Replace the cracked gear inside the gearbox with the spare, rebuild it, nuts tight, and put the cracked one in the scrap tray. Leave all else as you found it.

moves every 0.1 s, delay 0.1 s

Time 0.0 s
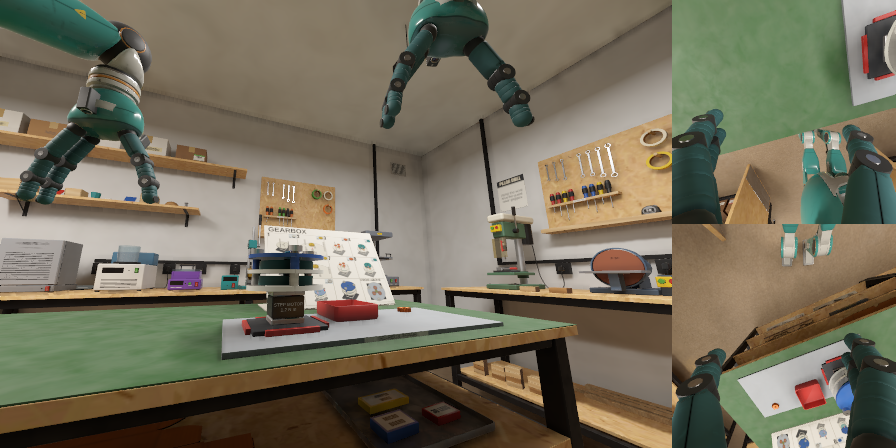C489 R535461313500600500400500495126t500425646i512574647m488574647e598429283 L417476333500600500600500506126t500575645i512426647m488426647e388438268 E497488

hold
R500497499e500504506 L500496500e498503502
R500489498e499508515 L500488499e496505506
R500480499501500500500e496505518 L500480499501500500500e496501507
R500474499e494496513 L500473499e498497507
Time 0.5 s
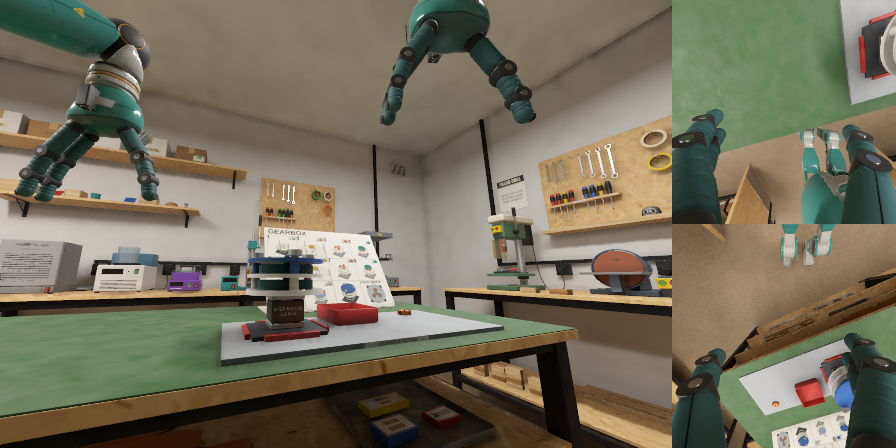C489 R535460312500600500400500495126t500425646i512574647m488574647e597433285 L417475333500600501600500506126t500575645i512426647m488426647e388442269 E497488

R500472498501500500500e495485504 L500472499501500500500e501493507
R500474499e497478497 L500475499e502489505
R500479500e498478495 L500479499e503487503
R500483501e498481496 L501483501e504490504
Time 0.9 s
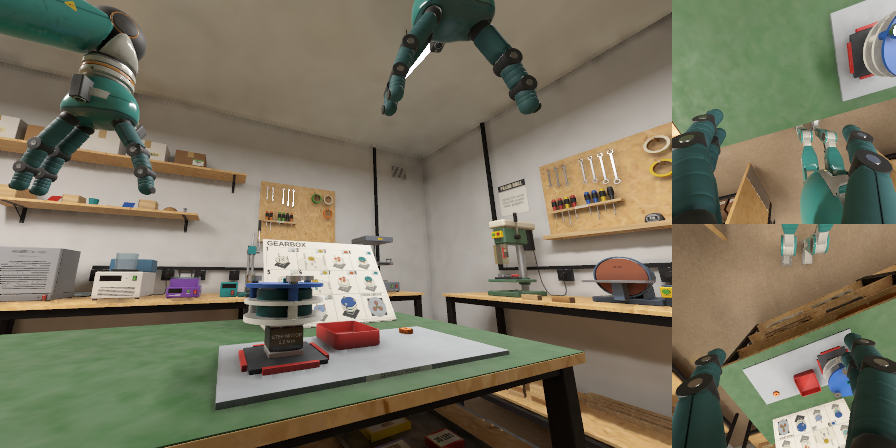C489 R535459310500600502400500495126t500425646i512574647m488574647e595439286 L417474331500600502600500506126t500575645i512426647m488426647e388450270 E497488

R500489503499500500500e499484497 L500491502499500500500e504493504
R500498504498500500500e500490498 L500500503498500500500e503496502
R500504503 L500505502
hold
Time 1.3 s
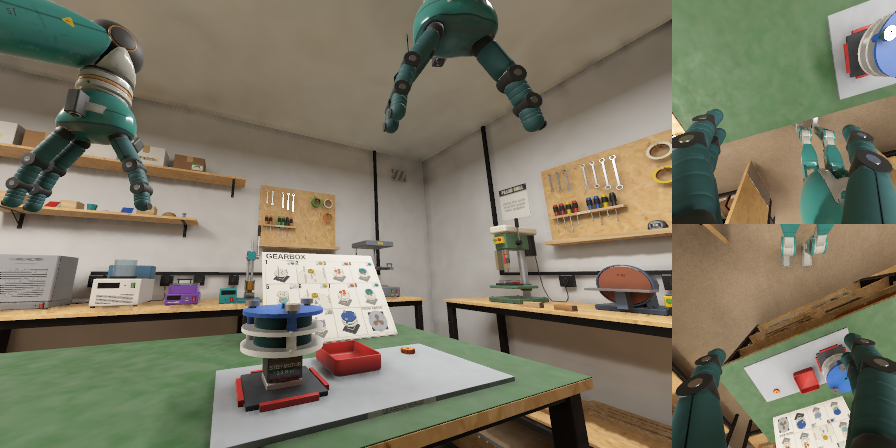C489 R535465310500600500400500496126t500425646i512574647m488574647e595441283 L417481330500600500600500507126t500575645i512426647m488426647e389455270 E497488

L500498500
hold
E500558
hold
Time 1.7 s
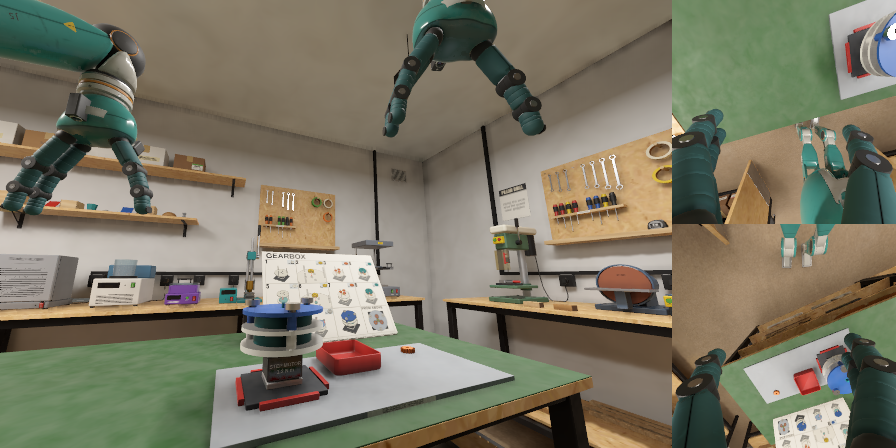C490 R535465310500600500400500496126t500425646i512574647m488574647e595441284 L417480330500600500600500507126t500575645i512426647m488426647e389455270 E497489

hold
hold
hold
hold
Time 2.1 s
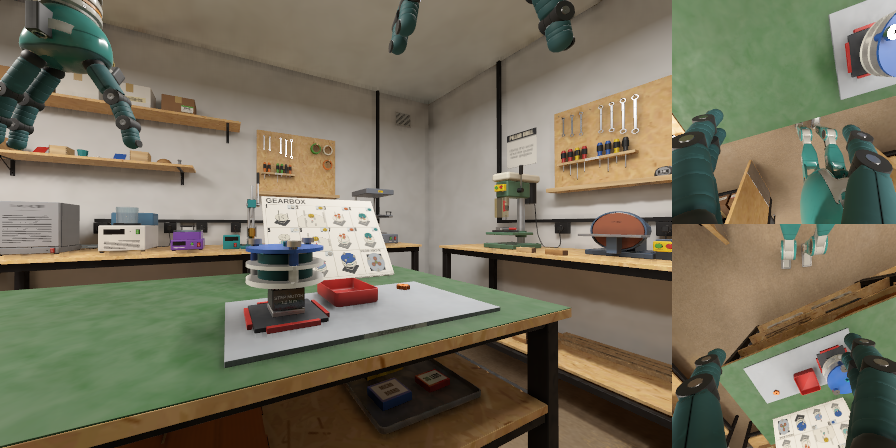C500 R535461308500600500400500495126t500425646i512574647m488574647e595437281 L417476328500600500600500507126t500575645i512426647m488426647e389451267 E497500

hold
B505497505
B514490514
B525483525
B534477533
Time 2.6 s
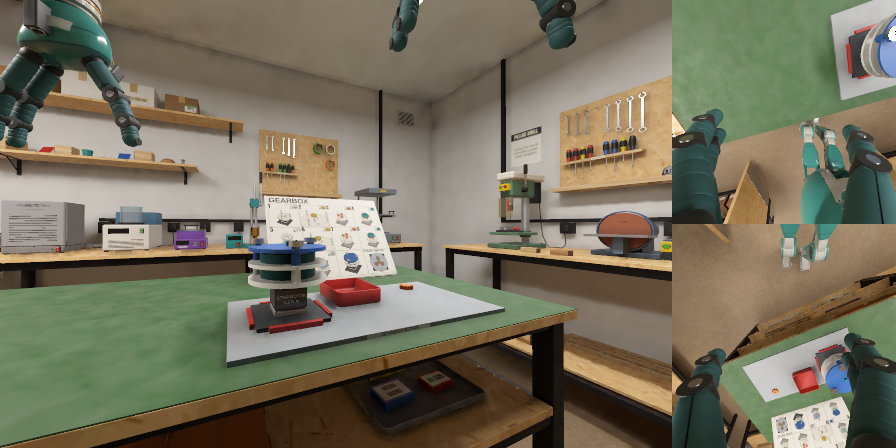C500 R535460307500600500400500495126t500425646i512574647m488574647e596437282 L417476327500600501600500507126t500575645i512426647m488426647e390451268 E497500

B541473540
B546470545
B547469547
B546470546
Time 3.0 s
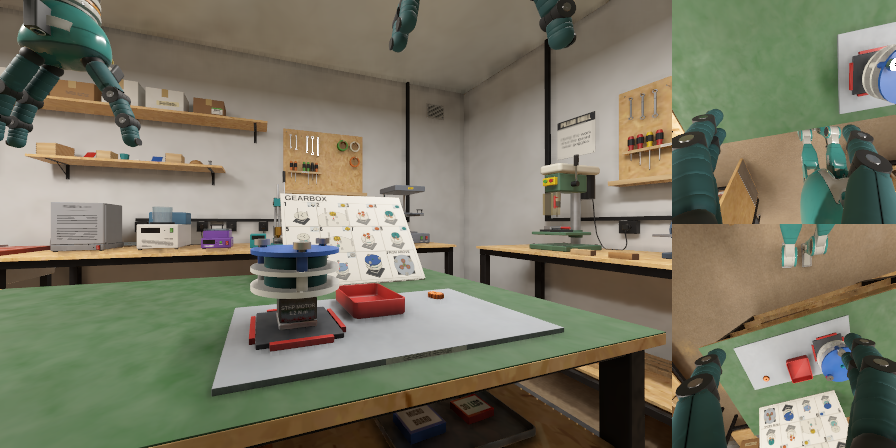C501 R535461308500600500400500495126t500425646i512574647m488574647e595437281 L417476327500600501600500507126t500575645i512426647m488426647e389451267 E497500

B542473541
B535477535
B526482527
B516489517
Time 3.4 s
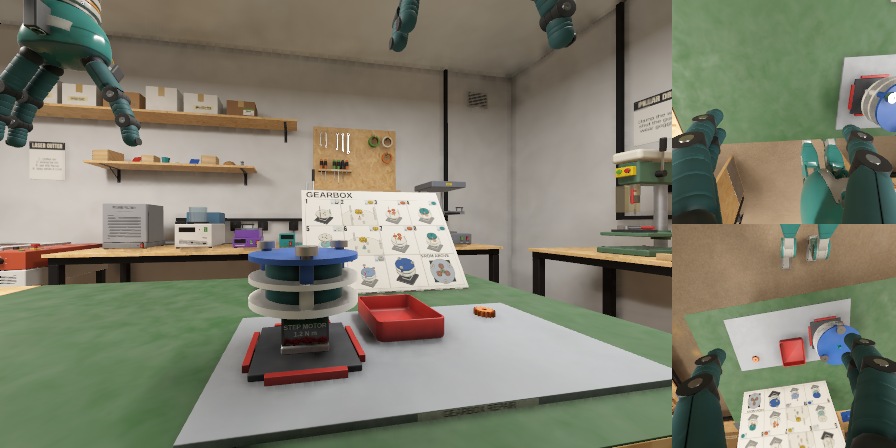C501 R535461308500600500400500495126t500425646i512574647m488574647e595437281 L417476328500600500600500507126t500575645i512426647m488426647e389451266 E497500

hold
R498499497
hold
hold
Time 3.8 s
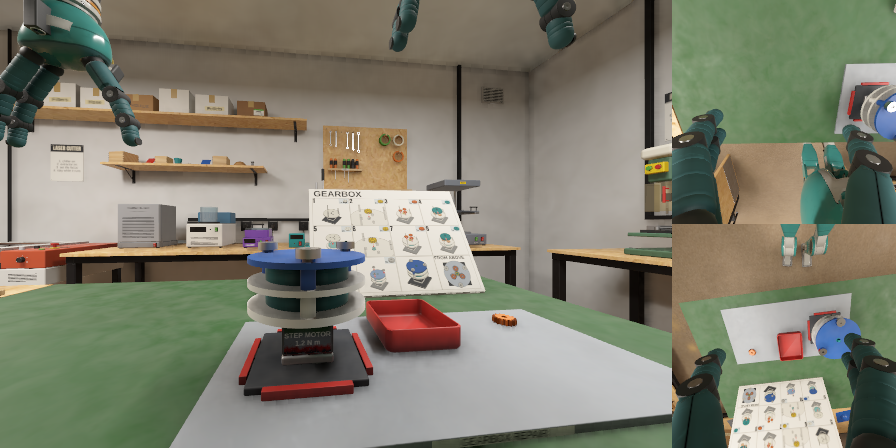C501 R535461308500600500400500495126t500425646i512574647m488574647e595437281 L417476328500600500600500507126t500575645i512426647m488426647e389451267 E497500

hold
hold
hold
hold
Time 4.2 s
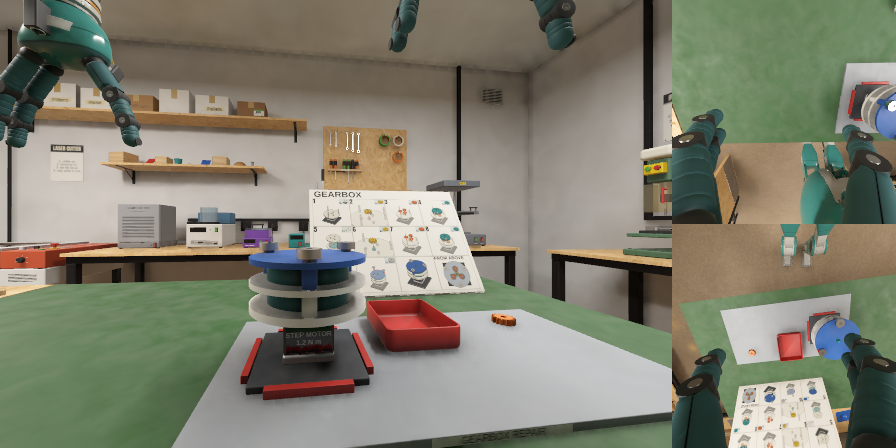C501 R535461308500600500400500495126t500425646i512574647m488574647e595437281 L417476328500600500600500507126t500575645i512426647m488426647e389451267 E497500

hold
hold
R492506504500512500500t500505500i500495500m500495500e496492497
R482512507500525500500t500512500i500488500m500488500e490485495
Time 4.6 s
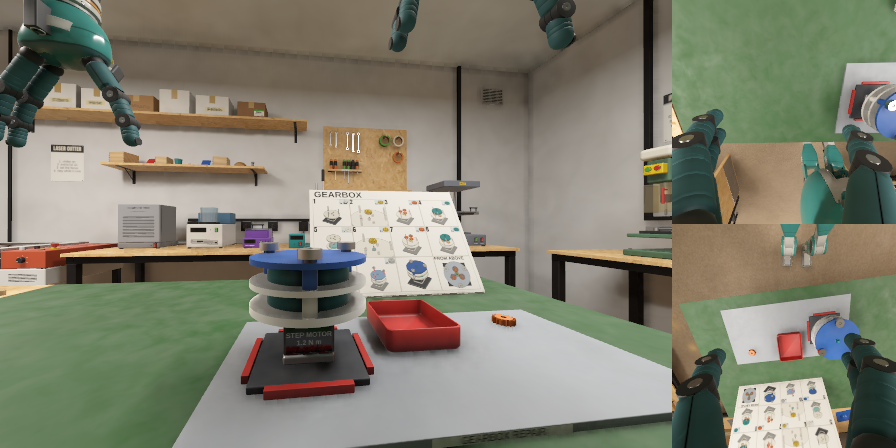C501 R535461308500600500400500495126t500425646i512574647m488574647e595437281 L417476328500600500600500507126t500575645i512426647m488426647e389451267 E497500

R471517511500538500500e482484498
R465522515500548500500t500510499i500490499m500490499e475490505
R462524516500553500500t500507500i500489500m500489500e470494509
R462526516500554500500t500506500i500489500m500489500e469498510
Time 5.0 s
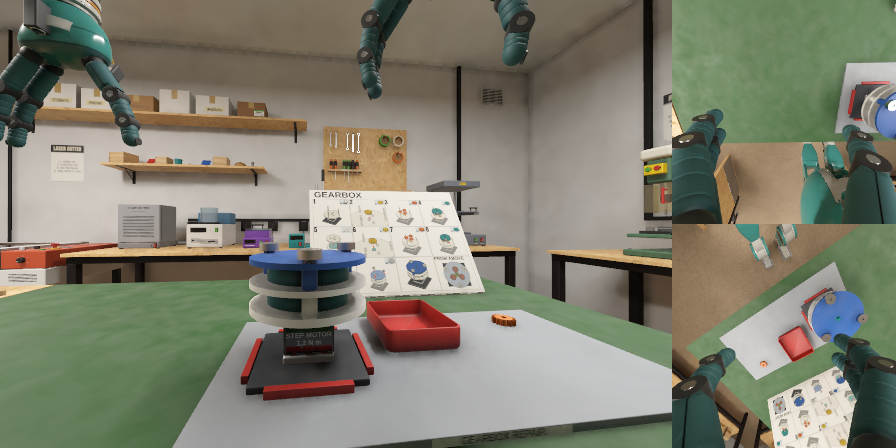C501 R524468312500600500412500547107t500437646i512561647m488561647e588431281 L417476327500600501600500507126t500575645i512426647m488426647e389451267 E497500

R461525516501555501500t500506500i500488500m500488500e465498510
R461525516501555501500t500506500i500489500m500489500e465499508
R462525516501555500500t500507500i500488500m500488500e464504509
R462525517501554500500t500508500i500488500m500488500e462507509
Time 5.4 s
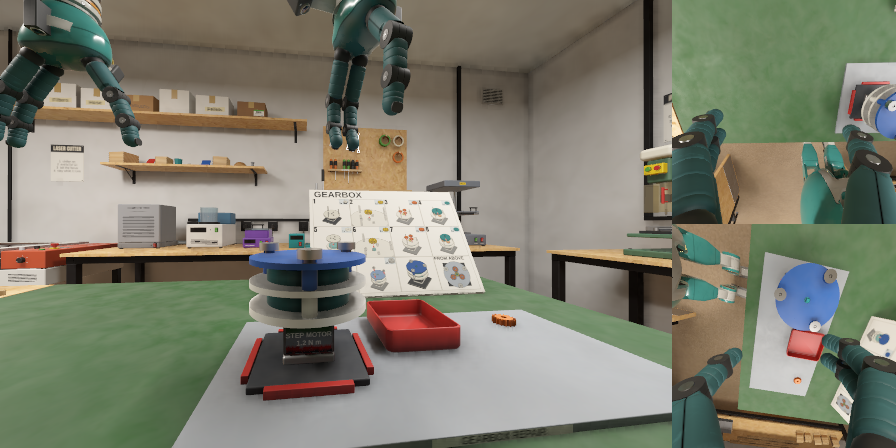C501 R507479319500600499473501596086t500445646i512548647m488548647e572430285 L417476328500600500600500507126t500575645i512426647m488426647e389451267 E497500

R461525517501555501500t500509500i500488500m500488500e458506507
R461525516500554501500t500509500i500488500m500488500
R463524515500552501500t500509500i500495500m500495500
R467524514501547500500t500509500i500495500m500495500
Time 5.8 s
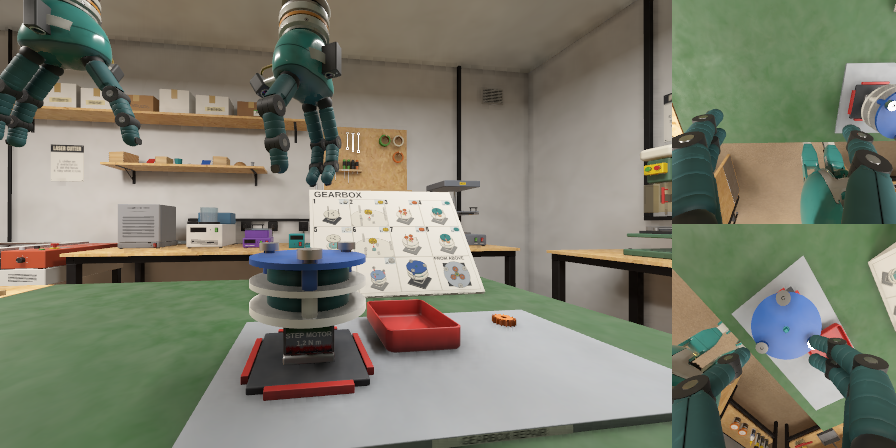C501 R490490326500600499552500586062t500455646i512534647m488534647e554434288 L417476327500600500600500507126t500575645i512426647m488426647e389451267 E497500

R476522510501534500500t500511500i500496500m500496500
R486520506501521500500t500504500i500499500m500499500e485508500
R494514503501510501500t500512498i500489498m500489498e495503500
R499508501t500504500i500499500m500499500
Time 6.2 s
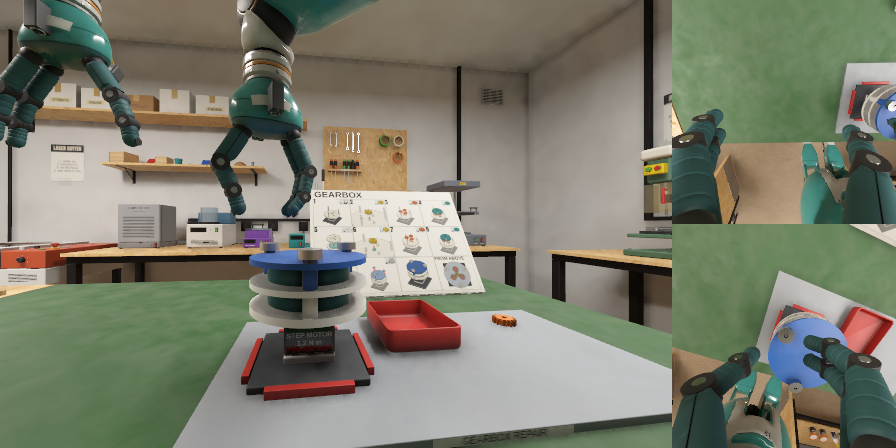C501 R480500331500600500588500548047t500465646i512529647m488529647e542439289 L417476327500600500600500507126t500575645i512426647m488426647e389451267 E497500

R500504500t500512497i500491498m500491498
Rt500500501i500504501m500504501
hold
Ri500505501m500505501
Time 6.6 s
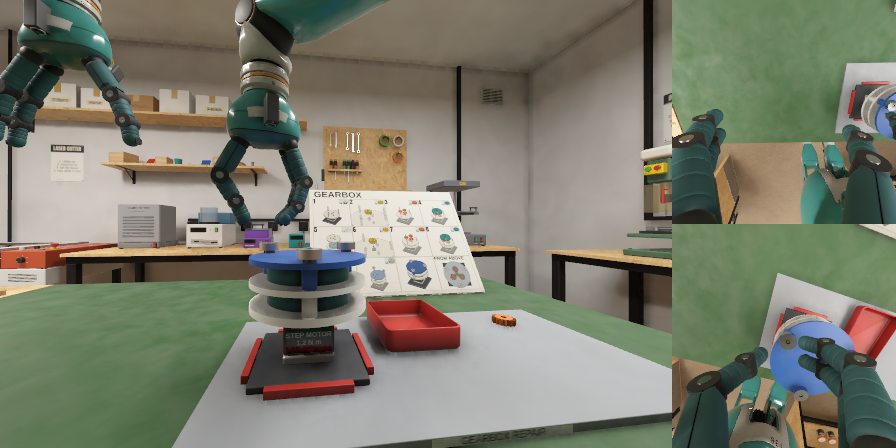C501 R479502331500600500589500545032t500474644i512523646m488523646e541440289 L417476327500600500600500507126t500575645i512426647m488426647e389451267 E497500

hold
hold
Rt500504500i500496500m500496500
R500502500t500511497i500492498m500492498
R501504500t500504500i500497500m500497500
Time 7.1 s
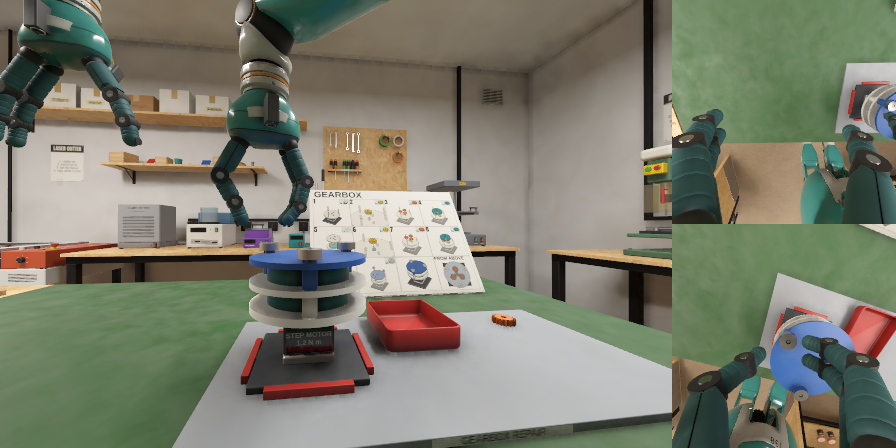C501 R479502331500600500589500546037t500473646i512526647m488526647e541440289 L417476327500600500600500507126t500575645i512426647m488426647e389451267 E497500

R501505500t500512497i500491498m500491498
R501505501t500497501i500501501m500501501
R500505501
R500505501i500504501m500504501
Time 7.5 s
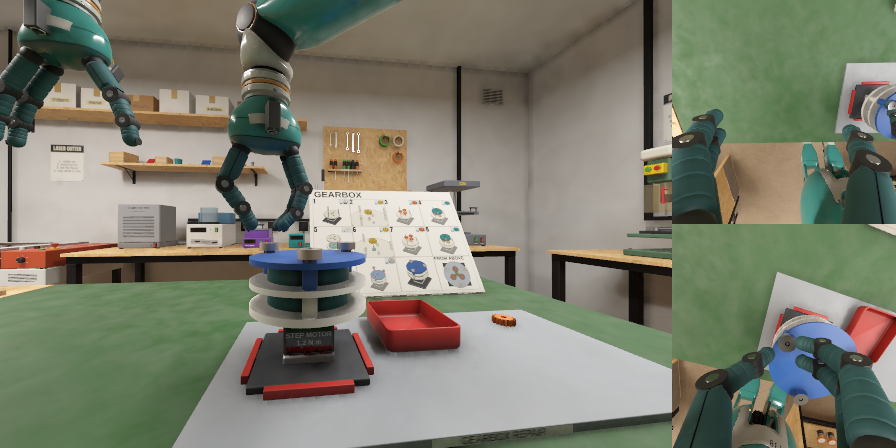C501 R480504331500600500589500546024t500480645i512521646m488521646e542440290 L417476327500600500600500507126t500575645i512426647m488426647e389451267 E497500

R500505500
R501505500
R501505500
R500505501
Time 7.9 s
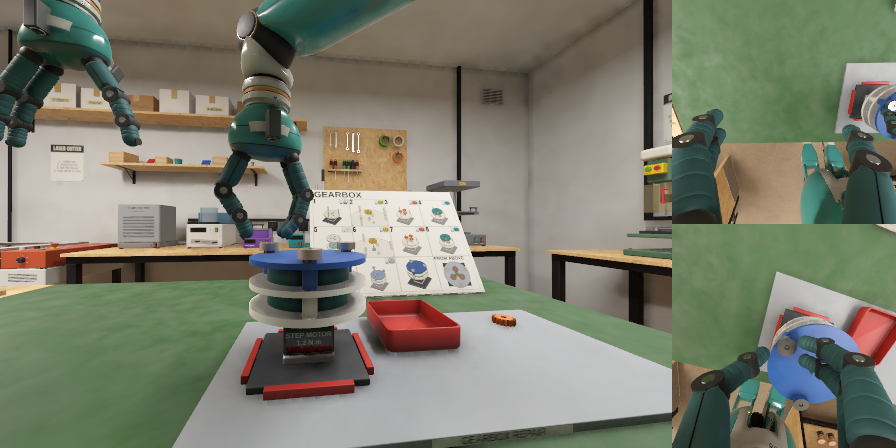C501 R480506331500600500589500546031t500475645i512524647m488524647e542441291 L417476327500600500600500507126t500575645i512426647m488426647e389451267 E497500

R500505501
R500505500
R501505500
R501505500
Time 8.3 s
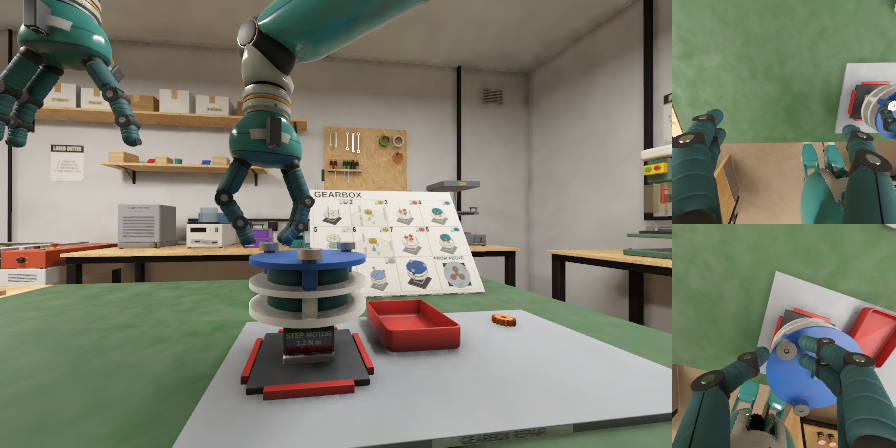C501 R480509331500600500589500546031t500475645i512524647m488524647e542442291 L417476327500600500600500507126t500575645i512426647m488426647e389451267 E497500

R500504500
hold
R500501500
R500501500
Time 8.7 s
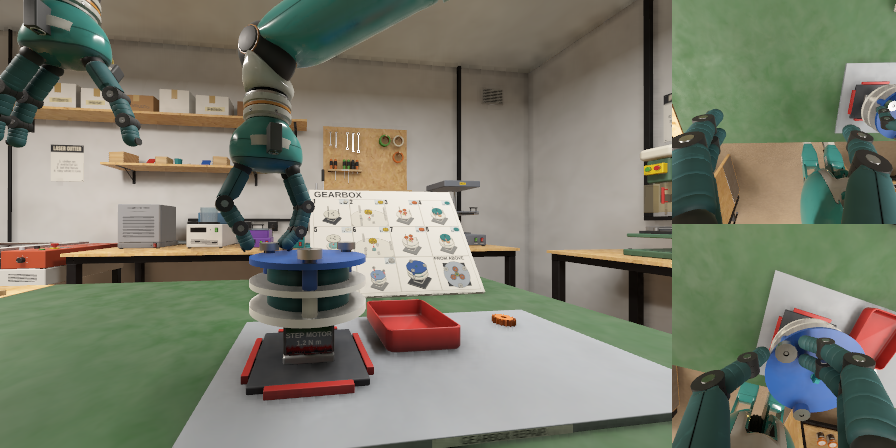C501 R480510331500600500589500546032t500475645i512524647m488524647e543443291 L417476327500600500600500507126t500575645i512426647m488426647e389451267 E497500

hold
R500501501
R500502500
R500502500
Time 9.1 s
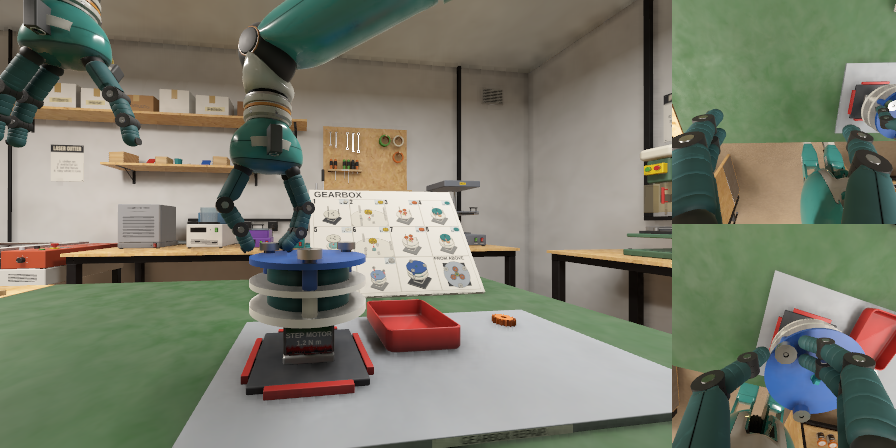C501 R480510331500600500589500546032t500475645i512524647m488524647e543443292 L417476327500600500600500507126t500575645i512426647m488426647e389451267 E497500

R500500500
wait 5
R500499500500519500500
R500498500499538500500t500504500i500496500m500496500
R500498500499545500500t500505500i500495500m500495500
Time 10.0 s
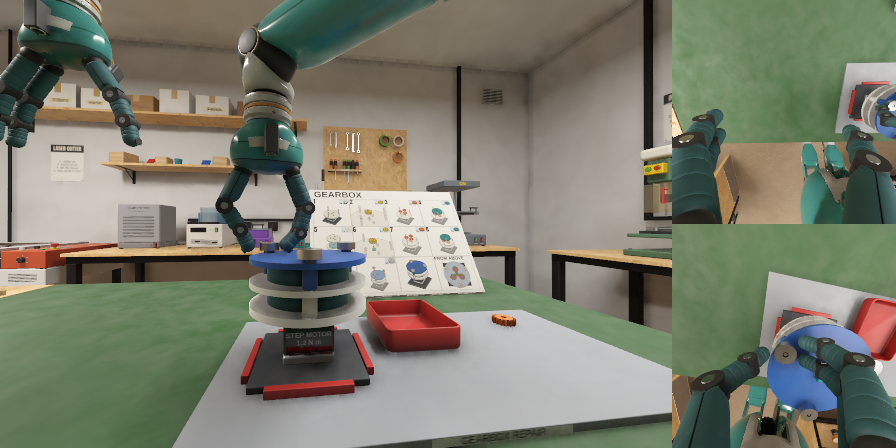C501 R480510331500600500596500528031t500475645i512524647m488524647e542443291 L417476327500600500600500507126t500575645i512426647m488426647e389451267 E497500

R500499501500543500500t500505500i500495500m500495500e495491496
R500500501500527500500t500505500i500495500m500495500
R500500500500505500500t500505500i500495500m500495500
R500502499500477500500t500505500i500495500m500498500
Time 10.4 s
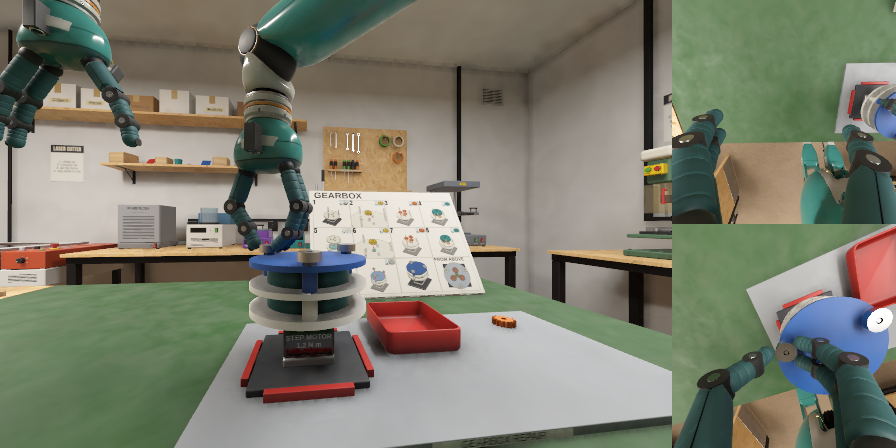C501 R480510332500600500598500480020t500482645i512518647m488518647e541441290 L417477327500600500600500507126t500575645i512426647m488426647e389451267 E497500

R500500499500453500500t500501500i500495500m500501500
R500500499500443500500t500507497i500494498m500494498e506508505
R500500499500440500500t500515493i500489495m500487495
R501500499501440500500t500521490i500484493m500482493e503506505
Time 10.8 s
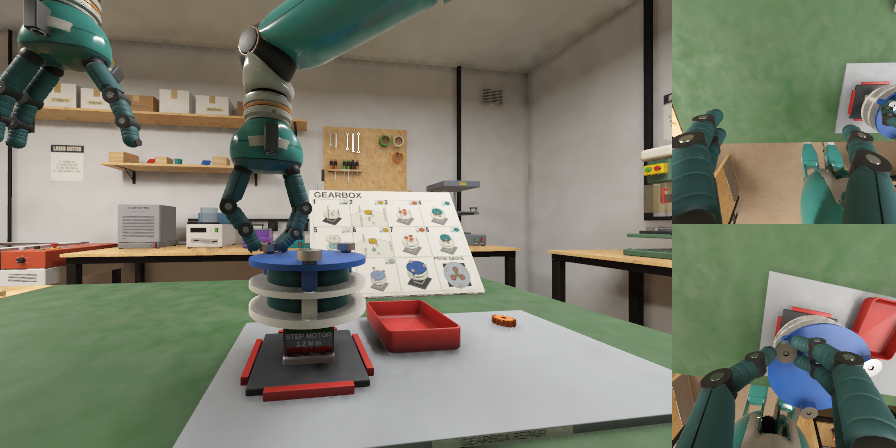C501 R480510331500600500589500545016t500484645i512516647m488517647e542443292 L417476328500600500600500507126t500575645i512426647m488426647e389451267 E497500

R501499499500440500500
R501499500500441500500
R501499500500441500500e503507504
R501499500500440500500
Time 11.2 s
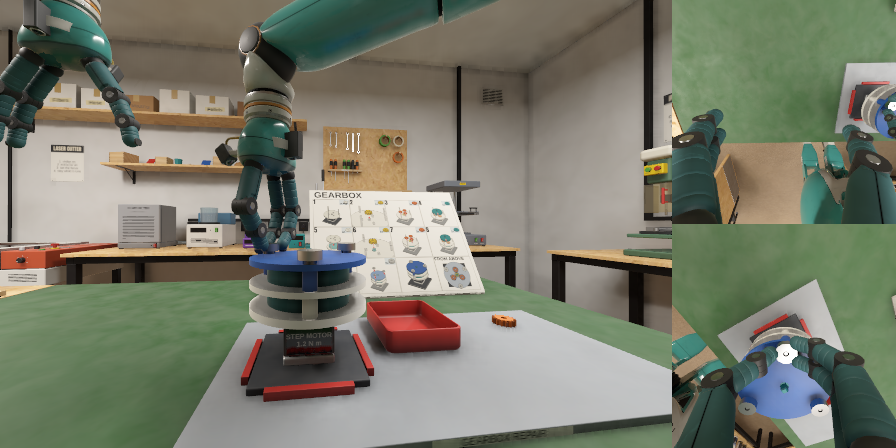C501 R480510331500600500521500598013t500485645i512515646m488515646e544447294 L417476327500600500600500507126t500575645i512426647m488426647e389451267 E497500

R501499500500440500500
R501499501500441500500e503507503
R501499501500441500500
R500499501500440500500e502506502
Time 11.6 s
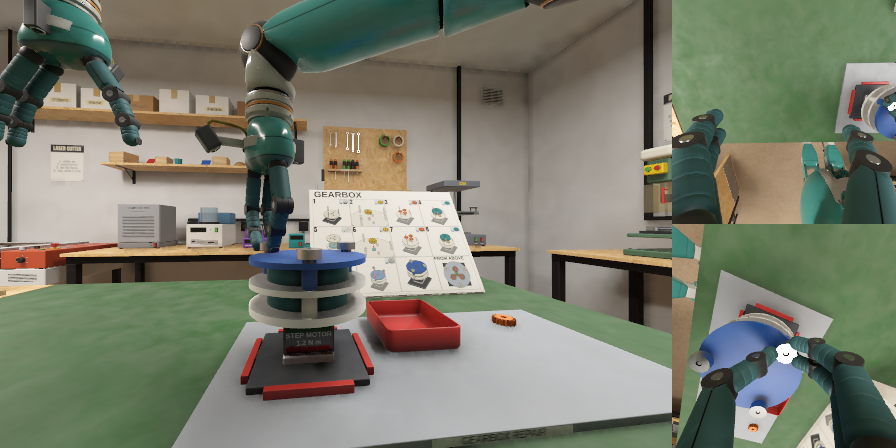C501 R481510331500600500437500578013t500485645i512515646m488515646e546450295 L417476327500600500600500507126t500575645i512426647m488426647e389451267 E497500

R500499501500440500500
R500499501500441500500
R500499501500440500500e500506502
R499499501500440500500
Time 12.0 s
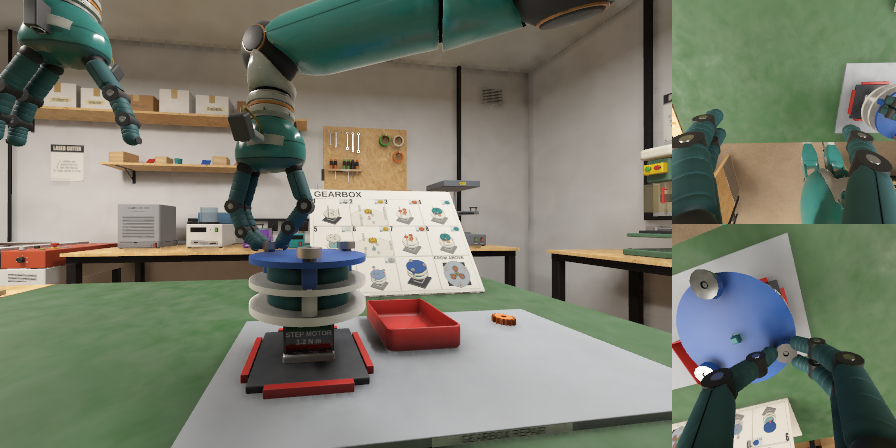C501 R481510331500600500400500501013t500485645i512515646m488515646e547453297 L417476328500600500600500507126t500575645i512426647m488426647e389451267 E497500

R499499501500440500500e499504501
R499499501500441500500
R498499501500440500500
R498499500500441500500e499504500
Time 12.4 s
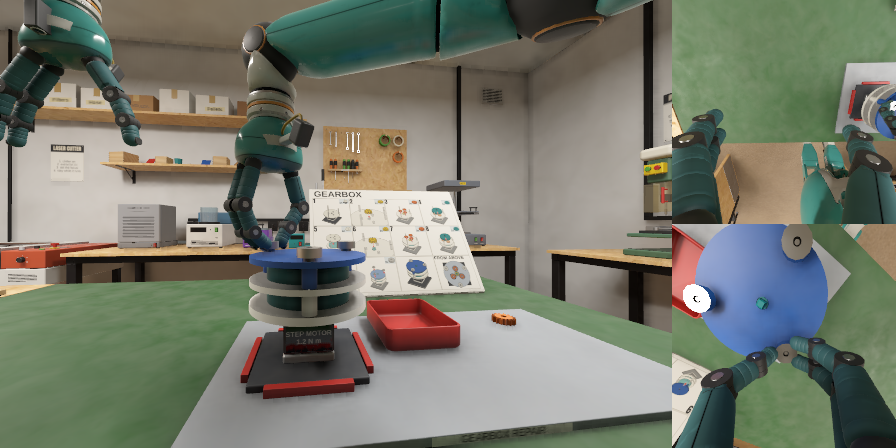C501 R481510332500600500437500422013t500485645i512515646m488515646e547456297 L417476328500600500600500507126t500575645i512426647m488426647e389451267 E497500

R498499500500441500500
R498499500500440500500
R499499499500440500500t500515494i500488496m500488496e499503501
R499499499501440500500t500505498i500496499m500496499
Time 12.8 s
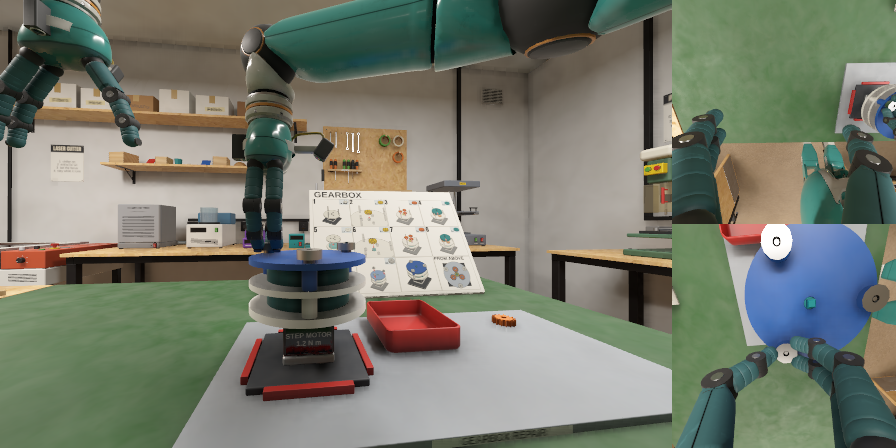C501 R480510332500600500520500402013t500485645i512515646m488515646e546459298 L417476327500600500600500507126t500575645i512426647m488426647e389451267 E497500

R499499499500445500500t500499500i500501500m500501500
R499500499500469500500t500498500i500502500m500502500
R500500500500498500500t500497500i500503500m500503500
R501500500500526500500t500496500i500504500m500504500e501495499
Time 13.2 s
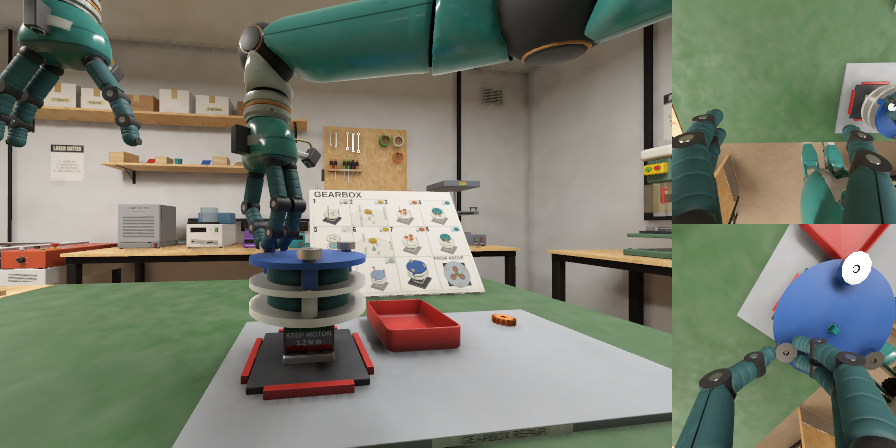C501 R480510332500600500572500430018t500482645i512517647m488517647e546460298 L417476327500600500600500507126t500575645i512426647m488426647e389451267 E497500

R501500500500547500500t500496500i500505500m500505500
R501500500500555500500m500503500
R501501501500557500500t500498500i500502500e500495499
R501501501500557500500
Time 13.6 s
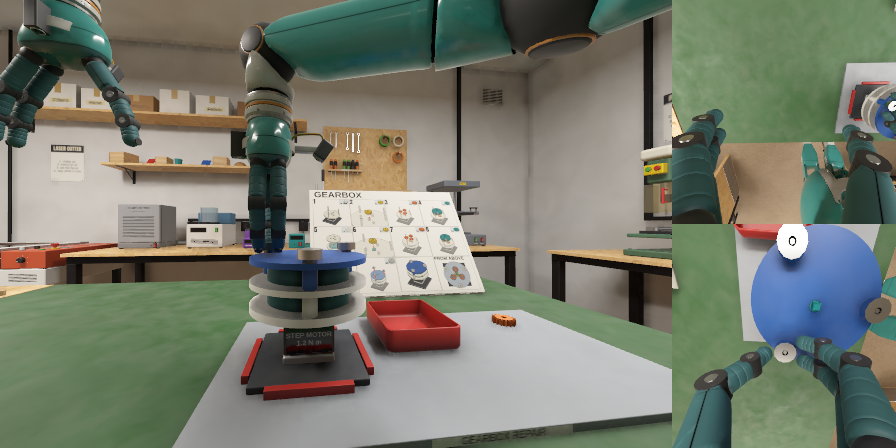C501 R480510332500600500513500401027t500478645i512522647m488522647e546459298 L417476328500600500600500507126t500575645i512426647m488426647e389451267 E497500

R501500500500557500500
R501500499500557500500e502494498
R501499499500557500500
R500499499500557500500
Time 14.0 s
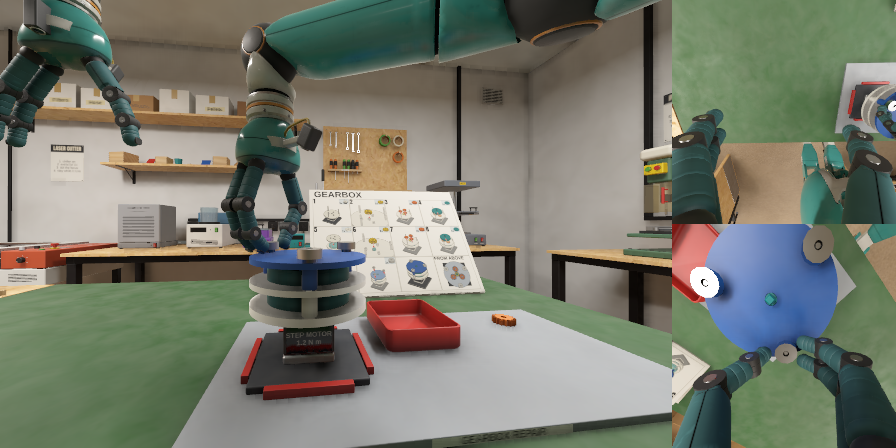C501 R481510332500600500433500425027t500477645i512522647m488522647e546457297 L417476327500600500600500507126t500575645i512426647m488426647e389451267 E497500

R500501499500557501500e501494499
R500500499500557501500
R501499499500557500500
R500500499499557500500e499493497
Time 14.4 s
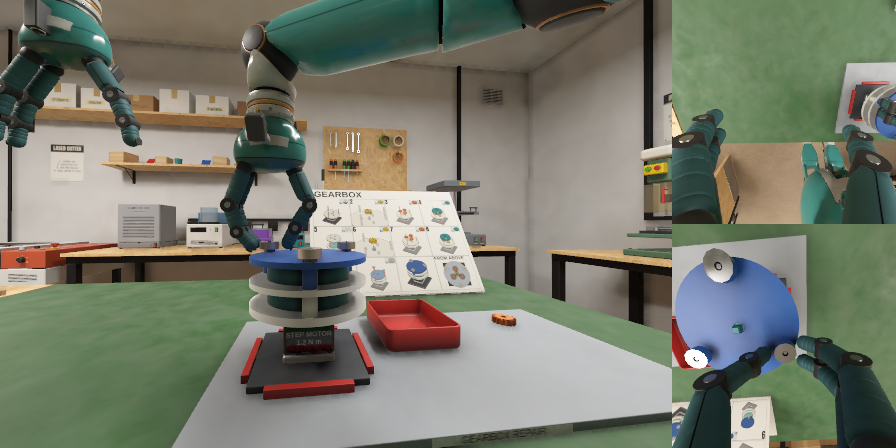C501 R481510331500600500400500501027t500477645i512522647m488522647e547454297 L417476328500600500600500507126t500575645i512426647m488426647e389451267 E497500

R500500499500557500500
R499499499500557500500
R499500500500557500500e498494497
R499500500500557500500
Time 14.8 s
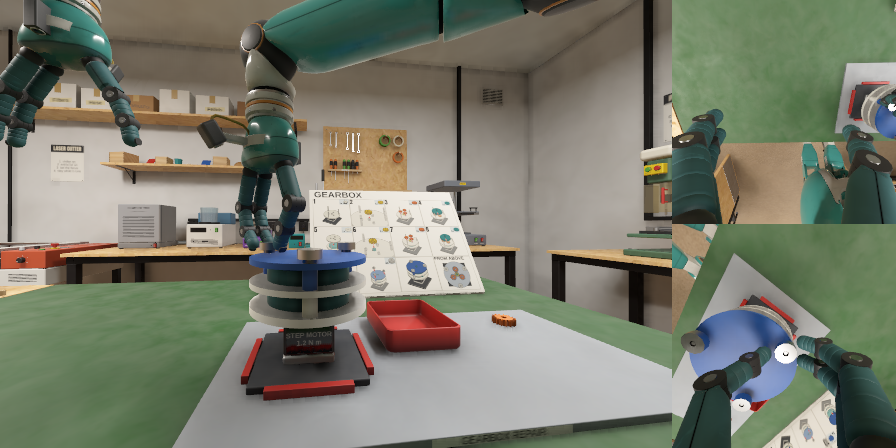C501 R481510331500600500435500576027t500477645i512522647m488522647e546451296 L417476327500600500600500507126t500575645i512426647m488426647e389451267 E497500

R499500500500557500500e497490495
R499501500500557501500
R499499500500557501500
R500500500500557500500e497492496
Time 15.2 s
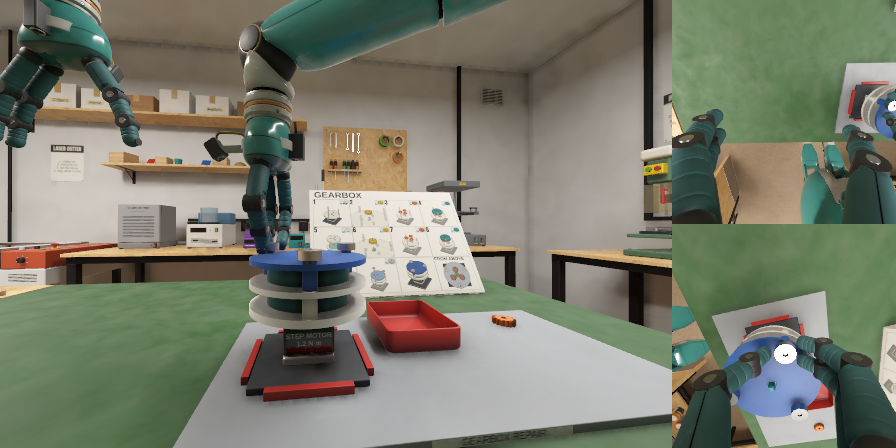C501 R480510331500600500514500599027t500477645i512522647m488522647e545448294 L417476327500600500600500507126t500575645i512426647m488426647e389451267 E497500

R499500501500557500500t500504500i500495500m500496500
R499500501500557500500t500505500i500494500m500495500
R499499500500557500500i500494500m500495500e495490494
R500500500500557500500t500505500i500494500m500495500
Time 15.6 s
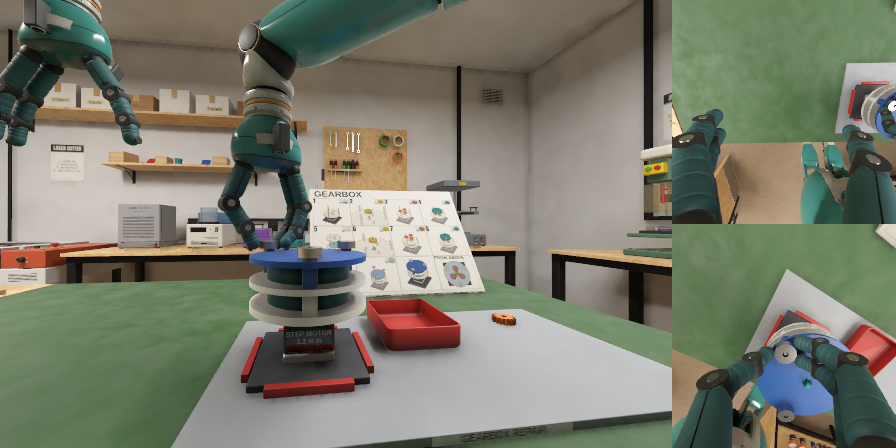C501 R480510331500600500584500555020t500481645i512518647m488518647e543445293 L417476328500600500600500507126t500575645i512426647m488426647e389451267 E497500

R500500501500553500500t500505500i500499500m500495500
R500500501500533500500t500504499i500496499m500497499
R500500500500512500500t500511495i500491496m500490496
Rt500517491i500485493m500485493
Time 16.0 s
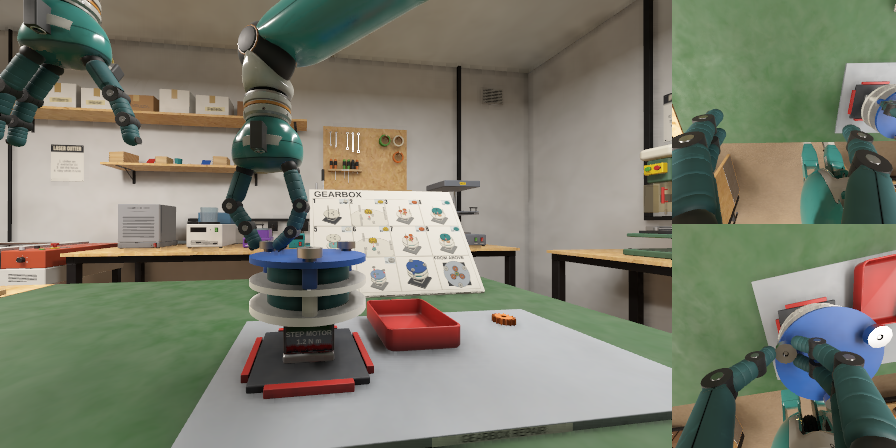C501 R480510332500600500600500497016t500483646i512516647m488517647e542442291 L417476328500600500600500507126t500575645i512426647m488426647e389451267 E497500

Rt500514493i500488495m500488495
R500499500500496500500t500513494i500489496m500489496
R500499500500476500500t500512496i500491497m500491497e501500501
R500499499500455500500t500511496
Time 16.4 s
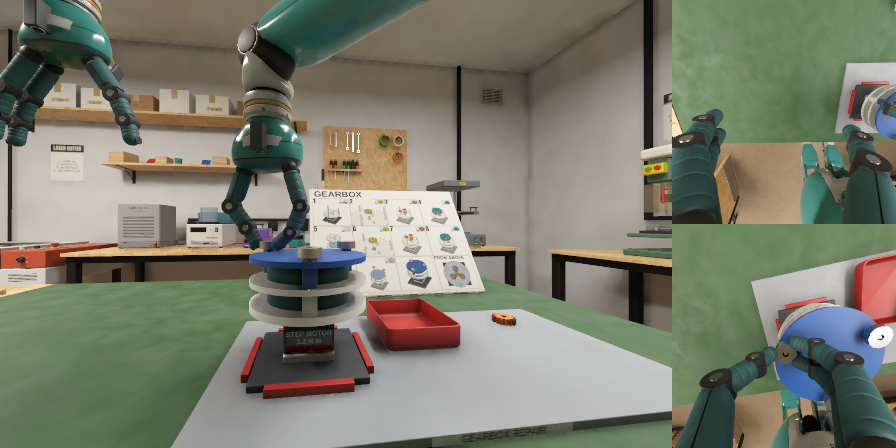C501 R480510331500600500600500503014t500484645i512514646m488515646e542442291 L417476328500600500600500507126t500575645i512426647m488426647e389451267 E497500

R500499499500444500500t500510496i500492497m500492497
R500499499500443500500i500491497m500491497e506507504
R500499500500443500500t500511496
R500499500500442500500t500513495i500490497m500490497
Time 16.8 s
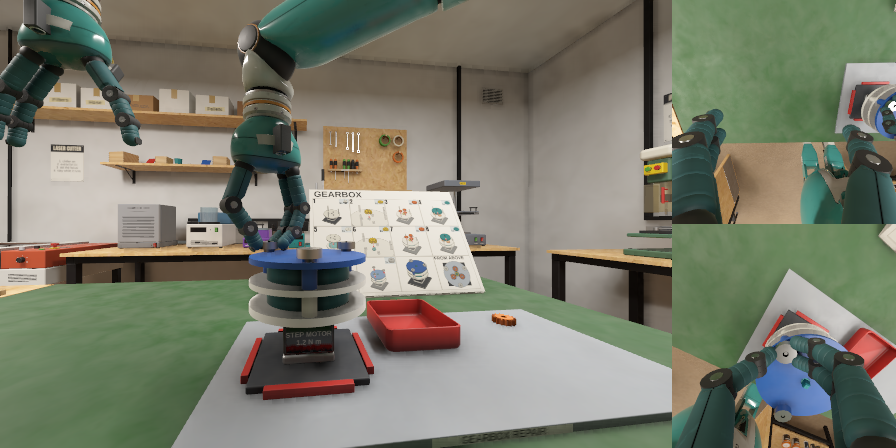C501 R480510331500600500567500574014t500484645i512515646m488516646e543445292 L417476327500600500600500507126t500575645i512426647m488426647e389451267 E497500

R501499500500442500500m500489496e504507504
R501499500500442500500
R500499500500442500500m500490496e503505502
R500499500500443500500
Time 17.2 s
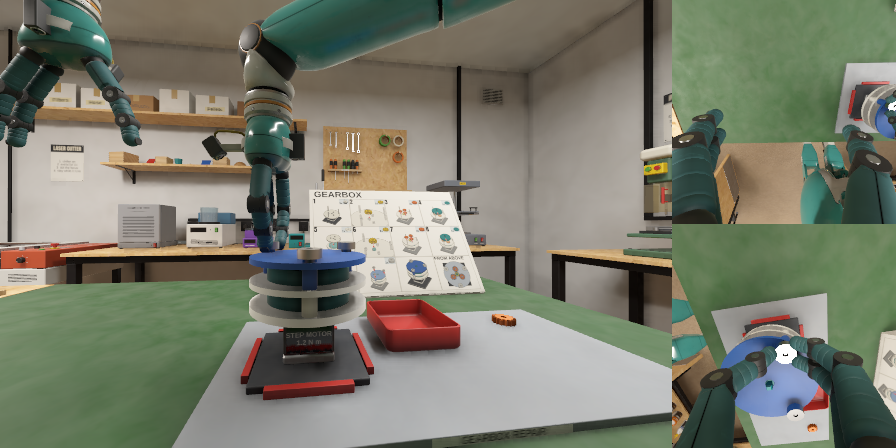C501 R480510331500600500487500599014t500484645i512514647m488515646e545448294 L417476327500600500600500507126t500575645i512426647m488426647e389451267 E497500

R500499500500443500500
R500500501500443500500e502507503
R500499501500442500500
R500499501500443500500
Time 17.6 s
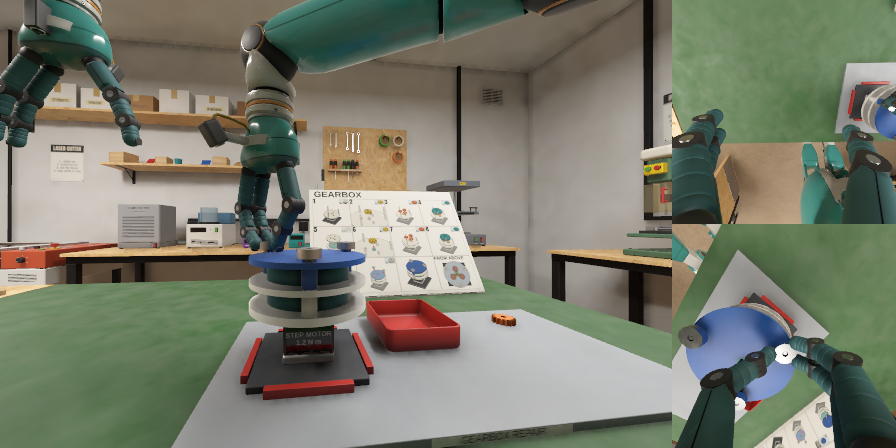C501 R481510331500600500417500555014t500483645i512514647m488515646e546451296 L417476328500600500600500507126t500575645i512426647m488426647e389451267 E497500

R500499501500442500500e500506502
R500499501500442500500
R499500501501443500500e500504501
R499500501500442500500
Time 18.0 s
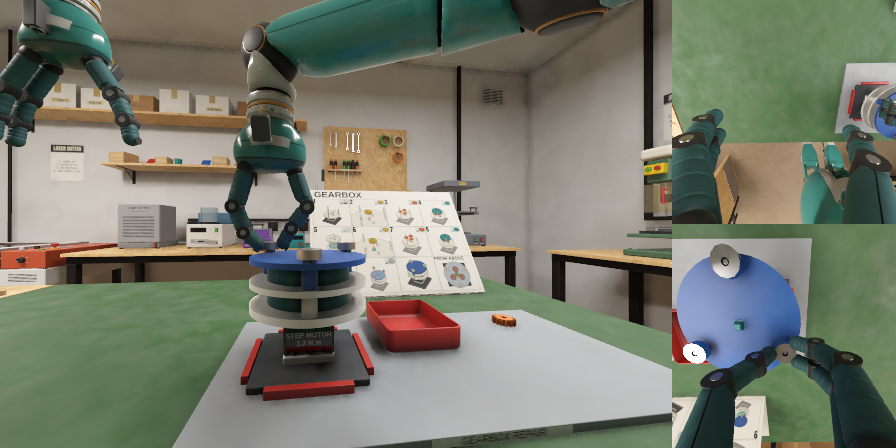C501 R481510332500600500404500473014t500484645i512514647m488515646e547455297 L417476327500600500600500507126t500575645i512426647m488426647e389451267 E497500

R499499501500442500500
R499500500500443500500e499504501
R499500500501443500500
R498499500501442500500
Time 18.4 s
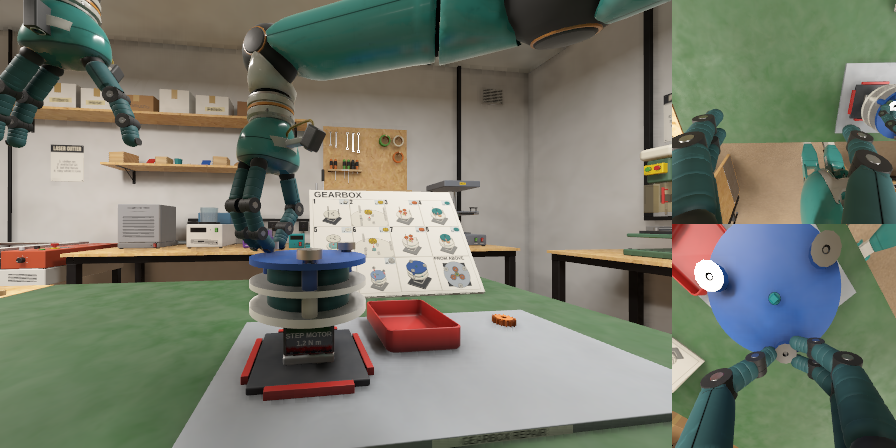C501 R481510332500600500458500409014t500484645i512514647m488515646e546457298 L417476327500600500600500507126t500575645i512426647m488426647e389451267 E497500

R498499500500442500500e497504501
R499500500500442500500t500510496i500493497m500493498
R499500499501443500500t500503499i500497499m500498499
R499499499500447500500t500499500i500501500m500501500e499501500
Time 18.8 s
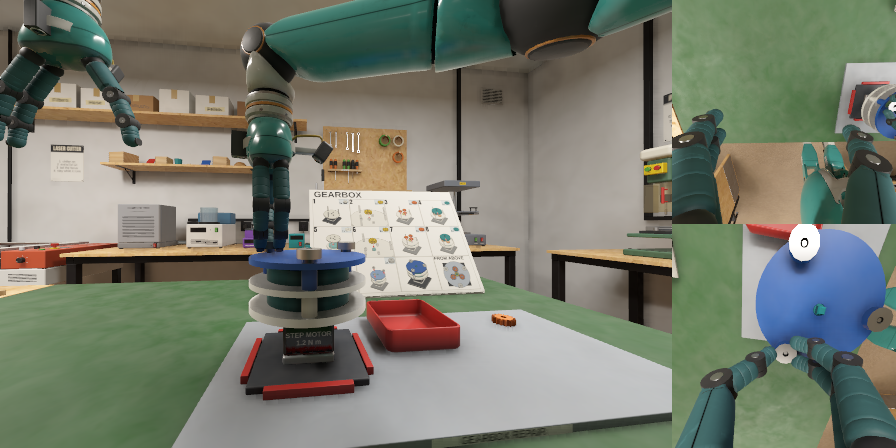C501 R480510332500600500541500409014t500484645i512515647m488515646e546459298 L417476328500600500600500507126t500575645i512426647m488426647e389451267 E497500

R499499499500470500500t500498500i500502500m500502500
R499500500500499500500t500497500i500503500m500503500
R500500500500526500500t500496500i500504500m500504500
R500500500500546500500t500496500i500506500m500505500
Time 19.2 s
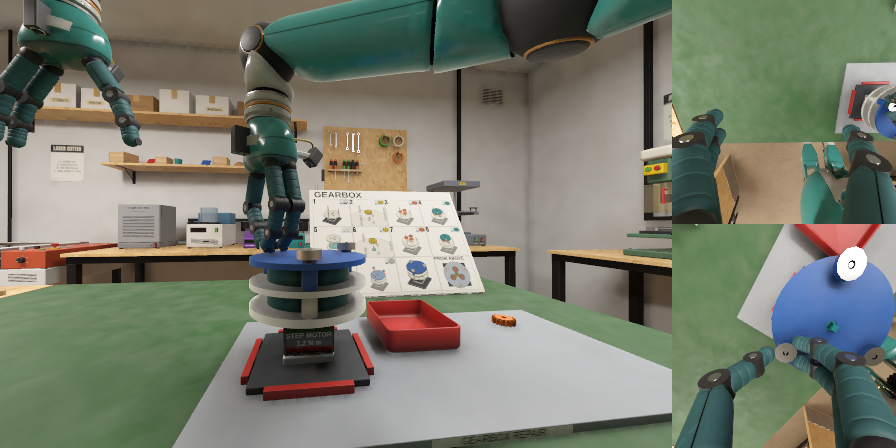C501 R480510332500600500565500424020t500481646i512518647m488518646e546460298 L417476327500600500600500507126t500575645i512426647m488426647e389451267 E497500

R501500501500555500500i500506499e501495499
R501500501500557500500i500503499m500502500
R502499500500558500500
R501500499500557500500i500499500e500494499
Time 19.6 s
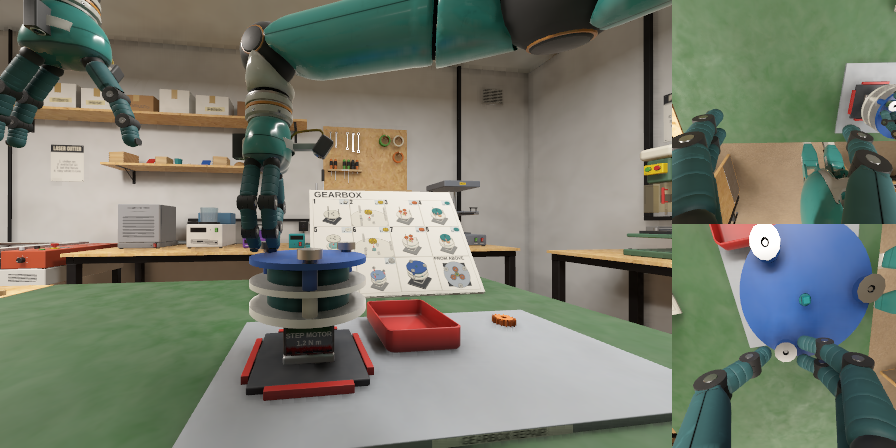C501 R480510332500600500489500401028t500477646i512523646m488522646e546458298 L417476327500600500600500507126t500575645i512426647m488426647e389451267 E497500

R501500500500557500500
R501500500500557500500
R501500499499557500500e501494498
R500500499500557500500
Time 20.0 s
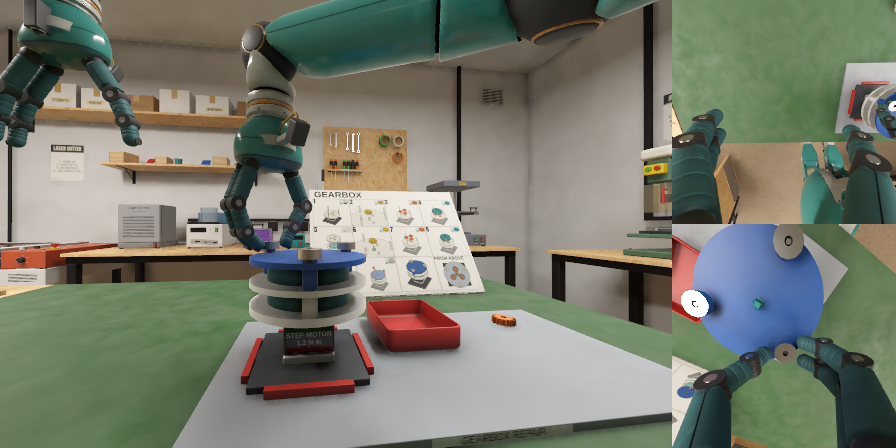C501 R481510332500600500418500442028t500477646i512522646m488522646e547456297 L417476328500600500600500507126t500575645i512426647m488426647e389451267 E497500

R500500499500557500500
R500500499500556500500e499494498
R500500500500557501500
R500499500500557501500e500491497
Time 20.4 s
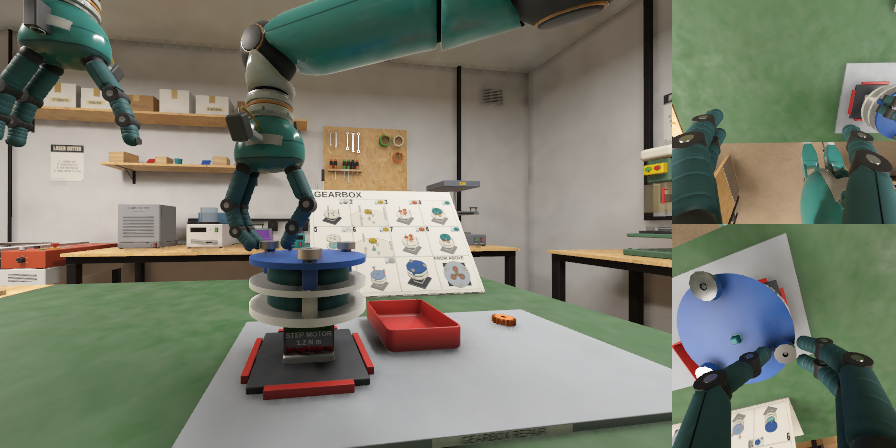C501 R481510331500600500403500523028t500477646i512522646m488522646e546454297 L417476327500600500600500507126t500575645i512426647m488426647e389451267 E497500

R500500499499557500500
R499499499500557500500
R499501499500557500500e497492497
R499500500500557500500
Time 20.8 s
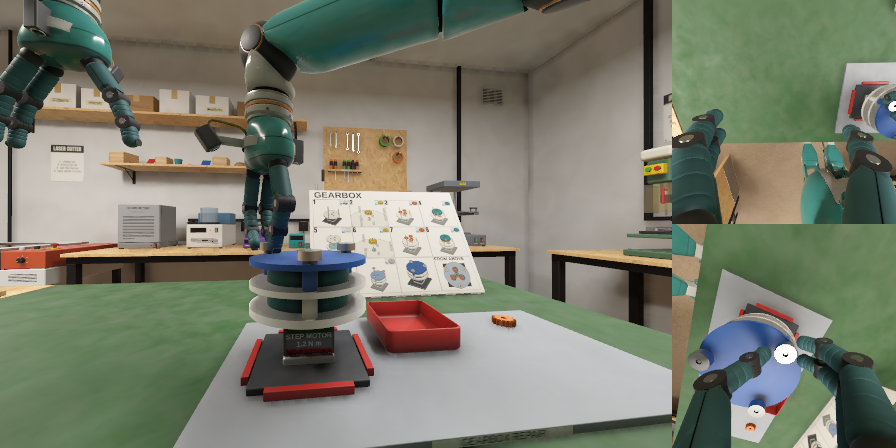C501 R480510331500600500454500589028t500477646i512522646m488522646e546451295 L417476327500600500600500507126t500575645i512426647m488426647e389451267 E497500

R499499500500556500500
R499500500500556500500e496492496
R499500500500557500500
R499500501500557500500t500504500i500496500m500496500
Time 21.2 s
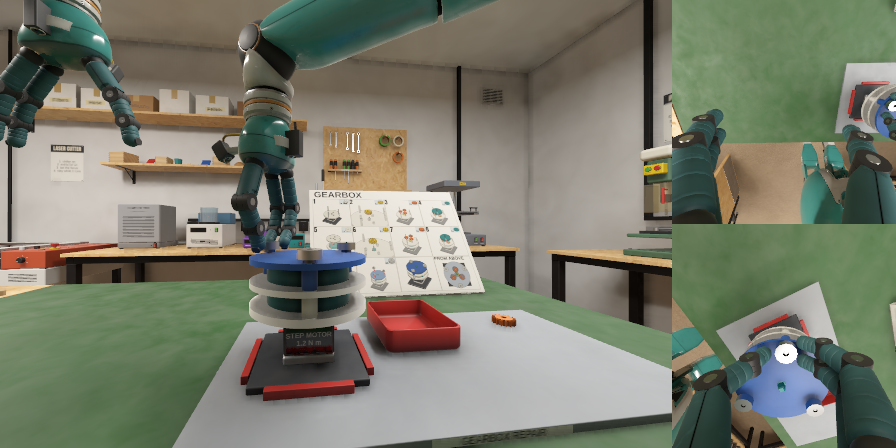C501 R480510331500600500535500594028t500477646i512522646m488522646e544447294 L417476327500600500600500507126t500575645i512426647m488426647e389451267 E497500

R499500501500557500500t500505500m500495500e496492495
R500500501500556500500t500505500i500495500
R500499501500556500500t500505500i500495500m500495500
R500500501500553500500t500505500i500495500m500495500e496491495
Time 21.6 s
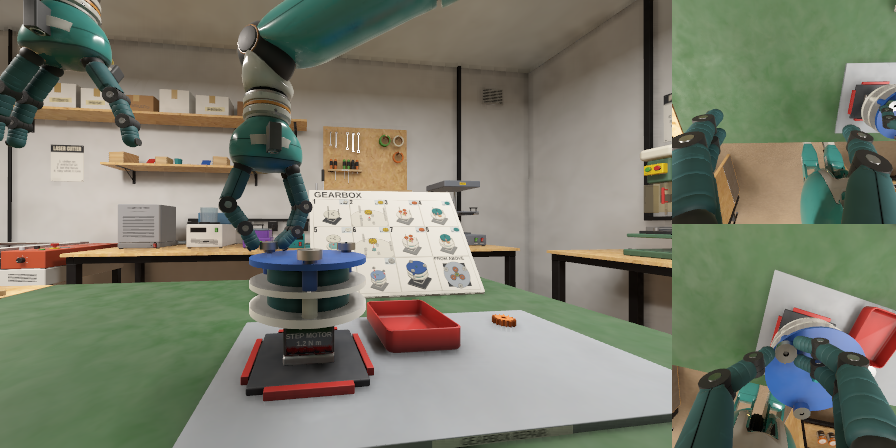C501 R480510331500600500593500536019t500482646i512518646m488518647e543444292 L417476327500600500600500507126t500575645i512426647m488426647e389451267 E497500

R499500500500534500500t500502500i500499500m500499500
R499500500500512500500t500506498i500498499m500495498
R500500500t500510495i500494497m500491496
Rt500512494i500491496m500489495
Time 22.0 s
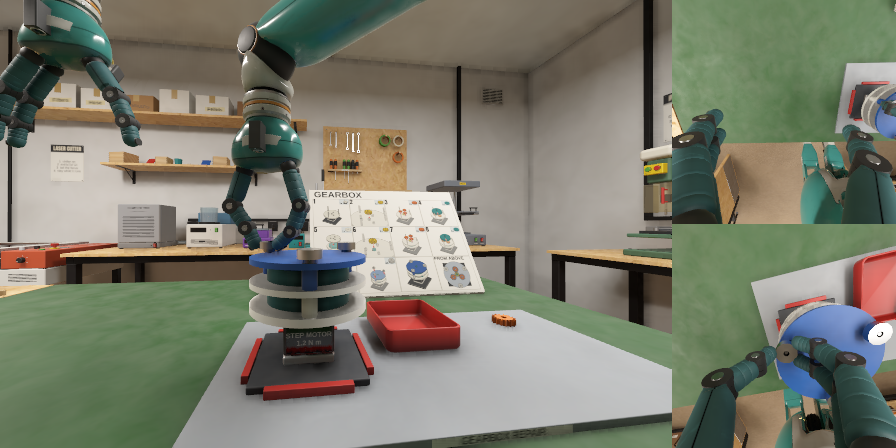C501 R480510332500600500600500496016t500484646i512516647m488517647e541442290 L417476327500600500600500507126t500575645i512426647m488426647e389451267 E497500

R500499500500496500500
R500499499500476500500t500512495i500491497m500489496
R500499499500455500500
R500499499500445500500e505507504
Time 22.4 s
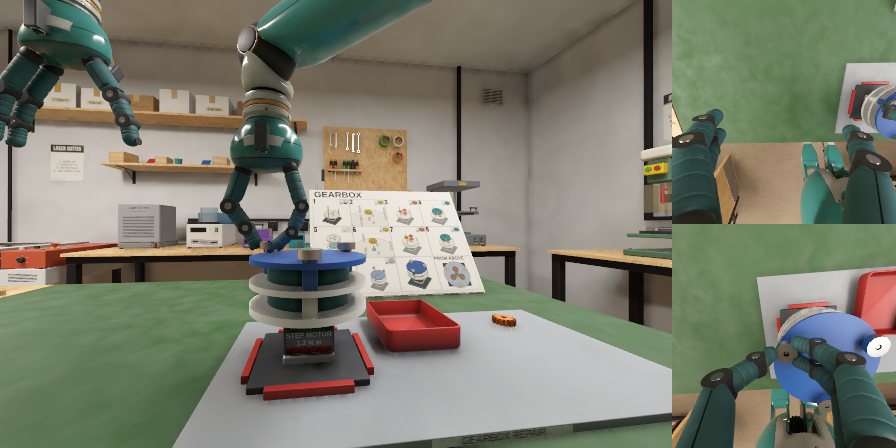C501 R480510331500600500598500520014t500485645i512515646m488516646e542443291 L417476327500600500600500507126t500575645i512426647m488426647e389451267 E497500

R500499499500443500500
R501499499500442500500e504505503
R501499499500442501500
R501499500500442500500
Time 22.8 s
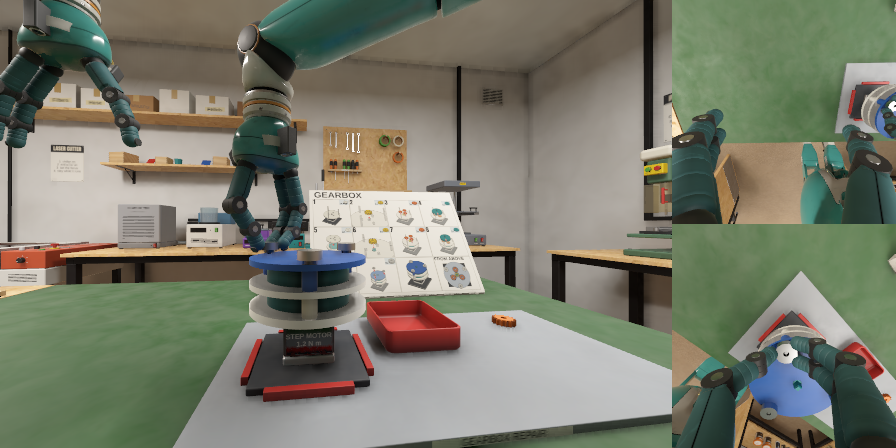C501 R480510331500600500550500587014t500484645i512515646m488516646e544446293 L417476327500600500600500507126t500575645i512426647m488426647e389451267 E497500

R501499500500442500500e503506503
R501499500500443500500
R501499500500443500500
R501499501500443500500
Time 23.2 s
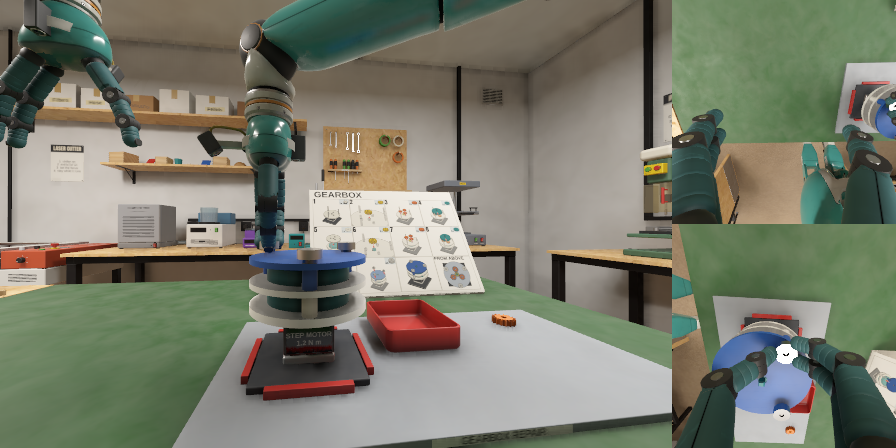C501 R481510331500600500467500594014t500484645i512515646m488516646e546449295 L417476328500600500600500507126t500575645i512426647m488426647e389451267 E497500

R500499501500443500500e501506502
R500499501500442500500
R500499501500442500500
R500499501500442500500e501504501
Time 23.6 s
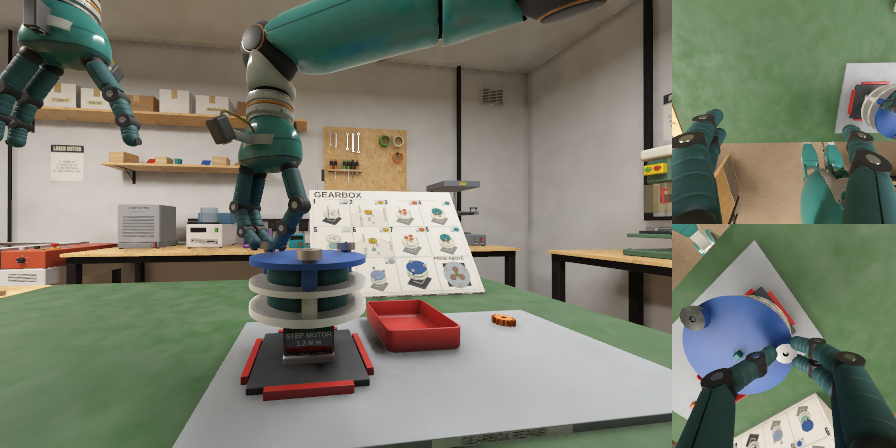C501 R481510331500600500407500536014t500484645i512515646m488516646e546453296 L417476327500600500600500507126t500575645i512426647m488426647e389451267 E497500

R500499501500443500500
R499499501500443500500
R499499501500443500500e499505501
R499499501501442500500
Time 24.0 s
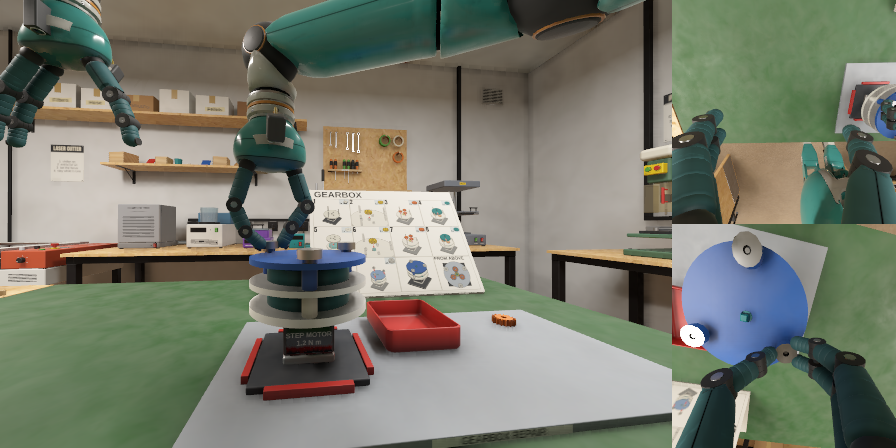C501 R481510332500600500411500454014t500484645i512515646m488516646e546455297 L417476327500600500600500507126t500575645i512426647m488426647e389451267 E497500

R499499500501442500500
R498499500500442500500e498504501
R498499500500443500500
R498499500500442500500
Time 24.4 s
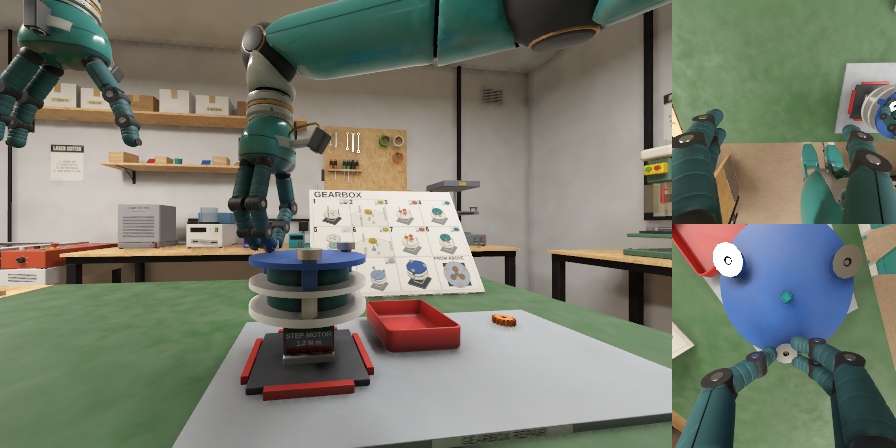C501 R481510332500600500477500403014t500484645i512515646m488515646e546457298 L417476328500600500600500507126t500575645i512426647m488426647e389451267 E497500

R498499499500442500500t500510497i500493498m500493498e499503500
R498499499500442500500t500503499i500498499m500497499
R499499499500447500500t500499500i500501500m500501500
R499500499500470500500t500498500i500502500m500502500
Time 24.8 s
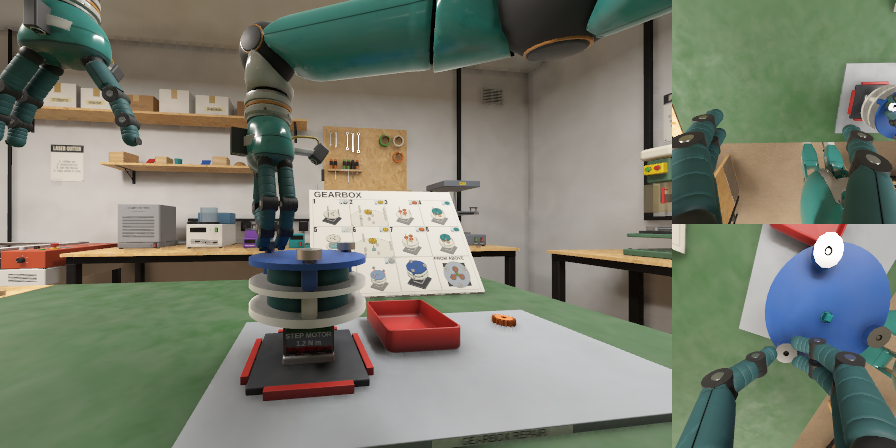C501 R480510332500600500558500419015t500484646i512516646m488516646e546459298 L417476327500600500600500507126t500575645i512426647m488426647e389451267 E497500

R500500500500498500500t500497500i500503500m500503500
R500500500500527500500t500496500i500504500m500504500e501495499
R501500500500547500500
R501500500500555500500
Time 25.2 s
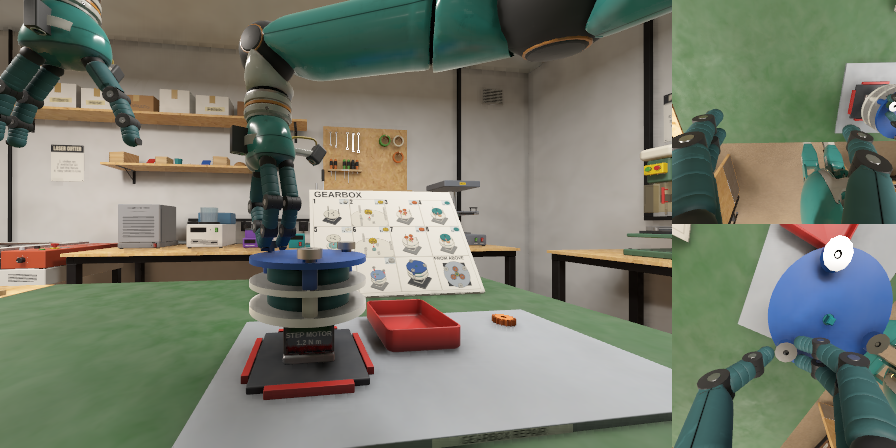C501 R480509332500600500549500413023t500480646i512520646m488520646e546459298 L417476328500600500600500507126t500575645i512426647m488426647e389451267 E497500

R501500501500556500500e501494498
R501500500500556500500t500499500
R501500500500557500500t500499500i500501500m500501500
R501501499500557500500t500499500
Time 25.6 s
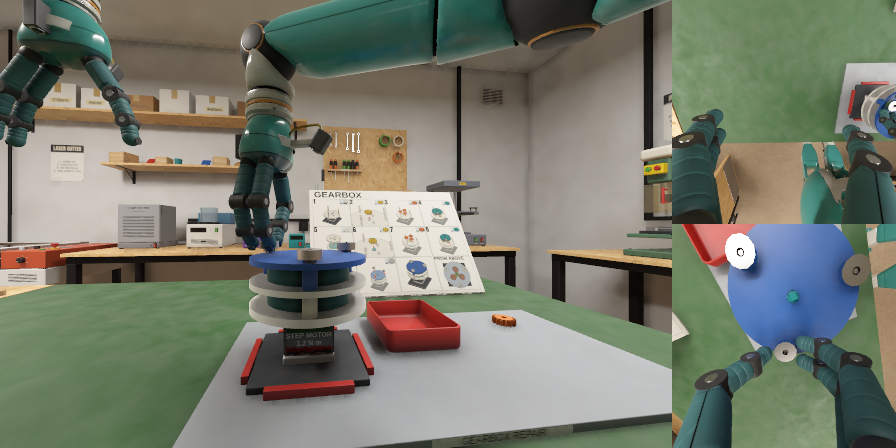C501 R480509332500600500469500405026t500478646i512521647m488521647e546457298 L417476327500600500600500507126t500575645i512426647m488426647e389451267 E497500

R501500499500557500500e501492498
R501499499500556500500
R501499499499556500500
R500500499500556501500
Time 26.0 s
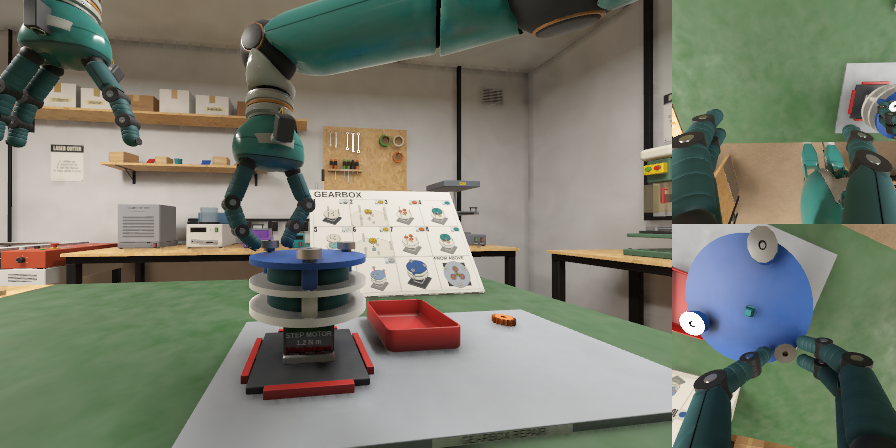C501 R481509332500600500408500460027t500477646i512522647m488522647e546455297 L417476328500600500600500507126t500575645i512426647m488426647e389451267 E497500

R500500500500557500500e500492497
R500500500500557500500
R499499499500557500500
R500500499500556500500e500493497
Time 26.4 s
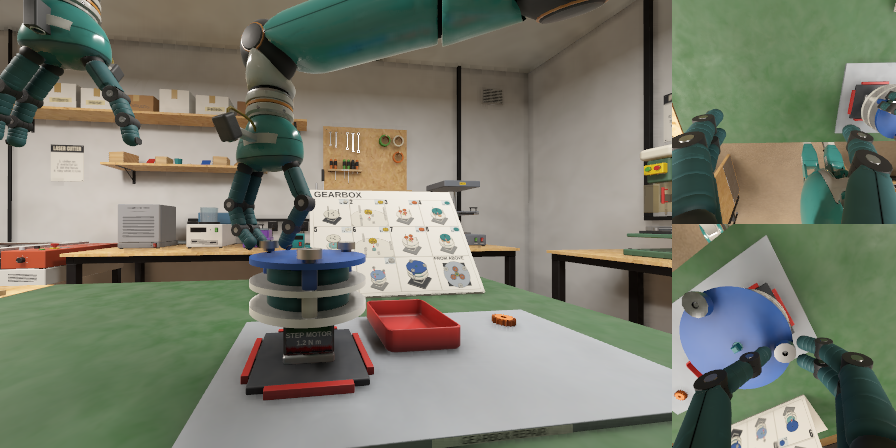C501 R481509331500600500410500543027t500477646i512522647m488522647e546452296 L417476327500600500600500507126t500575645i512426647m488426647e389451267 E497500

R500500500500556500500
R499500500500557501500
R499500499500557501500e499492497
R499500499500556500500
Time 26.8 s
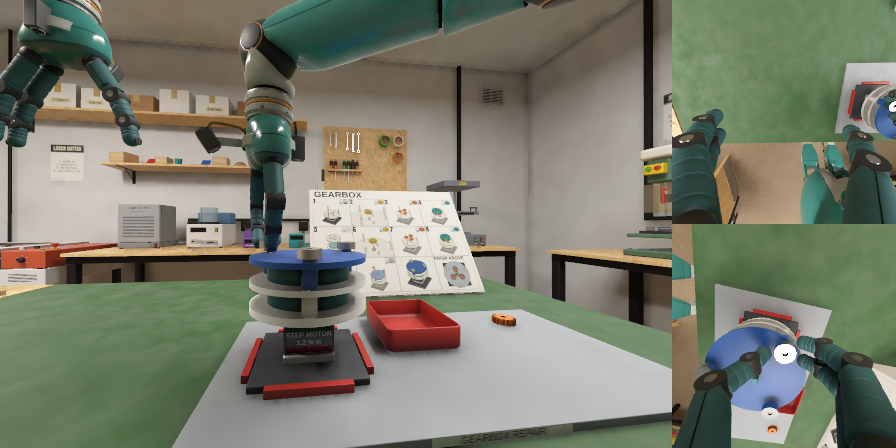C501 R480509331500600500472500596027t500477646i512522647m488522647e546450295 L417476328500600500600500507126t500575645i512426647m488426647e389451267 E497500

R499500500500556500500e496492496
R499500501500556500500
R499499501500556500500t500505500i500496500m500496500e497492495
R499500500500557500500i500495500m500495500
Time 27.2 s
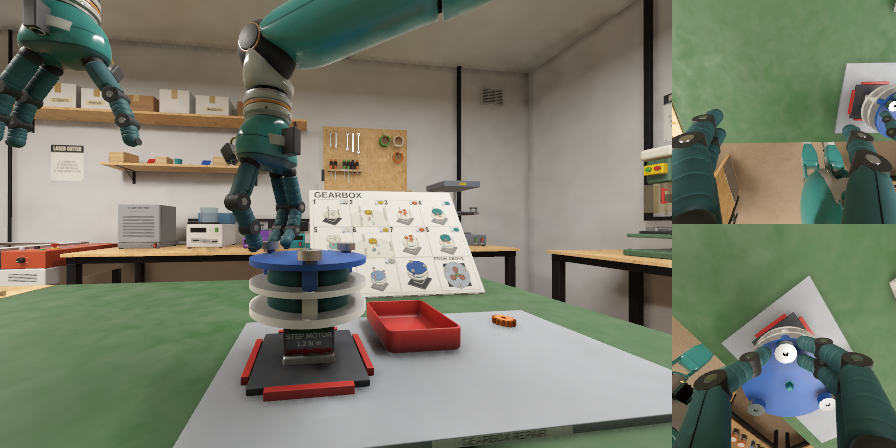C501 R480510331500600500553500585027t500477646i512522647m488522647e544447294 L417476327500600500600500507126t500575645i512426647m488426647e389451267 E497500

R499500500500557500500t500505500i500495500m500495500e497492495
R499500501500557501500t500505500i500495500m500495500
R500500501500552501500t500505500i500499500m500495500e495490496
R500499501500533500500t500503499i500498499m500498499
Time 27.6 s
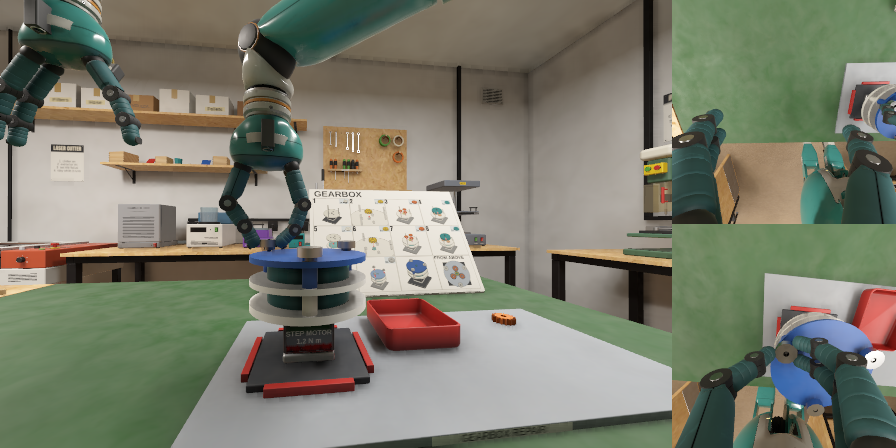C501 R480509331500600500599500517018t500482646i512517647m488518647e543443292 L417476328500600500600500507126t500575645i512426647m488426647e389451267 E497500

Rt500508496i500495498m500493497
R500501500t500511495i500492497m500490496
Rt500508496i500494498m500492497
R500499500500496500500t500508497i500493498m500492497
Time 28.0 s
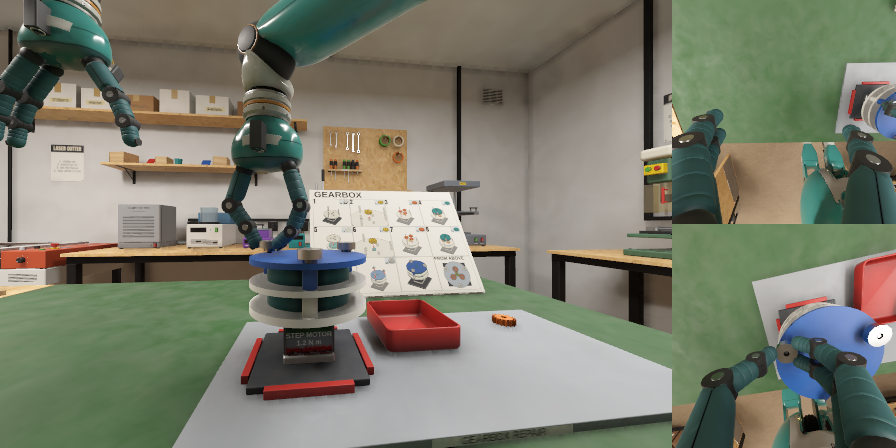C501 R480510331500600500600500498015t500484645i512516646m488517646e542442291 L417476328500600500600500507126t500575645i512426647m488426647e389451267 E497500

R500499499500476500500i500494498
R500500499500455500500
R501500499500445500500e505506504
R501499499500443500500t500509496i500493498
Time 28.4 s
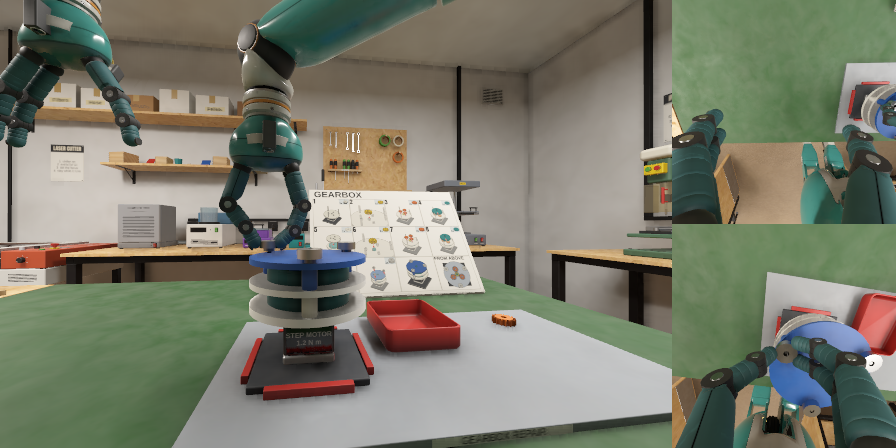C501 R480510331500600500591500541015t500484645i512516646m488517646e543444292 L417476327500600500600500507126t500575645i512426647m488426647e389451267 E497500

R501499499500442500500t500511496m500491497
R501500500500443500500t500512495i500492497m500490497e504509505
R501500500500443500500t500513495i500491497
R501499500500442500500e503506503
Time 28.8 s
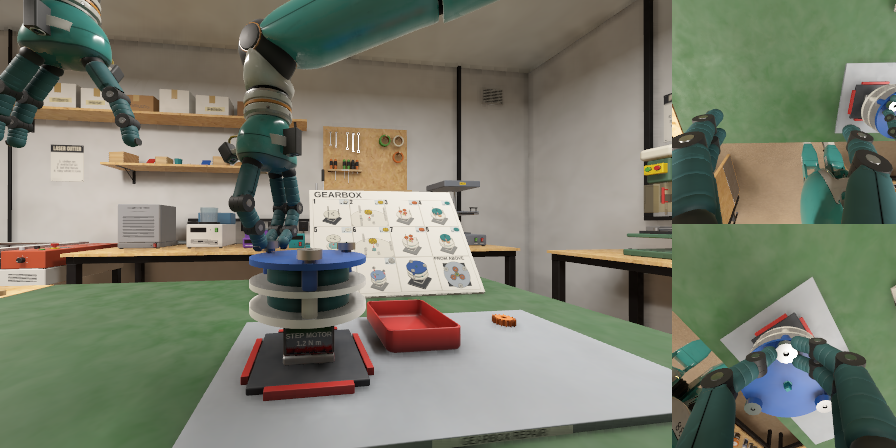C501 R480510331500600500529500596015t500484645i512515646m488516646e545447294 L417476327500600500600500507126t500575645i512426647m488426647e389451267 E497500

R501500500500442500500
R501500501500443500500
R500499501500443500500e502506502
R500499501500442500500
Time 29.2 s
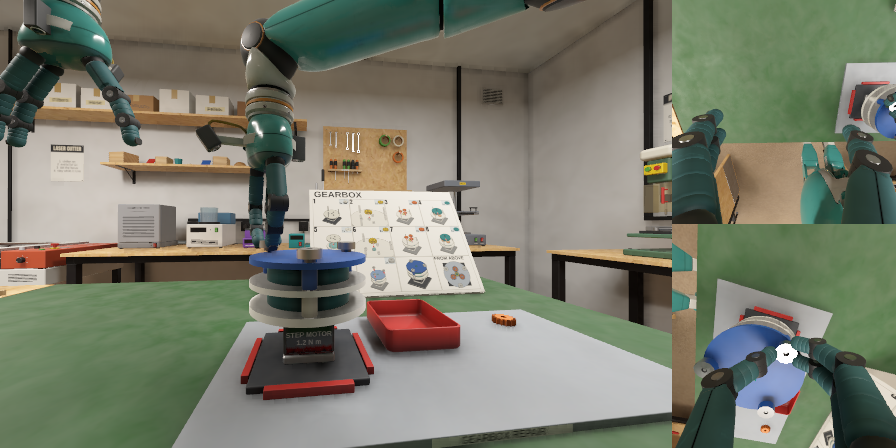C501 R481509331500600500447500585014t500484645i512515646m488516646e546450296 L417476328500600500600500507126t500575645i512426647m488426647e389451267 E497500

R500500501500442500500
R500500501500443500500e501506502
R500500501500443500500
R499500501500443500500
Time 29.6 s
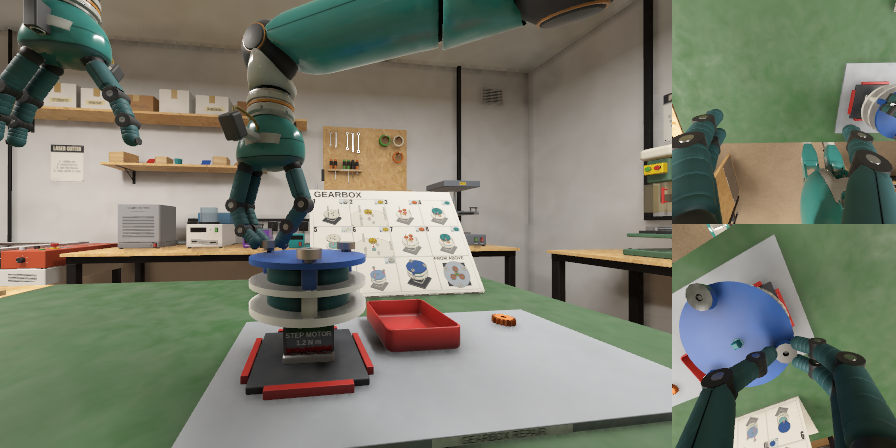C501 R481509331500600500401500515014t500484645i512515646m488516646e547453297 L417476327500600500600500507126t500575645i512426647m488426647e389451267 E497500

R499500501500442500500e499504501
R499499501501442500500
R499499500501442500500
R499500500500443500500e499504501
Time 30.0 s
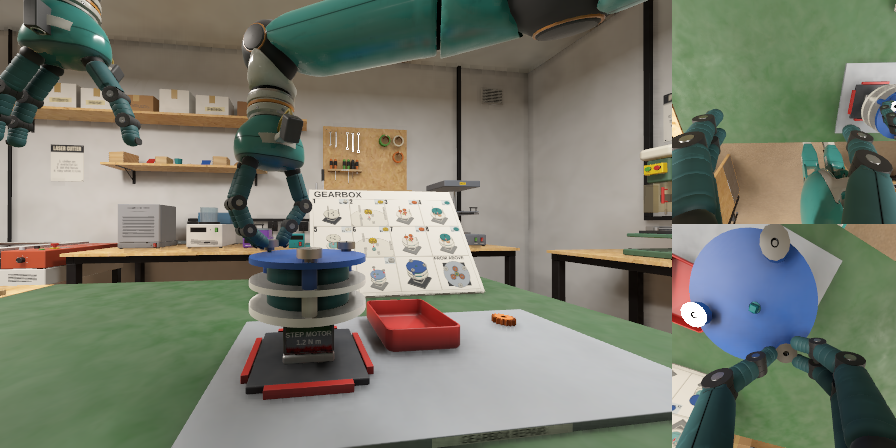C501 R481509332500600500424500435014t500484645i512515646m488516646e547455297 L417476328500600500600500507126t500575645i512426647m488426647e389451267 E497500

R498500500500443500500
R498500500500442500500
R498500499500442500500
R498500499500443500500t500510496i500494498m500493497e498502500
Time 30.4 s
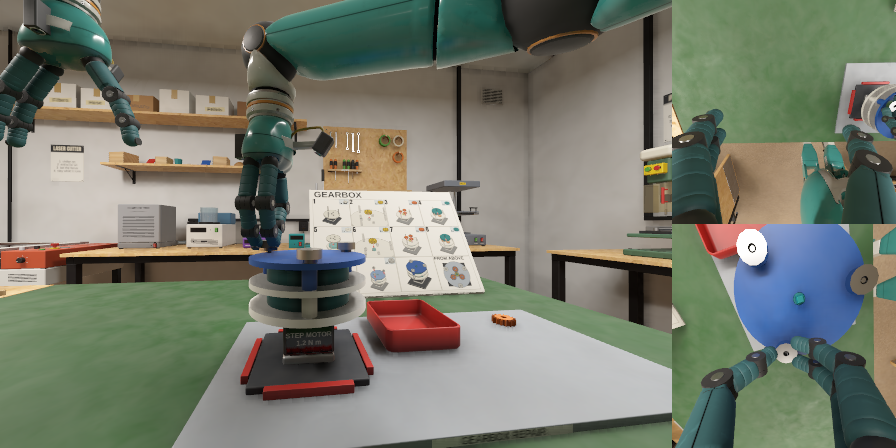C501 R480509332500600500499500400014t500484645i512515646m488516646e546458298 L417476327500600500600500507126t500575645i512426647m488426647e389451267 E497500

R499500499500443500500t500503499i500498499m500498499
R499500499501447500500t500499500i500501500m500501500
R499500499501470500500t500498500i500502500m500502500
R500500500500498500500t500497500i500503500m500503500
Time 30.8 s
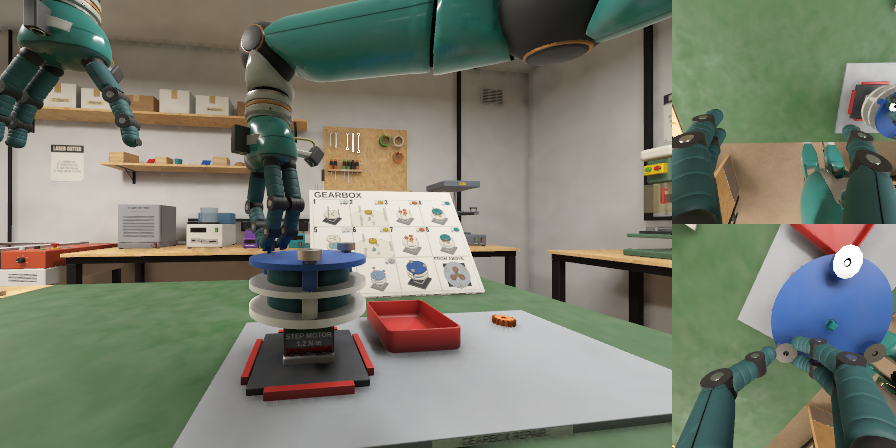C501 R480509332500600500570500428017t500483646i512517646m488517646e546460298 L417476327500600500600500507126t500575645i512426647m488426647e389451267 E497500

R500500500500526500500t500496500i500504500m500504500e500496499
R501500500500546500500t500495500i500505500m500505500
R501499500500554500500m500503500
R501500500499556500500t500498500i500501500e501495499
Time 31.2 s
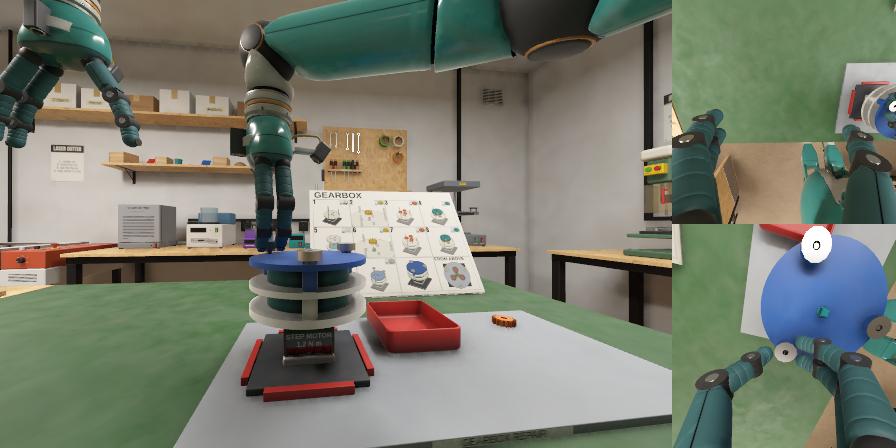C501 R480510332500600500532500405026t500478646i512521646m488521647e546459298 L417476327500600500600500507126t500575645i512426647m488426647e389451267 E497500

R501500501500556500500
R502500501500556500500
R501499499500555500500e501493498
R501500499500556500500
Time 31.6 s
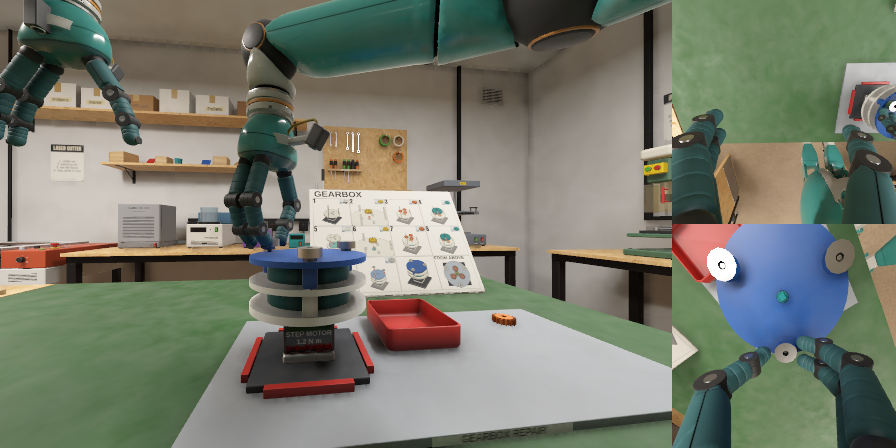C501 R481509332500600500451500413028t500477646i512522646m488522647e546457298 L417476328500600500600500507126t500575645i512426647m488426647e389451267 E497500

R500500499500556500500
R500501499499556500500e500495498
R500500500499556500500
R500499500500555500500
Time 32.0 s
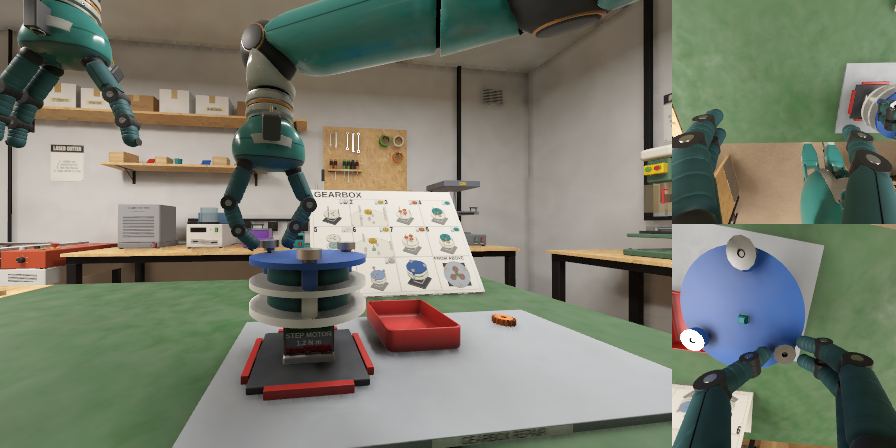C501 R481509331500600500402500478028t500477646i512522646m488522647e546455297 L417476327500600500600500507126t500575645i512426647m488426647e389451267 E497500

R500500499500555500500e500494498
R500500499500556500500
R500500499500556500500e500492497
R499500499500556500500
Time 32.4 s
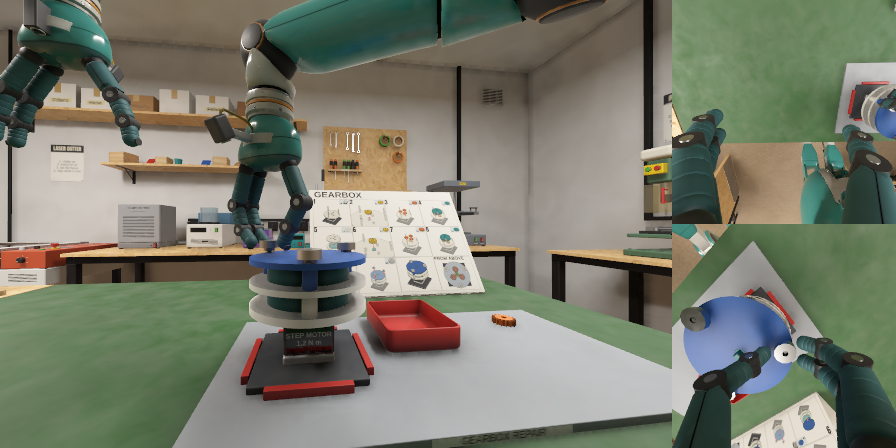C501 R481509331500600500418500557028t500477646i512522646m488522647e546453296 L417476327500600500600500507126t500575645i512426647m488426647e389451267 E497500

R500499500500555500500
R499500500500556500500e498492496
R499500500500556500500
R499500500500556500500
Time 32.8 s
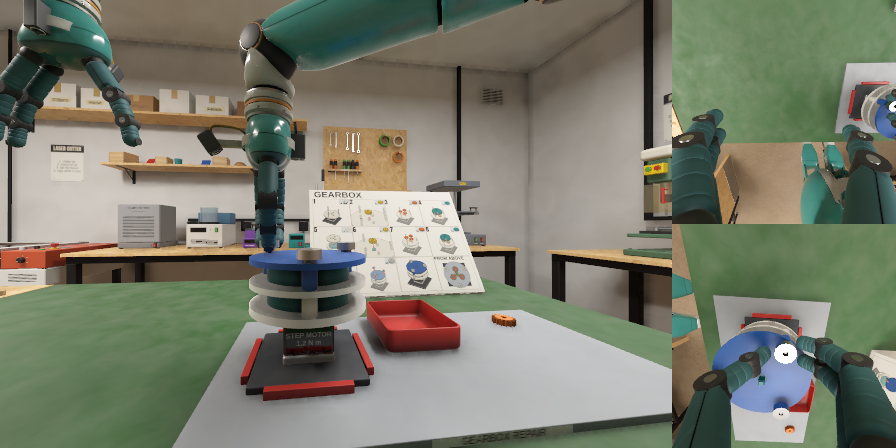C501 R480509331500600500487500599028t500477646i512522646m488522647e545450295 L417476327500600500600500507126t500575645i512426647m488426647e389451267 E497500

R499501500500555500500e498491495
R499499500500556500500t500505500i500497500m500496500
R499499500500556500500i500496500m500495500
R499500501500556500500t500505500i500496500
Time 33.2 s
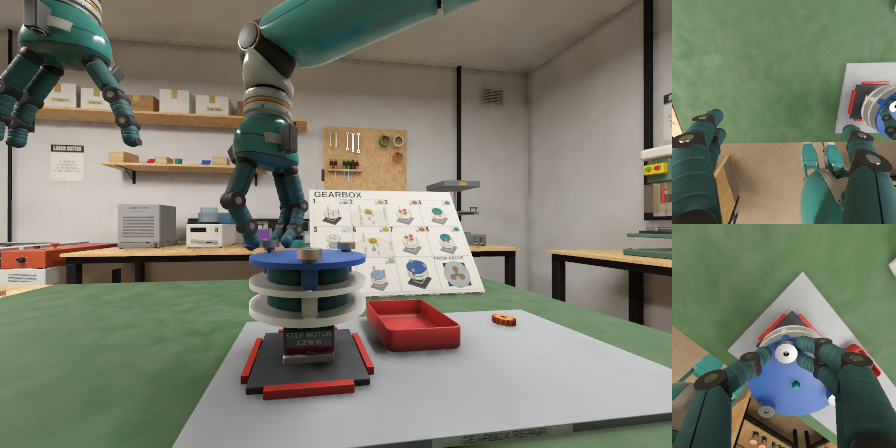C501 R480509331500600500565500576025t500479646i512520646m488521647e544446293 L417476328500600500600500507126t500575645i512426647m488426647e389451267 E497500

R500501501500555500500t500505500i500496500m500495500e495491495
R500500501500551500500t500505500i500496500m500495500
R500499500500533500500t500501500i500501500m500498500
Rt500506498i500497499m500496499
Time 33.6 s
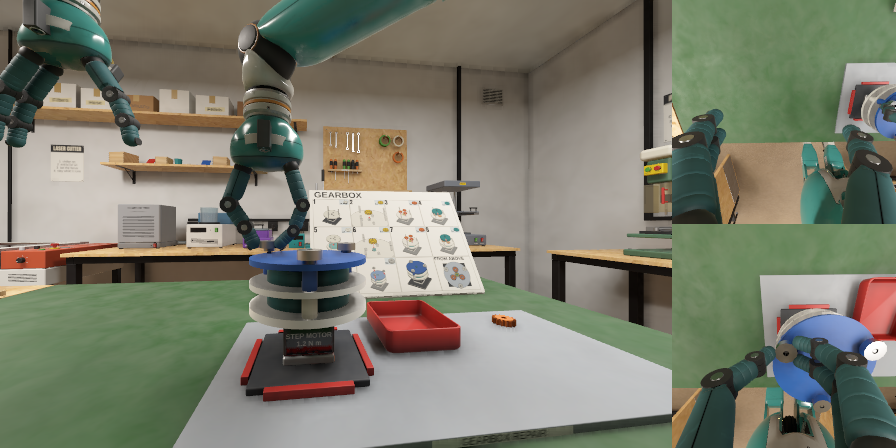C501 R480509331500600500599500510018t500483646i512517647m488517647e542443291 L417476327500600500600500507126t500575645i512426647m488426647e389451267 E497500

R500500500500502500500t500510495i500493497m500493497
Rt500514494i500489497m500490496
Rt500511495i500492497m500492496
R500499500501496500500t500511496i500491498m500491497
R500499500500477500500
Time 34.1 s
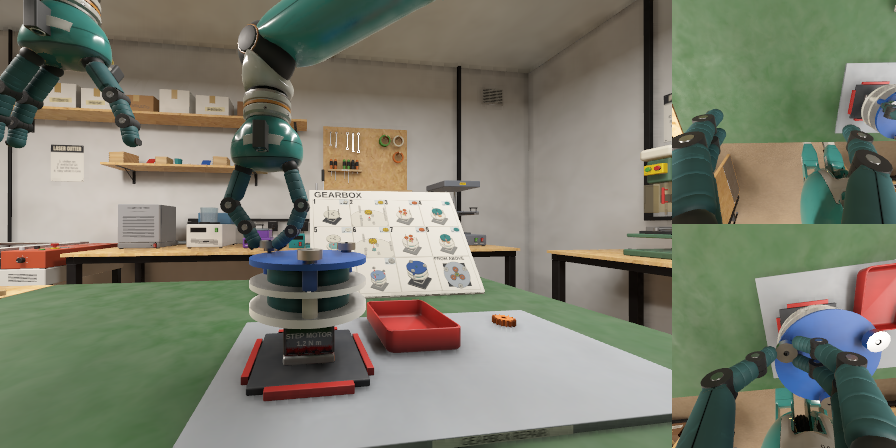C501 R480510331500600500600500506016t500484645i512517646m488516647e542443291 L417476327500600500600500507126t500575645i512426647m488426647e389451267 E497500

R500499500500456500500i500491497
R501500500500446500500e506507504
R501500500500445500500
R501499500500445500500t500513495i500490496m500491497e505506503
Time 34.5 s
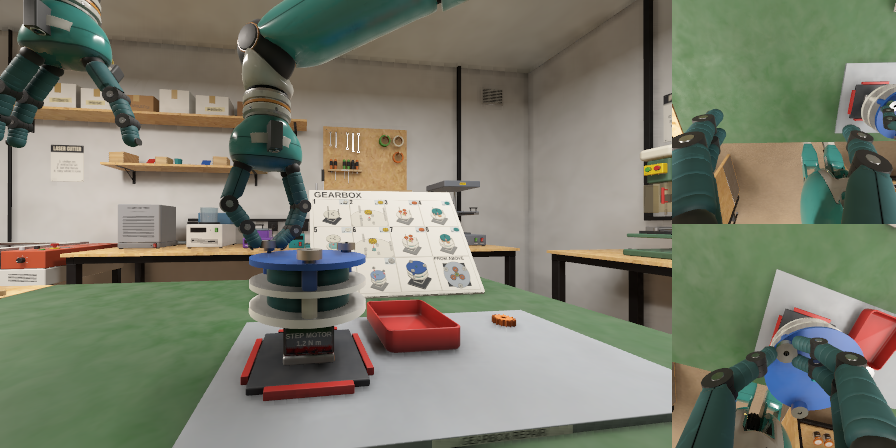C501 R480509331500600500582500557015t500484645i512517647m488515646e543445293 L417476328500600500600500507126t500575645i512426647m488426647e389451267 E497500

R501499500500444500500
R501500500500444500500
R501500500500444500500e503506503
R501499501500444500500
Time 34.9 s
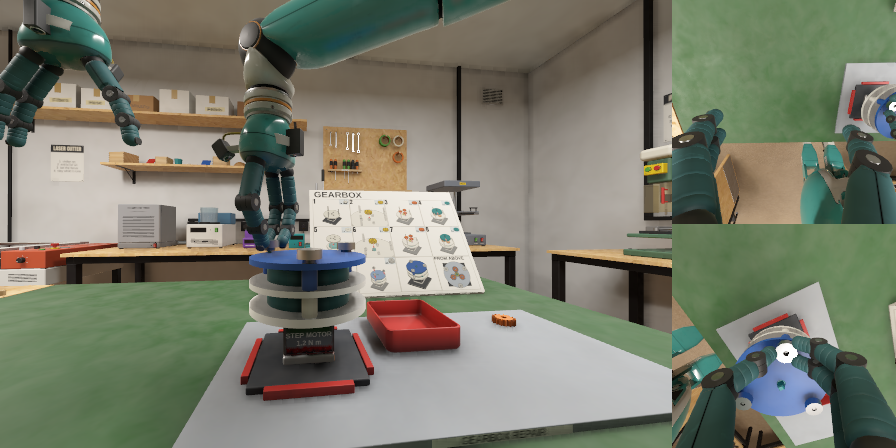C501 R480509331500600500514500599015t500484645i512517646m488515646e545449295 L417476327500600500600500507126t500575645i512426647m488426647e389451267 E497500

R500499501500445500500
R500500501500444500500e502506502
R500500501500444500500
R500499501500444500500
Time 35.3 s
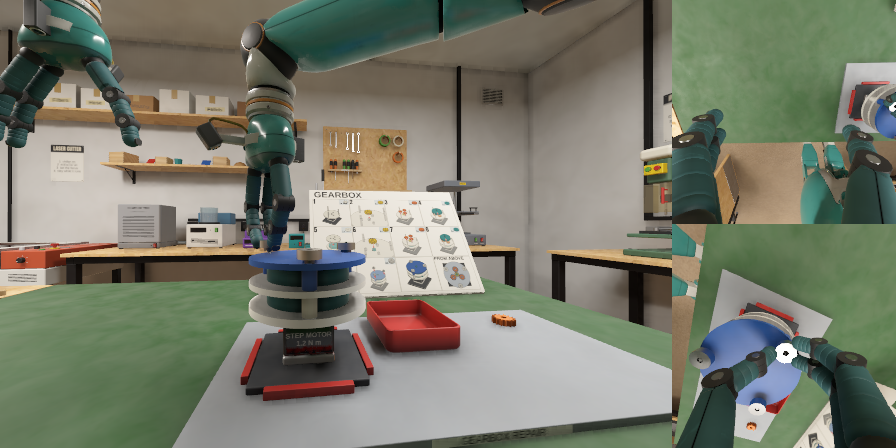C501 R481509331500600500436500577015t500484645i512517646m488515646e546451296 L417476327500600500600500507126t500575645i512426647m488426647e389451267 E497500

R499499501500444500500e501507502
R499499501500444500500
R499499500500444500500e500504501
R499499500500445500500
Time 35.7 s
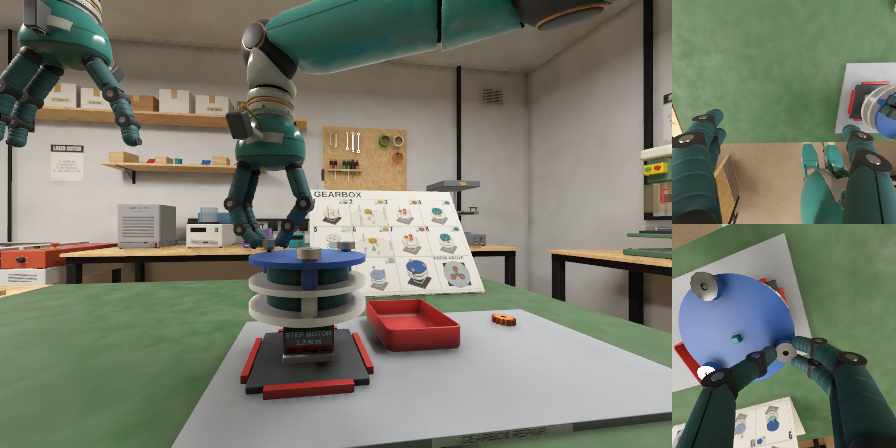C501 R481509332500600500400500504015t500484645i512517646m488515646e546454297 L417476328500600500600500507126t500575645i512426647m488426647e389451267 E497500

R499499500500444500500
R499499500500444500500e498504501
R499500500500444500500
R499500500500444500500
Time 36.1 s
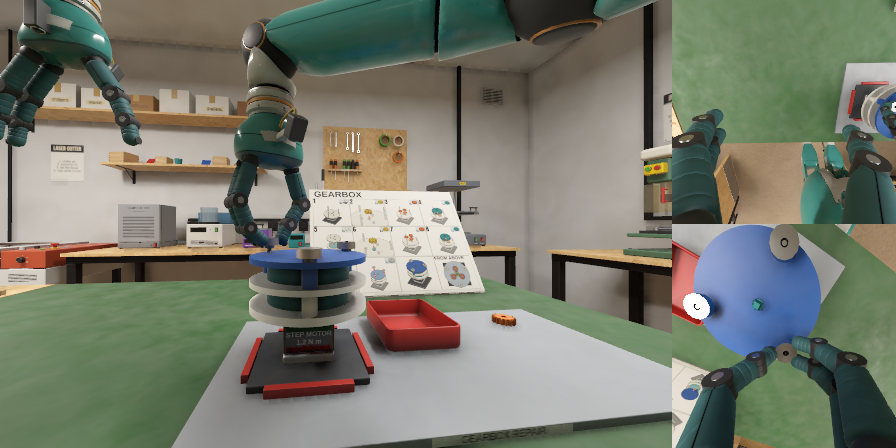C501 R481509332500600500429500429015t500484645i512517646m488515646e546456297 L417476327500600500600500507126t500575645i512426647m488426647e389451267 E497500

R499501500500444500500e499504501
R499500500500445500500
R499499499501444500500
R499500499500444500500e500503500
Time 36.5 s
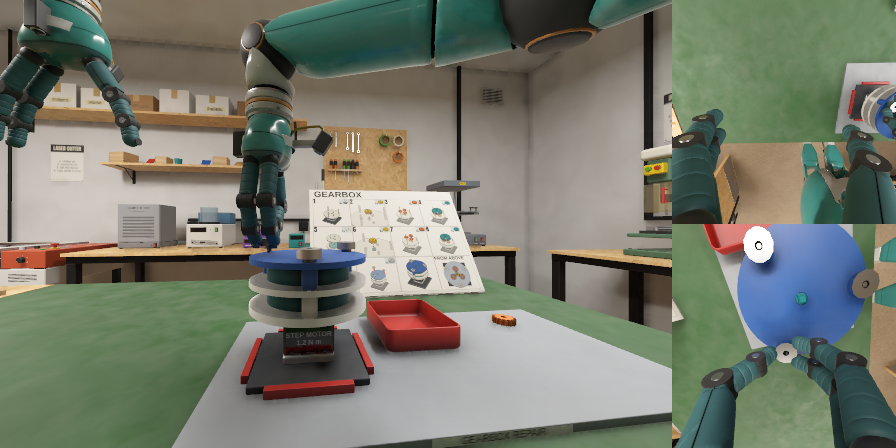C501 R480509332500600500505500400015t500484645i512517646m488515646e546458298 L417476328500600500600500507126t500575645i512426647m488426647e389451267 E497500

R499500500500448500500
R499498500500467500500
R500498500
hold
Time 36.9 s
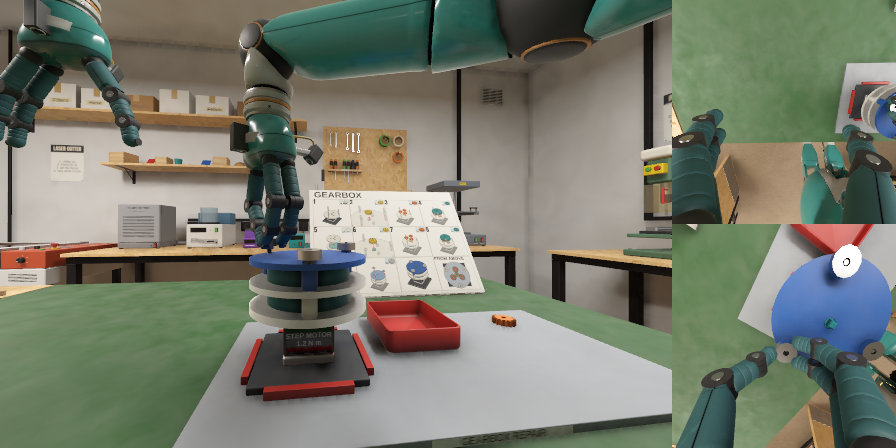C501 R480509332500600500568500427015t500484645i512517646m488515646e545460298 L417476327500600500600500507126t500575645i512426647m488426647e389451267 E497500

hold
hold
R500496500
R502491499500501500500
R508488496500508500500
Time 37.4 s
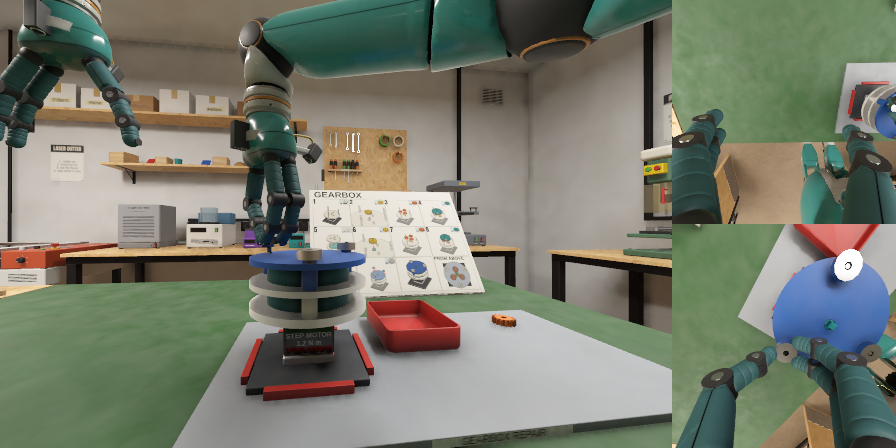C501 R480508332500600500569500427015t500484645i512517646m488515646e545459298 L417476327500600500600500507126t500575645i512426647m488426647e389451267 E497500

R516489493500519500500
R529493488500533500500e536490501
R539498483500544500500e548490500
R545500481500551500500e553491497
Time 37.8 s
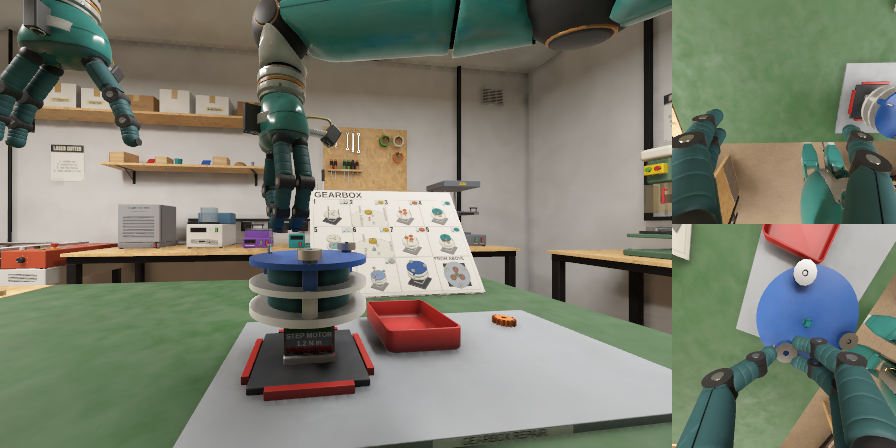C501 R487504329500600500546500411015t500484645i512517646m488515646e554456298 L417476327500600500600500507126t500575645i512426647m488426647e389451267 E497500

R548501480499554500500e553491493
R547499480499554500500
R547500480499554500500
R547501480499555500500e548492482
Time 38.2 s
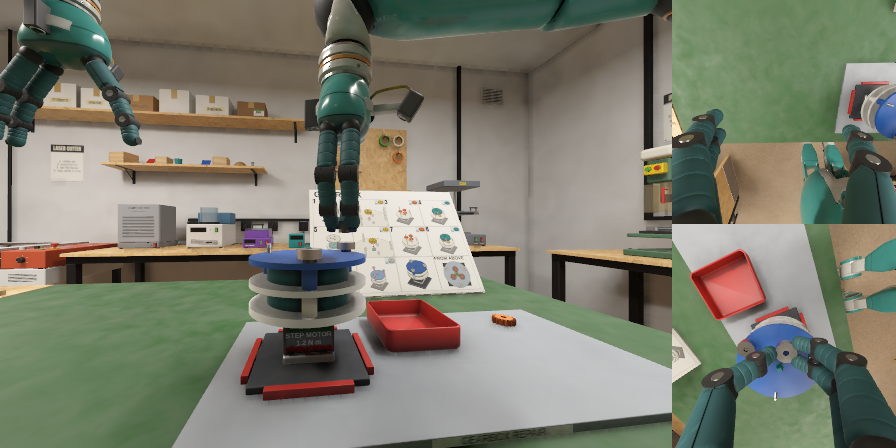C501 R507503320500600501470501405015t500484645i512517646m488515646e577452295 L417476327500600501600500507126t500575645i512426647m488426647e389451267 E497500

R548500480499555500500e547489477
R547503480499554500500e545492475
R544509480499551500500e541498475
R533525485499539500500e531506482
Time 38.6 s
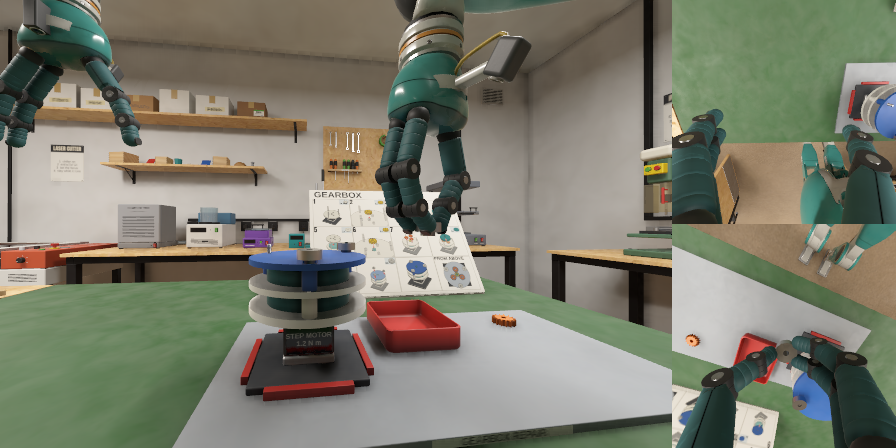C501 R527504311500600501410500456015t500484645i512517646m488515646e598448286 L417476327500600500600500507126t500575645i512426647m488426647e389451267 E497500

R521539492499525500500e520512492
R510550497499512499500
R502549500
R500548500
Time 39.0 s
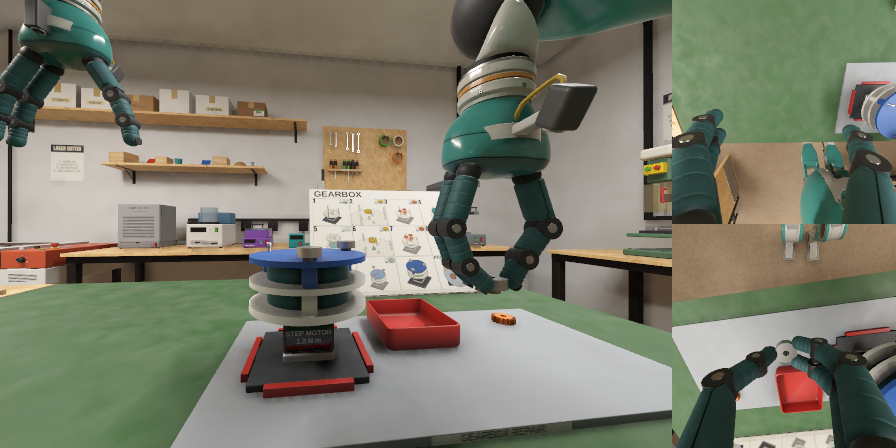C501 R538519307500600500400500496015t500484645i512517646m488515646e607453282 L417476328500600500600500507126t500575645i512426647m488426647e389451267 E497500

R500544500
R500532500500500501500
R500519500e499506502
R500509500500500500500
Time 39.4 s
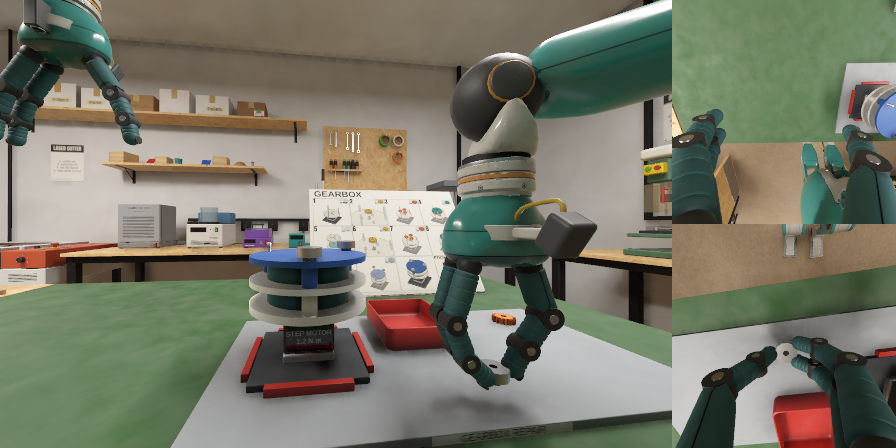C501 R538537307500600500400500496015t500484645i512517646m488515646e607462285 L417476328500600500600500507126t500575645i512426647m488426647e389451267 E497500

hold
hold
hold
hold
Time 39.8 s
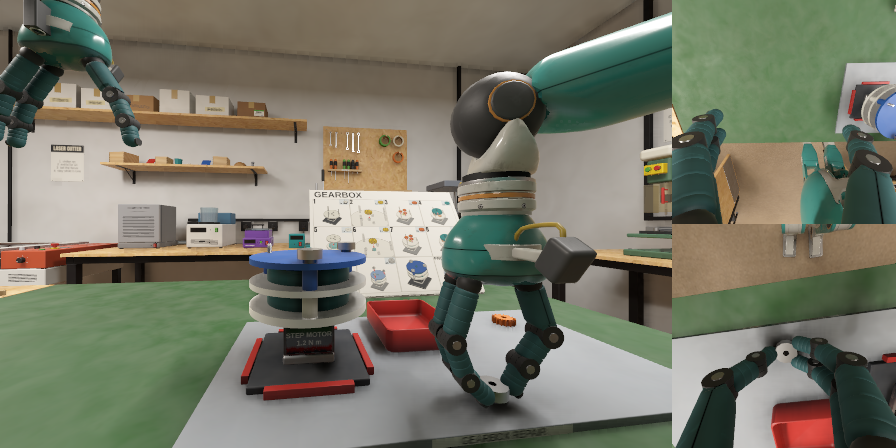C501 R538540307500600500400500496015t500484645i512517646m488515646e606462286 L417476328500600500600500507126t500575645i512426647m488426647e389451267 E497500

hold
R500500500
R500501500
R500502500
hold
R500501500
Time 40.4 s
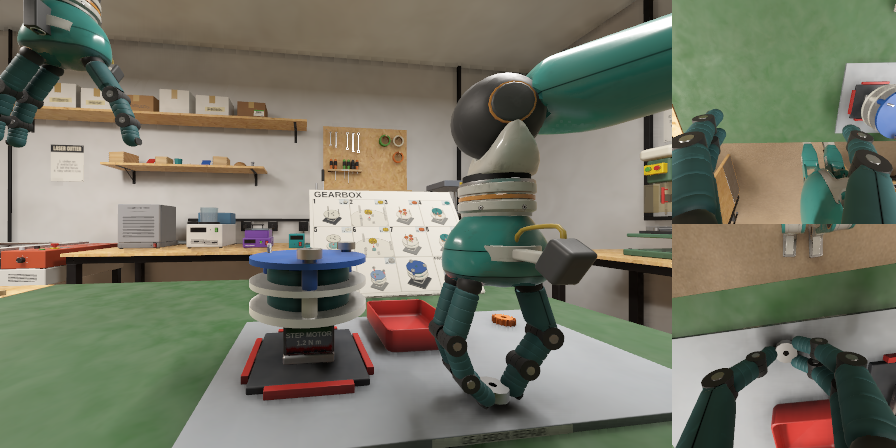C501 R538540307500600500400500496015t500484645i512517646m488515646e606462286 L417476327500600500600500507126t500575645i512426647m488426647e389451267 E497500

R500502500
R500502500
R500502500
hold
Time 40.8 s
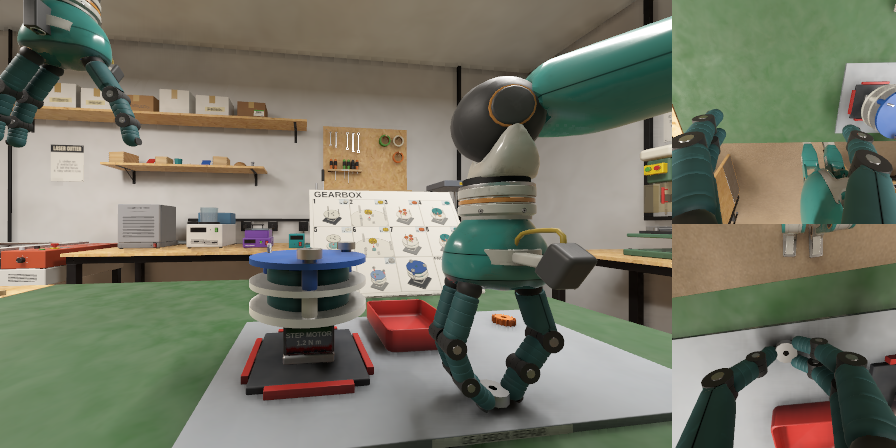C501 R538541307500600500400500496015t500484645i512517646m488515646e606463286 L417476327500600500600500507126t500575645i512426647m488426647e389451267 E497500

R500501500
R500502500
hold
R500500500
hold
R500500500
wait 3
Rt500508497i500494498m500495498
Rt500501500i500499500m500499500
Rt500499500i500501500m500501500
Rt500497500i500502500m500502500
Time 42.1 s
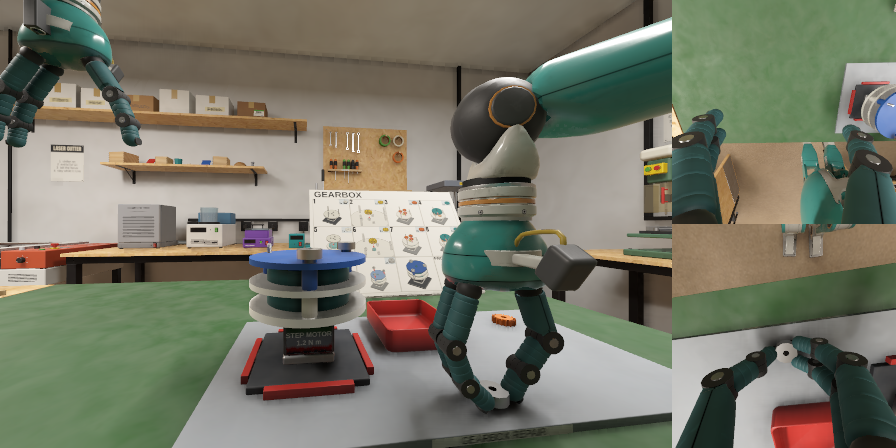C501 R538541307500600500400500496017t500483646i512518646m488516647e606463286 L417476327500600500600500507126t500575645i512426647m488426647e389451267 E497500

Rt500497500i500503500m500504500
Rt500494500i500506500m500506500
Ri500506500m500506500
Ri500502500m500504500
hold
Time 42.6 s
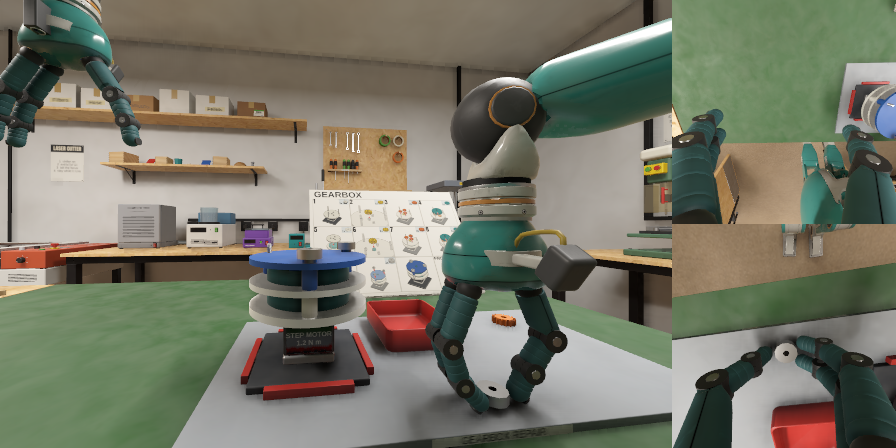C501 R538541307500600500400500496027t500478646i512523646m488521647e606463286 L417476327500600500600500507126t500575645i512426647m488426647e389451267 E497500

hold
R500495500
R500484500500502500500
R500470500500512500500t500497500i500503500m500503500
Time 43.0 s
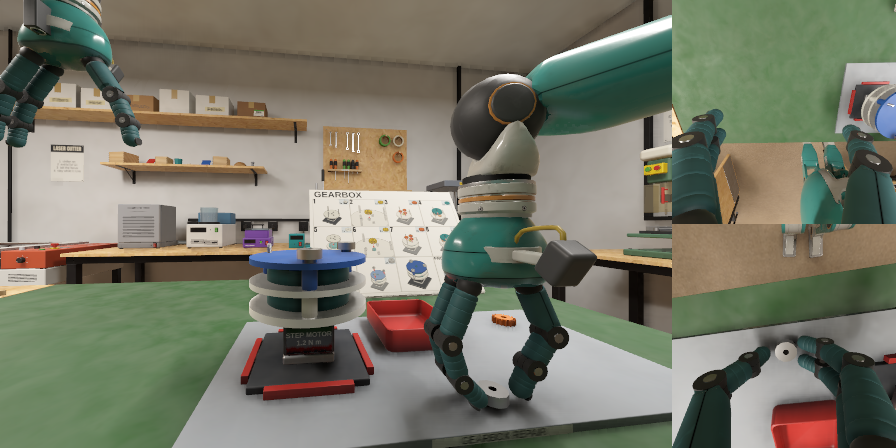C501 R538540307500600500400500497030t500476646i512523646m488523647e606463286 L417476327500600500600500507126t500575645i512426647m488426647e389451267 E497500

R500458500500532500500
R500452500500549500500m500502500e501474490
R500450500500557500500i500501500e500472490
R497453500499559500500e496474492
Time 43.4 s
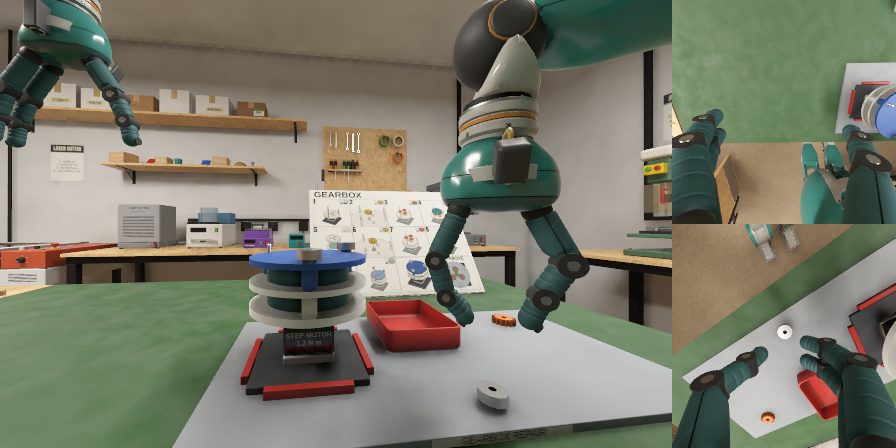C501 R538521307500600500412500548035t500473646i512525646m488525647e607455282 L417476327500600500600500507126t500575645i512426647m488426647e389451267 E497500

R490459501499559500500e489476496 Le500498500
R479467502500559500500e481477502
R467483503499559499500e470483511
R455489505500560500500e458481514
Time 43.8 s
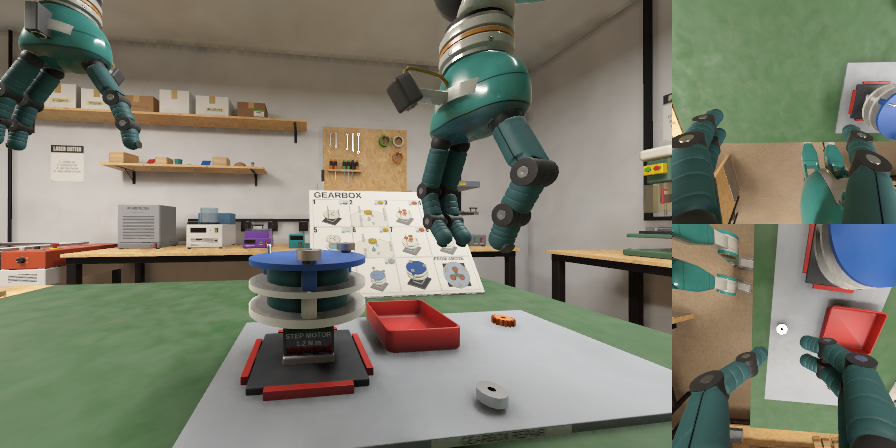C501 R531505308500600500482500598035t500473646i512526646m488525647e603444281 L417477328500600500600500507126t500575645i512426647m488426647e389451267 E497500

R448497505500560500500e451483515
R445499506500559500500e445484513
R445500506500557500500
R451503505501551500500
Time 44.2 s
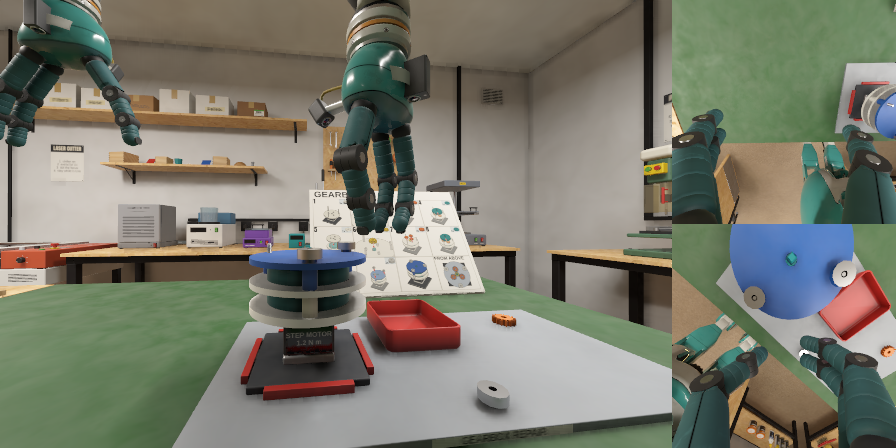C501 R509504310500600499564500577035t500473646i512526646m488525647e582436287 L417476327500600500600500507126t500575645i512426647m488426647e389450267 E497500

R464509504501539500500
R478514502501525501500
R491513501500511501500
R499508500
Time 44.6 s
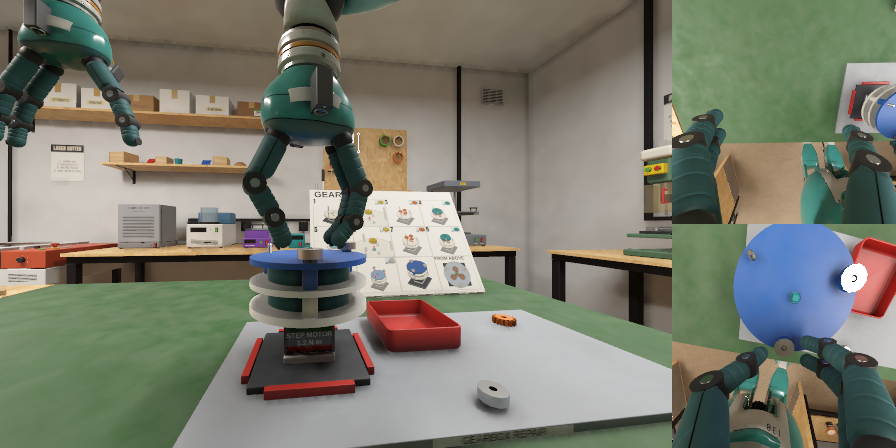C501 R495508311500600500593500536035t500473646i512526646m488525647e565435289 L417476328500600500600500507126t500575645i512426647m488426647e389450267 E497500

R501504500
R500501500
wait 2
Rt500503499i500499500m500498500
R499502500t500507498i500496499m500495499
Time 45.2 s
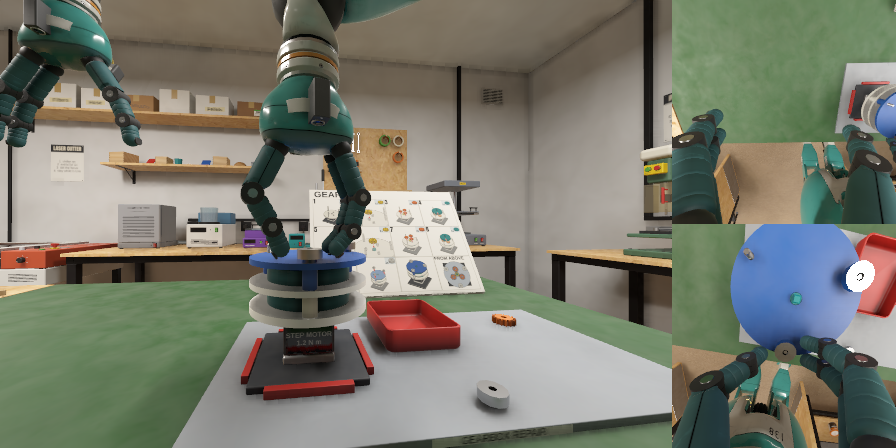C501 R495509311500600500593500536035t500473646i512526646m488525647e565436290 L417476327500600500600500507126t500575645i512426647m488426647e389450267 E497500

R499503501t500501500i500498500m500499500
Ri500499500
R500501500
R500502500
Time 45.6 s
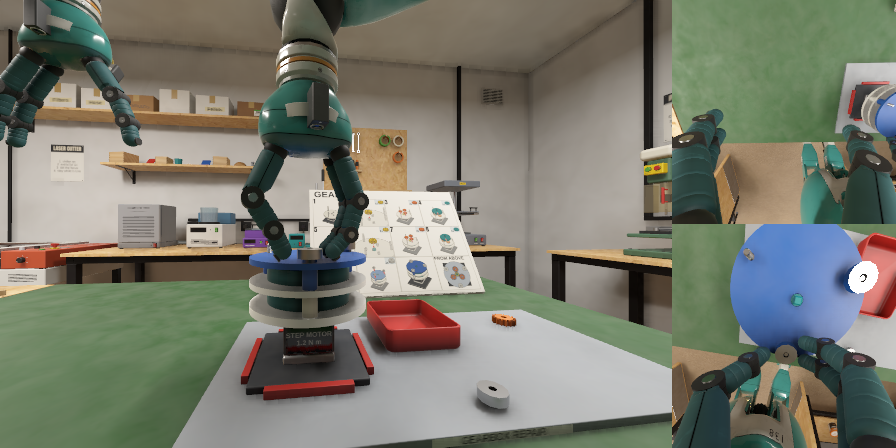C501 R495510312500600500593500536031t500476645i512524646m488523647e564436290 L417476327500600500600500507126t500575645i512426647m488426647e389450267 E497500

R500502500
hold
R500500500
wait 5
R500499500500518500500t500505500i500496500m500495500
R500498500500532500500
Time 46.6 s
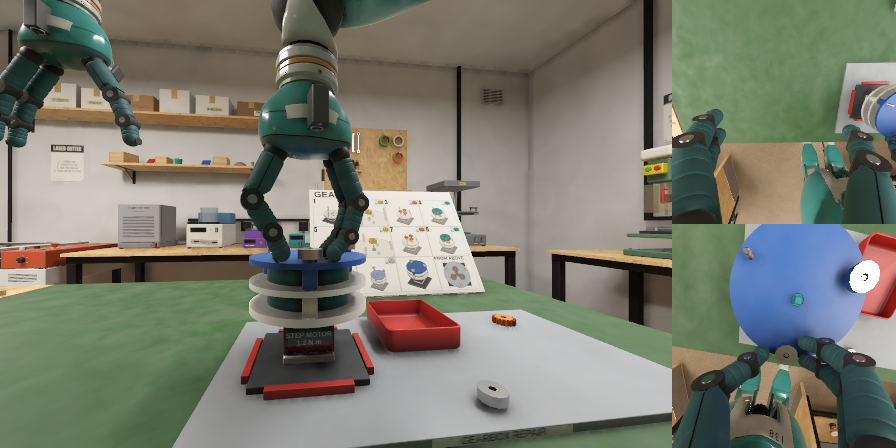C501 R495510311500600500593500536032t500475646i512524646m488524647e564436290 L417476327500600500600500507126t500575645i512426647m488426647e389450267 E497500

R500498500500524500500t500506500i500496500m500495500
R500500500500504500500t500506500i500496500m500495500
R500500500500477500500t500505500i500496500m500495500
R500500499500453500500t500505500i500496500m500499500e505509505
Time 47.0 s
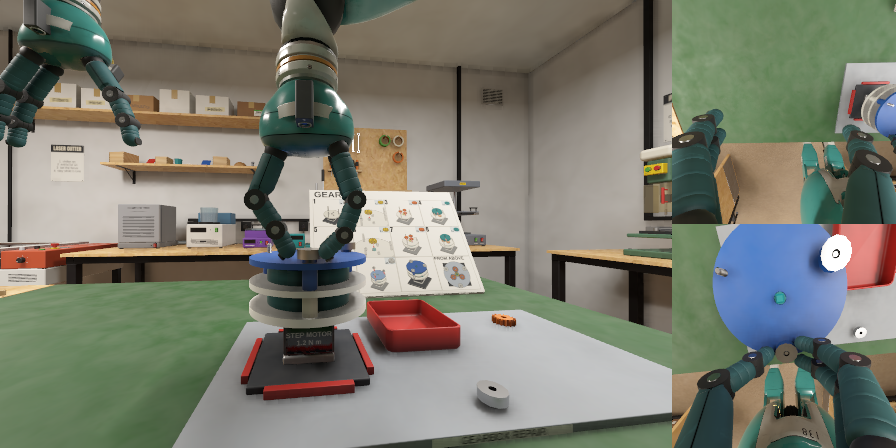C501 R495510312500600500600500508021t500481646i512519646m488519647e564435289 L417476327500600500600500507126t500575645i512426647m488426647e389450267 E497500

R501500499500442500500t500502499i500499500m500499499
R501500499500440500500t500509496i500495498m500494497
R501501500500441500500t500516493i500490496m500486495e504512506
R501500500500441500500t500521490i500485494m500483494
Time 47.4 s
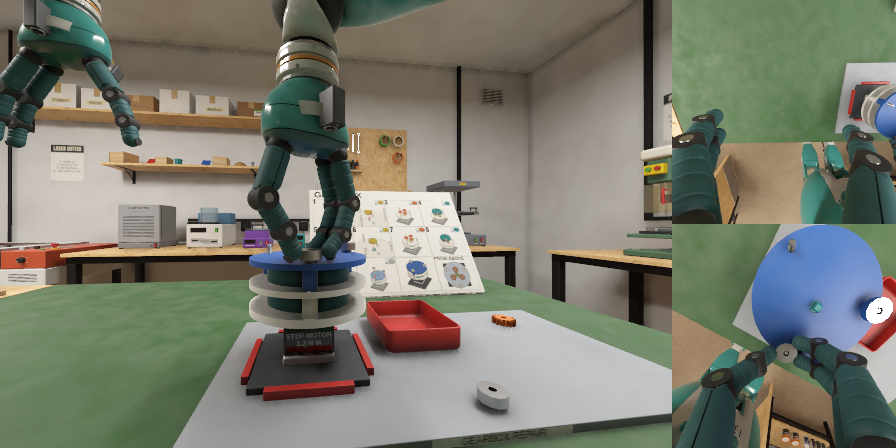C501 R495510311500600500566500575016t500484646i512517646m488517646e566440292 L417476327500600500600500507126t500575645i512426647m488426647e389451267 E497500

R501500500500440500500i500487495
R501500501500440500500i500487495m500484494e505512505
R501499501500440500500t500520490
R501499501500440500500e502510504
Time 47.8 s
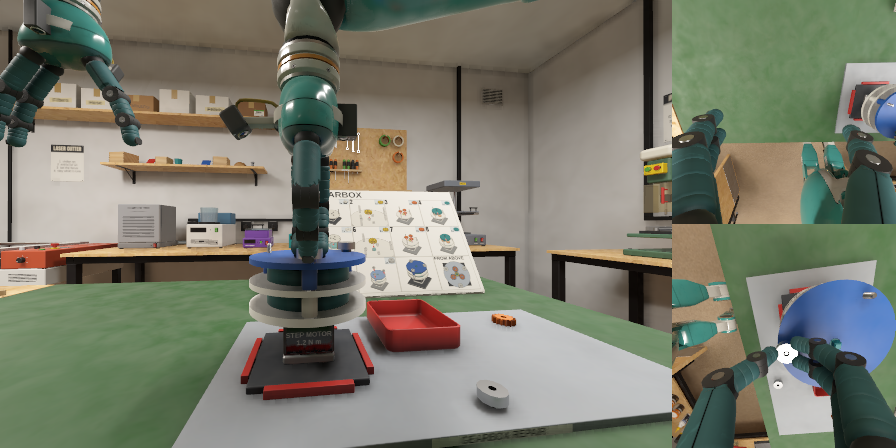C501 R495510311500600500483500599013t500485645i512515645m488516646e568445294 L417476328500600500600500507126t500575645i512426647m488426647e389450267 E497500

R500500502500441500500
R500500502500441500500
R500500502500441501500e500510504
R499500502500440500500
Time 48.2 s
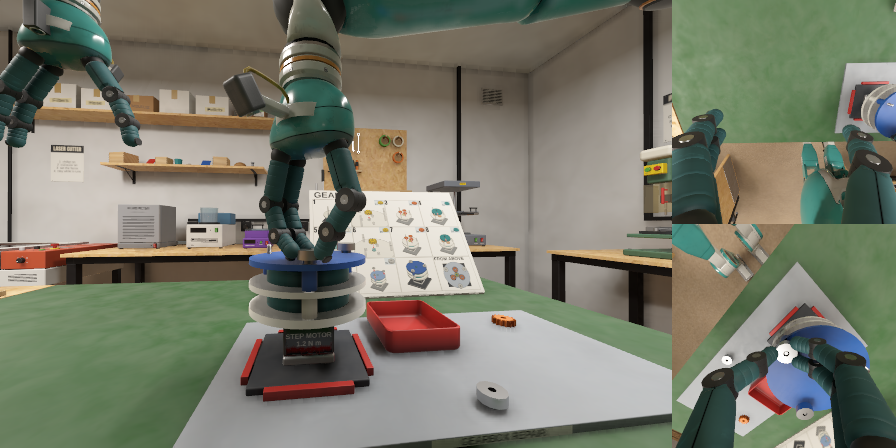C501 R496510311500600500413500549013t500485645i512515645m488515646e568451297 L417476327500600500600500507126t500575645i512426647m488426647e389451267 E497500

R499499502500440500500
R498499501500440500500e499509503
R498500501500441500500
R498500501500440500500
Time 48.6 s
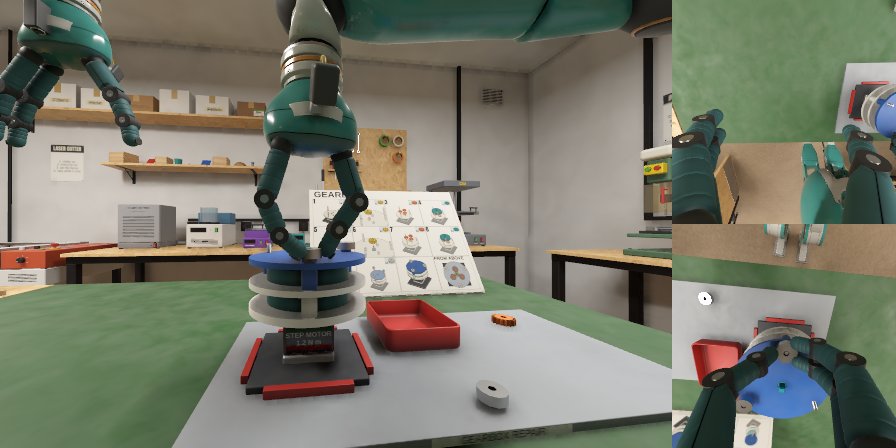C501 R496510312500600500407500463013t500485645i512515645m488515646e569455298 L417476327500600500600500507126t500575645i512426647m488426647e389450267 E497500

R498499501500440500500e499507502
R498499500500440500500
R498500500500441500500
R498500499500441500500e498507502
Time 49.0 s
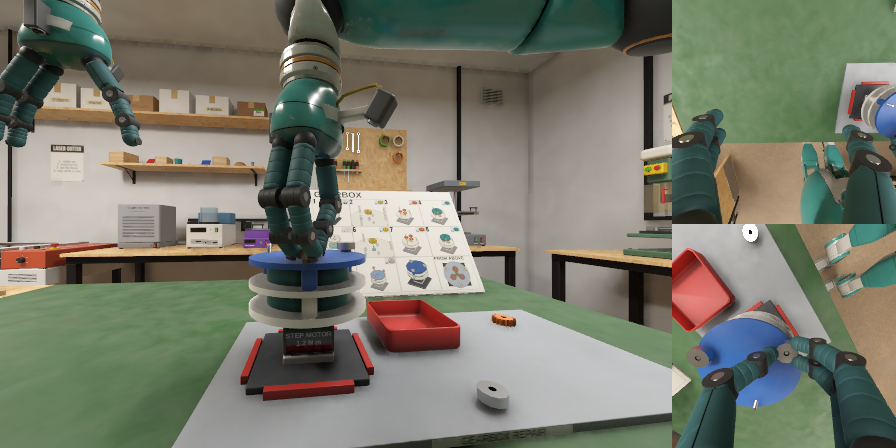C501 R496510312500600500470500405013t500485645i512515646m488516646e568459299 L417476327500600500600500507126t500575645i512426647m488426647e389450267 E497500

R498500499500440500500
R498499499500440500500t500515493i500490496m500488495
R499499499500441500500t500505498i500497499m500496499e498505501
R499500499500445500500t500499500i500501500m500501500
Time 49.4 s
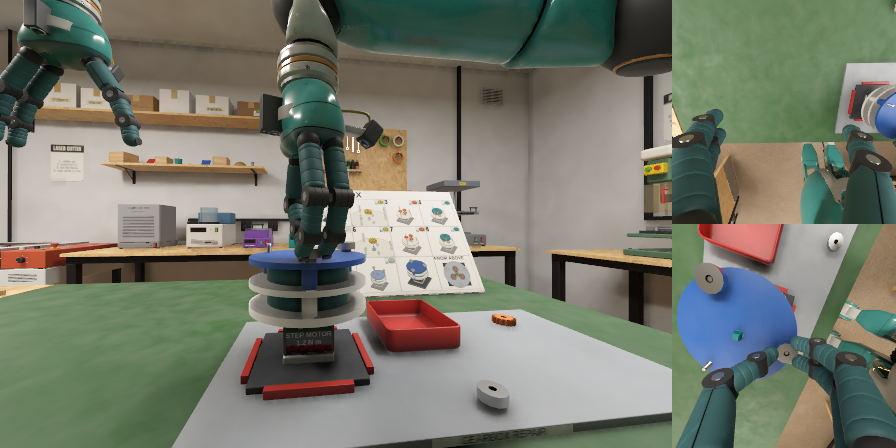C501 R495510312500600500555500417013t500485645i512515646m488516646e567462300 L417476328500600500600500507126t500575645i512426647m488426647e389450267 E497500

R499500499500469500500t500498500i500502500m500502500
R500500499500498500500t500497500i500503500m500503500
R500500500500526500500t500496500i500504500m500504500
R501500501500546500500e502493499
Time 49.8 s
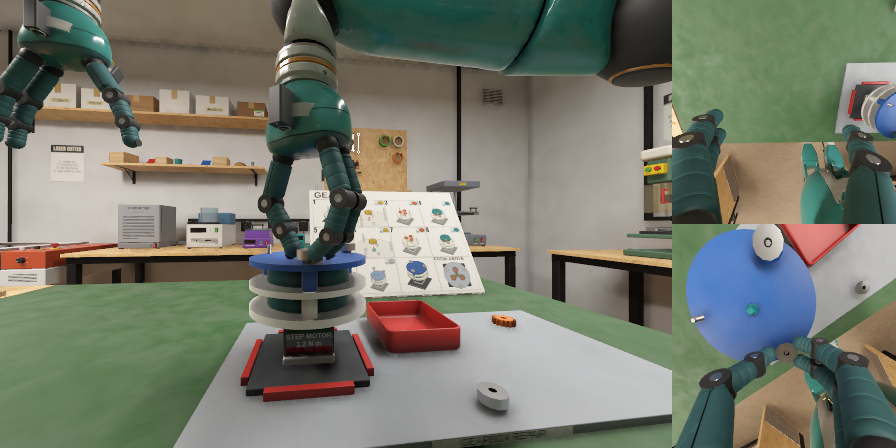C501 R495510312500600500586500449019t500482645i512518646m488518646e567464300 L417477327500600500600500507126t500575645i512426647m488426647e389451267 E497500

R501500501500556500500i500503500m500502500
R501500500500557500500t500498500i500501500
R501499500500557500500t500498500e503491497
R501501500500557500500
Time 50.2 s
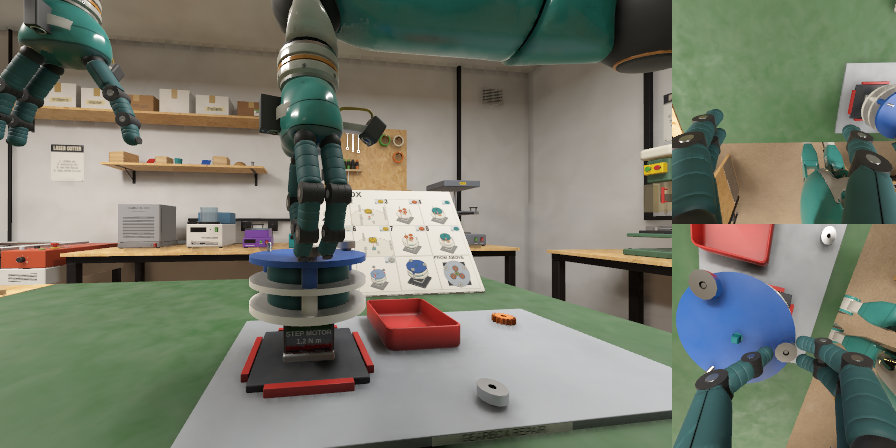C501 R495509312500600500528500404025t500479645i512521646m488521646e568461300 L417476328500600500600500507126t500575645i512426647m488426647e389450267 E497500

R501500500500557500500m500501500
R501501500499557500500t500499500e501492498
R501500500500558500500
R501500499500557500500
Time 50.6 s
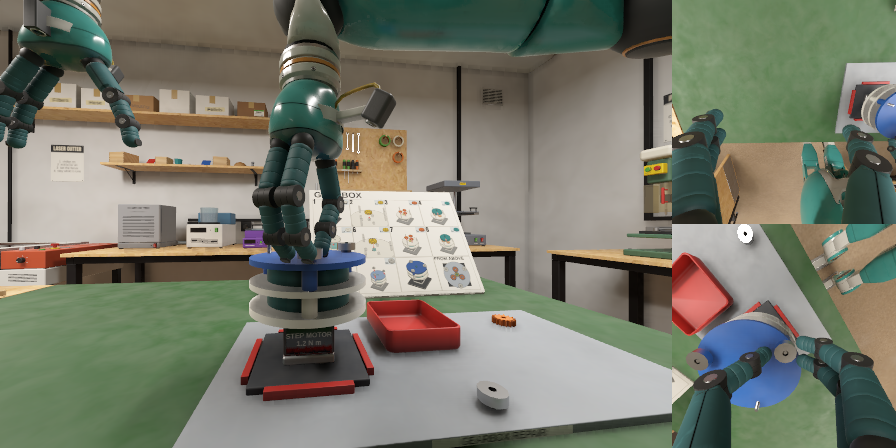C501 R496510312500600500446500416027t500478645i512521646m488522647e568457299 L417476328500600500600500507126t500575645i512426647m488426647e389451267 E497500

R500499499500557500500i500501501e501491497
R500500499500557500500
R500500499500557500500
R500500499500557500500e501489496
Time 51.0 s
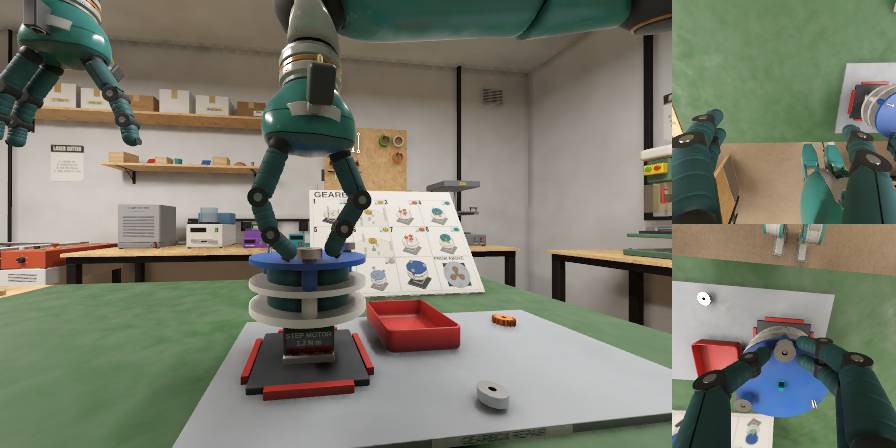C501 R496510312500600500401500485028t500477645i512522647m488522647e569454297 L417476327500600500600500507126t500575645i512426647m488426647e389450267 E497500

R500500499500557500500
R500500499500557500500
R499500499500557500500e498489496
R499500500500557500500
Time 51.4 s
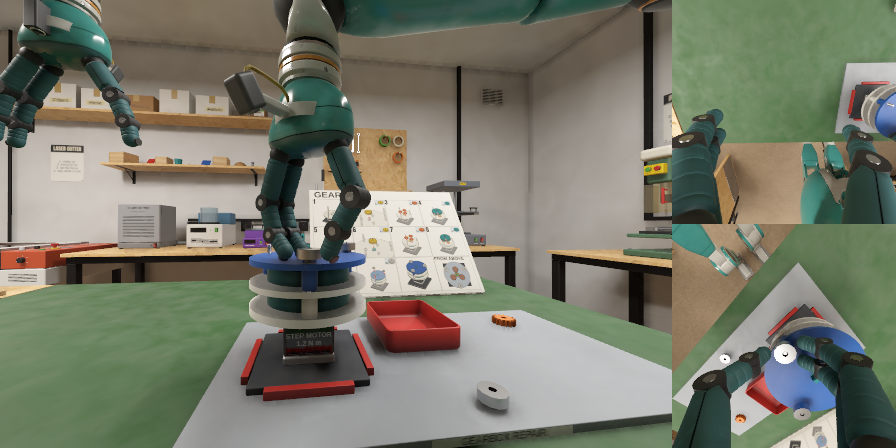C501 R496510311500600500424500564028t500477645i512522647m488522647e568450296 L417476327500600500600500507126t500575645i512426647m488426647e389451267 E497500

R499500500500557501500e497487495
R499499500500557501500
R500499500500557500500
R500500500500557500500t500504500i500495500m500496500
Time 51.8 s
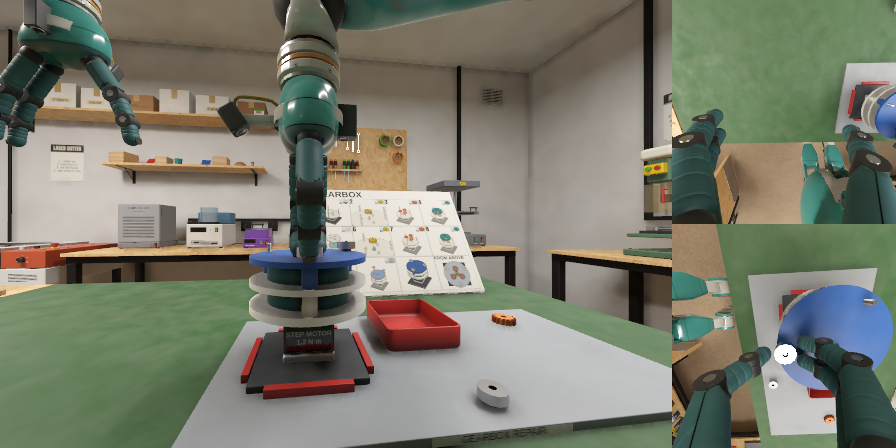C501 R495510311500600500498500600028t500477645i512522647m488522647e567444294 L417476328500600500600500507126t500575645i512426647m488426647e389450267 E497500

R499500500500557500500t500505500i500494500m500495500e495488494
R499500501500557500500i500494500
R499500501500557500500t500505500i500494500m500495500e495485492
R500502501500553500500t500505500i500494500m500495500
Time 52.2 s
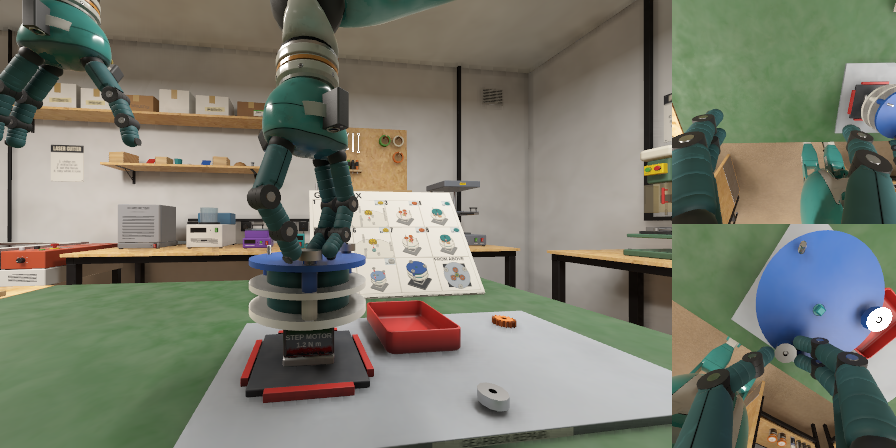C501 R495510311500600500574500567020t500481645i512518647m488518647e566440291 L417476327500600501600500507126t500575645i512426647m488426647e389451266 E497500

R499499501500533500500t500501500i500498499m500499500
Rt500508497i500494497m500493497
Rt500515493i500489495m500487495
Rt500520490i500484493m500482492
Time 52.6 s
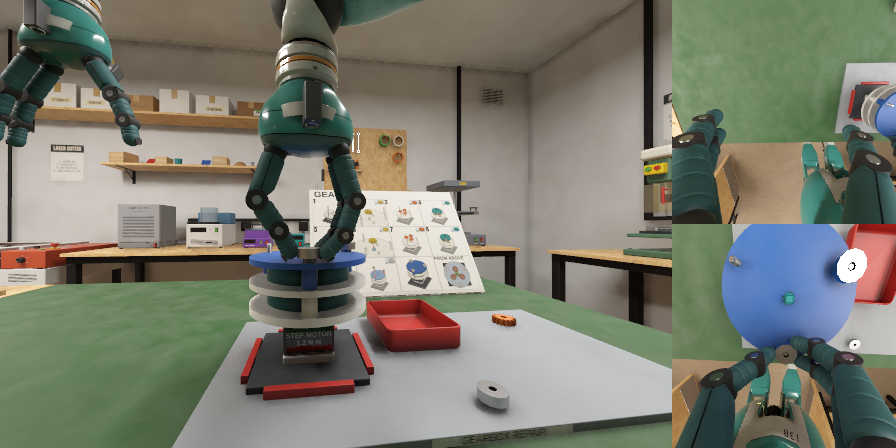C501 R495510311500600500597500523016t500483646i512515647m488518647e564436290 L417476327500600500600500507126t500575645i512426647m488426647e389450267 E497500

R500499499
Rt500519491i500484494m500483493
R500499499500488500500t500517493i500486495m500485495
R500499499500465500500t500515493i500488495m500486495
R500499499500448500500t500514494i500488495m500487495e506510505
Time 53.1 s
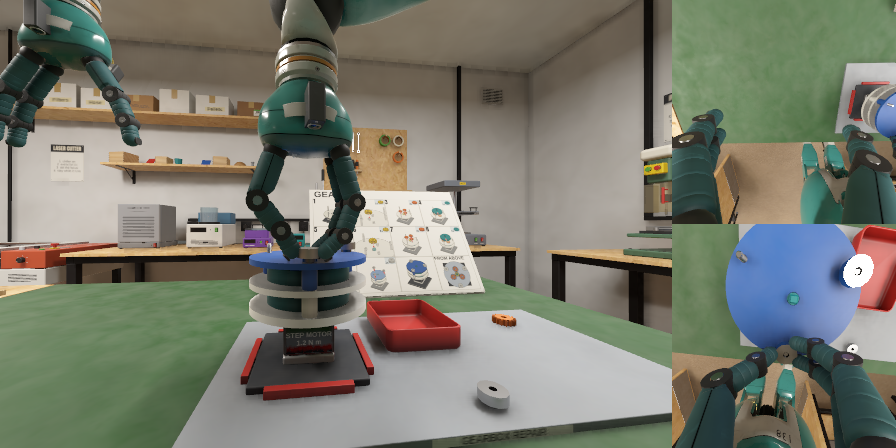C501 R495510311500600500593500536013t500485645i512514646m488516646e565437290 L417476327500600500600500507126t500575645i512426647m488426647e389450267 E497500

R501499499500443500500i500489496
R501499499500442500500t500513495m500488496
R501499499500442500500i500490497e504511505
R501499500500442500500t500512495m500489496
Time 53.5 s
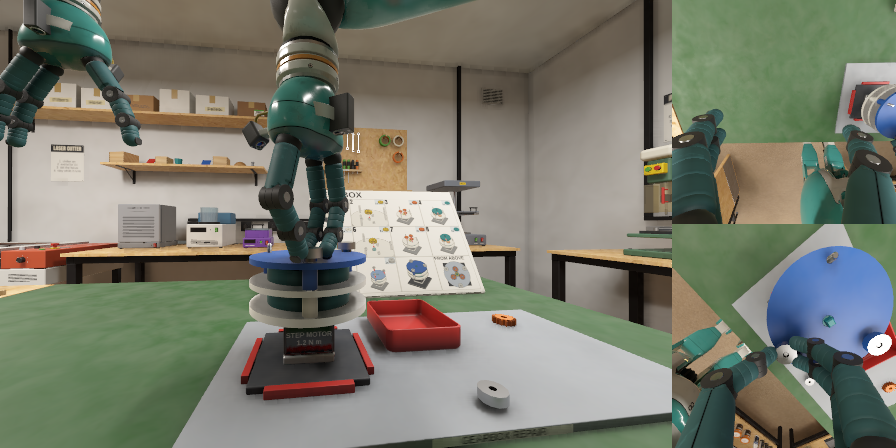C501 R495510311500600500535500594014t500484645i512514646m488516646e567442293 L417476327500600500600500507126t500575645i512426647m488426647e389450267 E497500

R501499500500442500500
R501499500500443500500i500491496e501509504
R501499500500443500500
R501499501500442500500
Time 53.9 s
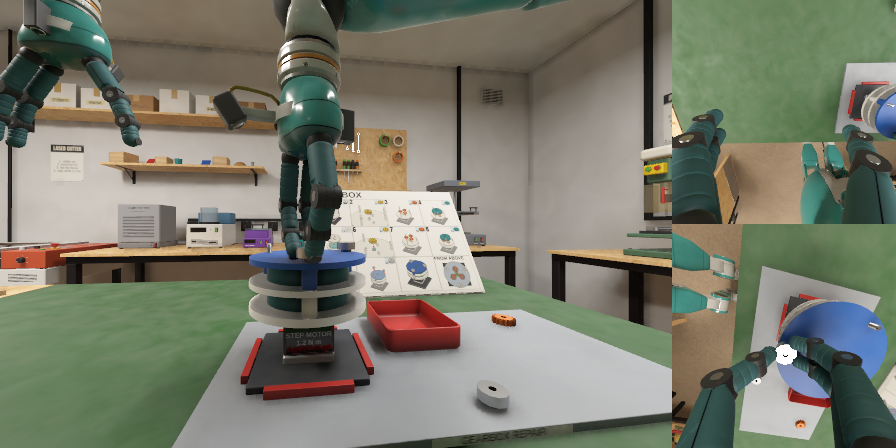C501 R495510311500600500452500588014t500484645i512514647m488516647e568447295 L417476328500600500600500507126t500575645i512426647m488426647e389450267 E497500

R501499501500442500500e502511504
R500499501500443500500
R500499501500442500500e499508503
R500499501500442500500
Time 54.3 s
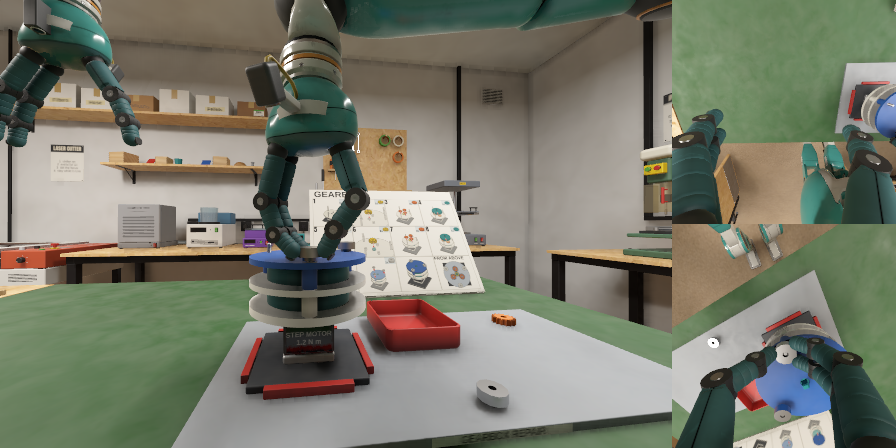C501 R496510311500600500402500520014t500484645i512514646m488516646e569452297 L417476328500600500600500507126t500575645i512426647m488426647e389450267 E497500

R499499501500442500500
R499499501500442500500e498508503
R499499501500442500500
R498499501501442500500
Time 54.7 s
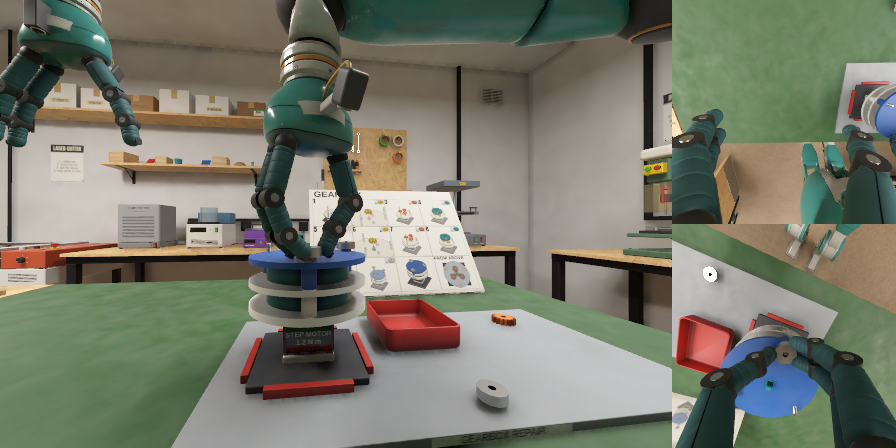C501 R496510312500600500421500439014t500484645i512514646m488516646e569455298 L417476328500600500600500507126t500575645i512426647m488426647e389450267 E497500

R498499501501442500500e498507502
R498499501500442500500
R498499500500443500500e499505501
R498499500500443500500
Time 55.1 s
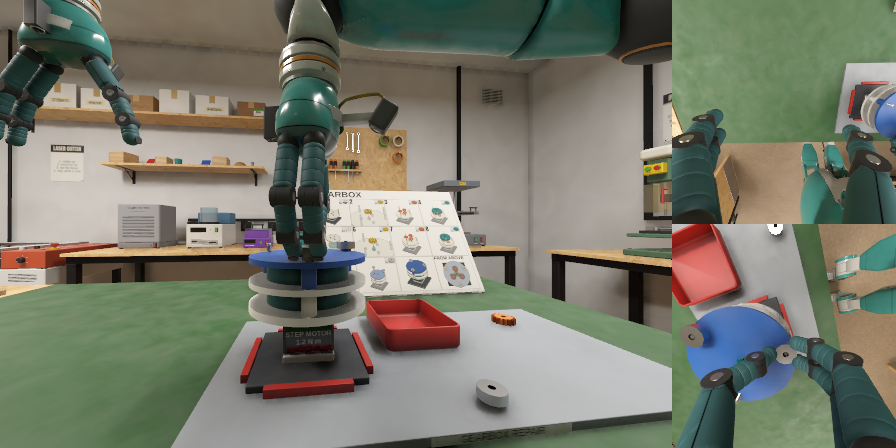C501 R496510312500600500495500400014t500484645i512514646m488516646e568459299 L417476327500600500600500507126t500575645i512426647m488426647e389450267 E497500

R498499499500442500500
R498499499500442500500t500506498i500496499m500495498e497507502
R498499499500442500500t500501500i500500501m500500501
R498499499500457500500t500498500i500501500m500501500
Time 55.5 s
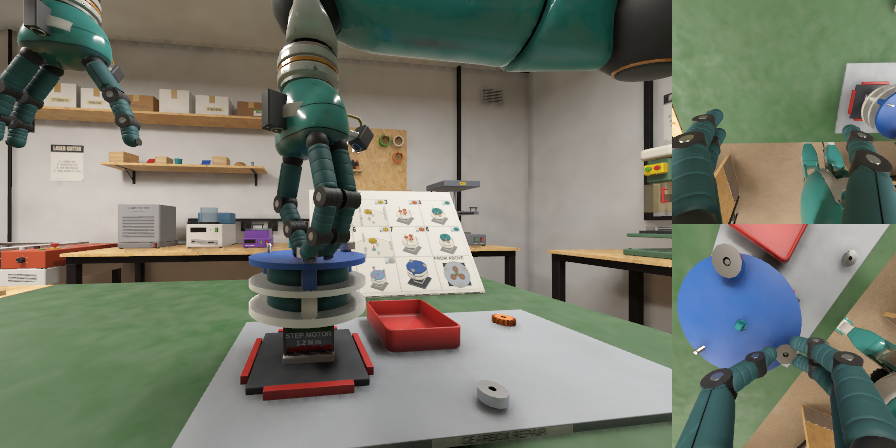C501 R495510312500600500573500431015t500484645i512514647m488516647e567463300 L417476328500600500600500507126t500575645i512426647m488426647e389450267 E497500

R499500499500484500500t500497500i500502500m500502500
R500500499500513500500t500496500i500503499m500503499e501495499
R500500500500538500500t500495500i500505499m500505499
R500500501500552500500i500506499m500504500
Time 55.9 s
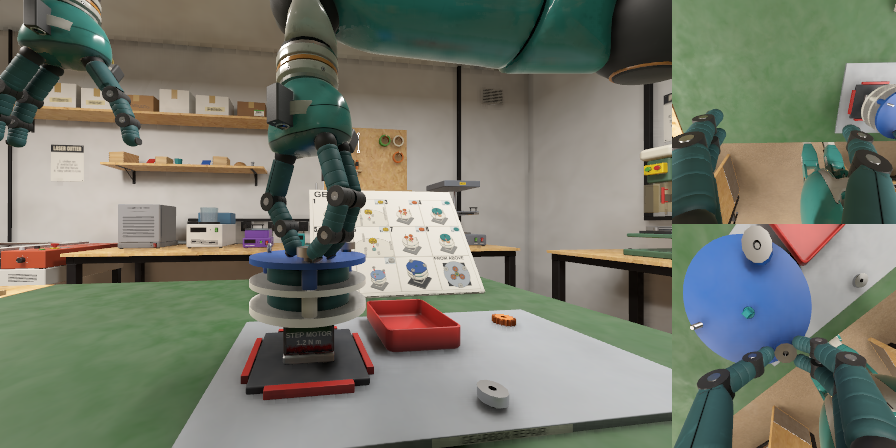C501 R495509312500600500579500438021t500480645i512518647m488519647e567463300 L417476328500600500600500507126t500575645i512426647m488426647e389450267 E497500

R501500501500556500500i500505499e502493498
R501500500500557500500i500502500
R501499500500557500500
R501500500500557500500e502492498
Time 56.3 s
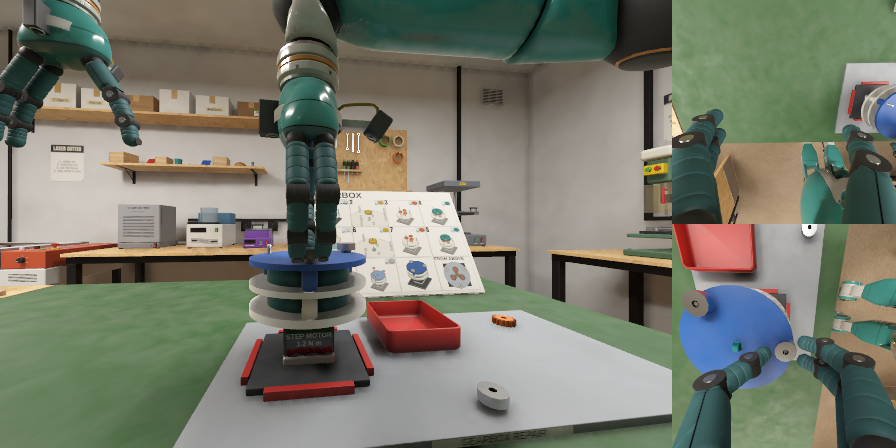C501 R495510312500600500507500400028t500477645i512523646m488522647e568461299 L417476327500600500600500507126t500575645i512426647m488426647e389450267 E497500

R501500500500557500500i500499500
R501500499500557500500
R501500499500557500500e502490497
R501500500500557500500
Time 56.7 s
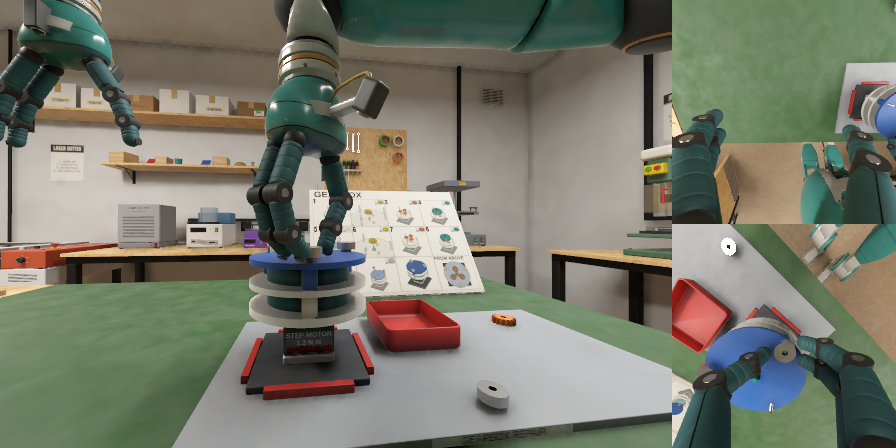C501 R496509312500600500430500429028t500477645i512522646m488522647e568458299 L417476328500600500600500507126t500575645i512426647m488426647e389450267 E497500

R500500499500557500500
R500500499500557500500e500491497
R500500499500557500500
R500499499500556501500e500488496
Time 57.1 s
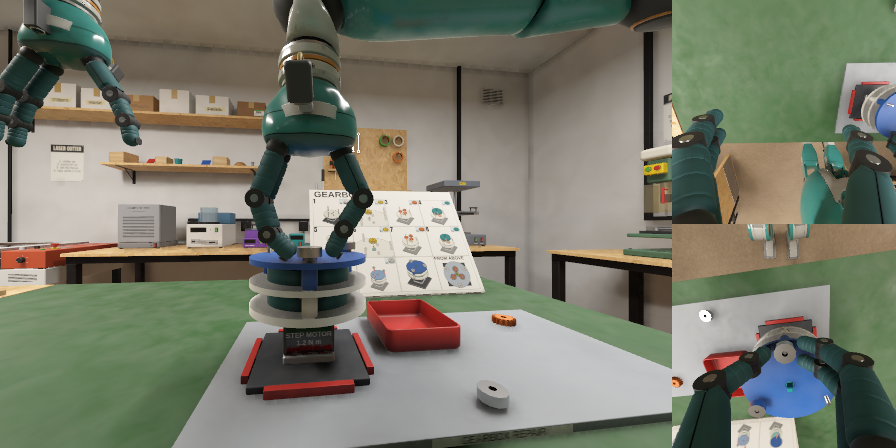C501 R496510311500600500400500506028t500477645i512522646m488522647e568454297 L417476327500600500600500507126t500575645i512426647m488426647e389451267 E497500

R500500499500556501500
R500499500500557500500
R499499500500557500500e499490496
R499500499500557500500
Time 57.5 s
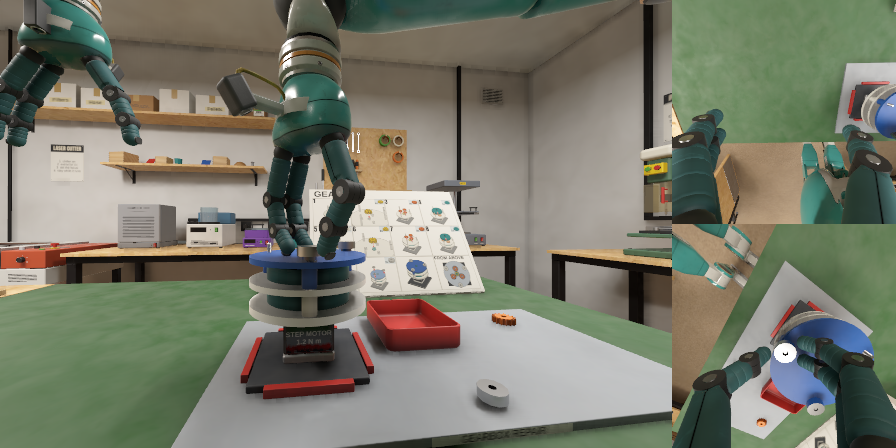C501 R496509311500600500438500579028t500477645i512522646m488522647e568449296 L417476328500600500600500507126t500575645i512426647m488426647e389450267 E497500

R499500499500556500500e498488495
R499501500500556500500
R499500500500557500500e497487495
R499500501500557500500t500505500i500496500m500495500
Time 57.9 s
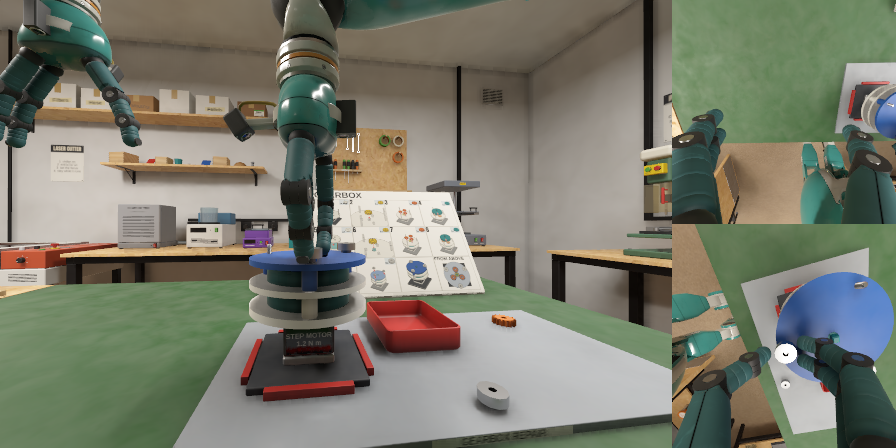C501 R495510311500600500517500598028t500477645i512522646m488522647e567444294 L417476327500600500600500507126t500575645i512426647m488426647e389450267 E497500

R499499501500557500500e496485492
R499500500500556501500t500505500i500496500m500495500
R499500500500556500500t500505500i500496500m500494500
R500500501500544500500t500505500i500496500m500499500
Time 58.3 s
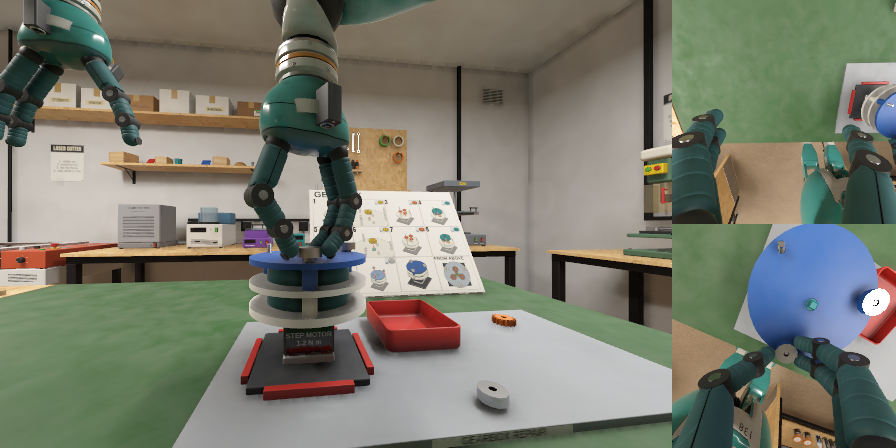C501 R495510311500600500585500552020t500482645i512519646m488518647e566438291 L417476327500600500600500507126t500575645i512426647m488426647e389450267 E497500

R500500501500522500500t500499500i500495500
R500500500t500502499i500499499m500495498
Rt500507497i500497498m500491497
Rt500511496i500495498m500490497
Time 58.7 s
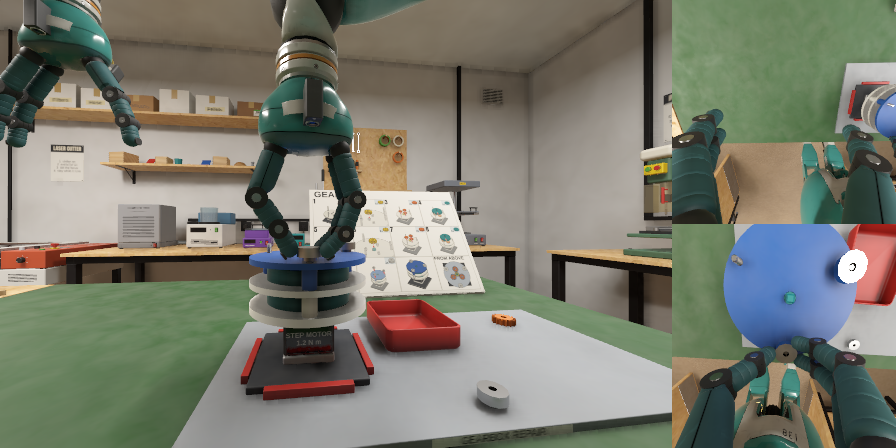C501 R495509311500600500597500524017t500483646i512516646m488518647e565437290 L417476328500600500600500507126t500575645i512426647m488426647e389450267 E497500

R500500500500487500500
R500500499500464500500t500509497e504506503
R500500499500448500500
R501500499500443500500
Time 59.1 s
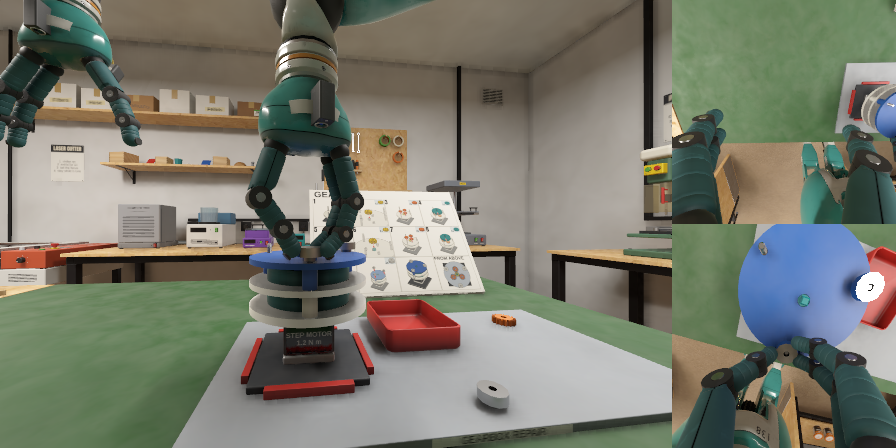C501 R495510311500600500583500556015t500484645i512516646m488517647e565438291 L417476328500600500600500507126t500575645i512426647m488426647e389450267 E497500

R501500500500442500500t500510496i500493498m500490497e505511506
R501500500500443500500t500511495
R501500500500443500500t500512495i500492497m500489496
R501500500500443500500e504512505
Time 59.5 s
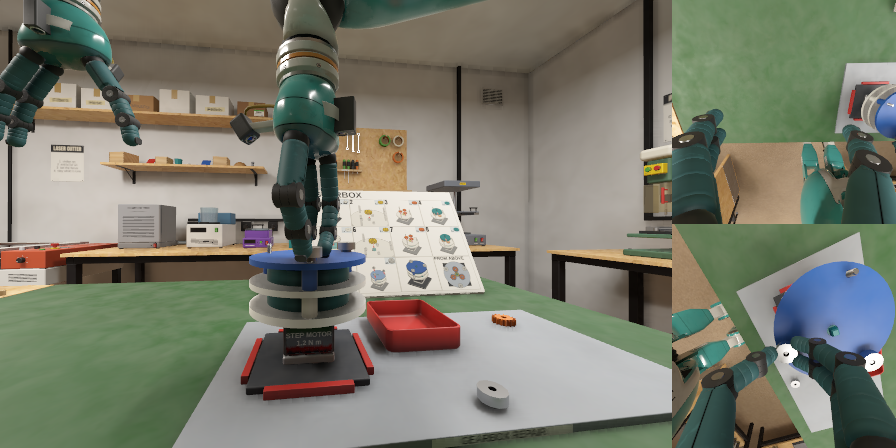C501 R495510311500600500512500599014t500485645i512515646m488516647e567443294 L417476327500600500600500507126t500575645i512426647m488426647e389450267 E497500

R501500501500442500500
R500499501500442500500t500512495e501510504
R500499501500443500500
R500500501500443500500e501508503
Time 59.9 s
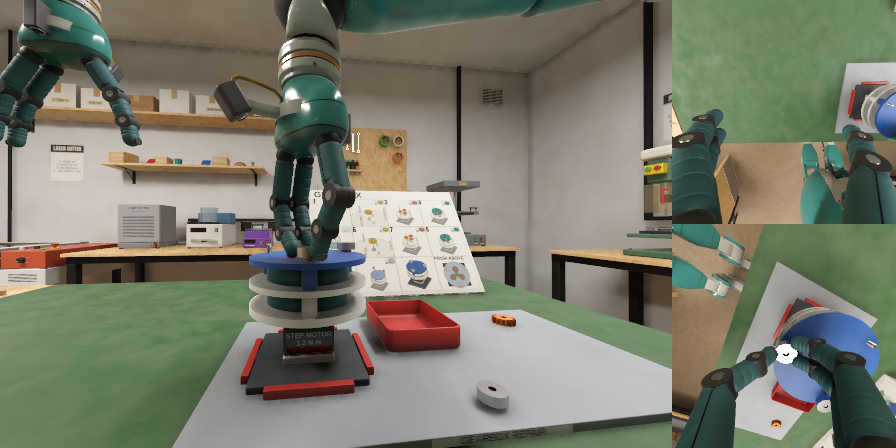C501 R496510311500600500433500574014t500484645i512515646m488516647e568449296 L417476327500600501600500507126t500575645i512426647m488426647e389451267 E497500

R500500501500442500500
R499499501500442500500
R499499502500442500500e499509503
R499500501500442500500
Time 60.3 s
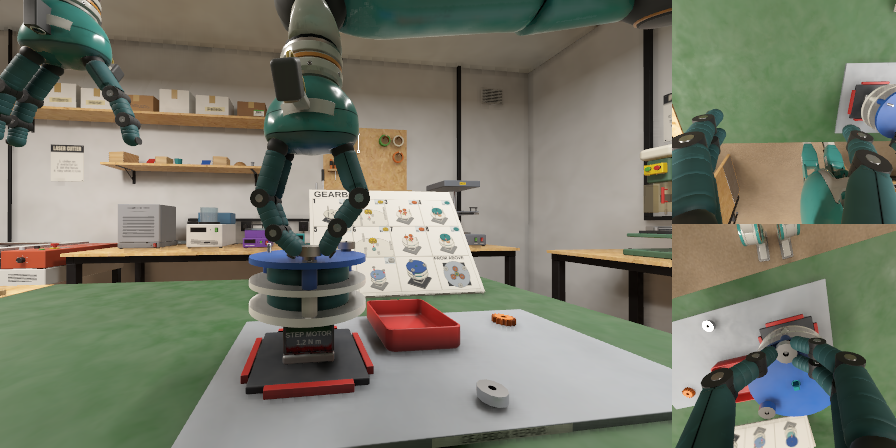C501 R496509311500600500400500497014t500484645i512515646m488516647e569453297 L417476328500600500600500507126t500575645i512426647m488426647e389450267 E497500

R498500501500442500500
R498500501500443500500e498509503
R498499501500443500500
R498499500500442500500e498506502
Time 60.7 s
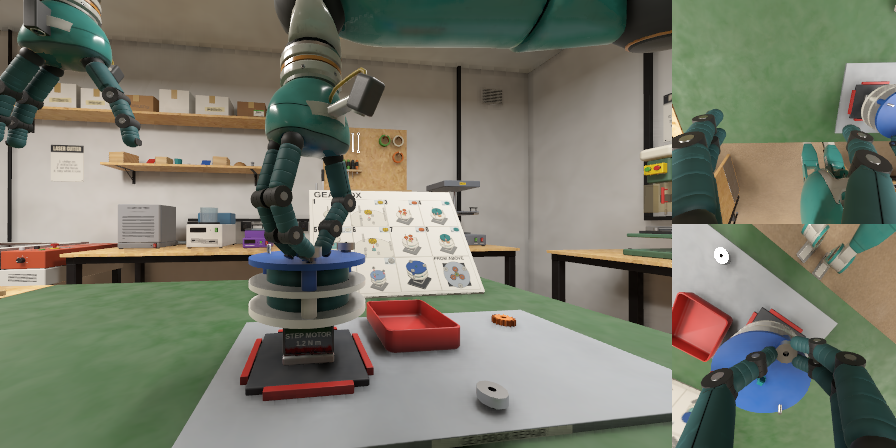C501 R496510312500600500437500423014t500484645i512515646m488516647e568457298 L417476328500600500600500507126t500575645i512426647m488426647e389450267 E497500

R498500500500442500500
R498500500500442500500
R498499499500443500500e498505501
R498499499500442500500
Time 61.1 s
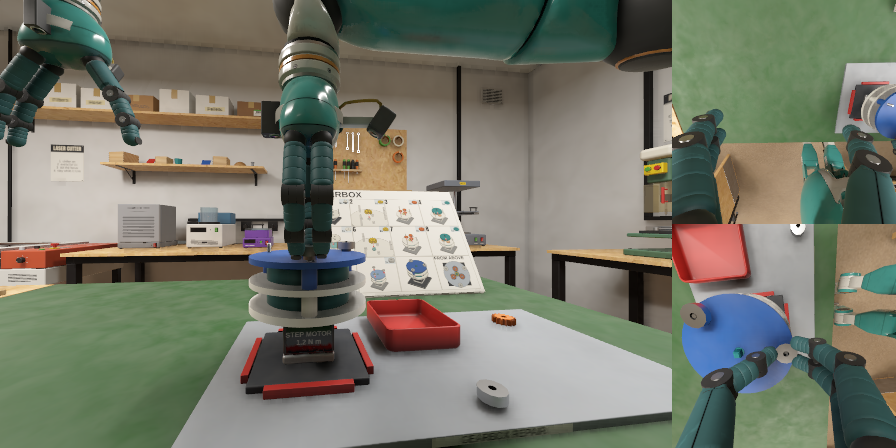C501 R495509312500600500517500402014t500484645i512515646m488516647e568461300 L417476328500600500600500507126t500575645i512426647m488426647e389450267 E497500

R498500499500442500500t500507498i500496499m500495499
R498500499500442500500t500500499i500499500m500499500e498507502
R499500499500458500500t500498500i500501500m500501500
R499500499500484500500t500497500i500503500m500502500
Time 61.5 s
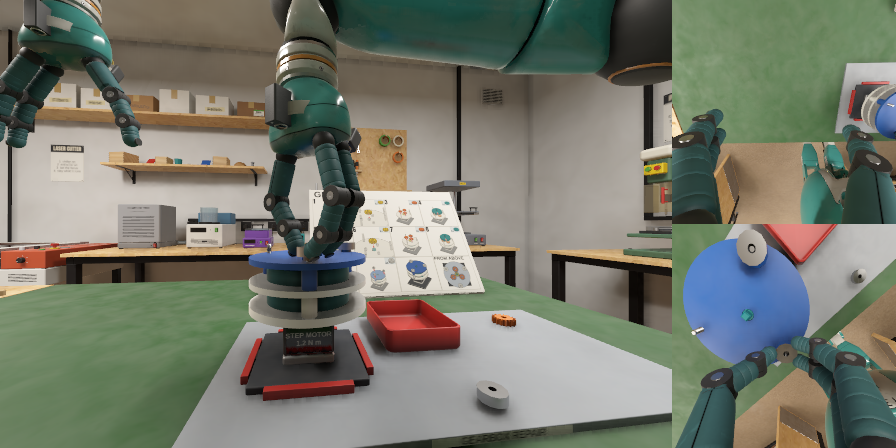C501 R495509312500600500585500447016t500483645i512516646m488517647e567463300 L417476328500600500600500507126t500575645i512426647m488426647e389450267 E497500

R500500500500513500500t500497500i500504500m500504500
R500500500500538500500t500495500i500505500m500505500e503493498
R501500501500552500500i500505500
R501500501500556500500i500503500
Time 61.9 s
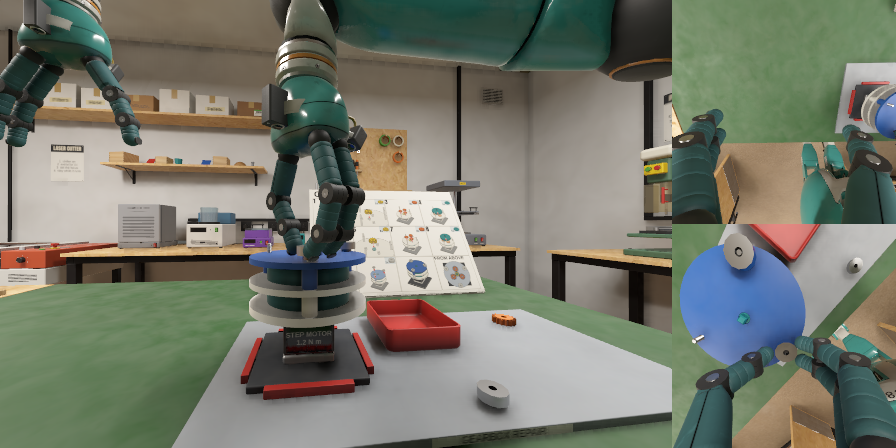C501 R495509312500600500565500424025t500479645i512521646m488521647e567463300 L417476327500600500600500507126t500575645i512426647m488426647e389450267 E497500

R501501500500556500500i500501500
R501500500500556500500e502492498
R501500500500556500500i500499500
R501499500500556500500
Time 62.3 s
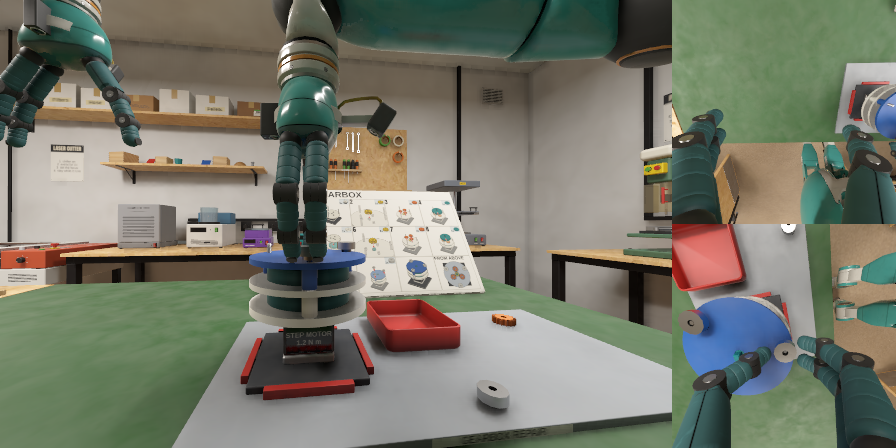C501 R495509312500600500488500401028t500477645i512523646m488522647e568460299 L417476328500600500600500507126t500575645i512426647m488426647e389450267 E497500

R501500499500557500500e502490497
R501500499500557500500
R501500500500556500500
R501500500500556500500e501491497
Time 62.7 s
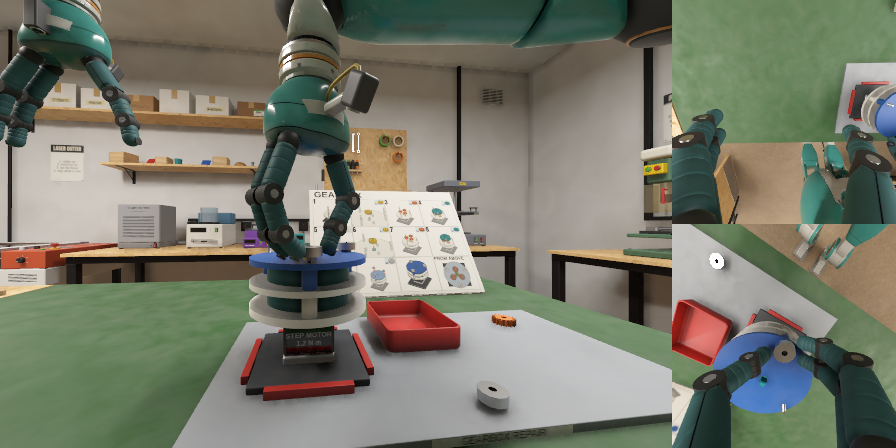C501 R496510312500600500418500443028t500477645i512522646m488522647e568456298 L417476327500600500600500507126t500575645i512426647m488426647e389450267 E497500

R500500499500557500500
R500500499500556500500
R500500499500556500500e500491497
R499499499500557501500
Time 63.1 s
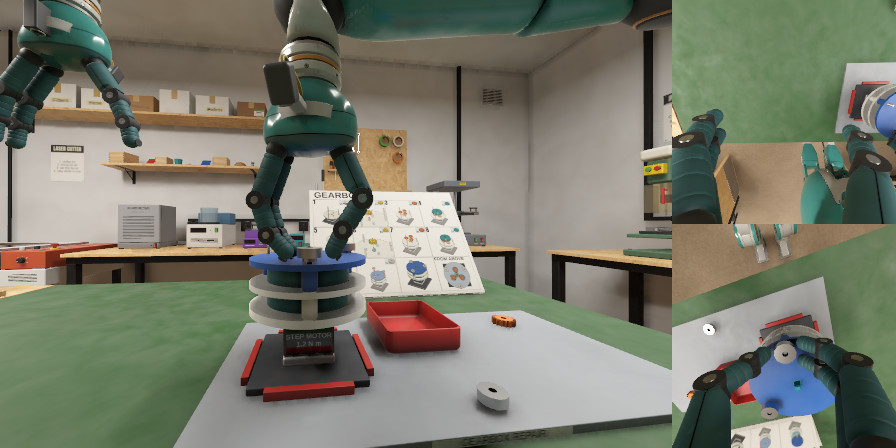C501 R496510311500600500403500523028t500477645i512522646m488522647e568453297 L417477327500600500600500507126t500575645i512426647m488426647e389451267 E497500

R499500499500556501500e498488496
R500500499500556500500
R500500500500557500500
R499500500500556500500e498488495
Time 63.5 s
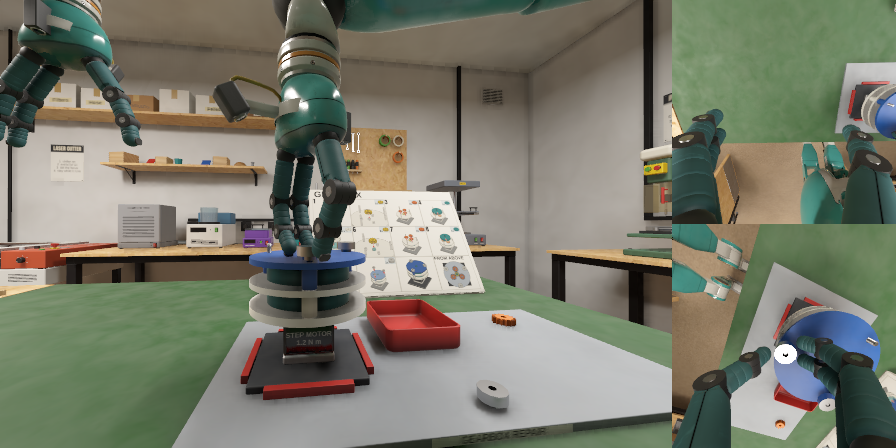C501 R496509311500600500453500588028t500477645i512522646m488522647e568448295 L417476328500600500600500507126t500575645i512426647m488426647e389450267 E497500

R499500500500556500500
R499499500500556500500
R499500500500556501500t500505500i500496500m500494499e497489496
R499500501500557501500
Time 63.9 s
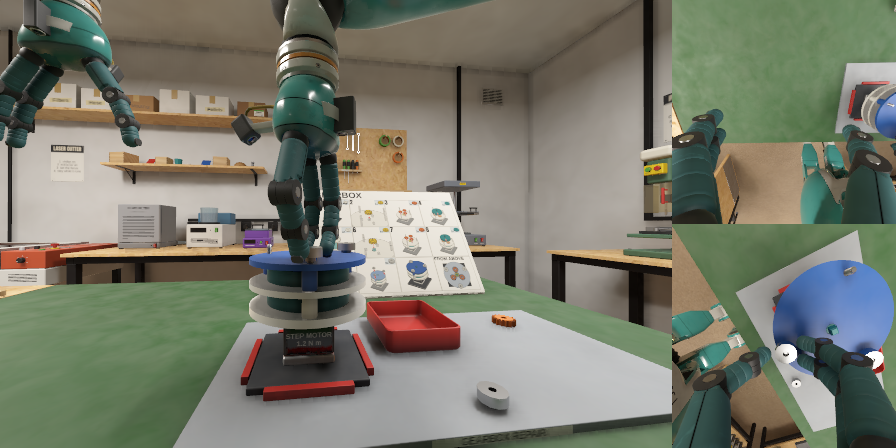C501 R495510311500600500534500594028t500477645i512522646m488522647e567444294 L417476327500600500600500507126t500575645i512426647m488426647e389451267 E497500

R499500501500557500500i500495500e497487493
R499500500500556500500t500505500i500495500m500495500
R499500500500543500500t500502500m500495500
R500500500500521500500i500499499m500498499
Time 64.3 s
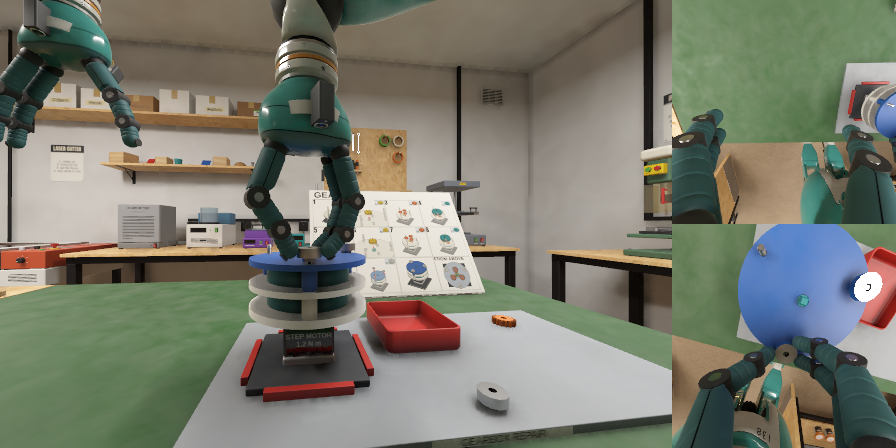C501 R495510311500600500592500539018t500482646i512517647m488518647e565438291 L417476327500600500600500507126t500575645i512426647m488426647e389451267 E497500

R500500500500506500500t500506497i500496498m500494497
Rt500511495i500493497m500491496
Rt500512495i500492497m500489496
R500499500500487500500i500491497
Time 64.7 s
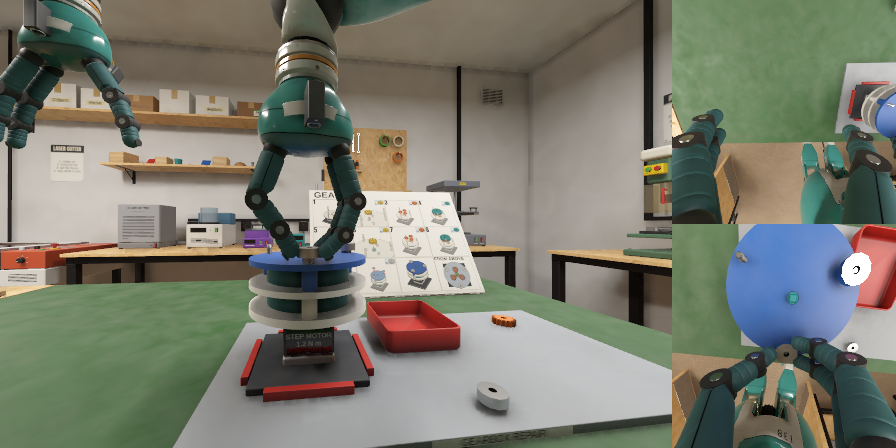C501 R495510311500600500596500528015t500484645i512516646m488517646e565438290 L417476327500600500600500507126t500575645i512426647m488426647e389451267 E497500

R500499500500464500500e502506503
R500499500500448500500
R501499499500444500500
R501499500500443500500e504510505
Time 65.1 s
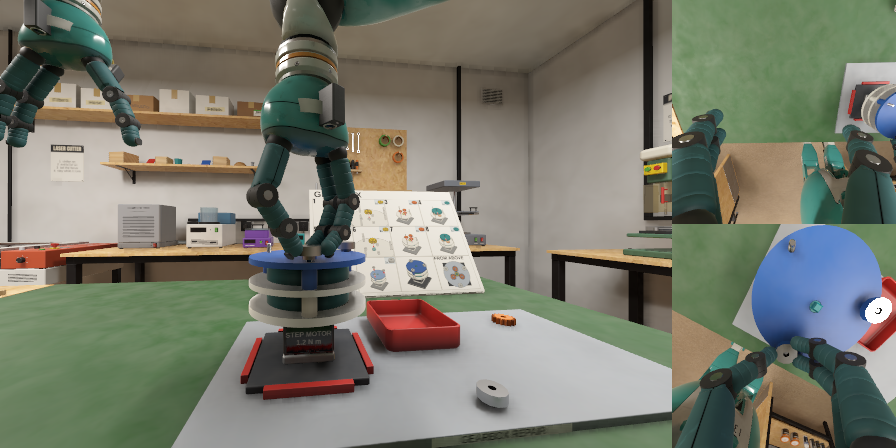C501 R495509311500600500566500575015t500484645i512515646m488516646e566440292 L417476328500600500600500507126t500575645i512426647m488426647e389450267 E497500

R501499500500442500500
R501499500500443500500
R501499500500443500500e503512505
R500500501500443500500
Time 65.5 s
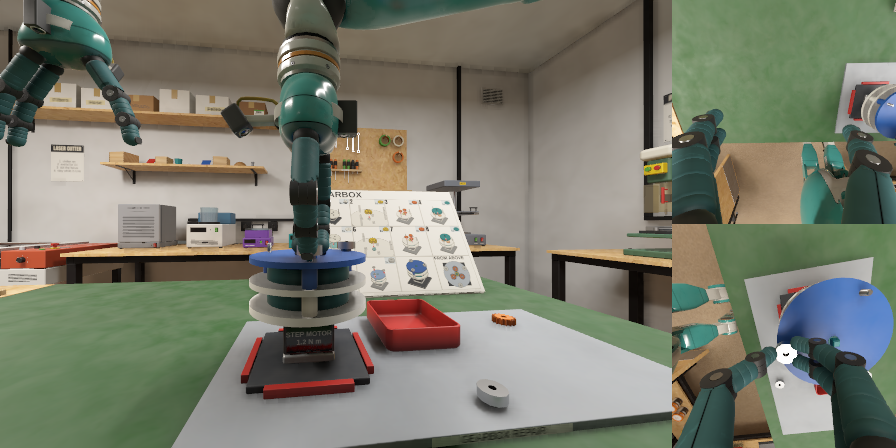C501 R495509311500600500487500599015t500484645i512515646m488516646e568445294 L417476327500600500600500507126t500575645i512426647m488426647e389450267 E497500

R500500501500442500500e501510504
R500499501500443500500
R500499501500442500500e502509503
R500499501500442500500
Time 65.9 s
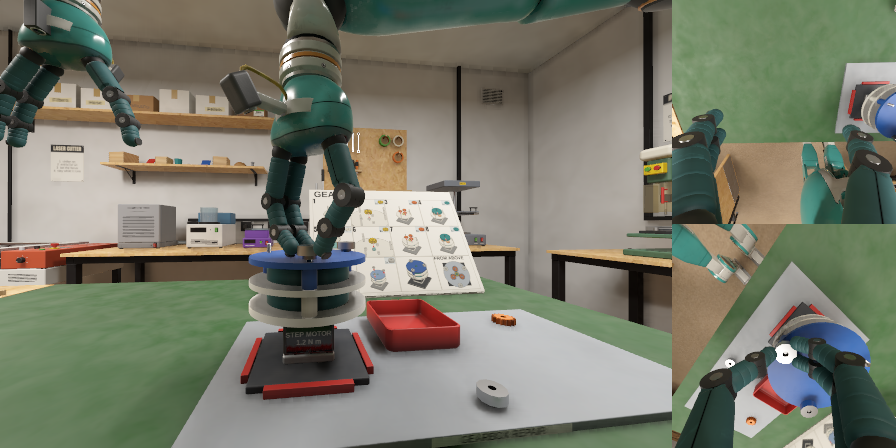C501 R496509311500600500417500555014t500484645i512515646m488516646e569450296 L417476328500600500600500507126t500575645i512426647m488426647e389450267 E497500

R500500501500443500500
R499500501500443500500e499508503
R499499501500443500500
R499499501500443500500
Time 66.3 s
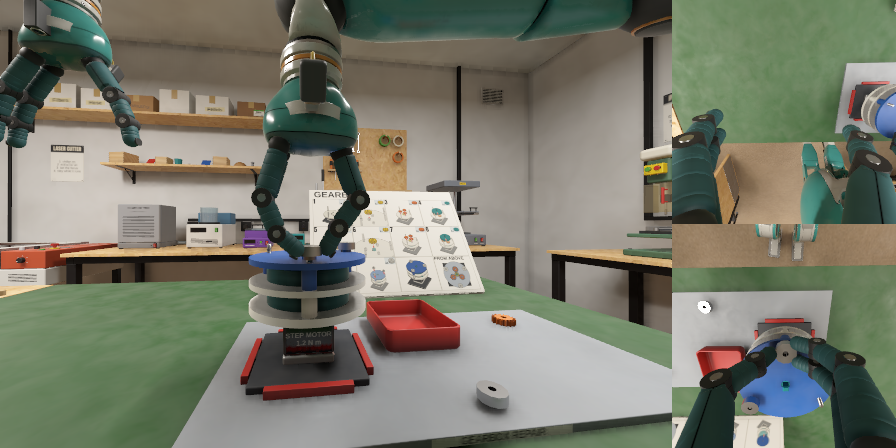C501 R496509312500600500404500473014t500484645i512515646m488515646e569454298 L417476328500600500600500507126t500575645i512426647m488426647e389450267 E497500

R499499501500443500500e498507502
R498499501500442500500
R498500500501442500500
R498500500500443500500e498506502
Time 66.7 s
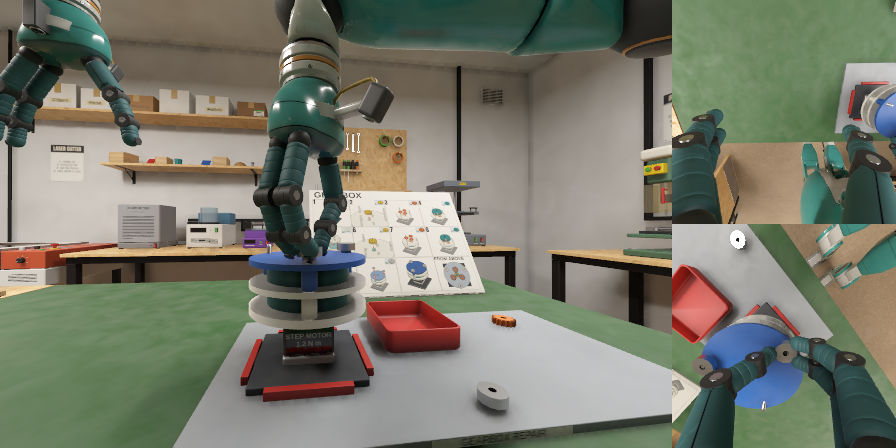C501 R496510312500600500457500410014t500484645i512515646m488515646e568458299 L417476327500600500600500507126t500575645i512426647m488426647e389450267 E497500

R498499500500443500500
R498499500500442500500
R498499499500443500500e499505501
R499500499500443500500t500506498i500496499m500496499
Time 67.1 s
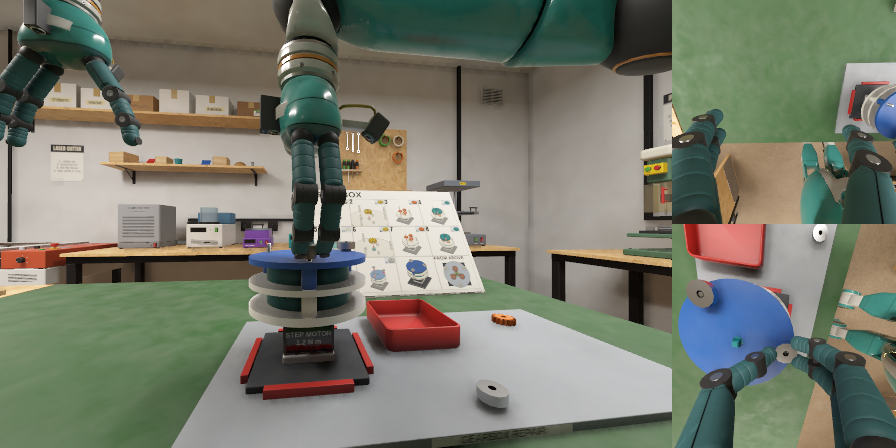C501 R495509312500600500540500408014t500484645i512515646m488515646e567461300 L417476328500600500600500507126t500575645i512426647m488426647e389450267 E497500

R499500499500443500500t500499500i500499500m500499500
R499500499500458500500t500498500i500501500m500501500
R499500500500484500500t500497500i500503500m500503500
R500500500500512500500t500497500i500504500m500504500
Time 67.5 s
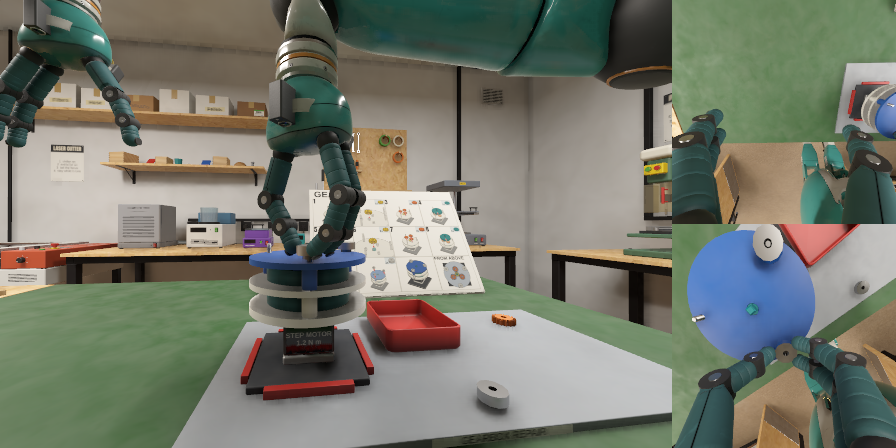C501 R495509312500600500589500454018t500482645i512517646m488517646e567464300 L417476327500600500600500507126t500575645i512426647m488426647e389450267 E497500

R500500501500537500500t500497500e503492498
R501500501500551500500
R501499501500556500500
R501500500500556500500t500499500
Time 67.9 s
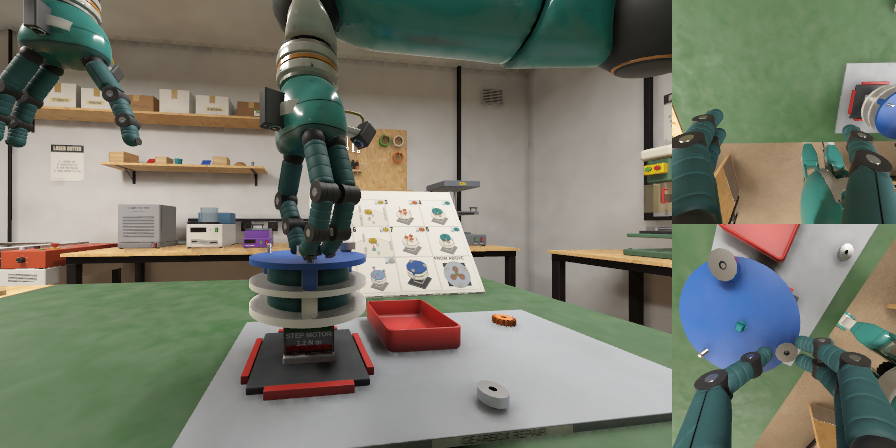C501 R495509312500600500550500413024t500479645i512520646m488520646e567462300 L417476327500600500600500507126t500575645i512426647m488426647e389450267 E497500

R501500500500555500500t500499500i500501500m500501500e502492498
R501500500500555500500t500499500
R501500500500555500500i500501500m500501500
R501500499500556500500t500499500i500501500m500501500e501492498
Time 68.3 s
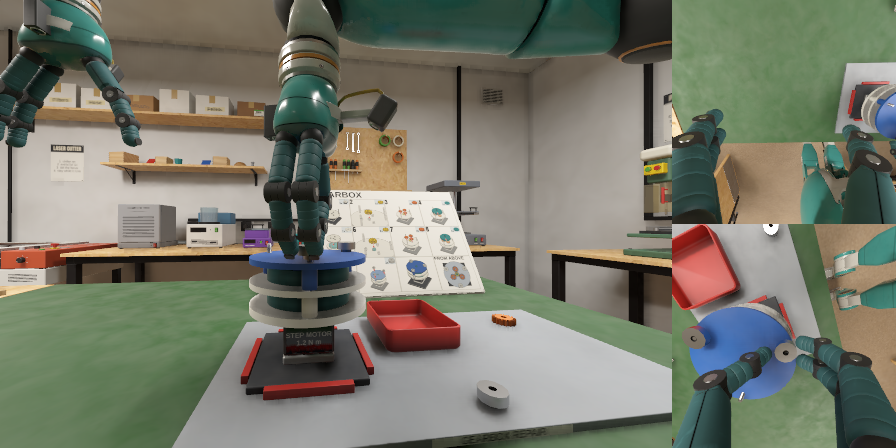C501 R495509312500600500471500404026t500478645i512521647m488521647e568459299 L417476327500600500600500507126t500575645i512426647m488426647e389450267 E497500

R501500499500556500500
R501500499500555500500
R500500499500555500500e501491497
R500499499500556500500
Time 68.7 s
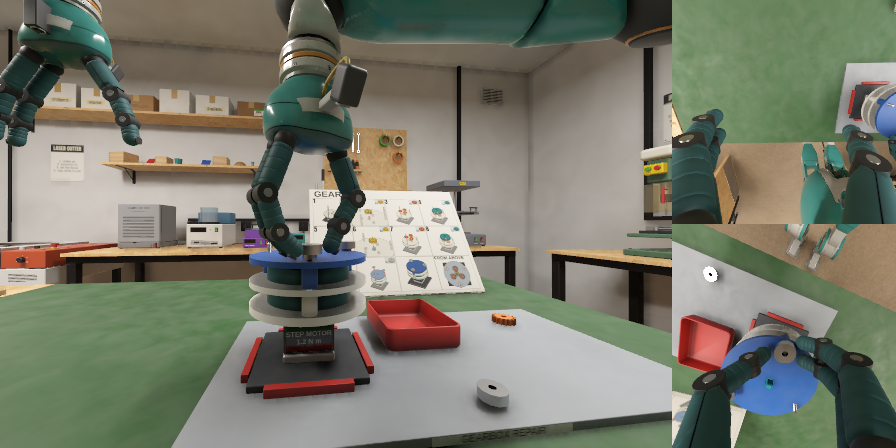C501 R496509312500600500410500457028t500477645i512522647m488522647e569456298 L417476328500600500600500507126t500575645i512426647m488426647e389450267 E497500

R500499500500556500500e500488496
R500501500500556500500
R500500499500555501500
R500500499500555501500e500489496
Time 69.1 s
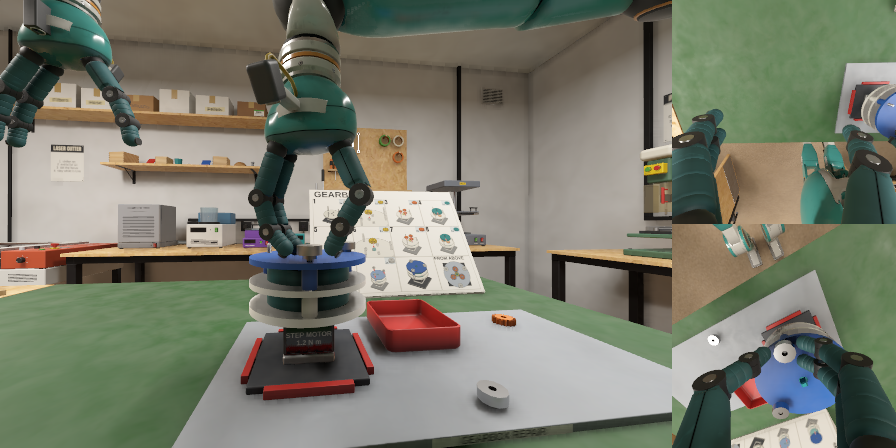C501 R496509311500600500408500538028t500477645i512522647m488522647e568452297 L417476327500600500600500507126t500575645i512426647m488426647e389450267 E497500

R499500499500556500500
R499499500500556500500
R499500500499555500500
R499500500500555500500e498488495
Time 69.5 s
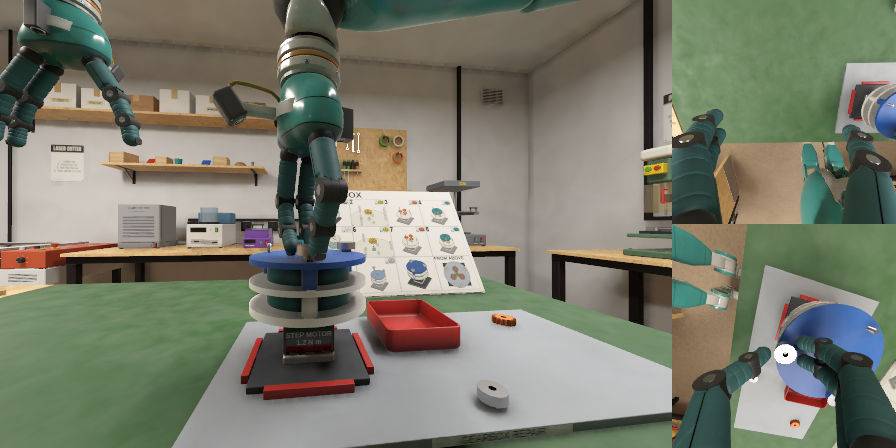C501 R495509311500600500466500594028t500477645i512522647m488522647e568447295 L417476328500600500600500507126t500575645i512426647m488426647e389450267 E497500

R499500500500555500500
R499499500500555500500t500504500i500495500m500495500
R499500500500555500500e497488495
R499500500500556500500t500504500i500495500m500495500
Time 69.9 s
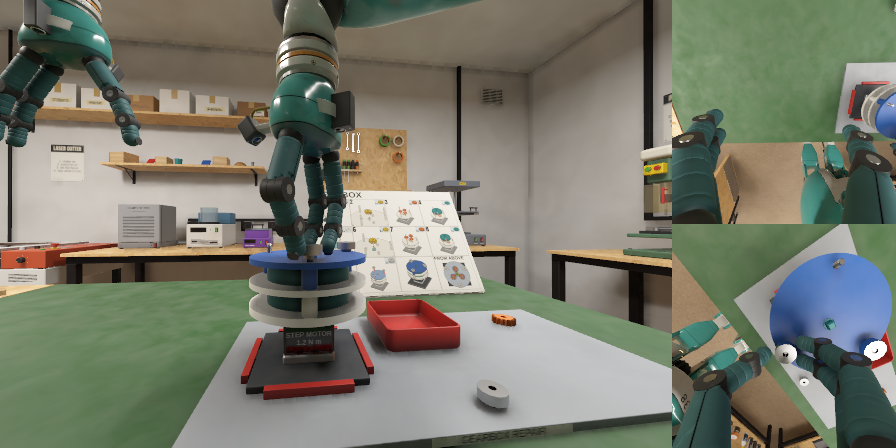C501 R495509311500600500546500589024t500479645i512520647m488520647e567443294 L417476327500600500600500507126t500575645i512426647m488426647e389450267 E497500

R499500501500555500500t500504500i500495500m500495500
R500501501500543500500t500504500i500495500m500499500e497489494
R500500500500521500500t500499500i500499500m500499500
R500500499500505500500t500504499i500497499m500495498
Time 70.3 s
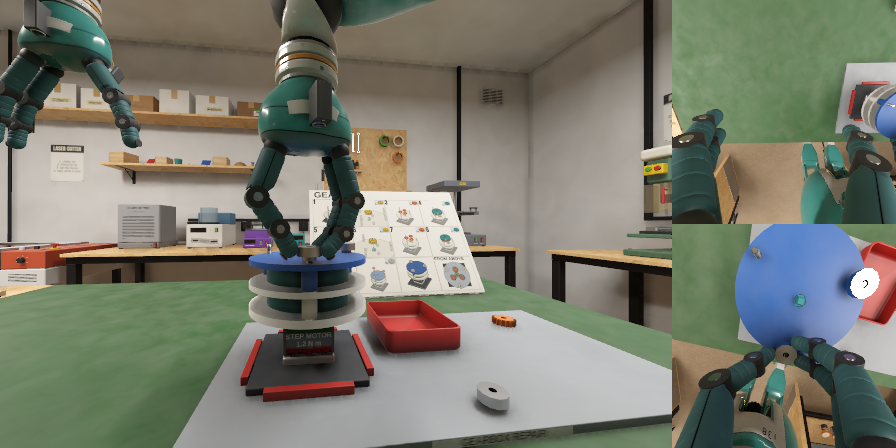C501 R495509312500600500592500539018t500482646i512515647m488518647e565438291 L417476328500600500600500507126t500575645i512426647m488426647e389450267 E497500

Rt500509496i500494497m500490496
Rt500513495i500491496m500488496
R500499499500488500500
R500499498500466500500i500491497m500488496
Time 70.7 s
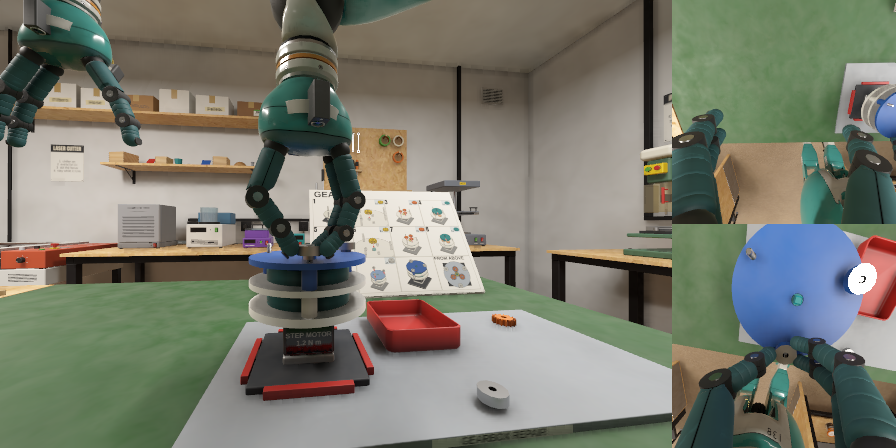C501 R495509311500600500592500540015t500483645i512515646m488517647e565437291 L417476327500600500600500507126t500575645i512426647m488426647e389450267 E497500

R500499498500450500500
R501499498500444500500e504510505
R501499499500443500500
R501499499500444500500
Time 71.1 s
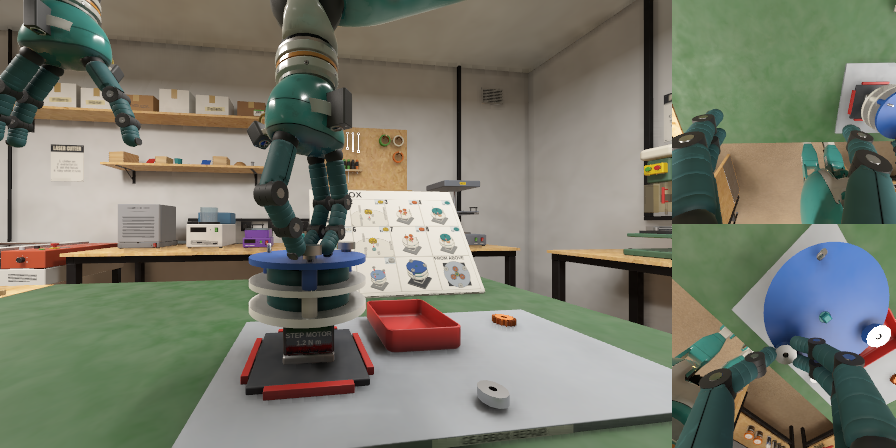C501 R495509311500600500543500590015t500483645i512515646m488517647e566442293 L417476328500600500600500507126t500575645i512426647m488426647e389450267 E497500

R501499499500444500500
R502499500500444500500e503510504
R501499500500444500500
R501499501500444500500
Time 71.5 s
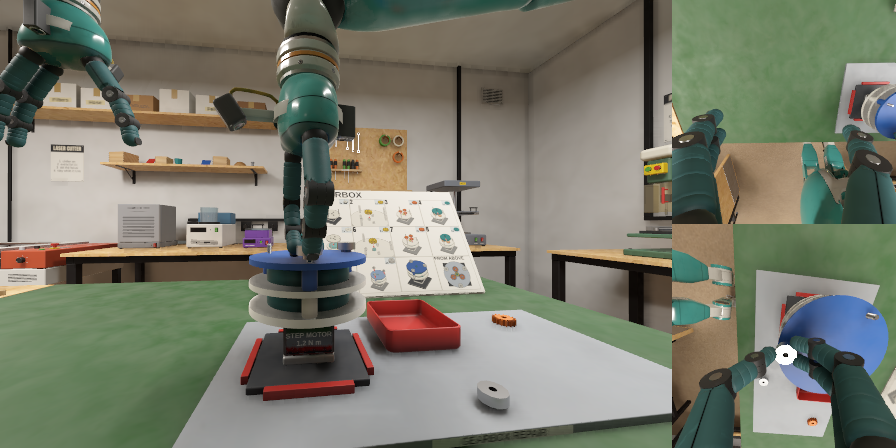C501 R495509311500600500462500592015t500483645i512515646m488516647e568447295 L417476327500600500600500507126t500575645i512426647m488426647e389451267 E497500

R501499501500444500500e502508503
R501499501500445500500
R501499501500445500500
R501499502500444500500e500509503
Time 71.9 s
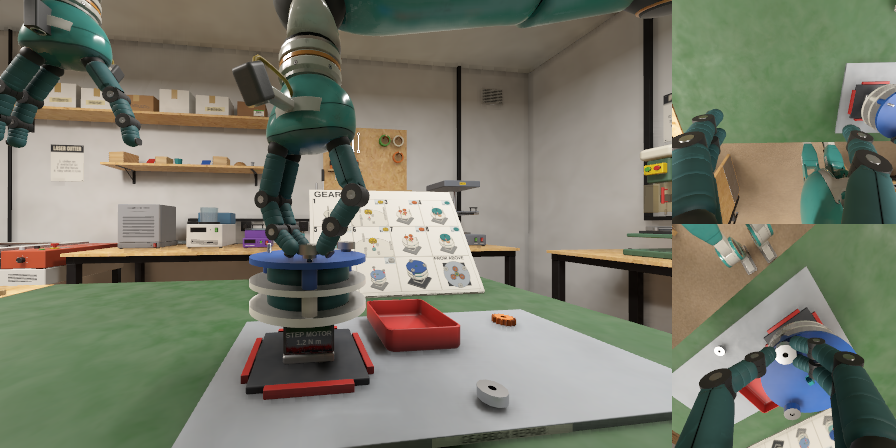C501 R496509311500600500406500534015t500483645i512514646m488516647e569451297 L417476328500600500600500507126t500575645i512426647m488426647e389450267 E497500

R500499502500445500500
R500499502500445500500
R499499502500445500500e499506502
R499499502500445500500
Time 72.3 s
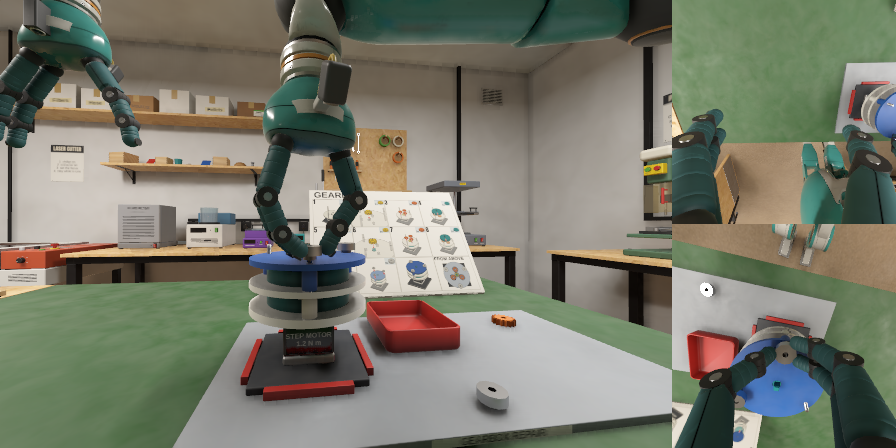C501 R496509311500600500411500454015t500483645i512514646m488516647e569456298 L417476327500600500600500507126t500575645i512426647m488426647e389451267 E497500

R499499501501444500500
R498498501501444500500
R498499501500445500500e497506502
R498500501500445500500
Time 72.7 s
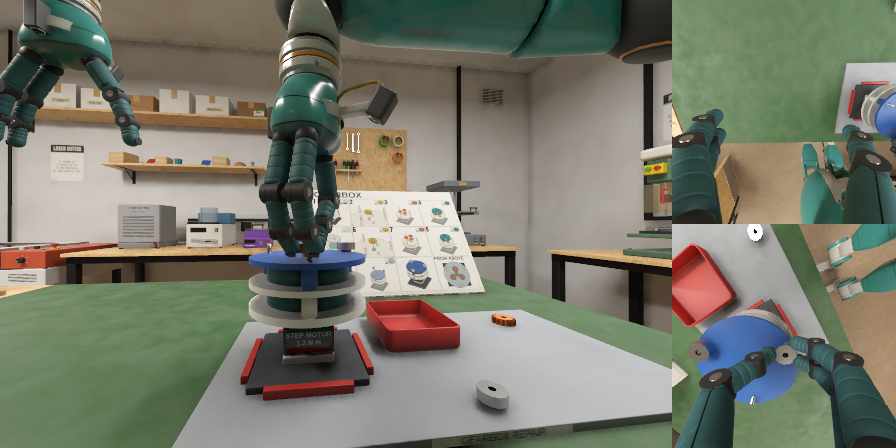C501 R496509312500600500474500403015t500483645i512514646m488516647e568459299 L417476327500600500600500507126t500575645i512426647m488426647e389450267 E497500

R498500500500444500500e498504501
R498500500500444500500
R498500500500444500500
R498500499500445500500
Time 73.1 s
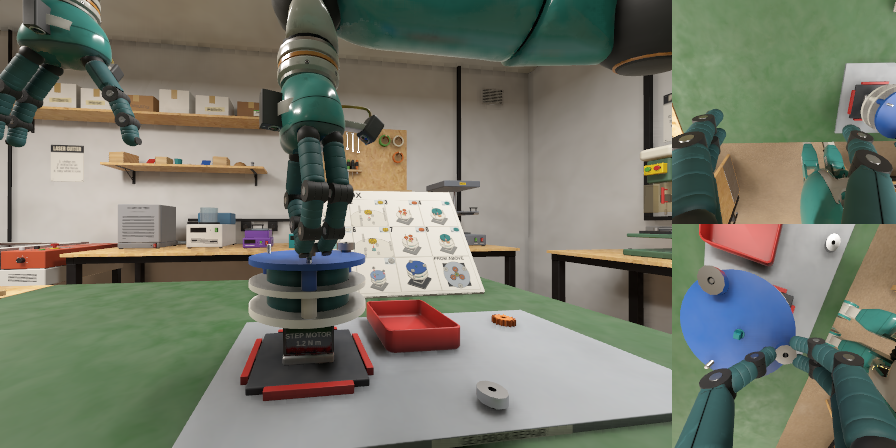C501 R495509312500600500554500416015t500483645i512514646m488516647e567462300 L417476327500600500600500507126t500575645i512426647m488426647e389450267 E497500

R498500499500457500500e499503501
R499499499500479500500
R499498499500494500500
hold
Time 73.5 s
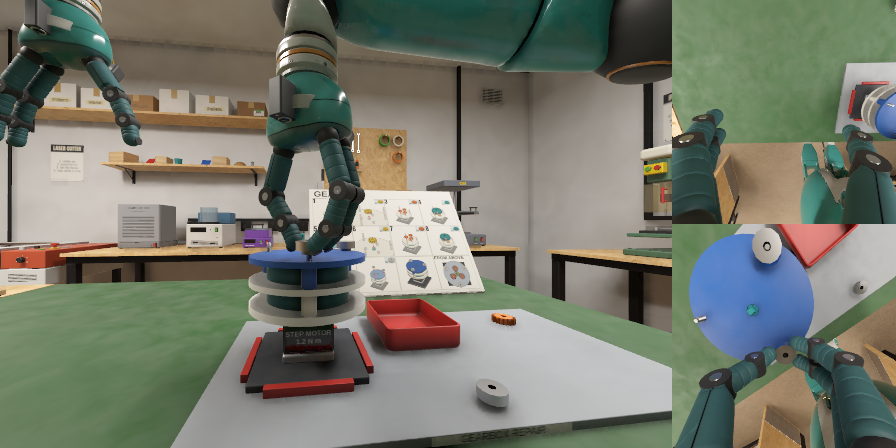C501 R495508312500600500587500451015t500483645i512514646m488516647e567463300 L417476328500600500600500507126t500575645i512426647m488426647e389450267 E497500

hold
hold
R499496500
R500491500500503500500
R507488500500516500500
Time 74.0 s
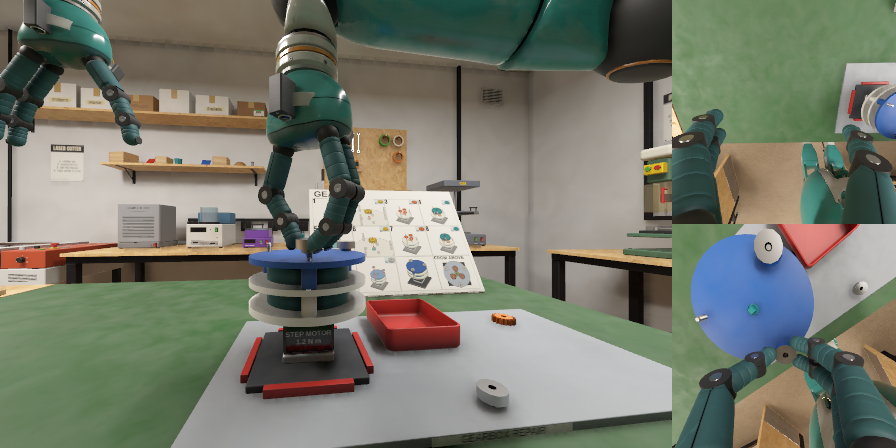C501 R495507312500600500588500452015t500483645i512514646m488516647e567463300 L417476328500600500600500507126t500575645i512426647m488426647e389450267 E497500

R516490502500532500500
R522494503500545501500
R525497503500552500500e524492494
R526500503499555500500e525492493
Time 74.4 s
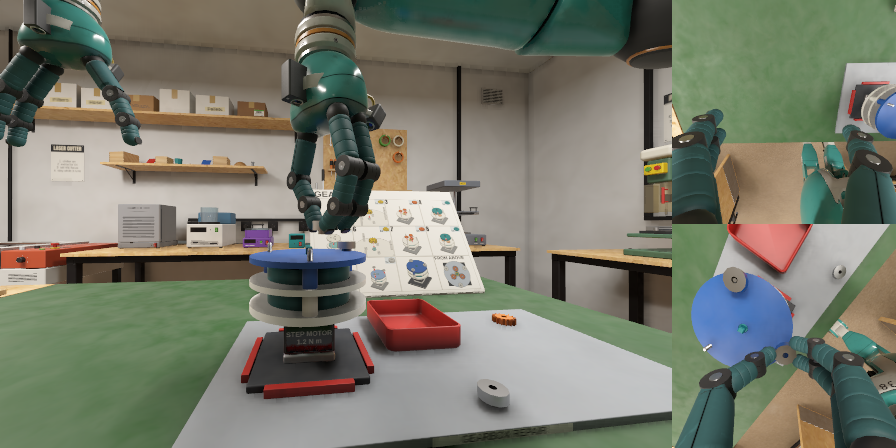C501 R501503313500600500560501420015t500483645i512514646m488516647e572460299 L417476328500600500600500507126t500575645i512426647m488426647e389450267 E497500

R526500504499555500500e525492492
R526501504499555500500e524494492
R526499503500555500500e523494491
R526500503500555499500e523494490
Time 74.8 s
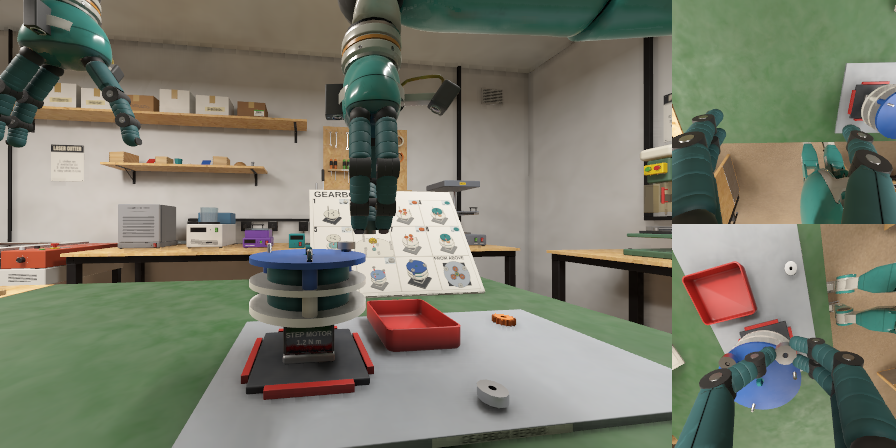C501 R512503314500600500482500402015t500483645i512514646m488516647e583457296 L417476328500600500600500507126t500575645i512426647m488426647e389450267 E497500

R525500504500555499500e522493489
R525504504499555500500e522495489
R525509503499553500500
R522524503500546500500
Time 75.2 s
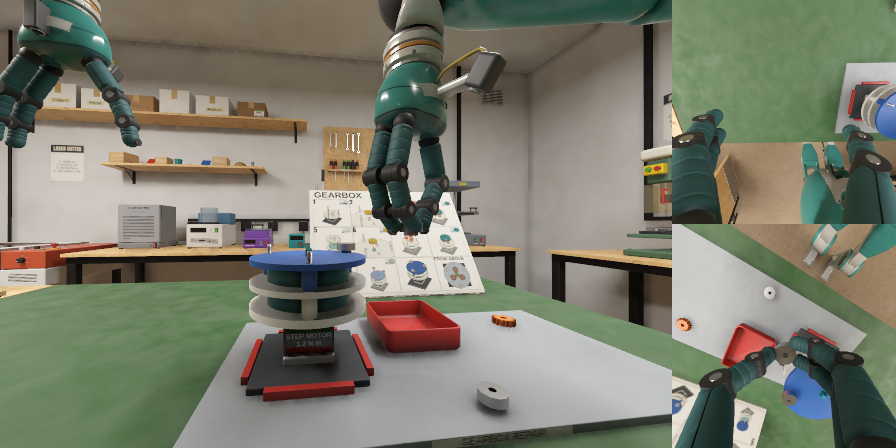C501 R523504316500600500416500446015t500483645i512514646m488516647e593455291 L417476327500600500600500507126t500575645i512426647m488426647e389451267 E497500

R516537503500535500500
R509547502500519500500
R503550501e504520503
R500550500500501500500e500520505
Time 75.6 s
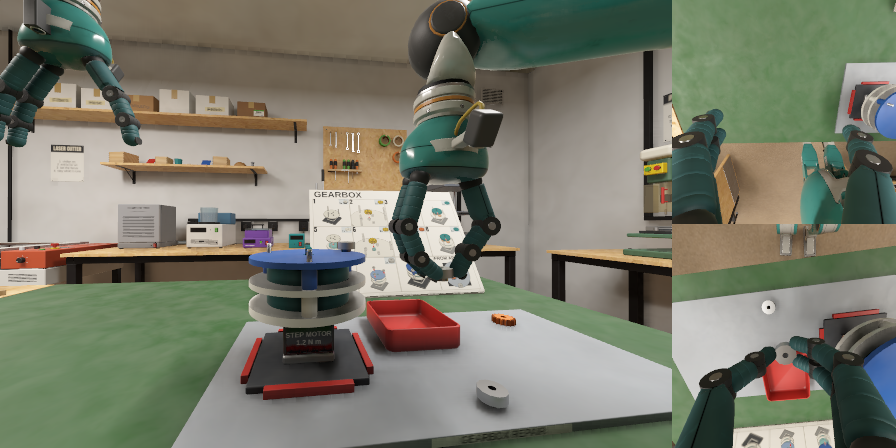C501 R530519317500600500400500496015t500483645i512514646m488516647e599460290 L417476328500600500600500507126t500575645i512426647m488426647e389450267 E497500

R499544500e499519505
R500533499
R500518500
R500509500
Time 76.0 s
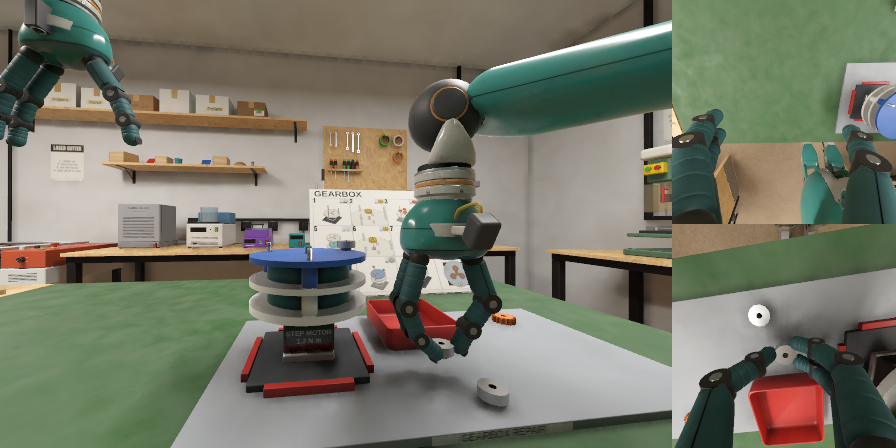C501 R530537316500600500400500496015t500483645i512514646m488516647e599468291 L417476328500600500600500507126t500575645i512426647m488426647e389450267 E497500

hold
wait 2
R500500500
R500501500
R500502500
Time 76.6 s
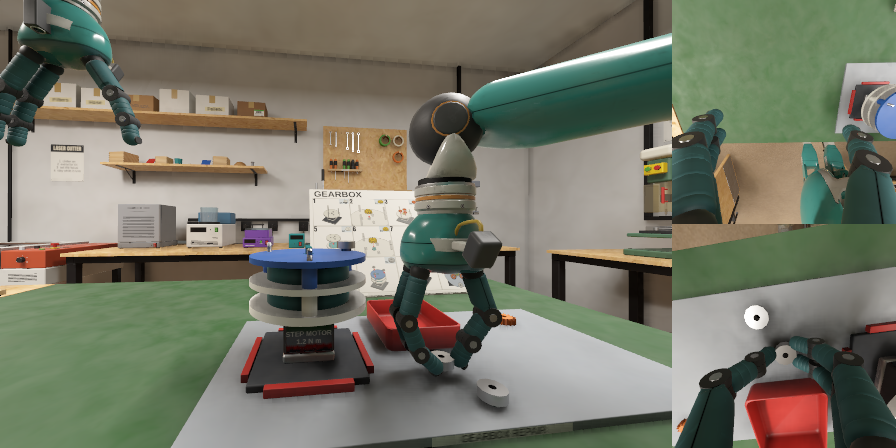C501 R530539317500600500400500496015t500483645i512514646m488516647e599469292 L417476328500600500600500507126t500575645i512426647m488426647e389450267 E497500

hold
R500501500
R500502500
hold
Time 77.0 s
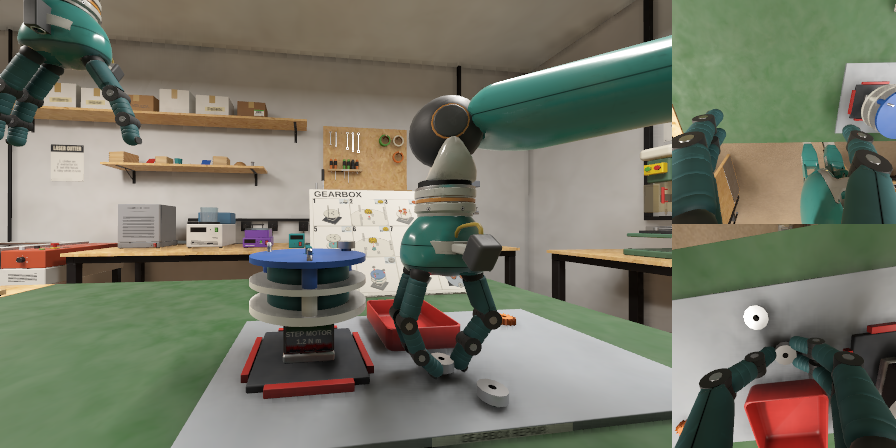C501 R530540317500600500400500496015t500483645i512514646m488516647e599469292 L417476328500600500600500507126t500575645i512426647m488426647e389450267 E497500

R500501500
R500501500
R500502500
R500502500
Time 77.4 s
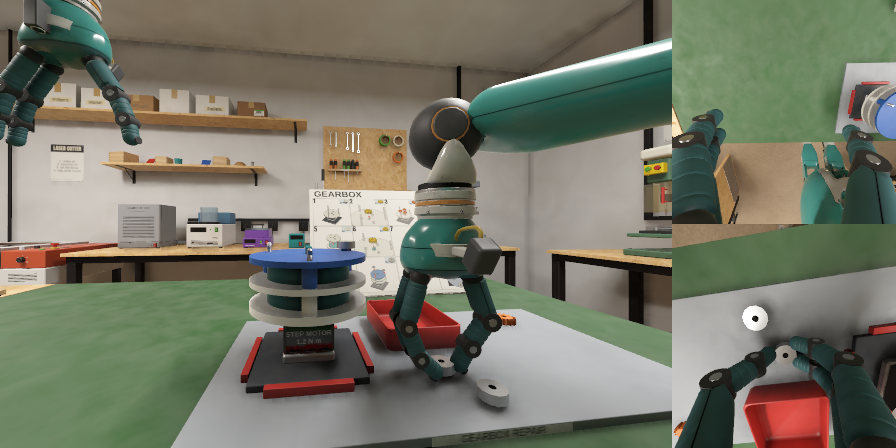C501 R530541317500600500400500496015t500483645i512514646m488516647e599470292 L417476328500600500600500507126t500575645i512426647m488426647e389450267 E497500

R500502500
R500500500
hold
hold
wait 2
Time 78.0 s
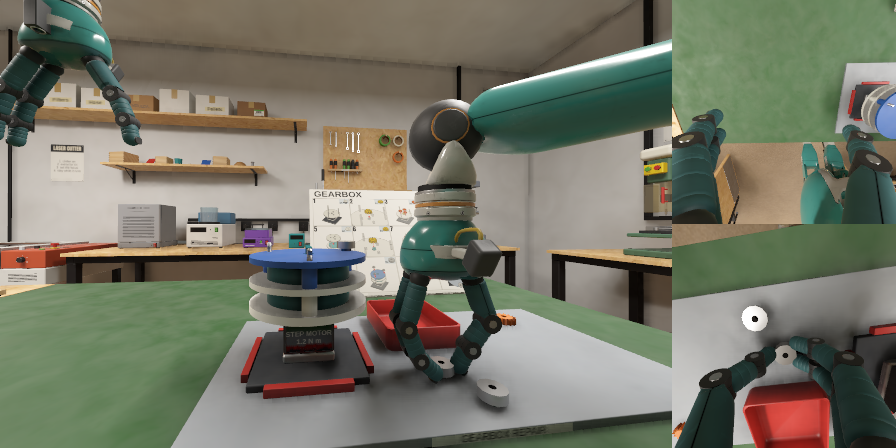C501 R530541317500600500400500496015t500483645i512514646m488516647e599470292 L417476328500600500600500507126t500575645i512426647m488426647e389450267 E497500

hold
Rt500508497i500495498m500492497
Rt500502499i500498499m500498499
Rt500499500i500501500m500501500
Rt500498500i500502500m500502500
Rt500497500i500503500m500503500
Rt500496500i500505500m500505500
Rt500495500i500506500
Rt500497500i500505500
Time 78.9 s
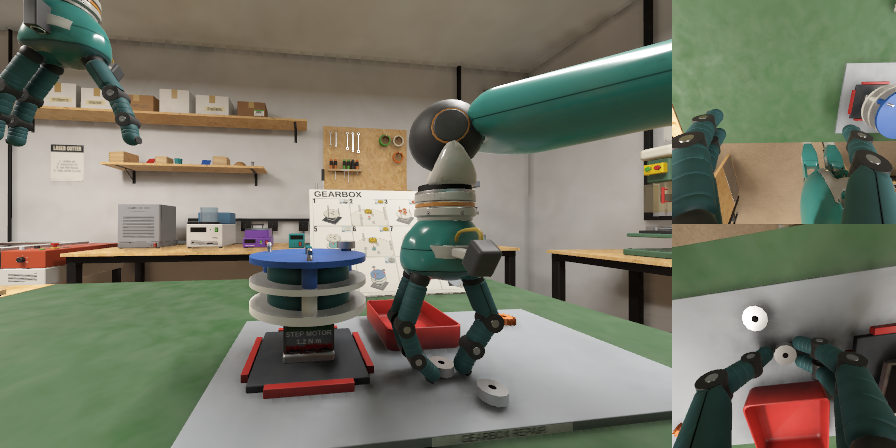C501 R530541317500600500400500496024t500479645i512518646m488521647e599470292 L417476328500600500600500507126t500575645i512426647m488426647e389450267 E497500

hold
Ri500502500
R500497500
R500486500500501500500
R500473500500508500500t500497500i500503500m500503500
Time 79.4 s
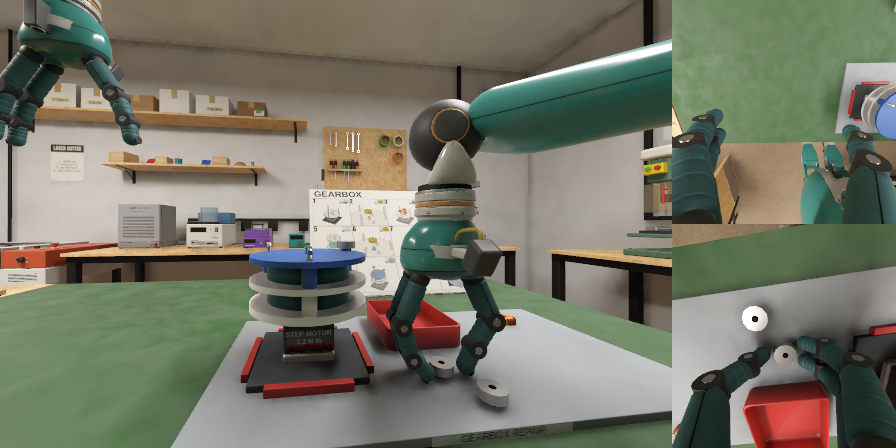C501 R530541316500600500400500496029t500476645i512523646m488523647e599470292 L417476328500600500600500507126t500575645i512426647m488426647e389450267 E497500

R500462500500527500500
R500455499500546500500
R500451500500556500500e498470493
R499453500499558500500e495471494
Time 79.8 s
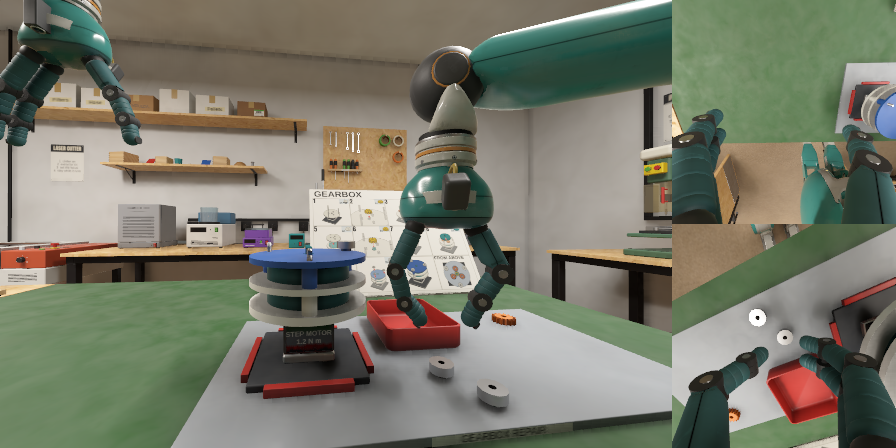C501 R530525317500600500406499534034t500474645i512525646m488525647e600462290 L417476328500600500600500507126t500575645i512426647m488426647e389450267 E497500

R495458503499558500500e492475496
R490466506499558500500e485478500
R483476512500558500500e479480503
R477486516500559500500
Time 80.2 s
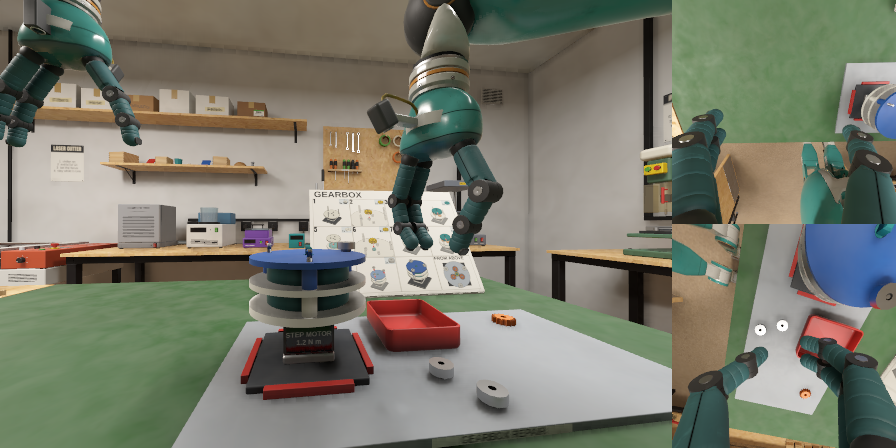C501 R528507318500600500465500594035t500474645i512526646m488526647e596451288 L417476328500600500600500507126t500575645i512426647m488426647e389450267 E497500

R471493520500558500500
R468499522500559500500
R467500523500558500500e461493509
R469501522500556500500
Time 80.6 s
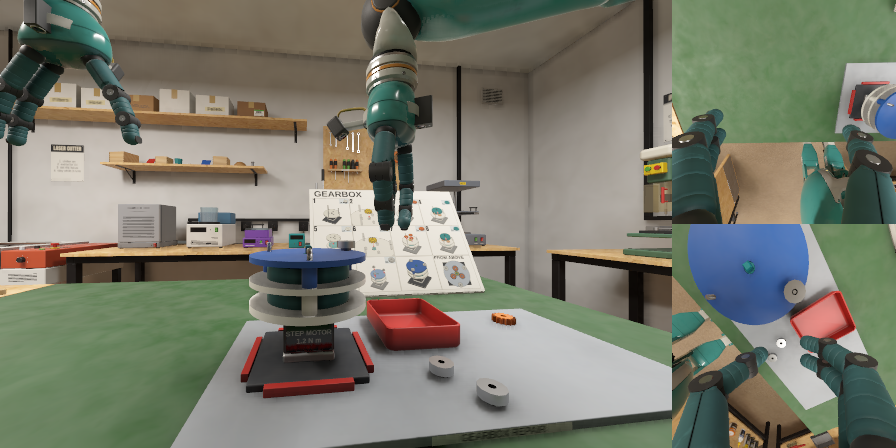C501 R516503326500600500550500587035t500474645i512526646m488526647e583447292 L417476328500600500600500507126t500575645i512426647m488426647e389450267 E497500

R475508518501546500500
R481513512501533500500
R491514506500518500500
R498510502
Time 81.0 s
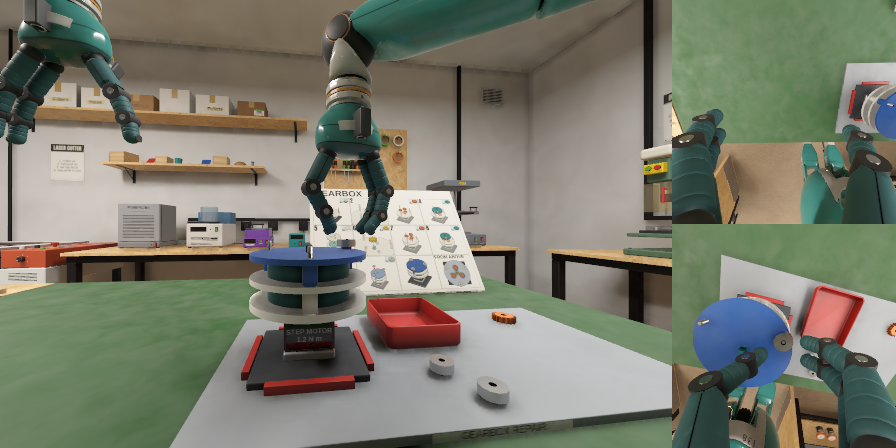C501 R505506334500600500593500536035t500474645i512526646m488526647e569446295 L417475328500600500600500507126t500575645i512426647m488426647e389450267 E497500

hold
R500501500
hold
hold
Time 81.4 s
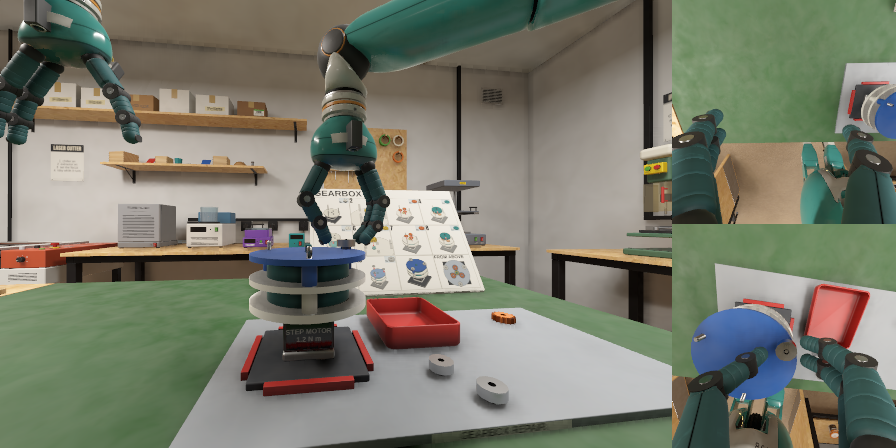C501 R505508335500600500595500531035t500474645i512526646m488526647e568447296 L417475328500600500600500507126t500575645i512426647m488426647e389450267 E497500

Rm500499500
R500501500t500504499i500497499m500496499
R500502501t500500501i500499500m500499500
R500503501t500504499i500496499m500496499
Rt500499500i500501500m500499500
R500502500i500500501m500501500
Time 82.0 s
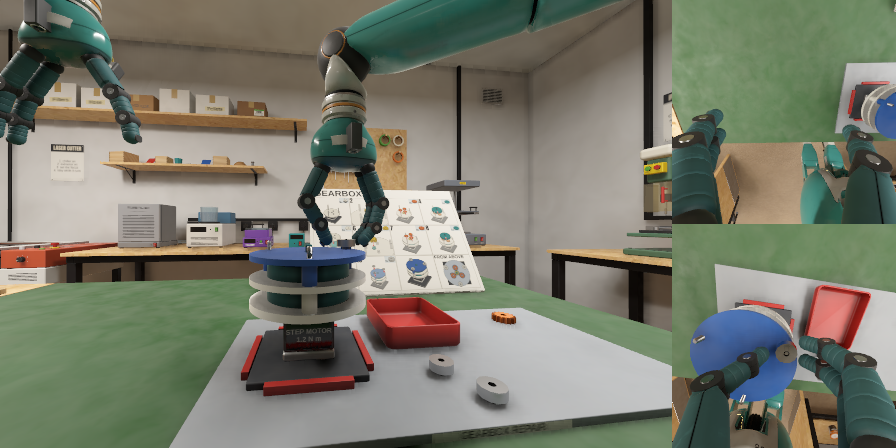C501 R505509335500600500595500531032t500475645i512524646m488524646e568448296 L417475328500600500600500507126t500575645i512426647m488426647e389450267 E497500

Rt500499501i500501501
R500502500
hold
R500502500
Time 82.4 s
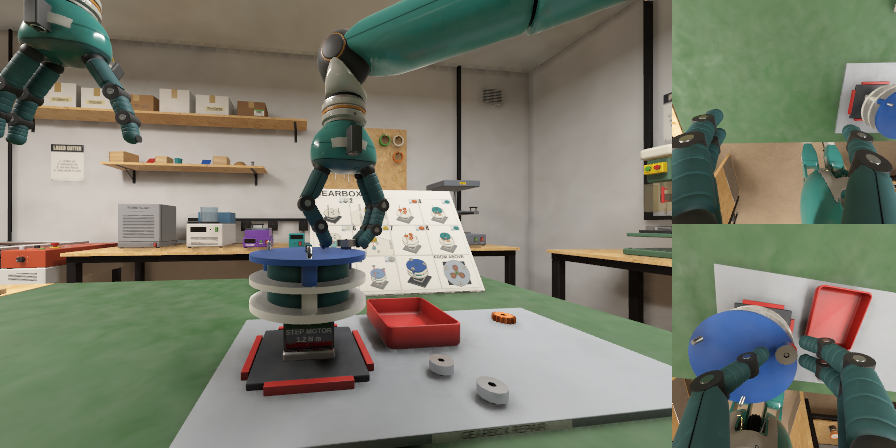C501 R505510335500600500595500531032t500475645i512524647m488524646e568448296 L417475328500600500600500507126t500575645i512426647m488426647e389450267 E497500

R500500500
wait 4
Rt500499500
R500500500500503500500
R500499500500515500500
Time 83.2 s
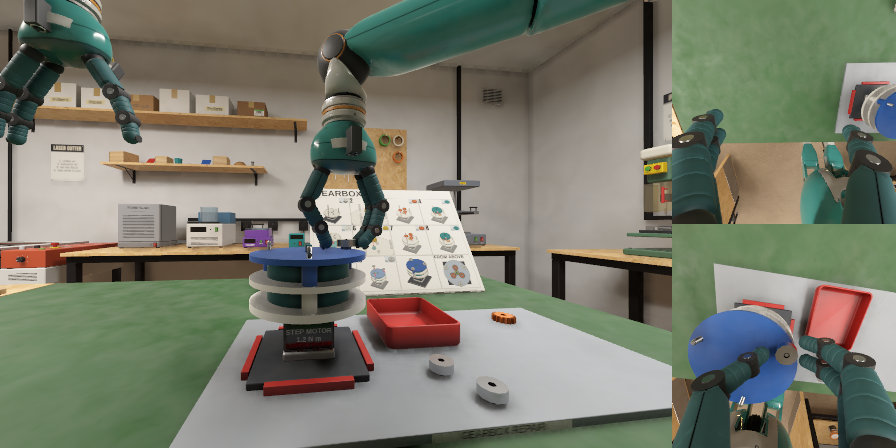C501 R505510335500600500595500531032t500475646i512524647m488524646e568448296 L417475328500600500600500507126t500575645i512426647m488426647e389450267 E497500

R500498500500528500500t500505500i500495500m500495500
R500498500500534500500
R500499500500531500500t500505500i500495500
R500500500500518500500t500505500i500495500m500495500
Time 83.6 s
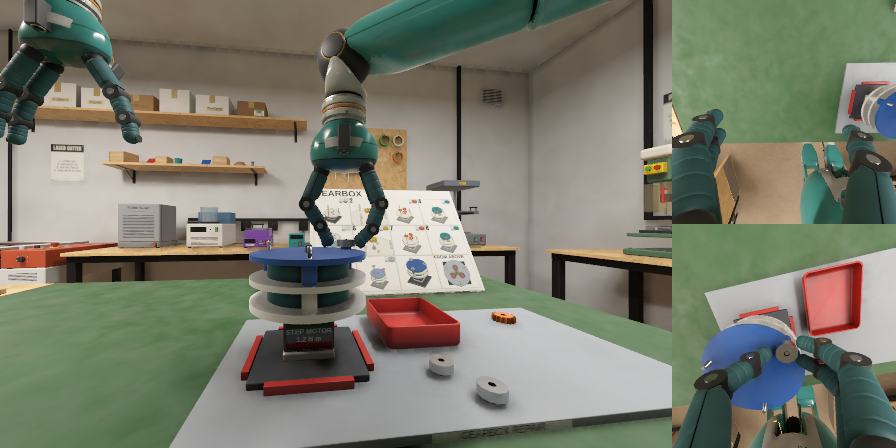C501 R505509335500600500600500491025t500479646i512521647m488521646e568447296 L417475328500600500600500507126t500575645i512426647m488426647e389450267 E497500

R500500500500500500500t500505500i500495500m500495500
R500500500500473500500t500505500i500495500e501501500
R500500500501451500500t500505500i500499500m500501500
R500500499501442500500t500505498i500496498m500496499
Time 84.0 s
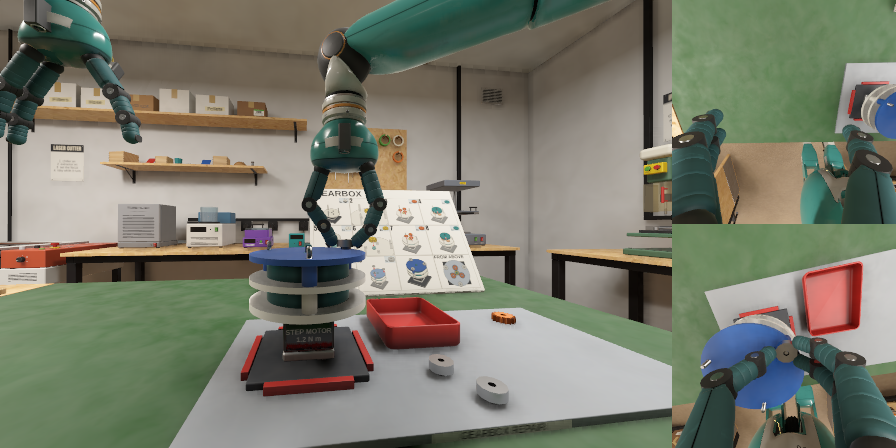C501 R505509335500600500600500508017t500483646i512517647m488517647e568447295 L417475328500600500600500507126t500575645i512426647m488426647e389450267 E497500

R501501499500441500500t500512494i500489495m500490496e503508503
R501501500500441500500t500519490i500483493m500483493
R501500500500441500500t500520490i500483493m500483493
R501499500500440500500i500485494e501507503
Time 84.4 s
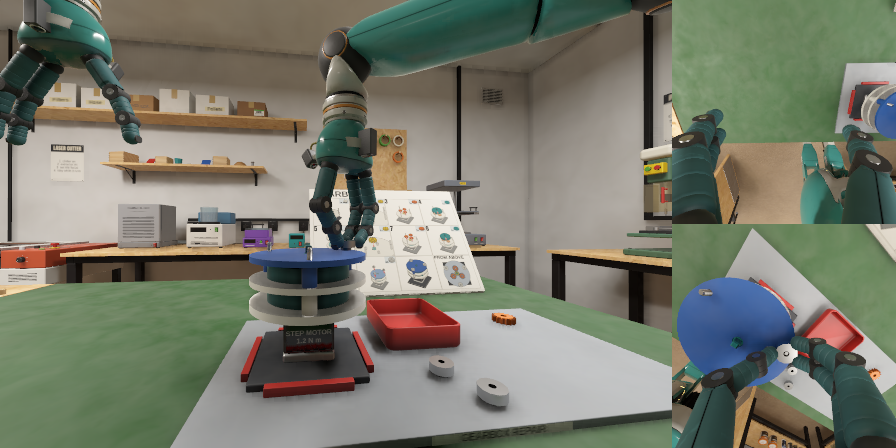C501 R505510334500600500557500582014t500485645i512515646m488516646e569450297 L417476328500600500600500507126t500575645i512426647m488426647e389450267 E497500

R501499501500440500500
R501499501500441500500m500485494
R501499501500441500500e501507502
R500499501500440500500
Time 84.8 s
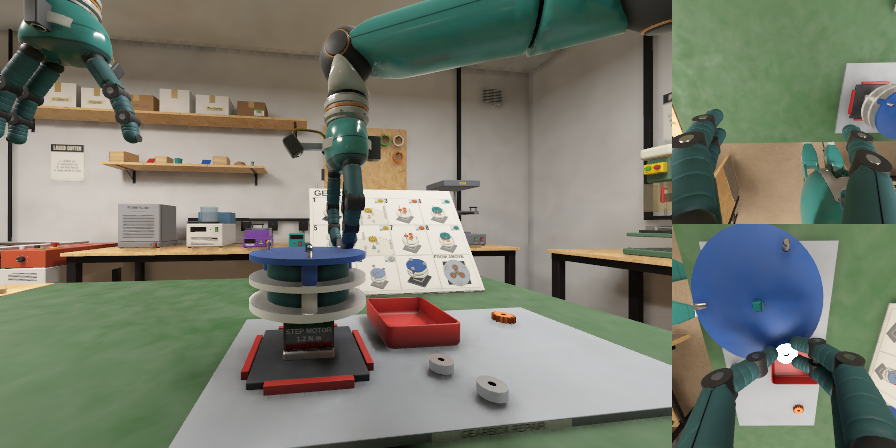C501 R505509334500600500473500596013t500485645i512515646m488516646e570454298 L417475328500600500600500507126t500575645i512426647m488426647e389450267 E497500

R500499501500440500500e500504501
R500499501500440500500
R500499502500440500500
R499499502500440501500e501505501
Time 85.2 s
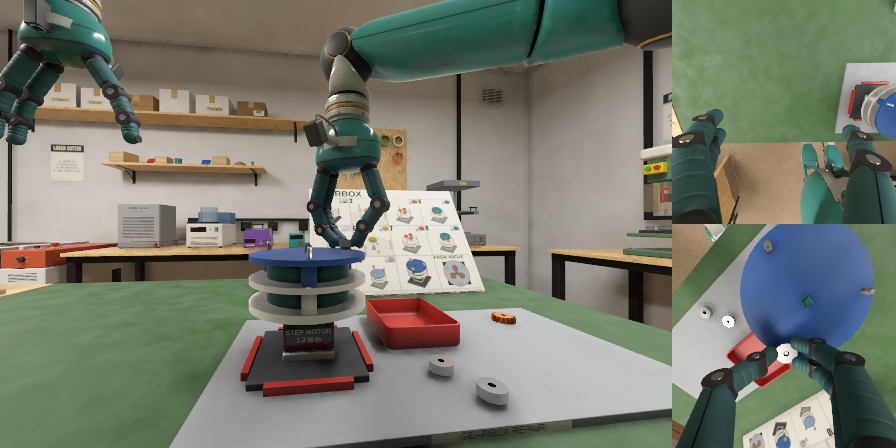C501 R506509334500600500408500539013t500485645i512515646m488516646e570457299 L417475328500600500600500507126t500575645i512426647m488426647e389450267 E497500

R499499501500440501500
R499499501501441500500
R498500501501441500500e499504501
R498499501500440500500
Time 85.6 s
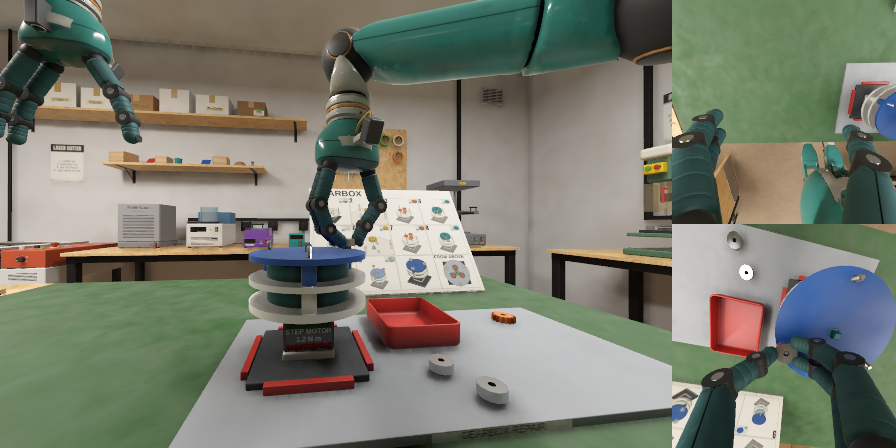C501 R506509335500600500412500453013t500485645i512515646m488515646e571459299 L417475328500600500600500507126t500575645i512426647m488426647e389450267 E497500

R498499501500440500500
R498500500500441500500e498503501
R498499500501441500500
R498499500501440500500
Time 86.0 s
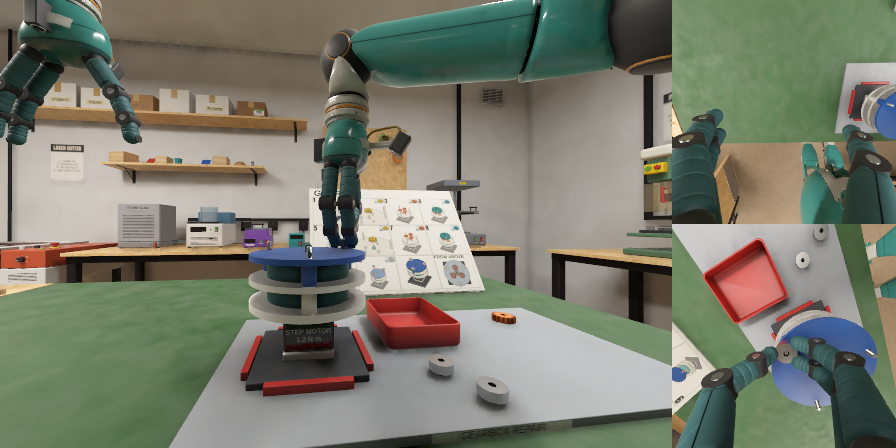C501 R506509335500600500480500402013t500485645i512515646m488515646e570461300 L417475328500600500600500507126t500575645i512426647m488426647e389450267 E497500

R498499499500440500500t500514494i500490496m500489496e498504501
R498500499500440500500t500504498i500497499m500497499
R498500499500447500500t500499500i500501500m500501500
Rt500498500i500502500m500502500
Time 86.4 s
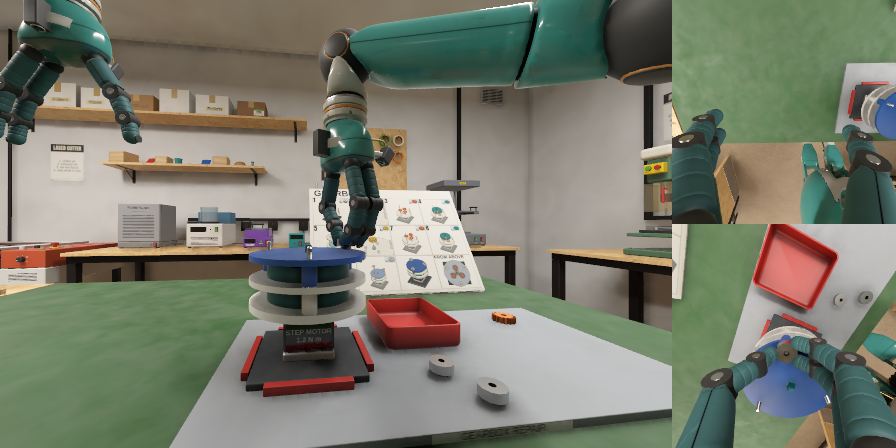C501 R505509335500600500563500423015t500484645i512516646m488516646e569463300 L417475328500600500600500507126t500575645i512426647m488426647e389450267 E497500

R500500500500501500500t500497500i500503500m500503500
R500500500500529500500t500496500i500503500m500504500e501495499
R501500500500548500500i500503500
R501500500500555500500m500501500
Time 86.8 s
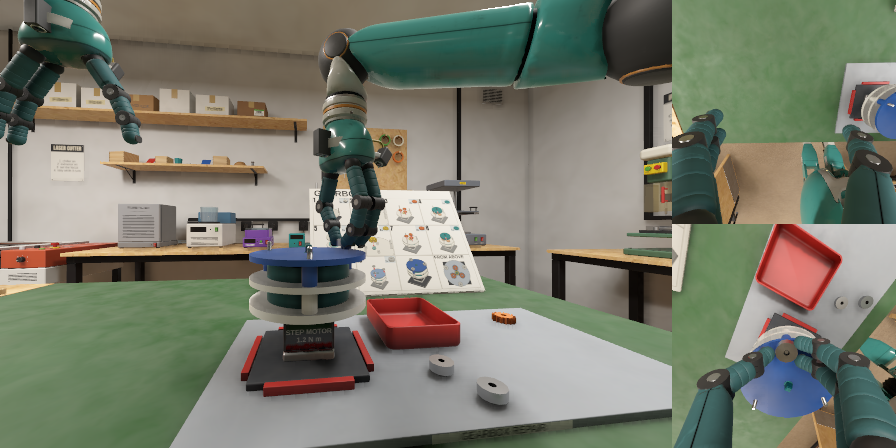C501 R505509335500600500552500414022t500480645i512520646m488520646e569463300 L417475328500600500600500507126t500575645i512426647m488426647e389450267 E497500

R501501500500557500500t500499500e501495499
R501500501500558500500t500499500m500501500
R502500500500557500500t500498500i500501500
R501500500499557500500e502495498
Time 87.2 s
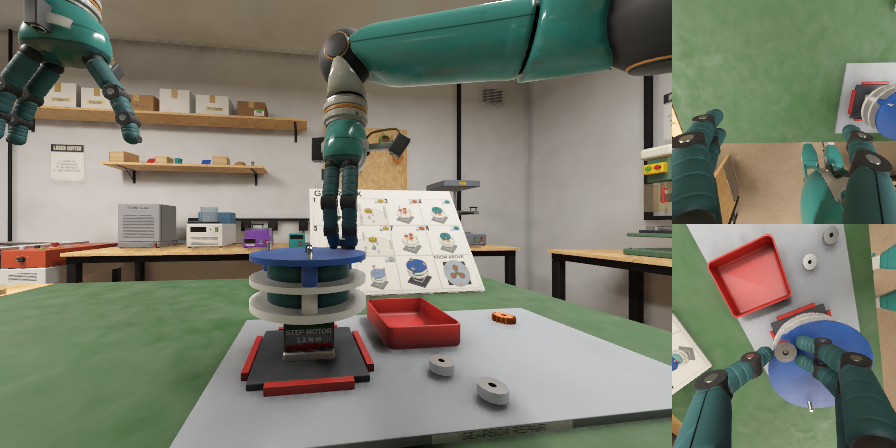C501 R505509335500600500470500405025t500479645i512521646m488521646e570461300 L417475328500600500600500507126t500575645i512426647m488426647e389450267 E497500

R501500500499557500500
R501499500500557500500
R501500499500557500500
R500500499500557500500e501493498
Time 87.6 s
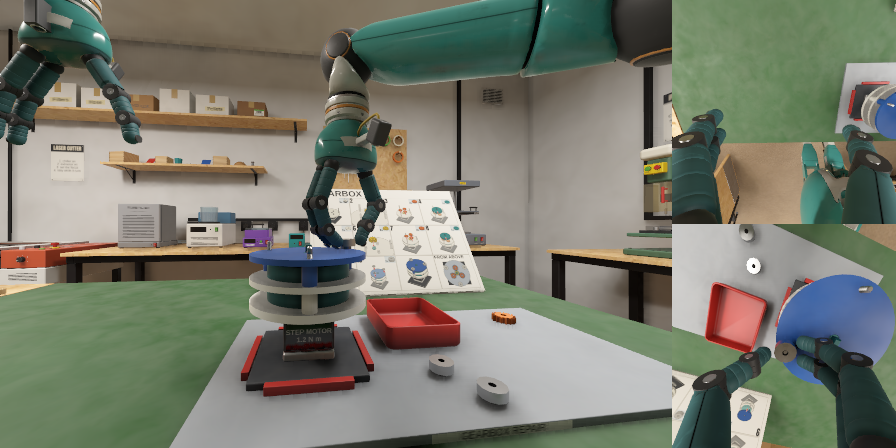C501 R506509335500600500409500459027t500477645i512522646m488522646e570460299 L417475328500600500600500507126t500575645i512426647m488426647e389450267 E497500

R500500499500557500500
R500499499500557500500
R500500499499557500500e500494498
R499500499500557500500
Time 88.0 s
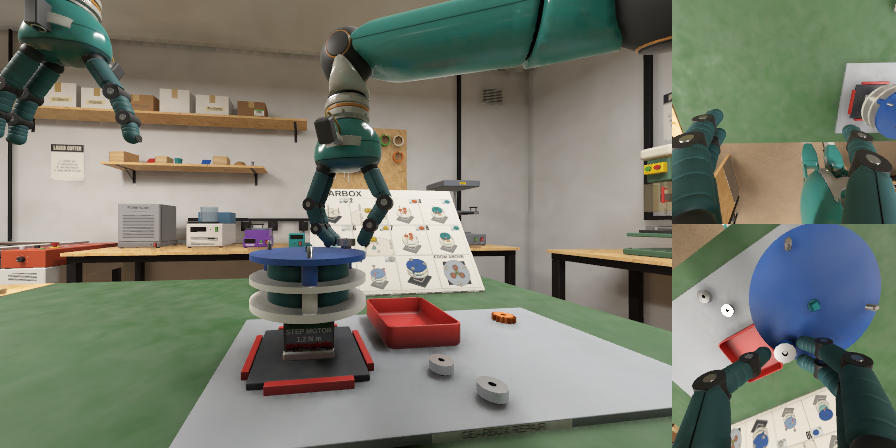C501 R506509335500600500409500542028t500477645i512522646m488522646e570457299 L417475328500600500600500507126t500575645i512426647m488426647e389450267 E497500

R499500499500557500500
R499501499500557500500e499493498
R499500500500557500500
R499499500500557501500
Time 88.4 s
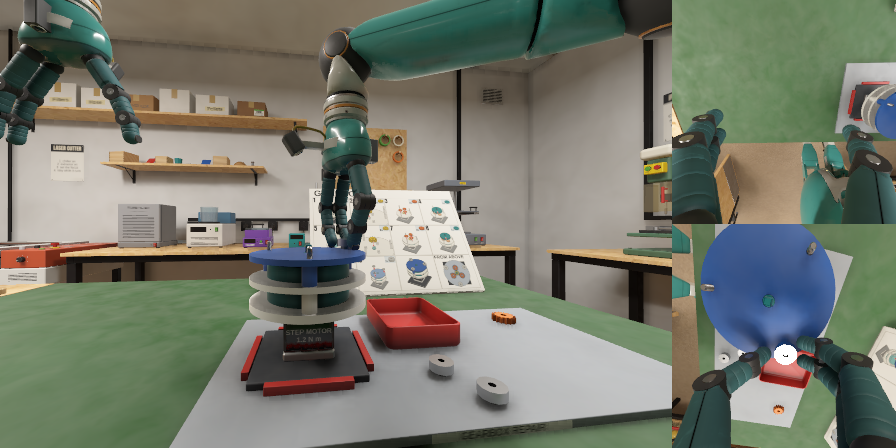C501 R505509334500600500472500596028t500477645i512522646m488522646e570455298 L417475328500600500600500507126t500575645i512426647m488426647e389450267 E497500

R500500500500557501500e499492498
R500500501500557500500
R499499500500557500500t500504500i500495500m500496500
R499500500500557500500e497493498
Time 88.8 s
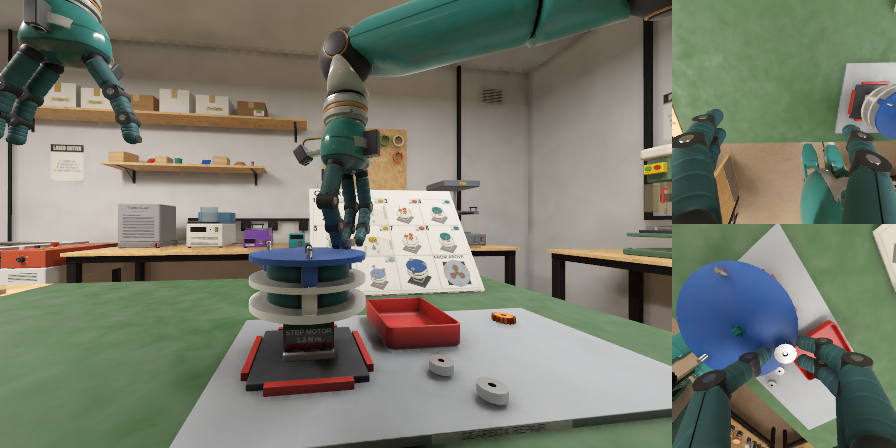C501 R505509334500600500554500584027t500477645i512522646m488522646e570451297 L417475328500600500600500507126t500575645i512426647m488426647e389450267 E497500

R499500501500557500500t500504500m500496500
R499500501500557500500t500504500i500495500m500496500e495490497
R500501501500551500500t500504500i500500501m500496500
R500499500500531500500t500499500i500499500m500500501
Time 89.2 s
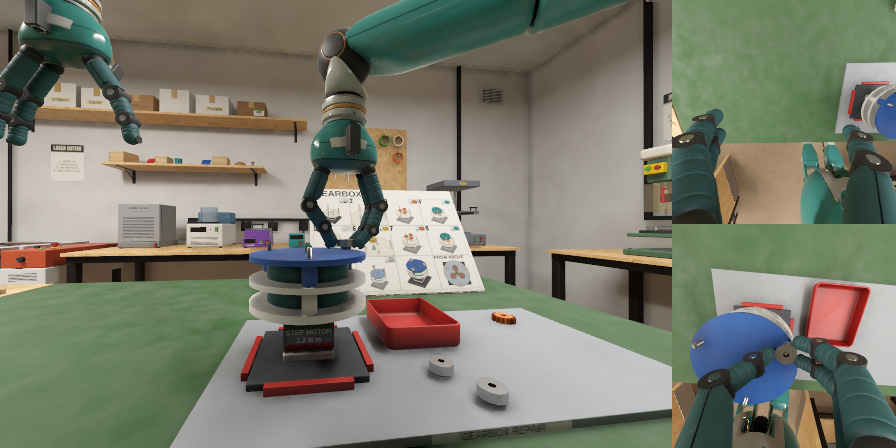C501 R505509335500600500599500516019t500482645i512517647m488518647e568448296 L417476328500600500600500507126t500575645i512426647m488426647e389450267 E497500

Rt500507497i500494497m500493497
Rt500514494i500488495m500488495
Rt500517493i500486495m500487495
R499499500500494500500
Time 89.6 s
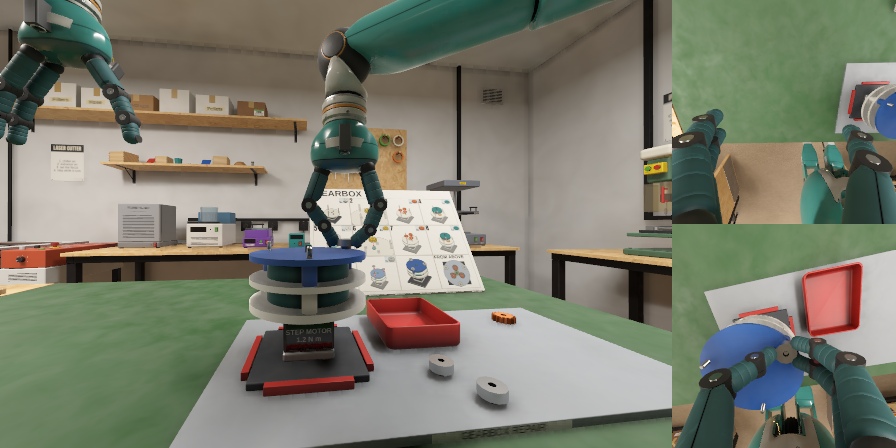C501 R505509335500600500600500498014t500484644i512515646m488516646e568447295 L417475328500600500600500507126t500575645i512426647m488426647e389450267 E497500

R500499500500474500500t500514495i500489496m500490497
R500499499500453500500t500512495e502505502
R500500499500444500500m500490497
R500500500500443500500
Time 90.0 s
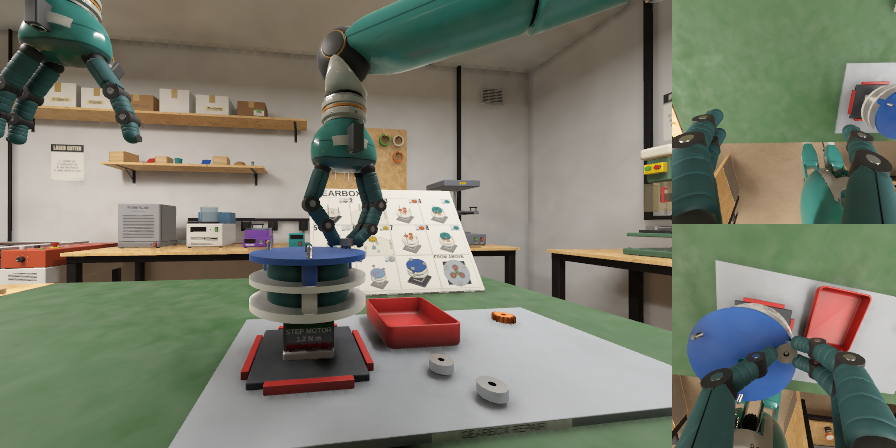C501 R505509334500600500590500544014t500485645i512515646m488516646e568448296 L417475328500600500600500507126t500575645i512426647m488426647e389450267 E497500

R501499500500442500500i500490496e503507502
R501500500500442500500t500511495
R501500500500442500500
R501500501500442500500i500491497m500492497e502507502
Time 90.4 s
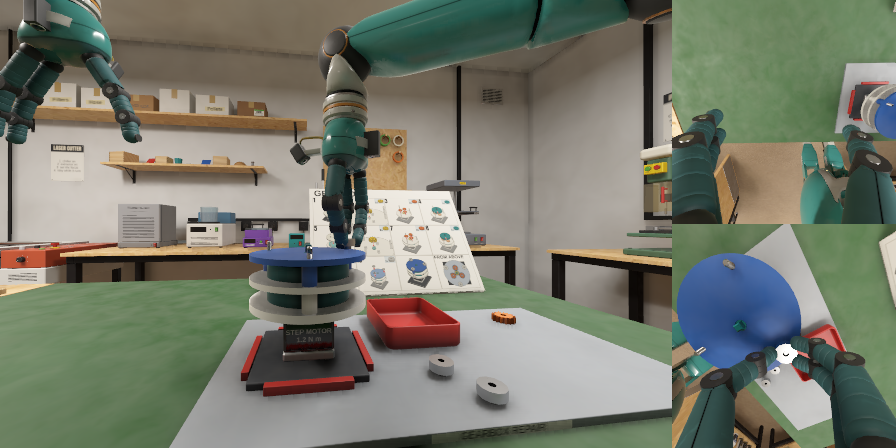C501 R505509334500600500525500597014t500484645i512515646m488516646e569452297 L417475328500600501600500507126t500575645i512426647m488426647e389450267 E497500

R500500501500442500500
R500500501500442500500
R500500501500442500500e501504501
R500500501500443500500
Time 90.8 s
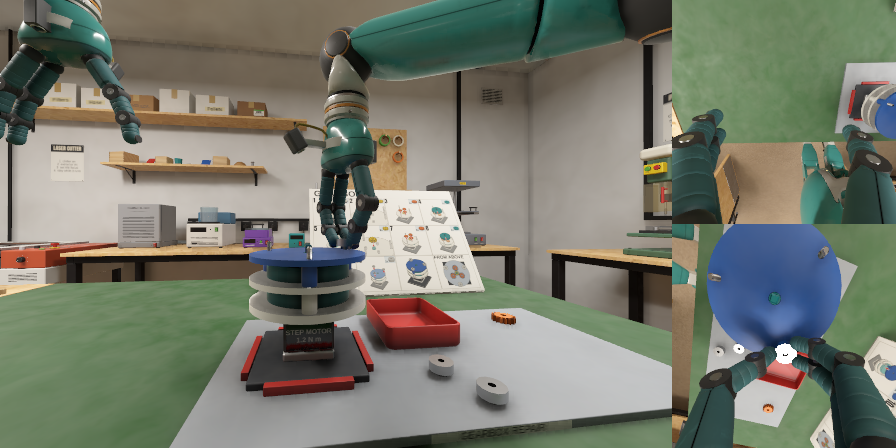C501 R506509334500600500443500582014t500484645i512514646m488515646e570456298 L417475328500600500600500507126t500575645i512426647m488426647e389450267 E497500

R500500501500443500500i500492497
R500500501500442500500
R499500501500442500500e499504501
R499500501500442500500
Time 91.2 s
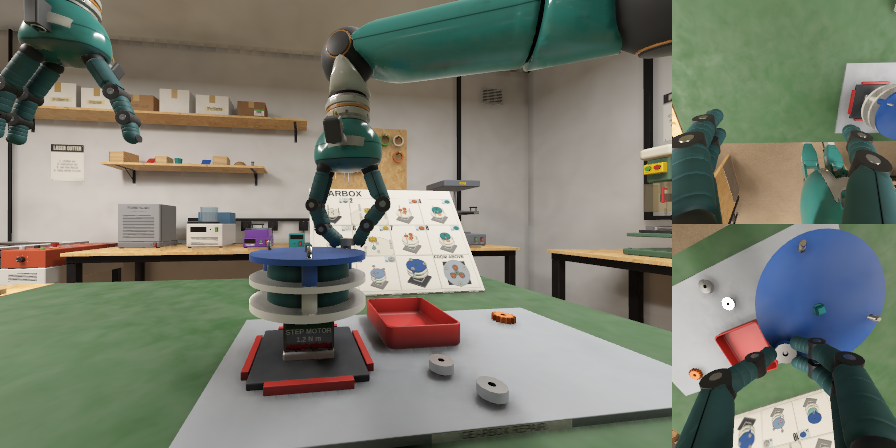C501 R506509335500600500401500510014t500484645i512515646m488515646e571458299 L417475328500600500600500507126t500575645i512426647m488426647e389450267 E497500

R499499501500442500500
R499500501500442500500e497504502
R498500501500442500500
R498499501501442500500
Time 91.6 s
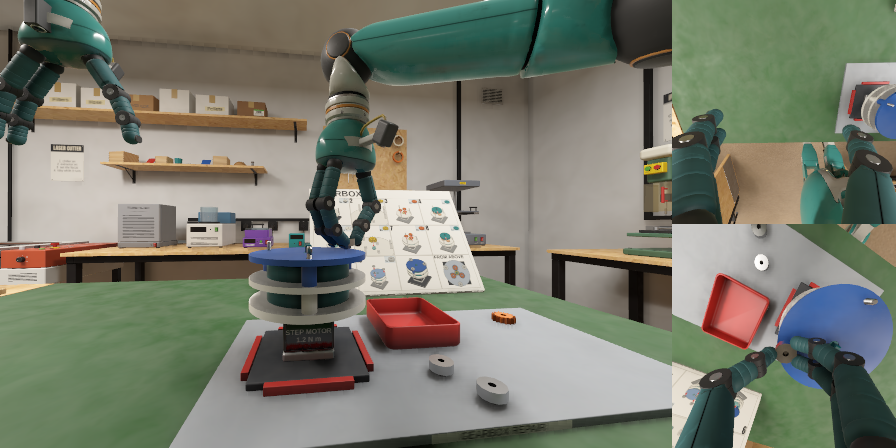C501 R506509335500600500428500431014t500484645i512515646m488515646e570460300 L417475328500600500600500507126t500575645i512426647m488426647e389450267 E497500

R498500500501443500500e499503501
R498500500500443500500
R498499500500442500500
R498500500500442500500t500508497i500494498m500495499e498504501
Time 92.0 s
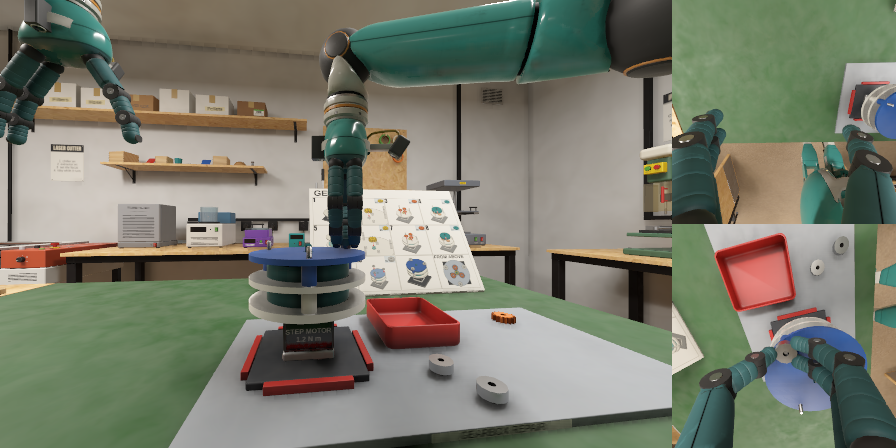C501 R505509335500600500505500400014t500484645i512515646m488515646e570462300 L417475328500600500600500507126t500575645i512426647m488426647e389450267 E497500

R498500499500442500500t500502499i500498499m500499499
R499500499500449500500t500499500i500501500m500501500
R499500500500472500500t500497500i500502500m500502500
R499500500500501500500t500496500i500503500m500503500e500497499
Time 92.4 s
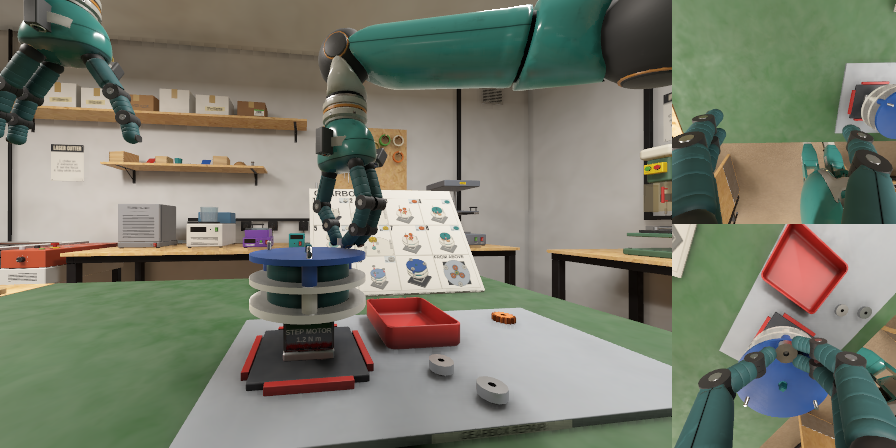C501 R505509335500600500573500432017t500483645i512517646m488517646e569464301 L417475328500600500600500507126t500575645i512426647m488426647e389450267 E497500

R500500500500529500500i500503500m500503500e501495499
R501499500500548500500m500503500
R501500501500555500500
R501499501500556500500i500502500e501496499
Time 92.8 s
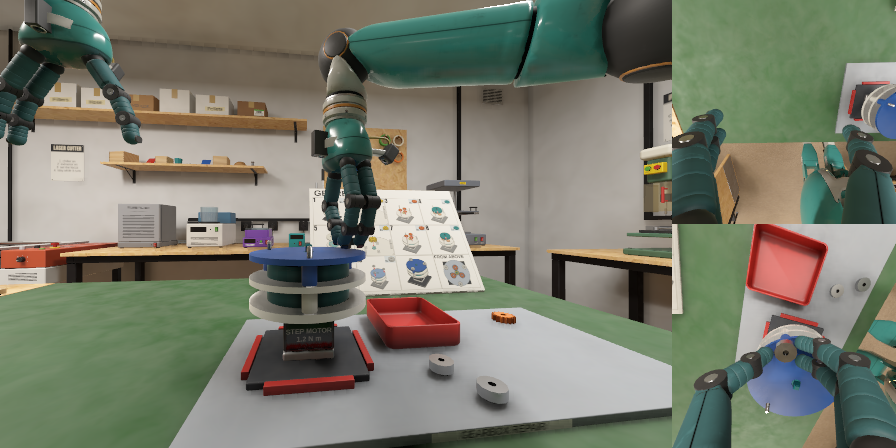C501 R505509335500600500533500406024t500479645i512520647m488520646e569463300 L417475328500600500600500507126t500575645i512426647m488426647e389450267 E497500

R501500500500557500500t500499501m500501500
R502500500500557500500t500498501m500501500e501494499
R502501500500557500500
R501500499500557500500
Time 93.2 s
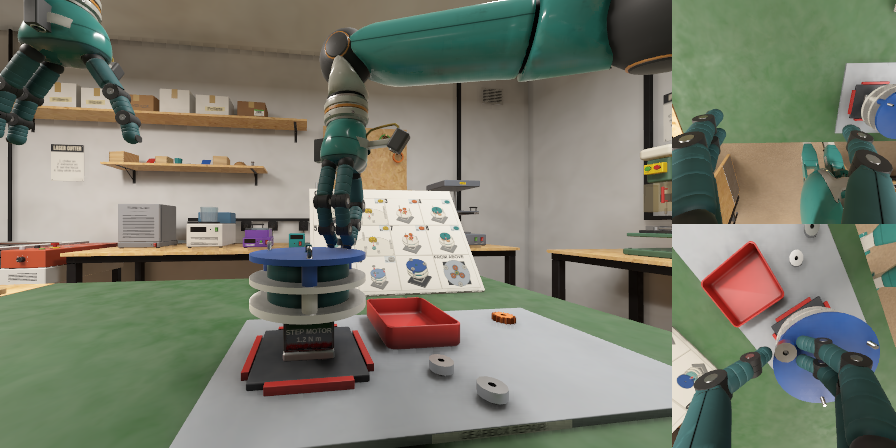C501 R506509335500600500451500413026t500478645i512522647m488521646e570461300 L417475328500600500600500507126t500575645i512426647m488426647e389450267 E497500

R500500499499557500500e501494498
R500499499499557500500
R501499499500557500500
R500500499500557500500e501493498
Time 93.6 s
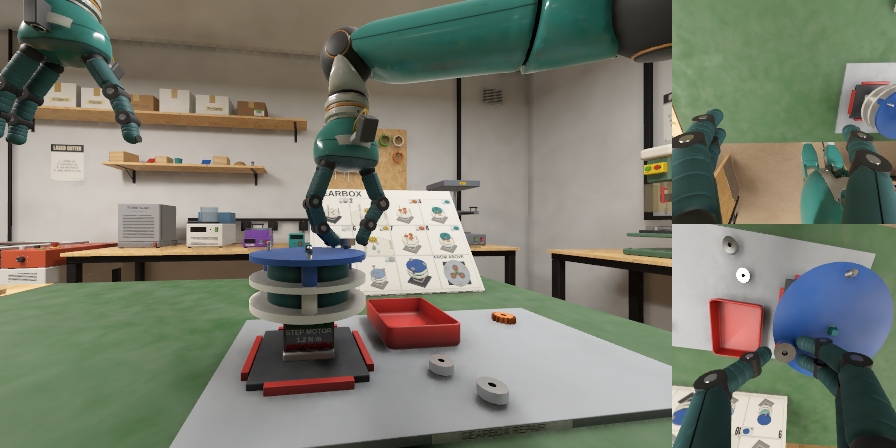C501 R506509335500600500402500479027t500478646i512522647m488522646e570459299 L417475328500600500600500507126t500575645i512426647m488426647e389450267 E497500

R500500500500557500500
R500500499500557500500
R500500499500556500500
R499500499500556500500e499493498
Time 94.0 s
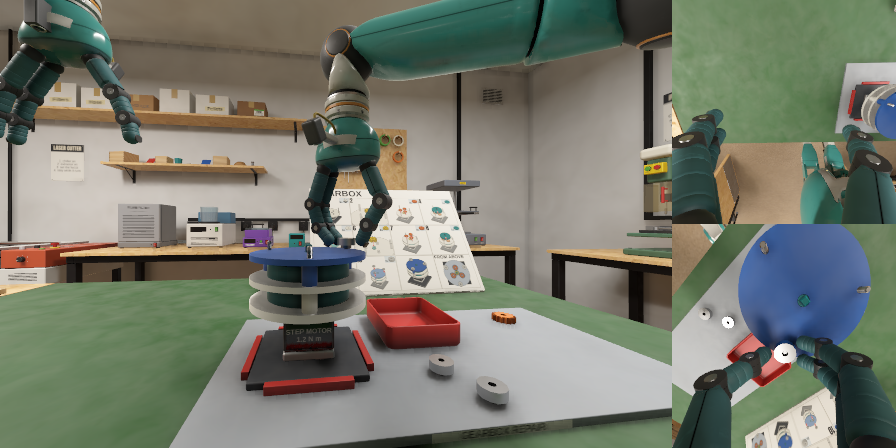C501 R506509334500600500420500560027t500478646i512522647m488522646e570457299 L417475328500600500600500507126t500575645i512426647m488426647e389450267 E497500

R499500500500557500500
R499500500500557500500
R499500500500557501500e499492498
R499500500500557501500
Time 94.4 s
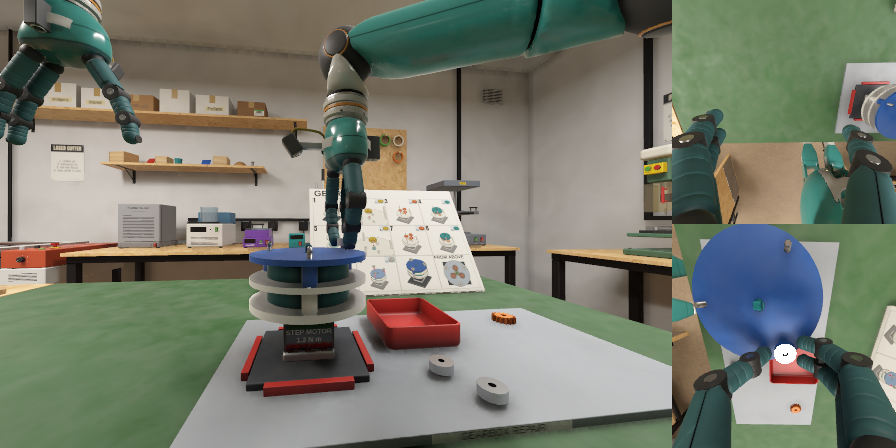C501 R505509334500600500491500600027t500478646i512522647m488522646e570454298 L417475328500600500600500507126t500575645i512426647m488426647e389450267 E497500

R500500500500556500500
R499500500500557500500t500505500i500495500m500495500e497493498
R499500501500557500500
R499499501500557500500t500505500i500495500e496491497
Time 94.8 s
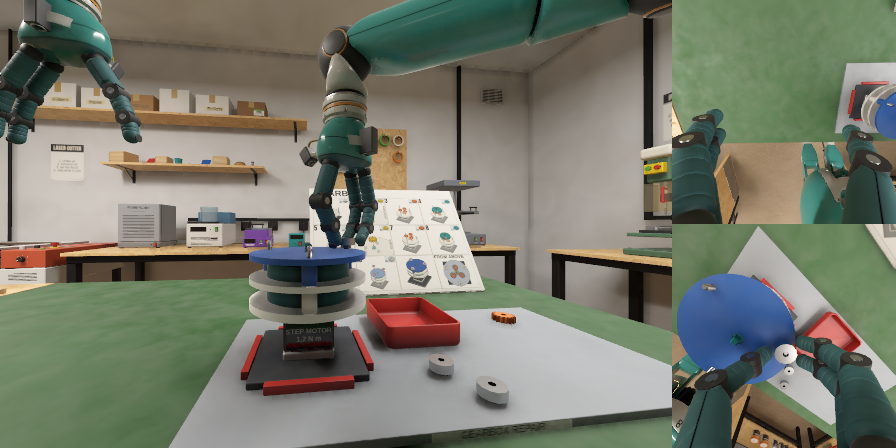C501 R505509334500600500569500572023t500480646i512520647m488520646e569451297 L417475328500600500600500507126t500575645i512426647m488426647e389450267 E497500

R500500501499556500500t500505500i500495500m500495500
R500500501500551500500t500503500i500498500m500499500
R500501500500531500500t500505498i500497499m500496499
R500500500500511500500t500509496i500494498m500492497
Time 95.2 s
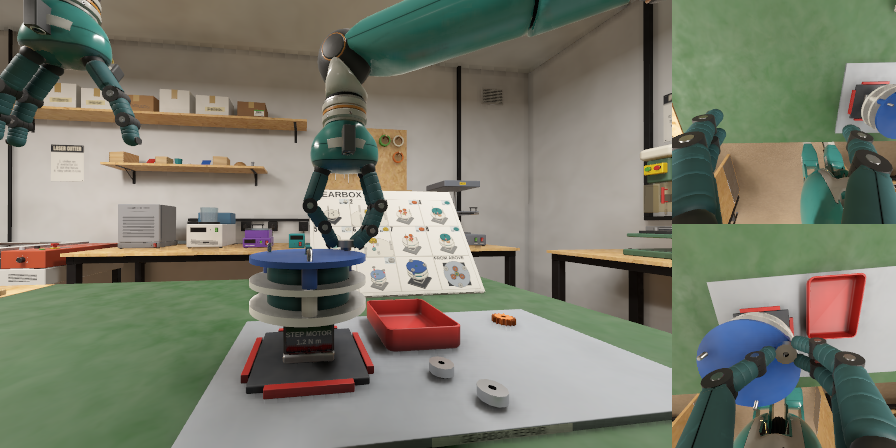C501 R505510335500600500600500504017t500483646i512516647m488518647e568449296 L417476328500600500600500507126t500575645i512426647m488426647e389450267 E497500

R500500500t500513494i500491496m500488495
Rt500512495m500489496
R500499500500494500500t500513495i500491497m500489496e500498499
R500499499500473500500
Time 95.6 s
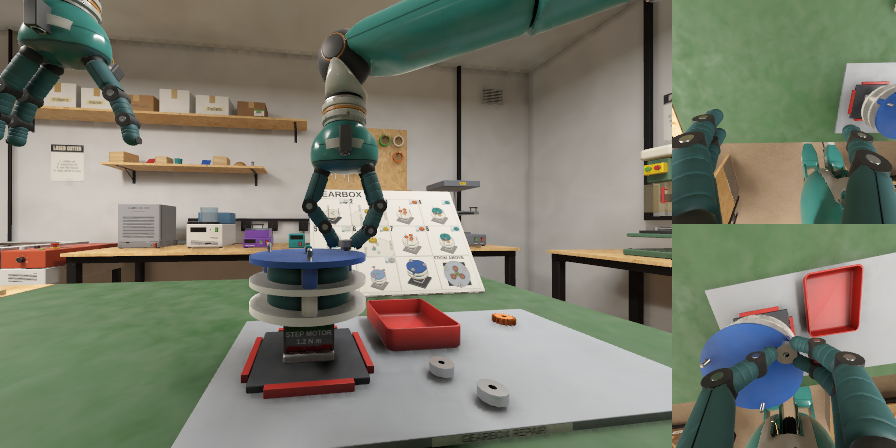C501 R505510335500600500600500501014t500484645i512515646m488517646e568448296 L417476328500600500600500507126t500575645i512426647m488426647e389450267 E497500

R500499499500453500500
R501499499500445500500t500512495e503506502
R501499499500443501500
R501499499500442500500
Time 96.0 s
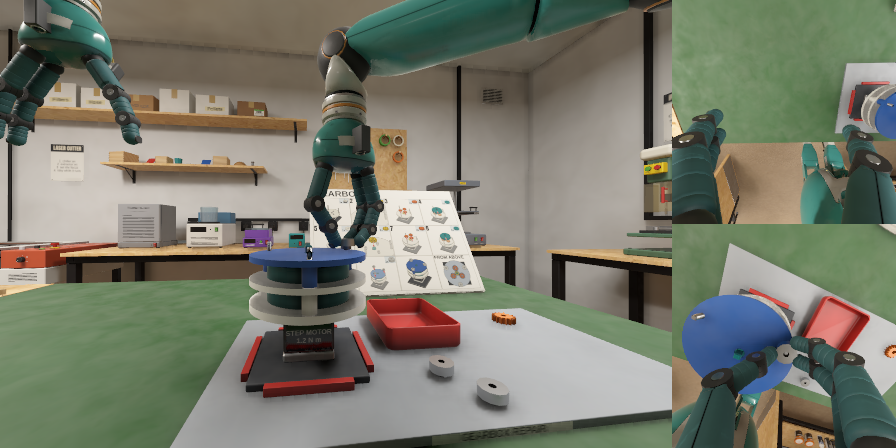C501 R505509334500600500577500564014t500484645i512515646m488516646e569450296 L417475328500600500600500507126t500575645i512426647m488426647e389450267 E497500

R501499500500442500500e502507502
R501500500500443500500
R501499500500443500500e502504501
R501499501500443500500
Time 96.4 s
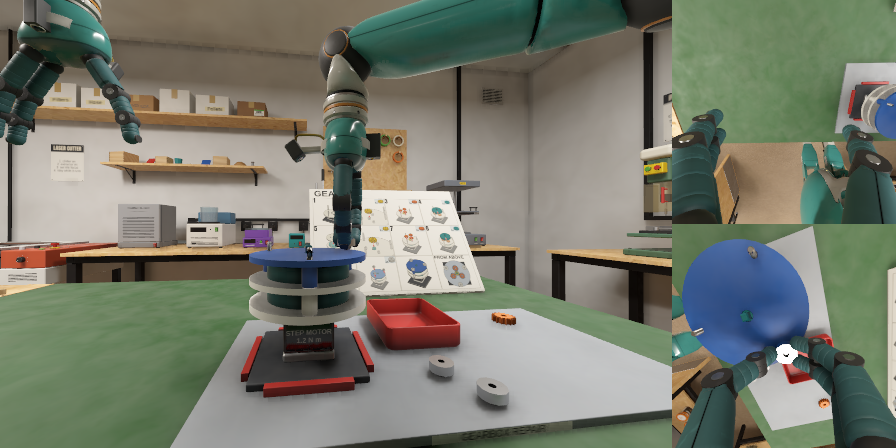C501 R505509334500600500502500600014t500484645i512515646m488516646e570453298 L417475328500600500600500507126t500575645i512426647m488426647e389450267 E497500

R501499501500442500500
R501499501500442500500e502506501
R501499501500443500500
R500500501500443500500
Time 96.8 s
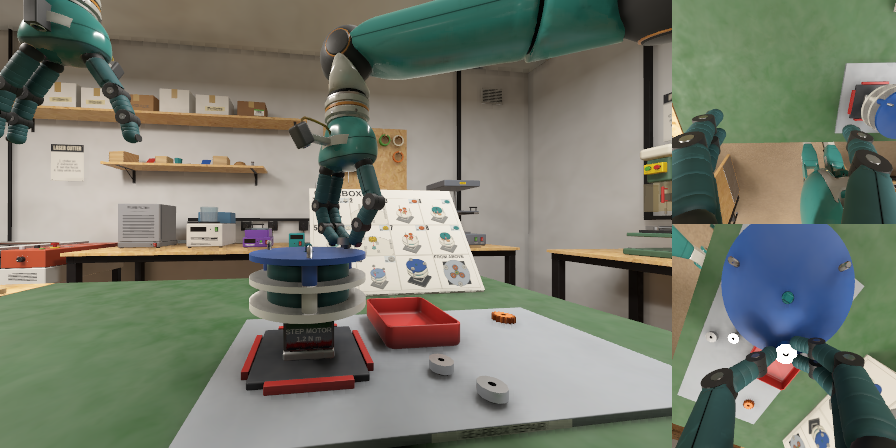C501 R506509334500600500425500567014t500484645i512515646m488516646e570456298 L417475328500600501600500507126t500575645i512426647m488426647e389450267 E497500

R500500502500443500500e500505501
R500499502500442500500
R499499502500442500500
R499500501500442500500e500504501
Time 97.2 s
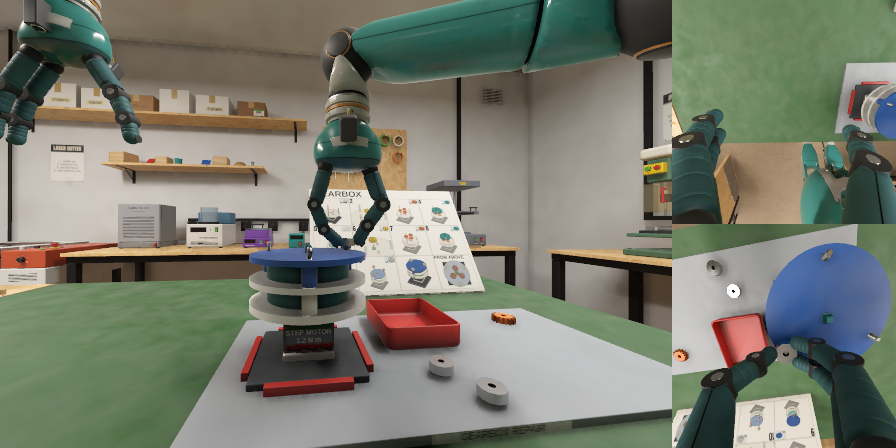C501 R506509335500600500401500487014t500484645i512515646m488516646e570459299 L417475328500600500600500507126t500575645i512426647m488426647e389450267 E497500

R499499501501443501500
R499499501500443500500
R498499501500442500500e497503501
R498500501500442500500
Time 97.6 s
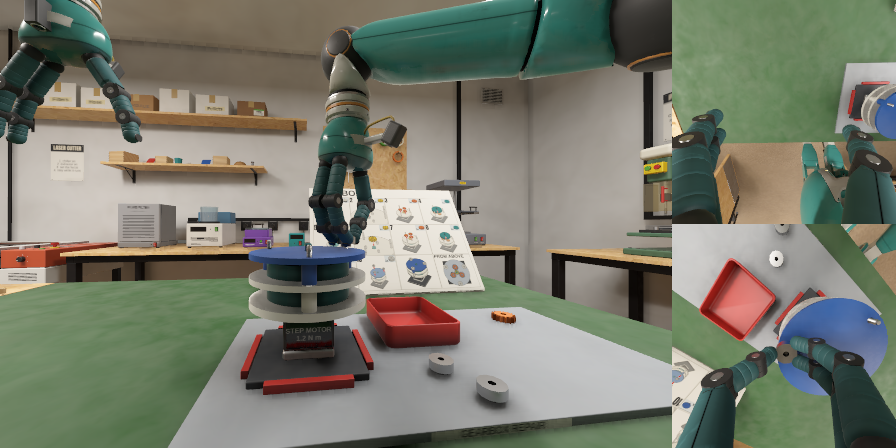C501 R506509335500600500445500417014t500484645i512515646m488516646e570461300 L417475328500600500600500507126t500575645i512426647m488426647e389450267 E497500

R498500500501443500500
R498499500501442500500e498503501
R498500500500442500500t500509497i500494498m500493498
R498500499500443500500t500503499i500498499m500498499
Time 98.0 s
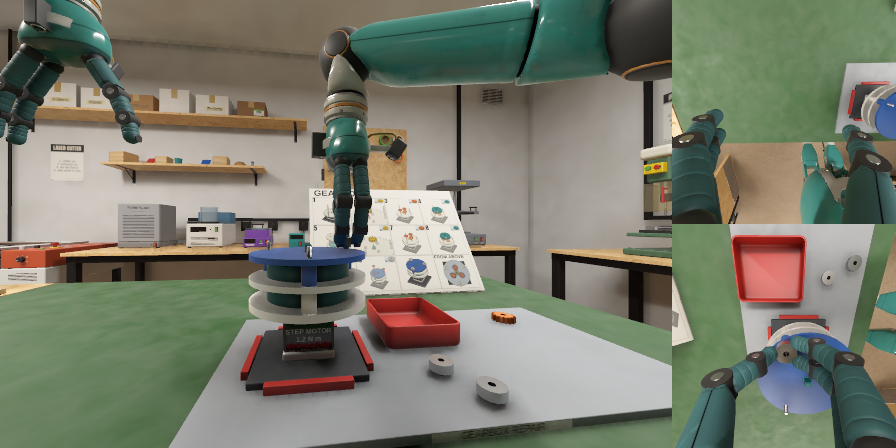C501 R505509335500600500527500404014t500484645i512515647m488516646e569463300 L417475328500600500600500507126t500575645i512426647m488426647e389450267 E497500

R499499499500449500500t500499500i500501500m500501500e500501500
Rt500498500i500502500m500502500
R499500500500501500500t500497500i500503500m500503500
R500500500500529500500t500495500i500505500m500504500
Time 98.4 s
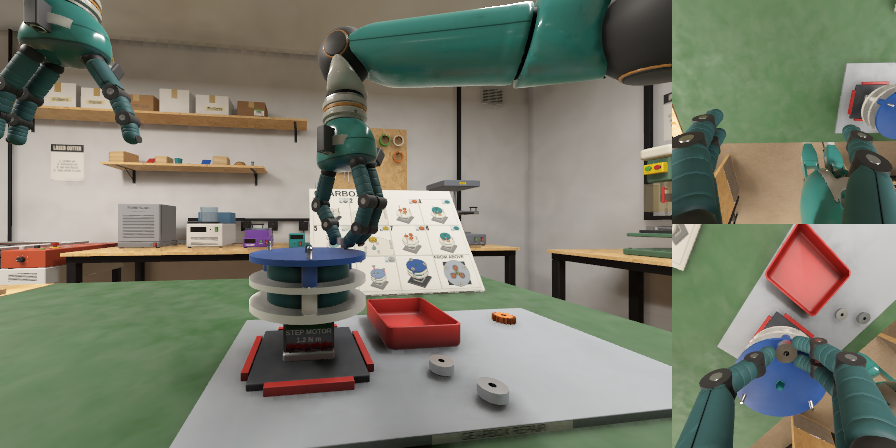C501 R505509335500600500573500432018t500482645i512517647m488518647e569463300 L417475328500600500600500507126t500575645i512426647m488426647e389450267 E497500

R501500500500548500500i500505500m500505500
R501500500500555500500i500505500m500502500e502495499
R501500500500556500500t500498500i500502500
R501500500500556500500
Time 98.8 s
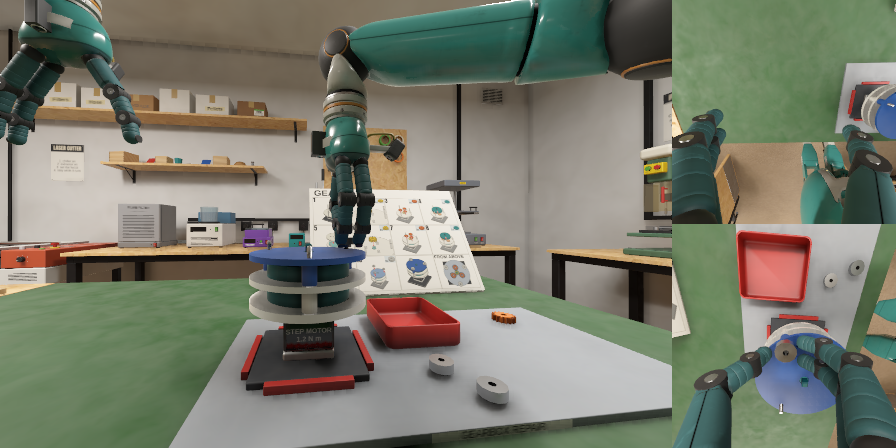C501 R505508335500600500513500401028t500478646i512523647m488522647e569462300 L417475328500600500600500507126t500575645i512426647m488426647e389450267 E497500

R501499500500556500500i500499500e502495498
R501500500500557500500
R501500500500557500500
R501501500499556501500e501495499
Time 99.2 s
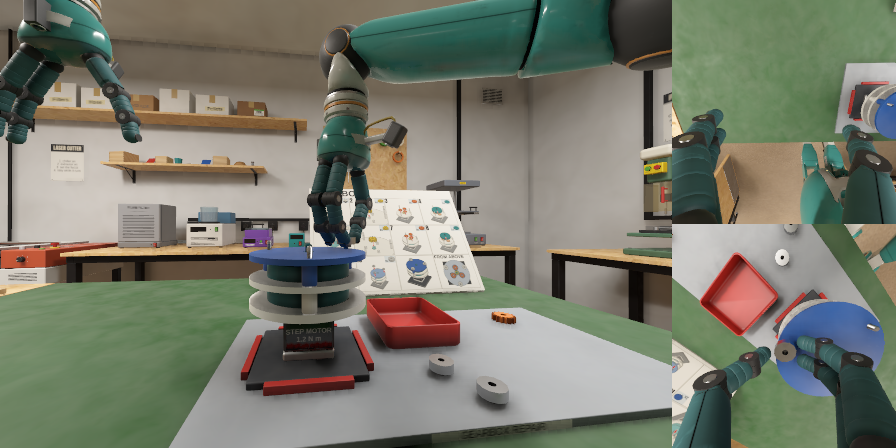C501 R505508335500600500434501424028t500477646i512522647m488522647e570460300 L417475328500600500600500507126t500575645i512426647m488426647e389450267 E497500

R501500500500556501500
R500499499500556500500
R500500498499556500500e499494499
R499500499500557500500
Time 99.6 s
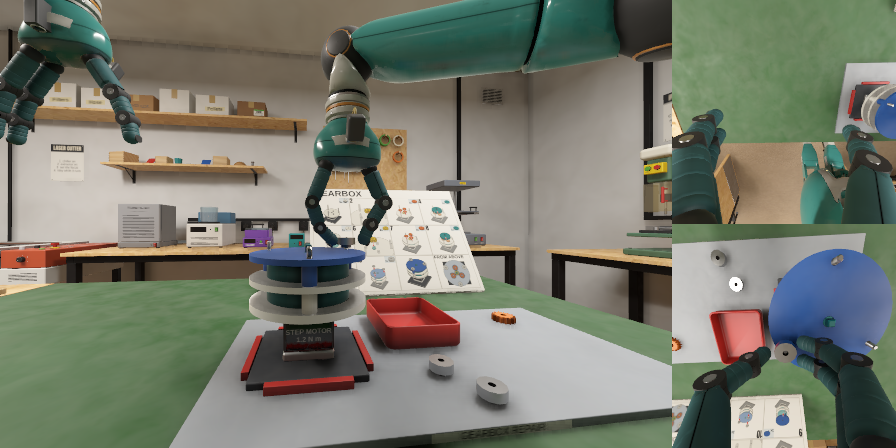C501 R506509335500600500400500498028t500477646i512522647m488522647e570459299 L417475328500600500600500507126t500575645i512426647m488426647e389450267 E497500

R500500499500557500500
R500500499500556500500e500493498
R500500500500557500500
R499499500500557500500
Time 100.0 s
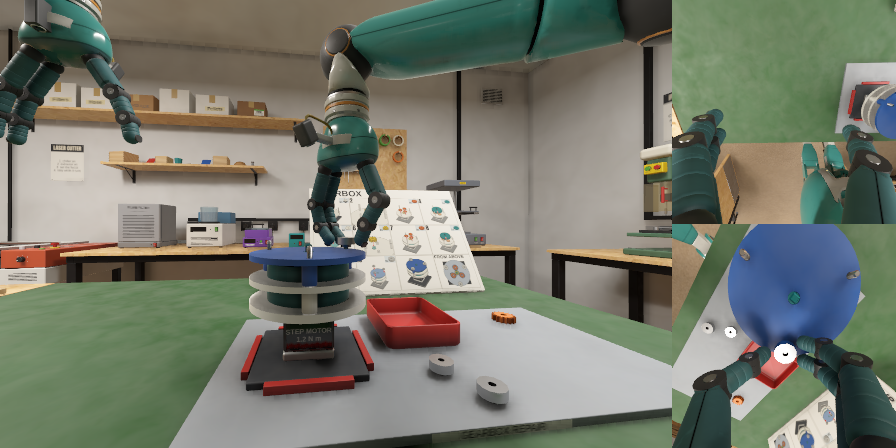C501 R506509334500600500432500573028t500477646i512522647m488522647e570456298 L417475328500600500600500507126t500575645i512426647m488426647e389450267 E497500

R499500499500556500500
R499500500500556501500e499492498
R499500500500556501500
R499499500500556500500
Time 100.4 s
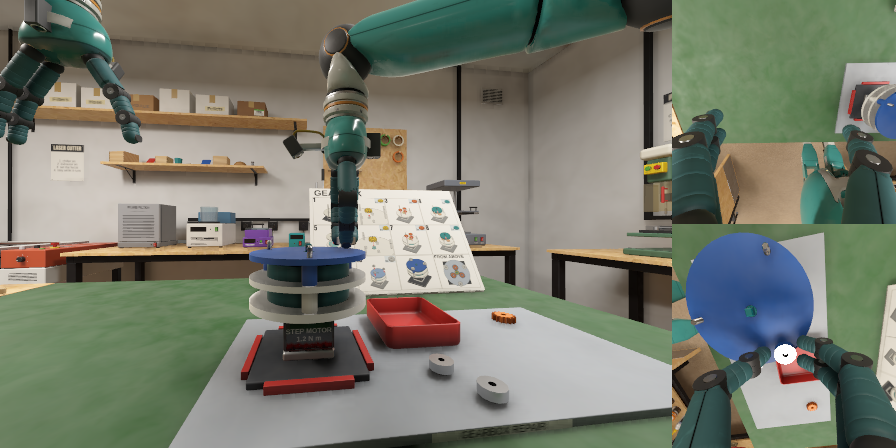C501 R505509334500600500510500600028t500477646i512522647m488522647e570453298 L417475328500600500600500507126t500575645i512426647m488426647e389450267 E497500

R499500500500557500500t500505500i500495500m500495500e497493498
R499500501500557500500
R500500501500556500500t500505500i500495500m500495500e497491497
R500501501500556500500t500505500i500494500m500495500
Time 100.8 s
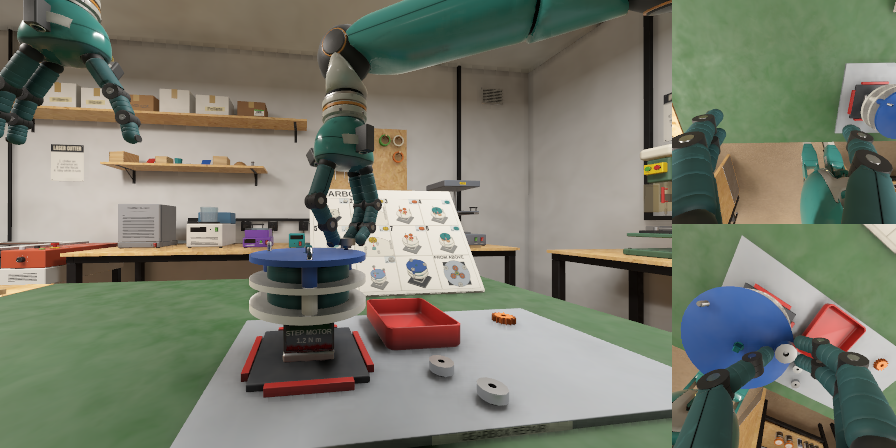C501 R505509335500600500581500559021t500481646i512518647m488518647e569451297 L417475328500600500600500507126t500575645i512426647m488426647e389450267 E497500

R500499501500551501500t500505500i500494500m500495500
R500500500500531501500t500503499i500498499m500497499
Rt500508497i500496498m500493497
Rt500512494i500493496m500489495
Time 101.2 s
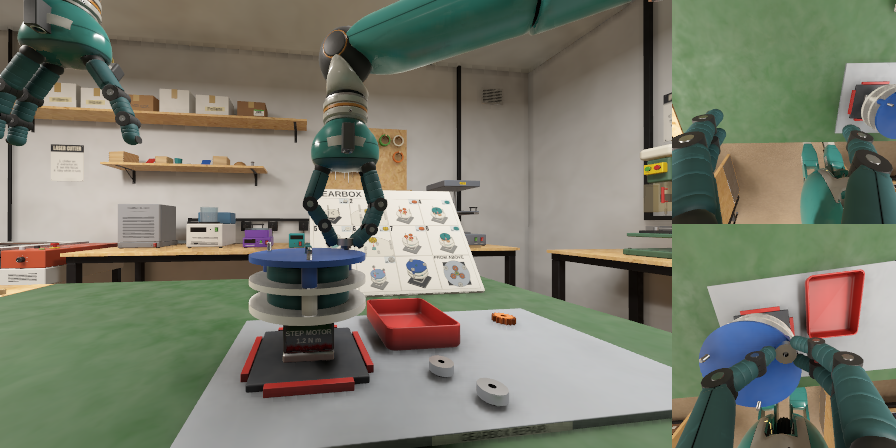C501 R505509335500600500600500504017t500483646i512515647m488517647e569448296 L417476328500600500600500507126t500575645i512426647m488426647e389450267 E497500

Ri500492497
R499499500500495500500t500513495i500491497m500488496
R500499500500474500500e499499500
R500499499500453500500
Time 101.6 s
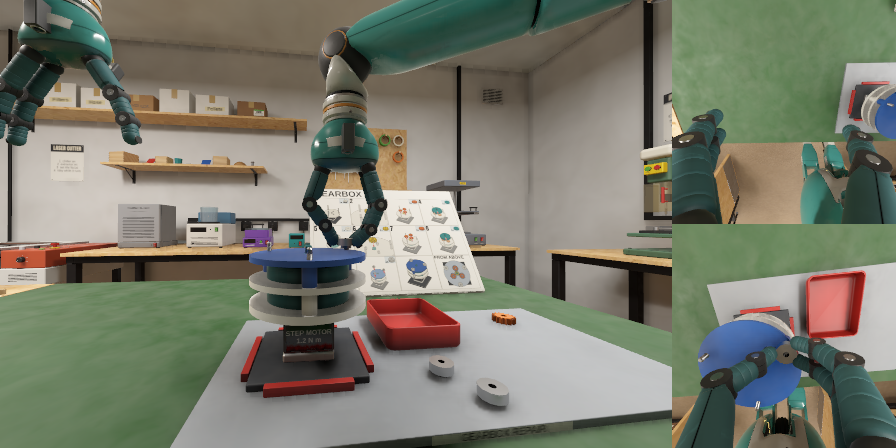C501 R505509335500600500599500512014t500484645i512515646m488516646e568448296 L417476328500600500600500507126t500575645i512426647m488426647e389450267 E497500

R500499499500445500500
R500499499500443500500
R501499499500443500500e502506502
R501499500500443500500
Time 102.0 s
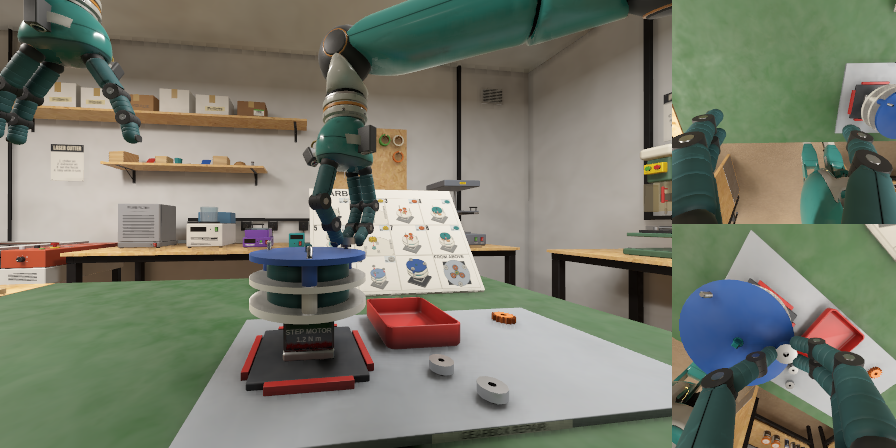C501 R505509334500600500559500581014t500484645i512515646m488516647e569451297 L417475328500600500600500507126t500575645i512426647m488426647e389450267 E497500

R501499500501443500500
R501499500501442500500e502506502
R501499500500442500500
R500499501500443500500
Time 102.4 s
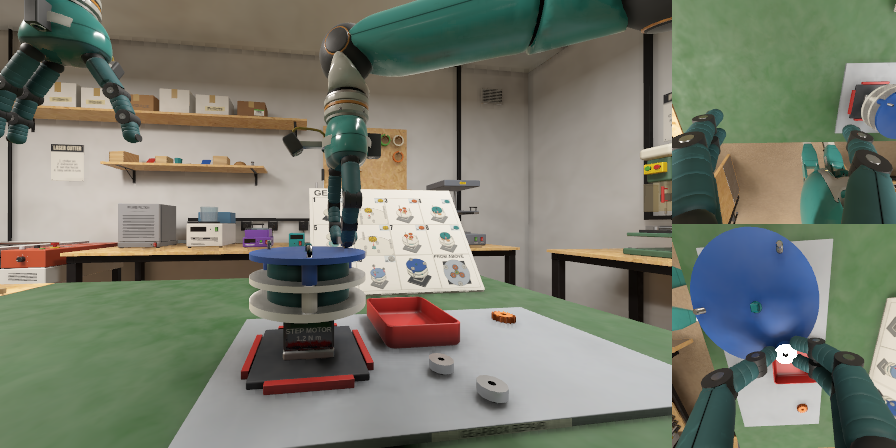C501 R505508334500600500478500597014t500484645i512515646m488516647e570453298 L417475328500600500600500507126t500575645i512426647m488426647e389450267 E497500

R500500501500443500500e500505501
R500499501500443500500
R500499501500443500500
R500500501500443500500e499505502
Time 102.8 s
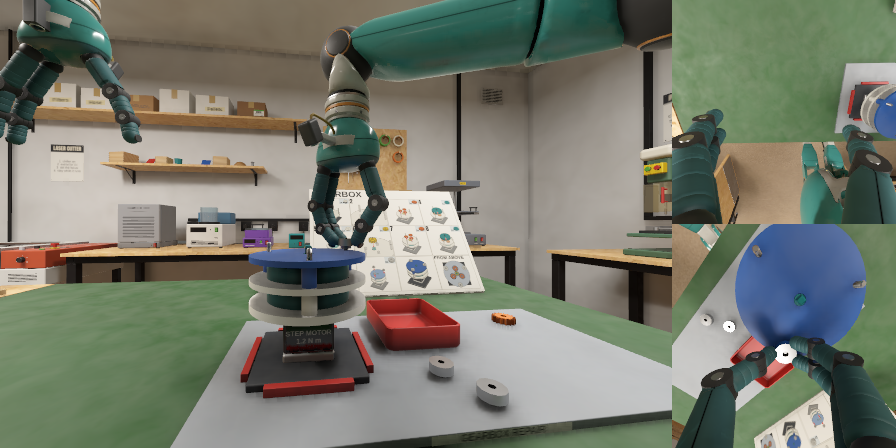C501 R506509334500600500412500548014t500484646i512514646m488516647e570457299 L417475328500600501600500507126t500575645i512426647m488426647e389450267 E497500

R500500501501442500500
R499499501501442500500
R499499501500443500500e499504501
R499500501500443500500
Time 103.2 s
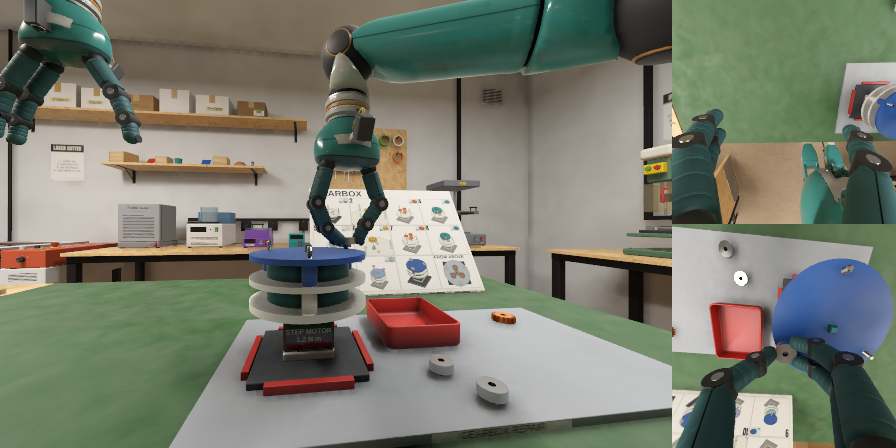C501 R506509335500600500406500465014t500484646i512514646m488516647e571459299 L417475328500600500600500507126t500575645i512426647m488426647e389450267 E497500

R499499501500443500500
R498499501500443500500e497503501
R498500501500443500500
R498499500501442500500
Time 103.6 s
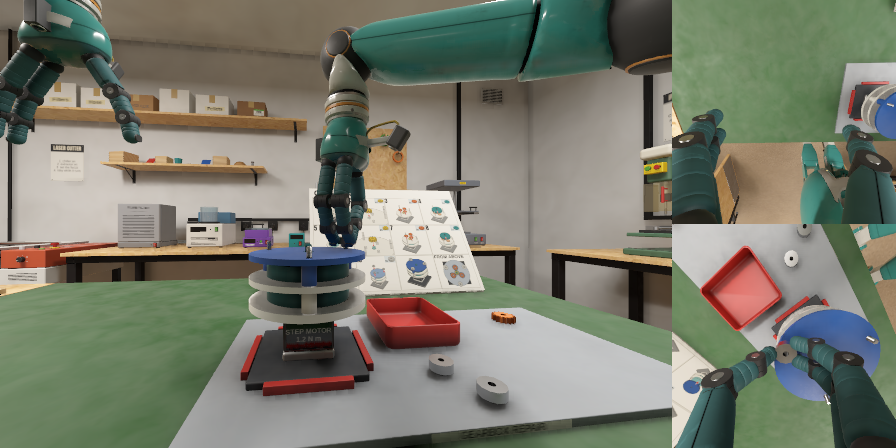C501 R506509335500600500464500407014t500484645i512515647m488516647e570461300 L417475328500600500600500507126t500575645i512426647m488426647e389450267 E497500

R498499500501443500500e499502501
R498500500500443500500t500509496i500494498m500493497
R498499499500443500500t500503499i500498499m500498499
R498499499500449500500t500499500i500501500m500501500e499501500
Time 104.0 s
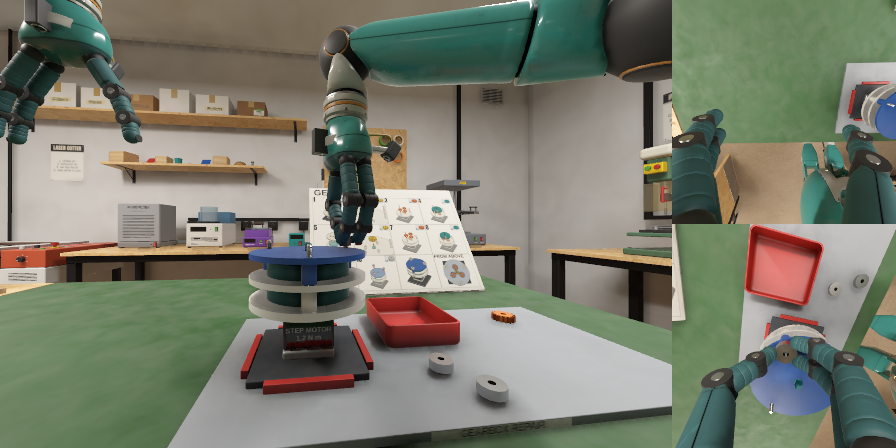C501 R505508335500600500547500412015t500484645i512515647m488516647e569463300 L417475328500600500600500507126t500575645i512426647m488426647e389450267 E497500

R499500499500473500500t500497500i500502500m500502500
R499500500500501500500t500496500i500503500m500503500
R500500500500528500500t500495500i500504500m500504500
R501500500500547500500i500505500m500504500
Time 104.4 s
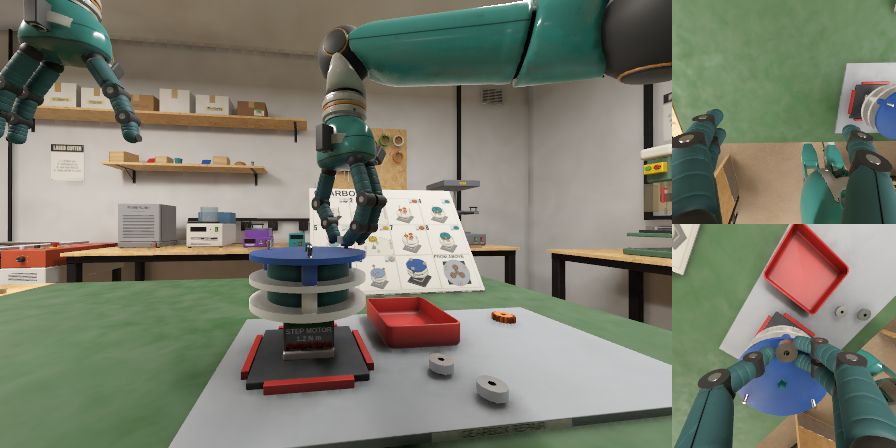C501 R505508335500600500567500426021t500480646i512518647m488519647e569463301 L417475328500600500600500507126t500575645i512426647m488426647e389450267 E497500

R501500500500554500500t500497500e501496499
R501500500500556500500m500501500
R501500500500556500500
R501501500499556500500i500500499e502494498
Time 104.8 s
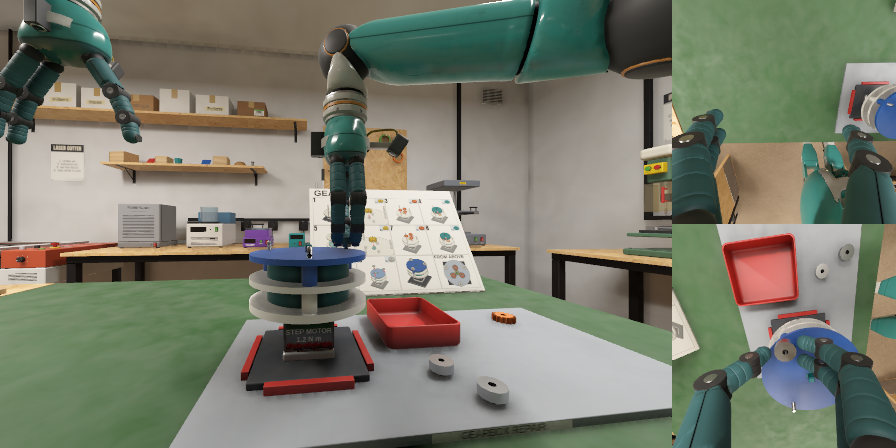C501 R505508335500600500494500400028t500477646i512523647m488522647e569462300 L417475328500600500600500507126t500575645i512426647m488426647e389450267 E497500

R501500500500555500500
R501499500500555500500i500499500
R501500500500556500500
R501500500500556500500e502495498
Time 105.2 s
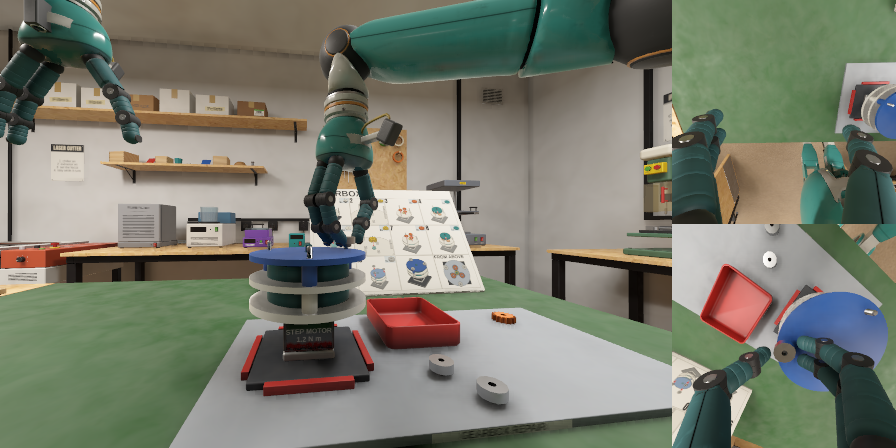C501 R505508335500600500422500437028t500477646i512522646m488522647e570460300 L417475328500600500600500507126t500575645i512426647m488426647e389450267 E497500

R500500499500555500500
R500499499500556500500
R500500499500556500500e501494498
R500500499500555501500
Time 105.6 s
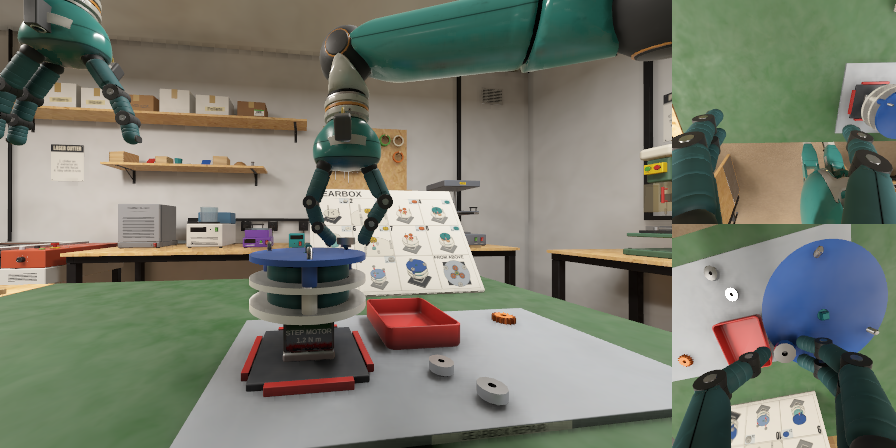C501 R506509335500600500401500516028t500477646i512522647m488522647e570459299 L417475328500600500600500507126t500575645i512426647m488426647e389450267 E497500

R500500499500555501500
R499500499499555500500e499493498
R499500500499556500500
R499500500500556500500
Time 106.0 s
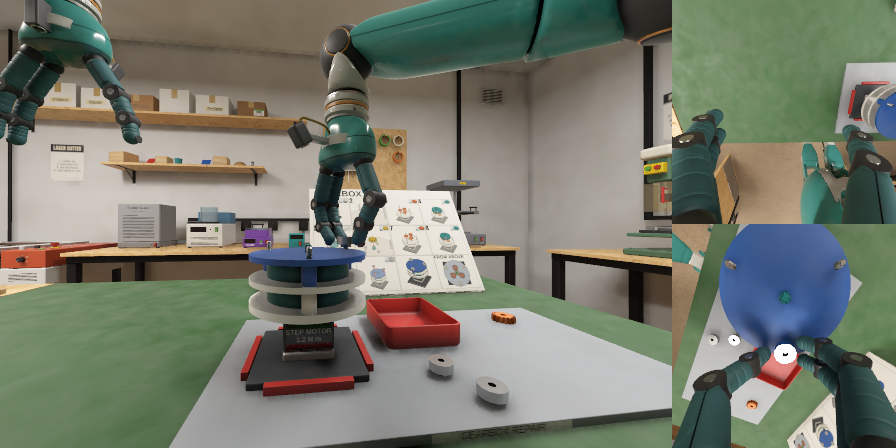C501 R505508334500600500445500583028t500477646i512522647m488522647e570456298 L417475328500600500600500507126t500575645i512426647m488426647e389450267 E497500

R500499500500555500500e499493498
R499499500500555500500
R499500500500556500500
R499501500500556500500t500505500i500495500m500494500e498493498
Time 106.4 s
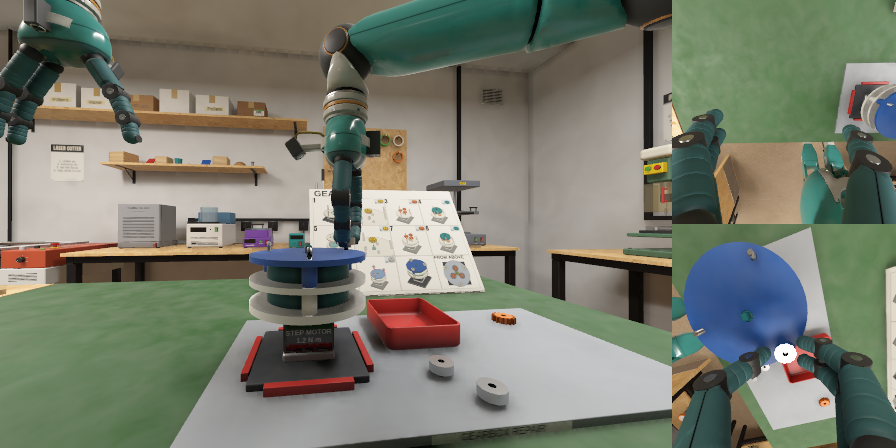C501 R505508334500600500524500597028t500477646i512522647m488522647e570453298 L417475328500600500600500507126t500575645i512426647m488426647e389450267 E497500

R499500500500555500500
R499499501500556500500t500505500i500494500m500494500
R500500501500556500500t500505500i500494500m500499500e497491497
R499500501500550500500t500505500i500494500
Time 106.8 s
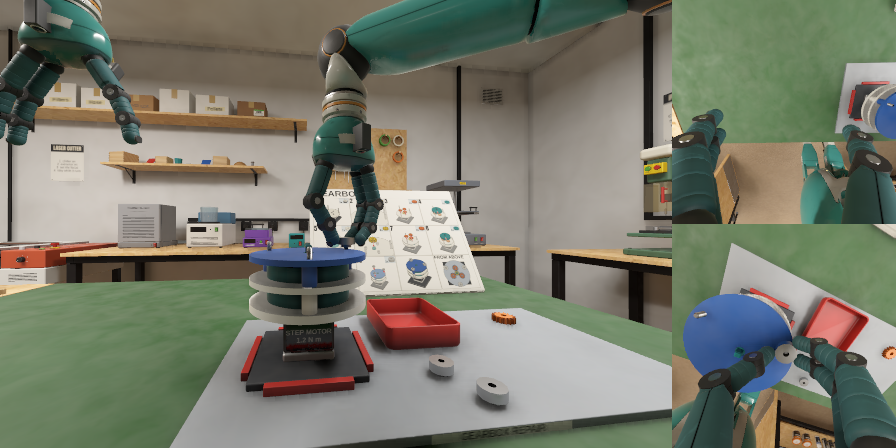C501 R505509335500600500588500547018t500482646i512517647m488518647e569450297 L417475328500600500600500507126t500575645i512426647m488426647e389450267 E497500

R500500500500530500500t500503499i500498499m500496499
Rt500507497i500495497m500491497
R500500499500502500500t500511495i500491496m500487496
Rt500513494i500490496
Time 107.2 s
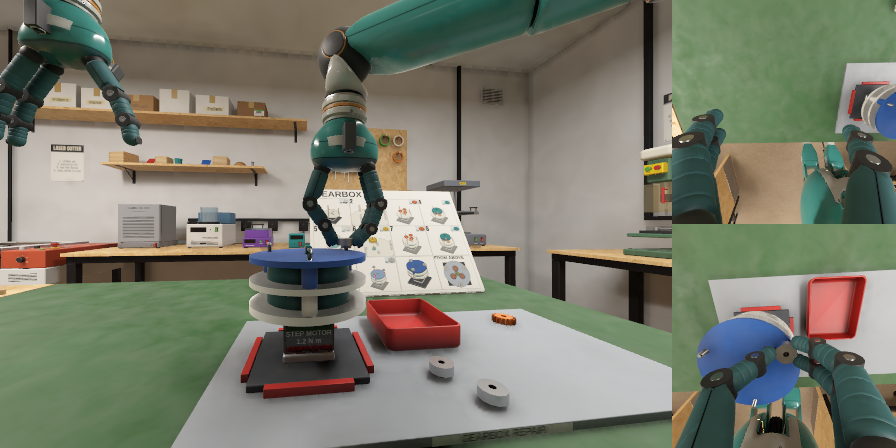C501 R505509335500600500599500512016t500483646i512515647m488516647e568448296 L417476328500600500600500507126t500575645i512426647m488426647e389450267 E497500

Rt500508497i500493498m500493498
R500499500500494500500t500508497
R500499499500474500500m500493497
R500499499500455500500e502506502
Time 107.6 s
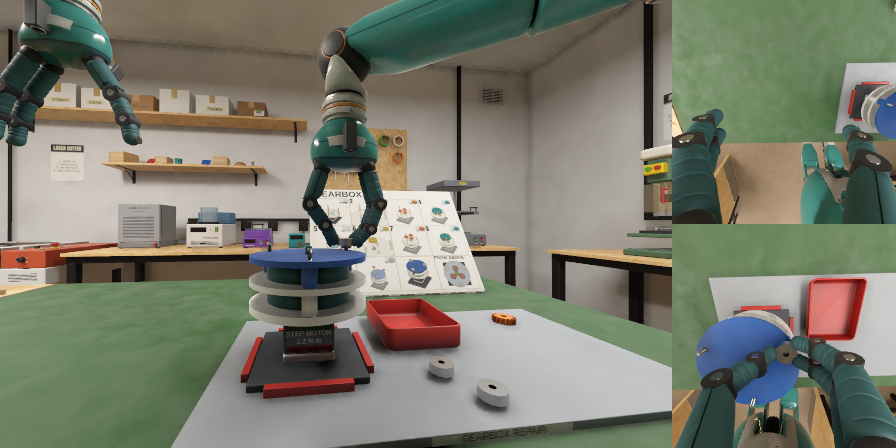C501 R505509335500600500598500520015t500484645i512515647m488516647e568449296 L417476328500600500600500507126t500575645i512426647m488426647e389450267 E497500

R500500499500446500500
R500500499500445500500t500509496i500492497m500492497e502506502
R501499499500445500500t500510496i500491497m500491497
R501499500500444500500t500512495i500490496m500490496
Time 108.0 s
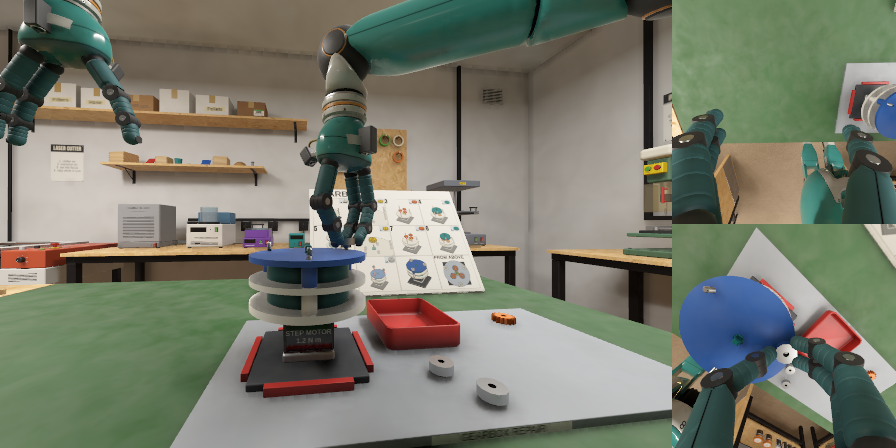C501 R505509334500600500555500584014t500484645i512515647m488516647e569451297 L417475328500600500600500507126t500575645i512426647m488426647e389450267 E497500

R501500500500444500500e502506502
R501499500500445500500
R501499501500445500500i500491497
R501499501500444500500t500510496i500492497m500492497e501505501
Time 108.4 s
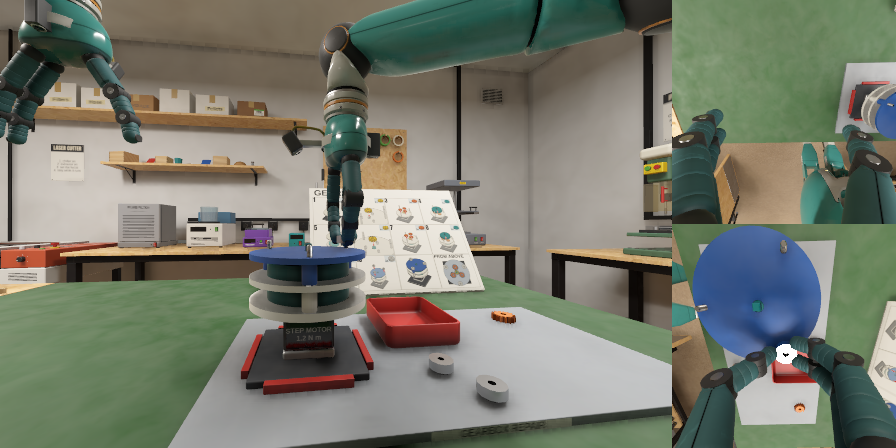C501 R505508334500600500475500597014t500484645i512514646m488515646e570454298 L417475328500600500600500507126t500575645i512426647m488426647e389450267 E497500

R501499501500444500500t500512495i500491497m500491497
R501499501500445500500
R500500502500445500500e501505501
R500499502500444500500
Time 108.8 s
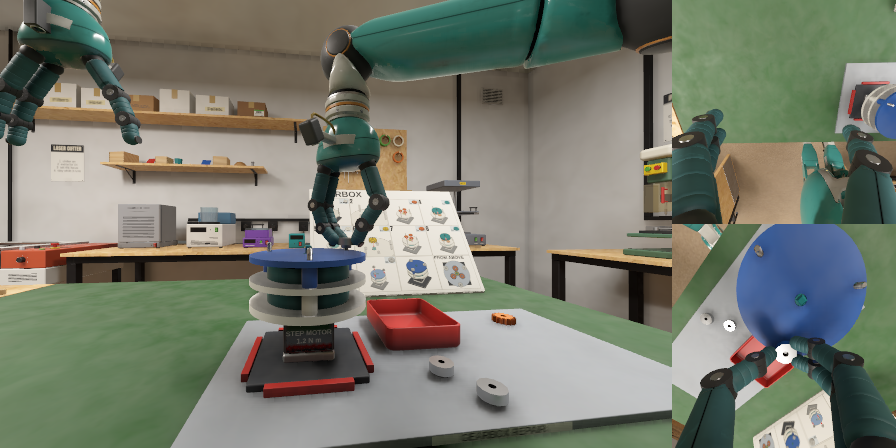C501 R506509334500600500412500547014t500484645i512514646m488515646e570457299 L417476328500600500600500507126t500575645i512426647m488426647e389450267 E497500

R500499502500444500500
R499499502500444500500e500503500
R499499502501444500500
R499499502501445500500
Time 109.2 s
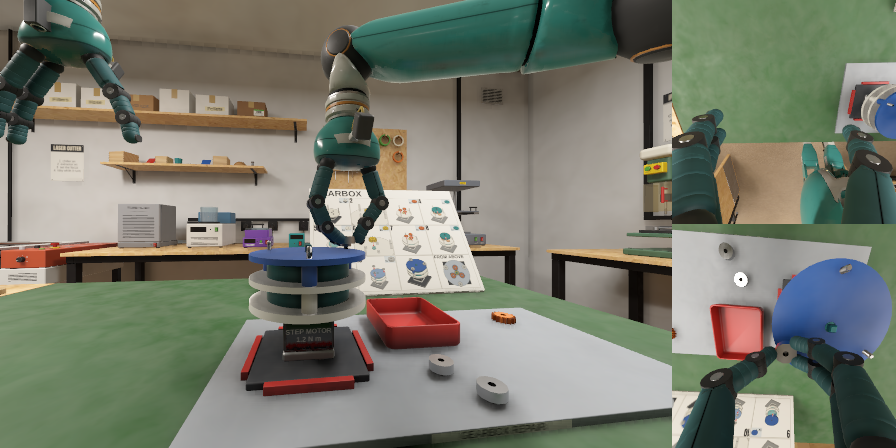C501 R506508335500600500406500466014t500484645i512515647m488515646e570459299 L417475328500600500600500507126t500575645i512426647m488426647e389450267 E497500

R499499501500445500500
R498500501500444500500e498503501
R498500501500444500500
R498499500500444500500
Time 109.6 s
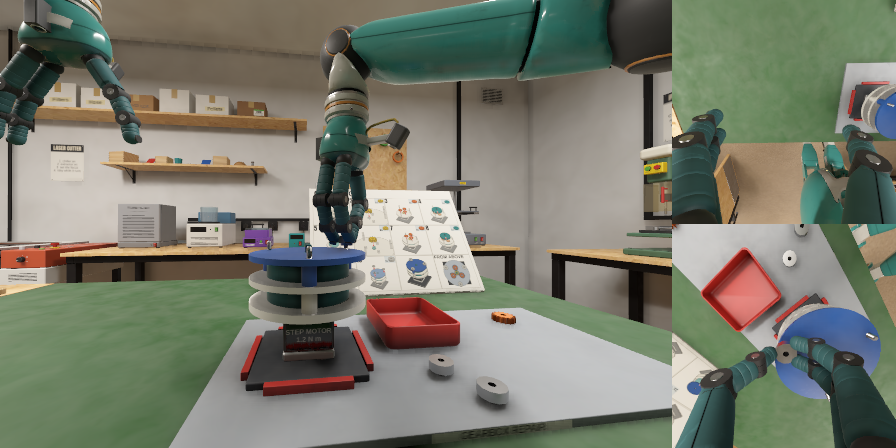C501 R506508335500600500462500408014t500484645i512515647m488515646e570461300 L417475328500600500600500507126t500575645i512426647m488426647e389450267 E497500

R498500500500445500500e499501500
R498500500500445500500
R498499500500444501500
R498500499500449500500
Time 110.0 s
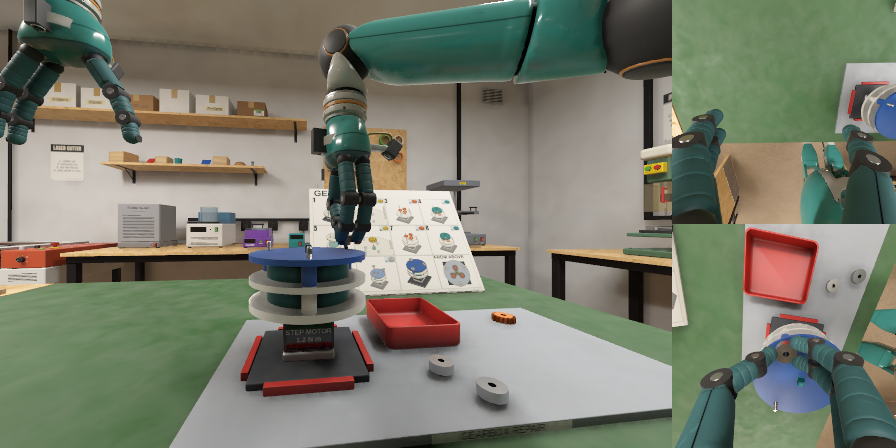C501 R505508335500600500542500409014t500484645i512515647m488515646e569462300 L417475328500600500600500507126t500575645i512426647m488426647e389450267 E497500

R499499499501470500500
R499498500
R499498500500499500500
R499499500
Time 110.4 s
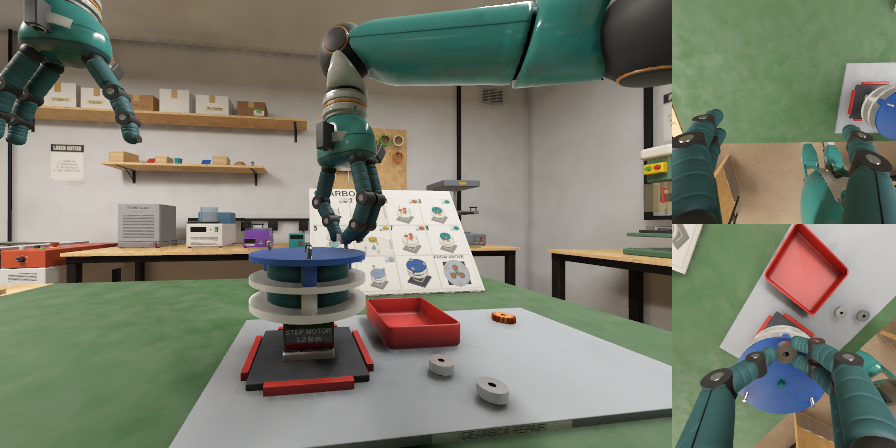C501 R505507335500600500572500431014t500484645i512515647m488515647e569464300 L417475328500600500600500507126t500575645i512426647m488426647e389450267 E497500

R499500500500500500500
hold
R500499500
R500495500
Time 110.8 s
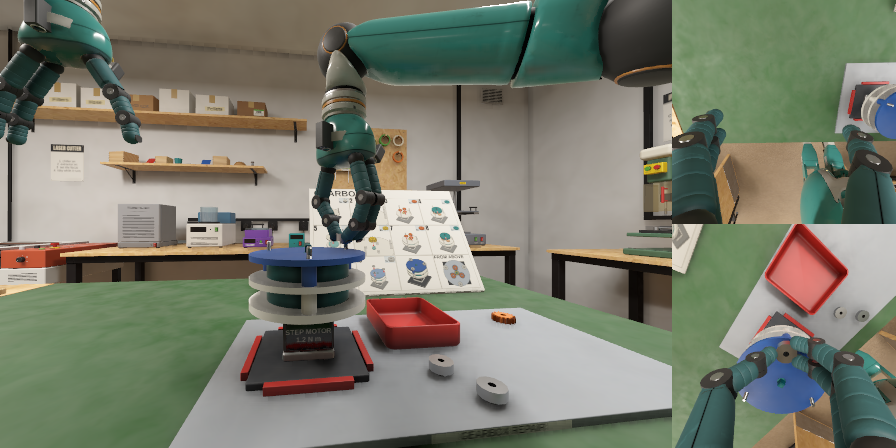C501 R505507335500600500572500431014t500484645i512515647m488515647e568464301 L417475328500600500600500507126t500575645i512426647m488426647e389450267 E497500

R500491498500504500500
R504488491500518500500t500507497i500493497m500494498e507490497
R510490484500533500500e515485495
R514494479500545500500t500508497e522482492
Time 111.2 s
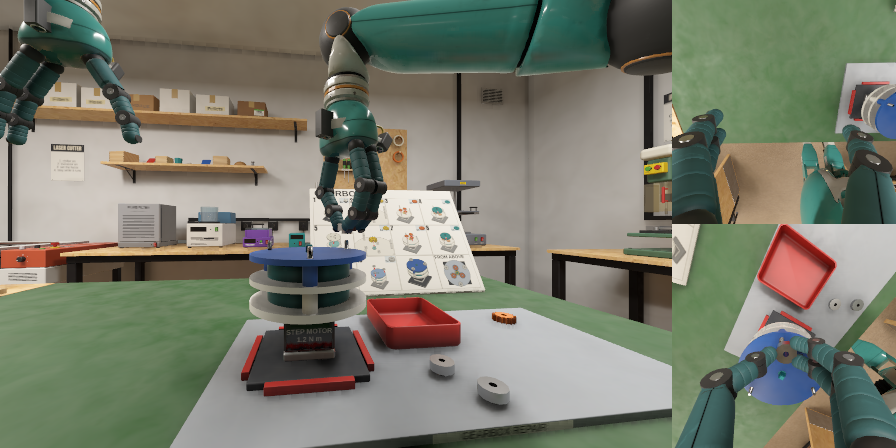C501 R506503333500600500559500419014t500484645i512514646m488515647e570461300 L417475328500600500600500507126t500575645i512426647m488426647e389450267 E497500

R515498475499553500500t500511496i500492497m500492498e523483491
R515499474499556500500t500512495i500491496m500491497e523487491
R516500474499558500500e524489490
R516500473500559500500
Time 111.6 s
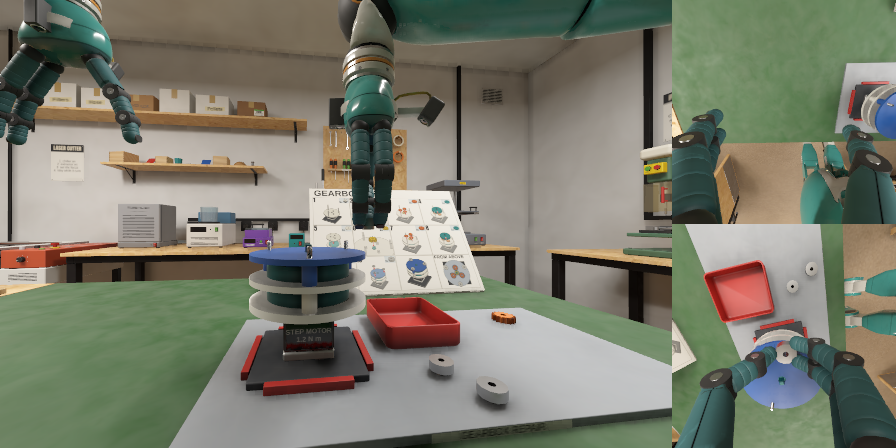C501 R512502322500600500485500401014t500484645i512514646m488515647e580454296 L417475328500600500600500507126t500575645i512426647m488426647e389450267 E497500

R516500473500558500500i500491497
R516503473499558500500e520489488
R515506474499557500500e520491488
R514519477499552500500e518501492
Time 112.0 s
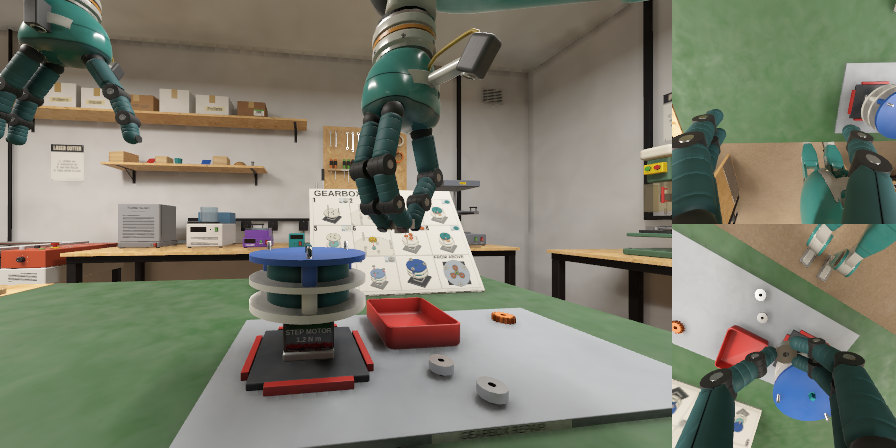C501 R519503310500600501415500448014t500484645i512514646m488515647e590450291 L417475328500600500600500507126t500575645i512426647m488426647e389450267 E497500

R511534481499543500500e516511497
R506546489499525500500e508518503
R502552497500509500500
R500553500t500509496i500492497m500492497
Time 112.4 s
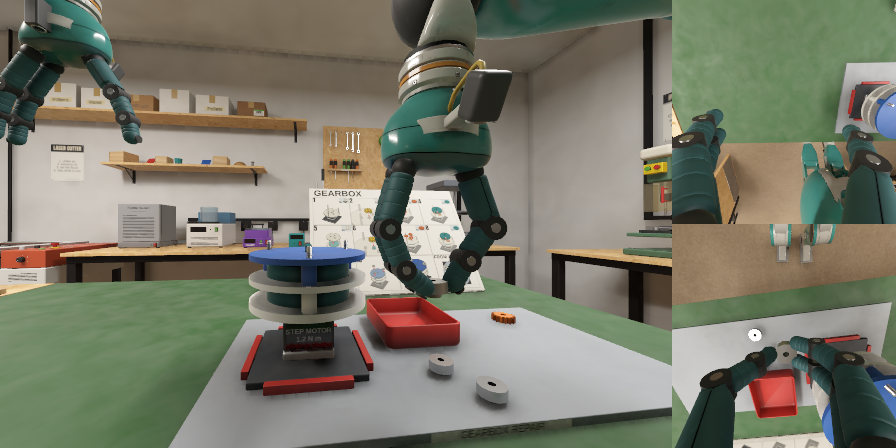C501 R523519304500600500400500496014t500484645i512514646m488515647e596453290 L417475328500600500600500507126t500575645i512426647m488426647e389450267 E497500

R500548500t500511496i500491497m500491497
R500535500
R500522500
R500510501
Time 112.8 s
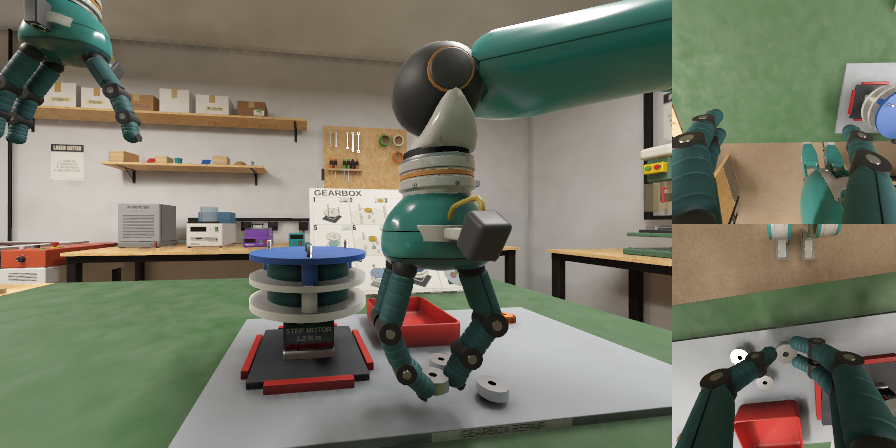C501 R523537303500600500400500496014t500484645i512514646m488515647e595463293 L417475328500600500600500507126t500575645i512426647m488426647e389450267 E497500

Rt500507498i500494498m500494498
hold
Rt500508497
hold
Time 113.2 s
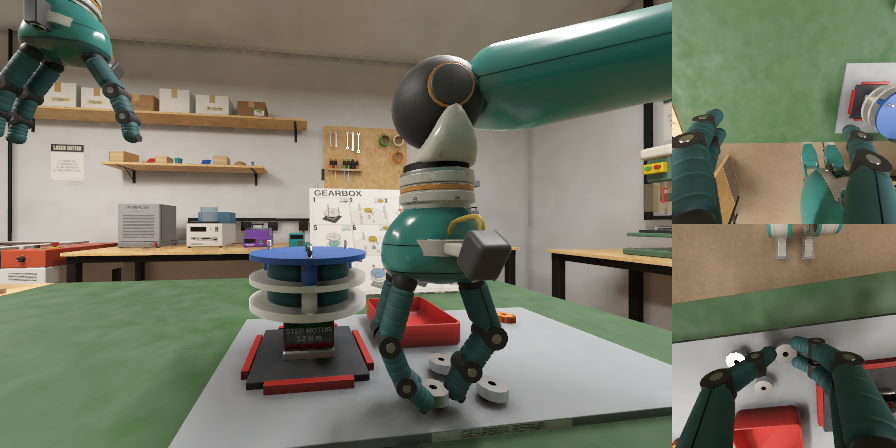C501 R523539304500600500400500496015t500483645i512514646m488515647e595465294 L417475328500600500600500507126t500575645i512426647m488426647e389450267 E497500

R500500500
R500501500
R500502500
hold
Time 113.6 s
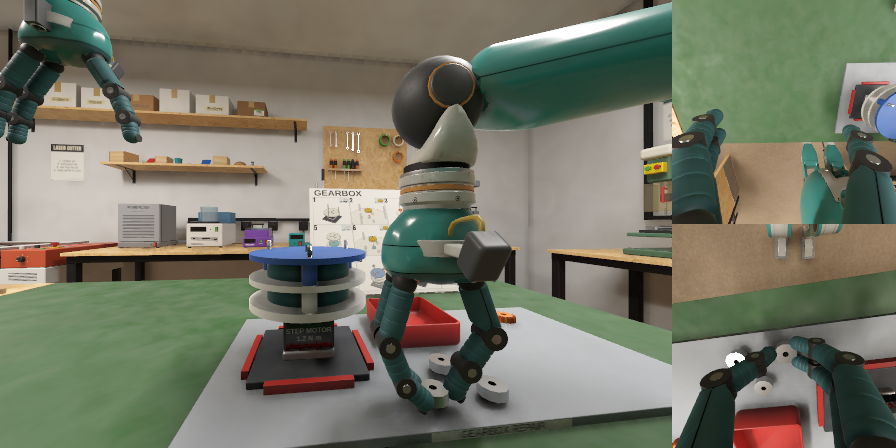C501 R523539304500600500400500496014t500484645i512515646m488515647e595465294 L417475328500600500600500507126t500575645i512426647m488426647e389450267 E497500

R500501500
R500502500
hold
R500502500
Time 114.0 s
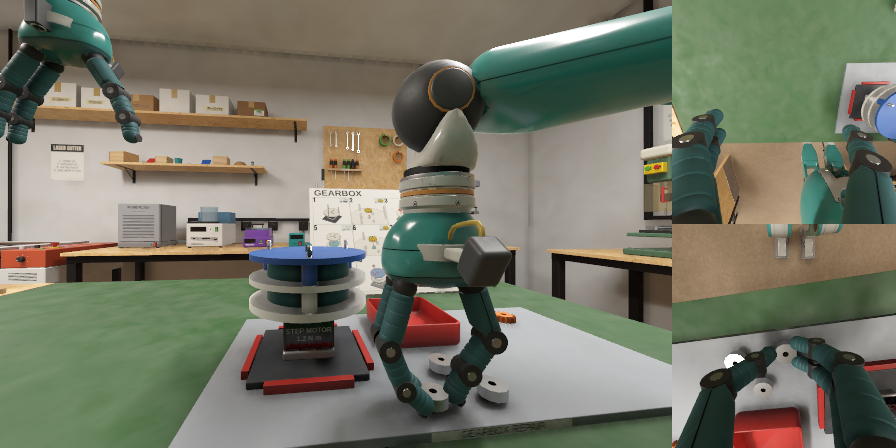C501 R523540304500600500400500496014t500484645i512515646m488515647e595466294 L417475328500600500600500507126t500575645i512426647m488426647e389450267 E497500

hold
R500502499
R500500500
hold
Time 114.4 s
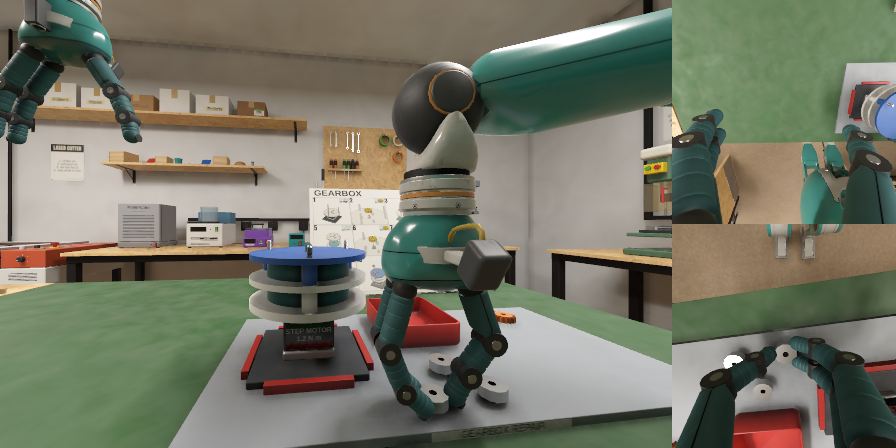C501 R523540304500600500400500496014t500484645i512514646m488515647e595466294 L417475328500600500600500507126t500575645i512426647m488426647e389450267 E497500

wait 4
Lt500502499i500498499m500498499
Lt500509495i500491496m500491496
Lt500518488i500481489m500481489
Lt500524483i500476485m500476485
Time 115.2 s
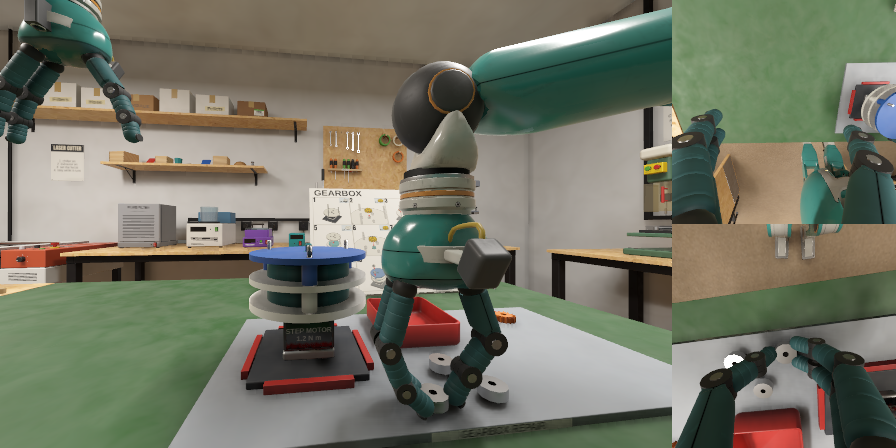C501 R523540304500600500400500496014t500484645i512515646m488515647e595466294 L417475328500600500600500507126t500578644i512424646m488424646e389450267 E497500

Lt500520484i500480485m500480485
Lt500511489
Lt500504495i500494495m500494495
hold
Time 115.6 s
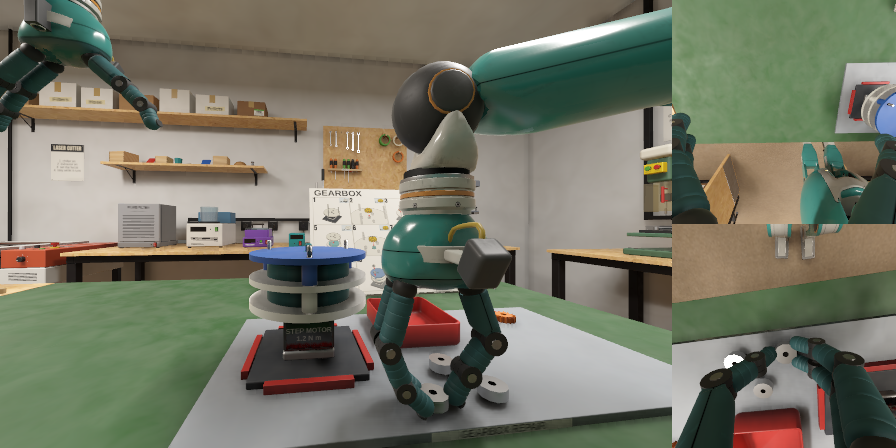C501 R523540304500600500400500496014t500484645i512515646m488515647e595466294 L417475328500600500600500507126t500601627i512400630m488400630e389450267 E497500

hold
Rt500504499i500497499m500497499 L510502499t500492507i500511507m500511507e502498501
R500498500t500501500i500499500m500499500 L522505499t500489510i500513508m500513508e506492502
R500489499t500498500i500502500m500501500 L536508499500499500500t500489510i500513508m500513508e511486503
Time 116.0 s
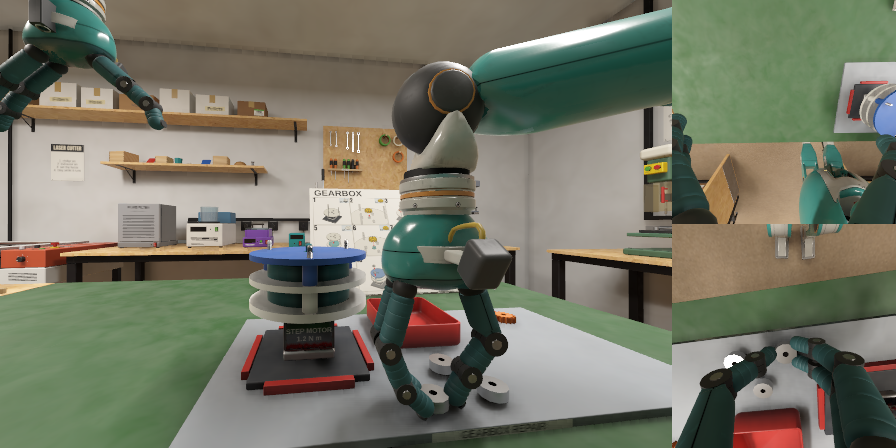C501 R523540304500600500400500496015t500483645i512515646m488516647e595466294 L420476327500600500600500507126t500598629i512403632m488403632e390450267 E497500

R500477499t500497500i500503500m500503500 L545510498t500495504i500501501m500501501e515485506
R501463500t500496500i500504500m500504500 L548510498500499500500t500488507i500509505m500509505e518489510
R502453503500496500500t500501500i500499500m500500499 L549509498500499499500t500496503i500504503m500504503e519494513
R507453511500483500500t500493500i500508500m500508500 L550511497500499499500t500489506i500511506m500511506e521498516
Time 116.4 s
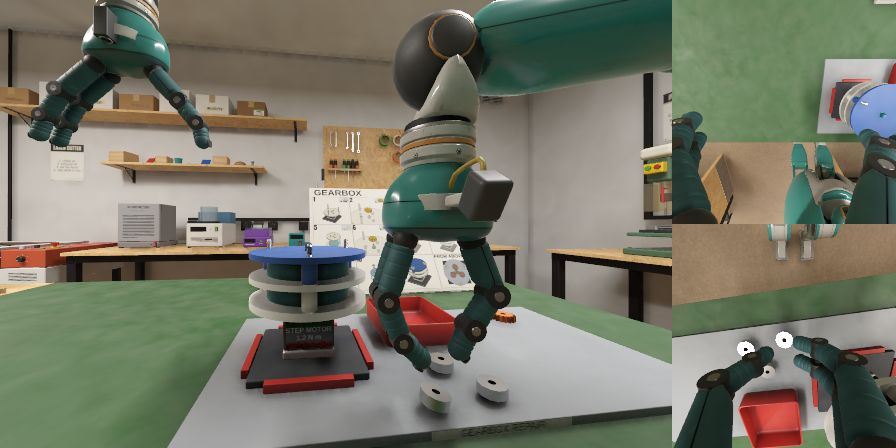C501 R523528304500600500400500495022t500480646i512518647m488519647e596461292 L439480327499600500600501508126t500586638i512412638m488412638e395444270 E497500

R512458519500468500500t500492500i500510500m500509500 L549512498500499500500t500472510i500523509m500523509e523499516
R516467525500457500500m500509500 L548512498500499500500t500495502i500505502m500505502
R519473529500452500500t500495500 L548510498t500509496i500494498m500494498
R519476530500450500500e505500497 L547509498500499499500i500487495m500487495
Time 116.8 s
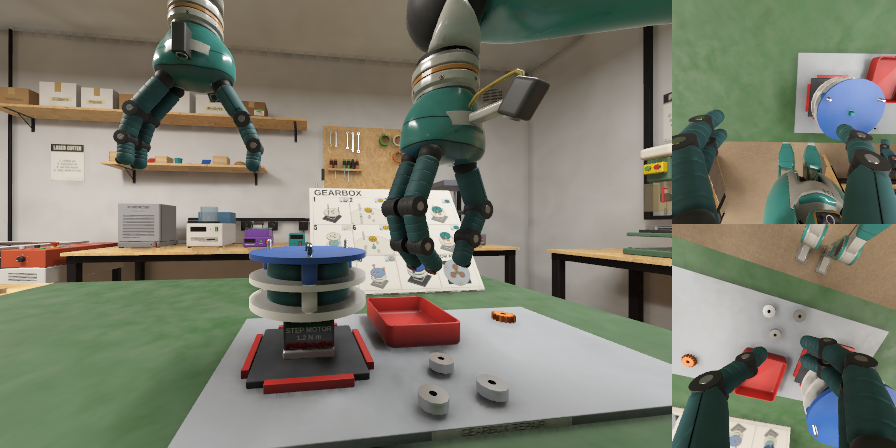C501 R529511313499600500415500448037t500472646i512527647m488527647e599455289 L460484326499600500600501510126t500571645i512426644m488426644e405443277 E497500

R519477530500450499500e502498498 L547510498
R519477530501449499500e501499499 L547512498500499500500
R519478530501449500500e499501501 L546514498500499500500
R517481525501457500500e497500502 L536523499
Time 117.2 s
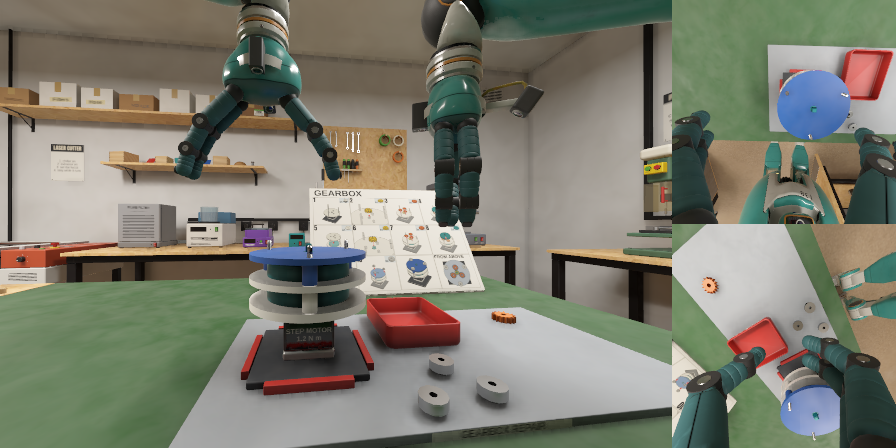C501 R537501326500600500474500404040t500471646i512528647m488528647e600455288 L481489326499600500599501511126t500586639i512415640m488415640e419444284 E497500

R512485518501468500500e497498501 L522530500
R506492510501481499500 L510529499
L502519499
R500500500500499500500 L500509499
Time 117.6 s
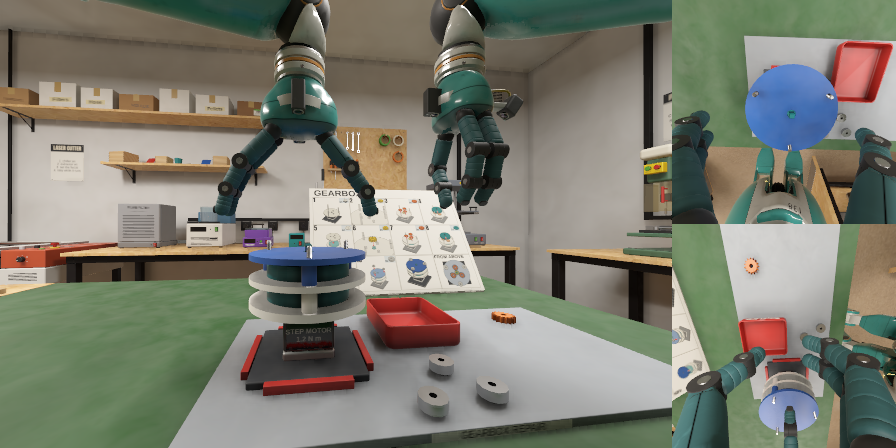C501 R542496332500600500513500401040t500471646i512528647m488528647e599455289 L489501326499600500599501511126t500586639i512415640m488415640e426448288 E497500

R500500500 L500503500
hold
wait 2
L502505501
L505510502t500498501i500502501m500502501
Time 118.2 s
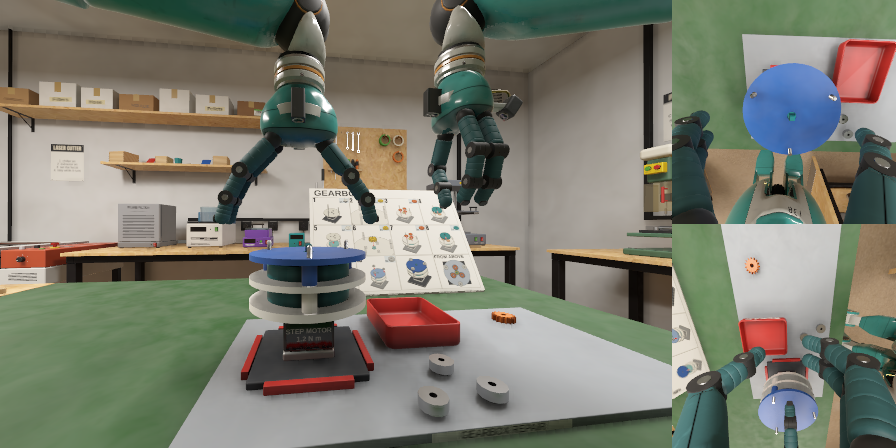C501 R542496332500600500513500401040t500471646i512528647m488528647e599455289 L489502326500600500599500511126t500586639i512415640m488415640e426449288 E497500

R500500500 L505514502500499500500
L503515502
L502519501
L501520500t500497502i500504502m500504502
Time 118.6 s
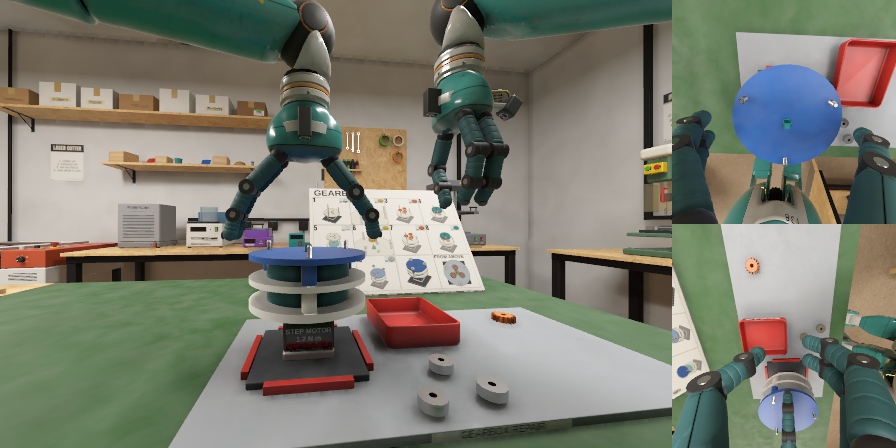C501 R542496332500600500513500401040t500471646i512528647m488528647e599455289 L491508326500600500599500512126t500584640i512417641m488417641e427452289 E497500

L500517500t500496503i500505503m500505503
L500511500
L500505500t500496502i500504502m500504502
Lt500501499i500504502m500504502
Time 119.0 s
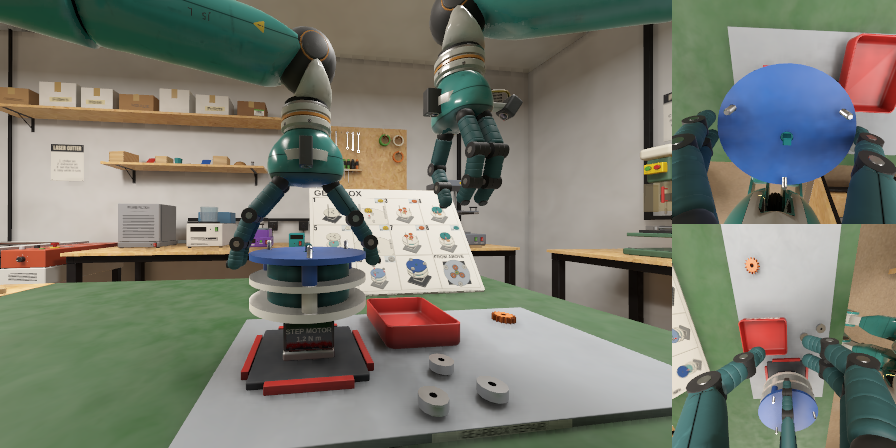C501 R542496332500600500513500401040t500471646i512528647m488528647e599455289 L491515326500600500599500512126t500581642i512421643m488421643e427455290 E497500

Lt500501499i500504502m500504502
Li500503502
Li500502502m500502502
L500500500i500506501m500506501
Li500505501m500505501
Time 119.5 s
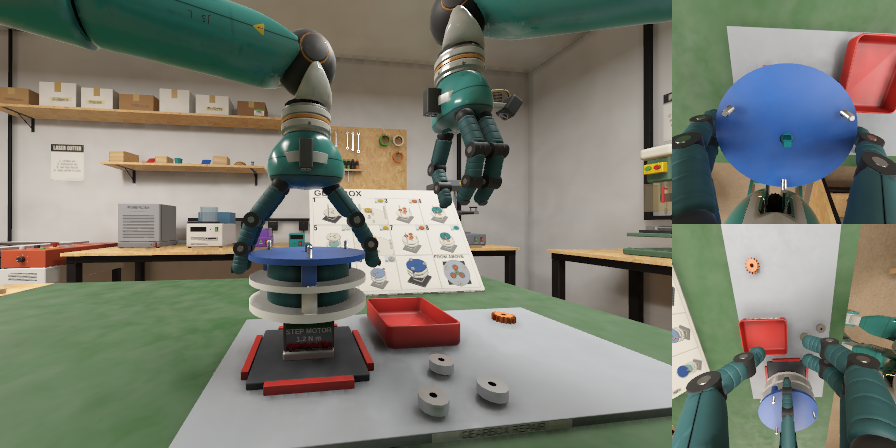C501 R542496332500600500513500401040t500471646i512528647m488528647e599455289 L491515326500600500599500512126t500582642i512425646m488425646e426456290 E497500

Li500501500m500506500
Lt500492504i500500501m500500501
Lt500488506i500503502m500502502
L500498500t500486506i500508503m500505503
L500491500t500489505m500509503
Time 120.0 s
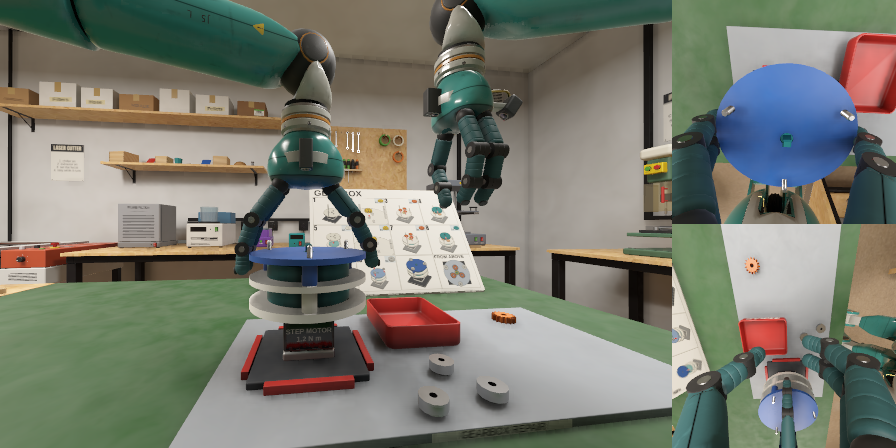C501 R542496332500600500513500401040t500471646i512528647m488528647e599455289 L491515327500600500599500512126t500580643i512427646m488427646e426456290 E497500

L499481500i500509503m500510503
L499471500t500491504
L498469500t500490504m500508503
L491476502
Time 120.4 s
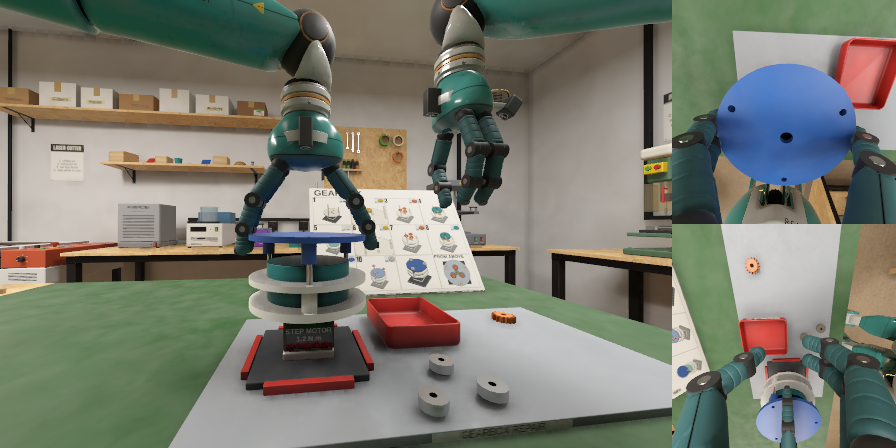C501 R542496332500600500513500401040t500471646i512528647m488528647e599455289 L491508326500600500599500512126t500579643i512428647m488428647e427452289 E497500

L480486505
L465493508e477495492
L452497511
L446499512
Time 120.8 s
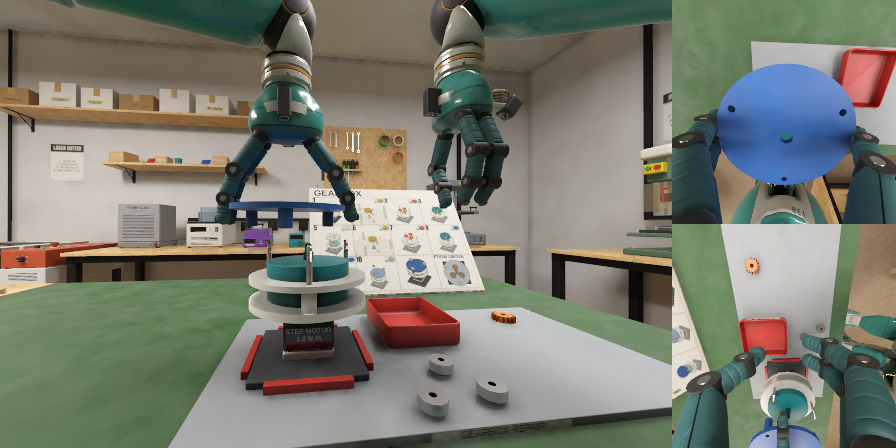C501 R542496332500600500513500401040t500471646i512528647m488528647e599455289 L482500328500600500599500512126t500579643i512428647m488428647e421449287 E497500

L445499512
L445500513
L446501513
L447506512
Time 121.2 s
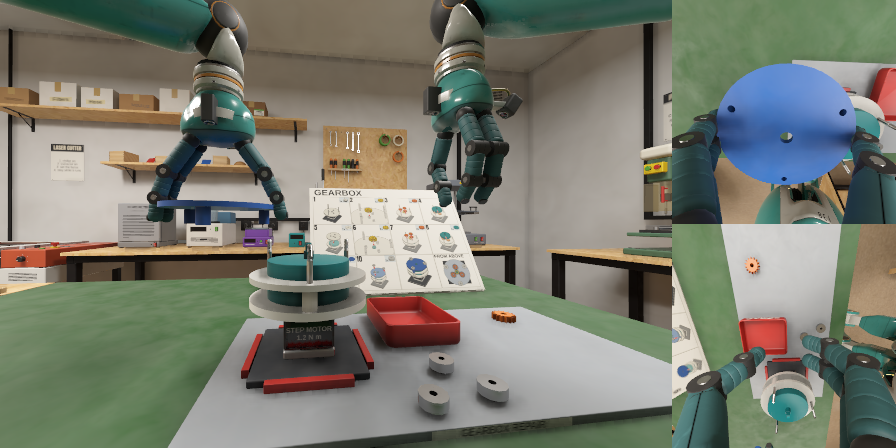C501 R542495332500600500513500401040t500471646i512528647m488528647e599455289 L459500333500600500599500512126t500579643i512428647m488428647e407451281 E497500

L449514512
L462530509e482513492
L476545505e485516494
L489553502
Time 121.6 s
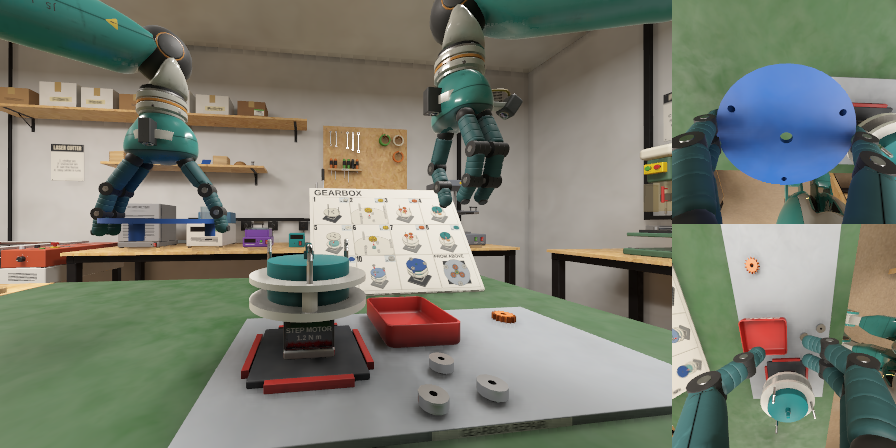C501 R542495332500600500513500401040t500471646i512528647m488528647e599455289 L438507338500600500599500512126t500579643i512428647m488428647e397456277 E497500

L497555501
L501551501
L501546500
L500532499
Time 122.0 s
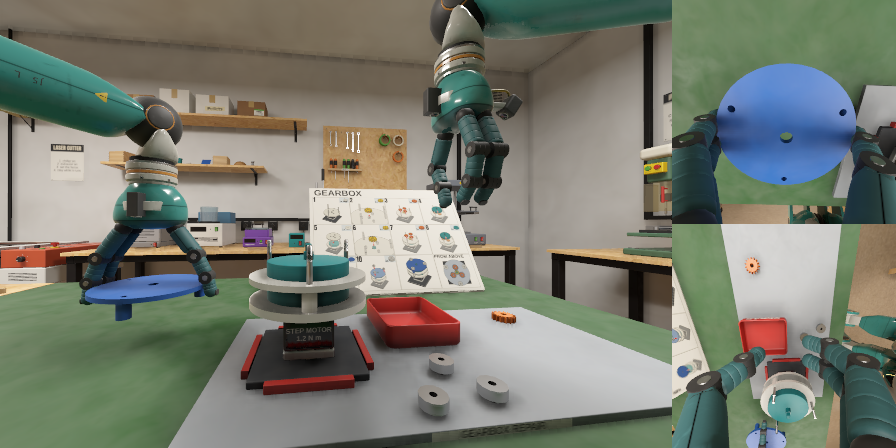C501 R542496332500600500513500401040t500471646i512528647m488528647e599455289 L435530339499600500599501512126t500579643i512428647m488428647e394465277 E497500

L500518499t500491504m500509503
L500507500
L500502500
hold
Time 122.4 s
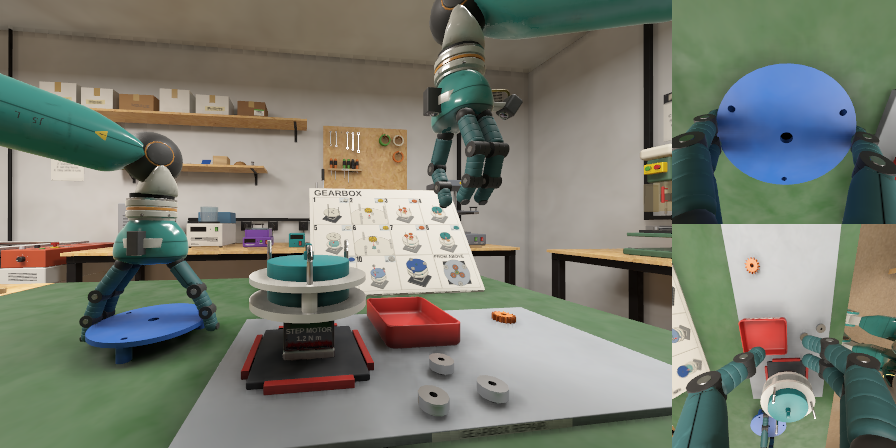C501 R542495332500600500513500401040t500471646i512528647m488528647e599455289 L435540338499600500599501512126t500580643i512428647m488428647e394469278 E497500

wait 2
L500500500
L500501500
L500502500
hold
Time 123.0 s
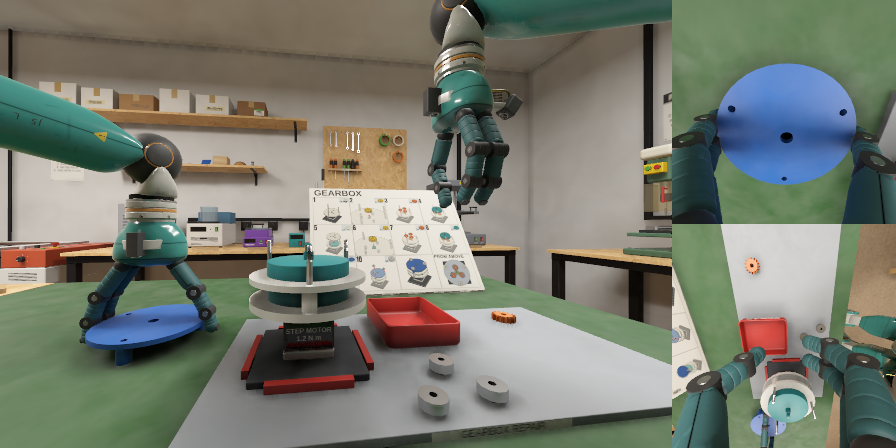C501 R542496332500600500513500401040t500471646i512528647m488528647e599455289 L435540338499600500599501512126t500580643i512428647m488428647e394470278 E497500

L500501500
L500501500
L500501500
L500501500
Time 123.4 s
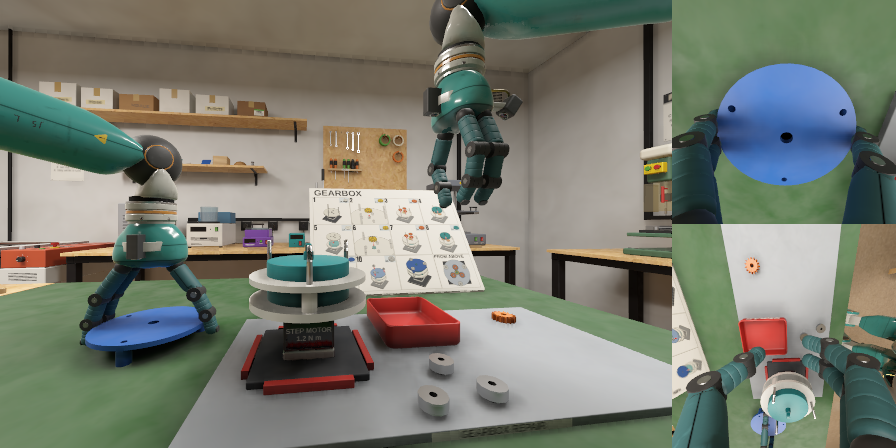C501 R542496332500600500513500401040t500471646i512528647m488528647e599455289 L435541339499600500599500512126t500580643i512428647m488428647e394470278 E497500

L500502500
hold
L500500500
hold
Lt500491504
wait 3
L501500500500500500500t500494503i500505502m500506502
Lt500499501i500501501m500501501
Lt500501499i500499500m500499500
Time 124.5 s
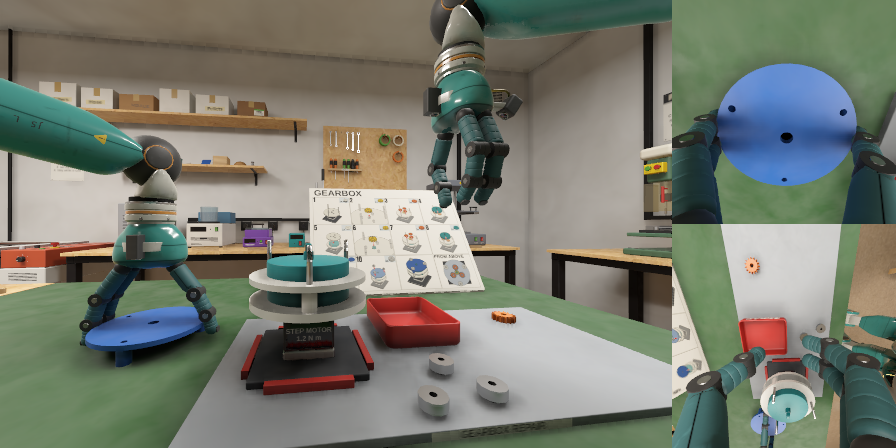C501 R542496332500600500513500401040t500471646i512528647m488528647e599455289 L435541339500600500599500512126t500580643i512428647m488428647e394470278 E497500

Lt500502499i500498499m500498499
Lt500502498i500497498m500497498
Lt500503497i500494497m500495497
Lt500501499m500494497
Lt500499501i500496498m500496498
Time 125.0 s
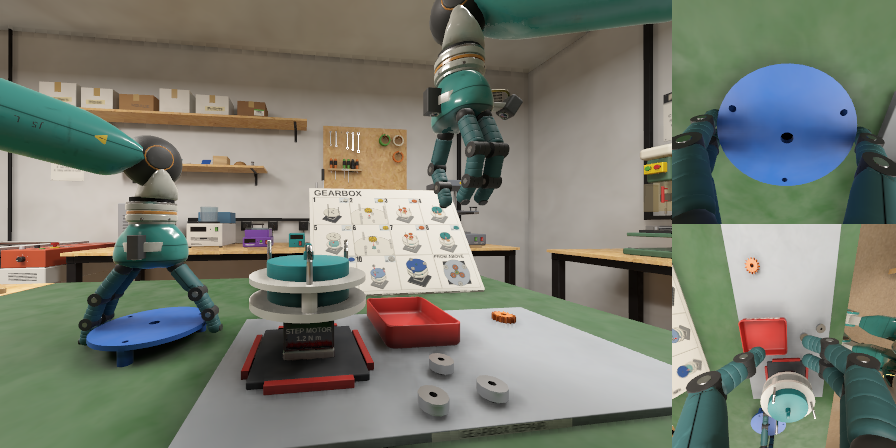C501 R542496332500600500513500401040t500471646i512528647m488528647e599455289 L435541339500600500599500512126t500584641i512424645m488424645e394470278 E497500

Lt500497502
hold
hold
hold
L500497500
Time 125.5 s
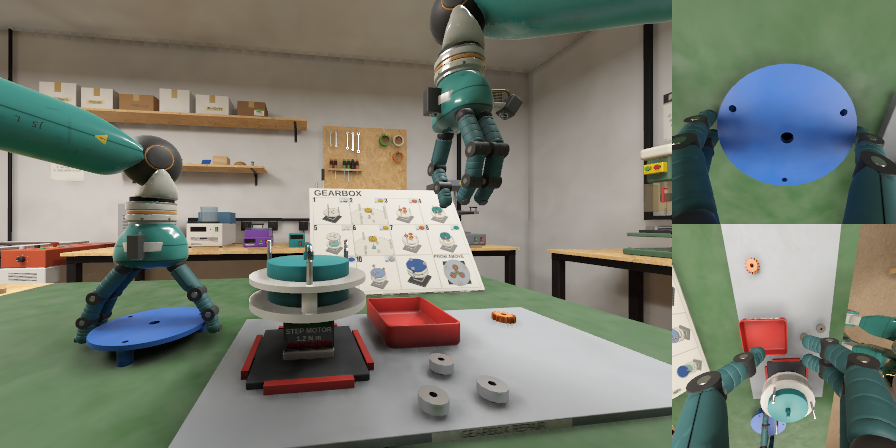C501 R542496332500600500513500401040t500471646i512528647m488528647e599455289 L435541339500600500599500512126t500582642i512421644m488421643e394470278 E497500

L500486500
L499473500t500493504i500506503m500505503
L500459500t500487504i500512503m500511503
L500450500i500512503m500512503
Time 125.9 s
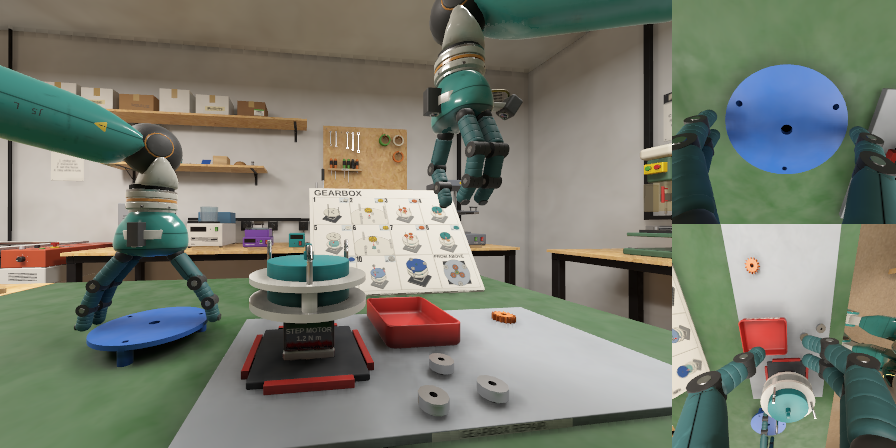C501 R542496332500600500513500401040t500471646i512528647m488528647e599455289 L435535339500600500599500512126t500581642i512421644m488421644e394468278 E497500

L501447500t500492501m500508501
L506448499i500505500m500505500
L516453497t500498500i500505500m500505500
L529462493500499500500e517480506
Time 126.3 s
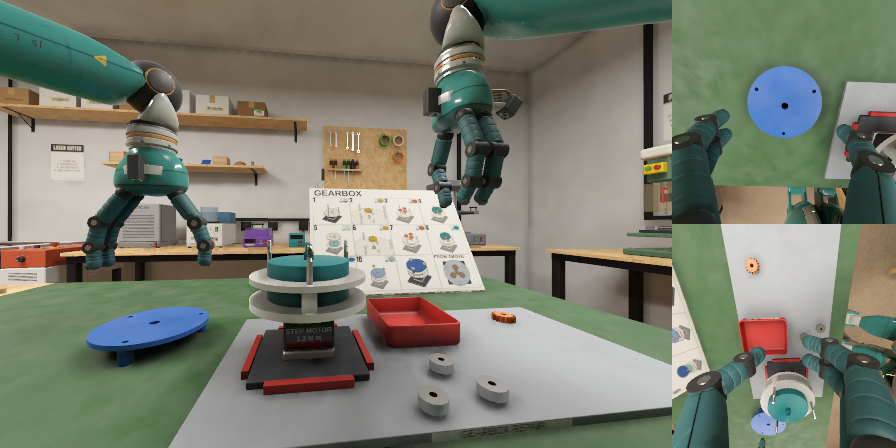C501 R542496332500600500513500401040t500471646i512528647m488528647e599455289 L436513338500600500599500512118t500568646i512433647m488433647e395459276 E497500

L541477490500498500500t500498500e521483509
L549490489499498500500t500498500i500499500m500500499
L552498488499498500500t500497501i500503501m500503501
L553499488500498500500t500498500i500500499m500499500
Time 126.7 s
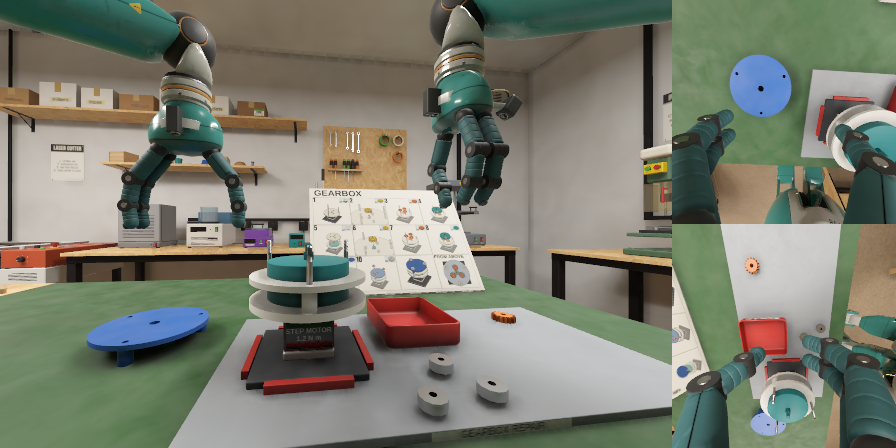C501 R542496332500600500513500401040t500471646i512528647m488528647e599455289 L452502335500600500599500514112t500566646i512437647m488437647e403452280 E497500

L552500488500497500500t500496501i500504501m500504501
L552500488500497500500t500501499i500499499m500499499
L551500488500498500500t500500499m500499500
L546502489500498500500t500501499
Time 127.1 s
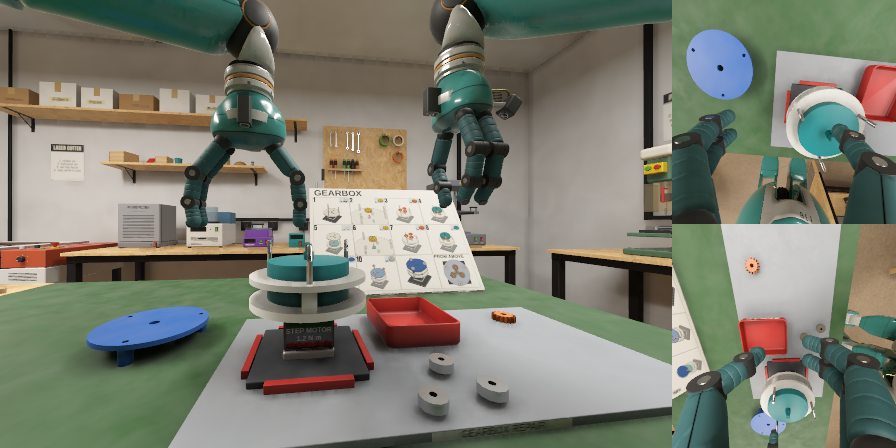C501 R542495332500600500513500401040t500471646i512528647m488528647e599455289 L475501330499600500598501518107t500563646i512439647m488439647e416451286 E497500

L535506492i500499500m500499500
L522514495500499499500
L510524498
L502529499t500495500i500505500m500505500e498510503
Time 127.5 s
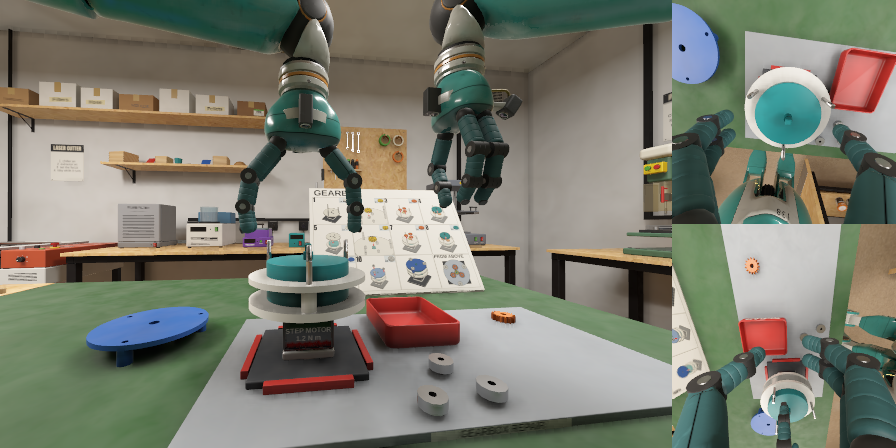C501 R542495332500600500513500401040t500471646i512528647m488528647e599455289 L491504326499600500598500520110t500564646i512437646m488437647e427451289 E497500

L499524500
L499514500t500495500i500505500m500505500
L500506500i500505500m500505500
Li500506500m500505500
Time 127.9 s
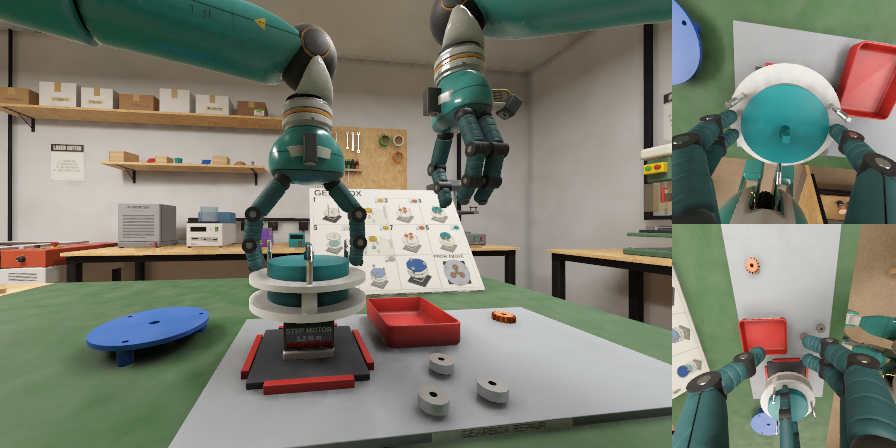C501 R542496332500600500513500401040t500471646i512528647m488528647e599455289 L492514326500600500598500520101t500559646i512442646m488442647e427455290 E497500

L500500500t500498500m500505500
Lt500497500i500506500m500505500
Lt500497500i500506500m500505500
Lt500501500i500501500m500501500
Lt500496501i500503501m500503501
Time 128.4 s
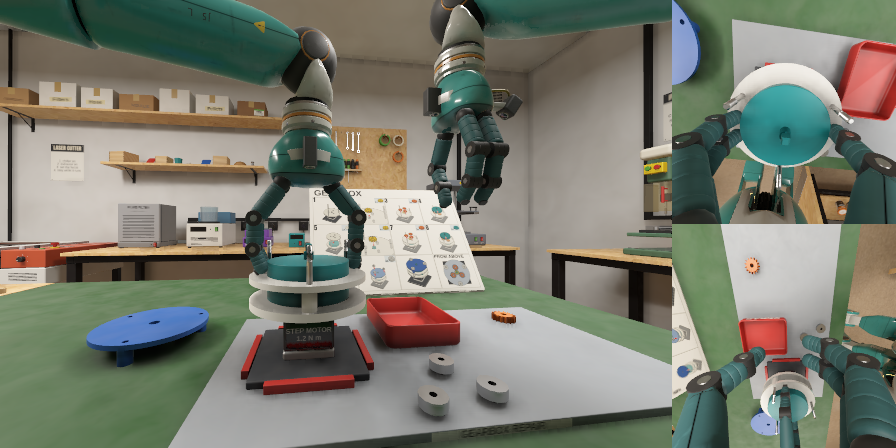C501 R542496332500600500513500401040t500471646i512528647m488528647e599455289 L492514326500600500598500520092t500557645i512448646m488448646e427455290 E497500

Lt500490501i500506501m500506501
Lt500485501i500510501m500510501
Li500510500m500509500
L500499500t500486500i500511500m500511500
L500495500
L500490500i500511500
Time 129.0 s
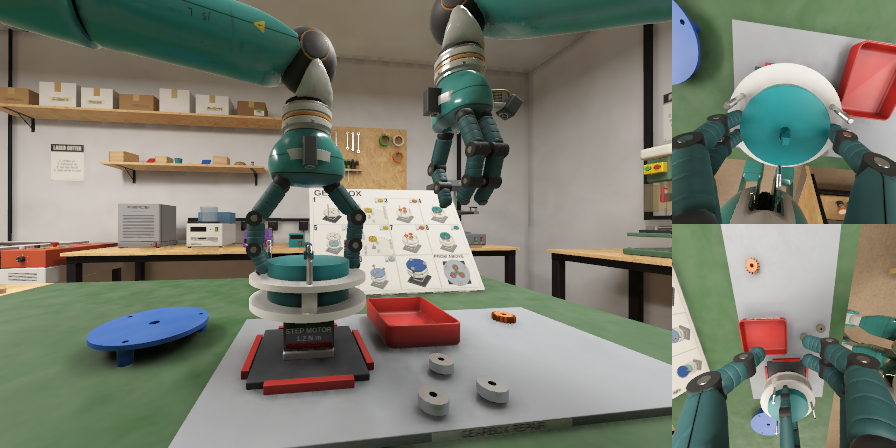C501 R542496332500600500513500401040t500471646i512528647m488528647e599455289 L492514326500600500598500520090t500556646i512449647m488449647e427455290 E497500

L500485500
L500481500
L500477500
L498476501
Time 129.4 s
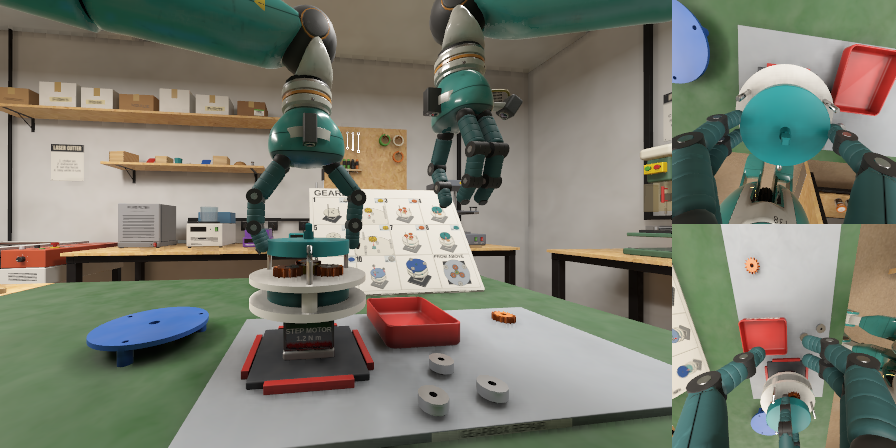C501 R542496332500600500513500401040t500471646i512528647m488528647e599455289 L492507326500600500598500521090t500556646i512449647m488449647e427453290 E497500

L490481502
L479488505
L465494508
L454499510
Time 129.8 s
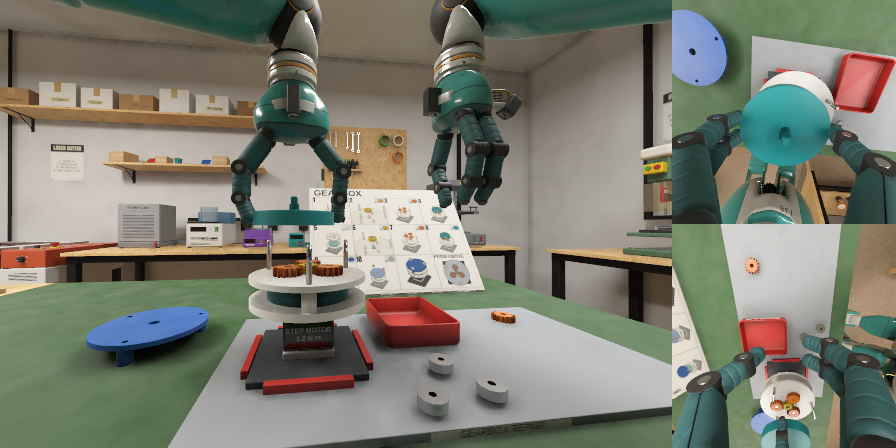C501 R542496332500600500513500401040t500471646i512528647m488528647e599455289 L485500328500600500598500520090t500556646i512449647m488449647e424449288 E497500

L449500512
L448500512e470501488
L448500512
L448501511
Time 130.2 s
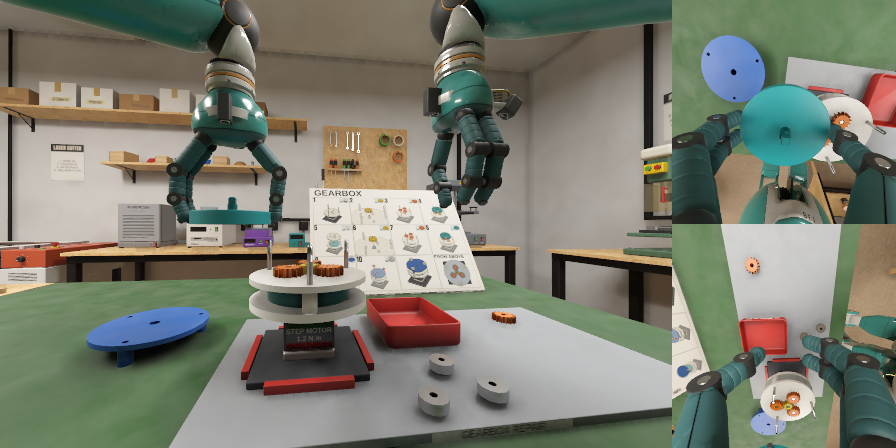C501 R542496332500600500513500401040t500471646i512528647m488528647e599455289 L463500332500600500598500520090t500556646i512449647m488449647e411451283 E497500

L448503511
L451508511
L459523510
L469537507
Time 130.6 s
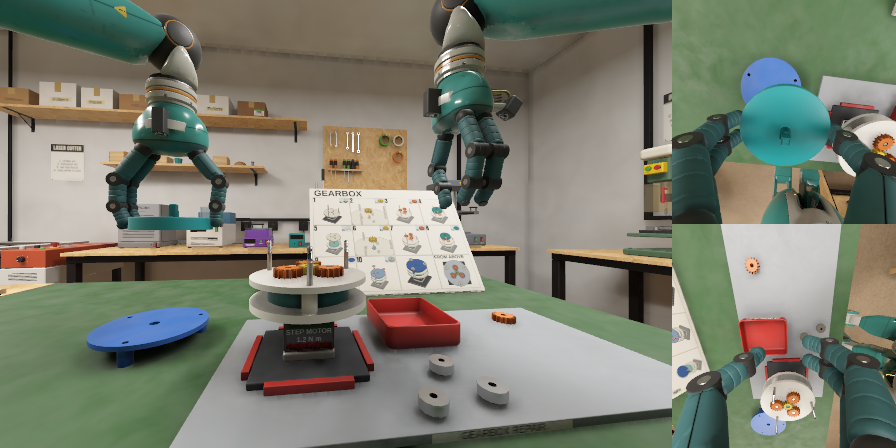C501 R542496332500600500513500401040t500471646i512528647m488528647e599455289 L442503337500600500598500520090t500556646i512449647m488449647e399454278 E497500

L483546504
L494549501e493517500
L500547500
L500538500
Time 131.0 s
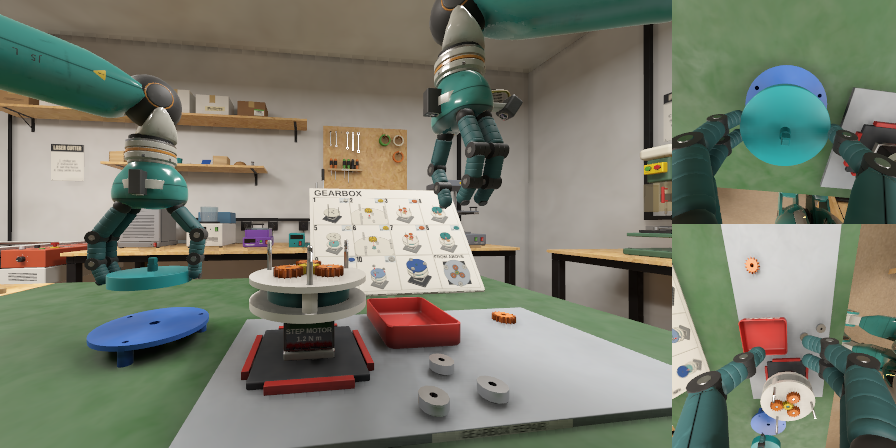C501 R542496332500600500513500401040t500471646i512528647m488528647e599455289 L435523338500600499598500520090t500556646i512449647m488449647e394461276 E497500

L500526500
L500515500
hold
hold
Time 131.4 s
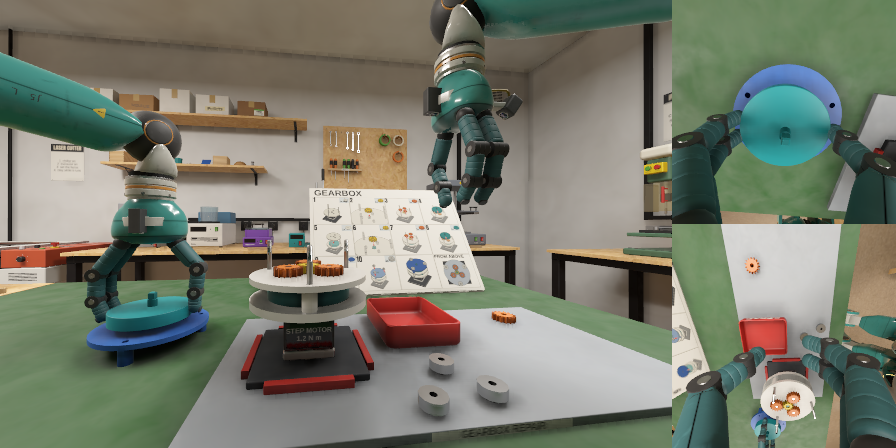C501 R542495332500600500513500401040t500471646i512528647m488528647e599455289 L435533338500600500598500520090t500556646i512449647m488449647e394466277 E497500

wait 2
L500500500
L500502500
L500503500
L501503500
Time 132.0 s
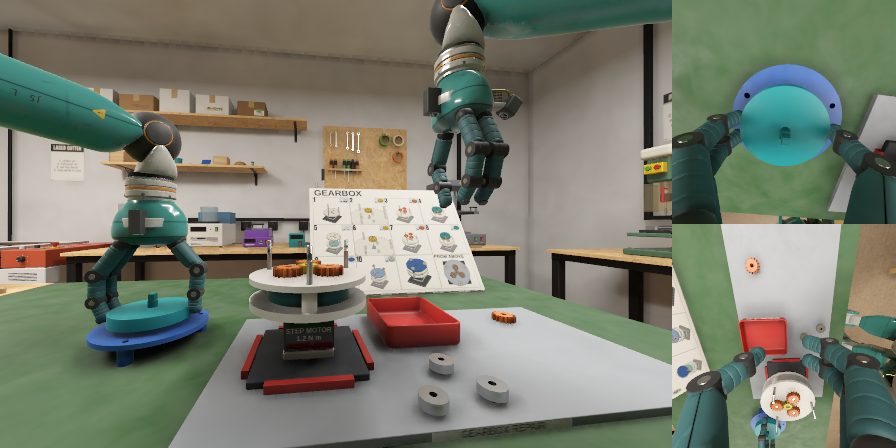C501 R542496332500600500513500401040t500471646i512528647m488528647e599455289 L435533338500600500598500520090t500556646i512449647m488449647e394467277 E497500

hold
L500501499
L500501499
L500501500
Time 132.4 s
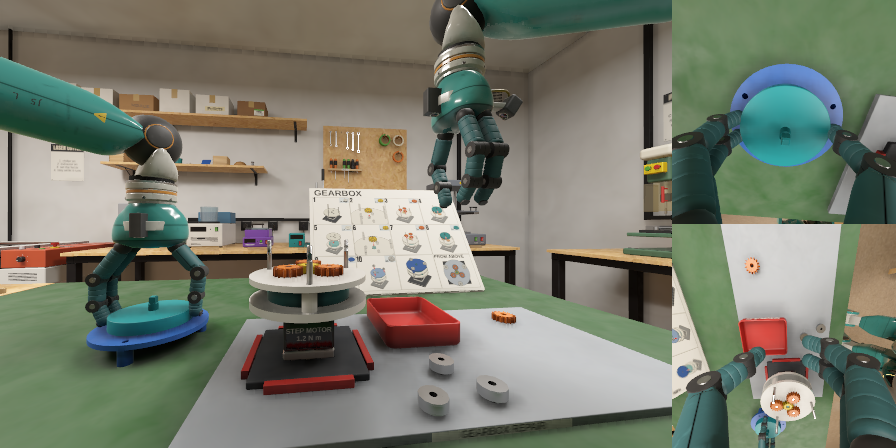C501 R542496332500600500513500401040t500471646i512528647m488528647e599455289 L435534338500600500598500520090t500556646i512449647m488449647e394467277 E497500

L500501501
L500502500
hold
L500500500
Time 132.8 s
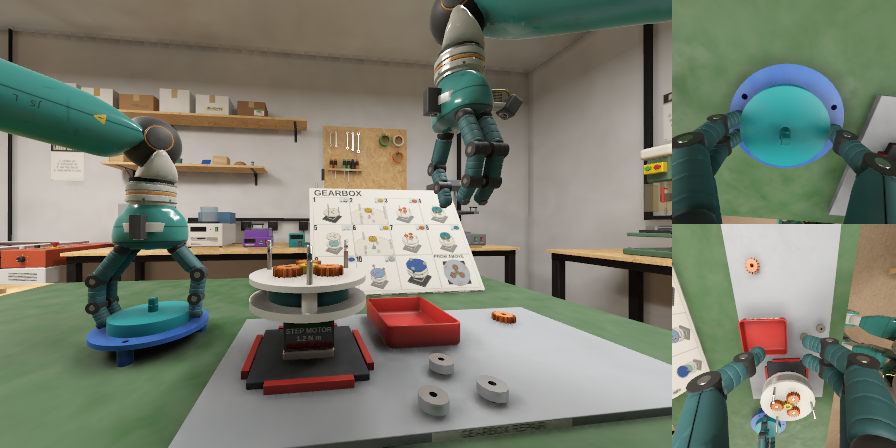C501 R542496332500600500513500401040t500471646i512528647m488528647e599455289 L435535338500600500598500520090t500556646i512449647m488449647e394467277 E497500

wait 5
Lt500487501i500510500m500509500
Lt500494500i500504500m500504500
Lt500501500i500499500m500499500
Lt500502500i500498500m500498500
Lt500503500i500497500m500497500
Lt500504500i500496500m500496500
Lt500505500i500493500m500494500
Lt500503500
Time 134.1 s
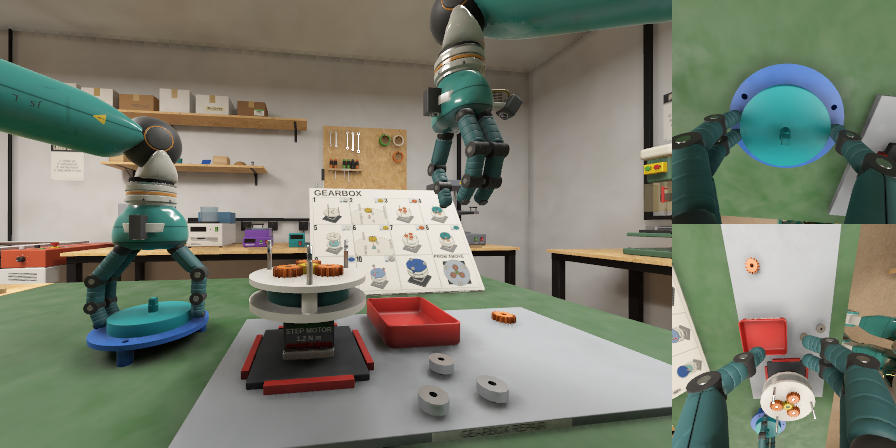C501 R542496332500600500513500401040t500471646i512528647m488528647e599455289 L435535338500600500598500520098t500560645i512445647m488445647e394467277 E497500

Lt500501500
Lt500499500m500498500
hold
L500491500
L500478500t500501500i500498500m500498500
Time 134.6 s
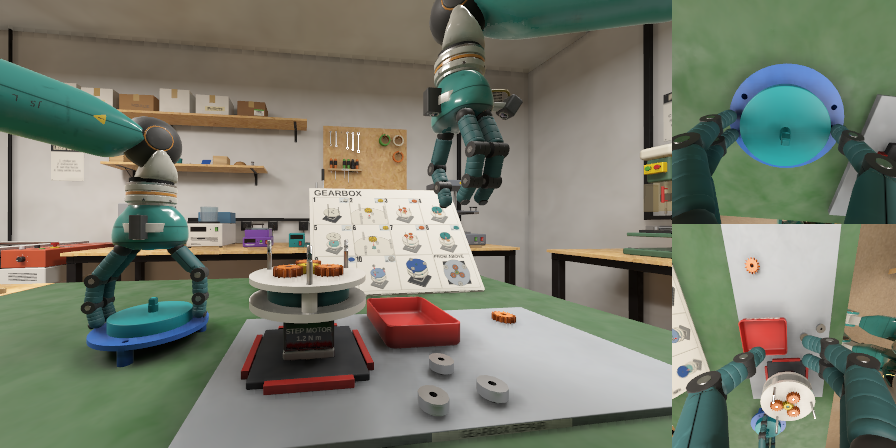C501 R542496332500600500513500401040t500471646i512528647m488528647e599455289 L435534338500600500598500520104t500561645i512441647m488440647e394467278 E497500

L499462500t500510500i500490500m500490500
L500451500t500517498i500482497m500482497
L506445499t500517496i500480494m500480494
L513447497500501500500t500514495i500486495
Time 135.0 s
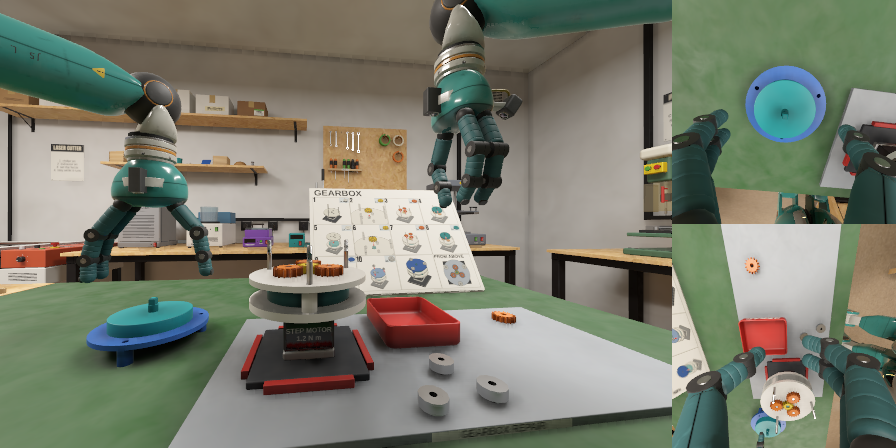C501 R542495332500600500513500401040t500471646i512528647m488528647e599455289 L435517338500600500598500521126t500574645i512428646m488428646e394461276 E497500

L527460494500502500500
L542476490e520486509
L552489488499502500500e525488512
L556496488500503500500
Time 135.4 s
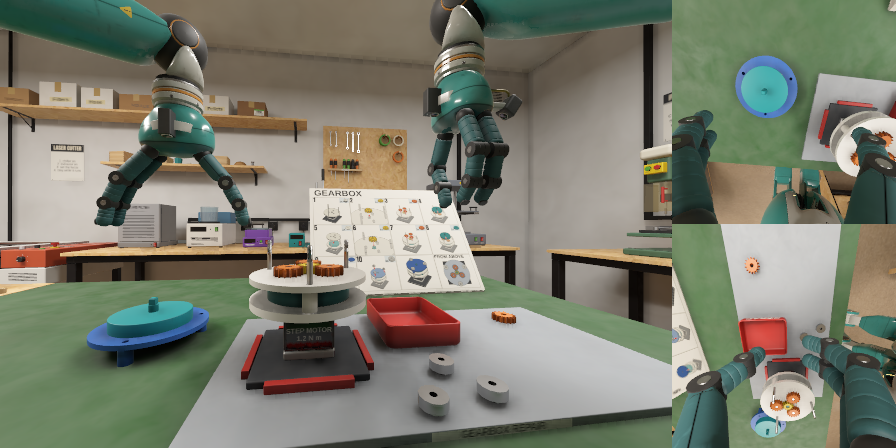C501 R542496332500600500513500401040t500471646i512528647m488528647e599455289 L449502335500600500598500519126t500584640i512418642m488418641e400454278 E497500

L556500487500503500500
L555501487500503500500
L555500488500502500500
L554500488500502500500
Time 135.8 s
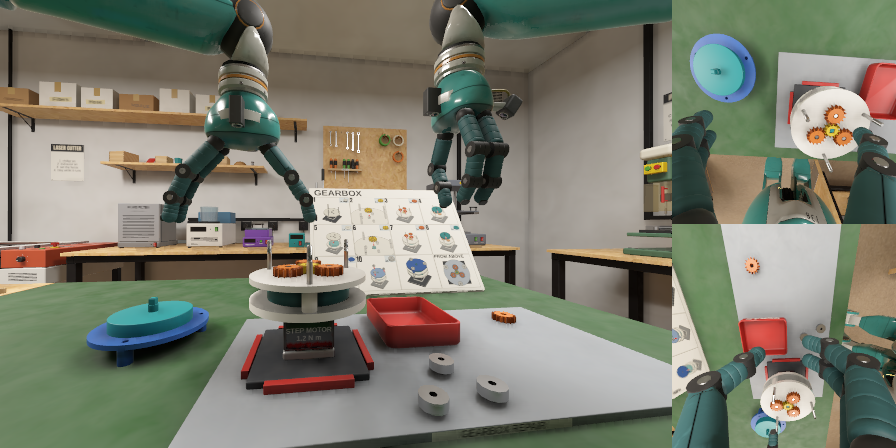C501 R542495332500600500513500401040t500471646i512528647m488528647e599455289 L473501330500600500599500514126t500584640i512418642m488418641e413451285 E497500

L545504489
L531509493500501499500
L516520496500501499500
L505532499
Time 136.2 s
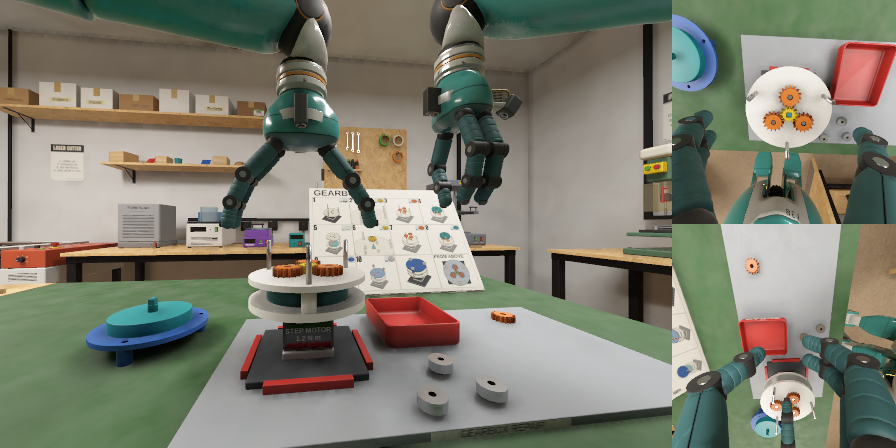C501 R542495332500600500513500401040t500471646i512528647m488528647e599455289 L491504326500600500599500512126t500584640i512418642m488418641e426451289 E497500

L500536500
L500533500t500495503i500501501e498512503
L500524500t500492505i500505503m500503502
L500514500
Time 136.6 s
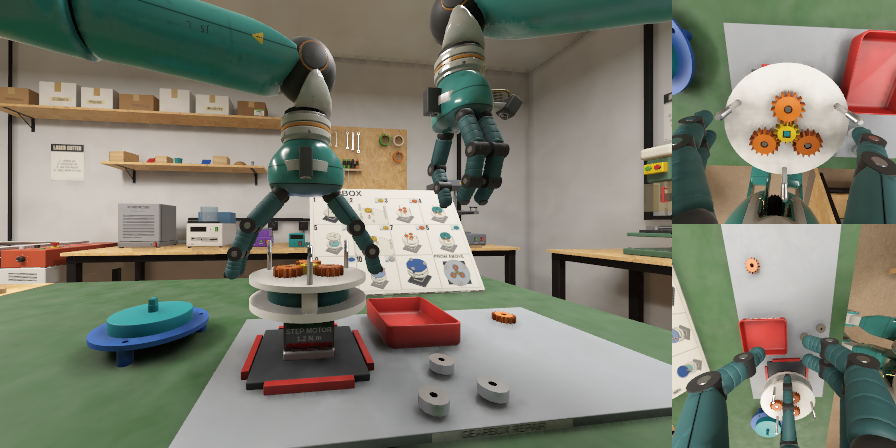C501 R542496332500600500513500401040t500471646i512528647m488528647e599455289 L491519326500600500599500512126t500582642i512418642m488418641e426458291 E497500

L500508500i500506503m500503502
Lt500501499i500505503m500503502
Li500504502m500503502
Li500499500m500504502
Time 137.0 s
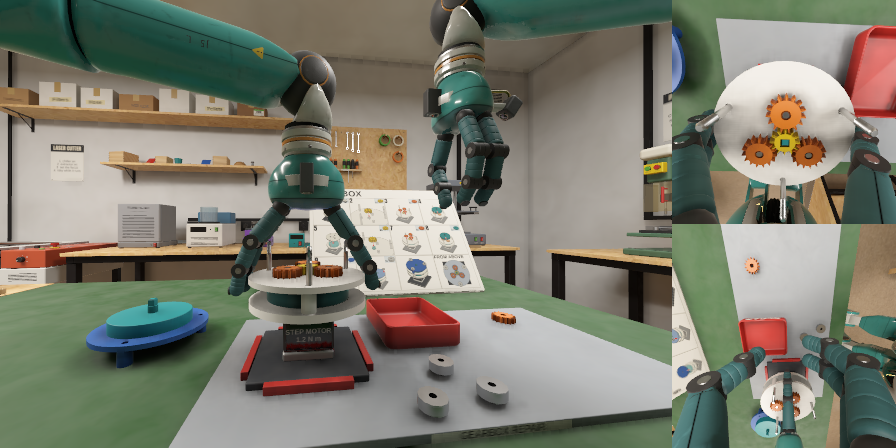C501 R542496332500600500513500401040t500471646i512528647m488528647e599455289 L491521326500600500599500512126t500580643i512424645m488421644e426460291 E497500

Lm500504503
L500500500i500499499m500504502
Lm500504501
Lt500496502i500502501m500502501
Lt500492503i500504502m500503501
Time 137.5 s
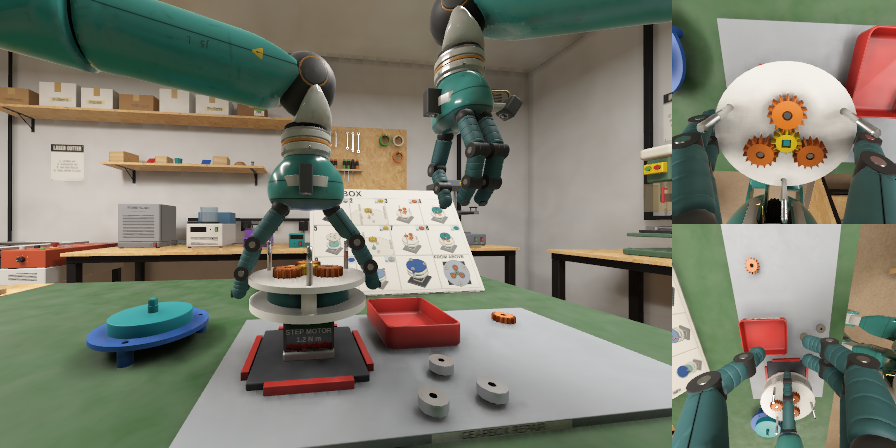C501 R542496332500600500513500401040t500471646i512528647m488528647e599455289 L491522326500600500599500512126t500581642i512423645m488426646e426460291 E497500

Lt500489505i500507503m500505502
Lt500489505i500508503m500508503
L499494500m500508503
L499485500
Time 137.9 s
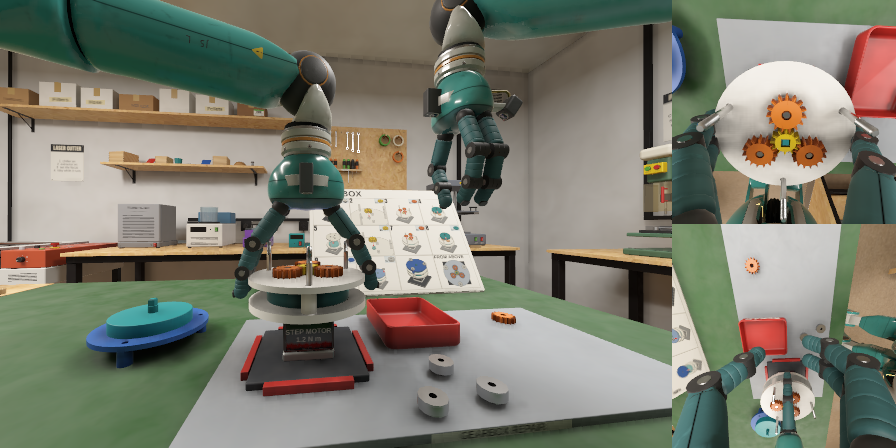C501 R542496332500600500513500401040t500471646i512528647m488528647e599455289 L491521326500600500599500512126t500578644i512426646m488426646e426460291 E497500

L499474500
L499468500
L500467500
L499468500
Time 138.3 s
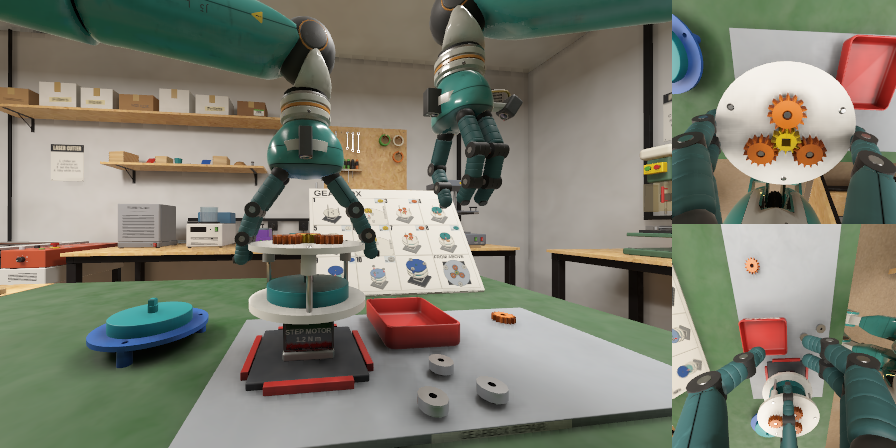C501 R542496332500600500513500401040t500471646i512528647m488528647e599455289 L491510326500600500599500512126t500579644i512426646m488427647e426455290 E497500

L493474497
L485483492
L472491485
L459496479
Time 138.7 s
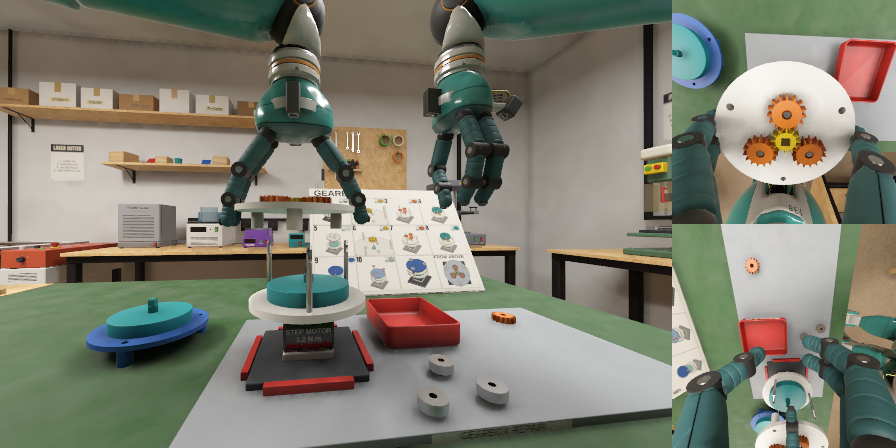C501 R542496332500600500513500401040t500471646i512528647m488528647e599455289 L487501324500600501599500512126t500579644i512426646m488427647e424450288 E497500

L452499476
L450500474e452497474
L450500474
L450500474
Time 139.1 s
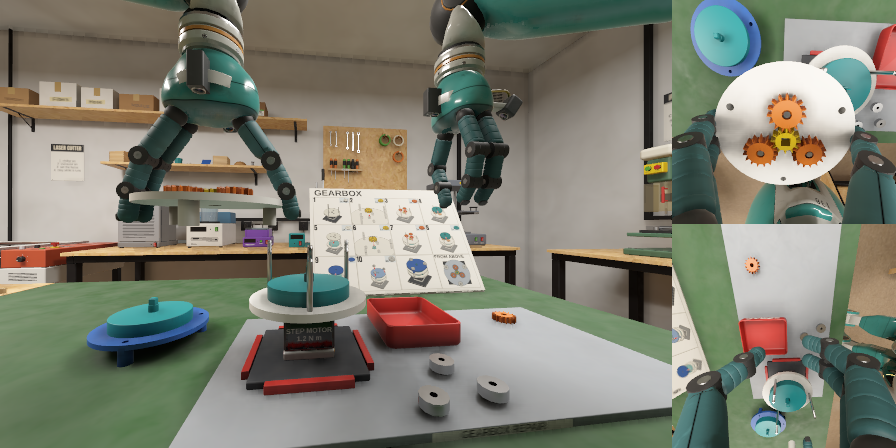C501 R542496332500600500513500401040t500471646i512528647m488528647e599455289 L466500313500600501599500512126t500579644i512426646m488427647e404449279 E497500

L450503475
L452511476
L462525480
L475540487e480512480
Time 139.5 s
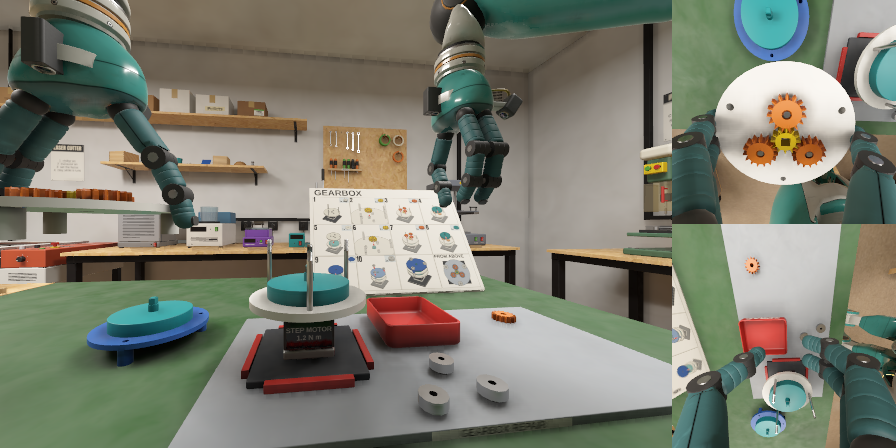C501 R542495332500600500513500401040t500471646i512528647m488528647e599455289 L445504302500600501599499512126t500579644i512426646m488427647e385451263 E497500

L487551493e489514492
L496555498
L500554499
L500547500
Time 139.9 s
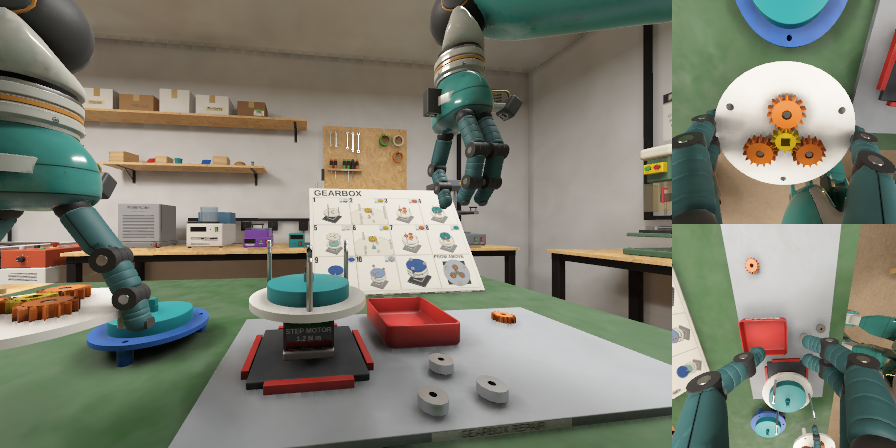C501 R542496332500600500513500401040t500471646i512528647m488528647e599455289 L441526299500600500599500512126t500579644i512426646m488427647e379458259 E497500

L500535500
L500522500
L501510500
L500503500
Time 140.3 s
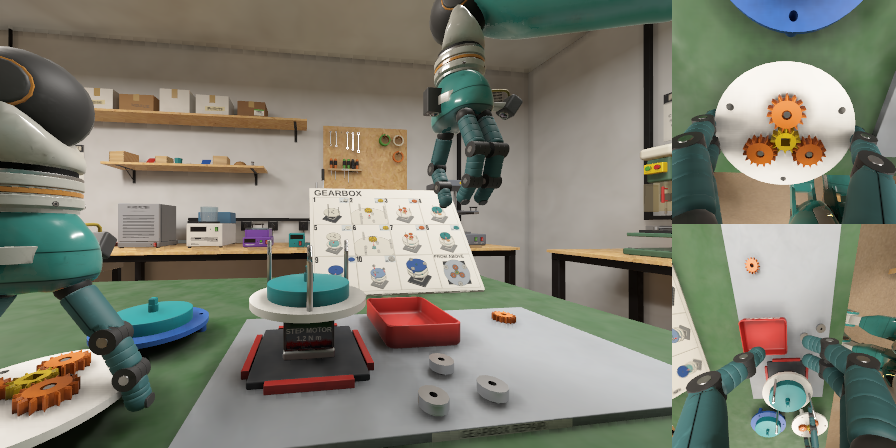C501 R542496332500600500513500401040t500471646i512528647m488528647e599455289 L440540299500600500599500512126t500579644i512426646m488427647e379465261 E497500

hold
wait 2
L500500500
L500501500
hold
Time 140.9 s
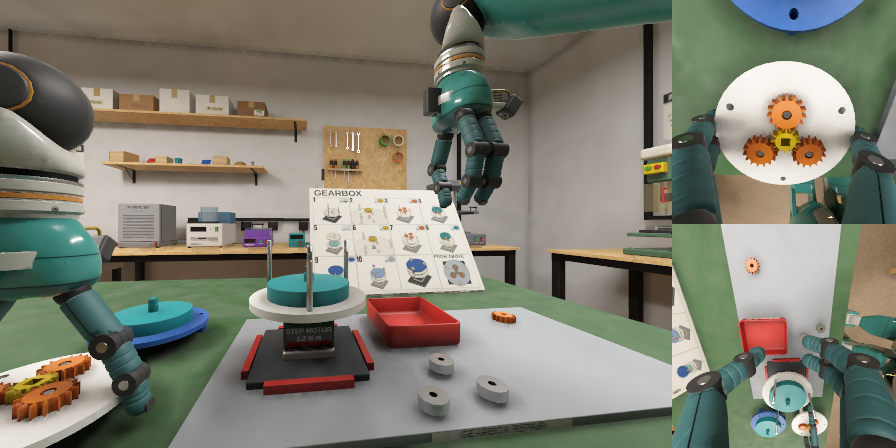C501 R542496332500600500513500401040t500471646i512528647m488528647e599455289 L440540299500600500599500512126t500579644i512426646m488427647e379465261 E497500

L500501500
L500501500
L501501500
L501501500t500491503m500508503
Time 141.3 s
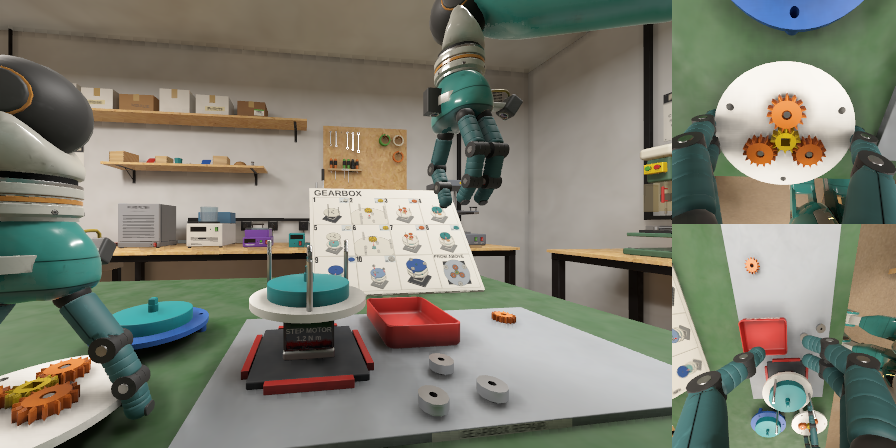C501 R542496332500600500513500401040t500471646i512528647m488528647e599455289 L440541299500600500599500512126t500579644i512426646m488427647e379466261 E497500

L500501500
L500501500
L500501500
L500501500
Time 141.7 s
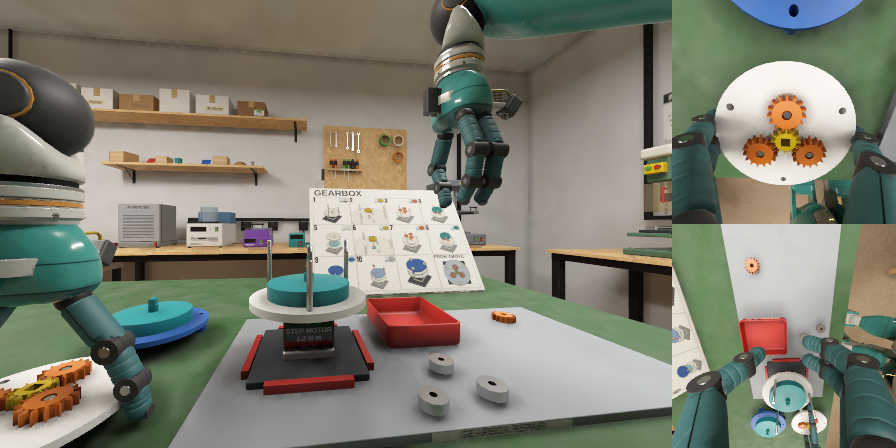C501 R542496332500600500513500401040t500471646i512528647m488528647e599455289 L441541299500600500599500512126t500578643i512426646m488427647e379466262 E497500

L500502500
L500500500
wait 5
Lt500492503
Lt500497502i500503501m500503501
Lt500501500i500499500m500499500
Lt500502499i500498499m500498499
Lt500502499i500497499m500497499
Lt500503498i500496498m500496498
Lt500503498i500495497m500495497
Lt500501499i500497498m500497498
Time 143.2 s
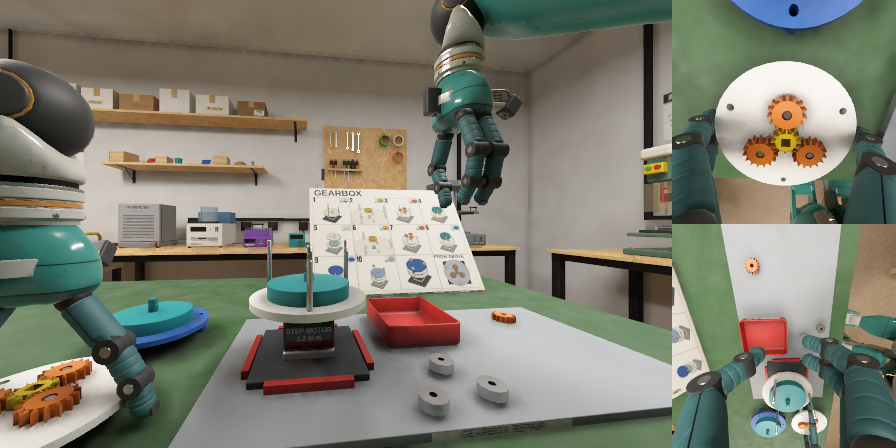C501 R542496332500600500513500401040t500471646i512528647m488528647e599455289 L441541299500600500599500512126t500582641i512422645m488423645e379466262 E497500

Lt500499501
Lt500498501
hold
L500492500
L500480500t500497502i500502501m500502501
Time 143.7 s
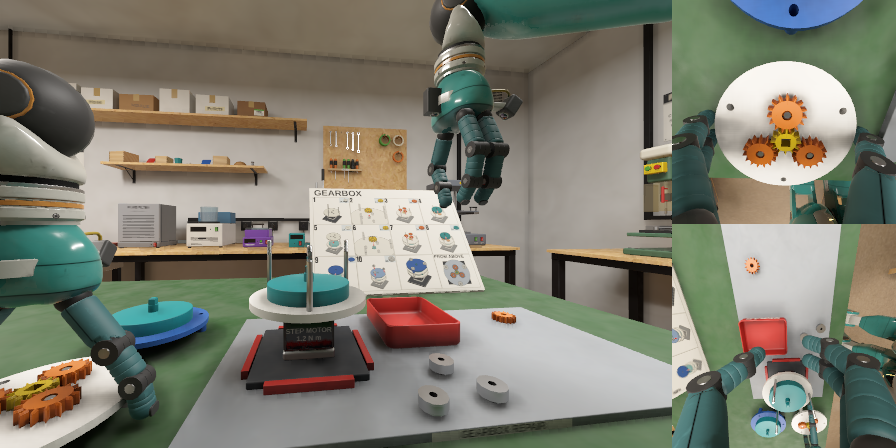C501 R542496332500600500513500401040t500471646i512528647m488528647e599455289 L441541299500600500599500512126t500581642i512420643m488421644e379466262 E497500

L500465500t500489504i500510503m500510503
L500454500t500488503i500512503m500512503
L500448500t500490502
L501447501i500507501m500507501
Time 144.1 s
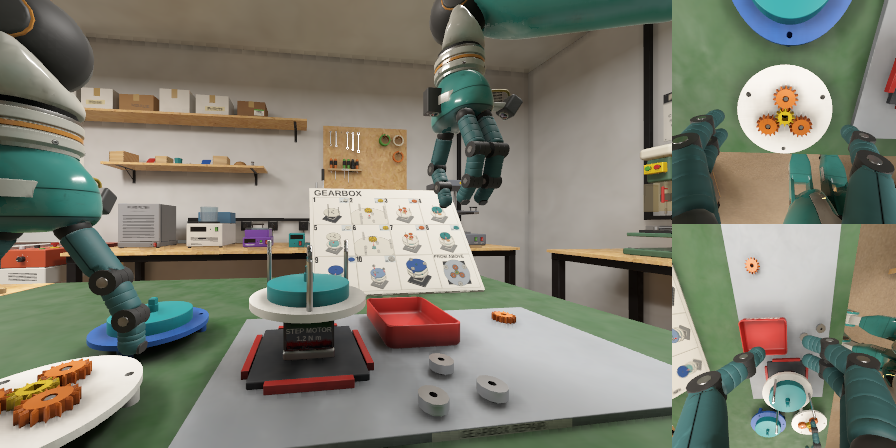C501 R542496332500600500513500401040t500471646i512528647m488528647e599455289 L441525299500600501599500512124t500571645i512430646m488430646e378461259 E497500

L509450505t500499500i500506500m500505500e511480504
L520455510499499500500t500499500i500505500m500505500
L532469517t500498500
L542485521499498501500t500496500m500501500
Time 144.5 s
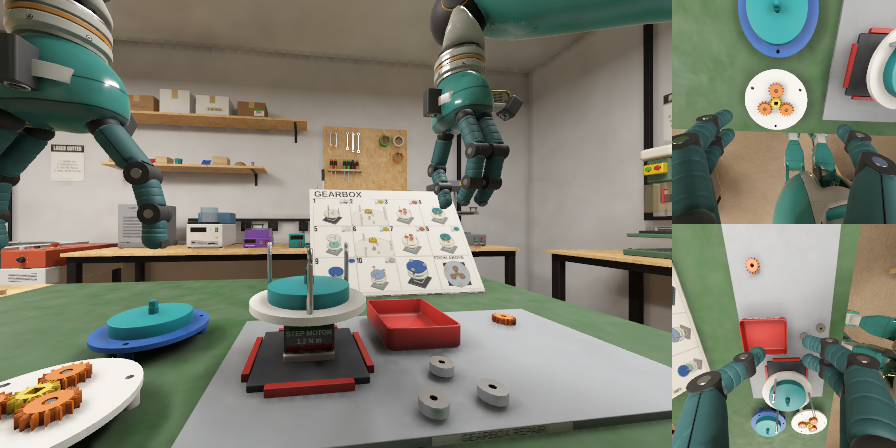C501 R542496332500600500513500401040t500471646i512528647m488528647e599455289 L447504302500600500599500513114t500568646i512437646m488437647e383453261 E497500

L547494524500497501500t500499500i500501500m500501500
L548498525501497500500t500496501i500504501m500504501e542494532
L548501524t500499500i500499500m500499500
L548500524500498500500i500499500m500499500
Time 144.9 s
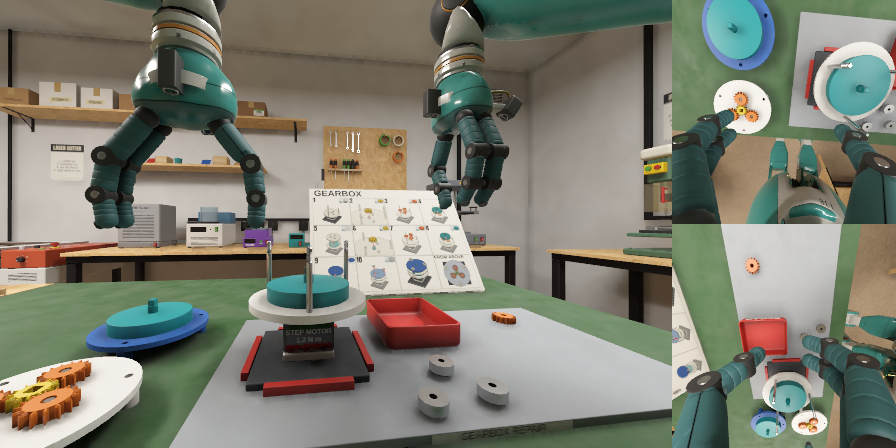C501 R542496332500600500513500401040t500471646i512528647m488528647e599455289 L467502313500600500599500516109t500565646i512439647m488439647e400450276 E497500

L547500524500498500500
L546501523501498499500
L537505519501498499500
L526509514
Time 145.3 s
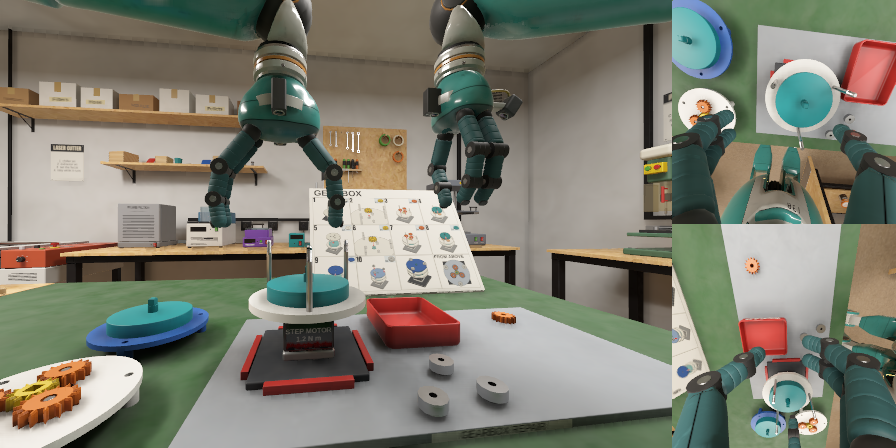C501 R542496332500600500513500401040t500471646i512528647m488528647e599455289 L486502323500600499598500519110t500564646i512437647m488438647e420451287 E497500

L514520507501499500500
L505531502
L500535500
L499532500t500498500i500502500m500501500
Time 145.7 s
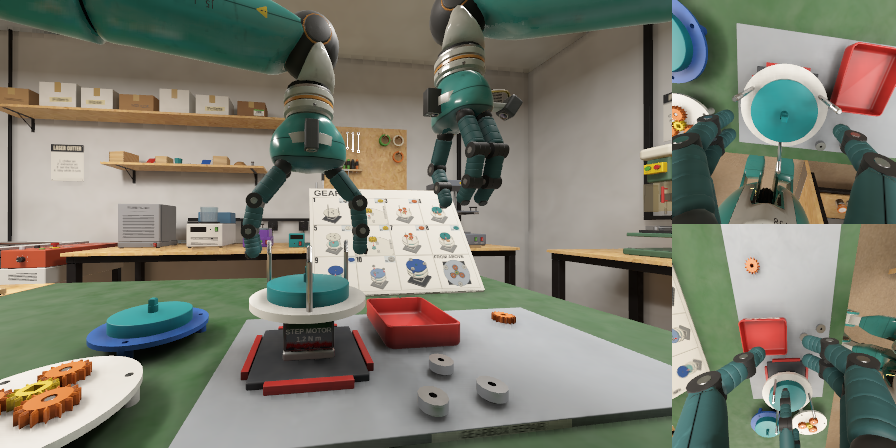C501 R542496332500600500513500401040t500471646i512528647m488528647e599455289 L492512326499600500598501520110t500564646i512437647m488438647e427455290 E497500

L500523500t500495500i500505500m500504500
L500515500
L500507500t500496500i500505500m500504500
Li500505500m500504500
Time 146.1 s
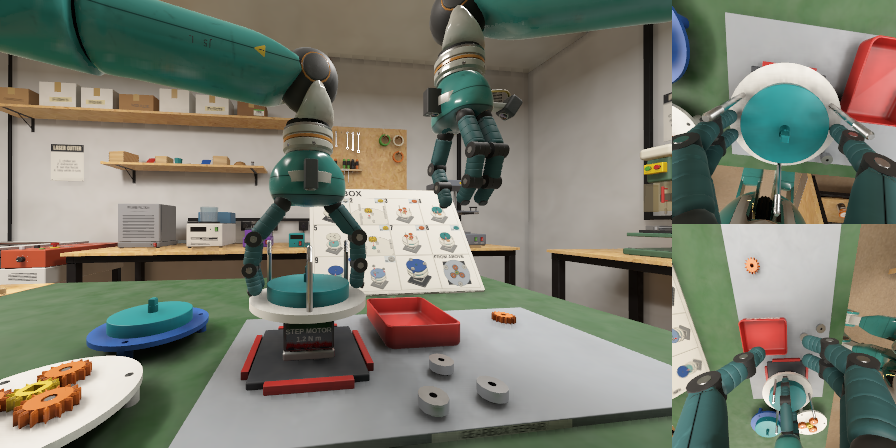C501 R542496332500600500513500401040t500471646i512528647m488528647e599455289 L492521326499600500598501520102t500560646i512442647m488441647e426460292 E497500

L500500500t500498500i500505500m500504500
Lt500498500i500505500m500504500
Lt500497500i500505500m500505500
Lt500497500i500505500m500505500
Lt500501500i500501500m500505500
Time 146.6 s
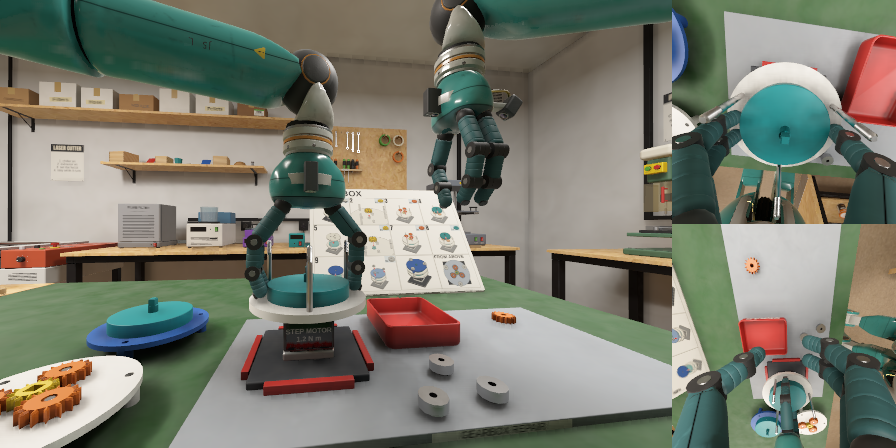C501 R542496332500600500513500401040t500471646i512528647m488528647e599455289 L492521326500600500598500520093t500557646i512447646m488446647e426461292 E497500

Lt500499500i500501500m500501500
Lt500493500i500505500m500503500
Lt500487501i500509501m500506501
Lt500486501i500511501m500509501
L500496500
L500490500t500486500i500513500m500511500
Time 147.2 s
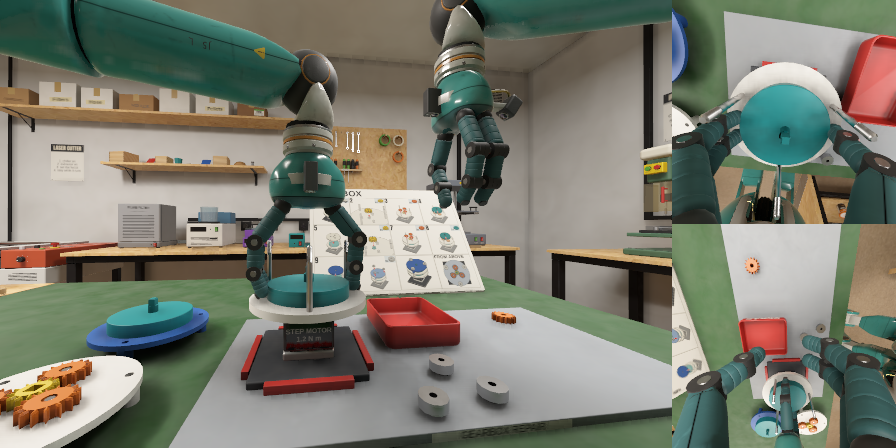C501 R542496332500600500513500401040t500471646i512528647m488528647e599455289 L492521326500600500598500520090t500556646i512448647m488448647e426461292 E497500

L500480500i500512500e501487497
L500471500e501482495
L499465500
L500463500
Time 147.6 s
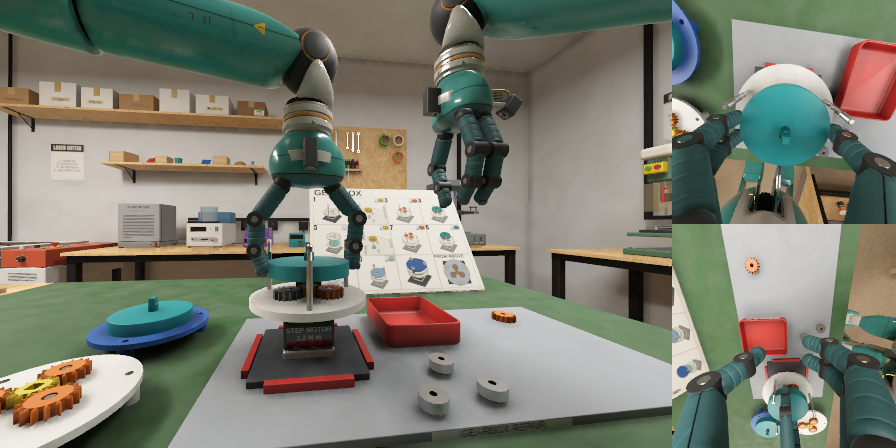C501 R542496332500600500513500401040t500471646i512528647m488528647e599455289 L492513326500600500598500520090t500556646i512449647m488449647e427456291 E497500

L495471499
L487481499
L474491497
L462497495
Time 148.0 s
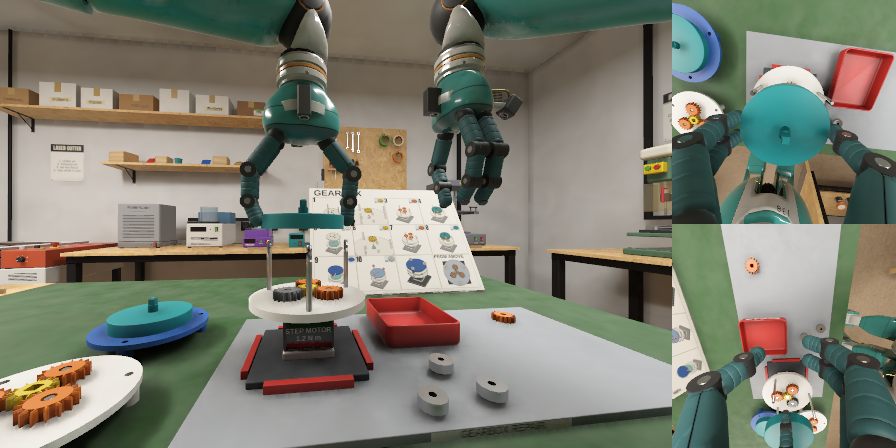C501 R542496332500600500513500401040t500471646i512528647m488528647e599455289 L489501326500600500598500520090t500556646i512449647m488449647e425450288 E497500

L455500494
L452500494
L451500494
L450500494e463500478
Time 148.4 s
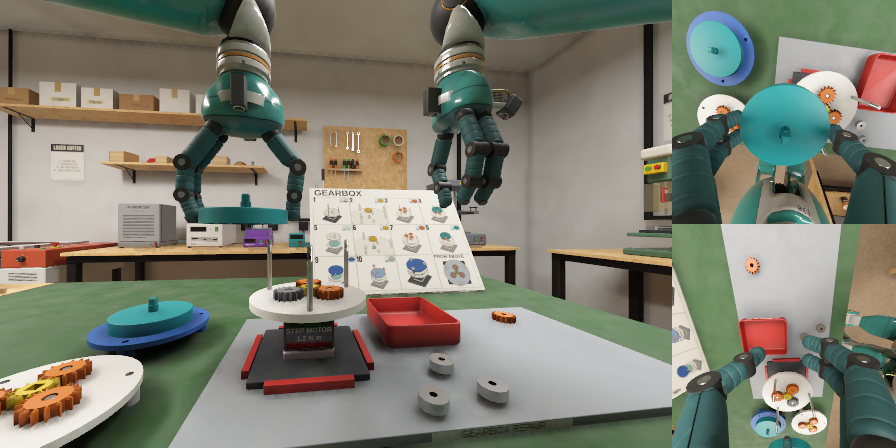C501 R542496332500600500513500401040t500471646i512528647m488528647e599455289 L471500323500600501598500520090t500556646i512449647m488449647e409451283 E497500

L450499495
L451500494
L452501494
L453499495
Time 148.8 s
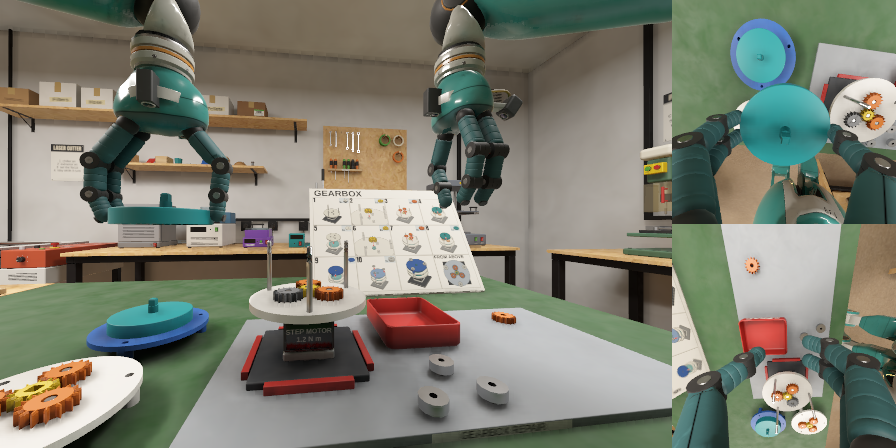C501 R542496332500600500513500401040t500471646i512528647m488528647e599455289 L449500320500600500598500520090t500556646i512449647m488449647e394452272 E497500

L461499496
L472500497
L485500498
hold
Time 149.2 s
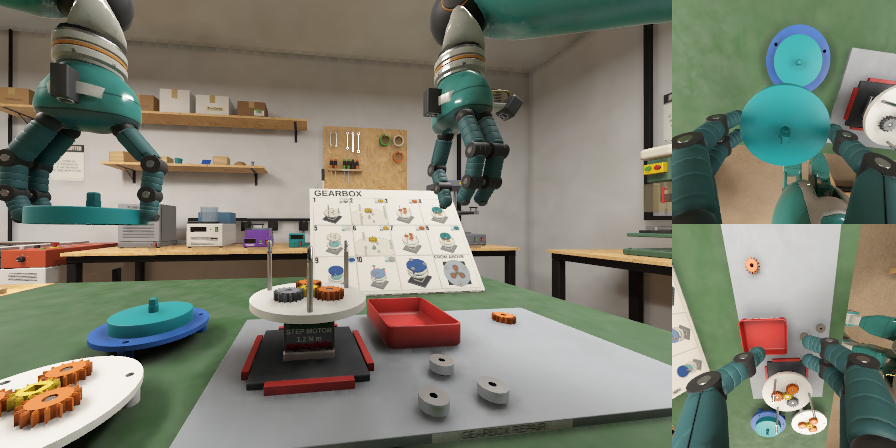C501 R542496332500600500513500401040t500471646i512528647m488528647e599455289 L432500318500600500598500520090t500555646i512449647m488449647e384454263 E497500

hold
hold
L500500500
R496500499500504500500t500502500i500499500m500499500
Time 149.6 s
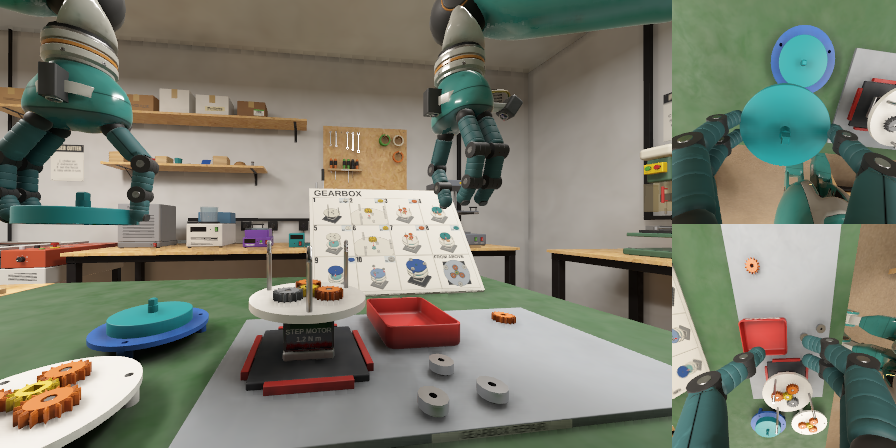C501 R542496332500600500513500401040t500471646i512528647m488528647e599455289 L431500318500600500598500520090t500555646i512449647m488449647e383454263 E497500

R486501497500515500500t500506498i500496499m500496499
R474503495500528500500t500502500i500499500m500499500e485491505
R462504492500541500500t500506498i500495499m500495499e477485506
R454504490500550500500t500499501i500500501m500500501e469486509
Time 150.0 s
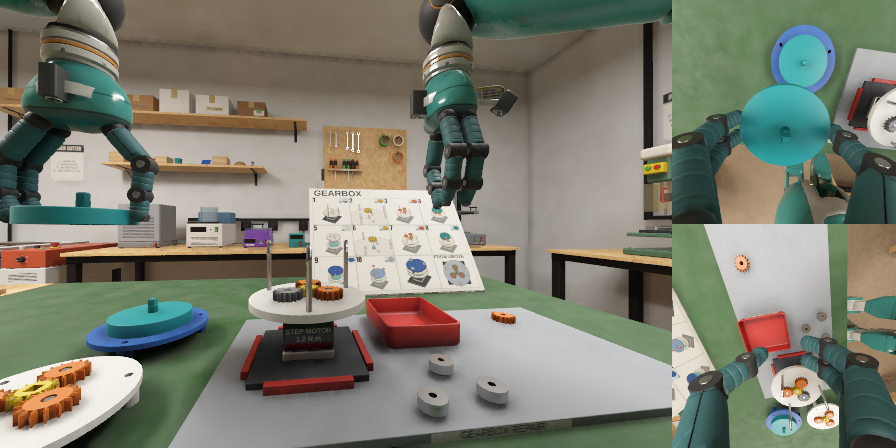C501 R536496331500600500491500400034t500474645i512526646m488526646e596454290 L431500318499600500598501520090t500555646i512449647m488449647e383454263 E497500

R450505490500554500500e464488510
R450506490499555500500e463492509 Le501498498
R450504491500556500500e461491507
R451504490500555500500e461490504
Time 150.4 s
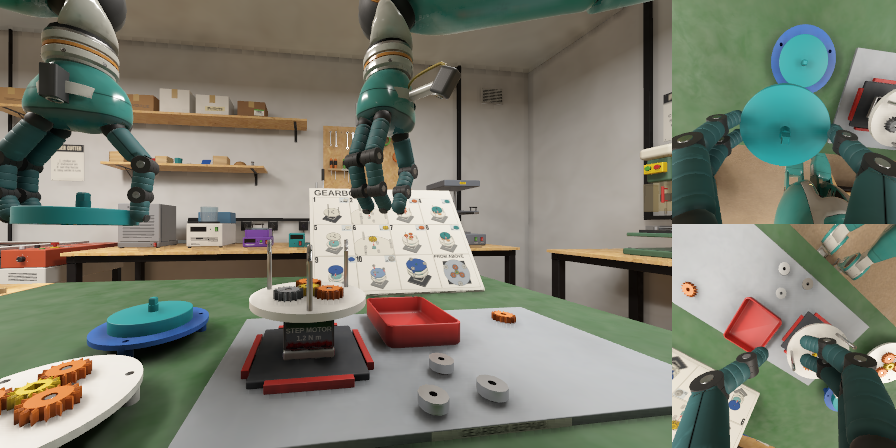C501 R515498327500600500424500435035t500474646i512526647m488526647e581448294 L431500318500600500598501520090t500555646i512449647m488449647e384453263 E497500

R451505490500555501500e460495504
R455507491500550501500
R465510493500538500500
R479517496500525500500
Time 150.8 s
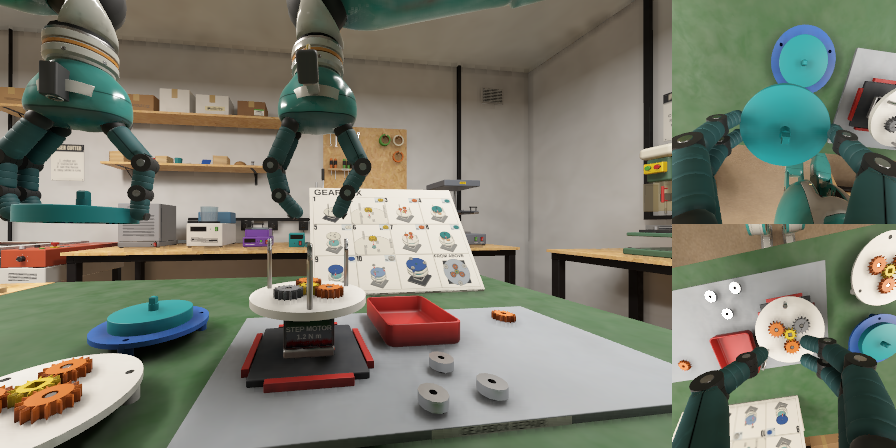C501 R494500323500600500400500508035t500474646i512526647m488526647e563445296 L431499318500600500598500520090t500555646i512449647m488449647e384452262 E497500

R490525498500512501500
R498530499
R501530500
R500525501500500500500
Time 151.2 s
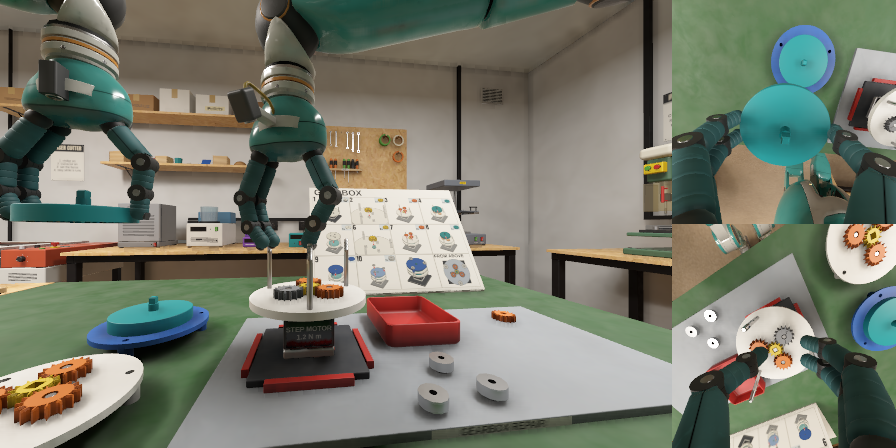C501 R488510322500600499405500531035t500474646i512526647m488526647e558449297 L431499318500600500598500520090t500555646i512449647m488449647e384452262 E497500

R500517500
R500509500e500501500
hold
hold
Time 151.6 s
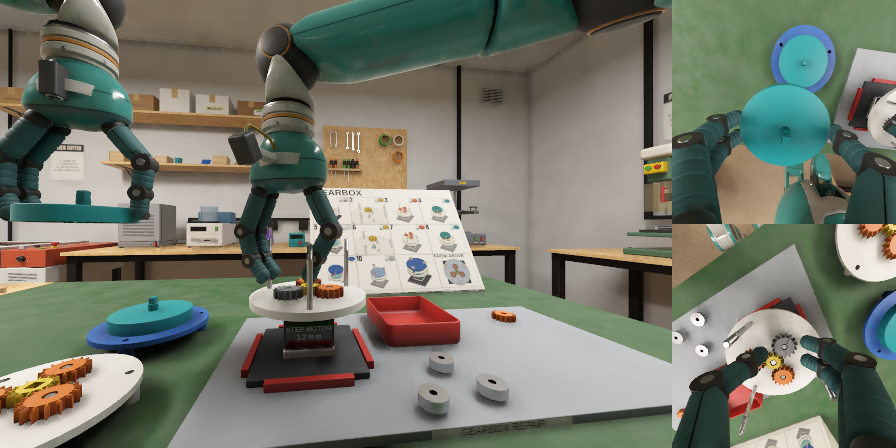C501 R488518322500600499405500531035t500474646i512526647m488526647e559453298 L431500318500600500598500520090t500555646i512449647m488449647e384453262 E497500

R500501500
hold
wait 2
R500501500
R500504500
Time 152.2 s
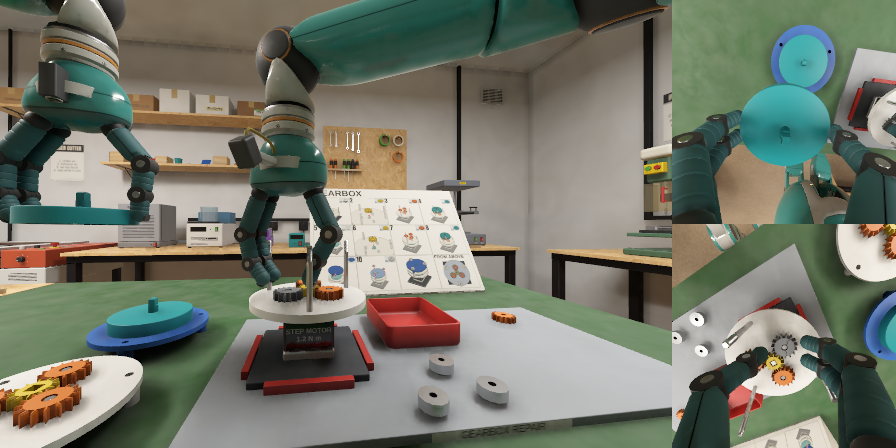C501 R488519322500600499405500531035t500474646i512526647m488526647e559453298 L431500318500600500598500520090t500555646i512449647m488449647e384453262 E497500

R500505499
R500505499
R500505500
R500505500
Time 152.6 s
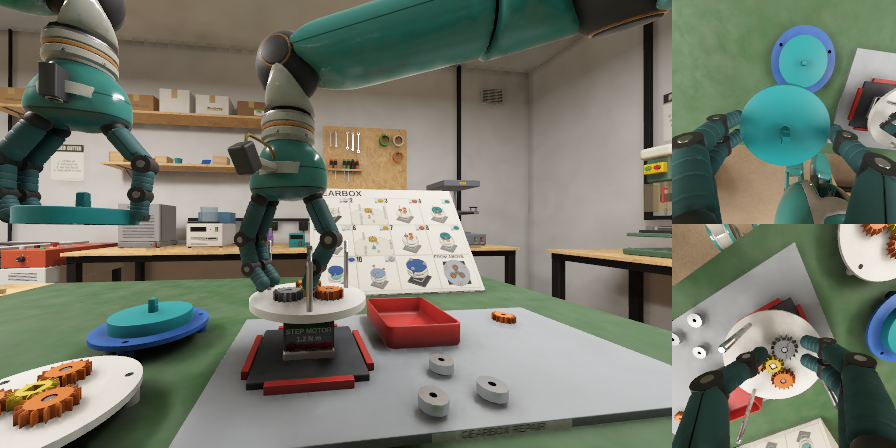C501 R488520321500600500405500531035t500474646i512526647m488526647e559454299 L431500318500600500598500520090t500555646i512449647m488449647e384453262 E497500

R501504500
hold
R500502500
hold
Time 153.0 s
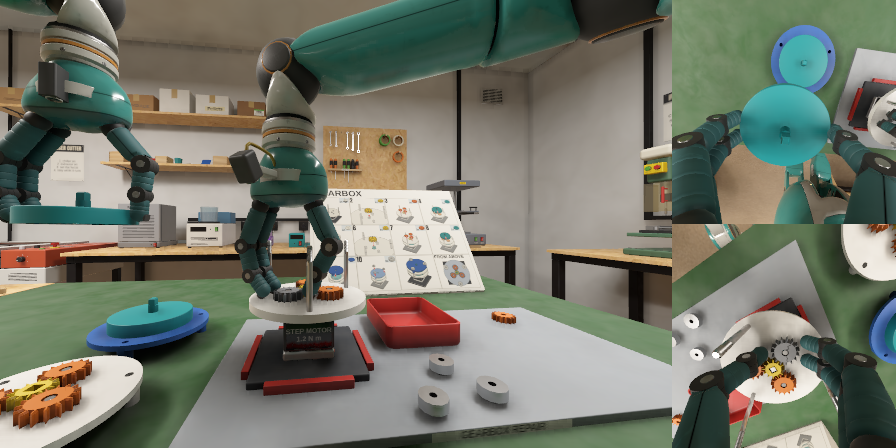C501 R489522321500600499405500531035t500474646i512526647m488526647e559455299 L431500318500600500598500520090t500555646i512449647m488449647e384453262 E497500

R500502500
hold
R500500500
Rm500500499
Ri500500499
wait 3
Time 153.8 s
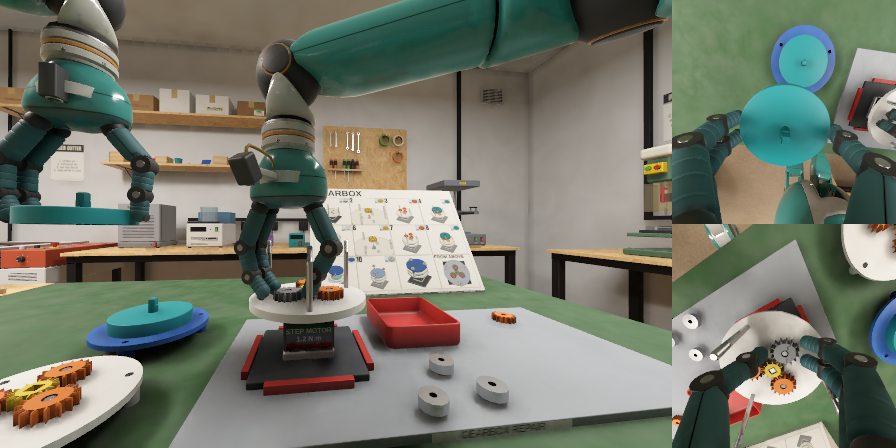C501 R488522321500600499405500531035t500474646i512526646m488526646e559455299 L431500318500600500598500520090t500555646i512449647m488449647e384453262 E497500

R501500500
Rt500505500i500497501m500497501
Ri500496501m500496501
Rt500506499i500496500m500496500
Rt500506500i500494500m500495500
Rt500501500i500494500m500498500
Rt500503499i500497499m500497499
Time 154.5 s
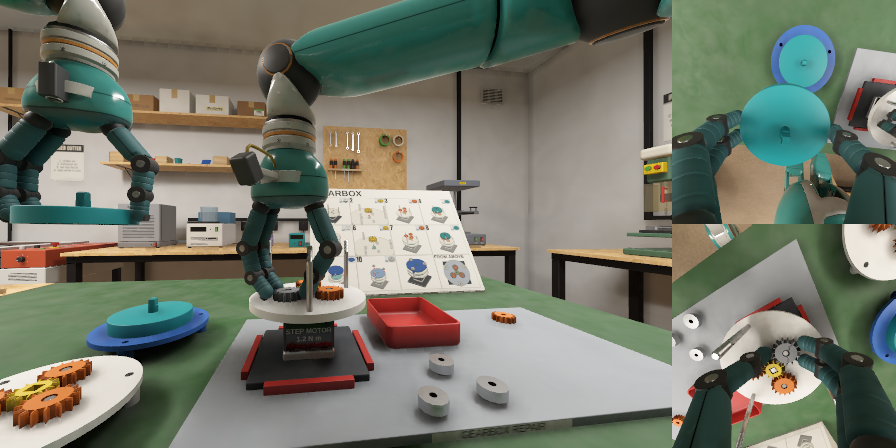C501 R489522321500600499405500531027t500478646i512522647m488523647e559455299 L431500318500600500598500520090t500555646i512449647m488449647e384453262 E497500

Rt500504498m500497499
hold
Rm500498499
hold
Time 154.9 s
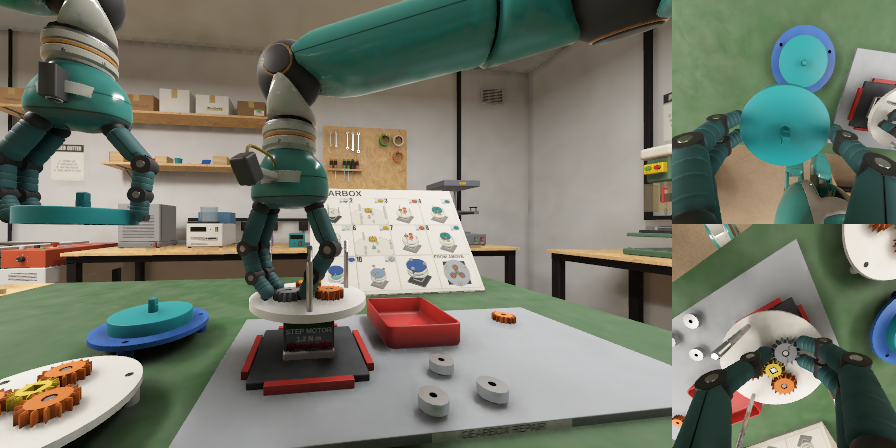C501 R489522321500600499405500531027t500478646i512522647m488522647e559455299 L431500318500600500598500520090t500555646i512449647m488449647e384453262 E497500

hold
hold
R500496500
R500493500
R500490500
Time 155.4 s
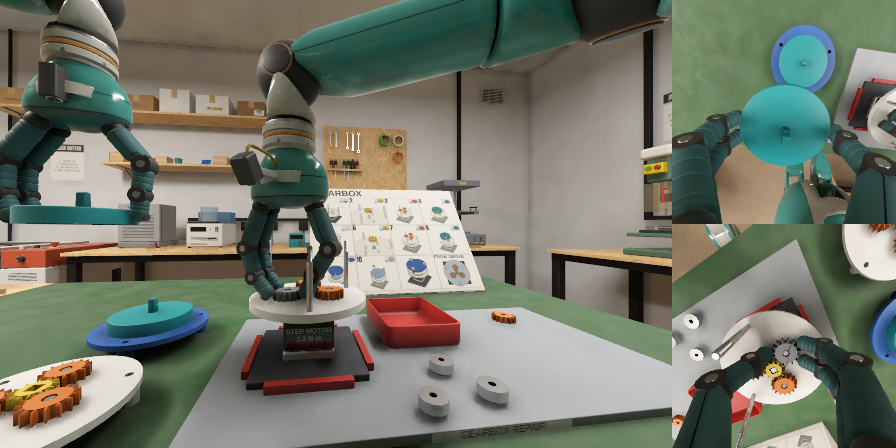C501 R489522321500600499405500531027t500478645i512522647m488522646e559455299 L431500318500600500598500520090t500555646i512449647m488449647e384453262 E497500

R500488500
R500480500
R500472500
R500468500
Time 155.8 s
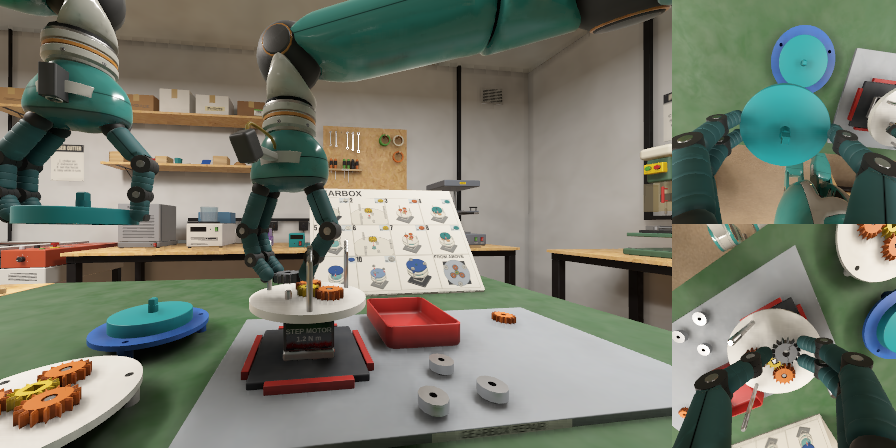C501 R489516321500600499405500531027t500479645i512522647m488522646e559452298 L431500318500600500598500520090t500555646i512449647m488449647e384453262 E497500

R502469501500498500500
R509477505500488500500e504489496
R517487509500476500500i500497499
R526494513500462500500
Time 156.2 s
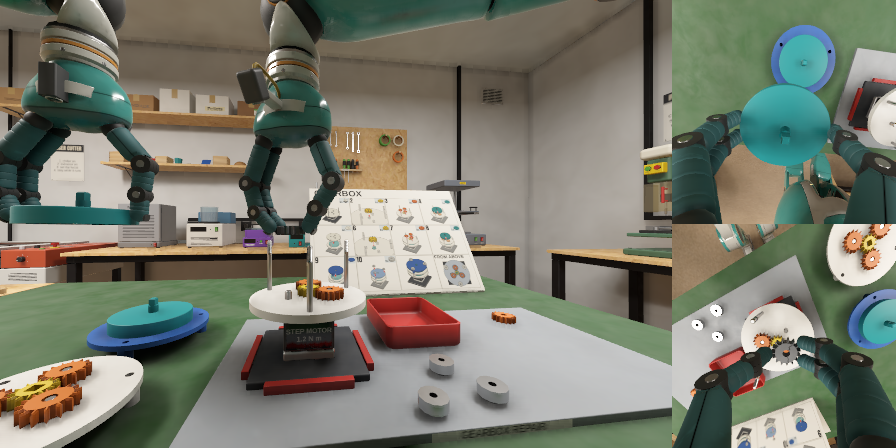C501 R490504322500600500403500524027t500479645i512522647m488522646e560447296 L431500318500600500598500520090t500555646i512449647m488449647e384453262 E497500

R533499517500451500500
R537500520500446500500e528511501
R537500520500445500500e527509499
R536500519501445500500e524508499
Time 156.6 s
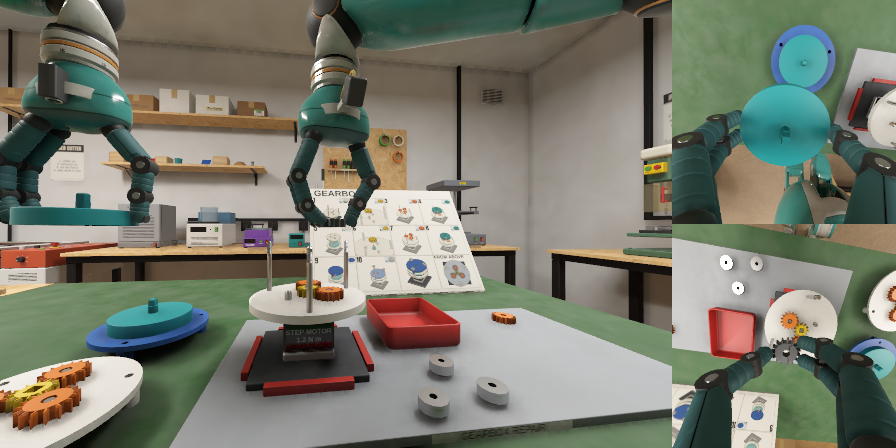C501 R504502329500600499409500459027t500479645i512522647m488522646e570451297 L431500318500600500598500520090t500555646i512449647m488449647e384453262 E497500

R537501519501444500500e524509498
R537504520500445500500e522511498
R535509519500447500500e520512498
R527526515500458500500e517517500
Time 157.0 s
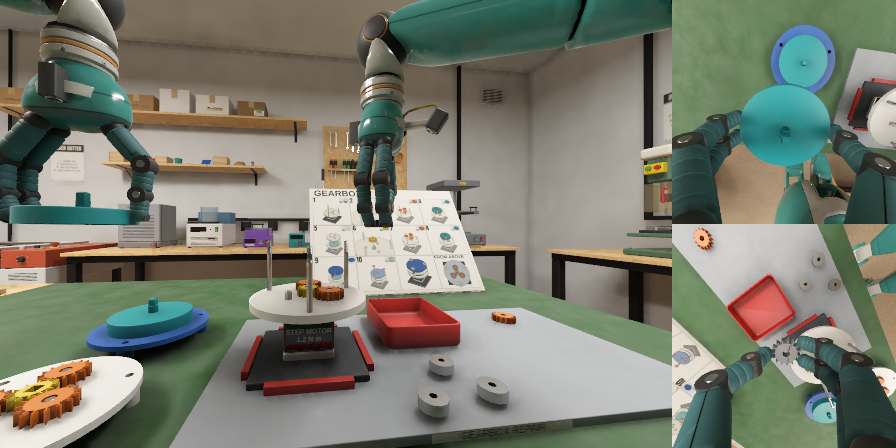C501 R520503338499600500468500405027t500479645i512522647m488522646e580455296 L431500318500600500598500520090t500555646i512449647m488449647e384453262 E497500

R518541510501472500500
R509549504501486499500
R502546501
R499535500
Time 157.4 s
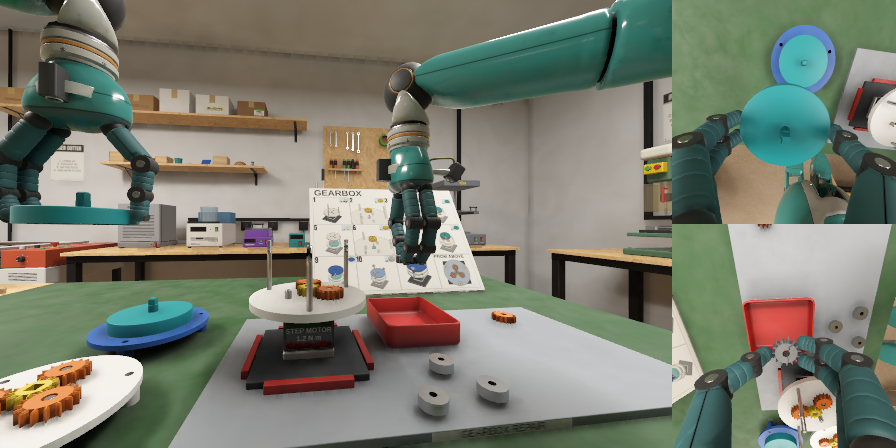C501 R528518342500600500513500401027t500479645i512522647m488522646e587464297 L431500318500600500598500520090t500555646i512449647m488449647e384453262 E497500

R500522500500500500500
R500510500
hold
hold
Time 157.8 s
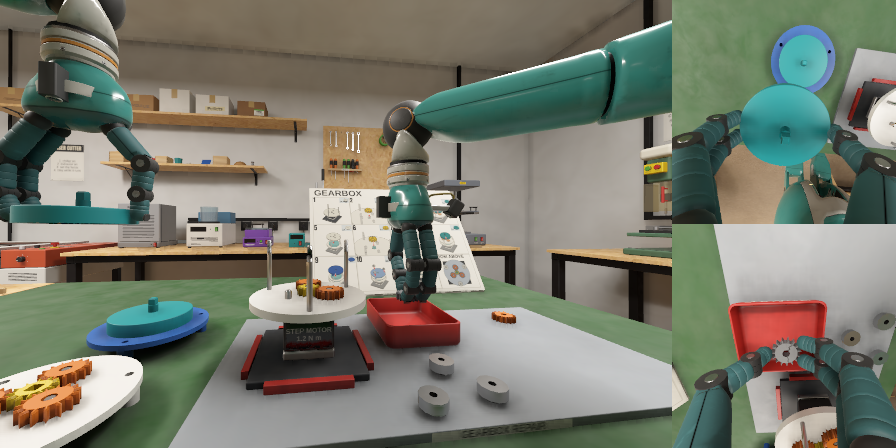C501 R528529342500600500513500401027t500479645i512522647m488522646e587469297 L431500318500600500598500520090t500555646i512449647m488449647e384453262 E497500

R502507503
R504514505e501504500
R503518504
R501517502
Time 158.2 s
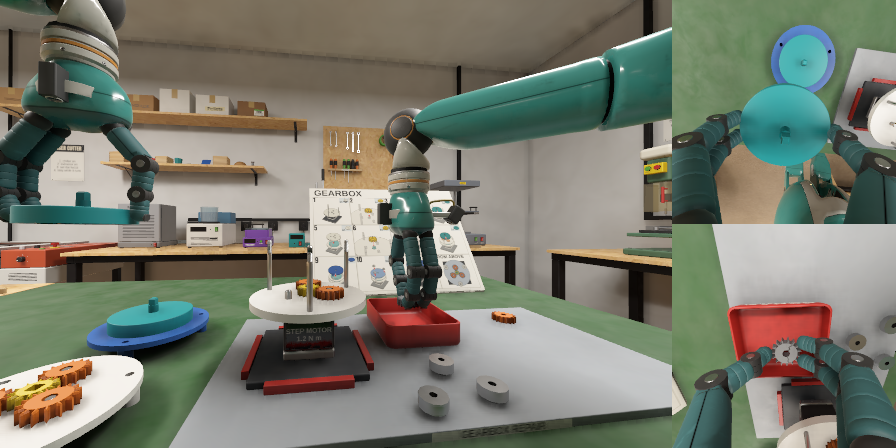C501 R529532343500600500513500401027t500479645i512522647m488522646e587471298 L431500318500600500598500520090t500555646i512449647m488449647e384453262 E497500

R500514500
R500509500
R500504500
hold
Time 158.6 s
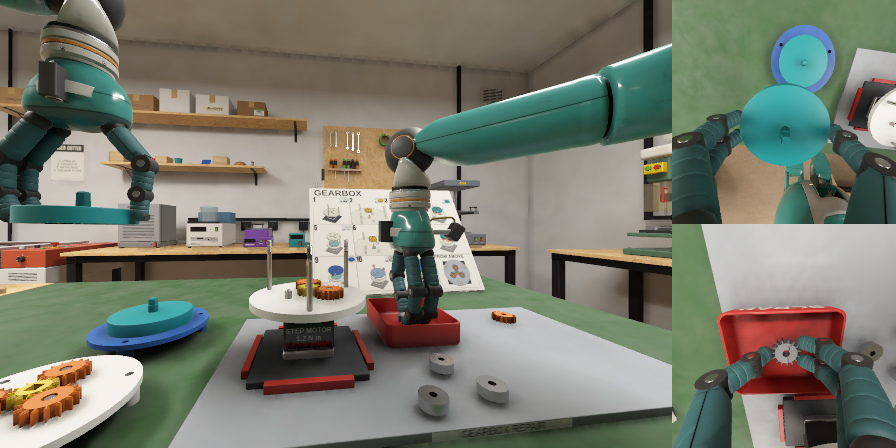C501 R529538344500600500513500401027t500479645i512522647m488522646e587473298 L431500318500600500598500520090t500555646i512449647m488449647e384453262 E497500

hold
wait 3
R500501500
hold
R500502500
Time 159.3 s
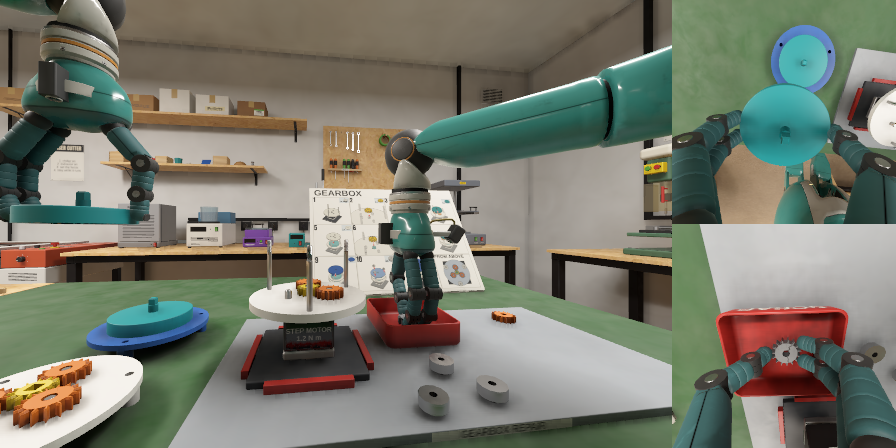C501 R529538344500600500513500401027t500479645i512522647m488522646e587474298 L431500318500600500598500520090t500555646i512449647m488449647e384453262 E497500

R500502500
hold
R500501500
R500502500
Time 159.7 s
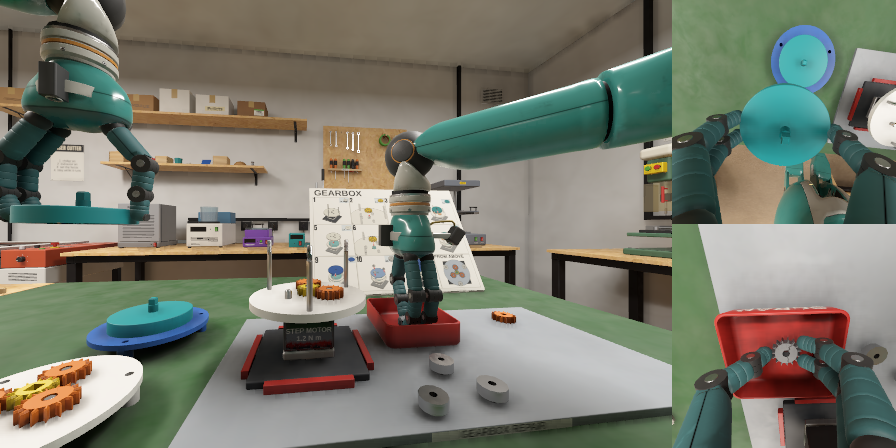C501 R529539344500600500513500401027t500479645i512522647m488522646e587474298 L431500318500600500598500520090t500555646i512449647m488449647e384453262 E497500

hold
R500501500
R500501500
R500502500
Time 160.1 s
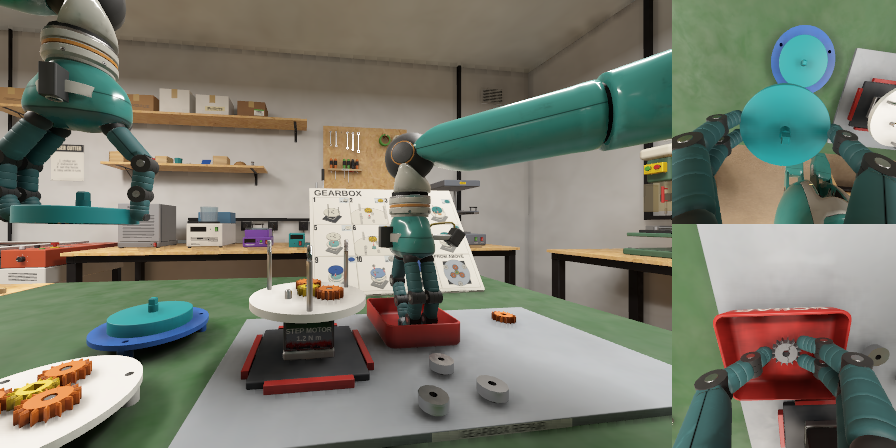C501 R529539344500600500513500401027t500479645i512522647m488522646e587474298 L431500318500600500598500520090t500555646i512449647m488449647e384453262 E497500

R500500500
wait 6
Rt500502500i500499500m500499500 Lt500485501i500511500
Rt500499500i500501500m500501500
Rt500498500i500502500m500502500
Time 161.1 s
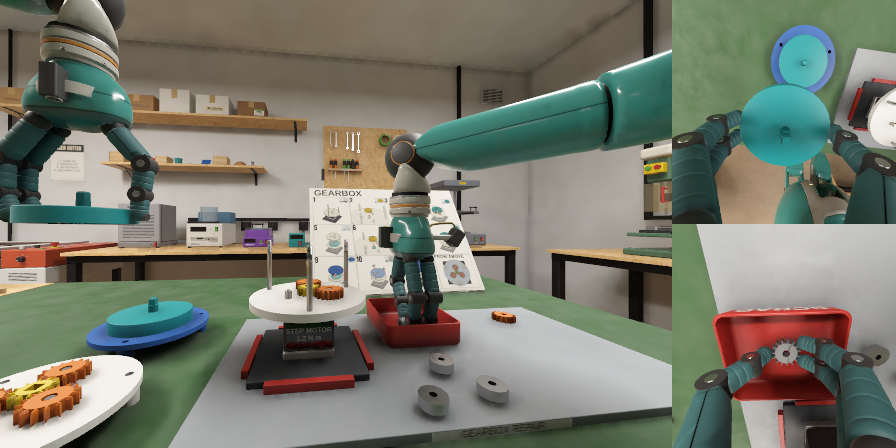C501 R529539344500600500513500401027t500478645i512522647m488522646e587474298 L431500318500600500598500520090t500555646i512449647m488449647e384453262 E497500

Rt500497500i500503500m500503500
hold
Rm500501500
R500495500
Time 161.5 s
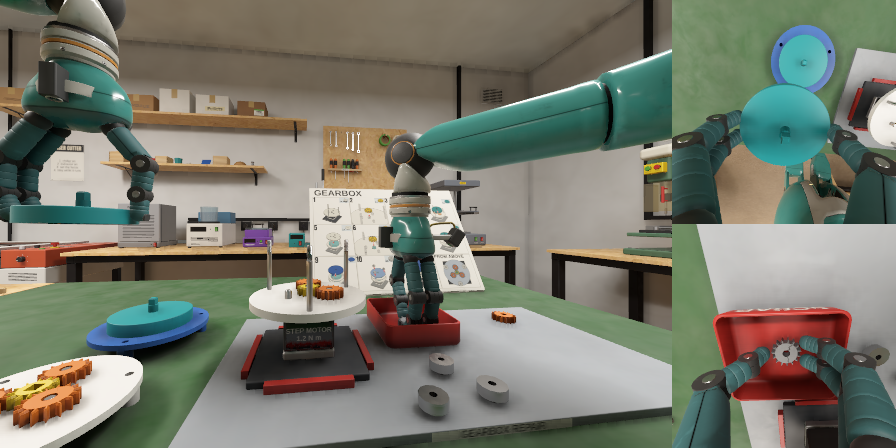C501 R529539344500600500513500401032t500476646i512525647m488525647e587474298 L431500318500600500598500520090t500555646i512449647m488449647e384453262 E497500

R500488500
R500480500t500499500i500499500
R500476500t500498500i500501500m500501500
R506478501t500497500i500502500m500502500
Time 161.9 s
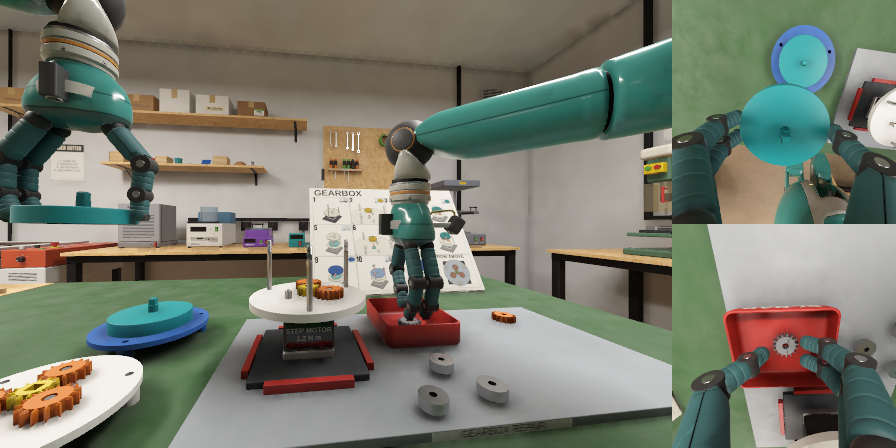C501 R529533344500600500513500401033t500475646i512525647m488525647e587472298 L431500318500600500598500520090t500555646i512449647m488449647e384453262 E497500

R514484502i500502500
R526491505500501501500
R539496508
R547500509500501500500e525497488
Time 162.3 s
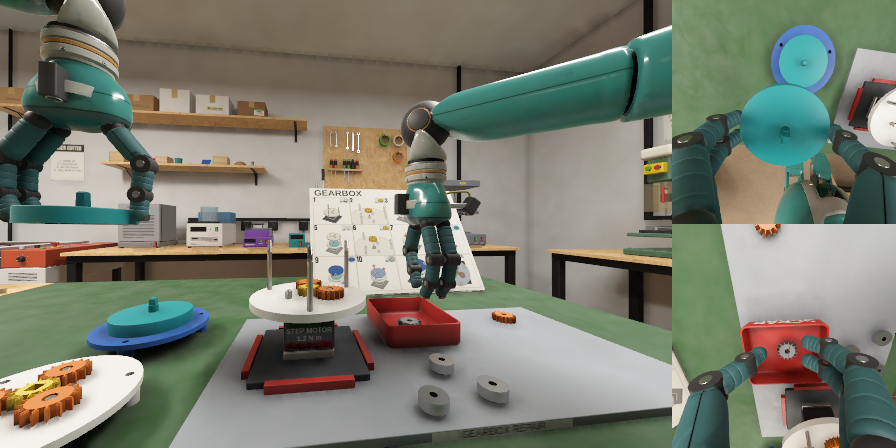C501 R538527345499600500512500401038t500472646i512527647m488527647e591469296 L431500318500600500598500520090t500555646i512449647m488449647e384453262 E497500

R550501509
R550500509500501500500
R547501509500502500500
R539505508
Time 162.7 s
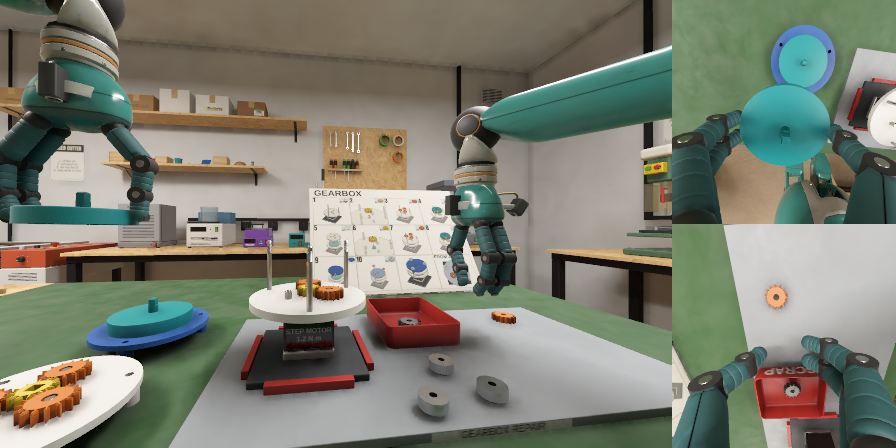C501 R559527349499600500511500401038t500472646i512527647m488527647e602469290 L431500318500600500598500520090t500555646i512449647m488449647e384453262 E497500

R527512505
R514516503
R505517501
R501513500
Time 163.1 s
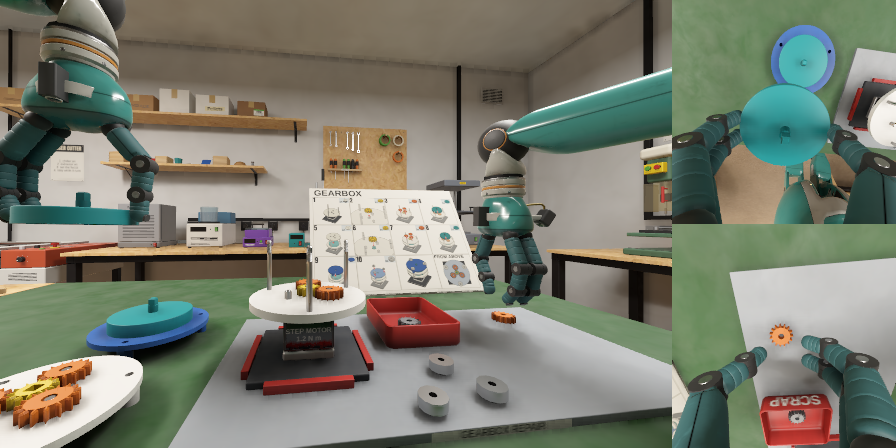C501 R569533351499600500510500400038t500472646i512527647m488527647e607471288 L431500318500600500598500520090t500555646i512449647m488449647e384453262 E497500

R500509500e499500501
R499504500
R499501500
hold
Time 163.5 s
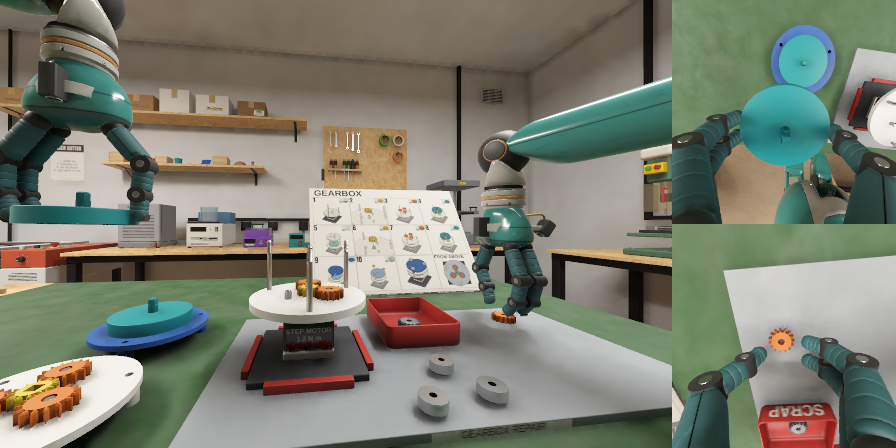C501 R569536351500600500510500401038t500472646i512527647m488527647e607472288 L431500318500600500598500520090t500555646i512449647m488449647e384453262 E497500

hold
Rt500501500i500498500m500498500
R501501501500504500500t500503499
R503502502500509500500t500501500i500499500m500499500
R503503503500511500500
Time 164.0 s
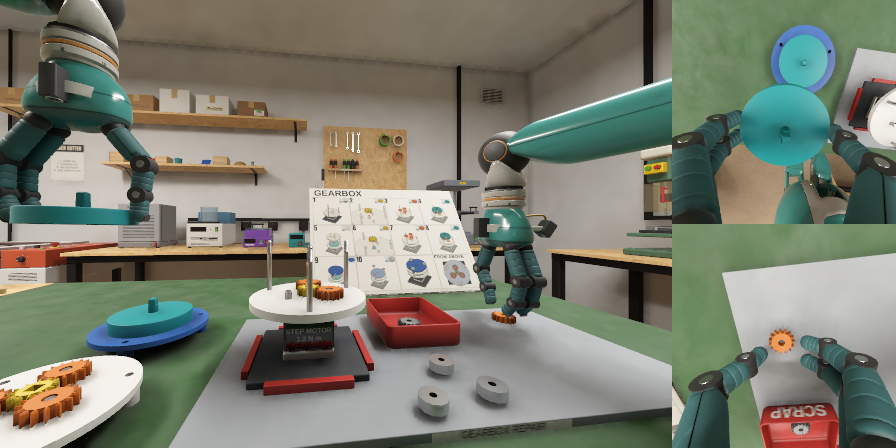C501 R569536352500600500506500400035t500474645i512526647m488526647e607472288 L431500318500600500598500520090t500555646i512449647m488449647e384453262 E497500

R500500500500499500500
hold
hold
hold
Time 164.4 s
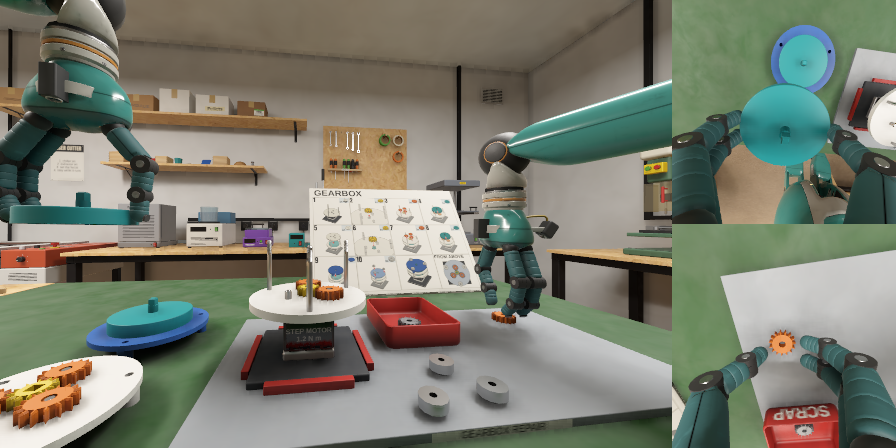C501 R570537352500600500505500400035t500473646i512526647m488526647e607473288 L431500318500600500598500520090t500555646i512449647m488449647e384453262 E497500

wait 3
R500502500500501500500
R501504501500503500500
R501505501500504500500
R501505501500504500500
R501506501500504500500
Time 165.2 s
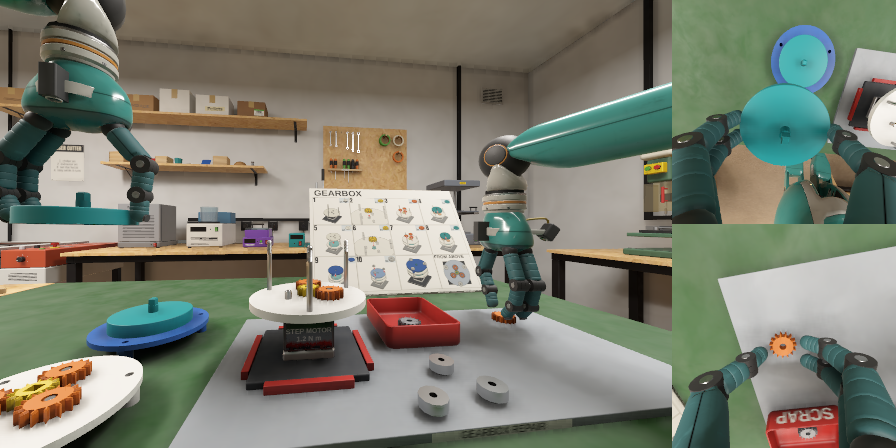C501 R570538352500600500501500400035t500473646i512526647m488526647e607474288 L431500318500600500598500520090t500555646i512449647m488449647e384453262 E497500

R501506501500504500500
R501504501
hold
R500501500
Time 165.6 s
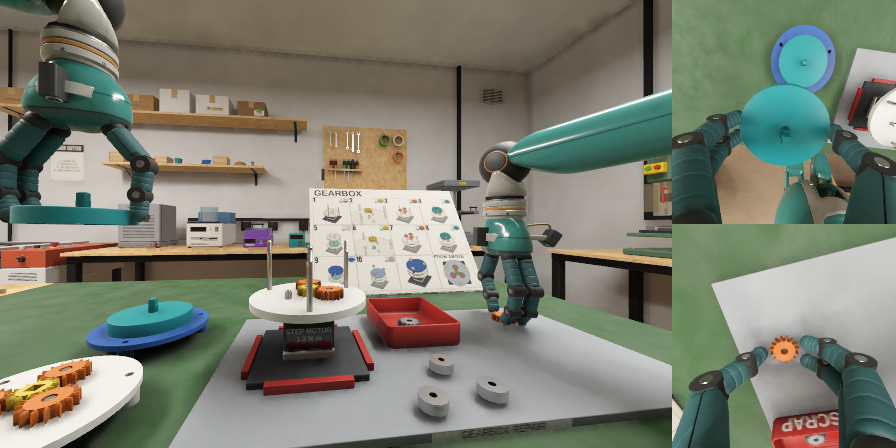C501 R570540352500600500496500400035t500473646i512526647m488526647e607475288 L431500318500600500598500520090t500555646i512449647m488449647e384453262 E497500

R500502500
hold
R500501500
R500502500
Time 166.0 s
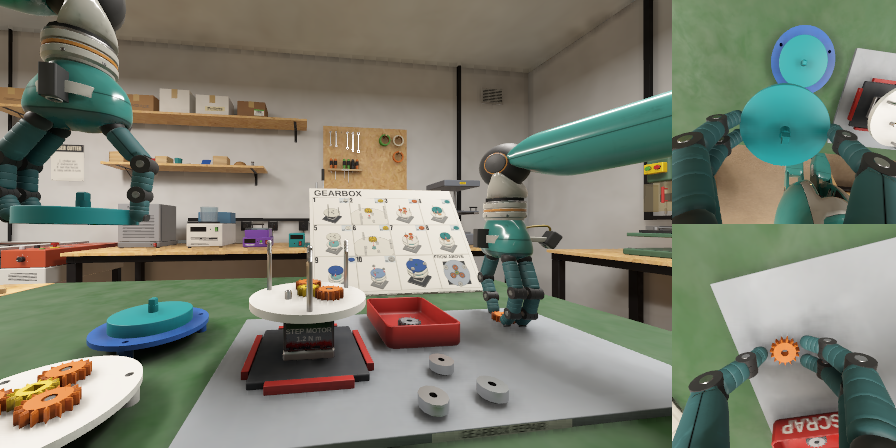C501 R570541352500600500496500400035t500473646i512526646m488526647e607475288 L431500318500600500598500520090t500555646i512449647m488449647e384453262 E497500

hold
R500500500
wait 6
Rt500504500i500496500m500496500
Rt500505500i500495500m500495500
R500500501t500505500m500495500
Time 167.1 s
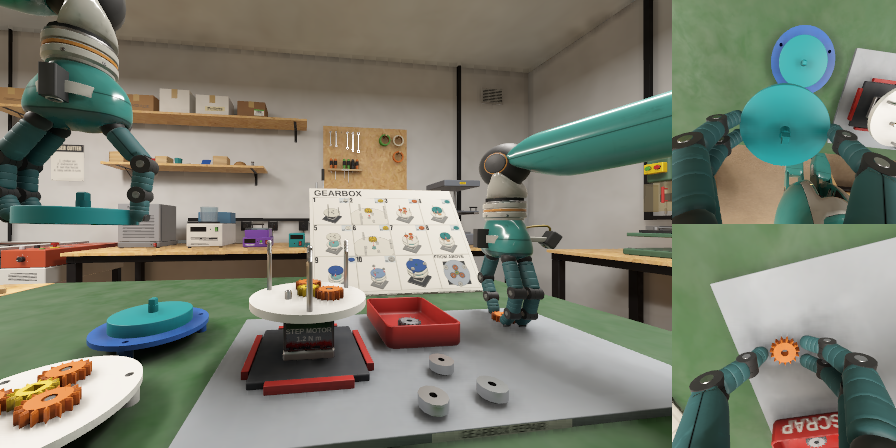C501 R570541352500600500496500400033t500475646i512525647m488524647e607475288 L431500318500600500598500520090t500555646i512449647m488449647e384453262 E497500

Rt500505500i500495500m500495500
Rt500501500i500499500m500495500
Rt500503499i500498499m500498499
Rt500505498i500496499m500497499
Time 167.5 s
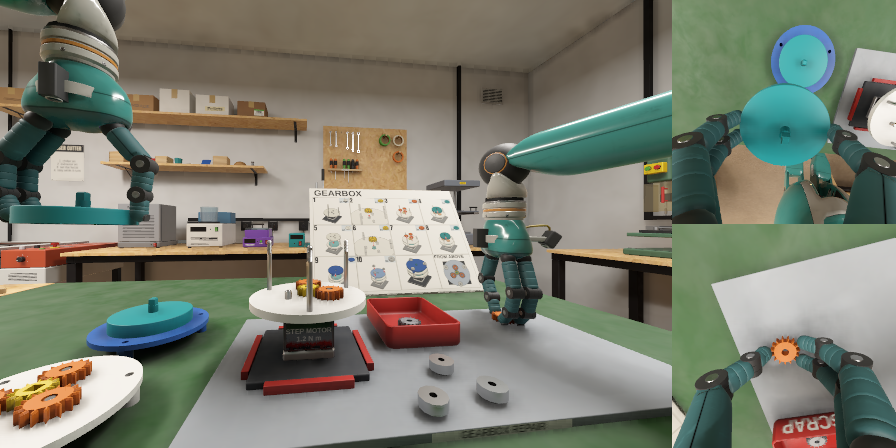C501 R570540353500600500496500400027t500478646i512522647m488521647e607475288 L431500318500600500598500520090t500555646i512449647m488449647e384453262 E497500

Rm500498499
Rt500506498i500496499m500497499
hold
Rt500505499
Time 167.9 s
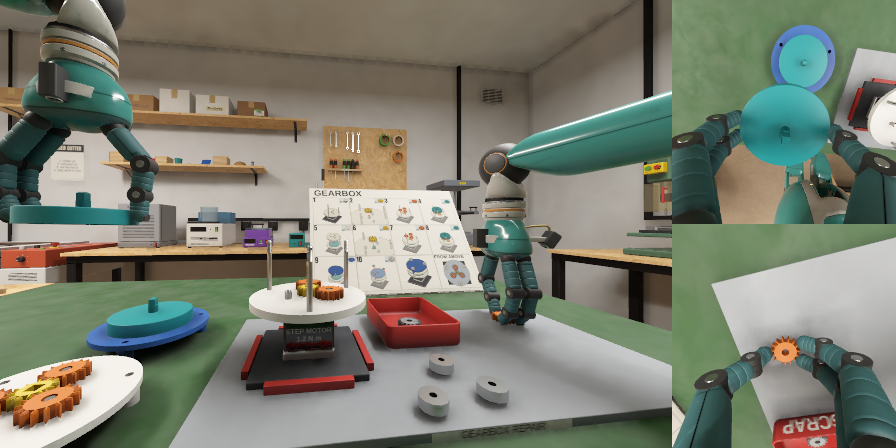C501 R570540353500600500496500400026t500479645i512522647m488521647e607475288 L431500318500600500598500520090t500555646i512449647m488449647e384453262 E497500

hold
hold
R500488499
R500473499
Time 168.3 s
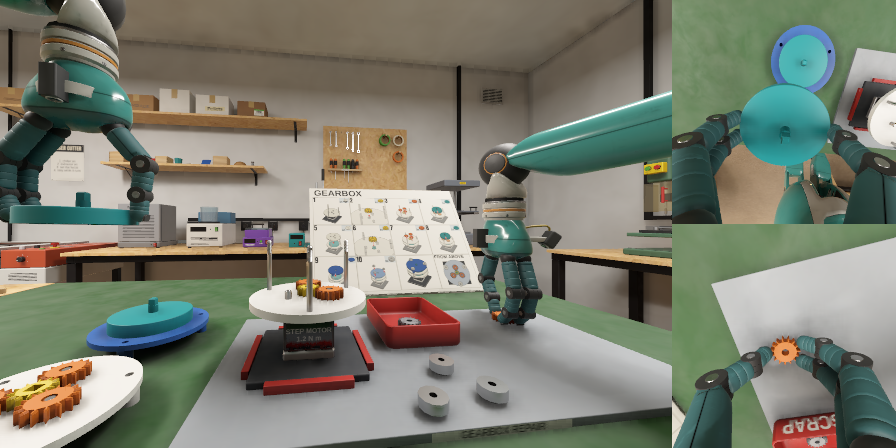C501 R570540353500600500496500400026t500479646i512522647m488521647e607475288 L431500318500600500598500520090t500555646i512449647m488449647e384453262 E497500

R500458500
R500449500
R499445499500501500500
R495446498500504500500e492474500
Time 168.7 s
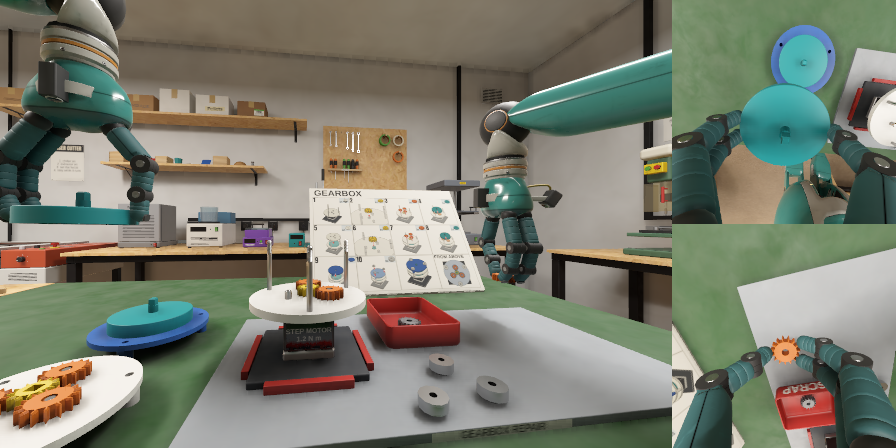C501 R570521353500600500496500400026t500479646i512522647m488521647e607469287 L431500318500600500598500520090t500555646i512449647m488449647e384453262 E497500

R482453493499512500500
R468462487499520500500
R457479483499527500500
R451491481500532500500
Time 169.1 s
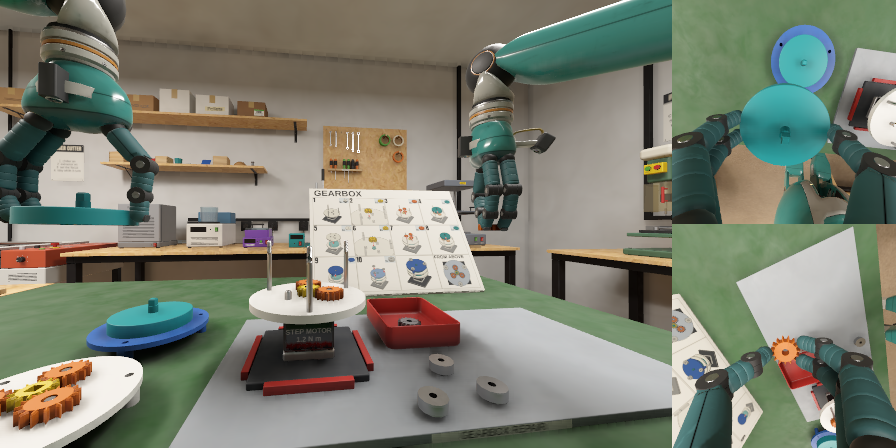C501 R561502349499600500474500403026t500479646i512522647m488521647e602459288 L431500318500600500598500520090t500555646i512449647m488449647e384453262 E497500

R447498479499534500500e481491508
R447499479499535500500
R448500479499535500500
R449501480500535500500
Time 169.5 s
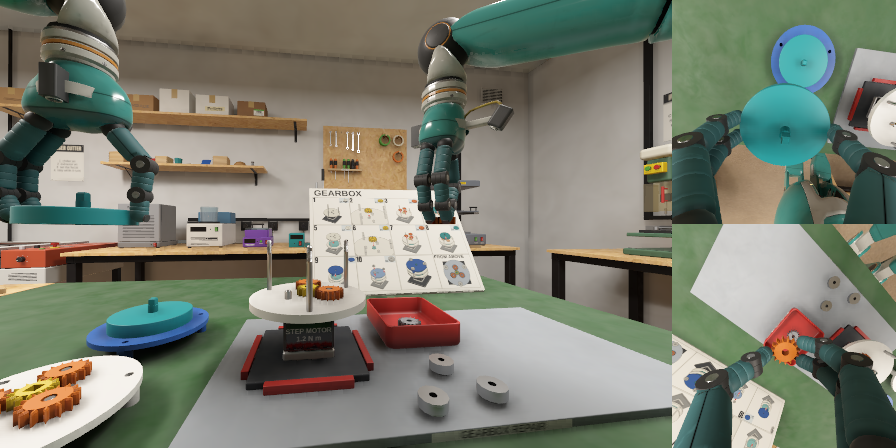C501 R538501340500600500430500428026t500479646i512522647m488521647e594455291 L431500318500600500598500520090t500555646i512449647m488449647e384453262 E497500

R448500480500535500500
R448500480499534501500e468492508
R447500479499534501500e466490506
R448500479500535500500e463491505
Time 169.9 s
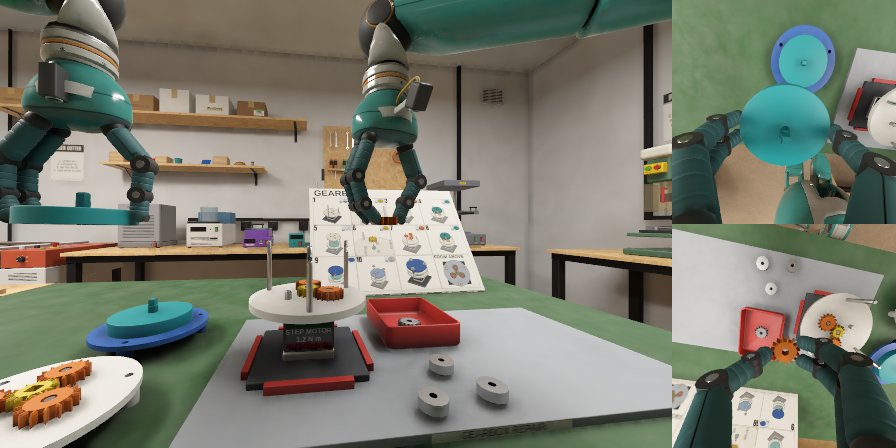C501 R515501331500600500404500471026t500479646i512522647m488521647e582453295 L431500318500600500598500520090t500555646i512449647m488449647e384453262 E497500

R449501480500534500500e460492504
R452500481500532501500
R463506485500525501500
R475511490500518500500
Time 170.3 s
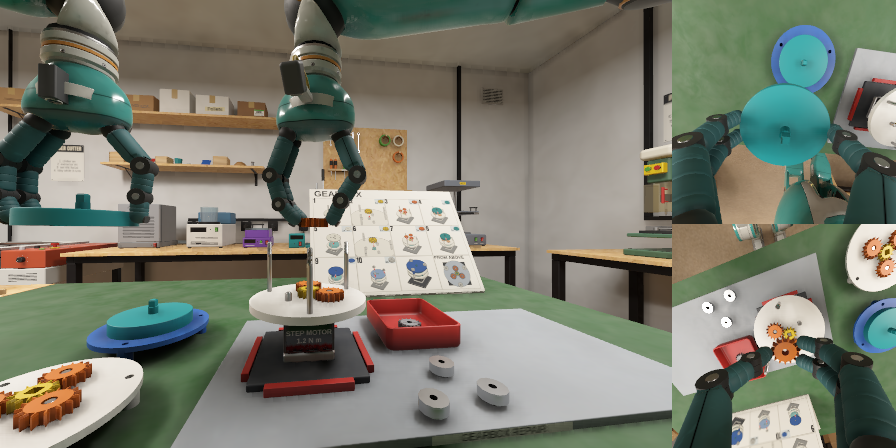C501 R494502322500600500402500519026t500479646i512522647m488521647e565449297 L431500318500600500598500520090t500555646i512449647m488449647e384453262 E497500

R488522496500509500500
R496532500
R500531500e502514505
R500523500e502509503
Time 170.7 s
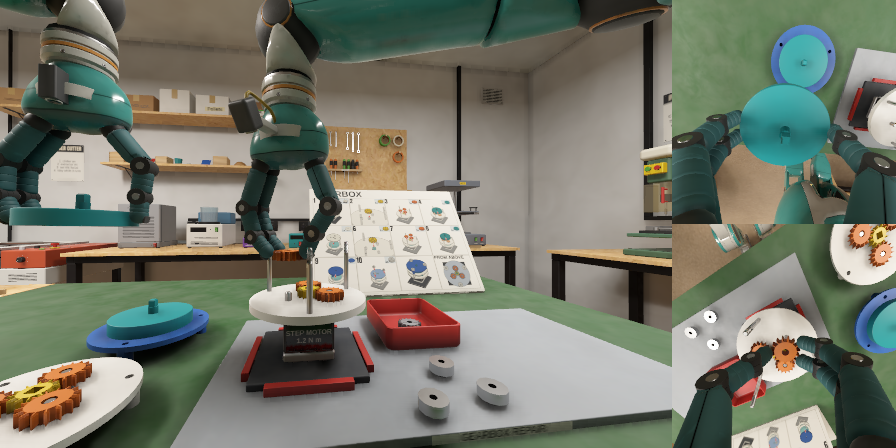C501 R489513321500600500405500530026t500479646i512522647m488521647e560453298 L431500318500600500598500520090t500555646i512449647m488449647e384453262 E497500

R500515500e501506502
R500509500e500503501
R501505500
hold
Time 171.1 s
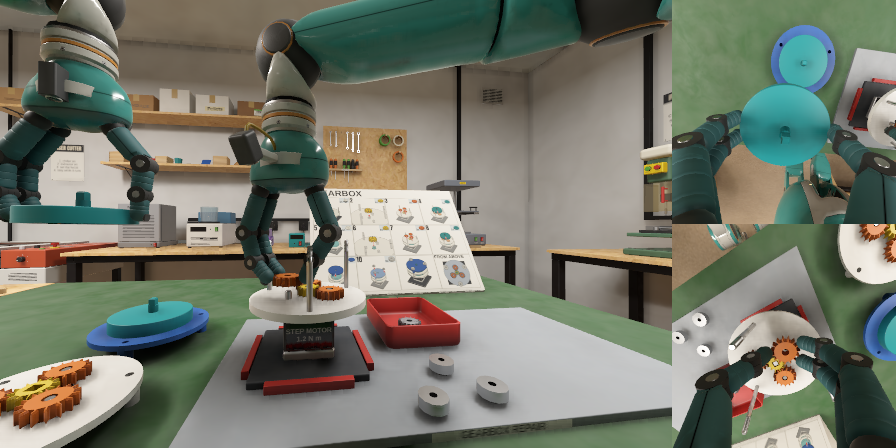C501 R489518321500600500405500530026t500479646i512522647m488521647e560455299 L431500318500600500598500520090t500555646i512449647m488449647e384453262 E497500

hold
hold
R499500502500499500500
R499501504500497500500
hold
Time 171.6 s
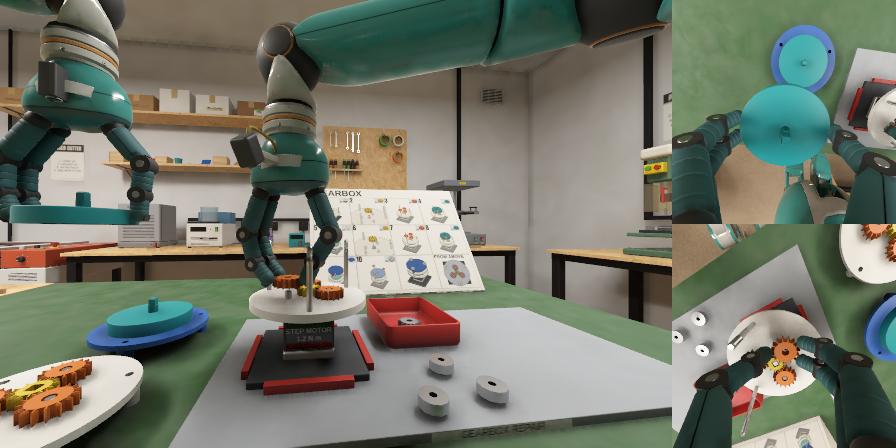C501 R489519321500600500404500529026t500479646i512522647m488521647e560456299 L431500318500600500598500520090t500555646i512449647m488449647e384453262 E497500

hold
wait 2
R499501500
hold
R500502500
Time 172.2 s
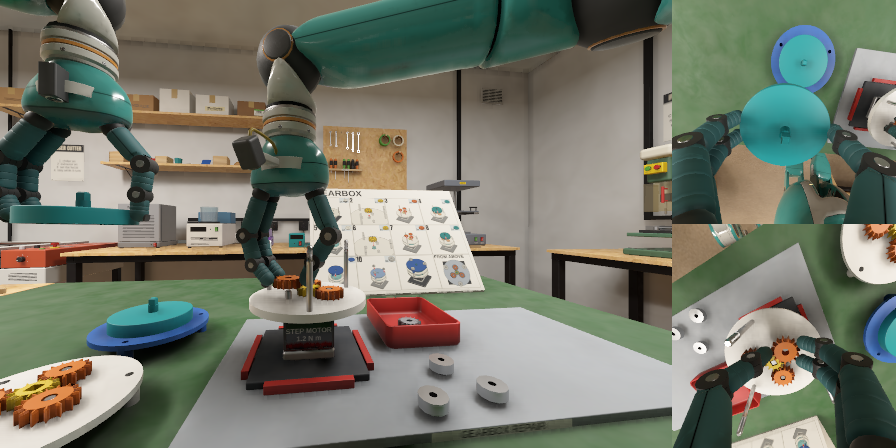C501 R489519322500600500404500528026t500479646i512522647m488521647e559456299 L431500318500600500598500520090t500555646i512449647m488449647e384453262 E497500

hold
hold
R500501500
hold
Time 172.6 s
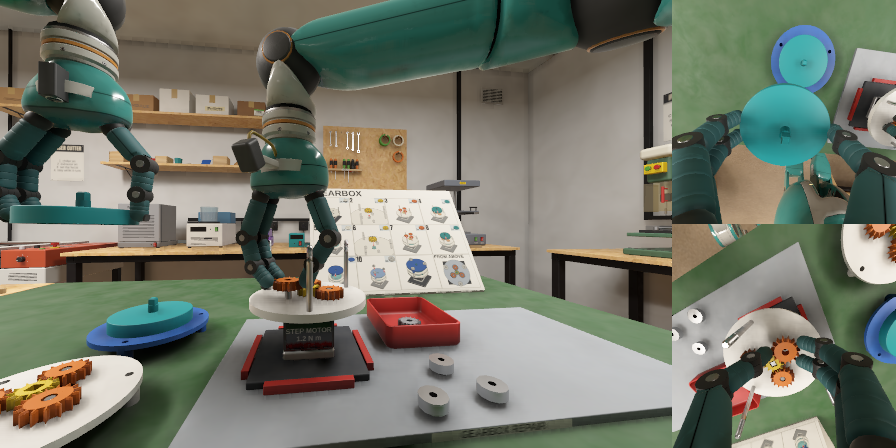C501 R489519322500600500404500528026t500479646i512522647m488521647e559457299 L431500318500600500598500520090t500555646i512449647m488449647e384453262 E497500

R500502500
hold
R500501500
R500501500
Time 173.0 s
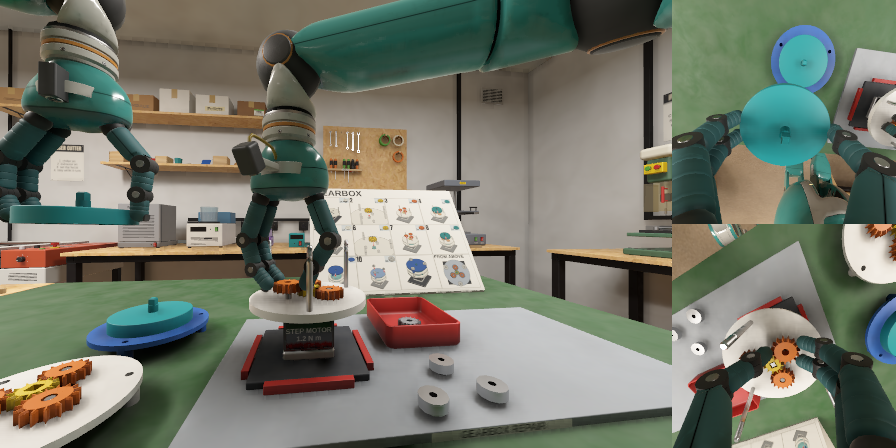C501 R489520322500600500404500528026t500479646i512522647m488521647e560457299 L431500318500600500598500520090t500555646i512449647m488449647e384453262 E497500

R500502500
R500503500
R500503500
R500503499
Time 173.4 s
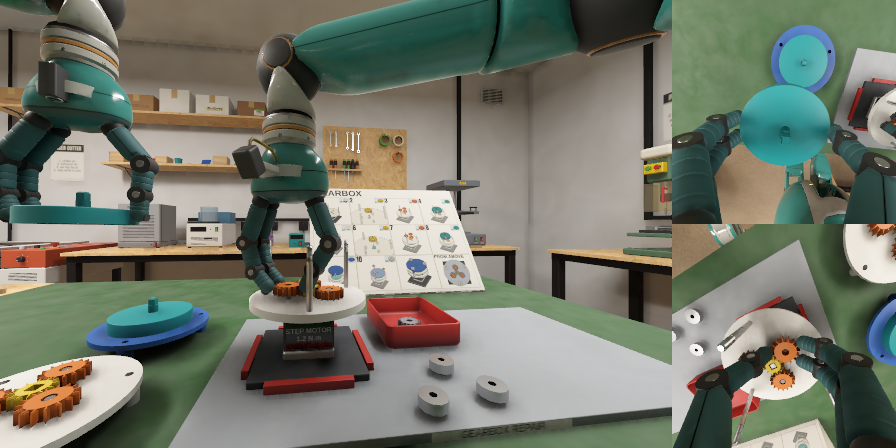C501 R489521322500600500404500528026t500479646i512522647m488521647e560457300 L431500318500600500598500520090t500555646i512449647m488449647e384453262 E497500

R500503499
R500503500
R500499500
hold
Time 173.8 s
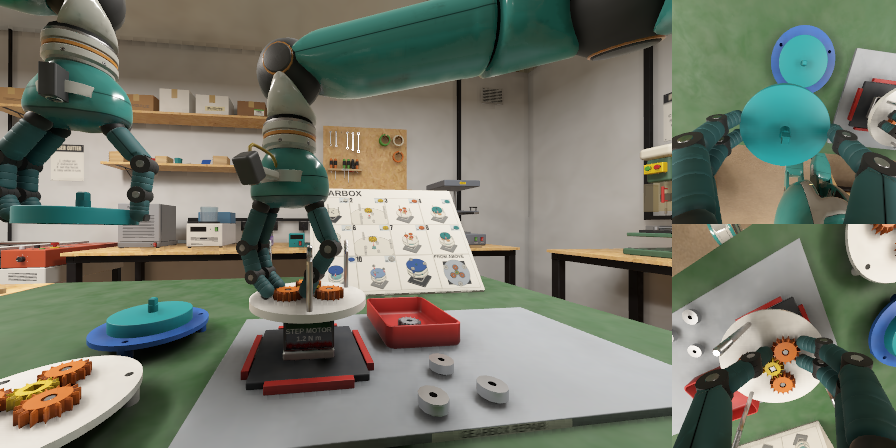C501 R489522322500600500404500528026t500479646i512522647m488521647e560458300 L431500318500600500598500520090t500555646i512449647m488449647e384453262 E497500

hold
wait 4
R500501500
hold
R500502500
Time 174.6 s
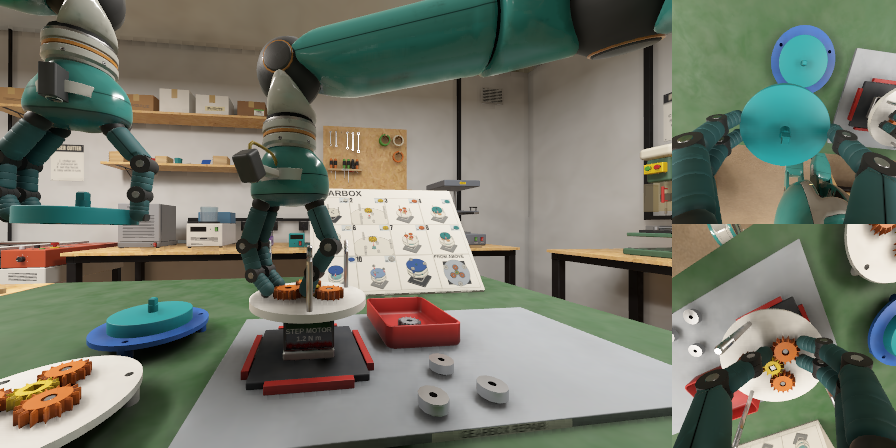C501 R489522322500600500404500528026t500479646i512522647m488521647e560458300 L431500318500600500598500520090t500555646i512449647m488449647e384453262 E497500

hold
R500502500
hold
hold
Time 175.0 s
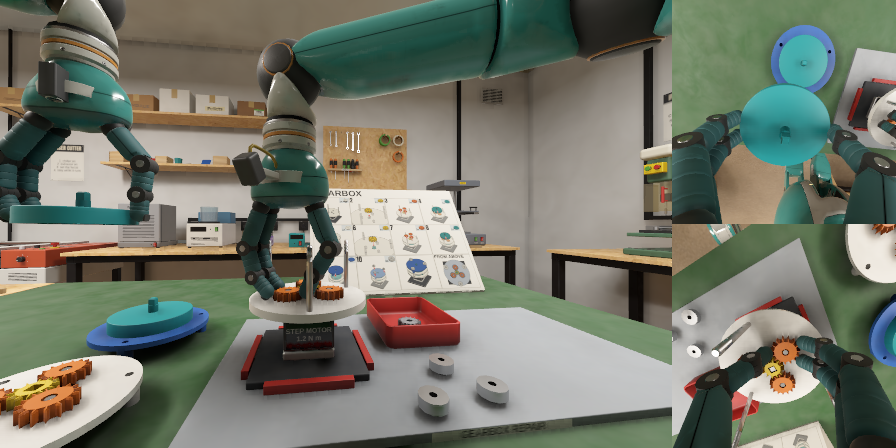C501 R489522322500600500404500528026t500479646i512522647m488521647e560458300 L431500318500600500598500520090t500555646i512449647m488449647e384453262 E497500

R500500500
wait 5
Rt500503499i500497499m500498499
Rt500501500i500499500m500499500
Rt500499500i500501500m500501500
Rt500497500i500503500m500503500
Rt500496500i500504500m500504500
hold
Ri500501500
hold
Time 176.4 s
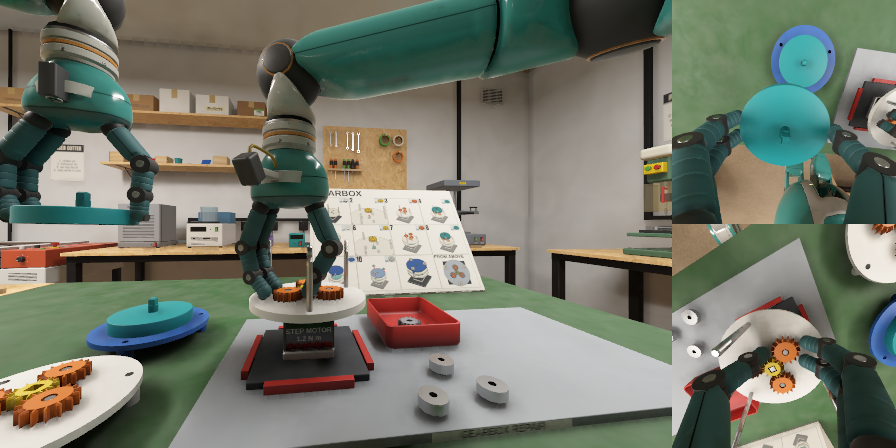C501 R489522322500600500404500528033t500475646i512526647m488524647e560458300 L431500318500600500598500520090t500555646i512449647m488449647e384453262 E497500

R500497500i500499500
R500489500
R500480500t500499500
R500473499
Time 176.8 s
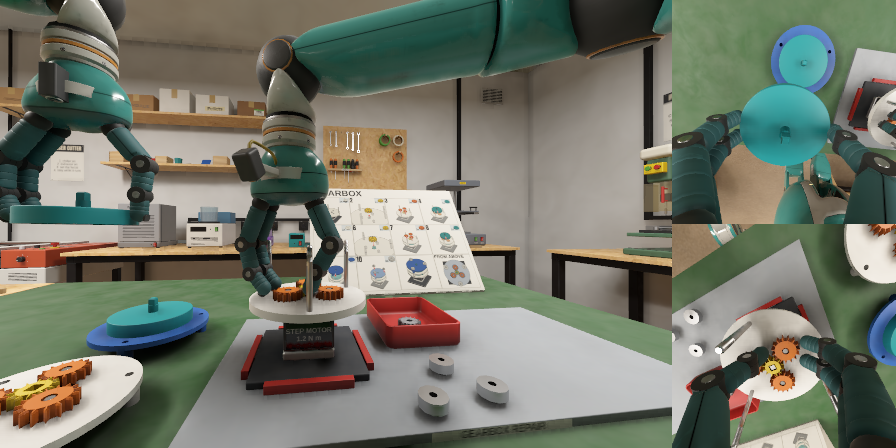C501 R489520322500600500404500528034t500474646i512526647m488525647e560457300 L431500318500600500598500520090t500555646i512449647m488449647e384453262 E497500

R500470499 L504500500
R500469500 L513500501
R504473501500496500500t500497500i500503500m500503500 L524500503
R512479503500488500500e510490496 L537500505
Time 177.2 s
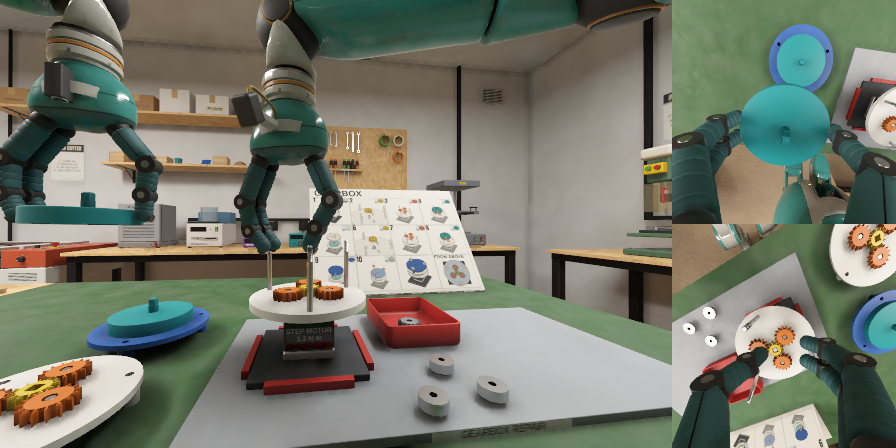C501 R489508322500600500404500528034t500474646i512525647m488525647e559452298 L433500318500600500598500520090t500555646i512449647m488449647e385453264 E497500

R523485505500476500500e519493497 L546500506
R536491507500462500500 L549500506
R546494509500451500500 L549501506
R550494510500446500500 L548500506
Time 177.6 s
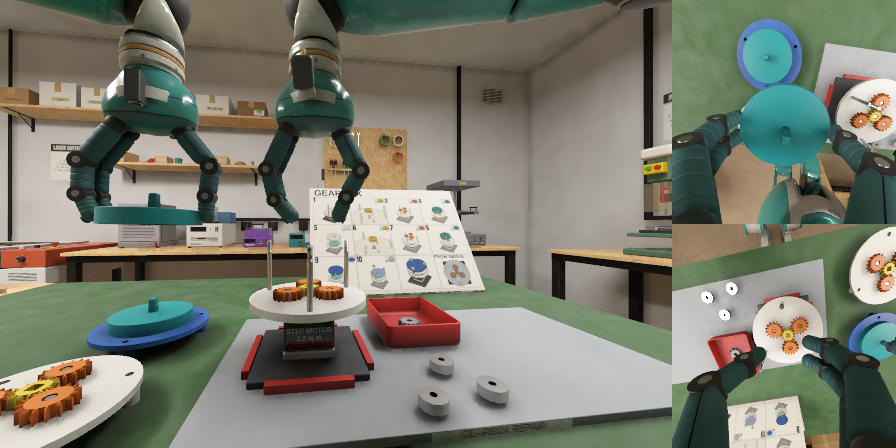C501 R498501324500600500400500493040t500471646i512528647m488528647e568450297 L451500321499600500598501520090t500555646i512449647m488449647e396452274 E497500

R551494510500445500500e541506493 L548500506e538495521
R551494510500445499500e539505490 L548501506
R551494510500445499500e536506489 L548501505
R550494510500445500500e533507489 L546501506
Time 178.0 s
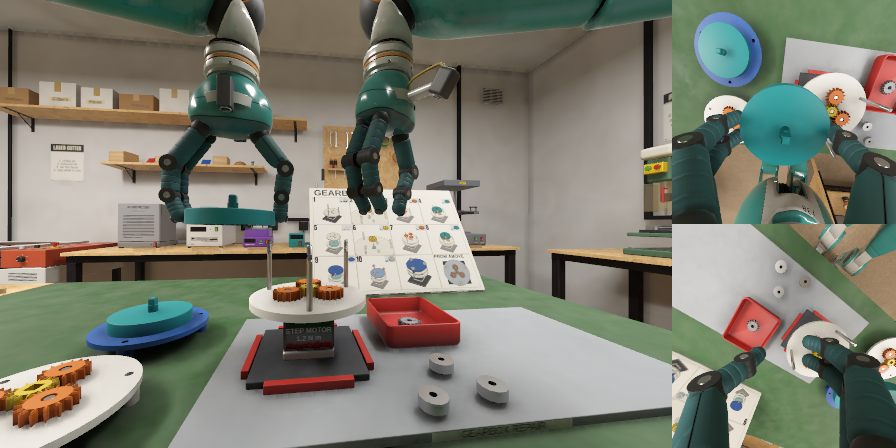C501 R520498328499600500436500423040t500471646i512528647m488528647e585453294 L472500324499600500598501520090t500555646i512449647m488449647e411450283 E497500

R545495509500450500500e528505489 L540502506
R535497507501461499500 L529508503
R522496504501475499500 L518513502
R509498502500488500500 L507522501
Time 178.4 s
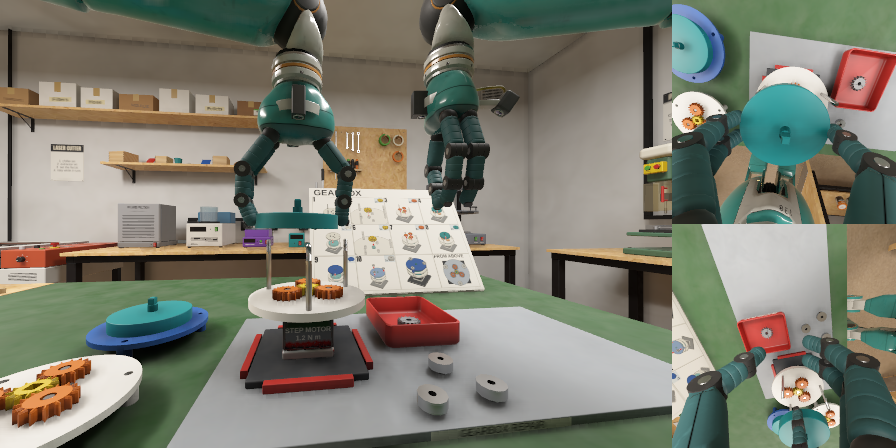C501 R539496332499600500502500400040t500471646i512528647m488528647e598456290 L489502326499600500598501520090t500555646i512449647m488449647e426450289 E497500

L501528500
L499528500
L500524500
R500500499 L500516499
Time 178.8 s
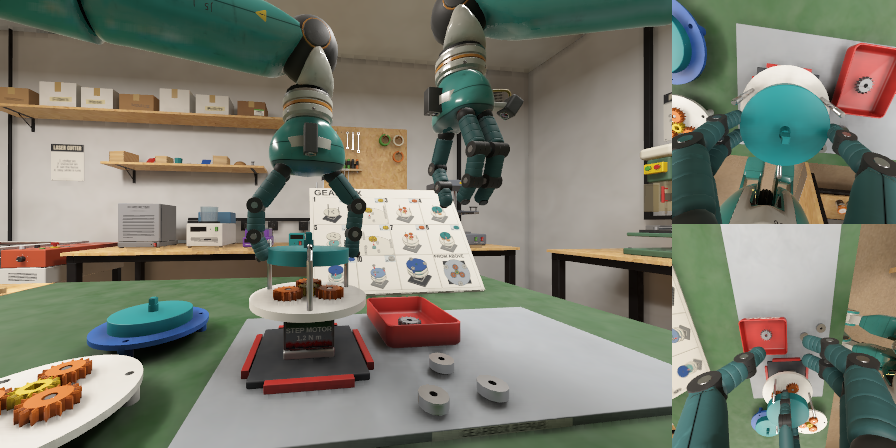C501 R542495332499600500513500401040t500471646i512528647m488528647e599456289 L492512326500600500598500520090t500555646i512449647m488449647e427456291 E497500

L500509499
hold
hold
hold
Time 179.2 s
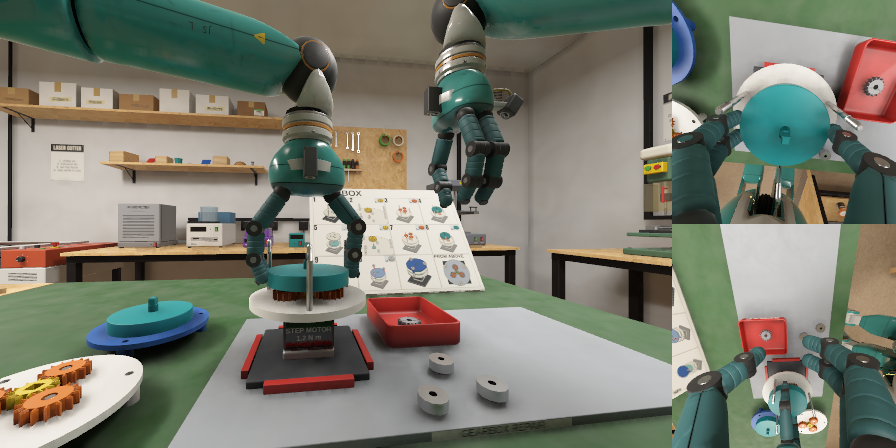C501 R542495332499600500513500401040t500471646i512528647m488528647e599456289 L492517326500600500598500520090t500555646i512449647m488449647e426458291 E497500

L500500500
L500502500
L500503500500499500500
L501503501500497500500
L501502501500497500500
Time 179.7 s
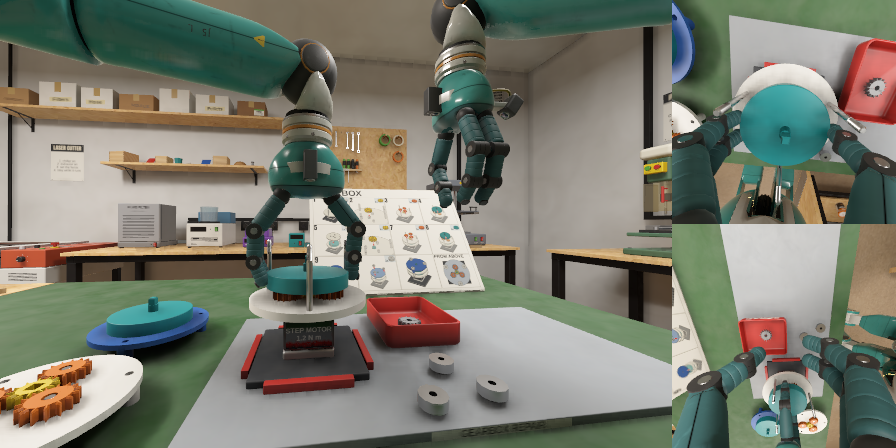C501 R542495332499600500513500401040t500471646i512528647m488528647e599456289 L492518326500600500598500522090t500555646i512449647m488449647e426458291 E497500

L499501500500500500500
L499500499500504500500
L500500499500506500500
L501501499
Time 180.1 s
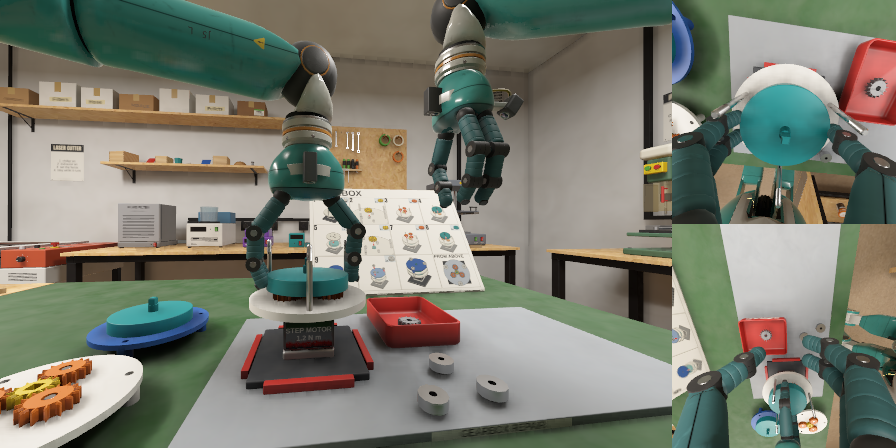C501 R542495332499600500513500401040t500471646i512528647m488528647e599456289 L491518326500600500598500520090t500555646i512449647m488449647e426459291 E497500

L501501499500499500500
L501501500500497500500
L500501501
hold
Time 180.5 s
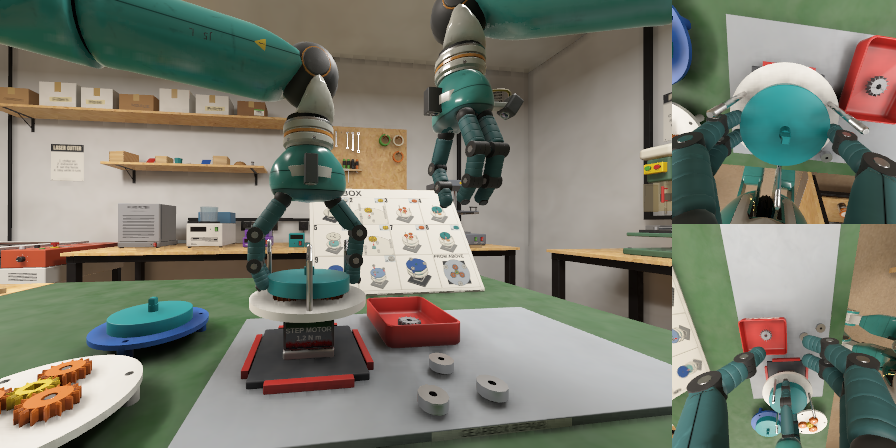C501 R542495332499600500513500401040t500471646i512528647m488528647e599456289 L492519326499600500598500520090t500555646i512449647m488449647e426459291 E497500

L499501500
hold
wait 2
L500501500
L500503500
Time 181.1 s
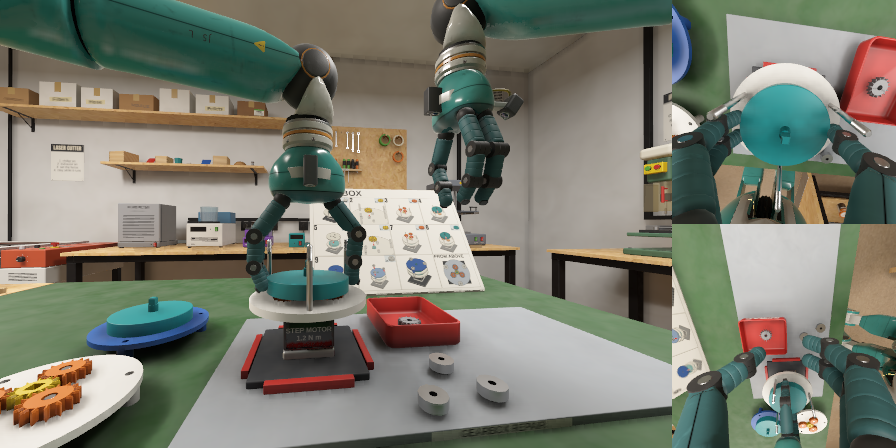C501 R542495332499600500513500401040t500471646i512528647m488528647e599456289 L492519326499600500598500520090t500555646i512449647m488449647e426459291 E497500

L500504499
L500504499t500489501i500508500m500508500
L500502500t500496500i500503500m500503500
Lt500501500i500499500m500499500
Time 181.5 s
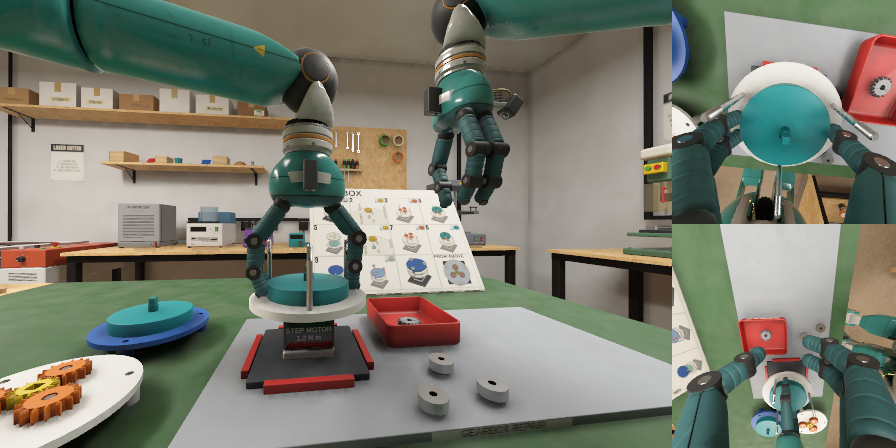C501 R542495332499600500513500401040t500471646i512528647m488528647e599456289 L492521326500600500598500520090t500556646i512449647m488449647e426460292 E497500

Lt500502500i500498500m500498500
Lt500503500i500497500m500497500
Lt500504500i500496500m500496500
Lt500505500i500493500m500494500
Lt500503500
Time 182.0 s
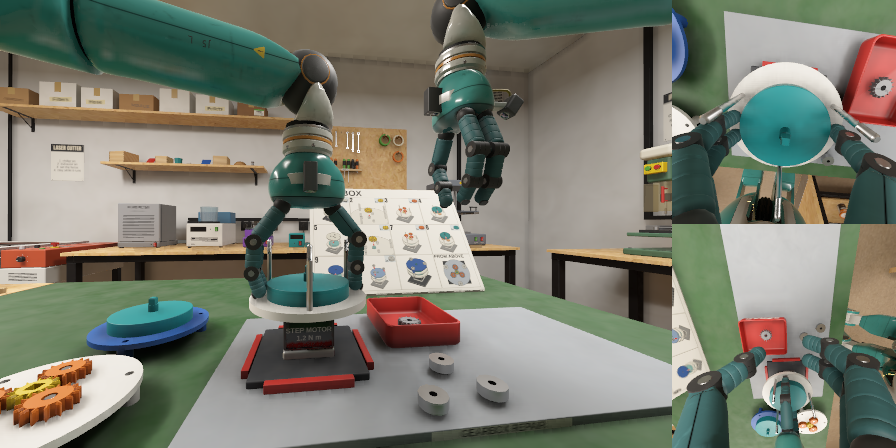C501 R542495332499600500513500401040t500471646i512528647m488528647e599456289 L492521326500600500598500520098t500560646i512445647m488444647e426460292 E497500

Lt500501500
Lt500499500i500499500
L500498500
L500489500
L500478500
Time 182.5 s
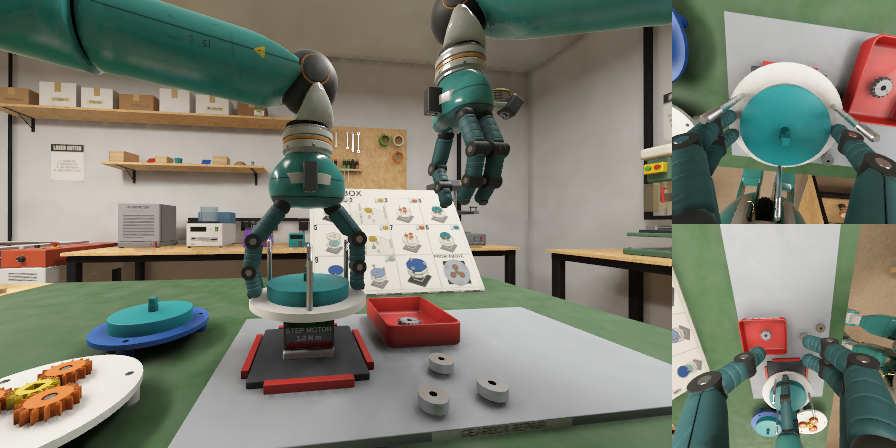C501 R542495332499600500513500401040t500471646i512528647m488528647e599456289 L492521326499600500598501520104t500561646i512440647m488441647e426460292 E497500

L501467500
L499462500t500504500i500496500m500495500
L493468497t500512500i500487500m500487500
L485479492t500520496i500480496m500479496
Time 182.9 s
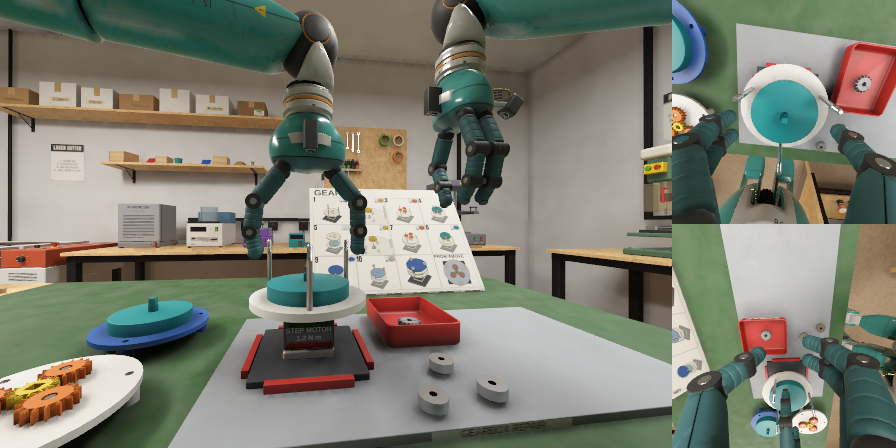C501 R542495332499600500513500401040t500471646i512528647m488528647e599456289 L491508326500600500598500520105t500562646i512440647m488440647e427454290 E497500

L473491486499501500500t500517495i500482494m500482494e473491489
L463497482500502500500t500512495i500489495
L457499479500502500500
L455500478499502500500
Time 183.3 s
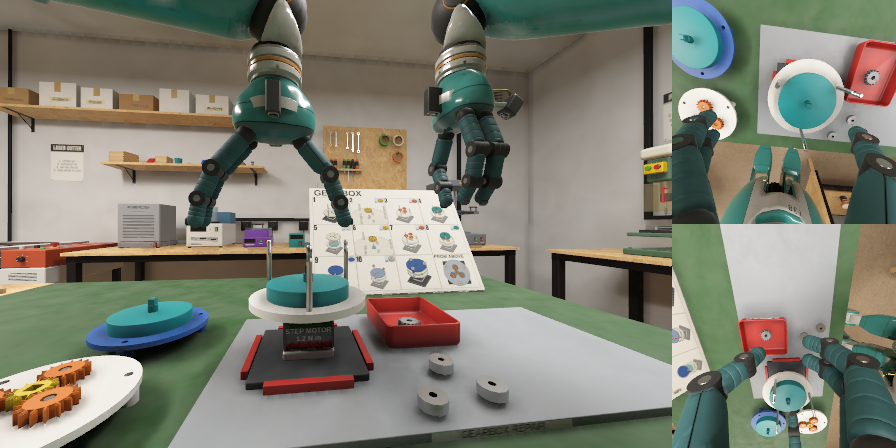C501 R542496332499600500513500401040t500471646i512528647m488528647e599456289 L481502320500600500598500519126t500581642i512419642m488419642e416450285 E497500

L455500477499503500500
L455500477
L455501477500502501500
L456504478500502501500e464501467
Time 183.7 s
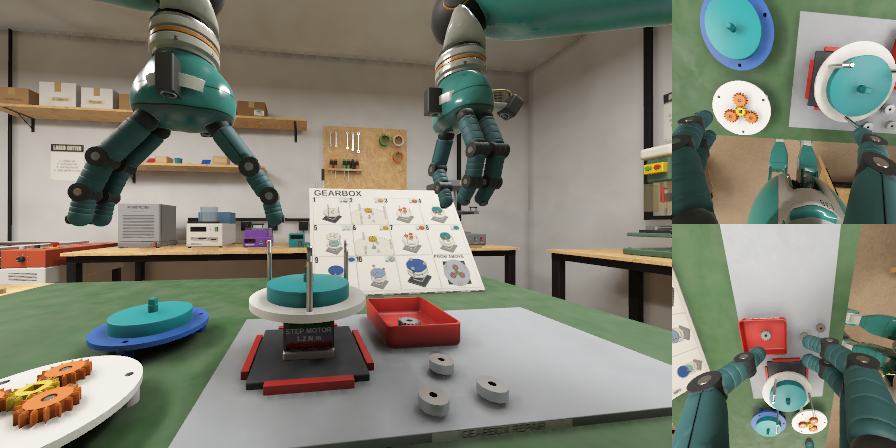C501 R542496332499600500513500401040t500471646i512528647m488528647e599456289 L461502310500600500599500515126t500585640i512418641m488417641e397451274 E497500

L459514480499502500500e467504467
L464526482499502500500
L476538488
L487544494
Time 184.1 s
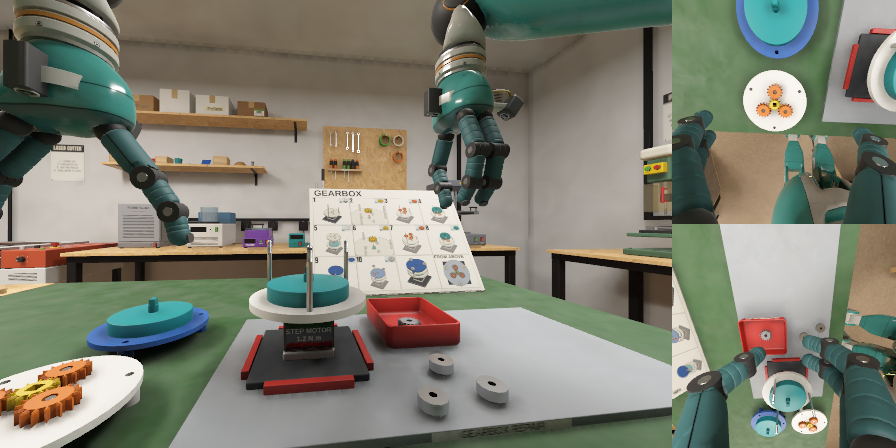C501 R542496332499600500513500401040t500471646i512528647m488528647e599456289 L444509301500600500599500512126t500585640i512418641m488417641e382453261 E497500

L495544497
L498538499
L500527500
L500515500
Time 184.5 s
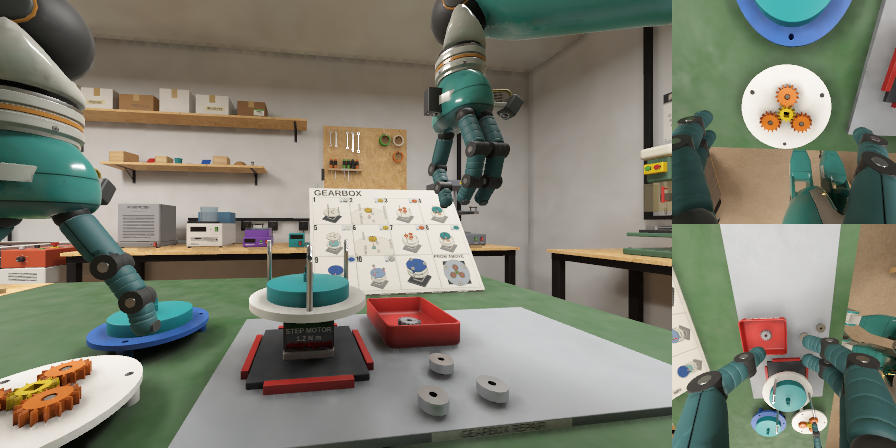C501 R542496332499600500513500401040t500471646i512528647m488528647e599456289 L440527299499600500599501512126t500585640i512418641m488417641e379460259 E497500

L500506500
hold
hold
L500508500
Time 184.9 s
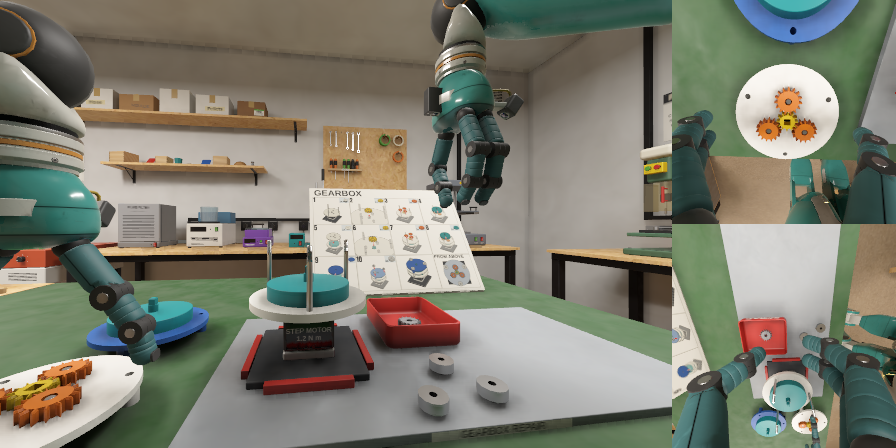C501 R542496332499600500513500401040t500471646i512528647m488528647e599456289 L440531299499600500599501512126t500585640i512418641m488417641e378462260 E497500

L500516500
L500520500e502505504
L500520500500501499500t500493504i500503502m500502502
L500516500m500503502
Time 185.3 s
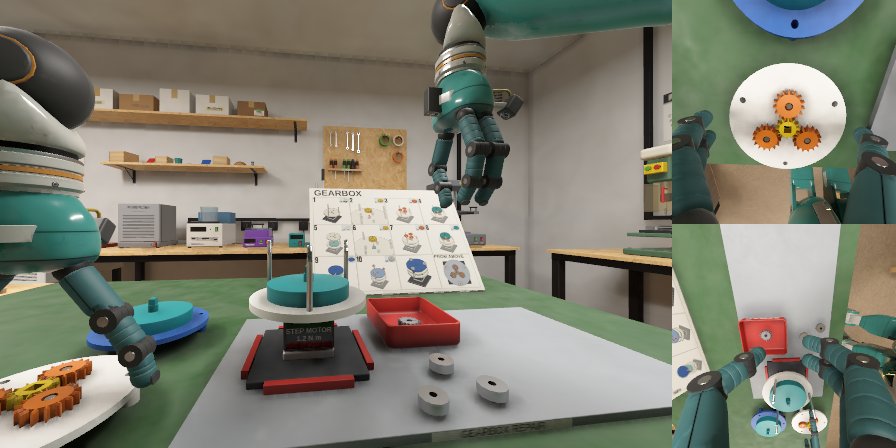C501 R542496332499600500513500401040t500471646i512528647m488528647e599456289 L440536299499600500599501512126t500585640i512418641m488417641e379464261 E497500

L500511500500500500500t500493504i500504503m500504503
L500505500t500501500i500504503m500505503
Lt500502499i500504503m500505503
Li500506503m500505503
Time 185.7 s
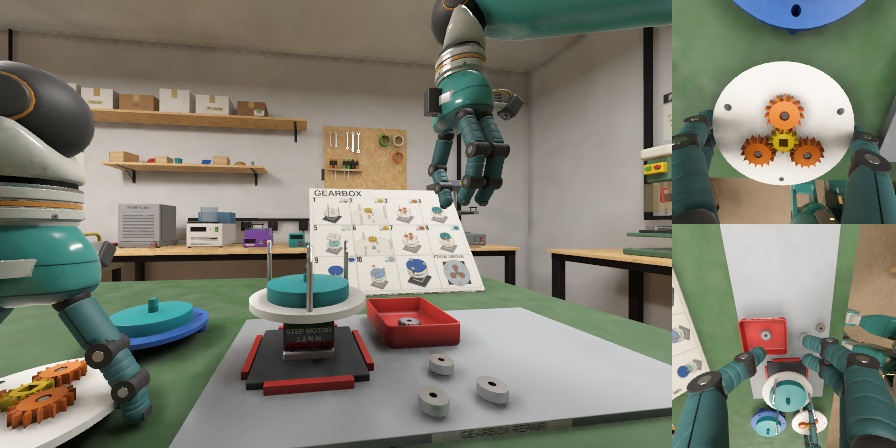C501 R542496332499600500513500401040t500471646i512528647m488528647e599456289 L440541299500600500599500511126t500579644i512421644m488421644e379466261 E497500

Li500502501m500505502
Lm500506501
Lt500497502i500503501m500501501
Lt500492503i500506502m500502501
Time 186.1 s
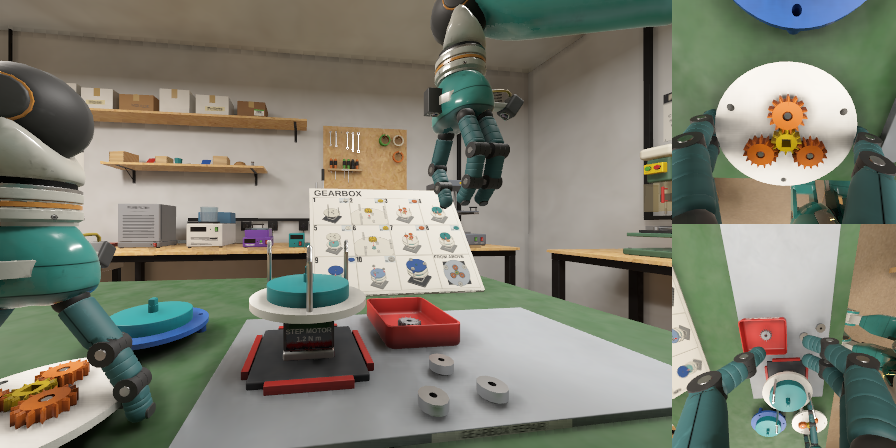C501 R542496332499600500513500401040t500471646i512528647m488528647e599456289 L440541299500600500599500511126t500581642i512424646m488427646e379466261 E497500

Lt500489505i500508503m500504502
Lt500488504i500508503m500508503
Lt500490504
L500499500
L500489500i500508503
L500475500
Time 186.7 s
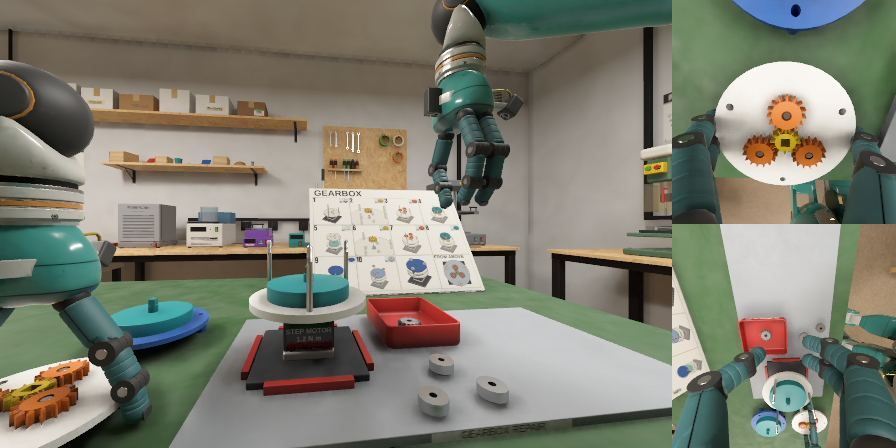C501 R542496332499600500513500401040t500471646i512528647m488528647e599456289 L440541299500600500599500511126t500578644i512426646m488426646e379466261 E497500

L500460500
L500450501
L501445501e502478494
Re501499499 L503446502e505478497
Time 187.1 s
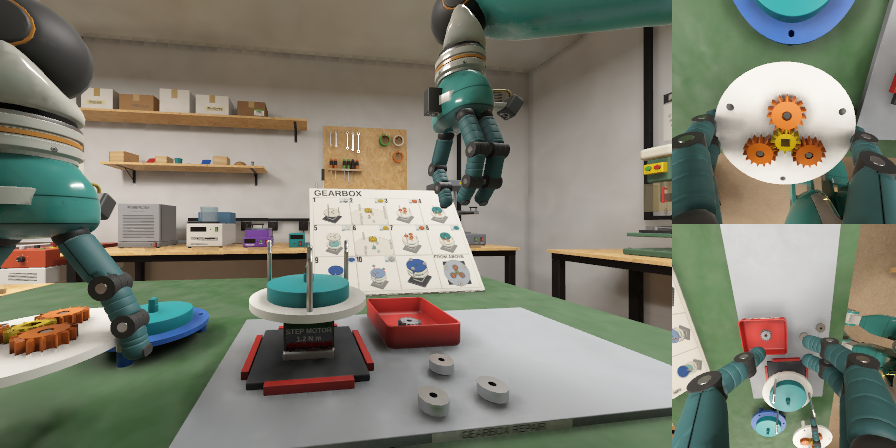C501 R542496332499600500513500401040t500471646i512528647m488528647e599456289 L440526300500600500599500512126t500578644i512426646m488426647e378460259 E497500

L513451507
L525460512
L537472519
L545488523
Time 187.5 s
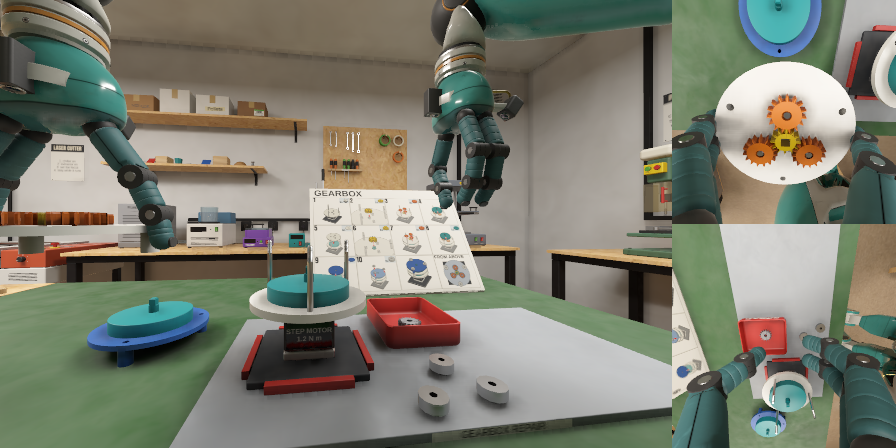C501 R542496332500600500513500401040t500471646i512528647m488528647e600456289 L446505302500600500599500512126t500578644i512426646m488426647e384452262 E497500

L548497525e542495536
L548499525
L548500524
L549501524
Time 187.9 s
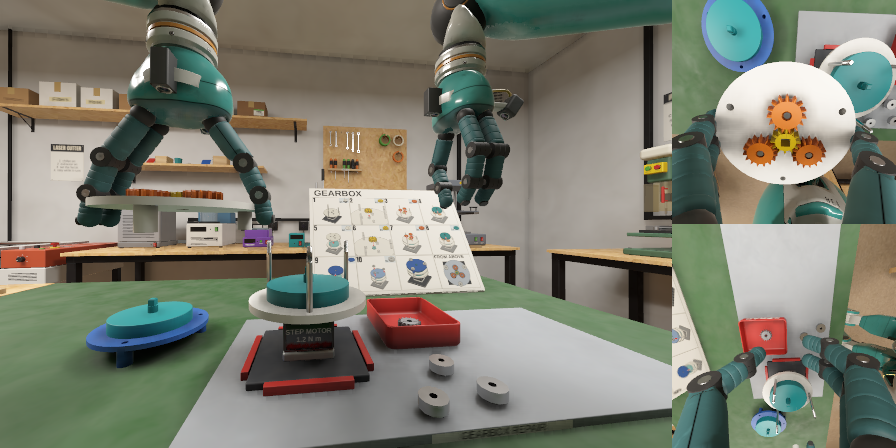C501 R542496332500600500513500401040t500471646i512528647m488528647e599456289 L466501313500600499599500512126t500578644i512426646m488426647e401450277 E497500

L547500524
L544500522
L532503517
L520506510
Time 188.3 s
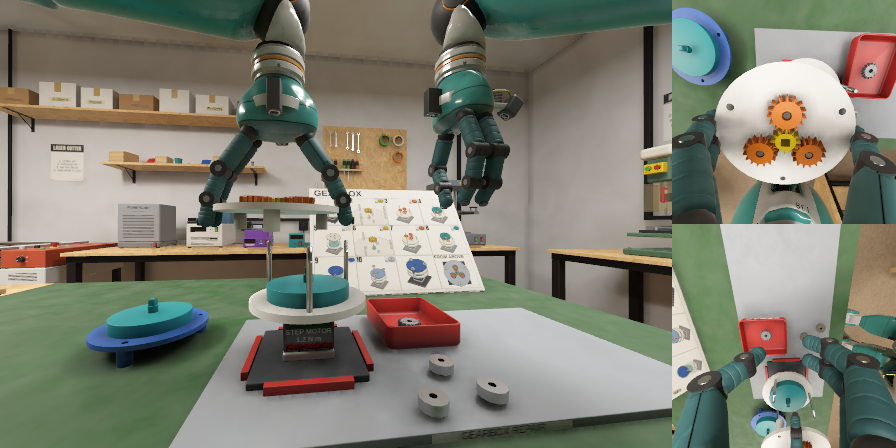C501 R542496332500600500513500401040t500471646i512528647m488528647e599456289 L486502323500600499599501512126t500578644i512426646m488426647e422451288 E497500

L509505505
hold
hold
hold
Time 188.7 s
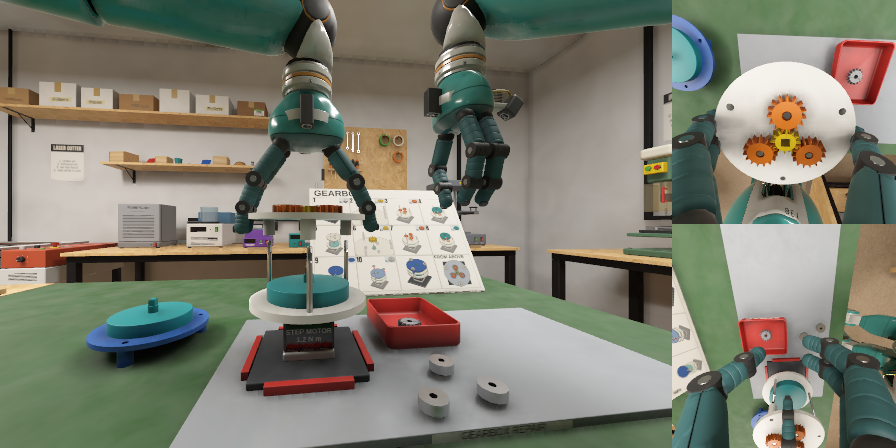C501 R542496332499600500513500401040t500471646i512528647m488528647e599456289 L491503326500600500599500512126t500578644i512426646m488426647e428453290 E497500

L500501500t500488505i500511504m500510504
L501503500t500487505i500512504m500511504
L501505500499499500500
L501504500t500486505
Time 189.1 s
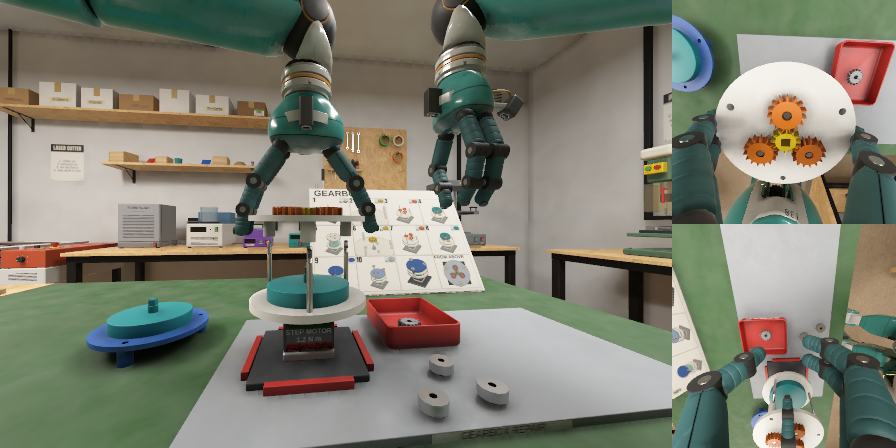C501 R542496332499600500513500401040t500471646i512528647m488528647e599456289 L491504326500600500599500512126t500578644i512427647m488427647e427453290 E497500

L500503501
hold
L499501500500499500500
hold
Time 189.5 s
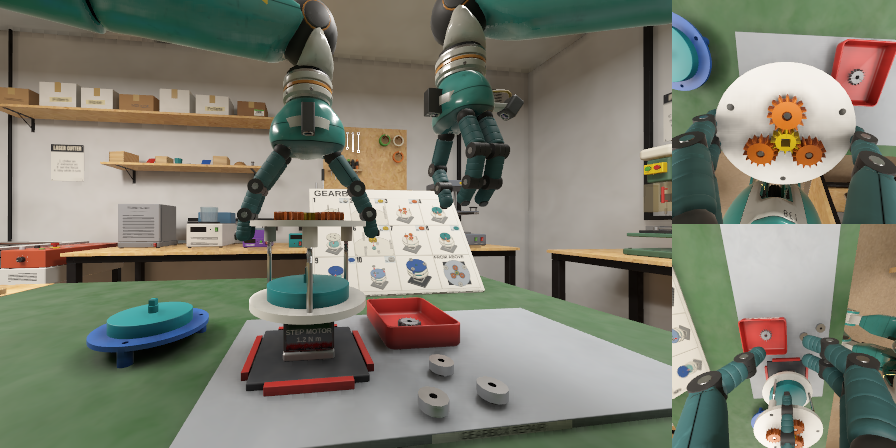C501 R542496332499600500513500401040t500471646i512528647m488528647e599456289 L492505327500600499599500512126t500578644i512427647m488427647e428454290 E497500

L499501499500500500500
L500500499500501500500
hold
L501500499
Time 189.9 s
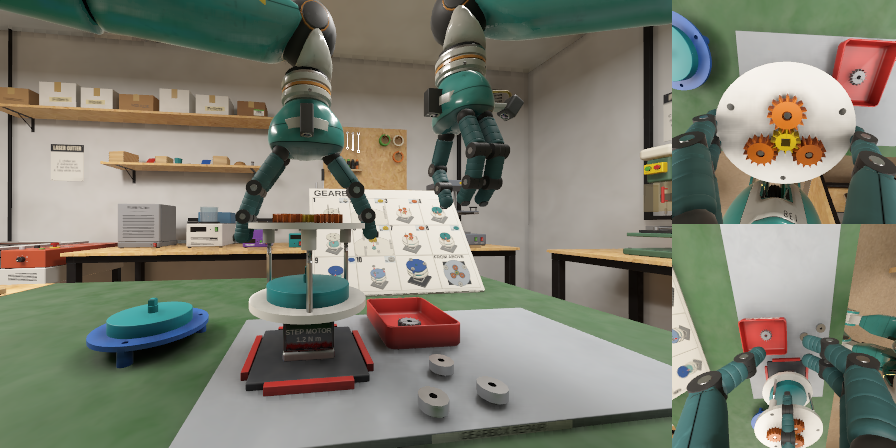C501 R542496332499600500513500401040t500471646i512528647m488528647e599456289 L491506326500600499599500513126t500578644i512427647m488427647e427454290 E497500

hold
L501500500
L501500501500499500500
hold
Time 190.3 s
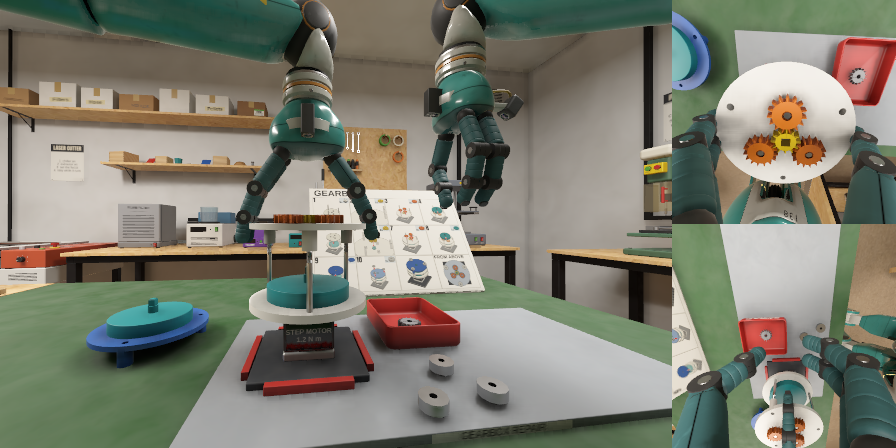C501 R542496332499600500513500401040t500471646i512528647m488528647e599456289 L492506326500600499599500512126t500578644i512427647m488427647e428454290 E497500

L500500500500500500500
hold
L499501500
L499503500
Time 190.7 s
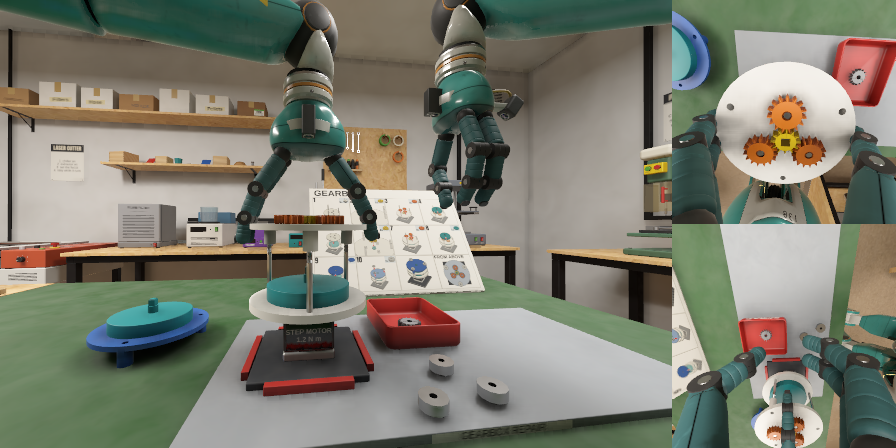C501 R542496332499600500513500401040t500471646i512528647m488528647e599456289 L492506326500600499599500513126t500578644i512427647m488427647e428454290 E497500

L500505500
L500505500
L500505500e500499500
L500505500
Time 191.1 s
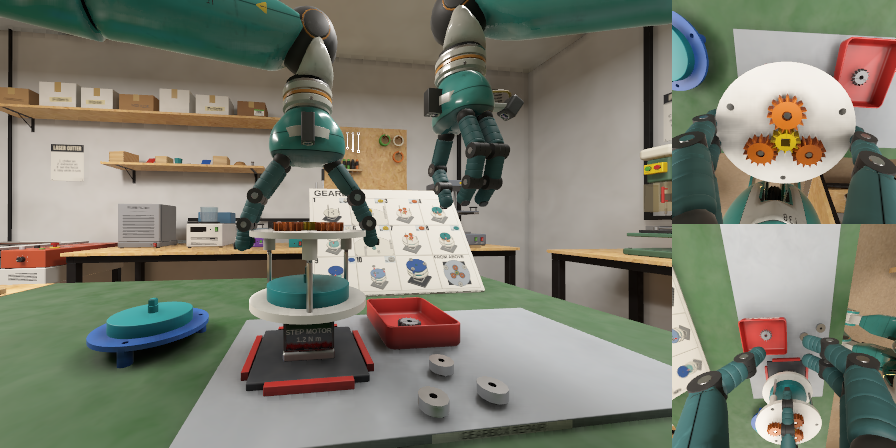C501 R542496332499600500513500401040t500471646i512528647m488528647e599456289 L492508326500600499599500513126t500578644i512427647m488427647e427455290 E497500

L500503499500501500500
L500501499
L501501500
L501501500500499500500
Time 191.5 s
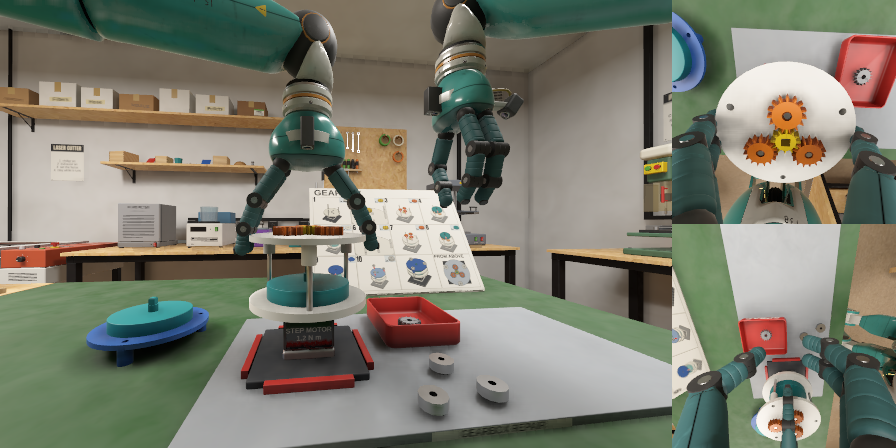C501 R542495332499600500513500401040t500471646i512528647m488528647e599456289 L492509326500600499599500512126t500578644i512427647m488427647e427455290 E497500

L501500501
L500500501
L500500501500501499500
L499500501
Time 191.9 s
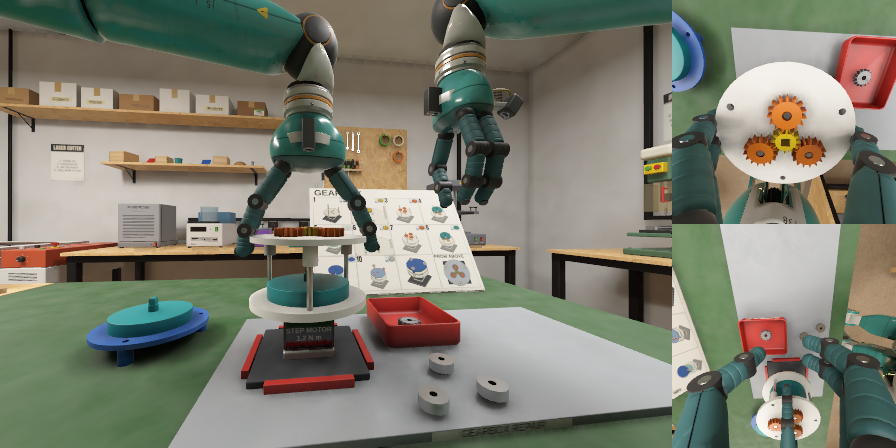C501 R542495332499600500513500401040t500471646i512528647m488528647e599456289 L492510326500600499599500513126t500578644i512427647m488427647e427455290 E497500

L499500500
hold
hold
L501501500
hold
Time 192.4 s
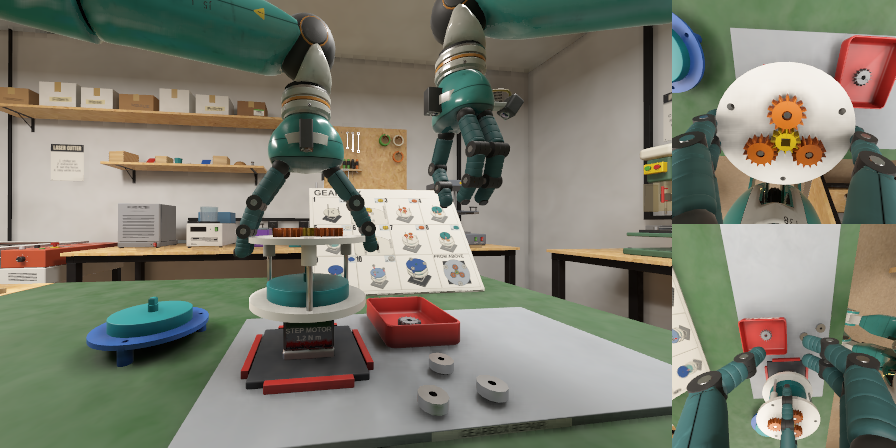C501 R542495332499600500513500401040t500471646i512528647m488528647e599456289 L491510326501600499599500512126t500578644i512427647m488427647e427455290 E497500

L500502500
L500504500
L500505500
L500505500
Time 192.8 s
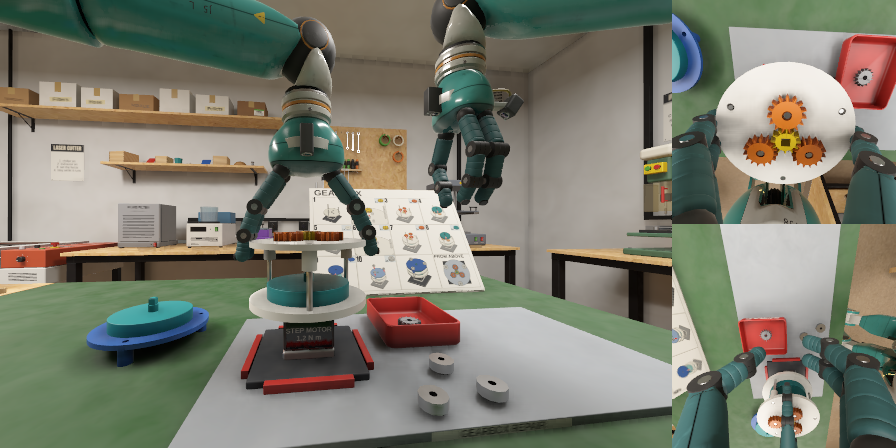C501 R542495332499600500513500401040t500471646i512528647m488528647e599456289 L492511326501600499599500512126t500578644i512427647m488427647e427456291 E497500

L500506500t500487504i500513504
L500506500
L500506500
L500505500
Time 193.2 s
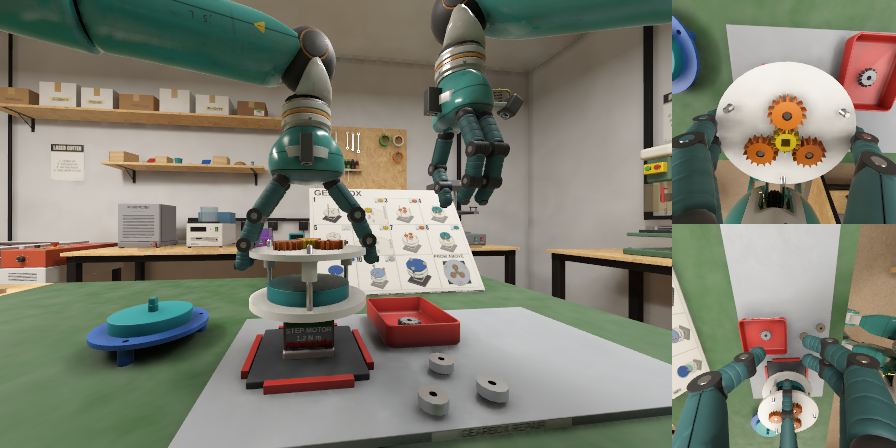C501 R542495332499600500513500401040t500471646i512528647m488528647e599456289 L492514326501600499599500512126t500578643i512427647m488427647e426457291 E497500

L501505500
L501505500
L500506500
L500506500500500500500
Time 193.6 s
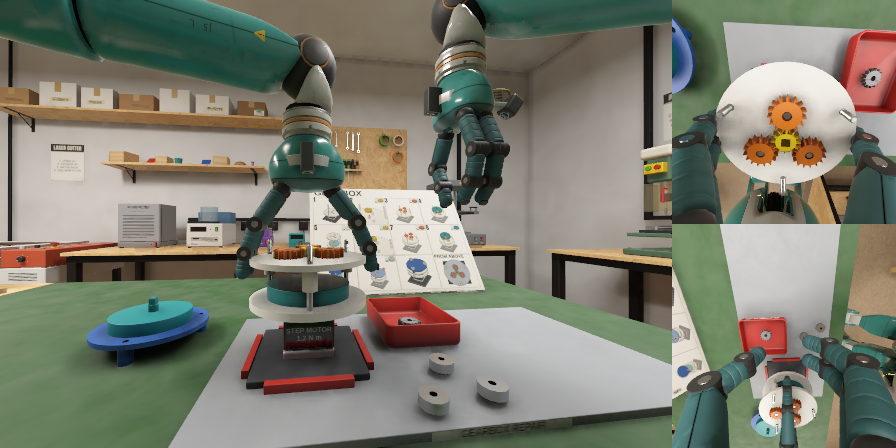C501 R542495332499600500513500401040t500471646i512528647m488528647e599456289 L492516326500600499599500512126t500578643i512427647m488427647e426458291 E497500

L500505500
L500505500
L500505500
L500504499
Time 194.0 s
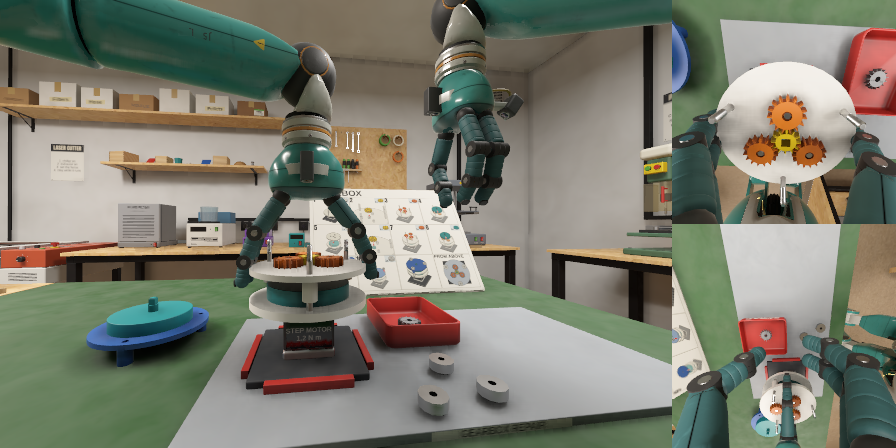C501 R542495332499600500513500401040t500471646i512528647m488528647e599456289 L492519326500600499599500512126t500578643i512427647m488427647e426459291 E497500

L500502499500501500500
L501501500500500500500
hold
L501500501
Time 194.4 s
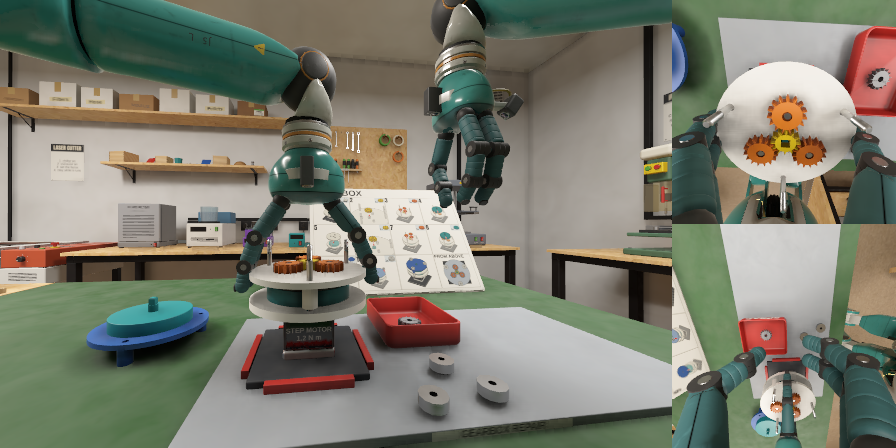C501 R542495332499600500513500401040t500471646i512528647m488528647e599456289 L492520326500600499599500513126t500578643i512427647m488427647e426460292 E497500

L501500501
L500500501
L500500501500501500500
L499500500
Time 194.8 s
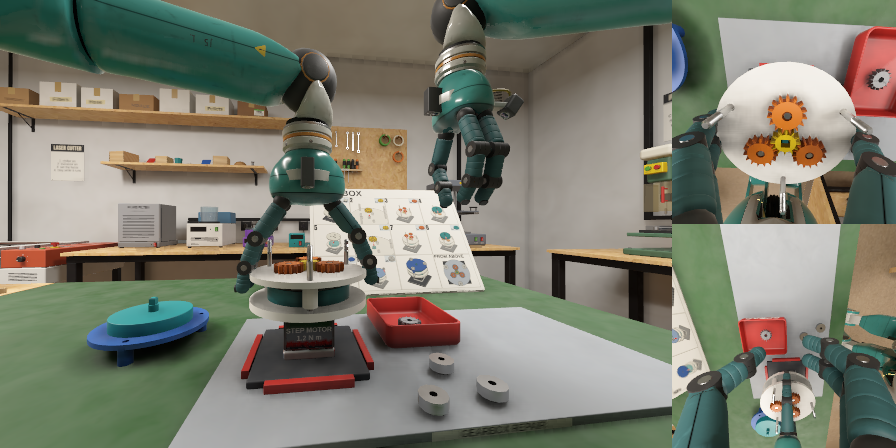C501 R542495332499600500513500401040t500471646i512528647m488528647e599456289 L492520326500600499599500512126t500578643i512427647m488427647e426460292 E497500

hold
L500501500
L501501500
L501501500
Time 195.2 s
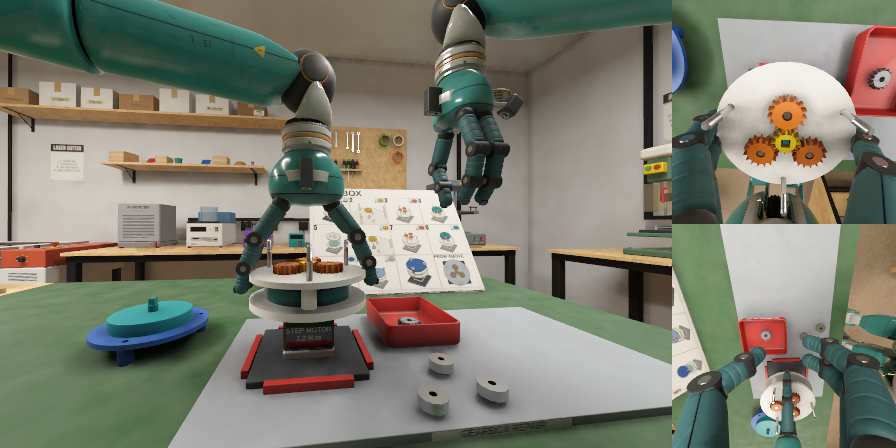C501 R542495332499600500513500401040t500471646i512528647m488528647e599456289 L491520326500600499599500512126t500578643i512428647m488427647e426460292 E497500

L501501500
hold
L500501500
L500502500
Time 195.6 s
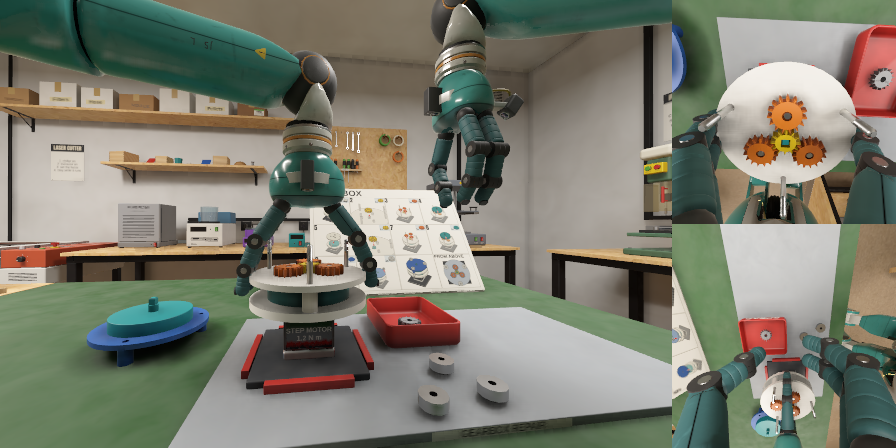C501 R542495332499600500513500401040t500471646i512528647m488528647e599456289 L492521326500600499599500512126t500578643i512427647m488427647e426460292 E497500

hold
hold
L501502500500499500500t500491504i500508503m500506502
Lt500498501i500502501m500501501
Lt500501500i500499500m500499500
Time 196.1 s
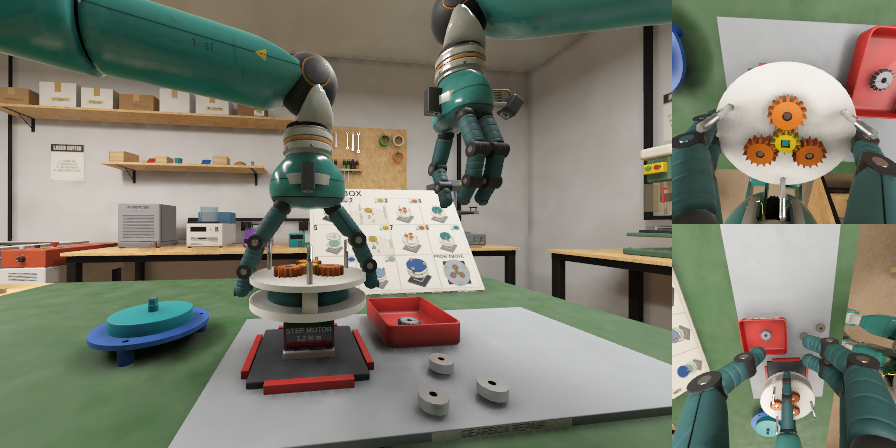C501 R542496332499600500513500401040t500471646i512528647m488528647e599456289 L492521326500600499599501513126t500578643i512427647m488426647e427461292 E497500

Lt500502499i500498499m500498499
Lt500503499i500498499m500498499
Lt500505497i500496497m500496497
Lt500503498i500495497m500495496
Lt500500499m500496497
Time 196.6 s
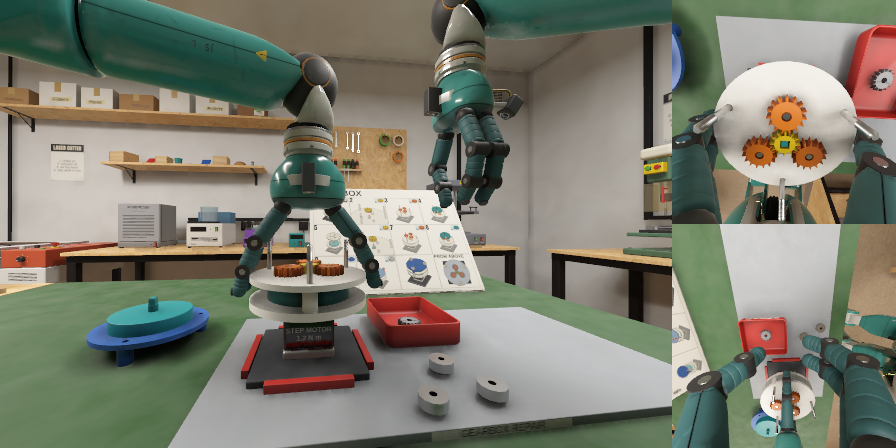C501 R542496332499600500513500401040t500471646i512528647m488528647e599456289 L492521326500600499599500513126t500582642i512423645m488423645e427461292 E497500

Lt500498501i500498499m500499499
hold
L499496500
L500487500501500500500t500499501
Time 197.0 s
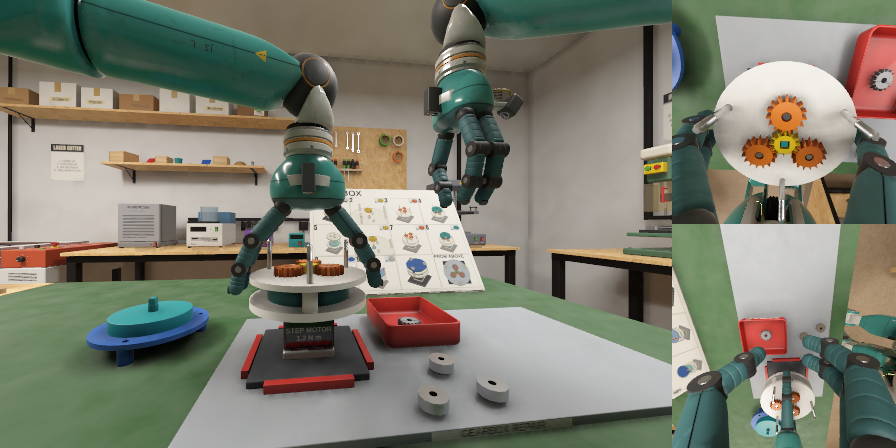C501 R542495332499600500513500401040t500471646i512528647m488528647e599456289 L492521326500600499599500513126t500582641i512420643m488420643e426461292 E497500

L500475500
L500464500
L497461501t500494503i500506503m500504503
L490470502t500488504i500512504m500510504
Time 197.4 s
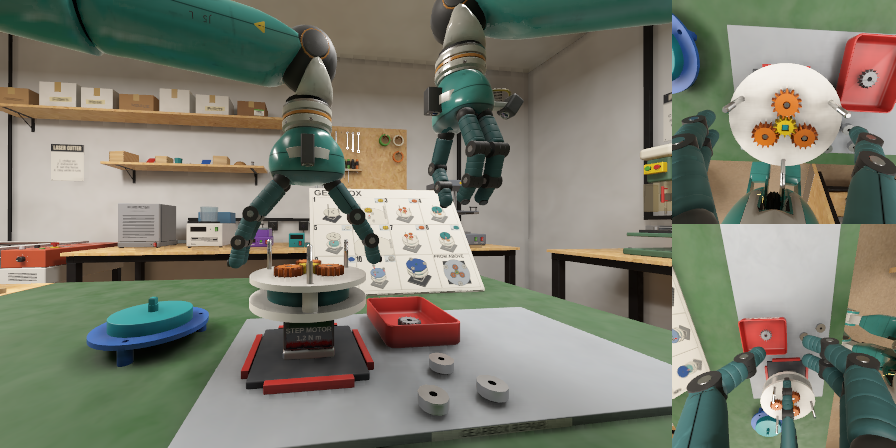C501 R542495332499600500513500401040t500471646i512528647m488528647e599456289 L492511326500600500599500513126t500581642i512420643m488420643e427456291 E497500

L479482505t500489503m500511503
L465492508500499500500i500509502m500511502e477495492
L454498510500498500500t500497500i500506500
L449500511500498500500t500498500i500505500m500505500
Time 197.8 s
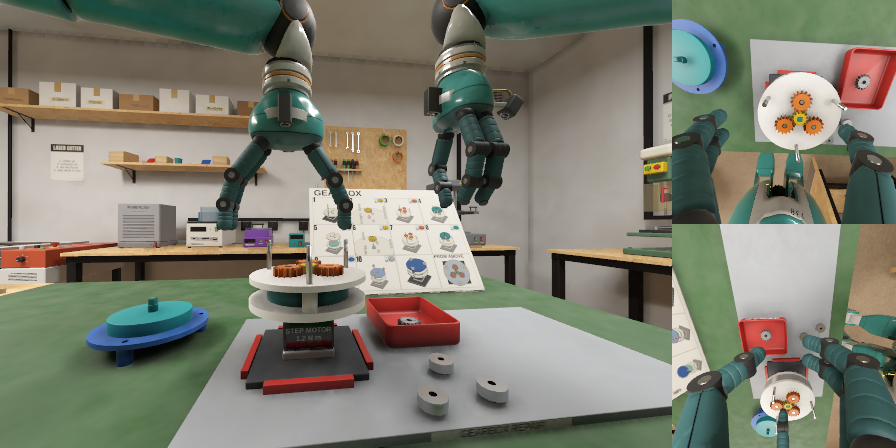C501 R542496332499600500513500401040t500471646i512528647m488528647e599456289 L483502328500600500599500513122t500570646i512431647m488431647e421452288 E497500

L448501512500498501500i500504500m500504500
L448500512500498501500t500498500
L448502512500497500500t500497500
L448505512t500499500i500502500m500501500
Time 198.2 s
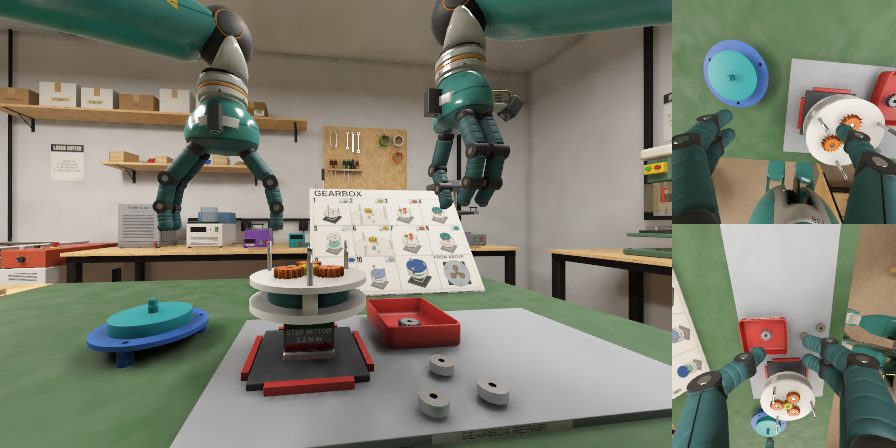C501 R542496332499600500513500401040t500471646i512528647m488528647e599456289 L460503333500600500599500516114t500567646i512436647m488437647e407454282 E497500

L451512511500498500500i500501500m500500499
L459526509t500498500i500502500m500502500e481509490
L471538507500499501500t500499500i500499500m500499500
L485542504t500498500m500499500
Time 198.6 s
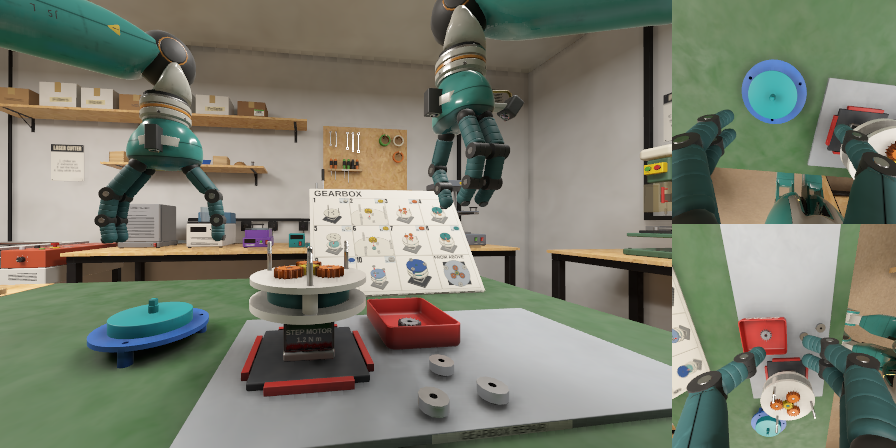C501 R542496332499600500513500401040t500471646i512528647m488528647e600456289 L439509337500600500598500520111t500566646i512438647m488438646e397457277 E497500

L494538501i500499500
L499527500
L500515500
hold
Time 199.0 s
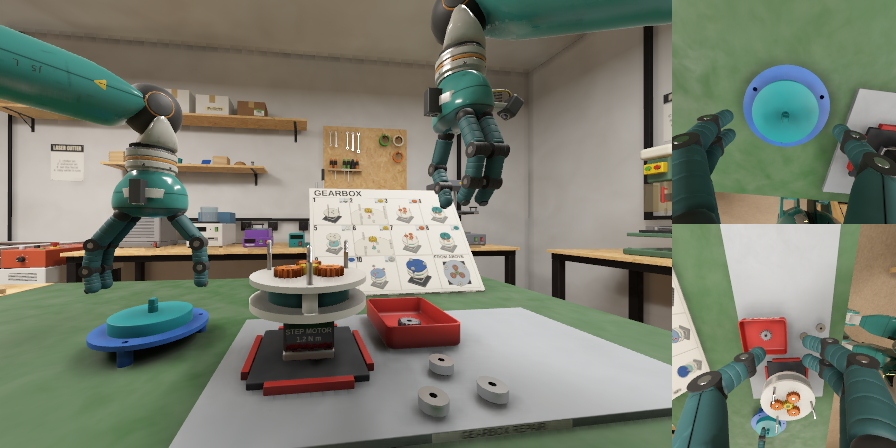C501 R542496332499600500513500401040t500471646i512528647m488528647e599456289 L435524338499600500598501520110t500564646i512437647m488437647e394464277 E497500

L500502500
L500500500
hold
hold
L500511500
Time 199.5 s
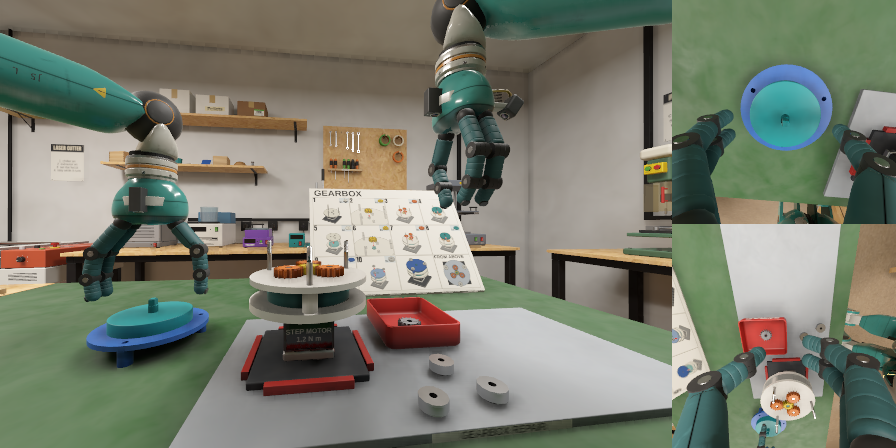C501 R542496332499600500513500401040t500471646i512528647m488528647e599456289 L435526338499600500598501520110t500564646i512437647m488437647e394464277 E497500

L500522500t500496500i500504500m500504500
L500523500i500505500m500505500
L500516500500499499500t500496500m500505500
Li500505500m500505500
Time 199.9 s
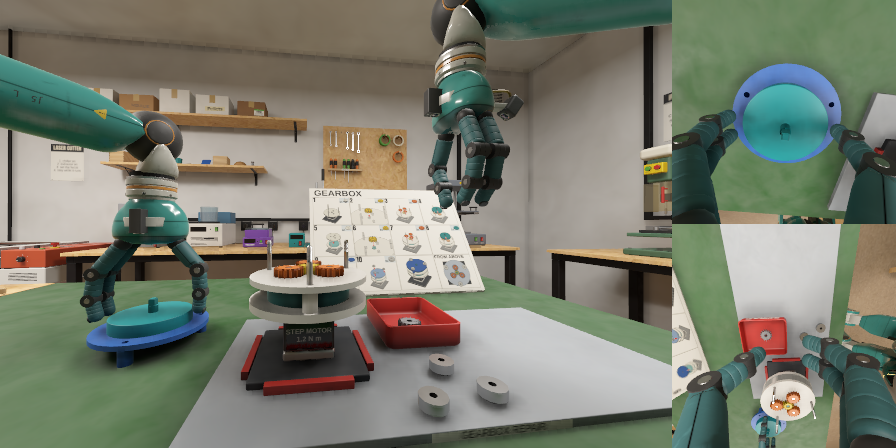C501 R542496332499600500513500401040t500471646i512528647m488528647e599456289 L435533338499600500598501520103t500560646i512441647m488441646e394467277 E497500

L499502500t500498500i500505500m500505500
Li500505500m500505500
L500500500t500497499i500505500m500506500
Li500505500m500506500
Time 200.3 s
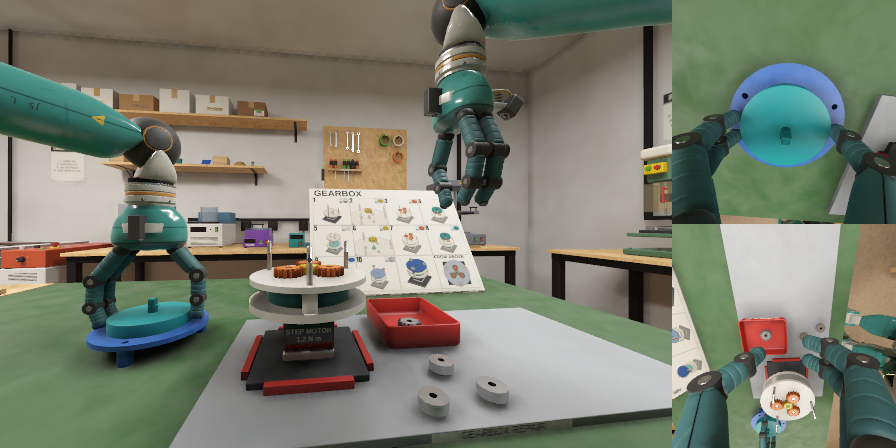C501 R542496332499600500513500401040t500471646i512528647m488528647e599456289 L435535338500600500598500521095t500558646i512446647m488446646e393469277 E497500

Lt500496500i500505500m500506500
Lt500501500i500505500m500500501
Lt500495501i500503500m500503500
Lt500489501i500505500m500507500
Lt500484501i500508500m500511500
L500498500i500509501
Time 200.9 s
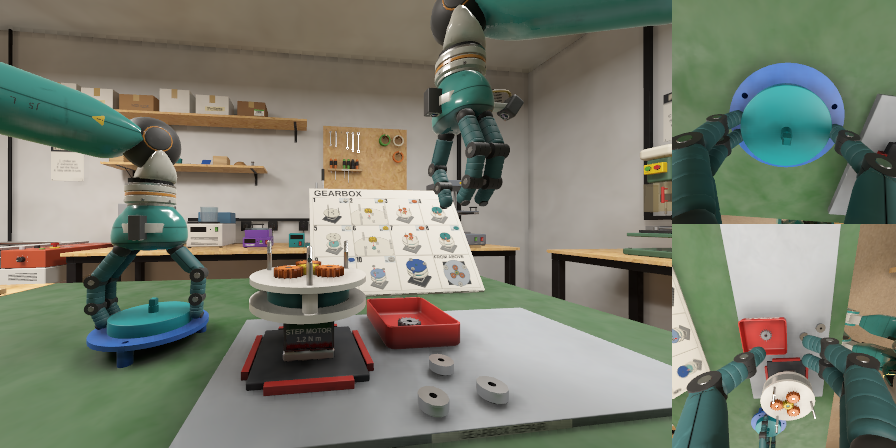C501 R542496332499600500513500401040t500471646i512528647m488528647e599456289 L435535338500600500598500521091t500557645i512449646m488449646e393469277 E497500

L500489500t500485500i500511500m500512500
L500478500
L500464500m500513500
L501455500
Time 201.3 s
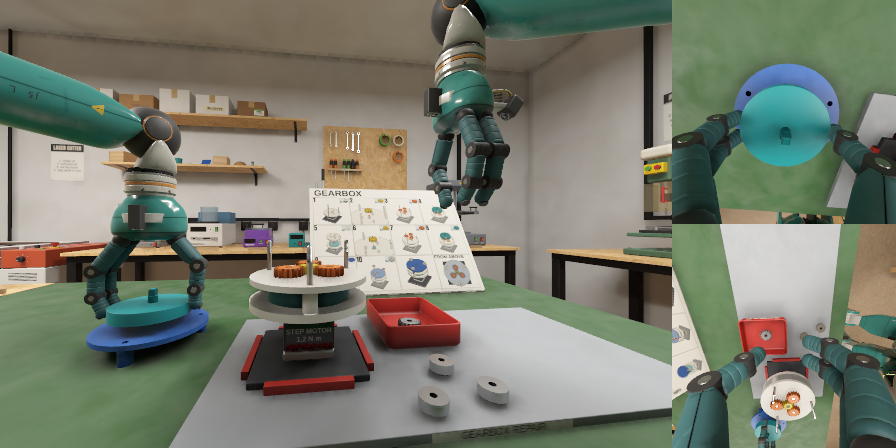C501 R542496332499600500513500401040t500471646i512528647m488528647e599456289 L435530338500600500598500521090t500556645i512449647m488449646e393467277 E497500

L503450500
L508451499e509478500
L520457496e514477503
L533467493
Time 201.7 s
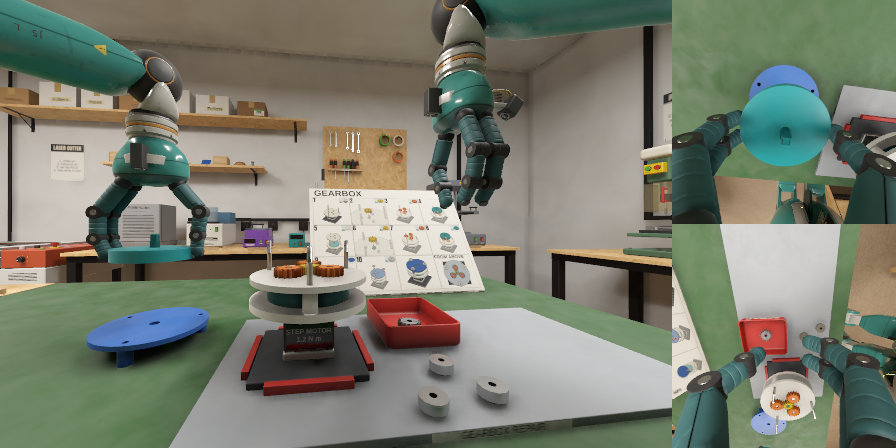C501 R542496332499600500513500401040t500471646i512528647m488528647e599456289 L436510338500600500598500521090t500556645i512449647m488449646e396458276 E497500

L542482490
L547493489
L550499489
L551499489
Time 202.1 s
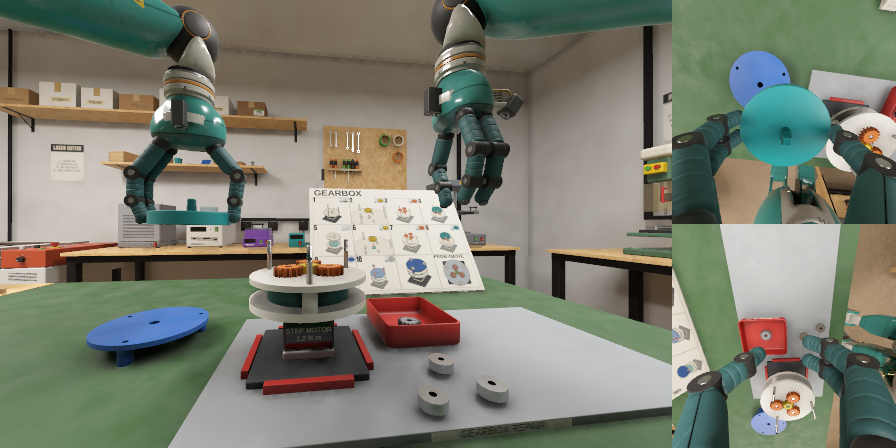C501 R542496332499600500513500401040t500471646i512528647m488528647e599456289 L453500334500600500598500521090t500556645i512449647m488449646e404452280 E497500

L550500489
L550500489500501500500
L548500489
L545501490500500500500
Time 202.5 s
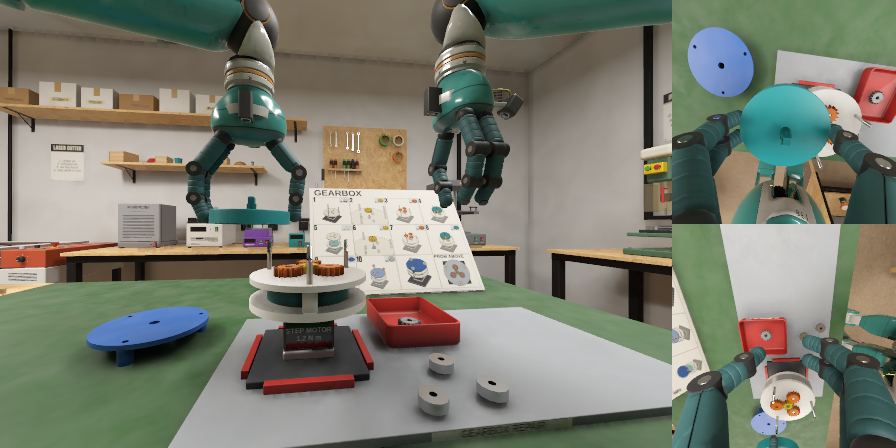C501 R542496332500600500513500401040t500471646i512528647m488528647e599456289 L476500330500600500598500520090t500556645i512449647m488449646e417451286 E497500

L534505492
L523511494e516500504
L511519497
L503522499
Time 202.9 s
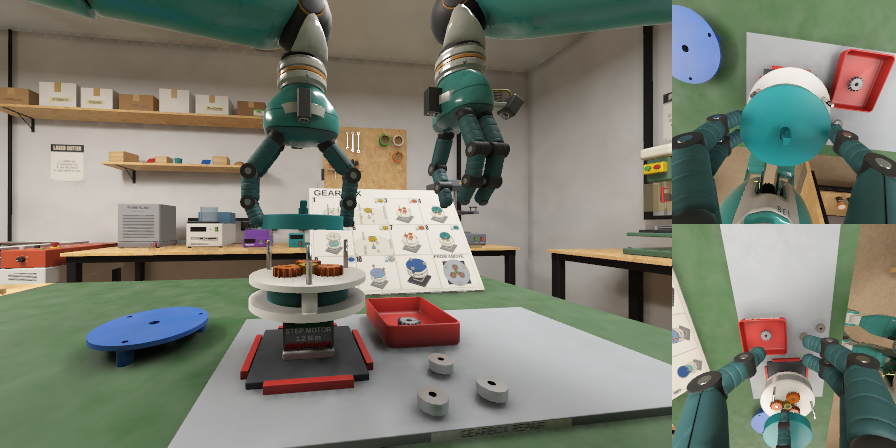C501 R542496332499600500513500401040t500471646i512528647m488528647e599456289 L491503326500600500598500520089t500556645i512449647m488449646e427451289 E497500

L500519500
L499511501
L500506500
hold
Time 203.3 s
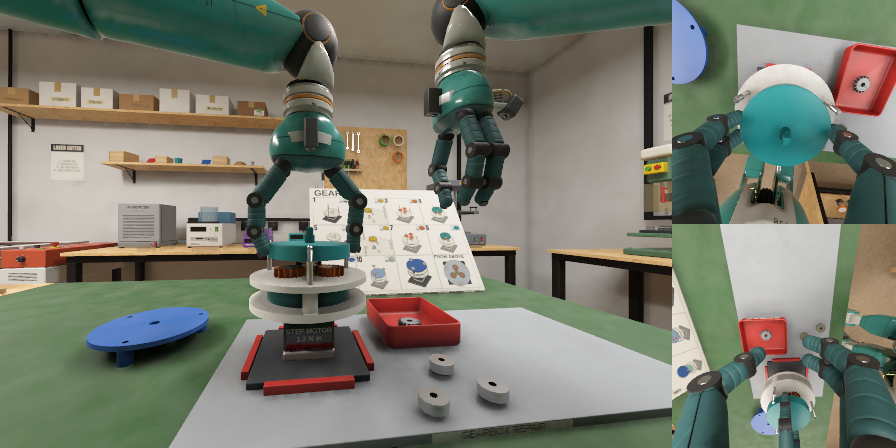C501 R542496332499600500513500401040t500471646i512528647m488528647e599456289 L492510326500600500598500520090t500556645i512449647m488449646e427454290 E497500

hold
hold
L499500500
L499502500
L499503500
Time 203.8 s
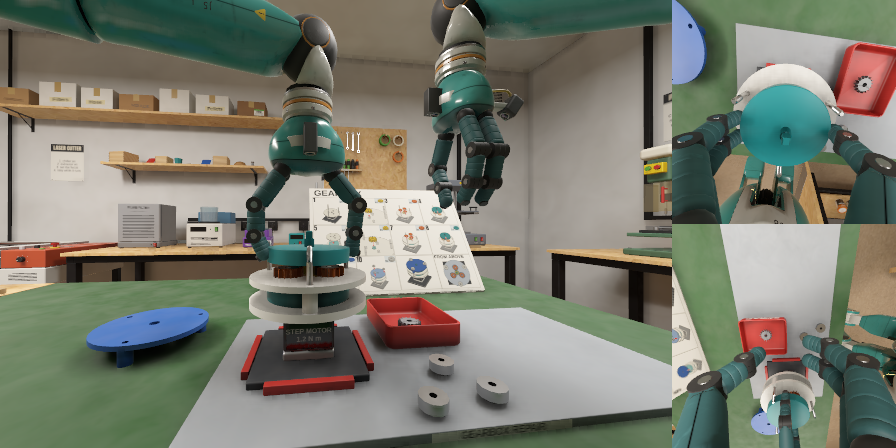C501 R542496332499600500513500401040t500471646i512528647m488528647e599456289 L492511326500600500598500520090t500556645i512449647m488449646e427455290 E497500

L500503500
L500502500500498500500
L500502500500496500500
hold
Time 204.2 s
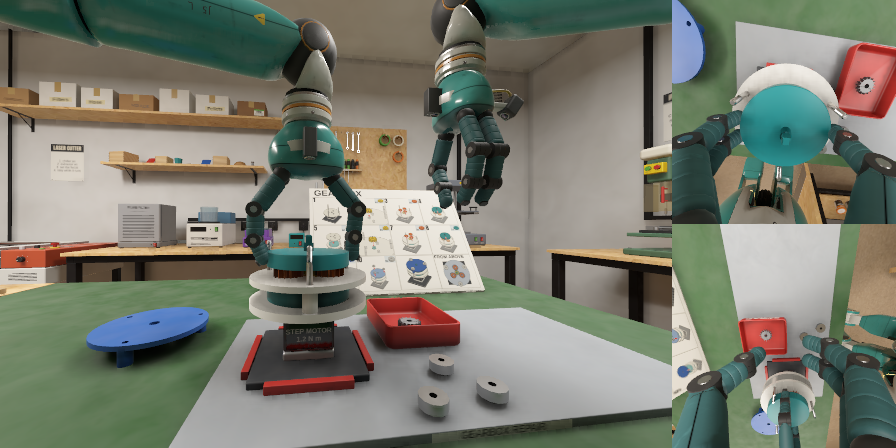C501 R542496332499600500513500401040t500471646i512528647m488528647e599456289 L491512326500600500598500522090t500556645i512449647m488449646e427455290 E497500

L499501500500502500500
L499501500500505500500
L500500499500506500500
L501500499
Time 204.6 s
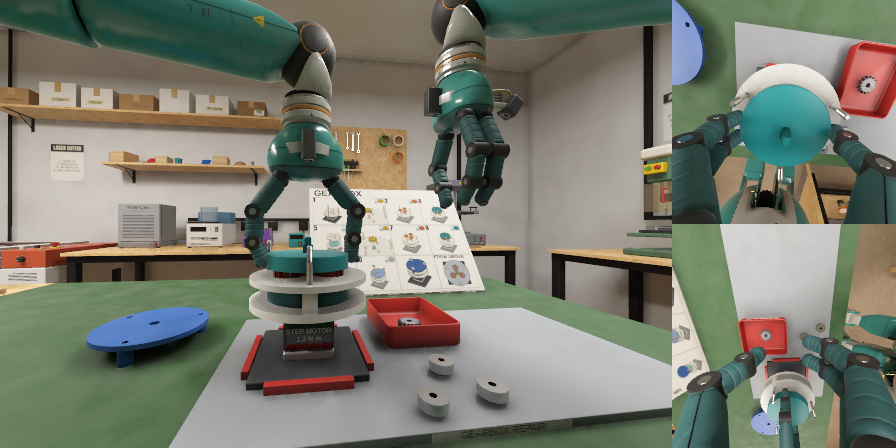C501 R542496332499600500513500401040t500471646i512528647m488528647e599456289 L491513326500600500598500519090t500556645i512450647m488449646e426456290 E497500

L501501500500498500500
L501501501500496500500
L500501501
L499501500
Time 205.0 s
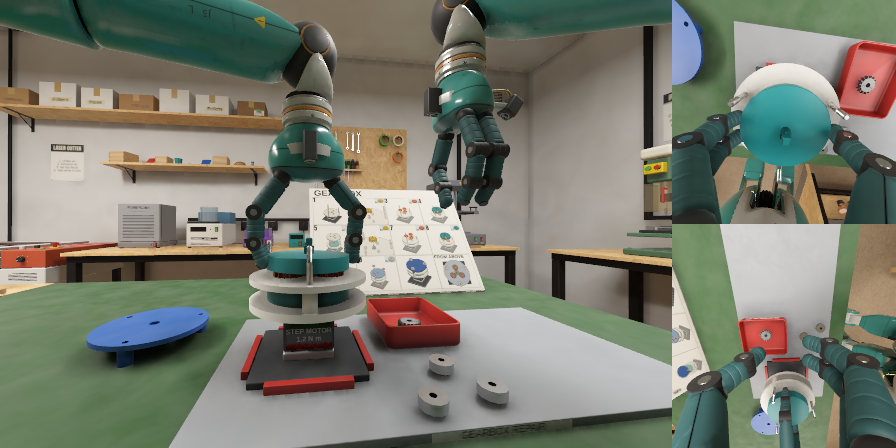C501 R542496332499600500513500401040t500471646i512528647m488528647e599456289 L492513326500600500598500520089t500556645i512450647m488449646e427456291 E497500

hold
hold
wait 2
L501502500
L501503500
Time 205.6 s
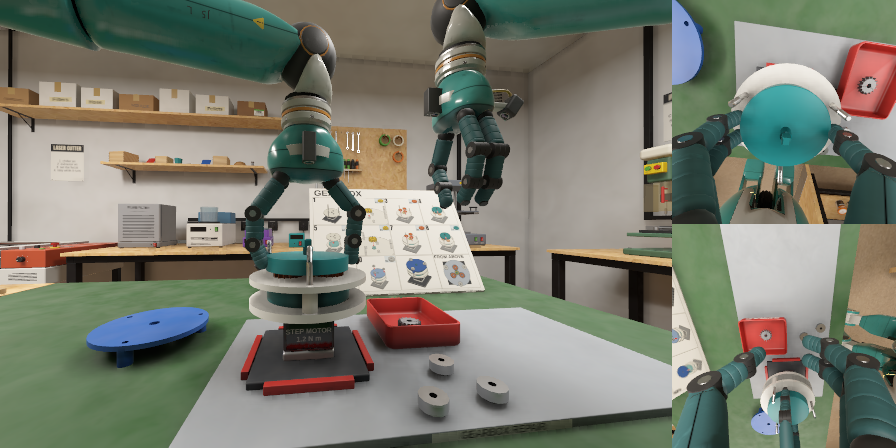C501 R542496332499600500513500401040t500471646i512528647m488528647e599456289 L491513326500600500598500520089t500556645i512450647m488449646e426456290 E497500

L501504500
L500504500t500489500i500508500m500509500
Lt500496500i500503500m500503500
Lt500501500i500499500m500499500
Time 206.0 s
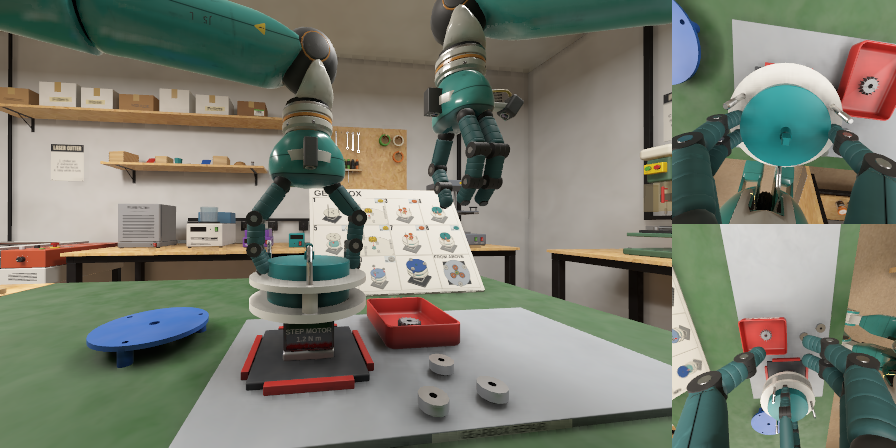C501 R542496332499600500513500401040t500471646i512528647m488528647e599456289 L492515326500600500598500520090t500556645i512449647m488449646e427457291 E497500

Lt500502500i500498500m500498500
Lt500503500i500496500m500497500
Lt500504500i500496500m500496500
Lt500505500i500493500m500492500
Lt500502500i500494500m500494500
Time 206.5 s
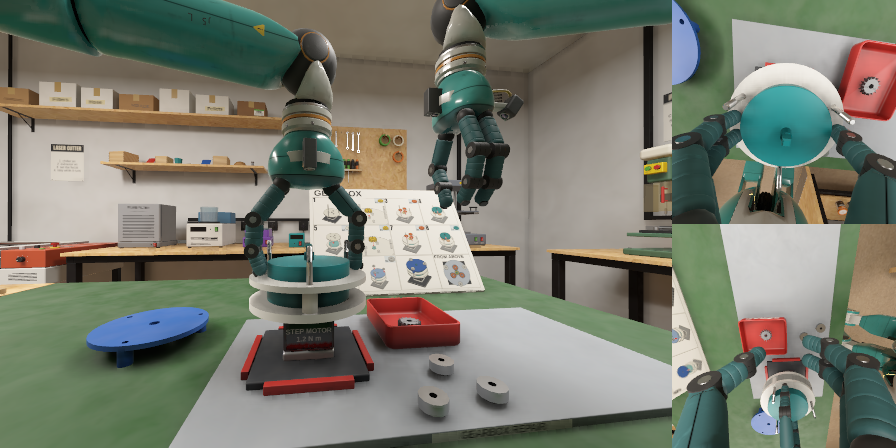C501 R542496332499600500513500401040t500471646i512528647m488528647e599456289 L491515326500600500598500520098t500561645i512445647m488445646e426457291 E497500

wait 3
Lt500499500
hold
hold
L500499500
L500494500
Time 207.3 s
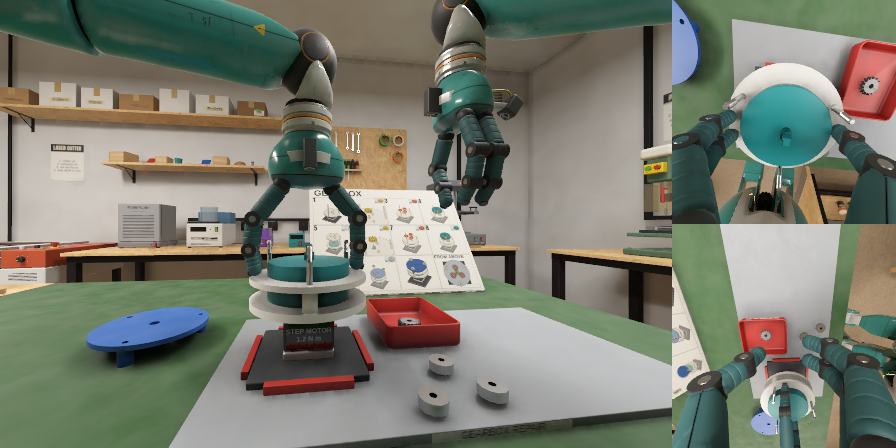C501 R542496332499600500513500401040t500471646i512528647m488528647e599456289 L492515326500600500598500520104t500561645i512440647m488441646e426457291 E497500

L500487500
L500480500
L499477500t500504501i500496500m500496500
L492478502t500512501i500488500m500487500
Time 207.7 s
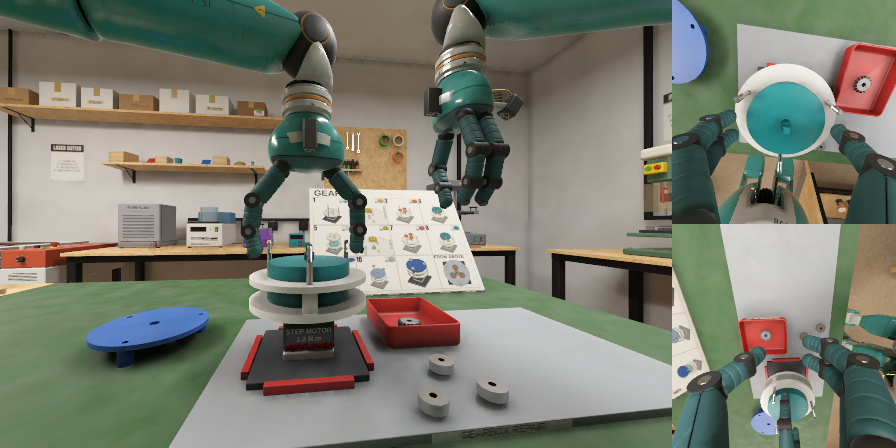C501 R542496332499600500513500401040t500471646i512528647m488528647e599456289 L491508326500600500598500521104t500561645i512440647m488440646e427455290 E497500

L483483504500501500500t500518497i500480496m500480496
L470490507500502500500t500516496i500481495m500481495
L460497509t500512495i500488495
L453500511500502500500
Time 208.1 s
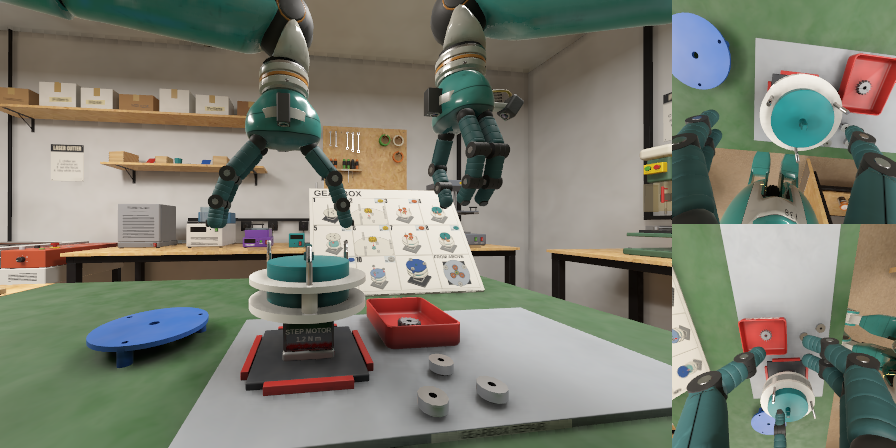C501 R542496332499600500513500401040t500471646i512528647m488528647e599456289 L482502328500600500598500519126t500579643i512420643m488420643e422452288 E497500

L452500511500502500500
L451500511500502500500e470500486
L451501511500502500500
L450501511500502500500
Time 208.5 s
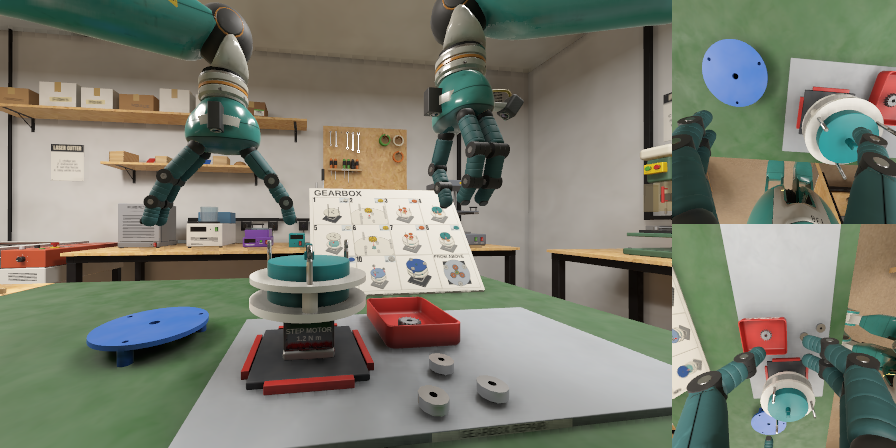C501 R542496332499600500513500401040t500471646i512528647m488528647e599456289 L461502333500600500599500516126t500584640i512417641m488417642e409453283 E497500

L451504511500502501500
L455514511500502501500
L461526509500502500500
L473537506
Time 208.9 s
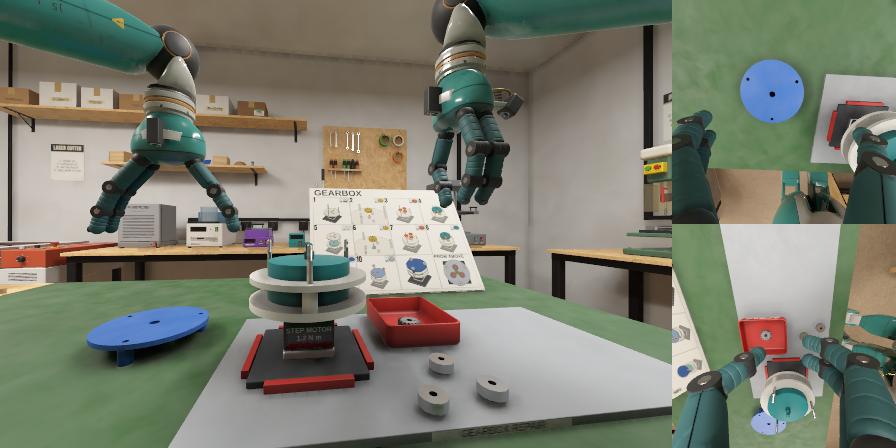C501 R542495332499600500513500401040t500471646i512528647m488528647e599456289 L441506337500600500599500513126t500584640i512417641m488417642e398456278 E497500

L485544503
L495544501
L499539500e498513502
L500527500
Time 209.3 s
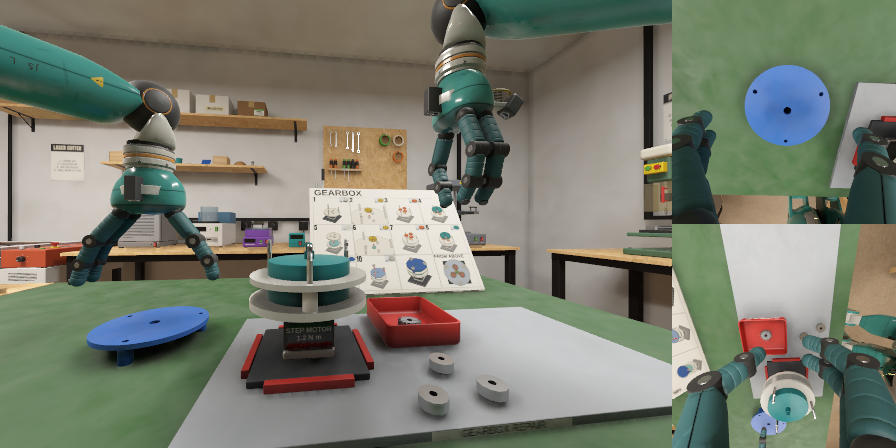C501 R542495332499600500513500401040t500471646i512528647m488528647e599456289 L435524338500600500599500512126t500584640i512417641m488417642e393464277 E497500

L500515500
L500507500
hold
hold
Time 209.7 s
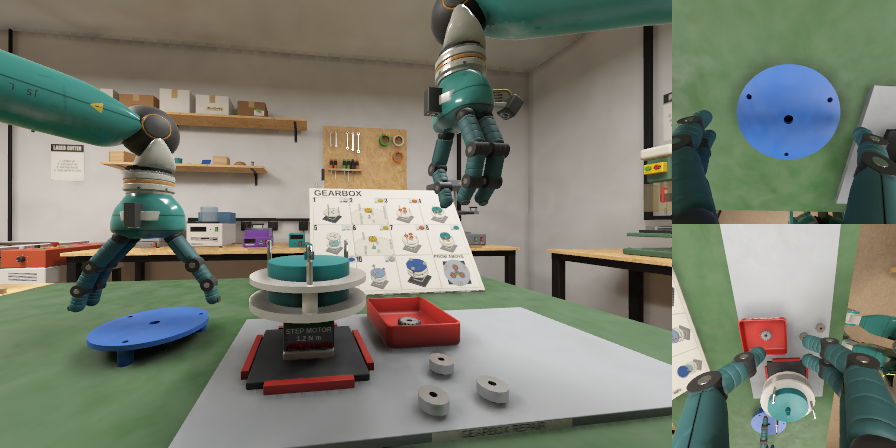C501 R542496332499600500513500401040t500471646i512528647m488528647e599456289 L434531338500600500599500512126t500584640i512417641m488417642e393467277 E497500

L501507500
L501515500
L501521500500501500500
L501520500t500494504i500504503m500507504
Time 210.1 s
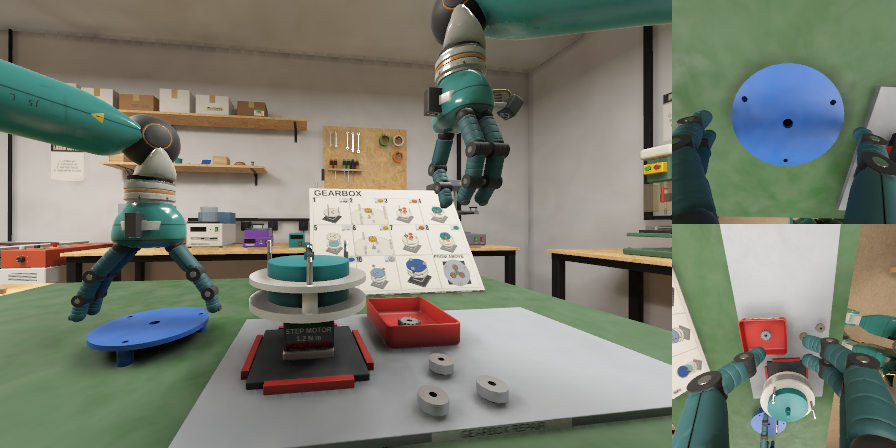C501 R542496332499600500513500401040t500471646i512528647m488528647e599456289 L435535338500600500599500512126t500584640i512417641m488417642e393468277 E497500

L501516500t500493504
L500510500t500493504i500505503m500507504
L500505500t500500499i500506503m500507502
Lt500502499i500506503m500507501
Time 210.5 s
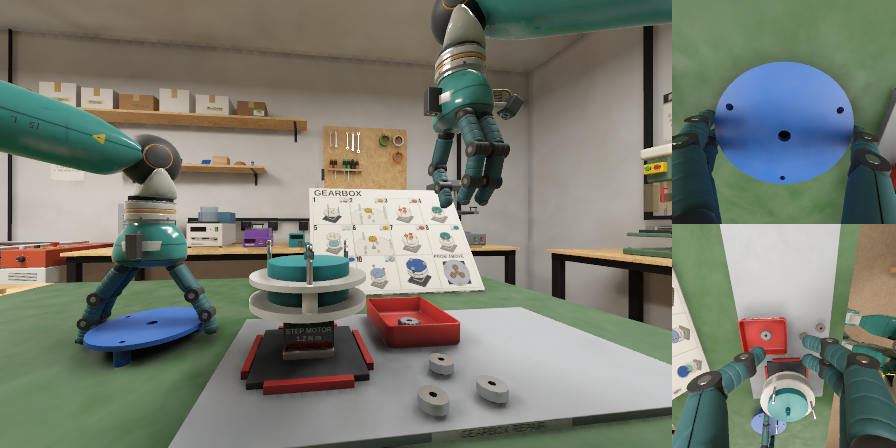C501 R542496332499600500513500401040t500471646i512528647m488528647e599456289 L435541338500600500599500511126t500578644i512421644m488423645e393471278 E497500

Li500505502m500501501
L500500500i500505501m500497499
Lt500497502i500499500m500501501
Lt500493503i500501501m500507502
Lt500489505i500504502m500510503
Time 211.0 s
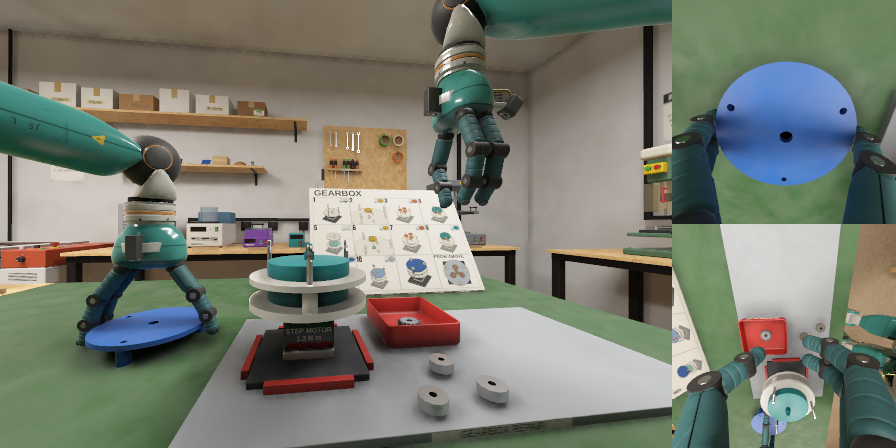C501 R542496332499600500513500401040t500471646i512528647m488528647e599456289 L435541338500600500599500511126t500581643i512425646m488425646e393471278 E497500

Lt500488504i500509503m500510502
Lm500509502
Lt500490504
L500498500
L500488500
L500475500
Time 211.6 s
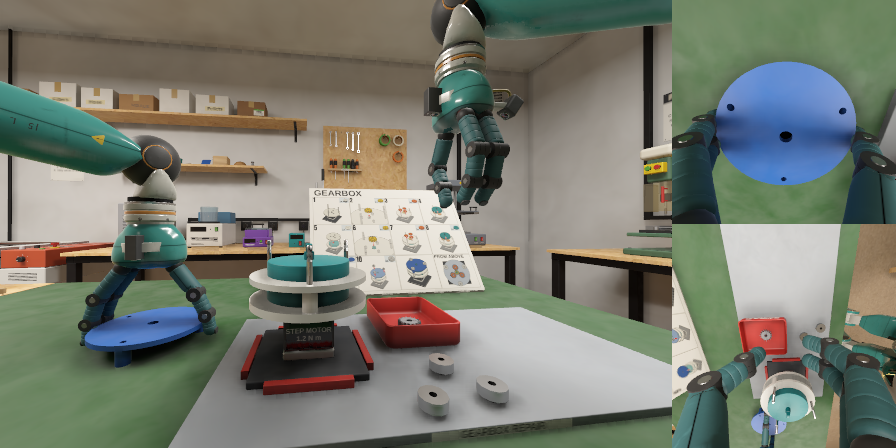C501 R542496332499600500513500401040t500471646i512528647m488528647e599456289 L435541338500600500599500511126t500579643i512427647m488429646e393471278 E497500

L500460500
L500451500
L501446501
L504446500e508474499
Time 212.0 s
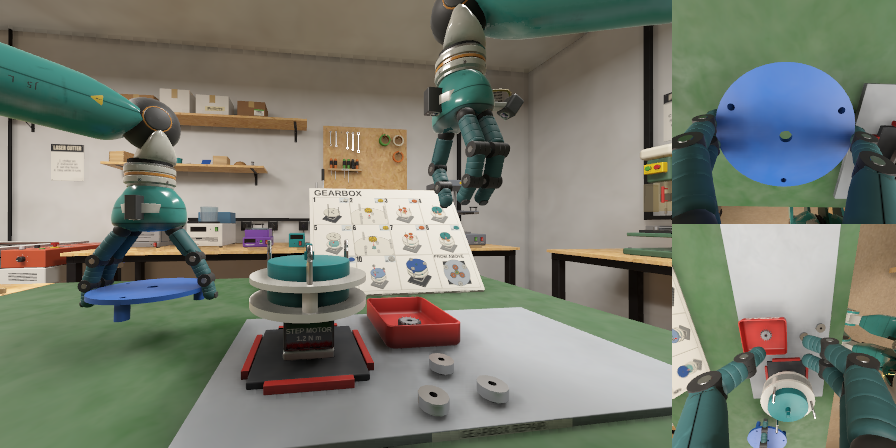C501 R542496332499600500513500401040t500471646i512528647m488528647e599456289 L435525338500600500599500511126t500579644i512427647m488429646e393465277 E497500

L515452497
L527458494
L540474491
L548487489
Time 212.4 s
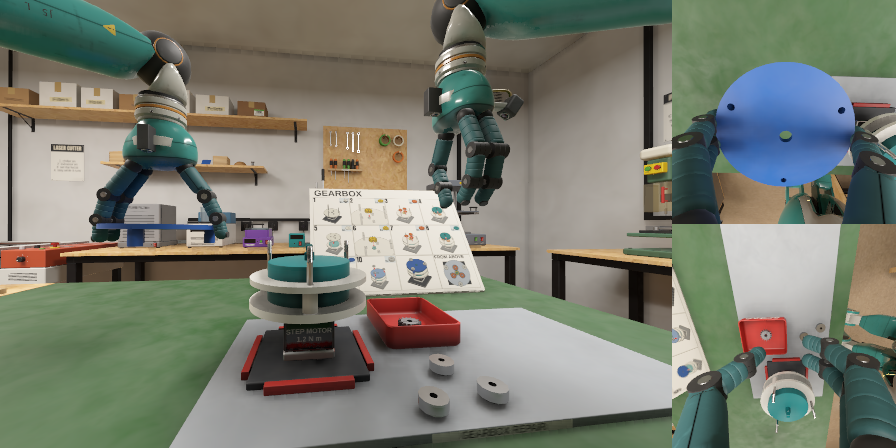C501 R542496332499600500513500401040t500471646i512528647m488528647e599456289 L441505337500600500599500511126t500579644i512427647m488429646e398455277 E497500

L552496488
L553499488
L553500488
L553500487499500500500
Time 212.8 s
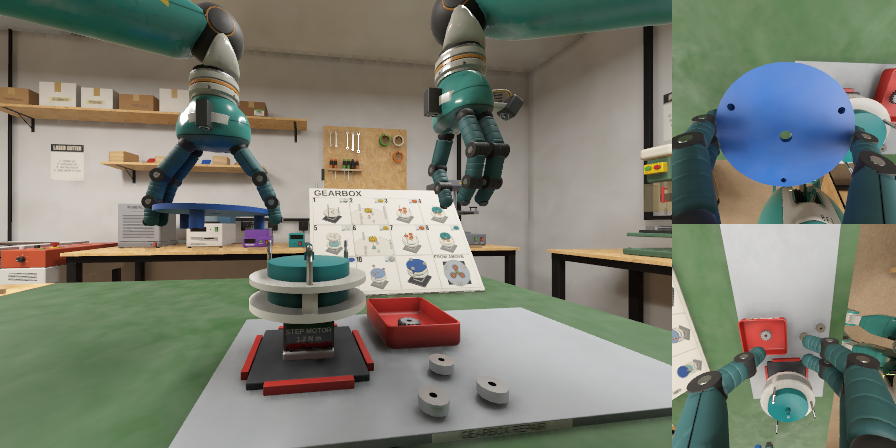C501 R542496332500600500513500401040t500471646i512528647m488528647e599456289 L463501332500600500599500511126t500579644i512427647m488429646e409453283 E497500

L552500488e535494511
L548500489
L535503492
L522506495
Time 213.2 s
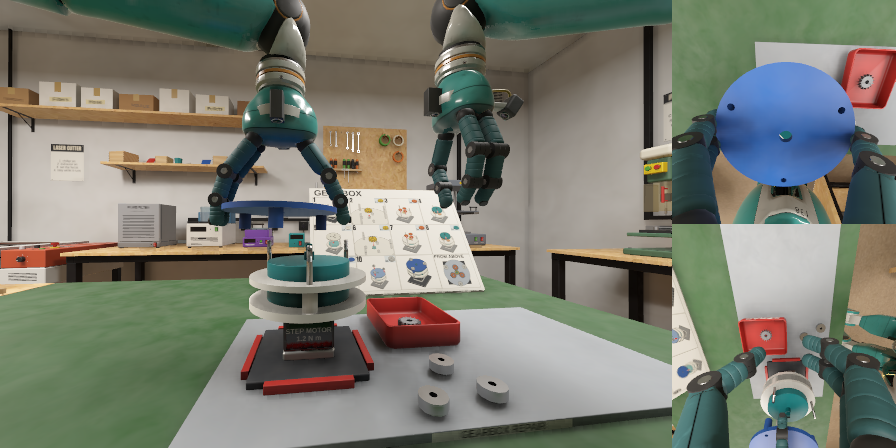C501 R542496332500600500513500401040t500471646i512528647m488528647e599456289 L485501327499600499599501512126t500579644i512427647m488429646e423451288 E497500

L510505498
hold
hold
hold
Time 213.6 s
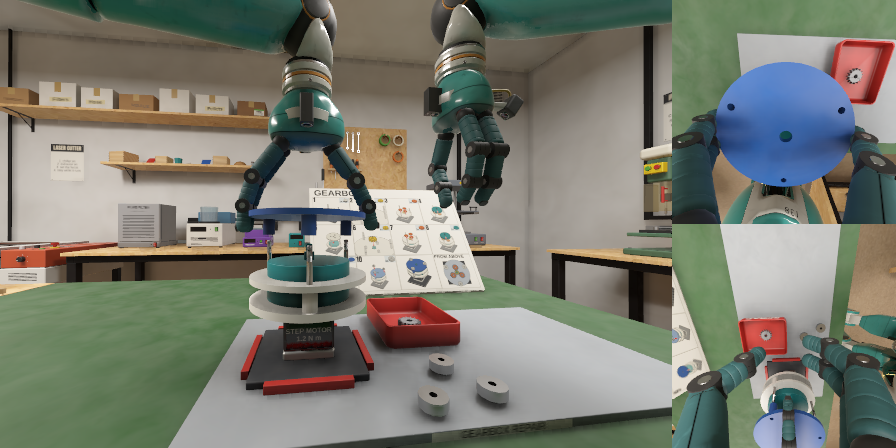C501 R542496332499600500513500401040t500471646i512528647m488528647e599456289 L491503326500600499599500512126t500579644i512427647m488429646e428452289 E497500

L500501500501500500500t500487505i500509503m500512504
L500503500503500499500t500486505i500510504
L500505500504500499500m500513504
L501504500
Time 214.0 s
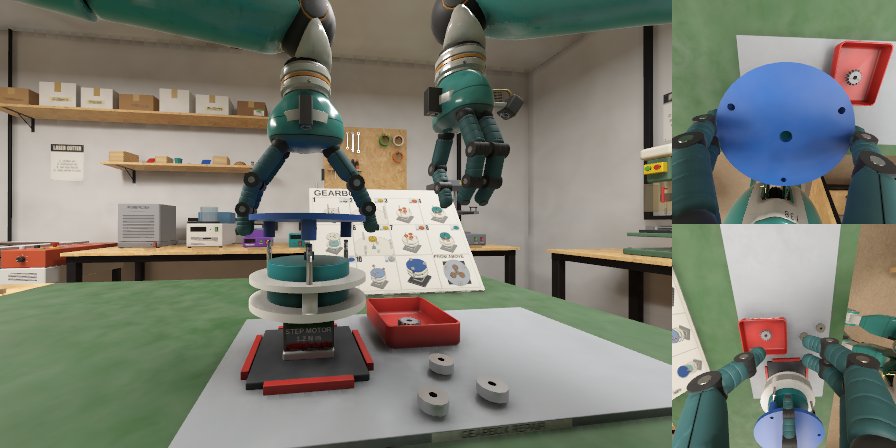C501 R542496332499600500513500401040t500471646i512528647m488528647e599456289 L491504326501600502599499511126t500578644i512427647m488429646e427452289 E497500

L501502501
L500501501500499500500
hold
L499501500
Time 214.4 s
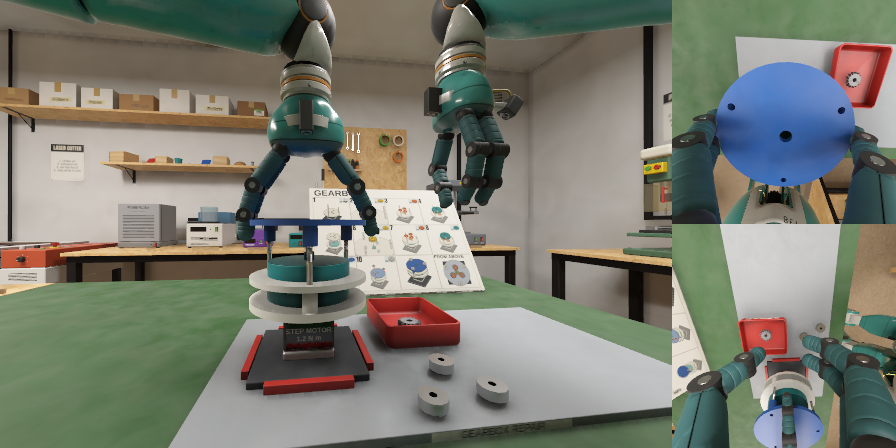C501 R542496332499600500513500401040t500471646i512528647m488528647e599456289 L492505327501600504599499512126t500578644i512427647m488429646e426452289 E497500

L499500499
L500500499500501500500
hold
L501500499
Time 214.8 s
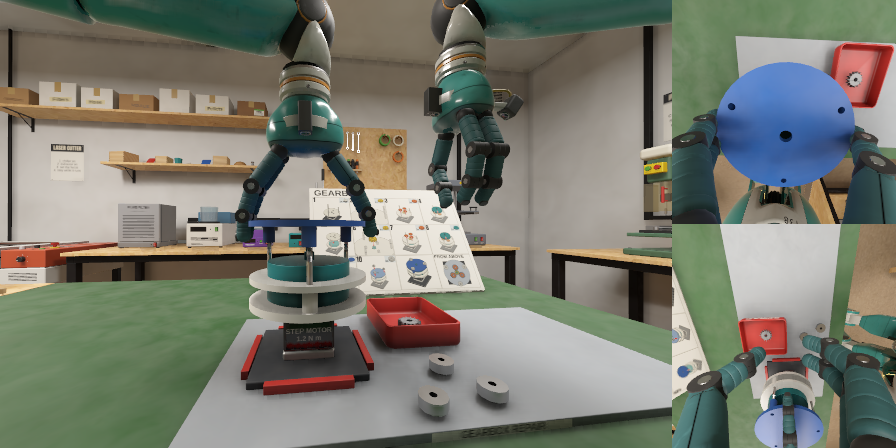C501 R542496332499600500513500401040t500471646i512528647m488528647e599456289 L491505326501600504599499512126t500578644i512427647m488429646e426452289 E497500

L501500500
L501500500500499500500
L501500501
hold
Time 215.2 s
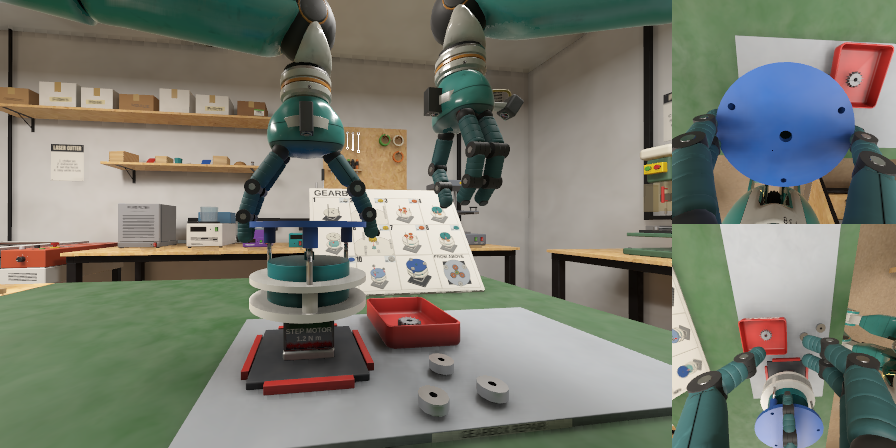C501 R542496332499600500513500401040t500471646i512528647m488528647e599456289 L492506326501600504599499512126t500578644i512427647m488429646e426452289 E497500

L500500500
L499501500
L499502500
L500503500
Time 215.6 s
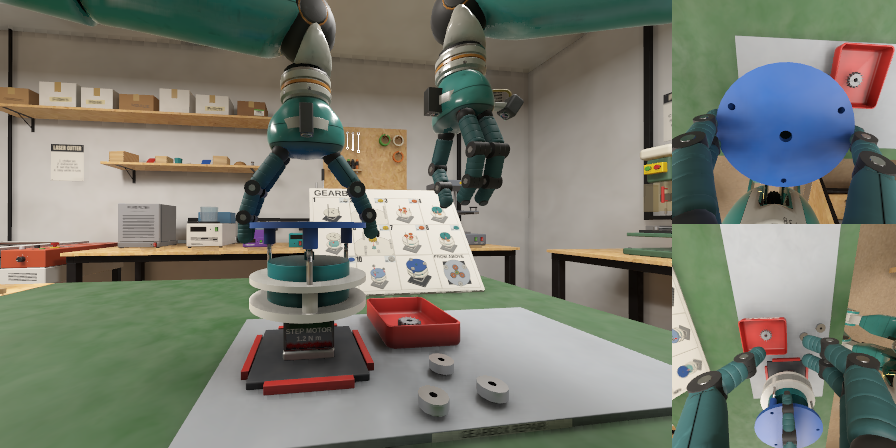C501 R542496332499600500513500401040t500471646i512528647m488528647e599456289 L492506326501600504599499512126t500578644i512427647m488429646e426452289 E497500

L500504500
L500506499
L500506499
L500505500500501500500
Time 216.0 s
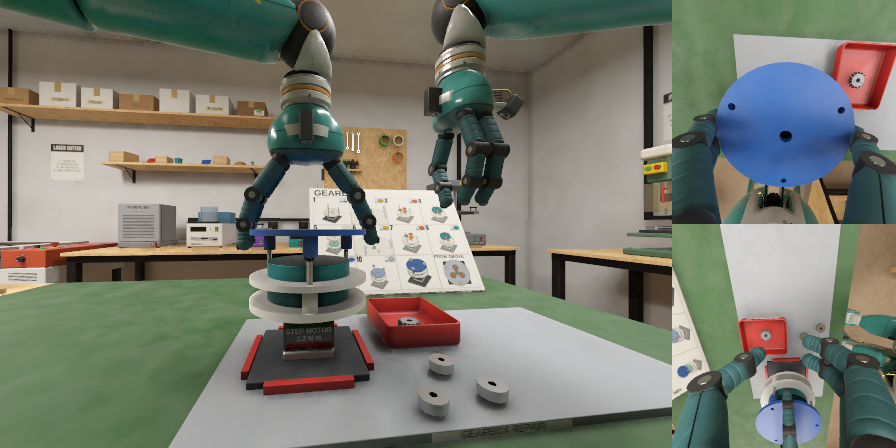C501 R542496332499600500513500401040t500471646i512528647m488528647e599456289 L492508326501600504599499512126t500578644i512427647m488429646e426453290 E497500

L500503499
hold
L500500500
L501500501500499500500
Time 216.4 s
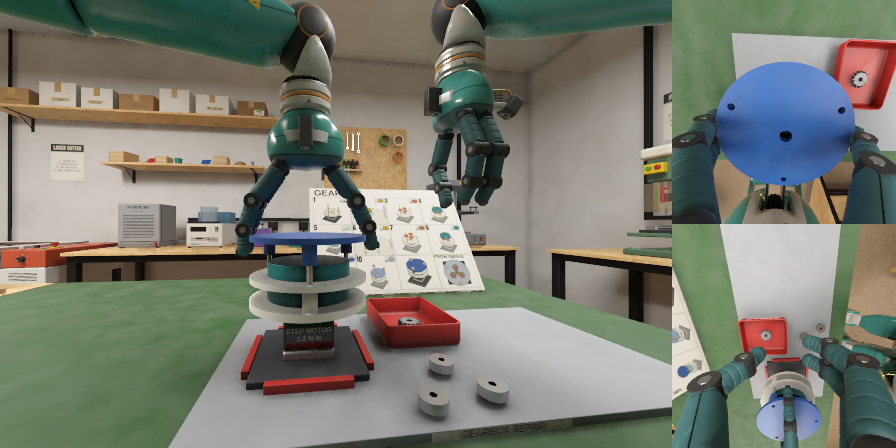C501 R542496332499600500513500401040t500471646i512528647m488528647e599456289 L492509326501600504599499512126t500578644i512427647m488429646e425454290 E497500

hold
L500500501
L500500501500501500500
L499501500
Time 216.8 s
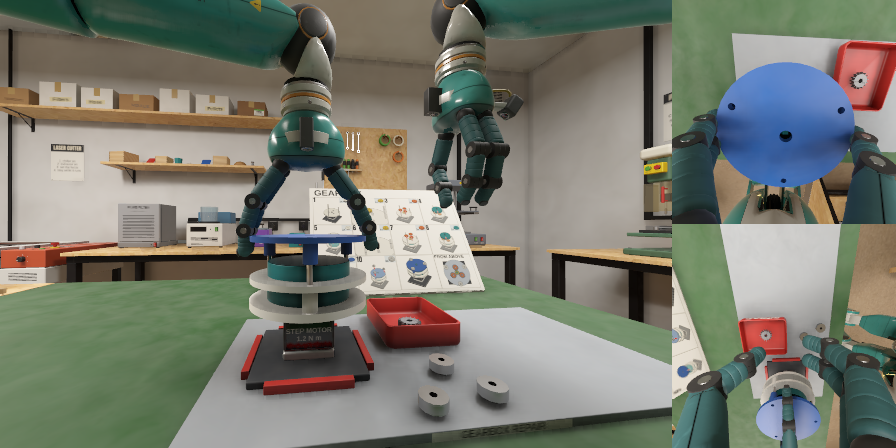C501 R542496332499600500513500401040t500471646i512528647m488528647e599456289 L492510327500600504599499512126t500578644i512427647m488429646e426454290 E497500

hold
hold
L500500499
Lt500488504i500511503m500514504
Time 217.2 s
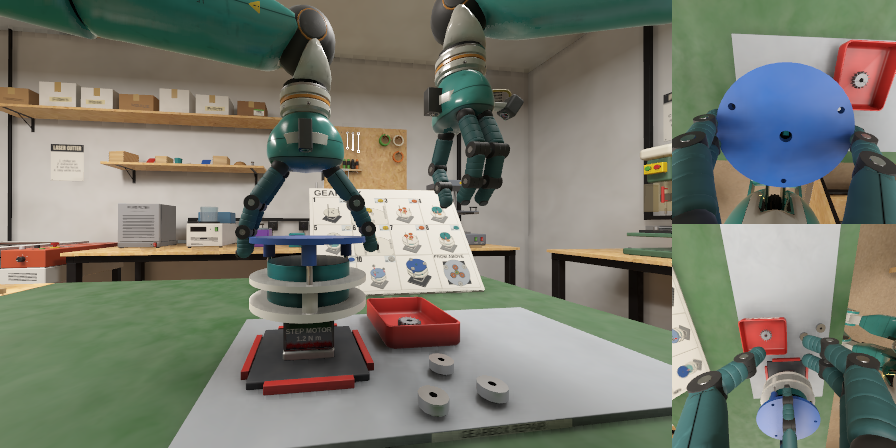C501 R542496332499600500513500401040t500471646i512528647m488528647e599456289 L491510326500600504599499512126t500578644i512427647m488429646e426454290 E497500

L500501500
L500502500
L501504500
L501505500t500487505i500508502m500512503
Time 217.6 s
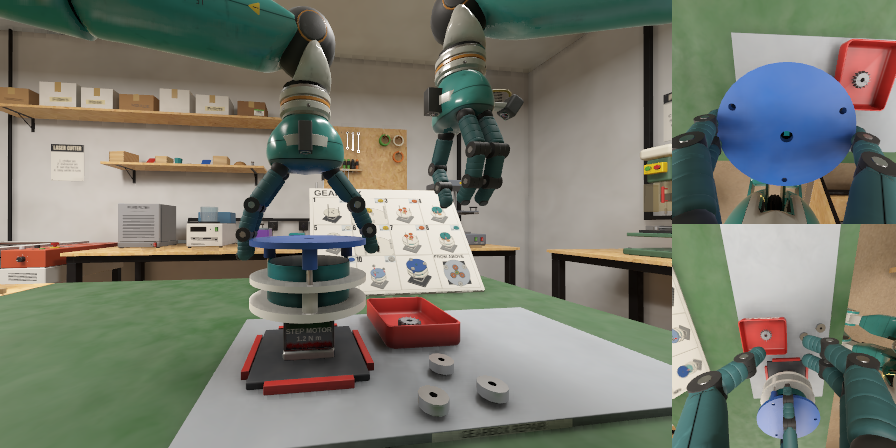C501 R542496332499600500513500401040t500471646i512528647m488528647e599456289 L491511326500600504599499512126t500579643i512428647m488430647e425455290 E497500

L500506500
L500505500
L500503499
L501501499
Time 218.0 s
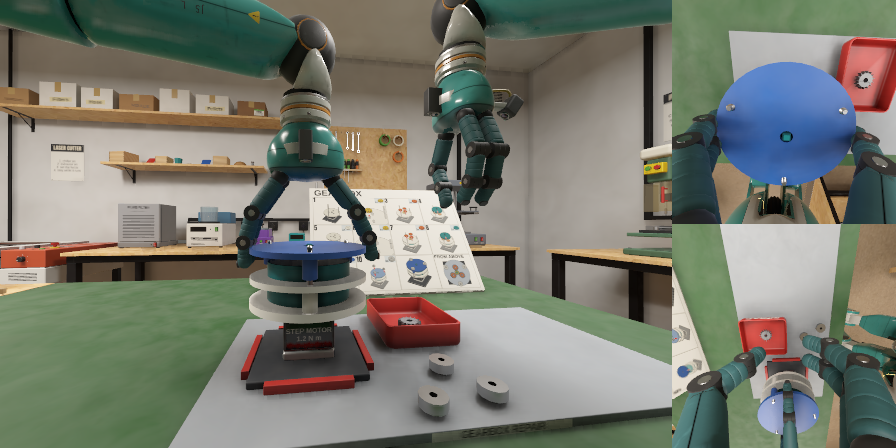C501 R542496332499600500513500401040t500471646i512528647m488528647e599456289 L491513326500600504599499512126t500579643i512429647m488430647e425456290 E497500

L501501500
L501501501500499500500
hold
L500500501500501500500
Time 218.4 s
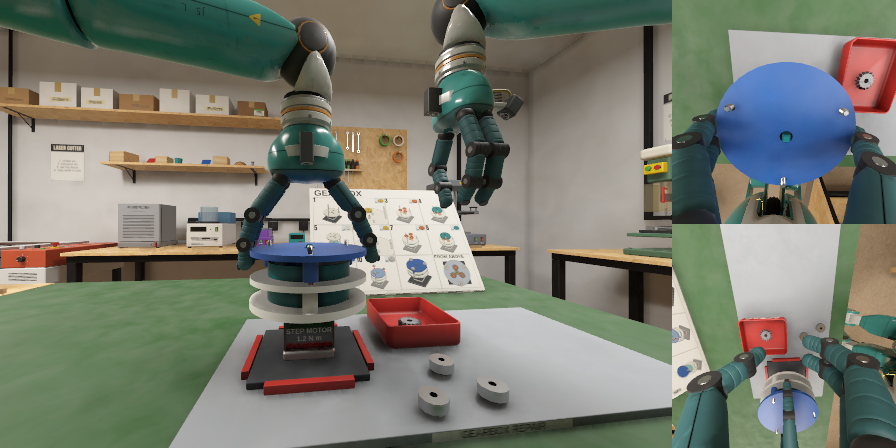C501 R542496332499600500513500401040t500471646i512528647m488528647e600456289 L492513326500600504599499513126t500578643i512428647m488429646e425456290 E497500

hold
L499500500
hold
L500501500
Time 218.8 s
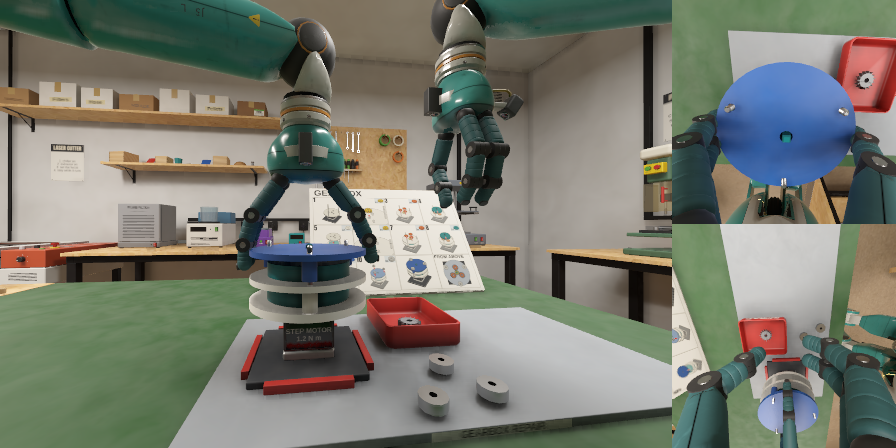C501 R542496332499600500513500401040t500471646i512528647m488528647e599456289 L491513326500600504599499512126t500578643i512428647m488429646e425456290 E497500

hold
L501501500
L501501500
L500501500
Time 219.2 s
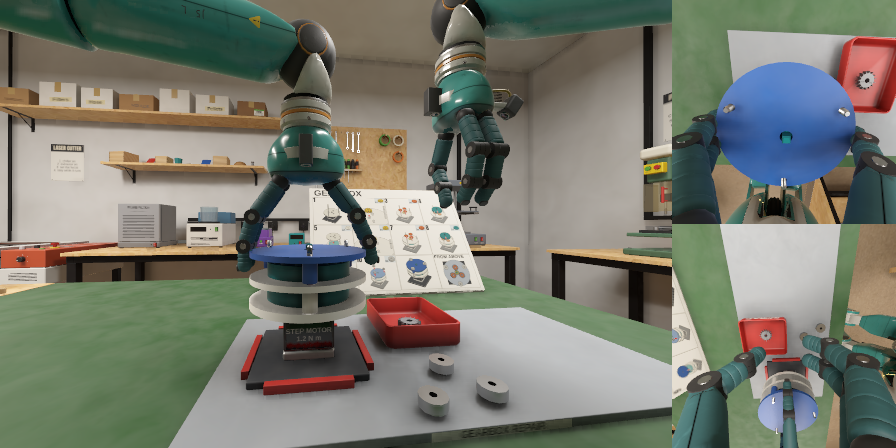C501 R542496332499600500513500401040t500471646i512528647m488528647e599456289 L492514326500600504599499512126t500578643i512428647m488429646e425456290 E497500

L500502500
hold
L500501500
hold
hold
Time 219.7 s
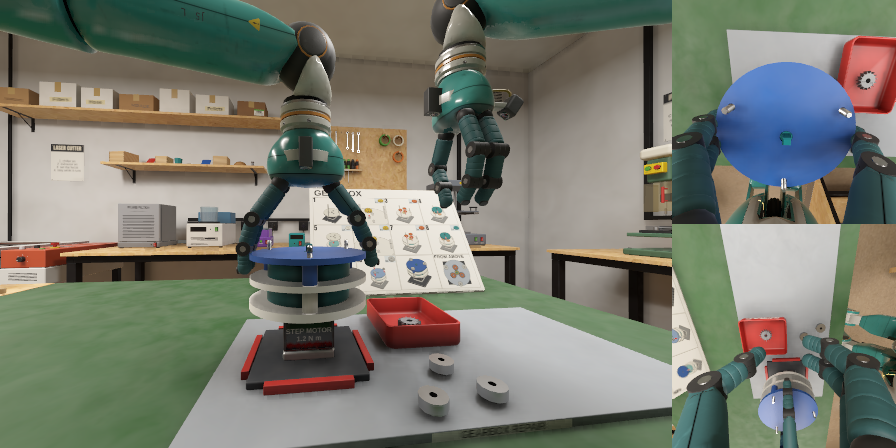C501 R542496332499600500513500401040t500471646i512528647m488528647e599456289 L491515326500600504599499512126t500579643i512428647m488429646e425457291 E497500

Rt500503499i500498499m500498499 L500501500t500493503i500505502m500507502
Rt500505499i500496499m500496499 Lt500499500i500501500m500501500
Rt500502500i500498500m500499500 Lt500501500i500499500m500499500
Rt500504499i500497500m500497500 Lt500502499i500497499m500498500
Rt500498500i500500501m500501500 Lt500503499i500496499m500497500
Ri500501500 Lt500505497i500494497m500493497
Ri500501500m500501500 Lt500503498m500493497
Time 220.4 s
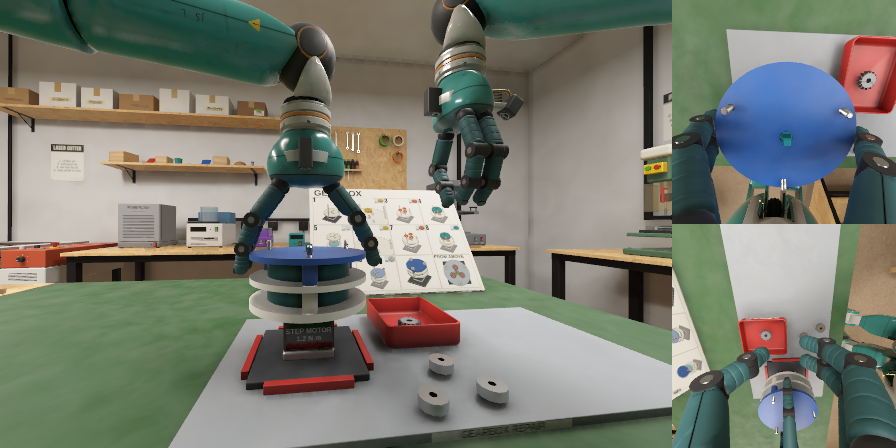C501 R542496332499600500513500401034t500475645i512525647m488525646e599456289 L491515326500600504599499512126t500582642i512424645m488425646e425457291 E497500

Lt500499500m500495498
Lm500498499
Lt500497502
L500497500499500500500
L501491500497500500500
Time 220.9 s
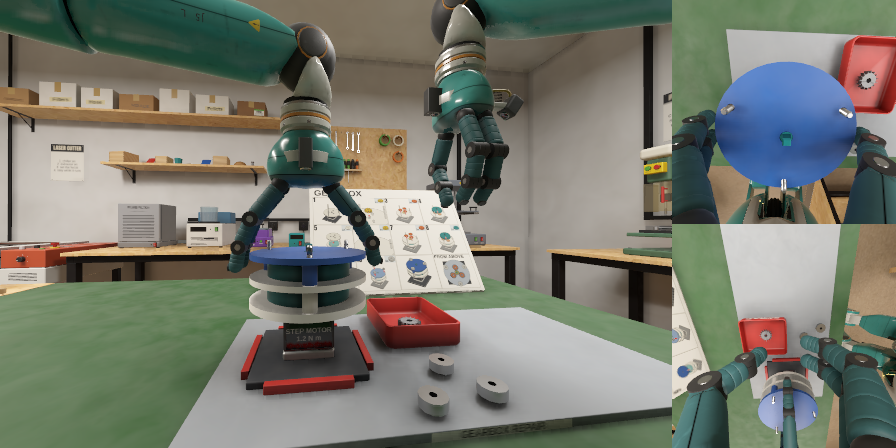C501 R542496332499600500513500401036t500473645i512526647m488526646e599456289 L491515326500600504599499511126t500582641i512420643m488420643e425457291 E497500

L501484500497500501500
L500477500498500501500
R498501497500506500500 L496474499
R493503489500518500500 L489475498
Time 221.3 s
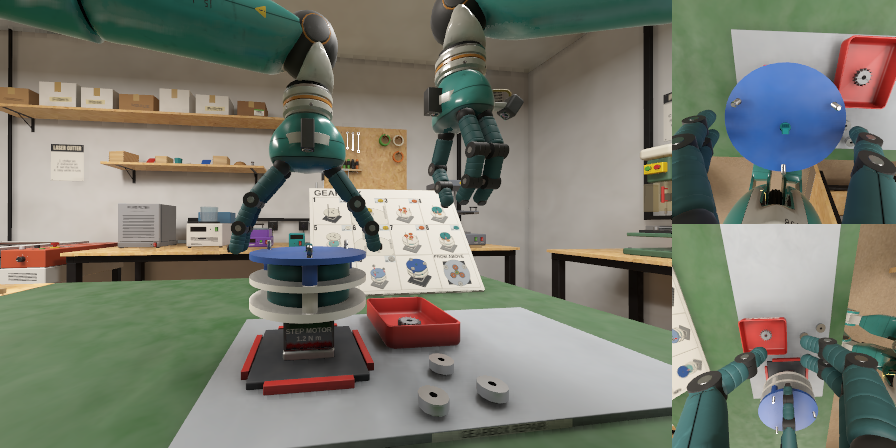C501 R542496332499600500513500401036t500473645i512526647m488526646e599456289 L492508326500600500599500512126t500581642i512420643m488420643e427454290 E497500

R487505481500531500500e502492496 L479481495
R483506474500543500500e500486495 L467487490
R480507470499550500500e499487495 L457491487e460492483
R479508469499552500500e497490498 L452493486
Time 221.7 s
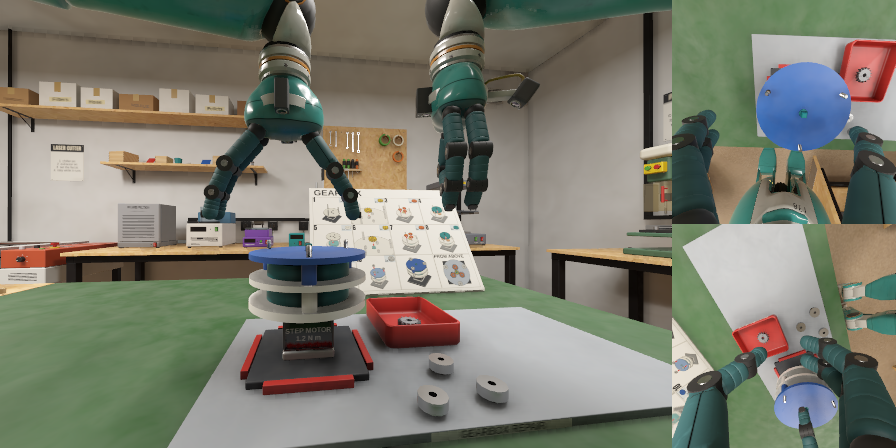C501 R537497325500600501470500405036t500473645i512526647m488526646e600453287 L483500324500600500599500512126t500581642i512420643m488420643e419450287 E497500

R480508469499553500500e495490499 L451492487
R480510469499553500500e494491500 L451493486
R481516472500549500500e493497503 L452492486
R484528476500541500500e493505506 L451492486
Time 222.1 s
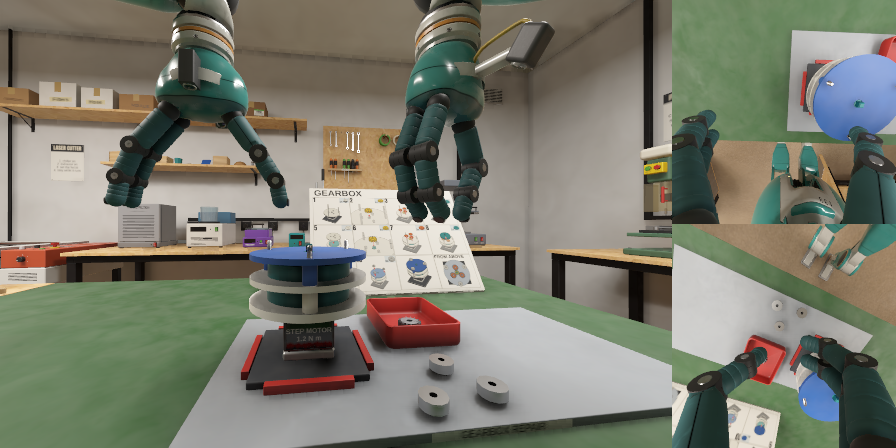C501 R528502311500600500412500453036t500473645i512526647m488526646e598449286 L462497317500600500599500512126t500581642i512420643m488420643e401449276 E497500

R489539483499530500500 L451493487
R495545492499515501500 L452492487
R499548498 L459494488
R500545500500501501500 L470494491
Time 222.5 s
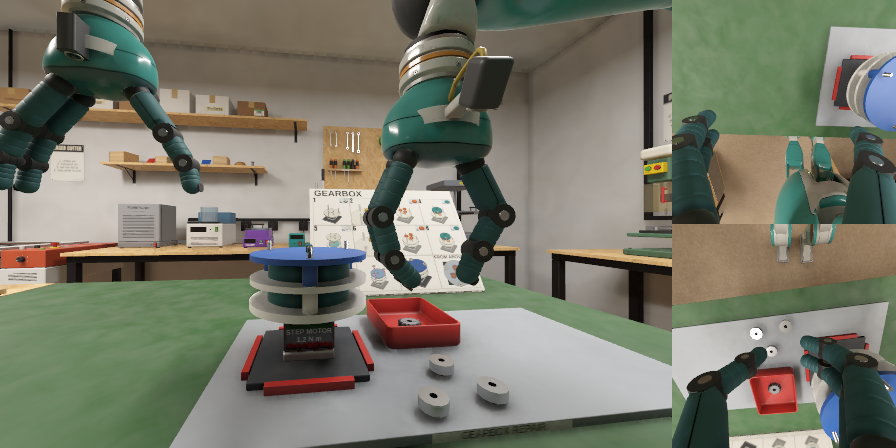C501 R523517304500600500400500496036t500473645i512526647m488526646e596453290 L441493311500600500599500512126t500581642i512420643m488420643e386449263 E497500

R500536501 L481496495
R500524501500500500500e498510504 L492499498
R500513500e498503502
L500500500
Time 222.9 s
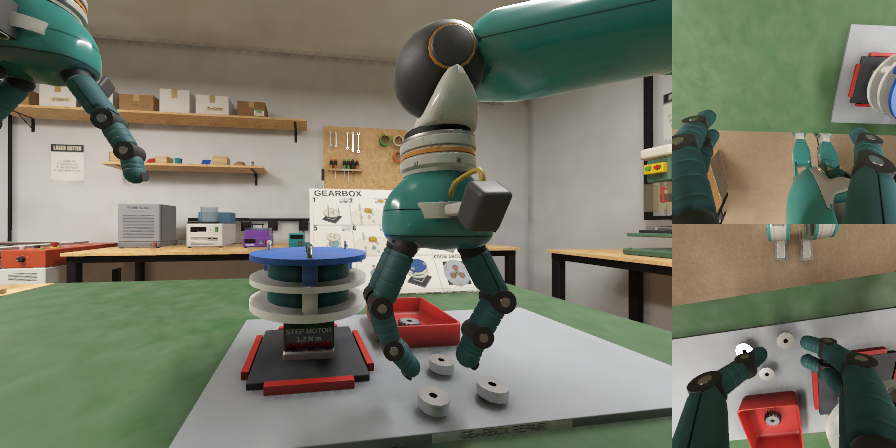C501 R523533304500600500400500497036t500473645i512526647m488526646e595461292 L432492308500600500599500512126t500581642i512420643m488420643e381450257 E497500

hold
hold
hold
hold
R500508500t500501500i500499500
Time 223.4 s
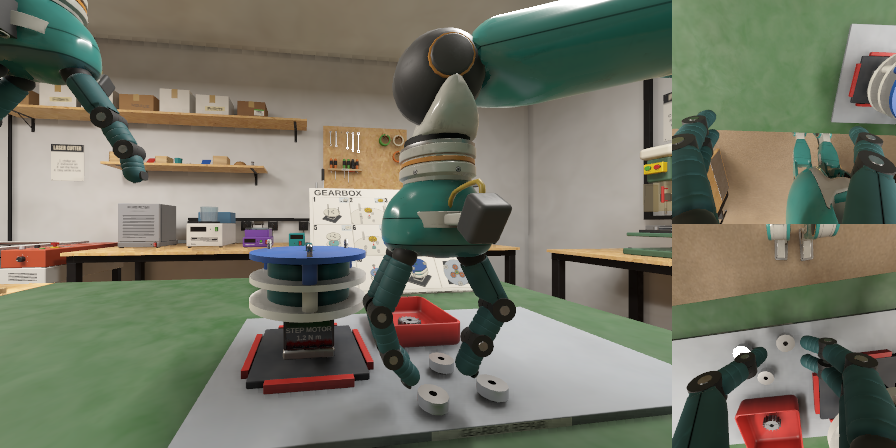C501 R523533303500600500400500497036t500473645i512526647m488526646e595461293 L431491308500600500599501512126t500581642i512420643m488420643e381450257 E497500

R500515500t500505499i500496499m500497499
R500516499t500504500i500495500m500496500
R500511500t500504500
R500506499t500503501i500496501m500497501
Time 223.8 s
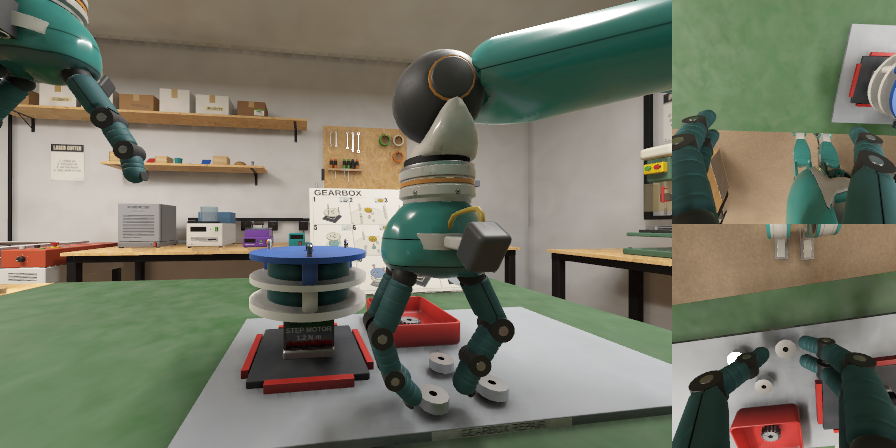C501 R523538303500600500400500496031t500476645i512523646m488524646e595463293 L431492308499600499599501512126t500581642i512420643m488420643e381450257 E497500

Rt500503501i500496501m500496501
R500500500t500504500i500495500m500496500
Rt500505500i500494500m500495500
Rt500505500i500494500m500495500
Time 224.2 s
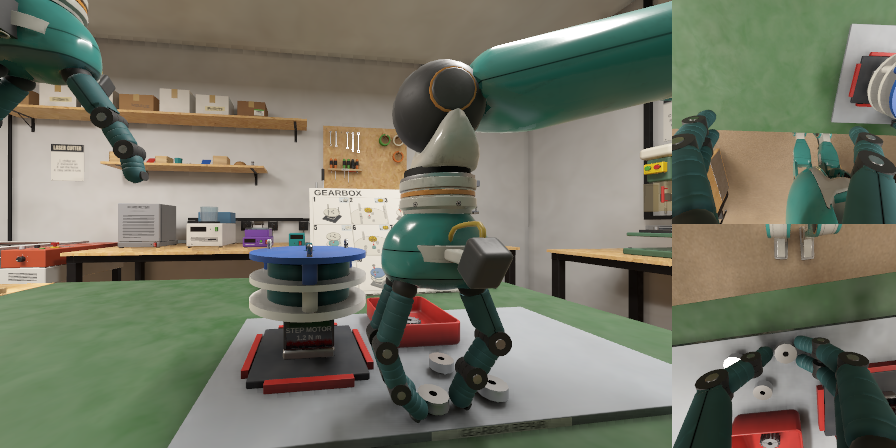C501 R523540303500600500400500496023t500480646i512518647m488520647e595464294 L432491308500600500599501512126t500581642i512420643m488420643e381450257 E497500

Rt500505500i500494500m500495500
Rt500499500i500499499m500495500
Rt500502499i500497498m500499499
Rt500507497i500493497m500496498
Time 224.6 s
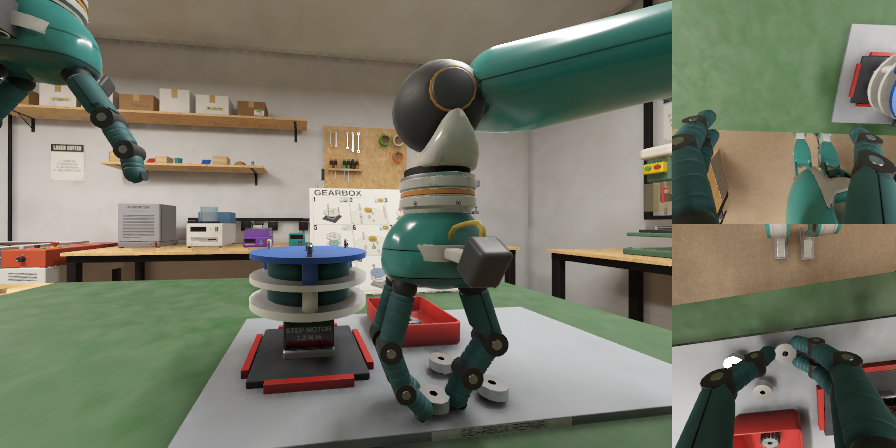C501 R523540303500600500400500496017t500482646i512515648m488516647e595464294 L432491308500600500599501512126t500581642i512420643m488420643e381450257 E497500

Rt500513495i500490497m500494497
R500498500t500511496i500492498m500494498
R500489500
R500478500500496500500i500491497
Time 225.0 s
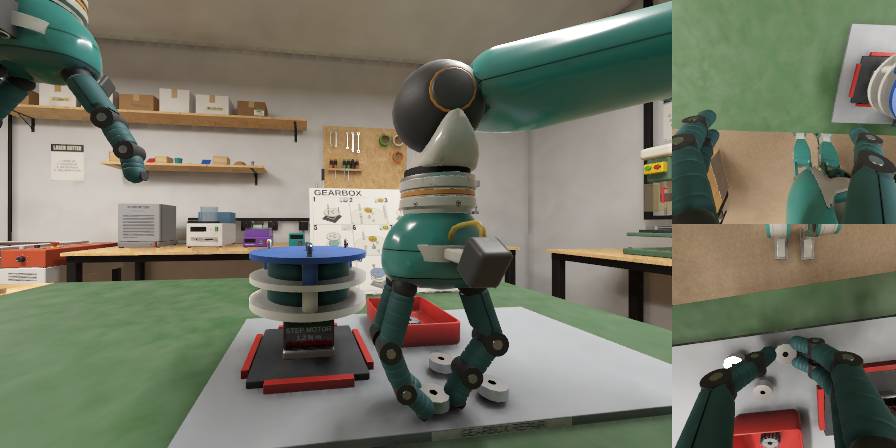C501 R523539303500600500400500497014t500484645i512515647m488515646e595464294 L432491308500600499599501512126t500581642i512420643m488420643e381450257 E497500

R500466500500480500500
R500456500500463500500e502479493
R500451500500452500500m500493498e502480493
R500452500500449500500t500511496i500490496m500492497e500483494
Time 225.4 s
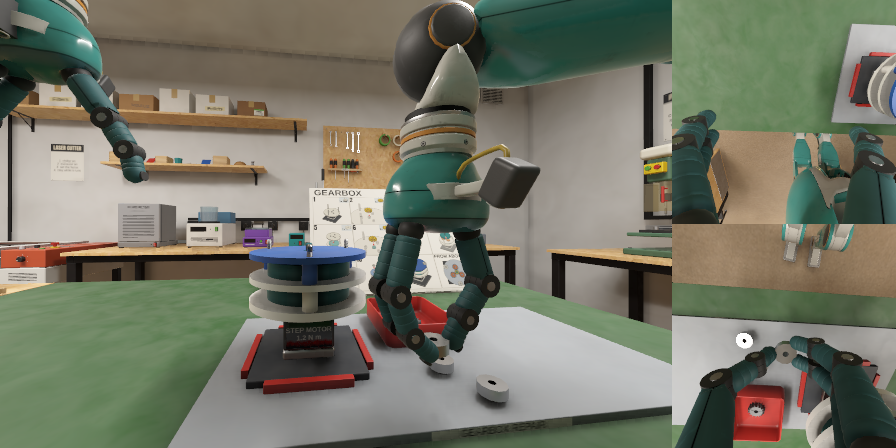C501 R523526303500600500405500468014t500484645i512515647m488515646e596458291 L431492308500600500599501512126t500581642i512420643m488420643e381450257 E497500

R498457503500447500500t500512496i500489496m500491497e498488497
R494460510501446500500t500513495i500488496e490490501
R488473520500447499500e482498508
R481482532500448500500e474504513
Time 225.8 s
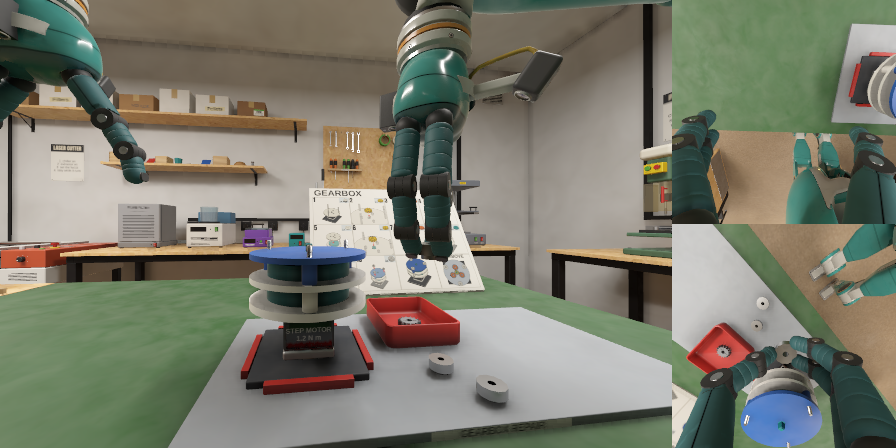C501 R522507305499600500455500411014t500484645i512514647m488515646e595452290 L432492308499600499599501512126t500581642i512420643m488420643e381450257 E497500

R477493539500450500500e468509516
R476498543501452500500e465509515
R476499543501454500500e465508512
R477501540501457500500
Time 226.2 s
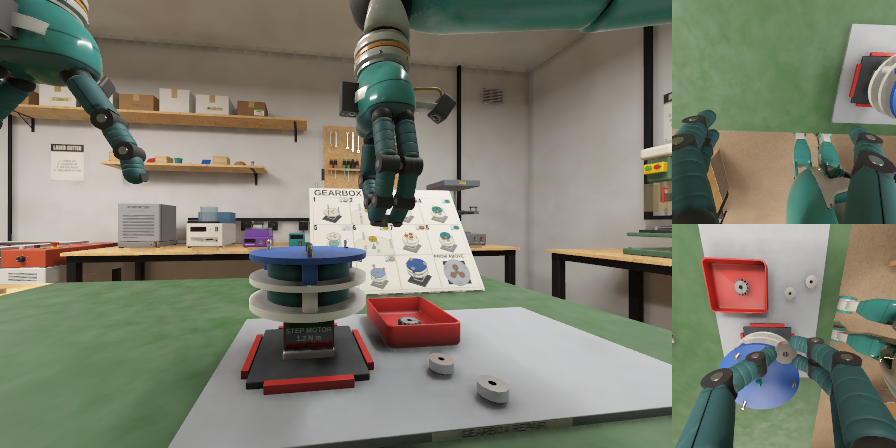C501 R513502321500600499528499404014t500484645i512514647m488515646e582455296 L432492308499600499599501512126t500581642i512420643m488420643e381450257 E497500

R482505530501467500500
R489508520501479500500
R495507510502490501500
R499504503t500509497i500492497m500494498
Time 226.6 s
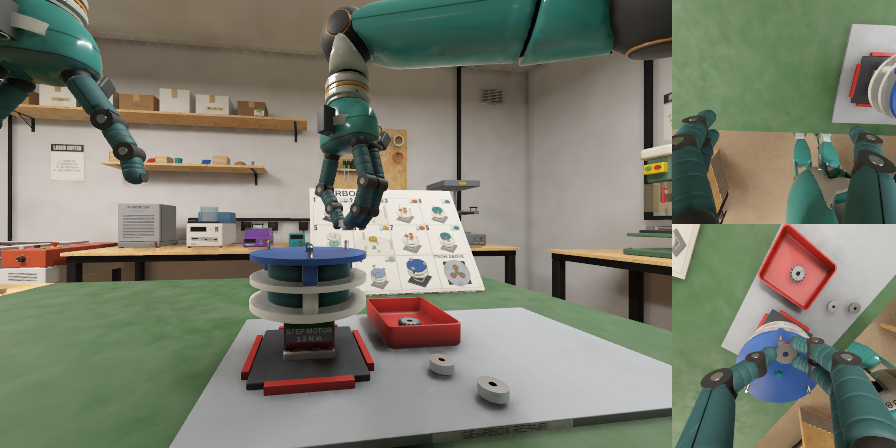C501 R505504334500600499570499429014t500484645i512514647m488515646e569459299 L432492308499600499599501512126t500581642i512420643m488420643e381450257 E497500

R500502501501499500500
hold
R500500500
hold
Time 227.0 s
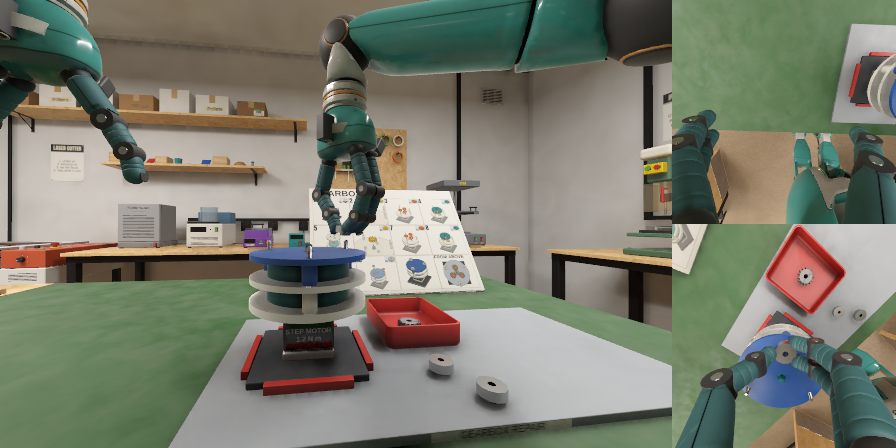C501 R505505335500600500572500431014t500483645i512514647m488515646e569459300 L432492308499600500599501512126t500581642i512420643m488420643e381450257 E497500

hold
R500502500
R500503500
R500504500
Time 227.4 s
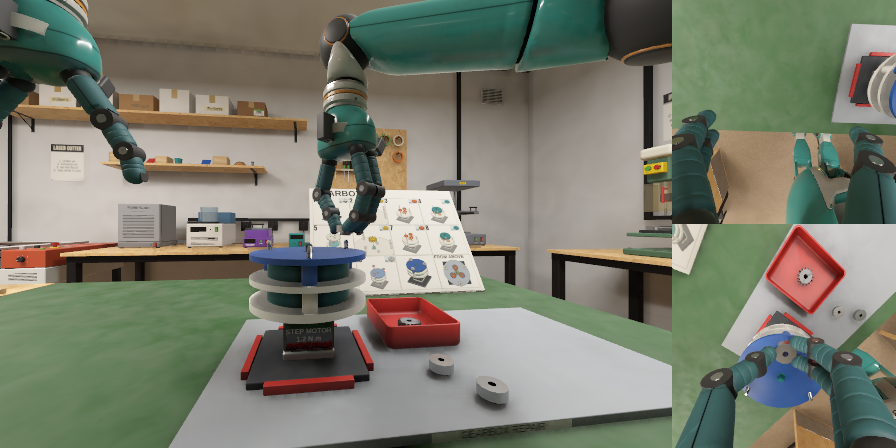C501 R505505335500600500572500431014t500483645i512514647m488515646e569460300 L432492308500600500599501512126t500581642i512420643m488420643e381450257 E497500

hold
hold
R500501500
hold
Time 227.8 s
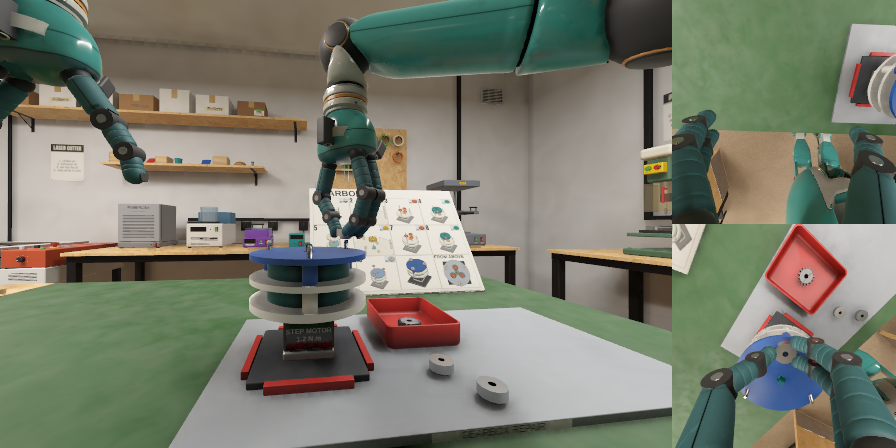C501 R505506335500600500572500431014t500483645i512514647m488515646e569460300 L431492308500600500599501512126t500581642i512420643m488420643e381450257 E497500

hold
R499500499
hold
R500500499
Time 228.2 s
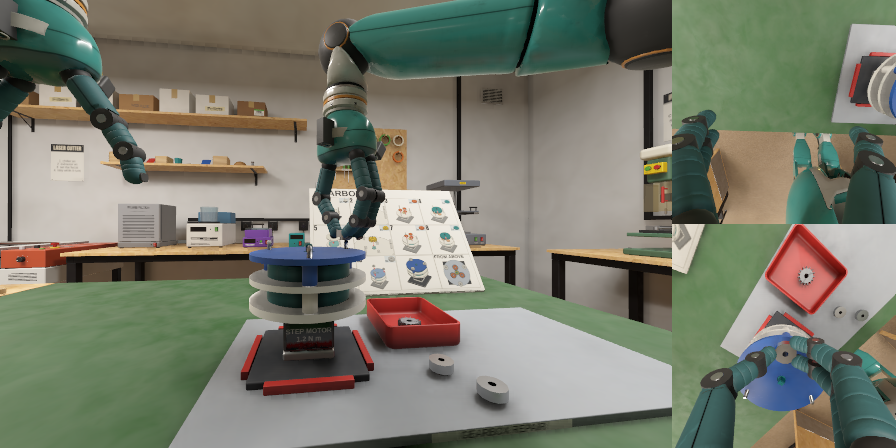C501 R505506335500600500572500431014t500483645i512514647m488515646e569460300 L431492308500600500599501512126t500581642i512420643m488420643e381450257 E497500

hold
R501500500
hold
R501500500
R501500501
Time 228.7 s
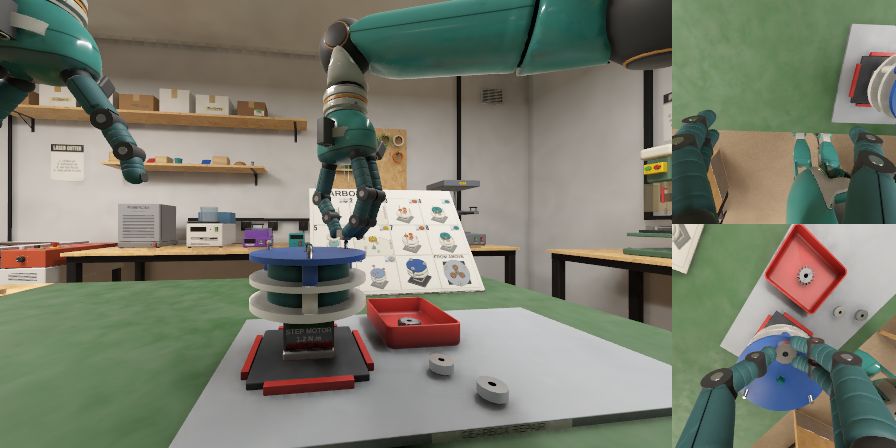C501 R505506335500600500572500431014t500483645i512514647m488515646e569460300 L432492308500600500599501512126t500581642i512420643m488420643e381450257 E497500

R500500501
R499501500
hold
R500502500
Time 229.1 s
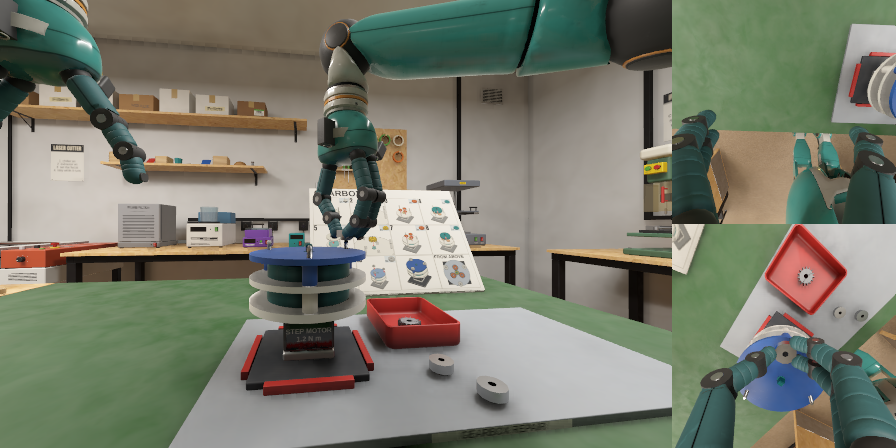C501 R505506335500600500572500431014t500483645i512514647m488515646e569460300 L432492308500600500599501512126t500581642i512420643m488420643e381450257 E497500

R500503500
R500503500
R500502500
R500502500
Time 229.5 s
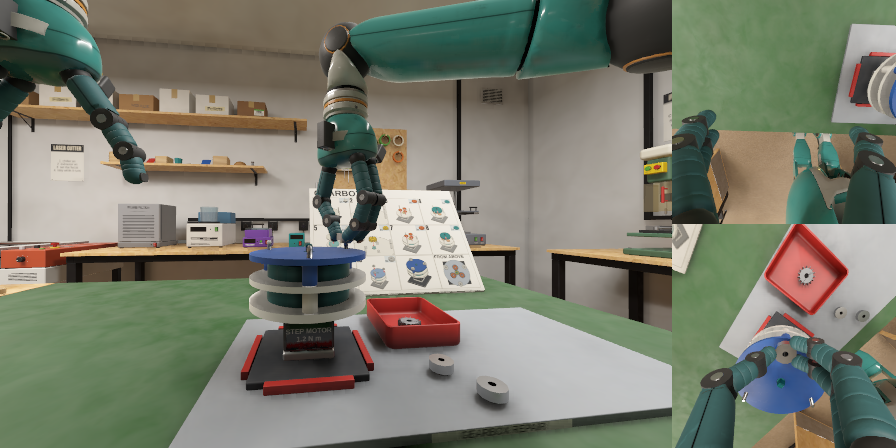C501 R505508335500600500572500431014t500483645i512514647m488515646e570461300 L432492308500600500599501512126t500581642i512420643m488420643e381450257 E497500

R500502500
R500502500
hold
hold
R500501500500525500500e501496499
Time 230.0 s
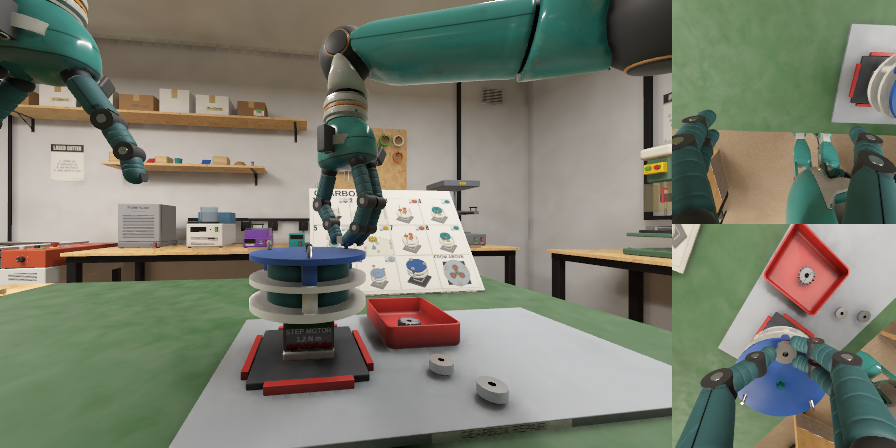C501 R505508335500600500572500431014t500483645i512514647m488515646e570461300 L432492308500600500599501512126t500581642i512420643m488420643e381450257 E497500

R500501500500549500500
R500501500499558500500t500510496i500491497
R500500500499559501500t500511495i500490496m500493497e502494498
R500500500500559500500t500513495i500489496m500492497
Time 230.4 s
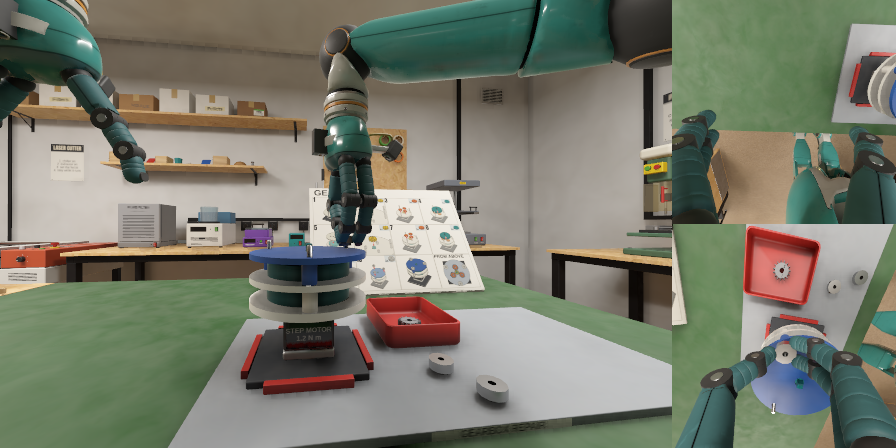C501 R505508335500600500523500403014t500483645i512514647m488515646e570460300 L432492308499600499599501512126t500581642i512420643m488420643e381450257 E497500

R500500499500559500500m500491497
R500501499500559500500t500513495e501494498
R500501499500559500500
R500500499499559500500
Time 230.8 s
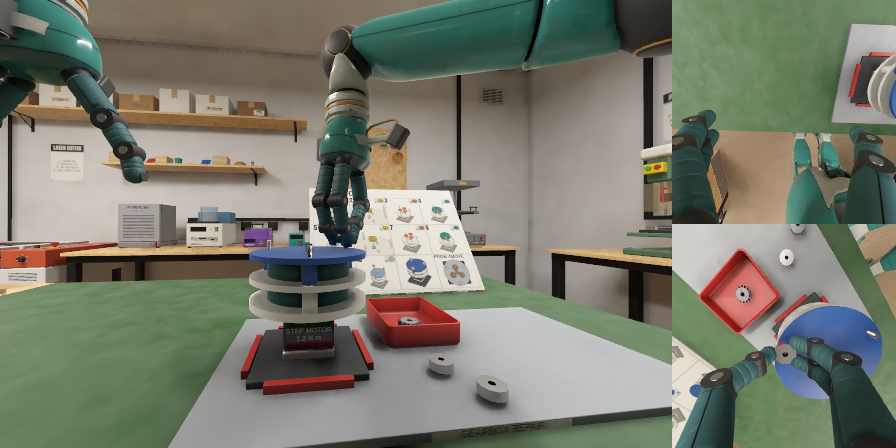C501 R506509335500600500440500420014t500484645i512514647m488515646e570457299 L431492308500600500599501512126t500581642i512420643m488420643e381450257 E497500

R500500499499559500500e500493498
R499500499500560500500
R499500499500560500500
R499500499500559501500e500493498
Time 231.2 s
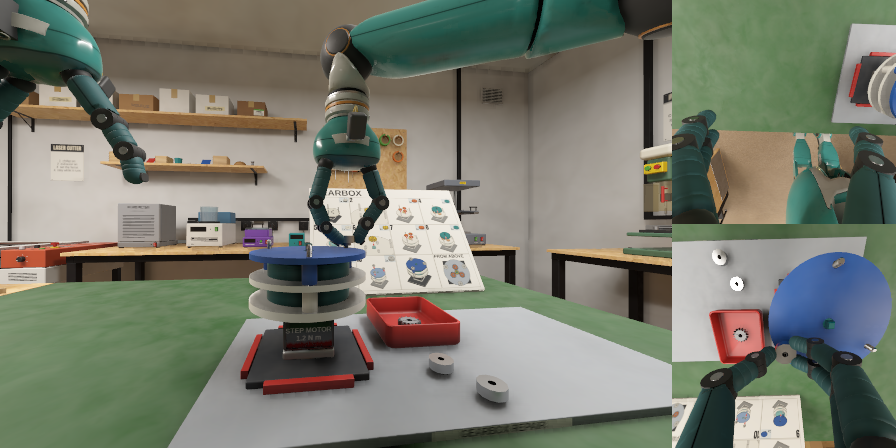C501 R506508335500600500400500496014t500483645i512514647m488515646e570454298 L432492308499600499599501512126t500581642i512420643m488420643e381450257 E497500

R499500499500559501500
R499500499500559500500e498490497
R499500500499559500500
R499500500499559500500
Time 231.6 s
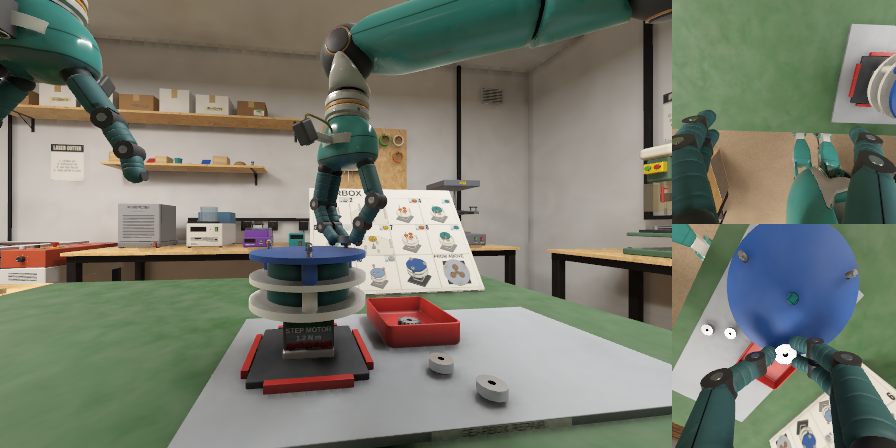C501 R505508334500600500434500575014t500484645i512514647m488515646e570451297 L432491308499600499599501512126t500581642i512420643m488420643e381450257 E497500

R498501500500559500500e497492497
R498500500500559500500
R499500500500559500500
R499501501500559500500e497492497
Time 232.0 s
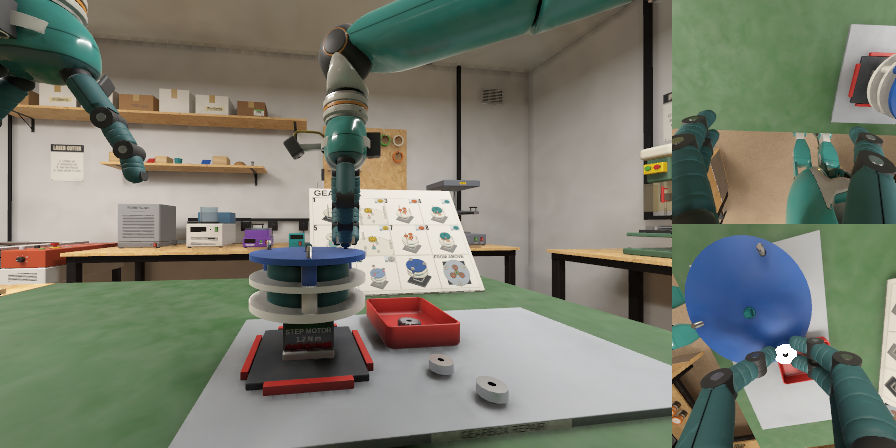C501 R505509334500600500515500599014t500484645i512514647m488515646e569448296 L432492308500600500599501512126t500581642i512420643m488420643e381450257 E497500

R499500501500560500500
R499500501500560501500e497489496
R499501501500559501500t500510496i500492497m500494498
R500501501499559500500t500503499i500497499m500498499e495489496
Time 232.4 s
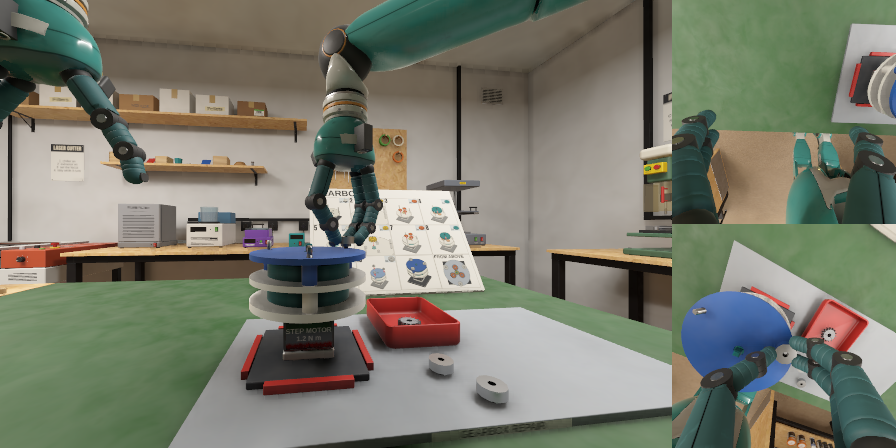C501 R505509335500600500586500550014t500484645i512514647m488515646e568444294 L432492308499600499599501512126t500581642i512420643m488420643e381450257 E497500

R500500501499554500500t500499500i500501500m500501500
R500500501500531500500t500498500i500502500m500502500
R500501500500502500500t500497500i500503500m500503500
R499500499500473500500t500496500i500504500m500504500
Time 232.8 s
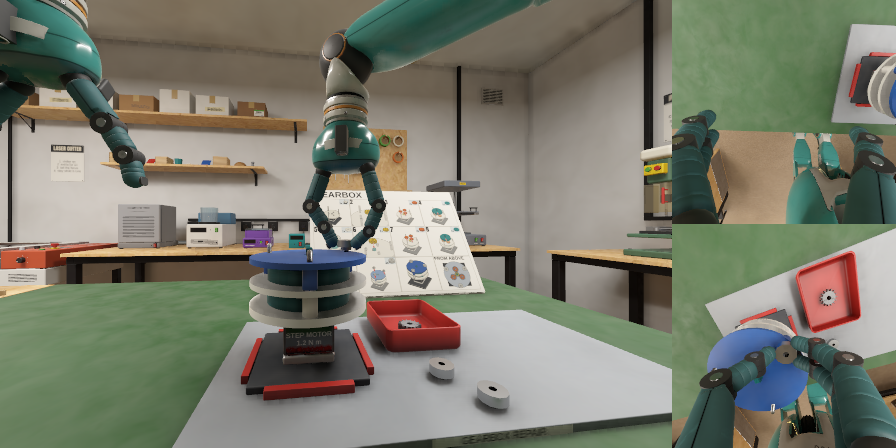C501 R505510335500600500598500482017t500482646i512516647m488517647e566442293 L431493308499600499599501512126t500581642i512420643m488420643e381450257 E497500

R500500499500454500500t500495500i500507499m500505500e503507504
R500500499500446500500t500497500i500506499m500504500
R500499499501445500500i500503500m500502500
R501498499501444500500i500501500e504505502
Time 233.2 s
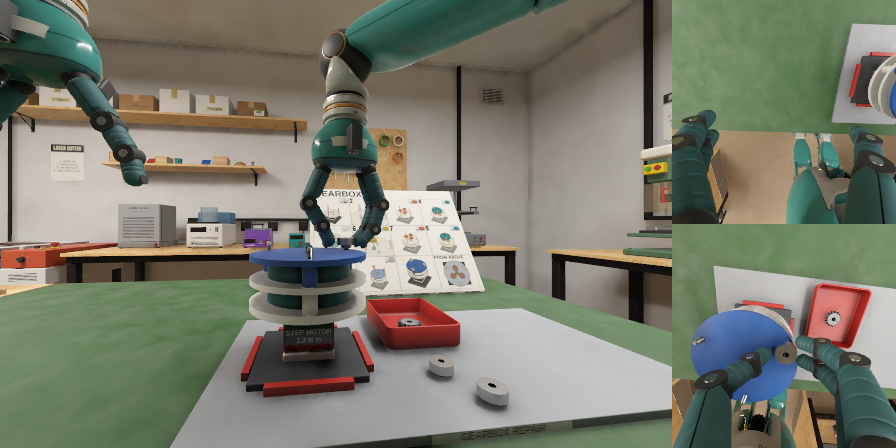C501 R505509334500600499592501538027t500477646i512521647m488522647e567444294 L431492308500600499599501512126t500581642i512420643m488420643e381450257 E497500

R501500499500444500500
R501500499500444500500
R501500500501444500500
R501500500500445500500e502506502
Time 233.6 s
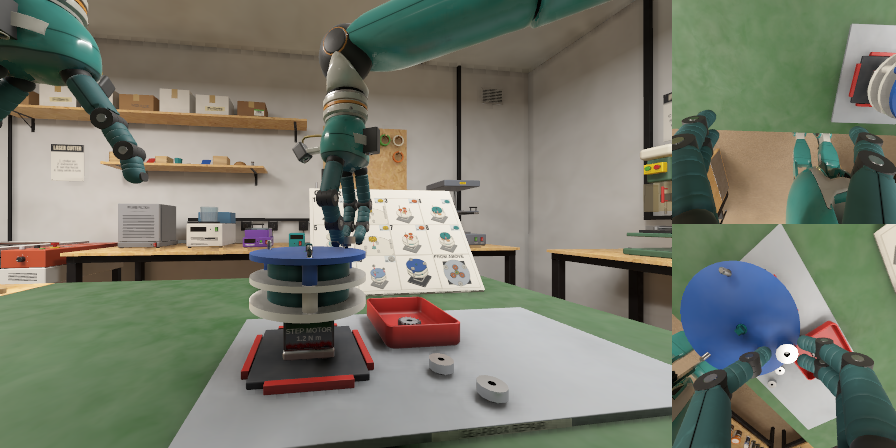C501 R505508334499600500534500594028t500477646i512523647m488522647e569447296 L432492308500600500599501512126t500581642i512420643m488420643e381450257 E497500

R501500500500445500500
R501500500501444500500
R501501501500444499500e501507502
R500500501500445499500
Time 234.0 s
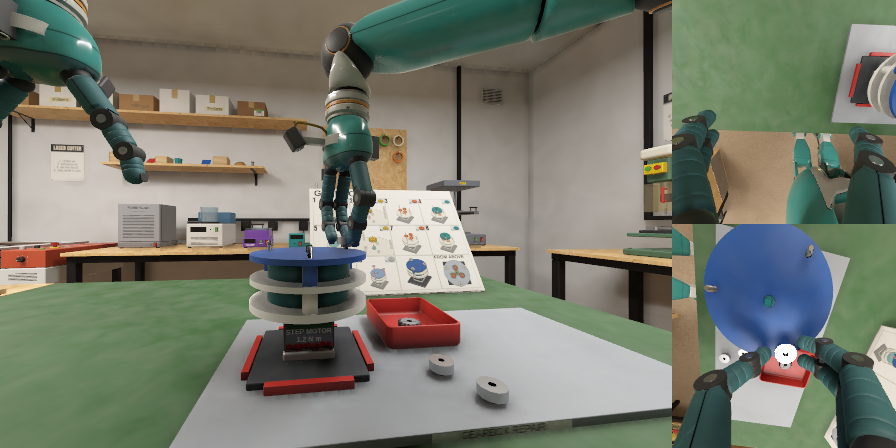C501 R506508334499600500453499588028t500477646i512522647m488522647e570451297 L431492308500600500599501512126t500581642i512420643m488420643e381450257 E497500

R500500501500445500500
R500501501500444500500e501507502
R501500501501444500500
R500500501500444500500
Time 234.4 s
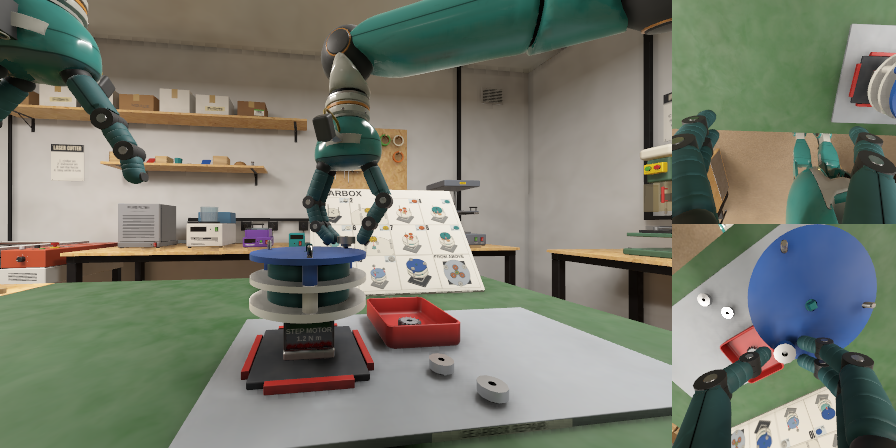C501 R506508335500600500403500525028t500477646i512522647m488522647e570454298 L432492308500600500599501512126t500581642i512420643m488420643e381450257 E497500

R500500501500445500500e500507502
R499500501500445500500
R499500501501444500500e500504501
R499501500501444500500
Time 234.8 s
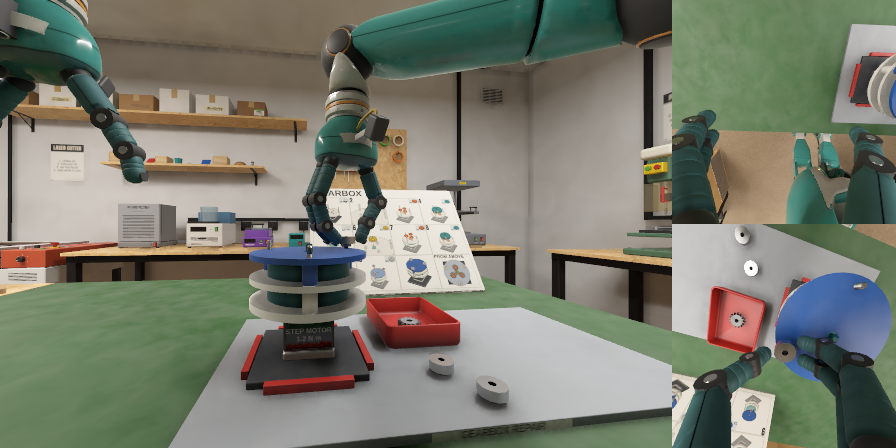C501 R506508335500600500416499445028t500477646i512522647m488522647e570457299 L432492308500600500599501512126t500581642i512420643m488420643e381450257 E497500

R499499500500444500500
R499500500500444500500e499504501
R499501501501444500500t500504500i500496500m500496500
R499500500501444500500t500505500i500495500m500495500
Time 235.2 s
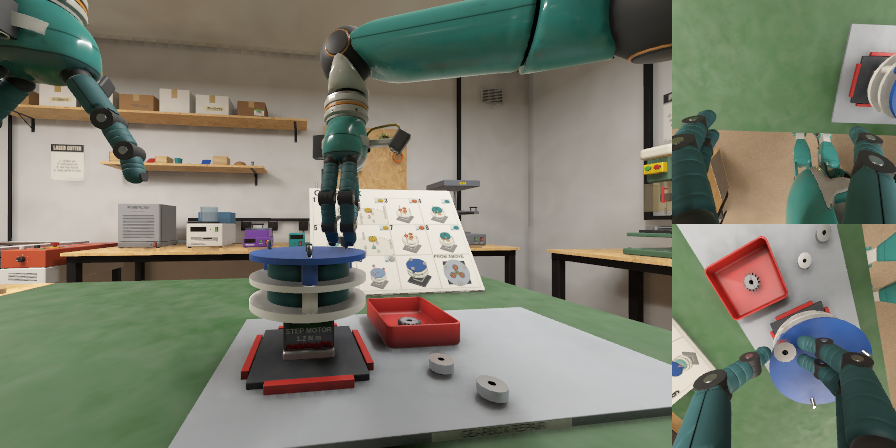C501 R505508335499600500484500401028t500477646i512522647m488522647e570459299 L432492308500600500599501512126t500581642i512420643m488420643e381450257 E497500

R499500499500444500500t500505500i500495500m500495500e499504501
R500500500500445500500t500505500i500495500m500495500
R500500500501449500500t500505500i500499500m500495500
R499501499501467500500t500503500m500495500
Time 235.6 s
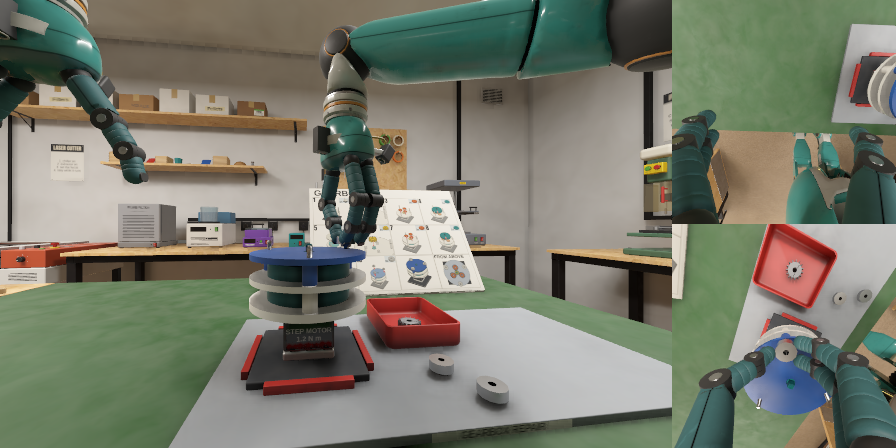C501 R505508335499600500562500422018t500482646i512518647m488517647e570461300 L432492308500600500599501512126t500581642i512420643m488420643e381450257 E497500

R500500500500488500500t500504498i500496499m500497499
Rt500509496i500491497m500494497
Rt500513494i500488496m500491496
R500500500500504500500i500490496
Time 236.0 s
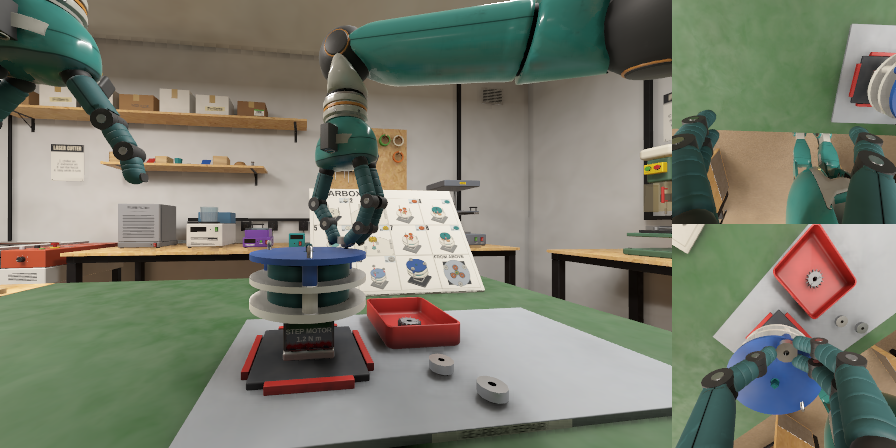C501 R505508335499600500582500443016t500484646i512517647m488516647e570462300 L432492308500600500599501512126t500581642i512420643m488420643e381450257 E497500

R500500500500523500500t500509497i500493498m500493498e500494499
R501500501500544500500
R501499500500555500500
R501500500500557500500t500510496
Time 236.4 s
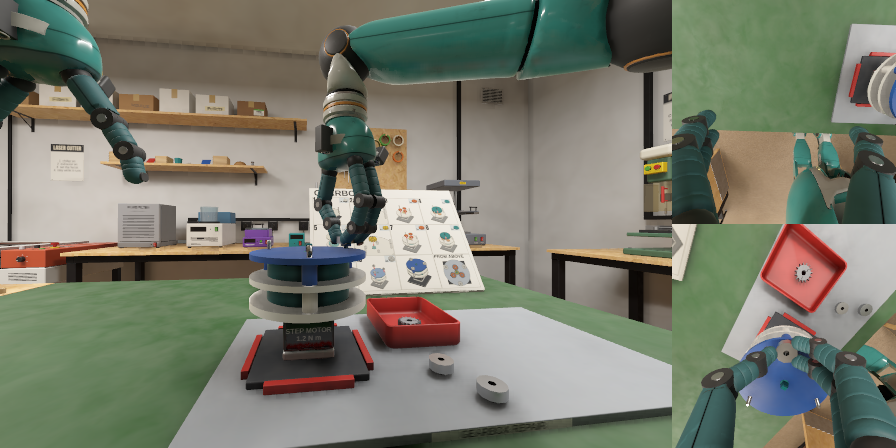C501 R505508335499600500559500419014t500484645i512516646m488515646e570461300 L432492308499600499599501512126t500581642i512420643m488420643e381450257 E497500

R501500500499556500500t500512495i500492497m500492497e501493498
R501500500499556500500t500513495i500491497m500491497
R501500500500556500500
R501500499500557500500e501493498
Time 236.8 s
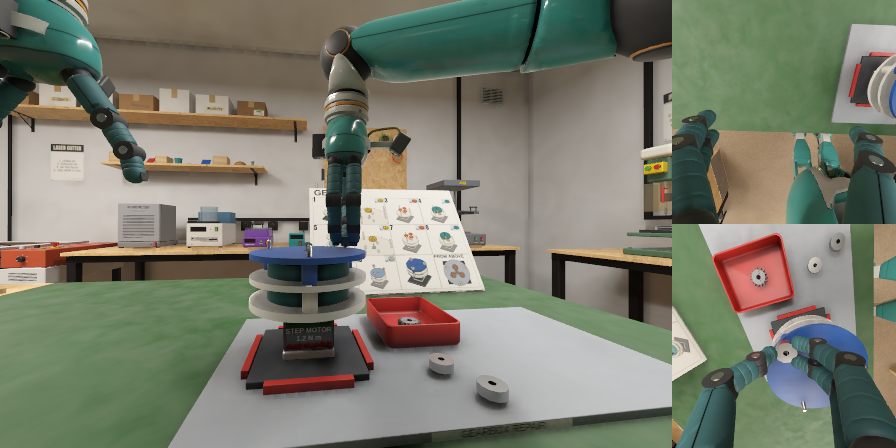C501 R505508335500600500479500402014t500484645i512516646m488515646e570458299 L432492308500600499599501512126t500581642i512420643m488420643e381450257 E497500

R501500499499556500500
R500500499499556500500
R500500498500557500500
R500500498500556500500e502492497
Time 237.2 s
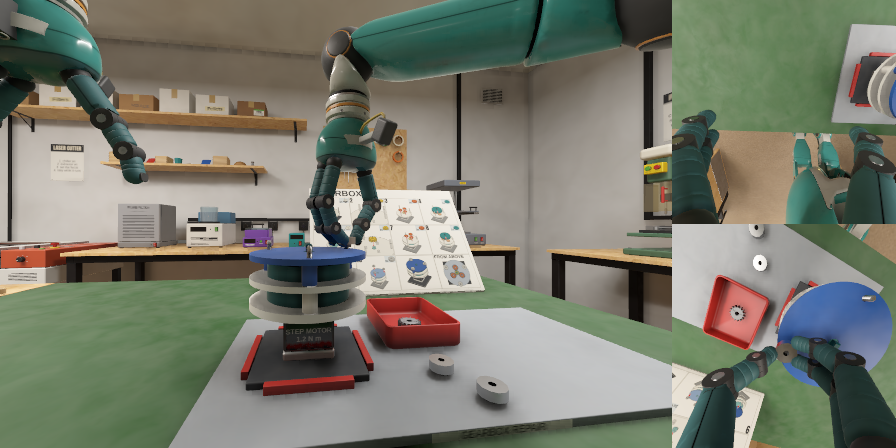C501 R506509335500600500413500451014t500484645i512516646m488515646e570457299 L431492308500600500599501512126t500581642i512420643m488420643e381450257 E497500

R499500498499556500500
R499500498499556500500
R499500499500556500500e500492497
R499500499500557500500
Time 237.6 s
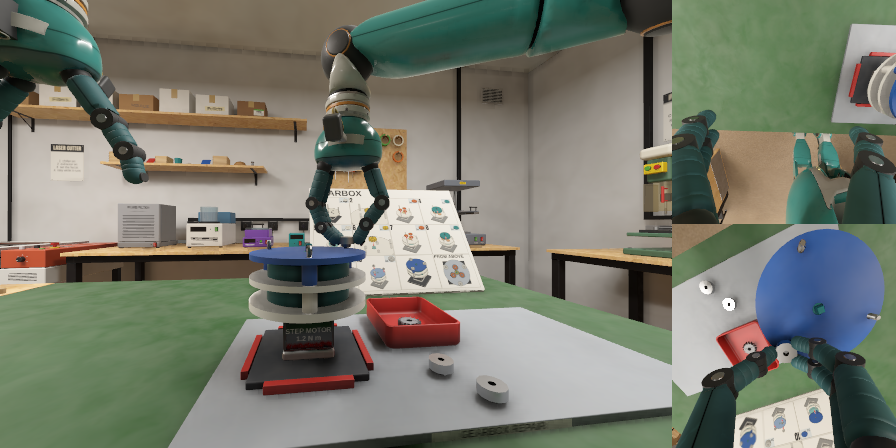C501 R506509335500600500405500532014t500484645i512516646m488515646e570454298 L432492308499600499599501512126t500581642i512420643m488420643e381450257 E497500

R498500499500557500500
R498500499500556501500e499491497
R498500500500556501500
R498500500500557500500
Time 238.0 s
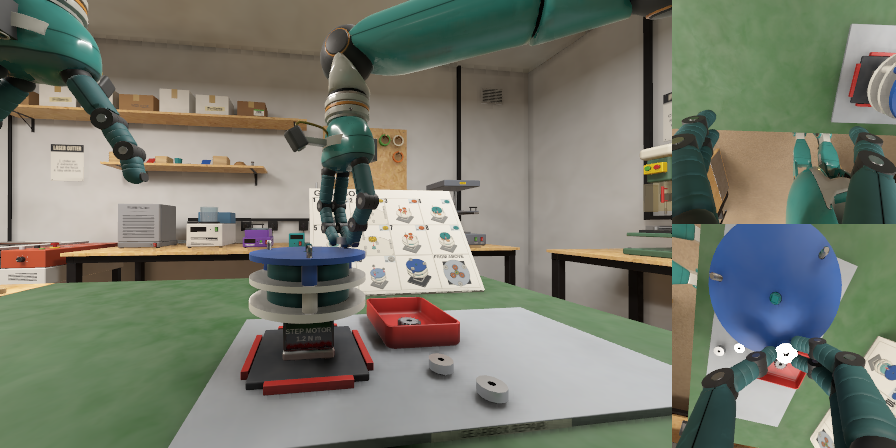C501 R506509334500600500461500592014t500484645i512516646m488515646e570450297 L432492308499600500599501512126t500581642i512420643m488420643e381450257 E497500

R498500500500557500500
R498500501500556500500e496491497
R498500501500556500500
R498499501500557500500
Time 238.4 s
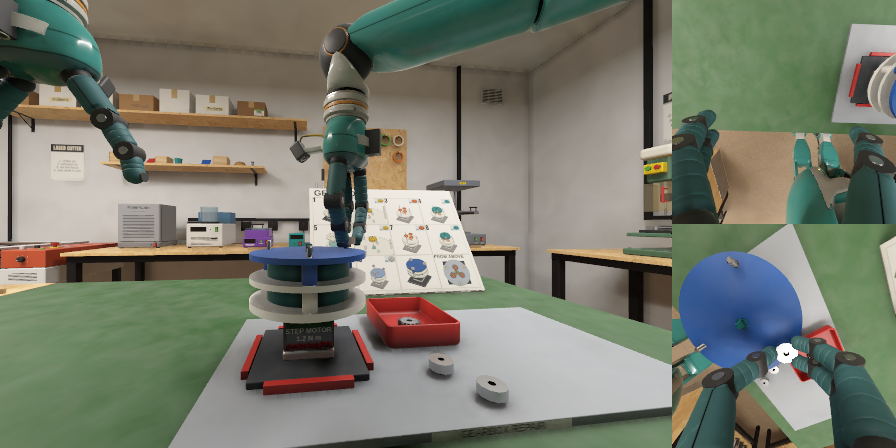C501 R505508334500600500542500591014t500484645i512516646m488515646e569447296 L432492308499600499599501512126t500581642i512420643m488420643e381450257 E497500

R499499502500556501500e497489496
R499500502500556501500t500510496i500493497m500493497
R499500502500556500500t500503499i500498499m500498499
R500500502500552500500t500499500i500501500m500501500e496492496
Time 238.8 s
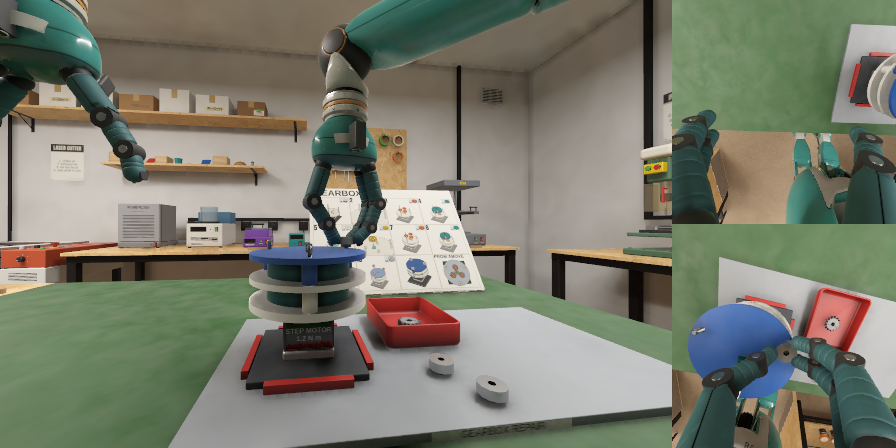C501 R505509334500600500596500529014t500485645i512516647m488515647e567443294 L432491308500600500599500512126t500581642i512420643m488420643e381450257 E497500

R500500501500529500500t500498500i500502500m500502500
R500500500500502500500t500497500i500503500m500503500
R500500500500474500500t500496500i500504500m500503500
R500500499500454500500t500494500i500505500m500505500e504507503
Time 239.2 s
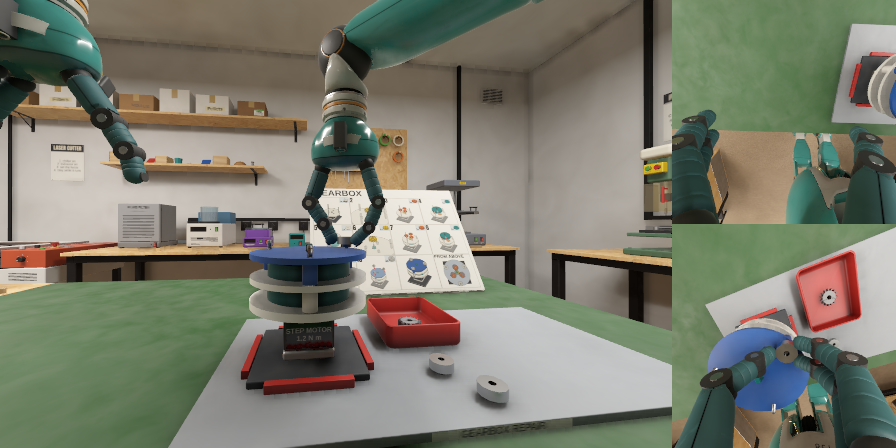C501 R505508335500600500599500486019t500482646i512518647m488518647e566441293 L432492308500600499599501512126t500581642i512420643m488420643e381450257 E497500

R500500499500446500500i500503500
R501500499500445500500
R501501499500445500500t500499500m500501500e504508503
R501500500501444500500m500499500
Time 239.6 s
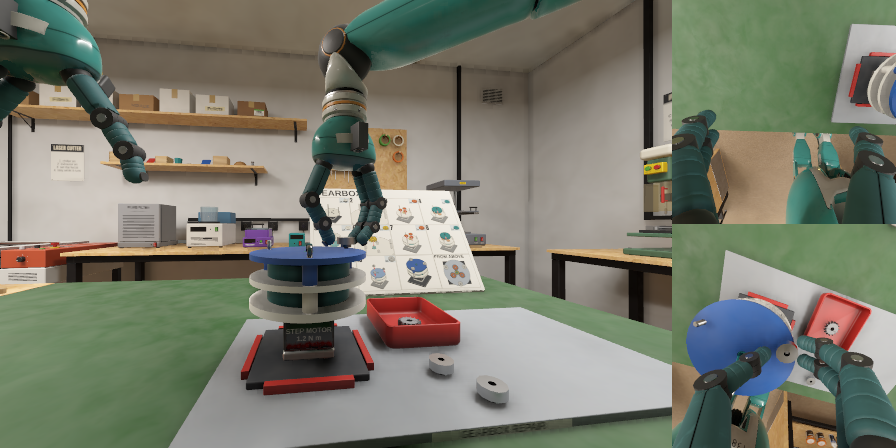C501 R505508334500600500582500557029t500477646i512522647m488523647e568445295 L432492308500600500599501512126t500581642i512420643m488420643e381450257 E497500

R501500500501444500500m500499500
R501501499500444500500e503508503
R501500500500445499500
R501499500500444500500
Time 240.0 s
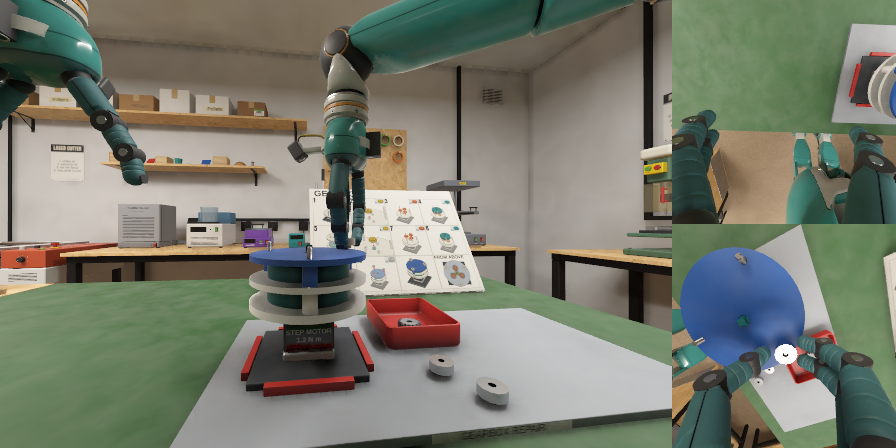C501 R505509334499600500514500599029t500477646i512522647m488522647e569449296 L431492308499600499599501512126t500581642i512420643m488420643e381450257 E497500

R501501500500444500500e503507502
R501501501500445500500
R500500501501445500500
R500500500501444500500e501506502
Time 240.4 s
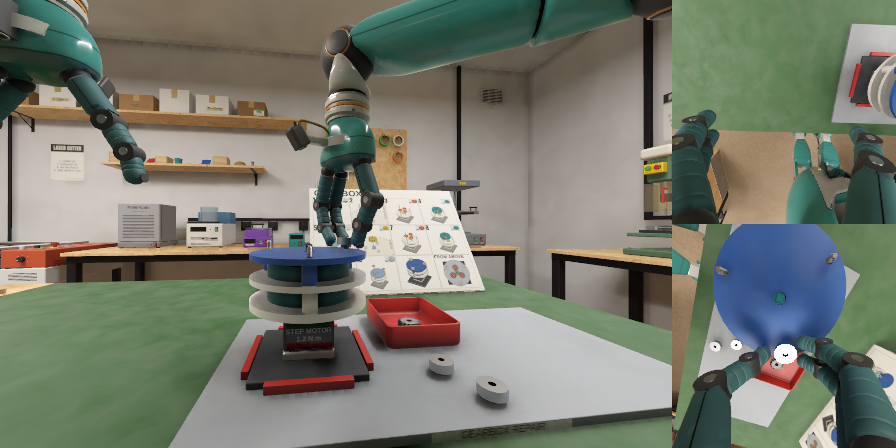C501 R506509334500600500436500577028t500477646i512522647m488522647e570452297 L432492308499600499599501512126t500581642i512420643m488420643e381450257 E497500

R500500501500444500500
R500500501500444500500
R500501501500444500500e500506502
R500499501501444500500
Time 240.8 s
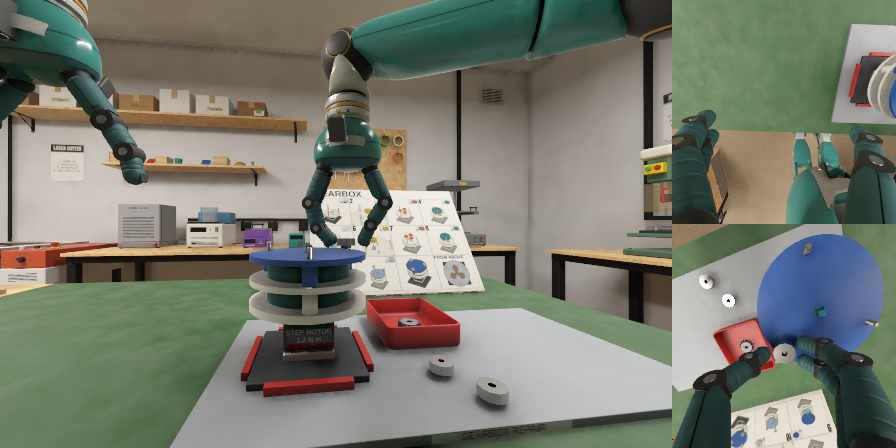C501 R506509335499600500400499504028t500477646i512522647m488522647e570456298 L431492308500600500599501512126t500581642i512420643m488420643e381450257 E497500

R500500501501444499500
R500500500500444500500e498505502
R499500501500445500500
R499500501501445500500
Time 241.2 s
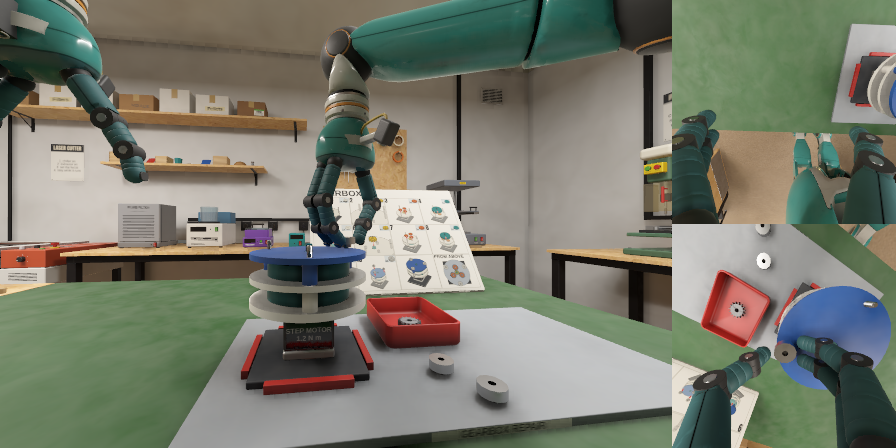C501 R506509335500600500430500429028t500477646i512522647m488522647e570457299 L432492308500600500599501512126t500581642i512420643m488420643e381450257 E497500

R499501500501444500500e499506502
R499500500500444500500t500505500i500495500m500496500
R499500499500444500500t500506500m500495500e498502501
R499500499500445500500i500495500m500495500
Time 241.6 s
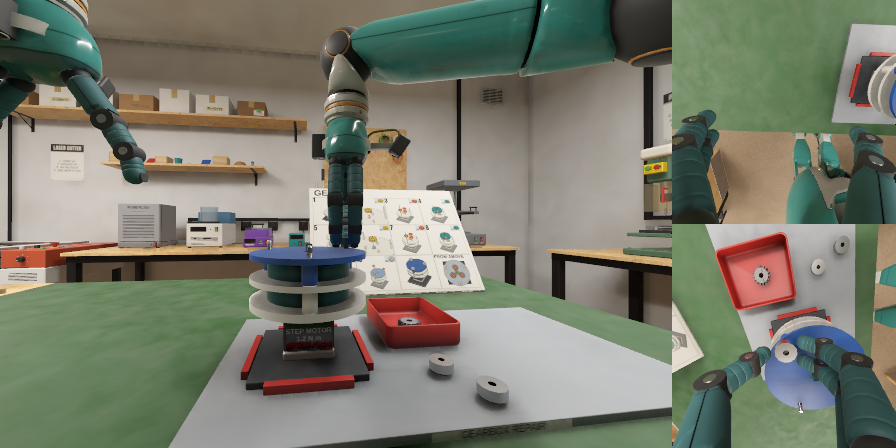C501 R505509335500600500505500400027t500477646i512522647m488521647e570460300 L432492308499600499599501512126t500581642i512420643m488420643e381450257 E497500

R499499500501445500500t500506500i500495500m500495500
R499501500501448500500t500506500i500499500m500495500
R499500500500467500500t500501500m500498500e500500500
R500500500500488500500t500505498i500495498m500496499
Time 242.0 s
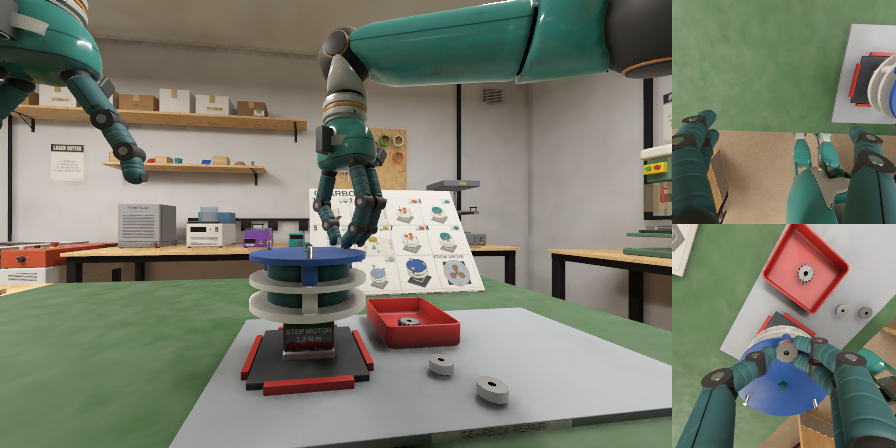C501 R505509335500600500576500435016t500484646i512518647m488516647e569462300 L432492308500600500599501512126t500581642i512420643m488420643e381450257 E497500

Rt500509496i500490497m500493497
hold
R500500500500504500500t500509496i500492497m500493497
R500500501500524500500
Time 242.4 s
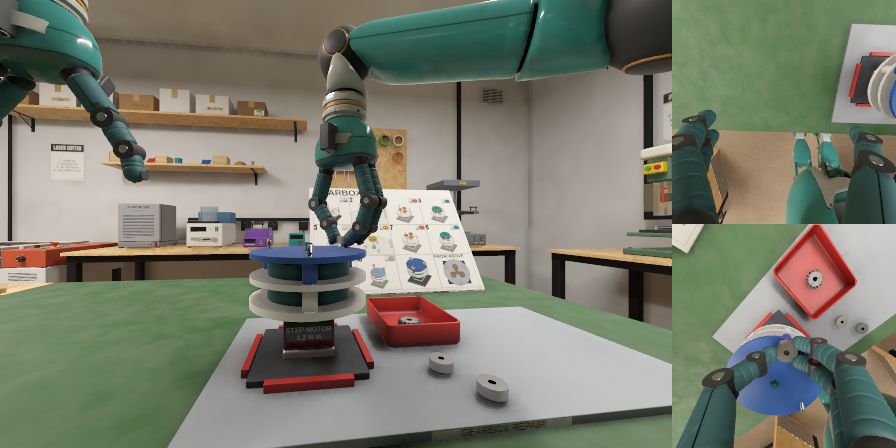C501 R505508335500600500583500444015t500484646i512517647m488515647e569461300 L432491308500600500599501512126t500581642i512420643m488420643e381450257 E497500

R501500501500545500500
R501500501500554500500e502495498
R501500501500556500500
R501500501499556500500t500511495i500492497m500492497
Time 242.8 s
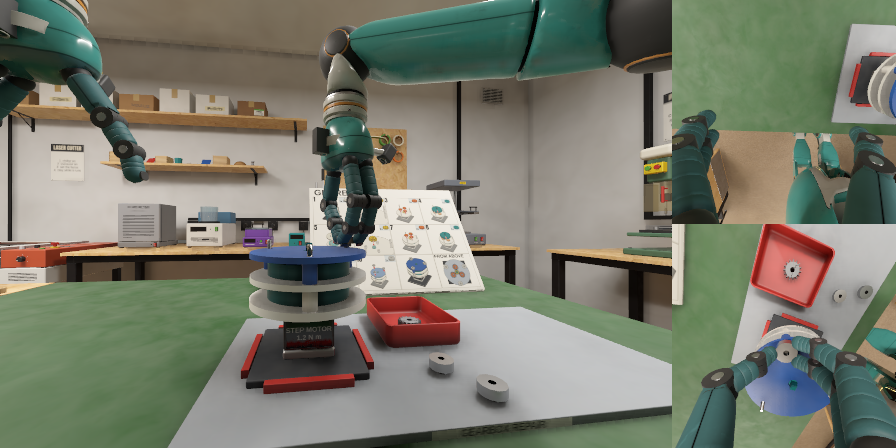C501 R505509335500600500541500409014t500484645i512516646m488515646e570460300 L431491308500600500599501512126t500581642i512420643m488420643e381450257 E497500

R501500500499556500500t500512495i500491497e500496499
R501500500500557500500i500490497m500491497
R501499499500556500500e502493498
R501499499500557500500
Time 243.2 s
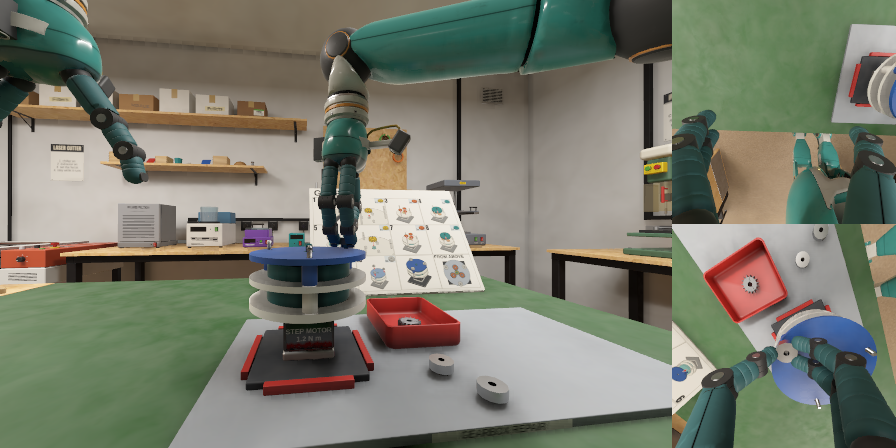C501 R505509335500600500459500409014t500485645i512516646m488515646e570459299 L432492308500600500599501512126t500581642i512420643m488420643e381450257 E497500

R501500499499557500500
R500500499499556500500e501492497
R500500499500556500500
R500499498500557500500
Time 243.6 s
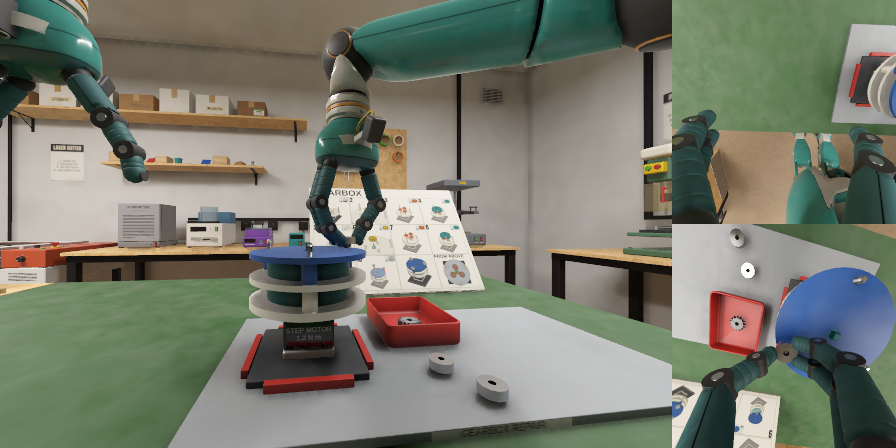C501 R506509335500600500405500470014t500485645i512516647m488515646e570456299 L432491308499600499599501512126t500581642i512420643m488420643e381450257 E497500

R500499499500556500500
R499500499500556500500e500492497
R499500499500557500500
R499500499500557500500
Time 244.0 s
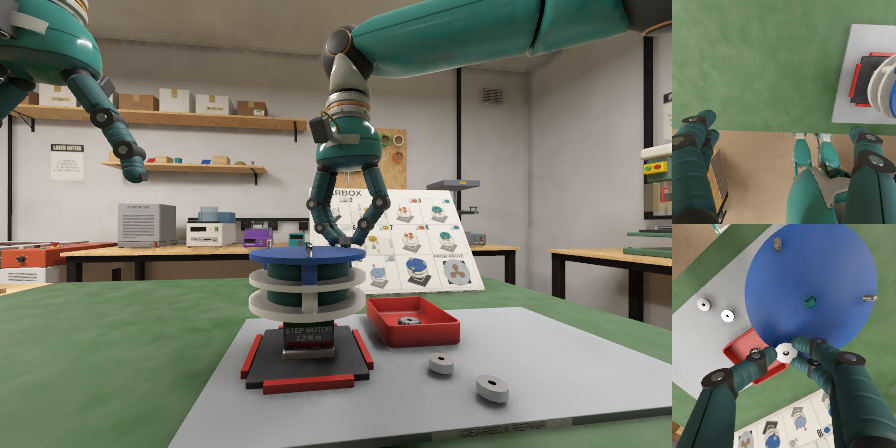C501 R506509335500600500414500551014t500484645i512516647m488515646e570453298 L431492308499600499599501512126t500581642i512420643m488420643e381450257 E497500

R498500499500556500500e498491497
R498499499500556501500
R498499500500557501500
R498500500499557500500e496492497
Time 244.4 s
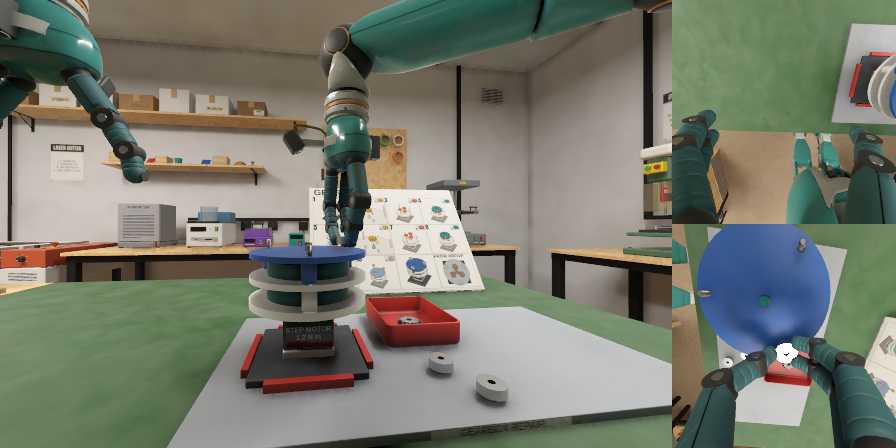C501 R506508334500600500480500598014t500484645i512516647m488515646e570450297 L432491308499600499599501512126t500581642i512420643m488420643e381450257 E497500

R498500500499557500500
R498500501500557500500
R499500501500557500500e497490496
R499499501500556500500
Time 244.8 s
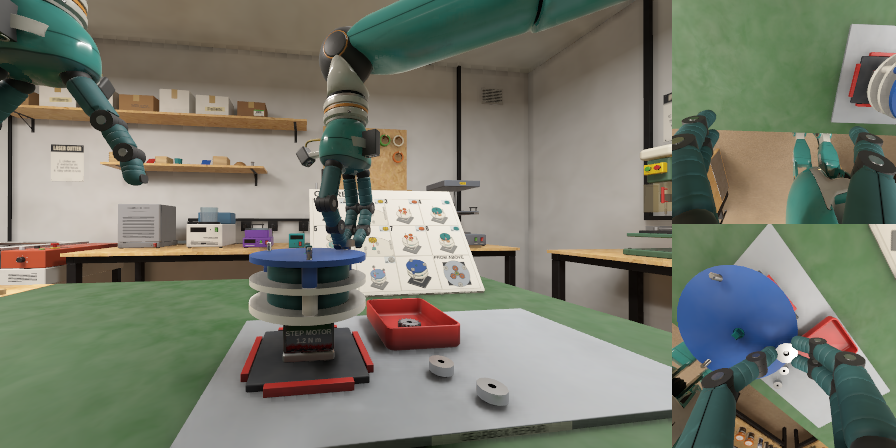C501 R505509334500600500561500580014t500484645i512516647m488515646e569447296 L431492308499600499599501512126t500581642i512420643m488420643e381450257 E497500

R499500502500556500500t500509496i500493497m500493497
R499500502500557500500t500503499i500498499m500498499e496491497
R500499502500552500500t500499500i500501500m500501500
R500499501500529500500t500498500i500502500m500502500
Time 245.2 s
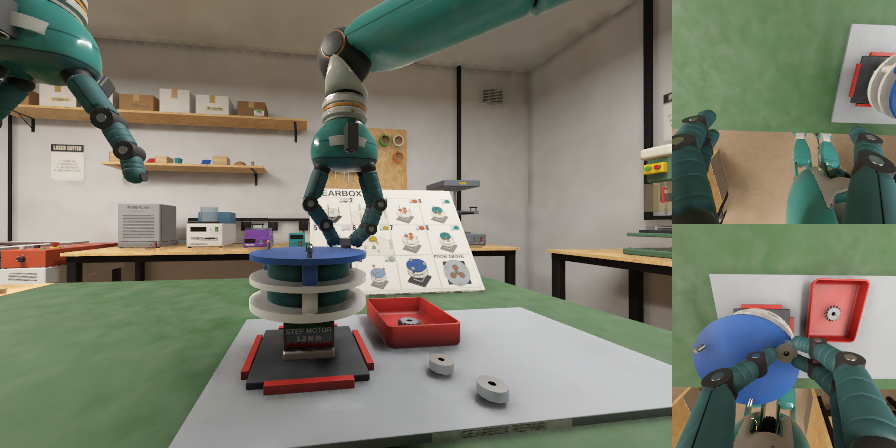C501 R505509334500600500600500508015t500484645i512516647m488515646e567443294 L431492308500600500599501512126t500581642i512420643m488420643e381450257 E497500

R500500500500502500500t500497500i500503500m500503500
R500500499500474500500t500496500i500504500m500503500e502503501
R500501499500454500500t500495500i500505500m500505500
R501501499500445500500i500503500e504507503
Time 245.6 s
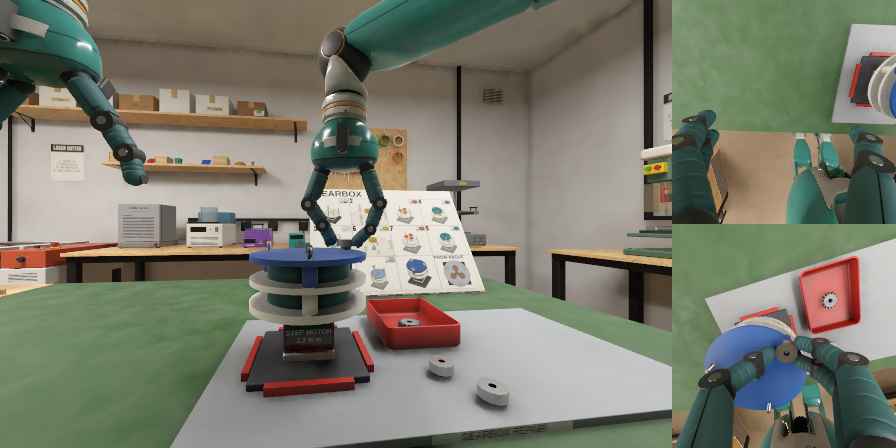C501 R505509335500600500600500499021t500481645i512519647m488519647e567442294 L432492308500600499599501512126t500581642i512420643m488420643e381450257 E497500

R501499500500444500500m500502500
R501500500500444500500
R501501500500445500500
R501500500501445500500e505507502
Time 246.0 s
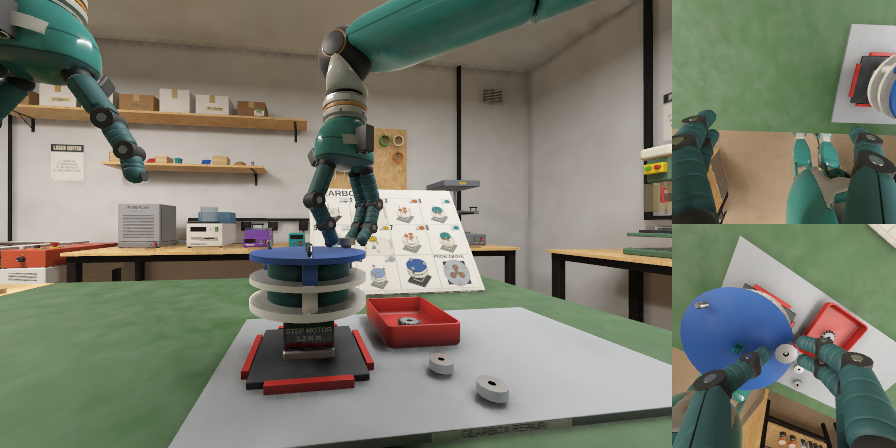C501 R505509334500600500569500573028t500477645i512522647m488522647e568446295 L431492308500600500599501512126t500581642i512420643m488420643e381450257 E497500

R501500499501444500500
R501500499500444500500e502506502
R501500500500444500500
R501500501500444500500
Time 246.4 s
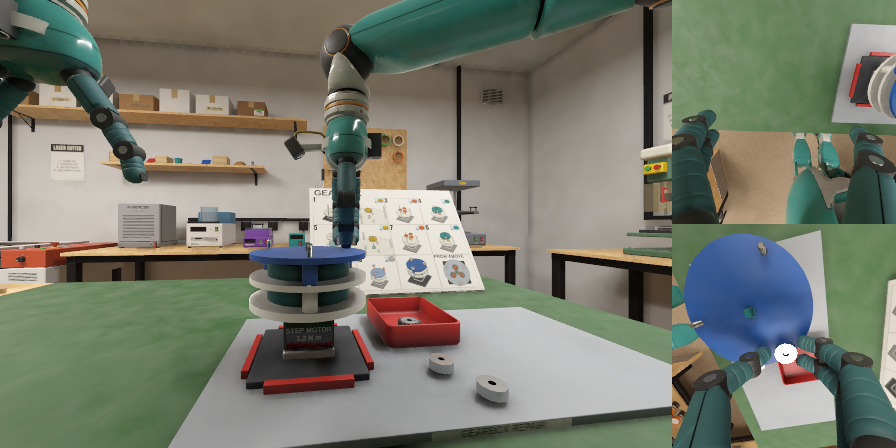C501 R505509334500600500493500600028t500477645i512522647m488522647e570450297 L431492308500600500599501512126t500581642i512420643m488420643e381450257 E497500

R501502500500444499500e501508503
R500500500500444500500
R500499500500444500500
R500499501501444500500e499505502
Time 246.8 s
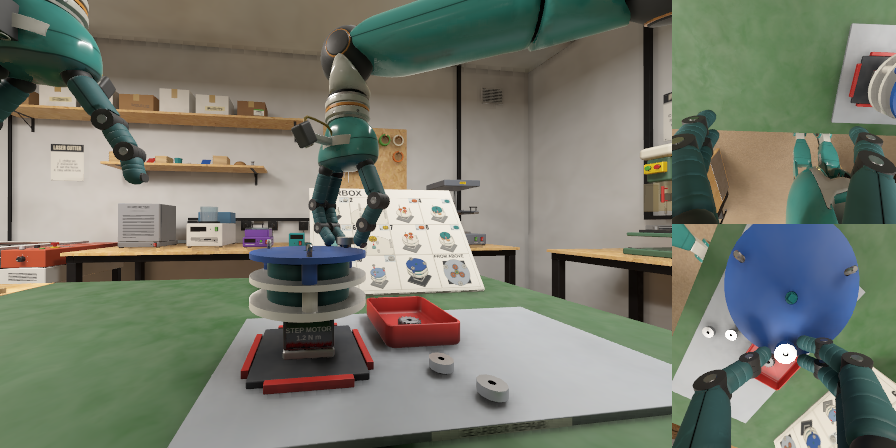C501 R506509334500600500421500562028t500477645i512522647m488522647e570453298 L431492308499600499599501512126t500581642i512420643m488420643e381450257 E497500

R500501501501445500500
R500500501500444500500
R500501501500445500500e499505502
R500500501500444500500
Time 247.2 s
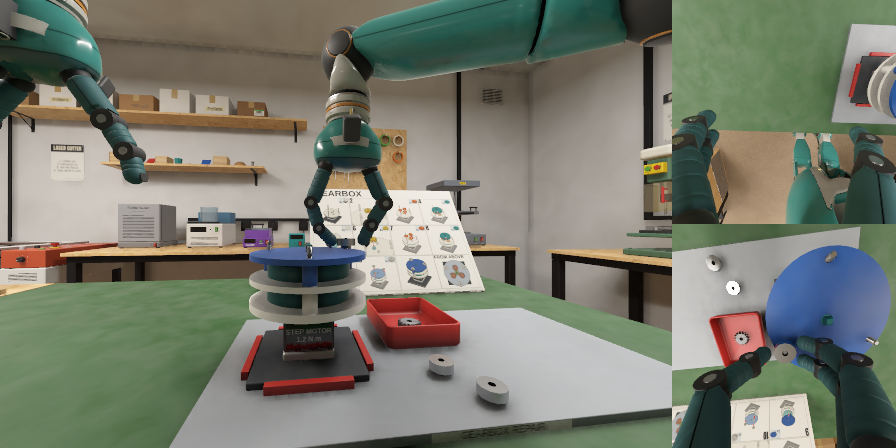C501 R506509335500600500401500483028t500477645i512522647m488522647e571457299 L432492308500600500599501512126t500581642i512420643m488420643e381450257 E497500

R500499501501444500500
R499500501501445500500e499503501
R499500500500445500500
R499500500500444499500
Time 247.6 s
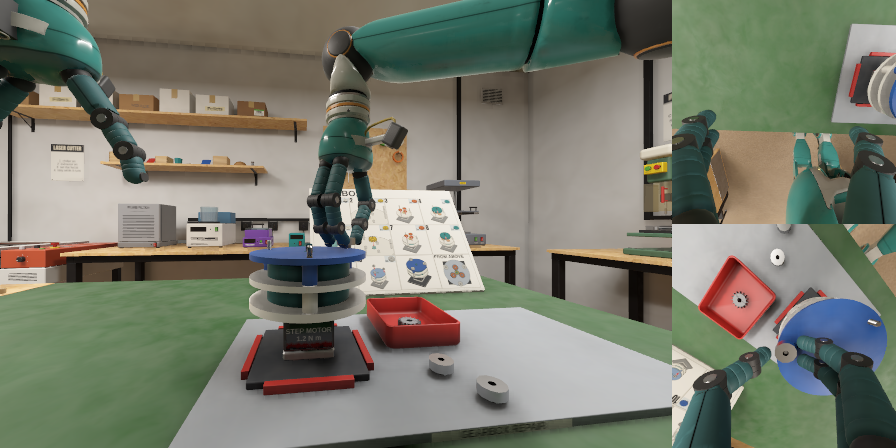C501 R506509335499600500446500416028t500477645i512522647m488522647e570458299 L432492308499600500599501512126t500581642i512420643m488420643e381450257 E497500

R499501500501444500500t500504500i500496500m500496500
R499500500501445500500t500505500i500495500m500495500e499503501
R499500500500444500500t500505500i500495500m500495500
R499500500500444500500t500505500i500495500m500495500
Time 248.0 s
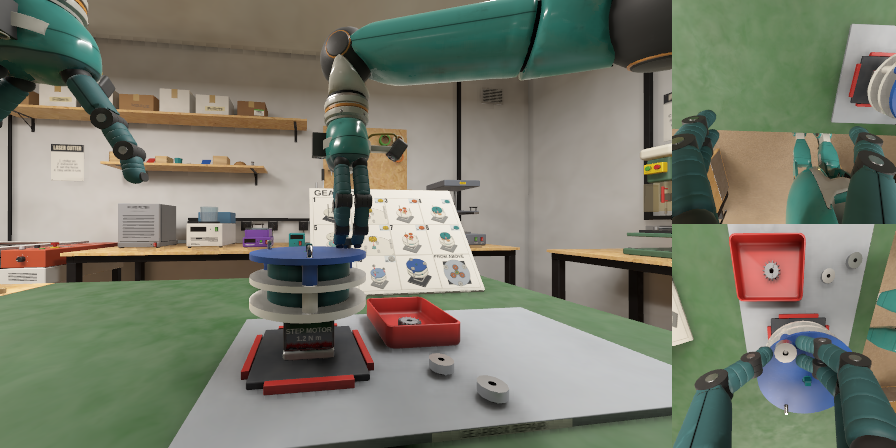C501 R505509335500600500526500403023t500480645i512520647m488520647e570461300 L432492308500600500599501512126t500581642i512420643m488420643e381450257 E497500

R499501500500448500500t500505500i500499500m500495500e501503500
R500500500501467500500t500502500m500499500
R500500500t500504498i500495498m500496498
R500500500500498500500t500508496i500491497m500493497
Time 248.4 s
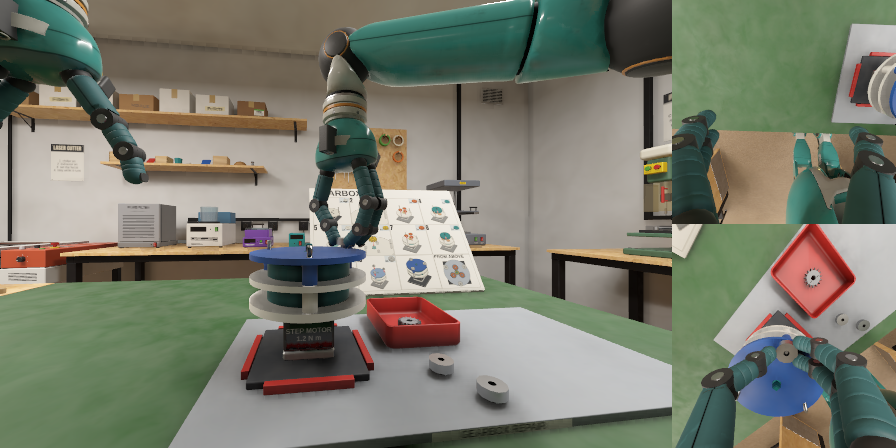C501 R505509335500600500582500442017t500483646i512518647m488516647e570462300 L432492308499600499599501512126t500581642i512420643m488420643e381450257 E497500

Rt500509496
Rm500493498
R500499500500504500500
R501499500500524500500
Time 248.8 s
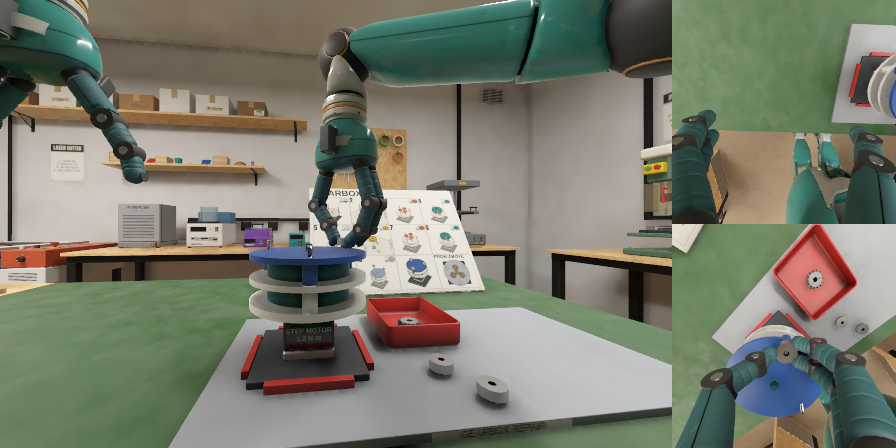C501 R505509335500600500583500444015t500484645i512516646m488516646e570462300 L432492308500600500599501512126t500581642i512420643m488420643e381450257 E497500

R501499501500545500500
R501499501500554500500e500495499
R501499500500556500500t500509497
R501499500500556500500t500510496i500492497m500492497e502494498
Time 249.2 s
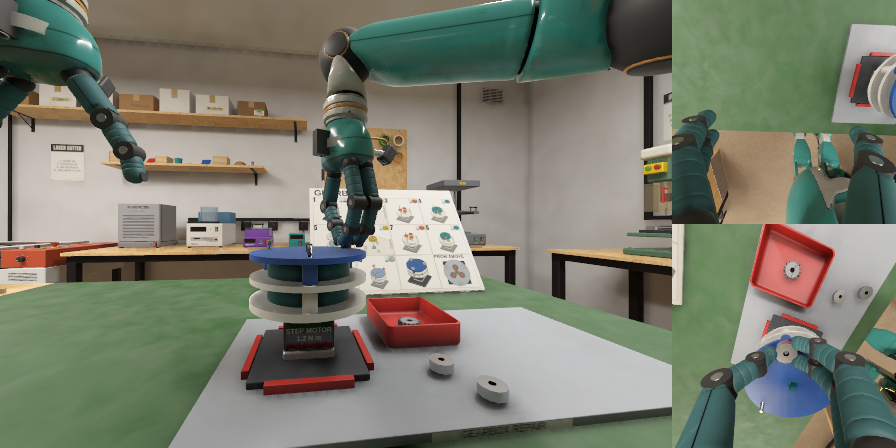C501 R505509335500600500541500409015t500484645i512516646m488515647e570461300 L432492308500600500599501512126t500581642i512420643m488420643e381450257 E497500

R501500500499556500500t500512495i500491497m500491496
R501499500499557500500m500490496
R501499499500557500500t500512495e501493498
R501499499500557500500i500491497m500491497
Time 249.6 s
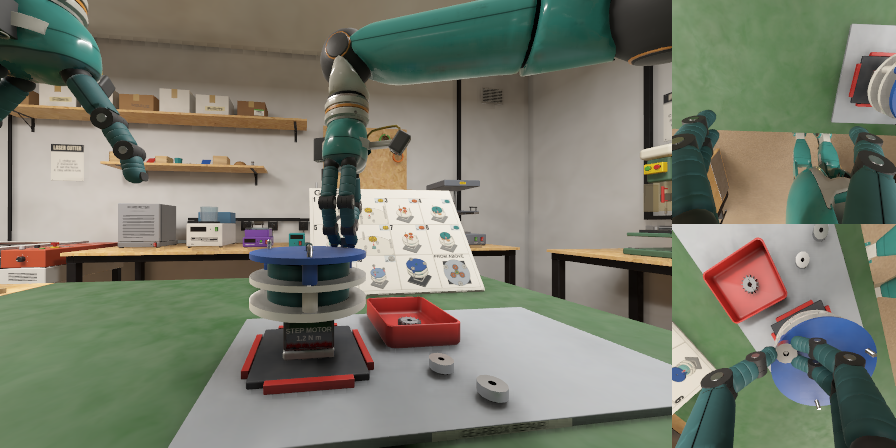C501 R506509335500600500460500409014t500484645i512516646m488515646e570459300 L432492308500600499599501512126t500581642i512420643m488420643e381450257 E497500

R501499499500556500500
R500499499500556500500e500493498
R500499499500557500500
R500499499500557501500e501493498
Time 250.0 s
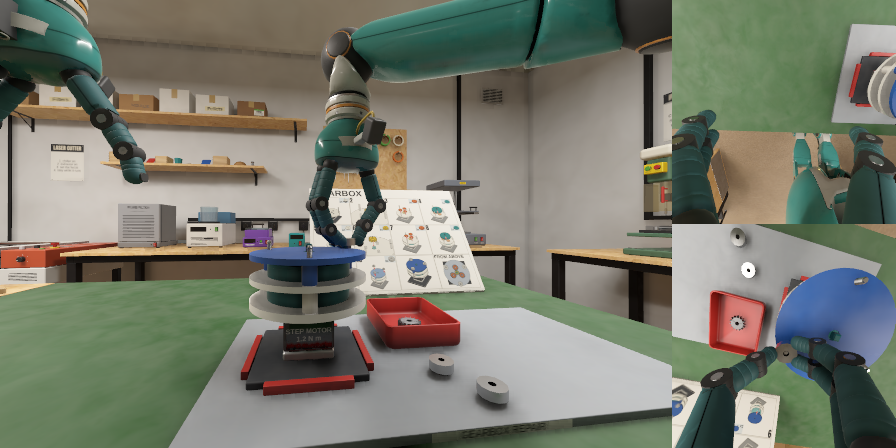C501 R506509335500600500405500469014t500484645i512515646m488515646e570457299 L431492308500600499599501512126t500581642i512420643m488420643e381450257 E497500

R500499499499557501500
R499499499499556500500e499491497
R499499499500556500500
R499499499500556500500
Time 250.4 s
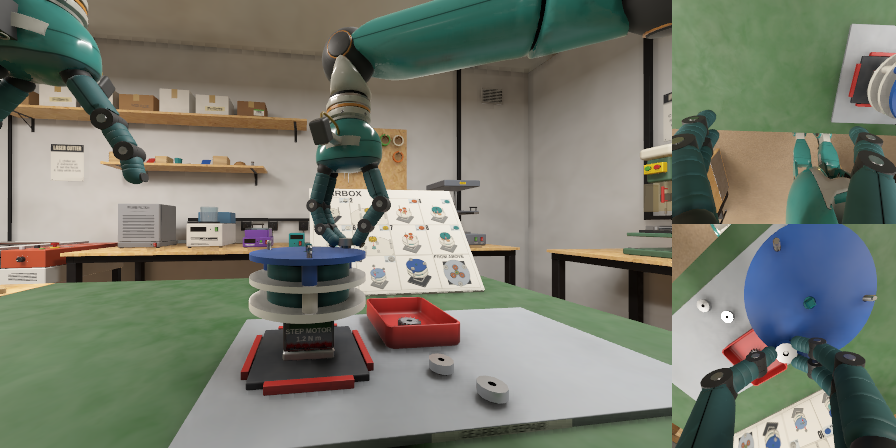C501 R506509334500600500414500551014t500484645i512515646m488515646e570453298 L432492308499600499599501512126t500581642i512420643m488420643e381450257 E497500

R499499499500556500500e499492497
R498499500500557500500
R498499500500557500500
R498499500500557501500e498491497
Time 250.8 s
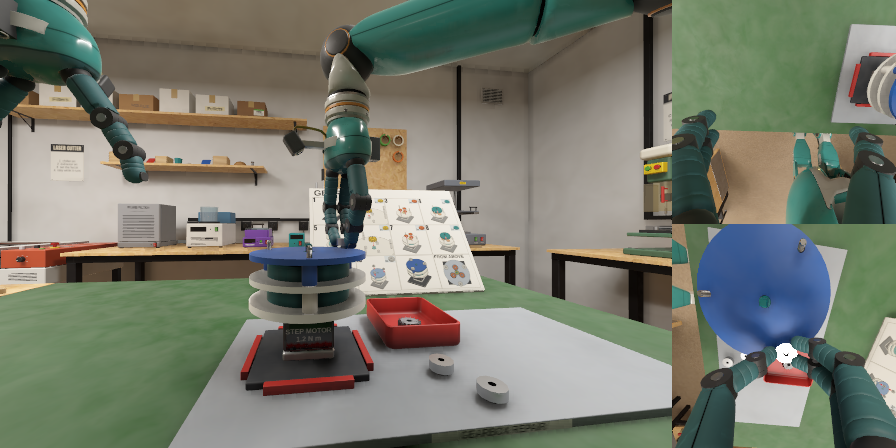C501 R505509334500600500480500598014t500484645i512515646m488515646e570450297 L432492308500600500599501512126t500581642i512420643m488420643e381450257 E497500

R499499500500556501500
R499499501500556500500
R499499501499556500500e496490496
R499499501500557500500
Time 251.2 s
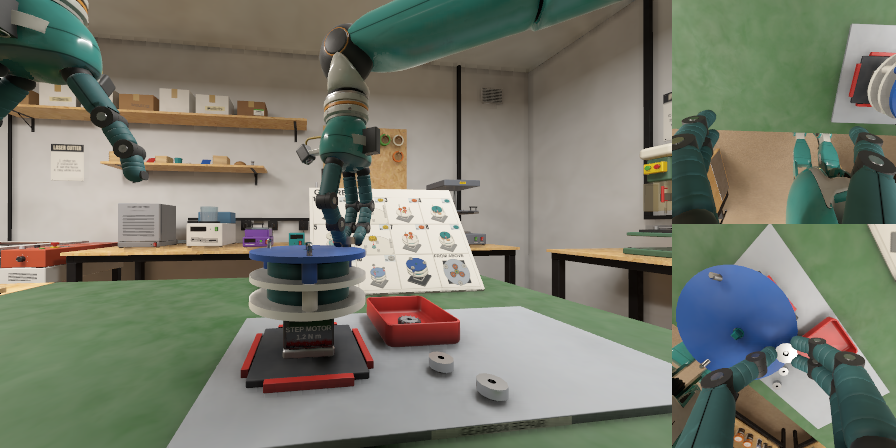C501 R505509334500600500560500580014t500484645i512515646m488515646e569447296 L432491308499600500599501512126t500581642i512420643m488420643e381450257 E497500

R499499501500557500500t500509497i500493498m500493498
R500499502500557500500t500503499i500498499m500498499e495491497
R500499502500552500500t500499500i500501500m500501500
R500499501500529500500t500498500i500502500m500502500
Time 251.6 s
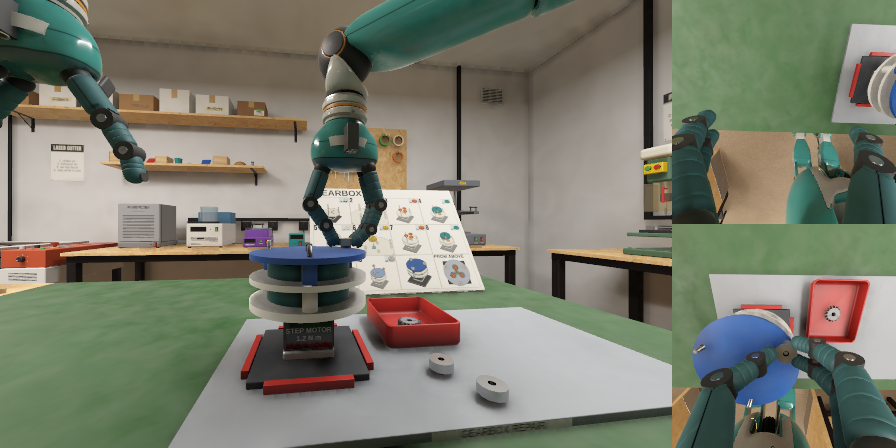C501 R505509335500600500600500508015t500484645i512516647m488515647e567443294 L431492308499600499599501512126t500581642i512420643m488420643e381450257 E497500

R500500500500501500500t500497500i500503500m500503500
R500500499500474500500t500496500i500504500m500503500e502503501
R500500499500454500500t500496500i500505500m500504500
R500500499500446500500t500497500e504508503
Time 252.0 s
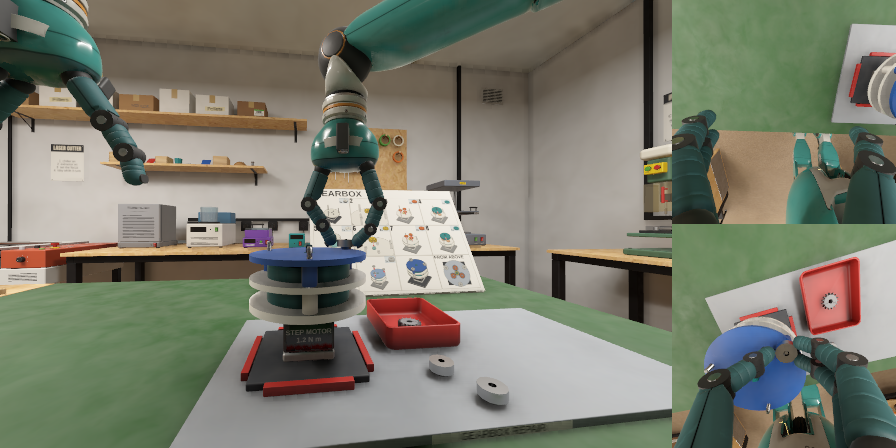C501 R505509335500600500600500499021t500481645i512519647m488519647e567443294 L432492308500600499599501512126t500581642i512420643m488420643e381450257 E497500

R501499499500445500500t500498500i500502500
R501501499500444500500
R501501499500444500500e503508503
R501500500500444500500
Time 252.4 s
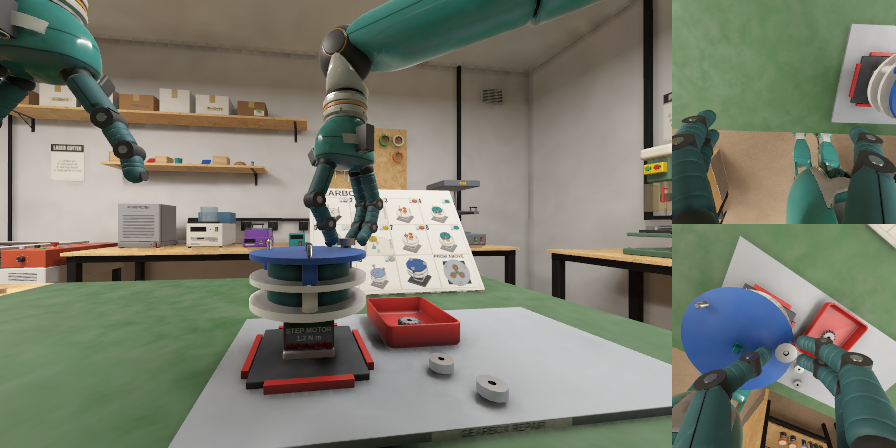C501 R505509334500600500569500573027t500477645i512522647m488522647e568447296 L432492308500600500599501512126t500581642i512420643m488420643e381450257 E497500

R501499500501444500500
R501502500500444500500e503509503
R501500500500445500500
R501499500500445500500
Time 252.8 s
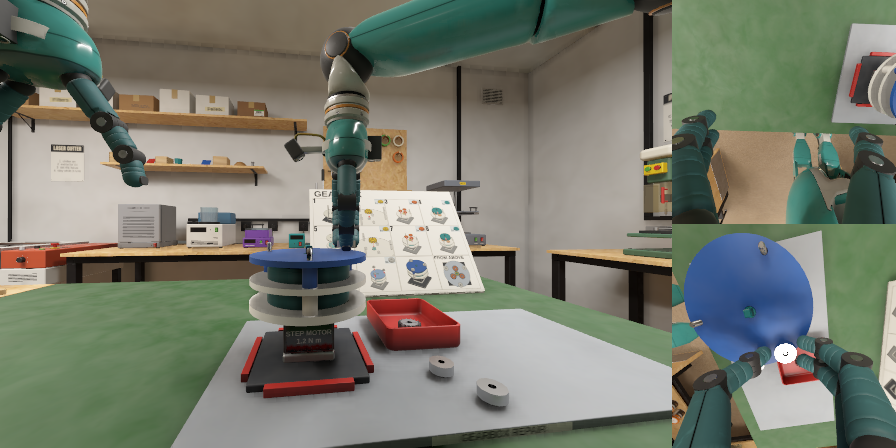C501 R505509334500600500492500600028t500477645i512522647m488522647e570451297 L432492308500600499599501512126t500581642i512420643m488420643e381450257 E497500

R501500500501445500500e502506502
R501500500501444500500
R500500501500444500500
R500500501500444500500e499505502
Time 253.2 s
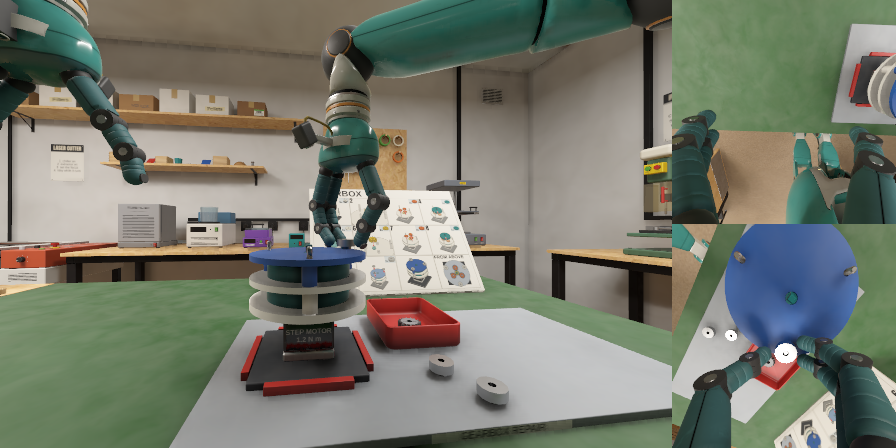C501 R506509334499600500421499562028t500477645i512522647m488522647e571454298 L432492308500600499599501512126t500581642i512420643m488420643e381450257 E497500

R500501501500444500500
R500499501501445500500
R500500501501445500500e499505502
R500500501501444500500
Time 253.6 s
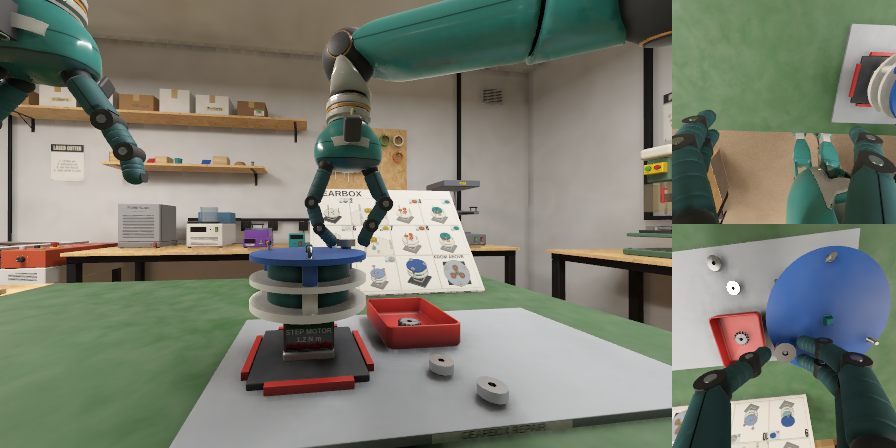C501 R506509335499600500401499483028t500477645i512522647m488522647e571457299 L432492308500600500599501512126t500581642i512420643m488420643e381450257 E497500

R499500501500444499500
R499500500500444499500e498504501
R499500500500445500500
R499500500501444500500
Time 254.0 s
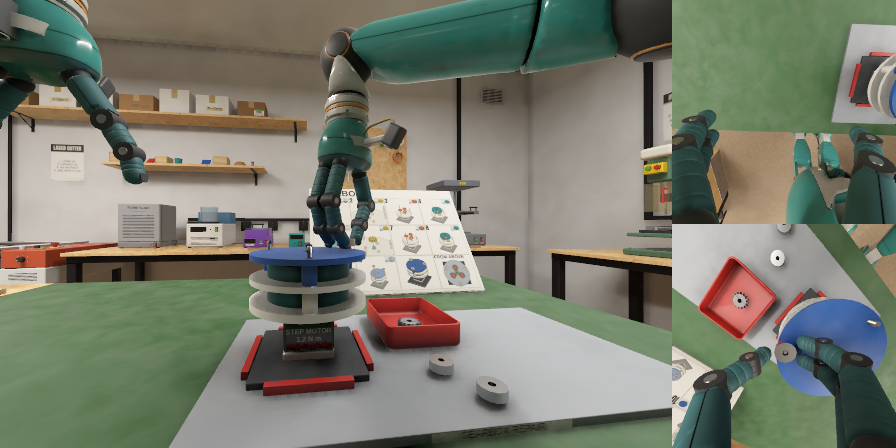C501 R506509335500600500446500416028t500477645i512522647m488522647e570459299 L431492308500600500599501512126t500581642i512420643m488420643e381450257 E497500

R499501500501444500500t500504500i500495500m500495500e498504502
R499500500500445500500t500505500i500494500m500494500
R499500500500444500500t500505500
R499500500500444500500t500505500i500494500m500494500e498503501
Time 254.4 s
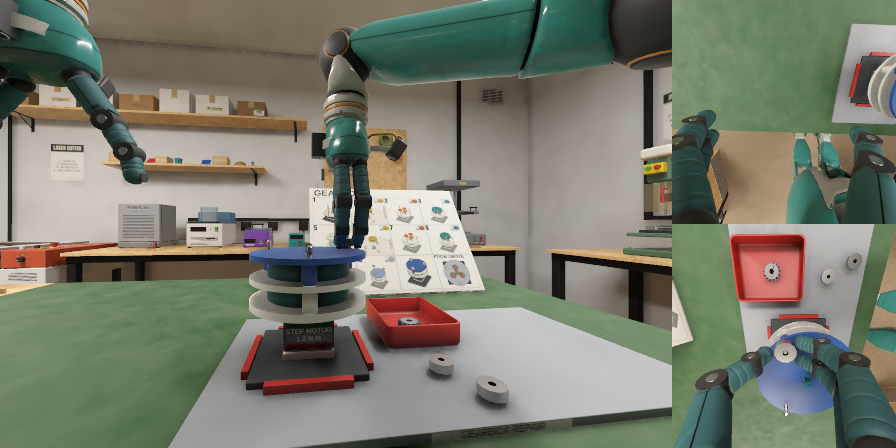C501 R505509335500600500526500403022t500480645i512519647m488519647e570461300 L432492308499600499599501512126t500581642i512420643m488420643e381450257 E497500

R499500500500448500500t500505500i500499500m500494500
R500499500500467500500t500501499i500498499m500498499
R500500500500488500500t500505498i500494498m500495498
Rt500510495i500490496m500492496
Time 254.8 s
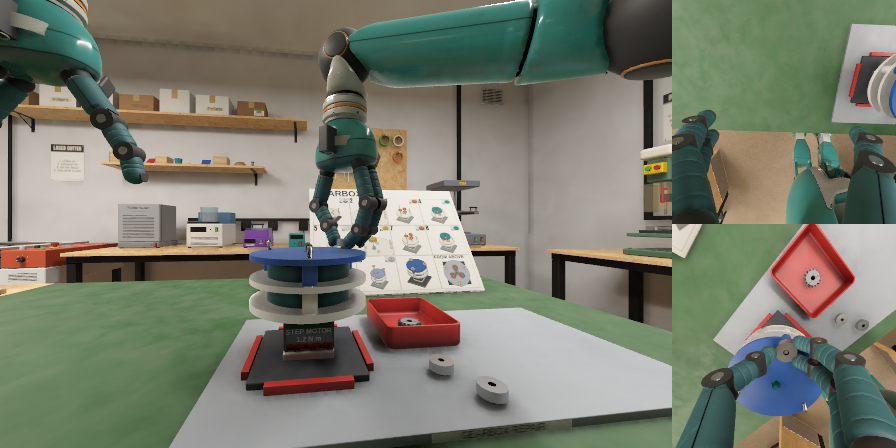C501 R505509335500600500582500442016t500483646i512517647m488516648e569462300 L431492308500600500599501512126t500581642i512420643m488420643e381450257 E497500

Rt500513495i500489496m500490496
R500500500501504500500t500515494i500488495m500488495
R500500500500523500500t500515493i500487495m500487495
R501500501500544500500t500516493e501495499
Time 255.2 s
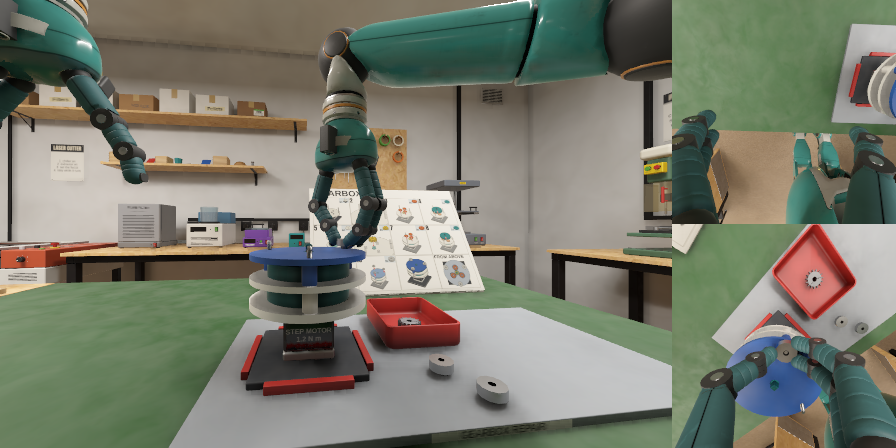C501 R505509335500600500581500442014t500484645i512516646m488515647e569462300 L431492308500600499599501512126t500581642i512420643m488420643e381450257 E497500

R501499501500555500500m500486494
R501499500500557500500t500517493i500486495m500485494
R501499500500557501500t500519491i500484494m500484493e502494498
R501499500500557500500t500522489i500482493m500482492
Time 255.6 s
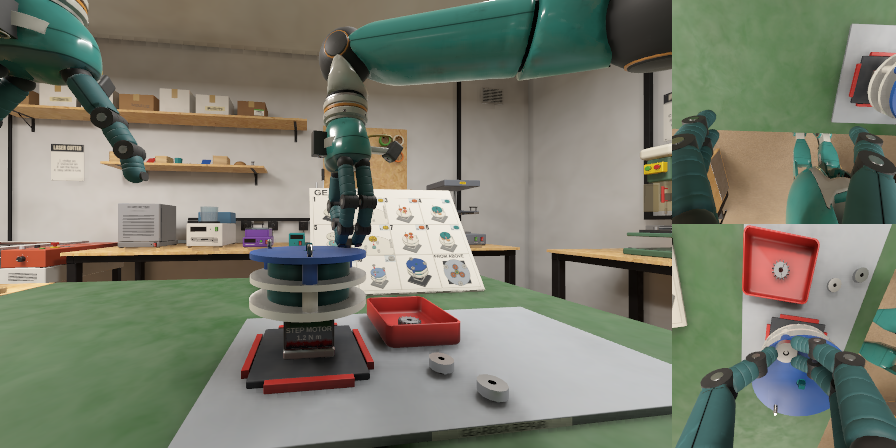C501 R505509335500600500521500402013t500485645i512515646m488514646e570461300 L432491308500600500599501512126t500581642i512420643m488420643e381450257 E497500

R501499500499557500500t500523488i500482492m500481491
R501500499499556500500e500494499
R501499499500556500500
R501499499500557500500
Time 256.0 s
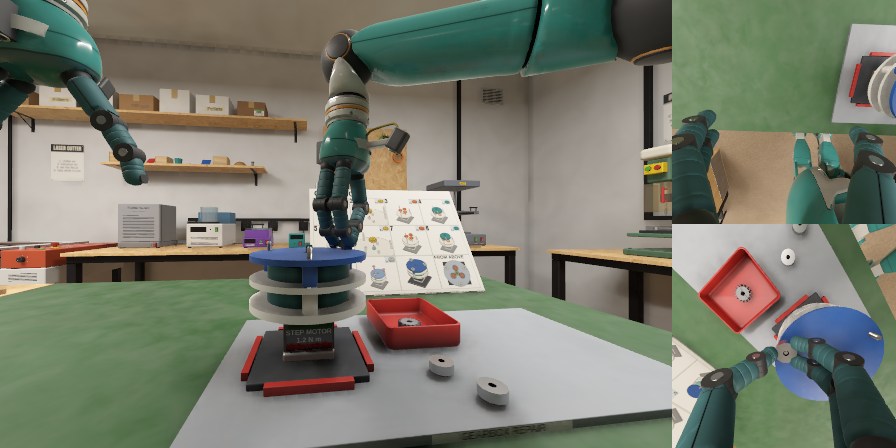C501 R506509335500600500441500419012t500485645i512515646m488514646e570459299 L432492308500600499599501512126t500581642i512420643m488420643e381450257 E497500

R500499499500557500500e500493498
R500499498500557500500
R500499498500556500500
R500499498500556501500e499493499
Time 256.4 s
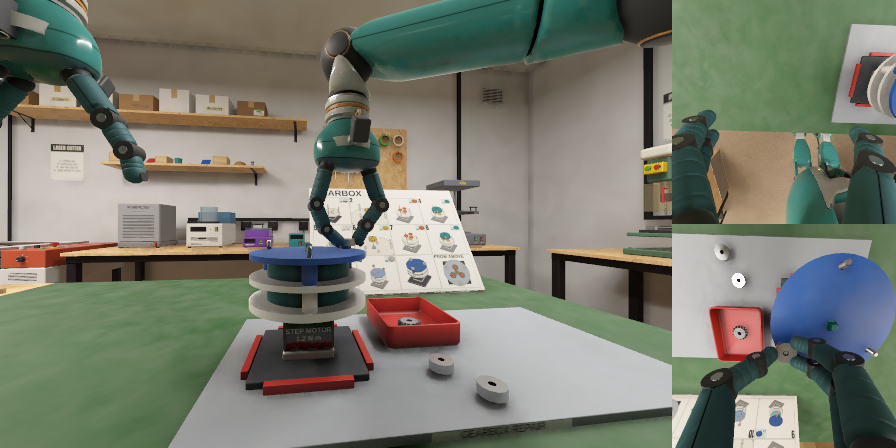C501 R506509335500600500400500491012t500485645i512515646m488514646e570456298 L432492308500600500599501512126t500581642i512420643m488420643e381450257 E497500

R499499499500556500500
R499499499500557500500e499491497
R499499499499557501500
R499499499500557501500
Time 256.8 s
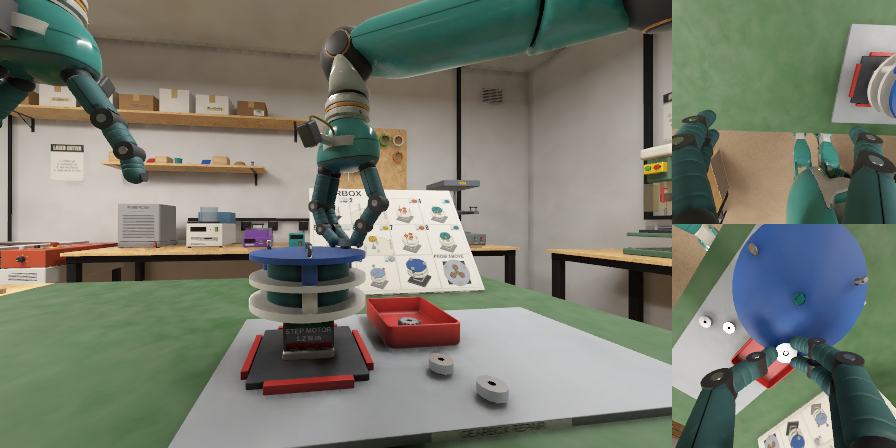C501 R506509334500600500426500568012t500485645i512515646m488514646e570453298 L432492308499600499599501512126t500581642i512420643m488420643e381450257 E497500

R498499499500557500500e497491497
R498499500499556500500
R498499500500556500500t500517492i500487495m500486494
R499499500500557500500e497491497
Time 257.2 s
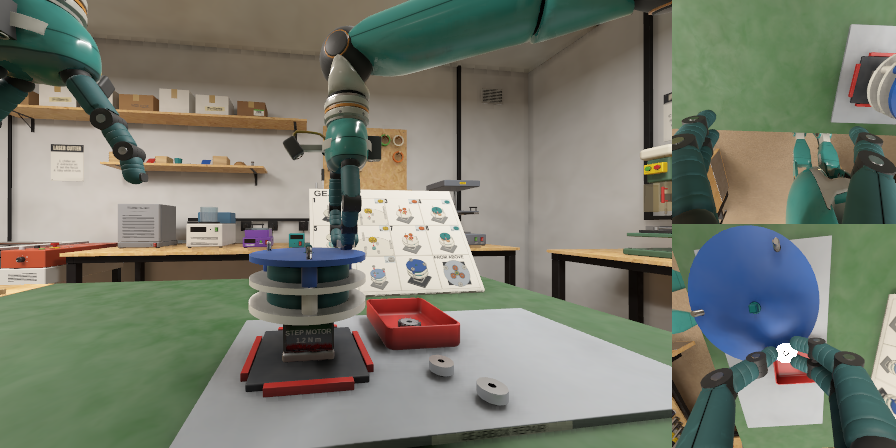C501 R505510334500600500501500600012t500485645i512515646m488514646e570450296 L432492308500600500599501512126t500581642i512420643m488420643e381450257 E497500

R499499501500557500500t500519491i500485494m500484493
R499499501500556500500t500516493i500488495m500486494
R499499501500557500500t500517492i500487495e497490496
R499499501500557500500t500516493i500488495
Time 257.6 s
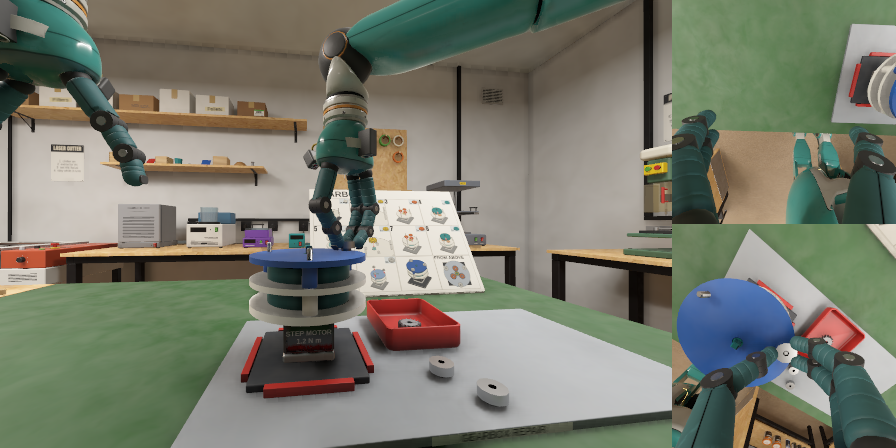C501 R505510334500600500575500566013t500485645i512515646m488514646e568447295 L431492308500600500599501512126t500581642i512420643m488420643e381450257 E497500

R500499501500557500500t500518491i500486494m500484493
R500499501500553501500t500520490i500484493m500482492e497490496
R500500499500485500500t500521489m500480491
L500501500
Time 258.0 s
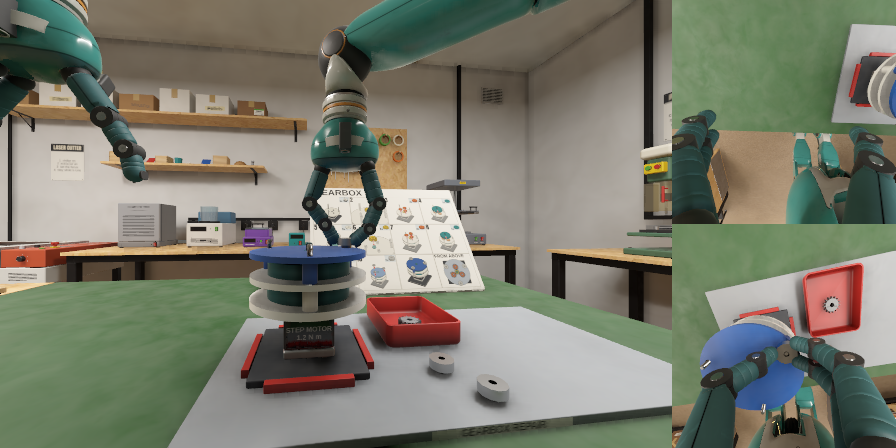C501 R505509335500600500599500489013t500485645i512514646m488516646e567443294 L431492308500600499599501512126t500581642i512420643m488420643e381450257 E497500

Rm500481492
Rt500521490i500482493
hold
hold
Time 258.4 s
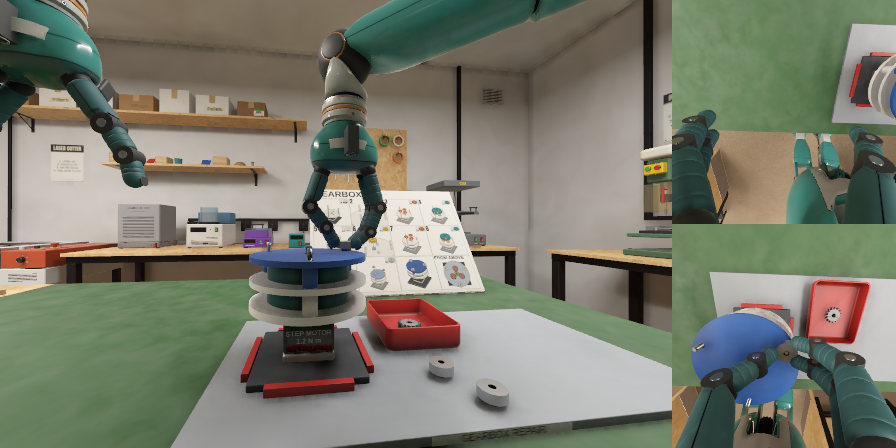C501 R505510334500600500598500521012t500485644i512515646m488514646e567445294 L431493308499600499599501512126t500581642i512420643m488420643e381450257 E497500

R500499501500507500500
R500498501500515500500
R500498501500517500500
R500499501500517500500t500517493i500486495m500485494
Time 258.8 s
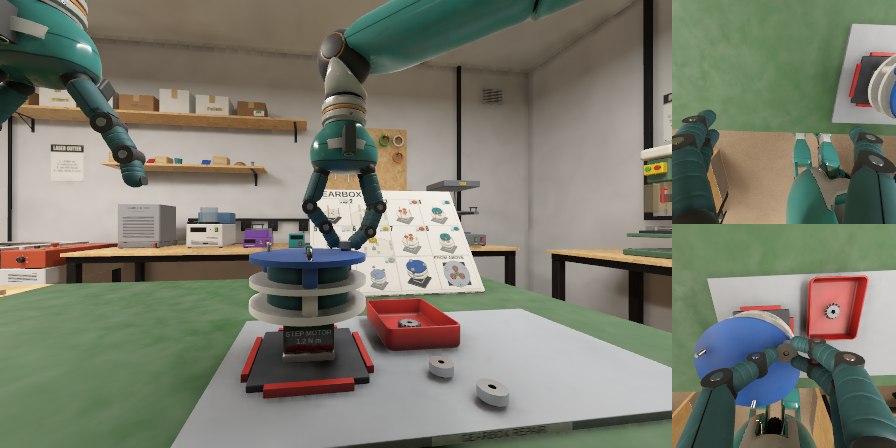C501 R505510334500600500599500510012t500485644i512515646m488514646e567445294 L431493308500600499599501512126t500581642i512420643m488420643e381450257 E497500

R500499500500517500500t500517492m500484493
R500499500500518500500t500520491i500485494m500481492
R500499500500518500500t500522488i500483492m500479490
R500499500500517500500t500522489e497494497 Le500501500
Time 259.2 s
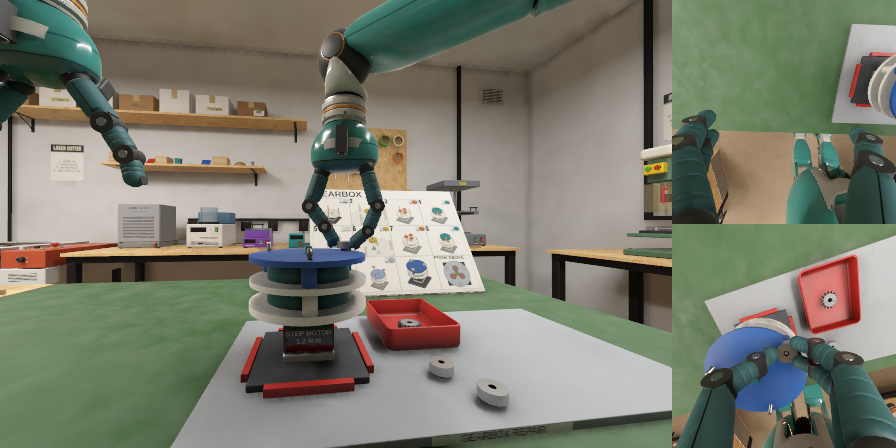C501 R505510335500600500599500485013t500485645i512514646m488516647e567444294 L431493308500600500599501512126t500581642i512420643m488420643e381450257 E497500

R500499500500511500500
Rm500478490
R500499499
hold
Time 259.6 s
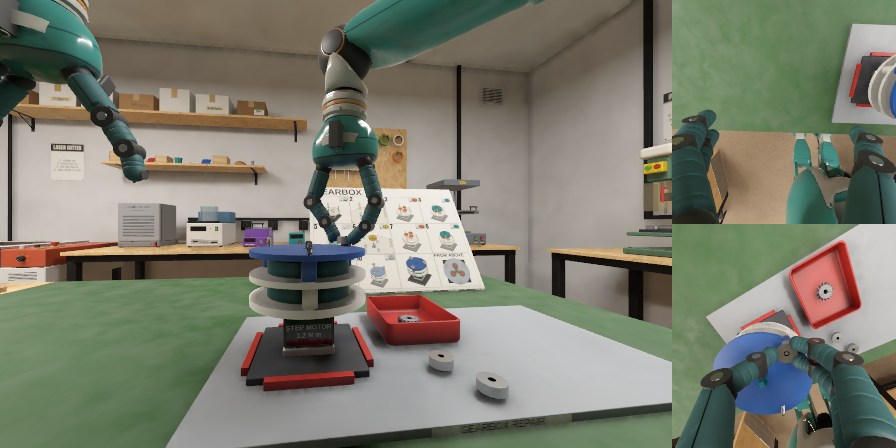C501 R505508335500600500595500470013t500485644i512514646m488516647e566441293 L431491308500600500599500512126t500581642i512420643m488420643e381449257 E497500

Rt500516493i500487495m500483493
Rt500506498i500496498m500494498
Rt500499500i500501500m500501500
Rt500498500i500502500m500502500
Rt500497500i500503500m500503500
Rt500497500i500504500m500504500
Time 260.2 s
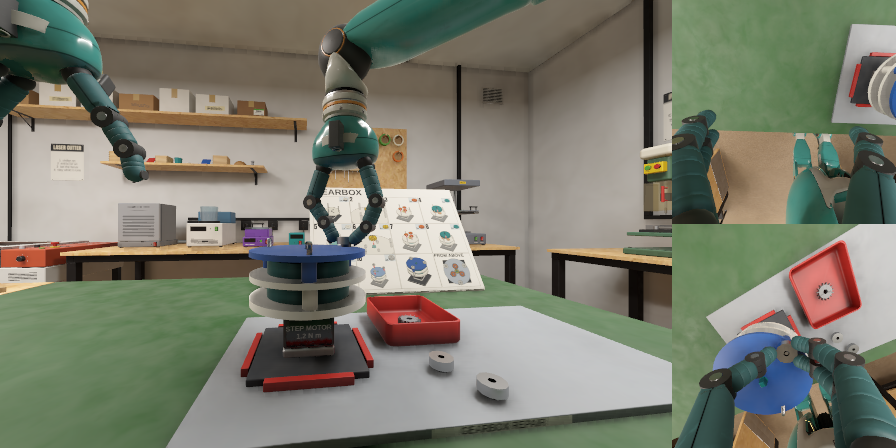C501 R505508335500600500595500469017t500483645i512516647m488518647e566441293 L431491308500600499599501512126t500581642i512420643m488420643e381449257 E497500

Rt500493500i500507499m500506499
Ri500507499m500504499
Ri500505500m500502500
Ri500502500
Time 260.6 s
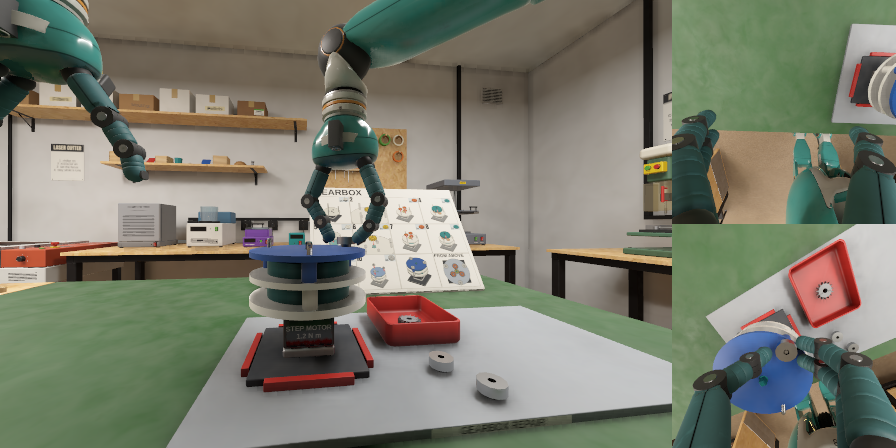C501 R505508335500600500595500469028t500477645i512522646m488523646e566441293 L431491308500600499599501512126t500581642i512420643m488420643e381449257 E497500

R500499500500499500500
R500494500500492500500t500500501i500499500
R501489500500482500500t500498501i500502501m500503500
R504487497500466500500
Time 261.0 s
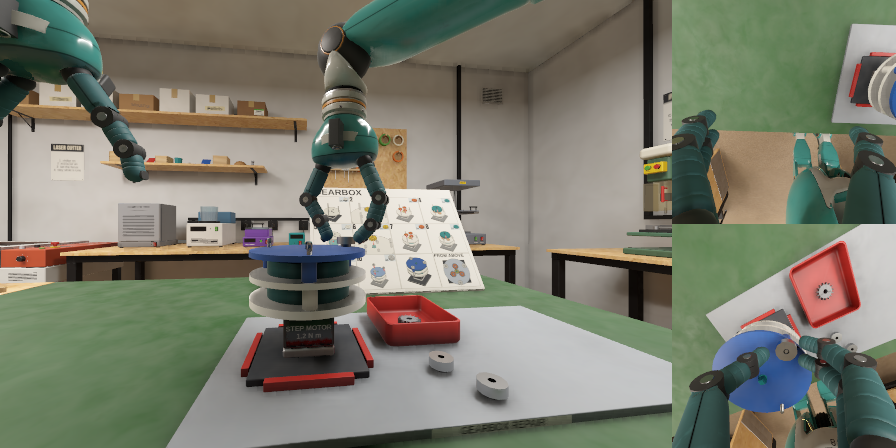C501 R505507335500600500596500474031t500475645i512524646m488523647e566441293 L431491308500600499599501512126t500581642i512420643m488420643e381449257 E497500

R509488494500453500500t500498500i500502500
R513492492500447500500e517502499
R515497490500445500500e519502498 Le500501501
R515500489500444500500e519503498
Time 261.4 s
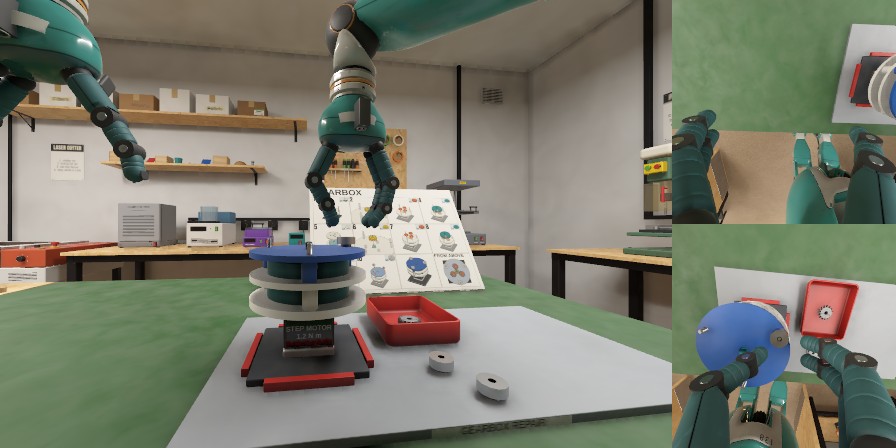C501 R508502333500600500593500536036t500473646i512526647m488526647e571442293 L431491308500600499599500512126t500581642i512420643m488420643e381449257 E497500

R515502489500444499500
R515500489500444499500
R515499489500444500500
R515500489499444500500e519507498
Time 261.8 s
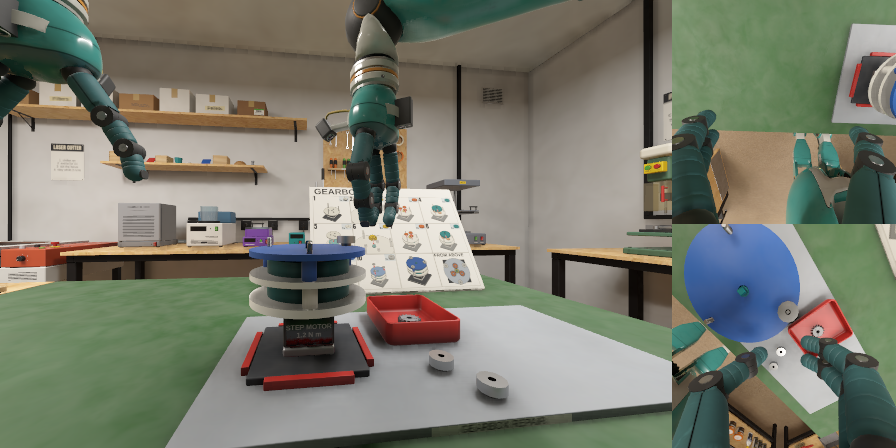C501 R515502328500600501536499593036t500473646i512526646m488526647e580444292 L431491308500600499599501512126t500581642i512420643m488420643e381450257 E497500

R516500489499445500500e518505496
R515500489500445500500e518505496 L500500500
R515501489500444500500
R515501490500444500500
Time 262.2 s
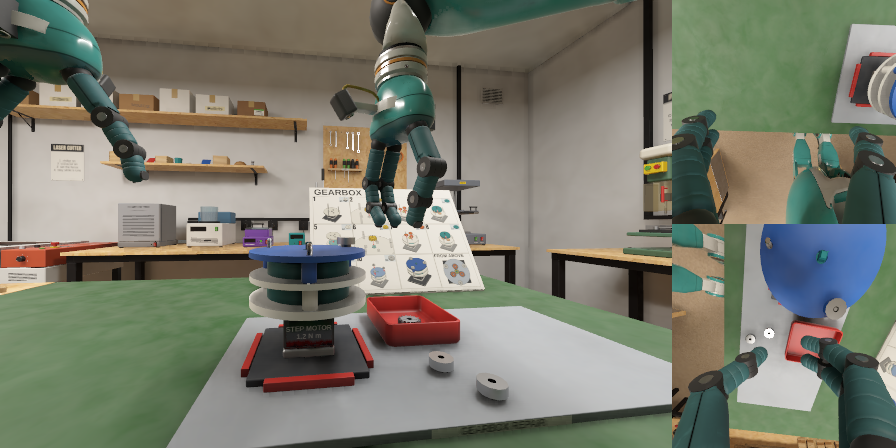C501 R521502323500600500455500590036t500473646i512526646m488526647e589447291 L431491308500600499599501512126t500581642i512420643m488420643e381450257 E497500

R516504490500445499500
R515513490500446499500e516510496
R513523491500450500500e516512496
R509537494499467500500
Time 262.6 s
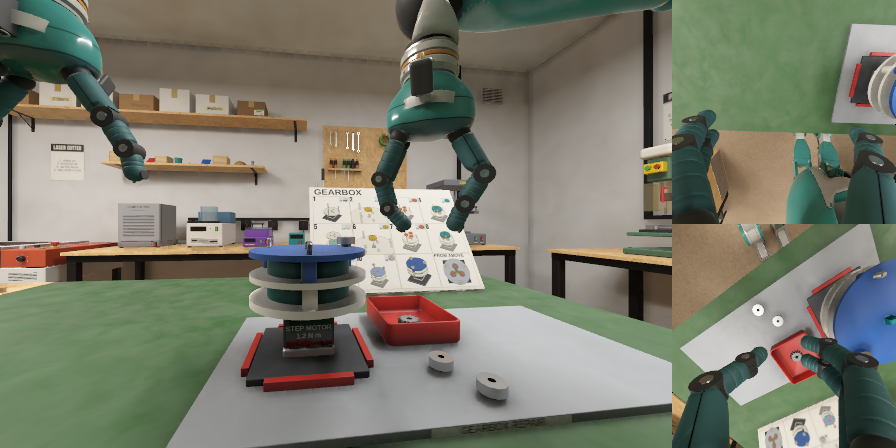C501 R528505319500600501404500528036t500473646i512526646m488526647e596452289 L431491308500600500599500512126t500581642i512420643m488420643e381450257 E497500

R504547498500486500500
R501550499500496500500
R500545500
R499532500500500500500
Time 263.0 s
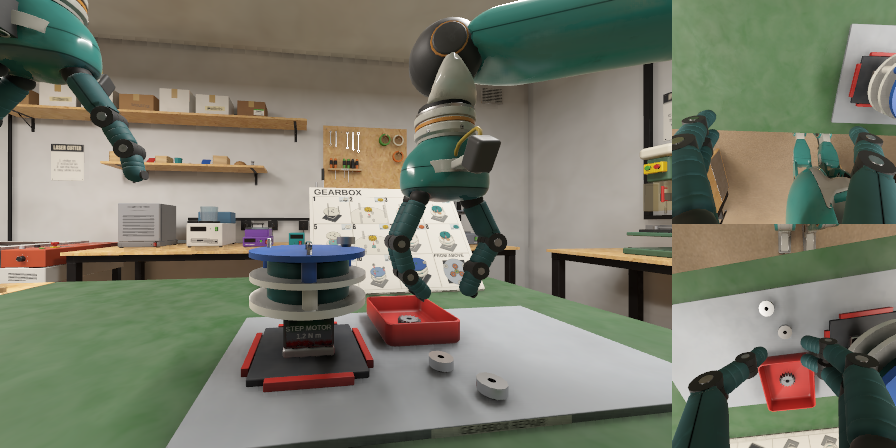C501 R530523317500600500400500497036t500473646i512526646m488526647e600461290 L431491308500600499599501512126t500581642i512420643m488420643e381450257 E497500

R500519500
R500509500
hold
hold
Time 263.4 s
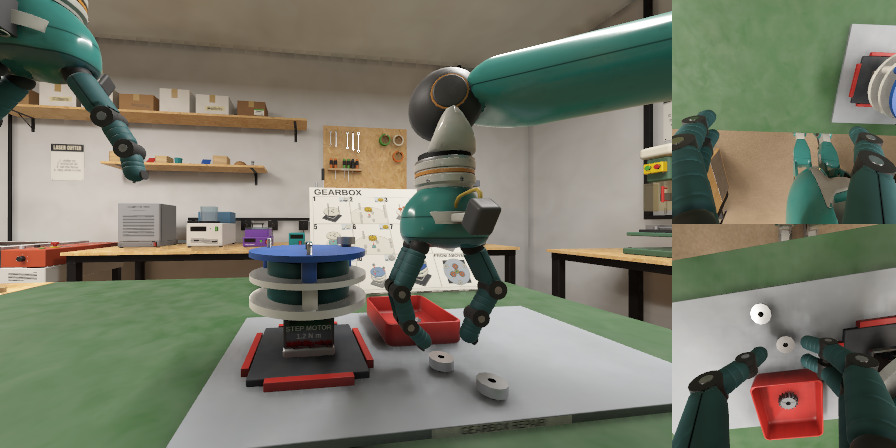C501 R530533317500600500400500497036t500473646i512526646m488526647e600466292 L431491308500600500599501512126t500581642i512420643m488420643e381450257 E497500

hold
hold
R500507501i500499500m500499500
R501515501t500504500i500496500m500495500
R501516501t500505500i500495500m500494500e499504501
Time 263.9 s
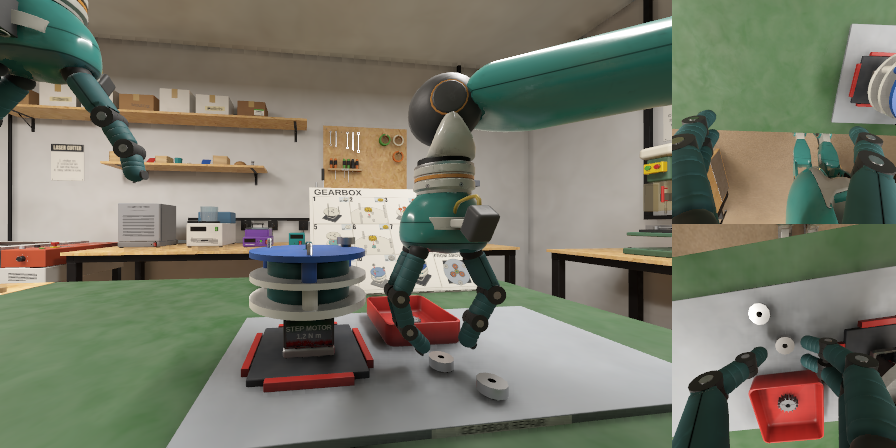C501 R530535317500600500400500497036t500473646i512526646m488526647e600467292 L431491308500600500599501512126t500581642i512420643m488420643e381450257 E497500

R500511501t500505500i500495500
R499505500t500505500i500495500m500494500
R500503499t500505500i500495500m500494500
Rt500505500i500495500m500494500
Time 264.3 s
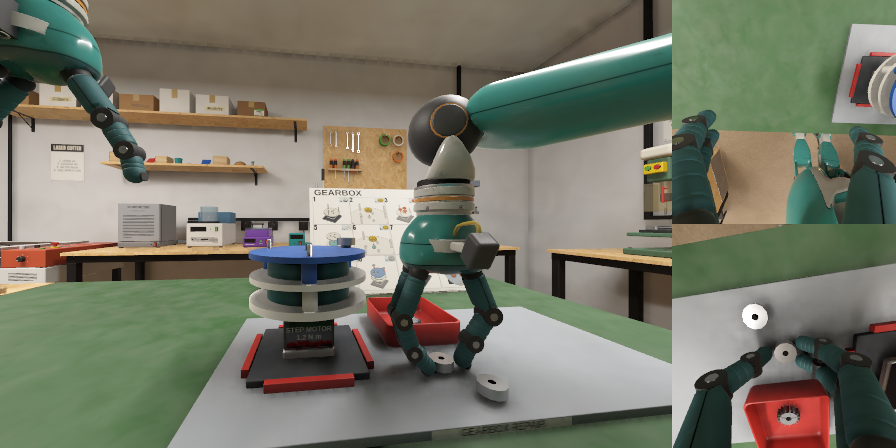C501 R530540317500600500400500497023t500479646i512520646m488519647e599469292 L431492308500600500599501512126t500581642i512420643m488420643e381450257 E497500

Rt500505500i500495500m500494500
Rt500500499i500495500m500499499
Rt500501499i500499500m500497499
Rt500507498i500497499m500494498
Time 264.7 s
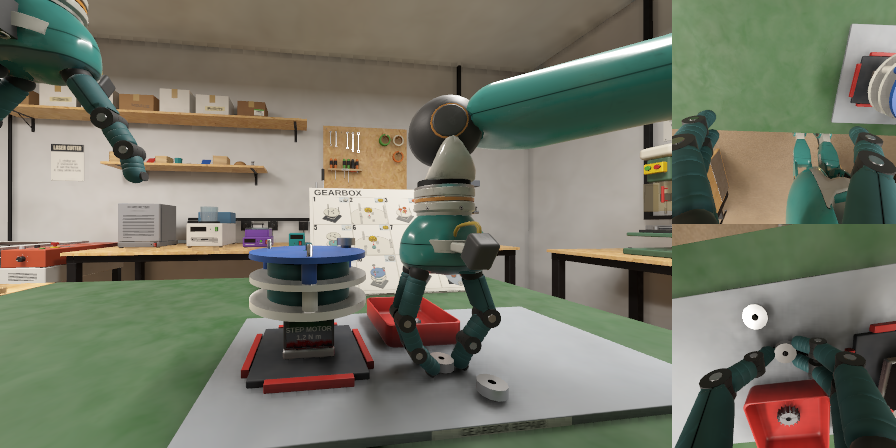C501 R530540317500600500400500497018t500481646i512516647m488517647e599469292 L431492308500600500599501512126t500581642i512420643m488420643e381450257 E497500

Rt500512496i500495497m500491497
hold
Rt500509497i500494498
R500498500
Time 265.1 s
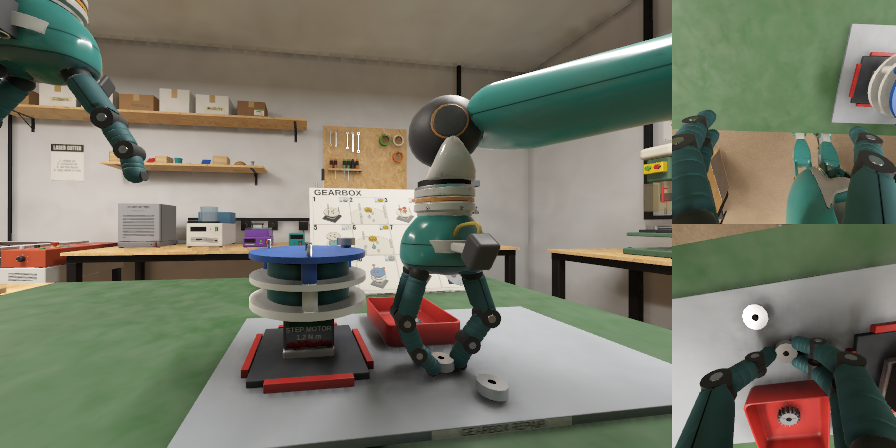C501 R530540317500600500400500497015t500484645i512516646m488515647e599469292 L431491308500600500599501512126t500581642i512420643m488420643e381450257 E497500

R500488500500499500500
R500476500500495500500
R500464500500478500500
R500457500500459500500
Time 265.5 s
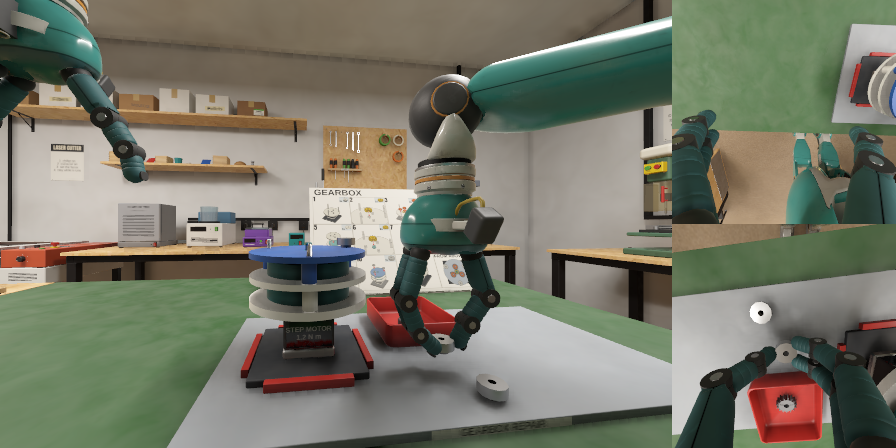C501 R530533317500600500401500490015t500483645i512516646m488515647e600466292 L431491308500600500599501512126t500581642i512420643m488420643e381450257 E497500

R500453500500449500500i500493497e499482496
R499454500500446500500t500510496i500492497m500491497e497482497
R495457499500444500500t500512496i500491497m500490497e493486500
R491462498500444499500t500512495i500491497m500490496e489490503
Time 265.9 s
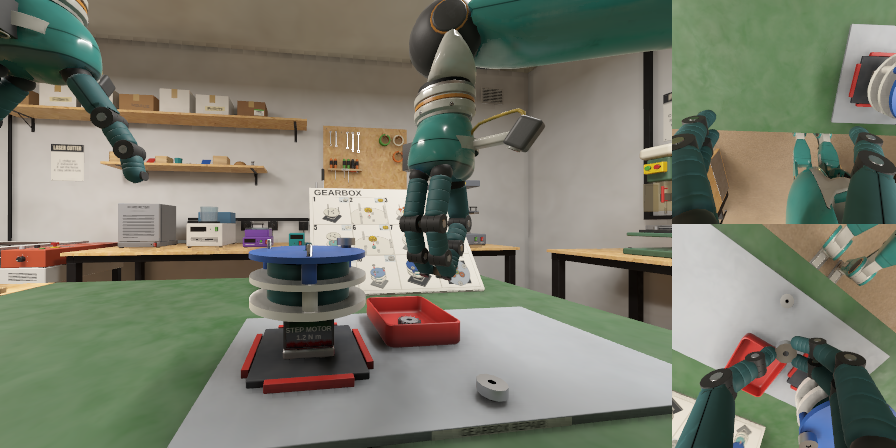C501 R530513317500600500435500424015t500483645i512515646m488515647e600459290 L431491308499600499599501512126t500581642i512420643m488420643e381450257 E497500

R480470497500444500500e481491507
R470481496500444500500t500512495e473497512
R459492494500445499500e463501516
R451497493500445500500e458503516
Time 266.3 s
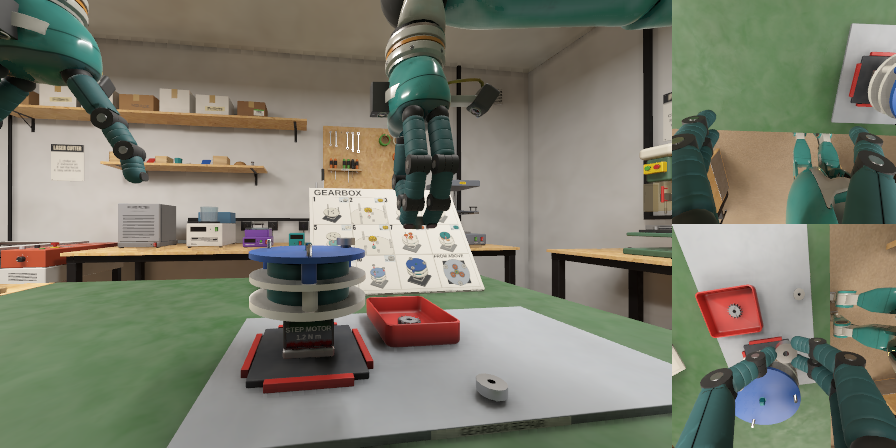C501 R520502316500600500513500401014t500484645i512515646m488515647e592456293 L431492308499600499599501512126t500581642i512420643m488420643e381450257 E497500

R449500492500446500500e455504514
R453501493501450500500e456504511
R464503495501461500500
R476506496500474501500
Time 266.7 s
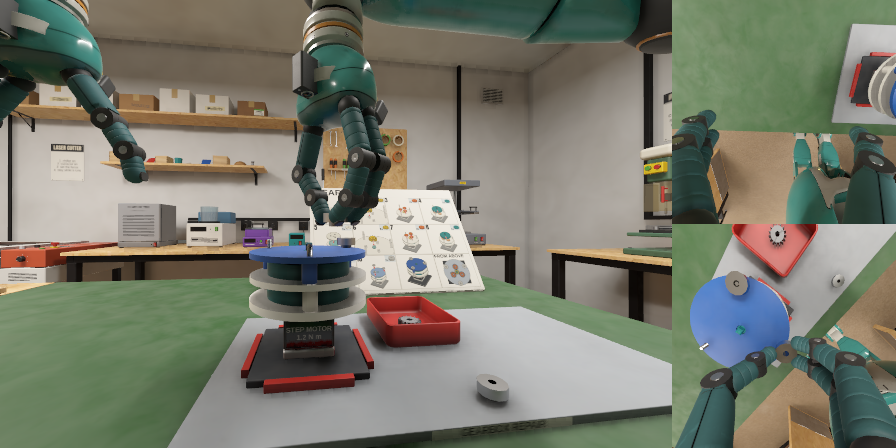C501 R499502313501600500578500437014t500484645i512515646m488515647e573457299 L431492308499600499599501512126t500581642i512420643m488420643e381450257 E497500

R488506498500487501500t500510496i500492497m500491497
R497505499t500508497i500494498m500493498
hold
hold
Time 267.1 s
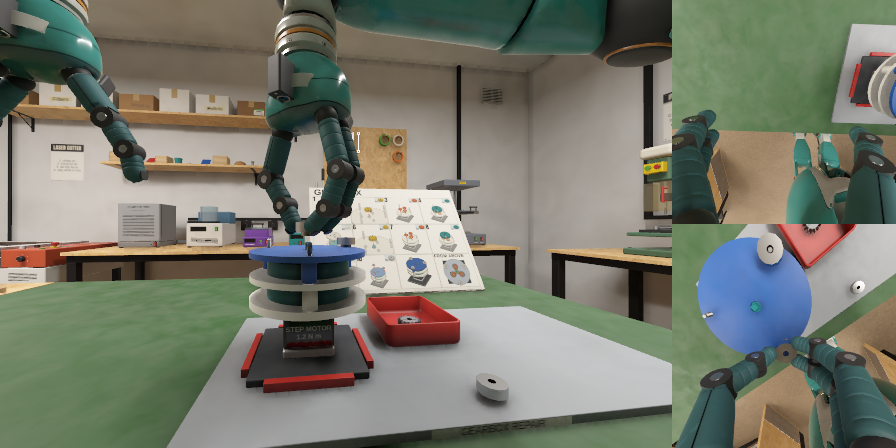C501 R495504312500600500587500451015t500484645i512516646m488515647e566459300 L431491308499600500599501512126t500581642i512420643m488420643e381450257 E497500

R500500500
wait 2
R500502500
R500504500
R500504500
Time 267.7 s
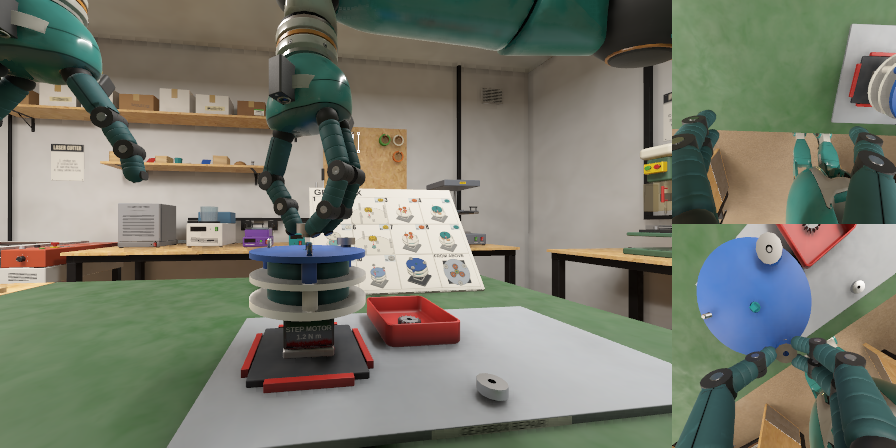C501 R495504312500600500587500451015t500484645i512516646m488515647e567460300 L431491308500600500599501512126t500581642i512420643m488420643e381450257 E497500

hold
R500501500
R500501501
R499501501
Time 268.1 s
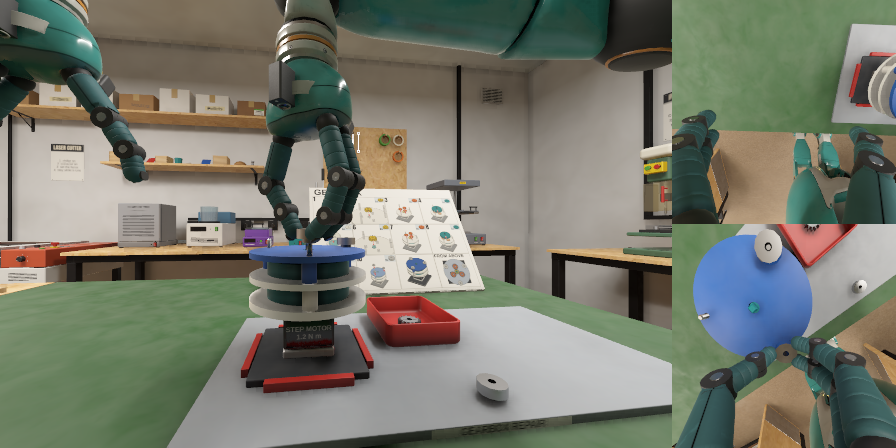C501 R495505312500600500587500451015t500484645i512516646m488515647e567460300 L431491308500600500599501512126t500581642i512420643m488420643e381450257 E497500

hold
R499500499
hold
R500500499
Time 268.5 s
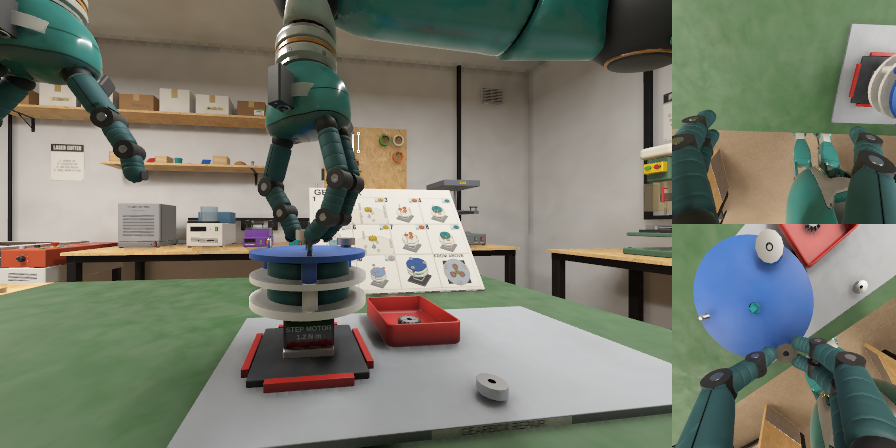C501 R495506312500600500587500451015t500484645i512516646m488515647e567460300 L431491308500600500599501512126t500581642i512420643m488420643e381450257 E497500

hold
R501500499
R501500500
R501501501
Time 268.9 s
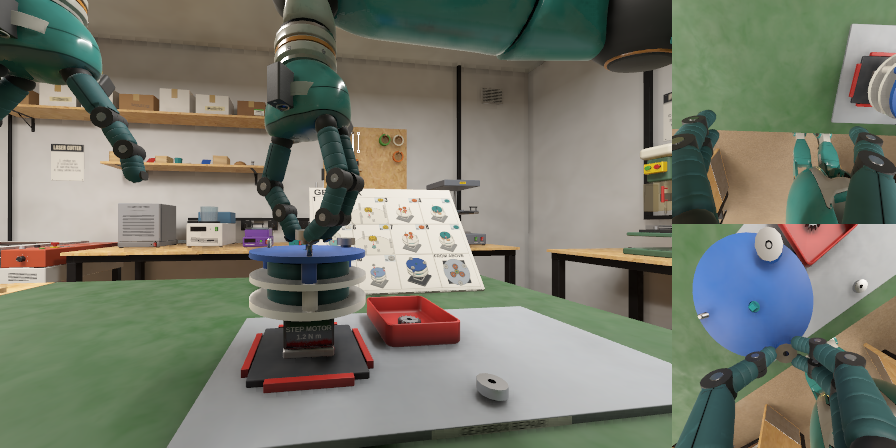C501 R495506311500600500587500451015t500484645i512516646m488515647e567460300 L431491308500600500599501512126t500581642i512420643m488420643e381450257 E497500

hold
hold
hold
R499501500
R499502500
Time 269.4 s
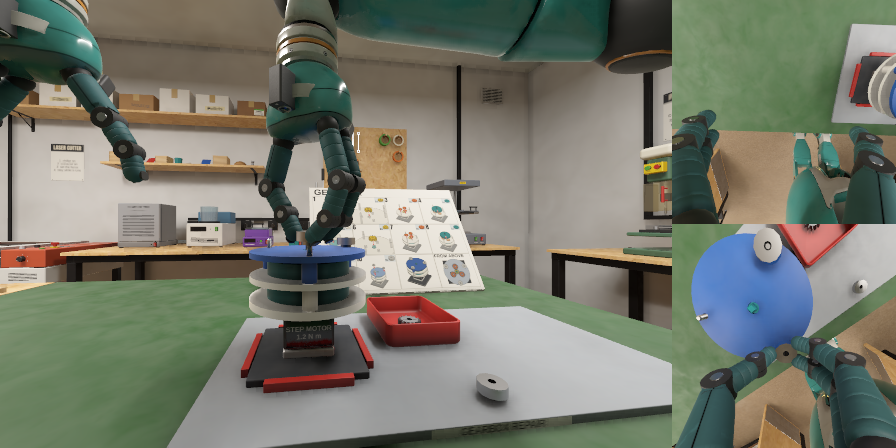C501 R495506312500600500587500451015t500484645i512516646m488515647e567461300 L431491308500600500599501512126t500581642i512420643m488420643e381450257 E497500

R500502500
R500502500
R500503500
R500503500
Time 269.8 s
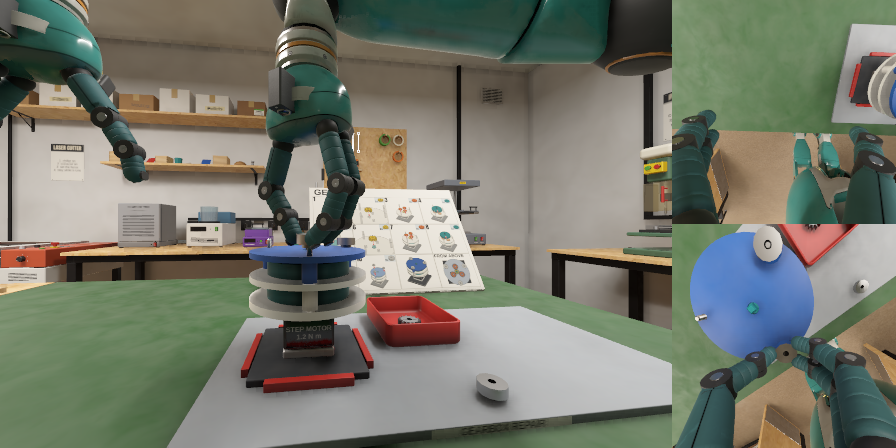C501 R495507312500600500587500451015t500484645i512516646m488515647e567461301 L431491308500600500599501512126t500581642i512420643m488420643e381450257 E497500

R500502500
R500502500
hold
Ri500492497m500492497
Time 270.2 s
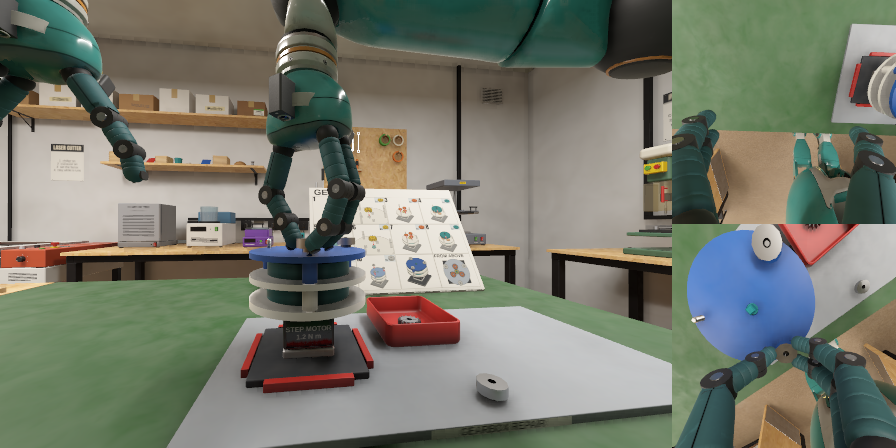C501 R495508312500600500587500451015t500484645i512516646m488515647e567462301 L431491308500600500599501512126t500581642i512420643m488420643e381450257 E497500

Rt500510496i500491497m500491497
Rt500511496m500490497
R499501500500504500500t500512495i500490496m500490496
R500501500500524500500
R500501500500545500500e501492498
R500500501500556500500
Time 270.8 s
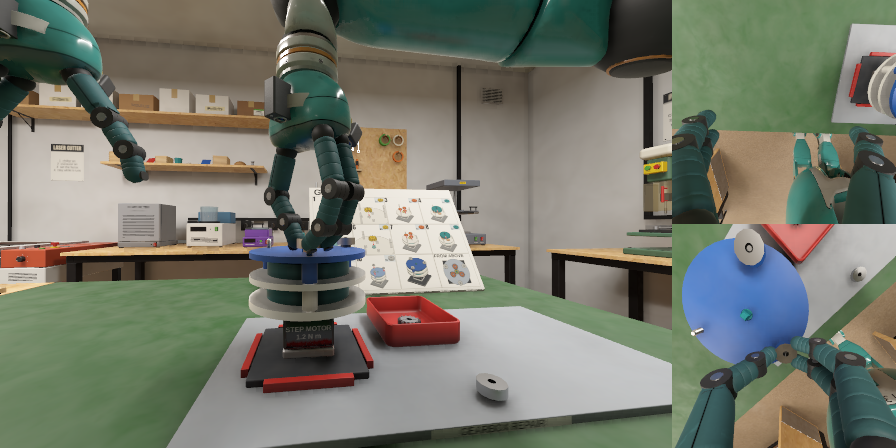C501 R495508312500600500573500431014t500484645i512515646m488514646e567462301 L431491308499600499599501512126t500581642i512420643m488420643e381450257 E497500

R501500501500558500500
R501500500500559500500t500511496i500492497m500492497e502492498
R501501500500558500500t500512495i500491497m500491497
R501501500500558500500e502491497
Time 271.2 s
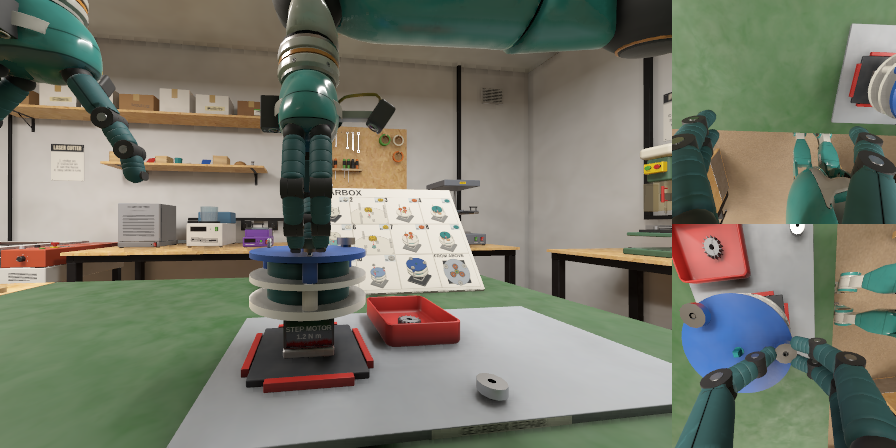C501 R495508312500600500495500400014t500484645i512515646m488514646e568458300 L431491308499600499599501512126t500581642i512420643m488420643e381450257 E497500

R501500499500558500500
R501500499500559500500
R501501499500559500500e501490497
R501500499500559500500
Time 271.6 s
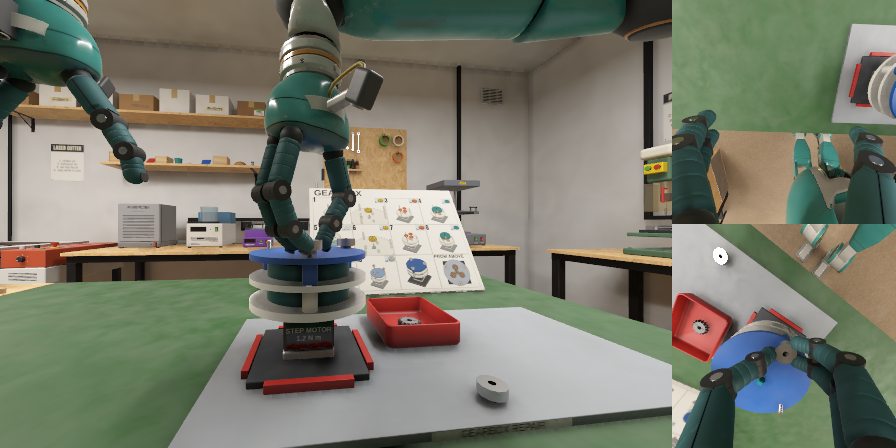C501 R496508312500600500421500439014t500484645i512515646m488515646e569455298 L431492308500600499599501512126t500581642i512420643m488420643e381450257 E497500

R500500498500558500500
R500501498500558500500e499489496
R500501498500558500500
R500500498500558500500e499487495
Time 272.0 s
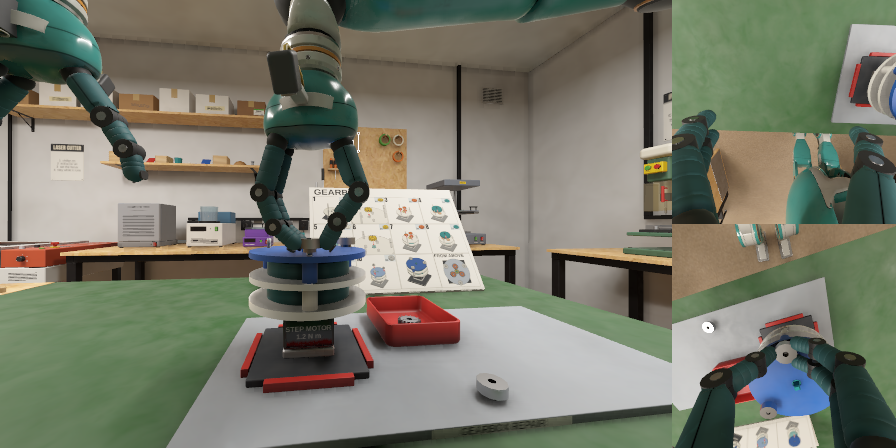C501 R496508311500600500402500521014t500484645i512515646m488515646e569450297 L431491308500600500599501512126t500581642i512420643m488420643e381450257 E497500

R499500499500559500500
R499501499500558501500
R499500499500558501500e498489496
R499500499500559500500
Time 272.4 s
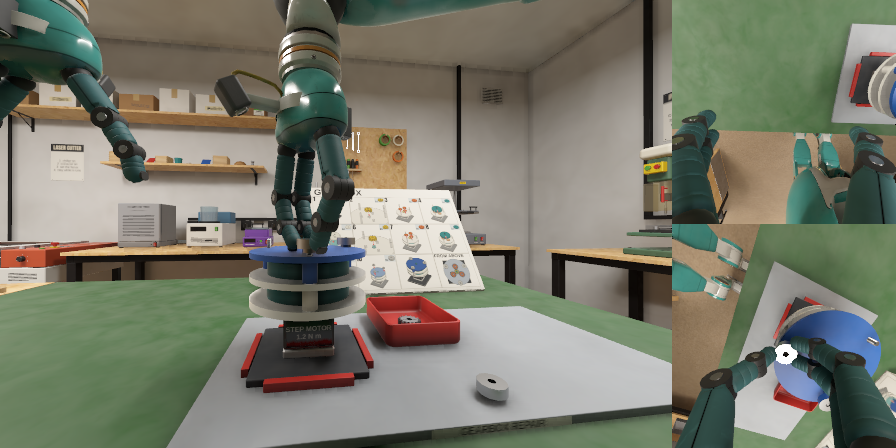C501 R496508311500600500453500588014t500484645i512515646m488515646e568445295 L431491308499600499599501512126t500581642i512420643m488420643e381450257 E497500

R498501499500558500500e494485493
R498501499500558500500
R498500500500558500500
R498500500500559501500e495487493
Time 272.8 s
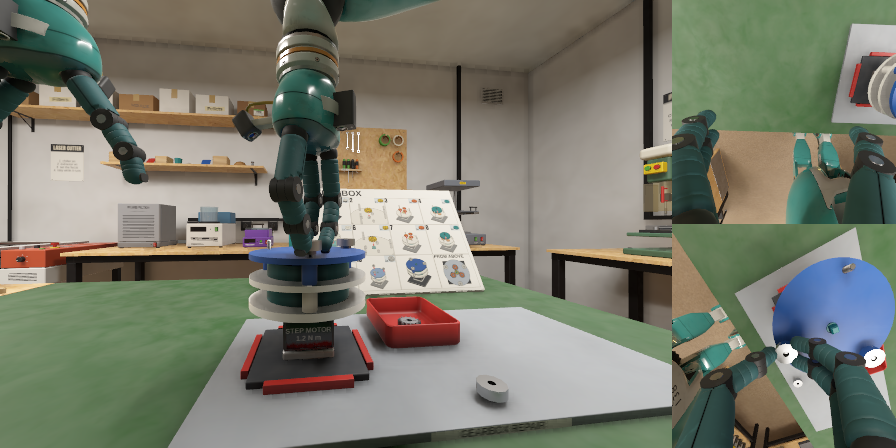C501 R495508311501600500537500593014t500484645i512515646m488515647e566439292 L431492308499600499599501512126t500581642i512420643m488420643e381450257 E497500

R498501500500558501500t500509497i500493498m500492498
R499501501500559500500t500503499i500498499m500497499
R499500501500554500500t500499500i500501500m500501500e493487492
R499500501500530500500t500498500i500502500m500502500
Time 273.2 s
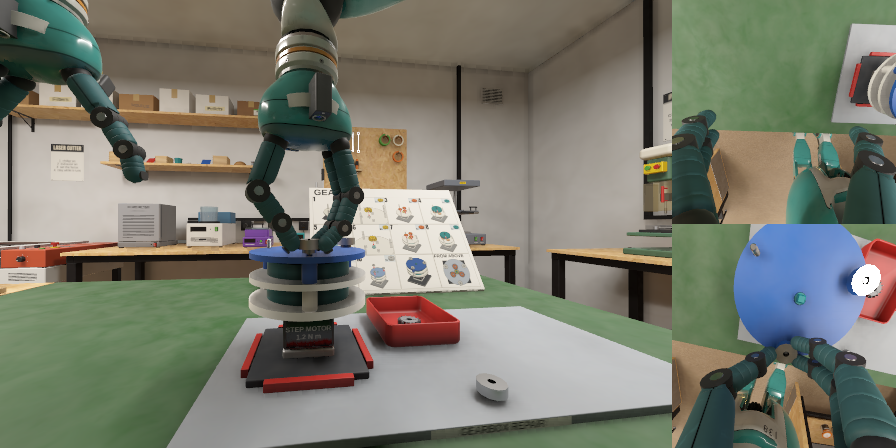C501 R495508311500600500595500532015t500484645i512516646m488516647e564434290 L431491308499600500599501512126t500581642i512420643m488420643e381450257 E497500

R499500500500502500500t500497500i500503500m500503500
R500500499500474500500t500496500i500504500m500503500
R501500499500454500500m500503500e507510506
R501500500500446500500
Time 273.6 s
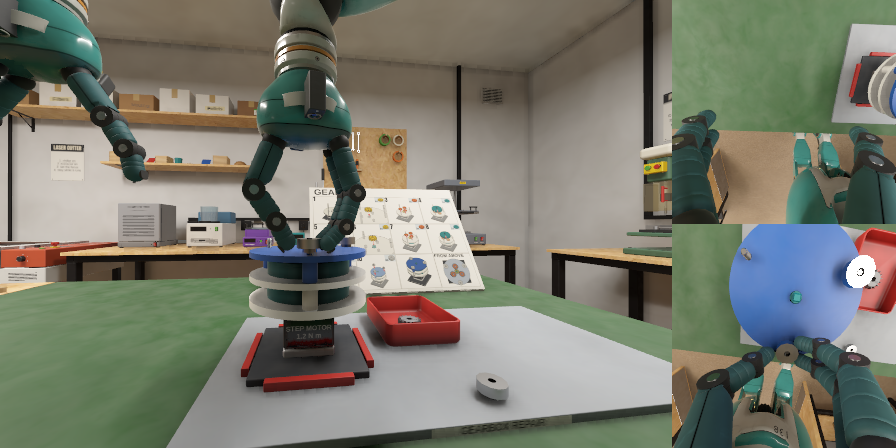C501 R495508311500600500591500541022t500480645i512520646m488519647e564433289 L431491308500600500599501512126t500581642i512420643m488420643e381450257 E497500

R501500500500444500500t500499500m500503499
R501500500500444500500t500499500m500502499e505511506
R501499500500444500500t500498500i500501500m500501500
R501499500500444500500
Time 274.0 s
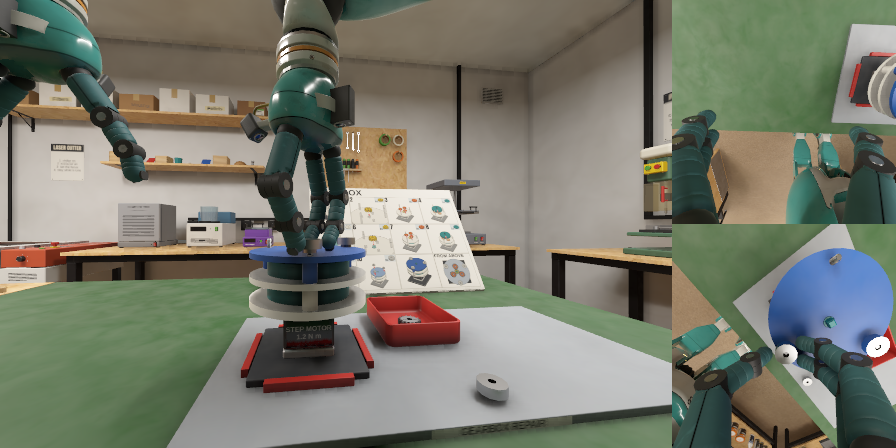C501 R495508311500600500531500595026t500478645i512521646m488522646e566439292 L431491308500600500599501512126t500581642i512420643m488420643e381450257 E497500

R501501500500445500500e502512506
R501500500500445500500
R501500500500444500500
R500500500500444500500e502512505
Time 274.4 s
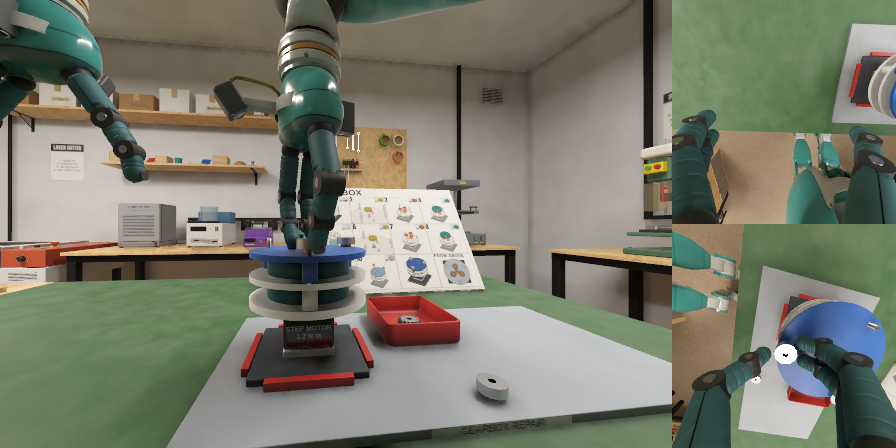C501 R496508311500600500450500587028t500477645i512522646m488522647e568443294 L431491308500600499599501512126t500581642i512420643m488420643e381450257 E497500

R500500501500445500500
R500500501500445500500e501510504
R500501501500444500500
R500500501500444499500e499508503
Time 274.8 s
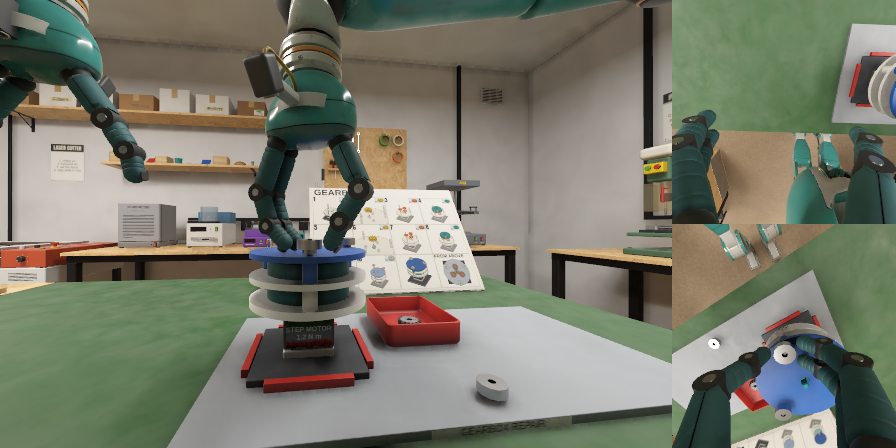C501 R496508311500600500402500522028t500477645i512522646m488522647e569449297 L431491308499600499599501512126t500581642i512420643m488420643e381450257 E497500

R500499501500445500500
R500500500500444500500
R500502501500444500500e499511504
R499500501500444500500
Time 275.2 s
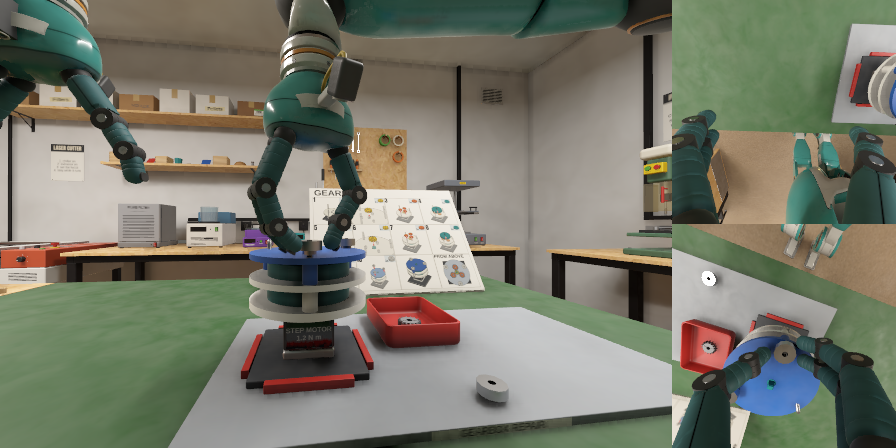C501 R496508312500600500418500443028t500477645i512522646m488522647e569454298 L431492308500600500599501512126t500581642i512420643m488420643e381450257 E497500

R499500500500444500500e499506502
R499500500501444500500
R499500500500444500500
R499500500500444500500e498507502
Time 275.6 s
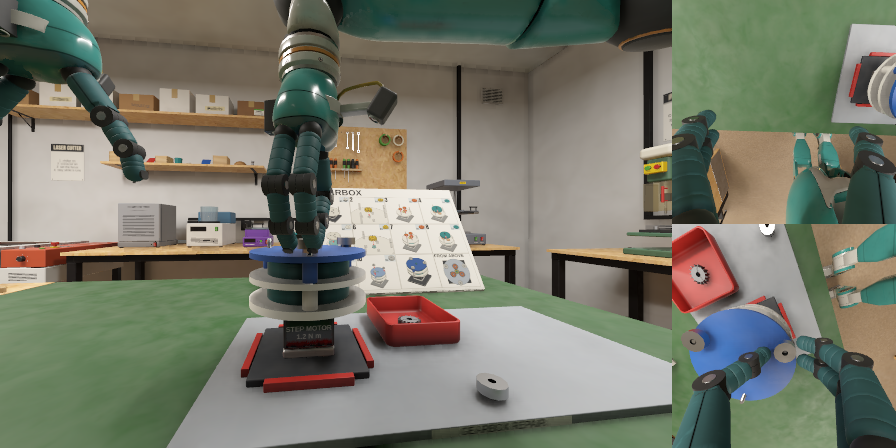C501 R495508312500600500487500401028t500477645i512522646m488522647e568457299 L431491308500600500599501512126t500581642i512420643m488420643e381450257 E497500

R499500500500445500500t500503501i500497501m500495500
R499500499500445500500t500504501i500496501
R499501499500444500500t500505500i500496500m500494500e498507502
R499500500500444500500t500506500i500494500m500494500
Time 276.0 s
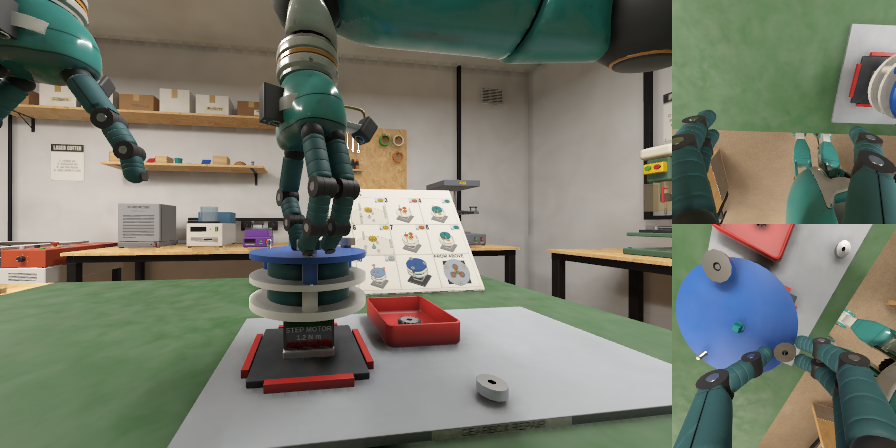C501 R495508312500600500565500424022t500480646i512519647m488518647e567461300 L431492308500600500599501512126t500581642i512420643m488420643e381450257 E497500

R500500500500448500500t500506500i500499500m500494500
R500500500500468500500t500506500m500499500
R500500500501488500500t500505498i500496498m500496498
Rt500509496i500491497m500492497
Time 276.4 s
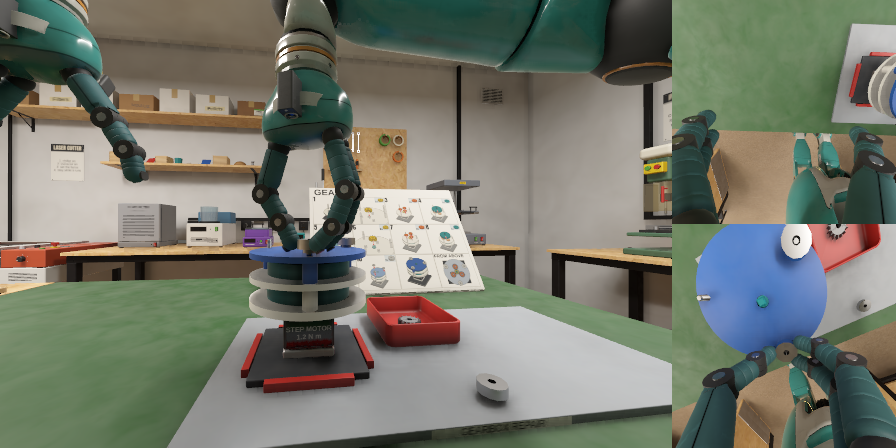C501 R495508312500600500596500474017t500484647i512519647m488516648e567463301 L431491308500600500599501512126t500581642i512420643m488420643e381450257 E497500

Rt500512493i500487495m500488495
R500500500500504500500t500512494i500489496
R500500501500524500500t500513494i500489496e501495499
R500500501500545500500t500509497i500492498m500492498
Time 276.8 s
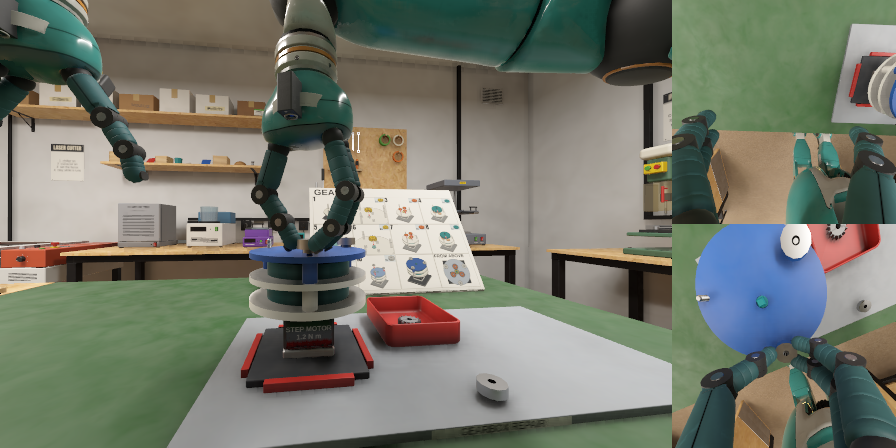C501 R495508312500600500595500468014t500484645i512516646m488514646e567463301 L431491308500600500599501512126t500581642i512420643m488420643e381450257 E497500

R501499501500554500500
R501499501500556500500t500510496m500491497e503490497
R501500501500556500500t500512495i500491497m500490496
R501500501500556500500t500514494i500490496m500490496
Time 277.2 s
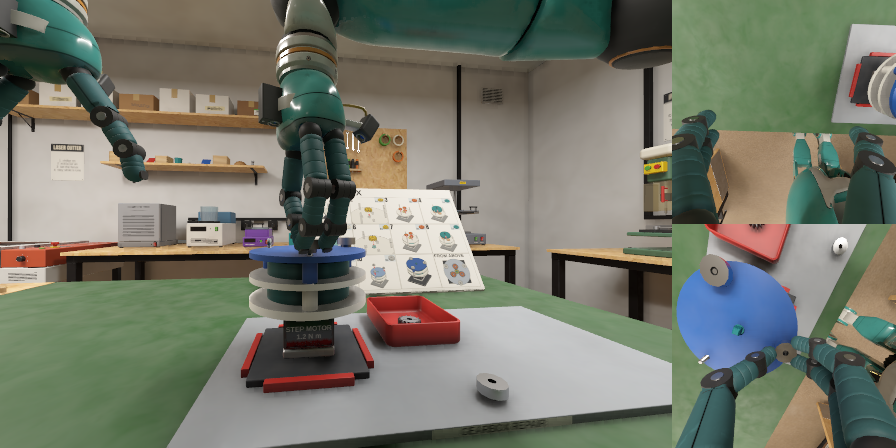C501 R495508312500600500543500410014t500484645i512516647m488514647e567460300 L431491308500600500599500512126t500581642i512420643m488420643e381450257 E497500

R502500500500556500500
R502500500500556500500e503490497
R502500500500557500500
R502499499500557500500
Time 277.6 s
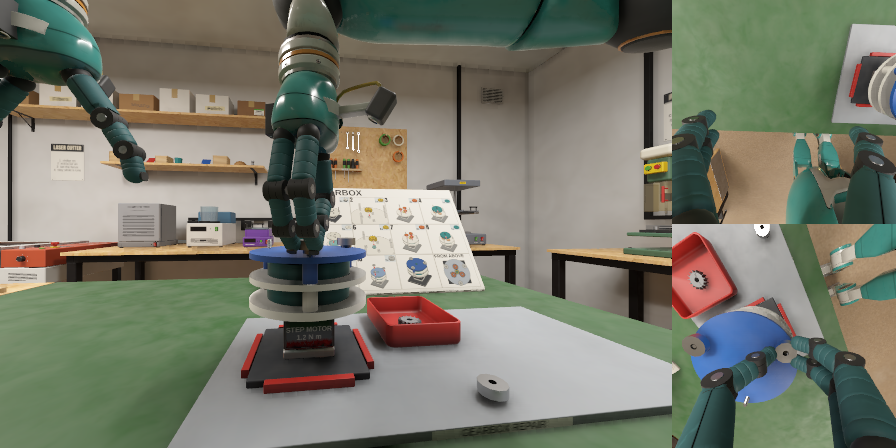C501 R496508312500600500462500408014t500484645i512516646m488514647e568457299 L431492308500600499599501512126t500581642i512420643m488420643e381450257 E497500

R502500499500556500500e502491497
R501500498500556500500
R501499498500557500500
R501500498500556500500e501489496
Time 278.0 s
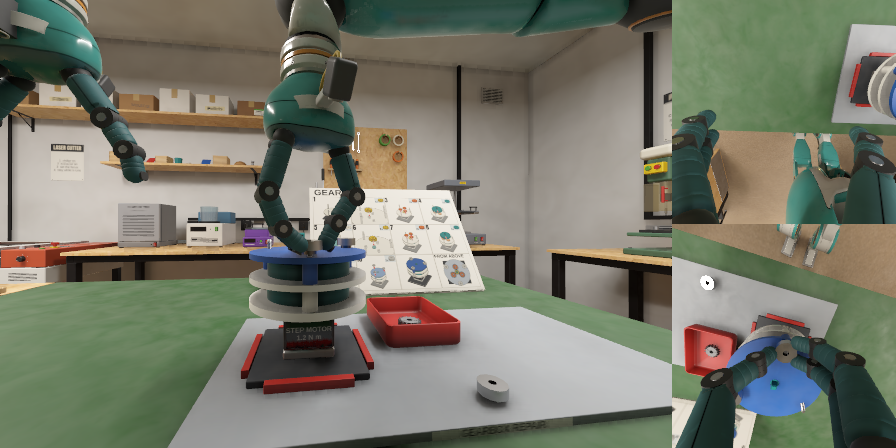C501 R496508312500600500405500467014t500484645i512516646m488514647e569453298 L431492308500600500599501512126t500581642i512420643m488420643e381450257 E497500

R500500498500556500500
R500499497500556500500
R500499498500556500500e499487495
R499500498500556500500
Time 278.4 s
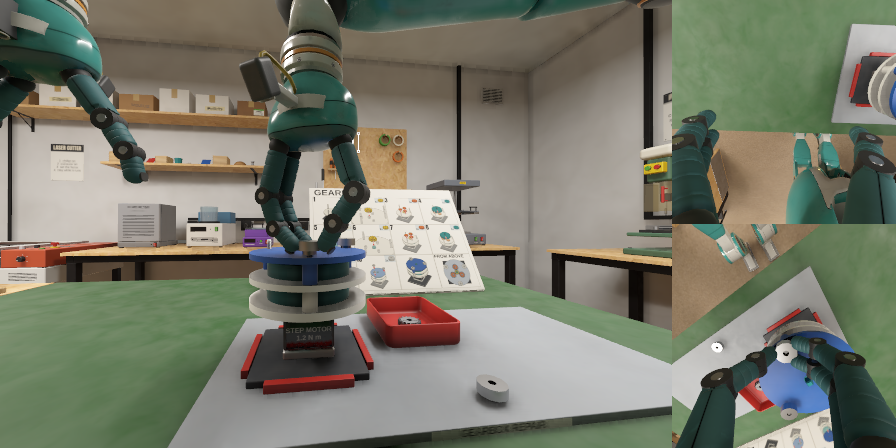C501 R496508311500600500412500548014t500484645i512516646m488514647e569449296 L431492308500600499599501512126t500581642i512420643m488420643e381450257 E497500

R499499498500557500500
R499499498500557500500e498489496
R498500499500557500500
R498500499500556500500e496486493
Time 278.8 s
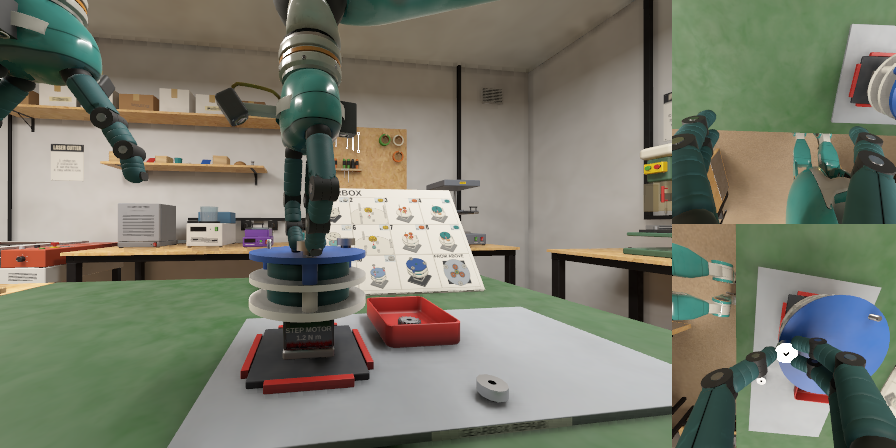C501 R496508311501600500478500598014t500484645i512516646m488514647e568444294 L431492308500600500599501512126t500581642i512420643m488420643e381450257 E497500

R498500499500556501500
R498499500500556501500
R498499501500557500500e495487493
R498500501500556500500t500510497i500492498m500491497
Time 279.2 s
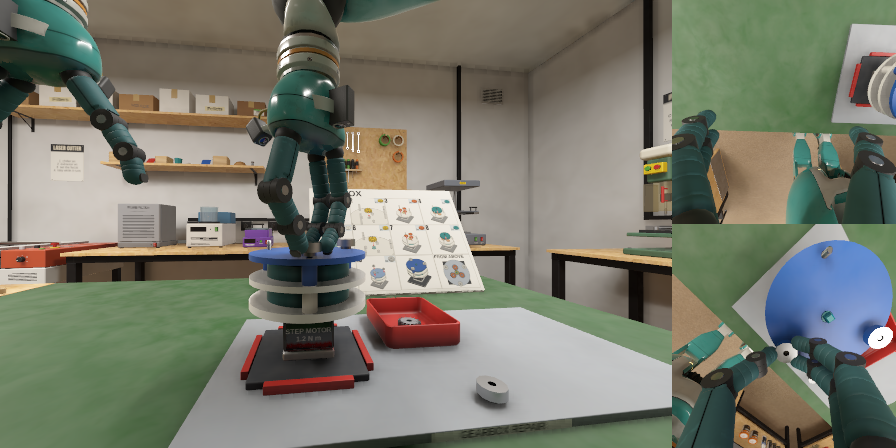C501 R495509311500600500558500581014t500484645i512516646m488514647e566439292 L431492308499600499599501512126t500581642i512420643m488420643e381450257 E497500

R499499501500556500500t500503499i500497499m500497499
R499499501500552500500t500499500i500501500m500501500e494487492
R499500501500529500500t500498500i500502500m500502500
R500500500500502500500t500497500i500504500m500503500
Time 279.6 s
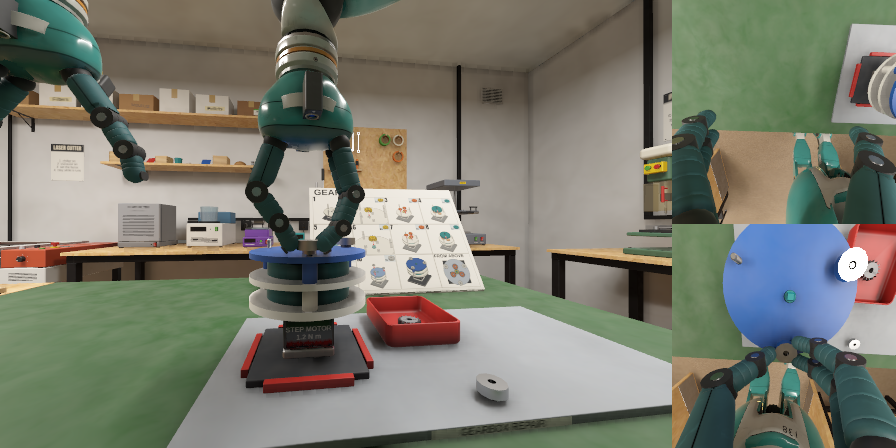C501 R495508311500600500598500518017t500483646i512517647m488516647e564433289 L431491308499600499599501512126t500581642i512420643m488420643e381450257 E497500

R500500500500474500500t500496500i500504500m500504500
R501500499500454500500t500496500i500505500m500506500e505510506
R501500499500445500500t500497500i500502500m500506499
R501500499500444500500t500498500i500501500m500503499
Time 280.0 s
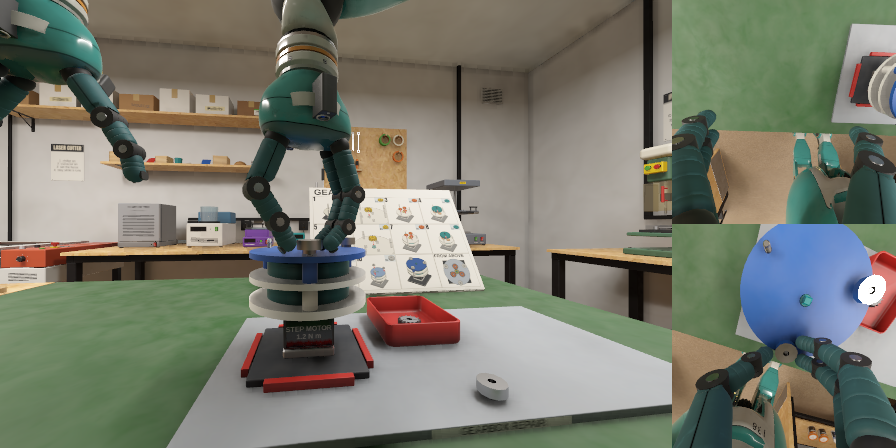C501 R495508311500600500580500559025t500479646i512522647m488521647e565435290 L431491308500600499599501512126t500581642i512420643m488420643e381450257 E497500

R501501500500445500500m500501500e504511506
R501501500500445500500t500499500m500499500
R501500500500444500500
R502500500500444500500e505513506
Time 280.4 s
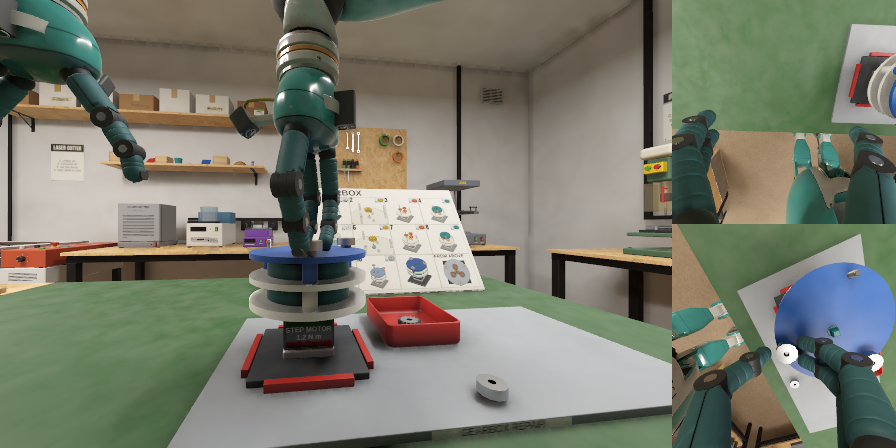C501 R495508311500600500510500599028t500477646i512522647m488523647e567440293 L431491308500600500599500512126t500581642i512420643m488420643e381450257 E497500

R501500501500445500500
R501500501500444500500e501509504
R500500501500444500500
R500500500500444500500
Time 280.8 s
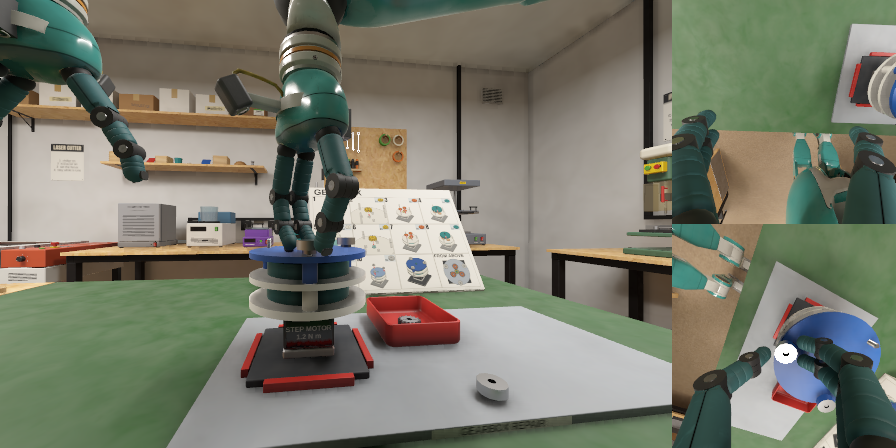C501 R496508311500600500433500574028t500477646i512522647m488522646e568446295 L431491308500600500599501512126t500581642i512420643m488420643e381450257 E497500

R501501500500445500500
R500500501500445500500e501508503
R500500501500444500500
R500500501500444500500
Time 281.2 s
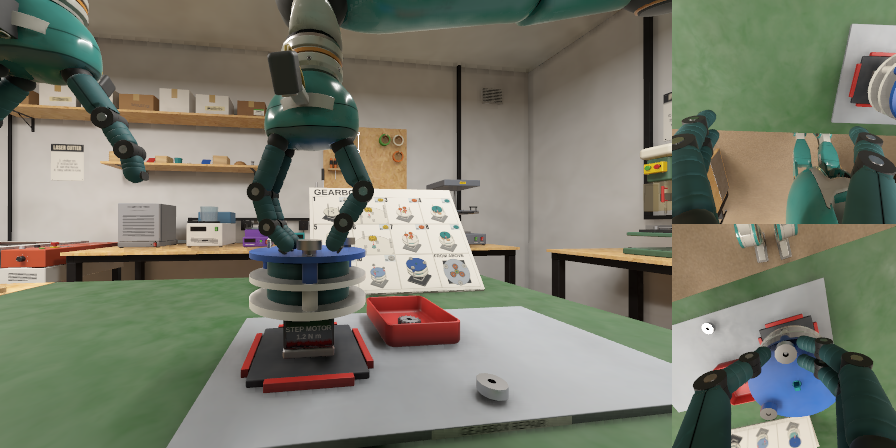C501 R496508312500600500400500501028t500477646i512522647m488522646e569450297 L431491308499600499599501512126t500581642i512420643m488420643e381450257 E497500

R500500501500444500500e500509503
R499500501500444500500
R499500500500444500500
R499501500500445500500e498509503
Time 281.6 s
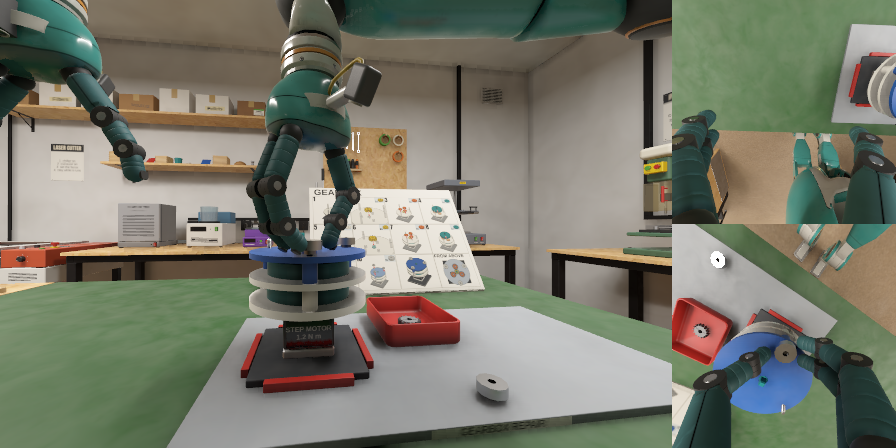C501 R496508312500600500432499426028t500477646i512522647m488522646e569454299 L431491308500600500599501512126t500581642i512420643m488420643e381450257 E497500

R499500500501444500500
R499500500501444500500e498506502
R499500500500444500500
R499500500500444500500t500505500i500495500m500496500
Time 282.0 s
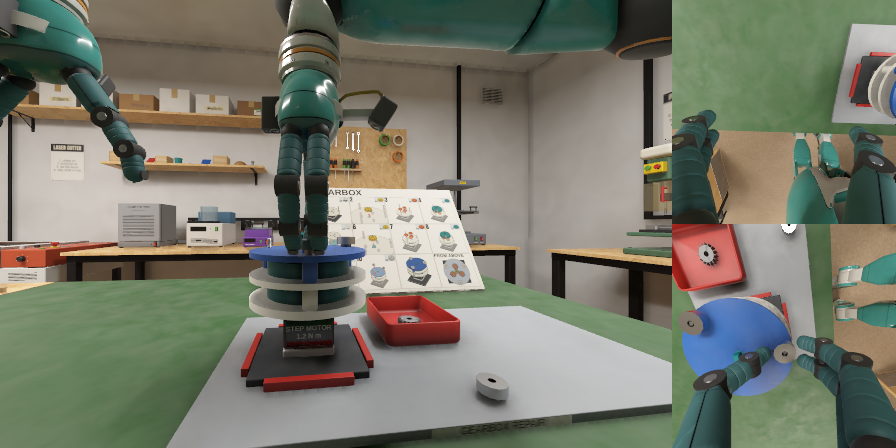C501 R495508312500600500509500400028t500477646i512522647m488522646e568458300 L431491308499600499599501512126t500581642i512420643m488420643e381450257 E497500

R499500500500445500500m500495500e499505501
R499500499500444500500t500505500i500495500
R499500499500444500500t500505500i500494500m500495500
R500501499500448500500t500505500i500499500m500495500
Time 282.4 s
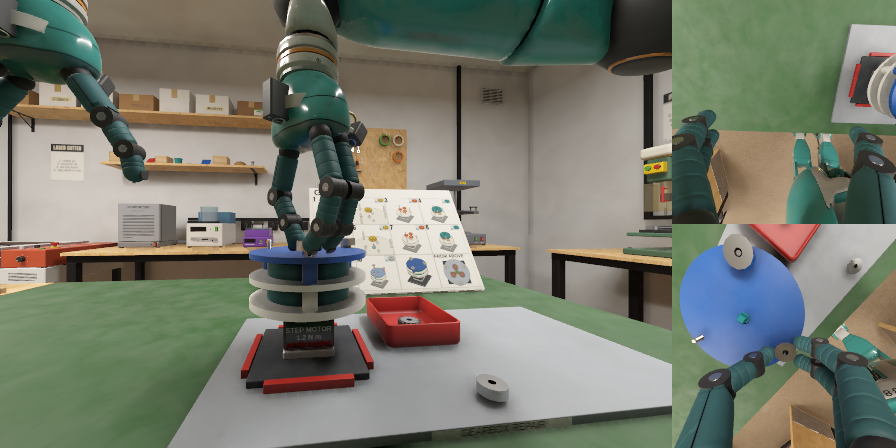C501 R495508312500600500580500440019t500482646i512518647m488518646e567461300 L431491308500600500599501512126t500581642i512420643m488420643e381450257 E497500

R500500500500468500500t500501500m500495500e500501500
R500500500500488500500t500504498i500496498m500498499
Rt500508496i500491497m500495498
Rt500511496i500490497m500494497
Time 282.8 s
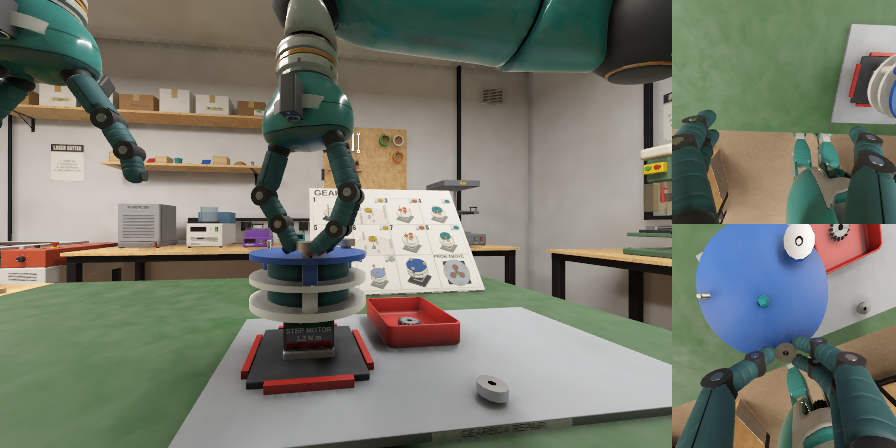C501 R495508312500600500597500475017t500483646i512517647m488516647e567463301 L431492308500600500599501512126t500581642i512420643m488420643e381450257 E497500

R500500500500504500500i500492497
R500500500501524500500i500493498
R500500500501545500500m500494498
R501500501500554500500e501494499
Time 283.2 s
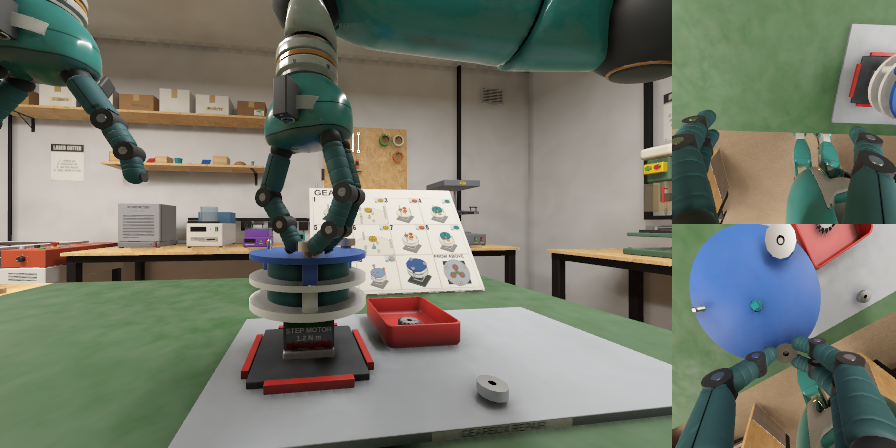C501 R495508312500600500588500453015t500484646i512516647m488515646e567463301 L431492308500600499599501512126t500581642i512420643m488420643e381450257 E497500

R501500500499556500500t500510496i500492497
R501500500500557500500e502491498
R501500500500556500500t500511495i500491497m500493497
R502499499500557500500t500512495i500490497m500492497
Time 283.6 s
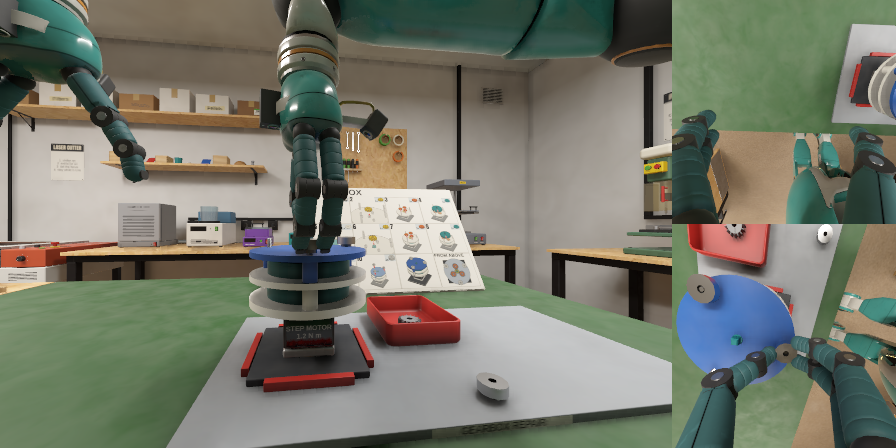C501 R495508312500600500524500403014t500484645i512515646m488515646e568459300 L431491308500600499599501512126t500581642i512420643m488420643e381450257 E497500

R502500499500557500500t500513495e502491497
R501500499500557500500
R501499499500556500500
R501500499500556500500e501490497
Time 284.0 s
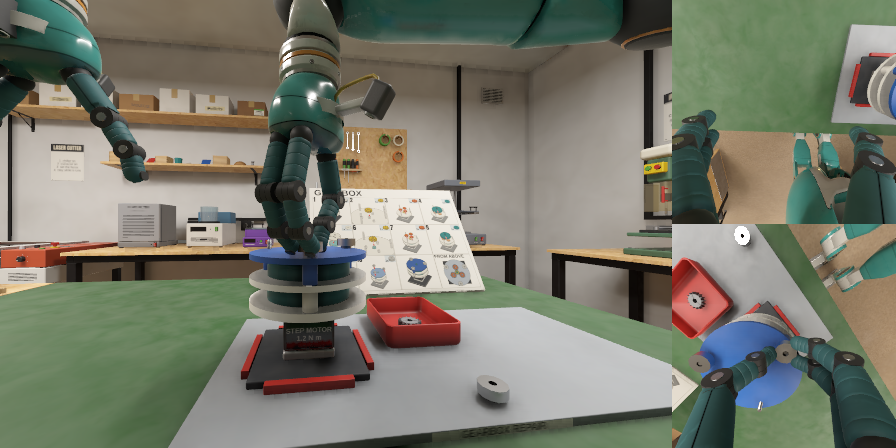C501 R496509312500600500443500418014t500484645i512515647m488515646e568456299 L431492308500600500599500512126t500581642i512420643m488420643e381450257 E497500

R501500498500556500500
R501499498500557500500
R500499498500557500500e501489496
R500500498500557500500
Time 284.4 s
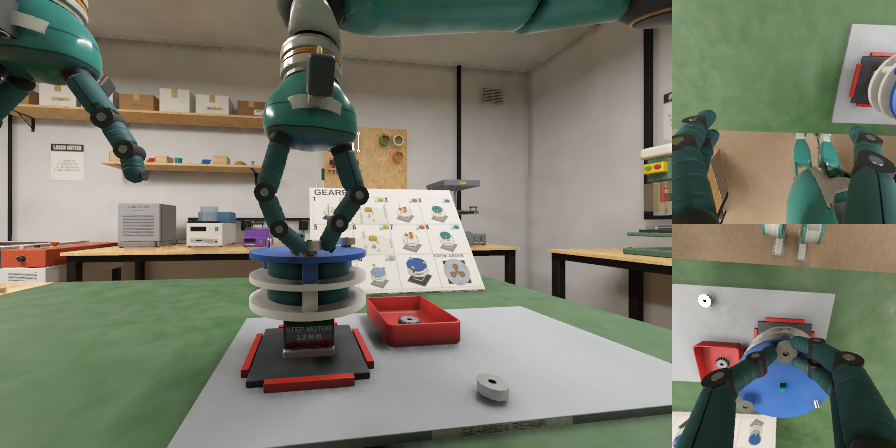C501 R496508312500600500401500488014t500484645i512515647m488515646e569452298 L431491308500600499599501512126t500581642i512420643m488420643e381450257 E497500

R499500498500556500500
R499500498500556500500e500490496
R499500498500557501500
R499499499500557501500e499487495
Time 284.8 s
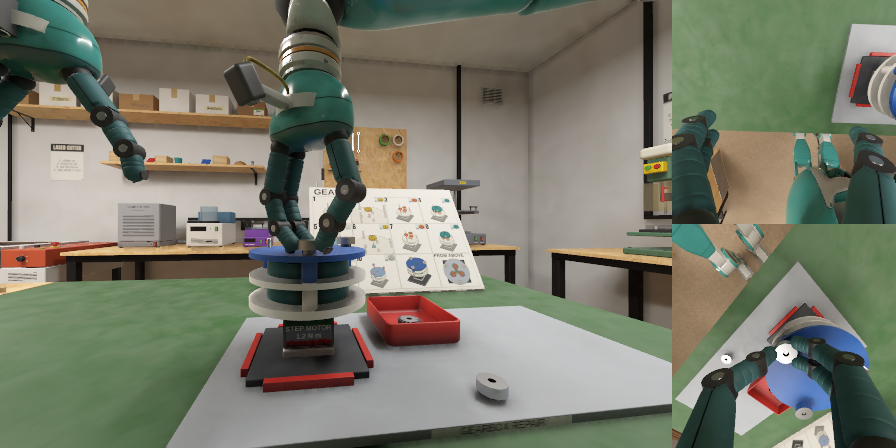C501 R496508311500600500425500566014t500484645i512515647m488515646e568448296 L431491308499600499599501512126t500581642i512420643m488420643e381450257 E497500

R499500499500556500500
R498500499500557500500
R498500500500557500500e496487494
R499500500500557500500
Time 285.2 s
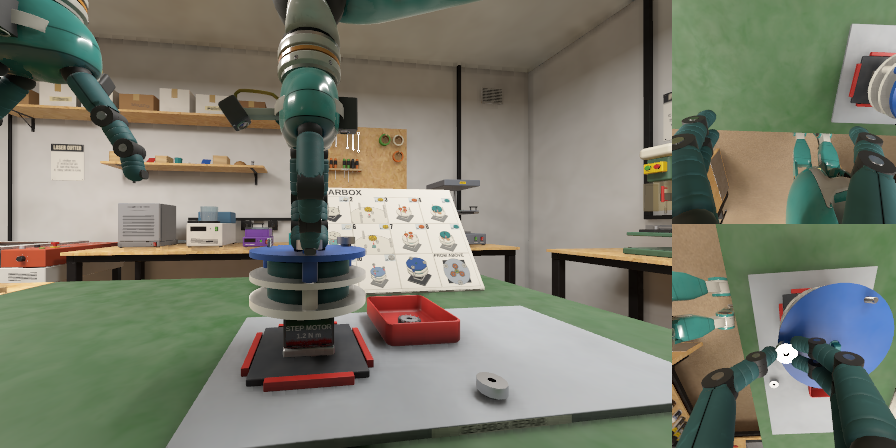C501 R495508311500600500499500600014t500485645i512515647m488515646e568443294 L431491308500600499599501512126t500581642i512420643m488420643e381450257 E497500

R499499500500556500500
R499500501500556500500e496487493
R499500501500557500500t500509496i500492497m500493498
R499499501500557500500t500503499i500497499m500498499
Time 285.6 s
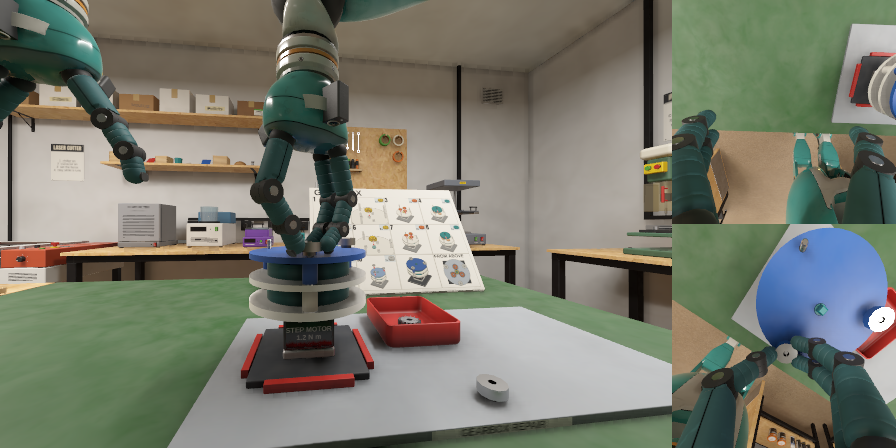C501 R495508311500600500574500567014t500484645i512515647m488515646e566437291 L431492308499600499599501512126t500581642i512420643m488420643e381450257 E497500

R500500501500552500500t500499500i500501500m500501500e495487492
R500500501500529500500t500498500i500502500m500502500
R500500500500501500500t500497500i500504500m500503500
R500500499500474500500t500496500i500505500m500504500
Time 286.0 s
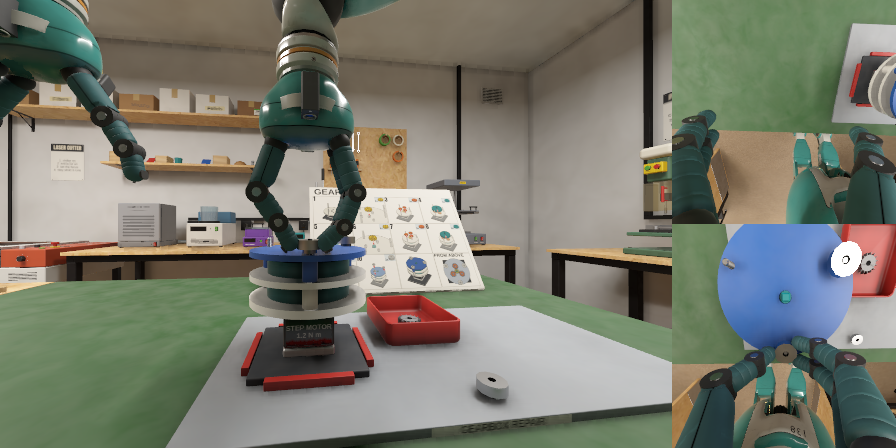C501 R495508312500600500599500517018t500482646i512517647m488517646e564432289 L431491308500600499599501512126t500581642i512420643m488420643e381450257 E497500

R501500499500454500500t500495500i500506500m500506500
R501500499500445500500i500503500e505512507
R501500499500444500500m500502500
R500500499500445500500
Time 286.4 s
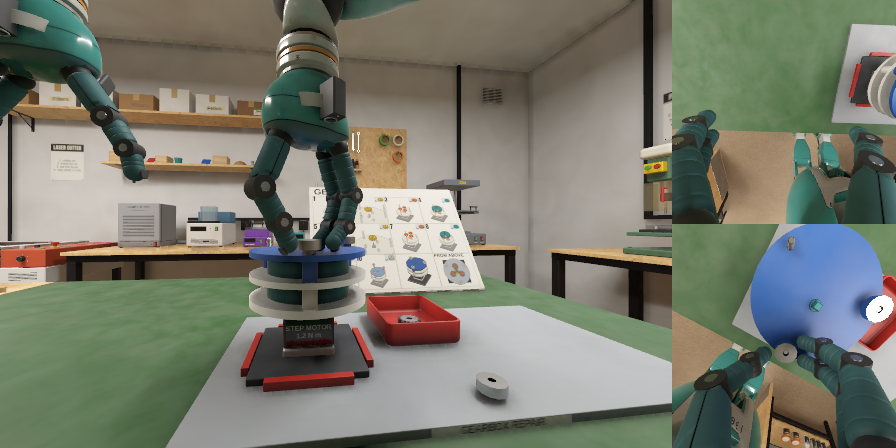C501 R495508311500600500567500575028t500477646i512522647m488523646e566437291 L431491308500600500599501512126t500581642i512420643m488420643e381450257 E497500

R501501500500445500500e504512506
R501500501500444500500
R501499500500444500500
R501500500500445500500e503509505
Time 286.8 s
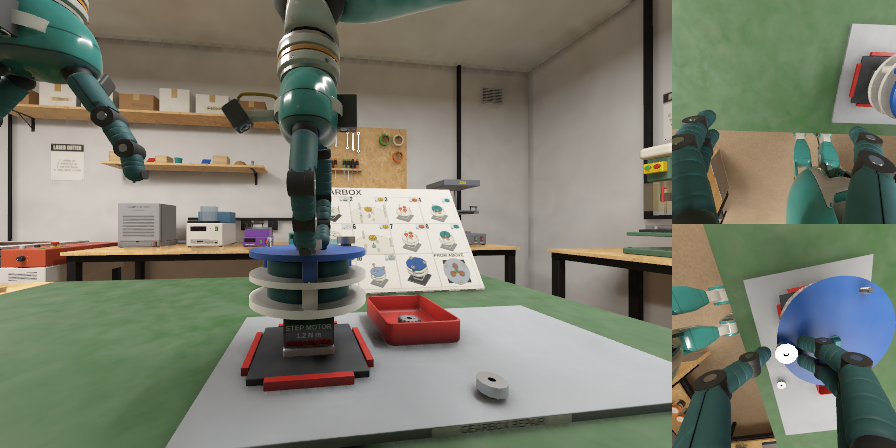C501 R495508311500600500490500599028t500477646i512522647m488522646e567442294 L431491308500600499599501512126t500581642i512420643m488420643e381450257 E497500

R501500500500445500500
R501500501500444500500
R500501501500444500500e500512505
R500500501500444500500
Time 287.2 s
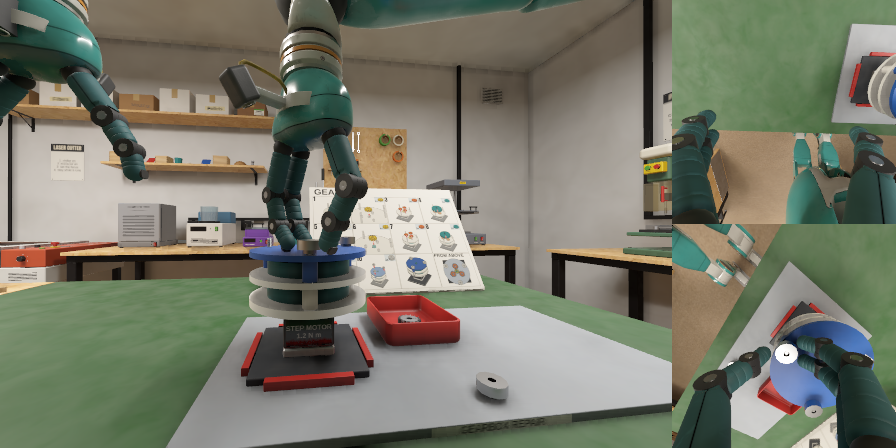C501 R496508311500600500420500560028t500477646i512522647m488522646e569447296 L431491308500600500599501512126t500581642i512420643m488420643e381450257 E497500

R500499500500444500500e500508503
R500501501500444500500
R500500501500444500500
R500501501500445500500e500509503
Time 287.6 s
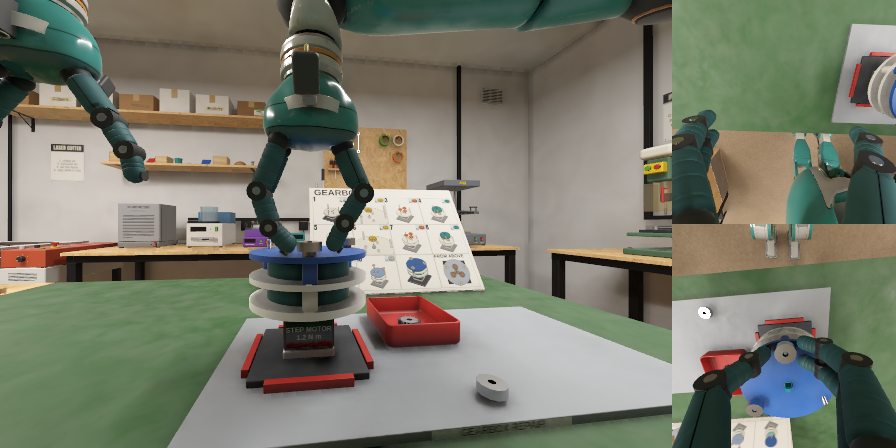C501 R496508312500600500402500481028t500477646i512522647m488522646e569452298 L431491308500600500599501512126t500581642i512420643m488420643e381450257 E497500

R499500501500444500500
R499500500500444500500
R499500500500444500500e498506502
R499500500500444500500
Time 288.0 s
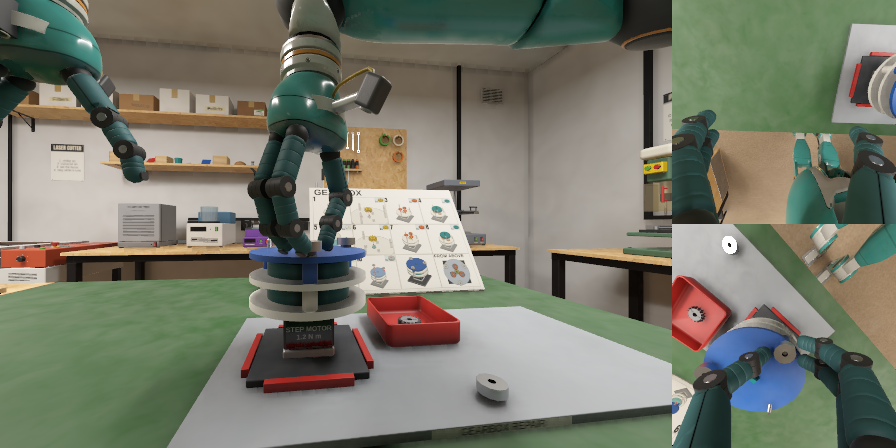C501 R496508312500600500448499414028t500477646i512522647m488522646e569456299 L431491308500600499599501512126t500581642i512420643m488420643e381450257 E497500

R499500500501444500500
R499501500501445500500
R499500500500444500500t500505500i500495500m500496501e498507502
R499499500500445500500i500494500
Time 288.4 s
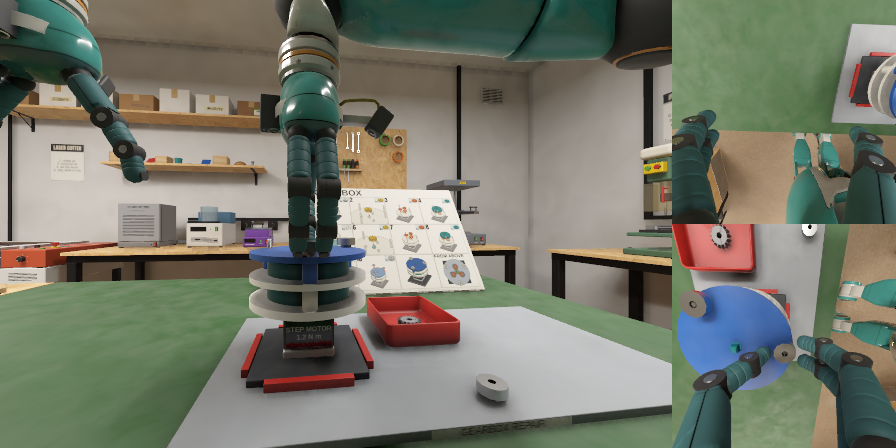C501 R495508312500600500529500404028t500477646i512522647m488522646e568460300 L431491308500600500599501512126t500581642i512420643m488420643e381450257 E497500

R499500499500445500500t500505500i500494500m500495500e498504501
R500500499500445500500t500505500i500494500m500494500
R500500499500448500500t500505500i500499500m500494500
R500501499500467500500t500501499i500500499m500494499
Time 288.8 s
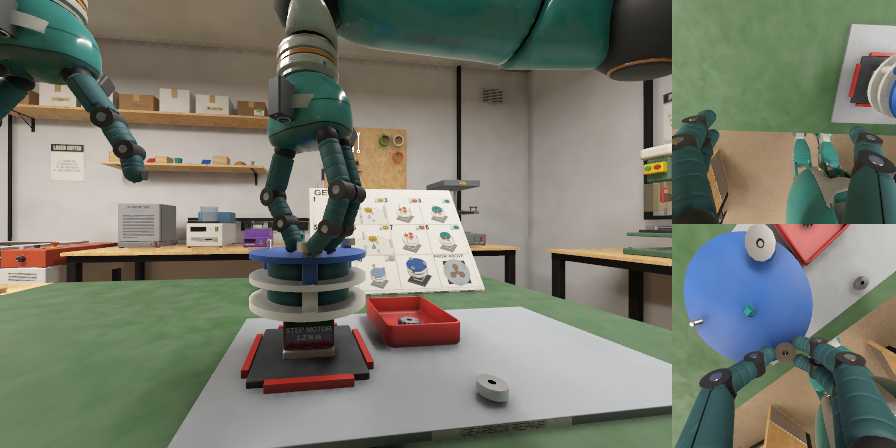C501 R495508312500600500590500456018t500482646i512516647m488517647e567462301 L431491308500600500599501512126t500581642i512420643m488420643e381450257 E497500

Rt500504499i500496499m500498499
R500500500500498500500t500508496i500491497m500495497
Rt500511496i500490497m500494497
Rm500493497
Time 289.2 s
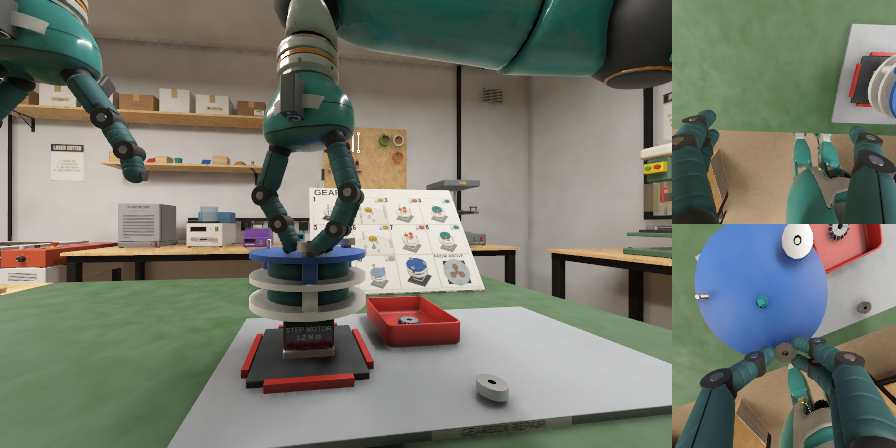C501 R495508312500600500597500475016t500483646i512516647m488515647e567464301 L431492308500600499599501512126t500581642i512420643m488420643e381450257 E497500

R500500500500504500500
R500500500500524500500t500510496i500491497e501494499
R500500500500544500500
R500500500500554500500t500511496
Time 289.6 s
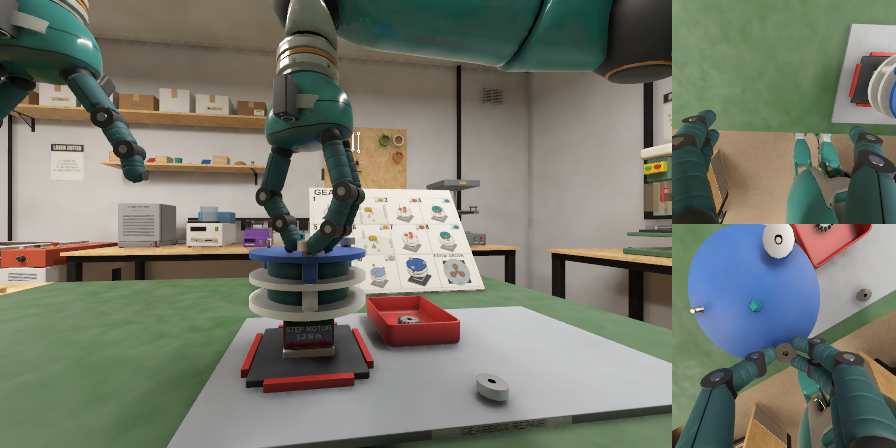C501 R495508312500600500588500452014t500483645i512515647m488515646e567463301 L431491308499600499599501512126t500581642i512420643m488420643e381450257 E497500

R501500500500556500500i500491497m500493498
R501500500500557500500t500512496i500490497e501492498
R501500500500556500500t500513495i500489496m500492497
R501500500500556500500t500514494e501489497
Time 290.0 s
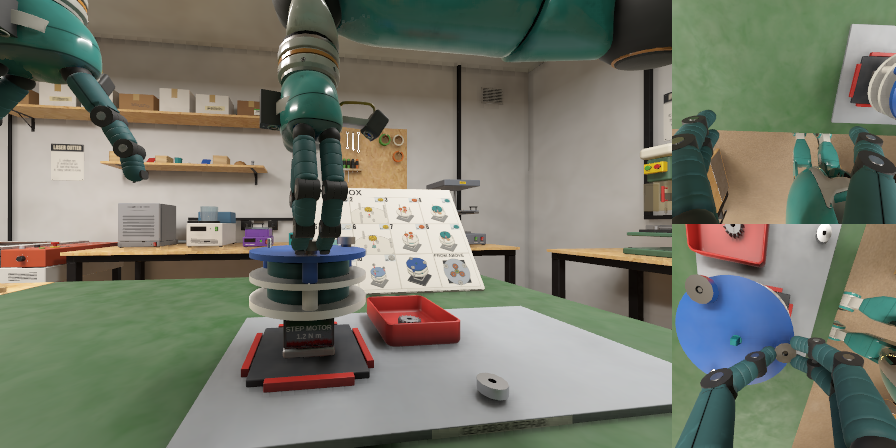C501 R495508312500600500523500403014t500483646i512515647m488514646e568460300 L431491308500600500599501512126t500581642i512420643m488420643e381450257 E497500

R501500499500557500500
R501500499500557500500
R501500499500556500500
R500500499500556500500e500490497
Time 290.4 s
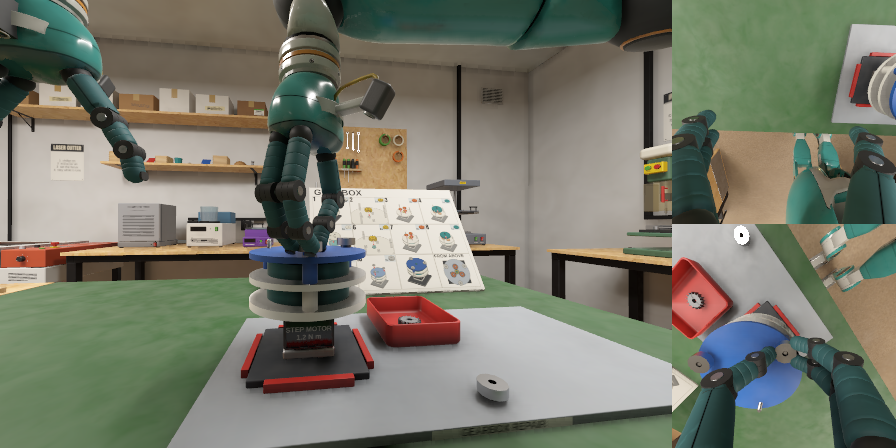C501 R496508312500600500443500418014t500484645i512515647m488514646e568457299 L431492308500600499599501512126t500581642i512420643m488420643e381450257 E497500

R500500499499557500500
R500500498500556500500
R500500498500556500500e502489496
R500500498500557500500
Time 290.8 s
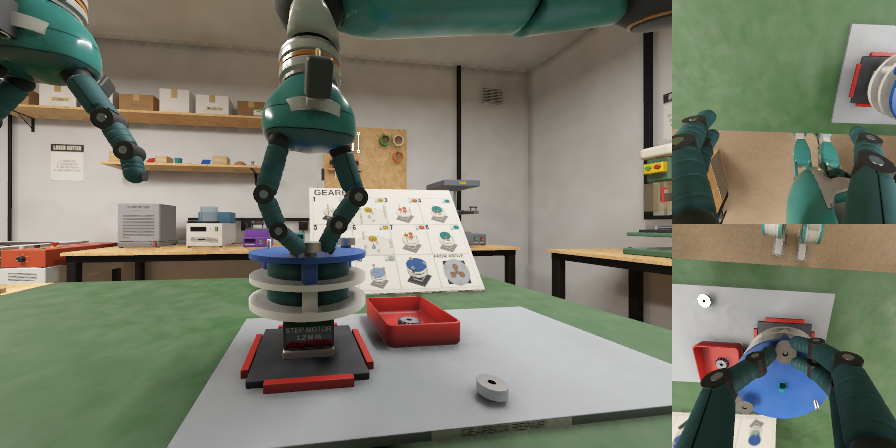C501 R496509312500600500401500487014t500484645i512515647m488514646e568453298 L431492308500600499599501512126t500581642i512420643m488420643e381450257 E497500

R499500498500557500500
R499499499500556500500e498489496
R499500499500556500500
R499500499500556500500
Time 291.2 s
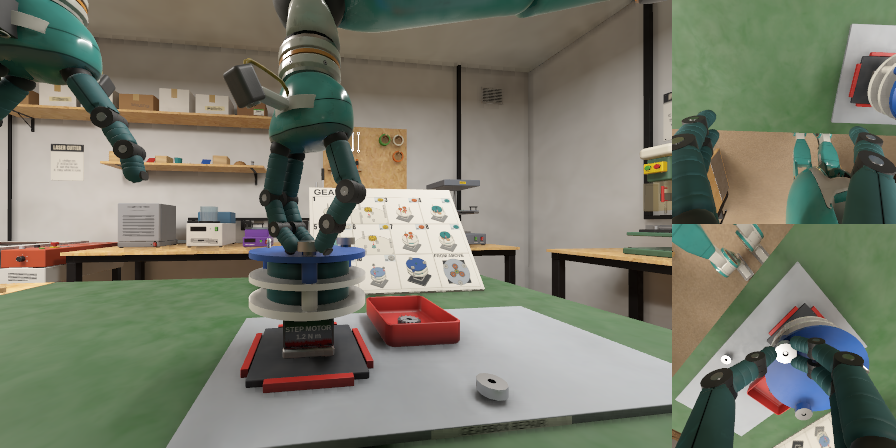C501 R496508311501600500425501566014t500484645i512515647m488514646e568448296 L431491308499600499599501512126t500581642i512420643m488420643e381450257 E497500

R499500499500556501500e499487495
R499500499500557500500
R499500500500557500500
R499500500500557500500
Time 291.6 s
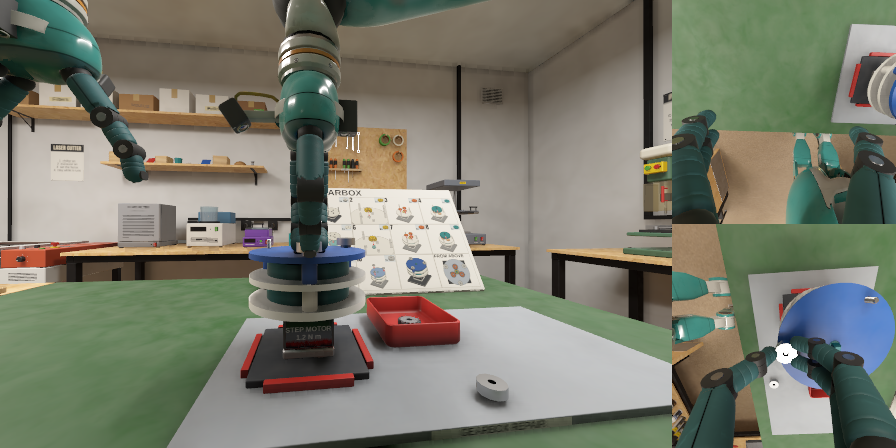C501 R495509311500600500499500600014t500484645i512515647m488515646e567443294 L431491308500600500599501512126t500581642i512420643m488420643e381450257 E497500

R499499500501557500500e497486493
R499500500500556500500
R499500501500556500500t500510496i500491497m500493498e494485492
R499499501500556500500t500503499i500497499m500498499
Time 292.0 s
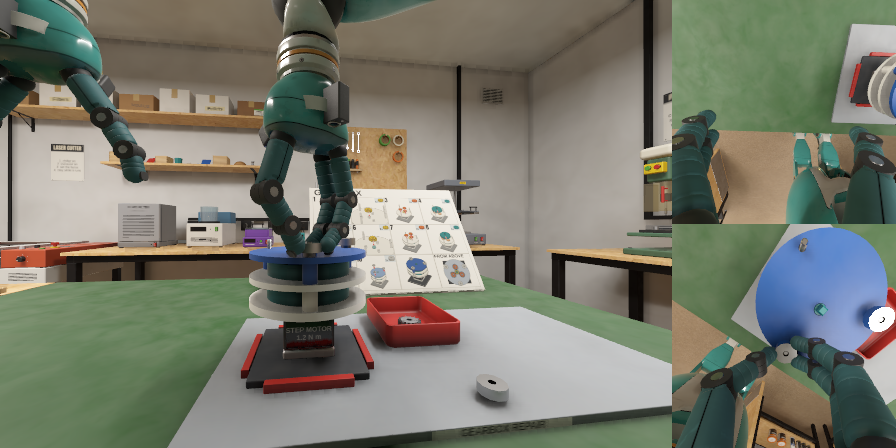C501 R495509311500600500574500567014t500484645i512515647m488515646e566438292 L431492308500600500599501512126t500581642i512420643m488420643e381450257 E497500

R499499501500552500500t500499500i500501500m500501500
R500500501500529500500t500498500i500502500m500502500
R500500500500502500500t500497500i500503500m500503500
R500500499500474500500t500496500i500504500m500504500
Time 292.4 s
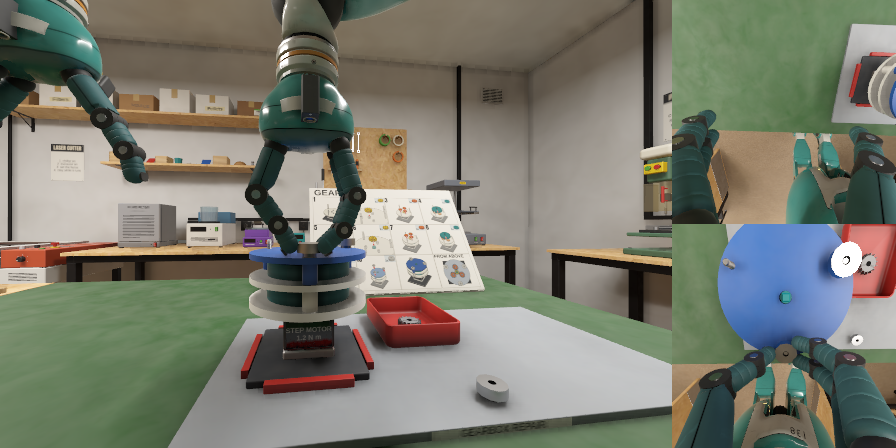C501 R495509311500600500598500517018t500482645i512517647m488517646e564434289 L431492308500600500599501512126t500581642i512420643m488420643e381450257 E497500

R500500499500454500500t500496500i500506500m500505500e504509505
R501500499500445500500i500504500m500504500
R501500499500444500500t500498500
R500500500500444500500m500501500e505512506
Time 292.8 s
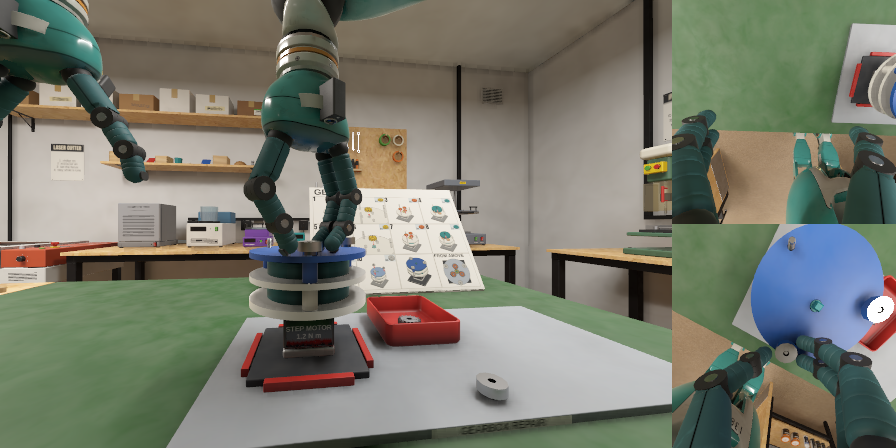C501 R495508311500600500566500575027t500478645i512522647m488522646e566437291 L431491308500600499599501512126t500581642i512420643m488420643e381450257 E497500

R501501500500444500500
R501500500500445500500
R501500500500445500500e503510505
R501500500500444500500
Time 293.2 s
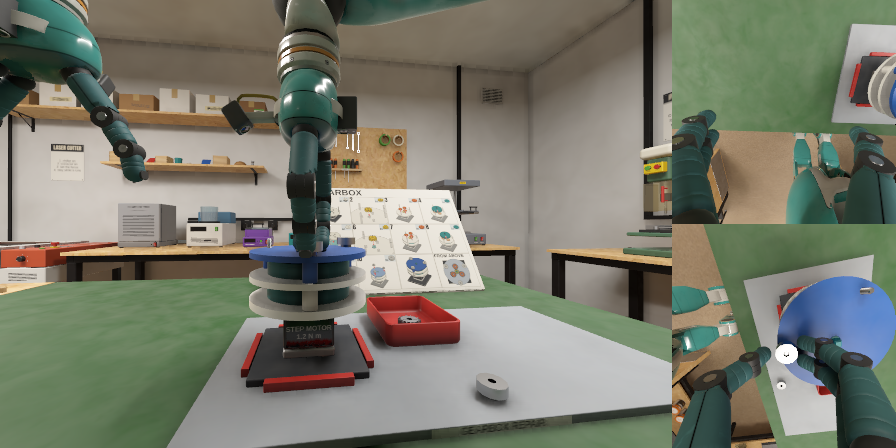C501 R495508311500600500489500599028t500477645i512522647m488522646e568443294 L431491308500600500599501512126t500581642i512420643m488420643e381450257 E497500

R501500500500444500500
R501500501500444500500e502510504
R500500501500444500500
R500500501500445500500
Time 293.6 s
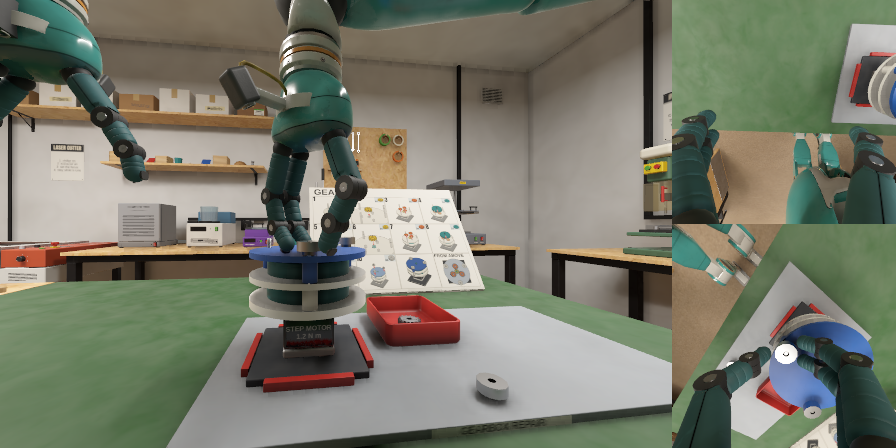C501 R496508311500600500419500559028t500477645i512522647m488522646e569448296 L431491308500600499599501512126t500581642i512420643m488420643e381450257 E497500

R500500501500445500500e500508503
R500500501500444500500
R500500500500444500500
R500501500500444500500e500509503
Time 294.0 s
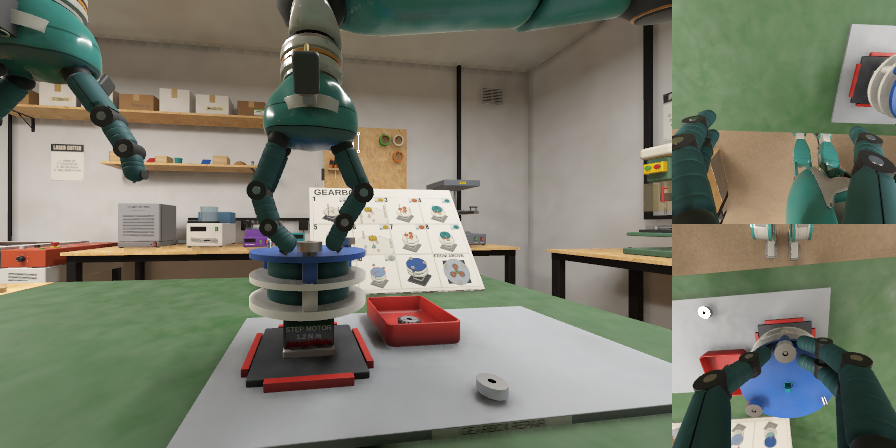C501 R496508312500600500402500480028t500477645i512522647m488522646e569452298 L431491308500600500599501512126t500581642i512420643m488420643e381450257 E497500

R499500501500445500500
R499500501500444500500
R499500500501444500500e499507502
R499500500501444500500
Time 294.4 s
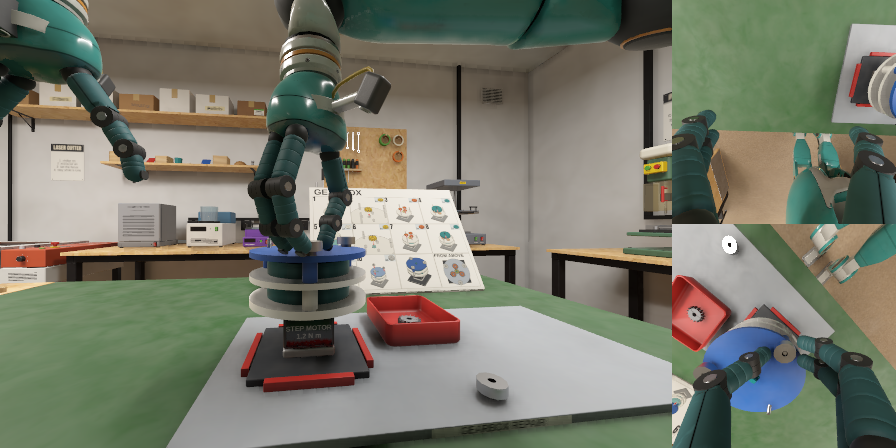C501 R496508312500600500449500414028t500477645i512522647m488522646e569456299 L431491308500600500599501512126t500581642i512420643m488420643e381450257 E497500

R499500500500444500500
R499501500500444500500e498507502
R499500500500445500500t500504500i500495499m500496500
R499499500500444500500t500505500i500494499m500495500
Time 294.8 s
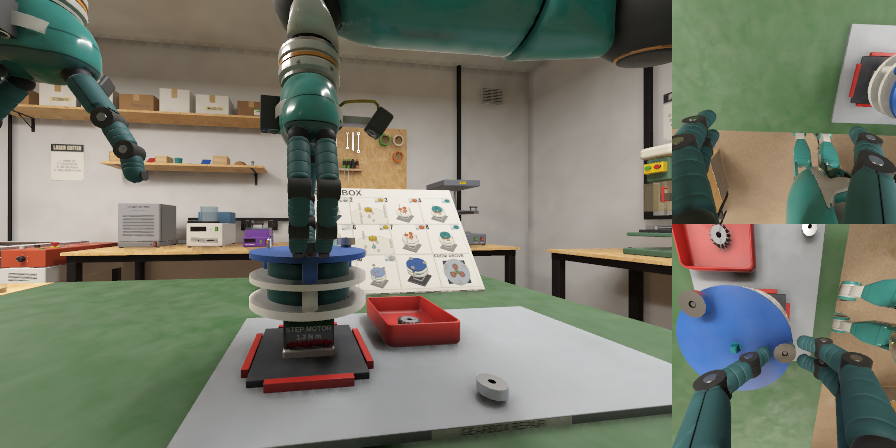C501 R495509312500600500529500404028t500477645i512522647m488522646e568460300 L431491308500600500599501512126t500581642i512420643m488420643e381450257 E497500

R499501499500444500500t500505500i500494500
R500501499500444500500t500505500i500495500m500495500e499505501
R500500499500448500500t500505500i500501500m500495500
R499499500500468500500t500500499i500501500m500495500
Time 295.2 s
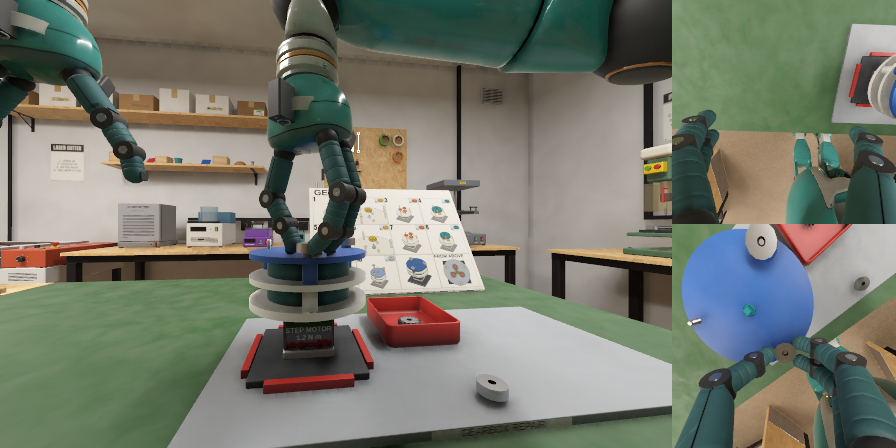C501 R495509312500600500590500457018t500482646i512517647m488517647e567463301 L431492308500600500599501512126t500581642i512420643m488420643e381450257 E497500

Rt500503498i500497499m500498499
R500500500501498500500t500508497i500492498m500495498
Rt500510497i500491497m500493497
hold
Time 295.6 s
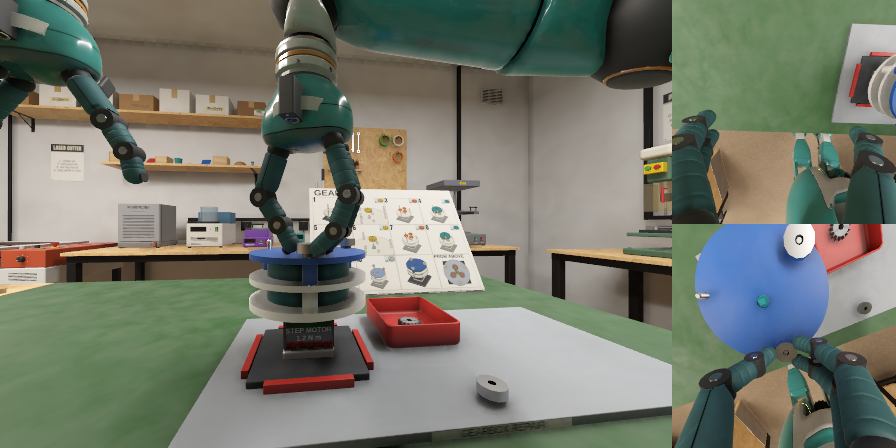C501 R495509312500600500597500475016t500483645i512517647m488516647e567464301 L431492308500600499599501512126t500581642i512420643m488420643e381450257 E497500

R500500500500504500500t500511496i500491497m500492497
R500500500500524500500t500516493i500486495m500487495
R501500501500544500500t500518492i500485494m500486494e502494499
R501500501500554500500i500485494
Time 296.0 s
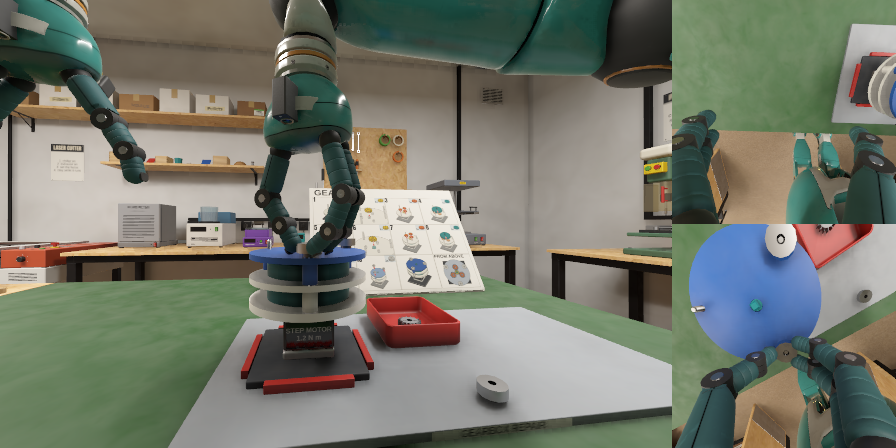C501 R495509312500600500588500453014t500484645i512516646m488514646e567464301 L431492308500600500599501512126t500581642i512420643m488420643e381450257 E497500

R501500501500556500500t500520491i500484494m500486494
R501499500500557500500t500522489i500483493m500485493e501492498
R501499500500557500500t500524488i500481492m500483493
R502500500500557500500e503490497
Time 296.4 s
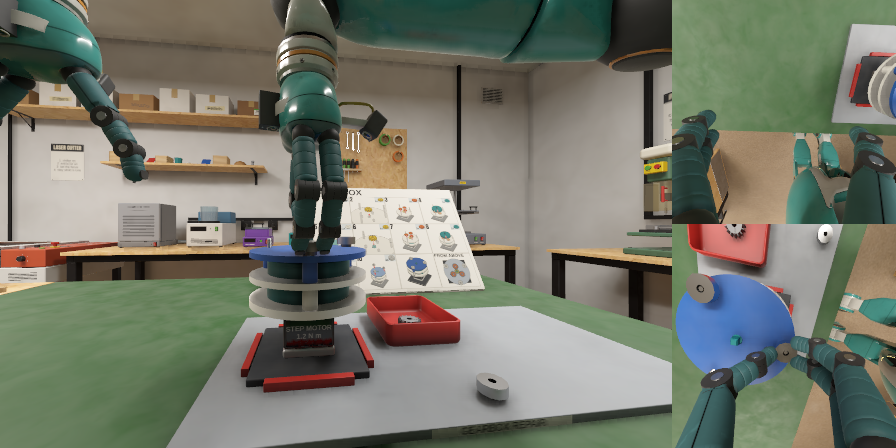C501 R495508312500600500524500403013t500484645i512515646m488514646e567460300 L431491308500600500599501512126t500581642i512420643m488420643e381450257 E497500

R502499499500556500500
R501499499500556500500
R501499499500557500500e503491497
R501499498500556500500
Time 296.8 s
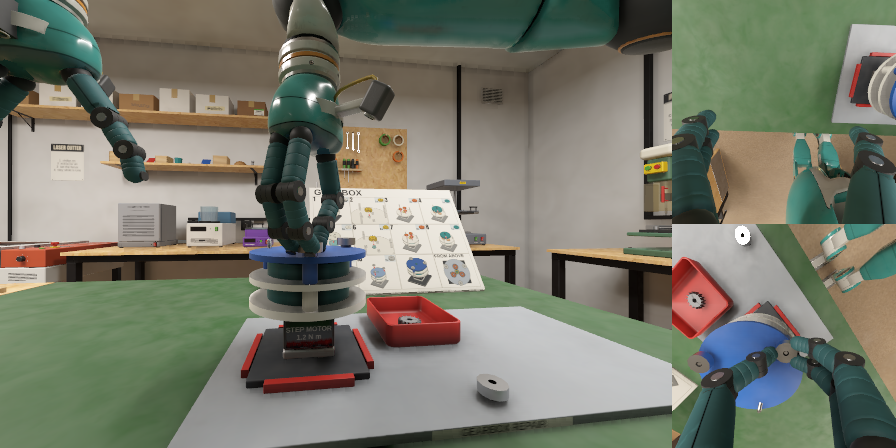C501 R496509312500600500444500417013t500485645i512515646m488514646e568457299 L431492308500600499599501512126t500581642i512420643m488420643e381450257 E497500

R501499498500557500500
R501499498500557500500e501491497
R500499498500556500500
R500499498500556500500e499488496
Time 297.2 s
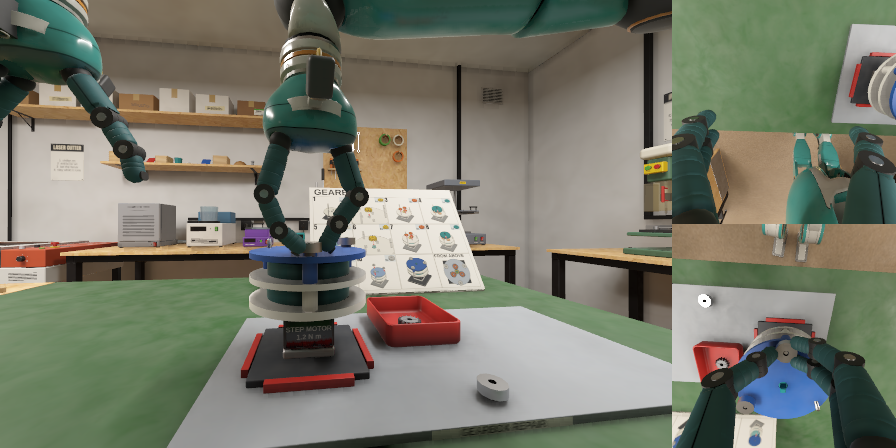C501 R496509312500600500401500487013t500485645i512515646m488514646e569453298 L431491308500600499599501512126t500581642i512420643m488420643e381450257 E497500

R500499498500556500500
R499499498500556500500
R499499498500557500500e499487495
R499499499500557501500
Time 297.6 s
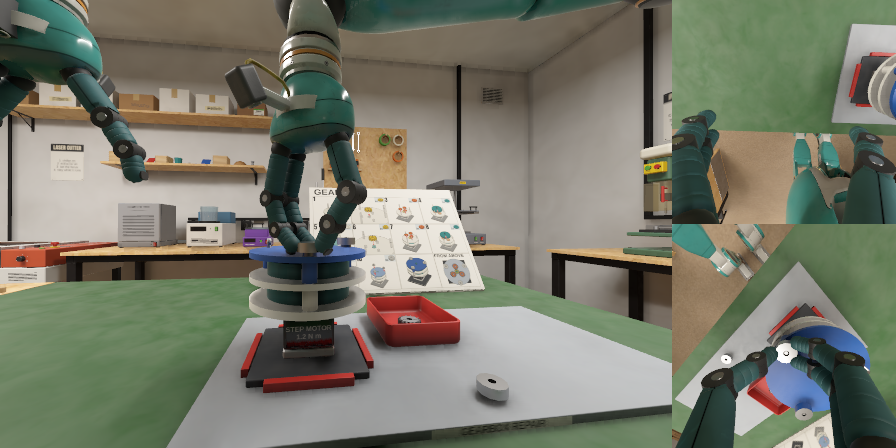C501 R496509311501600500424501565013t500485645i512515646m488514646e568449297 L431491308499600499599501512126t500581642i512420643m488420643e381450257 E497500

R498499499501557500500
R498499499500556500500
R498499500500557500500e498488494
R499499500500557500500m500482492
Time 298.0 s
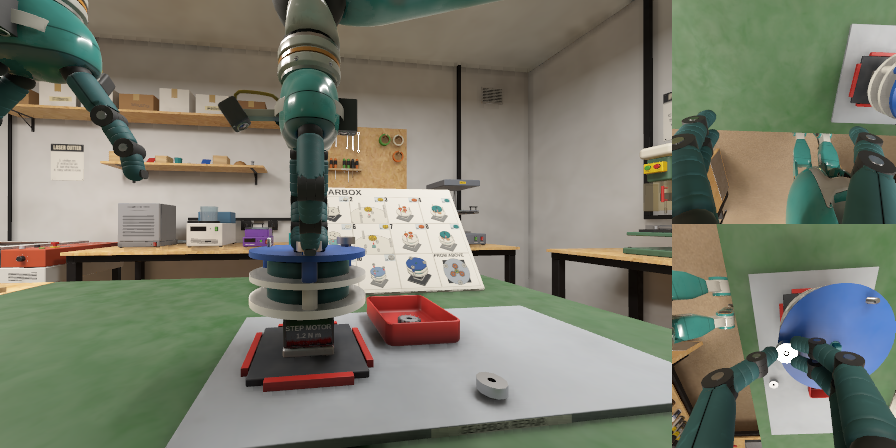C501 R496508311500600500498500600012t500485645i512515646m488514646e568444295 L431491308500600500599501512126t500581642i512420643m488420643e381450257 E497500

R499499500500557500500e497486493
R499499501500557500500
R499499501500554500500
R499499501501541500500
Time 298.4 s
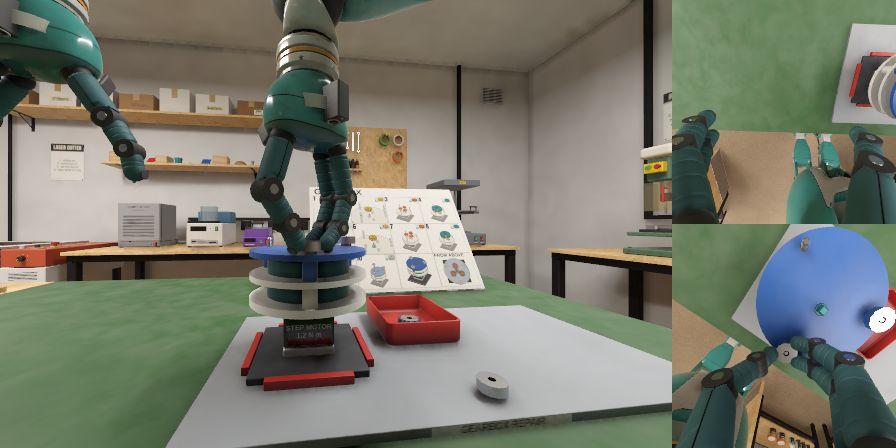C501 R495508311500600500574500568012t500485645i512515646m488514646e566438292 L431491308499600499599501512126t500581642i512420643m488420643e381450257 E497500

R500499500500527500500e497491495
R500499500500520500500
R500499500500519500500
R500499500500519500500
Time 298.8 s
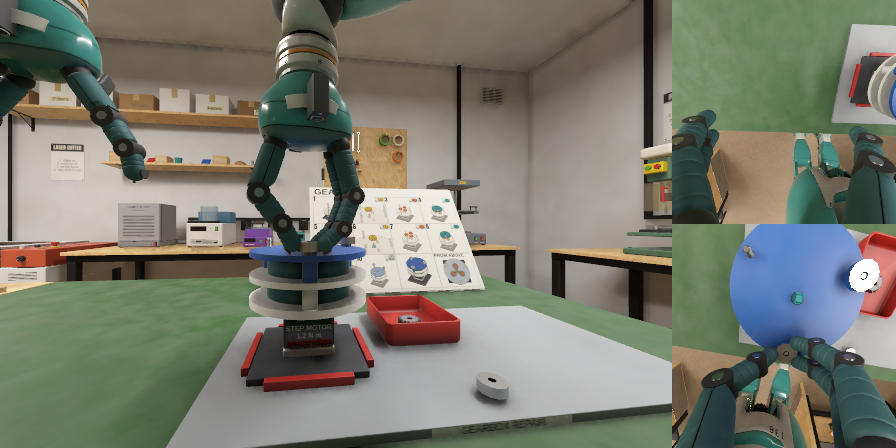C501 R495508311500600500594500533012t500485645i512515646m488514646e565435290 L431491308500600500599501512126t500581642i512420643m488420643e381450257 E497500

R500500500500493500500
hold
hold
hold
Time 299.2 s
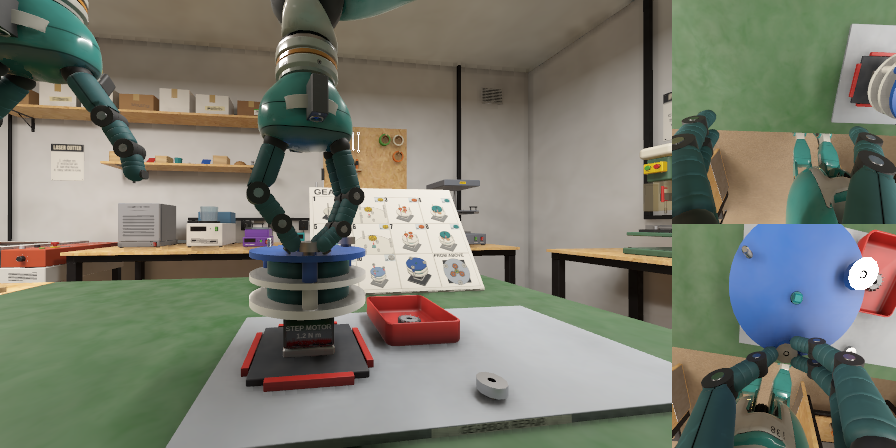C501 R495508311500600500594500535012t500485645i512515646m488514646e565435291 L431491308500600500599501512126t500581642i512420643m488420643e381450257 E497500

hold
Rt500513494i500490496m500489496
Rt500501500i500499500m500499500
Rt500499500i500501500m500501500
Rt500498500i500502500m500503500
Rt500497500i500503500m500503500
Rt500494500i500506500m500506500
Rt500494500i500506500m500506500
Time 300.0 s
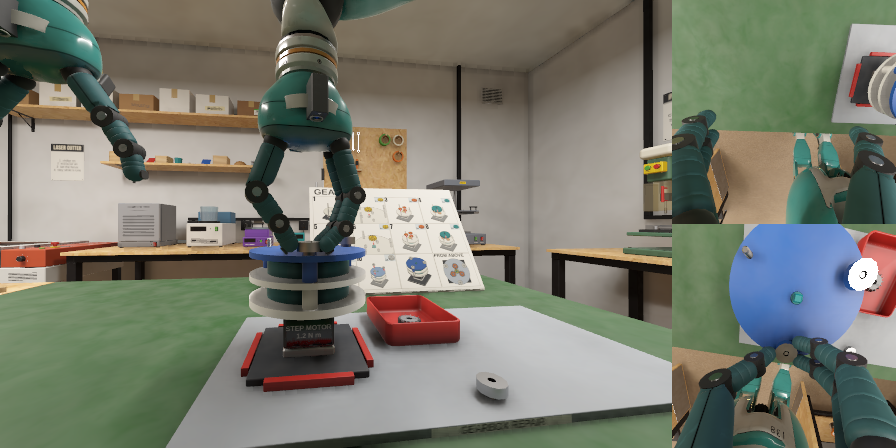C501 R495508311500600500594500535018t500482645i512518647m488518647e565435291 L431491308500600499599501512126t500581642i512420643m488420643e381450257 E497500

hold
Ri500502500m500502500
hold
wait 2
R500500500500490500500
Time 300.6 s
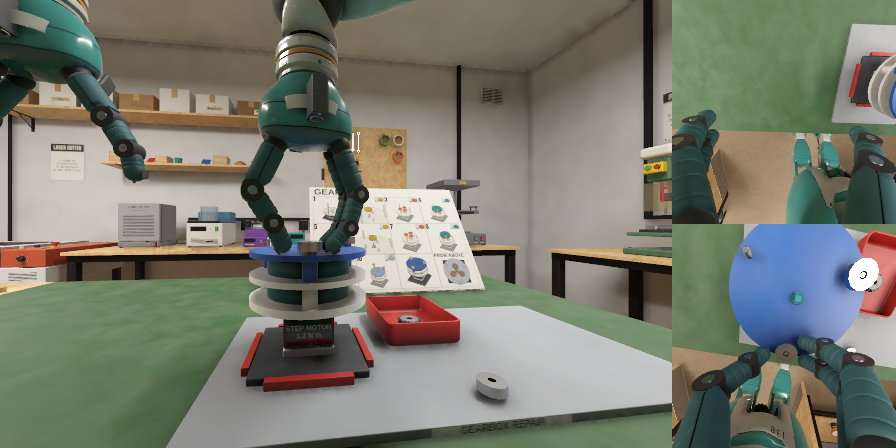C501 R495508311500600500594500535030t500476645i512523647m488523647e565435291 L431491308500600499599501512126t500581642i512420643m488420643e381450257 E497500

R501500499500468500500e502505503
R501499499500451500500
R501498499500445500500
R501500500500454500500t500505500i500495500m500495500e504510505
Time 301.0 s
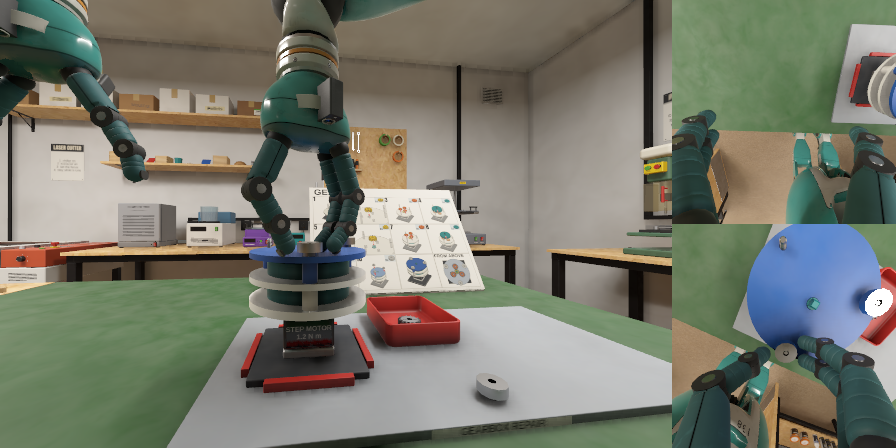C501 R495508311500600500572500570030t500476645i512523647m488523647e566438292 L431491308500600500599500512126t500581642i512420643m488420643e381450257 E497500

R500500500500476500500
Ri500495500m500495500
R500500500t500504500i500495500m500495500
Rt500504500i500495500m500495500
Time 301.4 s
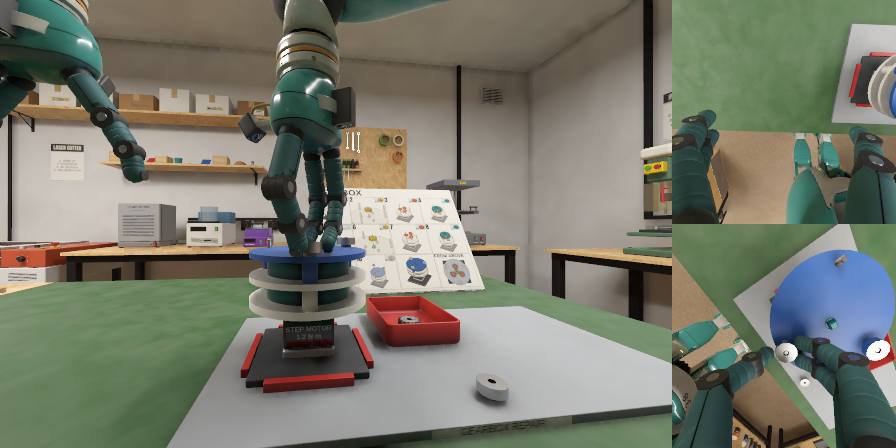C501 R495508311500600500537500593021t500481645i512519647m488519647e567441293 L431491308500600500599501512126t500581642i512420643m488420643e381450257 E497500

Rt500504500i500495500m500499500
Rt500503499i500497499m500497499
Rt500512495i500490496m500490496
Rt500520490i500484493m500483493
Rt500517492i500486494m500486494
Ri500486494m500487495
Rt500517492m500487495
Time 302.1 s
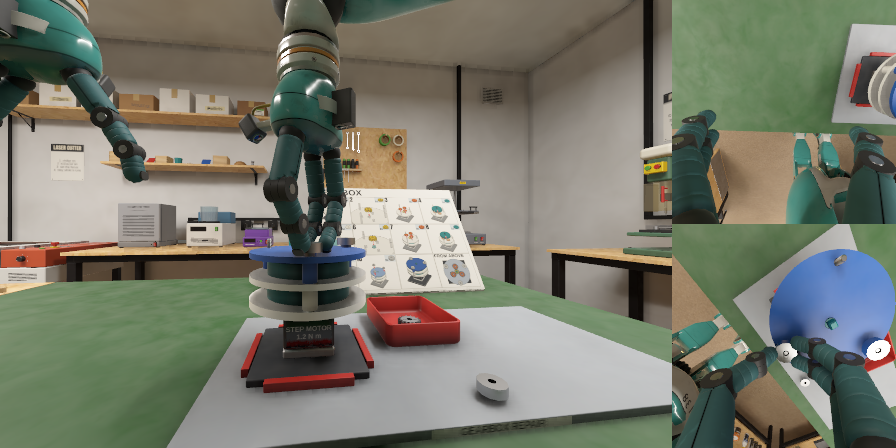C501 R495508311500600500537500593013t500484645i512515646m488515646e567441293 L431491308500600499599501512126t500581642i512420643m488420643e381450257 E497500

Rt500518492i500485494
Rm500486495
hold
Rt500519491
R500499500500503500500i500484494m500485494
R500499500500510500500t500520491
R500499500500516500500t500520490i500483493
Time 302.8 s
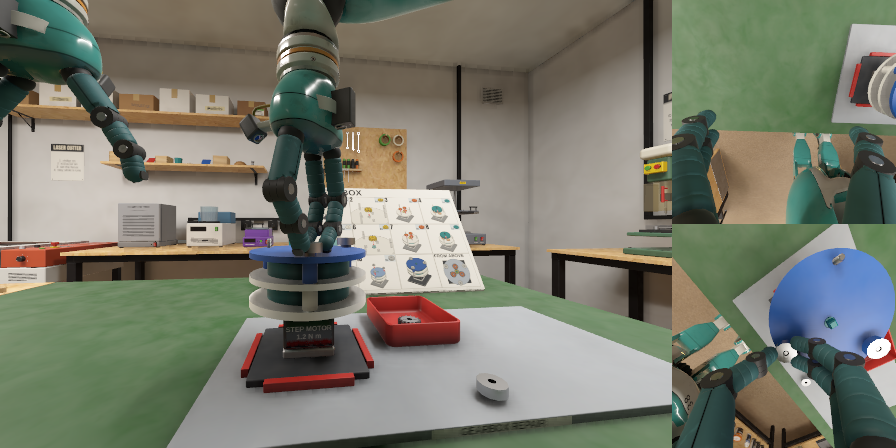C501 R495508311500600500541500591013t500485645i512515646m488515646e567440293 L431491308500600500599501512126t500581642i512420643m488420643e381450257 E497500

R500499500500518500500t500522490i500483493m500483493
R500499500500519500500t500523488i500481492m500482492
R500500500500519500500
R500500500500518500500i500482492
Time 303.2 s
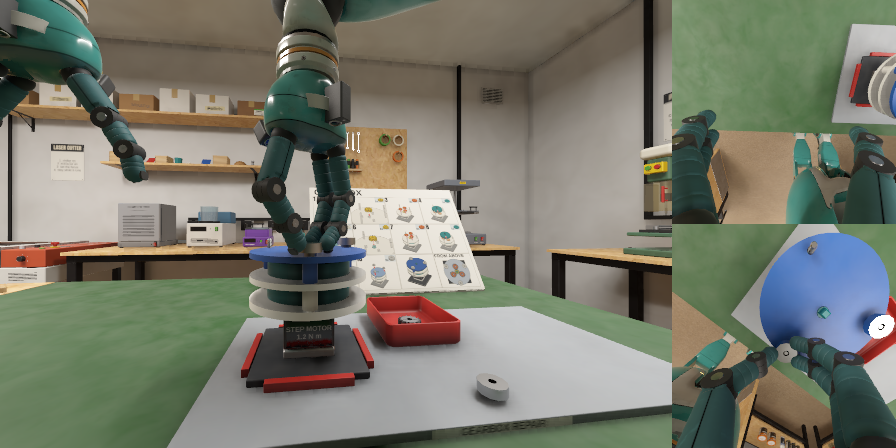C501 R495508311500600500563500577012t500485645i512514646m488515646e566439292 L431491308500600500599501512126t500581642i512420643m488420643e381450257 E497500

R500499500500518500500e498493496
R501500500500515500500
R501500500500508500500
R501499500500503500500
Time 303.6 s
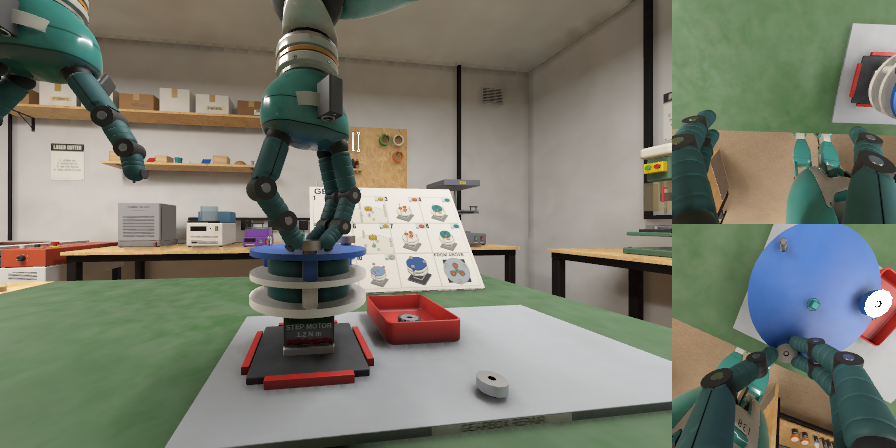C501 R495508311500600500579500561012t500485644i512514646m488515646e566437291 L431491308500600499599501512126t500581642i512420643m488420643e381450258 E497500

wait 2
Rt500513494i500490496m500489496
Rt500501500i500499500m500499500
Rt500499500i500501500m500501500
Rt500498500i500503500m500503500
Rt500497500i500504500m500504500
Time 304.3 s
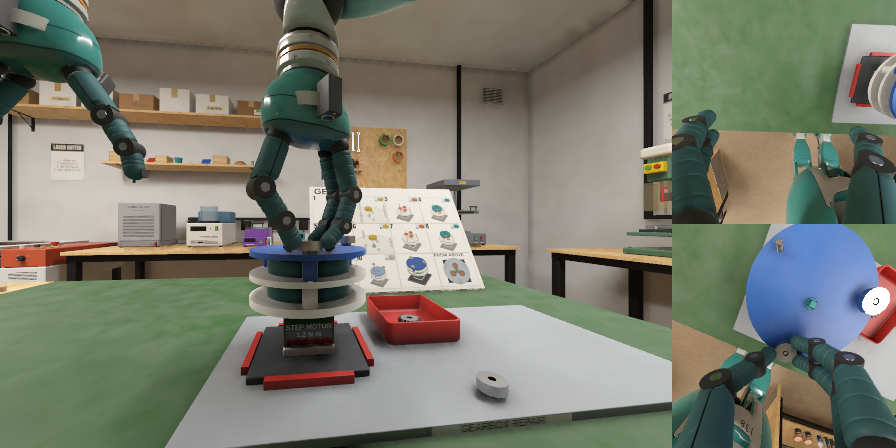C501 R495508311500600500580500560016t500483645i512516647m488516647e566437291 L431491308500600500599501512126t500581642i512420643m488420643e381450257 E497500

Rt500494500i500507500m500506500
Rt500493500i500507500
Rt500496500m500504500
Rt500498500i500502500
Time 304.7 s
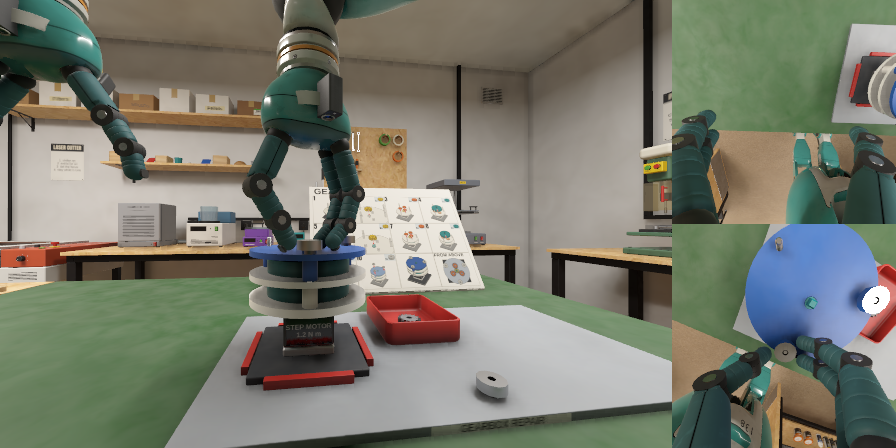C501 R495508311500600500580500560029t500476645i512522647m488522647e566436291 L431491308500600499599501512126t500581642i512420643m488420643e381450257 E497500

hold
R500498500500497500500
R500492500500492500500
R504488499500482500500t500497500i500502500m500503500
R512486498500468500500
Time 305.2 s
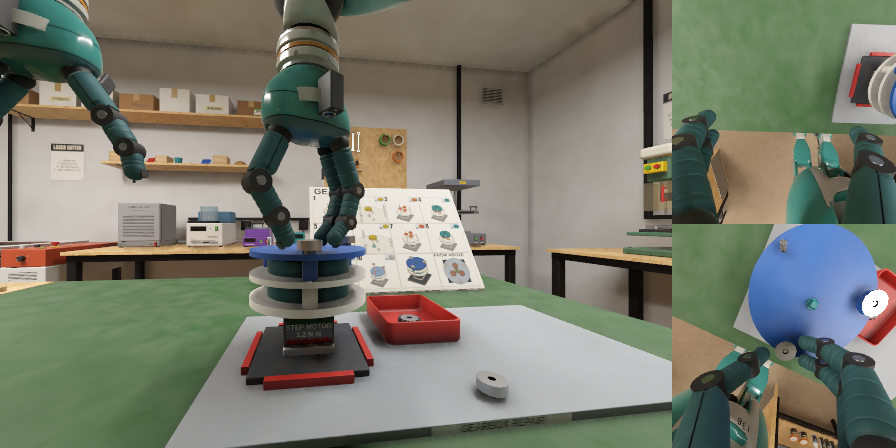C501 R495506311500600500577500564031t500476645i512524647m488523647e566436291 L431491308500600499599501512126t500581642i512420643m488420643e381450257 E497500

R521489498500457500500i500502500e522505500
R529495498500450500500e528505498
R533499497500447500500
R534501496500445500500
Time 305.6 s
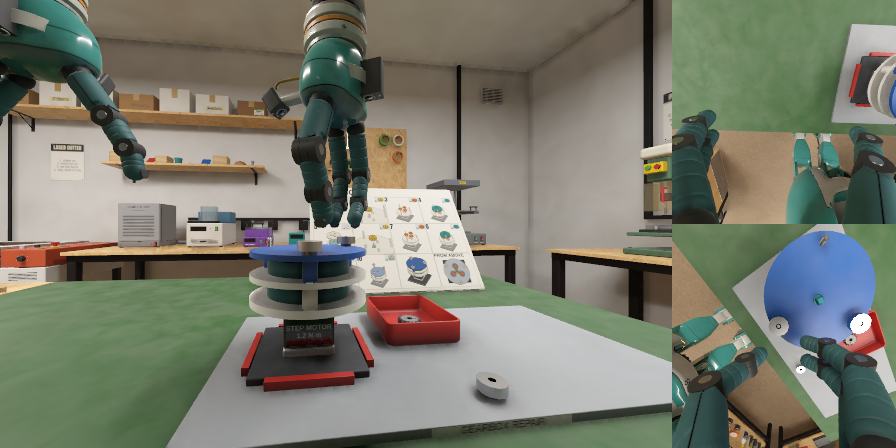C501 R503502310500600500528500596036t500473645i512526647m488526647e575438291 L431491308500600500599500512126t500581642i512420643m488420643e381450257 E497500

R534500496500445500500
R535500496500445499500e532511493
R534501497500446499500e531510491
R534502497500445499500e531512490
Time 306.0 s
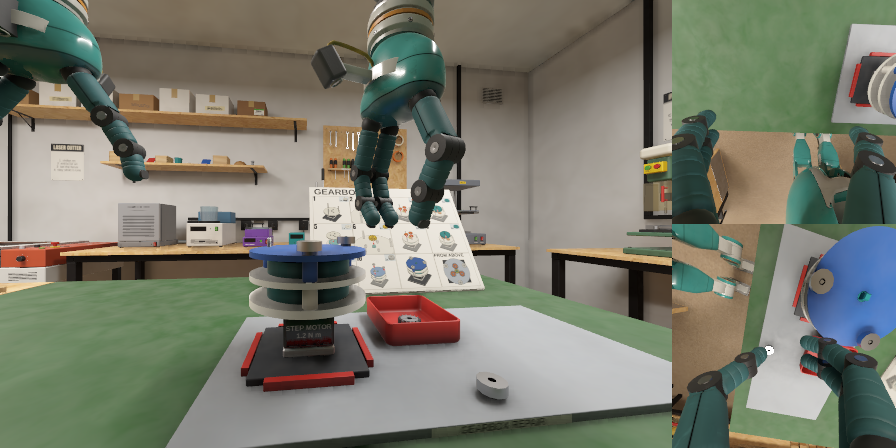C501 R518502309500600501449499586036t500473645i512526647m488526647e590444289 L431491308500600500599500512126t500581642i512420643m488420643e381450257 E497500

R534508497499446499500e530515490
R533518497499447500500e530517489
R527530497500457500500 L500499500
R517542498500473500500
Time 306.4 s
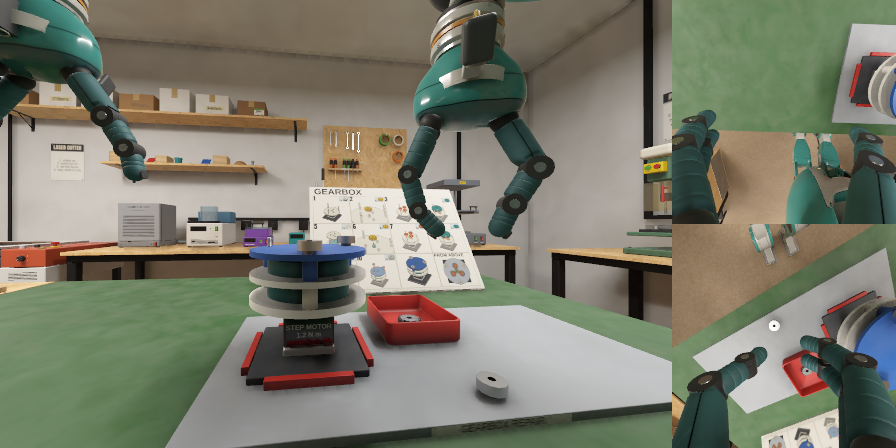C501 R533506307500600500403500523036t500473645i512526647m488526647e604450284 L431491308500600499599500512126t500581642i512420643m488420643e381450257 E497500

R508549500500487499500
R502547501
R500539500500499500500
R500526499
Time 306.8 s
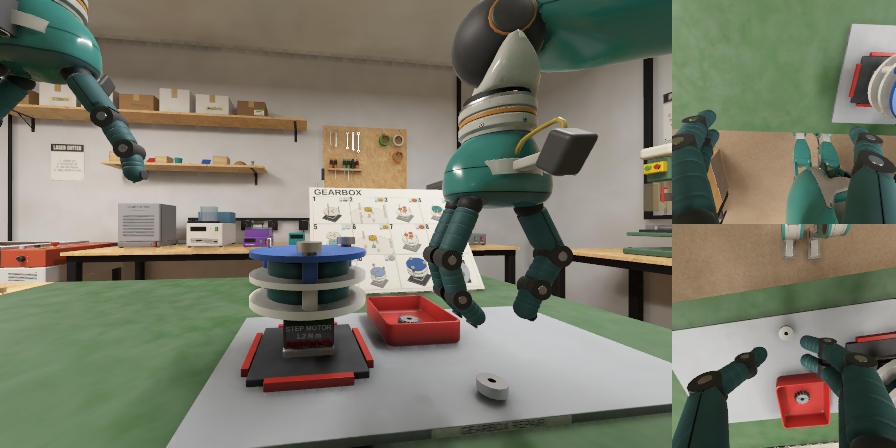C501 R538525307500600500400500497036t500473645i512526647m488526647e608460285 L431491308500600499599501512126t500581642i512420643m488420643e381450257 E497500

R499514500
hold
R500501500
hold
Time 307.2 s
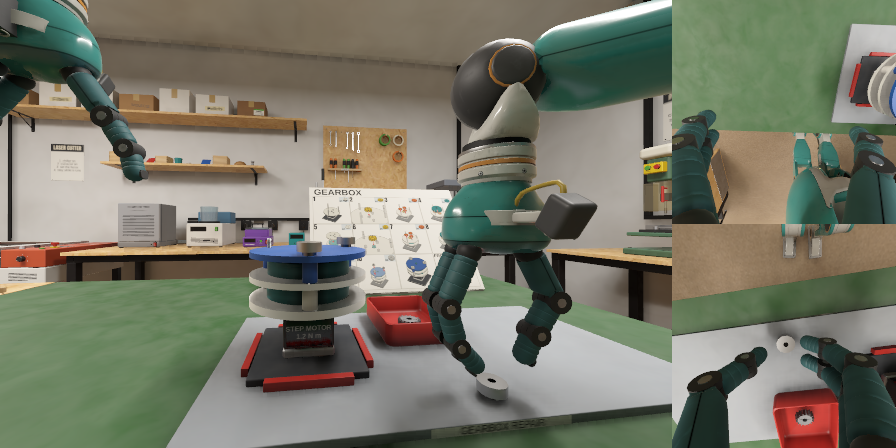C501 R538533307500600500400500497036t500473645i512526647m488526647e608464286 L431491308500600500599501512126t500581642i512420643m488420643e381450257 E497500

hold
hold
R500508500t500501500m500499500e499500501
R500515501t500503500i500496500m500496500
R500515501t500504500i500495500m500495500
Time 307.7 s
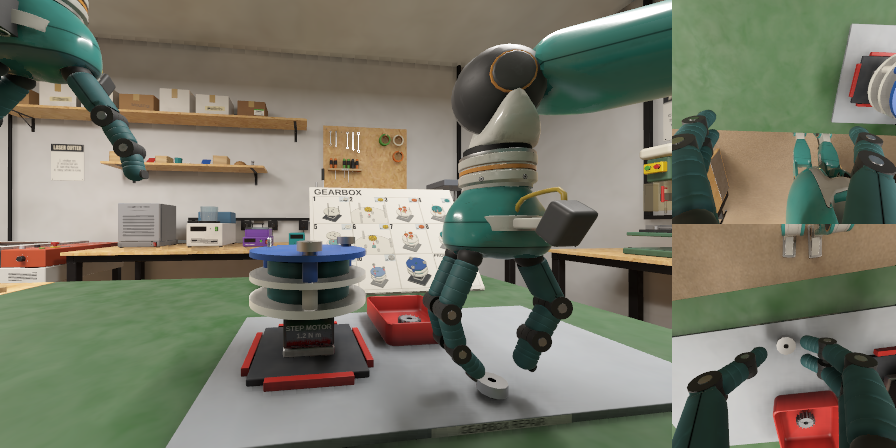C501 R538535307500600500400500497036t500473645i512526647m488526647e608464286 L431491308499600499599501512126t500581642i512420643m488420643e381450257 E497500

R500511500t500504500i500495500m500495500
Rt500504500i500495500m500495500
R500502500t500504500i500495500m500495500
Rt500504500i500495500m500495500
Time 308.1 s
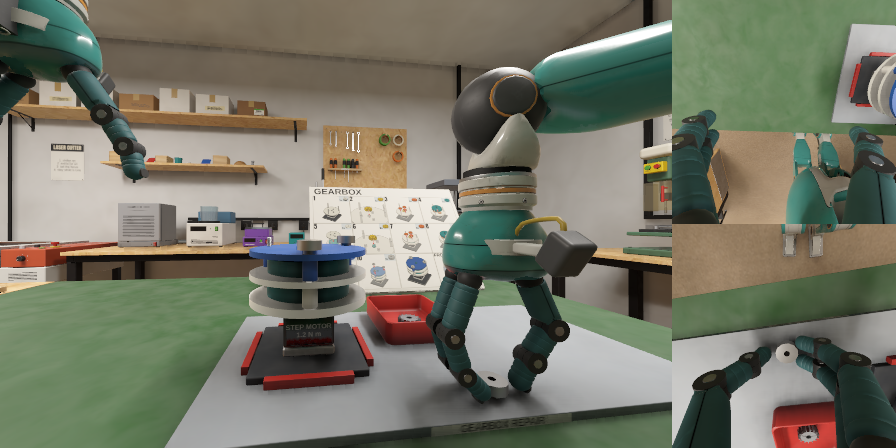C501 R538539307500600500400500497025t500478645i512520647m488520647e608466287 L431491308500600500599501512126t500581642i512420643m488420643e381450257 E497500

Rt500504500i500495500m500495500
Rt500504501i500494500m500495500
Rt500499501i500499500m500495500
Rt500503499i500497499m500497499
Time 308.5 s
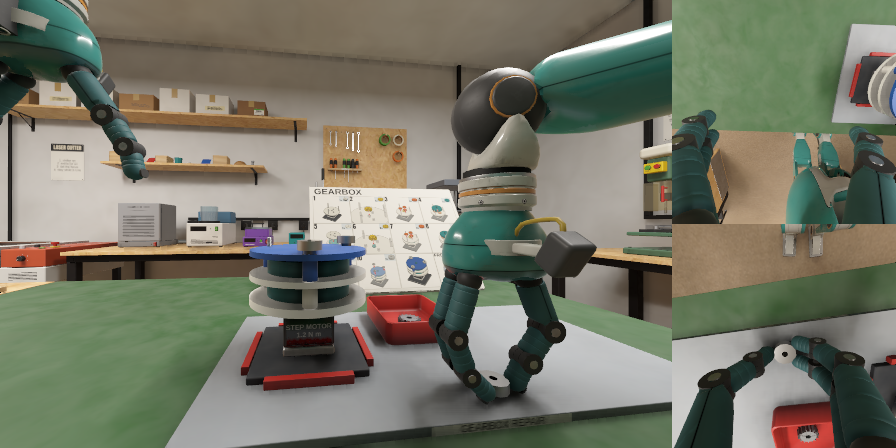C501 R538539307500600500400500497018t500481646i512516647m488516647e608466287 L431491308500600500599501512126t500581642i512420643m488420643e381450257 E497500

Rt500508496i500494497m500495497
Rt500512495i500491497m500493497
Rt500509497i500494498m500495498
R500498500i500493498m500493498
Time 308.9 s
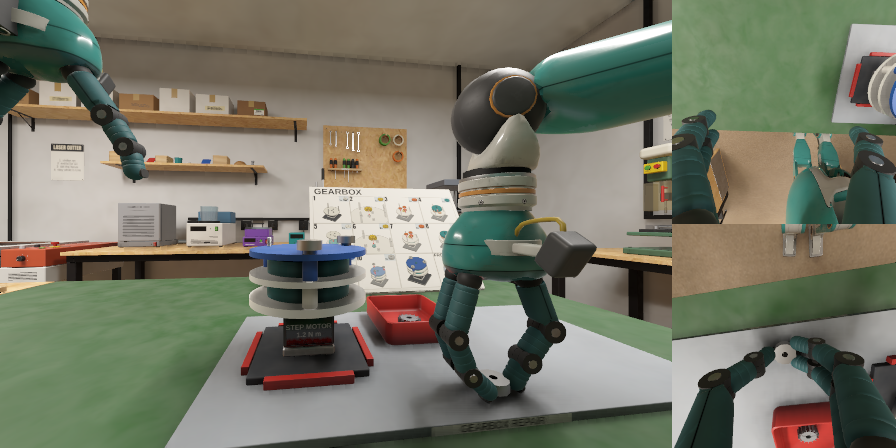C501 R538539307500600500400500497015t500483645i512515646m488515646e608466287 L431491308500600499599501512126t500581642i512420643m488420643e381450257 E497500

R500487500500499500500t500508497
R500474500500494500500t500509497
R500460500500475500500
R500449500500455500500i500493497e501479493
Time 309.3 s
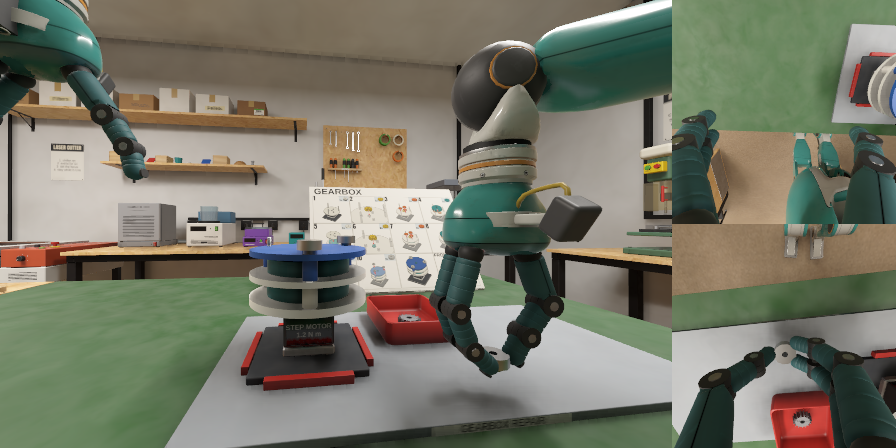C501 R538531307500600500401500488015t500483645i512515647m488514647e608463286 L431491308500600499599501512126t500581642i512420643m488420643e381450257 E497500

R498445500500445500500t500510496i500492497m500492497e499478494
R494447502500442500500t500511496i500491497m500491497e493482499
R482456507500442499500t500512495m500490496e481489510
R469465513500444499500e467491519
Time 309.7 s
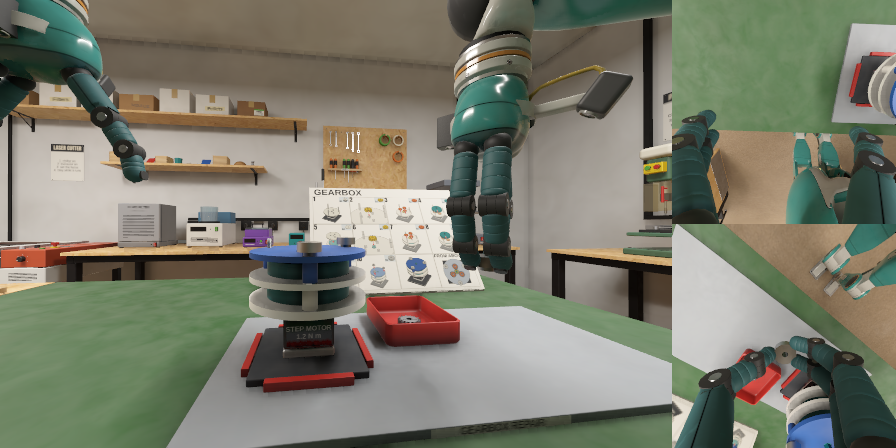C501 R536509308500600500440500420014t500483645i512514646m488514647e607456284 L431491308499600500599501512126t500581642i512420643m488420643e381450257 E497500

R458480518500454500500
R451492522500463500500
R448498523500468500500
R448500522501469500500e446503518
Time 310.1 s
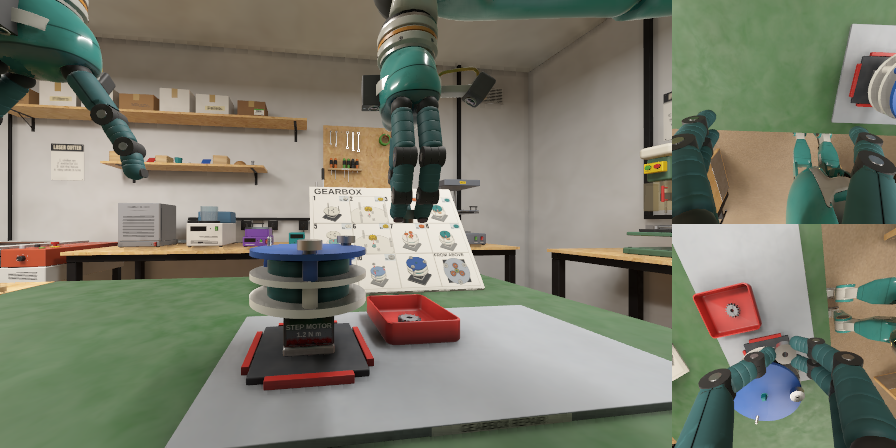C501 R517501316500600499501499400014t500483645i512514647m488514646e590454293 L431491308499600500599501512126t500581642i512420643m488420643e381450257 E497500

R448500522501470500500e445503513
R448500522501471500500e444501508
R449501522501471501500
R452501522501472501500
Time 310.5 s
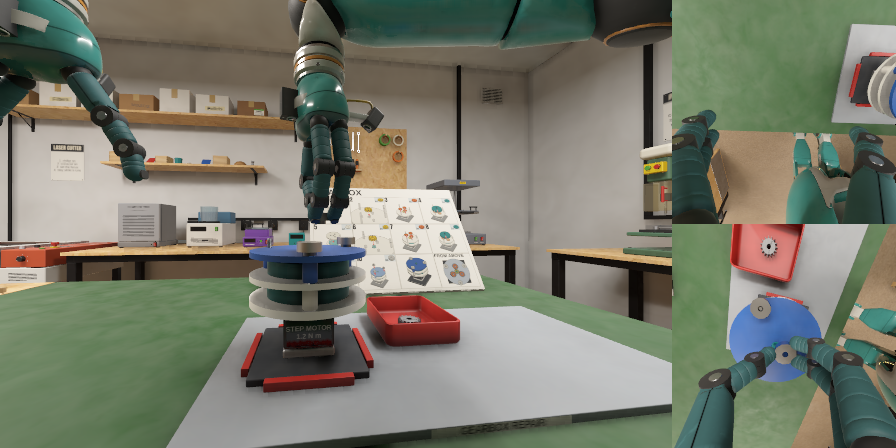C501 R495501326501600499545499411014t500483645i512514647m488514646e565455299 L431491308499600500599501512126t500581642i512420643m488420643e381450257 E497500

R463504517501479501500
R476507511501486500500
R489506506501493500500
R496504503
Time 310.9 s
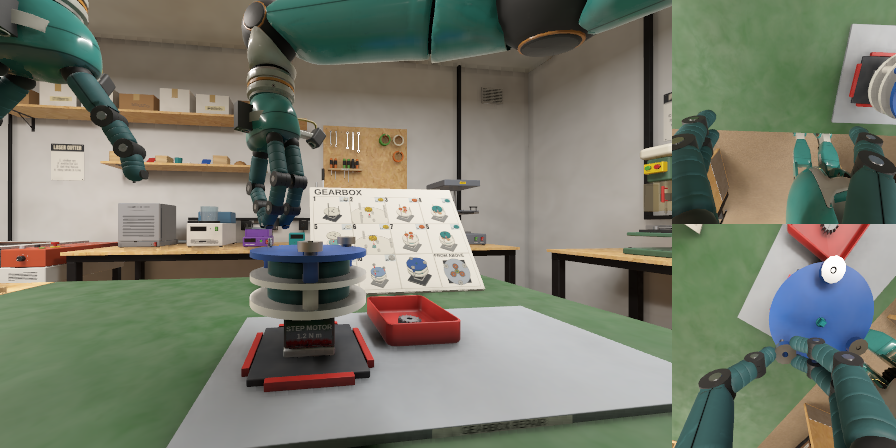C501 R480503332501600499568499427014t500483645i512514647m488514646e546458299 L431491308499600499599501512126t500581642i512420643m488420643e381450257 E497500

R500503501501500501500
hold
hold
hold
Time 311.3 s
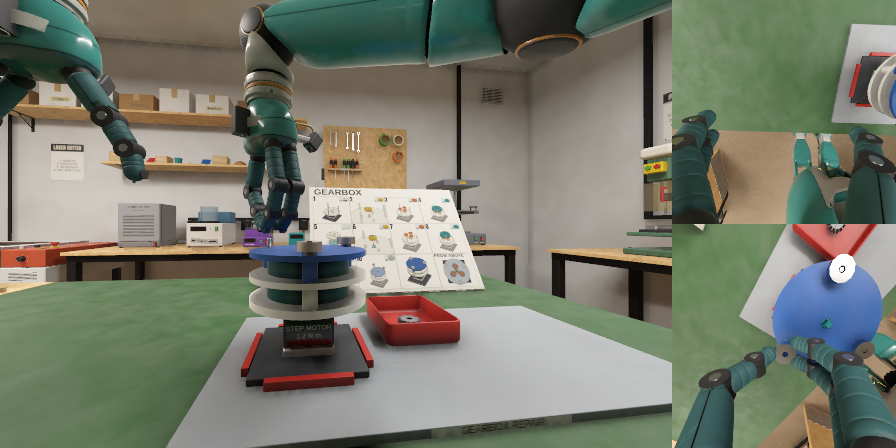C501 R480504332500600500568500427014t500483645i512514647m488514646e545459299 L431491308500600500599501512126t500581642i512420643m488420643e381450257 E497500

hold
R501502500
R501504500
hold
R500502501
hold
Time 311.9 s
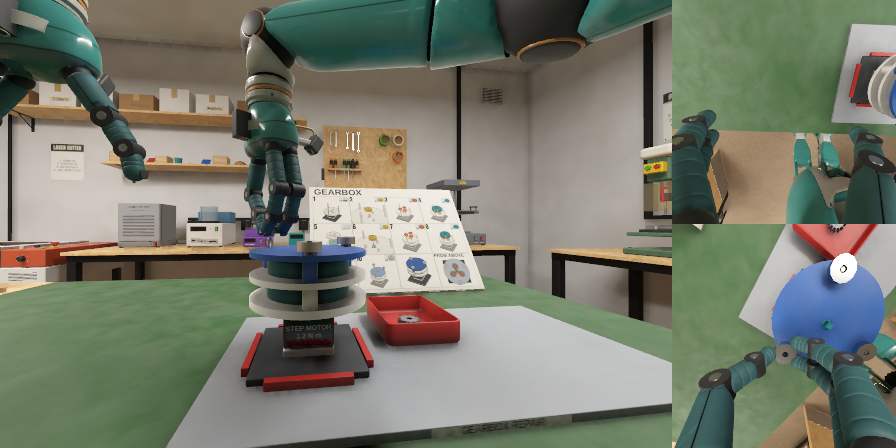C501 R480505332500600500568500427014t500483645i512514647m488514646e546459299 L431491308500600499599501512126t500581642i512420643m488420643e381450257 E497500

hold
hold
R499500500
R499500499
hold
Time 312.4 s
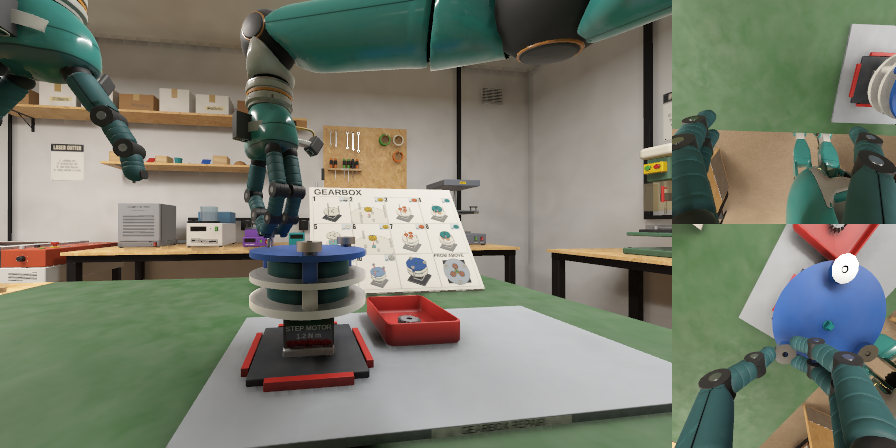C501 R480506332500600500568500427014t500483645i512514647m488514646e545459299 L431491308500600500599501512126t500581642i512420643m488420643e381450257 E497500

R501500499
hold
R501500500
hold
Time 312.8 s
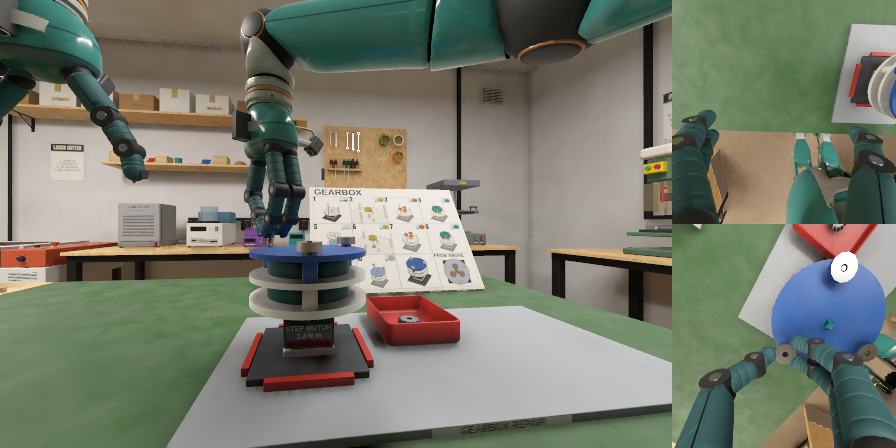C501 R480506332500600500568500427014t500483645i512514647m488514646e546459299 L431491308500600500599501512126t500581642i512420643m488420643e381450257 E497500

R501500501
hold
R500500500
R499501500
R499502500
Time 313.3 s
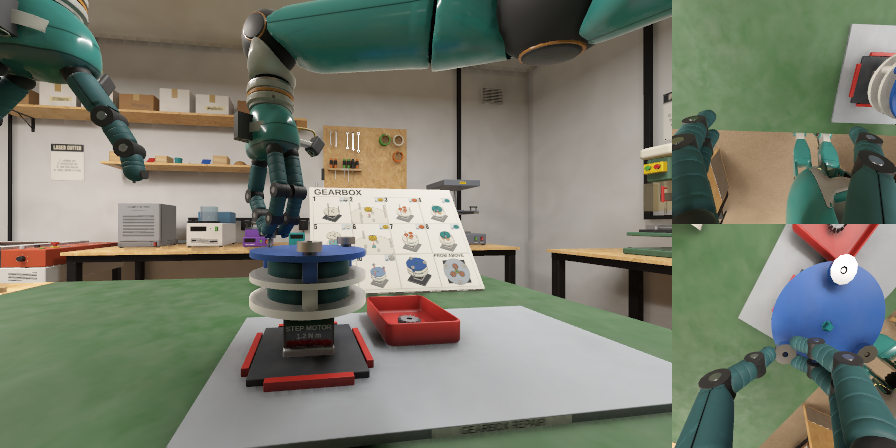C501 R481506332500600500568500427014t500483645i512514647m488514646e546460299 L431491308500600500599501512126t500581642i512420643m488420643e381450257 E497500

R499502500
R500502500
R500502500
R500502500
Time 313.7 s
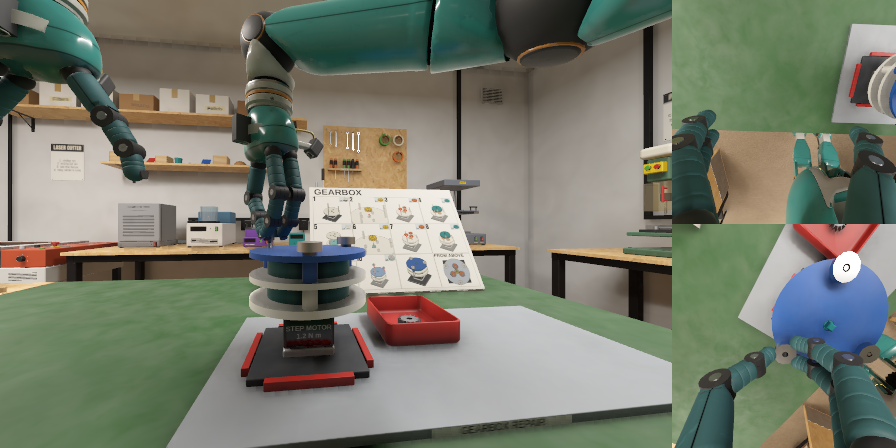C501 R480506332500600500568500427014t500483645i512514647m488514646e546460299 L431491308500600500599501512126t500581642i512420643m488420643e381450257 E497500

R500502500
R500503500
Ri500490496
hold
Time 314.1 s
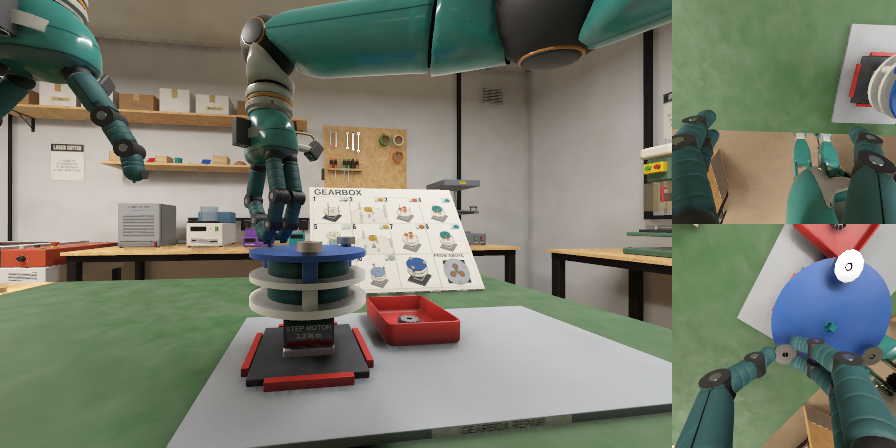C501 R480508332500600500568500427014t500483645i512514647m488514646e546461299 L431491308500600500599501512126t500581642i512420643m488420643e381450257 E497500

hold
R500500500500524500500e501496499
R501500500500548500500
R501500500500557500500
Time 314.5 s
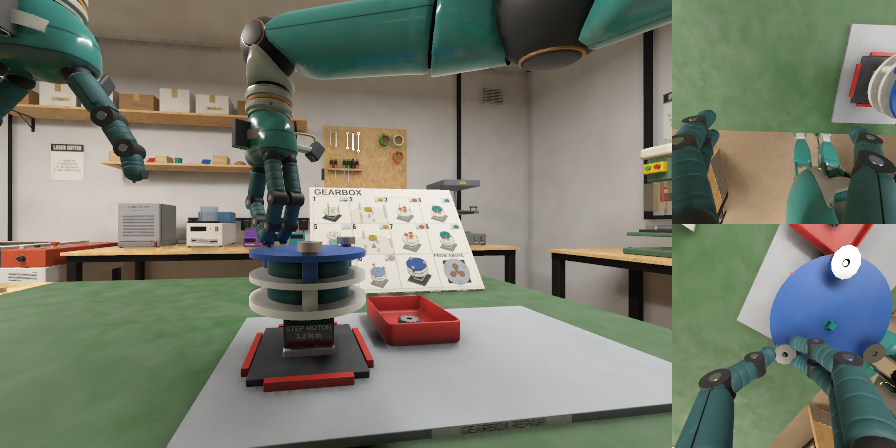C501 R480508332500600500558500418014t500483645i512514646m488514646e546460299 L431491308500600499599501512126t500581642i512420643m488420643e381450257 E497500

R501500500500558500500e501495499
R501500500500558500500
R500500500500558500500
R500500500500559500500e502495498
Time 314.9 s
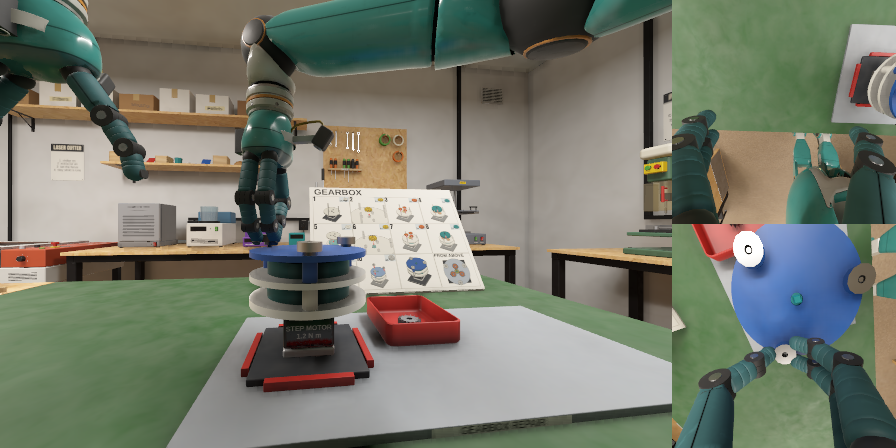C501 R481508332500600500476500403014t500483645i512514646m488514646e547458299 L431491308500600500599501512126t500581642i512420643m488420643e381450257 E497500

R500500499500558500500
R500500499500558500500
R500500500500559500500e500494498
R500500500500559500500
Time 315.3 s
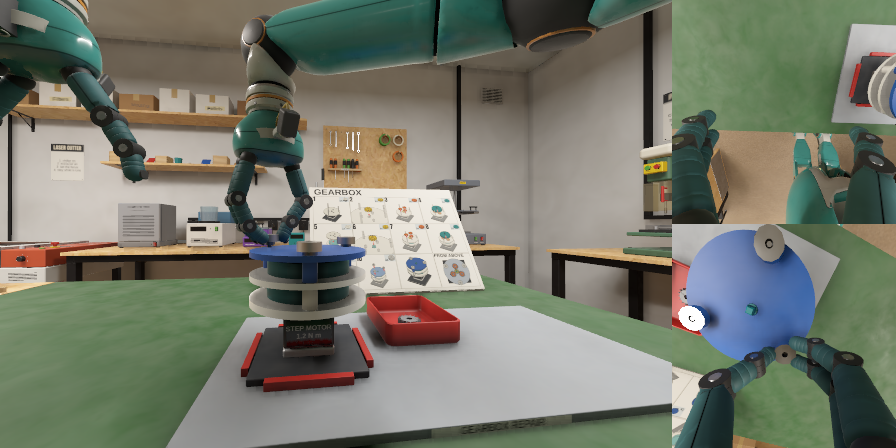C501 R481508332500600500410500456014t500483645i512514646m488514646e547457299 L431491308500600499599501512126t500581642i512420643m488420643e381450257 E497500

R499500500500558500500
R499500500500558500500e499492497
R499500500500558500500
R499500500500558500500
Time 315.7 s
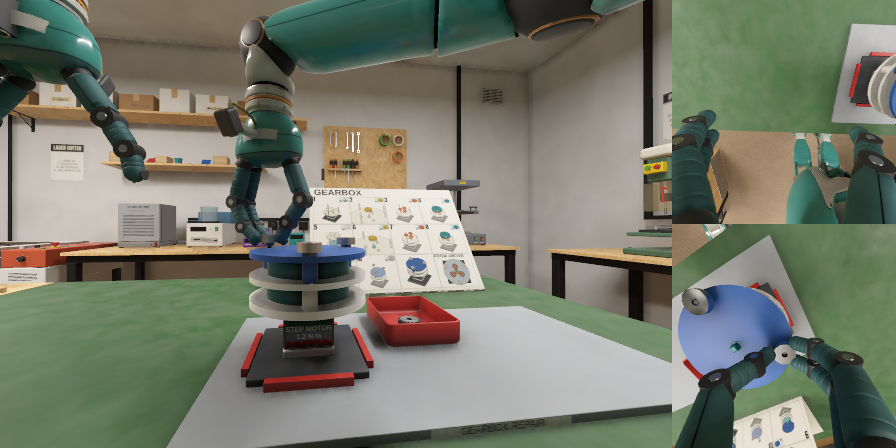C501 R480508332500600500408500540014t500483645i512514646m488514646e546454298 L431491308499600499599501512126t500581642i512420643m488420643e381450257 E497500

R499500500500558500500i500492497m500491497
R499500500500559501500e499493498
R499500501500559501500
R499500501500558500500e497493497
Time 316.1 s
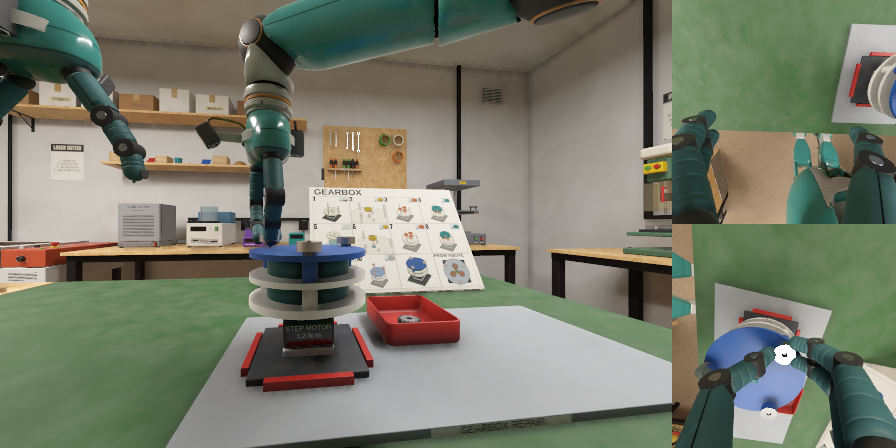C501 R480508331500600500472500596014t500483645i512514646m488514646e546451297 L431491308499600499599501512126t500581642i512420643m488420643e381450257 E497500

R499500501500558500500
R499500501500558500500e498492496
R499500501500558500500
R500500501500559500500
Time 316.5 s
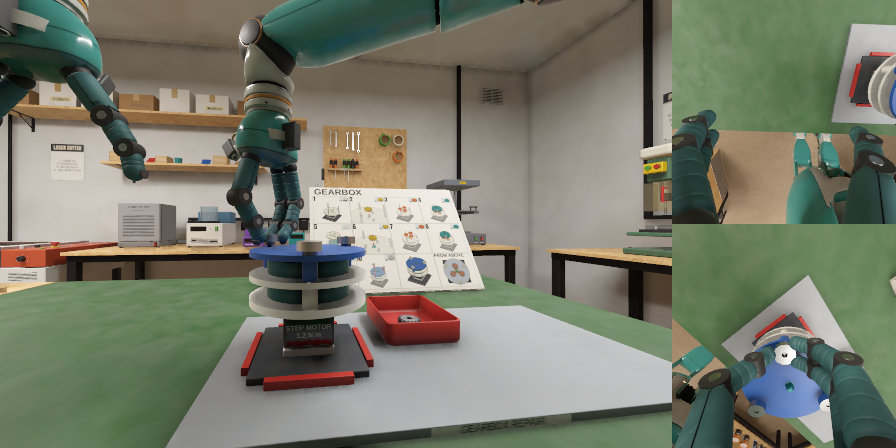C501 R480508332500600500554500584014t500483645i512514646m488514646e545448296 L431491308499600499599501512126t500581642i512420643m488420643e381450257 E497500

R500500501500559501500t500509497i500494498m500493498e498490496
R500500501500558501500t500503499i500498499m500498499
R500500501500554500500t500499500i500501500m500501500
R500500501500530500500t500498500i500502500m500502500
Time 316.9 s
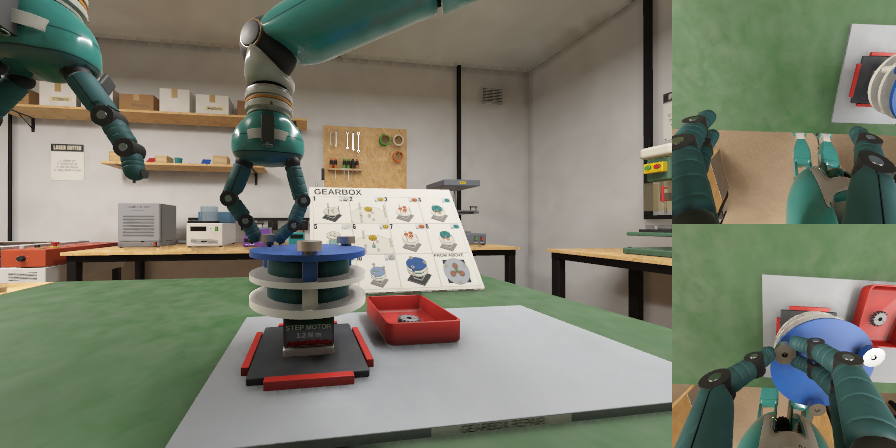C501 R480508332500600500599500512015t500482645i512514646m488515646e544445294 L431491308499600499599501512126t500581642i512420643m488420643e381450257 E497500

R499500501500502500500t500497500i500503500m500503500
R500500500500474500500t500496500i500504500m500503500
R500499499500454500500t500497500m500503500e501503502
R500500499500446499500t500499500
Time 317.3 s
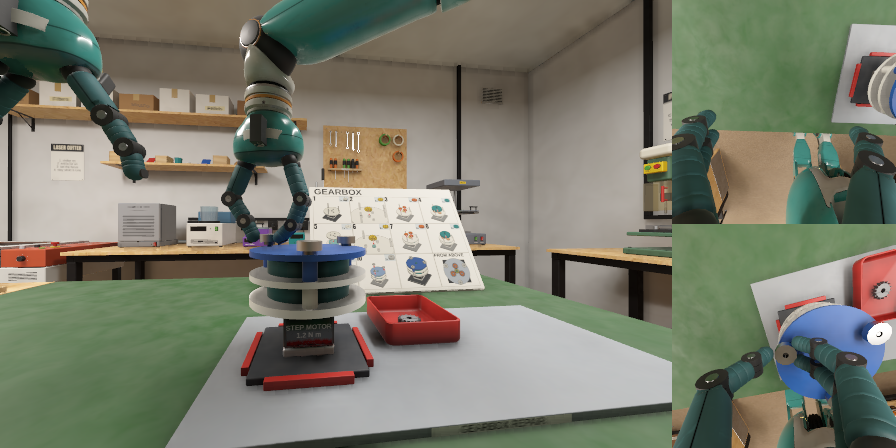C501 R480508332500600500600500502022t500479645i512517646m488518647e544445294 L431491308500600500599501512126t500581642i512420643m488420643e381450257 E497500

R499499499500444500500i500503500m500503500
R500501498500444500500
R501500499500444500500e505505502
R501500499500444500500t500499500
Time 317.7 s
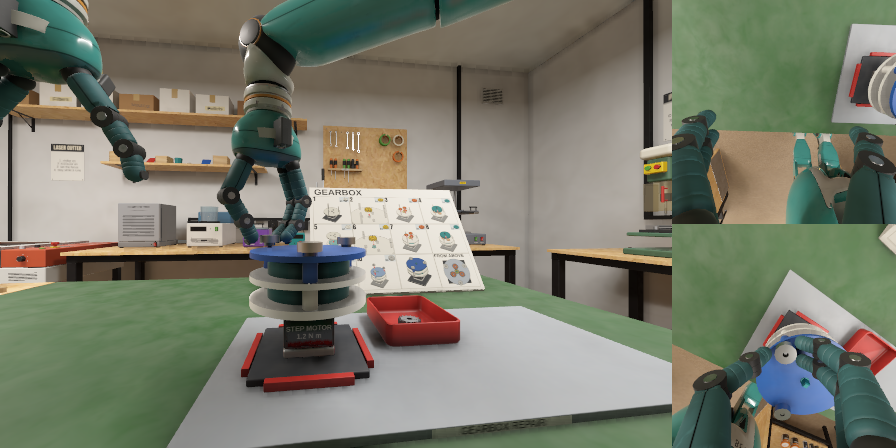C501 R480508331500600500566500575026t500478645i512520646m488521647e545448295 L431491308500600499599501512126t500581642i512420643m488420643e381450257 E497500

R501499500500444500500i500501500
R501500500500445500500e501506503
R501500500500445500500
R501500500500444500500
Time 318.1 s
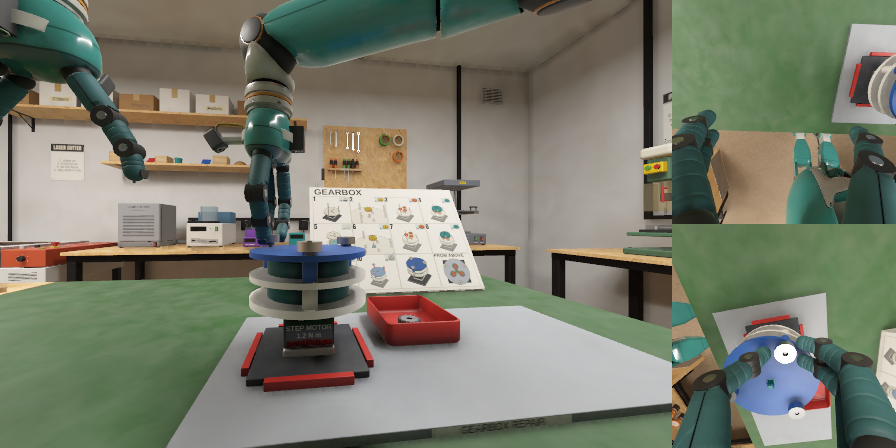C501 R480507331500600500490500599028t500477645i512522646m488522647e546451297 L431491308500600500599501512126t500581642i512420643m488420643e381450257 E497500

R501500501500444500500e501506502
R501500501500444500500
R500500501501444500500
R500501501500444500500e500506502
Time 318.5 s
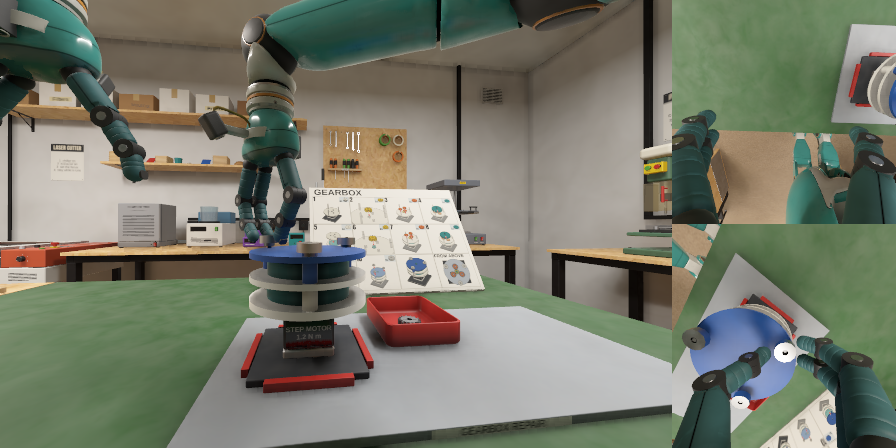C501 R481508332500600500419500559028t500477645i512522646m488522647e547454297 L431491308500600500599500512126t500581642i512420643m488420643e381450257 E497500

R500500500500444499500
R500500500500445500500
R500500501500444500500e499504501
R500500501500445500500
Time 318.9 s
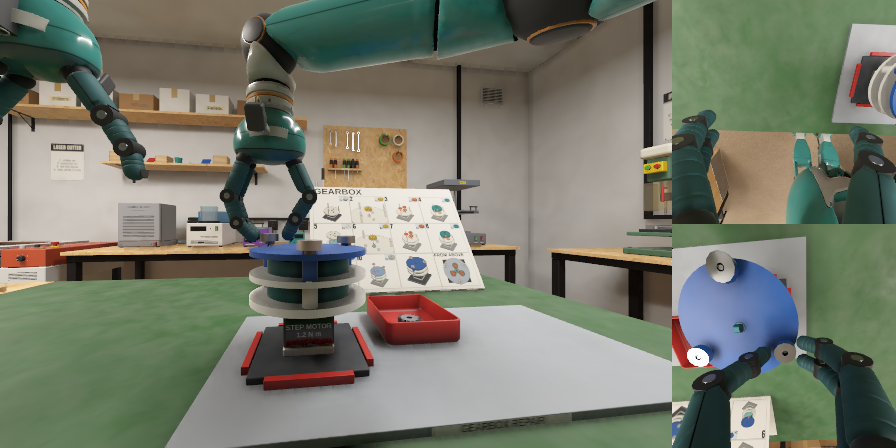C501 R481507332500600500402500480028t500477645i512522646m488522647e547456299 L431491308500600499599501512126t500581642i512420643m488420643e381450257 E497500

R499500501501445500500
R499501501500444500500e500503500
R499500501500444500500
R499499500500444500500
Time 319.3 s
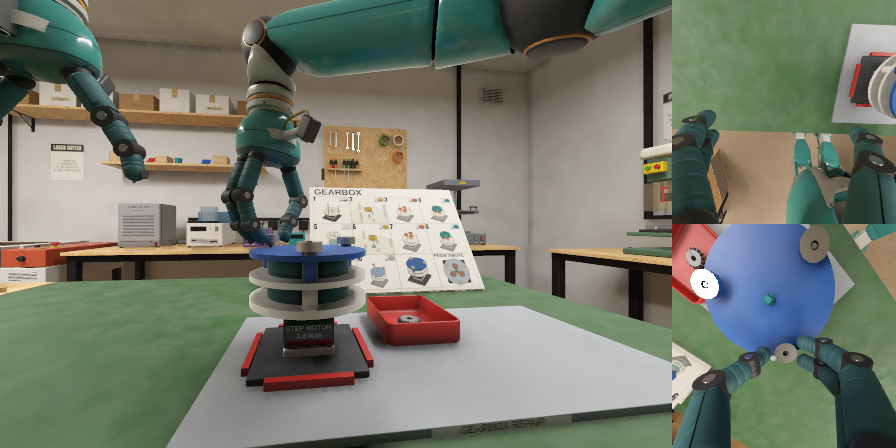C501 R481508332500600500449500414028t500477645i512522646m488522647e546458299 L431491308500600499599501512126t500581642i512420643m488420643e381450257 E497500

R499501499500444500500t500504500i500496500m500495500e498503501
R499500500501444500500i500495500
R499500500501445500500t500504500m500495500
R499500499500444500500t500504500i500495500m500494500
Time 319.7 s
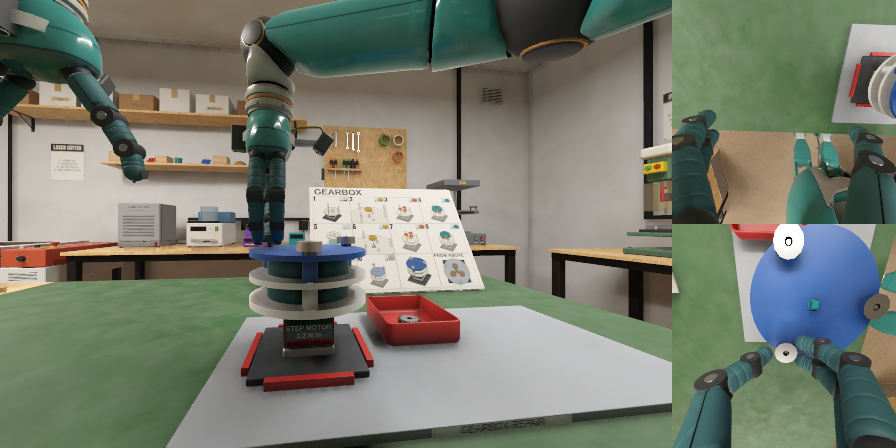C501 R480507332500600500529500404023t500479645i512519647m488519647e546459299 L431491308500600499599501512126t500581642i512420643m488420643e381450257 E497500

R499500500500448500500t500504500i500499500m500500499e499501500
R500500500500467500500t500504501i500500499m500501500
Rt500501500i500498499m500498499
R500500500500498500500t500504498i500494498m500492498
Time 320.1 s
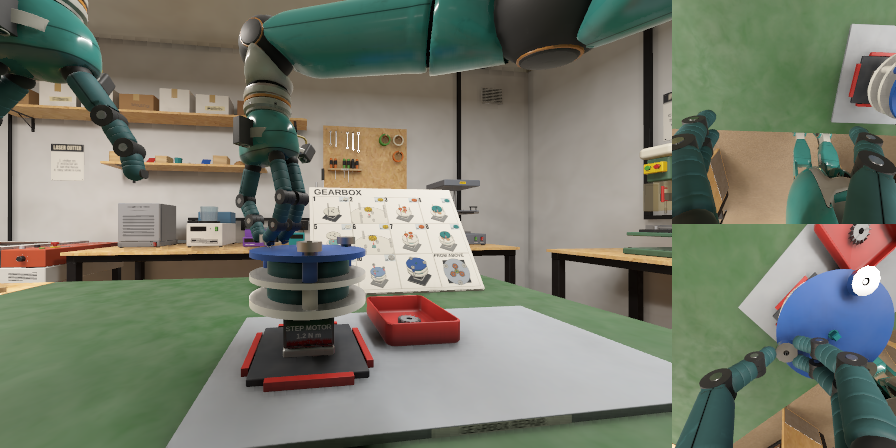C501 R480507332500600500583500445018t500483646i512518647m488517647e546460299 L431491308500600500599501512126t500581642i512420643m488420643e381450257 E497500

Rt500509496i500491498m500489497
Rt500512495i500489497m500488496
R500500501500504500500t500512495i500491497
R500500501500524500500t500508497i500494498m500492498
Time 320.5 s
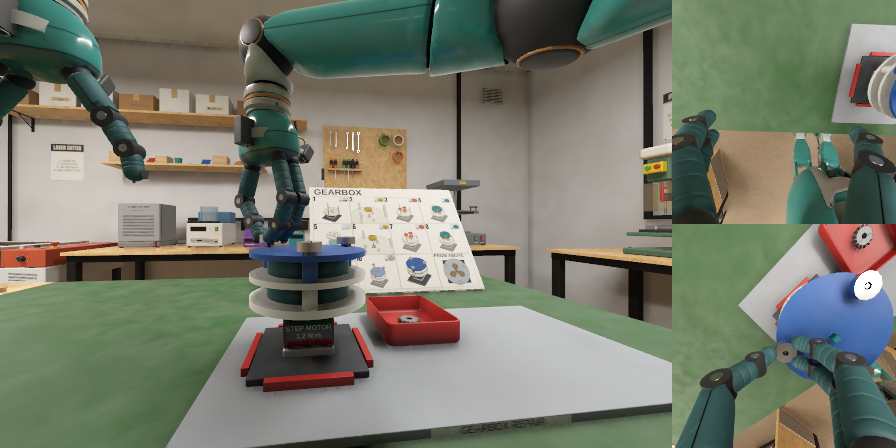C501 R480508332500600500584500446015t500484645i512516646m488515646e546460299 L431491308500600500599501512126t500581642i512420643m488420643e381450257 E497500

R500500501500545500500t500509496i500494498
R501500501500554500500t500508497e502496499
R501500501500556500500
R501500501500556500500t500510496i500493498m500491497
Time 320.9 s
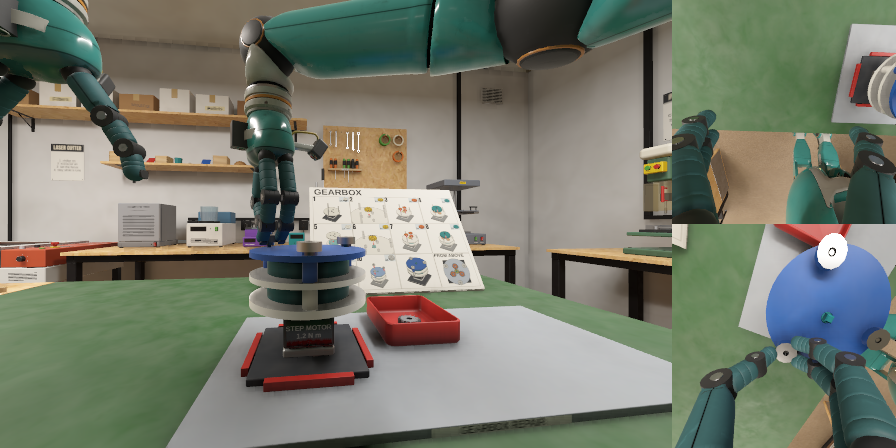C501 R480508332500600500544500410014t500484645i512516646m488515647e546460299 L431491308500600499599501512126t500581642i512420643m488420643e381450257 E497500

R501500501500556500500t500511495i500492497m500490496e501495499
R501500500500557500500t500512495i500491497m500489496
R501500500500557500500
R501500500500557500500e500495499
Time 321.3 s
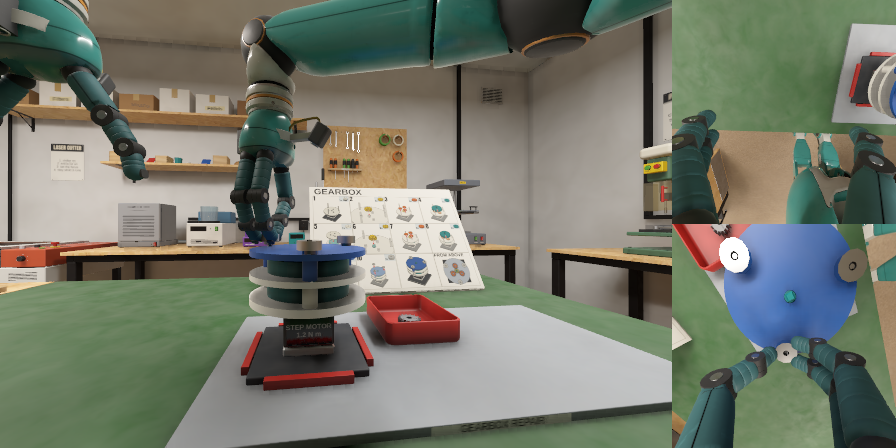C501 R480507332500600500463500407014t500484645i512516646m488515647e546458299 L431491308499600499599501512126t500581642i512420643m488420643e381450258 E497500

R501500499500556500500
R500500499500556500500
R500500499500557500500e500494498
R500500499500557500500
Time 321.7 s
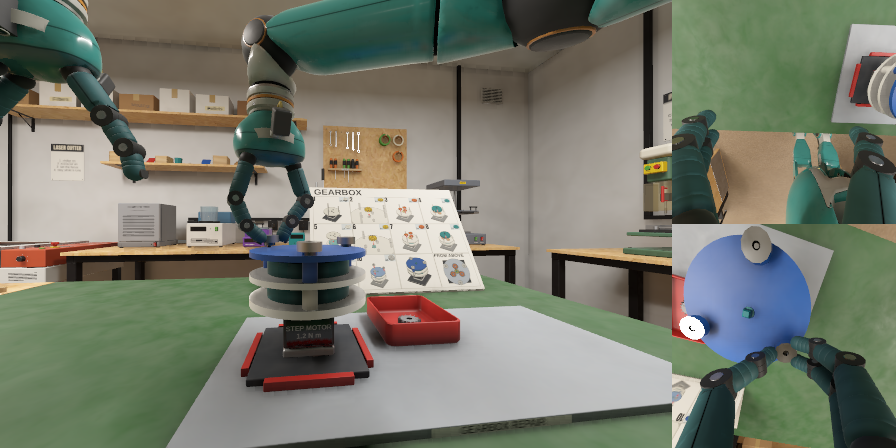C501 R481508332500600500406500466014t500484645i512515646m488514647e547457299 L431491308500600500599501512126t500581642i512420643m488420643e381450257 E497500

R500500499500557500500
R500500499500556500500e500494498
R499500499500556500500
R499500500500557501500
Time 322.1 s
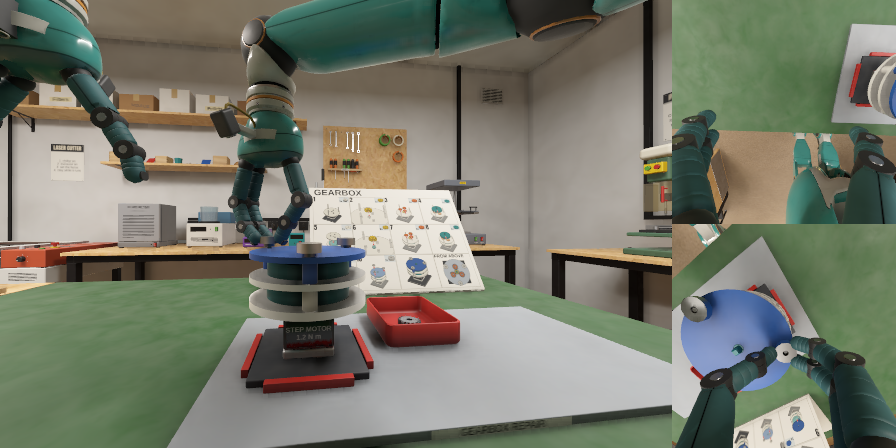C501 R481508332500600500412500548014t500484645i512515646m488514647e547454298 L431491308500600499599501512126t500581642i512420643m488420643e381450257 E497500

R499500500500557501500e500491497
R499500500500557500500
R499500500500557500500
R499500500500556500500
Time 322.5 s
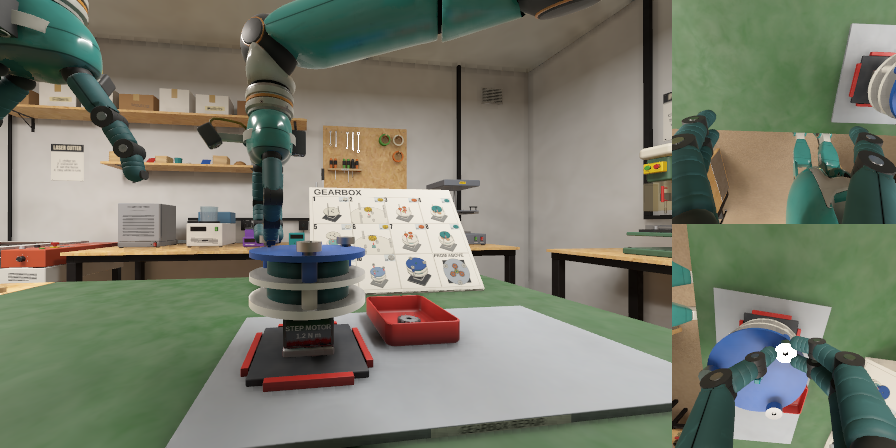C501 R481508331500600500478500597014t500484645i512515646m488514646e546451297 L431491308499600499599501512126t500581642i512420643m488420643e381450257 E497500

R499500500500556500500e496493497
R498500501500556500500
R499500501500557501500
R499500501500557501500e498491496
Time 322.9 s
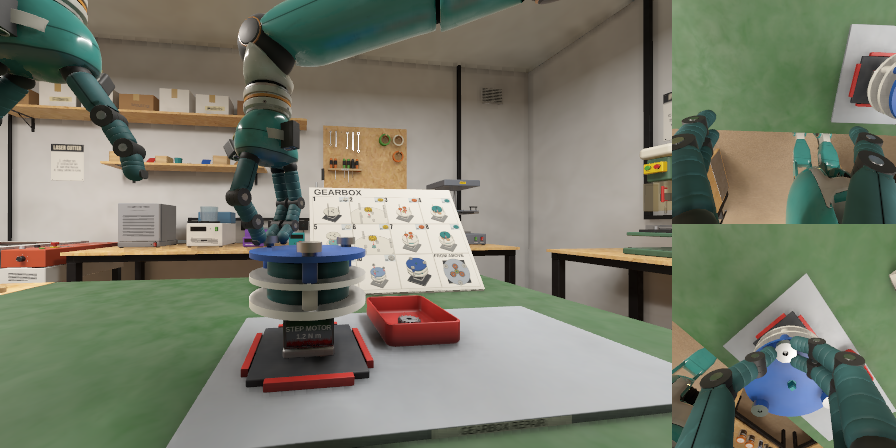C501 R480508331501600500558499582014t500484645i512515646m488514647e545449296 L431491308500600500599501512126t500581642i512420643m488420643e381450257 E497500

R499500502500557500500t500509496i500494498m500493497
R499499502500556500500t500503499i500498499m500497499
R499499502500552500500t500499500i500501500m500501500e497493496
R500500501500529500500t500498500i500502500m500502500
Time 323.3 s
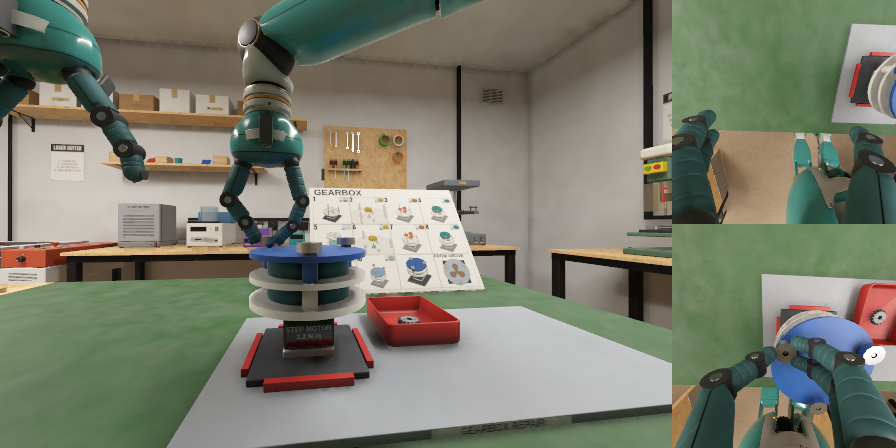C501 R480508332500600500599500511015t500483645i512515646m488515647e544446294 L431491308500600500599501512126t500581642i512420643m488420643e381450257 E497500

R500500500500501500500t500497500i500503500m500502500
R500500500500474500500t500496500i500505500m500503500
R500501499500454500500t500496500i500505500m500506499
R501501499500446500500e504505503
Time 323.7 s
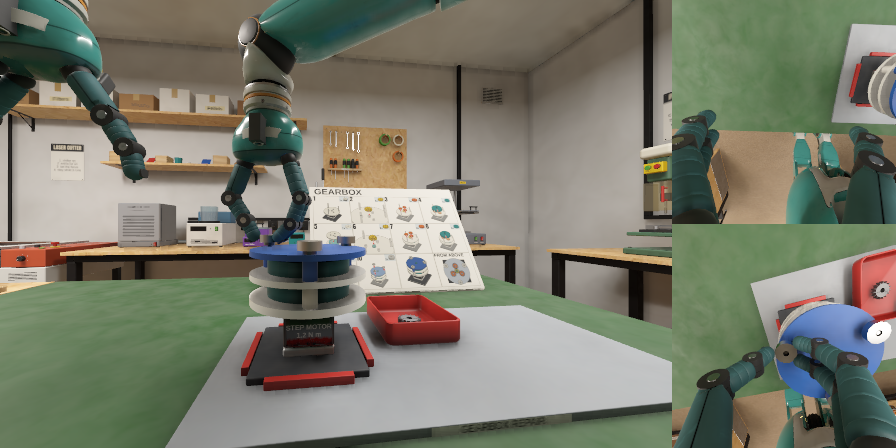C501 R480507332500600500600500502021t500480645i512518646m488518647e544445294 L431491308500600500599501512126t500581642i512420643m488420643e381450257 E497500

R500500499500445500500
R500499500500444500500m500501500
R501500500500444500500
R501500500500444500500e503505502
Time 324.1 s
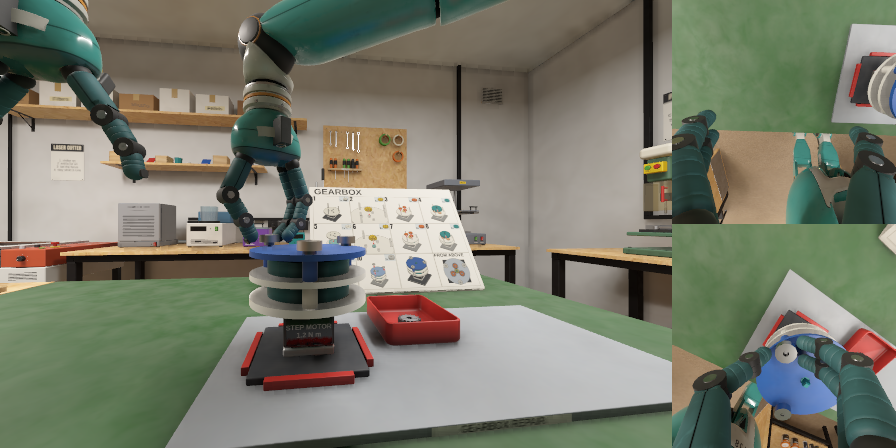C501 R480507332500600500566500575028t500478645i512522646m488523646e545448296 L431491308500600500599501512126t500581642i512420643m488420643e381450257 E497500

R501501500500445500500
R501500500500445500500
R501502500500444500500e503507503
R501500500500444500500
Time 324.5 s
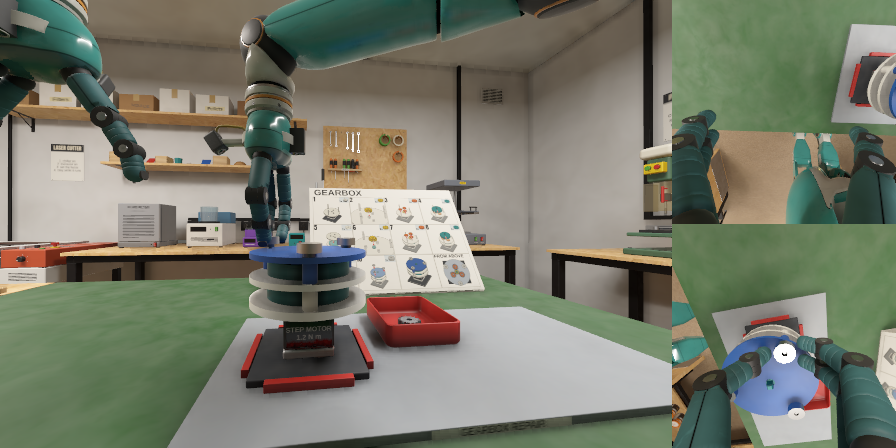C501 R480508331500600500489500599028t500477645i512522646m488523646e546452297 L431491308500600500599501512126t500581642i512420643m488420643e381450257 E497500

R501500500500444499500
R500499500500445500500e500504501
R500500500500445500500
R501500501500444500500
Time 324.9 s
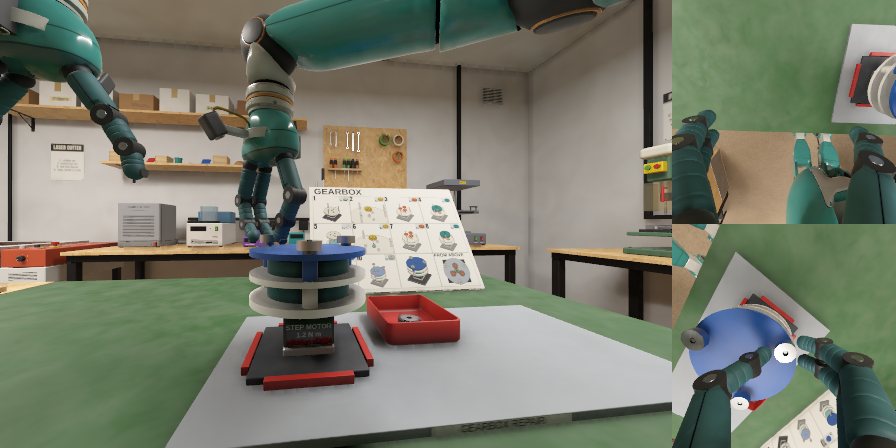C501 R481508332500600500419500559028t500477645i512522646m488523646e547454298 L431491308500600500599501512126t500581642i512420643m488420643e381450257 E497500

R501501501500444500500e500506502
R500500502500445500500
R499499501501445500500
R499501500500444500500e499504501
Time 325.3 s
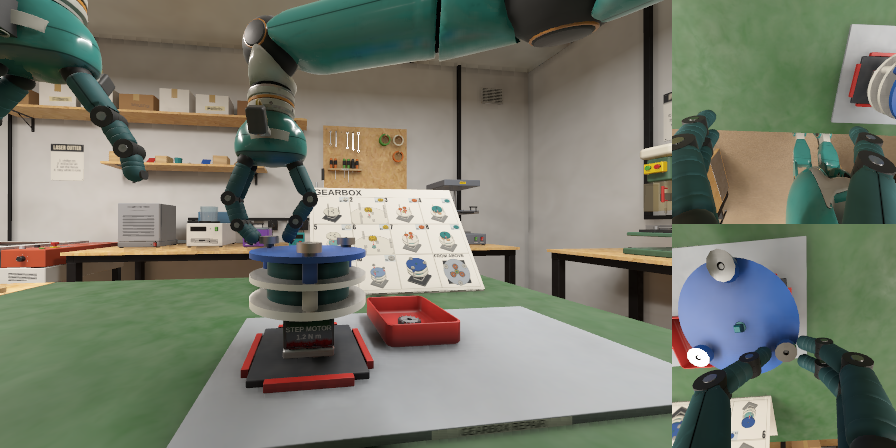C501 R481508332500600500402500480028t500477645i512522646m488523646e547456298 L431491308500600500599500512126t500581642i512420643m488420643e381450257 E497500

R499500500500444500500
R499500501500444500500
R499500501500444500500e499502500
R499500500500444500500
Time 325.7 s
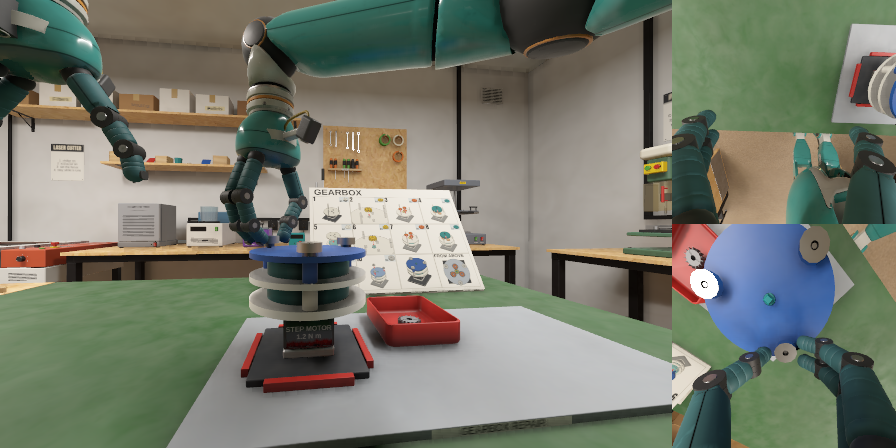C501 R481508332500600500449500414028t500477645i512522646m488523646e546459299 L431491308500600499599501512126t500581642i512420643m488420643e381450257 E497500

R499500500501444500500t500503500i500496500m500497500
R499500500501444500500t500504500m500496500
R500500500500444500500t500504500i500496500e500501500
R499500499500445500500t500504500i500495500m500496500
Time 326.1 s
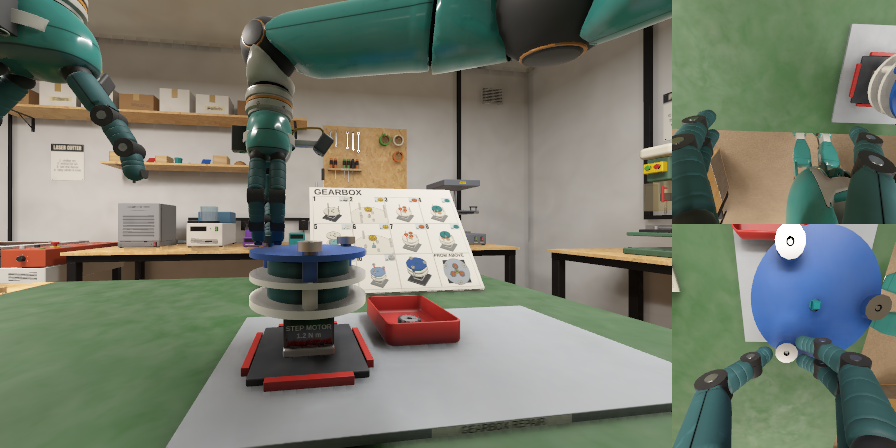C501 R480508332500600500530500404024t500480645i512520646m488521646e546460299 L431491308500600500599501512126t500581642i512420643m488420643e381450257 E497500

R499500499500448500500t500504500m500496500
R499501499500467500500t500504500i500495500m500496500
Rt500501500i500499500m500501500
R500500500500498500500t500505498i500496498m500497499
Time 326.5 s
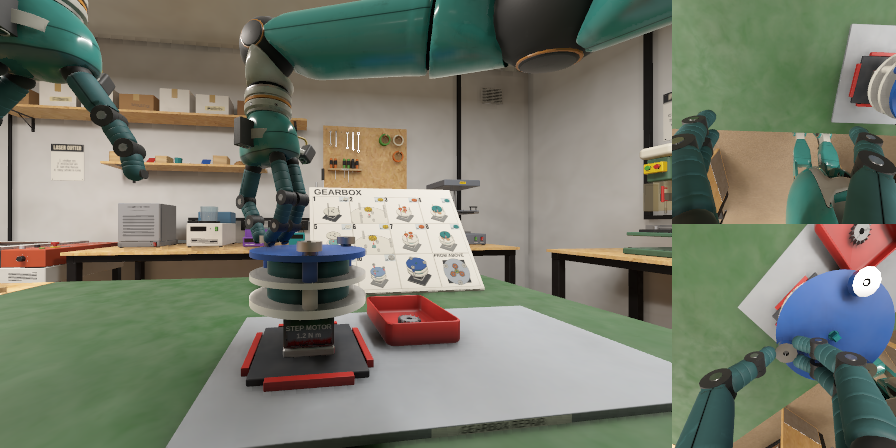C501 R480508332500600500584500445017t500483646i512517647m488517647e546461300 L431491308500600500599501512126t500581642i512420643m488420643e381450257 E497500

Rt500509496i500492497m500493498
Rt500512495i500489496m500490497
R500500500500504500500
R501500501500524500500t500512495
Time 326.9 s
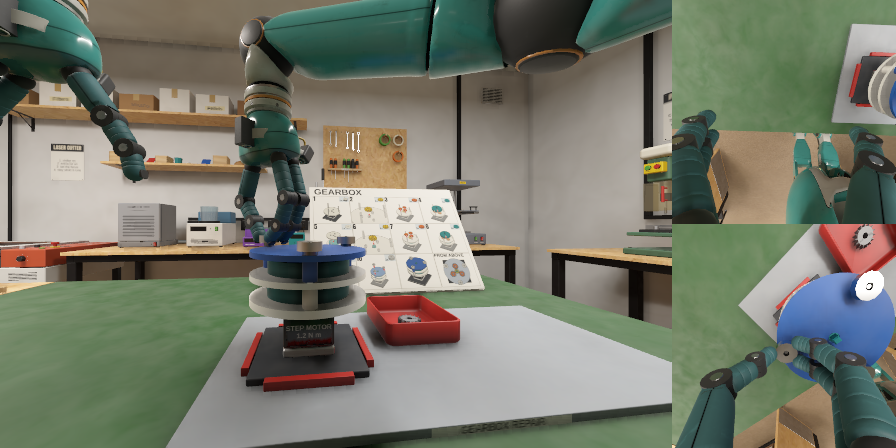C501 R480508332500600500585500447015t500484645i512516646m488516646e546461300 L431491308500600499599501512126t500581642i512420643m488420643e381450257 E497500

R501500501500545500500e501495499
R501500501500554500500
R501499501500556500500
R501500500500557500500
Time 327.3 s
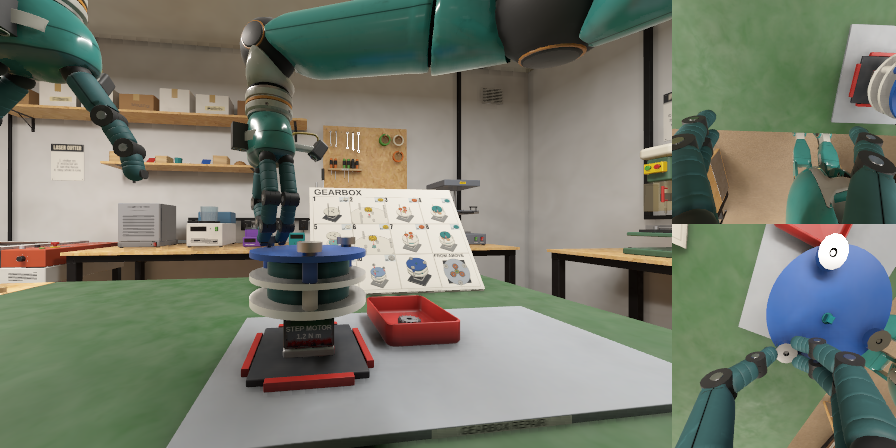C501 R480508332500600500544500410014t500484645i512515646m488516646e546460299 L431491308500600500599500512126t500581642i512420643m488420643e381450257 E497500

R501499500500557500500e501494499
R501499500500557500500
R501500499500556500500
R501500499500556500500e501495499
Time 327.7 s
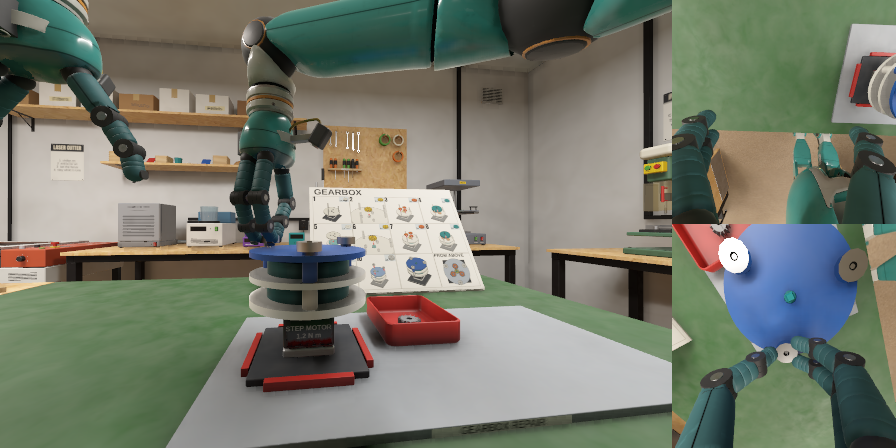C501 R481508332500600500462500407014t500484645i512515646m488516646e546459299 L431491308499600499599501512126t500581642i512420643m488420643e381450257 E497500

R500500499500556500500
R500500499500557500500
R500500499500557500500e501494498
R500499499500556500500
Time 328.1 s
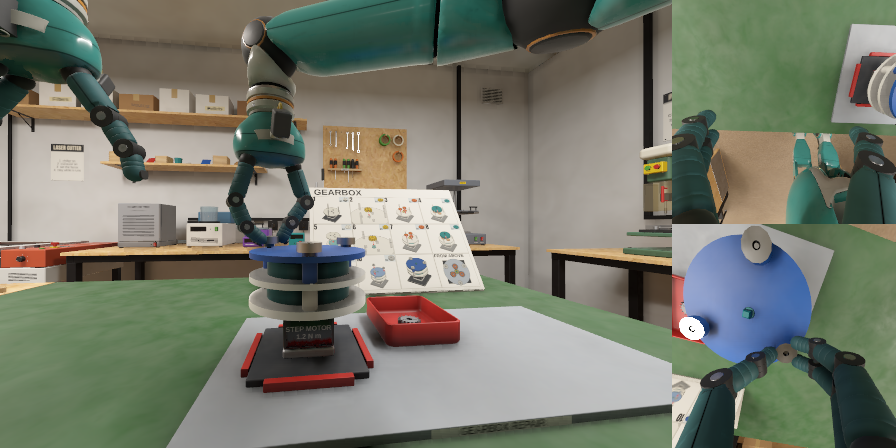C501 R481508332500600500406500466014t500484645i512515646m488516646e547457299 L431491308500600500599501512126t500581642i512420643m488420643e381450257 E497500

R499499499500556500500
R499500499500557501500e501493498
R499500499500557501500
R499500500500556500500
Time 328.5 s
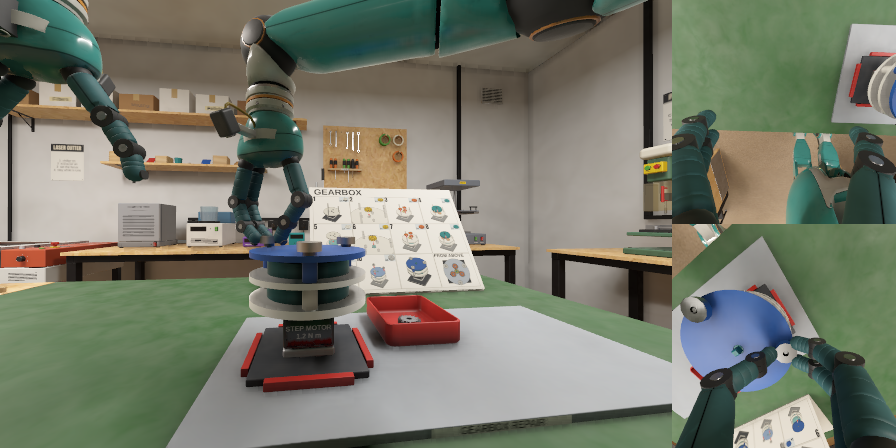C501 R481508331500600500412500548014t500484645i512515646m488515646e547454298 L431491308499600499599501512126t500581642i512420643m488420643e381450257 E497500

R499499500500556500500e497494498
R499499500500556500500
R499500500500557500500e498493497
R499500501500557500500
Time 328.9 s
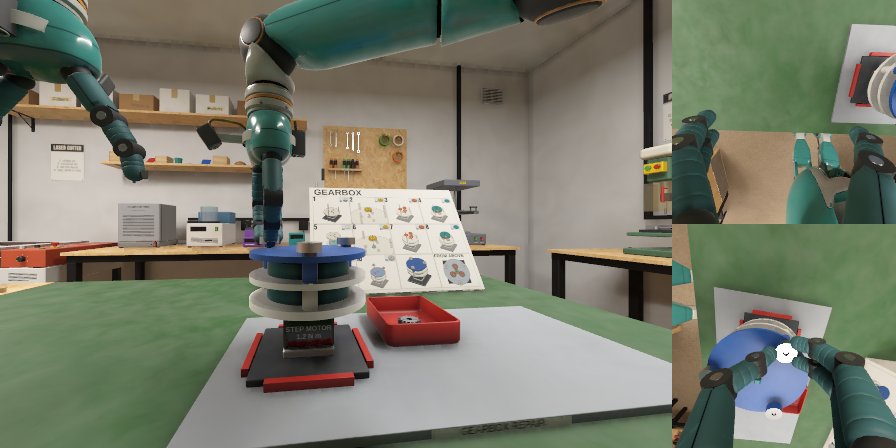C501 R481508331500600500477500597014t500484645i512515646m488515646e546452297 L431491308500600500599501512126t500581642i512420643m488420643e381450257 E497500

R499499501500557500500e497493497
R499500501500557501500
R499500501500556501500e496491497
R499499501500556500500
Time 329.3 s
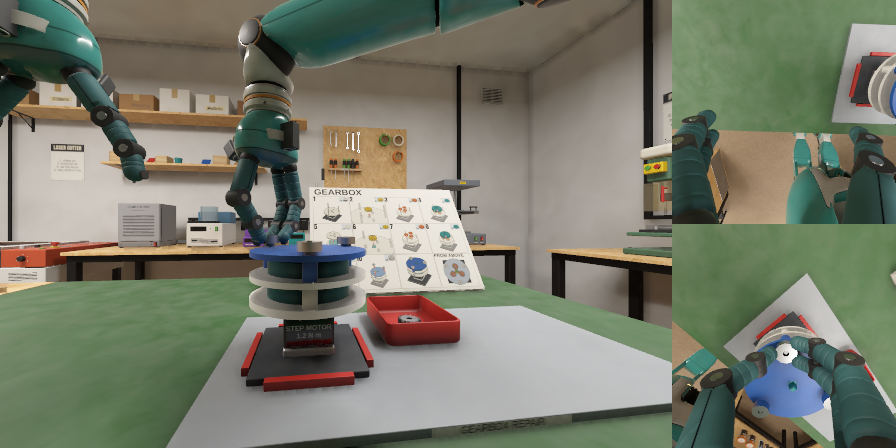C501 R480508331500600500558500582014t500484645i512515646m488516646e546449296 L431491308499600499599501512126t500581642i512420643m488420643e381450257 E497500

R499500502500557500500t500509497i500493498m500494498
R500500502500557500500t500503499i500498499m500498499
R500499502500552500500t500499500i500501500m500501500e497491495
R500500501500529500500t500498500i500502500m500502500
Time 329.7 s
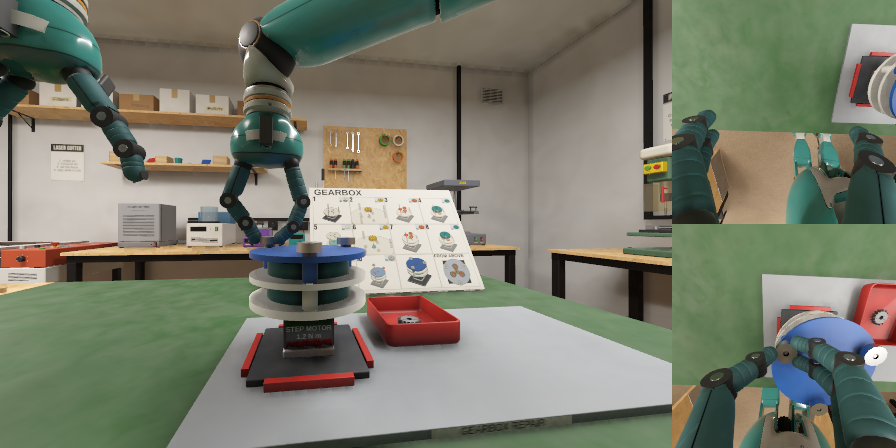C501 R480508332500600500599500511015t500484645i512515646m488516646e544446294 L431491308500600500599501512126t500581642i512420643m488420643e381450257 E497500

R500500500500502500500t500497500i500504500m500503500
R500500499500473500500t500496500i500504500m500503500
R500500499500454500500i500504500m500503500
R500500499500446500500i500502500e503506503
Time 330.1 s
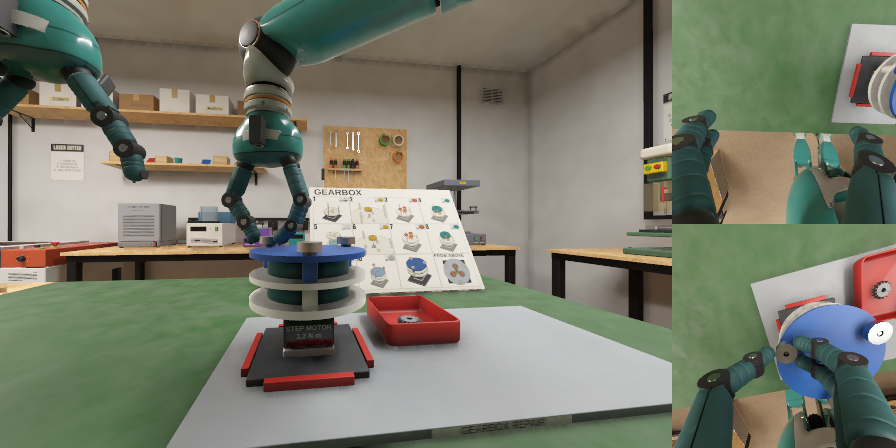C501 R480508332500600500600500502021t500481645i512519646m488519646e544445294 L431491308500600499599501512126t500581642i512420643m488420643e381450257 E497500

R501500499500444500500t500499500i500502500
R501500499500444500500t500499500
R501501499500445500500t500499500e501507504
R501501500500444500500t500499500
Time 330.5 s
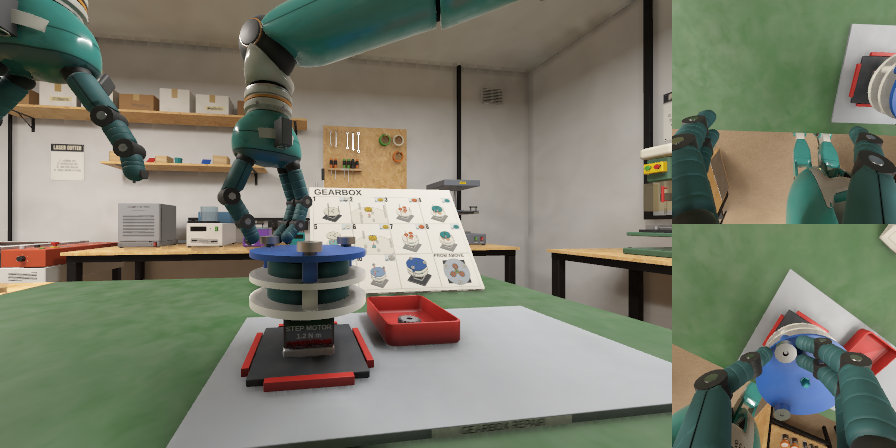C501 R480508331500600500566500575026t500478645i512521647m488521646e545449296 L431491308500600500599501512126t500581642i512420643m488420643e381450257 E497500

R501499500501444500500t500499500
R501500500500444500500e502505502
R501500500500445500500
R500500500500445500500
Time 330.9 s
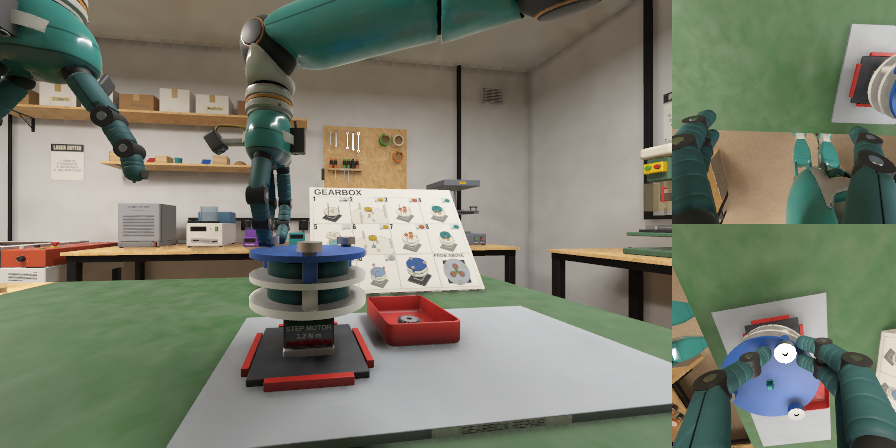C501 R481508331500600500489500599027t500477645i512522647m488521646e546451297 L431491308500600500599501512126t500581642i512420643m488420643e381450257 E497500

R501500500500444500500e501505502
R501500501500444500500
R500500501500445500500
R500501501500444500500
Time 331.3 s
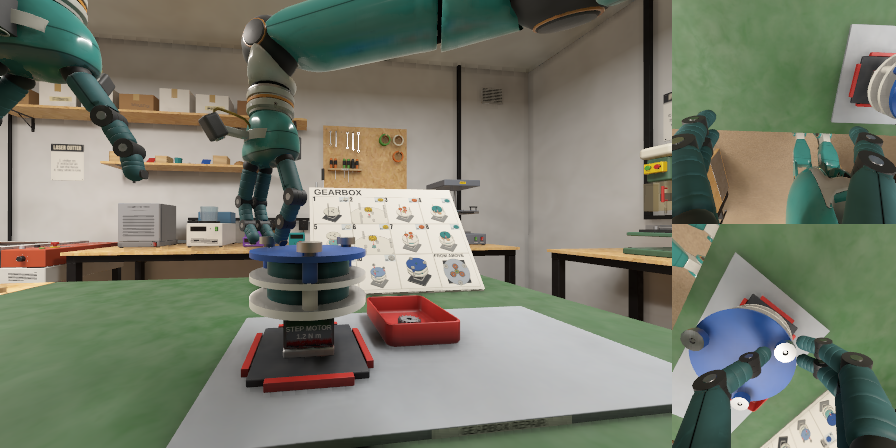C501 R481508332500600500419500559027t500477645i512522647m488521646e547454298 L431491308500600500599500512126t500581642i512420643m488420643e381450257 E497500

R500500501501444500500e501503501
R500500501501444500500
R500500500500444500500
R499500500500445499500e497505501
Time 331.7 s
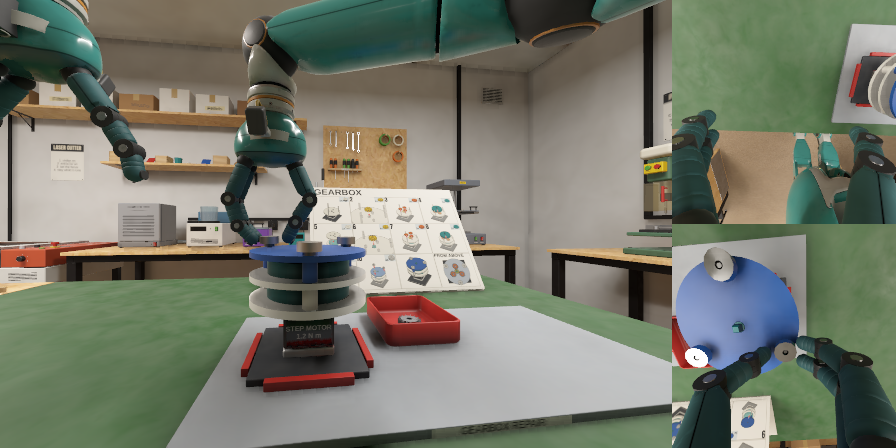C501 R481508332500600500402500480027t500477645i512522647m488521646e547456299 L431491308500600499599501512126t500581642i512420643m488420643e381450257 E497500

R499500501500445499500
R499500501500444500500e499502500
R500500501500444500500
R499499500500444500500
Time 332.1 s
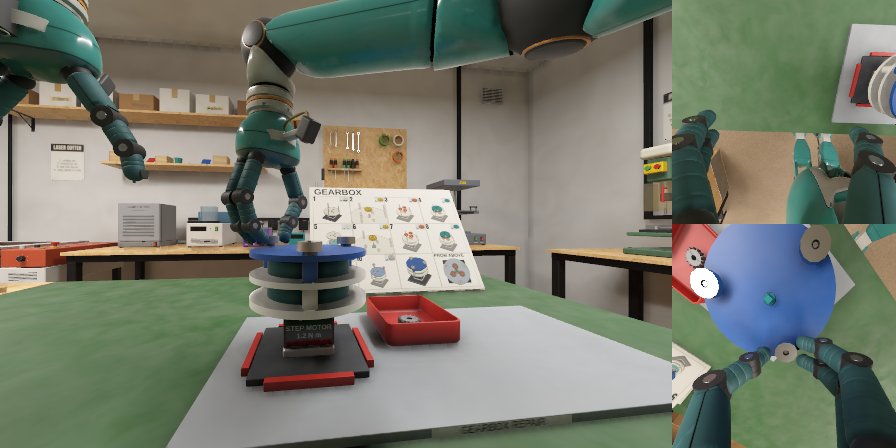C501 R481508332500600500449500414027t500477645i512522647m488521646e546458299 L431491308500600499599501512126t500581642i512420643m488420643e381450257 E497500

R499501499500444500500t500504500i500496500m500496500e499503501
R499501500500444500500i500495500m500495500
R499499500500445500500t500504500
R499500499500445500500t500504500i500495500m500495500e500502500
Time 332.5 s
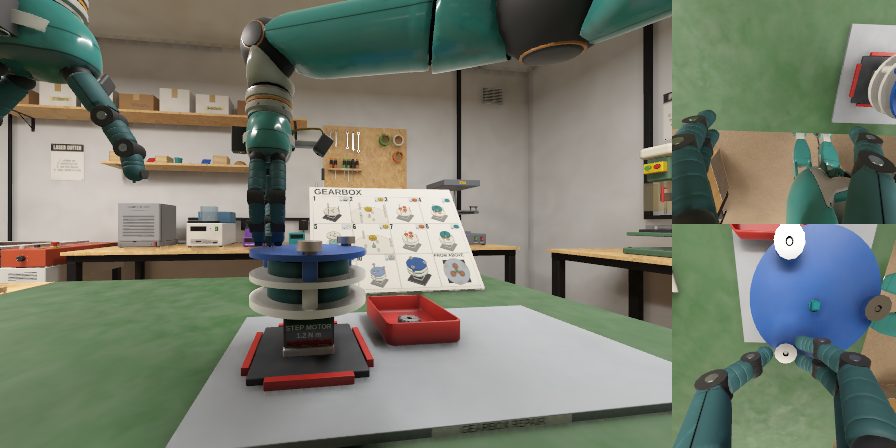C501 R480508332500600500530500405022t500480645i512519647m488519647e546460299 L431491308500600499599501512126t500581642i512420643m488420643e381450257 E497500

R500500500501448500500t500504500i500499500m500495500
R500500500500467500500t500504500i500501500m500498500
R500500500500488500500t500502499i500497499m500498499
R500500501t500507497i500492497m500494497
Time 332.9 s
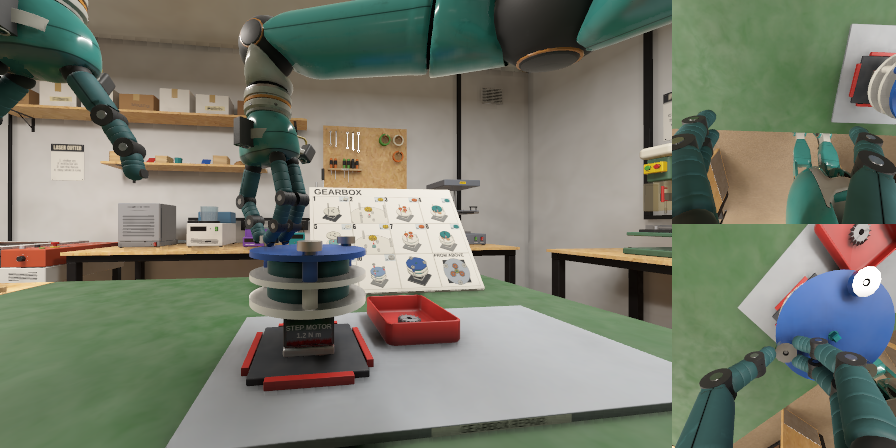C501 R480508332500600500584500445017t500483646i512518647m488516647e546461300 L431491308500600500599501512126t500581642i512420643m488420643e381450257 E497500

Rt500511495i500489496m500490496
R500500501500504500500t500512495
R500500501500523500500m500490496
R501500501500544500500i500491497e501496499
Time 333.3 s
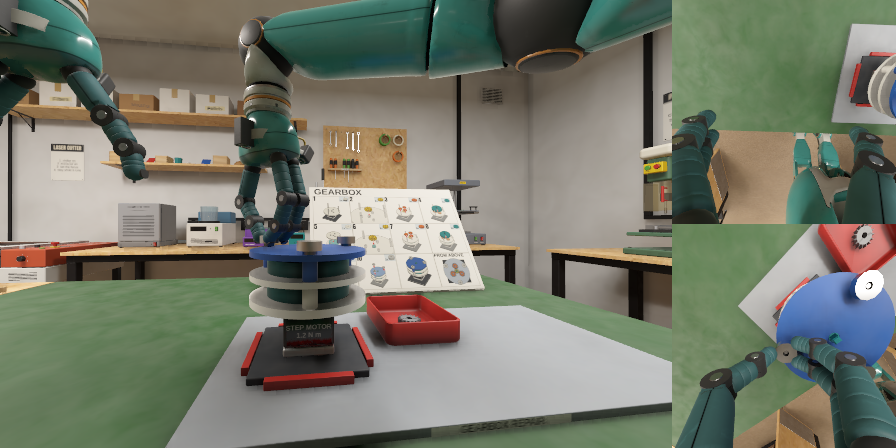C501 R480508332500600500583500445014t500484645i512516646m488515646e545461300 L431491308500600500599501512126t500581642i512420643m488420643e381450257 E497500

R501500501500555500500
R501499501500557500500t500510496i500492498m500491497
R501500501500556500500t500511495i500491497m500490496e501496499
R501500500500556500500
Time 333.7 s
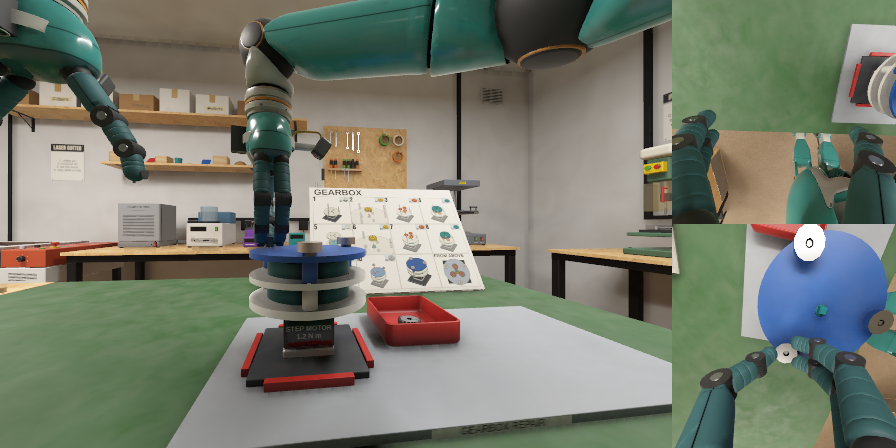C501 R480508332500600500524500403014t500484645i512515646m488515646e546460299 L431491308500600500599501512126t500581642i512420643m488420643e381450257 E497500

R501500500500556500500t500511496
R501500500500557500500e502495499
R501500500500556500500
R500499500500556500500
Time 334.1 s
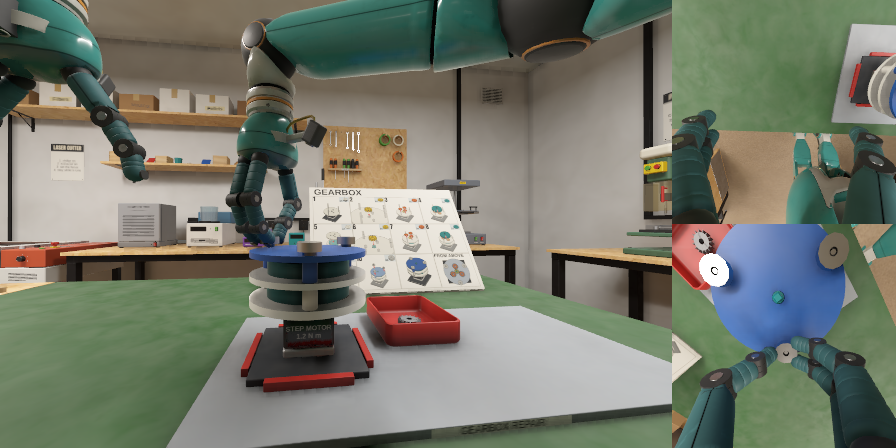C501 R481508332500600500444500417014t500484645i512515646m488515646e546458299 L431491308500600499599501512126t500581642i512420643m488420643e381450257 E497500

R500499500500557500500e501495498
R500500499500557500500
R500500499500556500500
R500500499500556500500e501493498
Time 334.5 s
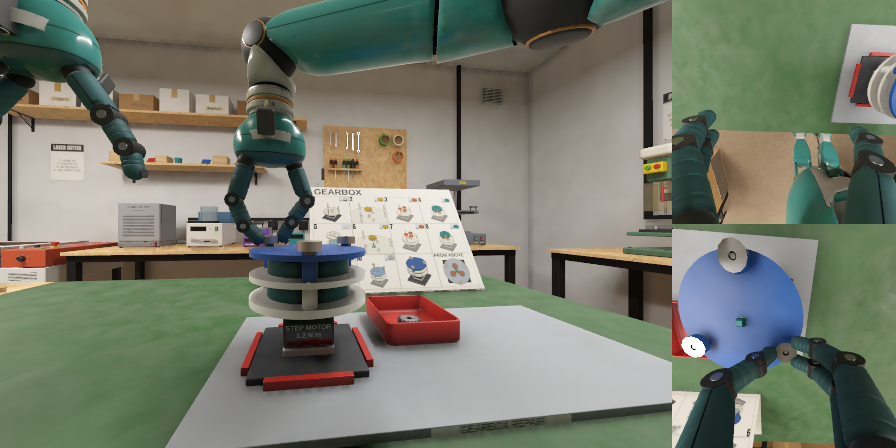C501 R481508332500600500401500487014t500484645i512515646m488515646e547456299 L431491308500600500599501512126t500581642i512420643m488420643e381450257 E497500

R500500499500557500500
R499500500500557500500
R499500500500556500500e500494497
R499500500501556500500
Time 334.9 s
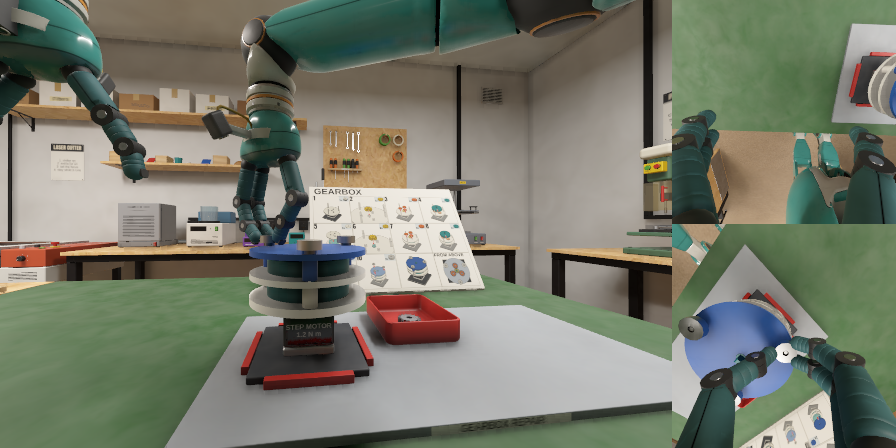C501 R481508332500600500424501565014t500484645i512515646m488514646e547454298 L431491308499600499599501512126t500581642i512420643m488420643e381450257 E497500

R499500500500556500500
R499500500500557501500e499493498
R499500500500557500500
R499500500500556500500
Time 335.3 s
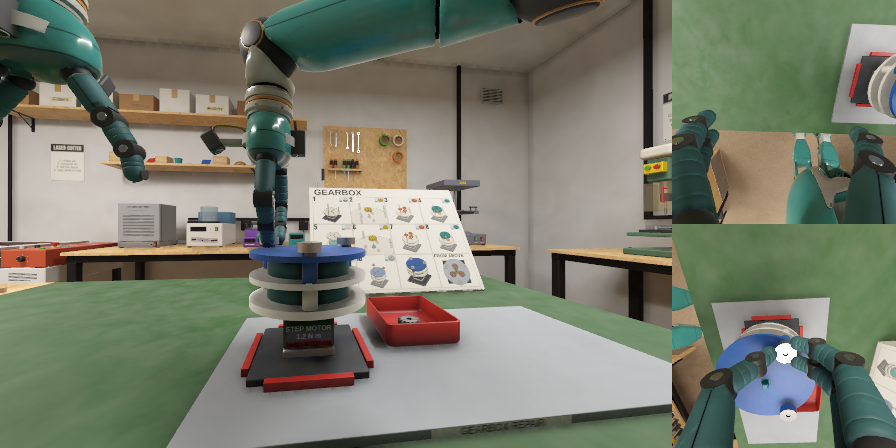C501 R480508331500600500498500600014t500484645i512515646m488514646e546452297 L431491308500600499599501512126t500581642i512420643m488420643e381450257 E497500

R499500501500556500500e497493497
R499500501500557500500
R499499501500557500500
R499500501500556500500t500509496i500494498m500493498e497492496
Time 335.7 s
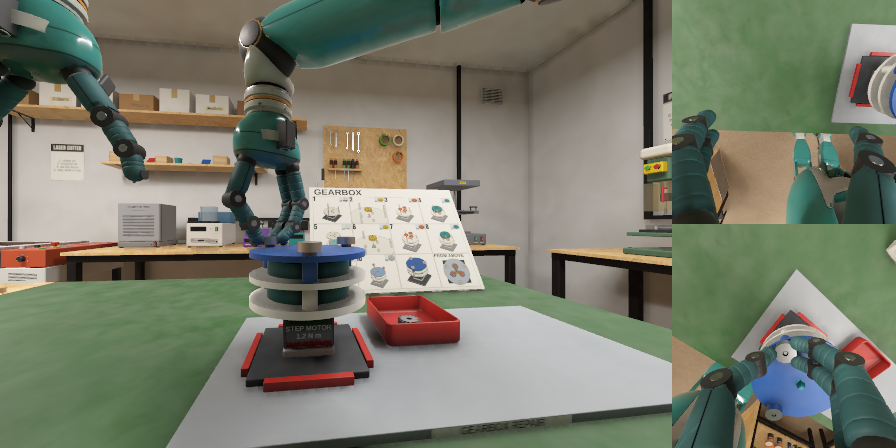C501 R480508331500600500573500568014t500484645i512515646m488514646e545449296 L431491308499600499599501512126t500581642i512420643m488420643e381450257 E497500

R499500501500557500500t500503499i500498500m500498500
R499499501501552500500t500499500i500501500m500501500
R500500501500529500500t500498500i500502500m500502500
R500500501500501500500t500496500i500503499m500503499
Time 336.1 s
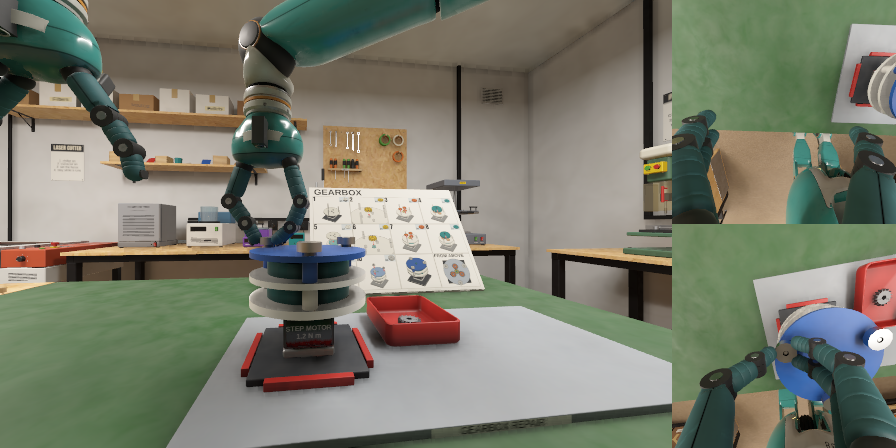C501 R480508332500600500600500493016t500483645i512516647m488516647e544446294 L431491308500600500599501512126t500581642i512420643m488420643e381450257 E497500

R500500500500474500500t500496500i500504500m500503500e501502501
R500500499500454500500m500503500
R500500499500446500500t500498500m500502500
R501501499500445500500e502505503
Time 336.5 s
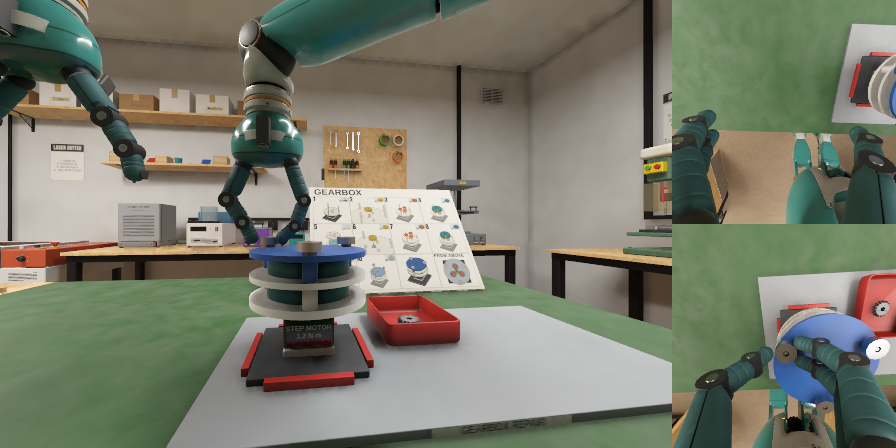C501 R480508332500600500597500523023t500479645i512519646m488519646e544447295 L431491308500600500599501512126t500581642i512420643m488420643e381450257 E497500

R501500500500444500500t500499500i500502500m500501500
R501500500500444500500t500499500m500501500
R501500499500444500500
R501500499500444500500m500501500e502504502
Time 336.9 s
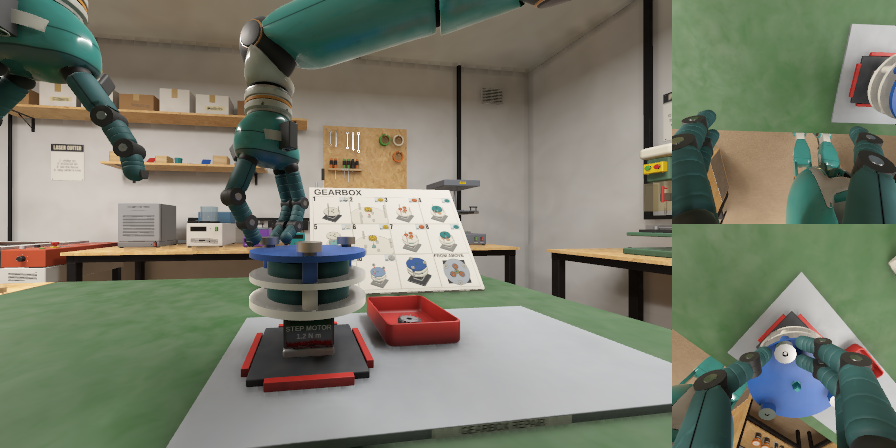C501 R480508332500600500549500587026t500478645i512521646m488521646e546450296 L431491308500600500599501512126t500581642i512420643m488420643e381450257 E497500

R501500500500444500500
R501500500501445500500
R501500500500444500500
R501500501500444500500e501503501
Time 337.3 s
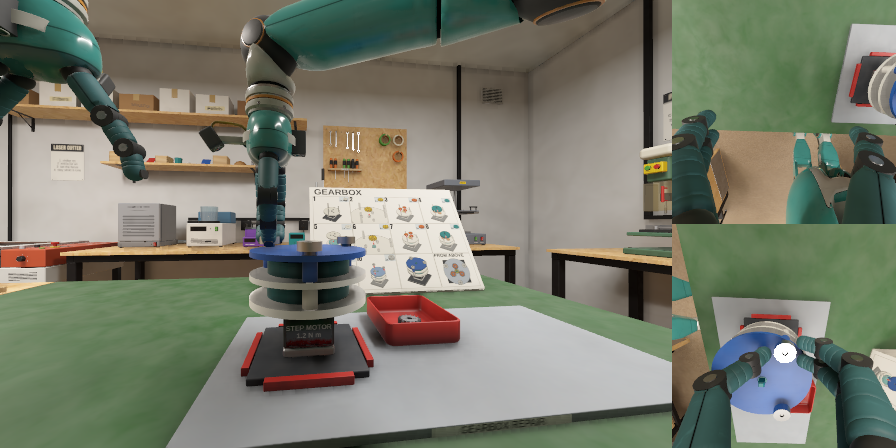C501 R481508331500600500469500595027t500477645i512522646m488522646e547453297 L431491308500600499599501512126t500581642i512420643m488420643e381450257 E497500

R500500501500444500500
R500500500500445500500
R500501500500445500500
R500500501500444500500e499504501
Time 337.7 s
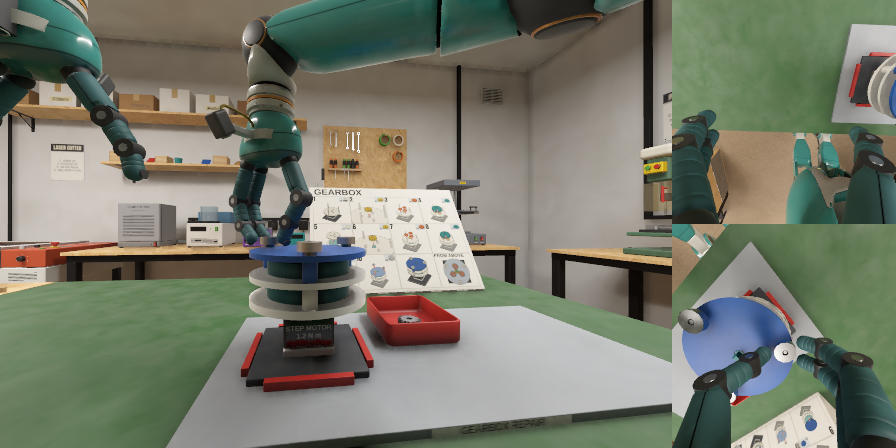C501 R481508332500600500409500541027t500477645i512522646m488522646e547455298 L431491308500600500599501512126t500581642i512420643m488420643e381450257 E497500

R500500501501444500500
R499500501501444500500
R500501501500444499500e497504501
R500500501500444499500
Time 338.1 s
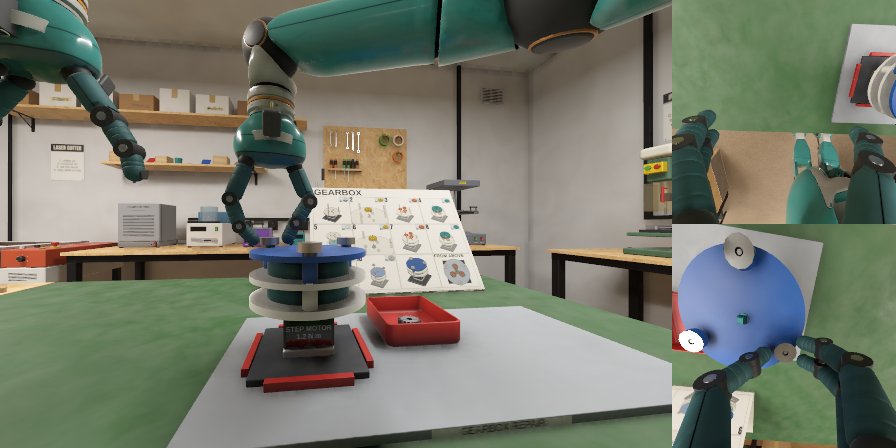C501 R481508332500600500408500460027t500477645i512522646m488522646e547458299 L431491308500600500599501512126t500581642i512420643m488420643e381450257 E497500

R499499501500445500500
R499500500500444500500e500503500
R499500500500444500500
R499500500500444500500t500504500i500496500m500497500
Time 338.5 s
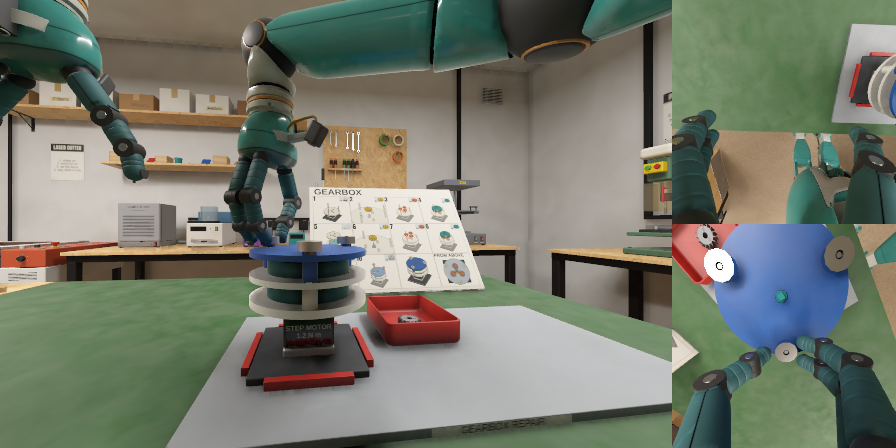C501 R481508332500600500468500405027t500477645i512522646m488522646e546459299 L431491308500600500599501512126t500581642i512420643m488420643e381450257 E497500

R499501500500444500500i500495500m500496500e499503501
R499500500500444500500t500504500
R499499500500444500500t500504500i500495500m500496500
R499499499500448500500t500504500i500499500m500496500
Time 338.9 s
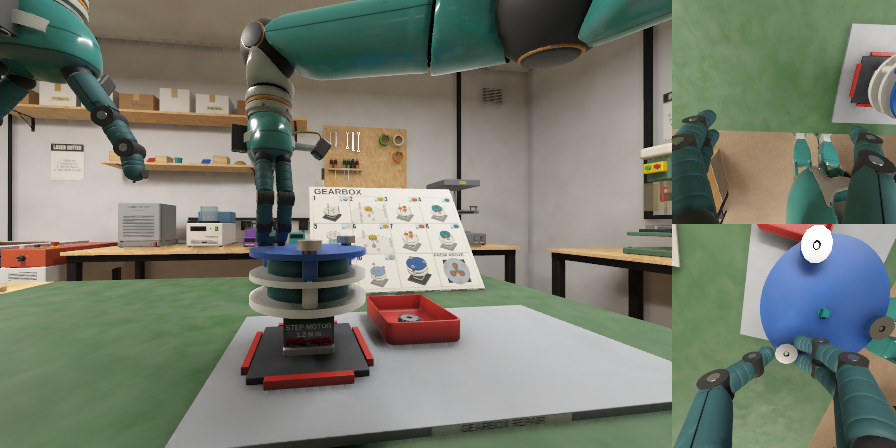C501 R480508332500600500549500413020t500481645i512518647m488519646e546460300 L431491308499600499599501512126t500581642i512420643m488420643e381450257 E497500

R500500499501468500500t500504500i500501500m500501500e501500500
R500501500500488500500t500502499i500498499m500499499
R500501500500498500500t500506497i500493498m500495498
Rt500511495i500490497m500490497
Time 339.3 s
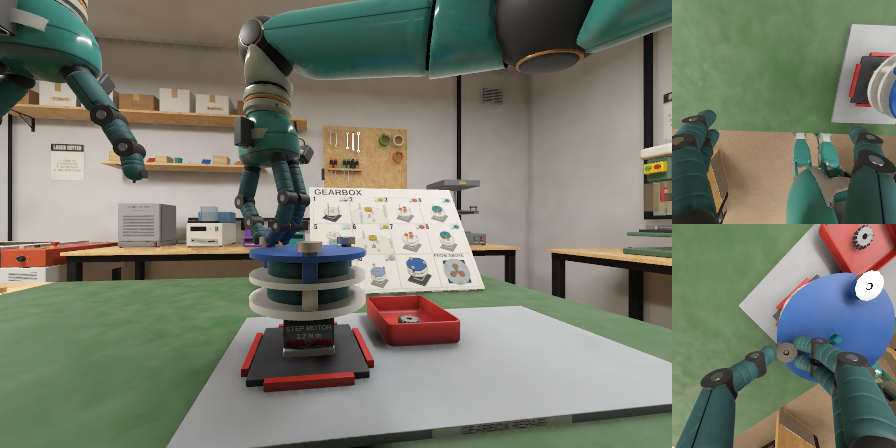C501 R480508332500600500585500447018t500483646i512518647m488518646e545461299 L431491308500600500599500512126t500581642i512420643m488420643e381450257 E497500

Rt500510496
R500500500500504500500m500493498
R500500501500523500500t500515494i500488496m500489496
R501500501500544500500t500516493m500488496e501496499
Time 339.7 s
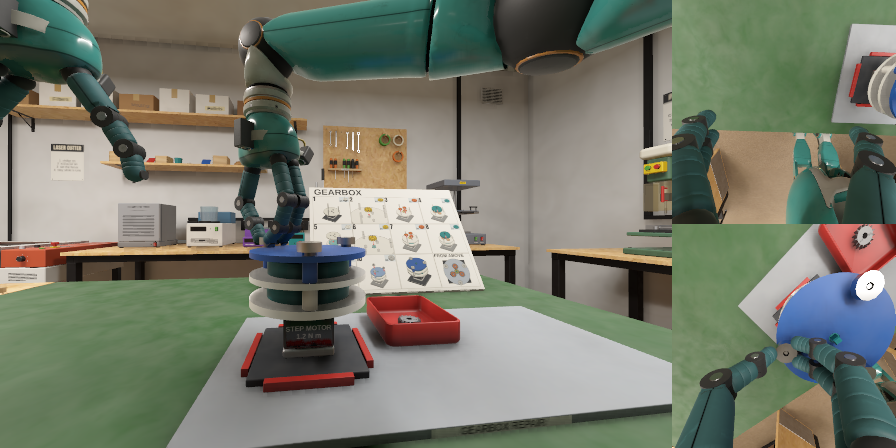C501 R480508332500600500583500445015t500484645i512515646m488516646e546461300 L431491308500600499599501512126t500581642i512420643m488420643e381450257 E497500

R501500501500555500500t500516493i500487496
R501500500500556500500t500517492i500487495m500487495
R501500500500556500500t500520491i500485494m500485494
R501500500500557500500t500522489i500483493m500483493e502495499
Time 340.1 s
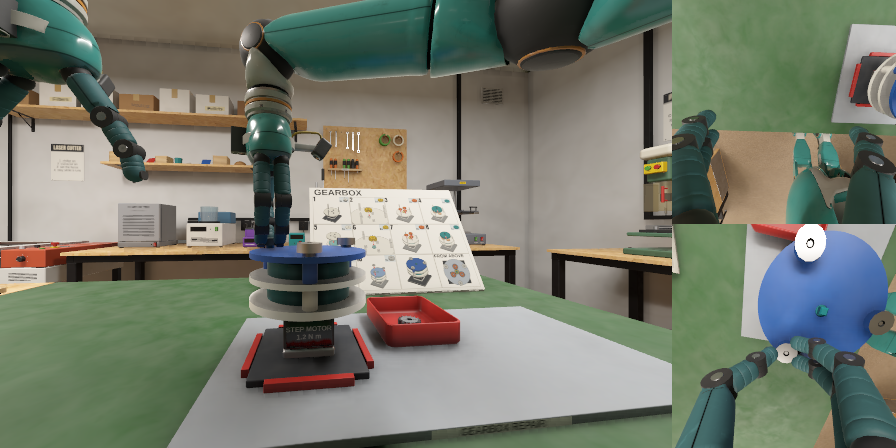C501 R480509332500600500525500403013t500485645i512515646m488515646e546461299 L431491308500600500599501512126t500581642i512420643m488420643e381450257 E497500

R501499500500557500500t500523488i500482492
R501499499500557500500
R500499499500556500500e501496499
R500500499500557500500
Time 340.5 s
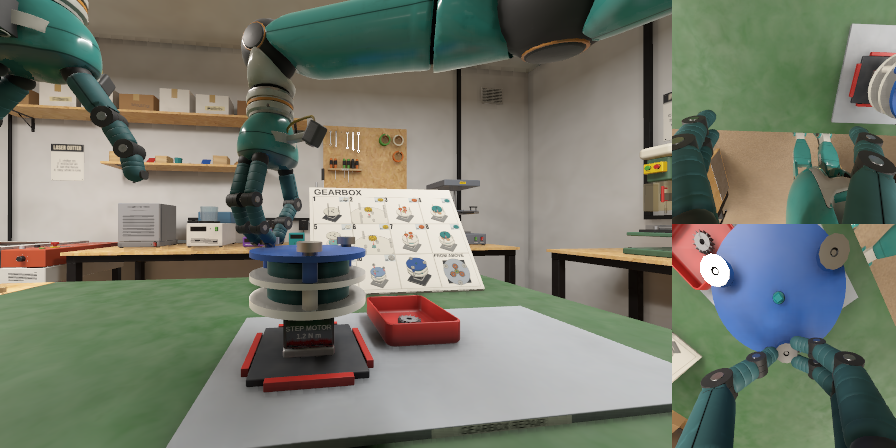C501 R481508332500600500444500417013t500485644i512515646m488515646e546459299 L431491308500600499599501512126t500581642i512420643m488420643e381450257 E497500

R500499499500557500500e502493498
R500499499500556500500
R499499499500556500500
R499499499500556500500e500494498
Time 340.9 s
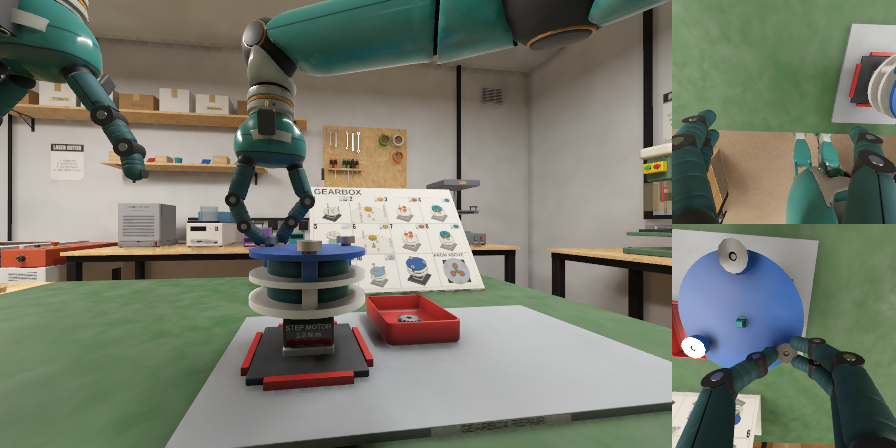C501 R481508332500600500401500487013t500485644i512515646m488515646e547456299 L431491308499600499599501512126t500581642i512420643m488420643e381450257 E497500

R499499499501557500500
R499499500501557500500
R499499500500557500500e498494498
R499499500500556501500
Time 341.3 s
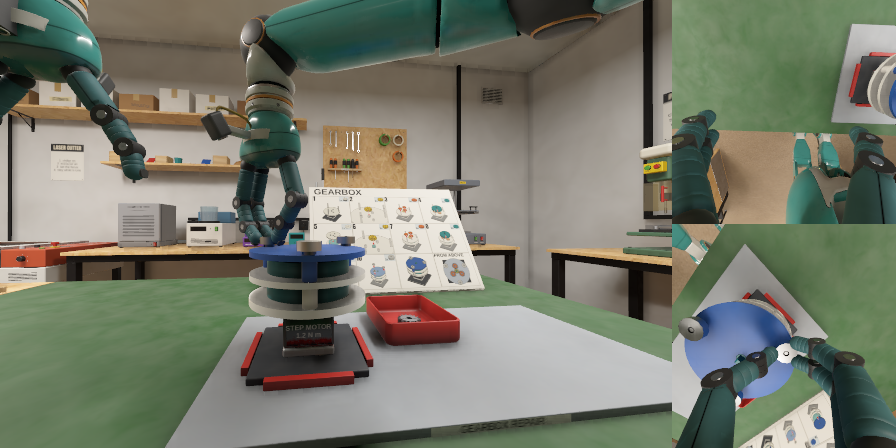C501 R481508331500600500424500565013t500485645i512515646m488515646e547455298 L431491308500600500599501512126t500581642i512420643m488420643e381450257 E497500

R498499500500557501500e498493498
R499499501500557500500
R499499501500557500500t500520490i500484494m500485494e496492497
R499499501500556500500t500521489i500484493m500484493
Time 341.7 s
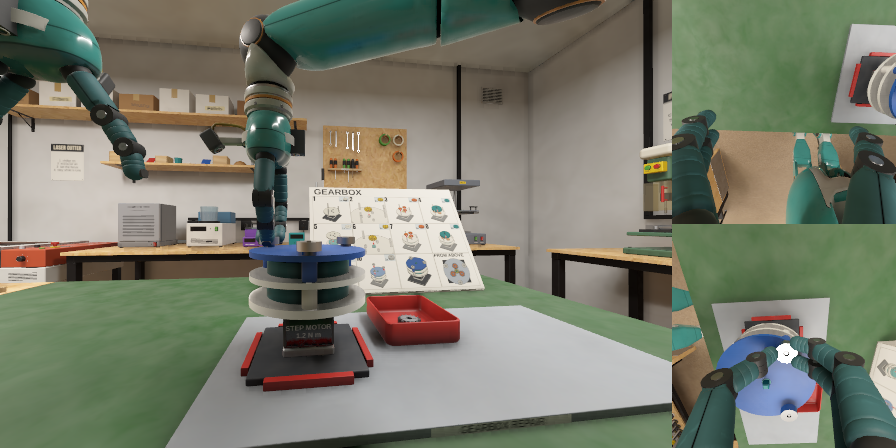C501 R480508331500600500498500600013t500485645i512514646m488515646e546452297 L431491308500600500599501512126t500581642i512420643m488420643e381450257 E497500

R499499501500557500500t500523489i500483493m500483493
R499500502500557500500t500520490i500485494m500484494e496492496
R500499502500557500500t500515493i500488495m500488495
R500499501500557500500t500518492i500487495m500486495
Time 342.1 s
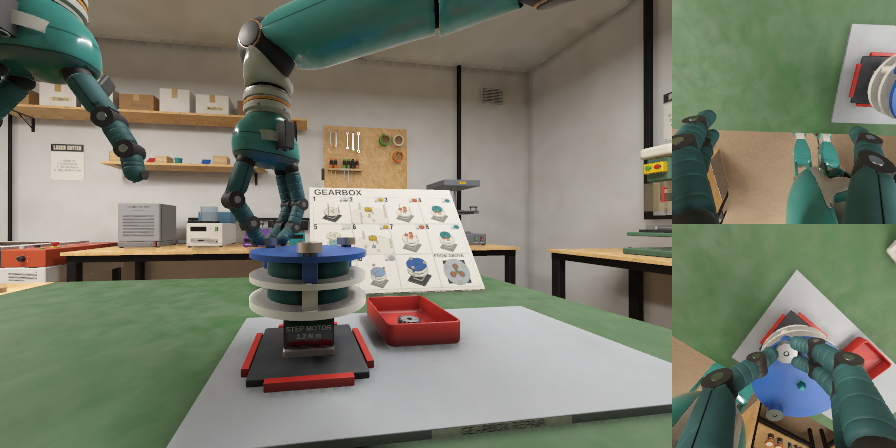C501 R480508331500600500573500568012t500485644i512514646m488515646e545449296 L431491308500600499599501512126t500581642i512420643m488420643e381450257 E497500

R500500501500557500500t500520490i500485494m500483493e499493496
R501500501500553500500t500522489i500484493m500480492
R500500500500495500500m500480491
Rm500479491
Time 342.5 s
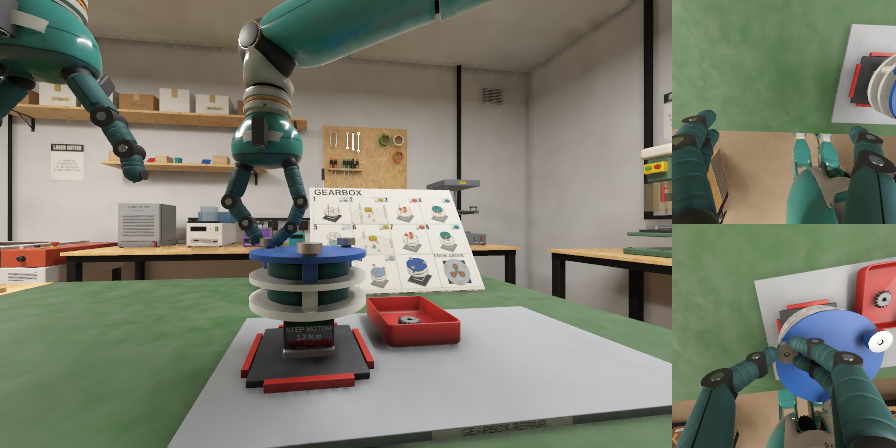C501 R480508332500600500600500494013t500485644i512512646m488517647e544446294 L431491308500600500599500512126t500581642i512420643m488420643e381450257 E497500

R499503497t500516492i500487494m500480492
hold
hold
R500500500500500500500
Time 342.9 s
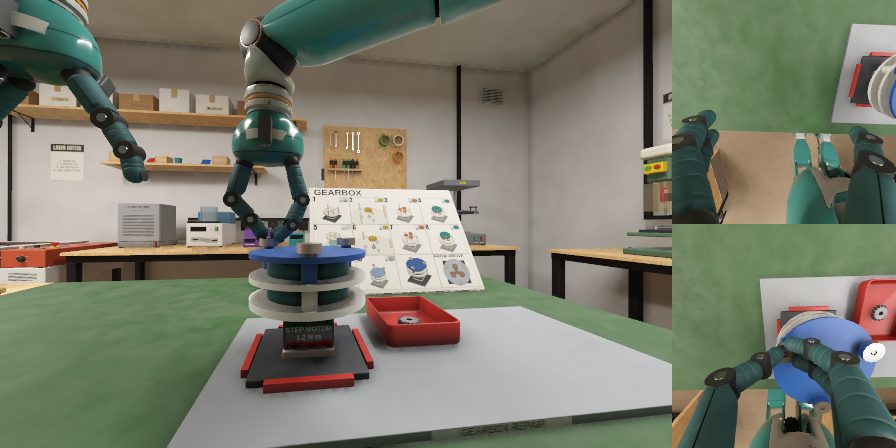C501 R480508332499600500599500515004t500491642i512509644m488515646e544447295 L431492308500600499599501512126t500581642i512420643m488420643e381450257 E497500

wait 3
Rt500517491
Rt500514493i500491496m500485494
Rt500502498i500501499m500495497
Rt500488502i500512502m500506500
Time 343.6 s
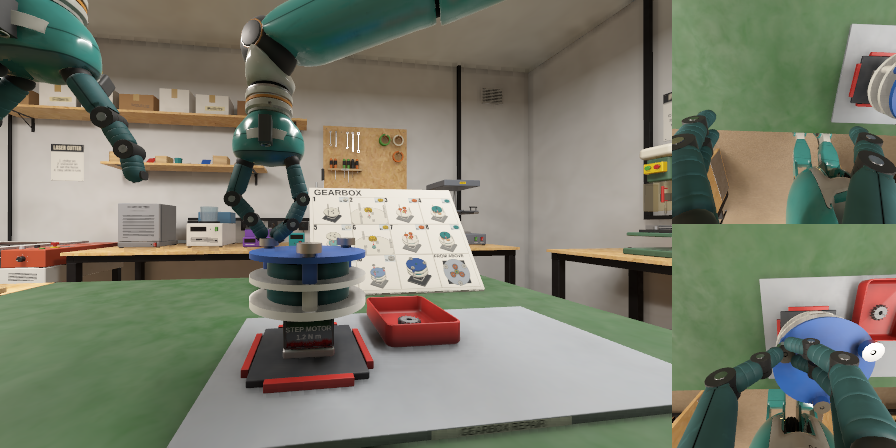C501 R480507333499600500599501515004t500491643i512508645m488515646e545447295 L431491308500600500599501512126t500581642i512420643m488420643e381450257 E497500

Rt500484503i500516502m500509501
Rt500482503i500515502m500510501
Rt500487502i500508501m500507501
Rt500497500m500502500
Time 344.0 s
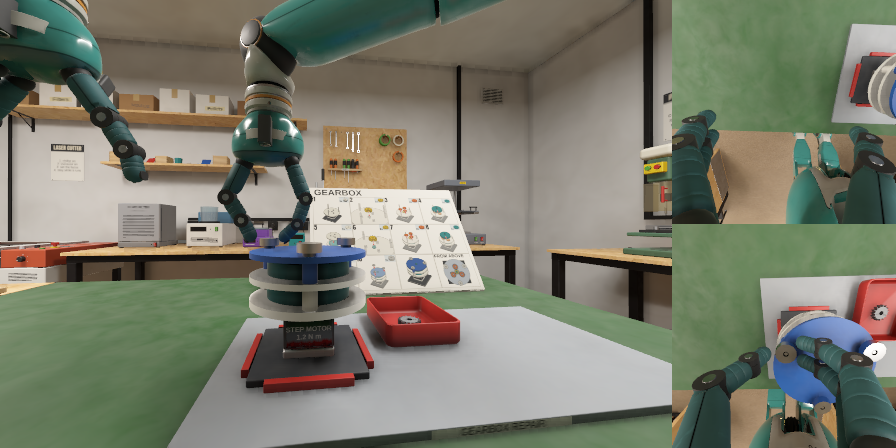C501 R480508332499600500599500515031t500475645i512523646m488523646e545447295 L431491308500600499599501512126t500581642i512420643m488420643e381450257 E497500

Rt500501500
R500501499
R499503498500499500500
R499503498
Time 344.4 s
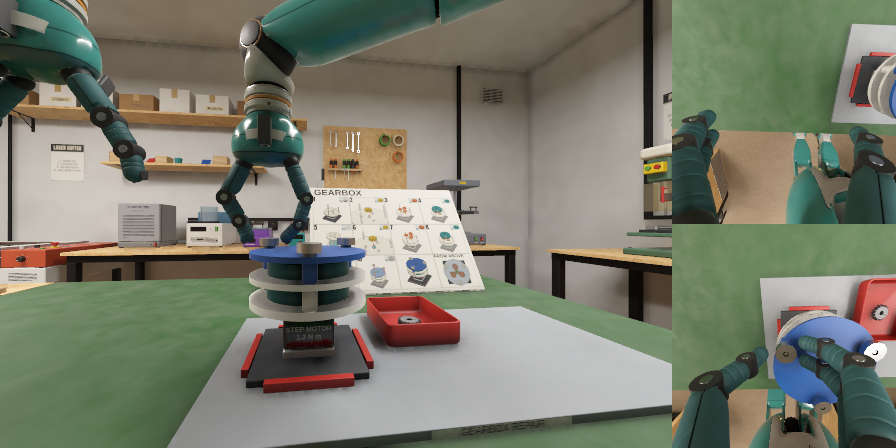C501 R480508332499600500599500515033t500474645i512524647m488524646e545447295 L431491308500600500599501512126t500581642i512420643m488420643e381450257 E497500

R500502499
hold
hold
R500500500499496500500
R500500500499477499500
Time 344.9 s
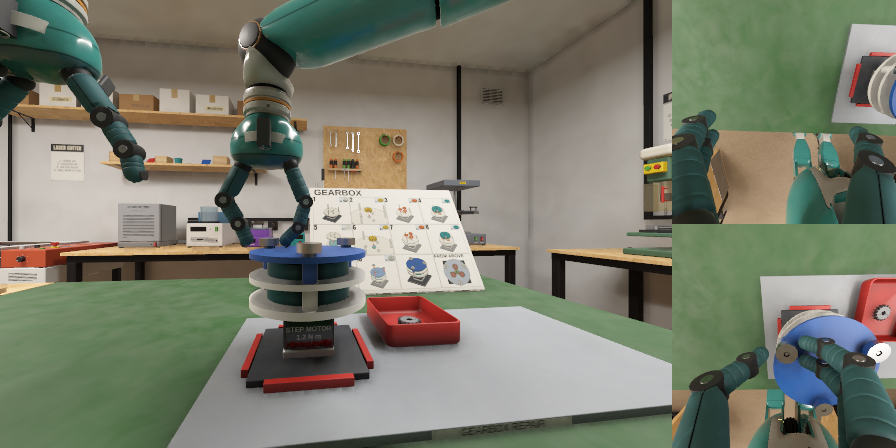C501 R480509332499600500599500516033t500474645i512524647m488524646e545448295 L431491308500600500599501512126t500581642i512420643m488420643e381450257 E497500

R500500499500457499500
R501500499500446500500e502504502
R502499499500444500500
R501499499500446500500
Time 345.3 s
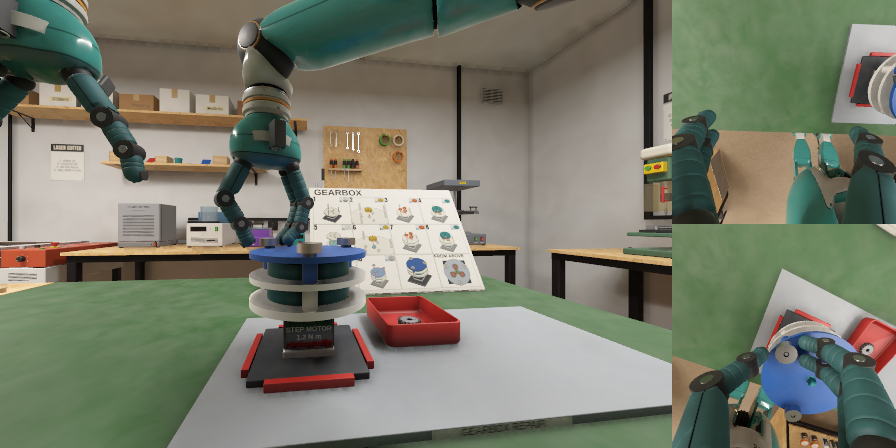C501 R480509332500600500576500565033t500474645i512524647m488524646e545450296 L431491308500600500599501512126t500581642i512420643m488420643e381450257 E497500

R501500499500451500500
R500499499500470500500
R500500500500490500500
hold
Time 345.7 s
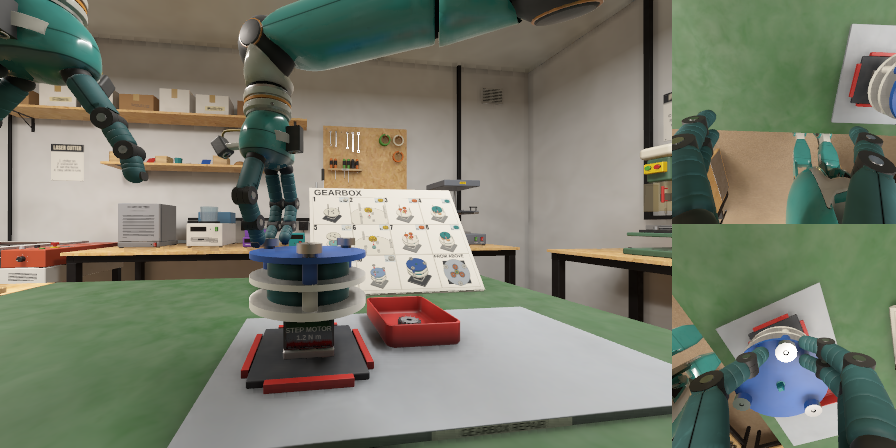C501 R480508331500600500521500598033t500474645i512524647m488524646e546452297 L431492308500600499599501512126t500581642i512420643m488420643e381450257 E497500

hold
hold
Rt500504500i500495500m500495500
R499501500
Rt500504500i500495500
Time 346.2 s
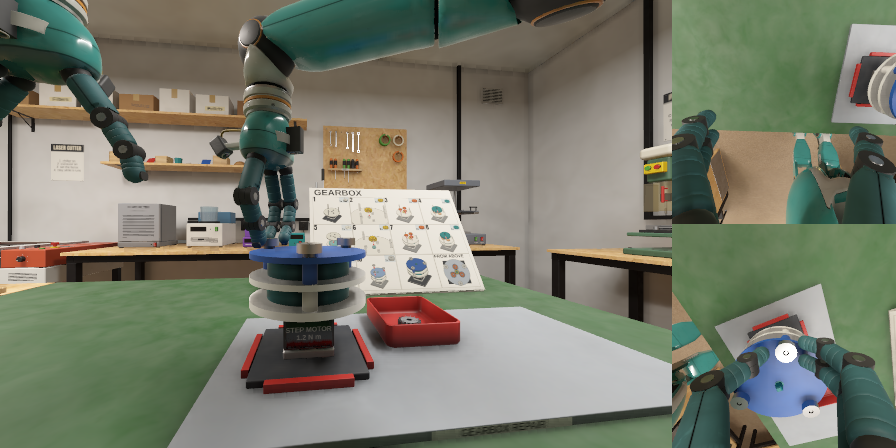C501 R480508331500600500519500598029t500476645i512522647m488522646e546453297 L431491308500600500599501512126t500581642i512420643m488420643e381450257 E497500

Rt500504500i500495500m500495500
Rt500504500i500495500m500495500
Rt500504500i500495500
Rt500504500i500495500m500501500
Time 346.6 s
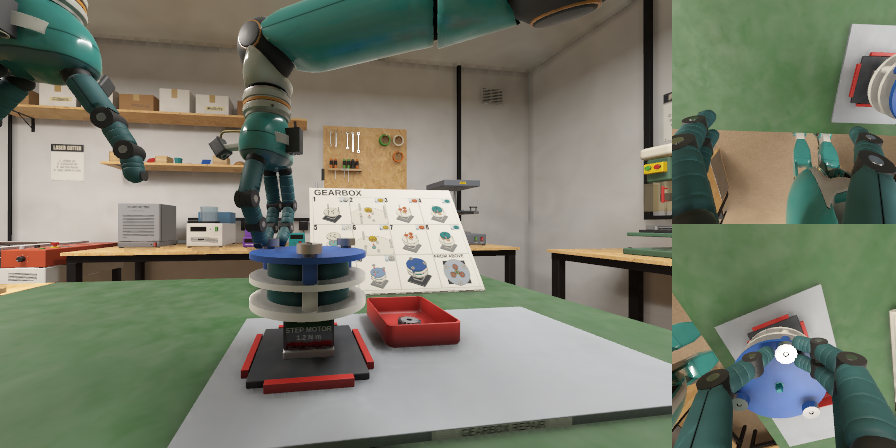C501 R480509331500600500519500598019t500481645i512517647m488518647e546453297 L431491308500600500599501512126t500581642i512420643m488420643e381450257 E497500

Rt500500501i500499500m500499500
Rt500509497i500493497m500491497
Rt500516492i500487494m500485494
Rt500514493i500488495m500486495
Rt500516493i500487495m500486495
R500499499500503500500
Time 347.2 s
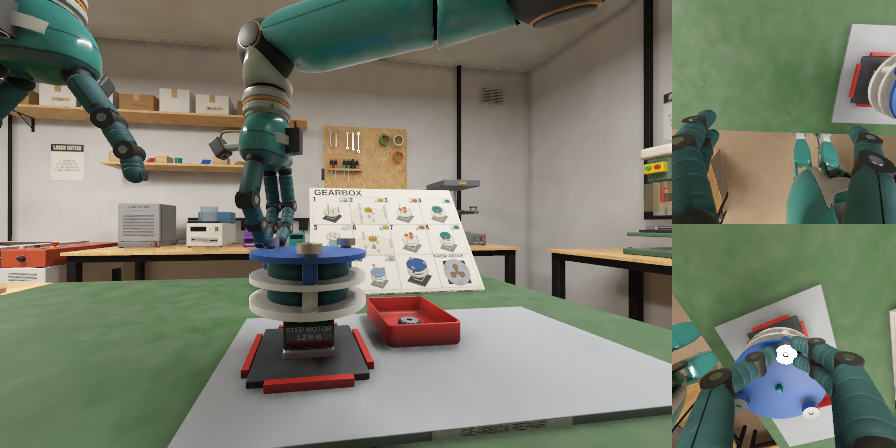C501 R480509331500600500520500598015t500484645i512514646m488517646e546453297 L431492308500600499599501512126t500581642i512420643m488420643e381450257 E497500

R500499499500522500500m500486495e499494498
R500499500500542500500t500517492i500486494m500484494
R499499500500551500500t500519490i500484493m500481492
R500499500500553500500t500521489i500484493m500479491e498493497
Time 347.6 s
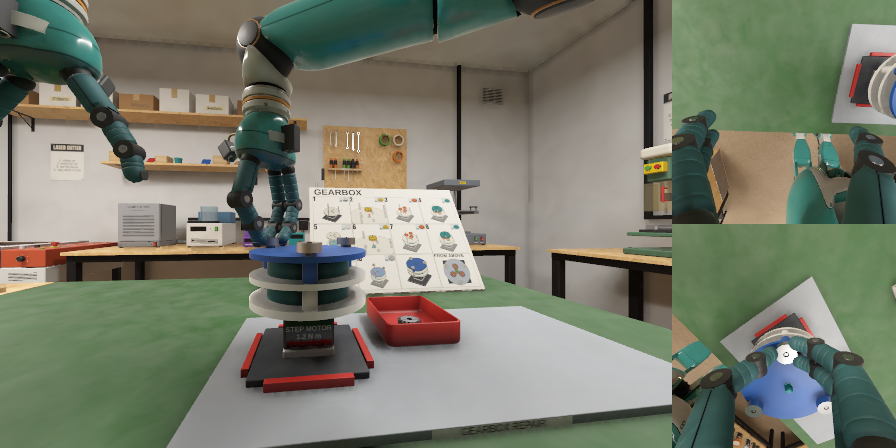C501 R480509331500600500549500587013t500485644i512513646m488517646e545451296 L431491308499600499599501512126t500581642i512420643m488420643e381450257 E497500

R501499500500553500500
R501500498500480500500i500489495m500476490
Rt500515493i500491496m500478491
hold
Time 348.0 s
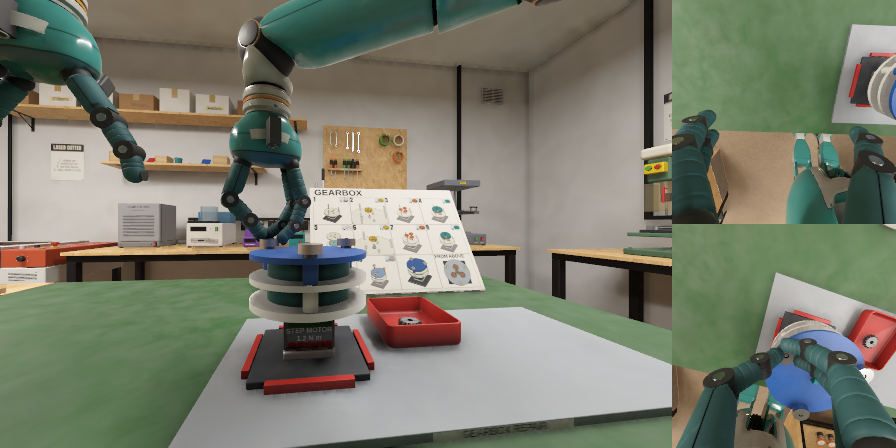C501 R479508332499600500582500557002t500491641i512502642m488518647e545450296 L431492308500600499599500512126t500581642i512420643m488420643e381450257 E497500

hold
hold
R503504498499507499500
R503504498499514499500
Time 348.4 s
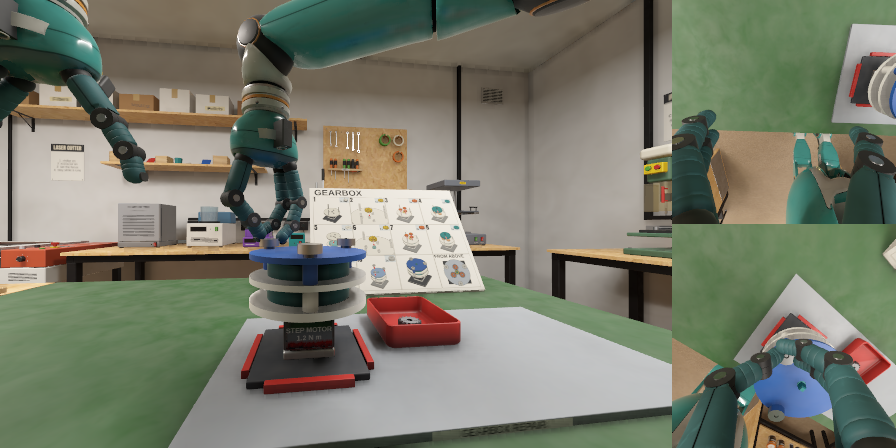C501 R479508332499600501567500575000t500491642i512500641m488518647e545451296 L431492308500600499599501512126t500581642i512420643m488420643e381450257 E497500

R502504499500517499500
R502504499500518499500
R501504499499518499500
R501504500499518499500t500516492i500496498m500479492e499497498
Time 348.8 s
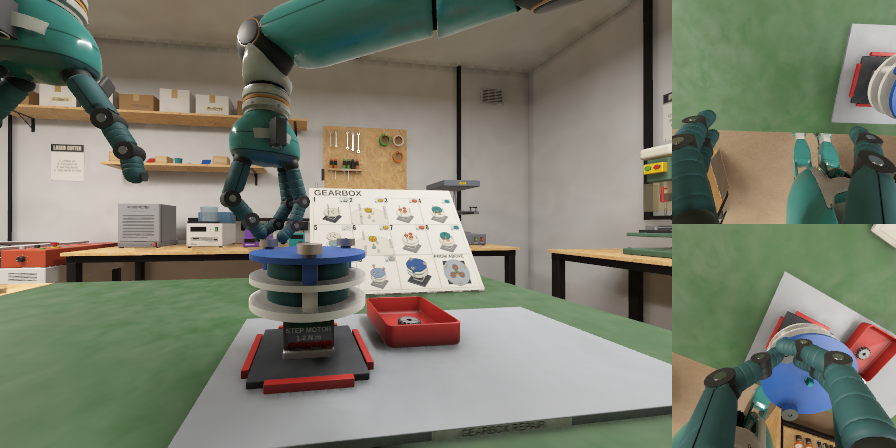C501 R479508332500600501582500557000t500491642i512500641m488516646e545450296 L431492308500600500599501512126t500581642i512420643m488420643e381450257 E497500

R501504500500518499500
R501504501500517499500
R501505502500511500500
hold
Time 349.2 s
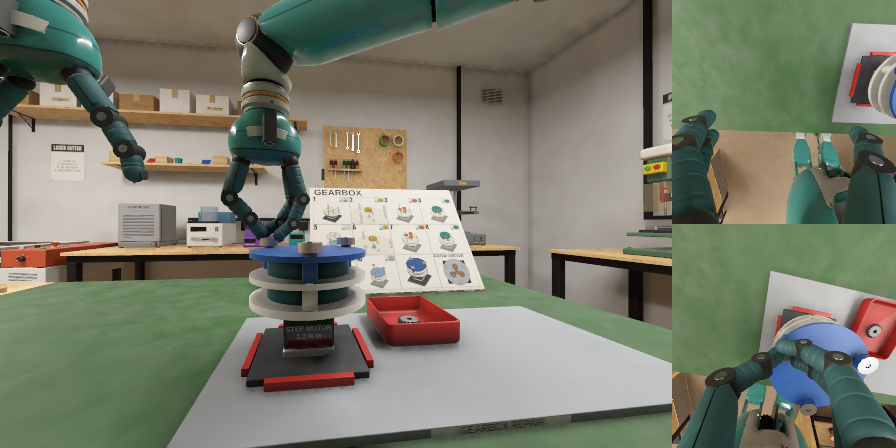C501 R480507332501600500594499534000t500492642i512500641m488514646e544449296 L431491308500600500599501512126t500581642i512420643m488420643e381450257 E497500

hold
R500501501500500500500
hold
hold
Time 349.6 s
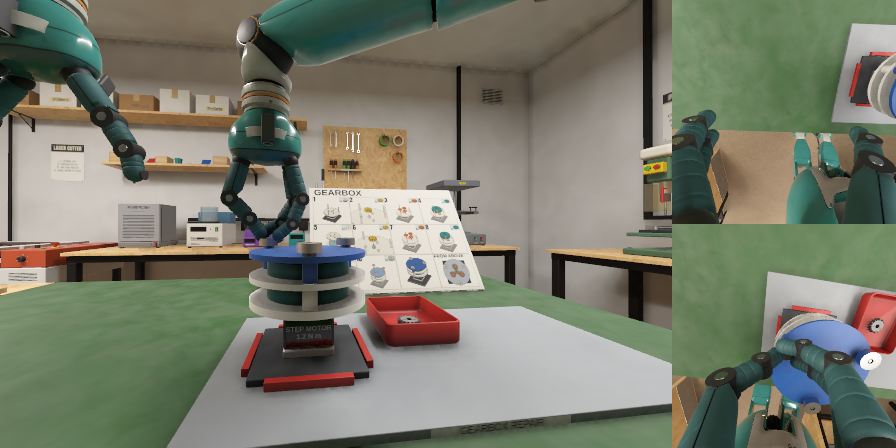C501 R480507331500600500595500531000t500492642i512500641m488514646e544449296 L431491308500600500599501512126t500581642i512420643m488420643e381450257 E497500

R500501501
R500500500500500500500
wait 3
Rm500481492
Rt500512493i500499499m500484493
Rt500500499i500509503m500495498
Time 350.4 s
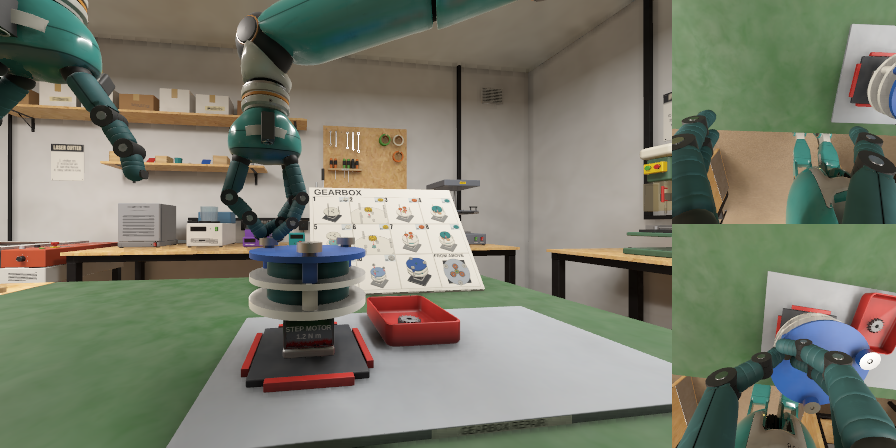C501 R480507331501600500595500532000t500492642i512500641m488514646e544449295 L431491308500600500599501512126t500581642i512420643m488420643e381450257 E497500

Rt500488502i500520505m500506500
Rt500484503i500522505m500510501
Rt500484503i500522504m500511501
Rt500492502i500520504m500507501
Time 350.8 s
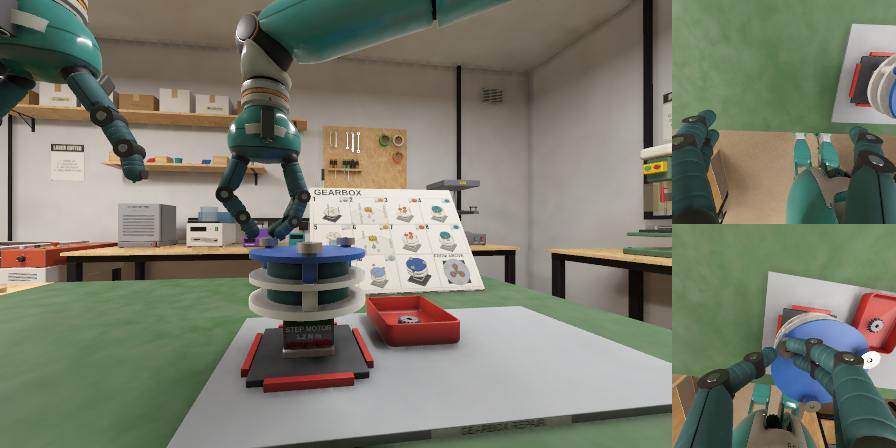C501 R479507331500600500595500532019t500480644i512512644m488520646e544448295 L431491308500600500599501512126t500581642i512420643m488420643e381450257 E497500

Ri500519504m500502500
Ri500517504
R500497501500501500500i500500501
R500491502t500498500i500496499m500502500
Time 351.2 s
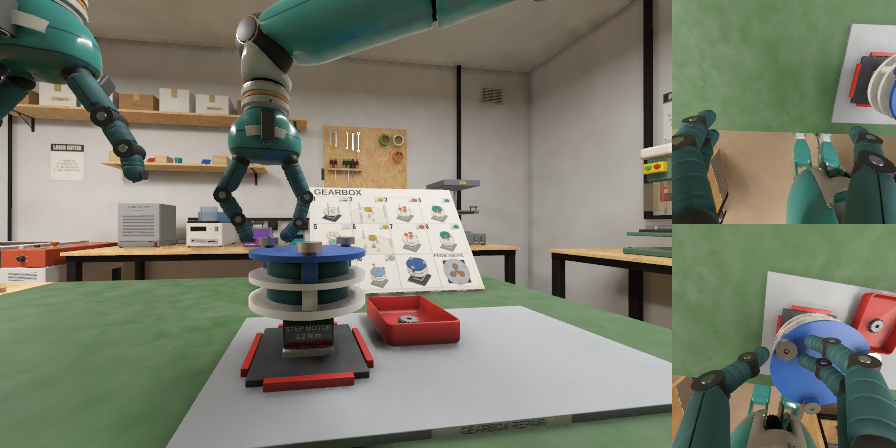C501 R480507331501600500595500531035t500475646i512532648m488524646e544449295 L431491308499600499599501512126t500581642i512420643m488420643e381450257 E497500

R505486500500498499500t500489500i500503499m500511500
R513484497499493499500t500481500i500514499m500519500
R525485494499484500500
R538488491500476501500
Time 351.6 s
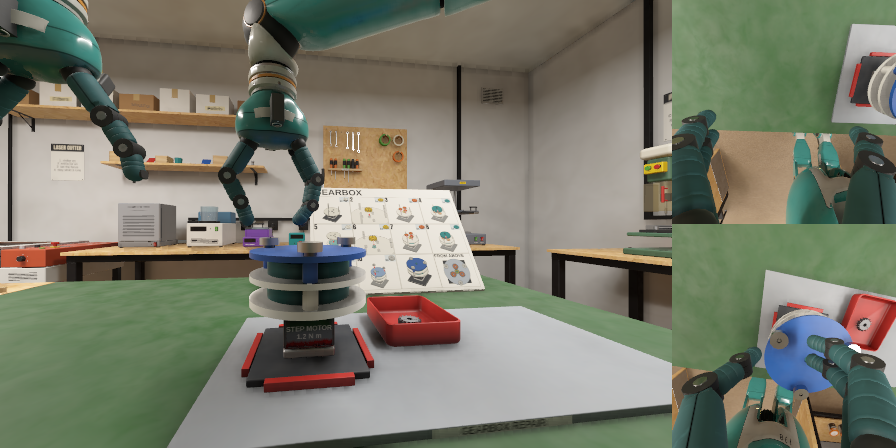C501 R483501331501600499593499538056t500463646i512536647m488536647e546446295 L431491308500600500599500512126t500581642i512420643m488420643e381450257 E497500

R548491488500471500500
R551491487499469500500e554494496
R552491486499468500500e553494491
R551490486499468500500
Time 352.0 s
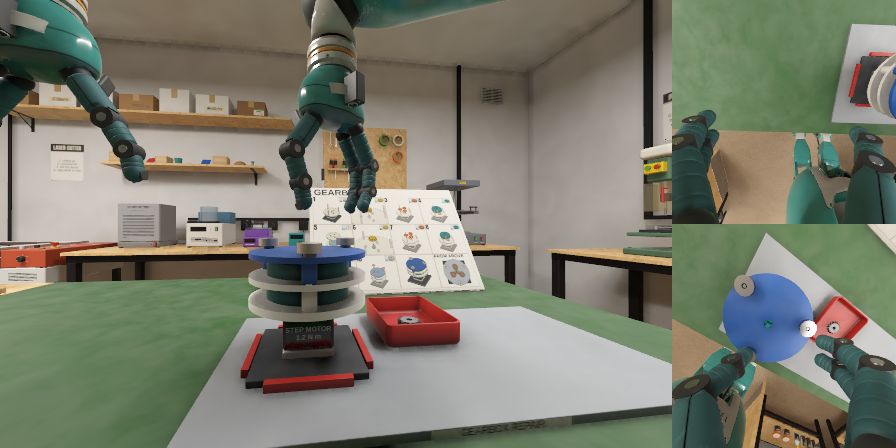C501 R504497326501600500568500574069t500456646i512542647m488542646e567444294 L431491308500600500599500512126t500581642i512420643m488420643e381450257 E497500

R551492486499468499500
R551489487499468500500
R551491487499468500500
R550491487499468499500
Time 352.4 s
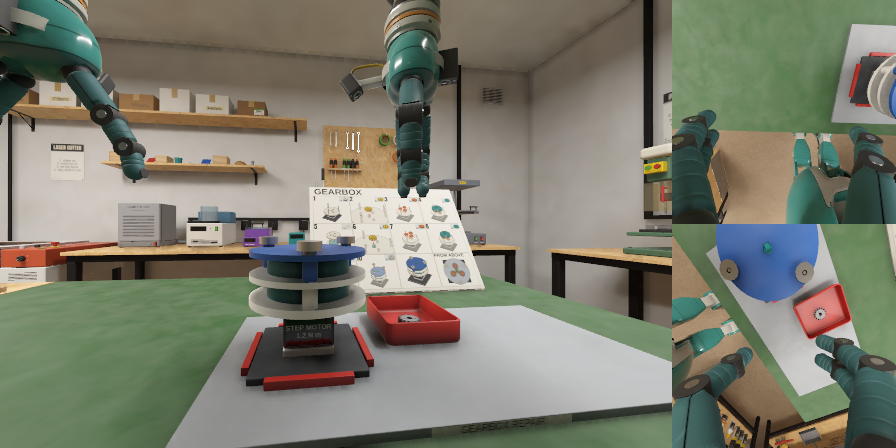C501 R526492320500600500526500597069t500456646i512543647m488542646e590443289 L431491308500600500599500512126t500581642i512420643m488420643e381450257 E497500

R542492489499473499500e534502480
R531494492499481500500
R518497496499489500500
hold
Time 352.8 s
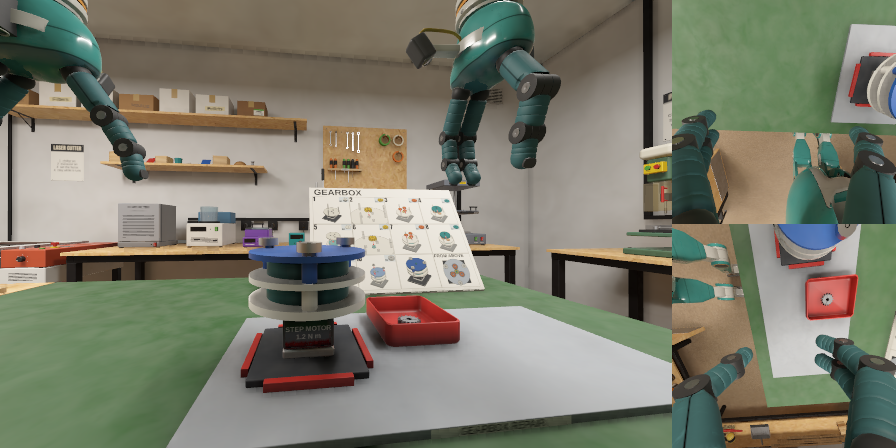C501 R543490315501600500491500600069t500456646i512543647m488542646e605445281 L431491308500600500599500512126t500581642i512420643m488420643e381450257 E497500

R500500500500499499500
hold
hold
hold
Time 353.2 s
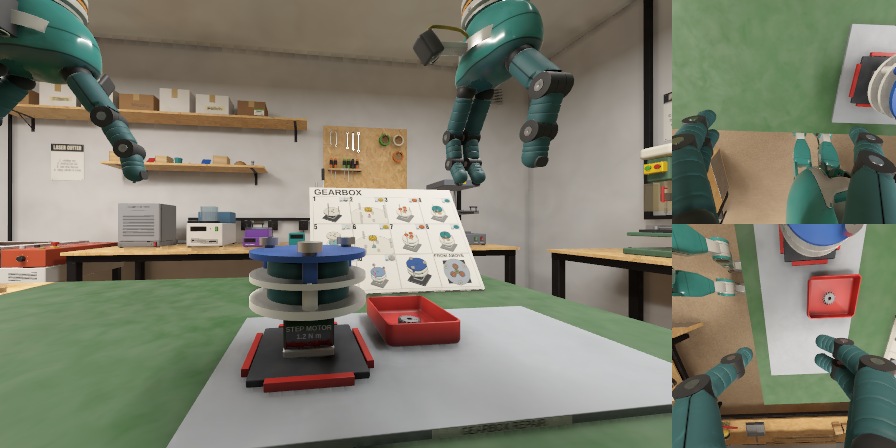C501 R543490315501600500488501599069t500456646i512543647m488542646e606445280 L431491308500600499599501512126t500581642i512420643m488420643e381450257 E497500

hold
hold
hold
hold
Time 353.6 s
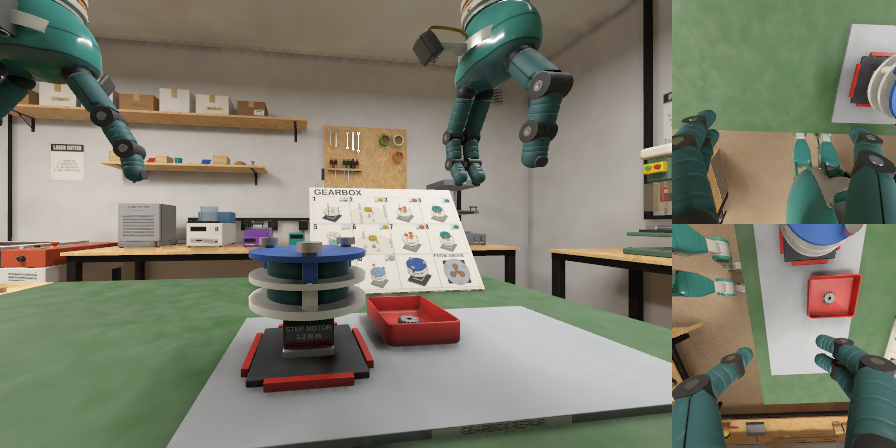C501 R543490315501600500488501599069t500456646i512543647m488542646e606445280 L431491308500600500599501512126t500581642i512420643m488420643e381450257 E497500

hold
hold
hold
hold
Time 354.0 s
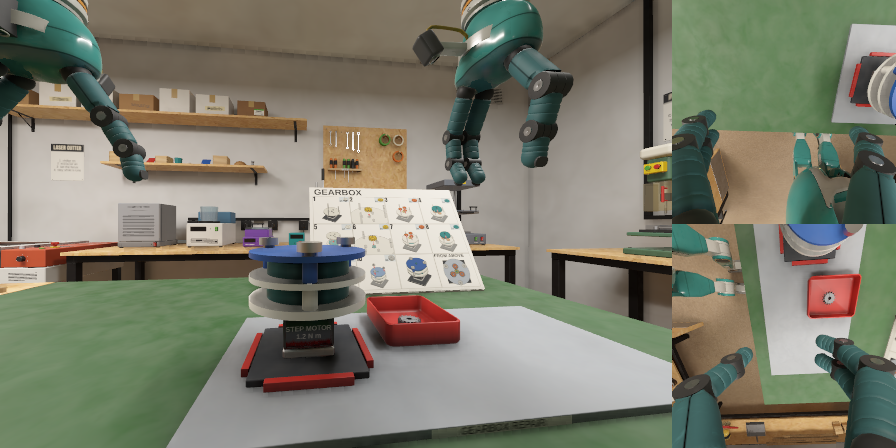C501 R543490315501600500488501599069t500456646i512543647m488542646e606445280 L431491308500600500599501512126t500581642i512420643m488420643e381450257 E497500

done
